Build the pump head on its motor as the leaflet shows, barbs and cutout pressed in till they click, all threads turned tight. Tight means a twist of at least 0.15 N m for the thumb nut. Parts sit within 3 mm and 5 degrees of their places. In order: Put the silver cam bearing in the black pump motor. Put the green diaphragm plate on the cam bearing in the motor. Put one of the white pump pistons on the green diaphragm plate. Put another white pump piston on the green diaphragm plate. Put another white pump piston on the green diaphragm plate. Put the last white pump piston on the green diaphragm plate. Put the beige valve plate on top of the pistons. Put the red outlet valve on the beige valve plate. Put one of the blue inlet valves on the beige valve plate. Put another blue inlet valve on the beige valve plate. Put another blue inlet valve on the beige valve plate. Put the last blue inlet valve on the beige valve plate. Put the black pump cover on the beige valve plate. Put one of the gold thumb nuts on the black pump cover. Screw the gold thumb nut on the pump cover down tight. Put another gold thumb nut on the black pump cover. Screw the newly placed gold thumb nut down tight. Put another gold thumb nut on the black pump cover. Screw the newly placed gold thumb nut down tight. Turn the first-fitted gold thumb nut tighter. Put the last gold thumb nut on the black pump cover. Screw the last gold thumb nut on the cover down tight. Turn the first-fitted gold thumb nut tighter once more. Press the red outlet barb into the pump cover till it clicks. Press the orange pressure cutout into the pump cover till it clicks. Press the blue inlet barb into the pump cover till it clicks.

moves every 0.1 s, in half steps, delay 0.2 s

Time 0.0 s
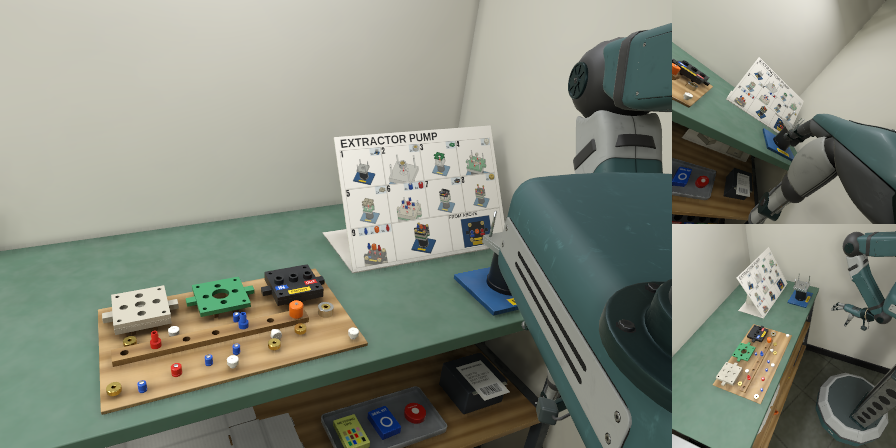C528 R581623386497588548503452588096t515488623i521606624m504606625e585527398

hold
R489494504498496500500
R473484511496490499500
R455472519496482499500
R437464526494476499500
R426456530492472498500
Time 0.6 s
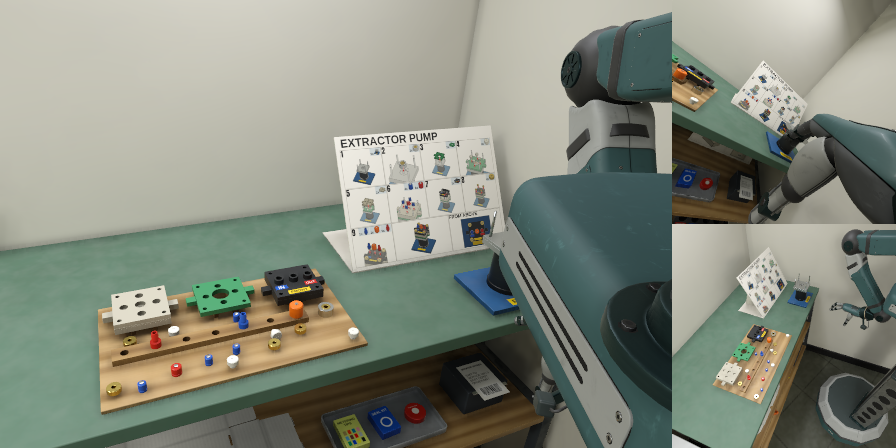C528 R576620388494589546497454589096t515488623i521606624m504606625e579521399

R417450534490472498500
R411448536490472498500
R409448536490474498500
R409446534491474496500
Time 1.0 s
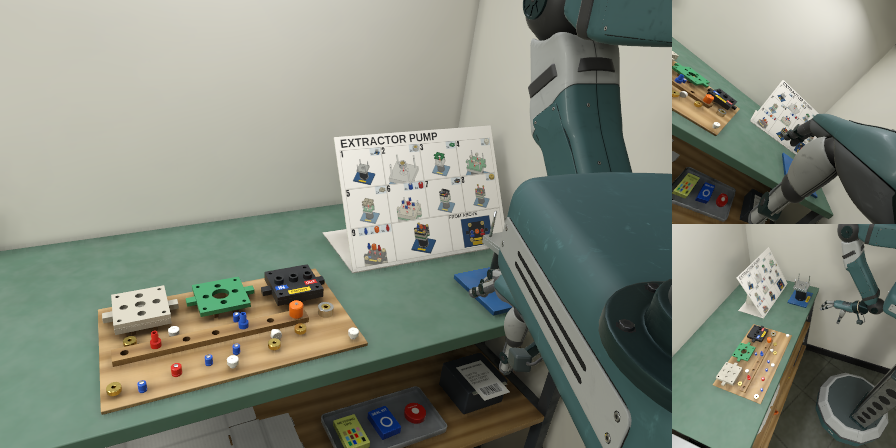C528 R559611395487592538478460589096t515488623i521606624m504606625e562500397

R409446534491476496500
R409446532491478496500
R408446530491480496500
R408444520491478496500
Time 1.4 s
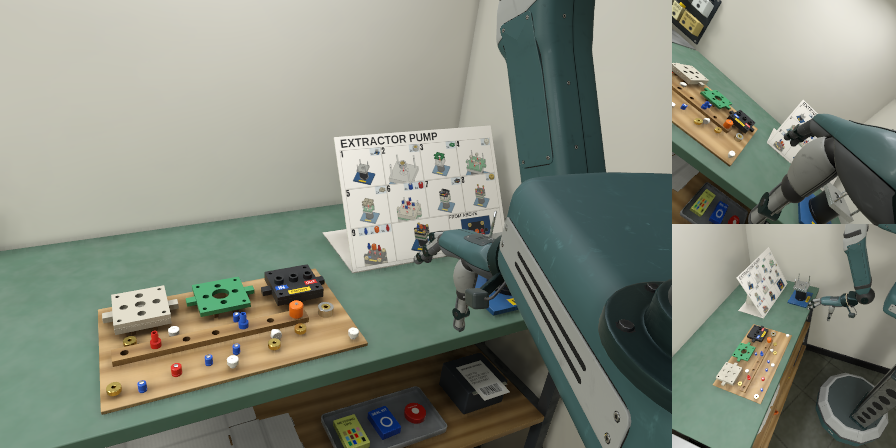C528 R540600402485594529462467586096t515488623i521606624m504606625e551475388

R406442509491478494500
R407440497491478494500
R407440485491478494500
R412440473491478494500
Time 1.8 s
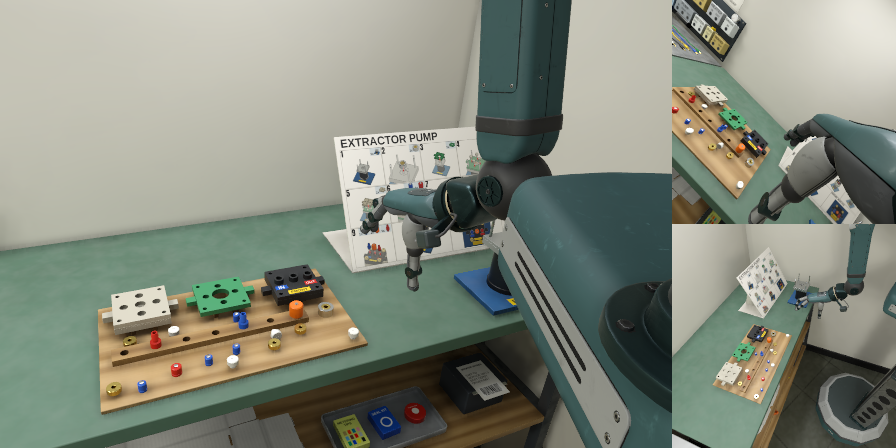C528 R519586403485597520446475580096t515488623i521606624m504606625e546456373

R414440462491476492500
R418442450491476492500
R422444441491476492500
R428446436493476492500
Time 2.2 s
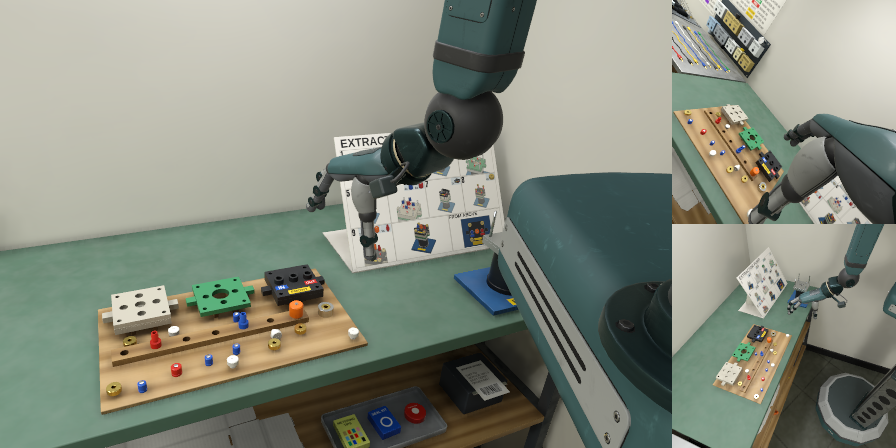C528 R504576397488598512433483572096t515488623i521606624m504606625e545443358

R428446432493476492500
R429448430493476492500
R429448430493476492500
R429448430493476492500
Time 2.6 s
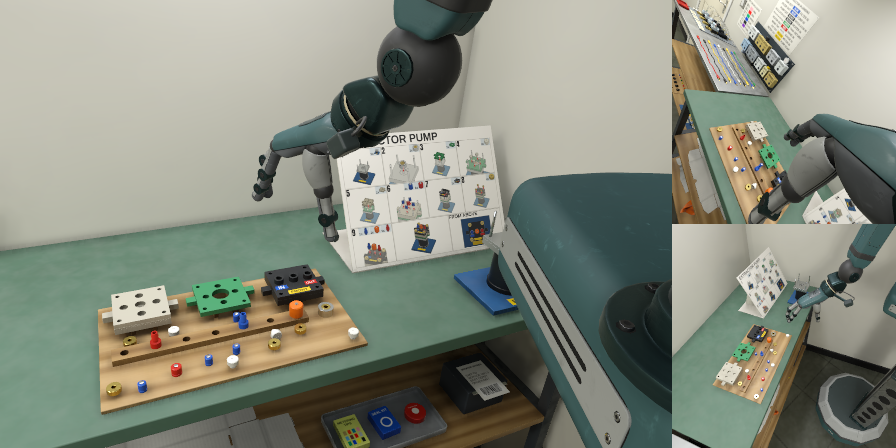C528 R490565383492599506421490560096t515488623i521606624m504606625e547435344

R431450430495478493500
R439454438495480493500
R448462446495484493500
R460470459497488495500
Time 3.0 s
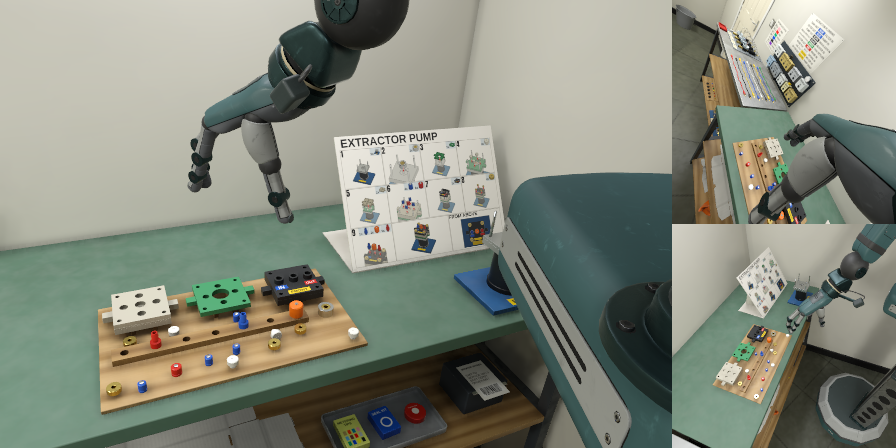C528 R476554370497600502412497547096t515488623i521606624m504606625e549430335

R472480470498492498500
R484488480
R492494490500498500500
hold
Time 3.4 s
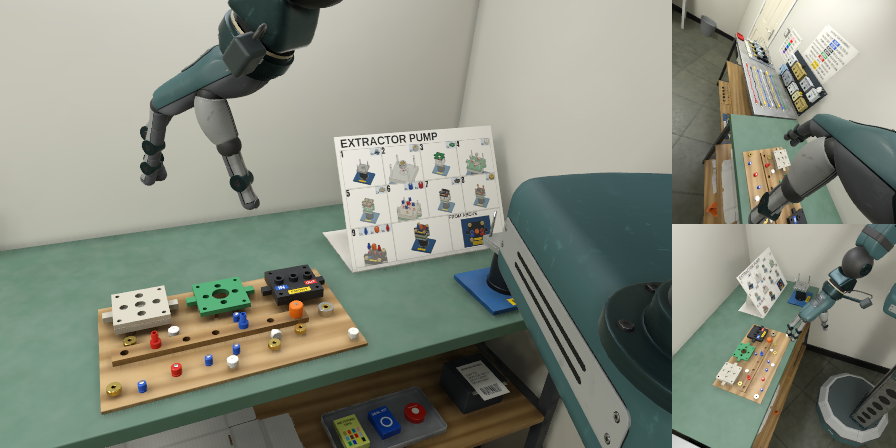C528 R470550363500600500409500541096t515488623i521606624m504606625e549430331

hold
hold
B501500498
B502500491
B505500482
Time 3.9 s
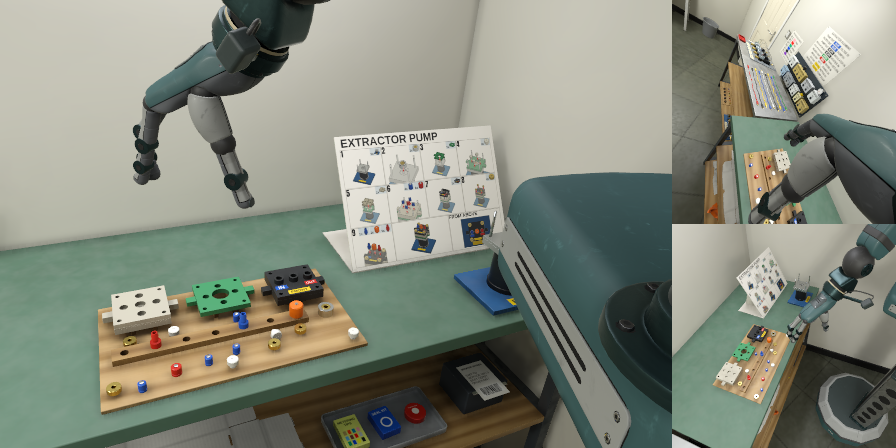C528 R470550363500600500409500541096t515488623i521606624m504606625e549429331

B507500472
R501500504 B510500463
B512499455
B515499447
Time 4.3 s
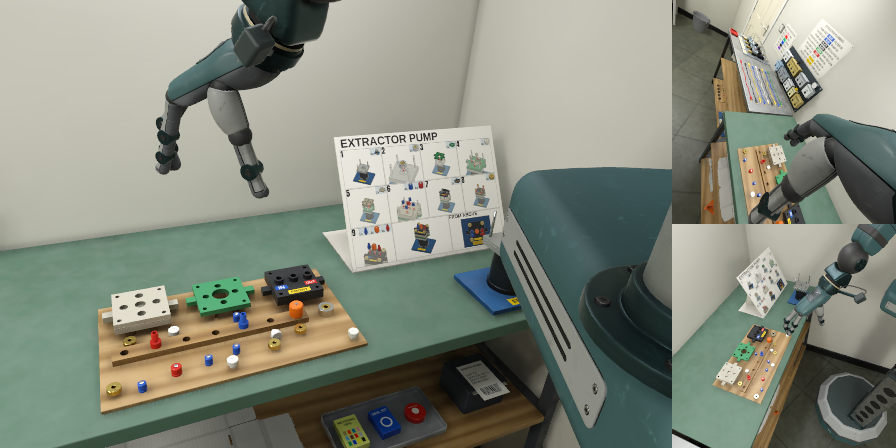C528 R475550374500600500412500547096t515488623i521606624m504606625e552430337

B517499441
R502500502 B518499435
B519499429
B521499424
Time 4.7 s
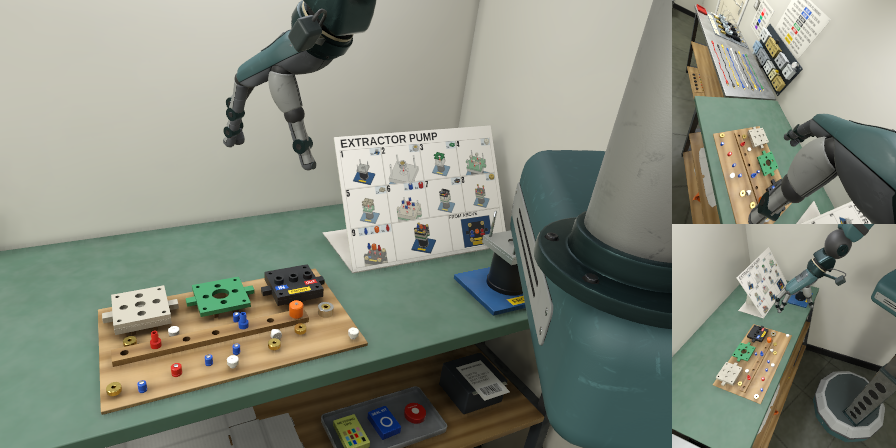C528 R489550398500600500421500562096t515488623i521606624m504606625e559430348

B522498420
B523498416
B523498415
B524498416
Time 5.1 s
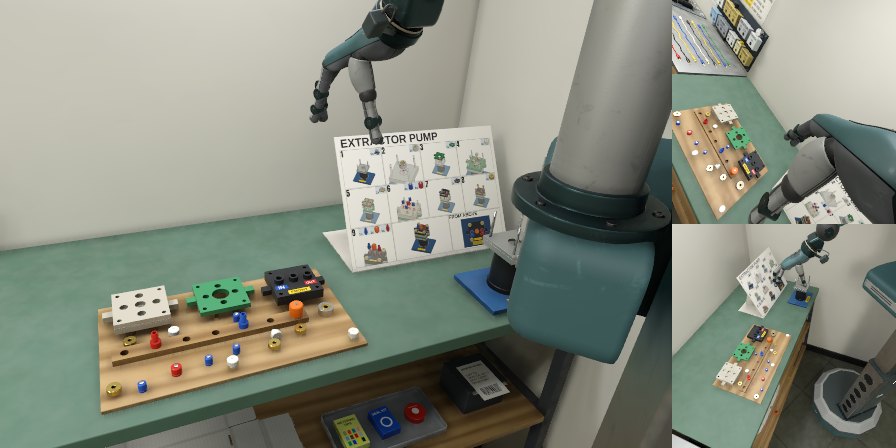C528 R516550427500600500438500578096t515488623i521606624m504606625e572430362

B523498415
B523498416
B522498418
B522498422
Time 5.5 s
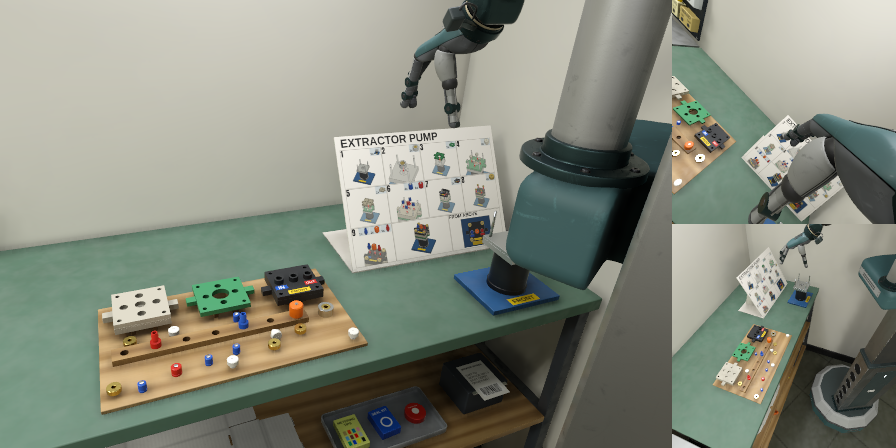C528 R550550450500600500459500591096t515488623i521606624m504606625e589430373

B521498426
B519498431
B517499437
B516499444
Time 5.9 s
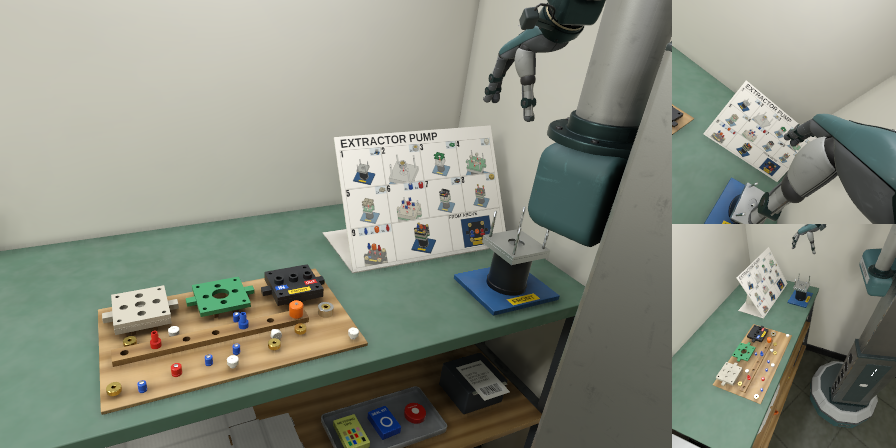C528 R585550462500600500479500598096t515488623i521606624m504606625e606430379

B514499451
B511499457
B509499466
R497500497 B507499475
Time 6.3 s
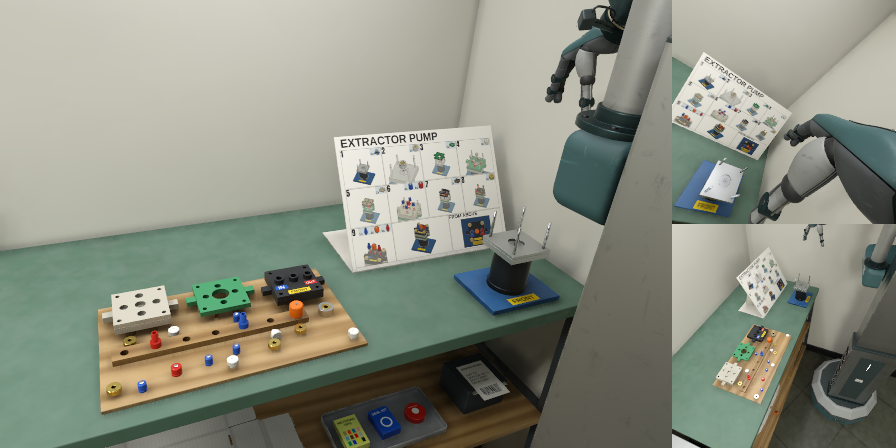C528 R610550466500600500494500600096t515488623i521606624m504606625e618430381

B504499485
R498500499 B501499493
B492499498
B477499499
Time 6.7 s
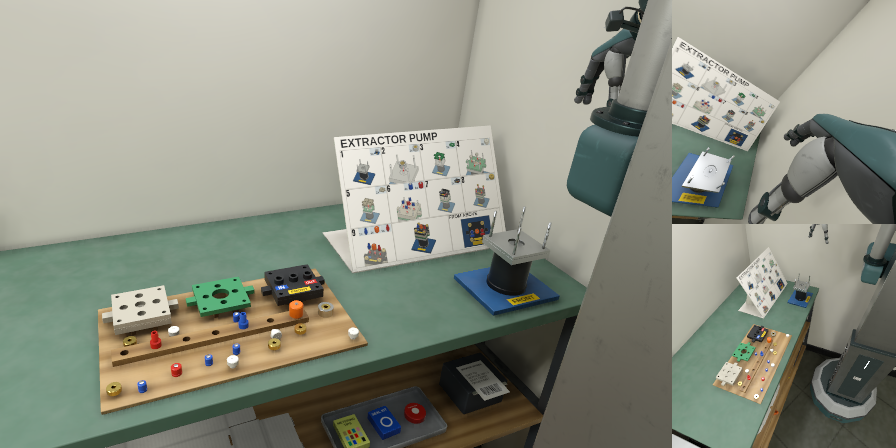C528 R618550467500600500499500600096t515488623i521606624m504606625e622430381

B461500498
B449500495
B443500496
B443500497
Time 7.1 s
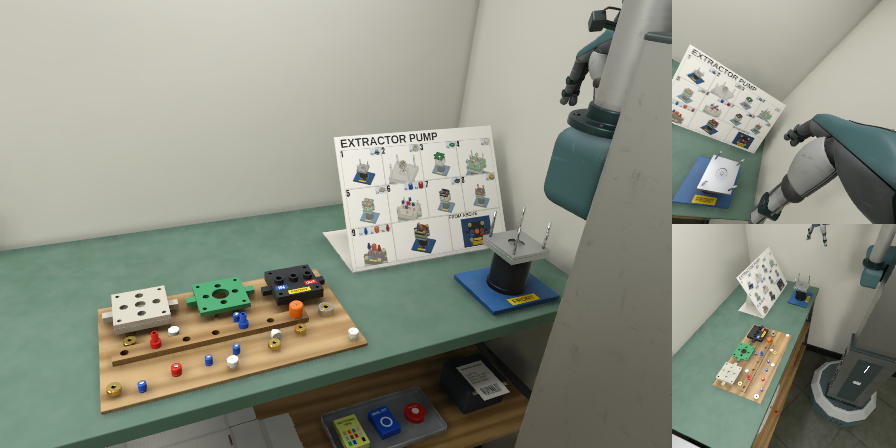C528 R604550461500600500499500600096t515488623i521606624m504606625e609430376

B448500497
B458500497
B473500497
B489500497
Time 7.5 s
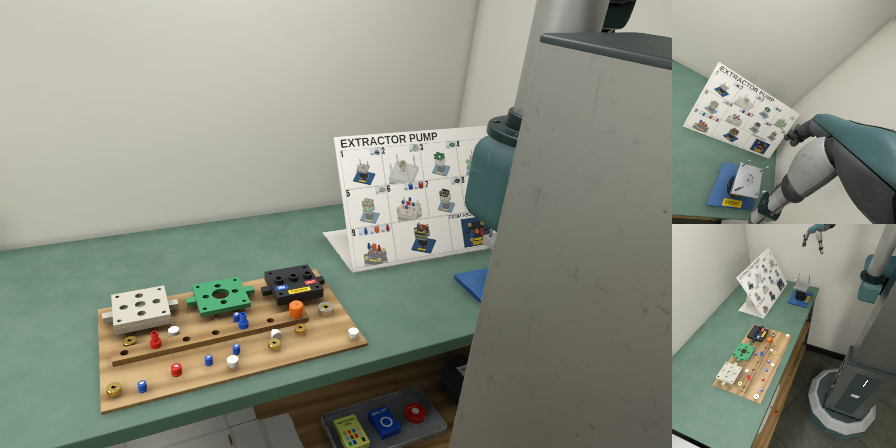C528 R584550452500600500499500600096t515488623i521606624m504606625e589430367

R508500503499500502500
hold
hold
hold
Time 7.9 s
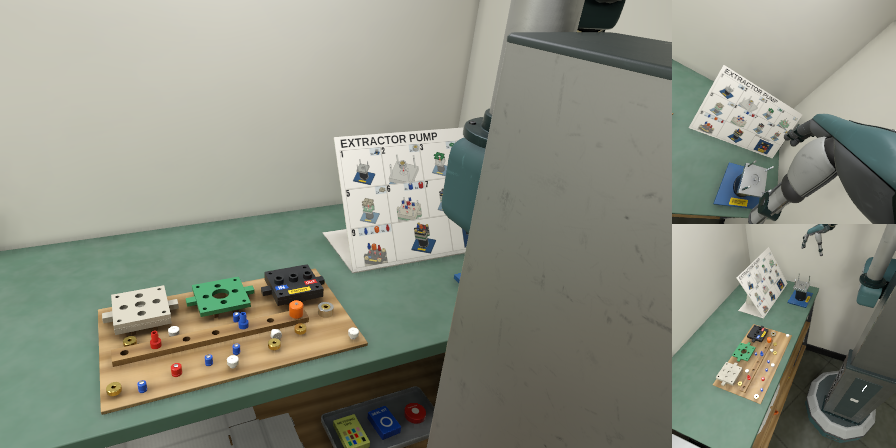C528 R584550451500600500500500600096t515488623i521606624m504606625e587429365

hold
hold
hold
hold
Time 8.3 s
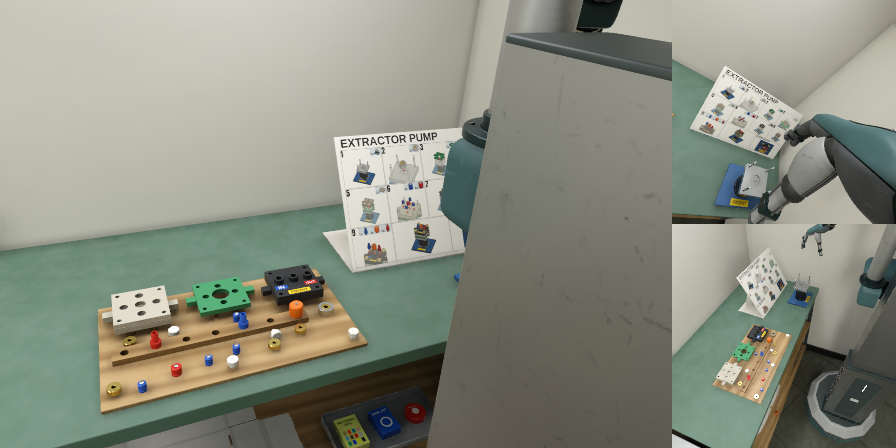C528 R583550451500600500499500600096t515488623i521606624m504606625e587429365

R498500499
hold
R502504501
R500512500e500512500
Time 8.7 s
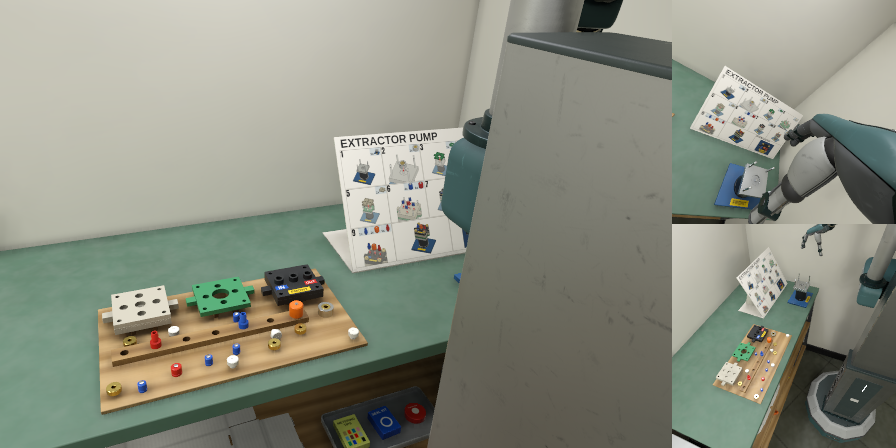C528 R582550451500600500499500600096t515488623i521606624m504606625e587430366

R498524499e500526497
R500536497e501538496
R501544498e500544500
R502554501e501548508
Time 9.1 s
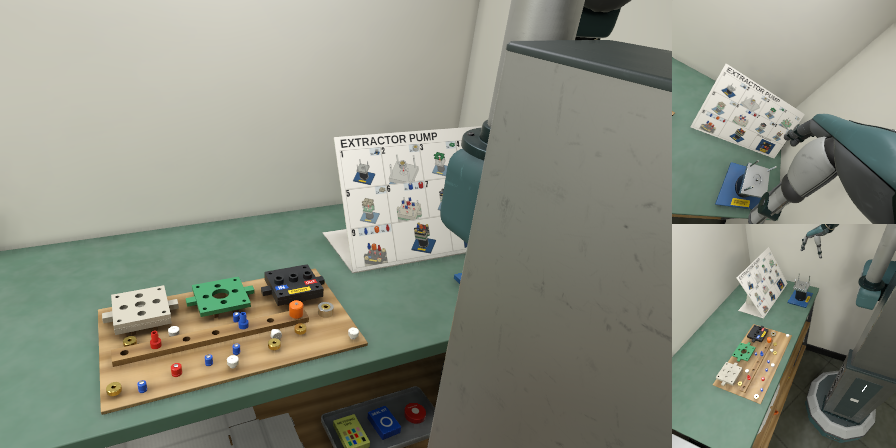C528 R582556451500600500499500600096t515488623i521606624m504606625e587434366

R502552501e500546507
R500544500e500544503
R501542498e500542500
R500542497e500542500
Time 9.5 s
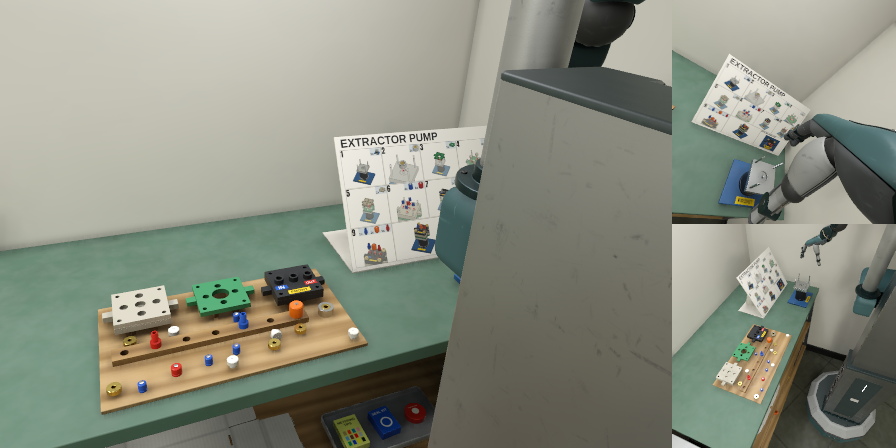C528 R582565451500600500499500600096t515488623i521606624m504606625e587444367

R500540500e501542498
R499540502e500542497
R500544500e500544500
R501544498e500544500
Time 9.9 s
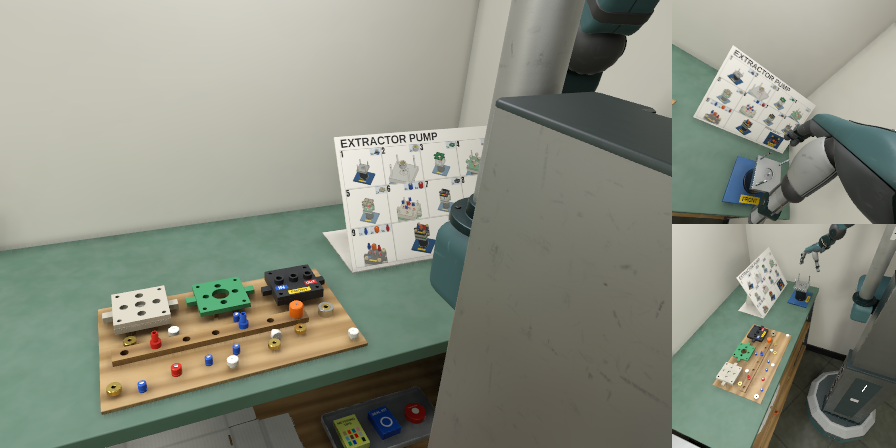C528 R582575451500600500499500600096t515488623i521606624m504606625e587453367

R501542498e500544500
R500542500e500542500
R500540500e500542500
R500540500e500542500
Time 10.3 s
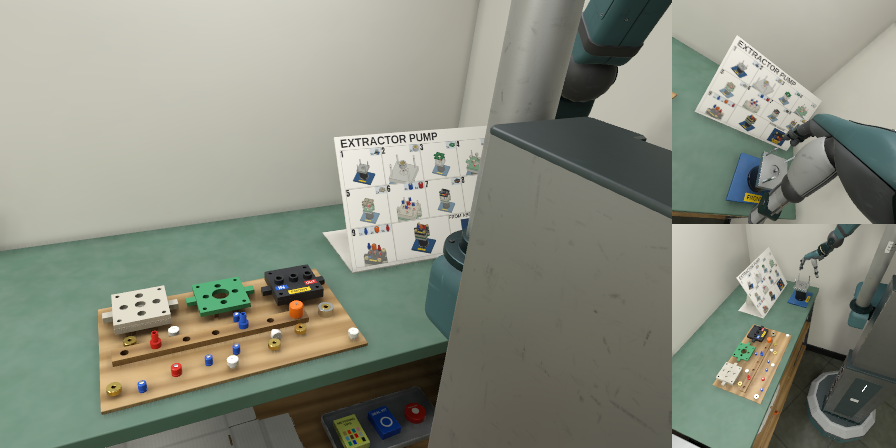C528 R582584451500600500499500600096t515488623i521606624m504606625e587462367

R500540500e501542498
R500534500e500540493
R500522500e500530490
hold
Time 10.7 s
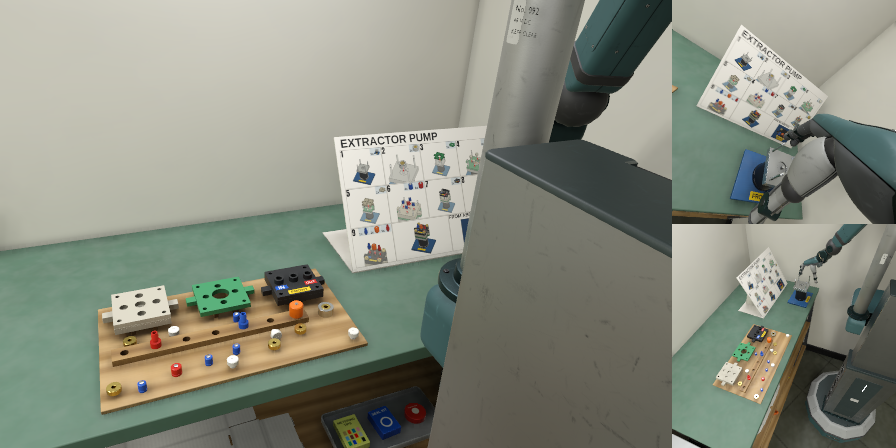C528 R582591451500600500499500600096t515488623i521606624m504606625e587470366

hold
hold
hold
hold
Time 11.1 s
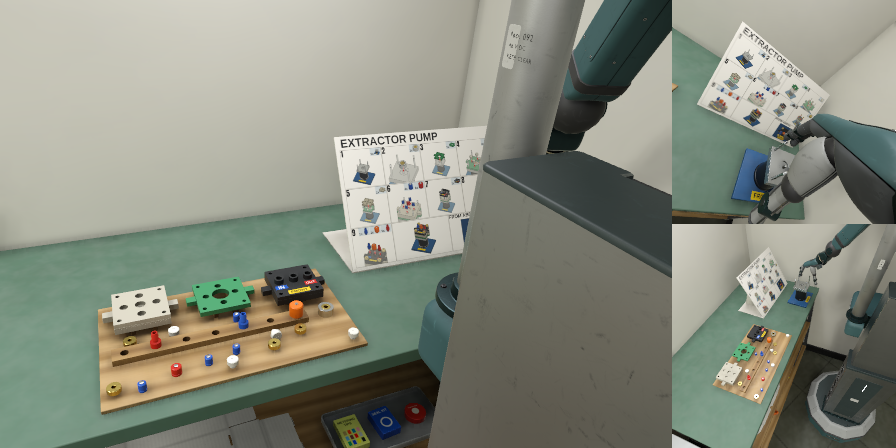C528 R582592451500600500499500600096t515488623i521606624m504606625e587472365

E502500
E517500
E544499
E579498
E612497
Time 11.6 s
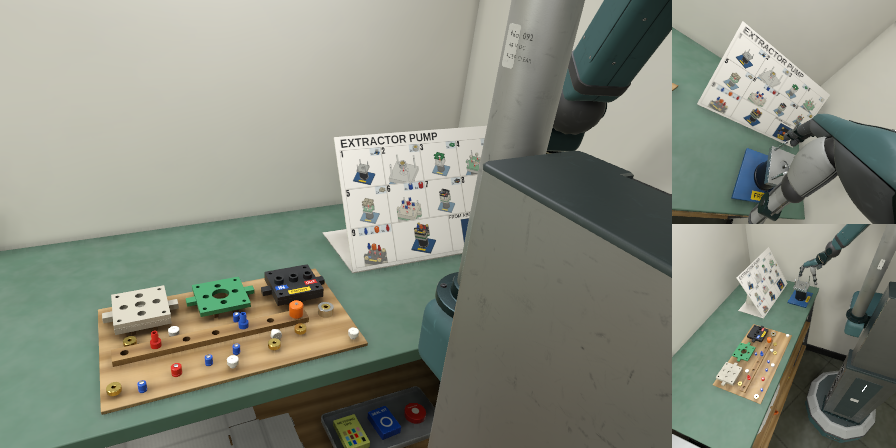C528 R582592451500600500499500600096t515488623i521606624m504606625e587472365

E634496
E644496
E639496
E620497
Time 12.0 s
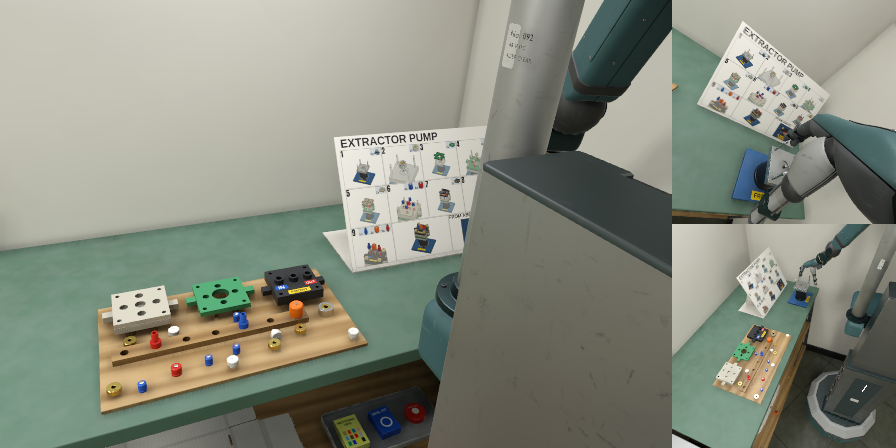C528 R582592451500600500499500600096t515488623i521606624m504606625e587472365

E589497
E553498
hold
hold
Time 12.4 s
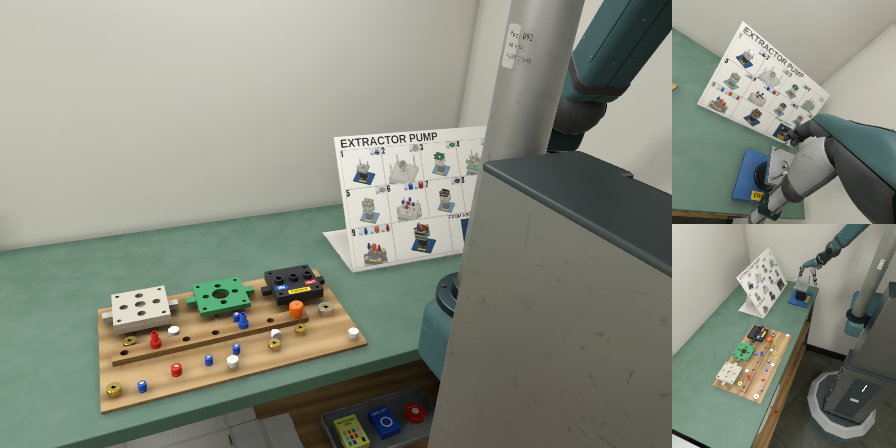C528 R582592451500600500499500600096t515488623i521606624m504606625e587472365

hold
hold
hold
hold
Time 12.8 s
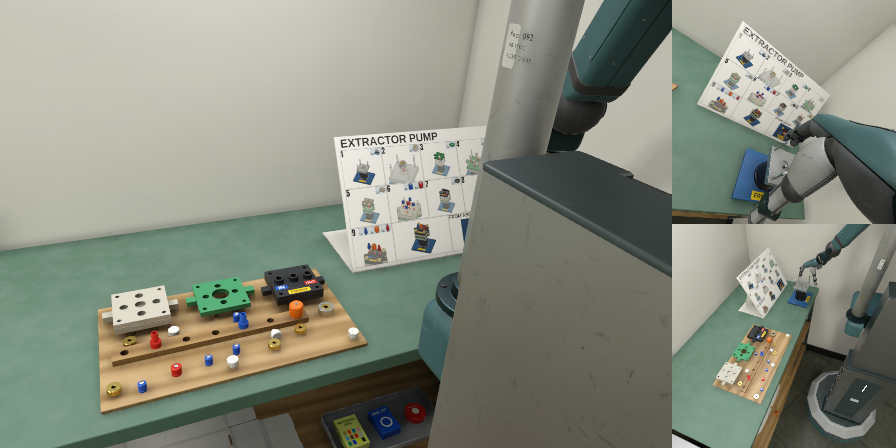C528 R582592451500600500499500600096t515488623i521606624m504606625e587472365

hold
Ri499500500m500490500
Ri497500500m500466493
Ri495500500m501445471
Ri495500500m502452457
Rm502474462
hold
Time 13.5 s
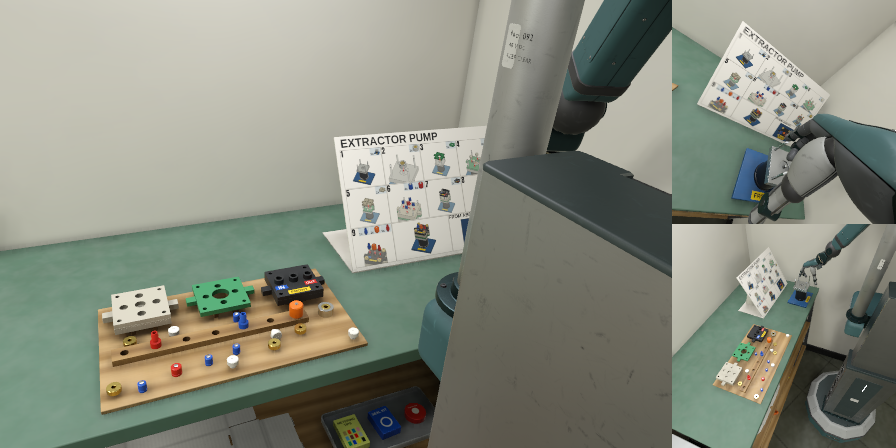C528 R582592451500600500499500600073t515488623i516605624m505547590e587472365

Rm500498493
Rm500500495
Rm500500496
hold
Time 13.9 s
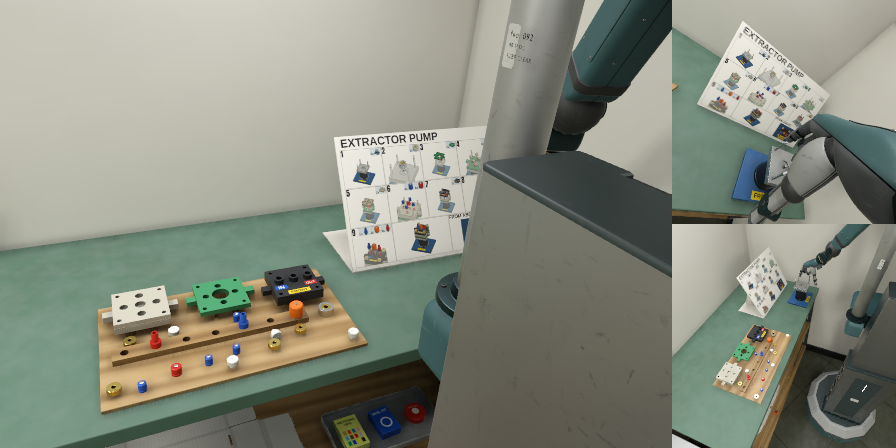C528 R582592451500600500499500600072t515488623i515605624m506544576e587472365

R488506499500496498500t500511502i500483502
R468514497500488496500
R444524495501480494500t500514501i500486501
R422532493503472492500t500510500i500490500
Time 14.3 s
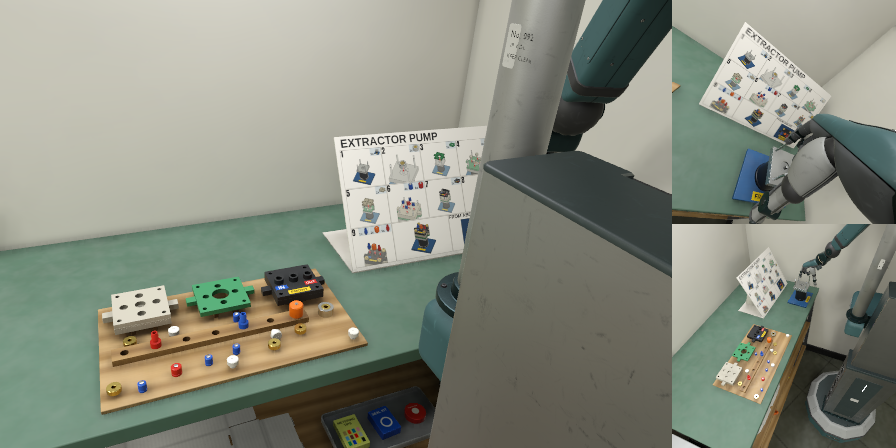C528 R580593451501600500495500600056t515496625i515592626m506544574e586473366

R408538491503468492500t500509499i500490499
R398542491503464492500t500509500i500490500
R394544490503462490500t500510500i500489500
R393544488505462490500t500510500i500495500
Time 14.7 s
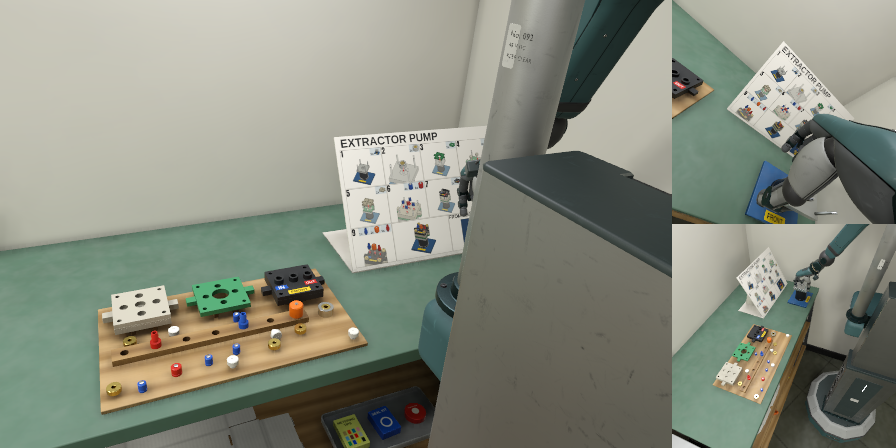C528 R563601450507600503473499596038t515508625i515579625m506543574e579476372

R391544488505464492500t500509500i500496500
R389544488505464492500t500501499i500494499
R389544488507462493500t501515497i502480495m500500498
R389544488507464493500t500504499i500496499m500500499
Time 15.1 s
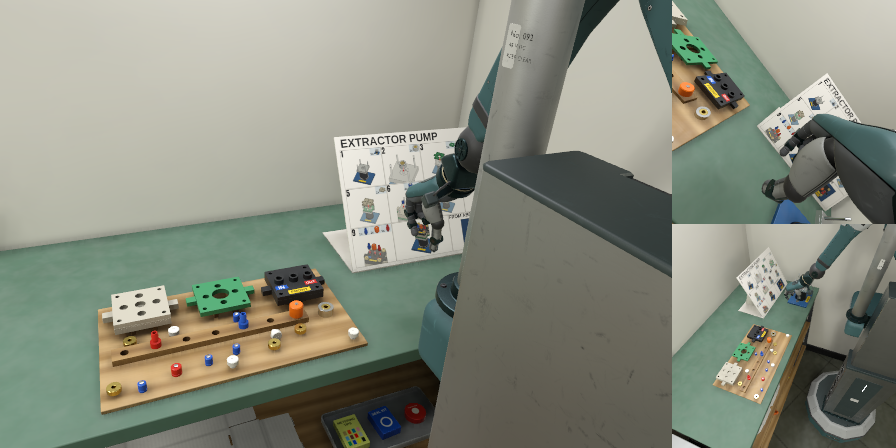C528 R541610448512599508449499586024t515518625i515572625m506543574e568483378

R389544488507464493500t501518496i502487496m500500498
R391546488507464493500t499496501i499511502m500500501
R401546487507468493500
R417548488507474495500i498511503
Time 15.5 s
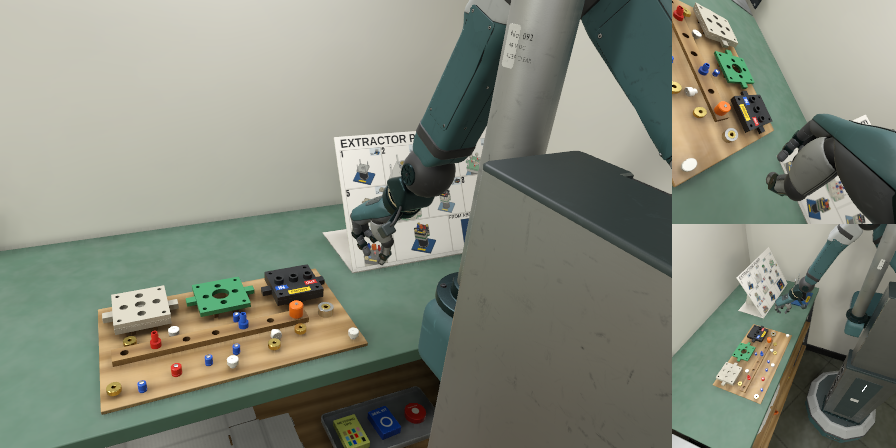C528 R519620446516597517428500569006t516531622i517560623m506543573e556491382

R440544492504482496500i499504501
R464540495
R484528497502496500500
hold
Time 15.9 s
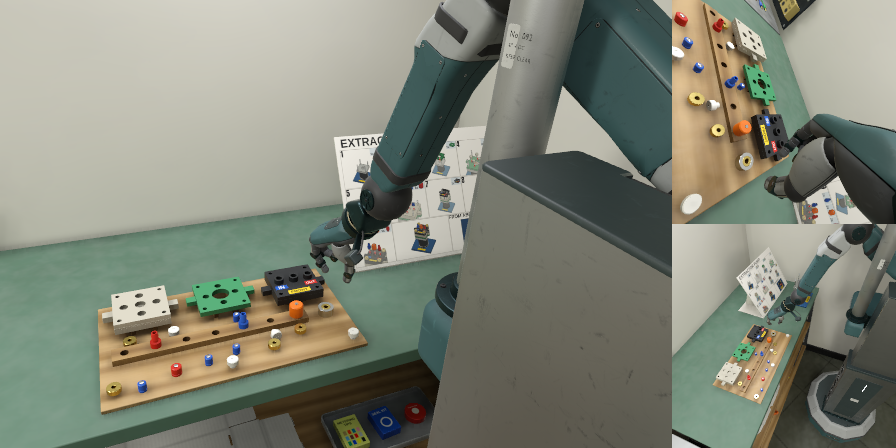C528 R507629445516596521419501559020t515522624i515572625m506543574e548500385

hold
hold
hold
hold
hold
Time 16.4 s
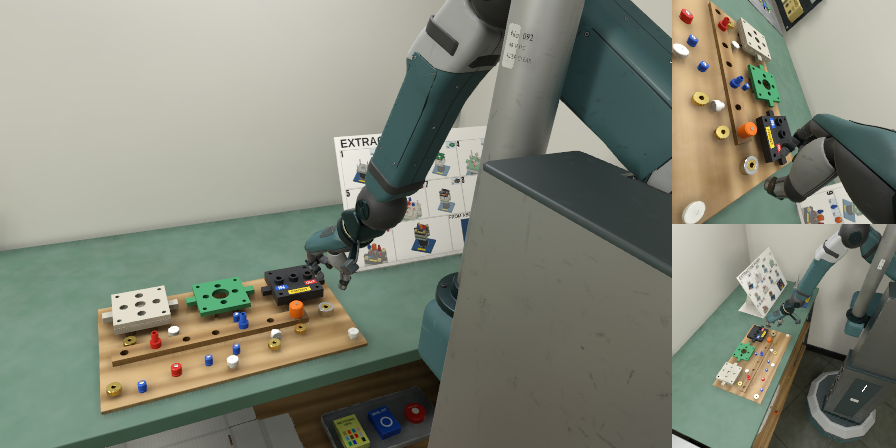C528 R506631445516596522419500558021t515521624i515572625m506543574e547501385

hold
R498514500
R496530500
R494546499
R492552499498500500500
R494550497
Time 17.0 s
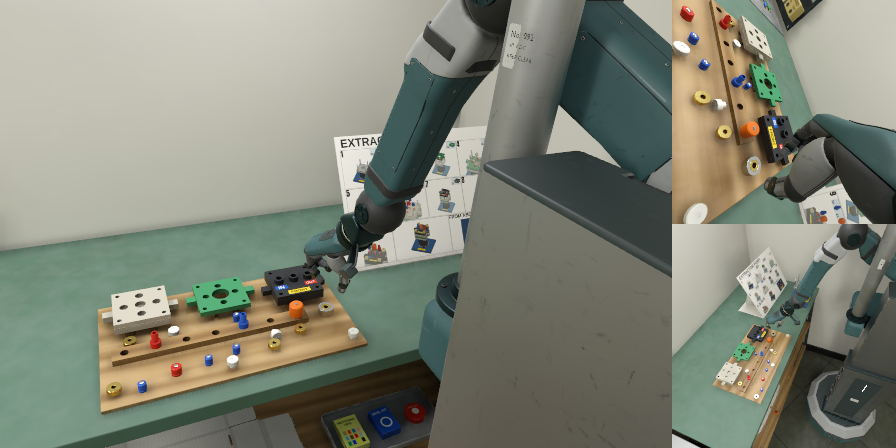C528 R505634445516596522419500558021t515521624i515572625m506543574e545505387

R498542498
R500530500
R500520500
hold
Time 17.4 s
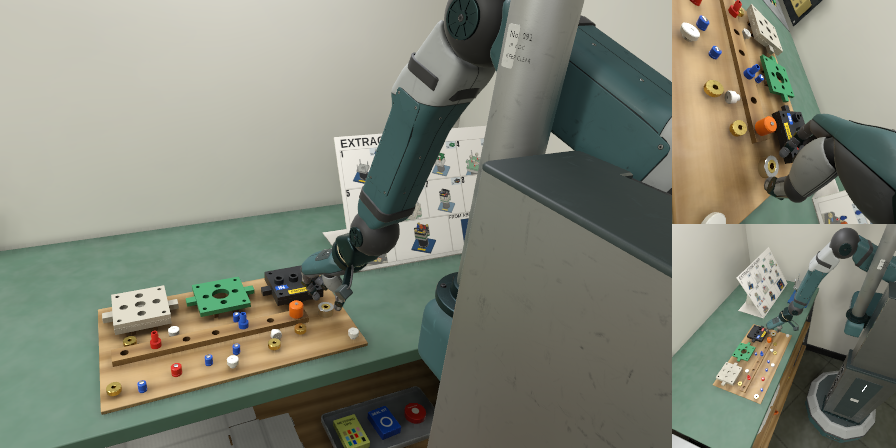C528 R504645445516596521419501558021t515521624i515572625m506543574e543513390

hold
R500500498
hold
Rt500505500i500495500
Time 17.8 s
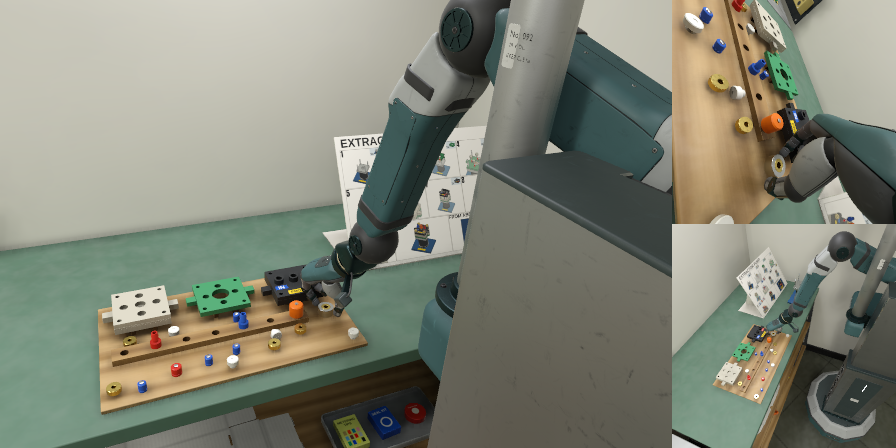C528 R504646445516596521419500558021t515521624i515572625m506543574e542514390

hold
Ri500495500
Rt500503500i500495500
Rt500503500i500499500
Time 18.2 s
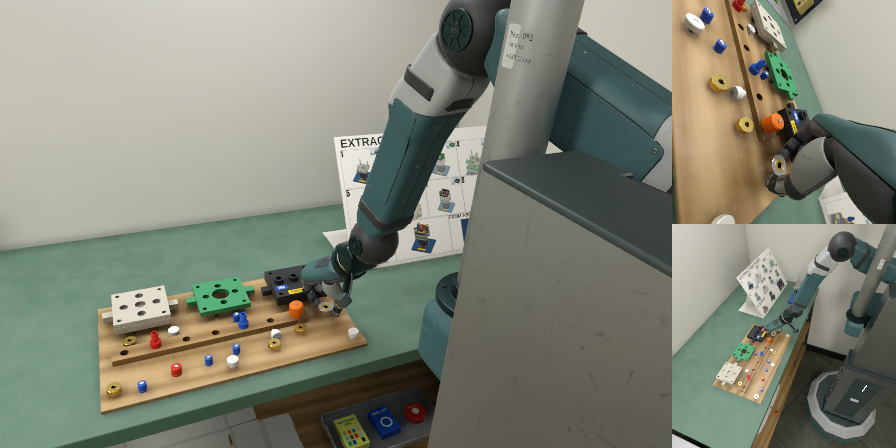C528 R504646445516596521419500558015t515526624i515568626m506543574e542514390

Rt500502500i500496499
Rt501508498i501490497m500500498
Rt502515496i503483495m500500497
Rt502517495i503483495m500500497
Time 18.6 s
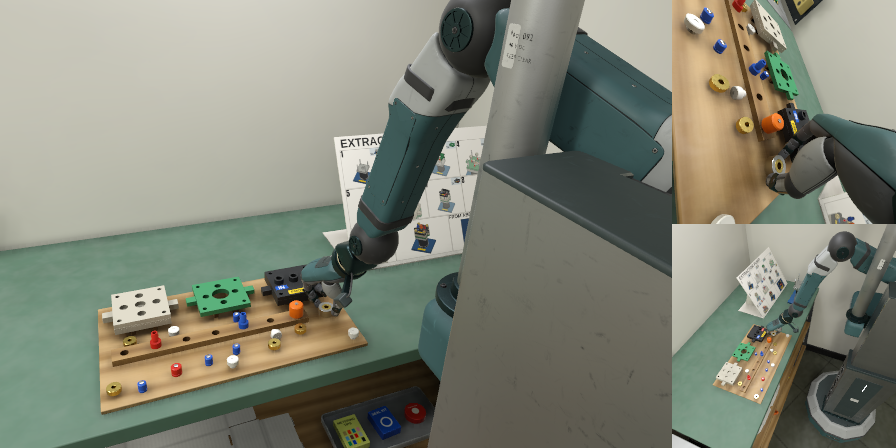C528 R504646445516596521419500558012t515527624i515565625m506543573e542514390

Rt502518495i503483495m500500497
Ri502483495m500500497
Rm500500497
Rm500500497
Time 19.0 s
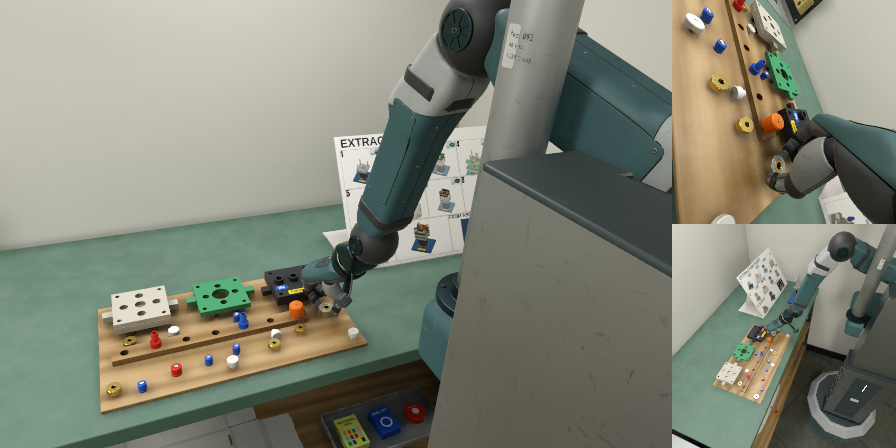C528 R504646445516596521419500558011t515527624i517565625m506543569e542514390

R500498500
R500488500m500500497
R500474500
R502454500
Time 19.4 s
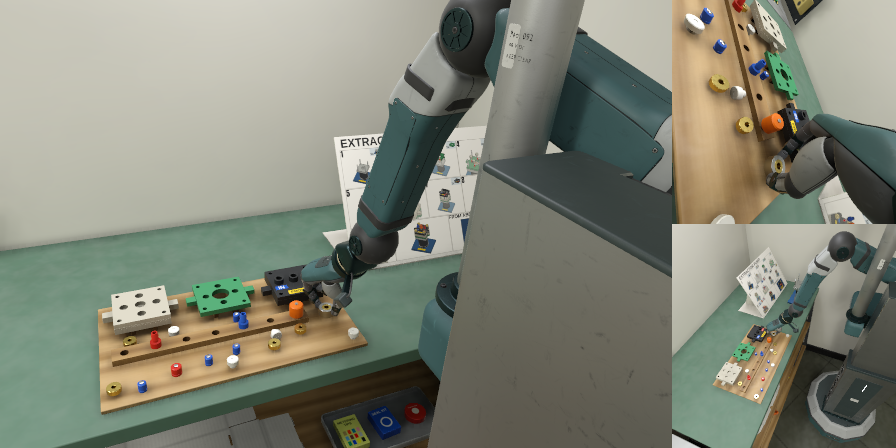C528 R504645445516596521419500558011t515527624i516565625m506544565e542513390

R508438503m500501498
R527426509500506500500
R553422517500510500500
R574432523500514500500
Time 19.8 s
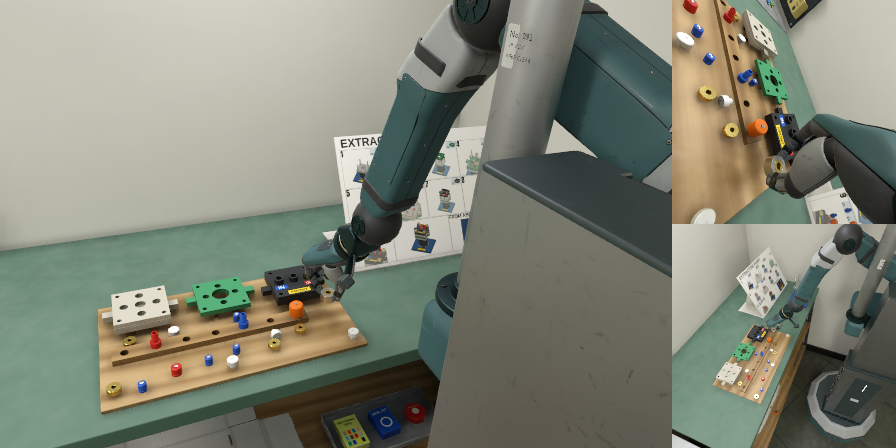C528 R507634445516596521419500559012t515527624i516565625m506544563e546504387

R588444528500518500500
R594452531500520500500
R596454531500520500500
R598454531500520500500
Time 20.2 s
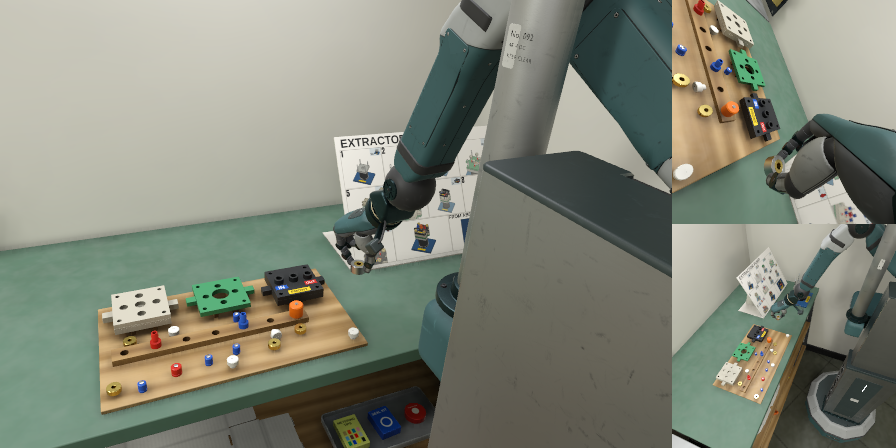C528 R523621451518596520427500569012t515527624i516565625m506545563e557493384

R598452531500520498500
R598452531500520498500
R598454531500520500500
R600458531500522500500
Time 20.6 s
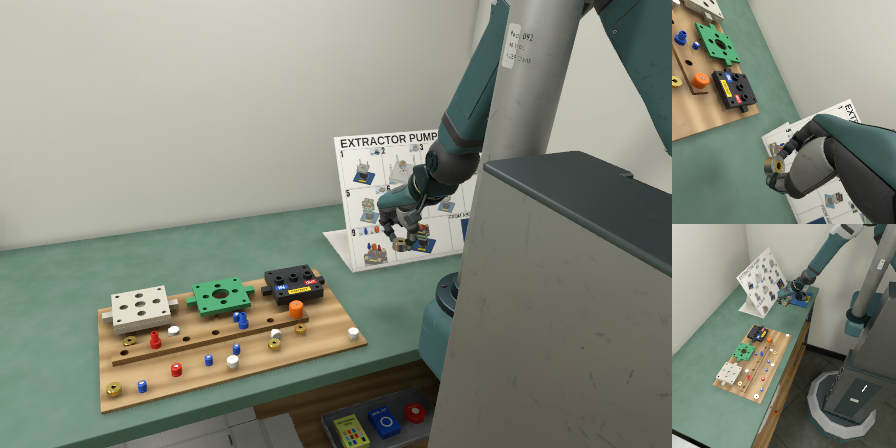C528 R545610457521596516439500579012t515527624i516565625m506545563e568486382

R602460532500522500500
R603466534500520498500
R605472534500520498500
R605480532500522500500t503518495
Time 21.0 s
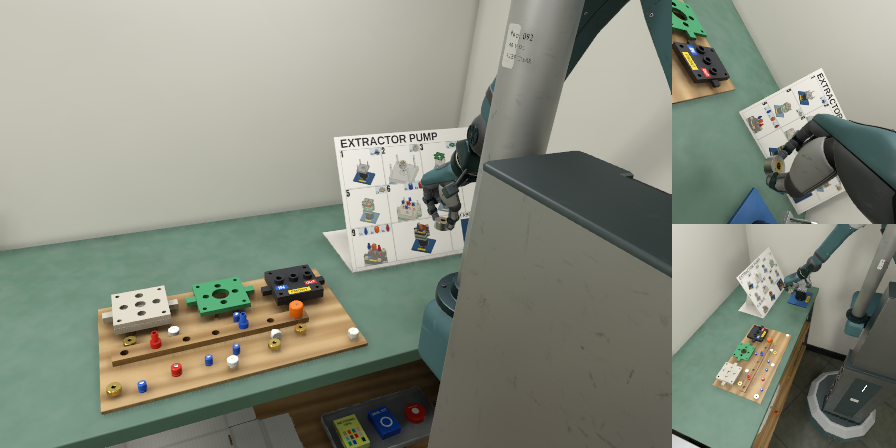C528 R563603463523596513450500587012t515527624i516565625m506545563e578482380

R607484532500522500500
R607490532500520498500
R607498534500520498500
R598516529500518500500
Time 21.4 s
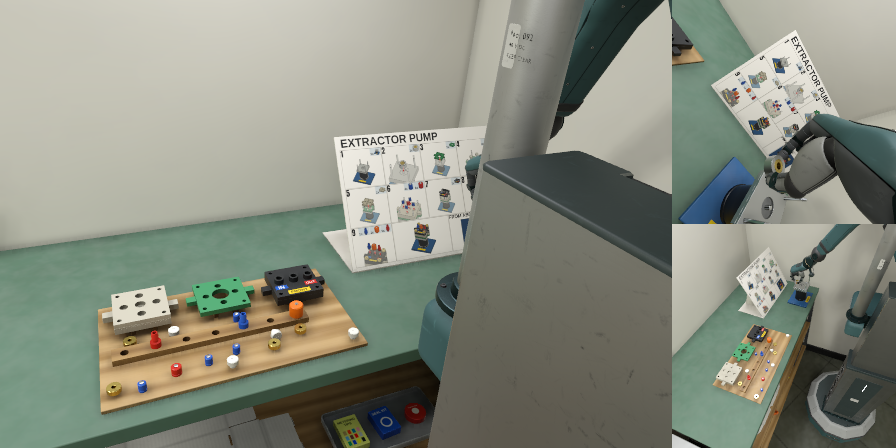C528 R584600470525596509464500593012t515527624i516565625m506545563e586482381

R582532524502516500500
R551550515
R522558506
R506550499
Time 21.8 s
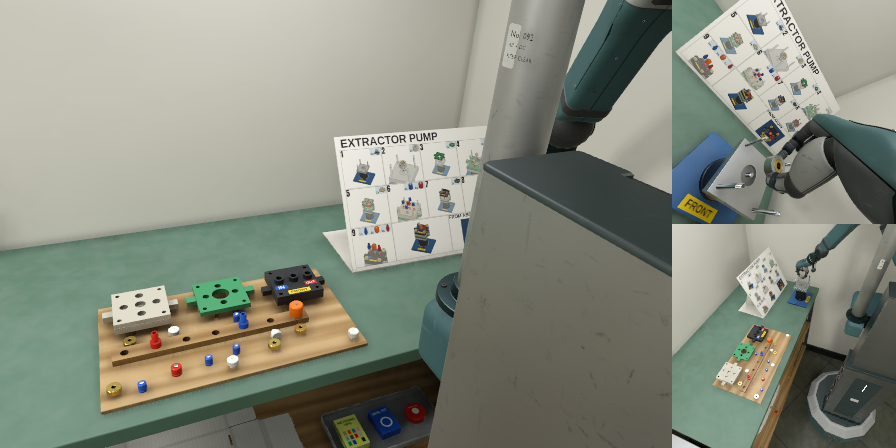C528 R600606475526596507475500597012t516527624i516565625m506545563e592488387

R502532498500500500500
R500514498
hold
R500500500
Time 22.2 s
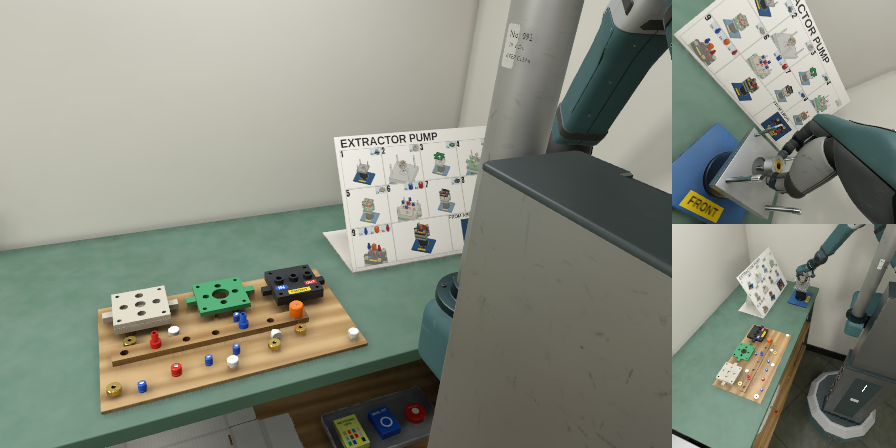C528 R601614475526596507475500597012t516527624i516565625m506545563e593492391

hold
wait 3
R498504498
R496510498500498500500
R496510498
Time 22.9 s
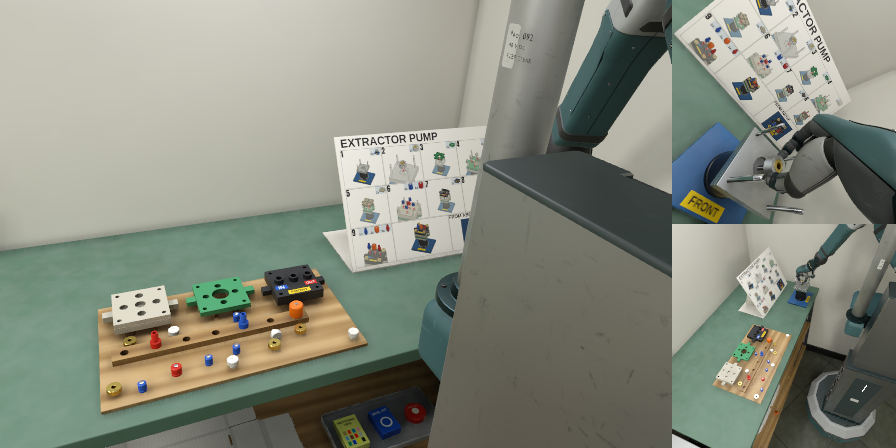C528 R601614475526596507475500597012t516527624i516565625m506545563e593493391

R500508498
R500508498
R500510498
R500510500
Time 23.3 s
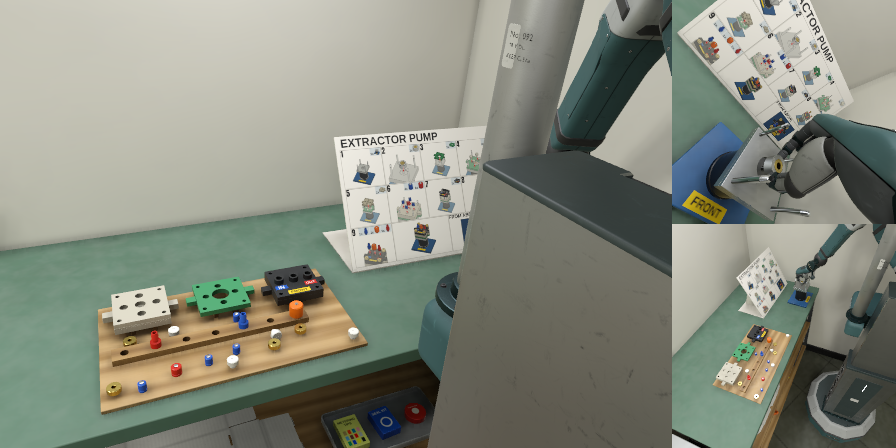C528 R600616475526596507474500597012t516527624i516565625m506545563e593494392

R500508500
R500508500
R500508500
R500506500
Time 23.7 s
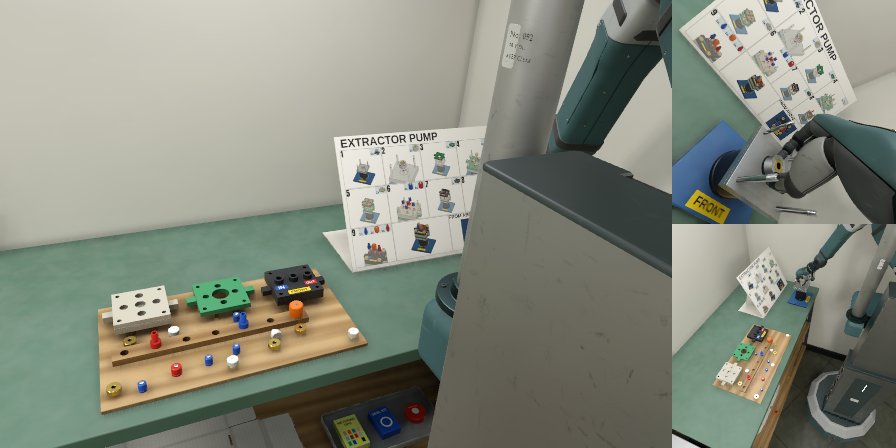C528 R600618475526596507474500597012t516527624i516565625m506545563e593495393

hold
hold
Rt502514496i501488496
Rt501505499i500496499
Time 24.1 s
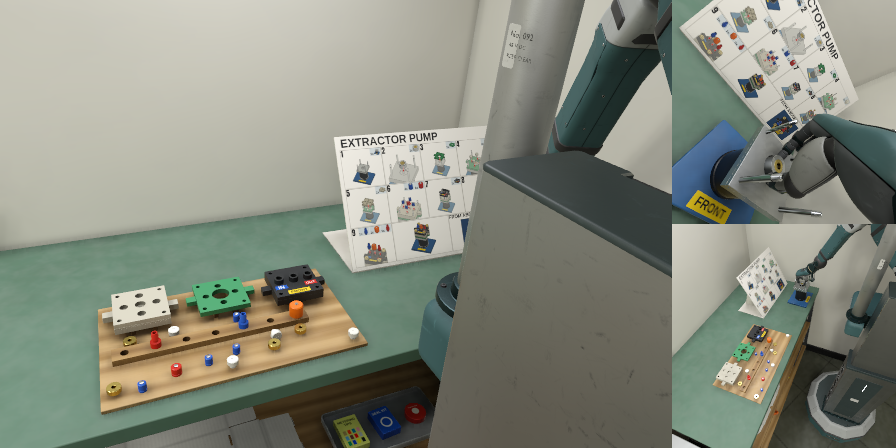C528 R600619475526596507474500597012t516527624i516564625m506545563e593496393

Rt500499500i500501500
Rt500497500i501503500
Rt500495500i501505500
Rt500495500i500506500m500499505
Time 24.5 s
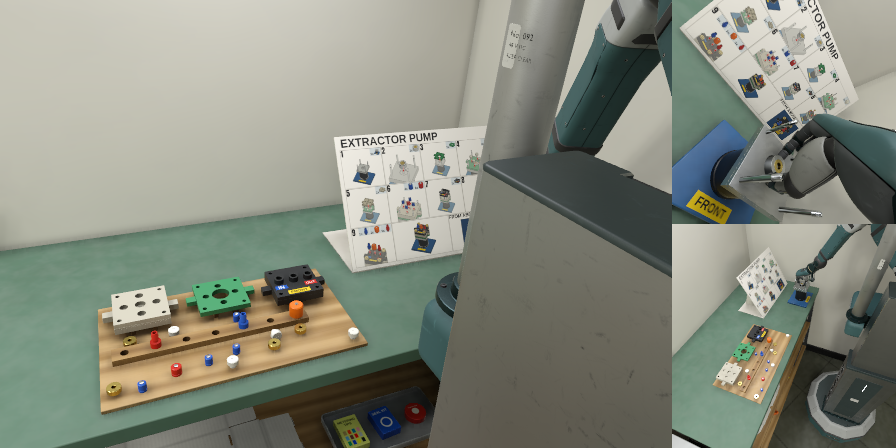C528 R600619475526596507474500597014t516526624i516566626m506545563e593496393

Rt500497500m500500506
Rt500499500i499502500m500500506
R502498500m500500506
R500488500m500499505
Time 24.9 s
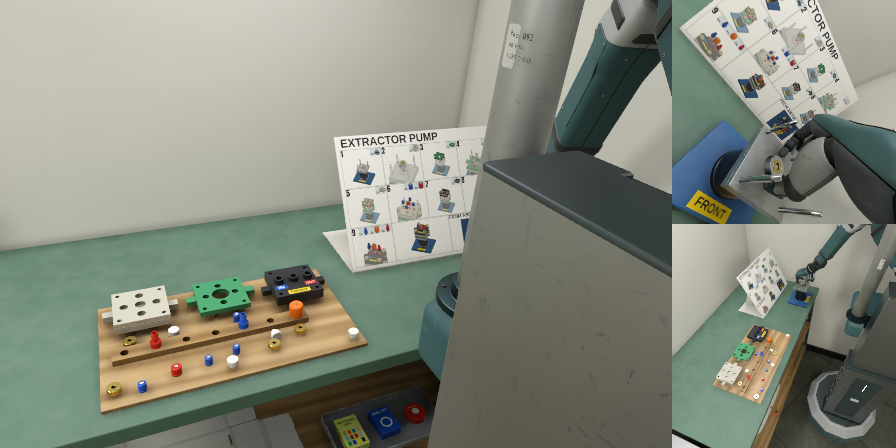C528 R600619475526596507474500597022t515521624i516572625m506544568e593496393

R500472498
R500450498
R498434500t500494500i500506500
R485422507500498500500t500482500i500518500
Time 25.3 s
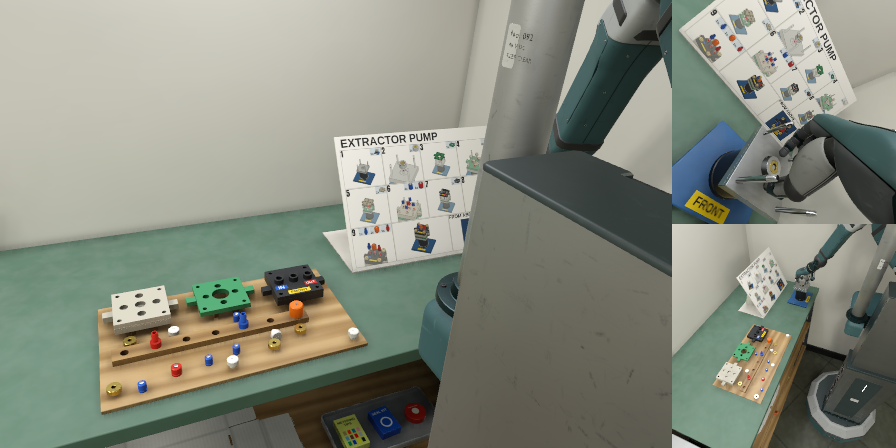C528 R600616475526596507474500597021t515521624i515572625m506543574e593492391

R465424513500494502500t500472500i500528500
R435452524498490502500t500473498i500526498
R408488534498488504500t500483498
R398516537497488506500
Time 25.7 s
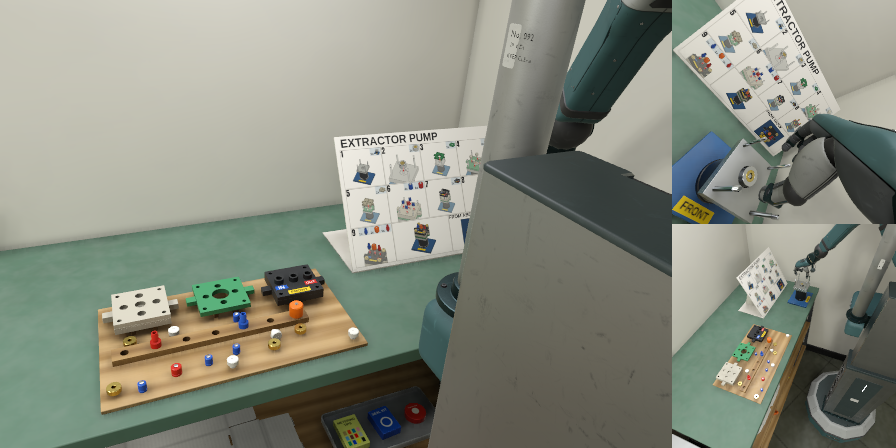C528 R595601476526596508472500596056t515499625i515597626m506543574e589486385

R398530537499490506500
R402542535499492506500
R406552533497494508500
R409564532497494508500
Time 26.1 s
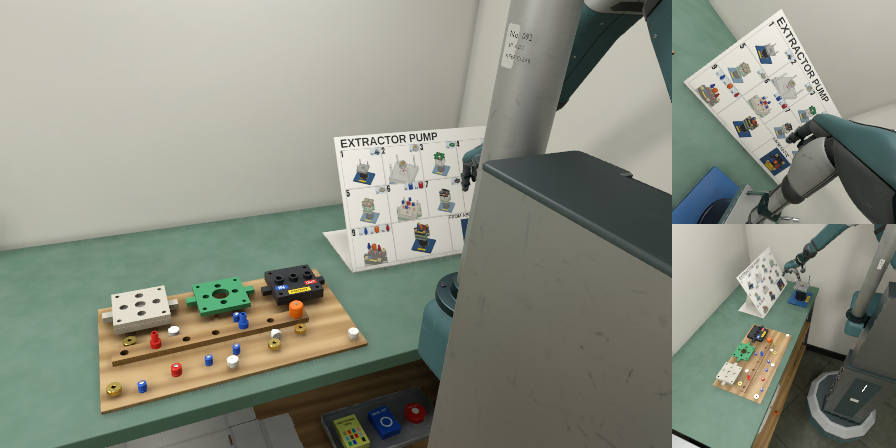C528 R573605485521597508463500593070t515488623i515603625m506543574e581493391

R415568528499496508500
R432566522499498506500
R448560517500498504500
R467552511
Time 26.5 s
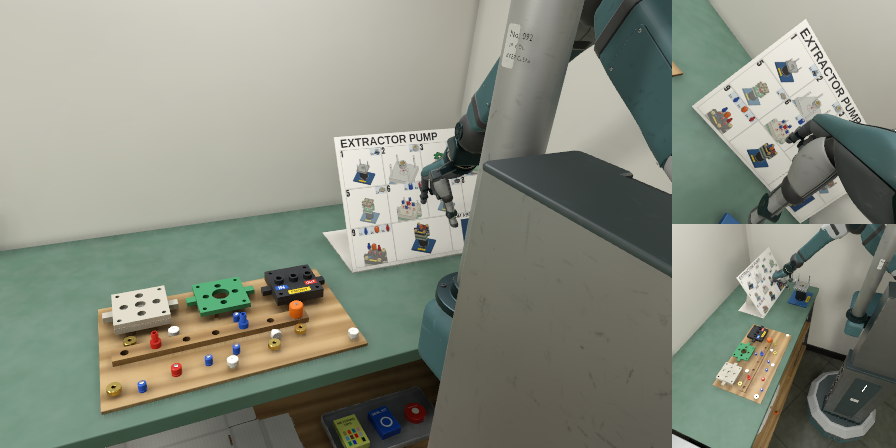C528 R557617490516598507461500592070t515488623i515603625m506543574e574506399

R482538504500500502500
R494520501
hold
hold
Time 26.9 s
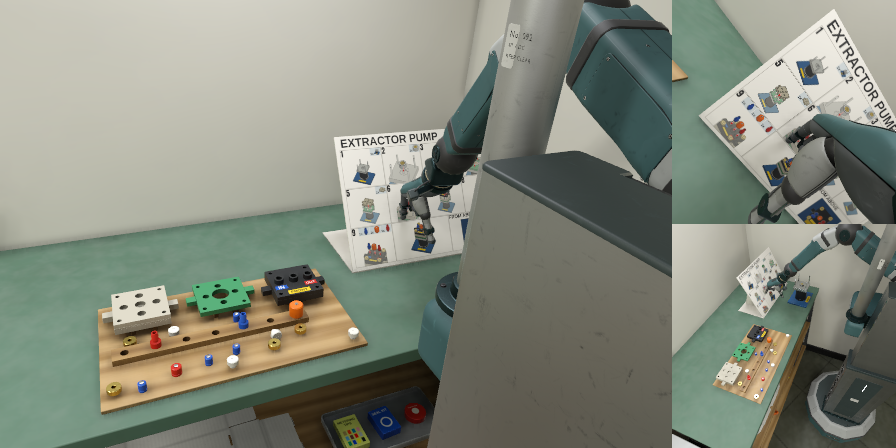C528 R551627492515599506460501592070t515488623i515603625m506543574e571513403

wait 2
Rm500500501
Ri501502499m499501508
Ri503502499m498509529
Ri505503499m498537546
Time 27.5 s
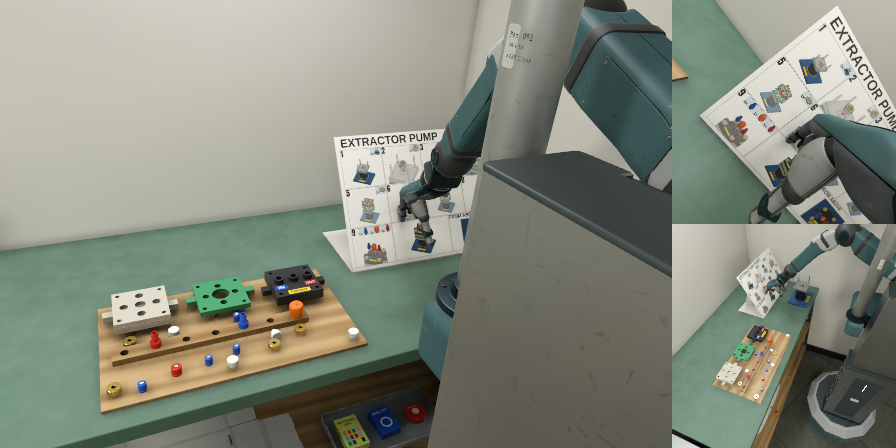C528 R551627493514599506460500592070t515488623i515603625m506543575e571513403

Ri505504499m498559540
Rm500545521
Rm501527503
Rm500512499
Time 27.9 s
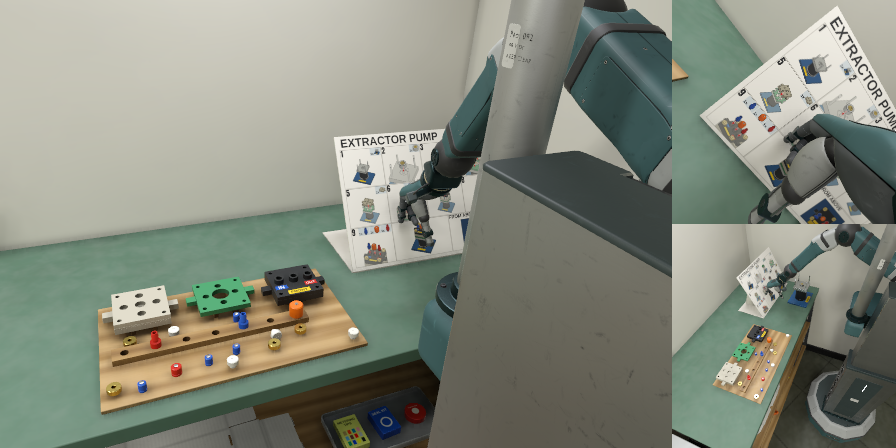C528 R551627493514599506460500592092t515488623i521602625m503588625e571513403

Rm500508499
hold
B499500500
B493500500
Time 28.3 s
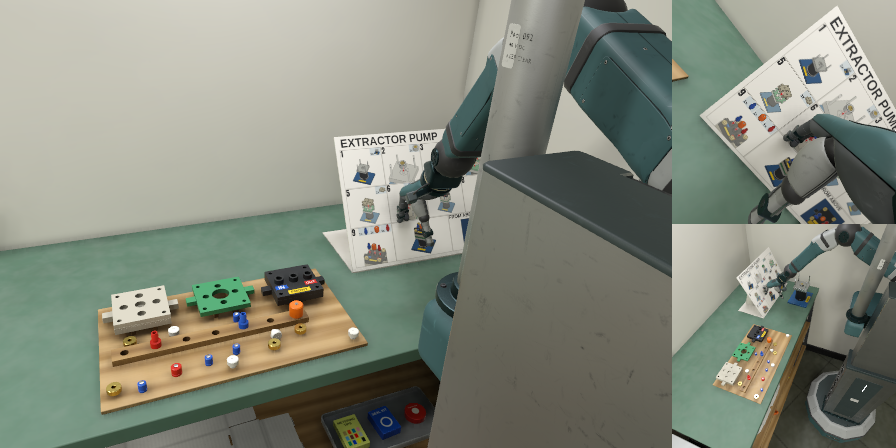C528 R551627493514599506460500592096t515488623i521603625m504606625e571513403

B484500500
R496500498 B474500500
B464500500
B456500500
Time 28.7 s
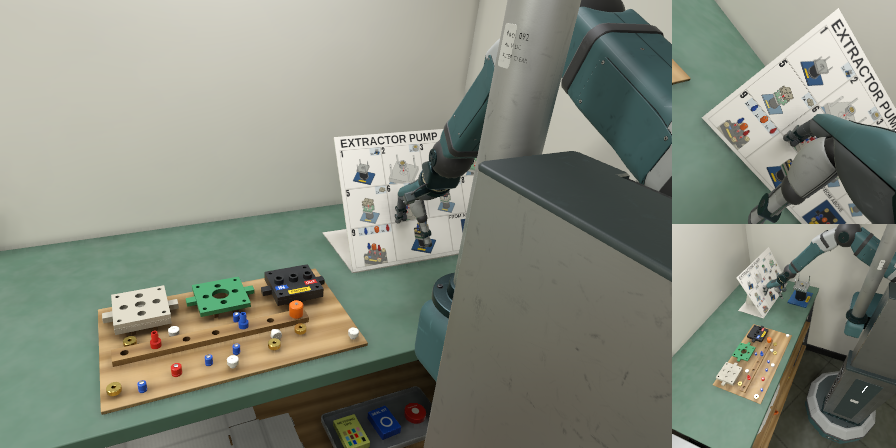C528 R548627491514599506460500592096t515488623i521604625m504606625e566513400

B448500501
B442500501
B436500501
B432500500
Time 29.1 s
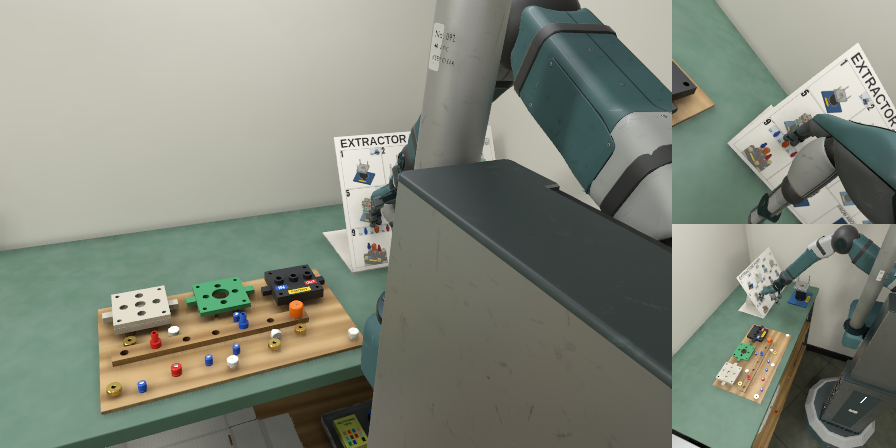C528 R530627483514599506460500592096t515488623i521604625m504606625e547513392

B429500500
B428500500
B428500501
B429500501
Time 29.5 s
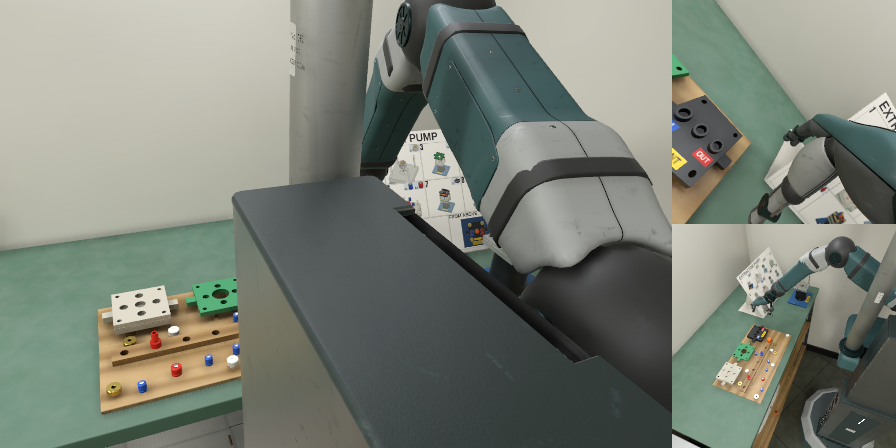C528 R503627472514599506460500592096t515488623i521604625m504606625e520513380

B432500501
B436500500
B441500500
B448500500
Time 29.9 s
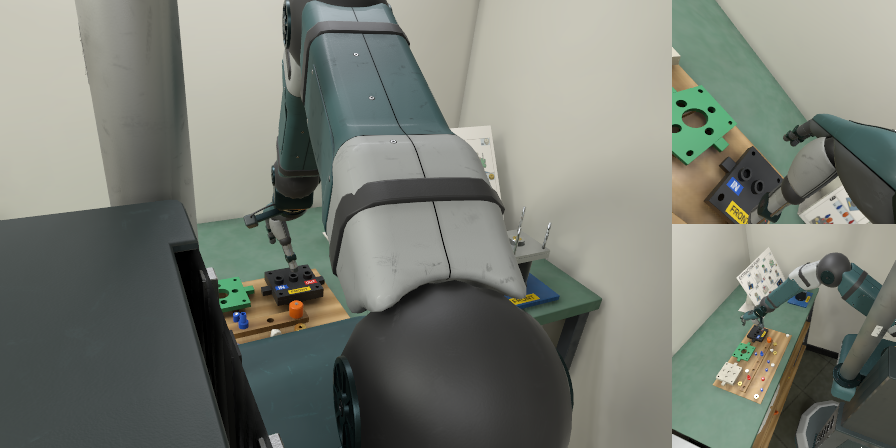C528 R473627459515599506460500592096t515488623i521604625m504606625e494513369

B455500501
B464500501
B473500500
B483500500
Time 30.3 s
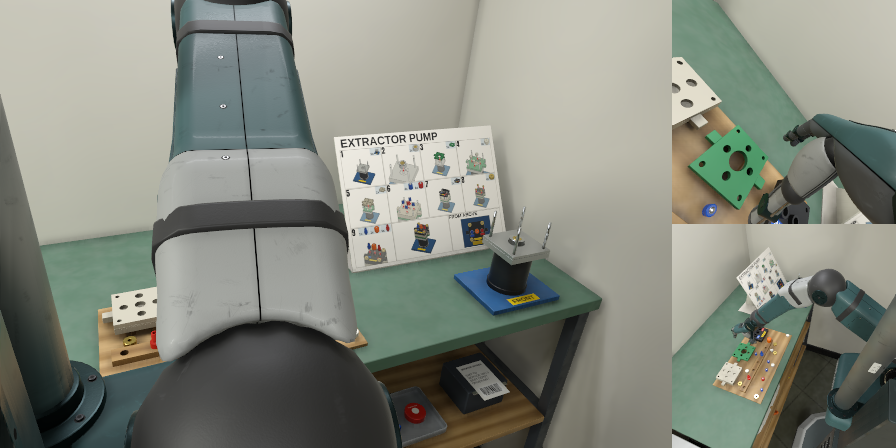C528 R457627451515599506460500591096t515488623i521604625m504606625e476513361

B492500500
hold
hold
hold
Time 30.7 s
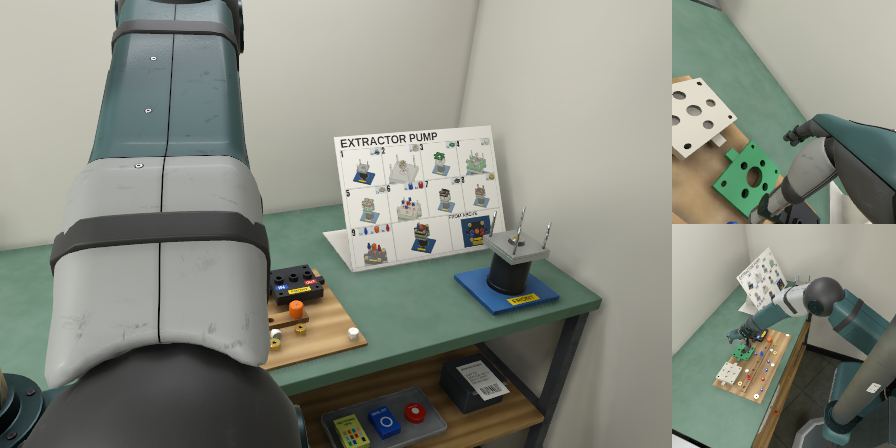C528 R451627449515599506460500591096t515488623i521604625m504606625e472513359

hold
hold
hold
hold
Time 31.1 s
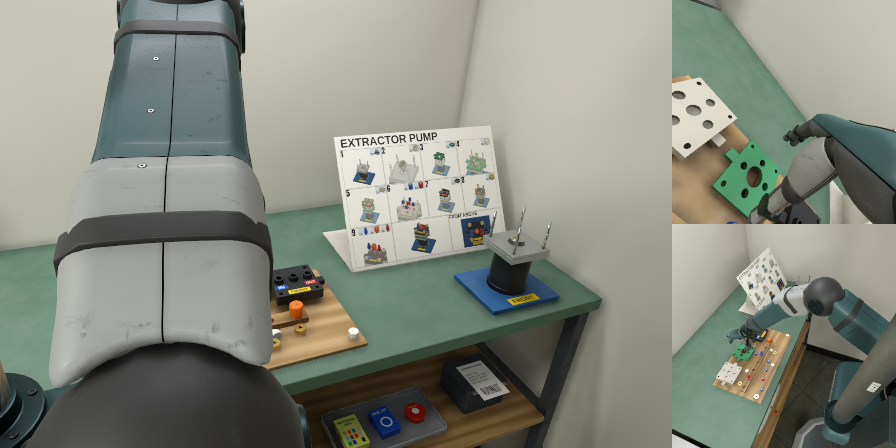C528 R451627449514599506460500591096t515488623i521604625m504606625e472513359

hold
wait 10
R502516500
R504534500
R506554501
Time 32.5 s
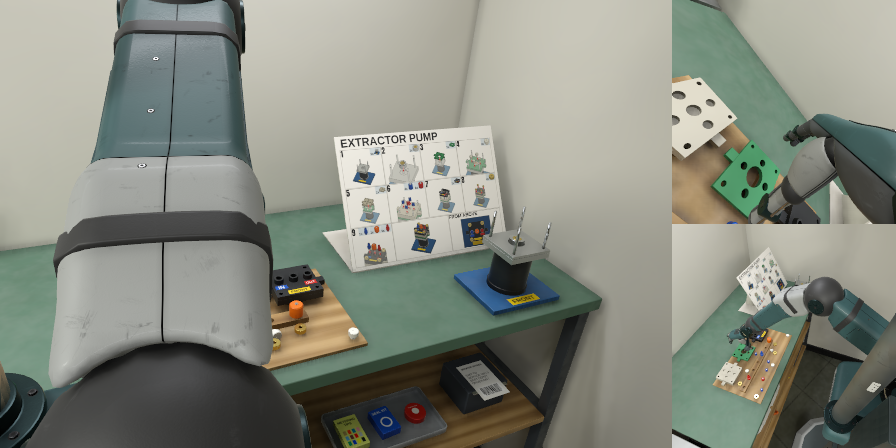C528 R451628449514599506460500591096t515488623i521604625m504606625e472514359

R504560502
R502558500
R502548500
R502534498
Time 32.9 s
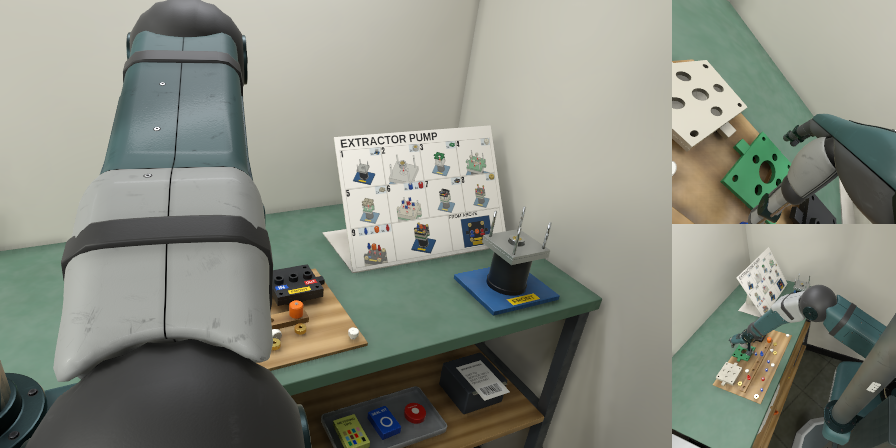C528 R452641449515599506460501592096t515488623i521604625m504606625e472522363

R500522498
hold
hold
R500500500
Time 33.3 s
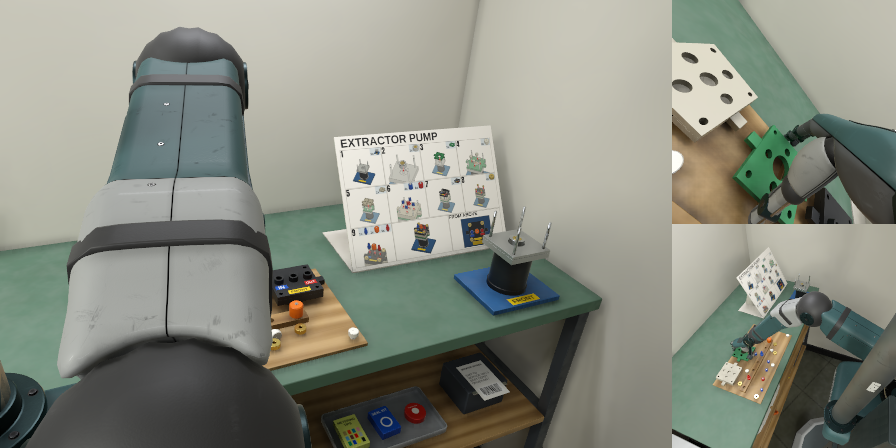C528 R452645449515599506460500592096t515488623i521604625m504606625e471526364

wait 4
Rt500509501i500495500m500495500
hold
Rt500506501i500501500m500495500
Rt500502501i500504499m500495500
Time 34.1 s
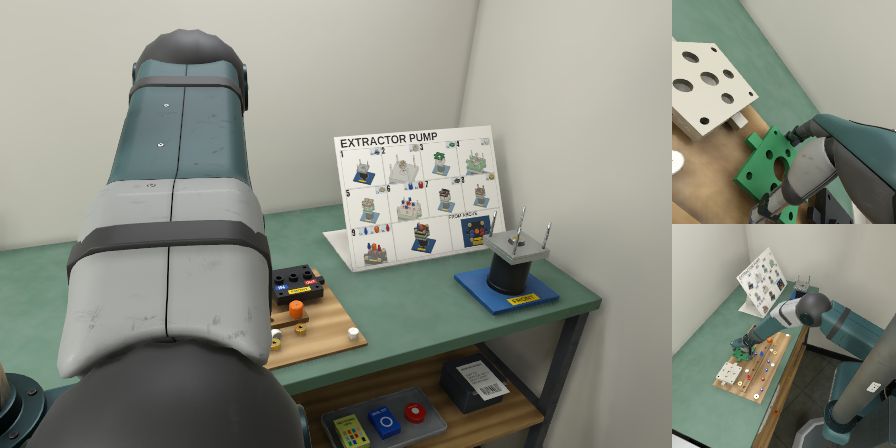C528 R452645449515599506460500592094t515492623i521600626m504602625e471527364

Ri500503499m500494500
hold
Rt500516502i500493502
Rt501531502i499483504m500492501
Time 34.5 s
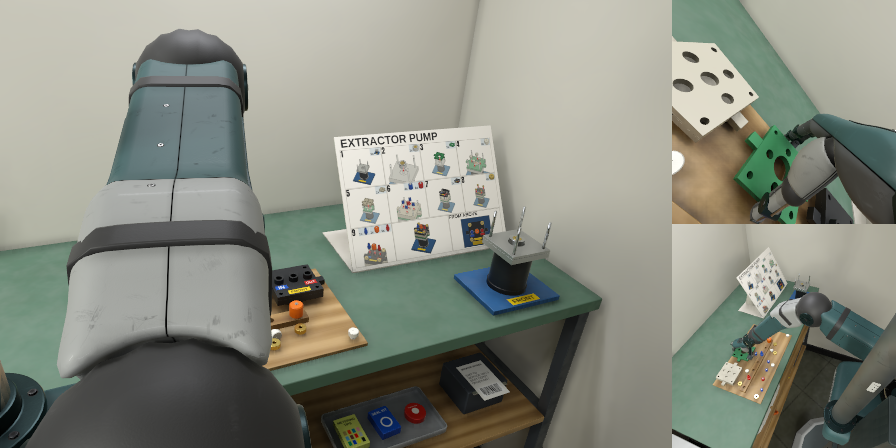C528 R452645449515599506460500592094t515491624i521603625m504599625e471527364

Rt501543499i499475503m500486500
Rt501540499i499475504m500484500
hold
hold
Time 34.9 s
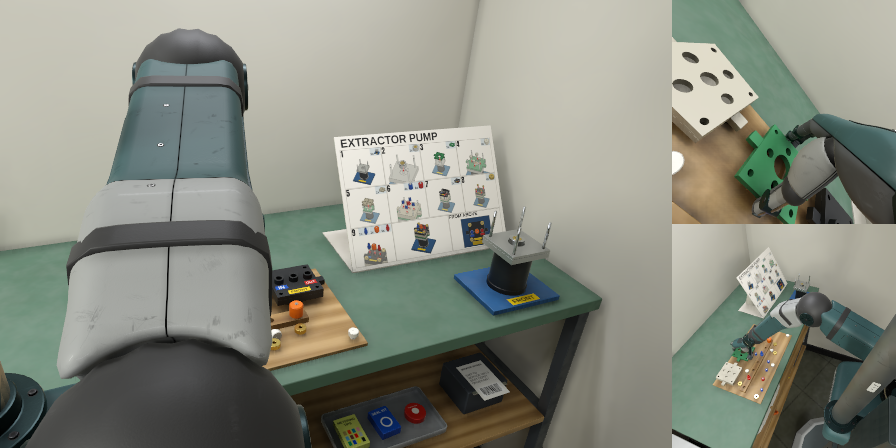C528 R452645449515599506460500592089t515496625i521602626m504600625e471527364

R502502500500500500500
R502502500
hold
R502494498
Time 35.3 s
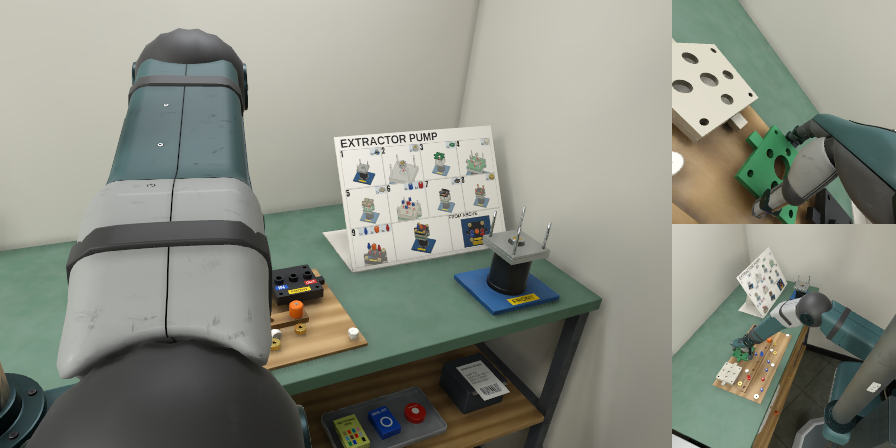C528 R452645449514599507460500592089t515496625i521601626m504599625e471526364

R502482500
R502464500
R500442500
R503424494
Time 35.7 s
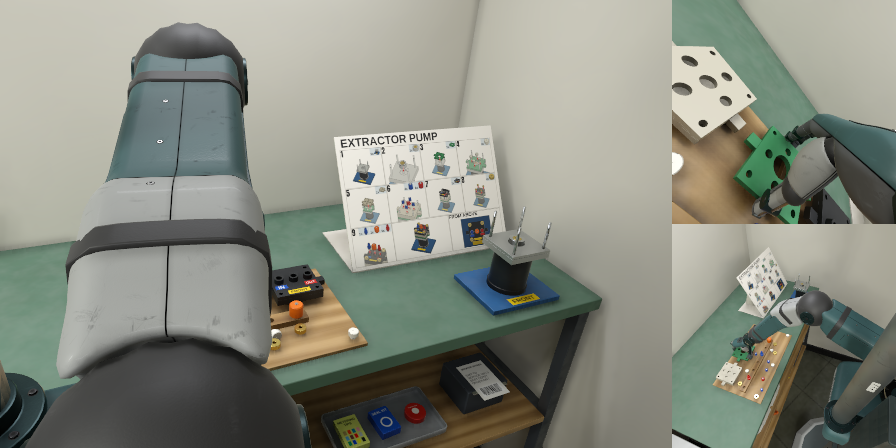C528 R452642449515599506460500592089t515496625i521601626m504599625e472524363

R503410486
R509406471
R515410453500502500500
R518416437t500539499
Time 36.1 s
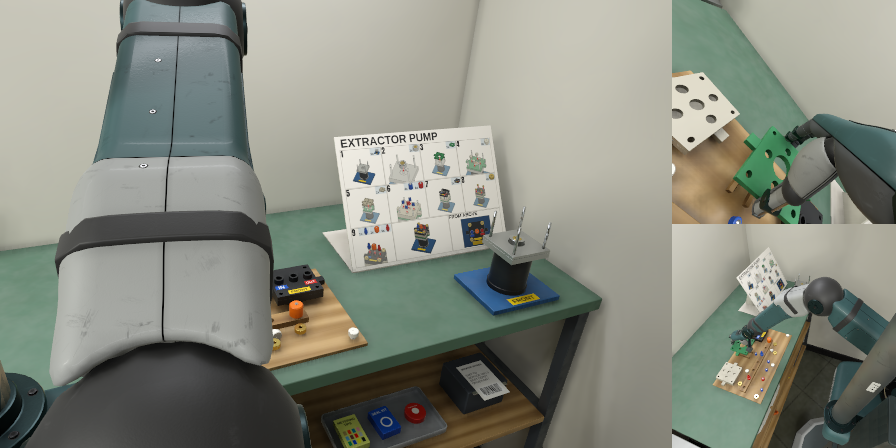C528 R453622445515599507460500592089t515496625i521601626m504599625e473509357

R521424430
R522434424
R524448416498502500500
R524462416
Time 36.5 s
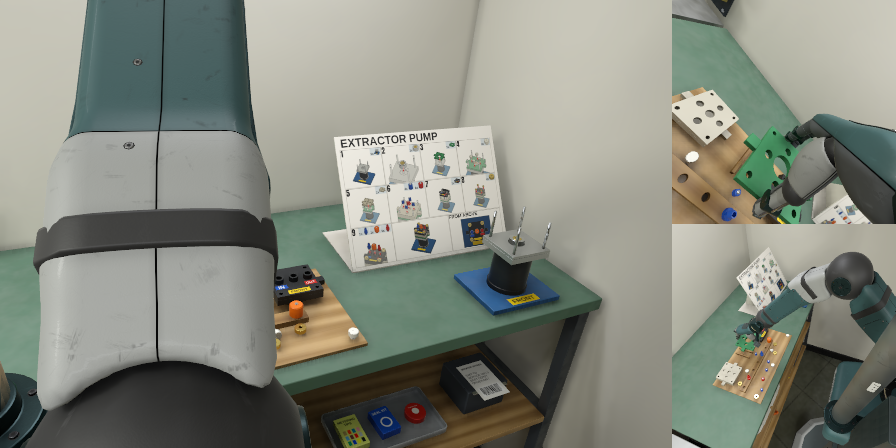C528 R457607430514599507461499592089t514496625i521601626m504599625e476491345

R521476426
R518486439
R512492457498502500500
R509496473
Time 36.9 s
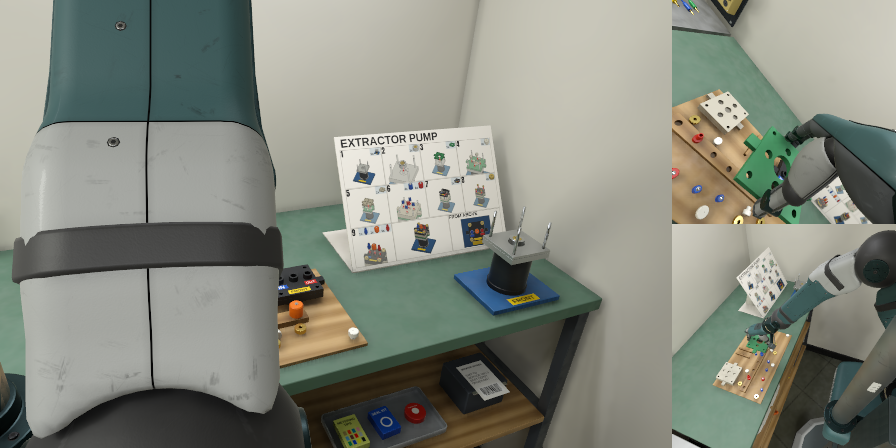C528 R461603417515599507461499592089t514496625i521601626m504599625e478481335

R505498486
hold
R500500500
hold
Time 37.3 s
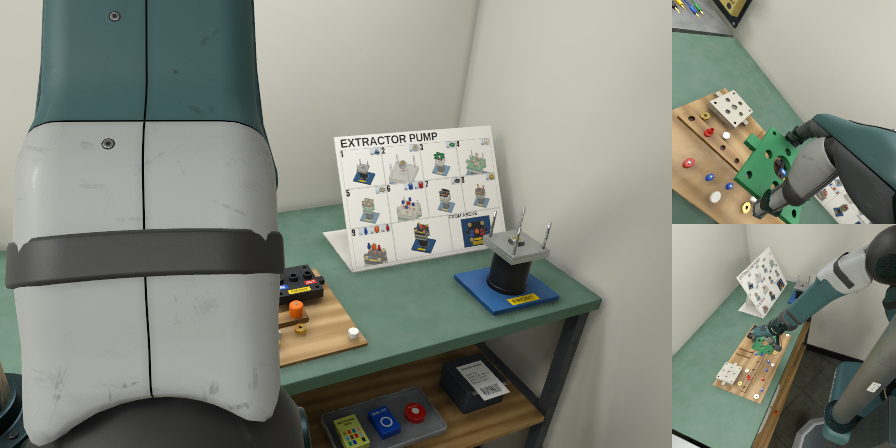C528 R462602413514599506462500593089t514496625i521601626m504599625e479479333

hold
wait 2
B501500500
B505500500
B512500500
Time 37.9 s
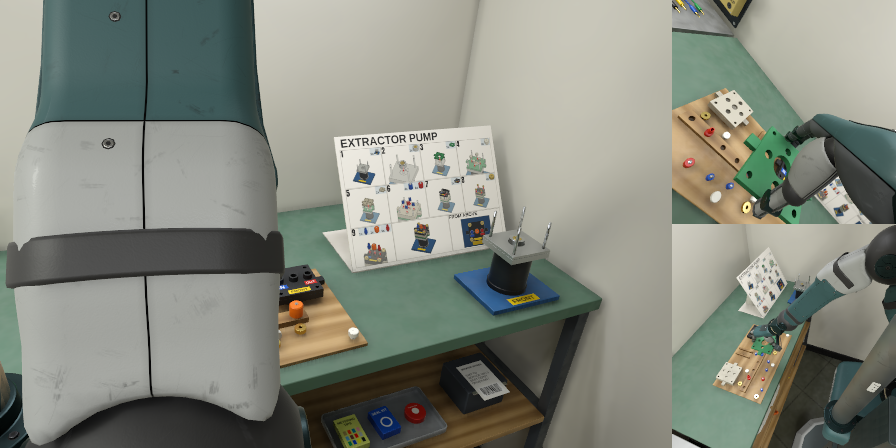C528 R462602413514599506462500593089t514496625i521601626m504599625e479479333

B520500500
B527500500
B534500500
B540500500
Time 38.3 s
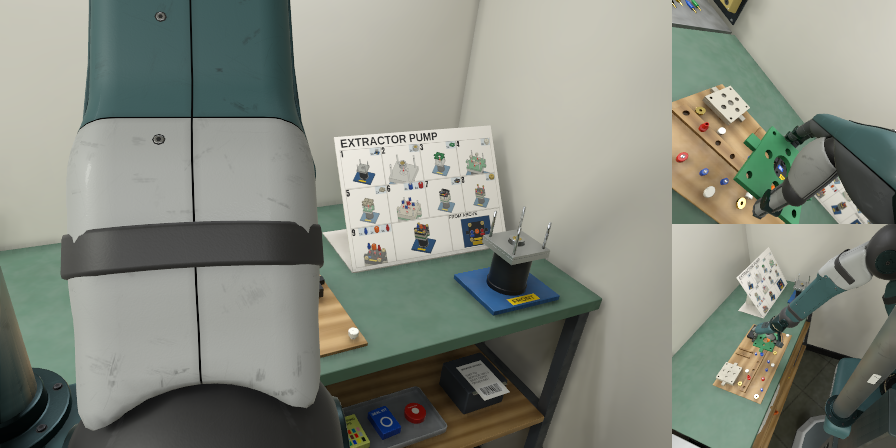C528 R471602417515599506462500593089t514496625i521601626m504599625e486479336

B546500499
B551500499
B556500499
B561500500
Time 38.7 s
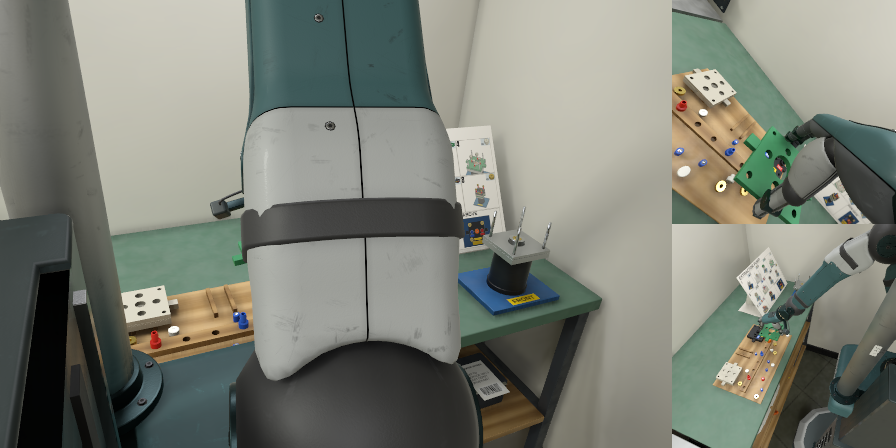C528 R486602424515599506462500593089t514496625i521601626m504599625e503479343

B565500500
B569500500
B571500499
B573500499
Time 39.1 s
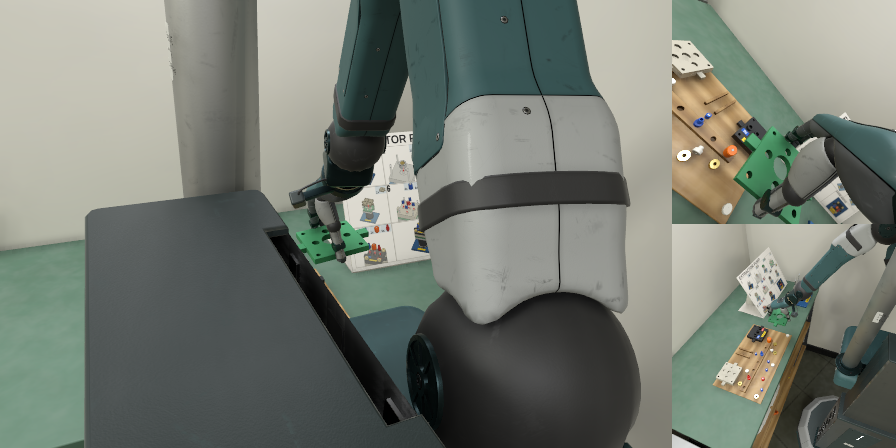C528 R511602435514599506462500593089t514496625i521601626m504599625e527479354

B575500499
Rt502539499m501484500 B576500500
B576500500
B576500499
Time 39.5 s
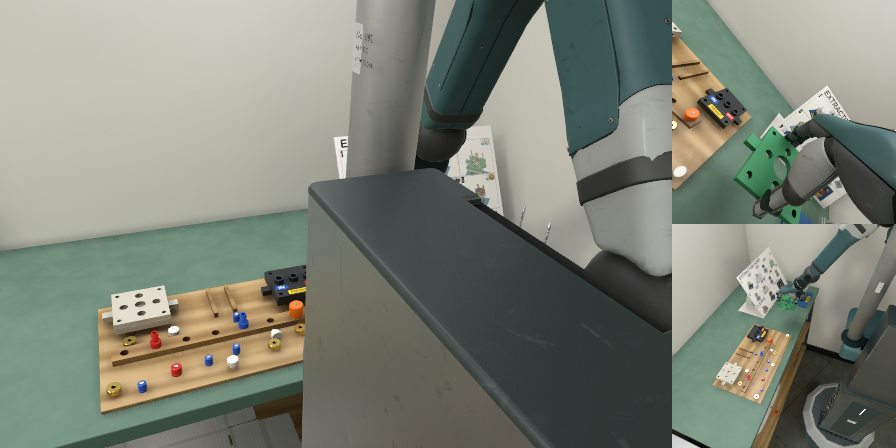C528 R543602449514599506463500593089t514496625i521601626m504599625e556479366

B575500499
B572500499
B570500500
B567500500
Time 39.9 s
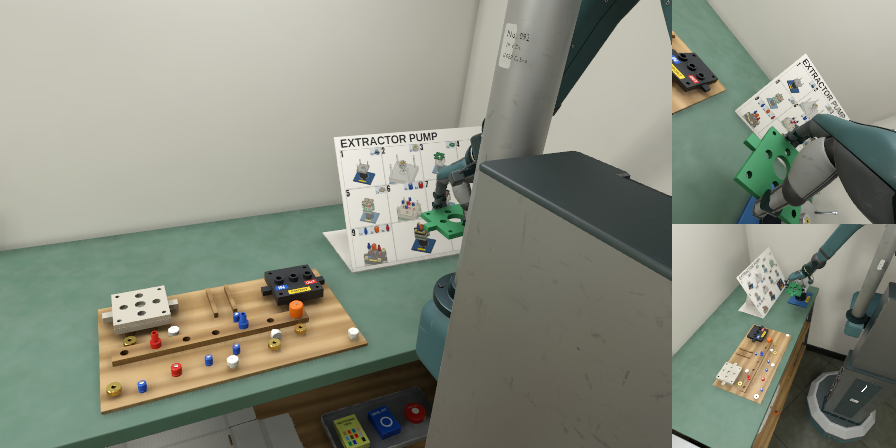C528 R568602460514599506463500593089t514496625i521601626m504599625e584479379

B563500500
B558500499
B554500499
B549500499
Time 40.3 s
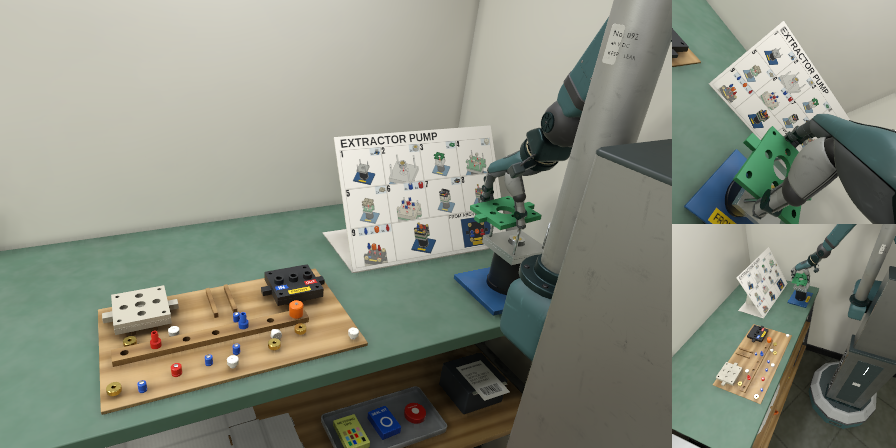C528 R593602470514599506463500593089t514496625i521601626m504599625e609479389

B543500500
B536500500
B529500500
B523500500
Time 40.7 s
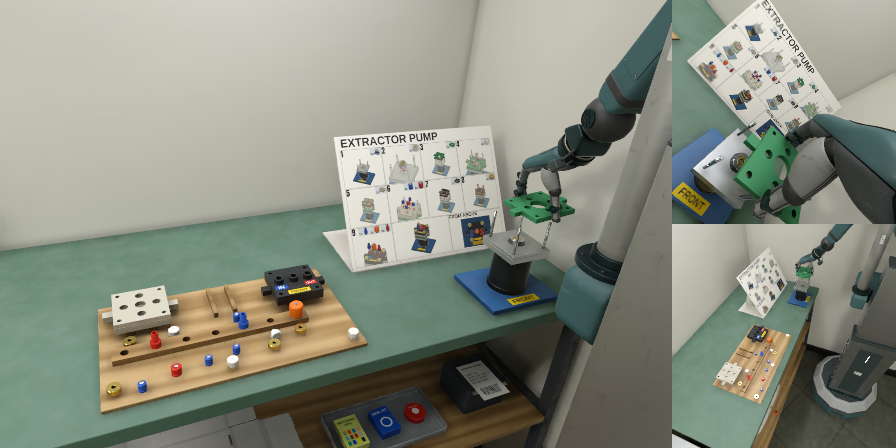C528 R610602478514599506463500593089t514496625i521601626m504599625e626479397

B516500500
Rt503538499 B509500500
hold
hold
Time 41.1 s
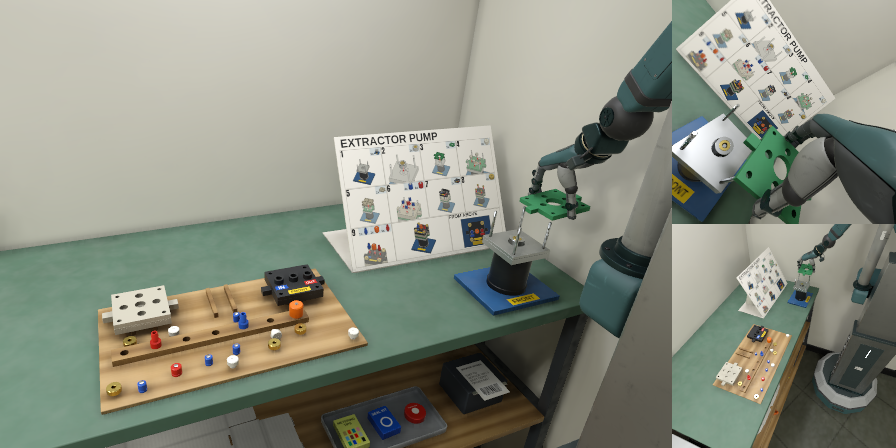C528 R617602481514599506463500593089t515496625i521601626m504599625e632479400

hold
hold
R484498495500500502500
R467496487499500506500
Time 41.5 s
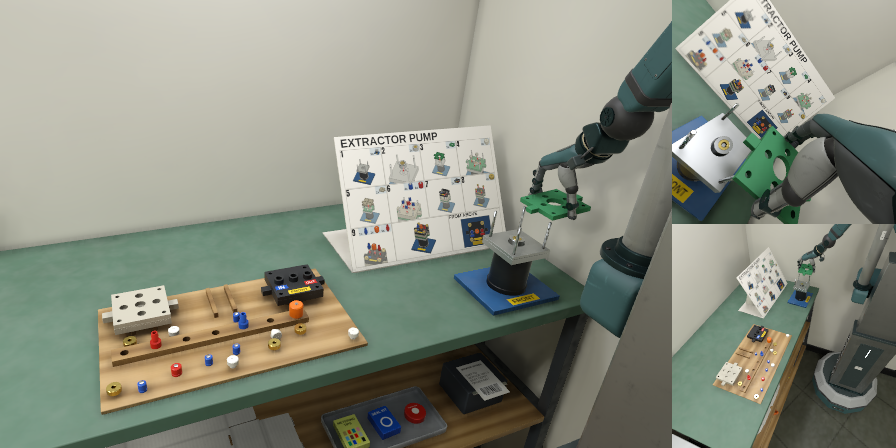C528 R616602480514599506463500593089t516495625i521600626m504599626e633479400

R449494481499500508500
R442494479497500510500
R442494479497498510500
R447496481497498508500
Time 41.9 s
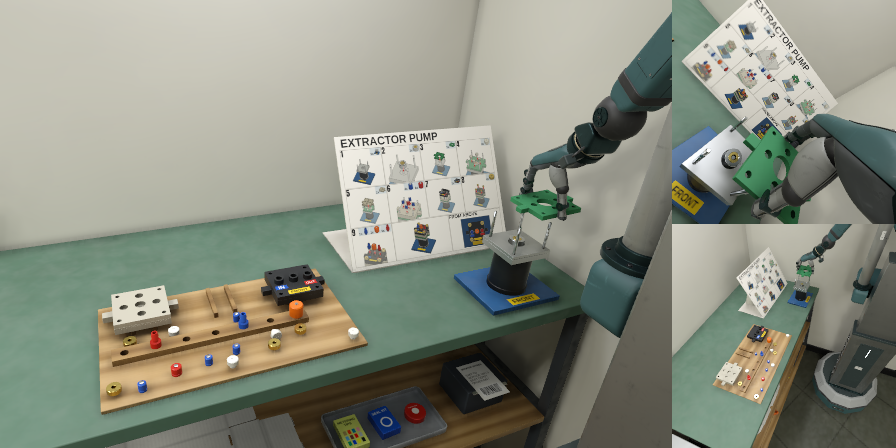C528 R607601477509599505463499593089t516495625i521600626m504599626e629478398

R461500486497500506500
R473506489
R486506495500500502500
R494502497
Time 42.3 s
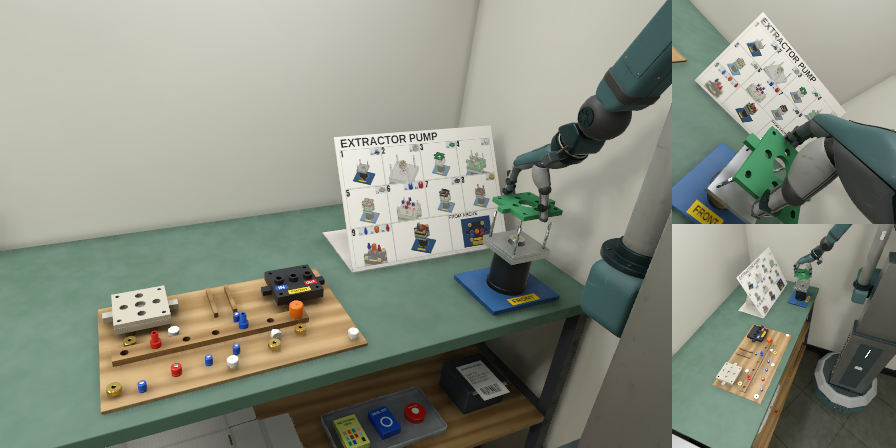C528 R599602474505600503463499593089t516495625i521600626m504599626e627478397

hold
Rt501539499
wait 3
R504508500
R506516501502500498500
R506516501
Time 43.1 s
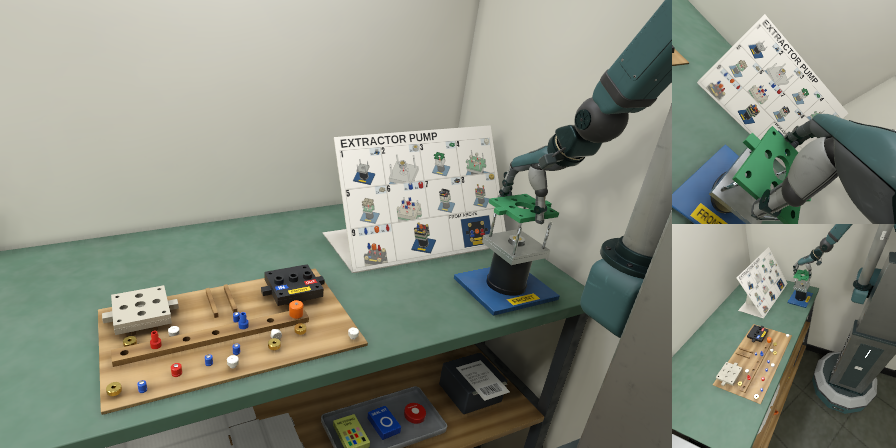C528 R599602474505600503462499593089t516495624i521600626m504598626e626479397

R502512500
R500508498500500500500
R500508498
R500510500
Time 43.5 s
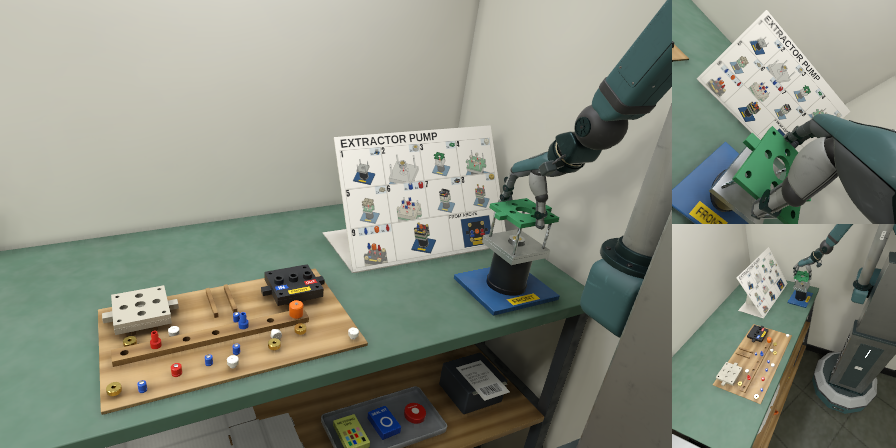C528 R599605474505600504462498593089t516495624i521600626m504598626e626480399

R500510500
R500506500
Rt500539499i499477503
hold
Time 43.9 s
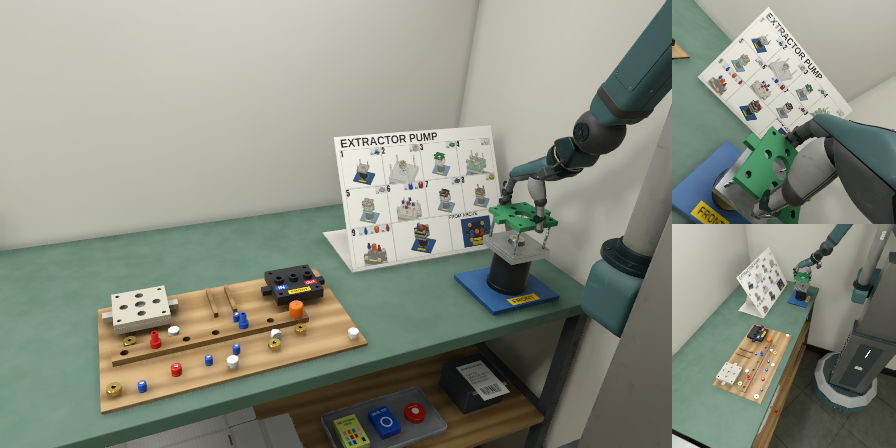C528 R599607474505600504462498592089t516495624i521600626m504598626e625481401

hold
R502500498
R502502498
R500506498
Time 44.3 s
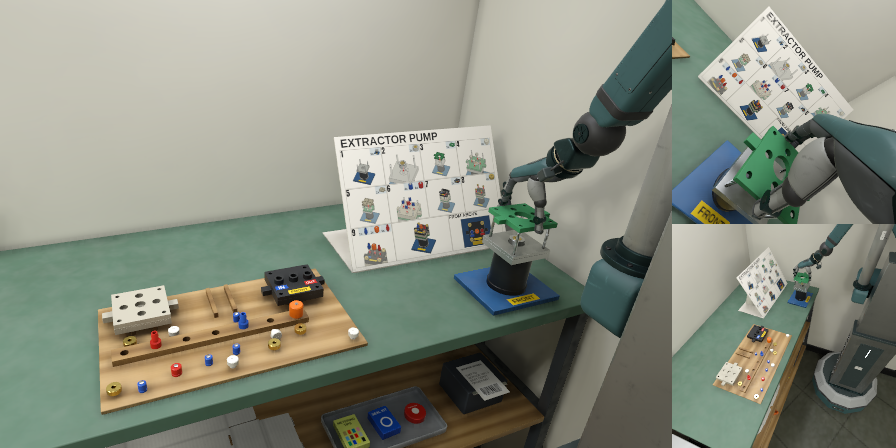C528 R599607474505600504462498593089t515495624i521600626m504599626e625481401

R500506500
R500506500
R500506500
hold
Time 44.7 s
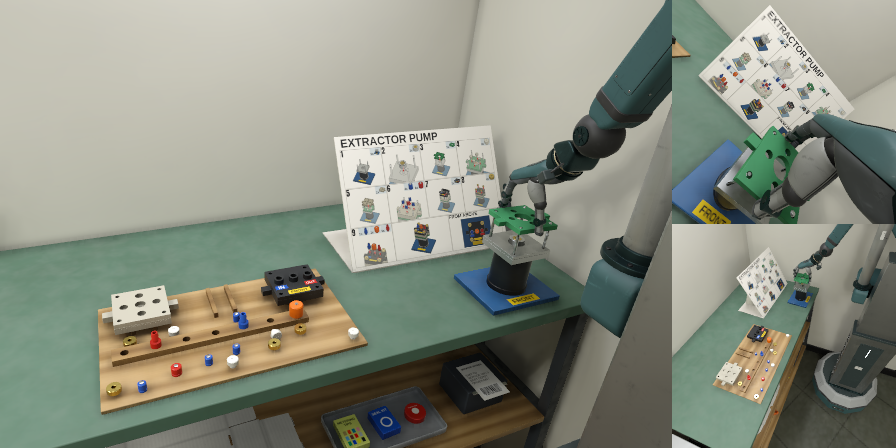C528 R599608474505600504462498593089t515495624i521600626m504599626e625482401

hold
hold
R502510498
R502520498
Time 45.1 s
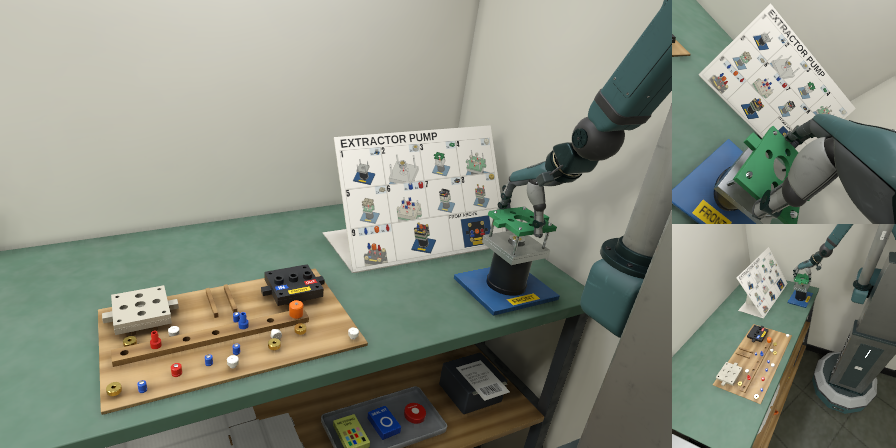C528 R599609474505600504462498593089t515495624i521600626m504599626e625482402

R500530500
R500534500
R500534500
R500530500
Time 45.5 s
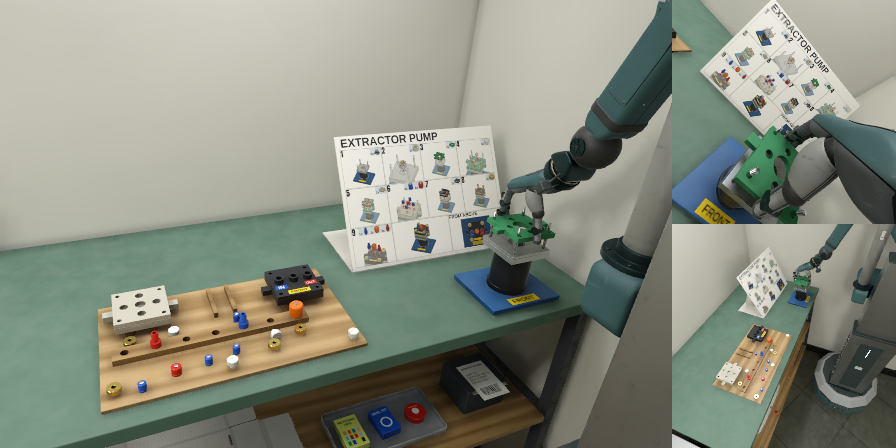C528 R599615474505600504462498593089t515495624i521600626m504599626e624486405

R500522500
R500516498
hold
R500502500
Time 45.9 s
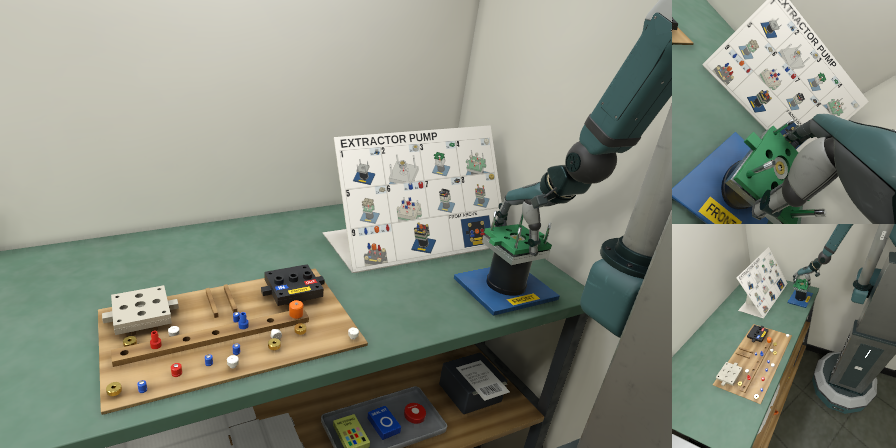C528 R599620474505600504462498593089t515495624i521600626m504599626e623489409

hold
hold
Rt501530501i499483503m500489500
Rt500510501i500494501m500496500
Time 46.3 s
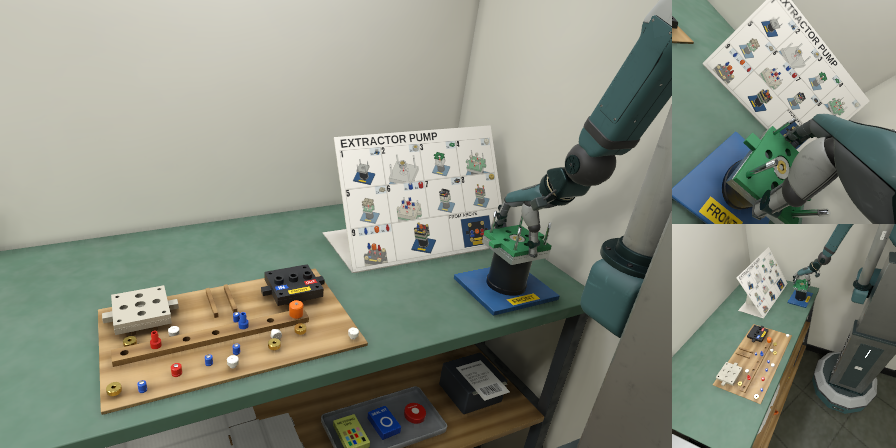C528 R599620474505600504462498593089t515495624i521600626m504599626e623489409

Rt500499500i500501500m500501500
Rt500497500i500502499m500503500
hold
hold
R500498498
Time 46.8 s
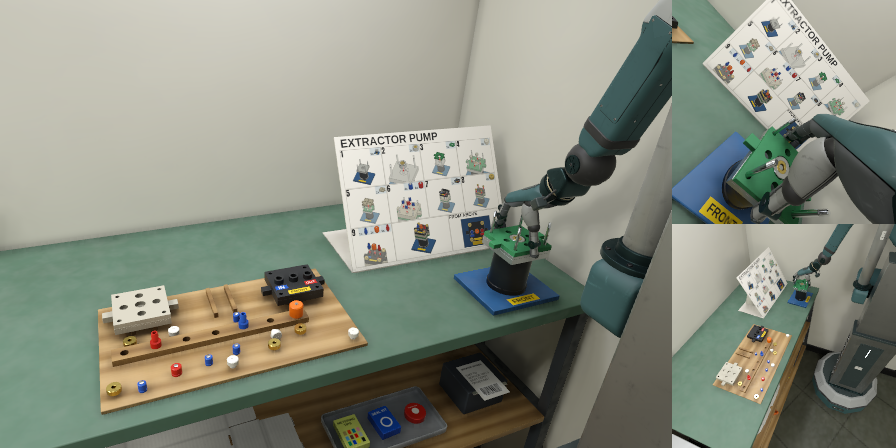C528 R599620474505600504462498593095t515491624i521601626m504602626e623489409

R500486498
R500470498t500502500i500502499
R500446498i500503499
R500430498t500499500m500501500
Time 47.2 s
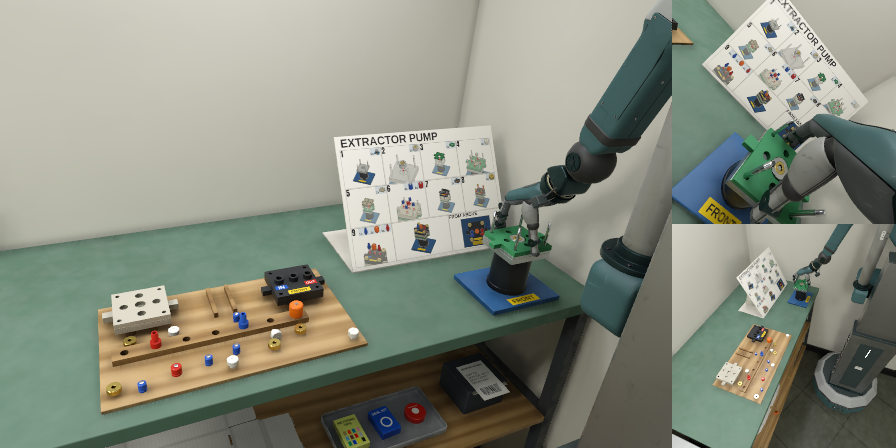C528 R599618474505600504462498593093t515492624i521599626m504602626e623487407

R500426500t500497500i500503499
R500434500i500503499m500501500
R500460500m500501500
R500484500
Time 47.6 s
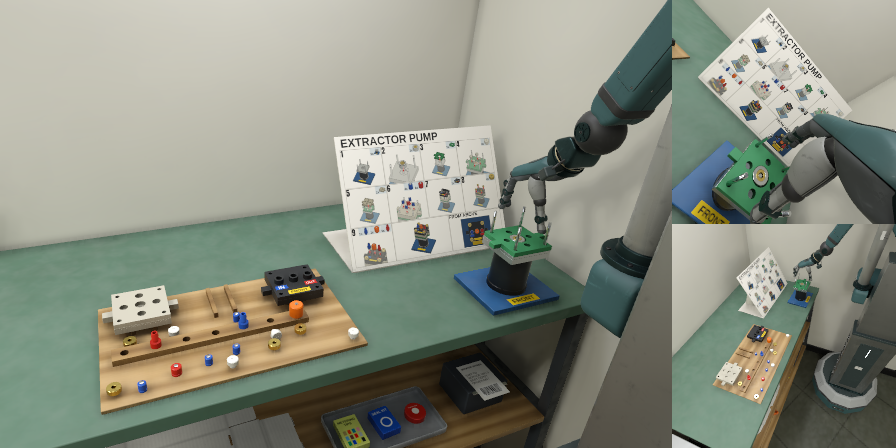C528 R599602474505600504462498592096t515490624i521600626m504603626e626479398

hold
Ri500503499
hold
Rt500499500i499504499m500494500
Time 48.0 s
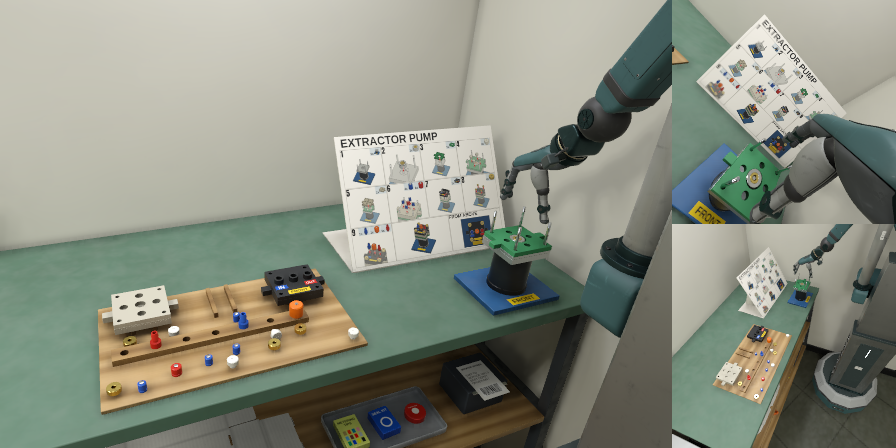C528 R599601474505600504462498593096t515491624i521601626m504603626e627478397

Rt500499500i497504499m500471494
Rt500498499i496504498m501448473
Ri496502499m502452456
Rm502473462
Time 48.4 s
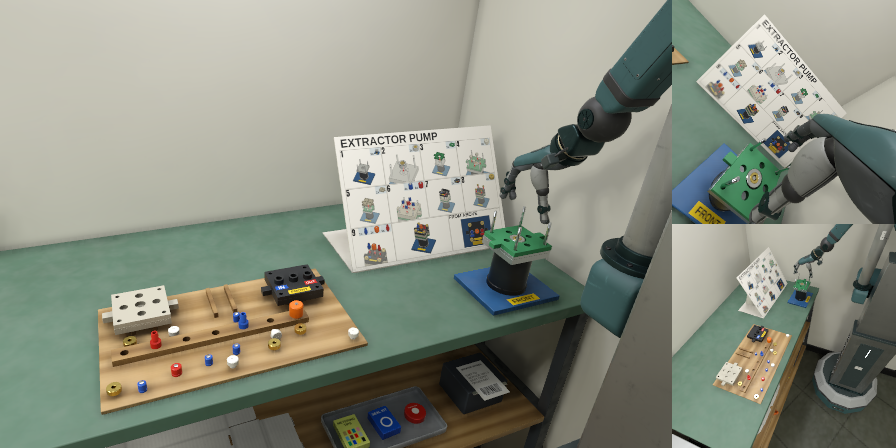C528 R599601474505600504462498593082t515489623i518603625m504571617e627478397

hold
Rm500498493
Rm500499494
hold
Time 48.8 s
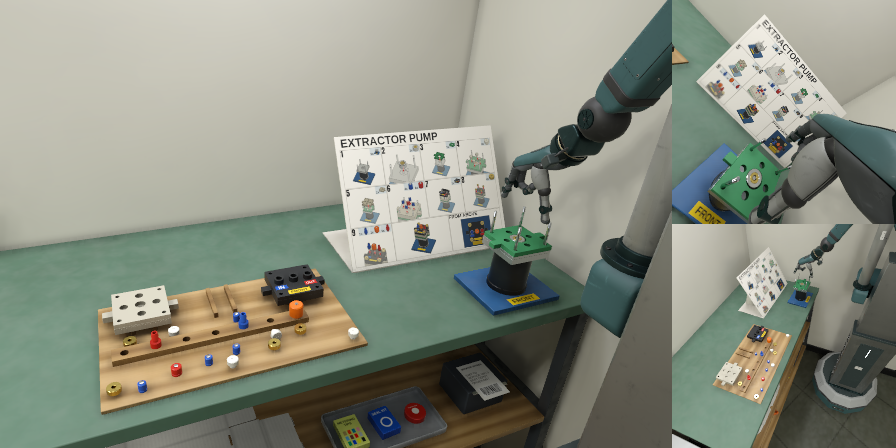C528 R599601474505600504462498593071t515488623i516605624m506544579e627478397

hold
R481494506500494498500t500516502i499491502
R459488514500490498500t500518502i499489502
R434490522500484496500t501516501i500487501
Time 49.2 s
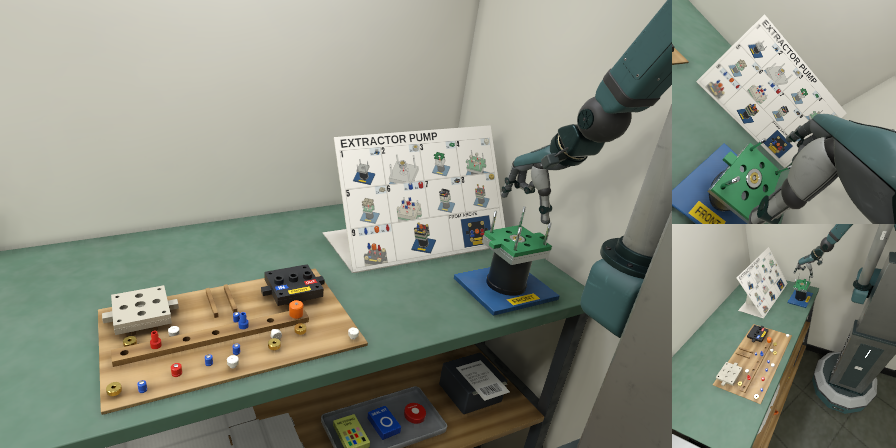C528 R598601474506600504461498592066t515492623i515603625m506544575e626478397

R415496526502480496500t500512500i500489500
R403490529503474494500t500513500i500491500
R399480529503472492500t500515500i500490500
R407478526505474492500t500512500i500490500
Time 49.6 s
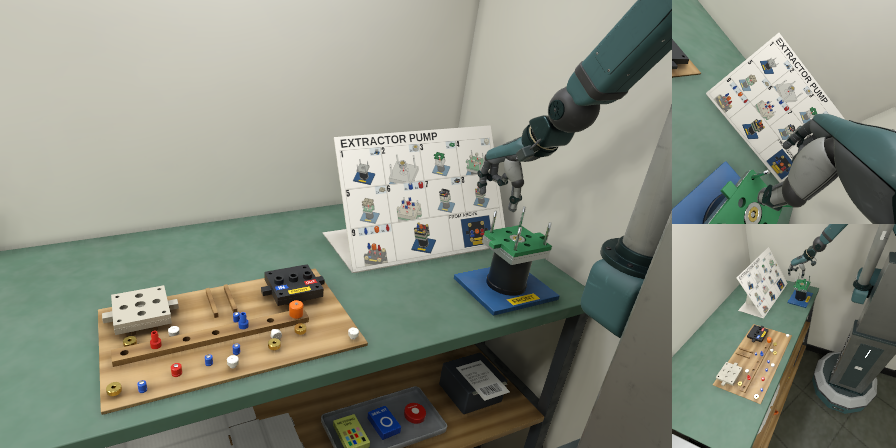C528 R582599480508599506448499585039t515512625i515587626m506544575e620482399

R424484521505480494500t500509500i500491500
R449502513502486496500t500501500i500488500
R471516505502492498500t500502500i500494500
R488516501t500503500i500493500
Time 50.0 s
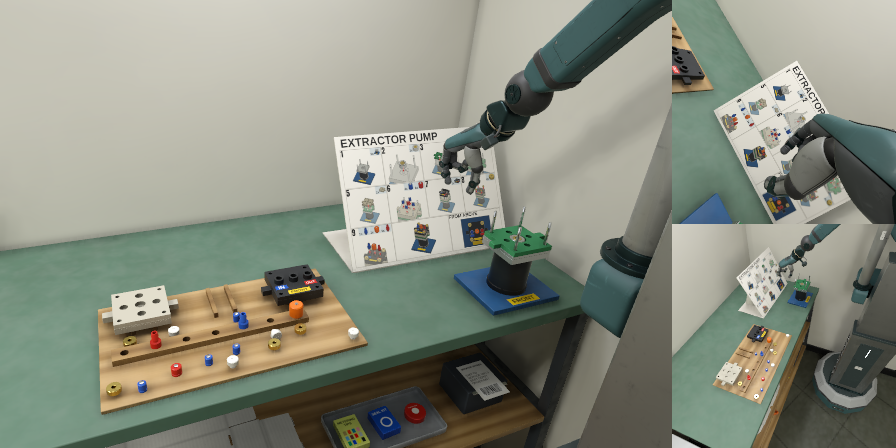C528 R567596485512599510436500577020t515524625i515575626m506544575e614486401

R496506500t500505499i500494499m500500499
Rt501515496i502483495m501500497
Rt500501500i500498500m501500500
Rt500497501m500500501 B499500500
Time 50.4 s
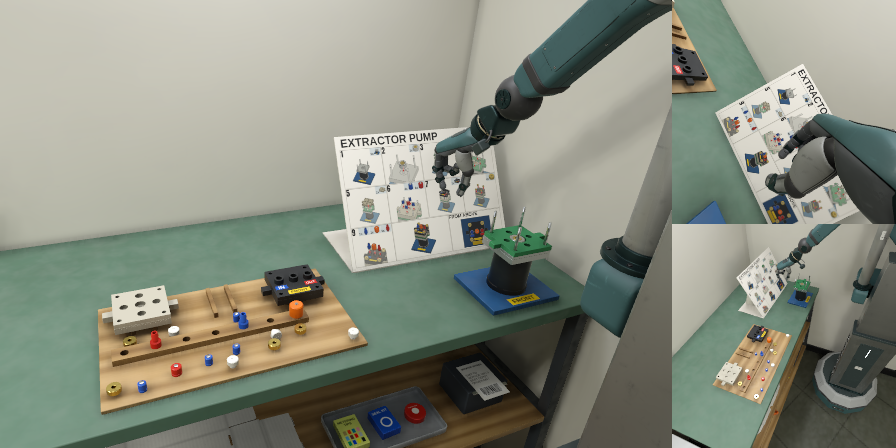C528 R565599485512599510435500576009t515530623i516564624m506543573e612487402

B490500500
B475500500
B460500500
Rt500499500 B453500500
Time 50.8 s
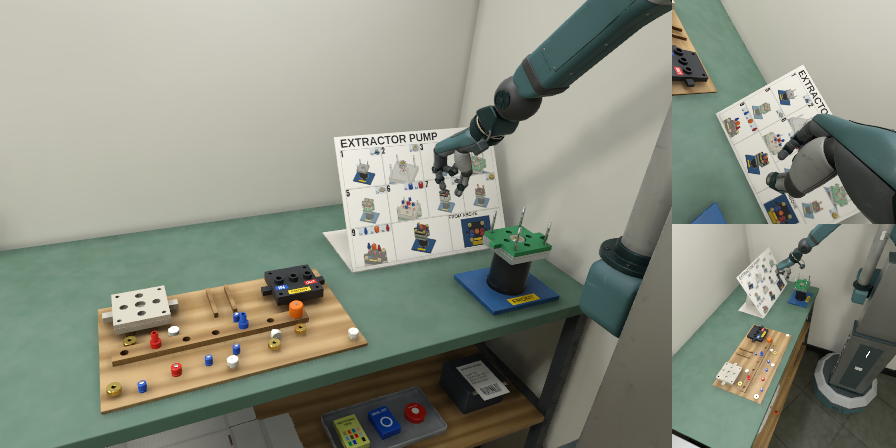C528 R560599483512599510435500576013t515527624i516566626m506543574e608487401

B455500500
B466500500
B483500500
B496500506
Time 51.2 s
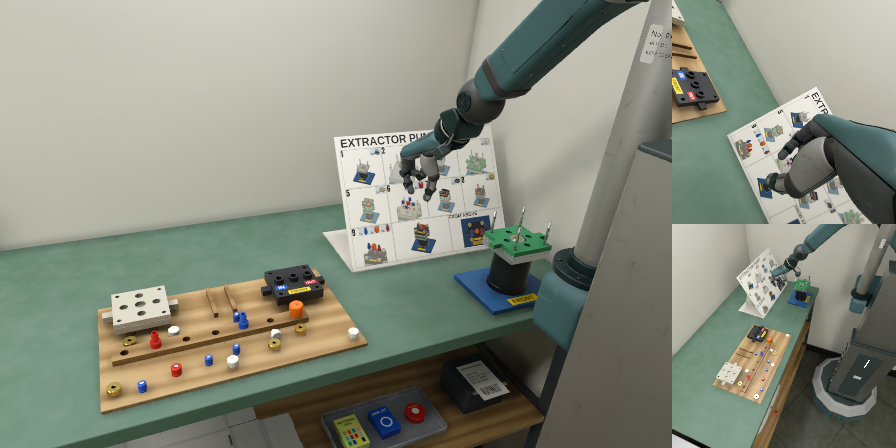C528 R545599476512599511435500576013t515526624i516566626m506543574e592487394

B502500516
B501500531
R492500497 B500500544
B500500555
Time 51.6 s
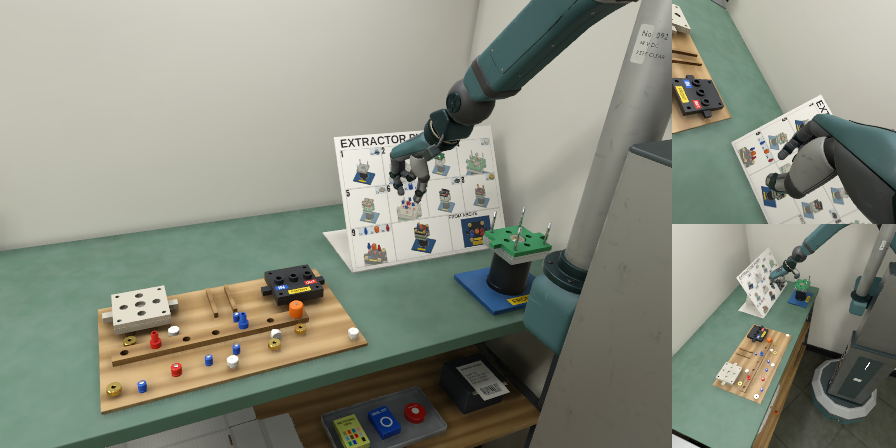C528 R539599473511599511432500573013t515526624i516566626m506543574e589487393

R498500498 B500500564
B500500571
B500500577
B500500580
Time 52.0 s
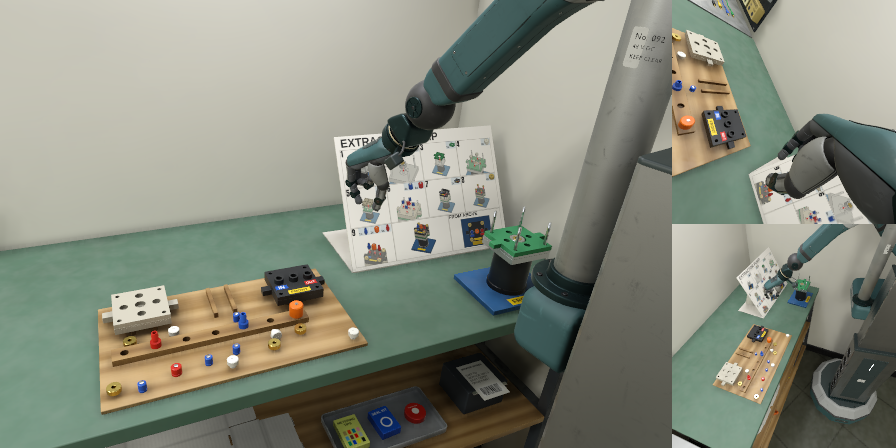C528 R515599459509599513420500559013t515526624i516566626m506543574e579487388

B500500580
B500500577
B500500573
B500500566
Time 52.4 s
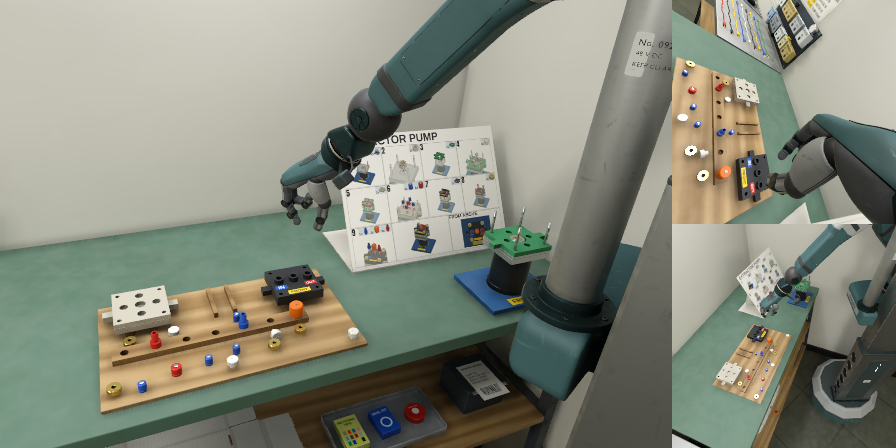C528 R489599434506599515408500540013t515526624i516566626m506543574e567487381

B500500557
B500500546
B500500535
R502500501 B500500522
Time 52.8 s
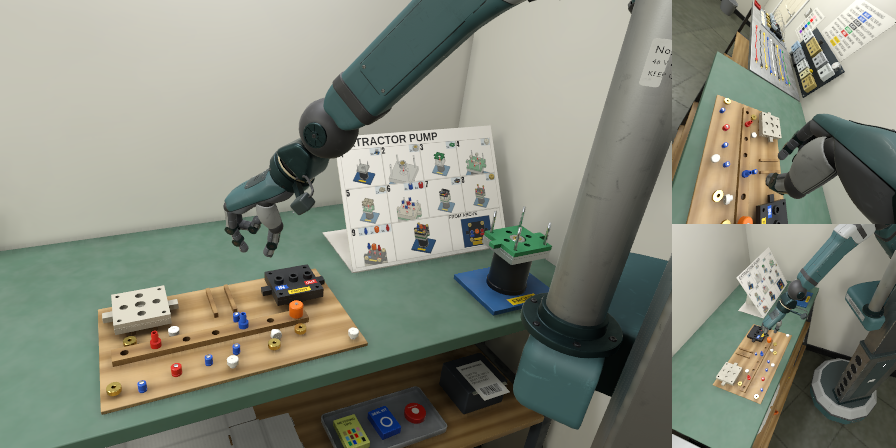C528 R473599413504599515403500523013t515526624i516566626m506543574e560487373

hold
R501498501
R501498501
hold
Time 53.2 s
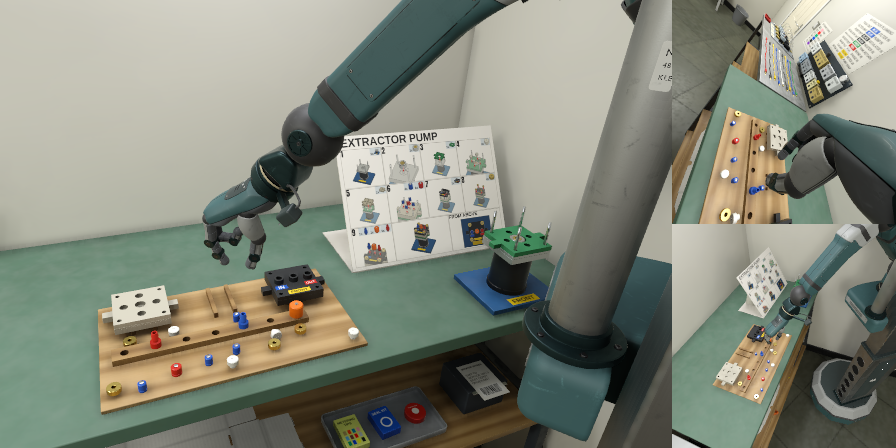C528 R471599408503599516402500520013t515526624i516566626m506543574e559487372

hold
R499502501
R486512506503498500500
R472526512503494500500
R457540517506492500500
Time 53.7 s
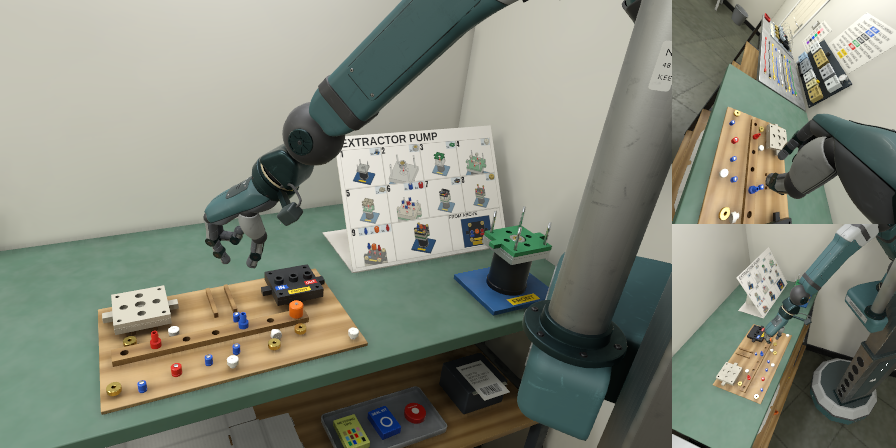C528 R470599408503599516402500520013t515526624i516566626m506543574e558488372

R447550522507492498500
R439556525508490500500
R434560526508488500500
R432562526510488501500
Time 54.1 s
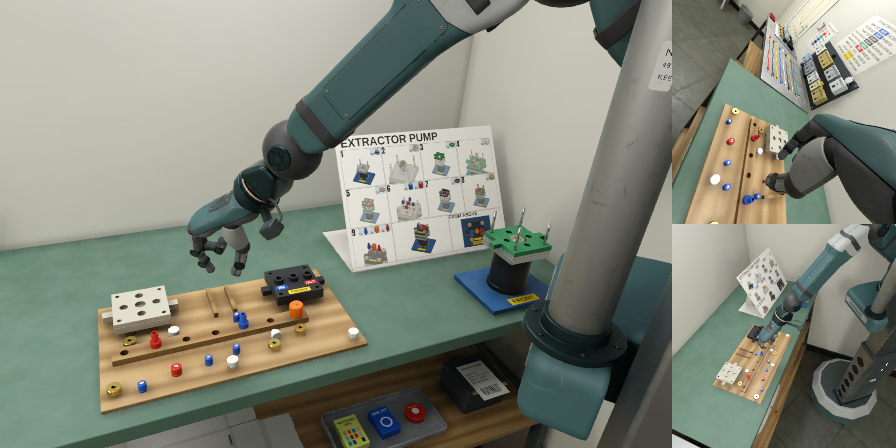C528 R461608412503598520401500514013t515526624i516566626m506543574e549500376

R430564528510490501500
R433564528510490501500
R439564525508490500500
R455560519507492501500
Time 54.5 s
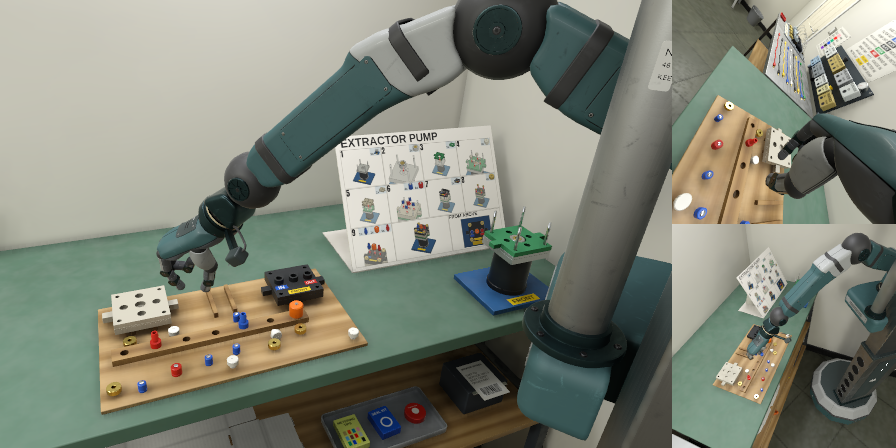C528 R445622419502596527400500505013t515526624i516567626m506543574e540520379

R473556511
R486544506503498503500
R493532502
R497516500
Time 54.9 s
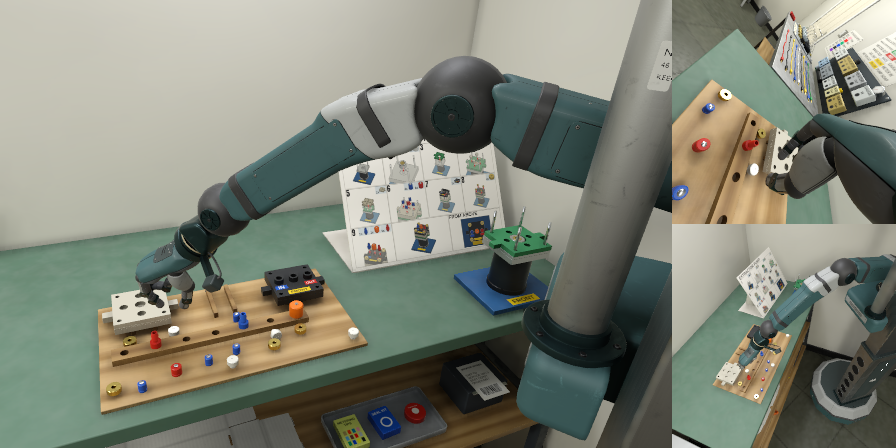C528 R438633422501595530400500502013t515526624i516567626m506543574e536536381

hold
hold
hold
hold
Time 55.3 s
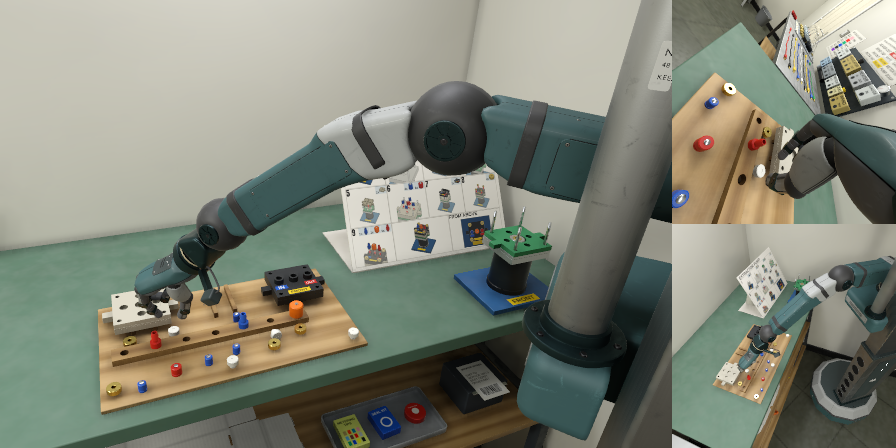C528 R438636422500595530400500501013t515526624i516567626m506543574e536538381

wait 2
R503502500503496500500i500501500
R503506500506492500500
R503510500510490501500
R503512500513488501500
R503514500516486501500
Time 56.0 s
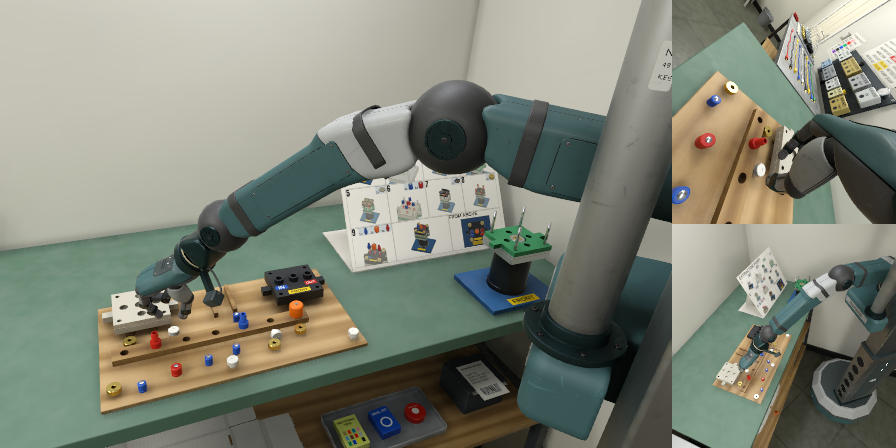C528 R438637422499594533400500498014t515526624i516567626m506543574e536538380

R501516501517484502500
R503518500517484502500
R503520500516486501500
R503522500511490500500
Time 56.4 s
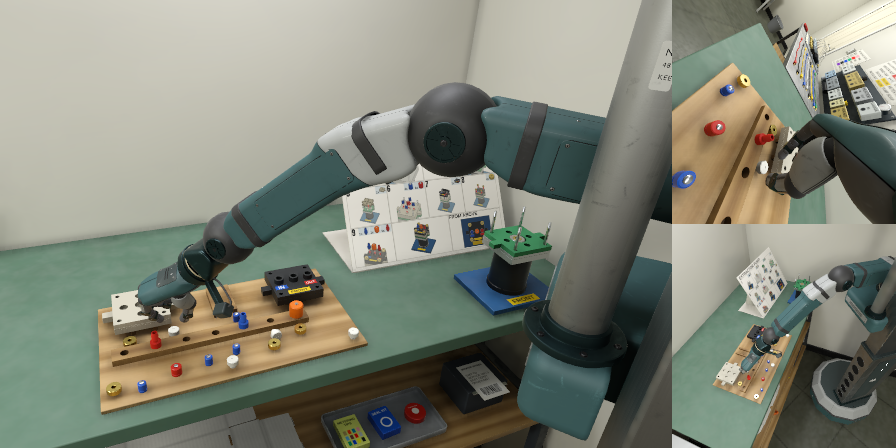C528 R438640423494590543401499487014t515526624i516567626m506543574e535539380

R503526500507494501500
R501522501504496501500
R500516500
R500508500
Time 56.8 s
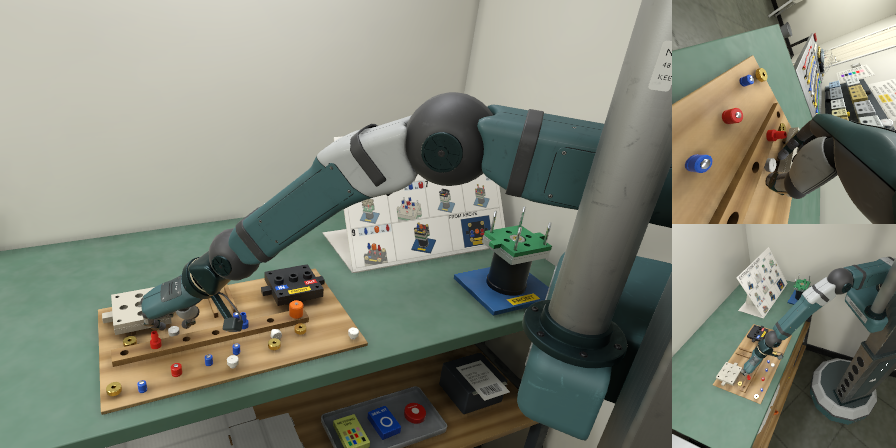C528 R439645423490587549402500481014t515526624i516567626m506543574e535542380

hold
hold
Rt500505500i500494500
hold
Rt500505500i500493500
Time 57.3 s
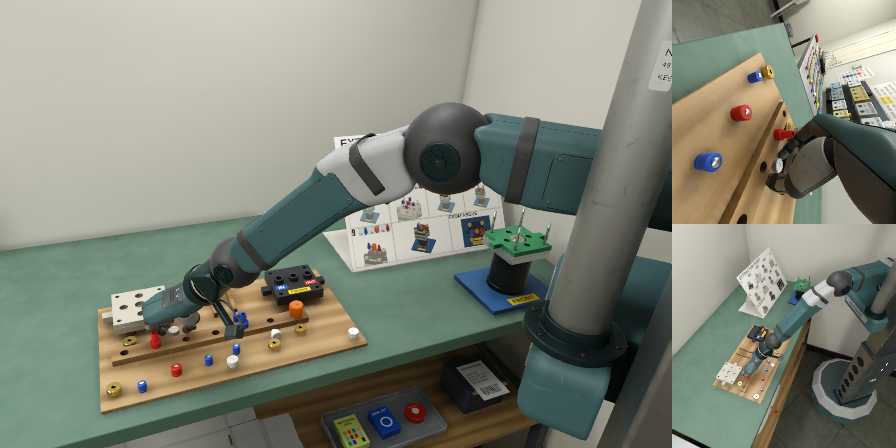C528 R438646423490586549402500480014t515526624i516567626m506543574e535544380

Rt500504500i500493500
Rt500502499i500495498
Rt500507498i501492497m500500498
Rt501513496i502488495m500500497
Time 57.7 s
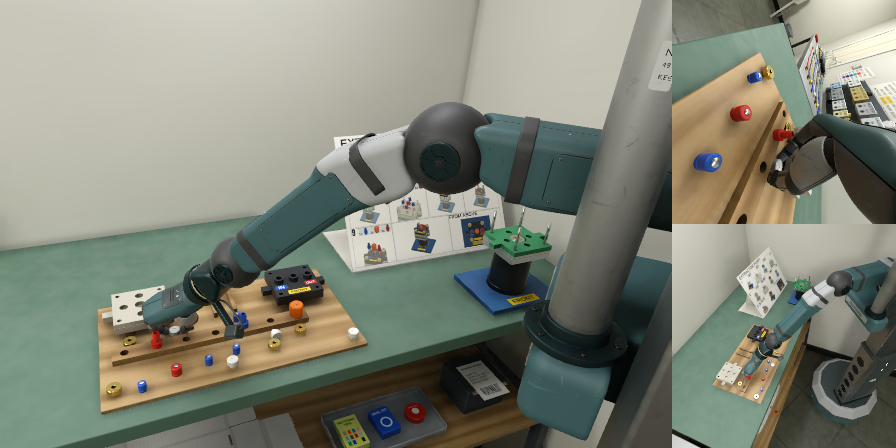C528 R438646423490586549402500480007t515530625i515560626m506543574e535544380

Rt501514496m500500497
Rt502514496i502488496m500500497
Rm500500497
Rm500500497
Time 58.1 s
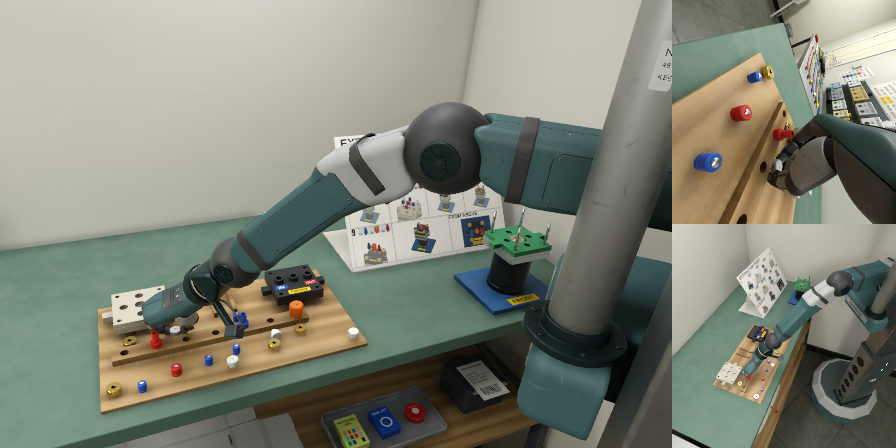C528 R438646423490586549402500480005t515531624i516559625m506544571e535544380

Rm500500497
hold
R500498500m500500497
R500488500
R500472500m500500497
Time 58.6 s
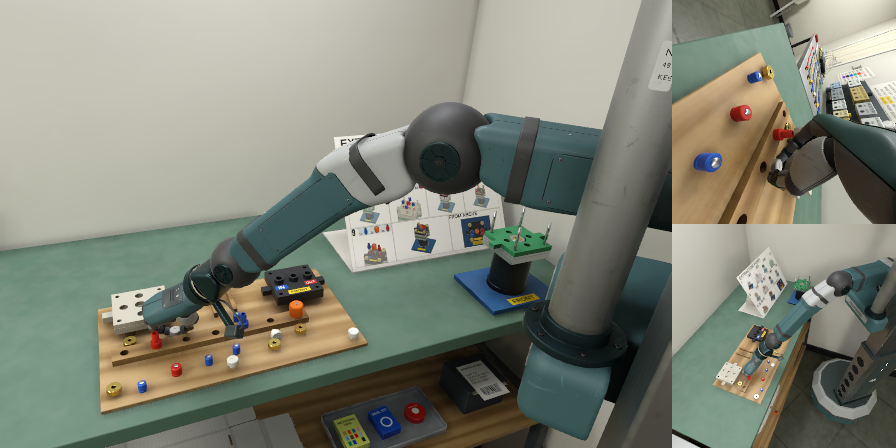C528 R438646423490586549402500480005t515531624i516559625m506544567e535544380

R504452501
R511436502
R540432510500504500500m500501498
R569436517500508500500
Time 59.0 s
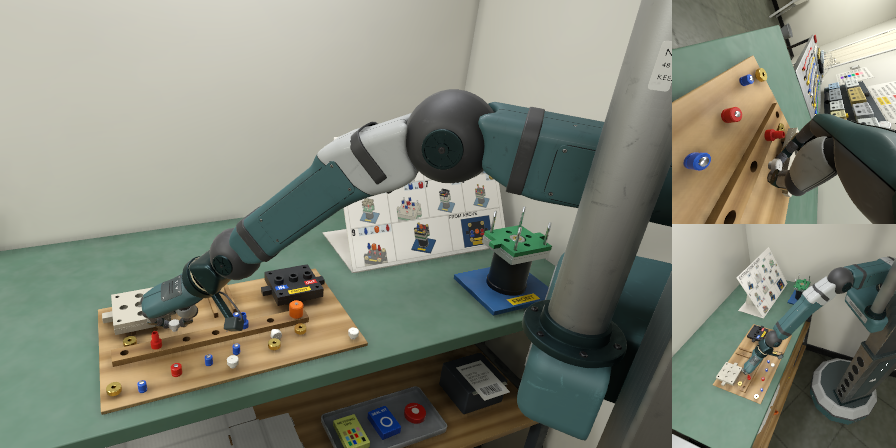C528 R439639423490586550402500480005t515531624i516559625m506544564e536535380

R593450526499510499500
R604464529499510499500
R609472530500512500500
R609474530500512500500
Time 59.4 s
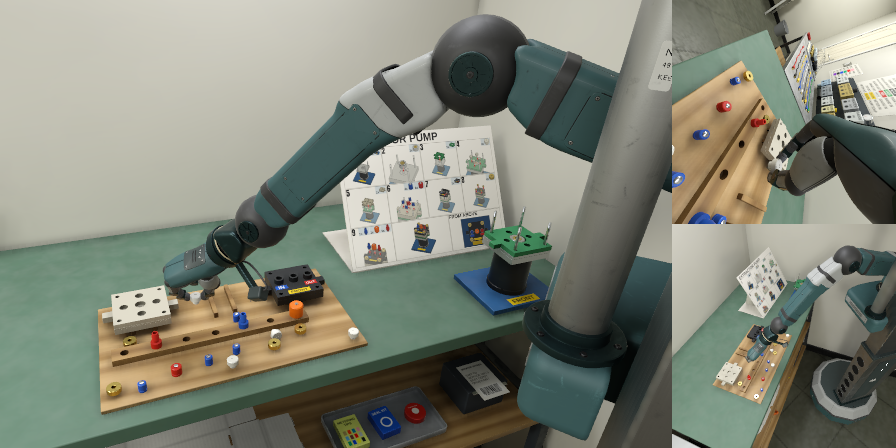C528 R456626428493586550401500486006t515531624i516559625m506545562e543515382

R609474533499514499500
R610474534499514499500
R610474534499516499500
R612474533500516497500
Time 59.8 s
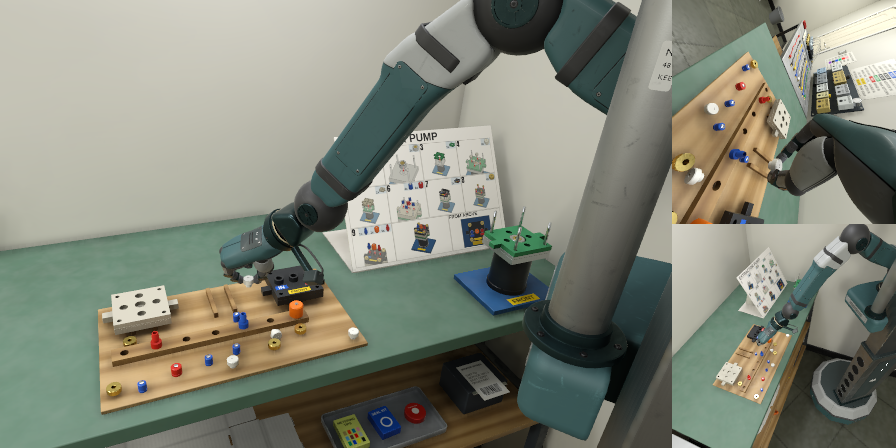C528 R475622433497586550400499495006t515531624i516559625m506545562e552502385

R610476532500516497500
R609476533500518500500
R610474534500518500500
R610474534500520500500
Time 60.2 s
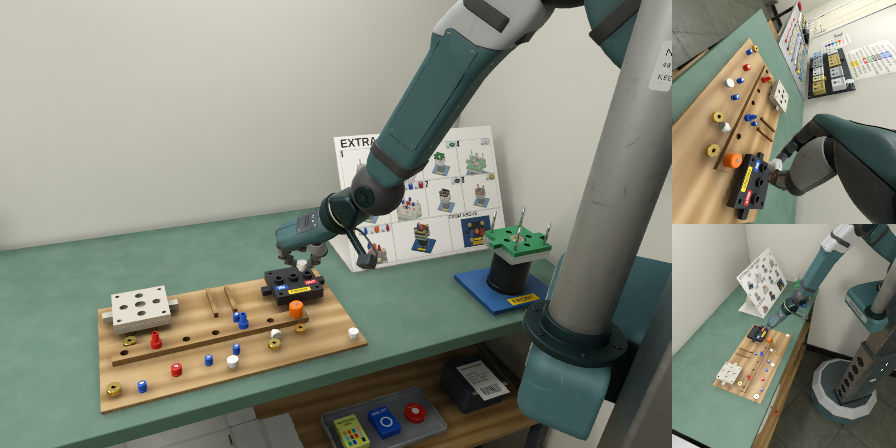C528 R498616439503586550400500506006t515531624i516559625m506545562e563492387

R610474534499520499500
R609474533500520497500
R610472534501520499500
R610472534500522500500
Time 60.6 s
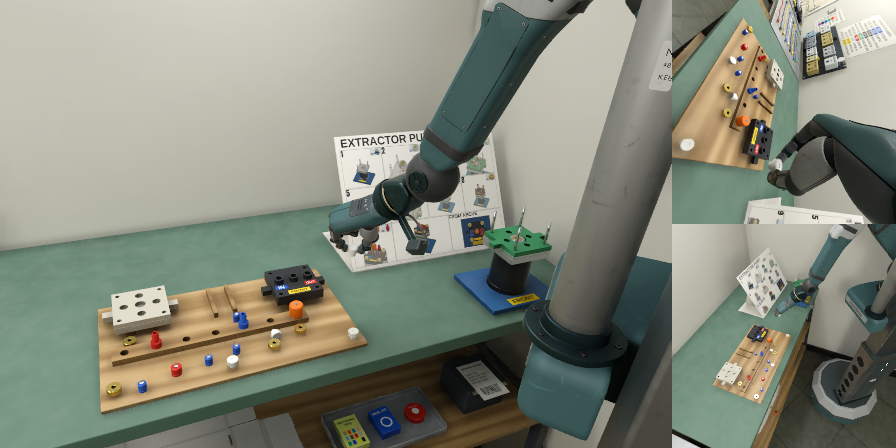C528 R520611445509587549402500520006t515531624i516559625m506545562e574484388

R610474534500524500500
R612474533499524499500
R612476533499524499500
R612476533501526499500
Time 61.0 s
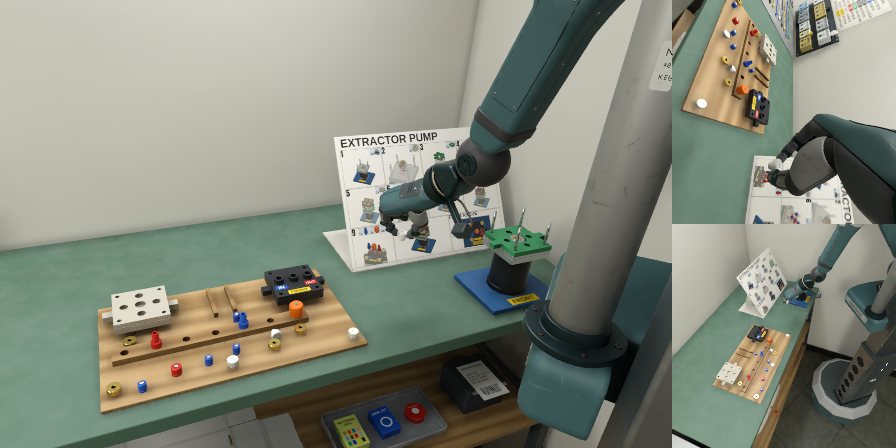C528 R542605451517587547406499535006t515531624i516559625m506545562e586478388

R613480534501526499500
R613482534500528500500
R613486534500528500500
R614490536501528499500
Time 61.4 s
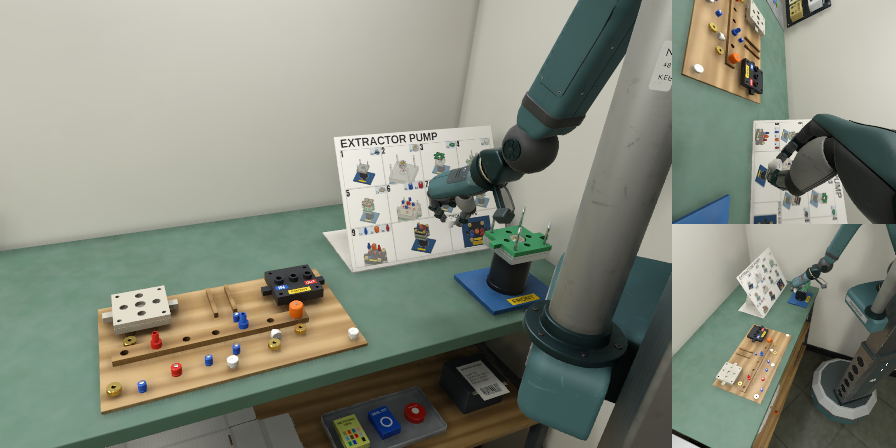C528 R565601457525587543414500551006t515531624i516559625m506545562e596474387

R614494536500528497500
R614498533499528499500
R606514530500526500500
R592534528501522499500
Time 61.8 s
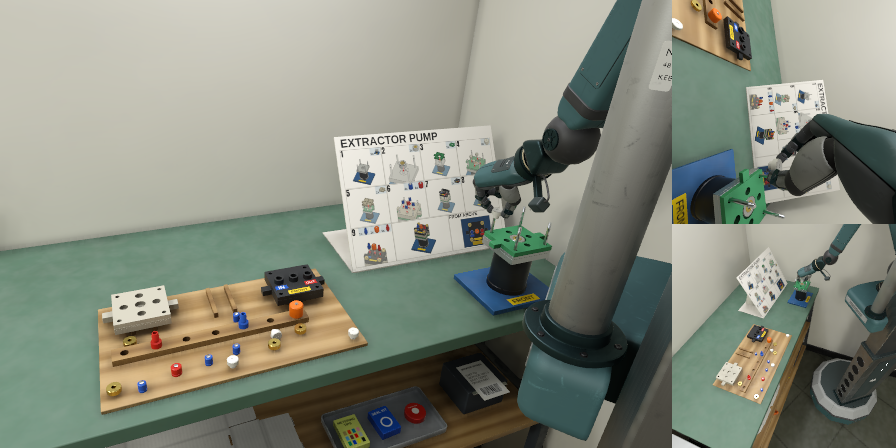C528 R588599463533587537426500567006t515531624i516559625m506545562e605473388

R559554519
R524562509
R507552501500502500500
R503536500
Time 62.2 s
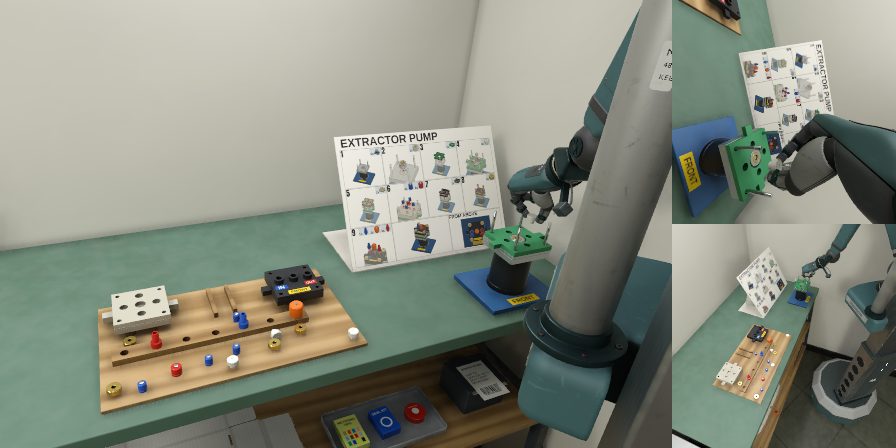C528 R603609467538586533435500576006t515531624i516559625m506545562e608479398

R501518499
hold
hold
hold
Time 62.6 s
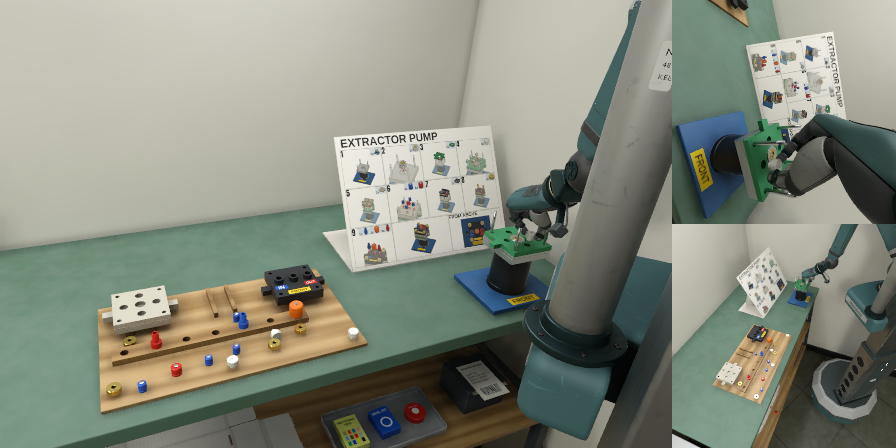C528 R603613467538587532435500576006t515531624i516559625m506545562e607482402

hold
hold
R500500500
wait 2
R500508503
R499514504501498499500
R499514504
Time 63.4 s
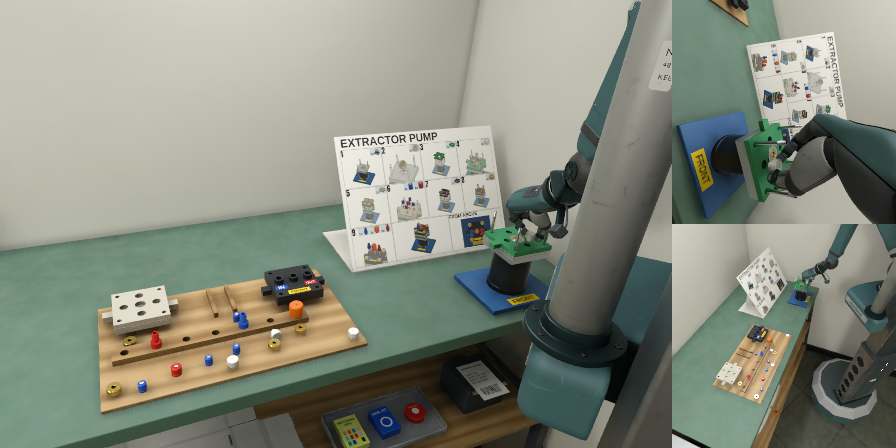C528 R603614467538587532435500576006t515531624i516559625m506545562e607483403

R499508501500500500500
R500506500
R500506500
R500506500
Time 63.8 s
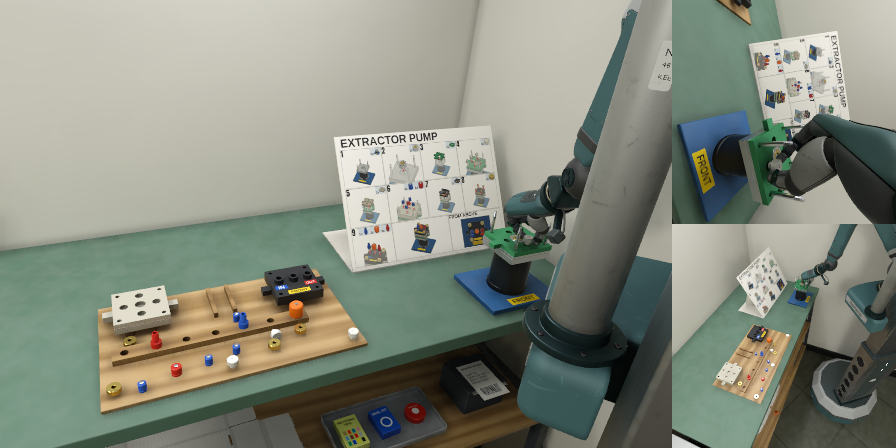C528 R603616468538586533435500576006t515531624i516559625m506545562e607485405

R500506500
hold
hold
Rt501510497i501491497
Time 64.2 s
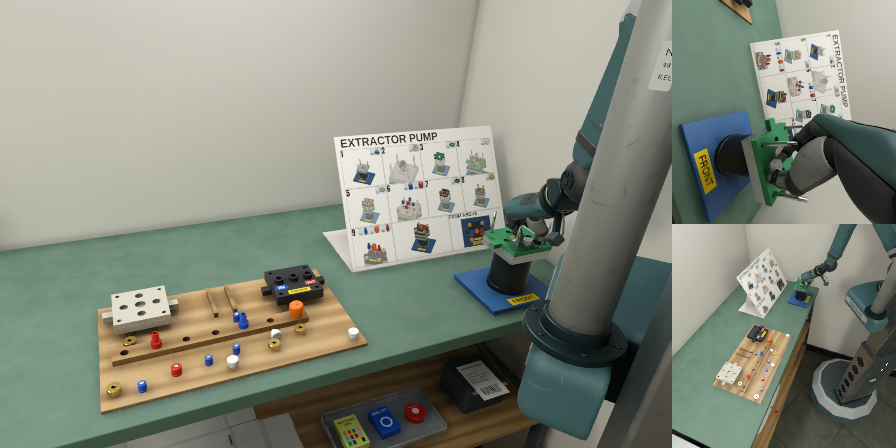C528 R603617468538586533435500576006t515531624i516559625m506545562e607485406

Rt500503499i500497499
Rt500499500i500501500
Rt500497500i500503500
Rt500497500i500503500
hold
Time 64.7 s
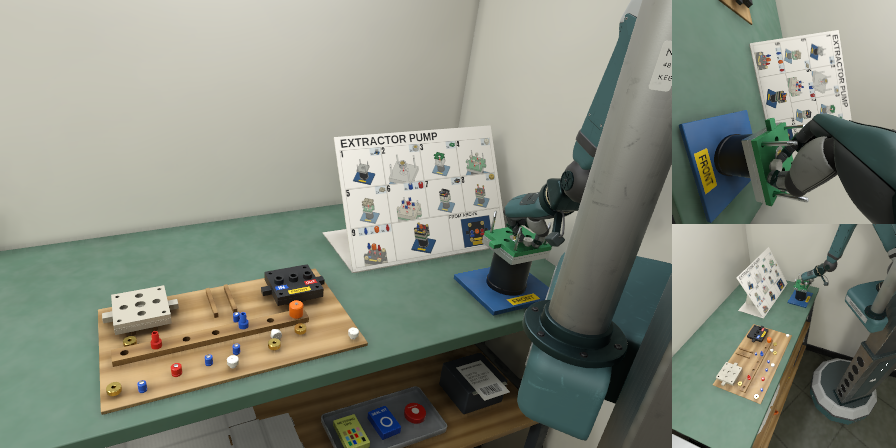C528 R603617468538586533435500576009t514529624i516562625m506545562e607485406

hold
Ri500502500
R500500500
R500488500i499502500
R500472500
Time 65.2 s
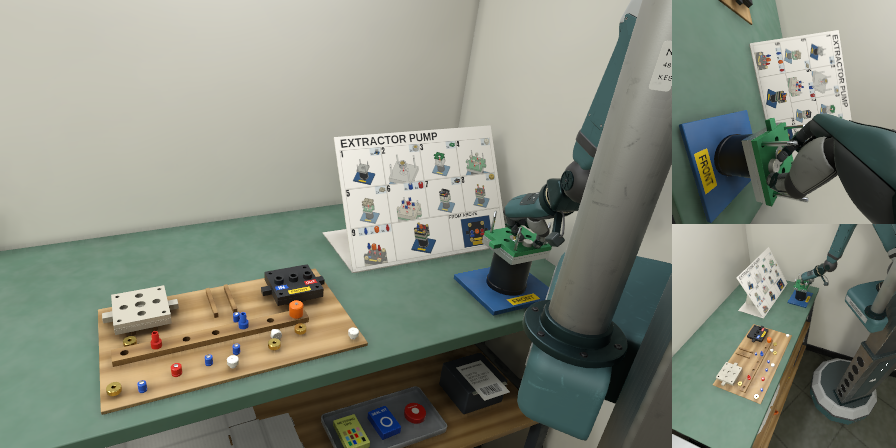C528 R603617468538586533435500576011t514528624i516563625m506545562e607486406

R500450500t501501500i500502500m500500502
R497436497t501498500i500503500m500499507
R476432488497500506500m500499505
R451440476495500512500m500499507
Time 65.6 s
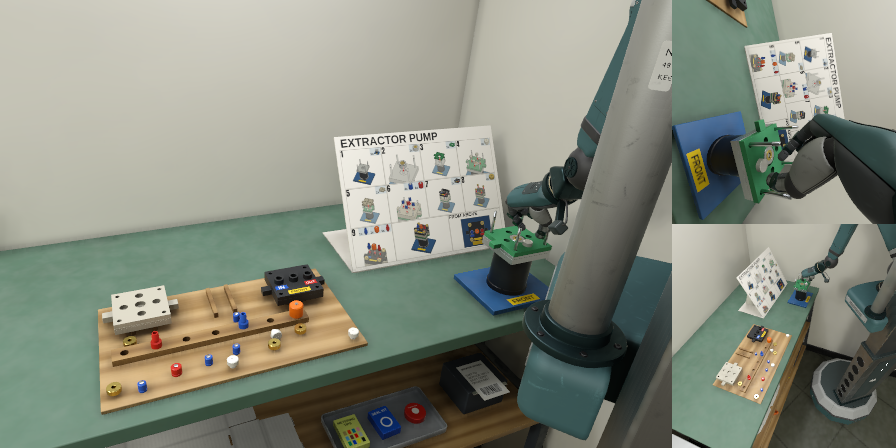C528 R602608468538586533435500576013t515528624i515566625m506545565e608479398

R425464466493500516500m500500505
R408490458492500520500m500500505
R399508455489500523500
R398516454489500523500m500500502
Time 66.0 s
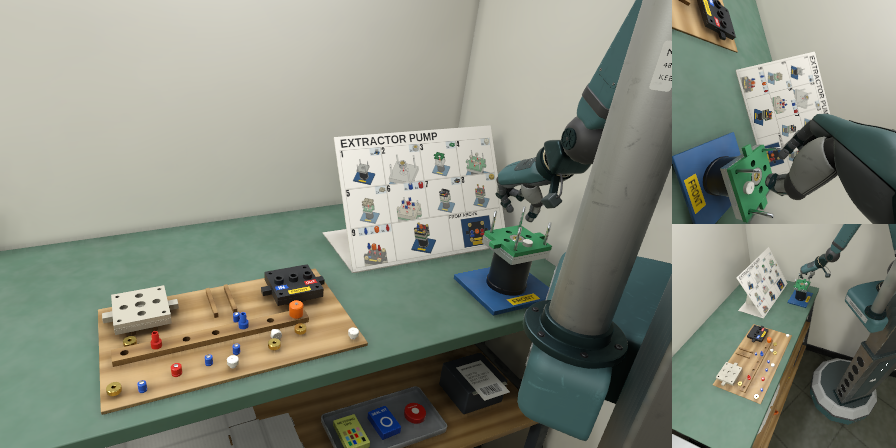C528 R588600461528591529435496576015t515526624i515568625m507544572e604473388

R399526453487502523500
R399534455487502523500
R401542457484504523500
R404550457484506523500
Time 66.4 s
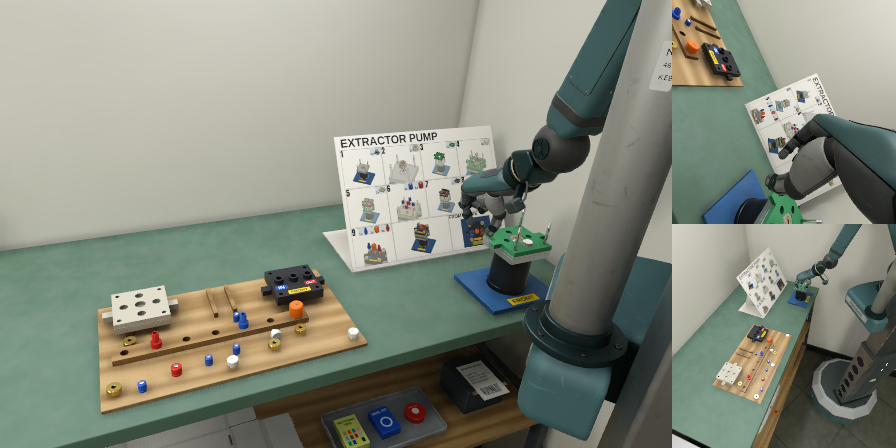C528 R568605452513597521437492577015t515526624i515568625m507543574e596475389

R407552457482506522500
R406554457484506520500
R407554457482506519500
R405554458482508519500
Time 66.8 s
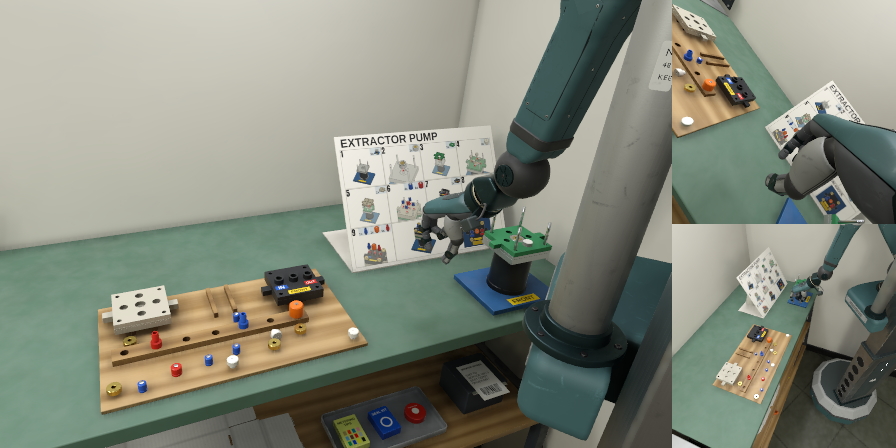C528 R549616443499600508441493581015t515526624i515568625m507543574e584482393

R408554458481508518500
R411554458482508516500
R424554464484508515500
R441552472488506510500
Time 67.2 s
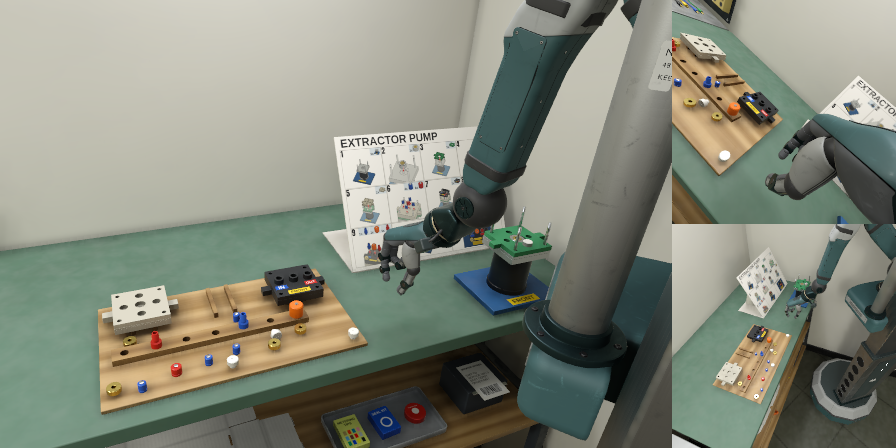C528 R529627434487599496447497585015t515526624i515568625m507543574e571492396

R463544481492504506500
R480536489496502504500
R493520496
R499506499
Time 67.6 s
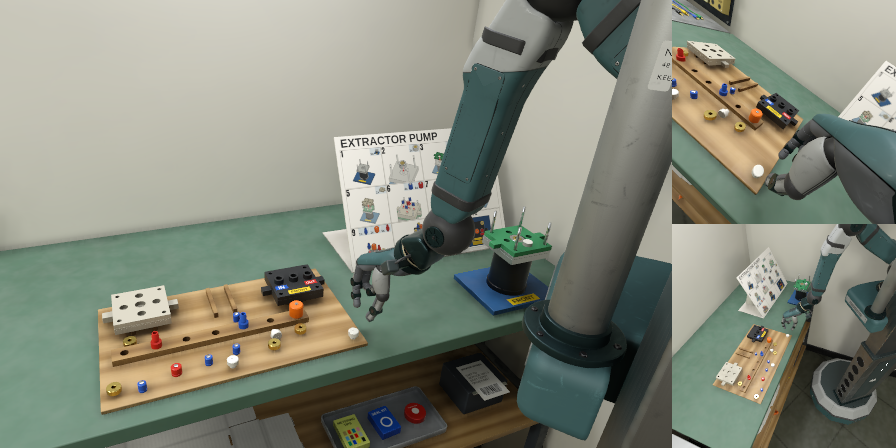C528 R520637430482598489450500586015t515526624i515568625m507543574e563501398

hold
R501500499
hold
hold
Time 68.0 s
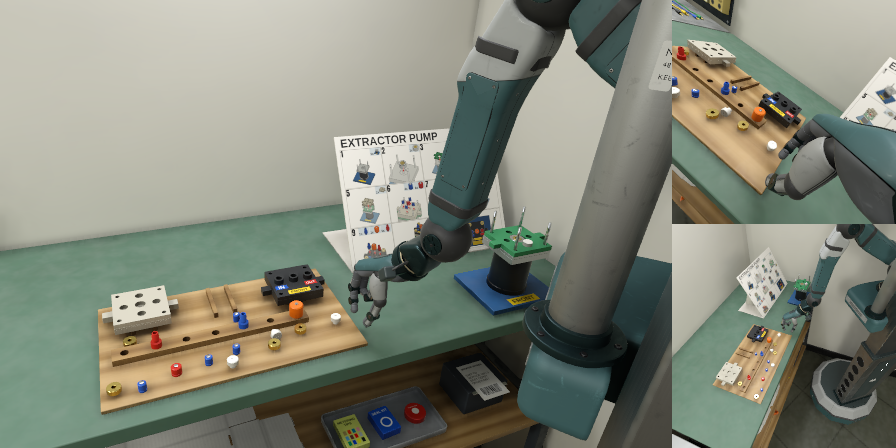C528 R520638430481598489450500587015t515526624i515568625m507543574e562502398

hold
R497482503
R493466510
R480466528
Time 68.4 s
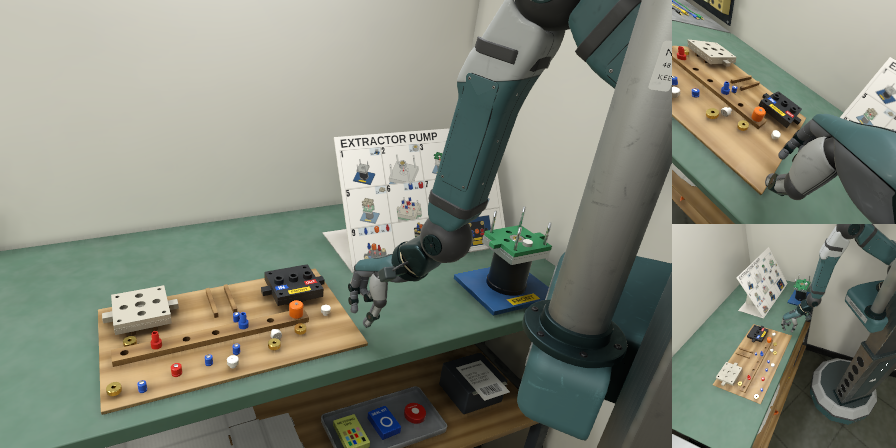C528 R520637430482598489450500587015t515526624i515568625m507543574e563501397

R466482542500502500500
R461502548
R466518542
R481526526
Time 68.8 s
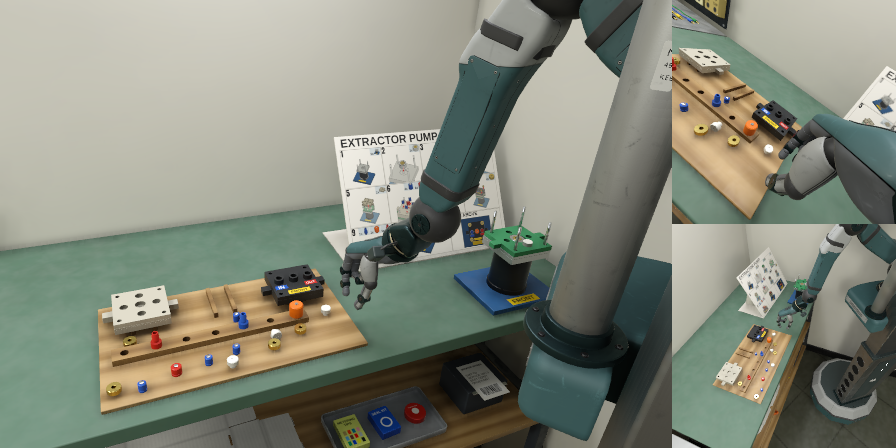C528 R514633437482598489451500587015t515526624i515568625m507543574e563500397

R492524512
R497516503
hold
hold
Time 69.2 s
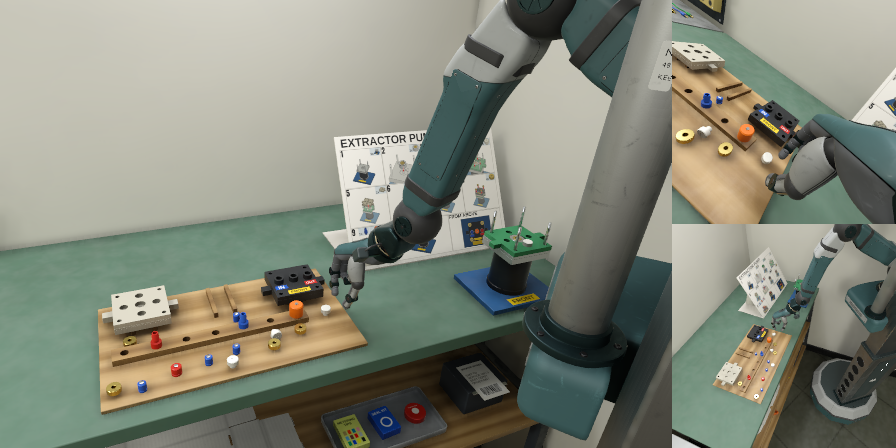C528 R511638441482598490451500587015t515526624i515568625m507543574e561505400

R503498500
hold
hold
hold
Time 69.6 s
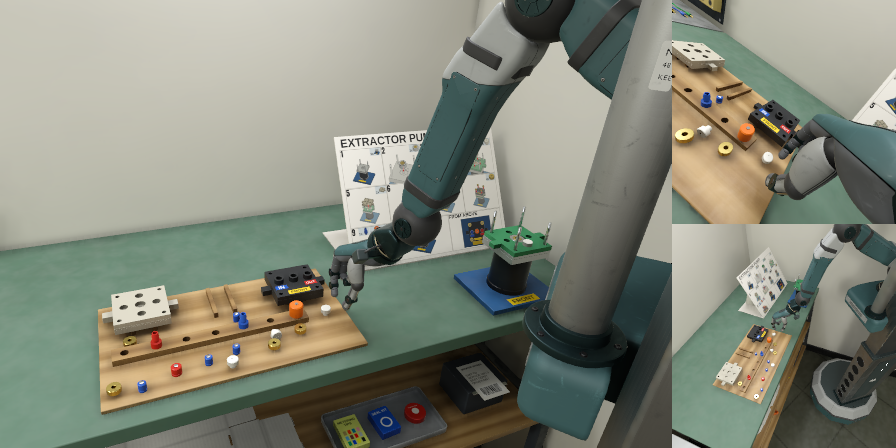C528 R511638441482598490451500587015t515526624i515568625m507543574e561505400

R492500512500502500500t500501500i500498500
R482500522t500506499i501494499m500500499
R480500525t500501500i500498500m499500500
R485500519500502500500t500506499i500494499m500500499
R493500510t500498501i500502501m500500501
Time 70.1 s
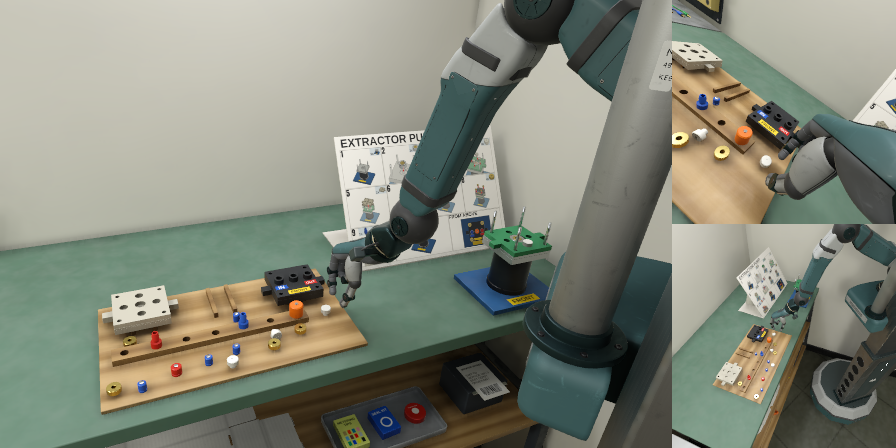C528 R509638444481598490451500587010t515528624i516564625m507543573e561507401

Rt500498501
R499498501500500500500
hold
R500500500
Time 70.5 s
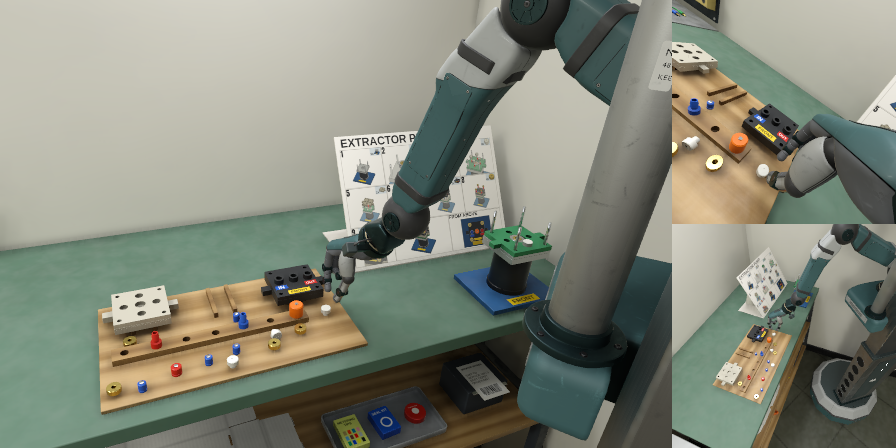C528 R507638446481598489452500588011t515528624i516565626m506543574e561507401

hold
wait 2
R494510495500498500500t500498500i499502500
R490522490500496500500
R488532489
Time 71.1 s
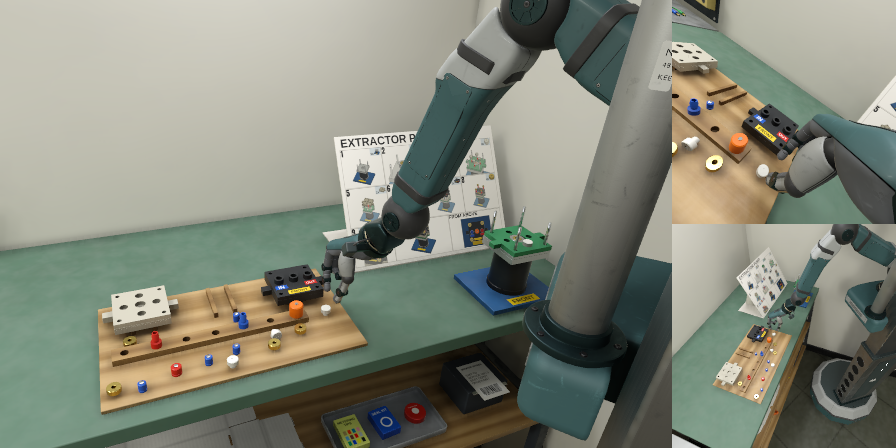C528 R507638445481598489452500587013t515527624i516566626m506543574e560508401

R493534493500498500500
R497526497
R499518499
hold
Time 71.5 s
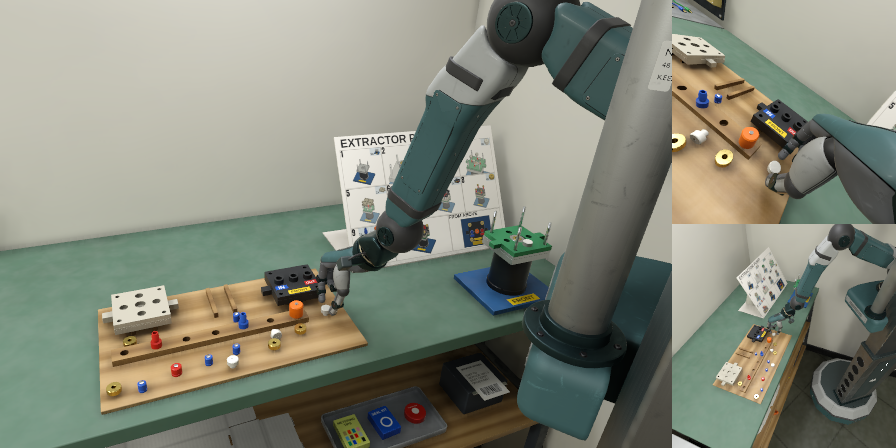C528 R505645444482598489450500587015t515526624i515568626m506543574e558513402

hold
hold
Rt500506500i500493500
hold
Rt500506500i501493500
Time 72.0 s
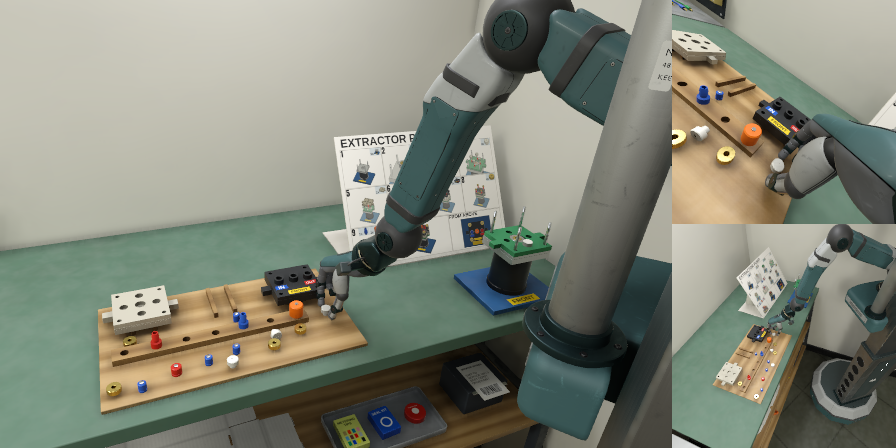C528 R505646444481598489450500587010t515528625i515564626m506543574e557514402

Rt500505500i501492500
Rt500503499i501494498
Rt501508497i502490496m500500497
Rt501514495i502487494
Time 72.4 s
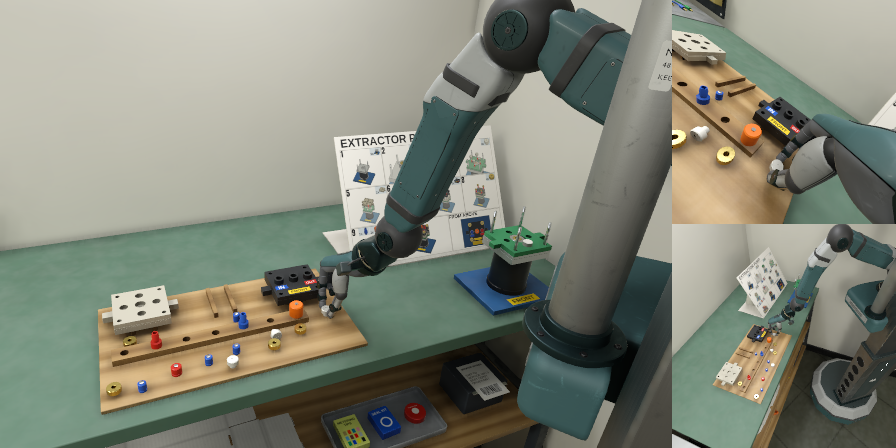C528 R505646444481598489450500587006t515530625i515560627m506543574e557514402

Ri502488496m500500497
Rm500500497
Rm500500497
Ri502487495m500500497
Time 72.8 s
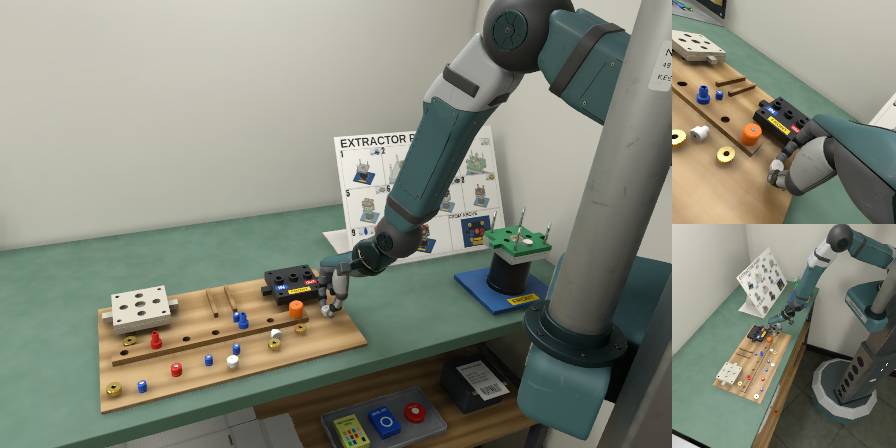C528 R505646444482598489450500587005t515531624i516560626m506544571e557514402

hold
Rt502513496m500500497
R500494500
R500482500
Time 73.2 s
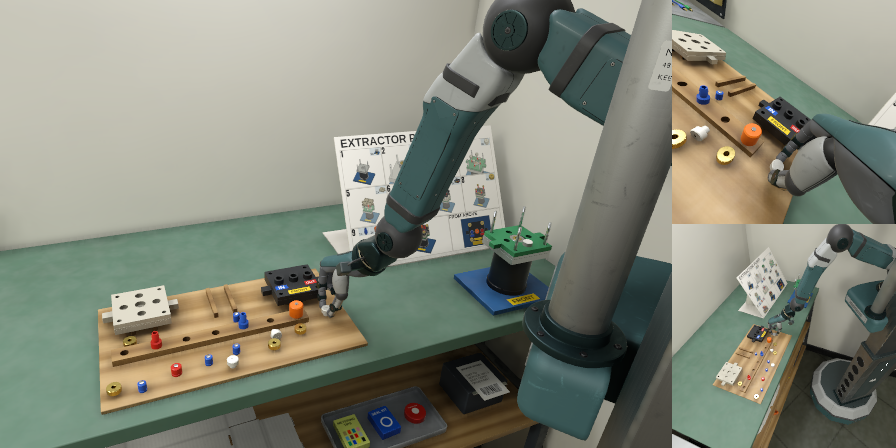C528 R505646444482598489450500587005t515532624i516560625m507544568e557514402

R503464500i502487496m500500497
R506444500
R521432506500504500500
R547426514500508500500t503512497m500501498
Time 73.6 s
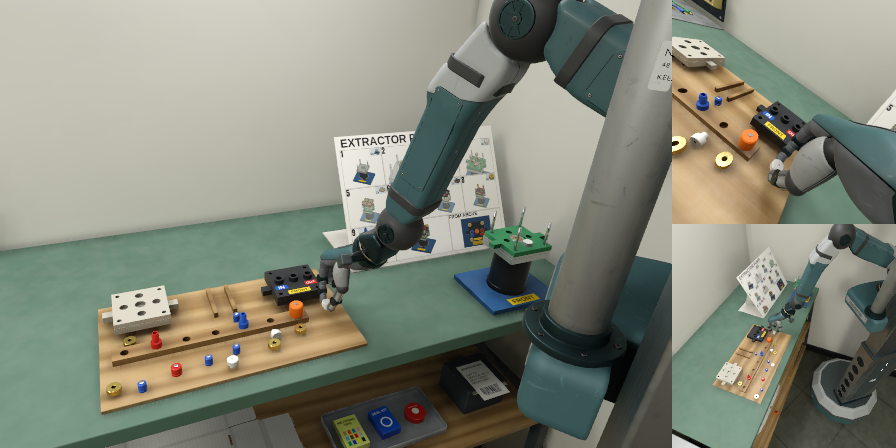C528 R505639444481598489450500587005t515532624i516560626m507544564e559508401

R572430523500514500500
R589442528500518500500
R597452531500520500500
R599456532499520499500
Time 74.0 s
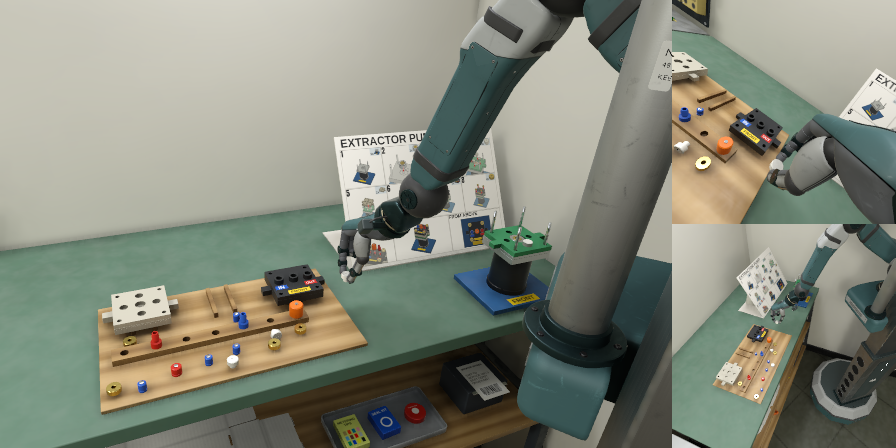C528 R521624449480598492460500592006t516531624i516560626m507545562e570495399

R600456533499520499500
R602456532500520500500
R603456533500522500500
R603456533500522500500
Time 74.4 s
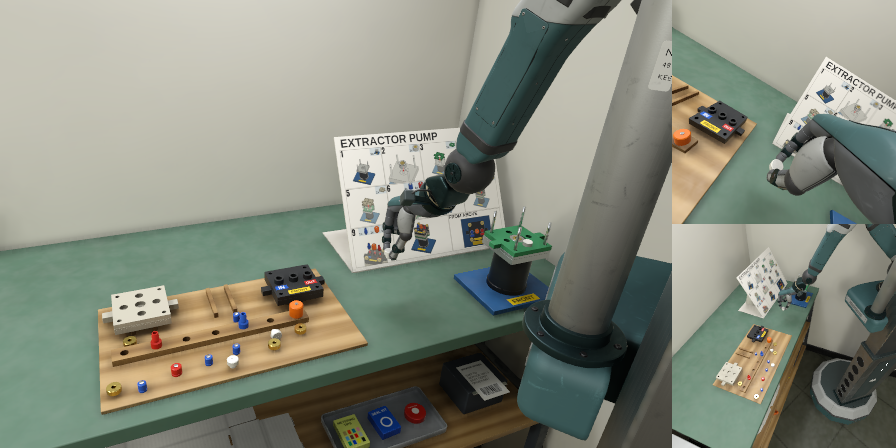C528 R539616455479598494472500596006t516531624i516560626m507545562e582486398

R603458533499522499500
R603460533499522499500
R605462535500524500500
R607468534501524499500
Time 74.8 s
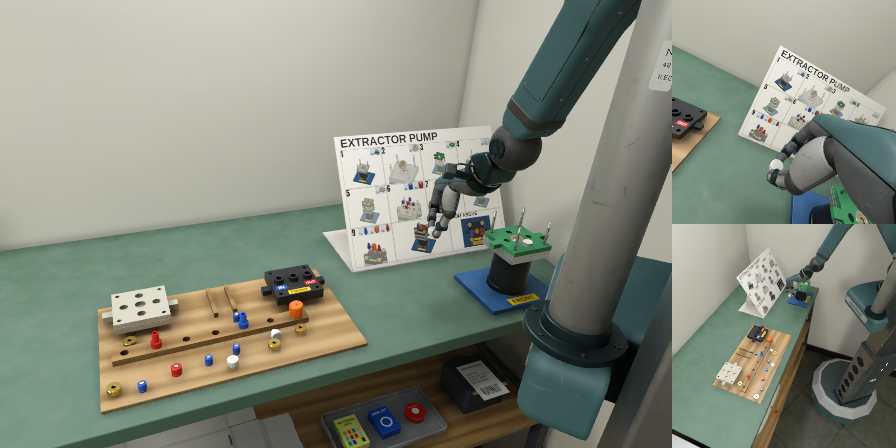C528 R559607461479598497488500599006t516531624i516560626m507545562e594479395

R610474534501524499500
R610482534500526500500
R612486536500526500500
R613492534499526499500
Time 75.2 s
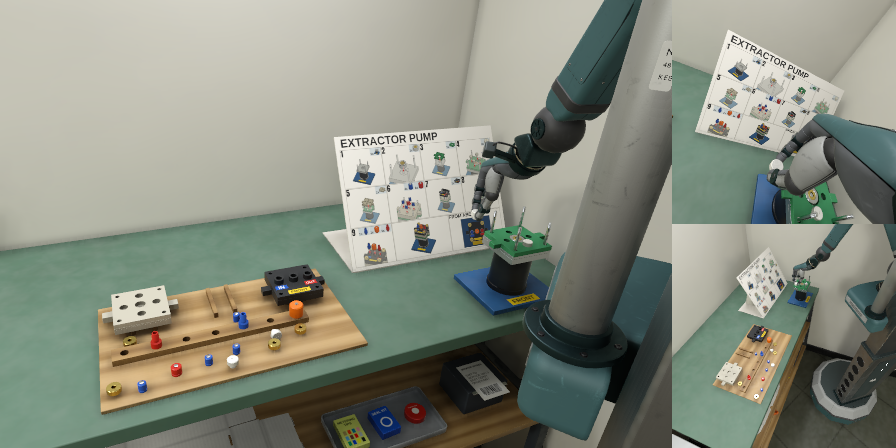C528 R583601469478598502509500600006t516531624i516560626m507545562e604476393

R610502534499524499500
R604518532501522499500
R580536523501516499500
R543554513
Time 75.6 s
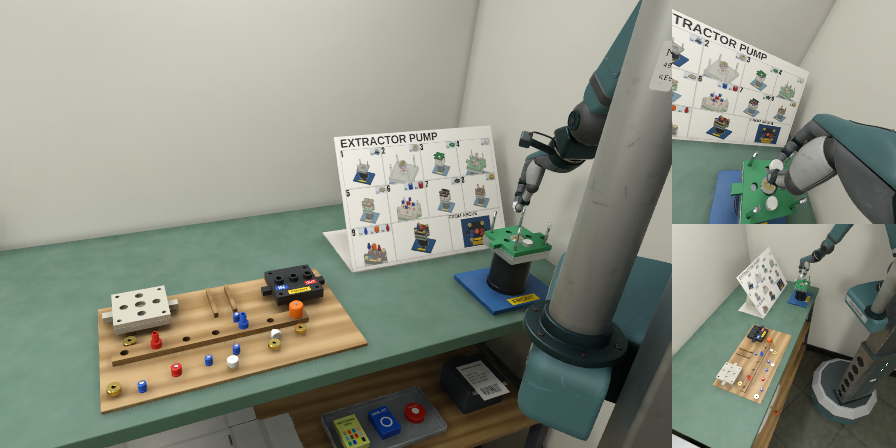C528 R602602475479598505524500597006t516531624i516560626m507545562e612477396

R516556504
R506544500
R503526500
hold
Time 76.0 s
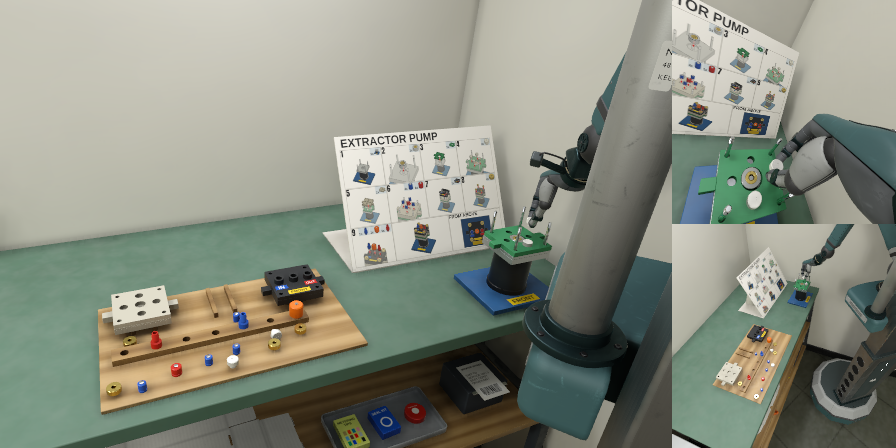C528 R607612477480598506527500596006t516531624i516560626m507545562e614483404

hold
hold
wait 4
R503506500499502501500
R504512501
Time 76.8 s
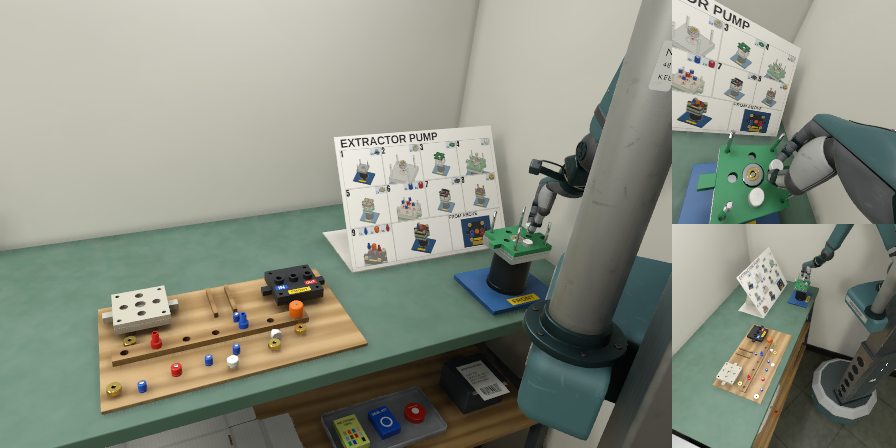C528 R607613477480598506527500596006t516531624i516560626m507545562e614484405

R503514503
R501510501
R501508499
R501506499
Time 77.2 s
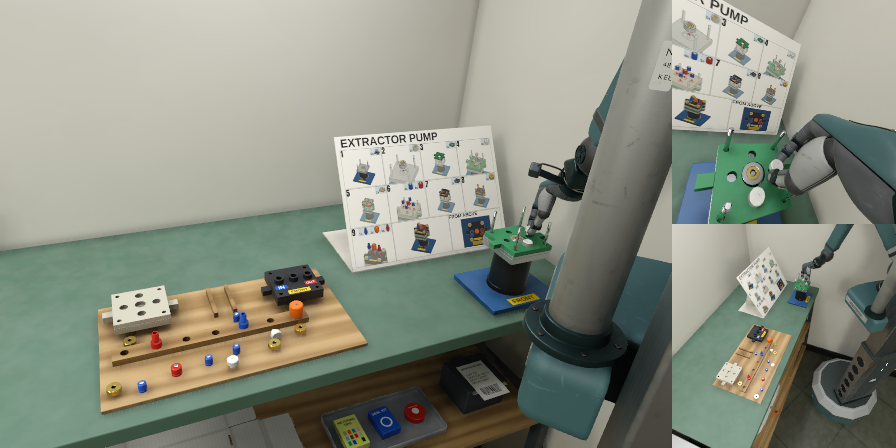C528 R608616477479598506528500596006t516531624i516560626m507545562e614486406

R500506500
R500506500
hold
hold
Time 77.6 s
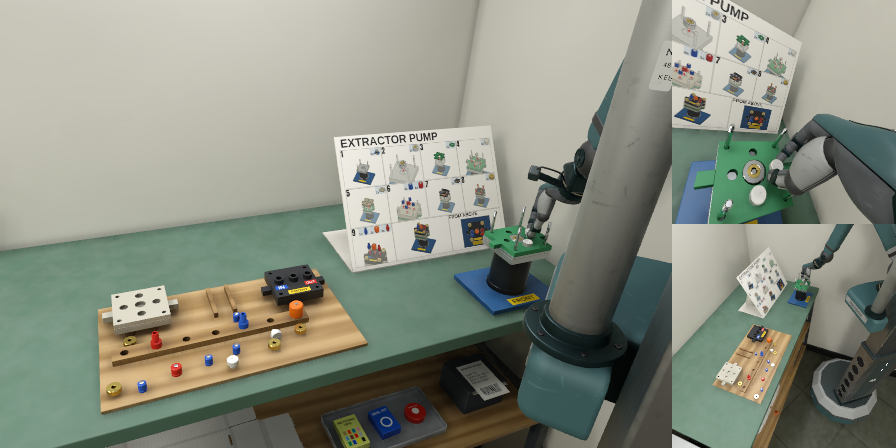C528 R608617477479598506528500596006t516531624i516560626m507545562e614487407

hold
Rt501507498i501493498
R500500500t501500500i500499500
Rt500498500i500502500
Rt500496500i500504500
hold
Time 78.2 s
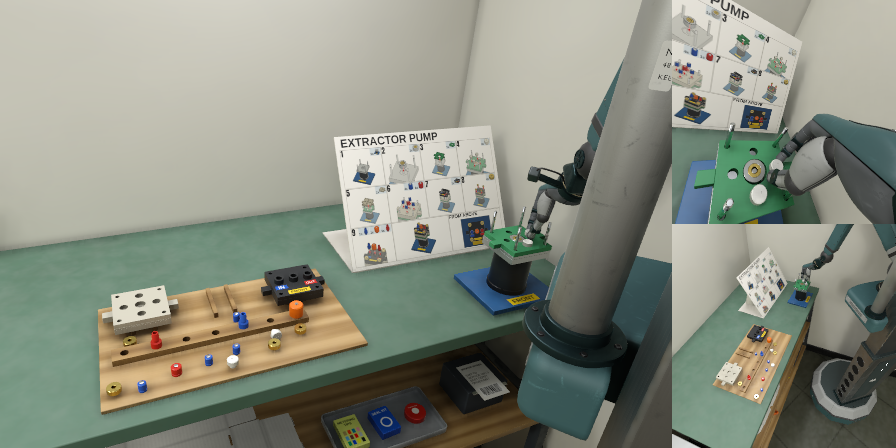C528 R608617477479598506528500596008t516529624i516561626m507545562e614487407

hold
Rt500501500
Rt500501500
R500494500i499501500
R500480500
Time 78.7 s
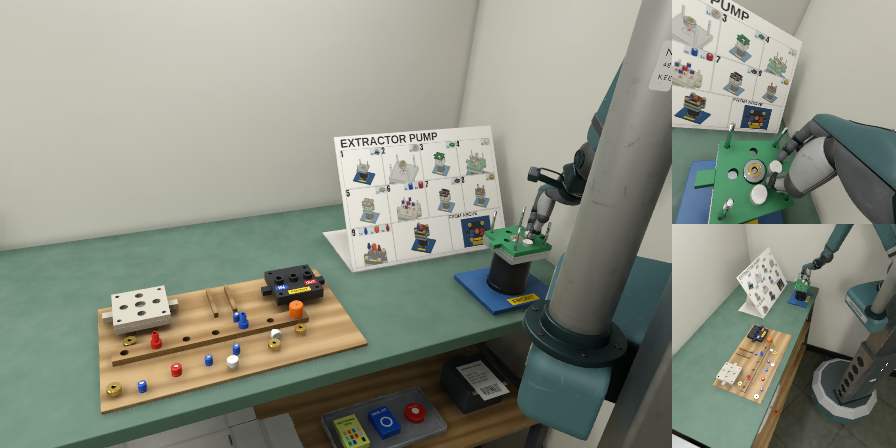C528 R608617477479598506528500596011t516528624i516564626m507545562e614487407

R500462500i500502500m500499504
R501444499t499500500i500501500m500500505
R486432498501498501500t499497500i500503500m500499508
R462432497501494501500
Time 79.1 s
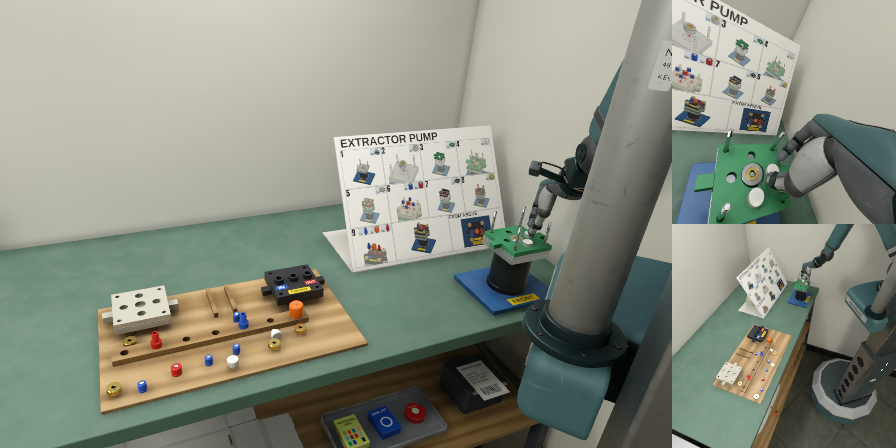C528 R608610477479598506528500596012t516528624i516566626m507544565e614482402

R432450494500490503500m500501504
R408480491500486506500m500500502
R392498490500484506500m499500502
R388500488502482507500
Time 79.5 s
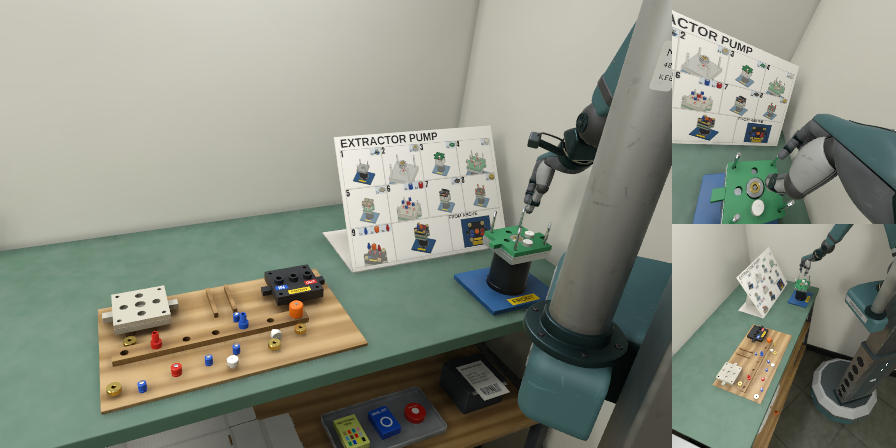C528 R598600476478597505523500597016t515525624i516568626m507544571e610477395

R386494487502482507500m500500502
R386490487502484507500
R385486488502486510500
R386480487502488510500m500500501
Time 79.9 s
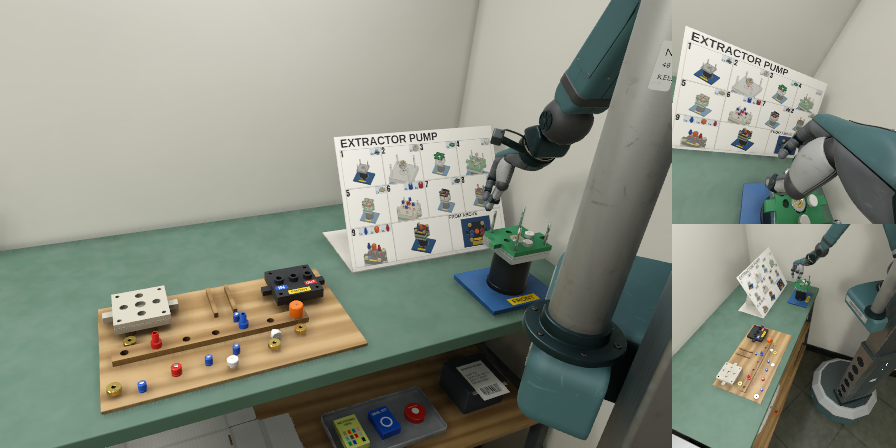C528 R573599473472596503509500600016t515525624i516568626m506544573e601477394

R388476486500488511500
R389474487500488511500
R396480488499490510500
R408490490499492510500
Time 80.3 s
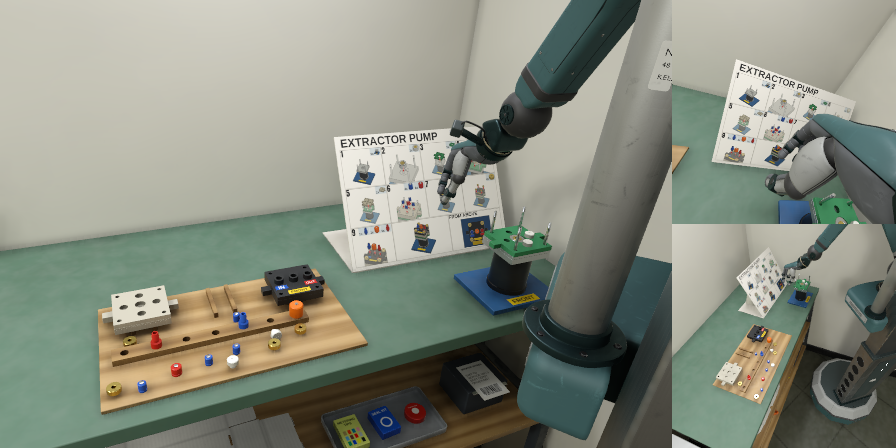C528 R553595471466594501501499600016t515525624i516568626m506544574e594477392

R430504493499494507500
R457518493
R479520497500498503500
hold
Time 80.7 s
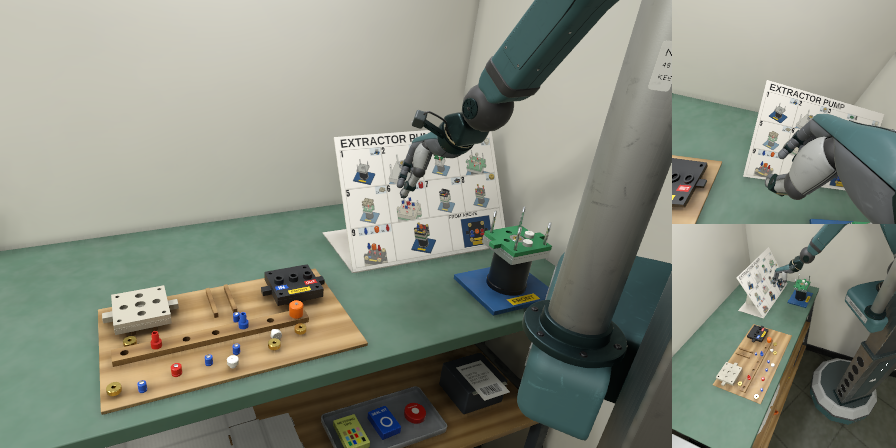C528 R536594470462592498496500600016t515525624i516568626m506544574e588480393

hold
hold
hold
B499500498
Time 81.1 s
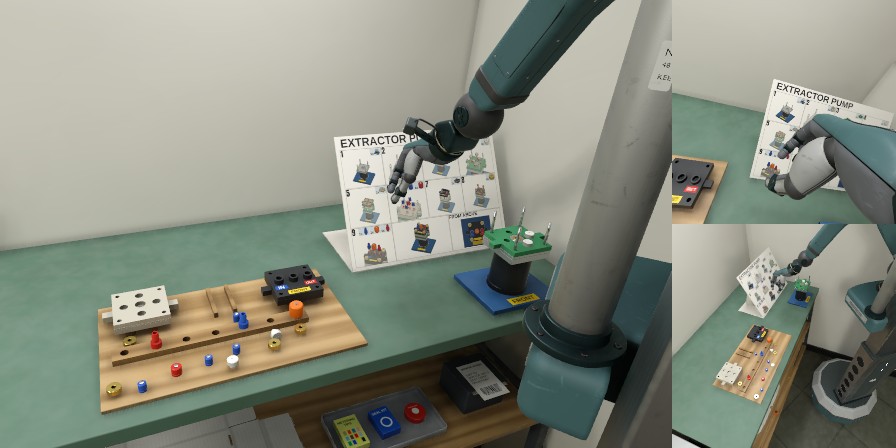C528 R535596469461592498496500600016t515525624i516568626m506544574e588481393

B496500490
B492500477
R501500499 B488500464
B485501453
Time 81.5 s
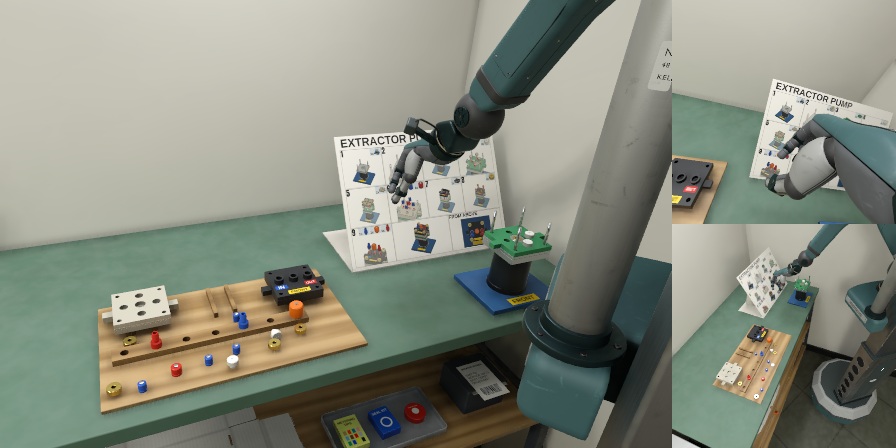C528 R536596470461592499497500600016t515525624i516568626m506544574e588481393

R503500500 B481501444
B478501436
B476502429
B474502423
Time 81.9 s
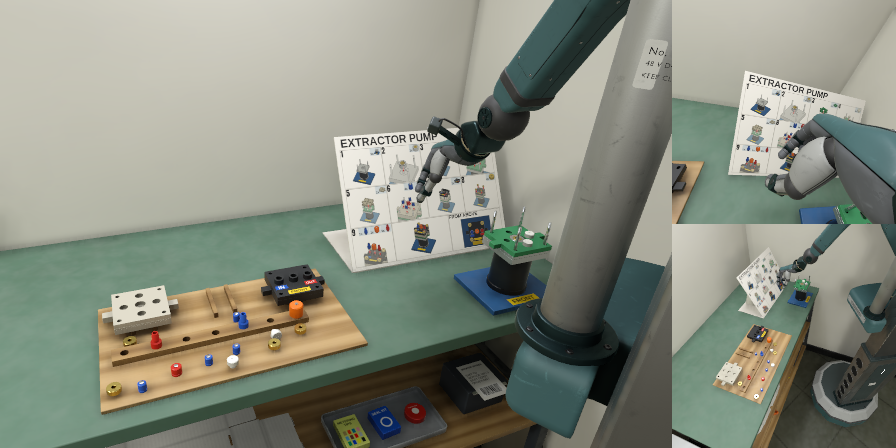C528 R556596473461592506514500599016t515525624i516568626m506544574e594481388

R503500502 B473502421
R502500501500500500500 B472502420
B472502418
B473502421
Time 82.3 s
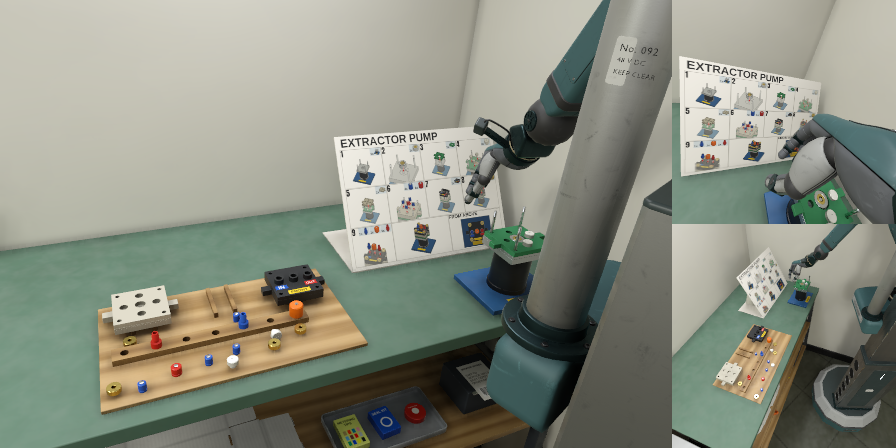C528 R579596472463592513534500594016t515525624i516568626m506544574e600481381

B475502425
B477502431
B479502439
B482501449
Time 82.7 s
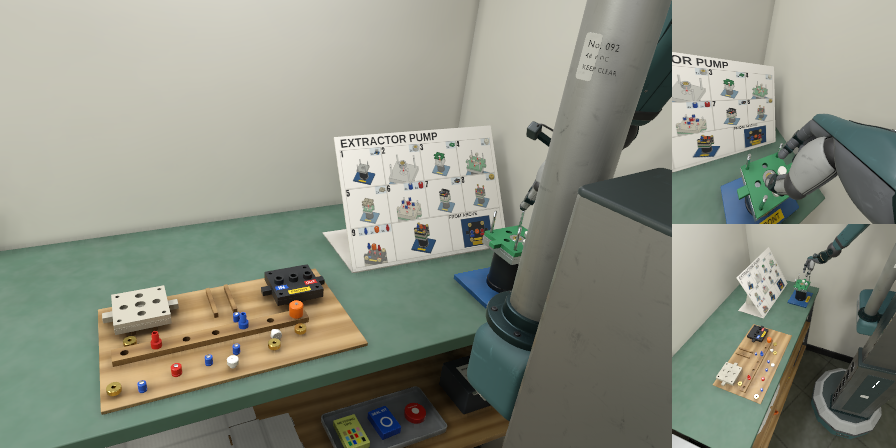C528 R604596466467592521554500584016t515525624i516568626m506544574e604481372

R500500500 B485501459
R498500500 B489501469
B494501480
B497501492
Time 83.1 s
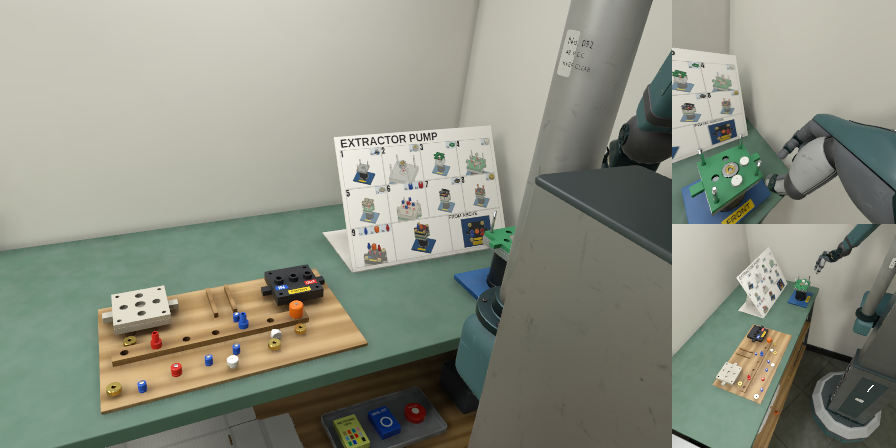C528 R619596458471592526566500575016t515525624i516568626m506544574e605481367

R500500500 B496501499
B491501501
B483501502
B476500504
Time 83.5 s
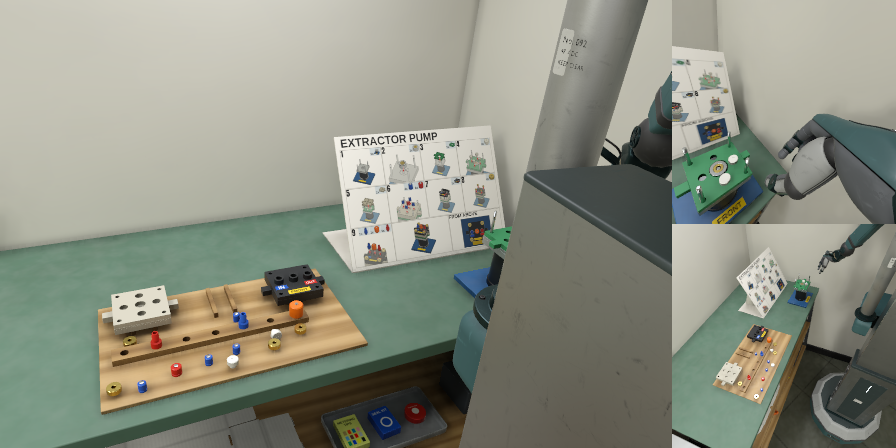C528 R620596457471592526567500574016t515525624i516568626m506544574e604481366

B469500506
B463500507
B456500506
B451500508
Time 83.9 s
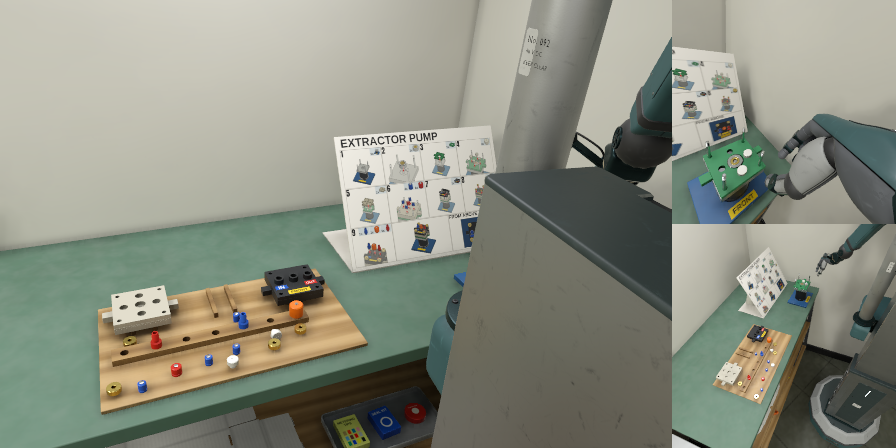C528 R609596455471592526567500574016t515525624i516568626m506544574e592481363

B446500508
B441500508
B437499509
B433499510
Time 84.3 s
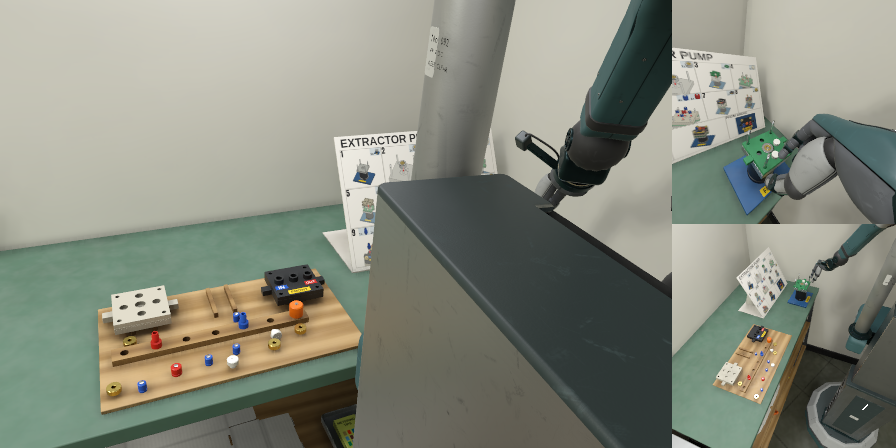C528 R587596449470592526566500575016t515525624i516568626m506544574e570481356

B430499509
B428499507
B426499508
B425499507
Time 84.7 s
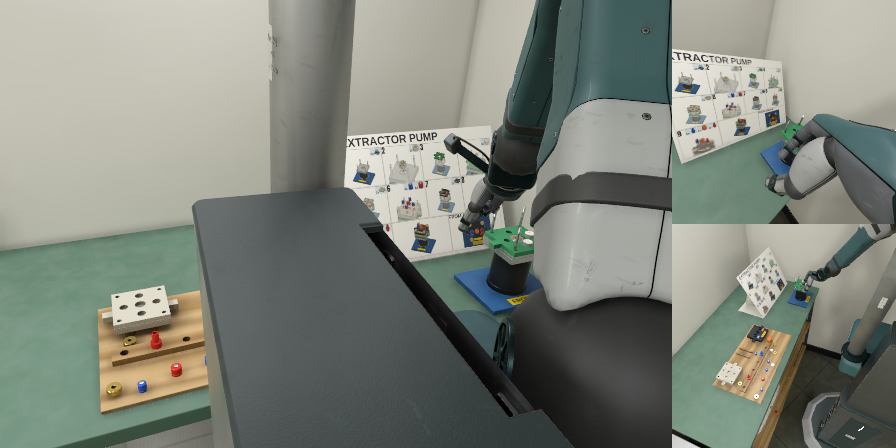C528 R557596441470592525564500577016t515525624i516568626m506544574e541481348

B424499507
B424499507
B424499507
B426499506
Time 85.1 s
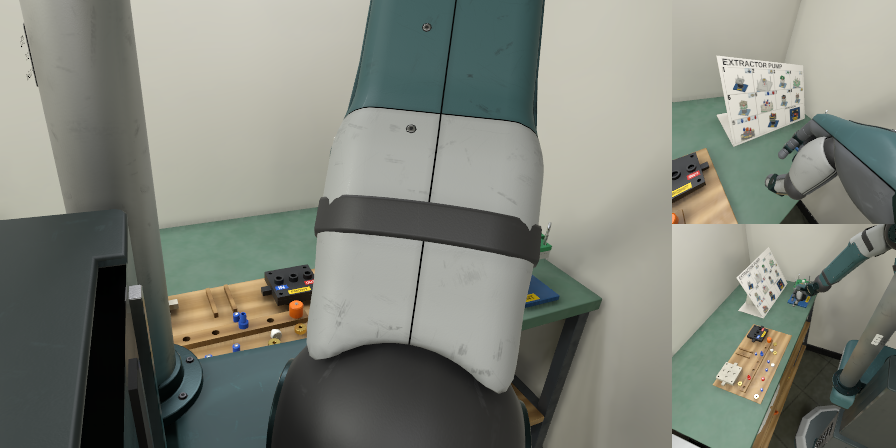C528 R524596431469592525562500578016t515525624i516568626m506544574e510481338

B428499506
B431499505
B434499505
B438500505
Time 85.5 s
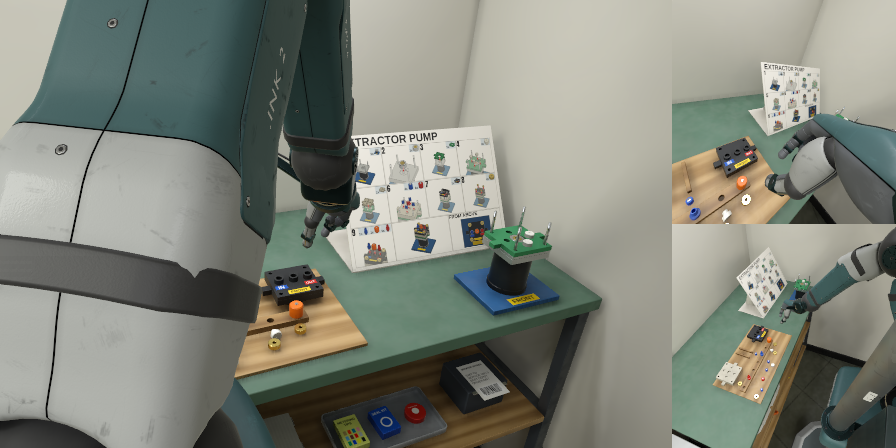C528 R492596421469592524561500579016t515525624i516568626m506544574e481481328

B442500504
B447500505
B452499505
B458500504
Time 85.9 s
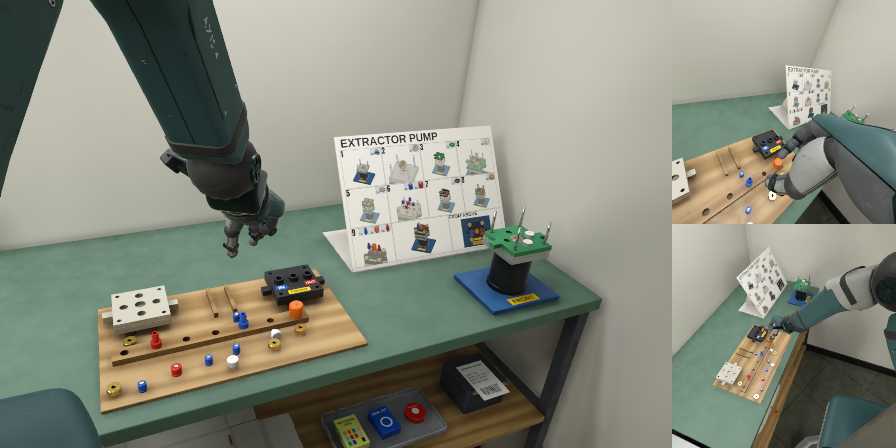C528 R467596412469592524560500580016t515525624i516568626m506544574e458481319

B464500502
B471500502
B477500503
B484500502
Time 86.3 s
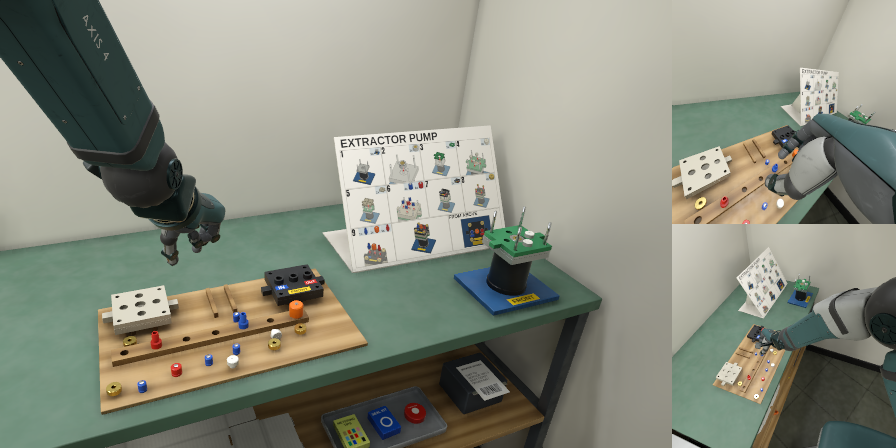C528 R449596406468592523559500581016t515525624i516568626m506544574e443481313

B491500501
hold
hold
hold
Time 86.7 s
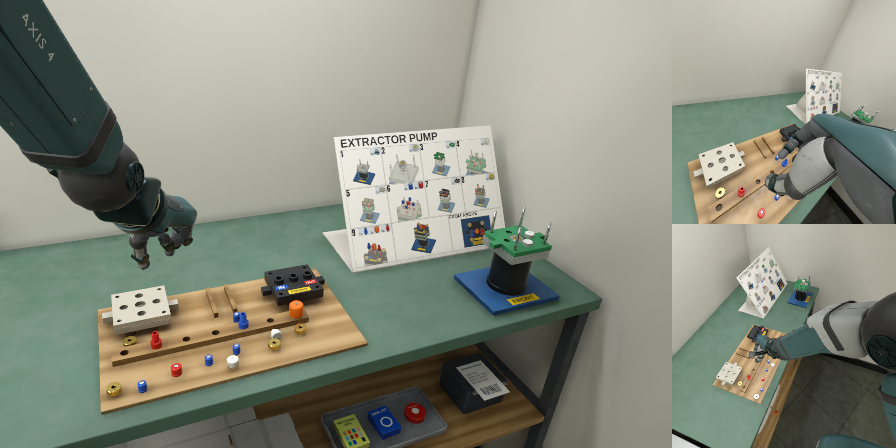C528 R443596404468592523558500581016t515525624i516568626m506544574e438481311

hold
hold
hold
R516510503502506502500
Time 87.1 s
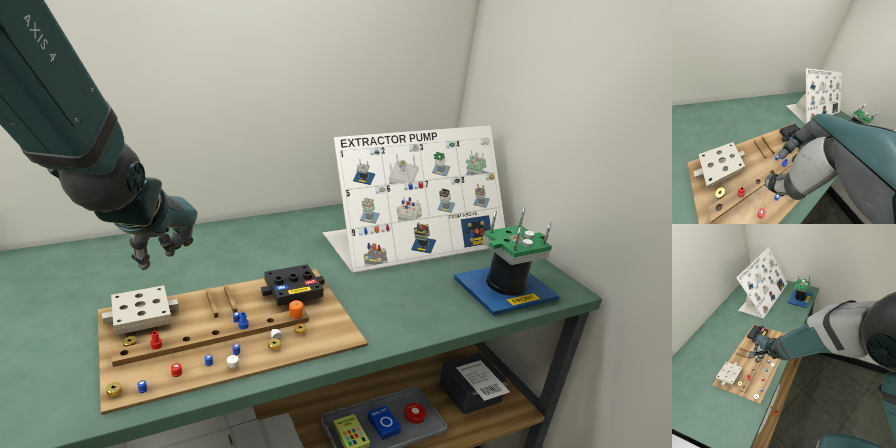C528 R443596404468592523558500581016t515525624i516568626m506544574e438481311

R533522509504512504500
R551534514507518507500
R565540518509520507500
R575546518509524509500
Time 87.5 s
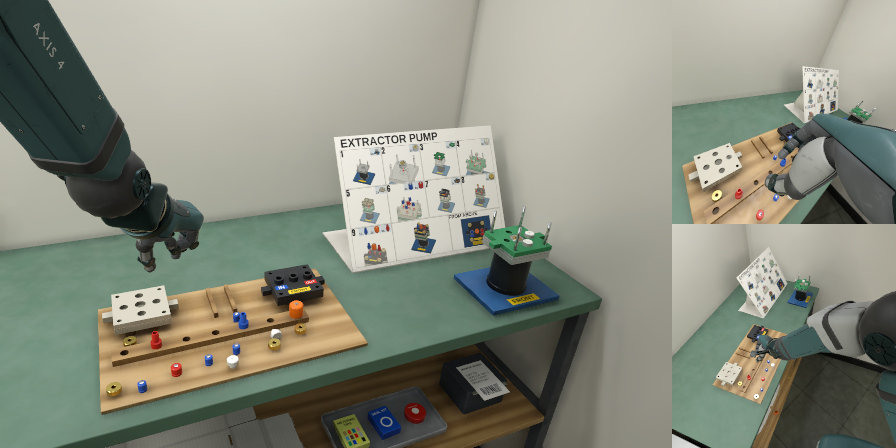C528 R449600406467590528564500577016t515525624i516568626m506544574e441484315

R579550519511526509500
R583552521511526509500
R583552521511524509500
R583552519513524509500
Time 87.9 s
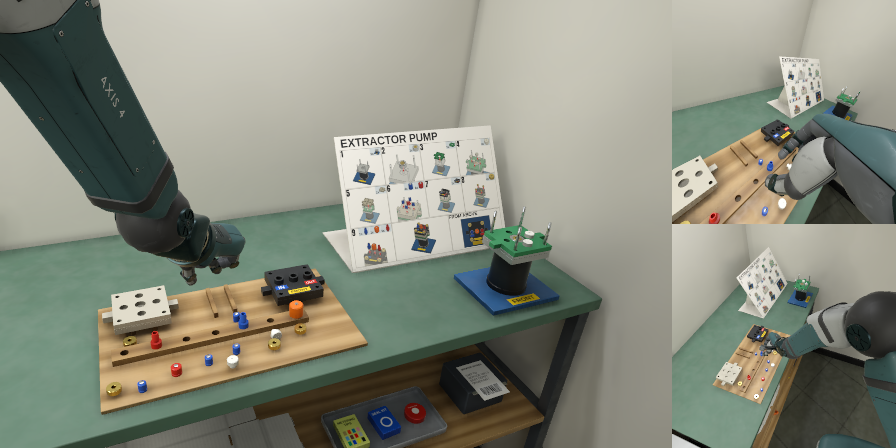C528 R464610411467586540577499564016t515525624i516568626m506544574e449493322

R581552519513524507500
R575558516511520507500
R565564514509518507500
R545566508508512505500
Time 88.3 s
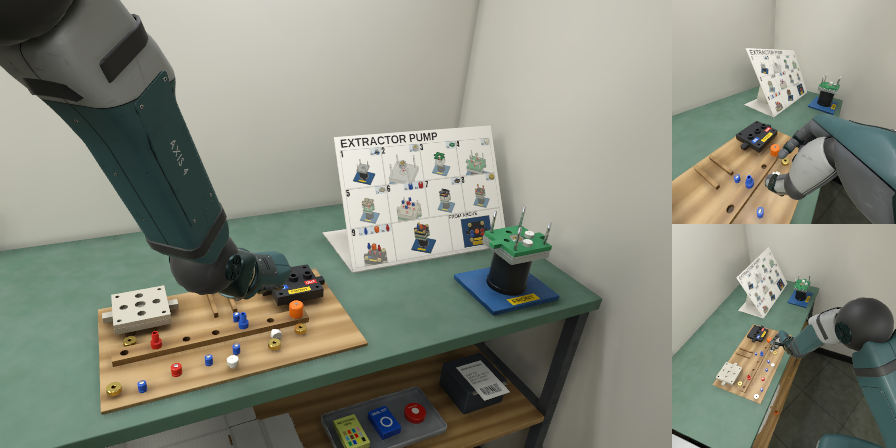C528 R479619415469581551585500553016t515525624i516568626m506544574e457506329

R528560504506508503500
R514546501
R508532499
R504516498
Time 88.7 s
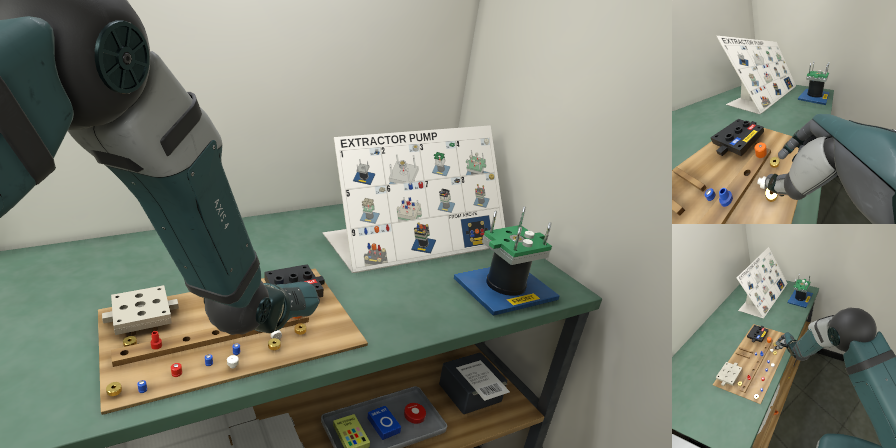C528 R486632417471577557589500546016t515525624i516568626m506544574e461518333

hold
R500500498
hold
hold
hold
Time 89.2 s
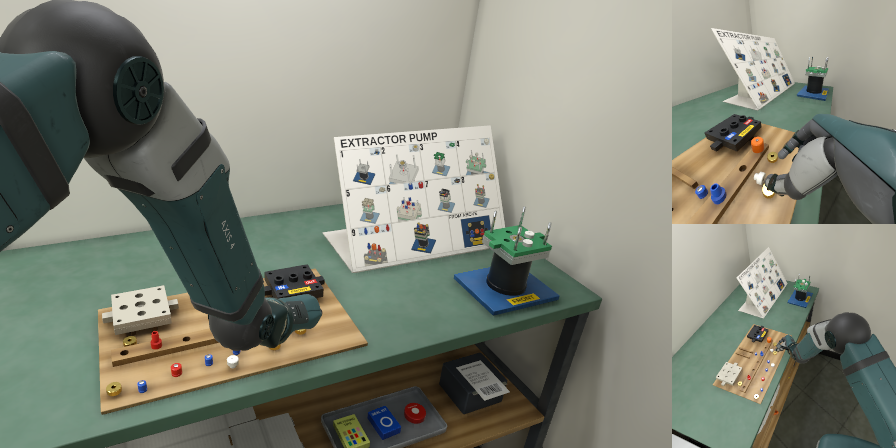C528 R487635417471577557589500545016t515525624i516568626m506544574e462519334

hold
R495510510498498502500t500501500
R488520521496498502500
R483530529494496503500
R483536531494496503500
R488536523494498503500
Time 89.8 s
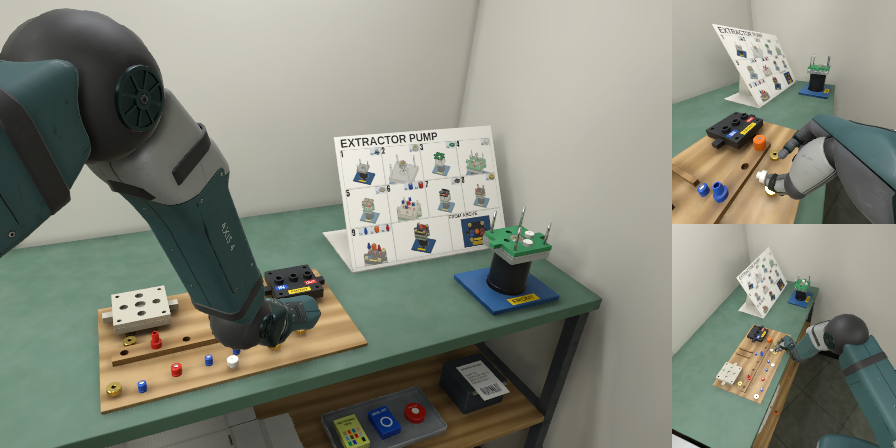C528 R486638420470578555589502546015t515526624i516568626m506544574e461523335

R493534513
R498526504
R500516500
R500508498
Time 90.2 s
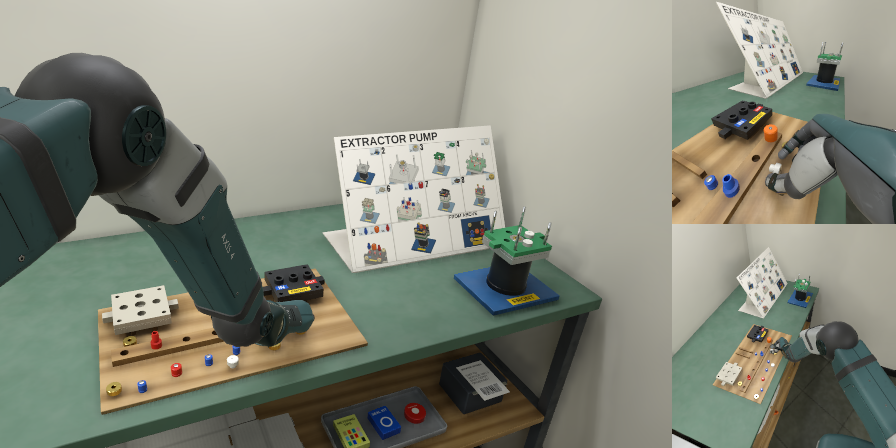C528 R483646424467579552588506548015t515526624i516568626m506544574e460530337

hold
R500502500
Ri499500499
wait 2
Rt500504500i500497500
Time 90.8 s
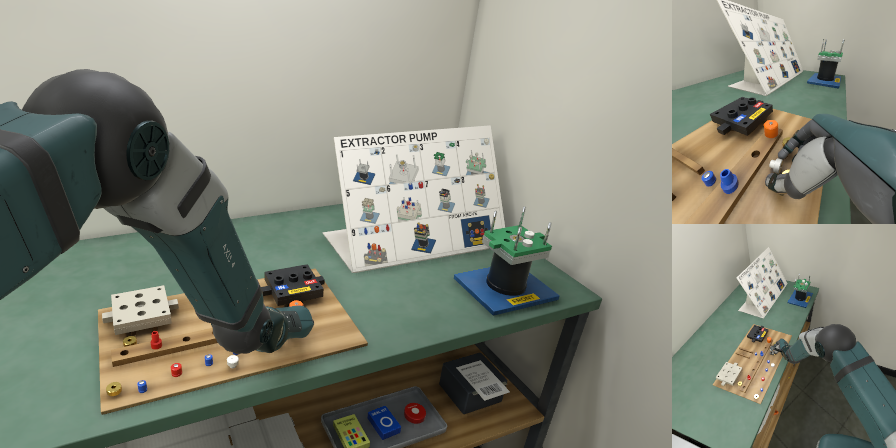C528 R483647424467579552588505548015t515526624i515568625m506544574e460531338

hold
Rt500504500
Rt500504500i500497500
Rt500504500i500497500
Rt500504500i500496500
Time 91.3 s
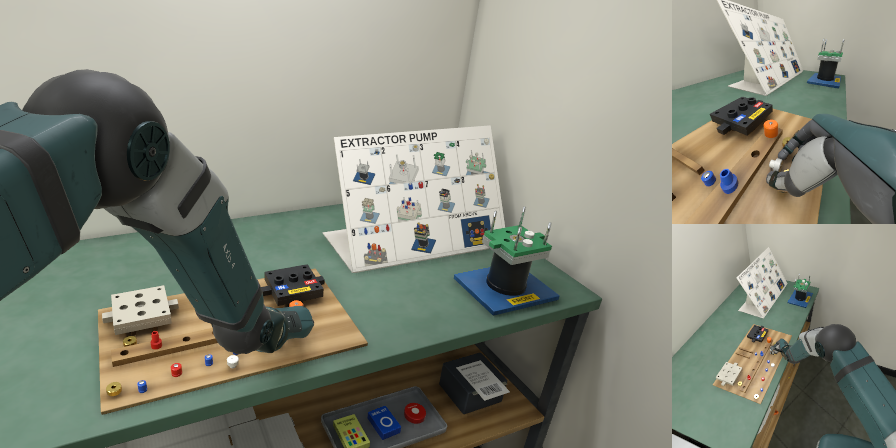C528 R483647424467579552588505548009t516530624i516566625m506544574e460531338

Rt500504500i500496500
Rt500502499i500498499
Rt500506498i501493498m500500498
Rt500511496i501489496m500500497
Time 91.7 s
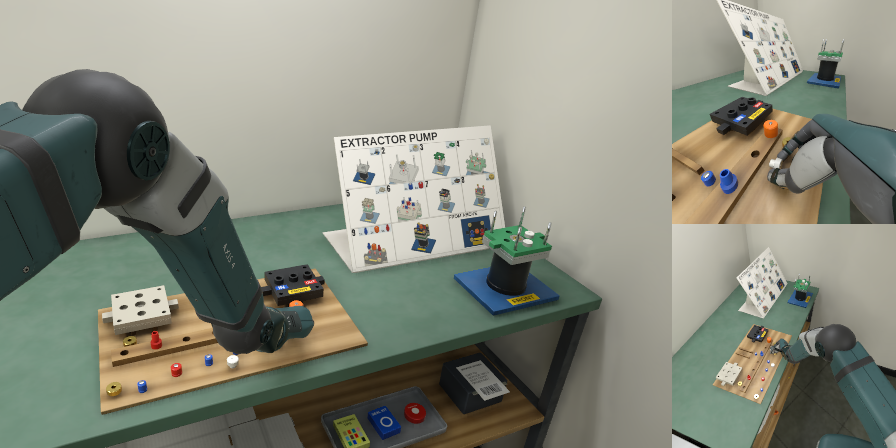C528 R483647424467579552588505548006t516533625i516564626m506544574e460531338

Rt501512496i502488496m500500497
Rt501510497i501490497m500500497
Rt501505499i501495499m500500497
Rt500504499i500496499m500500497
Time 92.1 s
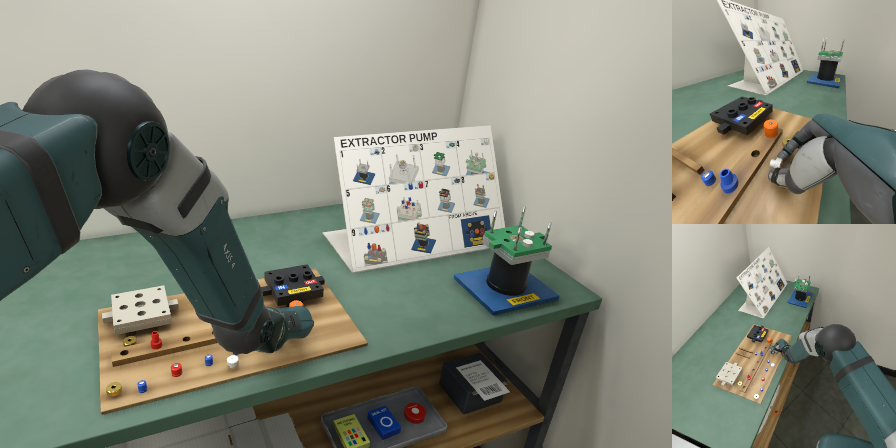C528 R483647424467579552588505548004t515534624i516562625m507544571e460531338

Rm500500497
Rm500500497
Rm500500497
hold
hold
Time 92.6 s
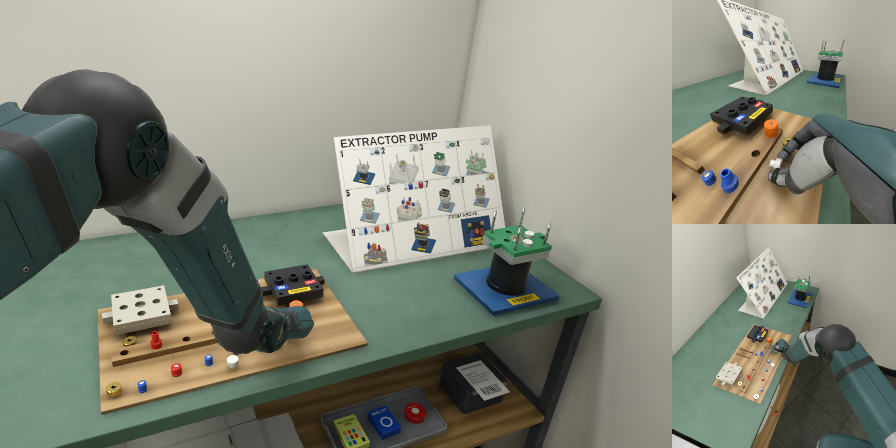C528 R483647424467579552588505548005t515533624i516563625m507544566e460531338

R500500500
R500498500
R500496500500500500500
R500494500
R500492500
R500490500
R500486500
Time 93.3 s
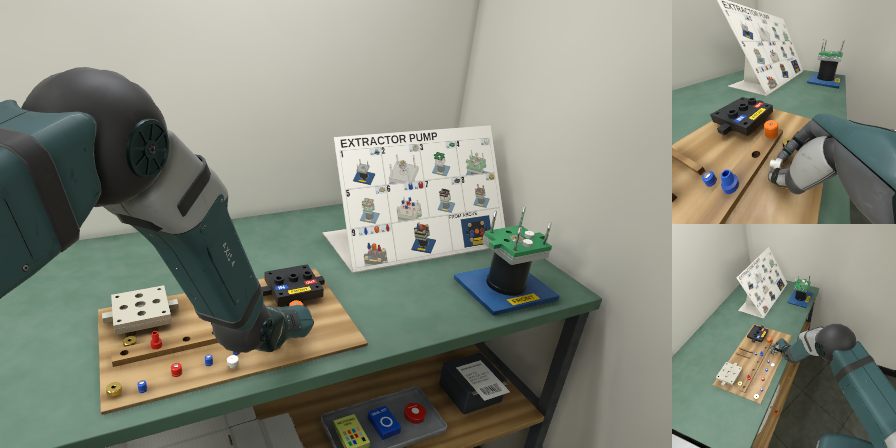C528 R483646424467579552588505548005t515533624i515563625m507544565e460530337

R500482500
R500478500
R500476500
hold
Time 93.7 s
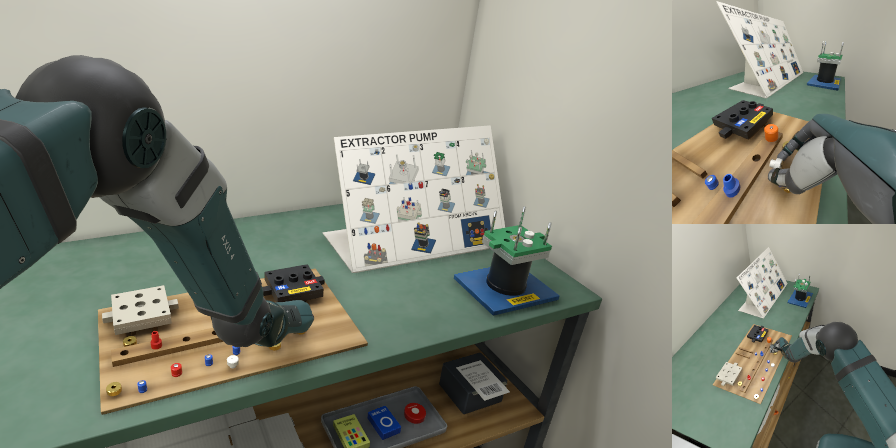C528 R483643424467579552588505548005t515533624i515563625m507544565e460527337

hold
R500500500
R500498500
R500496500
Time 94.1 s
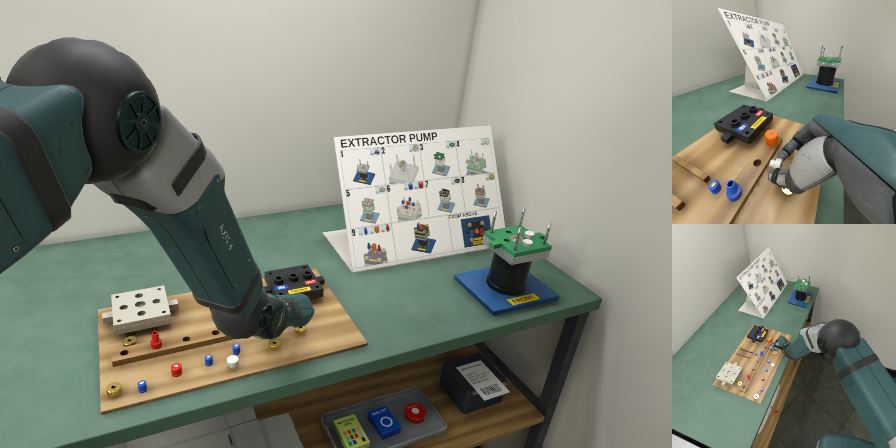C528 R483641424467579552588505548005t515533624i515563625m507544565e460525336

R500486500498498498500
R500472500499494494500
R500454500497490490500
R500440500495488488500
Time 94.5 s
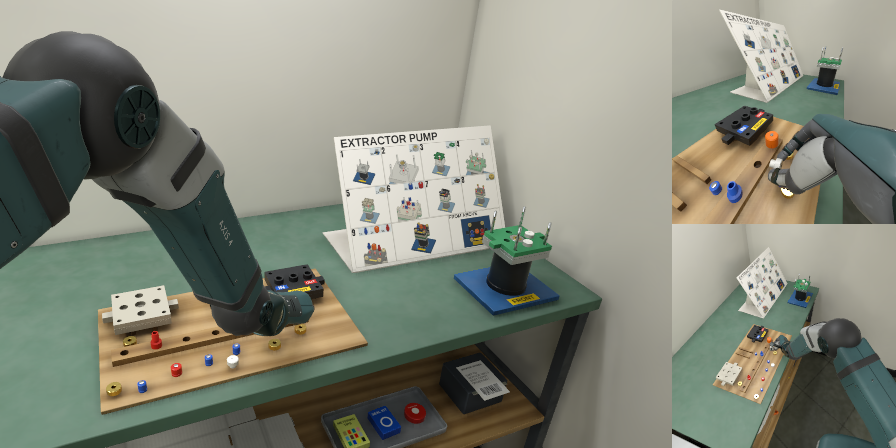C528 R483638424468580551587504549005t515533624i515563625m507544565e460523336

R500434504491484483500
R501438506490478479500
R503446510488476477500
R503456510488474475500
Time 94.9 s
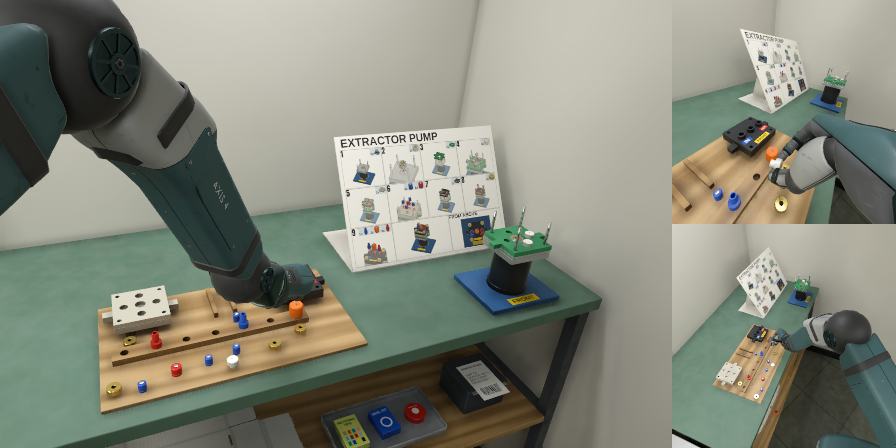C528 R484624424473587541579495561005t515533624i515563625m507544565e458513332

R503462510488474475500
R503466510488474475500
R505468512488474477500
R505468512490474477500
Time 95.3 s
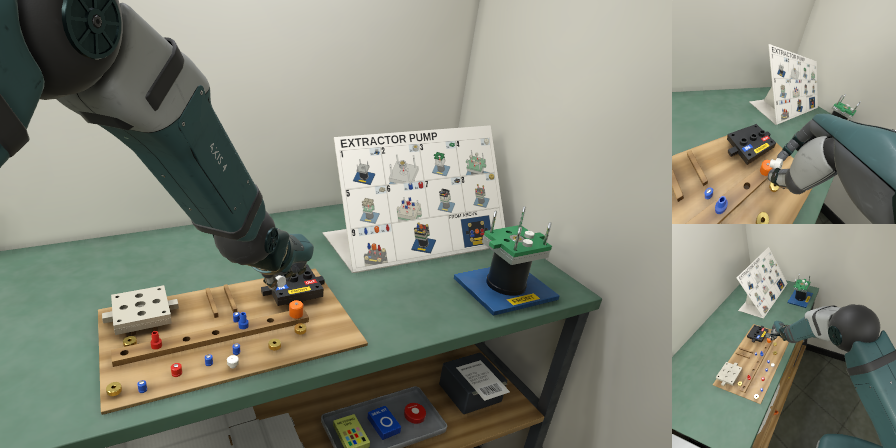C528 R485618426482593531567489574005t515533624i515563625m507544565e457508330

R503470510490474475500
R503474508490474475500
R505476508492474475500
R505476510492474475500
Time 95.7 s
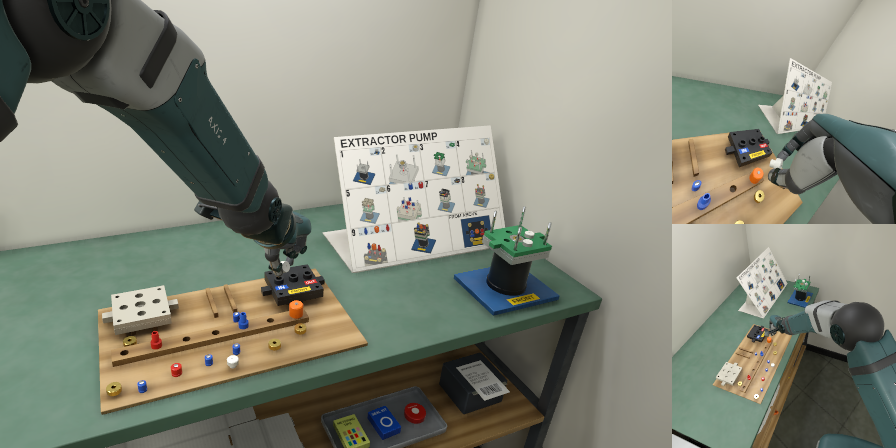C528 R486612428494598521549485586005t515533624i515563625m507544565e456506329

R503478510494474473500
R503480508494474473500
R503482506494474473500
R503484508496474474500
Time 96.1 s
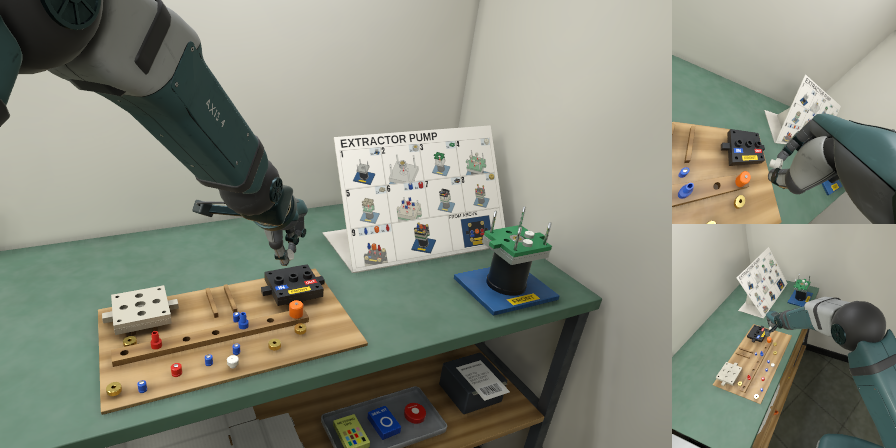C528 R488607430509598517529481594005t515533624i515563625m507544565e455505329

R503486508496476472500t501505498
R503486508496476472500
R503486506498476472500
R503486506498476472500
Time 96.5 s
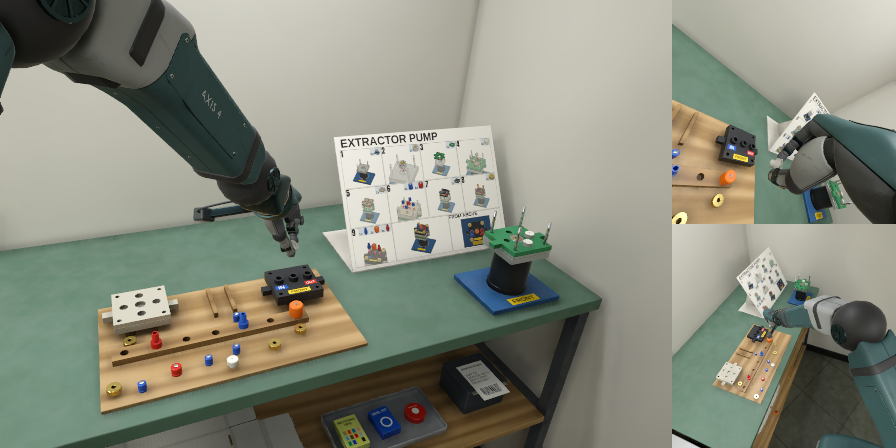C528 R489604431526595517508481598005t515533624i515563625m507544565e455504328

R503488506498476472500
R503490506499476470500
R503490506499478470500
R503490506499478470500
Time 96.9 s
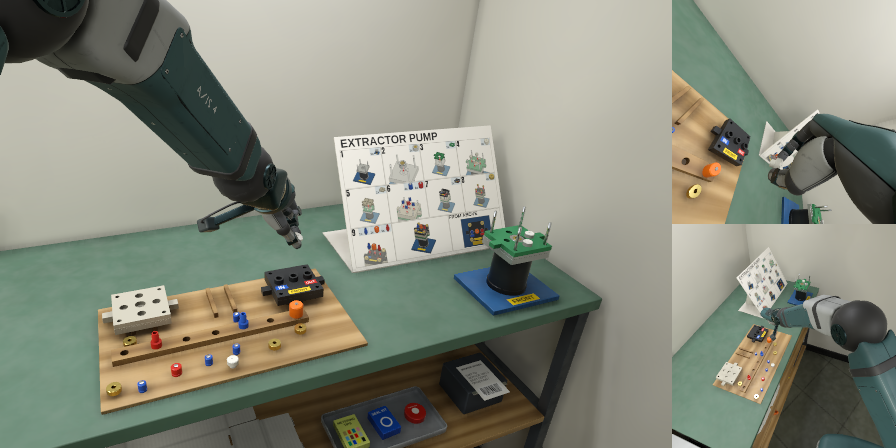C528 R491601433544587522484483597005t516533624i515563625m507544565e454503328

R503492506501478470500
R504494504501480470500
R506494504499480470500
R506494504499482470500
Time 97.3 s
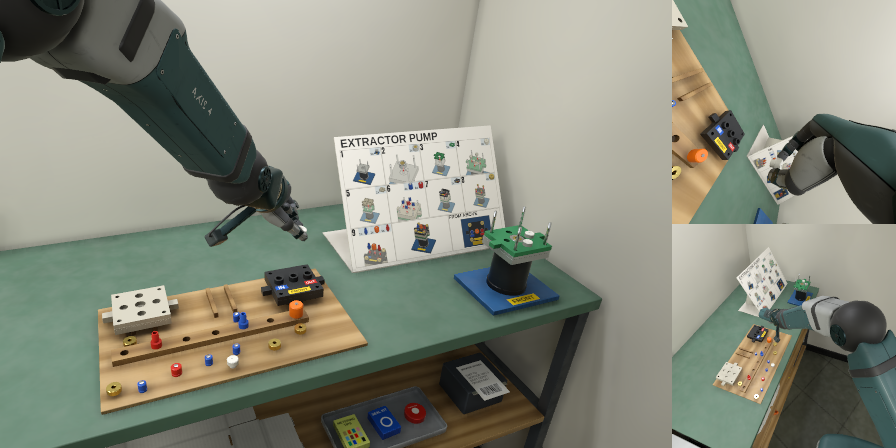C528 R492599435556577529468488594005t516533624i515563625m507544565e453503328

R504494504500484474500
R504496504502488478500
R504498502501490484500
R502500500501494490500
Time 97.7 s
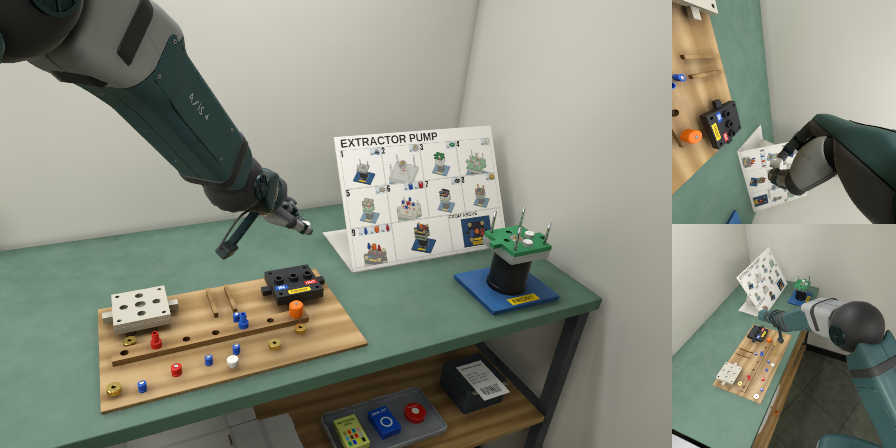C528 R493597436567564537455496589005t516533624i515563625m507544565e453504329

R500500500501496494500
R500498500
R500498500500500500500
hold
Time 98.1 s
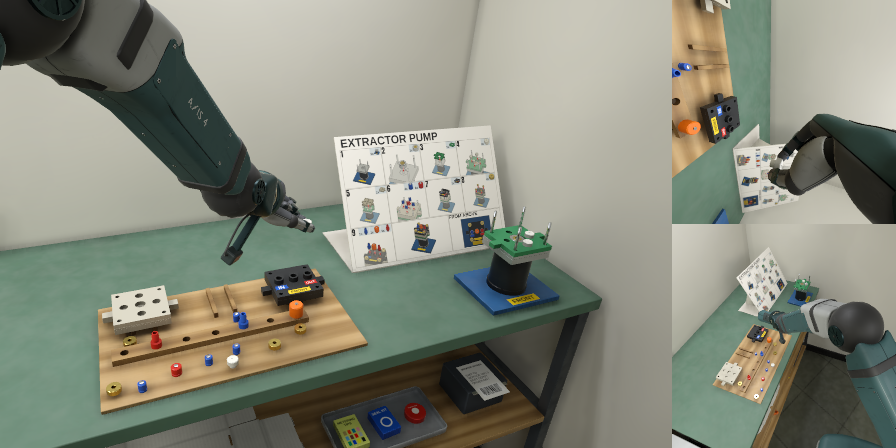C528 R493597436569561538453498588005t516533624i515563625m507544565e453504329

hold
B505500500
B513500500
R504502500 B523500500
B532500500
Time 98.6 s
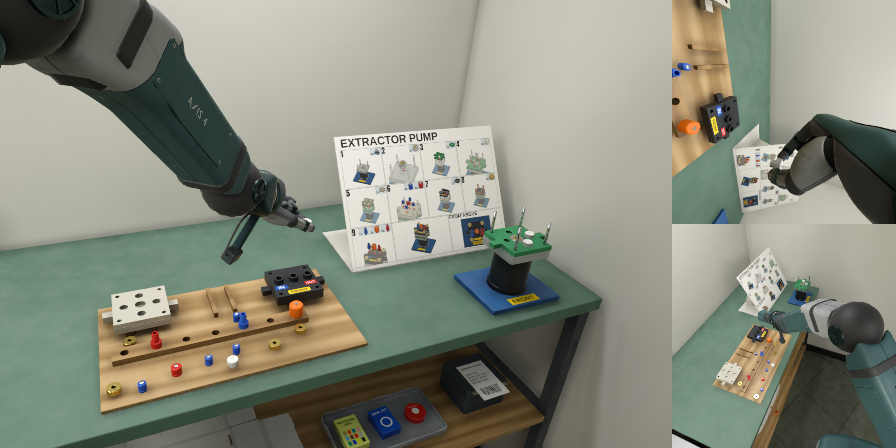C528 R494597437569562538453498588005t516533624i515563625m507544565e455504330

B541500500
B548500501
B555500501
B561500501
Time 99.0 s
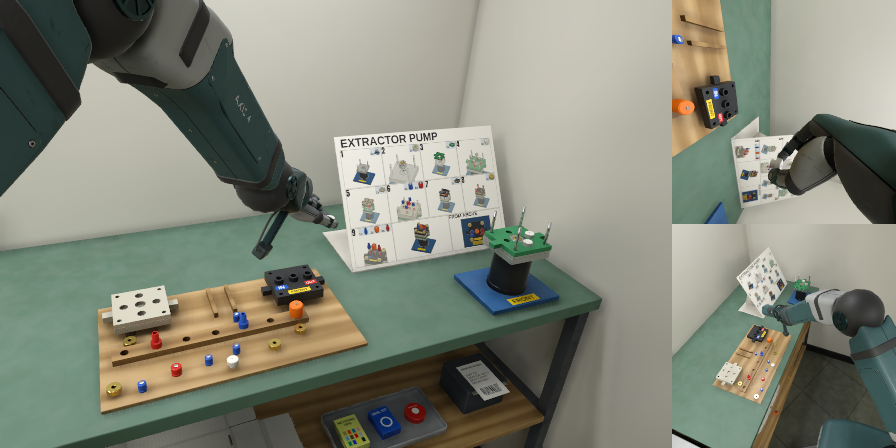C528 R508597442569562538453498588005t516533624i515563625m507544565e470504336

B567500500
B570500501
B572500501
B573500501
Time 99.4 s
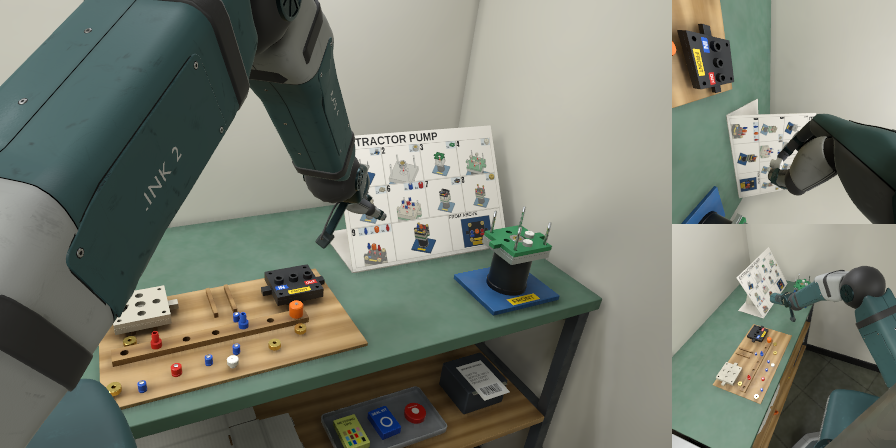C528 R535597454569562538453498588005t516533624i515563625m507544565e494504347

B572500500
B571500500
B567500501
B564500501
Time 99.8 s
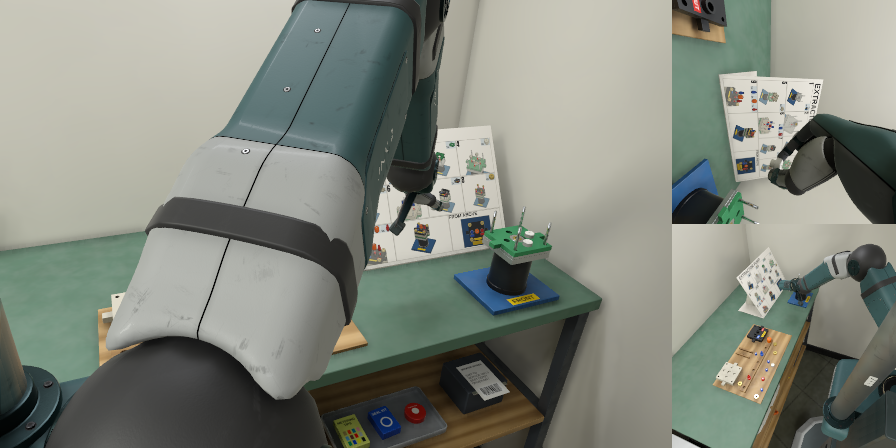C528 R562597466569562538453498588005t516533624i515563625m507544565e522504359

B558500501
B551500500
B544500500
B535500500
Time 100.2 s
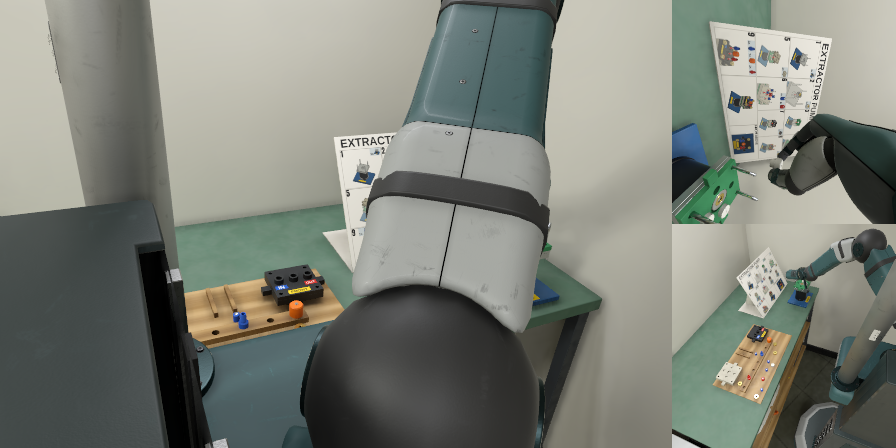C528 R582597475568562539453498588005t516533624i515563625m507544565e544504369

B526500500
B517500500
hold
R498498498
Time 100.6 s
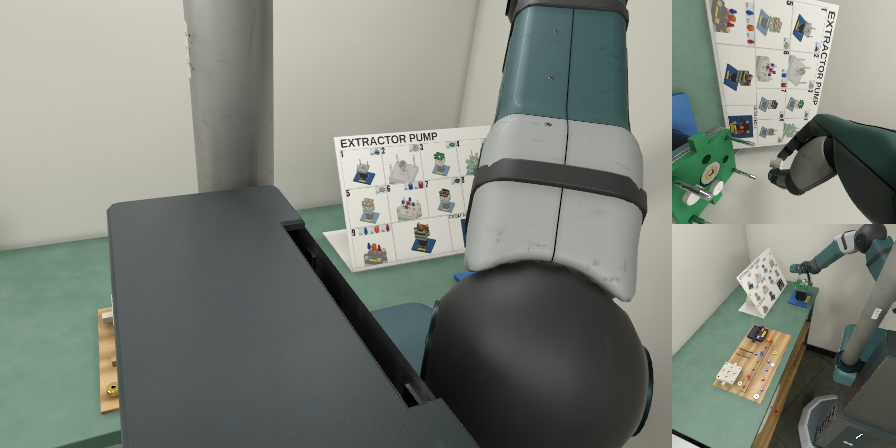C528 R595598481568562538453498588005t516533624i515563625m507544565e555504373

hold
hold
hold
R504512498
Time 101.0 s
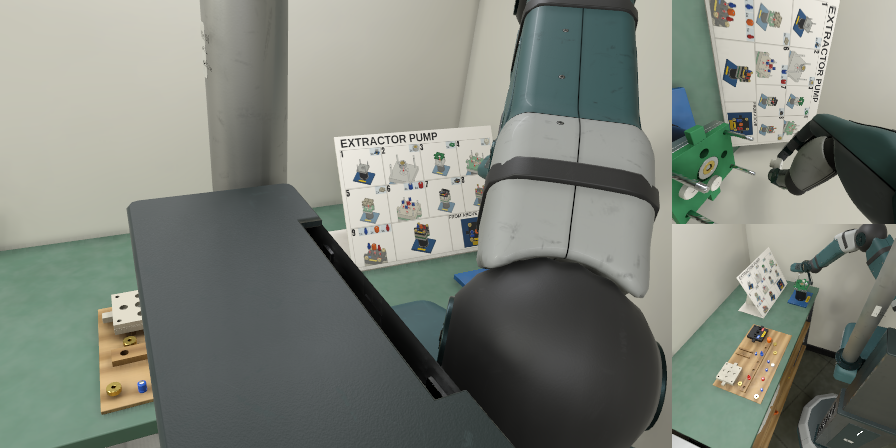C528 R595597481569562539453498588005t516533624i515563625m507544565e555504373

R506524497500502500500
R511540495
R511552495
R506554497
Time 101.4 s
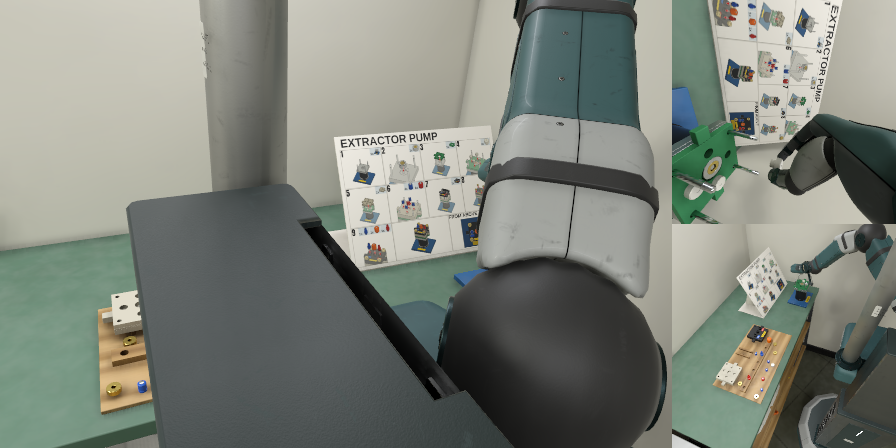C528 R596601480569562538453497588005t516533624i515563625m507544565e556507375

R500548500
R498536500
R498524500
R500510500
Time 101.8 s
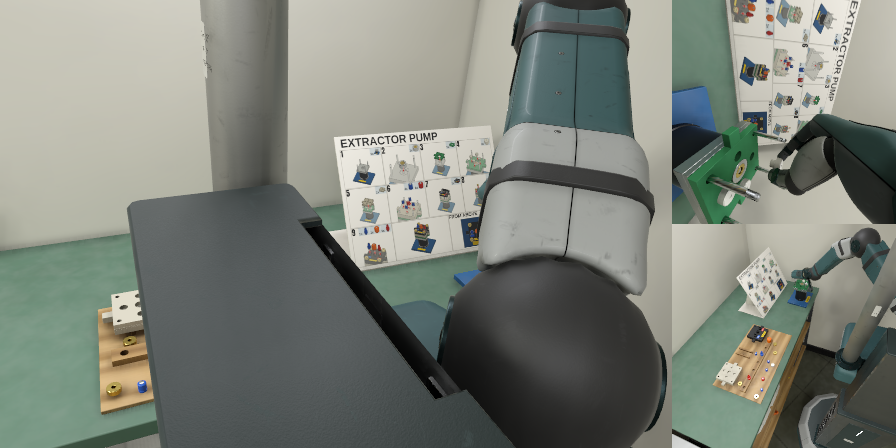C528 R597611480569562538454498589005t516533624i515563625m507544565e558513378

R500504498
hold
hold
hold
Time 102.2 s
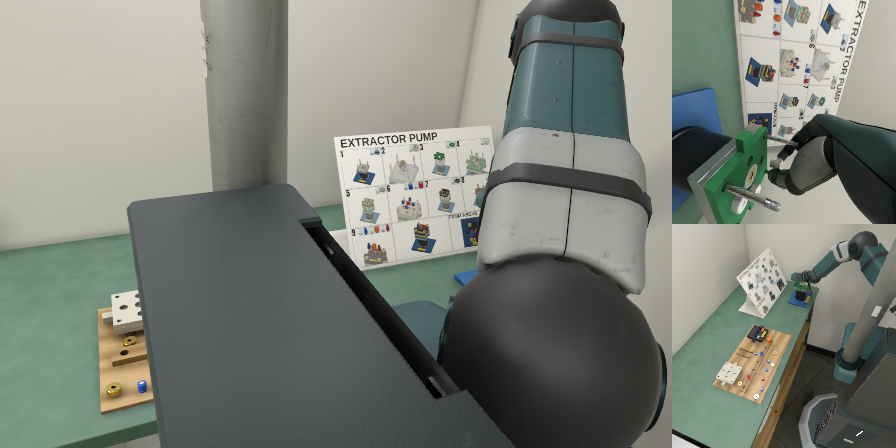C528 R597613480569562538454498589005t516533624i515563625m507544565e558514378

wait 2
R500504500500500502500t500504499
R500510500
R500512500
R500510500
R500508500
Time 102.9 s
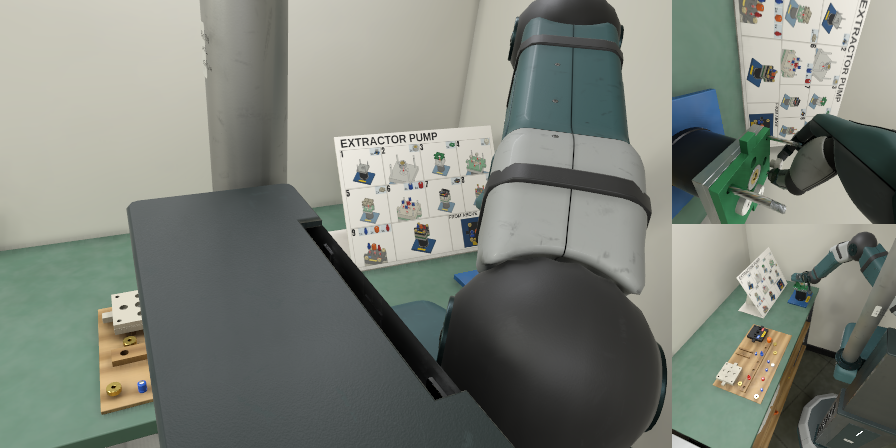C528 R597615480569562537454498589005t515533624i515563625m507544565e558515379

R500508500
R500506500
R500506500
R500506500
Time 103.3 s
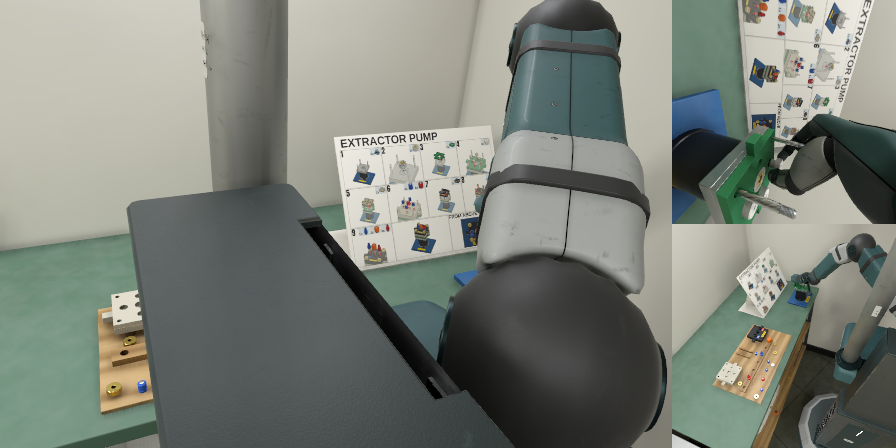C528 R597617480569562537454497589005t515533624i515563625m507544565e558517379

R500506500
hold
hold
R500500498
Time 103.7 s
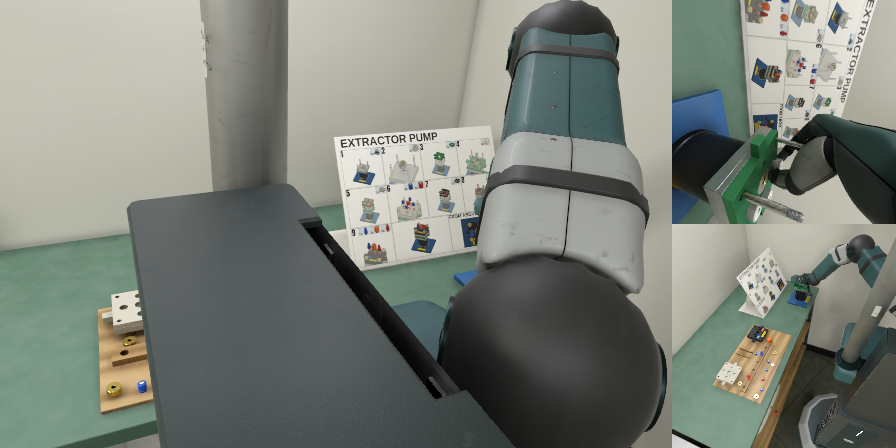C528 R597618480569562537454497589005t515533624i515563625m507544565e558517380

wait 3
Rt500502500i500498500
Rt501500500i500499500
Rt500498500i500502500
hold
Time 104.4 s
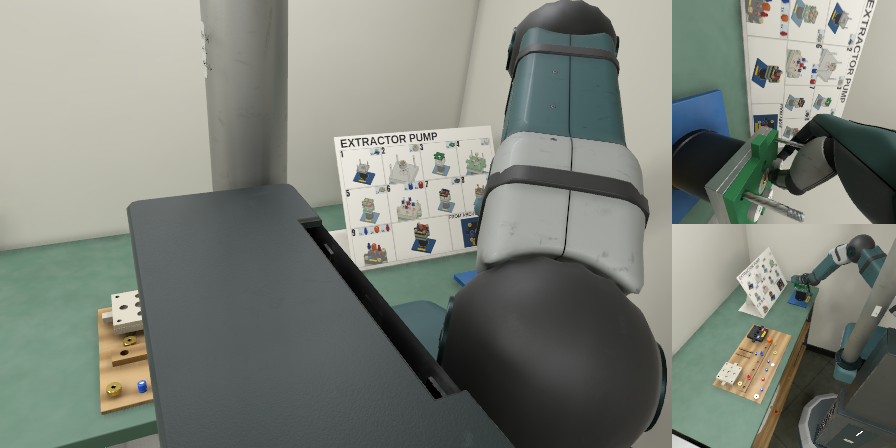C528 R597618480569562537454497589006t515533624i515564625m507544565e558517380

hold
hold
R500494500i500499500
R500480500
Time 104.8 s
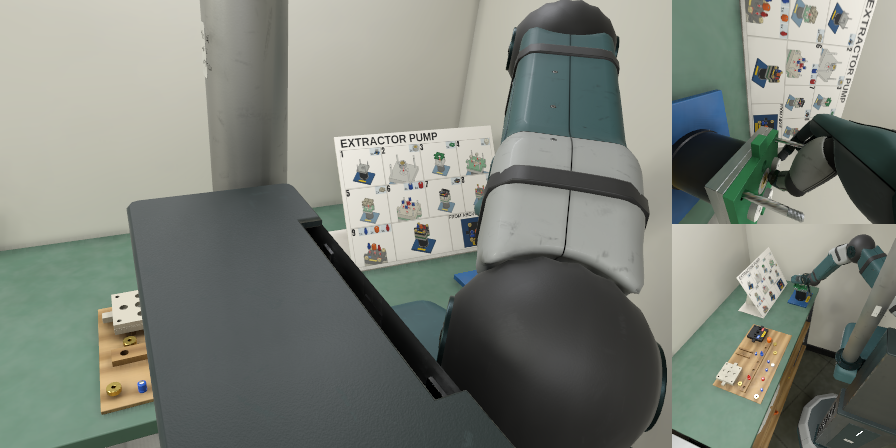C528 R597618480569562537454498589008t515531624i515565625m507544565e558517380

R500460500t500498500i499500500m500500502
R500442500t500497500i500501500m500500505
R491430493500502504500t500496500i500503500
R472430481499502510500m500500502
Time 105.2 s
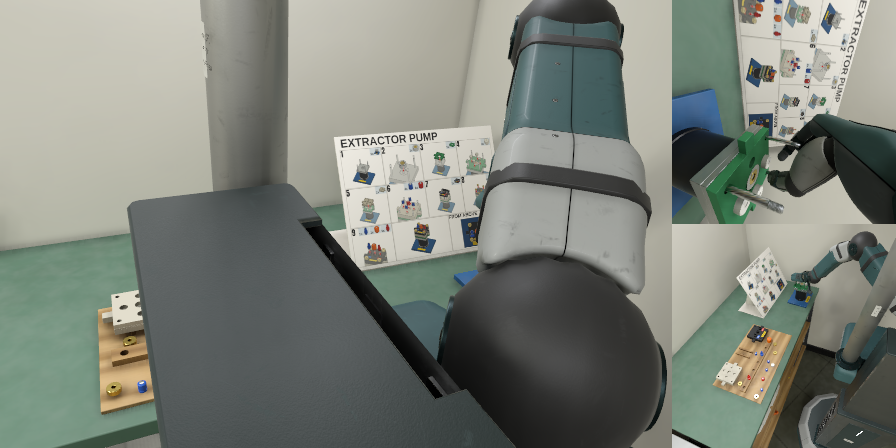C528 R597611480569562538454497589010t515530624i515565625m507544567e558512377

R447444469498504518500t501497500m500500502
R424472457498504526500m500500502
R410494450495506528500
R404506449493504528500m499500502
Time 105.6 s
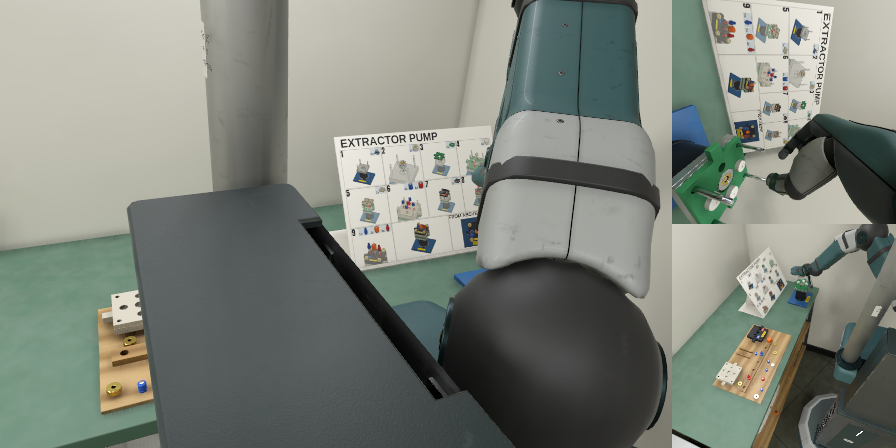C528 R586600474562570536457493590014t515526624i515568625m507544571e553499371

R402510451493504528500t500500501m499500502
R402512455494502526500m500500502
R399514461494500522500m500500502
R397518464494496520500
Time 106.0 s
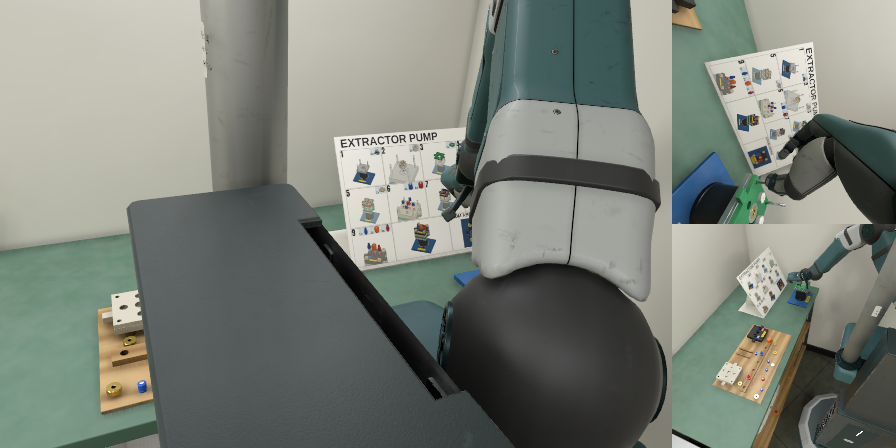C528 R564602463546583531461488591015t515526625i515568625m506543573e545492367

R395520466492496517500
R395520466493494515500
R395522466493494515500
R395524464493494515500
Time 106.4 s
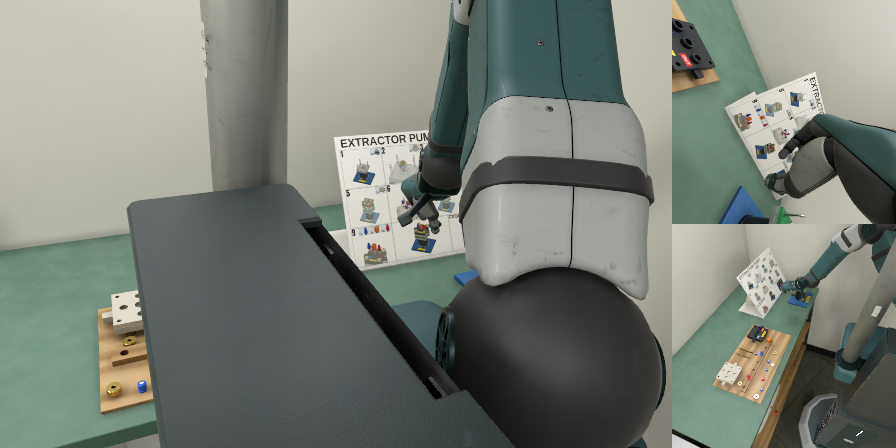C528 R545606456536589528459488591015t515526625i515568625m506543574e537489366

R397524464493494515500
R397524460491494515500
R400526455491494515500
R402526451491494515500
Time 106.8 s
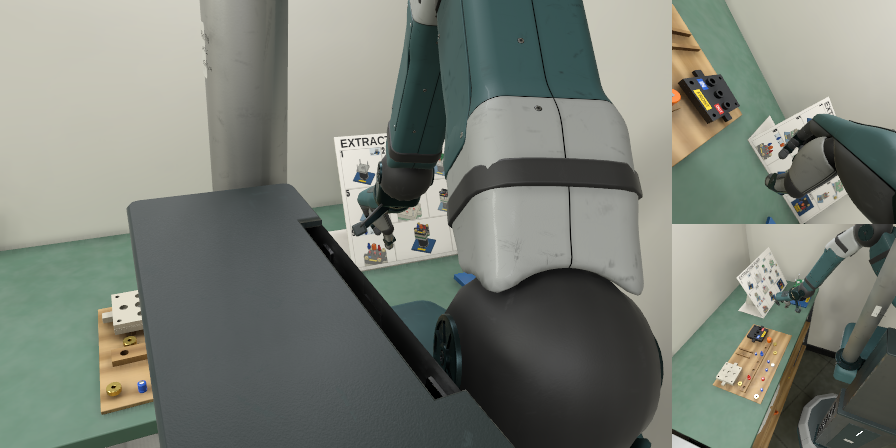C528 R523611449526593525457488589015t515526625i515568625m506543574e529489365

R404528447489494513500
R407528445489494513500
R409530441489496513500
R411532438489496513500
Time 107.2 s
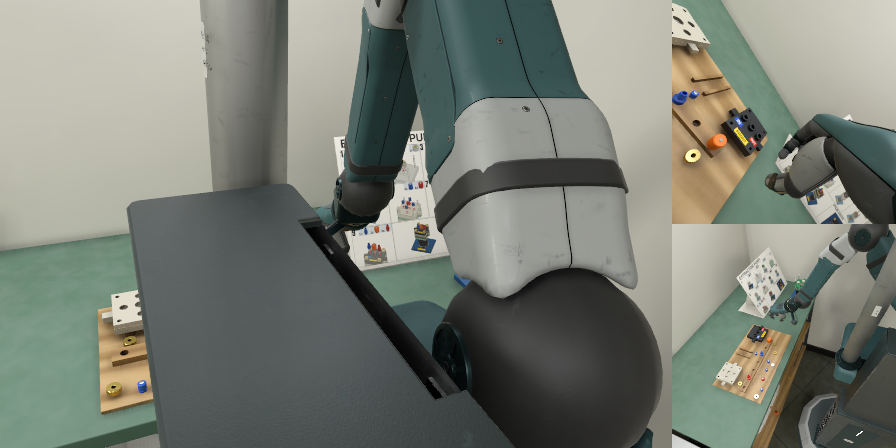C528 R502618436515597518454491588015t515526625i515568625m506543574e520490365

R414532432487496513500
R416532430487496511500
R418532428487496511500
R420534426487494509500
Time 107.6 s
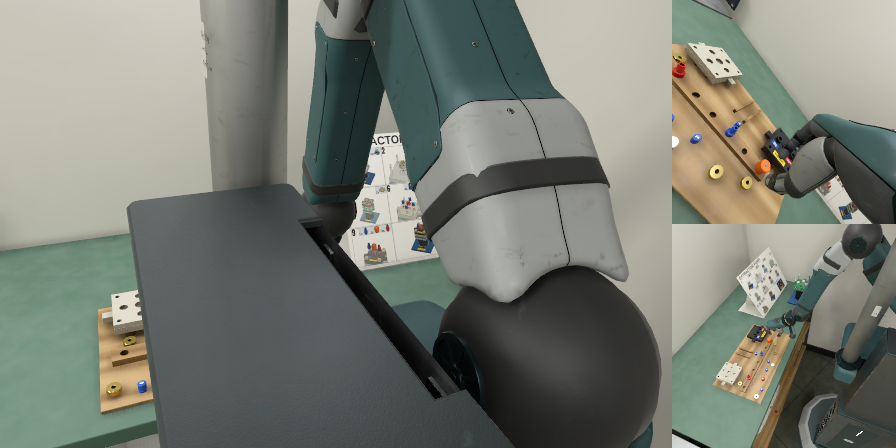C528 R486624424507599510453494588015t515526625i515568625m506543574e511491364

R426536433489494509500
R437540444489496507500
R455540460491498505500
R472536477
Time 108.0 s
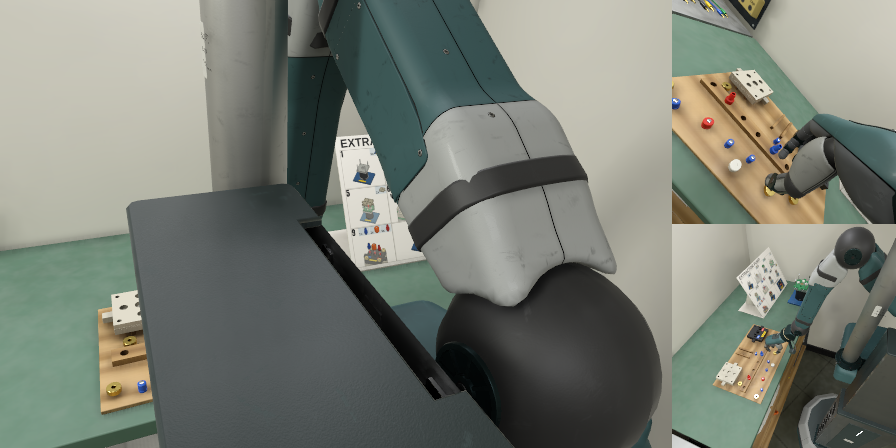C528 R471633409501600501450499586015t515526625i515568625m506543574e502495363

R487526489
hold
R498502498500500500500
hold
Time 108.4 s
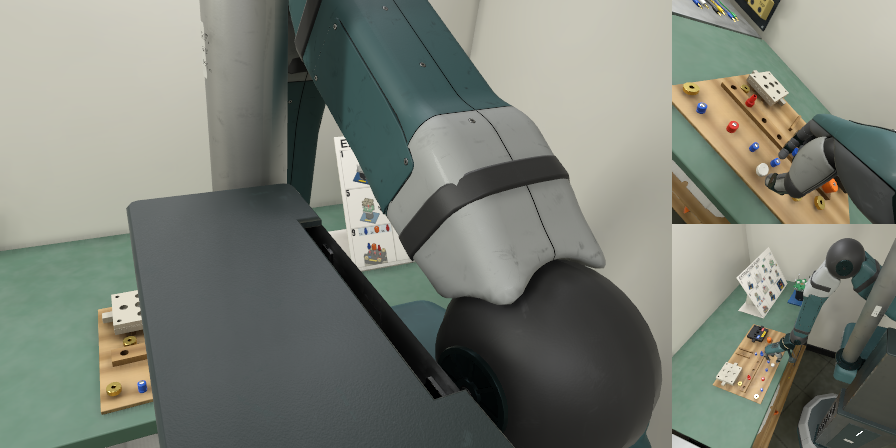C528 R468637407500600500449500586015t515526625i515568625m506543574e498500364

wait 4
R496512500500498500500
R494526499
R494534499
R498534500
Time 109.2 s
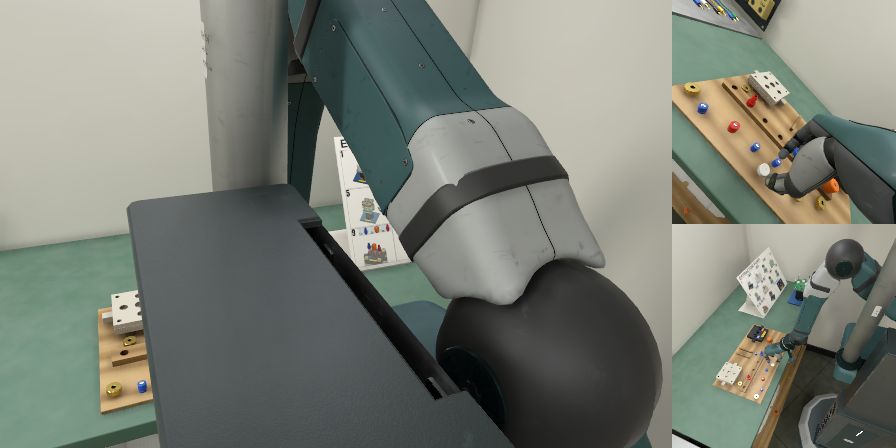C528 R467640407500600500449500586015t515526625i515568625m506543574e497502365

R500526498
R500518498
R500508500
R500504500
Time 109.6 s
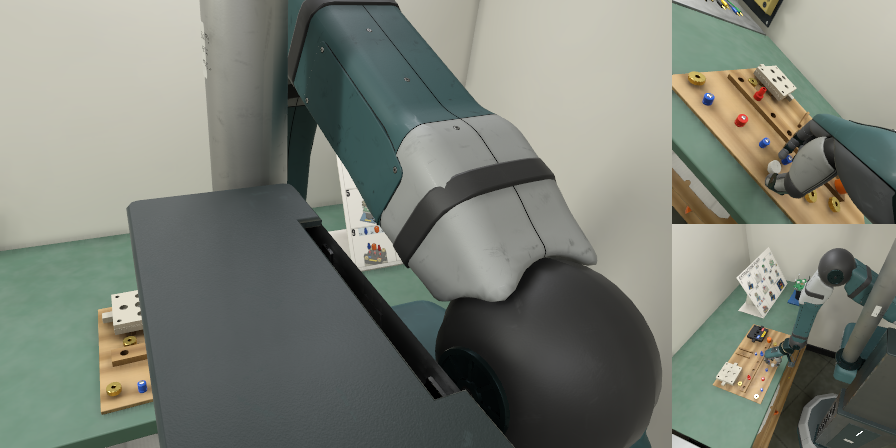C528 R467645407500600500449500586015t515526625i515568625m506543574e495507368

hold
hold
Rt500506500i500496500
hold
Rt500506500i500496500
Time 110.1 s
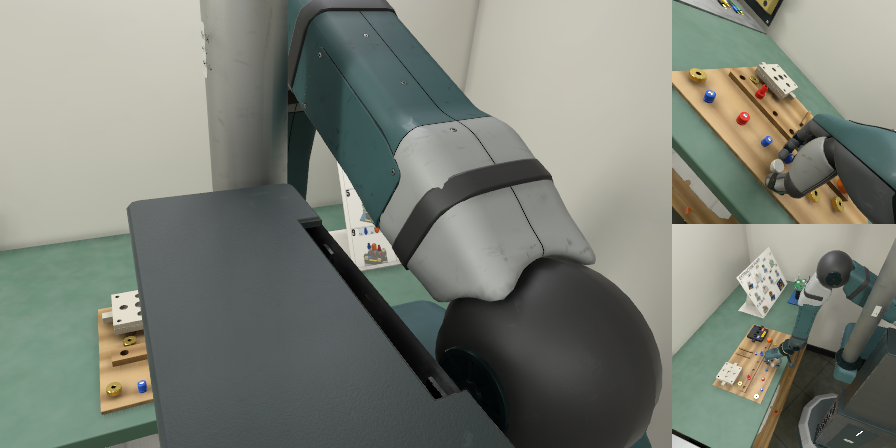C528 R467646407500600500449500586014t515526625i515568625m506543574e495507368

Rt500505500i500496500
Rt499505500i500496500
Rt500502499i500498499
Rt501506498i501494498m500500499
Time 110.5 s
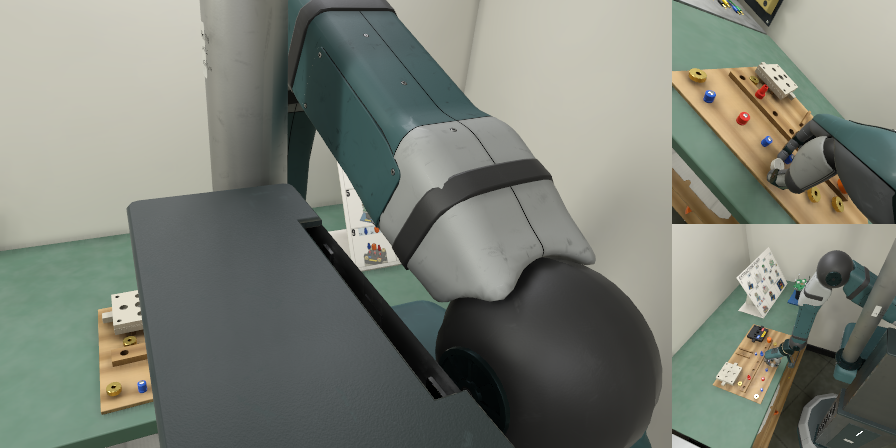C528 R467646407500600500449500586006t515533625i515564626m506543574e495507368

Rt501511496i501489497m500500497
Rt501513496i502488497
Rt501513496i502488496m500500497
Ri502487496m500500497
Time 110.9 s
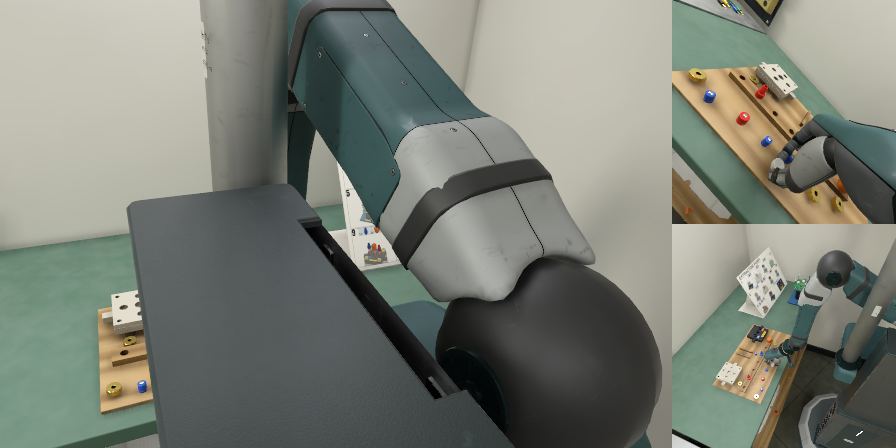C528 R467646407500600500449500586004t516534624i515563625m506544572e495507368

Rm500500497
Ri502488496m500500497
R500498500
R500488500m500500497
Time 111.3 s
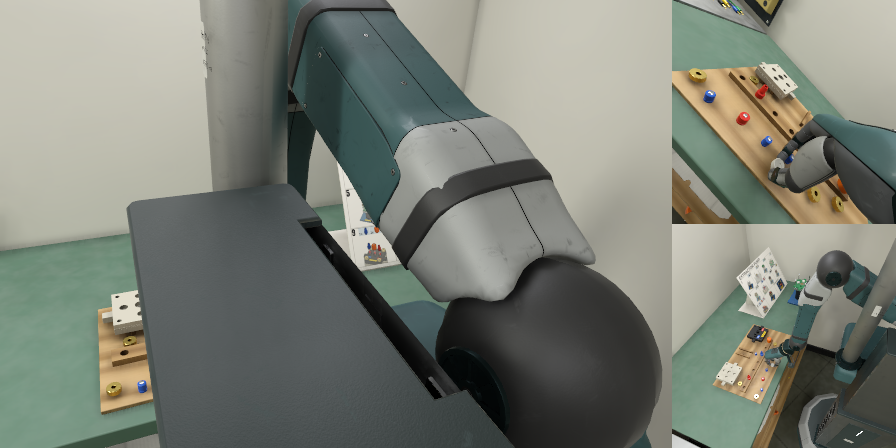C528 R467646407500600500449500586004t516534624i515562625m506544568e495507368

R500474500
R502454500m500500497
R510438503500502500500
R533432515500508500500
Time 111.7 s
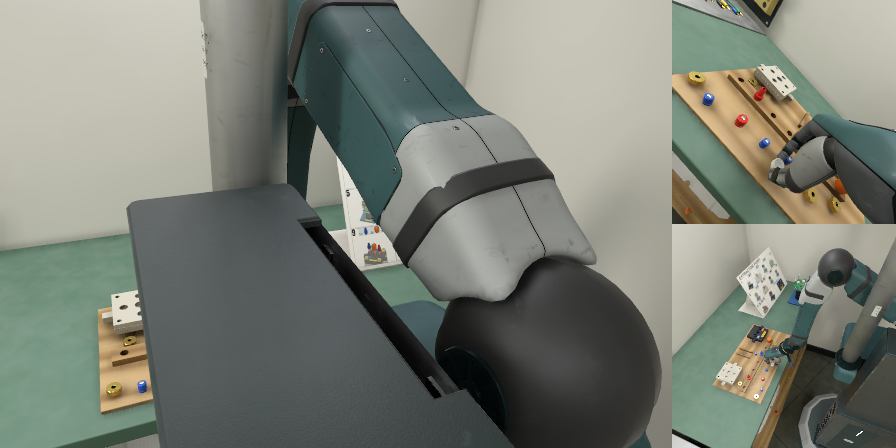C528 R467641407500600500449500586004t516534624i516562625m506544565e496503366

R558434529500514500500m500501498
R579448539500520500500
R592462547498524500500
R598470549498524500500
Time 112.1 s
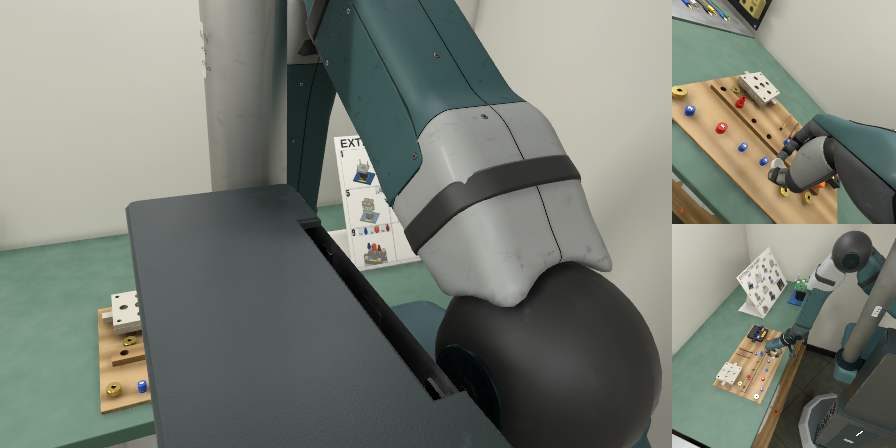C528 R475629411500600500455499589004t516534624i516562625m506544563e506492362

R600470549500524498500
R600470549500524500500
R600470549500524500500
R600470549500524500500
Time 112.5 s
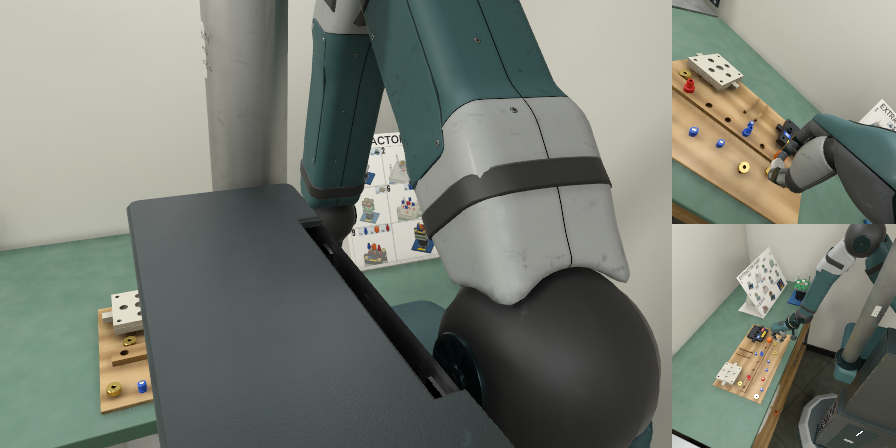C528 R497621422500600500474500596004t516534624i516562625m506545563e517488362

R600470549500522498500
R600470549500522498500
R600472549500522500500
R600472547500522500500
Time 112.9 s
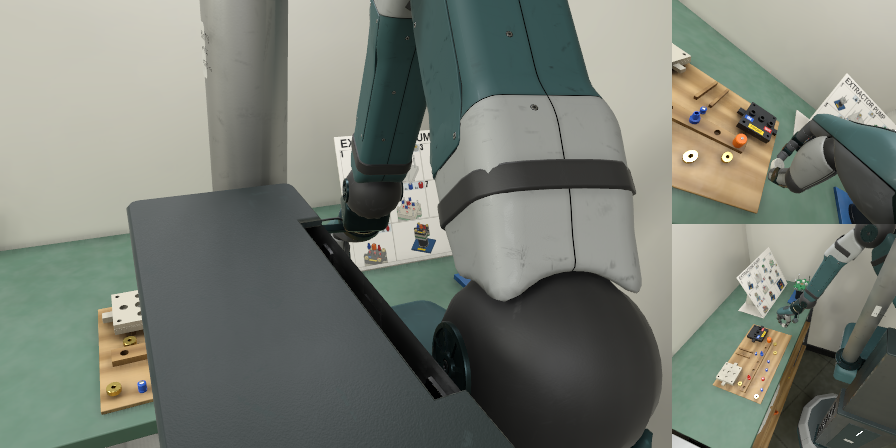C528 R514616431500600500488500599004t516534624i516562625m506545563e528486362

R600470547500520498500
R600470547502518498500
R600470547502518498500
R600474547500518500500
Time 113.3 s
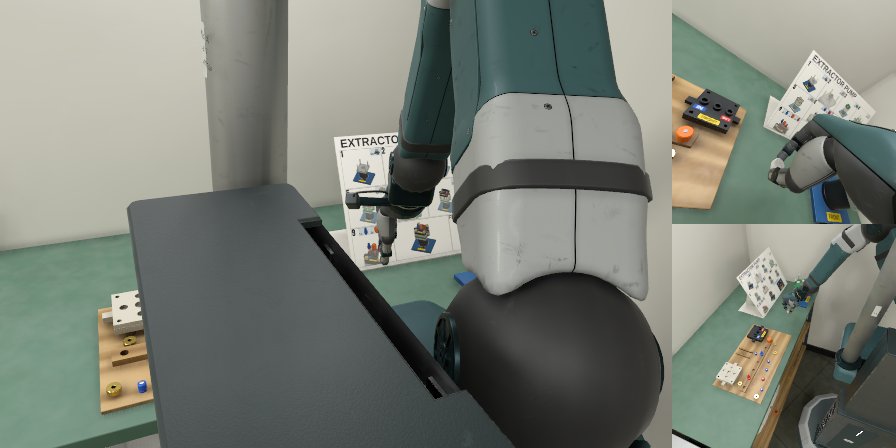C528 R534610441500600499503501600004t516534624i516562625m506545563e536485362

R600476547500518500500
R600478547500518500500
R602480548500516500500
R602484548500516498500
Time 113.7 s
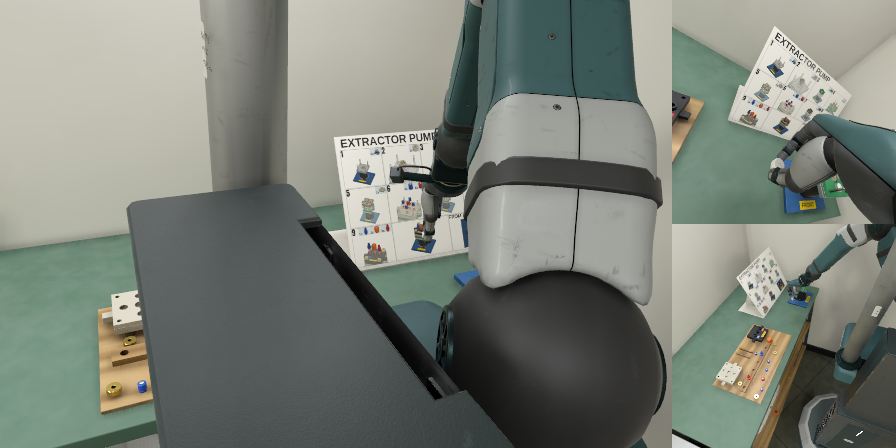C528 R556604453500600499518501598004t516534624i516562625m506545563e544488363

R602488548502514498500
R600492547502514498500
R600496547500514500500
R598506547500512500500
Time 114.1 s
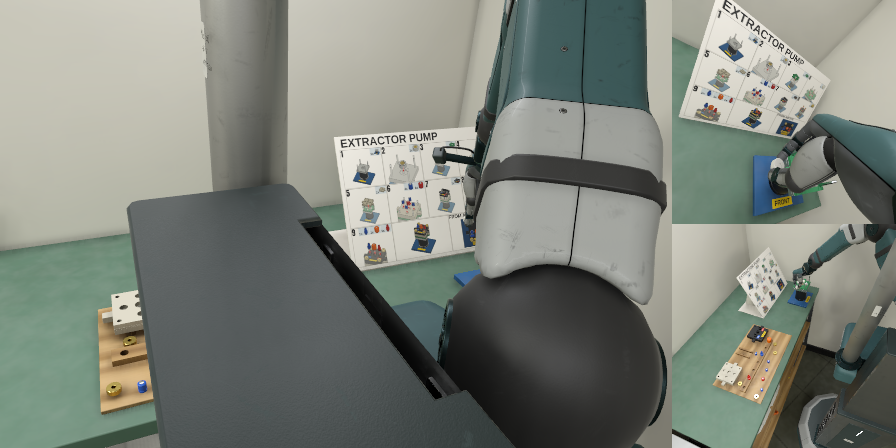C528 R574602462500600499527501596004t516534624i516562625m506545563e552495368

R588518542502512500500
R558538527
R525552510
R506548501
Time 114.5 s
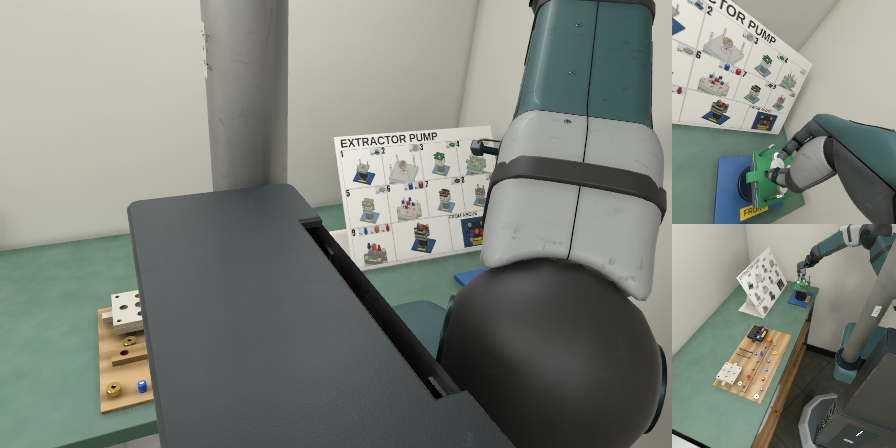C528 R593604471499600499536501593004t516534624i516562625m506545563e560506373

R502534498
R502518498
R500506498500500500500
Rt502513496
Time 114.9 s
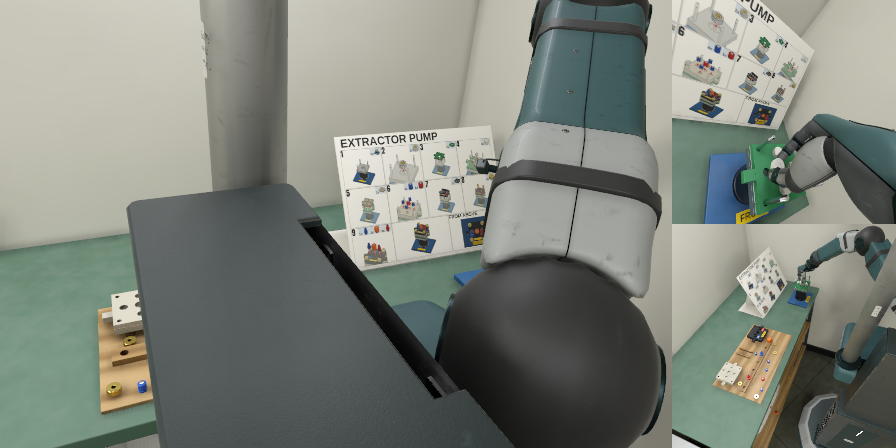C528 R594613472500600500536500593004t516534624i516562625m506545563e561511375

hold
hold
hold
hold
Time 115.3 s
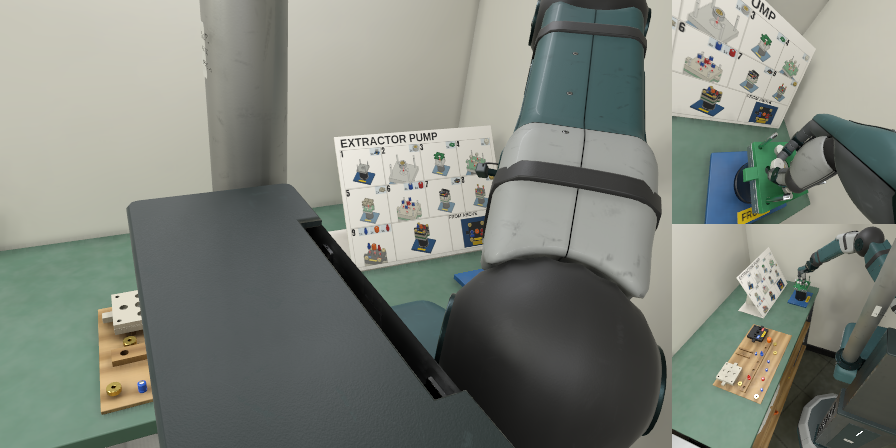C528 R594613472500600499536501593004t516534624i516562625m506545563e561511375

R500506498
R500512498502500500500
R500514498
R500510500
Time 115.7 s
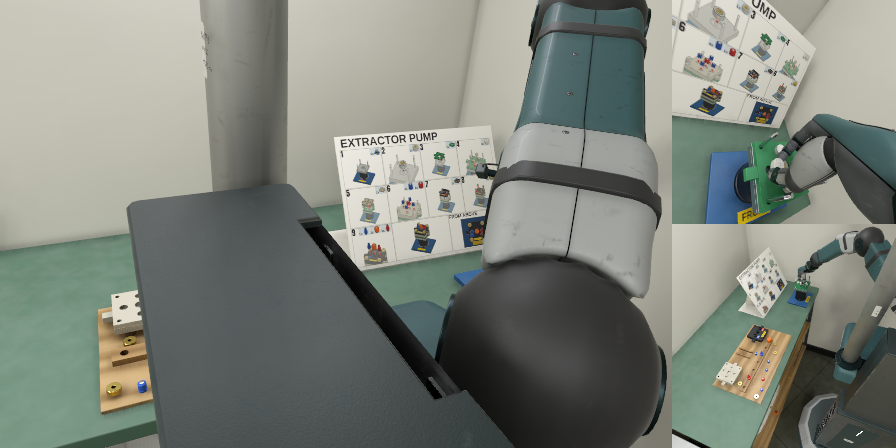C528 R594615471500600500536500593004t516534624i516562625m506545563e561511376

R500506500
R500506500
R500506500
R500506500
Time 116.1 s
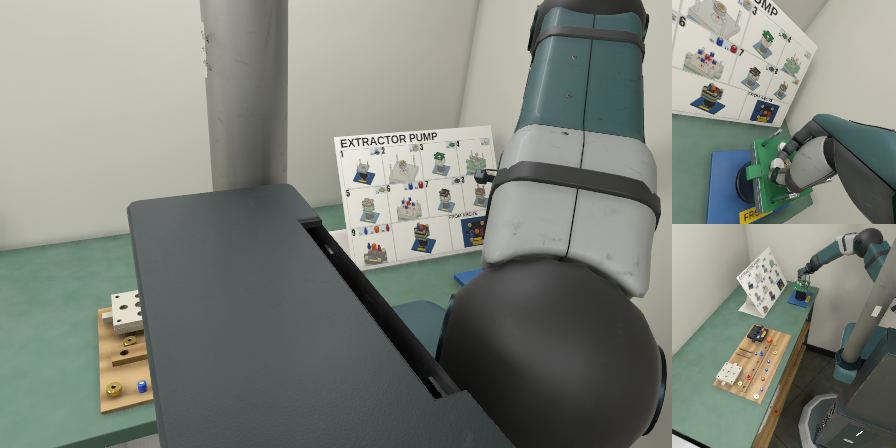C528 R594616471500600500536500593004t516534624i516562625m506545563e562512376

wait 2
R500500498
hold
Rt501510497i501491497
Rt500503499i500497499
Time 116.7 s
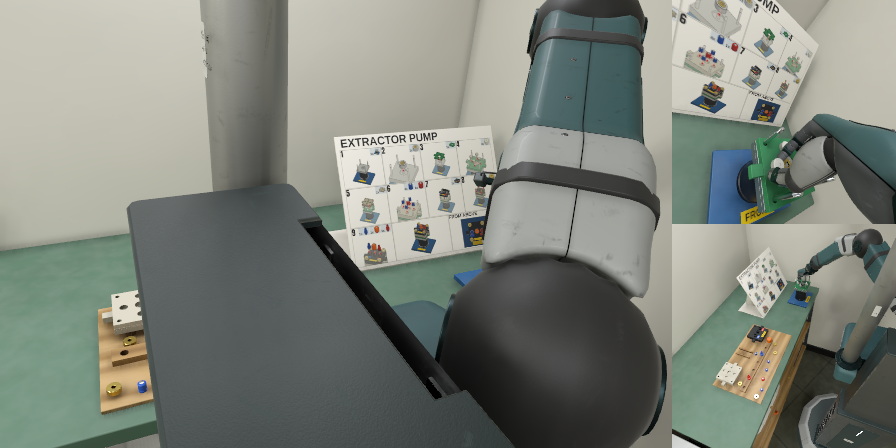C528 R594617471500600500536500593004t516534624i516562625m506545563e562513376

Rt500499500i500501500
Rt500497500i500503500
Rt500497500
hold
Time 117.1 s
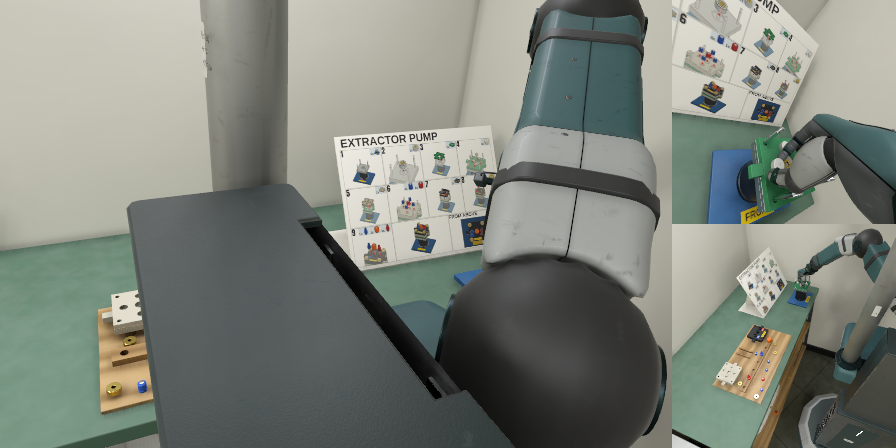C528 R594617471500600500536500593007t516532624i516564625m506545563e562513376

R500498500i500499500
R500486500
R500472500t500498500i500499500m500499502
R500452500i500501500m500500503
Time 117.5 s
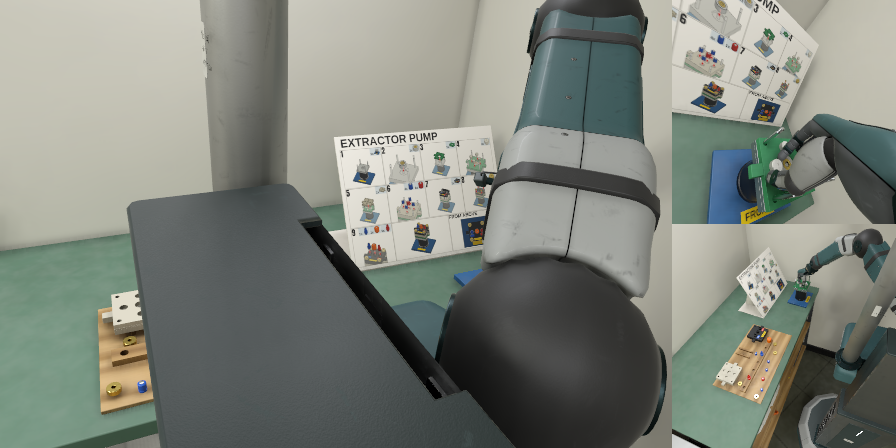C528 R594616471500600500536500593009t516530624i516565625m506545563e561512376

R496438500500498500500t500493500i500506500m500499508
R474432500500494498500t500482500i500518500m500500505
R448440497498488498500t500472500i500528500m500500503
R418464498498482496500t500468499i500531499m500500505
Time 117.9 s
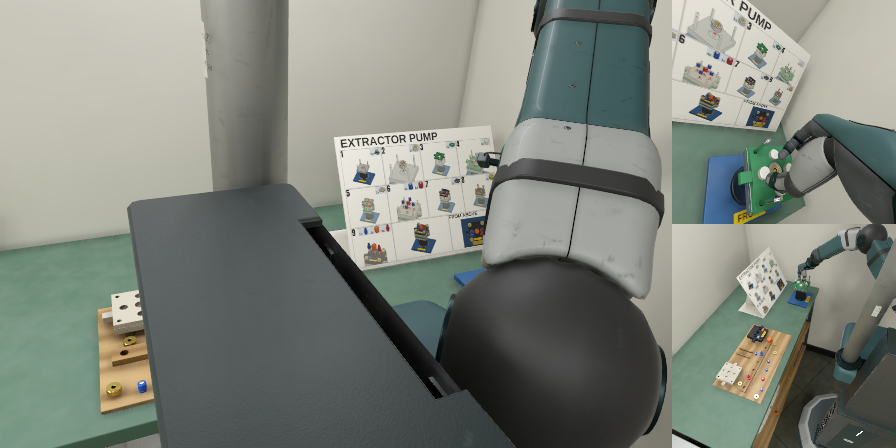C528 R592605471501600501534499594020t516522625i515572625m506544569e559505373

R398490499498478496500t500475498i500522498
R388506498498476496500i500512498
R386510498498474496500
R386516500499474494500
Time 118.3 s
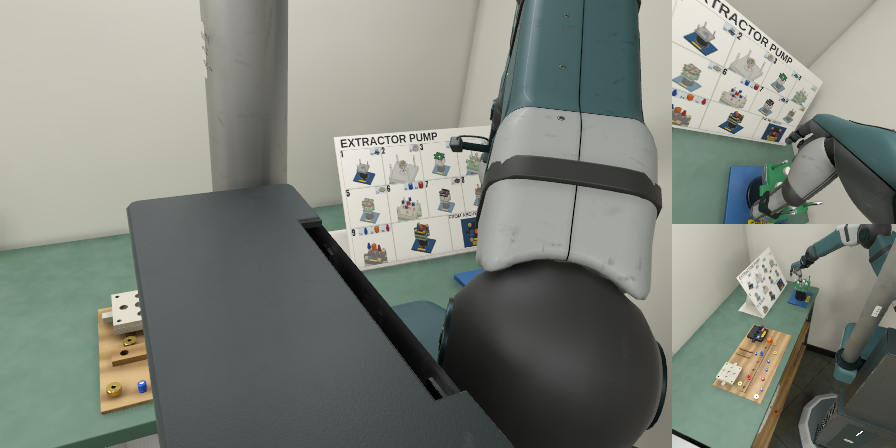C528 R573601471504600500520499598069t516489623i515604624m506543574e551499371

R386522500500474496500
R388528498500474496500
R388530498501474494500
R390532498499474494500
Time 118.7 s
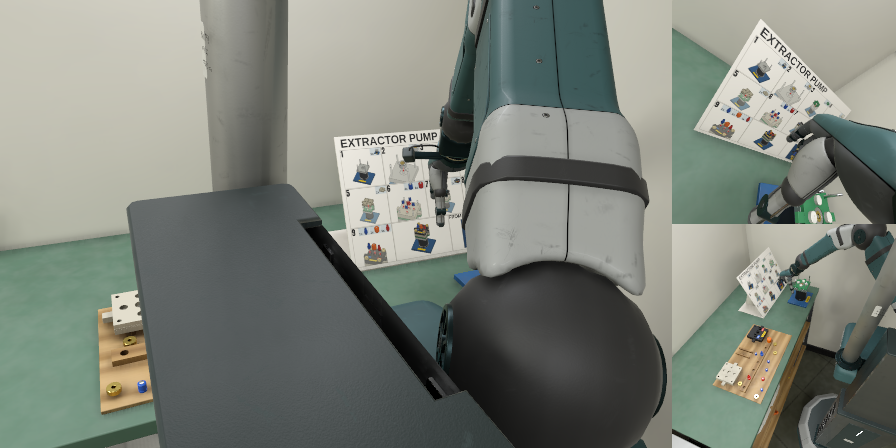C528 R551605471508600501501499600072t516488623i515606624m506544574e542498372

R390534498499474494500
R390534498501474494500
R388534498503474494500
R390532498503474494500
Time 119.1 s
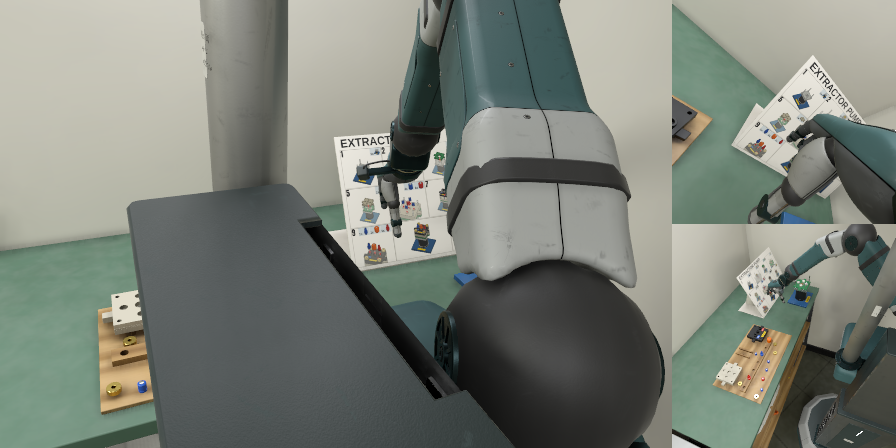C528 R526613470513599503480500598072t516488623i515606624m506544574e532501375

R394534496501474494500
R408538496500478496500
R426540497502482496500
R452538498502490498500
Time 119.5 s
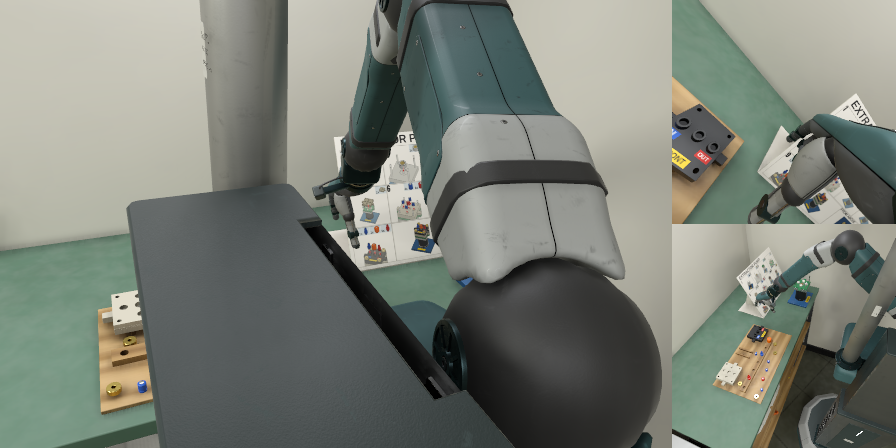C528 R506620470516599506463500593072t516488623i515606624m506544574e523506377

R474534500500494500500
R490520499
hold
hold
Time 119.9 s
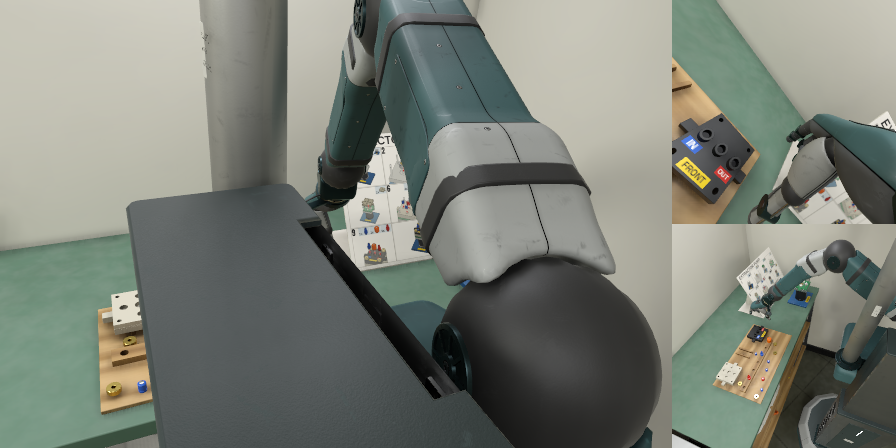C528 R501626470516598507459500591072t516488623i515606624m506544574e519511380

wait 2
R500500500
Ri501500500m500500505
Ri503500500m499504523
Ri505500500m498526543
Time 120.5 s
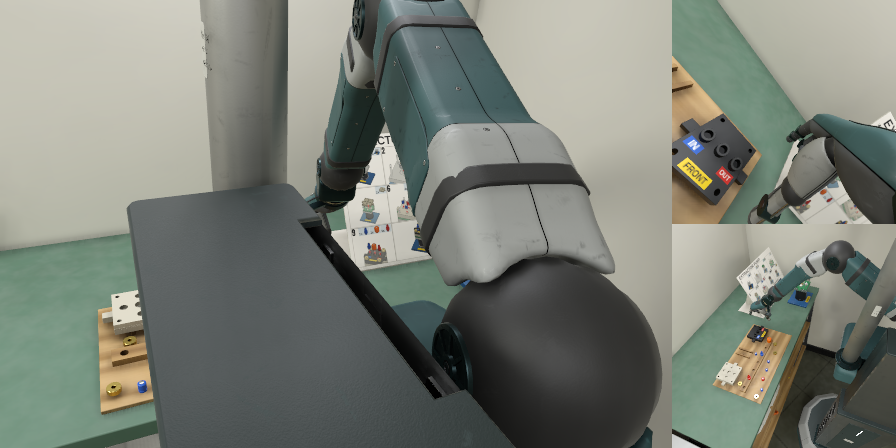C528 R501626470516598507460500591072t516488623i515606624m506543574e519511379

Ri505500500m498551544
Rm499557525
Rm500533507
Rm500517499
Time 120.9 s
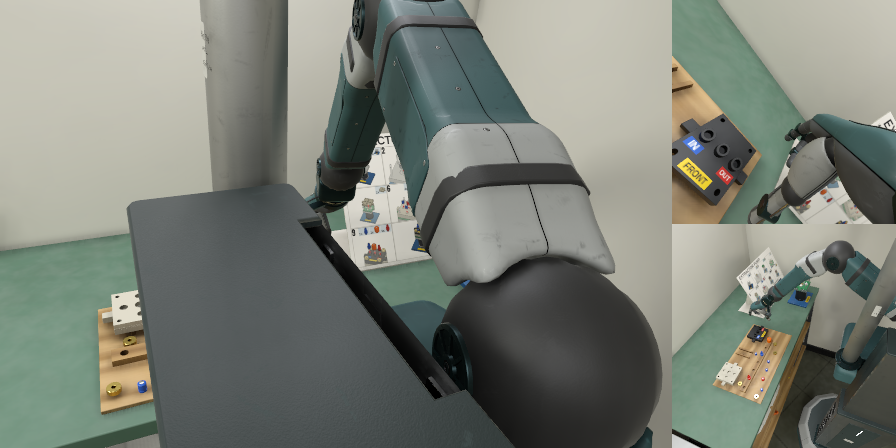C528 R501626470516598507460500591089t516488623i521605624m504579624e519511379

hold
Rm500505500
hold
B495500500
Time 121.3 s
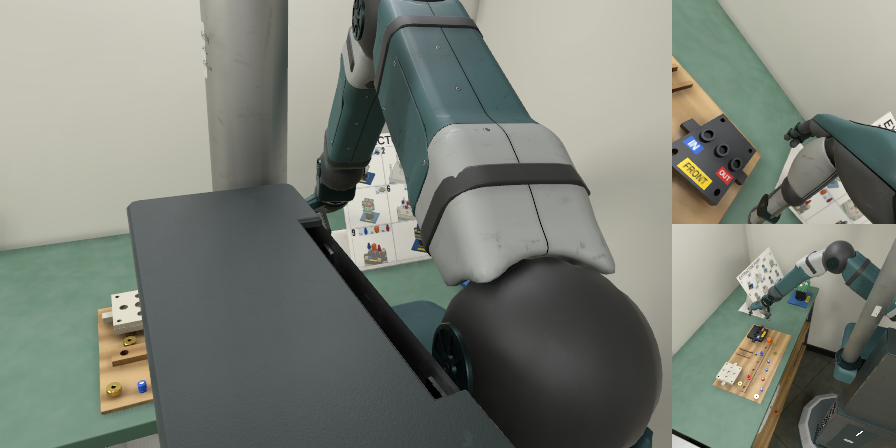C528 R501626470516598507460500591096t516488623i521605624m504606625e519511379

B486500500
B474500500
B464500500
B454500500
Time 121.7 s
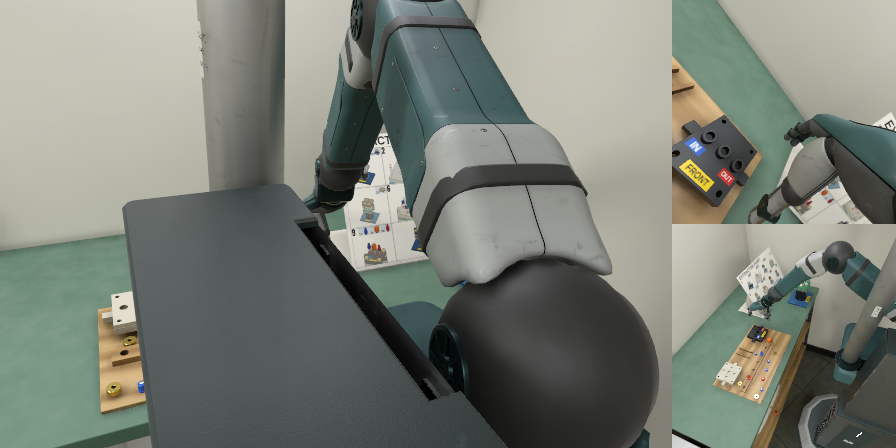C528 R497626468516598507460500591096t516488623i521605624m504607625e514511377

B446500500
B439500500
B435500501
B431500501
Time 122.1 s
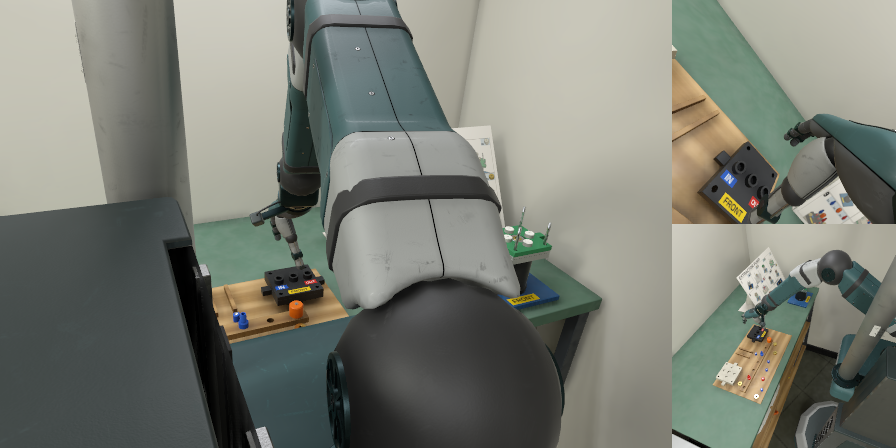C528 R480626461516598507460500591096t516488623i521605624m504607625e495511369

B430500500
B430500500
B432500500
B436500500
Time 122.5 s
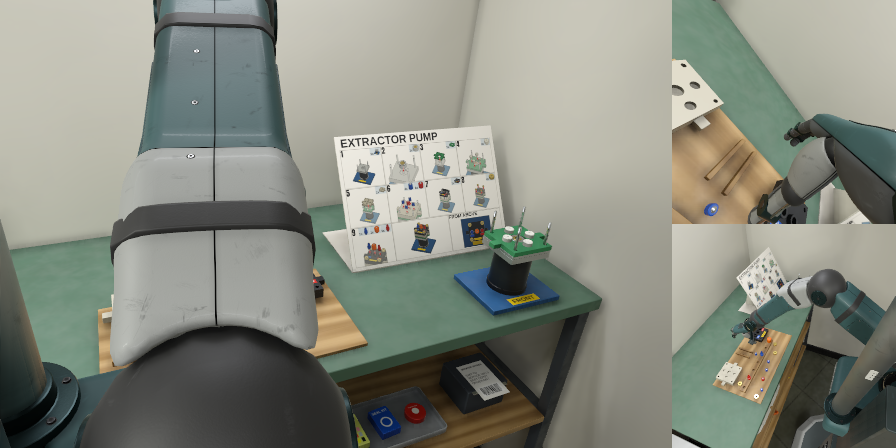C528 R453626449516598507459500591096t516488623i521605624m504607625e468511357

B443500500
B450500500
B459500500
B469500500
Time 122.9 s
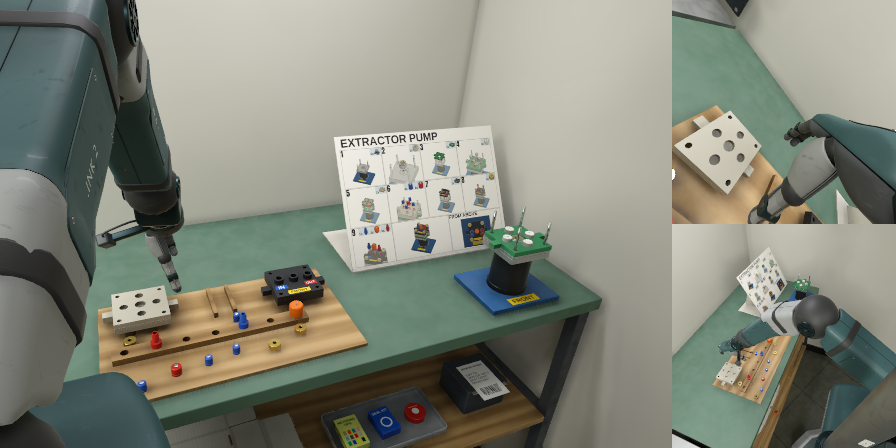C528 R429626439516598507459500591096t516488623i521605624m504607625e446511348

B480500500
hold
hold
hold
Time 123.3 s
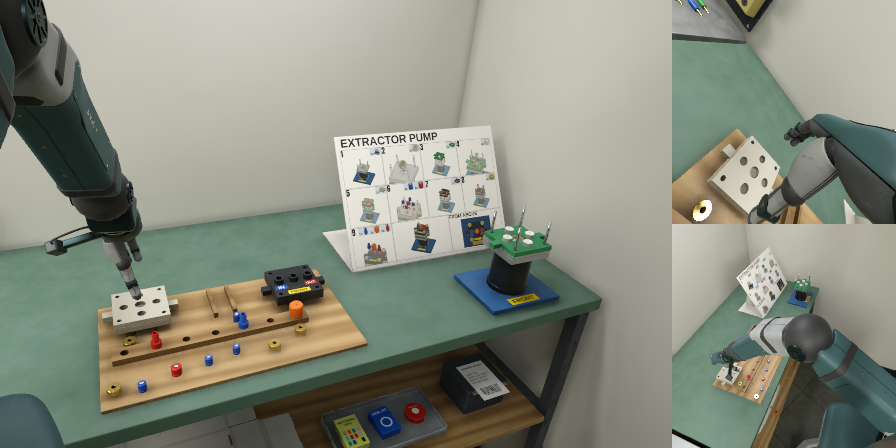C528 R419626434516598507459500591096t516488623i521605624m504607625e437511344

hold
hold
hold
hold
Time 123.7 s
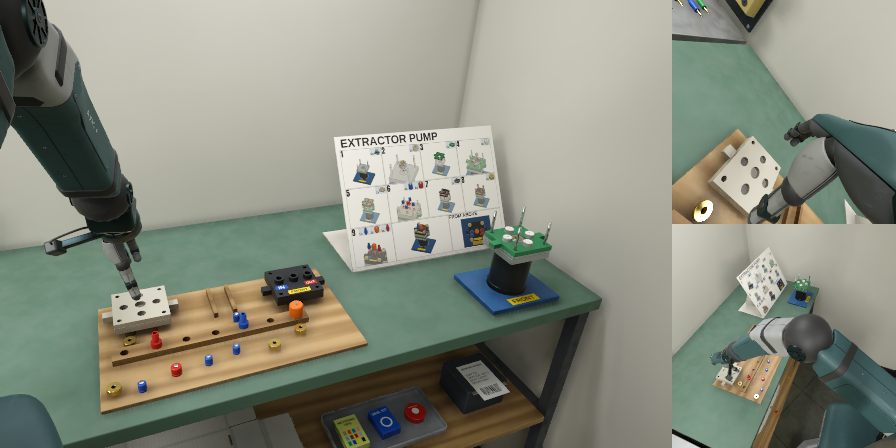C528 R419626434516598507459500591096t516488623i521605624m504607625e437511344

hold
hold
hold
hold
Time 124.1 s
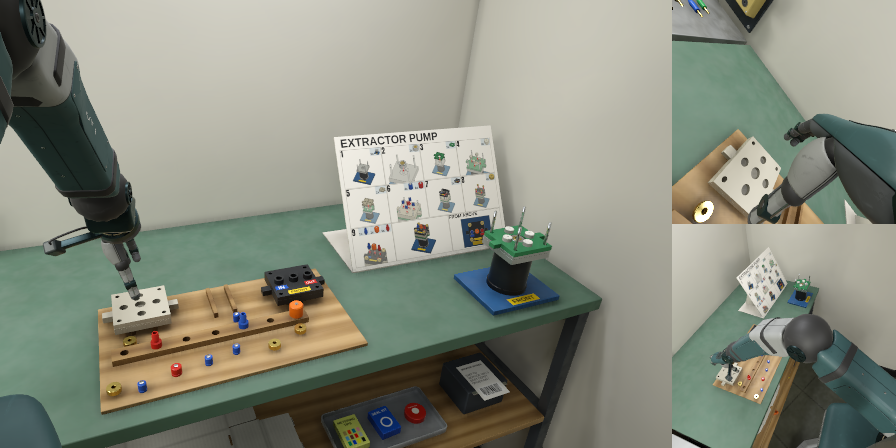C528 R419626434516598507459500591096t516488623i521605624m504607625e437511344

hold
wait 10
R502516500500500500500
R504534502
R506552505
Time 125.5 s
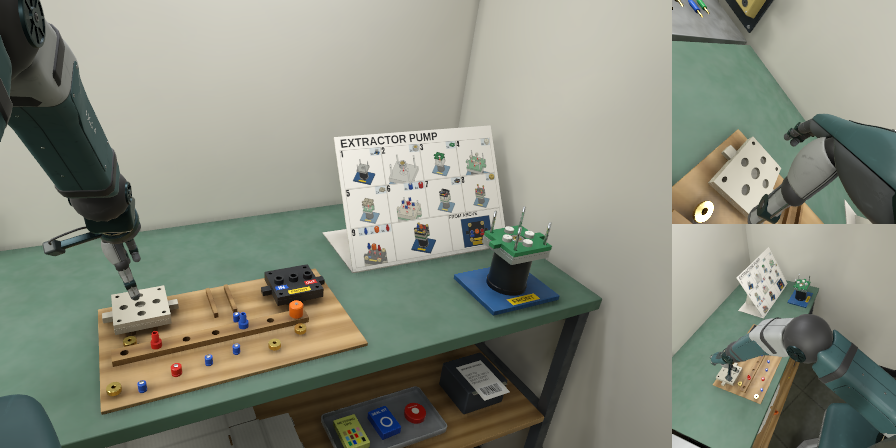C528 R419628434516598507459500591096t516488623i521605624m504607625e437512344

R506560505
R504558502
R502548500
R500534500
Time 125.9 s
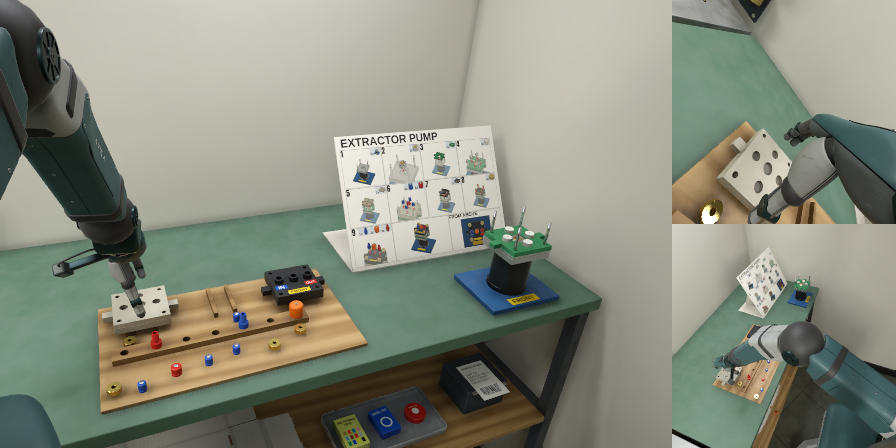C528 R420638435517598507460501592096t516488623i521605624m504607625e437521348

R500522498
R500510500
hold
hold
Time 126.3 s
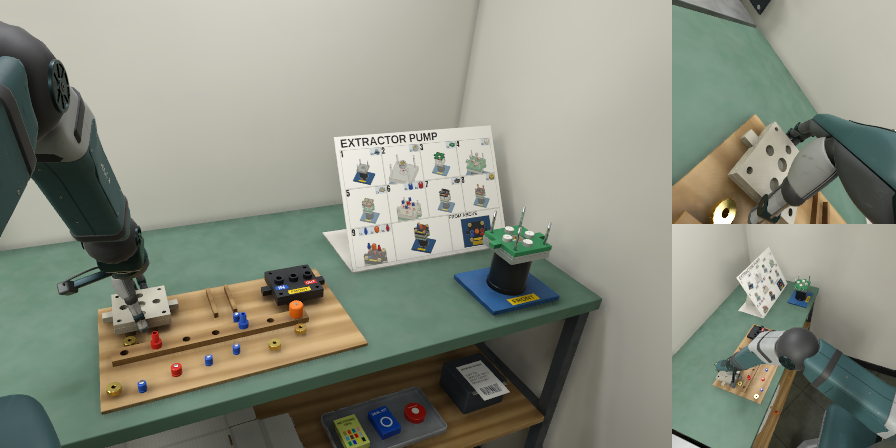C528 R420644435517598507460500592096t516488623i521605624m504607625e437525349

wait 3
Rt500504501i500498501m500497500
Rt499510502i500490502m500495500
Rm500495500
Rt500503501i500497501m500495500
Ri500500501m500495500
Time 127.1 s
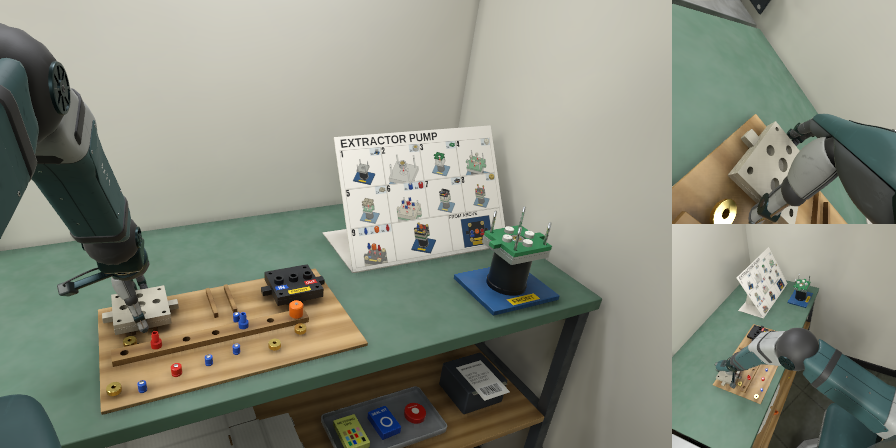C528 R420644435517598507460500592094t515492624i521600625m504603625e437525349

Rm500495500
Rt500512502i499492501m500498500
Rt500527503i499481503m500494501
Rt501541501i499474502m500489501
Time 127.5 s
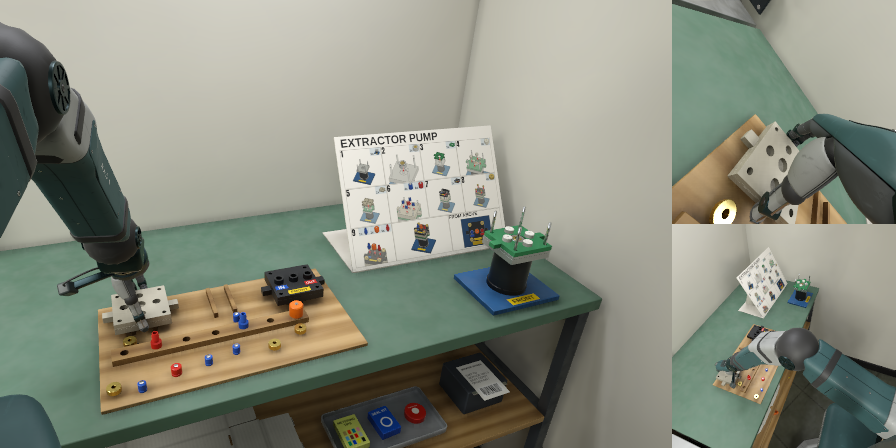C528 R420644435516598507460500592090t515494624i521599626m504600625e437525349

Rt501541500i499473502m500486500
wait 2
R500488500
R500470500
R500448500
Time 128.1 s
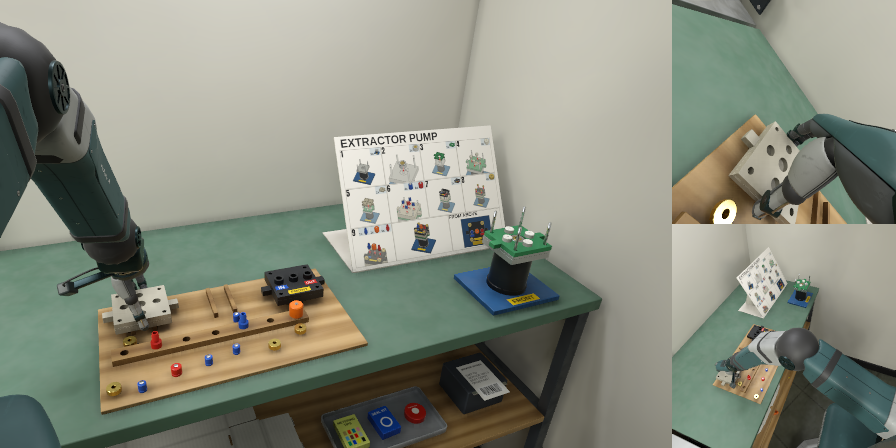C528 R420643435516598507460500592089t515495625i521599626m504599626e437525349

R502434496500502500500
R503418486
R506408474
R512406459
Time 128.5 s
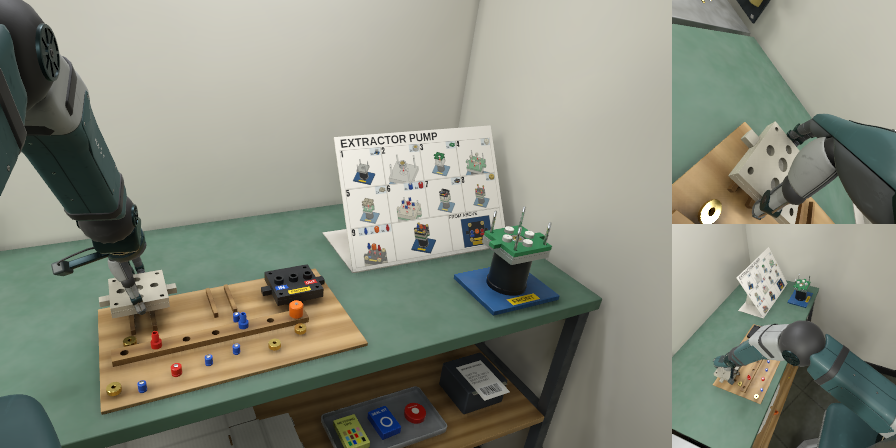C528 R420630434516598507460500592089t515495625i521599626m504599626e438514345

R517412445
R518420435
R521428430500502500500
R523440422
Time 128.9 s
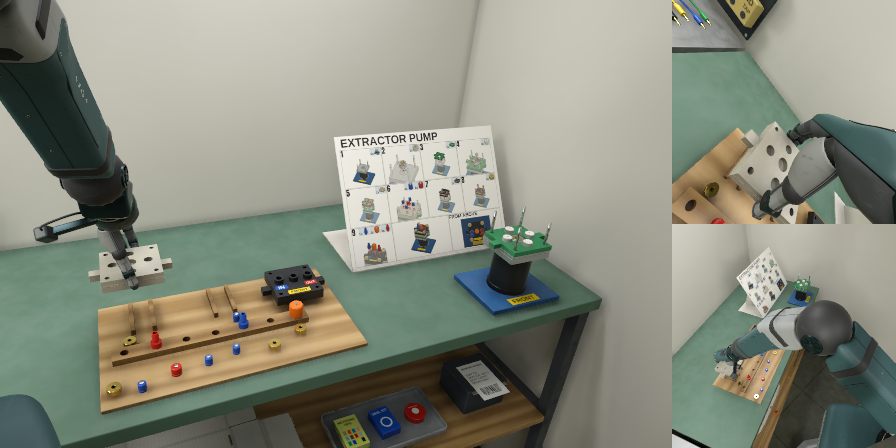C528 R423612424516598507460500592089t515495625i521599626m504599626e440496335

R524452418498502500500
R523468424
R520480436498502500500
R515490451
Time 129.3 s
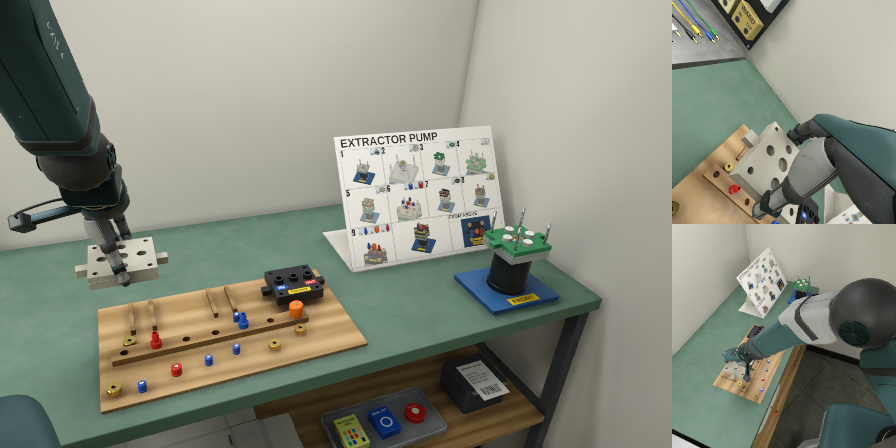C528 R427602408516598508461499592089t515495625i521599626m504599626e443483322

R511494467
R506498482
R503498494
hold
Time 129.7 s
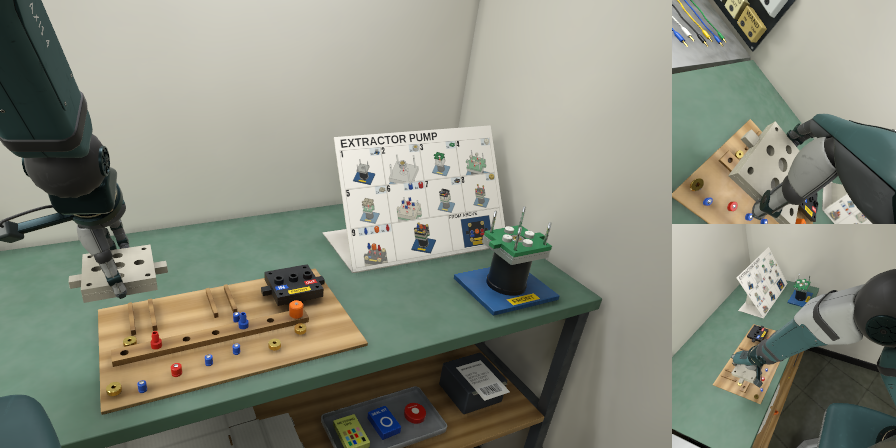C528 R430601400516598507462500593089t515495625i521599626m504599626e444479318

hold
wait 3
B501500500
B506500500
B512500500
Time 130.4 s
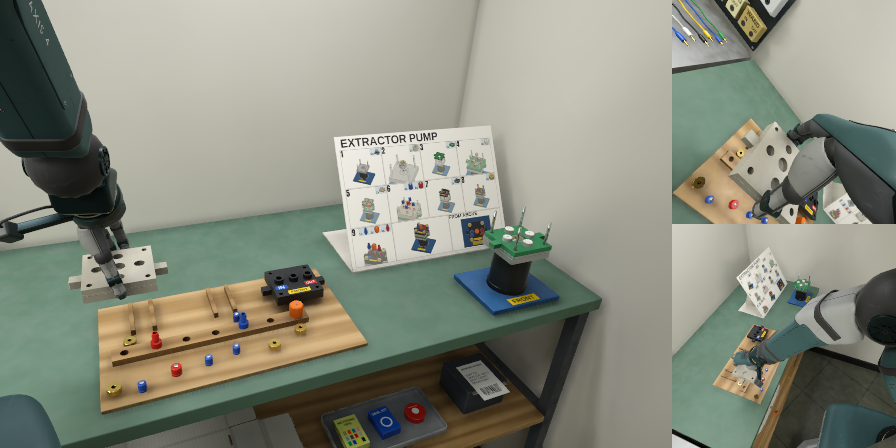C528 R430601400516598507462500593089t515495625i521599626m504599626e444479318

B519500500
B525500500
B532500500
B537500500
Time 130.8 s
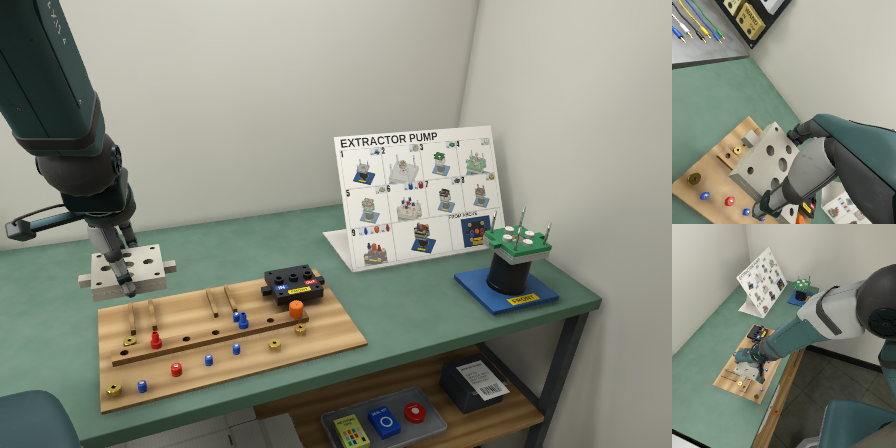C528 R435601402517598507462500593089t515495625i521599626m504599626e451479320

B543500500
B548500500
B553500500
B558500500
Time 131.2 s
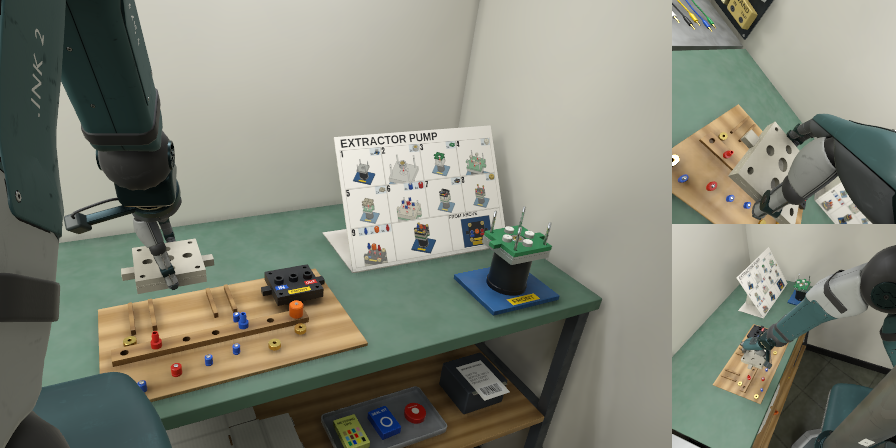C528 R450601409517598507462500593089t515495625i521599626m504599626e466479327

B562500500
B565500500
B569500500
B572500500
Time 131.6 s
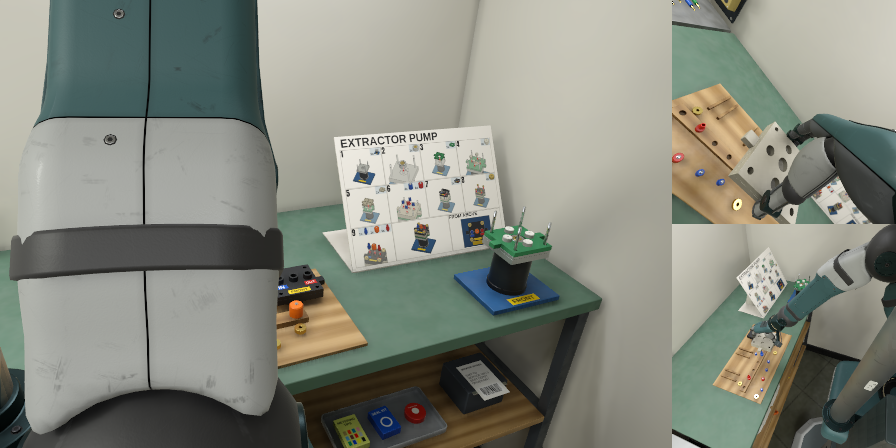C528 R472601419517598507462500593089t515495625i521599626m504599626e490479337

B574500500
B575500500
B576500500
Ri500473502 B577500500
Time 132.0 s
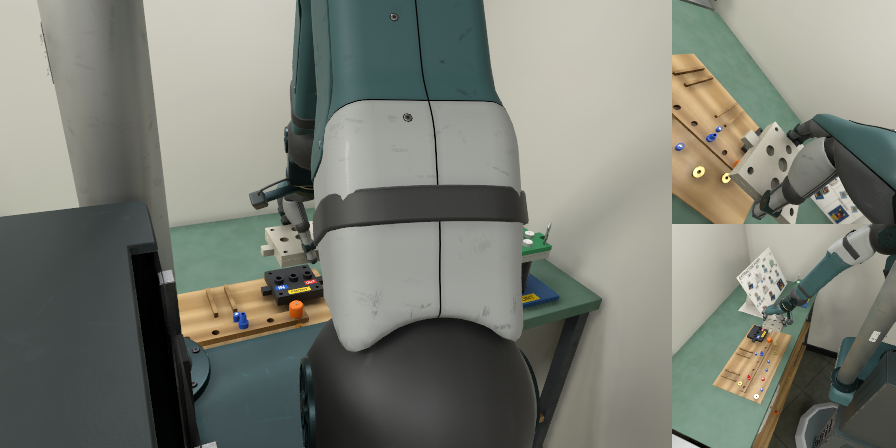C528 R500601431516598507462500593089t515495625i521599626m504599626e518479350

B577500500
B576500500
B574500500
B572500500
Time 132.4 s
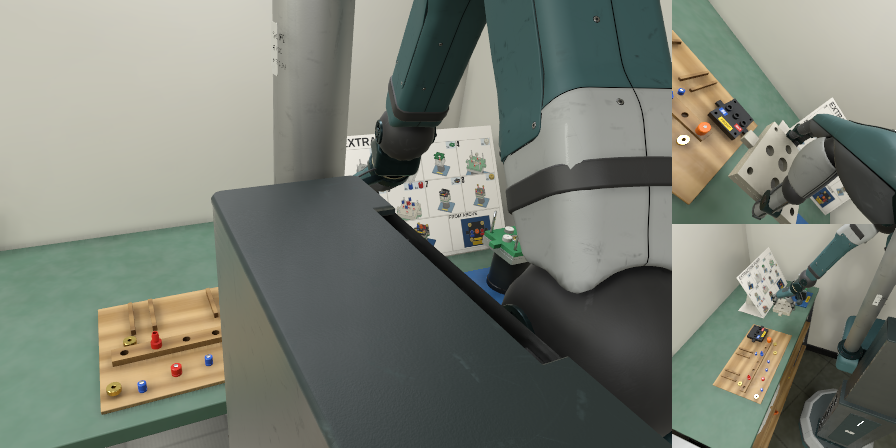C528 R529601444516598507462500593089t515495625i522599626m504599626e547479362

B570500500
B568500500
B564500500
B560500500
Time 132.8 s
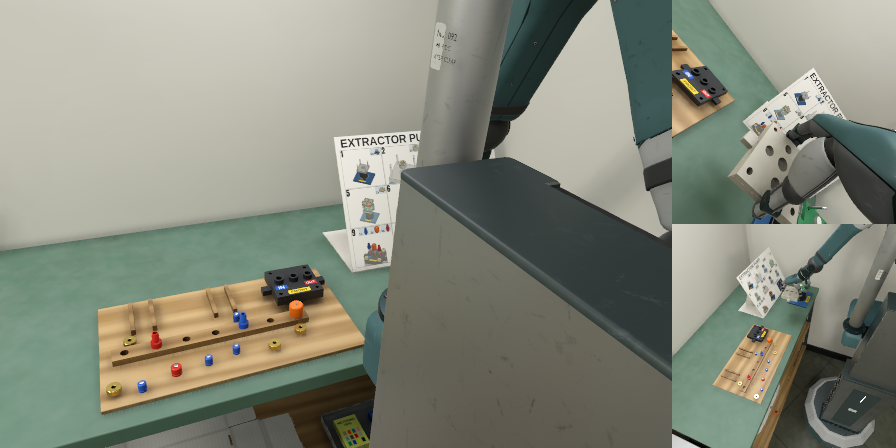C528 R557601455516598507462500593089t514495625i522599626m504599626e574479374

R498498498 B556500500
B552500500
B546500500
B540500500
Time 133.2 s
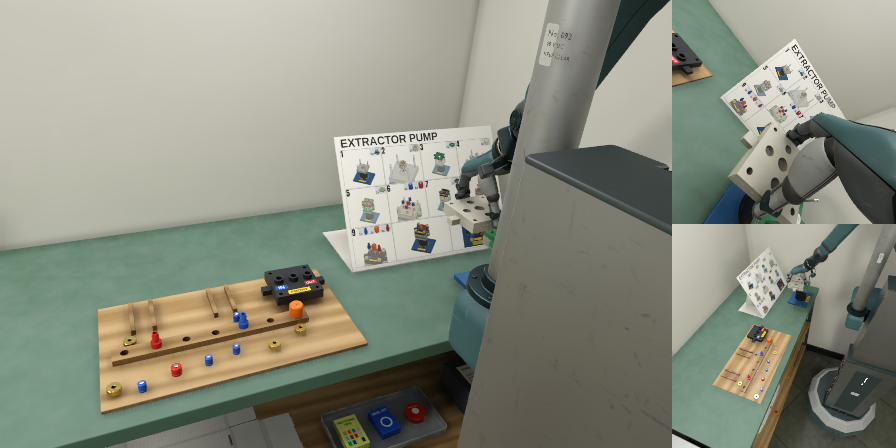C528 R579601465516598507462500593089t514495625i522599626m504599626e596479384

B535500500
B529500500
B523500500
B516500500
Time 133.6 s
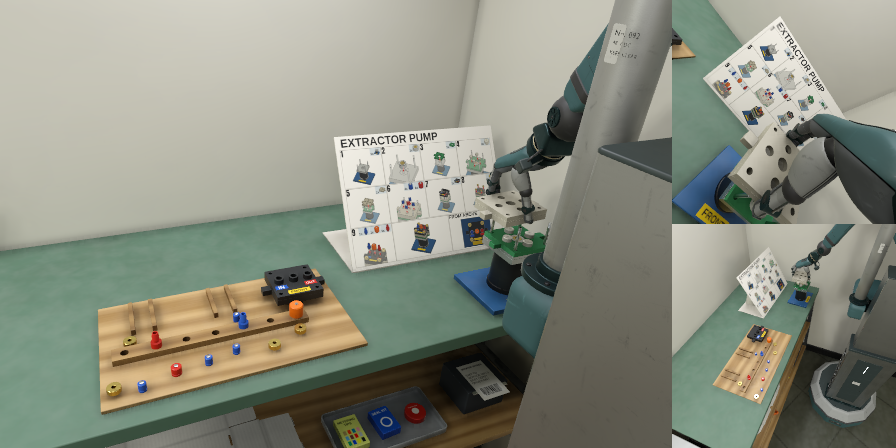C528 R595601472516598507462500593089t514495625i522599626m504599626e610479390

B510500500
hold
hold
hold
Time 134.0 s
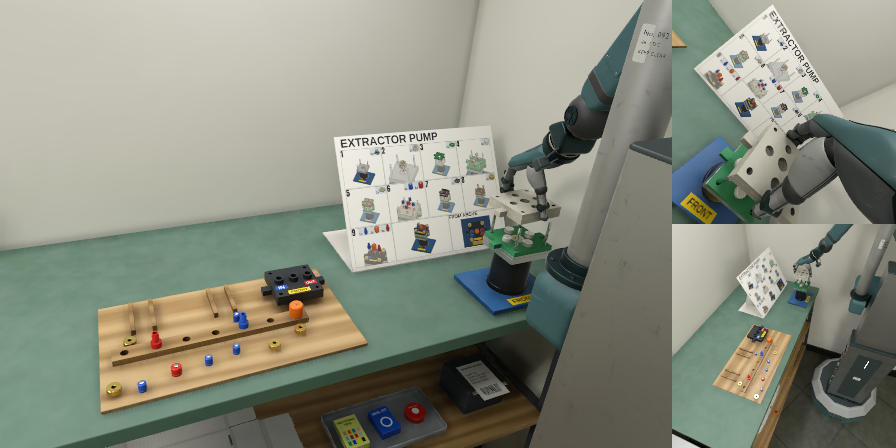C528 R600601474516598507462500593089t514495625i522599626m504599626e614479392

hold
hold
hold
hold
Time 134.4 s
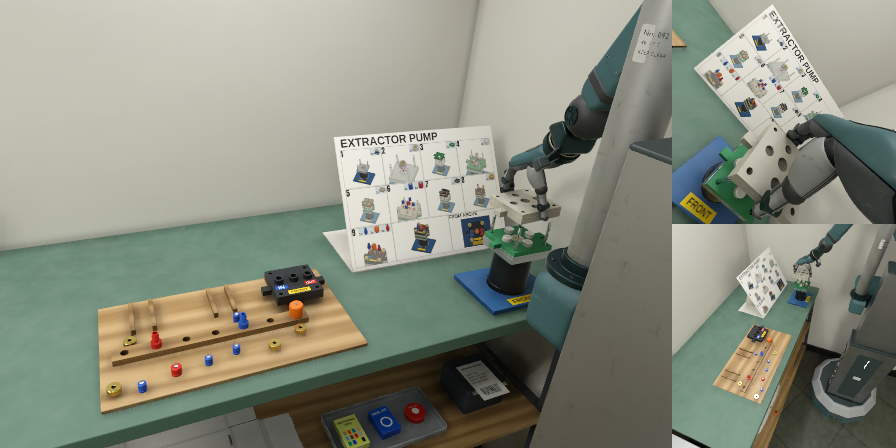C528 R600601474516598507462500593089t514495625i522599626m504599626e614479392

hold
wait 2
B504500500
Rt503539500 B513500500
B523500500
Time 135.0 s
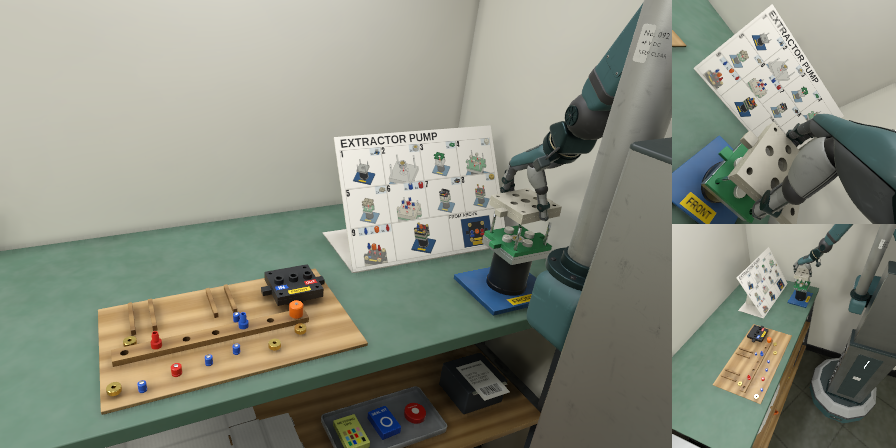C528 R600601474517598507462500593089t514495625i522599626m504599626e614479392

B523500500
B514500500
hold
hold
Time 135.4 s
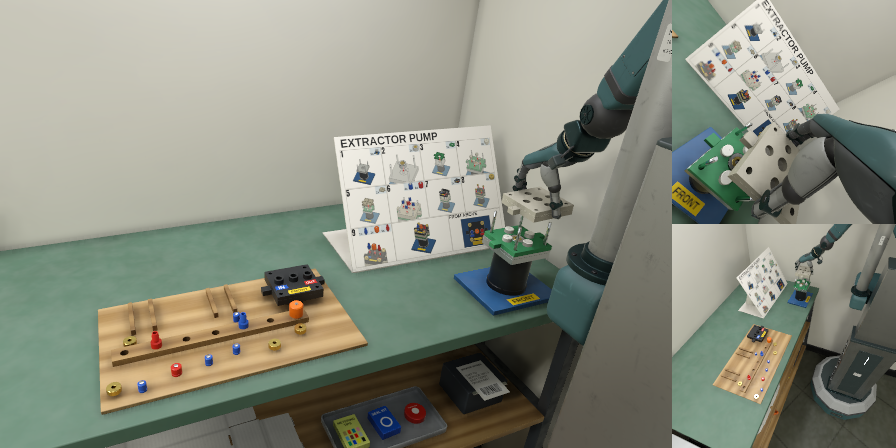C528 R608601478516598506462500593089t515495625i522599626m504599626e622479395

hold
hold
hold
hold
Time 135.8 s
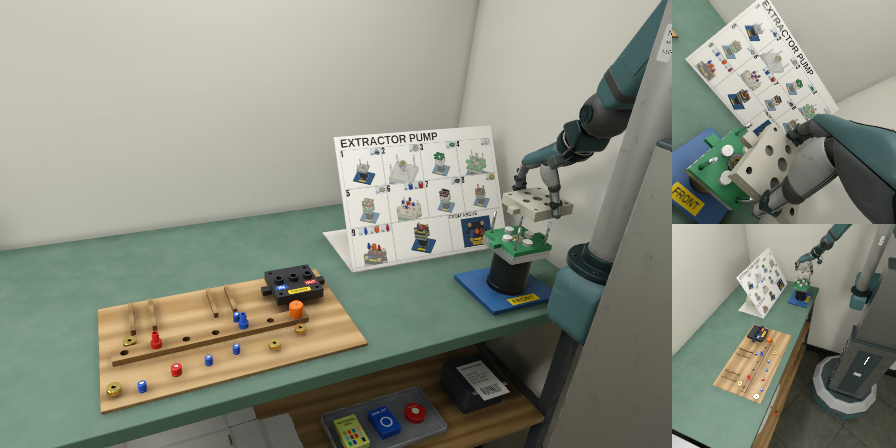C528 R607601478516598507462500593089t515495625i522599626m504599626e622479395

R481498490500500504500
R467498485499502506500
R465498483497502508500
R471498485
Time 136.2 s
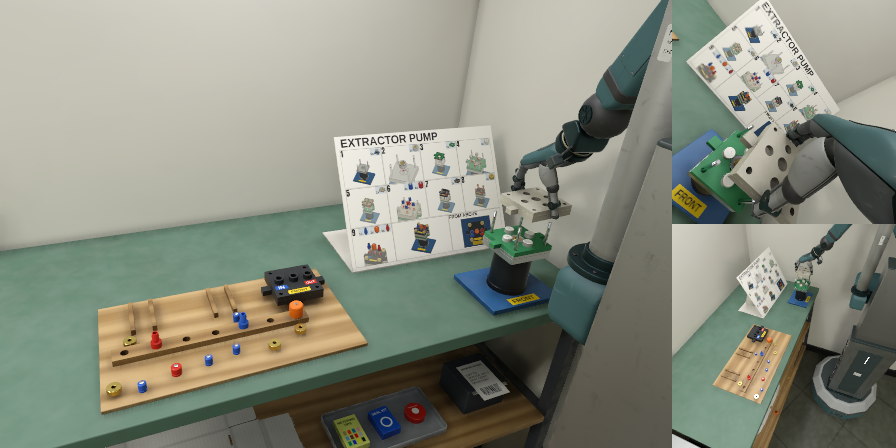C528 R603601476514599506463499593089t515495625i522599626m504599626e620478394

R483498492500500504500
hold
hold
hold
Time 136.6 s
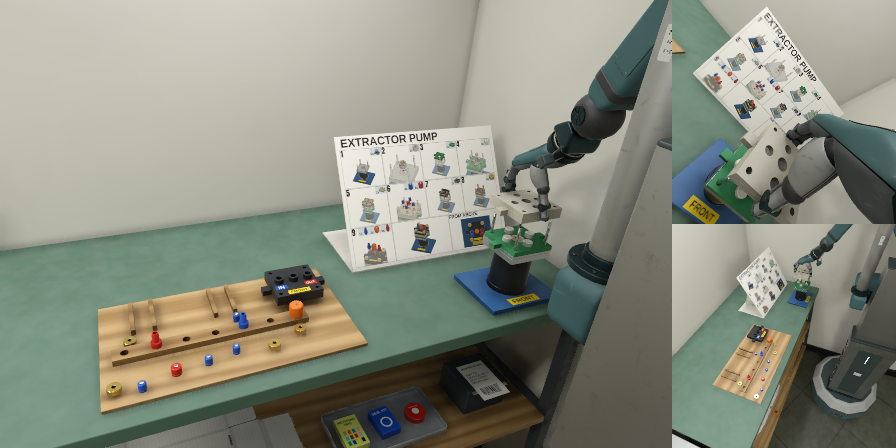C528 R600601474512599506463499593089t515495625i522599626m504599626e619478393

hold
Rt501539500m500486500
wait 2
R502508500500498498500
R504514500
R502516500
R502512500
R500508500
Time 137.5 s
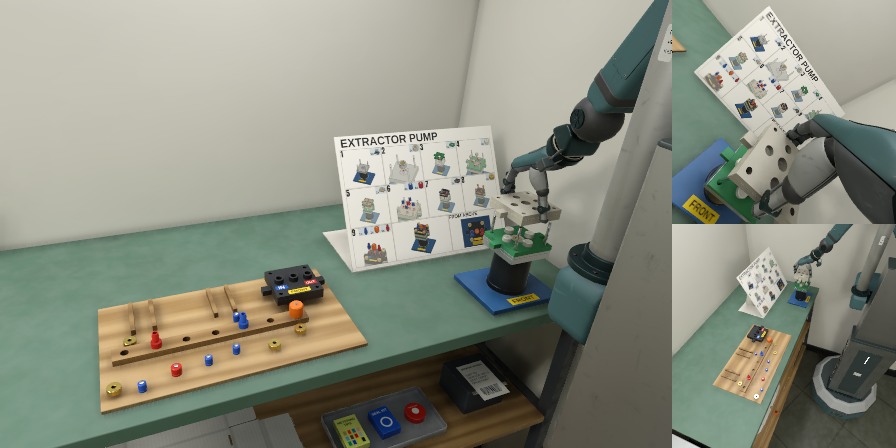C528 R600602474512599506462499593089t515495625i522599626m504599626e619479395

R500506500
R500508500
R500510498
hold
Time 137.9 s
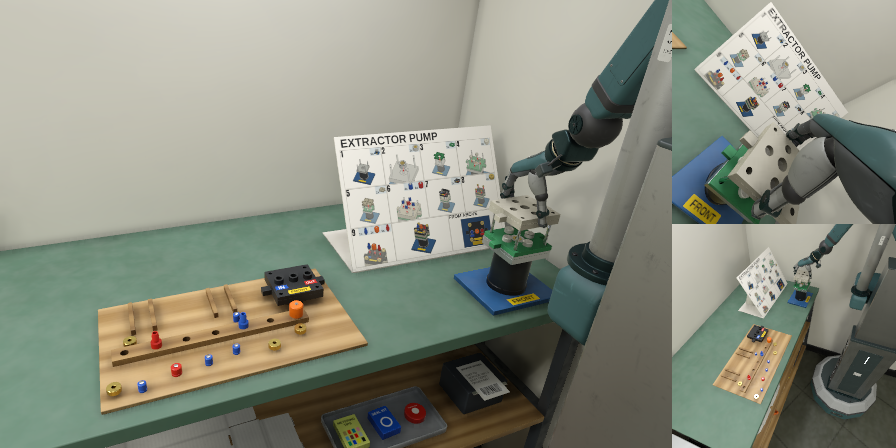C528 R600605474512599506462499593089t515495625i522599626m504599626e619480396

R500502498
hold
hold
R500500500
R500502500
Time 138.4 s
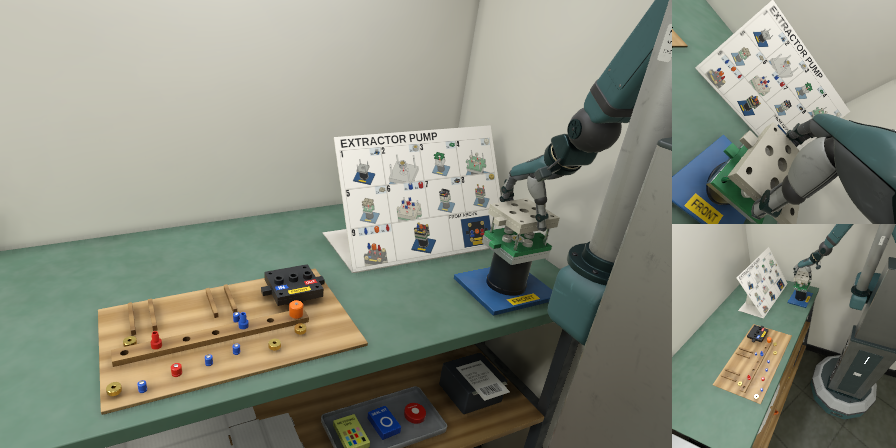C528 R600606474512599506462499593089t515495625i522599626m504599626e618481397

R500504500
R500504500
R500506500
R500506500
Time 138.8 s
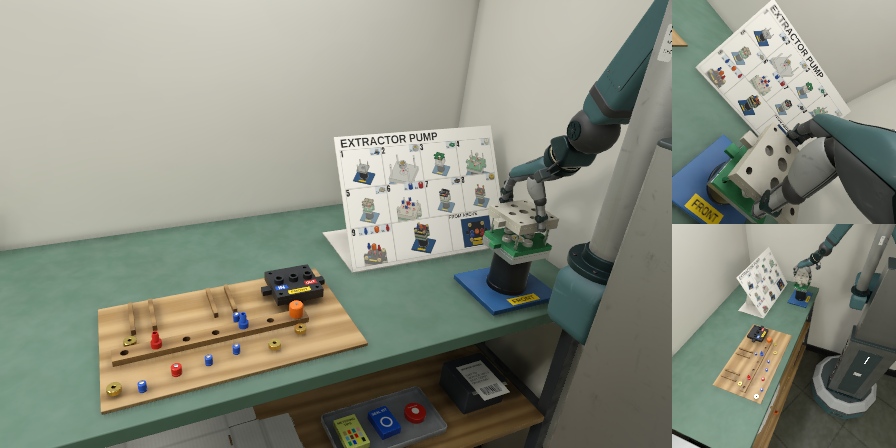C528 R600607474512599506462500593089t515495625i522599626m504599626e618481398

hold
hold
hold
R500506498
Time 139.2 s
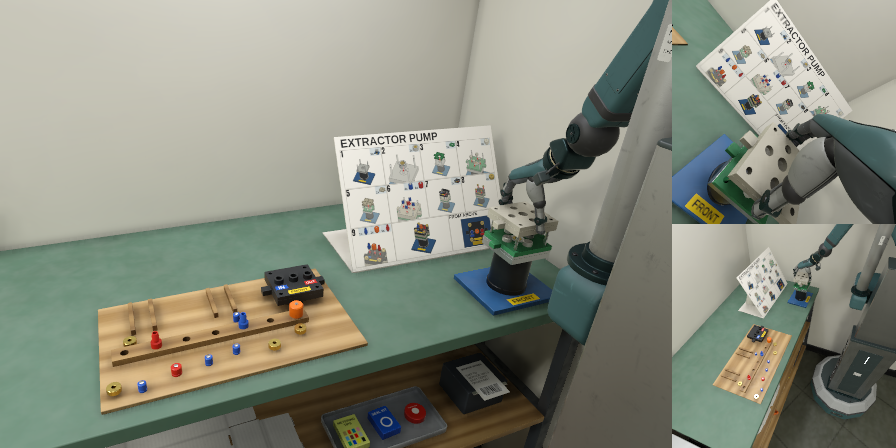C528 R600608474512599506462499593089t515495625i522599626m504599626e618482398

R500514498
R500522498
R500526500t500538499
R500526500
R500524500
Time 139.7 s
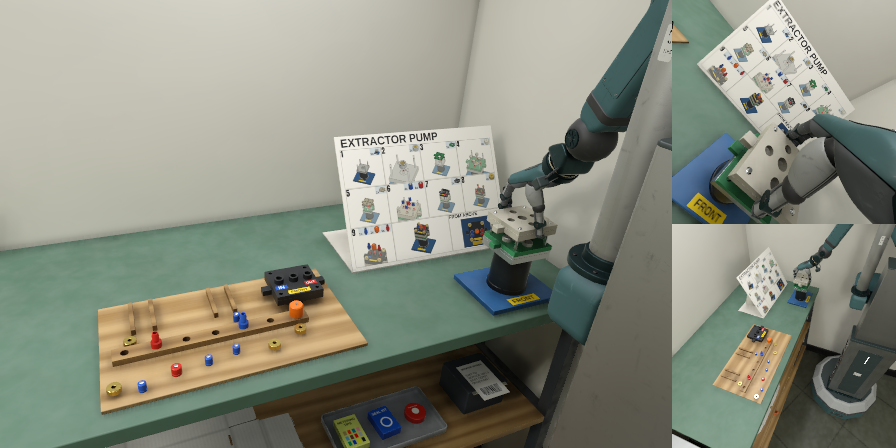C528 R600611474512599506462500593089t515495625i522599626m504599626e618484401

R500516500
R500512498
hold
hold
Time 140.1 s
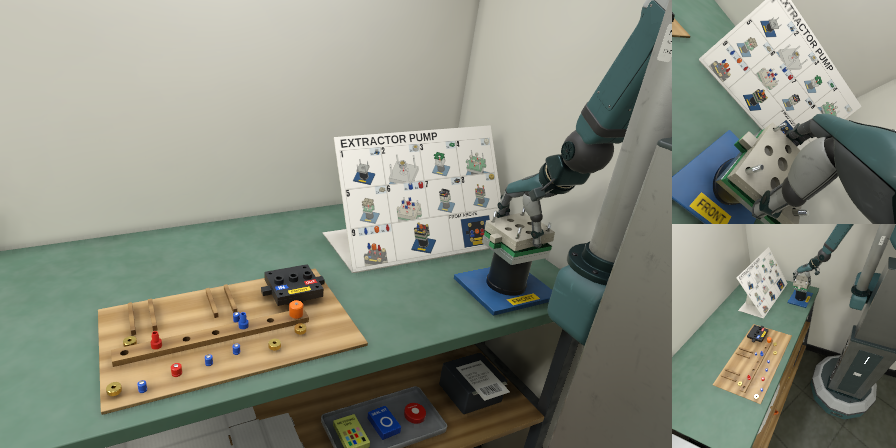C528 R600615474512599506462499593088t515496624i522599626m504599626e617486403

R500500500
R500488498
R500480500
R498474500
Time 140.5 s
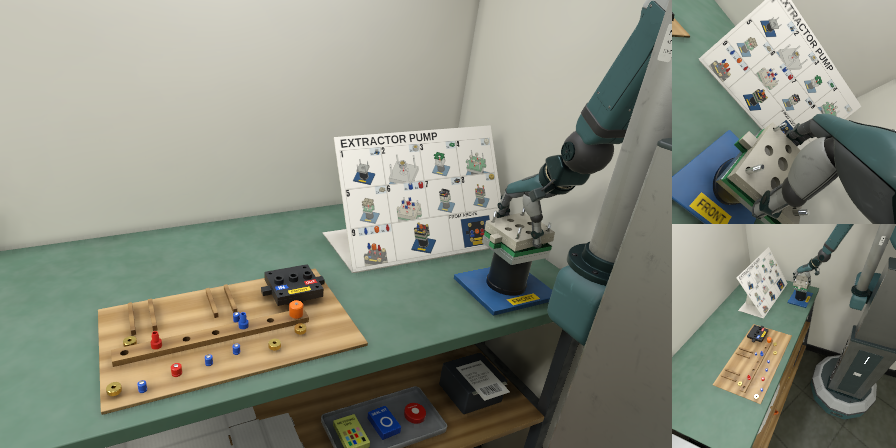C528 R600615474513599505462500593088t515496624i522599626m504599626e617486403

R498472500
R500472500
R500474500
R500474500
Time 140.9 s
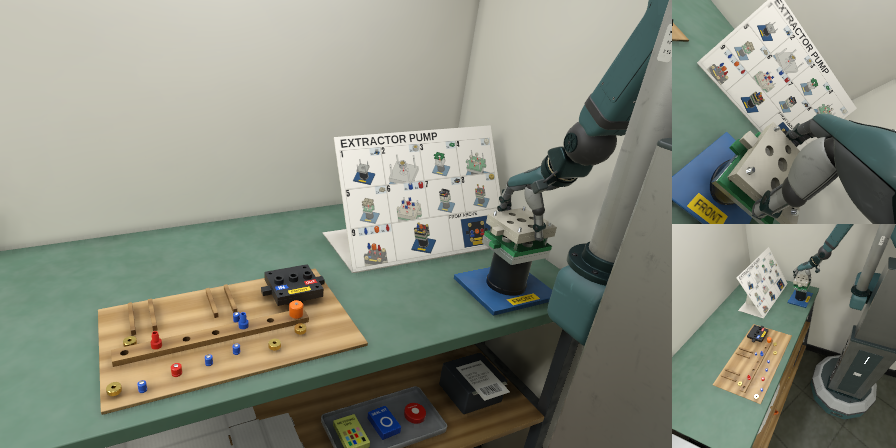C528 R600610474512599506462499593088t515496624i522599626m504599626e618483400

R500482498
hold
R498498500
hold
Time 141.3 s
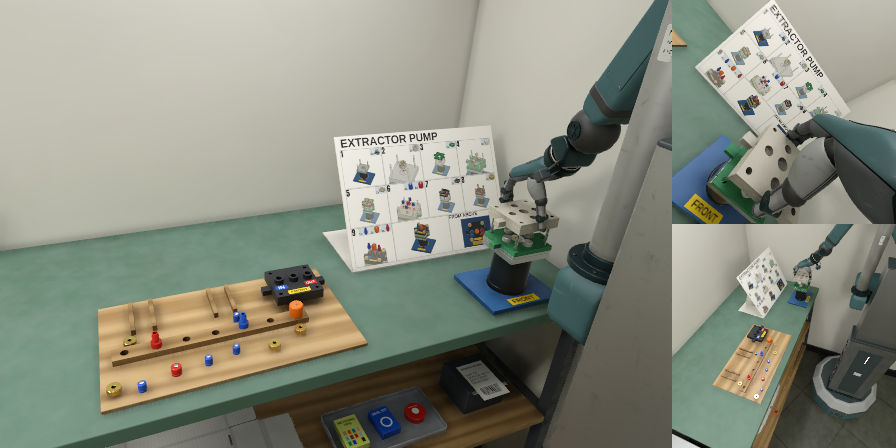C528 R600606474512599506462499593088t515496624i522599626m504599626e618481397

hold
hold
hold
Rt502538500
R500500498502502502500
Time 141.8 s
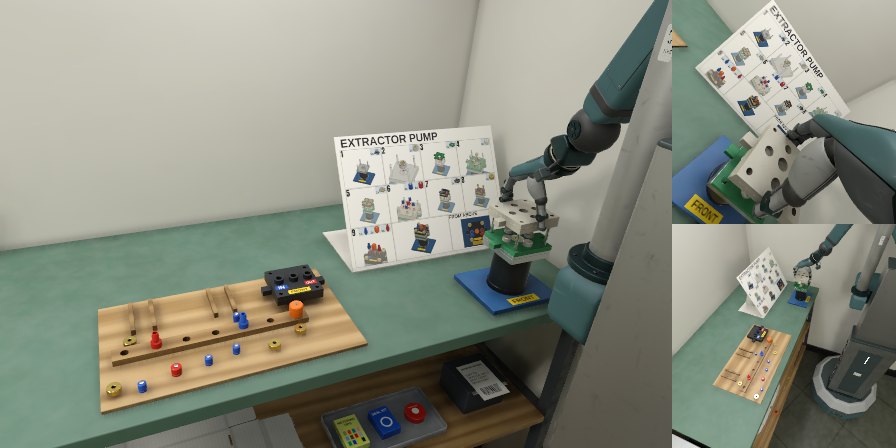C528 R600606474512599506462499593088t514496624i522599626m504599626e618481397

R500504498
R500506500
R500506500
R500504500
hold
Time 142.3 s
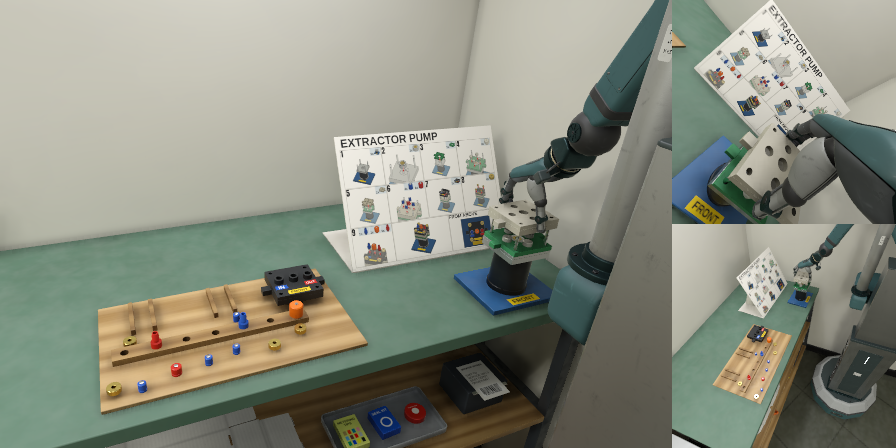C528 R600607474511599506463498593088t514495624i522599626m504599626e618482398

hold
hold
R500508498
R500516498t503539500i498474501
R500522500
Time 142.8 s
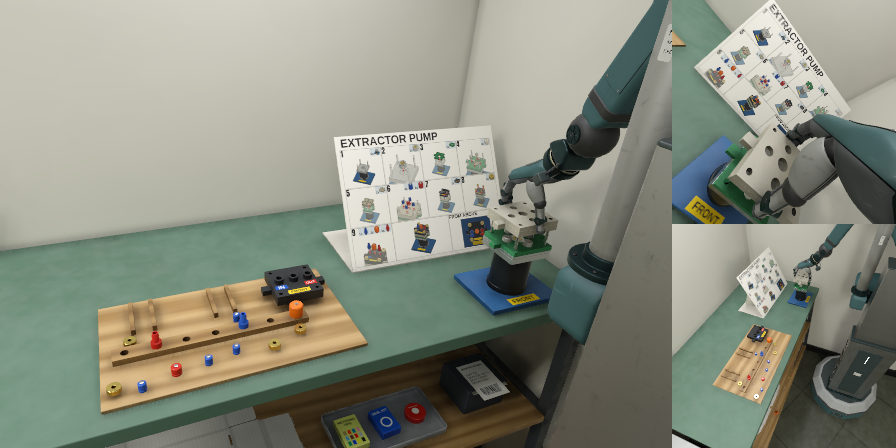C528 R600608474512599506463498593088t514495624i522599626m504599626e618482399

R500526502
R500526500
R500524498
R500516498
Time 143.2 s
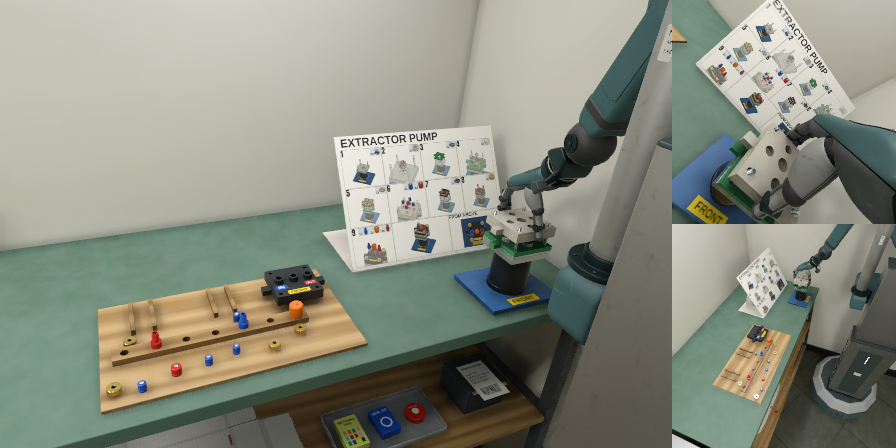C528 R600614474512599506463498593088t515495624i521598625m504599626e617485402

R502512498
hold
hold
R500500500
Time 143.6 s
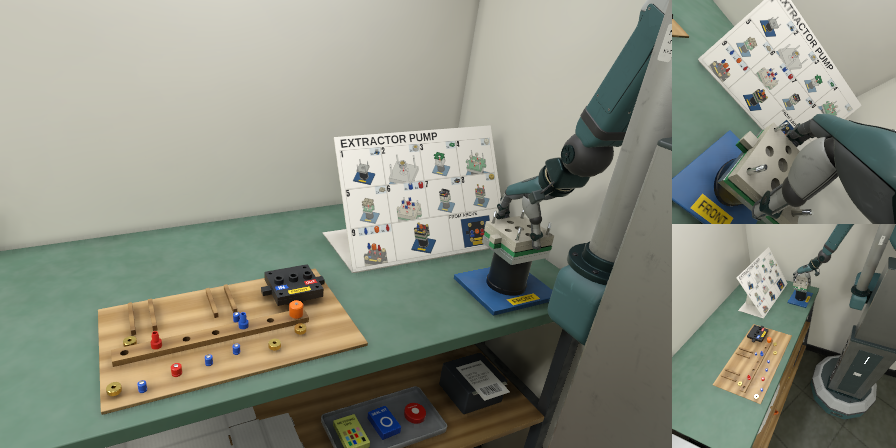C528 R600617474512599506463498593088t515495624i521598625m504599626e617487404

hold
Rt502530501i500481502m501490500
Rt501510501i500494501m500497500
Rt500499500i500501500m500501500
Rt500497500i500503500m500503500
Rt500497500i500503500m500504500
hold
Rm500501500
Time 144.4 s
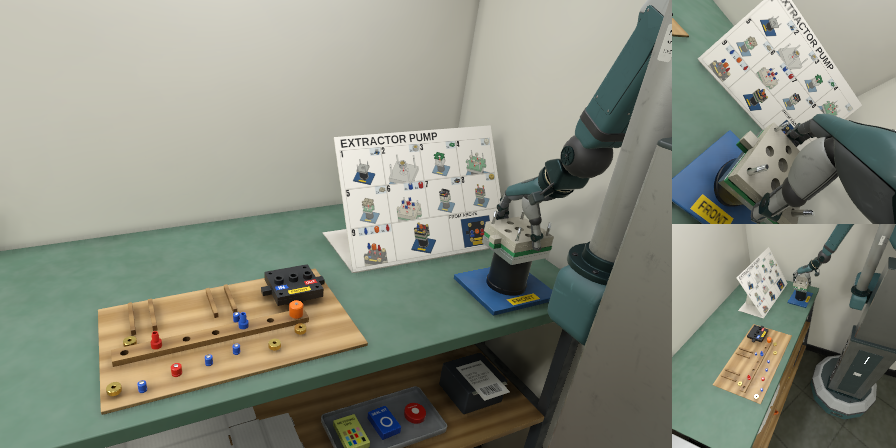C528 R600617474511599506463498593096t514491624i521602625m504601626e617487404

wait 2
R500490500t501501500
R500476500i499499500
R500456500
R502444498t500499500i500501500
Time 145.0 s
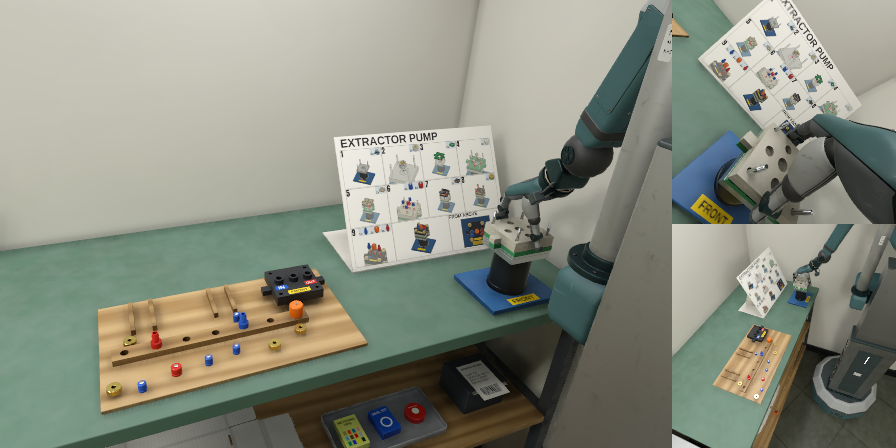C528 R600614474511599506463498593096t515491624i521603625m504603626e617486403

R502440498
R500448500m500501500
R500468500
R500488500
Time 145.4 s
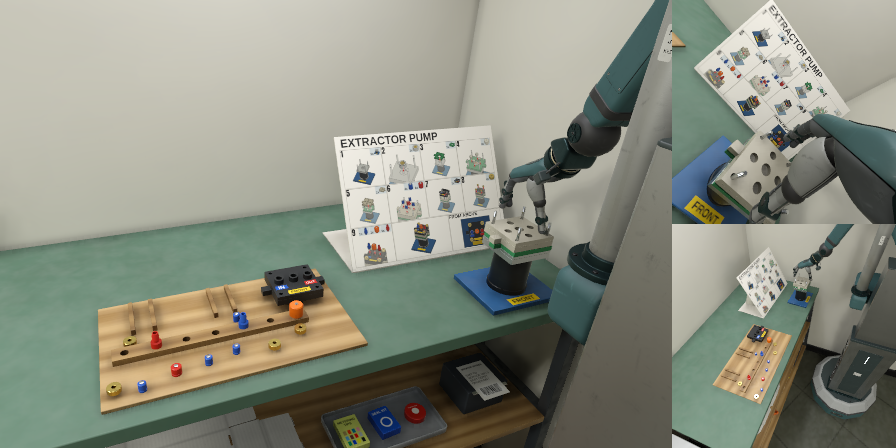C528 R600603474511599506463498593096t515490624i521604625m504603626e619479395

R500498500
hold
hold
Rm500493500
Rt500499500i498501500m500470494
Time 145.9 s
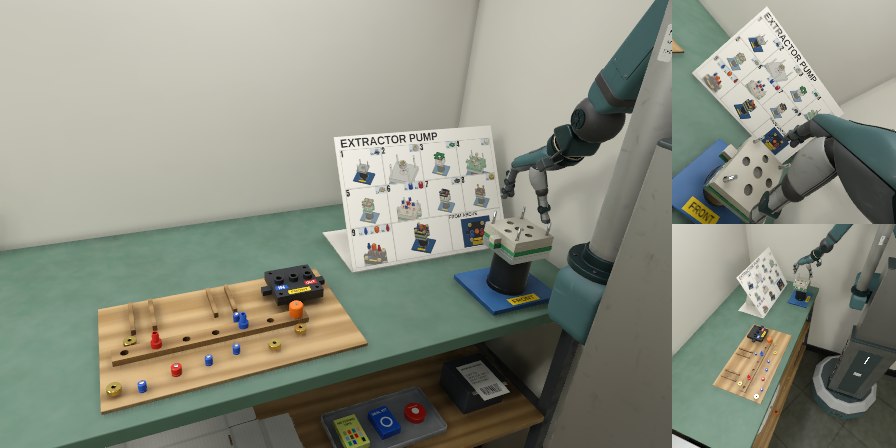C528 R600601474512599506463498593096t515490624i521604625m504604626e619479394

Rt500498499i496502499m501447473
Ri495502499m502452456
Ri498502499m500474461
Ri497502499m500492480
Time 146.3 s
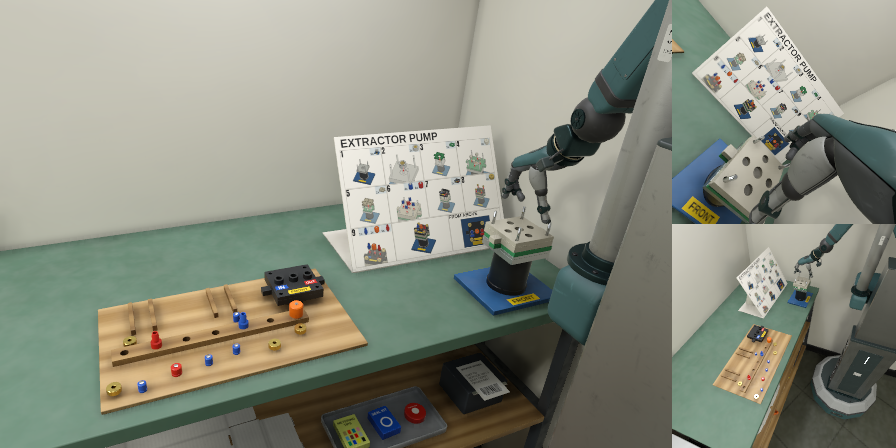C528 R600601474512599506463498593075t515488623i518604625m505552600e619479394

Rm501498491
Ri499500500m501499494
R498498502t500510502i500494502
R483492506500498502500t500517502i500488502
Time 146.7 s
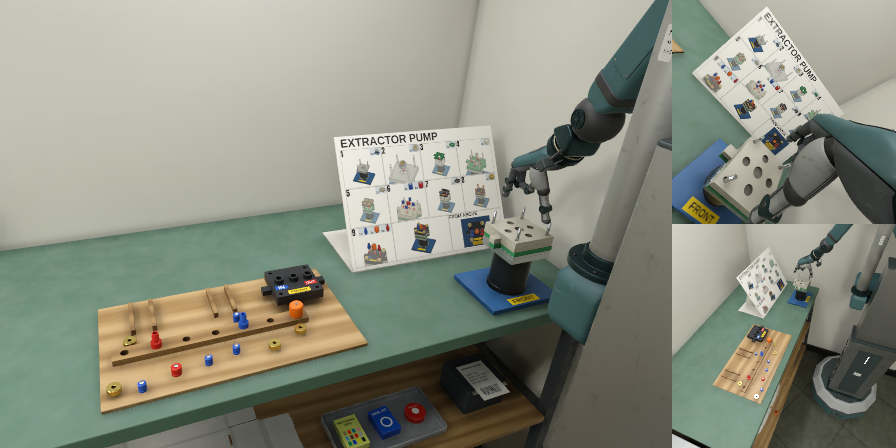C528 R600601474512599506463498593071t515489623i515605624m506544575e619479394

R465488513498496502500t500516501i500488501
R440492520498496504500t500511500i500489500
R421496527497496506500t500510500i500490500
R411490532495498510500t500513500i500489500
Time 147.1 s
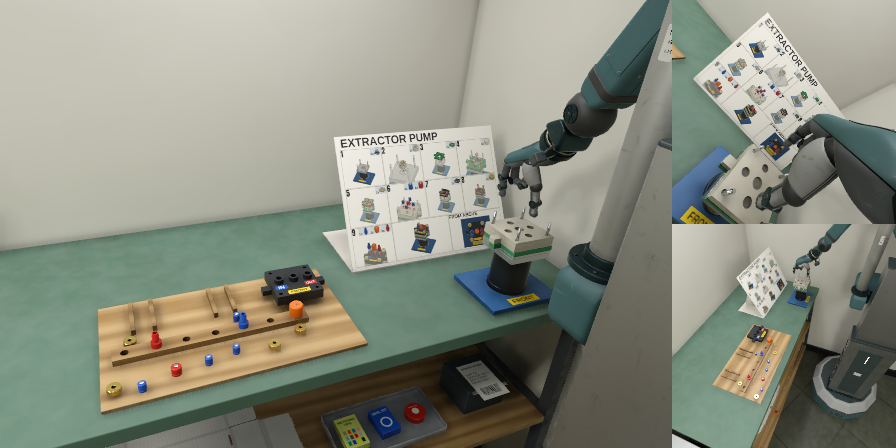C528 R593600477510599505461499592046t515506625i515591626m506544574e617479395

R409482532495500510500t500512500i500489500
R417480528495502510500t500510500i500489500
R431488524495504510500t500508500i500488500
R454504516497504508500t500498500i500497500
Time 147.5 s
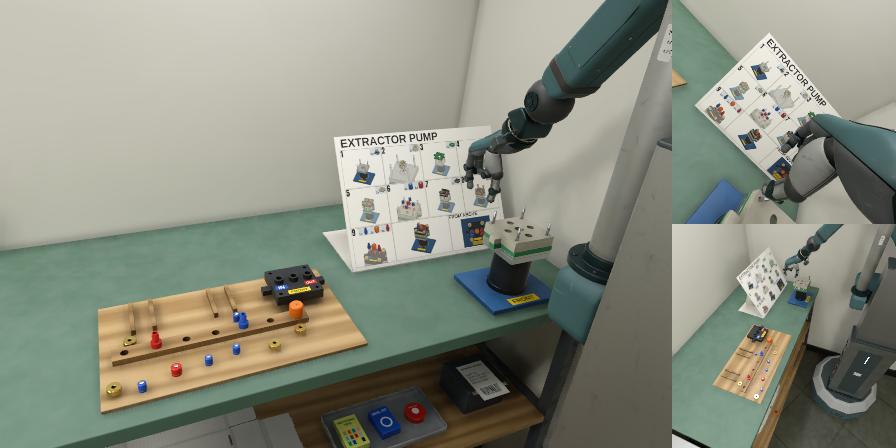C528 R573597484503600501461500592024t515520625i515576626m506544574e610483398

R475518508t501509498i501489498m500500499
R488516501500500502500t500504500i500495500m500500501
Rt501510498i501490498m500500499
Rt502521493i503479493m500500497
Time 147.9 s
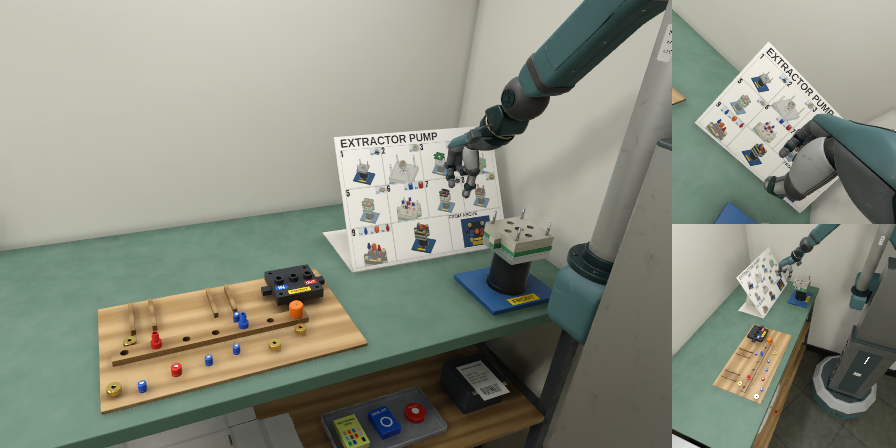C528 R569599486500600500462500593014t515526624i516567625m506544574e607487400

Rt500504499i500496499m500500499
Rt500508498i500493498m500500499
Rt499488504i498513504m500500502
Rt499490503 B499500503
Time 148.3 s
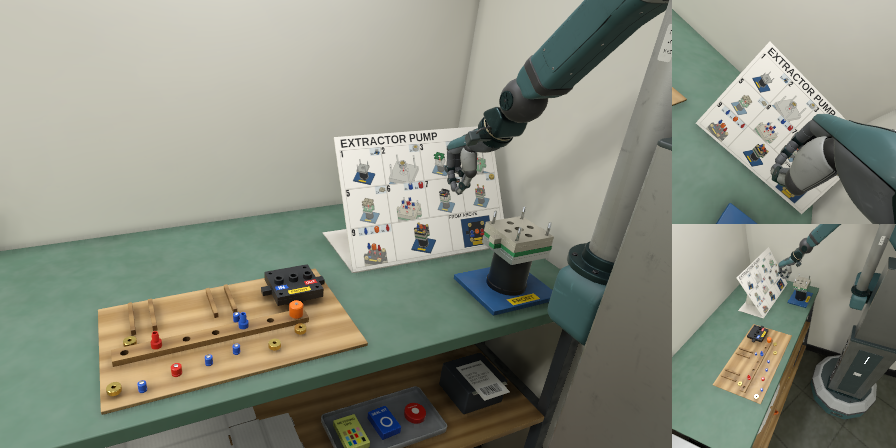C528 R568599485500600500462500593000t516538621i517555622m506544572e607487400

B498500510
B496500522
B494500534
R498500498 B491500546
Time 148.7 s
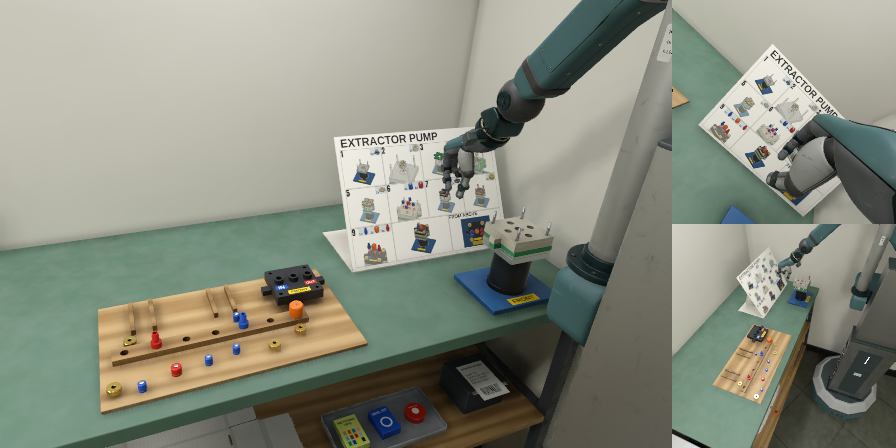C528 R562599483500600500459500591012t515527624i516566625m506544574e605487400

B489499555
R498500500 B487499564
R498498500 B486499571
B485499576
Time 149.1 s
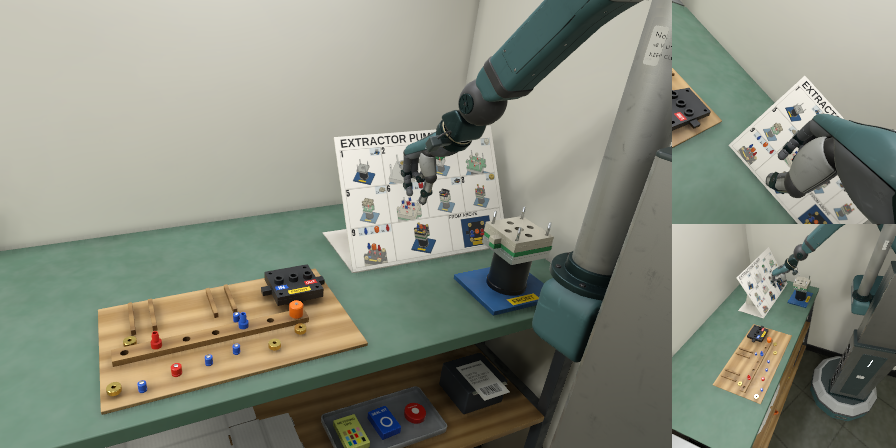C528 R534599470500600500444500583013t515527625i516566625m506544574e592487395

B484499580
R501500498 B484499581
B484499582
B484499580
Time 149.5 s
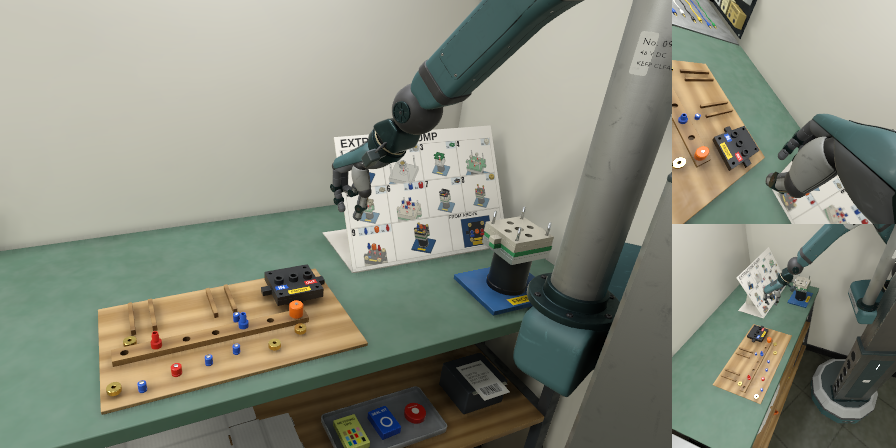C528 R501599444500600500426500568013t515527625i516566625m506544574e574487385

B484499577
B485499572
B487499565
B489499556
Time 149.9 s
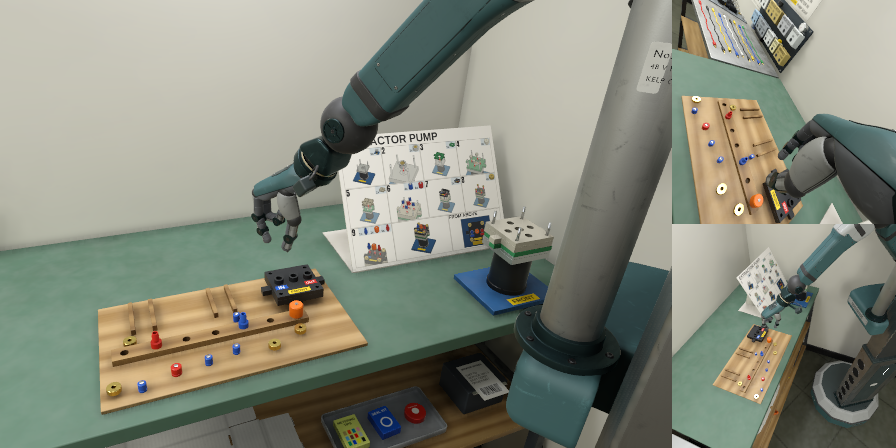C528 R477599417500600500415500552013t515527625i516566625m506544574e559487371

B491499547
B493500536
R501500501 B495500525
B497500513
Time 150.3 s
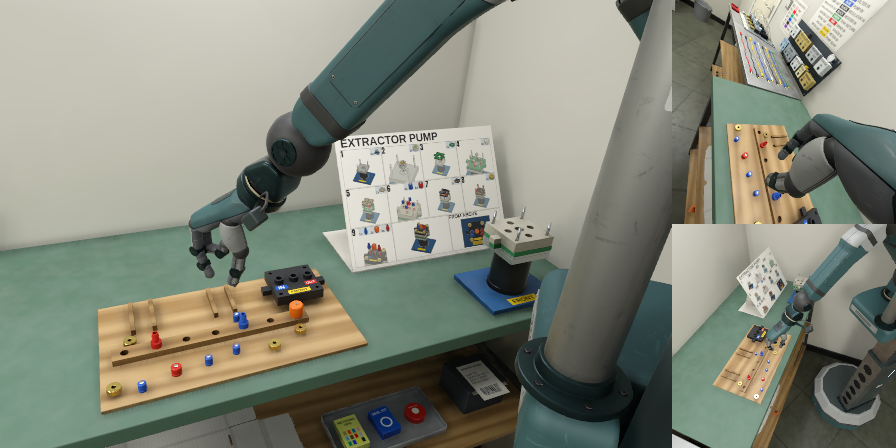C528 R464599395500600500408500539013t515527625i516566625m506544574e552487361

R503500503
hold
hold
hold
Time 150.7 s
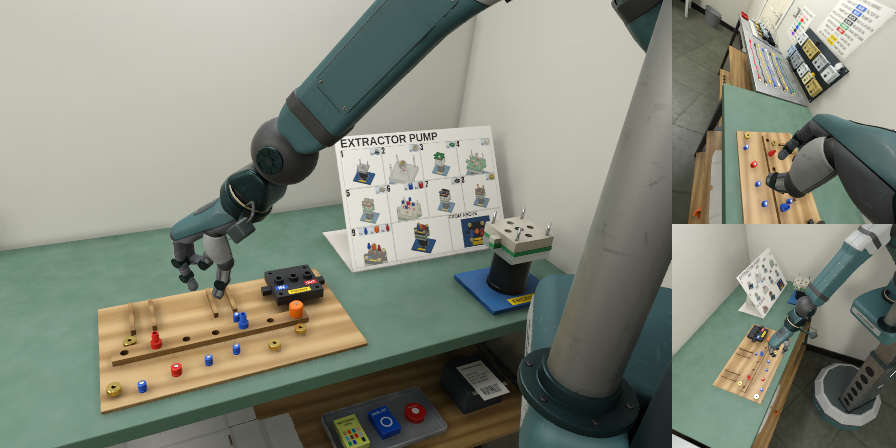C528 R463599391500600500407500537013t515527625i516566625m506544574e551487360

R498502501
R492516506
R483534511
R473554517500502500500
R464566522
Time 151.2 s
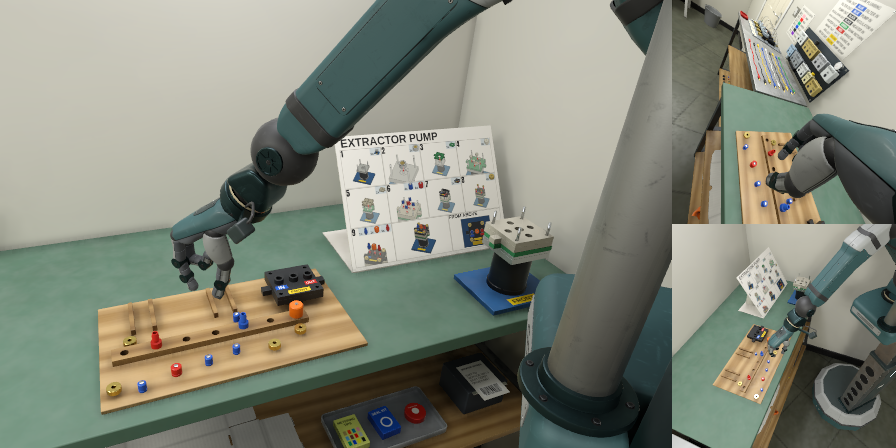C528 R462601392500600500407500538013t515527625i516566625m506544574e548489361

R459574525
R459576525
R460580527500502500500
R462578526
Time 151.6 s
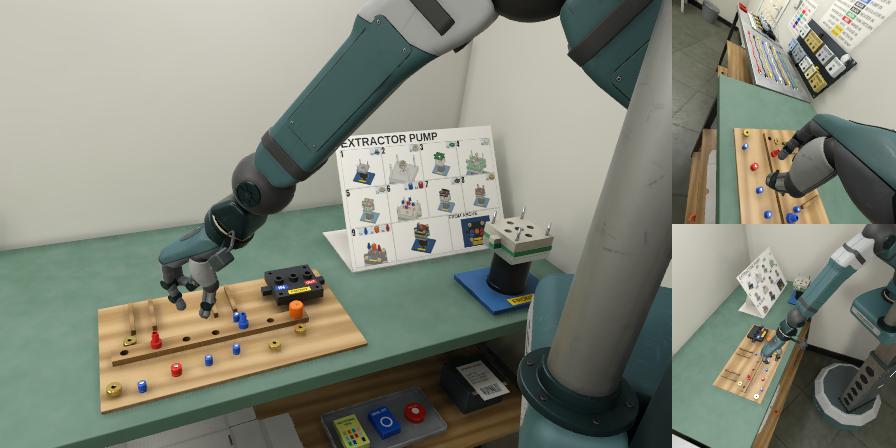C528 R454615397501600500408501538013t515527625i516566625m506544574e539503365

R468572521
R478562515
R488548507
R494534505
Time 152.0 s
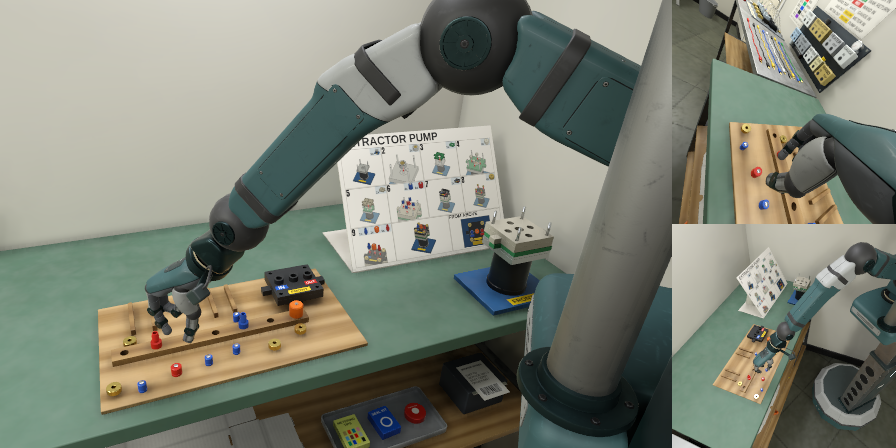C528 R447631401501600500408501539013t515527625i516566625m506544574e532518369

R498518501
hold
hold
hold
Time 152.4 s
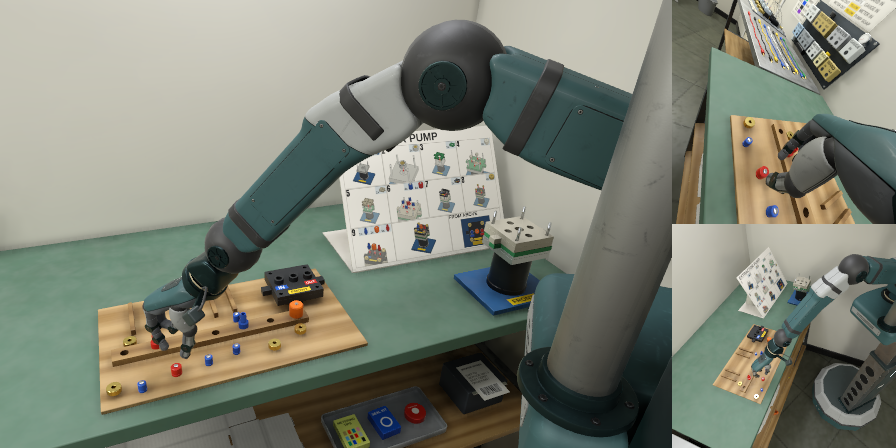C528 R445637402501600500408501539013t515527625i516566625m506544574e531523370

hold
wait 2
R500512500500502503500
R502526499
R502536499
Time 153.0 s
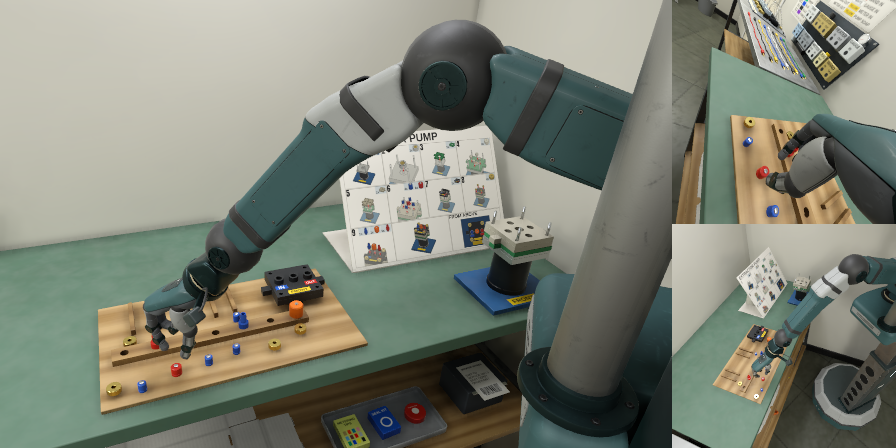C528 R445638402500600500408500540013t515527625i516566625m506544574e531523370

R502536499
R502528499
R500518500
R500508500
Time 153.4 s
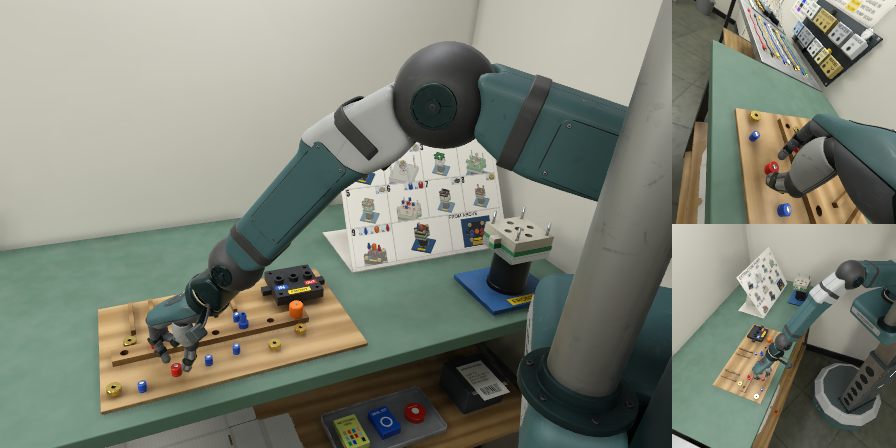C528 R446645402500600500408500540013t515527625i516566625m506544574e529528370

hold
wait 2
Rt500507500i500496500
hold
Rt500506500i500496500
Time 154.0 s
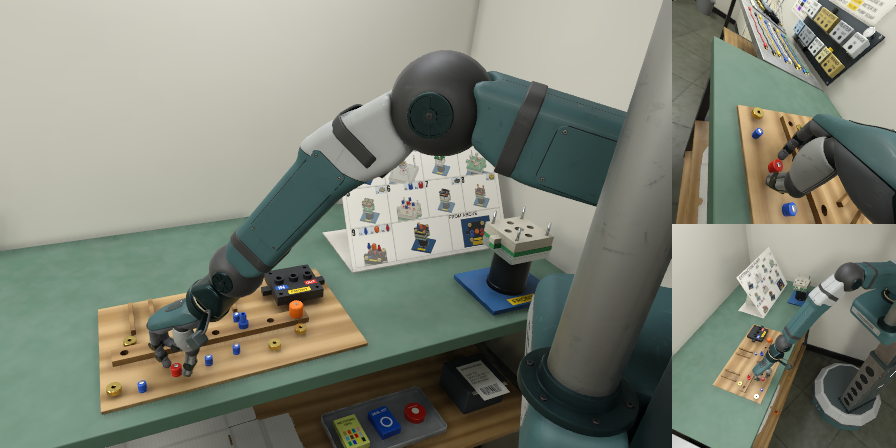C528 R445646402499600500408500540012t515527625i516566625m506544574e529529370

Rt500505500i500495500
Rt500501500i500499500
Rt500505498i500496498m500500499
Rt501509497i501492497m500500497
Ri501491497
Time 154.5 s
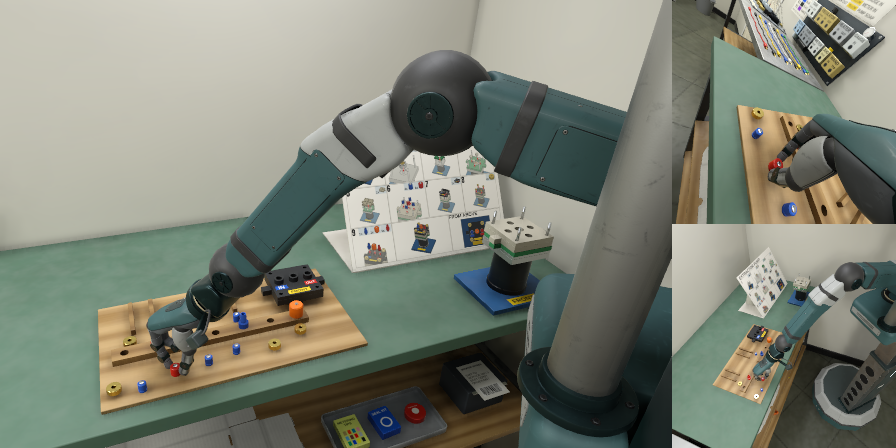C528 R445646402499600500408500540004t515533625i515562625m506544574e529529370

Rt501509497m500500497
Rm500500497
Rm500500497
Ri502491497m500500497
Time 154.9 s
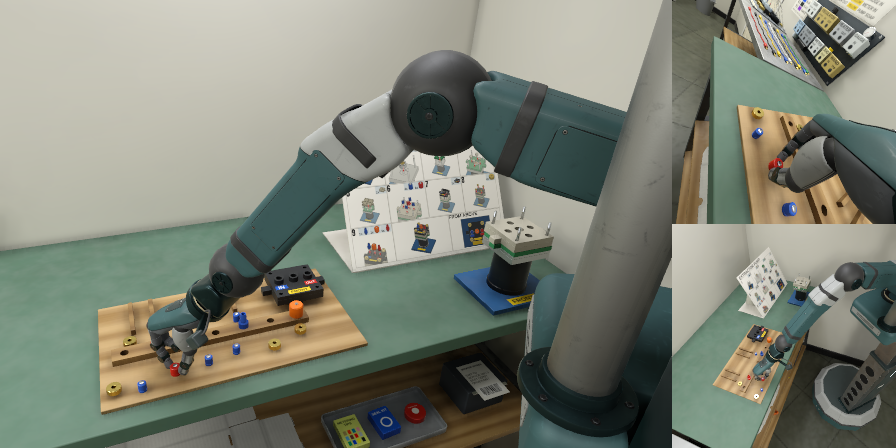C528 R445646402499600500408500540003t515535624i515562625m507544571e529529370

Rt501509497m500500497
R500492500m500500497
R500480500m500500497
R503462500
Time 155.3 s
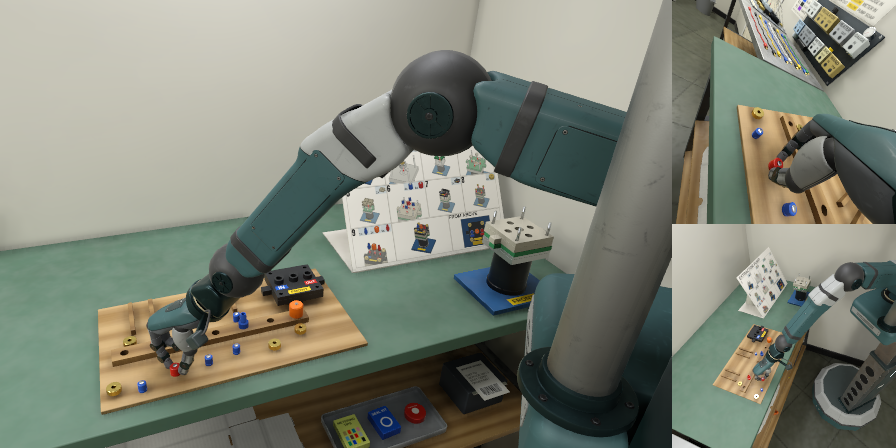C528 R445646402499600500408500540003t515535624i516561625m507544566e529529370

R504442502m500501498
R524432511500504500500
R554432526500508500500
R580444539500512500500
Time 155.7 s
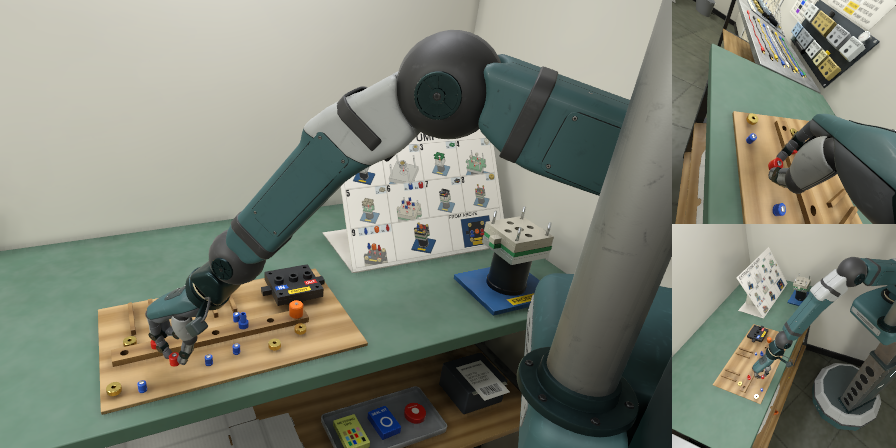C528 R446637402499600500408499540003t515535624i516561625m507545564e532520370

R595460544500514500500
R603472548499516498500
R604476550499516498500
R605476551500518500500
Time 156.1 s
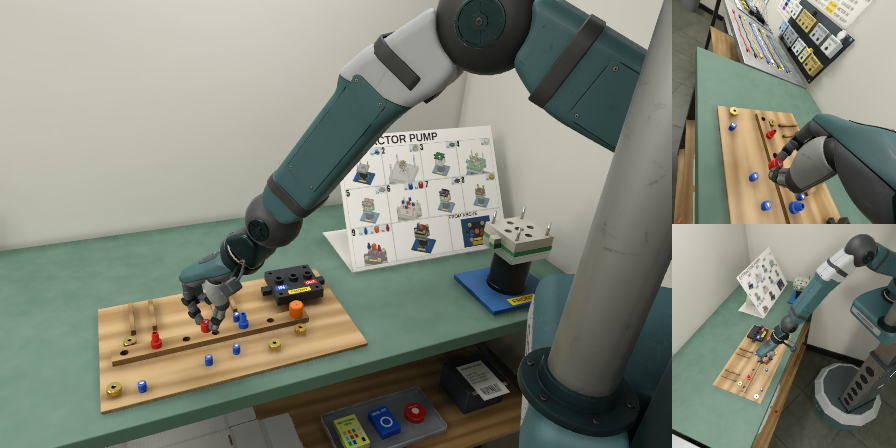C528 R466626411499600500413499550003t515535624i516561625m507545563e541505373

R607476553500518500500
R607476553500518497500
R605476551500520497500
R605476551499522498500
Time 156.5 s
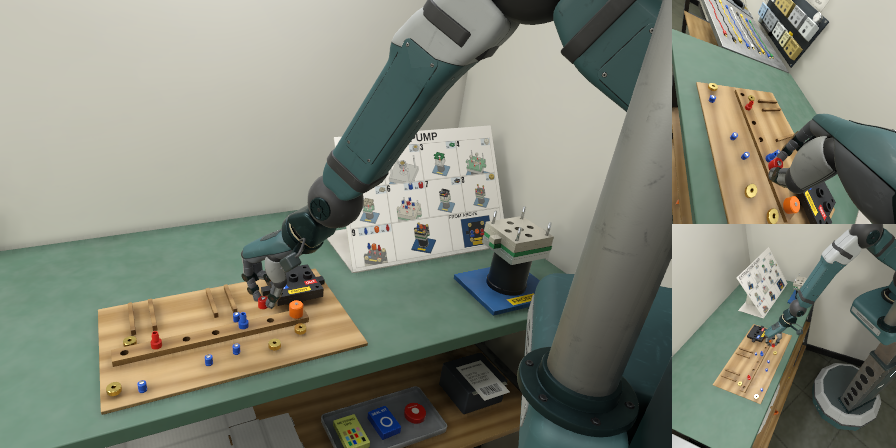C528 R487621421499600500420499560003t515535624i516561625m507545563e552495378

R607476553499522498500
R607476553502522499500
R607476553502522499500
R608476552499524498500
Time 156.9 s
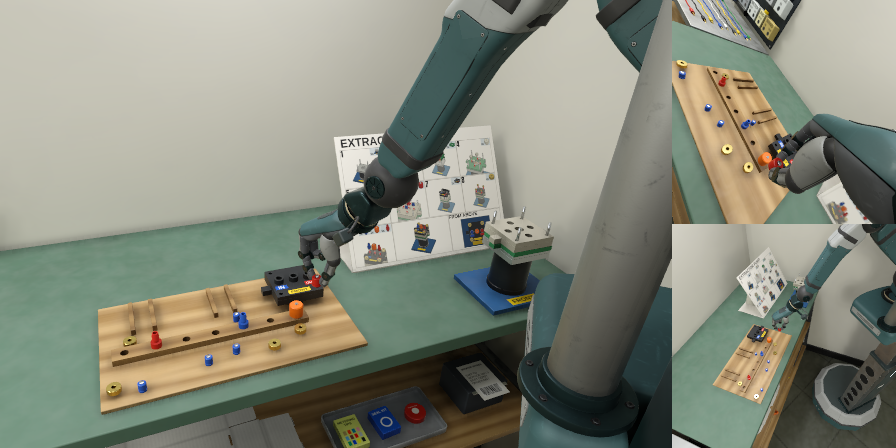C528 R506617430499600500429499571003t515535624i516561625m507545563e563488381

R608474552499524498500
R608476552500524500500
R608476552500526500500
R607476553500526500500
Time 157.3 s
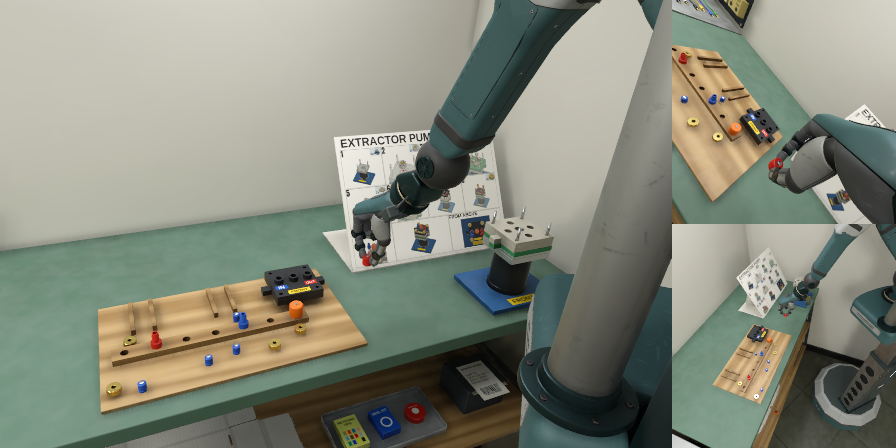C528 R527611440499600500442499582003t515535624i516561625m507545563e575482383

R609476553500526497500
R609476553500524497500
R609478553502526499500
R611480552500526500500
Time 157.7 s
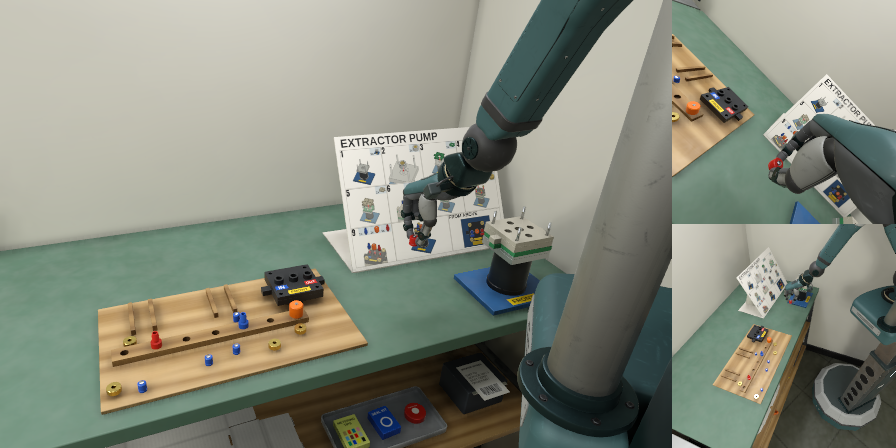C528 R549607450499600500459500591003t515535624i516561625m507545563e585479383

R611484552499526498500
R611486552499524498500
R611490552502524499500
R611494552502524499500
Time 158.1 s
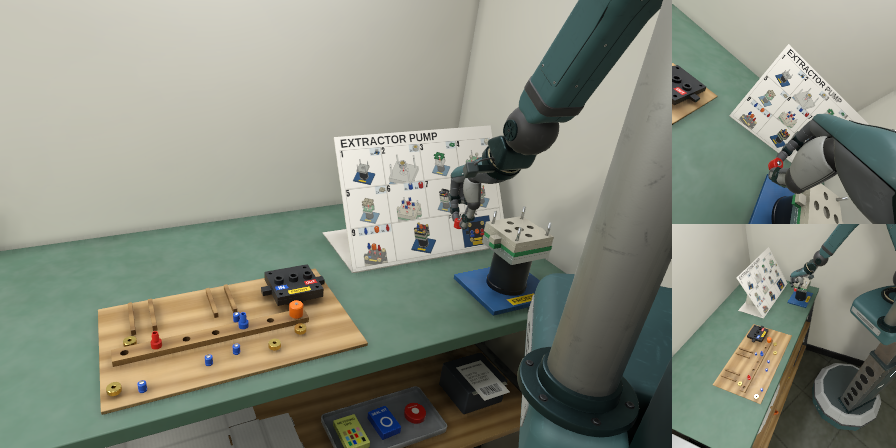C528 R570603461500600500476500597003t515535624i516561625m507545563e595478385

R610496550500524500500
R598506545500520500500
R578520533502516499500
R550530521502510499500
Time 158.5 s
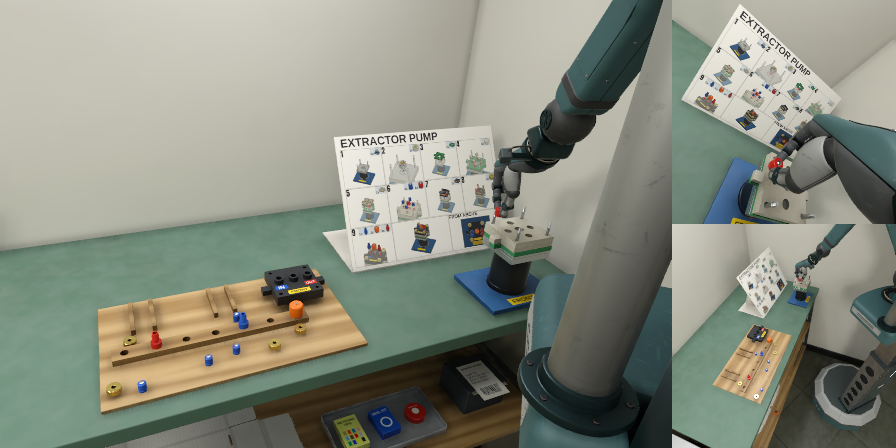C528 R592601471500600500493500600003t515535624i516561625m507545563e603480389

R525532508
R508524501
R503510500
hold
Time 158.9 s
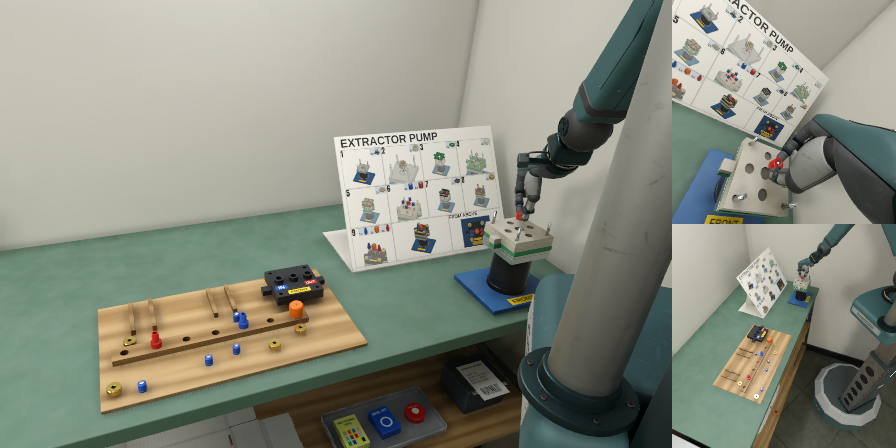C528 R601607475500600500499500600003t515535624i516561625m507545563e605484394

hold
hold
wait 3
R499506496
R499514493
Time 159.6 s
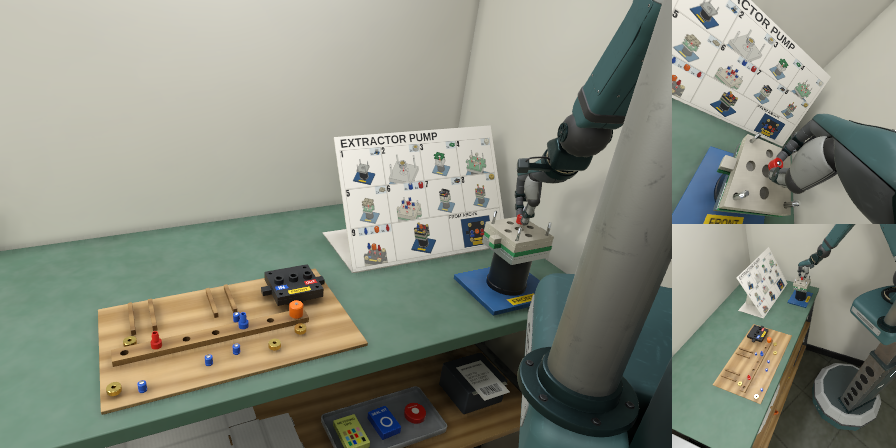C528 R601608475500600500499500600003t515535624i516561625m507545563e605484394

R498514494
R499510498
R500508500
R502510499
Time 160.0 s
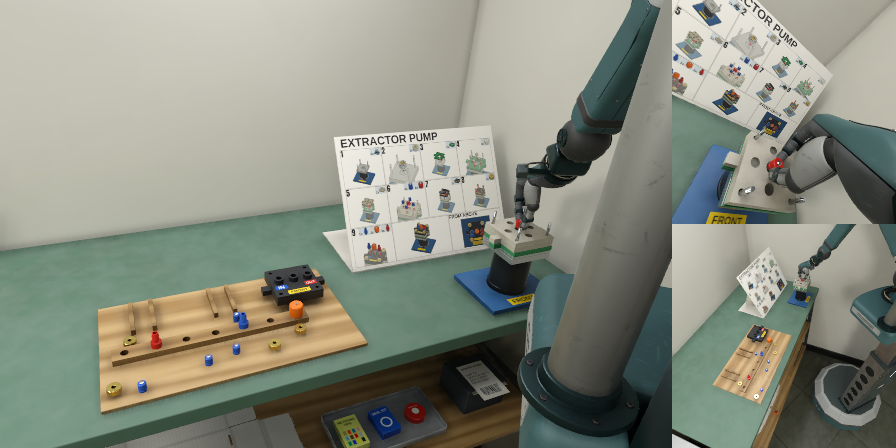C528 R601611474500600500499500600003t515535624i516561625m507545563e605485395

Rt502509498m500500499
R500504500
R500500500498500501500
hold
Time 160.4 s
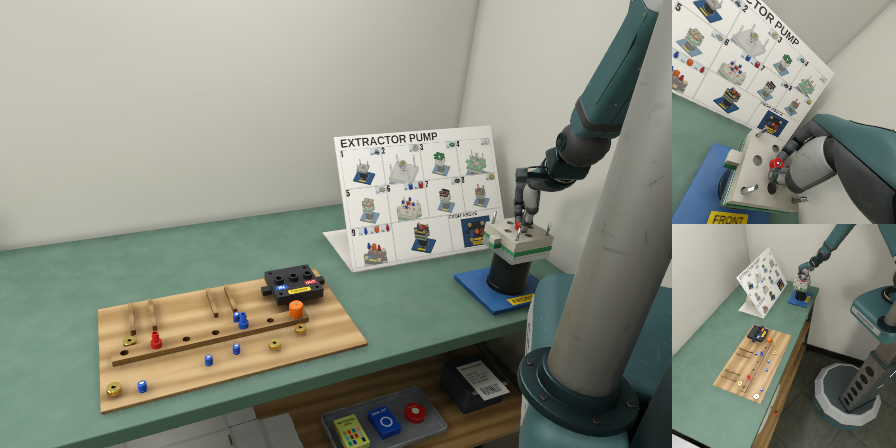C528 R601612474500600500499500600003t516534624i516561625m507545563e605486396

hold
R500500500500500500500t501507498i500493498
Rt500502499i500498499
Rt500499500i500501500
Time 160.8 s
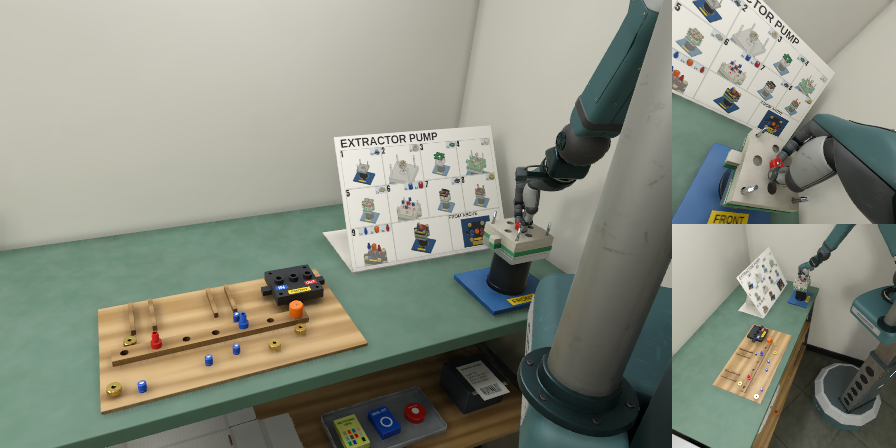C528 R601612474500600500499500600004t516534624i516562625m507545562e605486396

Rt500497500i501502500
Rt500498500
hold
R500498500
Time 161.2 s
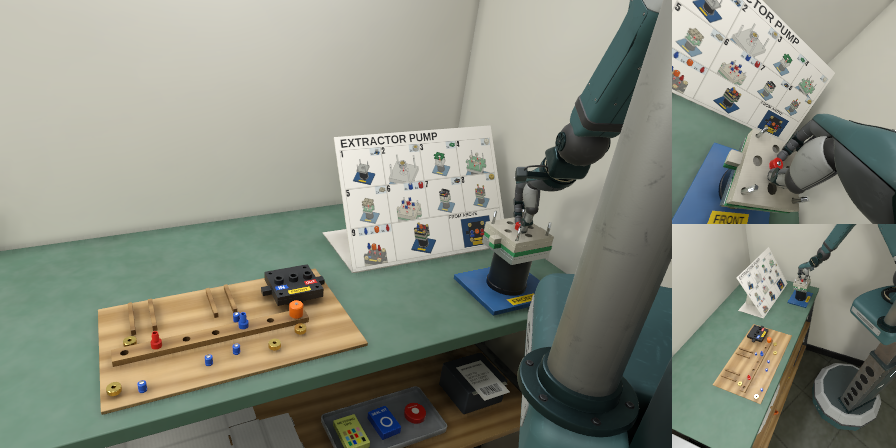C528 R601612474500600500499500600007t516532624i516564625m507545562e605486396

R500488500i500498500
R500472500t500497500i499499500m500499503
R496450498i499501500m500499507
R488438494500498500500t500497500m500498507
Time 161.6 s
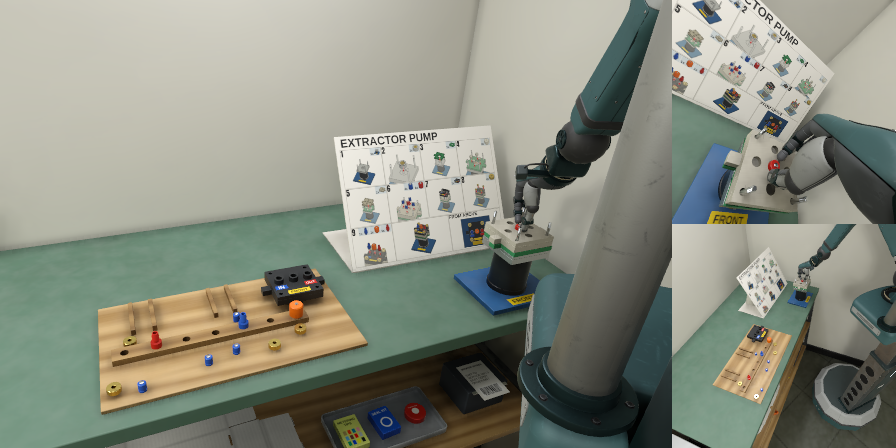C528 R601609474500600500499500600007t516531624i516563625m507545563e605485394

R456454477500492500500m500498505
R420478462500486503500i500501500m499500505
R398496453500482503500
R393504453500480503500m500501503
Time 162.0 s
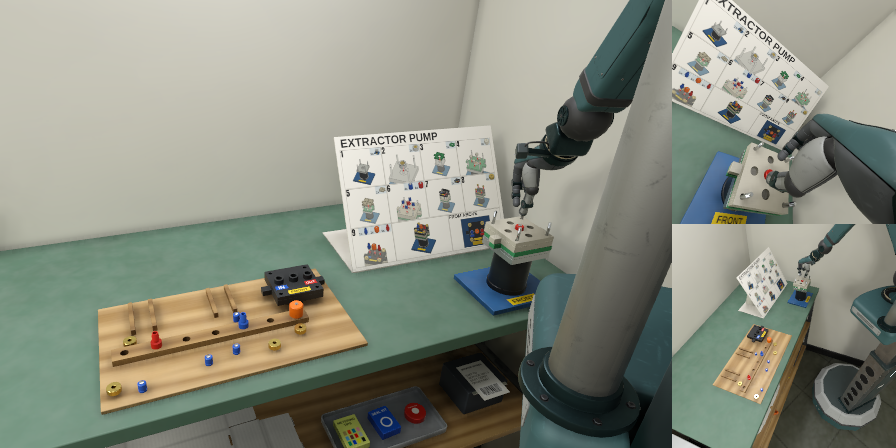C528 R592600470499600500494500600010t515529624i516565625m507542571e602478387

R391508457500480503500
R389512461500478503500
R385516469500478503500
R383518473498478504500
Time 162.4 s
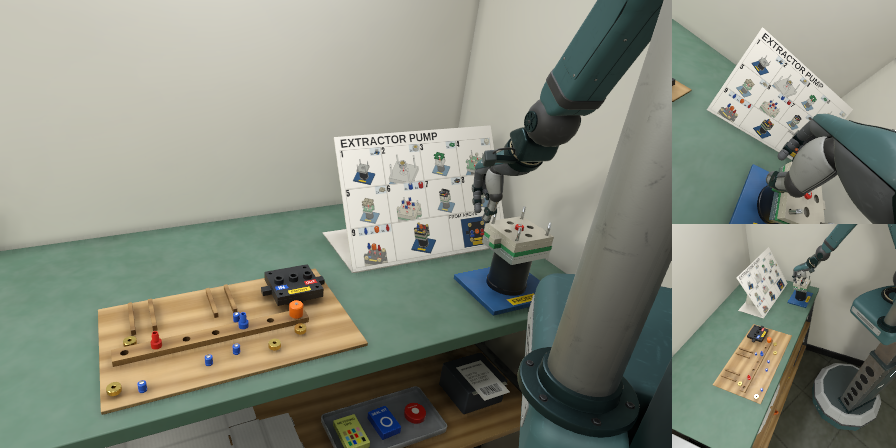C528 R568602460497600500477500597010t515529624i516565625m507543574e594477384

R383518476500478503500
R383520479500478503500
R383520479500478503500
R383520479498480501500
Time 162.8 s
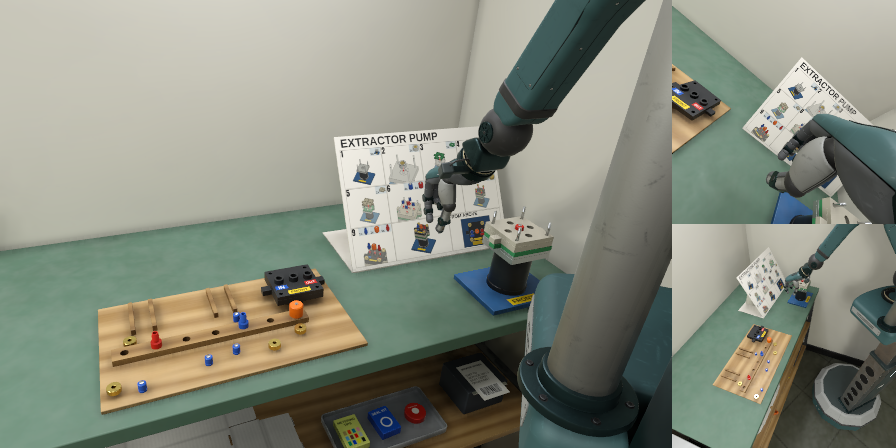C528 R544606456496600499462500593010t515529624i516565625m507543574e584481385

R384520478500480503500
R386522473500480503500
R387522468500480503500
R389522461500482503500
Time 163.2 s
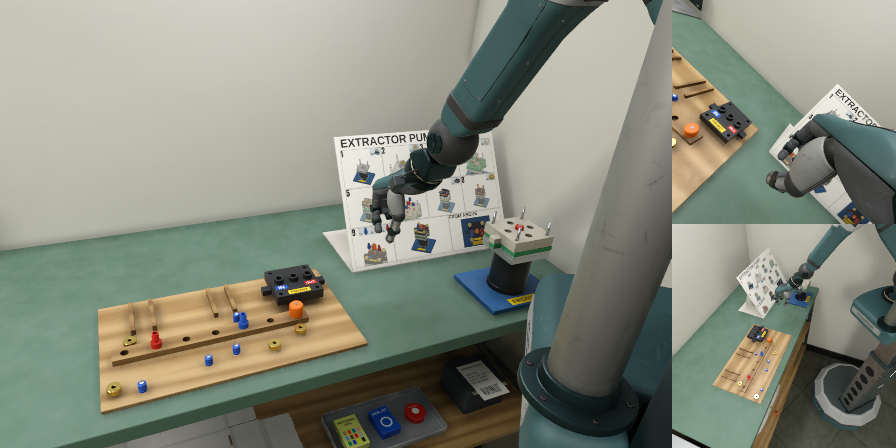C528 R521611451496600497449500586010t515529624i516565625m507543574e573486387

R391522457500482503500
R396522453498482501500
R396522448498482501500
R398524443500482503500
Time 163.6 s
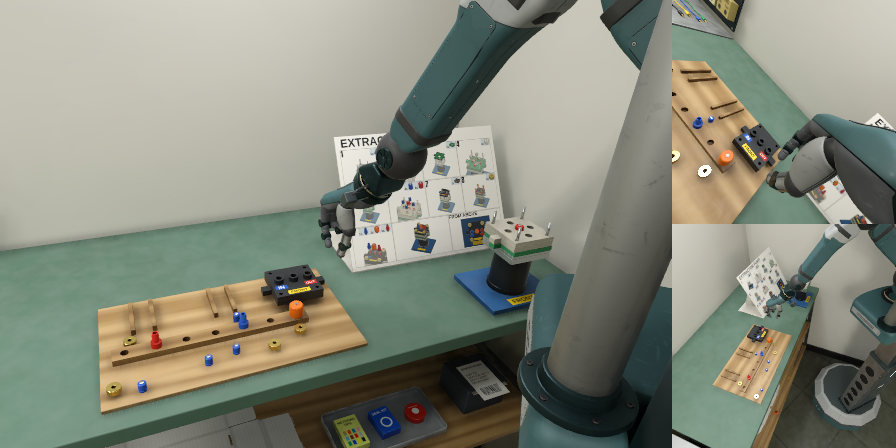C528 R499615442495600495438501578010t515529624i516565625m507543574e562493385

R400524439500482503500
R403524437500482503500
R408522433498482501500
R410522429498482501500
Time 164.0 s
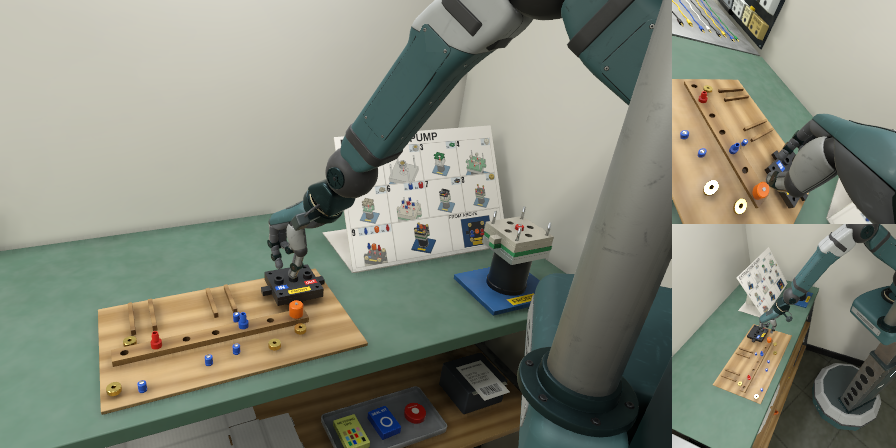C528 R479620430495600494428500569010t515529624i516565625m507543574e551500382

R410522426500482503500
R411524425500484503500
R411524425498484501500
R411524425498484501500
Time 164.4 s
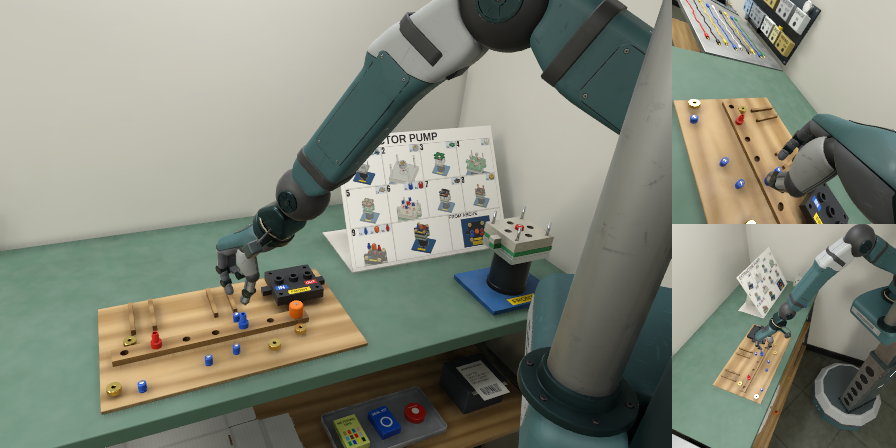C528 R463625417495600493421500561010t515529624i516565625m507543574e541507376

R414524425498484501500
R415524427500486503500
R427528435500488503500
R443532448498490501500
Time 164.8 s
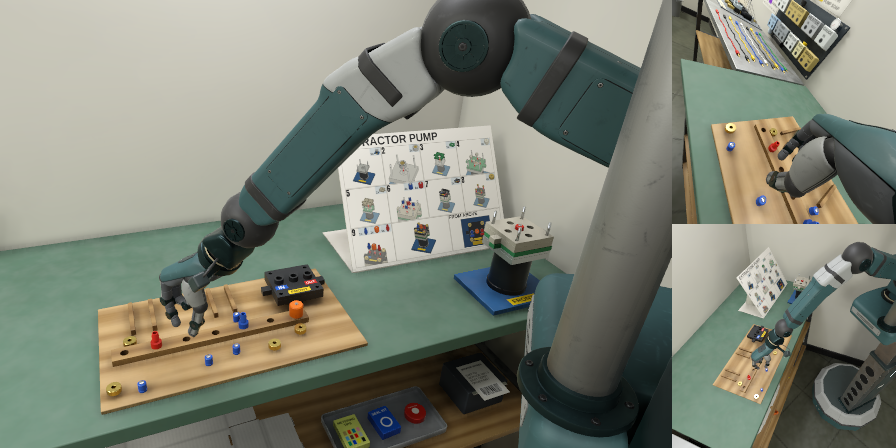C528 R443631401495600491414500550010t515529624i516565625m507543574e533517369

R462534466
R481532482
R494520492500498503500
hold
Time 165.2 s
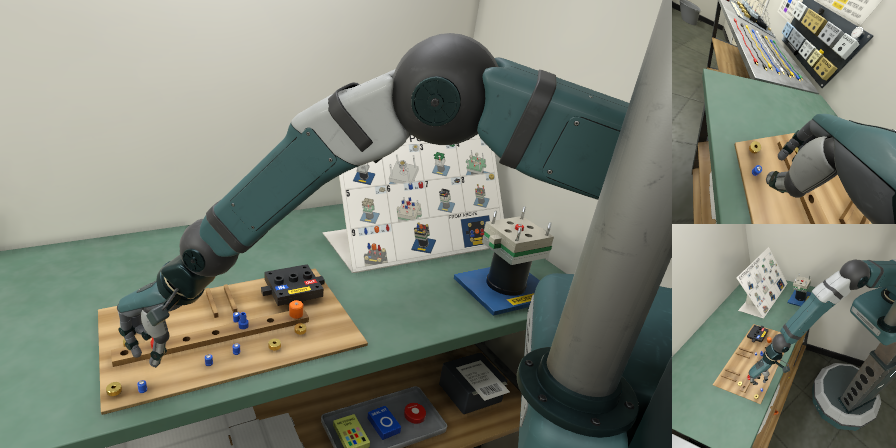C528 R436637395496599490412501547010t515529624i516565625m507543574e528527366

hold
R500498500500500500500
hold
hold
hold
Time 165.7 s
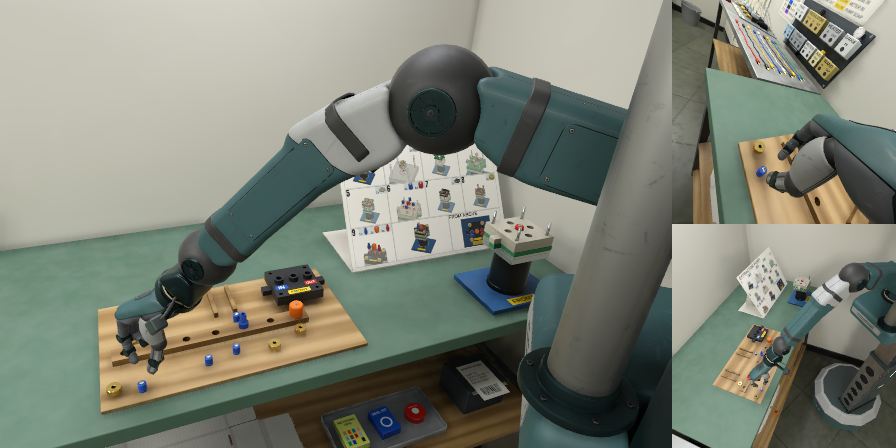C528 R436638394495599491412500547010t515529624i516565625m507543574e528527366

R499512496
R497524490
R497534490500498500500
R497534493
R499528496
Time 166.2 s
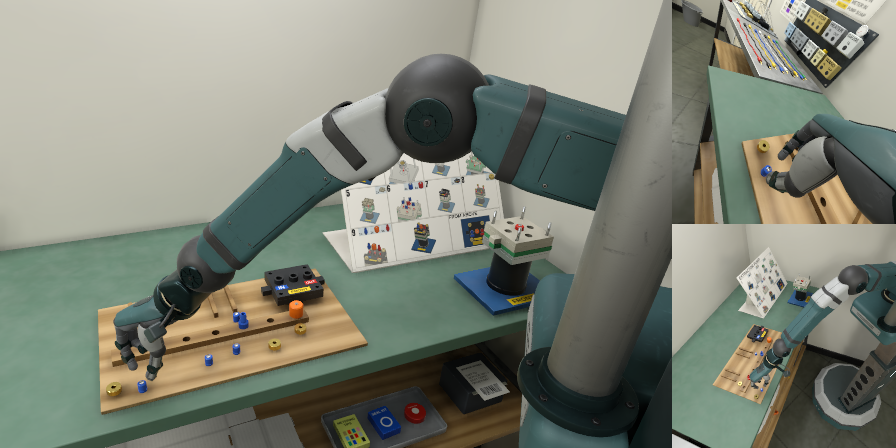C528 R435642393495599491411500546010t515529624i516565625m507543574e527531366

R500518497
R500508500
hold
hold
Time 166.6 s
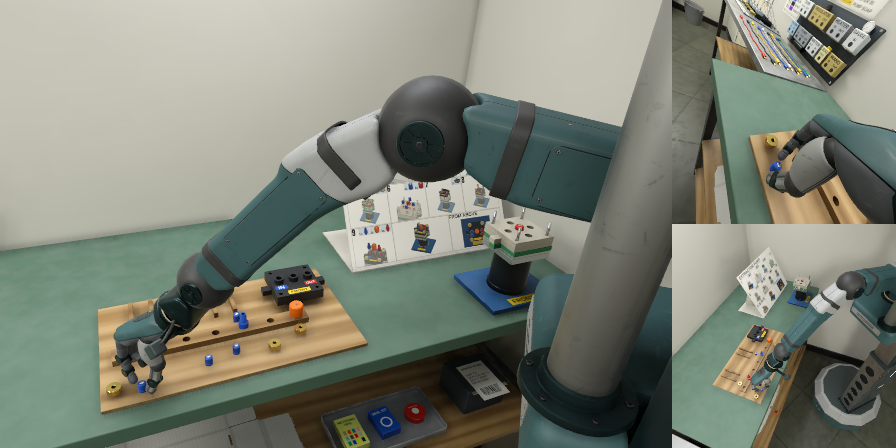C528 R435646392495599491411500546010t515529624i516565625m507543574e526534366

hold
Rt500504500i500497500
hold
Rt500504500
Rt500504500i500497500
hold
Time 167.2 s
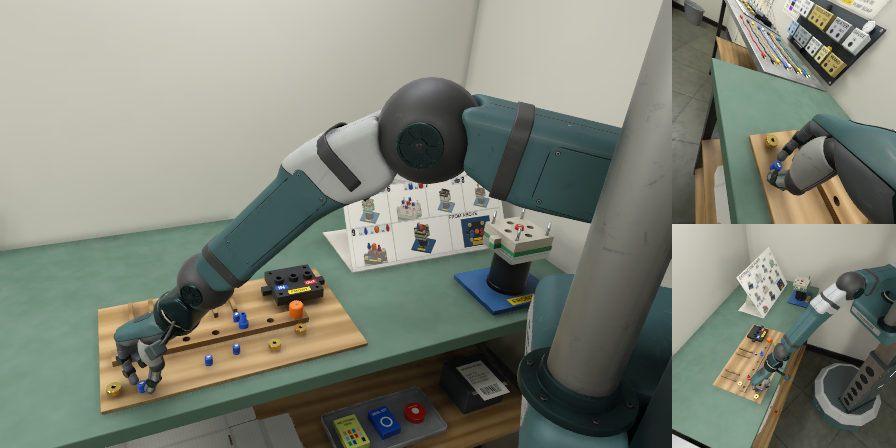C528 R435646392495599491411500546004t516533624i516562625m507543574e526535366

Rt500504500i500497500
Rt499504500i500497500
Rt499500500i499500500
Rt500503499i500496499m500500499
Rt501507497i501492497m500500497
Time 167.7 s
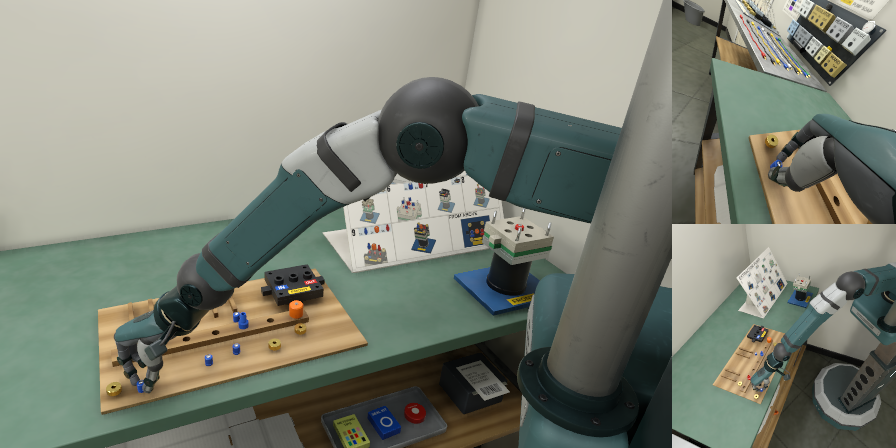C528 R435646392495599491411500546001t515536625i516561625m507543574e526535366

Rt501508497
Rt501509497i501492497m500500497
Ri501493498m500500497
Rm500500497
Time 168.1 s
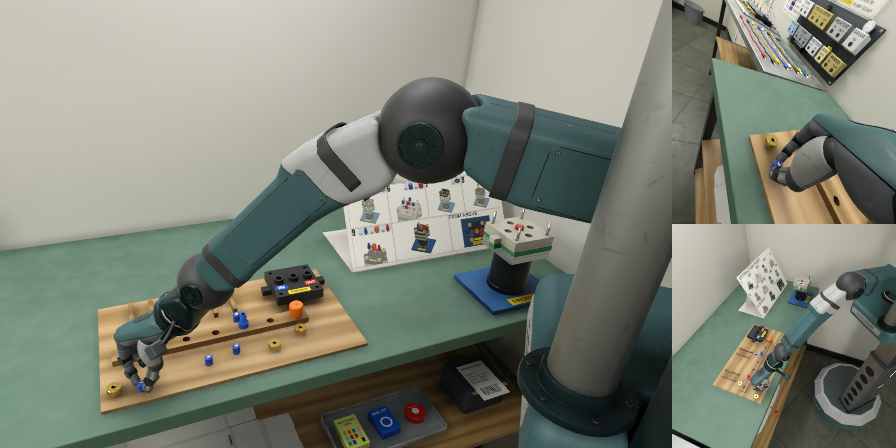C528 R435646392495599491411500546000t515536624i516559625m507543571e526535366

Rm500500497
R500492500
R500482500t501508498i501492498m500500497
R503464500
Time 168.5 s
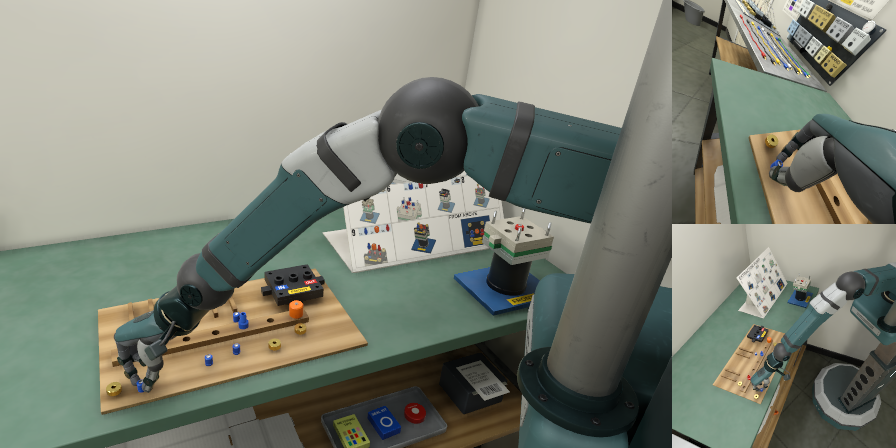C528 R435646392495599491411500546000t515537624i516560625m507544567e526534366

R506444501m500500497
R522432511500504500500
R550432524500508500500
R576444537500510500500m500501499
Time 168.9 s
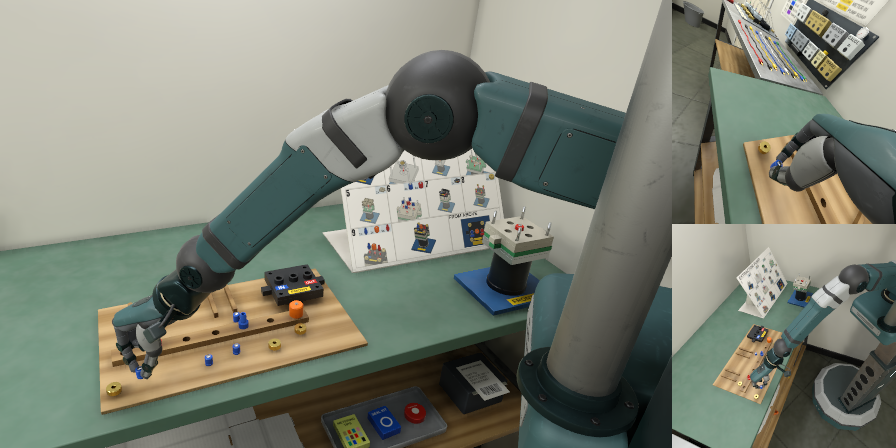C528 R437636393495599491412500547000t516537624i516560625m507544564e528525365

R592460544500512500500
R599472549499514498500
R603476551499516498500
R603478551499516498500
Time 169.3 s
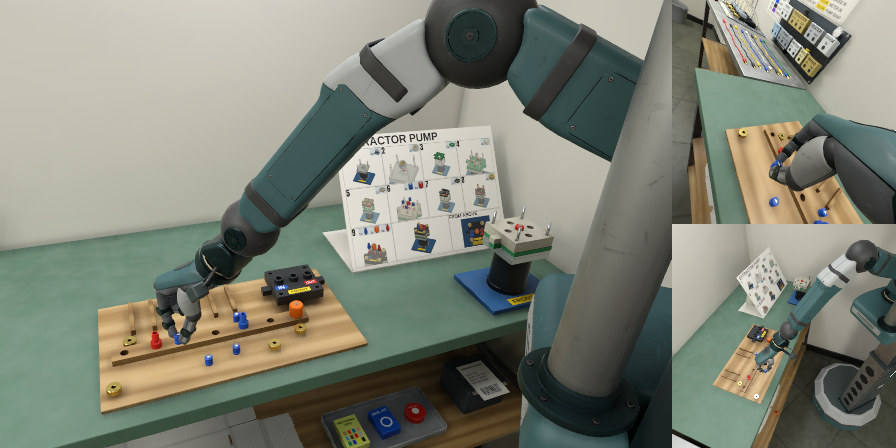C528 R454626402493599491416499554001t516537624i516560625m507545563e537509369

R603478551499516498500
R601478552499518498500
R602476554500518500500
R601476552502518499500
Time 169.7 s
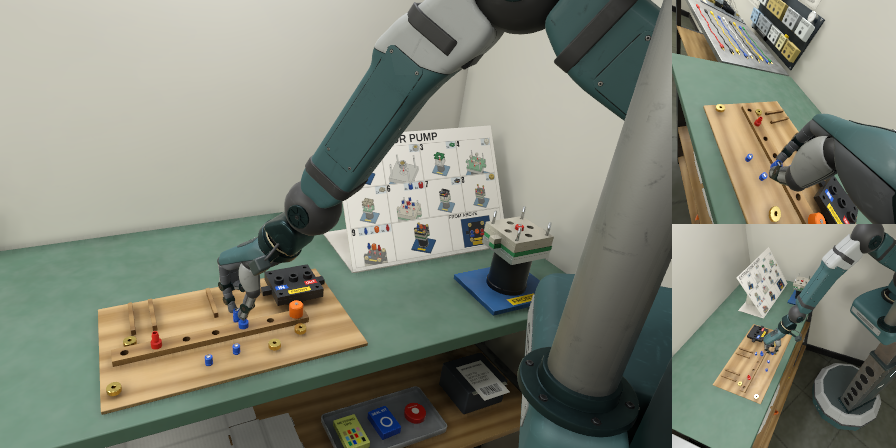C528 R475622412493599492424500565001t516537624i516560625m507545563e547498374

R601476552500518497500
R601478552499520498500
R602478554500522500500
R604476552500522500500
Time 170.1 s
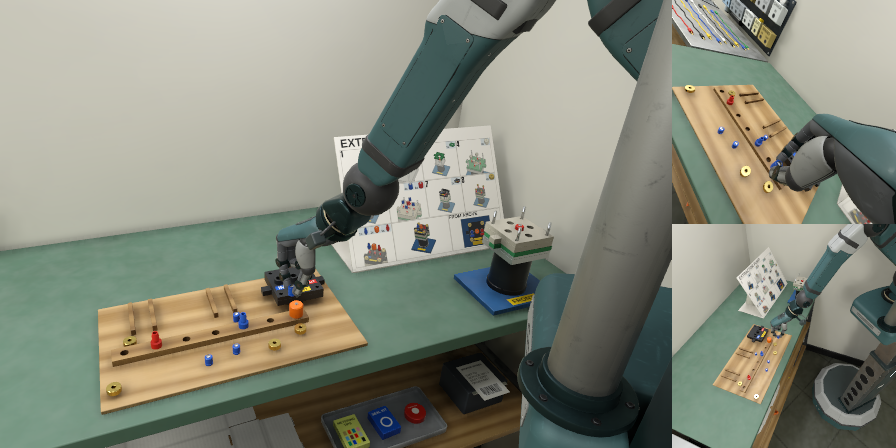C528 R496617422492599493433500574001t516537624i516560625m507545563e558490377

R604476552499522498500
R604478552499524498500
R604478552500524500500
R604476552502524499500
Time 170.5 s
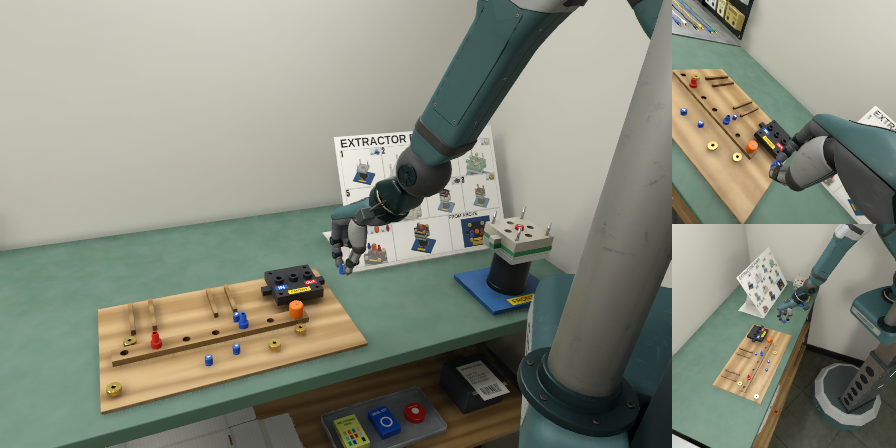C528 R519611434490599494448500586001t516537624i516560625m507545563e569484380

R604476552502524499500
R604478552499524498500
R604478552499526498500
R605478554500526500500
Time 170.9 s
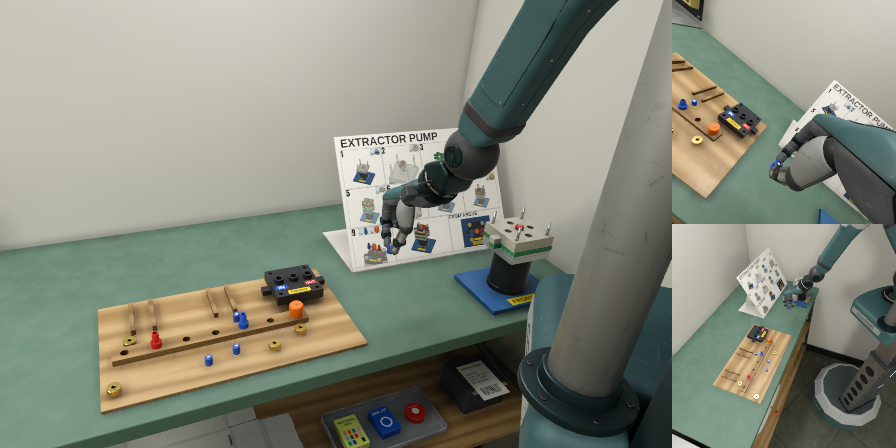C528 R537607443490599496462500593001t516537624i516560625m507545563e580479381

R607480553502526499500
R607482553502524499500
R607486553502526499500
R607490553500526500500
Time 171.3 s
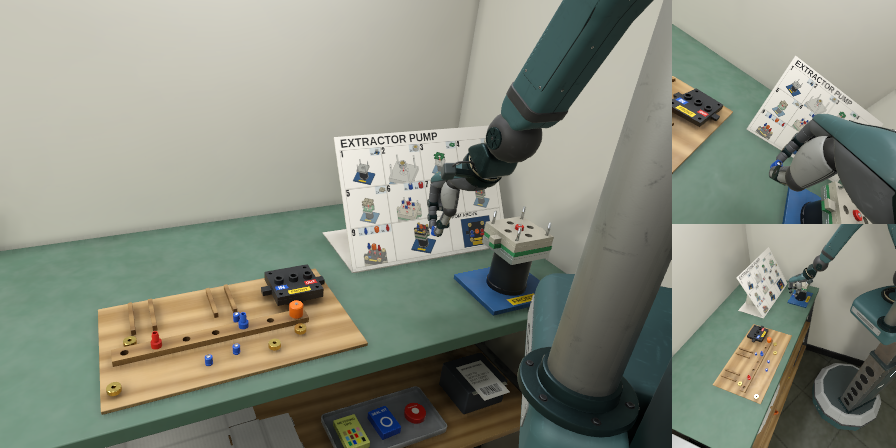C528 R558603453489599498480500598001t516537624i516560625m507545563e589477382

R607492553499524498500
R608494552499524498500
R607496550502524499500
R594508543502520499500
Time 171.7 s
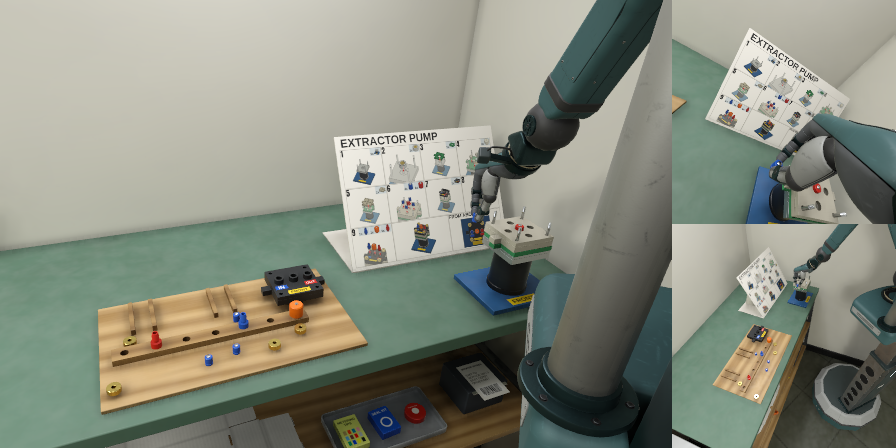C528 R579601464489599499498500600001t516537624i516560625m507545563e597478385

R570524533502514499500
R545534520500508500500
R522534508500504500500
R508524501
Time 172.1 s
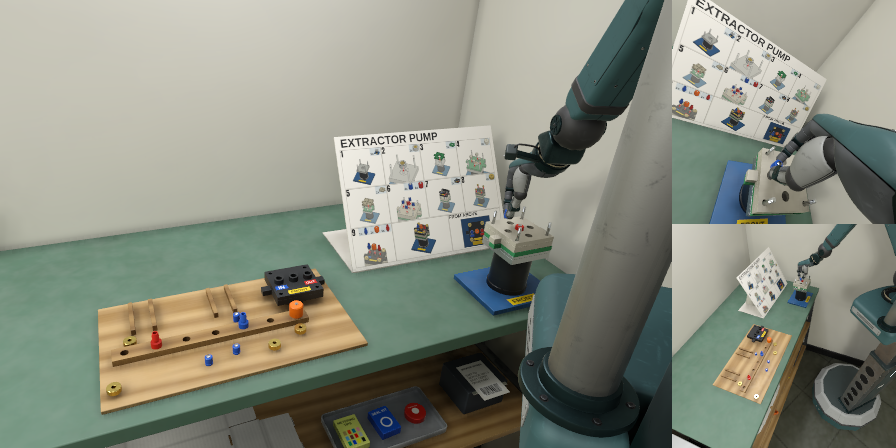C528 R594606471489599501509500600001t516537624i516560625m507545563e603481391

hold
R500502500
hold
hold
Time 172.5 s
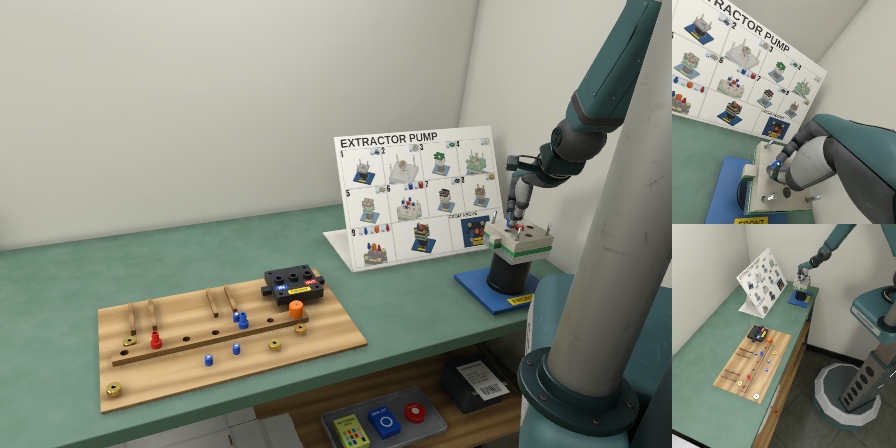C528 R594608472489599501510500600001t516537624i516560625m507545563e603483393

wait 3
R500506500
R500512500
R500512500
R500508500
R500508497
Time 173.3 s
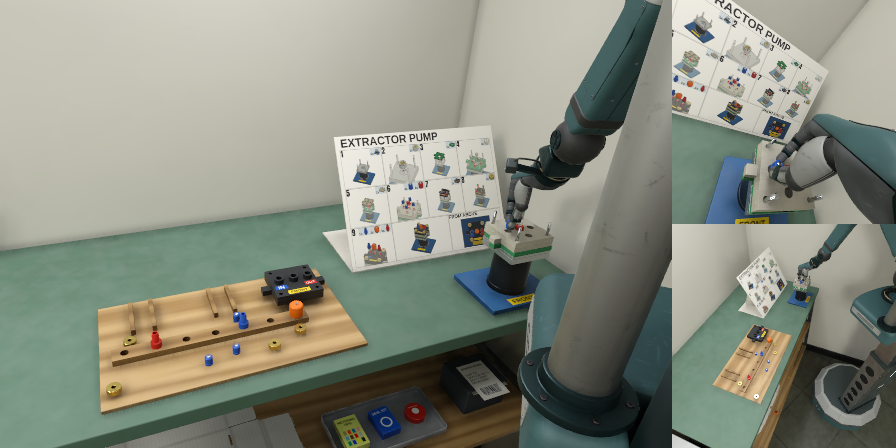C528 R594610472489599501510500600001t516537624i516560625m507545563e603484394

R500510497
R500508500
hold
hold
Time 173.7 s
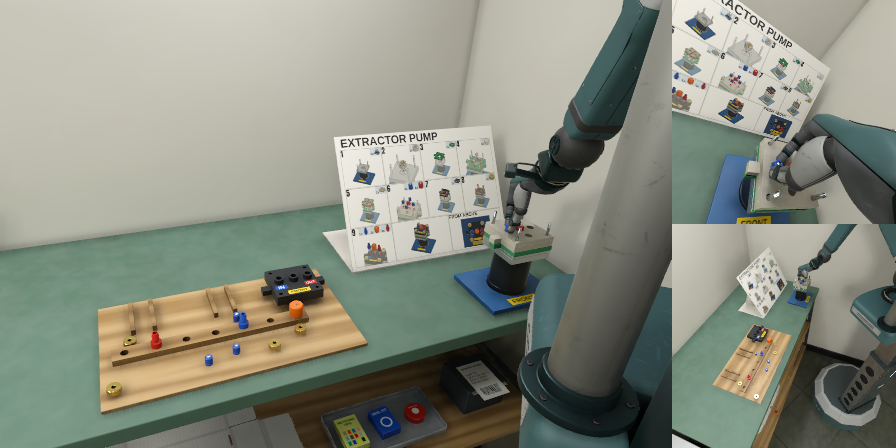C528 R594612471489599501510500600001t516537624i516560625m507545563e603485395

hold
Rt500504499i501495499
Rt500501500i500499500
Rt500498500i500502500
Rt500497500i499503500
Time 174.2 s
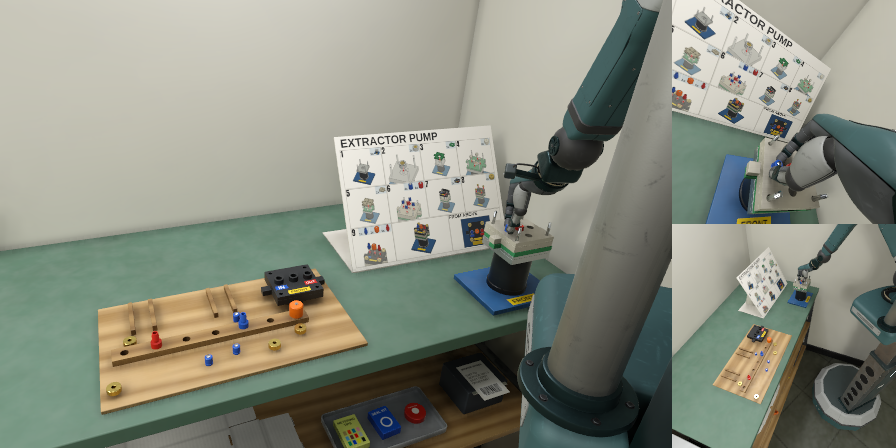C528 R594612471489599501510500600002t515536624i516561626m507545563e603485395

Ri500502500
Rt500498500m500500501
Rt500498500m500499505
Rt500498500m500499504
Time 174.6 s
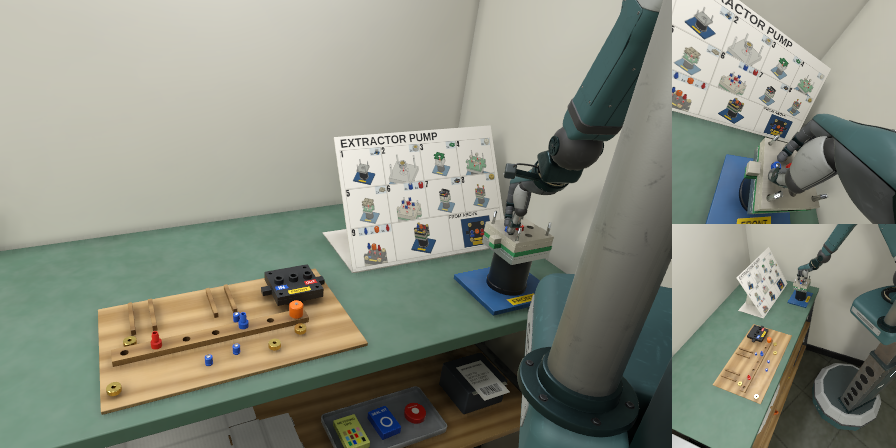C528 R594612471489599501510500600006t515533624i515563626m507544564e603485395

R500494500m499499507
R500480500
R499460498500498500500t500497500i499502500m500500505
R495442497
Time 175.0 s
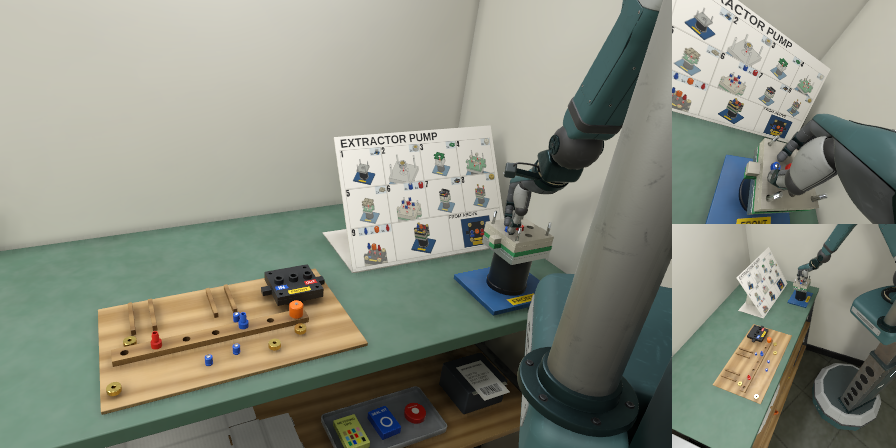C528 R594610472489599501510500600007t515531624i516563626m506543571e603484394

R472444487500494500500i500502500m500500502
R435466470500484500500
R405490458499478498500
R392502456500476500500m500501501
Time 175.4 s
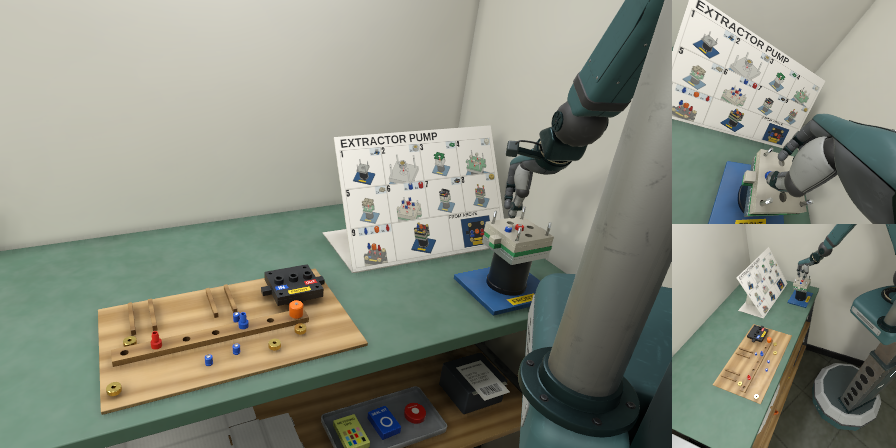C528 R588600468490599501504500600010t515529624i515565626m506543573e601478386

R390508455500476500500
R388512459498474501500
R386516463498474501500
R382520469500474500500
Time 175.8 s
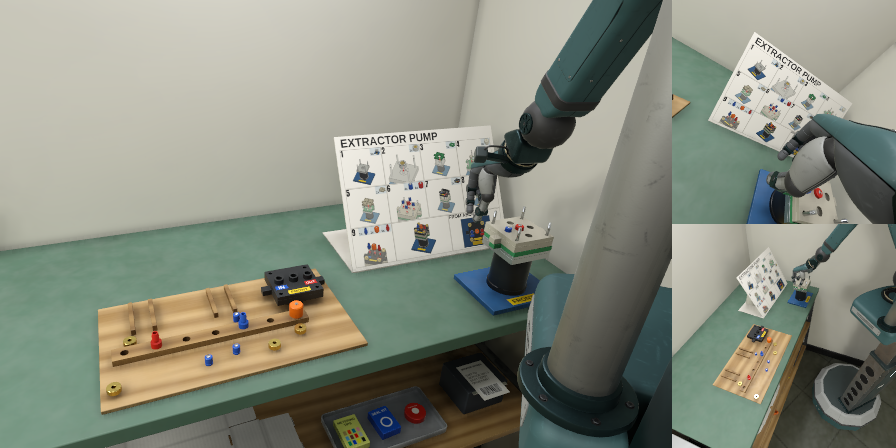C528 R566601460490599499486500599011t515529624i515566626m506544574e593477384

R382524472500474500500
R383526473500476500500
R385526475500476500500
R385526472501478502500
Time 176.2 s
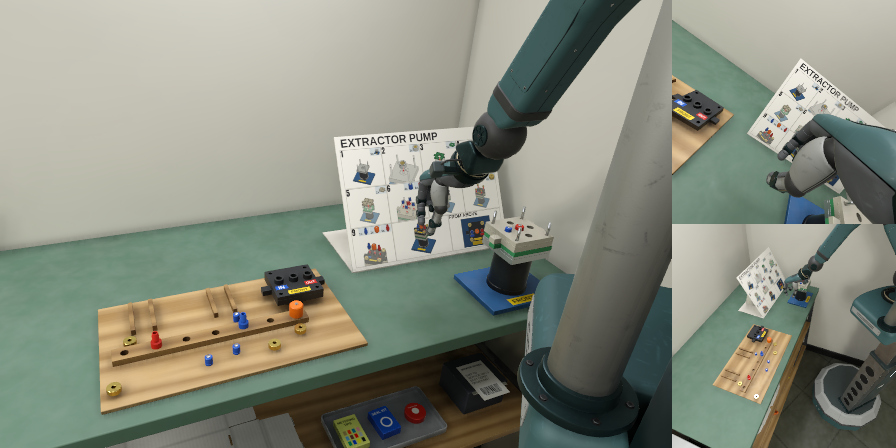C528 R543606454491600497468500595011t515529624i515566626m506544574e582481385

R387528468500478503500
R389528464500478500500
R391530460500478500500
R391530454501478502500
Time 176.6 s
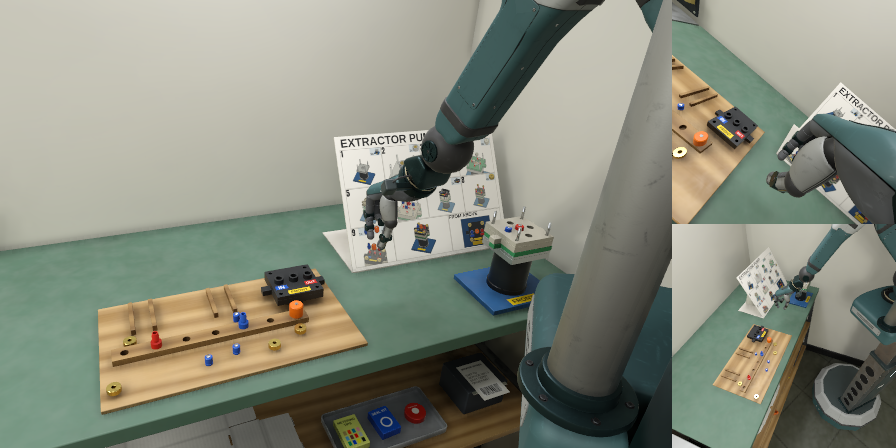C528 R520612448491600495453500588011t515529624i515566626m506544574e571487386

R395530449501478502500
R396530445500478500500
R401530441500480500500
R403530437498480501500
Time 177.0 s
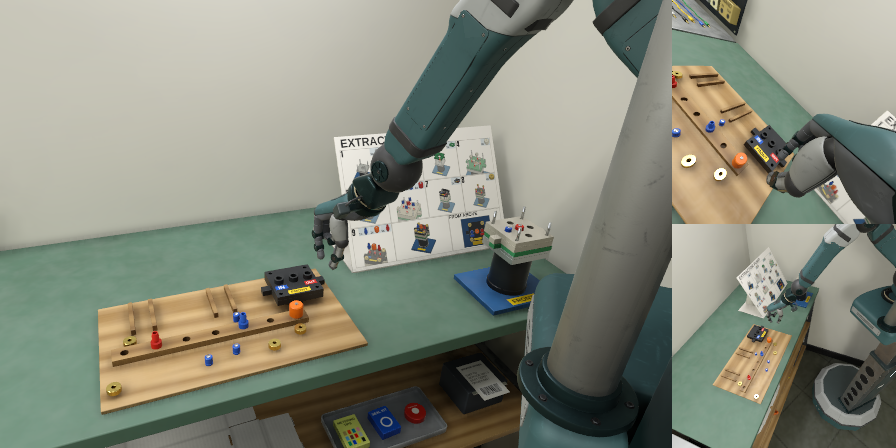C528 R499618438493600494439500580011t515529624i515566626m506544574e559494384

R406530434501480502500
R408530433501480502500
R406532432500480500500
R406532432500482500500
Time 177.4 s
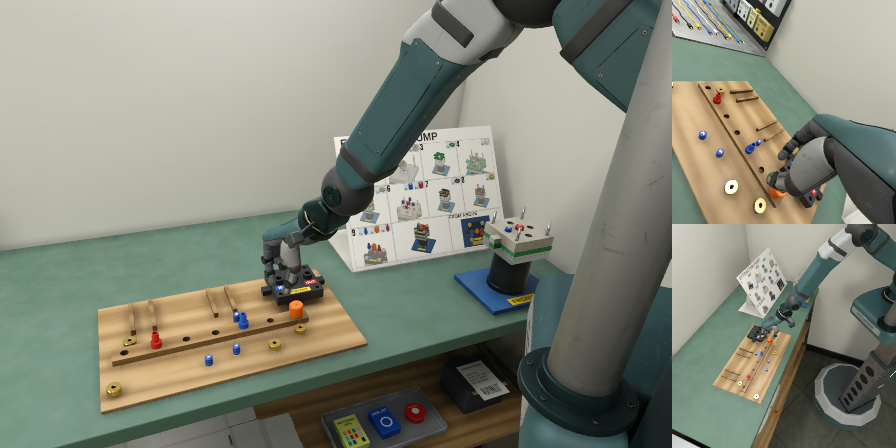C528 R479625425493600493428500570011t515529624i515566626m506544574e548502380

R416534437501484502500
R429536447501486502500
R450536460500490500500
R471536477
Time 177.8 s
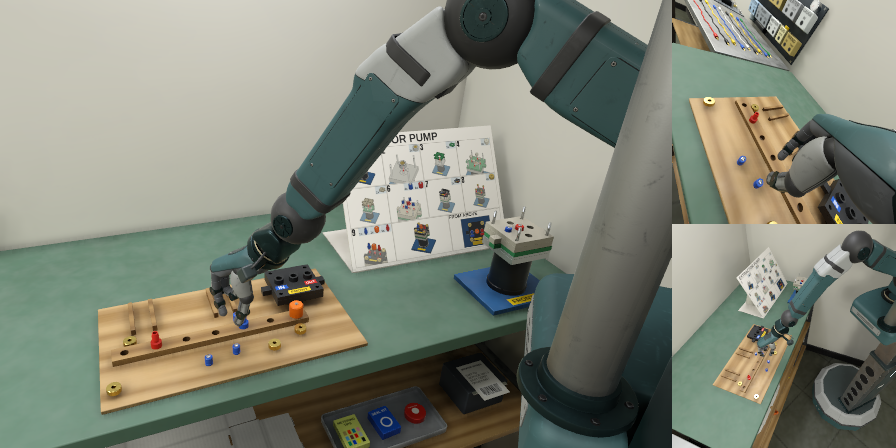C528 R462632413494600492420500560011t515529624i515566626m506544574e539511375

R487526490500498503500
R496512495
hold
R502500499500500500500
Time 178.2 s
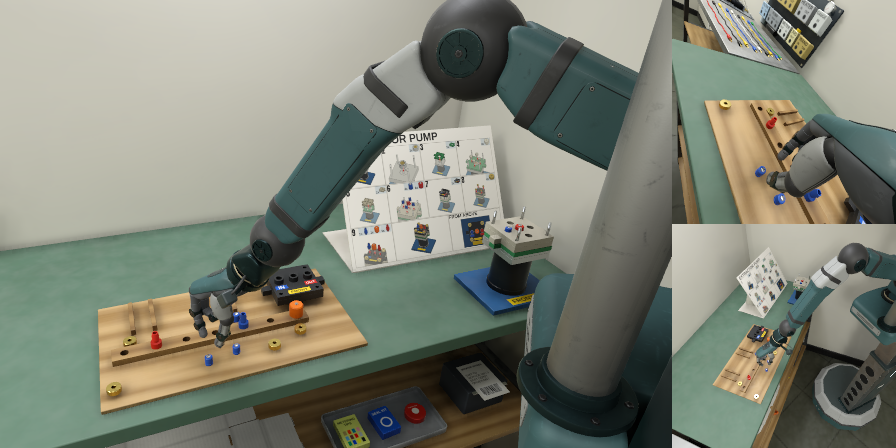C528 R458637410494599492419500558011t515529624i515566626m506544574e535517375

hold
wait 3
R498512494
R495524491
R495534491
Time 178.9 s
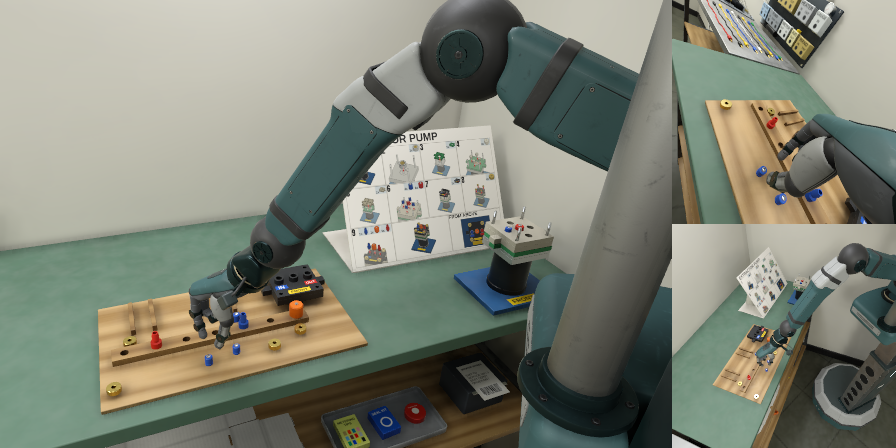C528 R458639409494599491419500558011t515529624i515566626m506544574e535517375

R497534493500500500500
R499528496
R500518500
hold
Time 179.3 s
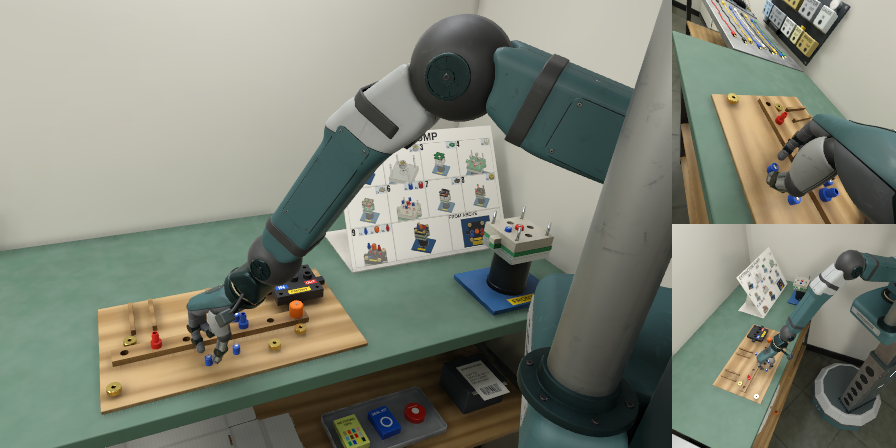C528 R457645408494599491418501558011t515529624i515566626m506544574e533523375

hold
hold
Rt500505500i500494500
hold
Ri500493500
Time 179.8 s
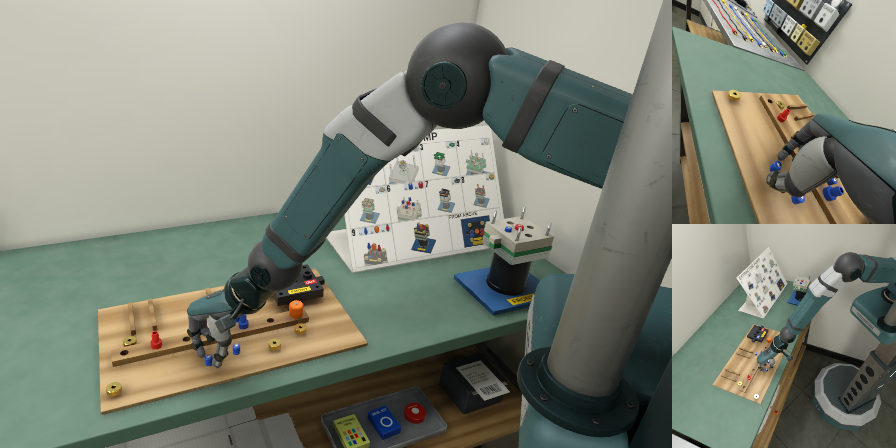C528 R457646408494599491418500558007t515531624i515563626m506544574e533523375

Rt500504500i501493500
Rt500504500i501493500
Rt500502499i500496498
Rt501506498i501493497m500500498
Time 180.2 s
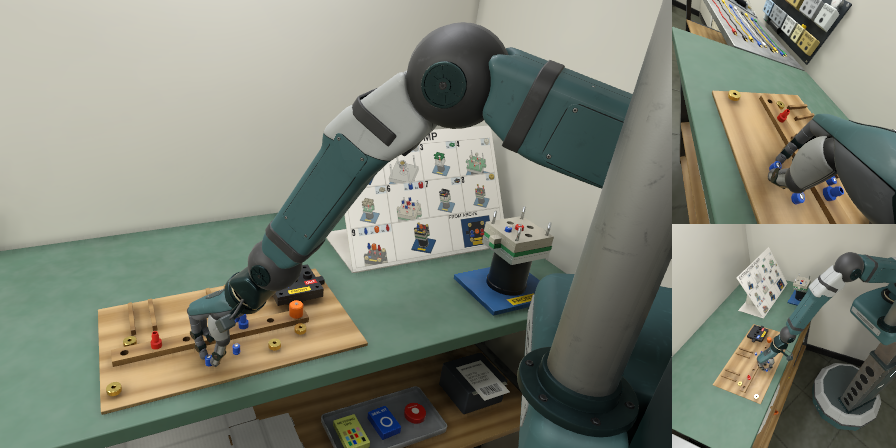C528 R457646408494599491418500558002t515533625i516558627m506544574e533523375

Rt501510497i502491496m500500497
Rm500500497
Rt501510497i501491497m500500497
Ri501491497m500500497
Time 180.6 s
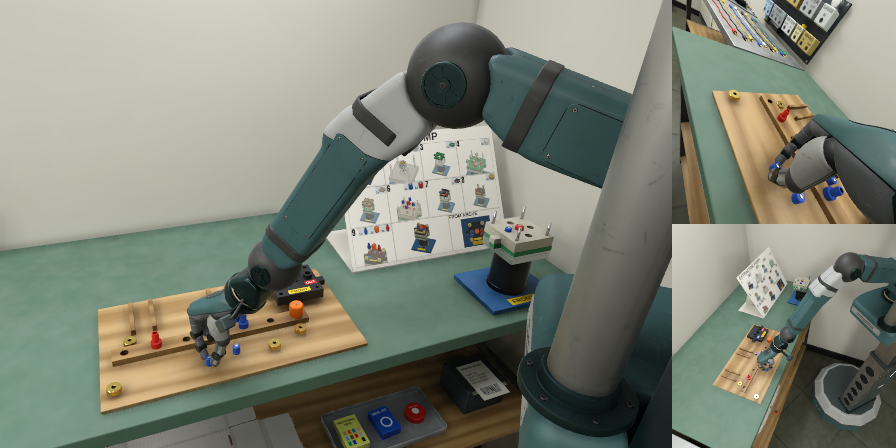C528 R457646408494599491418500558001t515534624i516557626m506544571e533523375

Rm500500497
hold
R502498499m500500497
R502488499
R500472500
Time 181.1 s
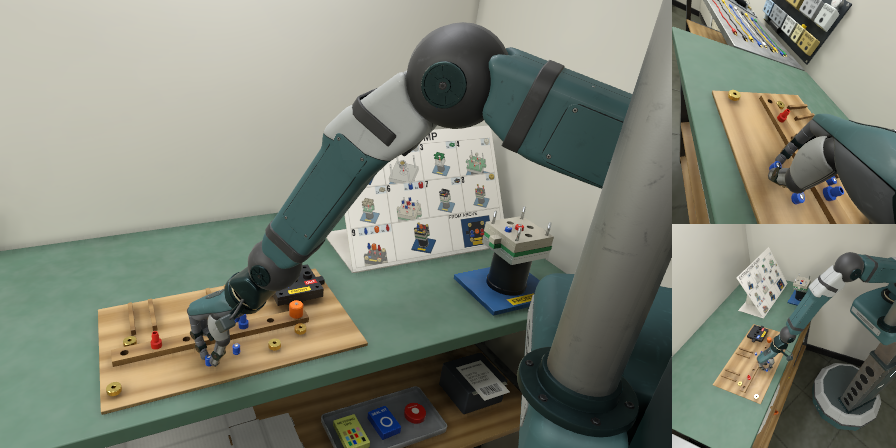C528 R457646408494599491418500558001t515534624i516557626m507544568e533523375

R503452500m500500497
R511438504
R538430516500506500500
R568436527500510500500m500501498
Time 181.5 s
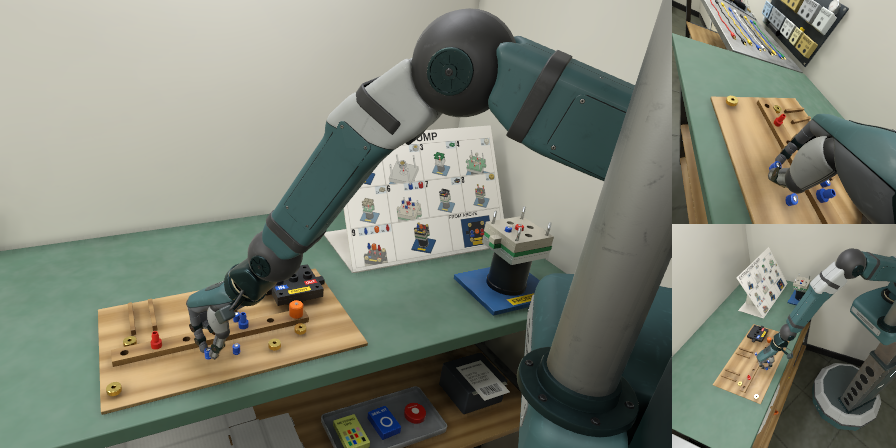C528 R457639408494599491419500558001t515534624i516557626m507544565e535516374

R593450536500514500500
R602464541500516500500
R606472543499518498500
R606474543499518498500
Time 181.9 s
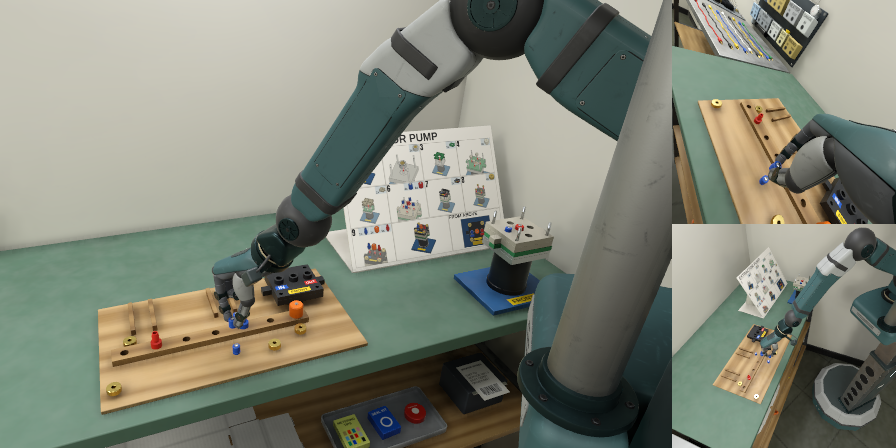C528 R472627414493599492423499564002t515534624i516557626m507545563e545502376

R608472544499520498500
R609472546500520500500
R607472547500520500500
R607474547500522497500
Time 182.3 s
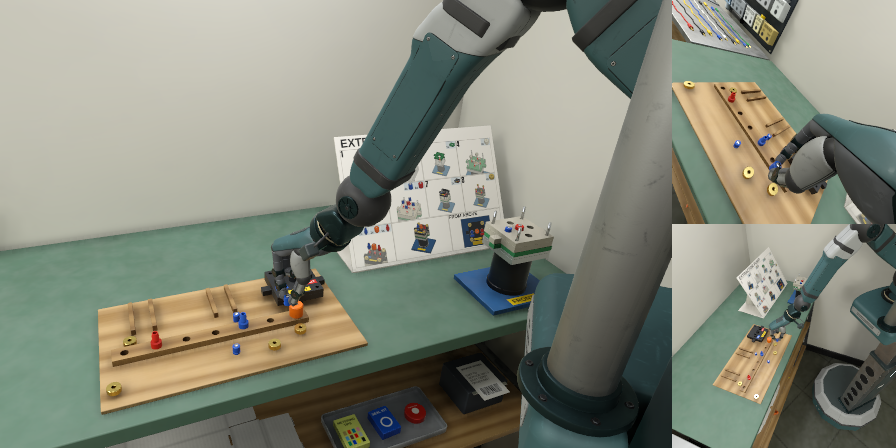C528 R497620424491599493434500575002t515534624i516557626m507545563e556492379

R608472544499522498500
R609472546499524498500
R609472546500524500500
R609474546502524499500
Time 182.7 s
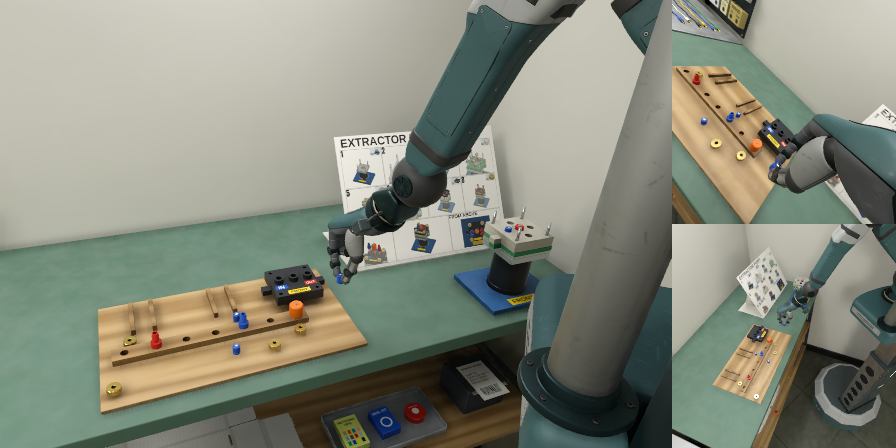C528 R515615431491599494445500584002t515534624i516557626m507545563e568485381

R610474545502524499500
R610472545499526498500
R609472546499526498500
R610472547500526500500
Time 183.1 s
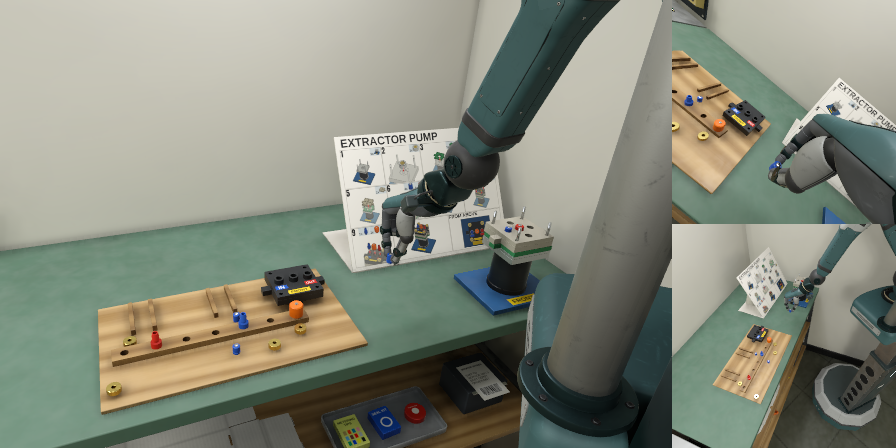C528 R540609441490599496463500593002t515534624i516557626m507545563e580480382

R612476546502526499500
R612478546502526499500
R612480546499528498500
R614484547499528498500
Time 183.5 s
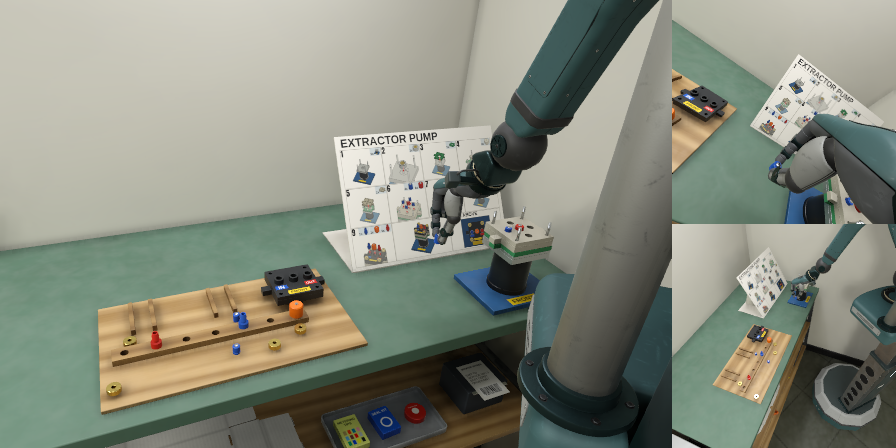C528 R559604449489599498479500598002t515534624i516557626m507545563e591476381

R614488547502526499500
R614492547502526499500
R614494547500526500500
R609500543500524500500
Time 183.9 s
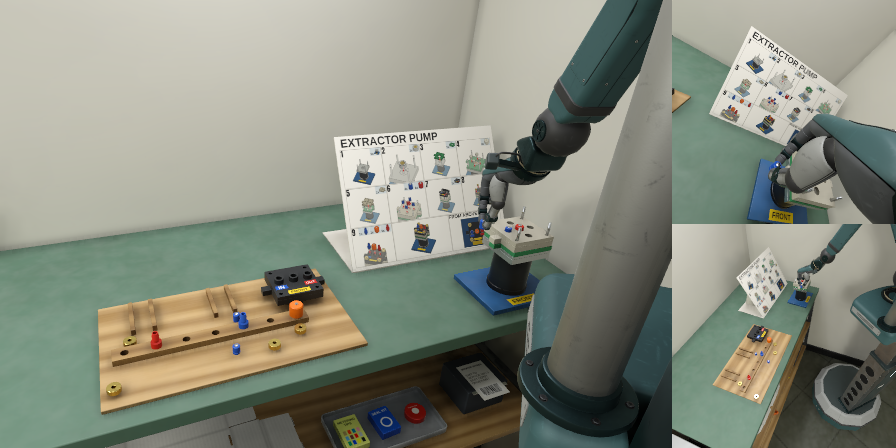C528 R581601458489599500499500600002t515534624i516557626m507545563e599476382

R589516534500518500500
R563532524502512499500
R534536514502506499500
R514530504
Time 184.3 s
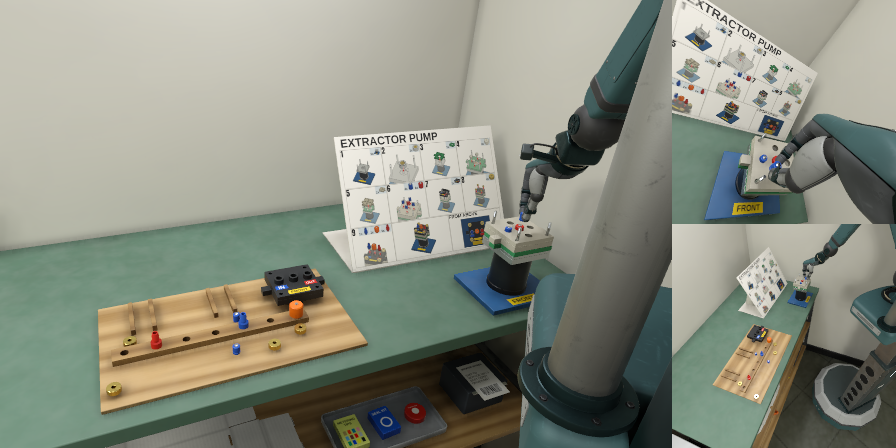C528 R600603466489599501514500599002t515534624i516557626m507545563e606479388

R504516499
R502506499
R501500502500500500500
hold
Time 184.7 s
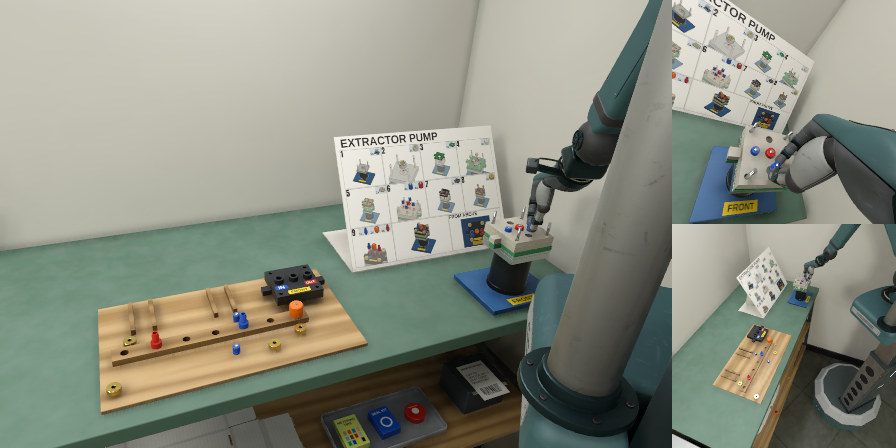C528 R603608467490599502516500599002t515534624i516557626m507545563e607481391

hold
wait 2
R500506500
R501512502
R501512502
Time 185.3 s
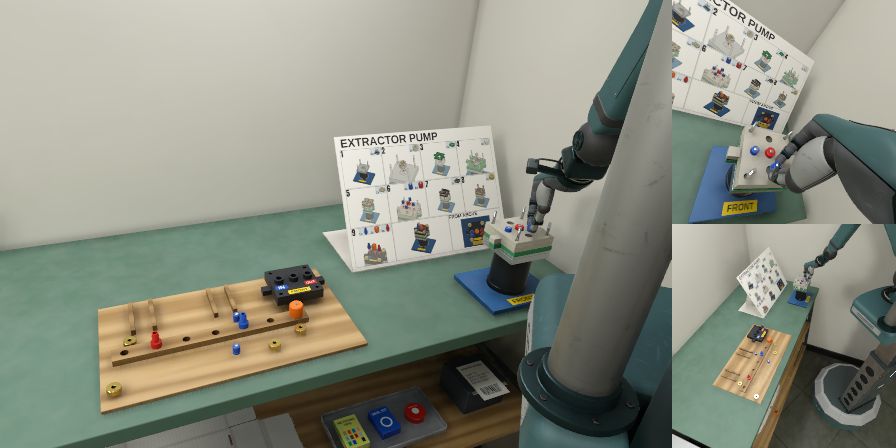C528 R603608468490599502516500599002t515534624i516557626m507545563e607482391

R501510502
R500510500
R500510500
hold
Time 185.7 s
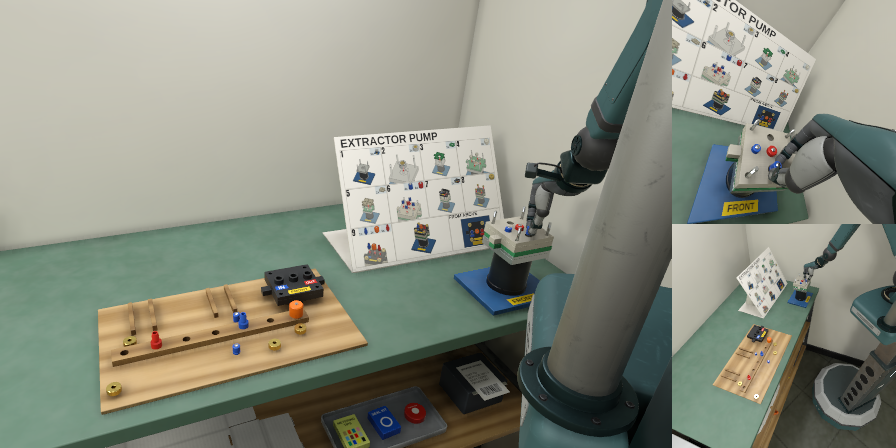C528 R603610468490599502516500599002t515534624i516557626m507545563e607483393

hold
hold
Rt501505499i501495499
Rt501500500i500499500
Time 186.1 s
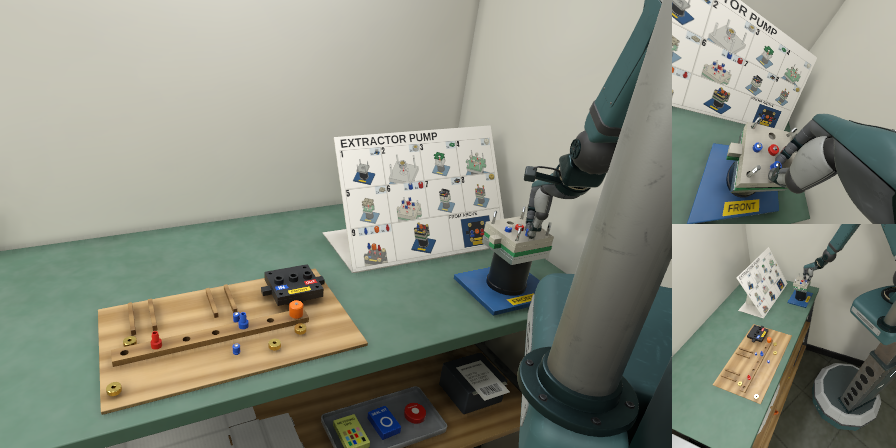C528 R603611468490599502516500599002t515534624i516557626m507545563e607484393

Rt500498500i500502500
Rt500496500i500504500
hold
Ri499503500m500500501
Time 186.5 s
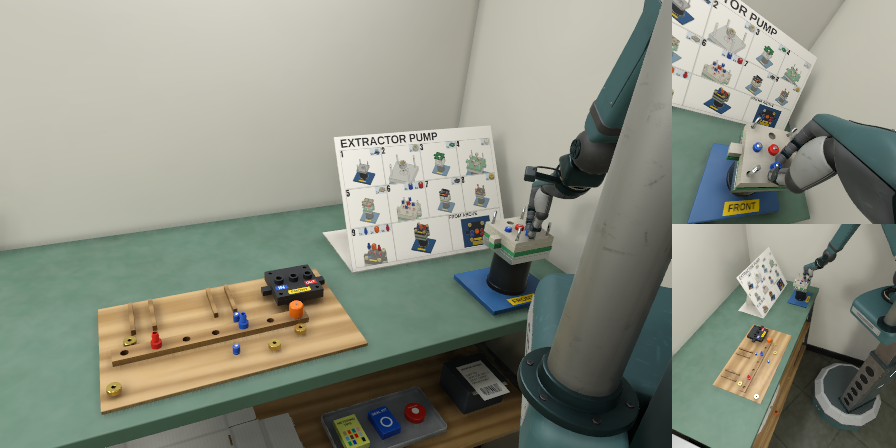C528 R603611468490599502516500599005t515532624i516559626m507545563e607484393

Rt500501500m500500502
Rt500501500m500498507
R500494500m500498508
R500482500m500500505
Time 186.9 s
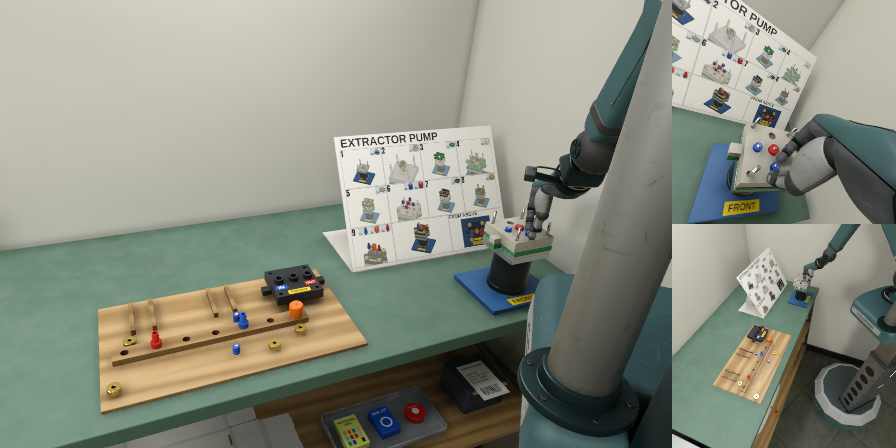C528 R603611468490599502516500599007t515531624i515562626m507545565e607484393

R499462498t500497500i500503499m499501504
R496444498m499500502
R473446489498496501500t500498500m500500502
R436466475500488503500m500500502
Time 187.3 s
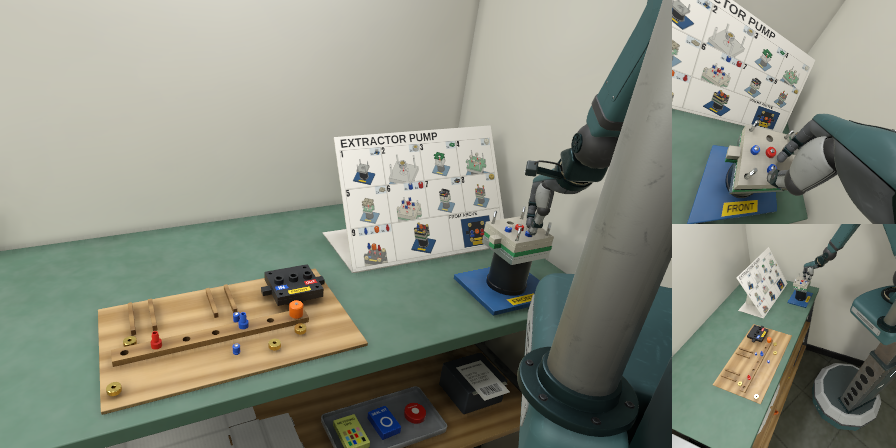C528 R603606468490599502516500599009t515530624i515563625m506544572e606480388

R407488467500484503500
R394500464500480503500
R392506464500480503500
R390512465501478504500
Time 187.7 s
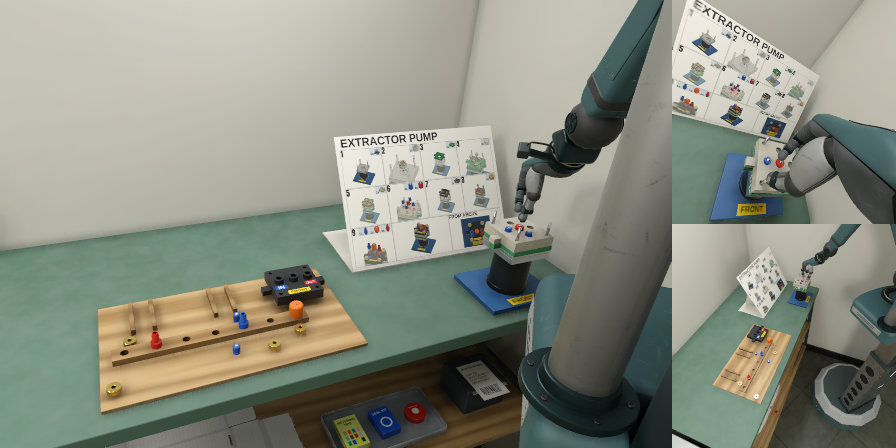C528 R589600463488599501507500600011t515528624i515565625m506544574e601476383

R388516469501478504500
R387520475500478503500
R387522481498478504500
R387526483498480504500
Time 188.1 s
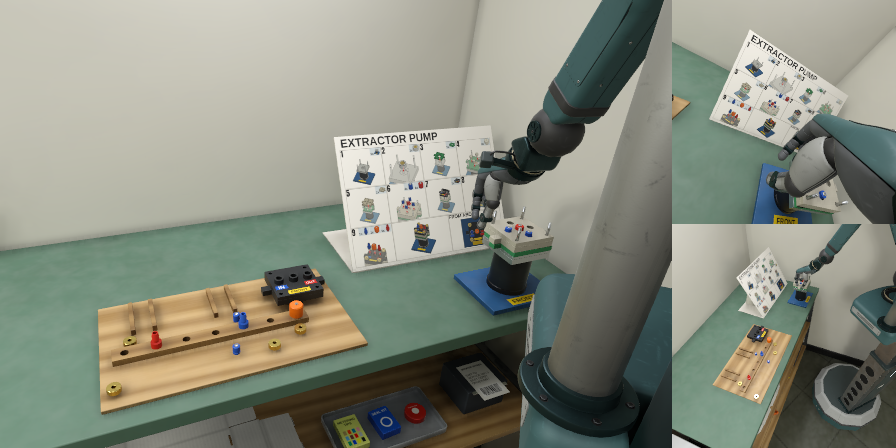C528 R568603456486599499492500600011t515528624i515565625m506544574e592477383

R387528483500480503500
R388528479500480503500
R389528477500480503500
R391528473500480503500
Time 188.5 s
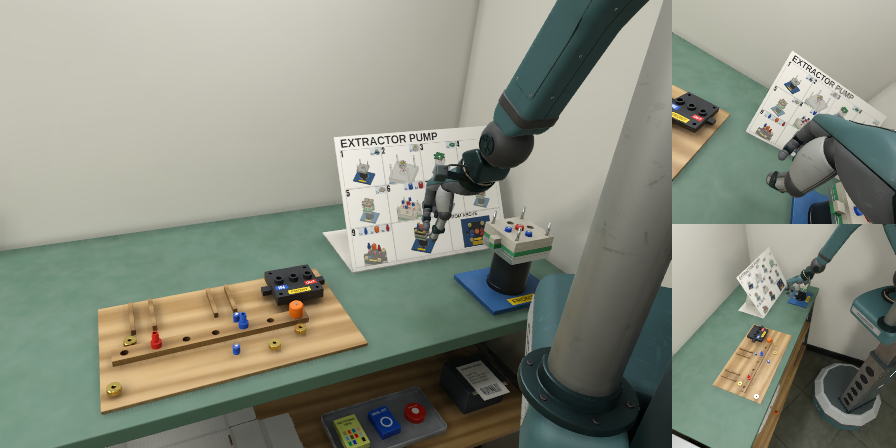C528 R545608453485599496477500597011t515528624i515565625m506544574e581482386

R392530468500482503500
R394530464500482503500
R398530459500482503500
R400530455500482503500
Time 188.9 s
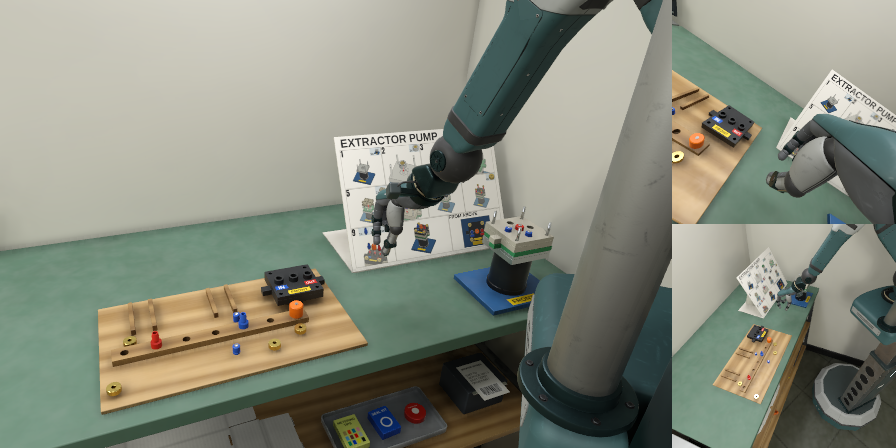C528 R523614447484598493463501593011t515528624i515565625m506544574e570489387

R401532451500482503500
R402532448500482503500
R404530444500482503500
R407530442500484503500
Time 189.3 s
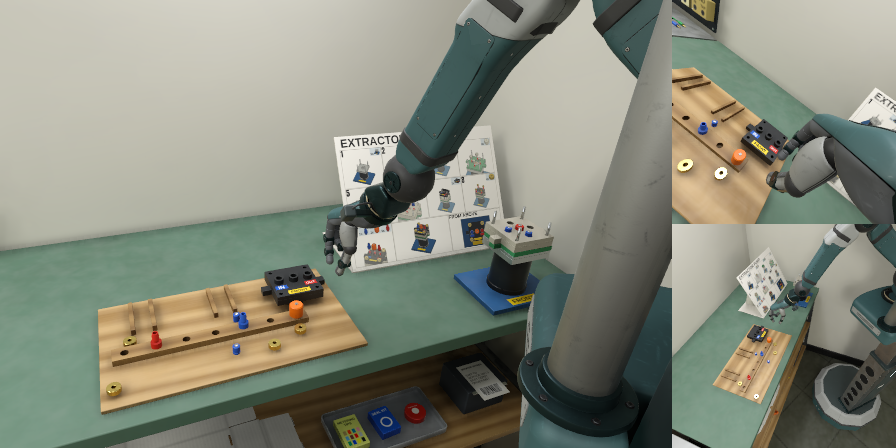C528 R503621438484598491451500587011t515528624i515566625m506544574e558496386

R408532440500484503500
R407532442500484503500
R416534447498486501500
R431538456498488501500
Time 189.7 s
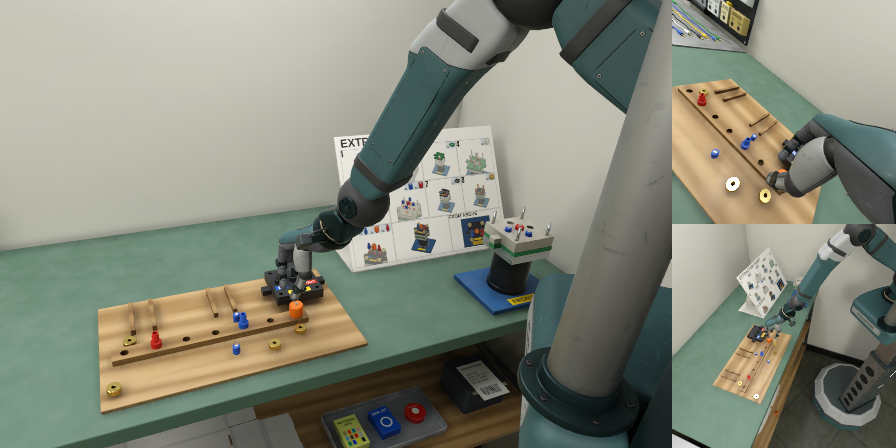C528 R481628425484598487439500580011t515528624i515566625m506544574e548504382

R451538468500492503500
R471536480500496503500
R487526490
R496512495
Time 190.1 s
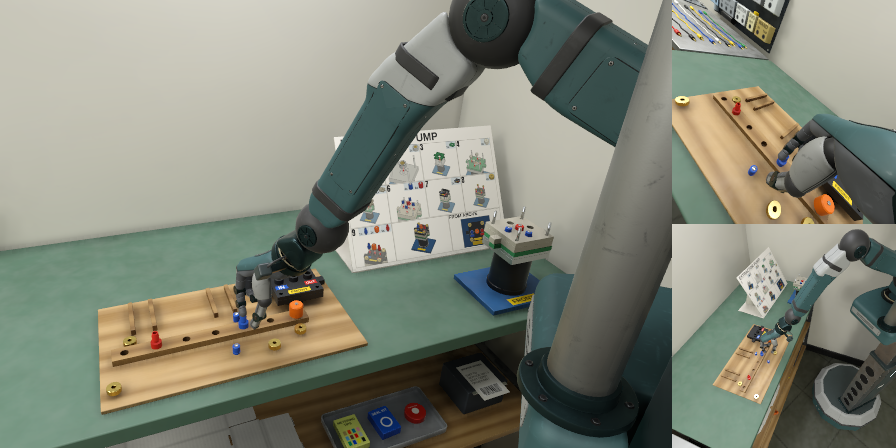C528 R470635418484598486435500576011t515528624i515566625m506544574e541512380

hold
hold
hold
hold
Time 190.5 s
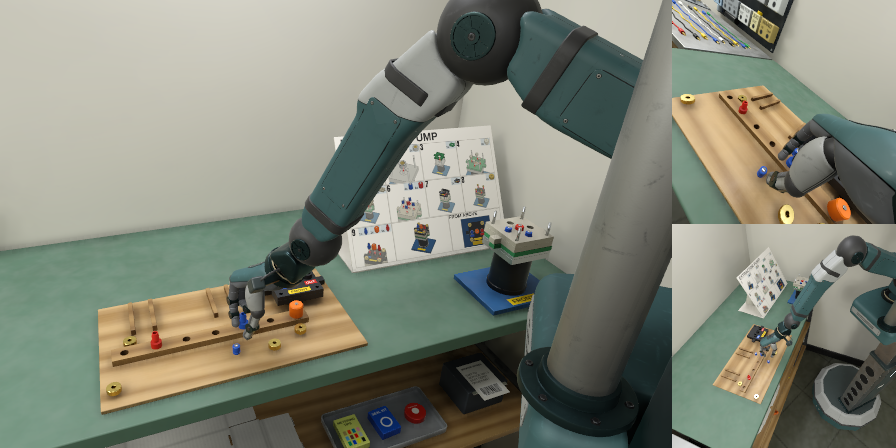C528 R469638418484598486434500576011t515528624i515566625m506544574e540513380

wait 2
R495512494500498500500
R490524490502496499500
R488532489502496499500
R492532491
R498528494500498500500
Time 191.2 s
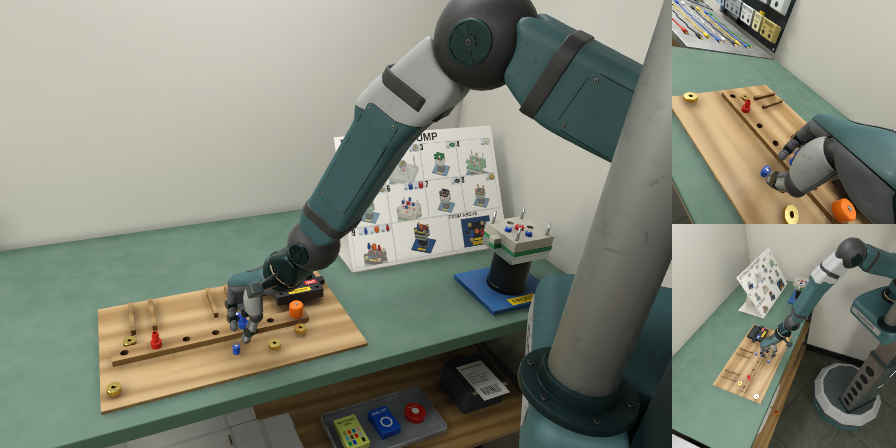C528 R468642416484598486433500574011t515528624i515566625m506544574e538517380

R499518498
hold
R500502500
hold
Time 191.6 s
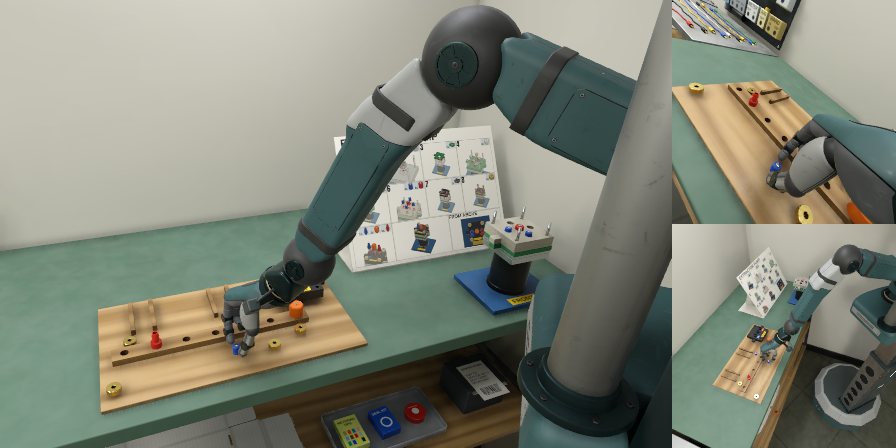C528 R467646415485598486432500574011t515528624i515566625m506544574e537520380

hold
Rt500505500i500496500
hold
Rt500505500
Rt500504500i500496500
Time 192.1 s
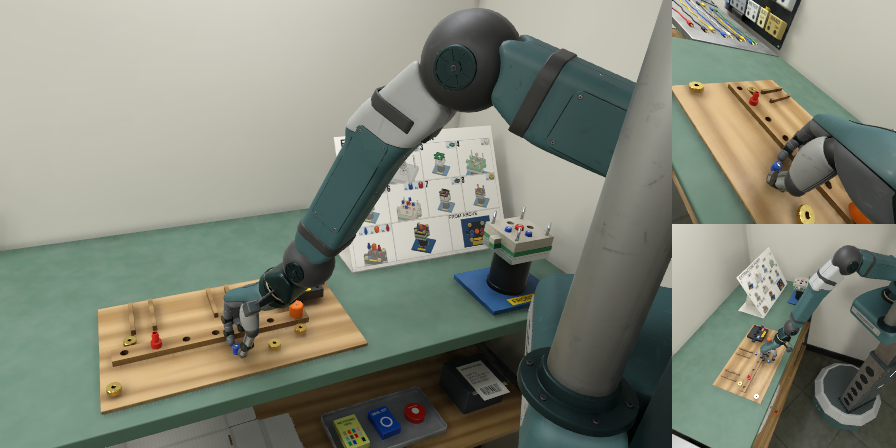C528 R467646415485598486432500574006t515532624i515562625m506544574e537520380

Rt500504500
Rt500504500i501496500
Rt500502499i500498499
Rt500505498i501495498m500499498
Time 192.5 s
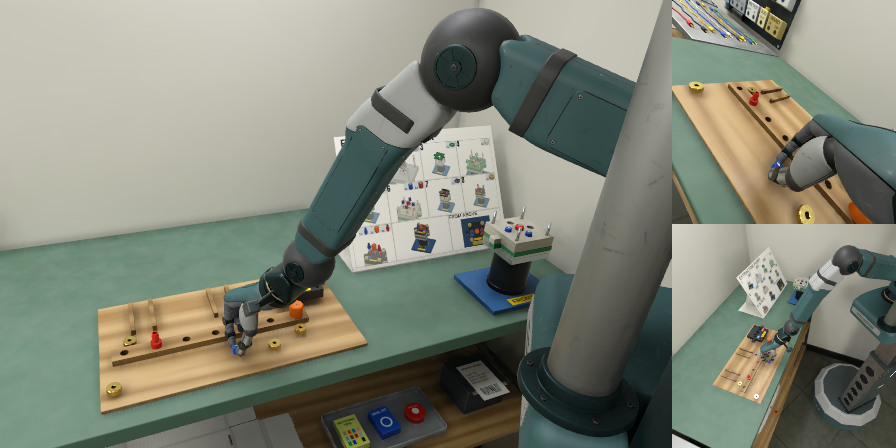C528 R467646415485598486432500574002t515535625i516560626m506544574e537520380

Rt500509497i501492497m500500497
Rm500500497
Rm500500497
Rt501508498m500500497
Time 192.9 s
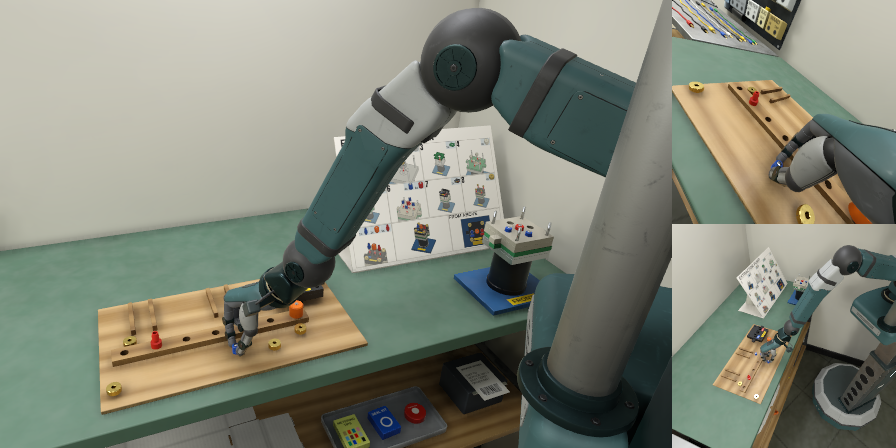C528 R467646415485598486432500574001t515536624i516559625m506544571e537520380

Ri501492498m500500497
Rm500500497
hold
R502494499m500500497
R502482499
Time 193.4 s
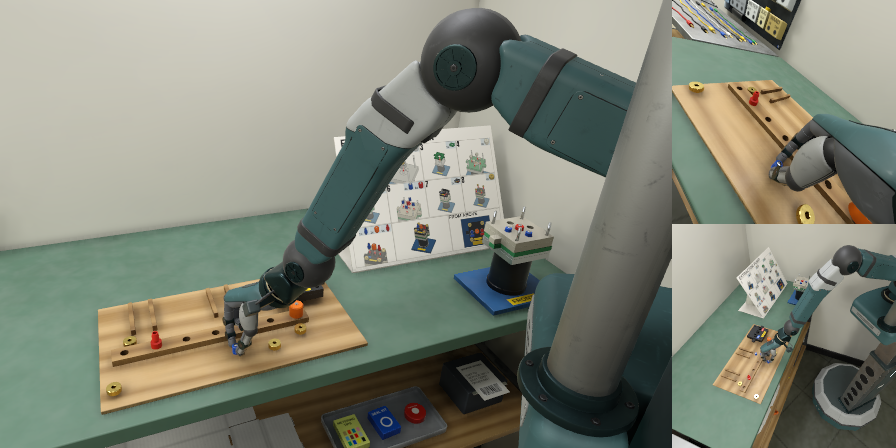C528 R467646415485598486432500574001t515536624i516559625m506544567e537520380

R501464502t501508497m500500497
R504446502
R518434509500504500500
R545430520500508500500m500501498
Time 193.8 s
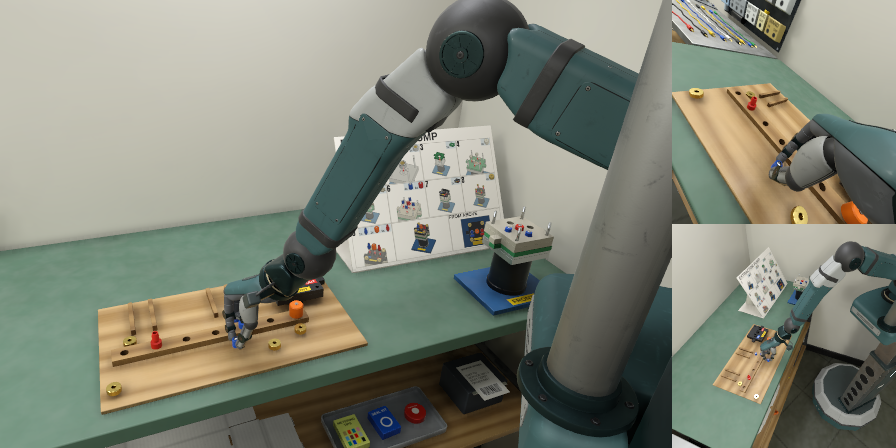C528 R468639416485598486432500574001t515536624i516559625m506544564e539515379

R570438533500512500500
R586454543500516500500
R594466547500518500500
R596470549499518498500
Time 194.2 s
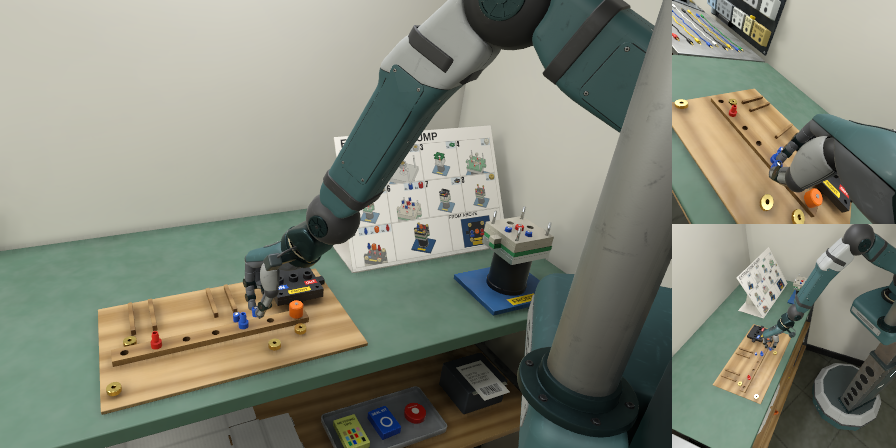C528 R480627422483598487439500579001t516536624i516559625m506545562e548502380

R596470549499520498500
R599472549500520500500
R599472549500520500500
R599472549500520500500
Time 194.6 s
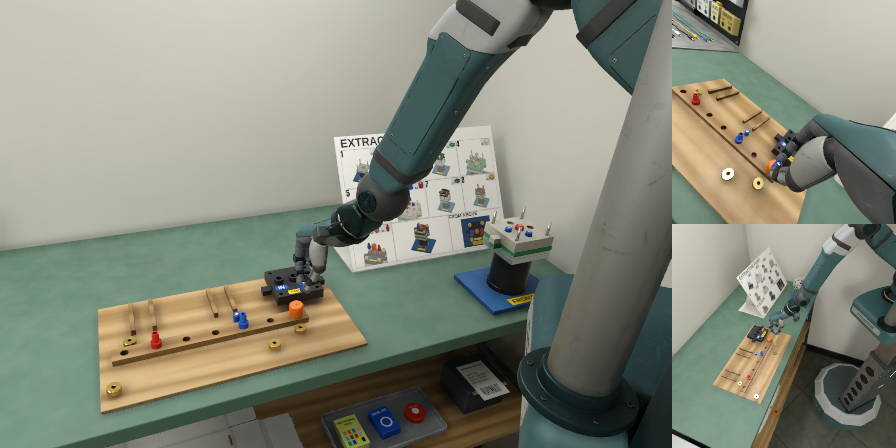C528 R500621431481598489450500587001t516536624i516559625m506545562e558494383

R597470550500522500500
R599470549499522498500
R599472549499522498500
R599472549500522500500
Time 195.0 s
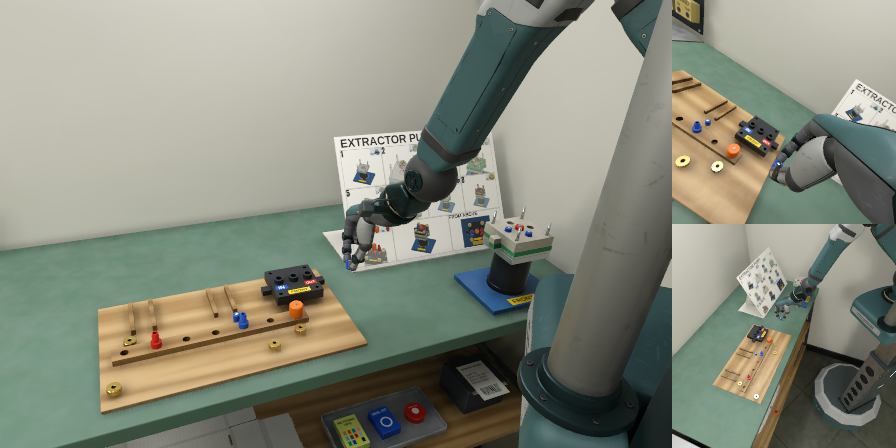C528 R522614442480598493466500594001t516536624i516559625m506545562e570487385

R599470549502522499500
R599470549502522499500
R600472548499524498500
R601472549499524498500
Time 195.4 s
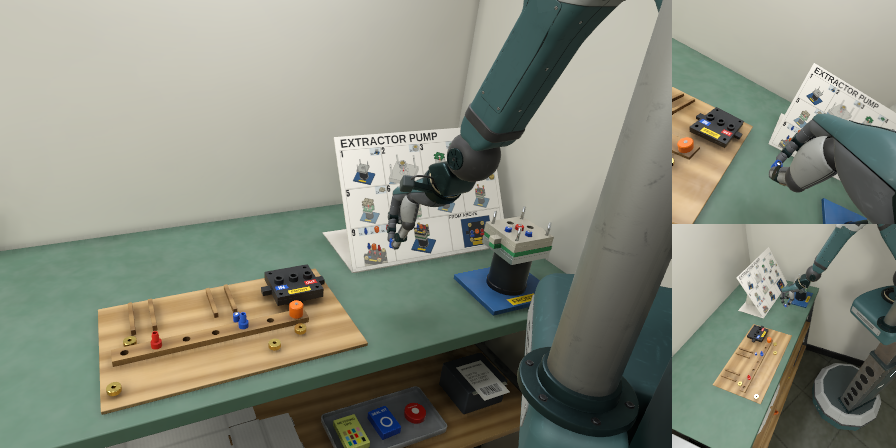C528 R539609451479598496480500598001t516536624i516559625m506545562e580482386

R600474551500524500500
R601476549502524499500
R601480549502522499500
R601484549502522499500
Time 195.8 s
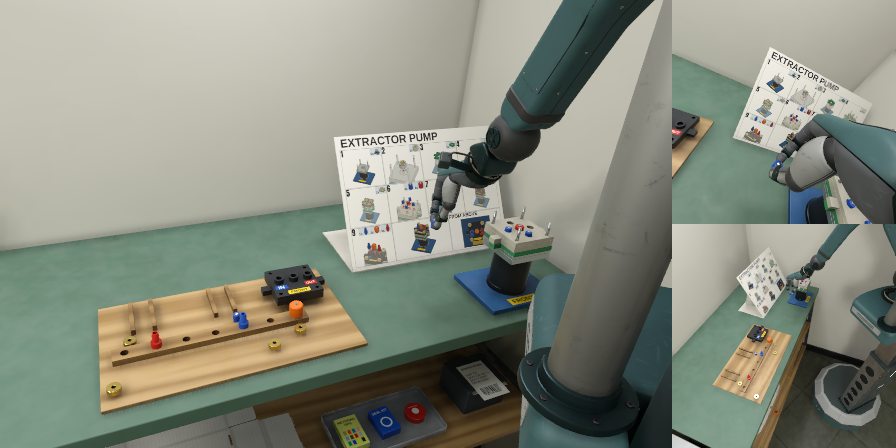C528 R561603462478598500499500600001t516536624i516559625m506545562e590480386

R604488550500522500500
R604492550500522500500
R603496548500522500500
R603498548500522500500
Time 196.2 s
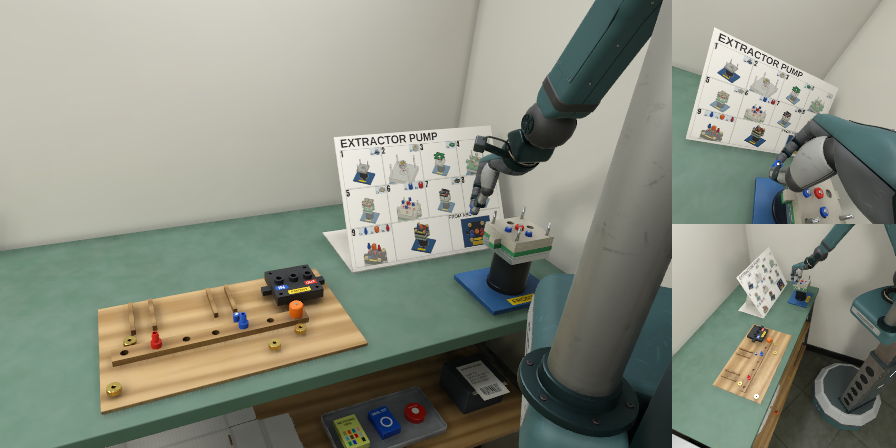C528 R579601472478598503513500599001t516536624i516559625m506545562e598480388

R589510541500518500500
R564528528502512499500
R535538515
R516534507
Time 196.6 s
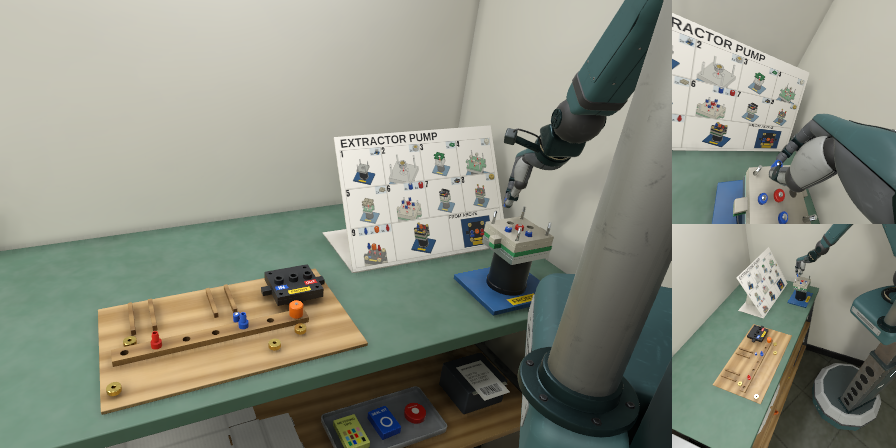C528 R596603480479598506526500597001t516536624i516559625m506545562e604483393

R506522501500500500500
R503512497
hold
R500500500500500500500
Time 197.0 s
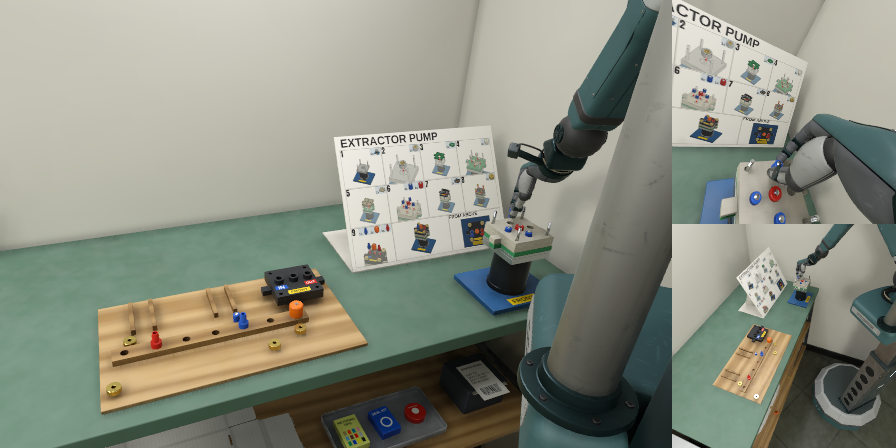C528 R598608481479598506527500596001t516536624i516559625m506545562e605487397

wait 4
R500506500
R500512500
R500514500
R502510499
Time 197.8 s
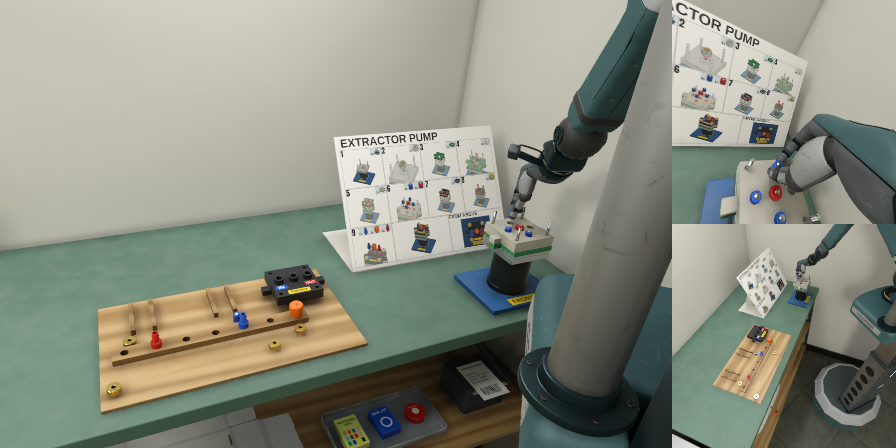C528 R598609481479598506527500596001t516536624i516559625m506545562e605487397

R500510497
R500510500
R500508500
hold
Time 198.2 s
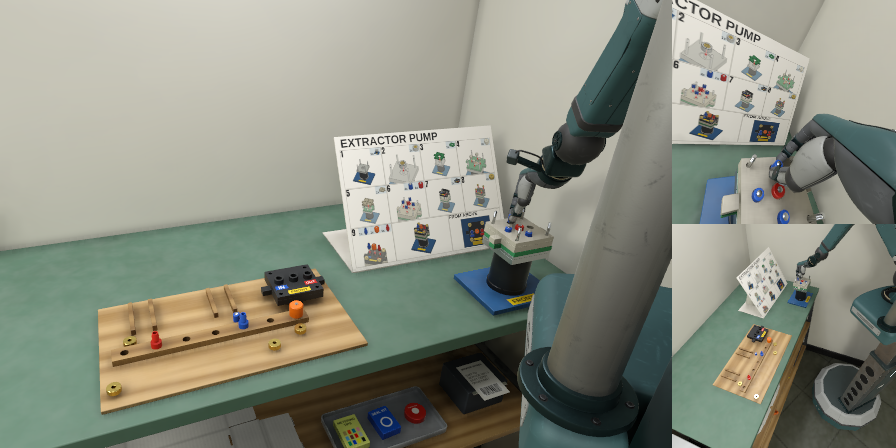C528 R598611480479598506527500596001t516536624i516559625m506545562e605489399

hold
hold
Rt501505499i501494498
R500500500t500502499i500498499
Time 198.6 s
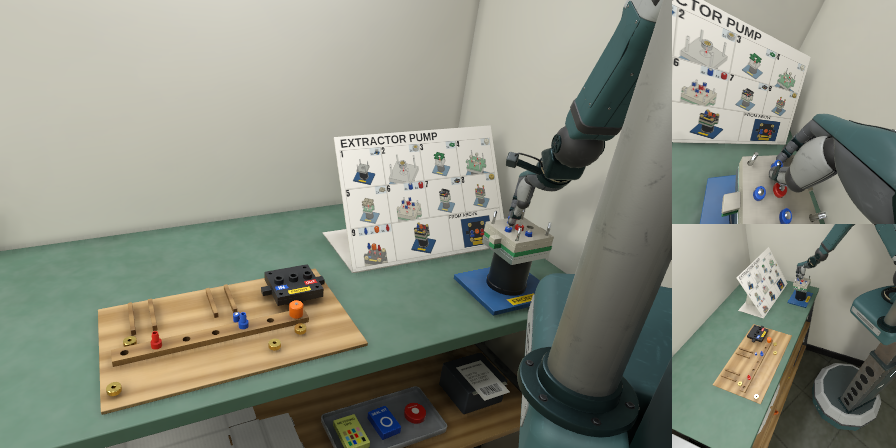C528 R598612481479598506527500596001t516536624i516559625m506545562e605489399

Rt500499500i500501500
Rt500497500i500503500
Rt500498500
hold
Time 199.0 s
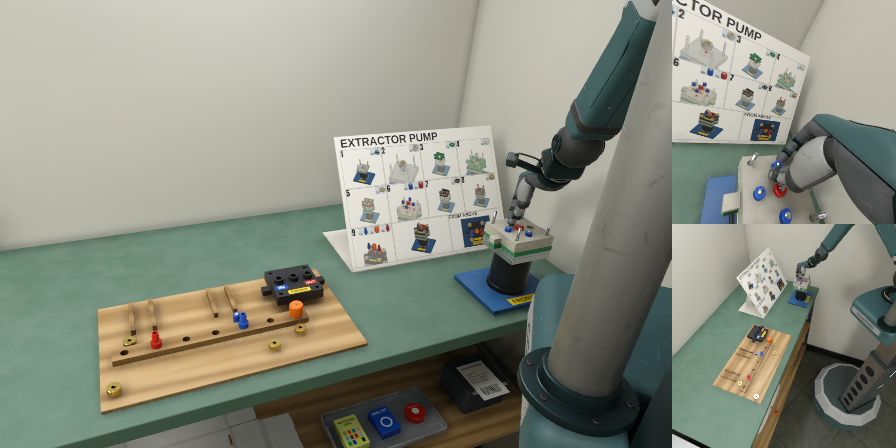C528 R598612481479598506527500596004t516534624i516561625m506545562e605489399

R500498500
R500486500t500499500
R500472500t500497500i500501500m500500502
R497452500500498500500t500497500m500497504
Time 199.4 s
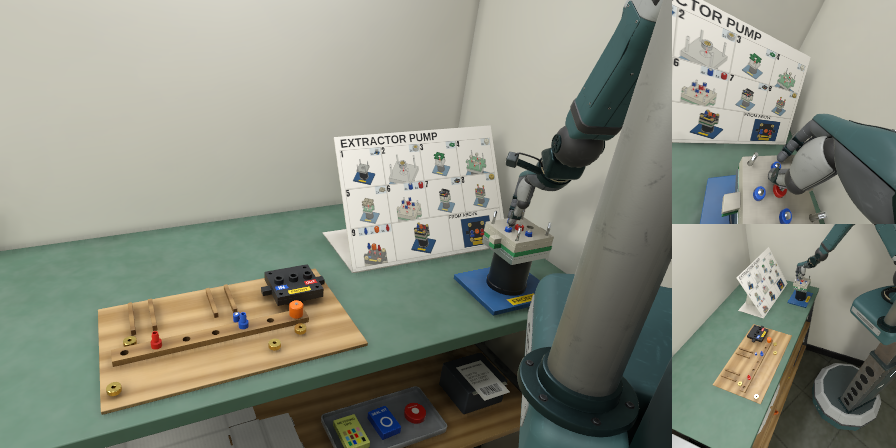C528 R598611481479598506527500596005t516533624i516563625m506545562e605488398

R488440494500496497500t500497500m500499505
R457452485501484494500i500501500m500499508
R424476476500472490500
R405494471500464487500m500500505
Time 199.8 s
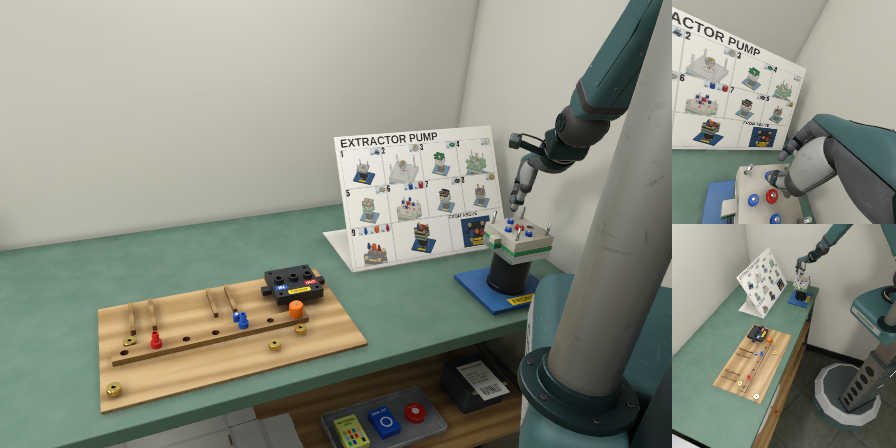C528 R595601479481598505522499598008t515530624i516564625m507543568e604482392

R401502472503462487500
R399506473503462487500m500500502
R396510473501464489500
R392514474502464490500
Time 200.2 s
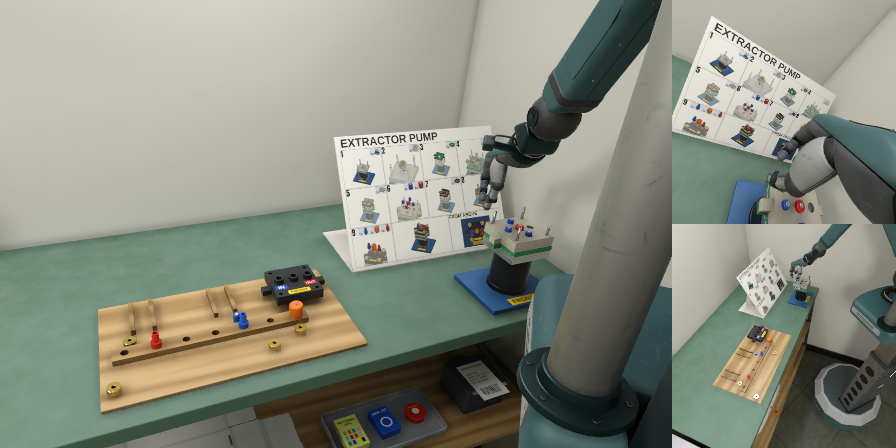C528 R573601473490600502492497600009t515530624i516564625m507543573e596481389

R389518477502464490500
R387522481504462489500
R384526483505464491500
R384528483504464492500
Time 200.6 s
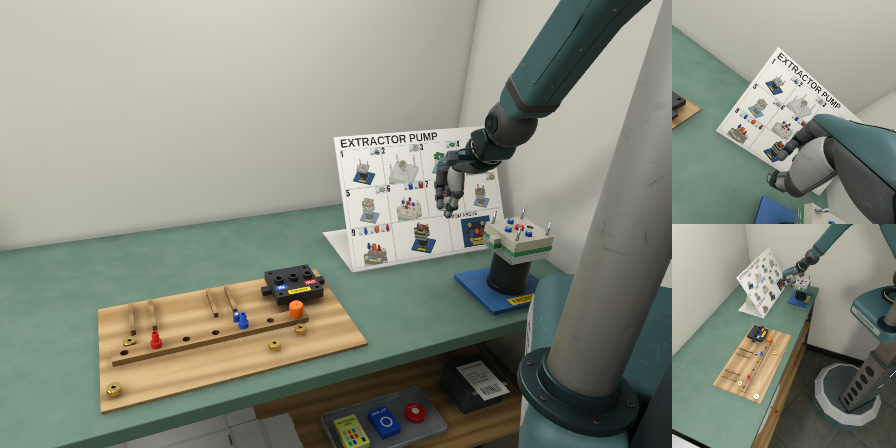C528 R551605469498600503466496594009t515530624i516564625m507543574e587484390

R384528480504466492500
R384528478507466492500
R386528473507466492500
R388530469507466492500
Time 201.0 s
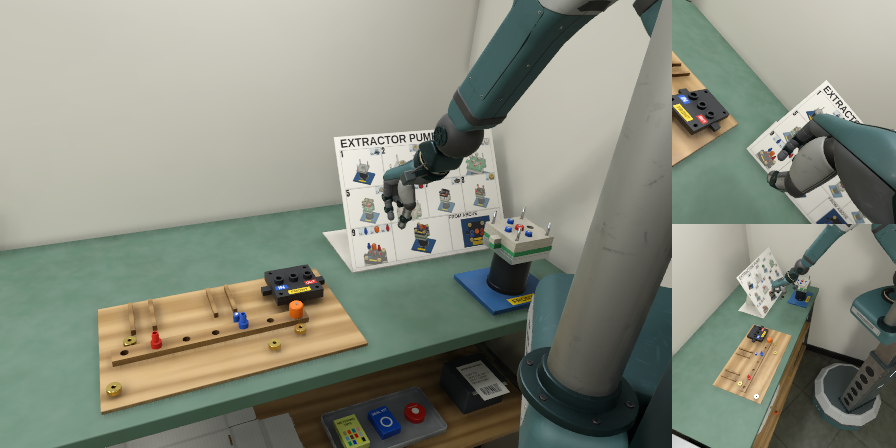C528 R528611465503600507443496582009t515530624i516564625m507543574e575490392

R389530464505468493500
R392532458505468493500
R395532456507468492500
R397532452508468494500
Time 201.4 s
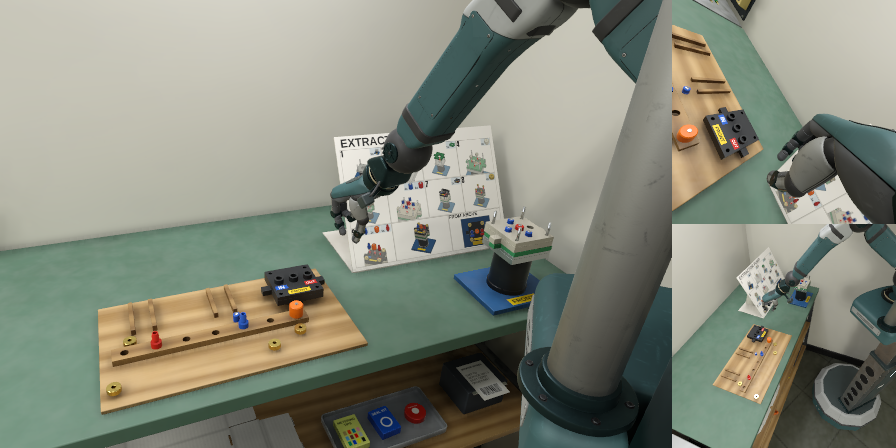C528 R506617458507599511425498566009t515530624i516564625m507543574e564497392

R397532449508468494500
R399532445506470495500
R401532444506470495500
R402534443507470497500
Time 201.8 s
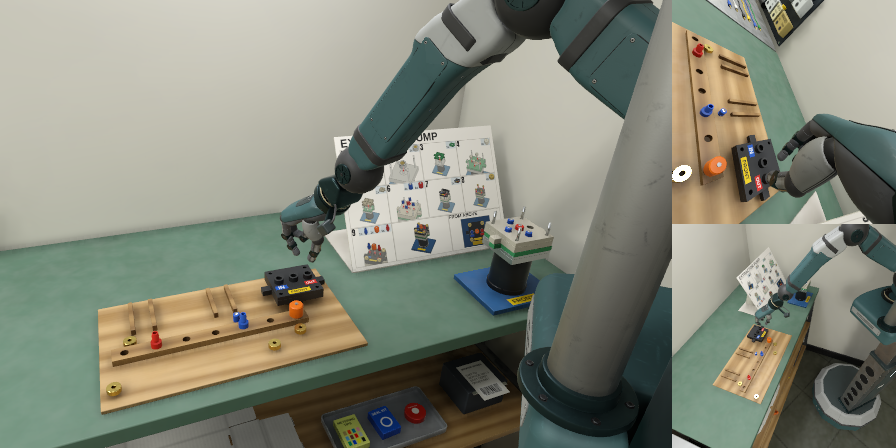C528 R488623450508598517413499550009t515530624i516564625m507543574e552505389

R404534444507470497500
R417536451507476497500
R435540460505480496500
R460538473503488497500
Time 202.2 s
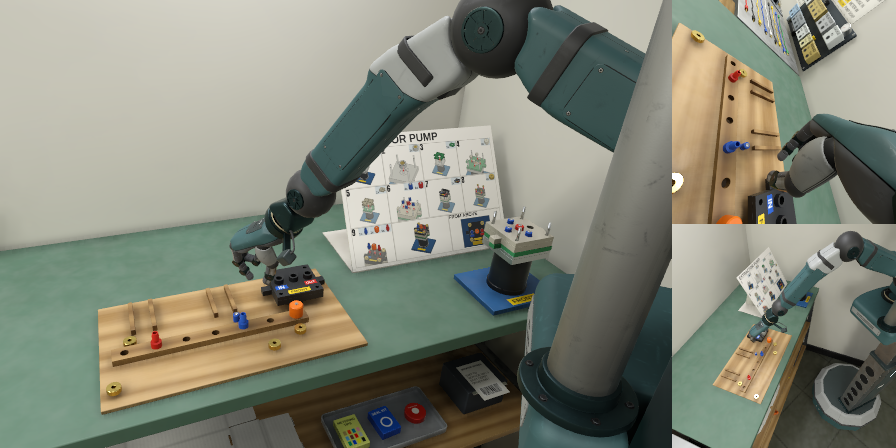C528 R469631439508597524405500531009t515530624i516564625m507543574e542515385

R477532485503494500500
R491520492501498502500
hold
hold
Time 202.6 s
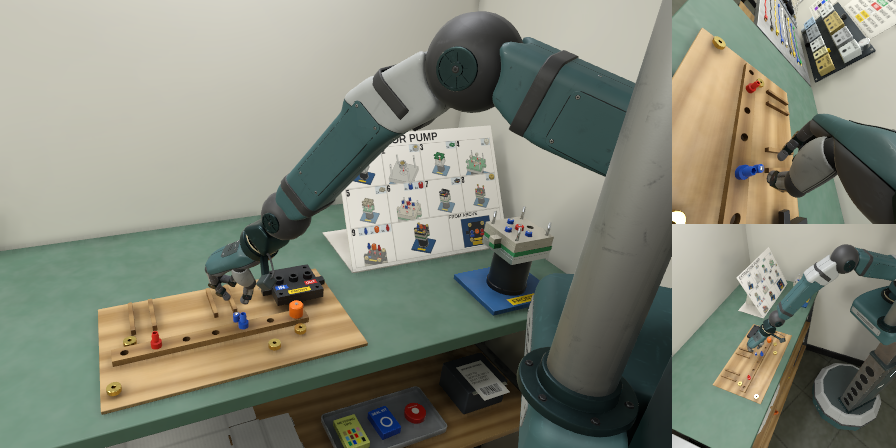C528 R463637436507596526403500525009t515530624i516564625m507543574e538522383

hold
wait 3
R501512504
R502526506
R501536504
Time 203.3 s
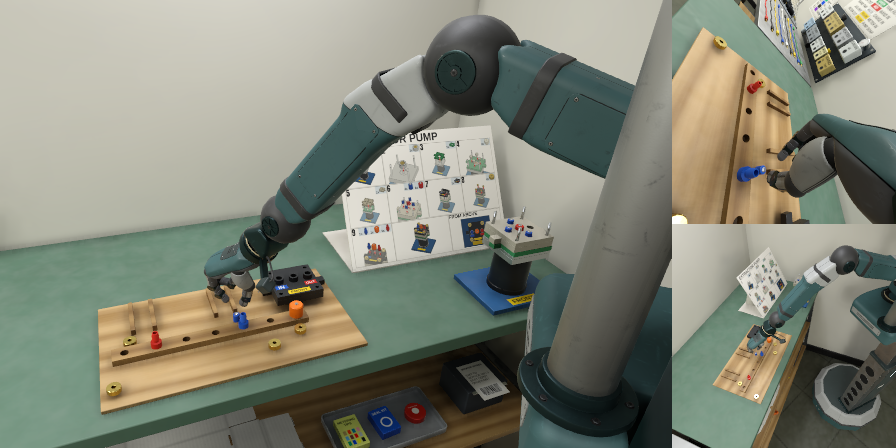C528 R463639436507596526403500525009t515530624i516564625m507543574e538523384

R500534503
R501526502
R501518502
R500508500
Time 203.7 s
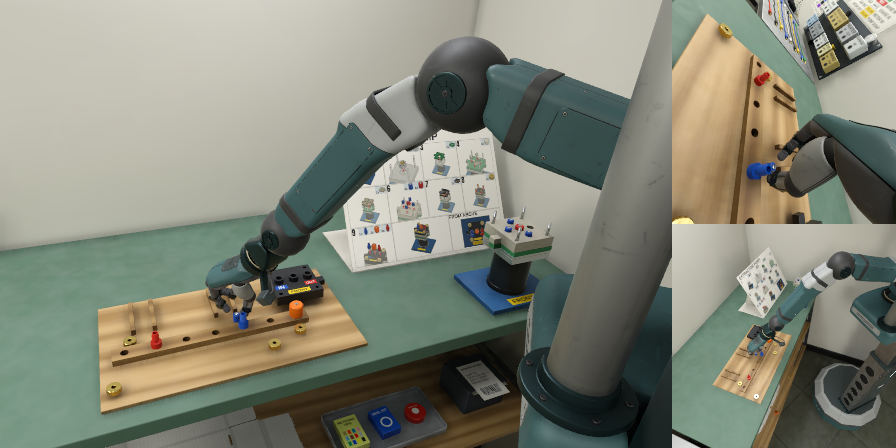C528 R463645437507596526403500526009t515530624i516564625m507543574e537529385

hold
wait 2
Rt500503500i500496500
hold
Ri500496500
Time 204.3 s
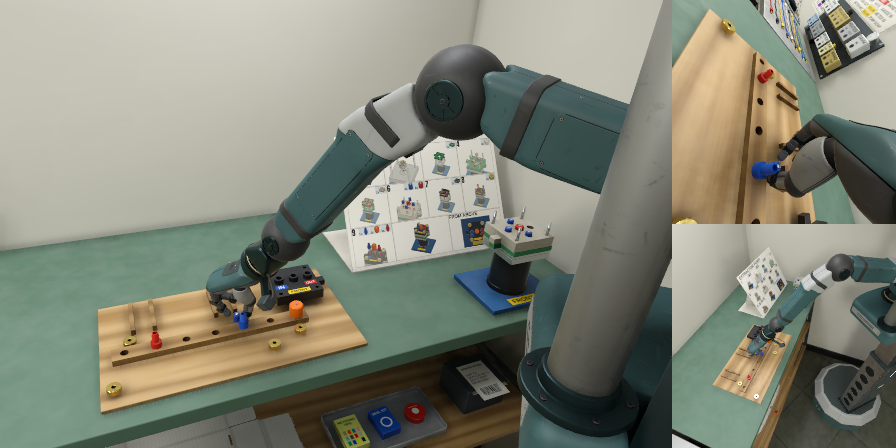C528 R463646437507596526403500526009t515530624i516564625m507543574e537530385

Rt499503500i500496500
Ri500496500
Rt500503500i501495500
Rt500501500i500498499
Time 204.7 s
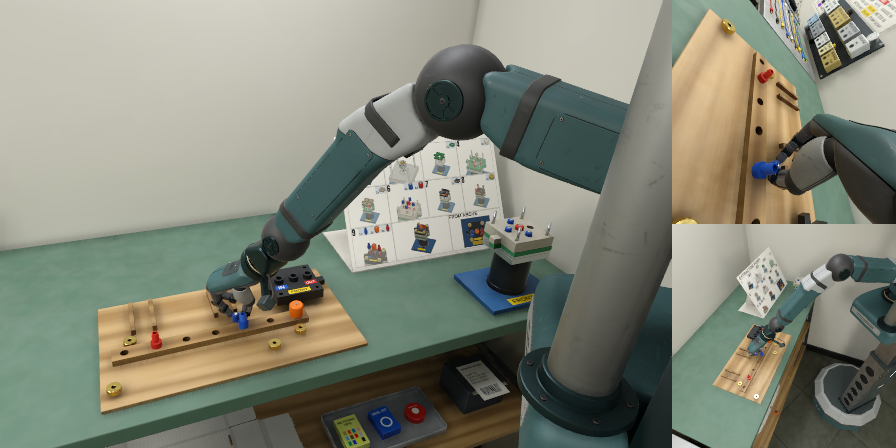C528 R463646437507596526403500526003t515533624i516559626m507543574e537529385

Rt501505499i501495498m500500498
Rt501508497i501492497m500500497
Rm500500497
Rt501509498i501492498m500500497
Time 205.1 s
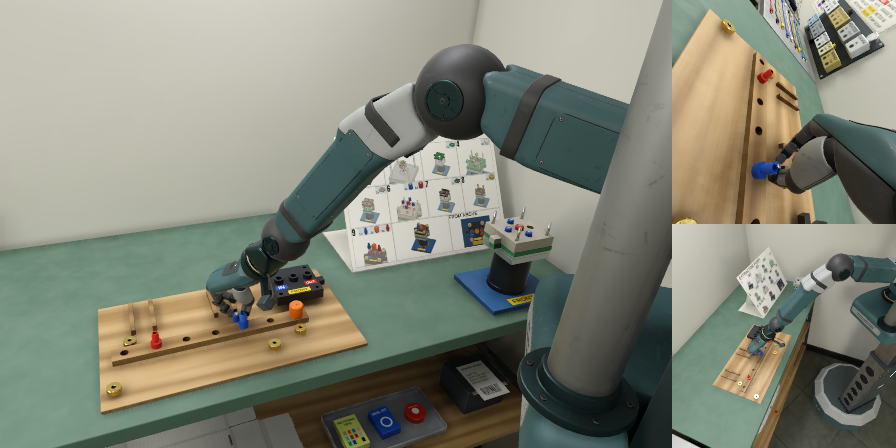C528 R463646437507596526403500526001t515534624i516558625m507543572e537529385

Rm500500497
Rm500500497
Rm500500497
hold
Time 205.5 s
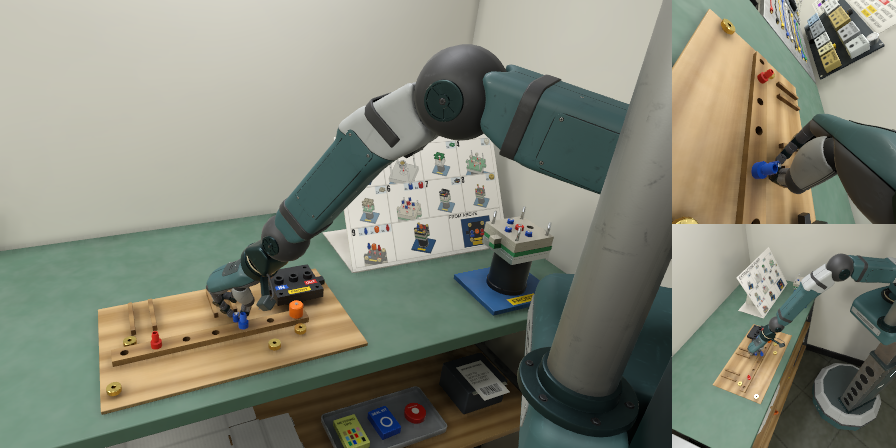C528 R463646437507596526403500526001t515534624i516558626m507543569e537529385

R500494500m500500497
R502482499
R503464500m500500497
R504444502500502500500
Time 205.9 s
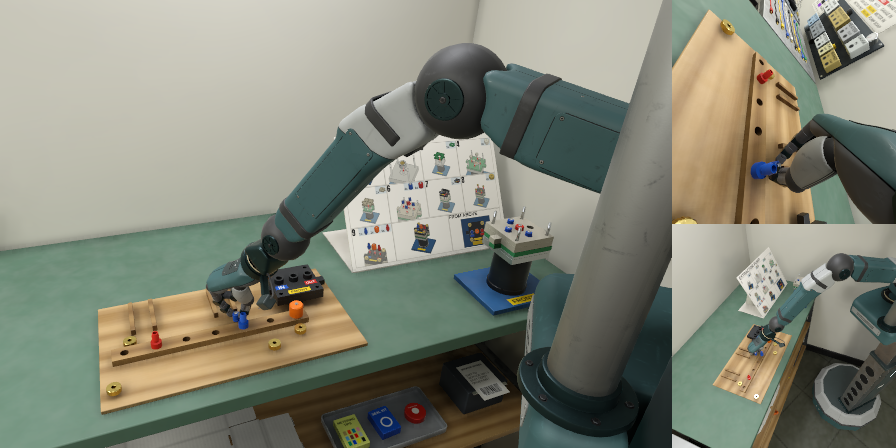C528 R463645436507596526403500526001t515535624i516558626m507544565e537528385

R521434506500504500500
R550430514500508500500m500501499
R579440521500510500500
R597454528500514500500
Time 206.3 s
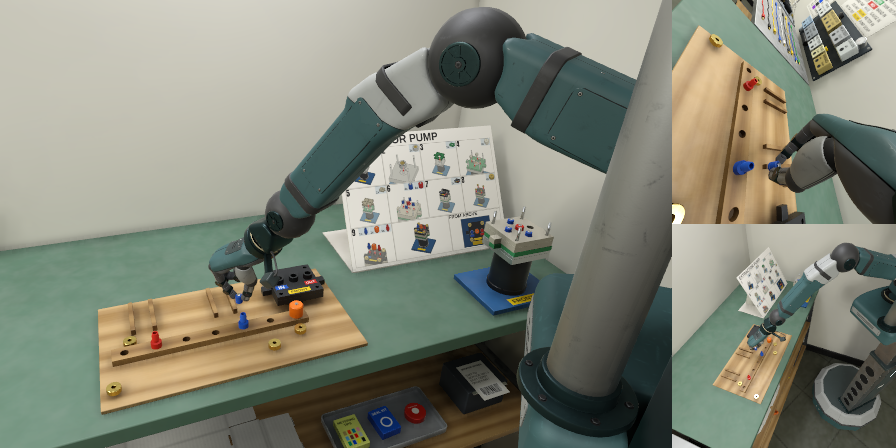C528 R470630438508596526404500529001t515535624i516558626m507544563e541516384

R603466530499516498500
R606470533499516498500
R606472533499516498500
R606472533500518500500
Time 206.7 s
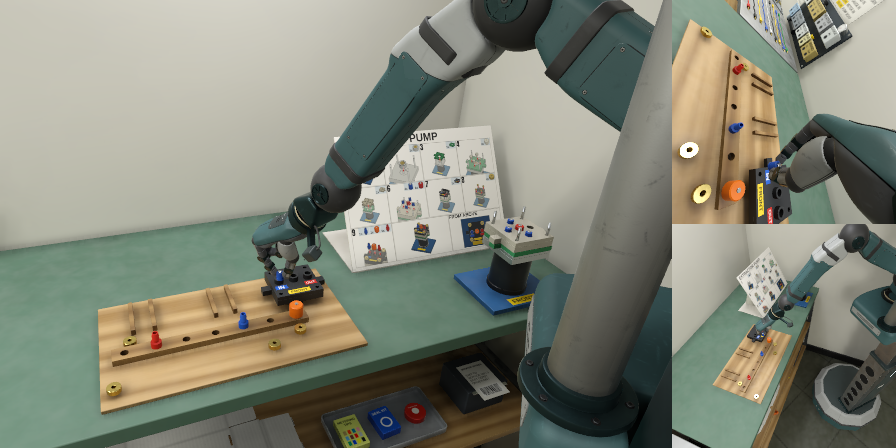C528 R488624443510596525408500538001t515535624i516558626m507545563e552503386

R606470533500518500500
R606470533499518498500
R607470534499520498500
R609470533500520500500
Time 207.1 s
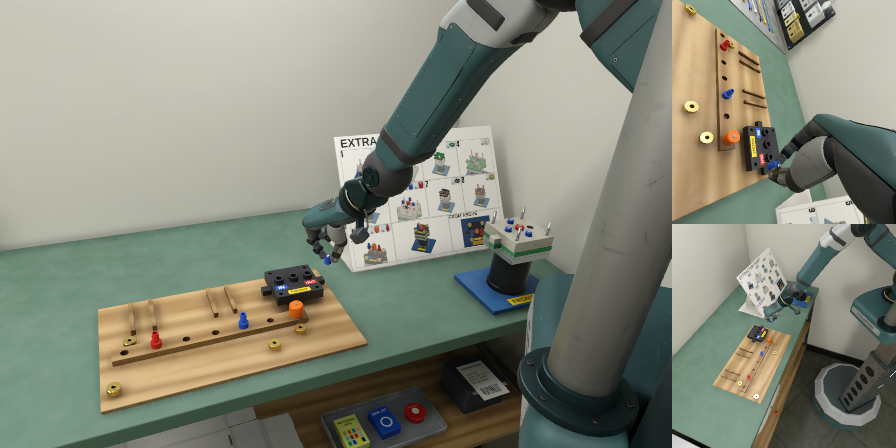C528 R509618449513596523413500550001t515535624i516558626m507545563e562494387

R609470533500520500500
R608470532499520498500
R608470532499522498500
R609472533500522500500
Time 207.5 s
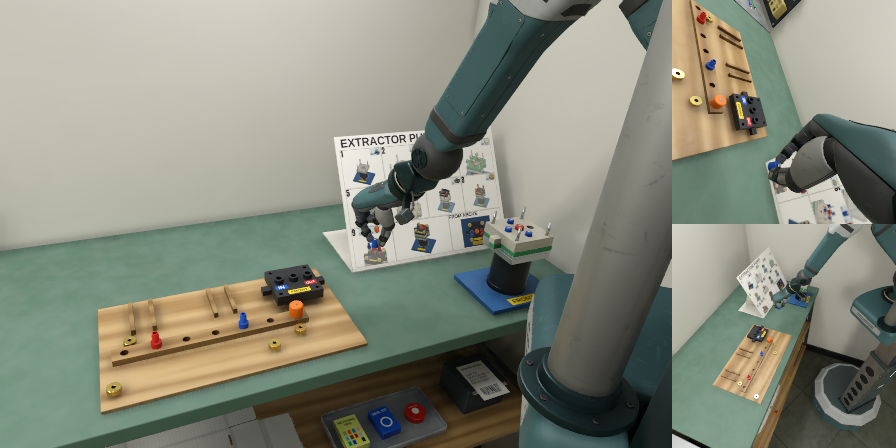C528 R534611456517596521423500563001t515535624i516558626m507545563e574487388

R609472533500522500500
R609472533500522500500
R609474533500522500500
R609476533500524500500
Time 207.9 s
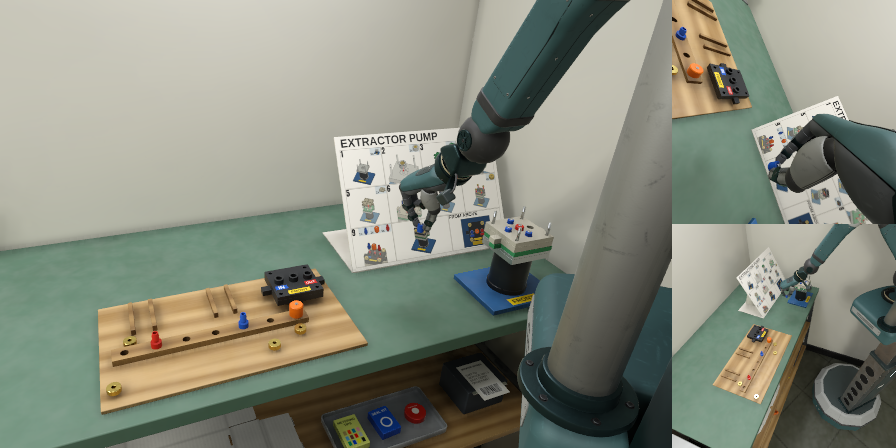C528 R553606462519596518433500574001t515535624i516558626m507545563e584482387

R612478533499524498500
R613482532499524498500
R613488532502524499500
R612492533502524499500
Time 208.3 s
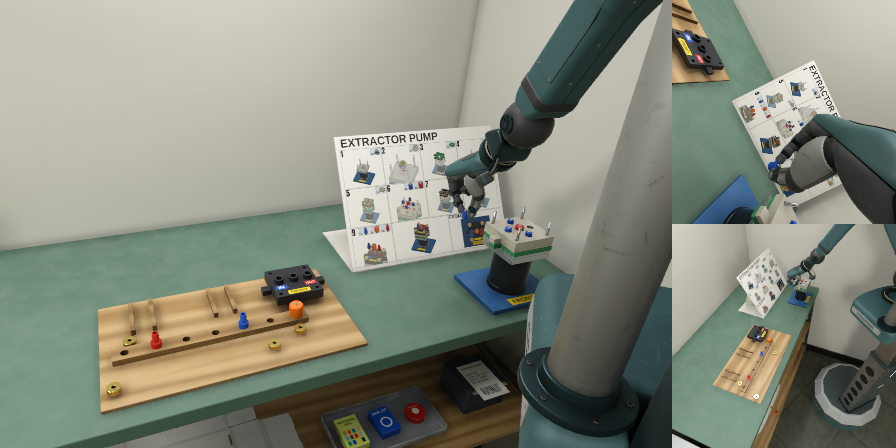C528 R575601468522596514446500584001t515535624i516558626m507545563e594479387

R612496533500522500500
R612496533500522500500
R595510526500518500500
R568528517500512500500
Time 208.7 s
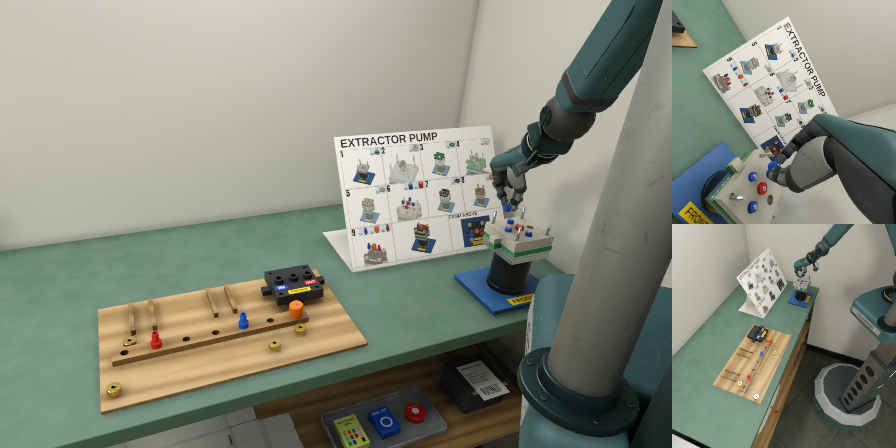C528 R597600475524596510461500592001t515535624i516558626m507545563e602480389

R540540509500508500500
R518536503
R506524501502500499500
hold
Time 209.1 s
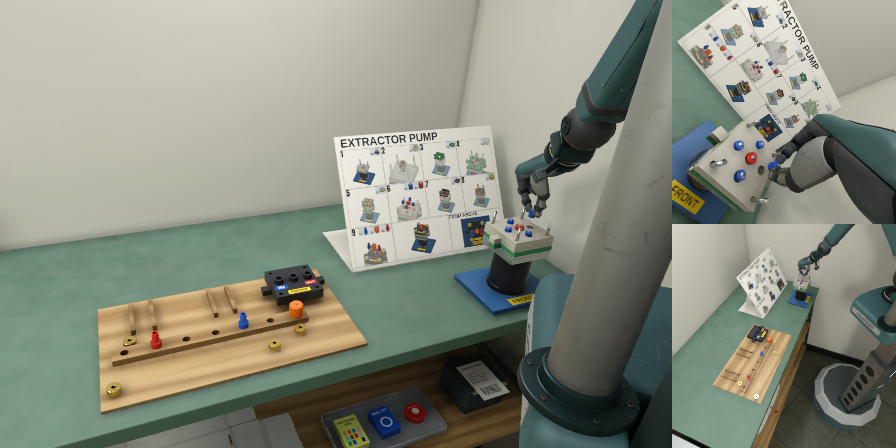C528 R606607477525596509468500595001t515535624i516558626m507545563e606484394

R502502499
hold
R500500500
hold
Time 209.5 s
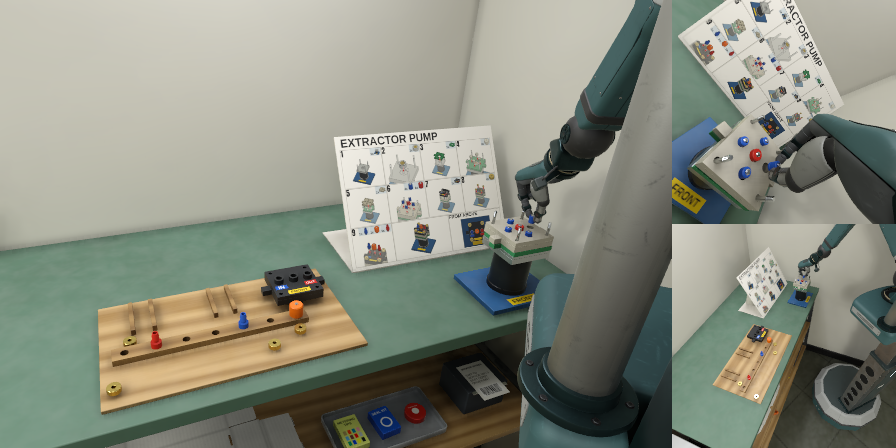C528 R607608477525596509467500594001t515535624i516558626m507545563e606485395

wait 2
R500506500
R500512500
R500512500
R500510500
R500510500
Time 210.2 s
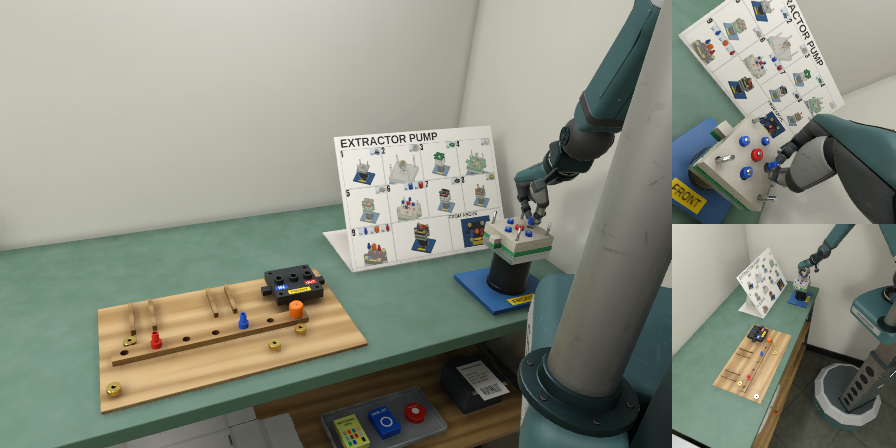C528 R606610477525596509467500594001t515535624i516558626m507545563e606486396

R500510500
R500506500t502508497
hold
hold
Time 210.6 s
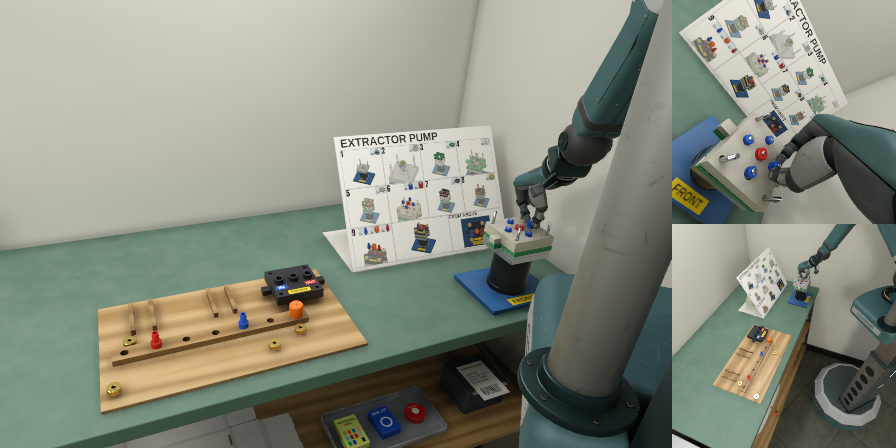C528 R606612477525596509467500594001t515535624i516558626m507545563e606487397

Rt501504499i501496499
Rt499500500i500499500
Rt500498500i500502500
Rt500496500i500504500
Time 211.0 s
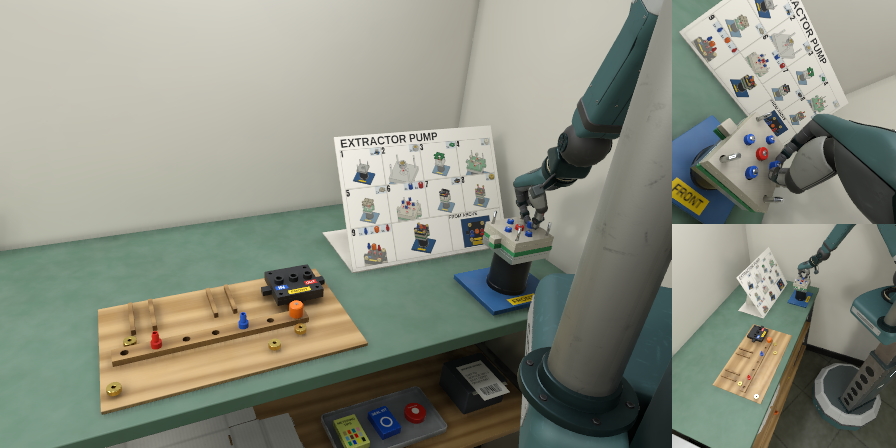C528 R606612477525596509467500594002t515534624i516558626m507545563e606487397

Rt500497500i499504500
hold
Rt500501500
Rt500501500
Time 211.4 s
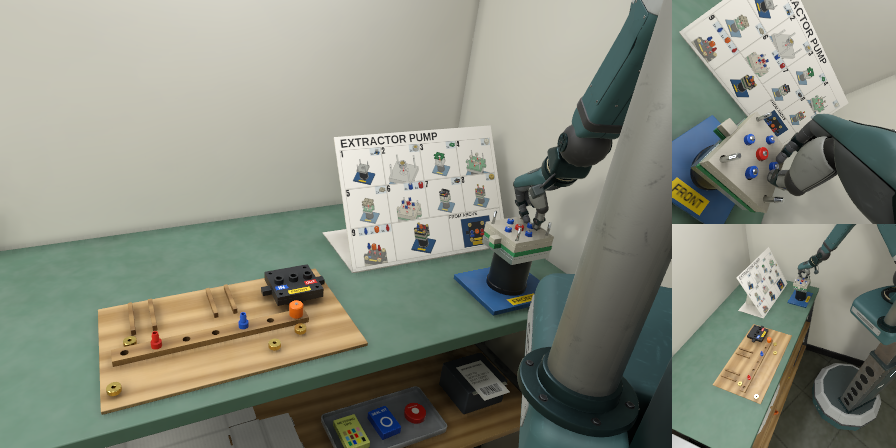C528 R606612477525596509467500594008t515530624i515562626m507545563e606487397

R500494500
R500480500
R499460498t500489500i500512499m500500503
R496442498t500477500i500523499m500499504
R473440496498498504500t500467500i499533499m499499508
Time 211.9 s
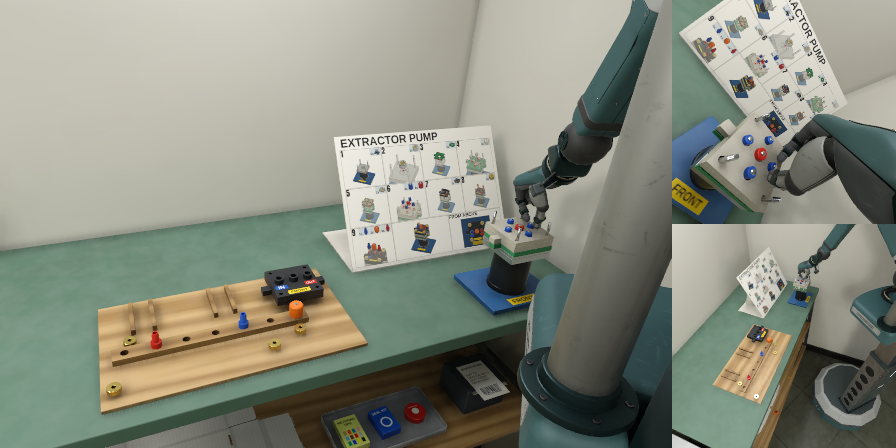C528 R606609477525596509467500594007t515531624i515563626m507545563e606485395

R436454487496496508500t500467499i500532498m499499507
R412474483495496509500t500477498m500500506
R412486483495496509500t500489498
R427492486496496508500m500500502
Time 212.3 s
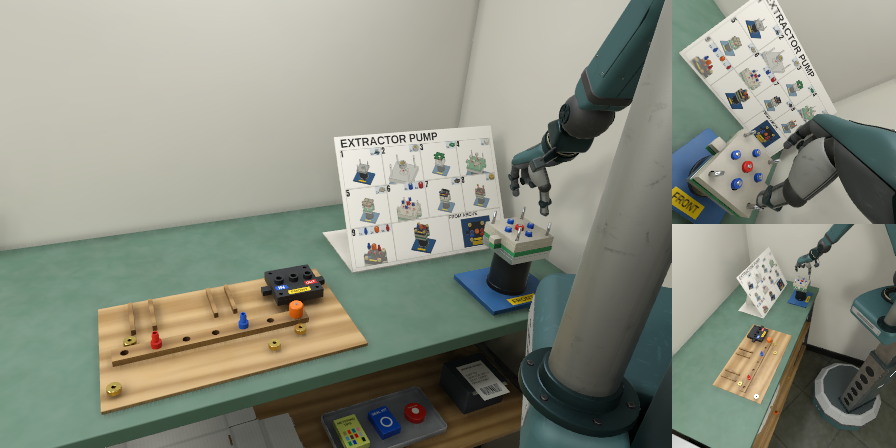C528 R598598475522597508465500594063t515494624i515601625m506543571e602479388

R444496488498496507500
R465498492
R482498497
hold
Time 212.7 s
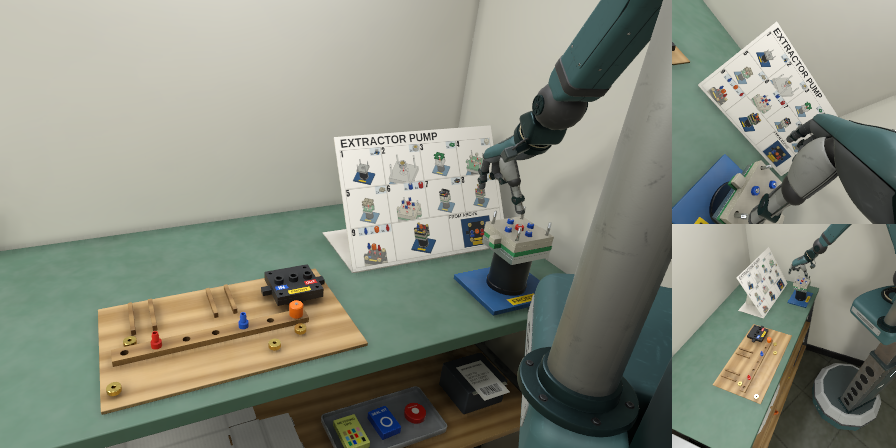C528 R584597473516598506463500593071t515488623i515605624m506543574e598478386

hold
hold
hold
Ri501501500m500500502
Ri502501501m499502516
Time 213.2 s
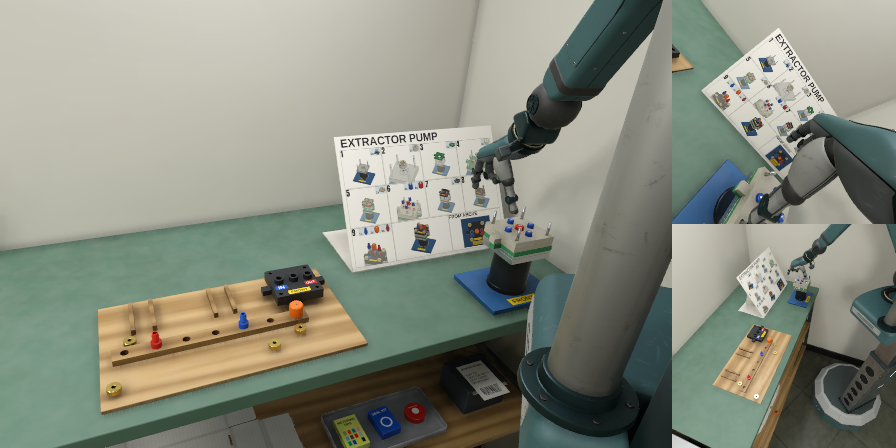C528 R583597473516598506463500593071t515488623i515606623m506543575e598478386

Ri504500501m498517537
Ri505499501m498549546
Rm499558532
Ri502500500m500540512
Rm500521501
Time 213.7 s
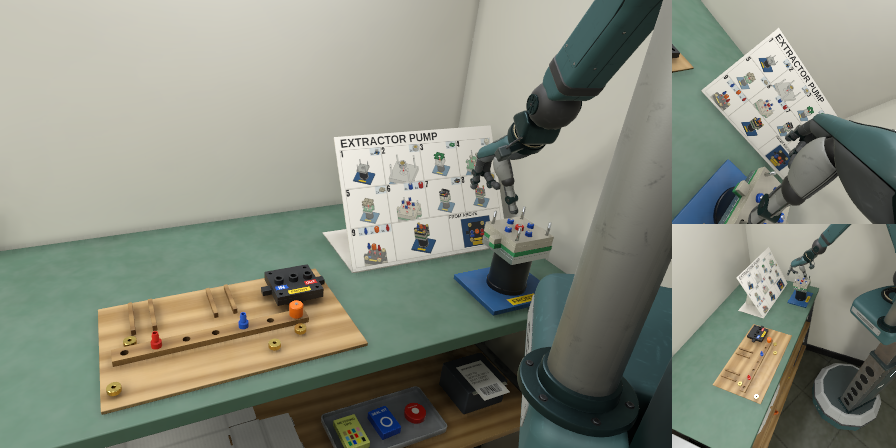C528 R583597473516598506463500593092t515488623i520606624m504585625e598478386

hold
hold
hold
hold
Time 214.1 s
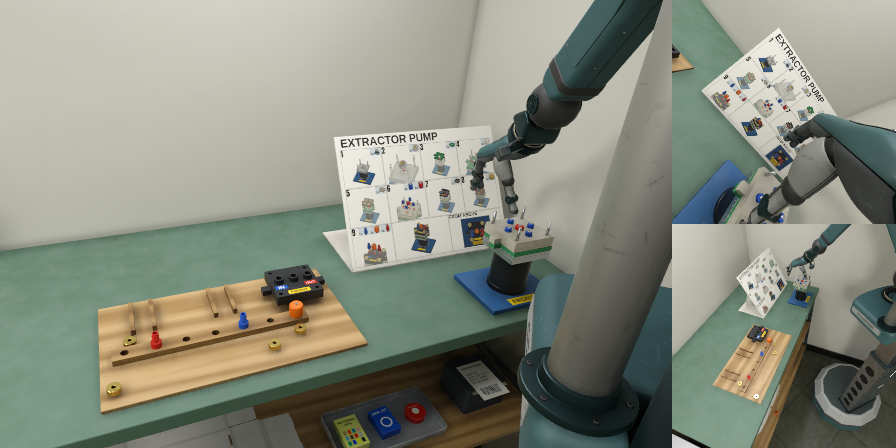C528 R583597473516598506463500593096t515488623i521603625m504606626e598478386

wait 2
R496500498 B500500499
R493500498 B500500496
R492500499500498500500 B500500493
R492500499 B500500489
R489500499500498500500 B500500486
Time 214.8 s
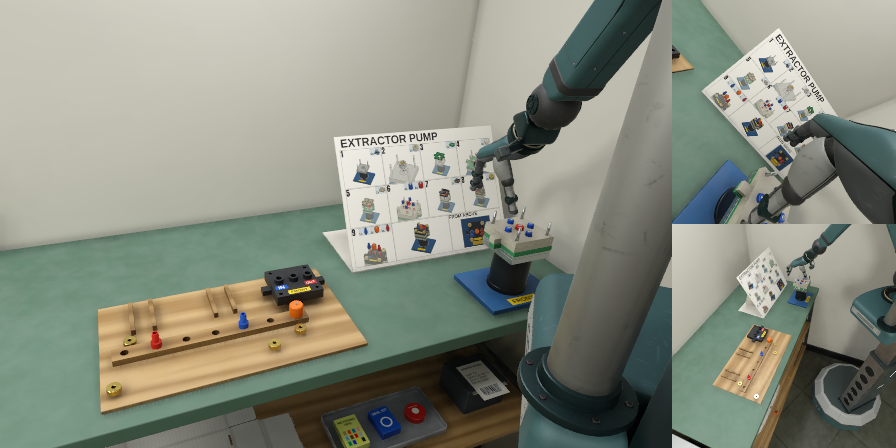C528 R583597473516599506463500593096t515488623i521603625m504606626e598478386

R482500497500496500500 B500500484
R476500497500496500500 B500500482
R470500497500494500500 B500500480
R465500497500494500500 B500500478
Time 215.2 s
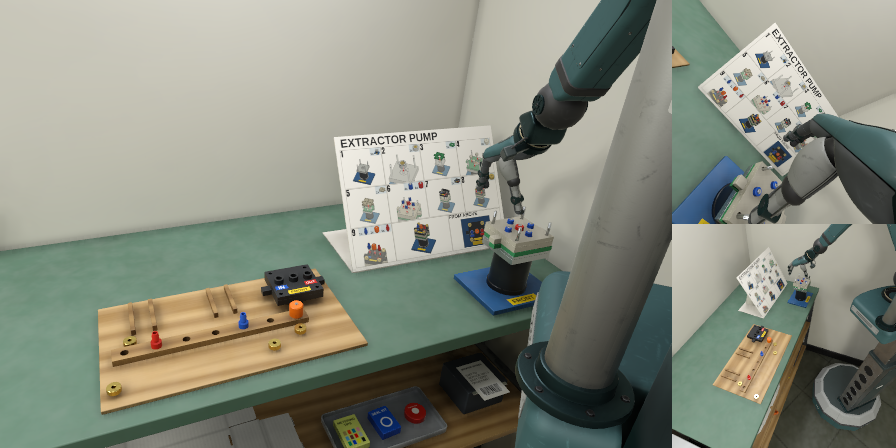C528 R586597473516599506465500594096t515488623i521603625m504606626e600478386

R461500496500492500500 B500500477
R459500495500492500500 B500500476
R455500494500492500500 B500500476
R452500495499492501500 B500500477
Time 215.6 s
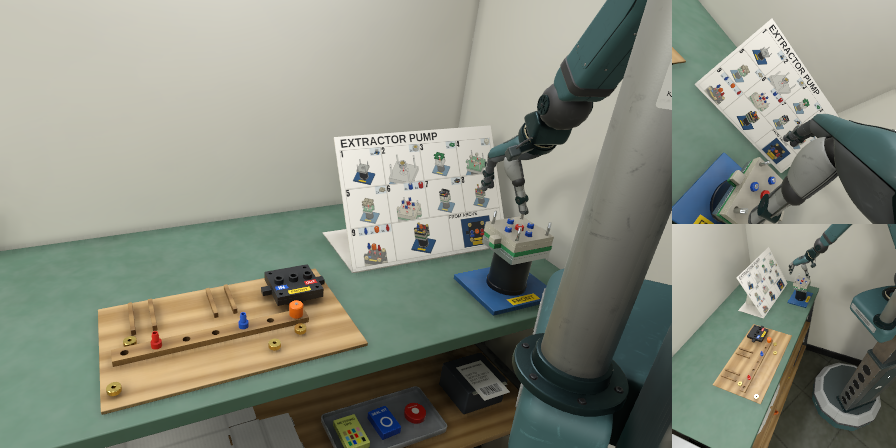C528 R589597473516599506466500594096t515488623i521603625m504606626e601479386

R452500496500490500500 B500500478
R453500495500490500500 B500500478
R453500496500492500500 B500500479
R456500496499492502500 B500500482
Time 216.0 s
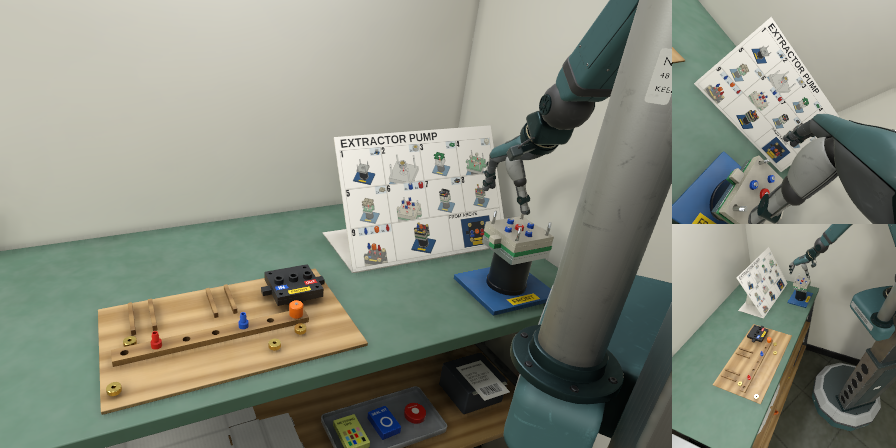C528 R589597473516599506466500594096t515488623i521603625m504606626e602479386

R457500495500492500500 B500500485
R461500494500492500500 B500500487
R465500495500494500500 B500500489
R472500496500496500500 B500500492
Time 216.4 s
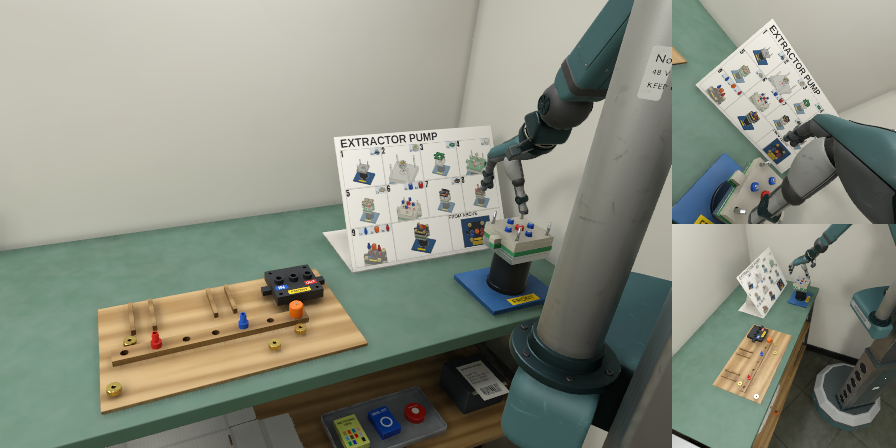C528 R587597473516599506465500594096t515488623i521603625m504606626e601479386

R477500497502496501500
R480500497500496500500
R484498498
R488500499500498500500
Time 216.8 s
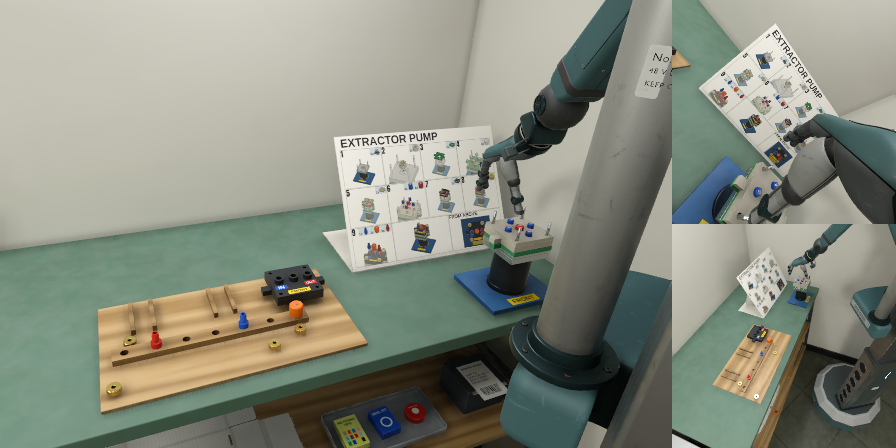C528 R584597473515599506463500593096t515488623i521603625m504606626e601479386

R493500500
hold
hold
hold
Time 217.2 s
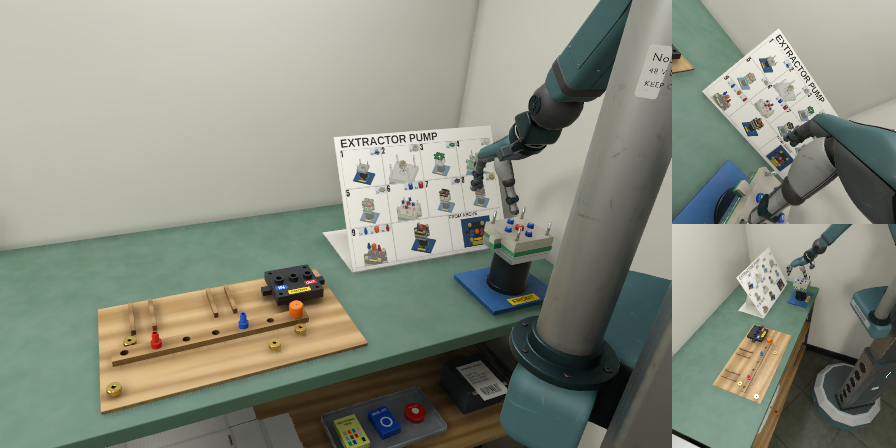C528 R583597473515599506462500593096t515488623i521603625m504606626e600479386

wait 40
R480500493500496500500
R458500486500490500500
R436500479500486500500
R422498474500482500500
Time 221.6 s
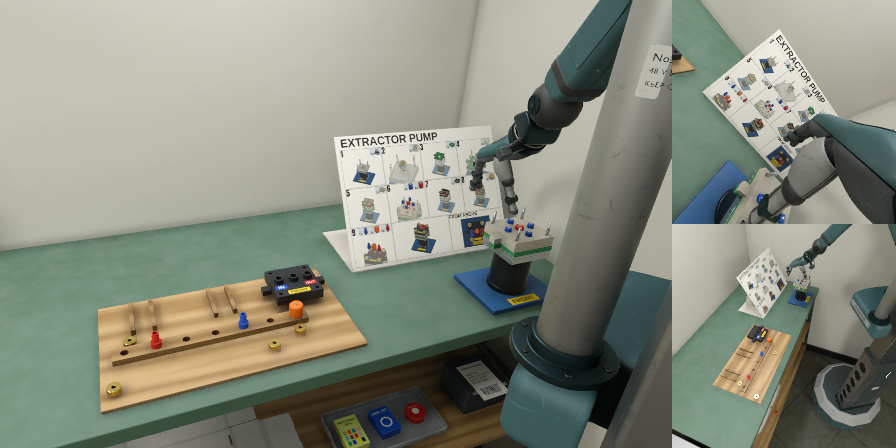C528 R580597472515599506460500592096t515488623i521603625m504606626e598479385

R410498470500480500500
R403500466500478500500
R404500468500478500500
R410500470500480500500
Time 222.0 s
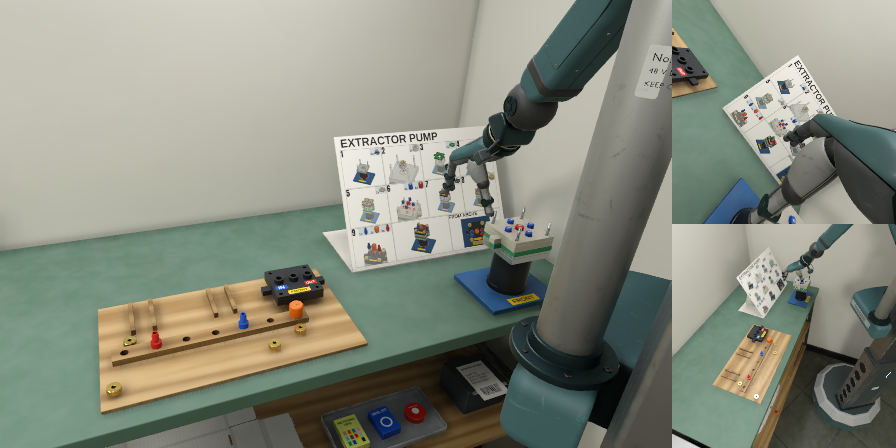C528 R564597466514599508449500586096t515488623i521603625m504606626e592479383

R425500476500484500500
R442500481500488500500
R467500487
R486498495
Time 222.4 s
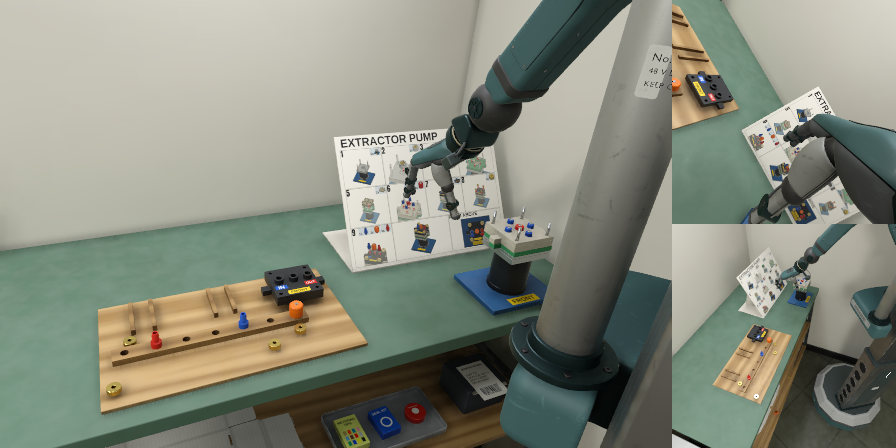C528 R546597461514598511437501578096t515488623i521603625m504606626e586479381

hold
hold
R498500499
hold
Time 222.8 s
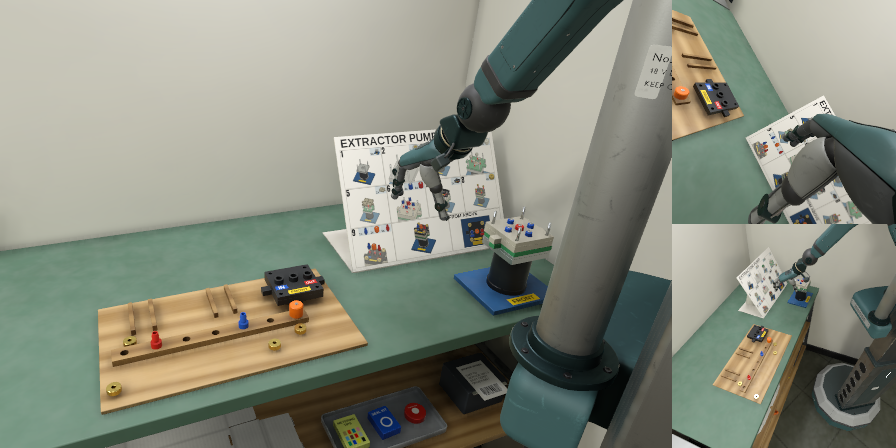C528 R545597460513599511436500577096t515488623i521603625m504606626e586480381

R500500500500500500500 B499500498
B496500491
B491500480
R501498498 B485500468
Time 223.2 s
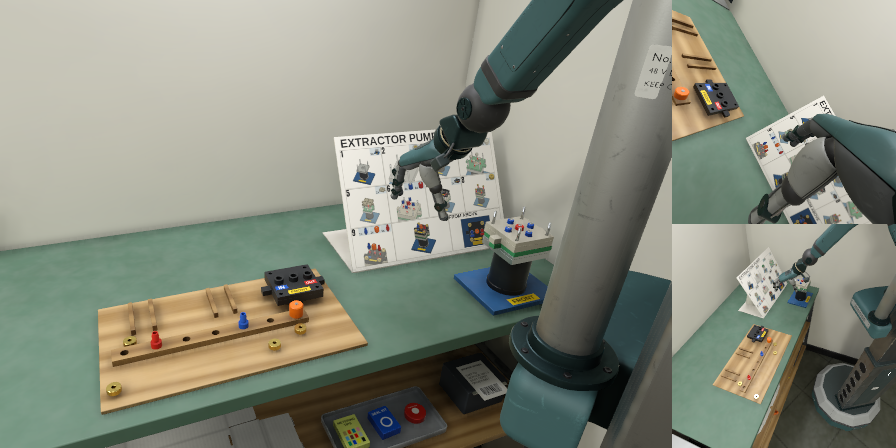C528 R545597460513599510437500578096t515488623i521603625m504606626e586480381

B480501457
R501500498 B476501447
R503500499 B472502439
B469502432
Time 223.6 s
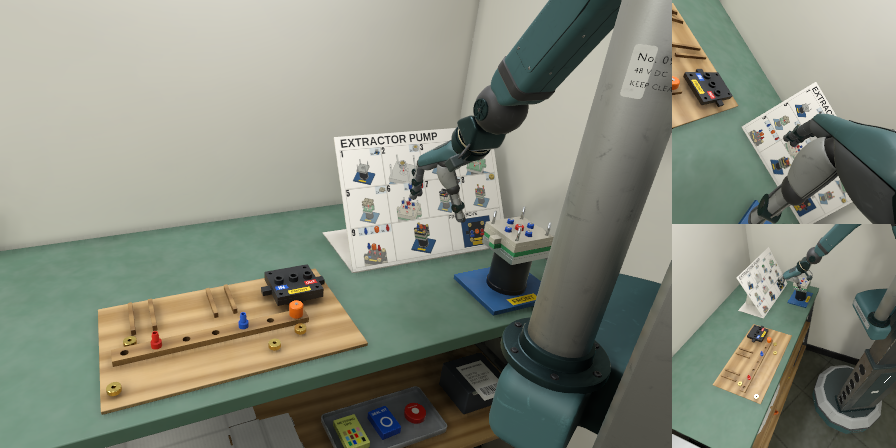C528 R557597460515599509447500584096t515488623i521603625m504606626e588479376

B466502426
B464503423
R502500501 B463503419
R502500501 B462503418
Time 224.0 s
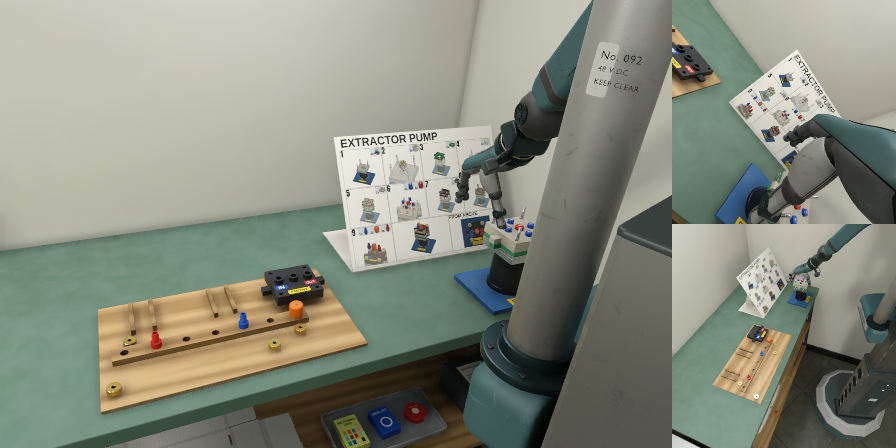C528 R578597455516599506465500594096t515488623i521603625m504606626e591479367

B463503419
B463503421
B466503425
B468502431
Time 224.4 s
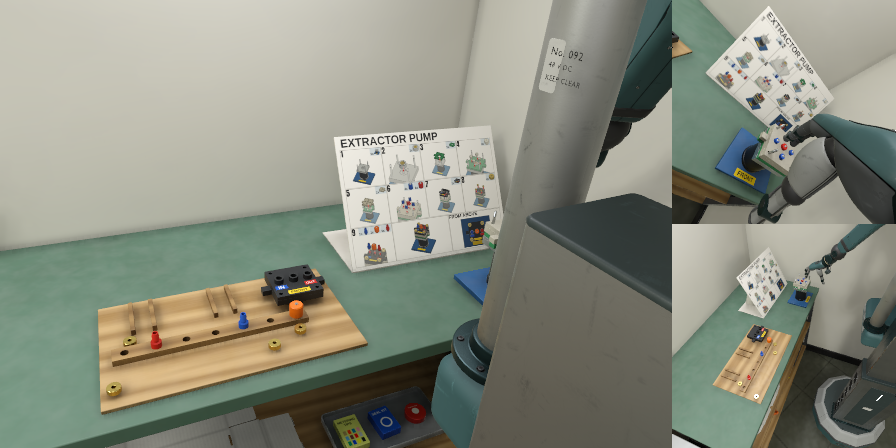C528 R600597445517599502489500599096t515488623i521603625m504606626e591479356

B471502438
R500500500 B475502447
B479501455
B484501466
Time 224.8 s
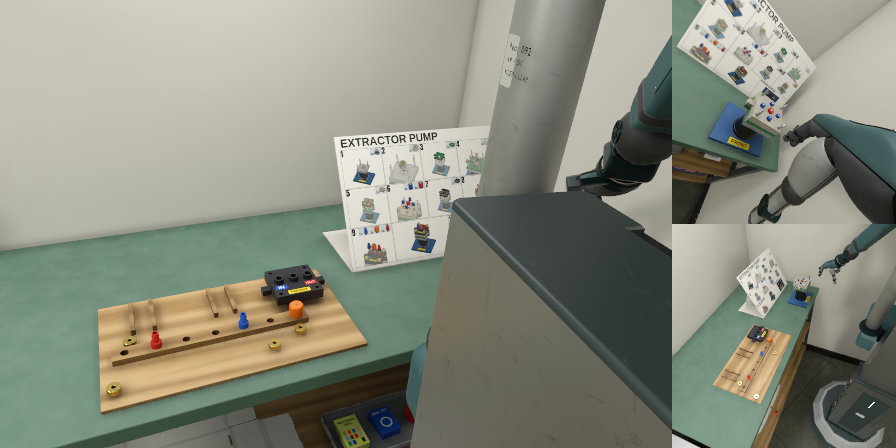C528 R614597433517599498507500600096t515488623i521603625m504606626e589479348

B489501476
R500500500 B495501487
R498500502 B494501499
B485501512
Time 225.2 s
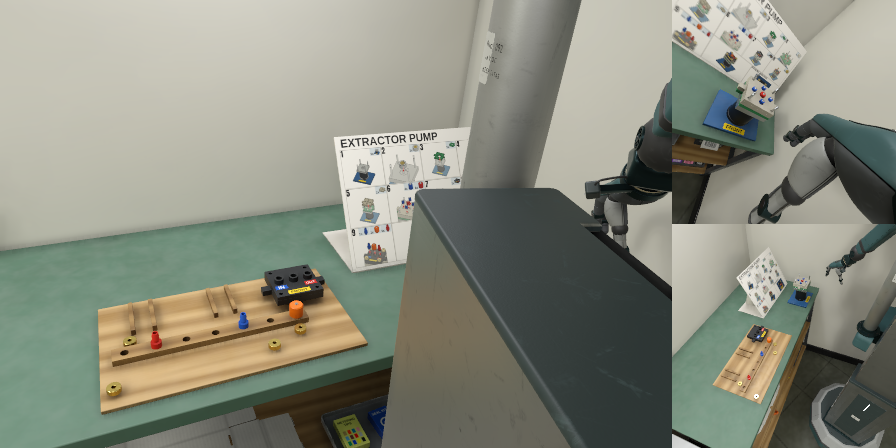C528 R619597428517599497515500599096t515488623i521603625m504606626e588479345

B470500526
B456499542
R492498499 B446498551
B440497555
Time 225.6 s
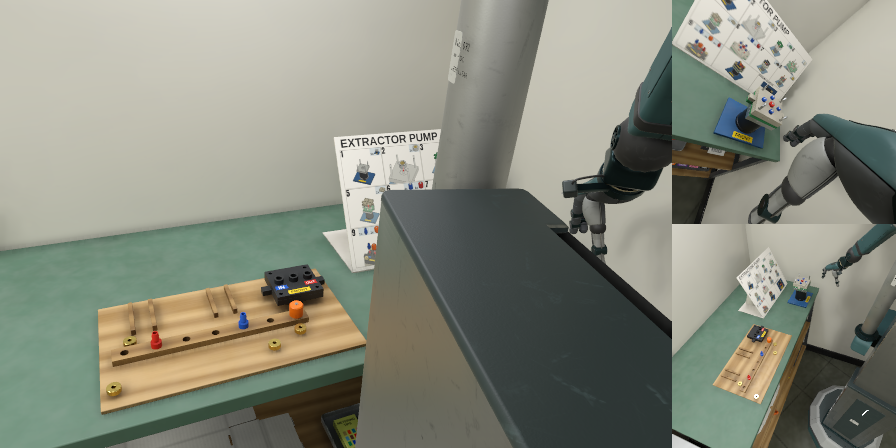C528 R600597430517599498509500600096t515488623i521603625m504606626e574480345

B438497557
B441497554
B448497548
B459498538
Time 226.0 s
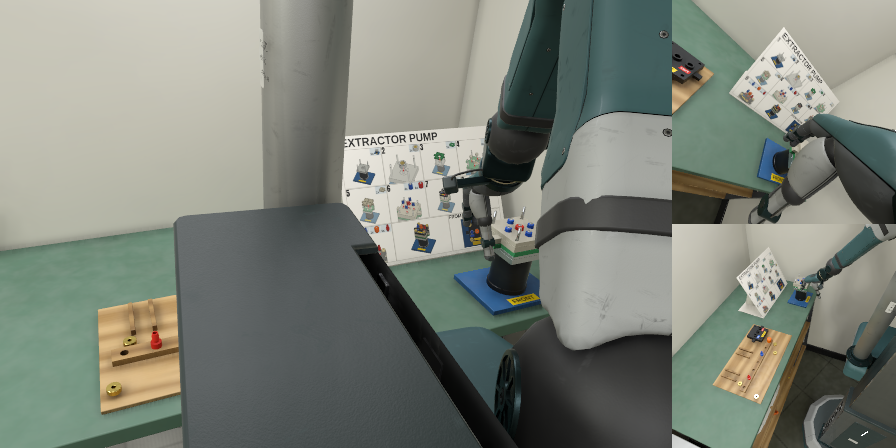C528 R549597431517599501492500600096t515488623i521603625m504606626e542480343

B473499524
R506500500 B488499510
hold
hold
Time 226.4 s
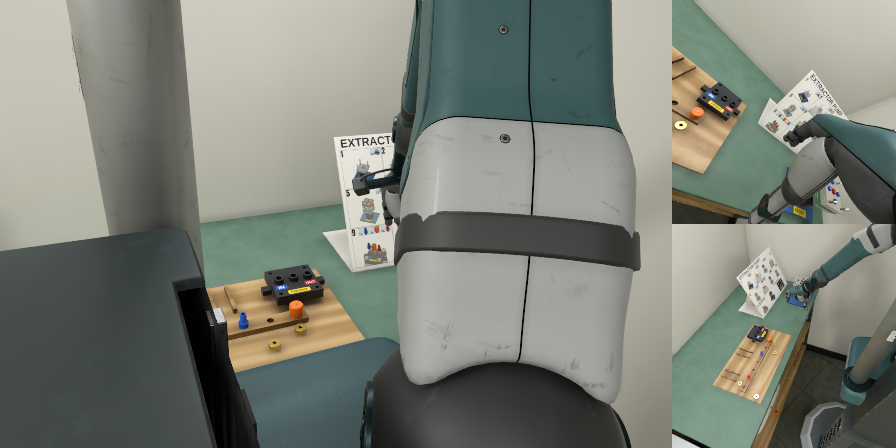C528 R531597428517598502486500599096t515488623i521603625m504606626e526480340

hold
hold
hold
hold
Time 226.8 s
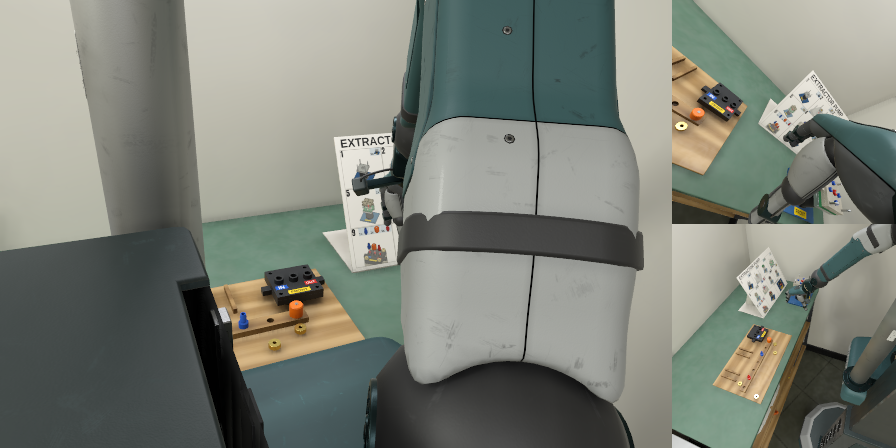C528 R532597429517599502486500599096t515488623i521603625m504606626e526480340

B500500500
hold
R489506507500498500500
R472514519500494500500
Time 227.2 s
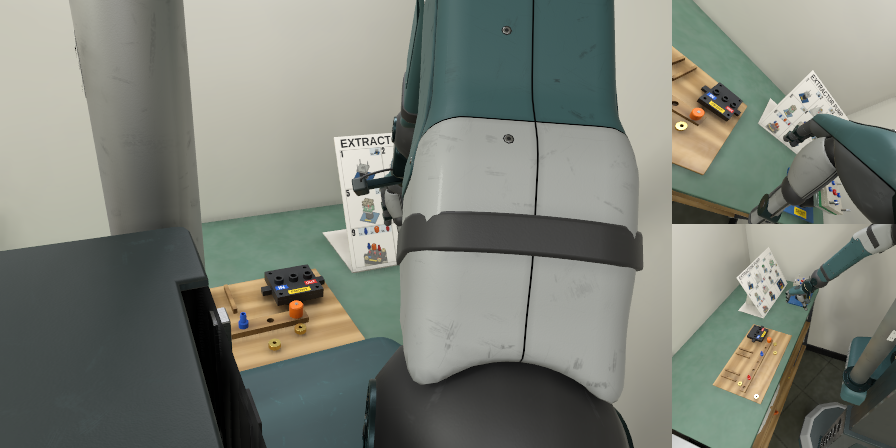C528 R532597429517599502486500599096t515488623i521603625m504606626e526480340

R450526535500490500500
R433536546500488500500
R423540553500486500500
R416542556500486500500
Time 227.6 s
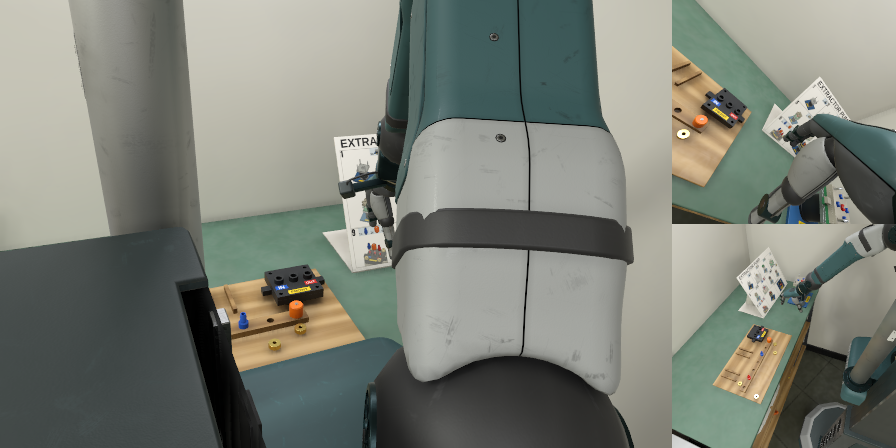C528 R521603437516599503479501598096t515488623i521603625m504606626e523485346

R414544558502486502500
R412544560502486502500
R412544560502486500500
R414544558502488500500
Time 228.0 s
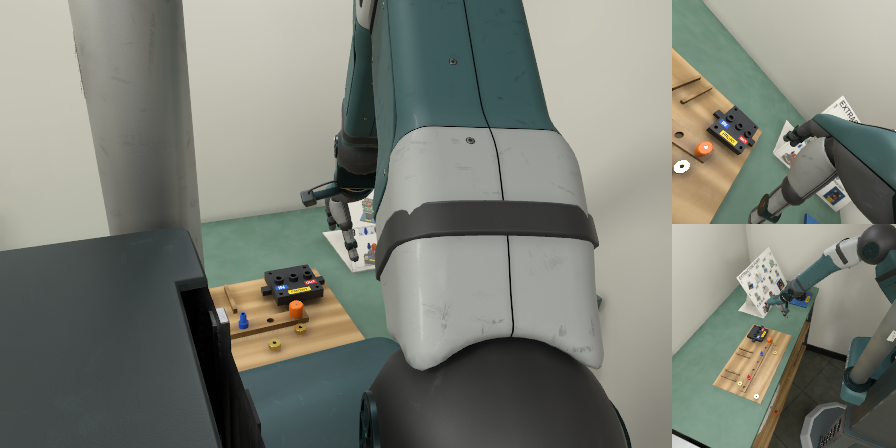C528 R504612449516599505469501595096t515488623i521603625m504606626e516496356

R423546551502490502500
R436546542500492502500
R455544530502494500500
R474538516502496500500
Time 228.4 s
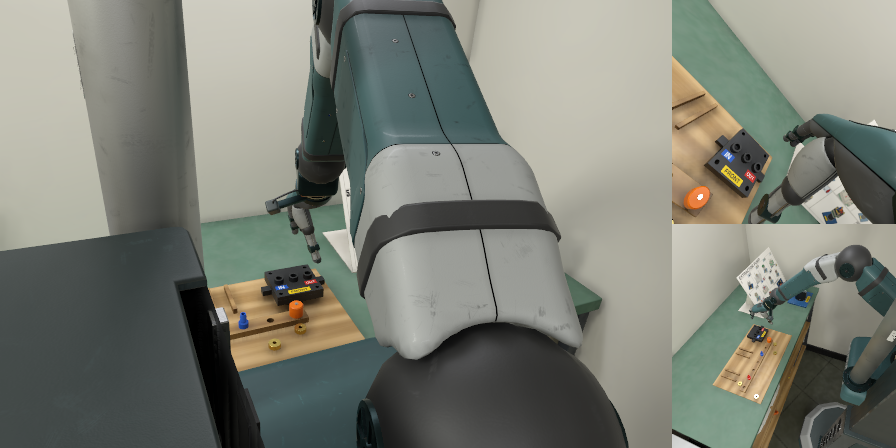C528 R491620458515599505463501593096t515488623i521603625m504606626e509510364

R487526505
hold
hold
hold
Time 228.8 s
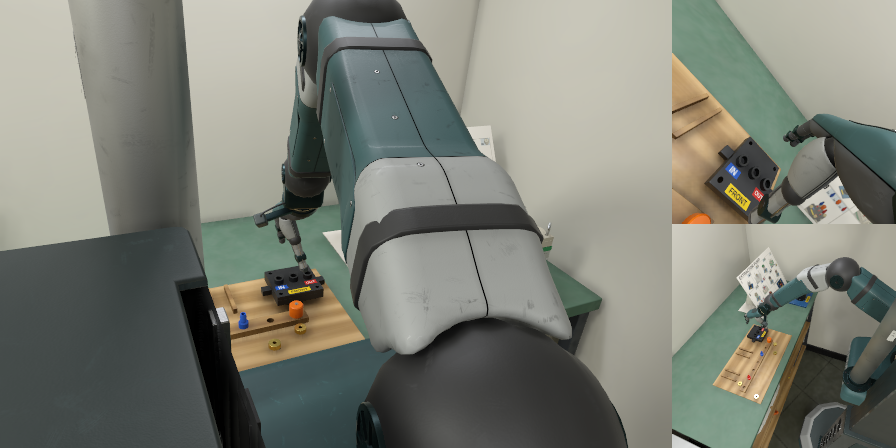C528 R487626461515599506461500592096t515488623i521603625m504606626e507516367

hold
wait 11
R502516500
R502536500
R502554500
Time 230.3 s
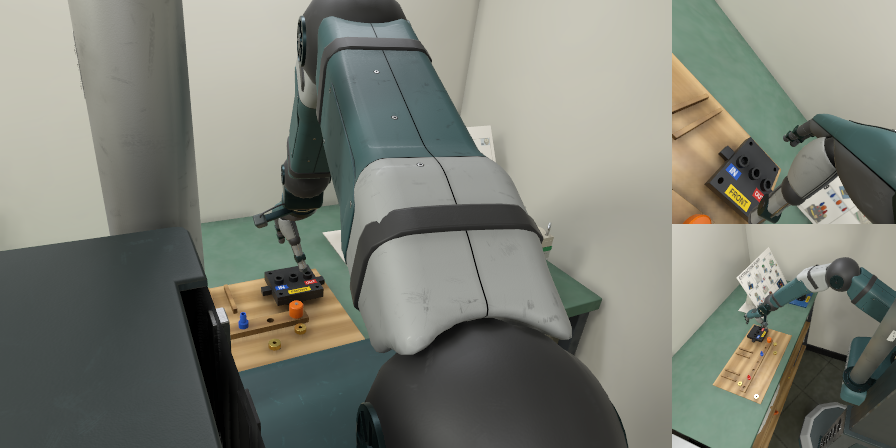C528 R487627461515599506461500592096t515488623i521603625m504606626e507516367

R502560500500502500500
R502558498
R502548498
R500534500
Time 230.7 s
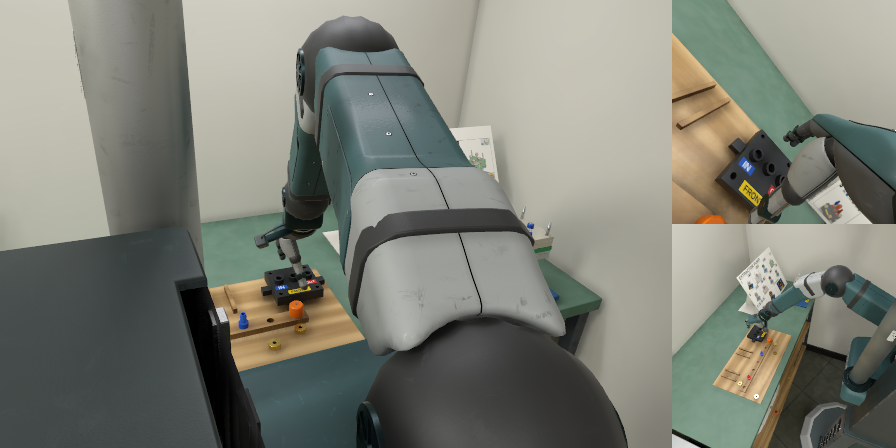C528 R488638461515599506462500592096t515488623i521603625m504606626e506525370

R500522500
hold
hold
R500500498500500500500i500503499
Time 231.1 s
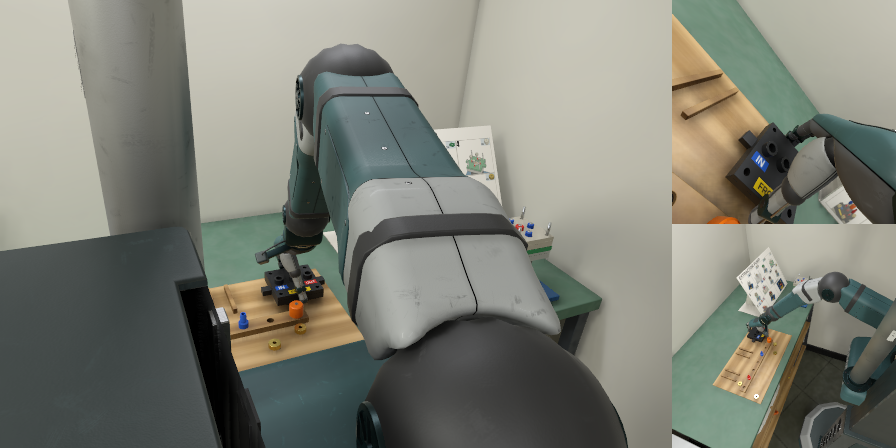C528 R488644461515599506462500592096t515488623i521603625m504606626e506529371

Ri500504499
hold
R500500500i500501500
Rt500510502i500495501m500495500
hold
Rt500503501i500493501
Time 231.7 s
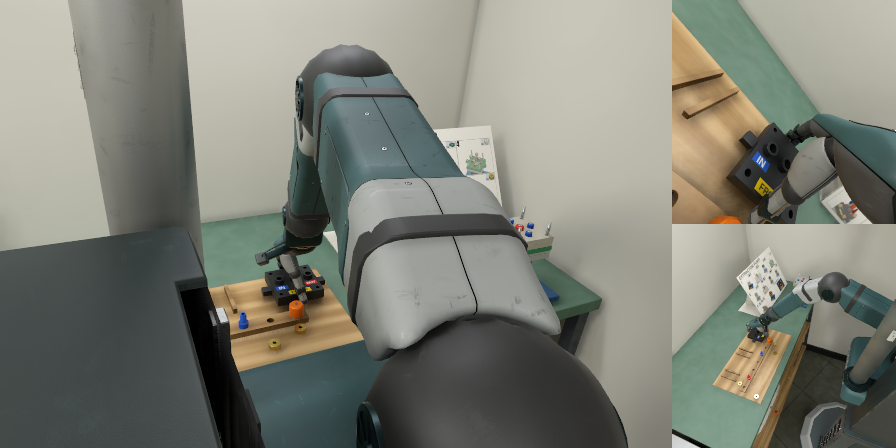C528 R488644461514599506462500592096t515490623i521604625m504605626e506529371

Ri500499500m500496499
hold
Rm500499500
Rt500517503i500488502m500496501
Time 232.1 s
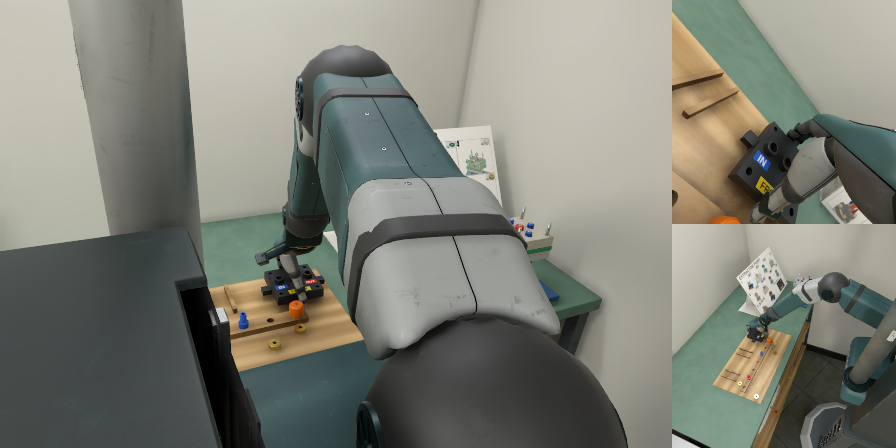C528 R488644461515599506462500592095t515491624i521601625m504600625e506529371

Rt501532503i500479503m500491501
Rt502542501i499472502m500486500
Rm500486500
Rm500485500
Ri499472501
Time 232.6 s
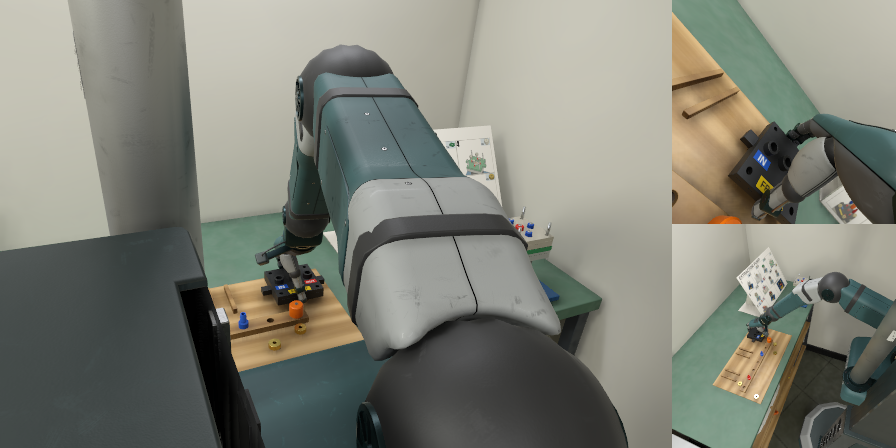C528 R488644461515599506462500592089t515495625i521599625m504600625e506529371

Rt501539500
R500498500
R500486500
R500468500
R500448500
R500434496
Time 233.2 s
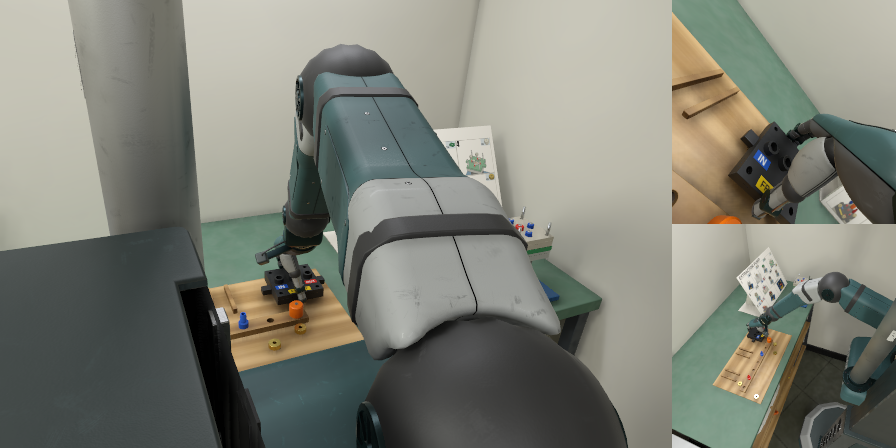C528 R488642461515599506462500592089t515495625i521599625m504599625e506527370

R503416488
R506406478
R510408463
R511414447
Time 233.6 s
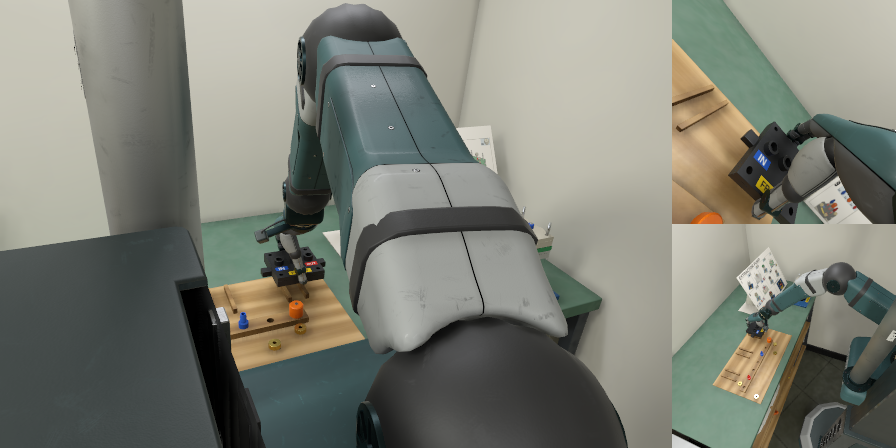C528 R488628459514599506462500592089t515495625i521599625m504599625e507513366

R514420437
R517426433
R519438426500502500500
R520452422
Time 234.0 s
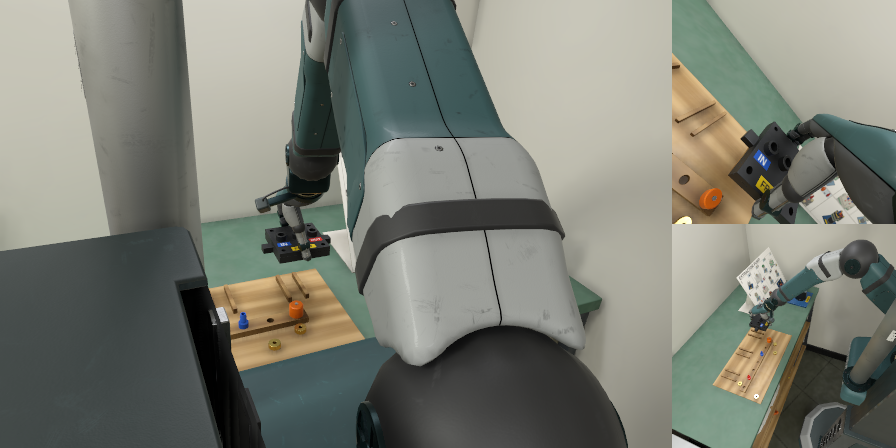C528 R490610448515599507462500592089t515495625i521599625m504599625e510495355

R519468428
R516482437
R512490455
R507494469
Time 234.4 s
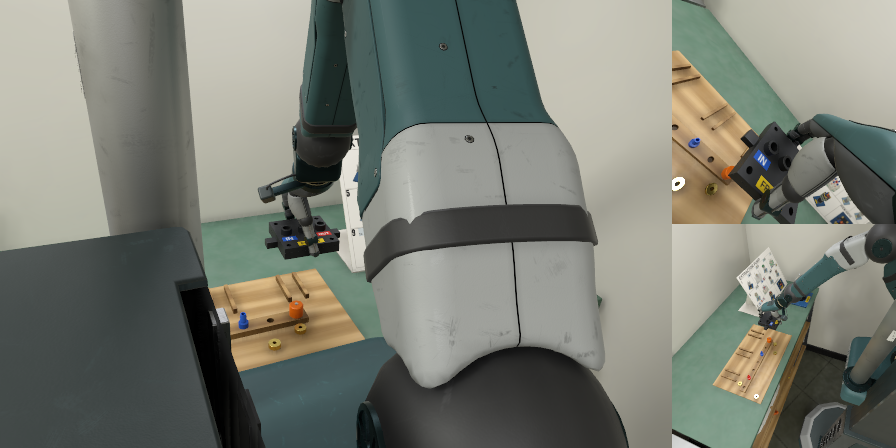C528 R494602433514599507462499593089t515495625i521599625m504599625e512484344

R504496484
R503498494498500500500t500538500i500473502m501485500
hold
R500498500
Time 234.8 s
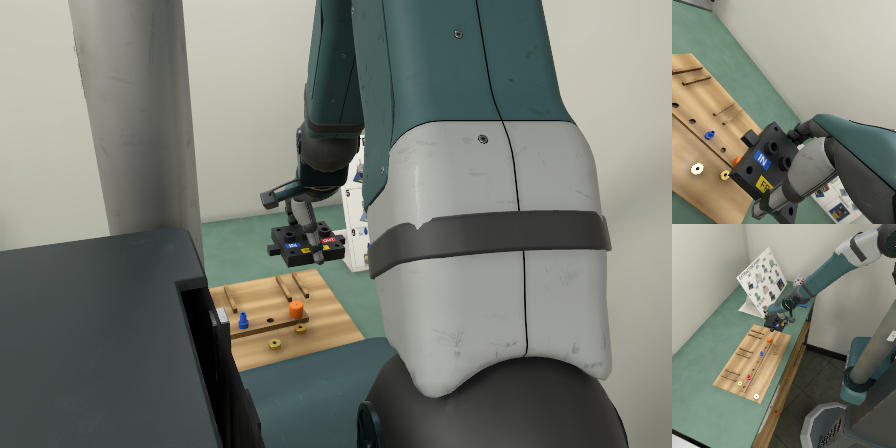C528 R495601427515599507462499593089t515495625i521599625m504599625e512482342

hold
hold
hold
B501500500
B505500500
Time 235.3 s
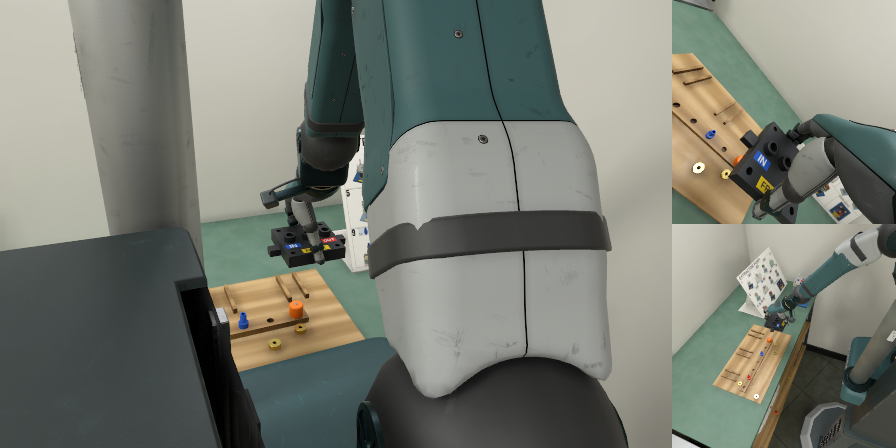C528 R495601427515599506462500593089t514495625i522599625m505600625e512482342

B513500500
B524500500
B533500500
Rt502538500 B542500500
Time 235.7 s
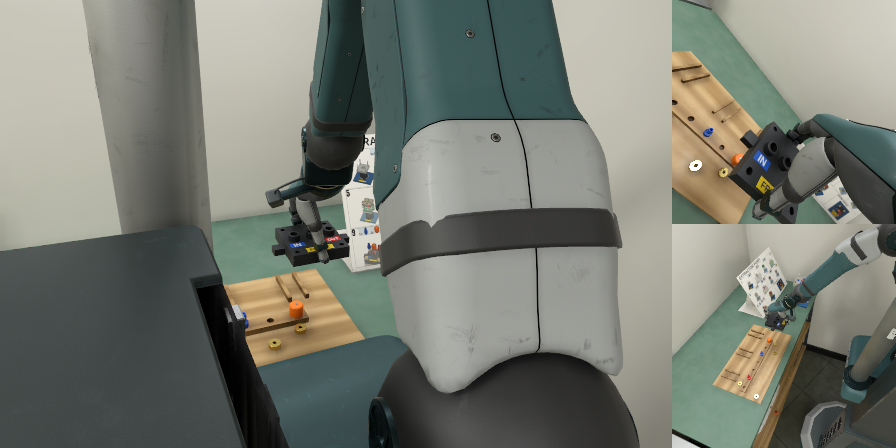C528 R500601429515599506462500593089t514495625i522599625m505600625e517482344

B549500500
B556500500
B562500500
B566500500
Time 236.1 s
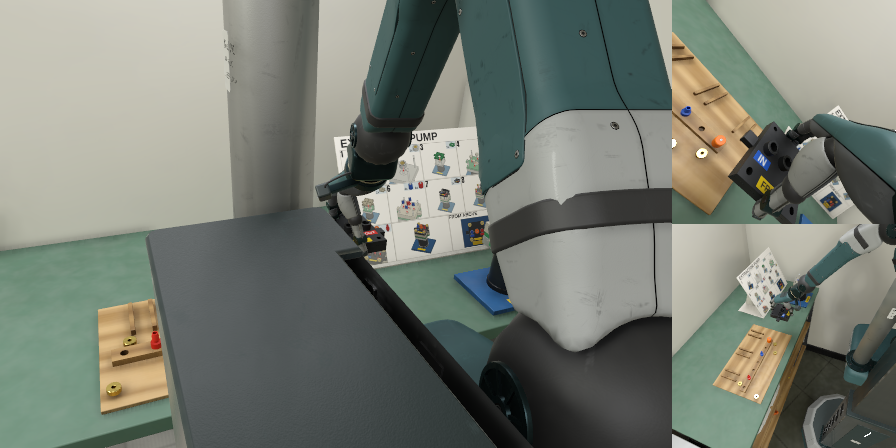C528 R518601437515599506462500593089t514495625i522599625m505600625e535482352

B569500500
B572500500
Rt503538500m499485500 B573500500
B572500500
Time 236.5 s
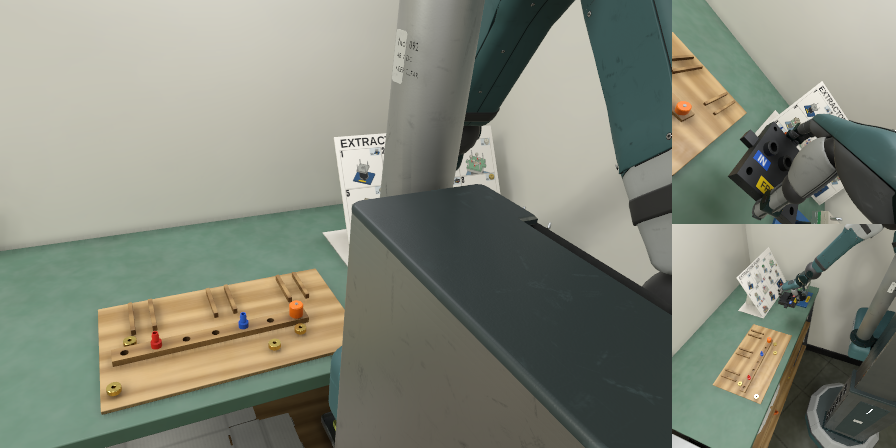C528 R544601449515599506462500593089t514495625i522599625m505600625e561482363

B570500500
B567500500
B563500500
B557500500
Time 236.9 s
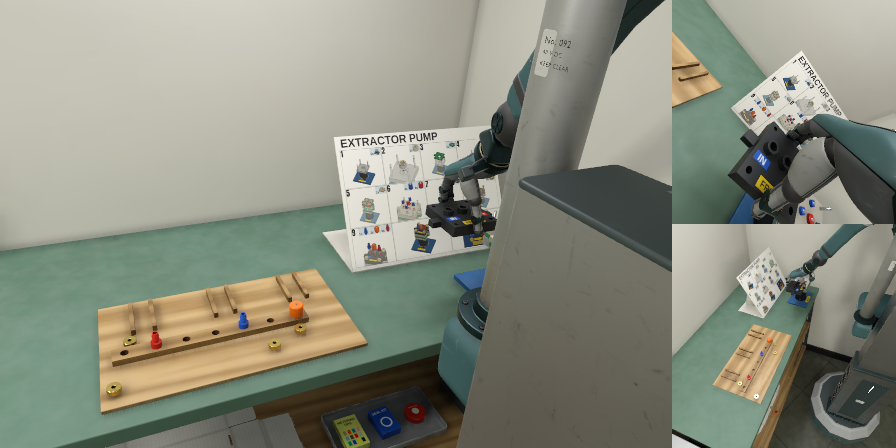C528 R574601462515599506462500593089t516495625i521599625m504599625e588482375

B550500500
B543500500
B535500500
B526500500
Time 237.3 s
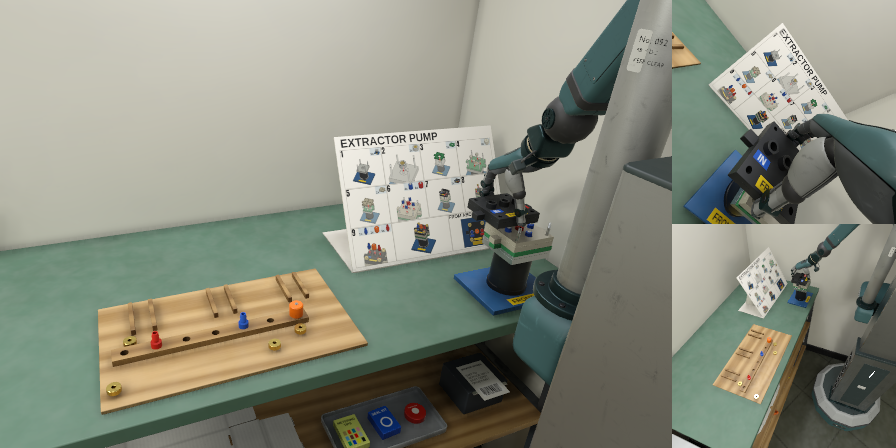C528 R593601470515599506462500593089t516495625i521599625m504599625e608482384

B516500499
hold
hold
Rt500537500i499472501m501485500
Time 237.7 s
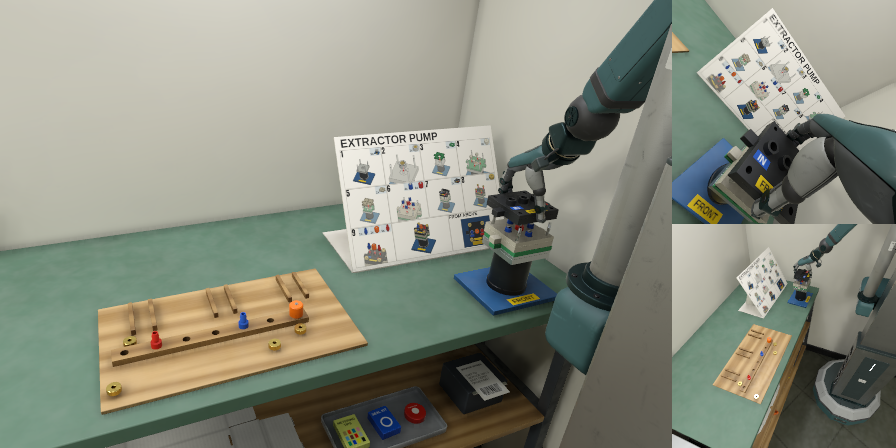C528 R598601473514599506463500593089t516495625i521599625m504599625e615482387

hold
hold
hold
hold
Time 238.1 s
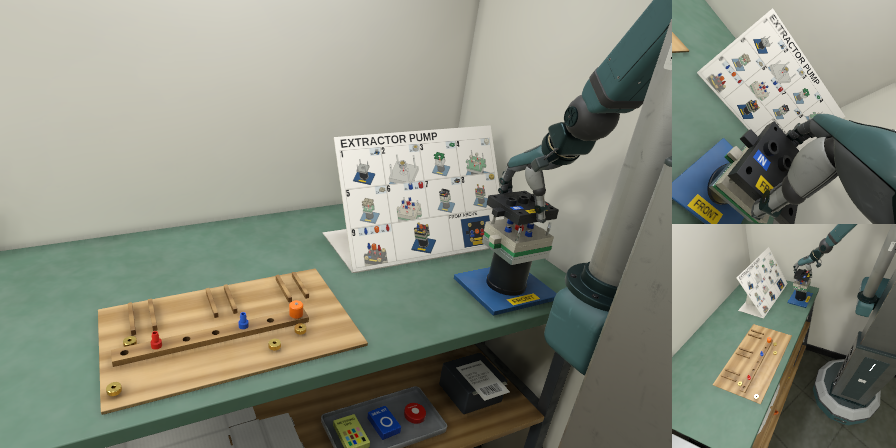C528 R598601472515599506463500593089t515495625i521598625m504599625e615482387

hold
hold
hold
hold
hold
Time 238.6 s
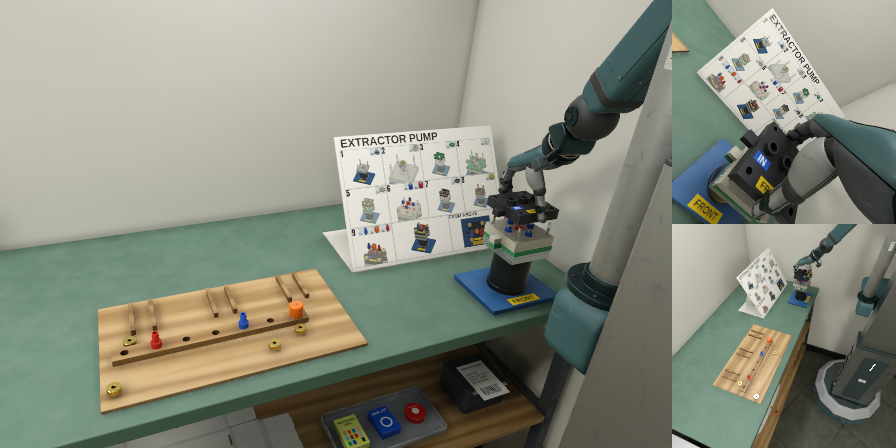C528 R598601472515599506463500593088t515495625i521598625m504599625e615482387

R509506507500500498500
R517514514
R513516511
R506512505
R500506500502500500500
R500508498
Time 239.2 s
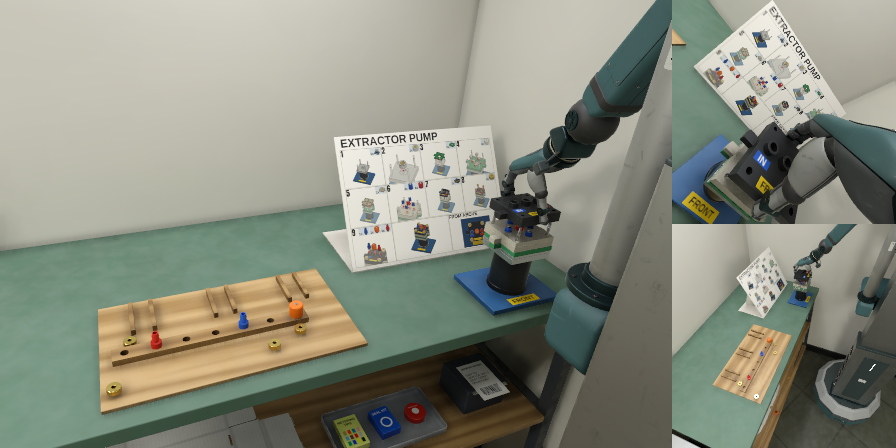C528 R600603474516599506463500593088t515495625i521598625m504599625e615484389

R500510498
R500510500
R500504500
hold
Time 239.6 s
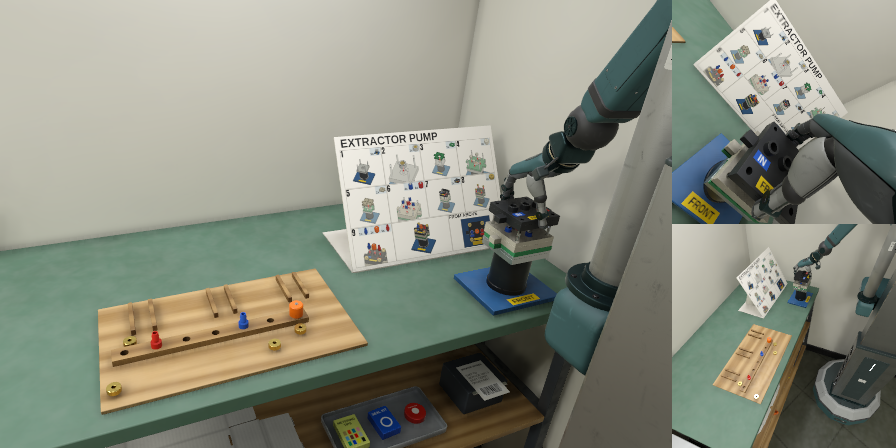C528 R600606474516599507463500593088t515495625i521598625m504599625e615485391

hold
hold
R500500498
R500502498
R502504498
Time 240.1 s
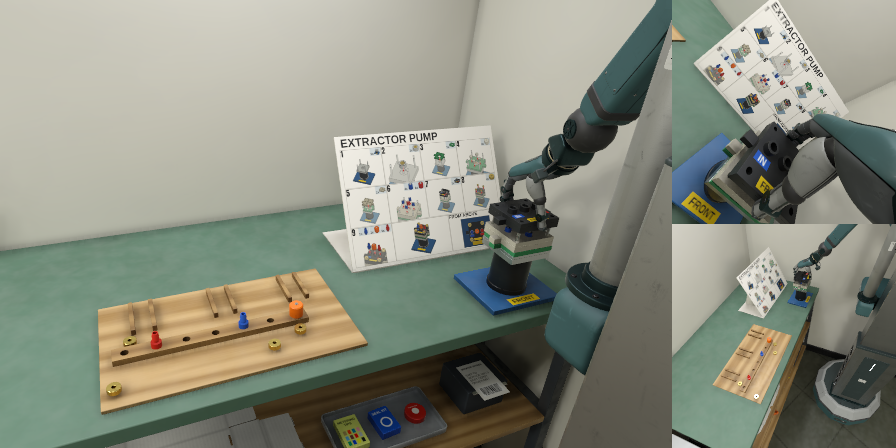C528 R600606474516599507463500593088t515495625i521598625m504599625e615485391

R502506500
R500506500
R500506500
hold
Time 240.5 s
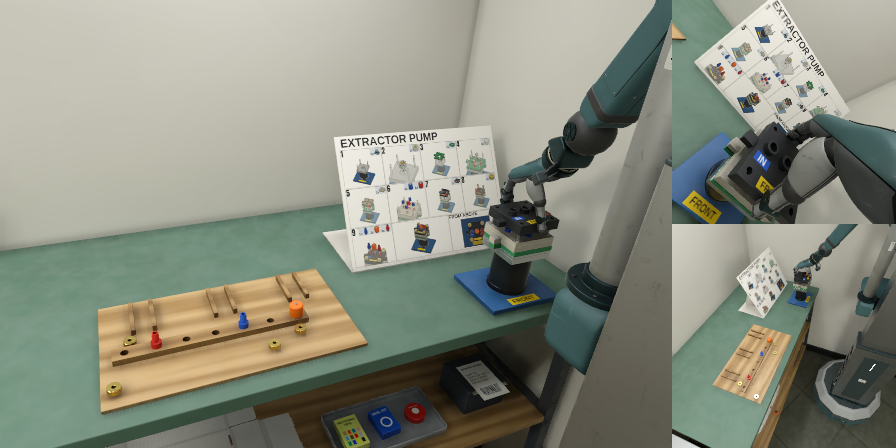C528 R601607474516599507463500593088t515495625i521598625m504599625e615486392

hold
Rt502538500m500486500
hold
R500500498
R500506498
R500514500
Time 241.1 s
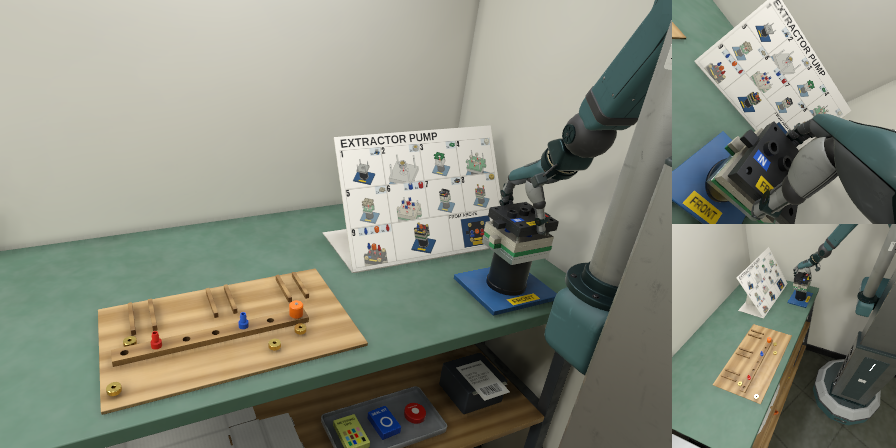C528 R601608474516599507463500593088t515495625i521598625m504599625e615486392

R500516500
R500512500
R500506498
hold
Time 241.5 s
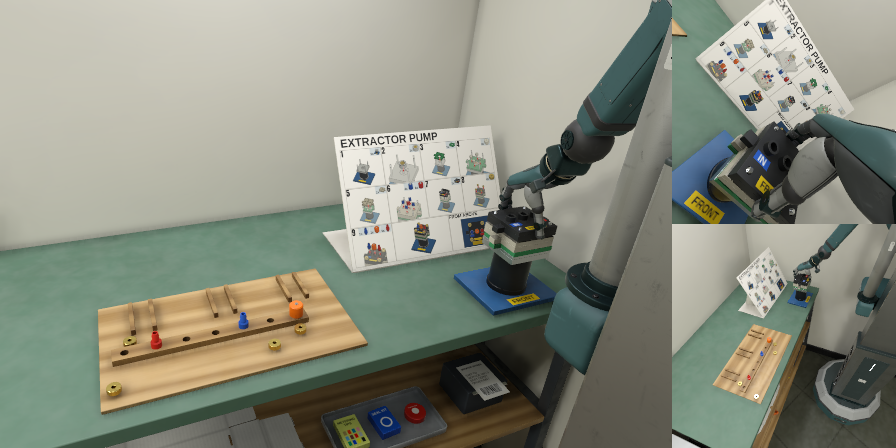C528 R601611474516599507463500593088t515495625i521598625m504599625e615488394

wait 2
R500500500t501519502i499487502m500493500
Rt500501500i500500501m500500501
Rt500498500i500502500m500502500
Rt500497500i500503500m500504500
R500500498498500500500
hold
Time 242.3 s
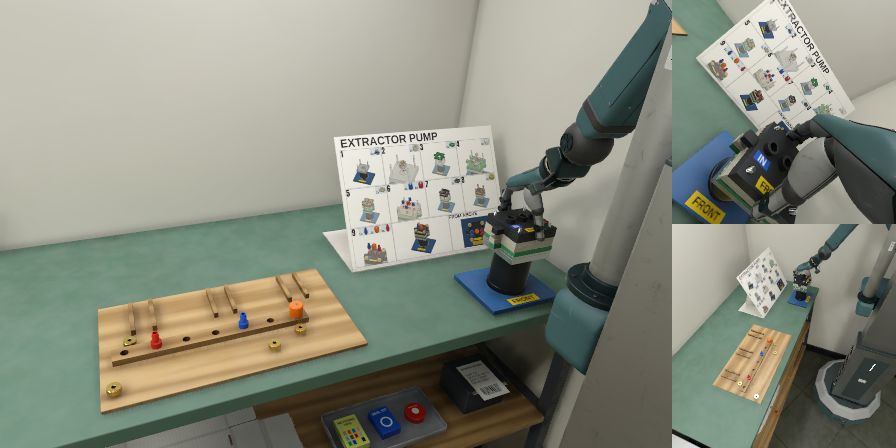C528 R600611474516599507463499593095t515491624i521601625m504601626e615488394

hold
hold
R502492500i500498501
R502478500
R500460500
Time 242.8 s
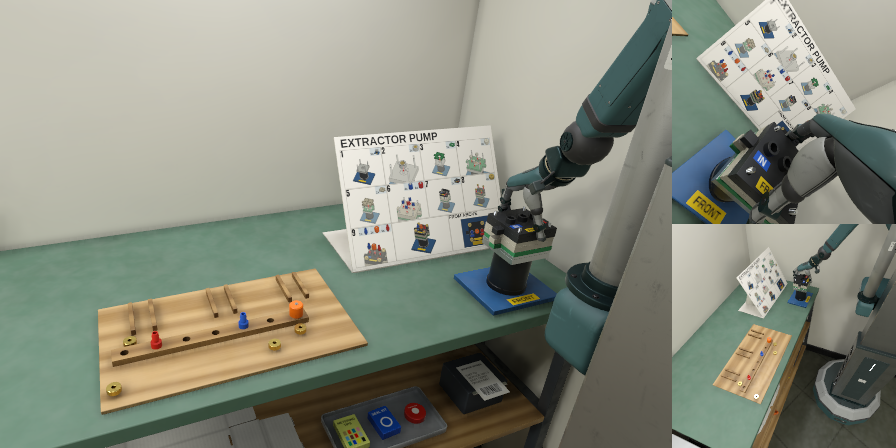C528 R600611474516599506463500593096t515490624i521604625m504603626e615488393

R500442500i500501500
R500448498
R500472500
R500492500t500499500
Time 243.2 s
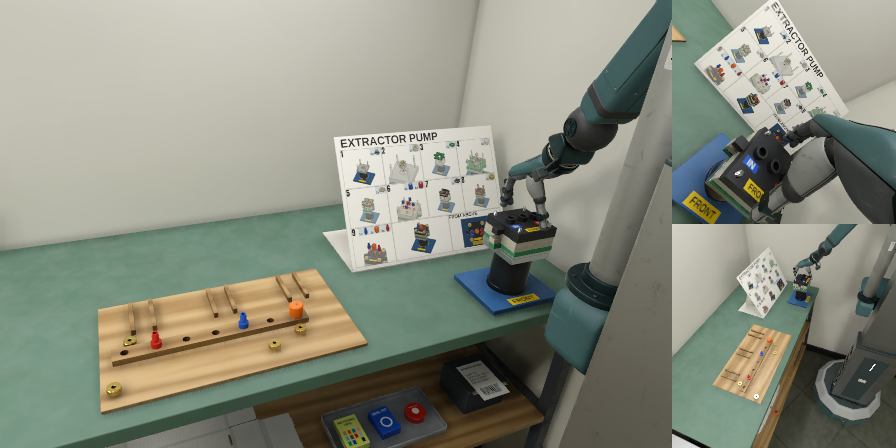C528 R600601474516599506463500593096t515491624i521603625m504603626e616483388

hold
hold
Rm500499500
Ri498502499m500483498
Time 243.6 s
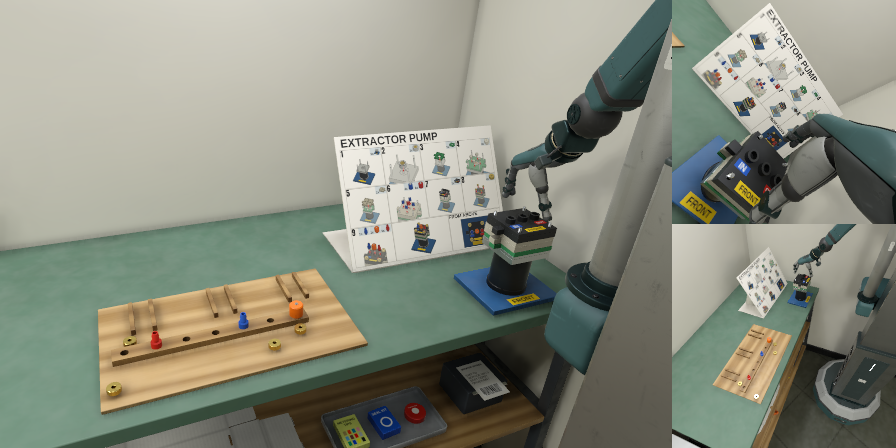C528 R600600474516599506463500593096t515490624i521602625m504603626e616482387

Rt500499500i496503499m500456485
Rt500498499i495504498m501446461
Rm502462454
Rm502485466
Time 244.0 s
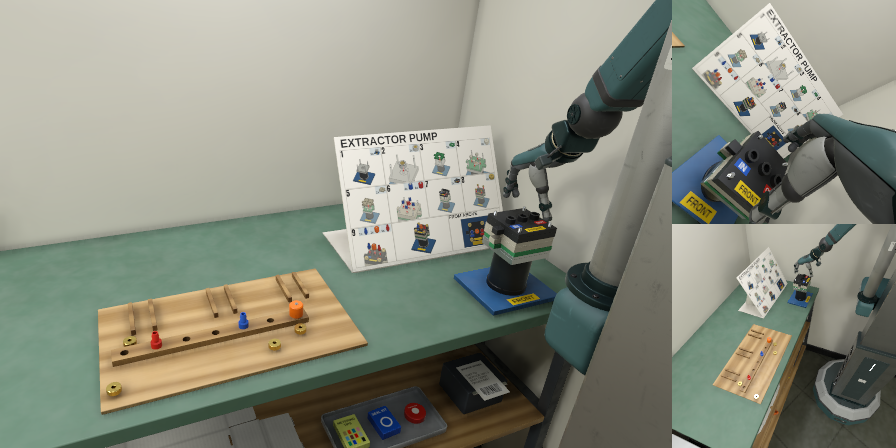C528 R600600474516599506463500593082t515489623i518603625m504570617e616482387

hold
hold
hold
hold
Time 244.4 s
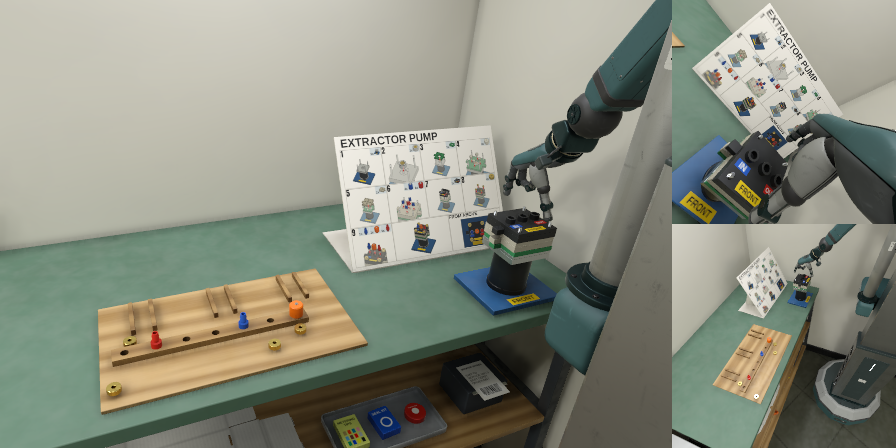C528 R600600474516599506463500593071t515488623i516606624m506544575e616482387

Rt500502501i499498501
R499496494500504504500t500518502i499482502
R495492487499510508500t500517502
R492488481497516514500i500487500
R490486479495518516500t500508499i500490499
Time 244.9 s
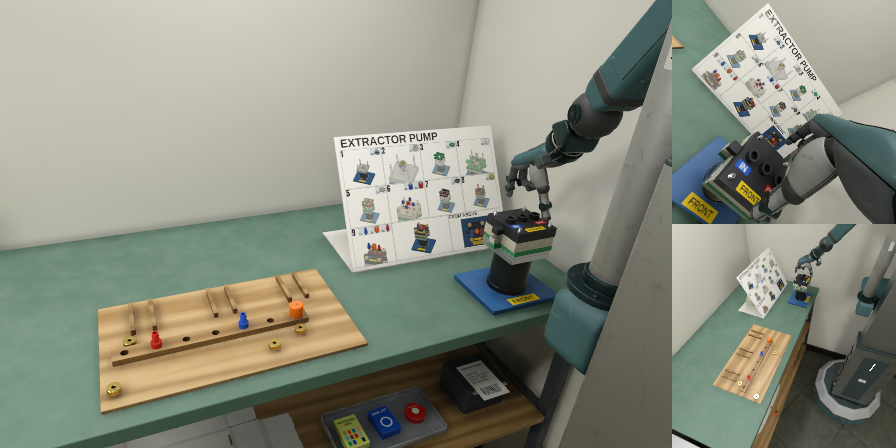C528 R600600473513599505466500594050t515502625i515591626m506544575e616481386

R490488479495518516500t500510499i500489500
R492490481497516514500t500511499i500487500
R495490485497512510500t500511500i500488500
R497492490497508508500t500510500i500495500
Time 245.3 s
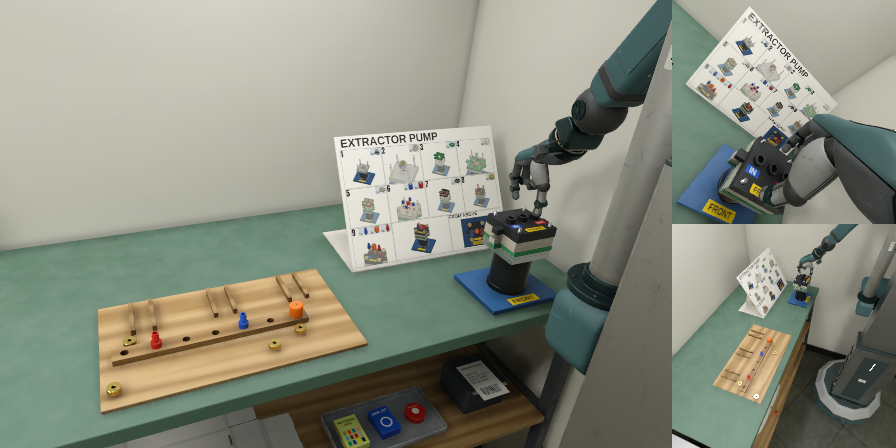C528 R598597469503600501478500598032t515513624i515577625m506544575e616479383

R499496494t500509500i500495500
R498500498500502502500t501501500i501495500m500500499
Rt501511497i502482496m500500497
R500500500t500502499i500496499m499500500
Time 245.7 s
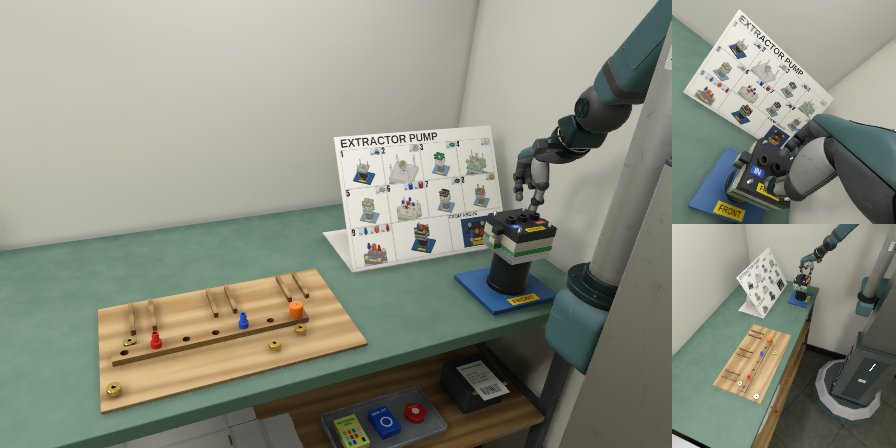C528 R597596467500600500483500598018t515523624i515569625m507544574e616478382

Rt501514497i502489497m500500498
Rt499497502i499508502m500500501 B499500505
Ri499508502m500500501 B499500513
B498500524
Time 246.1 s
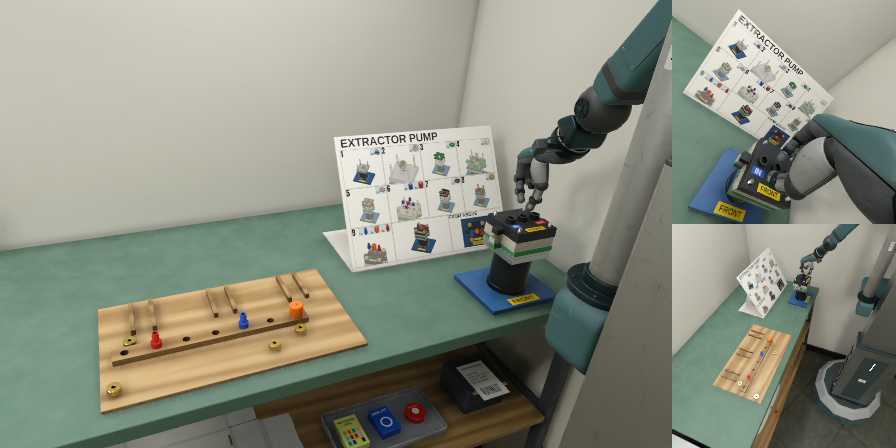C528 R596596467500600500482500598005t516532623i517559623m506544573e616478382

B497500533
R498500500 B496500542
B495500551
B494500559
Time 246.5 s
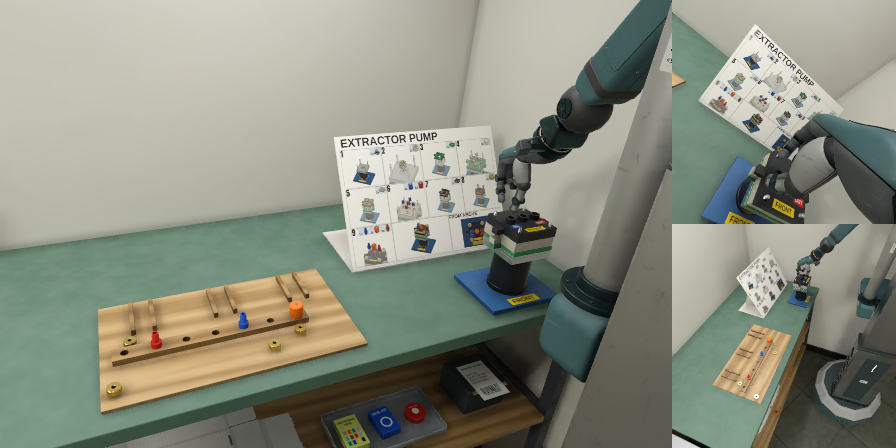C528 R583596465500600500474500596015t515525625i515568625m506544574e610478381

B493500565
R499498498 B493500571
B493499576
B492499580
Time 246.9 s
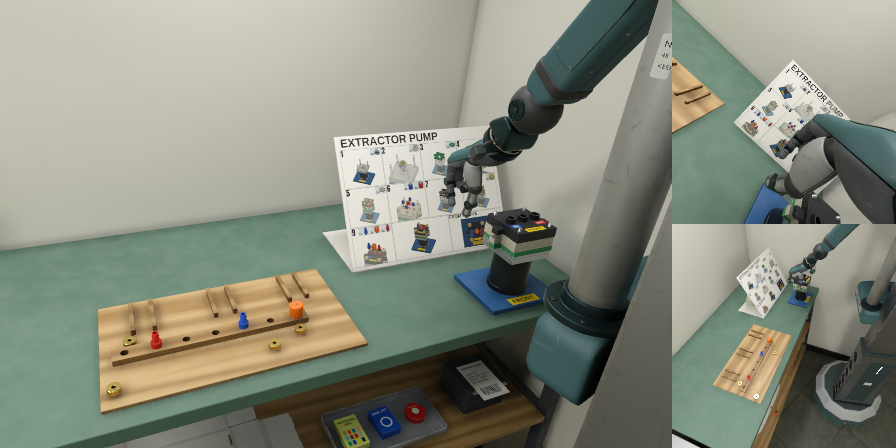C528 R556596456500600500456500590016t515525625i515568625m506544574e598478379

B492499582
B492499584
B492499585
B491499584
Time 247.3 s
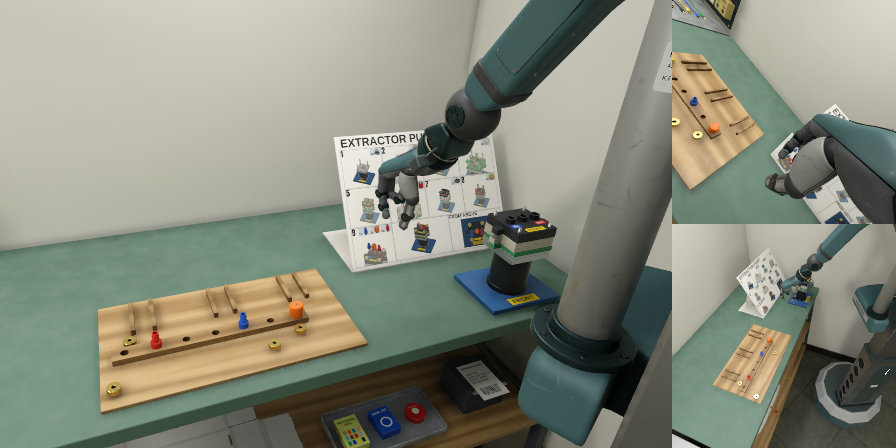C528 R524596438500600500436500577016t515525625i515568625m506544574e583478373

B491499582
B492499580
B493499576
B493499570
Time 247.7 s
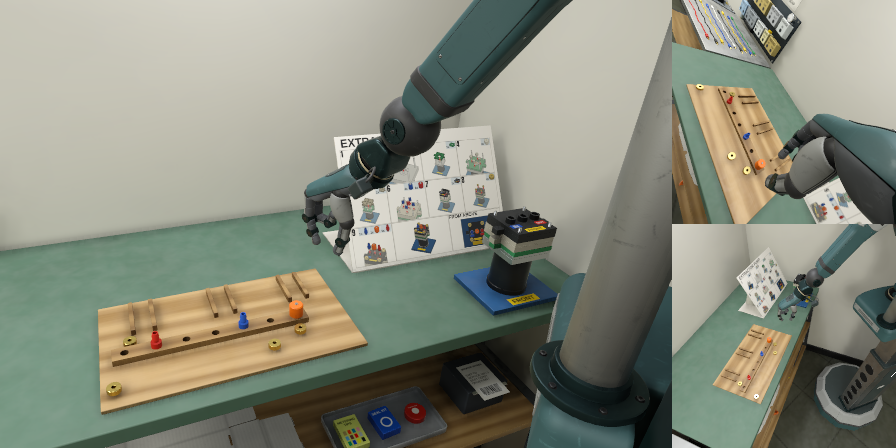C528 R497596412500600500420500560016t515525625i515568625m506544574e570478363

B494500563
B495500557
B495500550
R501500502 B496500541
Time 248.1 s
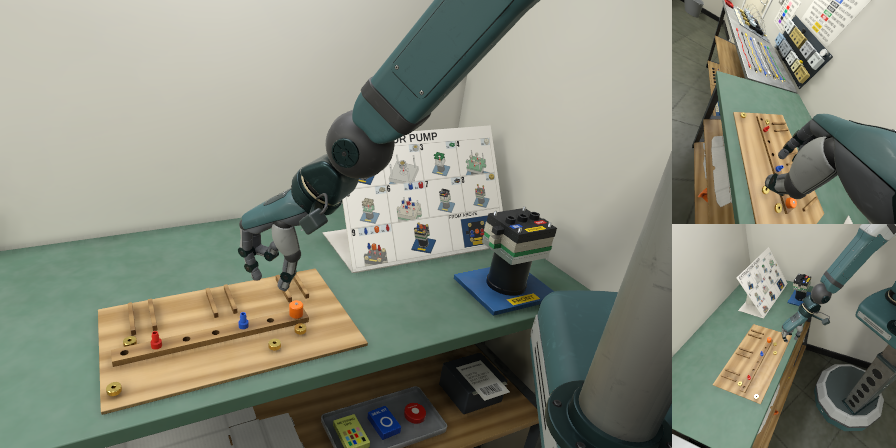C528 R481596388500600500410500544016t515525625i515568625m506544574e562478354

B497500532
R501500502 B498500522
B499500513
R503500501 B503500504
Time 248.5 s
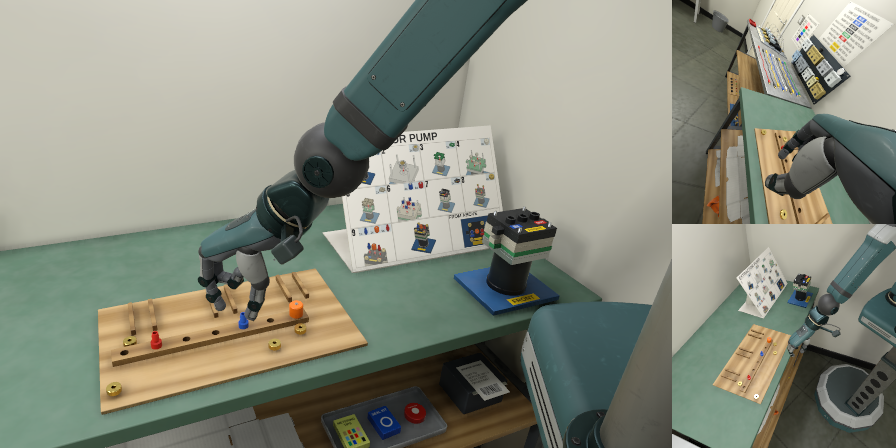C528 R474596374500600500406500534016t515525625i515568625m506544574e558478348

B515500500
B530500499
B544500500
B551500501
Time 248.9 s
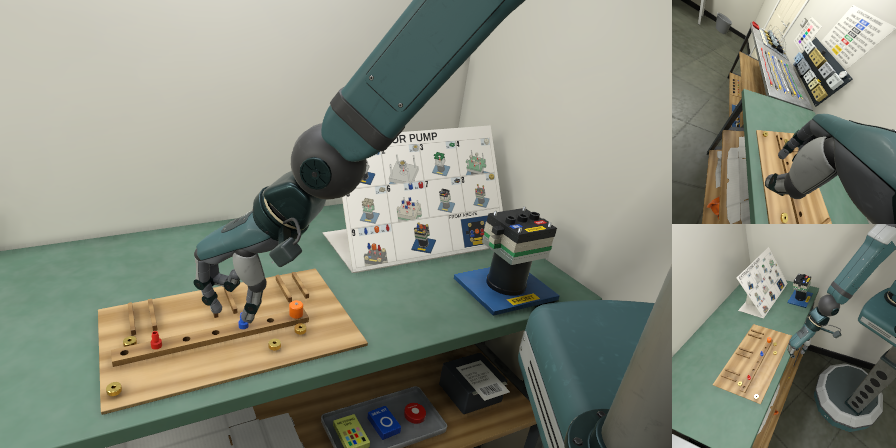C528 R475596379500600500406500534016t515525625i515568625m506544574e559478354

B550500501
B540500501
B524500500
hold
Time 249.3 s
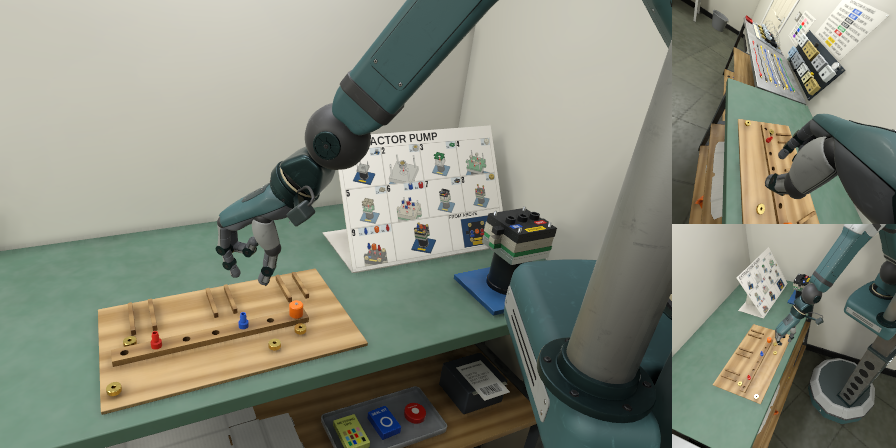C528 R477596401500600500406500534016t515525625i515568625m506544574e561478373

hold
hold
hold
hold
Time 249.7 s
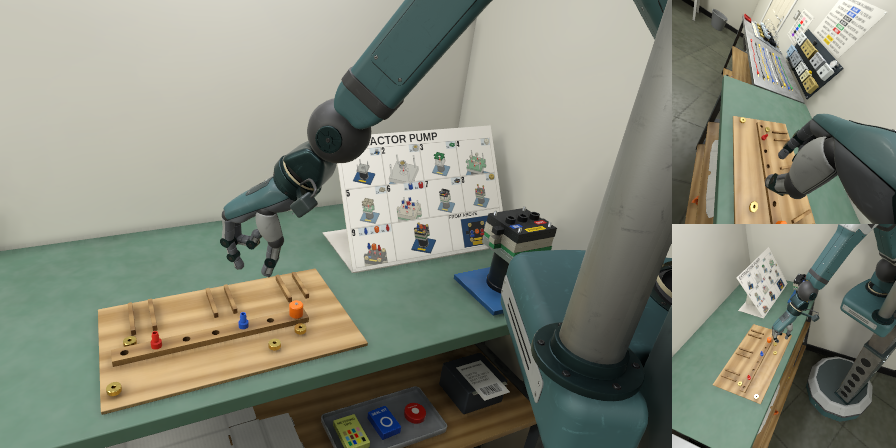C528 R477596401500600500406500534016t515525625i515568625m506544574e561478375

hold
hold
E493500
E472498
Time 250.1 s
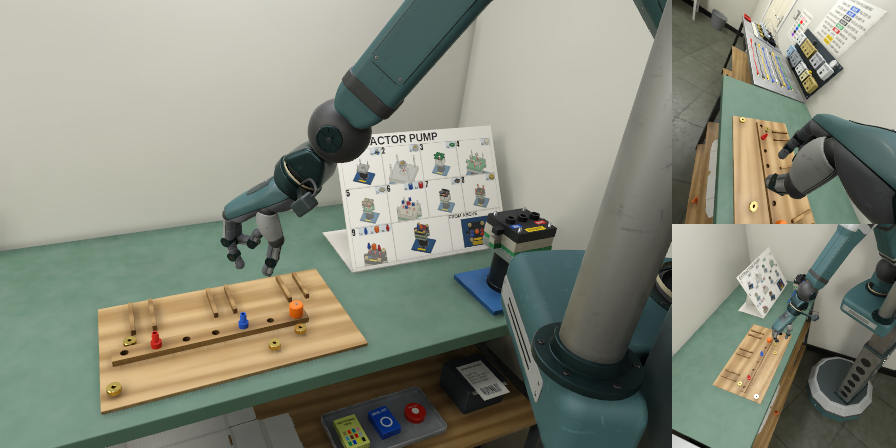C528 R477596401500600500406500534016t515525625i515568625m506544574e561478375

E440495
E406491
E379489
E365488
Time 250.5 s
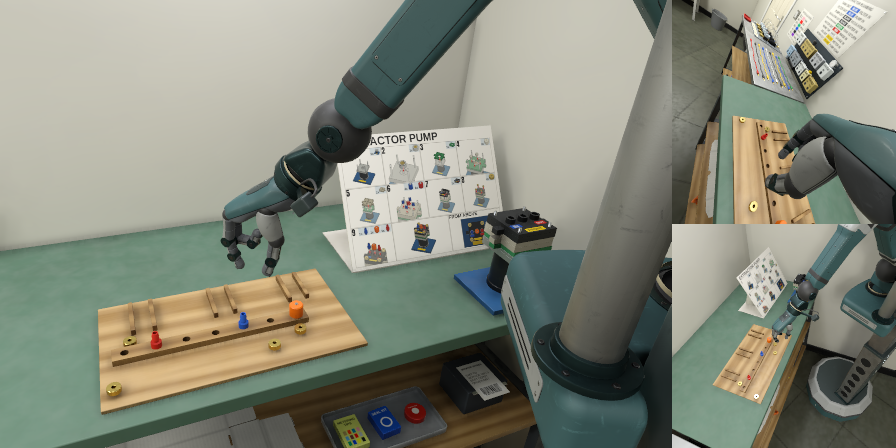C528 R477596401500600500406500534016t515525625i515568625m506544574e561478375

E367488
E386490
E418492
hold
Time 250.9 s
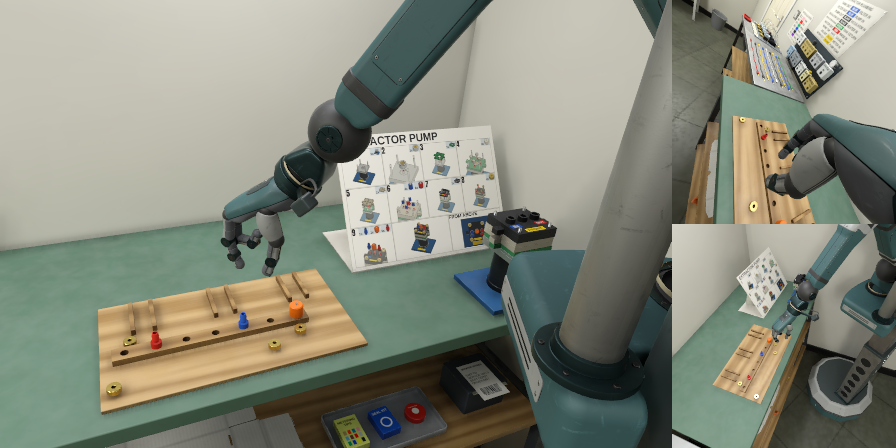C528 R477596401500600500406500534016t515525625i515568625m506544574e561478375

hold
hold
hold
hold
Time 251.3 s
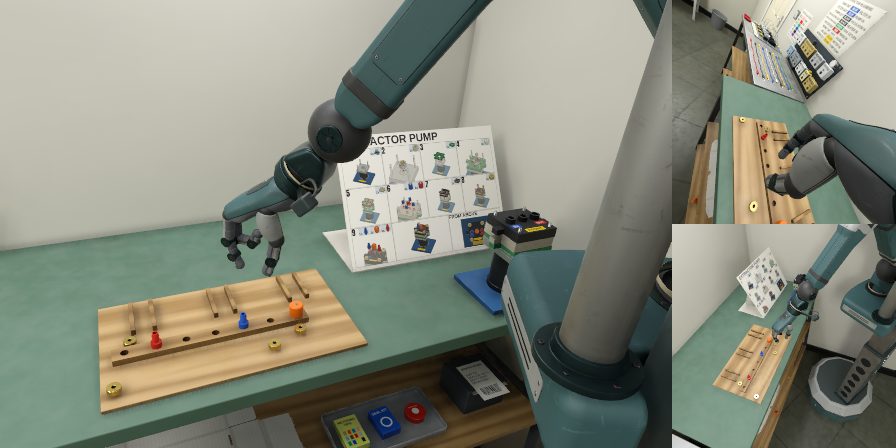C528 R477596401500600500406500534016t515525625i515568625m506544574e561478375

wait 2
R504518509500502500500
R507540520500504500500
R510560533500508500500
R511572540500508500500
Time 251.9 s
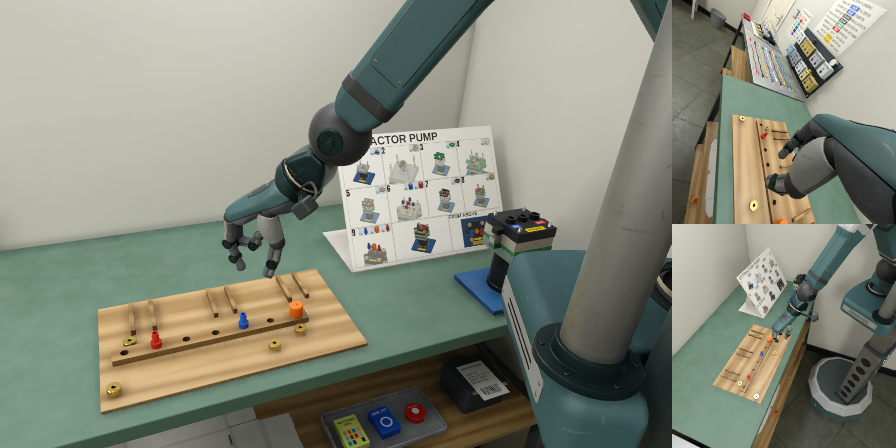C528 R478600403500600500406500535016t515525625i515568625m506544574e559480377

R514582543500510500500
R515586545500510500500
R515588547500510500500
R515586547502510500500
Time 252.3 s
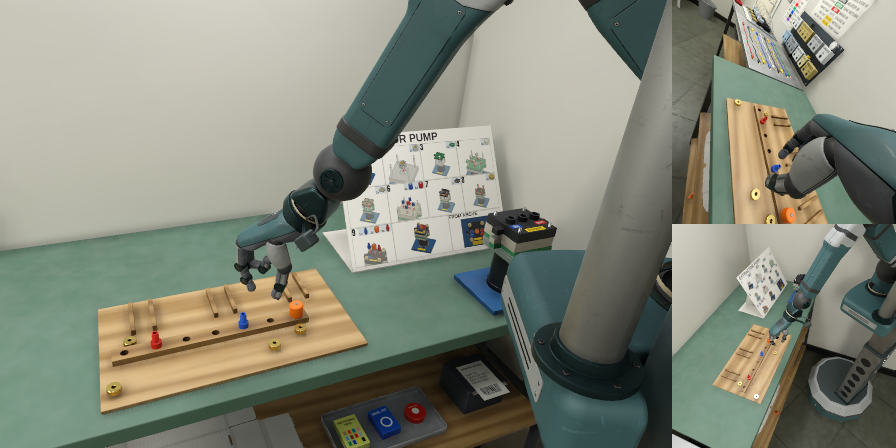C528 R481619413500600500409501542016t515525625i515568625m506544574e551489384

R513580538502508500500
R510568527
R506552516500504500500
R504536509
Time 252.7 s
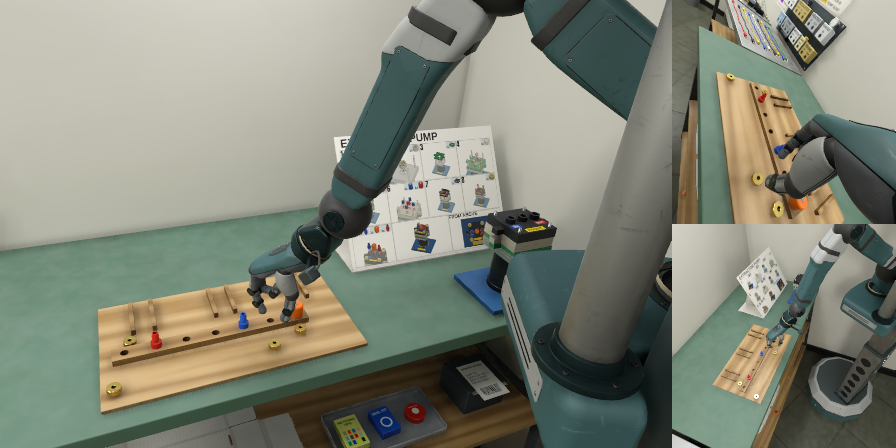C528 R483633419501600500411501546016t515525625i515568625m506544574e544501392

R503518503
hold
R500500500
hold
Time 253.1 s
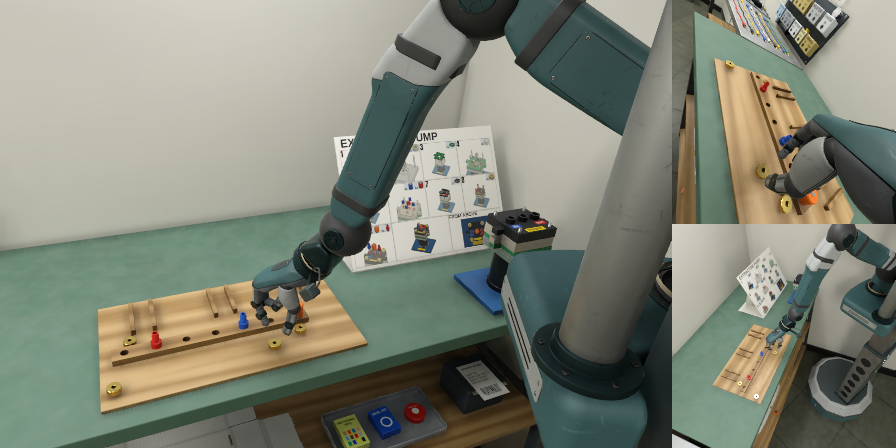C528 R483638420500600500412501547016t515525625i515568625m506544574e542505393

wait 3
R501512496
R500526494501498502500
R500534494
R499534496
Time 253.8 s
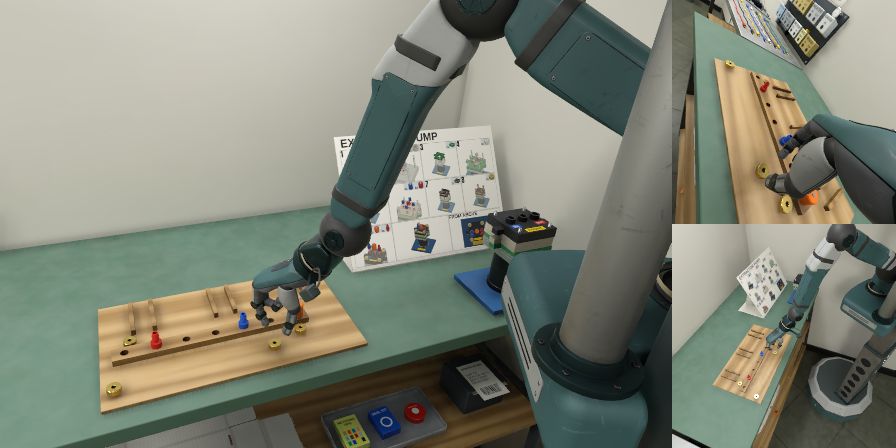C528 R483641420500600500412500547016t515525625i515568625m506544574e541507394

R500526498
R500518498
R500508500
hold
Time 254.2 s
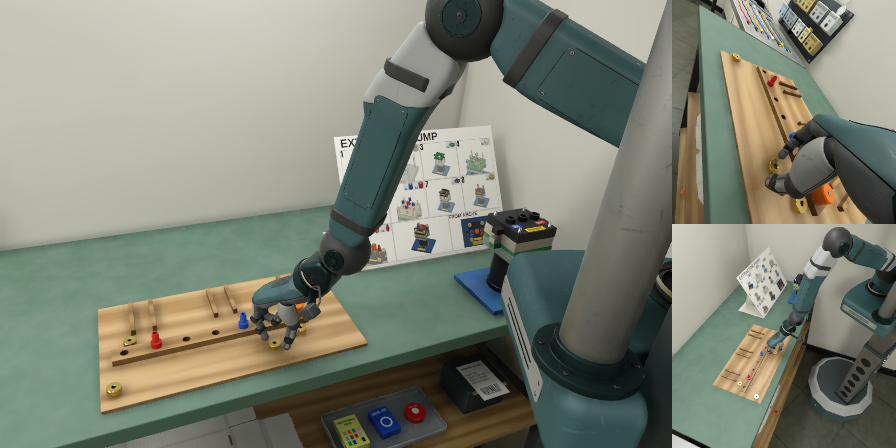C528 R483646419499600500411499546016t515525625i515568625m506544574e538511394

hold
Rt501507500i500495500
hold
Rt500507500i500495500
Rt500506500i500495500
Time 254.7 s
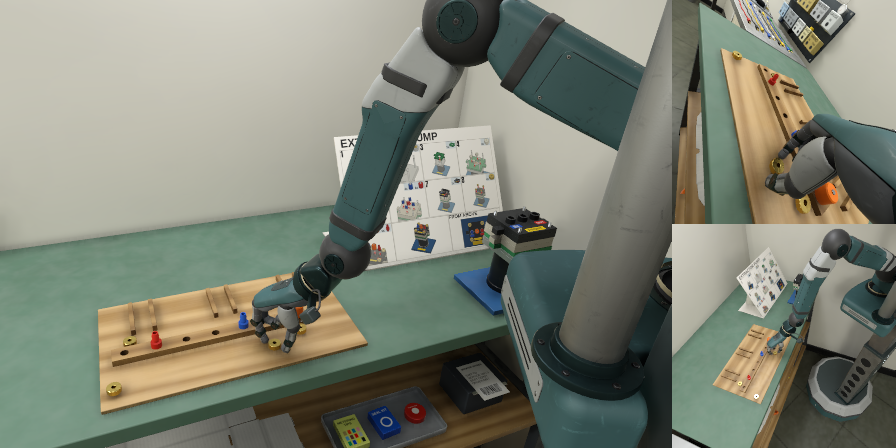C528 R483647419499600500411499546009t515530625i515565626m506544574e538512394

Rt500503499i500496499
Rt501507497i501492497m500500498
Rt501511496i502489496m500500497
Rt501512496m500500497
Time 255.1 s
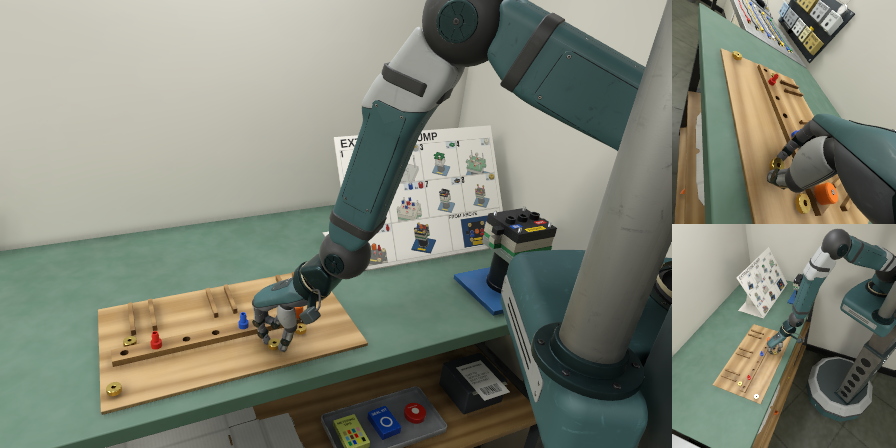C528 R483647419499600500411499546007t515531625i515563626m506544574e538512394

Ri501490497m500500497
Rm500500497
Rt502511497m500500497
Rm500500497
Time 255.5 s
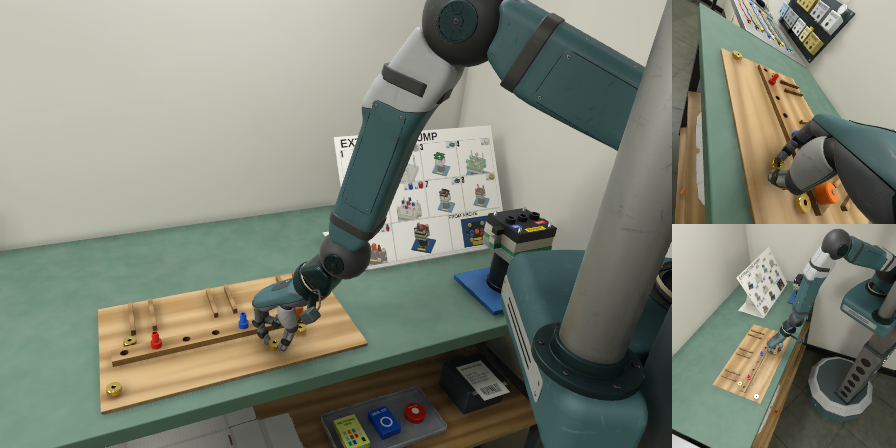C528 R483647419499600500411499546006t515532624i515562625m506544570e538512394

hold
R500498500m500500497
R500488500
R502474500m500500497
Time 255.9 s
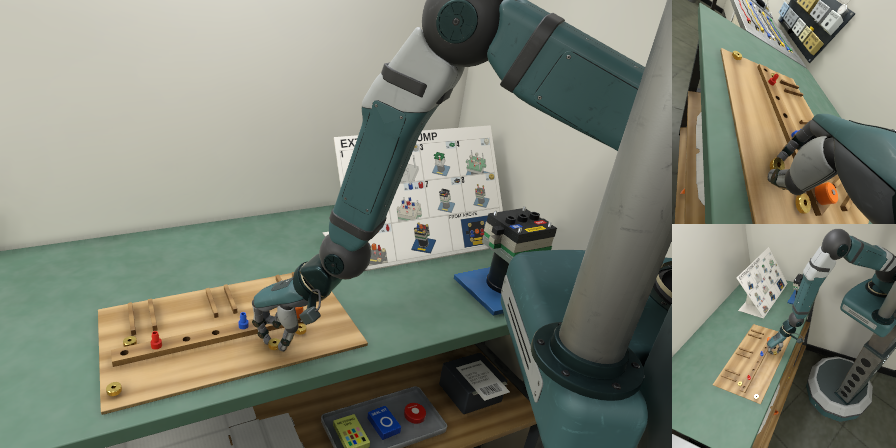C528 R483647419499600500411499546006t515532624i515562625m506544567e538512394

R502454500
R508438502500502500500
R531430510500506500500m500501499
R556428522500510500500
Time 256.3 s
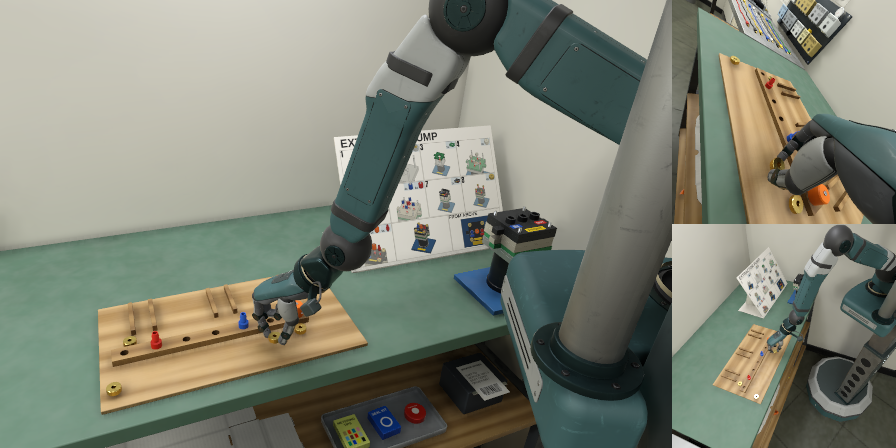C528 R483640419499600500411499546006t515532624i515562625m507544564e542505393

R579442530499514498500
R592460535499518498500
R599470539500520498500
R599470541500520500500
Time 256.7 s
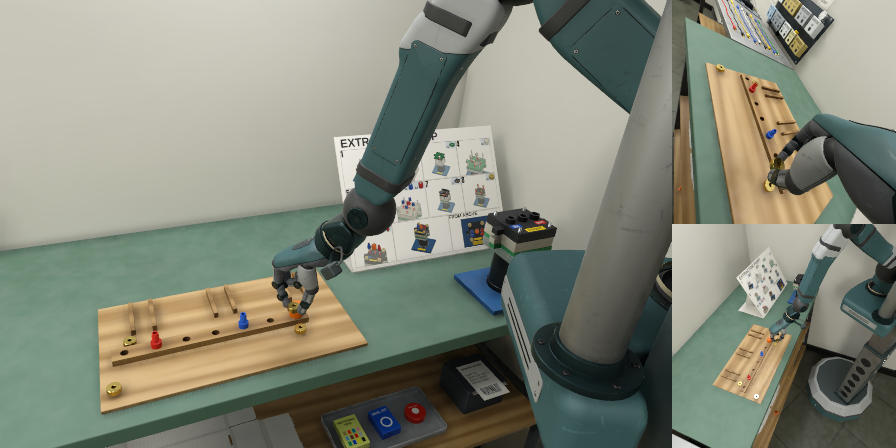C528 R496627424499600500415500553006t515532624i515562625m507545563e553492394

R601470542500522500500
R601470542500522498500
R601470542500522498500
R601468542500524498500
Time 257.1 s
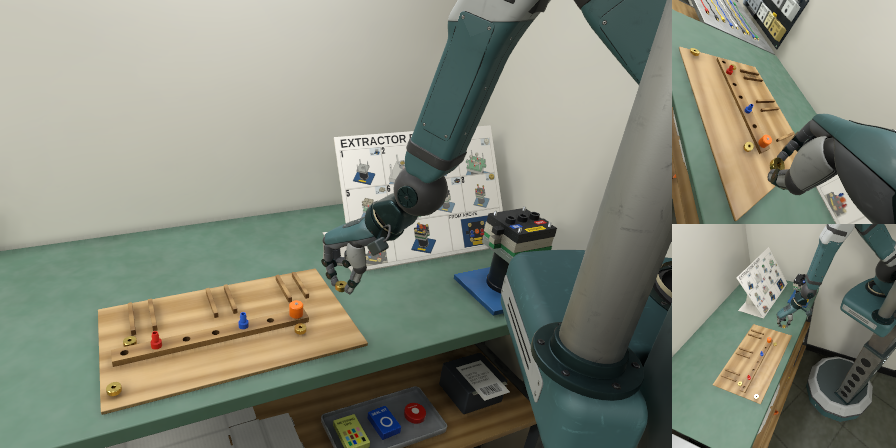C528 R516621431499600500425499566006t515532624i515562625m507545563e564484396

R601468542500526500500
R603470542500528500500
R603470542500528498500
R603470542500528498500
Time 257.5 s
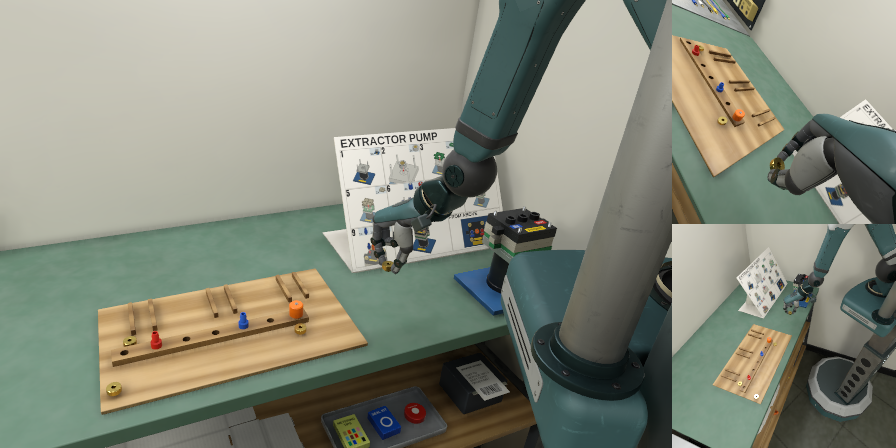C528 R536614439499600500437499578006t515532624i515562625m507545563e577478397

R603470542500528498500
R605470543500530498500
R605472543500530498500
R607474543500530498500
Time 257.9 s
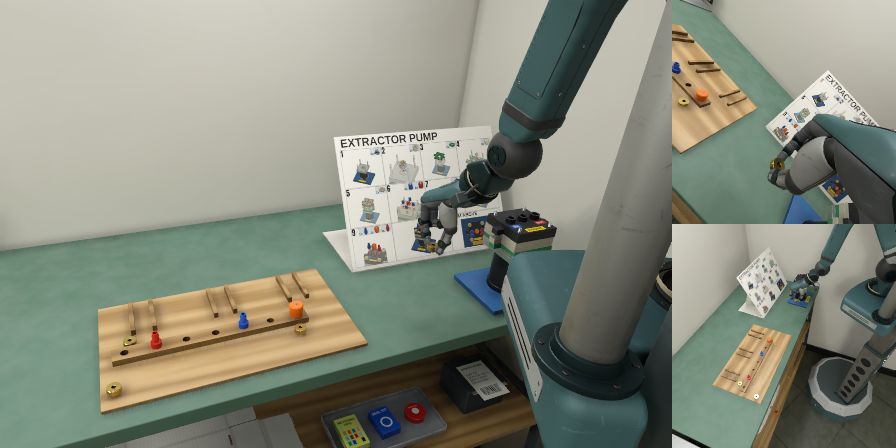C528 R556608447499600500454500589006t515532624i515562625m507545563e589473395

R607478543500530498500
R607480543500532498500
R609484544500532500500
R609488544500530498500
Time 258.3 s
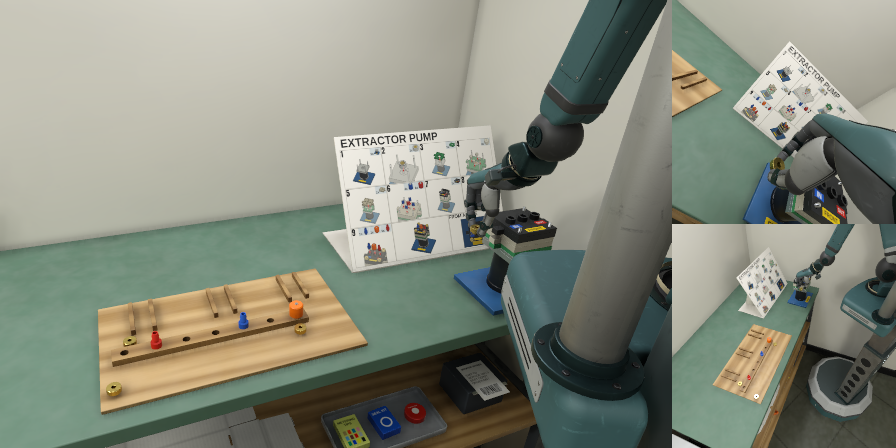C528 R577603455500600500475500597006t515532624i515562625m507545563e598470393

R609494542500528498500
R607496541500528498500
R594498536500524498500
R577498530500518498500
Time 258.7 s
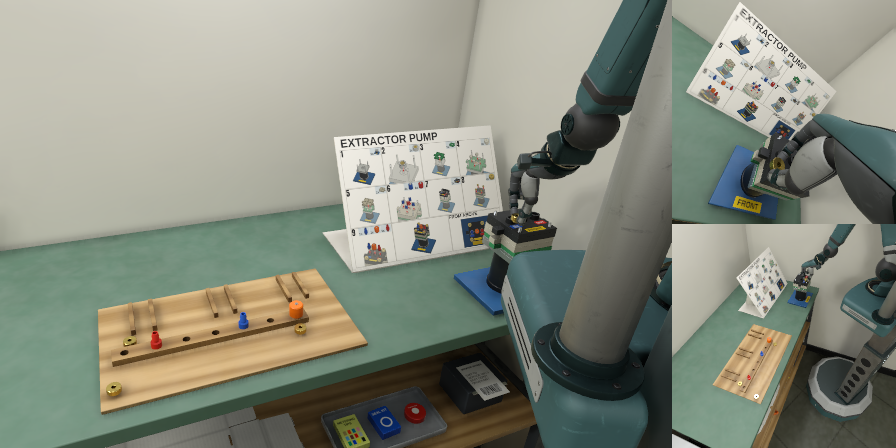C528 R598601463500600500496500600006t515532624i515562625m507545563e606470394

R555504520500512498500
R536506513500508500500
R519504505
hold
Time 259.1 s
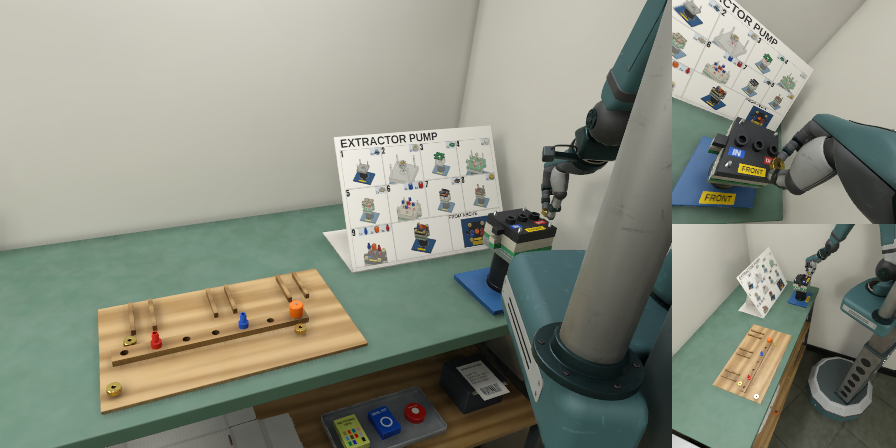C528 R612601469500600500508500600006t515532624i515562625m507545563e610472397

R504500501500500498500
R502500500
hold
hold
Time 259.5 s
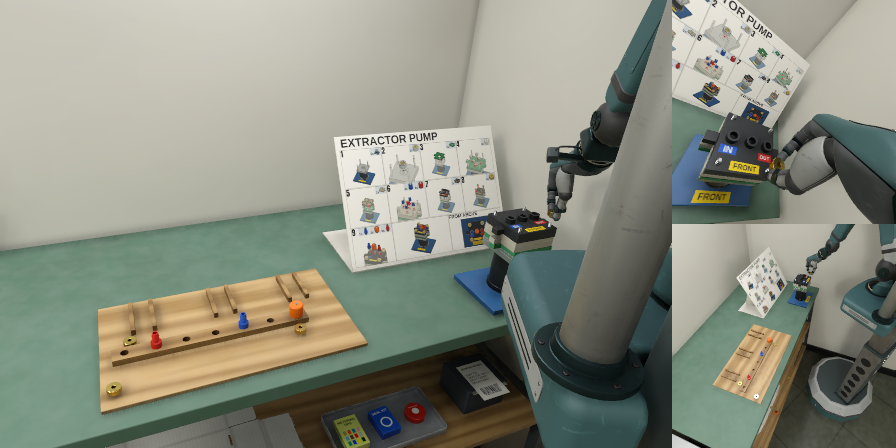C528 R613602469500600500509500600006t515532624i515562625m507545563e610472397

hold
R500506502
R500512502
R500514502
R500510500500502500500
R500508500
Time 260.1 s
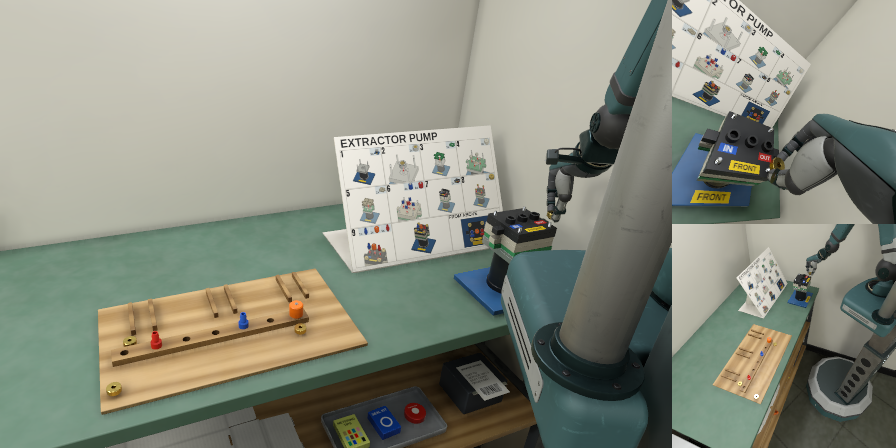C528 R613603469500600500508500600006t515532624i515562625m507545563e610473399

R500506500500500500500
R500506500
R500506500
hold
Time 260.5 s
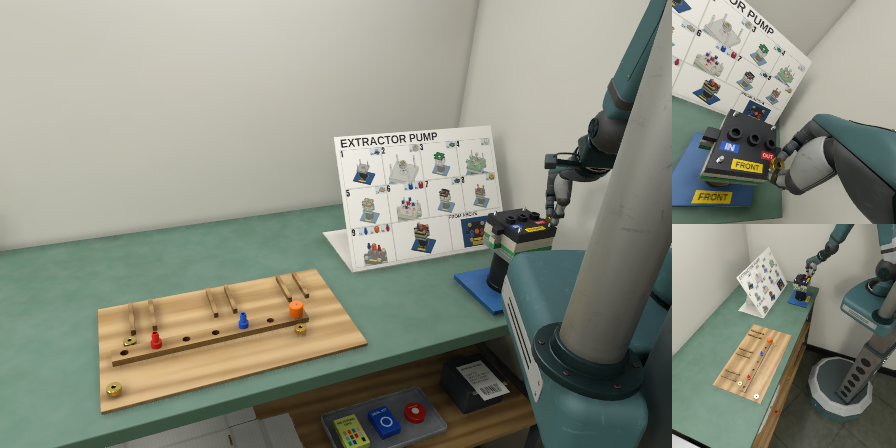C528 R613605469500600500509500600006t515532624i515562625m507545563e610474401

R500502500
hold
hold
Rt501506499i501495499
Rt501500500i500499500
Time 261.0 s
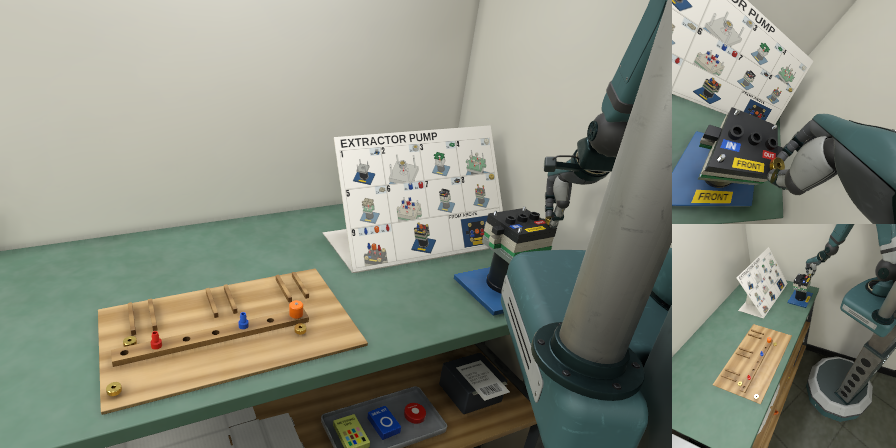C528 R613606469500600500509500600009t515530624i515563625m507545563e610474401

Rt500498500i500502500
Rt500497500i500503500
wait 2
Rt500498500m500500503
Ri500501500m500500506
R506500500500502500500m500499504
R519498499500506500500m500499506
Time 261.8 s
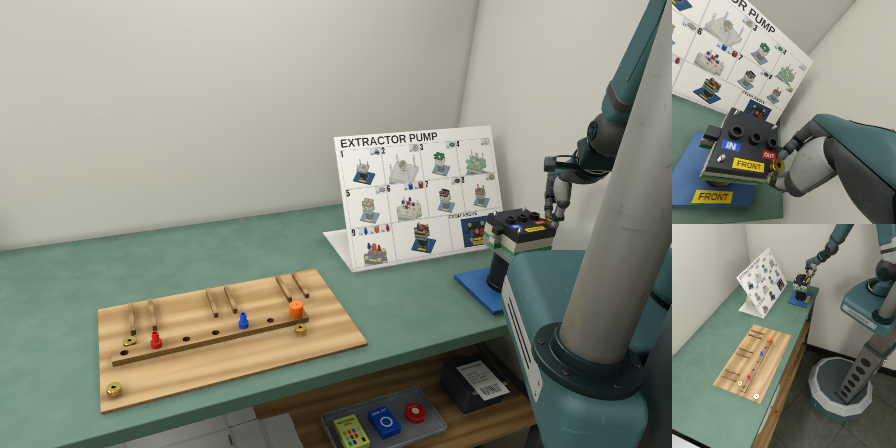C528 R613606469500600500509500600012t515528624i515566625m507545565e610474401

R530498497500508500500m500500504
R532500498500508500500
R523500498m500500502
R511500499500502500500
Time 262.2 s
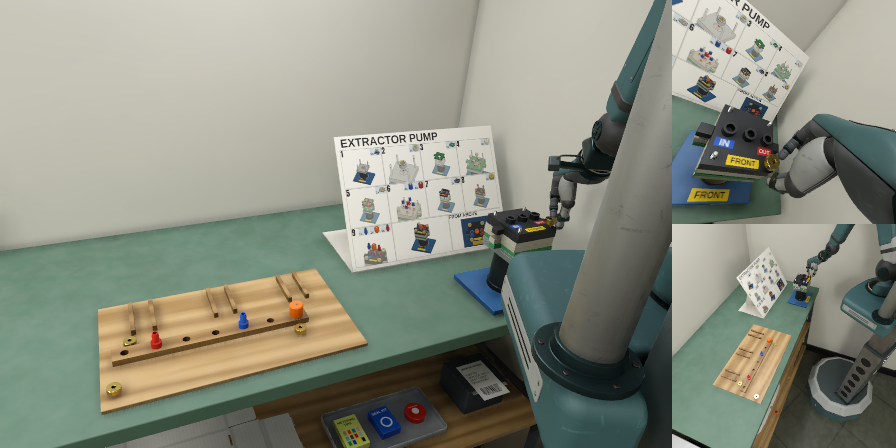C528 R617605469500600500513500599013t515527624i515567625m507544571e612474401

Rm500500502
Rt500505500i500495500m500500502
hold
Rt500502500i500498500
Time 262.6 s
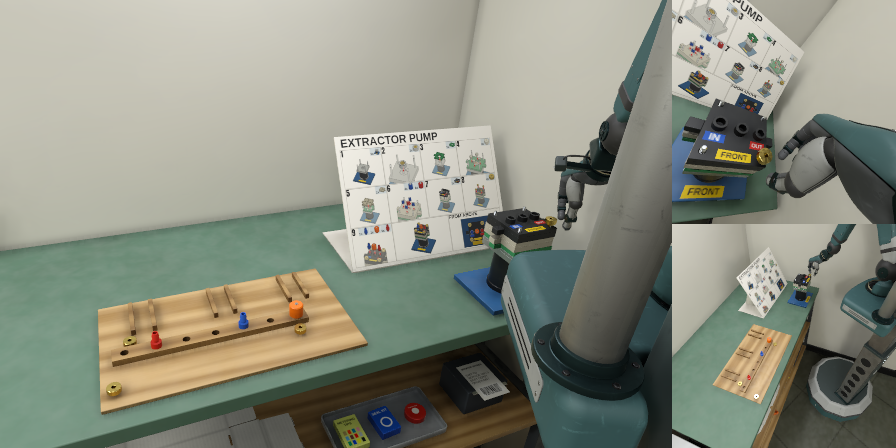C528 R619605469500600500514500599012t515528624i515566625m507544573e613474401

Rt500505499i500496499m499500500
Rt501500500i500499500
Rt500504499i500496499
Rt501507498i501492498m500500497
Rt500499500i500501500m501500500
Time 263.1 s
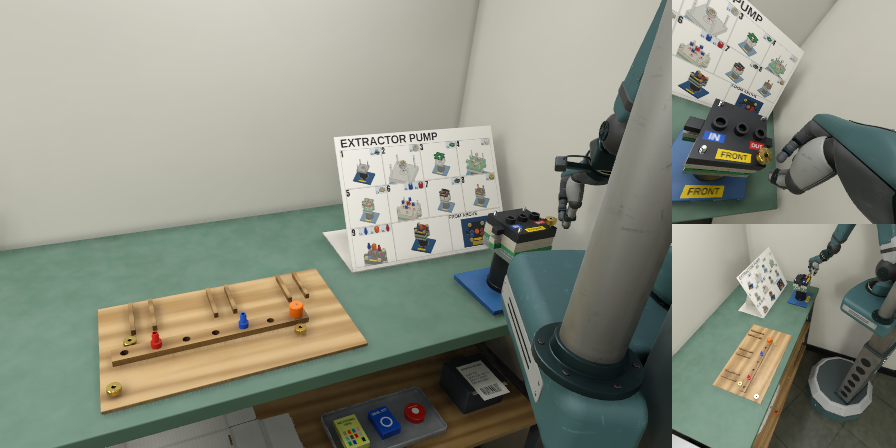C528 R619605469500600500514500599003t515534624i516560625m506544574e613474401

Rm500500501
hold
hold
hold
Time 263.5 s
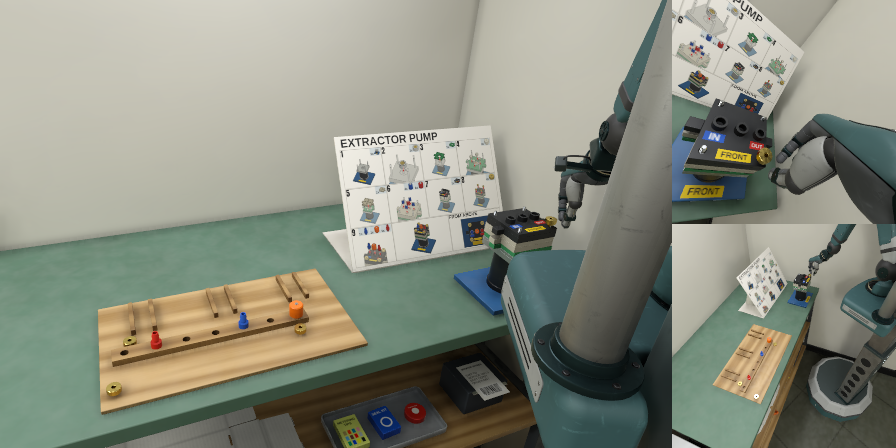C528 R619605469500600500514500599005t515532624i516561625m506544574e613474401

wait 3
R495500511500498500500
R487500519500496500500
R472500512500492500500
R463500501500490500500
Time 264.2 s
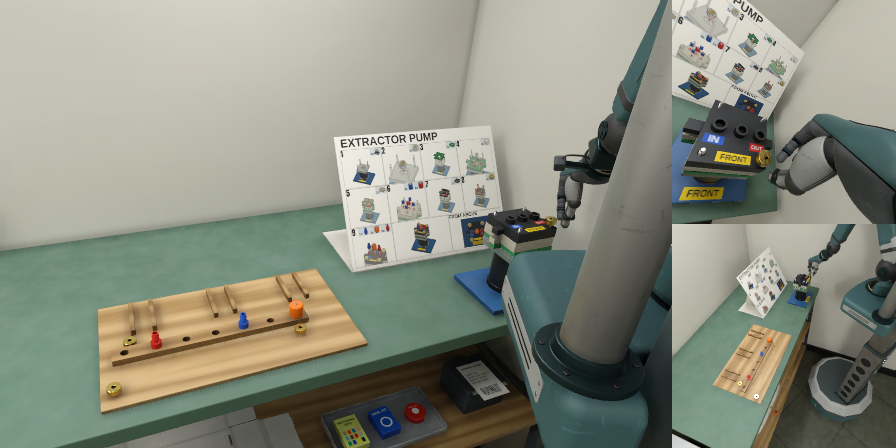C528 R617605471500600500513500599005t515532624i516561625m506544574e612474402

R458500496500490500500
R457500498502492500500t505503500
R471500493502494500500t506505500
R490500483500498500500
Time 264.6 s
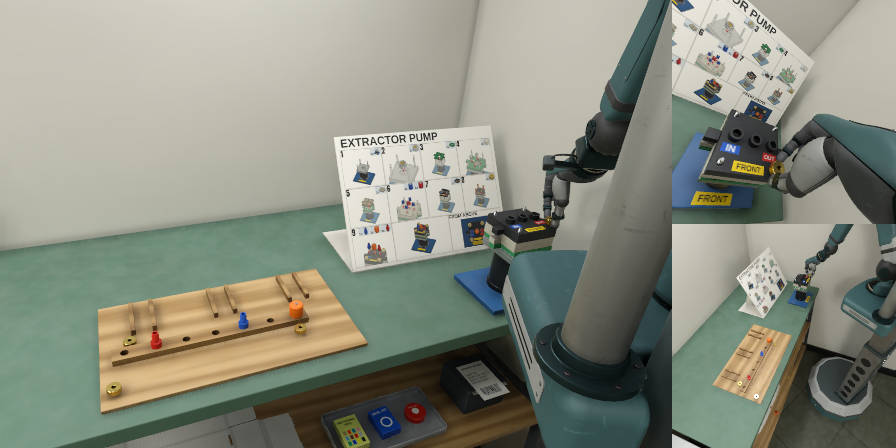C528 R609605470500600500506500600006t515531624i516561625m506544574e609474402

R512500484500504500500t500501500
R530500495500508500500
R538500495500510500500
R542502490498510500500i499497500
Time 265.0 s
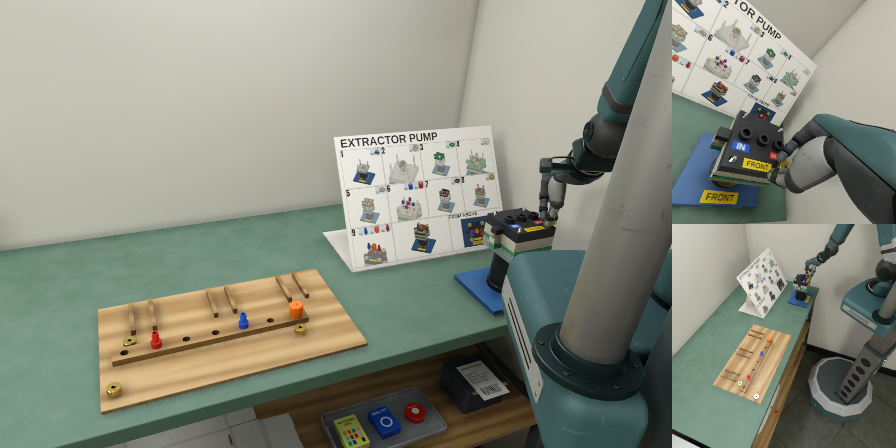C528 R611605468500600501508499600006t516533624i516564626m506544574e610474401

R532500504498508500500t500501500i500497499
R515500524500502500500t500505499i501493498m500500498
R488500524500496500500t500499500i500499500m500499500
R469502507500492500500
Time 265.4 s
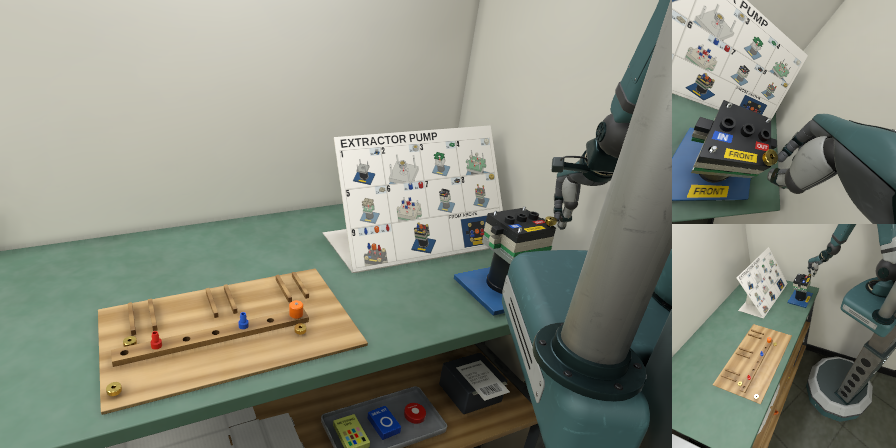C528 R617605470500600500512500599003t516534624i516561625m506544574e612474401

R461500499500490500500m500500501
R459500498500490500500
R469500492t507504500
R490500483t504504500
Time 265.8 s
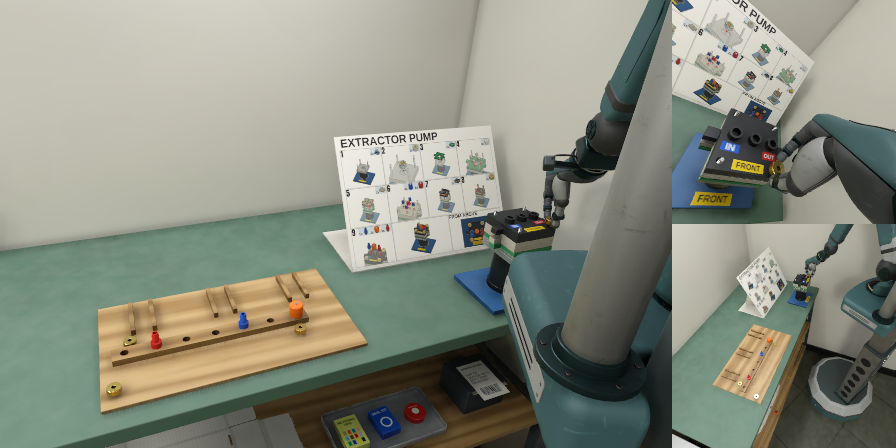C528 R610606470500600500506500600008t513529625i516562626m506543574e609474402

R512500484500504500500t500502500
R531500493500508500500
R539502493500510500500
R542502490500510500500t499500500
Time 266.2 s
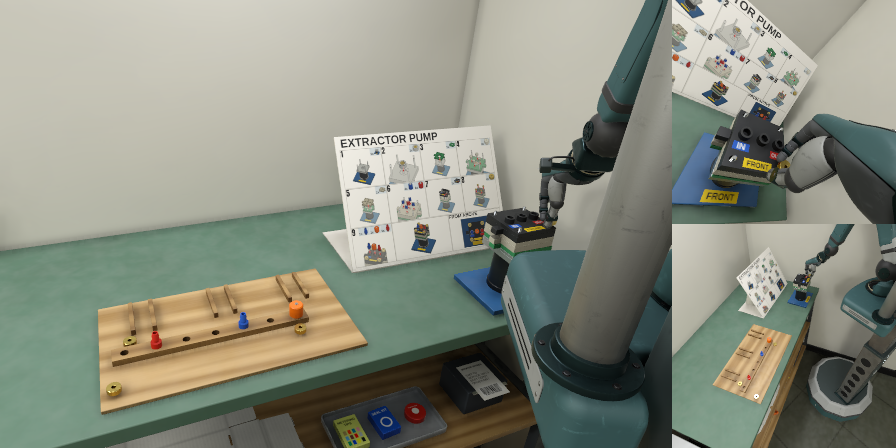C528 R611606468500600500508500600006t516533625i516564626m506544574e610474401

R532500506500508500500i500494499
R512500526500502500500i500494499
R488500524500496500500i500498500
R471502507500492500500i500501500
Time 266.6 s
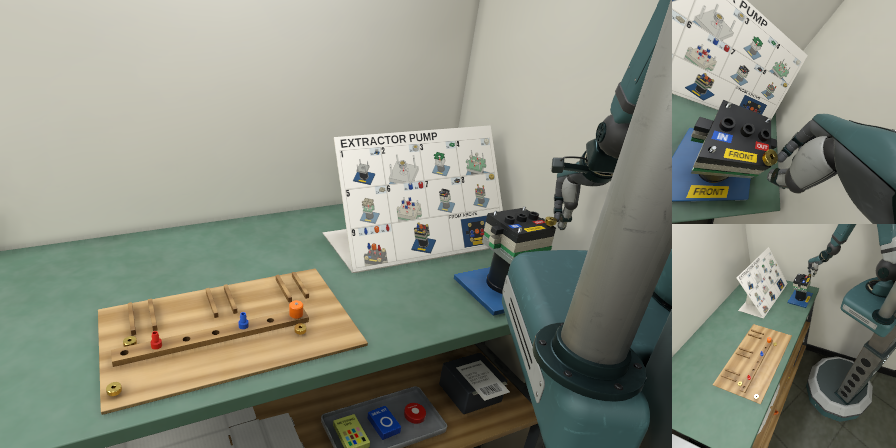C528 R616606470500600500512500599005t515532625i515561626m506544574e612474402

R462498497500490500500i500501500
R457500498500490500500t507503500
R469500492t508505499
R490502483
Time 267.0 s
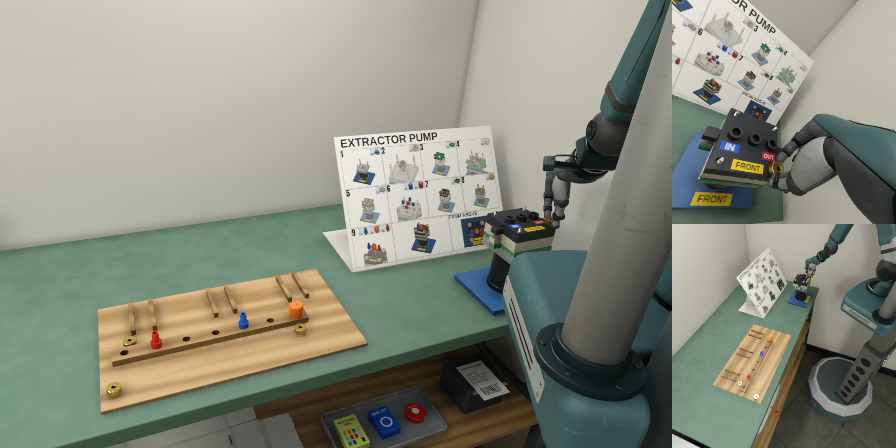C528 R610606470500600500506500600008t513529625i516561626m506544574e609474402

R512500484500504500500t500501499
R531500493500508500500t498499500
R539500493500510500500
R542502490500510500500
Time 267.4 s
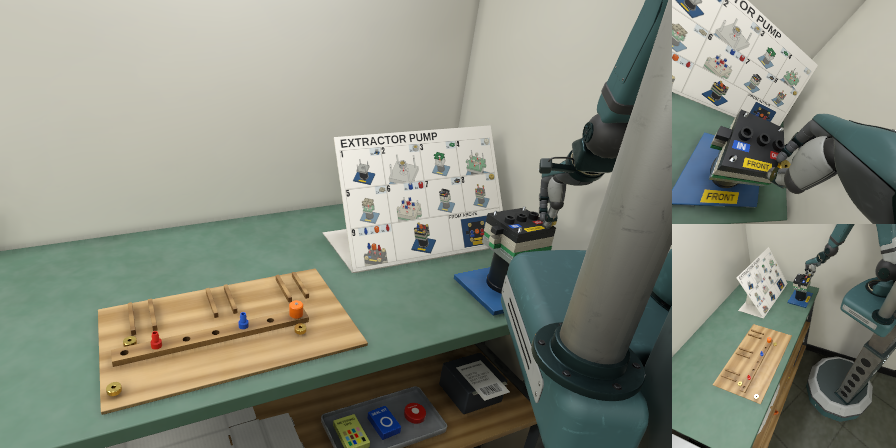C528 R612606468500600500509500600006t516533624i516565626m506544574e610474401

R532500504i500495498
R514500526i500494498
R490500524500496500500i500498500
R469502507500492500500i500500501
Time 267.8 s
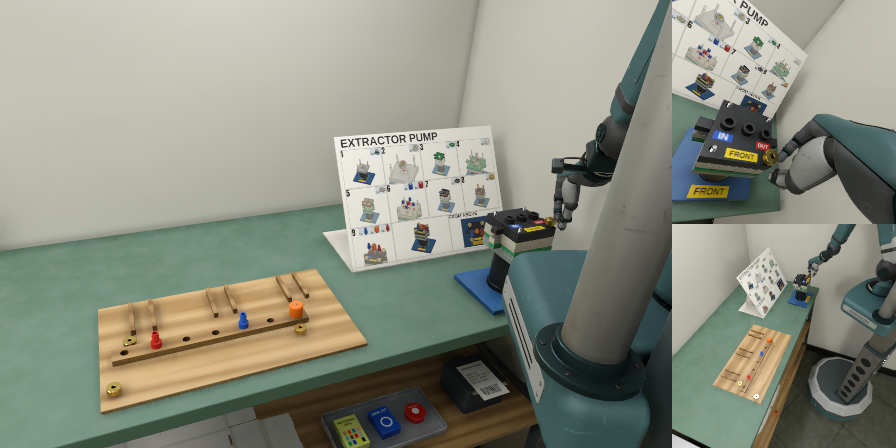C528 R616606470500600500512500599005t515532624i516561625m506544574e612475402

R460498496500490500500
R457500498500490500500t506503500i500501500
R471502493t507505500
R490502483
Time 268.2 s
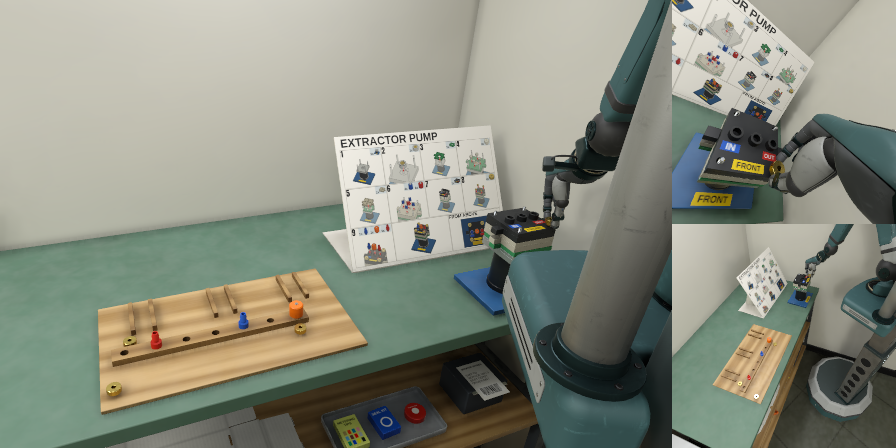C528 R610606470500600500506500600008t513529625i516561626m506544574e609475402

R512498484500504500500t500501500
R531498493500508500500
R539500493500510500500
R542502490500510500500i499497499
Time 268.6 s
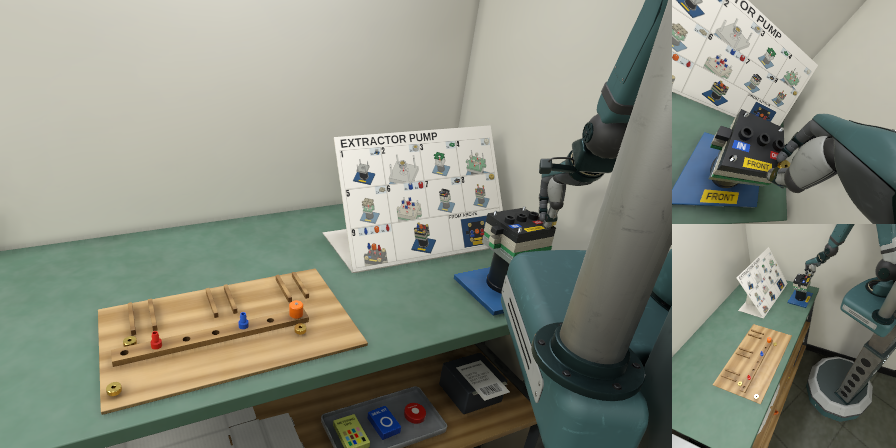C528 R612606468500600500509500600007t516533625i516565626m506544574e610474401

R532500506500508500500i499494499
R512500526500502500500i500494499
R488502524500496500500i500498500
R471502507498492500500i500501500
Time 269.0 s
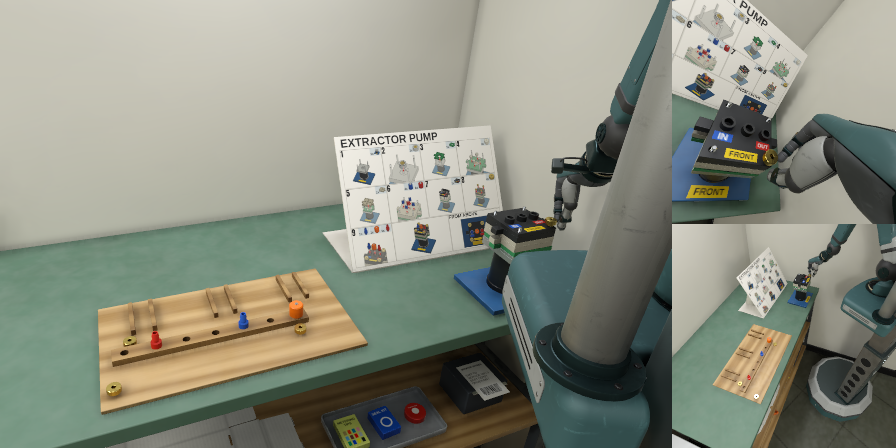C528 R616606471500600500512500599005t515531625i515560625m506544574e612475402

R461500499500490500500i500501500
R459500498500490500500t505504499
R471500493t506506499
R490500483
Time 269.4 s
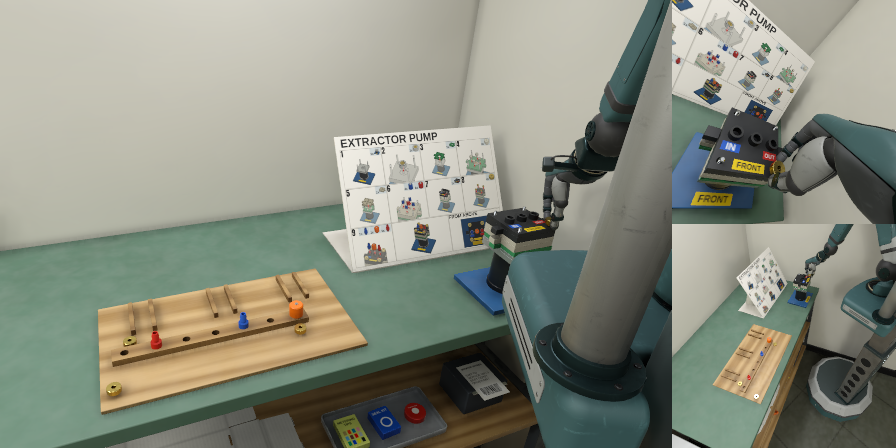C528 R610606470500600500506500600008t514529625i516561625m506544574e609475402

R512500484502504500500t500501500
R529500493502508500500t499499500
R539500493500510500500
R543502486498510500500t499499500
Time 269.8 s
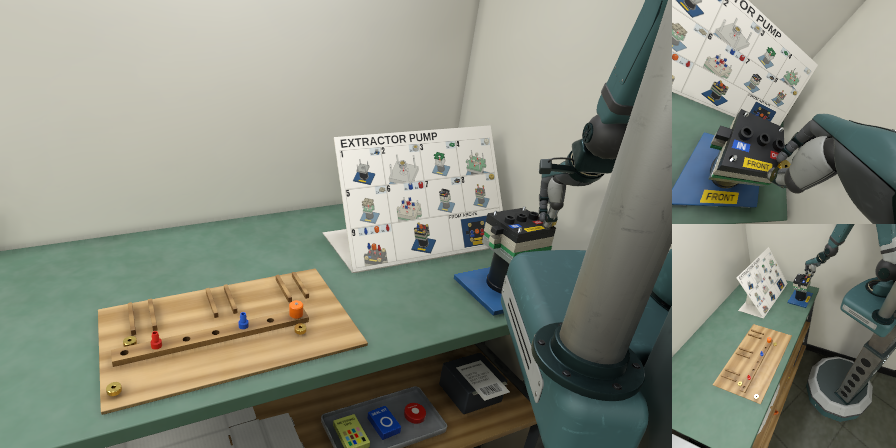C528 R611606468500600501508499600005t516533624i516564626m506544574e610474401

R531500485i500495499
Ri500494498
R502500499500502500500i500498499
hold
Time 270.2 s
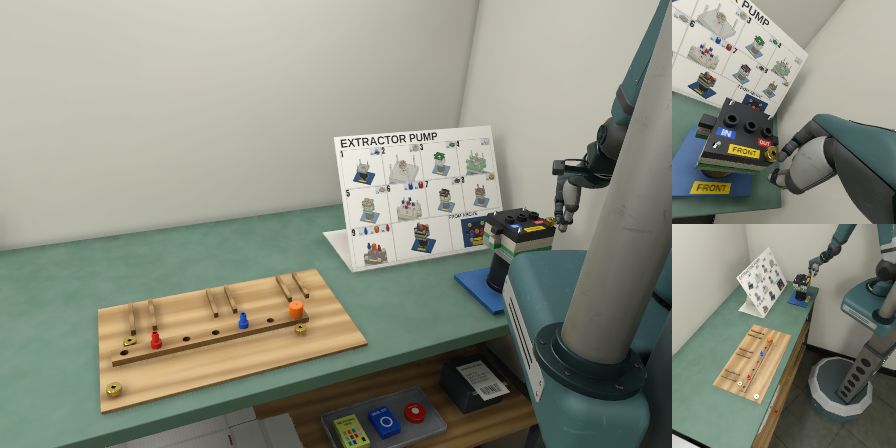C528 R616606466500600500512500599005t515532624i515561625m506544574e612474400

hold
R503498519i500501501
R499500537500498500500
R485502527500494500500
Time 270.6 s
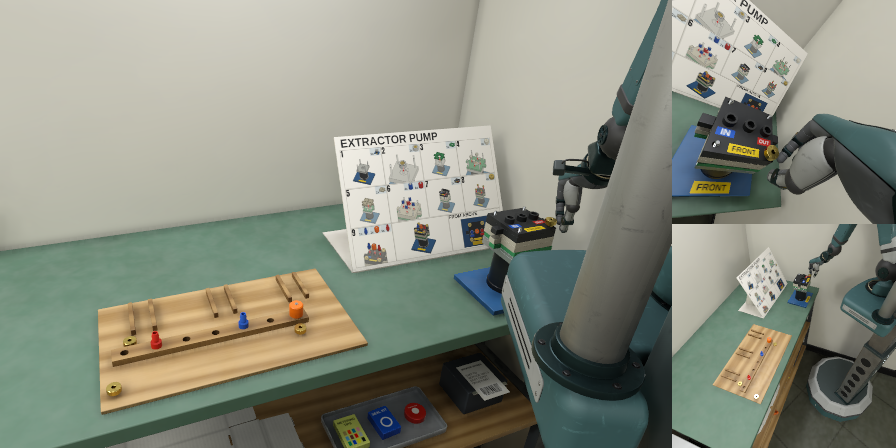C528 R617606468500600500513500599005t515532624i516561625m506544574e612474401

R470502505500492500500
R460498496500490500500t502501500
R457498498500490500500t506503500
R469500492
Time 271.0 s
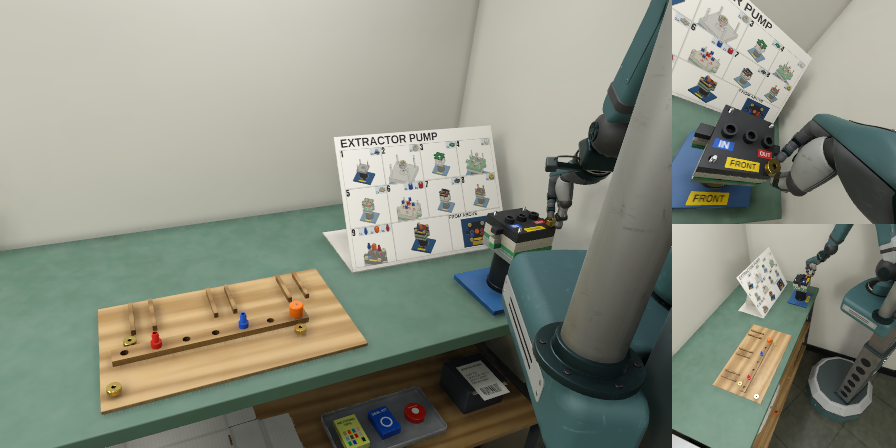C528 R612606470500600500508500600009t511528625i516562626m506544574e610475402

R490502483
R512500484500504500500t500501500i500501500
R530500495500508500500
R539500493500510500500
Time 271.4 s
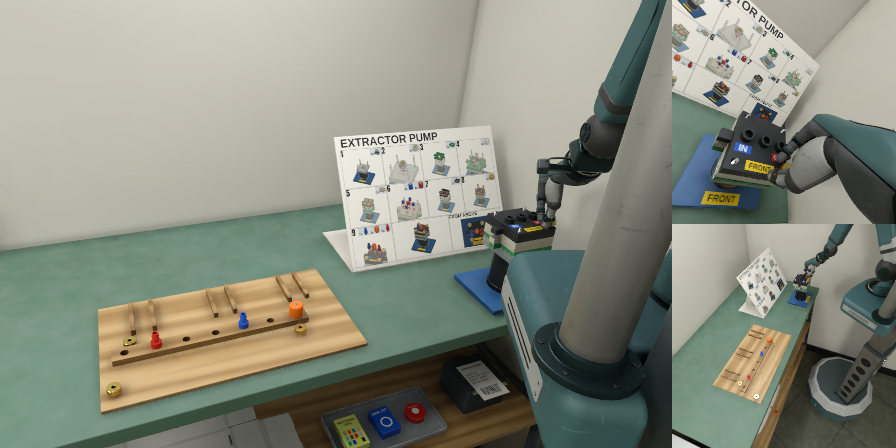C528 R610606468500600500507500600005t516533624i516563626m506544574e609474401

R542502490500510500500
R532500504i499495499
R512500526i500494498
R488500524500496500500i500498500
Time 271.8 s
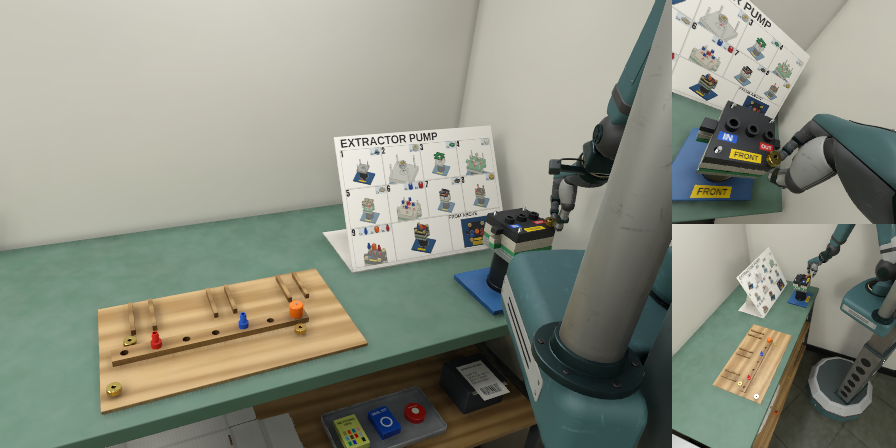C528 R616606468500600500512500599005t516533625i515562626m506544574e612474401

R471502507500492500500
R461498499500490500500i500501500
R457500498500490500500
R469500492t507505499
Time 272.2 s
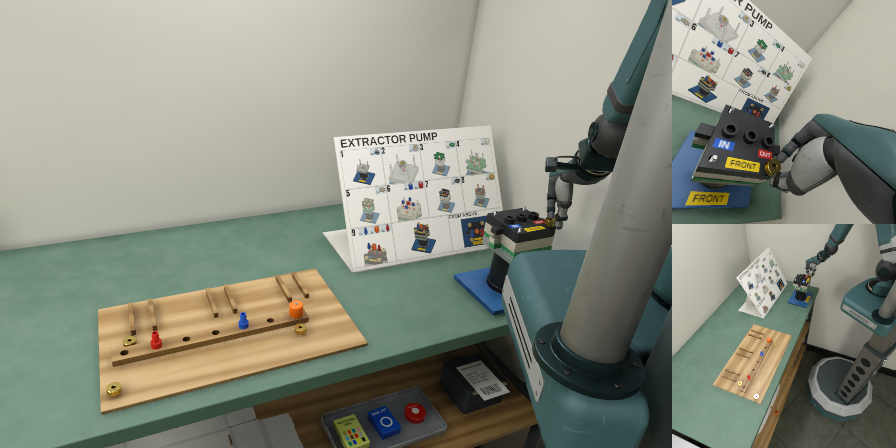C528 R612606470500600500508500600009t510528625i516561626m506544574e610475403

R490500483
R512500484500504500500t501501500
R531500493500508500500t499500500
R539502493500510500500t499499500
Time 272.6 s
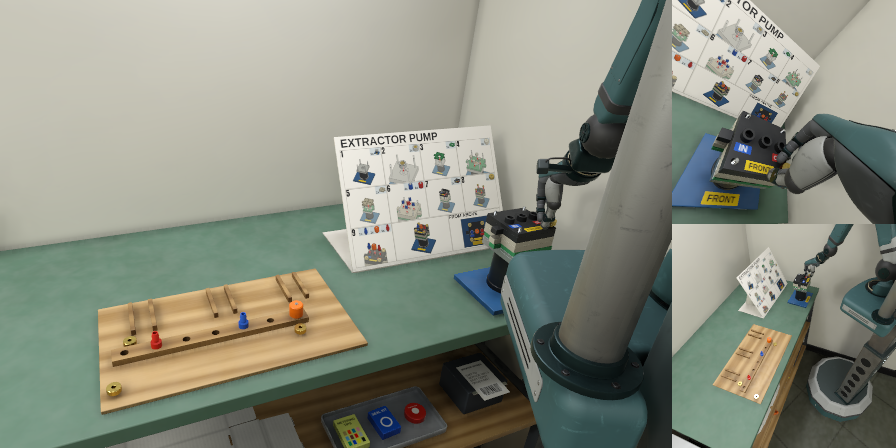C528 R609606468500600500506500600004t516533624i516561625m506544574e609474401

R543502486500512500500
R531500485i499495499
Ri500494499
Ri500498500
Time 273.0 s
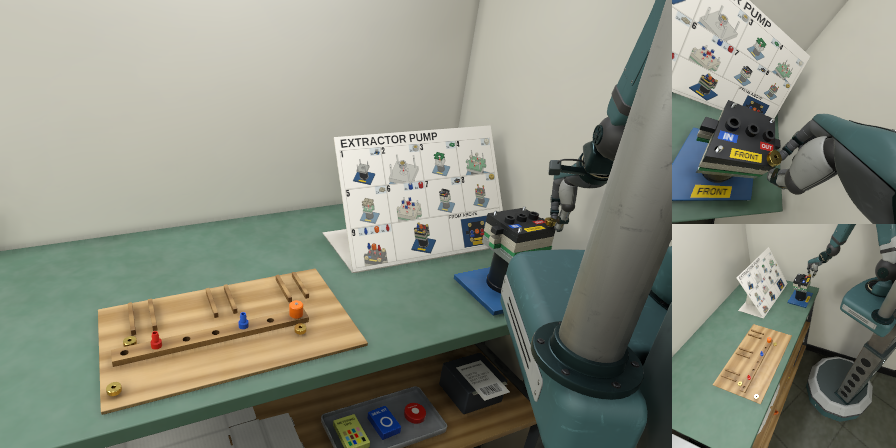C528 R616606466500600500513500599005t516532624i515562625m506544574e612474401

hold
hold
hold
R501500519i500501500
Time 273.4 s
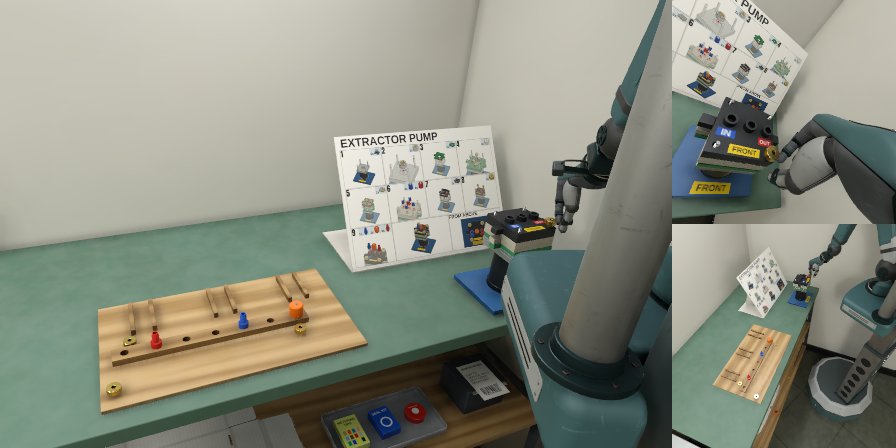C528 R617606466500600500513500599005t516532624i515561625m506544574e612474401

R499500535
R487502526500496500500
R469500507500492500500
R457498498500490500500
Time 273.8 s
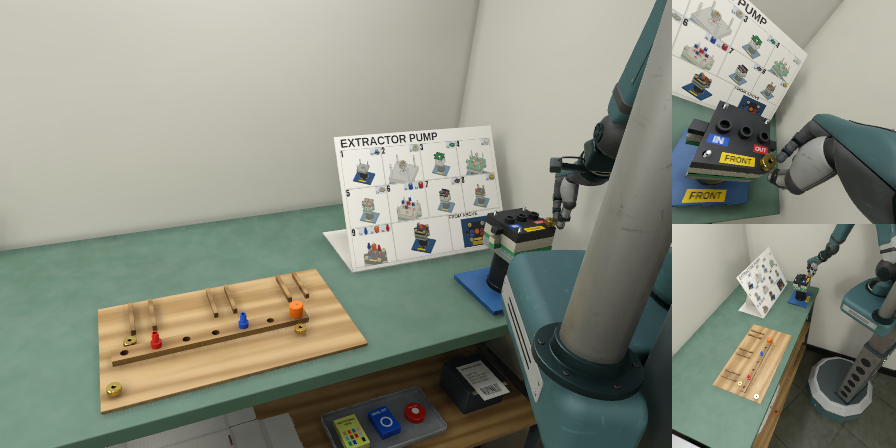C528 R616607471500600500512500599006t514531624i516561625m506544574e612475403

R457500498500490500500t505503500
R470500497t506506500
R490500489
R511500488500504500500t500501500
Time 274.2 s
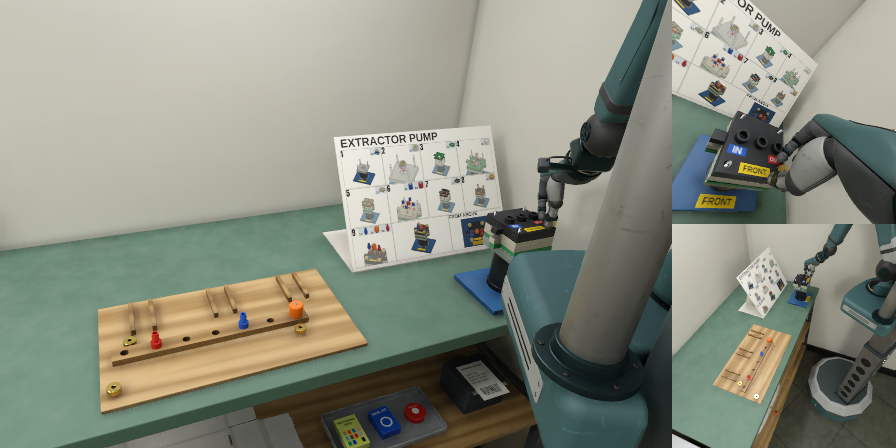C528 R609606470500600500505500600004t516532625i516560625m506544574e609475402

R529502491500508500500
R539500491500510500500
R540500489500510500500t499499500
R530500503i500495499
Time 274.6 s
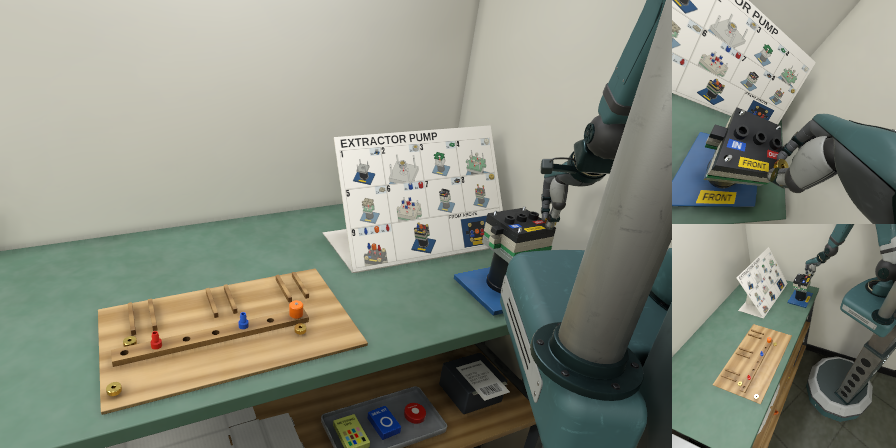C528 R613606469500600500510500600007t516533625i515565626m506544574e611474402

R513500522
R488500522500496500500i500499500
R469500507500492500500
R459500498500490500500
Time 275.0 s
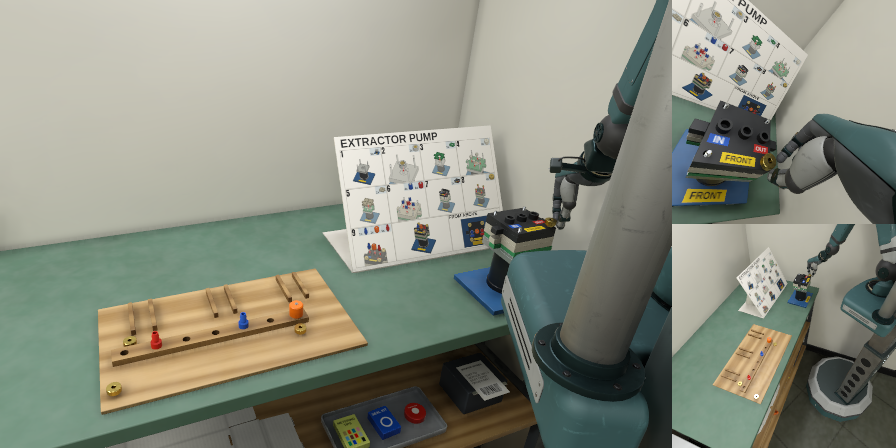C528 R615607471500600500511500599007t512530625i516561626m506544574e612475403

R459500498500490500500t505504499
R472500497t506506499
R490500489
R511500488500504500500t500501500
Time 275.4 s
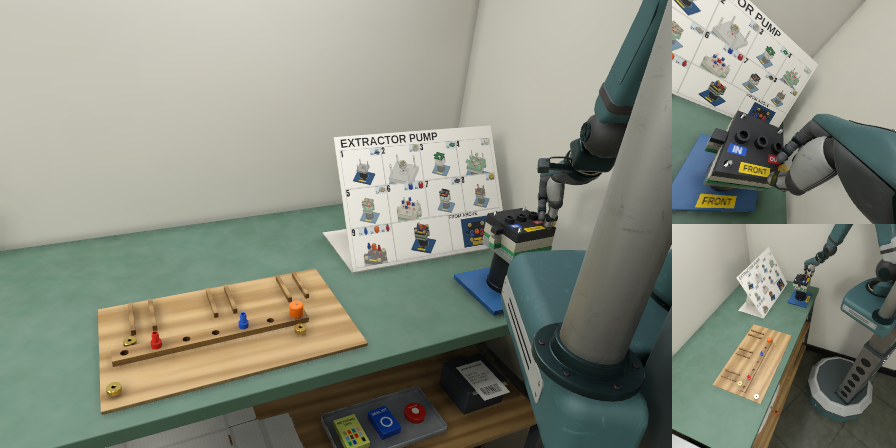C528 R609606470500600500505500600004t515532624i516559625m506544574e609475402

R529500491500508500500t499499500
R539500491500510500500
R540500489500510500500
R530500503i500496499
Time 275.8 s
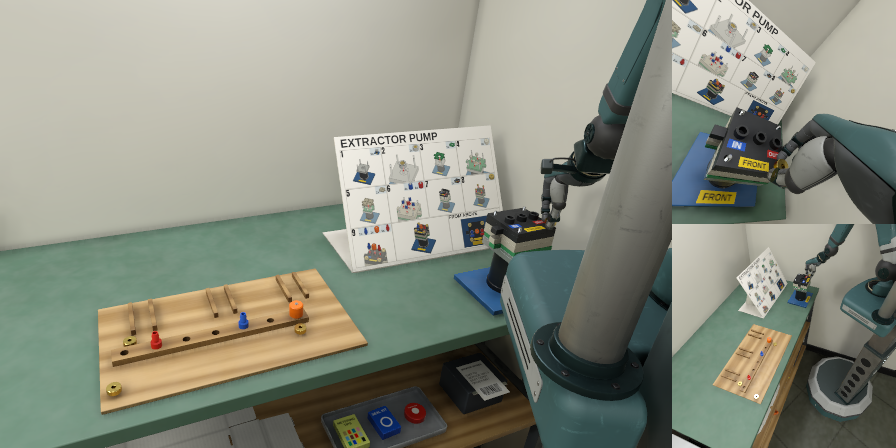C528 R613606469500600500510500600007t516532624i515565626m506544574e611474402

R513500522i500496498
R488500522500496500500i500499499
R469500507500492500500
R459498498500490500500t502502500i500501501
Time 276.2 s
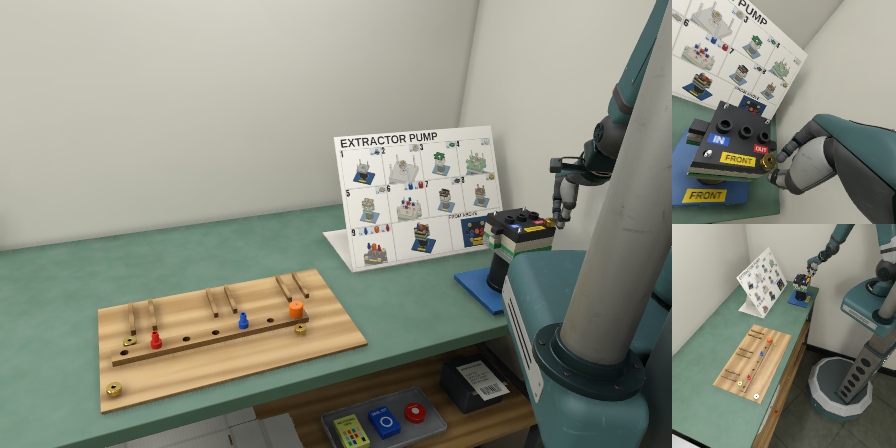C528 R616607471500600500512500599006t513531624i516560625m506544574e612475403

R459500498500490500500t505504500
R472500497t505506499
R490500489
R511500488500504500500t500501500
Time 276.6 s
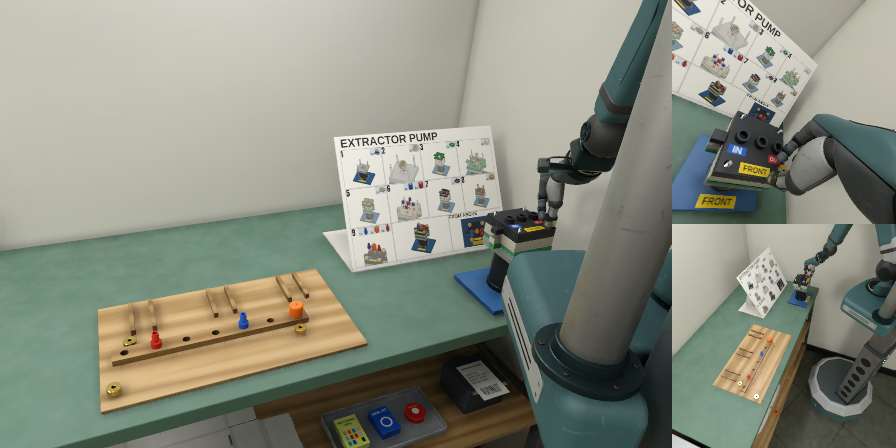C528 R609606470500600500505500600004t516533624i516560625m506544574e609475402

R529500491500508500500t499499500
R539500491500510500500
R540502489500510500500
R530500503i500495499
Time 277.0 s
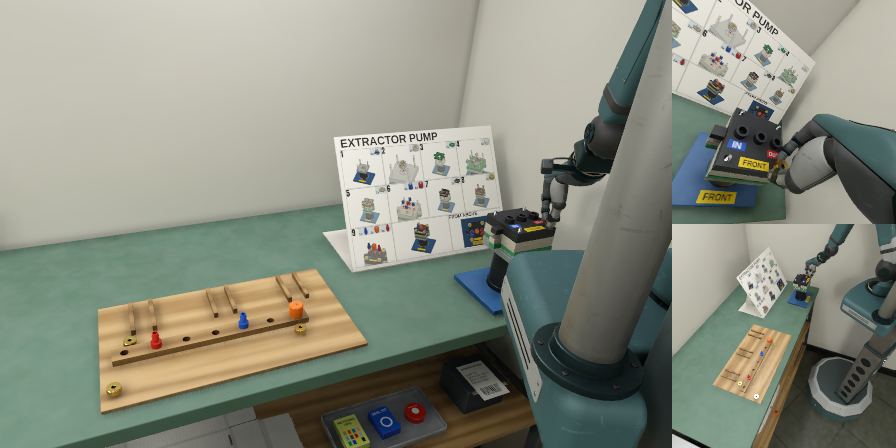C528 R613606469500600500510500600007t515532624i516565626m506544574e611474401

R513500522
R488500522500496500500i500499499
R469502507500492500500
R459498498500490500500
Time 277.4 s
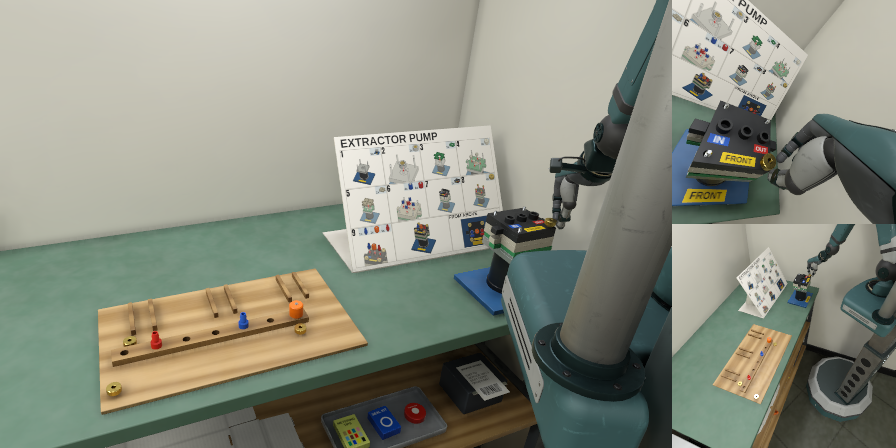C528 R615607471500600500511500599007t512530624i516560625m506544574e612475403

R459498498500490500500t505504500
R472500497t506506500
R490500489
R512500486500504500500t500501500i500502501
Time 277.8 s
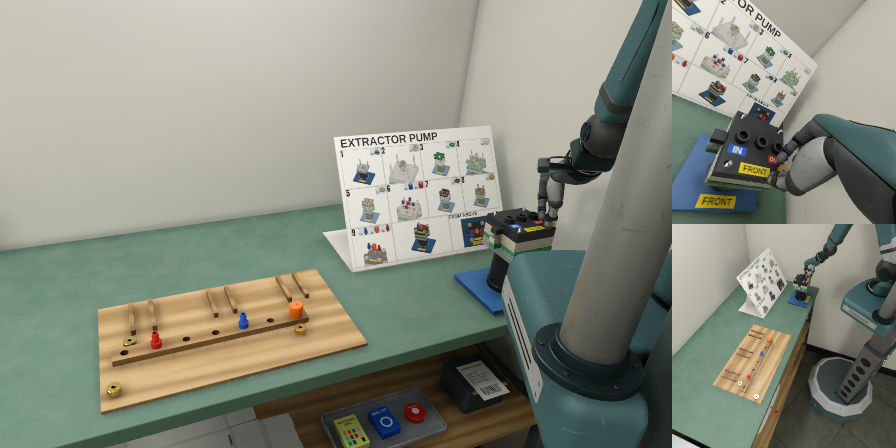C528 R609606470500600500505500600004t516533625i516560625m506544574e609475402

R529500491500508500500t499499500
R539500491500510500500
R542502490500510500500t499499500i499498500
R530500503
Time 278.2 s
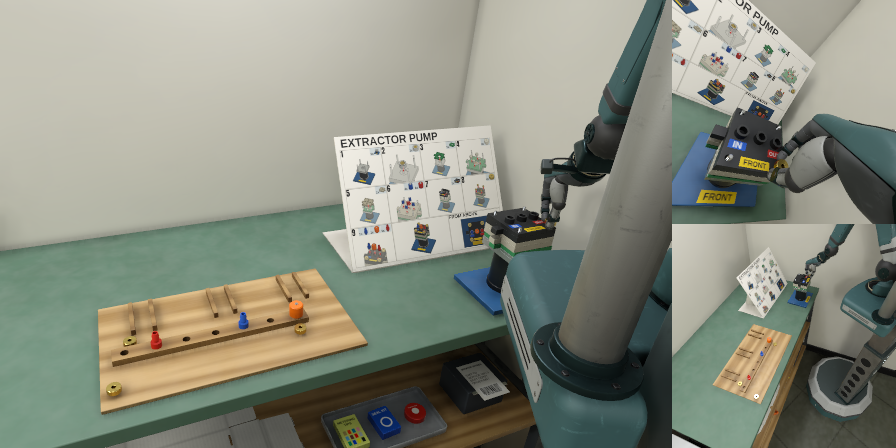C528 R613606469500600500510500600007t516532625i516565626m506544574e611474401

R511500521i500495499
R488500522500496500500i500499500
R471500507500492500500
R461498499500490500500
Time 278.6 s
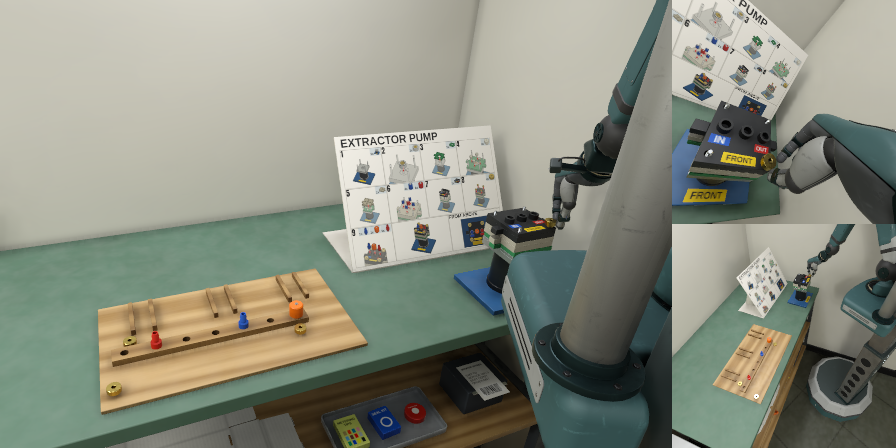C528 R615607471500600500511500599008t512530625i515561626m506544574e612475403

R459500500500490500500t504504499
R470500497t505506499
R490500489
R512500486500504500500t501501500
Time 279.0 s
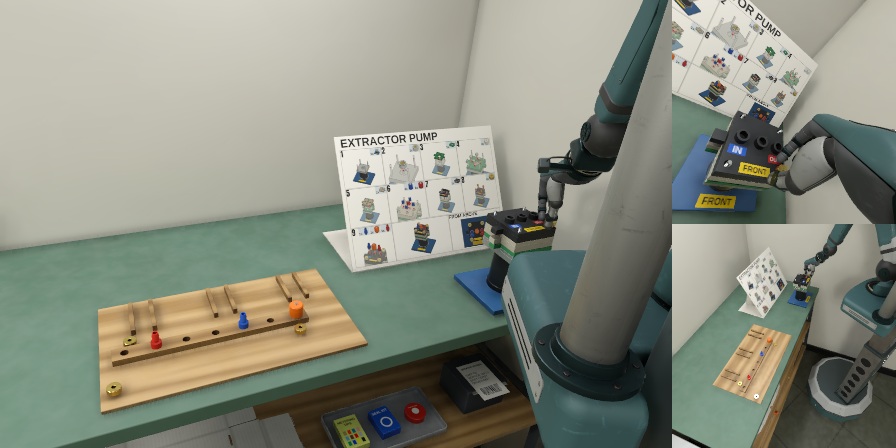C528 R609606470500600500505500600004t515532624i516559625m506544574e609475402

R529500491500508500500t499499500i500501500
R539500491500510500500
R540502487500510500500i500498499
R528500486500508500500
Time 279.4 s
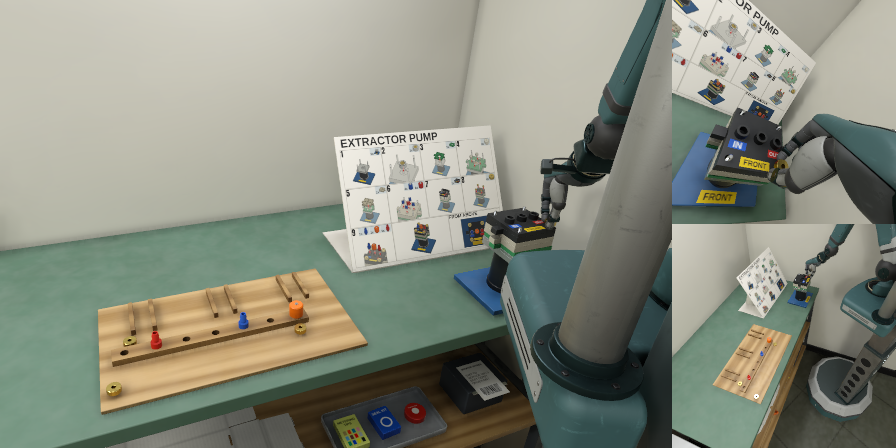C528 R613606469500600500509500600007t515532624i515565627m506544574e611474401

R513500491i500495498
Ri500498499
Ri500499500
R501500502
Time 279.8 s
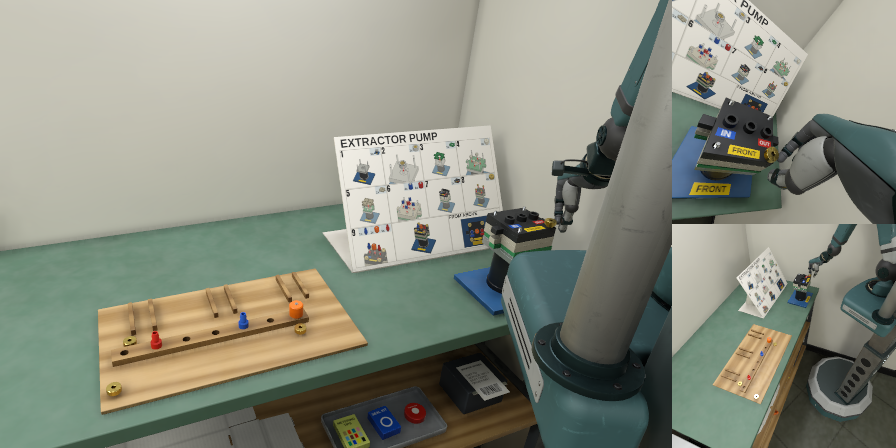C528 R616607467500600500513500599005t515532624i516561625m506544574e612474401

R502498517
R500500531500498500500
R486500523500496500500i500501500
R470500505500492500500
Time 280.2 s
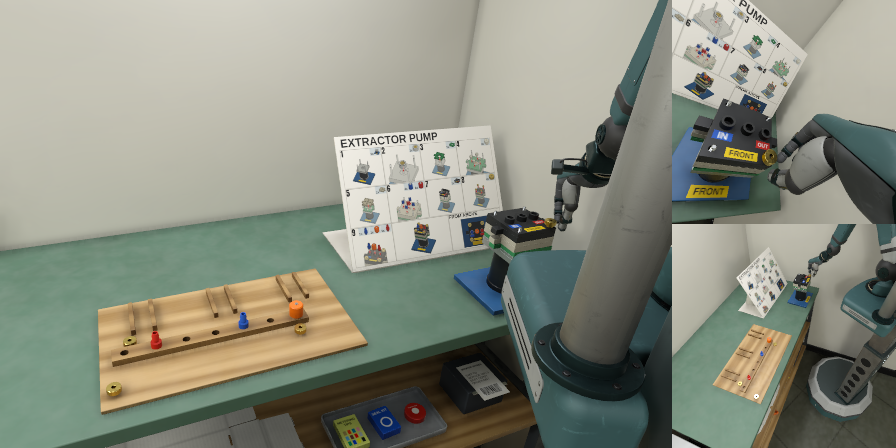C528 R616606470500600500513500599005t515532624i516561625m506544574e612475402

R457498498500490500500t502501500
R457500499500490500500t506503500
R470500497t507505500
R491500487
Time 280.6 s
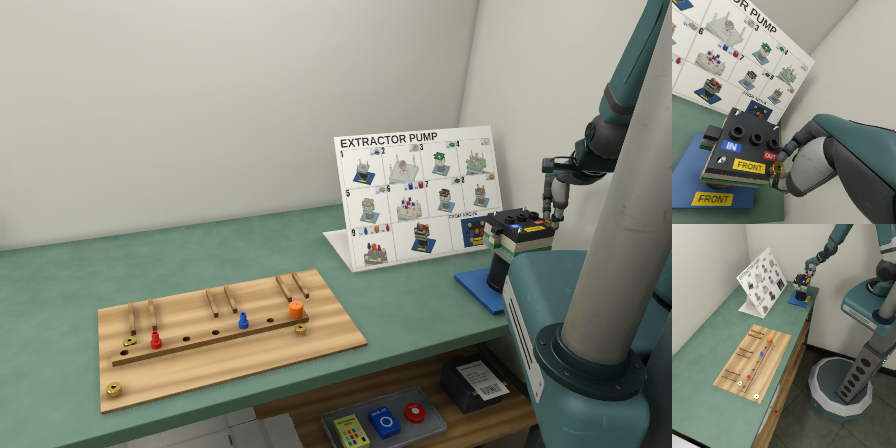C528 R610606470500600500506500600008t513530625i516561625m506544574e609475403

R512500486500504500500t500501500
R529500491500508500500
R539500491500510500500
R542500490500510500500t499499500i499498500
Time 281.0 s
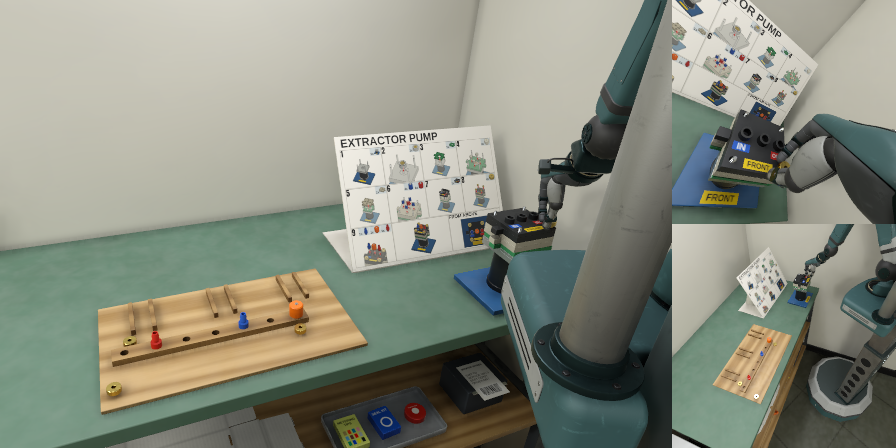C528 R611606469500600500508500600005t516533625i516563626m506544574e610474402

R532500504
R513500524i500495499
R486502521500496500500i500498500
R469500507500492500500i500500499
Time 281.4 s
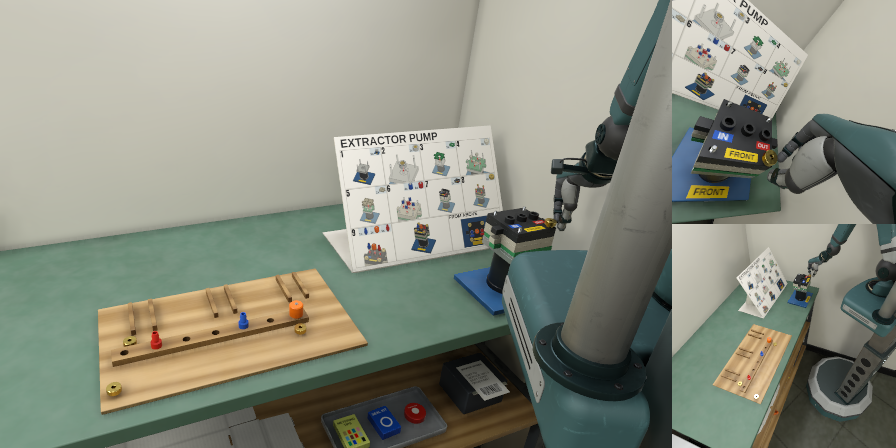C528 R616606470500600500512500599005t515532625i515561626m506544574e612475402

R462498497500490500500i500501500
R459500498500490500500t507503500
R468500496t508505499
R488500489t504505499
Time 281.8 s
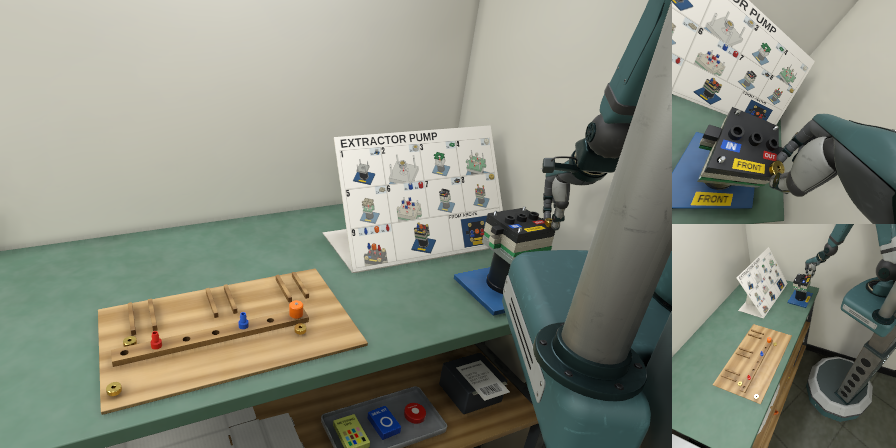C528 R609606470500600500505500600006t515531625i516559625m506544574e609475403

R514500487500504500500t500501500
R531500491500508500500
R539500491500510500500
R540502487500510500500t499499500
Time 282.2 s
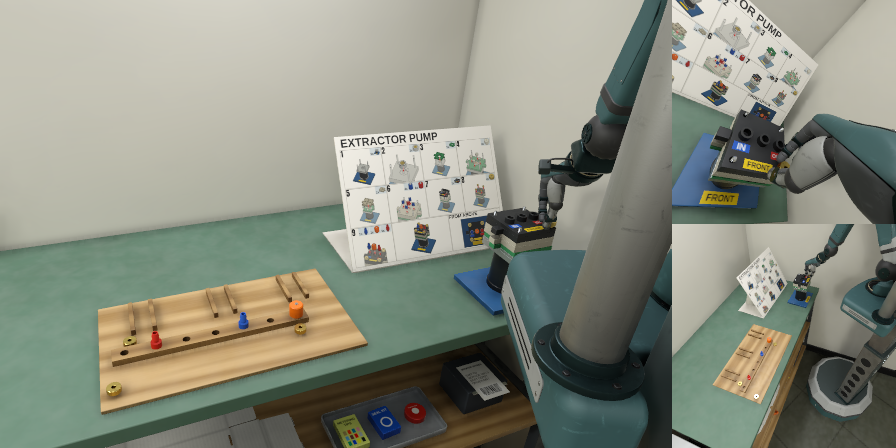C528 R612606469500600500509500600006t516533624i516565626m506544574e610474402

R530500487i500495499
R513500491i500494499
Ri500498500
hold
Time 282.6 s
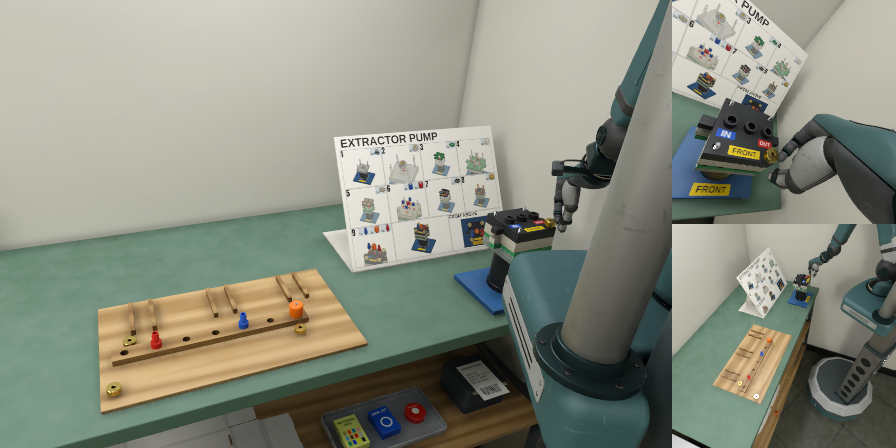C528 R616606467500600500512500599005t515532624i515561626m506544574e612474401

R503500503
R502500517i500500499
R499500531
R486500523500496500500i500501500
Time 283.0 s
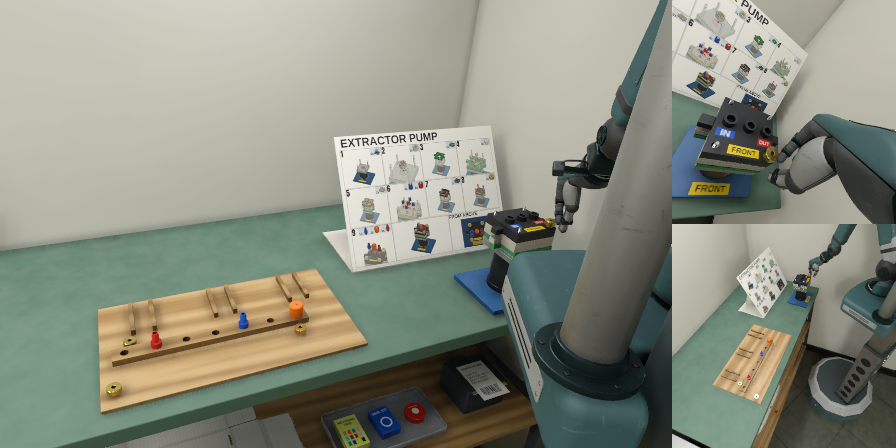C528 R617606468500600500512500599005t515532624i516561626m506544574e612474402

R470500505500492500500
R459498498500490500500t502502500
R457498499500490500500t504504500
R470500497t505506499
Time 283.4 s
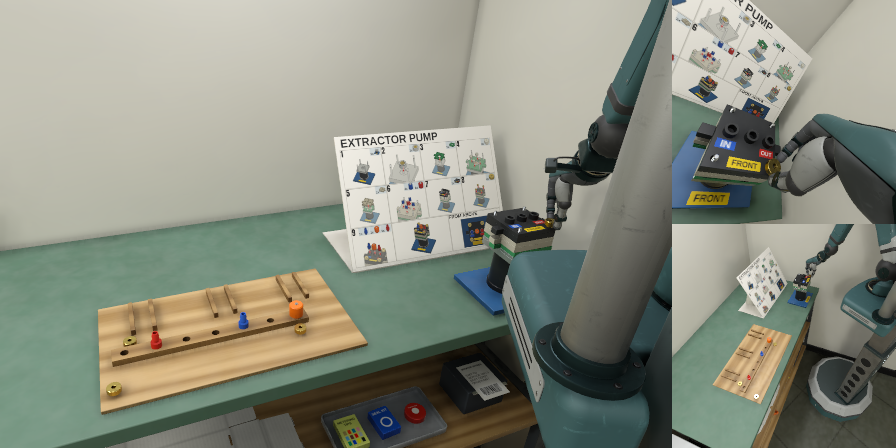C528 R612606470500600500508500600009t512528625i516561625m506544574e610475403

R491500487
R512502486500504500500t500501500
R529500491500508500500t499499500
R539500491500510500500
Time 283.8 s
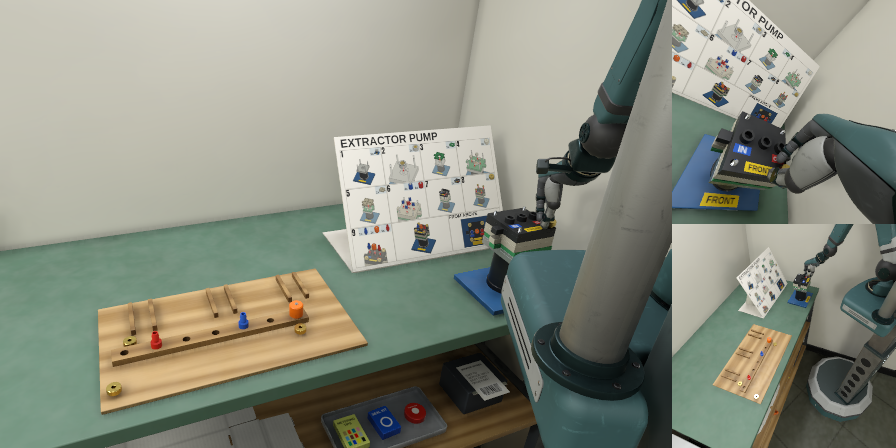C528 R609606469500600500506500600004t516533624i516561625m506544574e609474402

R540500487500510500500
R528500486i500495499
R513500491i500494499
Ri500496499
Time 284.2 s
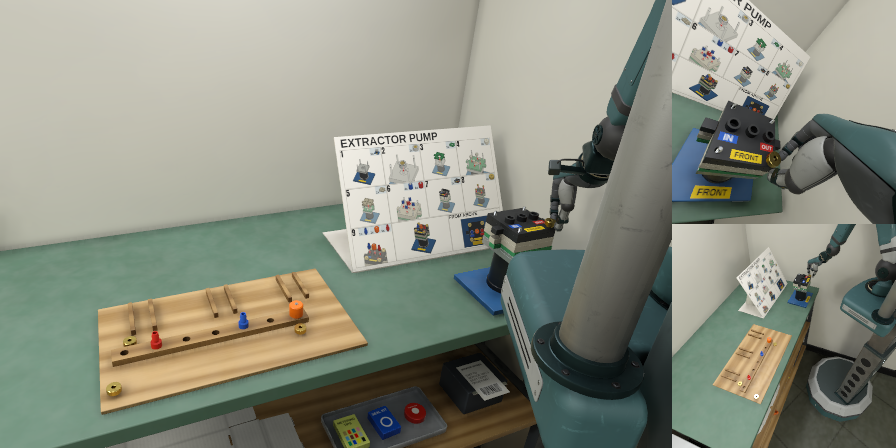C528 R616606467500600500512500599006t515532624i515563626m506544574e612474401

hold
R500500502t500495500i500503499
R485498511500496500500i500505499
R473498518500494500500i499506500
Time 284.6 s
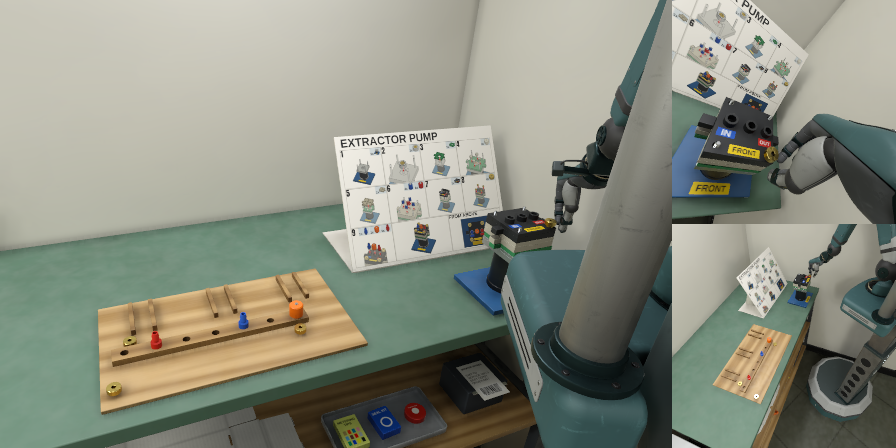C528 R616606467500600500512500599007t515530624i516562625m506544574e612474401

R476498515500494500500i499504500
R488500505500496500500
R496500501500488492500
R496500499500476484500i500500501
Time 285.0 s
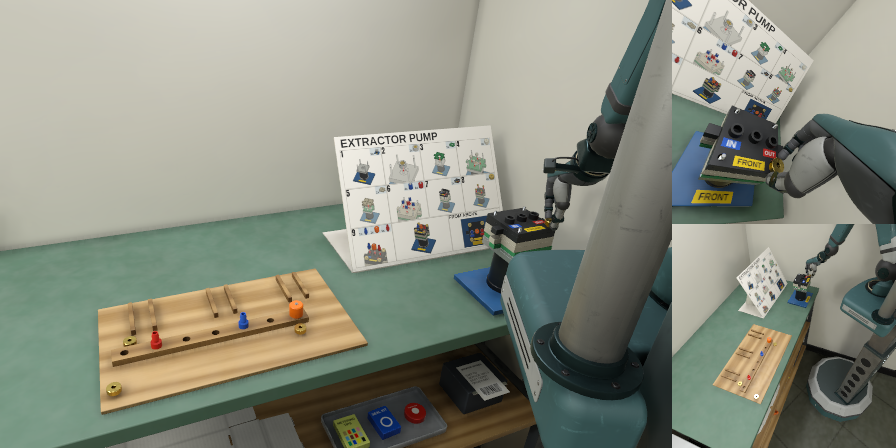C528 R612606469500600500508500600012t515528624i515566625m506544574e610474402

R496500501499470479500
R496500499501468478500
R496502499503468478500
R496502499503472480500
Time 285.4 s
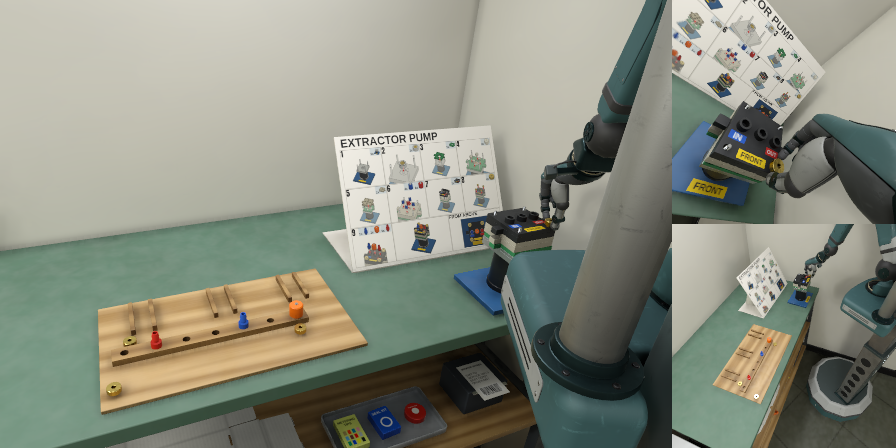C528 R612606469514599502489500599012t515528624i515567626m506544574e610474402

R496502499501482488500
hold
hold
R500500500500500500500
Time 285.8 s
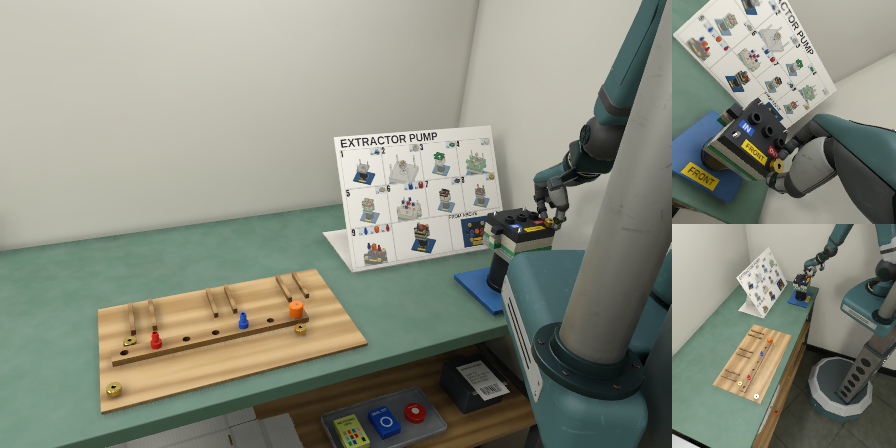C528 R612607469523597505475500597012t515528624i515567626m506544574e609475402

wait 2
Ri500499500
hold
Rt500505500i501494500
Ri501494500
Ri501493500
Rt500501500i500497499
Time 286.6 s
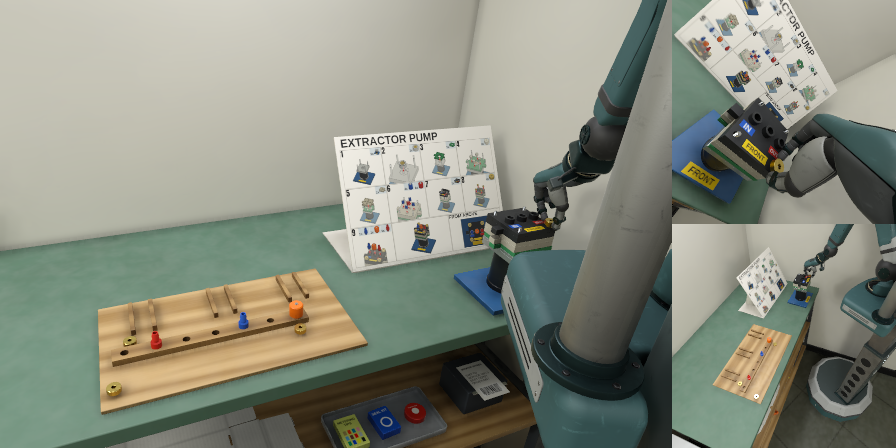C528 R612607469523597505475500597008t515530625i516563626m506544574e609475402

Rt500505499i500493498m500500499
Rt501510497i501490496m500500497
Rt501508497i501492497
Rt500505498i501495498m500500497
Rt500504499i501496499m500500497
Rm500500497
Ri500496499m500500497
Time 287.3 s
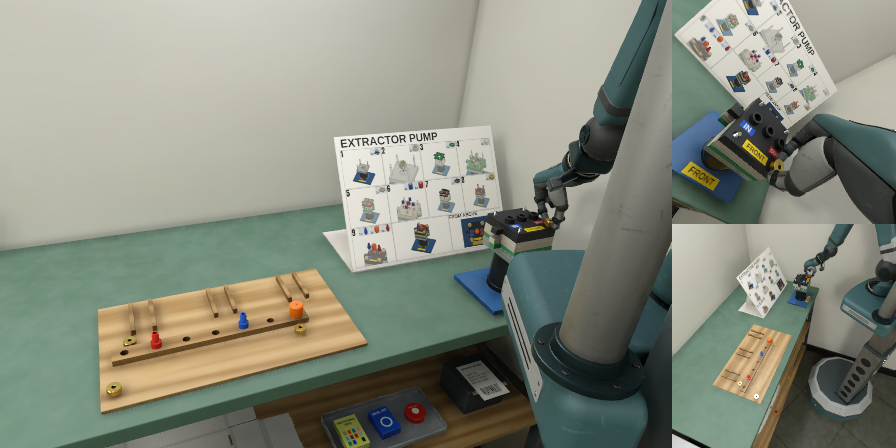C528 R612607469523597505475500597008t515530624i516561625m506544571e609475402

Rt501508498i501492498
Rt501514496i502485495m500500498
R502498500500504502500t502518494i503482493m500500497
R504498501499508506500
R504498501498512508500m500500497
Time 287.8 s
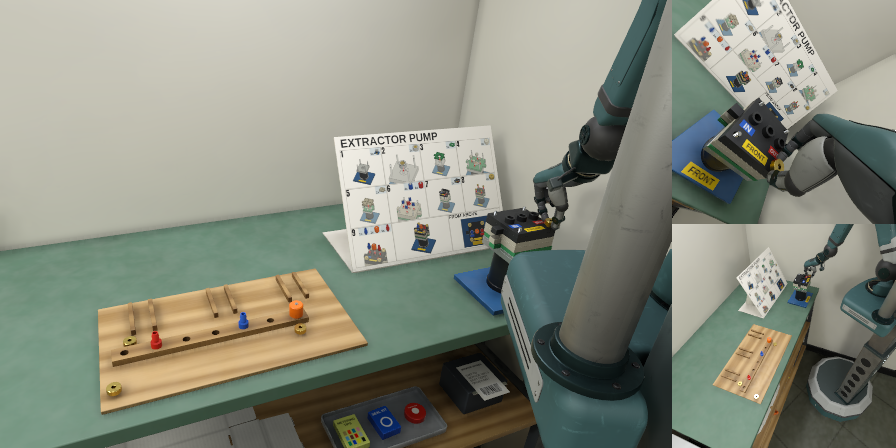C528 R612607469523597505475500597007t515531624i516561625m506544567e609475402

R504498501500514510500t501522493i503479492m500501498
R506498500500516510500t502525491i504476490m500501498
R506498500500516510500t502529488i505473487
R508498500498512508500t502531486i506469484
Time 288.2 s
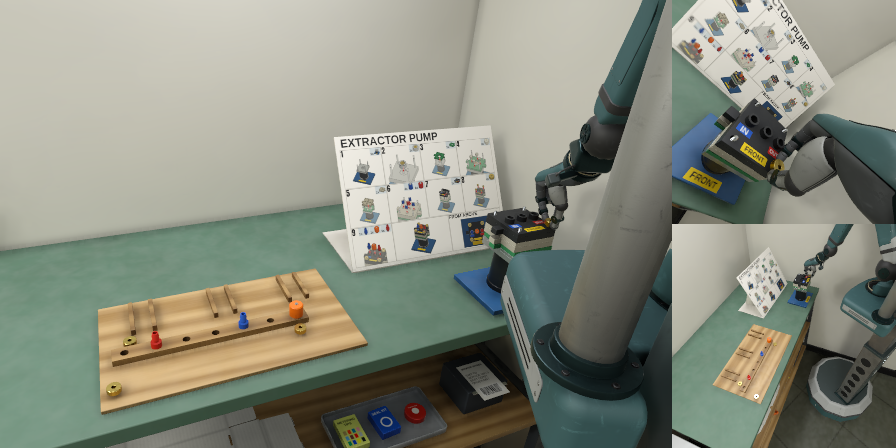C528 R612607469517599503484500599006t516531624i516560625m506545564e609475402

R508498500499506504500t503534484i507466482
Rt503535482i507464480
hold
hold
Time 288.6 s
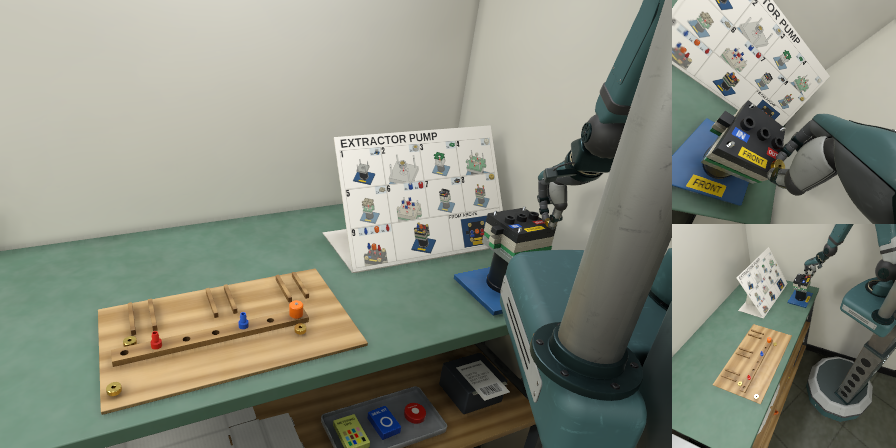C528 R612607469513599501490500600004t517533624i517560625m506545563e609475402

R508498500500508506500
R510498500500516510500
R512498501499520512500
R512498501499520512500
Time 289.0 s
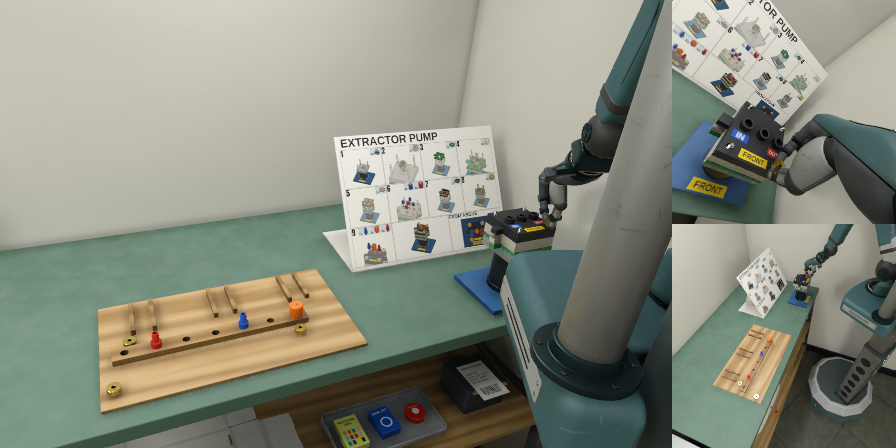C528 R612607469508600500497500600004t517533623i517560625m506545563e610475402

R513498499501520513500
R513498499501518511500
R511500499500512506500
R511498499
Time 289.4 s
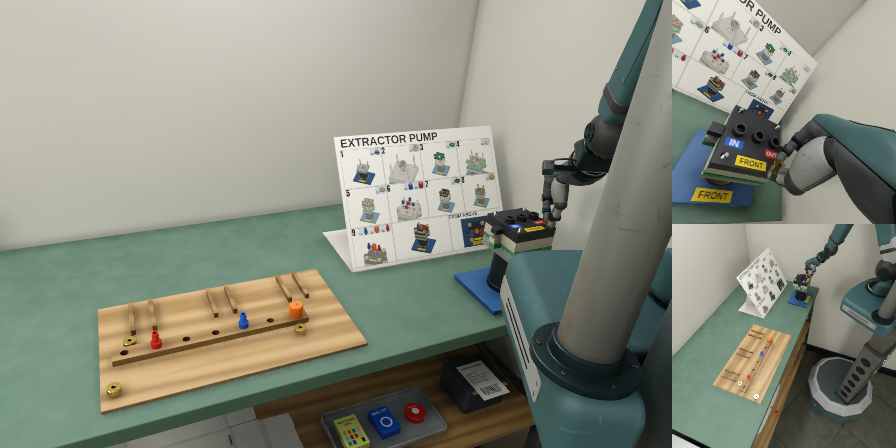C528 R612607470500600500508500600004t517533624i517560625m506545563e610475402

hold
hold
R511500499501508504500
R513500497501516511500
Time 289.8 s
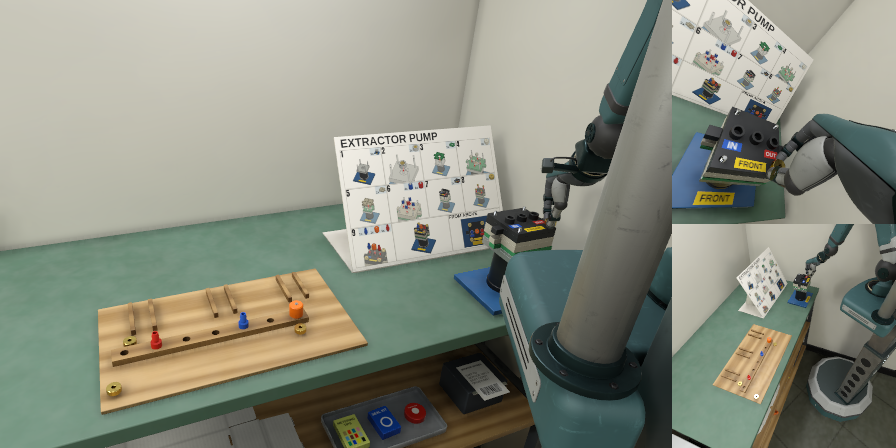C528 R612607470499600500510500599004t518533624i517560625m506545563e610475402

R513500497501520513500
R513500497501518513500
R514500495503518511500
R512500495503518511500
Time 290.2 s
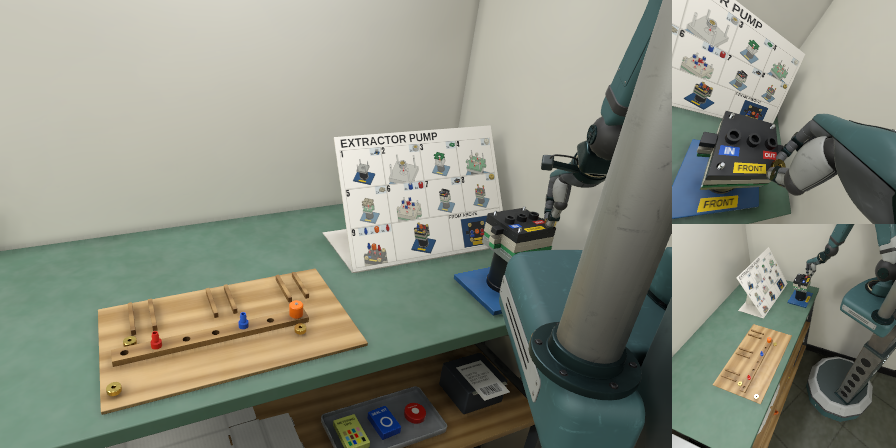C528 R612607470491600502523500597004t518533624i517560625m506545563e611475402

hold
Rt500534483
R511500497500502500500
hold
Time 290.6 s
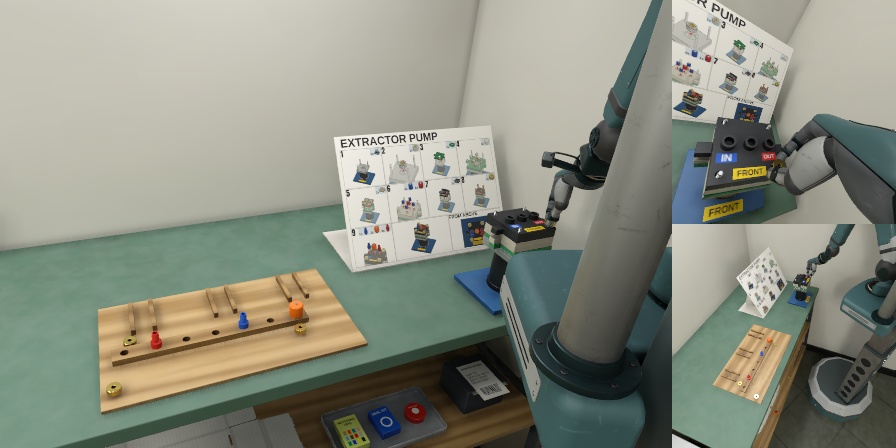C528 R612607470487599504528500596004t518533624i517560625m506545563e611475402

R510498494500504502500
R512500495500508506500t502535482
R512500495502514509500
R512500493503518511500
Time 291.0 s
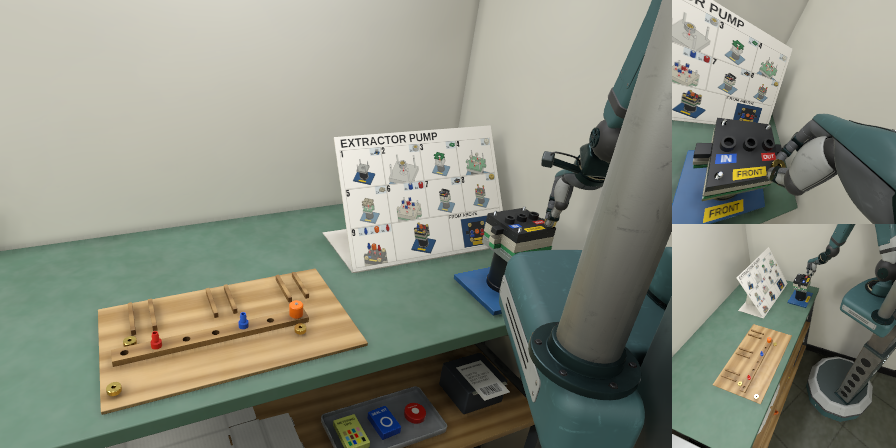C528 R612607470485599505531500595004t518533624i517560625m506545563e611475402

R512500493505518514500
R512500493505518512500
R511500490505518512500
R510500492
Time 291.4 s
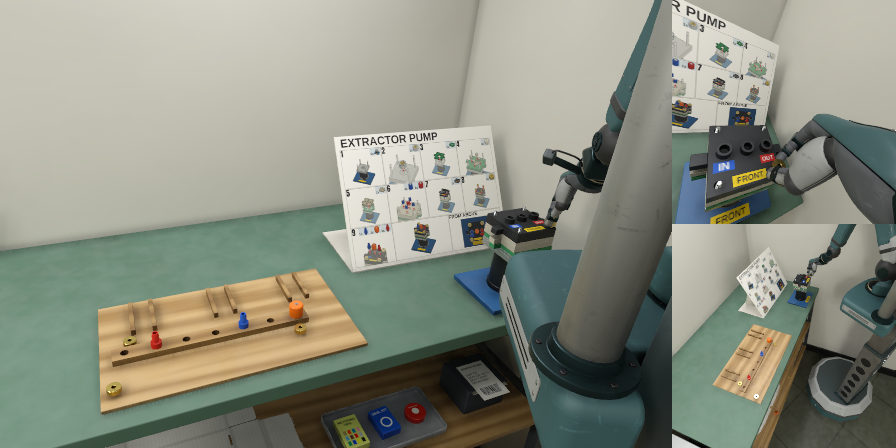C528 R613607470478597510542500591004t518533624i517560625m506545563e612475403

hold
hold
R510500492502508507500
R511502490505516512500
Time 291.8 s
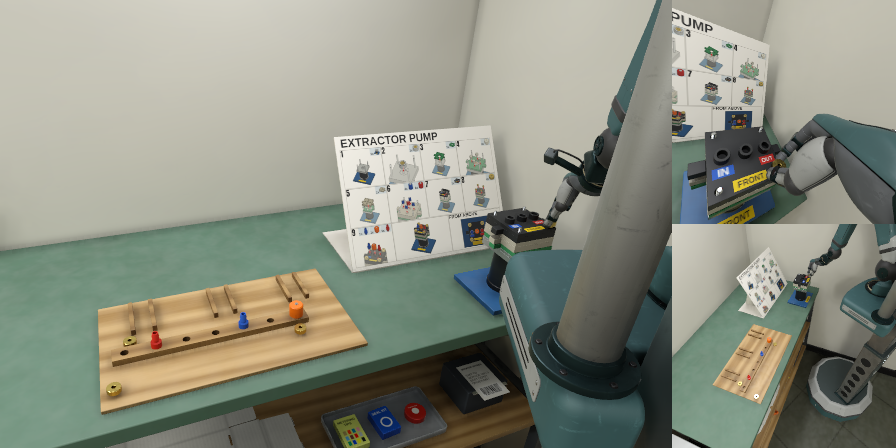C528 R613607470476596513546499589004t518533624i517560625m506545563e612475403

R511502490507518514500
R511502490507518512500
R511502488507516512500
R511502488505516512500
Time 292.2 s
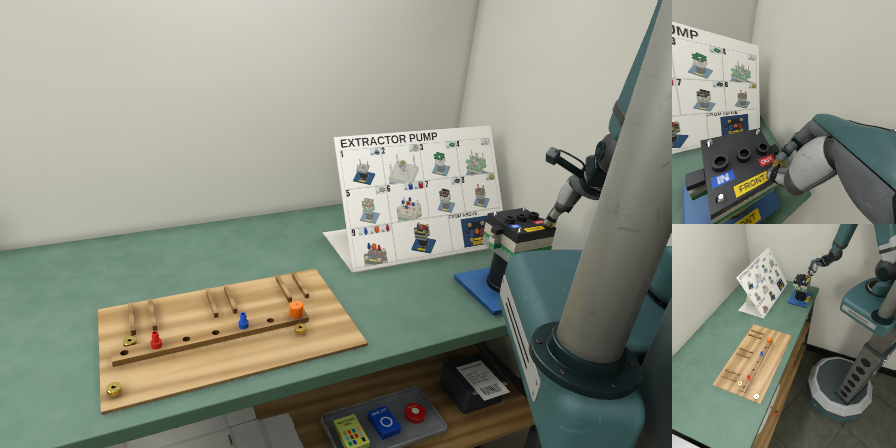C528 R613607470470593521555499584004t518533624i517559625m506545563e612476404

R511502490504512509500
R509500490
hold
hold
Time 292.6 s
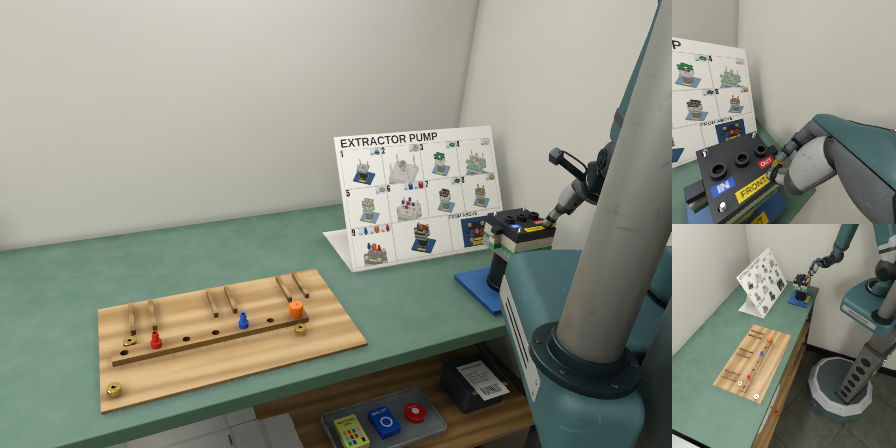C528 R613607469466590527561499579004t518533624i517559625m506545563e613477405

R509502490503506505500
R509502488506512510500
R509502488509516513500
R509504488509516513500
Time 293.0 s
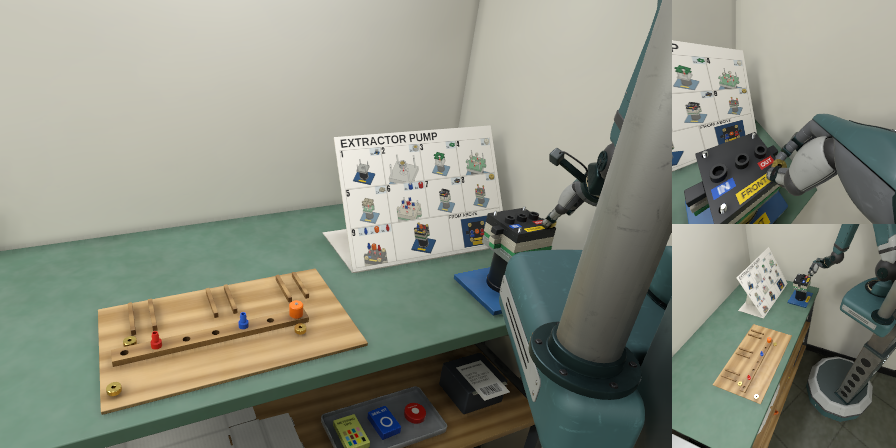C528 R613607469464588530563499577004t518533624i517559625m506545563e613477406

R510504486511516513500
R510504486511514513500
R509502488506510510500
hold
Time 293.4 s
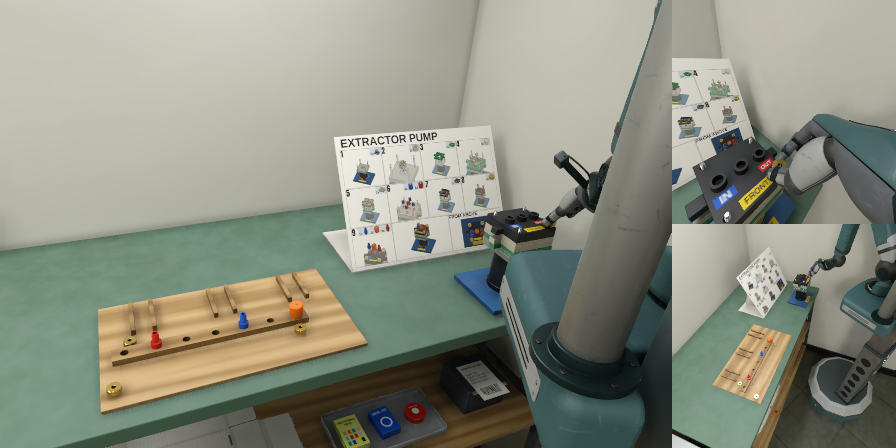C528 R613607469460582541571499571004t518533624i517559625m506545563e614480409

hold
R506500491t501527489i504472487
R504498493t500510497i501490497
Rt500499500i500501500
R503496495500500500500t500497500i500503500
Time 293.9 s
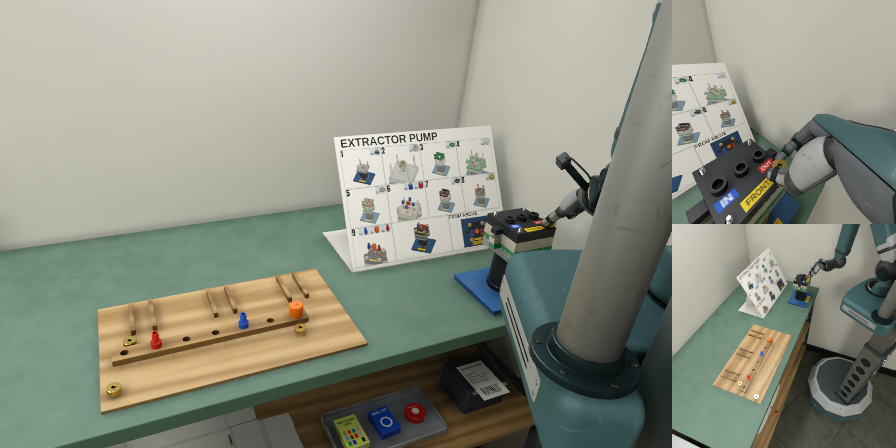C528 R613607469459581542572500570004t517533624i517560625m506545563e614480410

Rt500496499i500503499
hold
R500500500t500498500
hold
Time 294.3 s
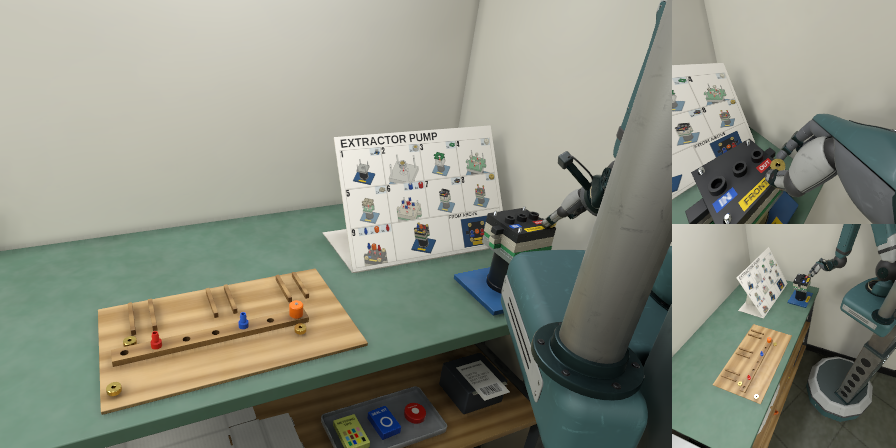C528 R613607469459581542572500570011t518529623i517564625m506545563e614479409

hold
hold
R500494500
R500488500
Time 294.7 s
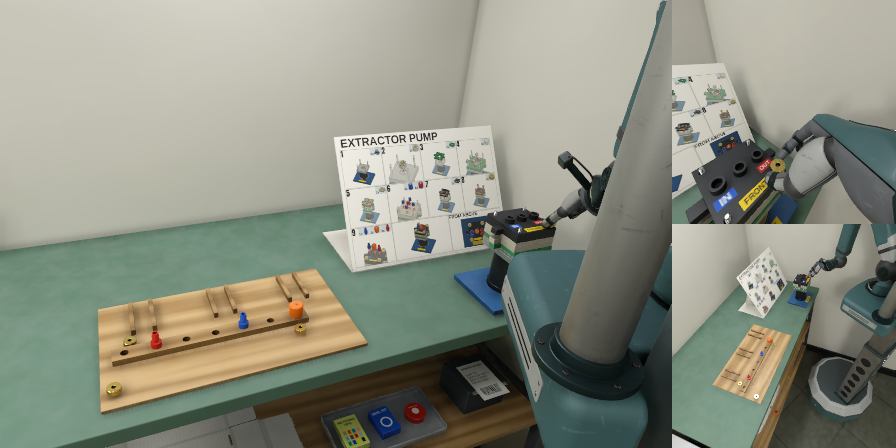C528 R613607469459581542572500570012t517527624i517564625m506545563e614479409

R500478500498500500500
R500472500t499500500i499500500m500499505
R500472500i499501501m500500506
R500480500t498500501m500500506
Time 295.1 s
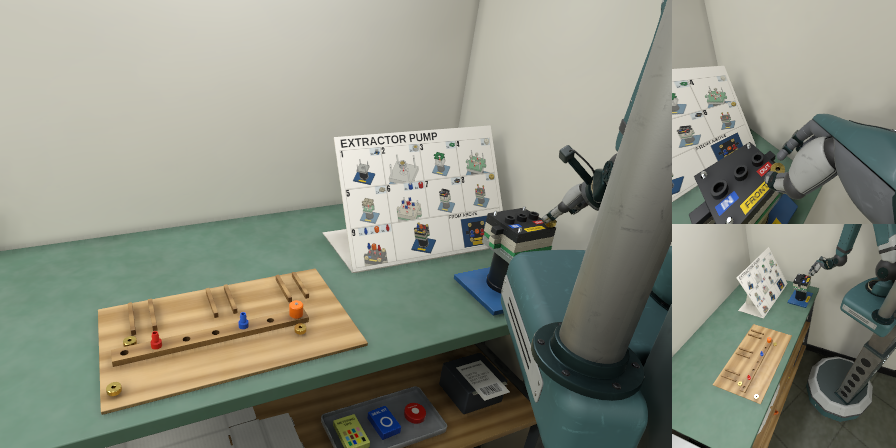C528 R613602469459581542572500570012t517527624i516565625m506544566e613476404

R502488500i499501500m500500503
R500496500m500500502
Rm500500502
Rt500501500m500500502
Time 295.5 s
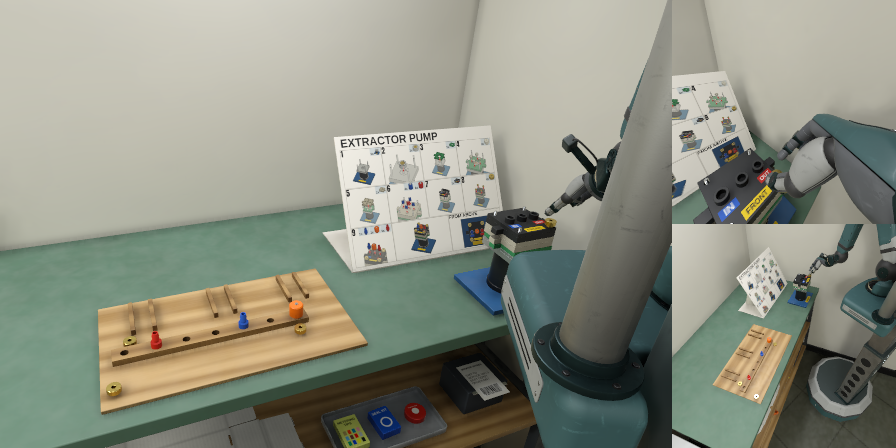C528 R613600469459581542572500570013t516527625i515566625m506545570e613474401

Rm500500502
Rm500500502
hold
Rm500500502
hold
Rm500499501
Rt500498500i500502500
hold
R500498500
R500492500
R500484500
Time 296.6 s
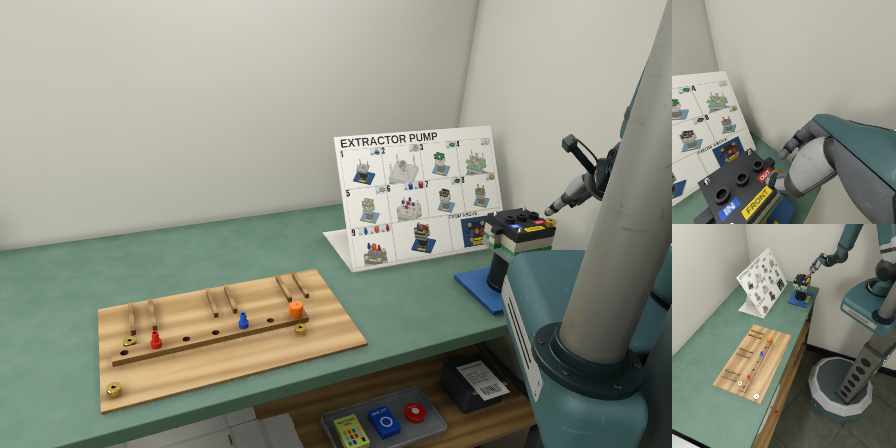C528 R613600469459581541572500570014t515526625i515568625m507543574e613474401

R500478500
R500476500499498498500
R498484501496490491500
R495496503492480482500
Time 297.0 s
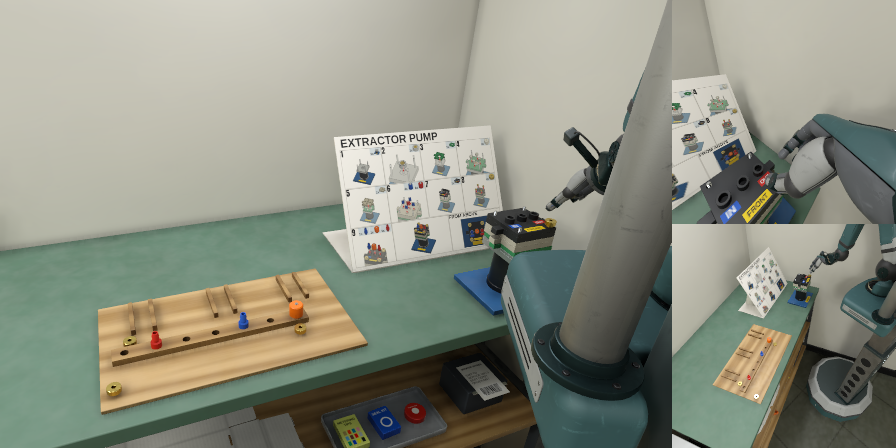C528 R613596469460582541571500570014t515526625i515568625m507543574e612472396

R495504505489476477500
R497506505487474476500
R497506505487474476500
R495506503489474477500
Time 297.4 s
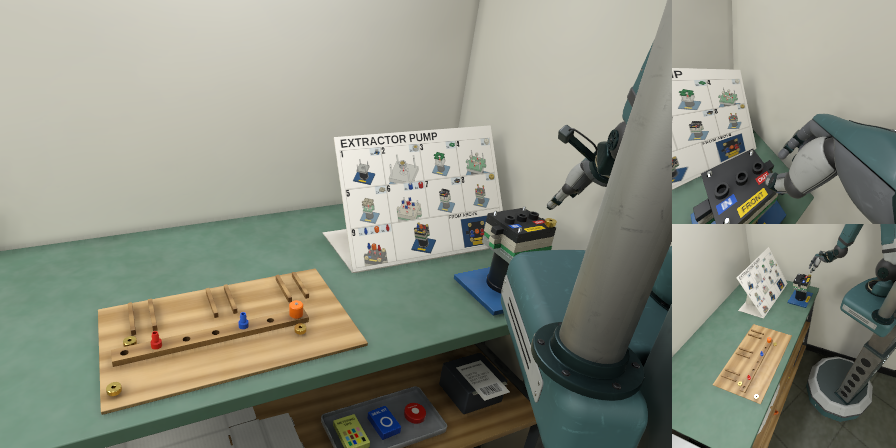C528 R613596469467590529559495580014t515526625i515568625m507543574e611471395

R495506503489472477500
R497506503489472477500
R497504503489472479500
R498504501489472479500
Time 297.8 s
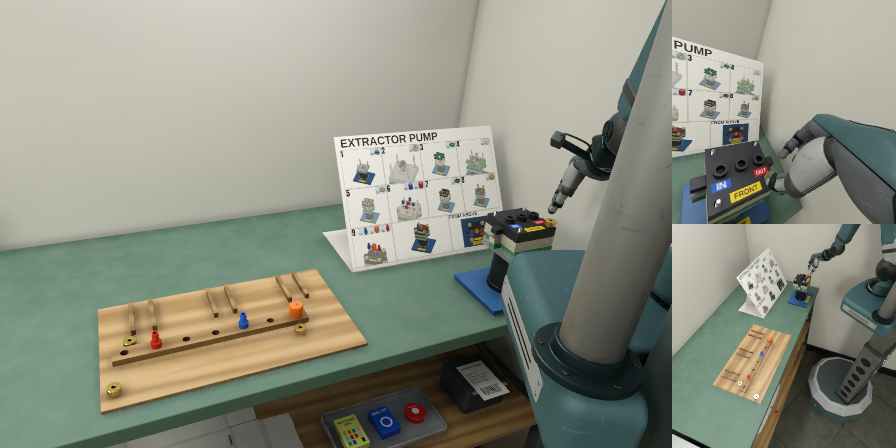C528 R612598469479596516541494591014t515526625i515568625m507543574e611471395

R498506501489472479500
R498508501489472479500
R498508501488472481500
R500506502490474481500
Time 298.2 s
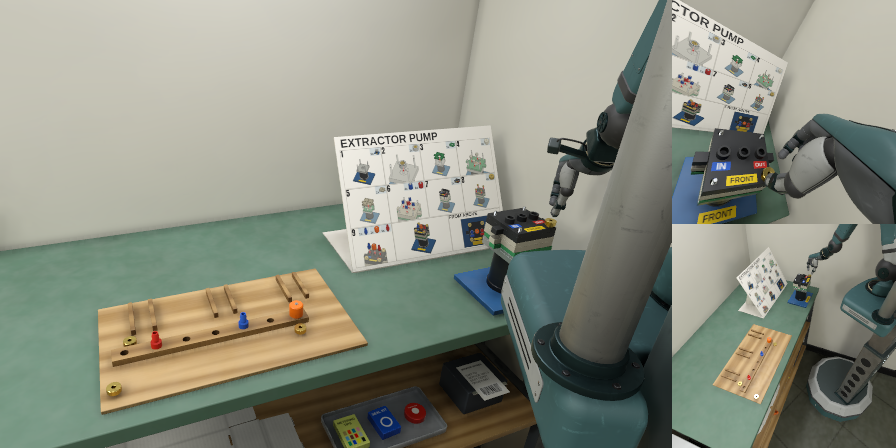C528 R612599469493600504519497598014t515526625i515568625m507543574e610471395

R500502502495484488500
R500500502497494495500
hold
R500500500500500500500
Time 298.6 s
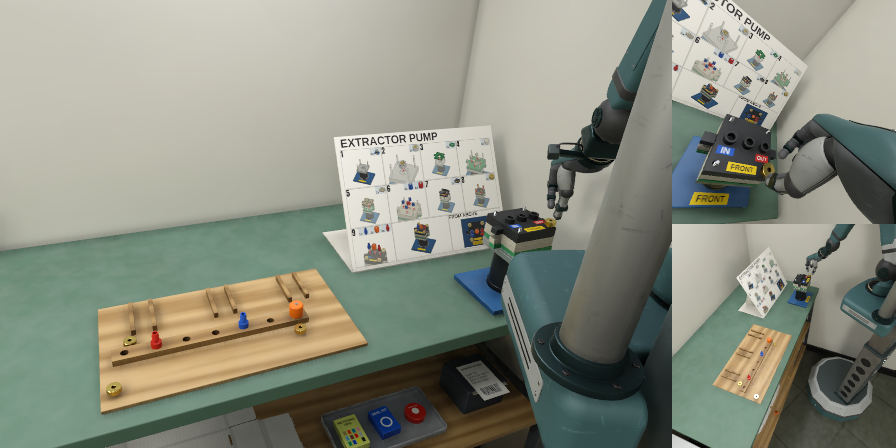C528 R613600469500600500509500600014t515526625i515568625m507543574e610471396

hold
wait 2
R500518500
R499536498
R498536500
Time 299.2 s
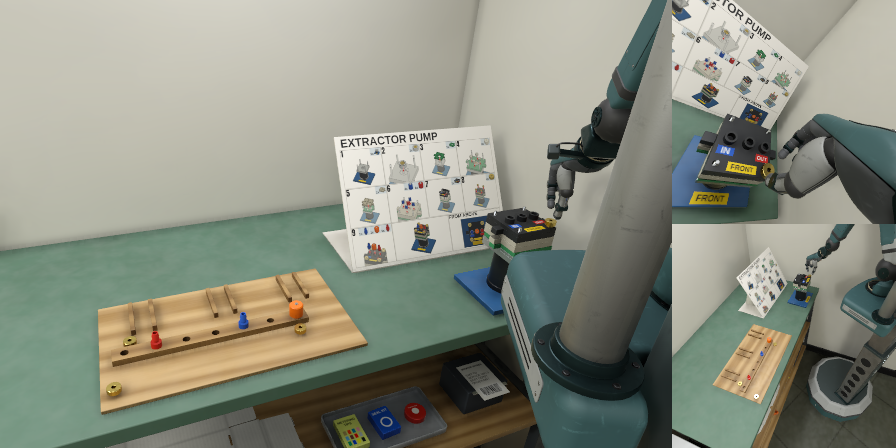C528 R613601469500600500509500600014t515526625i515568625m507543574e610472397

R500522500
hold
R500502498
hold
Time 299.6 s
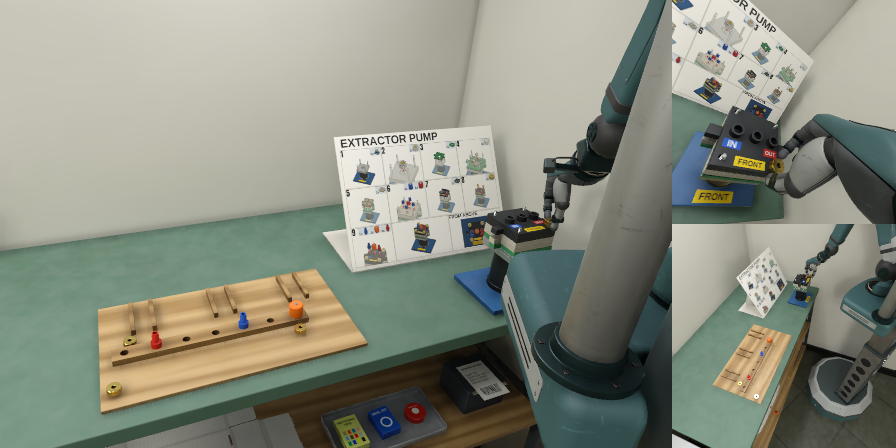C528 R613606469500600500509500600014t515526625i515568625m507543574e610474402

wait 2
R500498502t500504499i500499500
Rt500508498i500495499m500500498
Rt500503500i500499500m499500500
Rt500504499i500496499m500500499
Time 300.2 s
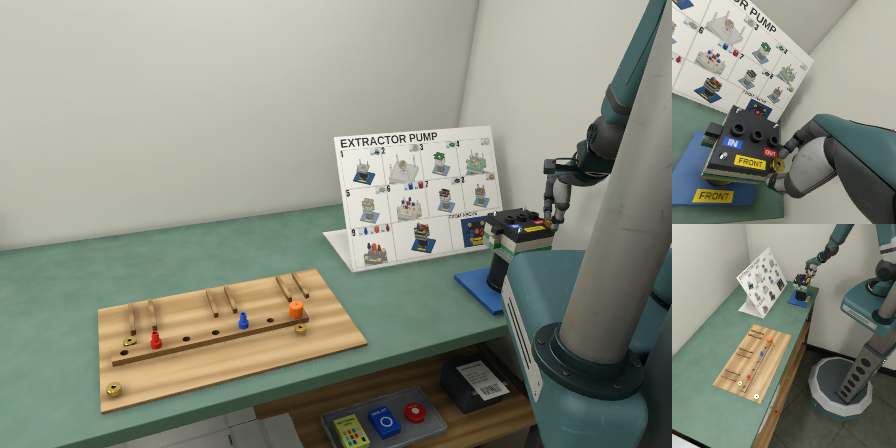C528 R612606469500600500509500600010t516529624i516566625m507543574e610474402

R500500502500488492500t500496501i500501501m500500501
R498500501500476484500
R496500501499470479500t499496501
R496500499501468478500
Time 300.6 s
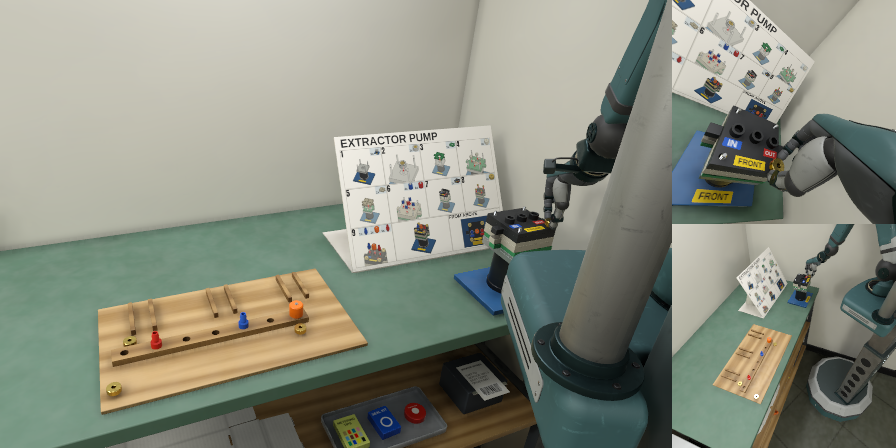C528 R612606470506600500500500600011t516528624i516566626m506543574e610474402

R496500499503468478500t499500500
R497502497503472480500t500501500
R497502497501482488500
hold
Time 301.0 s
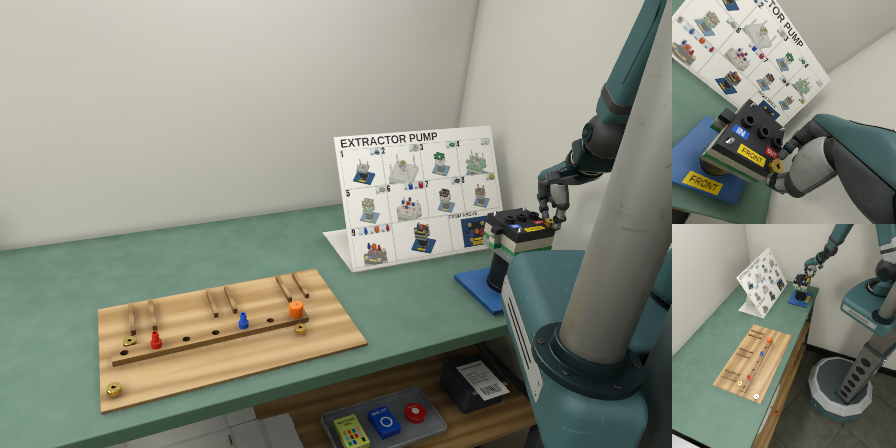C528 R612606470519598504481500598013t515527625i516566626m506543574e609474402

hold
R500500500500500500500
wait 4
Rt500506500i500494500
hold
Rt500506500i500493500
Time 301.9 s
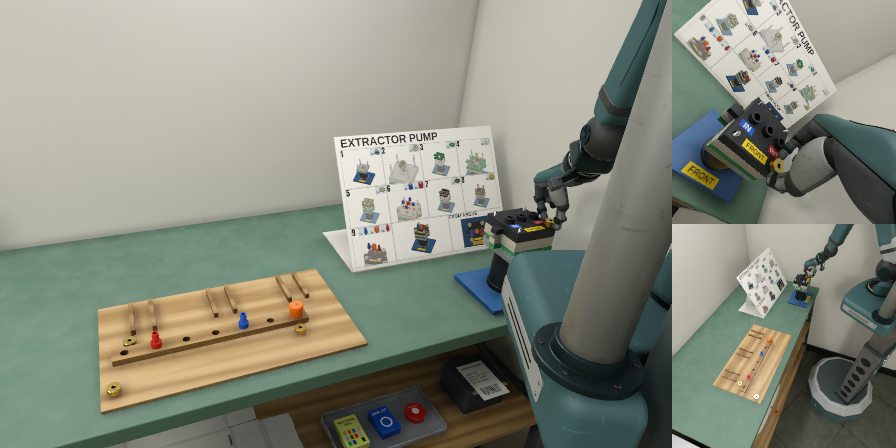C528 R612606469523597505475500597010t515529625i516565626m506543574e609475402

Rt500503499i500496499
Rt501507497i501492497m500500498
Rt501511496i502489496m500500497
Rm500500497
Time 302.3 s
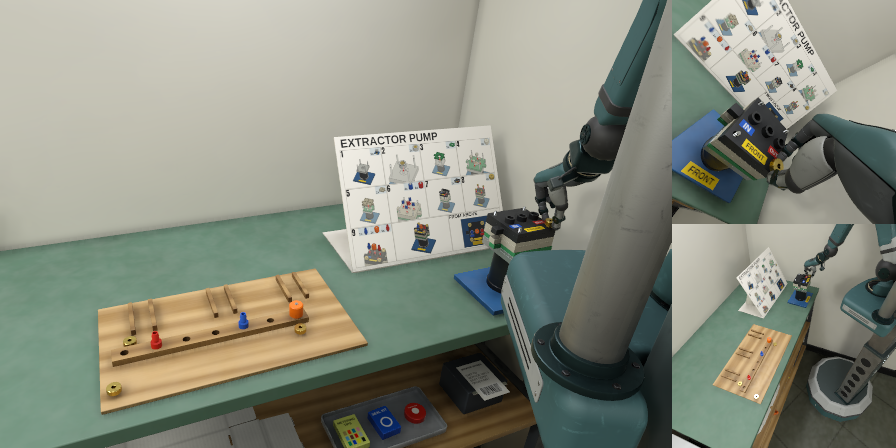C528 R612606469523597506475500597007t515530625i515562626m506543574e609475402

R500500500m500500497
Ri501491497m500500497
Rt501508498i500492498m500500497
Rt501506499i500495499m500500497
Rt501509498i501492498m500500497
Rt502516495i502485495
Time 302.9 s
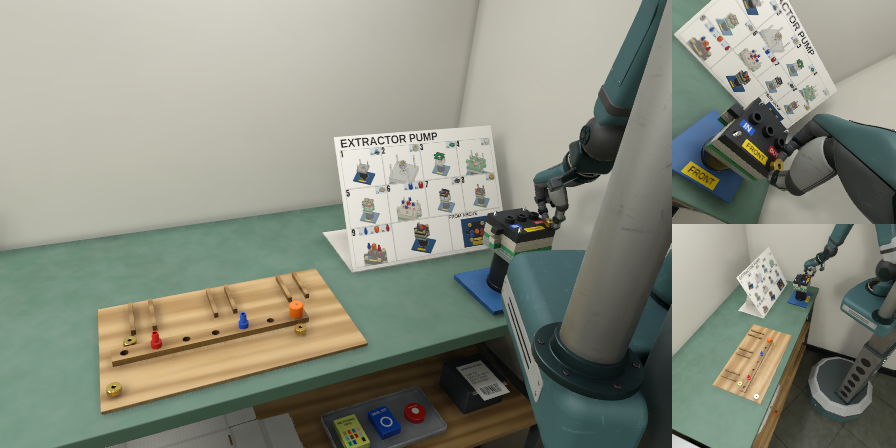C528 R612607469523597506475500597007t514531624i515562626m507544568e609475402

R502500500500504502500t502519494i503482493m500501498
R502500500499508506500i503482493m500501498
R504498501498512508500t503522493i503480493m500501498
R506498501500514510500t504526491i504477491m500500498
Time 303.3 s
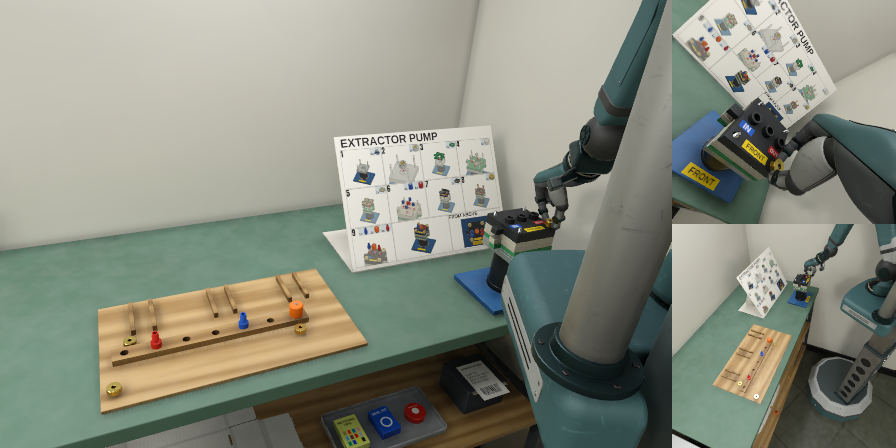C528 R612607469521598505478500597006t514531624i515561625m507545565e609475402

R506498501500516510500t505529488i505473488
R506498501500516510500t506533486i506470486m500500499
R506500501498512508500t506536483i507466483
R504500501499506504500t507539481i507464480
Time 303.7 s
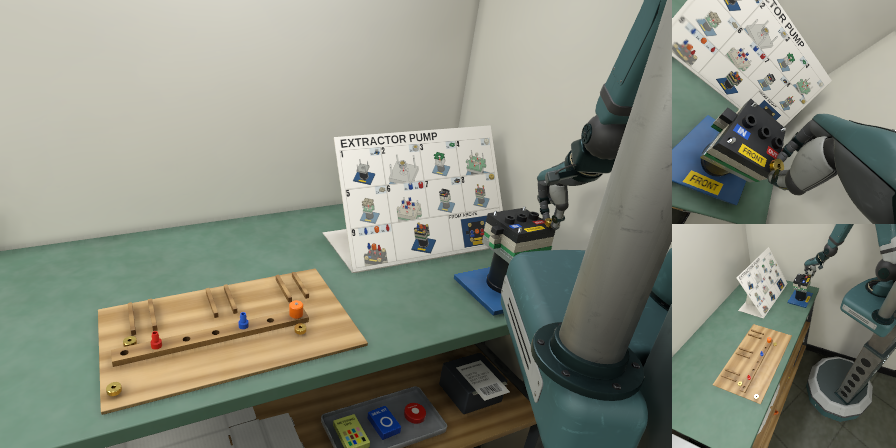C528 R612606470513599502489500599006t514531624i516561625m507545563e610475402

Rt507537482i507466482
Ri507467482
Rt510537482i507466481
R494498499500502502500
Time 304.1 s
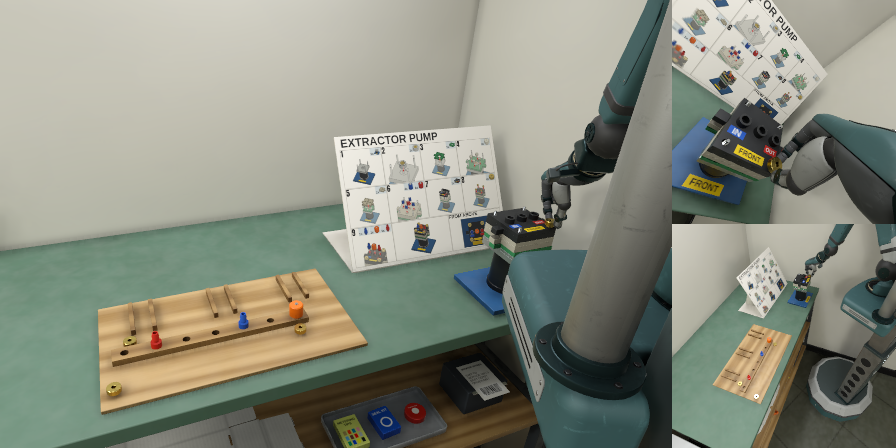C528 R613607470512599501491500600003t511534624i516559625m507545563e610475402

R494498499498510508500t510537481
R496500499499514512500
R496500499499516512500
R497498497499518512500t512536481
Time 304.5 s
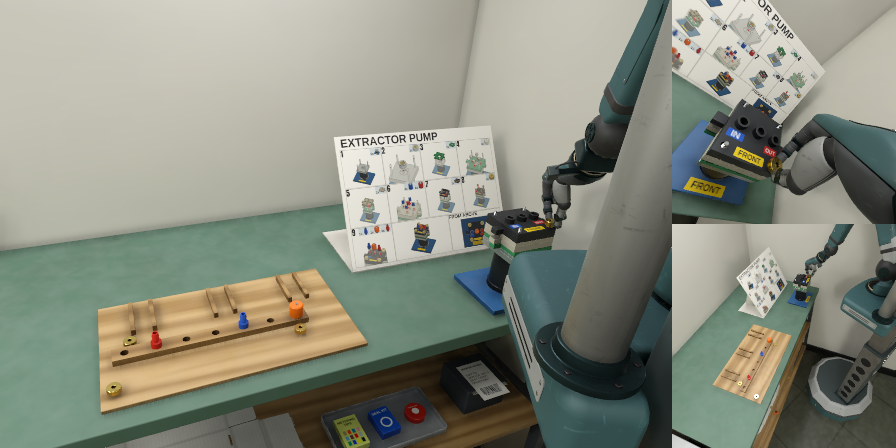C528 R613607470507600500499500600002t510534623i516559625m507545563e610475402

R499498498499518512500
R499500498500514508500
R498500500501506504500t514536482i507466481
hold
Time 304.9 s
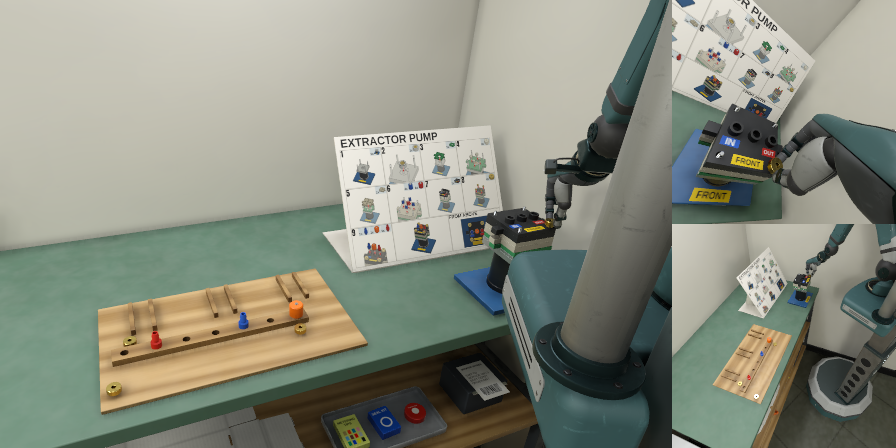C528 R613607470500600500509500600002t509535623i516559625m507545563e611475402

Rt515536482
hold
R496498499500504502500t516536481
R499500498500510508500
R499500498501516511500
R499500498501518513500
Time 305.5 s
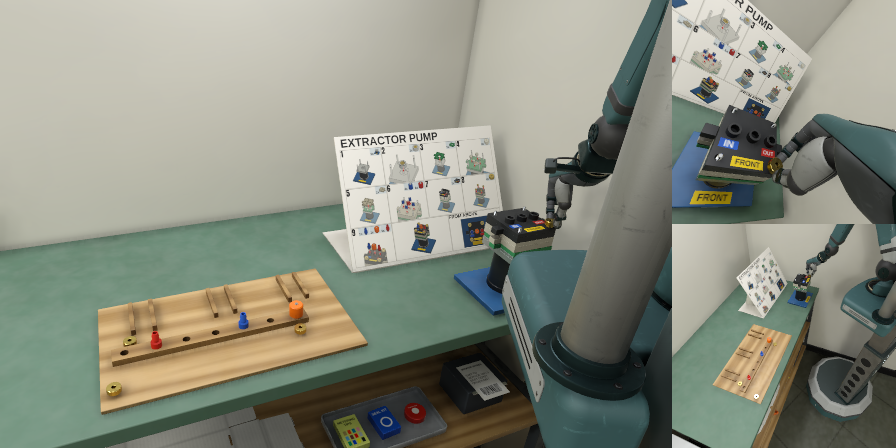C528 R613607470497600500513500599002t509535623i516559625m507545563e611475402

R499500498501518513500
R499500498503518513500t518536481
R499500498502514509500
hold
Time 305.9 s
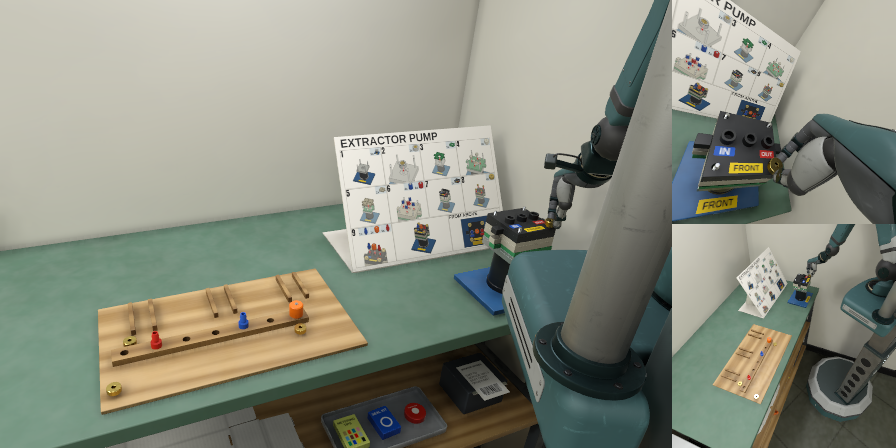C528 R614607470489599503526500597001t508536623i516559625m507545563e611475402

hold
R499500498503508505500
R499500498504514509500t520535481
R499500498503518513500
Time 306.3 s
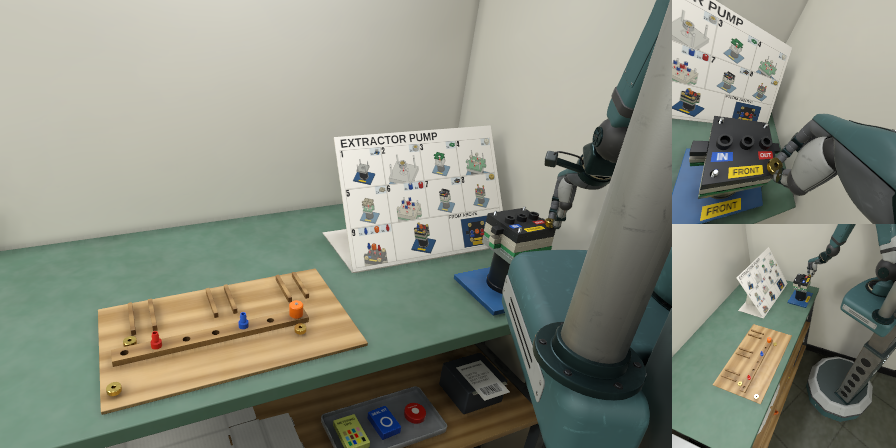C528 R614607469487599504529500596001t508536623i516559625m507545563e612475402

R499502496503518513500
R499502496505518512500
R494500499505516512500t509531484i507466481
R487502503504510507500t508525487i507468482
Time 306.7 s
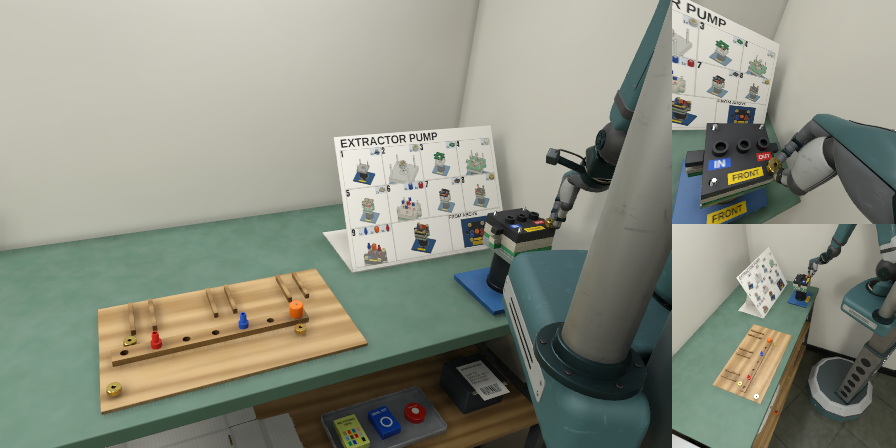C528 R615607469479597509541501591000t511541621i516557624m507545563e612475402

Rt506518490i506471482
R491500496i506470482
Rt509518490
Ri506470482
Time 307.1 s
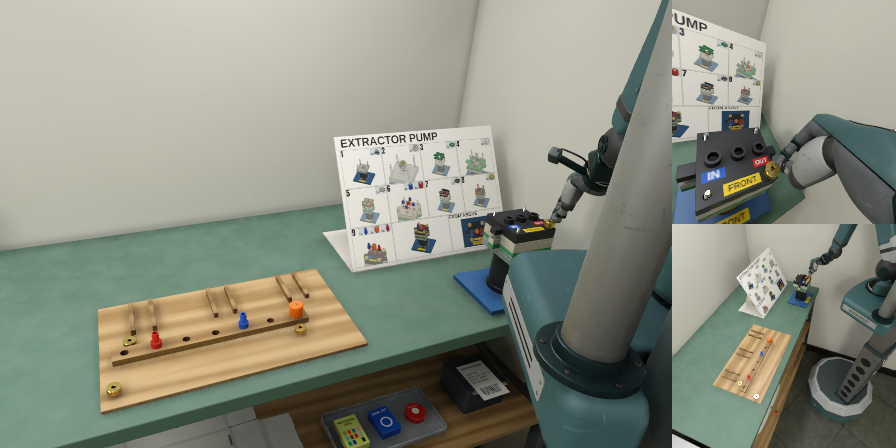C528 R614607470475596513547500589000t510553617i517552623m507545563e612475403

hold
R493500494
Rt506489508i498508503m500499512
R493502494501506504500
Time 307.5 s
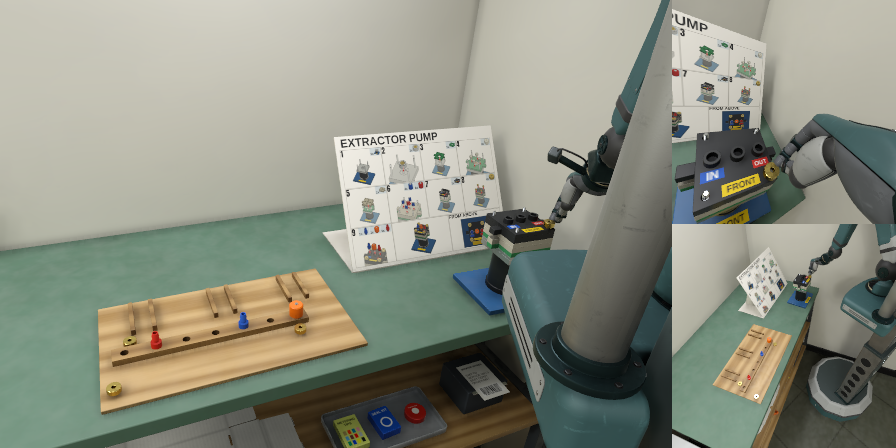C528 R614607470475596513546500589000t509553617i518550623m507545563e612475403

R495502495502510507500t506492506
R497502497503506505500t508504499i502485495m499500501
Rt510518490i506469485m500500497
R496504499t511527482i508462477
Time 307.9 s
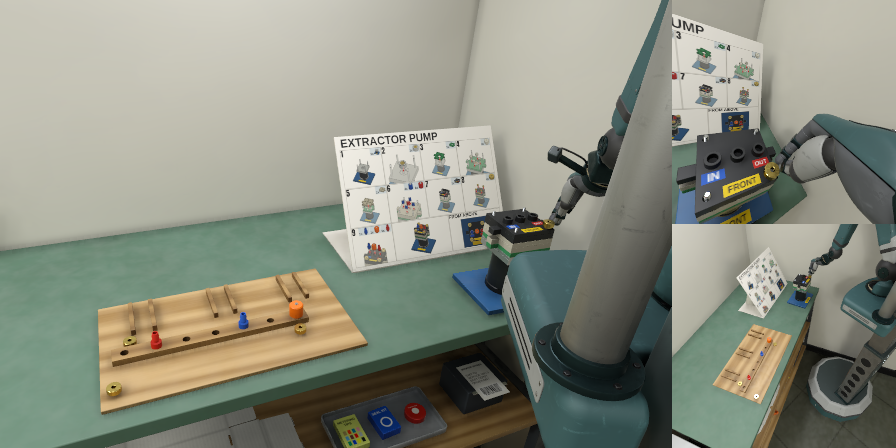C528 R614606469473595515550500587000t509551621i516558626m507544574e612475403

Rt511527483m500500497
Rt511525485i507468479m500500497
Rt511522487i506471481m500500497
R497498497500500500500m500500497
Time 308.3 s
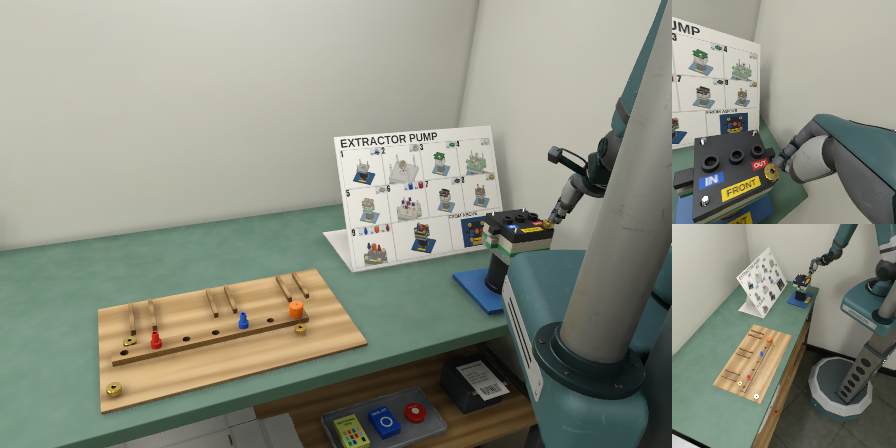C528 R614607470473595516550500586000t509555618i518548623m506545571e613476404

Rm500500497
Rm500500497
Rm500500497
Rt510521486i507474482m500500497
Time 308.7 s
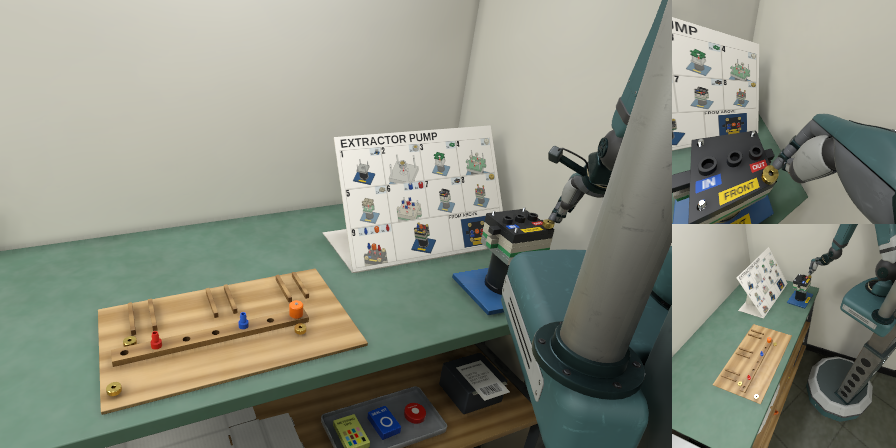C528 R614607470473595516551500586000t509556618i518546622m506547568e613476404

Rt509521486i507474483m500500498
R492498492499494498500t508514490i506479488m500499499
R487498486496488493500t505495500i503497499m500497502
R487498486496488493500t503476504i501515504m500496506
R488500491t502473504i500518504m500498505
Rt502477504i498517502m500499504
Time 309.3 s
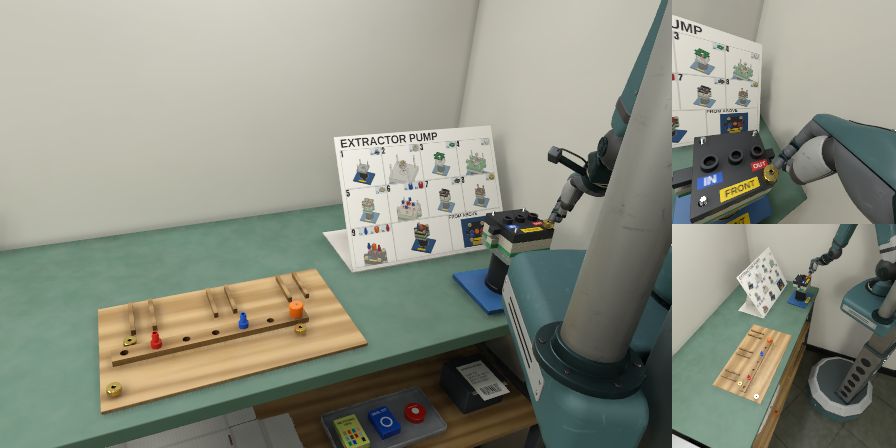C528 R614606470475596514547499588000t509553617i519551624m506546568e612475403

R493502494498498500500t505475507i499508501m500499502
Rt508475508i499501500m500499502
Rt511474508i499498499
Rt513472508i498498499
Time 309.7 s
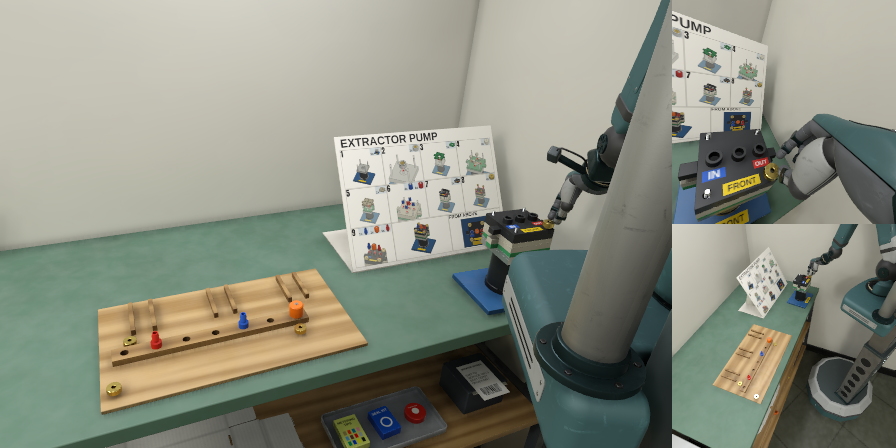C528 R614606469476596513545499589000t507541617i518568627m506544574e612475402

Rt517472507
Rt519473507
R488502491t521472507
R486494490t523472506
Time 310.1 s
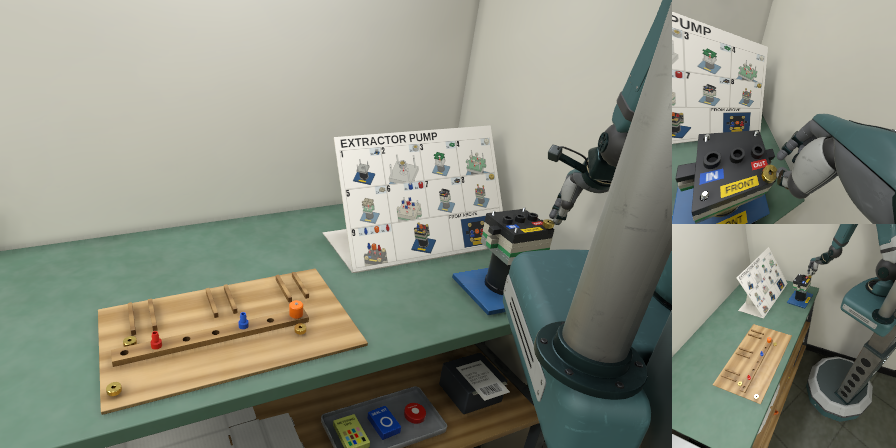C528 R614605470476596513545499589001t508539620i516566626m506543574e612475402

R484484490498500501500t525472505i499500500
R485476494498500501500t528477502
R488476499t529485500
Rt515500500
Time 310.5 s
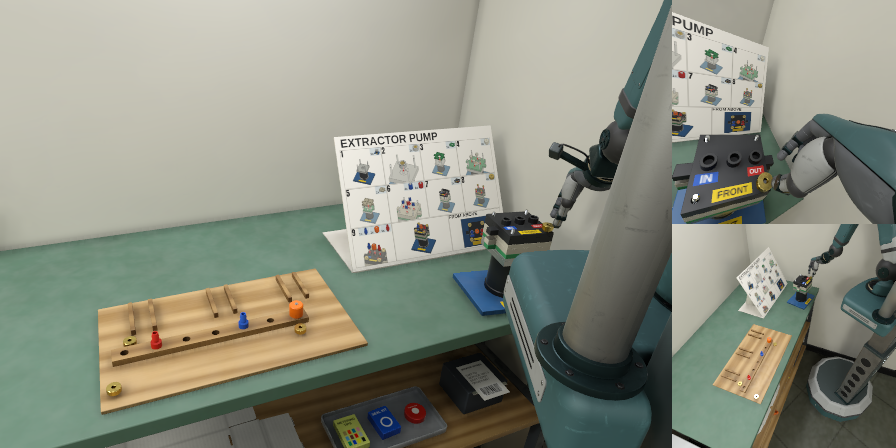C528 R613603468476596512544500590019t507520625i516566626m506543574e611473398

Rt489513499
R504500499t483516499
R502500499
Rt494506499
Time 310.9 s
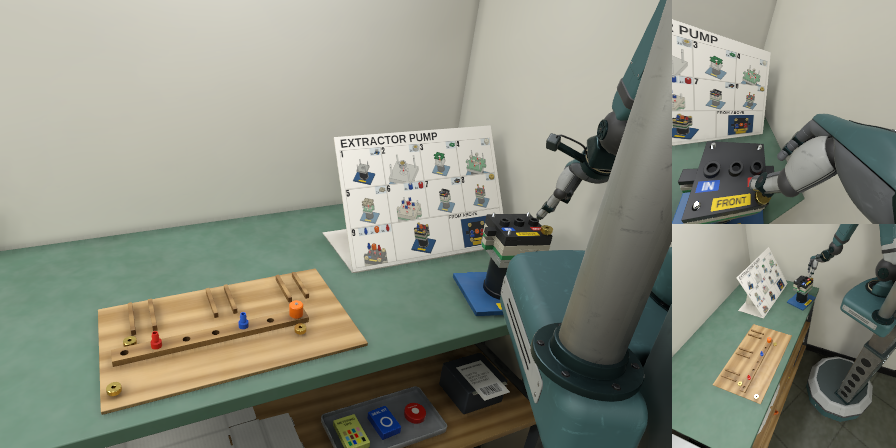C528 R612601468475596511544501590018t521522625i515566626m506543574e611472397

hold
hold
hold
R498500501
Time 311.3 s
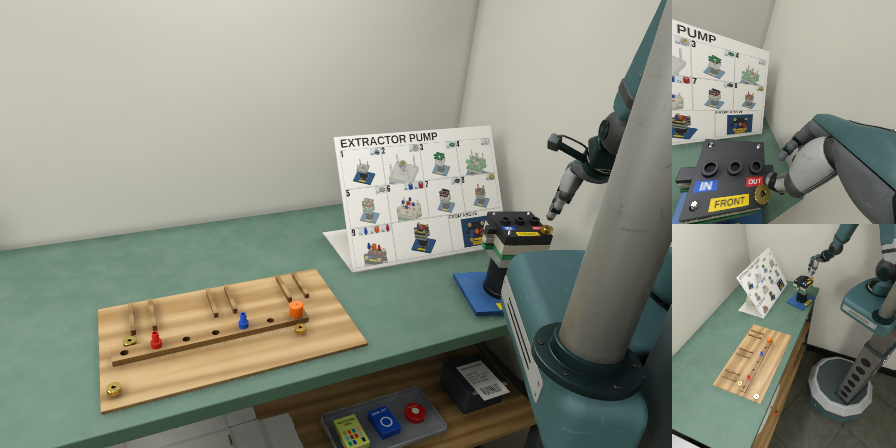C528 R612601468475596512545501589012t515527624i515566626m506543574e611472396

Rt500502500i500496500
R495498503500496498500t500504500i501491500
R489498503499492496500t500505500i501491500
R482498508498486493500t500505500i501491499
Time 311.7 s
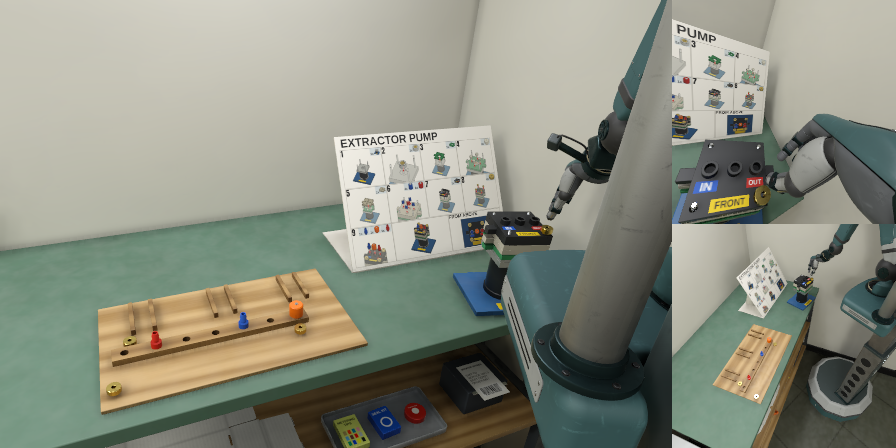C528 R611601468476596511544501590009t515529624i515562627m506543574e611472397

R474496512496480491500t500505500i501492499
R467496515497474487500t500505500
R461494517498470485500t500505500
R456494518498468483500t500505500
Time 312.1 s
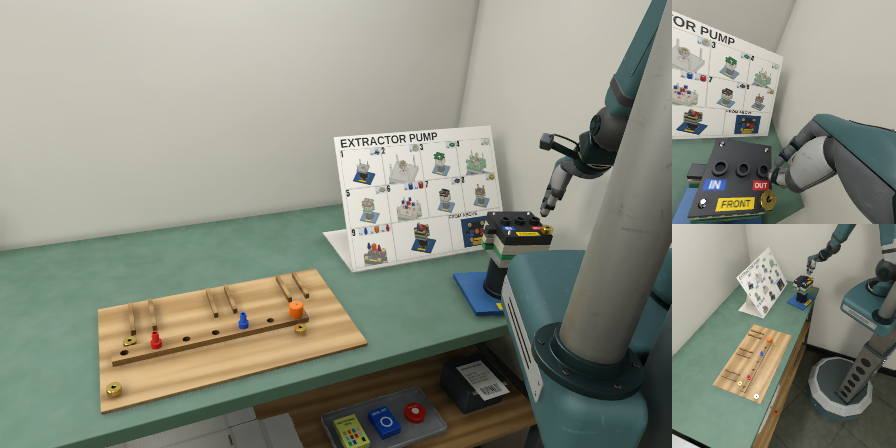C528 R607600470481598506531500595000t515535624i517552626m506543574e609472397

R454496519498466483500t500505500
R456496518498468485500t500505500
R459496516498470485500t500504499i500496499
R464504514499474487500t500508497i501491497m500500497
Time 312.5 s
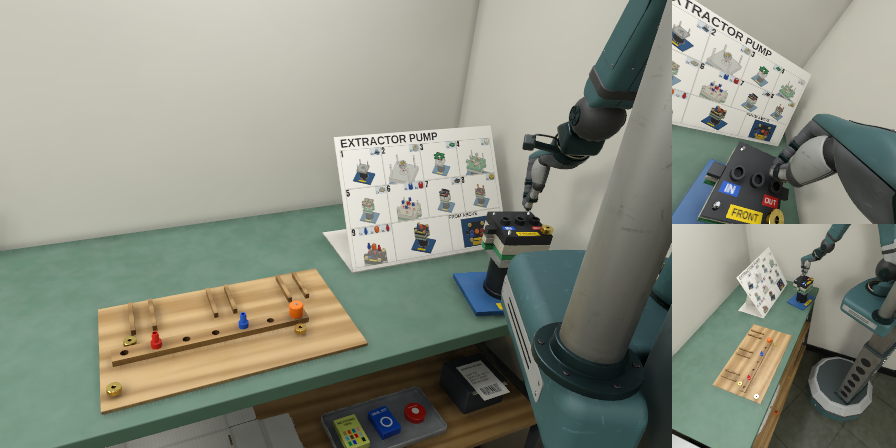C528 R599599474492600502508499600000t515539625i517552626m506543574e606472398

R470516511499478489500t500504498i501494498
R482524506500486494500m500500497
R491524502t500504499i500498499m500500497
R496516499t500504499i500501500m500500499
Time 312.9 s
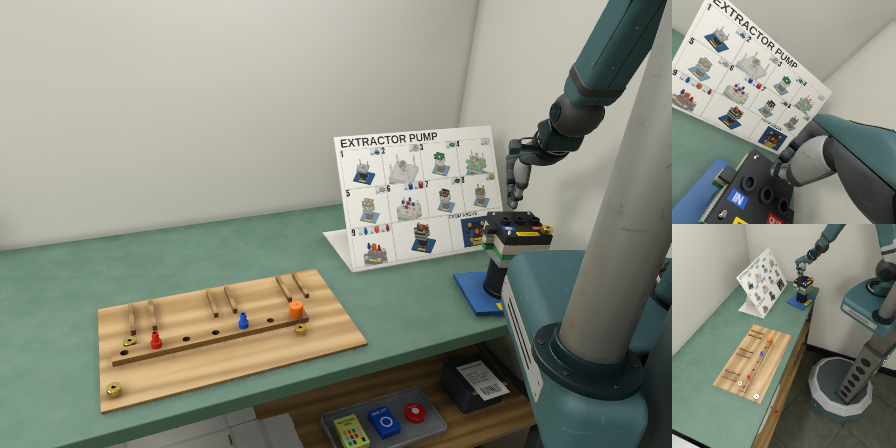C528 R593602476500600500492500600000t515539625i517549625m506543571e603474402

Ri500501500m500500501
Rt500504499m500500502
R500500500m500500502
Rm500500502
Rt500504499
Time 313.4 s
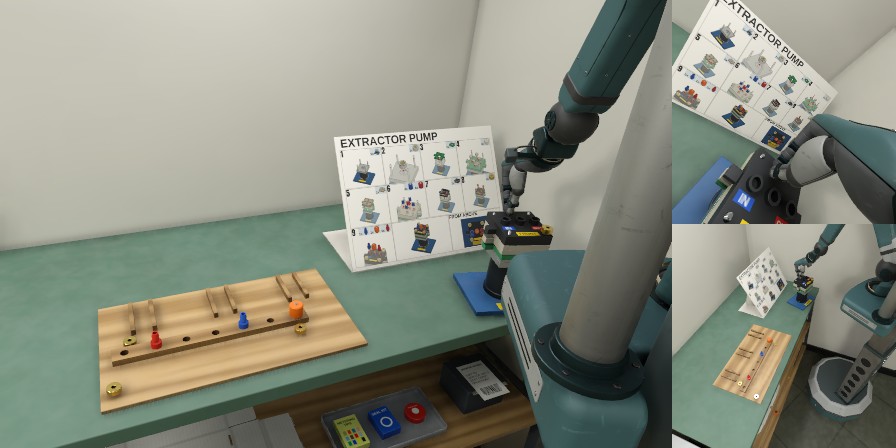C528 R593604476500600500492500600000t515538625i517549625m506543572e603475403

Rt500503499i500502501
hold
Rt500504499i500501500
Rt501506498i501497499m500500499
R500504500m500500497
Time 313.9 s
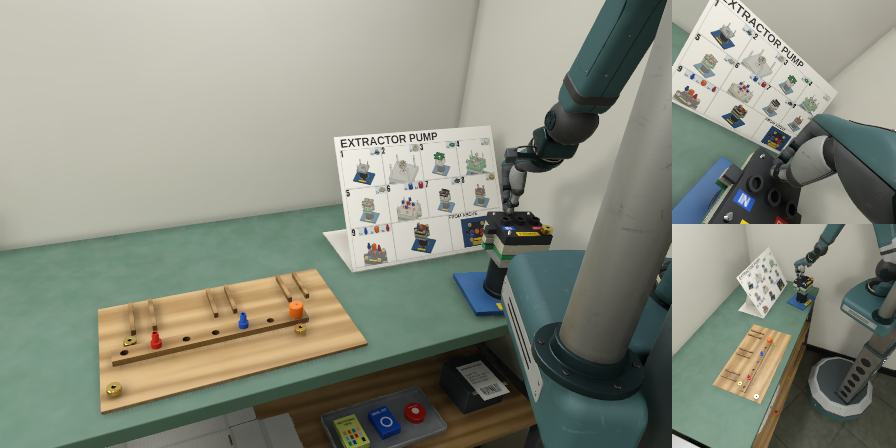C528 R593604476500600500492500600000t515539625i517550625m506543573e603475403

R500506500t500503499i500501500m500500498
R500508500i499500500
R500508500m500500501
R502506500t500504499i500499500
R502506500t501505498i501498499m500500499
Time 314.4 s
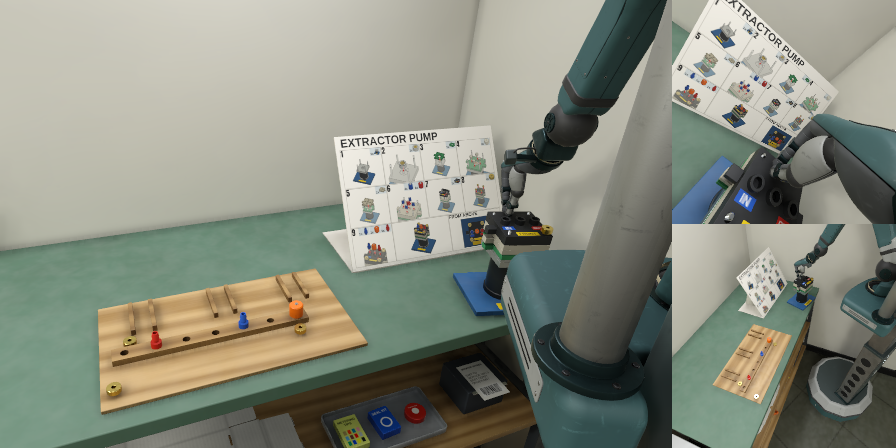C528 R593605476500600500492500600000t515539624i517551625m506543571e603476405

R500508500m500500498
R500512498m500500497
R500514498
R502516499
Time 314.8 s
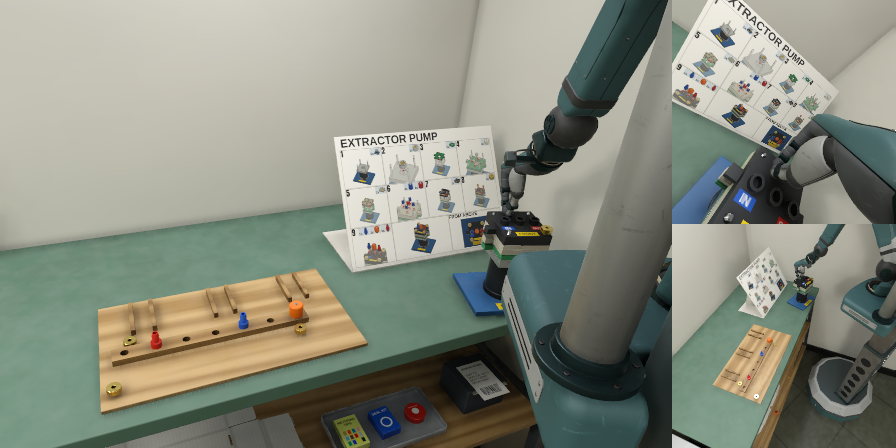C528 R593605477500600501492499600000t515539624i518550625m506543570e603476405

Rt501507498i500498499
Rt501514496i501492497m500500499
Rt502518494i502488495m500500498
Ri502487495m500500497
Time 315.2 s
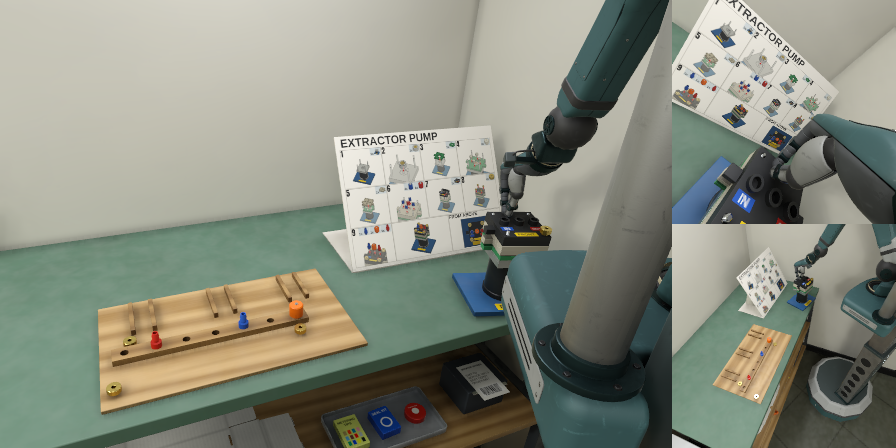C528 R593606476500600501492499600000t514538624i518548624m506543569e603476405

Rt503517494m500500497
Rm500500497
Rt506513496i501491496m500501498
Rt506509498i501496498
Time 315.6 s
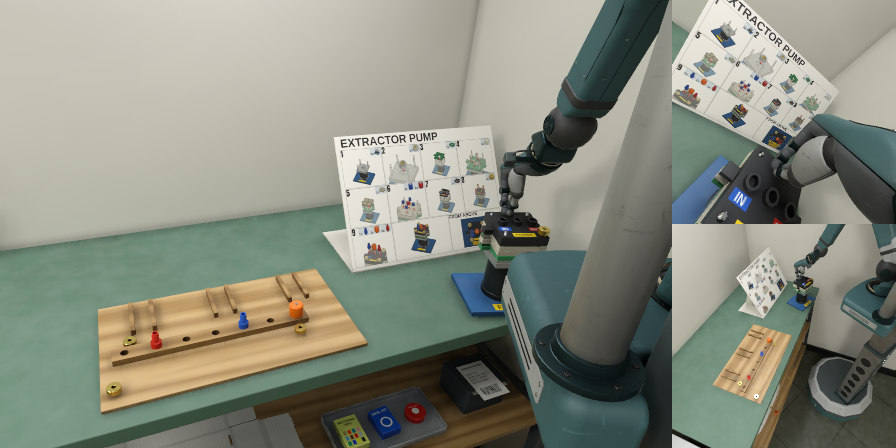C528 R593606476500600501492499600000t509542623i517546624m506544565e603476405

Ri501495498m500501501
Rt507517495i502488495m500500501
Rm501500500
Rt506506499i500498499m500500499
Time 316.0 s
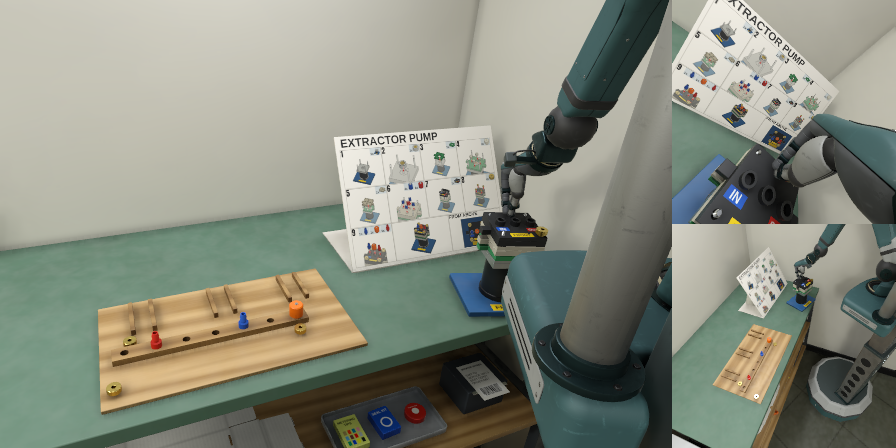C528 R593606476500600501492499600000t510542624i518547624m506545565e603476405

Rt505498501i497505501m500499503
Rt506496502m500499506
Rm500499507
Rm500500506
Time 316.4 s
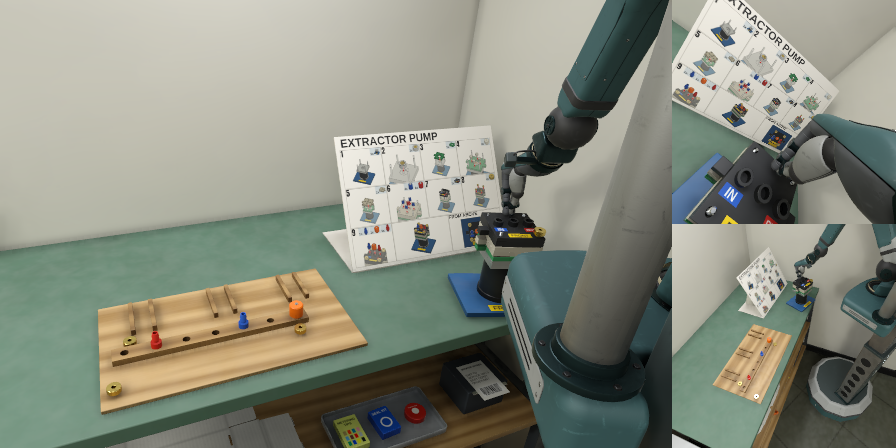C528 R593606476500600501492499600000t508545623i518546624m506544566e603476405

hold
hold
Rm500500501
hold
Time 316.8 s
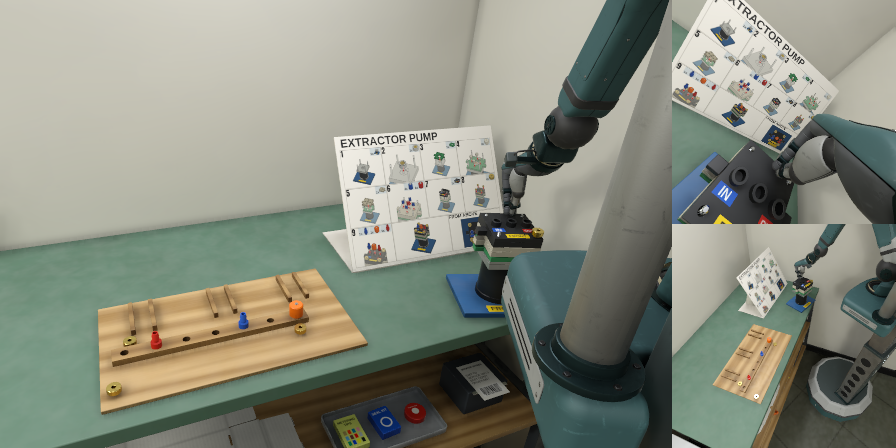C528 R593606476500600500492500600000t507544623i517546624m506543573e603476405

Rm500500501
hold
hold
hold
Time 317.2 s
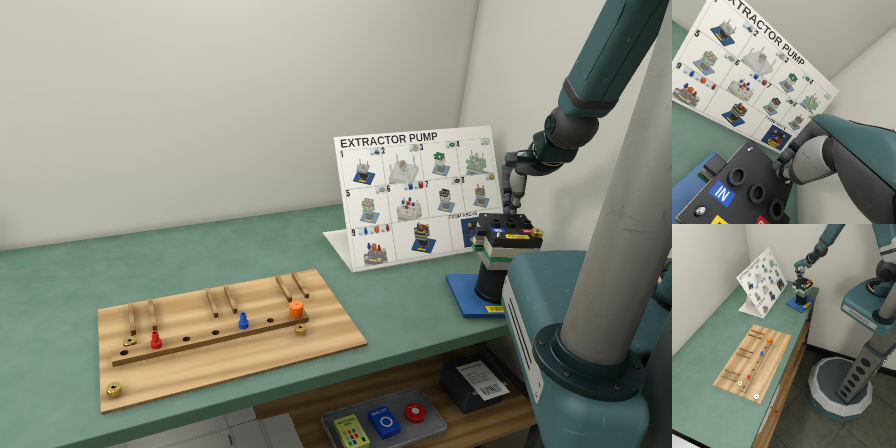C528 R593606476500600500492500600000t507544623i517546624m506543574e603476405

hold
hold
hold
hold
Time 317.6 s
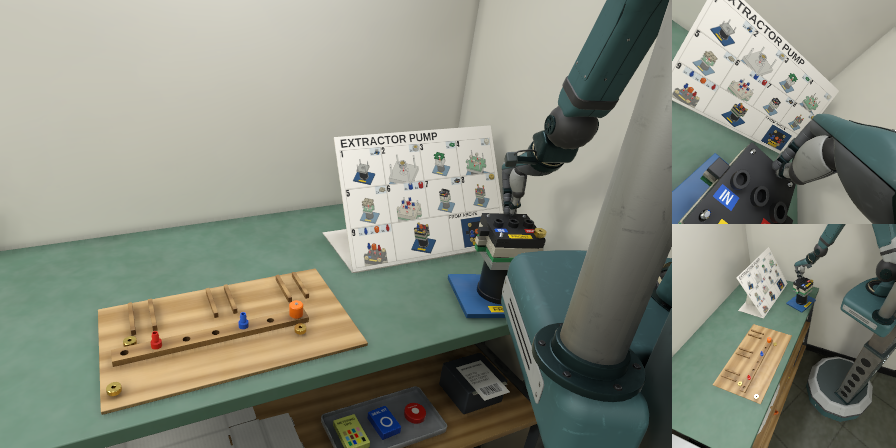C528 R593606476500600501492500600000t507544623i517546624m506543574e603476405

hold
hold
hold
hold
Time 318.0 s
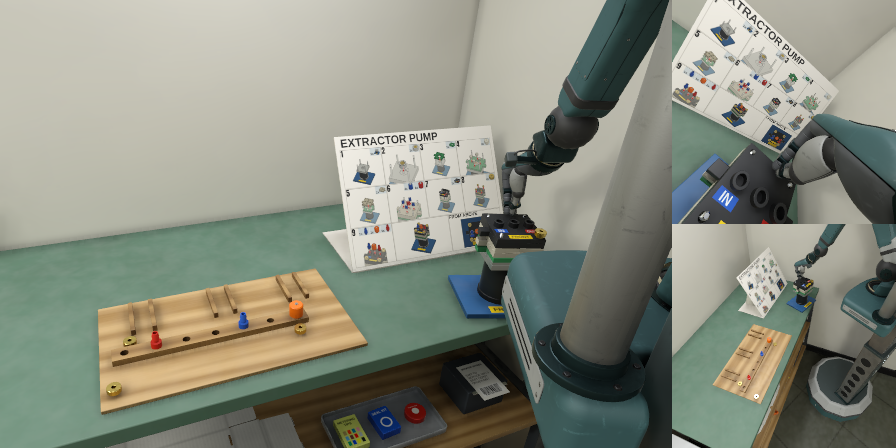C528 R593606476500600500492500600000t507544623i517546624m506543574e603476405

hold
hold
hold
hold
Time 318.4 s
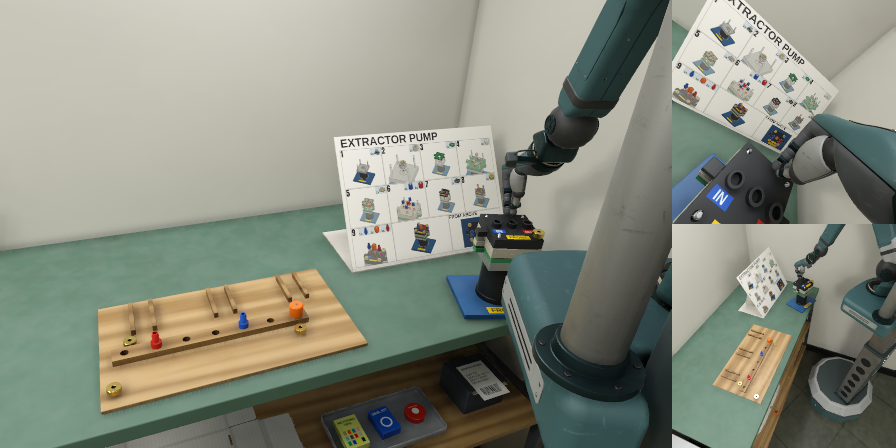C528 R593606476500600500492500600000t507544623i517547624m506543574e603476405

hold
hold
hold
hold
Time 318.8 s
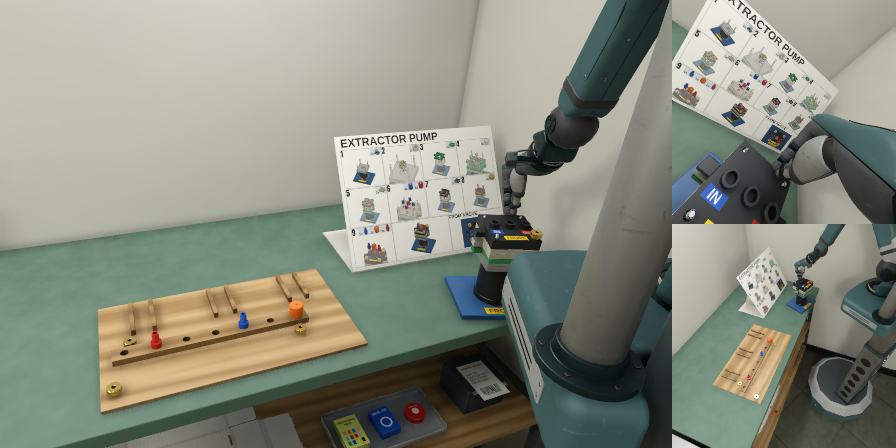C528 R593605476500600500492500600000t507544623i517547624m506543574e603476405

Rt507498501i500504502
hold
Ri500504501
Rt508513495i502487494m500500497
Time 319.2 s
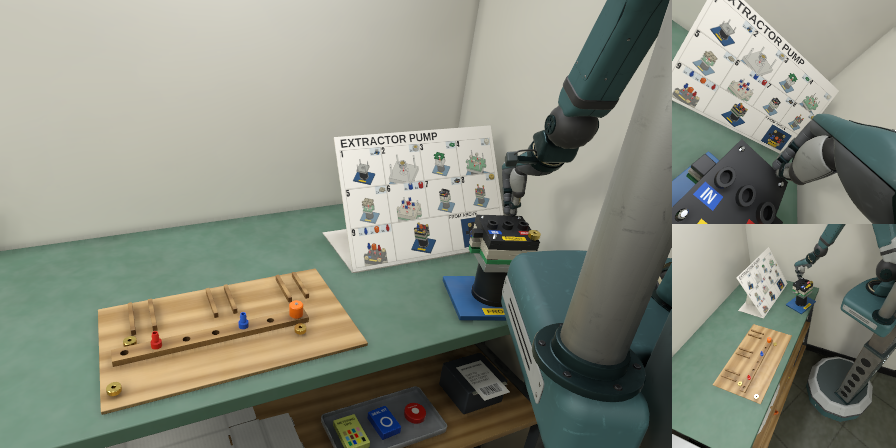C528 R593605476500600500492500600000t507544623i518548625m506543574e603476405

hold
Ri503489495m500500497
Rt507504499i503493497m500500497
Rt505501500i499495498m500500497
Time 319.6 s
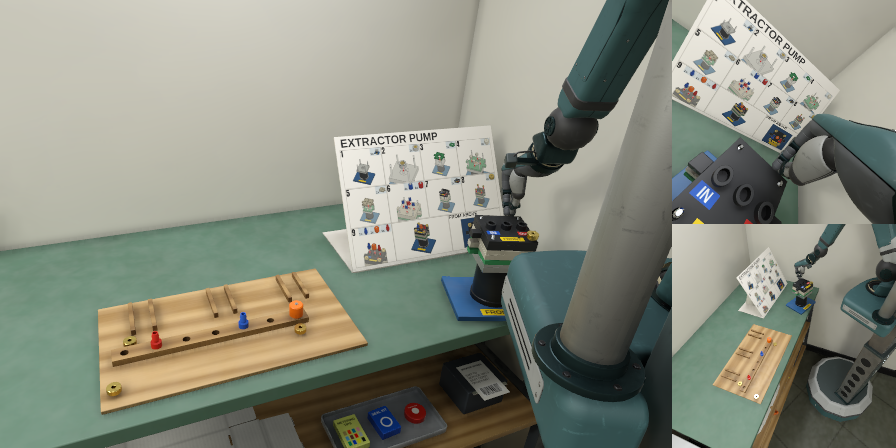C528 R593607477500600500492500600000t508548621i518546623m506543571e603477406

Rt503497502i495499500m500500497
Ri496497499
Rt505500501i498495498
Rt506502500i499493497
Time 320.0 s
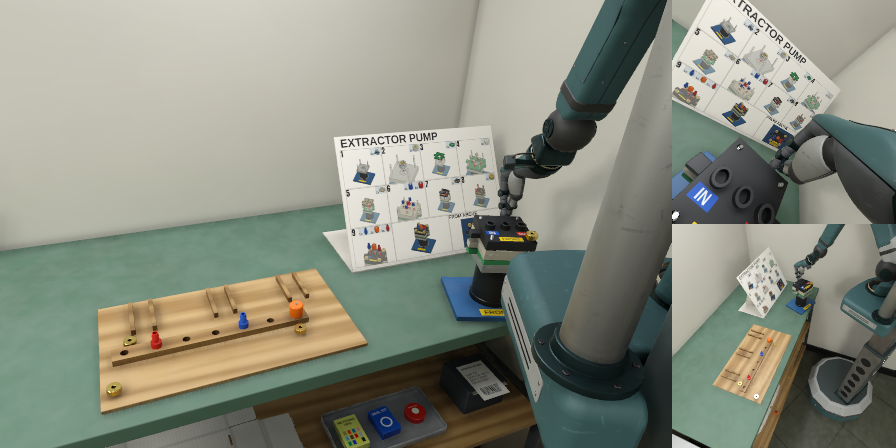C528 R593607477500600500492500600000t510549621i520546624m506544568e603477406

Rt507504500i500492497
Rt507500501i501497499m500500497
Rt506498501i501499500m500501498
Rm500500499
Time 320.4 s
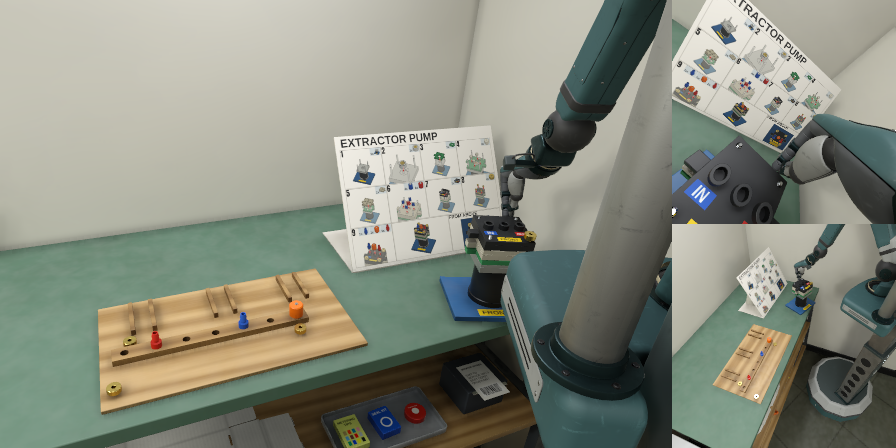C528 R593607477500600500492500600000t508548622i518545624m506544568e603477406

Ri501499500m500500501
Rt506504499i502493497m500500502
Rt507510496i502487494m500501500
Rm500500498
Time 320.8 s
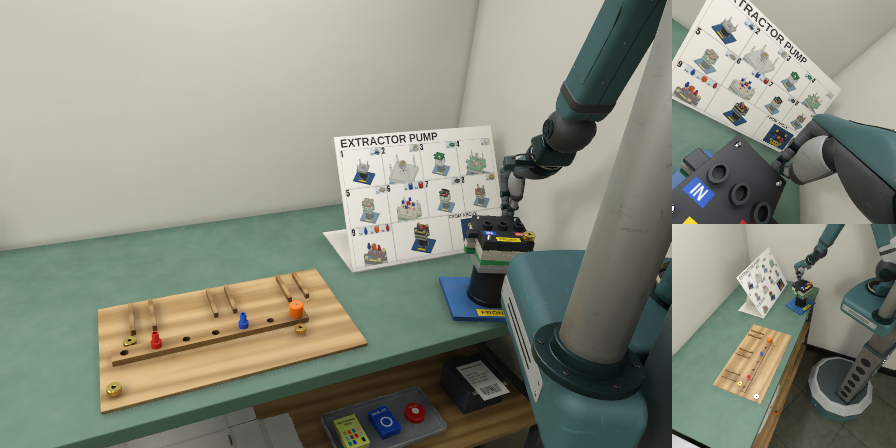C528 R593607476500600500492500600000t509548622i519545624m506544566e603477406

Rm500500497
Rm500500497
Rt509509498
Ri502489495
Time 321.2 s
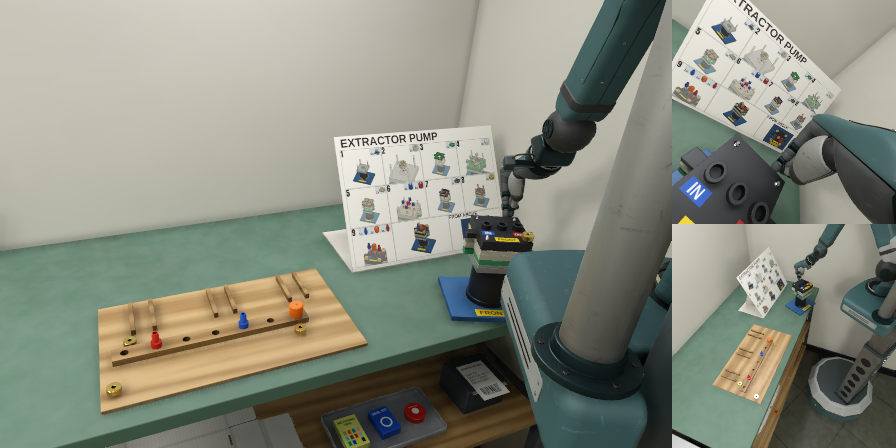C528 R593607477500600500492500600000t508549621i518543623m506545565e603477406

Rt508508497i503490495m500500499
Rt507500500i501498499m500501497
Rt507497502i501501501m500500499
Rt506497502m500499502
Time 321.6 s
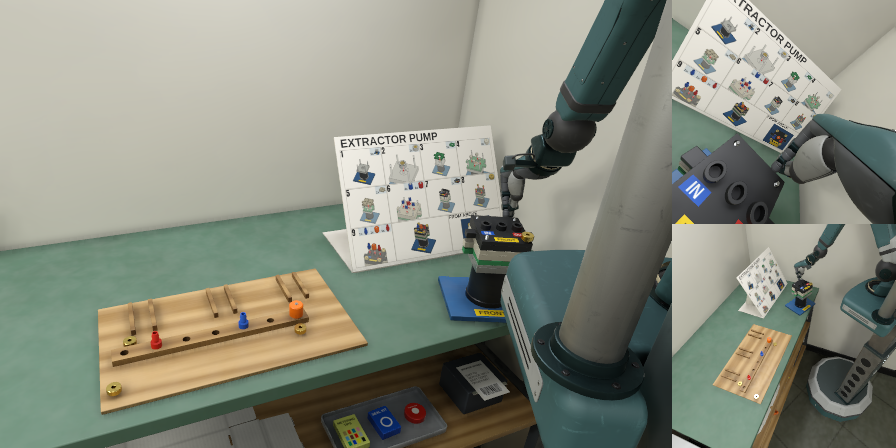C528 R593607477500600500492500600000t507549621i518543623m506545563e603477406

Ri501501500m500499504
Rm500499504
Rt505499500i501501500m500499503
Rt504499500
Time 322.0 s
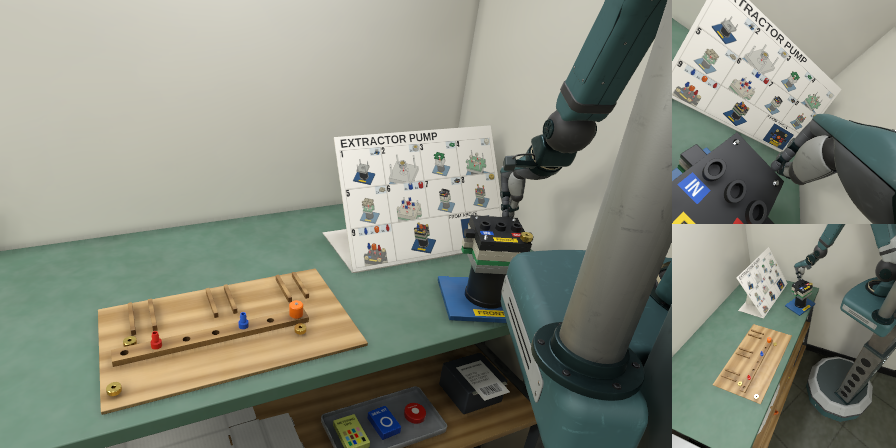C528 R593607476500600500492500600000t509547622i519543623m506544565e603477406

Rm500500501
Ri501502501m500500501
hold
hold
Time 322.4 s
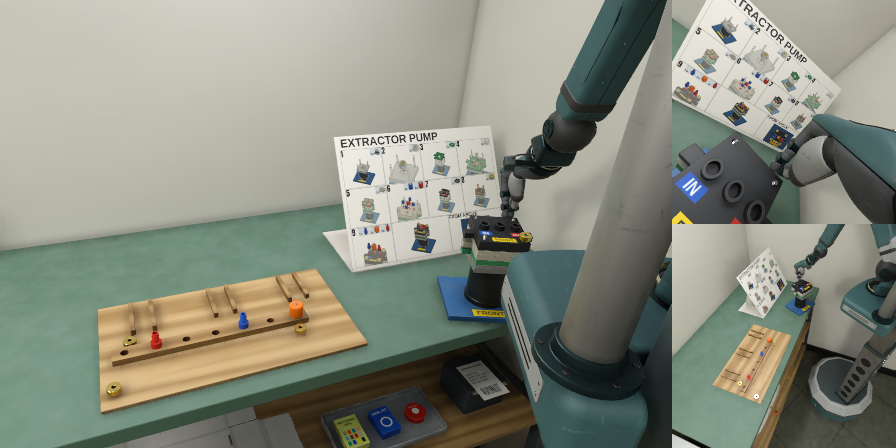C528 R593607476500600500492500600000t509546622i520542623m506544567e603477406

Rt503497501i500507502m500500501
Rt502496501m500500502
Rm500500503
Rt502497501i501505502
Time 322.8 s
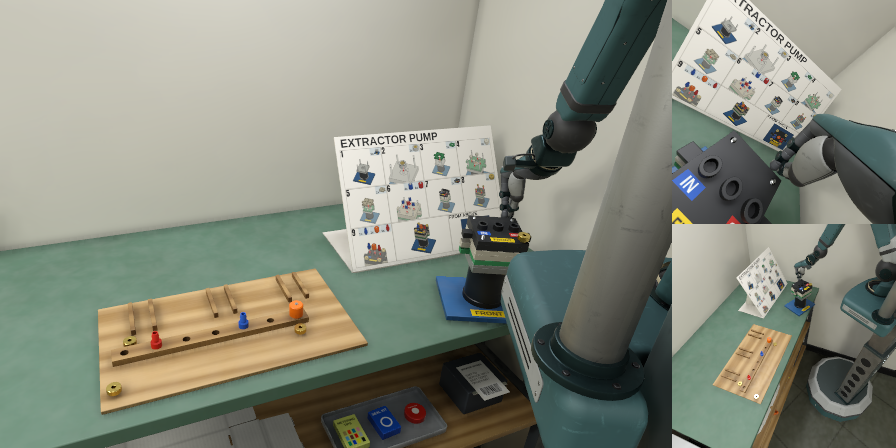C528 R593607476500600500492500600000t509547621i521544623m506544568e603477406

Rt502498501i501505502
hold
Rm500500499
hold
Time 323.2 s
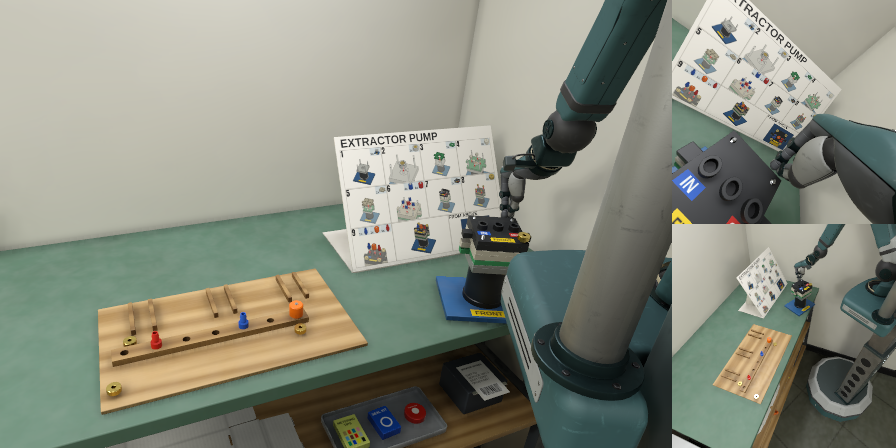C528 R593607476500600500492500600000t509546621i521546624m506544571e603477406

hold
hold
hold
Rt502499501
Rm500500499
hold
Rt502498501
hold
Rm500500501
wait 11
R500490500
R500480500
R500472500
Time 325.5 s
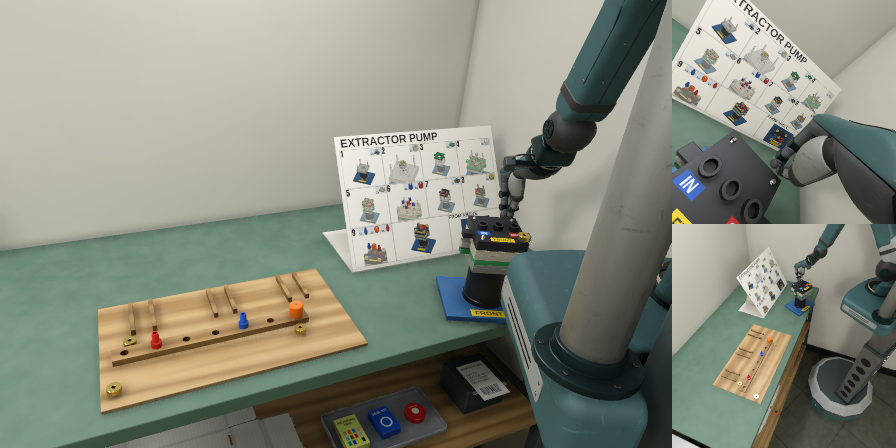C528 R593607476500600500492500600000t509546622i521547625m506544570e603477406

R500468500
R500470500
R500474500
hold
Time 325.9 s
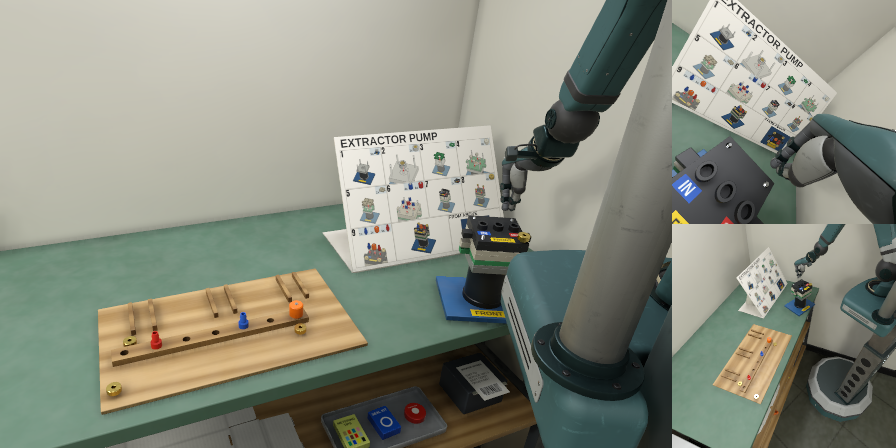C528 R593601476500600500492500600000t509546622i521547625m506544570e603474401

R500494500
hold
R500500500
hold
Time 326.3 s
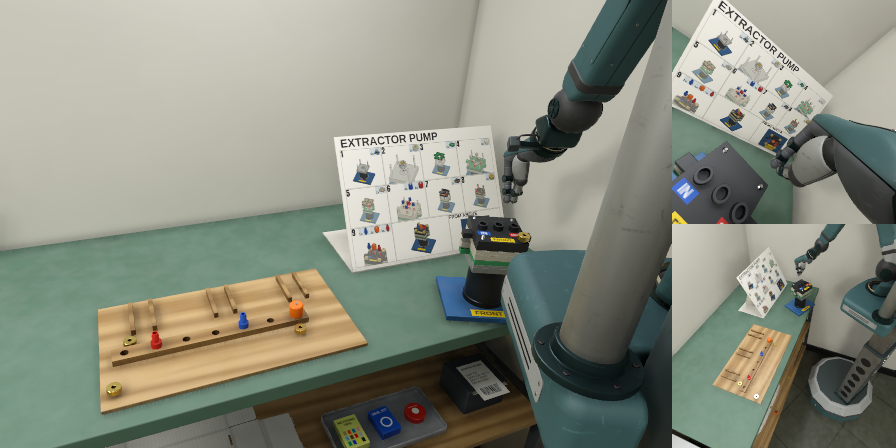C528 R593599476500600500492500600000t509546622i521547625m506544570e603473399

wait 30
Ri501502501
hold
hold
Rt501497501i500502501m500500501
hold
Rt502499500i500501500
Rt502500500m500500499
Rt501500500i500501500
Rt500491502i500511503m500499509
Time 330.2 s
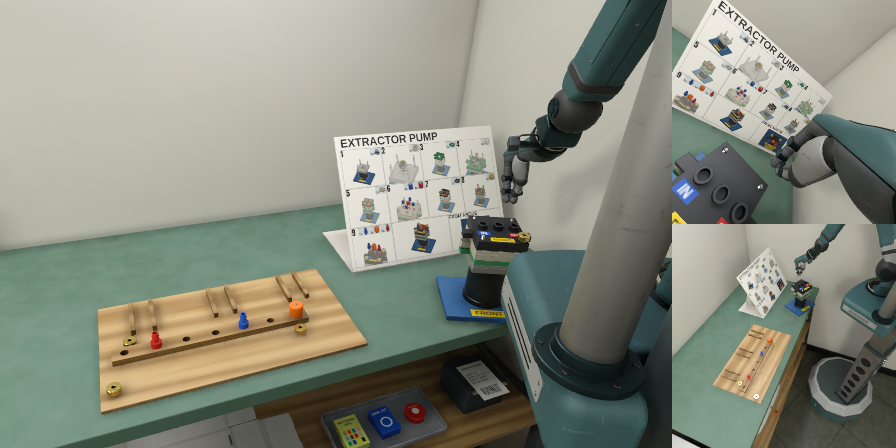C528 R593599476500600500492500600000t510545622i522548625m506544571e603473399

Rt498471505i502530505m499506531
Rt502455503i503545501m498540551
Rt504459499i501541497m499554543
Rt504472497m501554521
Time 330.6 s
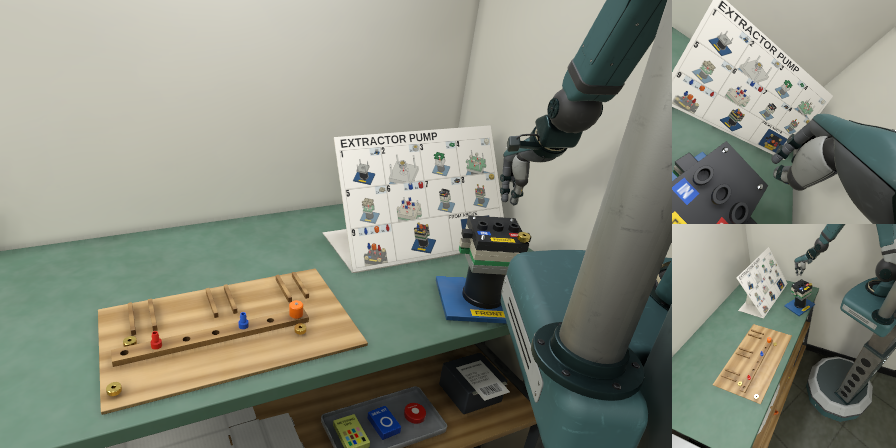C528 R593599476500600500492500600014t509527626i523569629m504544593e603473399

Rt502484497i499514496m498530503
Rt501491498i499507498m499514499
hold
Ri499501500
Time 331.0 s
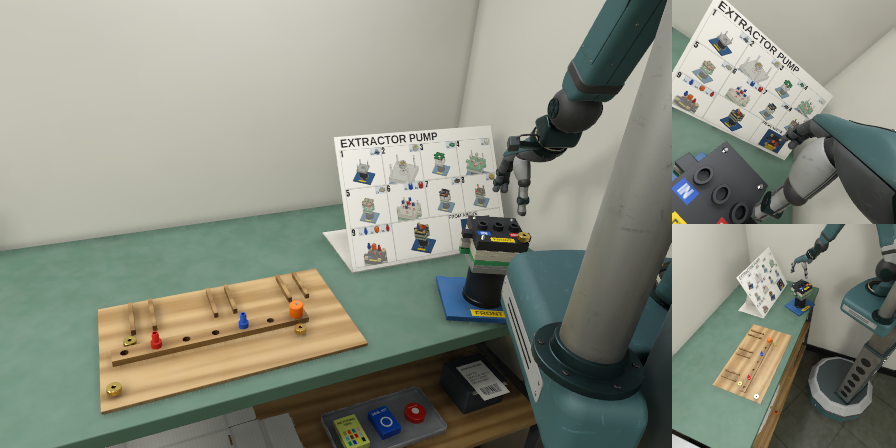C528 R593599476500600500492500600096t513491624i523604625m505603626e603473399

R496500491501502502500t501499500
R486502474504506507500
R476504455507510512500t501500500i499500500
R471504443508512516500
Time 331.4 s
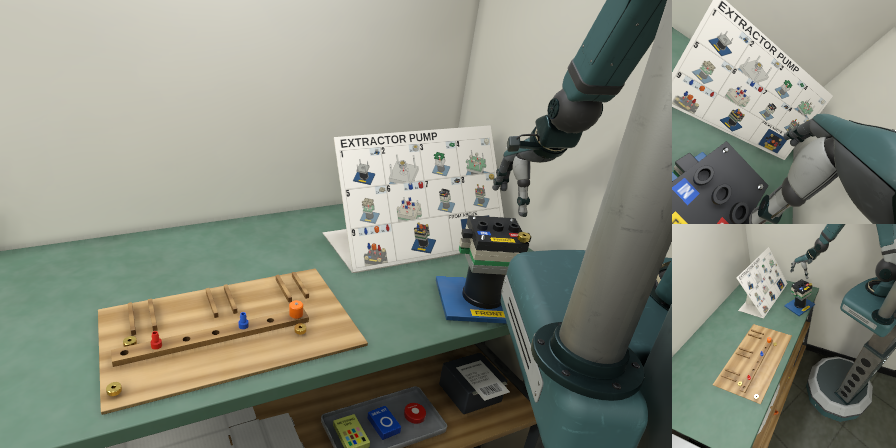C528 R592599475499600501493499600096t514487623i522606624m504607625e603472398

R470504445506510516500
R476504457505508514500
R484504473504504509500
R491502487501502504500
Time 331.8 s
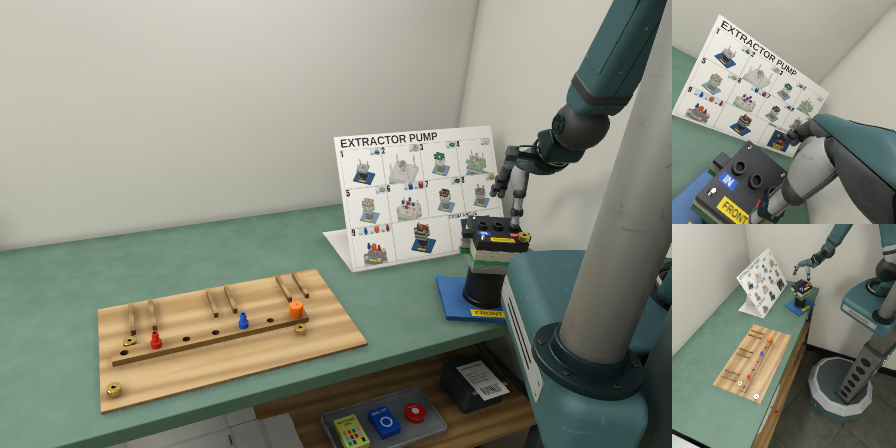C528 R586600465488599507500493600096t515488623i521606624m504607625e601471394

hold
hold
hold
hold
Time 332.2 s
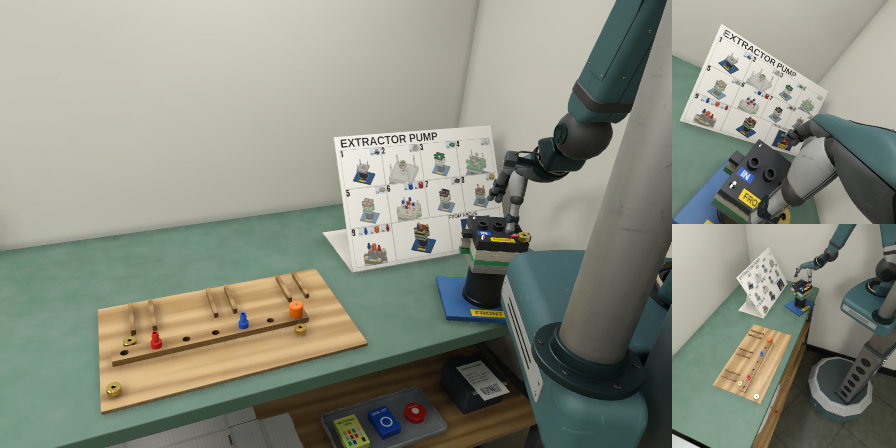C528 R585600462485599508502493600096t515488623i521606624m504607625e601470394

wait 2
R500518500
R500536500
R500544502
R500542502
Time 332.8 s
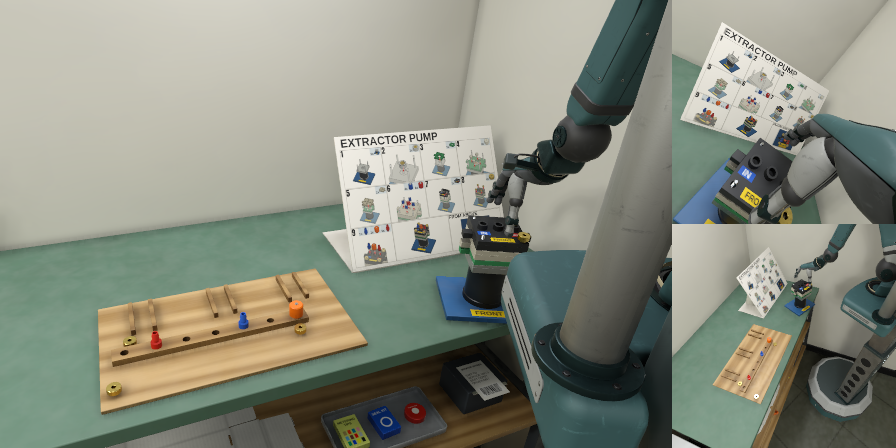C528 R585604462485599508502493600096t515488623i521606624m504607625e600472398

R500532500
R500520498
R500510498
hold
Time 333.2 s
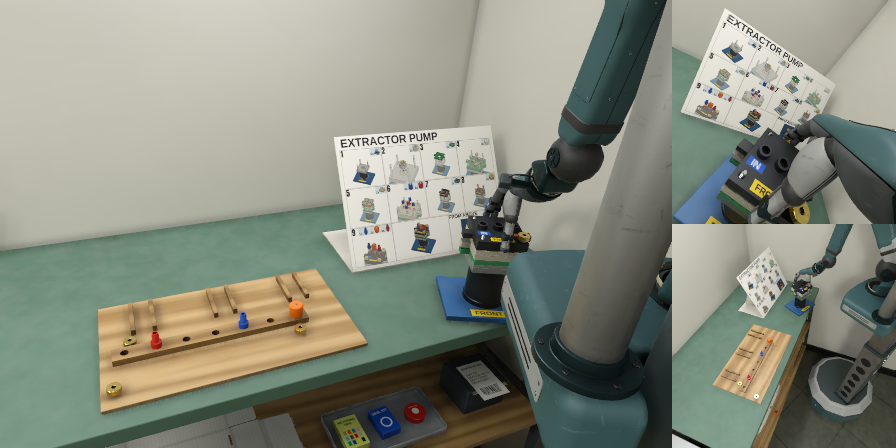C528 R584611462485599508502493600096t515488623i521606624m504607625e599477405

hold
hold
Rt500510501i500495501m500495500
hold
Rt500509501i500492501m500495500
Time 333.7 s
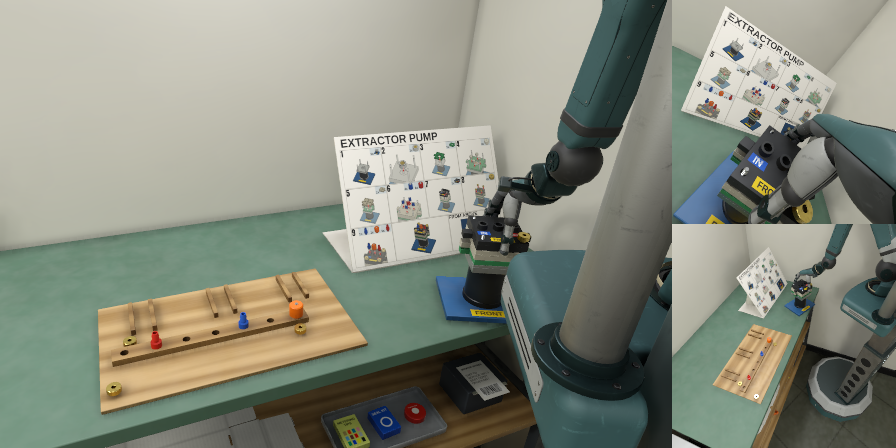C528 R584611462485599508502493600096t515492624i521603625m504604625e599477405

Rt500502501i500499500m500494500
hold
Rt500505501i500498501m500500501
Rt500520502i500488502m500497501
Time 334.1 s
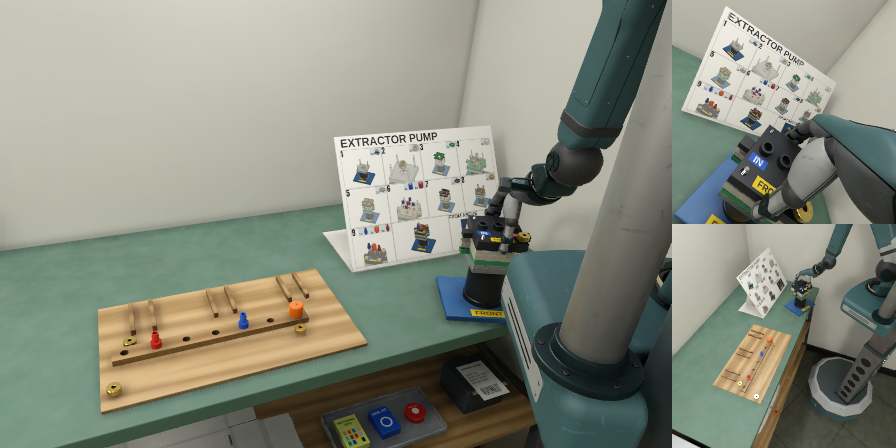C528 R585611462485599508502493600092t515493624i521601625m504600625e599477405

Rt501534500i499479502m500491500
Rt502544498i499472502m500486500
Rm500486500
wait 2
R505500505
R508500508499500498500
R509500506
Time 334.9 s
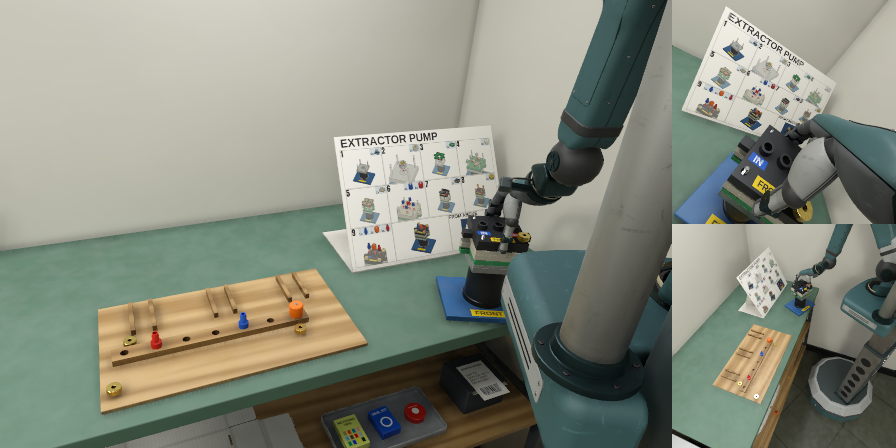C528 R585611462485599508502493600088t516496624i522599626m504599625e599477405

R507500504
R506500501
R505500497498502501500
R503500497496502501500t498543497i498474501
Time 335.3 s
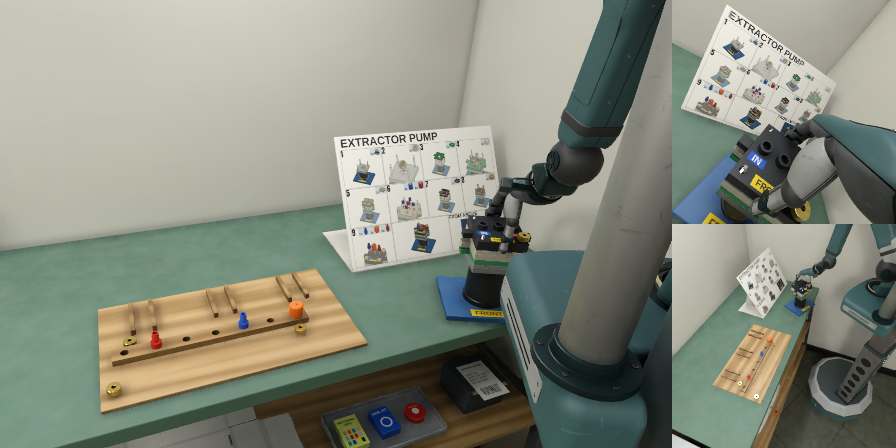C528 R585611462486599507502493600088t518495624i523599626m505599626e600477405

R499500496
R495500497498500501500
R494502500
R494502507496500501500
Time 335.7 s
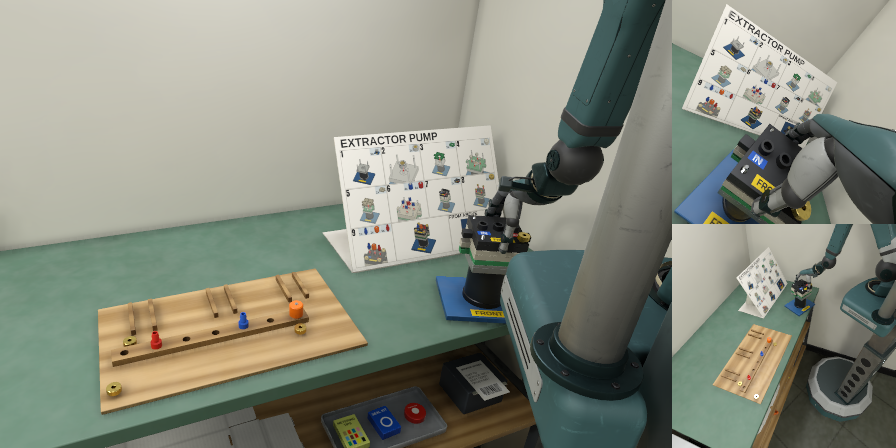C528 R585611462486599507502494600088t516497624i522600625m505600625e599477405

R498502510
R501502511
R503502511498500500500
R506502510497500497500
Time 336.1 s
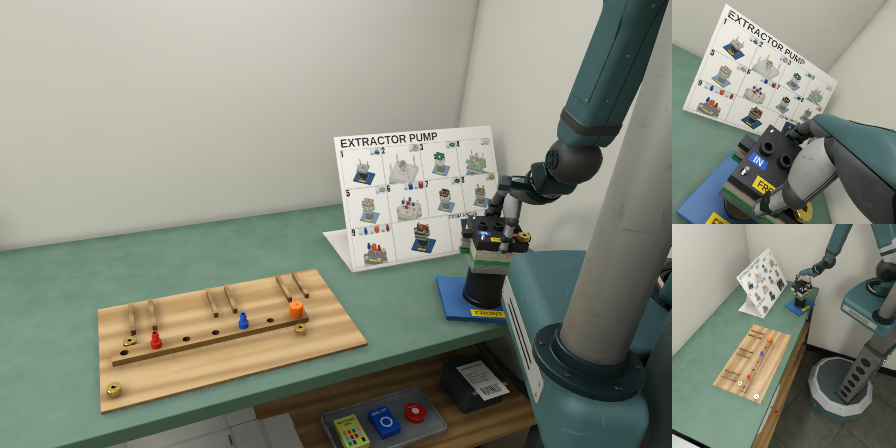C528 R585611462486599506502494600088t515496624i522599625m504599625e599477405

R506502508
R503502505496500499500
R499502504496500501500
hold
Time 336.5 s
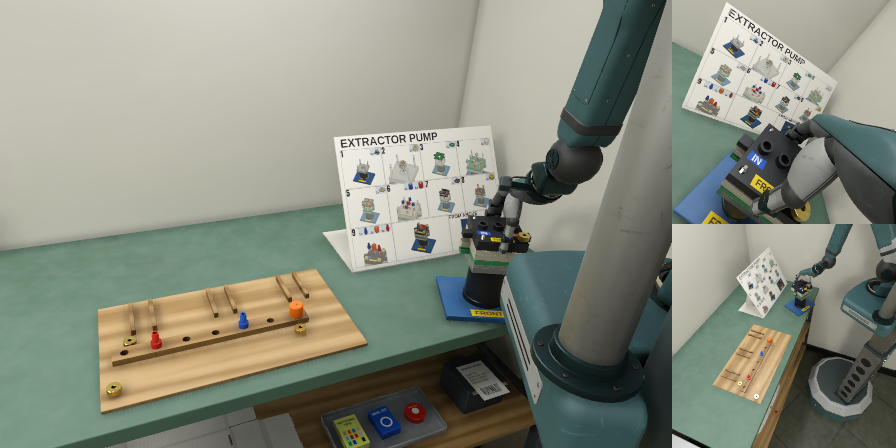C528 R585611462487599506502494600088t517496624i523599625m505599625e600477405

hold
R499502504
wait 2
R503504505494500499500t499551495i498468501m500484500
R504506507492500498500t499553493i498467500m500483499
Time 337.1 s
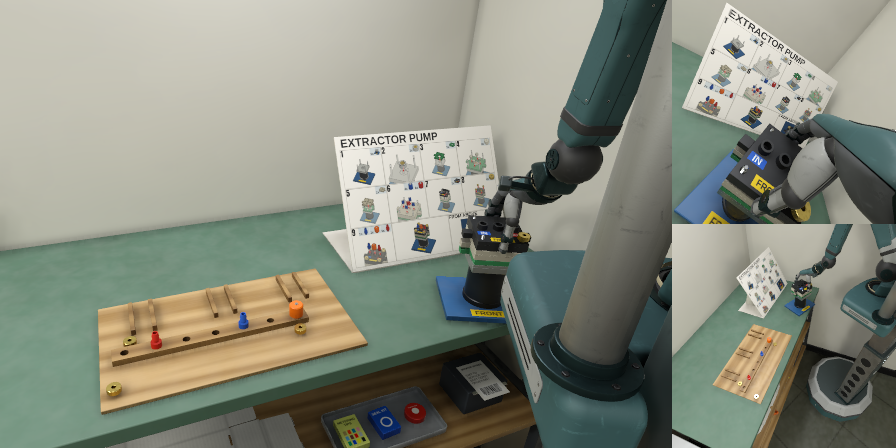C528 R585611462486599506502494600088t517496624i522599625m505599625e599477405

R500510508492500500500
R496512507491502502500
R500514506490502500500t501553493i498467500m499483500
R505516505
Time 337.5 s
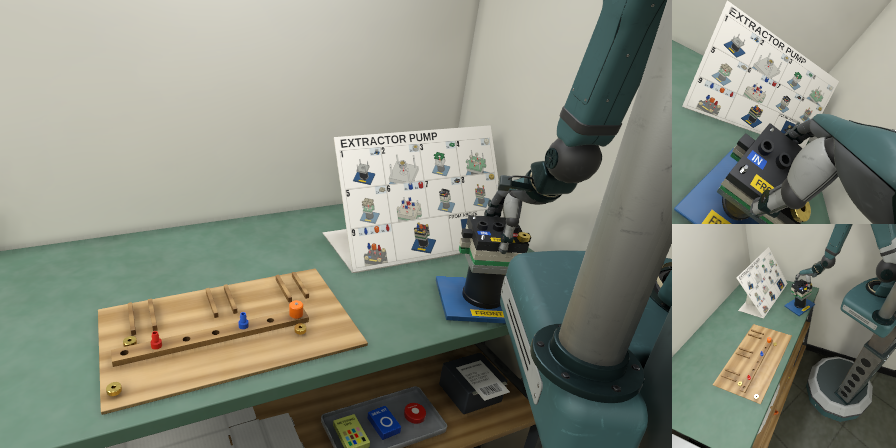C528 R585611462486599505502495600088t517496624i523598625m505599625e599477406

R499518506490500500500
R495520505
R499520504488500499500
R505522505
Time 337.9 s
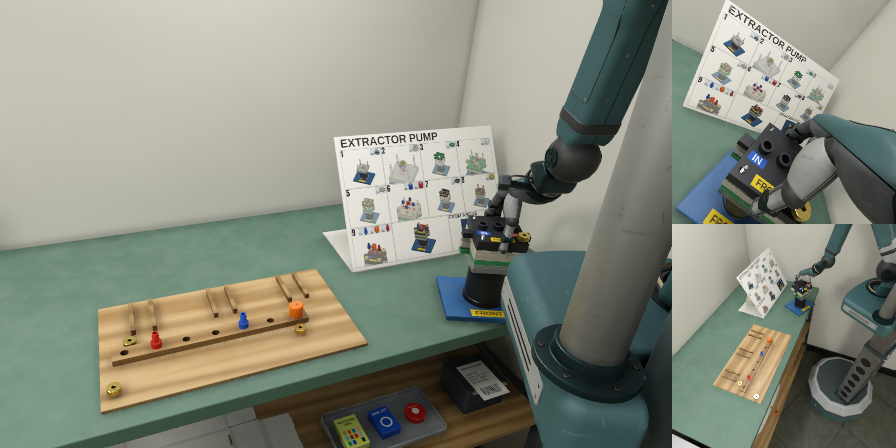C528 R585611462486599504502497600088t517496624i523599625m505599625e599477406

R503524505
R499522504
hold
hold
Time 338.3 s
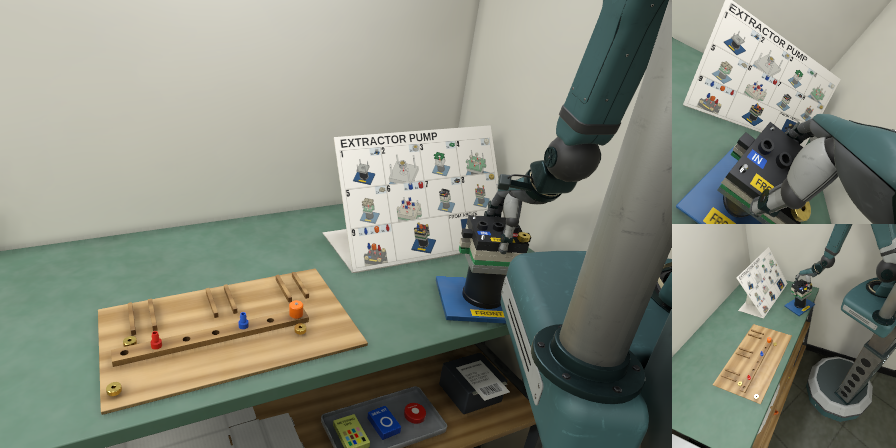C528 R585612462487599503502497600088t518496624i523599625m505599625e599477406

R497516503494500500500
R497508503496502501500
R497504503498502501500
R497500503500500500500
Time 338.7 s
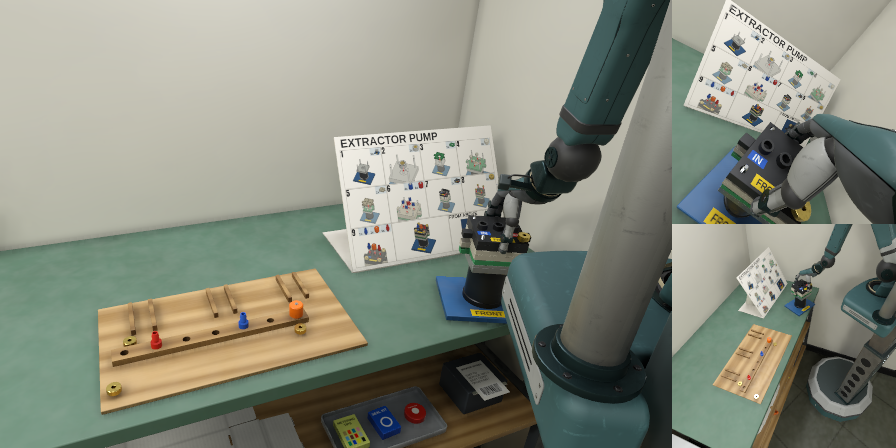C528 R585611462486599504502497600088t517496624i523599625m505600625e599477405

R497498503500500500500
hold
hold
R497498503500500500500
hold
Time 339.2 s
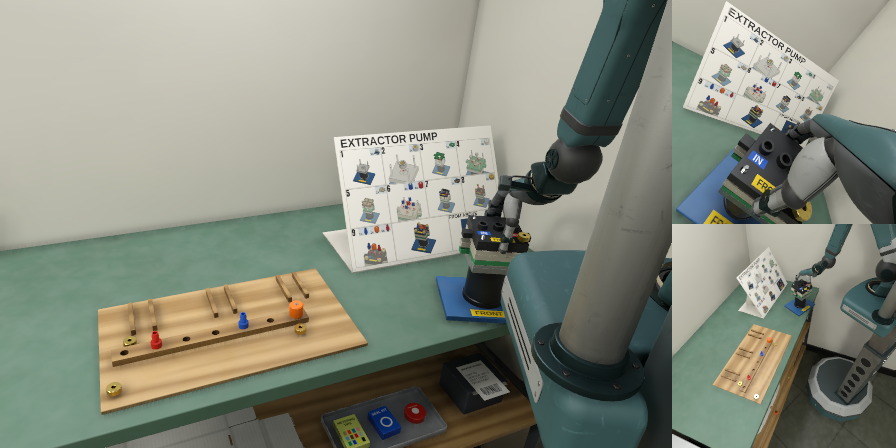C528 R585611462486599505502495600088t516497624i522599625m504600625e599477405

hold
hold
R500500500
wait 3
Rt501532500i499479502m500489500
Rt500505501i500496501m500498500
Rt500498500i500502500m500502500
Rt500497500i500503500m500504500
Rt500493499i500506499m500505500
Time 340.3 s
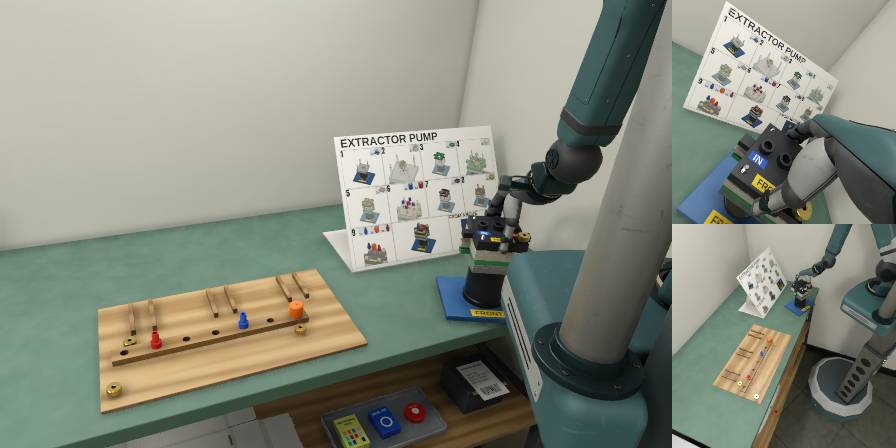C528 R585611462486599505502496600092t516494624i522601625m504601625e599477405

Rt499493499i499505499m500504500
Rt499496499
Ri499499500
hold
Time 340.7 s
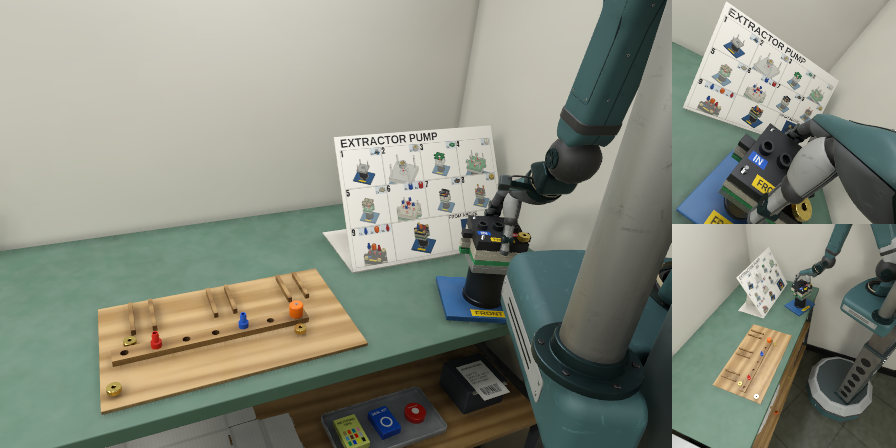C528 R585611462486599505502495600096t515487623i521608623m504606625e599477405

Rt500501500
hold
hold
hold
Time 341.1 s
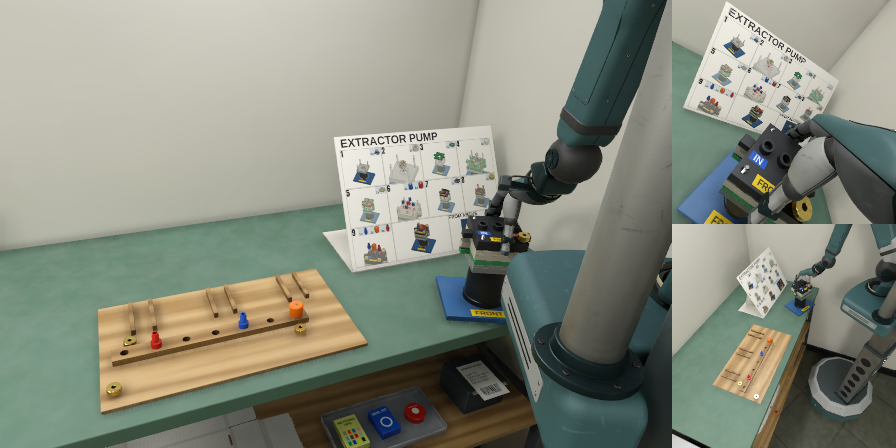C528 R585611462486599505502496600096t515487623i521606624m504606625e599477405

hold
R500486502
R499470504t500510502i500491502m500494500
R498452501t500516502i500483502m500488500
R495446497498498500500i500484501m500488500
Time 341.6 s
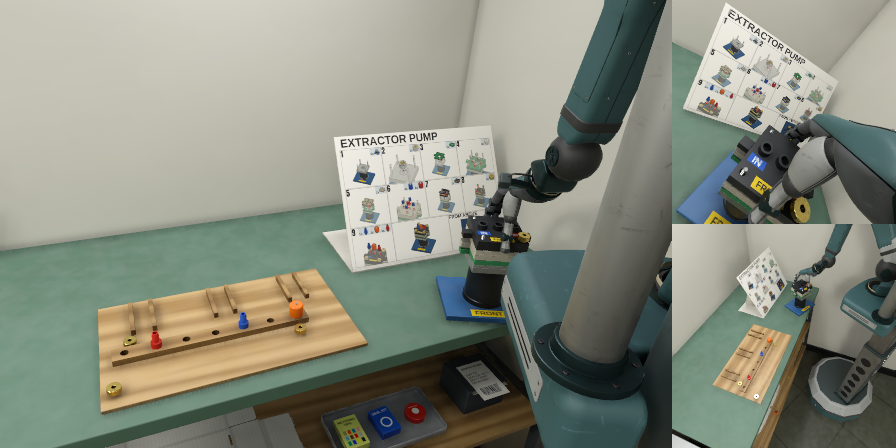C528 R585608462486599505502495600096t515490623i521604624m504605625e600475402

R473454483495488497500i500489500m500488500
R448472470492476492500t500505500i500489500m500488500
R434490461488468489500t500500498i500488500m500488500
R430500458486466488500t500500498i500489500m500488500
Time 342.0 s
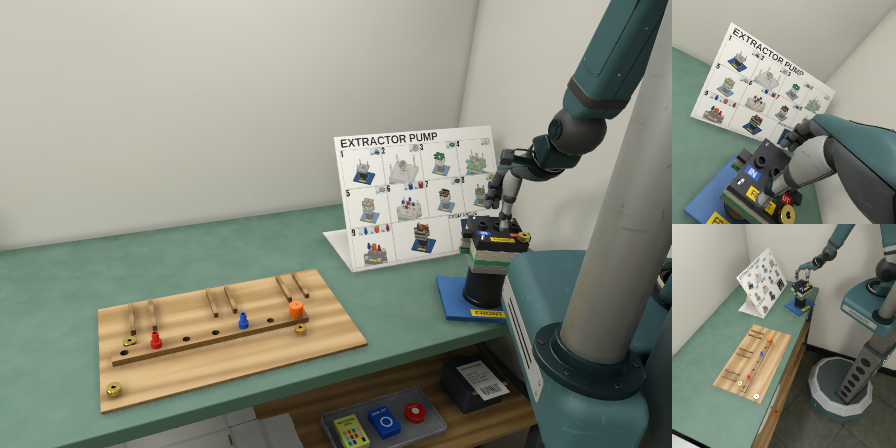C528 R580599459488599501494499600066t516506627i521585626m504589625e600469391

R428504457488466489500t500507499i500488500m500488500
R428506457488466489500t500511500i500495500m500488500
R428512459488466489500t500511500i500494500m500495500
R432522460490468489500t500511500i500496500m500495500
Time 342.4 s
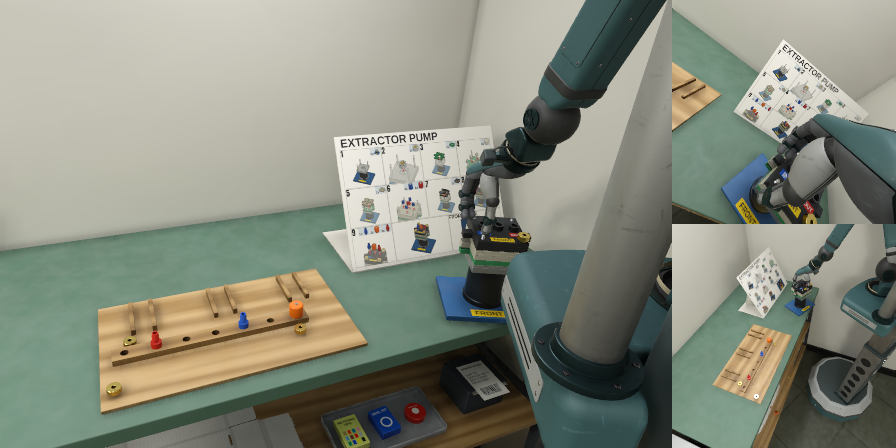C528 R566600450498600491470508595046t515511625i521571626m504573625e595469388

R445546466492472492500t500511500m500496500
R459570473494480492500t500504499i500495499m500497499
R481590485t501517496i500488497m500492498
R499596496t500505499i500497499m500498499
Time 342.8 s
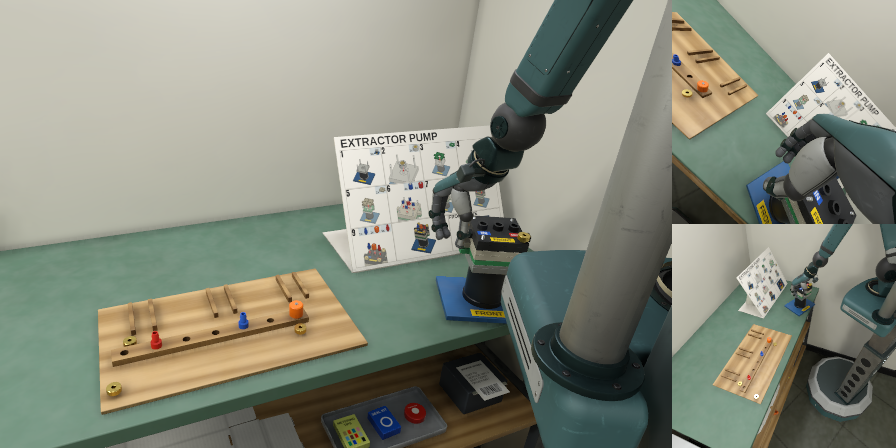C528 R556609443508599485453517586029t516523624i521567625m504568625e587473394

R508596502500504500500t501514497i500493498m500496499
R512594503t499495502i500507502m500504501
R510584502
R510568502502502500500
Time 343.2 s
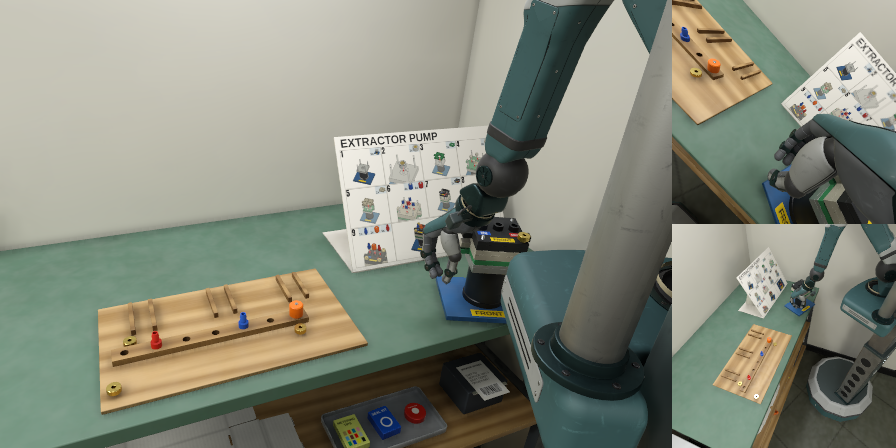C528 R557629443509598484453518586013t516534622i521560624m504564624e578486410

R508550502i500503500
R506536501500502500500
R504520501500502500500
hold
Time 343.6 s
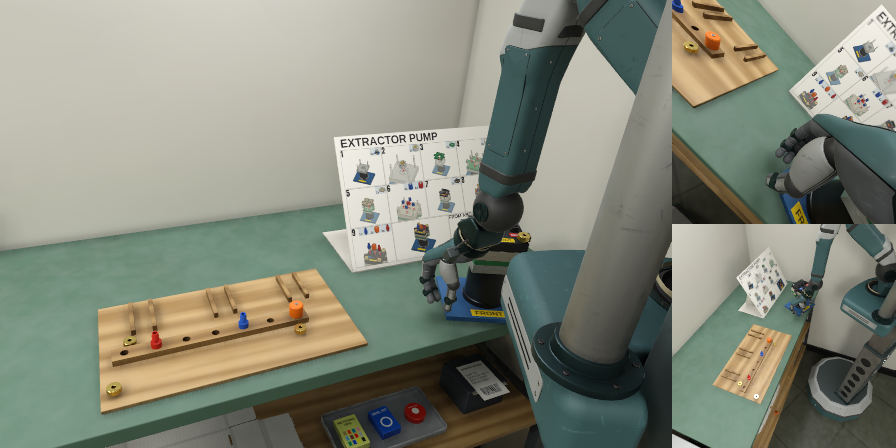C528 R558641443508598484454518587026t515526624i521567625m504568625e575496419

hold
hold
hold
hold
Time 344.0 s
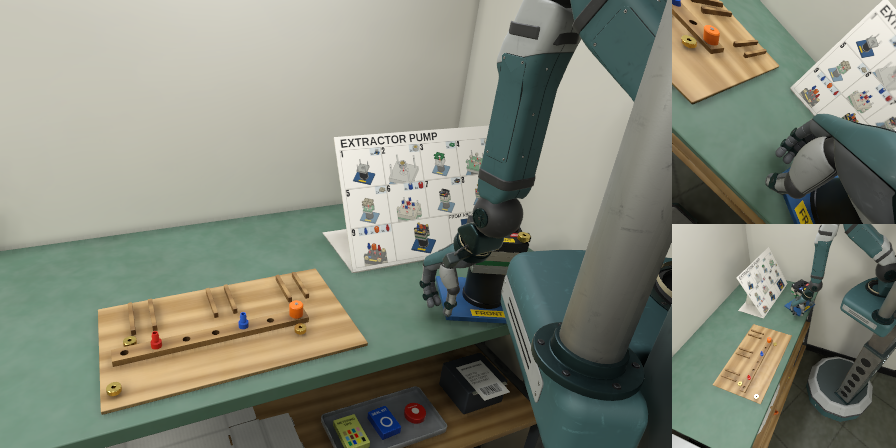C528 R558641443508598484454518587026t515526624i521567625m504568625e575497419

hold
R504512499
R507522498502502500500
R507528498
R504524499500502500500
R502518499
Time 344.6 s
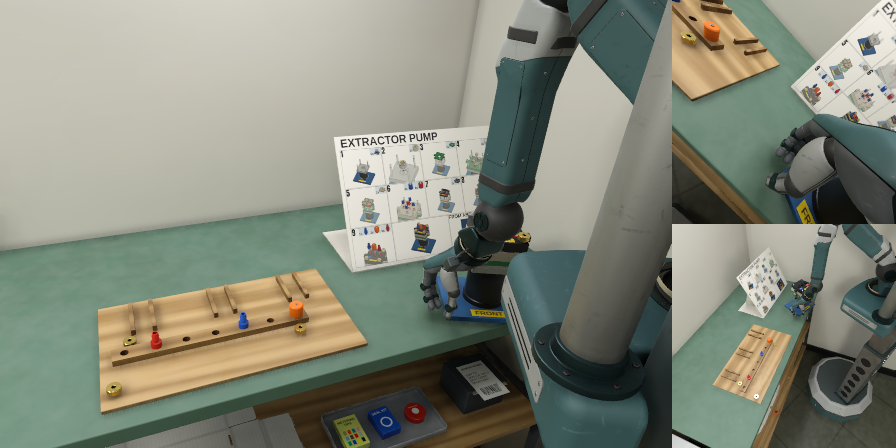C528 R559645443508599485455517588026t515526624i521567625m504568625e574500422

R500512500
R504506501
R509502504500502500500
R513500505500504500500
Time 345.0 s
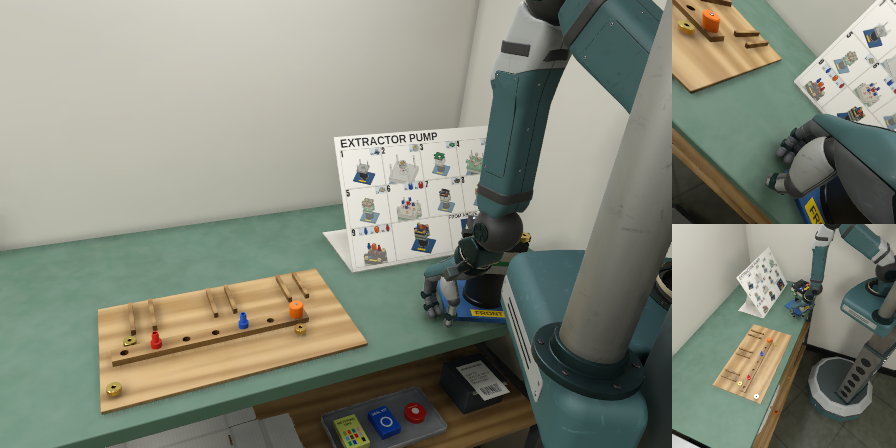C528 R560648443508598485455517588026t515526624i521567625m504568625e574503423

R513500505500504500500
R513498505500504500500
R515498506500504500500
R519500505500506500500m499499500
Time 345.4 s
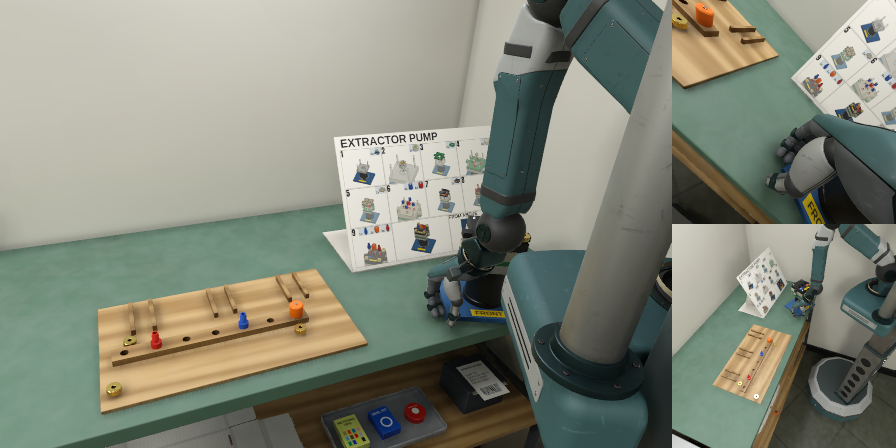C528 R562648444507598484457517589026t515526624i521567625m505568625e575503424

R523500508500506500500
R529500509500508500500m497497500
R536500511500508500500m497495499
R541502510500510500500m496492498
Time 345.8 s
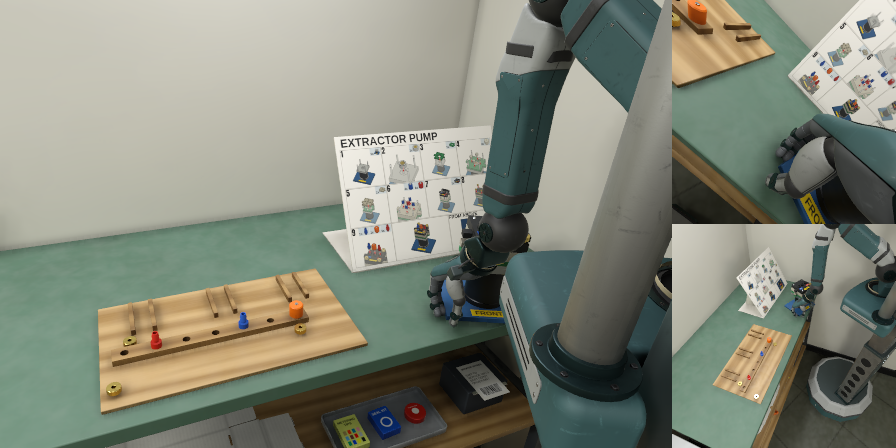C528 R563648445507599485460517590029t515526624i521567625m507573627e577503425

R547502510498510500500m495489498
R549502510498512500500m494488497
R550504513m493486496
R547504510498510500500m493484495
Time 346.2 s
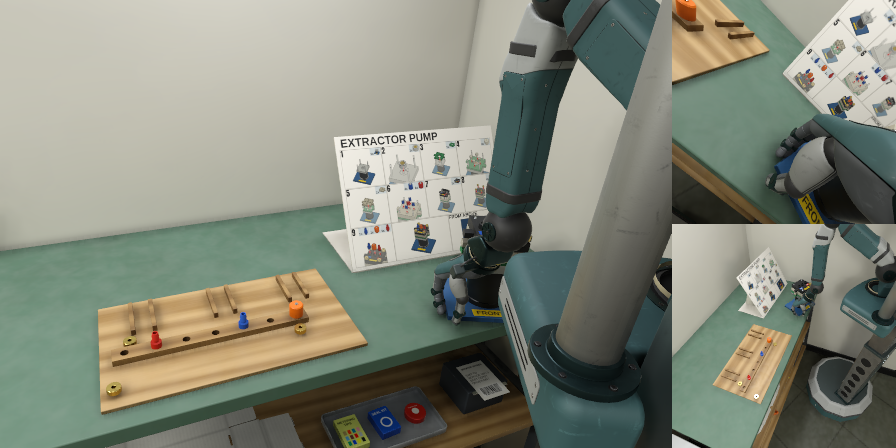C528 R565647446506599485463516591030t515526624i521567625m509575627e579503425

Rm493484495
Rm495485495
Rm496485495
R532500506
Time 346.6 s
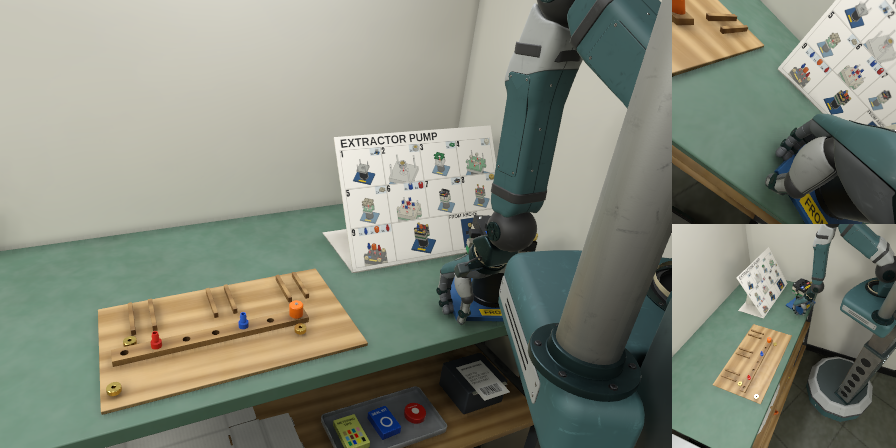C528 R567648446505599484465517592028t515526624i521567625m506570626e580503426

Rm497487495
hold
R526498502m498489495
hold
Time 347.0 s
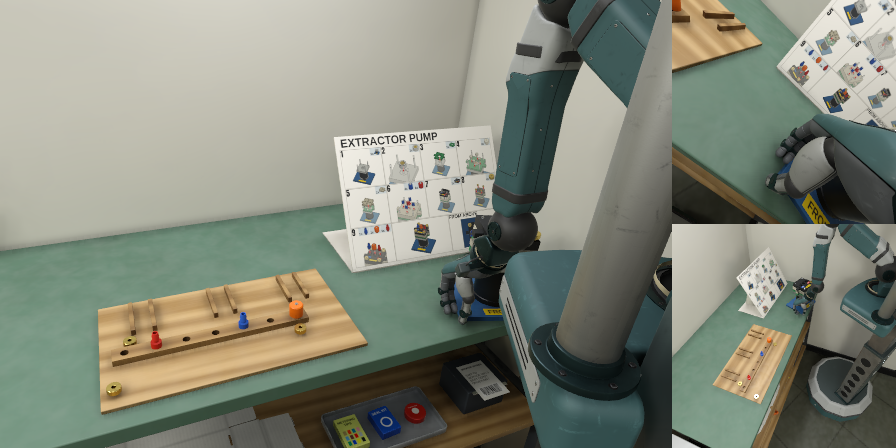C528 R568648447505599484466517592026t515526625i521567625m503567626e580503427

Rm499490495
Rm500491495
R522496503500502498500m500492495
Rm500493496
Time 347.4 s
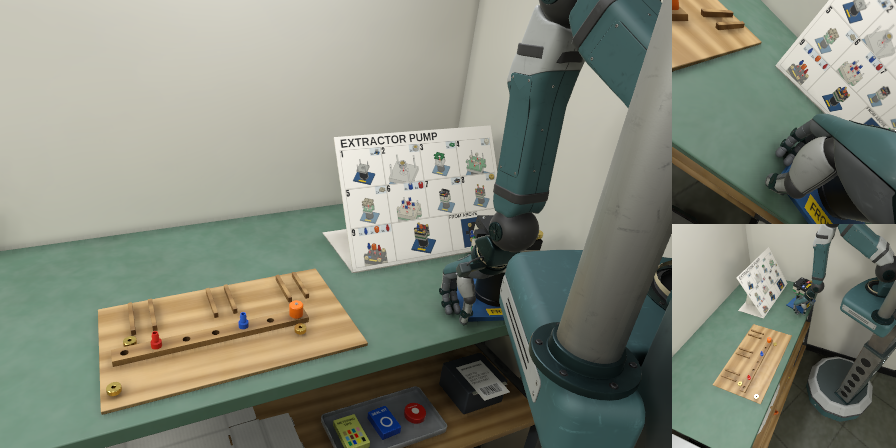C528 R568648447505599484466517593024t515526625i521567625m502564625e581504427

Rm500495497
Rm500497498
Rm500498498
Rm500500499
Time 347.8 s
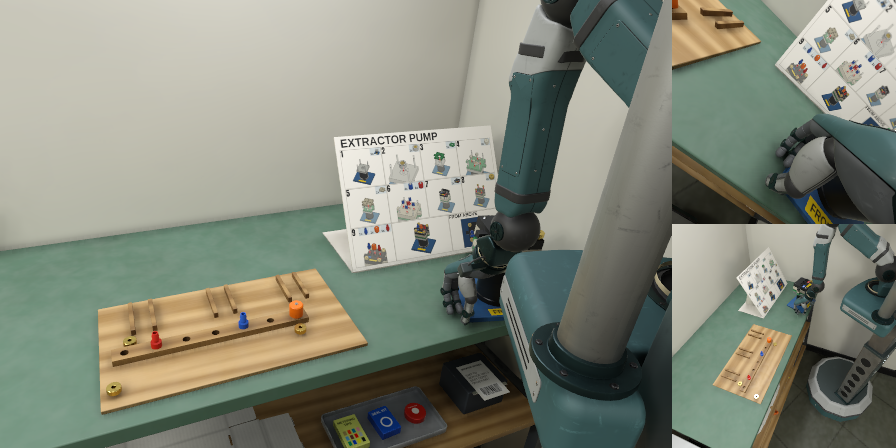C528 R569648447506599484466517593023t515526625i521567625m502561623e581503427

R512498503m500501500
Rm500502501
Rm500503501
Rm500504502
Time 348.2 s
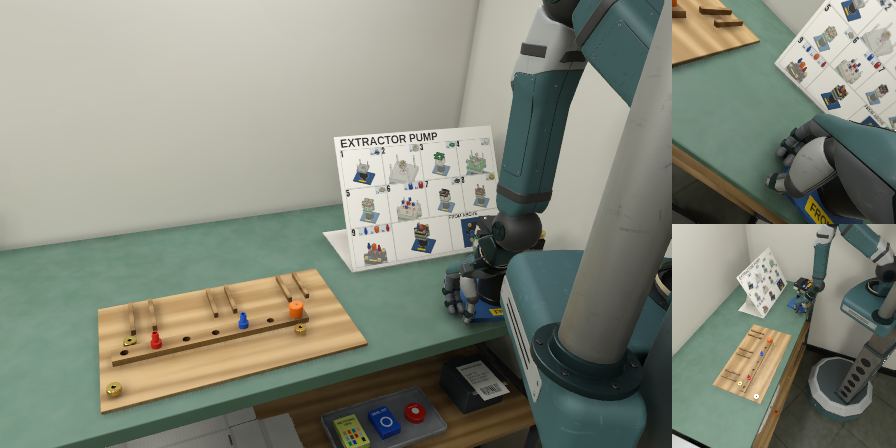C528 R570648447506599484466517593023t515526625i521567625m503561622e581503427

Rm500505502
R508500502500498498500m500506502
R510500502501492496500m500506502
R514500503501490494500m499506502
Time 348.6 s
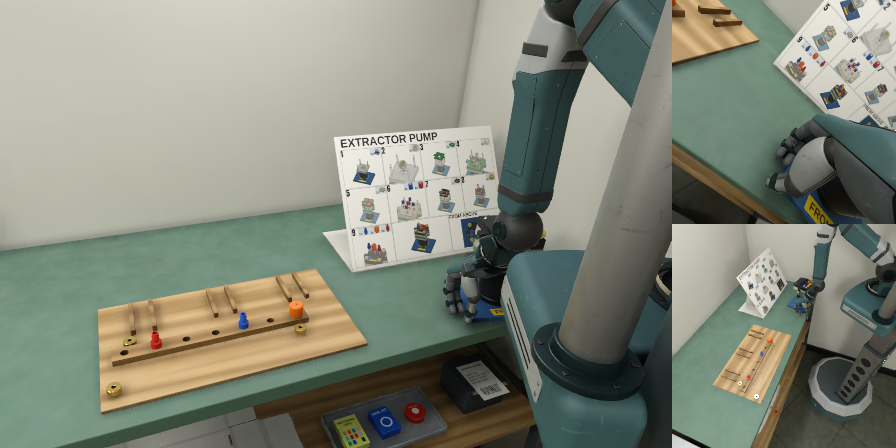C528 R570648447506599484466517593024t515526625i521567625m504564624e582503427

R516500504503490495500
R519500507m498505502
R523500508500500498500m498505502
R524502510500504498500
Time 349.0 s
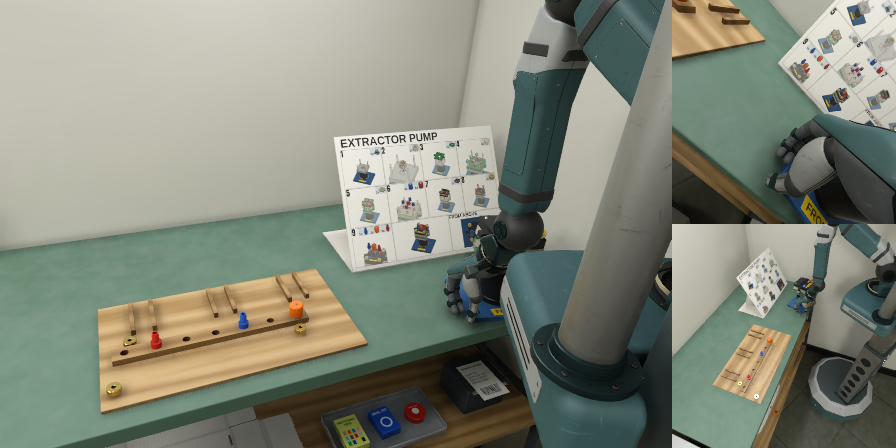C528 R571648447510598486461517590025t515526624i521567625m505566625e582503427

R528502511500506500500
R532502512500506500500
R534502513500506500500m497505502
R536502513500508500500m496504502
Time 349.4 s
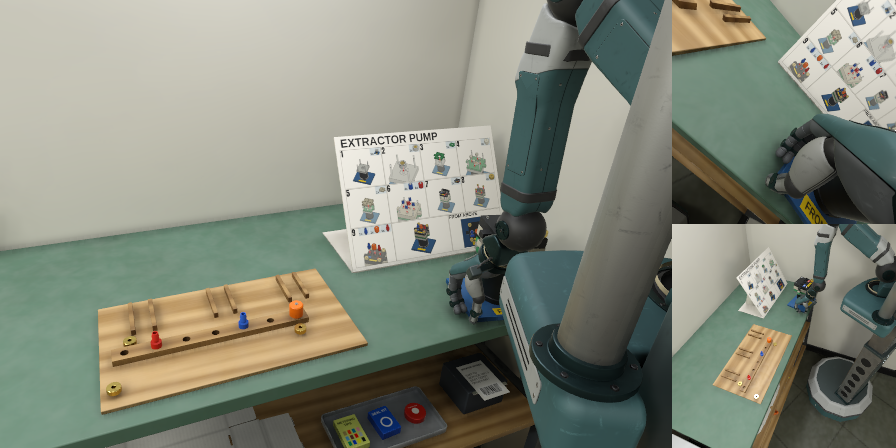C528 R573648447511598486462517591026t515526624i521567625m507567625e584503427

R538502514m495504502
R539504516500508500500
R541504517m494502501
R541504517500508498500m493502501
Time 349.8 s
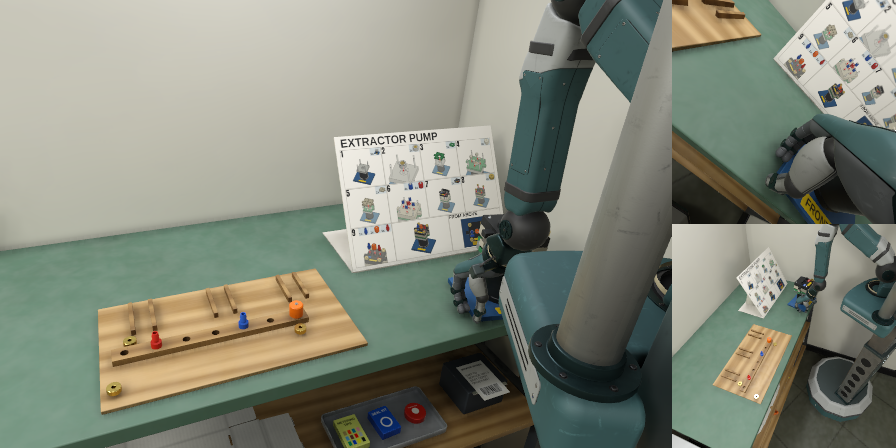C528 R575648447510598486464517592027t515526624i521567625m507569626e585503428

R541504517
Rm493501501
R536504513500506500500m493501501
Rm493501501
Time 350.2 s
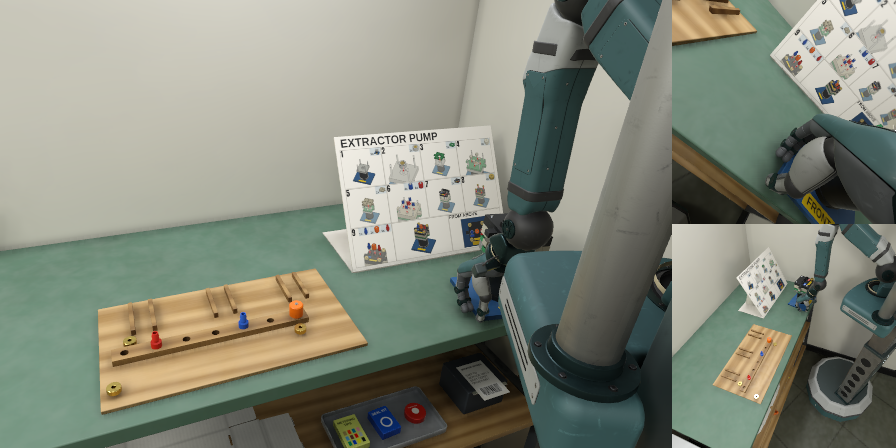C528 R577648448510598486466517592026t515526624i521567625m507568625e586503428

R531502510m493502501
Rm493502501
hold
hold
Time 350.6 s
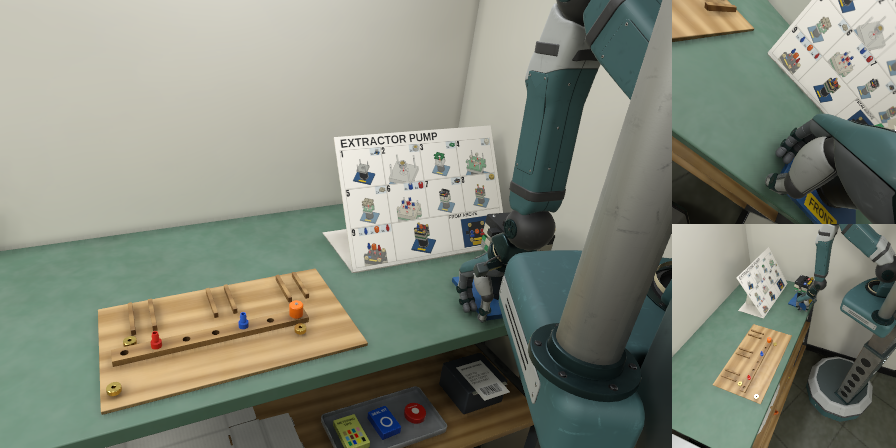C528 R578648449510598485467517593026t515526624i521567625m503567626e587503428

hold
hold
hold
Rm496504501
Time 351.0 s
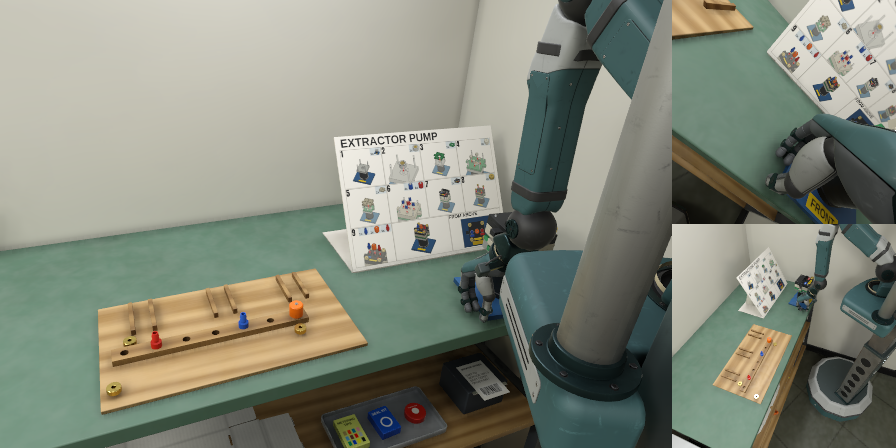C528 R578648449510598486467517593025t515526624i521567625m502566625e588503429

Rm497505501
hold
Rm498506501
R511500505500502500500t500498500i500502500m498509501
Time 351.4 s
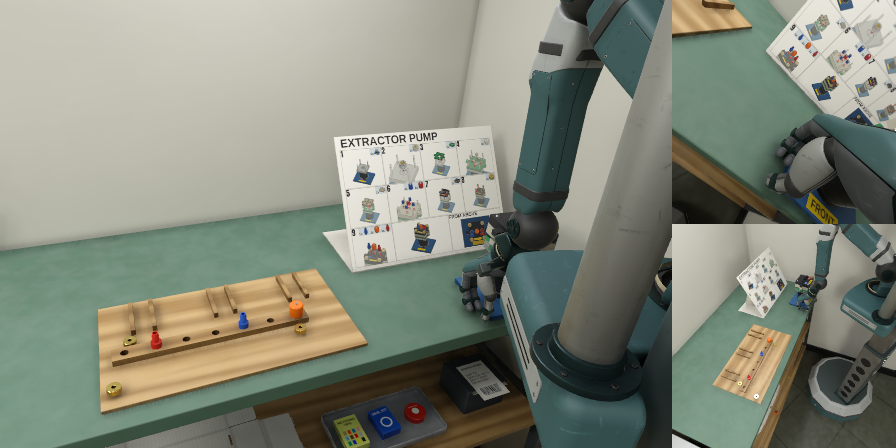C528 R579648449510598486467517593025t515526624i521567625m502565625e588503429

R502496500500498500500m498510501
R490486498500496500500
R479472493500494500500m499506500
R476456488501494502500m502500500
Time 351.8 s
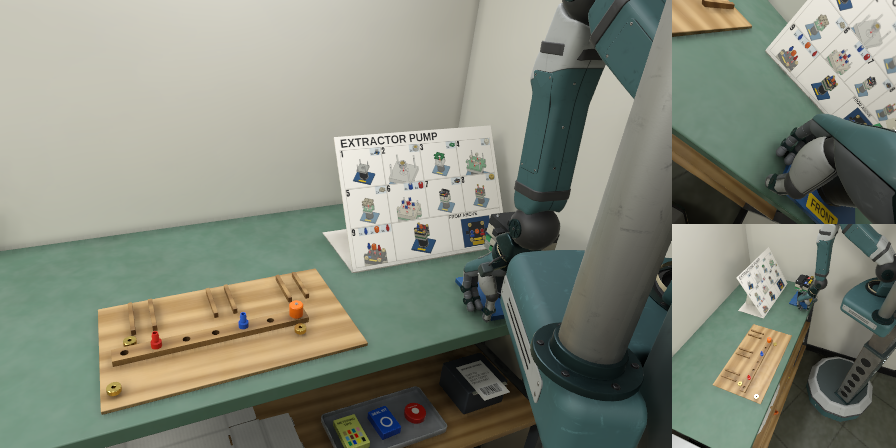C528 R579647449510598486466517593031t515524625i521569625m501572626e587502428

R486434490505500503500m504496499
R495416495507504506500m503495500
R500404498509506506500
R500400498509506506500
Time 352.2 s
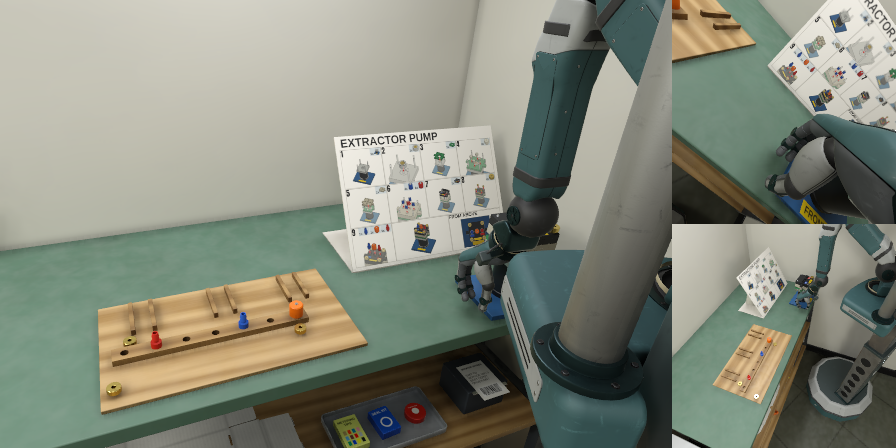C528 R575636447509599489464513592031t515524624i521569625m503572625e588490419

R500400498509506506500m500499500
R502402499509506506500
R505418503507508506500
R505454505
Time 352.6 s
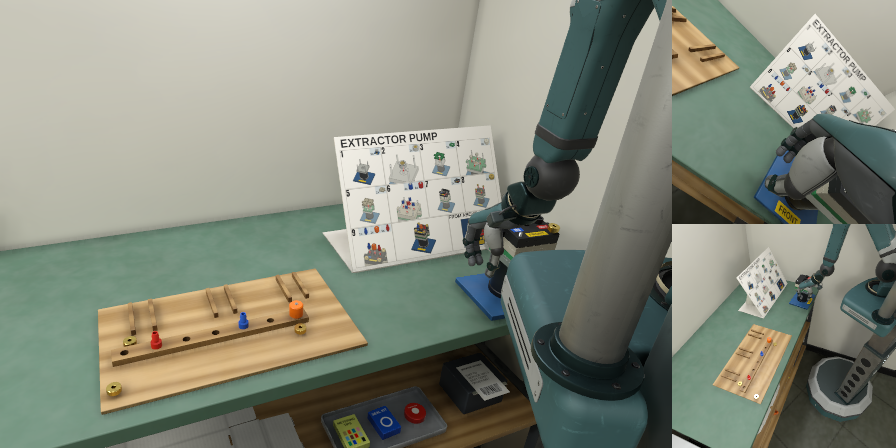C528 R575615447504600495467506594030t515524624i521569625m504570626e594474400

hold
hold
hold
hold
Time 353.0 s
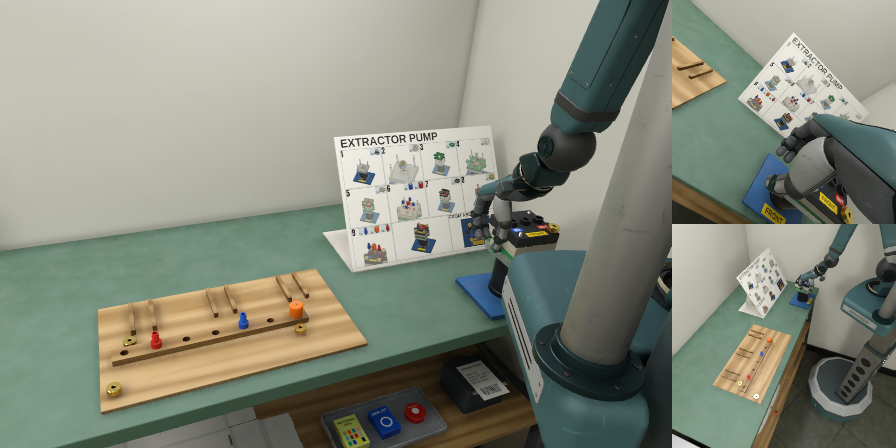C528 R576607448502600497470503595030t515524624i521569625m504570626e596471394

B497500500
B487500500
B474500500
B468500499
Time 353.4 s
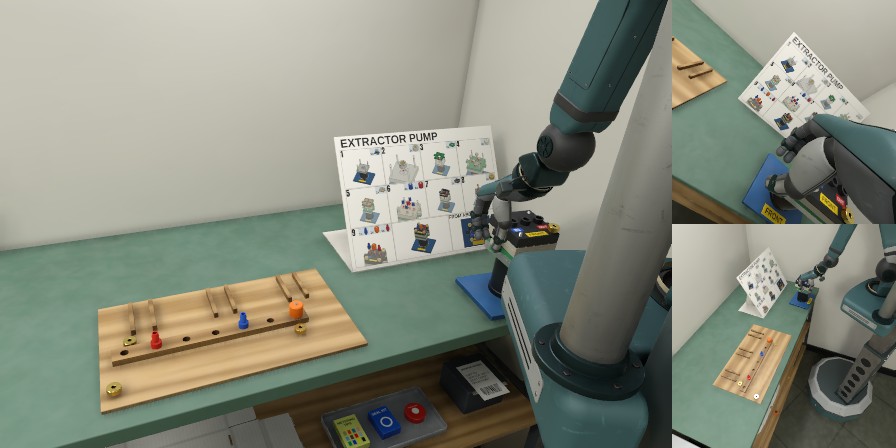C528 R576607447502600497470503595030t515524624i521569625m504570626e596471392

B475500499
hold
hold
hold
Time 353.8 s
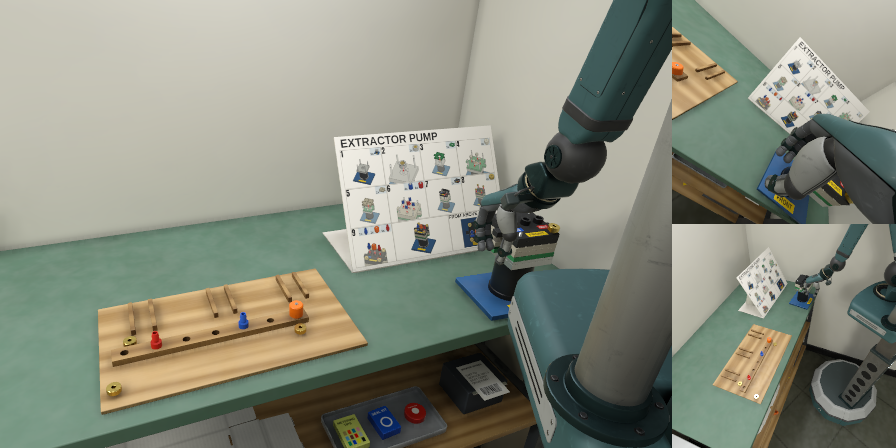C528 R575607435502600498470503595030t515524624i521569625m504570626e595471382

hold
hold
hold
hold
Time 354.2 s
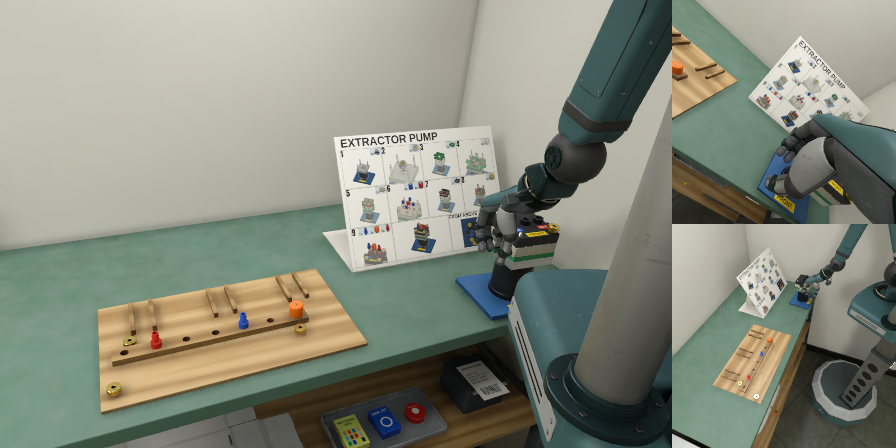C528 R575607436502600497470503595030t515524624i521569625m504570626e595471383

R507490514500502500500
R514476528500506500500
R522468543500512502500
R531466551500516502500
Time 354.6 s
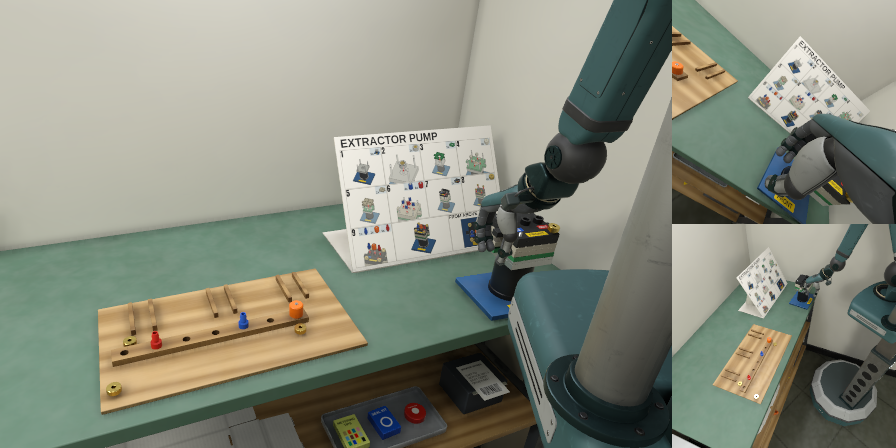C528 R575606438502600497471503596030t515524624i521569625m504570626e596470381

R543472550501522504500
R552480546502528509500
R556488539501532511500
R556494532501532511500
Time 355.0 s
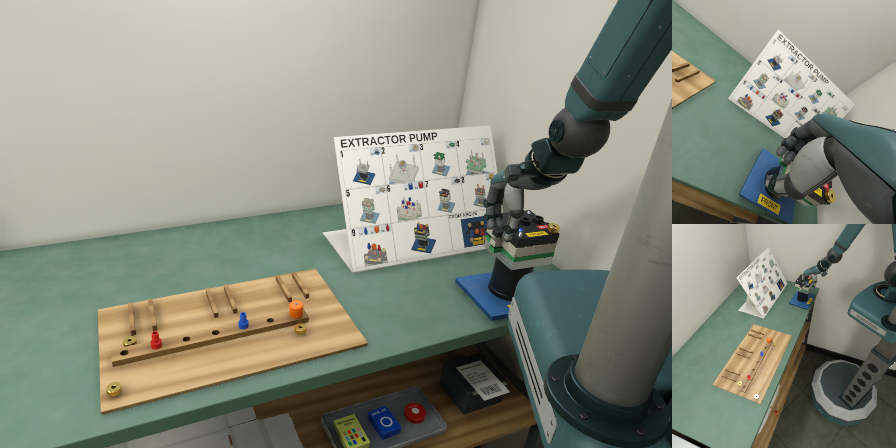C528 R582600448498600497484502599030t515524624i521569625m504570626e600469380

R557498529503532511500
R557500527503532511500
R559498527503532511500
R559498529503530511500
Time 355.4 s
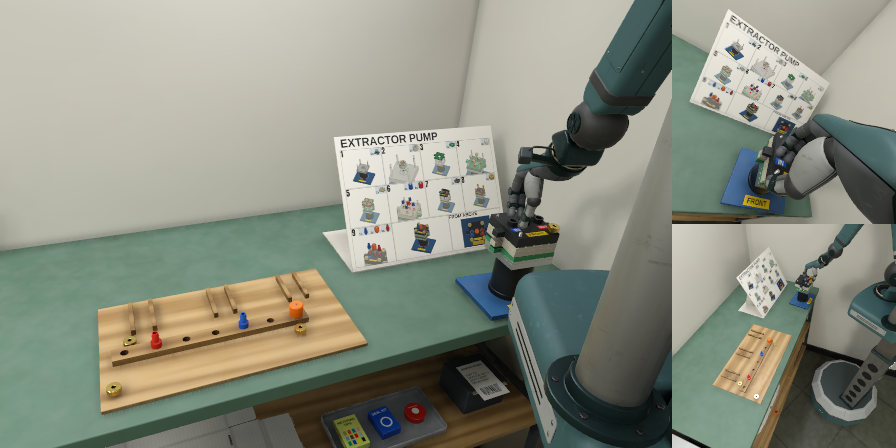C528 R594598456488599501510501600030t515524624i521569625m504570626e603470382

R557498529503530511500
R555500526503528511500
R550498523504524509500
R543500519504520507500
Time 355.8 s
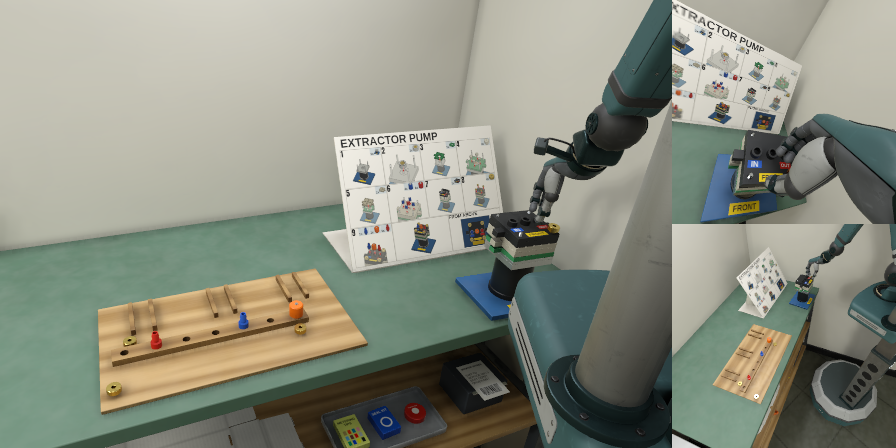C528 R603598461481598505529500596030t515524624i521569625m504570626e607471385

R532504514504516507500
R522506510503510505500
R513504505501506502500
hold
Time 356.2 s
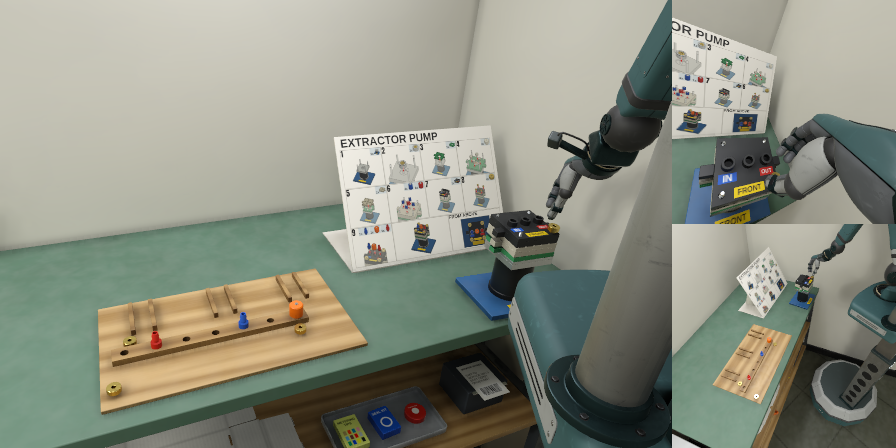C528 R611598465477597511542500591030t515524624i521569625m504570626e610473388

hold
hold
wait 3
R500504498501502502500t500501500i500499500m500499500
R500508494503506505500
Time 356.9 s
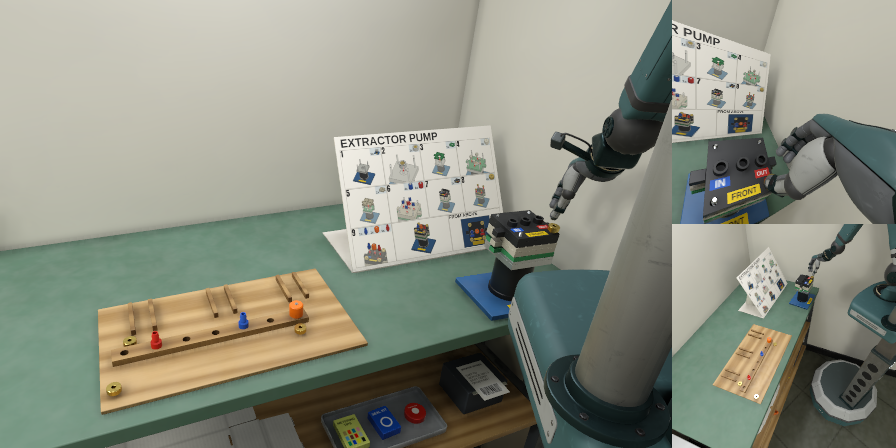C528 R612599466476596512543500590030t515524624i521569625m504570626e610473388

R500512492504512509500
R500516490505516512500
R500524490507516512500
R500528492506512510500
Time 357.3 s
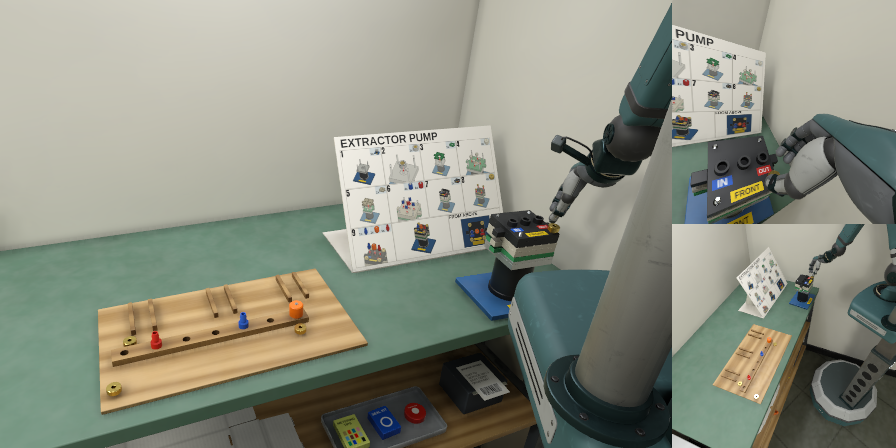C528 R612601464472595516550500587028t515525625i521568625m504569626e610474390

R501526496
R500520498
hold
hold
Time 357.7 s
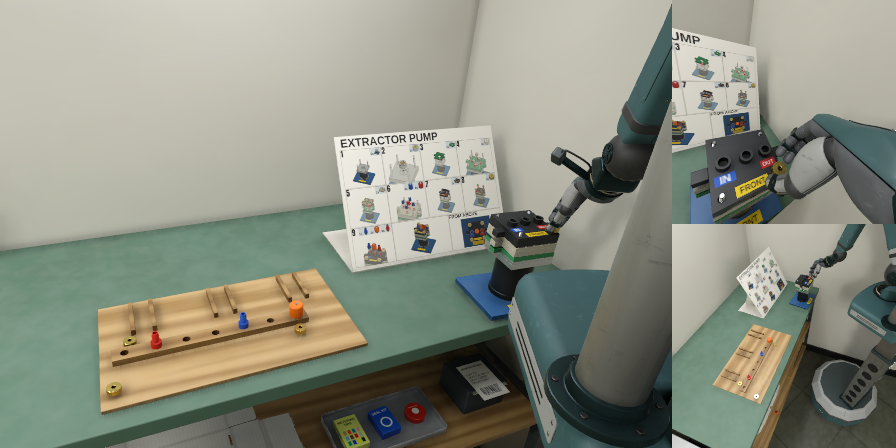C528 R611606463469593520554500584028t515525625i521568625m504569626e611477394

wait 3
Rt500503500i500499500m500498500
R502500499t501507498i500496499m500497499
Rt500505500i500495500m500494500
Rt500504500m500495500
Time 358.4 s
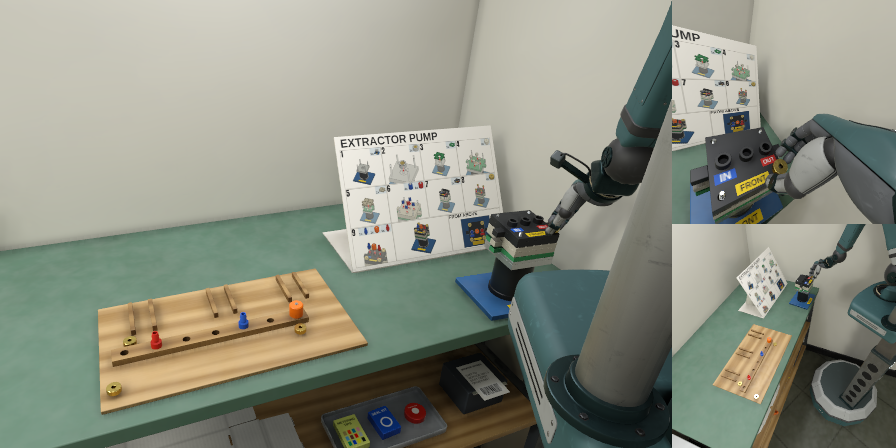C528 R612606463469593520554500584024t515528624i521567625m504567625e611477394

R500500500i500497501m500495500
Rt500503500i500496500m500495500
Rt500499500i500495500m500499500
Ri500494500
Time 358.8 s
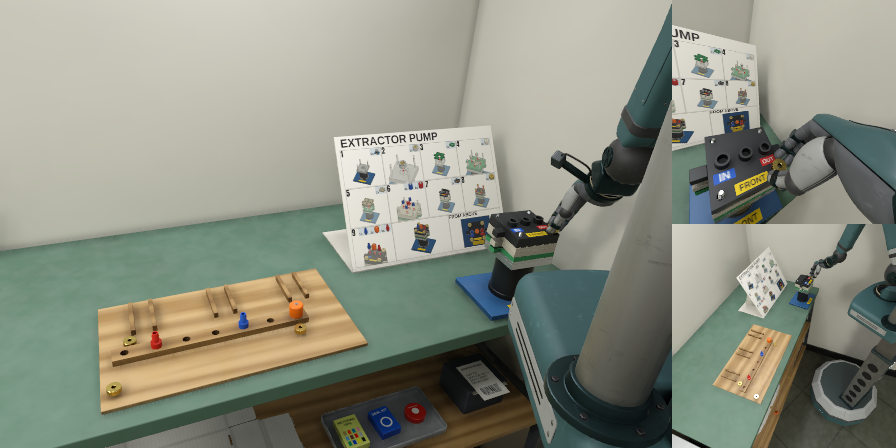C528 R612606463469593520554500584016t515531624i521562626m504562626e611477394

Rt500503499i500498499m500498499
Rt500508498i500496498m501496498
Rt501510498i500495498
Rt500506499i500496499
hold
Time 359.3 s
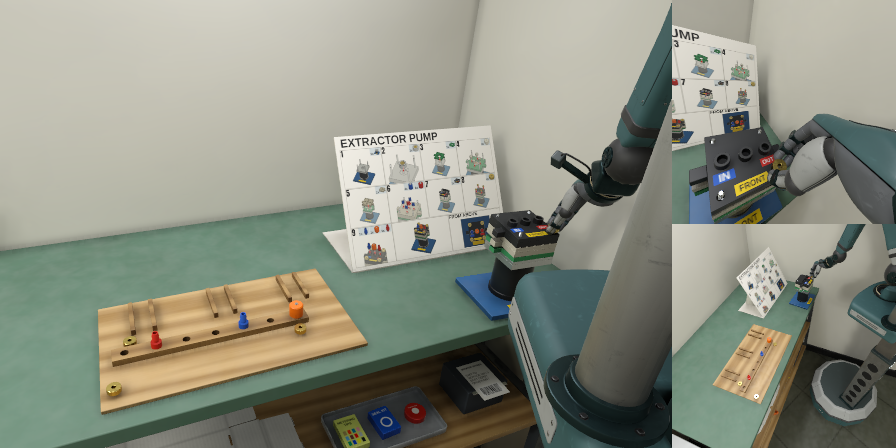C528 R612607463469593520554500584013t516532624i521560625m504561625e611477394

hold
Rt501511497i499492497m500495498
Rt502519493i499488495m500492497
R498500500499496498500t502522492i499486494m500491497
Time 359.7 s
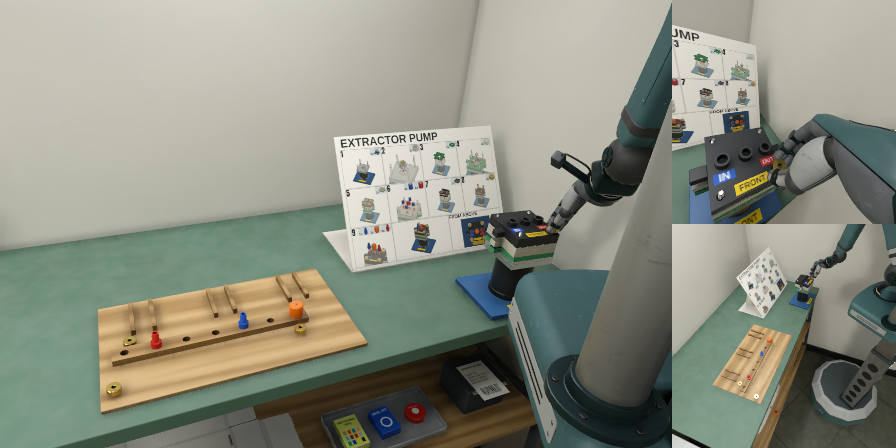C528 R612607463469593520554500584013t516532624i521560625m504561625e611477394

R498498500496490493500t502522492m500490497
R498498501494488490500i499486495m500490496
R498498501494486490500t501523491i498485494
R498498501494486490500t501522492i498486495
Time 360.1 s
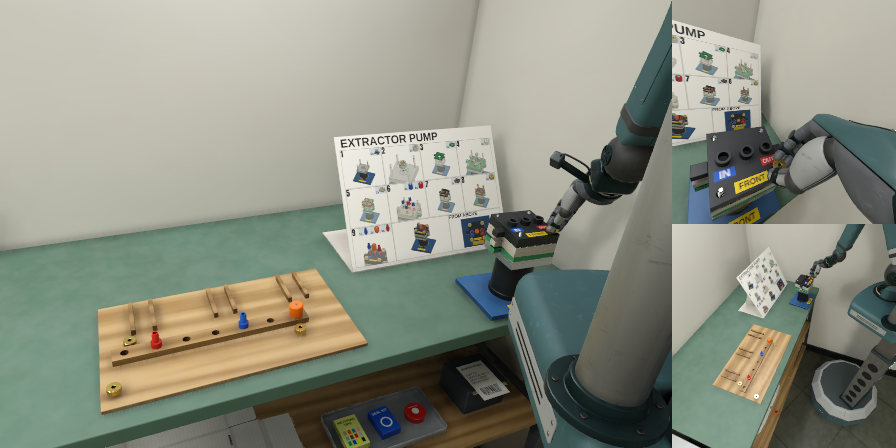C528 R612607463472595516550500587011t517533624i522559625m504560626e611477394

R498498501494488490500t500522492
R498500500497492495500t500525490i500484494
Rt500522491i500486494
Rt500525490i499484494
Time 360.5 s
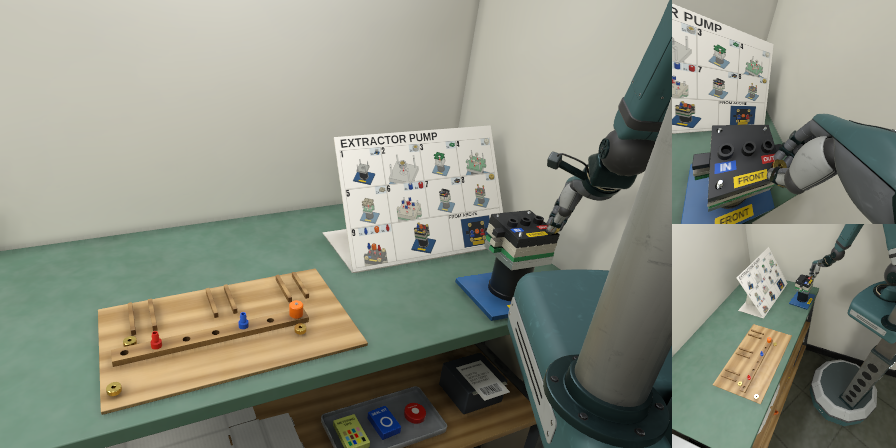C528 R612607463477597511543500590011t517533624i521559625m503560625e611476394

R500500500t500528488i499482492m501490495
Rt500530486i499480491m502488495
R500498500497494495500
R498498501496488493500
R496498501496486491500
R496498501496486491500
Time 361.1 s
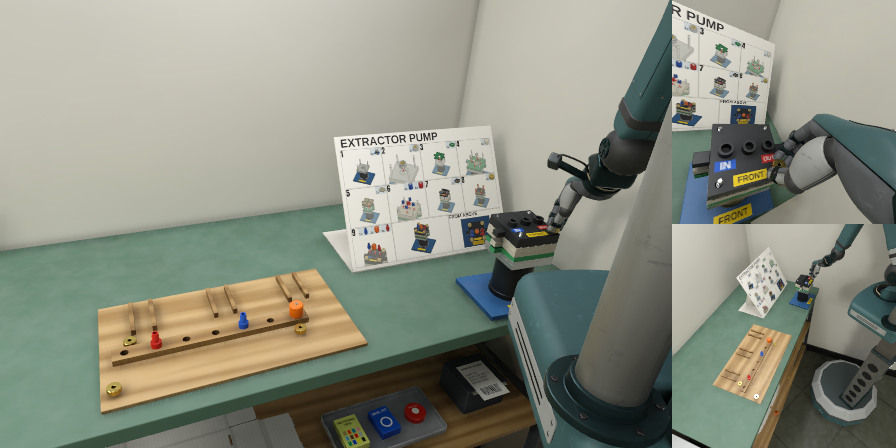C528 R612607463479597509540500592011t518533624i521559625m504559625e611476393

R496498501496486491500
R496498501496486491500t497530486
hold
hold
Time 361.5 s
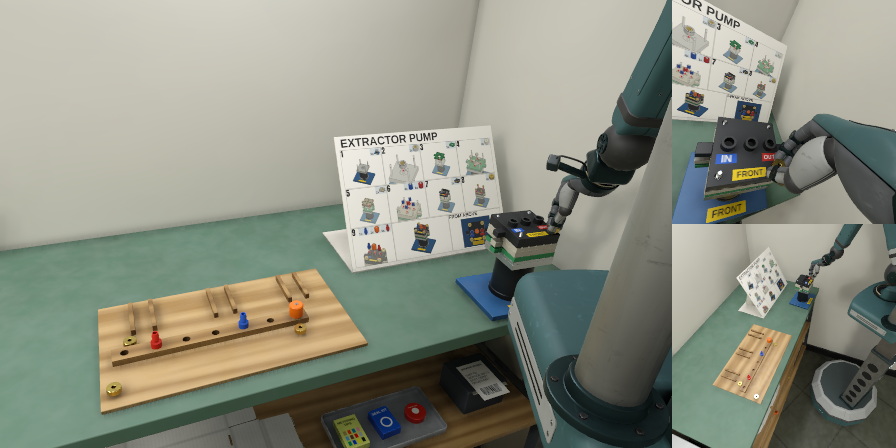C528 R612607463485599505531500595010t520534624i521559625m504559626e610476393

Rt496530486
hold
R496500499500498500500
R496498499499494496500
R496498499498488493500
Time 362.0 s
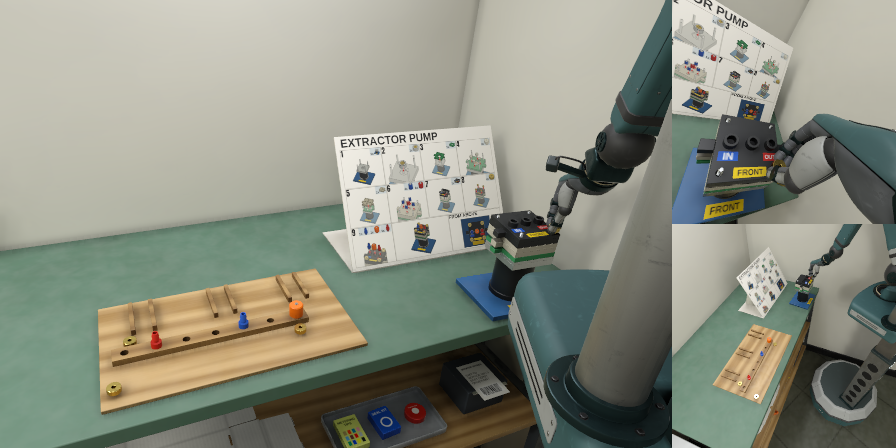C528 R612606463486599504529500596010t518534624i520559625m505559625e610476393

R496500499496486491500t495530486m500489494
R496498499496486491500
R498498500498486491500
R498498500498486491500i499482492
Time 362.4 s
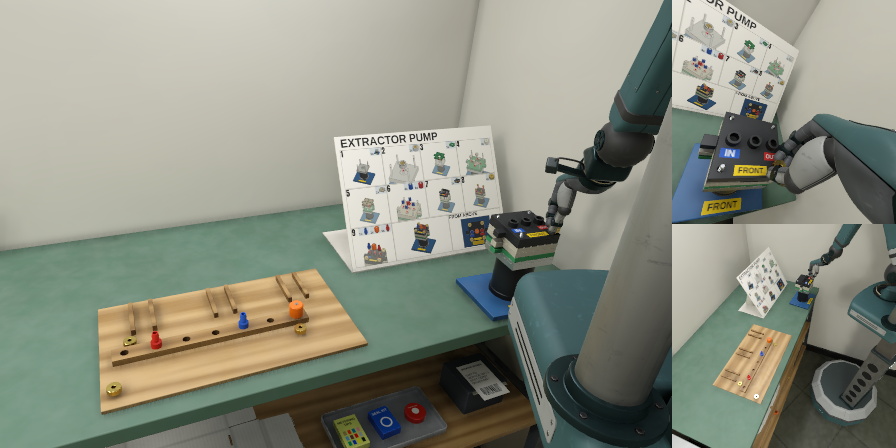C528 R611606463492600501520501598009t518534624i521559625m504559625e610476393

R500498500500490494500
hold
hold
R500498498499494496500
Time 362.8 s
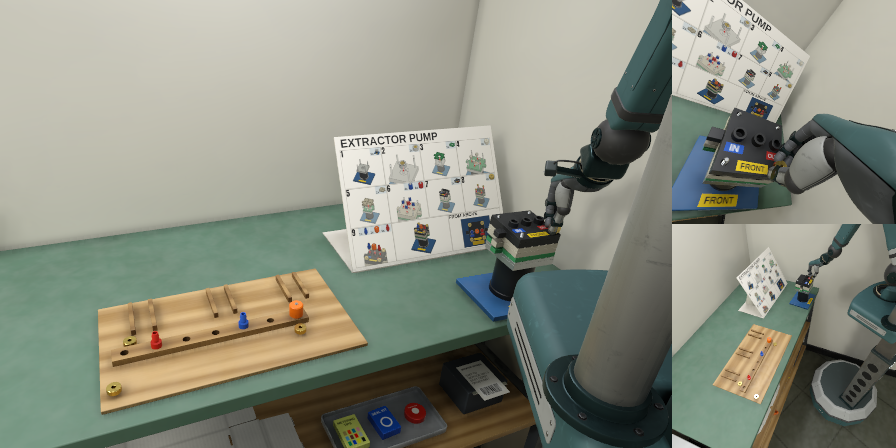C528 R611606463496600500514500599009t517535624i519557624m504560625e609476393

R500498498498486491500t495529486i501484493m501487493
R499498498499482489500
R499498498499482487500
R498498500499482487500t494527487i499487495m502485493
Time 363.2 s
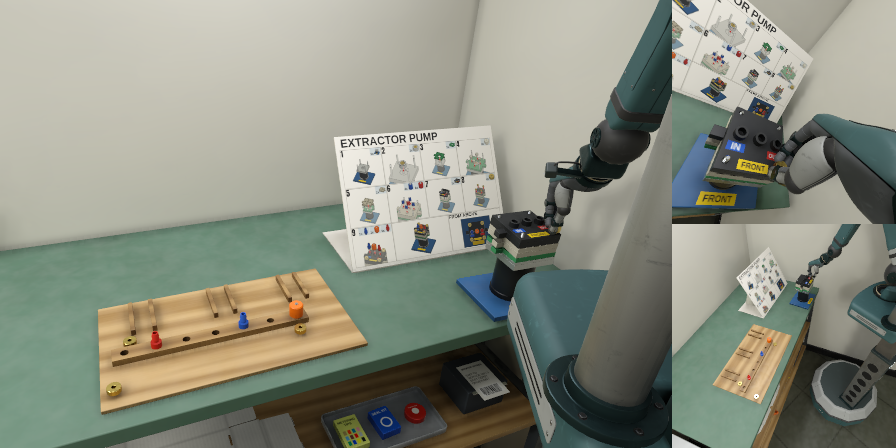C528 R611607463501600500506500600007t518536623i521556624m503561625e609476393

R498498500500484490500
R498498500500490494500
hold
Rt492526488m500484492
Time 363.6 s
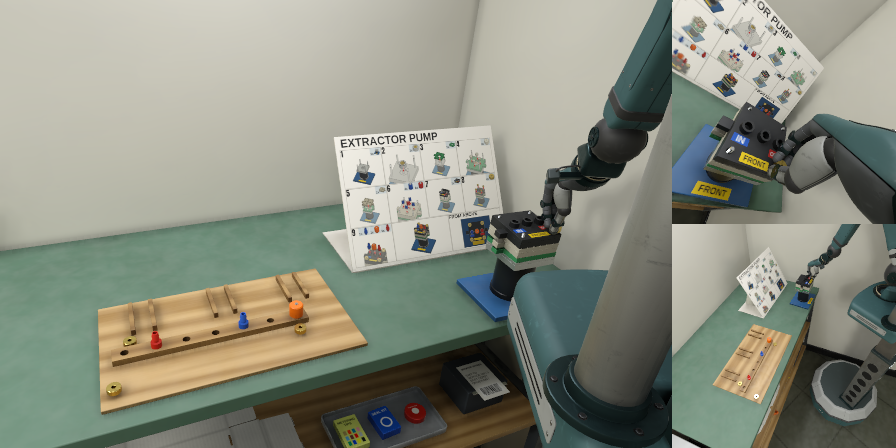C528 R611606463508600500497500600007t518536623i522556624m504561626e609476393

Rt494523489i499490495m500484493
R502500500t495525489i499489495m501482492
hold
hold
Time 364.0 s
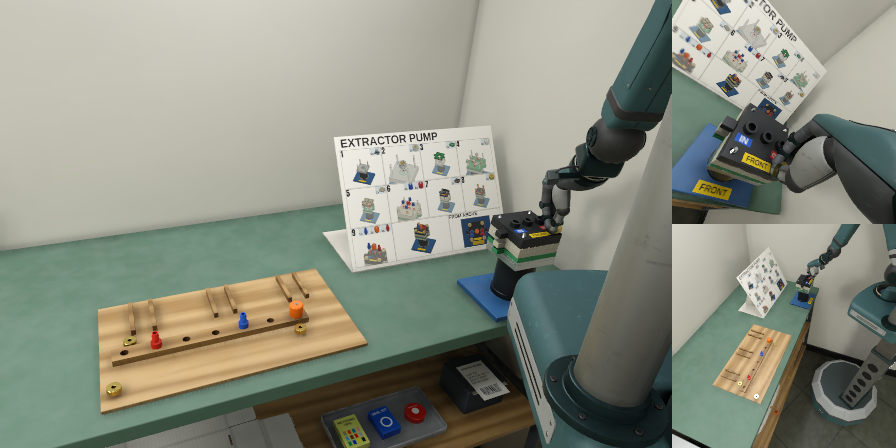C528 R610606463508600500496501600000t517540622i521546620m504562626e608476393

R504500499t496525488m499480492
Rt497522490m499483493
Rt498509497i500498499m500493498
Rt501499500i500501500m502500500
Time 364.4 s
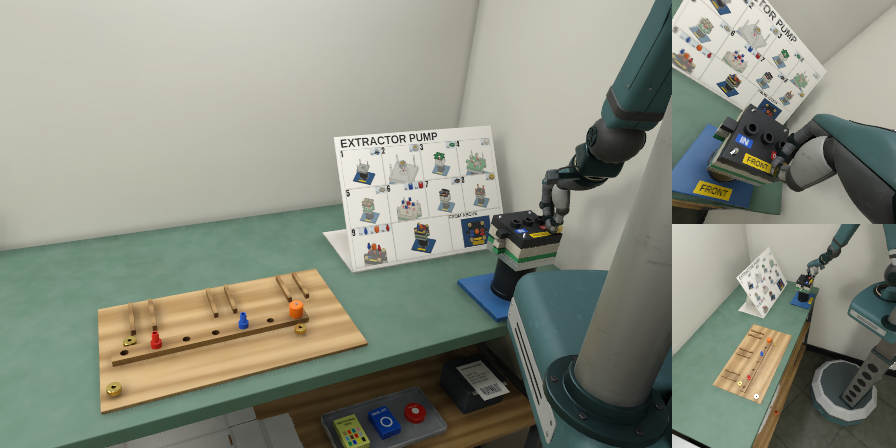C528 R610606463508600500496500600000t515539623i521544620m504563627e608476393

Rt501497499i501504500m502503499
Rt500495499i501506500m501505499
Rt500490500i502514503m500507499
Rt499489501i500515504m499506499
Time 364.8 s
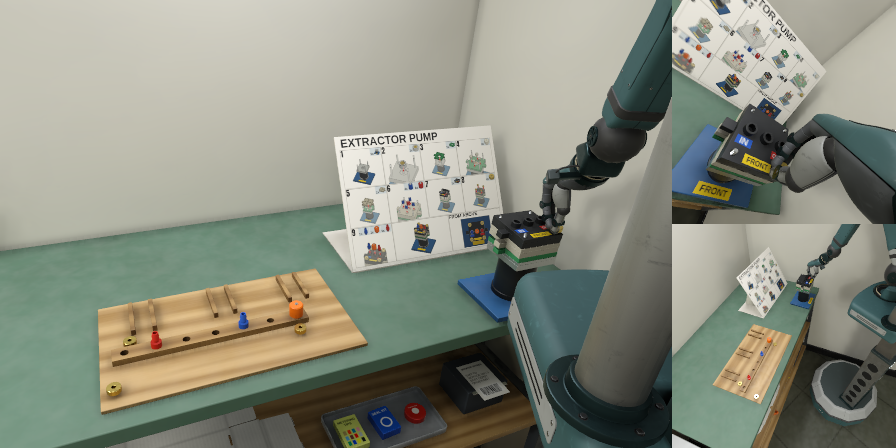C528 R611606463508600500496501600005t515536623i521547620m506565627e609476393

Rt500494501i499513503m499502499
Rt500498501i499508502m499499500
Ri499507502m499496500
Rt500501500
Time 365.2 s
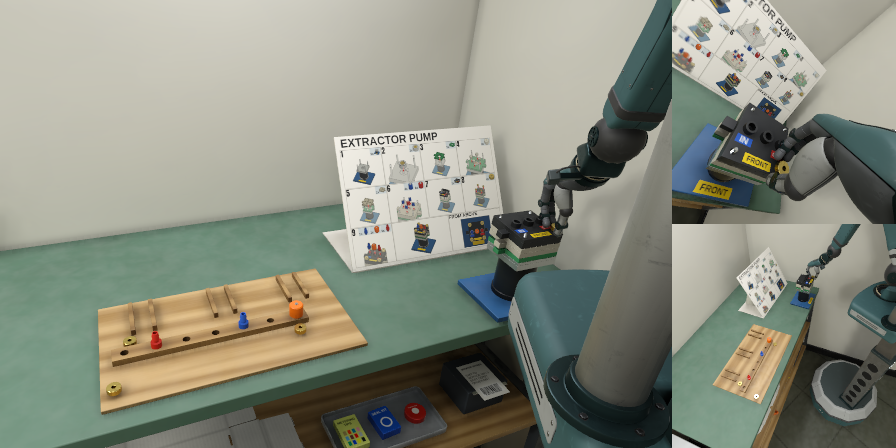C528 R611606463508600500496501600025t515526624i522561623m505571625e609476393

Rt500501500i500507502
Ri500508502
Ri500509502
Ri500509502
Rt500499500i500511502m499500500
R505500505500510506500
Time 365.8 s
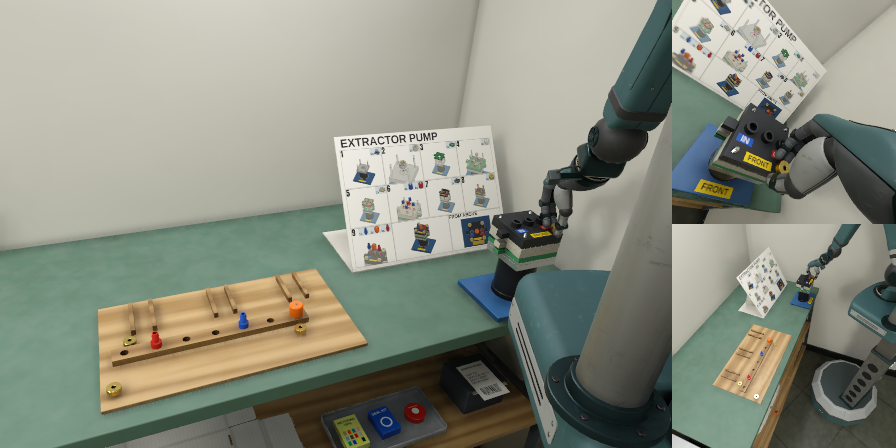C528 R611606462508600500496501600023t515527624i521563625m504568625e608476393

R507498506500524516500i501512502
R509498506503532521500i501513501m500500499
R509500506502534523500i501513501
R507502506504534524500i501513501m501499499
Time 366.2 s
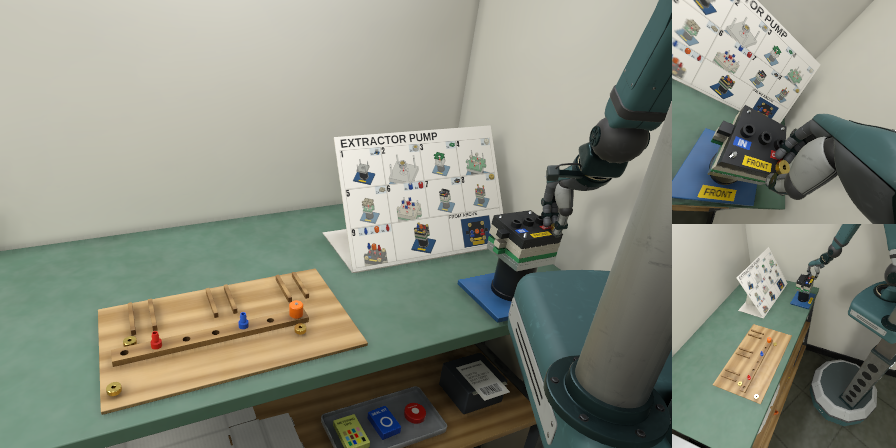C528 R611606462499600500509500600025t515526624i521565625m503569626e609476392

R505502505506534524500i501512502
R505502503509534523500i501512502m501498500
R506502501509534523500
R504504499509530523500i501505500
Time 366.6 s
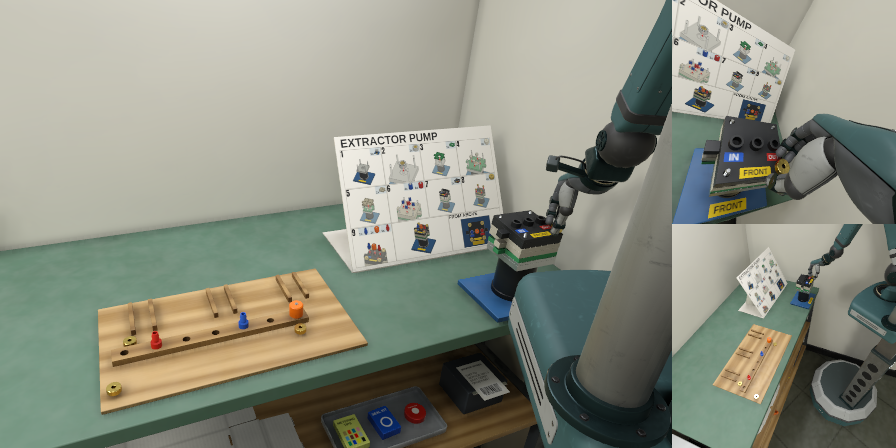C528 R612606463483598506533500594029t515526624i521573626m504568625e610476393

R502502499510526519500i500495499m499500500
R503502497508522516500i499491499
R503502497507518514500i499491499
R502502499506512508500
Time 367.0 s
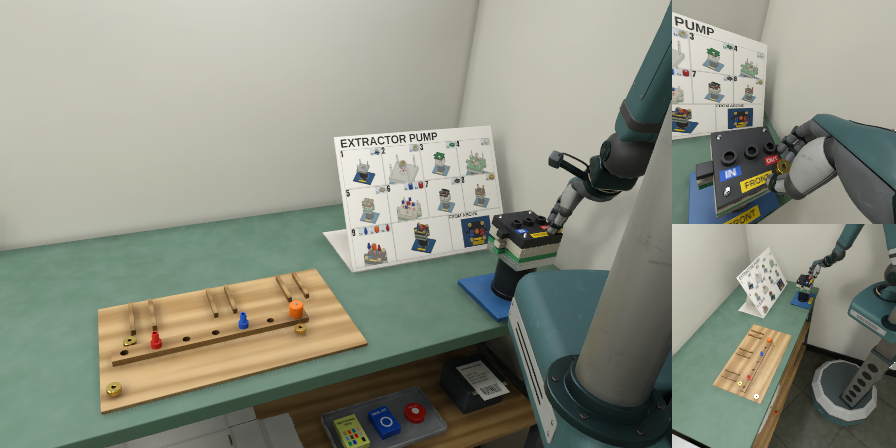C528 R612606463471594517551500586030t515526624i521573626m504568625e611477394

R500502500503504503500
R500500500
hold
hold
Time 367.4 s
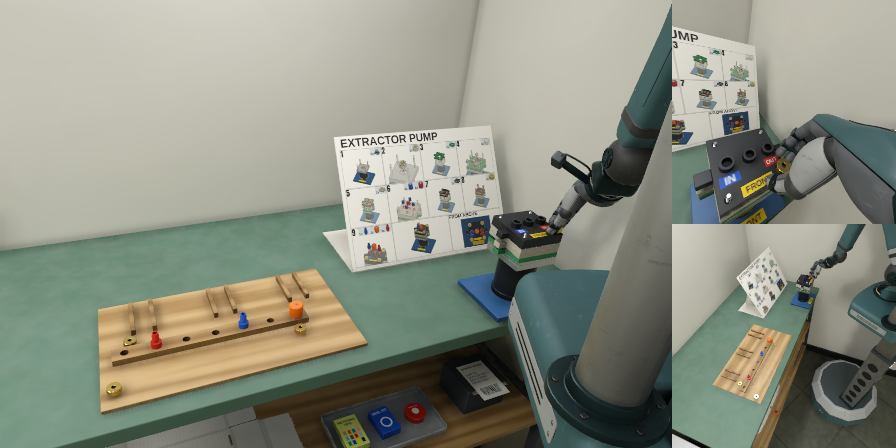C528 R612606463469593521555500584027t515526624i521568625m504568625e611477395

R508502500503508505500
R513502499506514510500t501502500i500498500
R511502499504512507500t501507499i500495499m501498500
Rt501508498i500494498m501497499
Rt499500500i500499500m500499500
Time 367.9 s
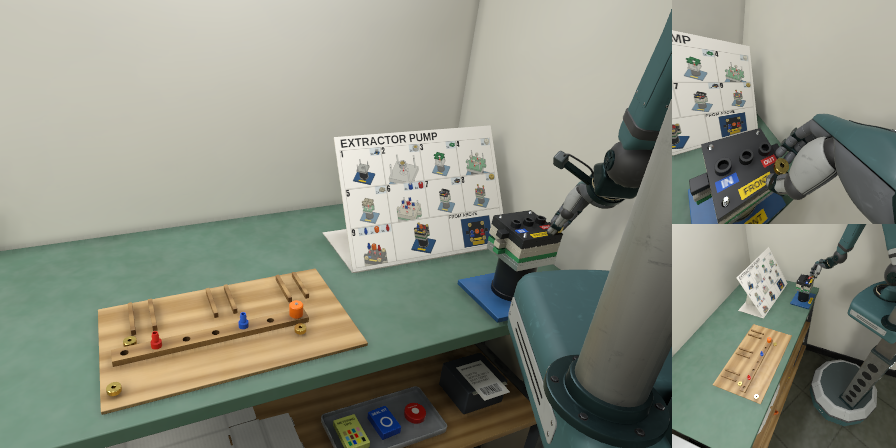C528 R613607463467591525560500580025t515527624i521567625m504568625e612478395

Rt500501500i500498500m500499500
Rt500503500i500497500m500499500
Rt500505499m500498499
Rt500503500m500499500
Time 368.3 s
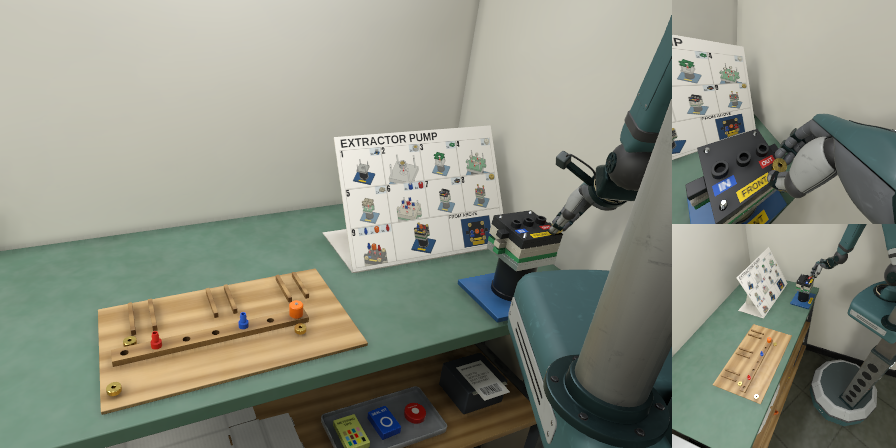C528 R613607463466591525561500580019t515530623i521563625m504566625e612478395

Rt500504499i500497499m500498500
hold
Ri500496499
Rt501507499i500495499m500498500
Rt501514496i499490497m500496499
R500500500500498498500t502521492i499486495m500494497
R500500502497494495500t502521492i499486495
R500500502492488490500t503523490i499484494m500493497
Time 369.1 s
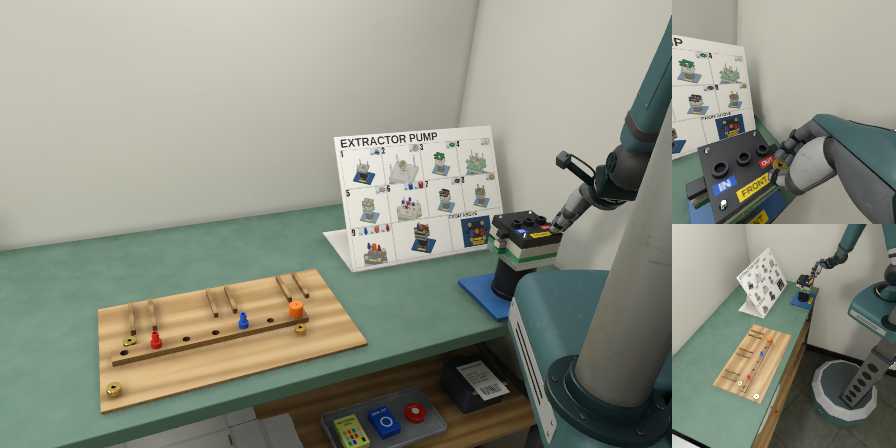C528 R613607463467591525560500580013t515533623i521561625m504562624e612478395

R499498504491484487500t503524490i499483494m500492498
R499498504491484487500
R500498502493484488500
R500500502493482488500
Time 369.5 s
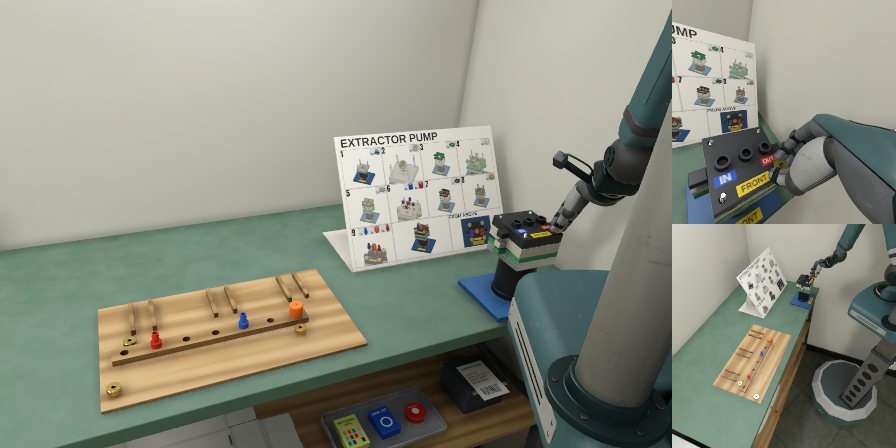C528 R613607463472594517552500585011t516534623i521559625m503561624e612477394

R500500502493482488500
R498498501493482488500
R498498501495482488500
R498498501495482488500
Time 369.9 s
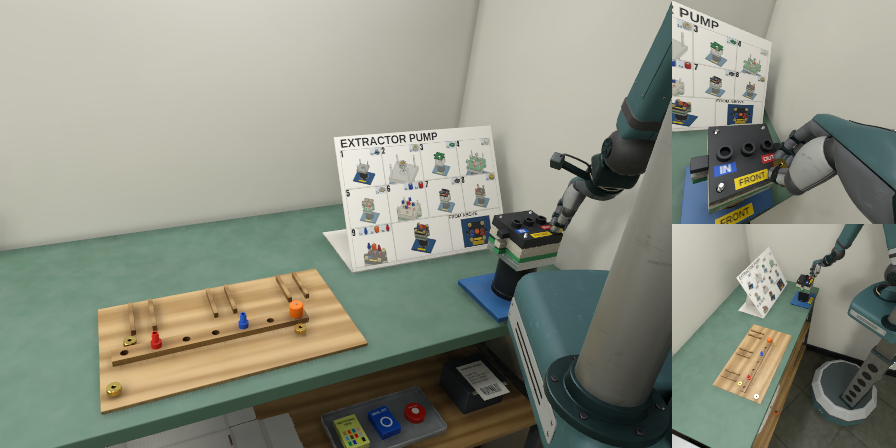C528 R613607463479597509541500591010t517534623i521559625m503560624e611476394

R498498501497482489500
R498498501497482489500t499524490
R498498501497482489500
R498498501497482489500
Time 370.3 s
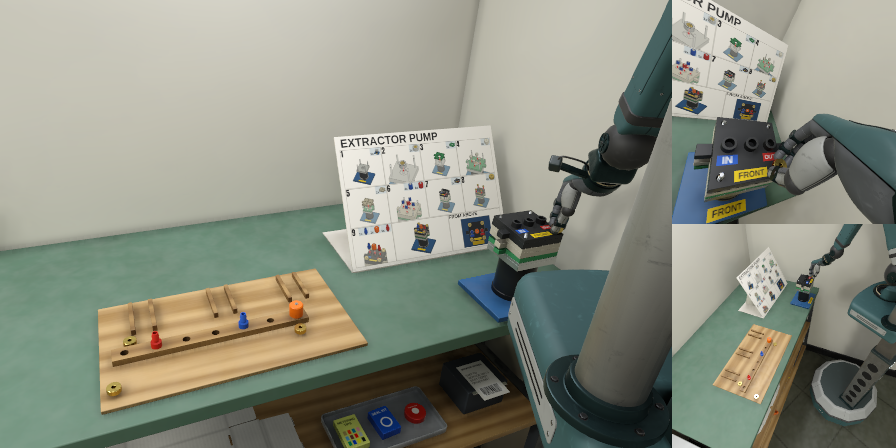C528 R613607464487599504529500596010t518534623i521559625m503560625e611476394

R498500500498488493500
hold
Rt497523491
hold
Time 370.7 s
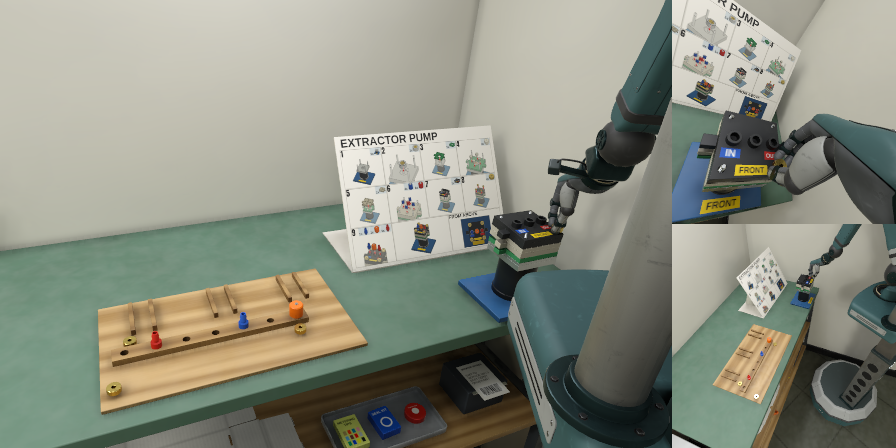C528 R613607464492600502521500598010t518535623i521560625m503560625e610476393

Rt497517493i499488495m501495497
Rt499506498i500496499m500498499
Rt500499500i500501500m500501500
Rt500497500i500503500m500503500
Rt500497500i500503500m500504500
hold
R500498500500500500500m500501500
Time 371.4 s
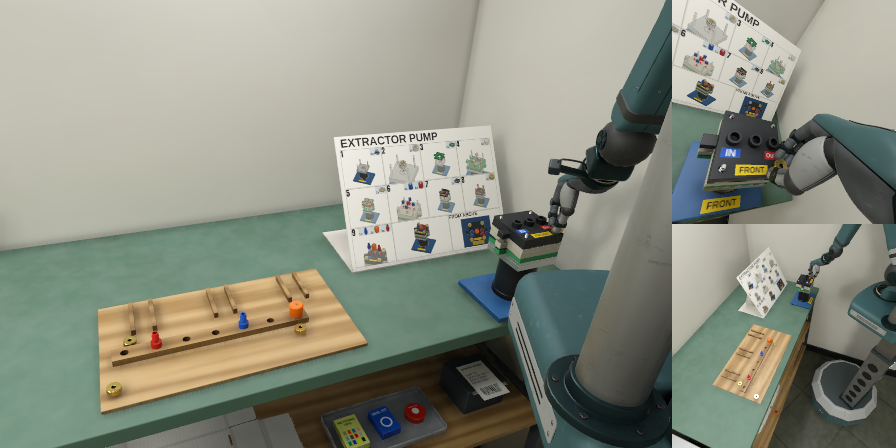C528 R613607463492600501521500598017t518531623i521563625m503564624e610476393

R500498500501504502500t500499500i500501500
R500496500501506504500t499498500i500501500
R502492500500508506500t498497500i500502500m501501500
R502486500501508504500t498498501m501501501
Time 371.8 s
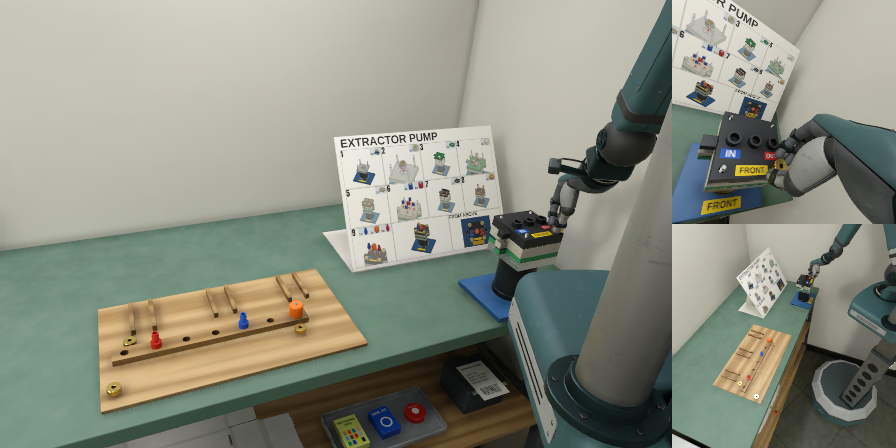C528 R613606463490600502524500597019t518530623i521564625m503565625e610476393

R500482500500502500500t498498501
R500478500499496496500
R498478500499492496500
R498480500499492496500
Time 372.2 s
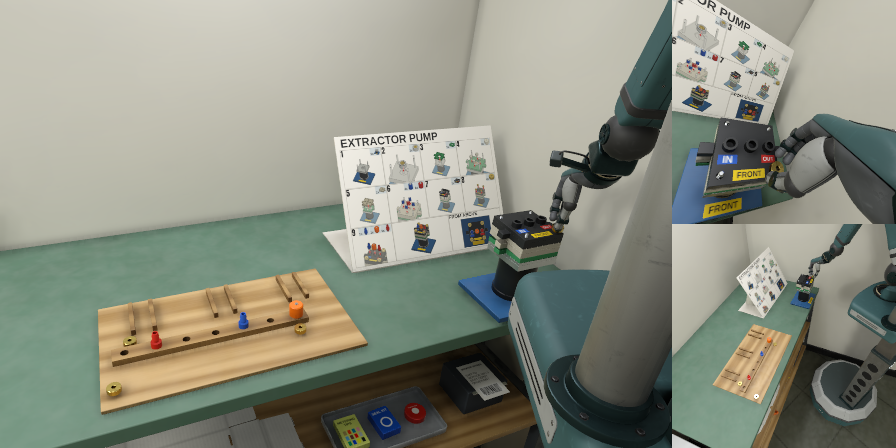C528 R613603464490599502525500597023t516528624i521566625m504566625e610474390

R500488500499494496500
hold
hold
hold
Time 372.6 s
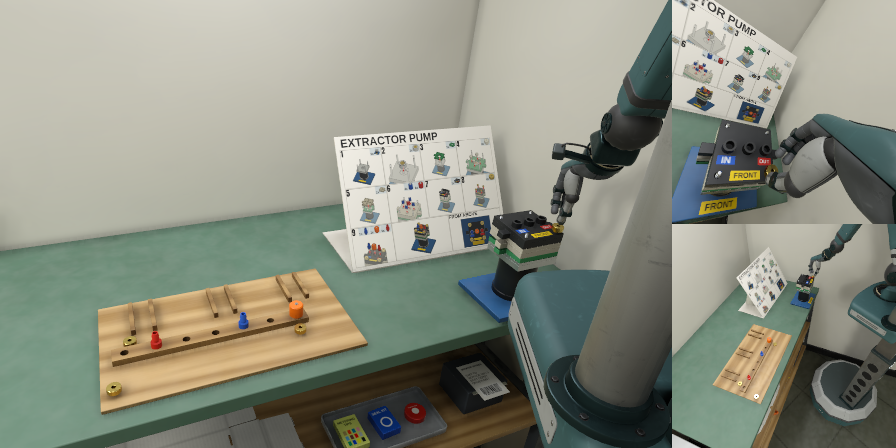C528 R613600463492600501521500598023t516527624i521566625m504566625e610473388

hold
R500500500501504502500t500498500i500502500m500502500
R500502500503508505500
R502502499504512509500
R502504499505518512500
R502504499509522515500
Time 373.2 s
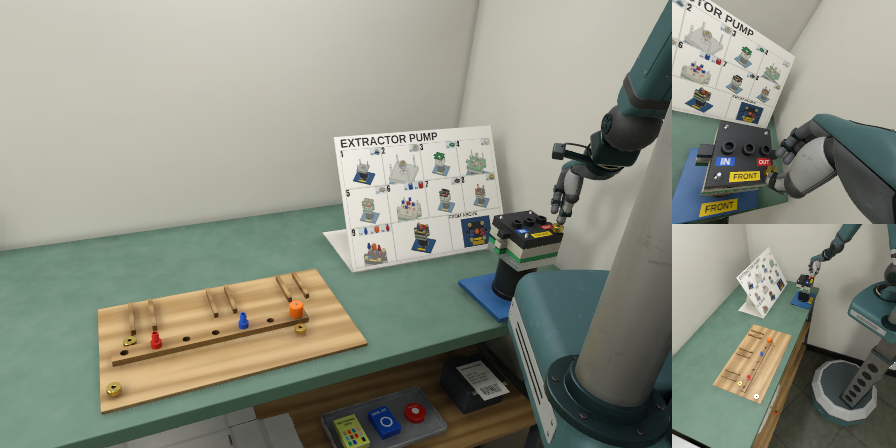C528 R613600464490599503525500597026t515526624i521567625m504568626e610473388

R505506497512526517500
R505506497512528519500
R505506497511528521500
R505506497511528521500
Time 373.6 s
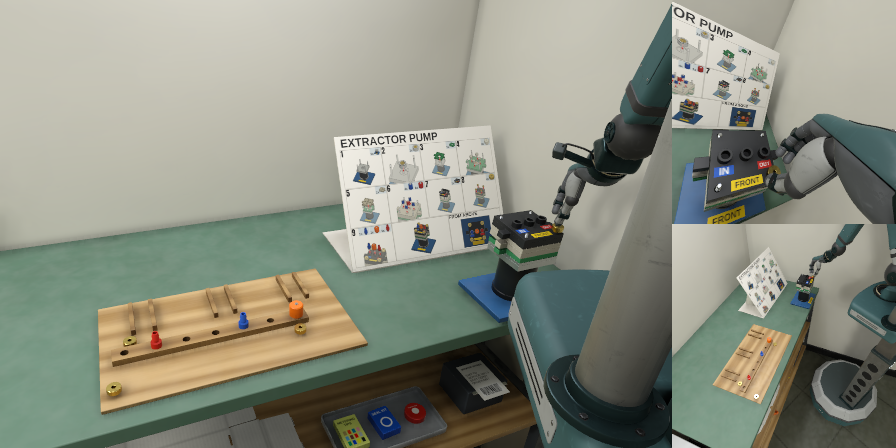C528 R613601464480597512540497591027t515526624i521568625m504568626e611474389

R505508497513528522500
R505508497511526521500
R504510499510522519500
R502512499509518515500
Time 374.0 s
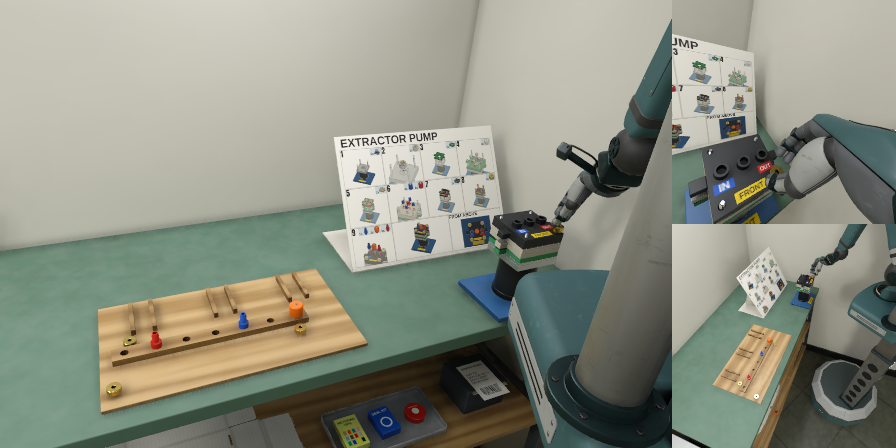C528 R614602463468591525558498581027t515526624i521568625m504568626e612475392

R502516499507512512500
R502518499504508507500
R500518500
R500512500500500500500
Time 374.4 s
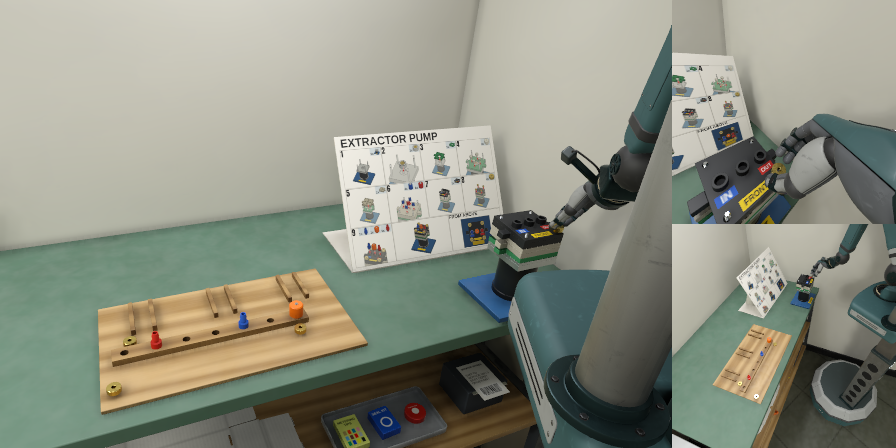C528 R614605464462586535568500574027t515526624i521568625m504568626e613478396

hold
hold
Rt499500500
hold
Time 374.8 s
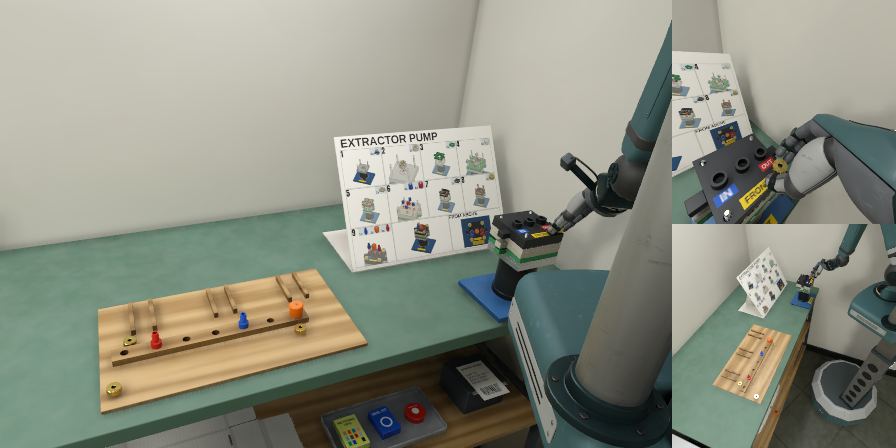C528 R614607464462586535568500574027t516526624i521568625m504568626e613479397

R500500500
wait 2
Rt500503500i500499500m500499500
Rt500507499i500497500m500497499
Rt500508498i500496499
Rt500508498i500495499m500496499
hold
Rt500506499
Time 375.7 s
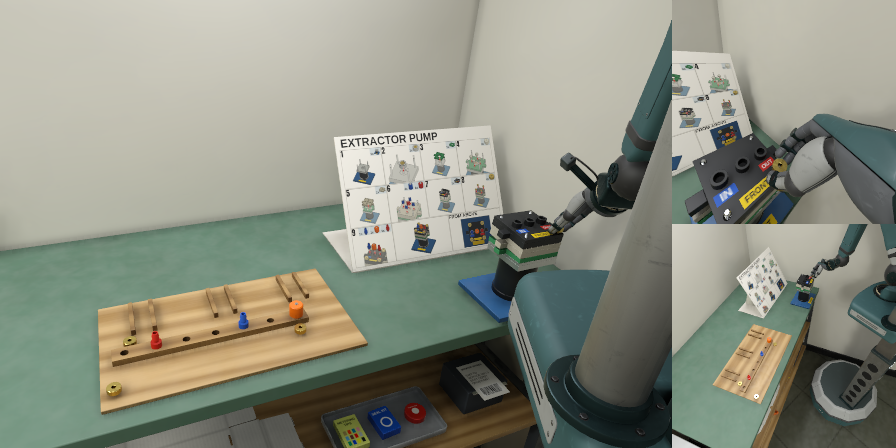C528 R614607463462586535568500574018t516531623i521564624m504565625e613479397

Ri500498500m500499500
Rt500507499m500499500
Ri500497499m500498500
Rt500508498
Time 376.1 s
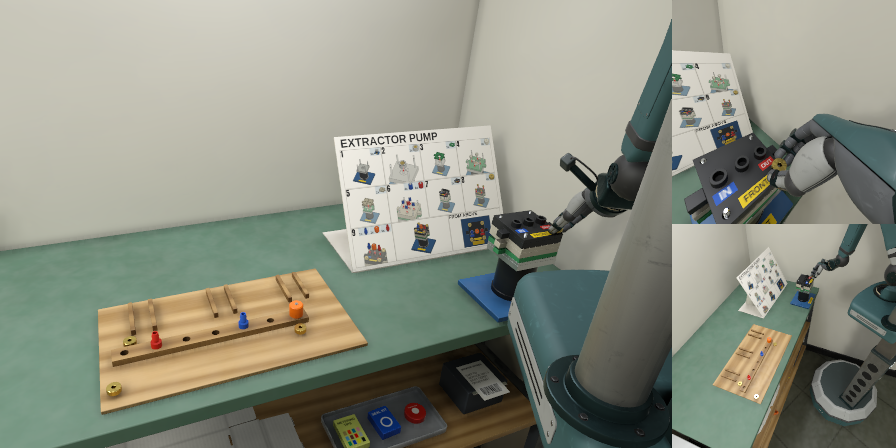C528 R614607463462586535568500574016t516531624i521562624m504563624e613479397

Ri500496499m500498500
hold
Rt500508498
Rt501517494i499491497m500496498
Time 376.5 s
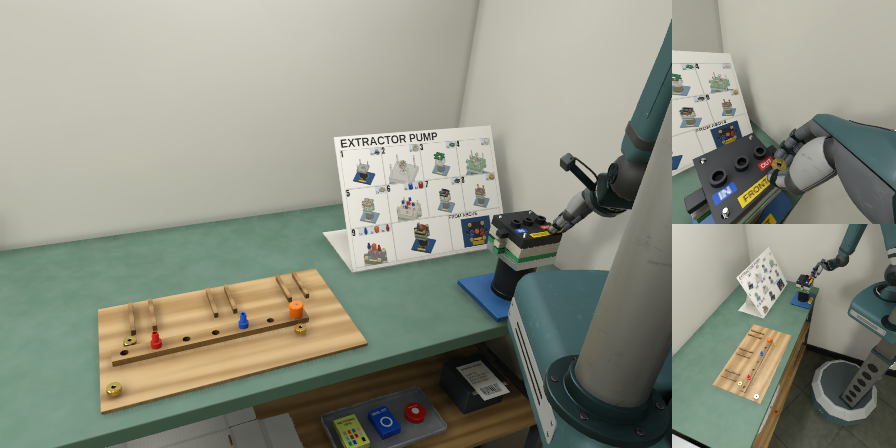C528 R614607463462586535568500574015t516532624i522562624m504561625e613479397

Rt503529488i499483494m500492497
R501500502497496497500t504535483i499479491m501490495
R501498502492488490500
R499498504489484485500t504535483i497479490m501489495
R499498506487482484500i495480491
R499498506487480484500
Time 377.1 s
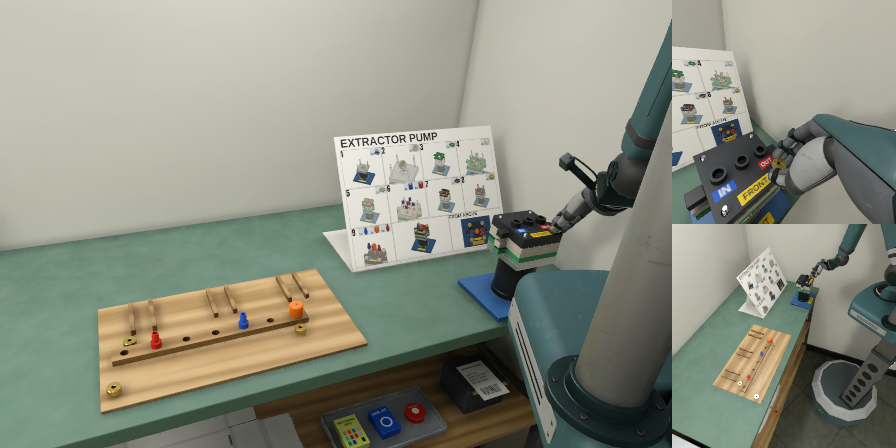C528 R614607463465589529564500577011t516534623i525559624m504561624e612478396

R499498504489480485500
R500498502489480485500
R500498502491478485500
R500498502492478484500
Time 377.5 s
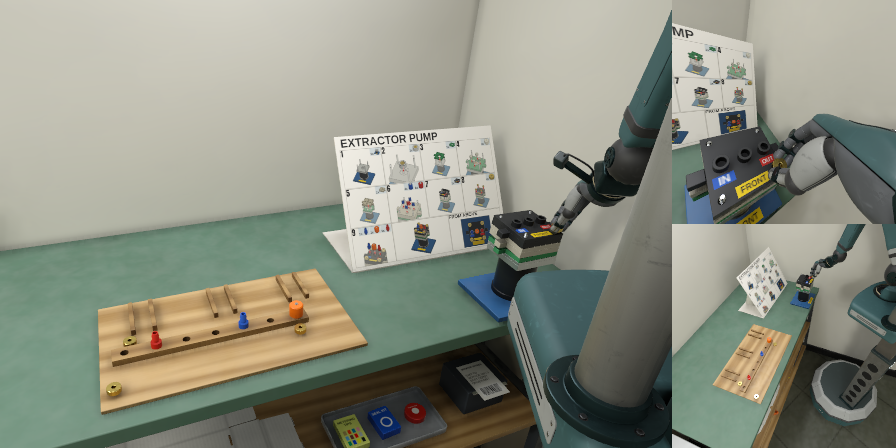C528 R614607464472594517553500585011t516534623i522560624m504561624e612477394

R498498501492478484500
R498498501493478486500
R498498501493478486500
R498498501494478484500
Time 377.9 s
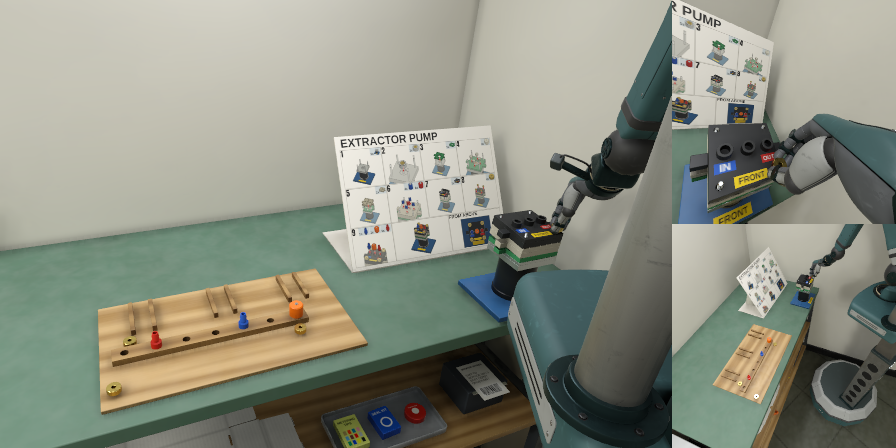C528 R614607464481598508539500592010t518535623i522560624m504560624e611477394

R496498501496478484500
R496498501496478484500
R496498501496478484500t499532484i498478490
R496498501497482489500
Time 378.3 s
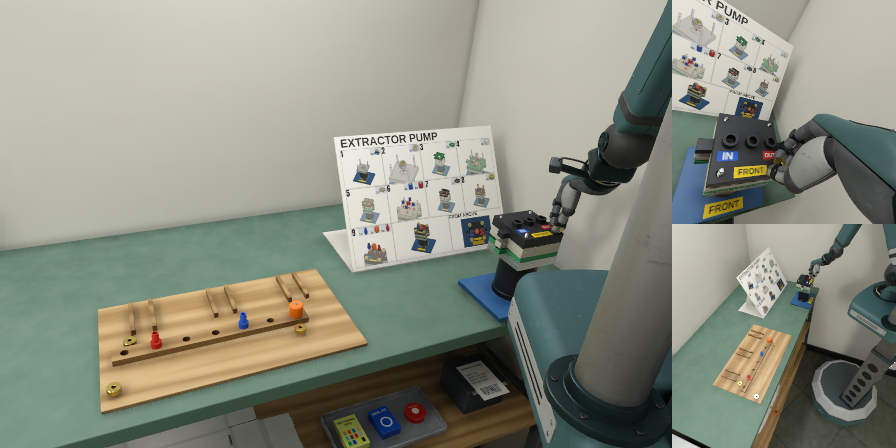C528 R614607464490600502524500597009t520536623i522560624m504559624e611476394

R496498499500490494500
Rt496529486i500480491
Rt496530485
Rt497532484i502478490
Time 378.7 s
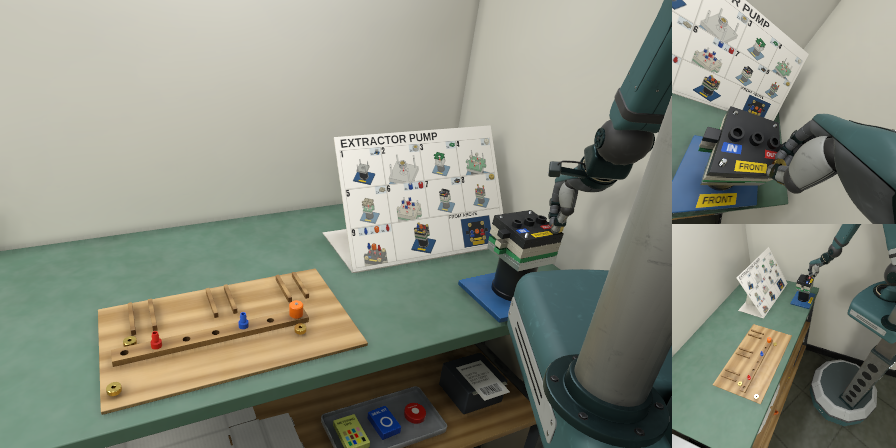C528 R613607464497600500514500599009t520536623i519560624m504560624e610476394

R502500499500500500500
Rm500488494
hold
Rt497532484
Rt498520492i503485495m501493497
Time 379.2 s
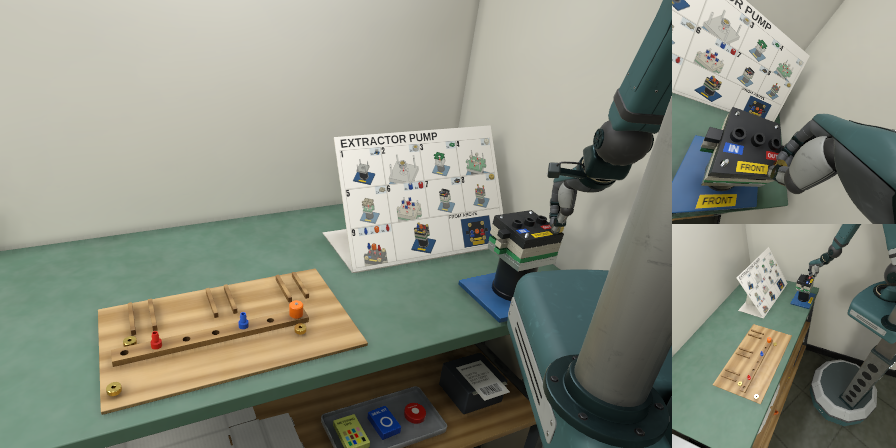C528 R613607464497600501513500599009t518535623i516560624m503560624e610476394

Rt500503499i501498500m501499500
Rt501498500i499502500m501502500
Rt500497500i499504500m500504500
Rt499497500i499503500
R500500500i499502500
R500500500499504504500t500499500i499502500
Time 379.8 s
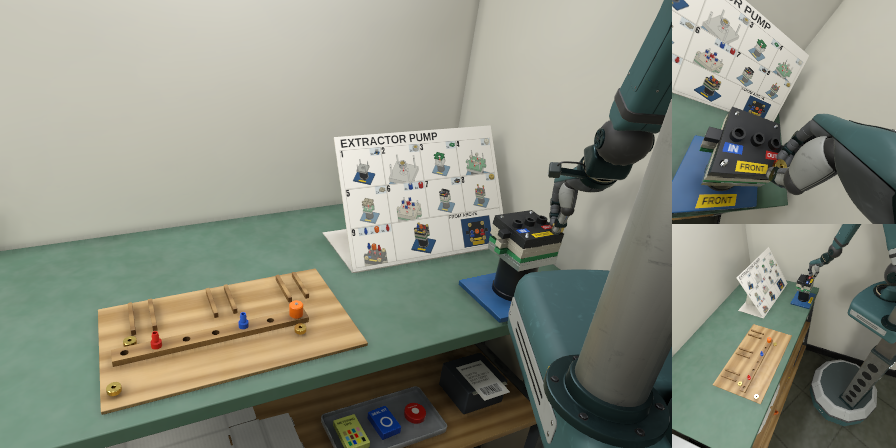C528 R613607464497600501514500599017t518532624i517563624m503564625e610476394

R502500500501516511500
R504498499504526517500t499498500i501501500
R505500497505530520500t498497500i502500500m501501500
R504500499505530520500t498496501i502502501m501503501
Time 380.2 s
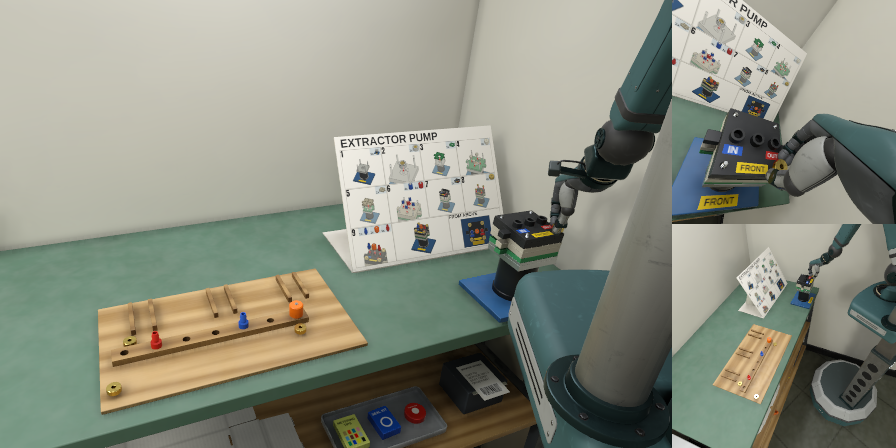C528 R613607464492600502521500598019t518531624i516565624m503565625e611476393

R504502499507528520500t498497501i503502501
R504500499510528519500i503502501m500502500
R505502497512528519500t499499500
R505502495512528519500
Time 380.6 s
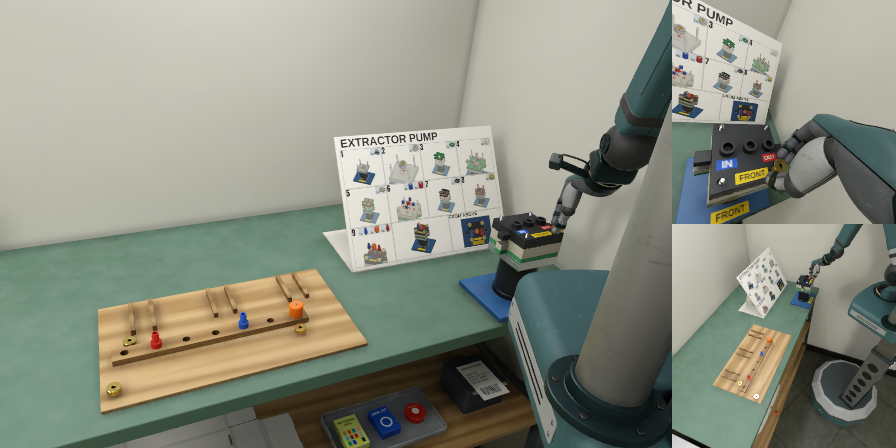C528 R613607464479597509541500591025t516527624i519567625m504568626e611477394

R503502495513528522500
R503502497514526520500
R503502497516526520500
R503504497514522518500
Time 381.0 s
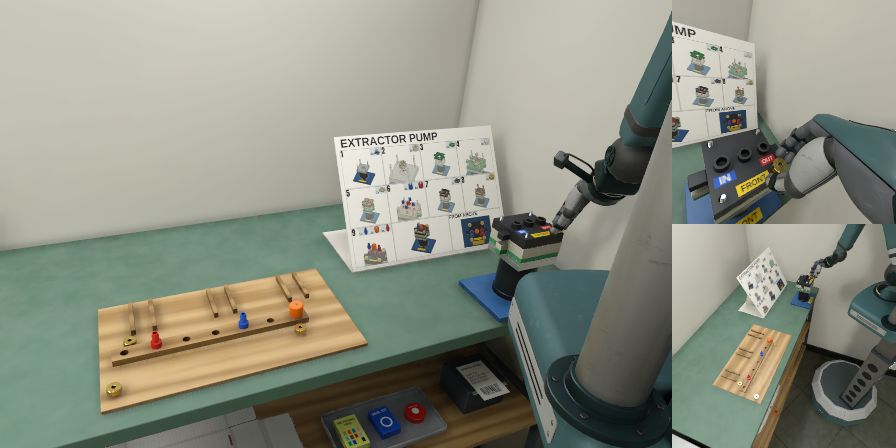C528 R614607464468592523558500581026t515526624i521567625m504568625e612478395

R500502498510512511500
hold
hold
hold
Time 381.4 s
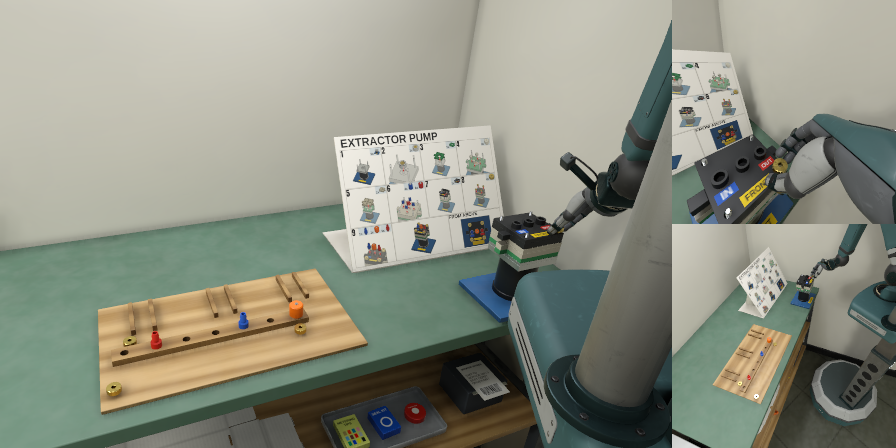C528 R614607464462586535568500573026t515526624i521567625m504568625e613479397

hold
R502500500t500502500i500499500
Rt500506499i500496499m500499500
Rt500509498i500494498m500497499
Rt500508498i500494499
hold
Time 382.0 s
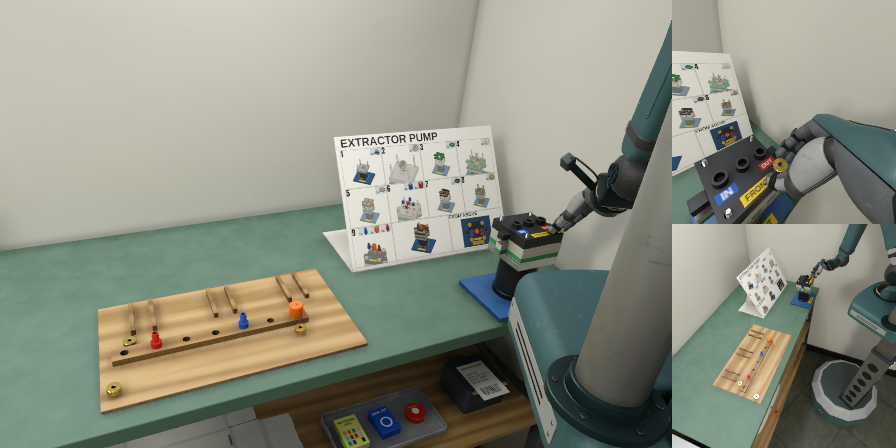C528 R614607464462586535568500573019t516531624i521564624m504567625e613479397

Rt500502499i500499500
Rt500499500i500501500m500500501
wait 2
Rt500501500i500499500
Rt500503500i500498500
Rt500509498i500495499m500497499
Rt501515496i500491497m500495498
R500498502497496497500t501515495i500491497
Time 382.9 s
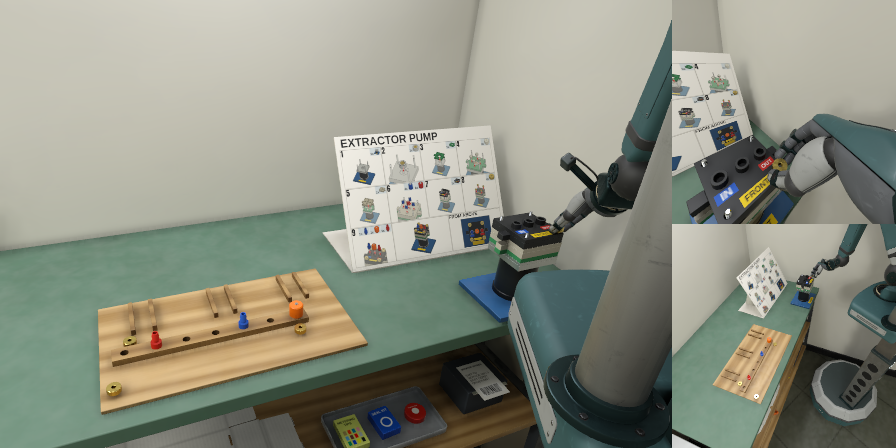C528 R614607464462586535568500574015t516533623i521562625m504564625e613479397

R500498502494492492500t501517494i499489496m500495498
R500498502492488490500t502520492i499487495m500494498
R499498504492488490500t502524490i499484494m501493497
R499496504492488492500t502527488i499482493m501492497
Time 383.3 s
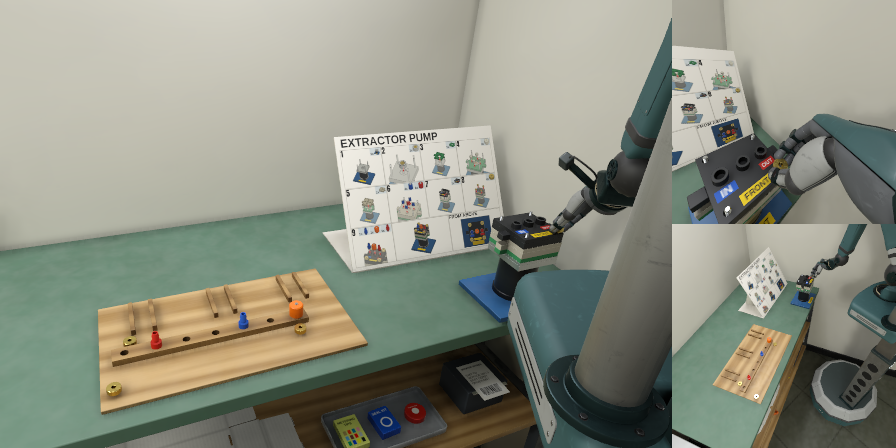C528 R614607464465589529563500578012t516535623i521561624m504562624e613478396

R500496502494490492500t503530486i499480492m501491497
R500498502497494495500t503534482i499478490m500490496
R500498500499496498500
Rt503536482i500477490m500489496
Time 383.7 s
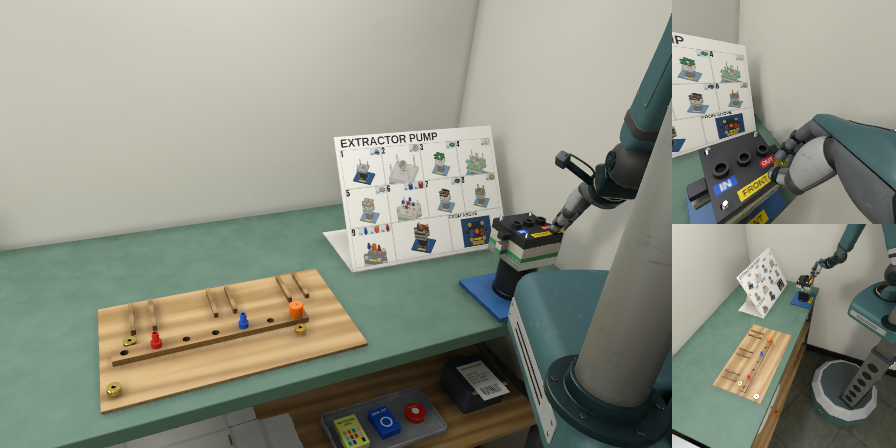C528 R614607464468592524559500581011t517535623i520560624m504561624e612478395

R502498500500500500500
R502498500500500500500
R500500500497496497500
R500500500495492495500
R500498500494488492500t501536481i502476489
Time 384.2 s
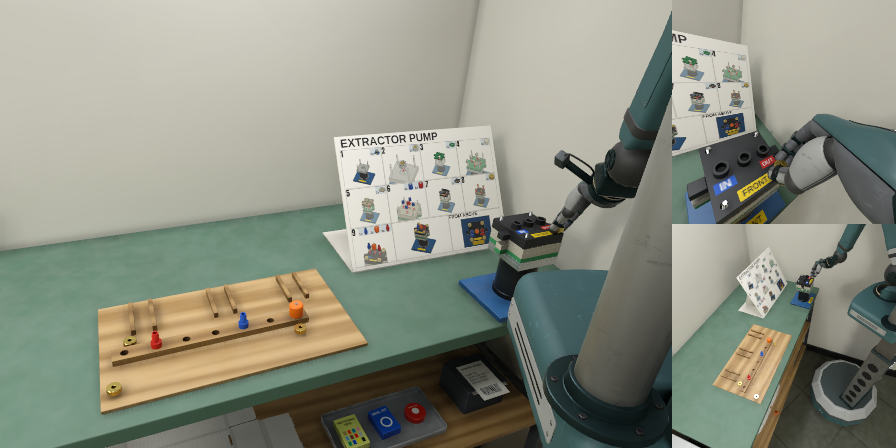C528 R614607464468592523558500581010t517535623i518560624m503561624e612478395

R498498501494488490500
R498498501494488492500
R498498500494488492500
hold
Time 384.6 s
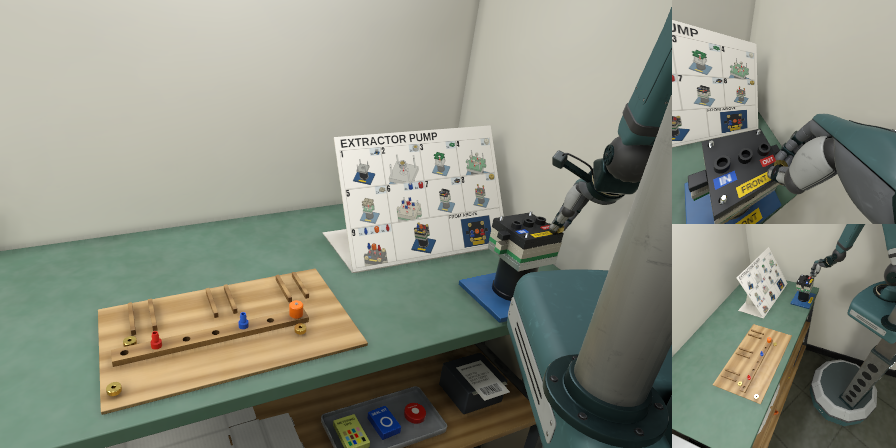C528 R613607464472595517551500586010t518535623i518560624m503560624e612477394

R500500500
Rt499535481
hold
R500500500500498500500
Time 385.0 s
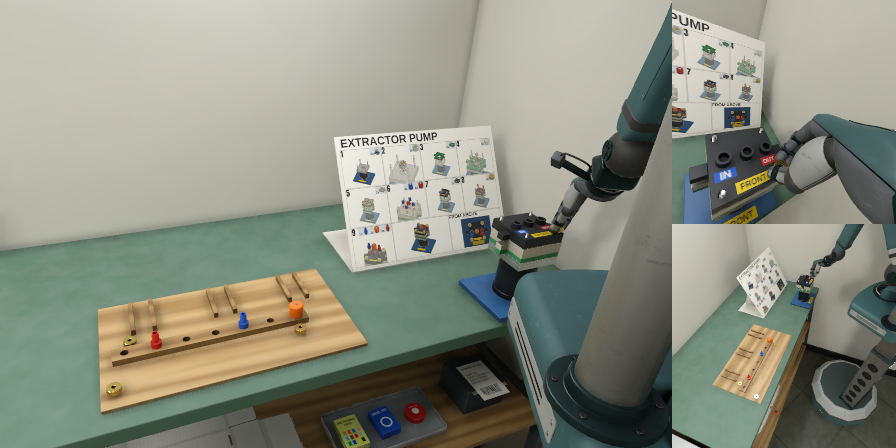C528 R613607464474596514548500588010t518535623i518560624m503560624e612477394

R500498500497494495500
R498498500496490493500
R498498501496488493500t498535481
R498498501496488493500
R498498501496488491500
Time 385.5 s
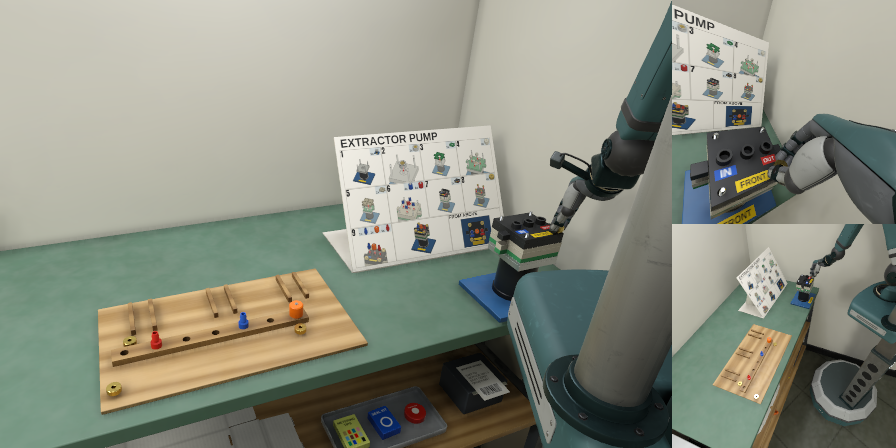C528 R613607464477597511544500590009t518535623i518560624m503560624e611477394

R498498501496488491500
R500498500497492495500
Rt498535482
hold
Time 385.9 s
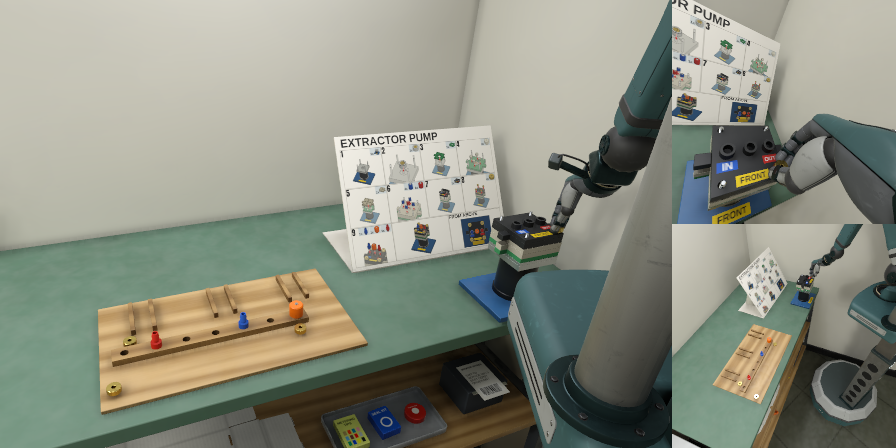C528 R613607464482598507536500593010t516535623i518560624m503561625e611477394

hold
R500500500499494496500
R500500502498490493500m502488494
R500500502496488491500
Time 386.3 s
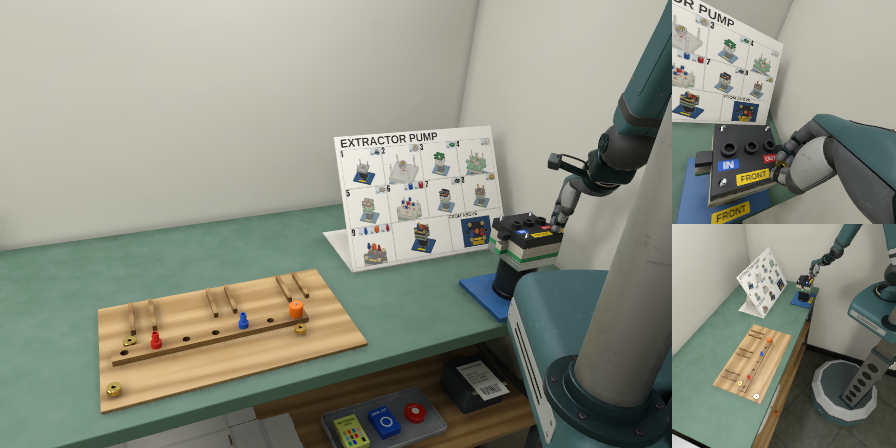C528 R613607464482598506536500593010t514535623i518559624m503562625e611476394

R500498502498486491500
R500498500498486491500
R502500500498488491500i501479490
Rt505535482m500486493
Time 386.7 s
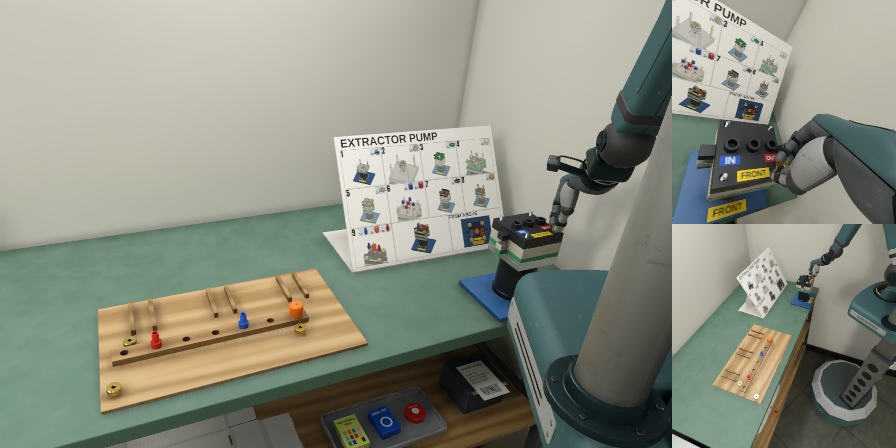C528 R612607464488599503527500596010t511535623i519558624m505563625e610476394

Rt506535482i500482492m500485493
hold
Rt507532483i499499499m500481491
Rt507531484i499499499m500482492
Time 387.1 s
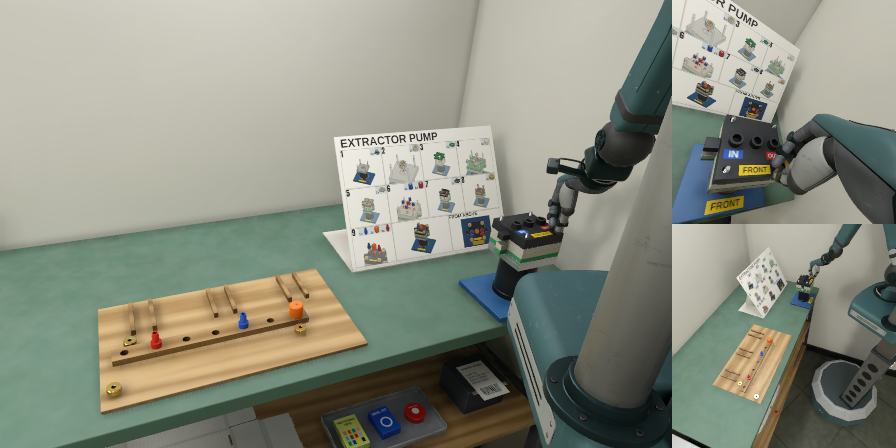C528 R612607463491600502523500597001t510537622i521542617m505565626e610476393

hold
R506498508500500500500t504518493m500489496
R509496506t500502500i500499500m500499500
R511496507t500498500i501502500m501502500
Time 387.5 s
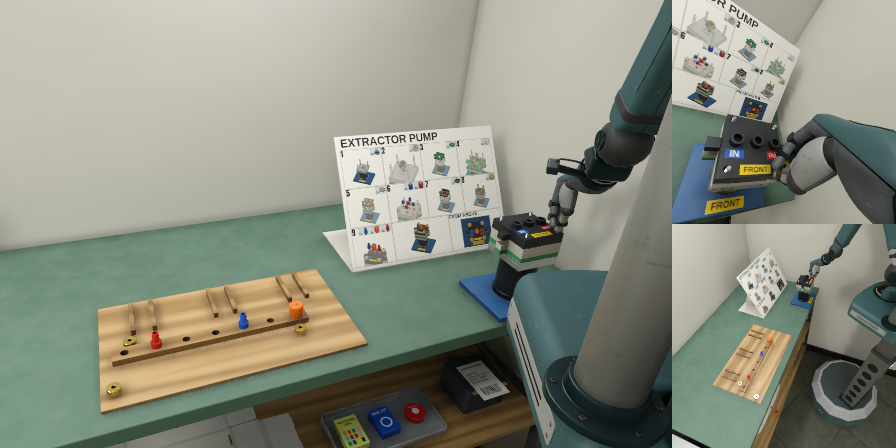C528 R612607463491600502523500597001t511538622i521543617m504566626e610476393

R509494504t500497500i501504501m501504500
R509492504t500496499i502506501m501505500
hold
R508488508i501505502
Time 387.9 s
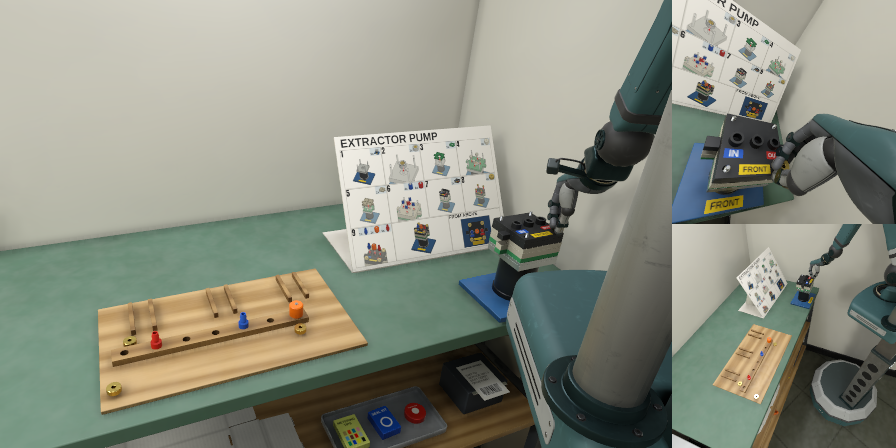C528 R612607463491600501523501597006t510534623i521543617m505568626e610476393

R503490503500498500500m500498500
R498486500499496498500i500501500m500496500
R498482500499494496500t501499501i500503501
R498476500500492494500t503497501i500510504
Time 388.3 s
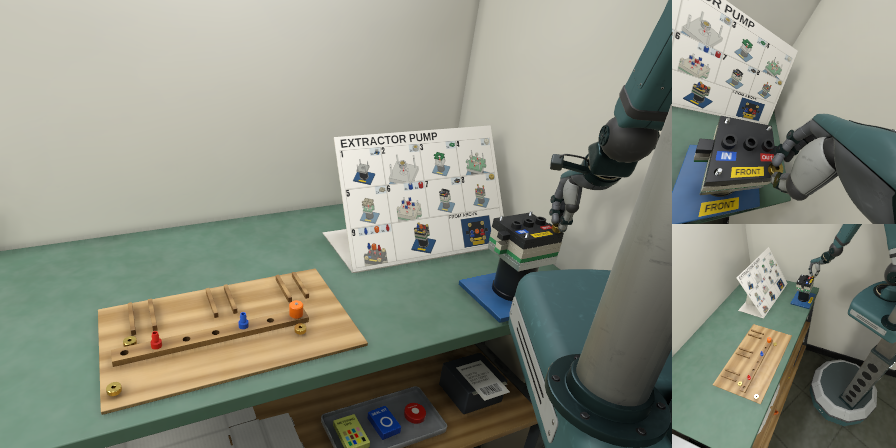C528 R614604464492600502522500597012t510531622i522548619m505570626e610475391

R498470500498490493500t504497502i500513506m499498500
R498472500i499512505
Rt502499501i499508502
R502496500500498500500i499504501
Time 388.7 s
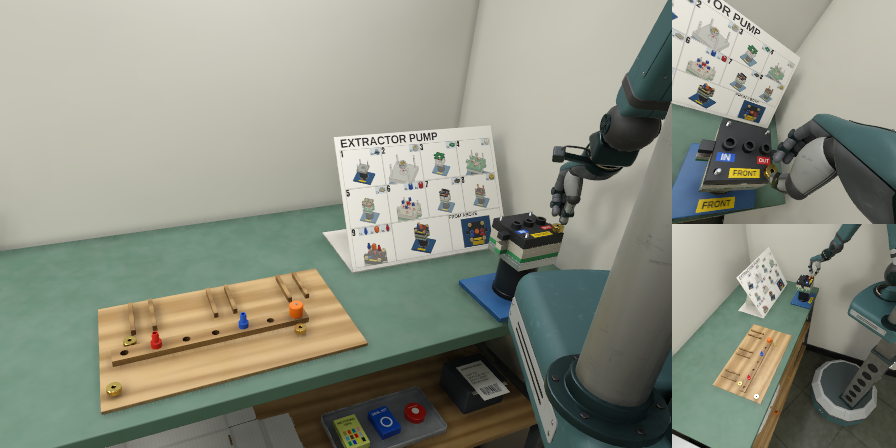C528 R613599464496600500516501599019t513528624i522559624m504566626e610472387

hold
R500500500500500500500i500501500
Ri500501500
hold
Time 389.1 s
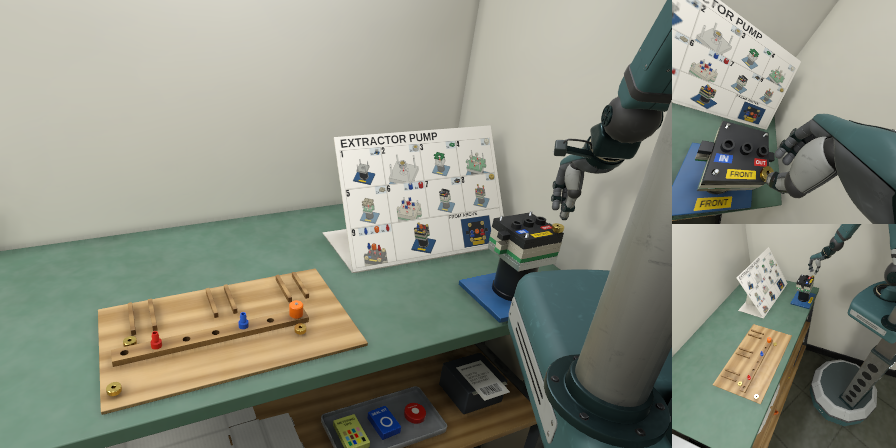C528 R613598464496600500516500599022t515528624i521565625m504566626e610472386

hold
Rt501499501i500502501m500500499
Rt500492502i499511503m500493494
Rt500478502i497524502m501481479
Rt500468499i495533498m502478461
Rt500469497i495528496m502488460
Rm501499474
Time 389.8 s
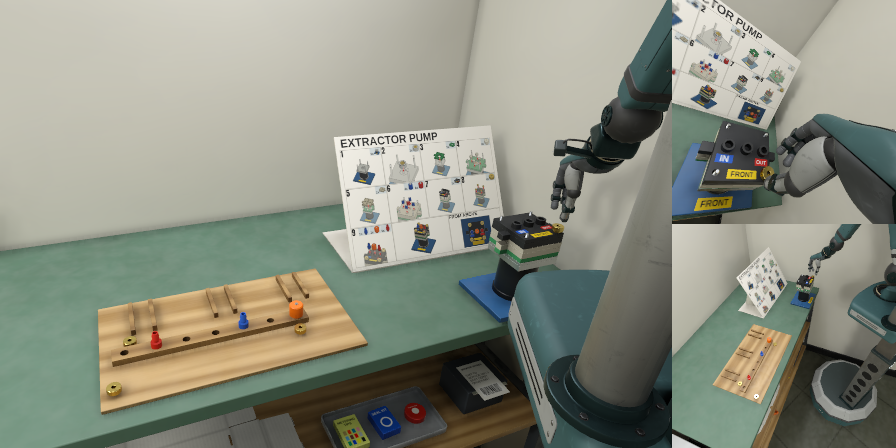C528 R613598464496600500516501599038t515514627i519584628m505551611e610472386

Rm500500488
Rm500500495
Rm500499498
hold
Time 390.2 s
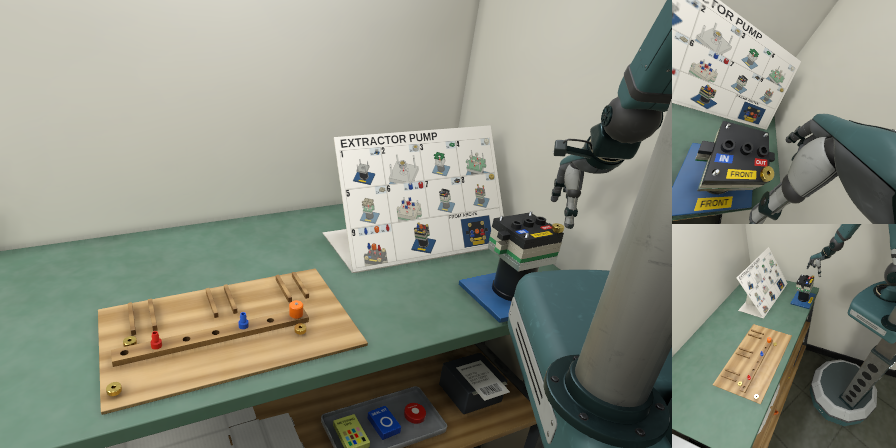C528 R613598464496600500516501599070t515489623i515604624m506544576e610472386

hold
R480496491500494500500t501512501i500491501
R455494483500488498500t501516501i500487501
R431496472500482498500t500514500i500489500
R413500468500478500500t500512500i500495499
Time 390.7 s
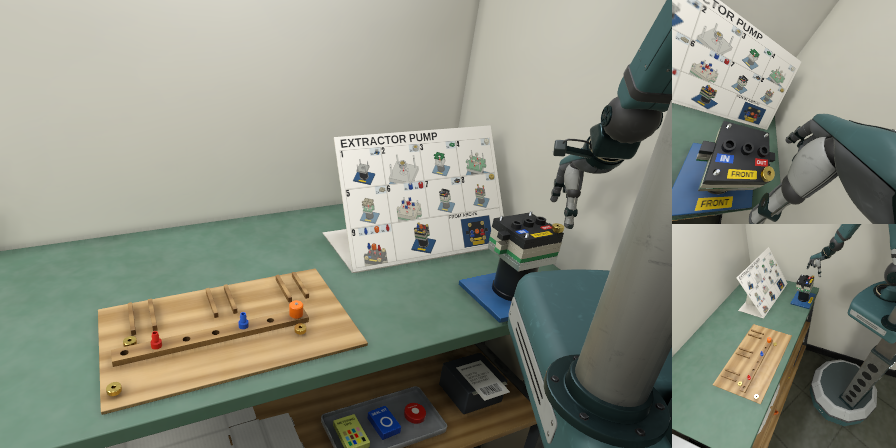C528 R611598463496600500513501599060t515495624i515598626m506543575e608471385

R399504467500474500500t500514500i500492499
R393506467500470500500t500514500i500489500
R387510474500470500500t500512500i500489500
R386512480500470500500t500509500i500488500
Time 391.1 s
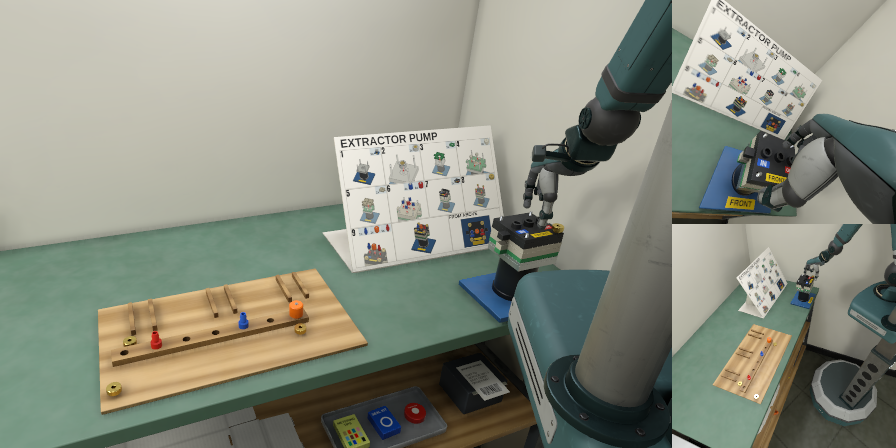C528 R593598456497600500496500600037t515512624i515586626m506543575e602470382

R384516487500470500500t500507500i500488500
R383518491500470500500t500507498i500490498m500500499
R382520495500472500500t500501500i500496500
R381520497500474500500t501507499i501490498
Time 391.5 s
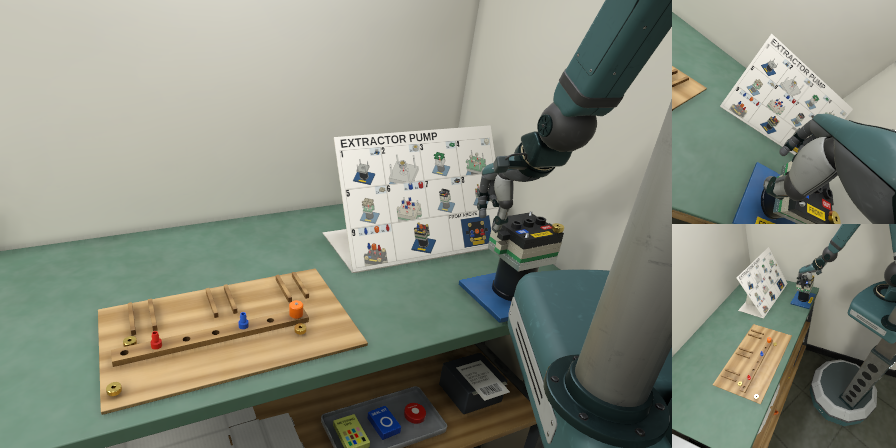C528 R571601453498600499475500597018t515524624i516571626m506543574e594472385

R381520499500474502500t502519495i503479494m500500497
R381520497500476500500t500504499i500496499m500500501
R384520496500476500500t499493502i498510503
R385522492502476500500i498514504
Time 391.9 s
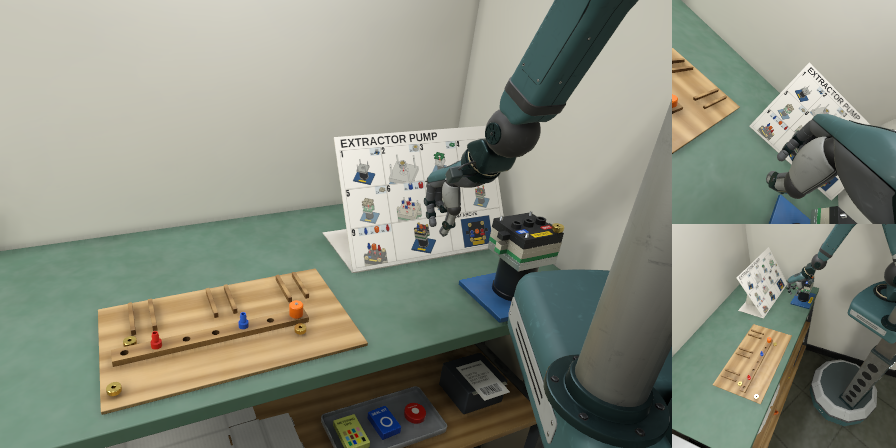C528 R548605453499600499457501590000t517537621i517554622m506543572e583477389

R384522485501478502500
R386522480501478502500
R387522474500478500500
R388522468500478500500
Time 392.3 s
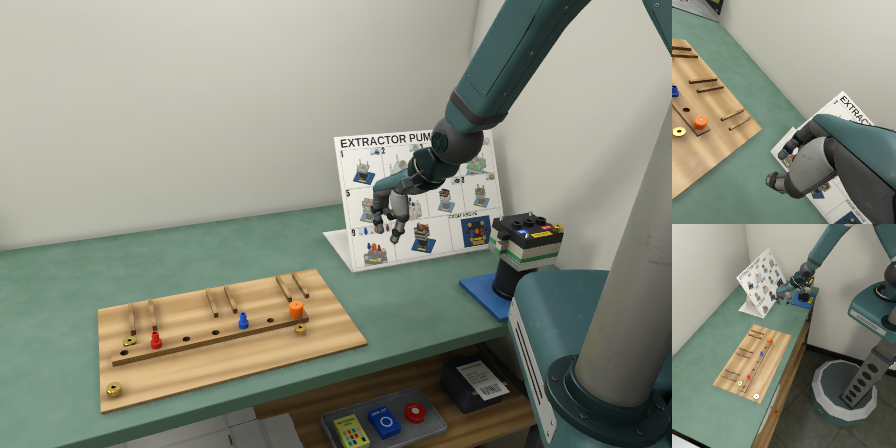C528 R525609451499600499442500582014t515526625i516568626m506543575e572483392

R392522463500478500500
R395522457501478502500
R396522453501480502500
R397522450500480500500
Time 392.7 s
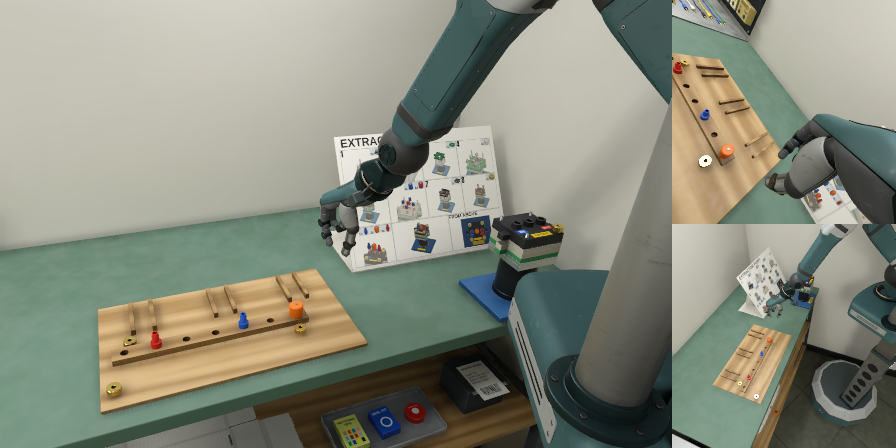C528 R500614443500600499429500570015t515525625i516568626m506543575e560490391

R401522444500480500500
R403520441502480500500
R406520437501480502500
R409520436500482502500
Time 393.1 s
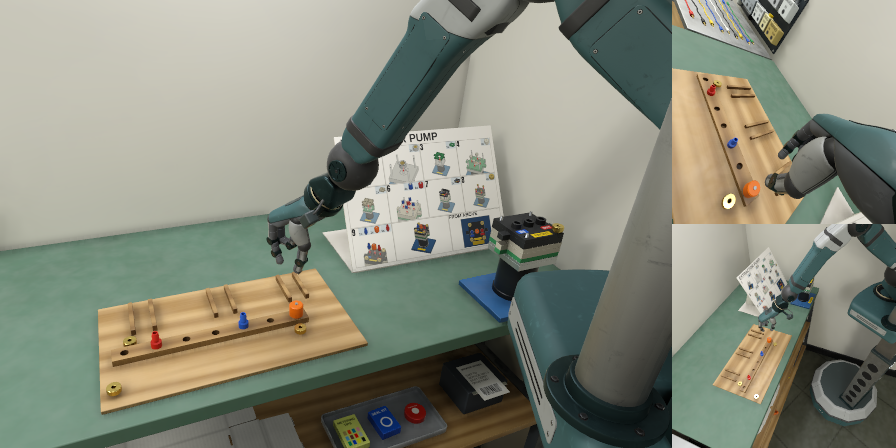C528 R482619434500600499420501560015t515525625i516568626m506543575e550497387

R412522433500482500500
R412522431500480500500
R413522429502482500500
R413520429500482502500
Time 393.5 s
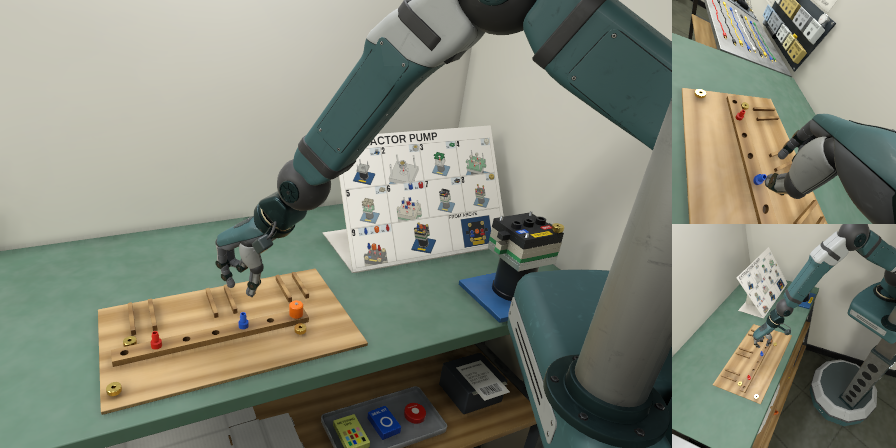C528 R461624419501600499412501547015t515525625i516568626m506543575e540505382

R413520429500484502500
R413522429500484502500
R412522431502484500500
R416522432502484500500
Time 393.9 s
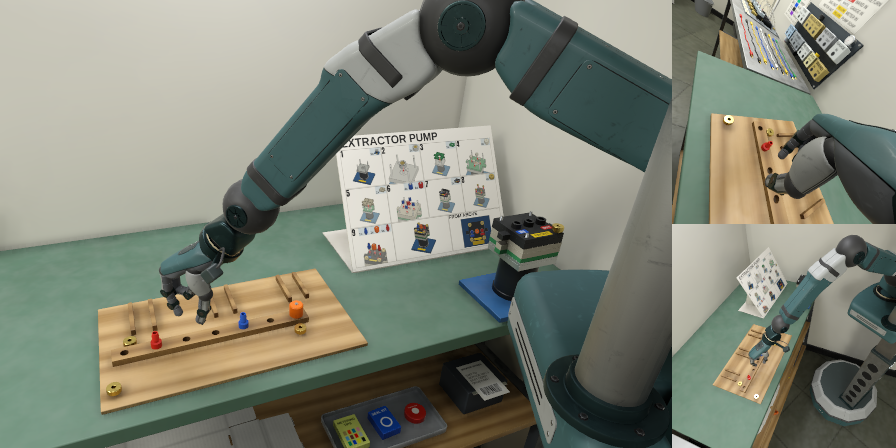C528 R443628405500600500407500536015t515525625i516568626m506543575e532515375

R428526441501488502500
R444532453500490502500
R462534470
R480530483
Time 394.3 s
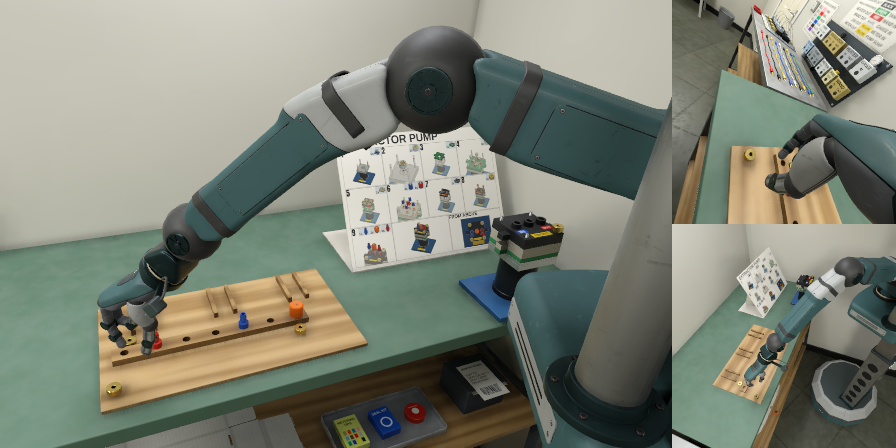C528 R429633394500600500404500527015t515525625i516568626m506543575e525529370

R494518492500498502500
hold
hold
R500500500500500500500
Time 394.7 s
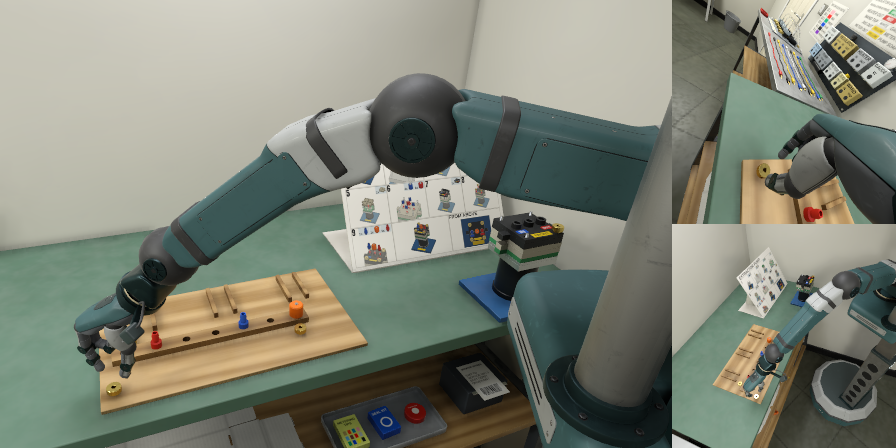C528 R425638391500600500403500525015t515525625i516568626m506543575e524535369

hold
hold
hold
R500512500
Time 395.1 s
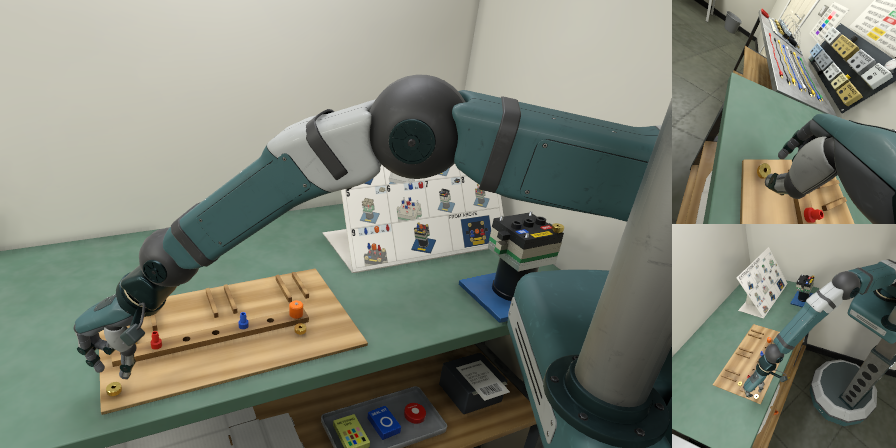C528 R425638391500600500403500525015t515525625i516568626m506543575e524535369

R499524498
R499534498
R499532498
R502526499
R502516500
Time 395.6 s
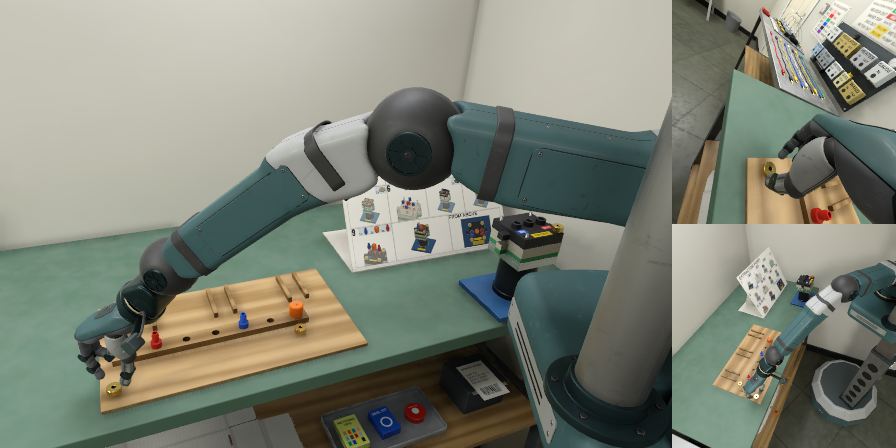C528 R425643391500600500403500525015t515525625i516568626m506543575e523540369

R500508500
hold
hold
hold
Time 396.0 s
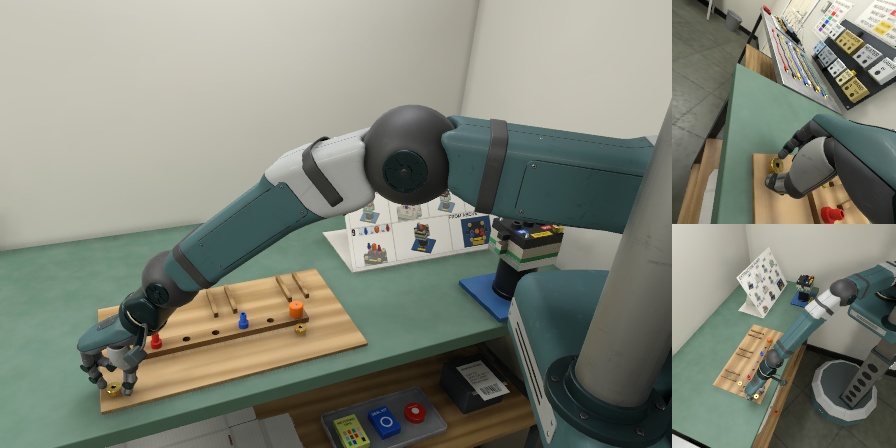C528 R425647390500600500403500525015t515525625i516568626m506543575e523542369

Rt500507500i500494500
hold
Rt500506500i500494500
Ri500496500
Rt500505498i500495498m500500499
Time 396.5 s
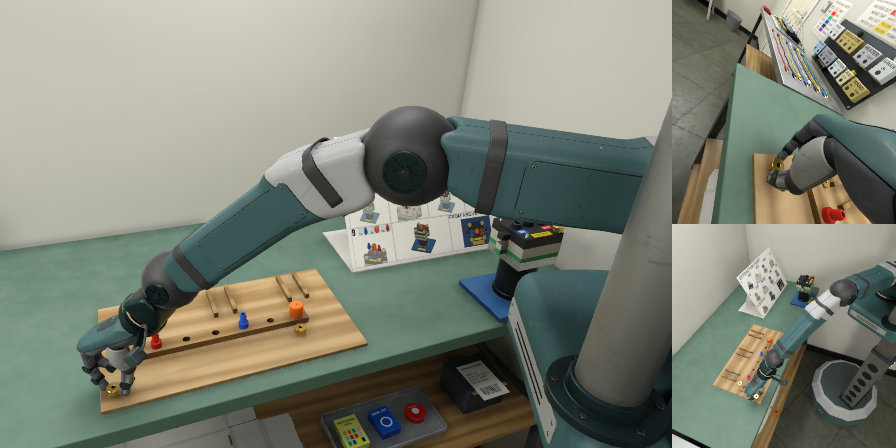C528 R425647390500600500403500525007t515531625i516563626m506543575e523542369

Rt501509497i501491497m500500497
Rt501513496i502488496
Rm500500497
Rm500500497
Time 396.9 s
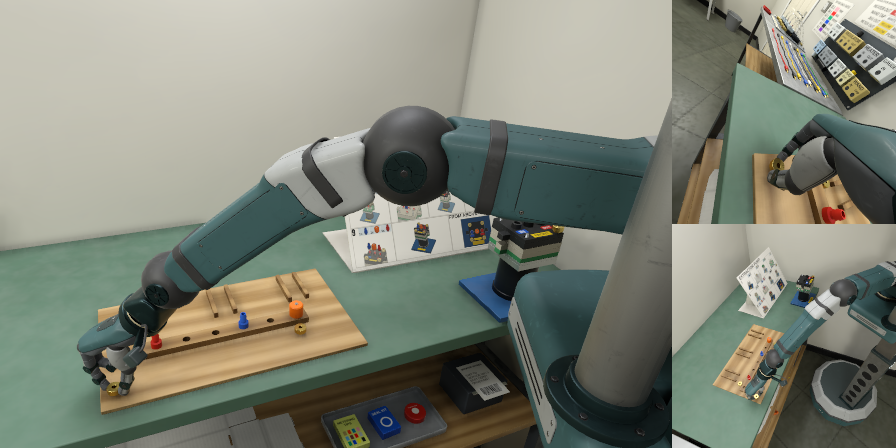C528 R425647390500600500403500525006t515532624i515562625m506544572e523542369

Rm500500497
Rm500500497
hold
Rm500500497
R500492500
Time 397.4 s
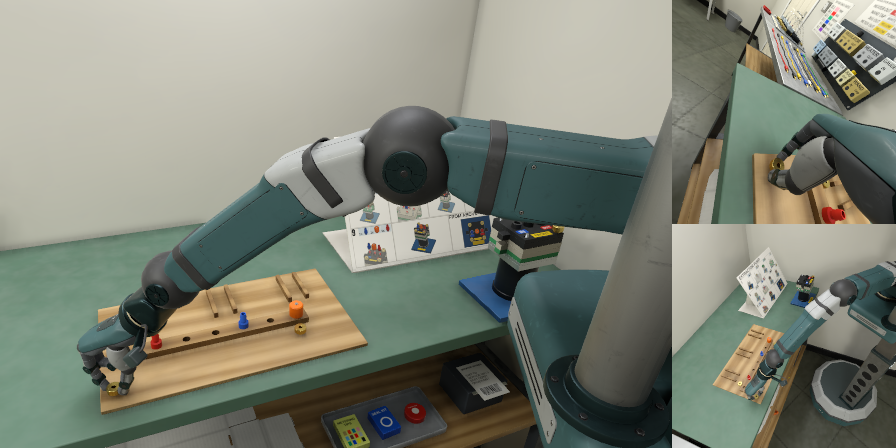C528 R425647390500600500403500525006t515532624i516562625m506544568e523542369

R500480500m500500497
R502462500
R504442501m500501497
R522432512500502500500
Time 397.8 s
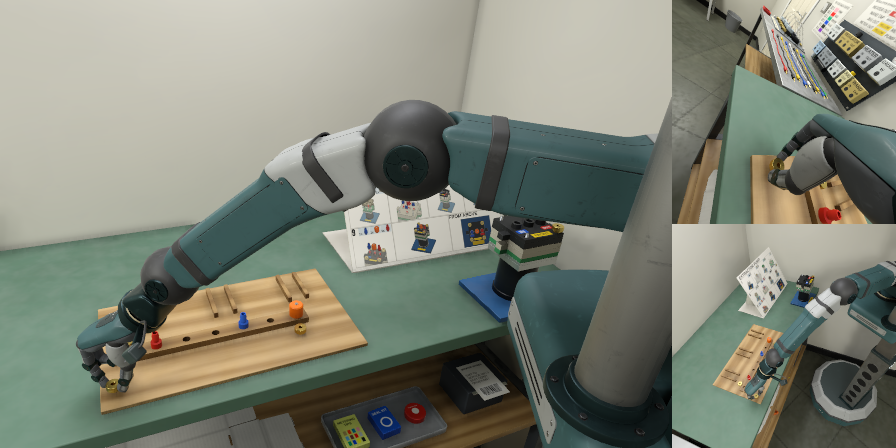C528 R425641390500600500403500525006t515532624i516562625m506544565e523539369

R549432525500506500500
R577442538500510500500
R592458546500512500500
R600472552500514500500
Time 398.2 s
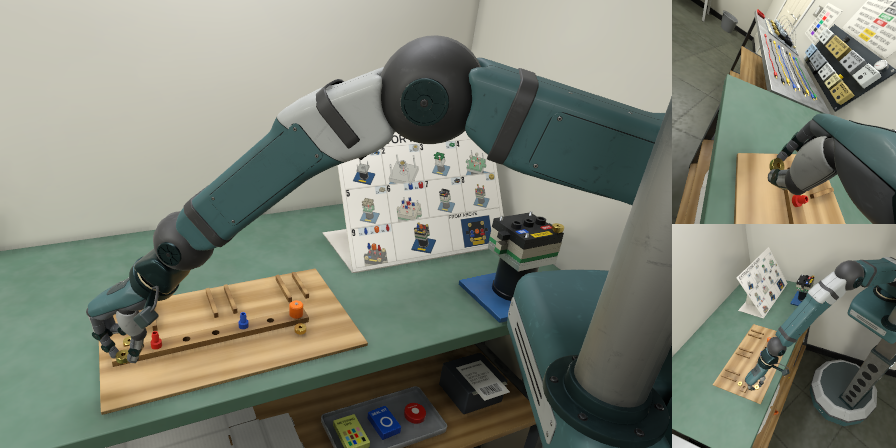C528 R436628396499600500405499530006t515532624i516562625m506545563e528521371

R602478552500514498500
R602478552499514498500
R602478552499516498500
R604478555500516498500
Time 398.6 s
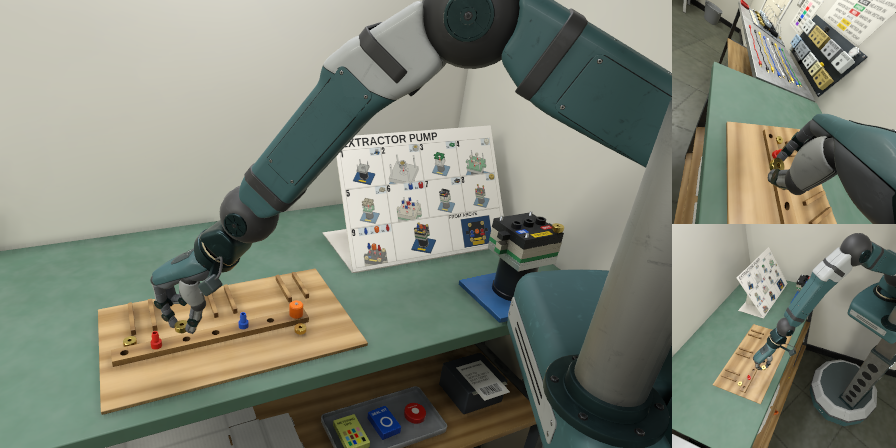C528 R457623406499600500408499540006t515532624i516562625m506545563e537505375

R604478555500516498500
R604478555500518500500
R604478555500520500500t503512497
R604478555500520498500
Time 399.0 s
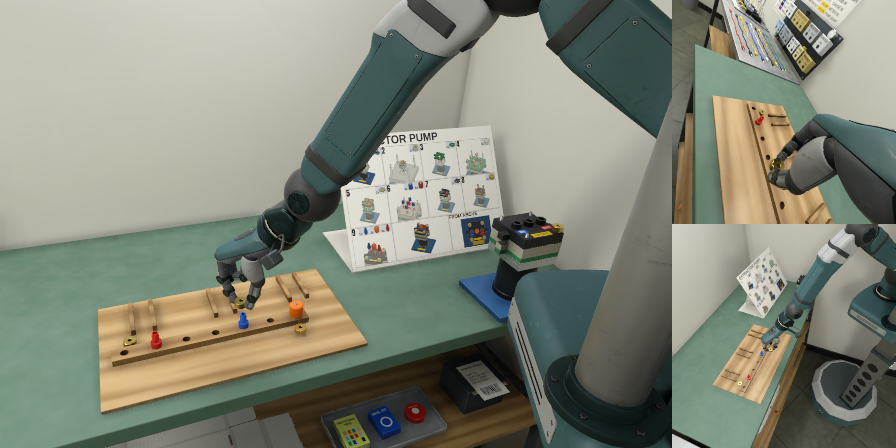C528 R478619417499600500414499551006t515532624i516562625m506545563e547495380

R604478555499520498500
R604478555500520498500
R604478555500522498500
R604478555500524500500
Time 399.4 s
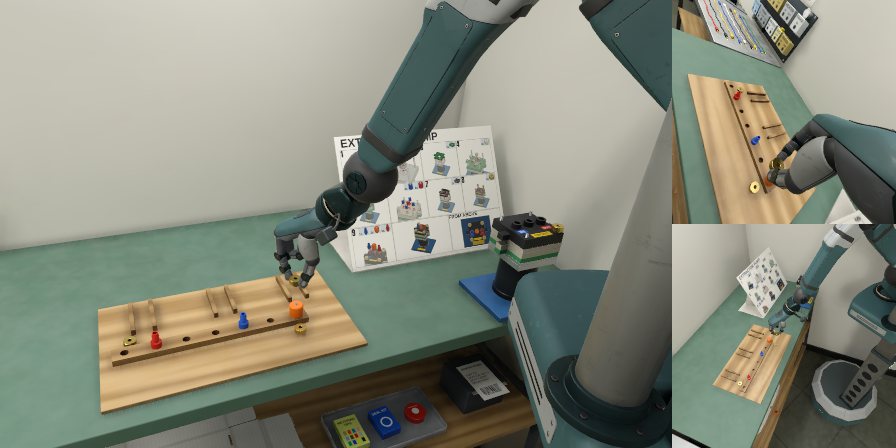C528 R499614428499600500422499563006t516532624i516562625m506545563e558487384

R604478555500524500500
R604478555500524498500
R604476555500524498500
R606476555500526498500
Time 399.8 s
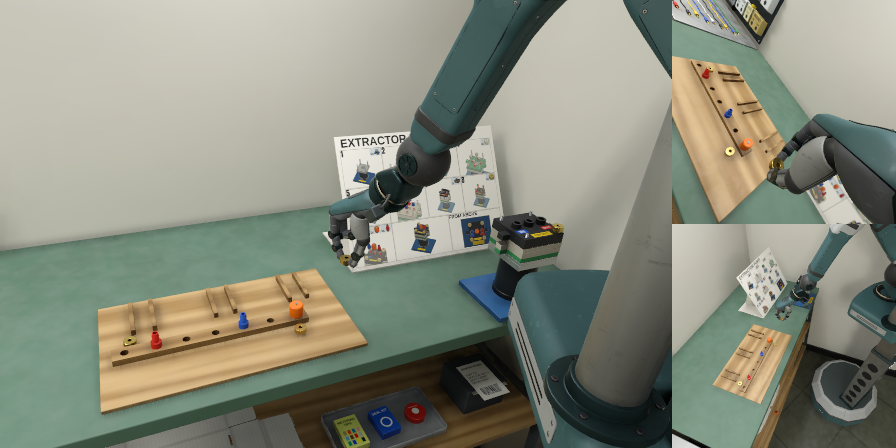C528 R520610438499600500434499575006t516532624i516562625m506545563e569481386

R606478555500526498500
R606478555500526498500
R606478555500528500500
R606480555500528500500
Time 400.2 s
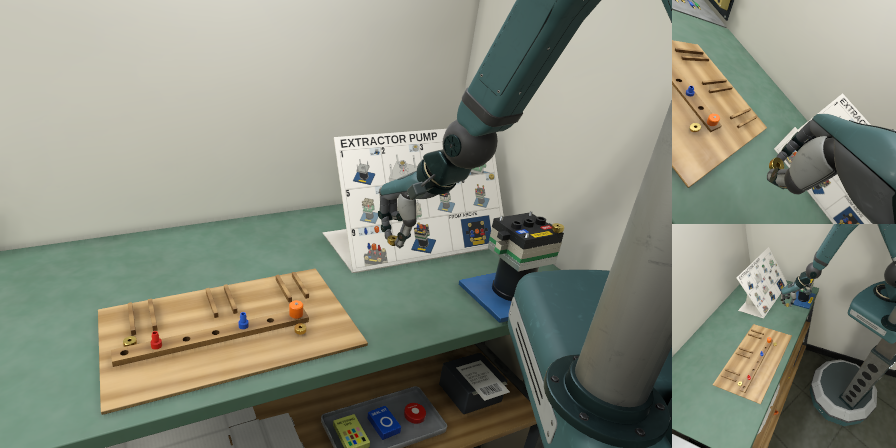C528 R538605447499600500447500585006t516532624i516562625m506545563e580477387

R608484556500528498500
R608488556500526498500
R608490556500526498500
R610492556500528498500t500512496
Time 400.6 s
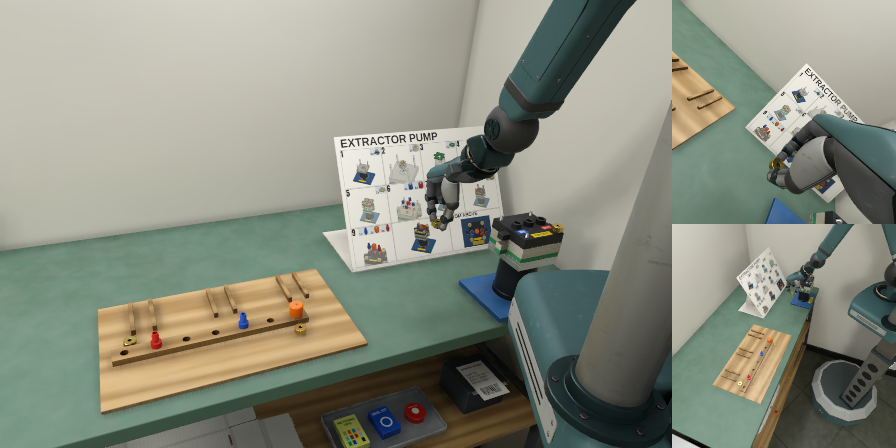C528 R562602459499600500467500594006t516532624i516562625m506545563e590475389

R610494556500526500500
R599496549500524500500
R584498542500520498500
R564500532500514498500
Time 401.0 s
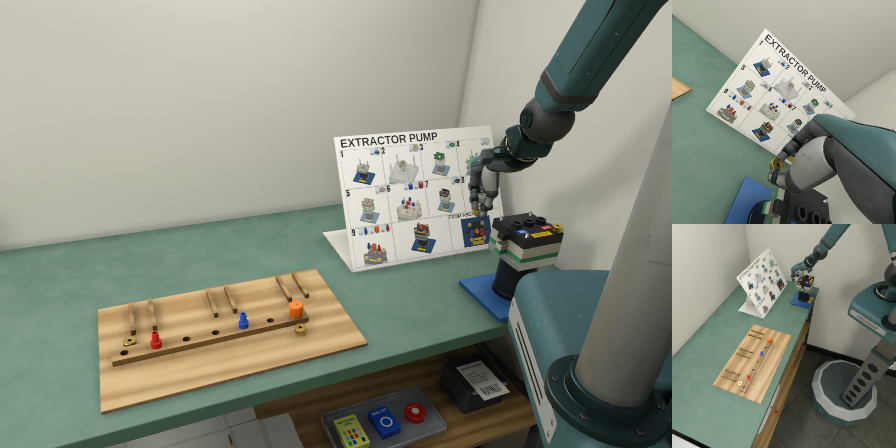C528 R580601469499600500483500599006t515532624i516562625m506545563e597476392

R544504523500510498500
R528506513
hold
hold
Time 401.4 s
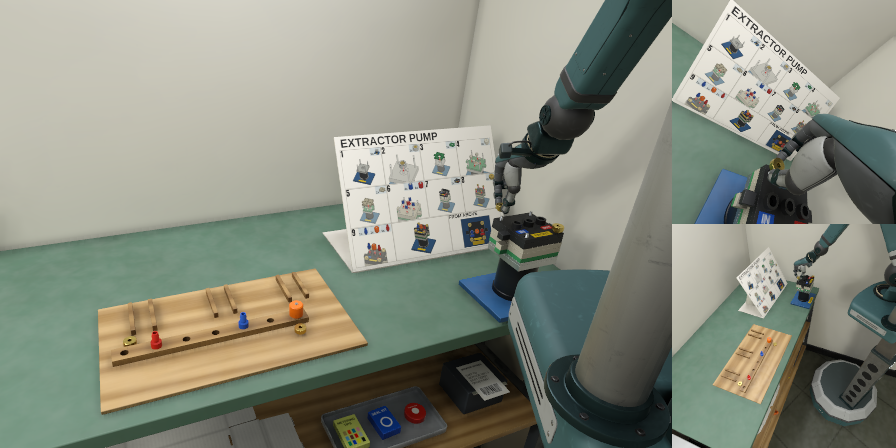C528 R589601474500600500491500600006t515532624i516562625m506545563e601477395

hold
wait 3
Rt502511497
hold
hold
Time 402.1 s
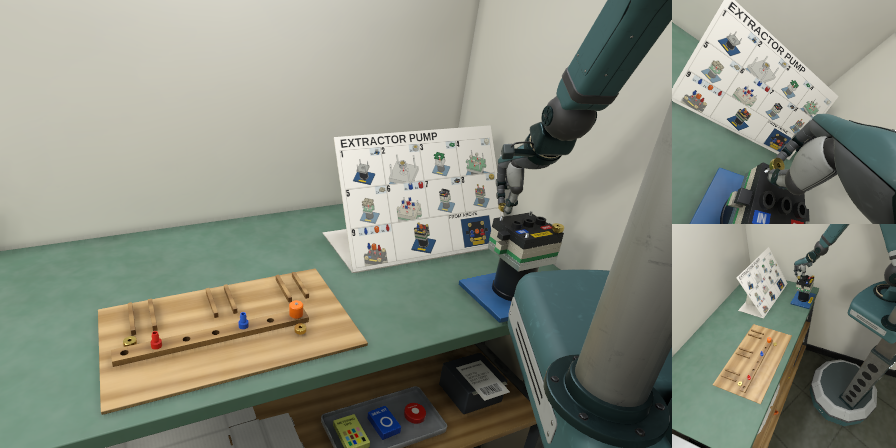C528 R590601474500600500491500600006t515532624i516562625m506545563e601477395

R500506498
R500512498
R500514500502502500500
R500510500
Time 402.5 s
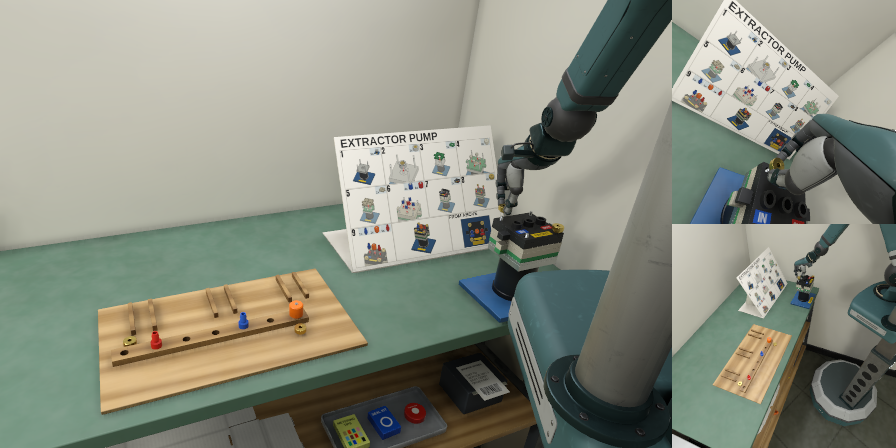C528 R590603474500600500491500600006t515532624i516562625m506545563e601478395

R500506500500500500500
R500506500
R500508500
R500508500
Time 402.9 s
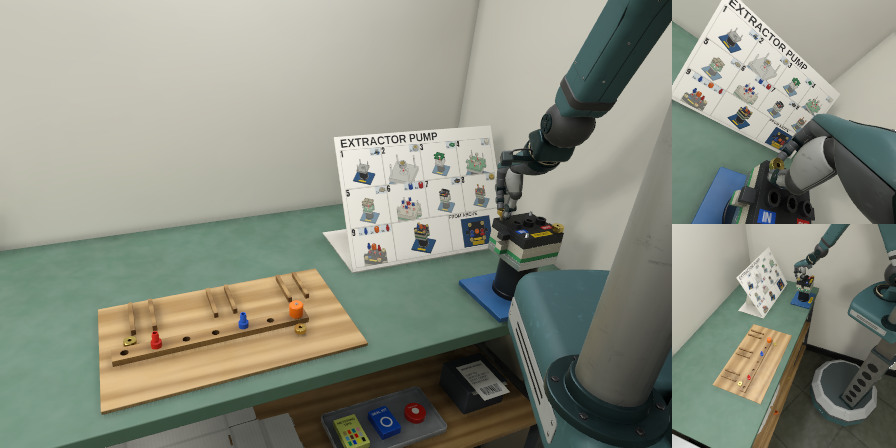C528 R590605474500600501491499600006t515532624i516562625m506545563e601479397

hold
hold
hold
Rt502508498i501491498
Rt500503499i500497499
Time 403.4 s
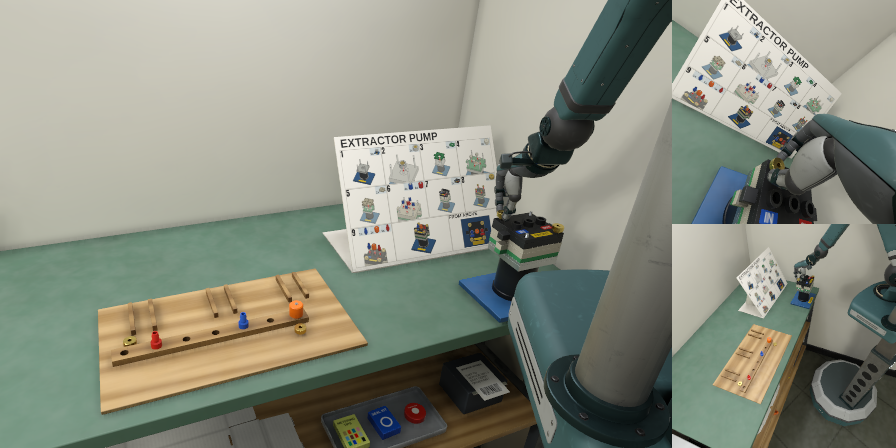C528 R590605474500600501491499600006t515532624i516562626m506545563e601479398

Rt500499500i500501500
Rt500497500i500503500
Rt500496500i500504500
hold
Rm500499502
Rt500499500m500499506
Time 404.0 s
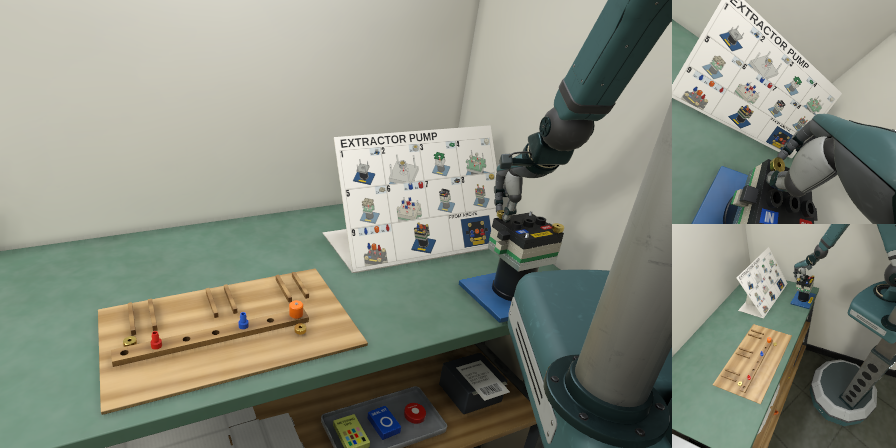C528 R590606474500600500491500600013t515528624i515567626m506545563e601479398

R502500500
R514500501500504500500m500500505
R526498502500506500500m500500502
R531498501500508500500t500499500m500500502
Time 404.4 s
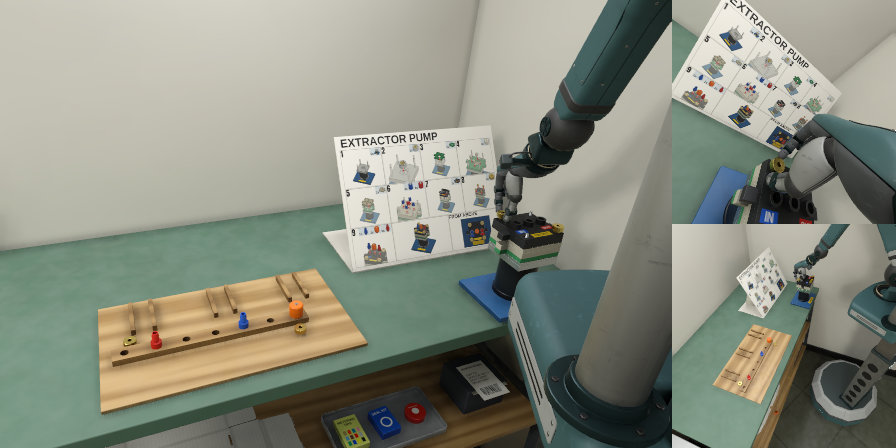C528 R591606474500600500492500600013t515528624i515567626m506544569e601479398

R529500501500506500500m500500502
R518502500m500500502
Rt498496501m500500502
Rt498495501m500500502
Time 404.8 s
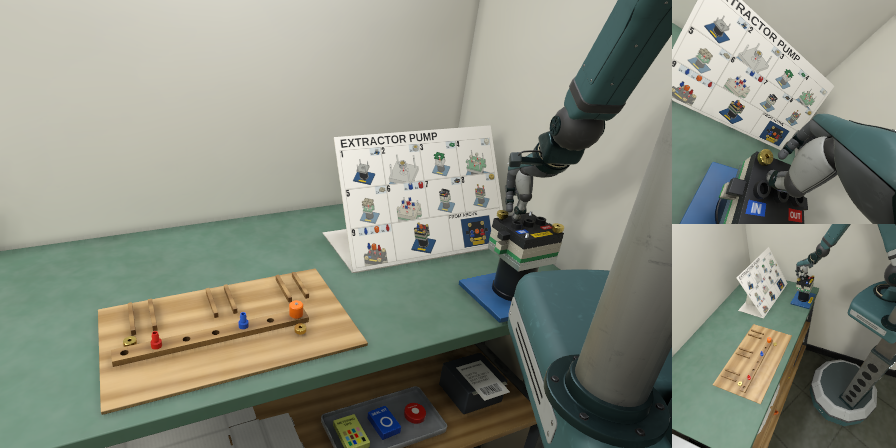C528 R596605474500600501496499600010t516530624i515567626m507543571e603479398

Rt498501501i500494500m500500503
Rt499502501
Rt499500500i500497499
Rt501506499i501493498m500500499
Rt500501500i500499500m499500500
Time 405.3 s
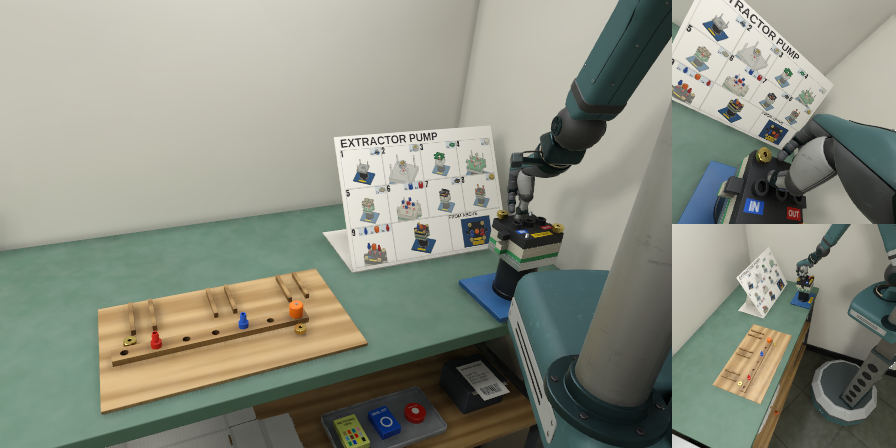C528 R596605474500600500496500600006t515531624i515563626m507543574e603479398

hold
hold
hold
R491500510500498500500
R482500516500496500500
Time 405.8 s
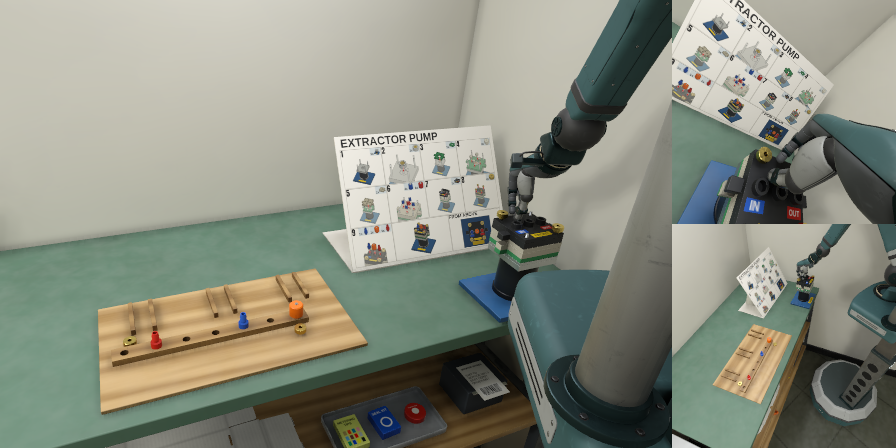C528 R596605474500600501496499600004t515533624i516561626m506543574e603479398

R471500507500494500500
R464500495500492500500
R458498494500492500500
R457498500500492500500t505502500
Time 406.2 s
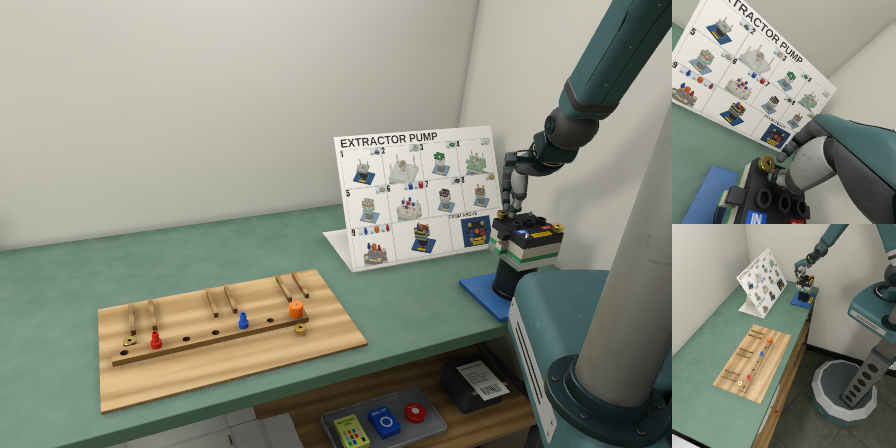C528 R591606475500600500492500600007t511530625i516561626m506543574e601480398

R471500491t506505499
R493500478t505507499
R517500480500504500500t501502500
R532500496500506500500t499500500
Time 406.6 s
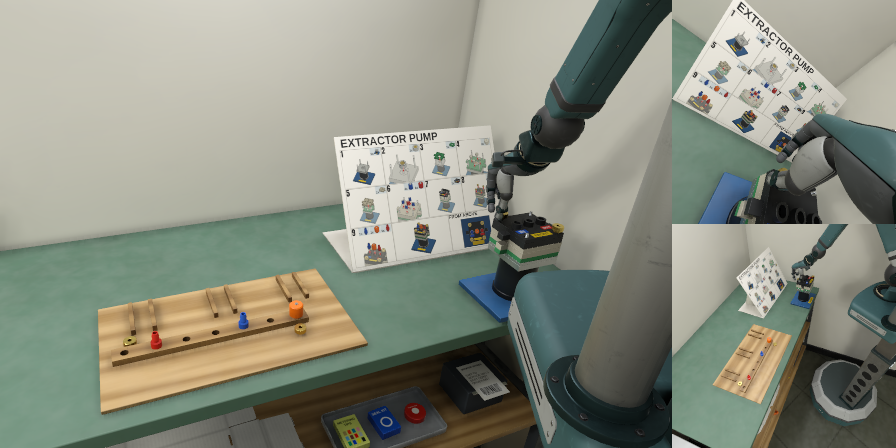C528 R586606473500600500488500599005t516532624i516561626m506543574e599479397

R540502506500508500500
R542502504500510500500
R530500512t499500500i499495499
R509500523i500497499
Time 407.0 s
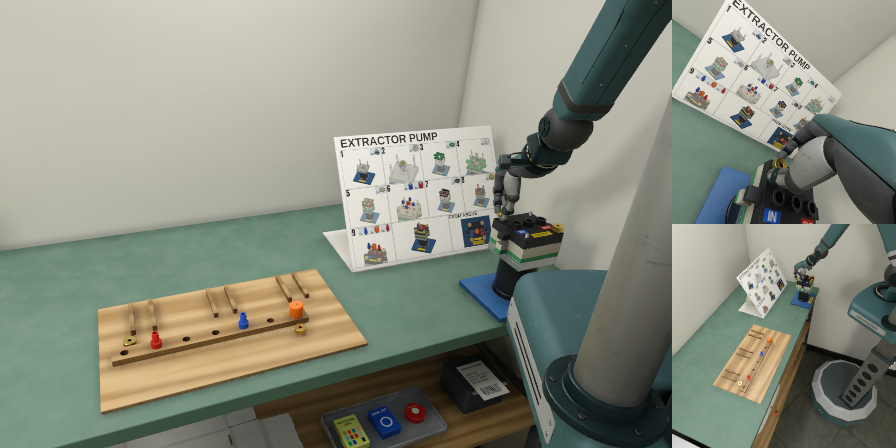C528 R593606473500600501493499600005t516533624i516563626m506543574e602479397

R486502515500496500500
R469500499500492500500i500501500
R460498496500492500500i500501500
R459498500500492500500t505503500
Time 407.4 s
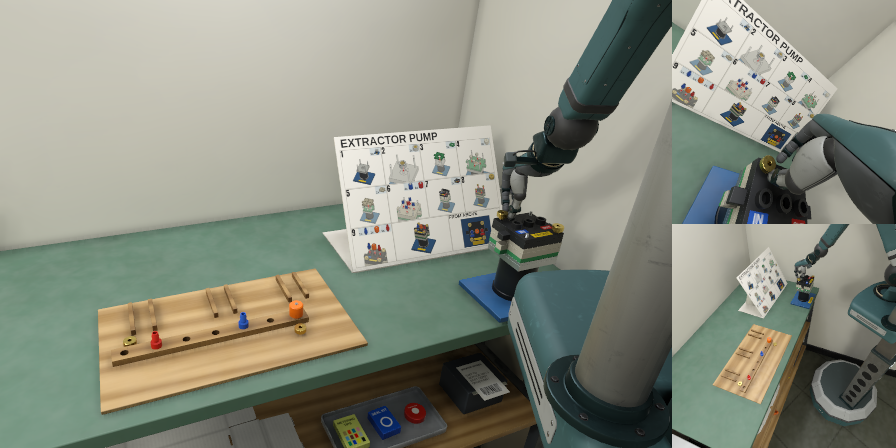C528 R591606475500600500492500600007t511530625i516560625m506543574e601480398

R471500491500494500500t506505499
R491500477t505507498
R517500480500504500500t501502499
R532498496500508500500t499500500
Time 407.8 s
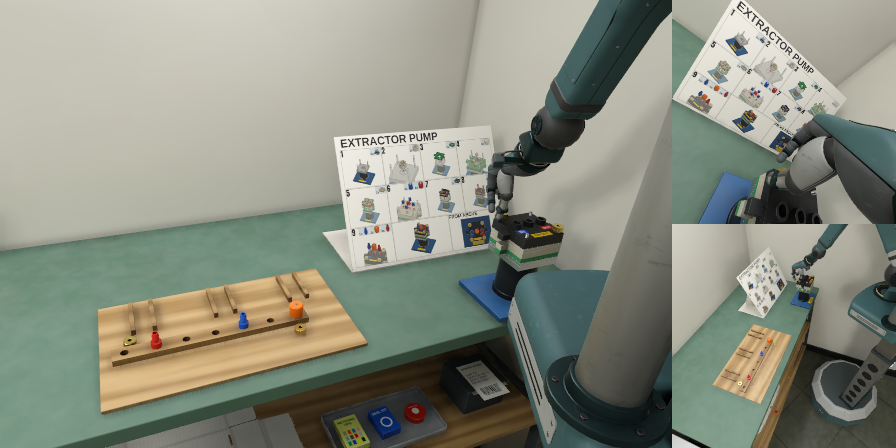C528 R586606474500600500488500599005t516532624i516561625m506543574e599479397

R540502506500510500500
R544502505500510500500
R530500512
R507500522t500504499i501494498m501500498
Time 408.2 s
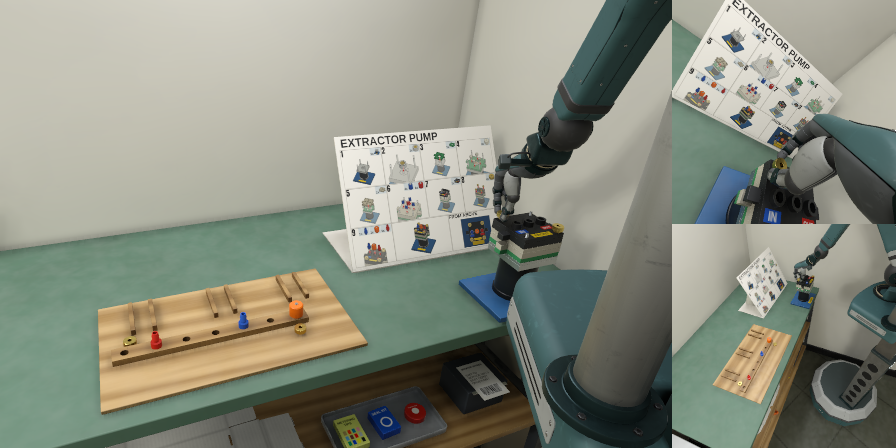C528 R593606473499600501494499600005t516533624i516564626m506543574e602479397

R484502516500496500500t499499500i499499500m501500500
R469502500500492500500
R462498497500490500500i499502501m500500501
R459498500500492500500t505502500
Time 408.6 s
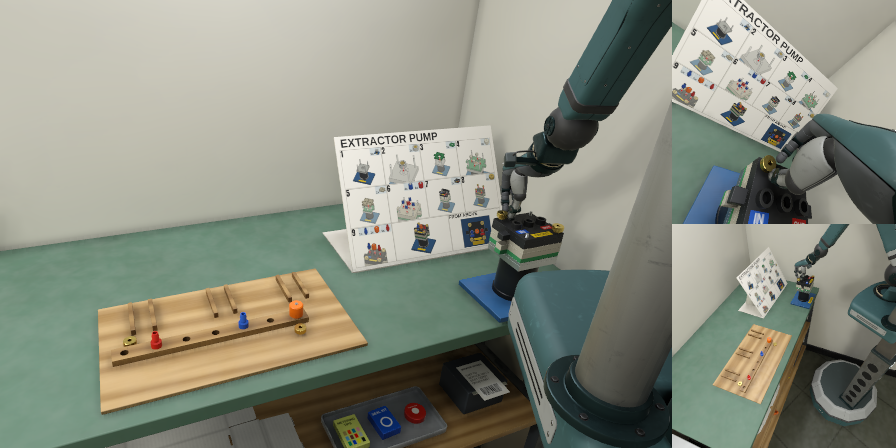C528 R592606476500600500493500600005t511531624i516560625m507543574e601480399

R471500491500494500500t507505500
R491500477t506507500
R517498480502504500500t502503500
R532498496502508500500t499500500
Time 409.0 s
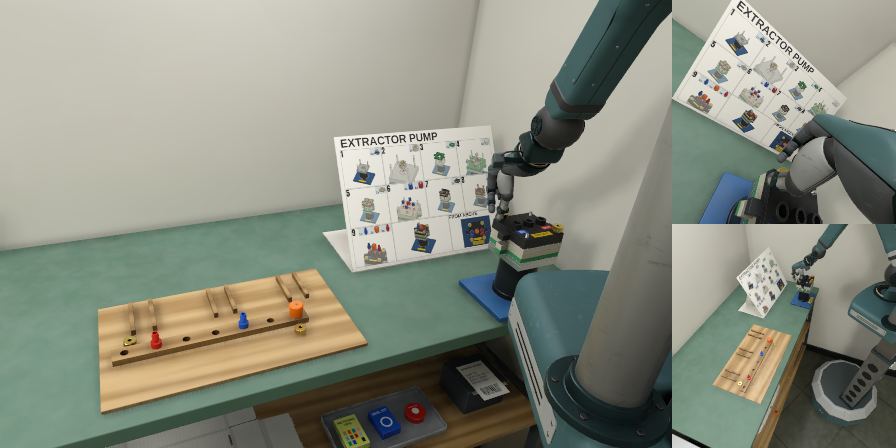C528 R586606474500600500488500599006t516531625i515562626m507543574e599479398

R540502506500510500500
R542504504498508500500i500496499
R530502512498506500500i500495499
R507500522
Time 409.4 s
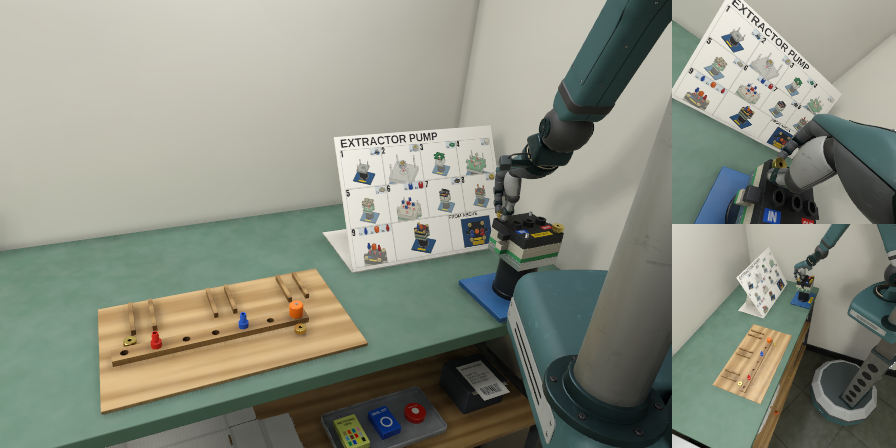C528 R592606473500600501493499600007t516532625i515565626m507543574e602479397

R484500516500496500500t499499500i500499500
R469500500500492500500
R462498495502492500500i500501500
R459498500502492500500t505503500
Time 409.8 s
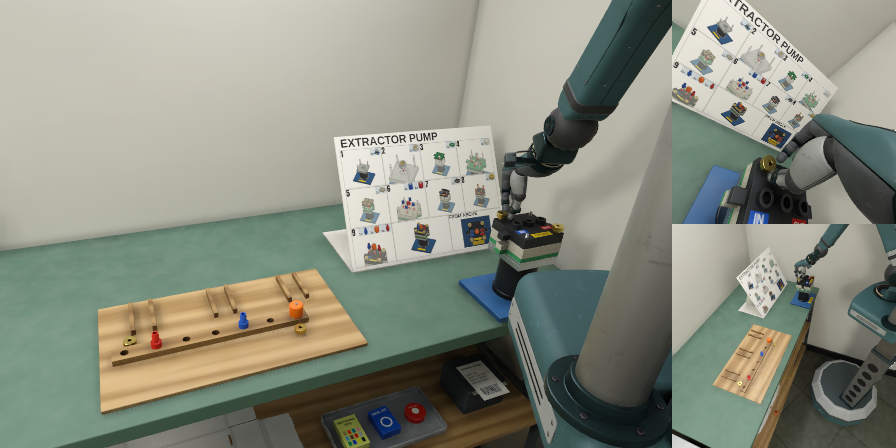C528 R592606476500600500493500600006t512530625i515561626m507543574e601480399

R471500491500494500500t506505499
R491500477t505507499
R516500479500504500500t501503499
R532498496500508500500t499500500
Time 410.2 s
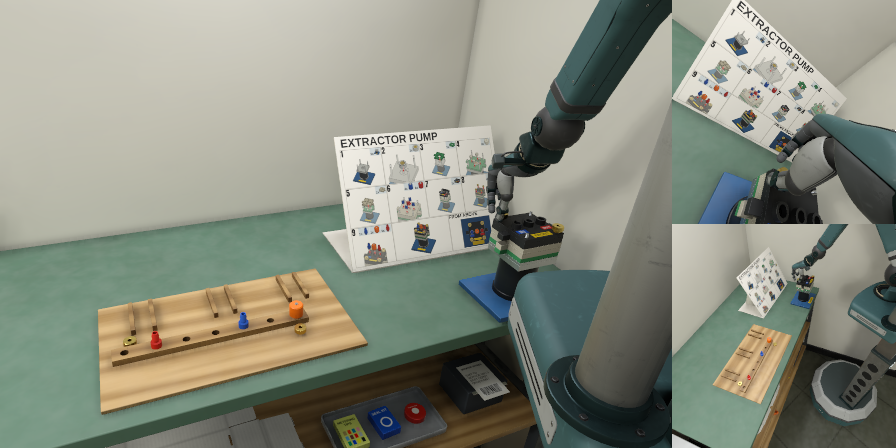C528 R586606474500600500488500599006t516532624i516561625m507543574e599479398

R540502506500510500500
R542502506500508500500i500496499
R530502512500506500500i500494499
R507500522
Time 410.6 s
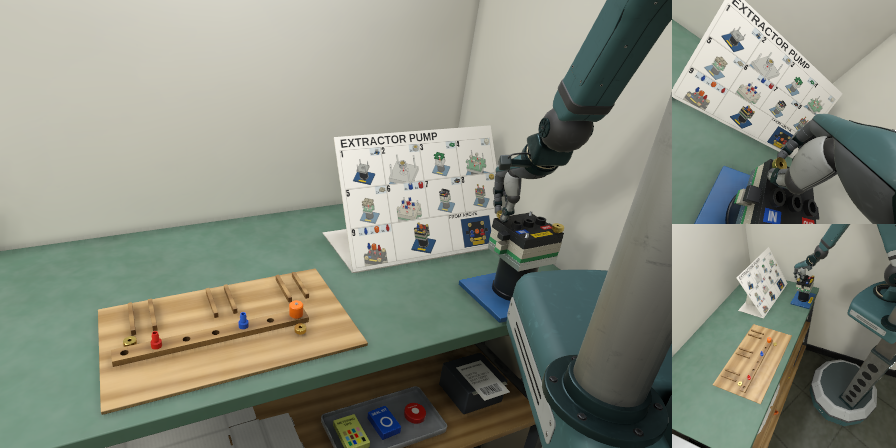C528 R593606473500600501493499600005t516533624i515564626m507543574e602479398

R484500515500496500500i500499500
R469500499500492500500i500501500
R462498497500492500500
R459500500500492500500t505503500
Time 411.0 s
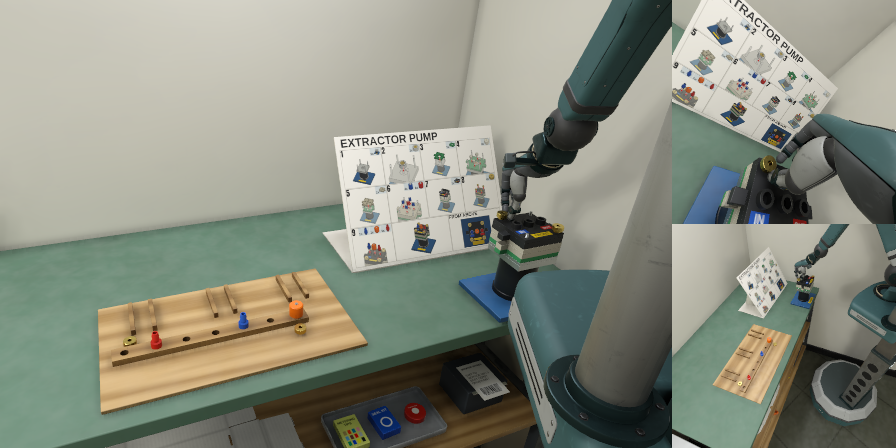C528 R591606475500600500492500600007t511530624i516560625m507543574e601480399

R471500491500494500500t506505499
R491500477t505507499
R517498480500504500500t501502500
R532500496500508500500t499500500
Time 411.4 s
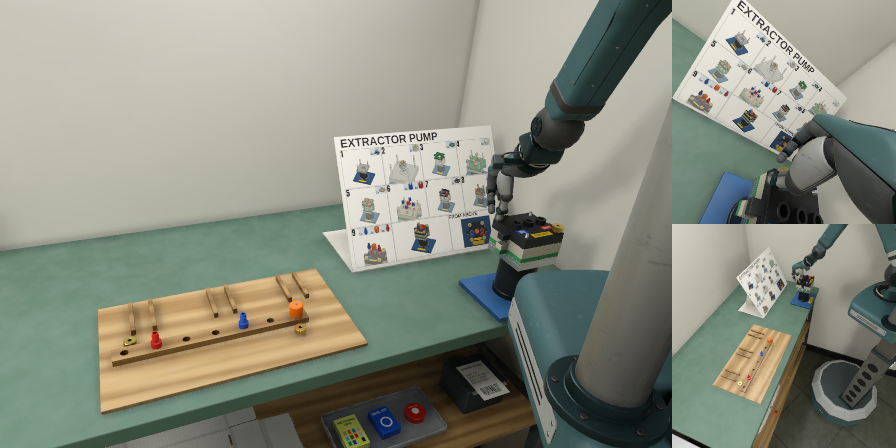C528 R586606474500600500488500599005t516532624i516561625m507543574e599479398

R540502506500508500500
R543502502500508500500
R532500498500506500500i499495499
R513500497i500496499
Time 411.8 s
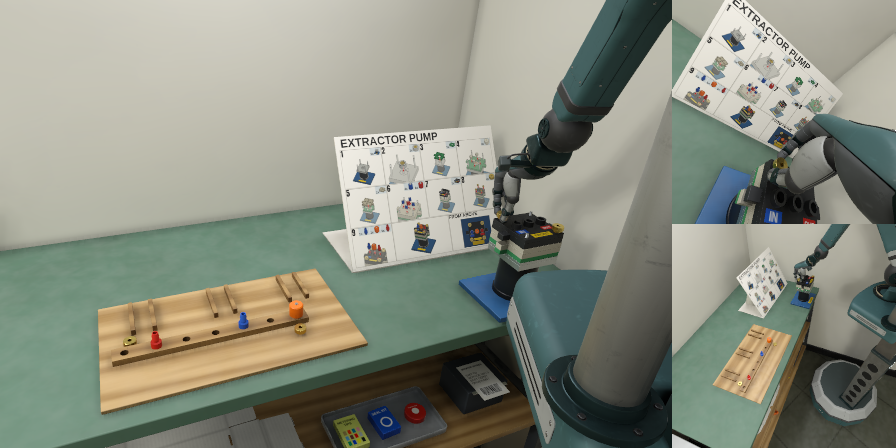C528 R591606473500600501492499600006t516533624i515565626m507543574e602479398

Rt498497501i500499500
Rt498496501
Rt498495501i500501500
Rt498494501
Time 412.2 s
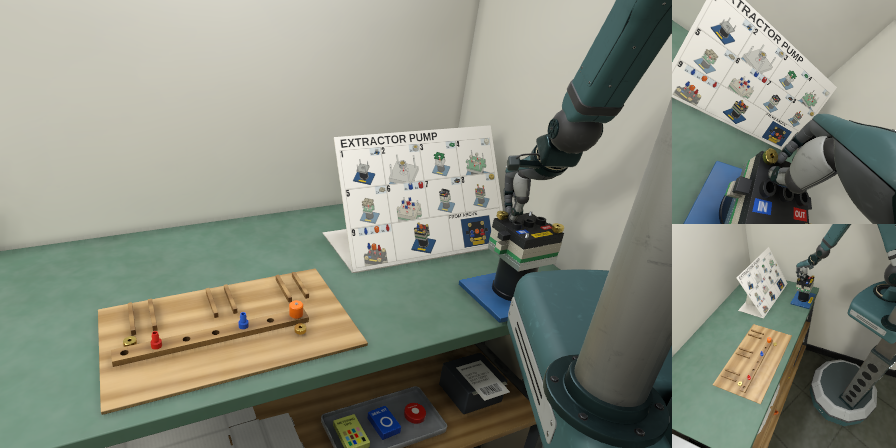C528 R594606473500600501494499600001t516535624i515561625m507543574e602479397

hold
Rt498493501
R501502504
R500502518t498493502
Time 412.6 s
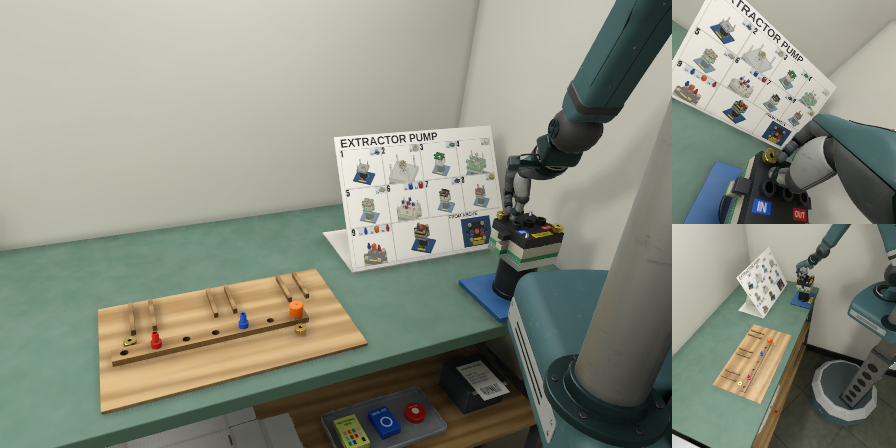C528 R594606473500600501494499600002t516535624i516561625m507543574e603479397

R491502520500498500500t498494502
R475500508500494500500t499498501
R464498497500492500500t501503499
R457498498500492500500t502504499
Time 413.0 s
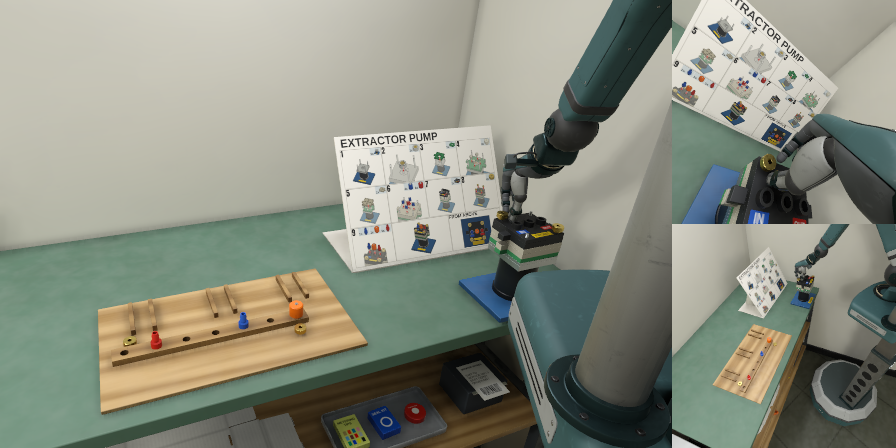C528 R591606476500600500492500600010t513528626i516561625m507543574e602480399

R464498497500494500500t504506499
R480500483502496500500t504508498
R502500476500500500500t502506499
R524498485500504500500t500501500
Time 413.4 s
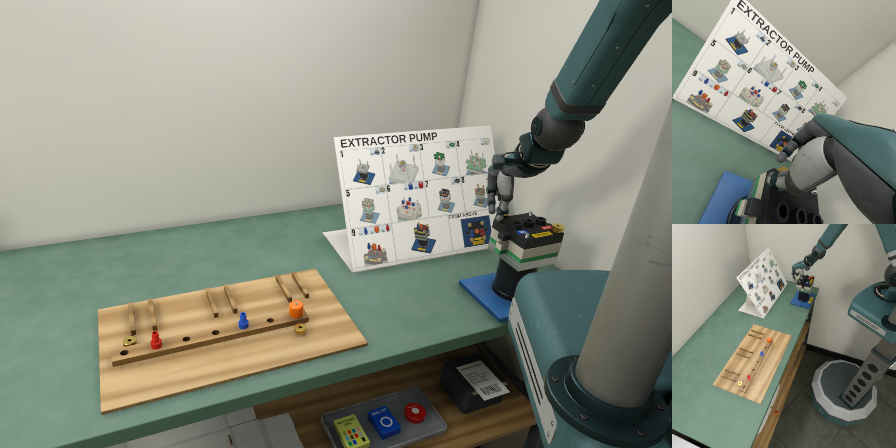C528 R586607473500600501488499599004t515533624i516561625m507543574e599480398

R537500501500508500500
R542502504500510500500
R539502508500508500500t500499500i500495499
R522500518i500494499
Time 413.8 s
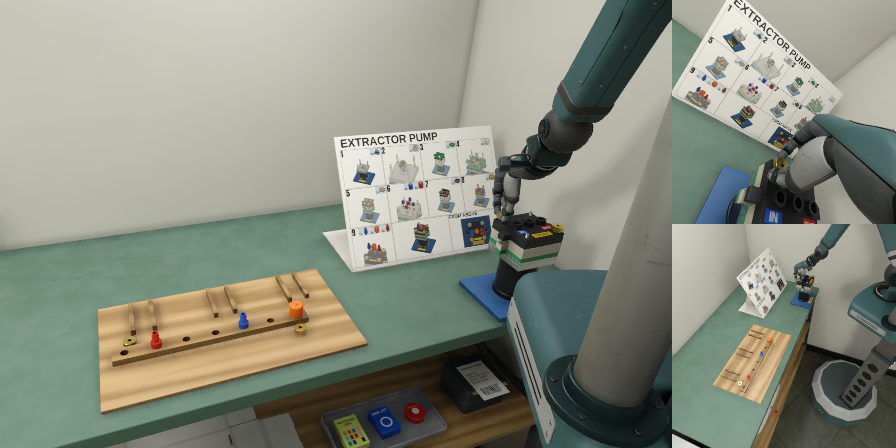C528 R591606473500600501492499600006t515533624i515566626m507543574e601479398

R499502522i500498500
R477502509498496500500
R466500496500492500500
R459498498500490500500
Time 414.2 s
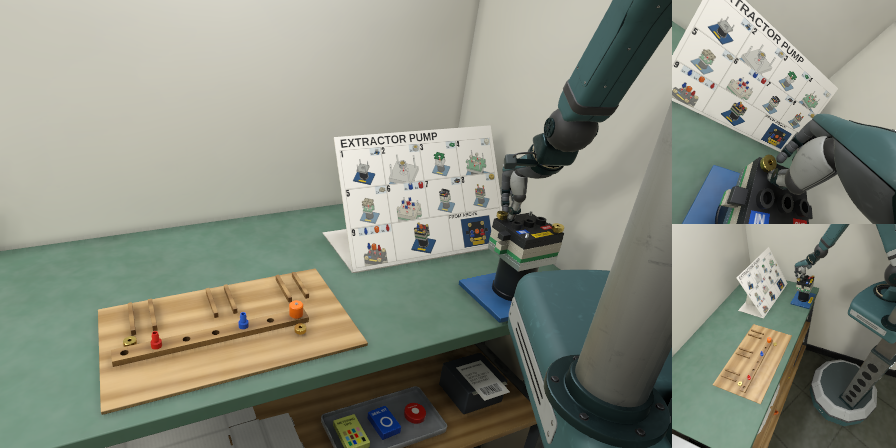C528 R592607476500600500493500600007t513530625i516561626m507543574e602480399

R463498499500492500500t505504500
R479500484t505506499
R502500476502500500500t503506499
R524498485502506500500t500501500
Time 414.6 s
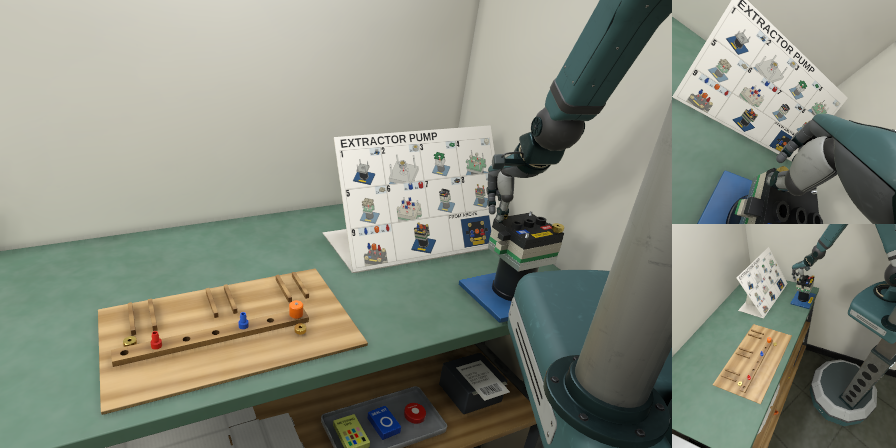C528 R586607474500600500488500599005t516531625i516561626m507543574e599480398

R535500500500508500500
R542502506498510500500
R539502501498508500500
R523500498t499500500i500495499
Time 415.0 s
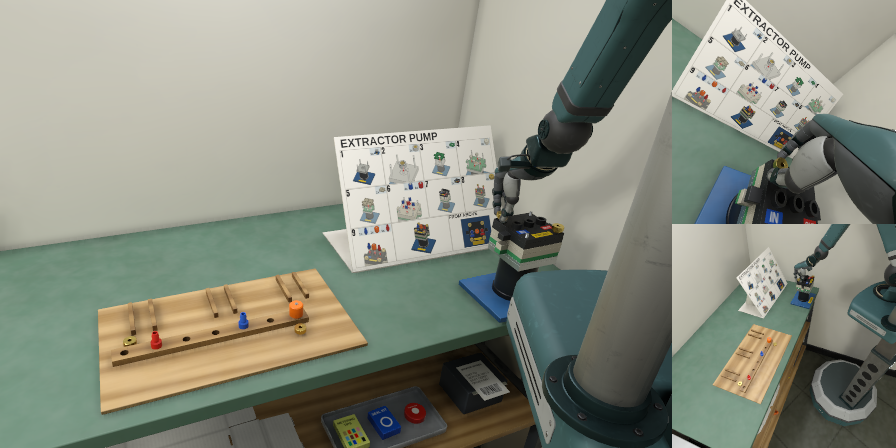C528 R591606473500600501492499600007t516532625i515565626m507543574e601479398

R509502498500502500500
Rt497496500i500500499
Ri500501500
Rt498495501i500501500
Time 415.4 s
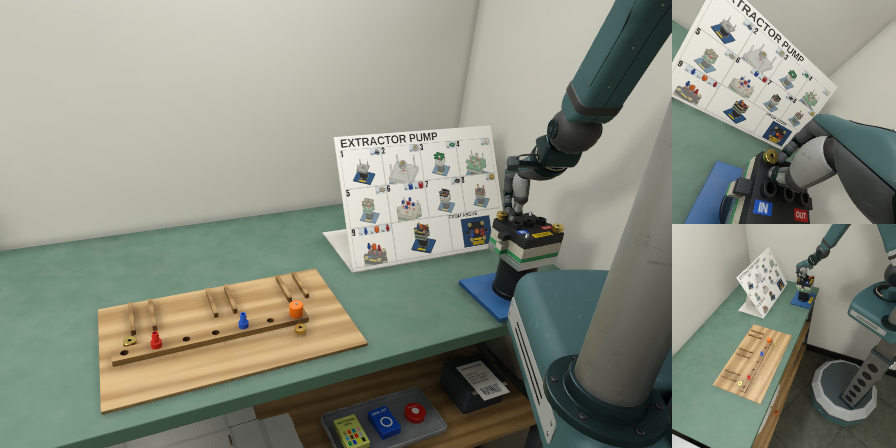C528 R594606473500600500495500600001t516535624i516560625m507543574e602479398

R500500498t498494501
hold
Rt498493501
hold
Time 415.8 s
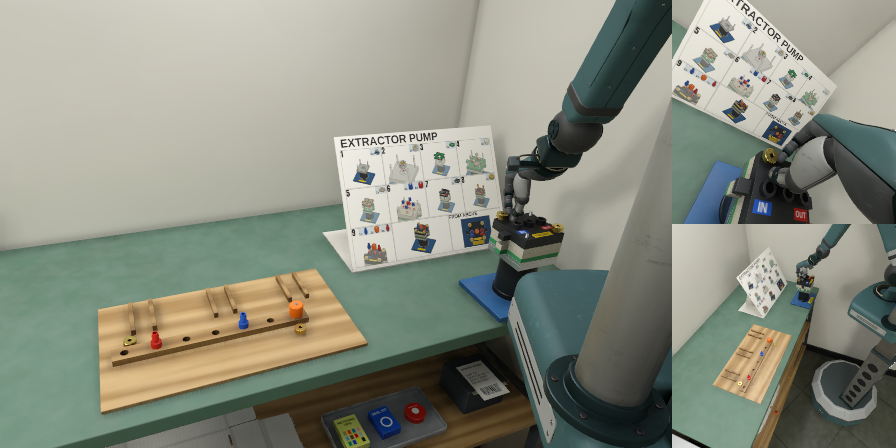C528 R594606473500600500495499600002t515535624i516561625m507543574e603479398

Rt498493502
R499500504t498492502
R498498516
R491498520500498500500
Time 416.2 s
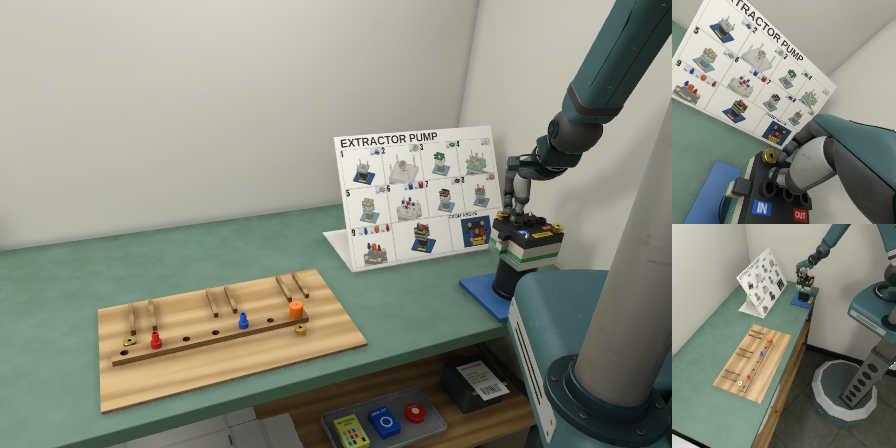C528 R594606474500600501495499600004t515533624i516561625m507543574e602479398

R475500508500494500500t499497500
R464500497500492500500t501503499
R457498498500490500500t502505499
R466498498502492500500t504507499
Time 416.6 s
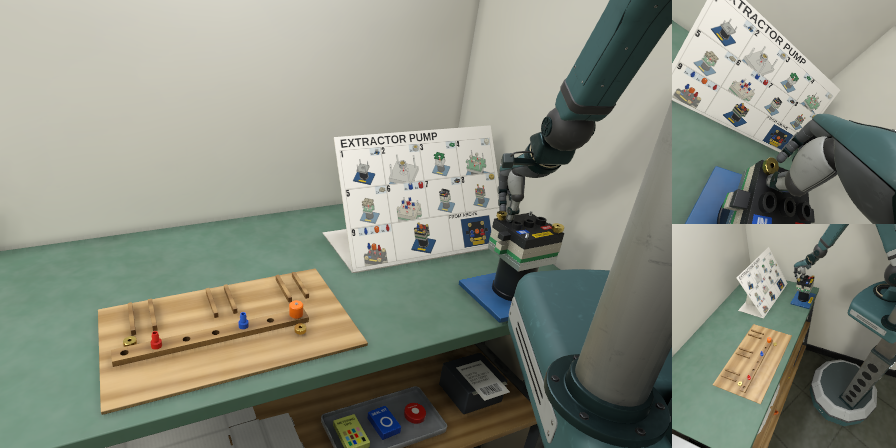C528 R590606475500600500491500600011t512526625i516561625m507543574e601480399

R482500483t503508499
R502500474500500500500
R522500485500506500500t500501500
R537500501500508500500
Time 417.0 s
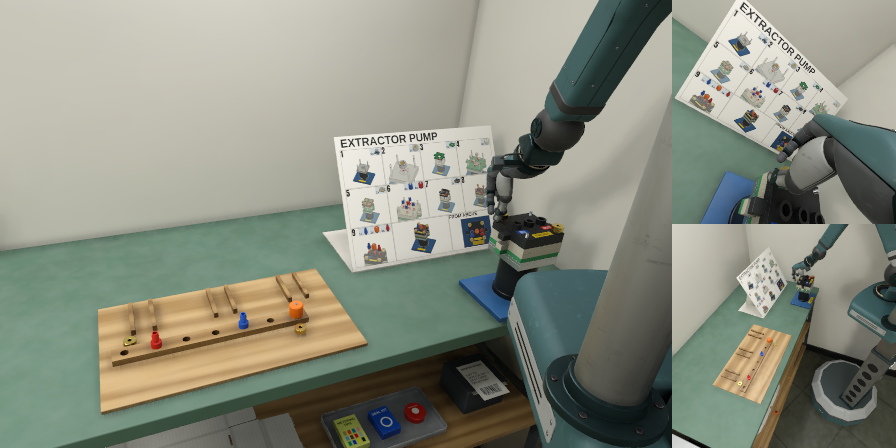C528 R586606472500600501488499599004t516533624i516561625m507543574e599479397

R544502507498510500500
R539502508498508500500i500495499
R520500517
R497500522500500500500t499499500
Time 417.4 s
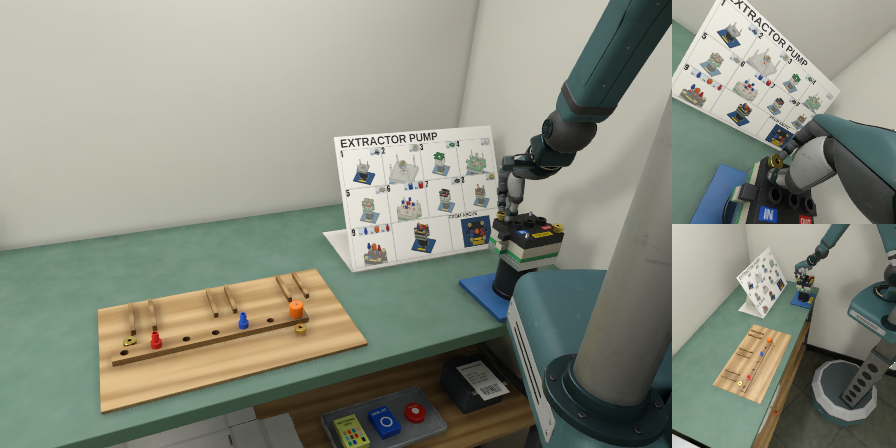C528 R594606474500600500494500600004t516533624i516562625m507543574e602479398

R479500509500496500500i499500500
R468500496500492500500i500501500
R459500498502490500500t503502500
R462500497502492500500t506504500
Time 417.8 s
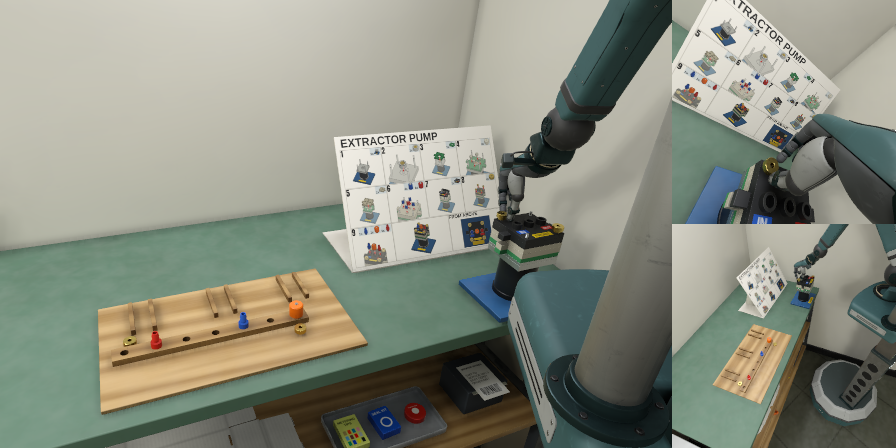C528 R591606475500600500491500600008t510529625i515561625m507543574e601480399

R477500484
R501500478500500500500t504506499
R524500485500504500500t500501499
R537500501500508500500t499500500
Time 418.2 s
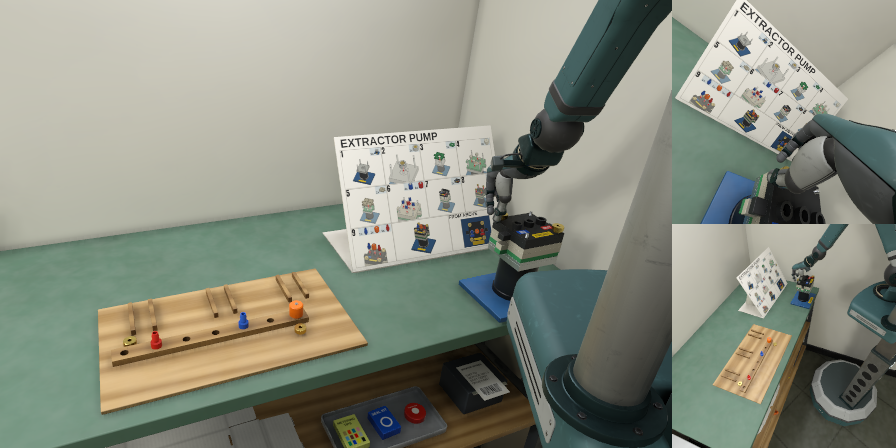C528 R587606472500600501488499599004t517533624i516562625m507543574e599479398

R542502504498510500500i499498500
R539502508498508500500t499499500i499495499
R522500518i500494499
R497500522500500500500i500498499
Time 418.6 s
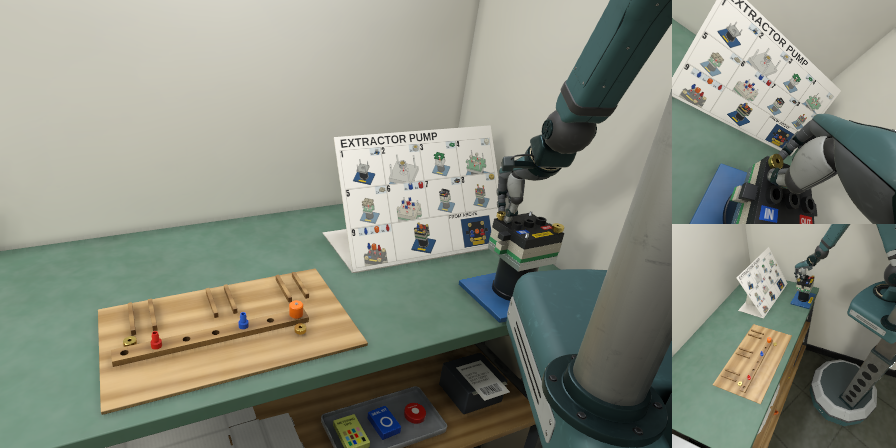C528 R593606473500600500493500600004t516533624i515563626m507543574e602479398

R477500509500496500500
R466500496500492500500i500501500
R459500498502490500500t503502500
R461500499502492500500t506504500
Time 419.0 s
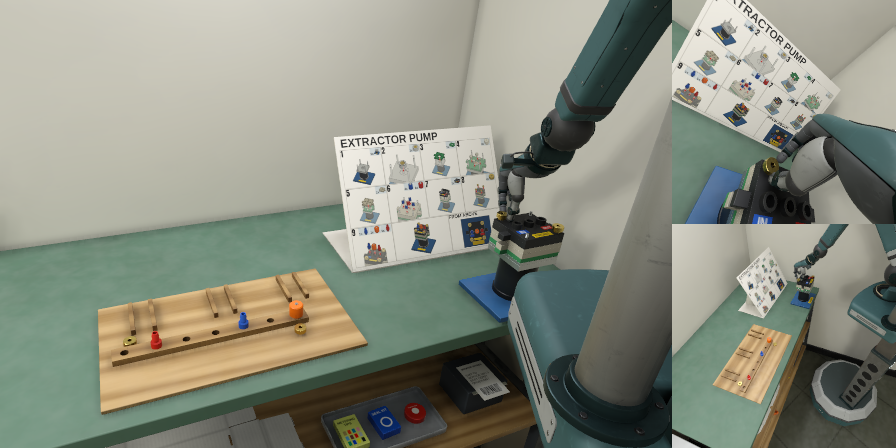C528 R591607475500600500491500600008t511529624i516560625m507543574e601480399

R479500484t506507499
R502500476500500500500t504507499
R524498485500506500500t500501500
R535500500500508500500
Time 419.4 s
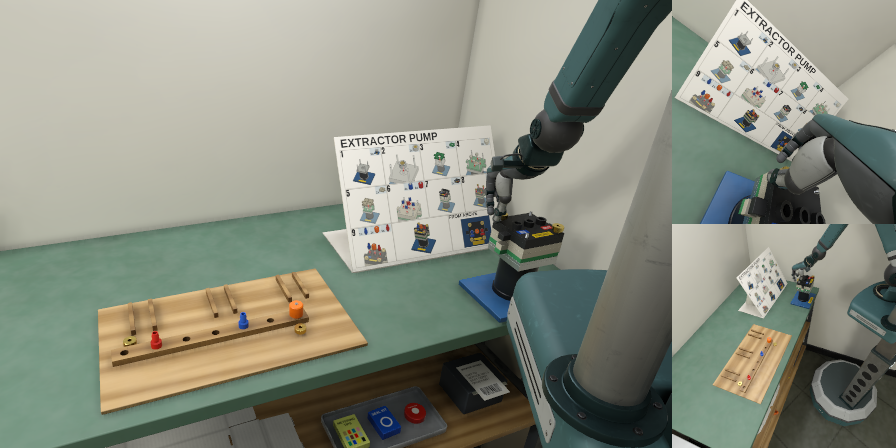C528 R586607473500600501488499599004t517533624i516561625m507543574e599479398

R542502506498510500500t498498500
R539502508498508500500i500495499
R522500518
R499500520500500500500i500498500
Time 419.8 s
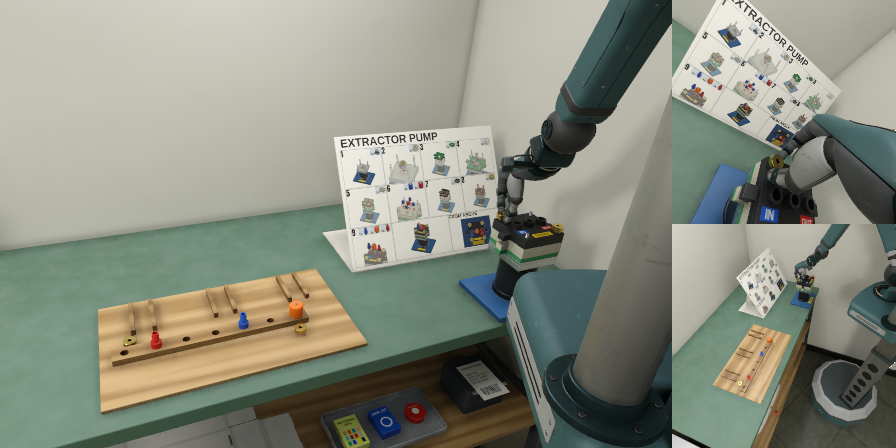C528 R593607474500600500494500600005t516533624i516562625m507543574e602479398

R477500509500496500500
R466500498500492500500i500501500
R459500498502490500500t503502500
R462500497502492500500t506504500
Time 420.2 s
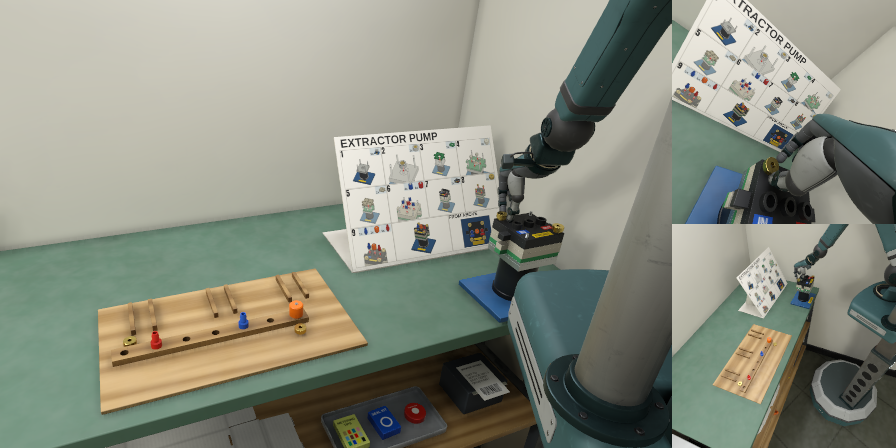C528 R590607475500600500490500600009t510528625i516561625m507543574e601480399

R477500484t506507499
R501500478500500500500t504507499
R524500485500506500500t500502500
R537500501500508500500t499499500
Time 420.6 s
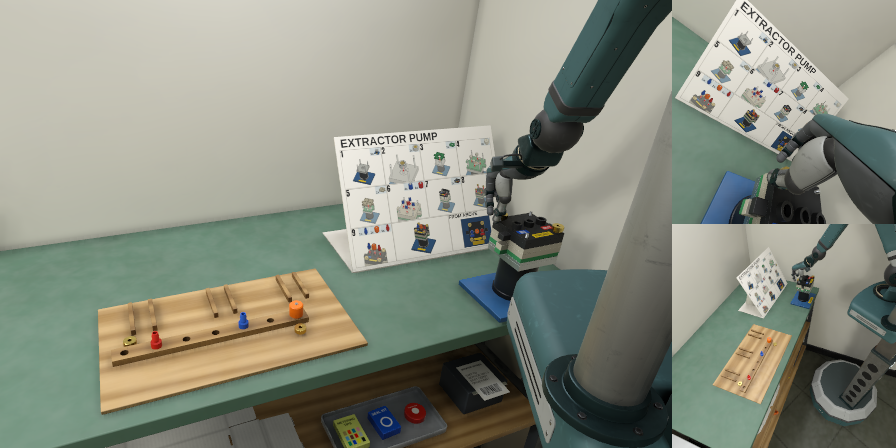C528 R586607473500600501488499599004t517533624i516561625m507543574e599479398

R542502504498510500500
R539502501498508500500t499499500i499495499
R523500498500504500500
Ri500498500
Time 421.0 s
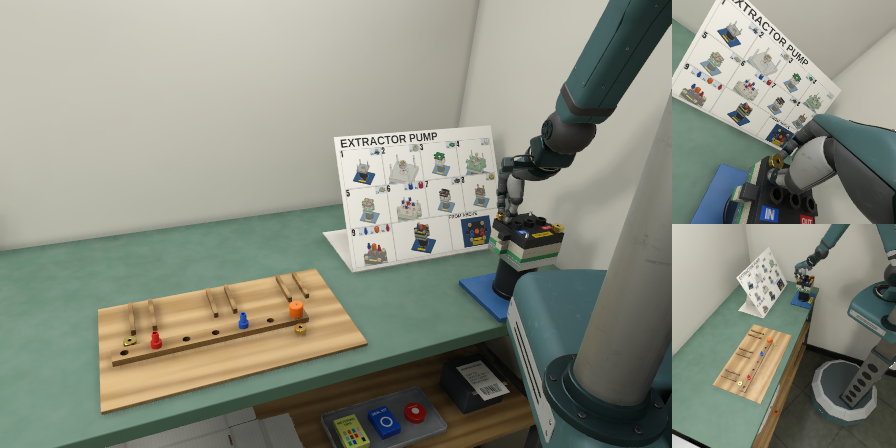C528 R593607473500600500494500600004t517534624i515563626m507543574e602479398

Rt497496501
Rt497495501
Rt497495501
Rt497494501
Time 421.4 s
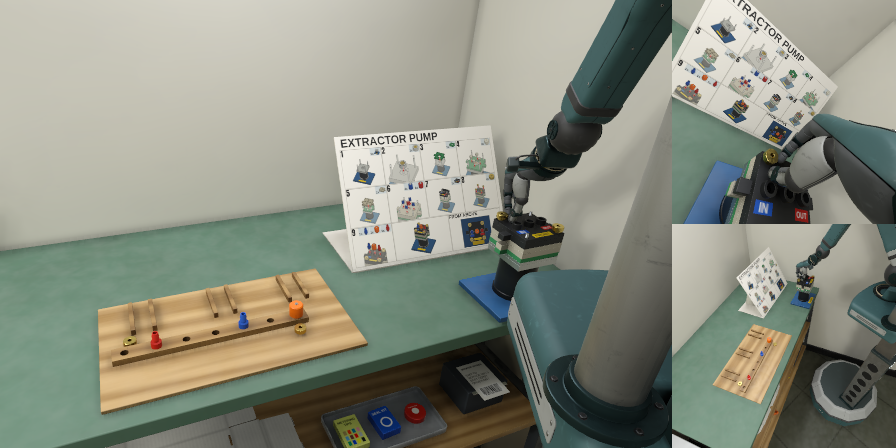C528 R594607473500600501494499600002t516535624i515561626m507543574e602479398

hold
Rt497493501
R501500504
R500500518t497492502
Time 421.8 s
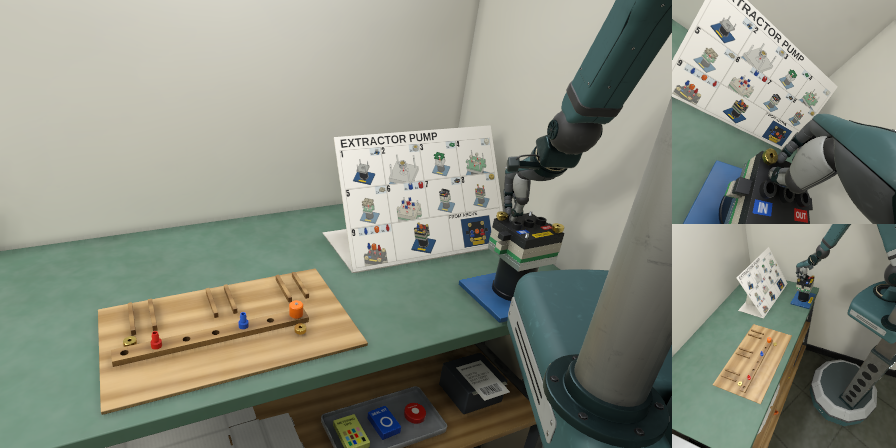C528 R594607473500600501494499600002t515535624i515561626m507543574e602479398

R491502520500498500500
R476500506500494500500t500498501
R464500495500492500500t503503499
R457502498500492500500t503504499
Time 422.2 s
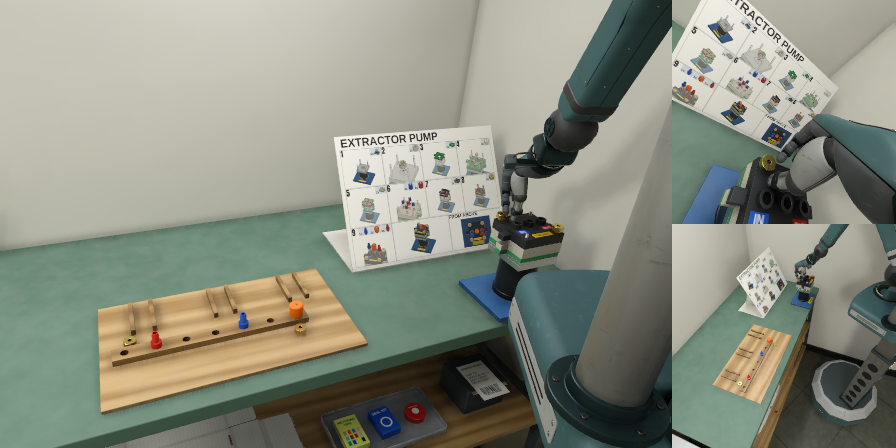C528 R592607476500600500493500600009t512527625i515561626m507543574e602480399

R464502497502492500500t505505499
R479500484t506507499
R501500478500500500500t504507499
R522498485500506502500t500502500
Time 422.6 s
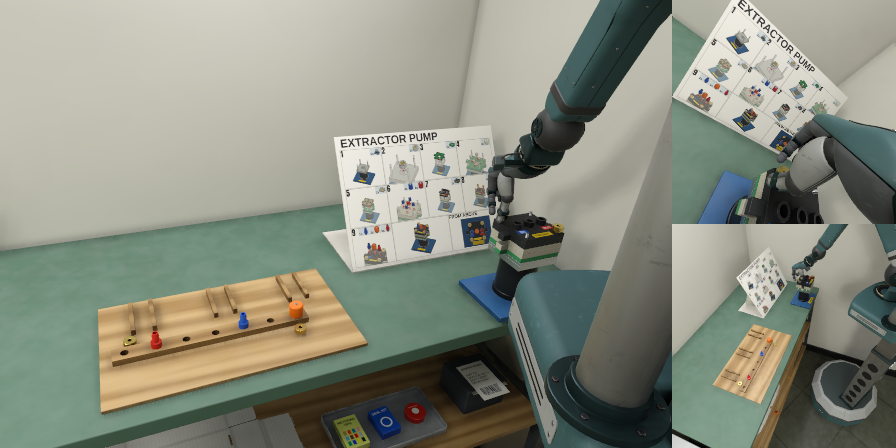C528 R586607474500600501487499599006t515531625i515561626m507543574e599480399

R535498500500508500500t499500500
R542502504500510500500
R539502508500508500500t499499500
R522500518i500495499
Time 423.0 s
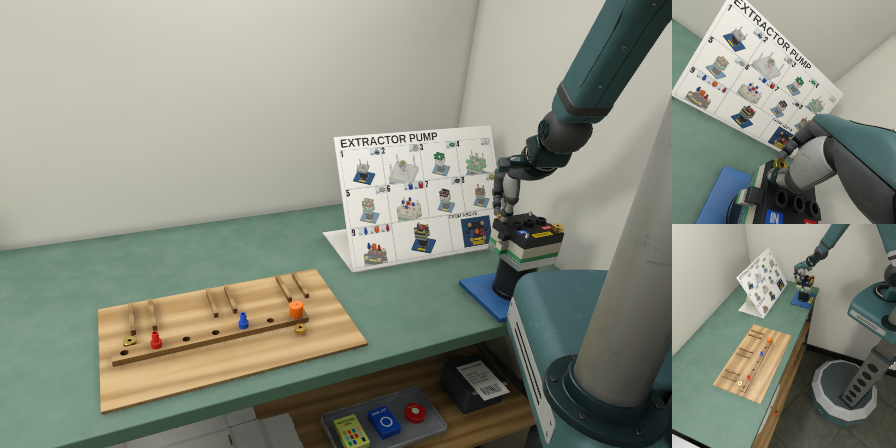C528 R591607473500600501492499600006t516533624i515565626m507543574e601479398

R499500522
R479500509500496500500i500500499
R466500496500492500500i500501500
R457500498500490500500
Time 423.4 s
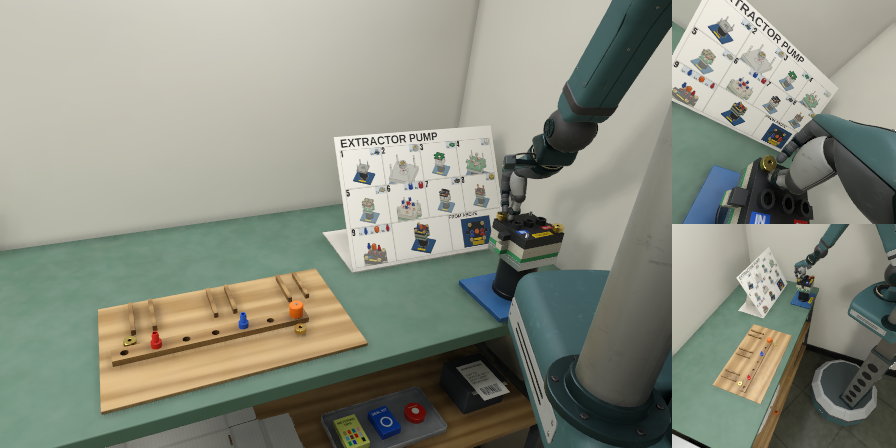C528 R592607476500600501493499600006t512530625i516560625m507543574e602480399

R461500499500492500500t506504499
R479500484t507507499
R504500476500500500500t504507499
R524500485500504500500t500501500
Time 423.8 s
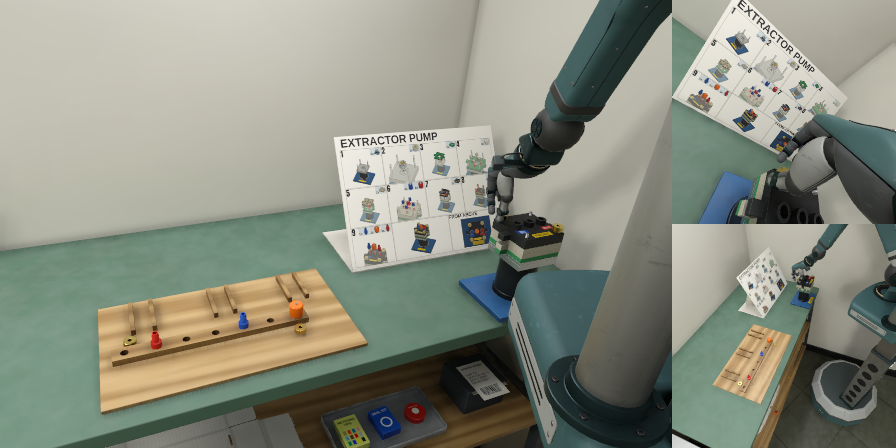C528 R586607473500600500488500599005t516532624i516561626m507543574e599480399

R534500502500508500500
R542502506500510500500
R539500508500508500500t499499500i500495499
R523500516
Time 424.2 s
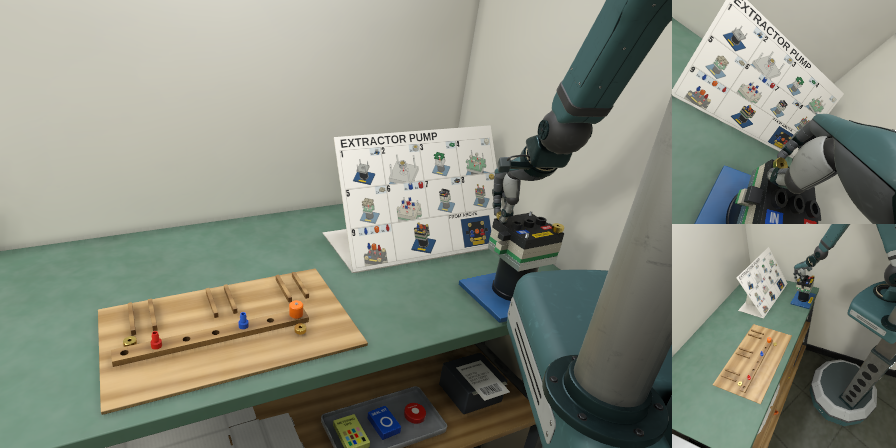C528 R591607473500600501492499600006t516533624i515565626m507543574e601479398

R497500520
R477500509500496500500i500501500
R466500498500492500500i500501500
R459500498500490500500
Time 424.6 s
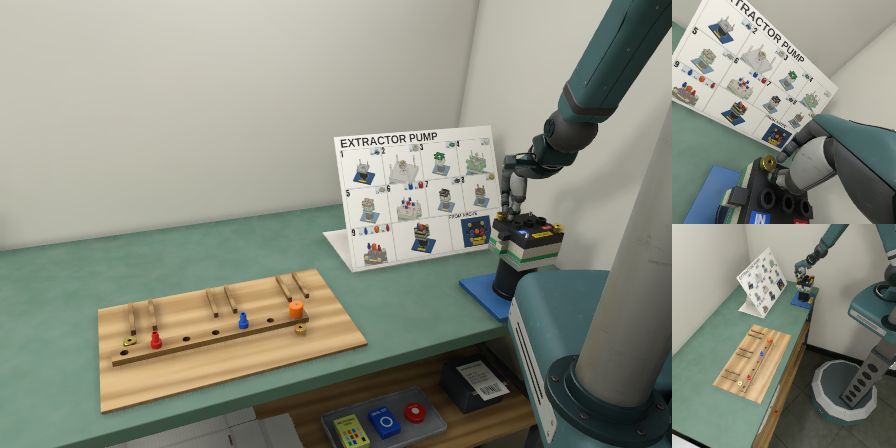C528 R592607476500600500492500600007t511530624i516561625m507543574e602480399

R461500499500492500500t506504500
R478500490t507507499
R502500484t504507499
R524500487500506500500t500501500
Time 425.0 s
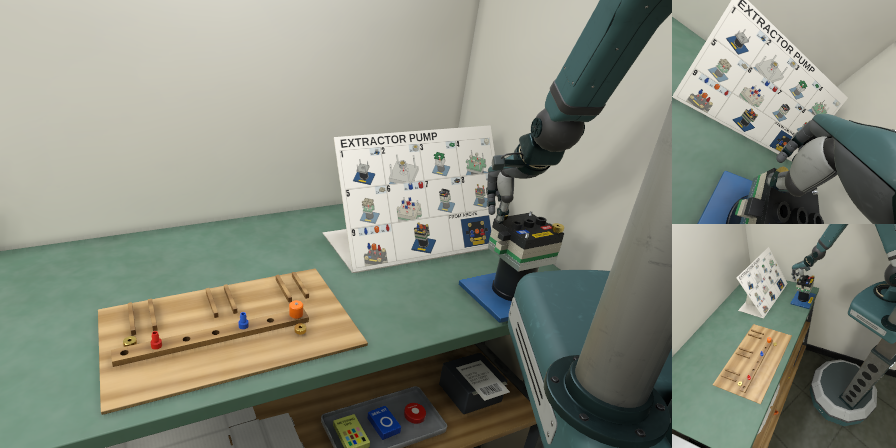C528 R586607475500600500488500599006t516531625i516561625m507543574e599480399

R536500497500508500500
R539500501500510500500t498499500
R536500505500508500500i500497499
R523500516i500495499
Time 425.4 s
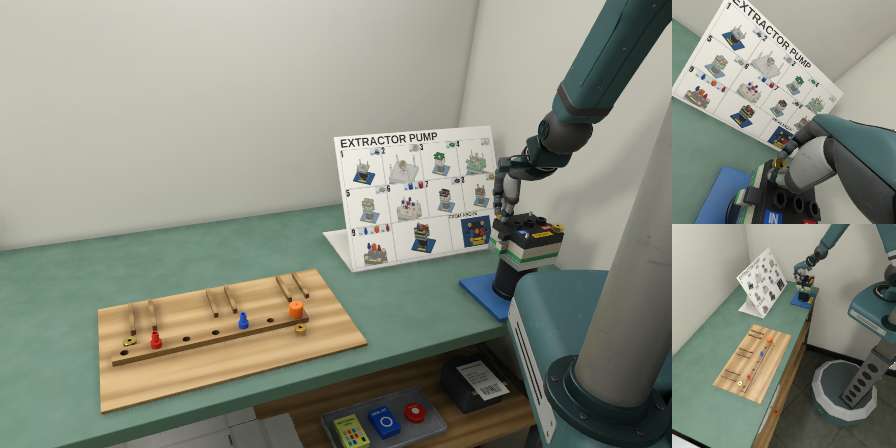C528 R592607473500600500493499600006t516533624i516564626m507543574e601479398

R499500520500500500500t499499500i500498500
R477500509500496500500
R466500498500492500500i500501500
R459500498500490500500t504501500
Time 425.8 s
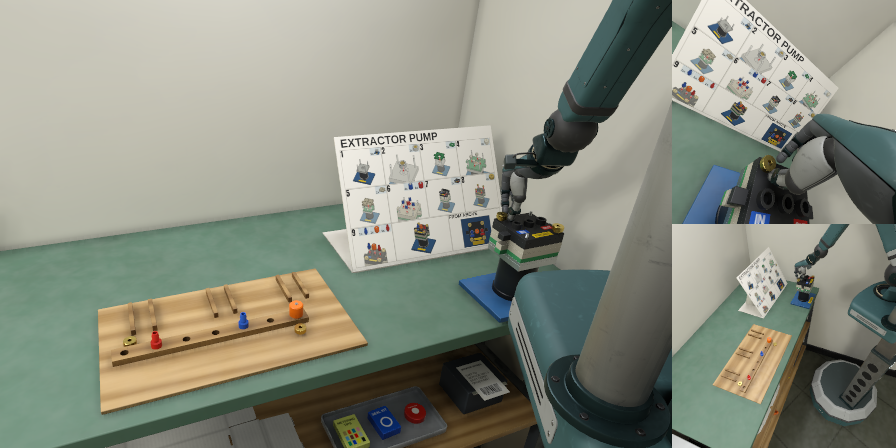C528 R592607476500600500493500600006t512531624i516561626m507543574e602480399

R461500499500492500500t507504500
R476500488t508507499
R500500482t505507499
R524498487500504500500t500502500
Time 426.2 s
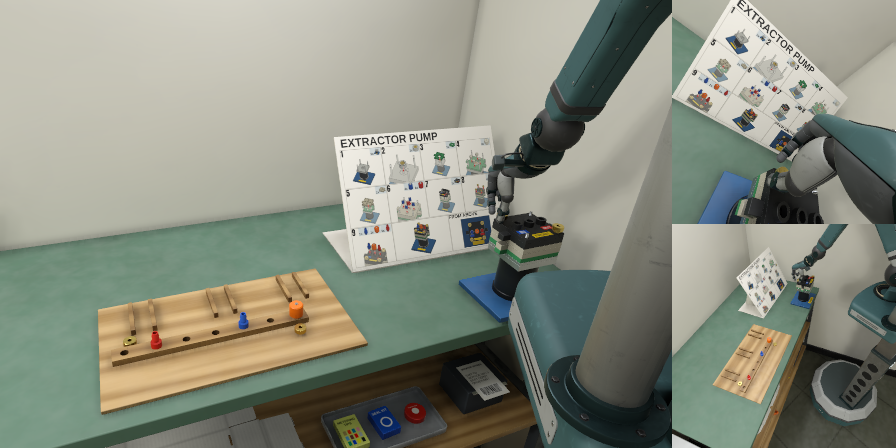C528 R586607474500600500488500599005t516532624i516561625m507543574e599480399

R538500497500508500500t499500500
R541502502500510500500t498499500
R536502505500508500500i500496499
R520500517i500495499
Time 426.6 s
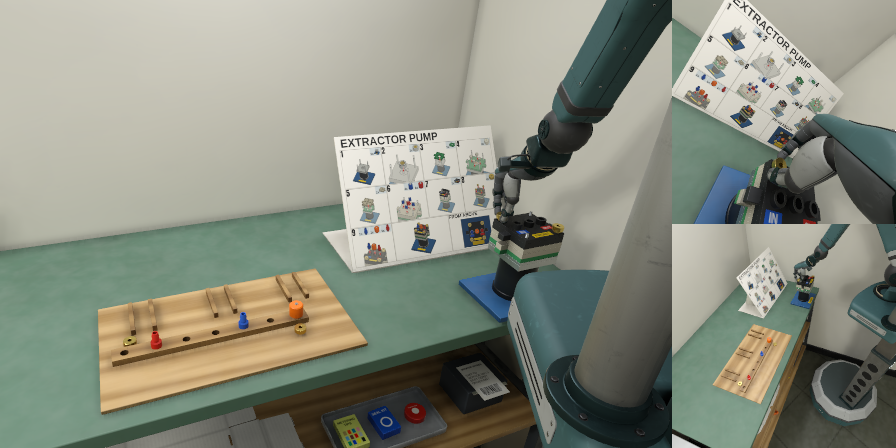C528 R591607473500600500492500600006t516533624i515565626m507543574e601479398

R499500520500500500500i500498500
R477500509500496500500
R466500498500492500500i500501500
R459500498500490500500
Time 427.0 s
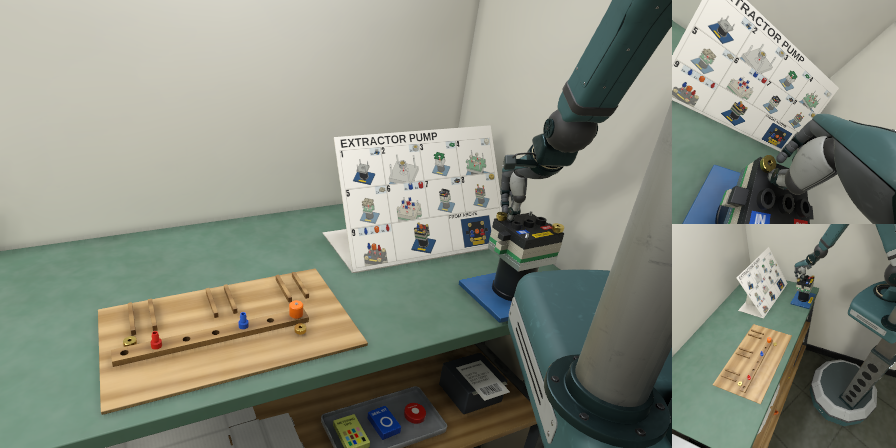C528 R592607476500600500493500600005t512531624i516561625m507543574e602480399

R461500499500492500500t507503500
R476500490t509507500
R500500484t506507499
R524498487500504500500t501502500
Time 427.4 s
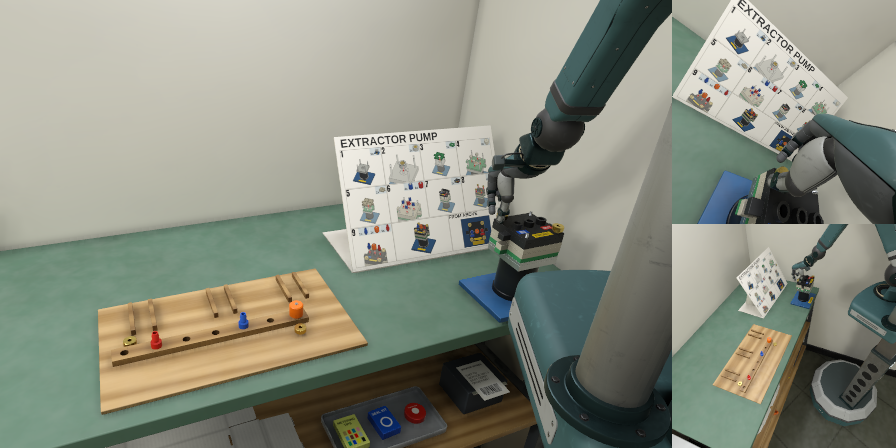C528 R586607475500600500488500599006t515531625i516561625m507543574e599480399

R536498495500508500500t499500500
R541500502500510500500t498499500
R539502500500508500500i499496500
Ri500495499
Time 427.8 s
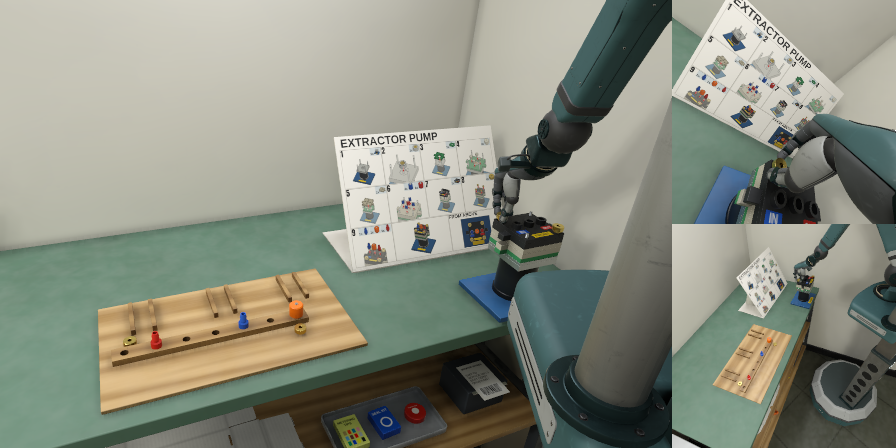C528 R591607473500600500492500600007t516532625i515565626m507543574e601479398

R507500498500502500500t498498500
Rt497496501i500500499
Ri500501500
R503500505t498495501
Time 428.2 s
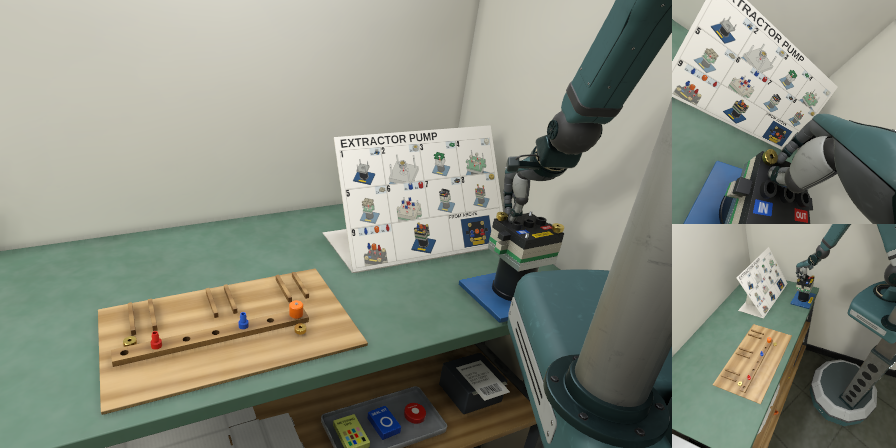C528 R594607473500600501494499600001t516535624i516560625m507543574e602479398

R500502518t498495501
R491502520500498500500t498495501
R475500508500494500500t500499500
R464500497500492500500
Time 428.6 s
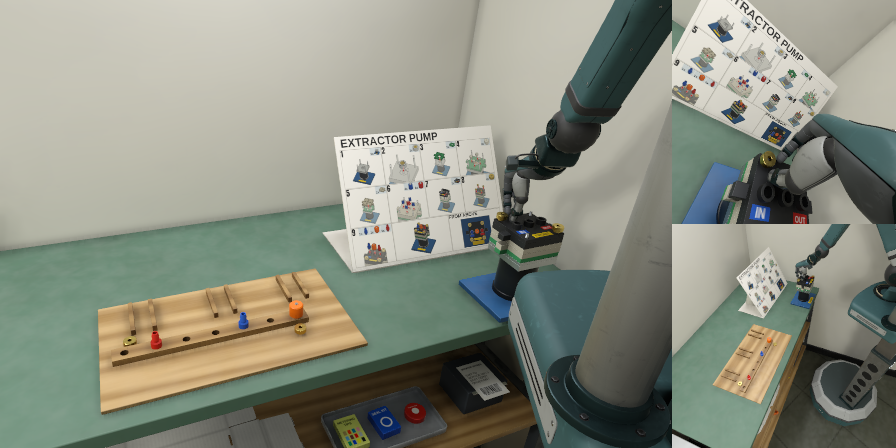C528 R593607476500600500494500600007t513530625i516561625m507543574e602480399

R457500498500490500500t503502500
R463500499502492500500
R478500488t506507499
R500500482500500500500t503507498
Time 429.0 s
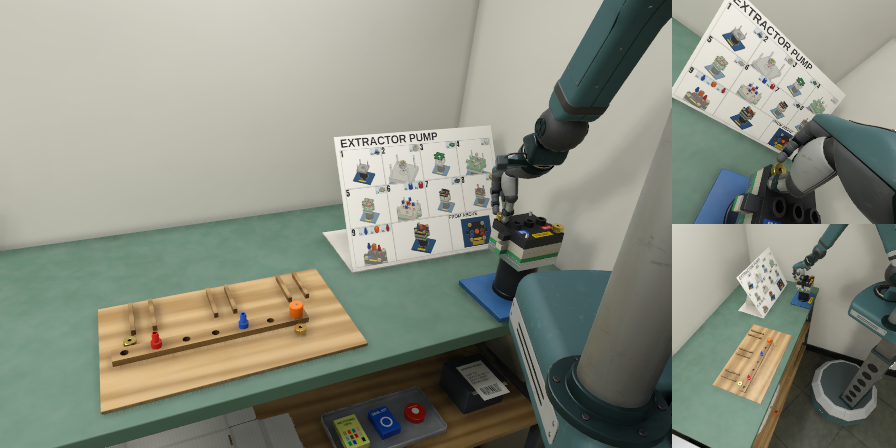C528 R587607475500600500488500599010t514527625i516561625m507543574e599480399

R524498487500506500500t501502499
R535498499500508500500t499500500
R541500502500510500500
R537502499500508500500
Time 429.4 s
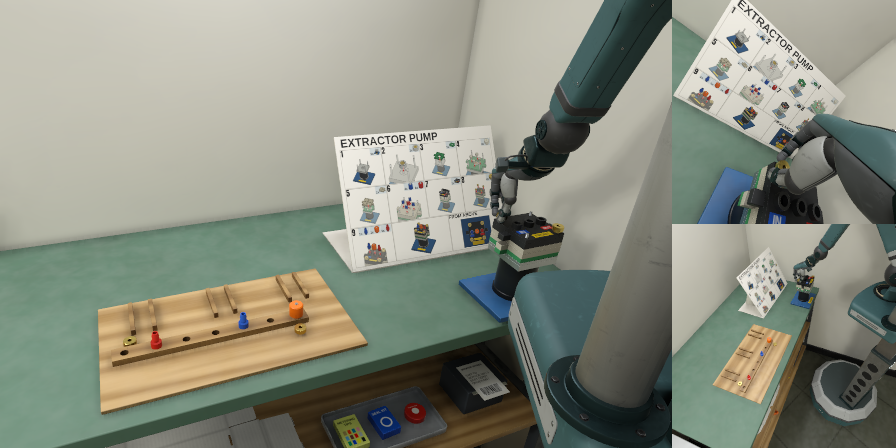C528 R589607473500600501490499600006t516533624i516564626m507543574e600479398

R523500498i500496499
Ri500498500
Rt498496501
hold
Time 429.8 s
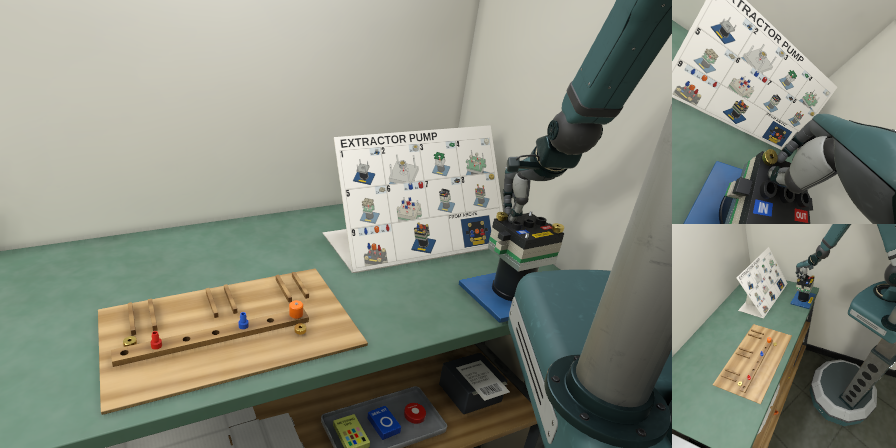C528 R594607473500600501494499600002t516535624i516561625m507543574e602479398

R494500500t498489501i500505500
R479500503500496500500t498488501
R470500505500494500500t499487501
Rt499489501
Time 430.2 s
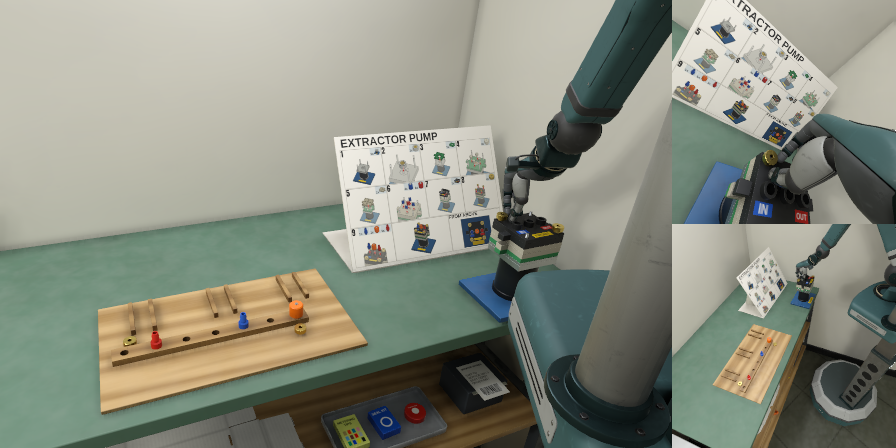C528 R593606474500600501493499600007t515531624i516564625m507543574e602479398

R492498500501492496500
R496498499501482488500t501502500
R496500501502474482500t501505500
R496500501503470478500t500506500
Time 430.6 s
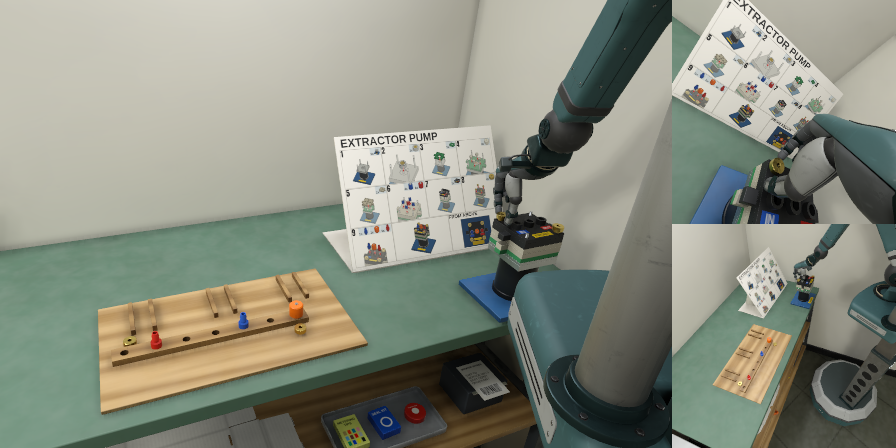C528 R590607474503600501486499599018t515522625i516566625m507543574e601480398

R494500499505468479500
R495500497507468479500
R497502497506476483500
R498502500504488491500
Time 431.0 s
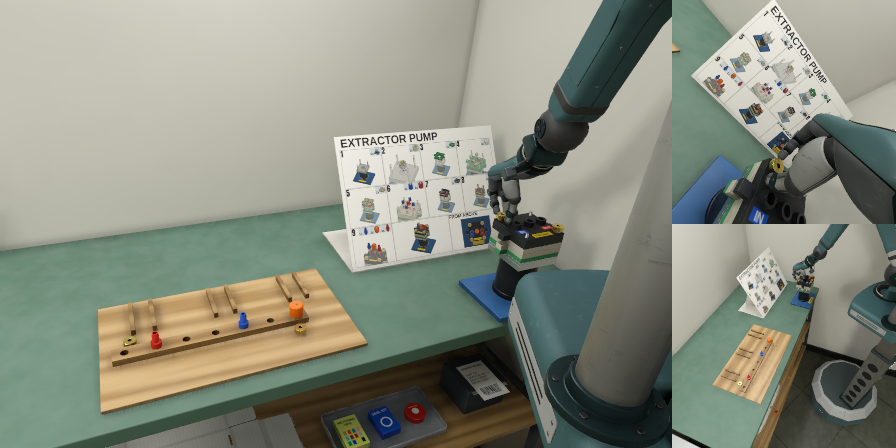C528 R590607474518598507464500593012t515527625i516566625m507543574e599480398

hold
R500500500500500500500
hold
Rt500500499
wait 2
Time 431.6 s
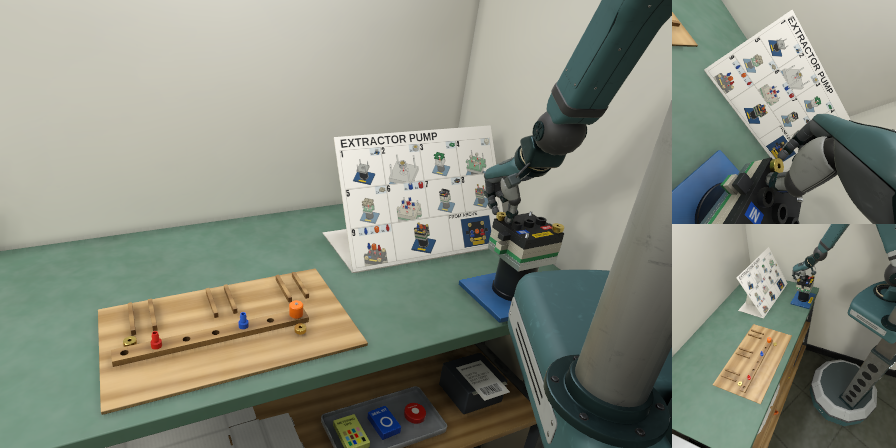C528 R590607474521597510459500591012t515528624i516566625m507543574e599480398

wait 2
Rt500500501
Rt500503501i500495500
Rt500504500
Rt500506500i500495500
Rt500502500i500498500
Rt501505498i501495498m500500499
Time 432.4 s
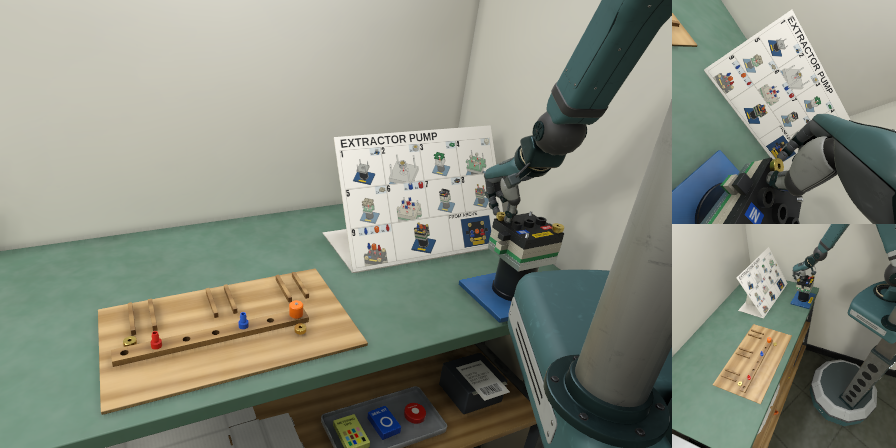C528 R590607474521597510459500591008t515530625i515562626m507543574e599480398

Rt501509497i501491497m500500497
Rt501510497i501490497
R500500500m500500497
Rm500500497
R500500500m500500497
Rm500500497
Rt502517495i503484494m500500497
Rt504530488i505472487m500500497
R500500500500502502500t505538482i507465481m500500497
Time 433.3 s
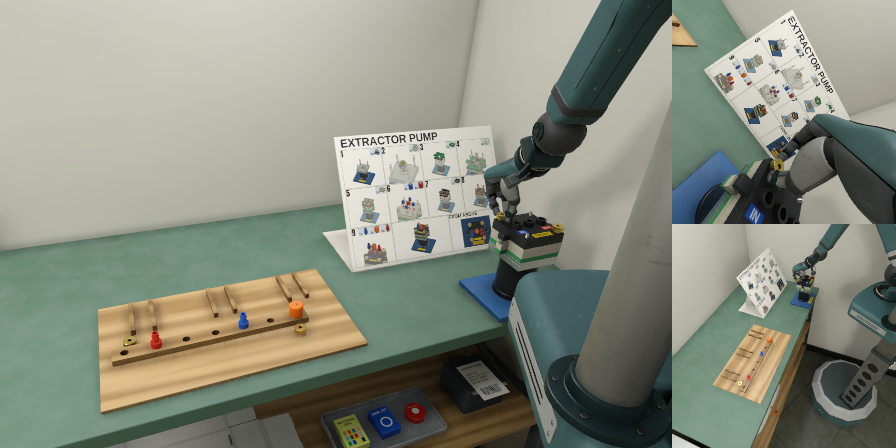C528 R589607474521597510459500591006t514531624i516560625m507544567e599480398

R502500500497508505500m500500497
R504498501496512507500t506538481i506465480m500501498
R504498501496514509500t507538481m500501498
R506498501498514510500
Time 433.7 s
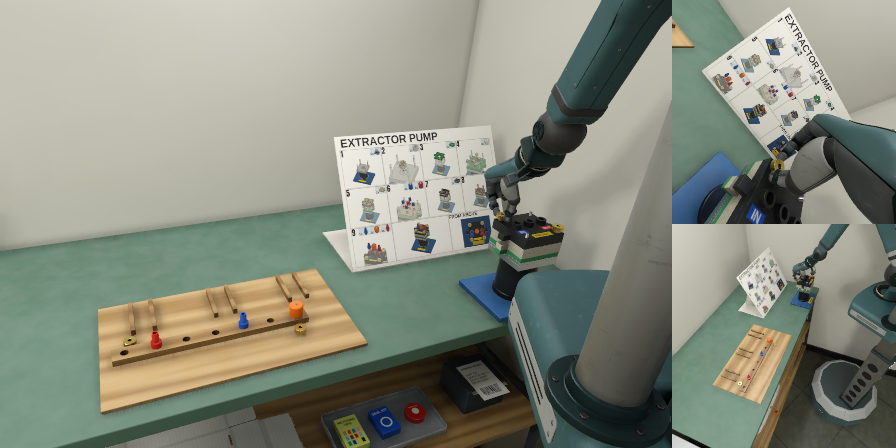C528 R589607474519598508463500593005t513532624i516560625m507544564e599480398

R506498501498514510500
R506498501498512508500
hold
hold
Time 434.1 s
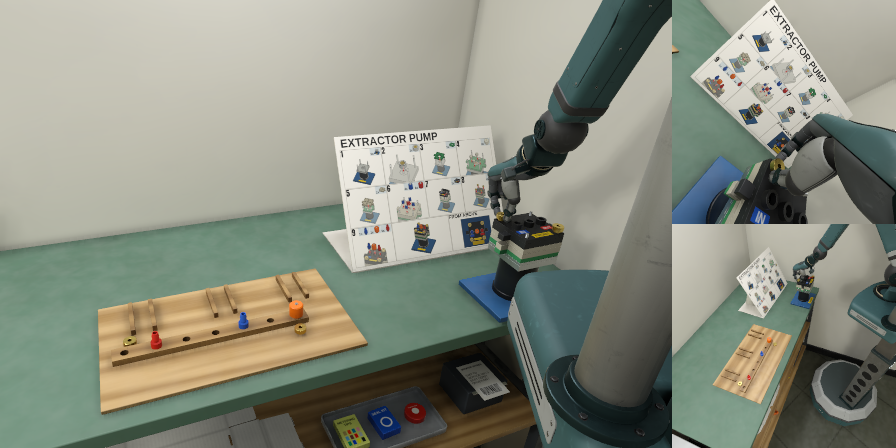C528 R590607474513599504472499596005t513532624i517560625m507545563e600480398

R504500501499508506500t508537481
R506500501498514510500
R506498501497518512500
R506500501497518512500
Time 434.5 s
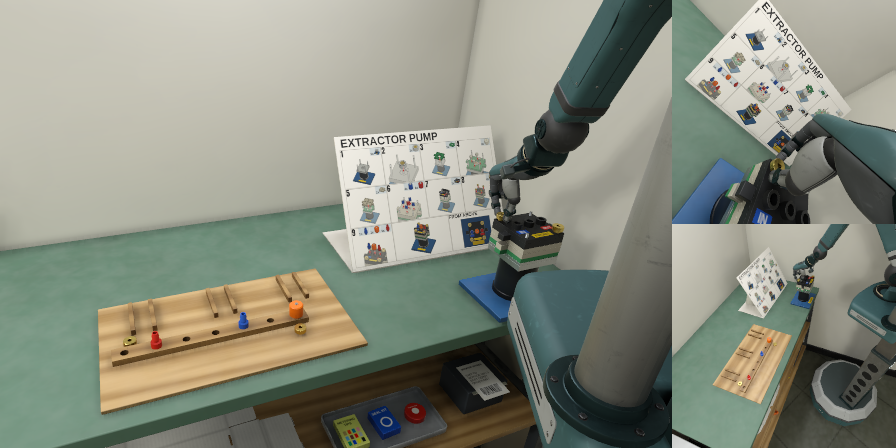C528 R590607474509600503478499597005t514532624i517560625m507545563e600480399

R508500502497518512500
R508500500499518512500
hold
hold
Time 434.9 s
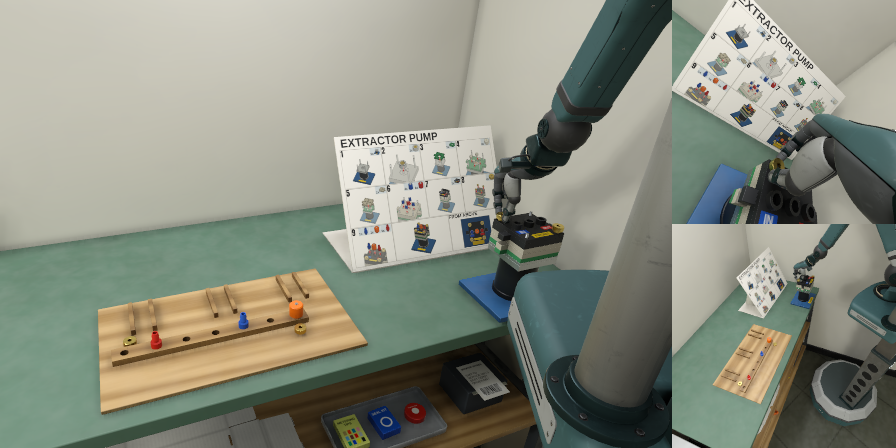C528 R590607474501600501490500600005t515532624i517560625m507545563e601480399

hold
R506500501499508506500
R506500500500514510500
R506500500499518512500t508537481
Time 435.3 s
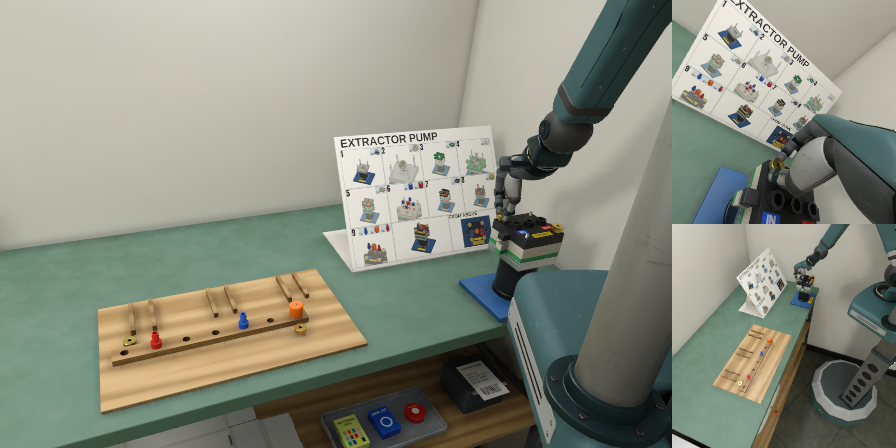C528 R590607474497600500495500600005t515532624i517560625m507545563e601480399

R506500500501518513500
R508500500501518513500
R506500500501516513500
R504500499500512508500
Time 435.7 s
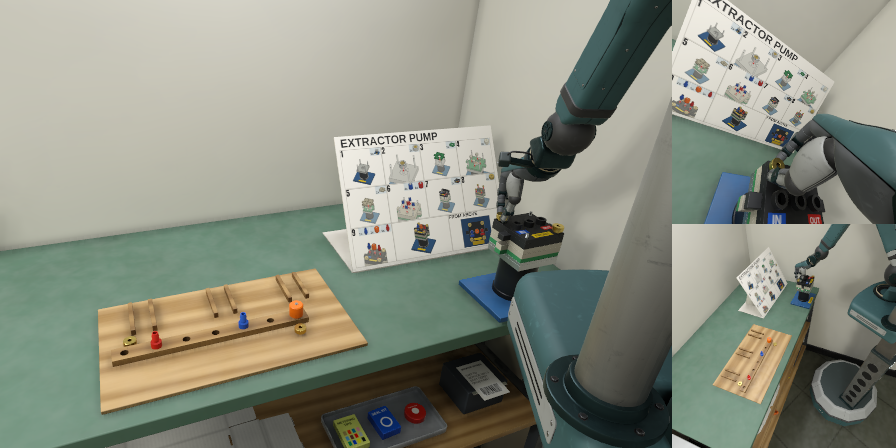C528 R590607474489599502508499600005t517532624i517560625m507545563e602480399

R504500499
hold
hold
R504500499501506504500
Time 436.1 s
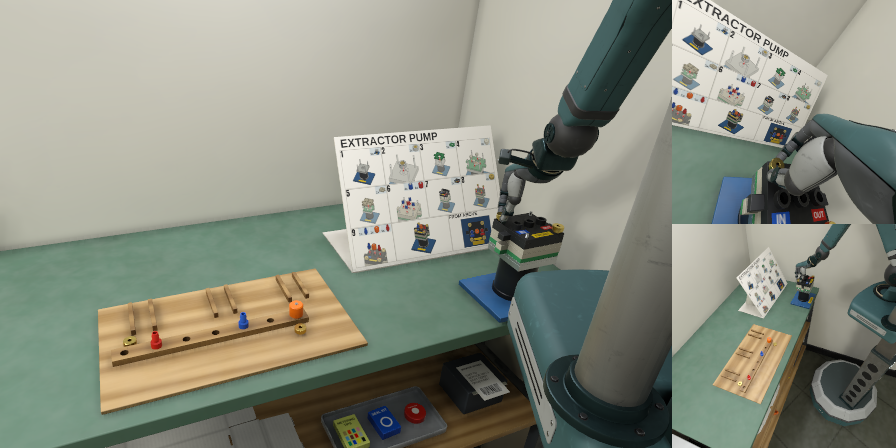C528 R590607474486599502511499599005t516532624i517560625m507545563e602480399

R506500500501514511500
R507500498503518513500
R507502498503518513500
R507502498503516513500
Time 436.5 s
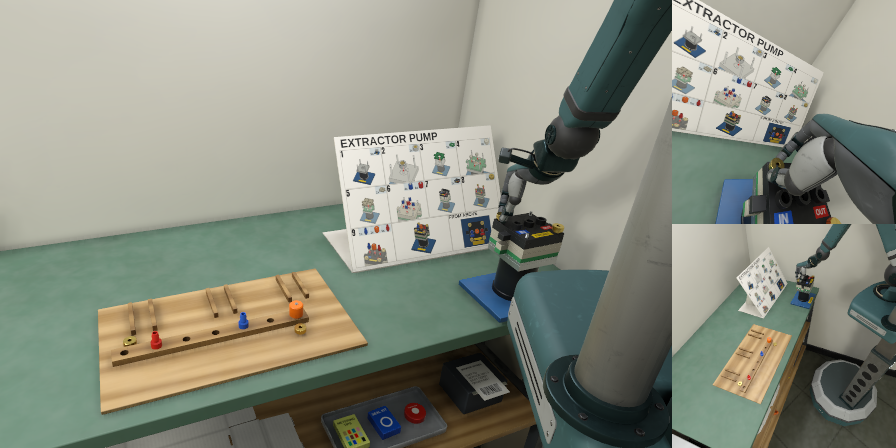C528 R591607474480598505520499598005t516532624i517560625m507545563e602480399

R507500498503516513500
hold
hold
R504500499500502500500
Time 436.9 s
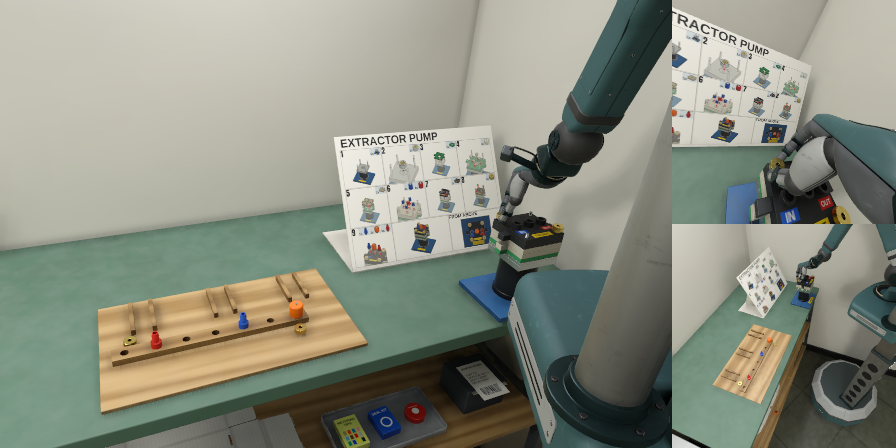C528 R591607474474596508528499596005t516532624i517560625m507545563e602480399

hold
R504500499500502502500
R505502497502508507500
R507502498503514511500
R507502496505516514500
R507502496505516514500
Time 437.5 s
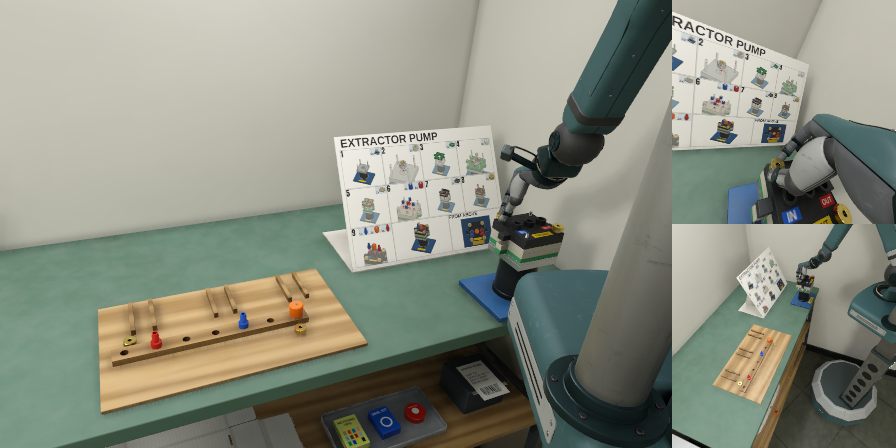C528 R591607474470595511533499594005t516532624i517560625m507545563e602480399

R507504496505516514500
R507504496505516514500
R507504496504510509500
hold
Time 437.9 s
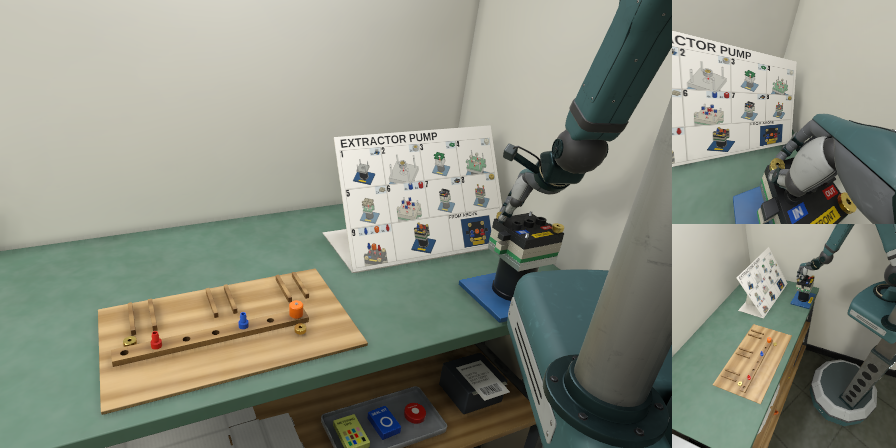C528 R591607474463591518543500590005t514533624i517560625m507545563e603481400

hold
R507504496503508505500
R507506496507512512500
R510506494509516515500
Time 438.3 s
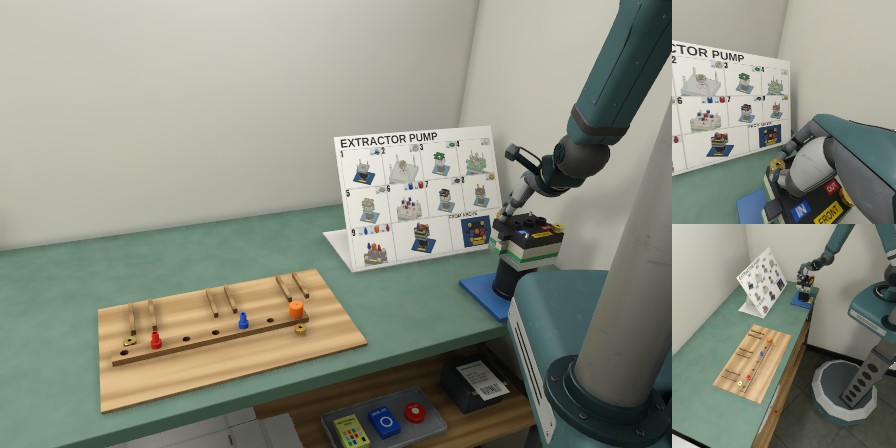C528 R591607474462590520545500589005t513533623i517561625m507545563e603481400

R510508494509516515500t511536483i506464480
R510508494509514515500
R507508496509514515500
R504506499
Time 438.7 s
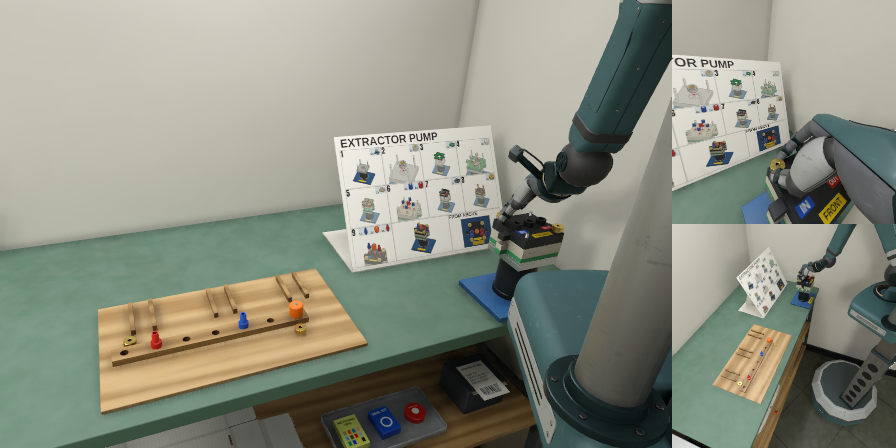C528 R591607473455585529554499584004t513534623i517561626m507545563e603482402

R500504502503504503500
hold
R497504503
R497504503500500500500t506527488i505473487
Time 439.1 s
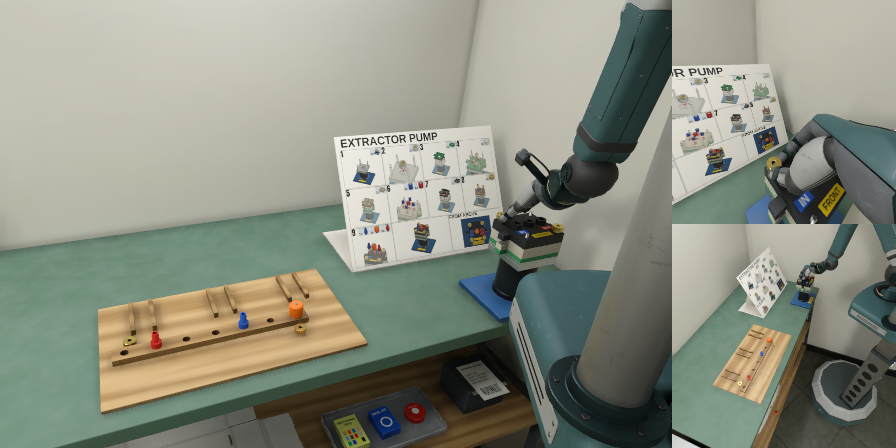C528 R592607473453581534558500581002t516535623i516560625m507545563e603483403

R494498507t502509497i501490497
R492492508499498498500t500499500i500501500
R491490510494490490500t501497500i500503500
R494492509488482481500t502496500i500504500
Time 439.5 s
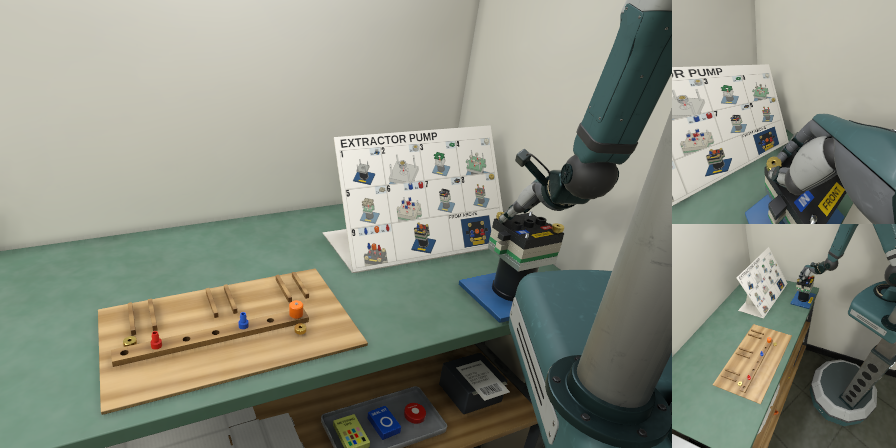C528 R592607473452581534558500582004t514533624i515561625m507545563e603482402

R494496507487476476500t503496500i500504500m500499505
R497496505487476476500t502497501i500504500m500499504
R497498503487474476500i500501500m500499507
R497498503489474477500t500499500
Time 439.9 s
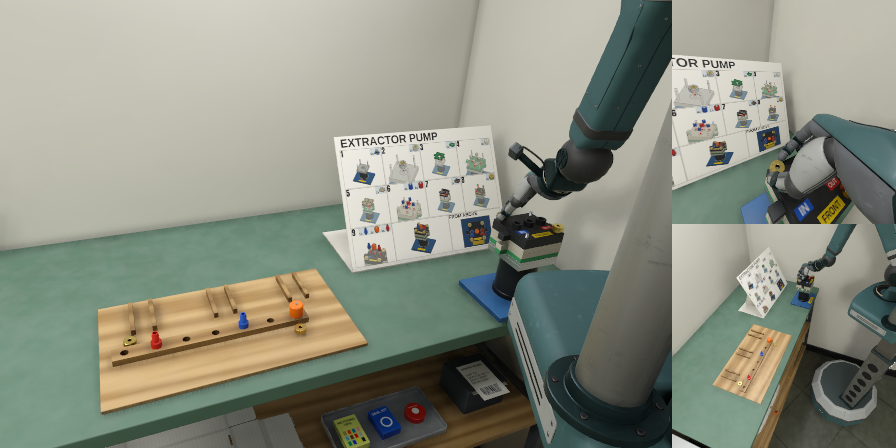C528 R590606474460589522547499588012t516528624i515566625m507544565e603480399

R495500503491474477500t499501500m499501504
R495500503493474480500m499501503
R495500503495474480500
R498500501495472478500m500500502
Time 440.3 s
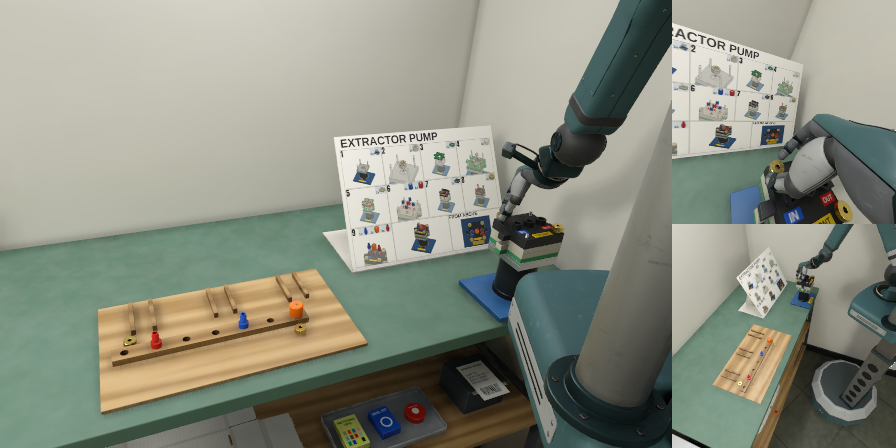C528 R590606474473596509529499596013t516527624i515567625m506544571e602480398

R496500501497472479500
R496500501499472481500m500500501
R496502501499472481500m500500501
R496502501499472481500
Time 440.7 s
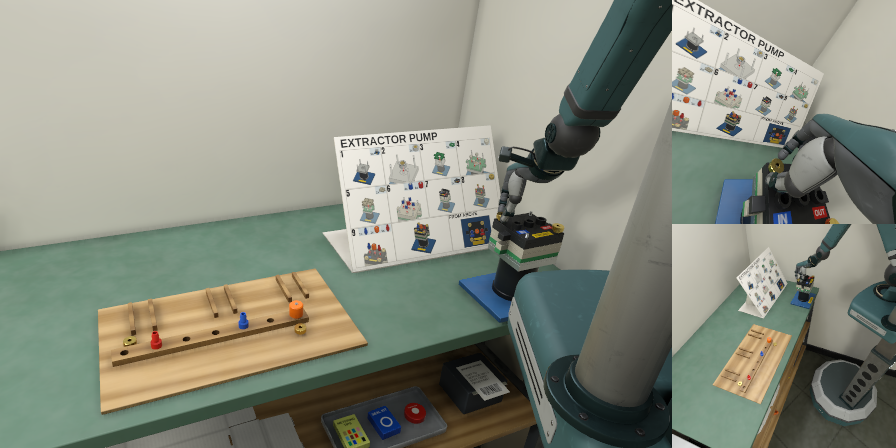C528 R590606474488599502508499600012t515528625i516567625m506544573e601480398

R496502501500472482500
R496502499502474482500
R498502500501484488500
R498500500
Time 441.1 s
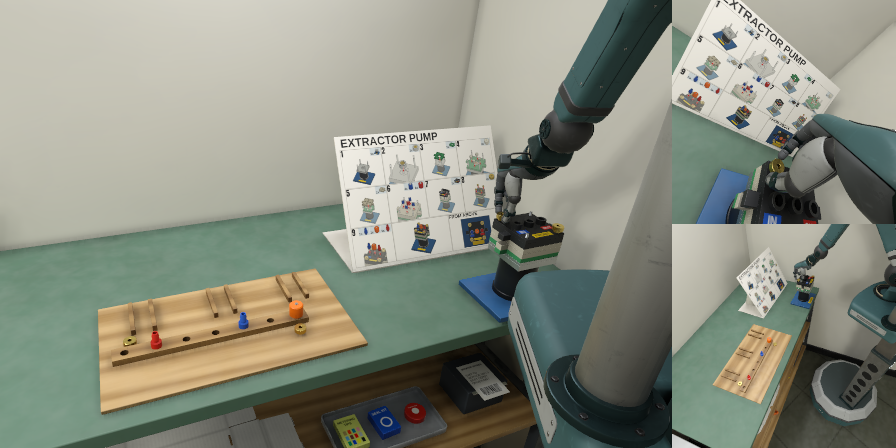C528 R590607474501600501490499599012t515528625i516566625m506544574e601480399

hold
R500500500500500500500
hold
hold
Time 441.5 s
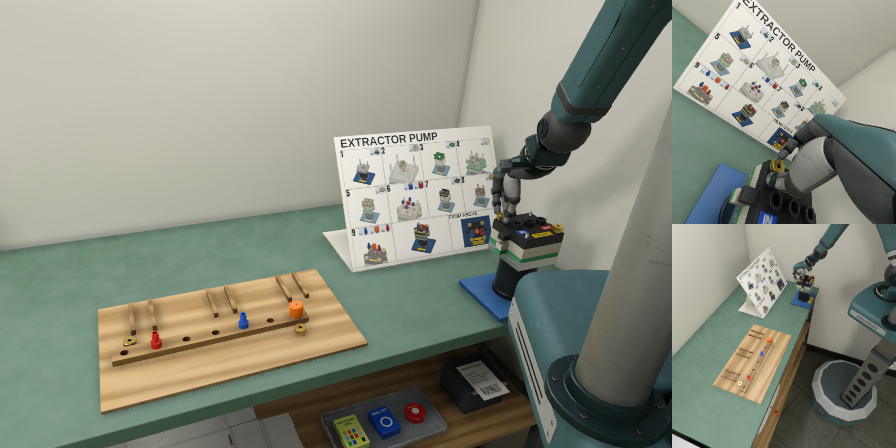C528 R590607474504600501485499599012t515528624i516566625m506544574e600480399

hold
Rt500505500i500495500
hold
Rt500503500i500495500
R500500500t500500499i500496500
Rt500505499i500496499
Rt501510497i501492497m500500497
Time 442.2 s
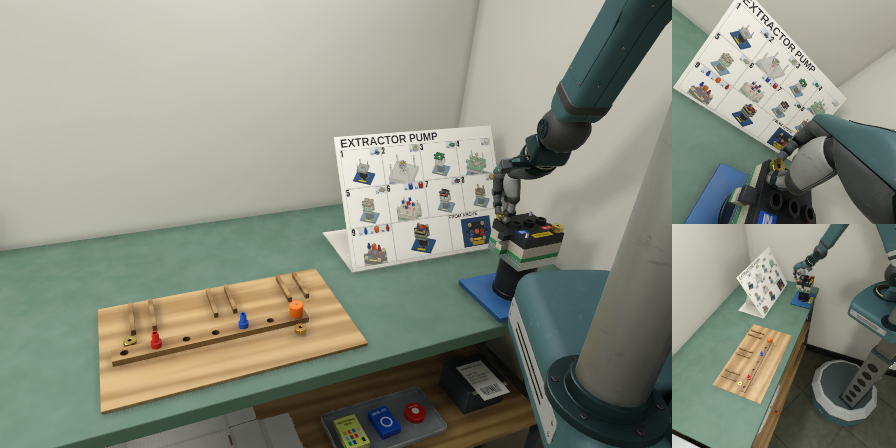C528 R590607474504600501485499599009t515529625i515562626m506544574e600480399

Rt501512497i502491497
Rm500500497
Rm500500497
Ri501491497m500500497
Rm500500497
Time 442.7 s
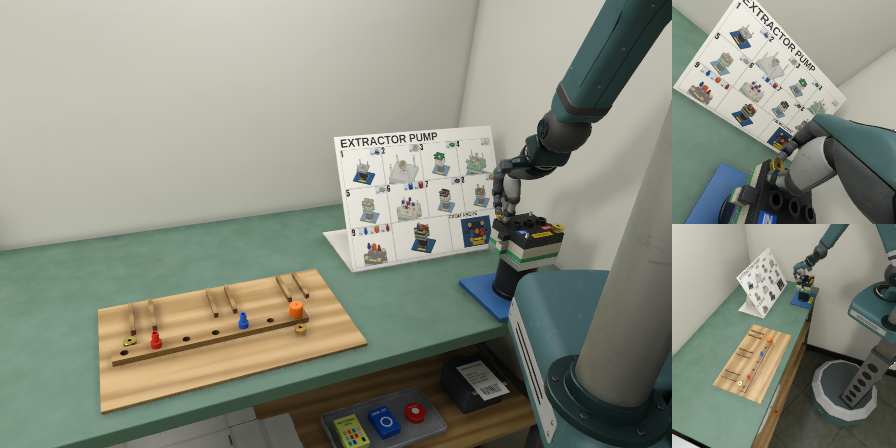C528 R590607474504600501485499599007t516531624i516562625m506544570e600480399

Rt500514496i501487496m500500497
Rt502526490i504476490m500500497
Rt504537482i507465481m500500497
R500500500499506504500t504538481i507464480m500500497
R500498500500512508500
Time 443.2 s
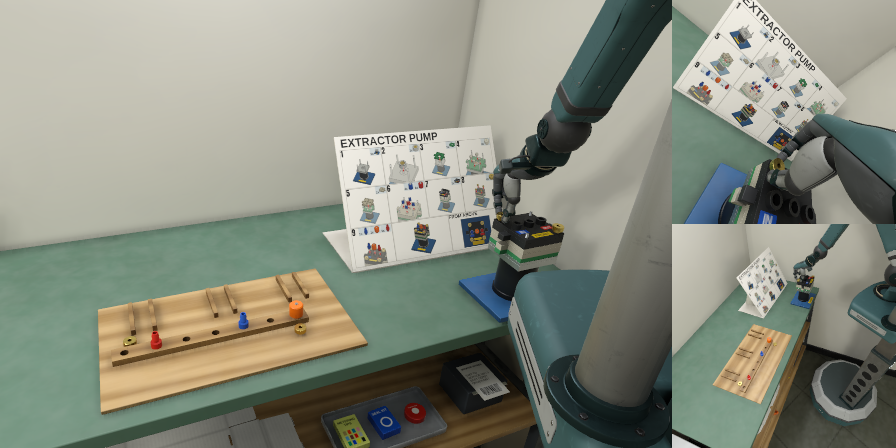C528 R590607474504600501485500599006t516532624i517561625m506544566e600480399

R502498500500514510500t503537482m500501498
R502498500500514510500
R504498501500514508500
R504500501500512508500
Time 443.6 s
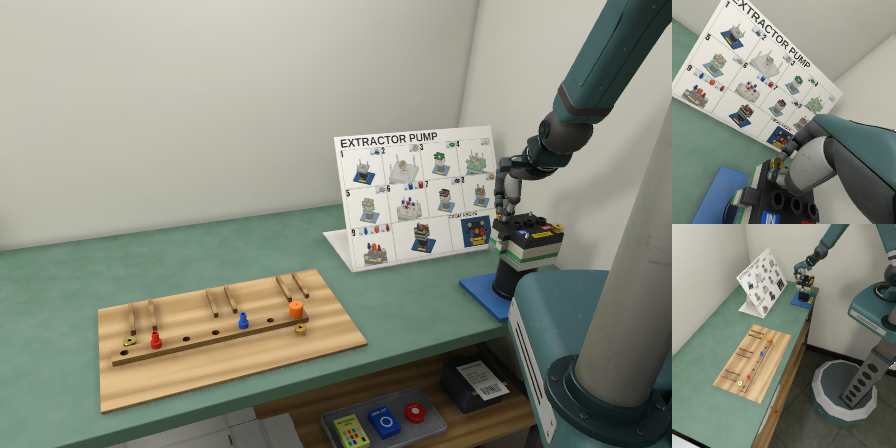C528 R590607474499600501493499600005t515532624i516560625m506545563e601480399

hold
R502498500500504502500
hold
R502500500500500500500
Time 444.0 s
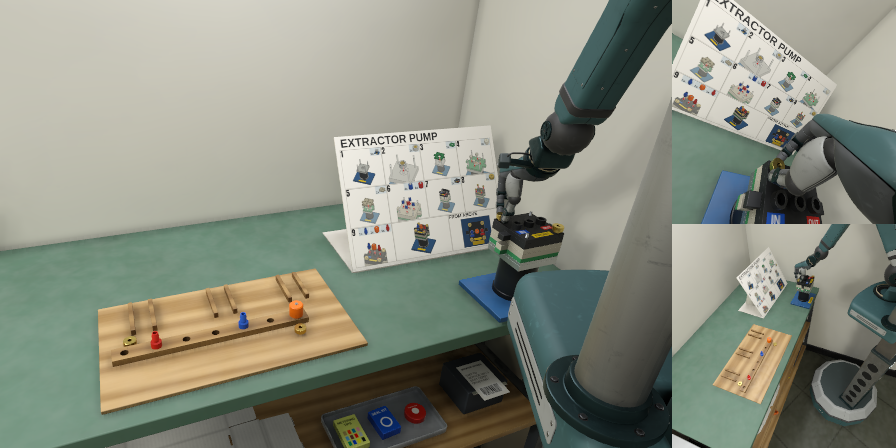C528 R590607474494600501500499600005t514532624i516560625m506545563e601480399

R502500500500500500500
R502498500501506504500
R504500499500514508500
R506500500501516513500
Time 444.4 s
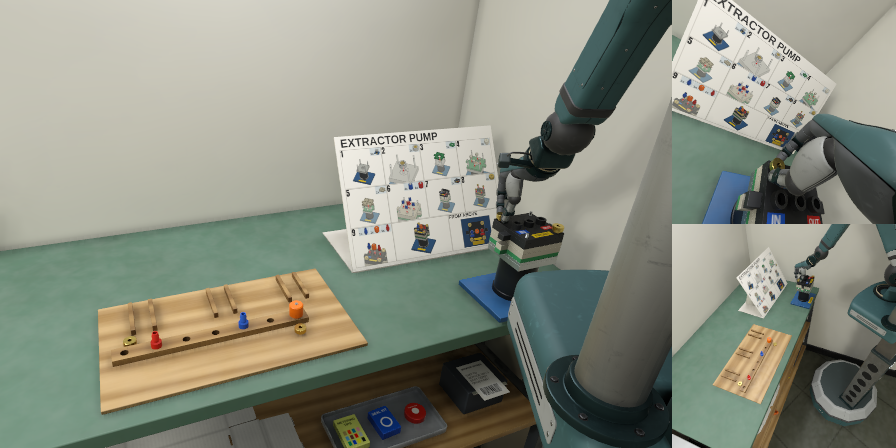C528 R590607474492600501502499600005t514532624i516560625m506545563e601480399

R506500500501518513500
R506500500501518513500t507537481
R506500500501516511500
R506500500502510507500
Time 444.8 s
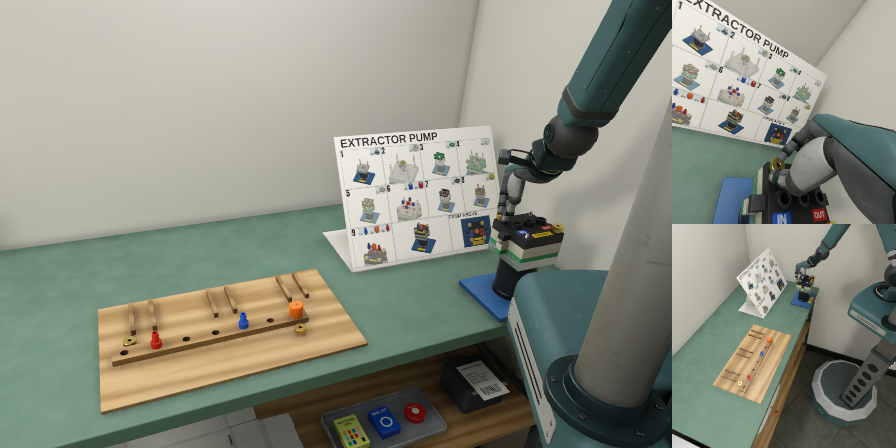C528 R590607474483598503516500599005t513533624i517560625m506545563e602480399

R504500499
hold
hold
R504500499500508506500
R507500498501514511500t509537482
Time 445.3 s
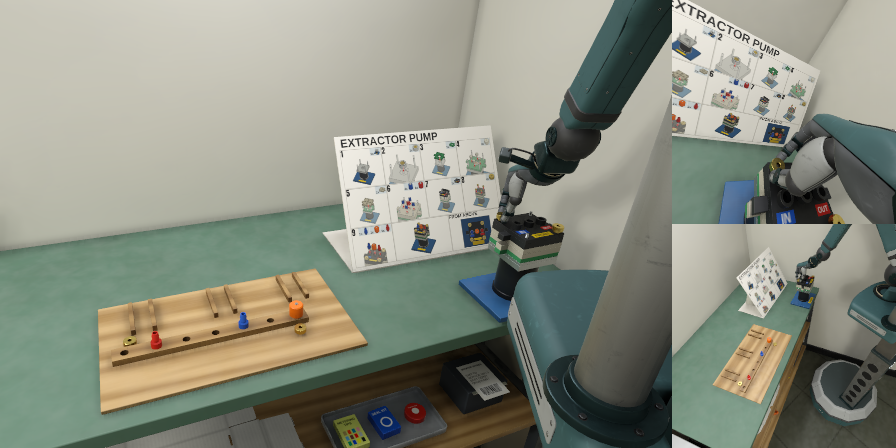C528 R590607474481598505519499598005t513533624i517560625m506545563e602480399

R507502498503516513500
R507502498503516513500
R507502496505518514500
R507502496505516514500
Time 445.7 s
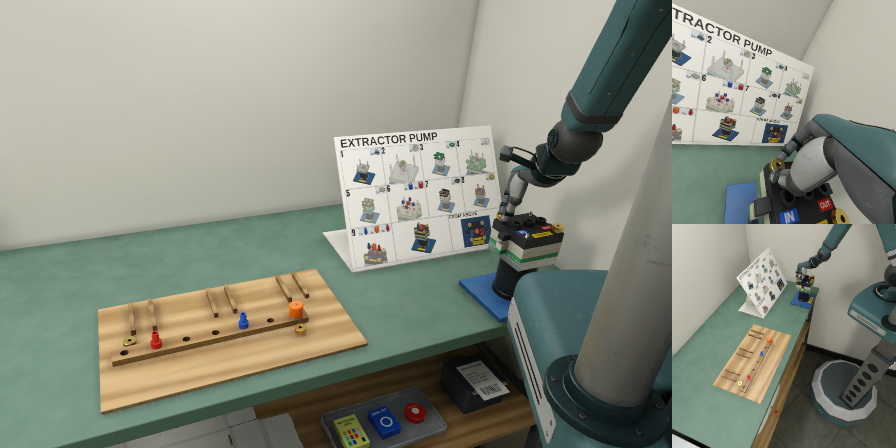C528 R590607474474596508528499596004t512533624i517560625m506545563e602480399

Rt512537482
R507504498501504502500
hold
hold
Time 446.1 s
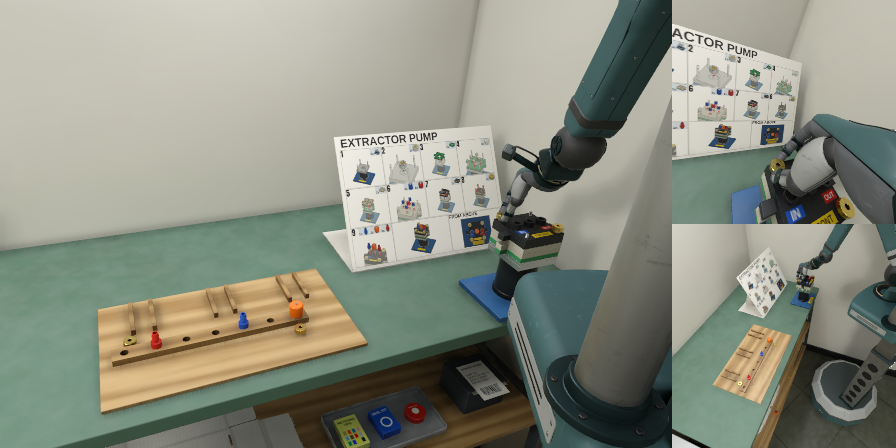C528 R591607474468594513536499593004t511533623i517560625m506545563e603480399

R502502500t510529488i504473487
R500500502500500500500t504510497i501490497
Rt500499500i500501500
R502502500500500500500t500497500i500503500
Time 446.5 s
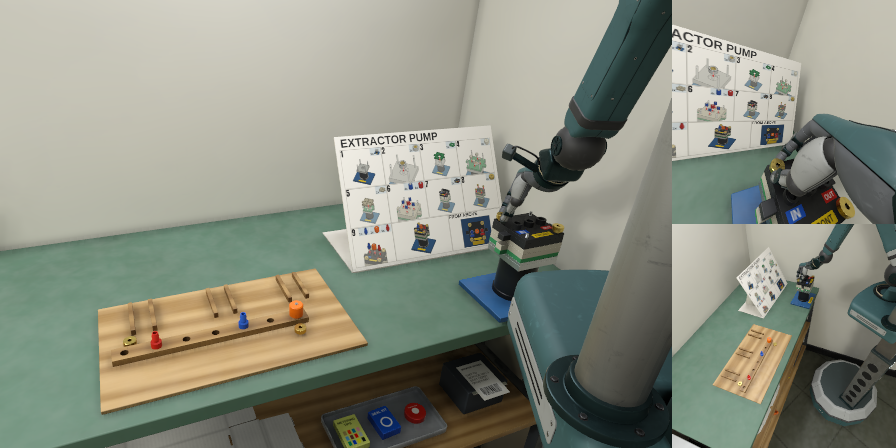C528 R590607474468594513536499593005t511533624i517560625m506545563e602480399

Rt501496500i500504500
hold
Ri500501500
Rt500498500
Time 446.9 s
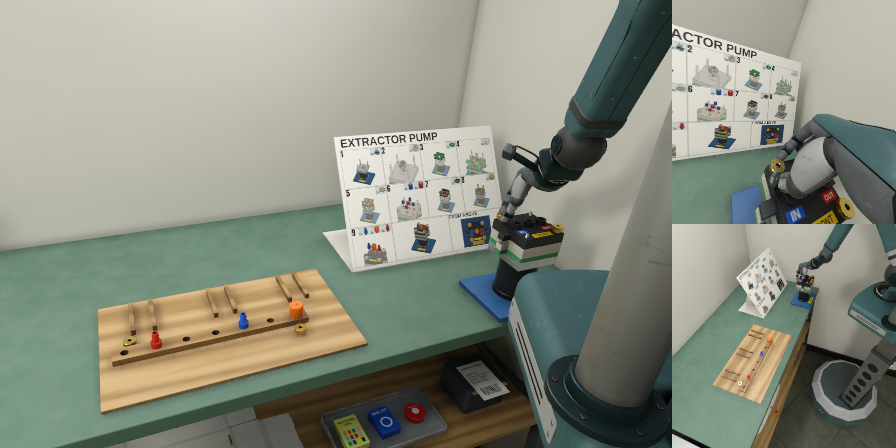C528 R591607474468594513536499593010t511529623i517565625m506545563e602480399

Rt500498500
Rt500497500
R500498500
R500486500
R496474499t501497501i500501500m500499503
R485462492500494498500t502499501i499502500m500499506
R470460486500486494500t503500501
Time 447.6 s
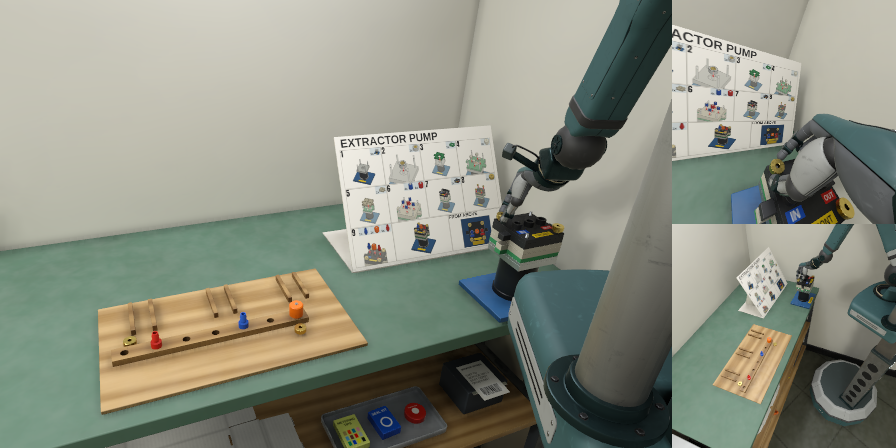C528 R591605474468594513536499593013t511527623i517565625m506545563e602479397

R448472479500476490500i499501500m500500506
R427490469501468488500m500500502
R418502465501464486500m500500502
R418506465501462486500t501500500m500500502
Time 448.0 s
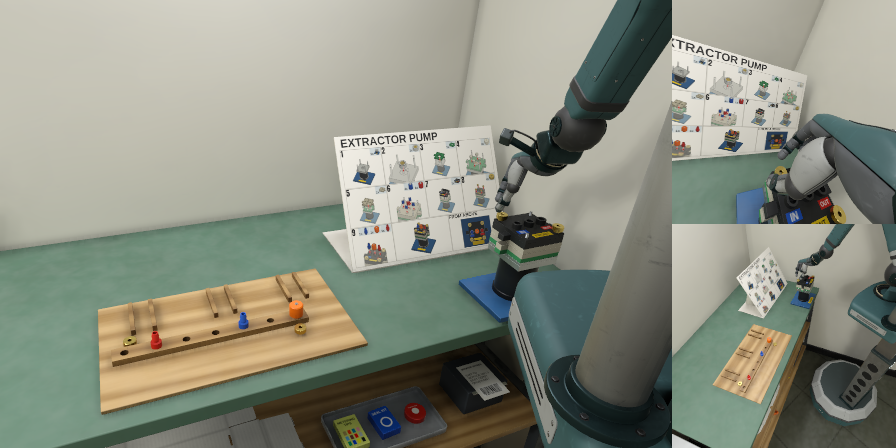C528 R583599470472595510524497597014t514526624i516567625m506544570e599475391

R418508465501462486500
R418512465501462486500m500500502
R418516465503464486500m500500502
R418520465503464488500
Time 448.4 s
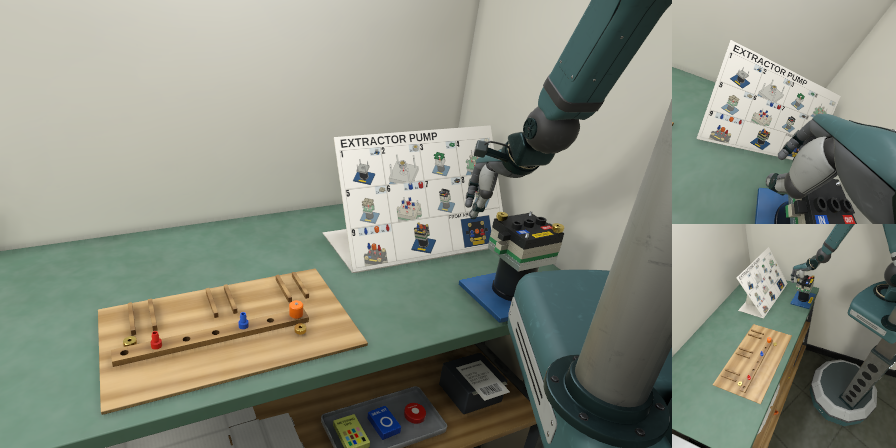C528 R565601462482598504493495600014t515526624i516567625m506544572e593475389

R419524463505464489500m500500502
R420528464505464489500
R420532464505462487500
R420534464505462487500
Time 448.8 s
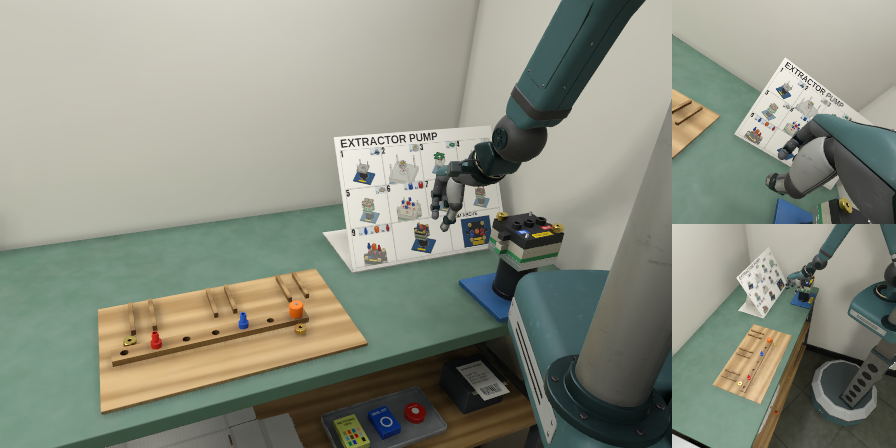C528 R552605456489599503470494595014t515526624i516567625m507544574e585477391

R419536463505464489500
R419536461507464489500
R419534461507464489500
R421536462507464489500
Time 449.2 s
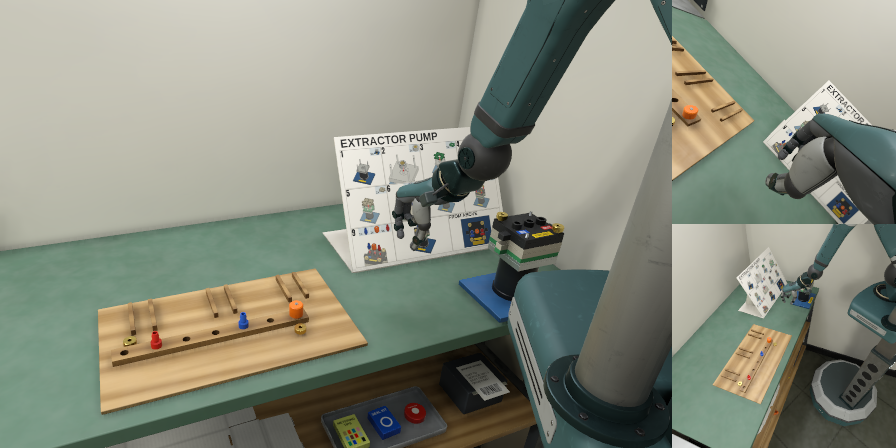C528 R536612449497600505445494584014t515526624i516567625m507544575e575482393

R419536461509464490500
R419536461509462490500
R419536459509464490500
R419538459509464490500
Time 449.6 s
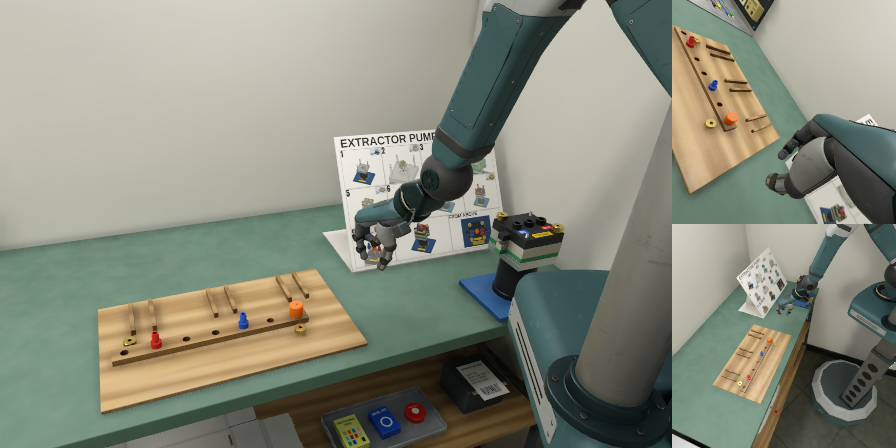C528 R518620441504599512423495563014t515526624i516567625m507544575e564488393

R418540459511464490500
R419540459511464490500
R427542461510468492500
R440544467508474494500
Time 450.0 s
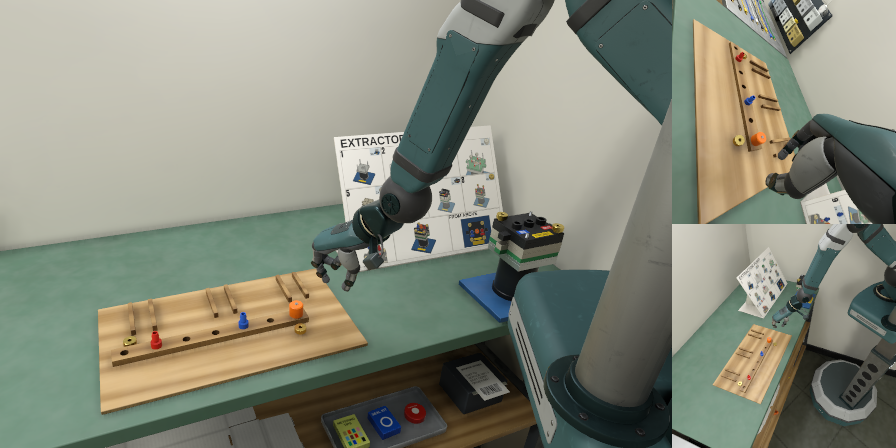C528 R502629433508598521409498540014t515526624i516567625m507544575e553496391

R460542478505484497500
R481536487502492499500
R493520494
hold
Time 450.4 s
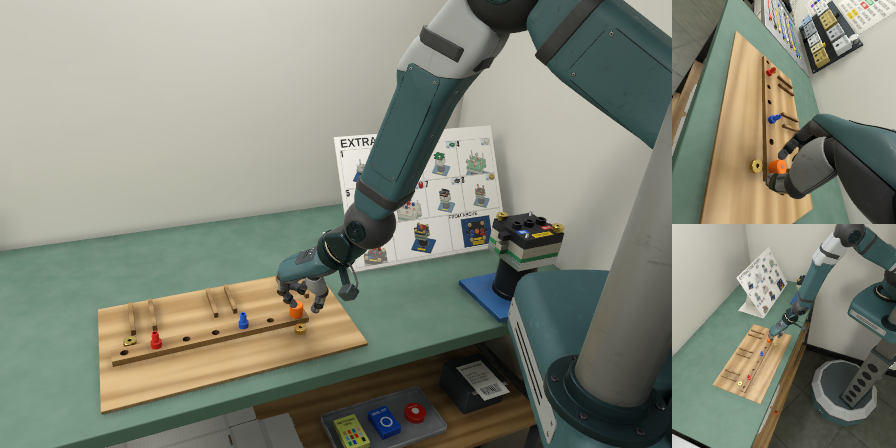C528 R493637429508596526404500528014t515526624i516567625m507544575e546504391

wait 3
R500500500
hold
hold
R503512503t500499500i499501500
R505526505
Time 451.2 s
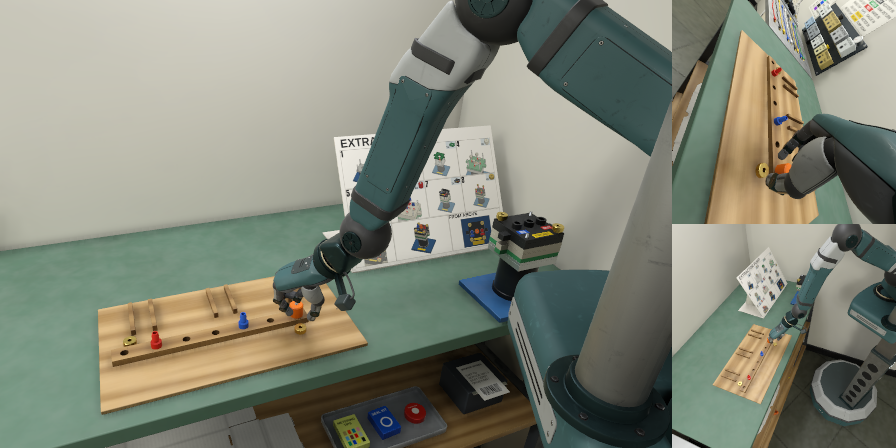C528 R493638429508596526404500528014t515526624i516567625m507544575e545505391

R505534505
R503534503i500501500
R504526501
R502518500
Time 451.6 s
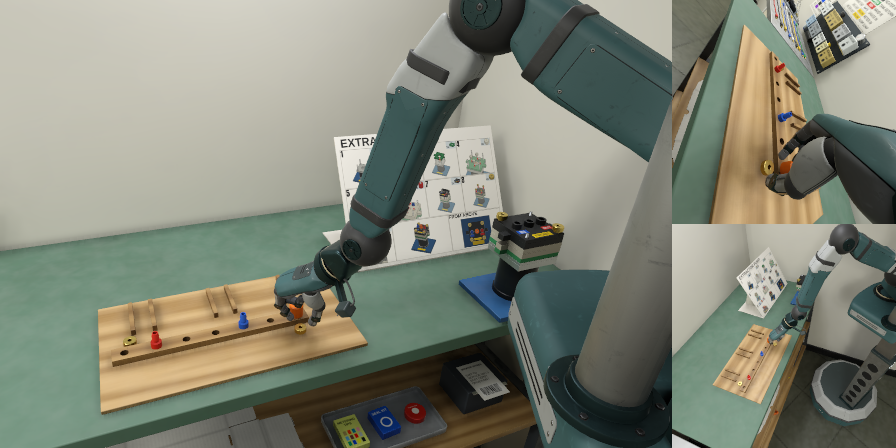C528 R493644430508596526404500528015t515525624i515568625m507544575e544510393

hold
hold
hold
Rt500505500i500495500
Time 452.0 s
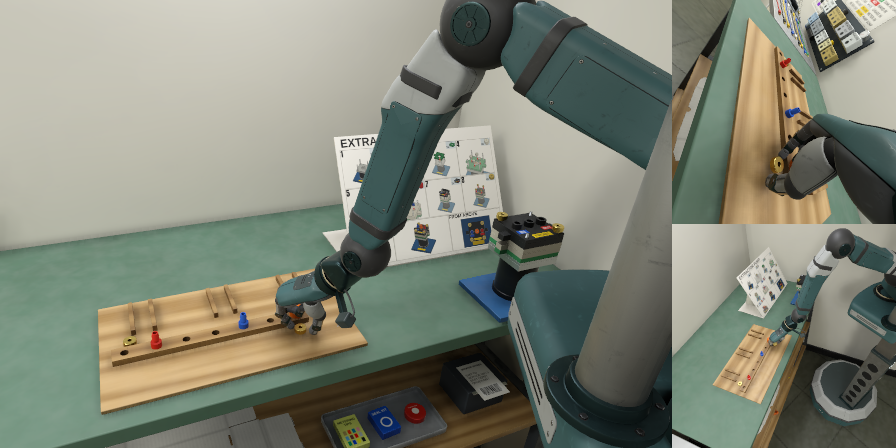C528 R494647430508596526404500528015t515525624i515568625m507544575e543512393

hold
Rt500505500i500495500
Rt500504500i500494500
Rt500501500i500496500
Rt501503499i501496499m500500499
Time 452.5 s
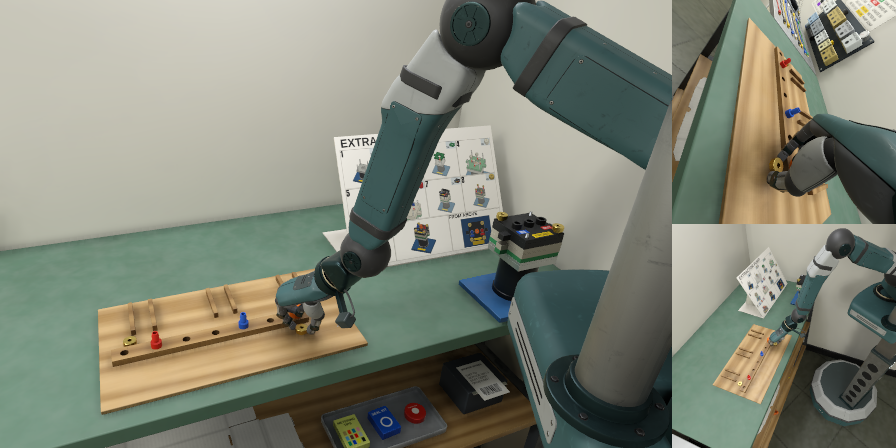C528 R494647430508596526404500528008t515530624i515564626m507544575e543512393

R500502500t501508497i502492497m500500497
Rt501512496i502489496
Rm500500497
Rt501512497m500500497
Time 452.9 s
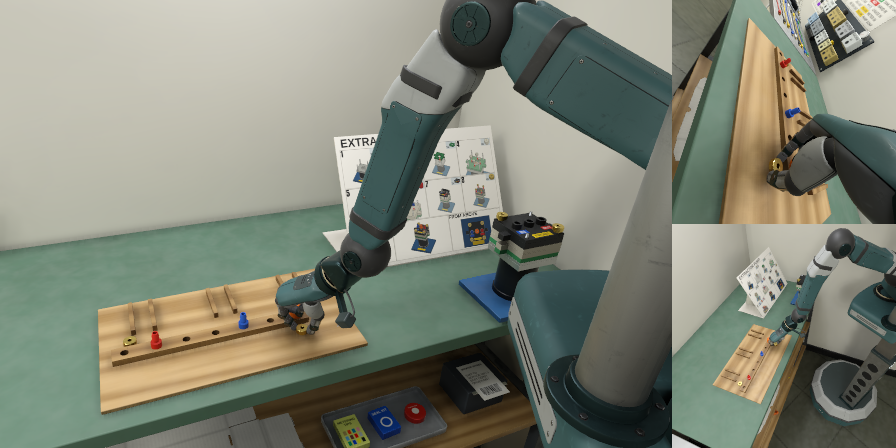C528 R494647430508596526404500528007t515531624i516561625m507544573e543512393

Rm500500497
Rm500500497
hold
R500498500m500500497
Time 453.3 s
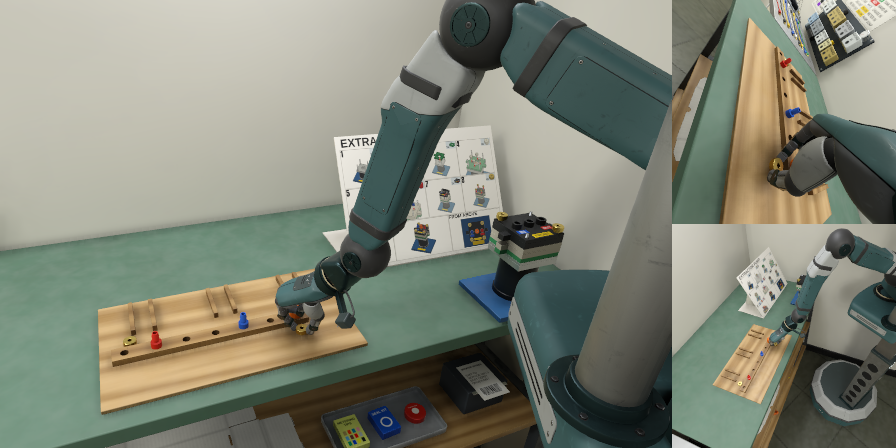C528 R494647430508596526404500528006t515531624i516561625m507544569e543512393

R500488500
R502474500m500500497
R504452501
R508434502500502500500m500500497
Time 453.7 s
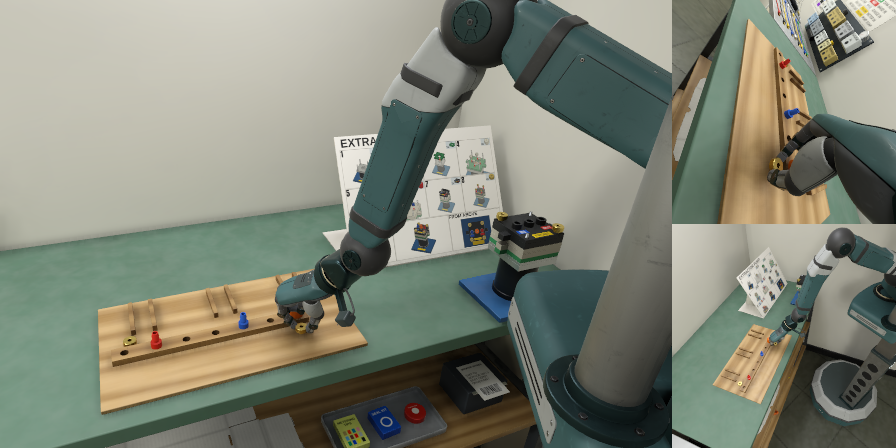C528 R494644429508596526404500528006t516531624i516561625m507544566e544510393

R531424508500506500500
R558422515500510500500
R581432522500514500500
R595444526500518500500
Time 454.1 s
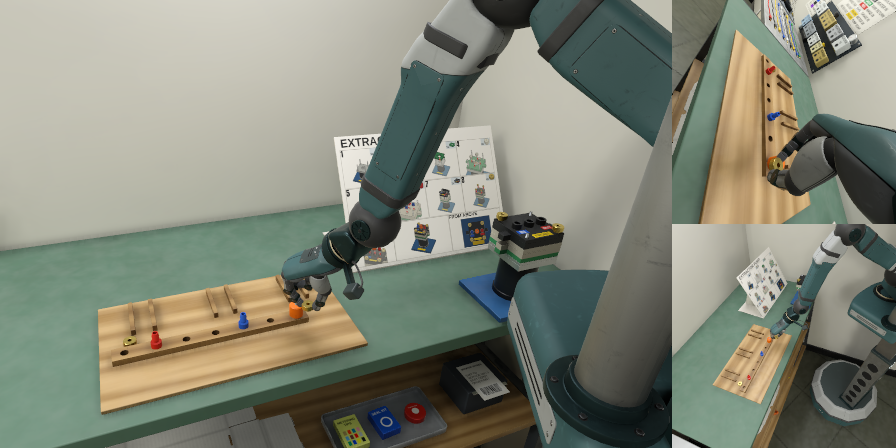C528 R500630431508596526405500532006t516532624i516561625m507544563e552497390

R600454527500520500500
R602454530500522500500
R604454530500522498500
R606454531500522498500
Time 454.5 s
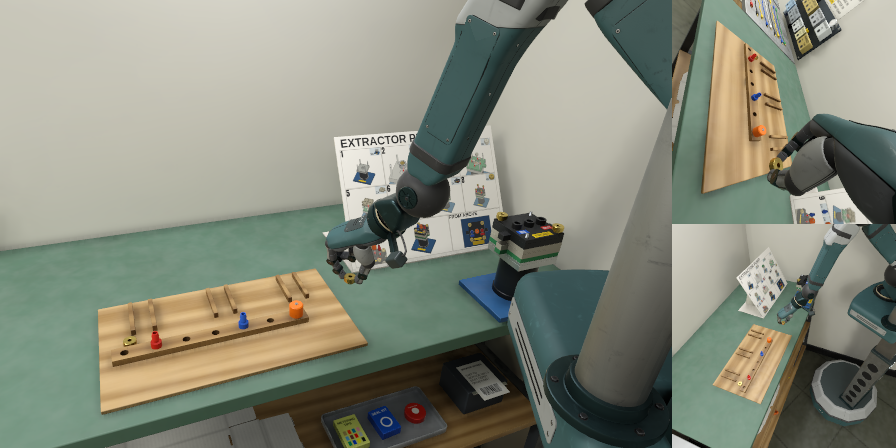C528 R519619436511596524410499544006t516532624i516561625m507544563e565486389

R606454531499524498500
R606454531498524500500
R606456531500526500500
R608462531500526500500
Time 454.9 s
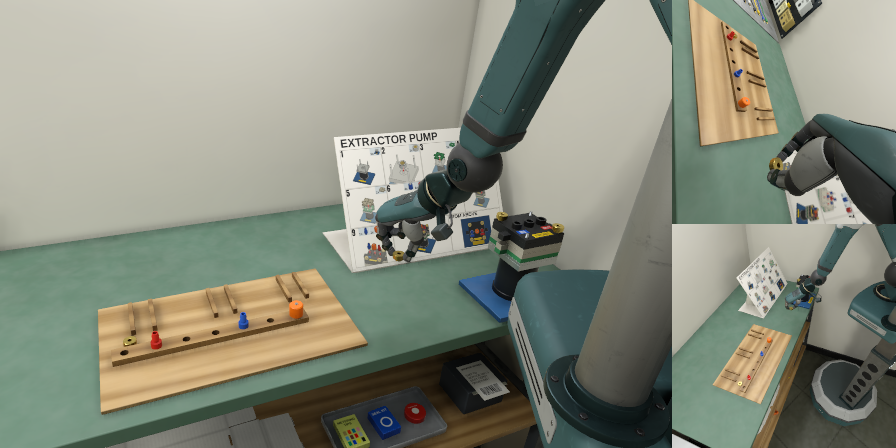C528 R543608442516596522420499560006t516532624i516561625m507544563e578477386

R610466532500528498500
R614470532500528498500
R615478533500530498500
R615484533500530498500
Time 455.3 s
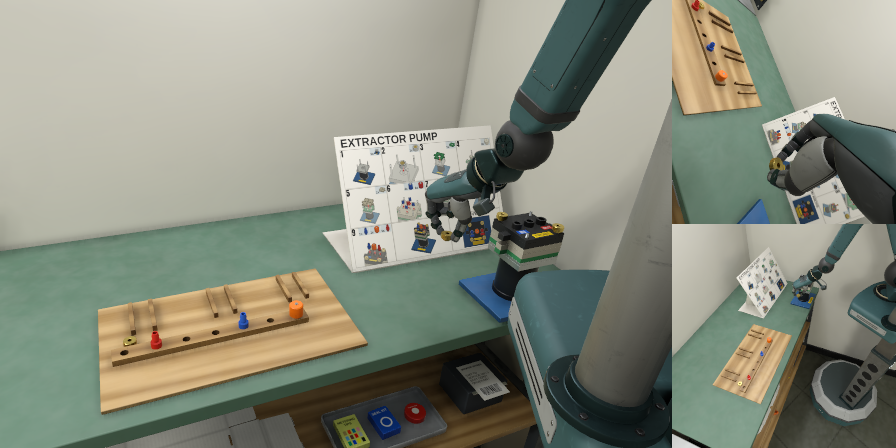C528 R565601447520596518434499575006t516532624i516561625m507544563e590472382

R615490535500530500500
R614494532500530500500
R600498527500526500500
R583502523500520498500
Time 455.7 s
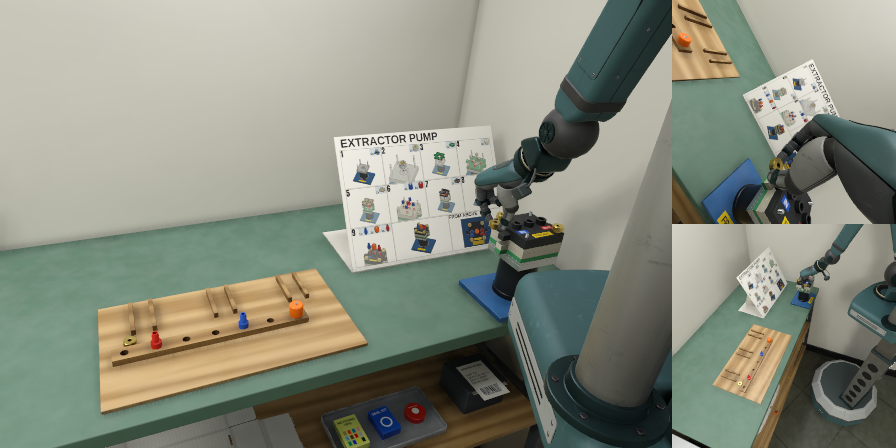C528 R584600453522596514449499586006t516532624i516561625m507544563e598470382

R556510516500514498500
R534514511500508500500
R517510504
R508504502
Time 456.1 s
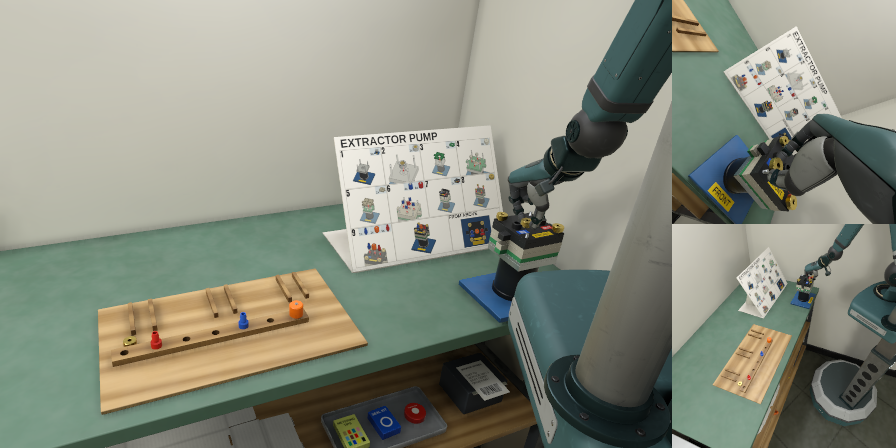C528 R596601456524596511459500591006t516532624i516561625m507544563e602471385

R502500500500500498500
R502500500
hold
R500500500500500500500
hold
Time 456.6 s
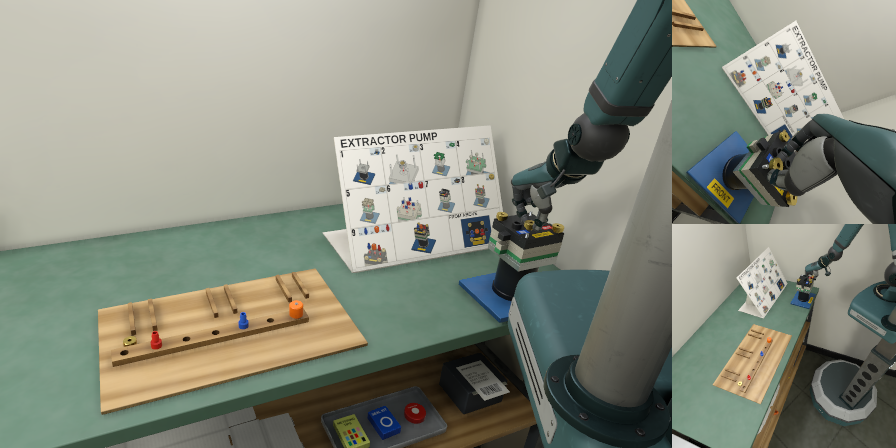C528 R597602456525596511459500591006t516532624i516561625m507544563e602472385

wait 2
R500506502
R500512506
R500514506
R499510504
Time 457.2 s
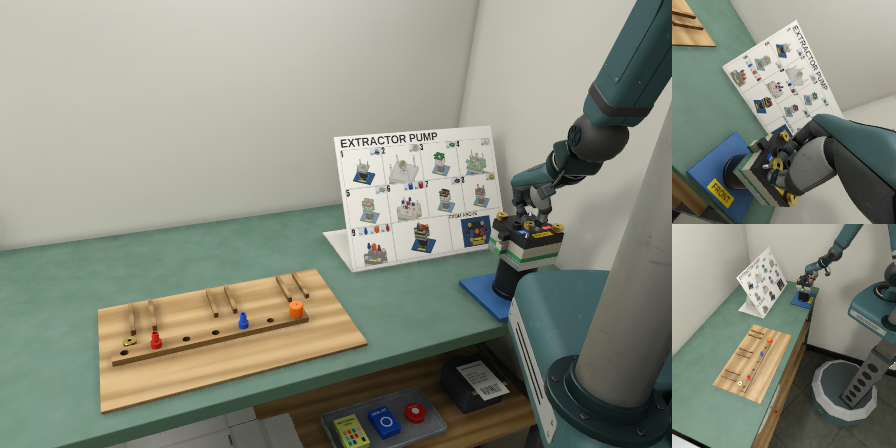C528 R597603457525596511459500591006t516532624i516561625m507544563e602472387

R500506500
R500506498
R500508500
R500508500
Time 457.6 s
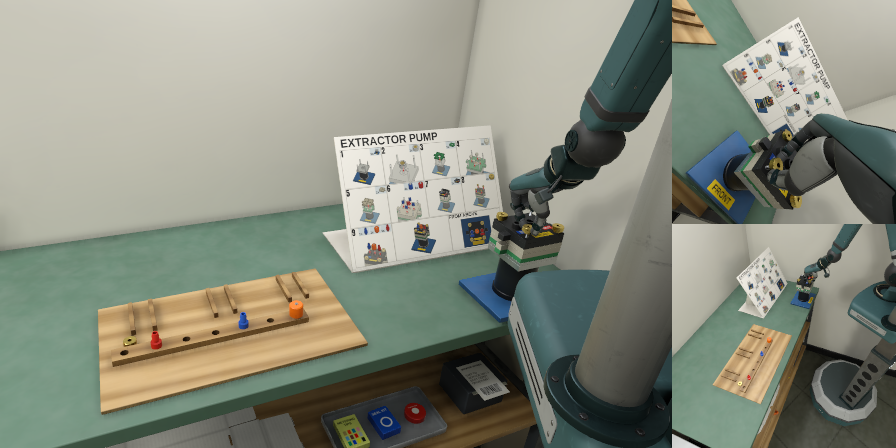C528 R597605457525596511459500591006t516532624i516561625m507544563e602473389

hold
hold
Rt500508498i501492498m500501500
Rt500503499i500497499m500501500
Rt500499500i500501500m500499500
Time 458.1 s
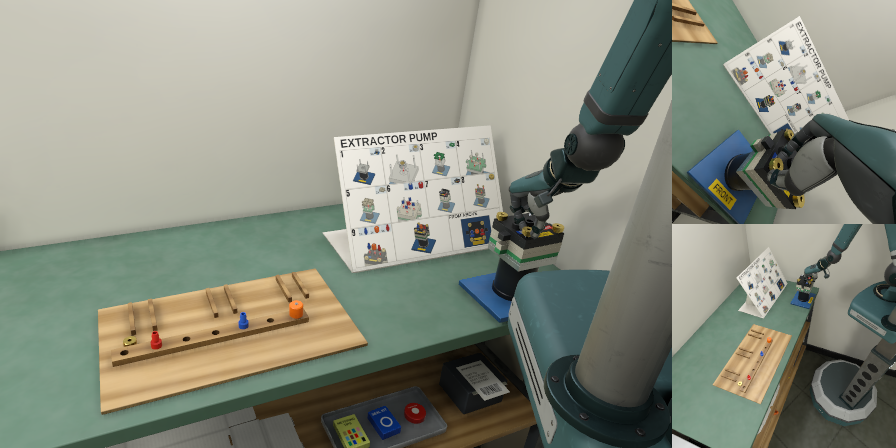C528 R597606457525596511459500591008t515530624i515563625m507544563e602474390

Rt500497500i500503500m500499500
Rt500497500i500503500
hold
Ri500502500m500500503
Rm500499506
Rt500499500i500501500
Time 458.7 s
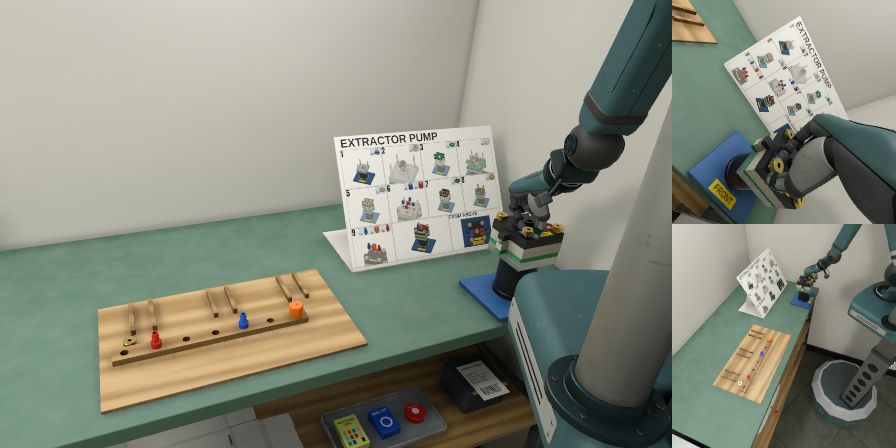C528 R597606457525596511459500591012t515528624i515565625m507544563e602474390

R500500500497506505500m500498505
R502500500496514509500m499500505
R502498500495518513500
R502498500495518513500m500502504
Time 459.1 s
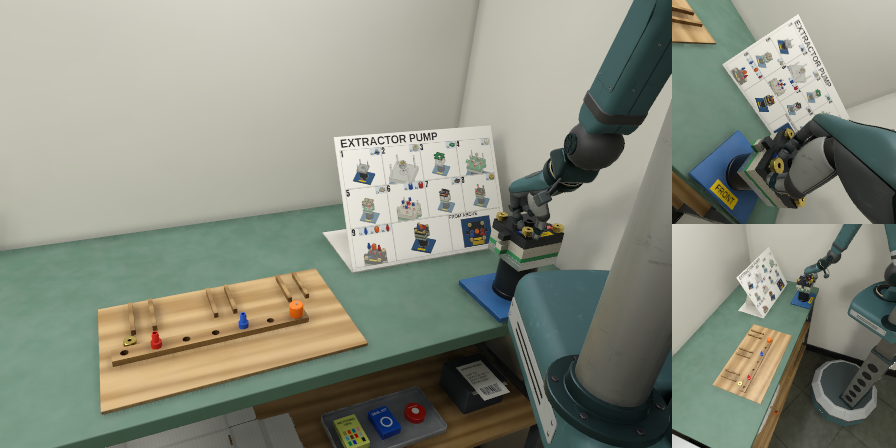C528 R597606457522597509463500593012t515527624i515567625m507542571e602474390

R502498500497518512500m500501502
R502500500497518512500
R502500500497518512500
R502500500497518512500
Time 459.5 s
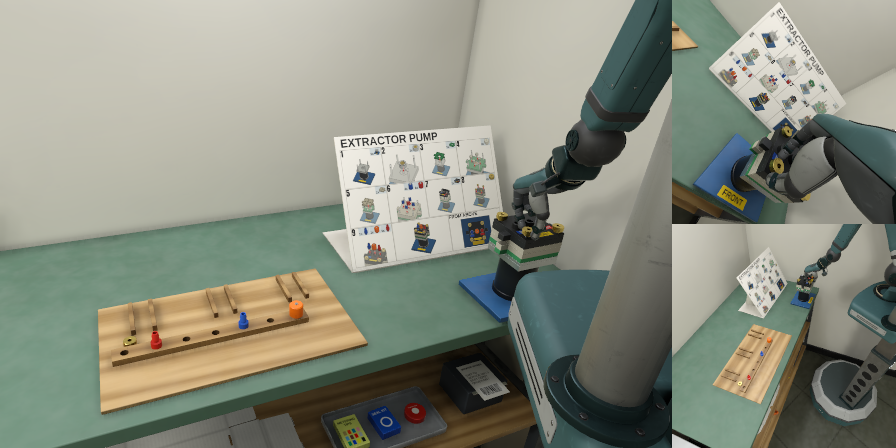C528 R597605457514599504476500597013t515527624i515567625m506543574e603474389

R504500501497518512500
R504500501499518512500
R502500500499518512500
R504500499500516510500
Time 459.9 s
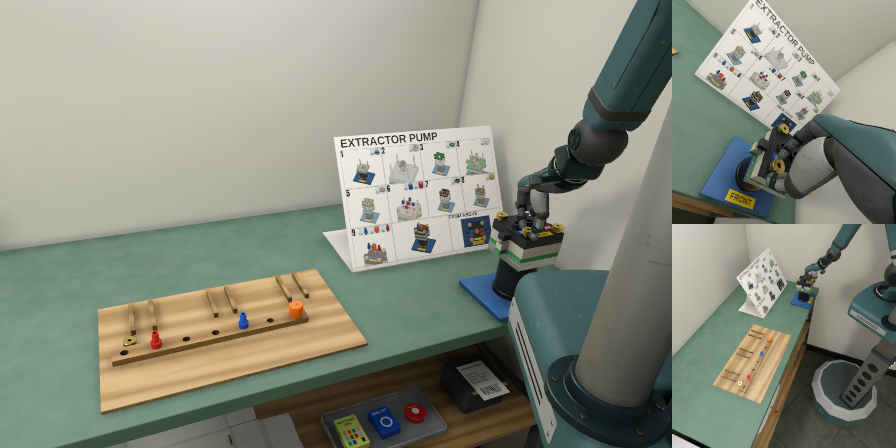C528 R597606457505600501488500599013t515527624i515567625m506543574e603474390

R515500500499514506500
R527500500500510502500
R531498501500508500500
R529500501500508500500
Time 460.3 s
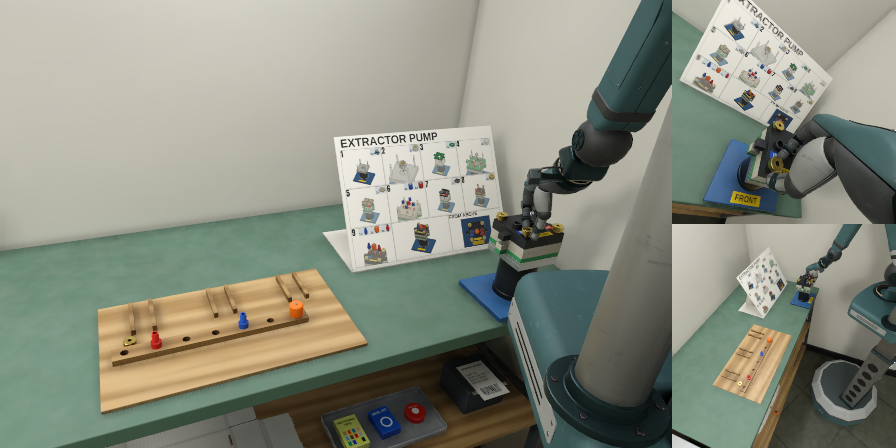C528 R599606457500600500498500600013t515527624i515567625m506543574e605474390

R518500500
hold
hold
Rt500504500i500495500
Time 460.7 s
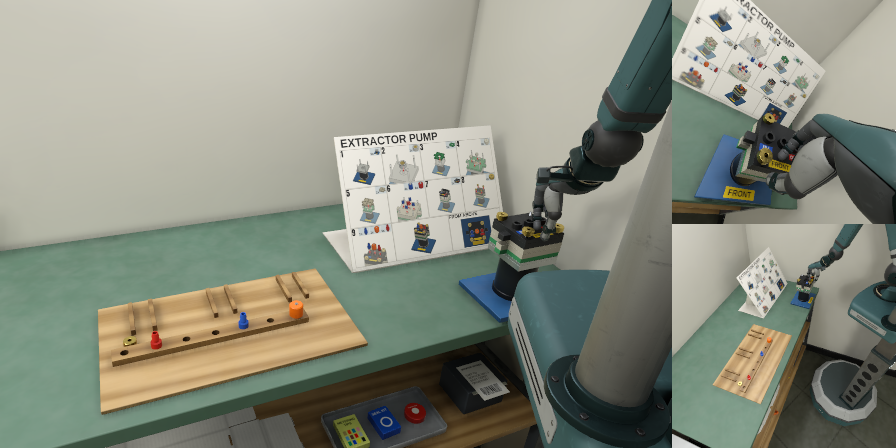C528 R603606457500600500502500600013t515527624i515567625m506543574e606474390

hold
hold
Rt500501500i500498499
Rt500504499i500494498m500500499
Rt500499500i500499500m500500501
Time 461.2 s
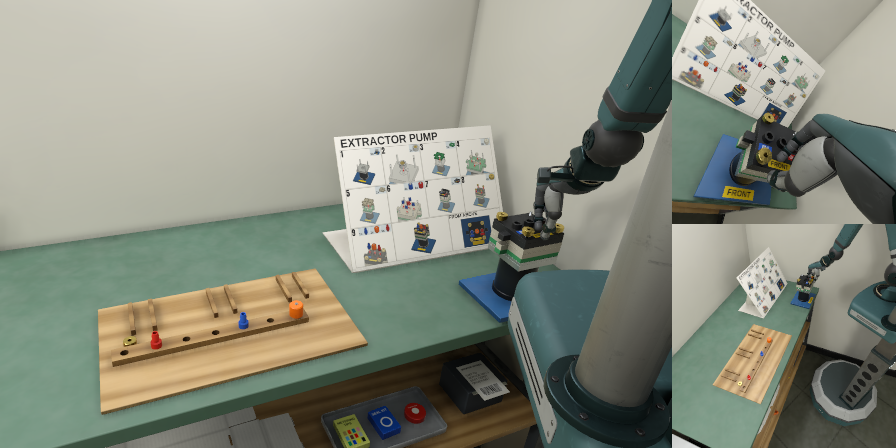C528 R603606457500600500502500600007t515531624i516562625m506543574e606474390

Rt500503499i500496499m500500499
Rt500507498i501493498m500500497
Rt501509498i502491497
Rm500500497
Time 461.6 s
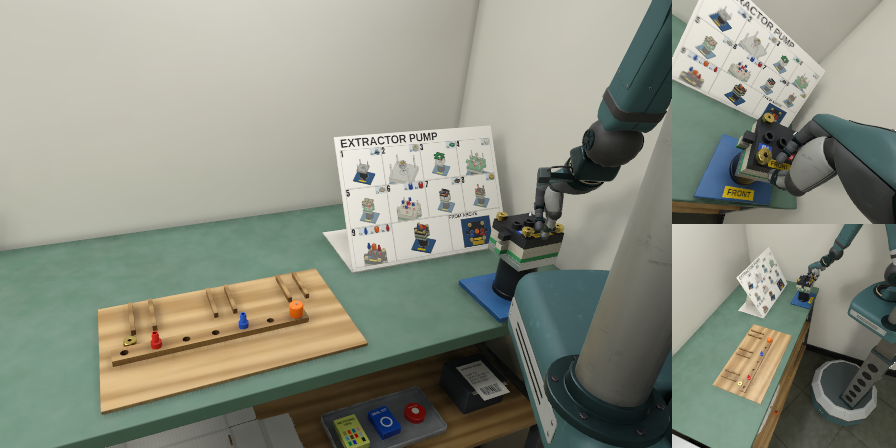C528 R603606457500600500502500600001t515534623i516556624m506544573e606474390

Rt500495502i499506502m500500503
Ri498510503
Rt499494502m500500502
Ri499504501m500500501
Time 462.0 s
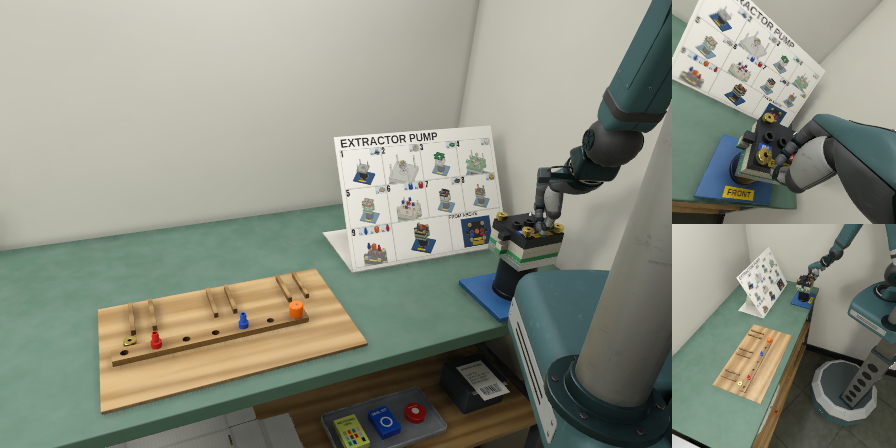C528 R603606457500600500502500600002t516534624i516559625m506543574e606474390

hold
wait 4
R491500510500498500500
R482500516500496500500
R471500509500492500500
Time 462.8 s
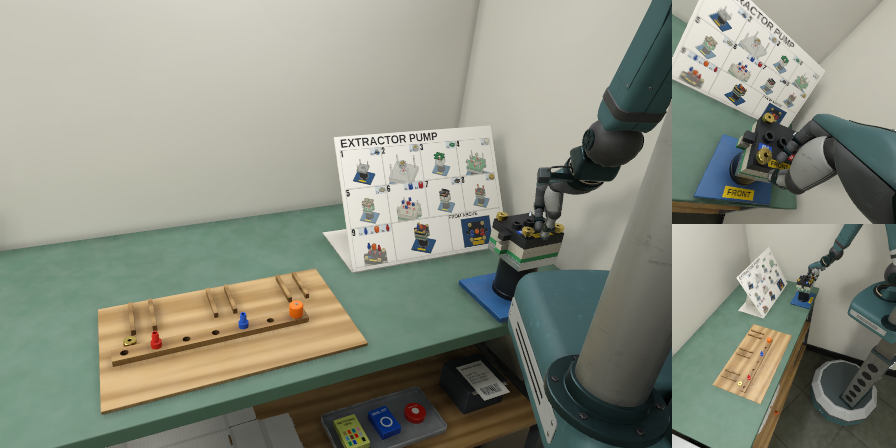C528 R603606457500600500502500600005t515532624i515561625m506543574e606474390

R464500497500490500500
R460500496500490500500
R458500502500490500500t506502500
R471500493t508506499
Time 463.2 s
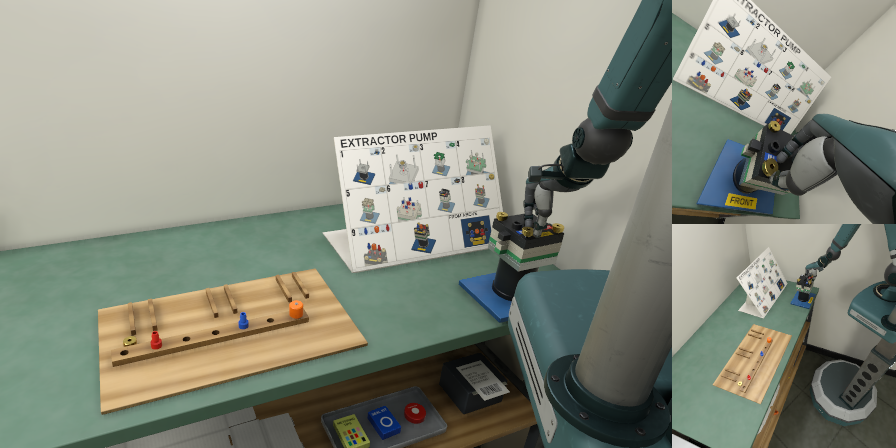C528 R598606458500600499496501600008t509529625i515561625m506543574e603474390

R491500477t506508499
R516500479502504500500t502503499
R531498493502508500500t499500500
R540500498500510500500t498499500
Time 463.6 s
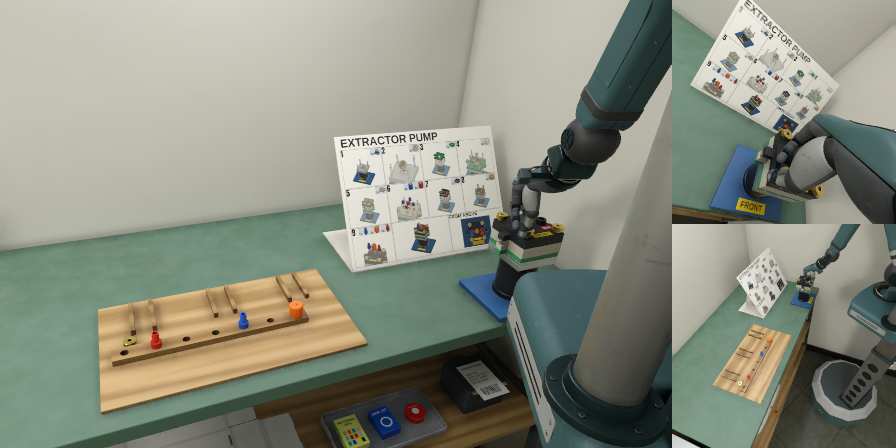C528 R593606456500600500492500600004t517533624i515561625m506543574e603473389

R545502495498512500500
R531500510i500494499
R510500527500502500500i500494499
R486500523500496500500i500498500
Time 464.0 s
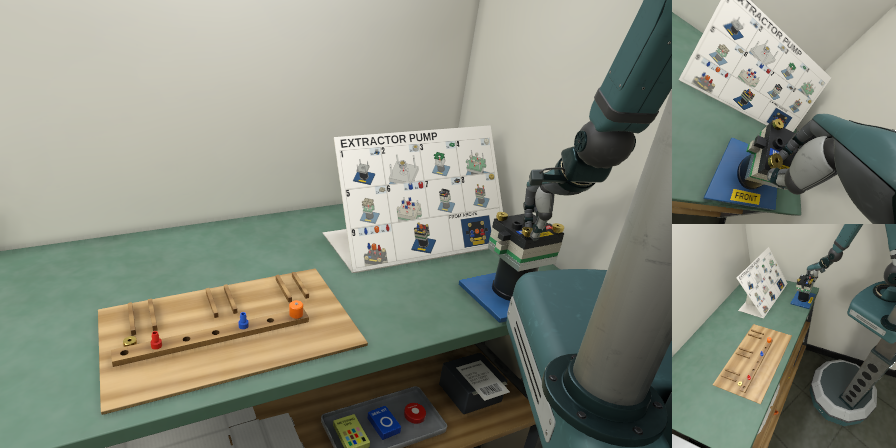C528 R601606455500600500499500600006t516533624i515563626m506543574e605474389

R470500505500492500500i500501500
R461498499500490500500
R459500500500490500500t506503500
R471500493t507506500
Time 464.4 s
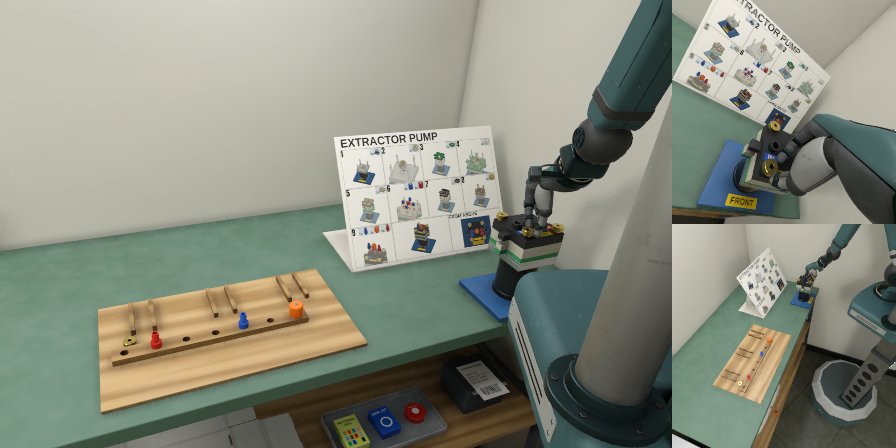C528 R597605458500600500495500600010t510527625i516561625m506543574e603474390

R491500477t506508499
R516500479500504500500t502503499
R531500493500508500500t499500500
R540502498500510500500
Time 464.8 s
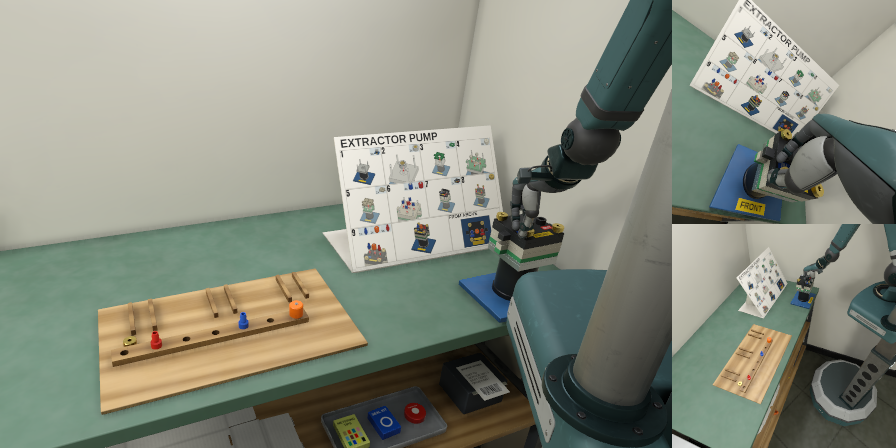C528 R593605456500600500493500600004t517533624i516561625m506543574e603473389

R543502494500510500500i500496499
R531500508i500494499
R510498527i500494499
R485500525500496500500i500499500
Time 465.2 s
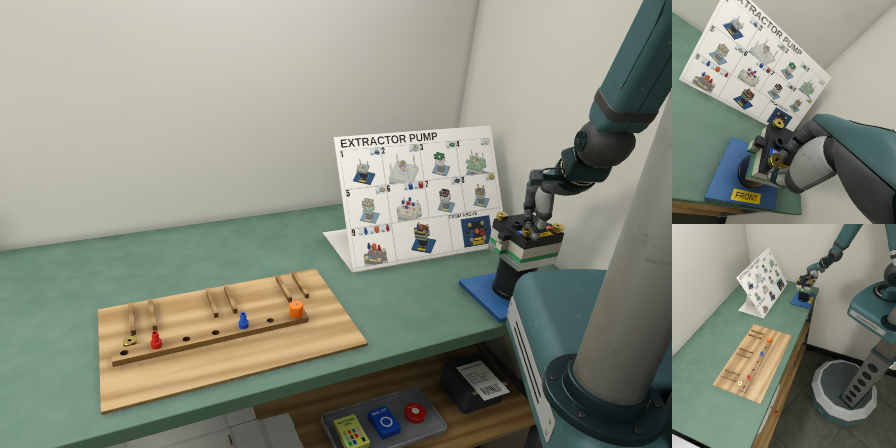C528 R601606455500600500499500600006t516532625i515563626m506543574e605473389

R470500505500492500500
R462500497500490500500i500501500
R459500500500490500500
R471500493t507506499
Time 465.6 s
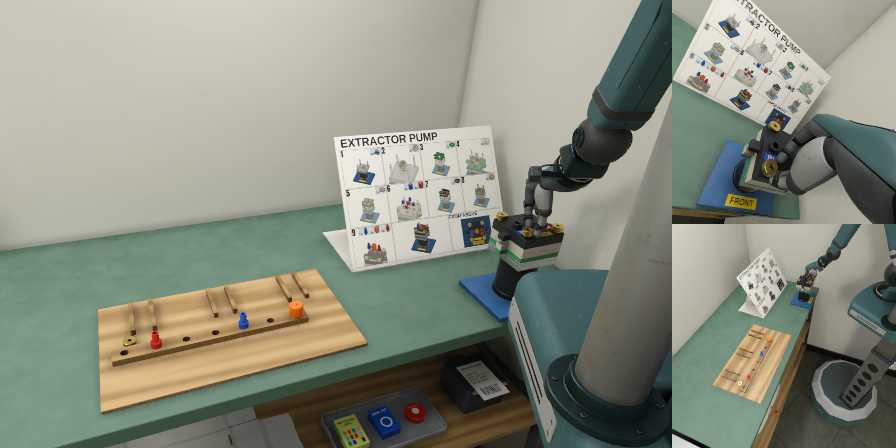C528 R598605458500600500496500600008t510529625i516561625m506543574e603474390

R491500477t506508498
R516500479500504500500t502503499
R531500493500508500500t499500500
R539502500500510500500
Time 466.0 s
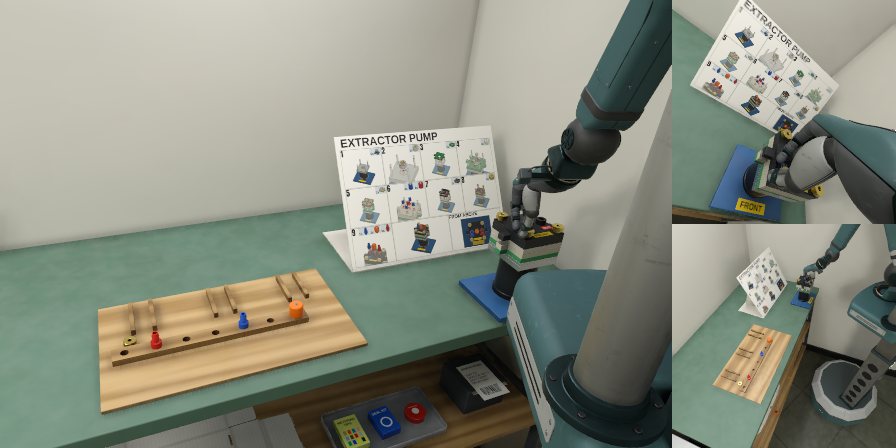C528 R594606456500600500492500600003t517534624i516561625m506543574e603473389

R545502495500512500500
R531500508t499499500i500495499
R510498527500502500500i500494499
R486500523500496500500i500499500
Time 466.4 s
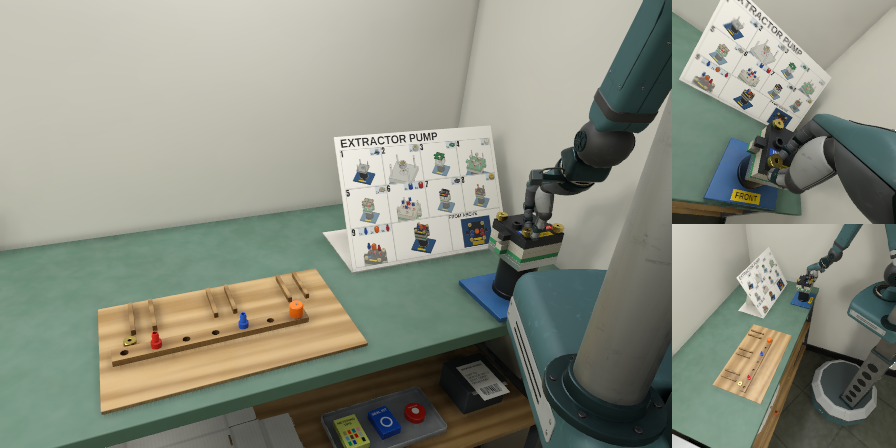C528 R601606455500600500500500600005t516533624i515563626m506543574e605474389

R470500505500492500500
R462500497500490500500
R459500500500490500500t506503500
R469500492t507506500
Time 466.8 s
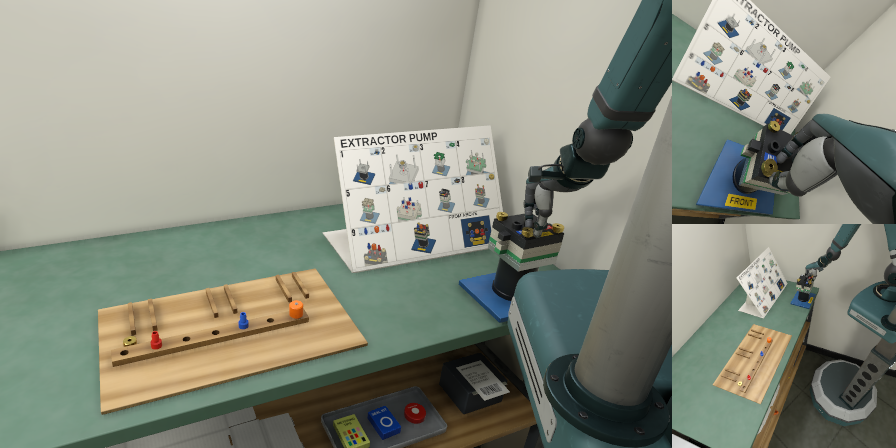C528 R598605458500600500496500600008t510528624i516561625m506543574e603474390

R491500477t506508499
R516500479500504500500t501503500
R533500494500508500500t499500500
R539502500500510500500t498499500
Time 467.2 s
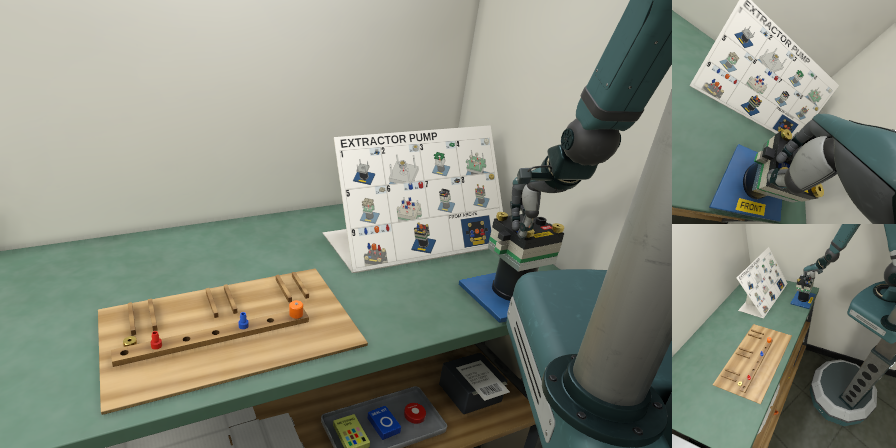C528 R594606456500600500493500600004t517533624i516561625m506543574e603473389

R543502494500510500500
R531500508i500495499
R510498527i500494499
R486500523498496500500i500499500
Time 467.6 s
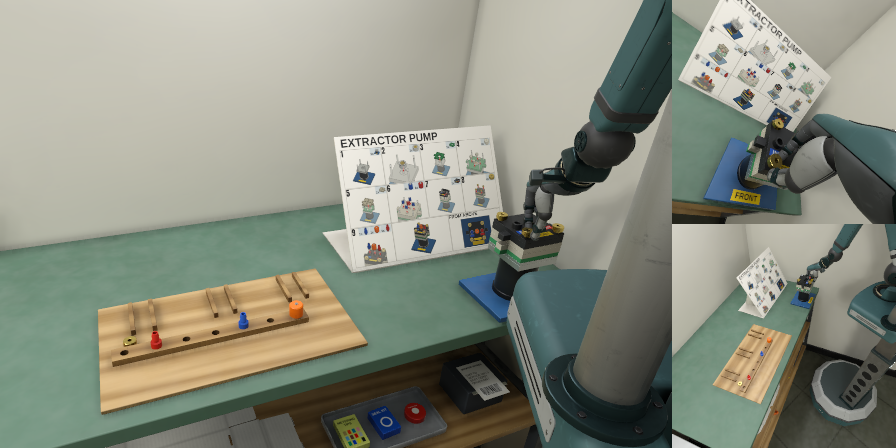C528 R601606455500600500499500600006t515533624i515563626m506543574e605474389

R470500505500492500500
R462500497500490500500i500501500
R459500500500490500500t506503500
R469500492t508505500
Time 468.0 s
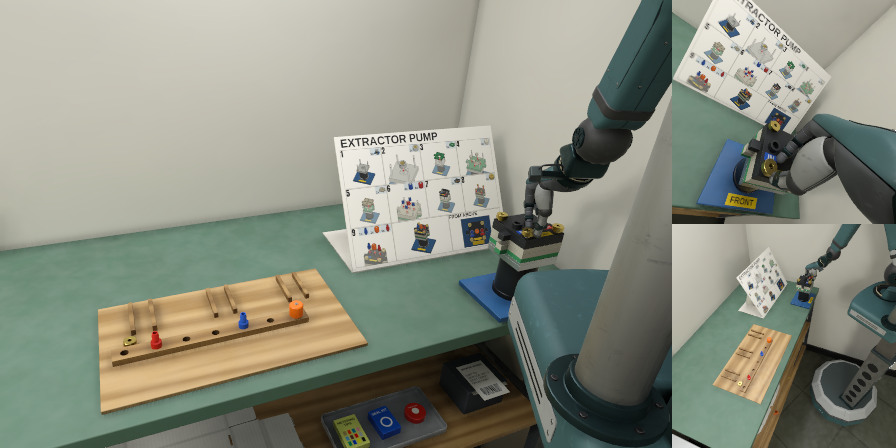C528 R598605458500600500496500600008t510529625i516561626m506543574e603474390

R491500479t506508499
R516500479502504500500t502503499
R533498492502508500500t499500500
R540500498500510500500t498499500
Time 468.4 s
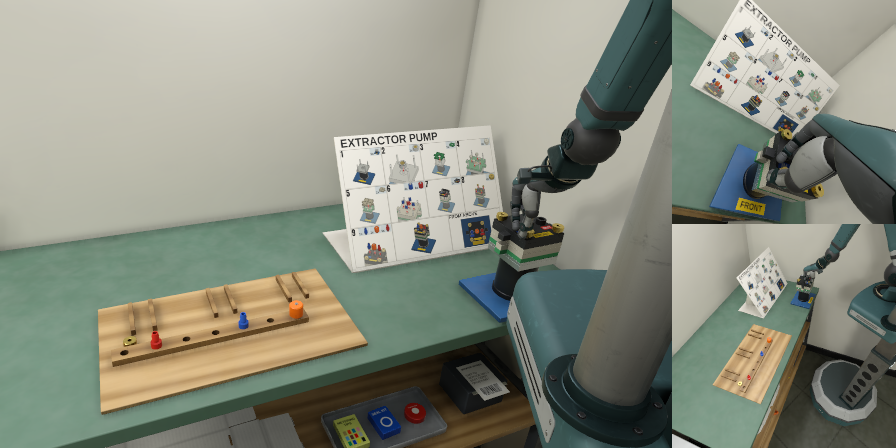C528 R594606456500600500493500600004t517533625i516561626m506543574e603473389

R543502492498510500500
R530502489498508500500i500494499
R512500493i500494498
Ri500499499
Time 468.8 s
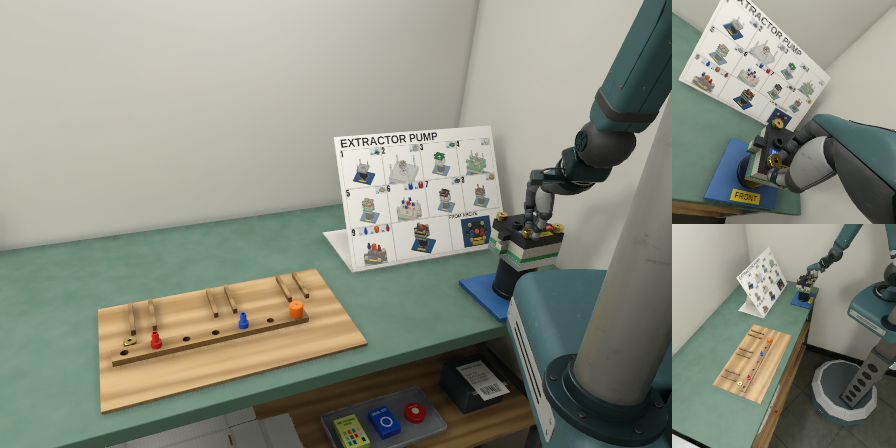C528 R601606455500600500499500600006t516533624i515563626m506543574e605473388

R502500500500500500500
R503500503
R501500519i500501501
R496500534
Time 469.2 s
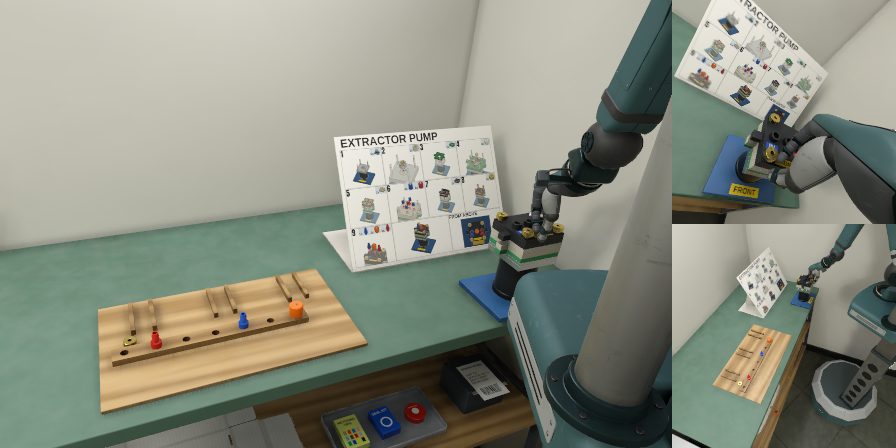C528 R601605454500600500500500600004t516533624i516561625m506543574e605473388

R482500524500496500500
R468500504500492500500
R459498498500490500500
R458500502500490500500t506502500
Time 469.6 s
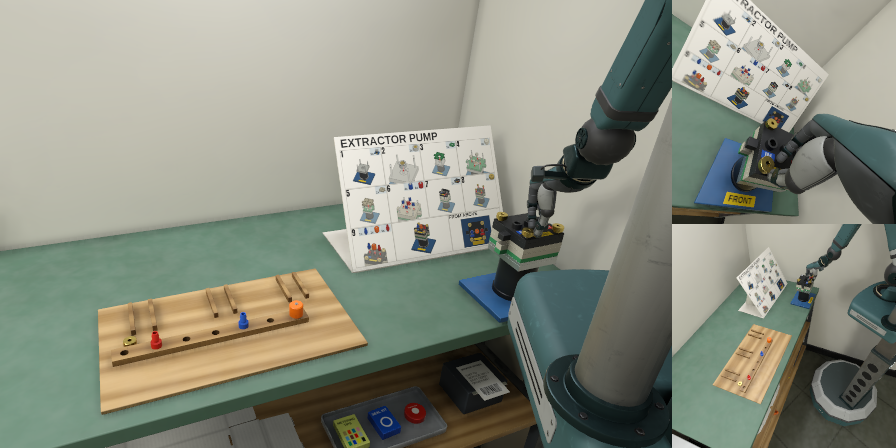C528 R599606459500600500498500600006t512531624i516562626m506543574e604474390

R471500491t508506499
R491500477t506508499
R516500479502502500500t501504499
R531498493502508500500t499500500
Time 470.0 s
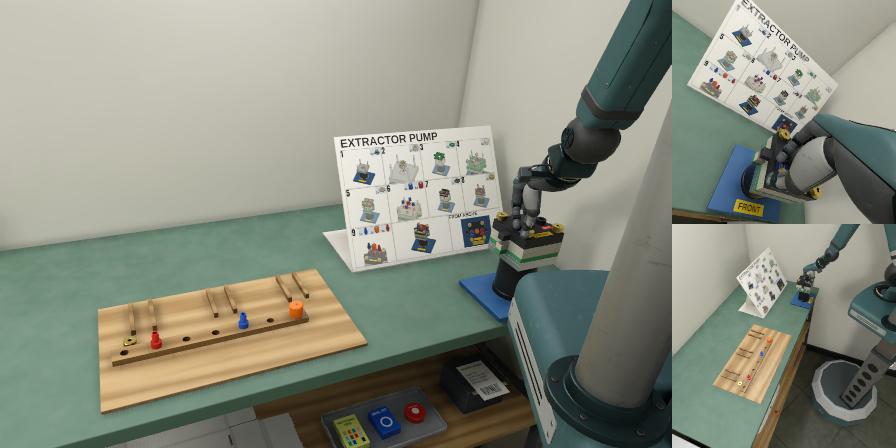C528 R593606457500600499493501600006t516531625i516562626m506543574e602474389

R540500498500510500500t498499500
R543502494498510500500i499496499
R531500510i500494498
R509500529i500494498
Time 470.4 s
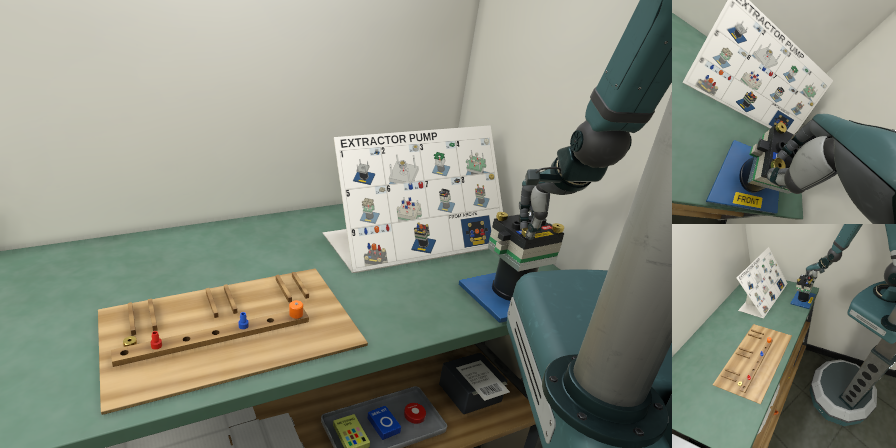C528 R600606455500600500498500600006t516533624i515565627m506543574e605473389

R486500523500496500500i500499500
R470500503500492500500
R460498496500490500500i500501500
R458500502500490500500
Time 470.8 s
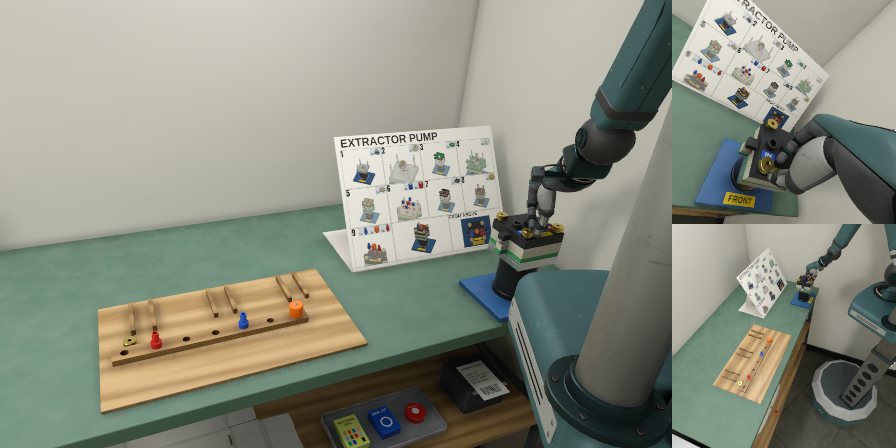C528 R599606459500600500497500600007t510530624i515561625m506543574e604474390

R471500493t507505500
R491500477t506508499
R516500479502504500500t502504499
R531500493502508500500t499501500
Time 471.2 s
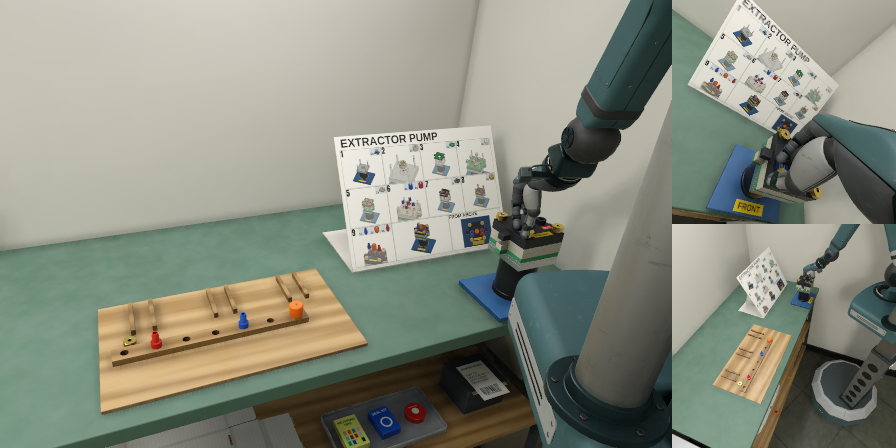C528 R593606457500600499492501600006t516531625i516561625m506543574e602474389

R540502498500512500500t498499500
R543502492498512500500
R532500489i500495499
Ri500494499
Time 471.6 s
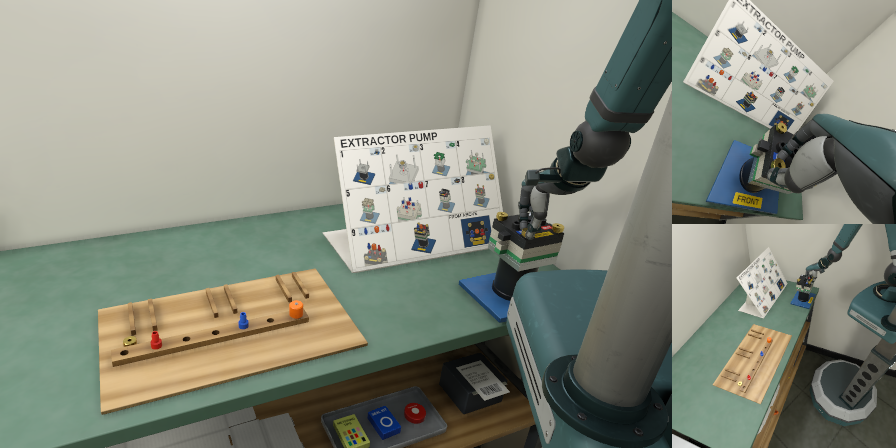C528 R599606456500600500498500600006t516533624i515566626m506543574e605473389

R502500499i500498500
Ri500500501
R503500503i500501500
R501500519
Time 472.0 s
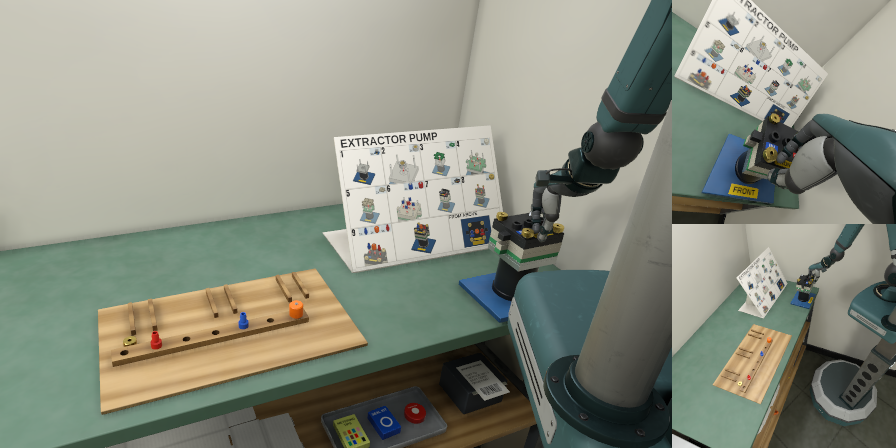C528 R601606455500600500500500600004t515533624i516560625m506543574e605473388

R496502534
R482502524500496500500
R468500504500492500500
R460500496500490500500
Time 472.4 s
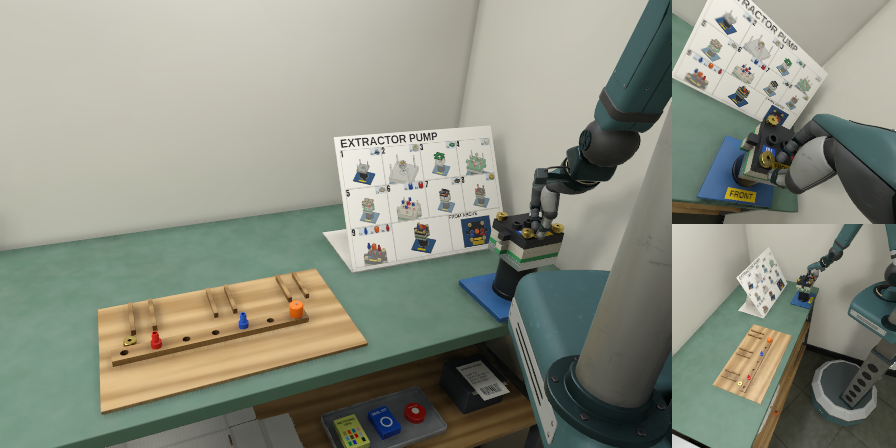C528 R601606459500600500499500600005t515532624i516561625m506543574e605474391

R457500500500490500500t506502500
R469500492t508505499
R491500477t506508499
R516500479502504500500t501503499
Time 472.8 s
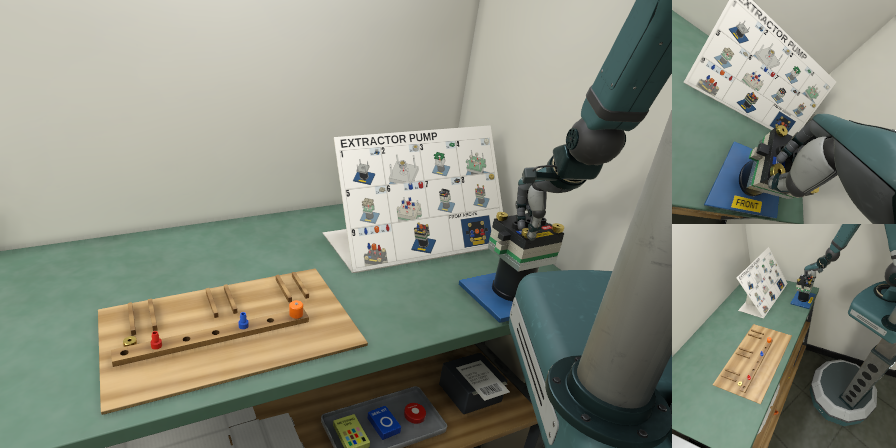C528 R594606458500600499493501600009t514528625i516561625m506543574e602474390

R533500494502508500500t499500500
R540502498500510500500t498499500
R543502494498510500500
R531500508
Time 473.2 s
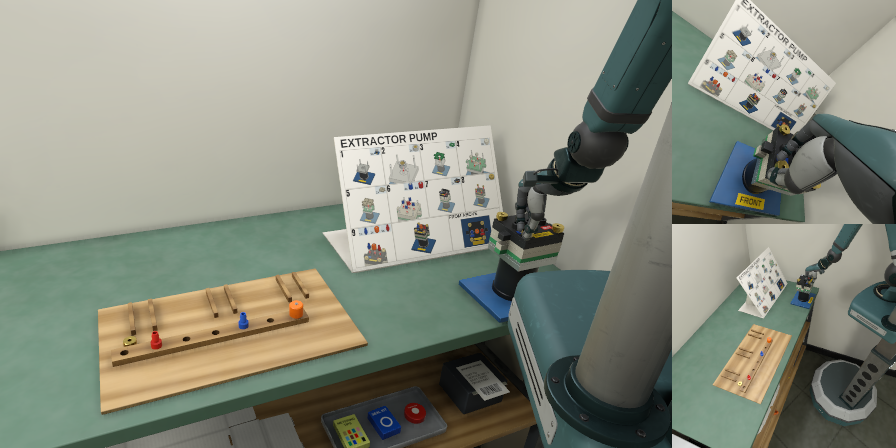C528 R597606456500600501496499600006t516533624i516565626m506543574e604474389

R510498527t500504499i501492498m500500498
R486500523500496500500m500500497
R470500505500492500500t500499500i500501500m500500501
R459500498500490500500i499503501
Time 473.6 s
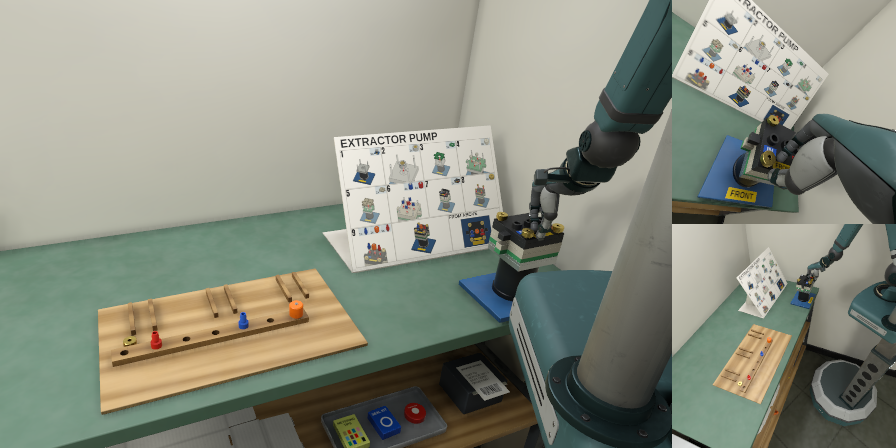C528 R601606459500600500499500600002t515534624i516559625m506543573e605474391

R456500501500490500500t506499501
R470502495t508504500
R492500484t507507499
R517500482500504502500t502504500
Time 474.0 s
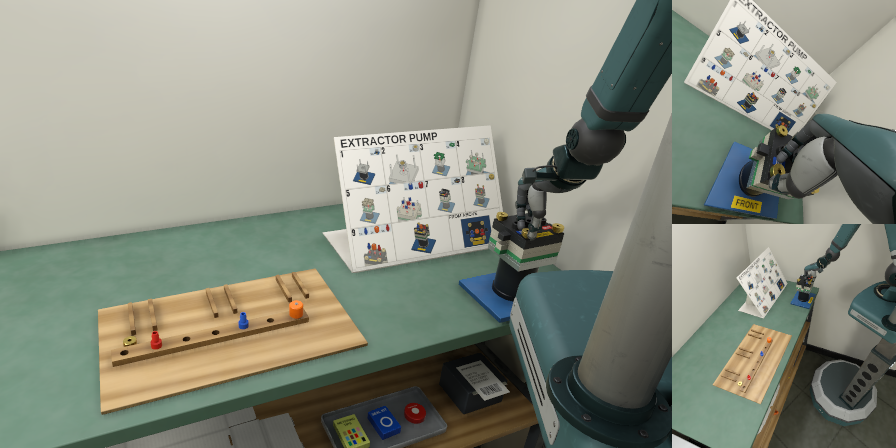C528 R593606458500600500492500600010t513527625i515561625m506543574e602474391

R531498491500508500500t499501500
R538500495500510500500
R540502496500510500500i500497499
R529500507500508500500i500495499
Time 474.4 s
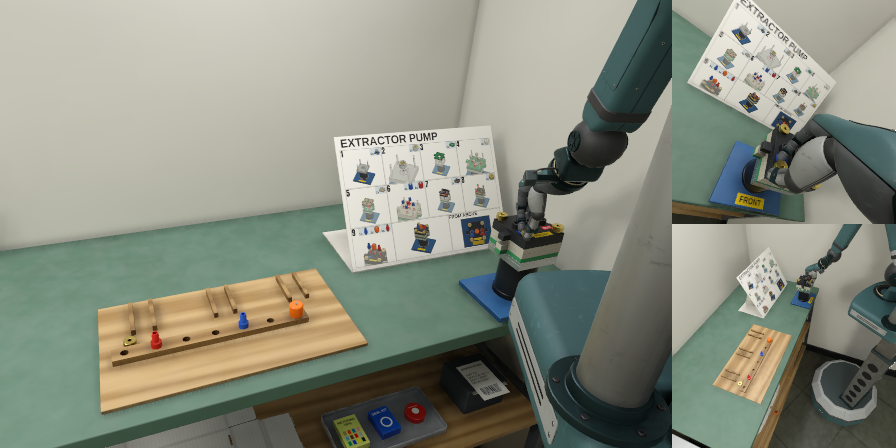C528 R597606456500600500496500600006t516533624i515565626m506544575e604474389

R510500525500502500500i501495499
R486500521500496500500i500499500
R468500504500492500500
R460498496500490500500
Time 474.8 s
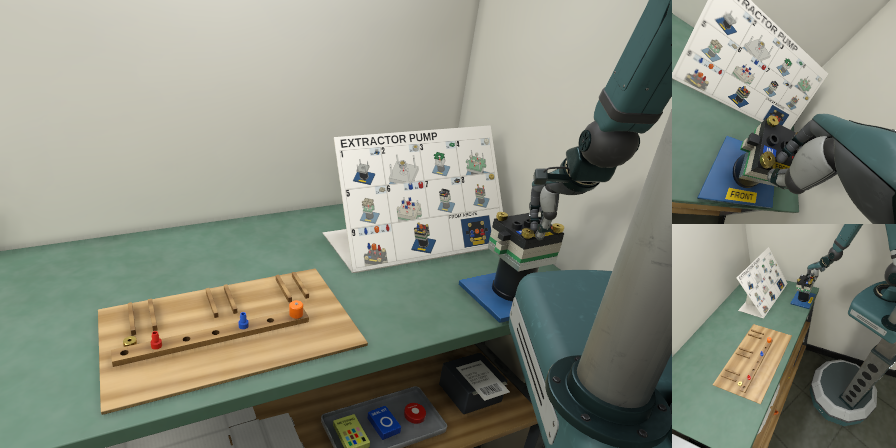C528 R601606459500600500499500600004t515532624i516560625m506544575e605474391

R459500500500490500500t506503500i500501500
R470502495t508506499
R491500485t506508499
R516500484500504500500t502503499
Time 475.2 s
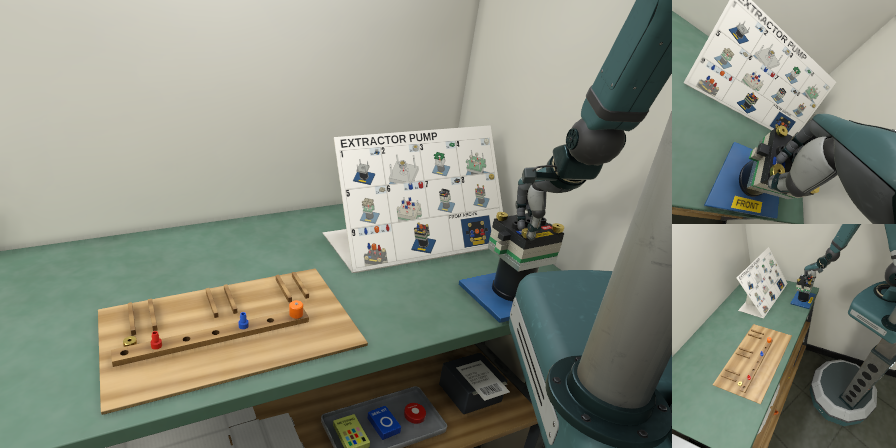C528 R594606458500600500493500600009t514528625i516561625m506544575e602474391

R531498491500508500500t499500500
R538500495500510500500t498499500
R541502494500510500500
R529500507i500495499
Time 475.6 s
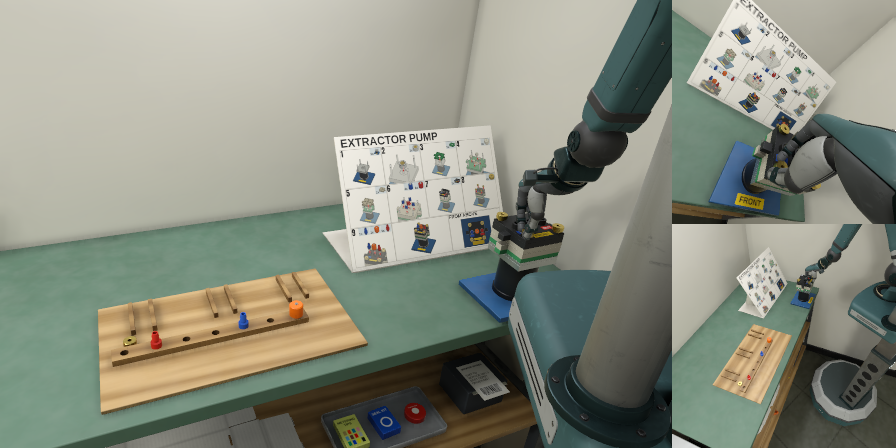C528 R597606456500600500496500600006t517533624i516565626m506544575e604474389

R510500525
R486500521500496500500i500499500
R470500503500492500500
R460498496500490500500t502501500
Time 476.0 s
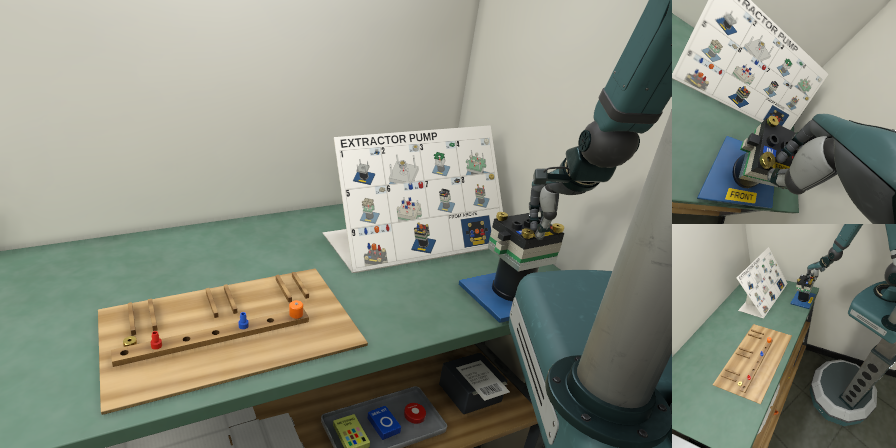C528 R601606459500600500499500600005t515532624i516561625m506544575e605475391

R458500502500490500500t506503500
R470500497t507506499
R491500485t506508499
R515500481500504500500t501504499
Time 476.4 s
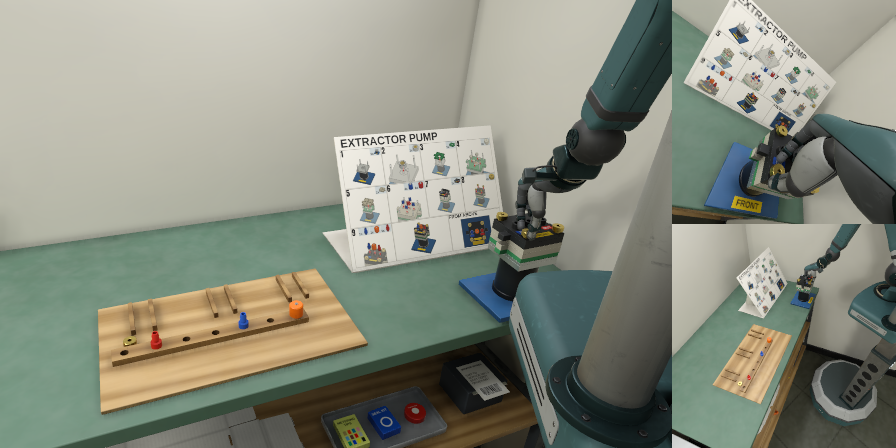C528 R594606458500600500493500600009t514528625i516561625m506544575e602474391

R532500489500508500500t499500500
R538500495500510500500t498499500
R543502492500510500500
R533500492500508500500t499499500i500495499
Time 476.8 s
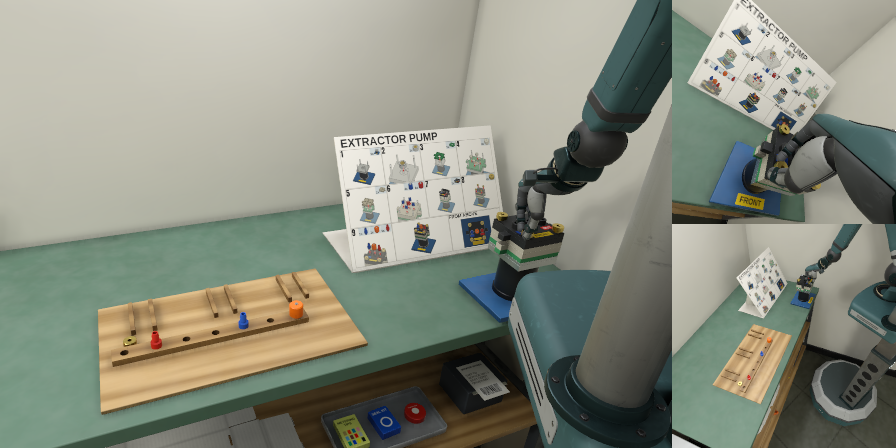C528 R596606456500600500496500600006t517533624i516565626m506544575e604474389

hold
Ri500499500
hold
R502500499
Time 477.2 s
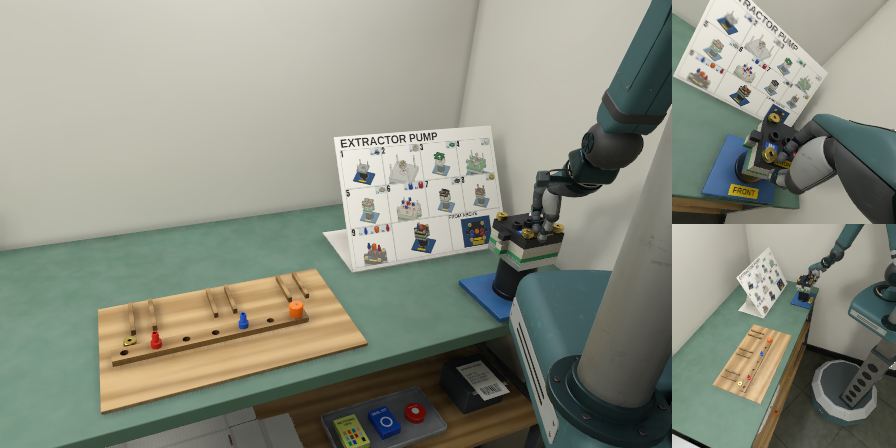C528 R601606455500600500500500600005t515532624i516561625m506544575e605473389

hold
R500500510
R500500527
R491500527500496500500
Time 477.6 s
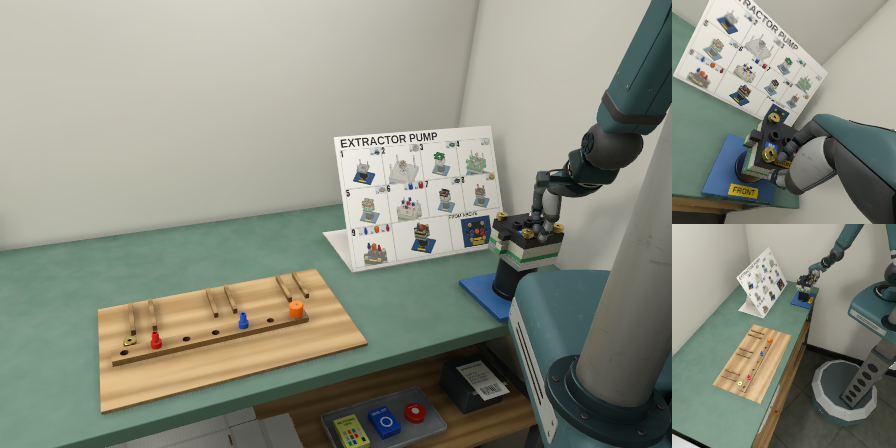C528 R601606456500600500500500600005t515532624i516561626m506544575e605474389

R475500510500492500500
R462500497500490500500
R457500500500490500500t503502500
R463500499500492500500t506505500
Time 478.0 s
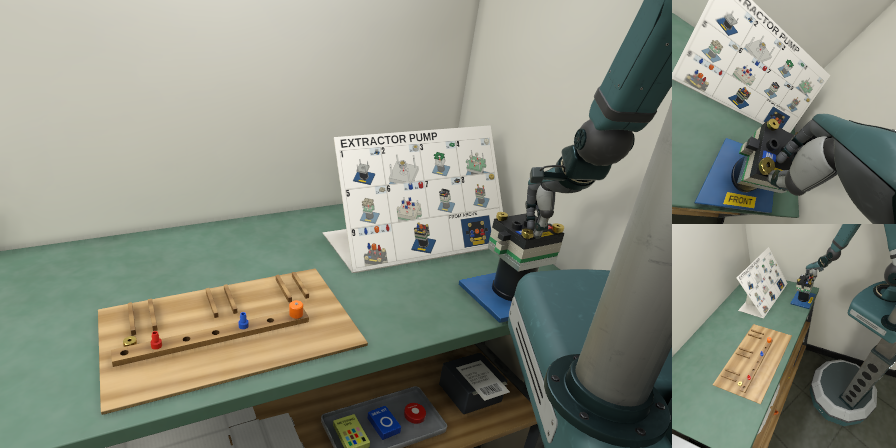C528 R599606459500600500497500600008t511529624i516561626m506544575e604474391

R480500489t506508499
R504500483502502500500t504507499
R524498485502506500500t500502500
R536498495500510500500t498499500
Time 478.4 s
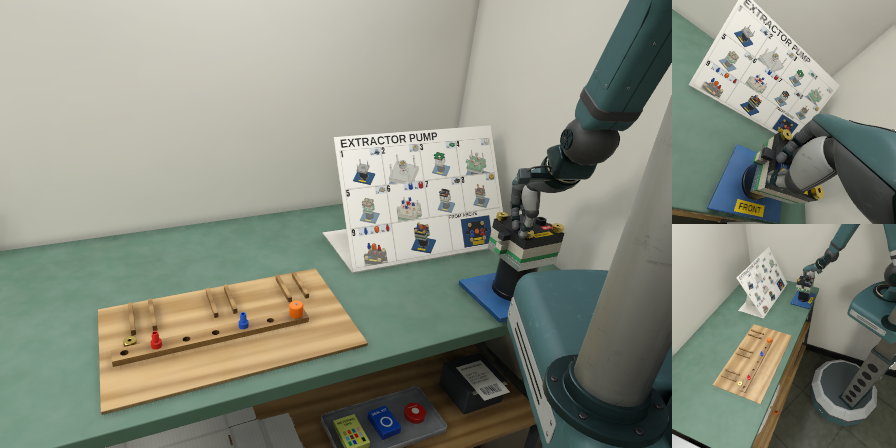C528 R594606456500600500493500600004t517533624i516561626m506544575e602474390

R541502494498512500500
R537502491
R521500491500504500500i500495499
R507498498500502500500
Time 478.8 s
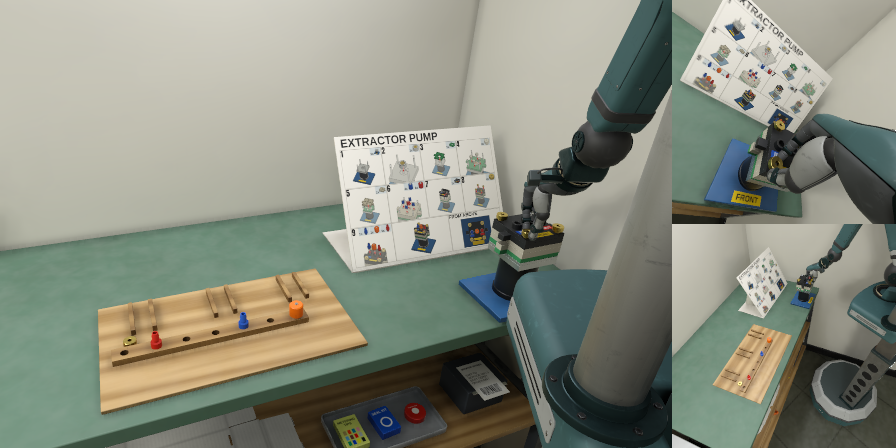C528 R600606456500600500499500600006t515532624i515564626m506544575e605474389

Ri500500499
Ri500501500
R493500504500498500500t500495500i500506500
R474498512500494500500
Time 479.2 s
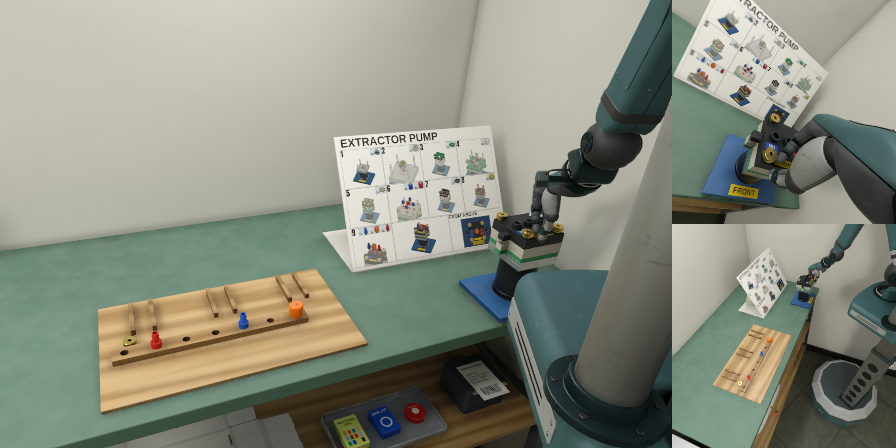C528 R602606455500600500500500600004t515532624i516561625m506544575e605473389

R469498515500492500500
hold
R496500501501492496500
R498500500501482488500
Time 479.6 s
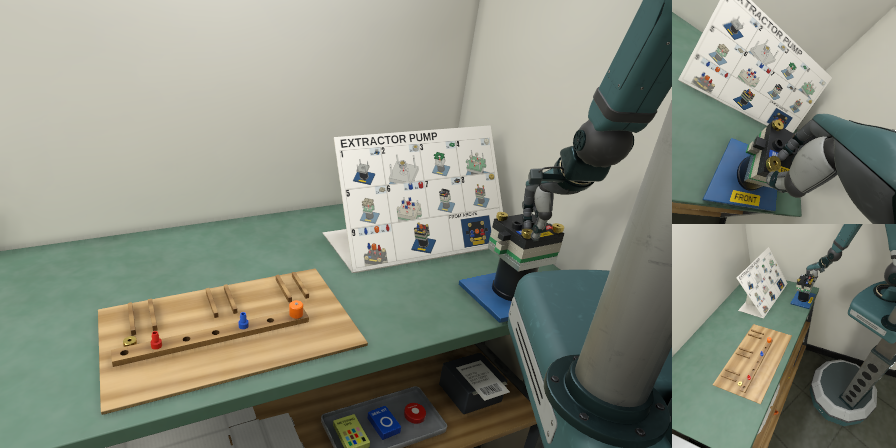C528 R597606457500600500496500600011t515528624i516566625m506544575e604474390

R494500499502472482500
R494500499503468478500
R496500499505468479500
R496502499507470479500
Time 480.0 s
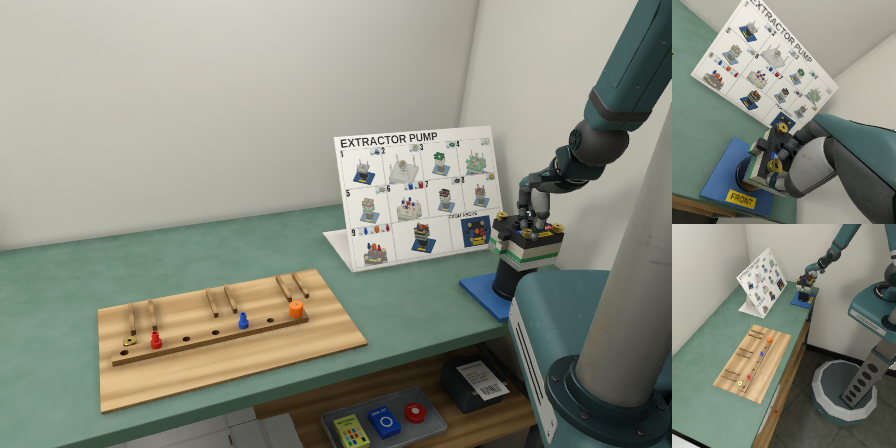C528 R597606457509600502482500598012t515528624i516566625m506544575e603474390

R497502497506476483500
hold
hold
hold
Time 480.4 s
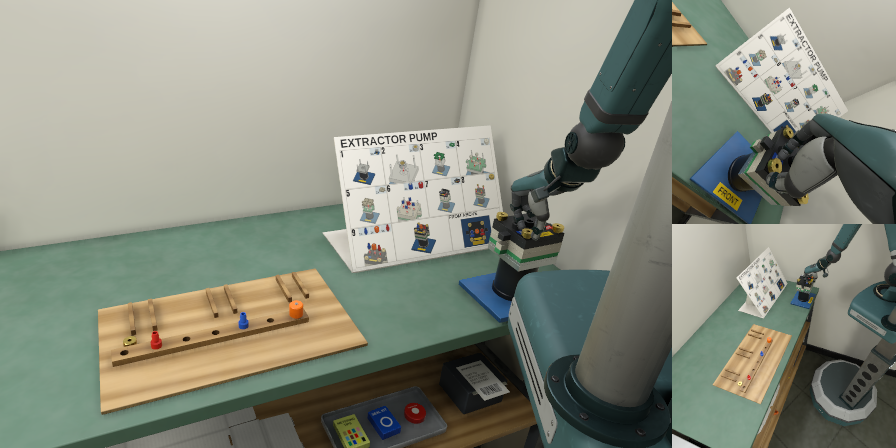C528 R597606457522597509463500593012t515528624i516566625m506544575e602474390

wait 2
R498502501
R498506501500498500500t500505500i500496500
hold
Rt501500500i500496500
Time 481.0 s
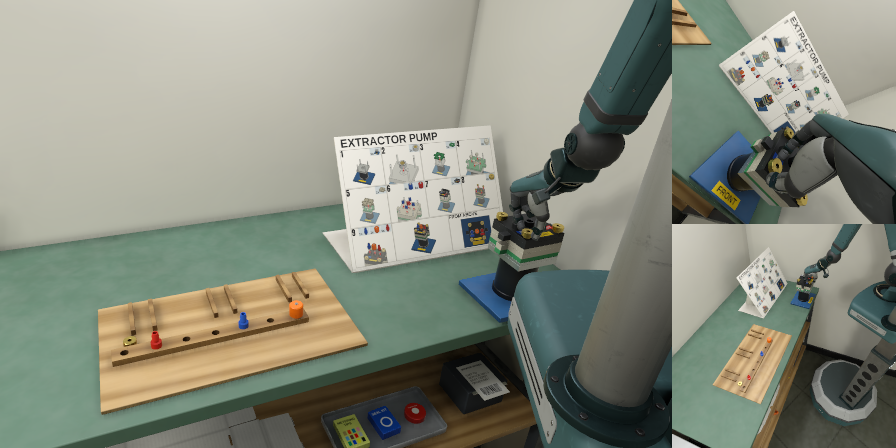C528 R597606457522597509463500593012t515528624i516566625m506544575e602474390

Rt500499500i500495500
Rt501502500i500499500
Rt500508499i500496499m500500498
Rt501512497i501493497m500500497
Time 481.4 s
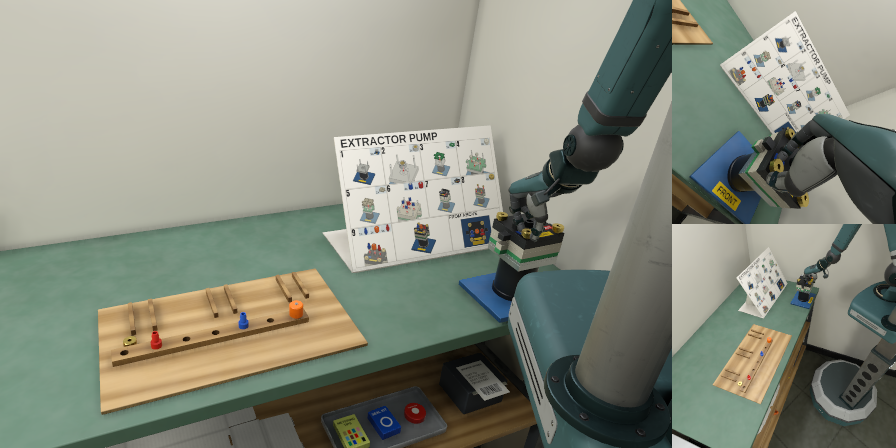C528 R596607457522597509463500593010t515528625i516562626m506544575e602474391

Ri501492497m500500497
Rt501512497i501491497m500500497
Rt501511497m500500497
Rm500500497
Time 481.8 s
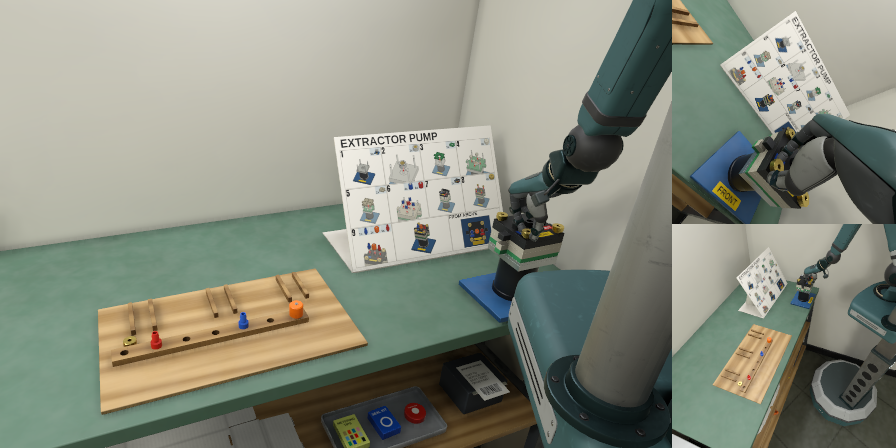C528 R596607457522597509463500593007t514530624i515561625m507544570e602474391

Rm500500497
hold
Rt502515496i502488497m500500497
Rt503527491i504477491m500500497
R502500500500502500500t506539482i507466482
R502500500497506503500t506540481i507465481m500501498
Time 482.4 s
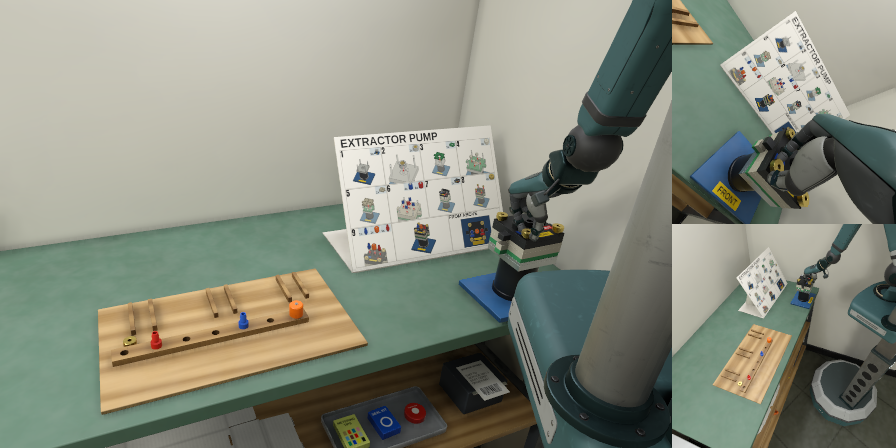C528 R596607457522597509463500593006t514531624i516560625m507544566e602474391

R503498503496512507500t507540480i507465480m500501498
R503498503496514509500
R505498503498514510500
R506498501498514510500
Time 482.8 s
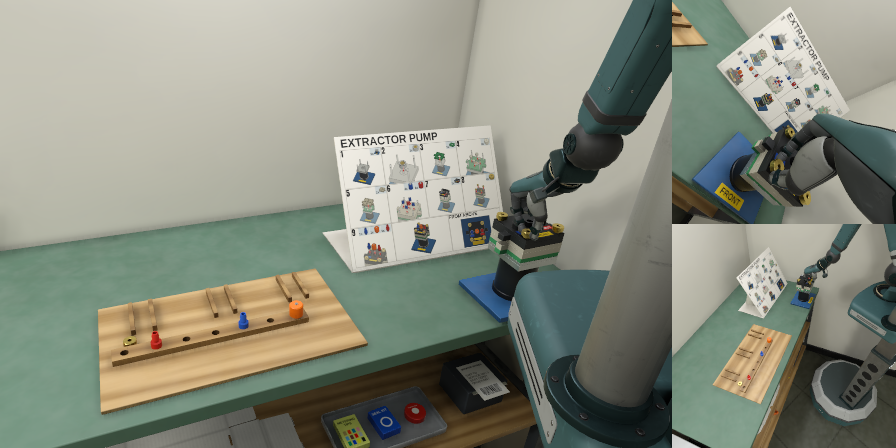C528 R596607457517598505470500595005t512532624i517559625m507545563e602474391

R506498501498514510500
R506500501499510506500
Rt510540480m500500499
hold
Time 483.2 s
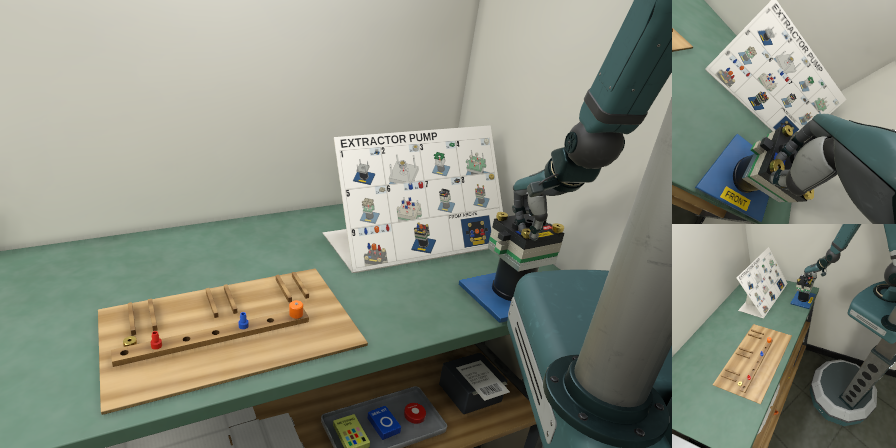C528 R597607457512599503477500597005t511532624i517559625m507545563e603474391

hold
R502498500t505522493i502481493
R500500500t499500500i500499500m500500501
Rt500498500i500502500
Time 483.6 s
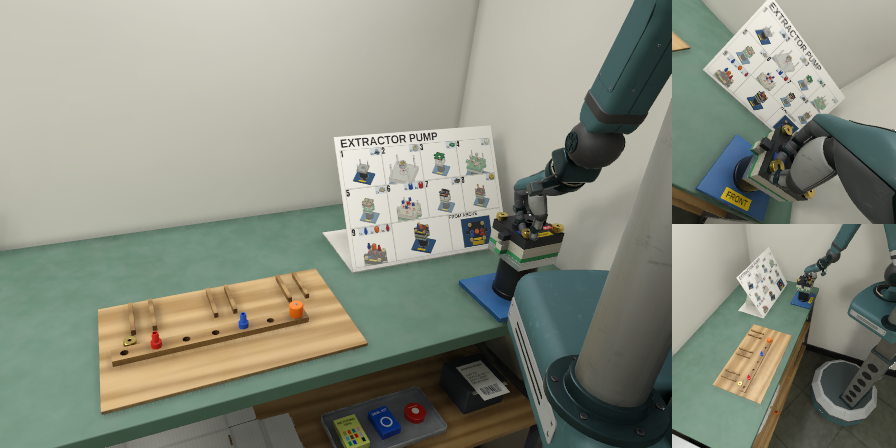C528 R597607457512599503478500597006t512532624i517560625m507545562e603474391

R502500500t500497500i501504500
Rt500497499
R502500500500500500500i500503500
Rt501497500i499500500m500499502
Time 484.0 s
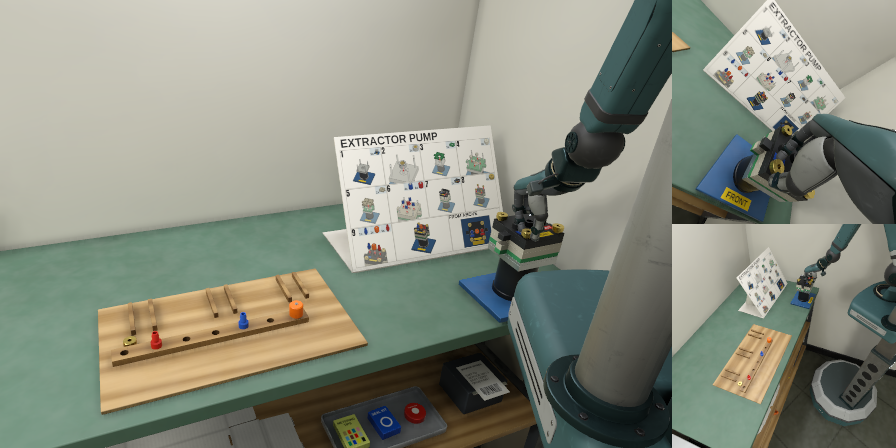C528 R597607457512599503478500597011t511528624i517564625m507545563e603474391

Rt502499500i499500500m500499505
Rm500499504
Rm500500503
hold
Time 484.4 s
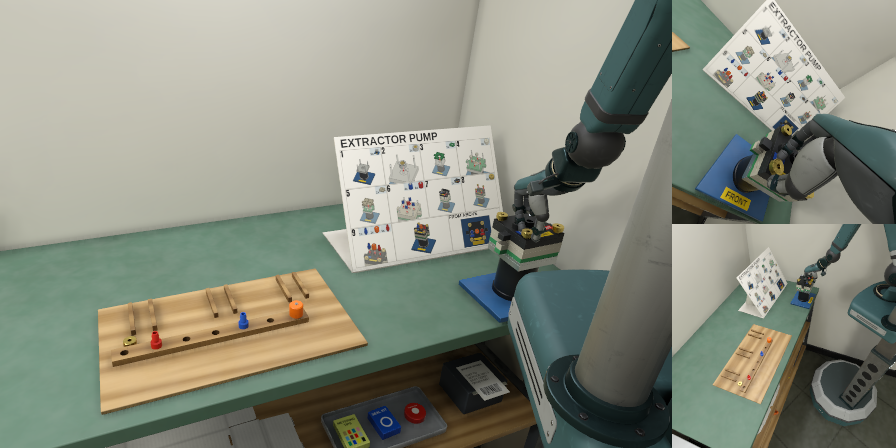C528 R597607457512599503478500597013t513526624i516564625m507544567e603474391

hold
Rt502505500i499496500m499500506
hold
Ri500495500
Rt501501500i500498499
Rt502505499i501494498m500500499
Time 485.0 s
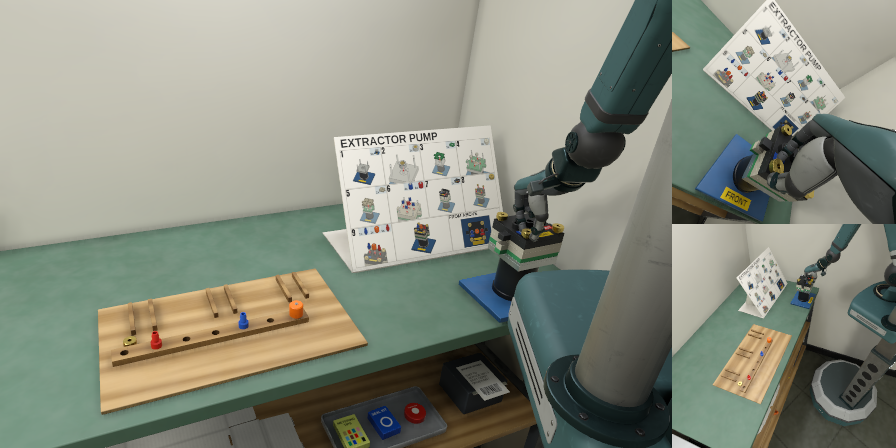C528 R597607457512599503478500597009t514529624i515562626m506544574e603474391

Rt501509498i501491497m500500497
hold
Rt501510498m500500497
Rm500500497
Rm500500497
Ri502491498m500500497
R498500500t502512496i502487496m500500497
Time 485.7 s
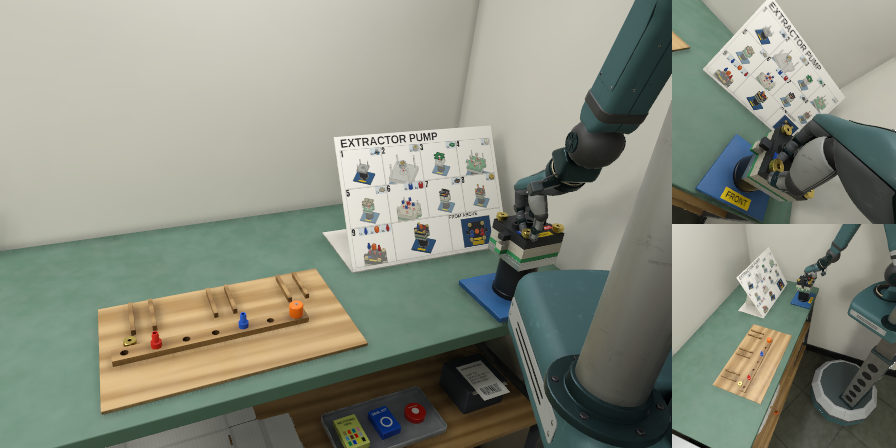C528 R597607457512599503478500597008t514530624i515561625m506544569e603474391

Rt503524491i504476490m500500497
Rt506536483i507465481m500500497
R502500500499506504500t506537482i505465480m500500497
R504498501498512508500t507532487i501471485
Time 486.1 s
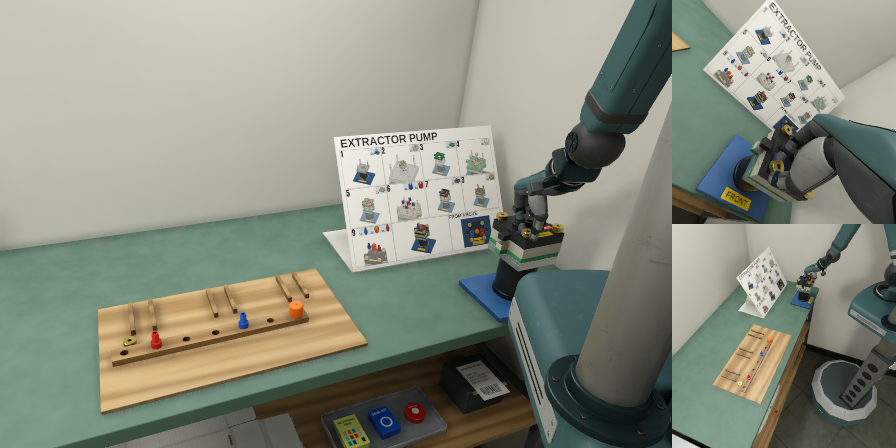C528 R597607457512599503478500597005t511531624i519558625m506544565e603474391

R506498501498514510500t508524491i502478490m500501498
R508498502498514510500t509527489i503475488
R508498502500516510500t510531487i503472486
R506500501500514510500t509527489i501475488
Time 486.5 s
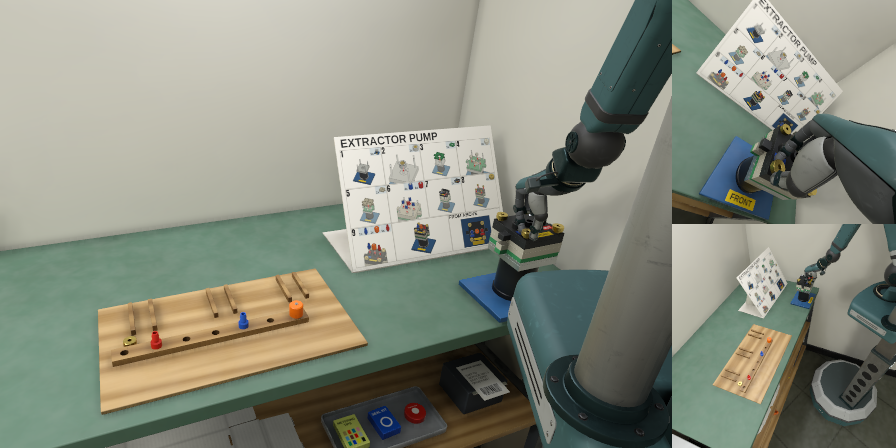C528 R597607457506600501486500599005t511531624i519559625m506545563e603474391

R506498501499510506500t510531487i504472486
R506498500500504502500t510535484i505468483
Rt510538482i506466481
Ri507466481
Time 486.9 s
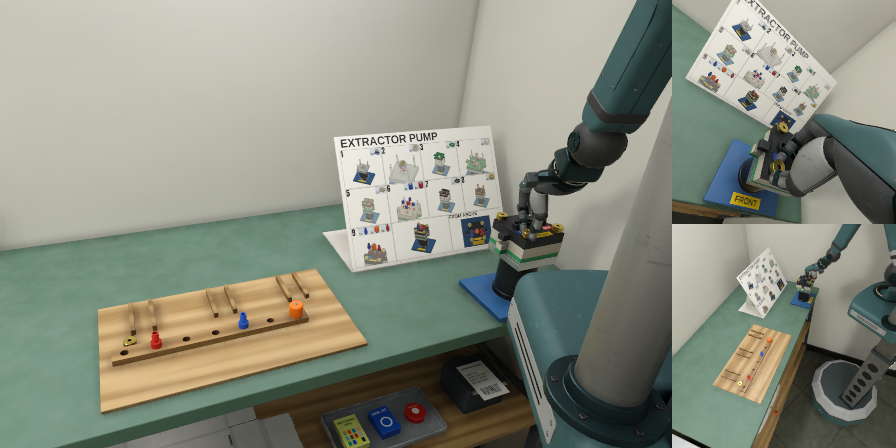C528 R597607457502600500493500600006t513531624i516559625m506545563e603474391

R504500499500502500500
R506500500501508504500
R508500500500514510500
R508500500499518512500
R511500499499520512500
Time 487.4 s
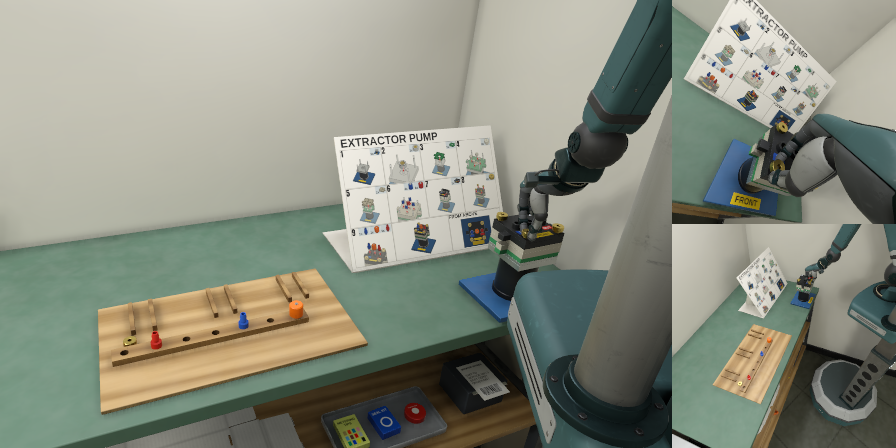C528 R597607457500600500496500600006t513531624i517559625m506545563e604474391

R511500499501520513500
R511500499501518511500
R509500498500512506500
hold
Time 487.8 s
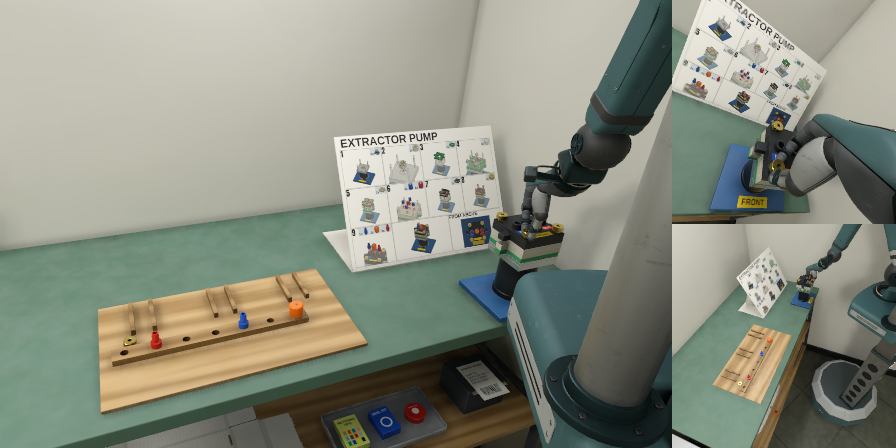C528 R597607457490600501510500599006t513531624i517559625m506545563e604475391

Rt510538481
R507500498500502500500
hold
R509500498501508504500
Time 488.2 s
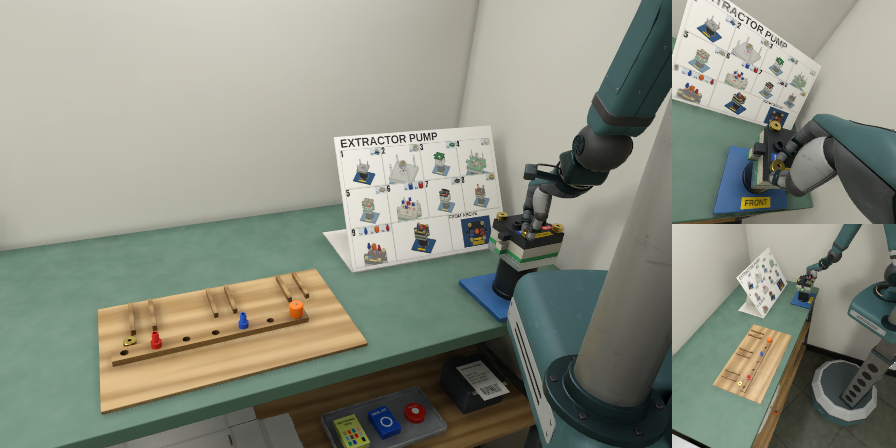C528 R597607457489599501512500599006t513531624i517559625m506545563e604475391

R511500499501516511500
R511502497503520513500
R509502496503518513500
R509502496503518513500
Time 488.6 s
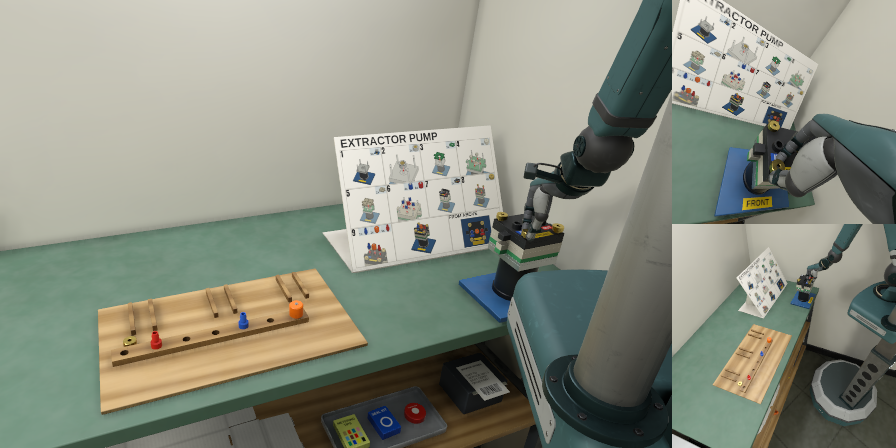C528 R597607457483599503520500598006t513531624i517559625m506545563e605475391

R511502497503518511500
R509502496502512507500t512538481
hold
hold
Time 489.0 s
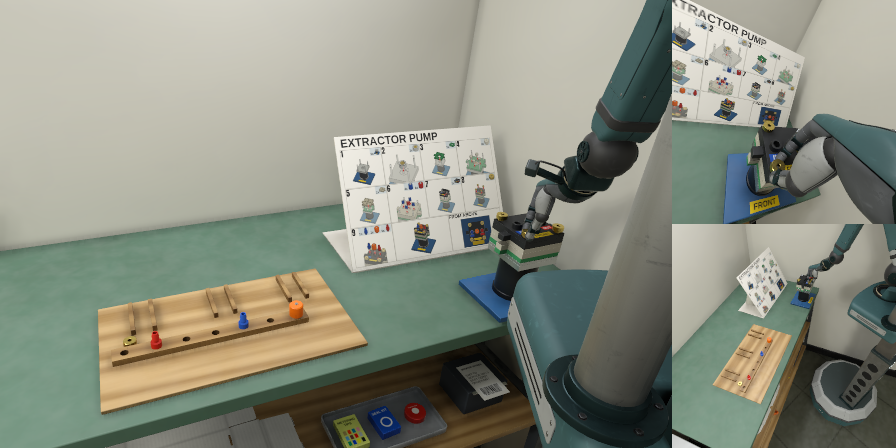C528 R597607457477597507530500595005t512531624i517559625m506545563e605475392

R509502496500508506500
R509502496503516511500
R510502494505518514500
R510502494505518514500
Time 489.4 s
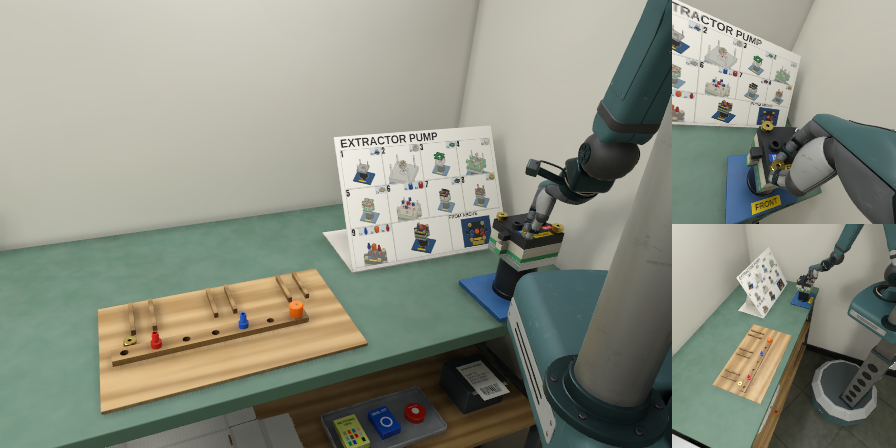C528 R597607457474596509533500594006t513531624i517559625m506545563e605475392

R510504494507518514500
R510504494507516512500
R508504494504512509500
R507502496
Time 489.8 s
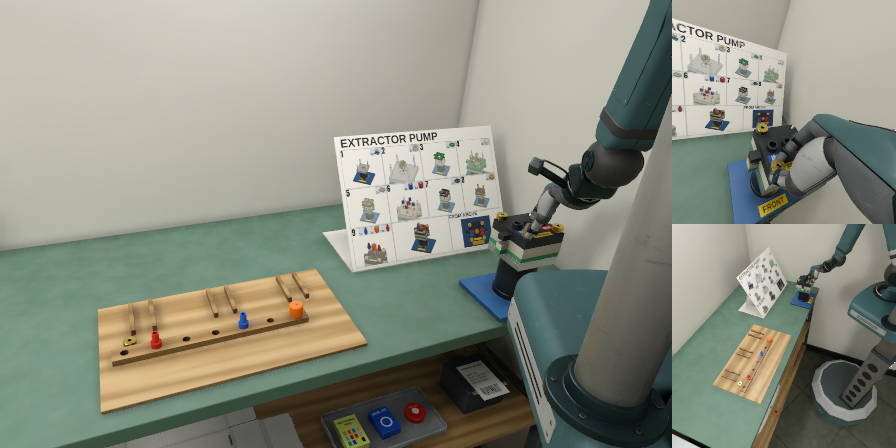C528 R598607457467593517544499590005t513532624i517560625m506545563e605476393

hold
hold
R509504496503508505500
R510504494506514510500
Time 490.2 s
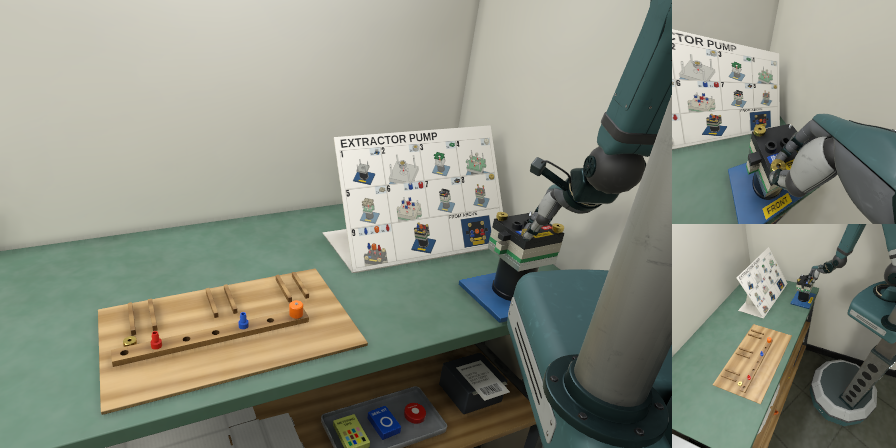C528 R597607457465592519547500588005t513532624i517560625m506545563e605476393

R508504494507516514500
R508506494509516515500
R508506492511516515500
R510506492509516515500
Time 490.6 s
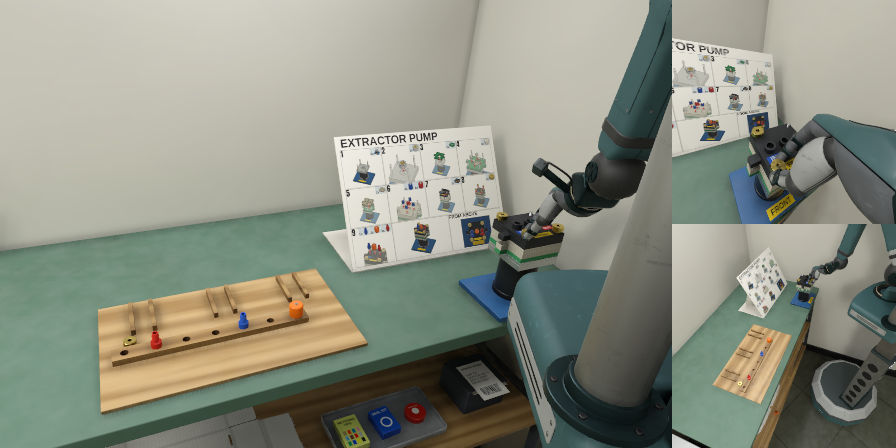C528 R597607457459587527555500584005t513532623i517560625m506545563e606477395

R511504490504512509500t505535482
R510502492501506504500
hold
hold
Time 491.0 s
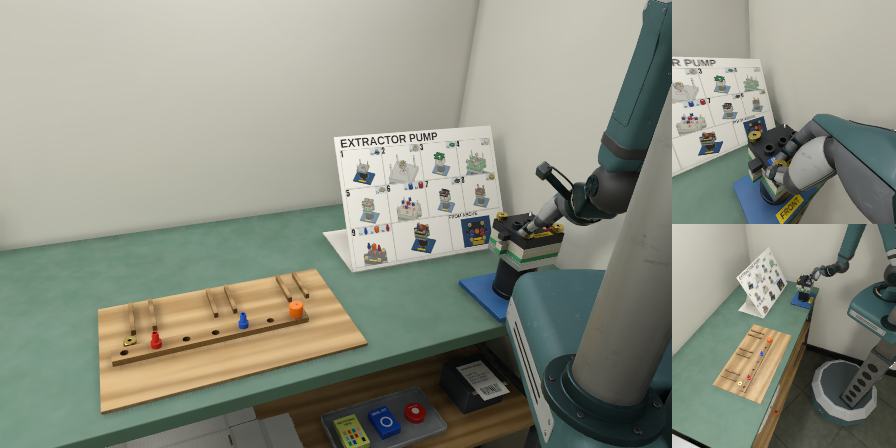C528 R597607457456583534560499580004t521533624i517559625m506545563e606479398

R506496493t501519493i502482492
R503490497498498500500t500501500i500500501
R502490499492490490500t500498500i500502500
R502490500486482482500t500496500i501503500
R500492502485476478500t498496500i500504499m500500502
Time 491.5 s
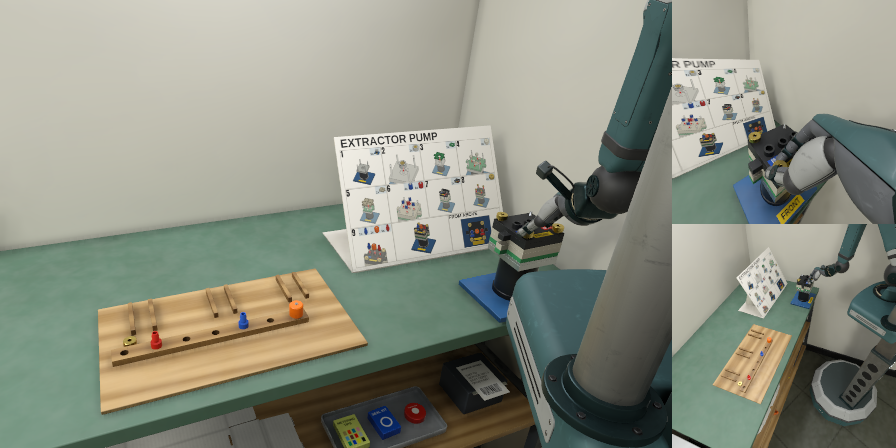C528 R597606457457585531558499582007t521531624i516561626m506545563e606478396

R497496503485474476500t496496500i499505499m500498506
R497498503487474476500t496498500m500499504
R497498503489472479500i499502500m500499507
R497498503491472477500t498500500
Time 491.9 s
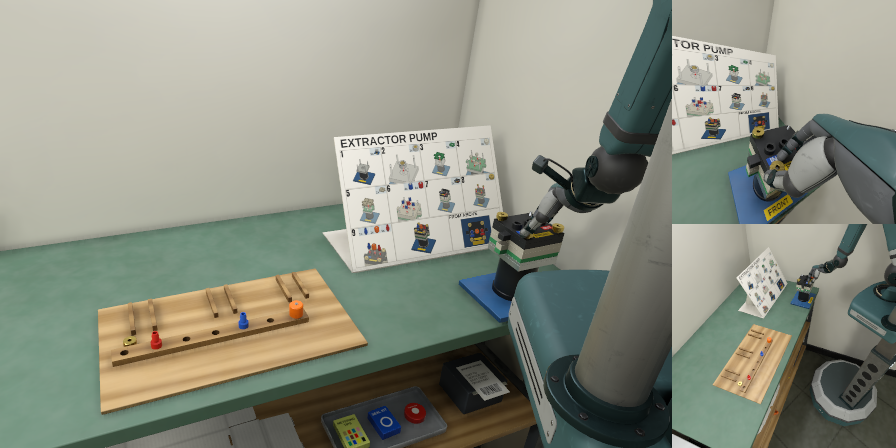C528 R598606457466593517545500590012t518527624i516566625m506544566e605475392

R497500503493472478500m500500505
R495500503493472480500
R495500503495472480500m500500502
R496500501497472481500
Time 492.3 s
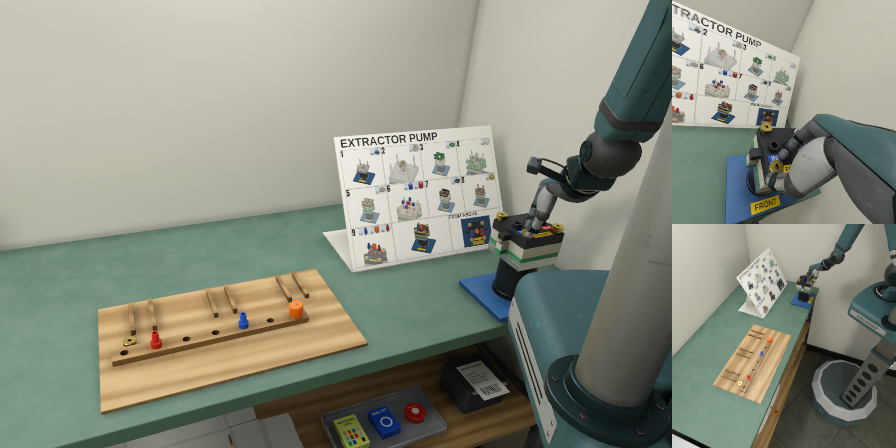C528 R598606457480598506526500597013t516527624i515567625m506543572e605474390

R496502501497470479500m500500501
R496502501499470479500
R496502501499470479500
R496502501501470480500
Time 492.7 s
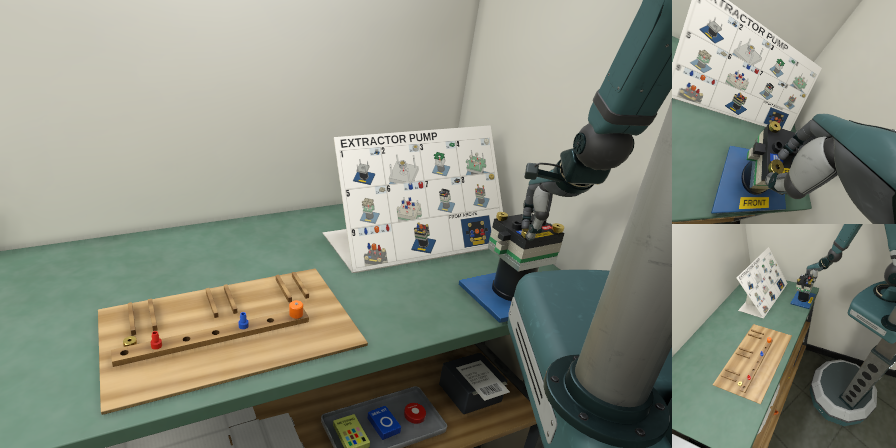C528 R597606457496600500502500600013t516527624i515567625m506543574e604474390

R494502500500472482500
R496502499500484490500i500500501
R498502501501494496500
hold
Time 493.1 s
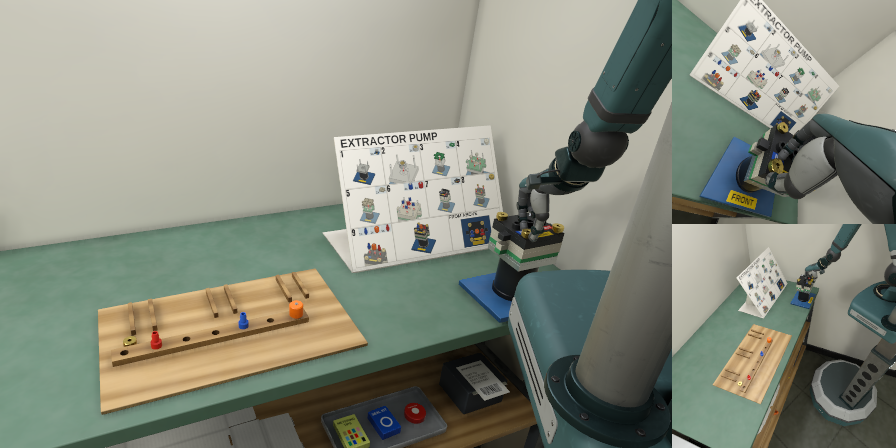C528 R597606457508600501484501599012t516527624i515565625m506543574e603474390

R500500500i499502500
hold
hold
Ri500503500
hold
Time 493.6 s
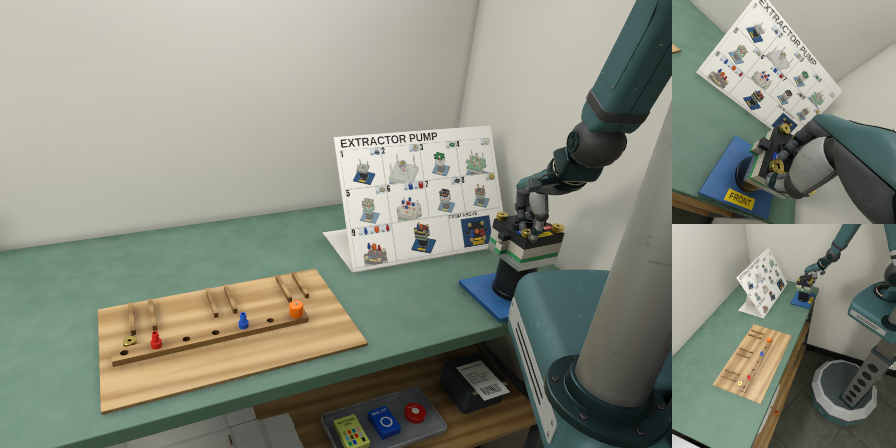C528 R597607457508600501484500599012t516527624i515565625m506544574e603474391

Ri500501500
Rt500504499i500496499m500500499
Rt500506499i501494499m500500497
R498500500t500507499i501493499
Rt500506499i501494499m500500497
Rt500507498i500494498m500500497
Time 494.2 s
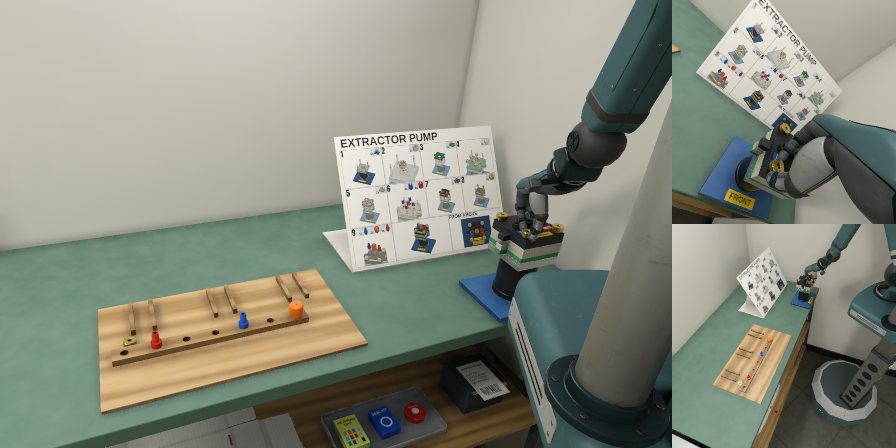C528 R597606457508600501484500599008t515530624i516562625m506544571e603474391

Ri501493498m500500497
Rt501507498m500500497
R500500500m500500497
Rm500500497
Rm500500497
Rt500511497i501490497m500501498
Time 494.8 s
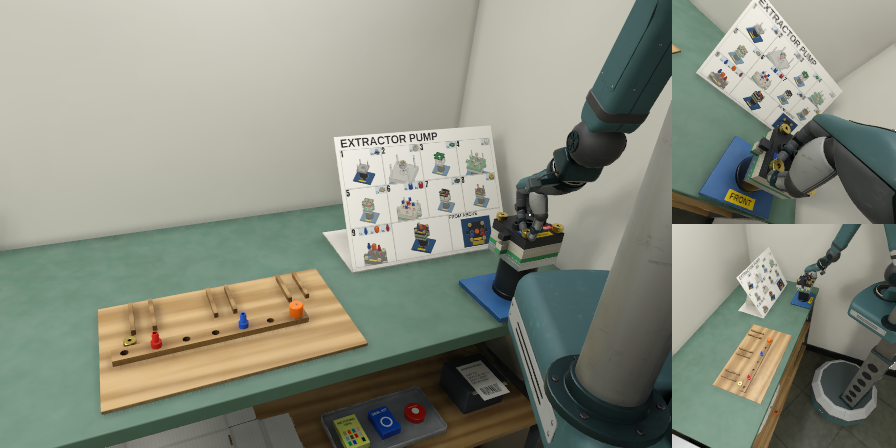C528 R597607457508600501484500599007t516530623i516562625m507544567e603474391

Rt502522493i503479492
Rt504534485i506467484
R502500500499506504500t504535484i507467483
R502500500498512508500t504535483i507466482m500500499
R502500500500514510500t503535483
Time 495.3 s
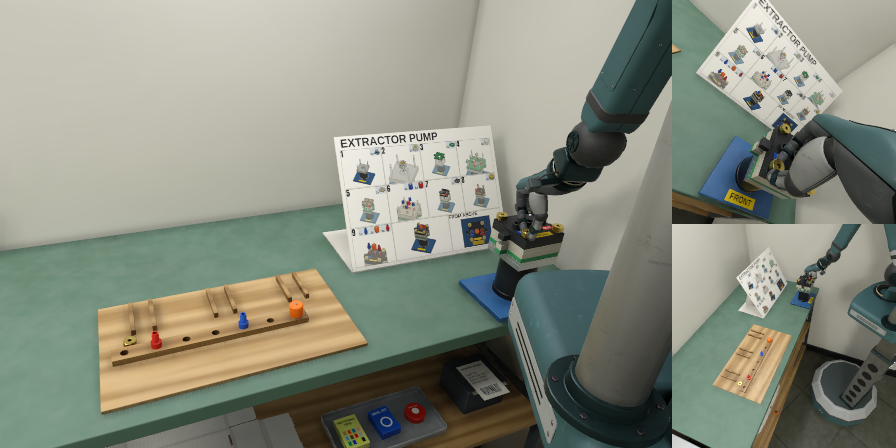C528 R597607457508600501484500599006t516532623i516560624m507545564e603474391

R502500500500514510500
R504500501500514510500
R504500501500512508500
R502500500499508506500
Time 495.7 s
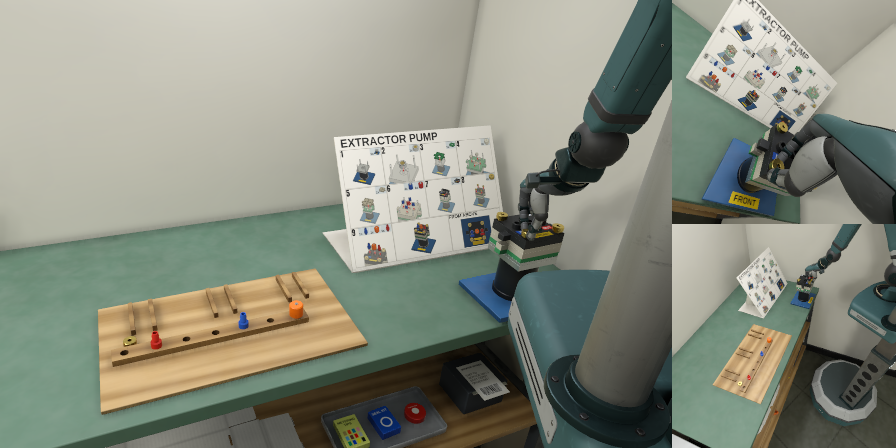C528 R597607457501600500494500600005t516532623i516560624m507545563e604474391

R502500500
hold
hold
R504500499501506504500
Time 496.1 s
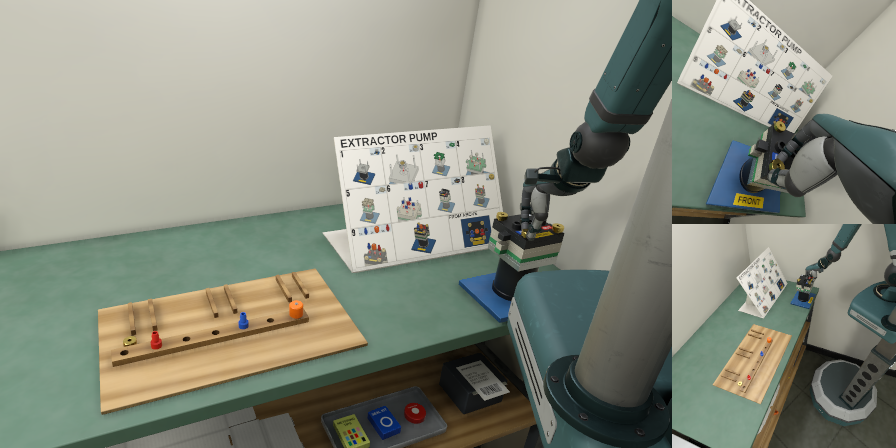C528 R597607457498600499499501600005t515532624i516560624m507545563e604474391

R504500499502514509500
R504500499501518513500
R506502500501518513500
R506502500501518513500
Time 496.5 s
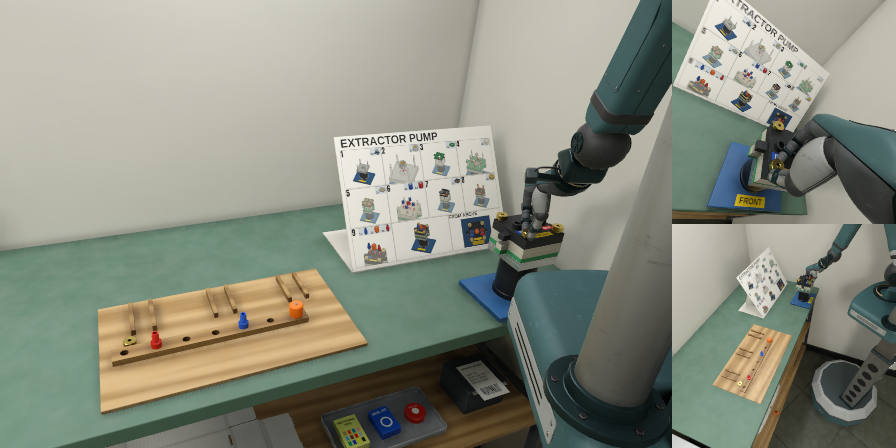C528 R597606457492600501507500600005t514532623i516560624m507545563e604474391

R507502498501518513500
Rt507535483
hold
hold
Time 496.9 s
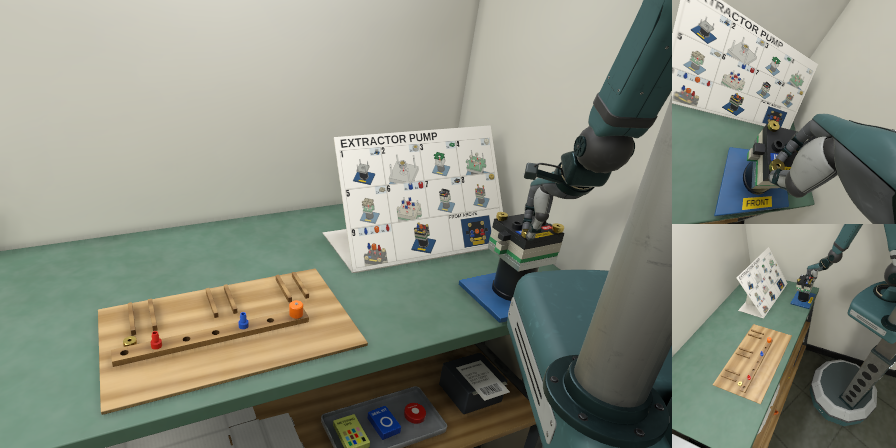C528 R597607457485599503518500598005t513532623i516560624m507545563e605475391

R504502499501508504500
R507502498501514511500
R507502498503518513500t508535483
R507502496503518513500
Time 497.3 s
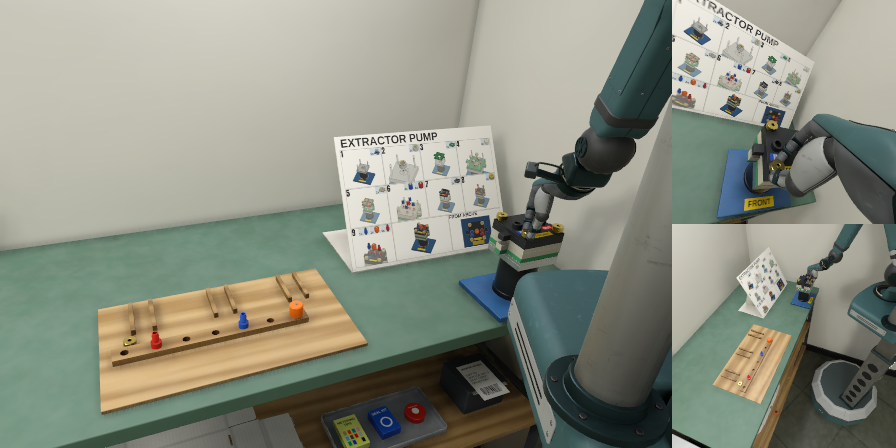C528 R597607457483598504521500598005t513532623i516559624m507545563e605475391

R507504496505518514500
R507504496503516511500t510535483
R507502496502510507500
hold
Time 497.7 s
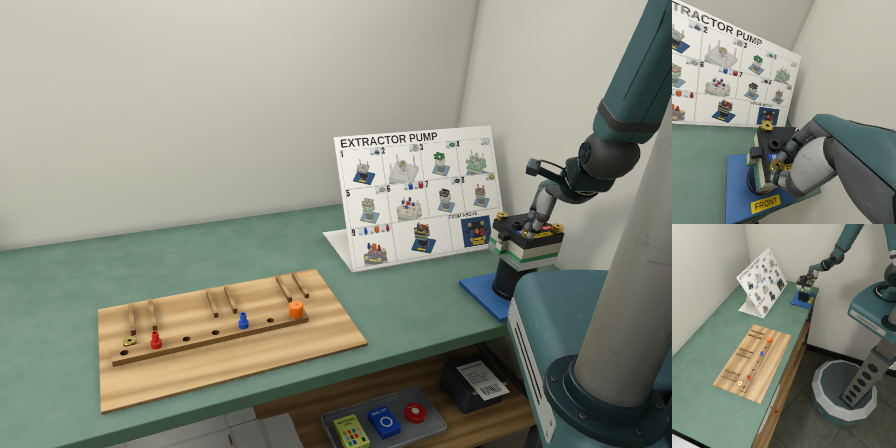C528 R598607457474596510534500594004t512533623i517560624m507545563e605475392

hold
R505504497500508506500t512535483
R507504496503514511500
R508504494507518514500
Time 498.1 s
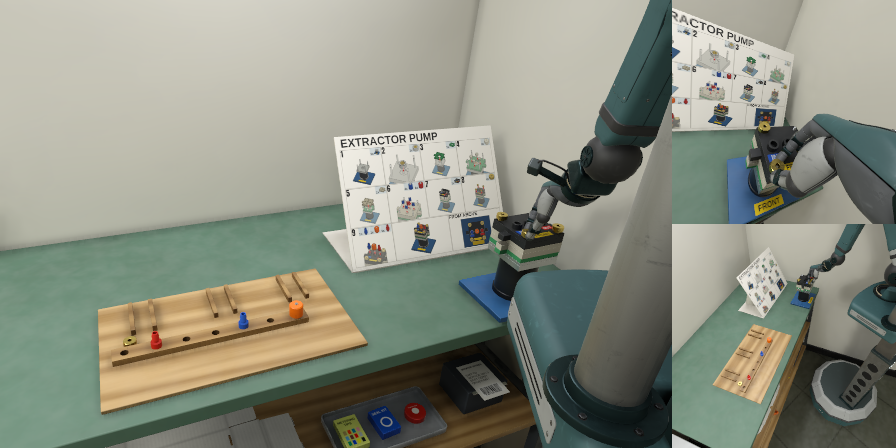C528 R598607457473596511536500593004t512533623i517560624m507545563e605475392

R508504494507518514500
R508506494507518514500
R508506494507516512500
R507506496504510509500t514535483i506467482
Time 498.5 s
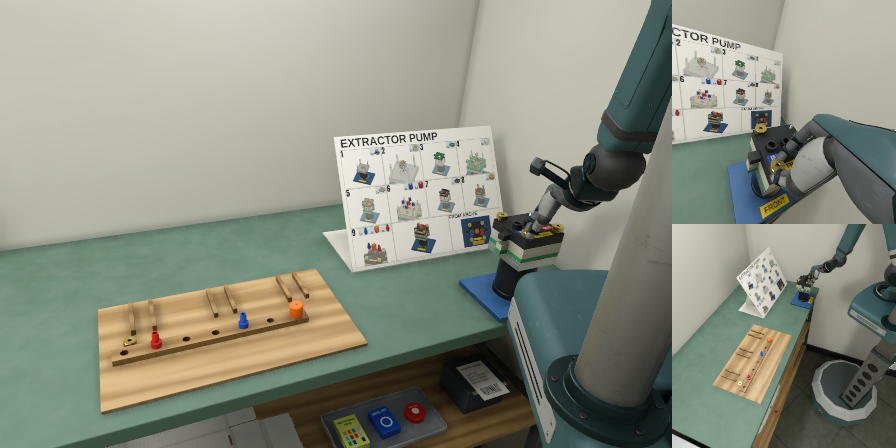C528 R598607457464591520548500588004t511533623i517560625m507545563e606476393

hold
hold
R500500500500500500500t515534483
hold
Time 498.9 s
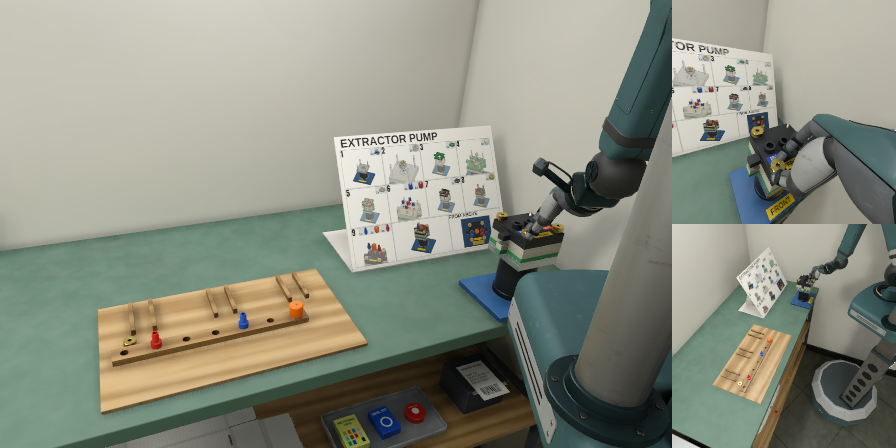C528 R598607457462589523551500586004t511533623i517560625m507545563e606477394

Rt517534483
hold
hold
R500500500500500500500
hold
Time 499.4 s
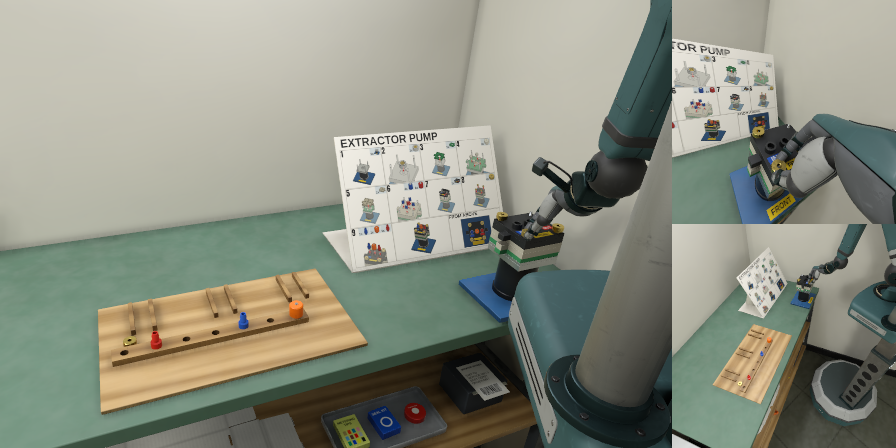C528 R597607457462589523551500586004t510534623i516560625m507545563e605476394

Rt518534482i507467482
hold
Rt515527489i505474488
Rt505509498i501490497
Rt500499500i501501500
Rt500497500i500503500
Rt501495500i501504500
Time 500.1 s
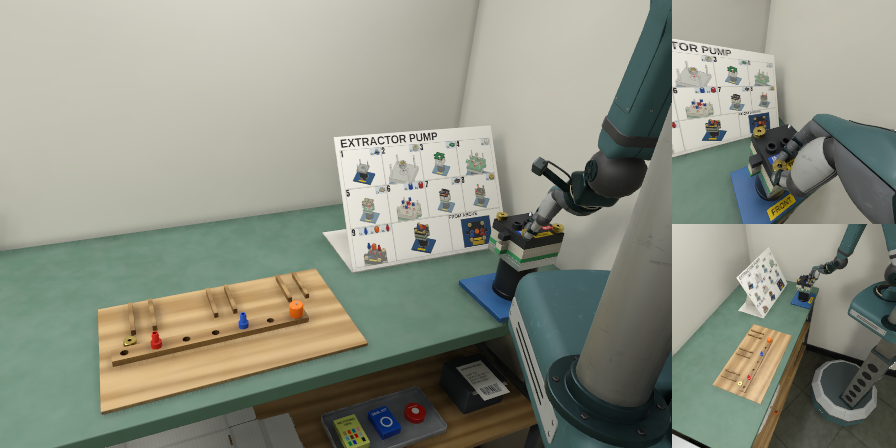C528 R597606457462590523550500586006t509533623i516562625m507545563e605476394

Ri500503500
hold
Rt502498501m500499505
Rt503498501i499500500m500500506
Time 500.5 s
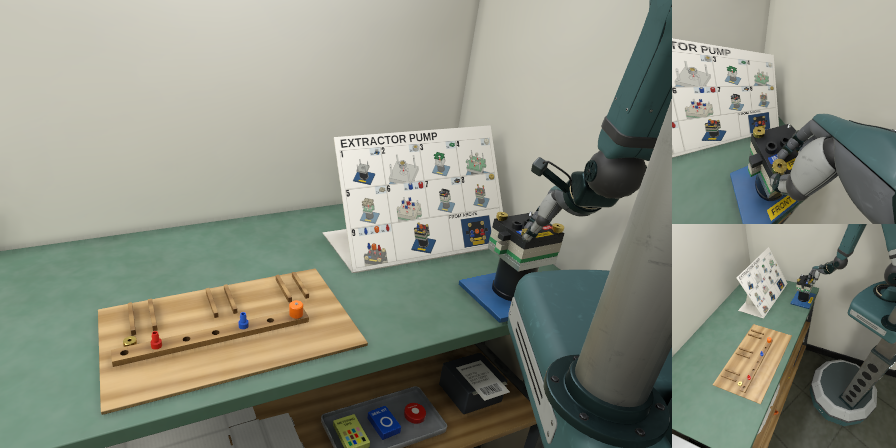C528 R597607457462590523551500586012t510528623i516566625m507545563e605476394

R504498499499498498500t503499501m500500506
R509494498499496496500t503500501i500501500m500500506
R507486498498492491500i500501500
R502480499497486487500m500499503
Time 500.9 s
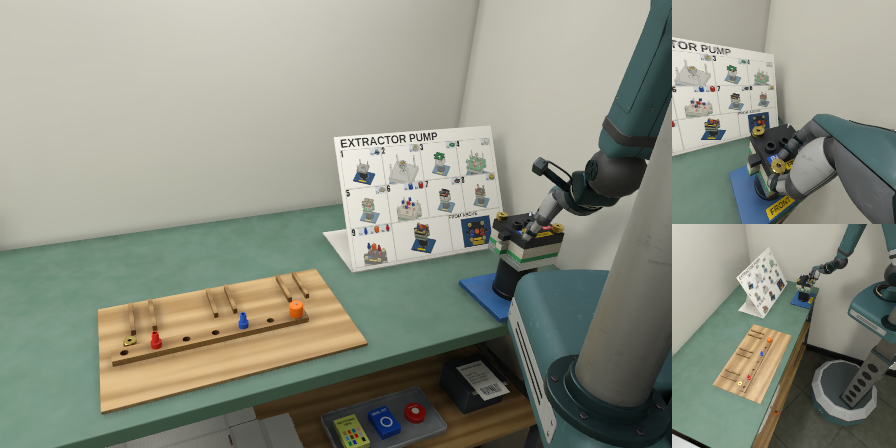C528 R598606456464591522549499587014t514526624i515567625m507544571e606476393

R501476502496482483500t501500500m500500502
R505476505497478479500
R512482509496476476500
R517488513494474474500
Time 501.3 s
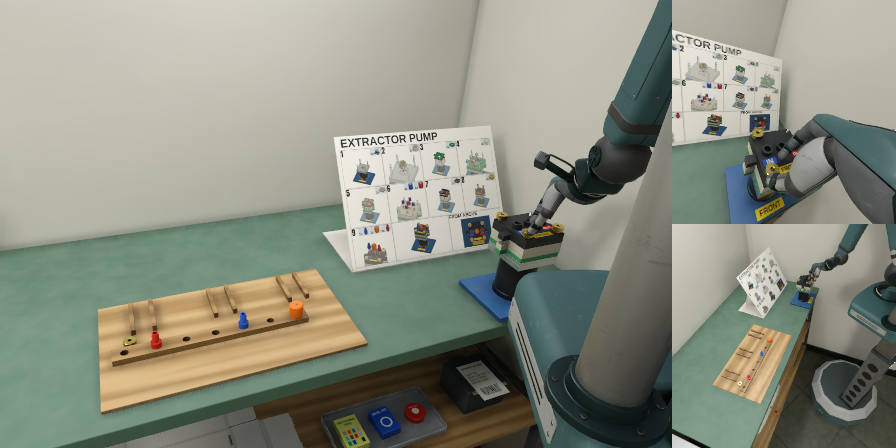C528 R599602457472595516539496592014t515527624i515568625m507543574e606473387

R521494516494474474500
R523496514494474474500
R525498515494474474500
R527498515494474474500
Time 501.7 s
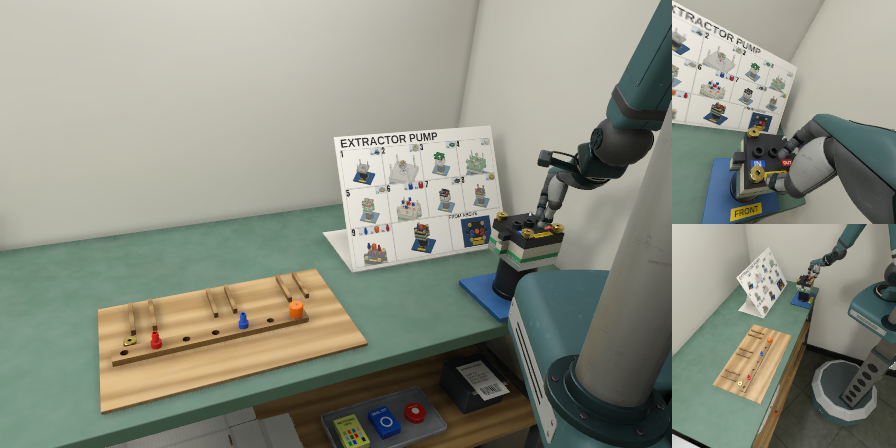C528 R604600459490599508517494598014t515527624i515568625m507544574e607472386

R527500517494474474500
R525500515494472476500
R522502512495474478500
R520506511497478481500
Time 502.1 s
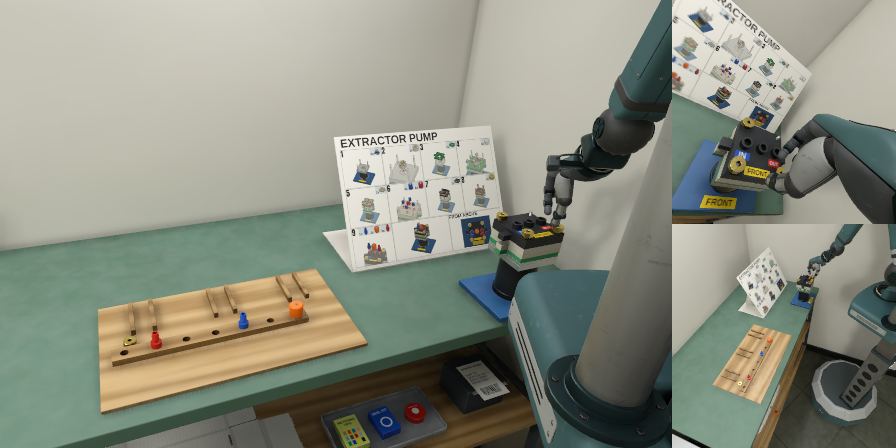C528 R610600462505600503500497600014t515527624i515568625m507544574e608472387

R516516508498484485500
R511526507496490491500
R505526503497494495500
R502520500
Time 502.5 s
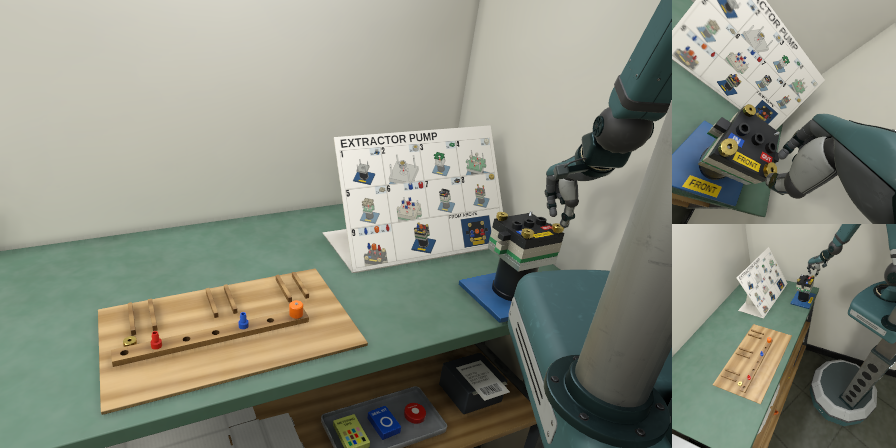C528 R613603464516599502487500599014t515527624i515568625m507544574e609474391

R500512498
R500508498
R500506500
hold
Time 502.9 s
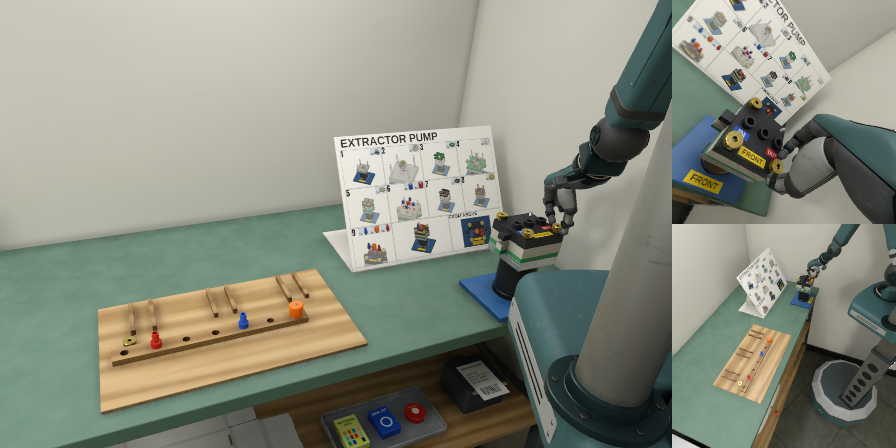C528 R614606464517599502486501599014t515527624i515568625m507544574e609476393

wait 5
Rt500503500i500498500
Rt501507499i501494499m500500498
Rt501508498i501492498m500500497
Rt501508498i501492498m500500497
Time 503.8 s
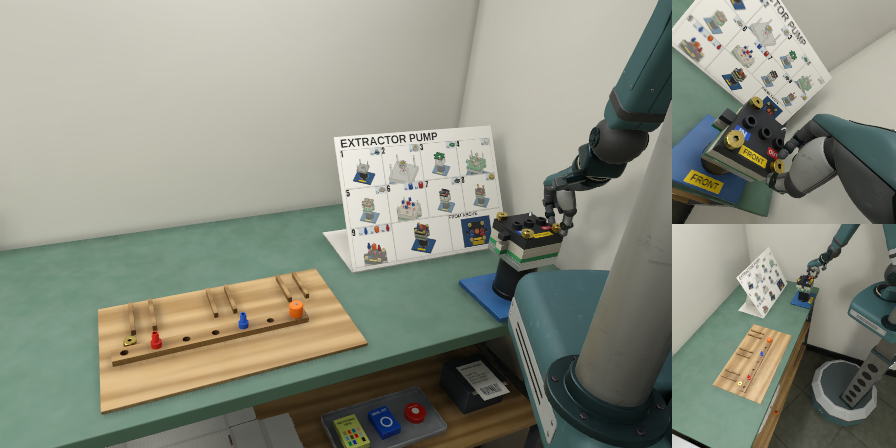C528 R614607464517599502486501599009t516530624i516564625m507544573e609476394

Rt500508498m500500497
Rm500500497
Rm500500497
Ri500494499m500500497
Rm500500497
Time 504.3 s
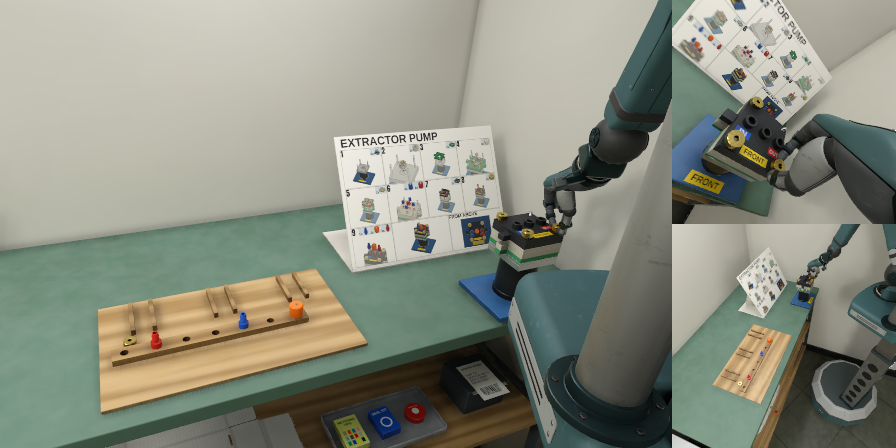C528 R614607464517599502486501599007t516531624i516562624m507544568e609476394

Rm500500497
hold
Rt501518495i502485495m500501499
Rt503530488i505473488
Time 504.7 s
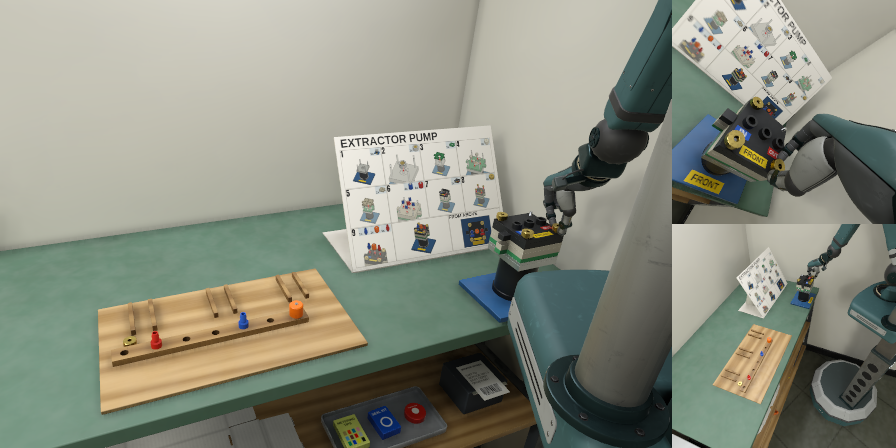C528 R613607464517599502486501599007t516531624i516562625m507544565e609476394

R502498500501504502500t504536482i507467482m500501499
R503498503500510506500
R506498501500514508500t502535483i507467482
R508498502500514510500m500500499
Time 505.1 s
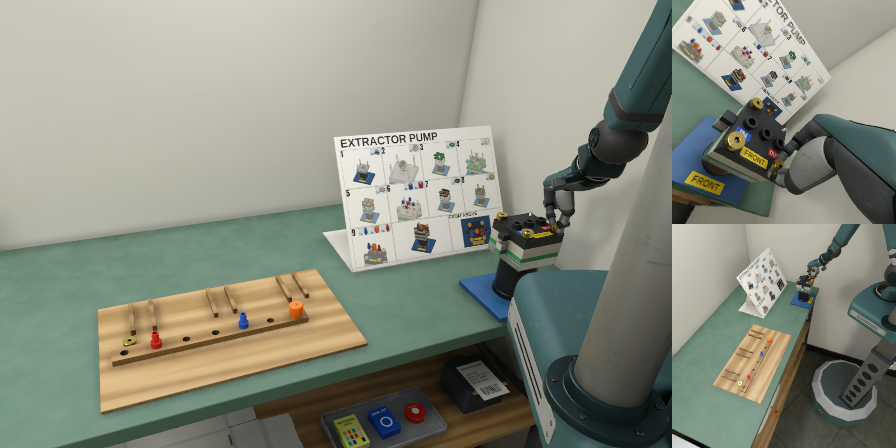C528 R613607464515599501489500599003t519535623i516560624m507545564e609476394

R510498502500516510500t500534483
R510498500500516510500
R510500500500512508500
hold
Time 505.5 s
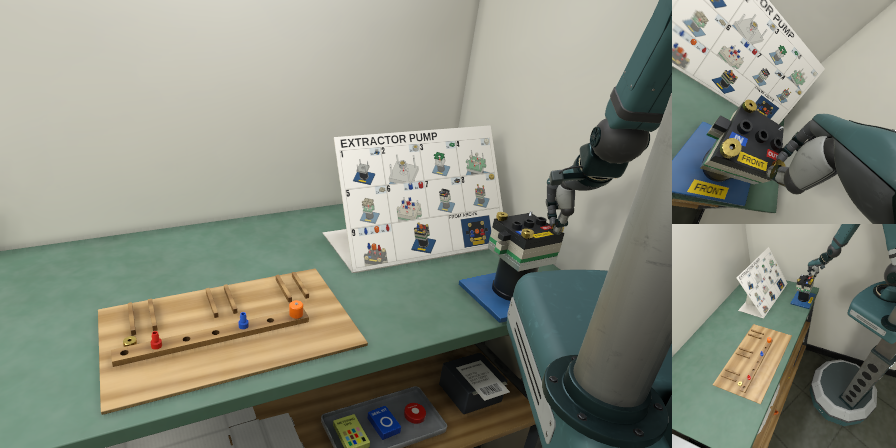C528 R613607464508600500499500600003t519535623i516560624m507545563e610476394

hold
R510498500501508504500
R512498501500516510500
R513500499501520513500t498534483i507467482
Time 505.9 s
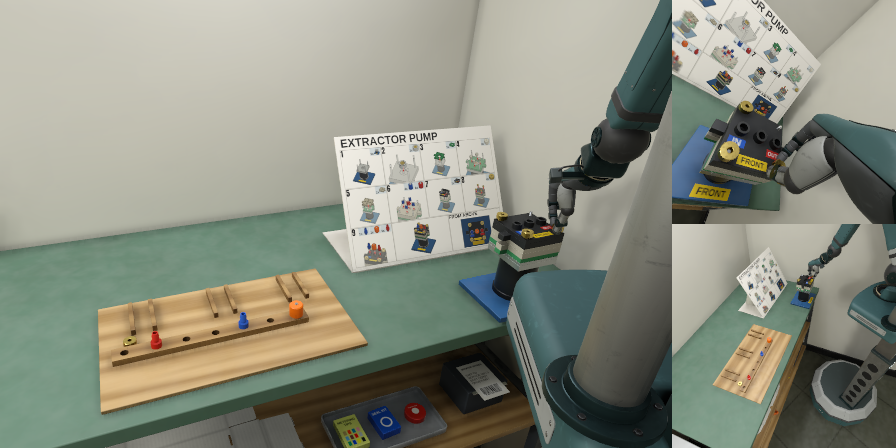C528 R613607464505600500503500600003t520534623i516560624m507545563e610476394

R513500499501520513500
R513498497501518513500
R513500497501518511500
R511500497502512507500t496535483
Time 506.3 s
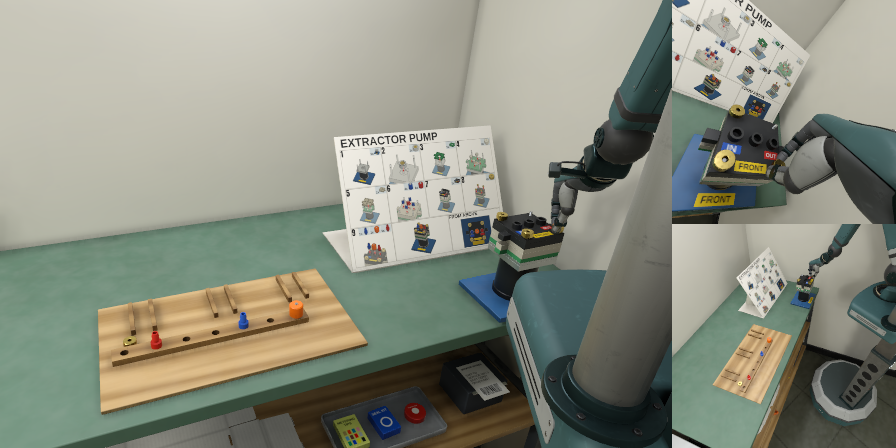C528 R614607464496600500516501599003t520534624i516560624m507545563e611476394

hold
hold
R511500497501508504500
R513500497501516511500
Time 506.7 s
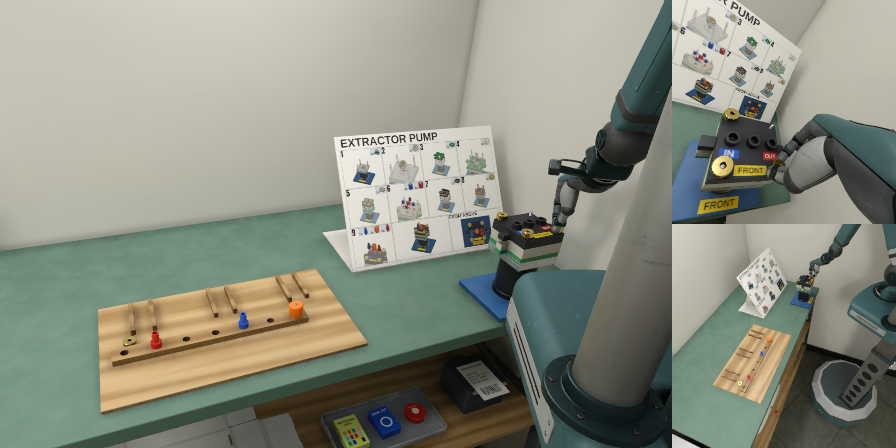C528 R614607464493600501521500598003t520534624i516560624m507545563e611476394

R514500495503518513500
R514500495503518511500t501535482
R512500495503518511500
R512500493503518511500
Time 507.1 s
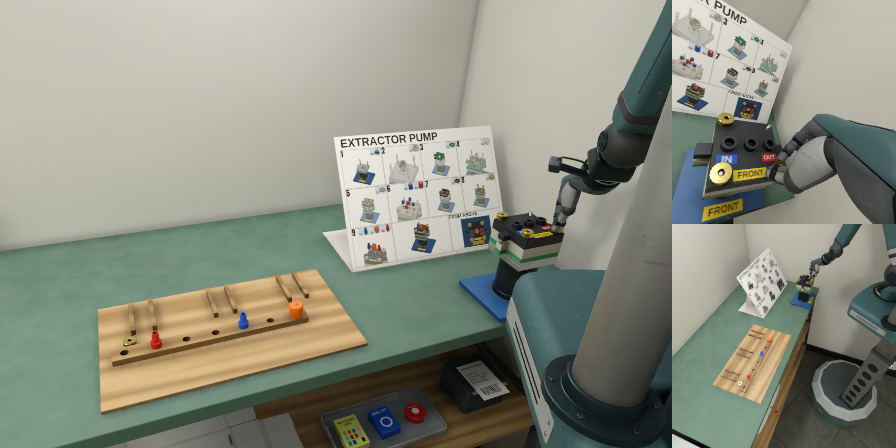C528 R614607464486599505531500595003t520534624i516559624m507545563e611477394

R510500494502512509500
hold
hold
R510500494503508505500t497535482
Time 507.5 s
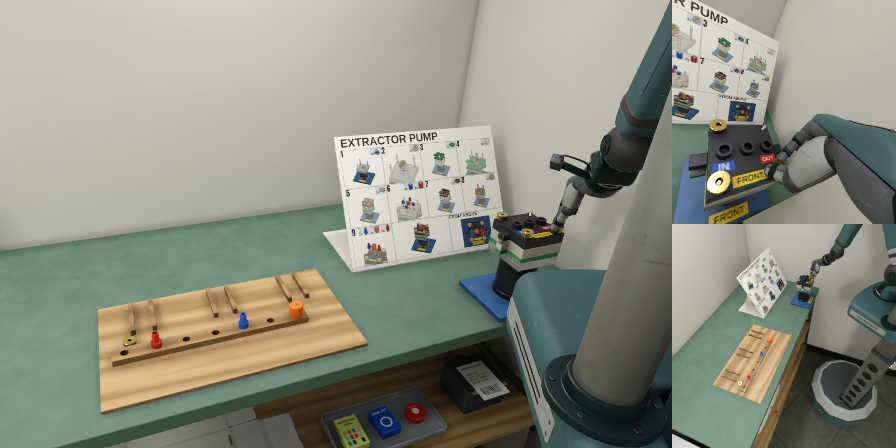C528 R614607464481598508539500592002t523534624i516559624m507545563e612477394

R510500492506514510500
R510500492505518512500
R509500490505518514500
R509500490505518514500
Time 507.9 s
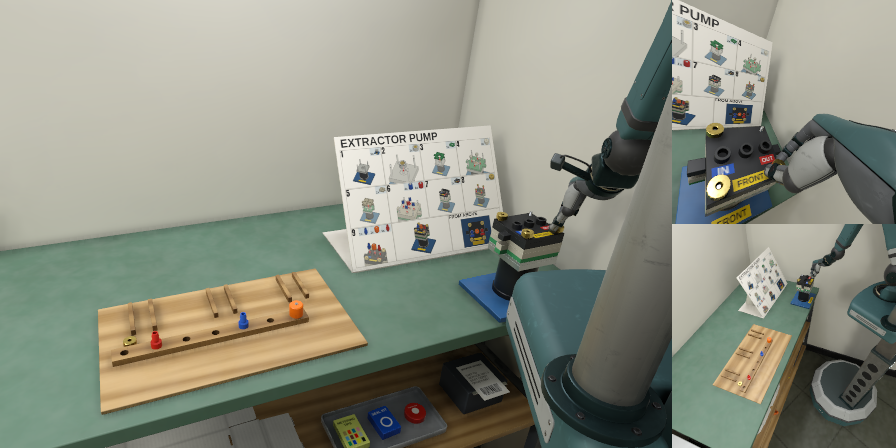C528 R614607464477597512545499589002t523534624i516559624m507545563e612477394

R509502490505516512500
R509500490504512509500
hold
hold
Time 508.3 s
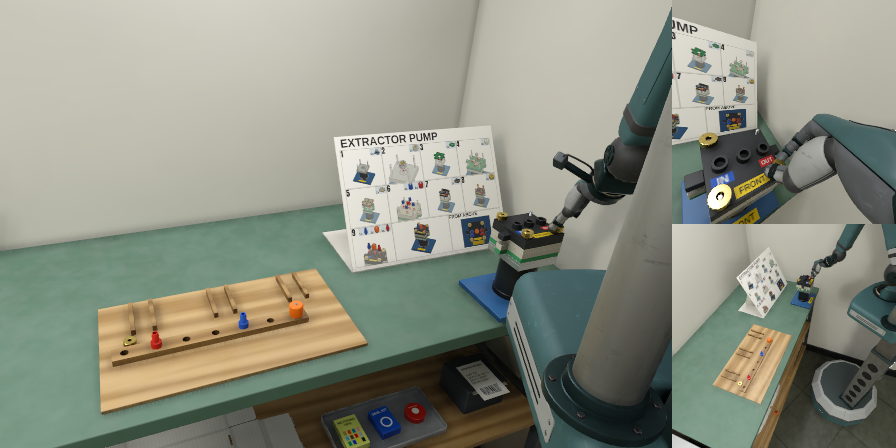C528 R614607464471594519554499584003t523534624i516559624m507545563e612477395

R506500491503508505500t496535482
R507502489506514510500
R509502488507516512500
R509502488509516513500
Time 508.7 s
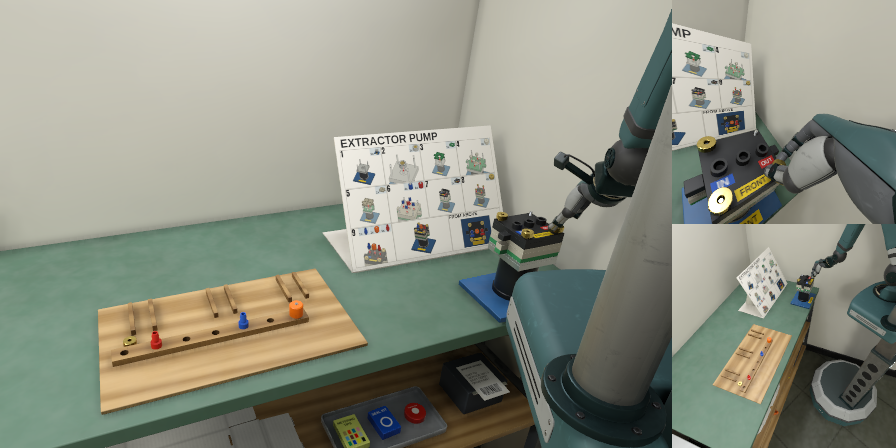C528 R614607464468592524559499581003t522534624i516559624m507545563e613478395

R507502487509516515500t499535482i506468483
R507502487509516515500
hold
R507502489501506504500
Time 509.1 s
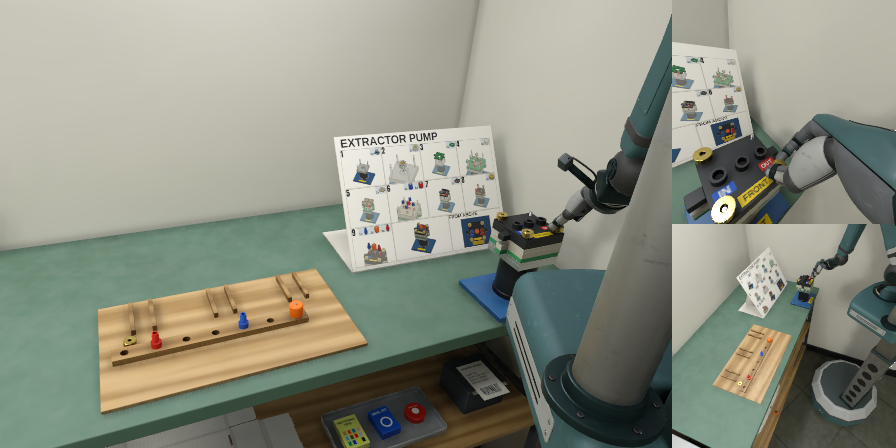C528 R614607464464587533566499575003t521534624i517559624m507545563e613479397

hold
hold
R507500489501504502500
R507502489503506505500
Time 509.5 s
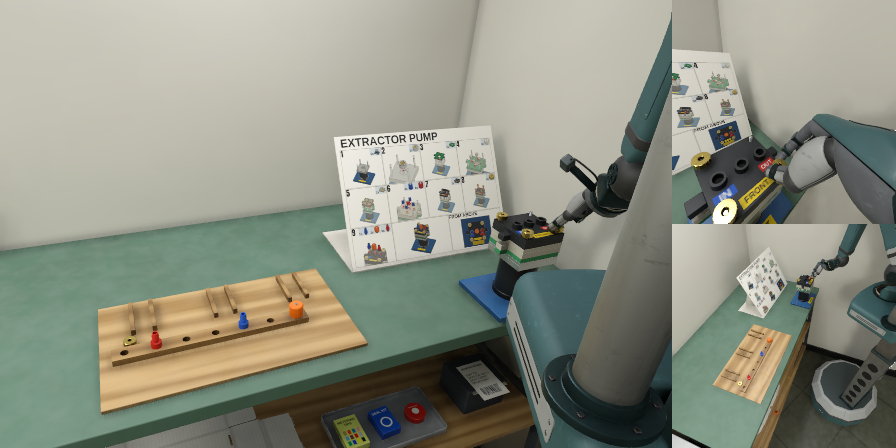C528 R614607464463586535568499574003t521534624i517559624m507545563e613479398

R507502489504508507500
R507502489504508507500
R507502489504508507500
R507502489504508507500
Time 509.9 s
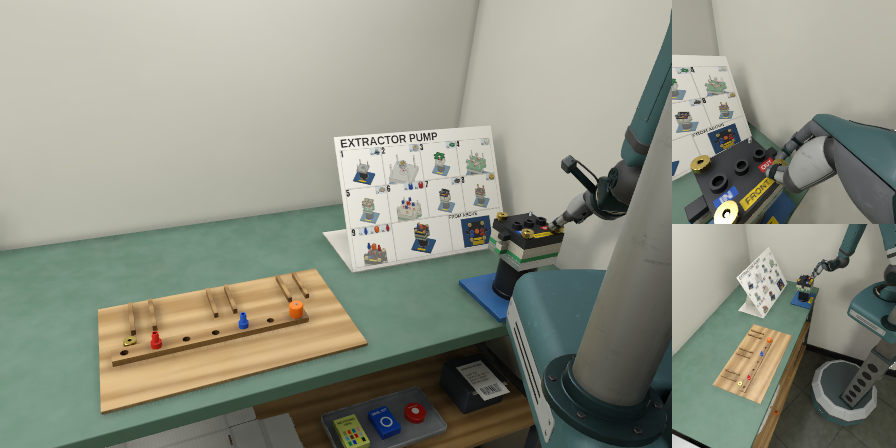C528 R614607464461583540571499571003t521534624i517559624m507545563e613480399

R507502489503506505500
hold
hold
R504494493t500528488i503475488
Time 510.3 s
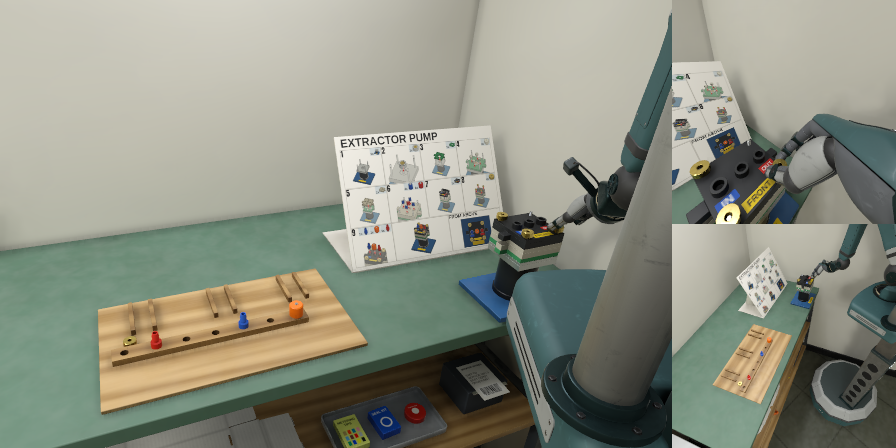C528 R614607464460581543572499569003t521534624i517559624m507545563e614481400

R503490495498500500500t500510497i501491497
R502488499490492491500t500499500i499501500
R500488500484482484500t500497500i499503500
R500490502481476479500t500497500i500504500
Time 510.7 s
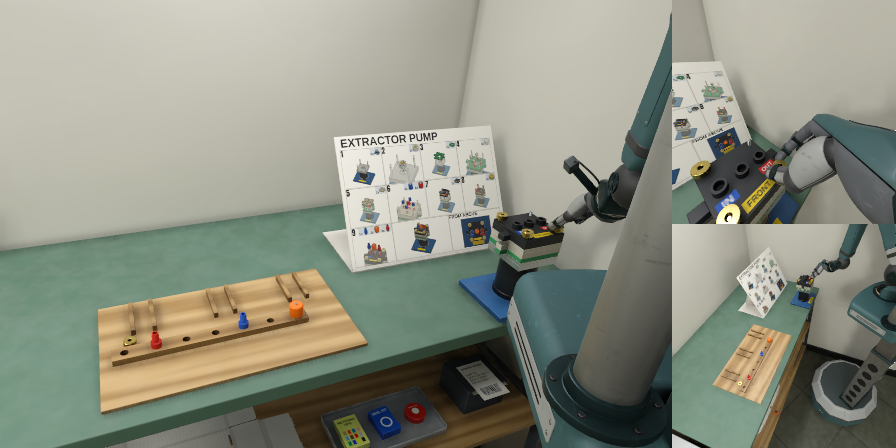C528 R615606464462584538569499572006t521532624i517561625m507545563e613480398

R499496504481474479500t500497500
R497498503483472479500
R497498503485472478500t498497500i499500500m500499505
R497498503487472478500t496498500i498501500m500498507
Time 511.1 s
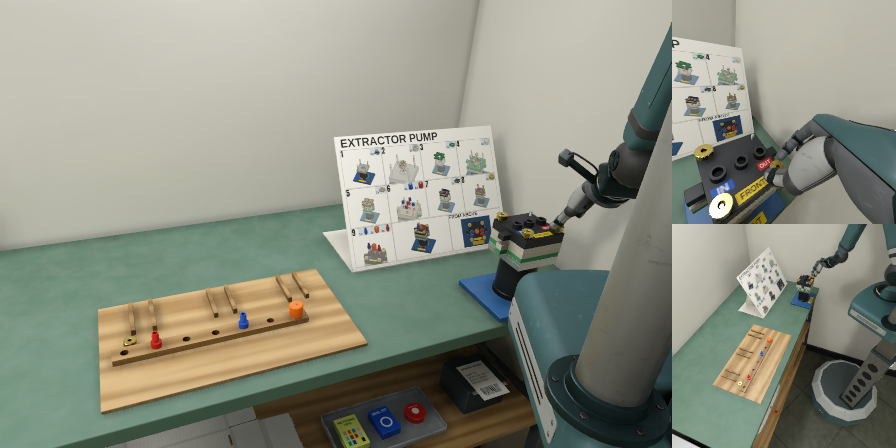C528 R614606464471594520555500584010t521529624i517564625m507545563e612477394

R497498505489472479500m499498507
R495500503489470479500t497499500i499502500m499500506
R495502503491470479500
R498502501493470480500m500500502
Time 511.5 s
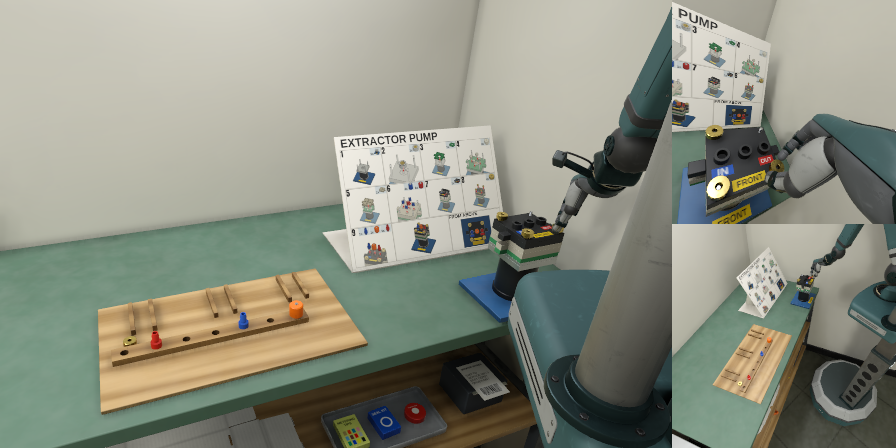C528 R614606464481598508538500592011t517528624i515566625m506543571e611476393

R498502501495470480500t499500500m500501502
R495502503495470480500
R494502500497470481500
R496502501497470481500
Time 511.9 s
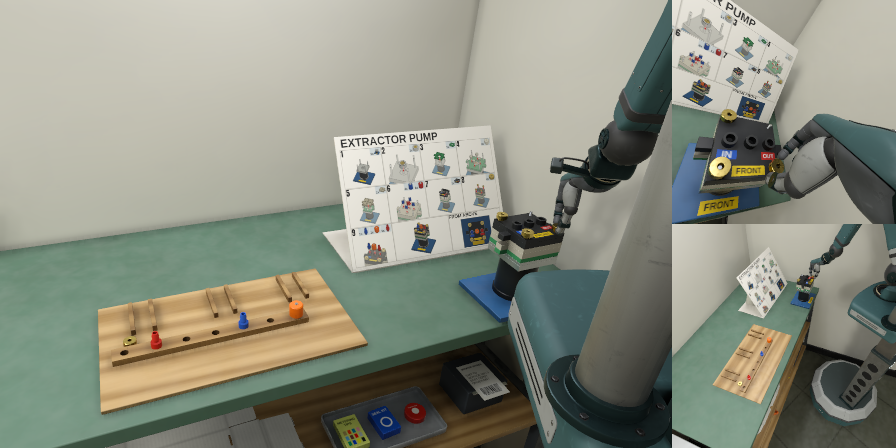C528 R614606464495600501517500598013t516527624i515567625m506544574e611476393

R496502499499472481500
R498500500499482487500
R498500500
hold
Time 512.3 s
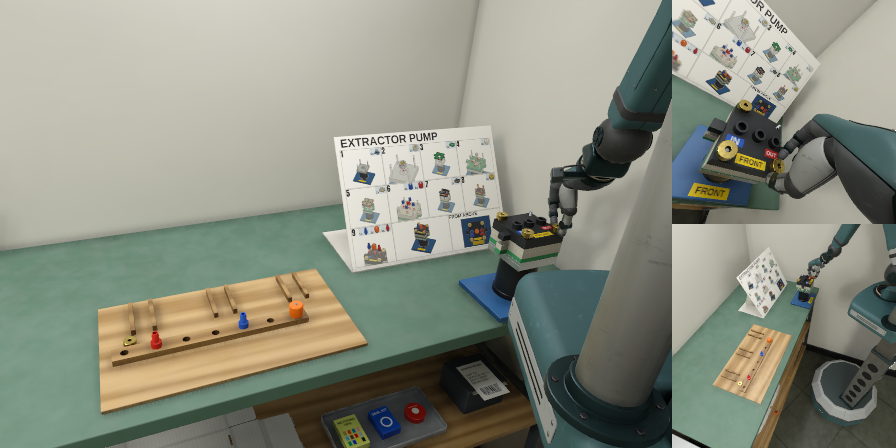C528 R614607464508600500499500600013t516527624i515567625m506544574e610476394

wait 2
R500500500500500500500t500502500i500499500
Rt500506499i501495499m500500498
Rt500504500i500497500m500499500
Rt499500501i499498501m500500501
Rt499499500i499502500m500500501
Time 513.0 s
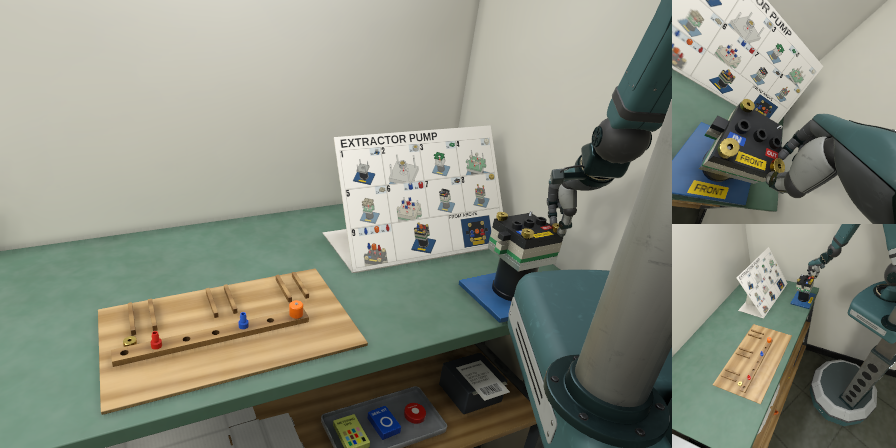C528 R614607464508600500498500600009t516530624i516564625m506544573e610476394

Rt500503499i500498499m500500499
Rt500503499m500500497
Rt500505499i500497500
Rm500500497
Rm500500497
Ri501497499m500500497
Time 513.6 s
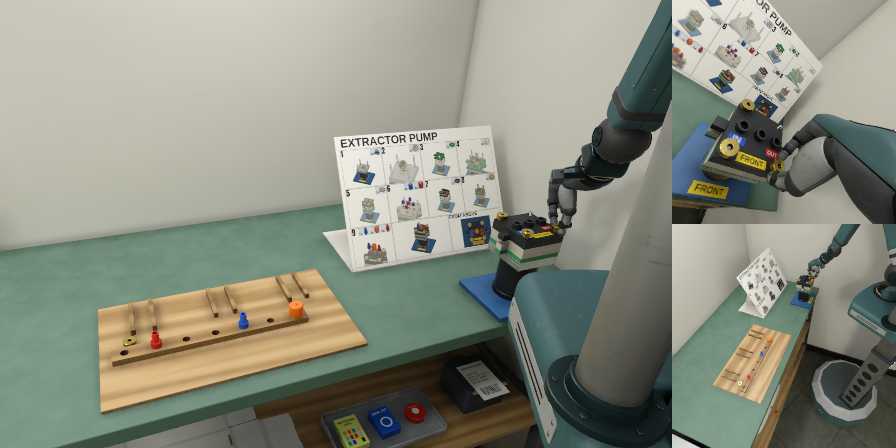C528 R614607464508600500498500600008t515530624i515563625m506544571e610476394

Rt500505499
Rt500507499i501495499
Rt501514496i501488496m500500499
Rt502521493i503481493m500501498
R501500502501506504500t502523492i503479492m500500497
R504500501500512508500t502524491i504478491m500500497
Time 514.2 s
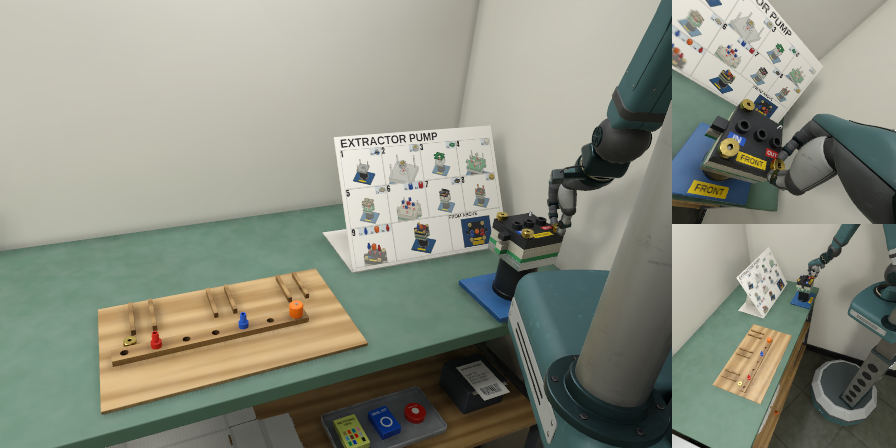C528 R614607464508600500499500600006t516532624i516561624m506544567e610476394

R504498501500514510500t503528488i505475489m500500497
R506498500500514508500t503531486i505472487m500501498
R506500500502514509500t503534484i506469484
R508500500502514509500t504535482i507467482m500501499
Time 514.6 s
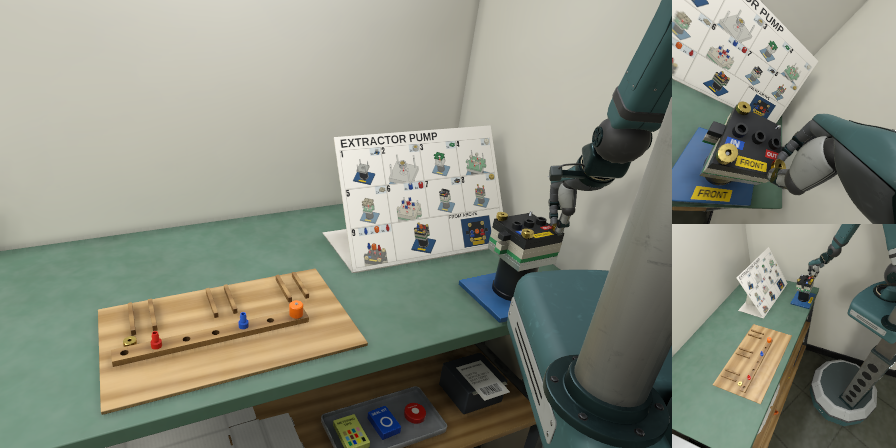C528 R613607464502600499507501600004t516533624i516561624m507544564e610476394

R508498500500510506500
hold
hold
R511500499501508504500
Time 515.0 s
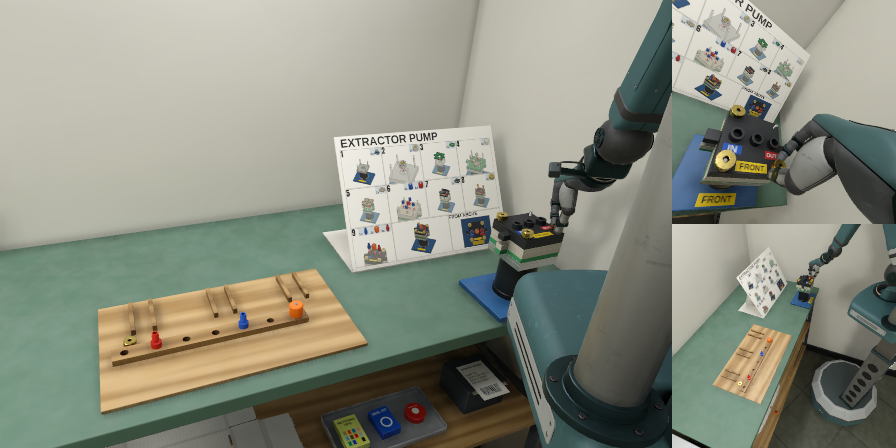C528 R613607464498600500513501599004t516534624i516560624m507545563e610476394

R511500499502516509500
R513500499503520513500
R513500497503520513500
R513500497503518511500
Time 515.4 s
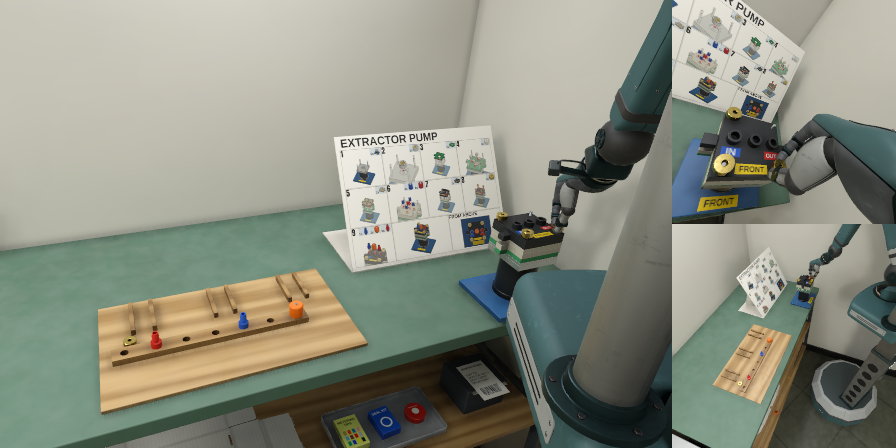C528 R614607464491600502523500597004t516533624i517560624m507545563e611476394

R513500497503518511500
hold
R511500497
hold
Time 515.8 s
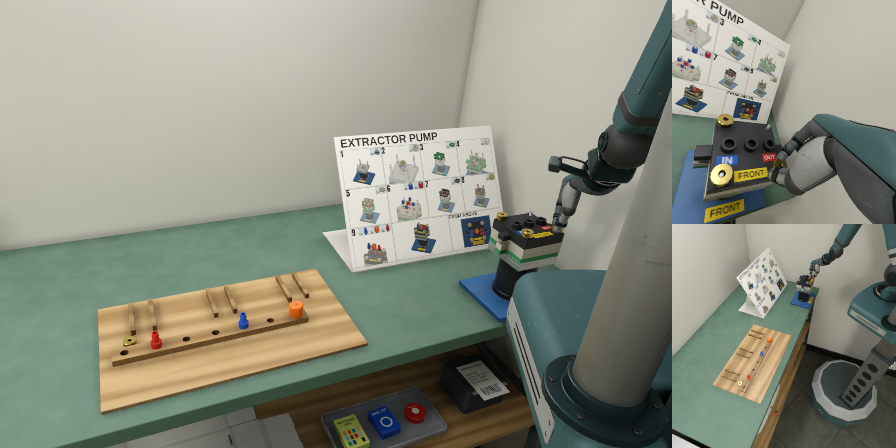C528 R614607464486599505532500595004t516533624i517560624m507545563e611477394

hold
R511500497503510505500
R512500495503516511500
R512500495505518514500
R512502495505518512500
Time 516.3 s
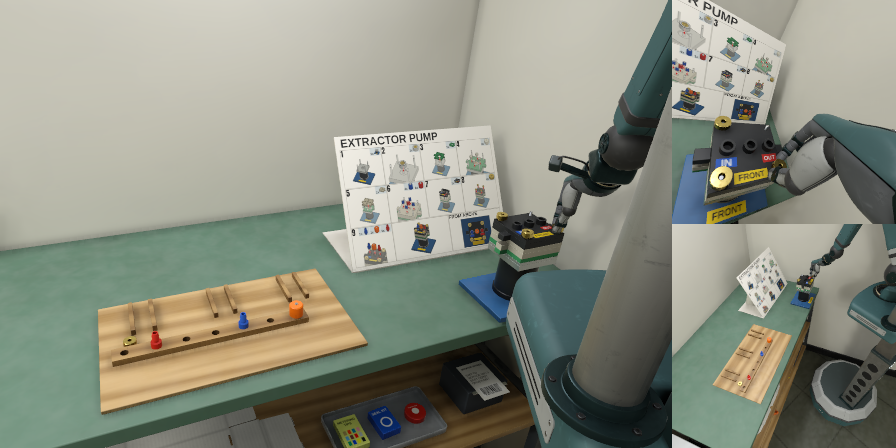C528 R614607464483598507537500593004t516533624i517560624m507545563e611477394

R512502493505518512500
R514502493505518512500
hold
R512500495501506504500
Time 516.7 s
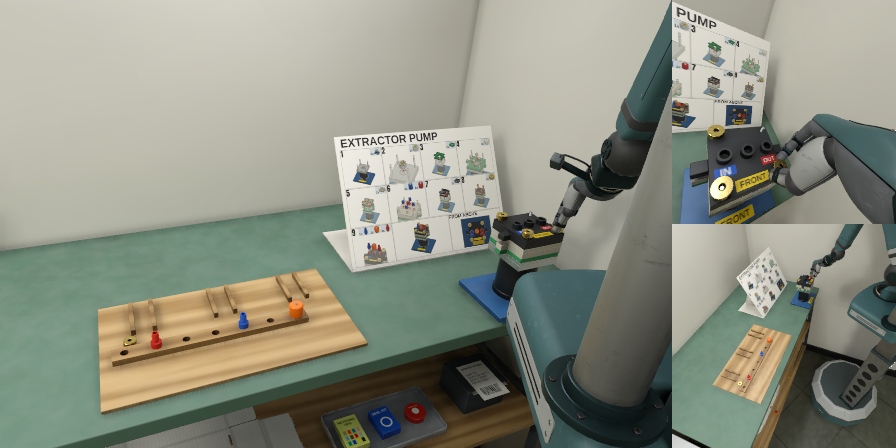C528 R614607464476596513547500588004t515533623i517560624m507545563e612477394

hold
hold
R505502495503506505500
R505502495506514510500
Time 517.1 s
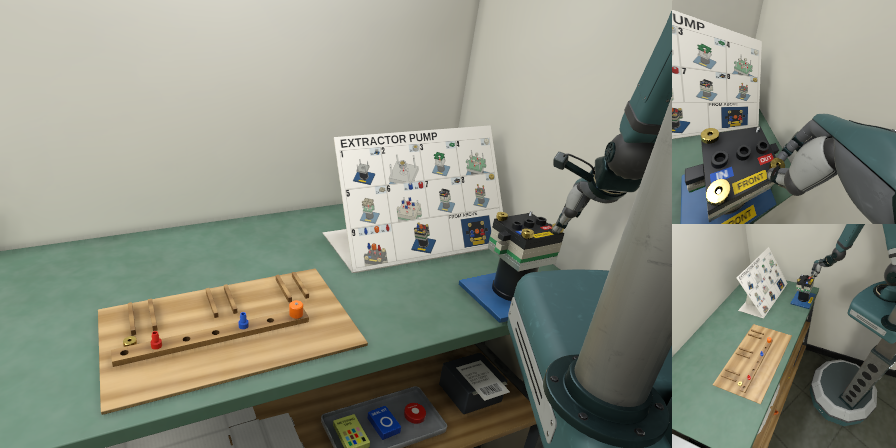C528 R615607464474596515549500587005t517533624i516560624m507545563e612477394

R506502493507516512500
R506502493507516512500
R506504493509516513500
R506504493509516513500
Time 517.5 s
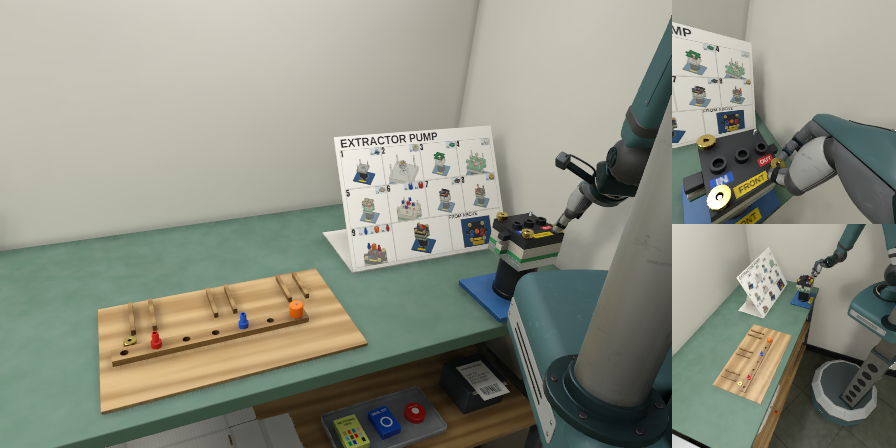C528 R615607464469593522558500582005t516533624i516560624m507545563e613477395

hold
R505502497501504504500
hold
hold
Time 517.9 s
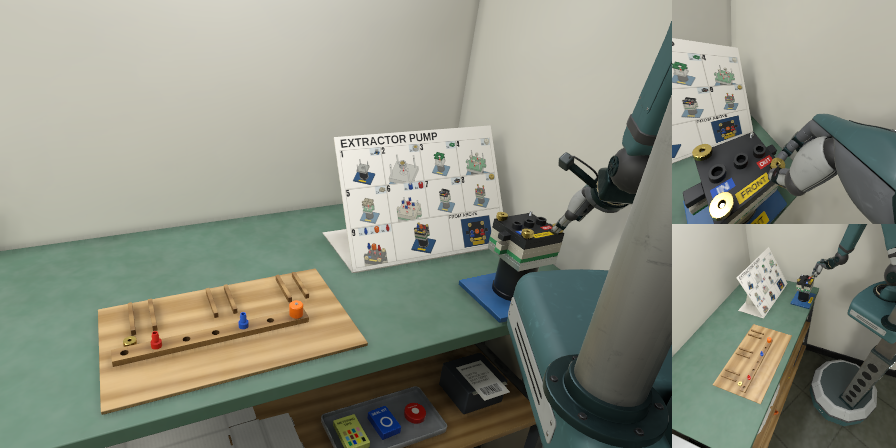C528 R615607463466590528563500577005t515533624i516561624m507545563e613478396

R505504495503506505500
R505504495506510508500
R504504493510512511500
R504506493510514511500
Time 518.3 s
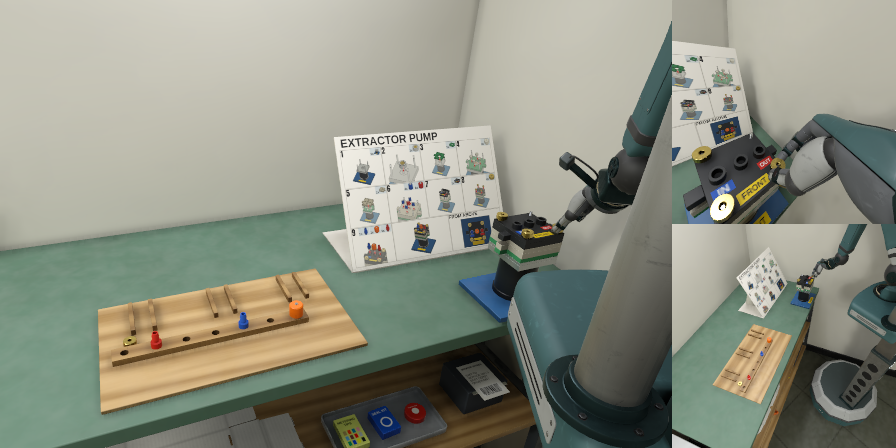C528 R615607463464588532566500575005t515533623i516561624m507545563e613479397

R506506493512514511500
R506506493510512511500
R505506495506508508500
R505506495t508534483i506467482
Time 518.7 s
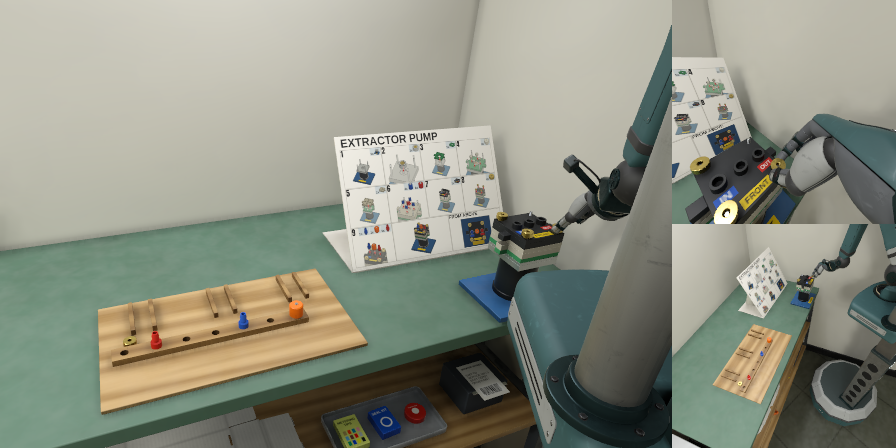C528 R615607463460582542572500569004t513534623i516561625m507545563e613480399

hold
hold
R500500500
hold
hold
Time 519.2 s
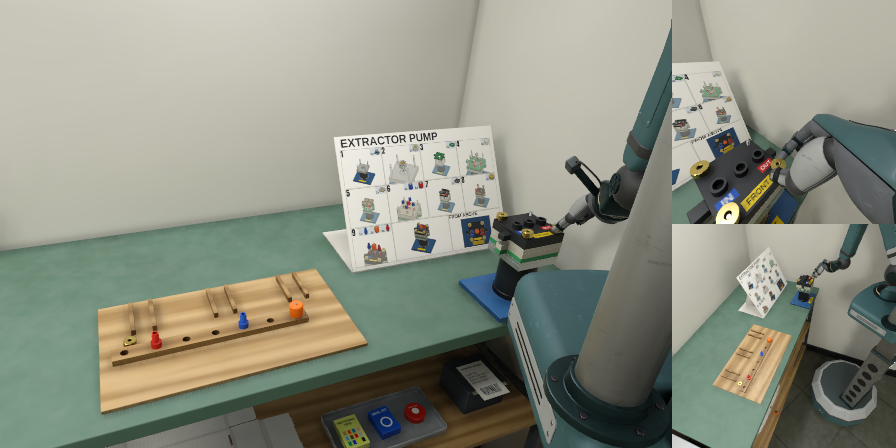C528 R614607463460581543573500568004t514534623i517561625m507545563e613480399

hold
Rt506522492i503478491
Rt501504499i500496499
Rt500498500i500502500
Rt500497500i500502500
hold
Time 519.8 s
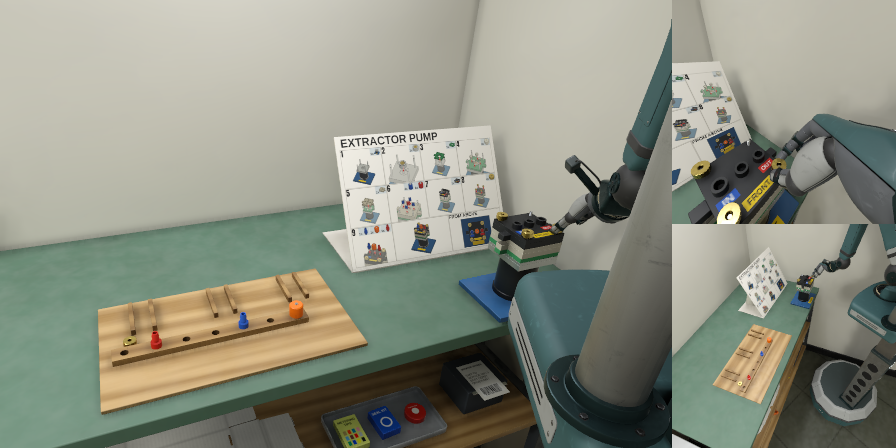C528 R614607463460581543573500568006t513533623i516563625m507545563e613480399

hold
R502496500
R505486497
R501474496500498498500t499497500i500502500
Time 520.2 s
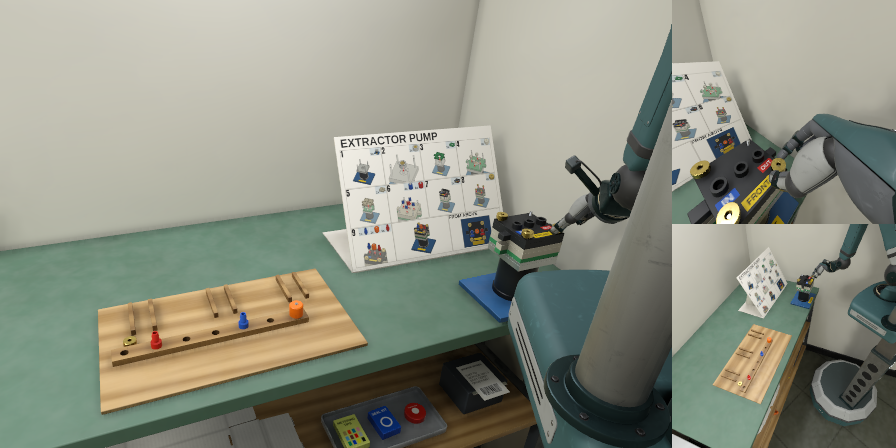C528 R615606463460581543573500568009t513531623i516565625m507545563e613480399

R487462493499492496500
R467462492498484491500t501496501m500499505
R447478489495474486500t502497501i499501500m500498507
R435494488494468482500i499501500m500498507
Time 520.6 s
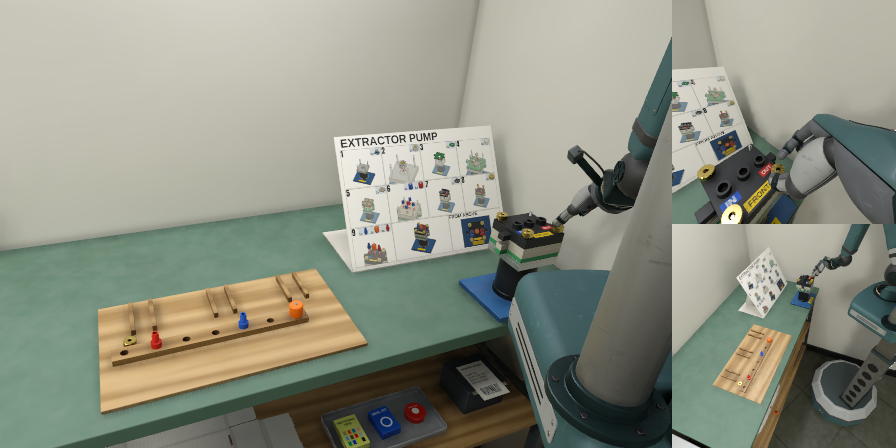C528 R611600461461583539568498574013t513527624i516567625m507544566e611475392

R429500486497466481500m500500506
R427502486496464483500m500500504
R425502487496464483500
R424504489498464483500m500500502
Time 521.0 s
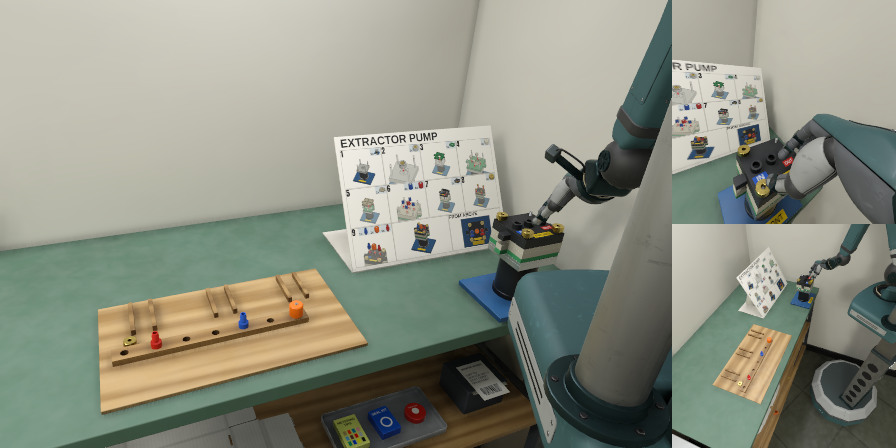C528 R599600458464589528550493587014t514526624i515568625m507543572e606473389

R421506493500464484500
R417506494500464485500
R412508497500464485500
R407510501500464485500
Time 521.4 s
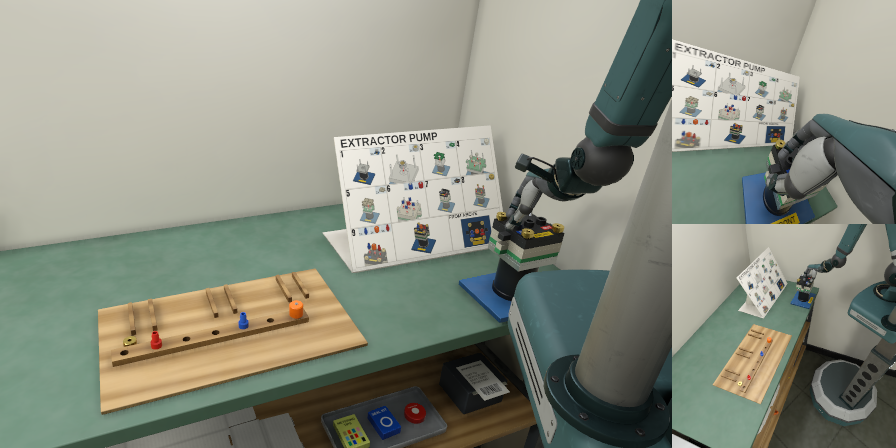C528 R583601456469593519524489596014t514526624i515568625m507543574e600473389

R402514504500462485500
R397514507501462488500
R390516510503462488500
R386518511503462488500
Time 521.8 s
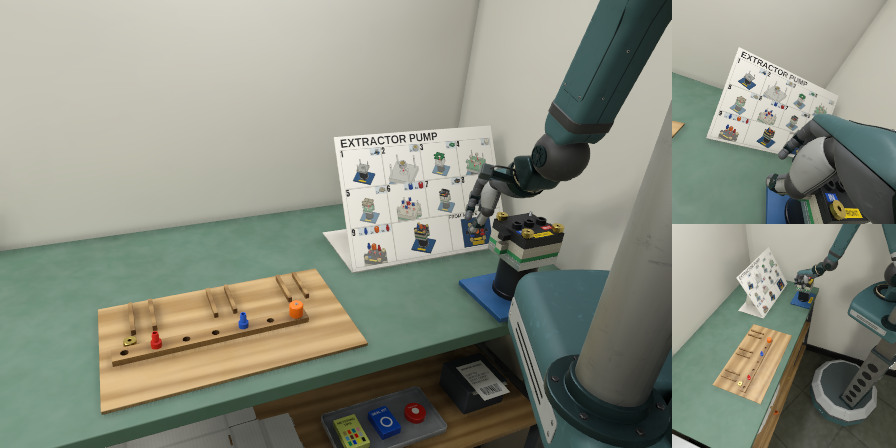C528 R565604457476596511497488599014t514526624i515568625m507543574e592476391

R384518510503464488500
R383518508503464488500
R382520503505462487500
R381520497505462487500
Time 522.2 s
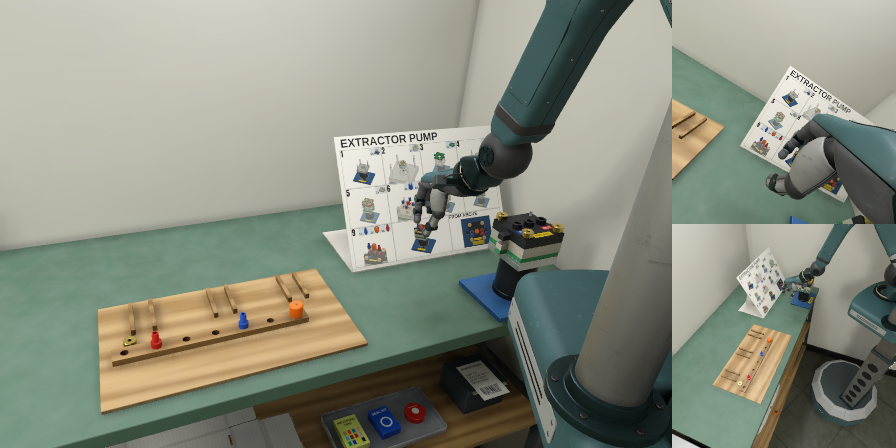C528 R542608459483598507469487594014t514526624i515568625m507543574e581481395

R381520491507464489500
R380520486507464489500
R381522481507464489500
R383522475507466489500
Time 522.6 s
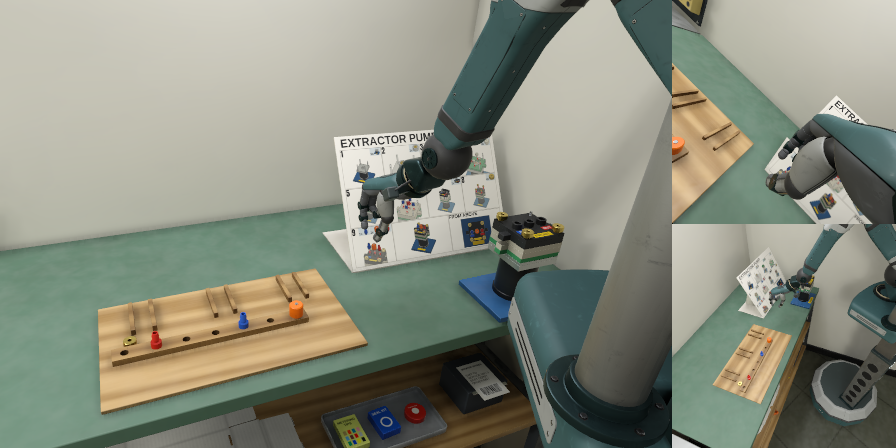C528 R518612458490599508444488582014t514526624i515568625m507543574e569488396

R385522467506466491500
R386520463506466491500
R389520458508468492500
R390520454508468492500
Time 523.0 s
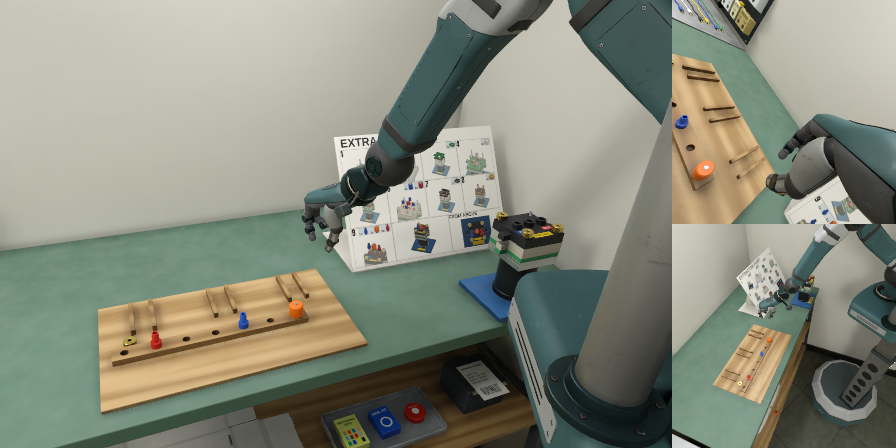C528 R495617452496599511425490565014t514526624i515568625m507543574e557496395

R393522451508468492500
R394522447508468492500
R397522443508470494500
R398520439508470494500
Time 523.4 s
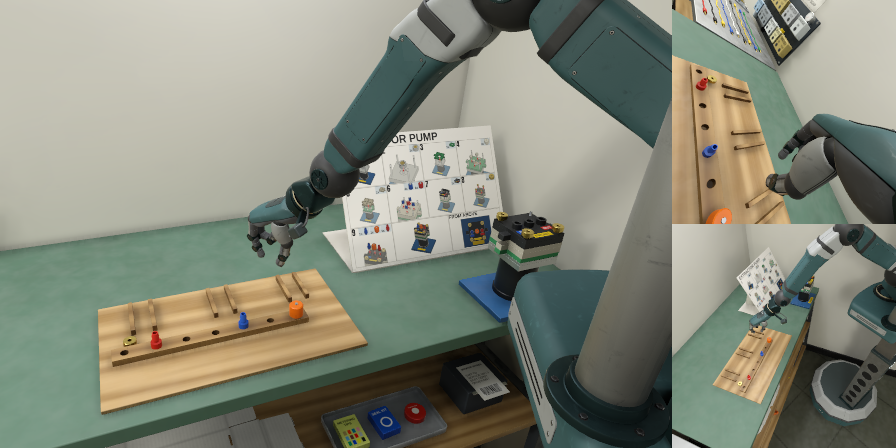C528 R473621443499599516411492545014t514526624i515568625m507543574e546504391

R398520437508470494500
R398520437508470494500
R400520438509472496500
R400522438509472496500
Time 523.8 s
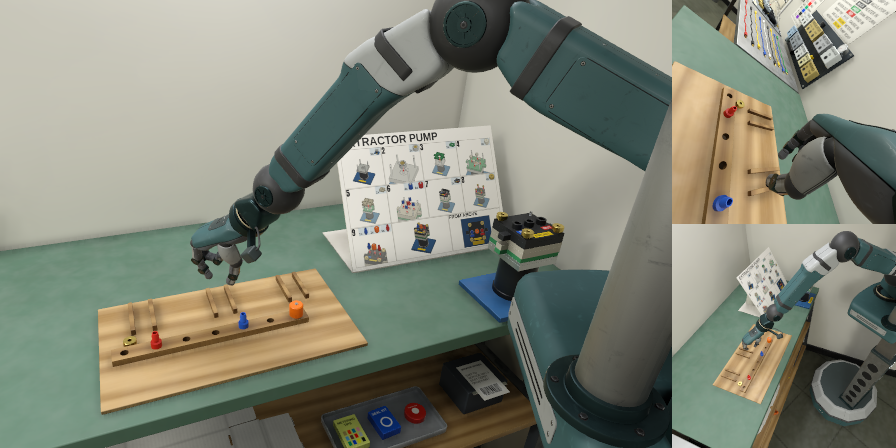C528 R452626431501598521403495524014t514526624i515568625m507543574e537515385

R400522438510472494500
R407524442509474496500
R420528449507478498500
R440532460505484497500
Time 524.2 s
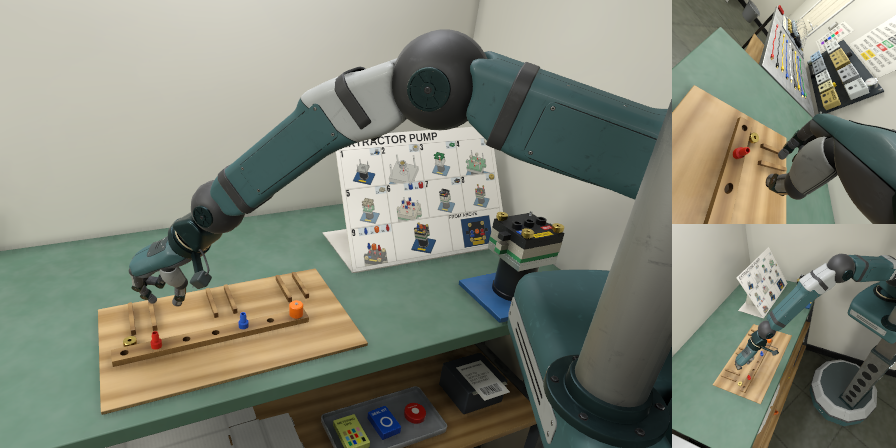C528 R431630420500596528400499504014t514526624i515568625m507543574e528530379

R465534477504490499500
R483528487
R493514496
hold
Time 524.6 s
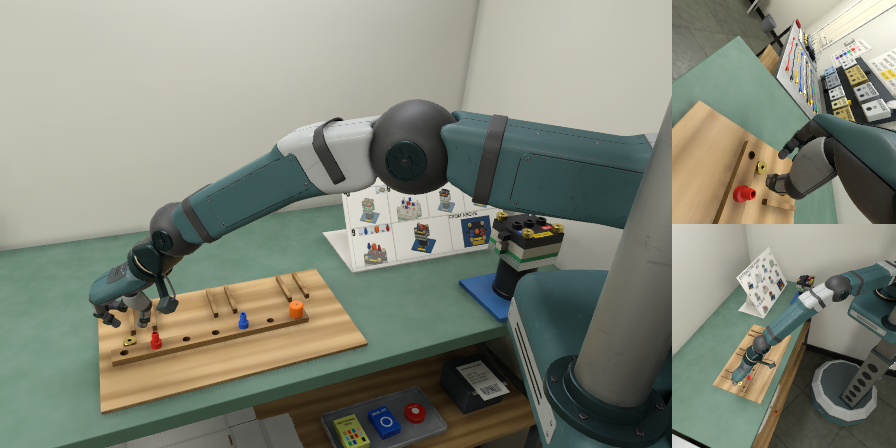C528 R422637414499595530400500496014t514526624i515568625m507543574e525544376

R500500500
R502500500500500500500
hold
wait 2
R500502500504496501500
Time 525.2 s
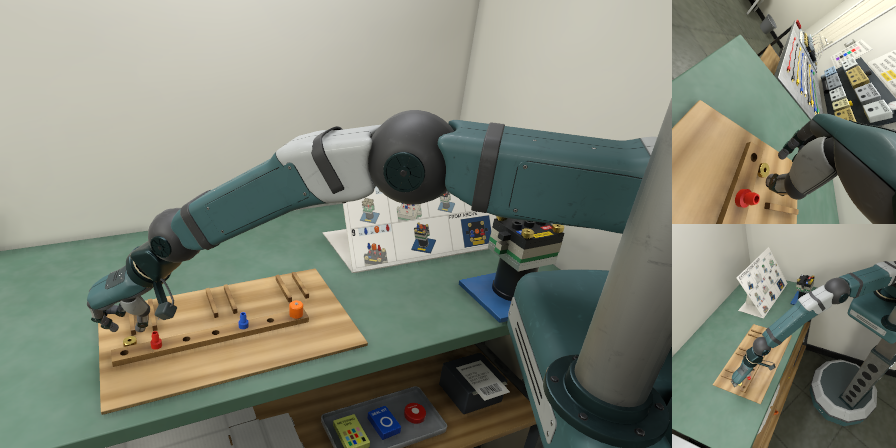C528 R422637414499595530400500496014t514526624i515568625m507543574e525545376

R500506500506492501500
R500508502510490502500
R500510502512488503500
R500514502516484502500
R500516502518482502500
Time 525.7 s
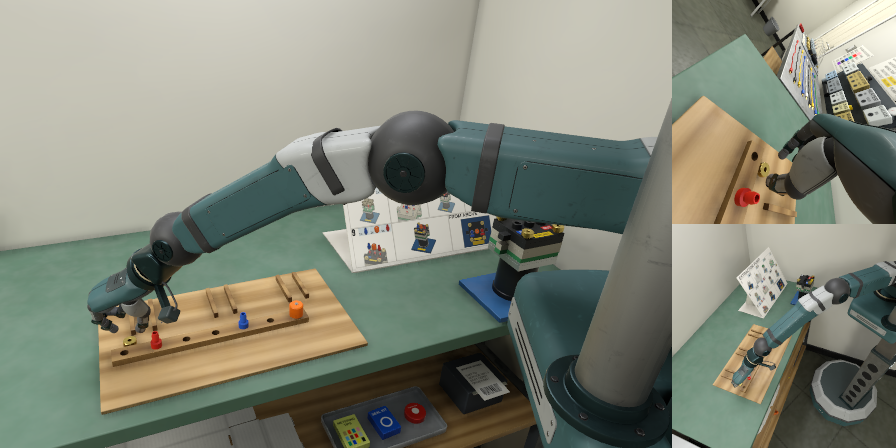C528 R422639415496593535400499491014t514526624i515568625m507543574e525545376

R499516504518484502500
R499516504516486502500
R500520502512490501500
R500522500508492502500
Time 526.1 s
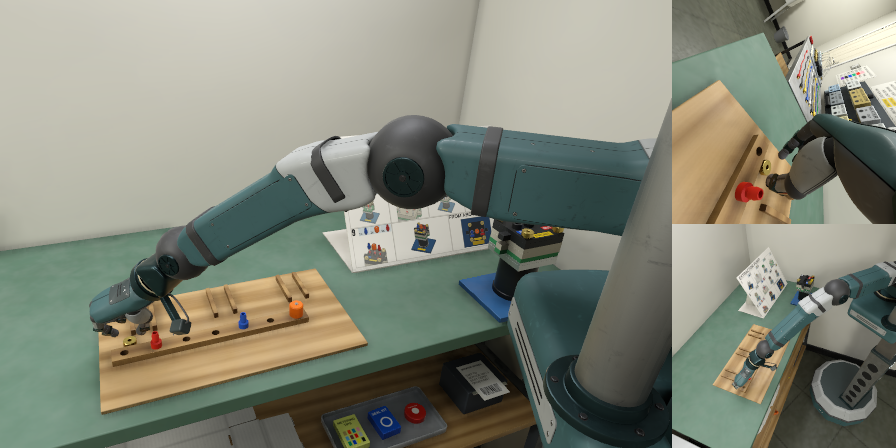C528 R421642416490588546402499479014t514526624i515568625m507543574e525547376

R502522500506496501500
R500516500
hold
R500504500
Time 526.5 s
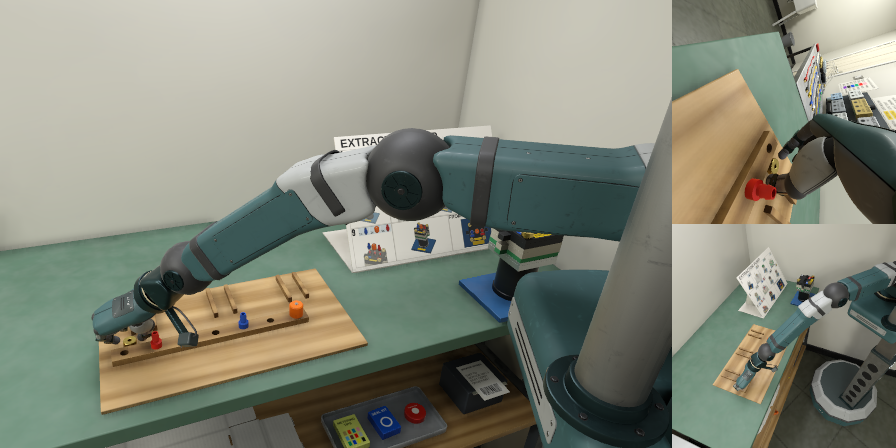C528 R421646416486586550403500474014t514526624i515568625m507543574e525551376

hold
hold
hold
Rt501505500i500496500
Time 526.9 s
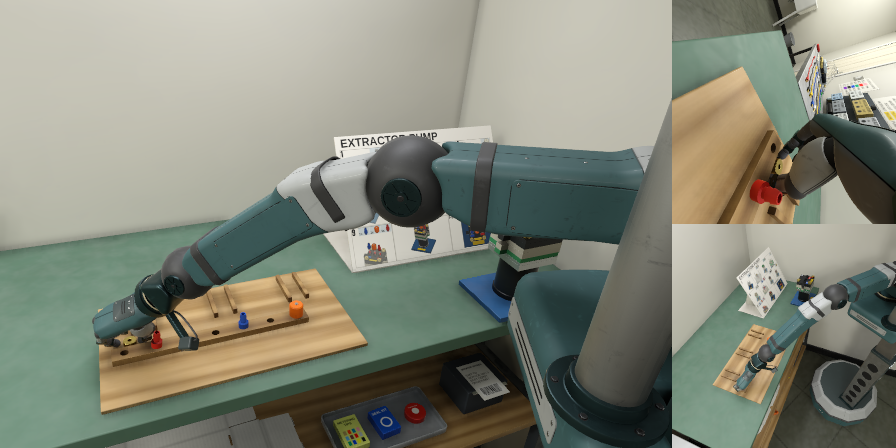C528 R421647416486586550403500474014t514526624i515568625m507543574e525552376

hold
Ri500496500
Rt500504500i500496500
Ri500496500
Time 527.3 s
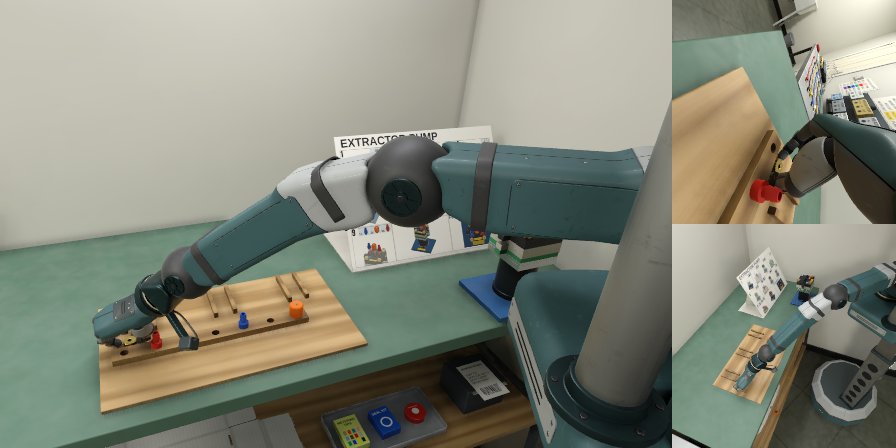C528 R421647416486586550403500474009t515530624i516564625m507543574e525552376

Rt500500499i500499500
Rt501504498i501495498m500500499
Rt501509497i501491497m500500497
Rt501511497i501489496
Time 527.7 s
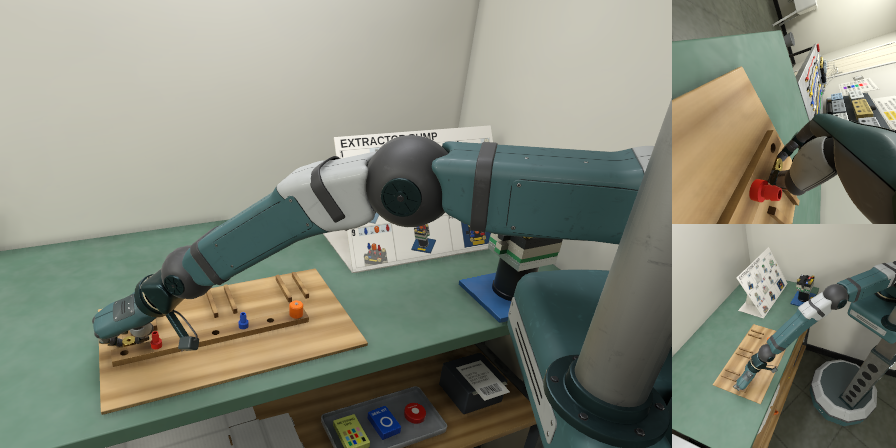C528 R421647416486586550403500474007t515531624i516562625m507543574e525552376

Rm500500497
Ri502491497m500500497
Rm500500497
Rt501511497m500500497
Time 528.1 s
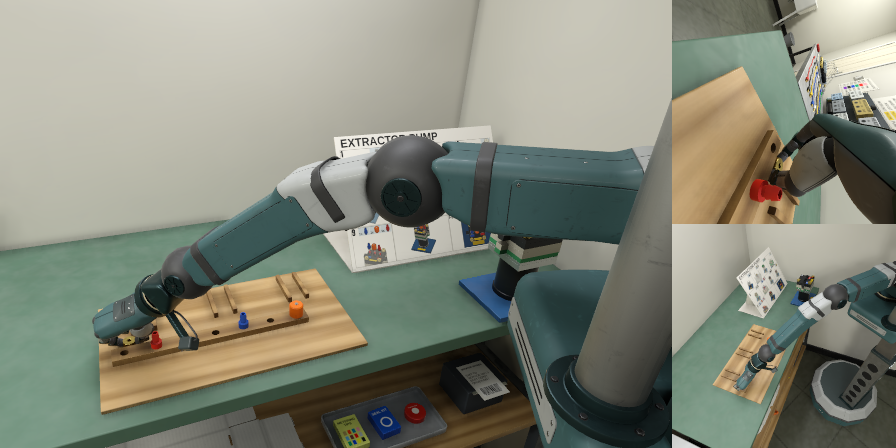C528 R421647416486586550403500474006t515531624i516561625m507544570e525552376

R500496500
R500484500m500500497
R502470500
R504450501m500500497
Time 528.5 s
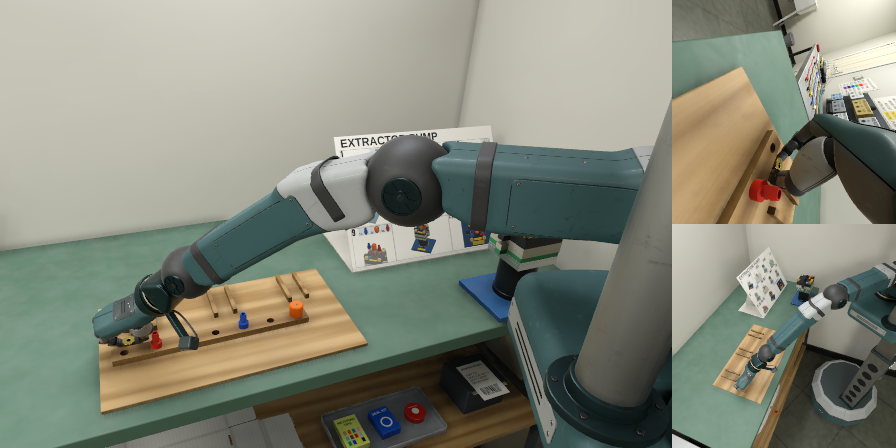C528 R421646416486586550403500474006t515532624i516561625m507544567e525551376

R512434503
R538430514500504500500
R570434524500508500500m500501498
R593450533498510500500
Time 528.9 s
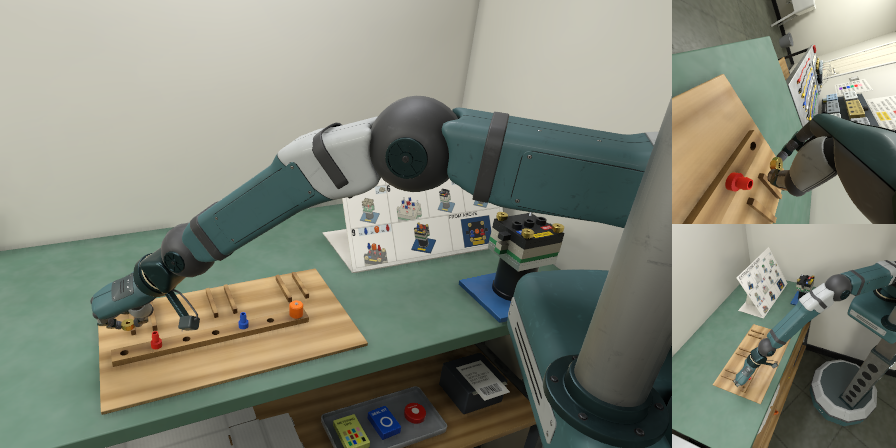C528 R426632418487585550403499476006t515532624i516561625m507544564e526536376

R604468536499512498500
R610478540499512498500
R609478542500514498500
R609478542500514500500
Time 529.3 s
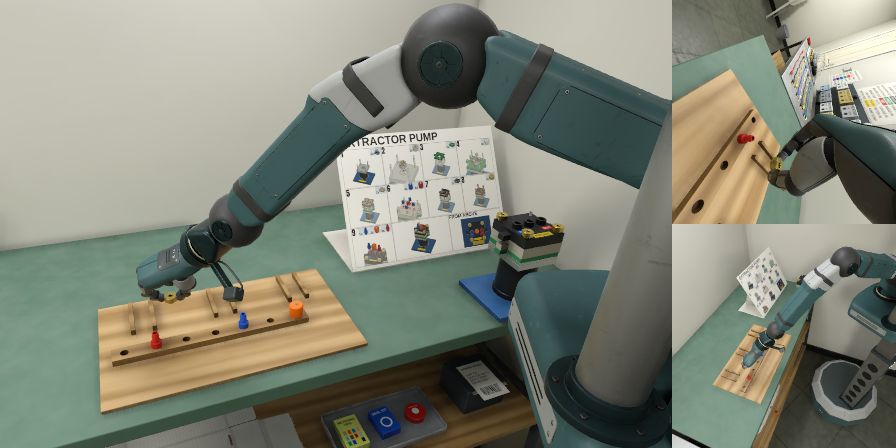C528 R447625425491586551401500484006t515532624i516561625m507545563e533516380

R609478542500514500500
R609478542500516498500
R609478542499516498500
R611478544499518498500
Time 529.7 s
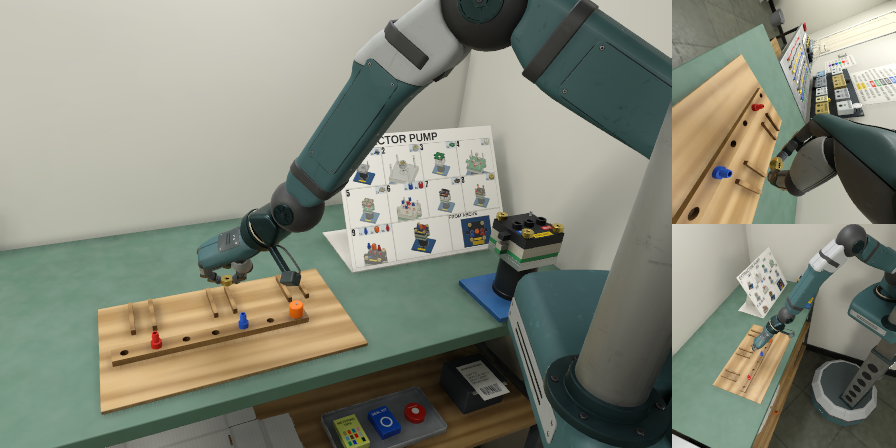C528 R470621432496586552400499494006t515532624i516561625m507545562e543503384

R611478544500518498500
R609476544500518500500
R609476542500518500500
R611478542500520498500
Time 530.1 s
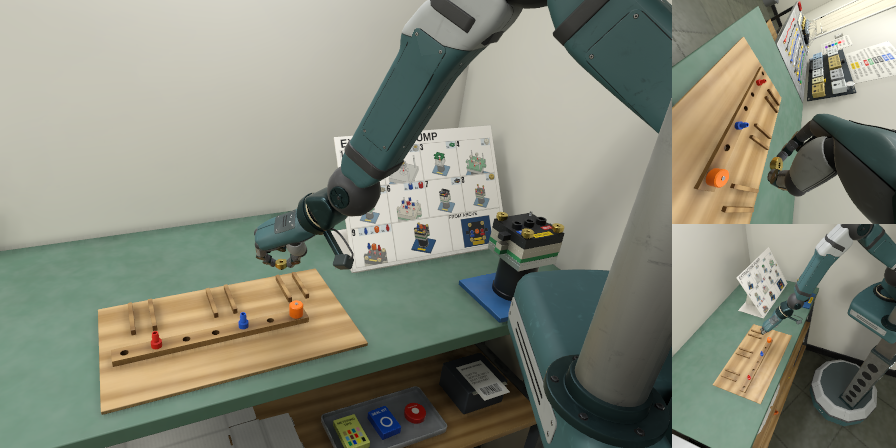C528 R489616439502586551400499505006t515532624i516561625m507545562e553494387

R611478542500520498500
R609478544500522500500
R609476544500522500500
R611476542500522498500
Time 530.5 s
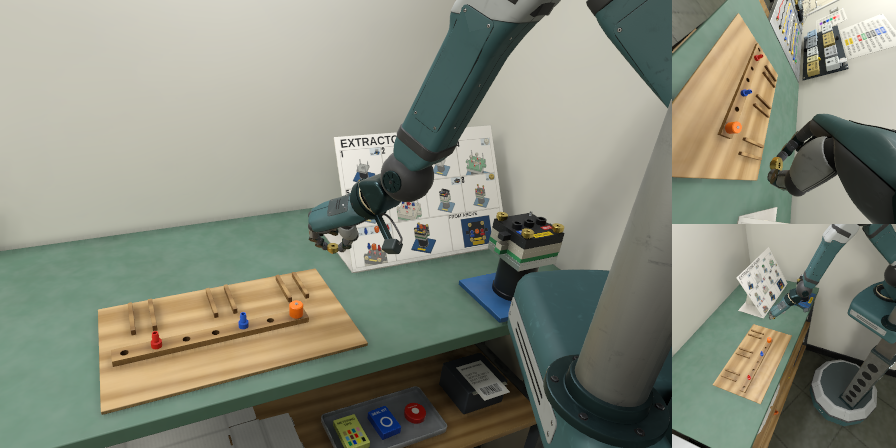C528 R514611448510586550402499522006t515532624i516561625m507545562e564486390

R611476542500524498500
R609478542500524500500
R611478544500526500500
R611478544500526498500
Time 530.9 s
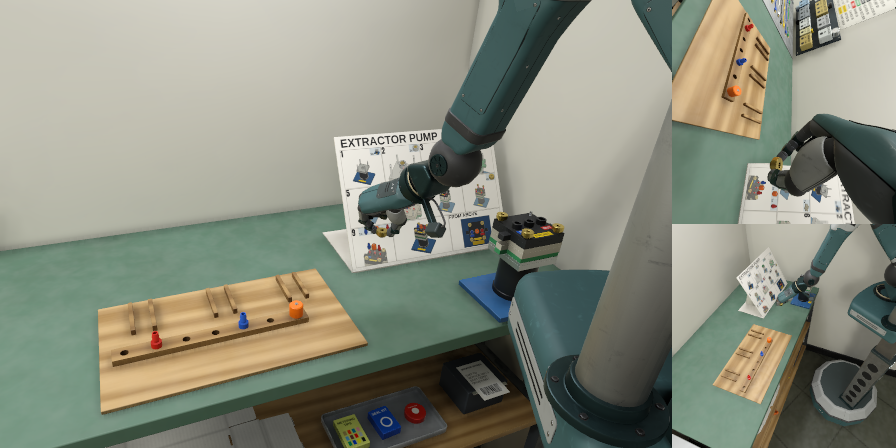C528 R534607455518586548407499536006t515532624i516561625m507545562e575481391

R611478542500526498500
R611478542500526498500
R611480542500526498500
R613482543500526498500
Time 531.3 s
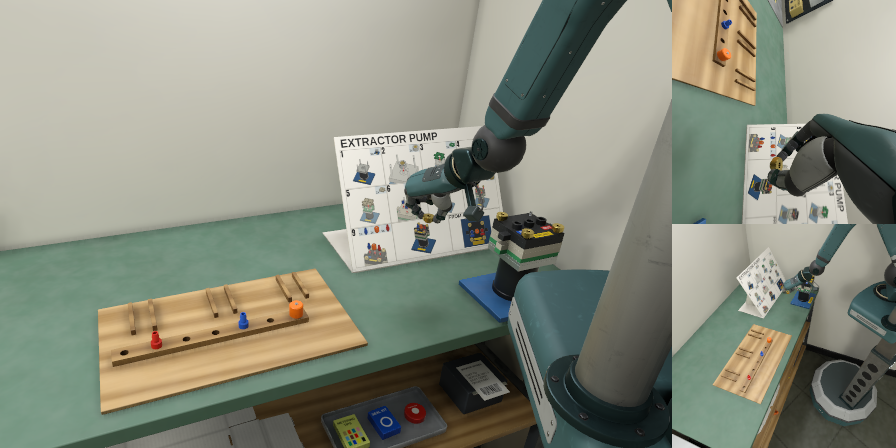C528 R556602463526586544415499552006t515532624i516561625m507545562e586477391

R613484543500528500500
R613488543500528500500
R613492543500526498500
R614494541500526498500
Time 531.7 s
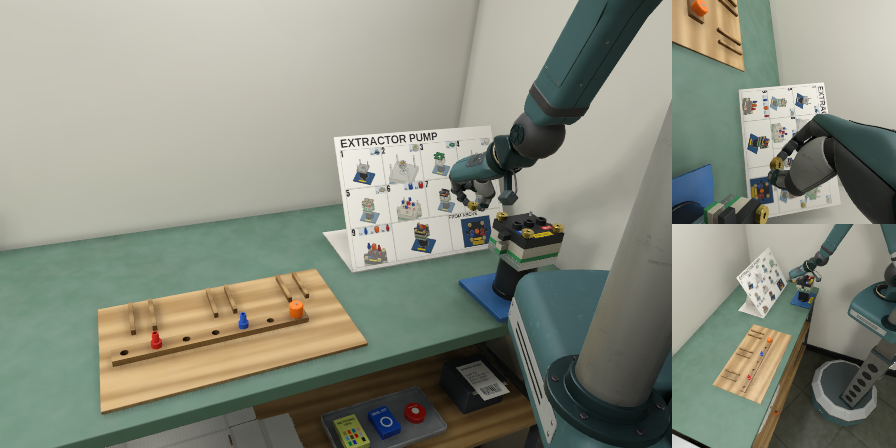C528 R579599471534586538426500567006t515532624i516561625m507545562e595476392

R610496540500524498500
R595502534500520500500
R574508527500516500500
R548514516500510500500t502510497
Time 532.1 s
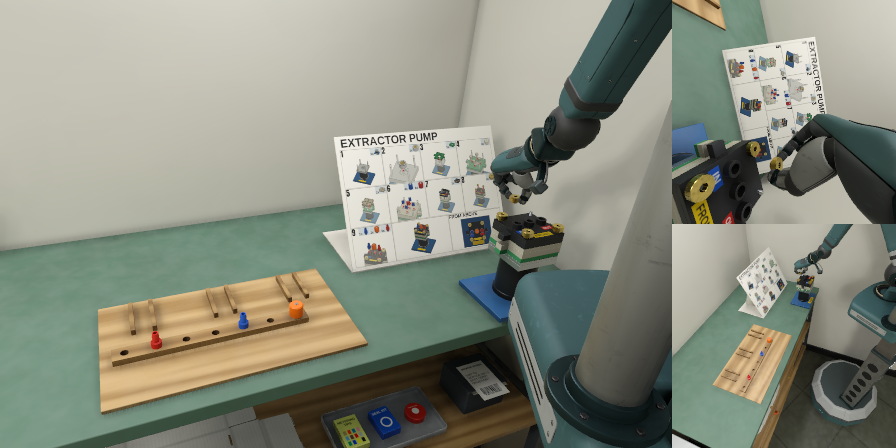C528 R600599479540586532438500579006t515532624i516561625m507545562e602477395

R525518508
R510512502
R504506501500500498500
hold
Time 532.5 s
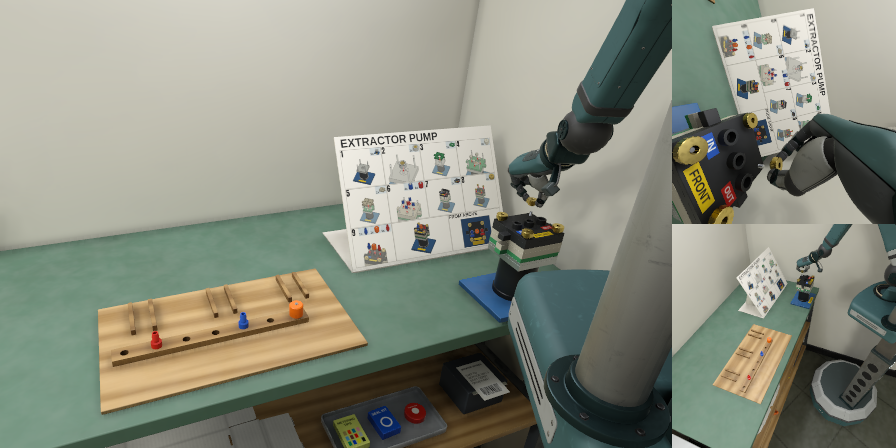C528 R606602481542586530442500582006t516532624i516562625m507545562e604479398

hold
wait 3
R500506498
R502512499500502500500
R502512499
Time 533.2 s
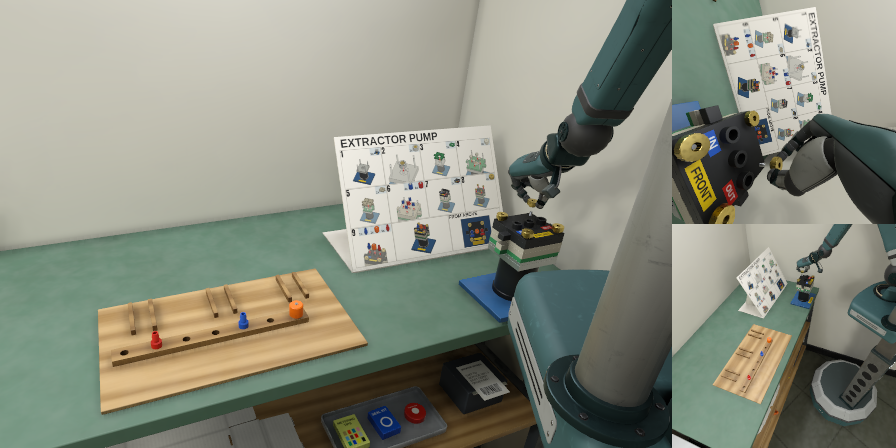C528 R606602481542586530442500581006t516532624i516562625m507545562e605480398

R502508500
R500508500500500500500
R500508500
R500508500
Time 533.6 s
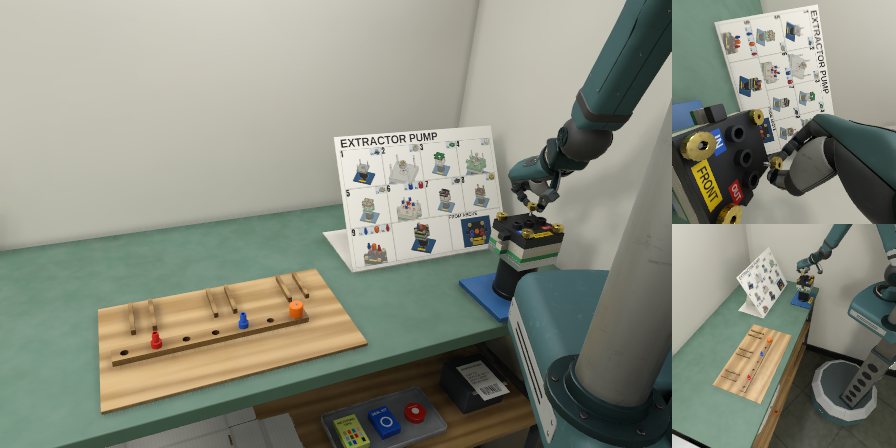C528 R607604481542586529442500582006t516532624i516562625m507545562e605481400

R500506500
hold
hold
hold
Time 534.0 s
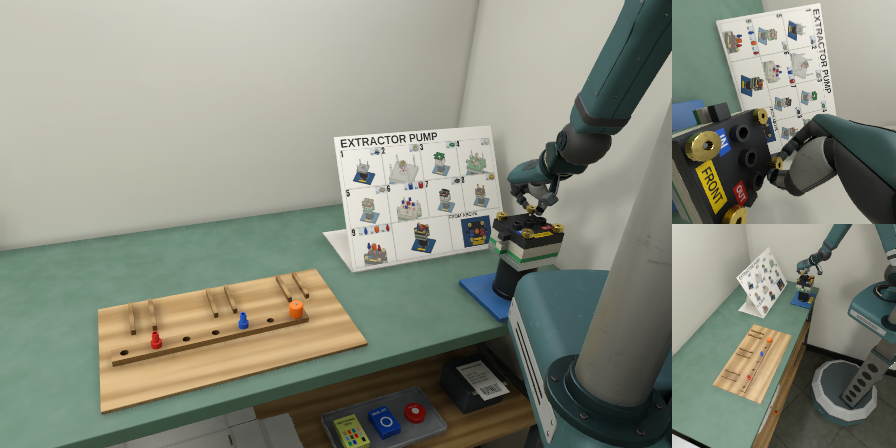C528 R607606481542586529442500582006t516532624i516562625m507545562e605482401

Rt500505499i500495499
Rt501500500i500499500
Rt500498500i500502500
R500502500t500498500
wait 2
R500498500499504504500
R500498500496510509500
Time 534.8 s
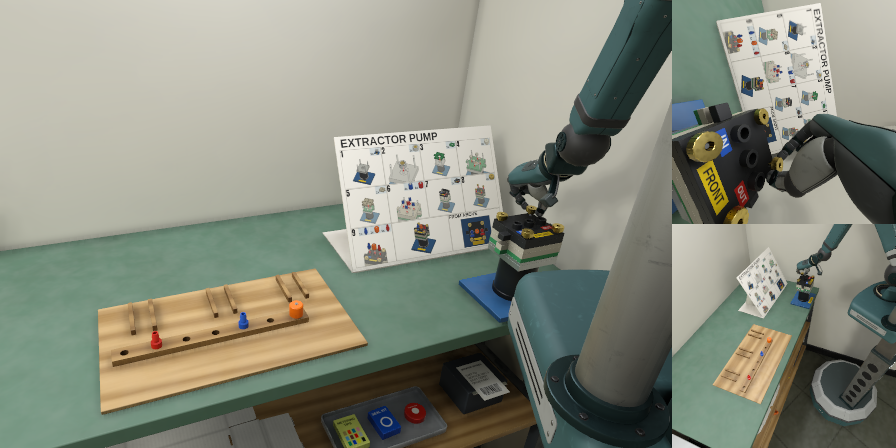C528 R607606481542586529442500582009t516530624i516564625m507545562e605482401

R502496500492514515500
R501496502490516516500
R501496502490518516500
R502498500492518515500
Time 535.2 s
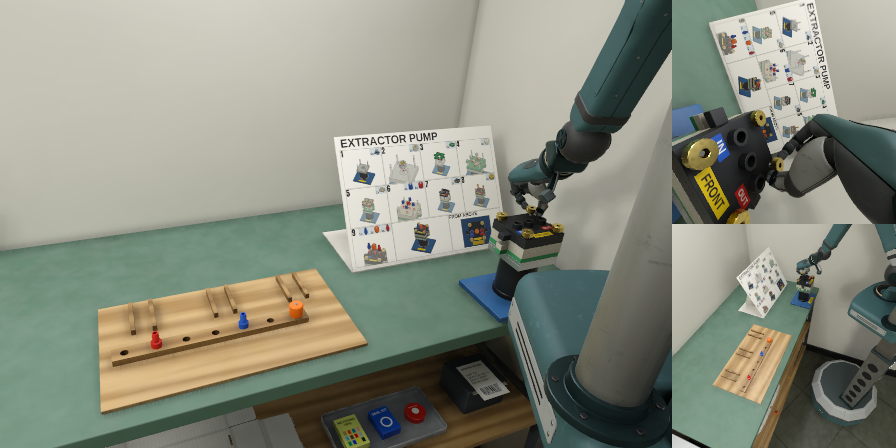C528 R607606481538590523449499586010t516530624i516564625m507545562e605481400

R504498501494518515500m500500501
R503498503494518515500
R503498503495518513500
R502500500495518513500
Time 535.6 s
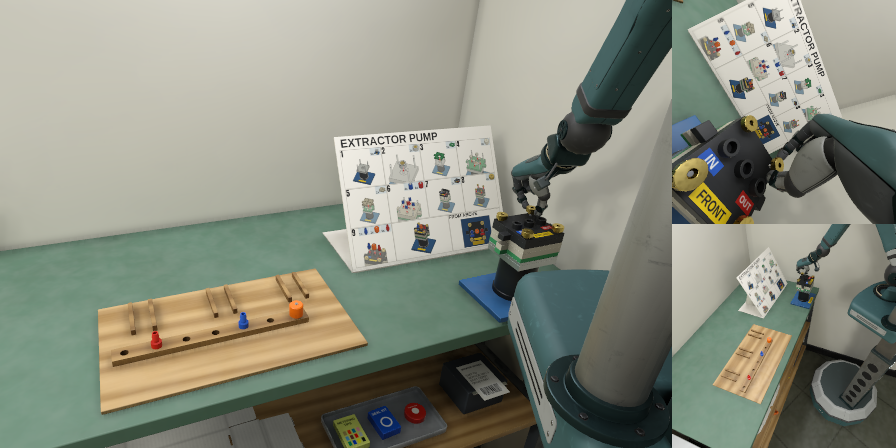C528 R607605481529595512462499593010t516530624i516564625m507545563e606481400

R502500500495518513500
R501500502495518513500
R504500501497518514500
R504500501497518514500
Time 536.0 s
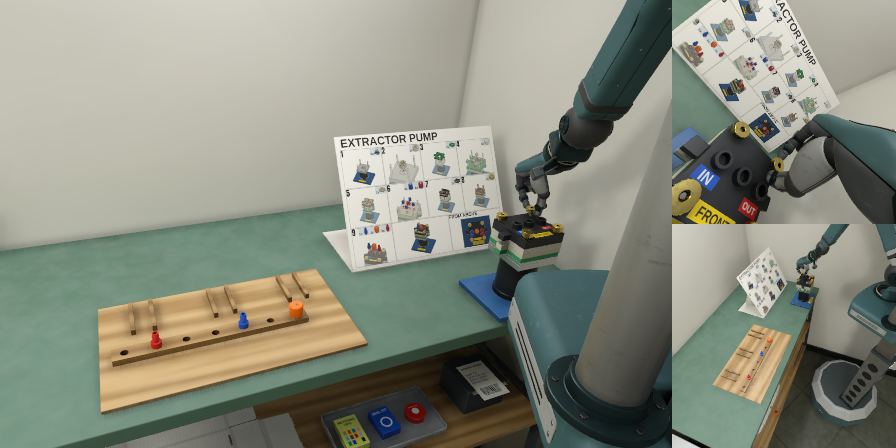C528 R607605481521598505474500597010t516530624i516565625m507545563e606481400

R502498500497518514500
R502498500499518514500
R504500501499518512500
R504500499499518512500
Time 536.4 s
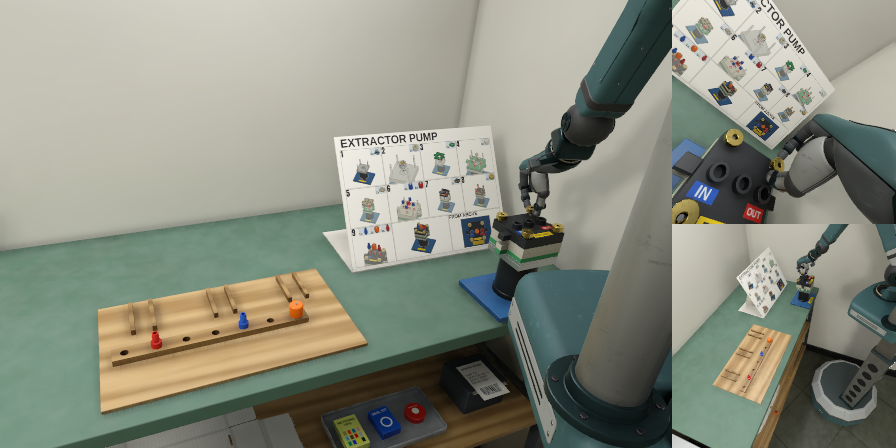C528 R607605481511599501487500599010t516530624i516565625m507545563e607481400

R504500499499520514500
R502500500500520515500i501499500
R510500500500516510500
R523500500501510504500
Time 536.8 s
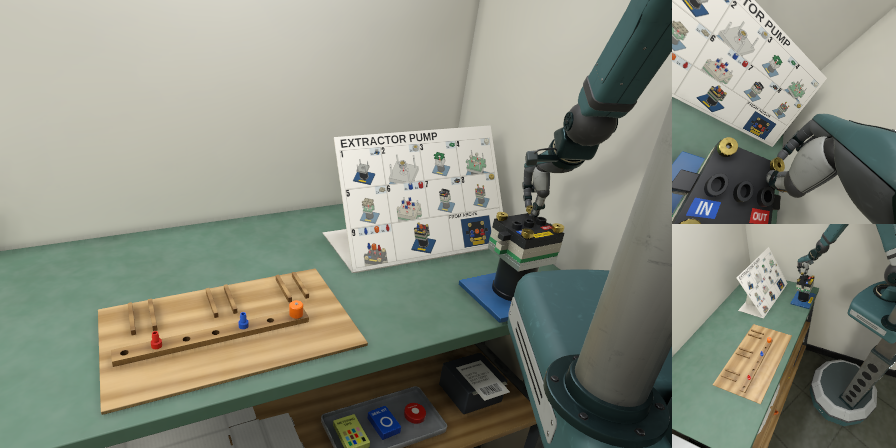C528 R607605481503600500500500600010t516530624i516565625m507545563e607481401

R529498499500508500500
R530498497500506500500t500499500i499501500m500499502
R523500498500504500500t499498500m500499506
R513500499500502500500i499502500m500499507
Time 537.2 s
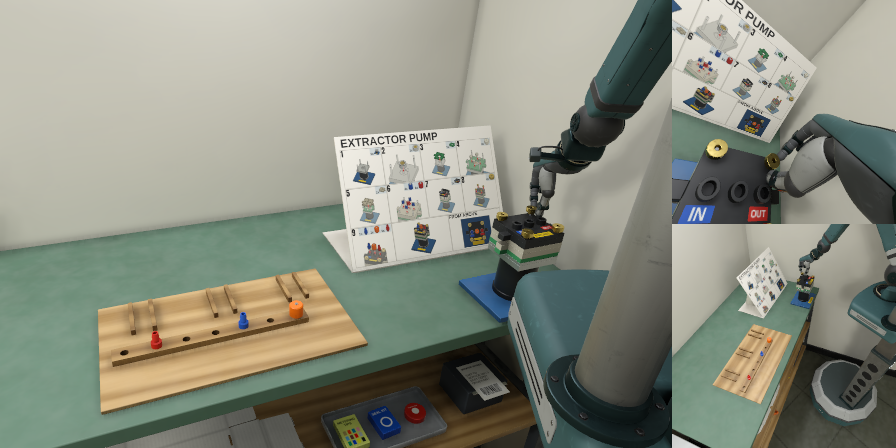C528 R611605481500600500507500600009t516530624i517564625m507545563e609481400

Ri499502500m499500506
Rm499500502
R500500500t500503500i500496500m500500504
Ri500496500m500500503
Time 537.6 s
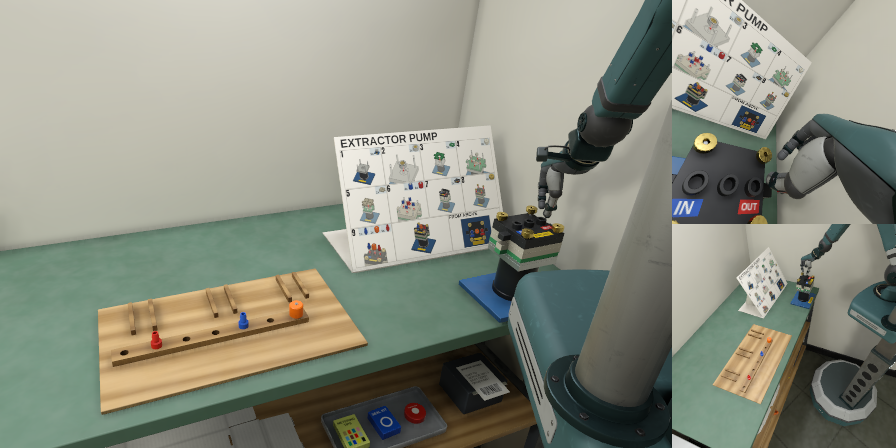C528 R613605480500600500509500600012t515528624i515567625m506543571e610481400

Ri500496500
Rt500499500i499500500
Rt500503500i500496499m500500499
Rt499502500i500498500m500500501
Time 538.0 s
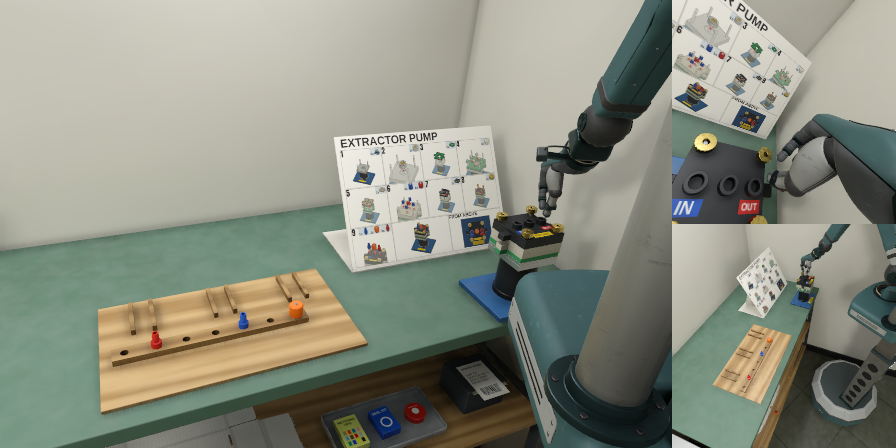C528 R613605481500600500509500600006t516531624i515561625m506543573e610481400

Rt500502500i501497500m500501500
Ri500501501m500500501
Rt500503499i500497499m500500499
Rt500498501i499500500m500500501
Rt500500501i500501500
Rm500500501
hold
R500500502
R493500511500498500500
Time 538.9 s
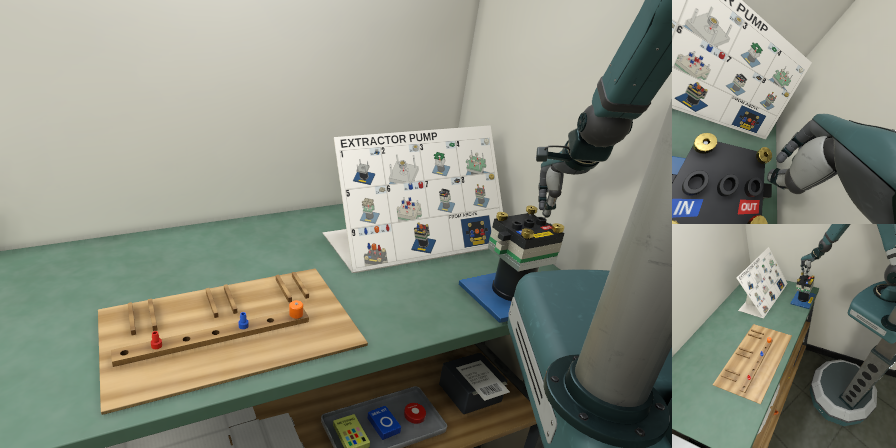C528 R613605481500600500509500600005t515532625i516561625m506544575e610481400

R485500517500496500500
R473500510500494500500
R463500499500492500500
R459500500500492500500
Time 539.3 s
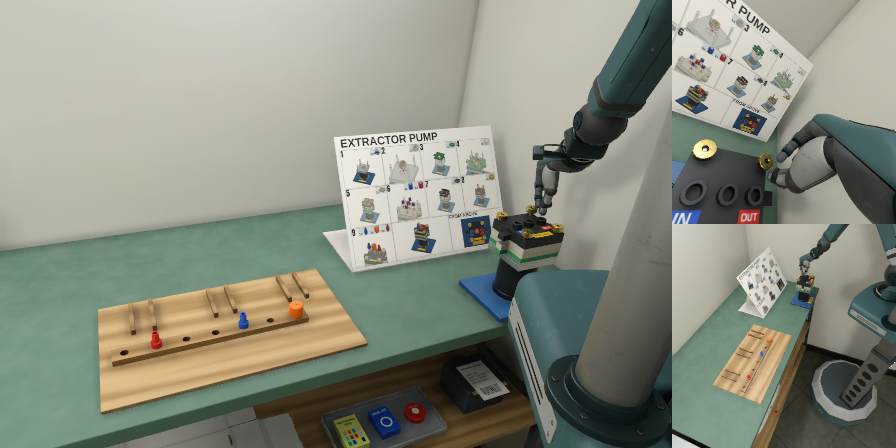C528 R610605483500600500507500600005t514532625i516561625m506544575e609482401

R457500506500492500500
R470500495t506505499
R489500479t505507498
R514500477502504500500t501503499
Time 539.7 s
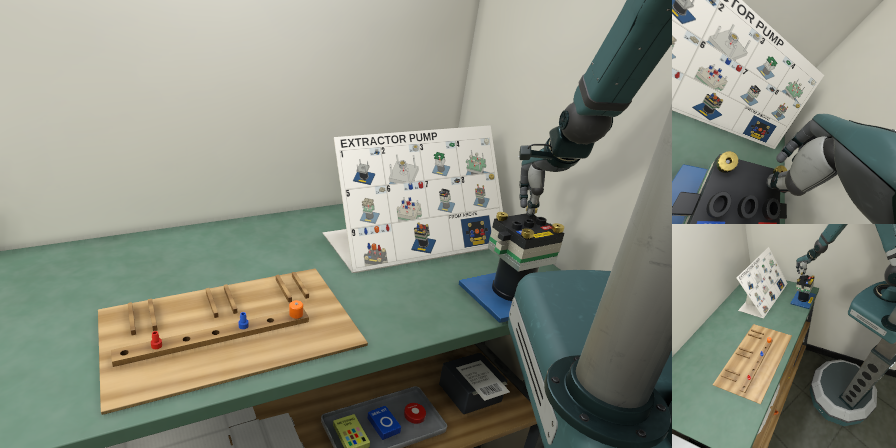C528 R603605482500600499501501600007t515531625i516561625m506544575e606482401

R531500491502508500500t499500500
R540502496500508500500
R545502495498508500500i499496499
R532502506i499494499
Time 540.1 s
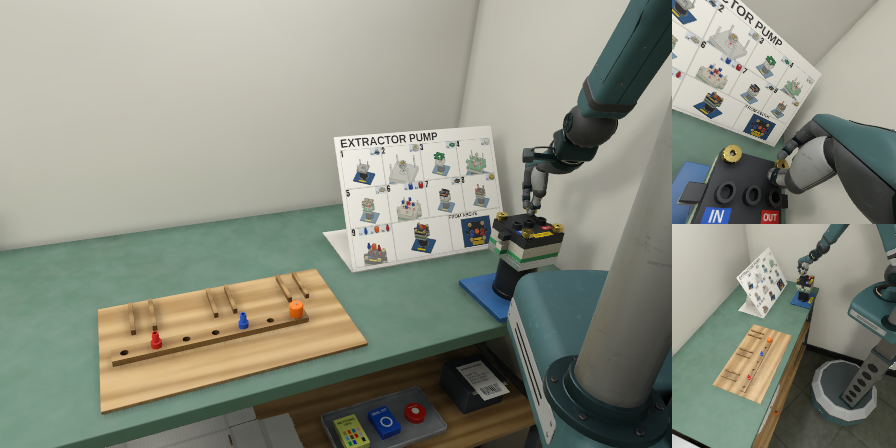C528 R607605480500600501505499600007t516533624i516566626m506544575e608481400

R510500525i500494499
R486502521500498500500i500499500
R471500507500494500500
R463498501500492500500i500501500
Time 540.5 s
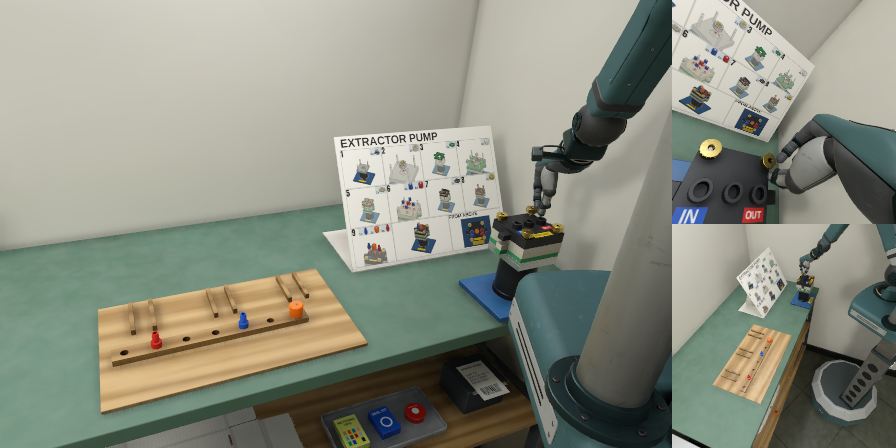C528 R610606483500600500507500600005t513531624i516560625m506544575e609482401

R458500504500492500500t505503500
R470500495t507505499
R489500479t505507499
R514500479500502500500t501502499
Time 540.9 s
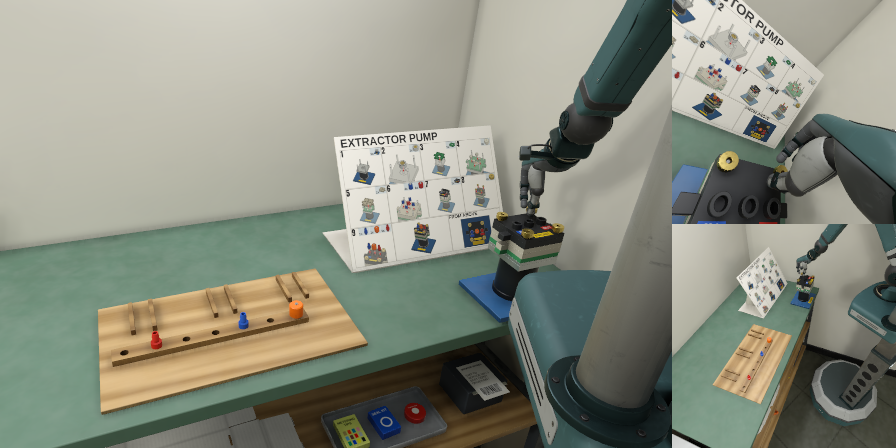C528 R603606482500600499502501600006t515531625i516561625m506544575e606482401

R531500491500506500500t499500500
R540502496500508500500
R543502492500510500500
R532500506i500495499
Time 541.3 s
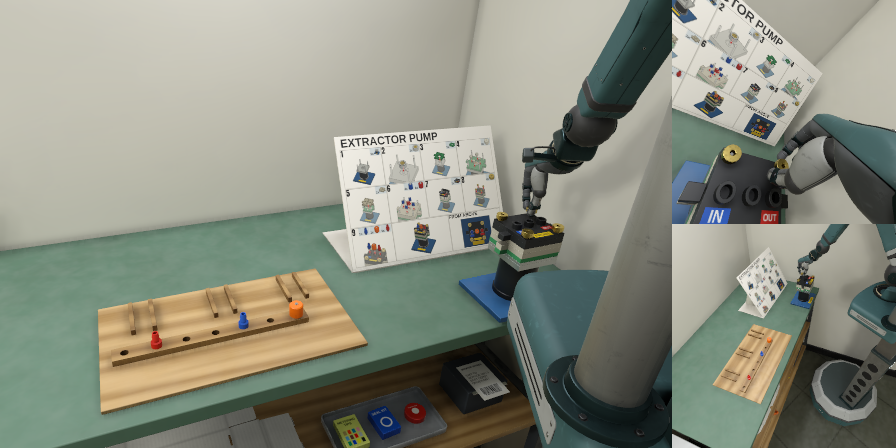C528 R607606480500600500505500600007t516533624i516566626m506544575e608481400

R512500526i500494499
R486502521500496500500i500499500
R470500505500494500500
R461498501500492500500t502501500
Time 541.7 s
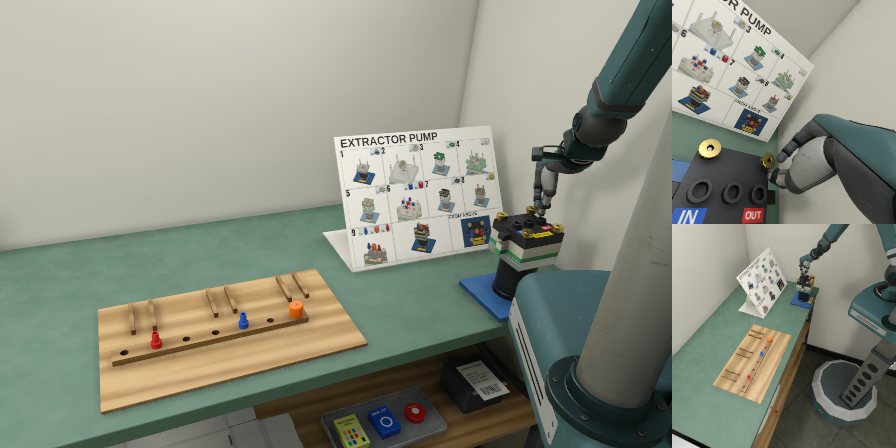C528 R609606483500600500506500600006t512531624i516560625m506544575e609482402

R457500506500492500500t505502500
R470502495500494500500t506505500
R491500479t505507499
R514498477500502500500t501503500
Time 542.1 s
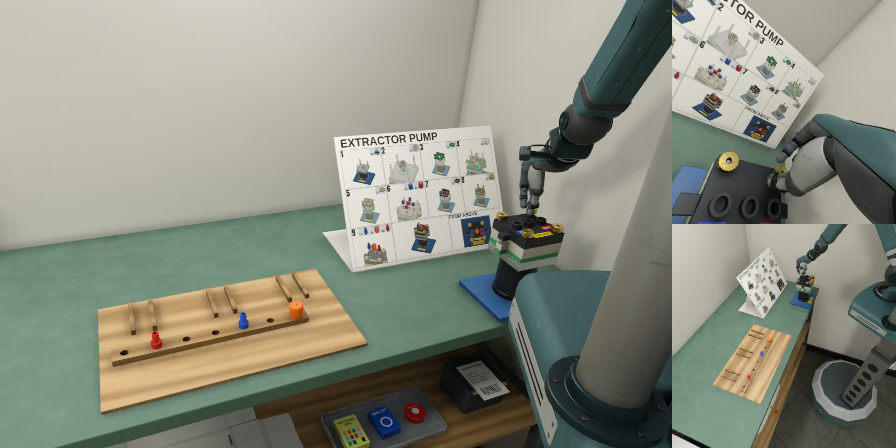C528 R603606482500600500501500600005t516532625i516561625m506544575e606482401

R531498491500506500500t499500500
R540502496500510500500
R543502492500510500500
R532500506i500494499
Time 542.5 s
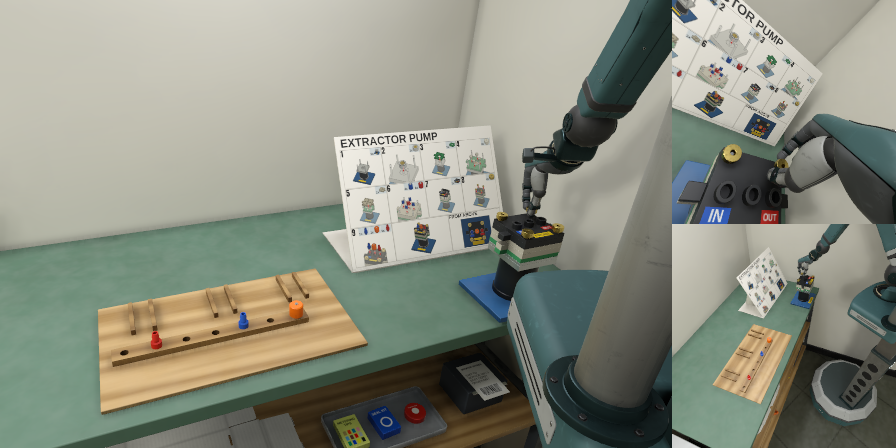C528 R609606480500600500506500600007t516533625i515566627m506544575e608481400

R510500525i500494498
R486502523500498500500i500499499
R469502507500494500500i500501500
R463500501500492500500
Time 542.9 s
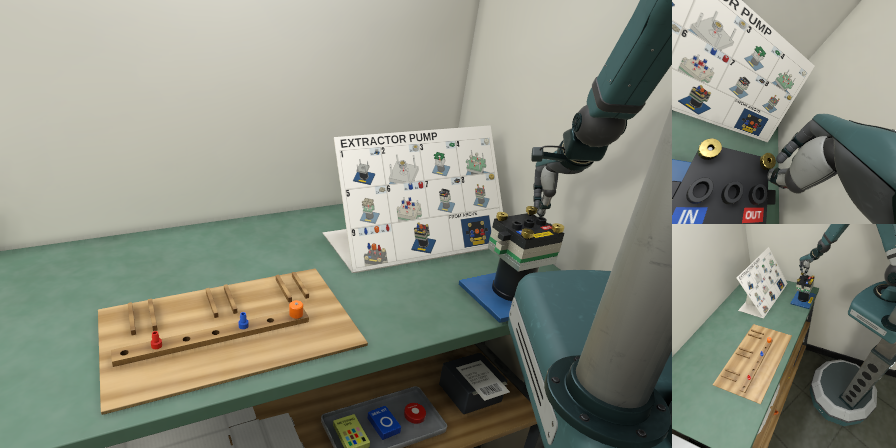C528 R610606483500600500507500600005t513531625i516560625m506544575e609482402

R460500504500492500500
R470500495500494500500t507505499
R489500479t506507498
R514500477500502500500t502503499
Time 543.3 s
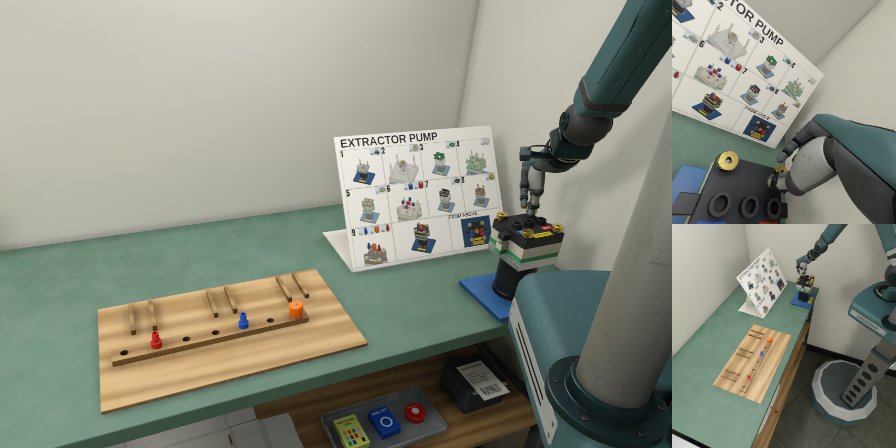C528 R603606482500600500502500600007t515530625i516561625m506544575e606482402

R532500489500508500500t499500500
R540502496500510500500
R543502494500508500500
R532500506500506500500i500494499
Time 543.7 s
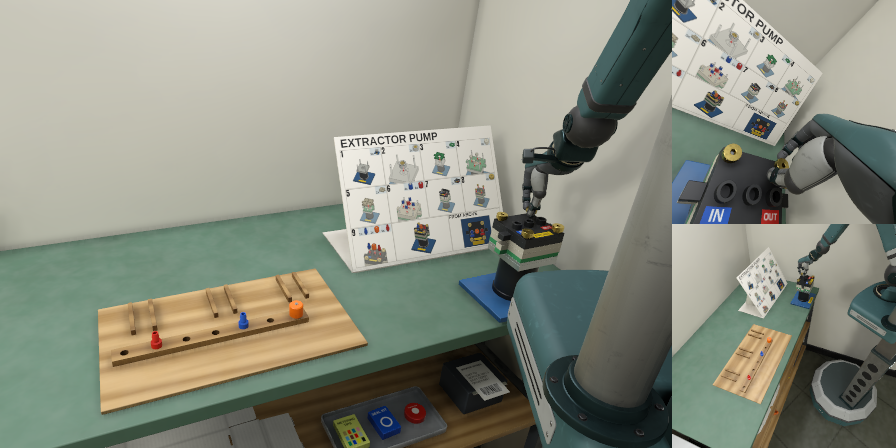C528 R607606480500600500505500600007t516533624i515566626m506544575e608481400

R510500525500502500500i500494499
R486500523500498500500i500499500
R469500507500494500500
R461498501500492500500
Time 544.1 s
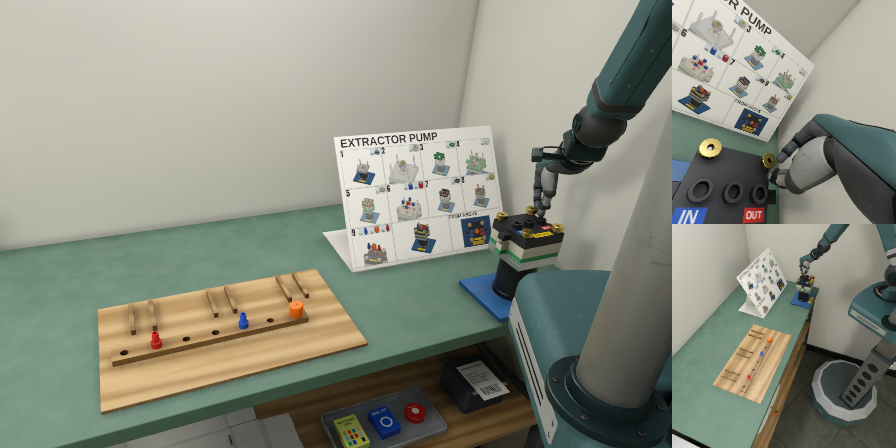C528 R610606483500600500507500600006t513531624i516560625m506544575e609482402

R460500504500492500500
R470502495500494500500t506506500
R489500479t504507499
R514498477500502500500t501503500
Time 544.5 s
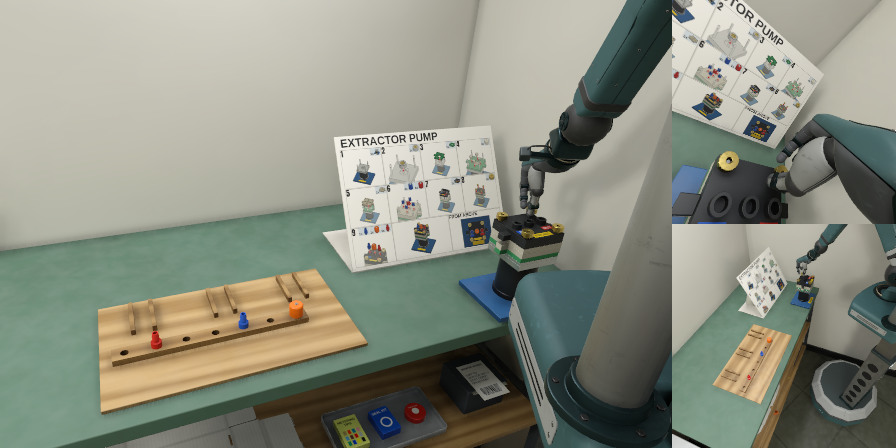C528 R603606482500600500502500600006t515531625i516561626m506544575e606482402

R532498489500506500500t499500500
R540502496500508500500
R546502491500510500500
R532502487i500494499
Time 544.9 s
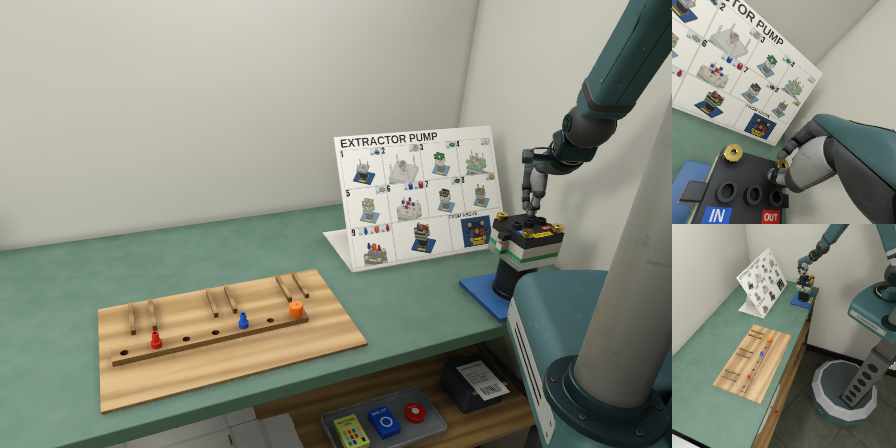C528 R607606480500600500505500600007t516533625i516566627m506544575e608481400

R512500493i500494498
Rt499496500i500499499
Rt499495501i500501500
R502500500
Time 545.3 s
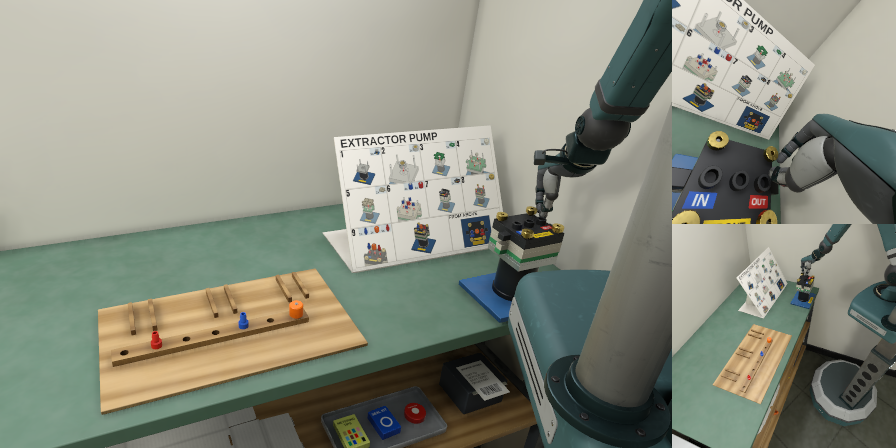C528 R611606479500600500508500600001t515535624i516560625m506544575e609481400

R502500517t500495501
R499500531t500495501
R484500523500496500500t500498500
R470500505500494500500t500501500
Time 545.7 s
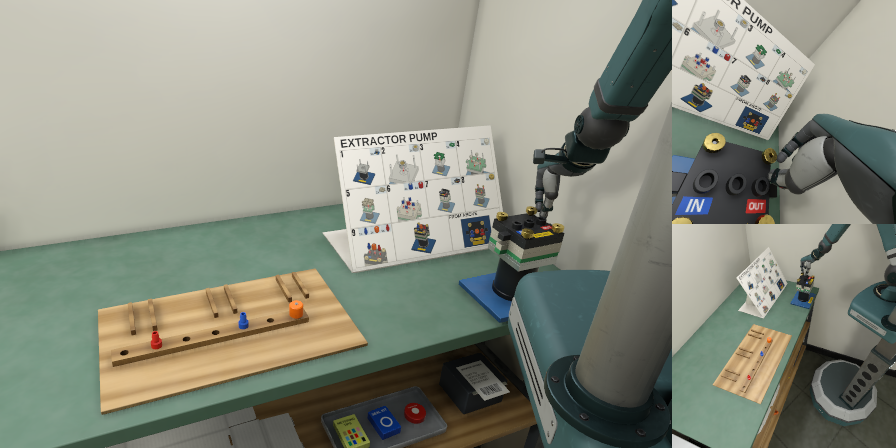C528 R611606482500600500507500600006t515531625i516561625m506544575e609482401

R461500500500492500500
R458500504500492500500t505503500
R470500495t506506499
R489500479t505508499
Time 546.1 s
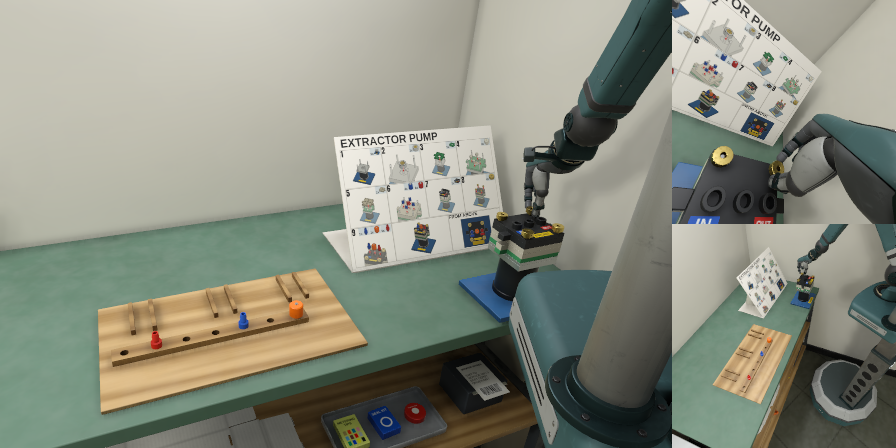C528 R605606482500600499502501600010t513527625i516561625m506544575e607482402

R514500477500502500500t501503499
R532498489500506500500t499500500
R540500498500508500500
R543502494500510500500
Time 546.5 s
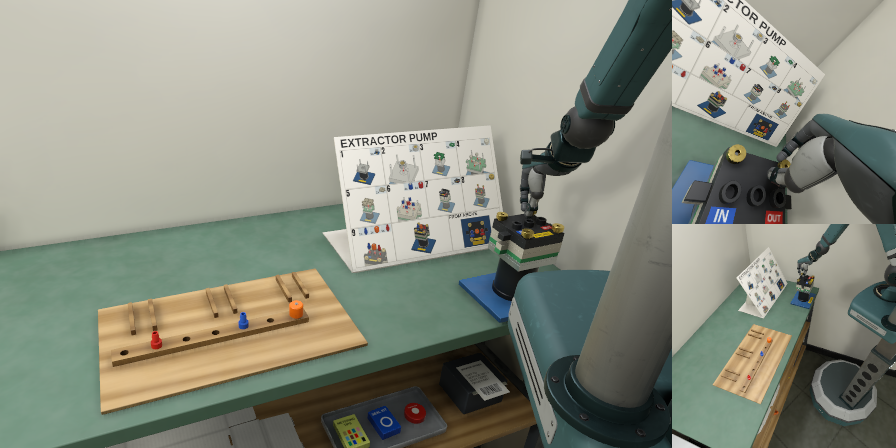C528 R605606480500600500503500600006t516534624i516565626m506544575e607481401

R532500506t499499500i500494498
R512500526i500494498
R488502524500496500500i500499500
R470502505500494500500
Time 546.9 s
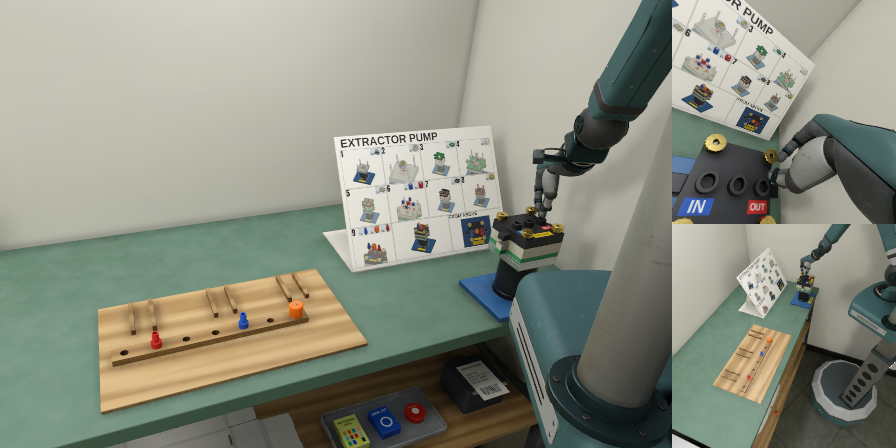C528 R611606482500600500507500600004t515533624i516560625m506544575e609482402

R461498501500492500500
R458500504500492500500t506502500
R470500495t508505500
R489500479t506507499
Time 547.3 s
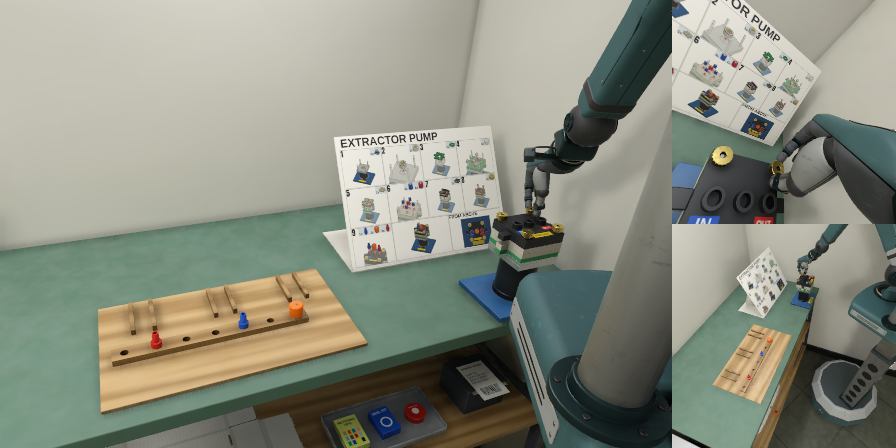C528 R605606482500600499502501600010t512527625i516561625m506544575e607483402

R514500477500502500500t502503500
R532500489500506500500t499500500
R540500498500508500500t498499500
R544502490500510500500
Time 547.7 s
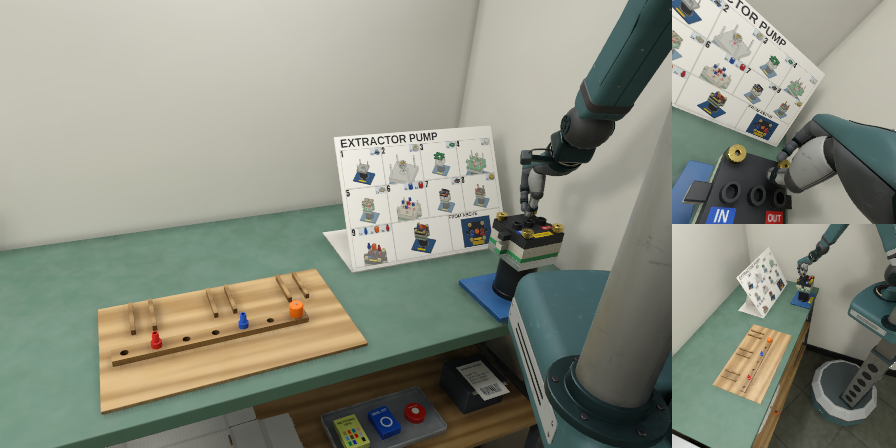C528 R605606480500600500503500600006t517533624i516565626m506544575e607481401

R532500487i500494499
Ri500494499
Rt499496501i500499500
Ri500501500
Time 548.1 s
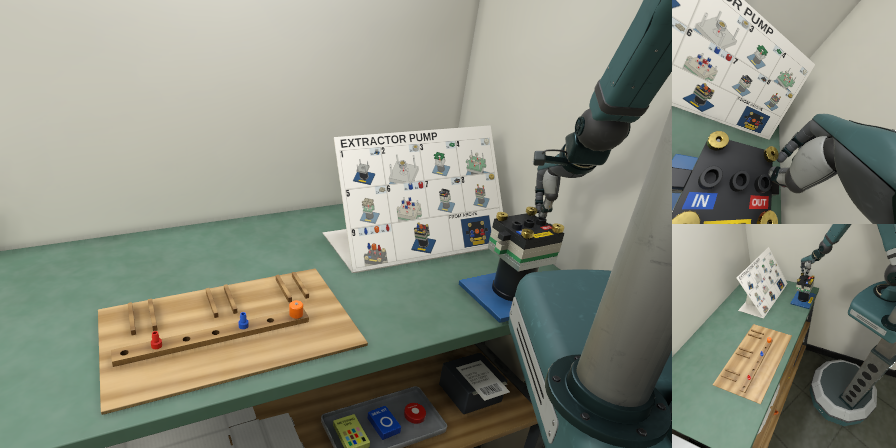C528 R611606479500600500508500600001t515535624i516560625m506544575e609481400

R501500502t499495501
R502500517t499495501
R499500531t500495501
R484500523500496500500t500499500
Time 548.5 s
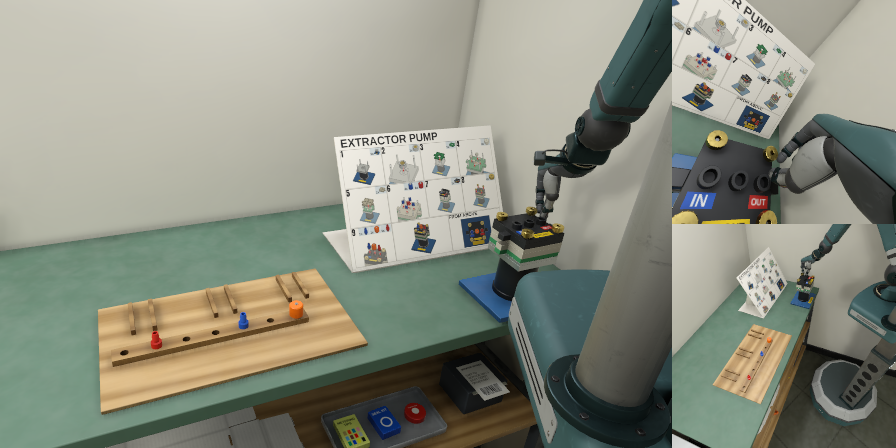C528 R611606481500600500508500600006t515531624i516561625m506544575e609481401

R468500504500494500500t501501500
R461498500500492500500t501502500
R460498504500492500500t504504500
R470500495t505506499
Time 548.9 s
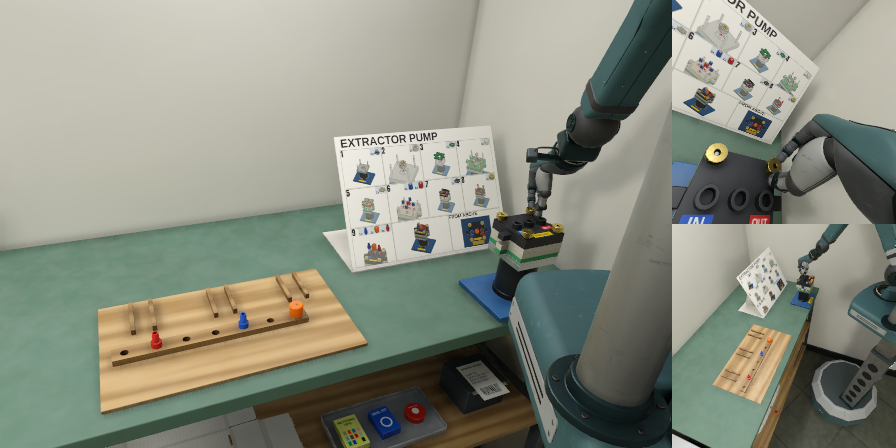C528 R606606482500600499503501600010t512527625i516561625m506544575e607482402

R489500479t504508498
R514500479502502500500t501503499
R532498489500506500500t499500500
R540500496500508500500
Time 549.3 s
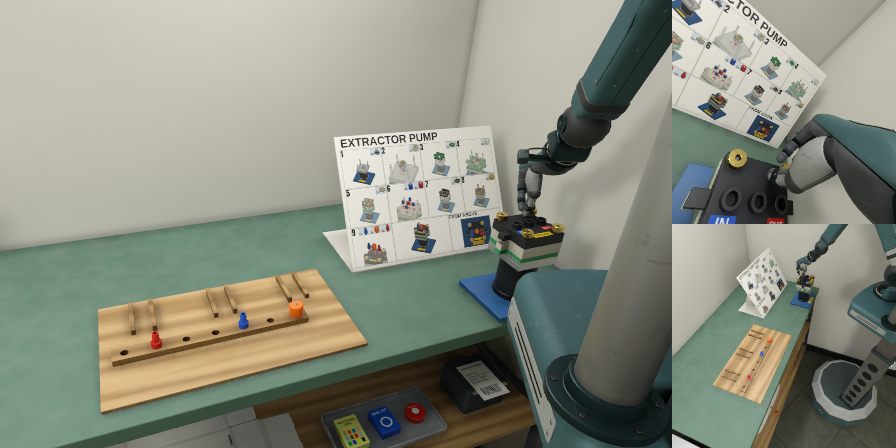C528 R604606480500600500502500600004t517534624i516562626m506544575e606481401

R543502494500510500500
R532500506t499499500i500494498
R513500524i500494498
R488502524498496500500i500499500
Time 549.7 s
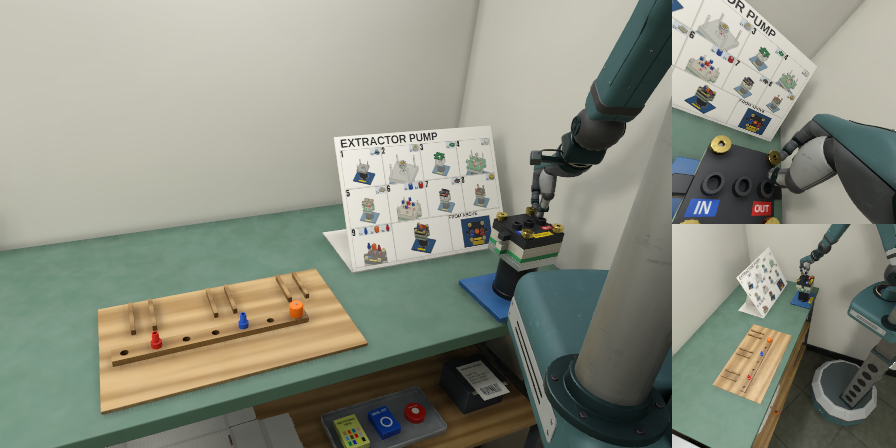C528 R611606481500600500508500600004t515533624i516561625m506544575e609481401

R469502507498494500500
R461498500500492500500
R458498504502492500500t506502500
R470500495t507505500
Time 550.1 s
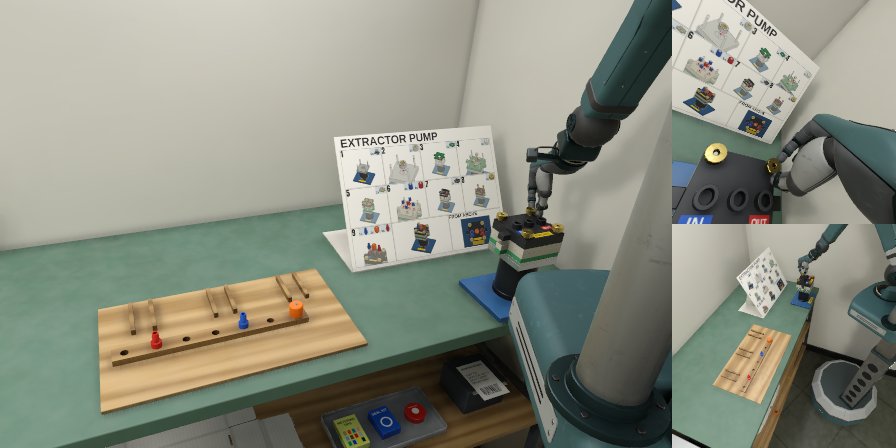C528 R607606482500600499504501600009t510528625i516561625m506544575e607482402

R491500479t506507499
R514500477500502500500t501503500
R531500491500506500500t499500500
R540502496500508500500
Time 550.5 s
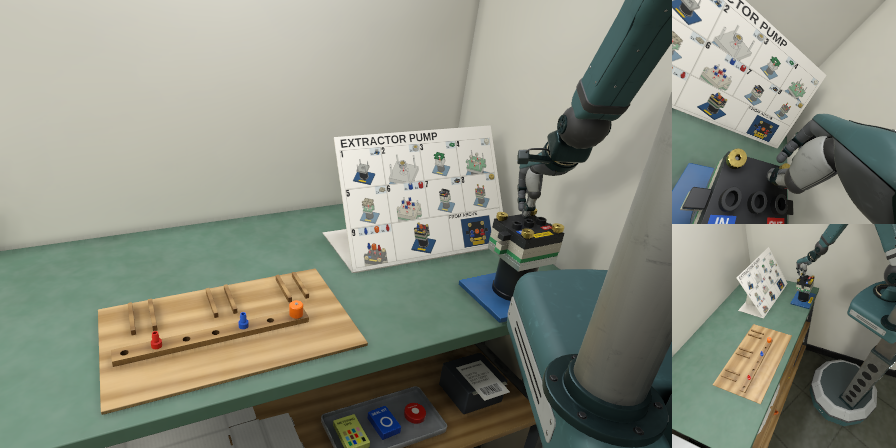C528 R605606480500600500503500600005t517533624i516564626m506544575e606481401

R543502494500510500500
R532500506i500494499
R511500523
R486500521498496500500i500499500
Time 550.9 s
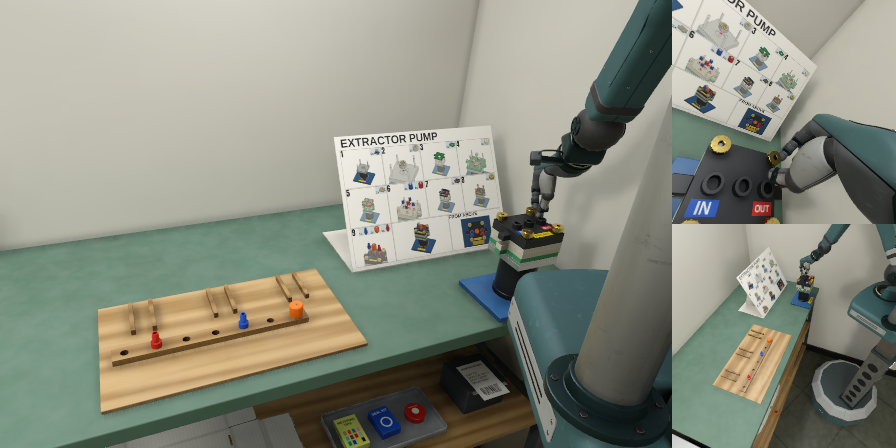C528 R611606481500600500508500600004t516533624i516561626m506544575e609482401

R469500507498494500500
R463498501500492500500i500501500
R460500504502492500500
R469500499t507505499
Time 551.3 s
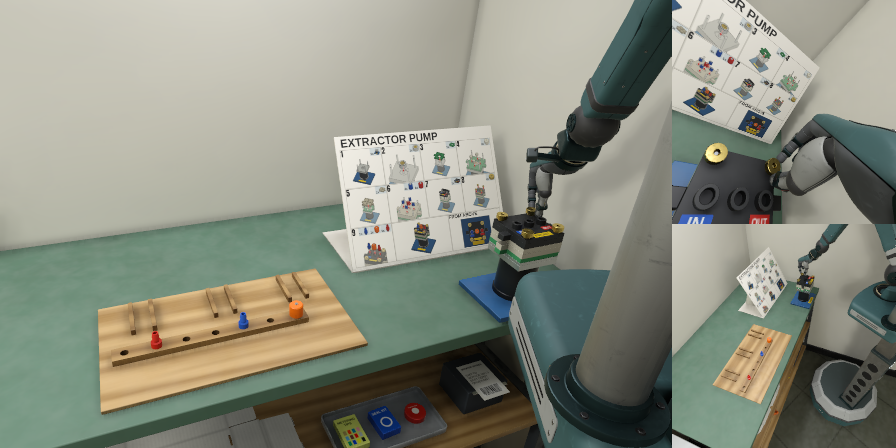C528 R606607482500600499503501600010t511527625i516561626m506544575e607482402

R489500485t505507499
R515500481500502500500t502503499
R532500487500506500500t499500500
R539500493500508500500
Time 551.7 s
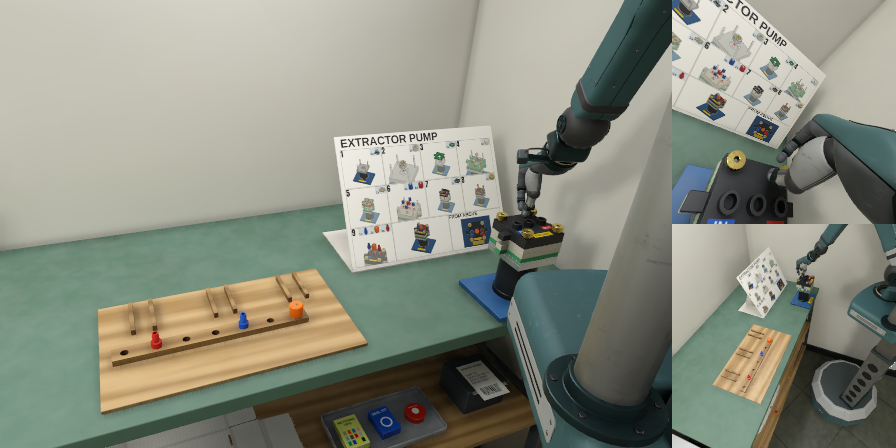C528 R604607480500600500502500600004t517533624i516561626m506544575e607482401

R541502492500508500500
R530500505500506500500i500495499
R511500523i500496499
R486500521498496500500i500499499
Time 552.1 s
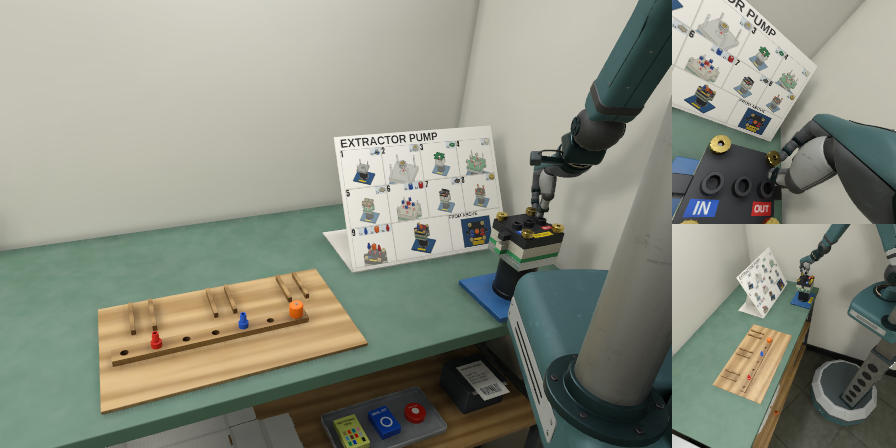C528 R611607480500600500507500600004t516533624i516562626m506544575e609482401

R470500505498492500500
R461498500500492500500i500501500
R459500506502492500500
R471500499t505506499
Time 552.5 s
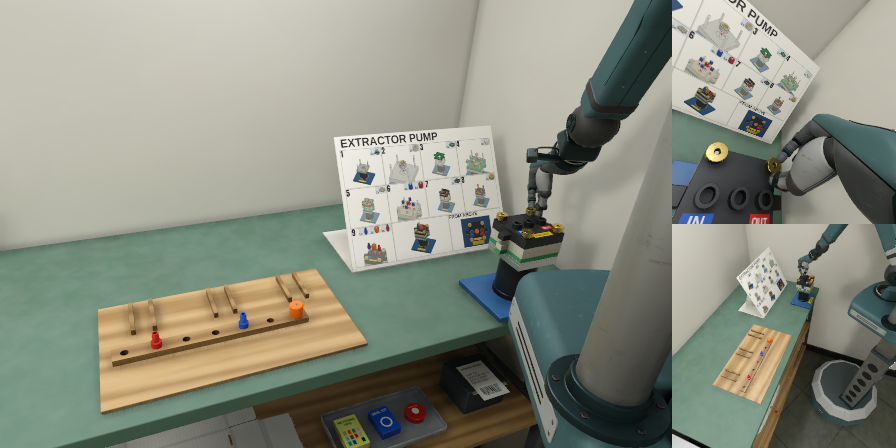C528 R606607482500600499503501600010t512527625i516561625m506544575e607482402

R489500485t503506499
R513500481500504500500
R530500487500506500500t499500500
R539500493500508500500t500499500
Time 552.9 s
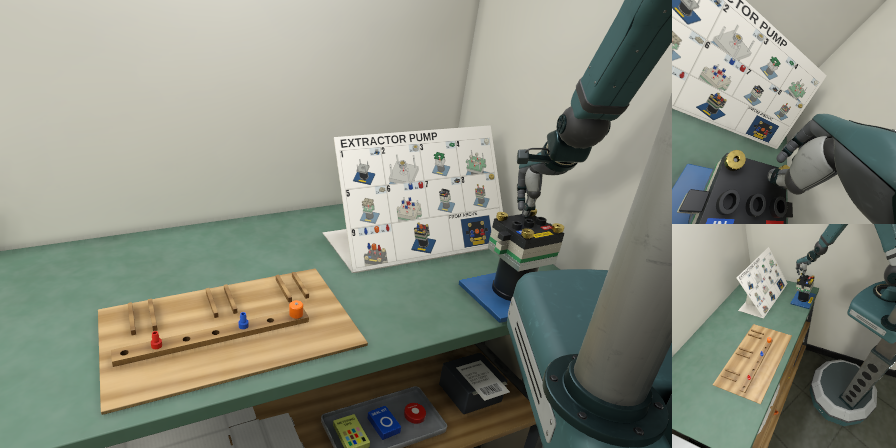C528 R605607480500600500503500600005t516533624i516563625m506544575e606482401

R541500492500508500500
R532500506500506500500i500495499
R511500521i500495500
R486500521500498500500i500499500
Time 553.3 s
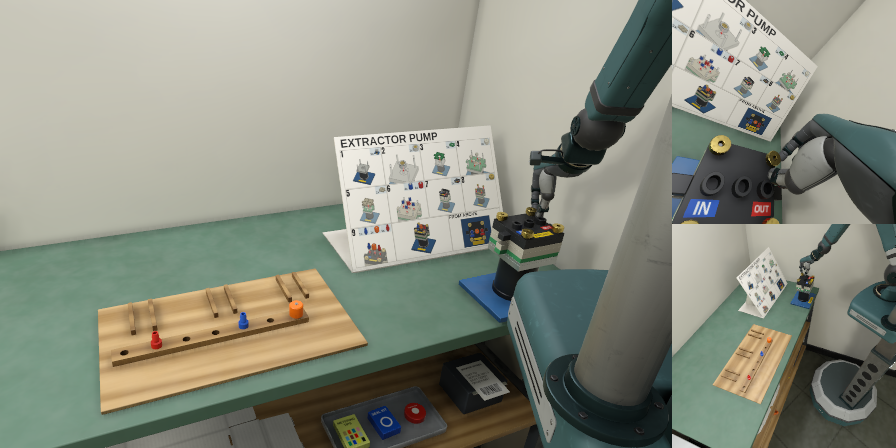C528 R611607480500600500507500600005t516533624i516562625m506544575e609482401

R469500507500494500500
R461500500500492500500
R460500504500492500500t504504500
R472500497500494500500
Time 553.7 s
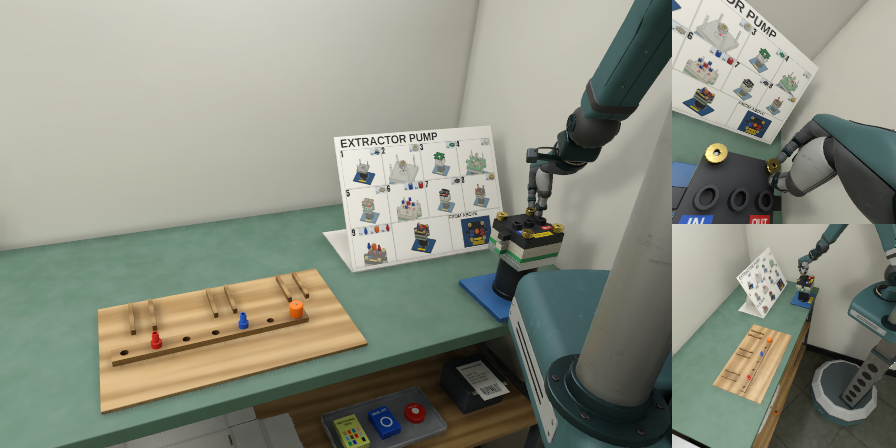C528 R606607482500600500503500600010t512527625i516561625m506544575e607483402

R489500485t504507499
R513500481500502500500t502503499
R532498489500506500500t500501500
R539500493500508500500t499499500
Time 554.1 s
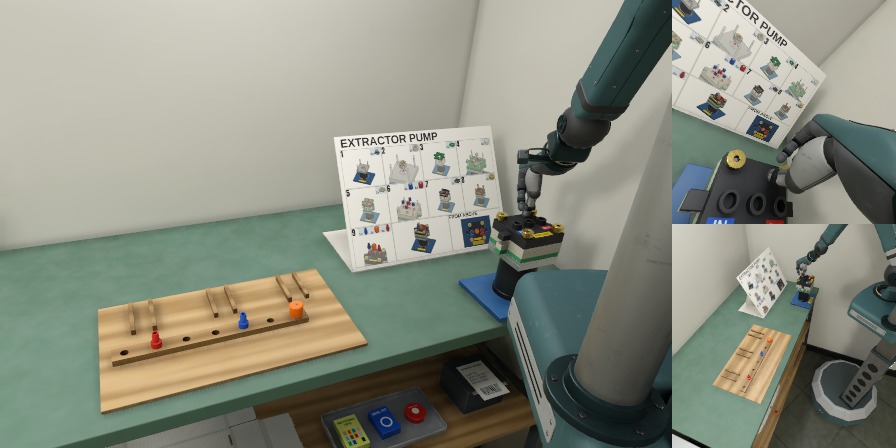C528 R604607480500600500502500600004t516533624i516561625m506544575e606482401

R542502488500510500500
R530500487i500495499
Ri500495499
Rt499496501i500499500
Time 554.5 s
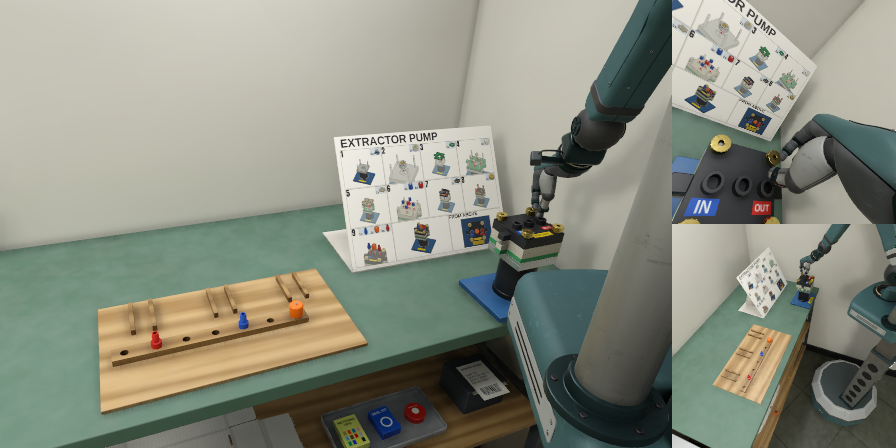C528 R611607479500600500508500600002t516535624i516562625m506544575e609481400

hold
R501500502t499495501i500501500
R502500517
R499500529t499495501
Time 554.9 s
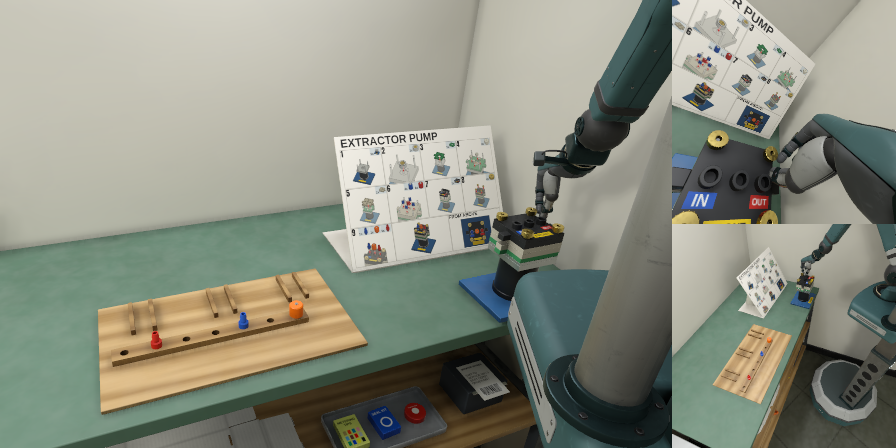C528 R611607479500600500508500600003t515534624i516561625m506544575e609481400

R484500521500496500500t500499500
R468500504500494500500t501501500
R461498500500492500500t501502500
R459500506500492500500t503504500
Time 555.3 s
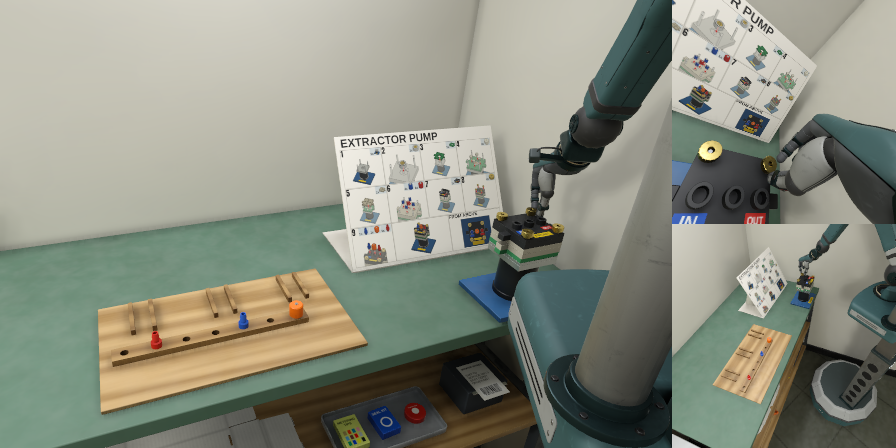C528 R608607482500600500505500600009t512528625i516561625m506544575e608482402

R471500499t505506499
R489500485t504507499
R513500481502502500500t502504499
R532500487500506500500t499500500
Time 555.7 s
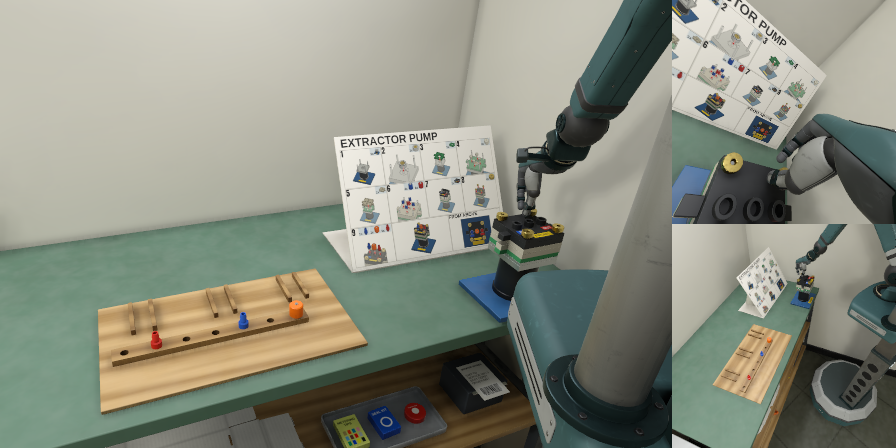C528 R603607481500600500502500600004t516533624i516561625m506544575e606482402

R539500493500508500500
R544500488500510500500
R532500487i499495499
Ri500495499
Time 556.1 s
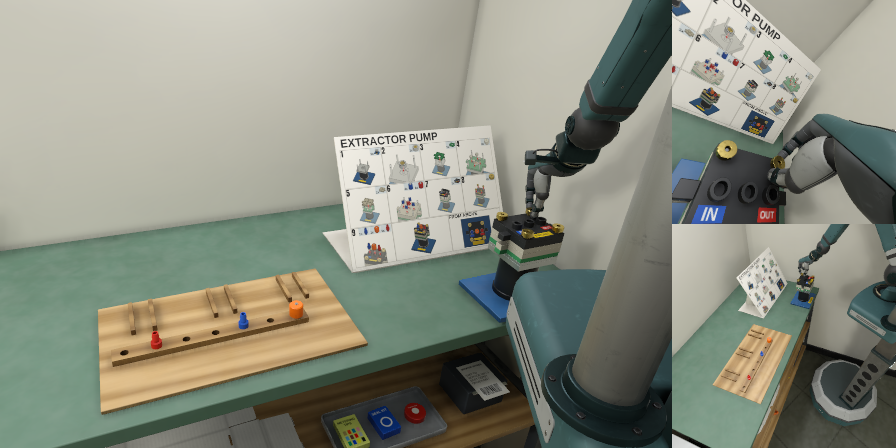C528 R610607480500600500507500600005t516534624i515564626m506544575e609481401

Rt499497501i500499500
Rt500496501
R500500500t500490501i499506500
R485498509500496500500t500489501
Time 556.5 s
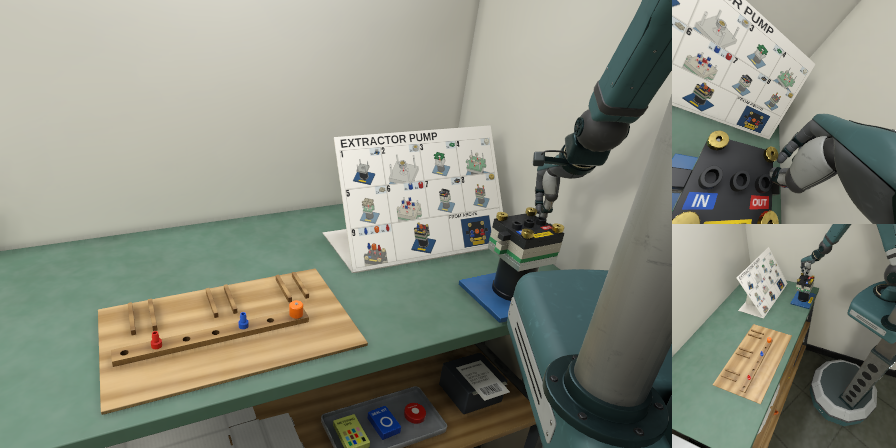C528 R611607479500600500508500600002t515535624i515561625m506544575e609481400

R471498516500494500500t500488501
R475498510t502489501i500502500
R489500503500496500500t502491500
R496500501500486492500t501493500
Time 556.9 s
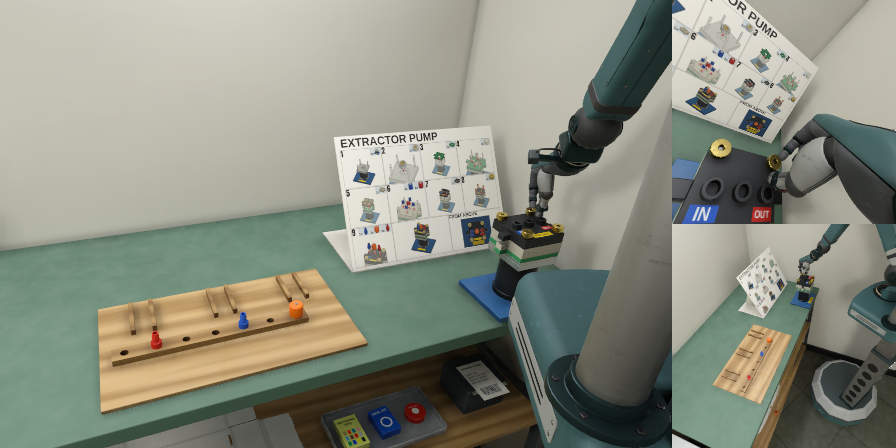C528 R607606481500600500505500600014t515526624i515566625m506544575e608482401

R496500499500476484500
R496500499501470480500t499496501
R497500497501470478500t498497501
R497502497503468478500
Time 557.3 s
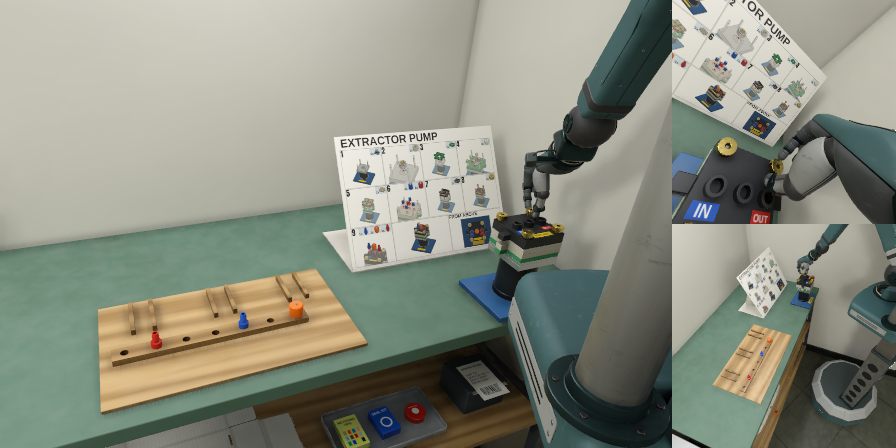C528 R607606481509600501491500600015t518525624i515566625m506544575e607482401

R497504497505470479500t496497501
R497504497503482486500
R499502498501492494500t498497501
Rt498498501
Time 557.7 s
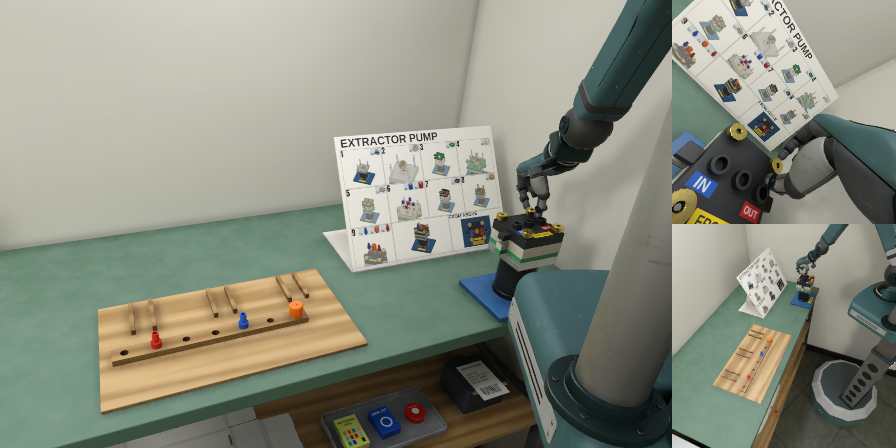C528 R607607481522597506473500596014t515526624i515566625m506544575e606482401

hold
Rt499498500
Rt500498500
hold
Rt501499500
Rt502502500
R499500498t502501500
Rt501506500i500496500
hold
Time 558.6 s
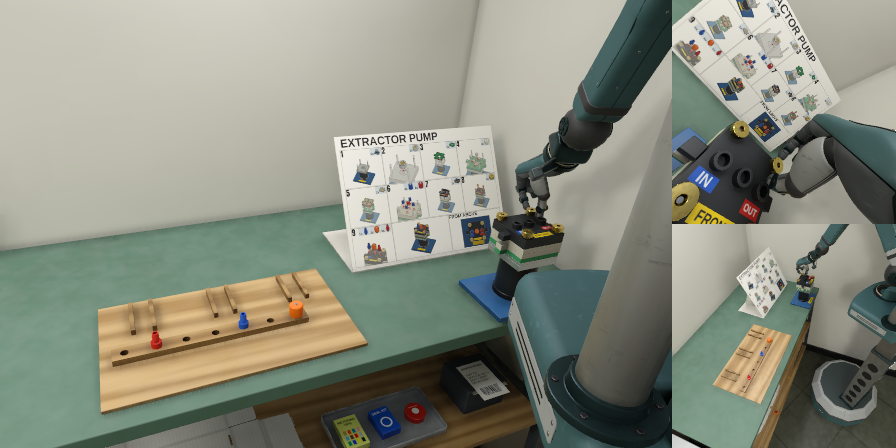C528 R607607481523597507472500596013t514527625i515566625m506544575e606482401

Rt500505500i500496500
Rt500502500i500499500
Rt501505498i501495498m500500498
Rt501509497i501491497m500500497
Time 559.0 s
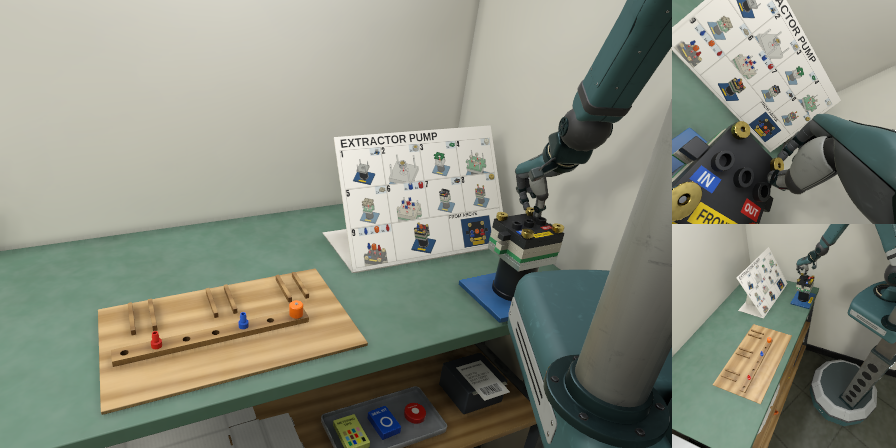C528 R607607481523597507471500596007t515531624i515563625m506544573e606482401

Rt501510497m500500497
Rm500500497
R498498500i501492498m500500497
Rm500500497
Rm500500497
Rt502513496i502488496m500500497
Rt504524491i504477491m500500497
Rt506536483i507466483m500500497
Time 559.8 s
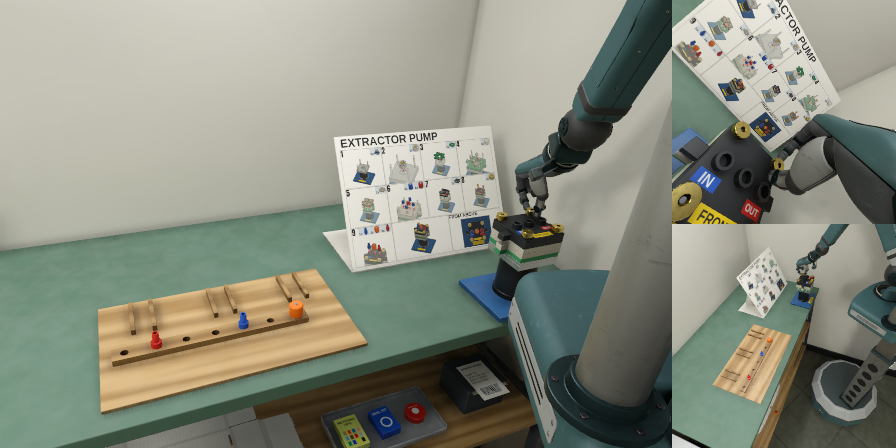C528 R607607481522597507471500596006t514532624i515563625m507544567e606482401

R502498500499506504500t506537482i507465482
R502498500498512508500t507538481m500501498
R504498501498514510500m500501498
R506498501498514510500
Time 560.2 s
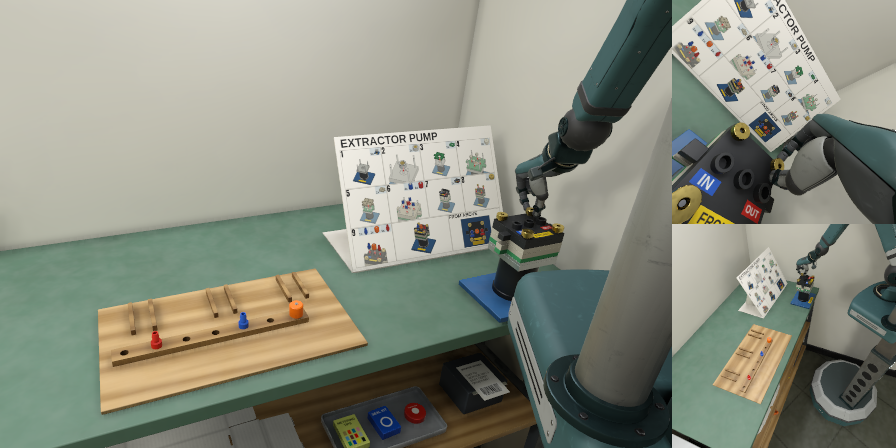C528 R607607481519598505476500597005t512533624i516561625m507545564e606482401

R506498501498514510500
R506498501498514510500
R506498501499510506500
hold
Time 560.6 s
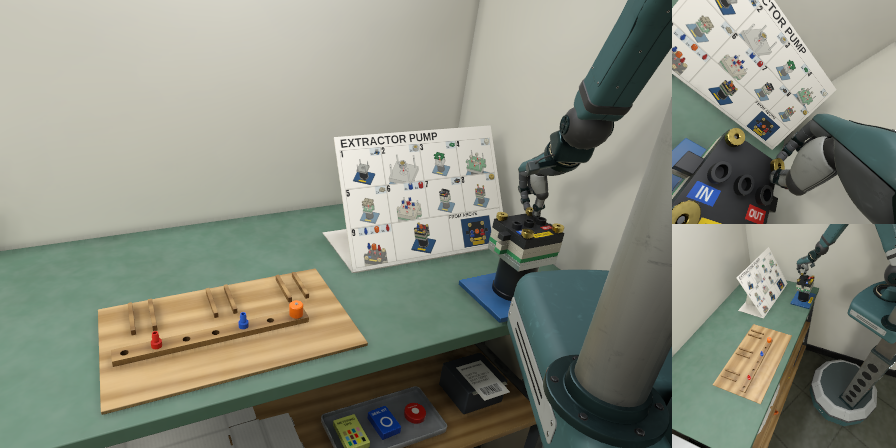C528 R607607481513599502485500599005t512533624i516561625m507545563e607482401

Rt510538481
hold
R504498501500502500500
R504498499499508504500
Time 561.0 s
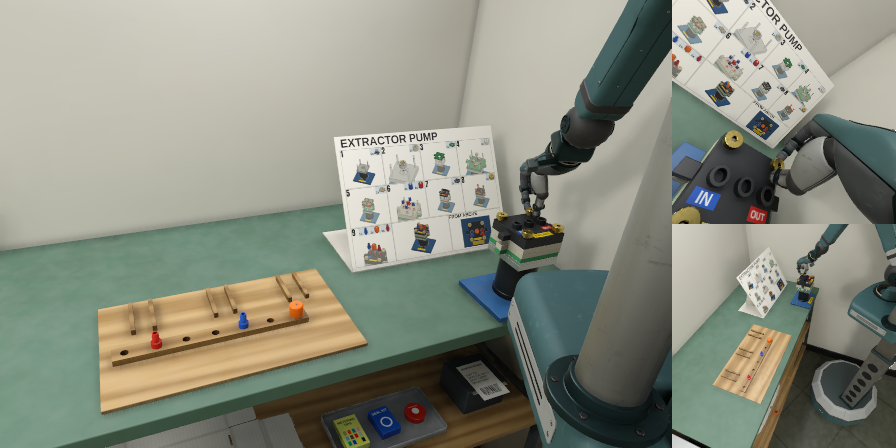C528 R607607481512599502486500599005t513533624i516561625m507545563e607482401

R506498500500514510500
R506498500499518512500
R506498500499518512500
R508500500499518512500
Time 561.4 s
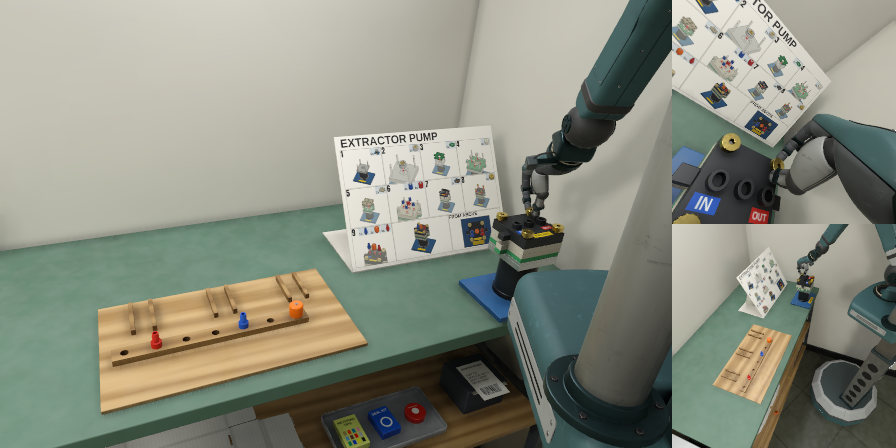C528 R607607481507600500494500600005t513533624i516561625m507545563e607482401

R508500500501518513500
R506498500500512508500
Rt510536481
hold
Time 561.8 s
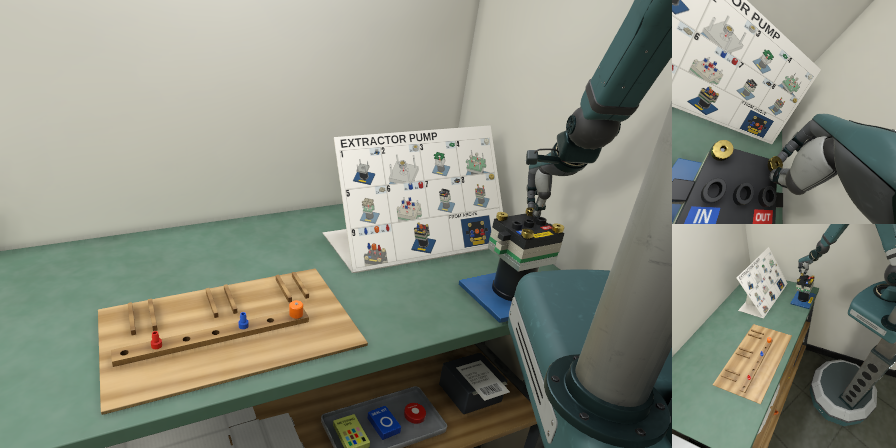C528 R609607481499600500506500600001t513536623i516559624m507545563e608482401

R494498500
R498500500500500500500 B500500500
hold
hold
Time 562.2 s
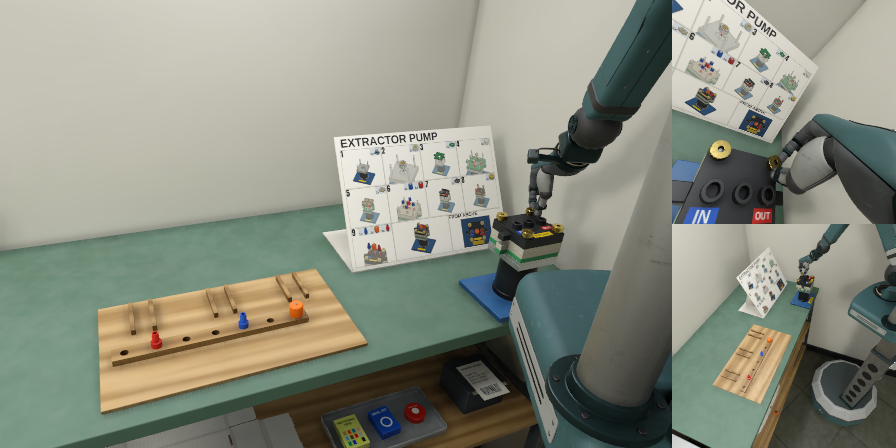C528 R609607481499600500507500600001t514536623i516559624m507545563e608482401

hold
Rt508529486i505473486
R494498500t504513496i502488496
R492498500500498500500t500499500i500501500
Rt500497500i499503500
R494500500t501497500i500503500
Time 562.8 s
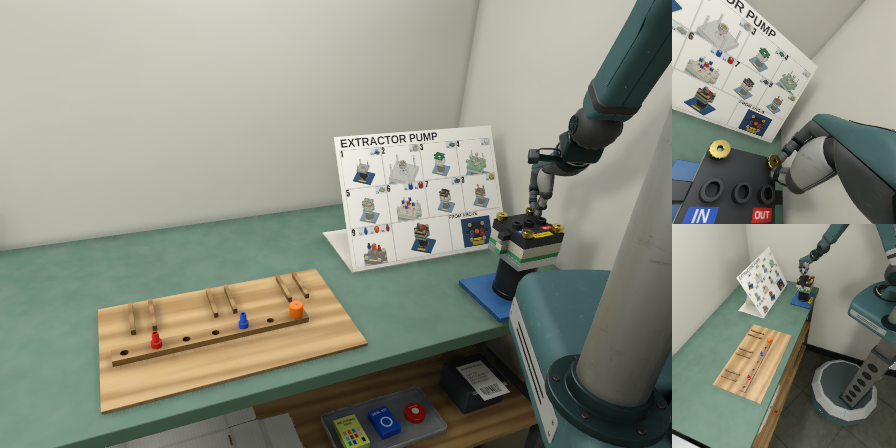C528 R609607481499600500506500600004t513534624i516562625m507545563e608482401

Ri500502500
hold
R498500500t501500499
R494500500i500498500
R494500500500498500500
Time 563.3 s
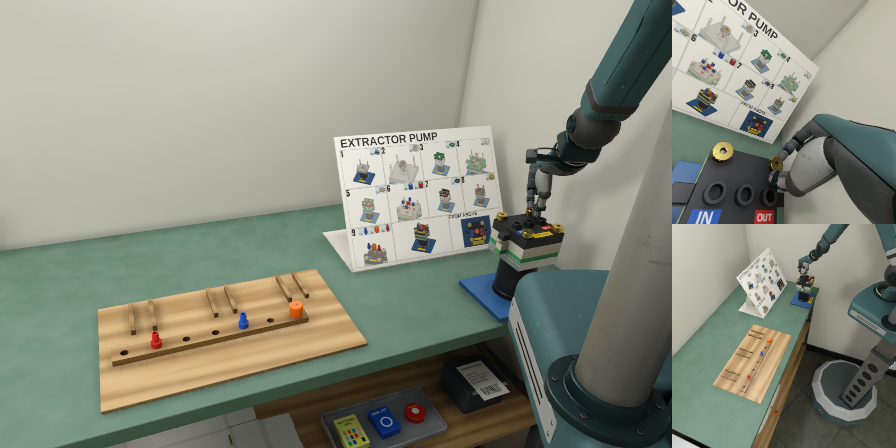C528 R608607481499600500506500600008t513531624i516564625m507545563e608482401

hold
Ri500497499
hold
Rt502502499
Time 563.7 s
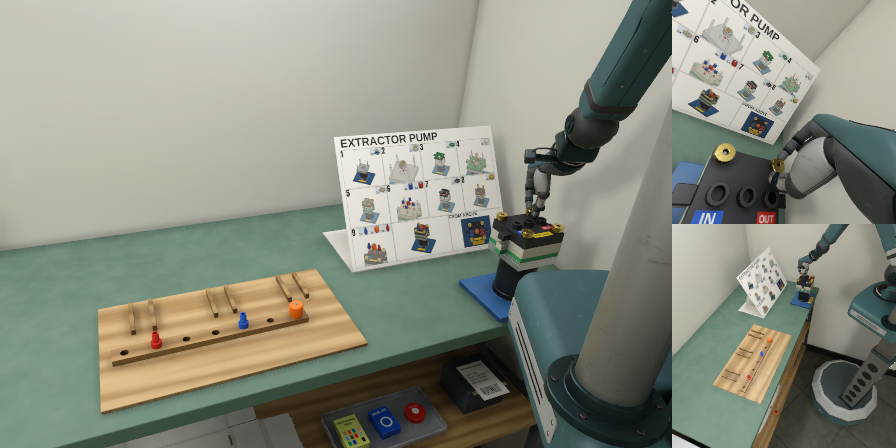C528 R607607481499600500505500600009t514530623i516563625m507545563e608482401

Ri501497499
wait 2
R500498500t502499501i500501500m500499505
Rt501501501i500498500m499499511
Rt501505500i501493499m500499507
R500498500501494496500t501510498i501489497m500501500
R498500500500484490500t501506499i501493498m500500497
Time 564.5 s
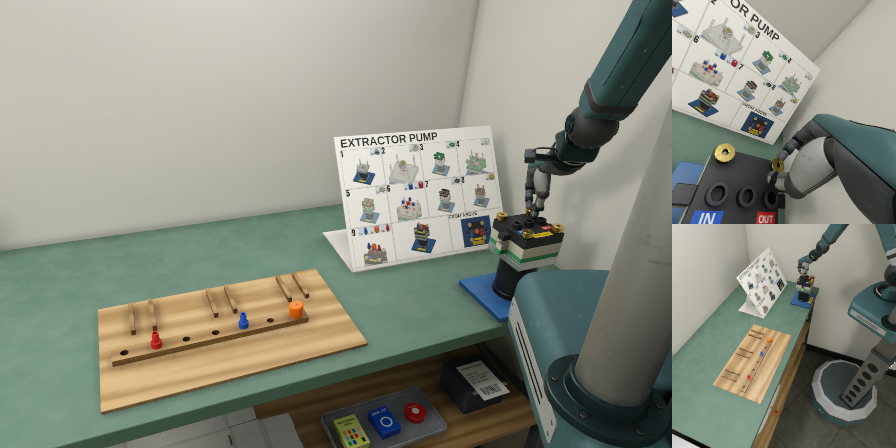C528 R607606481499600500505500600008t515530624i516563625m506543571e608482401

R496500499499478485500t500505499i500495499m500500497
R496500499499478485500t499503499i500496499m500500497
R498502500500486490500t499501500i500498500
R500502500501494496500m500500499
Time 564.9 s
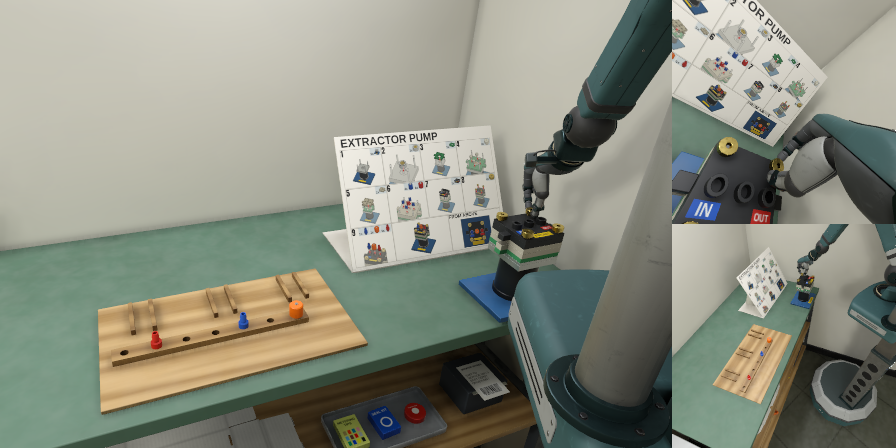C528 R607606481508600500492500600008t516530624i515563625m507544567e607482401

Rt499500500i500498500m500500501
Ri500499500m500500502
Rm500500503
Rm500500503
Rt500499500m500500503
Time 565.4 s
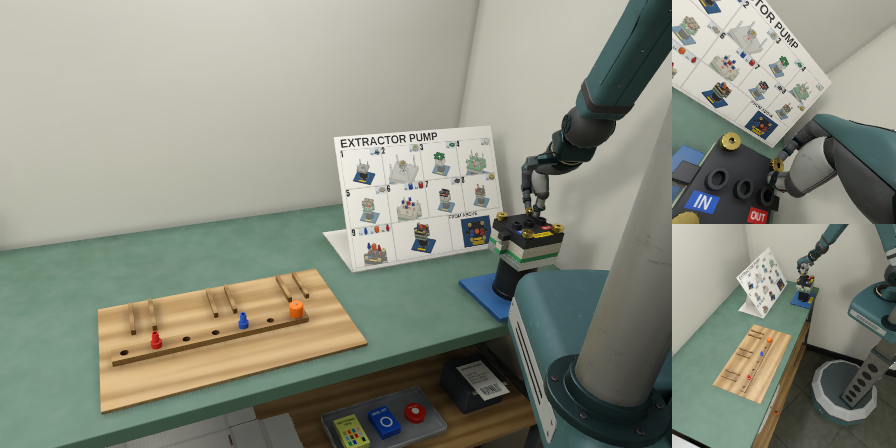C528 R607607481510599501490500599009t515529624i515563626m507544569e607482401

Ri500499499
hold
Rt500501500i500499500
Rt500503500i500501500m499500503
Rt500504500
R498500500t500501500i500501500
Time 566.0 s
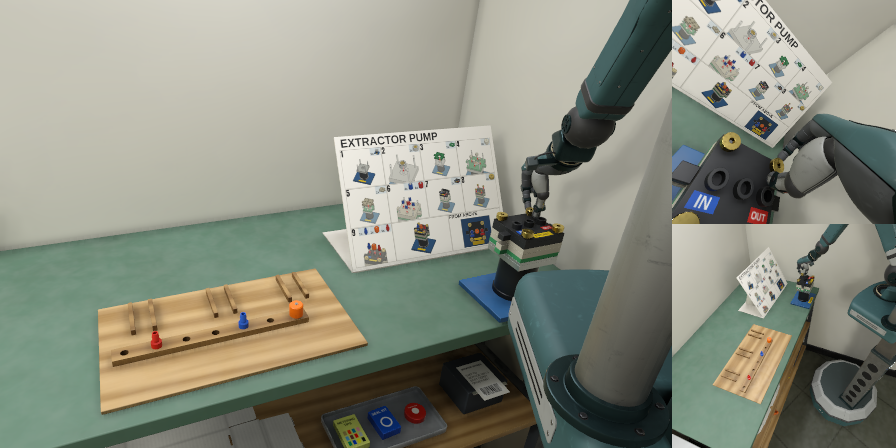C528 R607607481510599501490500599009t515529624i515564625m507544572e607482402

Rt501502499i501496499
Rt501503499i501494499m500500497
Ri500496499
Rm500500497
Rm500500497
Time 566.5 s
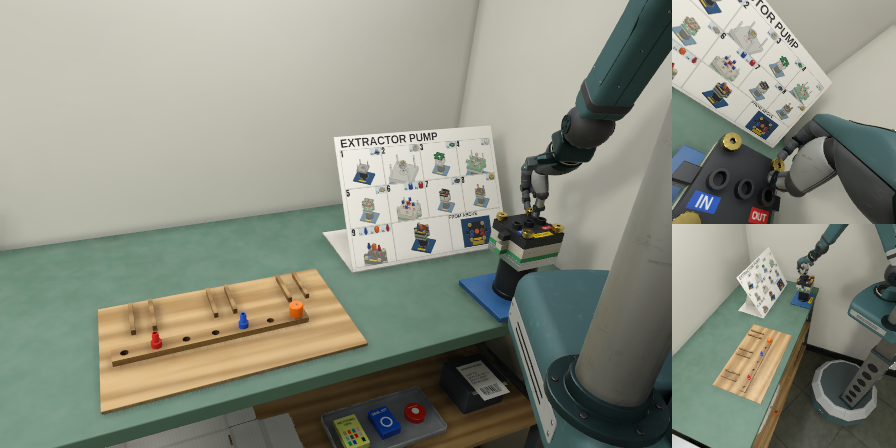C528 R607607481510599501490500599008t515530624i516563625m506544572e607482402

hold
Rt501504499i501497499
Rt501509498i501492498m500500499
Rt502515496i502486496m500500498
R502498500500504502500t502517495i502484495m500500497
R502498500500510506500
R504498499500514508500t503519494i503482494m500500497
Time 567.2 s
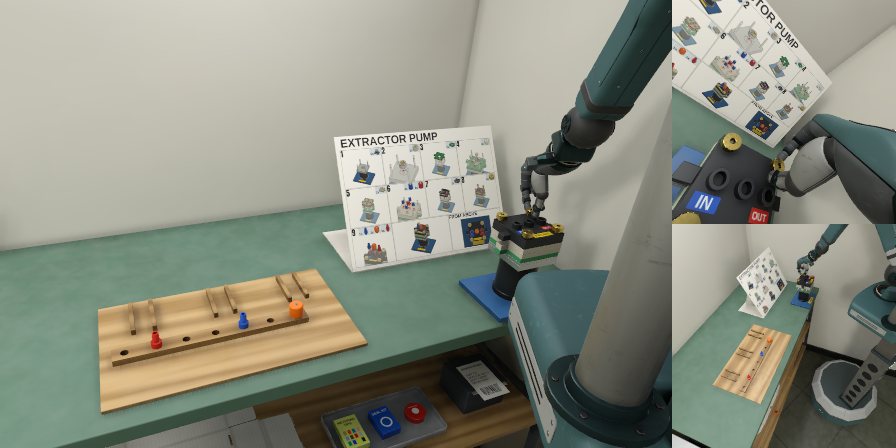C528 R607607481510600501490500599006t514531624i516562625m506544567e607482402

R504498499500514510500t504523492i504479492
R504500499500514510500t505527489i504475489m500501498
R504500499500514510500t506530487i504471486
R504500501500510506500m500501499
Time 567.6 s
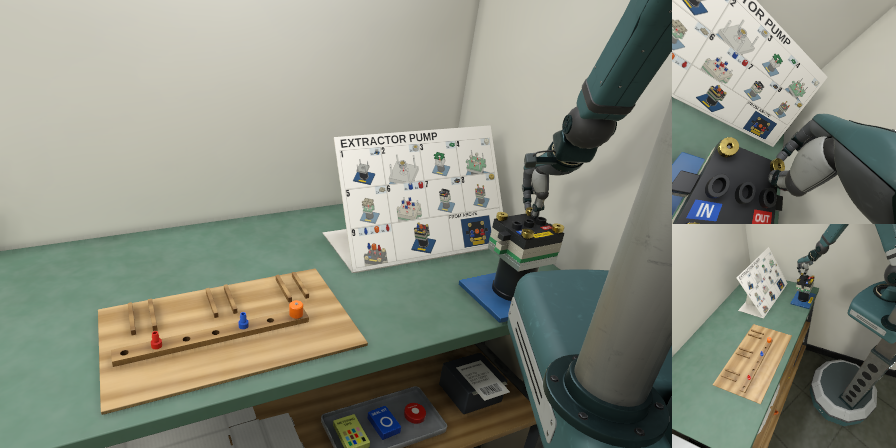C528 R607607481504600500499500600005t513532624i518561625m506544564e607482401

R502498500t507530487i502471485
Rt509534484i504468483
Rt510536482i505466481
Rt511536482i506467482
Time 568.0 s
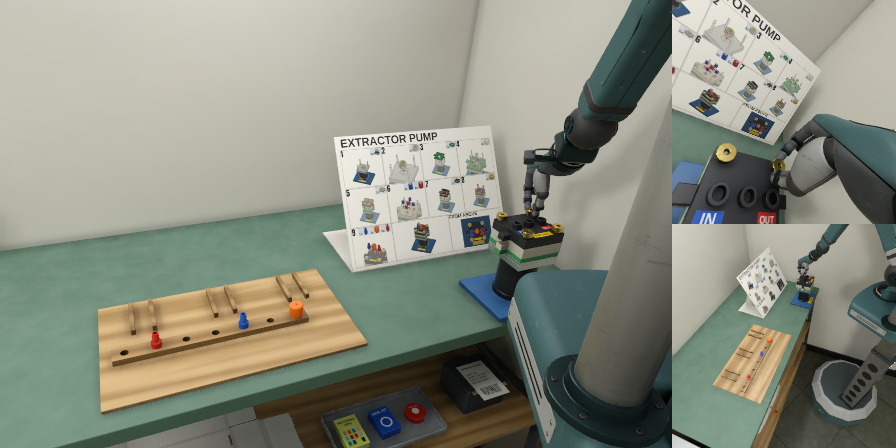C528 R607607481500600500504500600005t511532623i517560625m506545563e608482401

R506500500499506504500
R508500500500514508500
R509498498501518513500
R509500498501518513500
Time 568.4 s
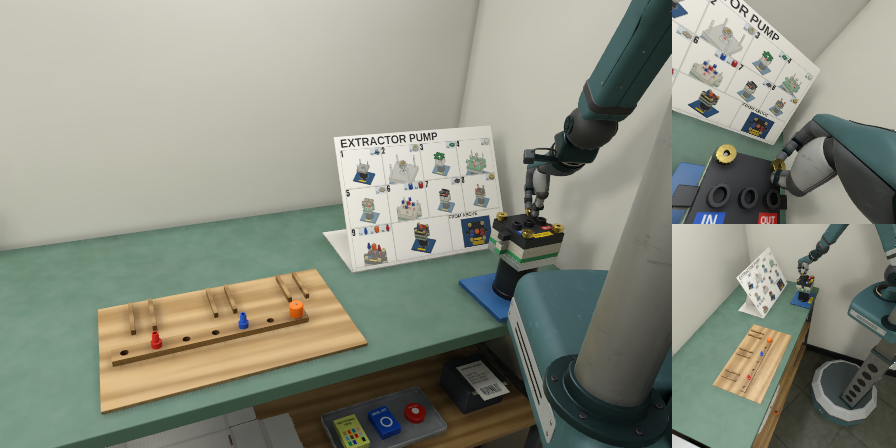C528 R607607481497600500508500600005t512533623i516560625m506545563e608482402

R509500498501518513500
R509500496501518511500
R509500498502512509500
R509500498501506504500t512536482
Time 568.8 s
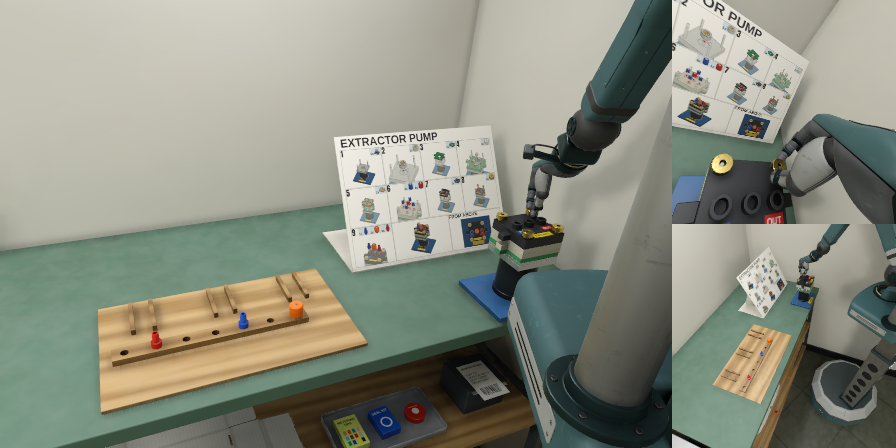C528 R607607481488599503522500598005t512533623i516561625m506545563e608482401

hold
hold
R507500498501508504500
R509500496502514509500
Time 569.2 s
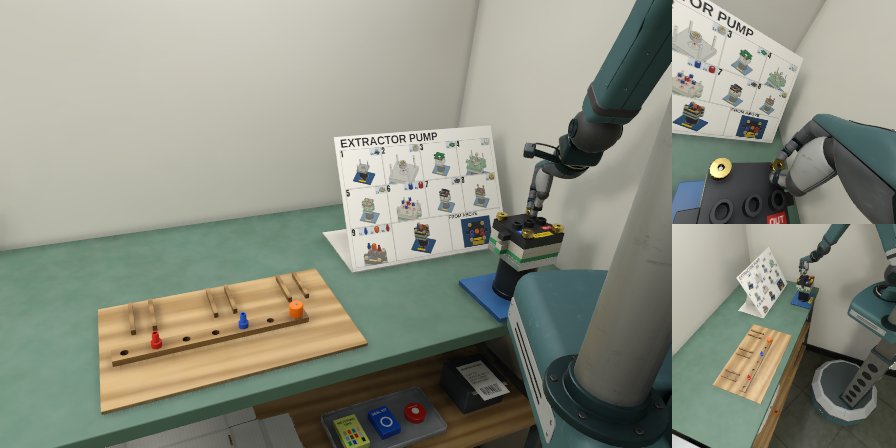C528 R607607481487599503523500597005t513532624i516560625m506545563e608482401

R509500496503518513500
R509502496503520513500
R510502494505518514500
R510502494505516512500
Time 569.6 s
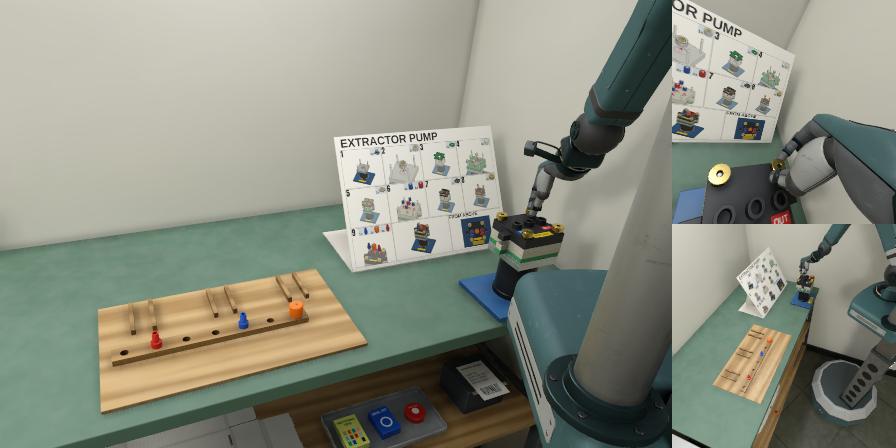C528 R607607481480598507533500594005t513532624i516561625m506545563e609482401

R509502496502512507500
hold
hold
R512500493503508505500t502534483
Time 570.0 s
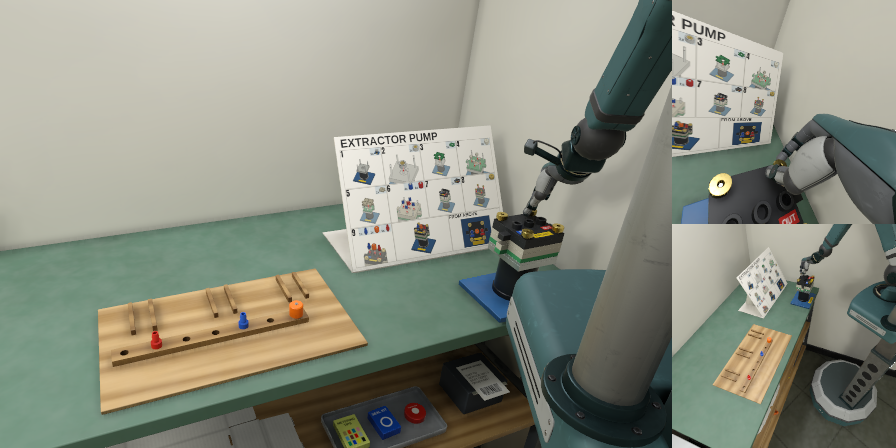C528 R607607481475596511540500592003t521534623i516560624m506545563e609482402

R512500493504514509500
R513500491505518514500
R513502491505518514500
R513502491507518514500
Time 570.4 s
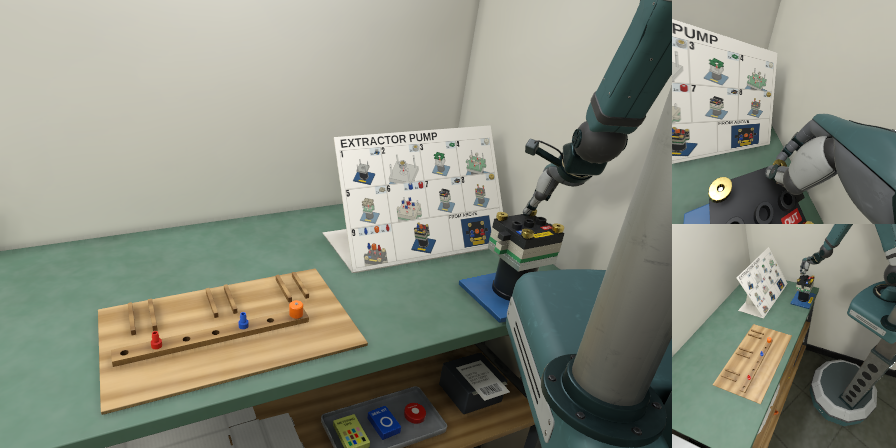C528 R607607481471594516547500588003t520534623i516560625m506545563e609482402

R513502491507516512500
R513502491504512509500t502534483
hold
hold
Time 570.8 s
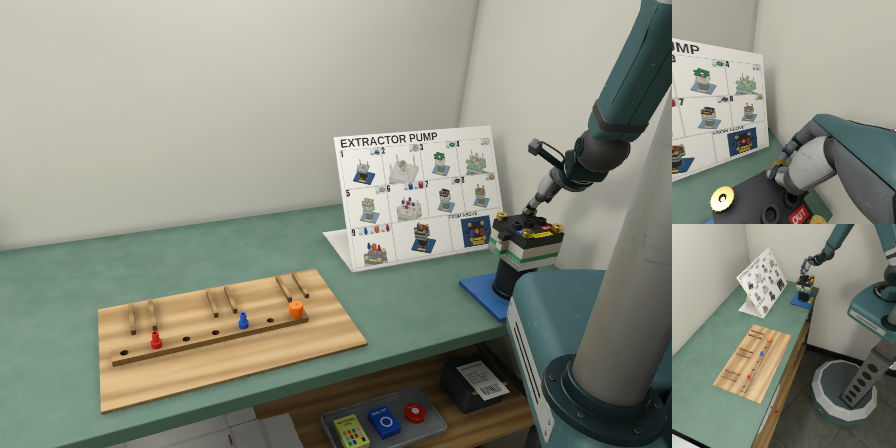C528 R607607481465591524555499583003t519534623i516560625m506545563e609483402

R513500491503508505500
R513502489506514510500
R513502489507516514500
R513502489509516515500
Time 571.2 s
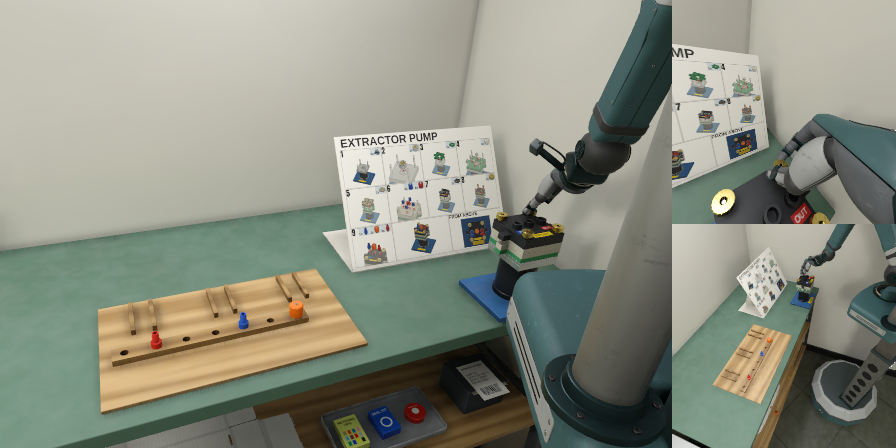C528 R607607481463589528559499581003t518534623i516560625m506545563e610483403

R514504487511516515500t502534483i506467482
R514504487511516513500
R512504484506510510500t497528485i506471484
Rt496516491
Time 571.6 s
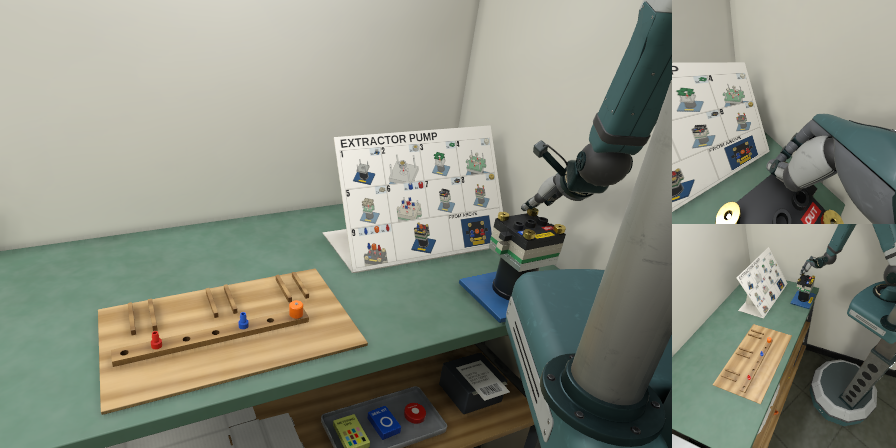C528 R608607482458582539567499574000t524551617i517551622m506545563e610485404

Ri506472484
Rt496517491i506471483
Ri507470482
R501500486t496518490i507469481
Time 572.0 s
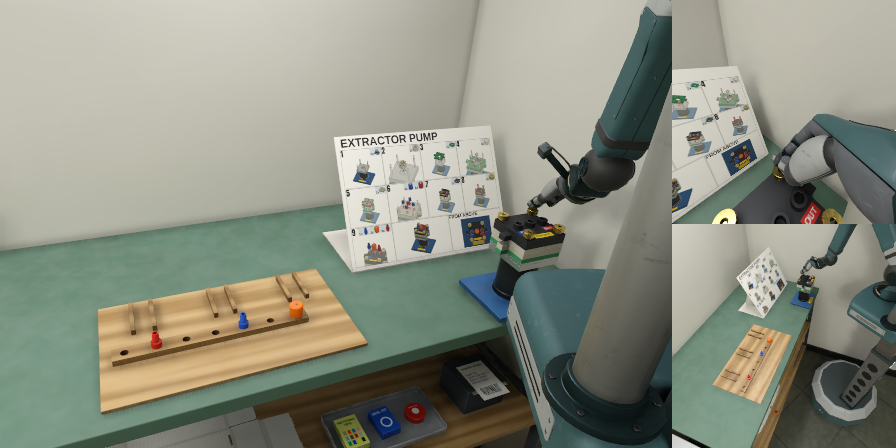C528 R608607482457581541568500573000t525553617i517553623m506545563e610485405

R502496492t495518489
R501490496500500500500
R501490494i507468481
hold
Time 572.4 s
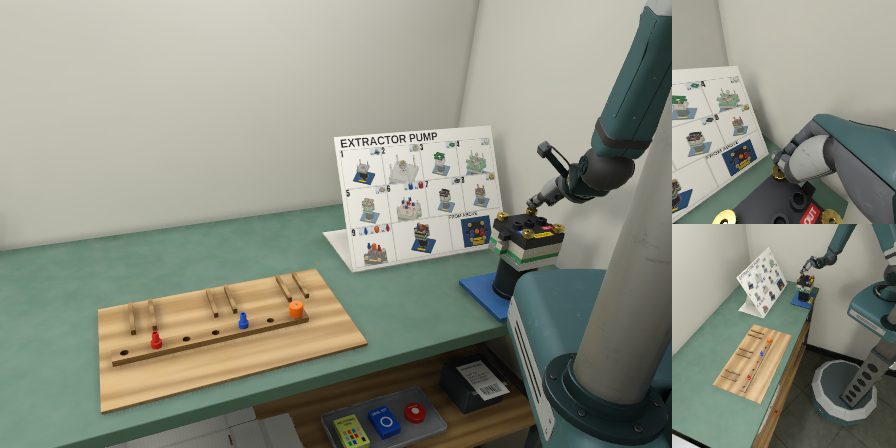C528 R608607483457581540568500573000t526553618i517552624m506545563e610485405

Rt489488507i499507503m500498508
Rt488489507m500498511
R500500500500500500500t489491504i498506502
Rt492506496i501489496m500500503
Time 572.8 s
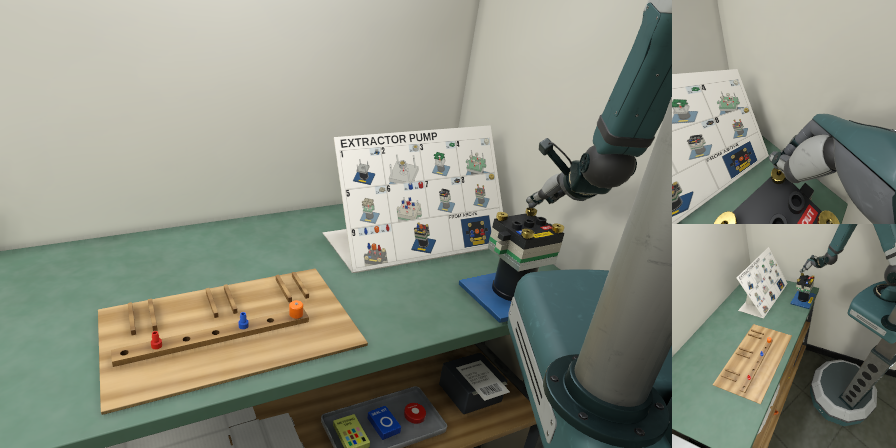C528 R608605482457580541568499573000t526549622i517551624m506543570e610484404

Rt495519488i504475487m500500497
Rt497524483i506468480
Rt496521485i505471482m500500497
R500500498t495517488i504476486m500500497
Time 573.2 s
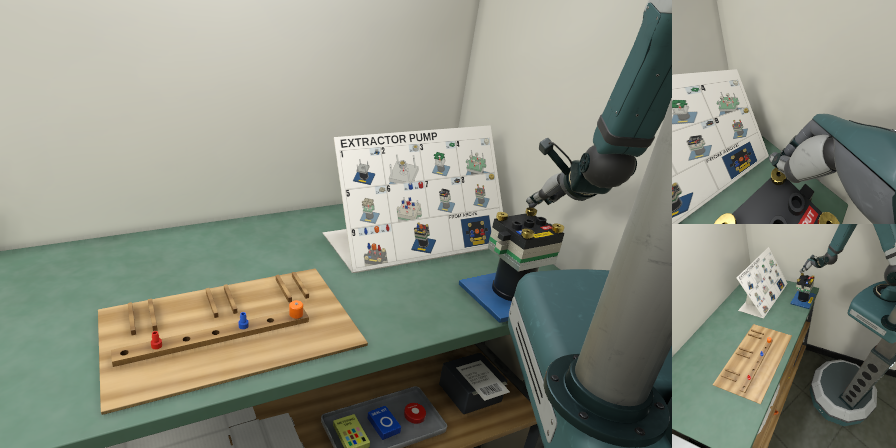C528 R608605483457580541568499573000t528554618i518548623m506543570e610484404

R500490498t493509494i501484492m500500497
R499478496t490484505i496512504m500500505
R497472495t490487504i495512504
R499478496498498500500t490487503i494512503
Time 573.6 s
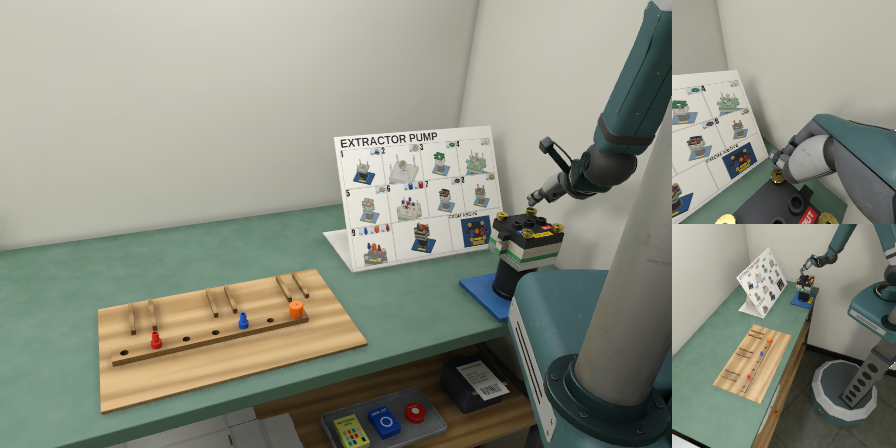C528 R608603482457580541568499573000t529550618i519548623m506543569e610483402

R500488500t494491502i497505501m500501502
R500494500t498494501
Rt498496501
Ri499493498
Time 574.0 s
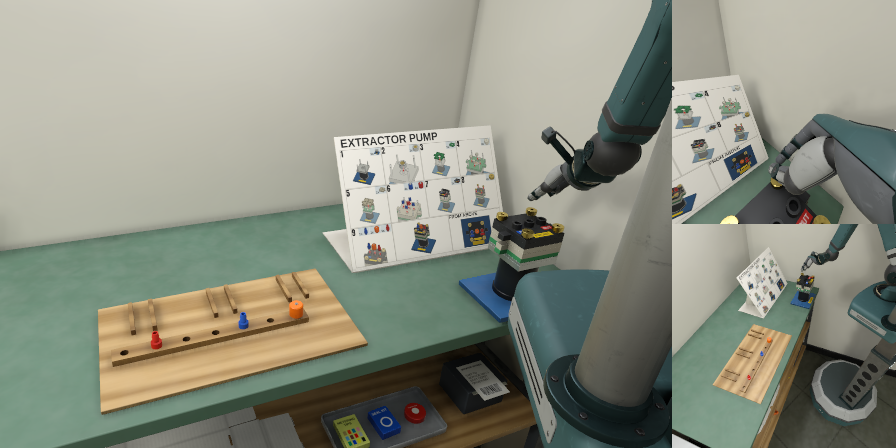C528 R608600482457581540568500573000t519537622i515559627m506544574e610481400

Rt500513495i502478493m500500497
Rt501517493i502477491m500500498
Rt500507497i499494497
Rt499492502i495512503m500500501
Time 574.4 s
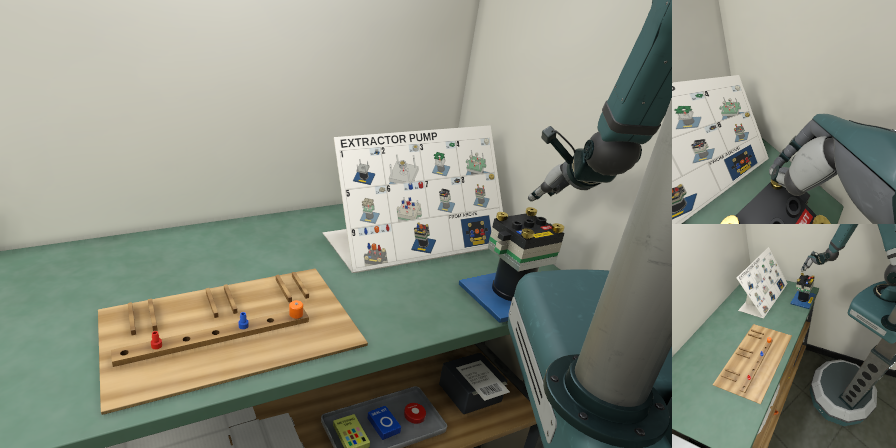C528 R608600482457581540568500573000t518540621i519549625m506544572e610480399

Rt498485503i490522504m500500502
Rt498485503i494519503
Ri497511500
Rt499497501i498506500
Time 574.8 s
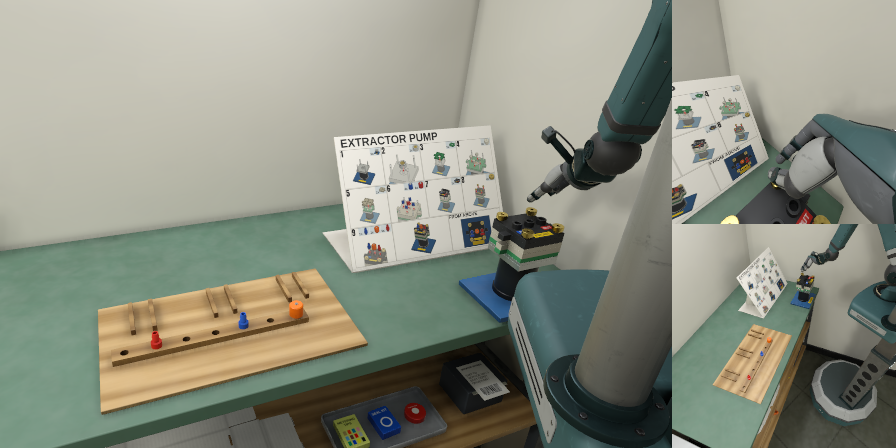C528 R608600482457581540568500573012t516528623i514567628m506544574e610480399

hold
hold
hold
hold
hold
Rt500501500
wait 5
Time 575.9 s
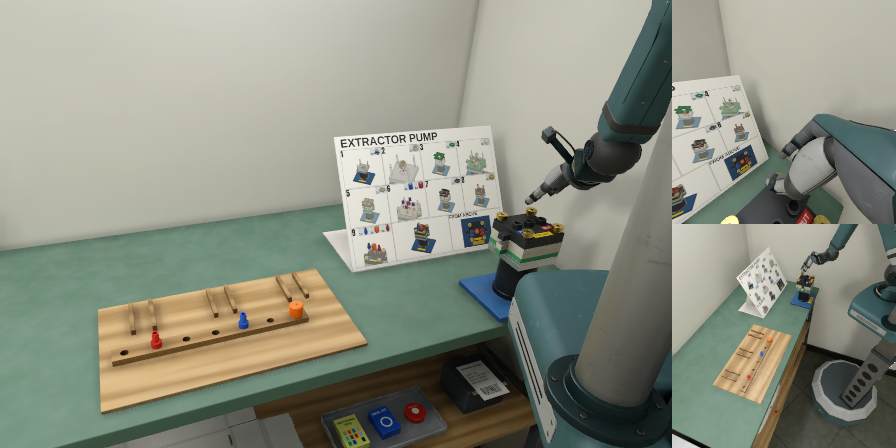C528 R608600482457581540568500573016t516526624i514571629m506544574e610480399

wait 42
Rt500503500i499498499
R500500500499498498500t500501500i499501500
R500500500498494493500i498503500
R500500502497490489500
R498500501494486484500
R498500501492482482500
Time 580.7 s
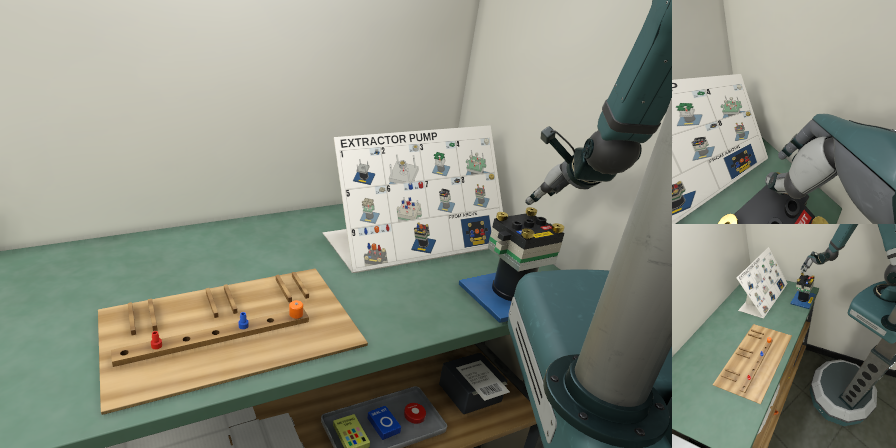C528 R608600482459583537565498576016t516527624i514572629m506544574e610480399

R498498501493480480500
R498498501491478477500
R496498501489474477500
R496500501490474475500
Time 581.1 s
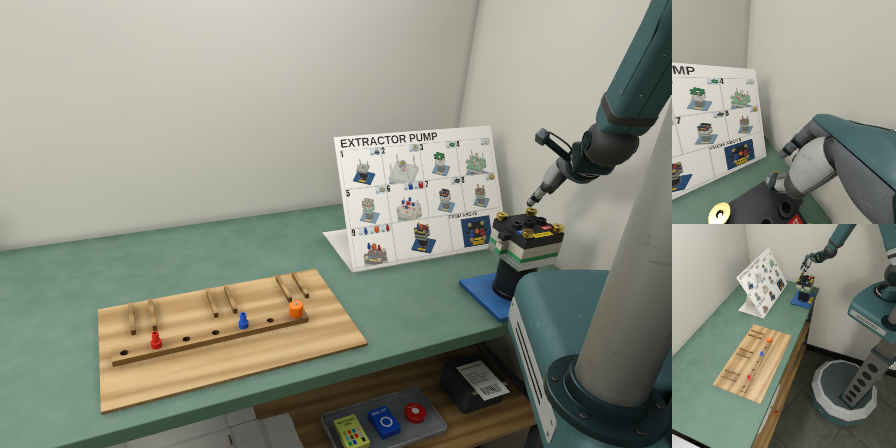C528 R608600482467590527553494585016t516527624i513572629m506544574e609480398

R496500501490472475500
R496502501489472477500
R496502501491472477500
R496502501491472477500
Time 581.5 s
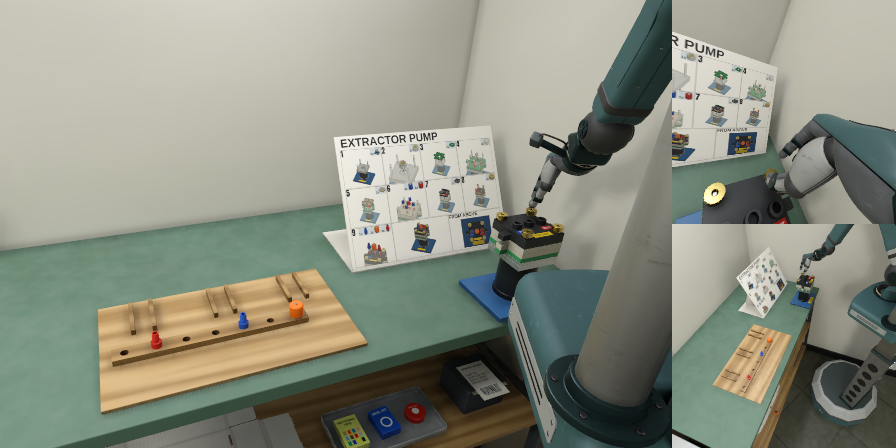C528 R607601481480597515534493594016t516527624i513572629m506544574e609479398

R496504501491472477500
R496504501491472479500
R496504501490474481500
R496504501492476484500
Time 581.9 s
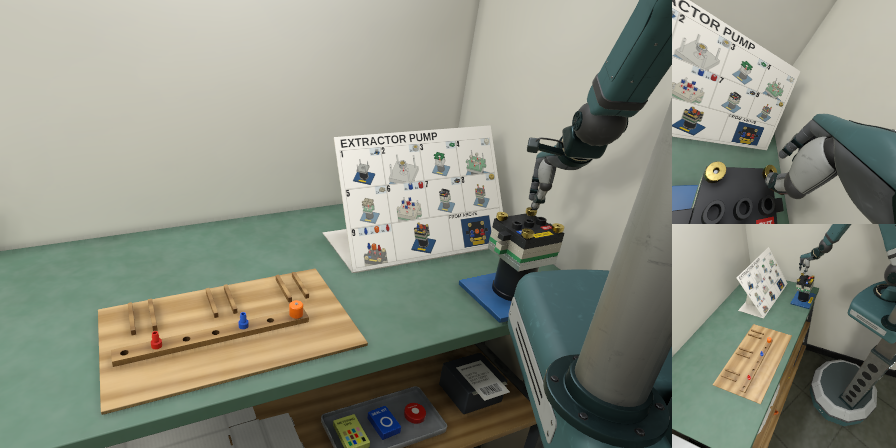C528 R607602481496600505511496599016t516527624i513572629m506544574e608479398

R496506501495480486500
R498510500497484489500
R498512500496488491500
R500514500
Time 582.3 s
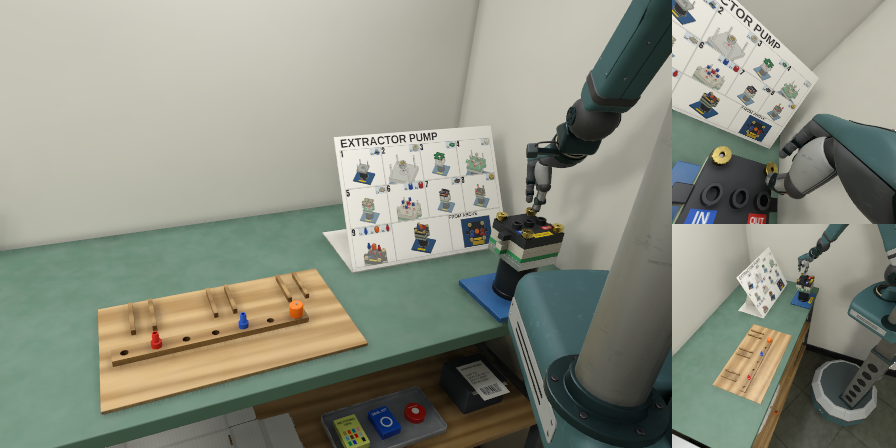C528 R607603481504600501498499600016t516527624i513572629m506544574e607480399

R500516500
R500512500
R500508500
hold
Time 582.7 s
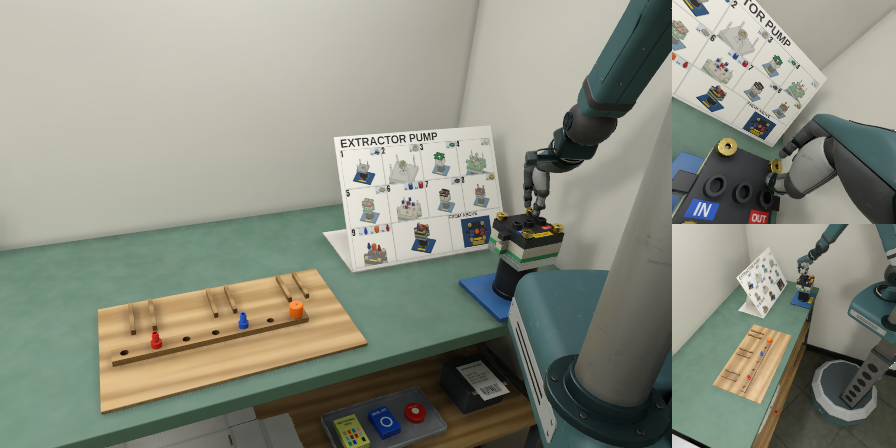C528 R607606481506600500495500600016t516527624i513572629m506544574e607482401

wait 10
Rt500501500i499497499
hold
Ri499497499
hold
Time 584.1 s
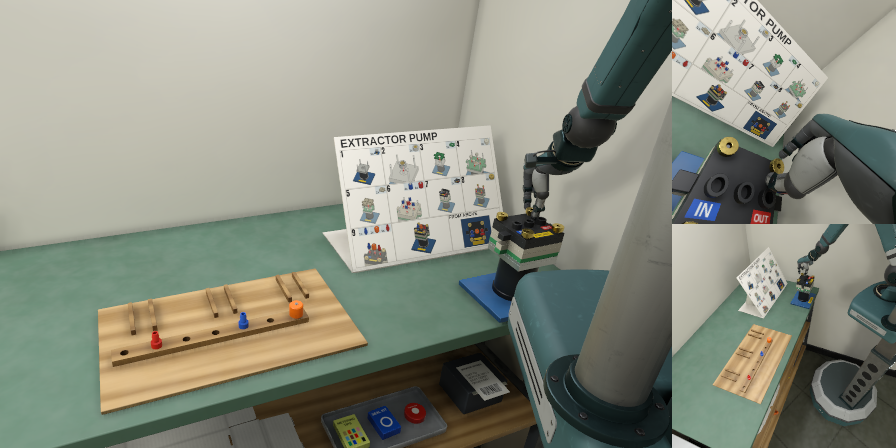C528 R607607481506600500495500600014t516527624i514570628m506544574e607482401

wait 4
Rt499503500i499492499
Ri500486498
hold
Rt500499500i499493499
Rt500504499i500491498m500500499
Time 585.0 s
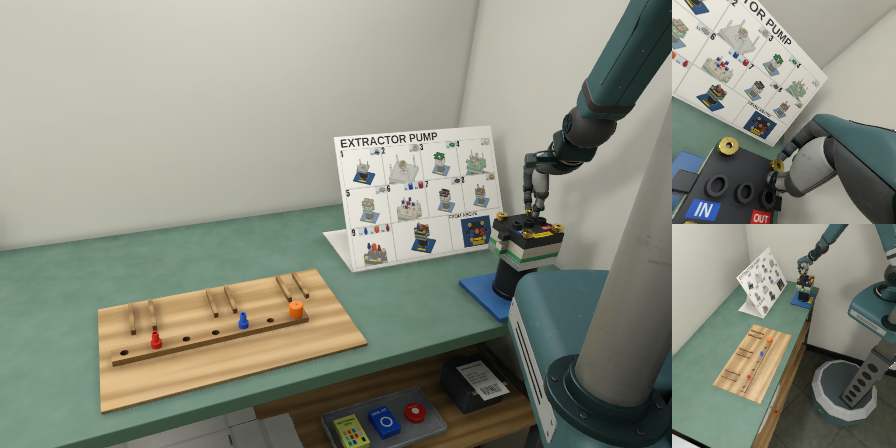C528 R607606481506600500495500600008t515529624i515561627m506544574e607482401

Rt501509498i501487497m500500497
Ri502486496
Rm500500497
Rm500500497
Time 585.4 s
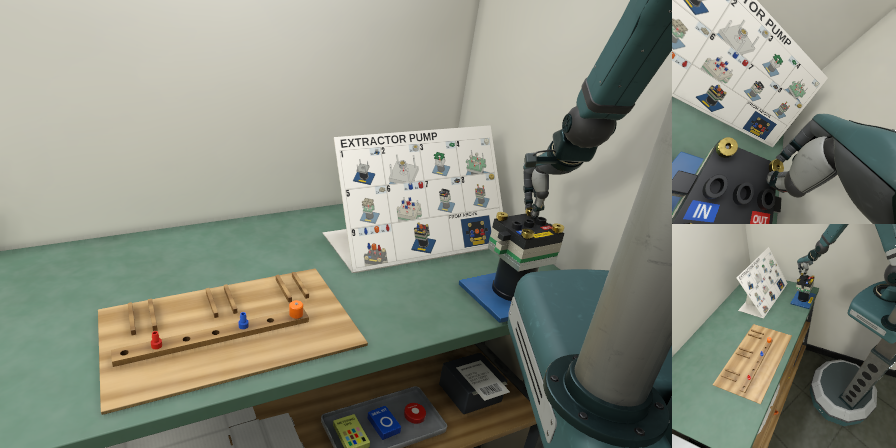C528 R607606482506600500495500600007t515530624i515559627m506544572e607482402

Rt501509498m500500497
Ri503486495m500500497
Rt501512496i503482493m500500497
Rt503524491i506471487m500500497
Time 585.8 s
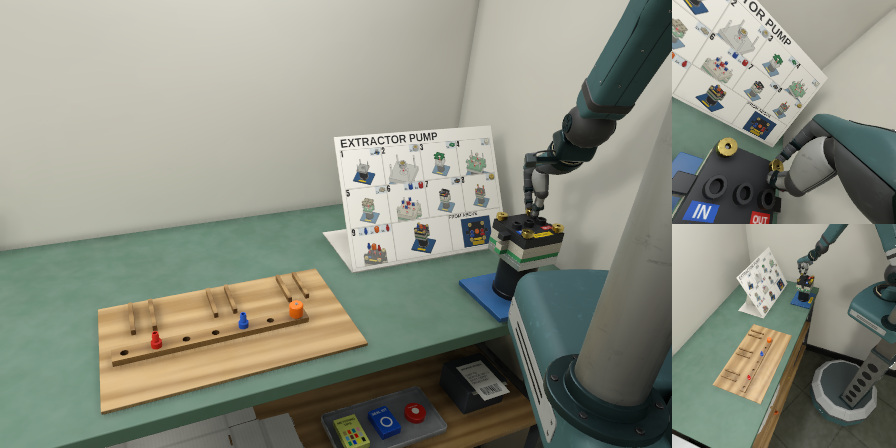C528 R607606482506600501495500600007t515530624i515559627m506544568e607482402

Rt504536483i508460477m500500497
R500500498499506504500t505537482i509459476
R500500498500510508500m500501498
R503500497500514508500m500501498
R503500497500514510500
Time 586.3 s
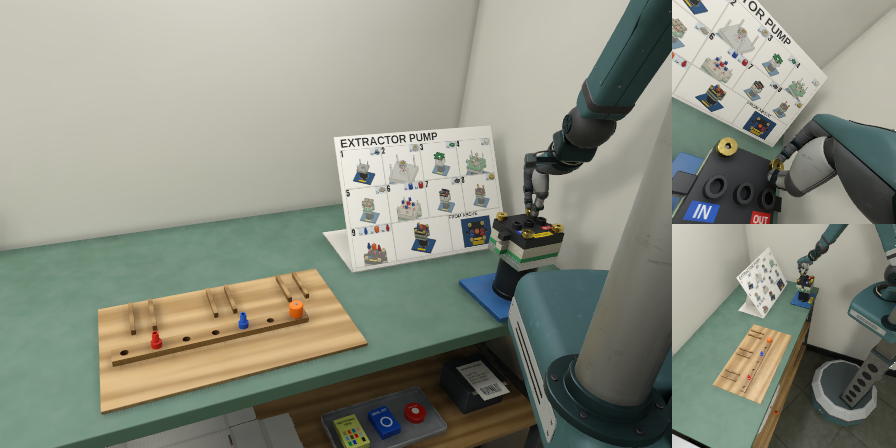C528 R607607482504600500498500600005t515531624i516558627m506544565e607482402

R502500499500514510500
R505500497500514508500
R505500497500510506500
R502500499
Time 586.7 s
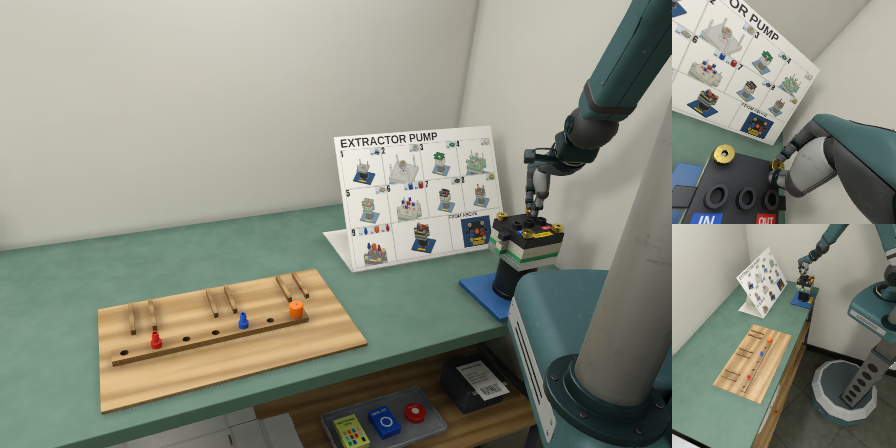C528 R607607481497600501509500600005t514531624i516559627m506545563e608482402

hold
hold
R500496498
R500490500500500500500
R500482500
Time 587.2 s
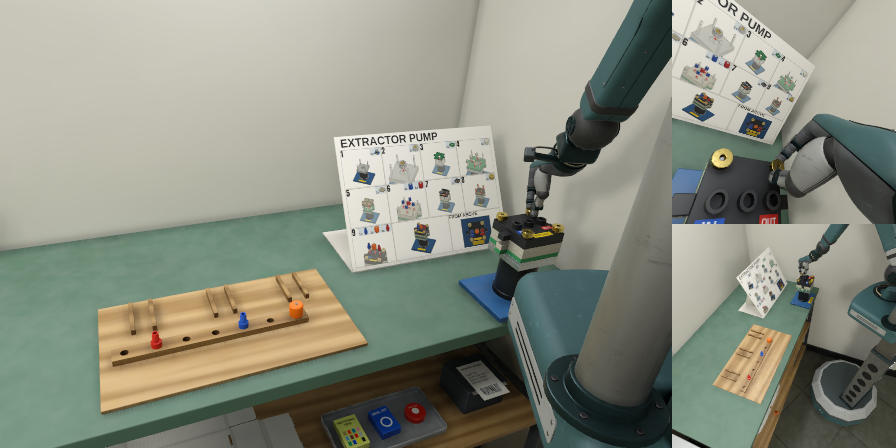C528 R607607481495600501511500599005t514531624i516559627m506545563e608482401

R500472500
R500462500
R501466496t505530485
R500480498t505525487i507466479
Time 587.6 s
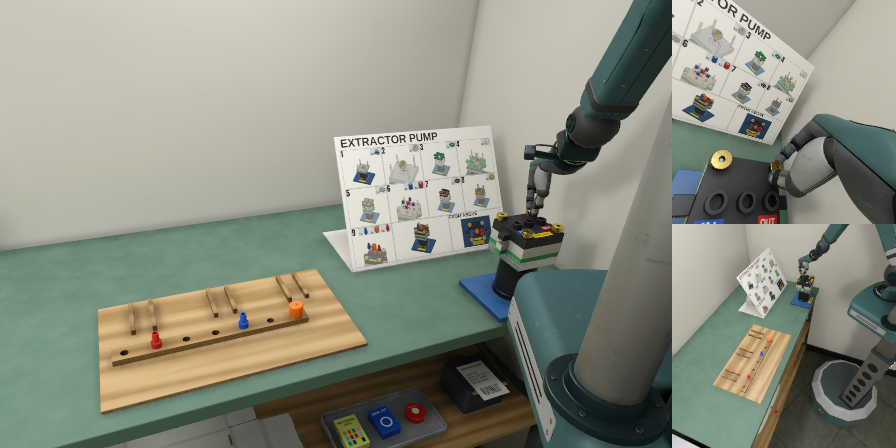C528 R607603482495600501511499599000t515541620i517549624m506545563e608480399

Rt502496505i500502502m500498511
hold
Rt502500503i499502501
Rt502505500i500499500m500501503
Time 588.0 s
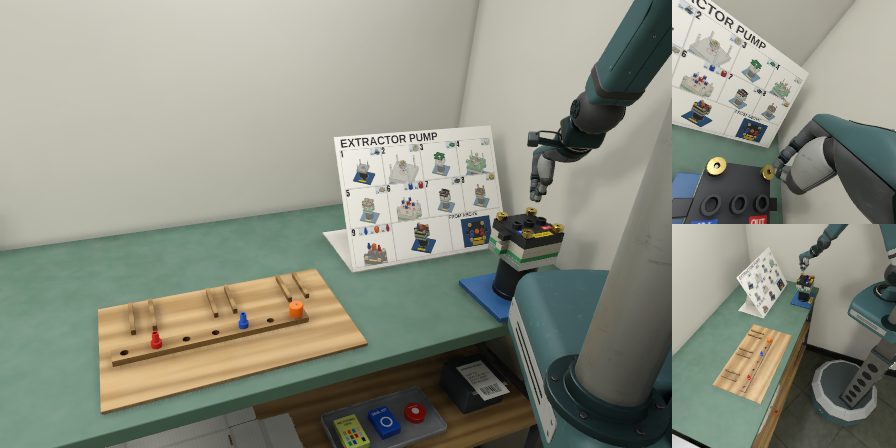C528 R607600481495600501511500599000t513539623i517550625m506543569e608478397

Rt503517493i503483493m500501499
Rt502517493i503482492m500500497
Rt501505498i501495498
Rt501502499i500501500m500500497
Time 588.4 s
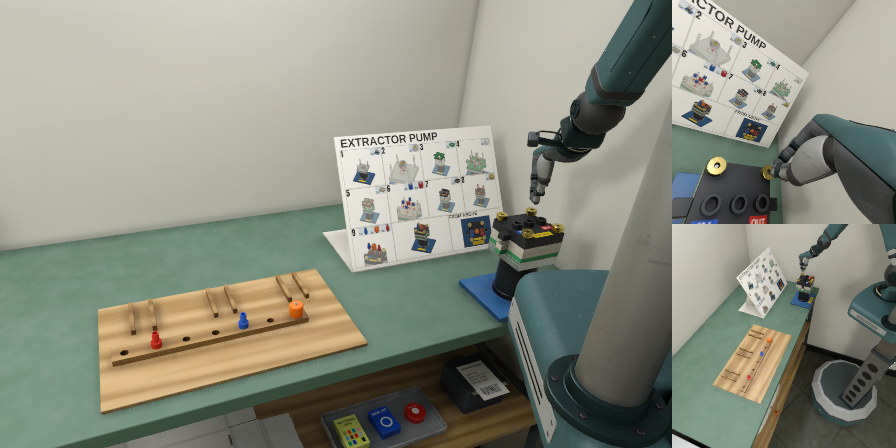C528 R607600481495600501511500599000t514539624i517548624m506544572e608479397

Rm500500497
Rt501504499i500498499
Ri501497499m500500499
Rt501501500i501500500m500500501
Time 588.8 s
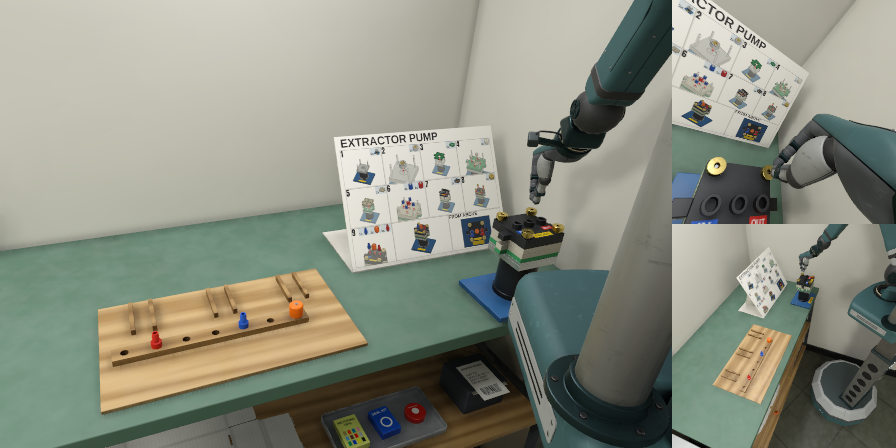C528 R607600481495600501511500599000t514540624i517551625m506544569e608479397

Rt501493500i499508501m500500503
Rt501486500i498516500m500500505
Rt501486500i498516500
Rt500491500
Rm500500501
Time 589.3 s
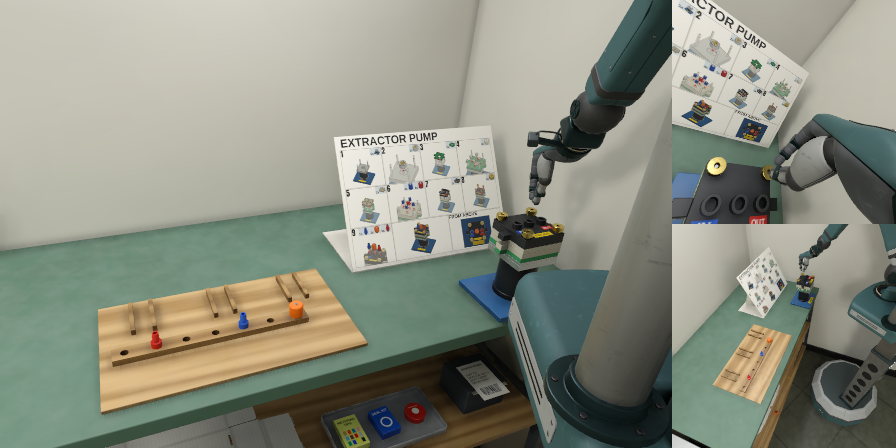C528 R607600481495600501511500599010t515529624i516564626m506543573e608479397

hold
hold
hold
hold
Rt500501500
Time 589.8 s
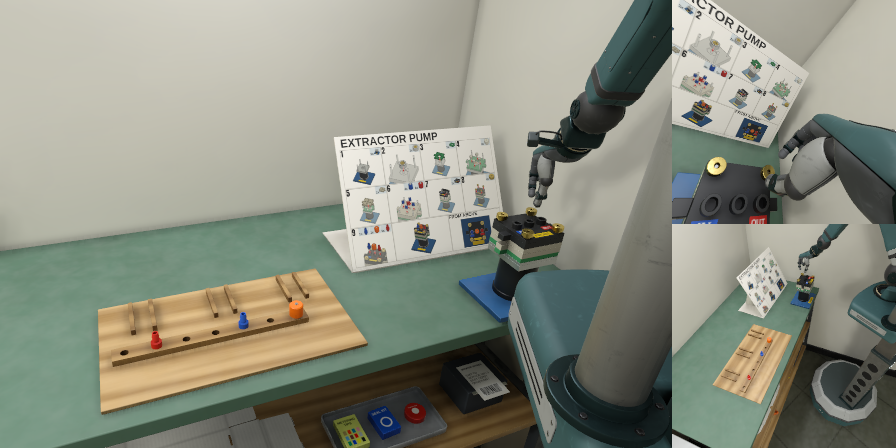C528 R607600481495600501511500599015t515526624i515569626m507543574e608479397

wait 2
R500500500500496498500i500499500
R500504500499494496500t500505499i500495499m500500499
R498508500500490494500t501502500i500498500m499500500
R498512500500488492500t501506499i501494499m500500499
R498518500500490494500t500500501i500499500m500500501
R500524498499492496500t500498501i499502501
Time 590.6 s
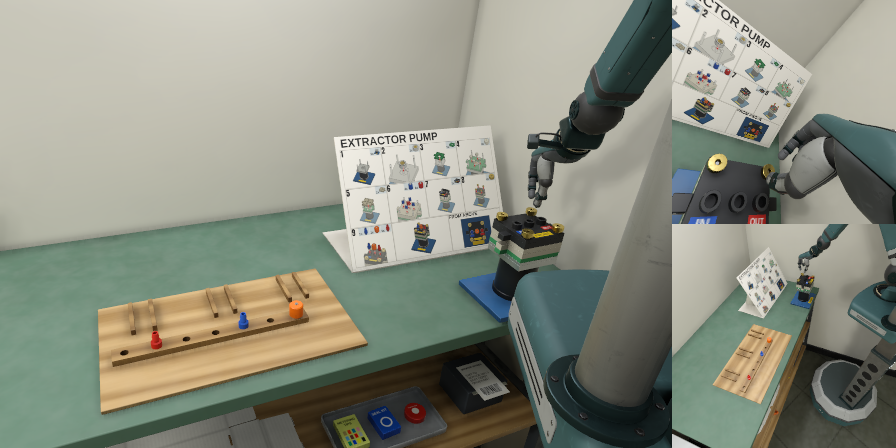C528 R607601481499600501505499600011t515528624i516566625m506543574e607479398

R500520500i499504501
R500516500
R500510500500500500500
R500508500
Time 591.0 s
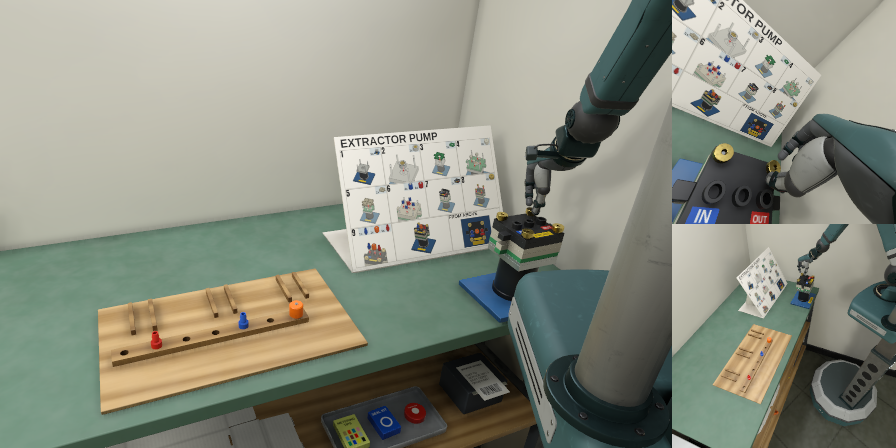C528 R607605481502600500501500600012t515528625i515567626m506543574e607481401

hold
hold
hold
hold
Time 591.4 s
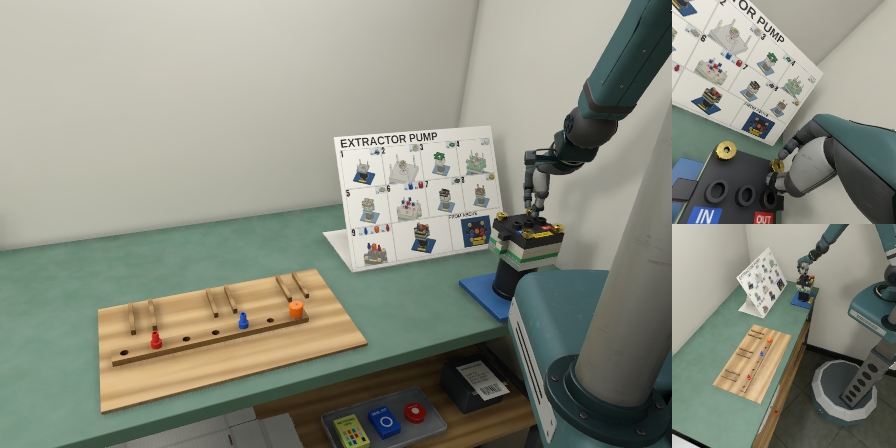C528 R607606481502600500501500600012t515528625i515567626m506543574e607482401

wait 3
Rt500501500i500499500
hold
Rt500506500i500494500
Ri500494500
Rt500506500i501493500
Rt500500499i501493500
Rt500505498i500495498m500500499
Rt501509497i501492496m500500497
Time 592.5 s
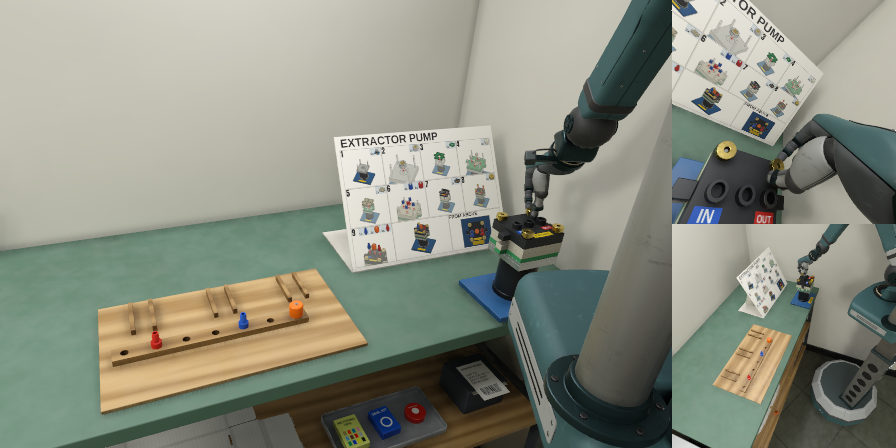C528 R607606481502600500501500600007t515531625i516562627m506543574e607482401

Rt501512497i502490496
Rm500500497
Rm500500497
Ri501490497m500500497
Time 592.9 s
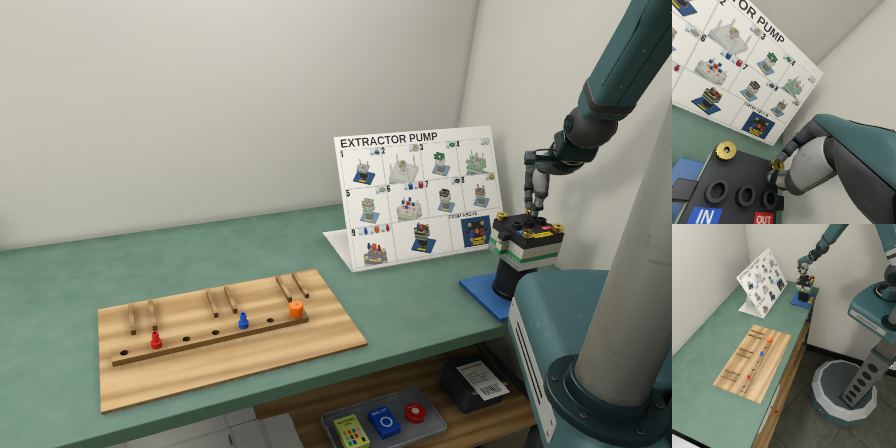C528 R607606481502600500501500600006t515531624i516561626m506544571e607482401

hold
Rm500500497
hold
Rt502520493i503481493m500500497
Rt504532486i506470485m500501498
R500498500500502502500t505539481i508463480m500501498
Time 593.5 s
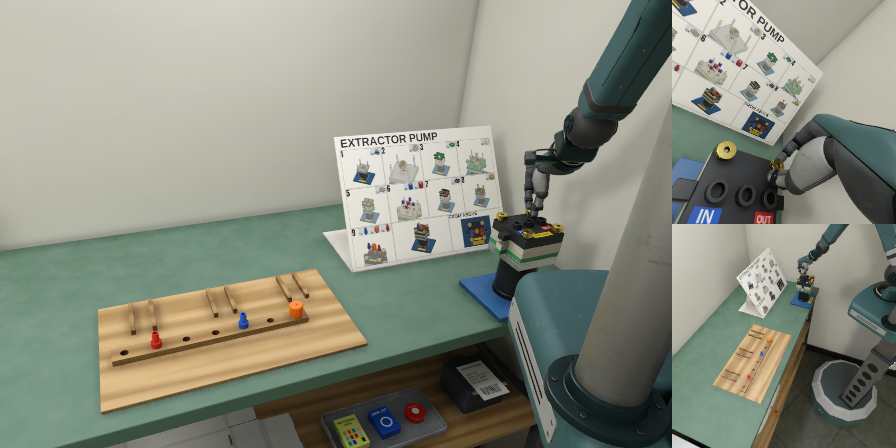C528 R607606481502600500501500600006t515531624i515561625m507544566e607482401

R502498500500508506500m500501498
R504498501500512508500m500500498
R504498499501514511500
R504500499501514511500t506539480m500500499
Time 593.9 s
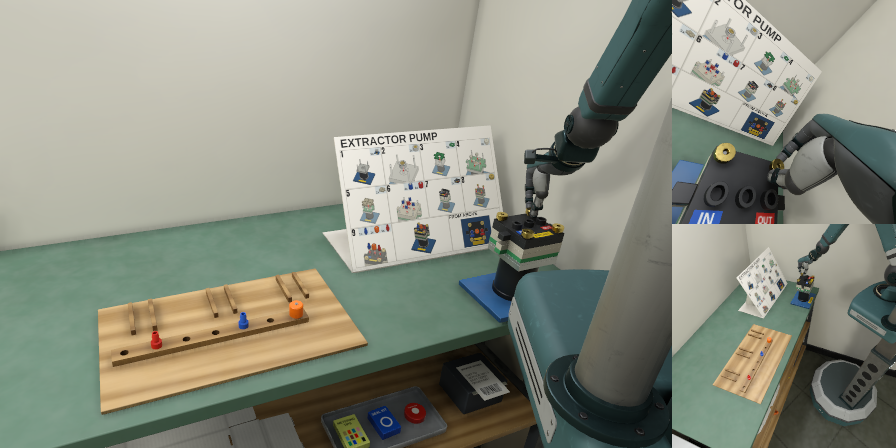C528 R607606481498600500507500600005t515532624i516559625m507545564e608482401

R504500499501514511500
R504498499500512508500
hold
R504500499
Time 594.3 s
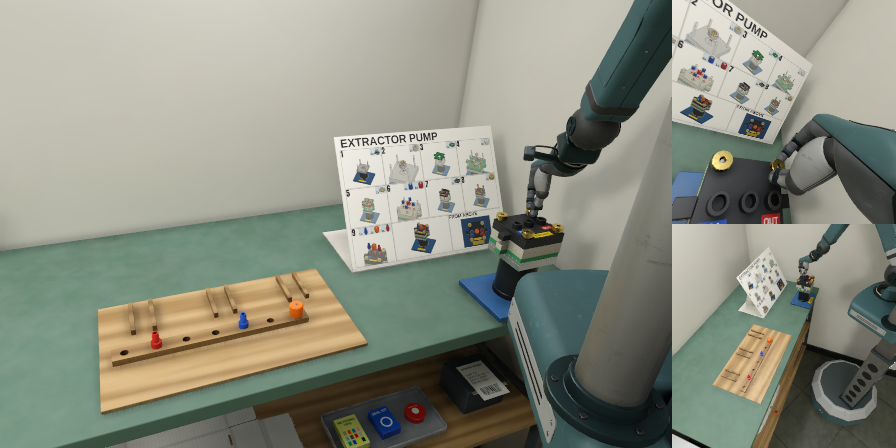C528 R607606481492600501515500599005t513532624i516560625m507545563e608482401

hold
hold
R506500500501508504500
R507500498502514509500
R509500498503518511500
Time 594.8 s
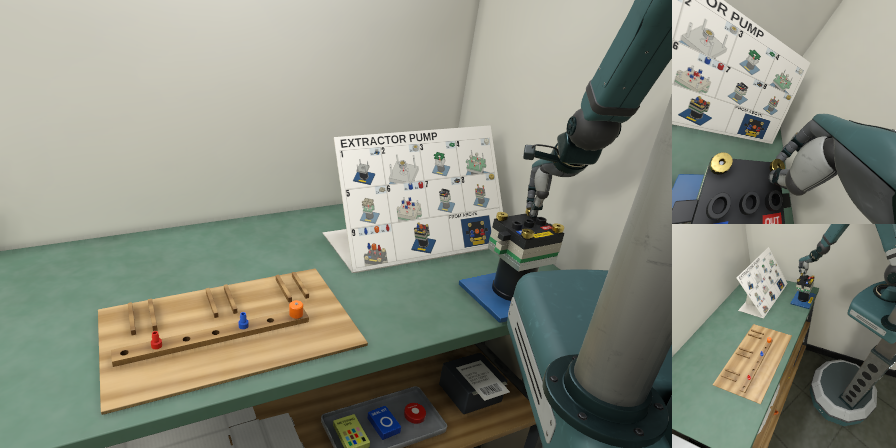C528 R607606481491600502518500598005t513532624i516560625m507545563e608482401

R509500498503518513500t509538481
R509500496503518513500
R509500496503516511500
R509500496502510507500t511538481
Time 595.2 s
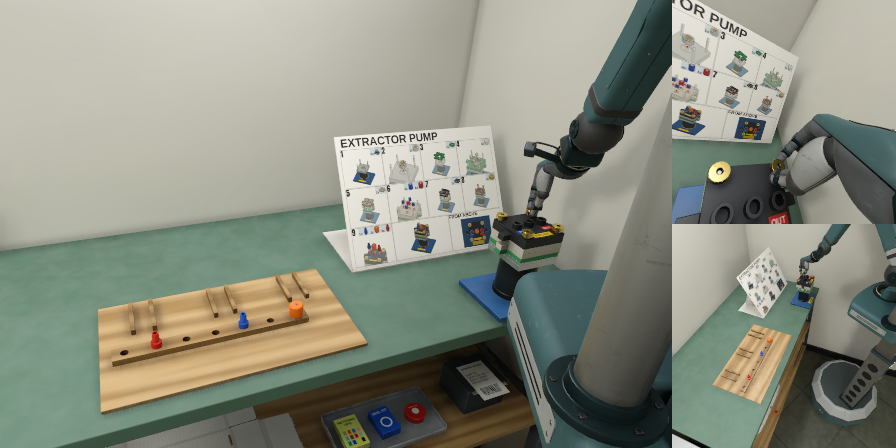C528 R607606481482598506530500595005t512533624i516560625m507545563e609482401

hold
hold
R509502496500508506500
R509502496503516511500t513538481
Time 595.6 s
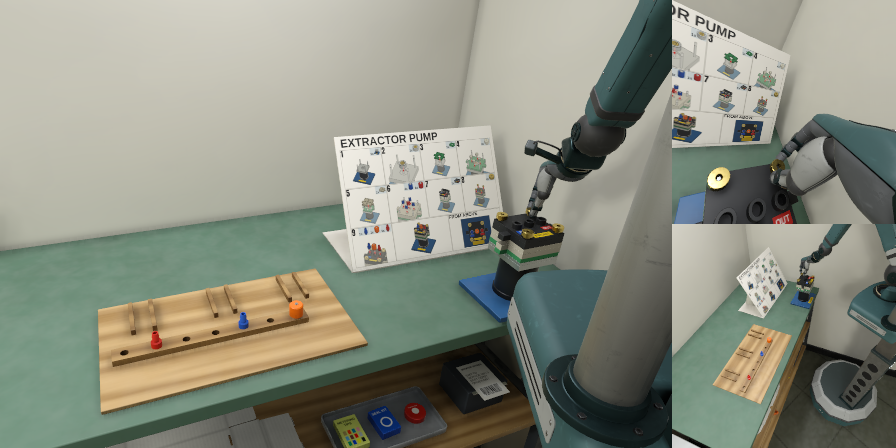C528 R607606481480598508534499594004t511533624i516560625m507545563e609482401

R510502494505518514500
R510502494505518512500
R512502495505518512500
R512504495507516512500t515538481i507464480
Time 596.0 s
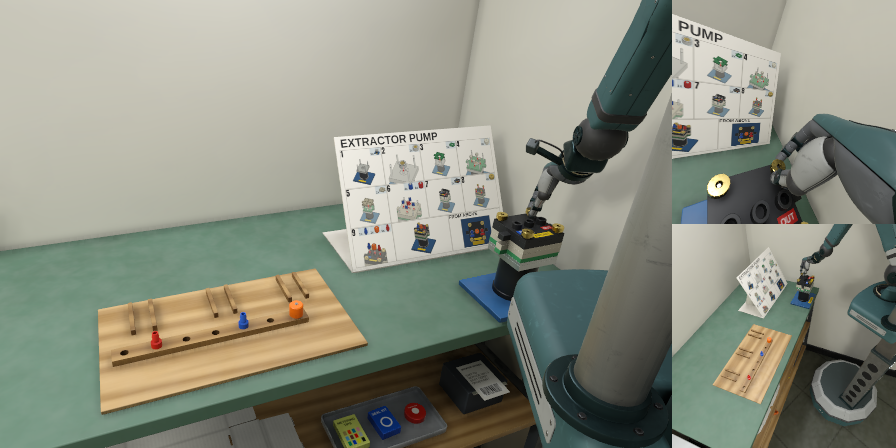C528 R607606481472595514545500589004t510533624i517560626m507545563e609482401

R510504494504512507500
hold
R509502496
Rt514539480
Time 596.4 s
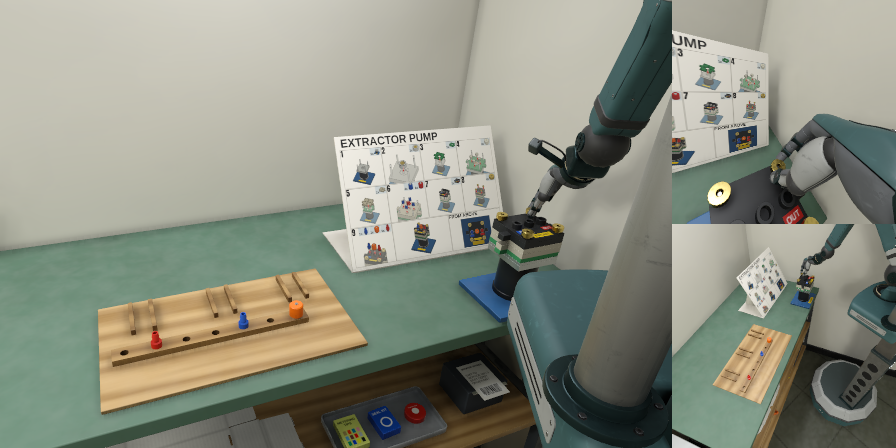C528 R608607481469593519550499587005t512533624i516560626m507545563e609482402

R507502496500502502500
R507502496503508505500
R508504494506514510500
R510504494507516512500
R510504492509516515500
R508504492509516515500
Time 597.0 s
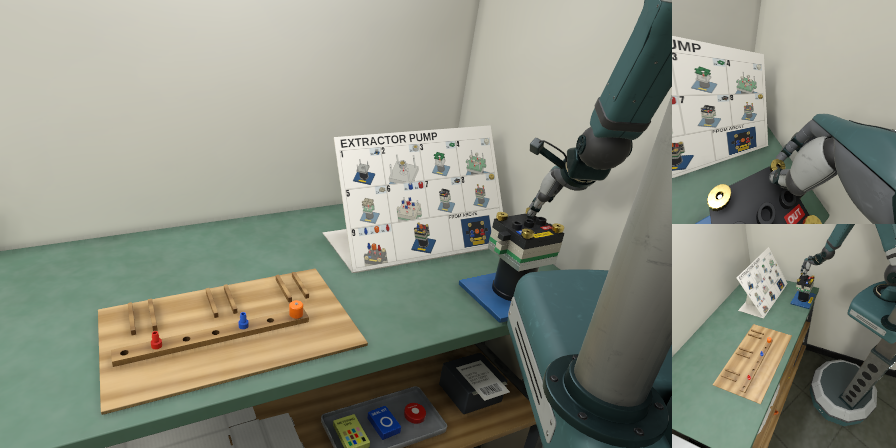C528 R608607481465590524556499583005t513533624i516560626m507545563e610482402

R508506494509516513500t515539480i507464480
R508506494506510510500
hold
hold
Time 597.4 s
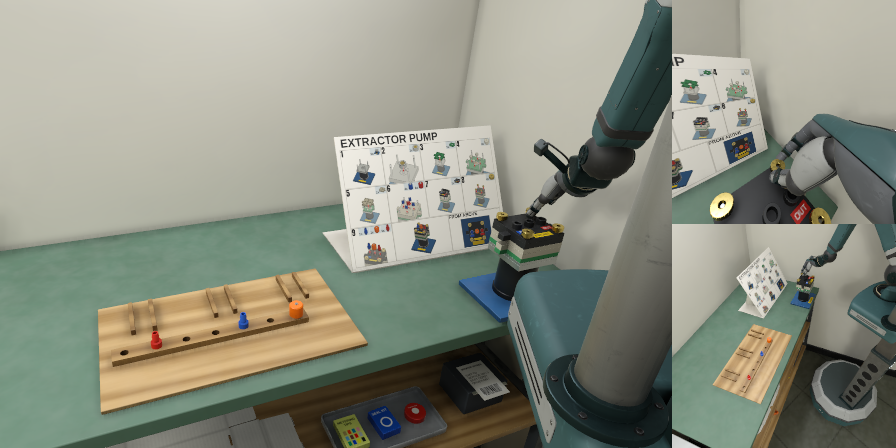C528 R608607481460585533563499578004t512533624i517561626m507545563e610483403

R507504496501504502500
R507504496503506505500
R507506496505506505500t516538480i507463480
R507506496505506505500
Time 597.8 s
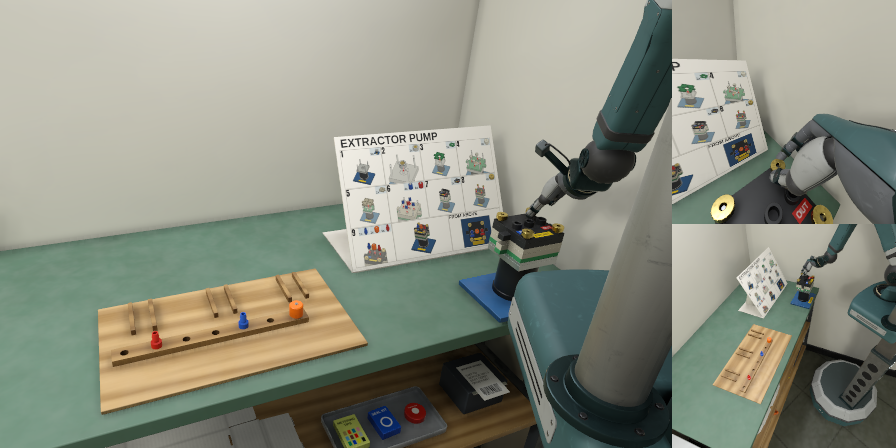C528 R608607480459584535564500577004t512533624i517561626m507545563e610483403

R507506496503506505500
R509506496503506505500t517537480
R509506496503506505500
R509506496501504502500
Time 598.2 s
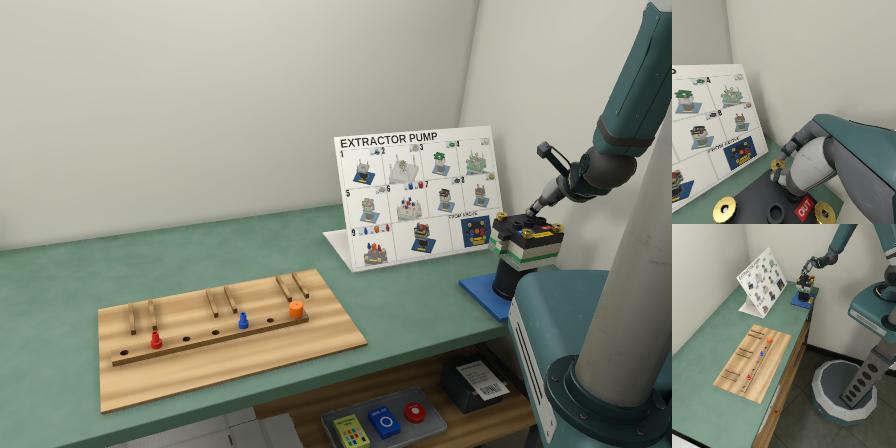C528 R607607480458582538566499575004t512534623i517562626m507545563e610484404

hold
R509504498
R500500500500500500500t518537480
hold
hold
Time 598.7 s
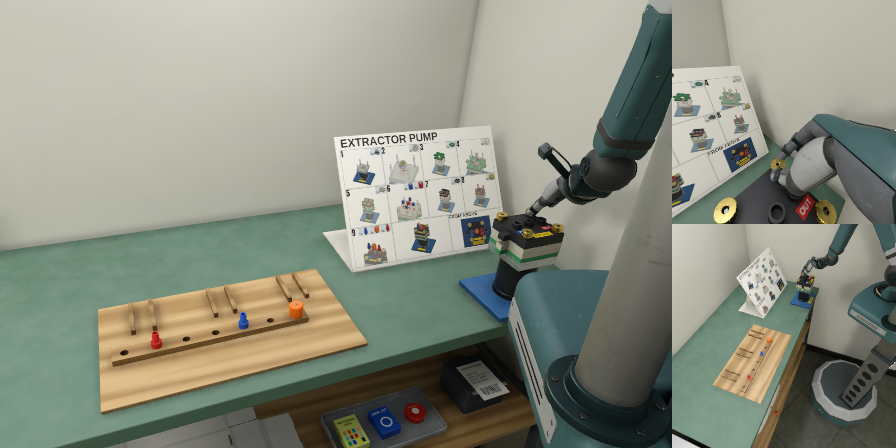C528 R607607480457581540567499574004t512534623i517562626m507545563e610484404

Rt495518491i508464479
Rt490502501i507470481
hold
Rt491502500i506472482
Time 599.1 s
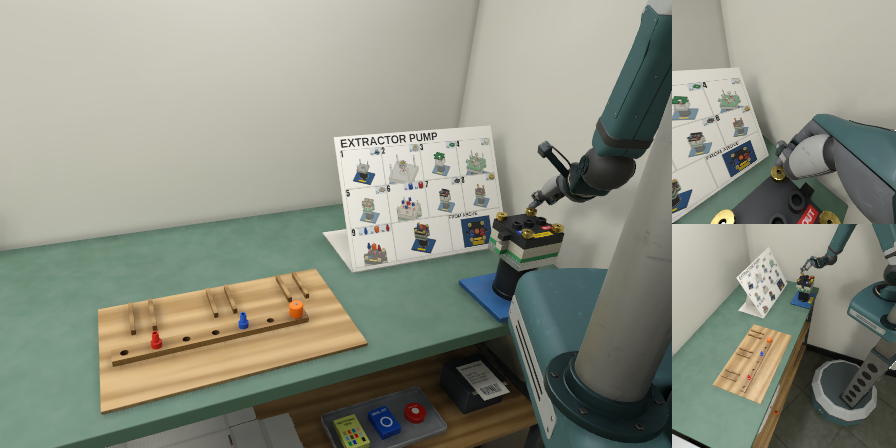C528 R608606482457581541567498574000t528565610i517550623m507545563e610484404

Rt492501500i505473482
Rt493500501i504475483
Rt492489507i502487491m500500502
Rt492472514i497507499m500499507
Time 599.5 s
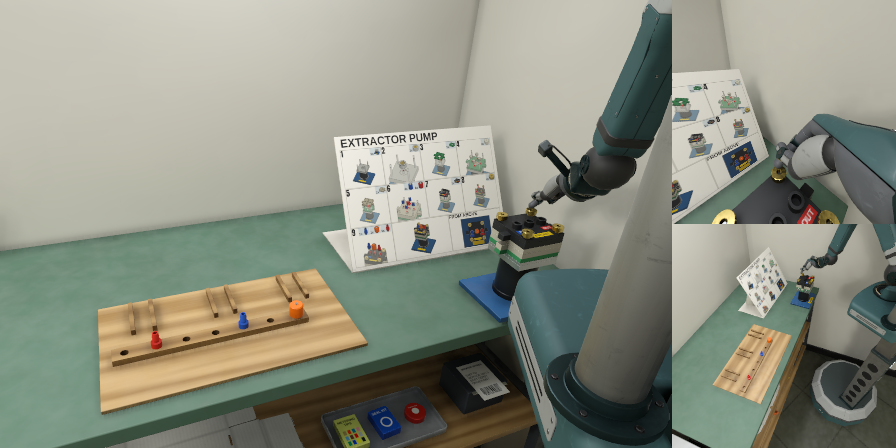C528 R608606482457581541567498574000t529565610i518550623m507545563e610484404

Rt490463515i494519501
Rt488463514i492520501m500499508
Rt492477506i494518502m500500502
R504506499t495491501i495513501m499500502
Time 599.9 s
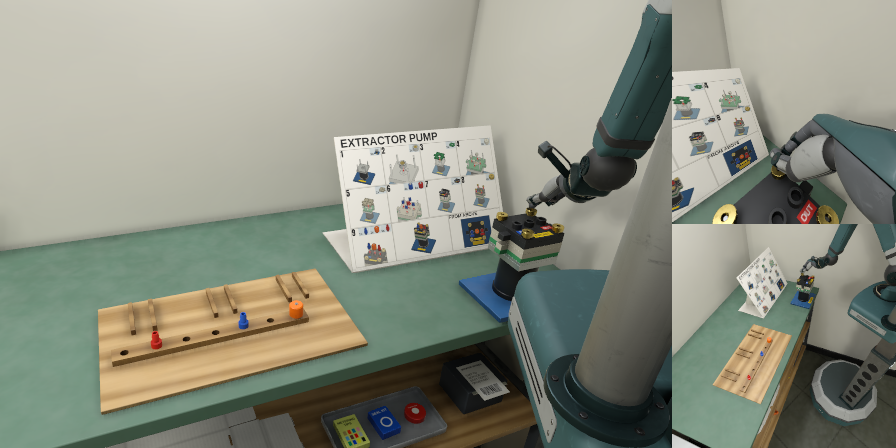C528 R607606480457581540567498574005t522533625i515563623m507544571e610484404

R504498501497498497500t497498500i498502500m499500502
R505492497495496495500t498500499i499496500
R505484497496492491500t498501499m500500502
R502478499495488486500
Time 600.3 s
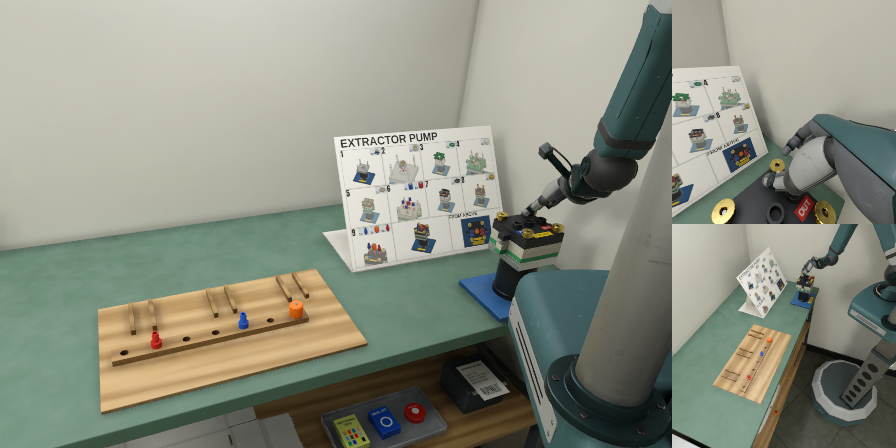C528 R608606480458582539567499574019t517525626i514574624m506543573e610483403

R500474500494484484500
R499476496492482482500
R503480488491478479500t500501500
R504488483489476477500
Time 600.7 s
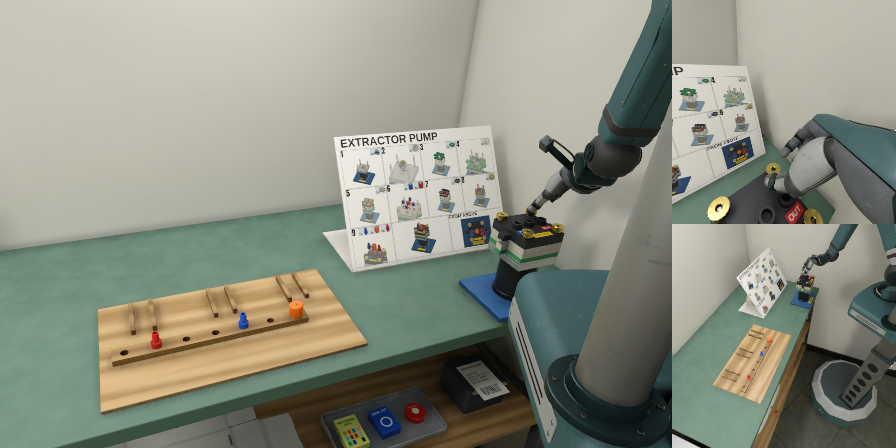C528 R609602480463587532560496580016t516526625i514571624m506543574e610480398

R505494481489476477500
R505496479489476477500
R506496477489476477500
R506496477491476477500t499500499
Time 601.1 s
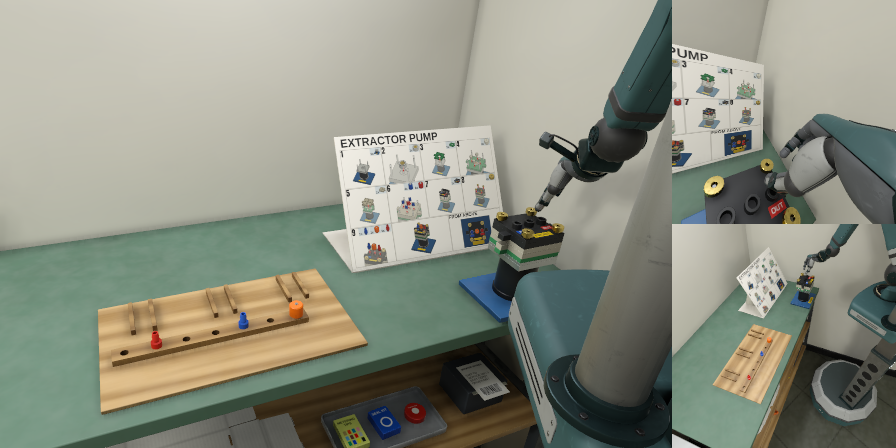C528 R610600476474595520545493589015t516526625i514571624m506543574e610477394

R506498477491476479500
R506500477489476479500
R508498477489474479500
R506500477491476479500
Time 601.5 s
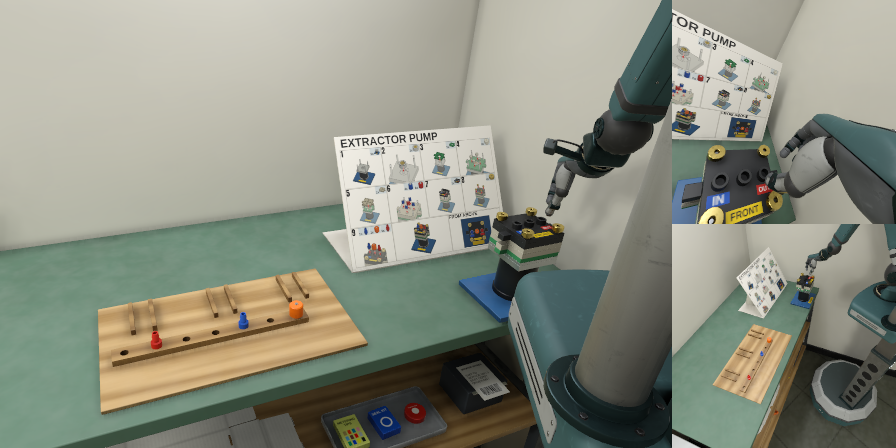C528 R612600470487599510527494596015t515527624i514571624m506543574e610474391

R505504479490478483500
R504510483491480485500
R503520488494486490500
R501528494498492493500
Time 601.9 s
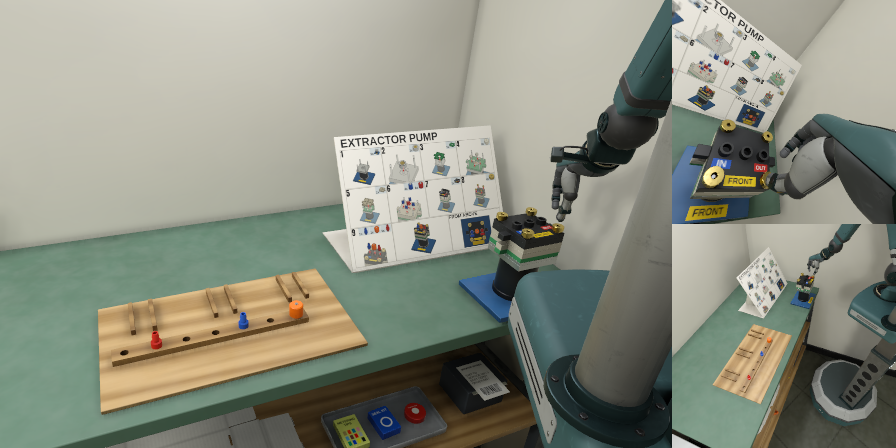C528 R614600465500600502510498600015t515526624i514571624m506543574e610473389

R500526498
R500518498
R500510500
R500508500
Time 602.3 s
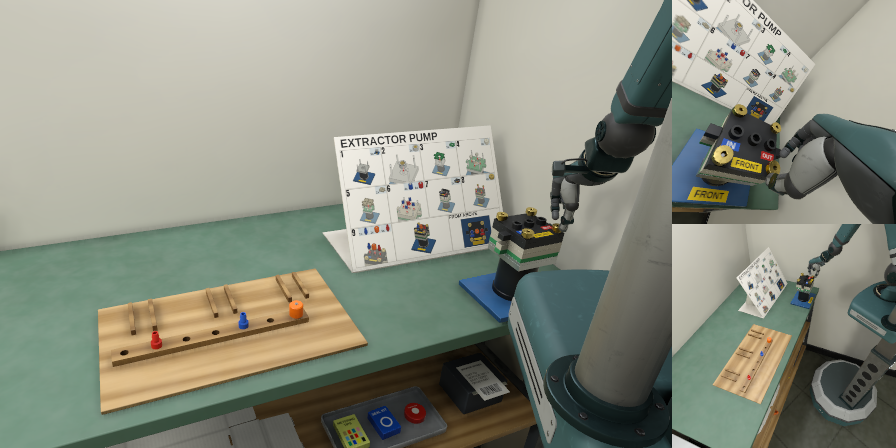C528 R614605464504600500504500600015t515526624i514571624m506543574e610476393

hold
hold
hold
hold
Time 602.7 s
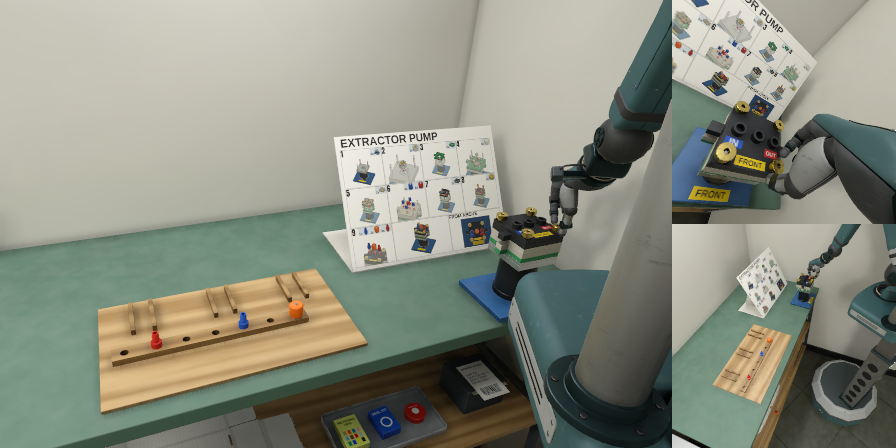C528 R614606464504600500504500600015t515526624i514571624m506543574e610476393

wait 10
Rt500501500i499500499
hold
Ri499501499
Ri499501500
Ri499502500
Rt500499500i499506500
Rt500503499i499501499m500500499
Rt500501500i499500500m500501500
Ri499493500m500500501
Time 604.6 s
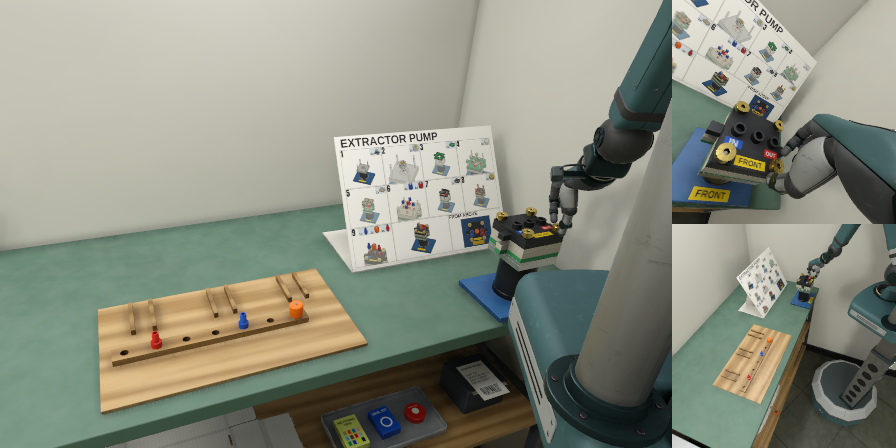C528 R614606464504600500504500600016t515528624i514575623m506544574e610476393

Rm500500501
Rt500502500i499502500m500500499
Rt500507499i499500499m500500497
Rt500499500i499501500m500500501
Ri499501500m500500501
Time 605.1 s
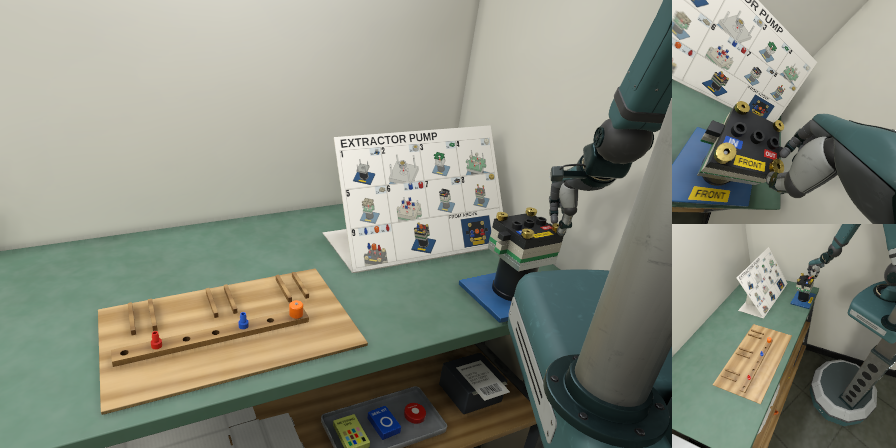C528 R614606464504600500504500600013t515530624i514572623m506544573e610476393

Rt500502500
Rt501507499i500497499m500500497
Rt501508498i500495499
Rm500500497
R500500502500500500500t500506498m500500497
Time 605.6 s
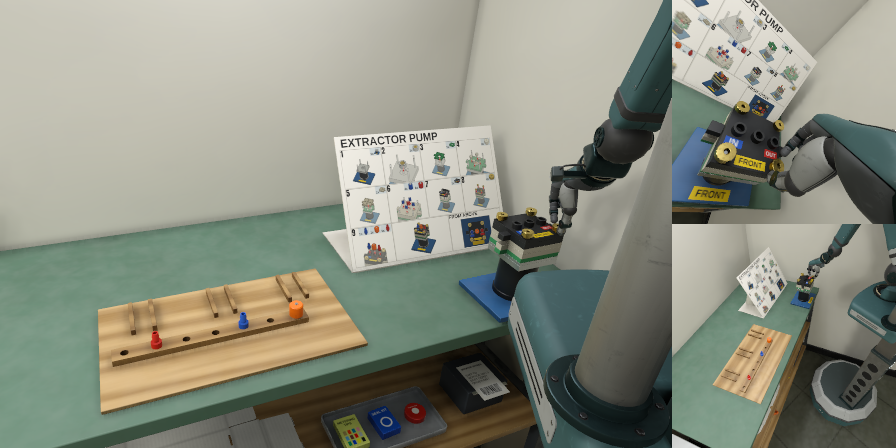C528 R614606464504600500504500600010t516531624i515570623m506543571e610476393

Rm500500497
Rt500506499m500500497
Rt501506499i500499500m500500497
Ri500498500m500500497
Rt501507498i500497500m500500497
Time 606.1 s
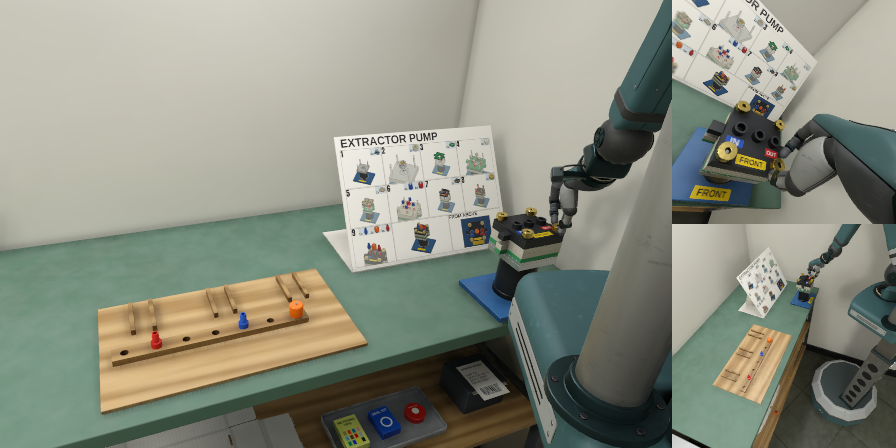C528 R614607464504600500504500600009t515532624i515569623m506544567e610476393

Rm500500497
Rm500501498
Ri501498500
Rt501507498m500501499
Ri501498501
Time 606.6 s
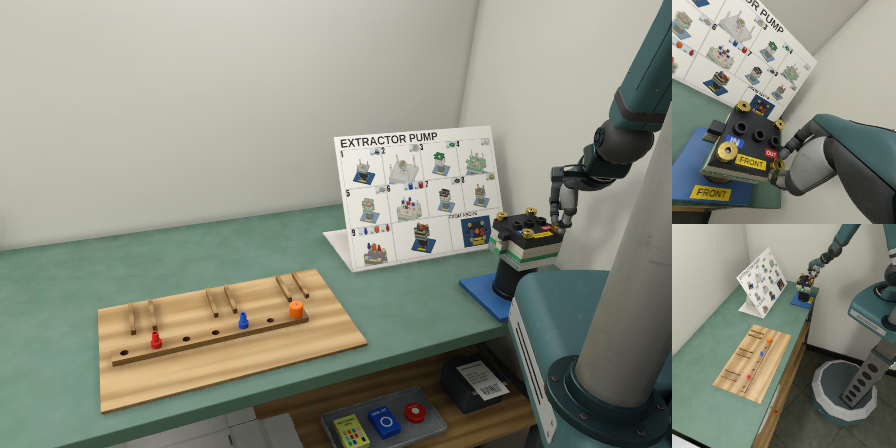C528 R614607464504600500504500600007t515532623i516565623m506545563e610476393

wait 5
Rt502517495i501490497m500500502
Rt503529488i503478491
R503498503501506504500t505536483i504472487m500500501
R505498503500512508500m500500499
R505498503502514509500t506537482i504471486
R505498503502514509500t507537482
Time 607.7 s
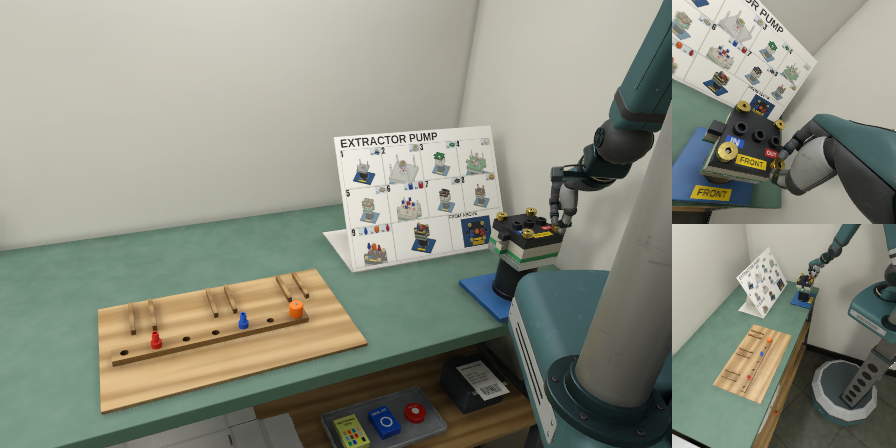C528 R614606464503600500507500600004t514534623i518562624m506545564e610476393

R505500503501516511500t507537481
R505500503502514509500
R505498503502510507500
R505498503501504502500
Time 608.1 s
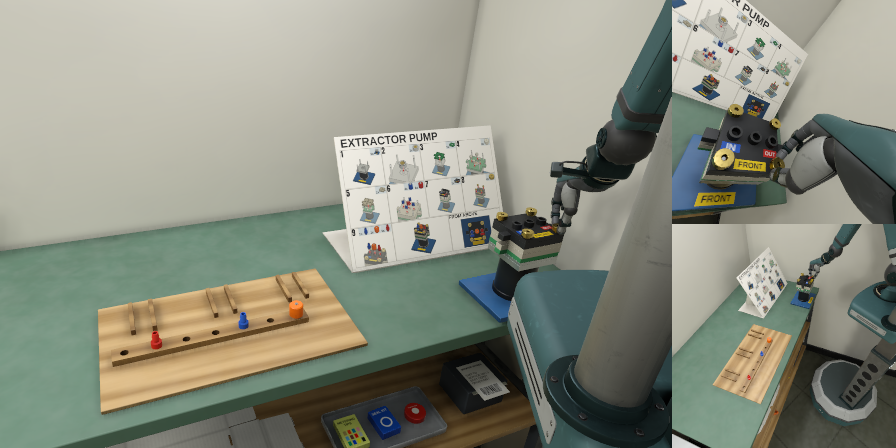C528 R614607464496600501517500598004t513535624i518562624m506545563e611476393

hold
hold
R505500503503508505500t510537481
R508500502504514509500
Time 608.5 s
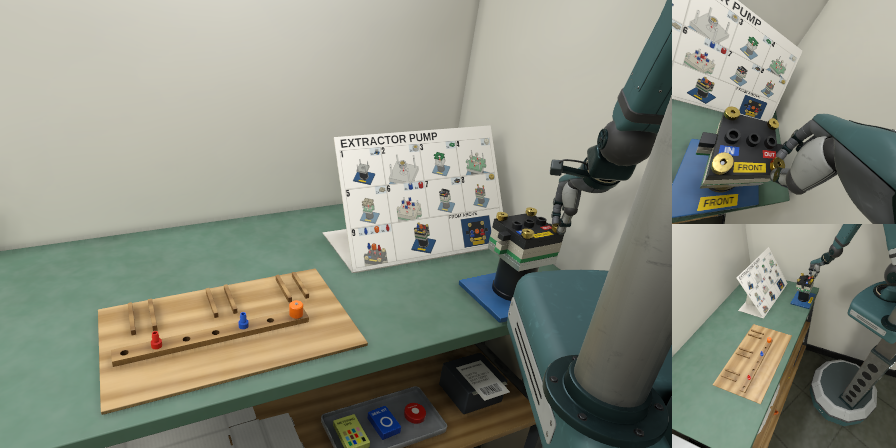C528 R614606463494600501520500598003t512535624i518562624m506545563e611476393

R508500502503518511500
R508500502503520513500
R508500500505520514500
R510500500505518512500
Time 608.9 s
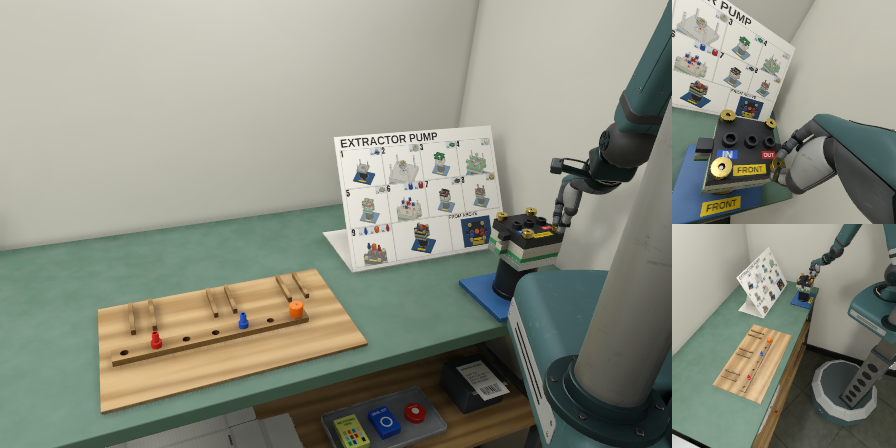C528 R614607463488599504529500596004t513535624i518562624m506545563e611476393

hold
Rt511537481
hold
hold
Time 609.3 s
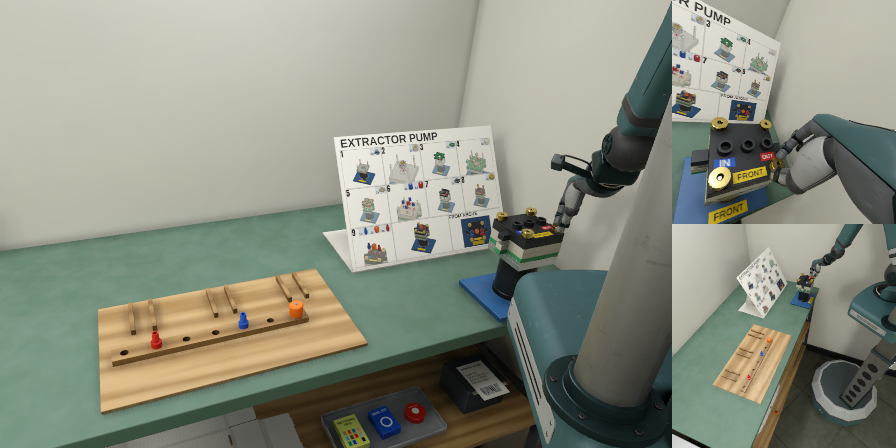C528 R614606463482598507537500593004t513535624i519562624m506545563e612476393

R508500500503510505500
R508502500506516510500
R508502500507518512500
R509502498507518512500
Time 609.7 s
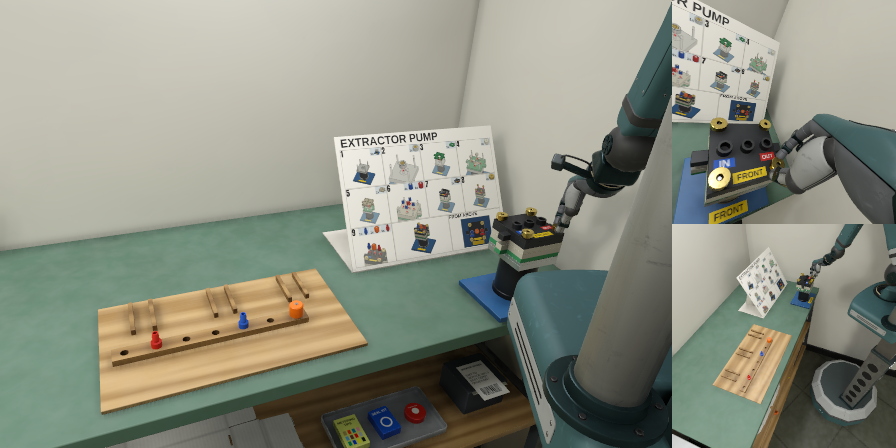C528 R614607463480598509541500591004t514535624i519563624m506545563e612476394

R511502499507518512500
R511502499507518512500t511537480
hold
R508502500503506505500
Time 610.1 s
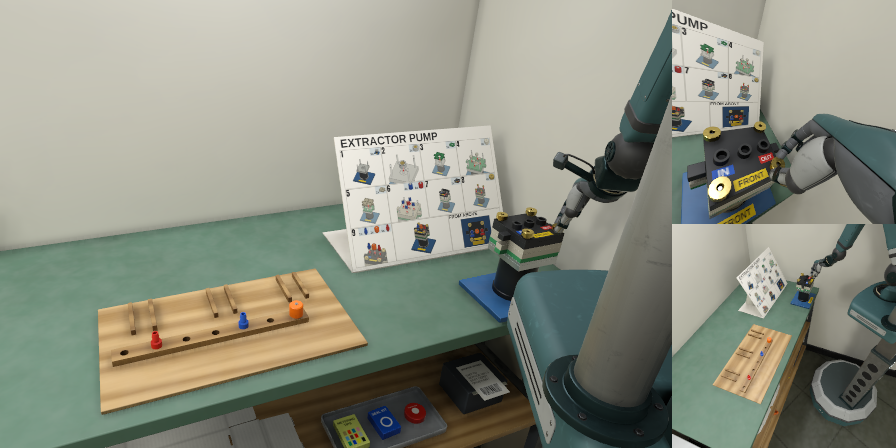C528 R614607463473595517552500585004t514535624i519563624m506545563e612477394

hold
R508500502500502500500
hold
hold
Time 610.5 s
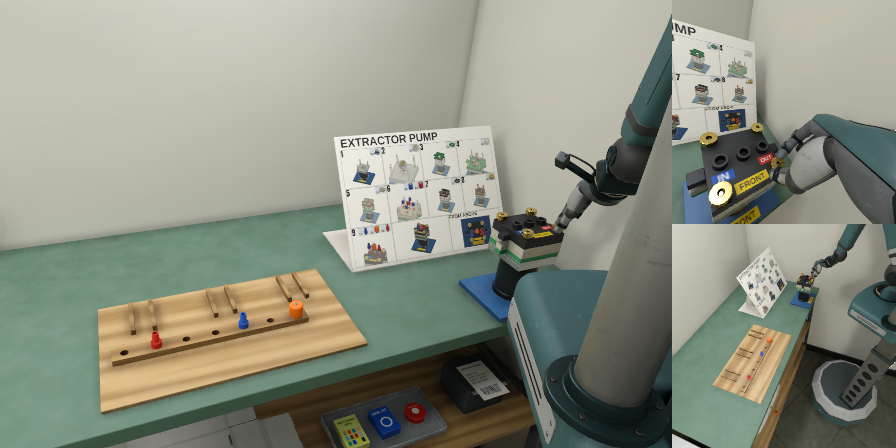C528 R614607463471594519554500584004t515535624i519563624m506545563e612477394

R508502500505508505500
R509502498508514510500t512537480i503470485
R511504499509518513500
R511504497509518513500
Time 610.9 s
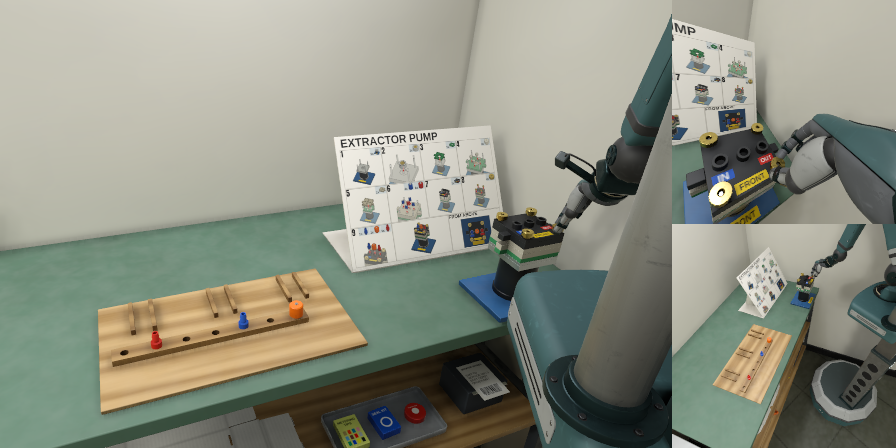C528 R614607463470593521556500583004t514535624i519563624m506545563e612477395

R509504496511518513500i504471486
R506504500511516513500
R503502505508510508500t507535481i505473488
hold
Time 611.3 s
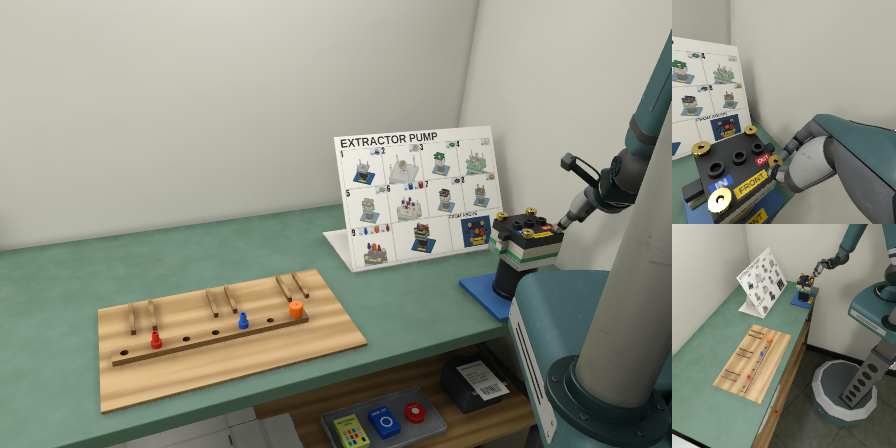C528 R616607462465588531565500576002t520536624i516562623m506545563e613479396

R500500508
hold
Rt505527487i504479491
R500498508t502510497i501492498
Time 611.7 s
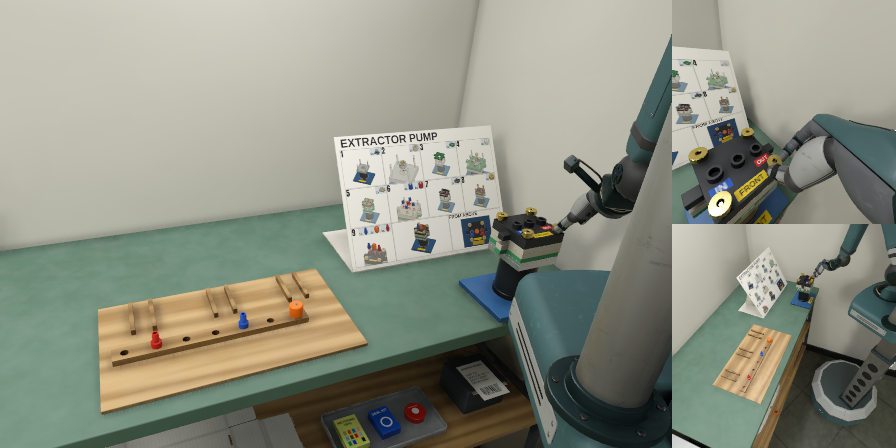C528 R615607462464587533567500574002t519536623i516562624m506545563e613479397

R500498510t501499500i500501500
R497498512t501498500i500502500
R496498509
hold
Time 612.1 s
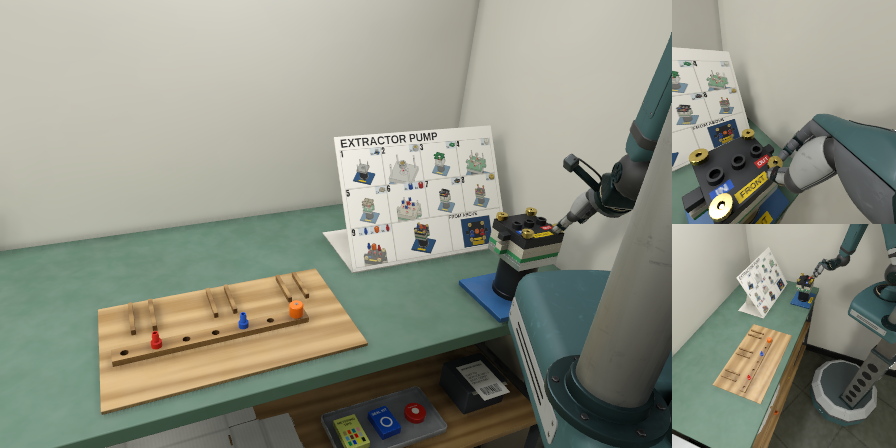C528 R615607463463587534567500574007t517532624i516564624m506545563e613479397

hold
Rt501503499
Rt501504499
Rt496500500i499501501m500499511
Rt496503500
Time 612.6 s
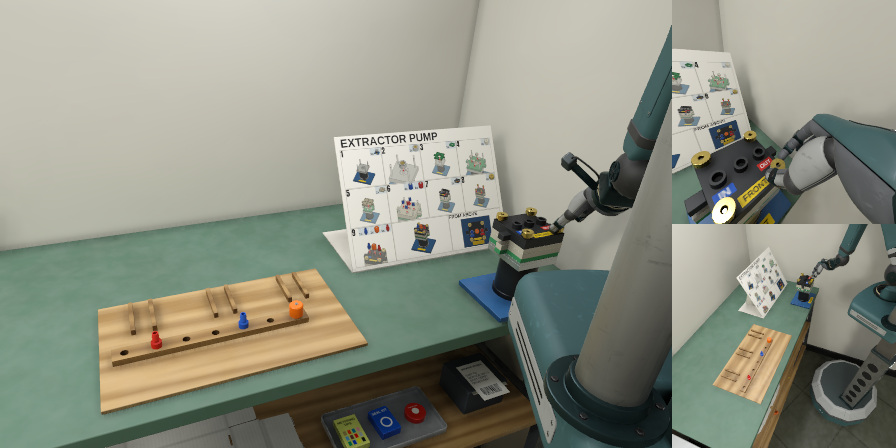C528 R615607463463587534567500574008t519531624i516565624m506545563e613479397

Rt497509498i500496499m500500506
R502496500t498496500i500500501m500500502
R502492500499498498500t497495500m500500502
Rt497495500i499502501
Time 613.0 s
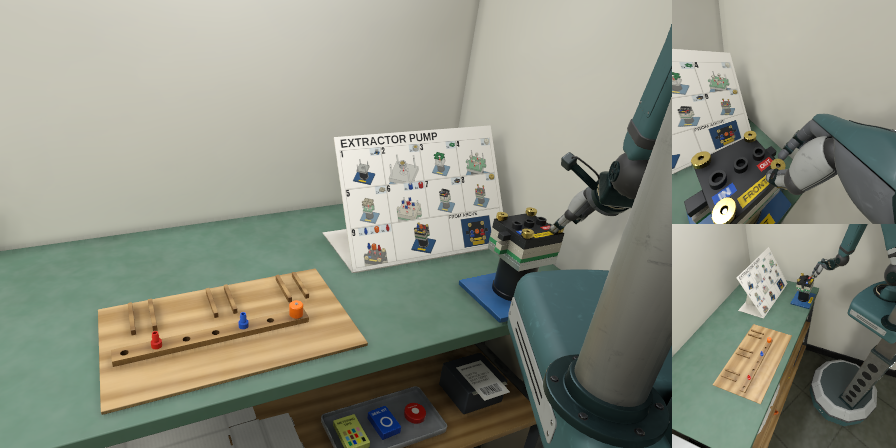C528 R615607463463587534567500574007t517531624i516564624m507544572e613479396

hold
Rt501500500
Rt501501500
hold
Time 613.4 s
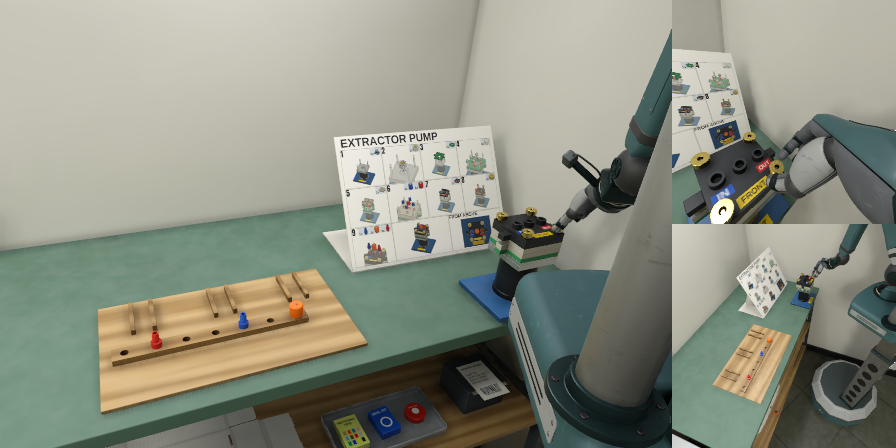C528 R615606463464587533566499575014t514526625i515567626m507543574e613478396

R498500501497496497500
R497500503490488489500
R497498505486478482500
R497496503484474480500
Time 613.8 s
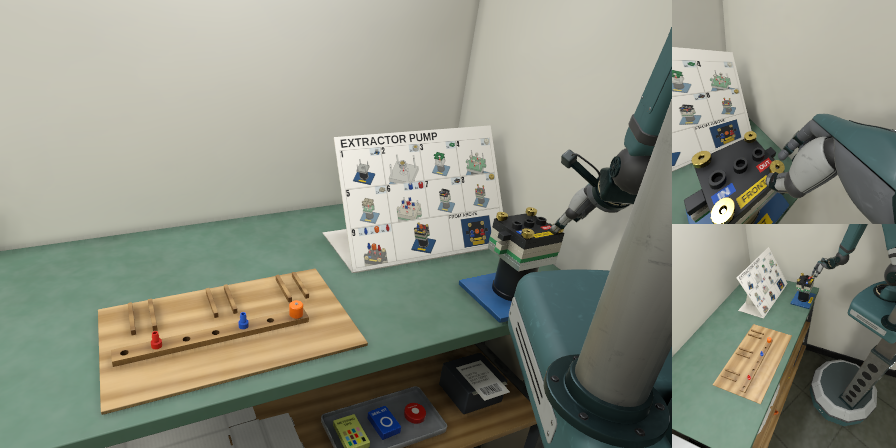C528 R615606464466590527562500578013t515527625i515567626m507543574e613477395

R497498503486474480500
R497498503488474481500
R497500503488472481500
R497500503489472479500
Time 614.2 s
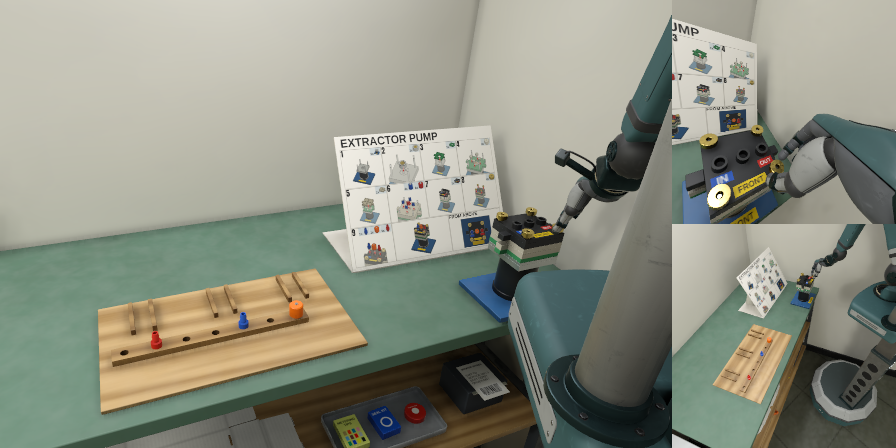C528 R615606464475596514548500588013t515527625i515567626m507543574e612476393

R495500503491472479500
R495502503493472480500
R495502503495472480500
R496502501497470481500
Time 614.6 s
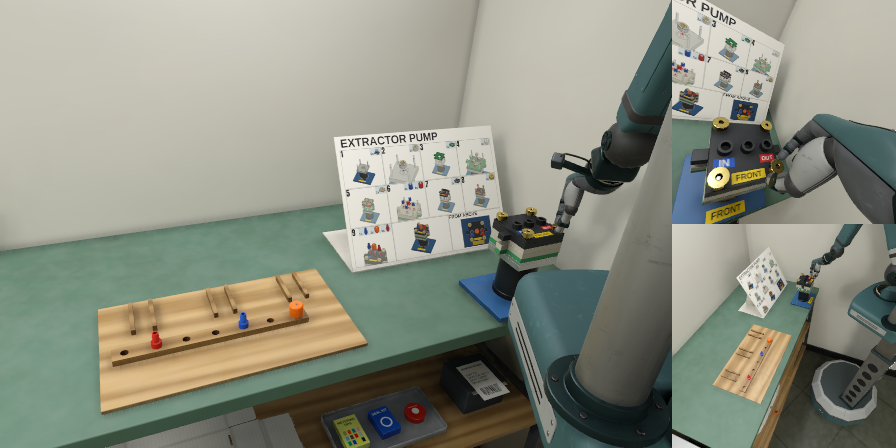C528 R614606464488599504529500596013t515527625i515567626m507543574e611476393

R496502501497470481500
R496502501497470481500
R496502499498474483500
R498500500500486490500
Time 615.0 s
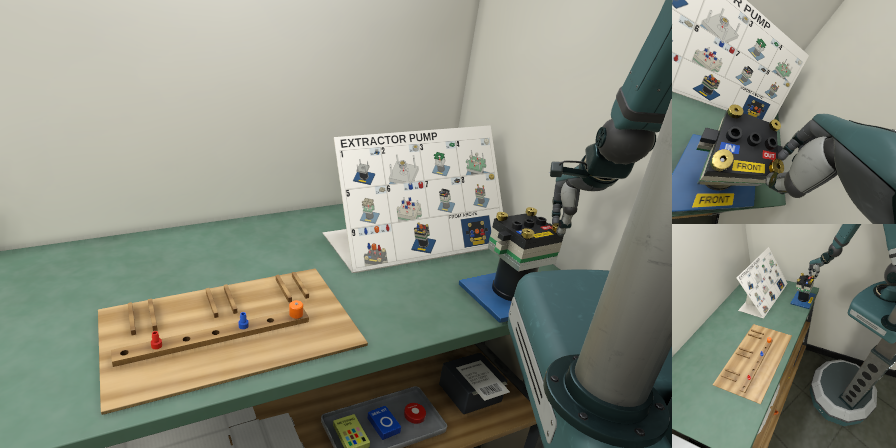C528 R614606464502600500508500600013t515527625i515567626m507543574e610476394

hold
R500500500500500500500
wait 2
Rt500501500i500499500
hold
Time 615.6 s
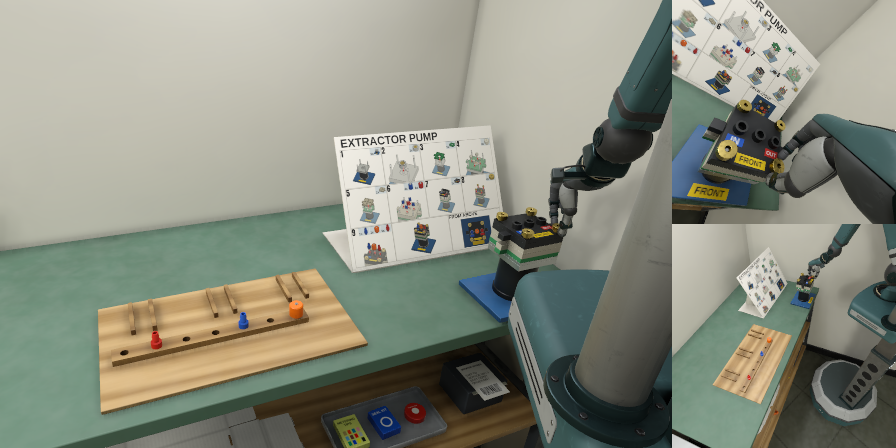C528 R614607464506600500501500600012t515528625i515566626m507543574e610476394

Rt500503500i500496500
Rt500505500i501494500
Rt500505500i501494500
Rt500501500i500497500
Rt500505498i500495498m500500499
R498500500t500509497i501491497m500500497
Rt501510497i502490497
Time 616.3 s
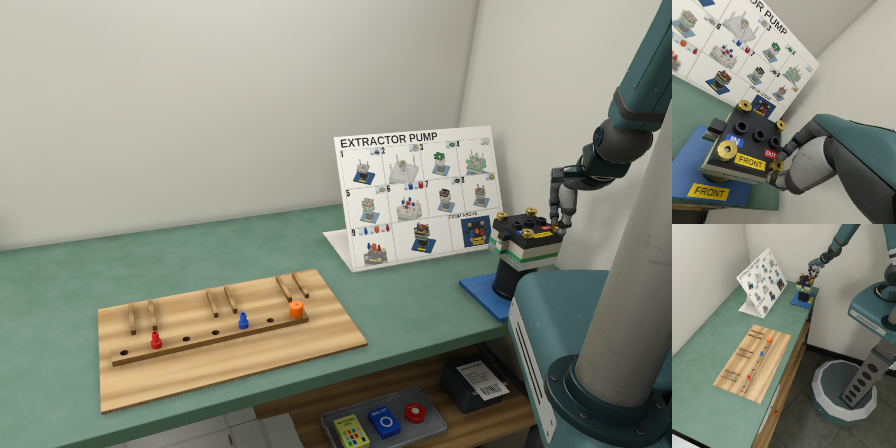C528 R614607464506600500501500600007t515531624i515562626m507544573e610476394

Rm500500497
Rm500500497
Rt500505499i501493498m500500497
Rt500504499i500495498m500500497
Rm500500497
Rt501510498i502490497
Rt502516495i503483495
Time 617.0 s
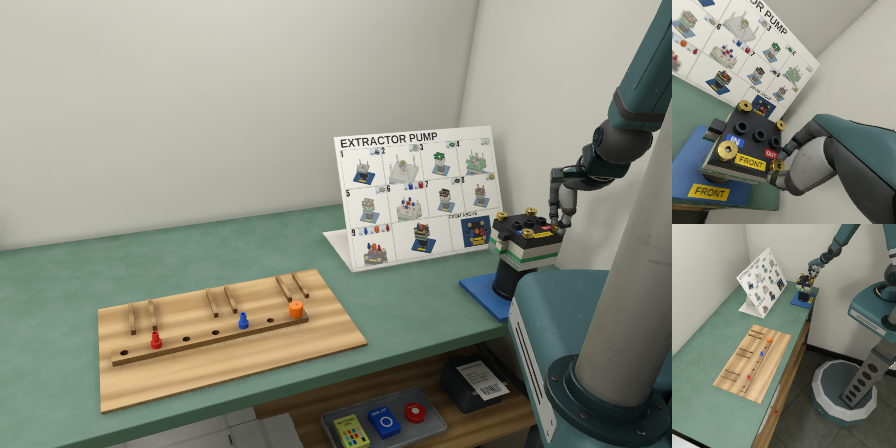C528 R614607464506600500501500600007t515530624i515562625m507544567e610476394

R502498500500504502500t501519494i503481493m500501498
R502498500500510506500m500501497
R504500501500514508500t501518494
R504500499501514511500t502520493i504480492m500500498
R502498499502514509500t502521492i504480492
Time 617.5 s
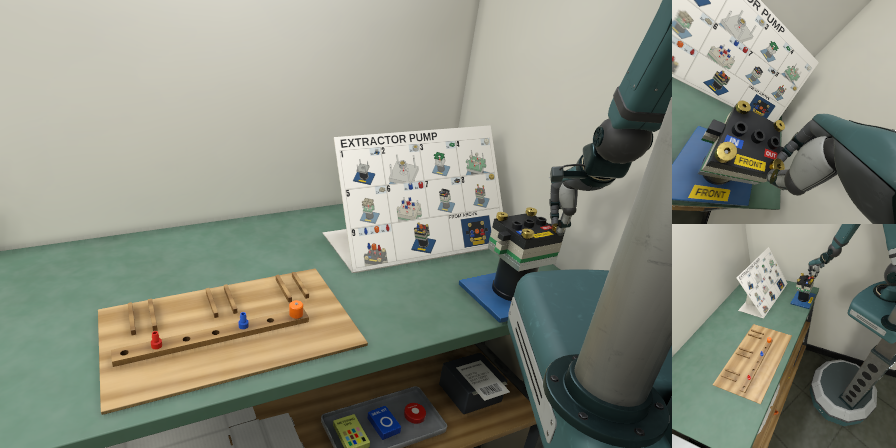C528 R614607464503600500506500600006t516531624i515561625m507545565e610476394

R502498499502514509500t502523492i504478491
R502500499500510506500t502525490i503475489
Rt503529488i503471486
R500498500t504532486i503468484
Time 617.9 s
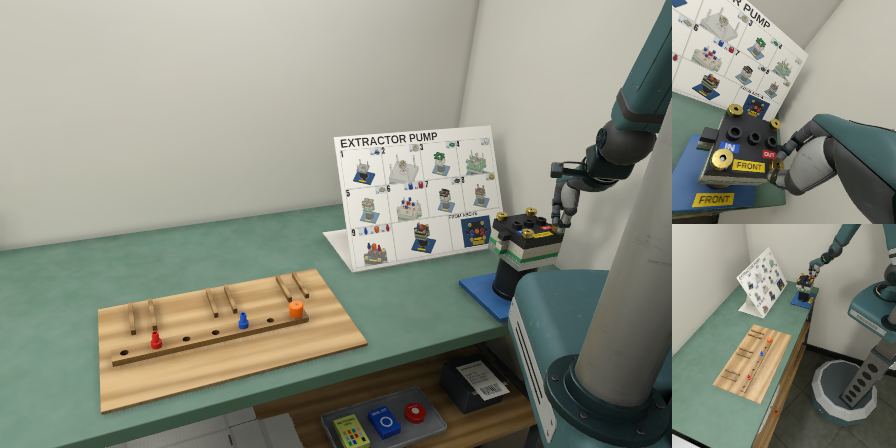C528 R614607464497600501516500599006t516532624i519561625m507545563e611476394

R500498500500500500500t504536483i506465481
Rt504537481i507464480
R500500498501504504500
R502500499502512509500
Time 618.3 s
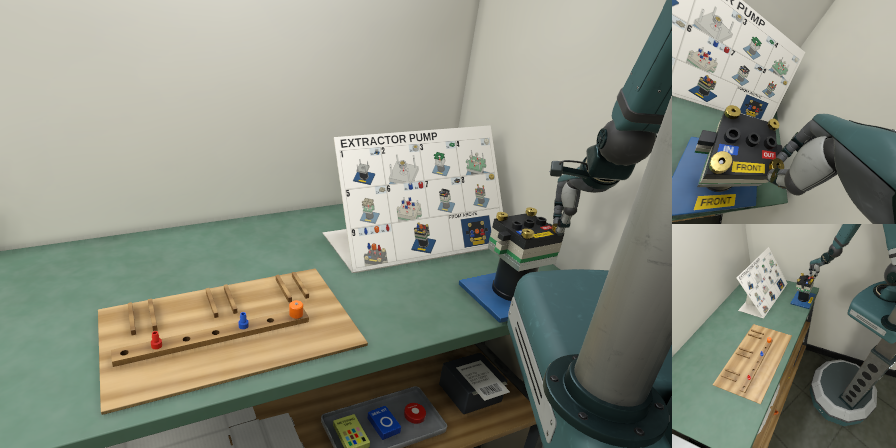C528 R614607464496600501517500599005t516532624i516560625m507545563e611476394

R502498499501516511500
R502500499503518511500
R504500499503518511500
R505500497503518511500
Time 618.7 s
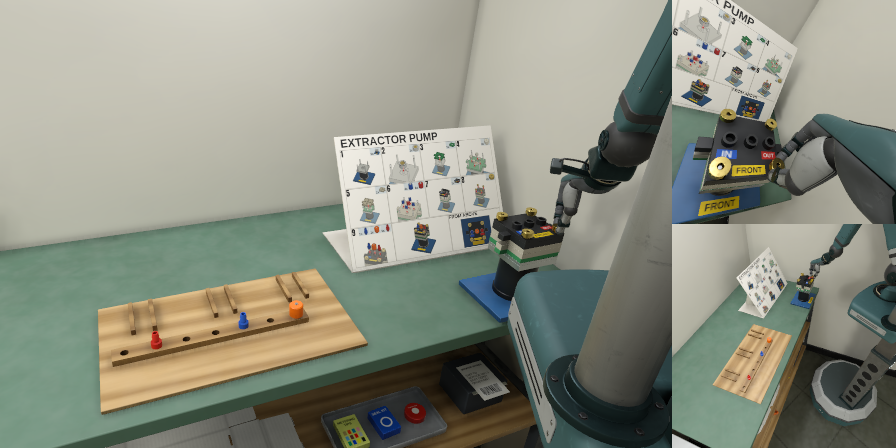C528 R614607464489599503527500596004t514533624i516560625m507545563e611476394

R504500499502512509500
R502500499501506504500t508536482
hold
hold
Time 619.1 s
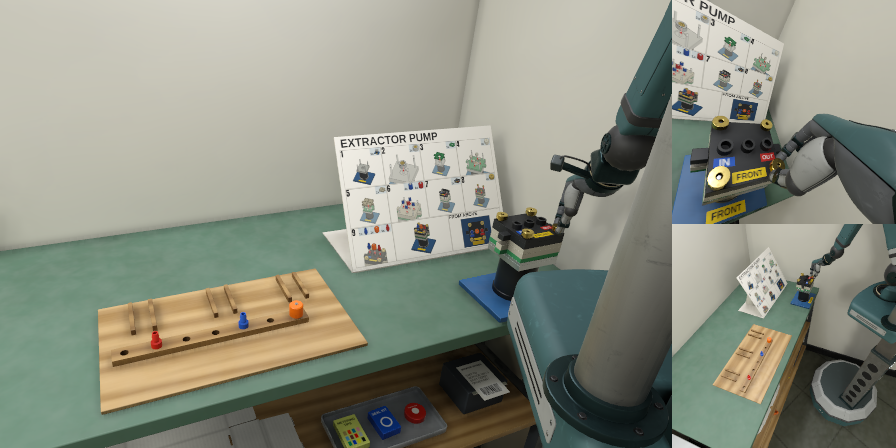C528 R614607464483598506535500594004t513533624i517560625m507545563e611477394

R505500497501506504500
R507500498504514509500
R507500496505518512500
R507502496505518512500
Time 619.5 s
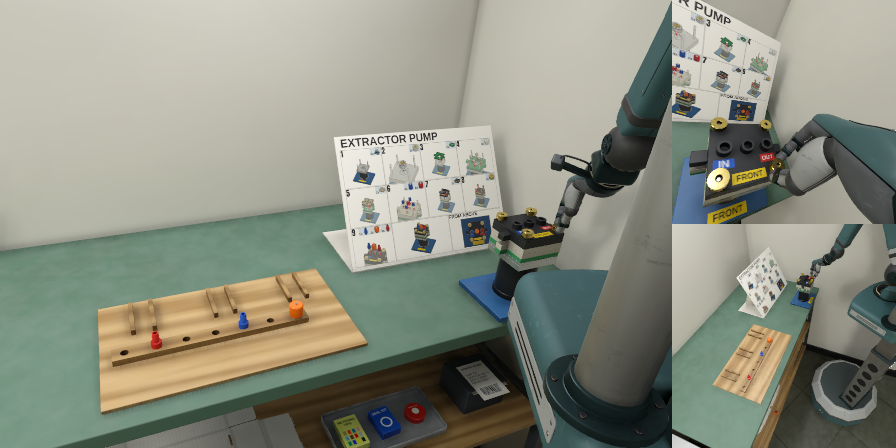C528 R615607464480597509541500591004t513533624i517560625m507545563e612477394

R505502495505518512500
R505502495505516512500t510536481
R505502495504510507500
hold
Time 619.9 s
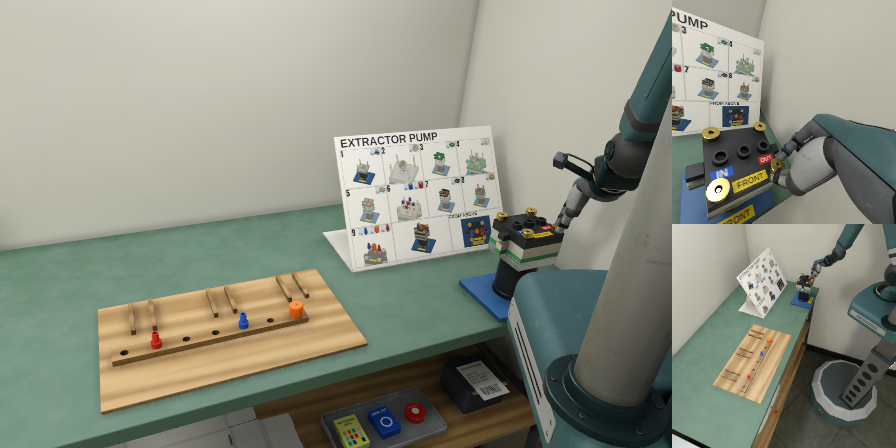C528 R615607464474595515550500586004t512533623i517560625m507545563e612477394

hold
R505502497503508505500
R505502495506514510500t512536482
R506502493507516512500
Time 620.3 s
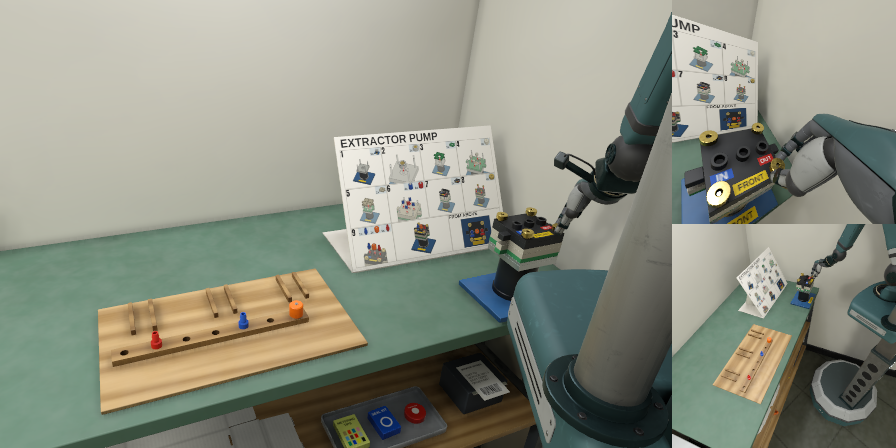C528 R615607464471594519554500584004t512533623i517560625m507545563e612477395

R506502493507516512500
R506504493509516513500
R506504493509516513500
Rt514536482i506464480
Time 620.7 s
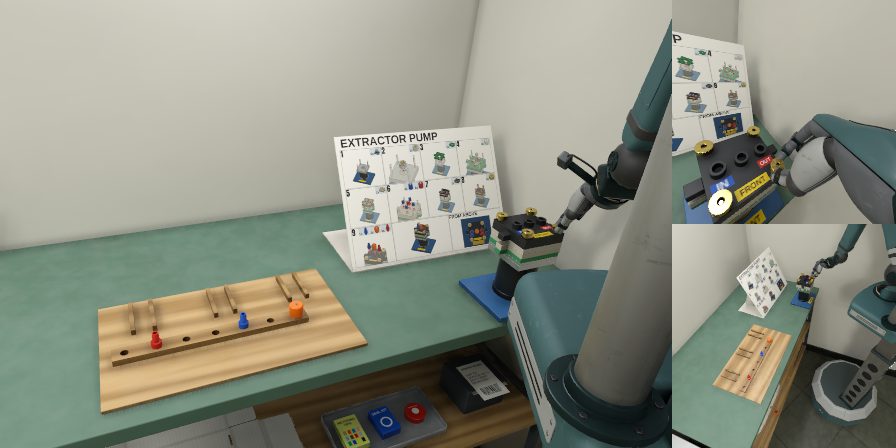C528 R615607463466590528563500578003t511534623i517561625m507545563e613478396

hold
R505502495500502500500
Rt516536482
hold
R505502497t513528488i504472487
R502500499t505510498i501490497
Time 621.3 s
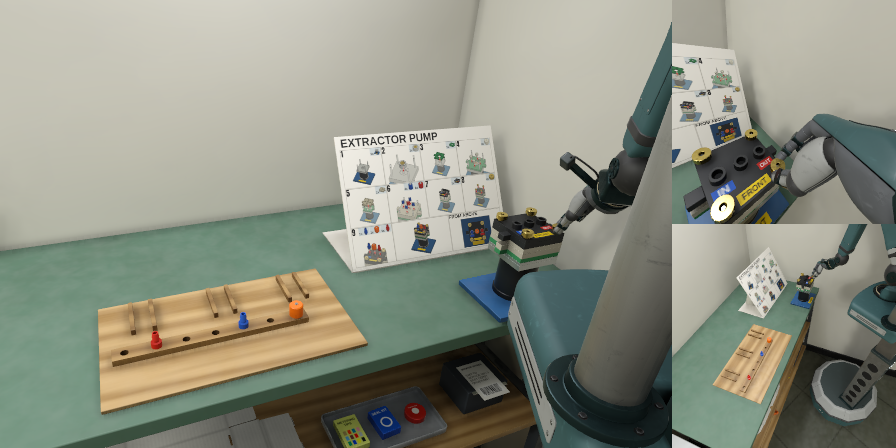C528 R615607463465588531565500576004t511534623i517561626m507545563e613478396

R500498502500500500500t500499500i500501500
Rt500497500i500503500
R502500500t501496500i500504500
hold
Ri500501500
Rt501498500m500500502
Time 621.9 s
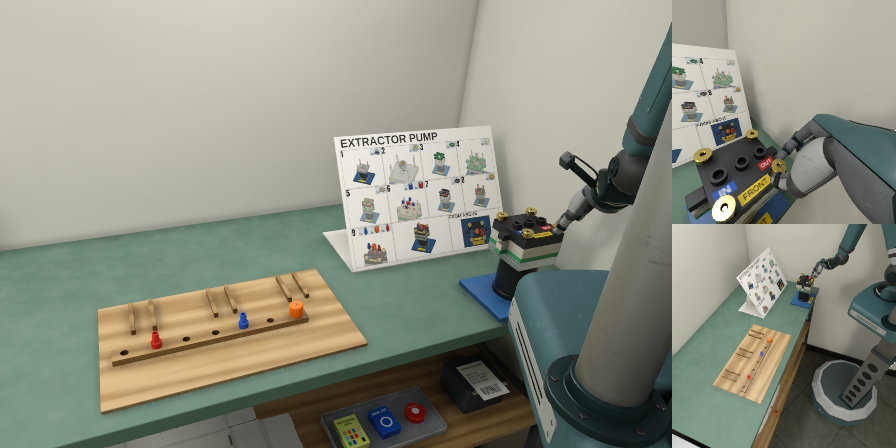C528 R615607464464588531565500576010t511530623i517565626m507545563e613478396

Rt502499501i499500500m500499506
Rt503499501m500498507
Rm499499507
R500498500t502499500i499501499m499500502
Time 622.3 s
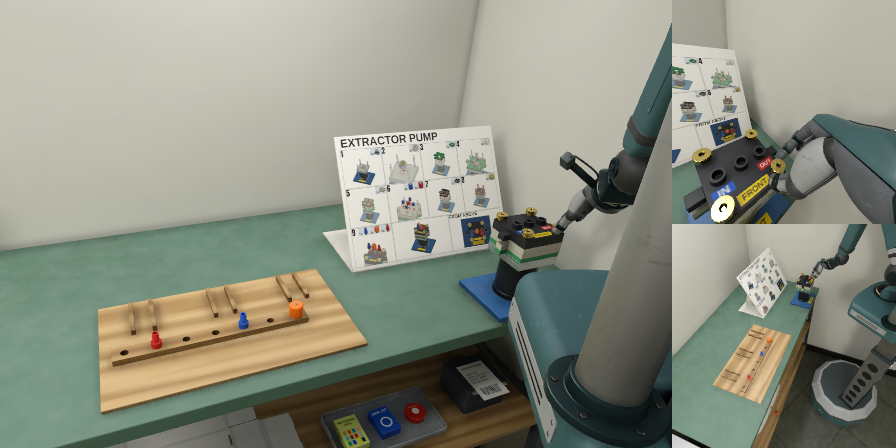C528 R615607464465588531565500576011t513528624i516566626m507543569e613478396

R500488500m500500502
R496474499i499500500m500500502
R484462496498494500500
R467460492497488495500m500501502
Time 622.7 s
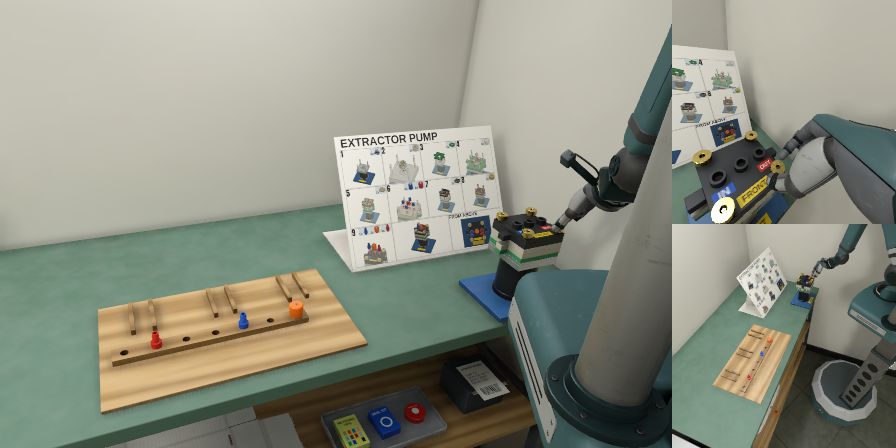C528 R614604464464588531565500576012t515527624i515567625m506543572e612477394

R442474486498478493500
R420490482497468489500
R408502481495464488500
R403504482497464489500
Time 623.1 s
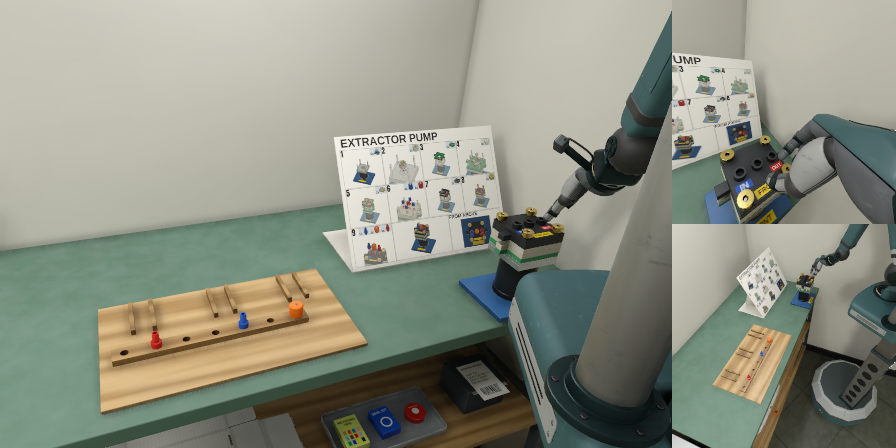C528 R604599461465591523553498585013t515527624i515566626m506544574e608472387

R401506484499464489500
R398508487499462489500
R395510492498462491500
R389512497498464491500
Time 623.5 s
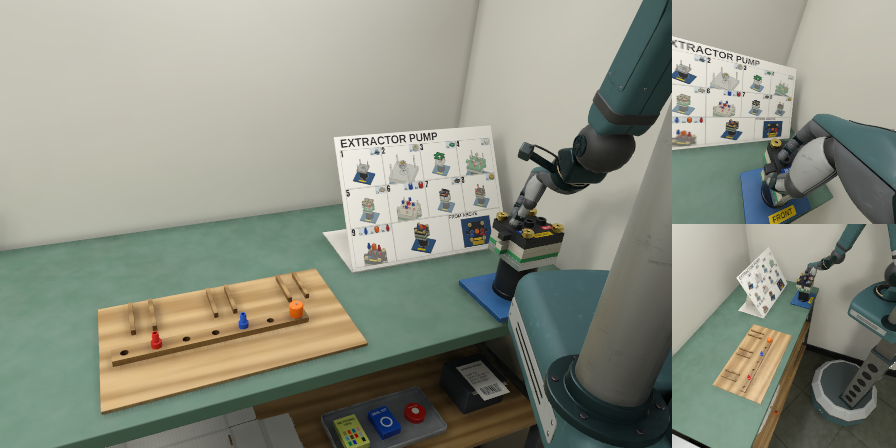C528 R582600457469594512525496597013t515527624i515566626m506544574e601472387

R386514503498464491500
R383518506500464492500
R381518507501466494500
R381520506501468494500
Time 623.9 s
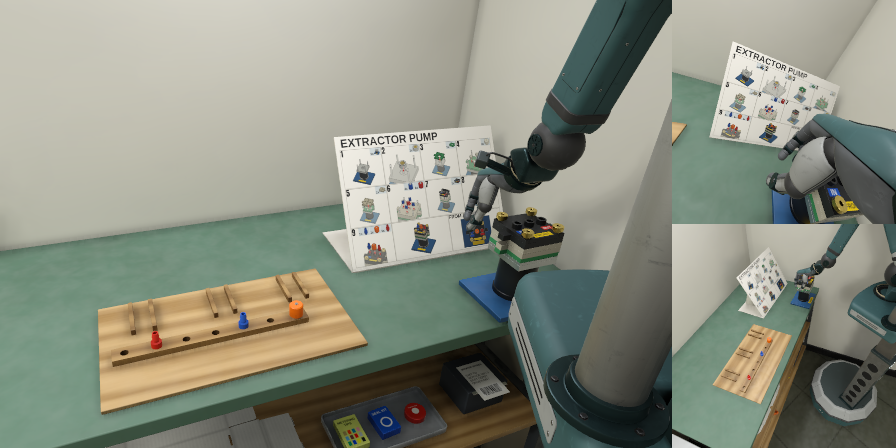C528 R563603457473596504502497600013t515527624i515566626m506544574e592475390

R382518504500468494500
R382518502501468494500
R381520497501468494500
R383520491501470494500
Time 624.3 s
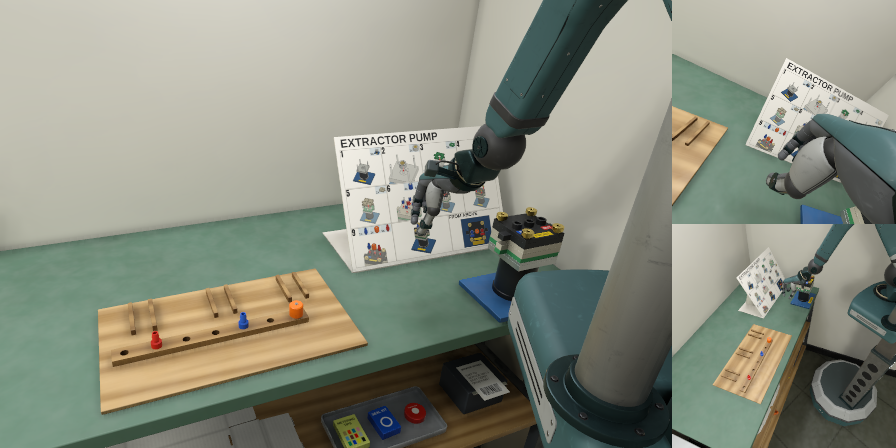C528 R540607458477597499479497598013t515527624i515566626m506544574e581480394

R384520486501470494500
R385520480503470495500
R387520474503470495500
R388520470503472495500
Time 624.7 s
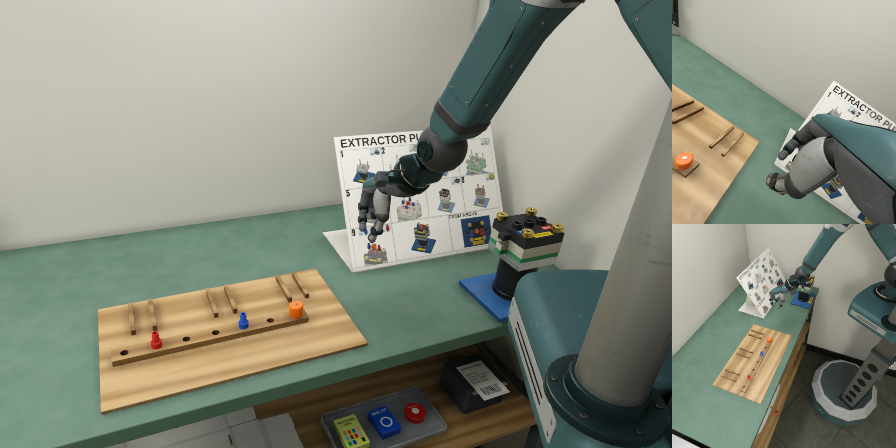C528 R517611455483599495458497591013t515527624i515566626m506544574e569487395

R391520465503472495500
R393520459503472497500
R394520453503474497500
R397520452503474497500
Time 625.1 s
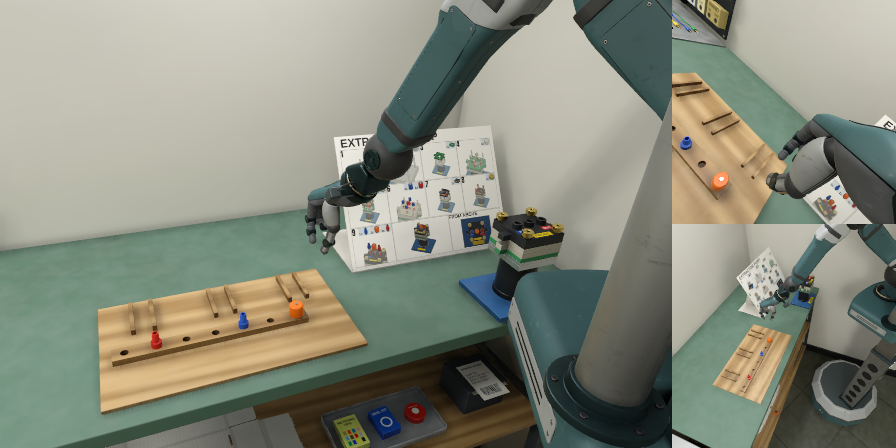C528 R494616449489599495440498580013t515527624i515566626m506544574e558494394

R400522448503474495500
R400522444503474497500
R401520442503474497500
R401518440505474497500
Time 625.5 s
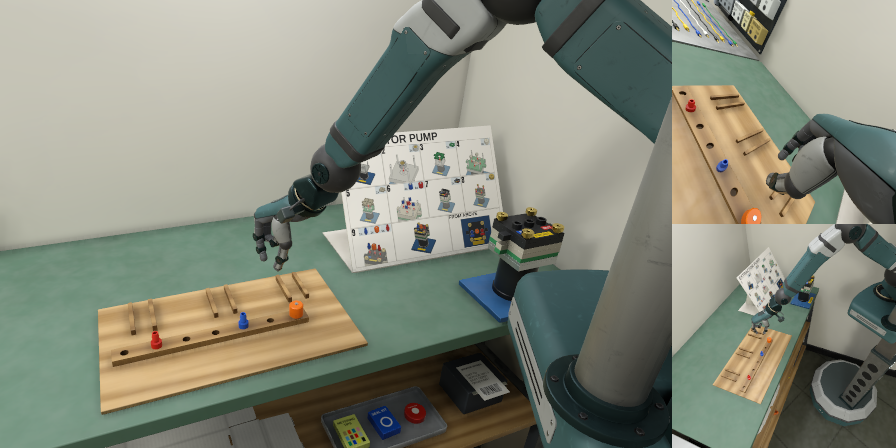C528 R474620439494600495426499567013t515527624i515566626m506544574e547502390

R403520441505476497500
R403520441503476497500
R403520441503478497500
R405522441505478497500
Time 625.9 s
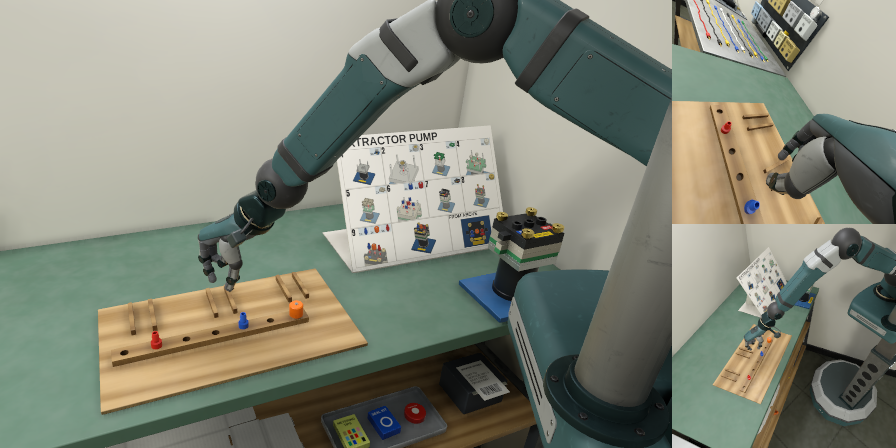C528 R454625427498600497415500553013t515527624i515566626m506544574e538512385

R418526449504482499500
R436530459502486499500
R459532473502490500500
R479532486
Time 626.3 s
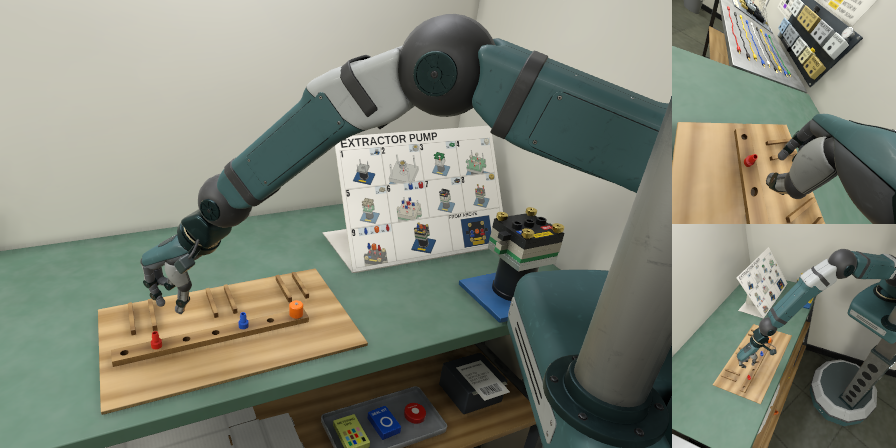C528 R437630417500600499409501541013t515527624i515566626m506544574e530525380

R491520494
hold
R500498498500500500500
hold
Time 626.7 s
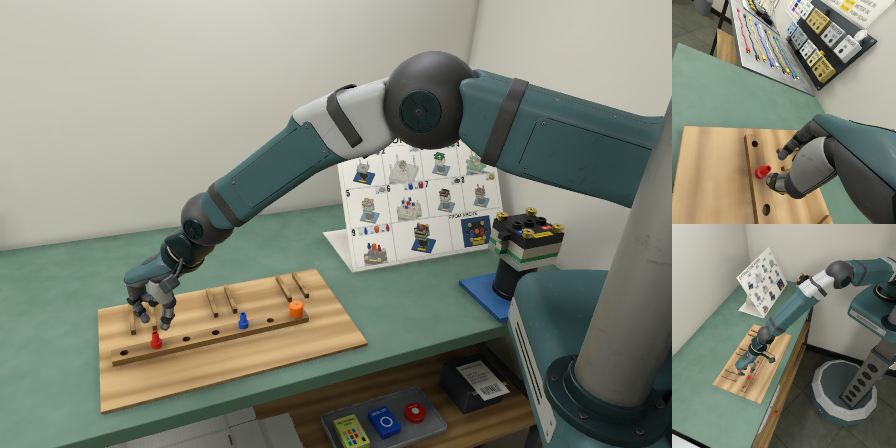C528 R434634415500600500408500539013t515527624i515566626m506544574e528531380

hold
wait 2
R500512498
R501524496502498500500
R501530496
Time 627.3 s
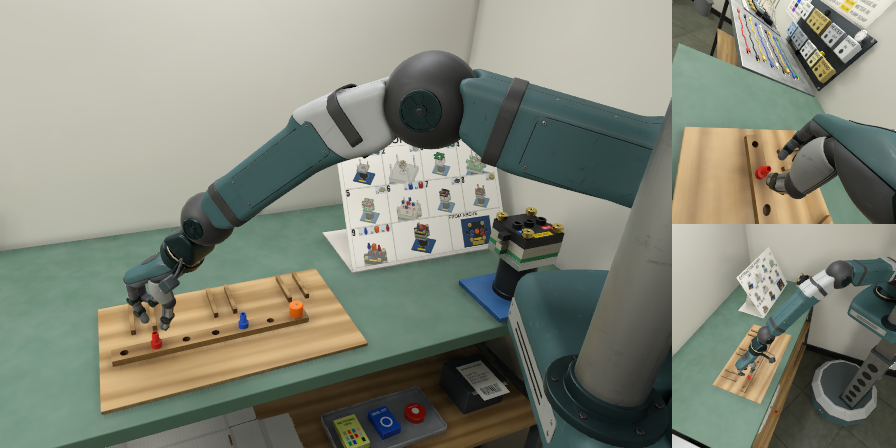C528 R434636415500600500408500539013t515527624i515566626m506544574e528531380

R500530498
R500524498
R502516500
R500506500
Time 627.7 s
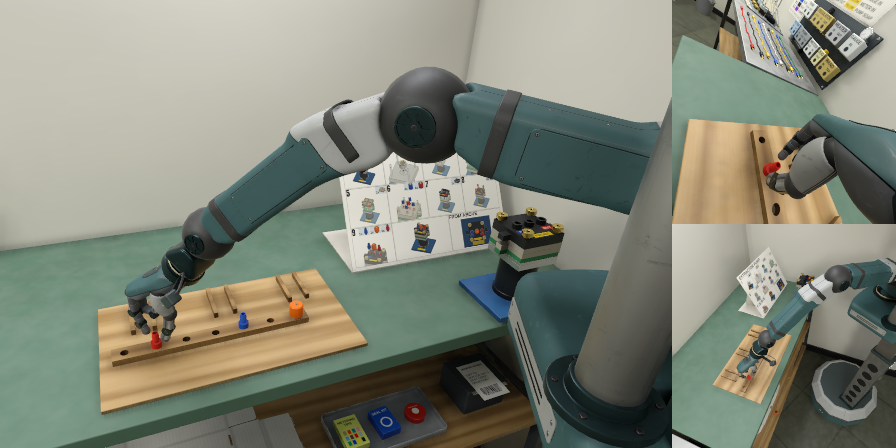C528 R434641414500600500407500538013t515527624i515566626m506544574e527536380

hold
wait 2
R502500500t500504501i500494500
hold
Rt501505500i501493500
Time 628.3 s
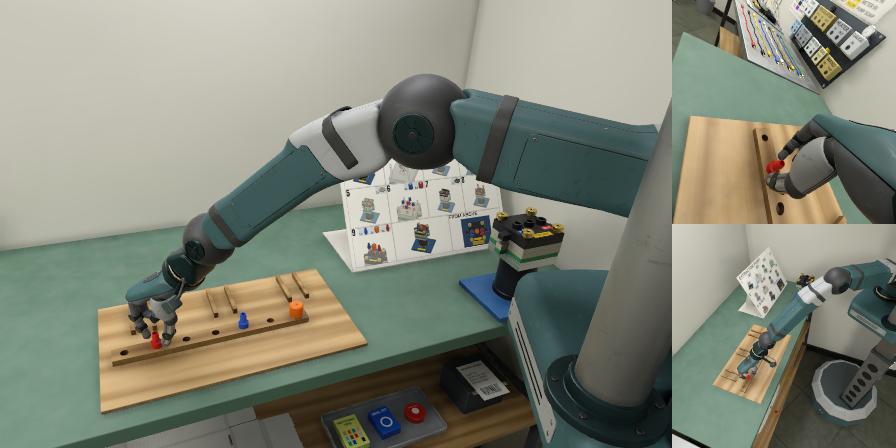C528 R434642414500600500407500538012t515527624i515566626m506544574e527536380

Rt500506500i501493500
Rt500506500i501494500
Rt500505500i500499500
Rt500502499i501495498
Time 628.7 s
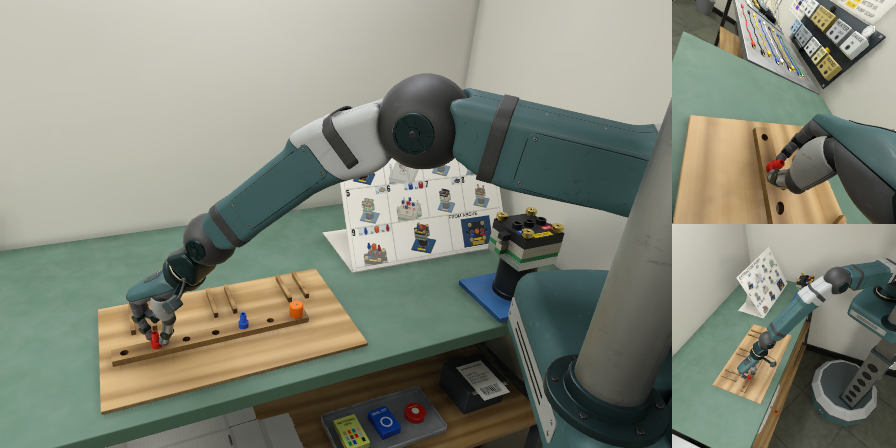C528 R434642414500600500407500538002t515533625i516559626m506544574e527536380

Rt501511496i502485495m500500499
Rt502521491i504475489m500500497
Rt503528487i506470485
Rm500500497
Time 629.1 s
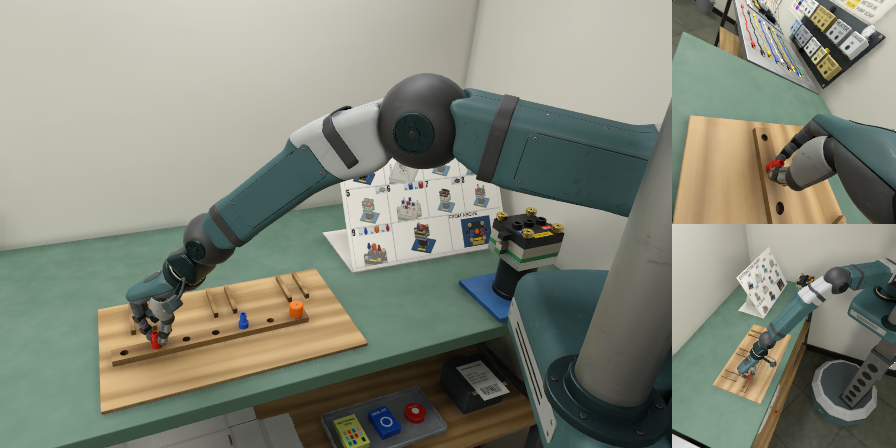C528 R434642414500600500407500538000t515536624i516557626m506544573e527536380

Rm500500497
Rm500500497
Rm500500497
hold
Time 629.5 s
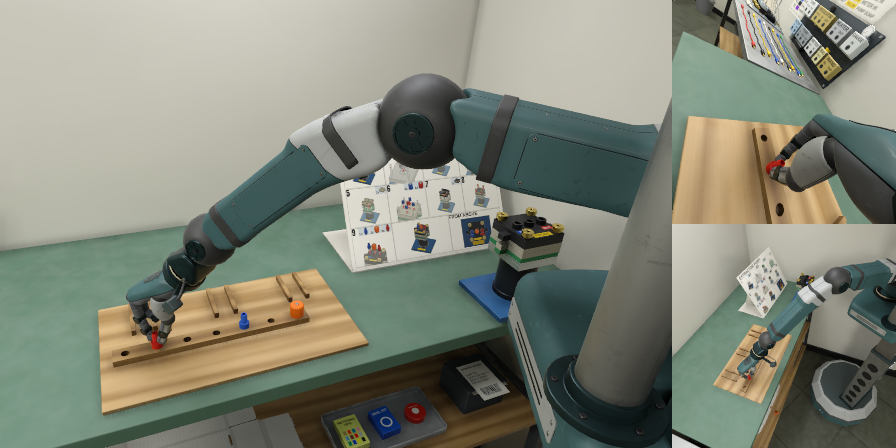C528 R434642414500600500407500538000t514537624i516556626m506544569e527536380

R500492500t505526489m500500497
R500482500
R506464501m500500497
R516448504500502500500
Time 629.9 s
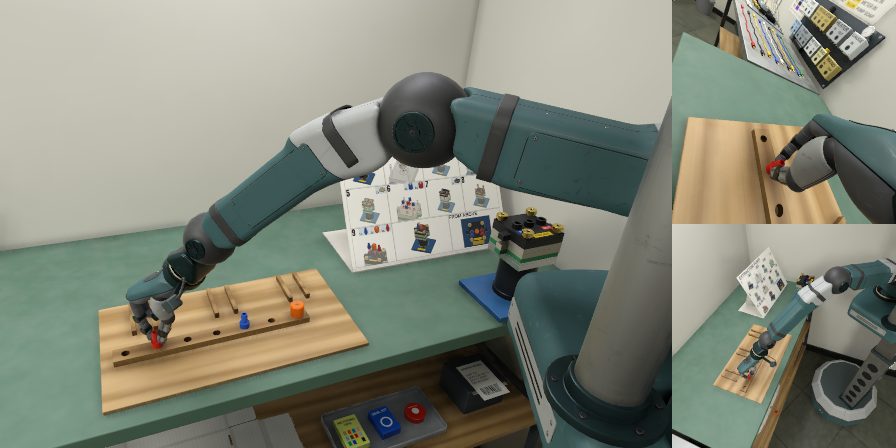C528 R434640414500600500407500538000t514536624i516556626m507544566e527535380

R538442514500504500500
R570448524500508500500t505527488m500501498
R593458531498512500500
R603468534498512500500
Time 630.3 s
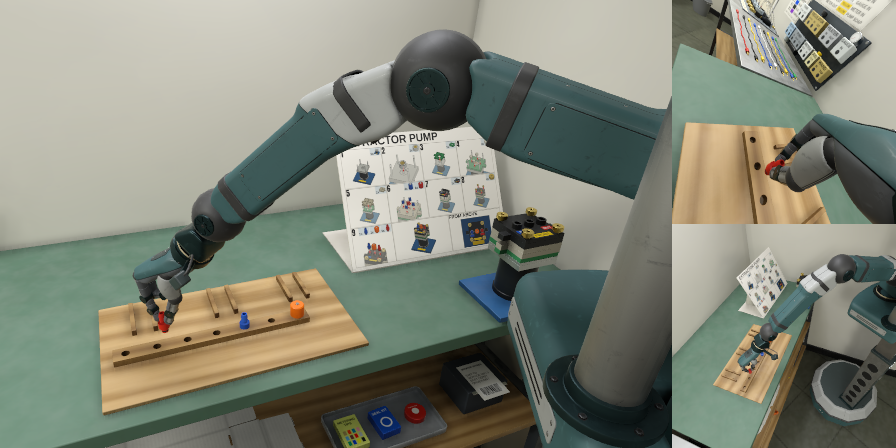C528 R442630417499600501409499541000t514536624i516556626m507544564e532521381

R605474534500512498500
R607474535500514498500
R606474537499516498500
R606474537499516498500
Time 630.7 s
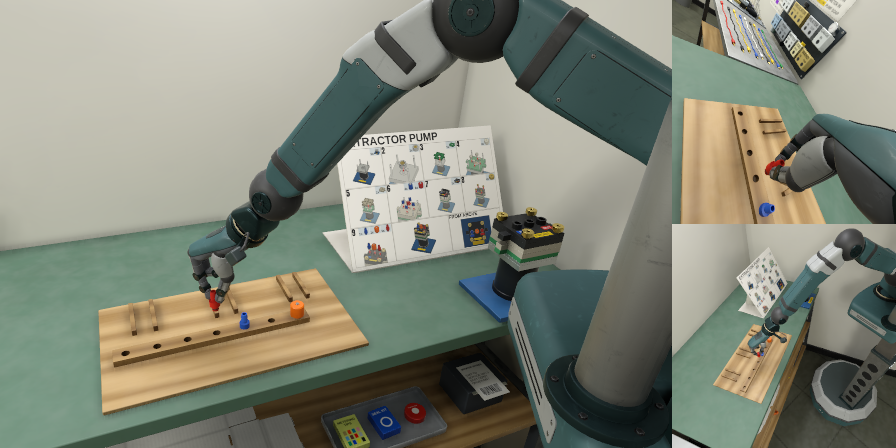C528 R463624423499600500413499549000t514536624i516556626m507545562e541505384

R606476537500516498500
R608476537500516500500
R608474537500518500500
R606474539500518498500
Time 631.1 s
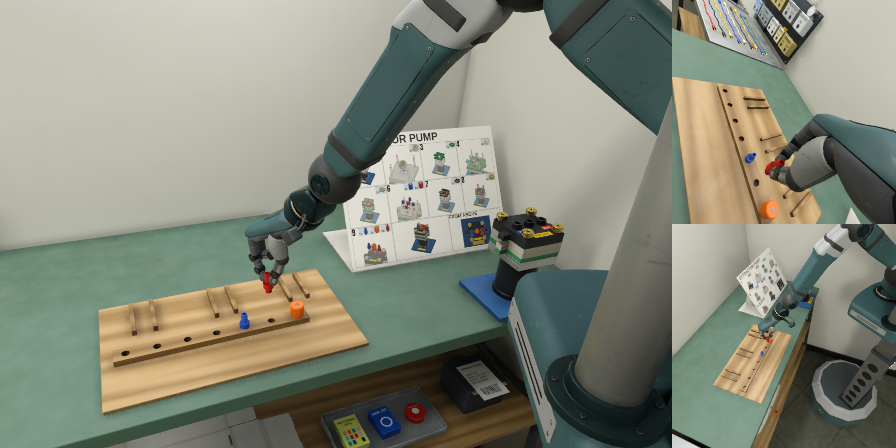C528 R487618431499600500420499560000t514536624i516556626m507545562e552494386

R606474539499520498500
R606474539499520498500
R608474537500522498500
R608474537500522500500
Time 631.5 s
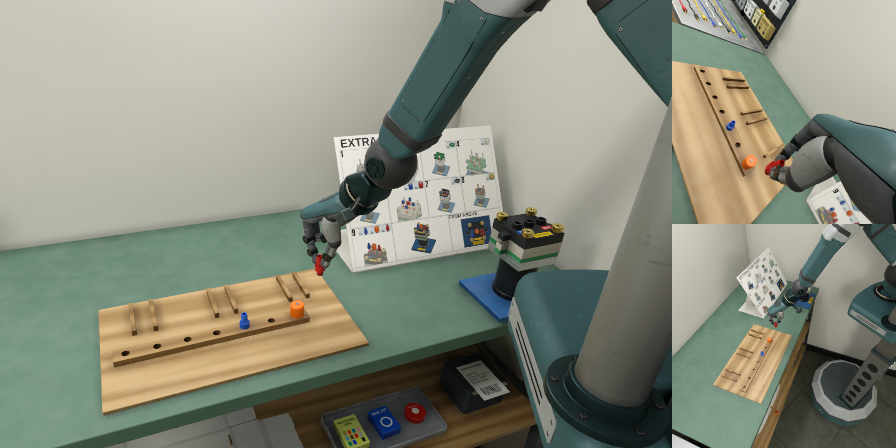C528 R509612439500600500430500571000t514536624i516556626m507545562e563486388

R608474537500522500500
R608476539500524498500t506527488
R610476540500524498500
R610474540500524498500
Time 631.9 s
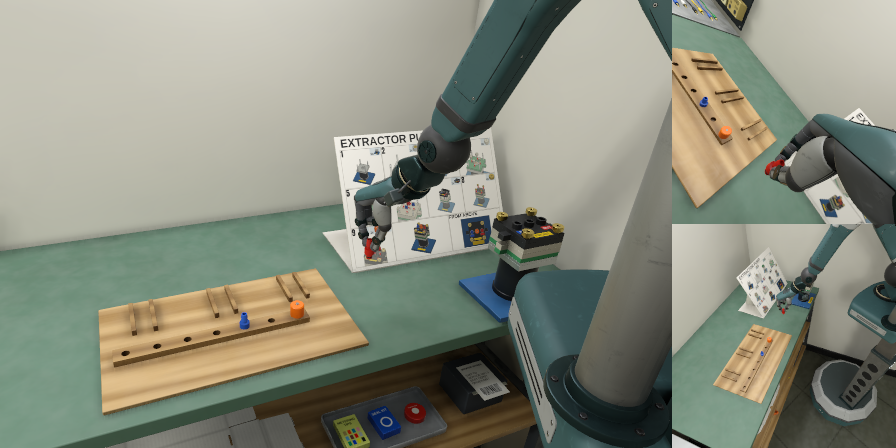C528 R528608445499600500441500581000t515536624i516556626m507545562e575479388

R608474537500526498500
R610474538498526500500
R610476538498528500500
R610476538500528500500
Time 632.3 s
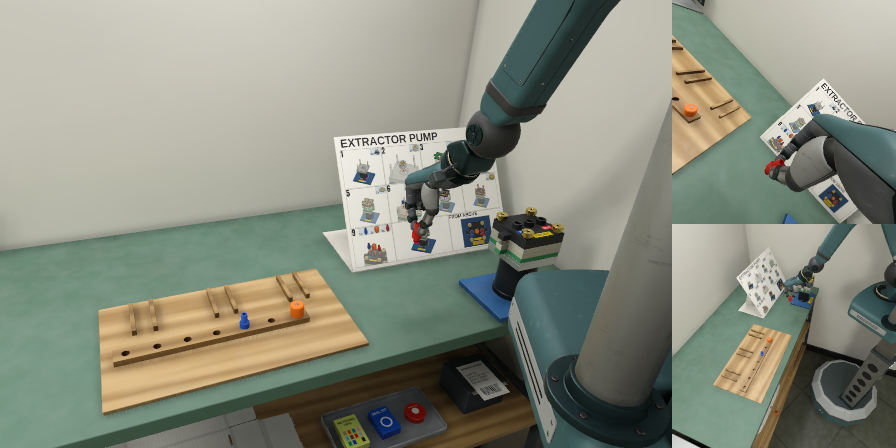C528 R550602452499600500456500590000t515536624i516556626m507545562e586475387

R612478538500526498500
R614482539500526498500
R612486538500528498500
R614488539500528500500
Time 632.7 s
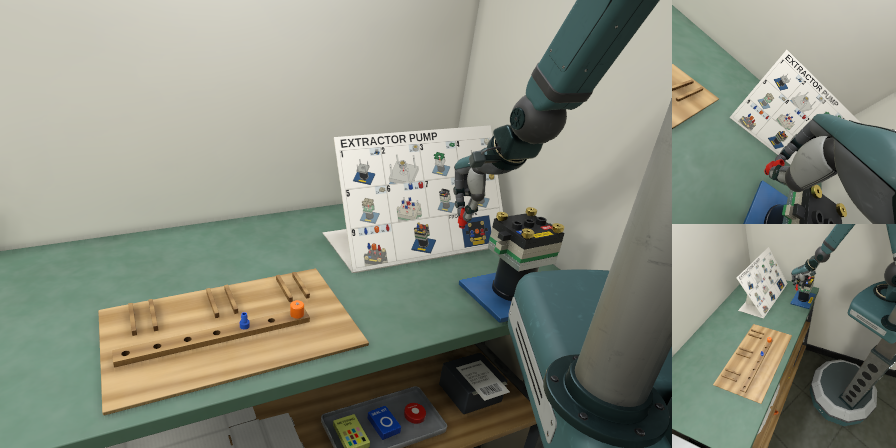C528 R571598459500600500475500597000t515536624i516556626m507545562e595472385

R614492539500528498500
R614494539500526498500
R605498534500524498500
R590498528500520500500
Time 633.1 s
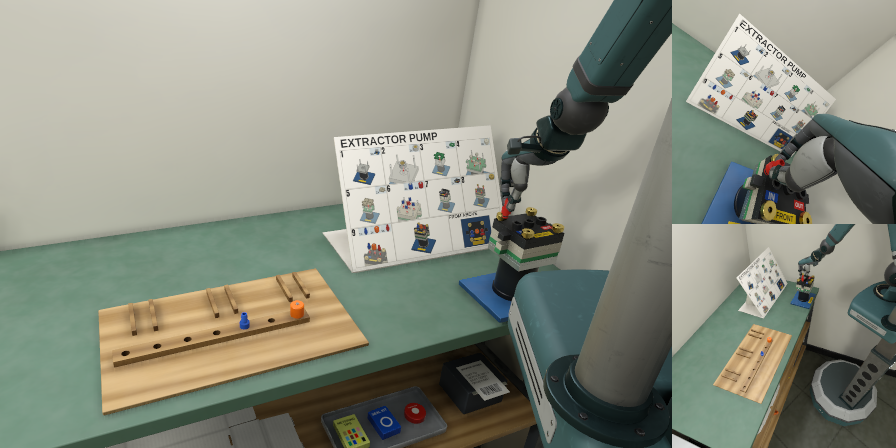C528 R593596466499600500494500600000t515536624i516556626m507545562e603472386

R566500523500514500500
R546504514500510498500
R529506507
hold
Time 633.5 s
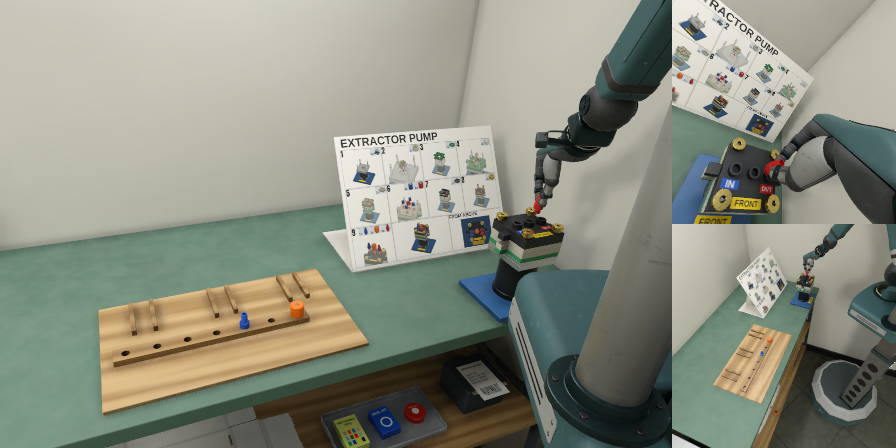C528 R607596471499600500505500600000t515536624i516556626m507545562e607473389

hold
hold
hold
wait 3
R501508504
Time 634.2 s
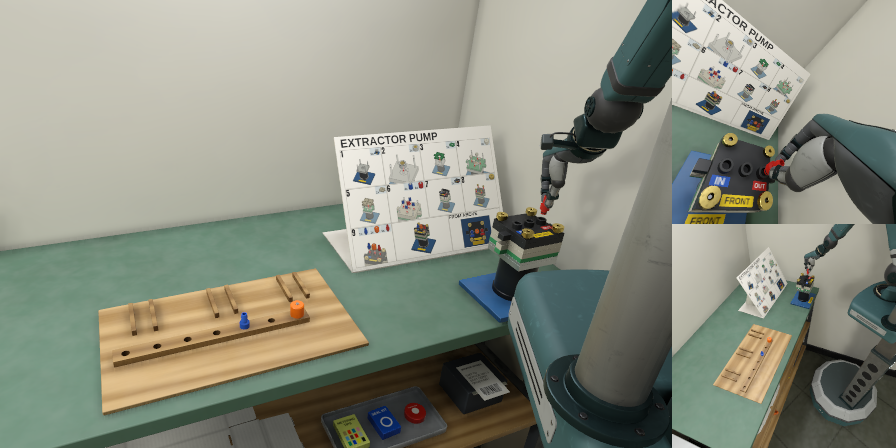C528 R609597471500600500506500600000t515536624i516556626m507545562e608474389

R500514506
R501514504
R500510502
R500508500
R500508500
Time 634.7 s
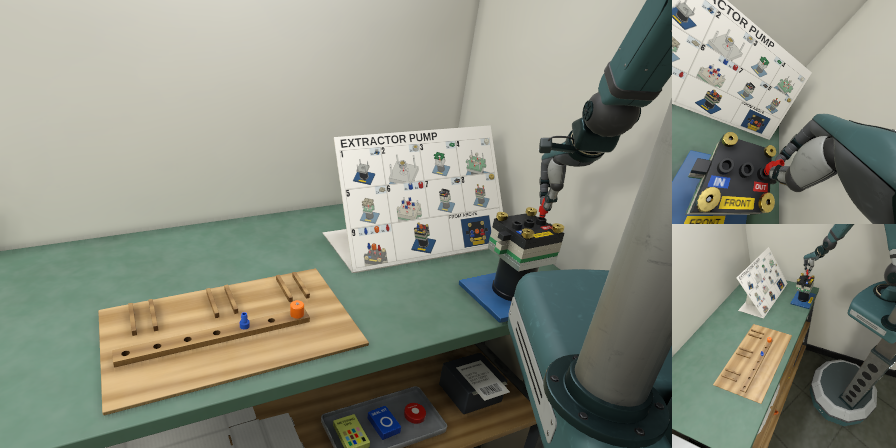C528 R609599472500600500506500600000t515536624i516556626m507545562e608475392

R500510500
R500510500
R500508500
hold
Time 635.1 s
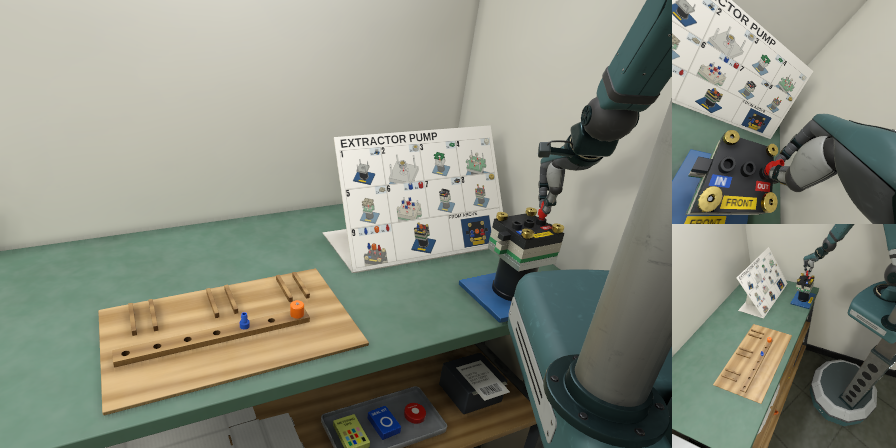C528 R609601472500600500506500600000t515536624i516556626m507545562e608476393

hold
hold
R500504500
R500510500
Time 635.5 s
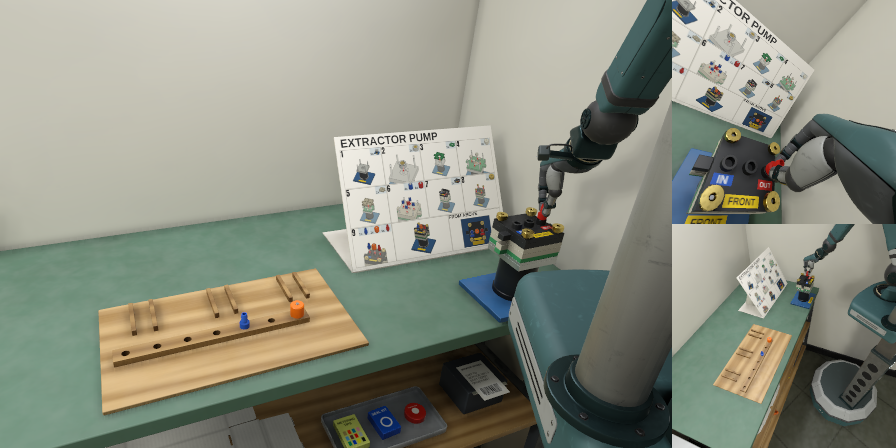C528 R609602472500600500506500600000t515536624i516556626m507545562e608476394

R500514500
R500518500
R500522500
R500524500
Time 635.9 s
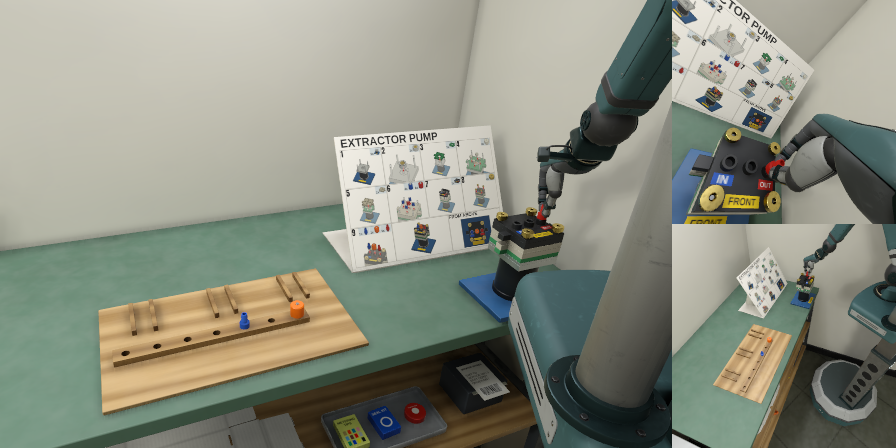C528 R609602472500600501506499600000t515536624i516556625m507545562e608477395

R500526500t503528488
hold
hold
R500518500
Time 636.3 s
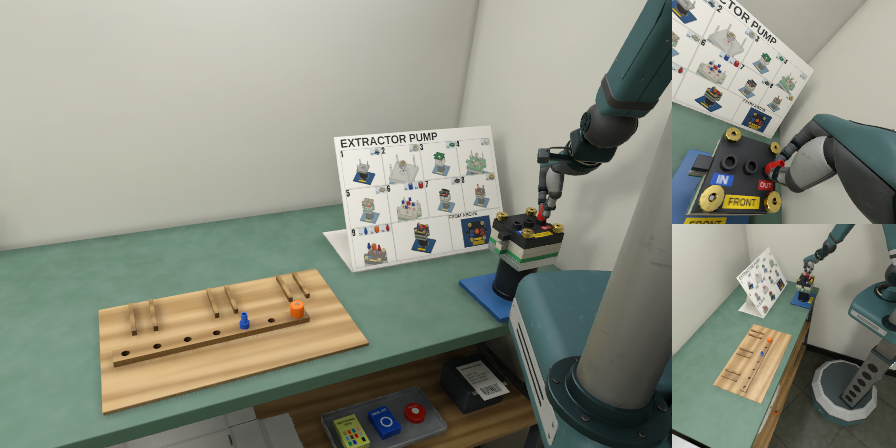C528 R609602472500600501506499600000t515535624i516555625m507545562e608477395

R500512500
R500504500
R500498500
R500496500
R500494500
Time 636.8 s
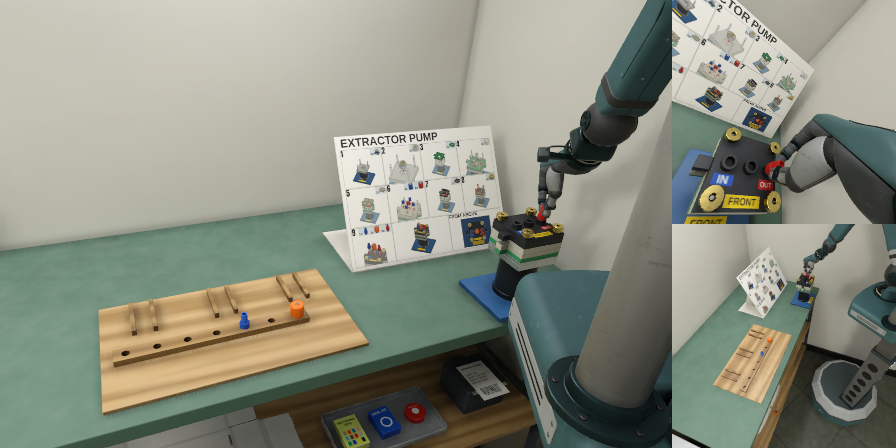C528 R609602472500600500506500600000t515535624i516555625m507545562e608477394

R500494500
hold
hold
R500500500
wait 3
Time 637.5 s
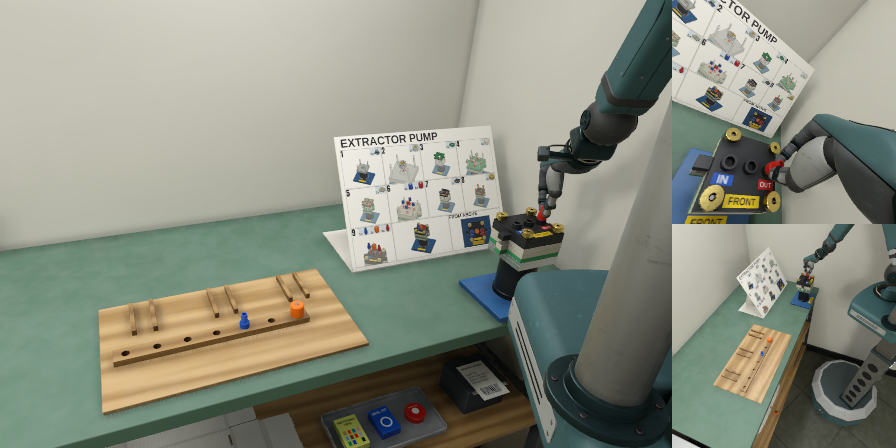C528 R609602472500600500506500600000t515535624i516555625m507545562e608476394

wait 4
Rt502520492i504480491
Rt501506498i501494498
Rt500499500i500501500
Rt500497500i500503500
Rt500495500i499506500m500500501
Rt500494500i499508500m500500502
Rt500497500i499506500m500499507
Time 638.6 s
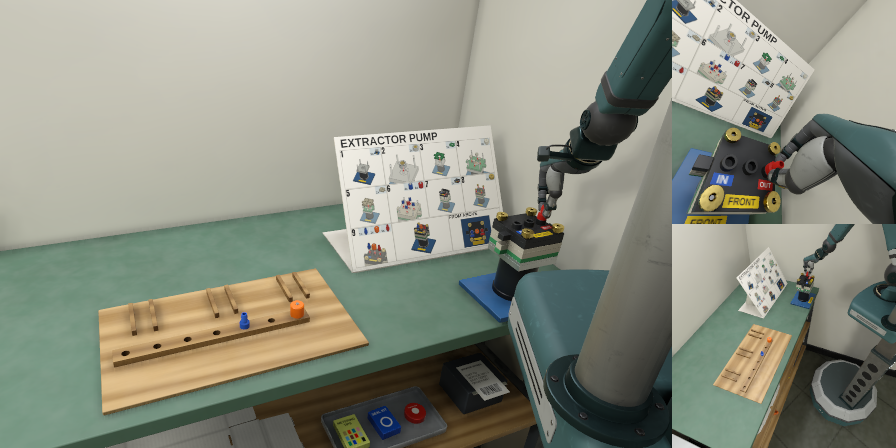C528 R609602472500600500506500600007t515530624i516560625m507545563e608476394

Rm500499504
R500498500t501495500i500507500m500499507
R498484500t500494500i500507500m500500505
R492470498m499500505
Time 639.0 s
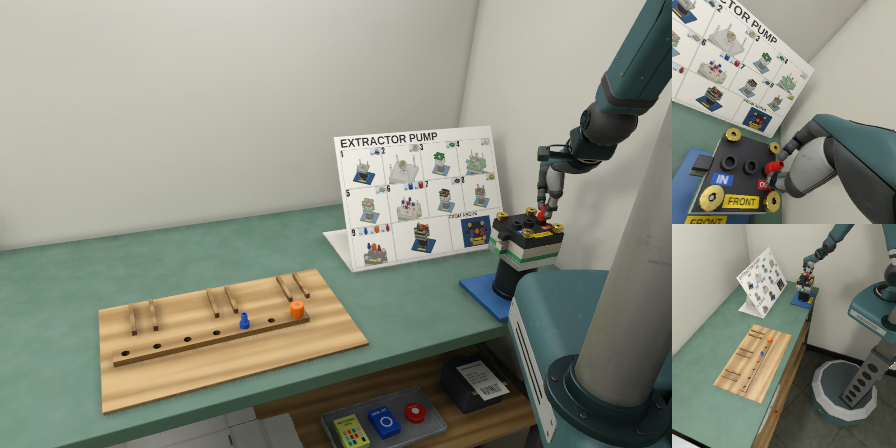C528 R609602472500600500506500600014t515526624i515568625m507543570e608476394

R473468491500494500500t500497500
R448476485500488500500m500500502
R421490478500482500500
R401500473500478500500
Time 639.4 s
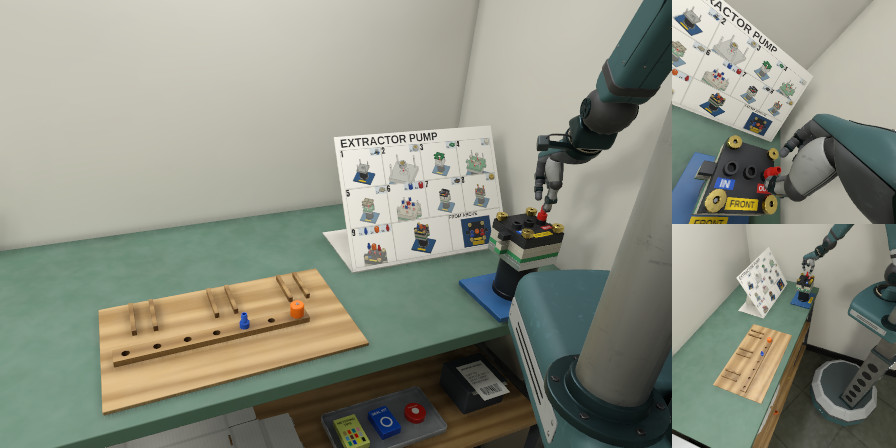C528 R604596471500600500502500600020t515522624i515572625m506544574e606473389

R393506475500474500500
R390510477500474500500
R390516479500474502500
R387520480500476502500
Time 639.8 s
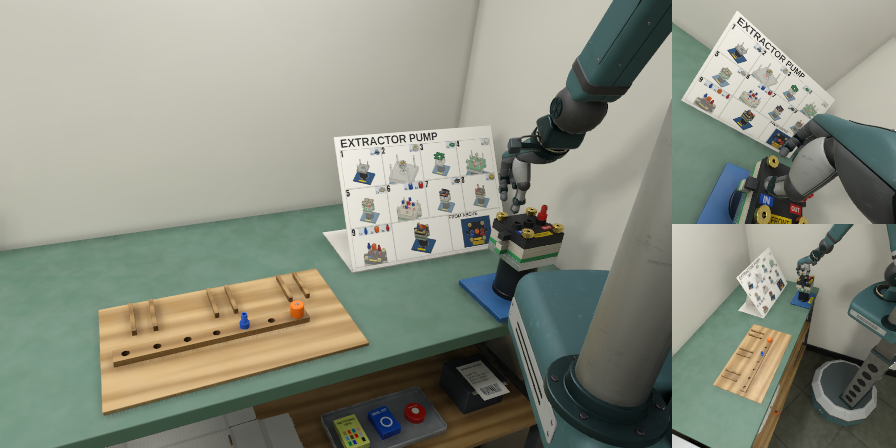C528 R584597466500600500484500599020t515522624i515572625m506544574e599473387

R388526485500476502500
R390528487500476500500
R389532489500476500500
R390532487500476502500
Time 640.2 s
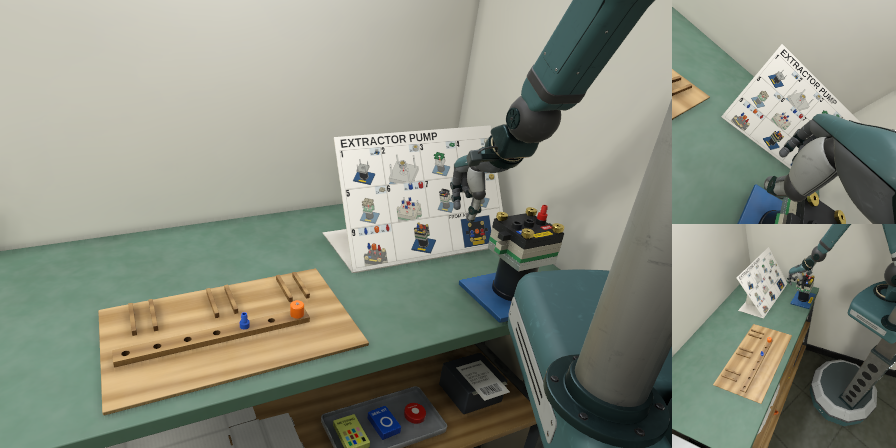C528 R559603462500600500465500594020t515522624i515572625m506544574e591476391

R391534483500478502500
R392534479500478502500
R395536474500478502500
R396536470500478500500
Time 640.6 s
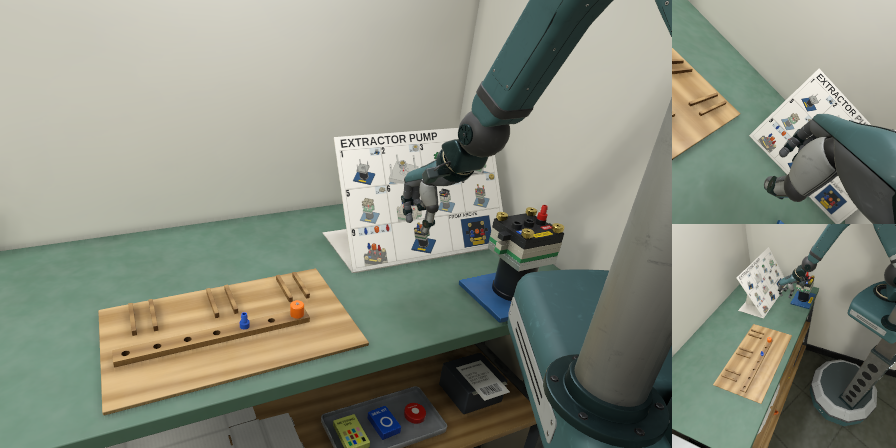C528 R537610459500600500450500587020t515522624i515572625m506544574e580482395

R399536467500478500500
R400536463501480502500
R401538457501480502500
R404538456500480502500
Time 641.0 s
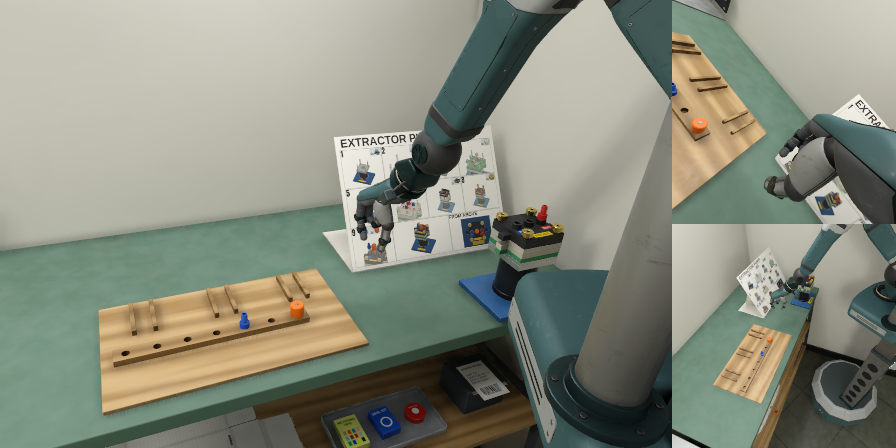C528 R520617453500600500439500579020t515522624i515572625m506544574e568489396

R404538454500480500500
R408540455500482500500
R423542460500484502500
R441542471500488502500
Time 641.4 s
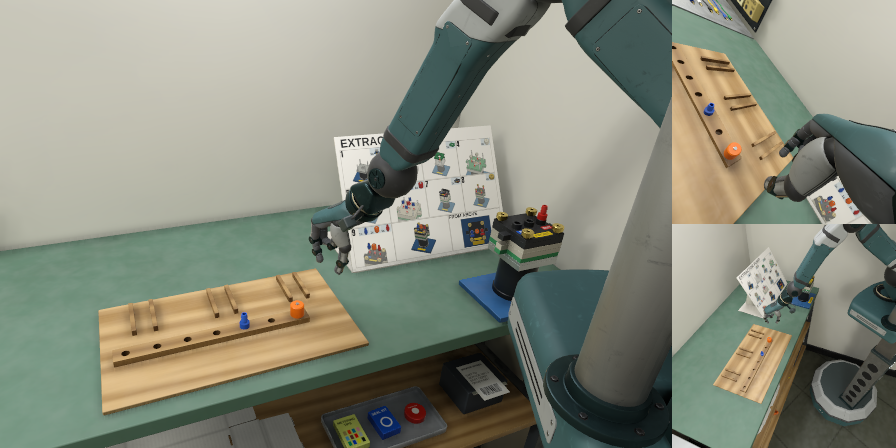C528 R500625445500600500428501570020t515522624i515572625m506544574e556497395

R464538481
R482532489500496500500
R493518494
hold
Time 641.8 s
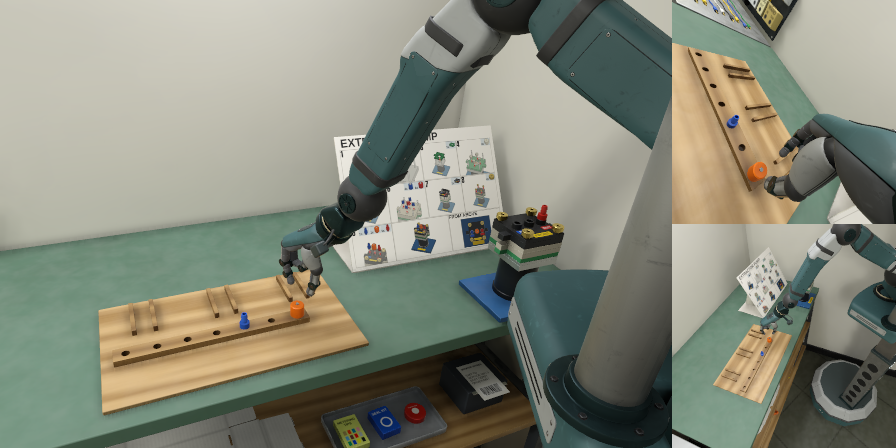C528 R492633440500600499424501565020t515522624i515572625m506544574e550504395

hold
hold
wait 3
R500514498
R499530496501500502500
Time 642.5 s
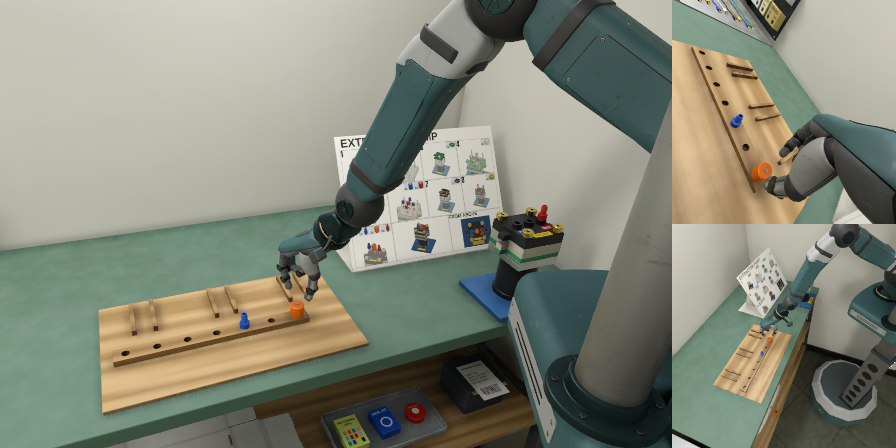C528 R491634440500600500424500565020t515522624i515572625m506544574e549505395

R499540496
R501540496
R500530498
R500520498
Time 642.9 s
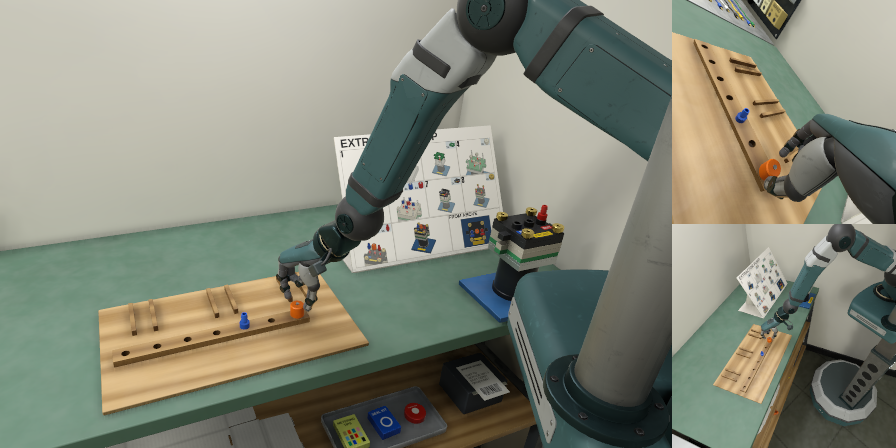C528 R491642439499600500424499565020t515522624i515572625m506544574e547510397

R500510500
hold
hold
hold
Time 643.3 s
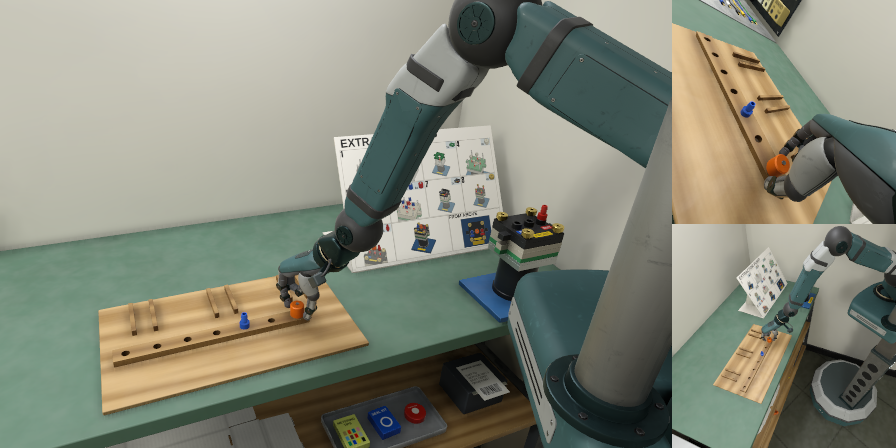C528 R491644439499600500424499565020t515522624i515572625m506544574e546513398

Rt500505500i500495500
hold
Rt500505500i500495500
Rt500504500i500494500
Rt500504500i500495500
Rt500500499i500498500
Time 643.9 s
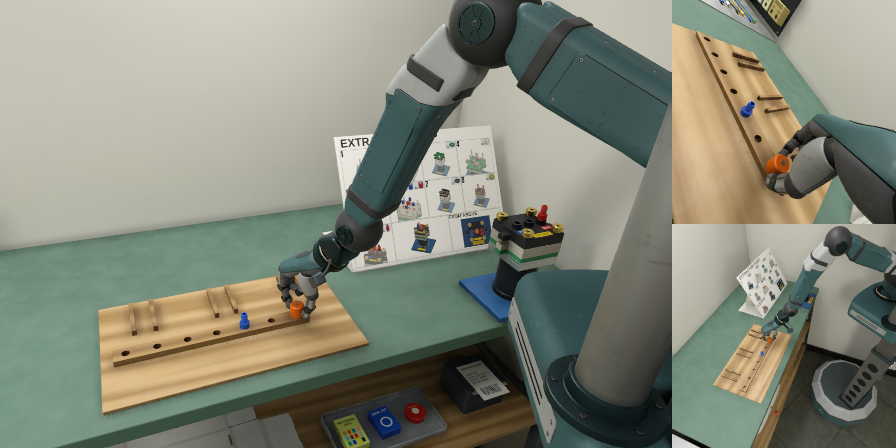C528 R491643439499600500424499565013t515527624i515567626m507544574e546512398

Rt501512497i502488496m500500498
Rt502524491i504476490m500500497
Rt504532487i506469486m500500497
Rt503532487m500500497
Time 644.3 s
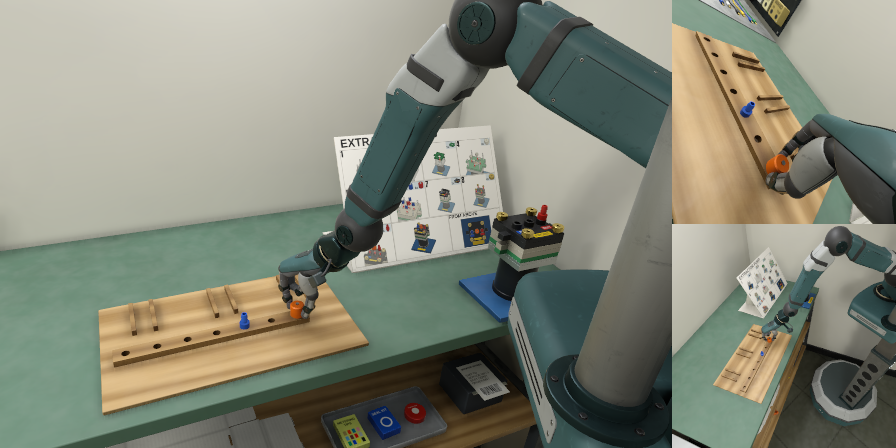C528 R491643439499600500424499565010t515528624i516564625m507544573e546512398

Rt503532487m500500497
Rm500500497
Ri506470486m500500497
hold
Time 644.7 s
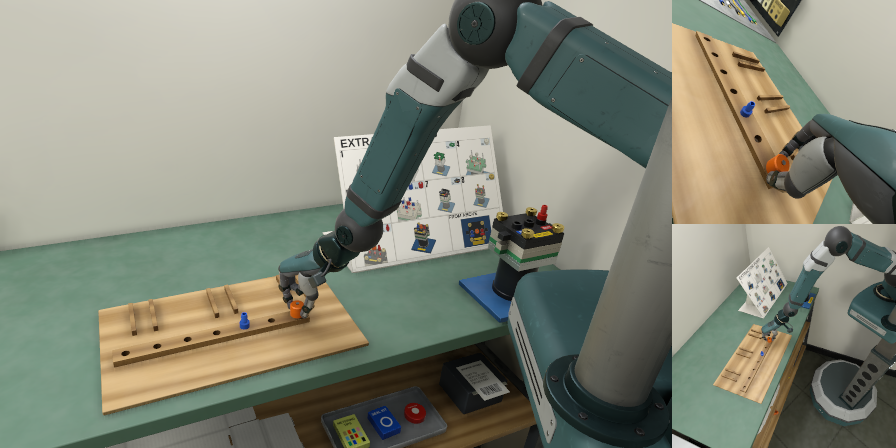C528 R491643439499600500424499565009t515529624i515563625m507544569e546512398

Rm500500497
R500492500
R500482500m500500497
R504466499
R510448500
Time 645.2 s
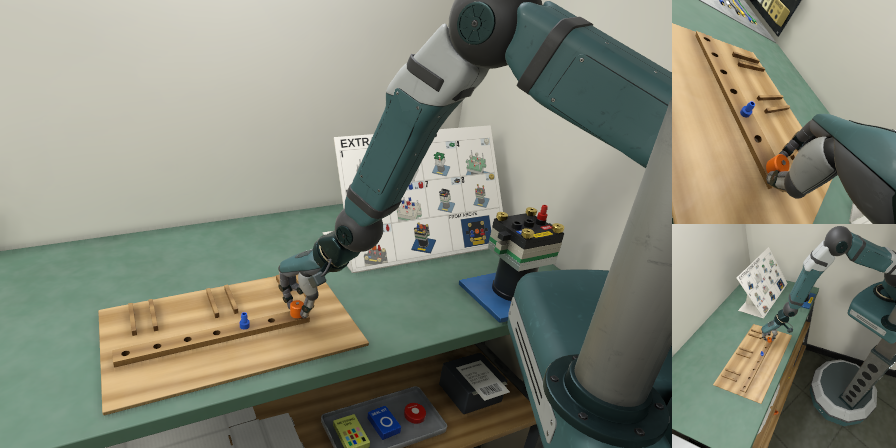C528 R491642439499600500424499565009t515529624i515563625m507544565e547511397

R527436507500504500500m500501499
R554432515500508500500
R577438521498514500500
R591446525499516498500
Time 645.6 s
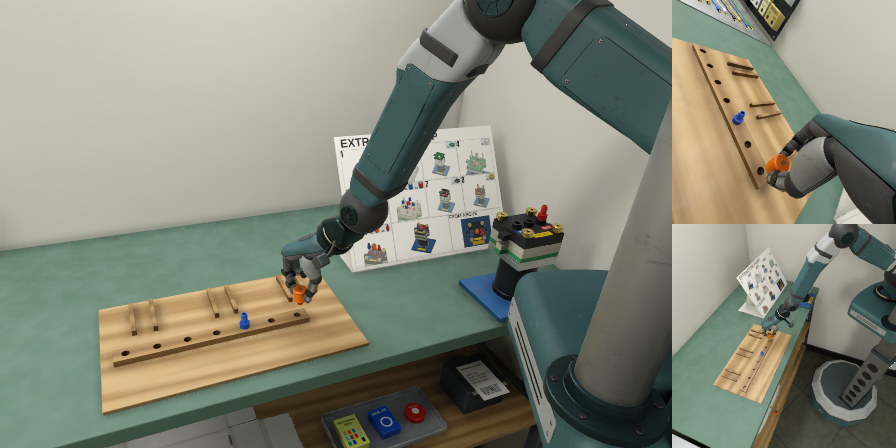C528 R495632440499600501425499567009t515529624i515563625m507545563e553500395

R597454526500518498500
R599456527500518500500
R598456528500520500500
R600456529499520498500
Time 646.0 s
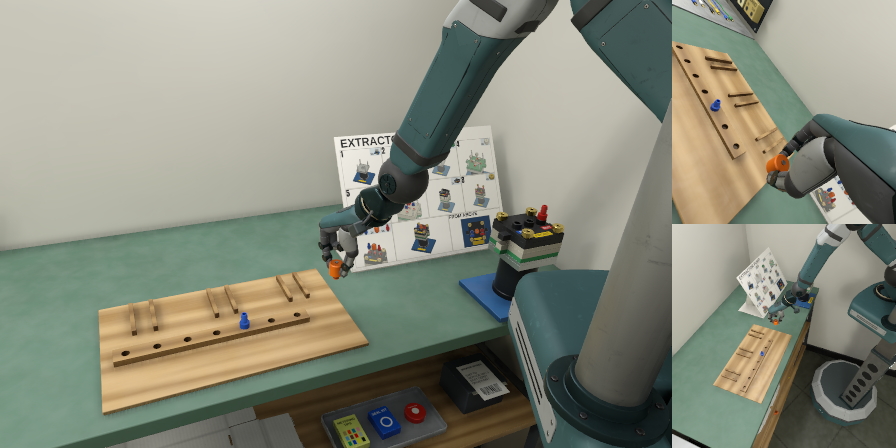C528 R513621445499600500434499575010t515529624i515563625m507545563e565489394

R600458529499520498500
R600458529500522498500
R600456529500522500500
R600456527500522498500
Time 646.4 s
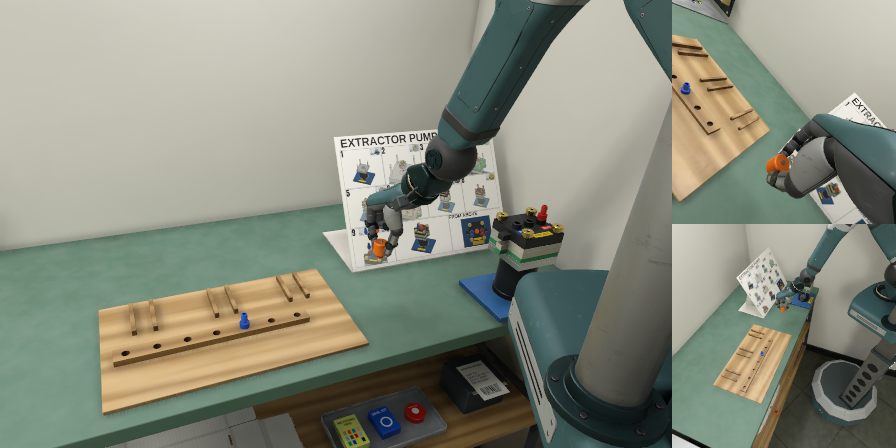C528 R533612450500600500445500584010t515529624i515563625m507545563e577481392

R602458527500522498500
R604462530500524498500
R606466530498526500500
R606472530498526500500
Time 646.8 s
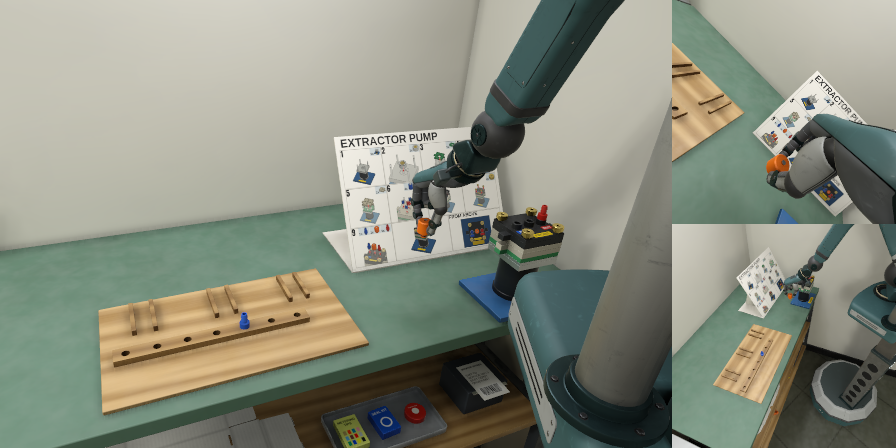C528 R553603455500600500459499591010t515529624i515563625m507545563e589475388

R608478531500526498500
R610484529500526498500
R610488529500526498500
R610494529500526498500
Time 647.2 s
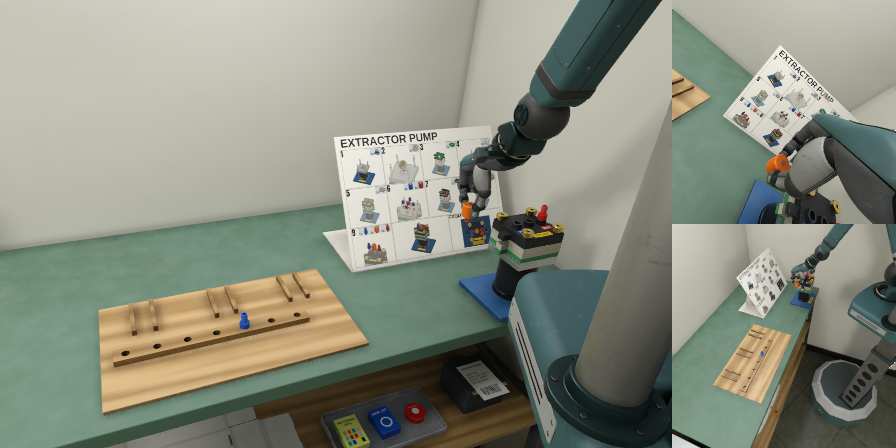C528 R574597461500600500477500597010t515529624i515563625m507545563e597472385

R602498528500524498500
R587502524500520498500
R566506518500514498500
R540512512500508498500
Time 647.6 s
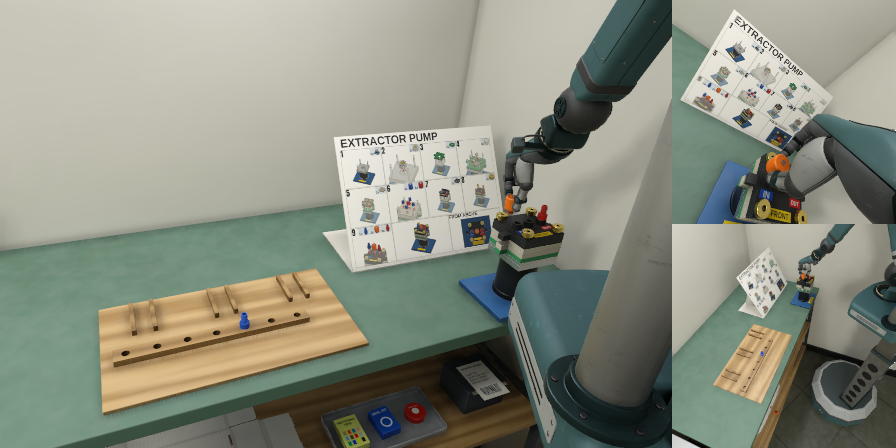C528 R595596467500600500495500600010t515529624i515563625m507545563e604472387

R523512506
hold
hold
hold
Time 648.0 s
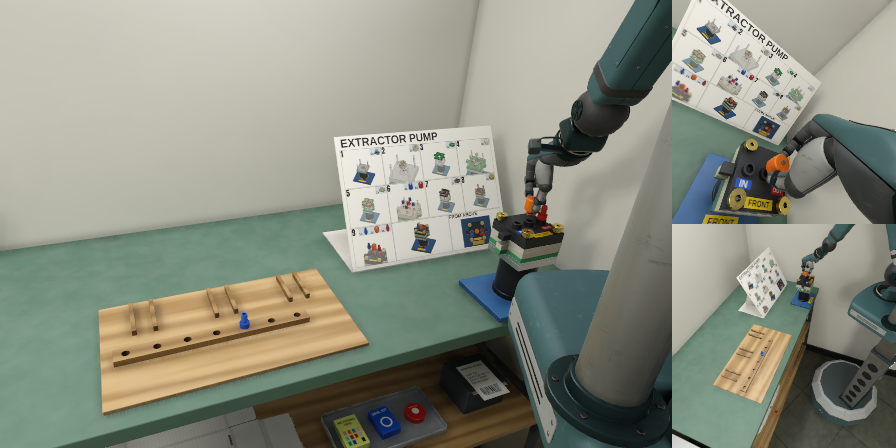C528 R602598469500600500500500600010t515529624i515563625m507545563e606474389

hold
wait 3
R500508500500502502500
R500514500
R500514500
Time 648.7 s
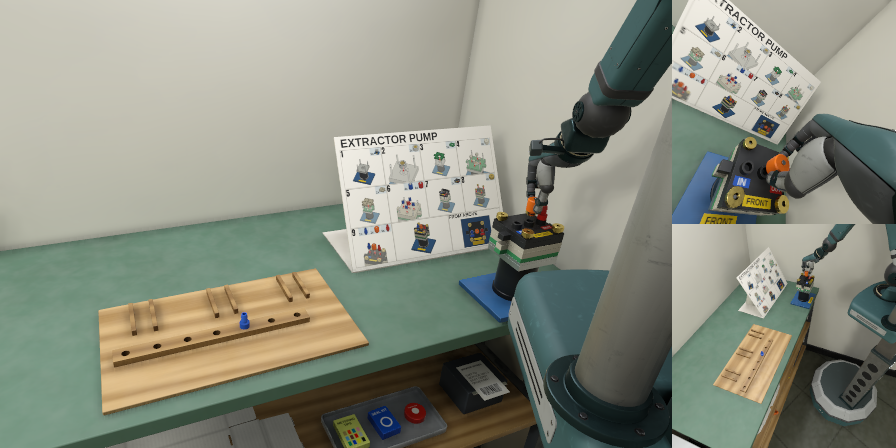C528 R602598469501600500500500600010t515529624i515563625m507545563e606474390

R500510500
R500510498
R500510500
R500510500
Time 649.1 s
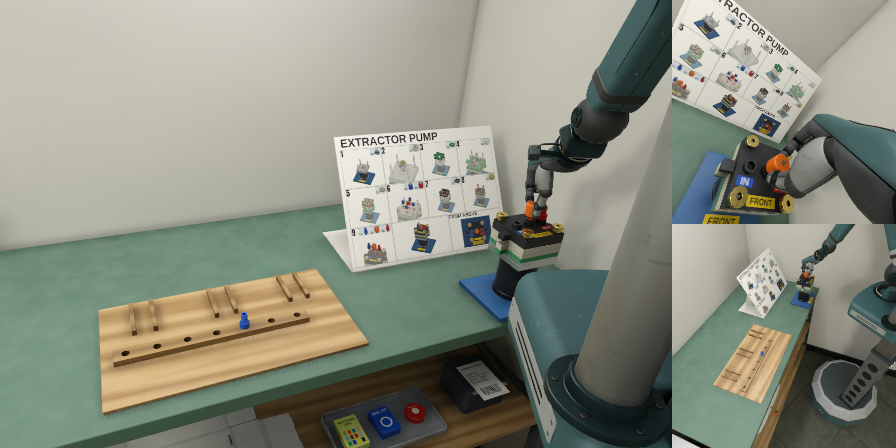C528 R602601469500600500501500600010t515529624i515563625m507545563e606475392

R500510500
hold
R500502498
hold
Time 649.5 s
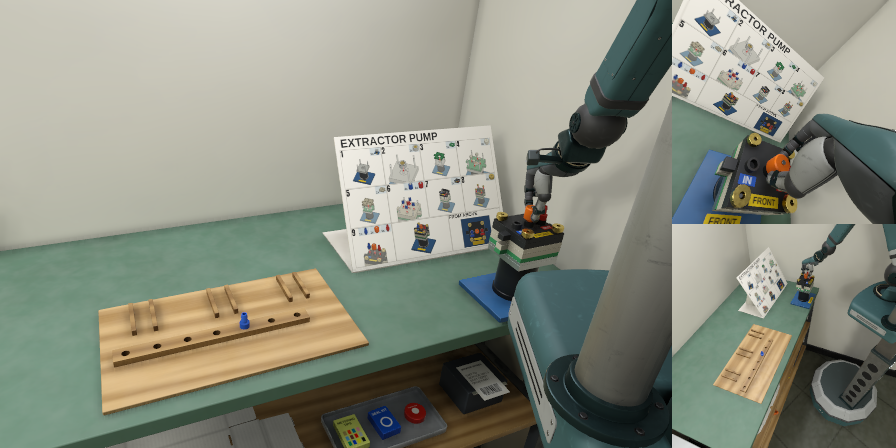C528 R602603469500600500501500600009t515529624i515563625m507545563e606476393

hold
R500506500t504538482i508464481
R500512500t504539481i508462480
R500514500t504540480i508462479
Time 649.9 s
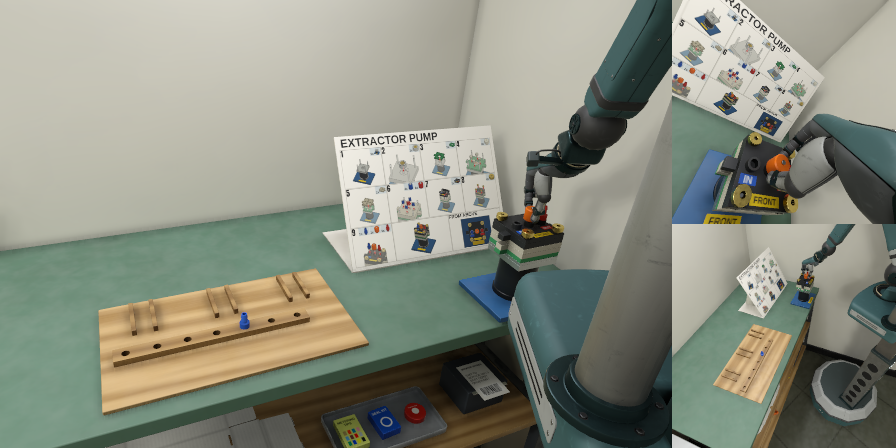C528 R602603469500600500501500600009t515529624i515563625m507545563e606476393

R500518498
R500522500
R500526500
hold
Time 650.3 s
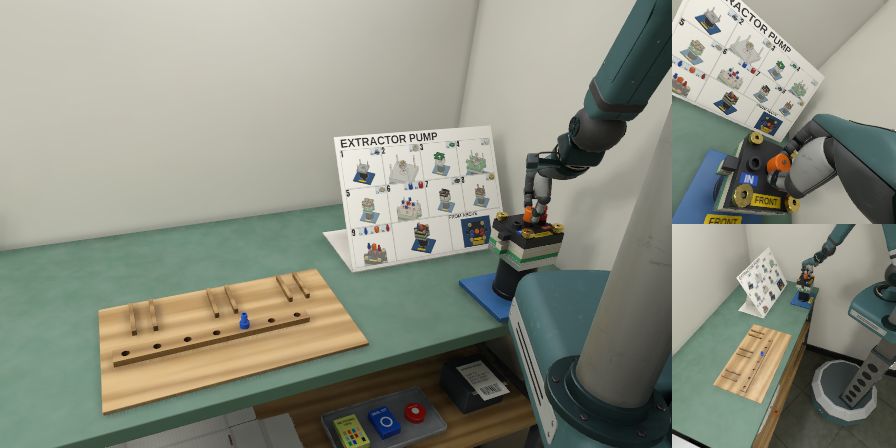C528 R602604469500600501501499600009t515530623i515563625m507545563e606477394

hold
R500518500
R500512500
R500506500
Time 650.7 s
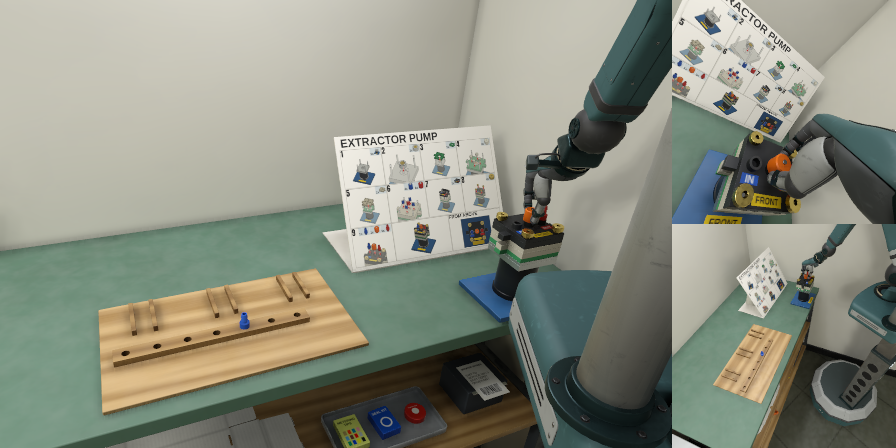C528 R602604469500600501501499600009t515530623i515563625m507545563e606477394

R500500498
R500498498
R500496500
R500494498
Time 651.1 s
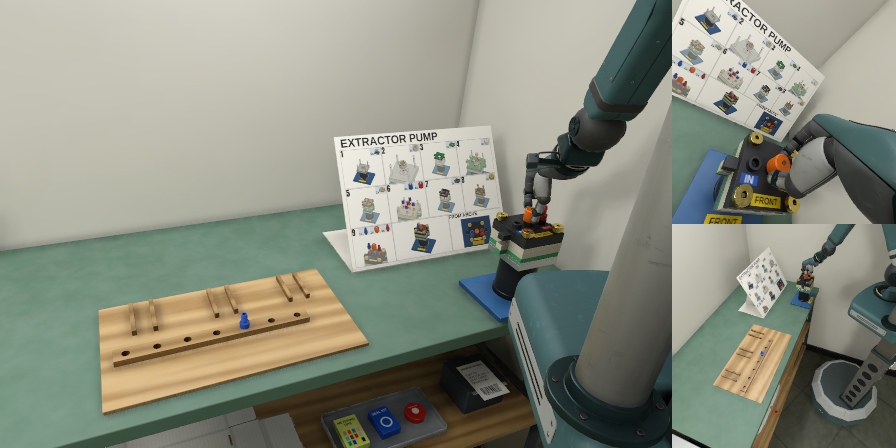C528 R602604469500600500501500600009t515530624i515563625m507545563e606476393

hold
hold
R500498498
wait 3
R500500498
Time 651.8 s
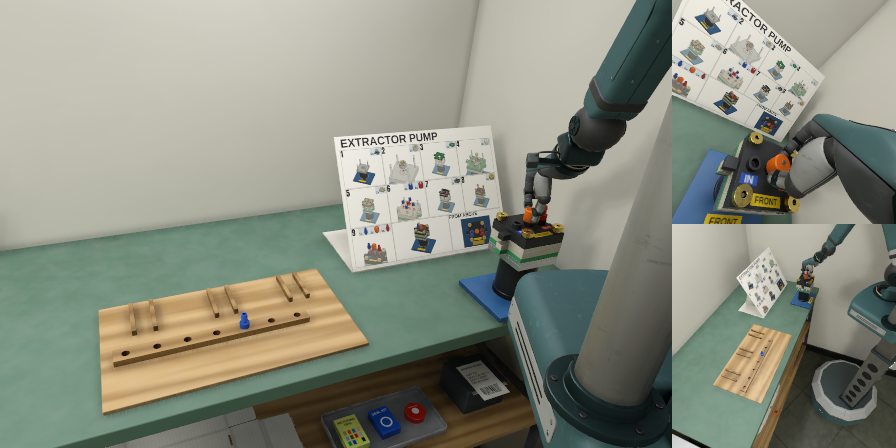C528 R602604469500600500501500600009t515529624i515563625m507545563e606476394

hold
hold
hold
R500500500500500500500
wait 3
Rt504532487i506468485
Rt501513496i502487496
Rt500499500i500501500
Rt500497500i500503500
Rt500496500i500504500
Rt500495500i500505500m500499504
Rm500500506
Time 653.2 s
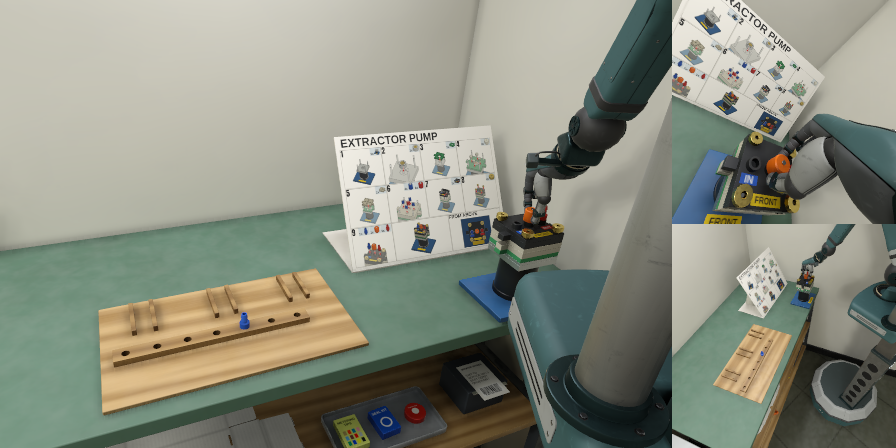C528 R602604469500600500501500600014t515526624i515567625m507545563e606476394

Rt500498500i500501500m499500506
R500498500m499500506
R500484500t501501500m500500502
R499468498t501504501i500496500m500499504
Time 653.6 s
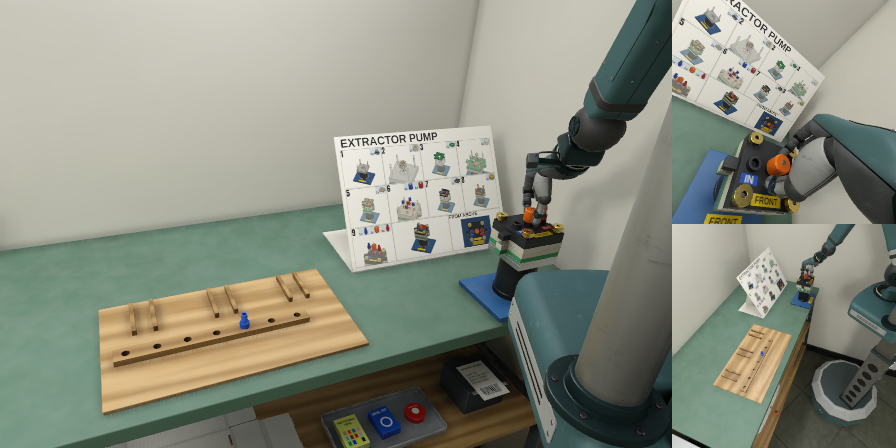C528 R602604469500600500501500600019t515523624i515570625m506544570e606476394

R491454496500498500500
R477446492500494500500t500502500i500498500
R444462484500486500500t501513497i502487497m500500499
R409486475498478500500t500501500i500499500m500500501
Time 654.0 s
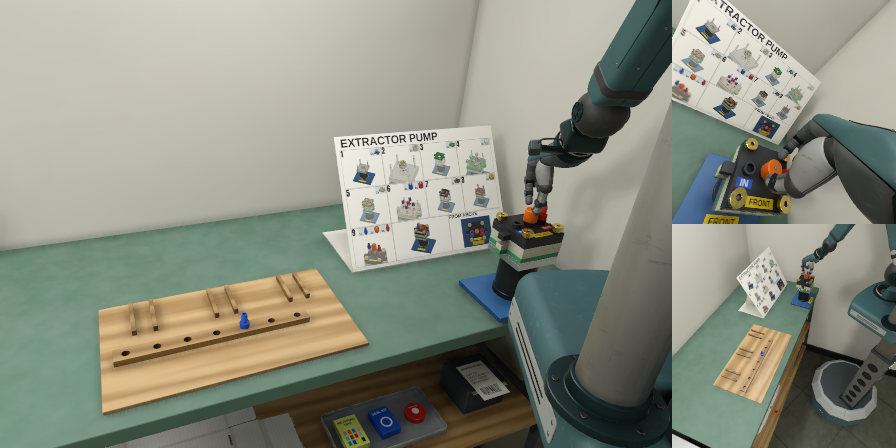C528 R600595468500600500499500600013t515526625i515567625m506543574e605472386

R388502470498474500500
R382508471500472500500
R381514473500472502500
R380518478500472502500
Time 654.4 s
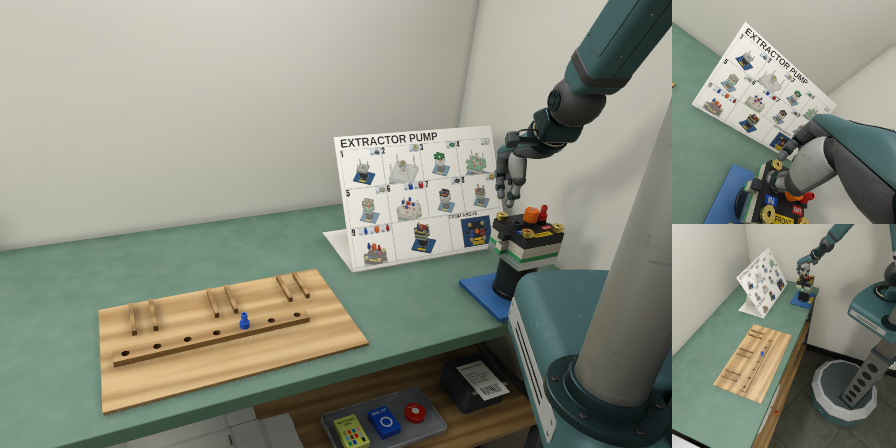C528 R580594463500600500481500598011t515528624i516565625m506543575e599471383

R378524484500472502500
R380528487500474502500
R379532489500474502500
R379534489500476502500
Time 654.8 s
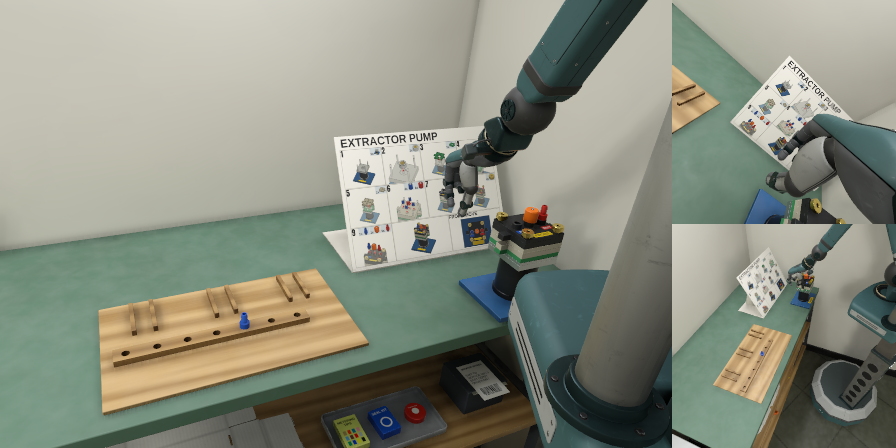C528 R557598459500600499463501593011t515528624i516565625m506543575e590474387

R380534487500476502500
R383534483500476500500
R384536477502476500500
R385536472501478502500
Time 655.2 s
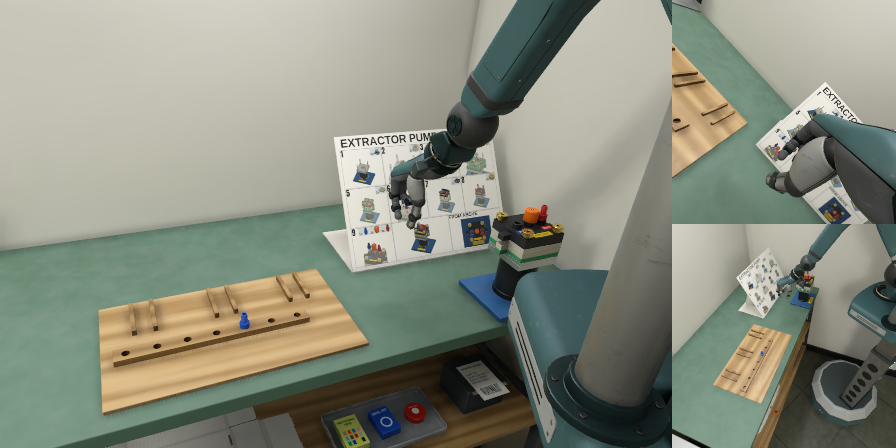C528 R530606457501600499445501584011t515528624i516565625m506543575e578480392

R387536466500478502500
R390536460500478502500
R391538457500478502500
R394538453500480502500
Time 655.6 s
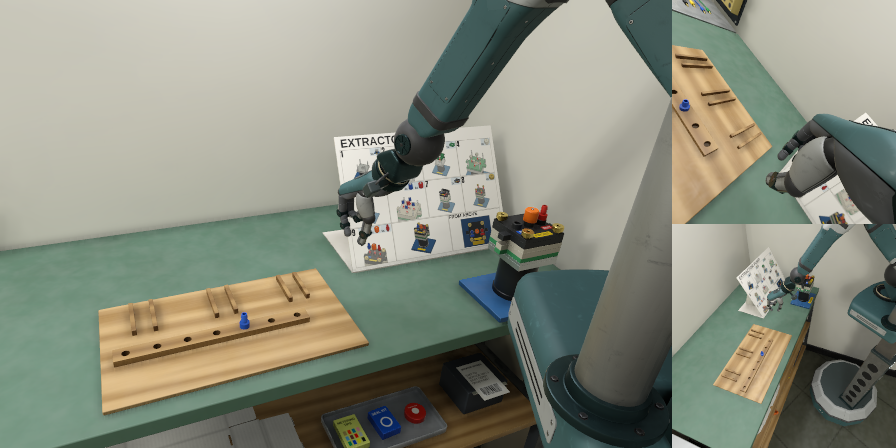C528 R511613451501600499434501575011t515528624i516565625m506543575e566488393

R395538449500480502500
R398538448501480502500
R398538446501480502500
R400538446500480500500
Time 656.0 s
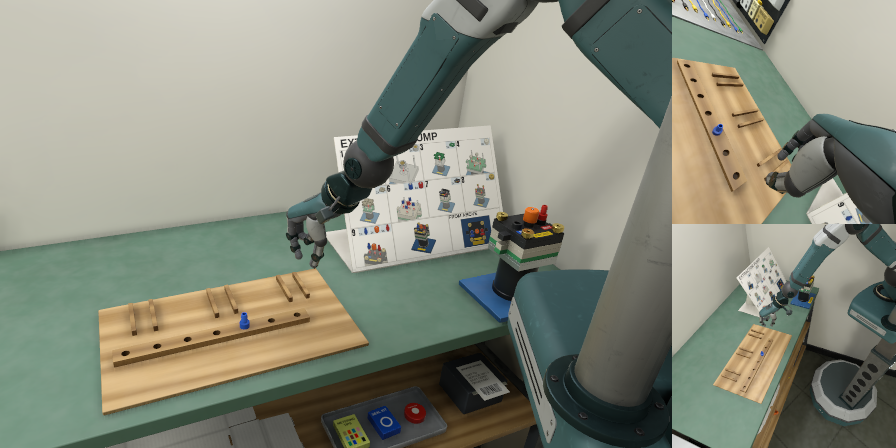C528 R489620441501600500424501565011t515528624i516565625m506543575e553497392

R413540452500484500500
R431540462500488502500
R457540475500492502500
R477534486
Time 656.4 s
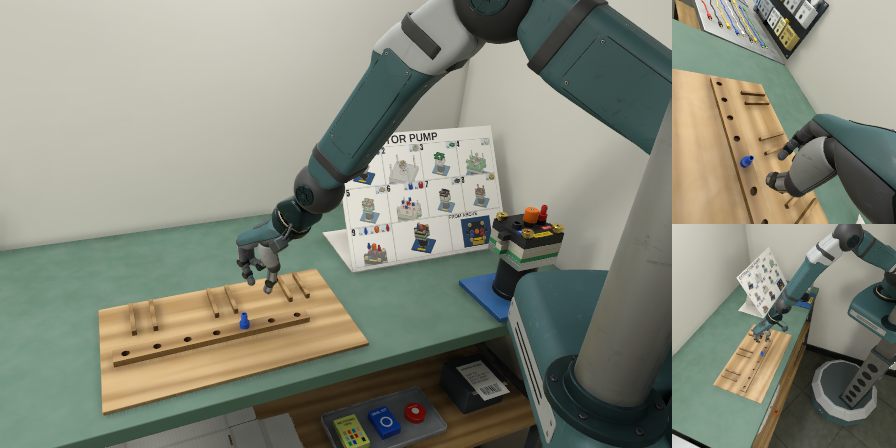C528 R470630431501600500416501555011t515528624i516565625m506543575e543507389

R491522494
hold
hold
hold
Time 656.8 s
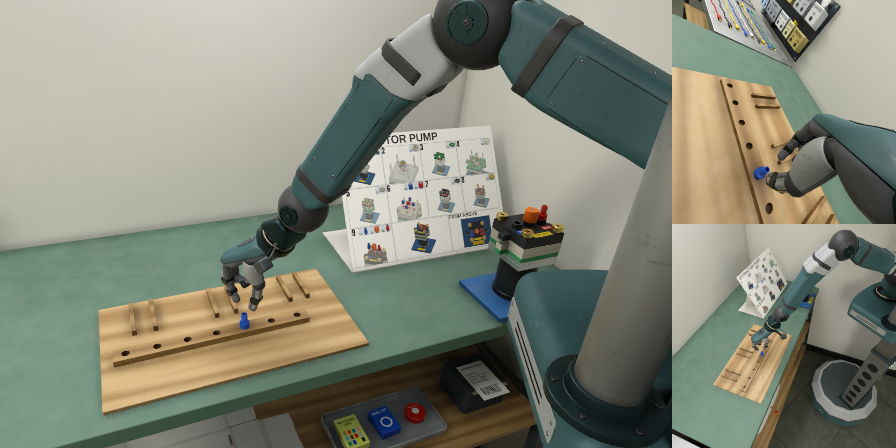C528 R468634430500600499416501554011t515528624i516565625m506543575e540512389

hold
R500500500
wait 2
R501512496502498500500
R501524494
R501532494
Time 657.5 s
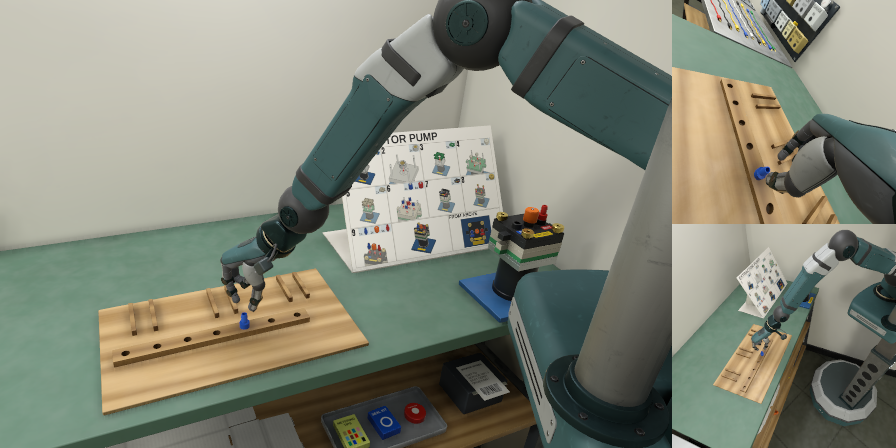C528 R468634430500600500416500554011t515528624i516565625m506543575e540512389

R499530498
R500526498
R500518500
hold
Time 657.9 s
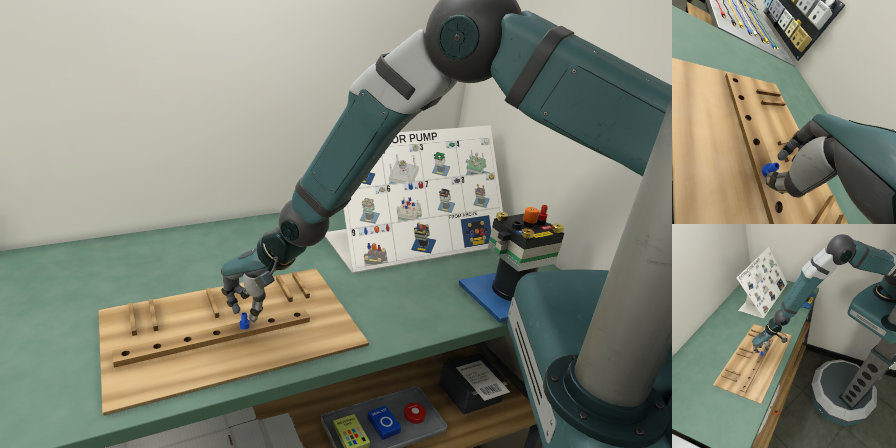C528 R468640429500600500415500553011t515528624i516565625m506543575e538517390

hold
hold
hold
Rt500505500i500496500
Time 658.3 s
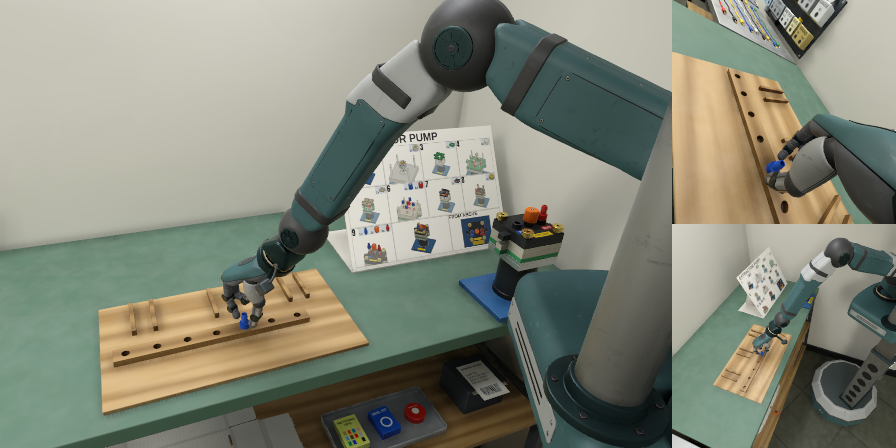C528 R468642429500600500415500553011t515528624i516565625m506543575e538517390

hold
Rt500505500i500495500
Rt500505500i500495500
Rt499505500i500495500
Rt500505500i501495500
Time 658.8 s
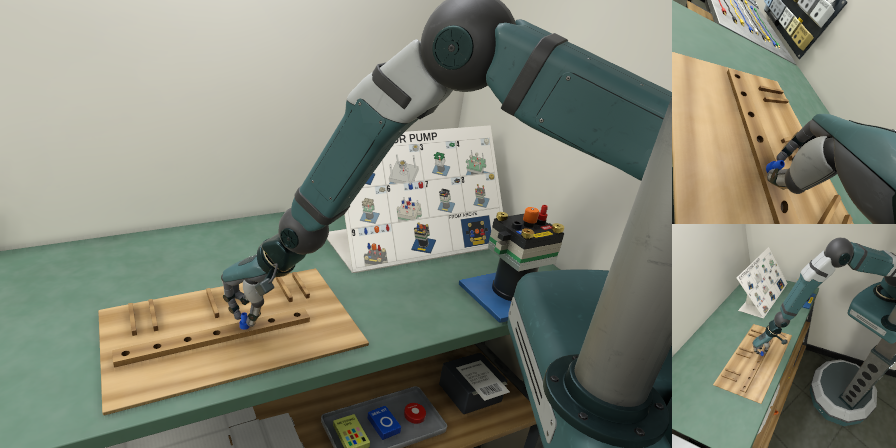C528 R468642429500600500415500553003t516533625i516560626m506543575e538517390

Rt500505498i501495498m500500499
Rt502515494i503485494m500500497
Rt503525489i504476488
Rt503527488i504474487m500500497
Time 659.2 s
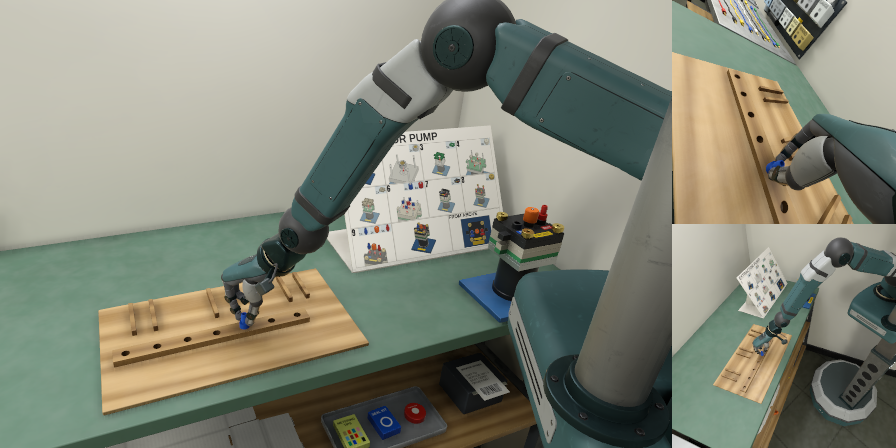C528 R468642429500600500415500553000t515536624i517557625m506543573e538517390

Ri504474487m500500497
Rm500500497
Rt504526488m500500497
Rm500500497
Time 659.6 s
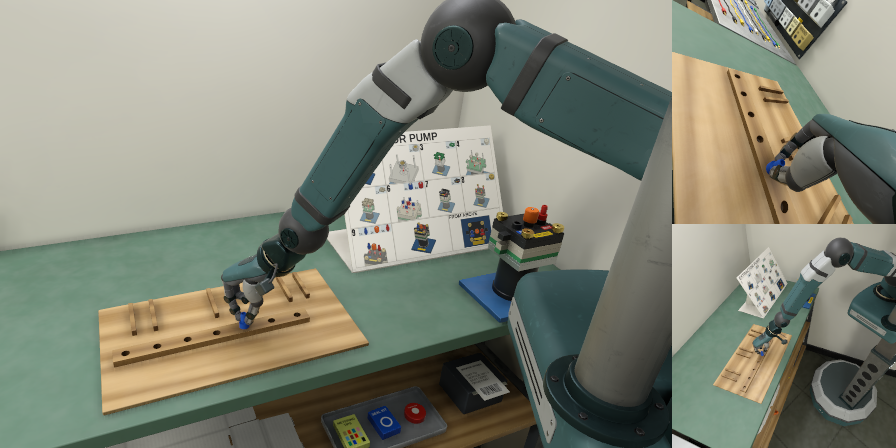C528 R468642429500600500415500553000t515537624i516557625m506543570e538517390

hold
R500498498m500500497
R500488498
R502474500m500500497
R512456503
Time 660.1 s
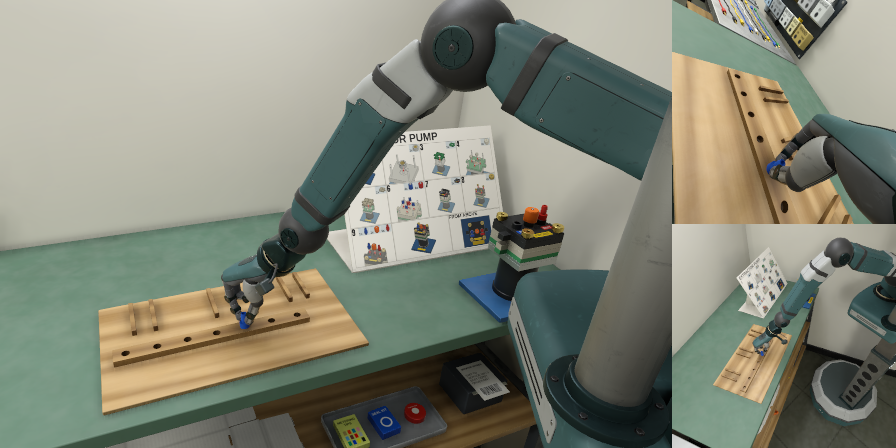C528 R468641429500600500415500553000t515537624i516557625m506544565e538517390

R525442506500504500500
R552436515500508500500m500501499
R579440524500512500500
R594448528500514500500
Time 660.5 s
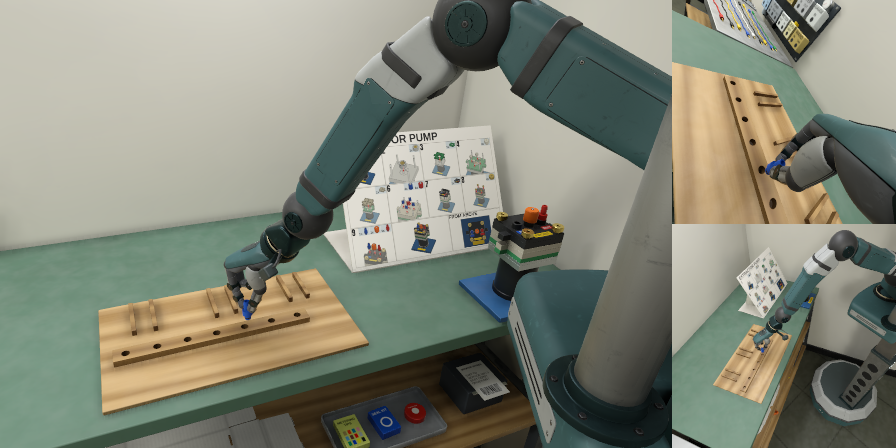C528 R472632430500600500416500555000t515537624i516557625m507544564e543507389

R602454529500516500500
R604456530499518498500
R603458532499518498500
R603458532500518498500
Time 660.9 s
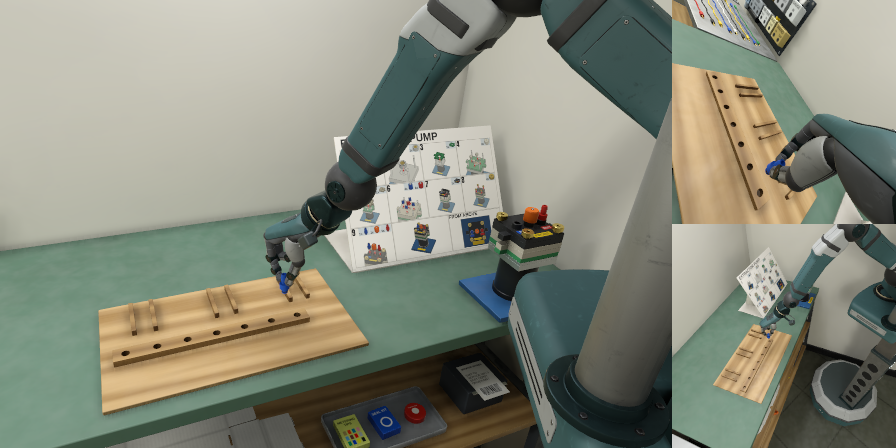C528 R491621435499600501422499563000t515537624i516557625m507545563e555493390

R603458532500520498500
R605456532500520500500
R605456534500522498500
R605456534499522498500t505526489
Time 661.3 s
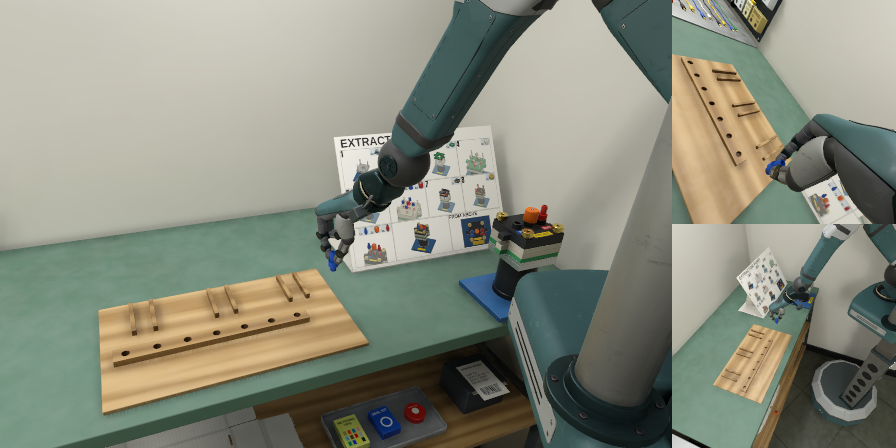C528 R512612441499600500432499573000t515537624i516557625m507545563e568484389

R605458532499522498500
R605458532500524500500
R607458533500524500500
R609460535500524498500
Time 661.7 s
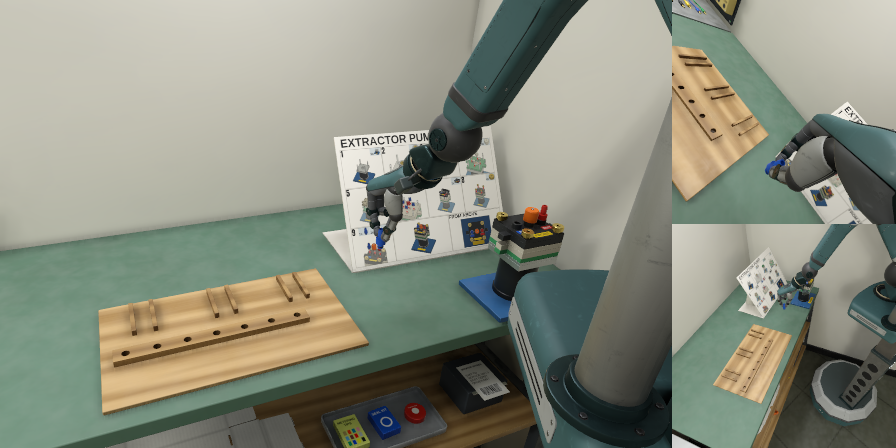C528 R533603447500600500444500583000t516537624i516557625m507545563e581476386

R609464535500526498500
R611470534500526498500
R613476534500528498500
R615482535500528498500
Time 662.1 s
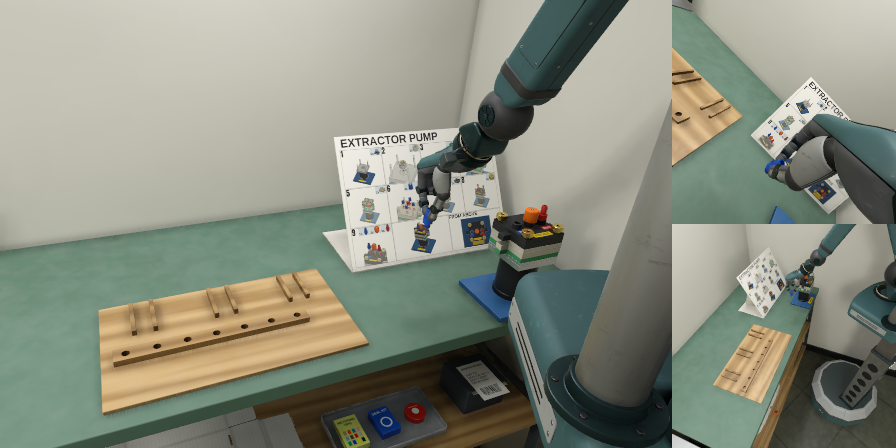C528 R554595454499600500460500592000t517537624i516557625m507545563e591471381

R617488535500528498500
R617492535500528498500
R613496534500528500500
R596508530498522500500
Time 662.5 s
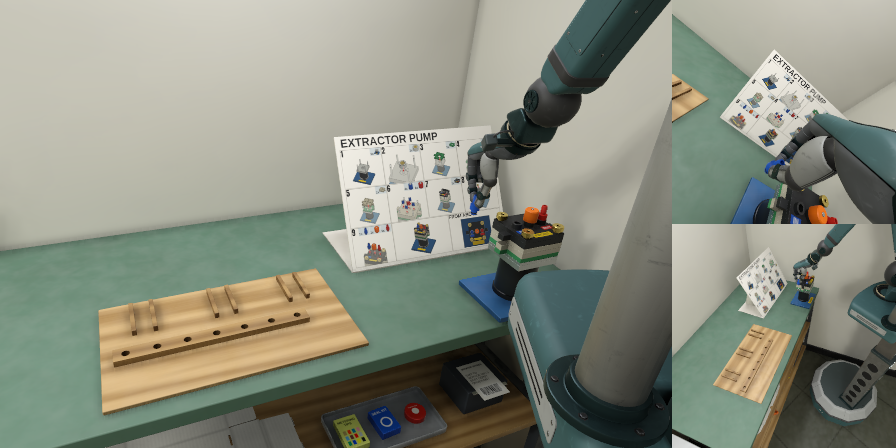C528 R577592460500600500479500598000t517537624i516557625m507545563e599470380

R575518523499516498500
R546524514500510498500
R523524506
R510516500
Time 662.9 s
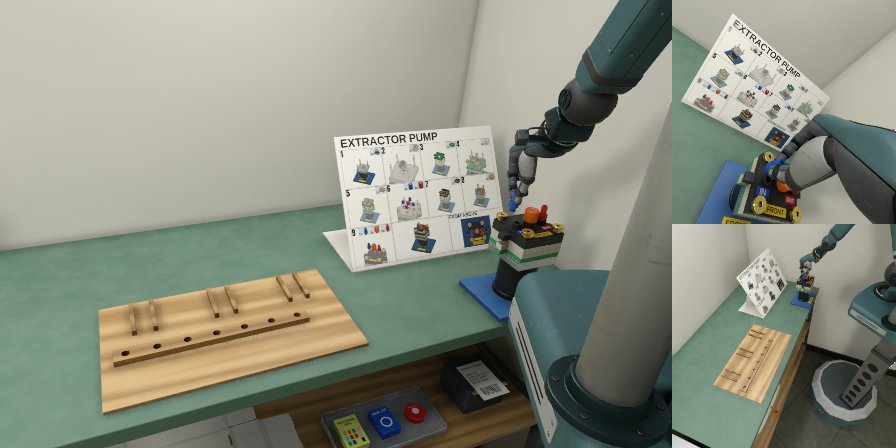C528 R593594465500600500493500600000t517537624i516557625m507545563e603471385

R504506501
hold
hold
Rt502526488
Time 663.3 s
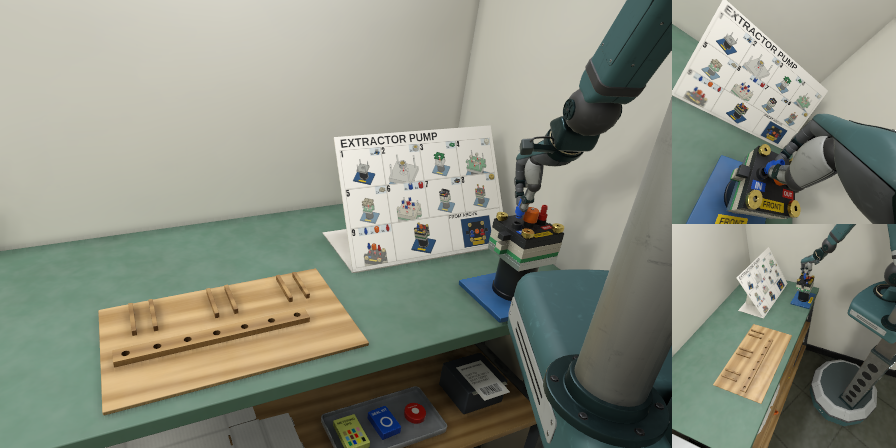C528 R595597466500600500494500600000t517537624i516557625m507545563e603472386

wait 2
R502506500500502500500
R503512503
R501514502
R500510502
R500508498
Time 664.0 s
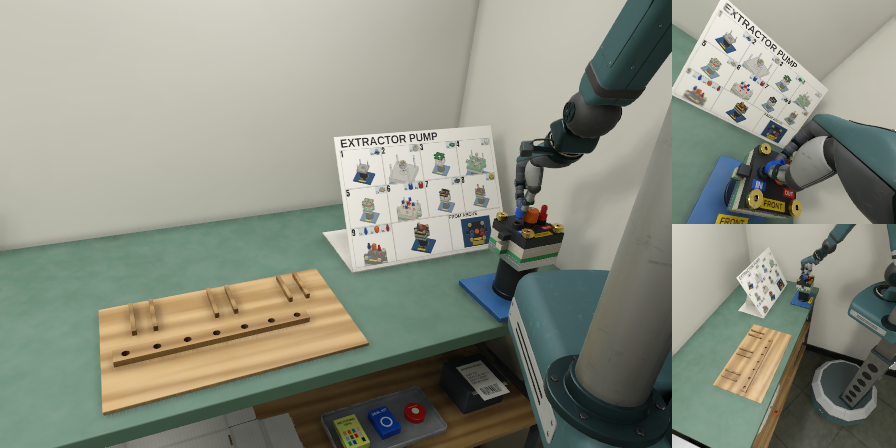C528 R596598466500600500495500600000t517537624i516557625m507545563e603473388

R500510498
R500512500
R500510502
R500506500
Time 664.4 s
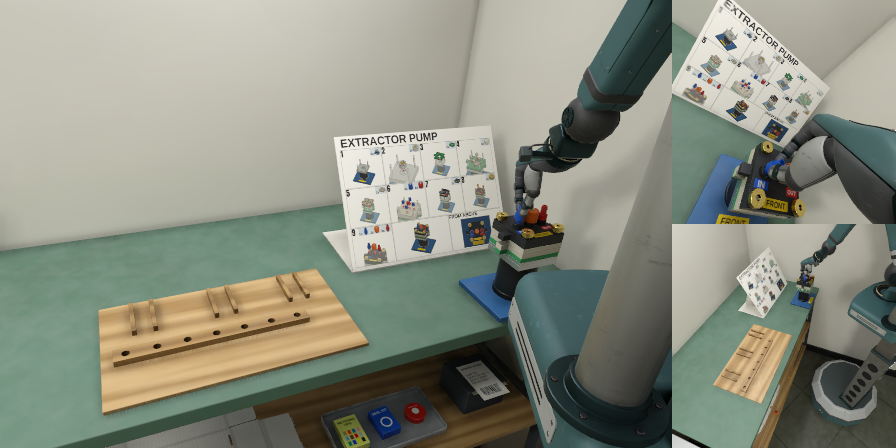C528 R596600466500600500495500600000t517537624i516557625m507545563e603474390

hold
hold
hold
R500506500
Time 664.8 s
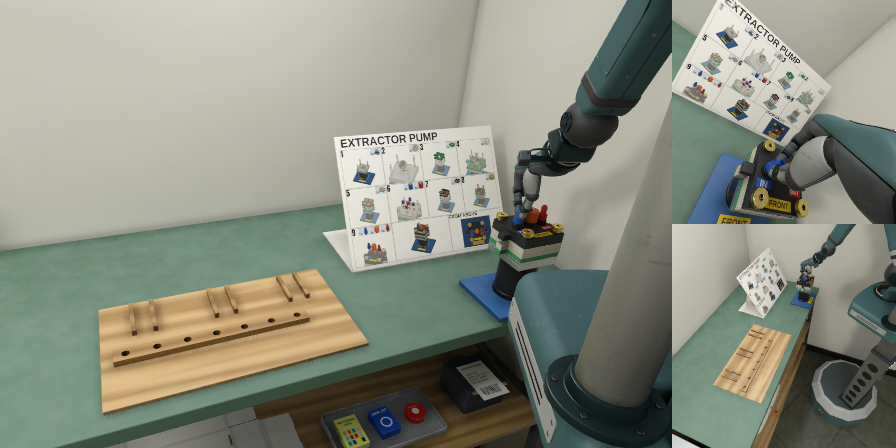C528 R596601466500600500495500600000t517537624i516557625m507545563e603474391

R500510500
R500514500t501526488
R500518500
R500520500
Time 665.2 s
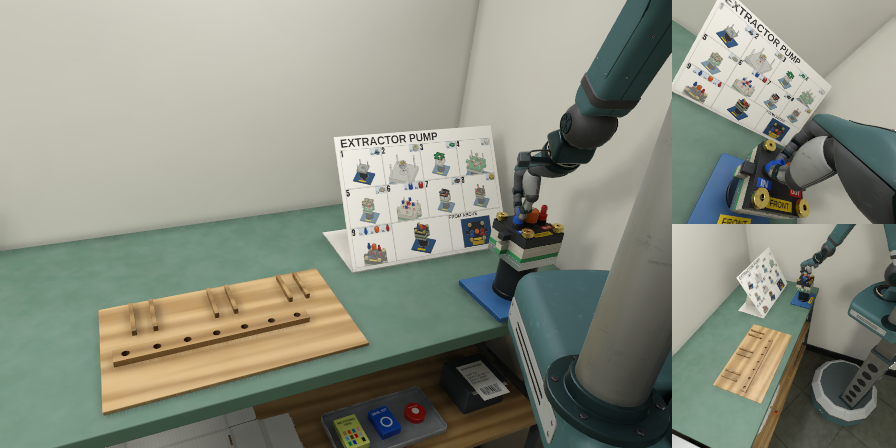C528 R595602466500600500495500600000t517537624i516557625m507545563e603475391

R502524500
hold
R500524498
hold
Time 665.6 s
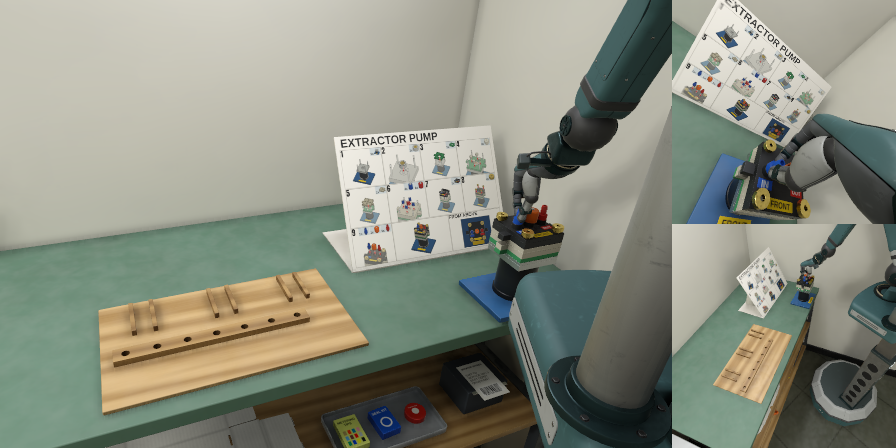C528 R595602466500600501495499600000t517536624i516556624m507545563e603475392

hold
R500518498
R500512498
R500506498
R500500498
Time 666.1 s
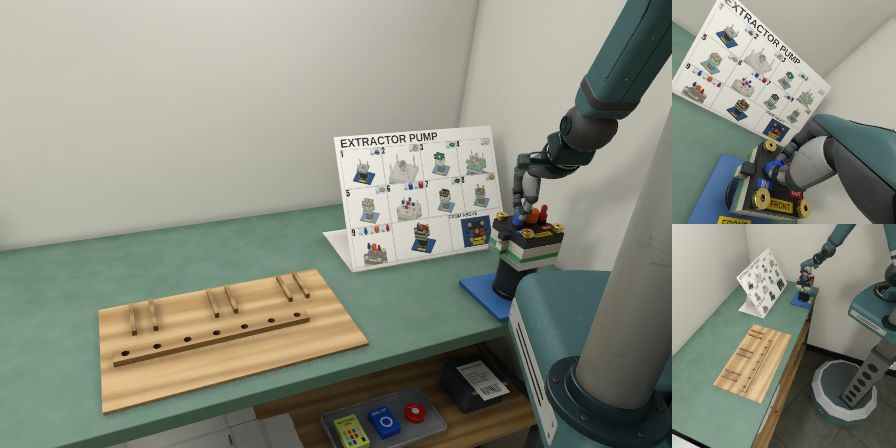C528 R595602466500600501495499600000t517536624i516556624m507545563e603475392

R502496499
R502494500
hold
hold
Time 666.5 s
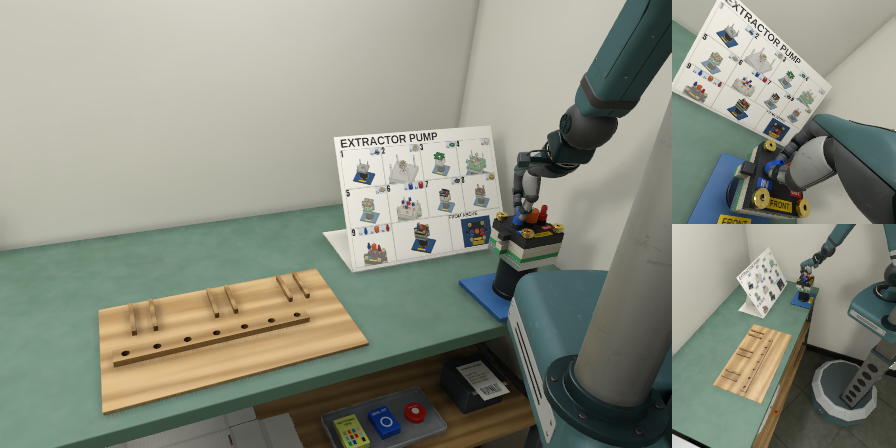C528 R595602466500600500495500600000t517536624i516556625m507545563e603475391

R500500498
hold
hold
hold
R500500500500500500500
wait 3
Rt502525489i505476488
Rt500512496i502488496
Rt500499500i500501500
Rt500498500i500502500
Rt500496500i500504500
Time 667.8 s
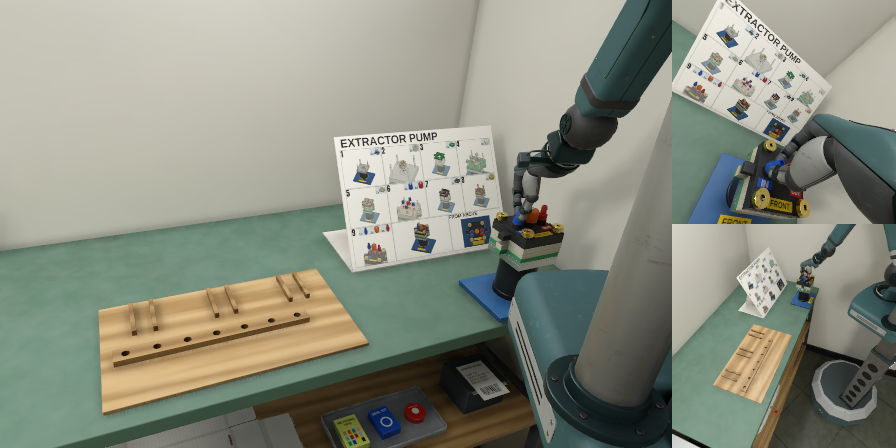C528 R595602466500600500495500600001t517535624i516558625m507545563e603475391

Rt500496500
hold
Rt499498500i499502500m500498503
Rt499498500i499502500m500499507
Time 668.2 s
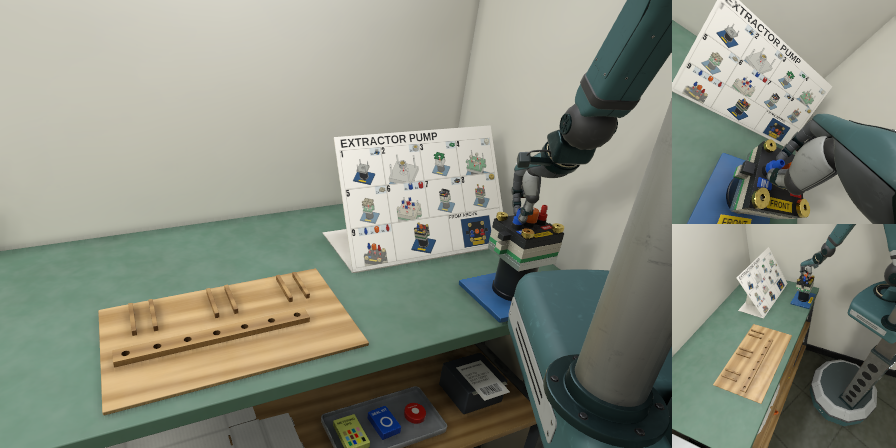C528 R595602466500600500495500600007t517531624i516561625m507544563e603475391

R500490500
R502476499t499498500i500502500m500500504
R500460498t499487500i500514500m500500502
R495446497t500485500i500515500m500500502
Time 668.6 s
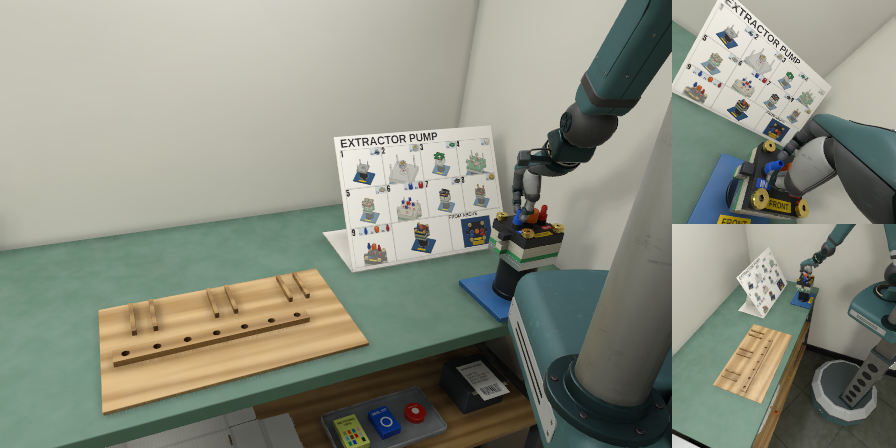C528 R596600466500600500495500600009t516529624i515564625m507543570e603474389

R474446487500494500500t500488500i500512500m500500502
R448456470500486500500m500500504
R424468456500480500500
R413476452500478500500
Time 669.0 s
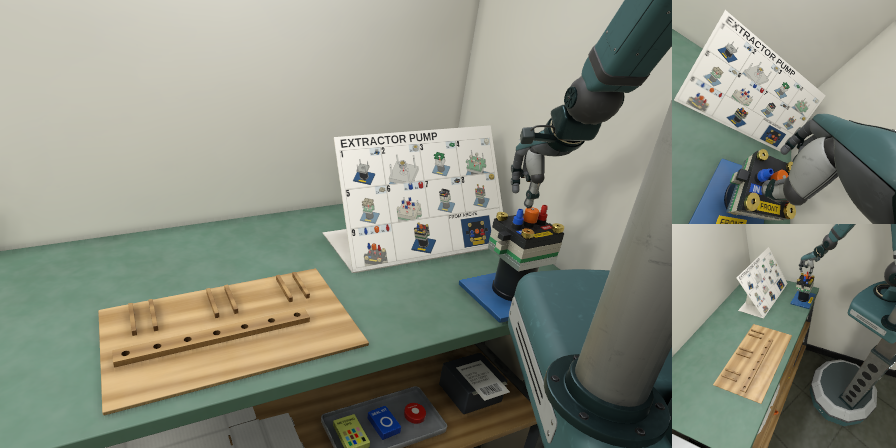C528 R590590463500600500490500600030t515515624i515579625m507543572e602469379

R411482451500476500500
R409484451500476500500
R417484455500478502500
R427486461498480501500
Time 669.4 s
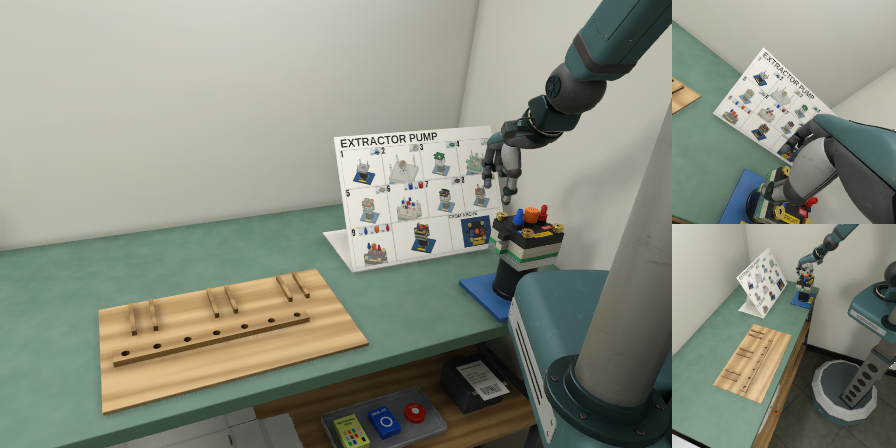C528 R573585453500600501474499596031t515514624i515579625m507543575e599466371

R443490471498484501500
R458494479500488502500
R472496487
R487498493
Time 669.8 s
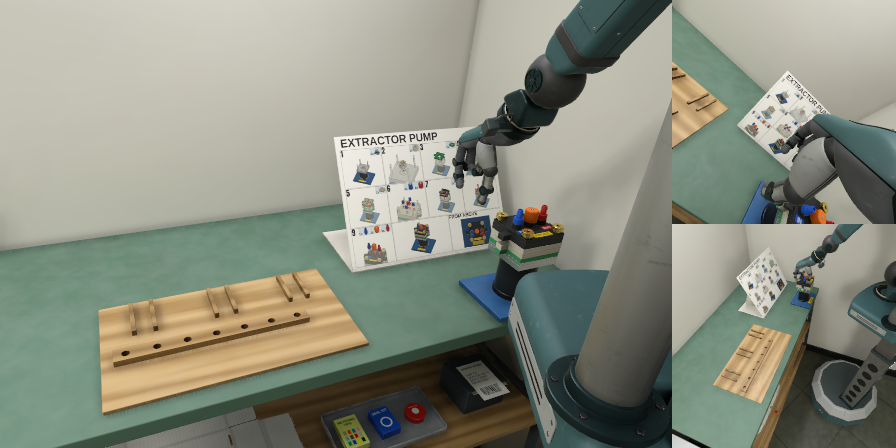C528 R561583447500600501462499593031t515514624i515579625m507543575e598465367

hold
hold
hold
hold
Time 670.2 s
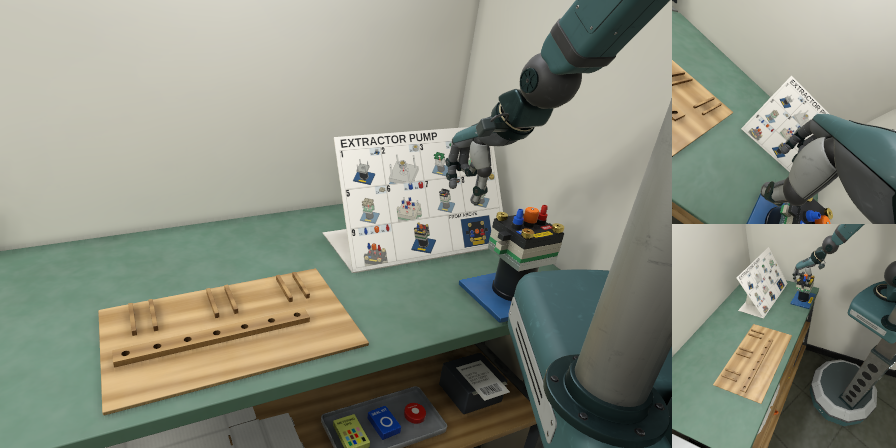C528 R560583446499600500462499593031t515514624i515579625m507543575e598465366

hold
hold
hold
hold
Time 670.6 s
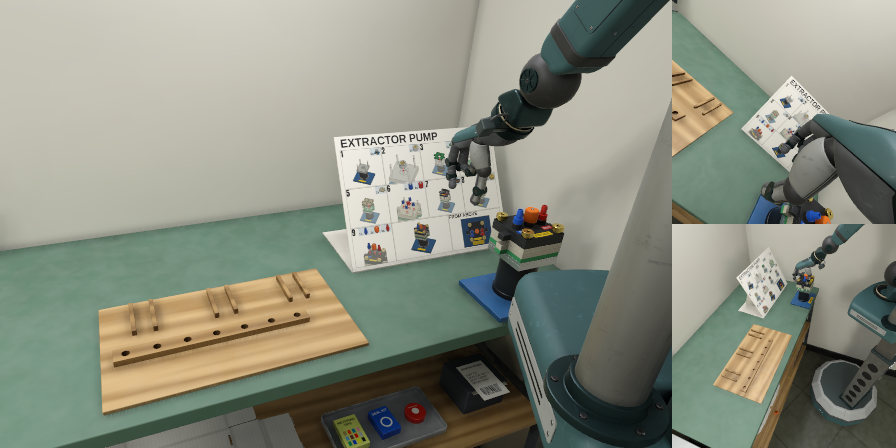C528 R560583446499600500462499593031t515514624i515579625m507543575e598465366

hold
hold
hold
hold
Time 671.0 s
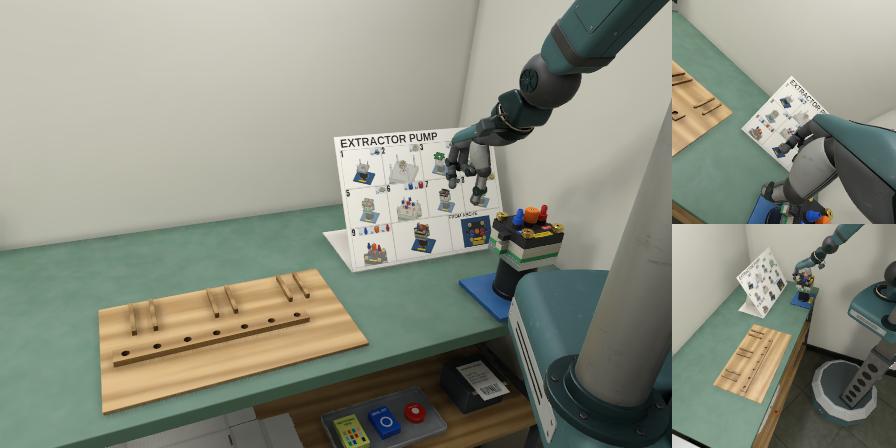C528 R560583446499600500462499593031t515514624i515579625m507543575e598465366

done
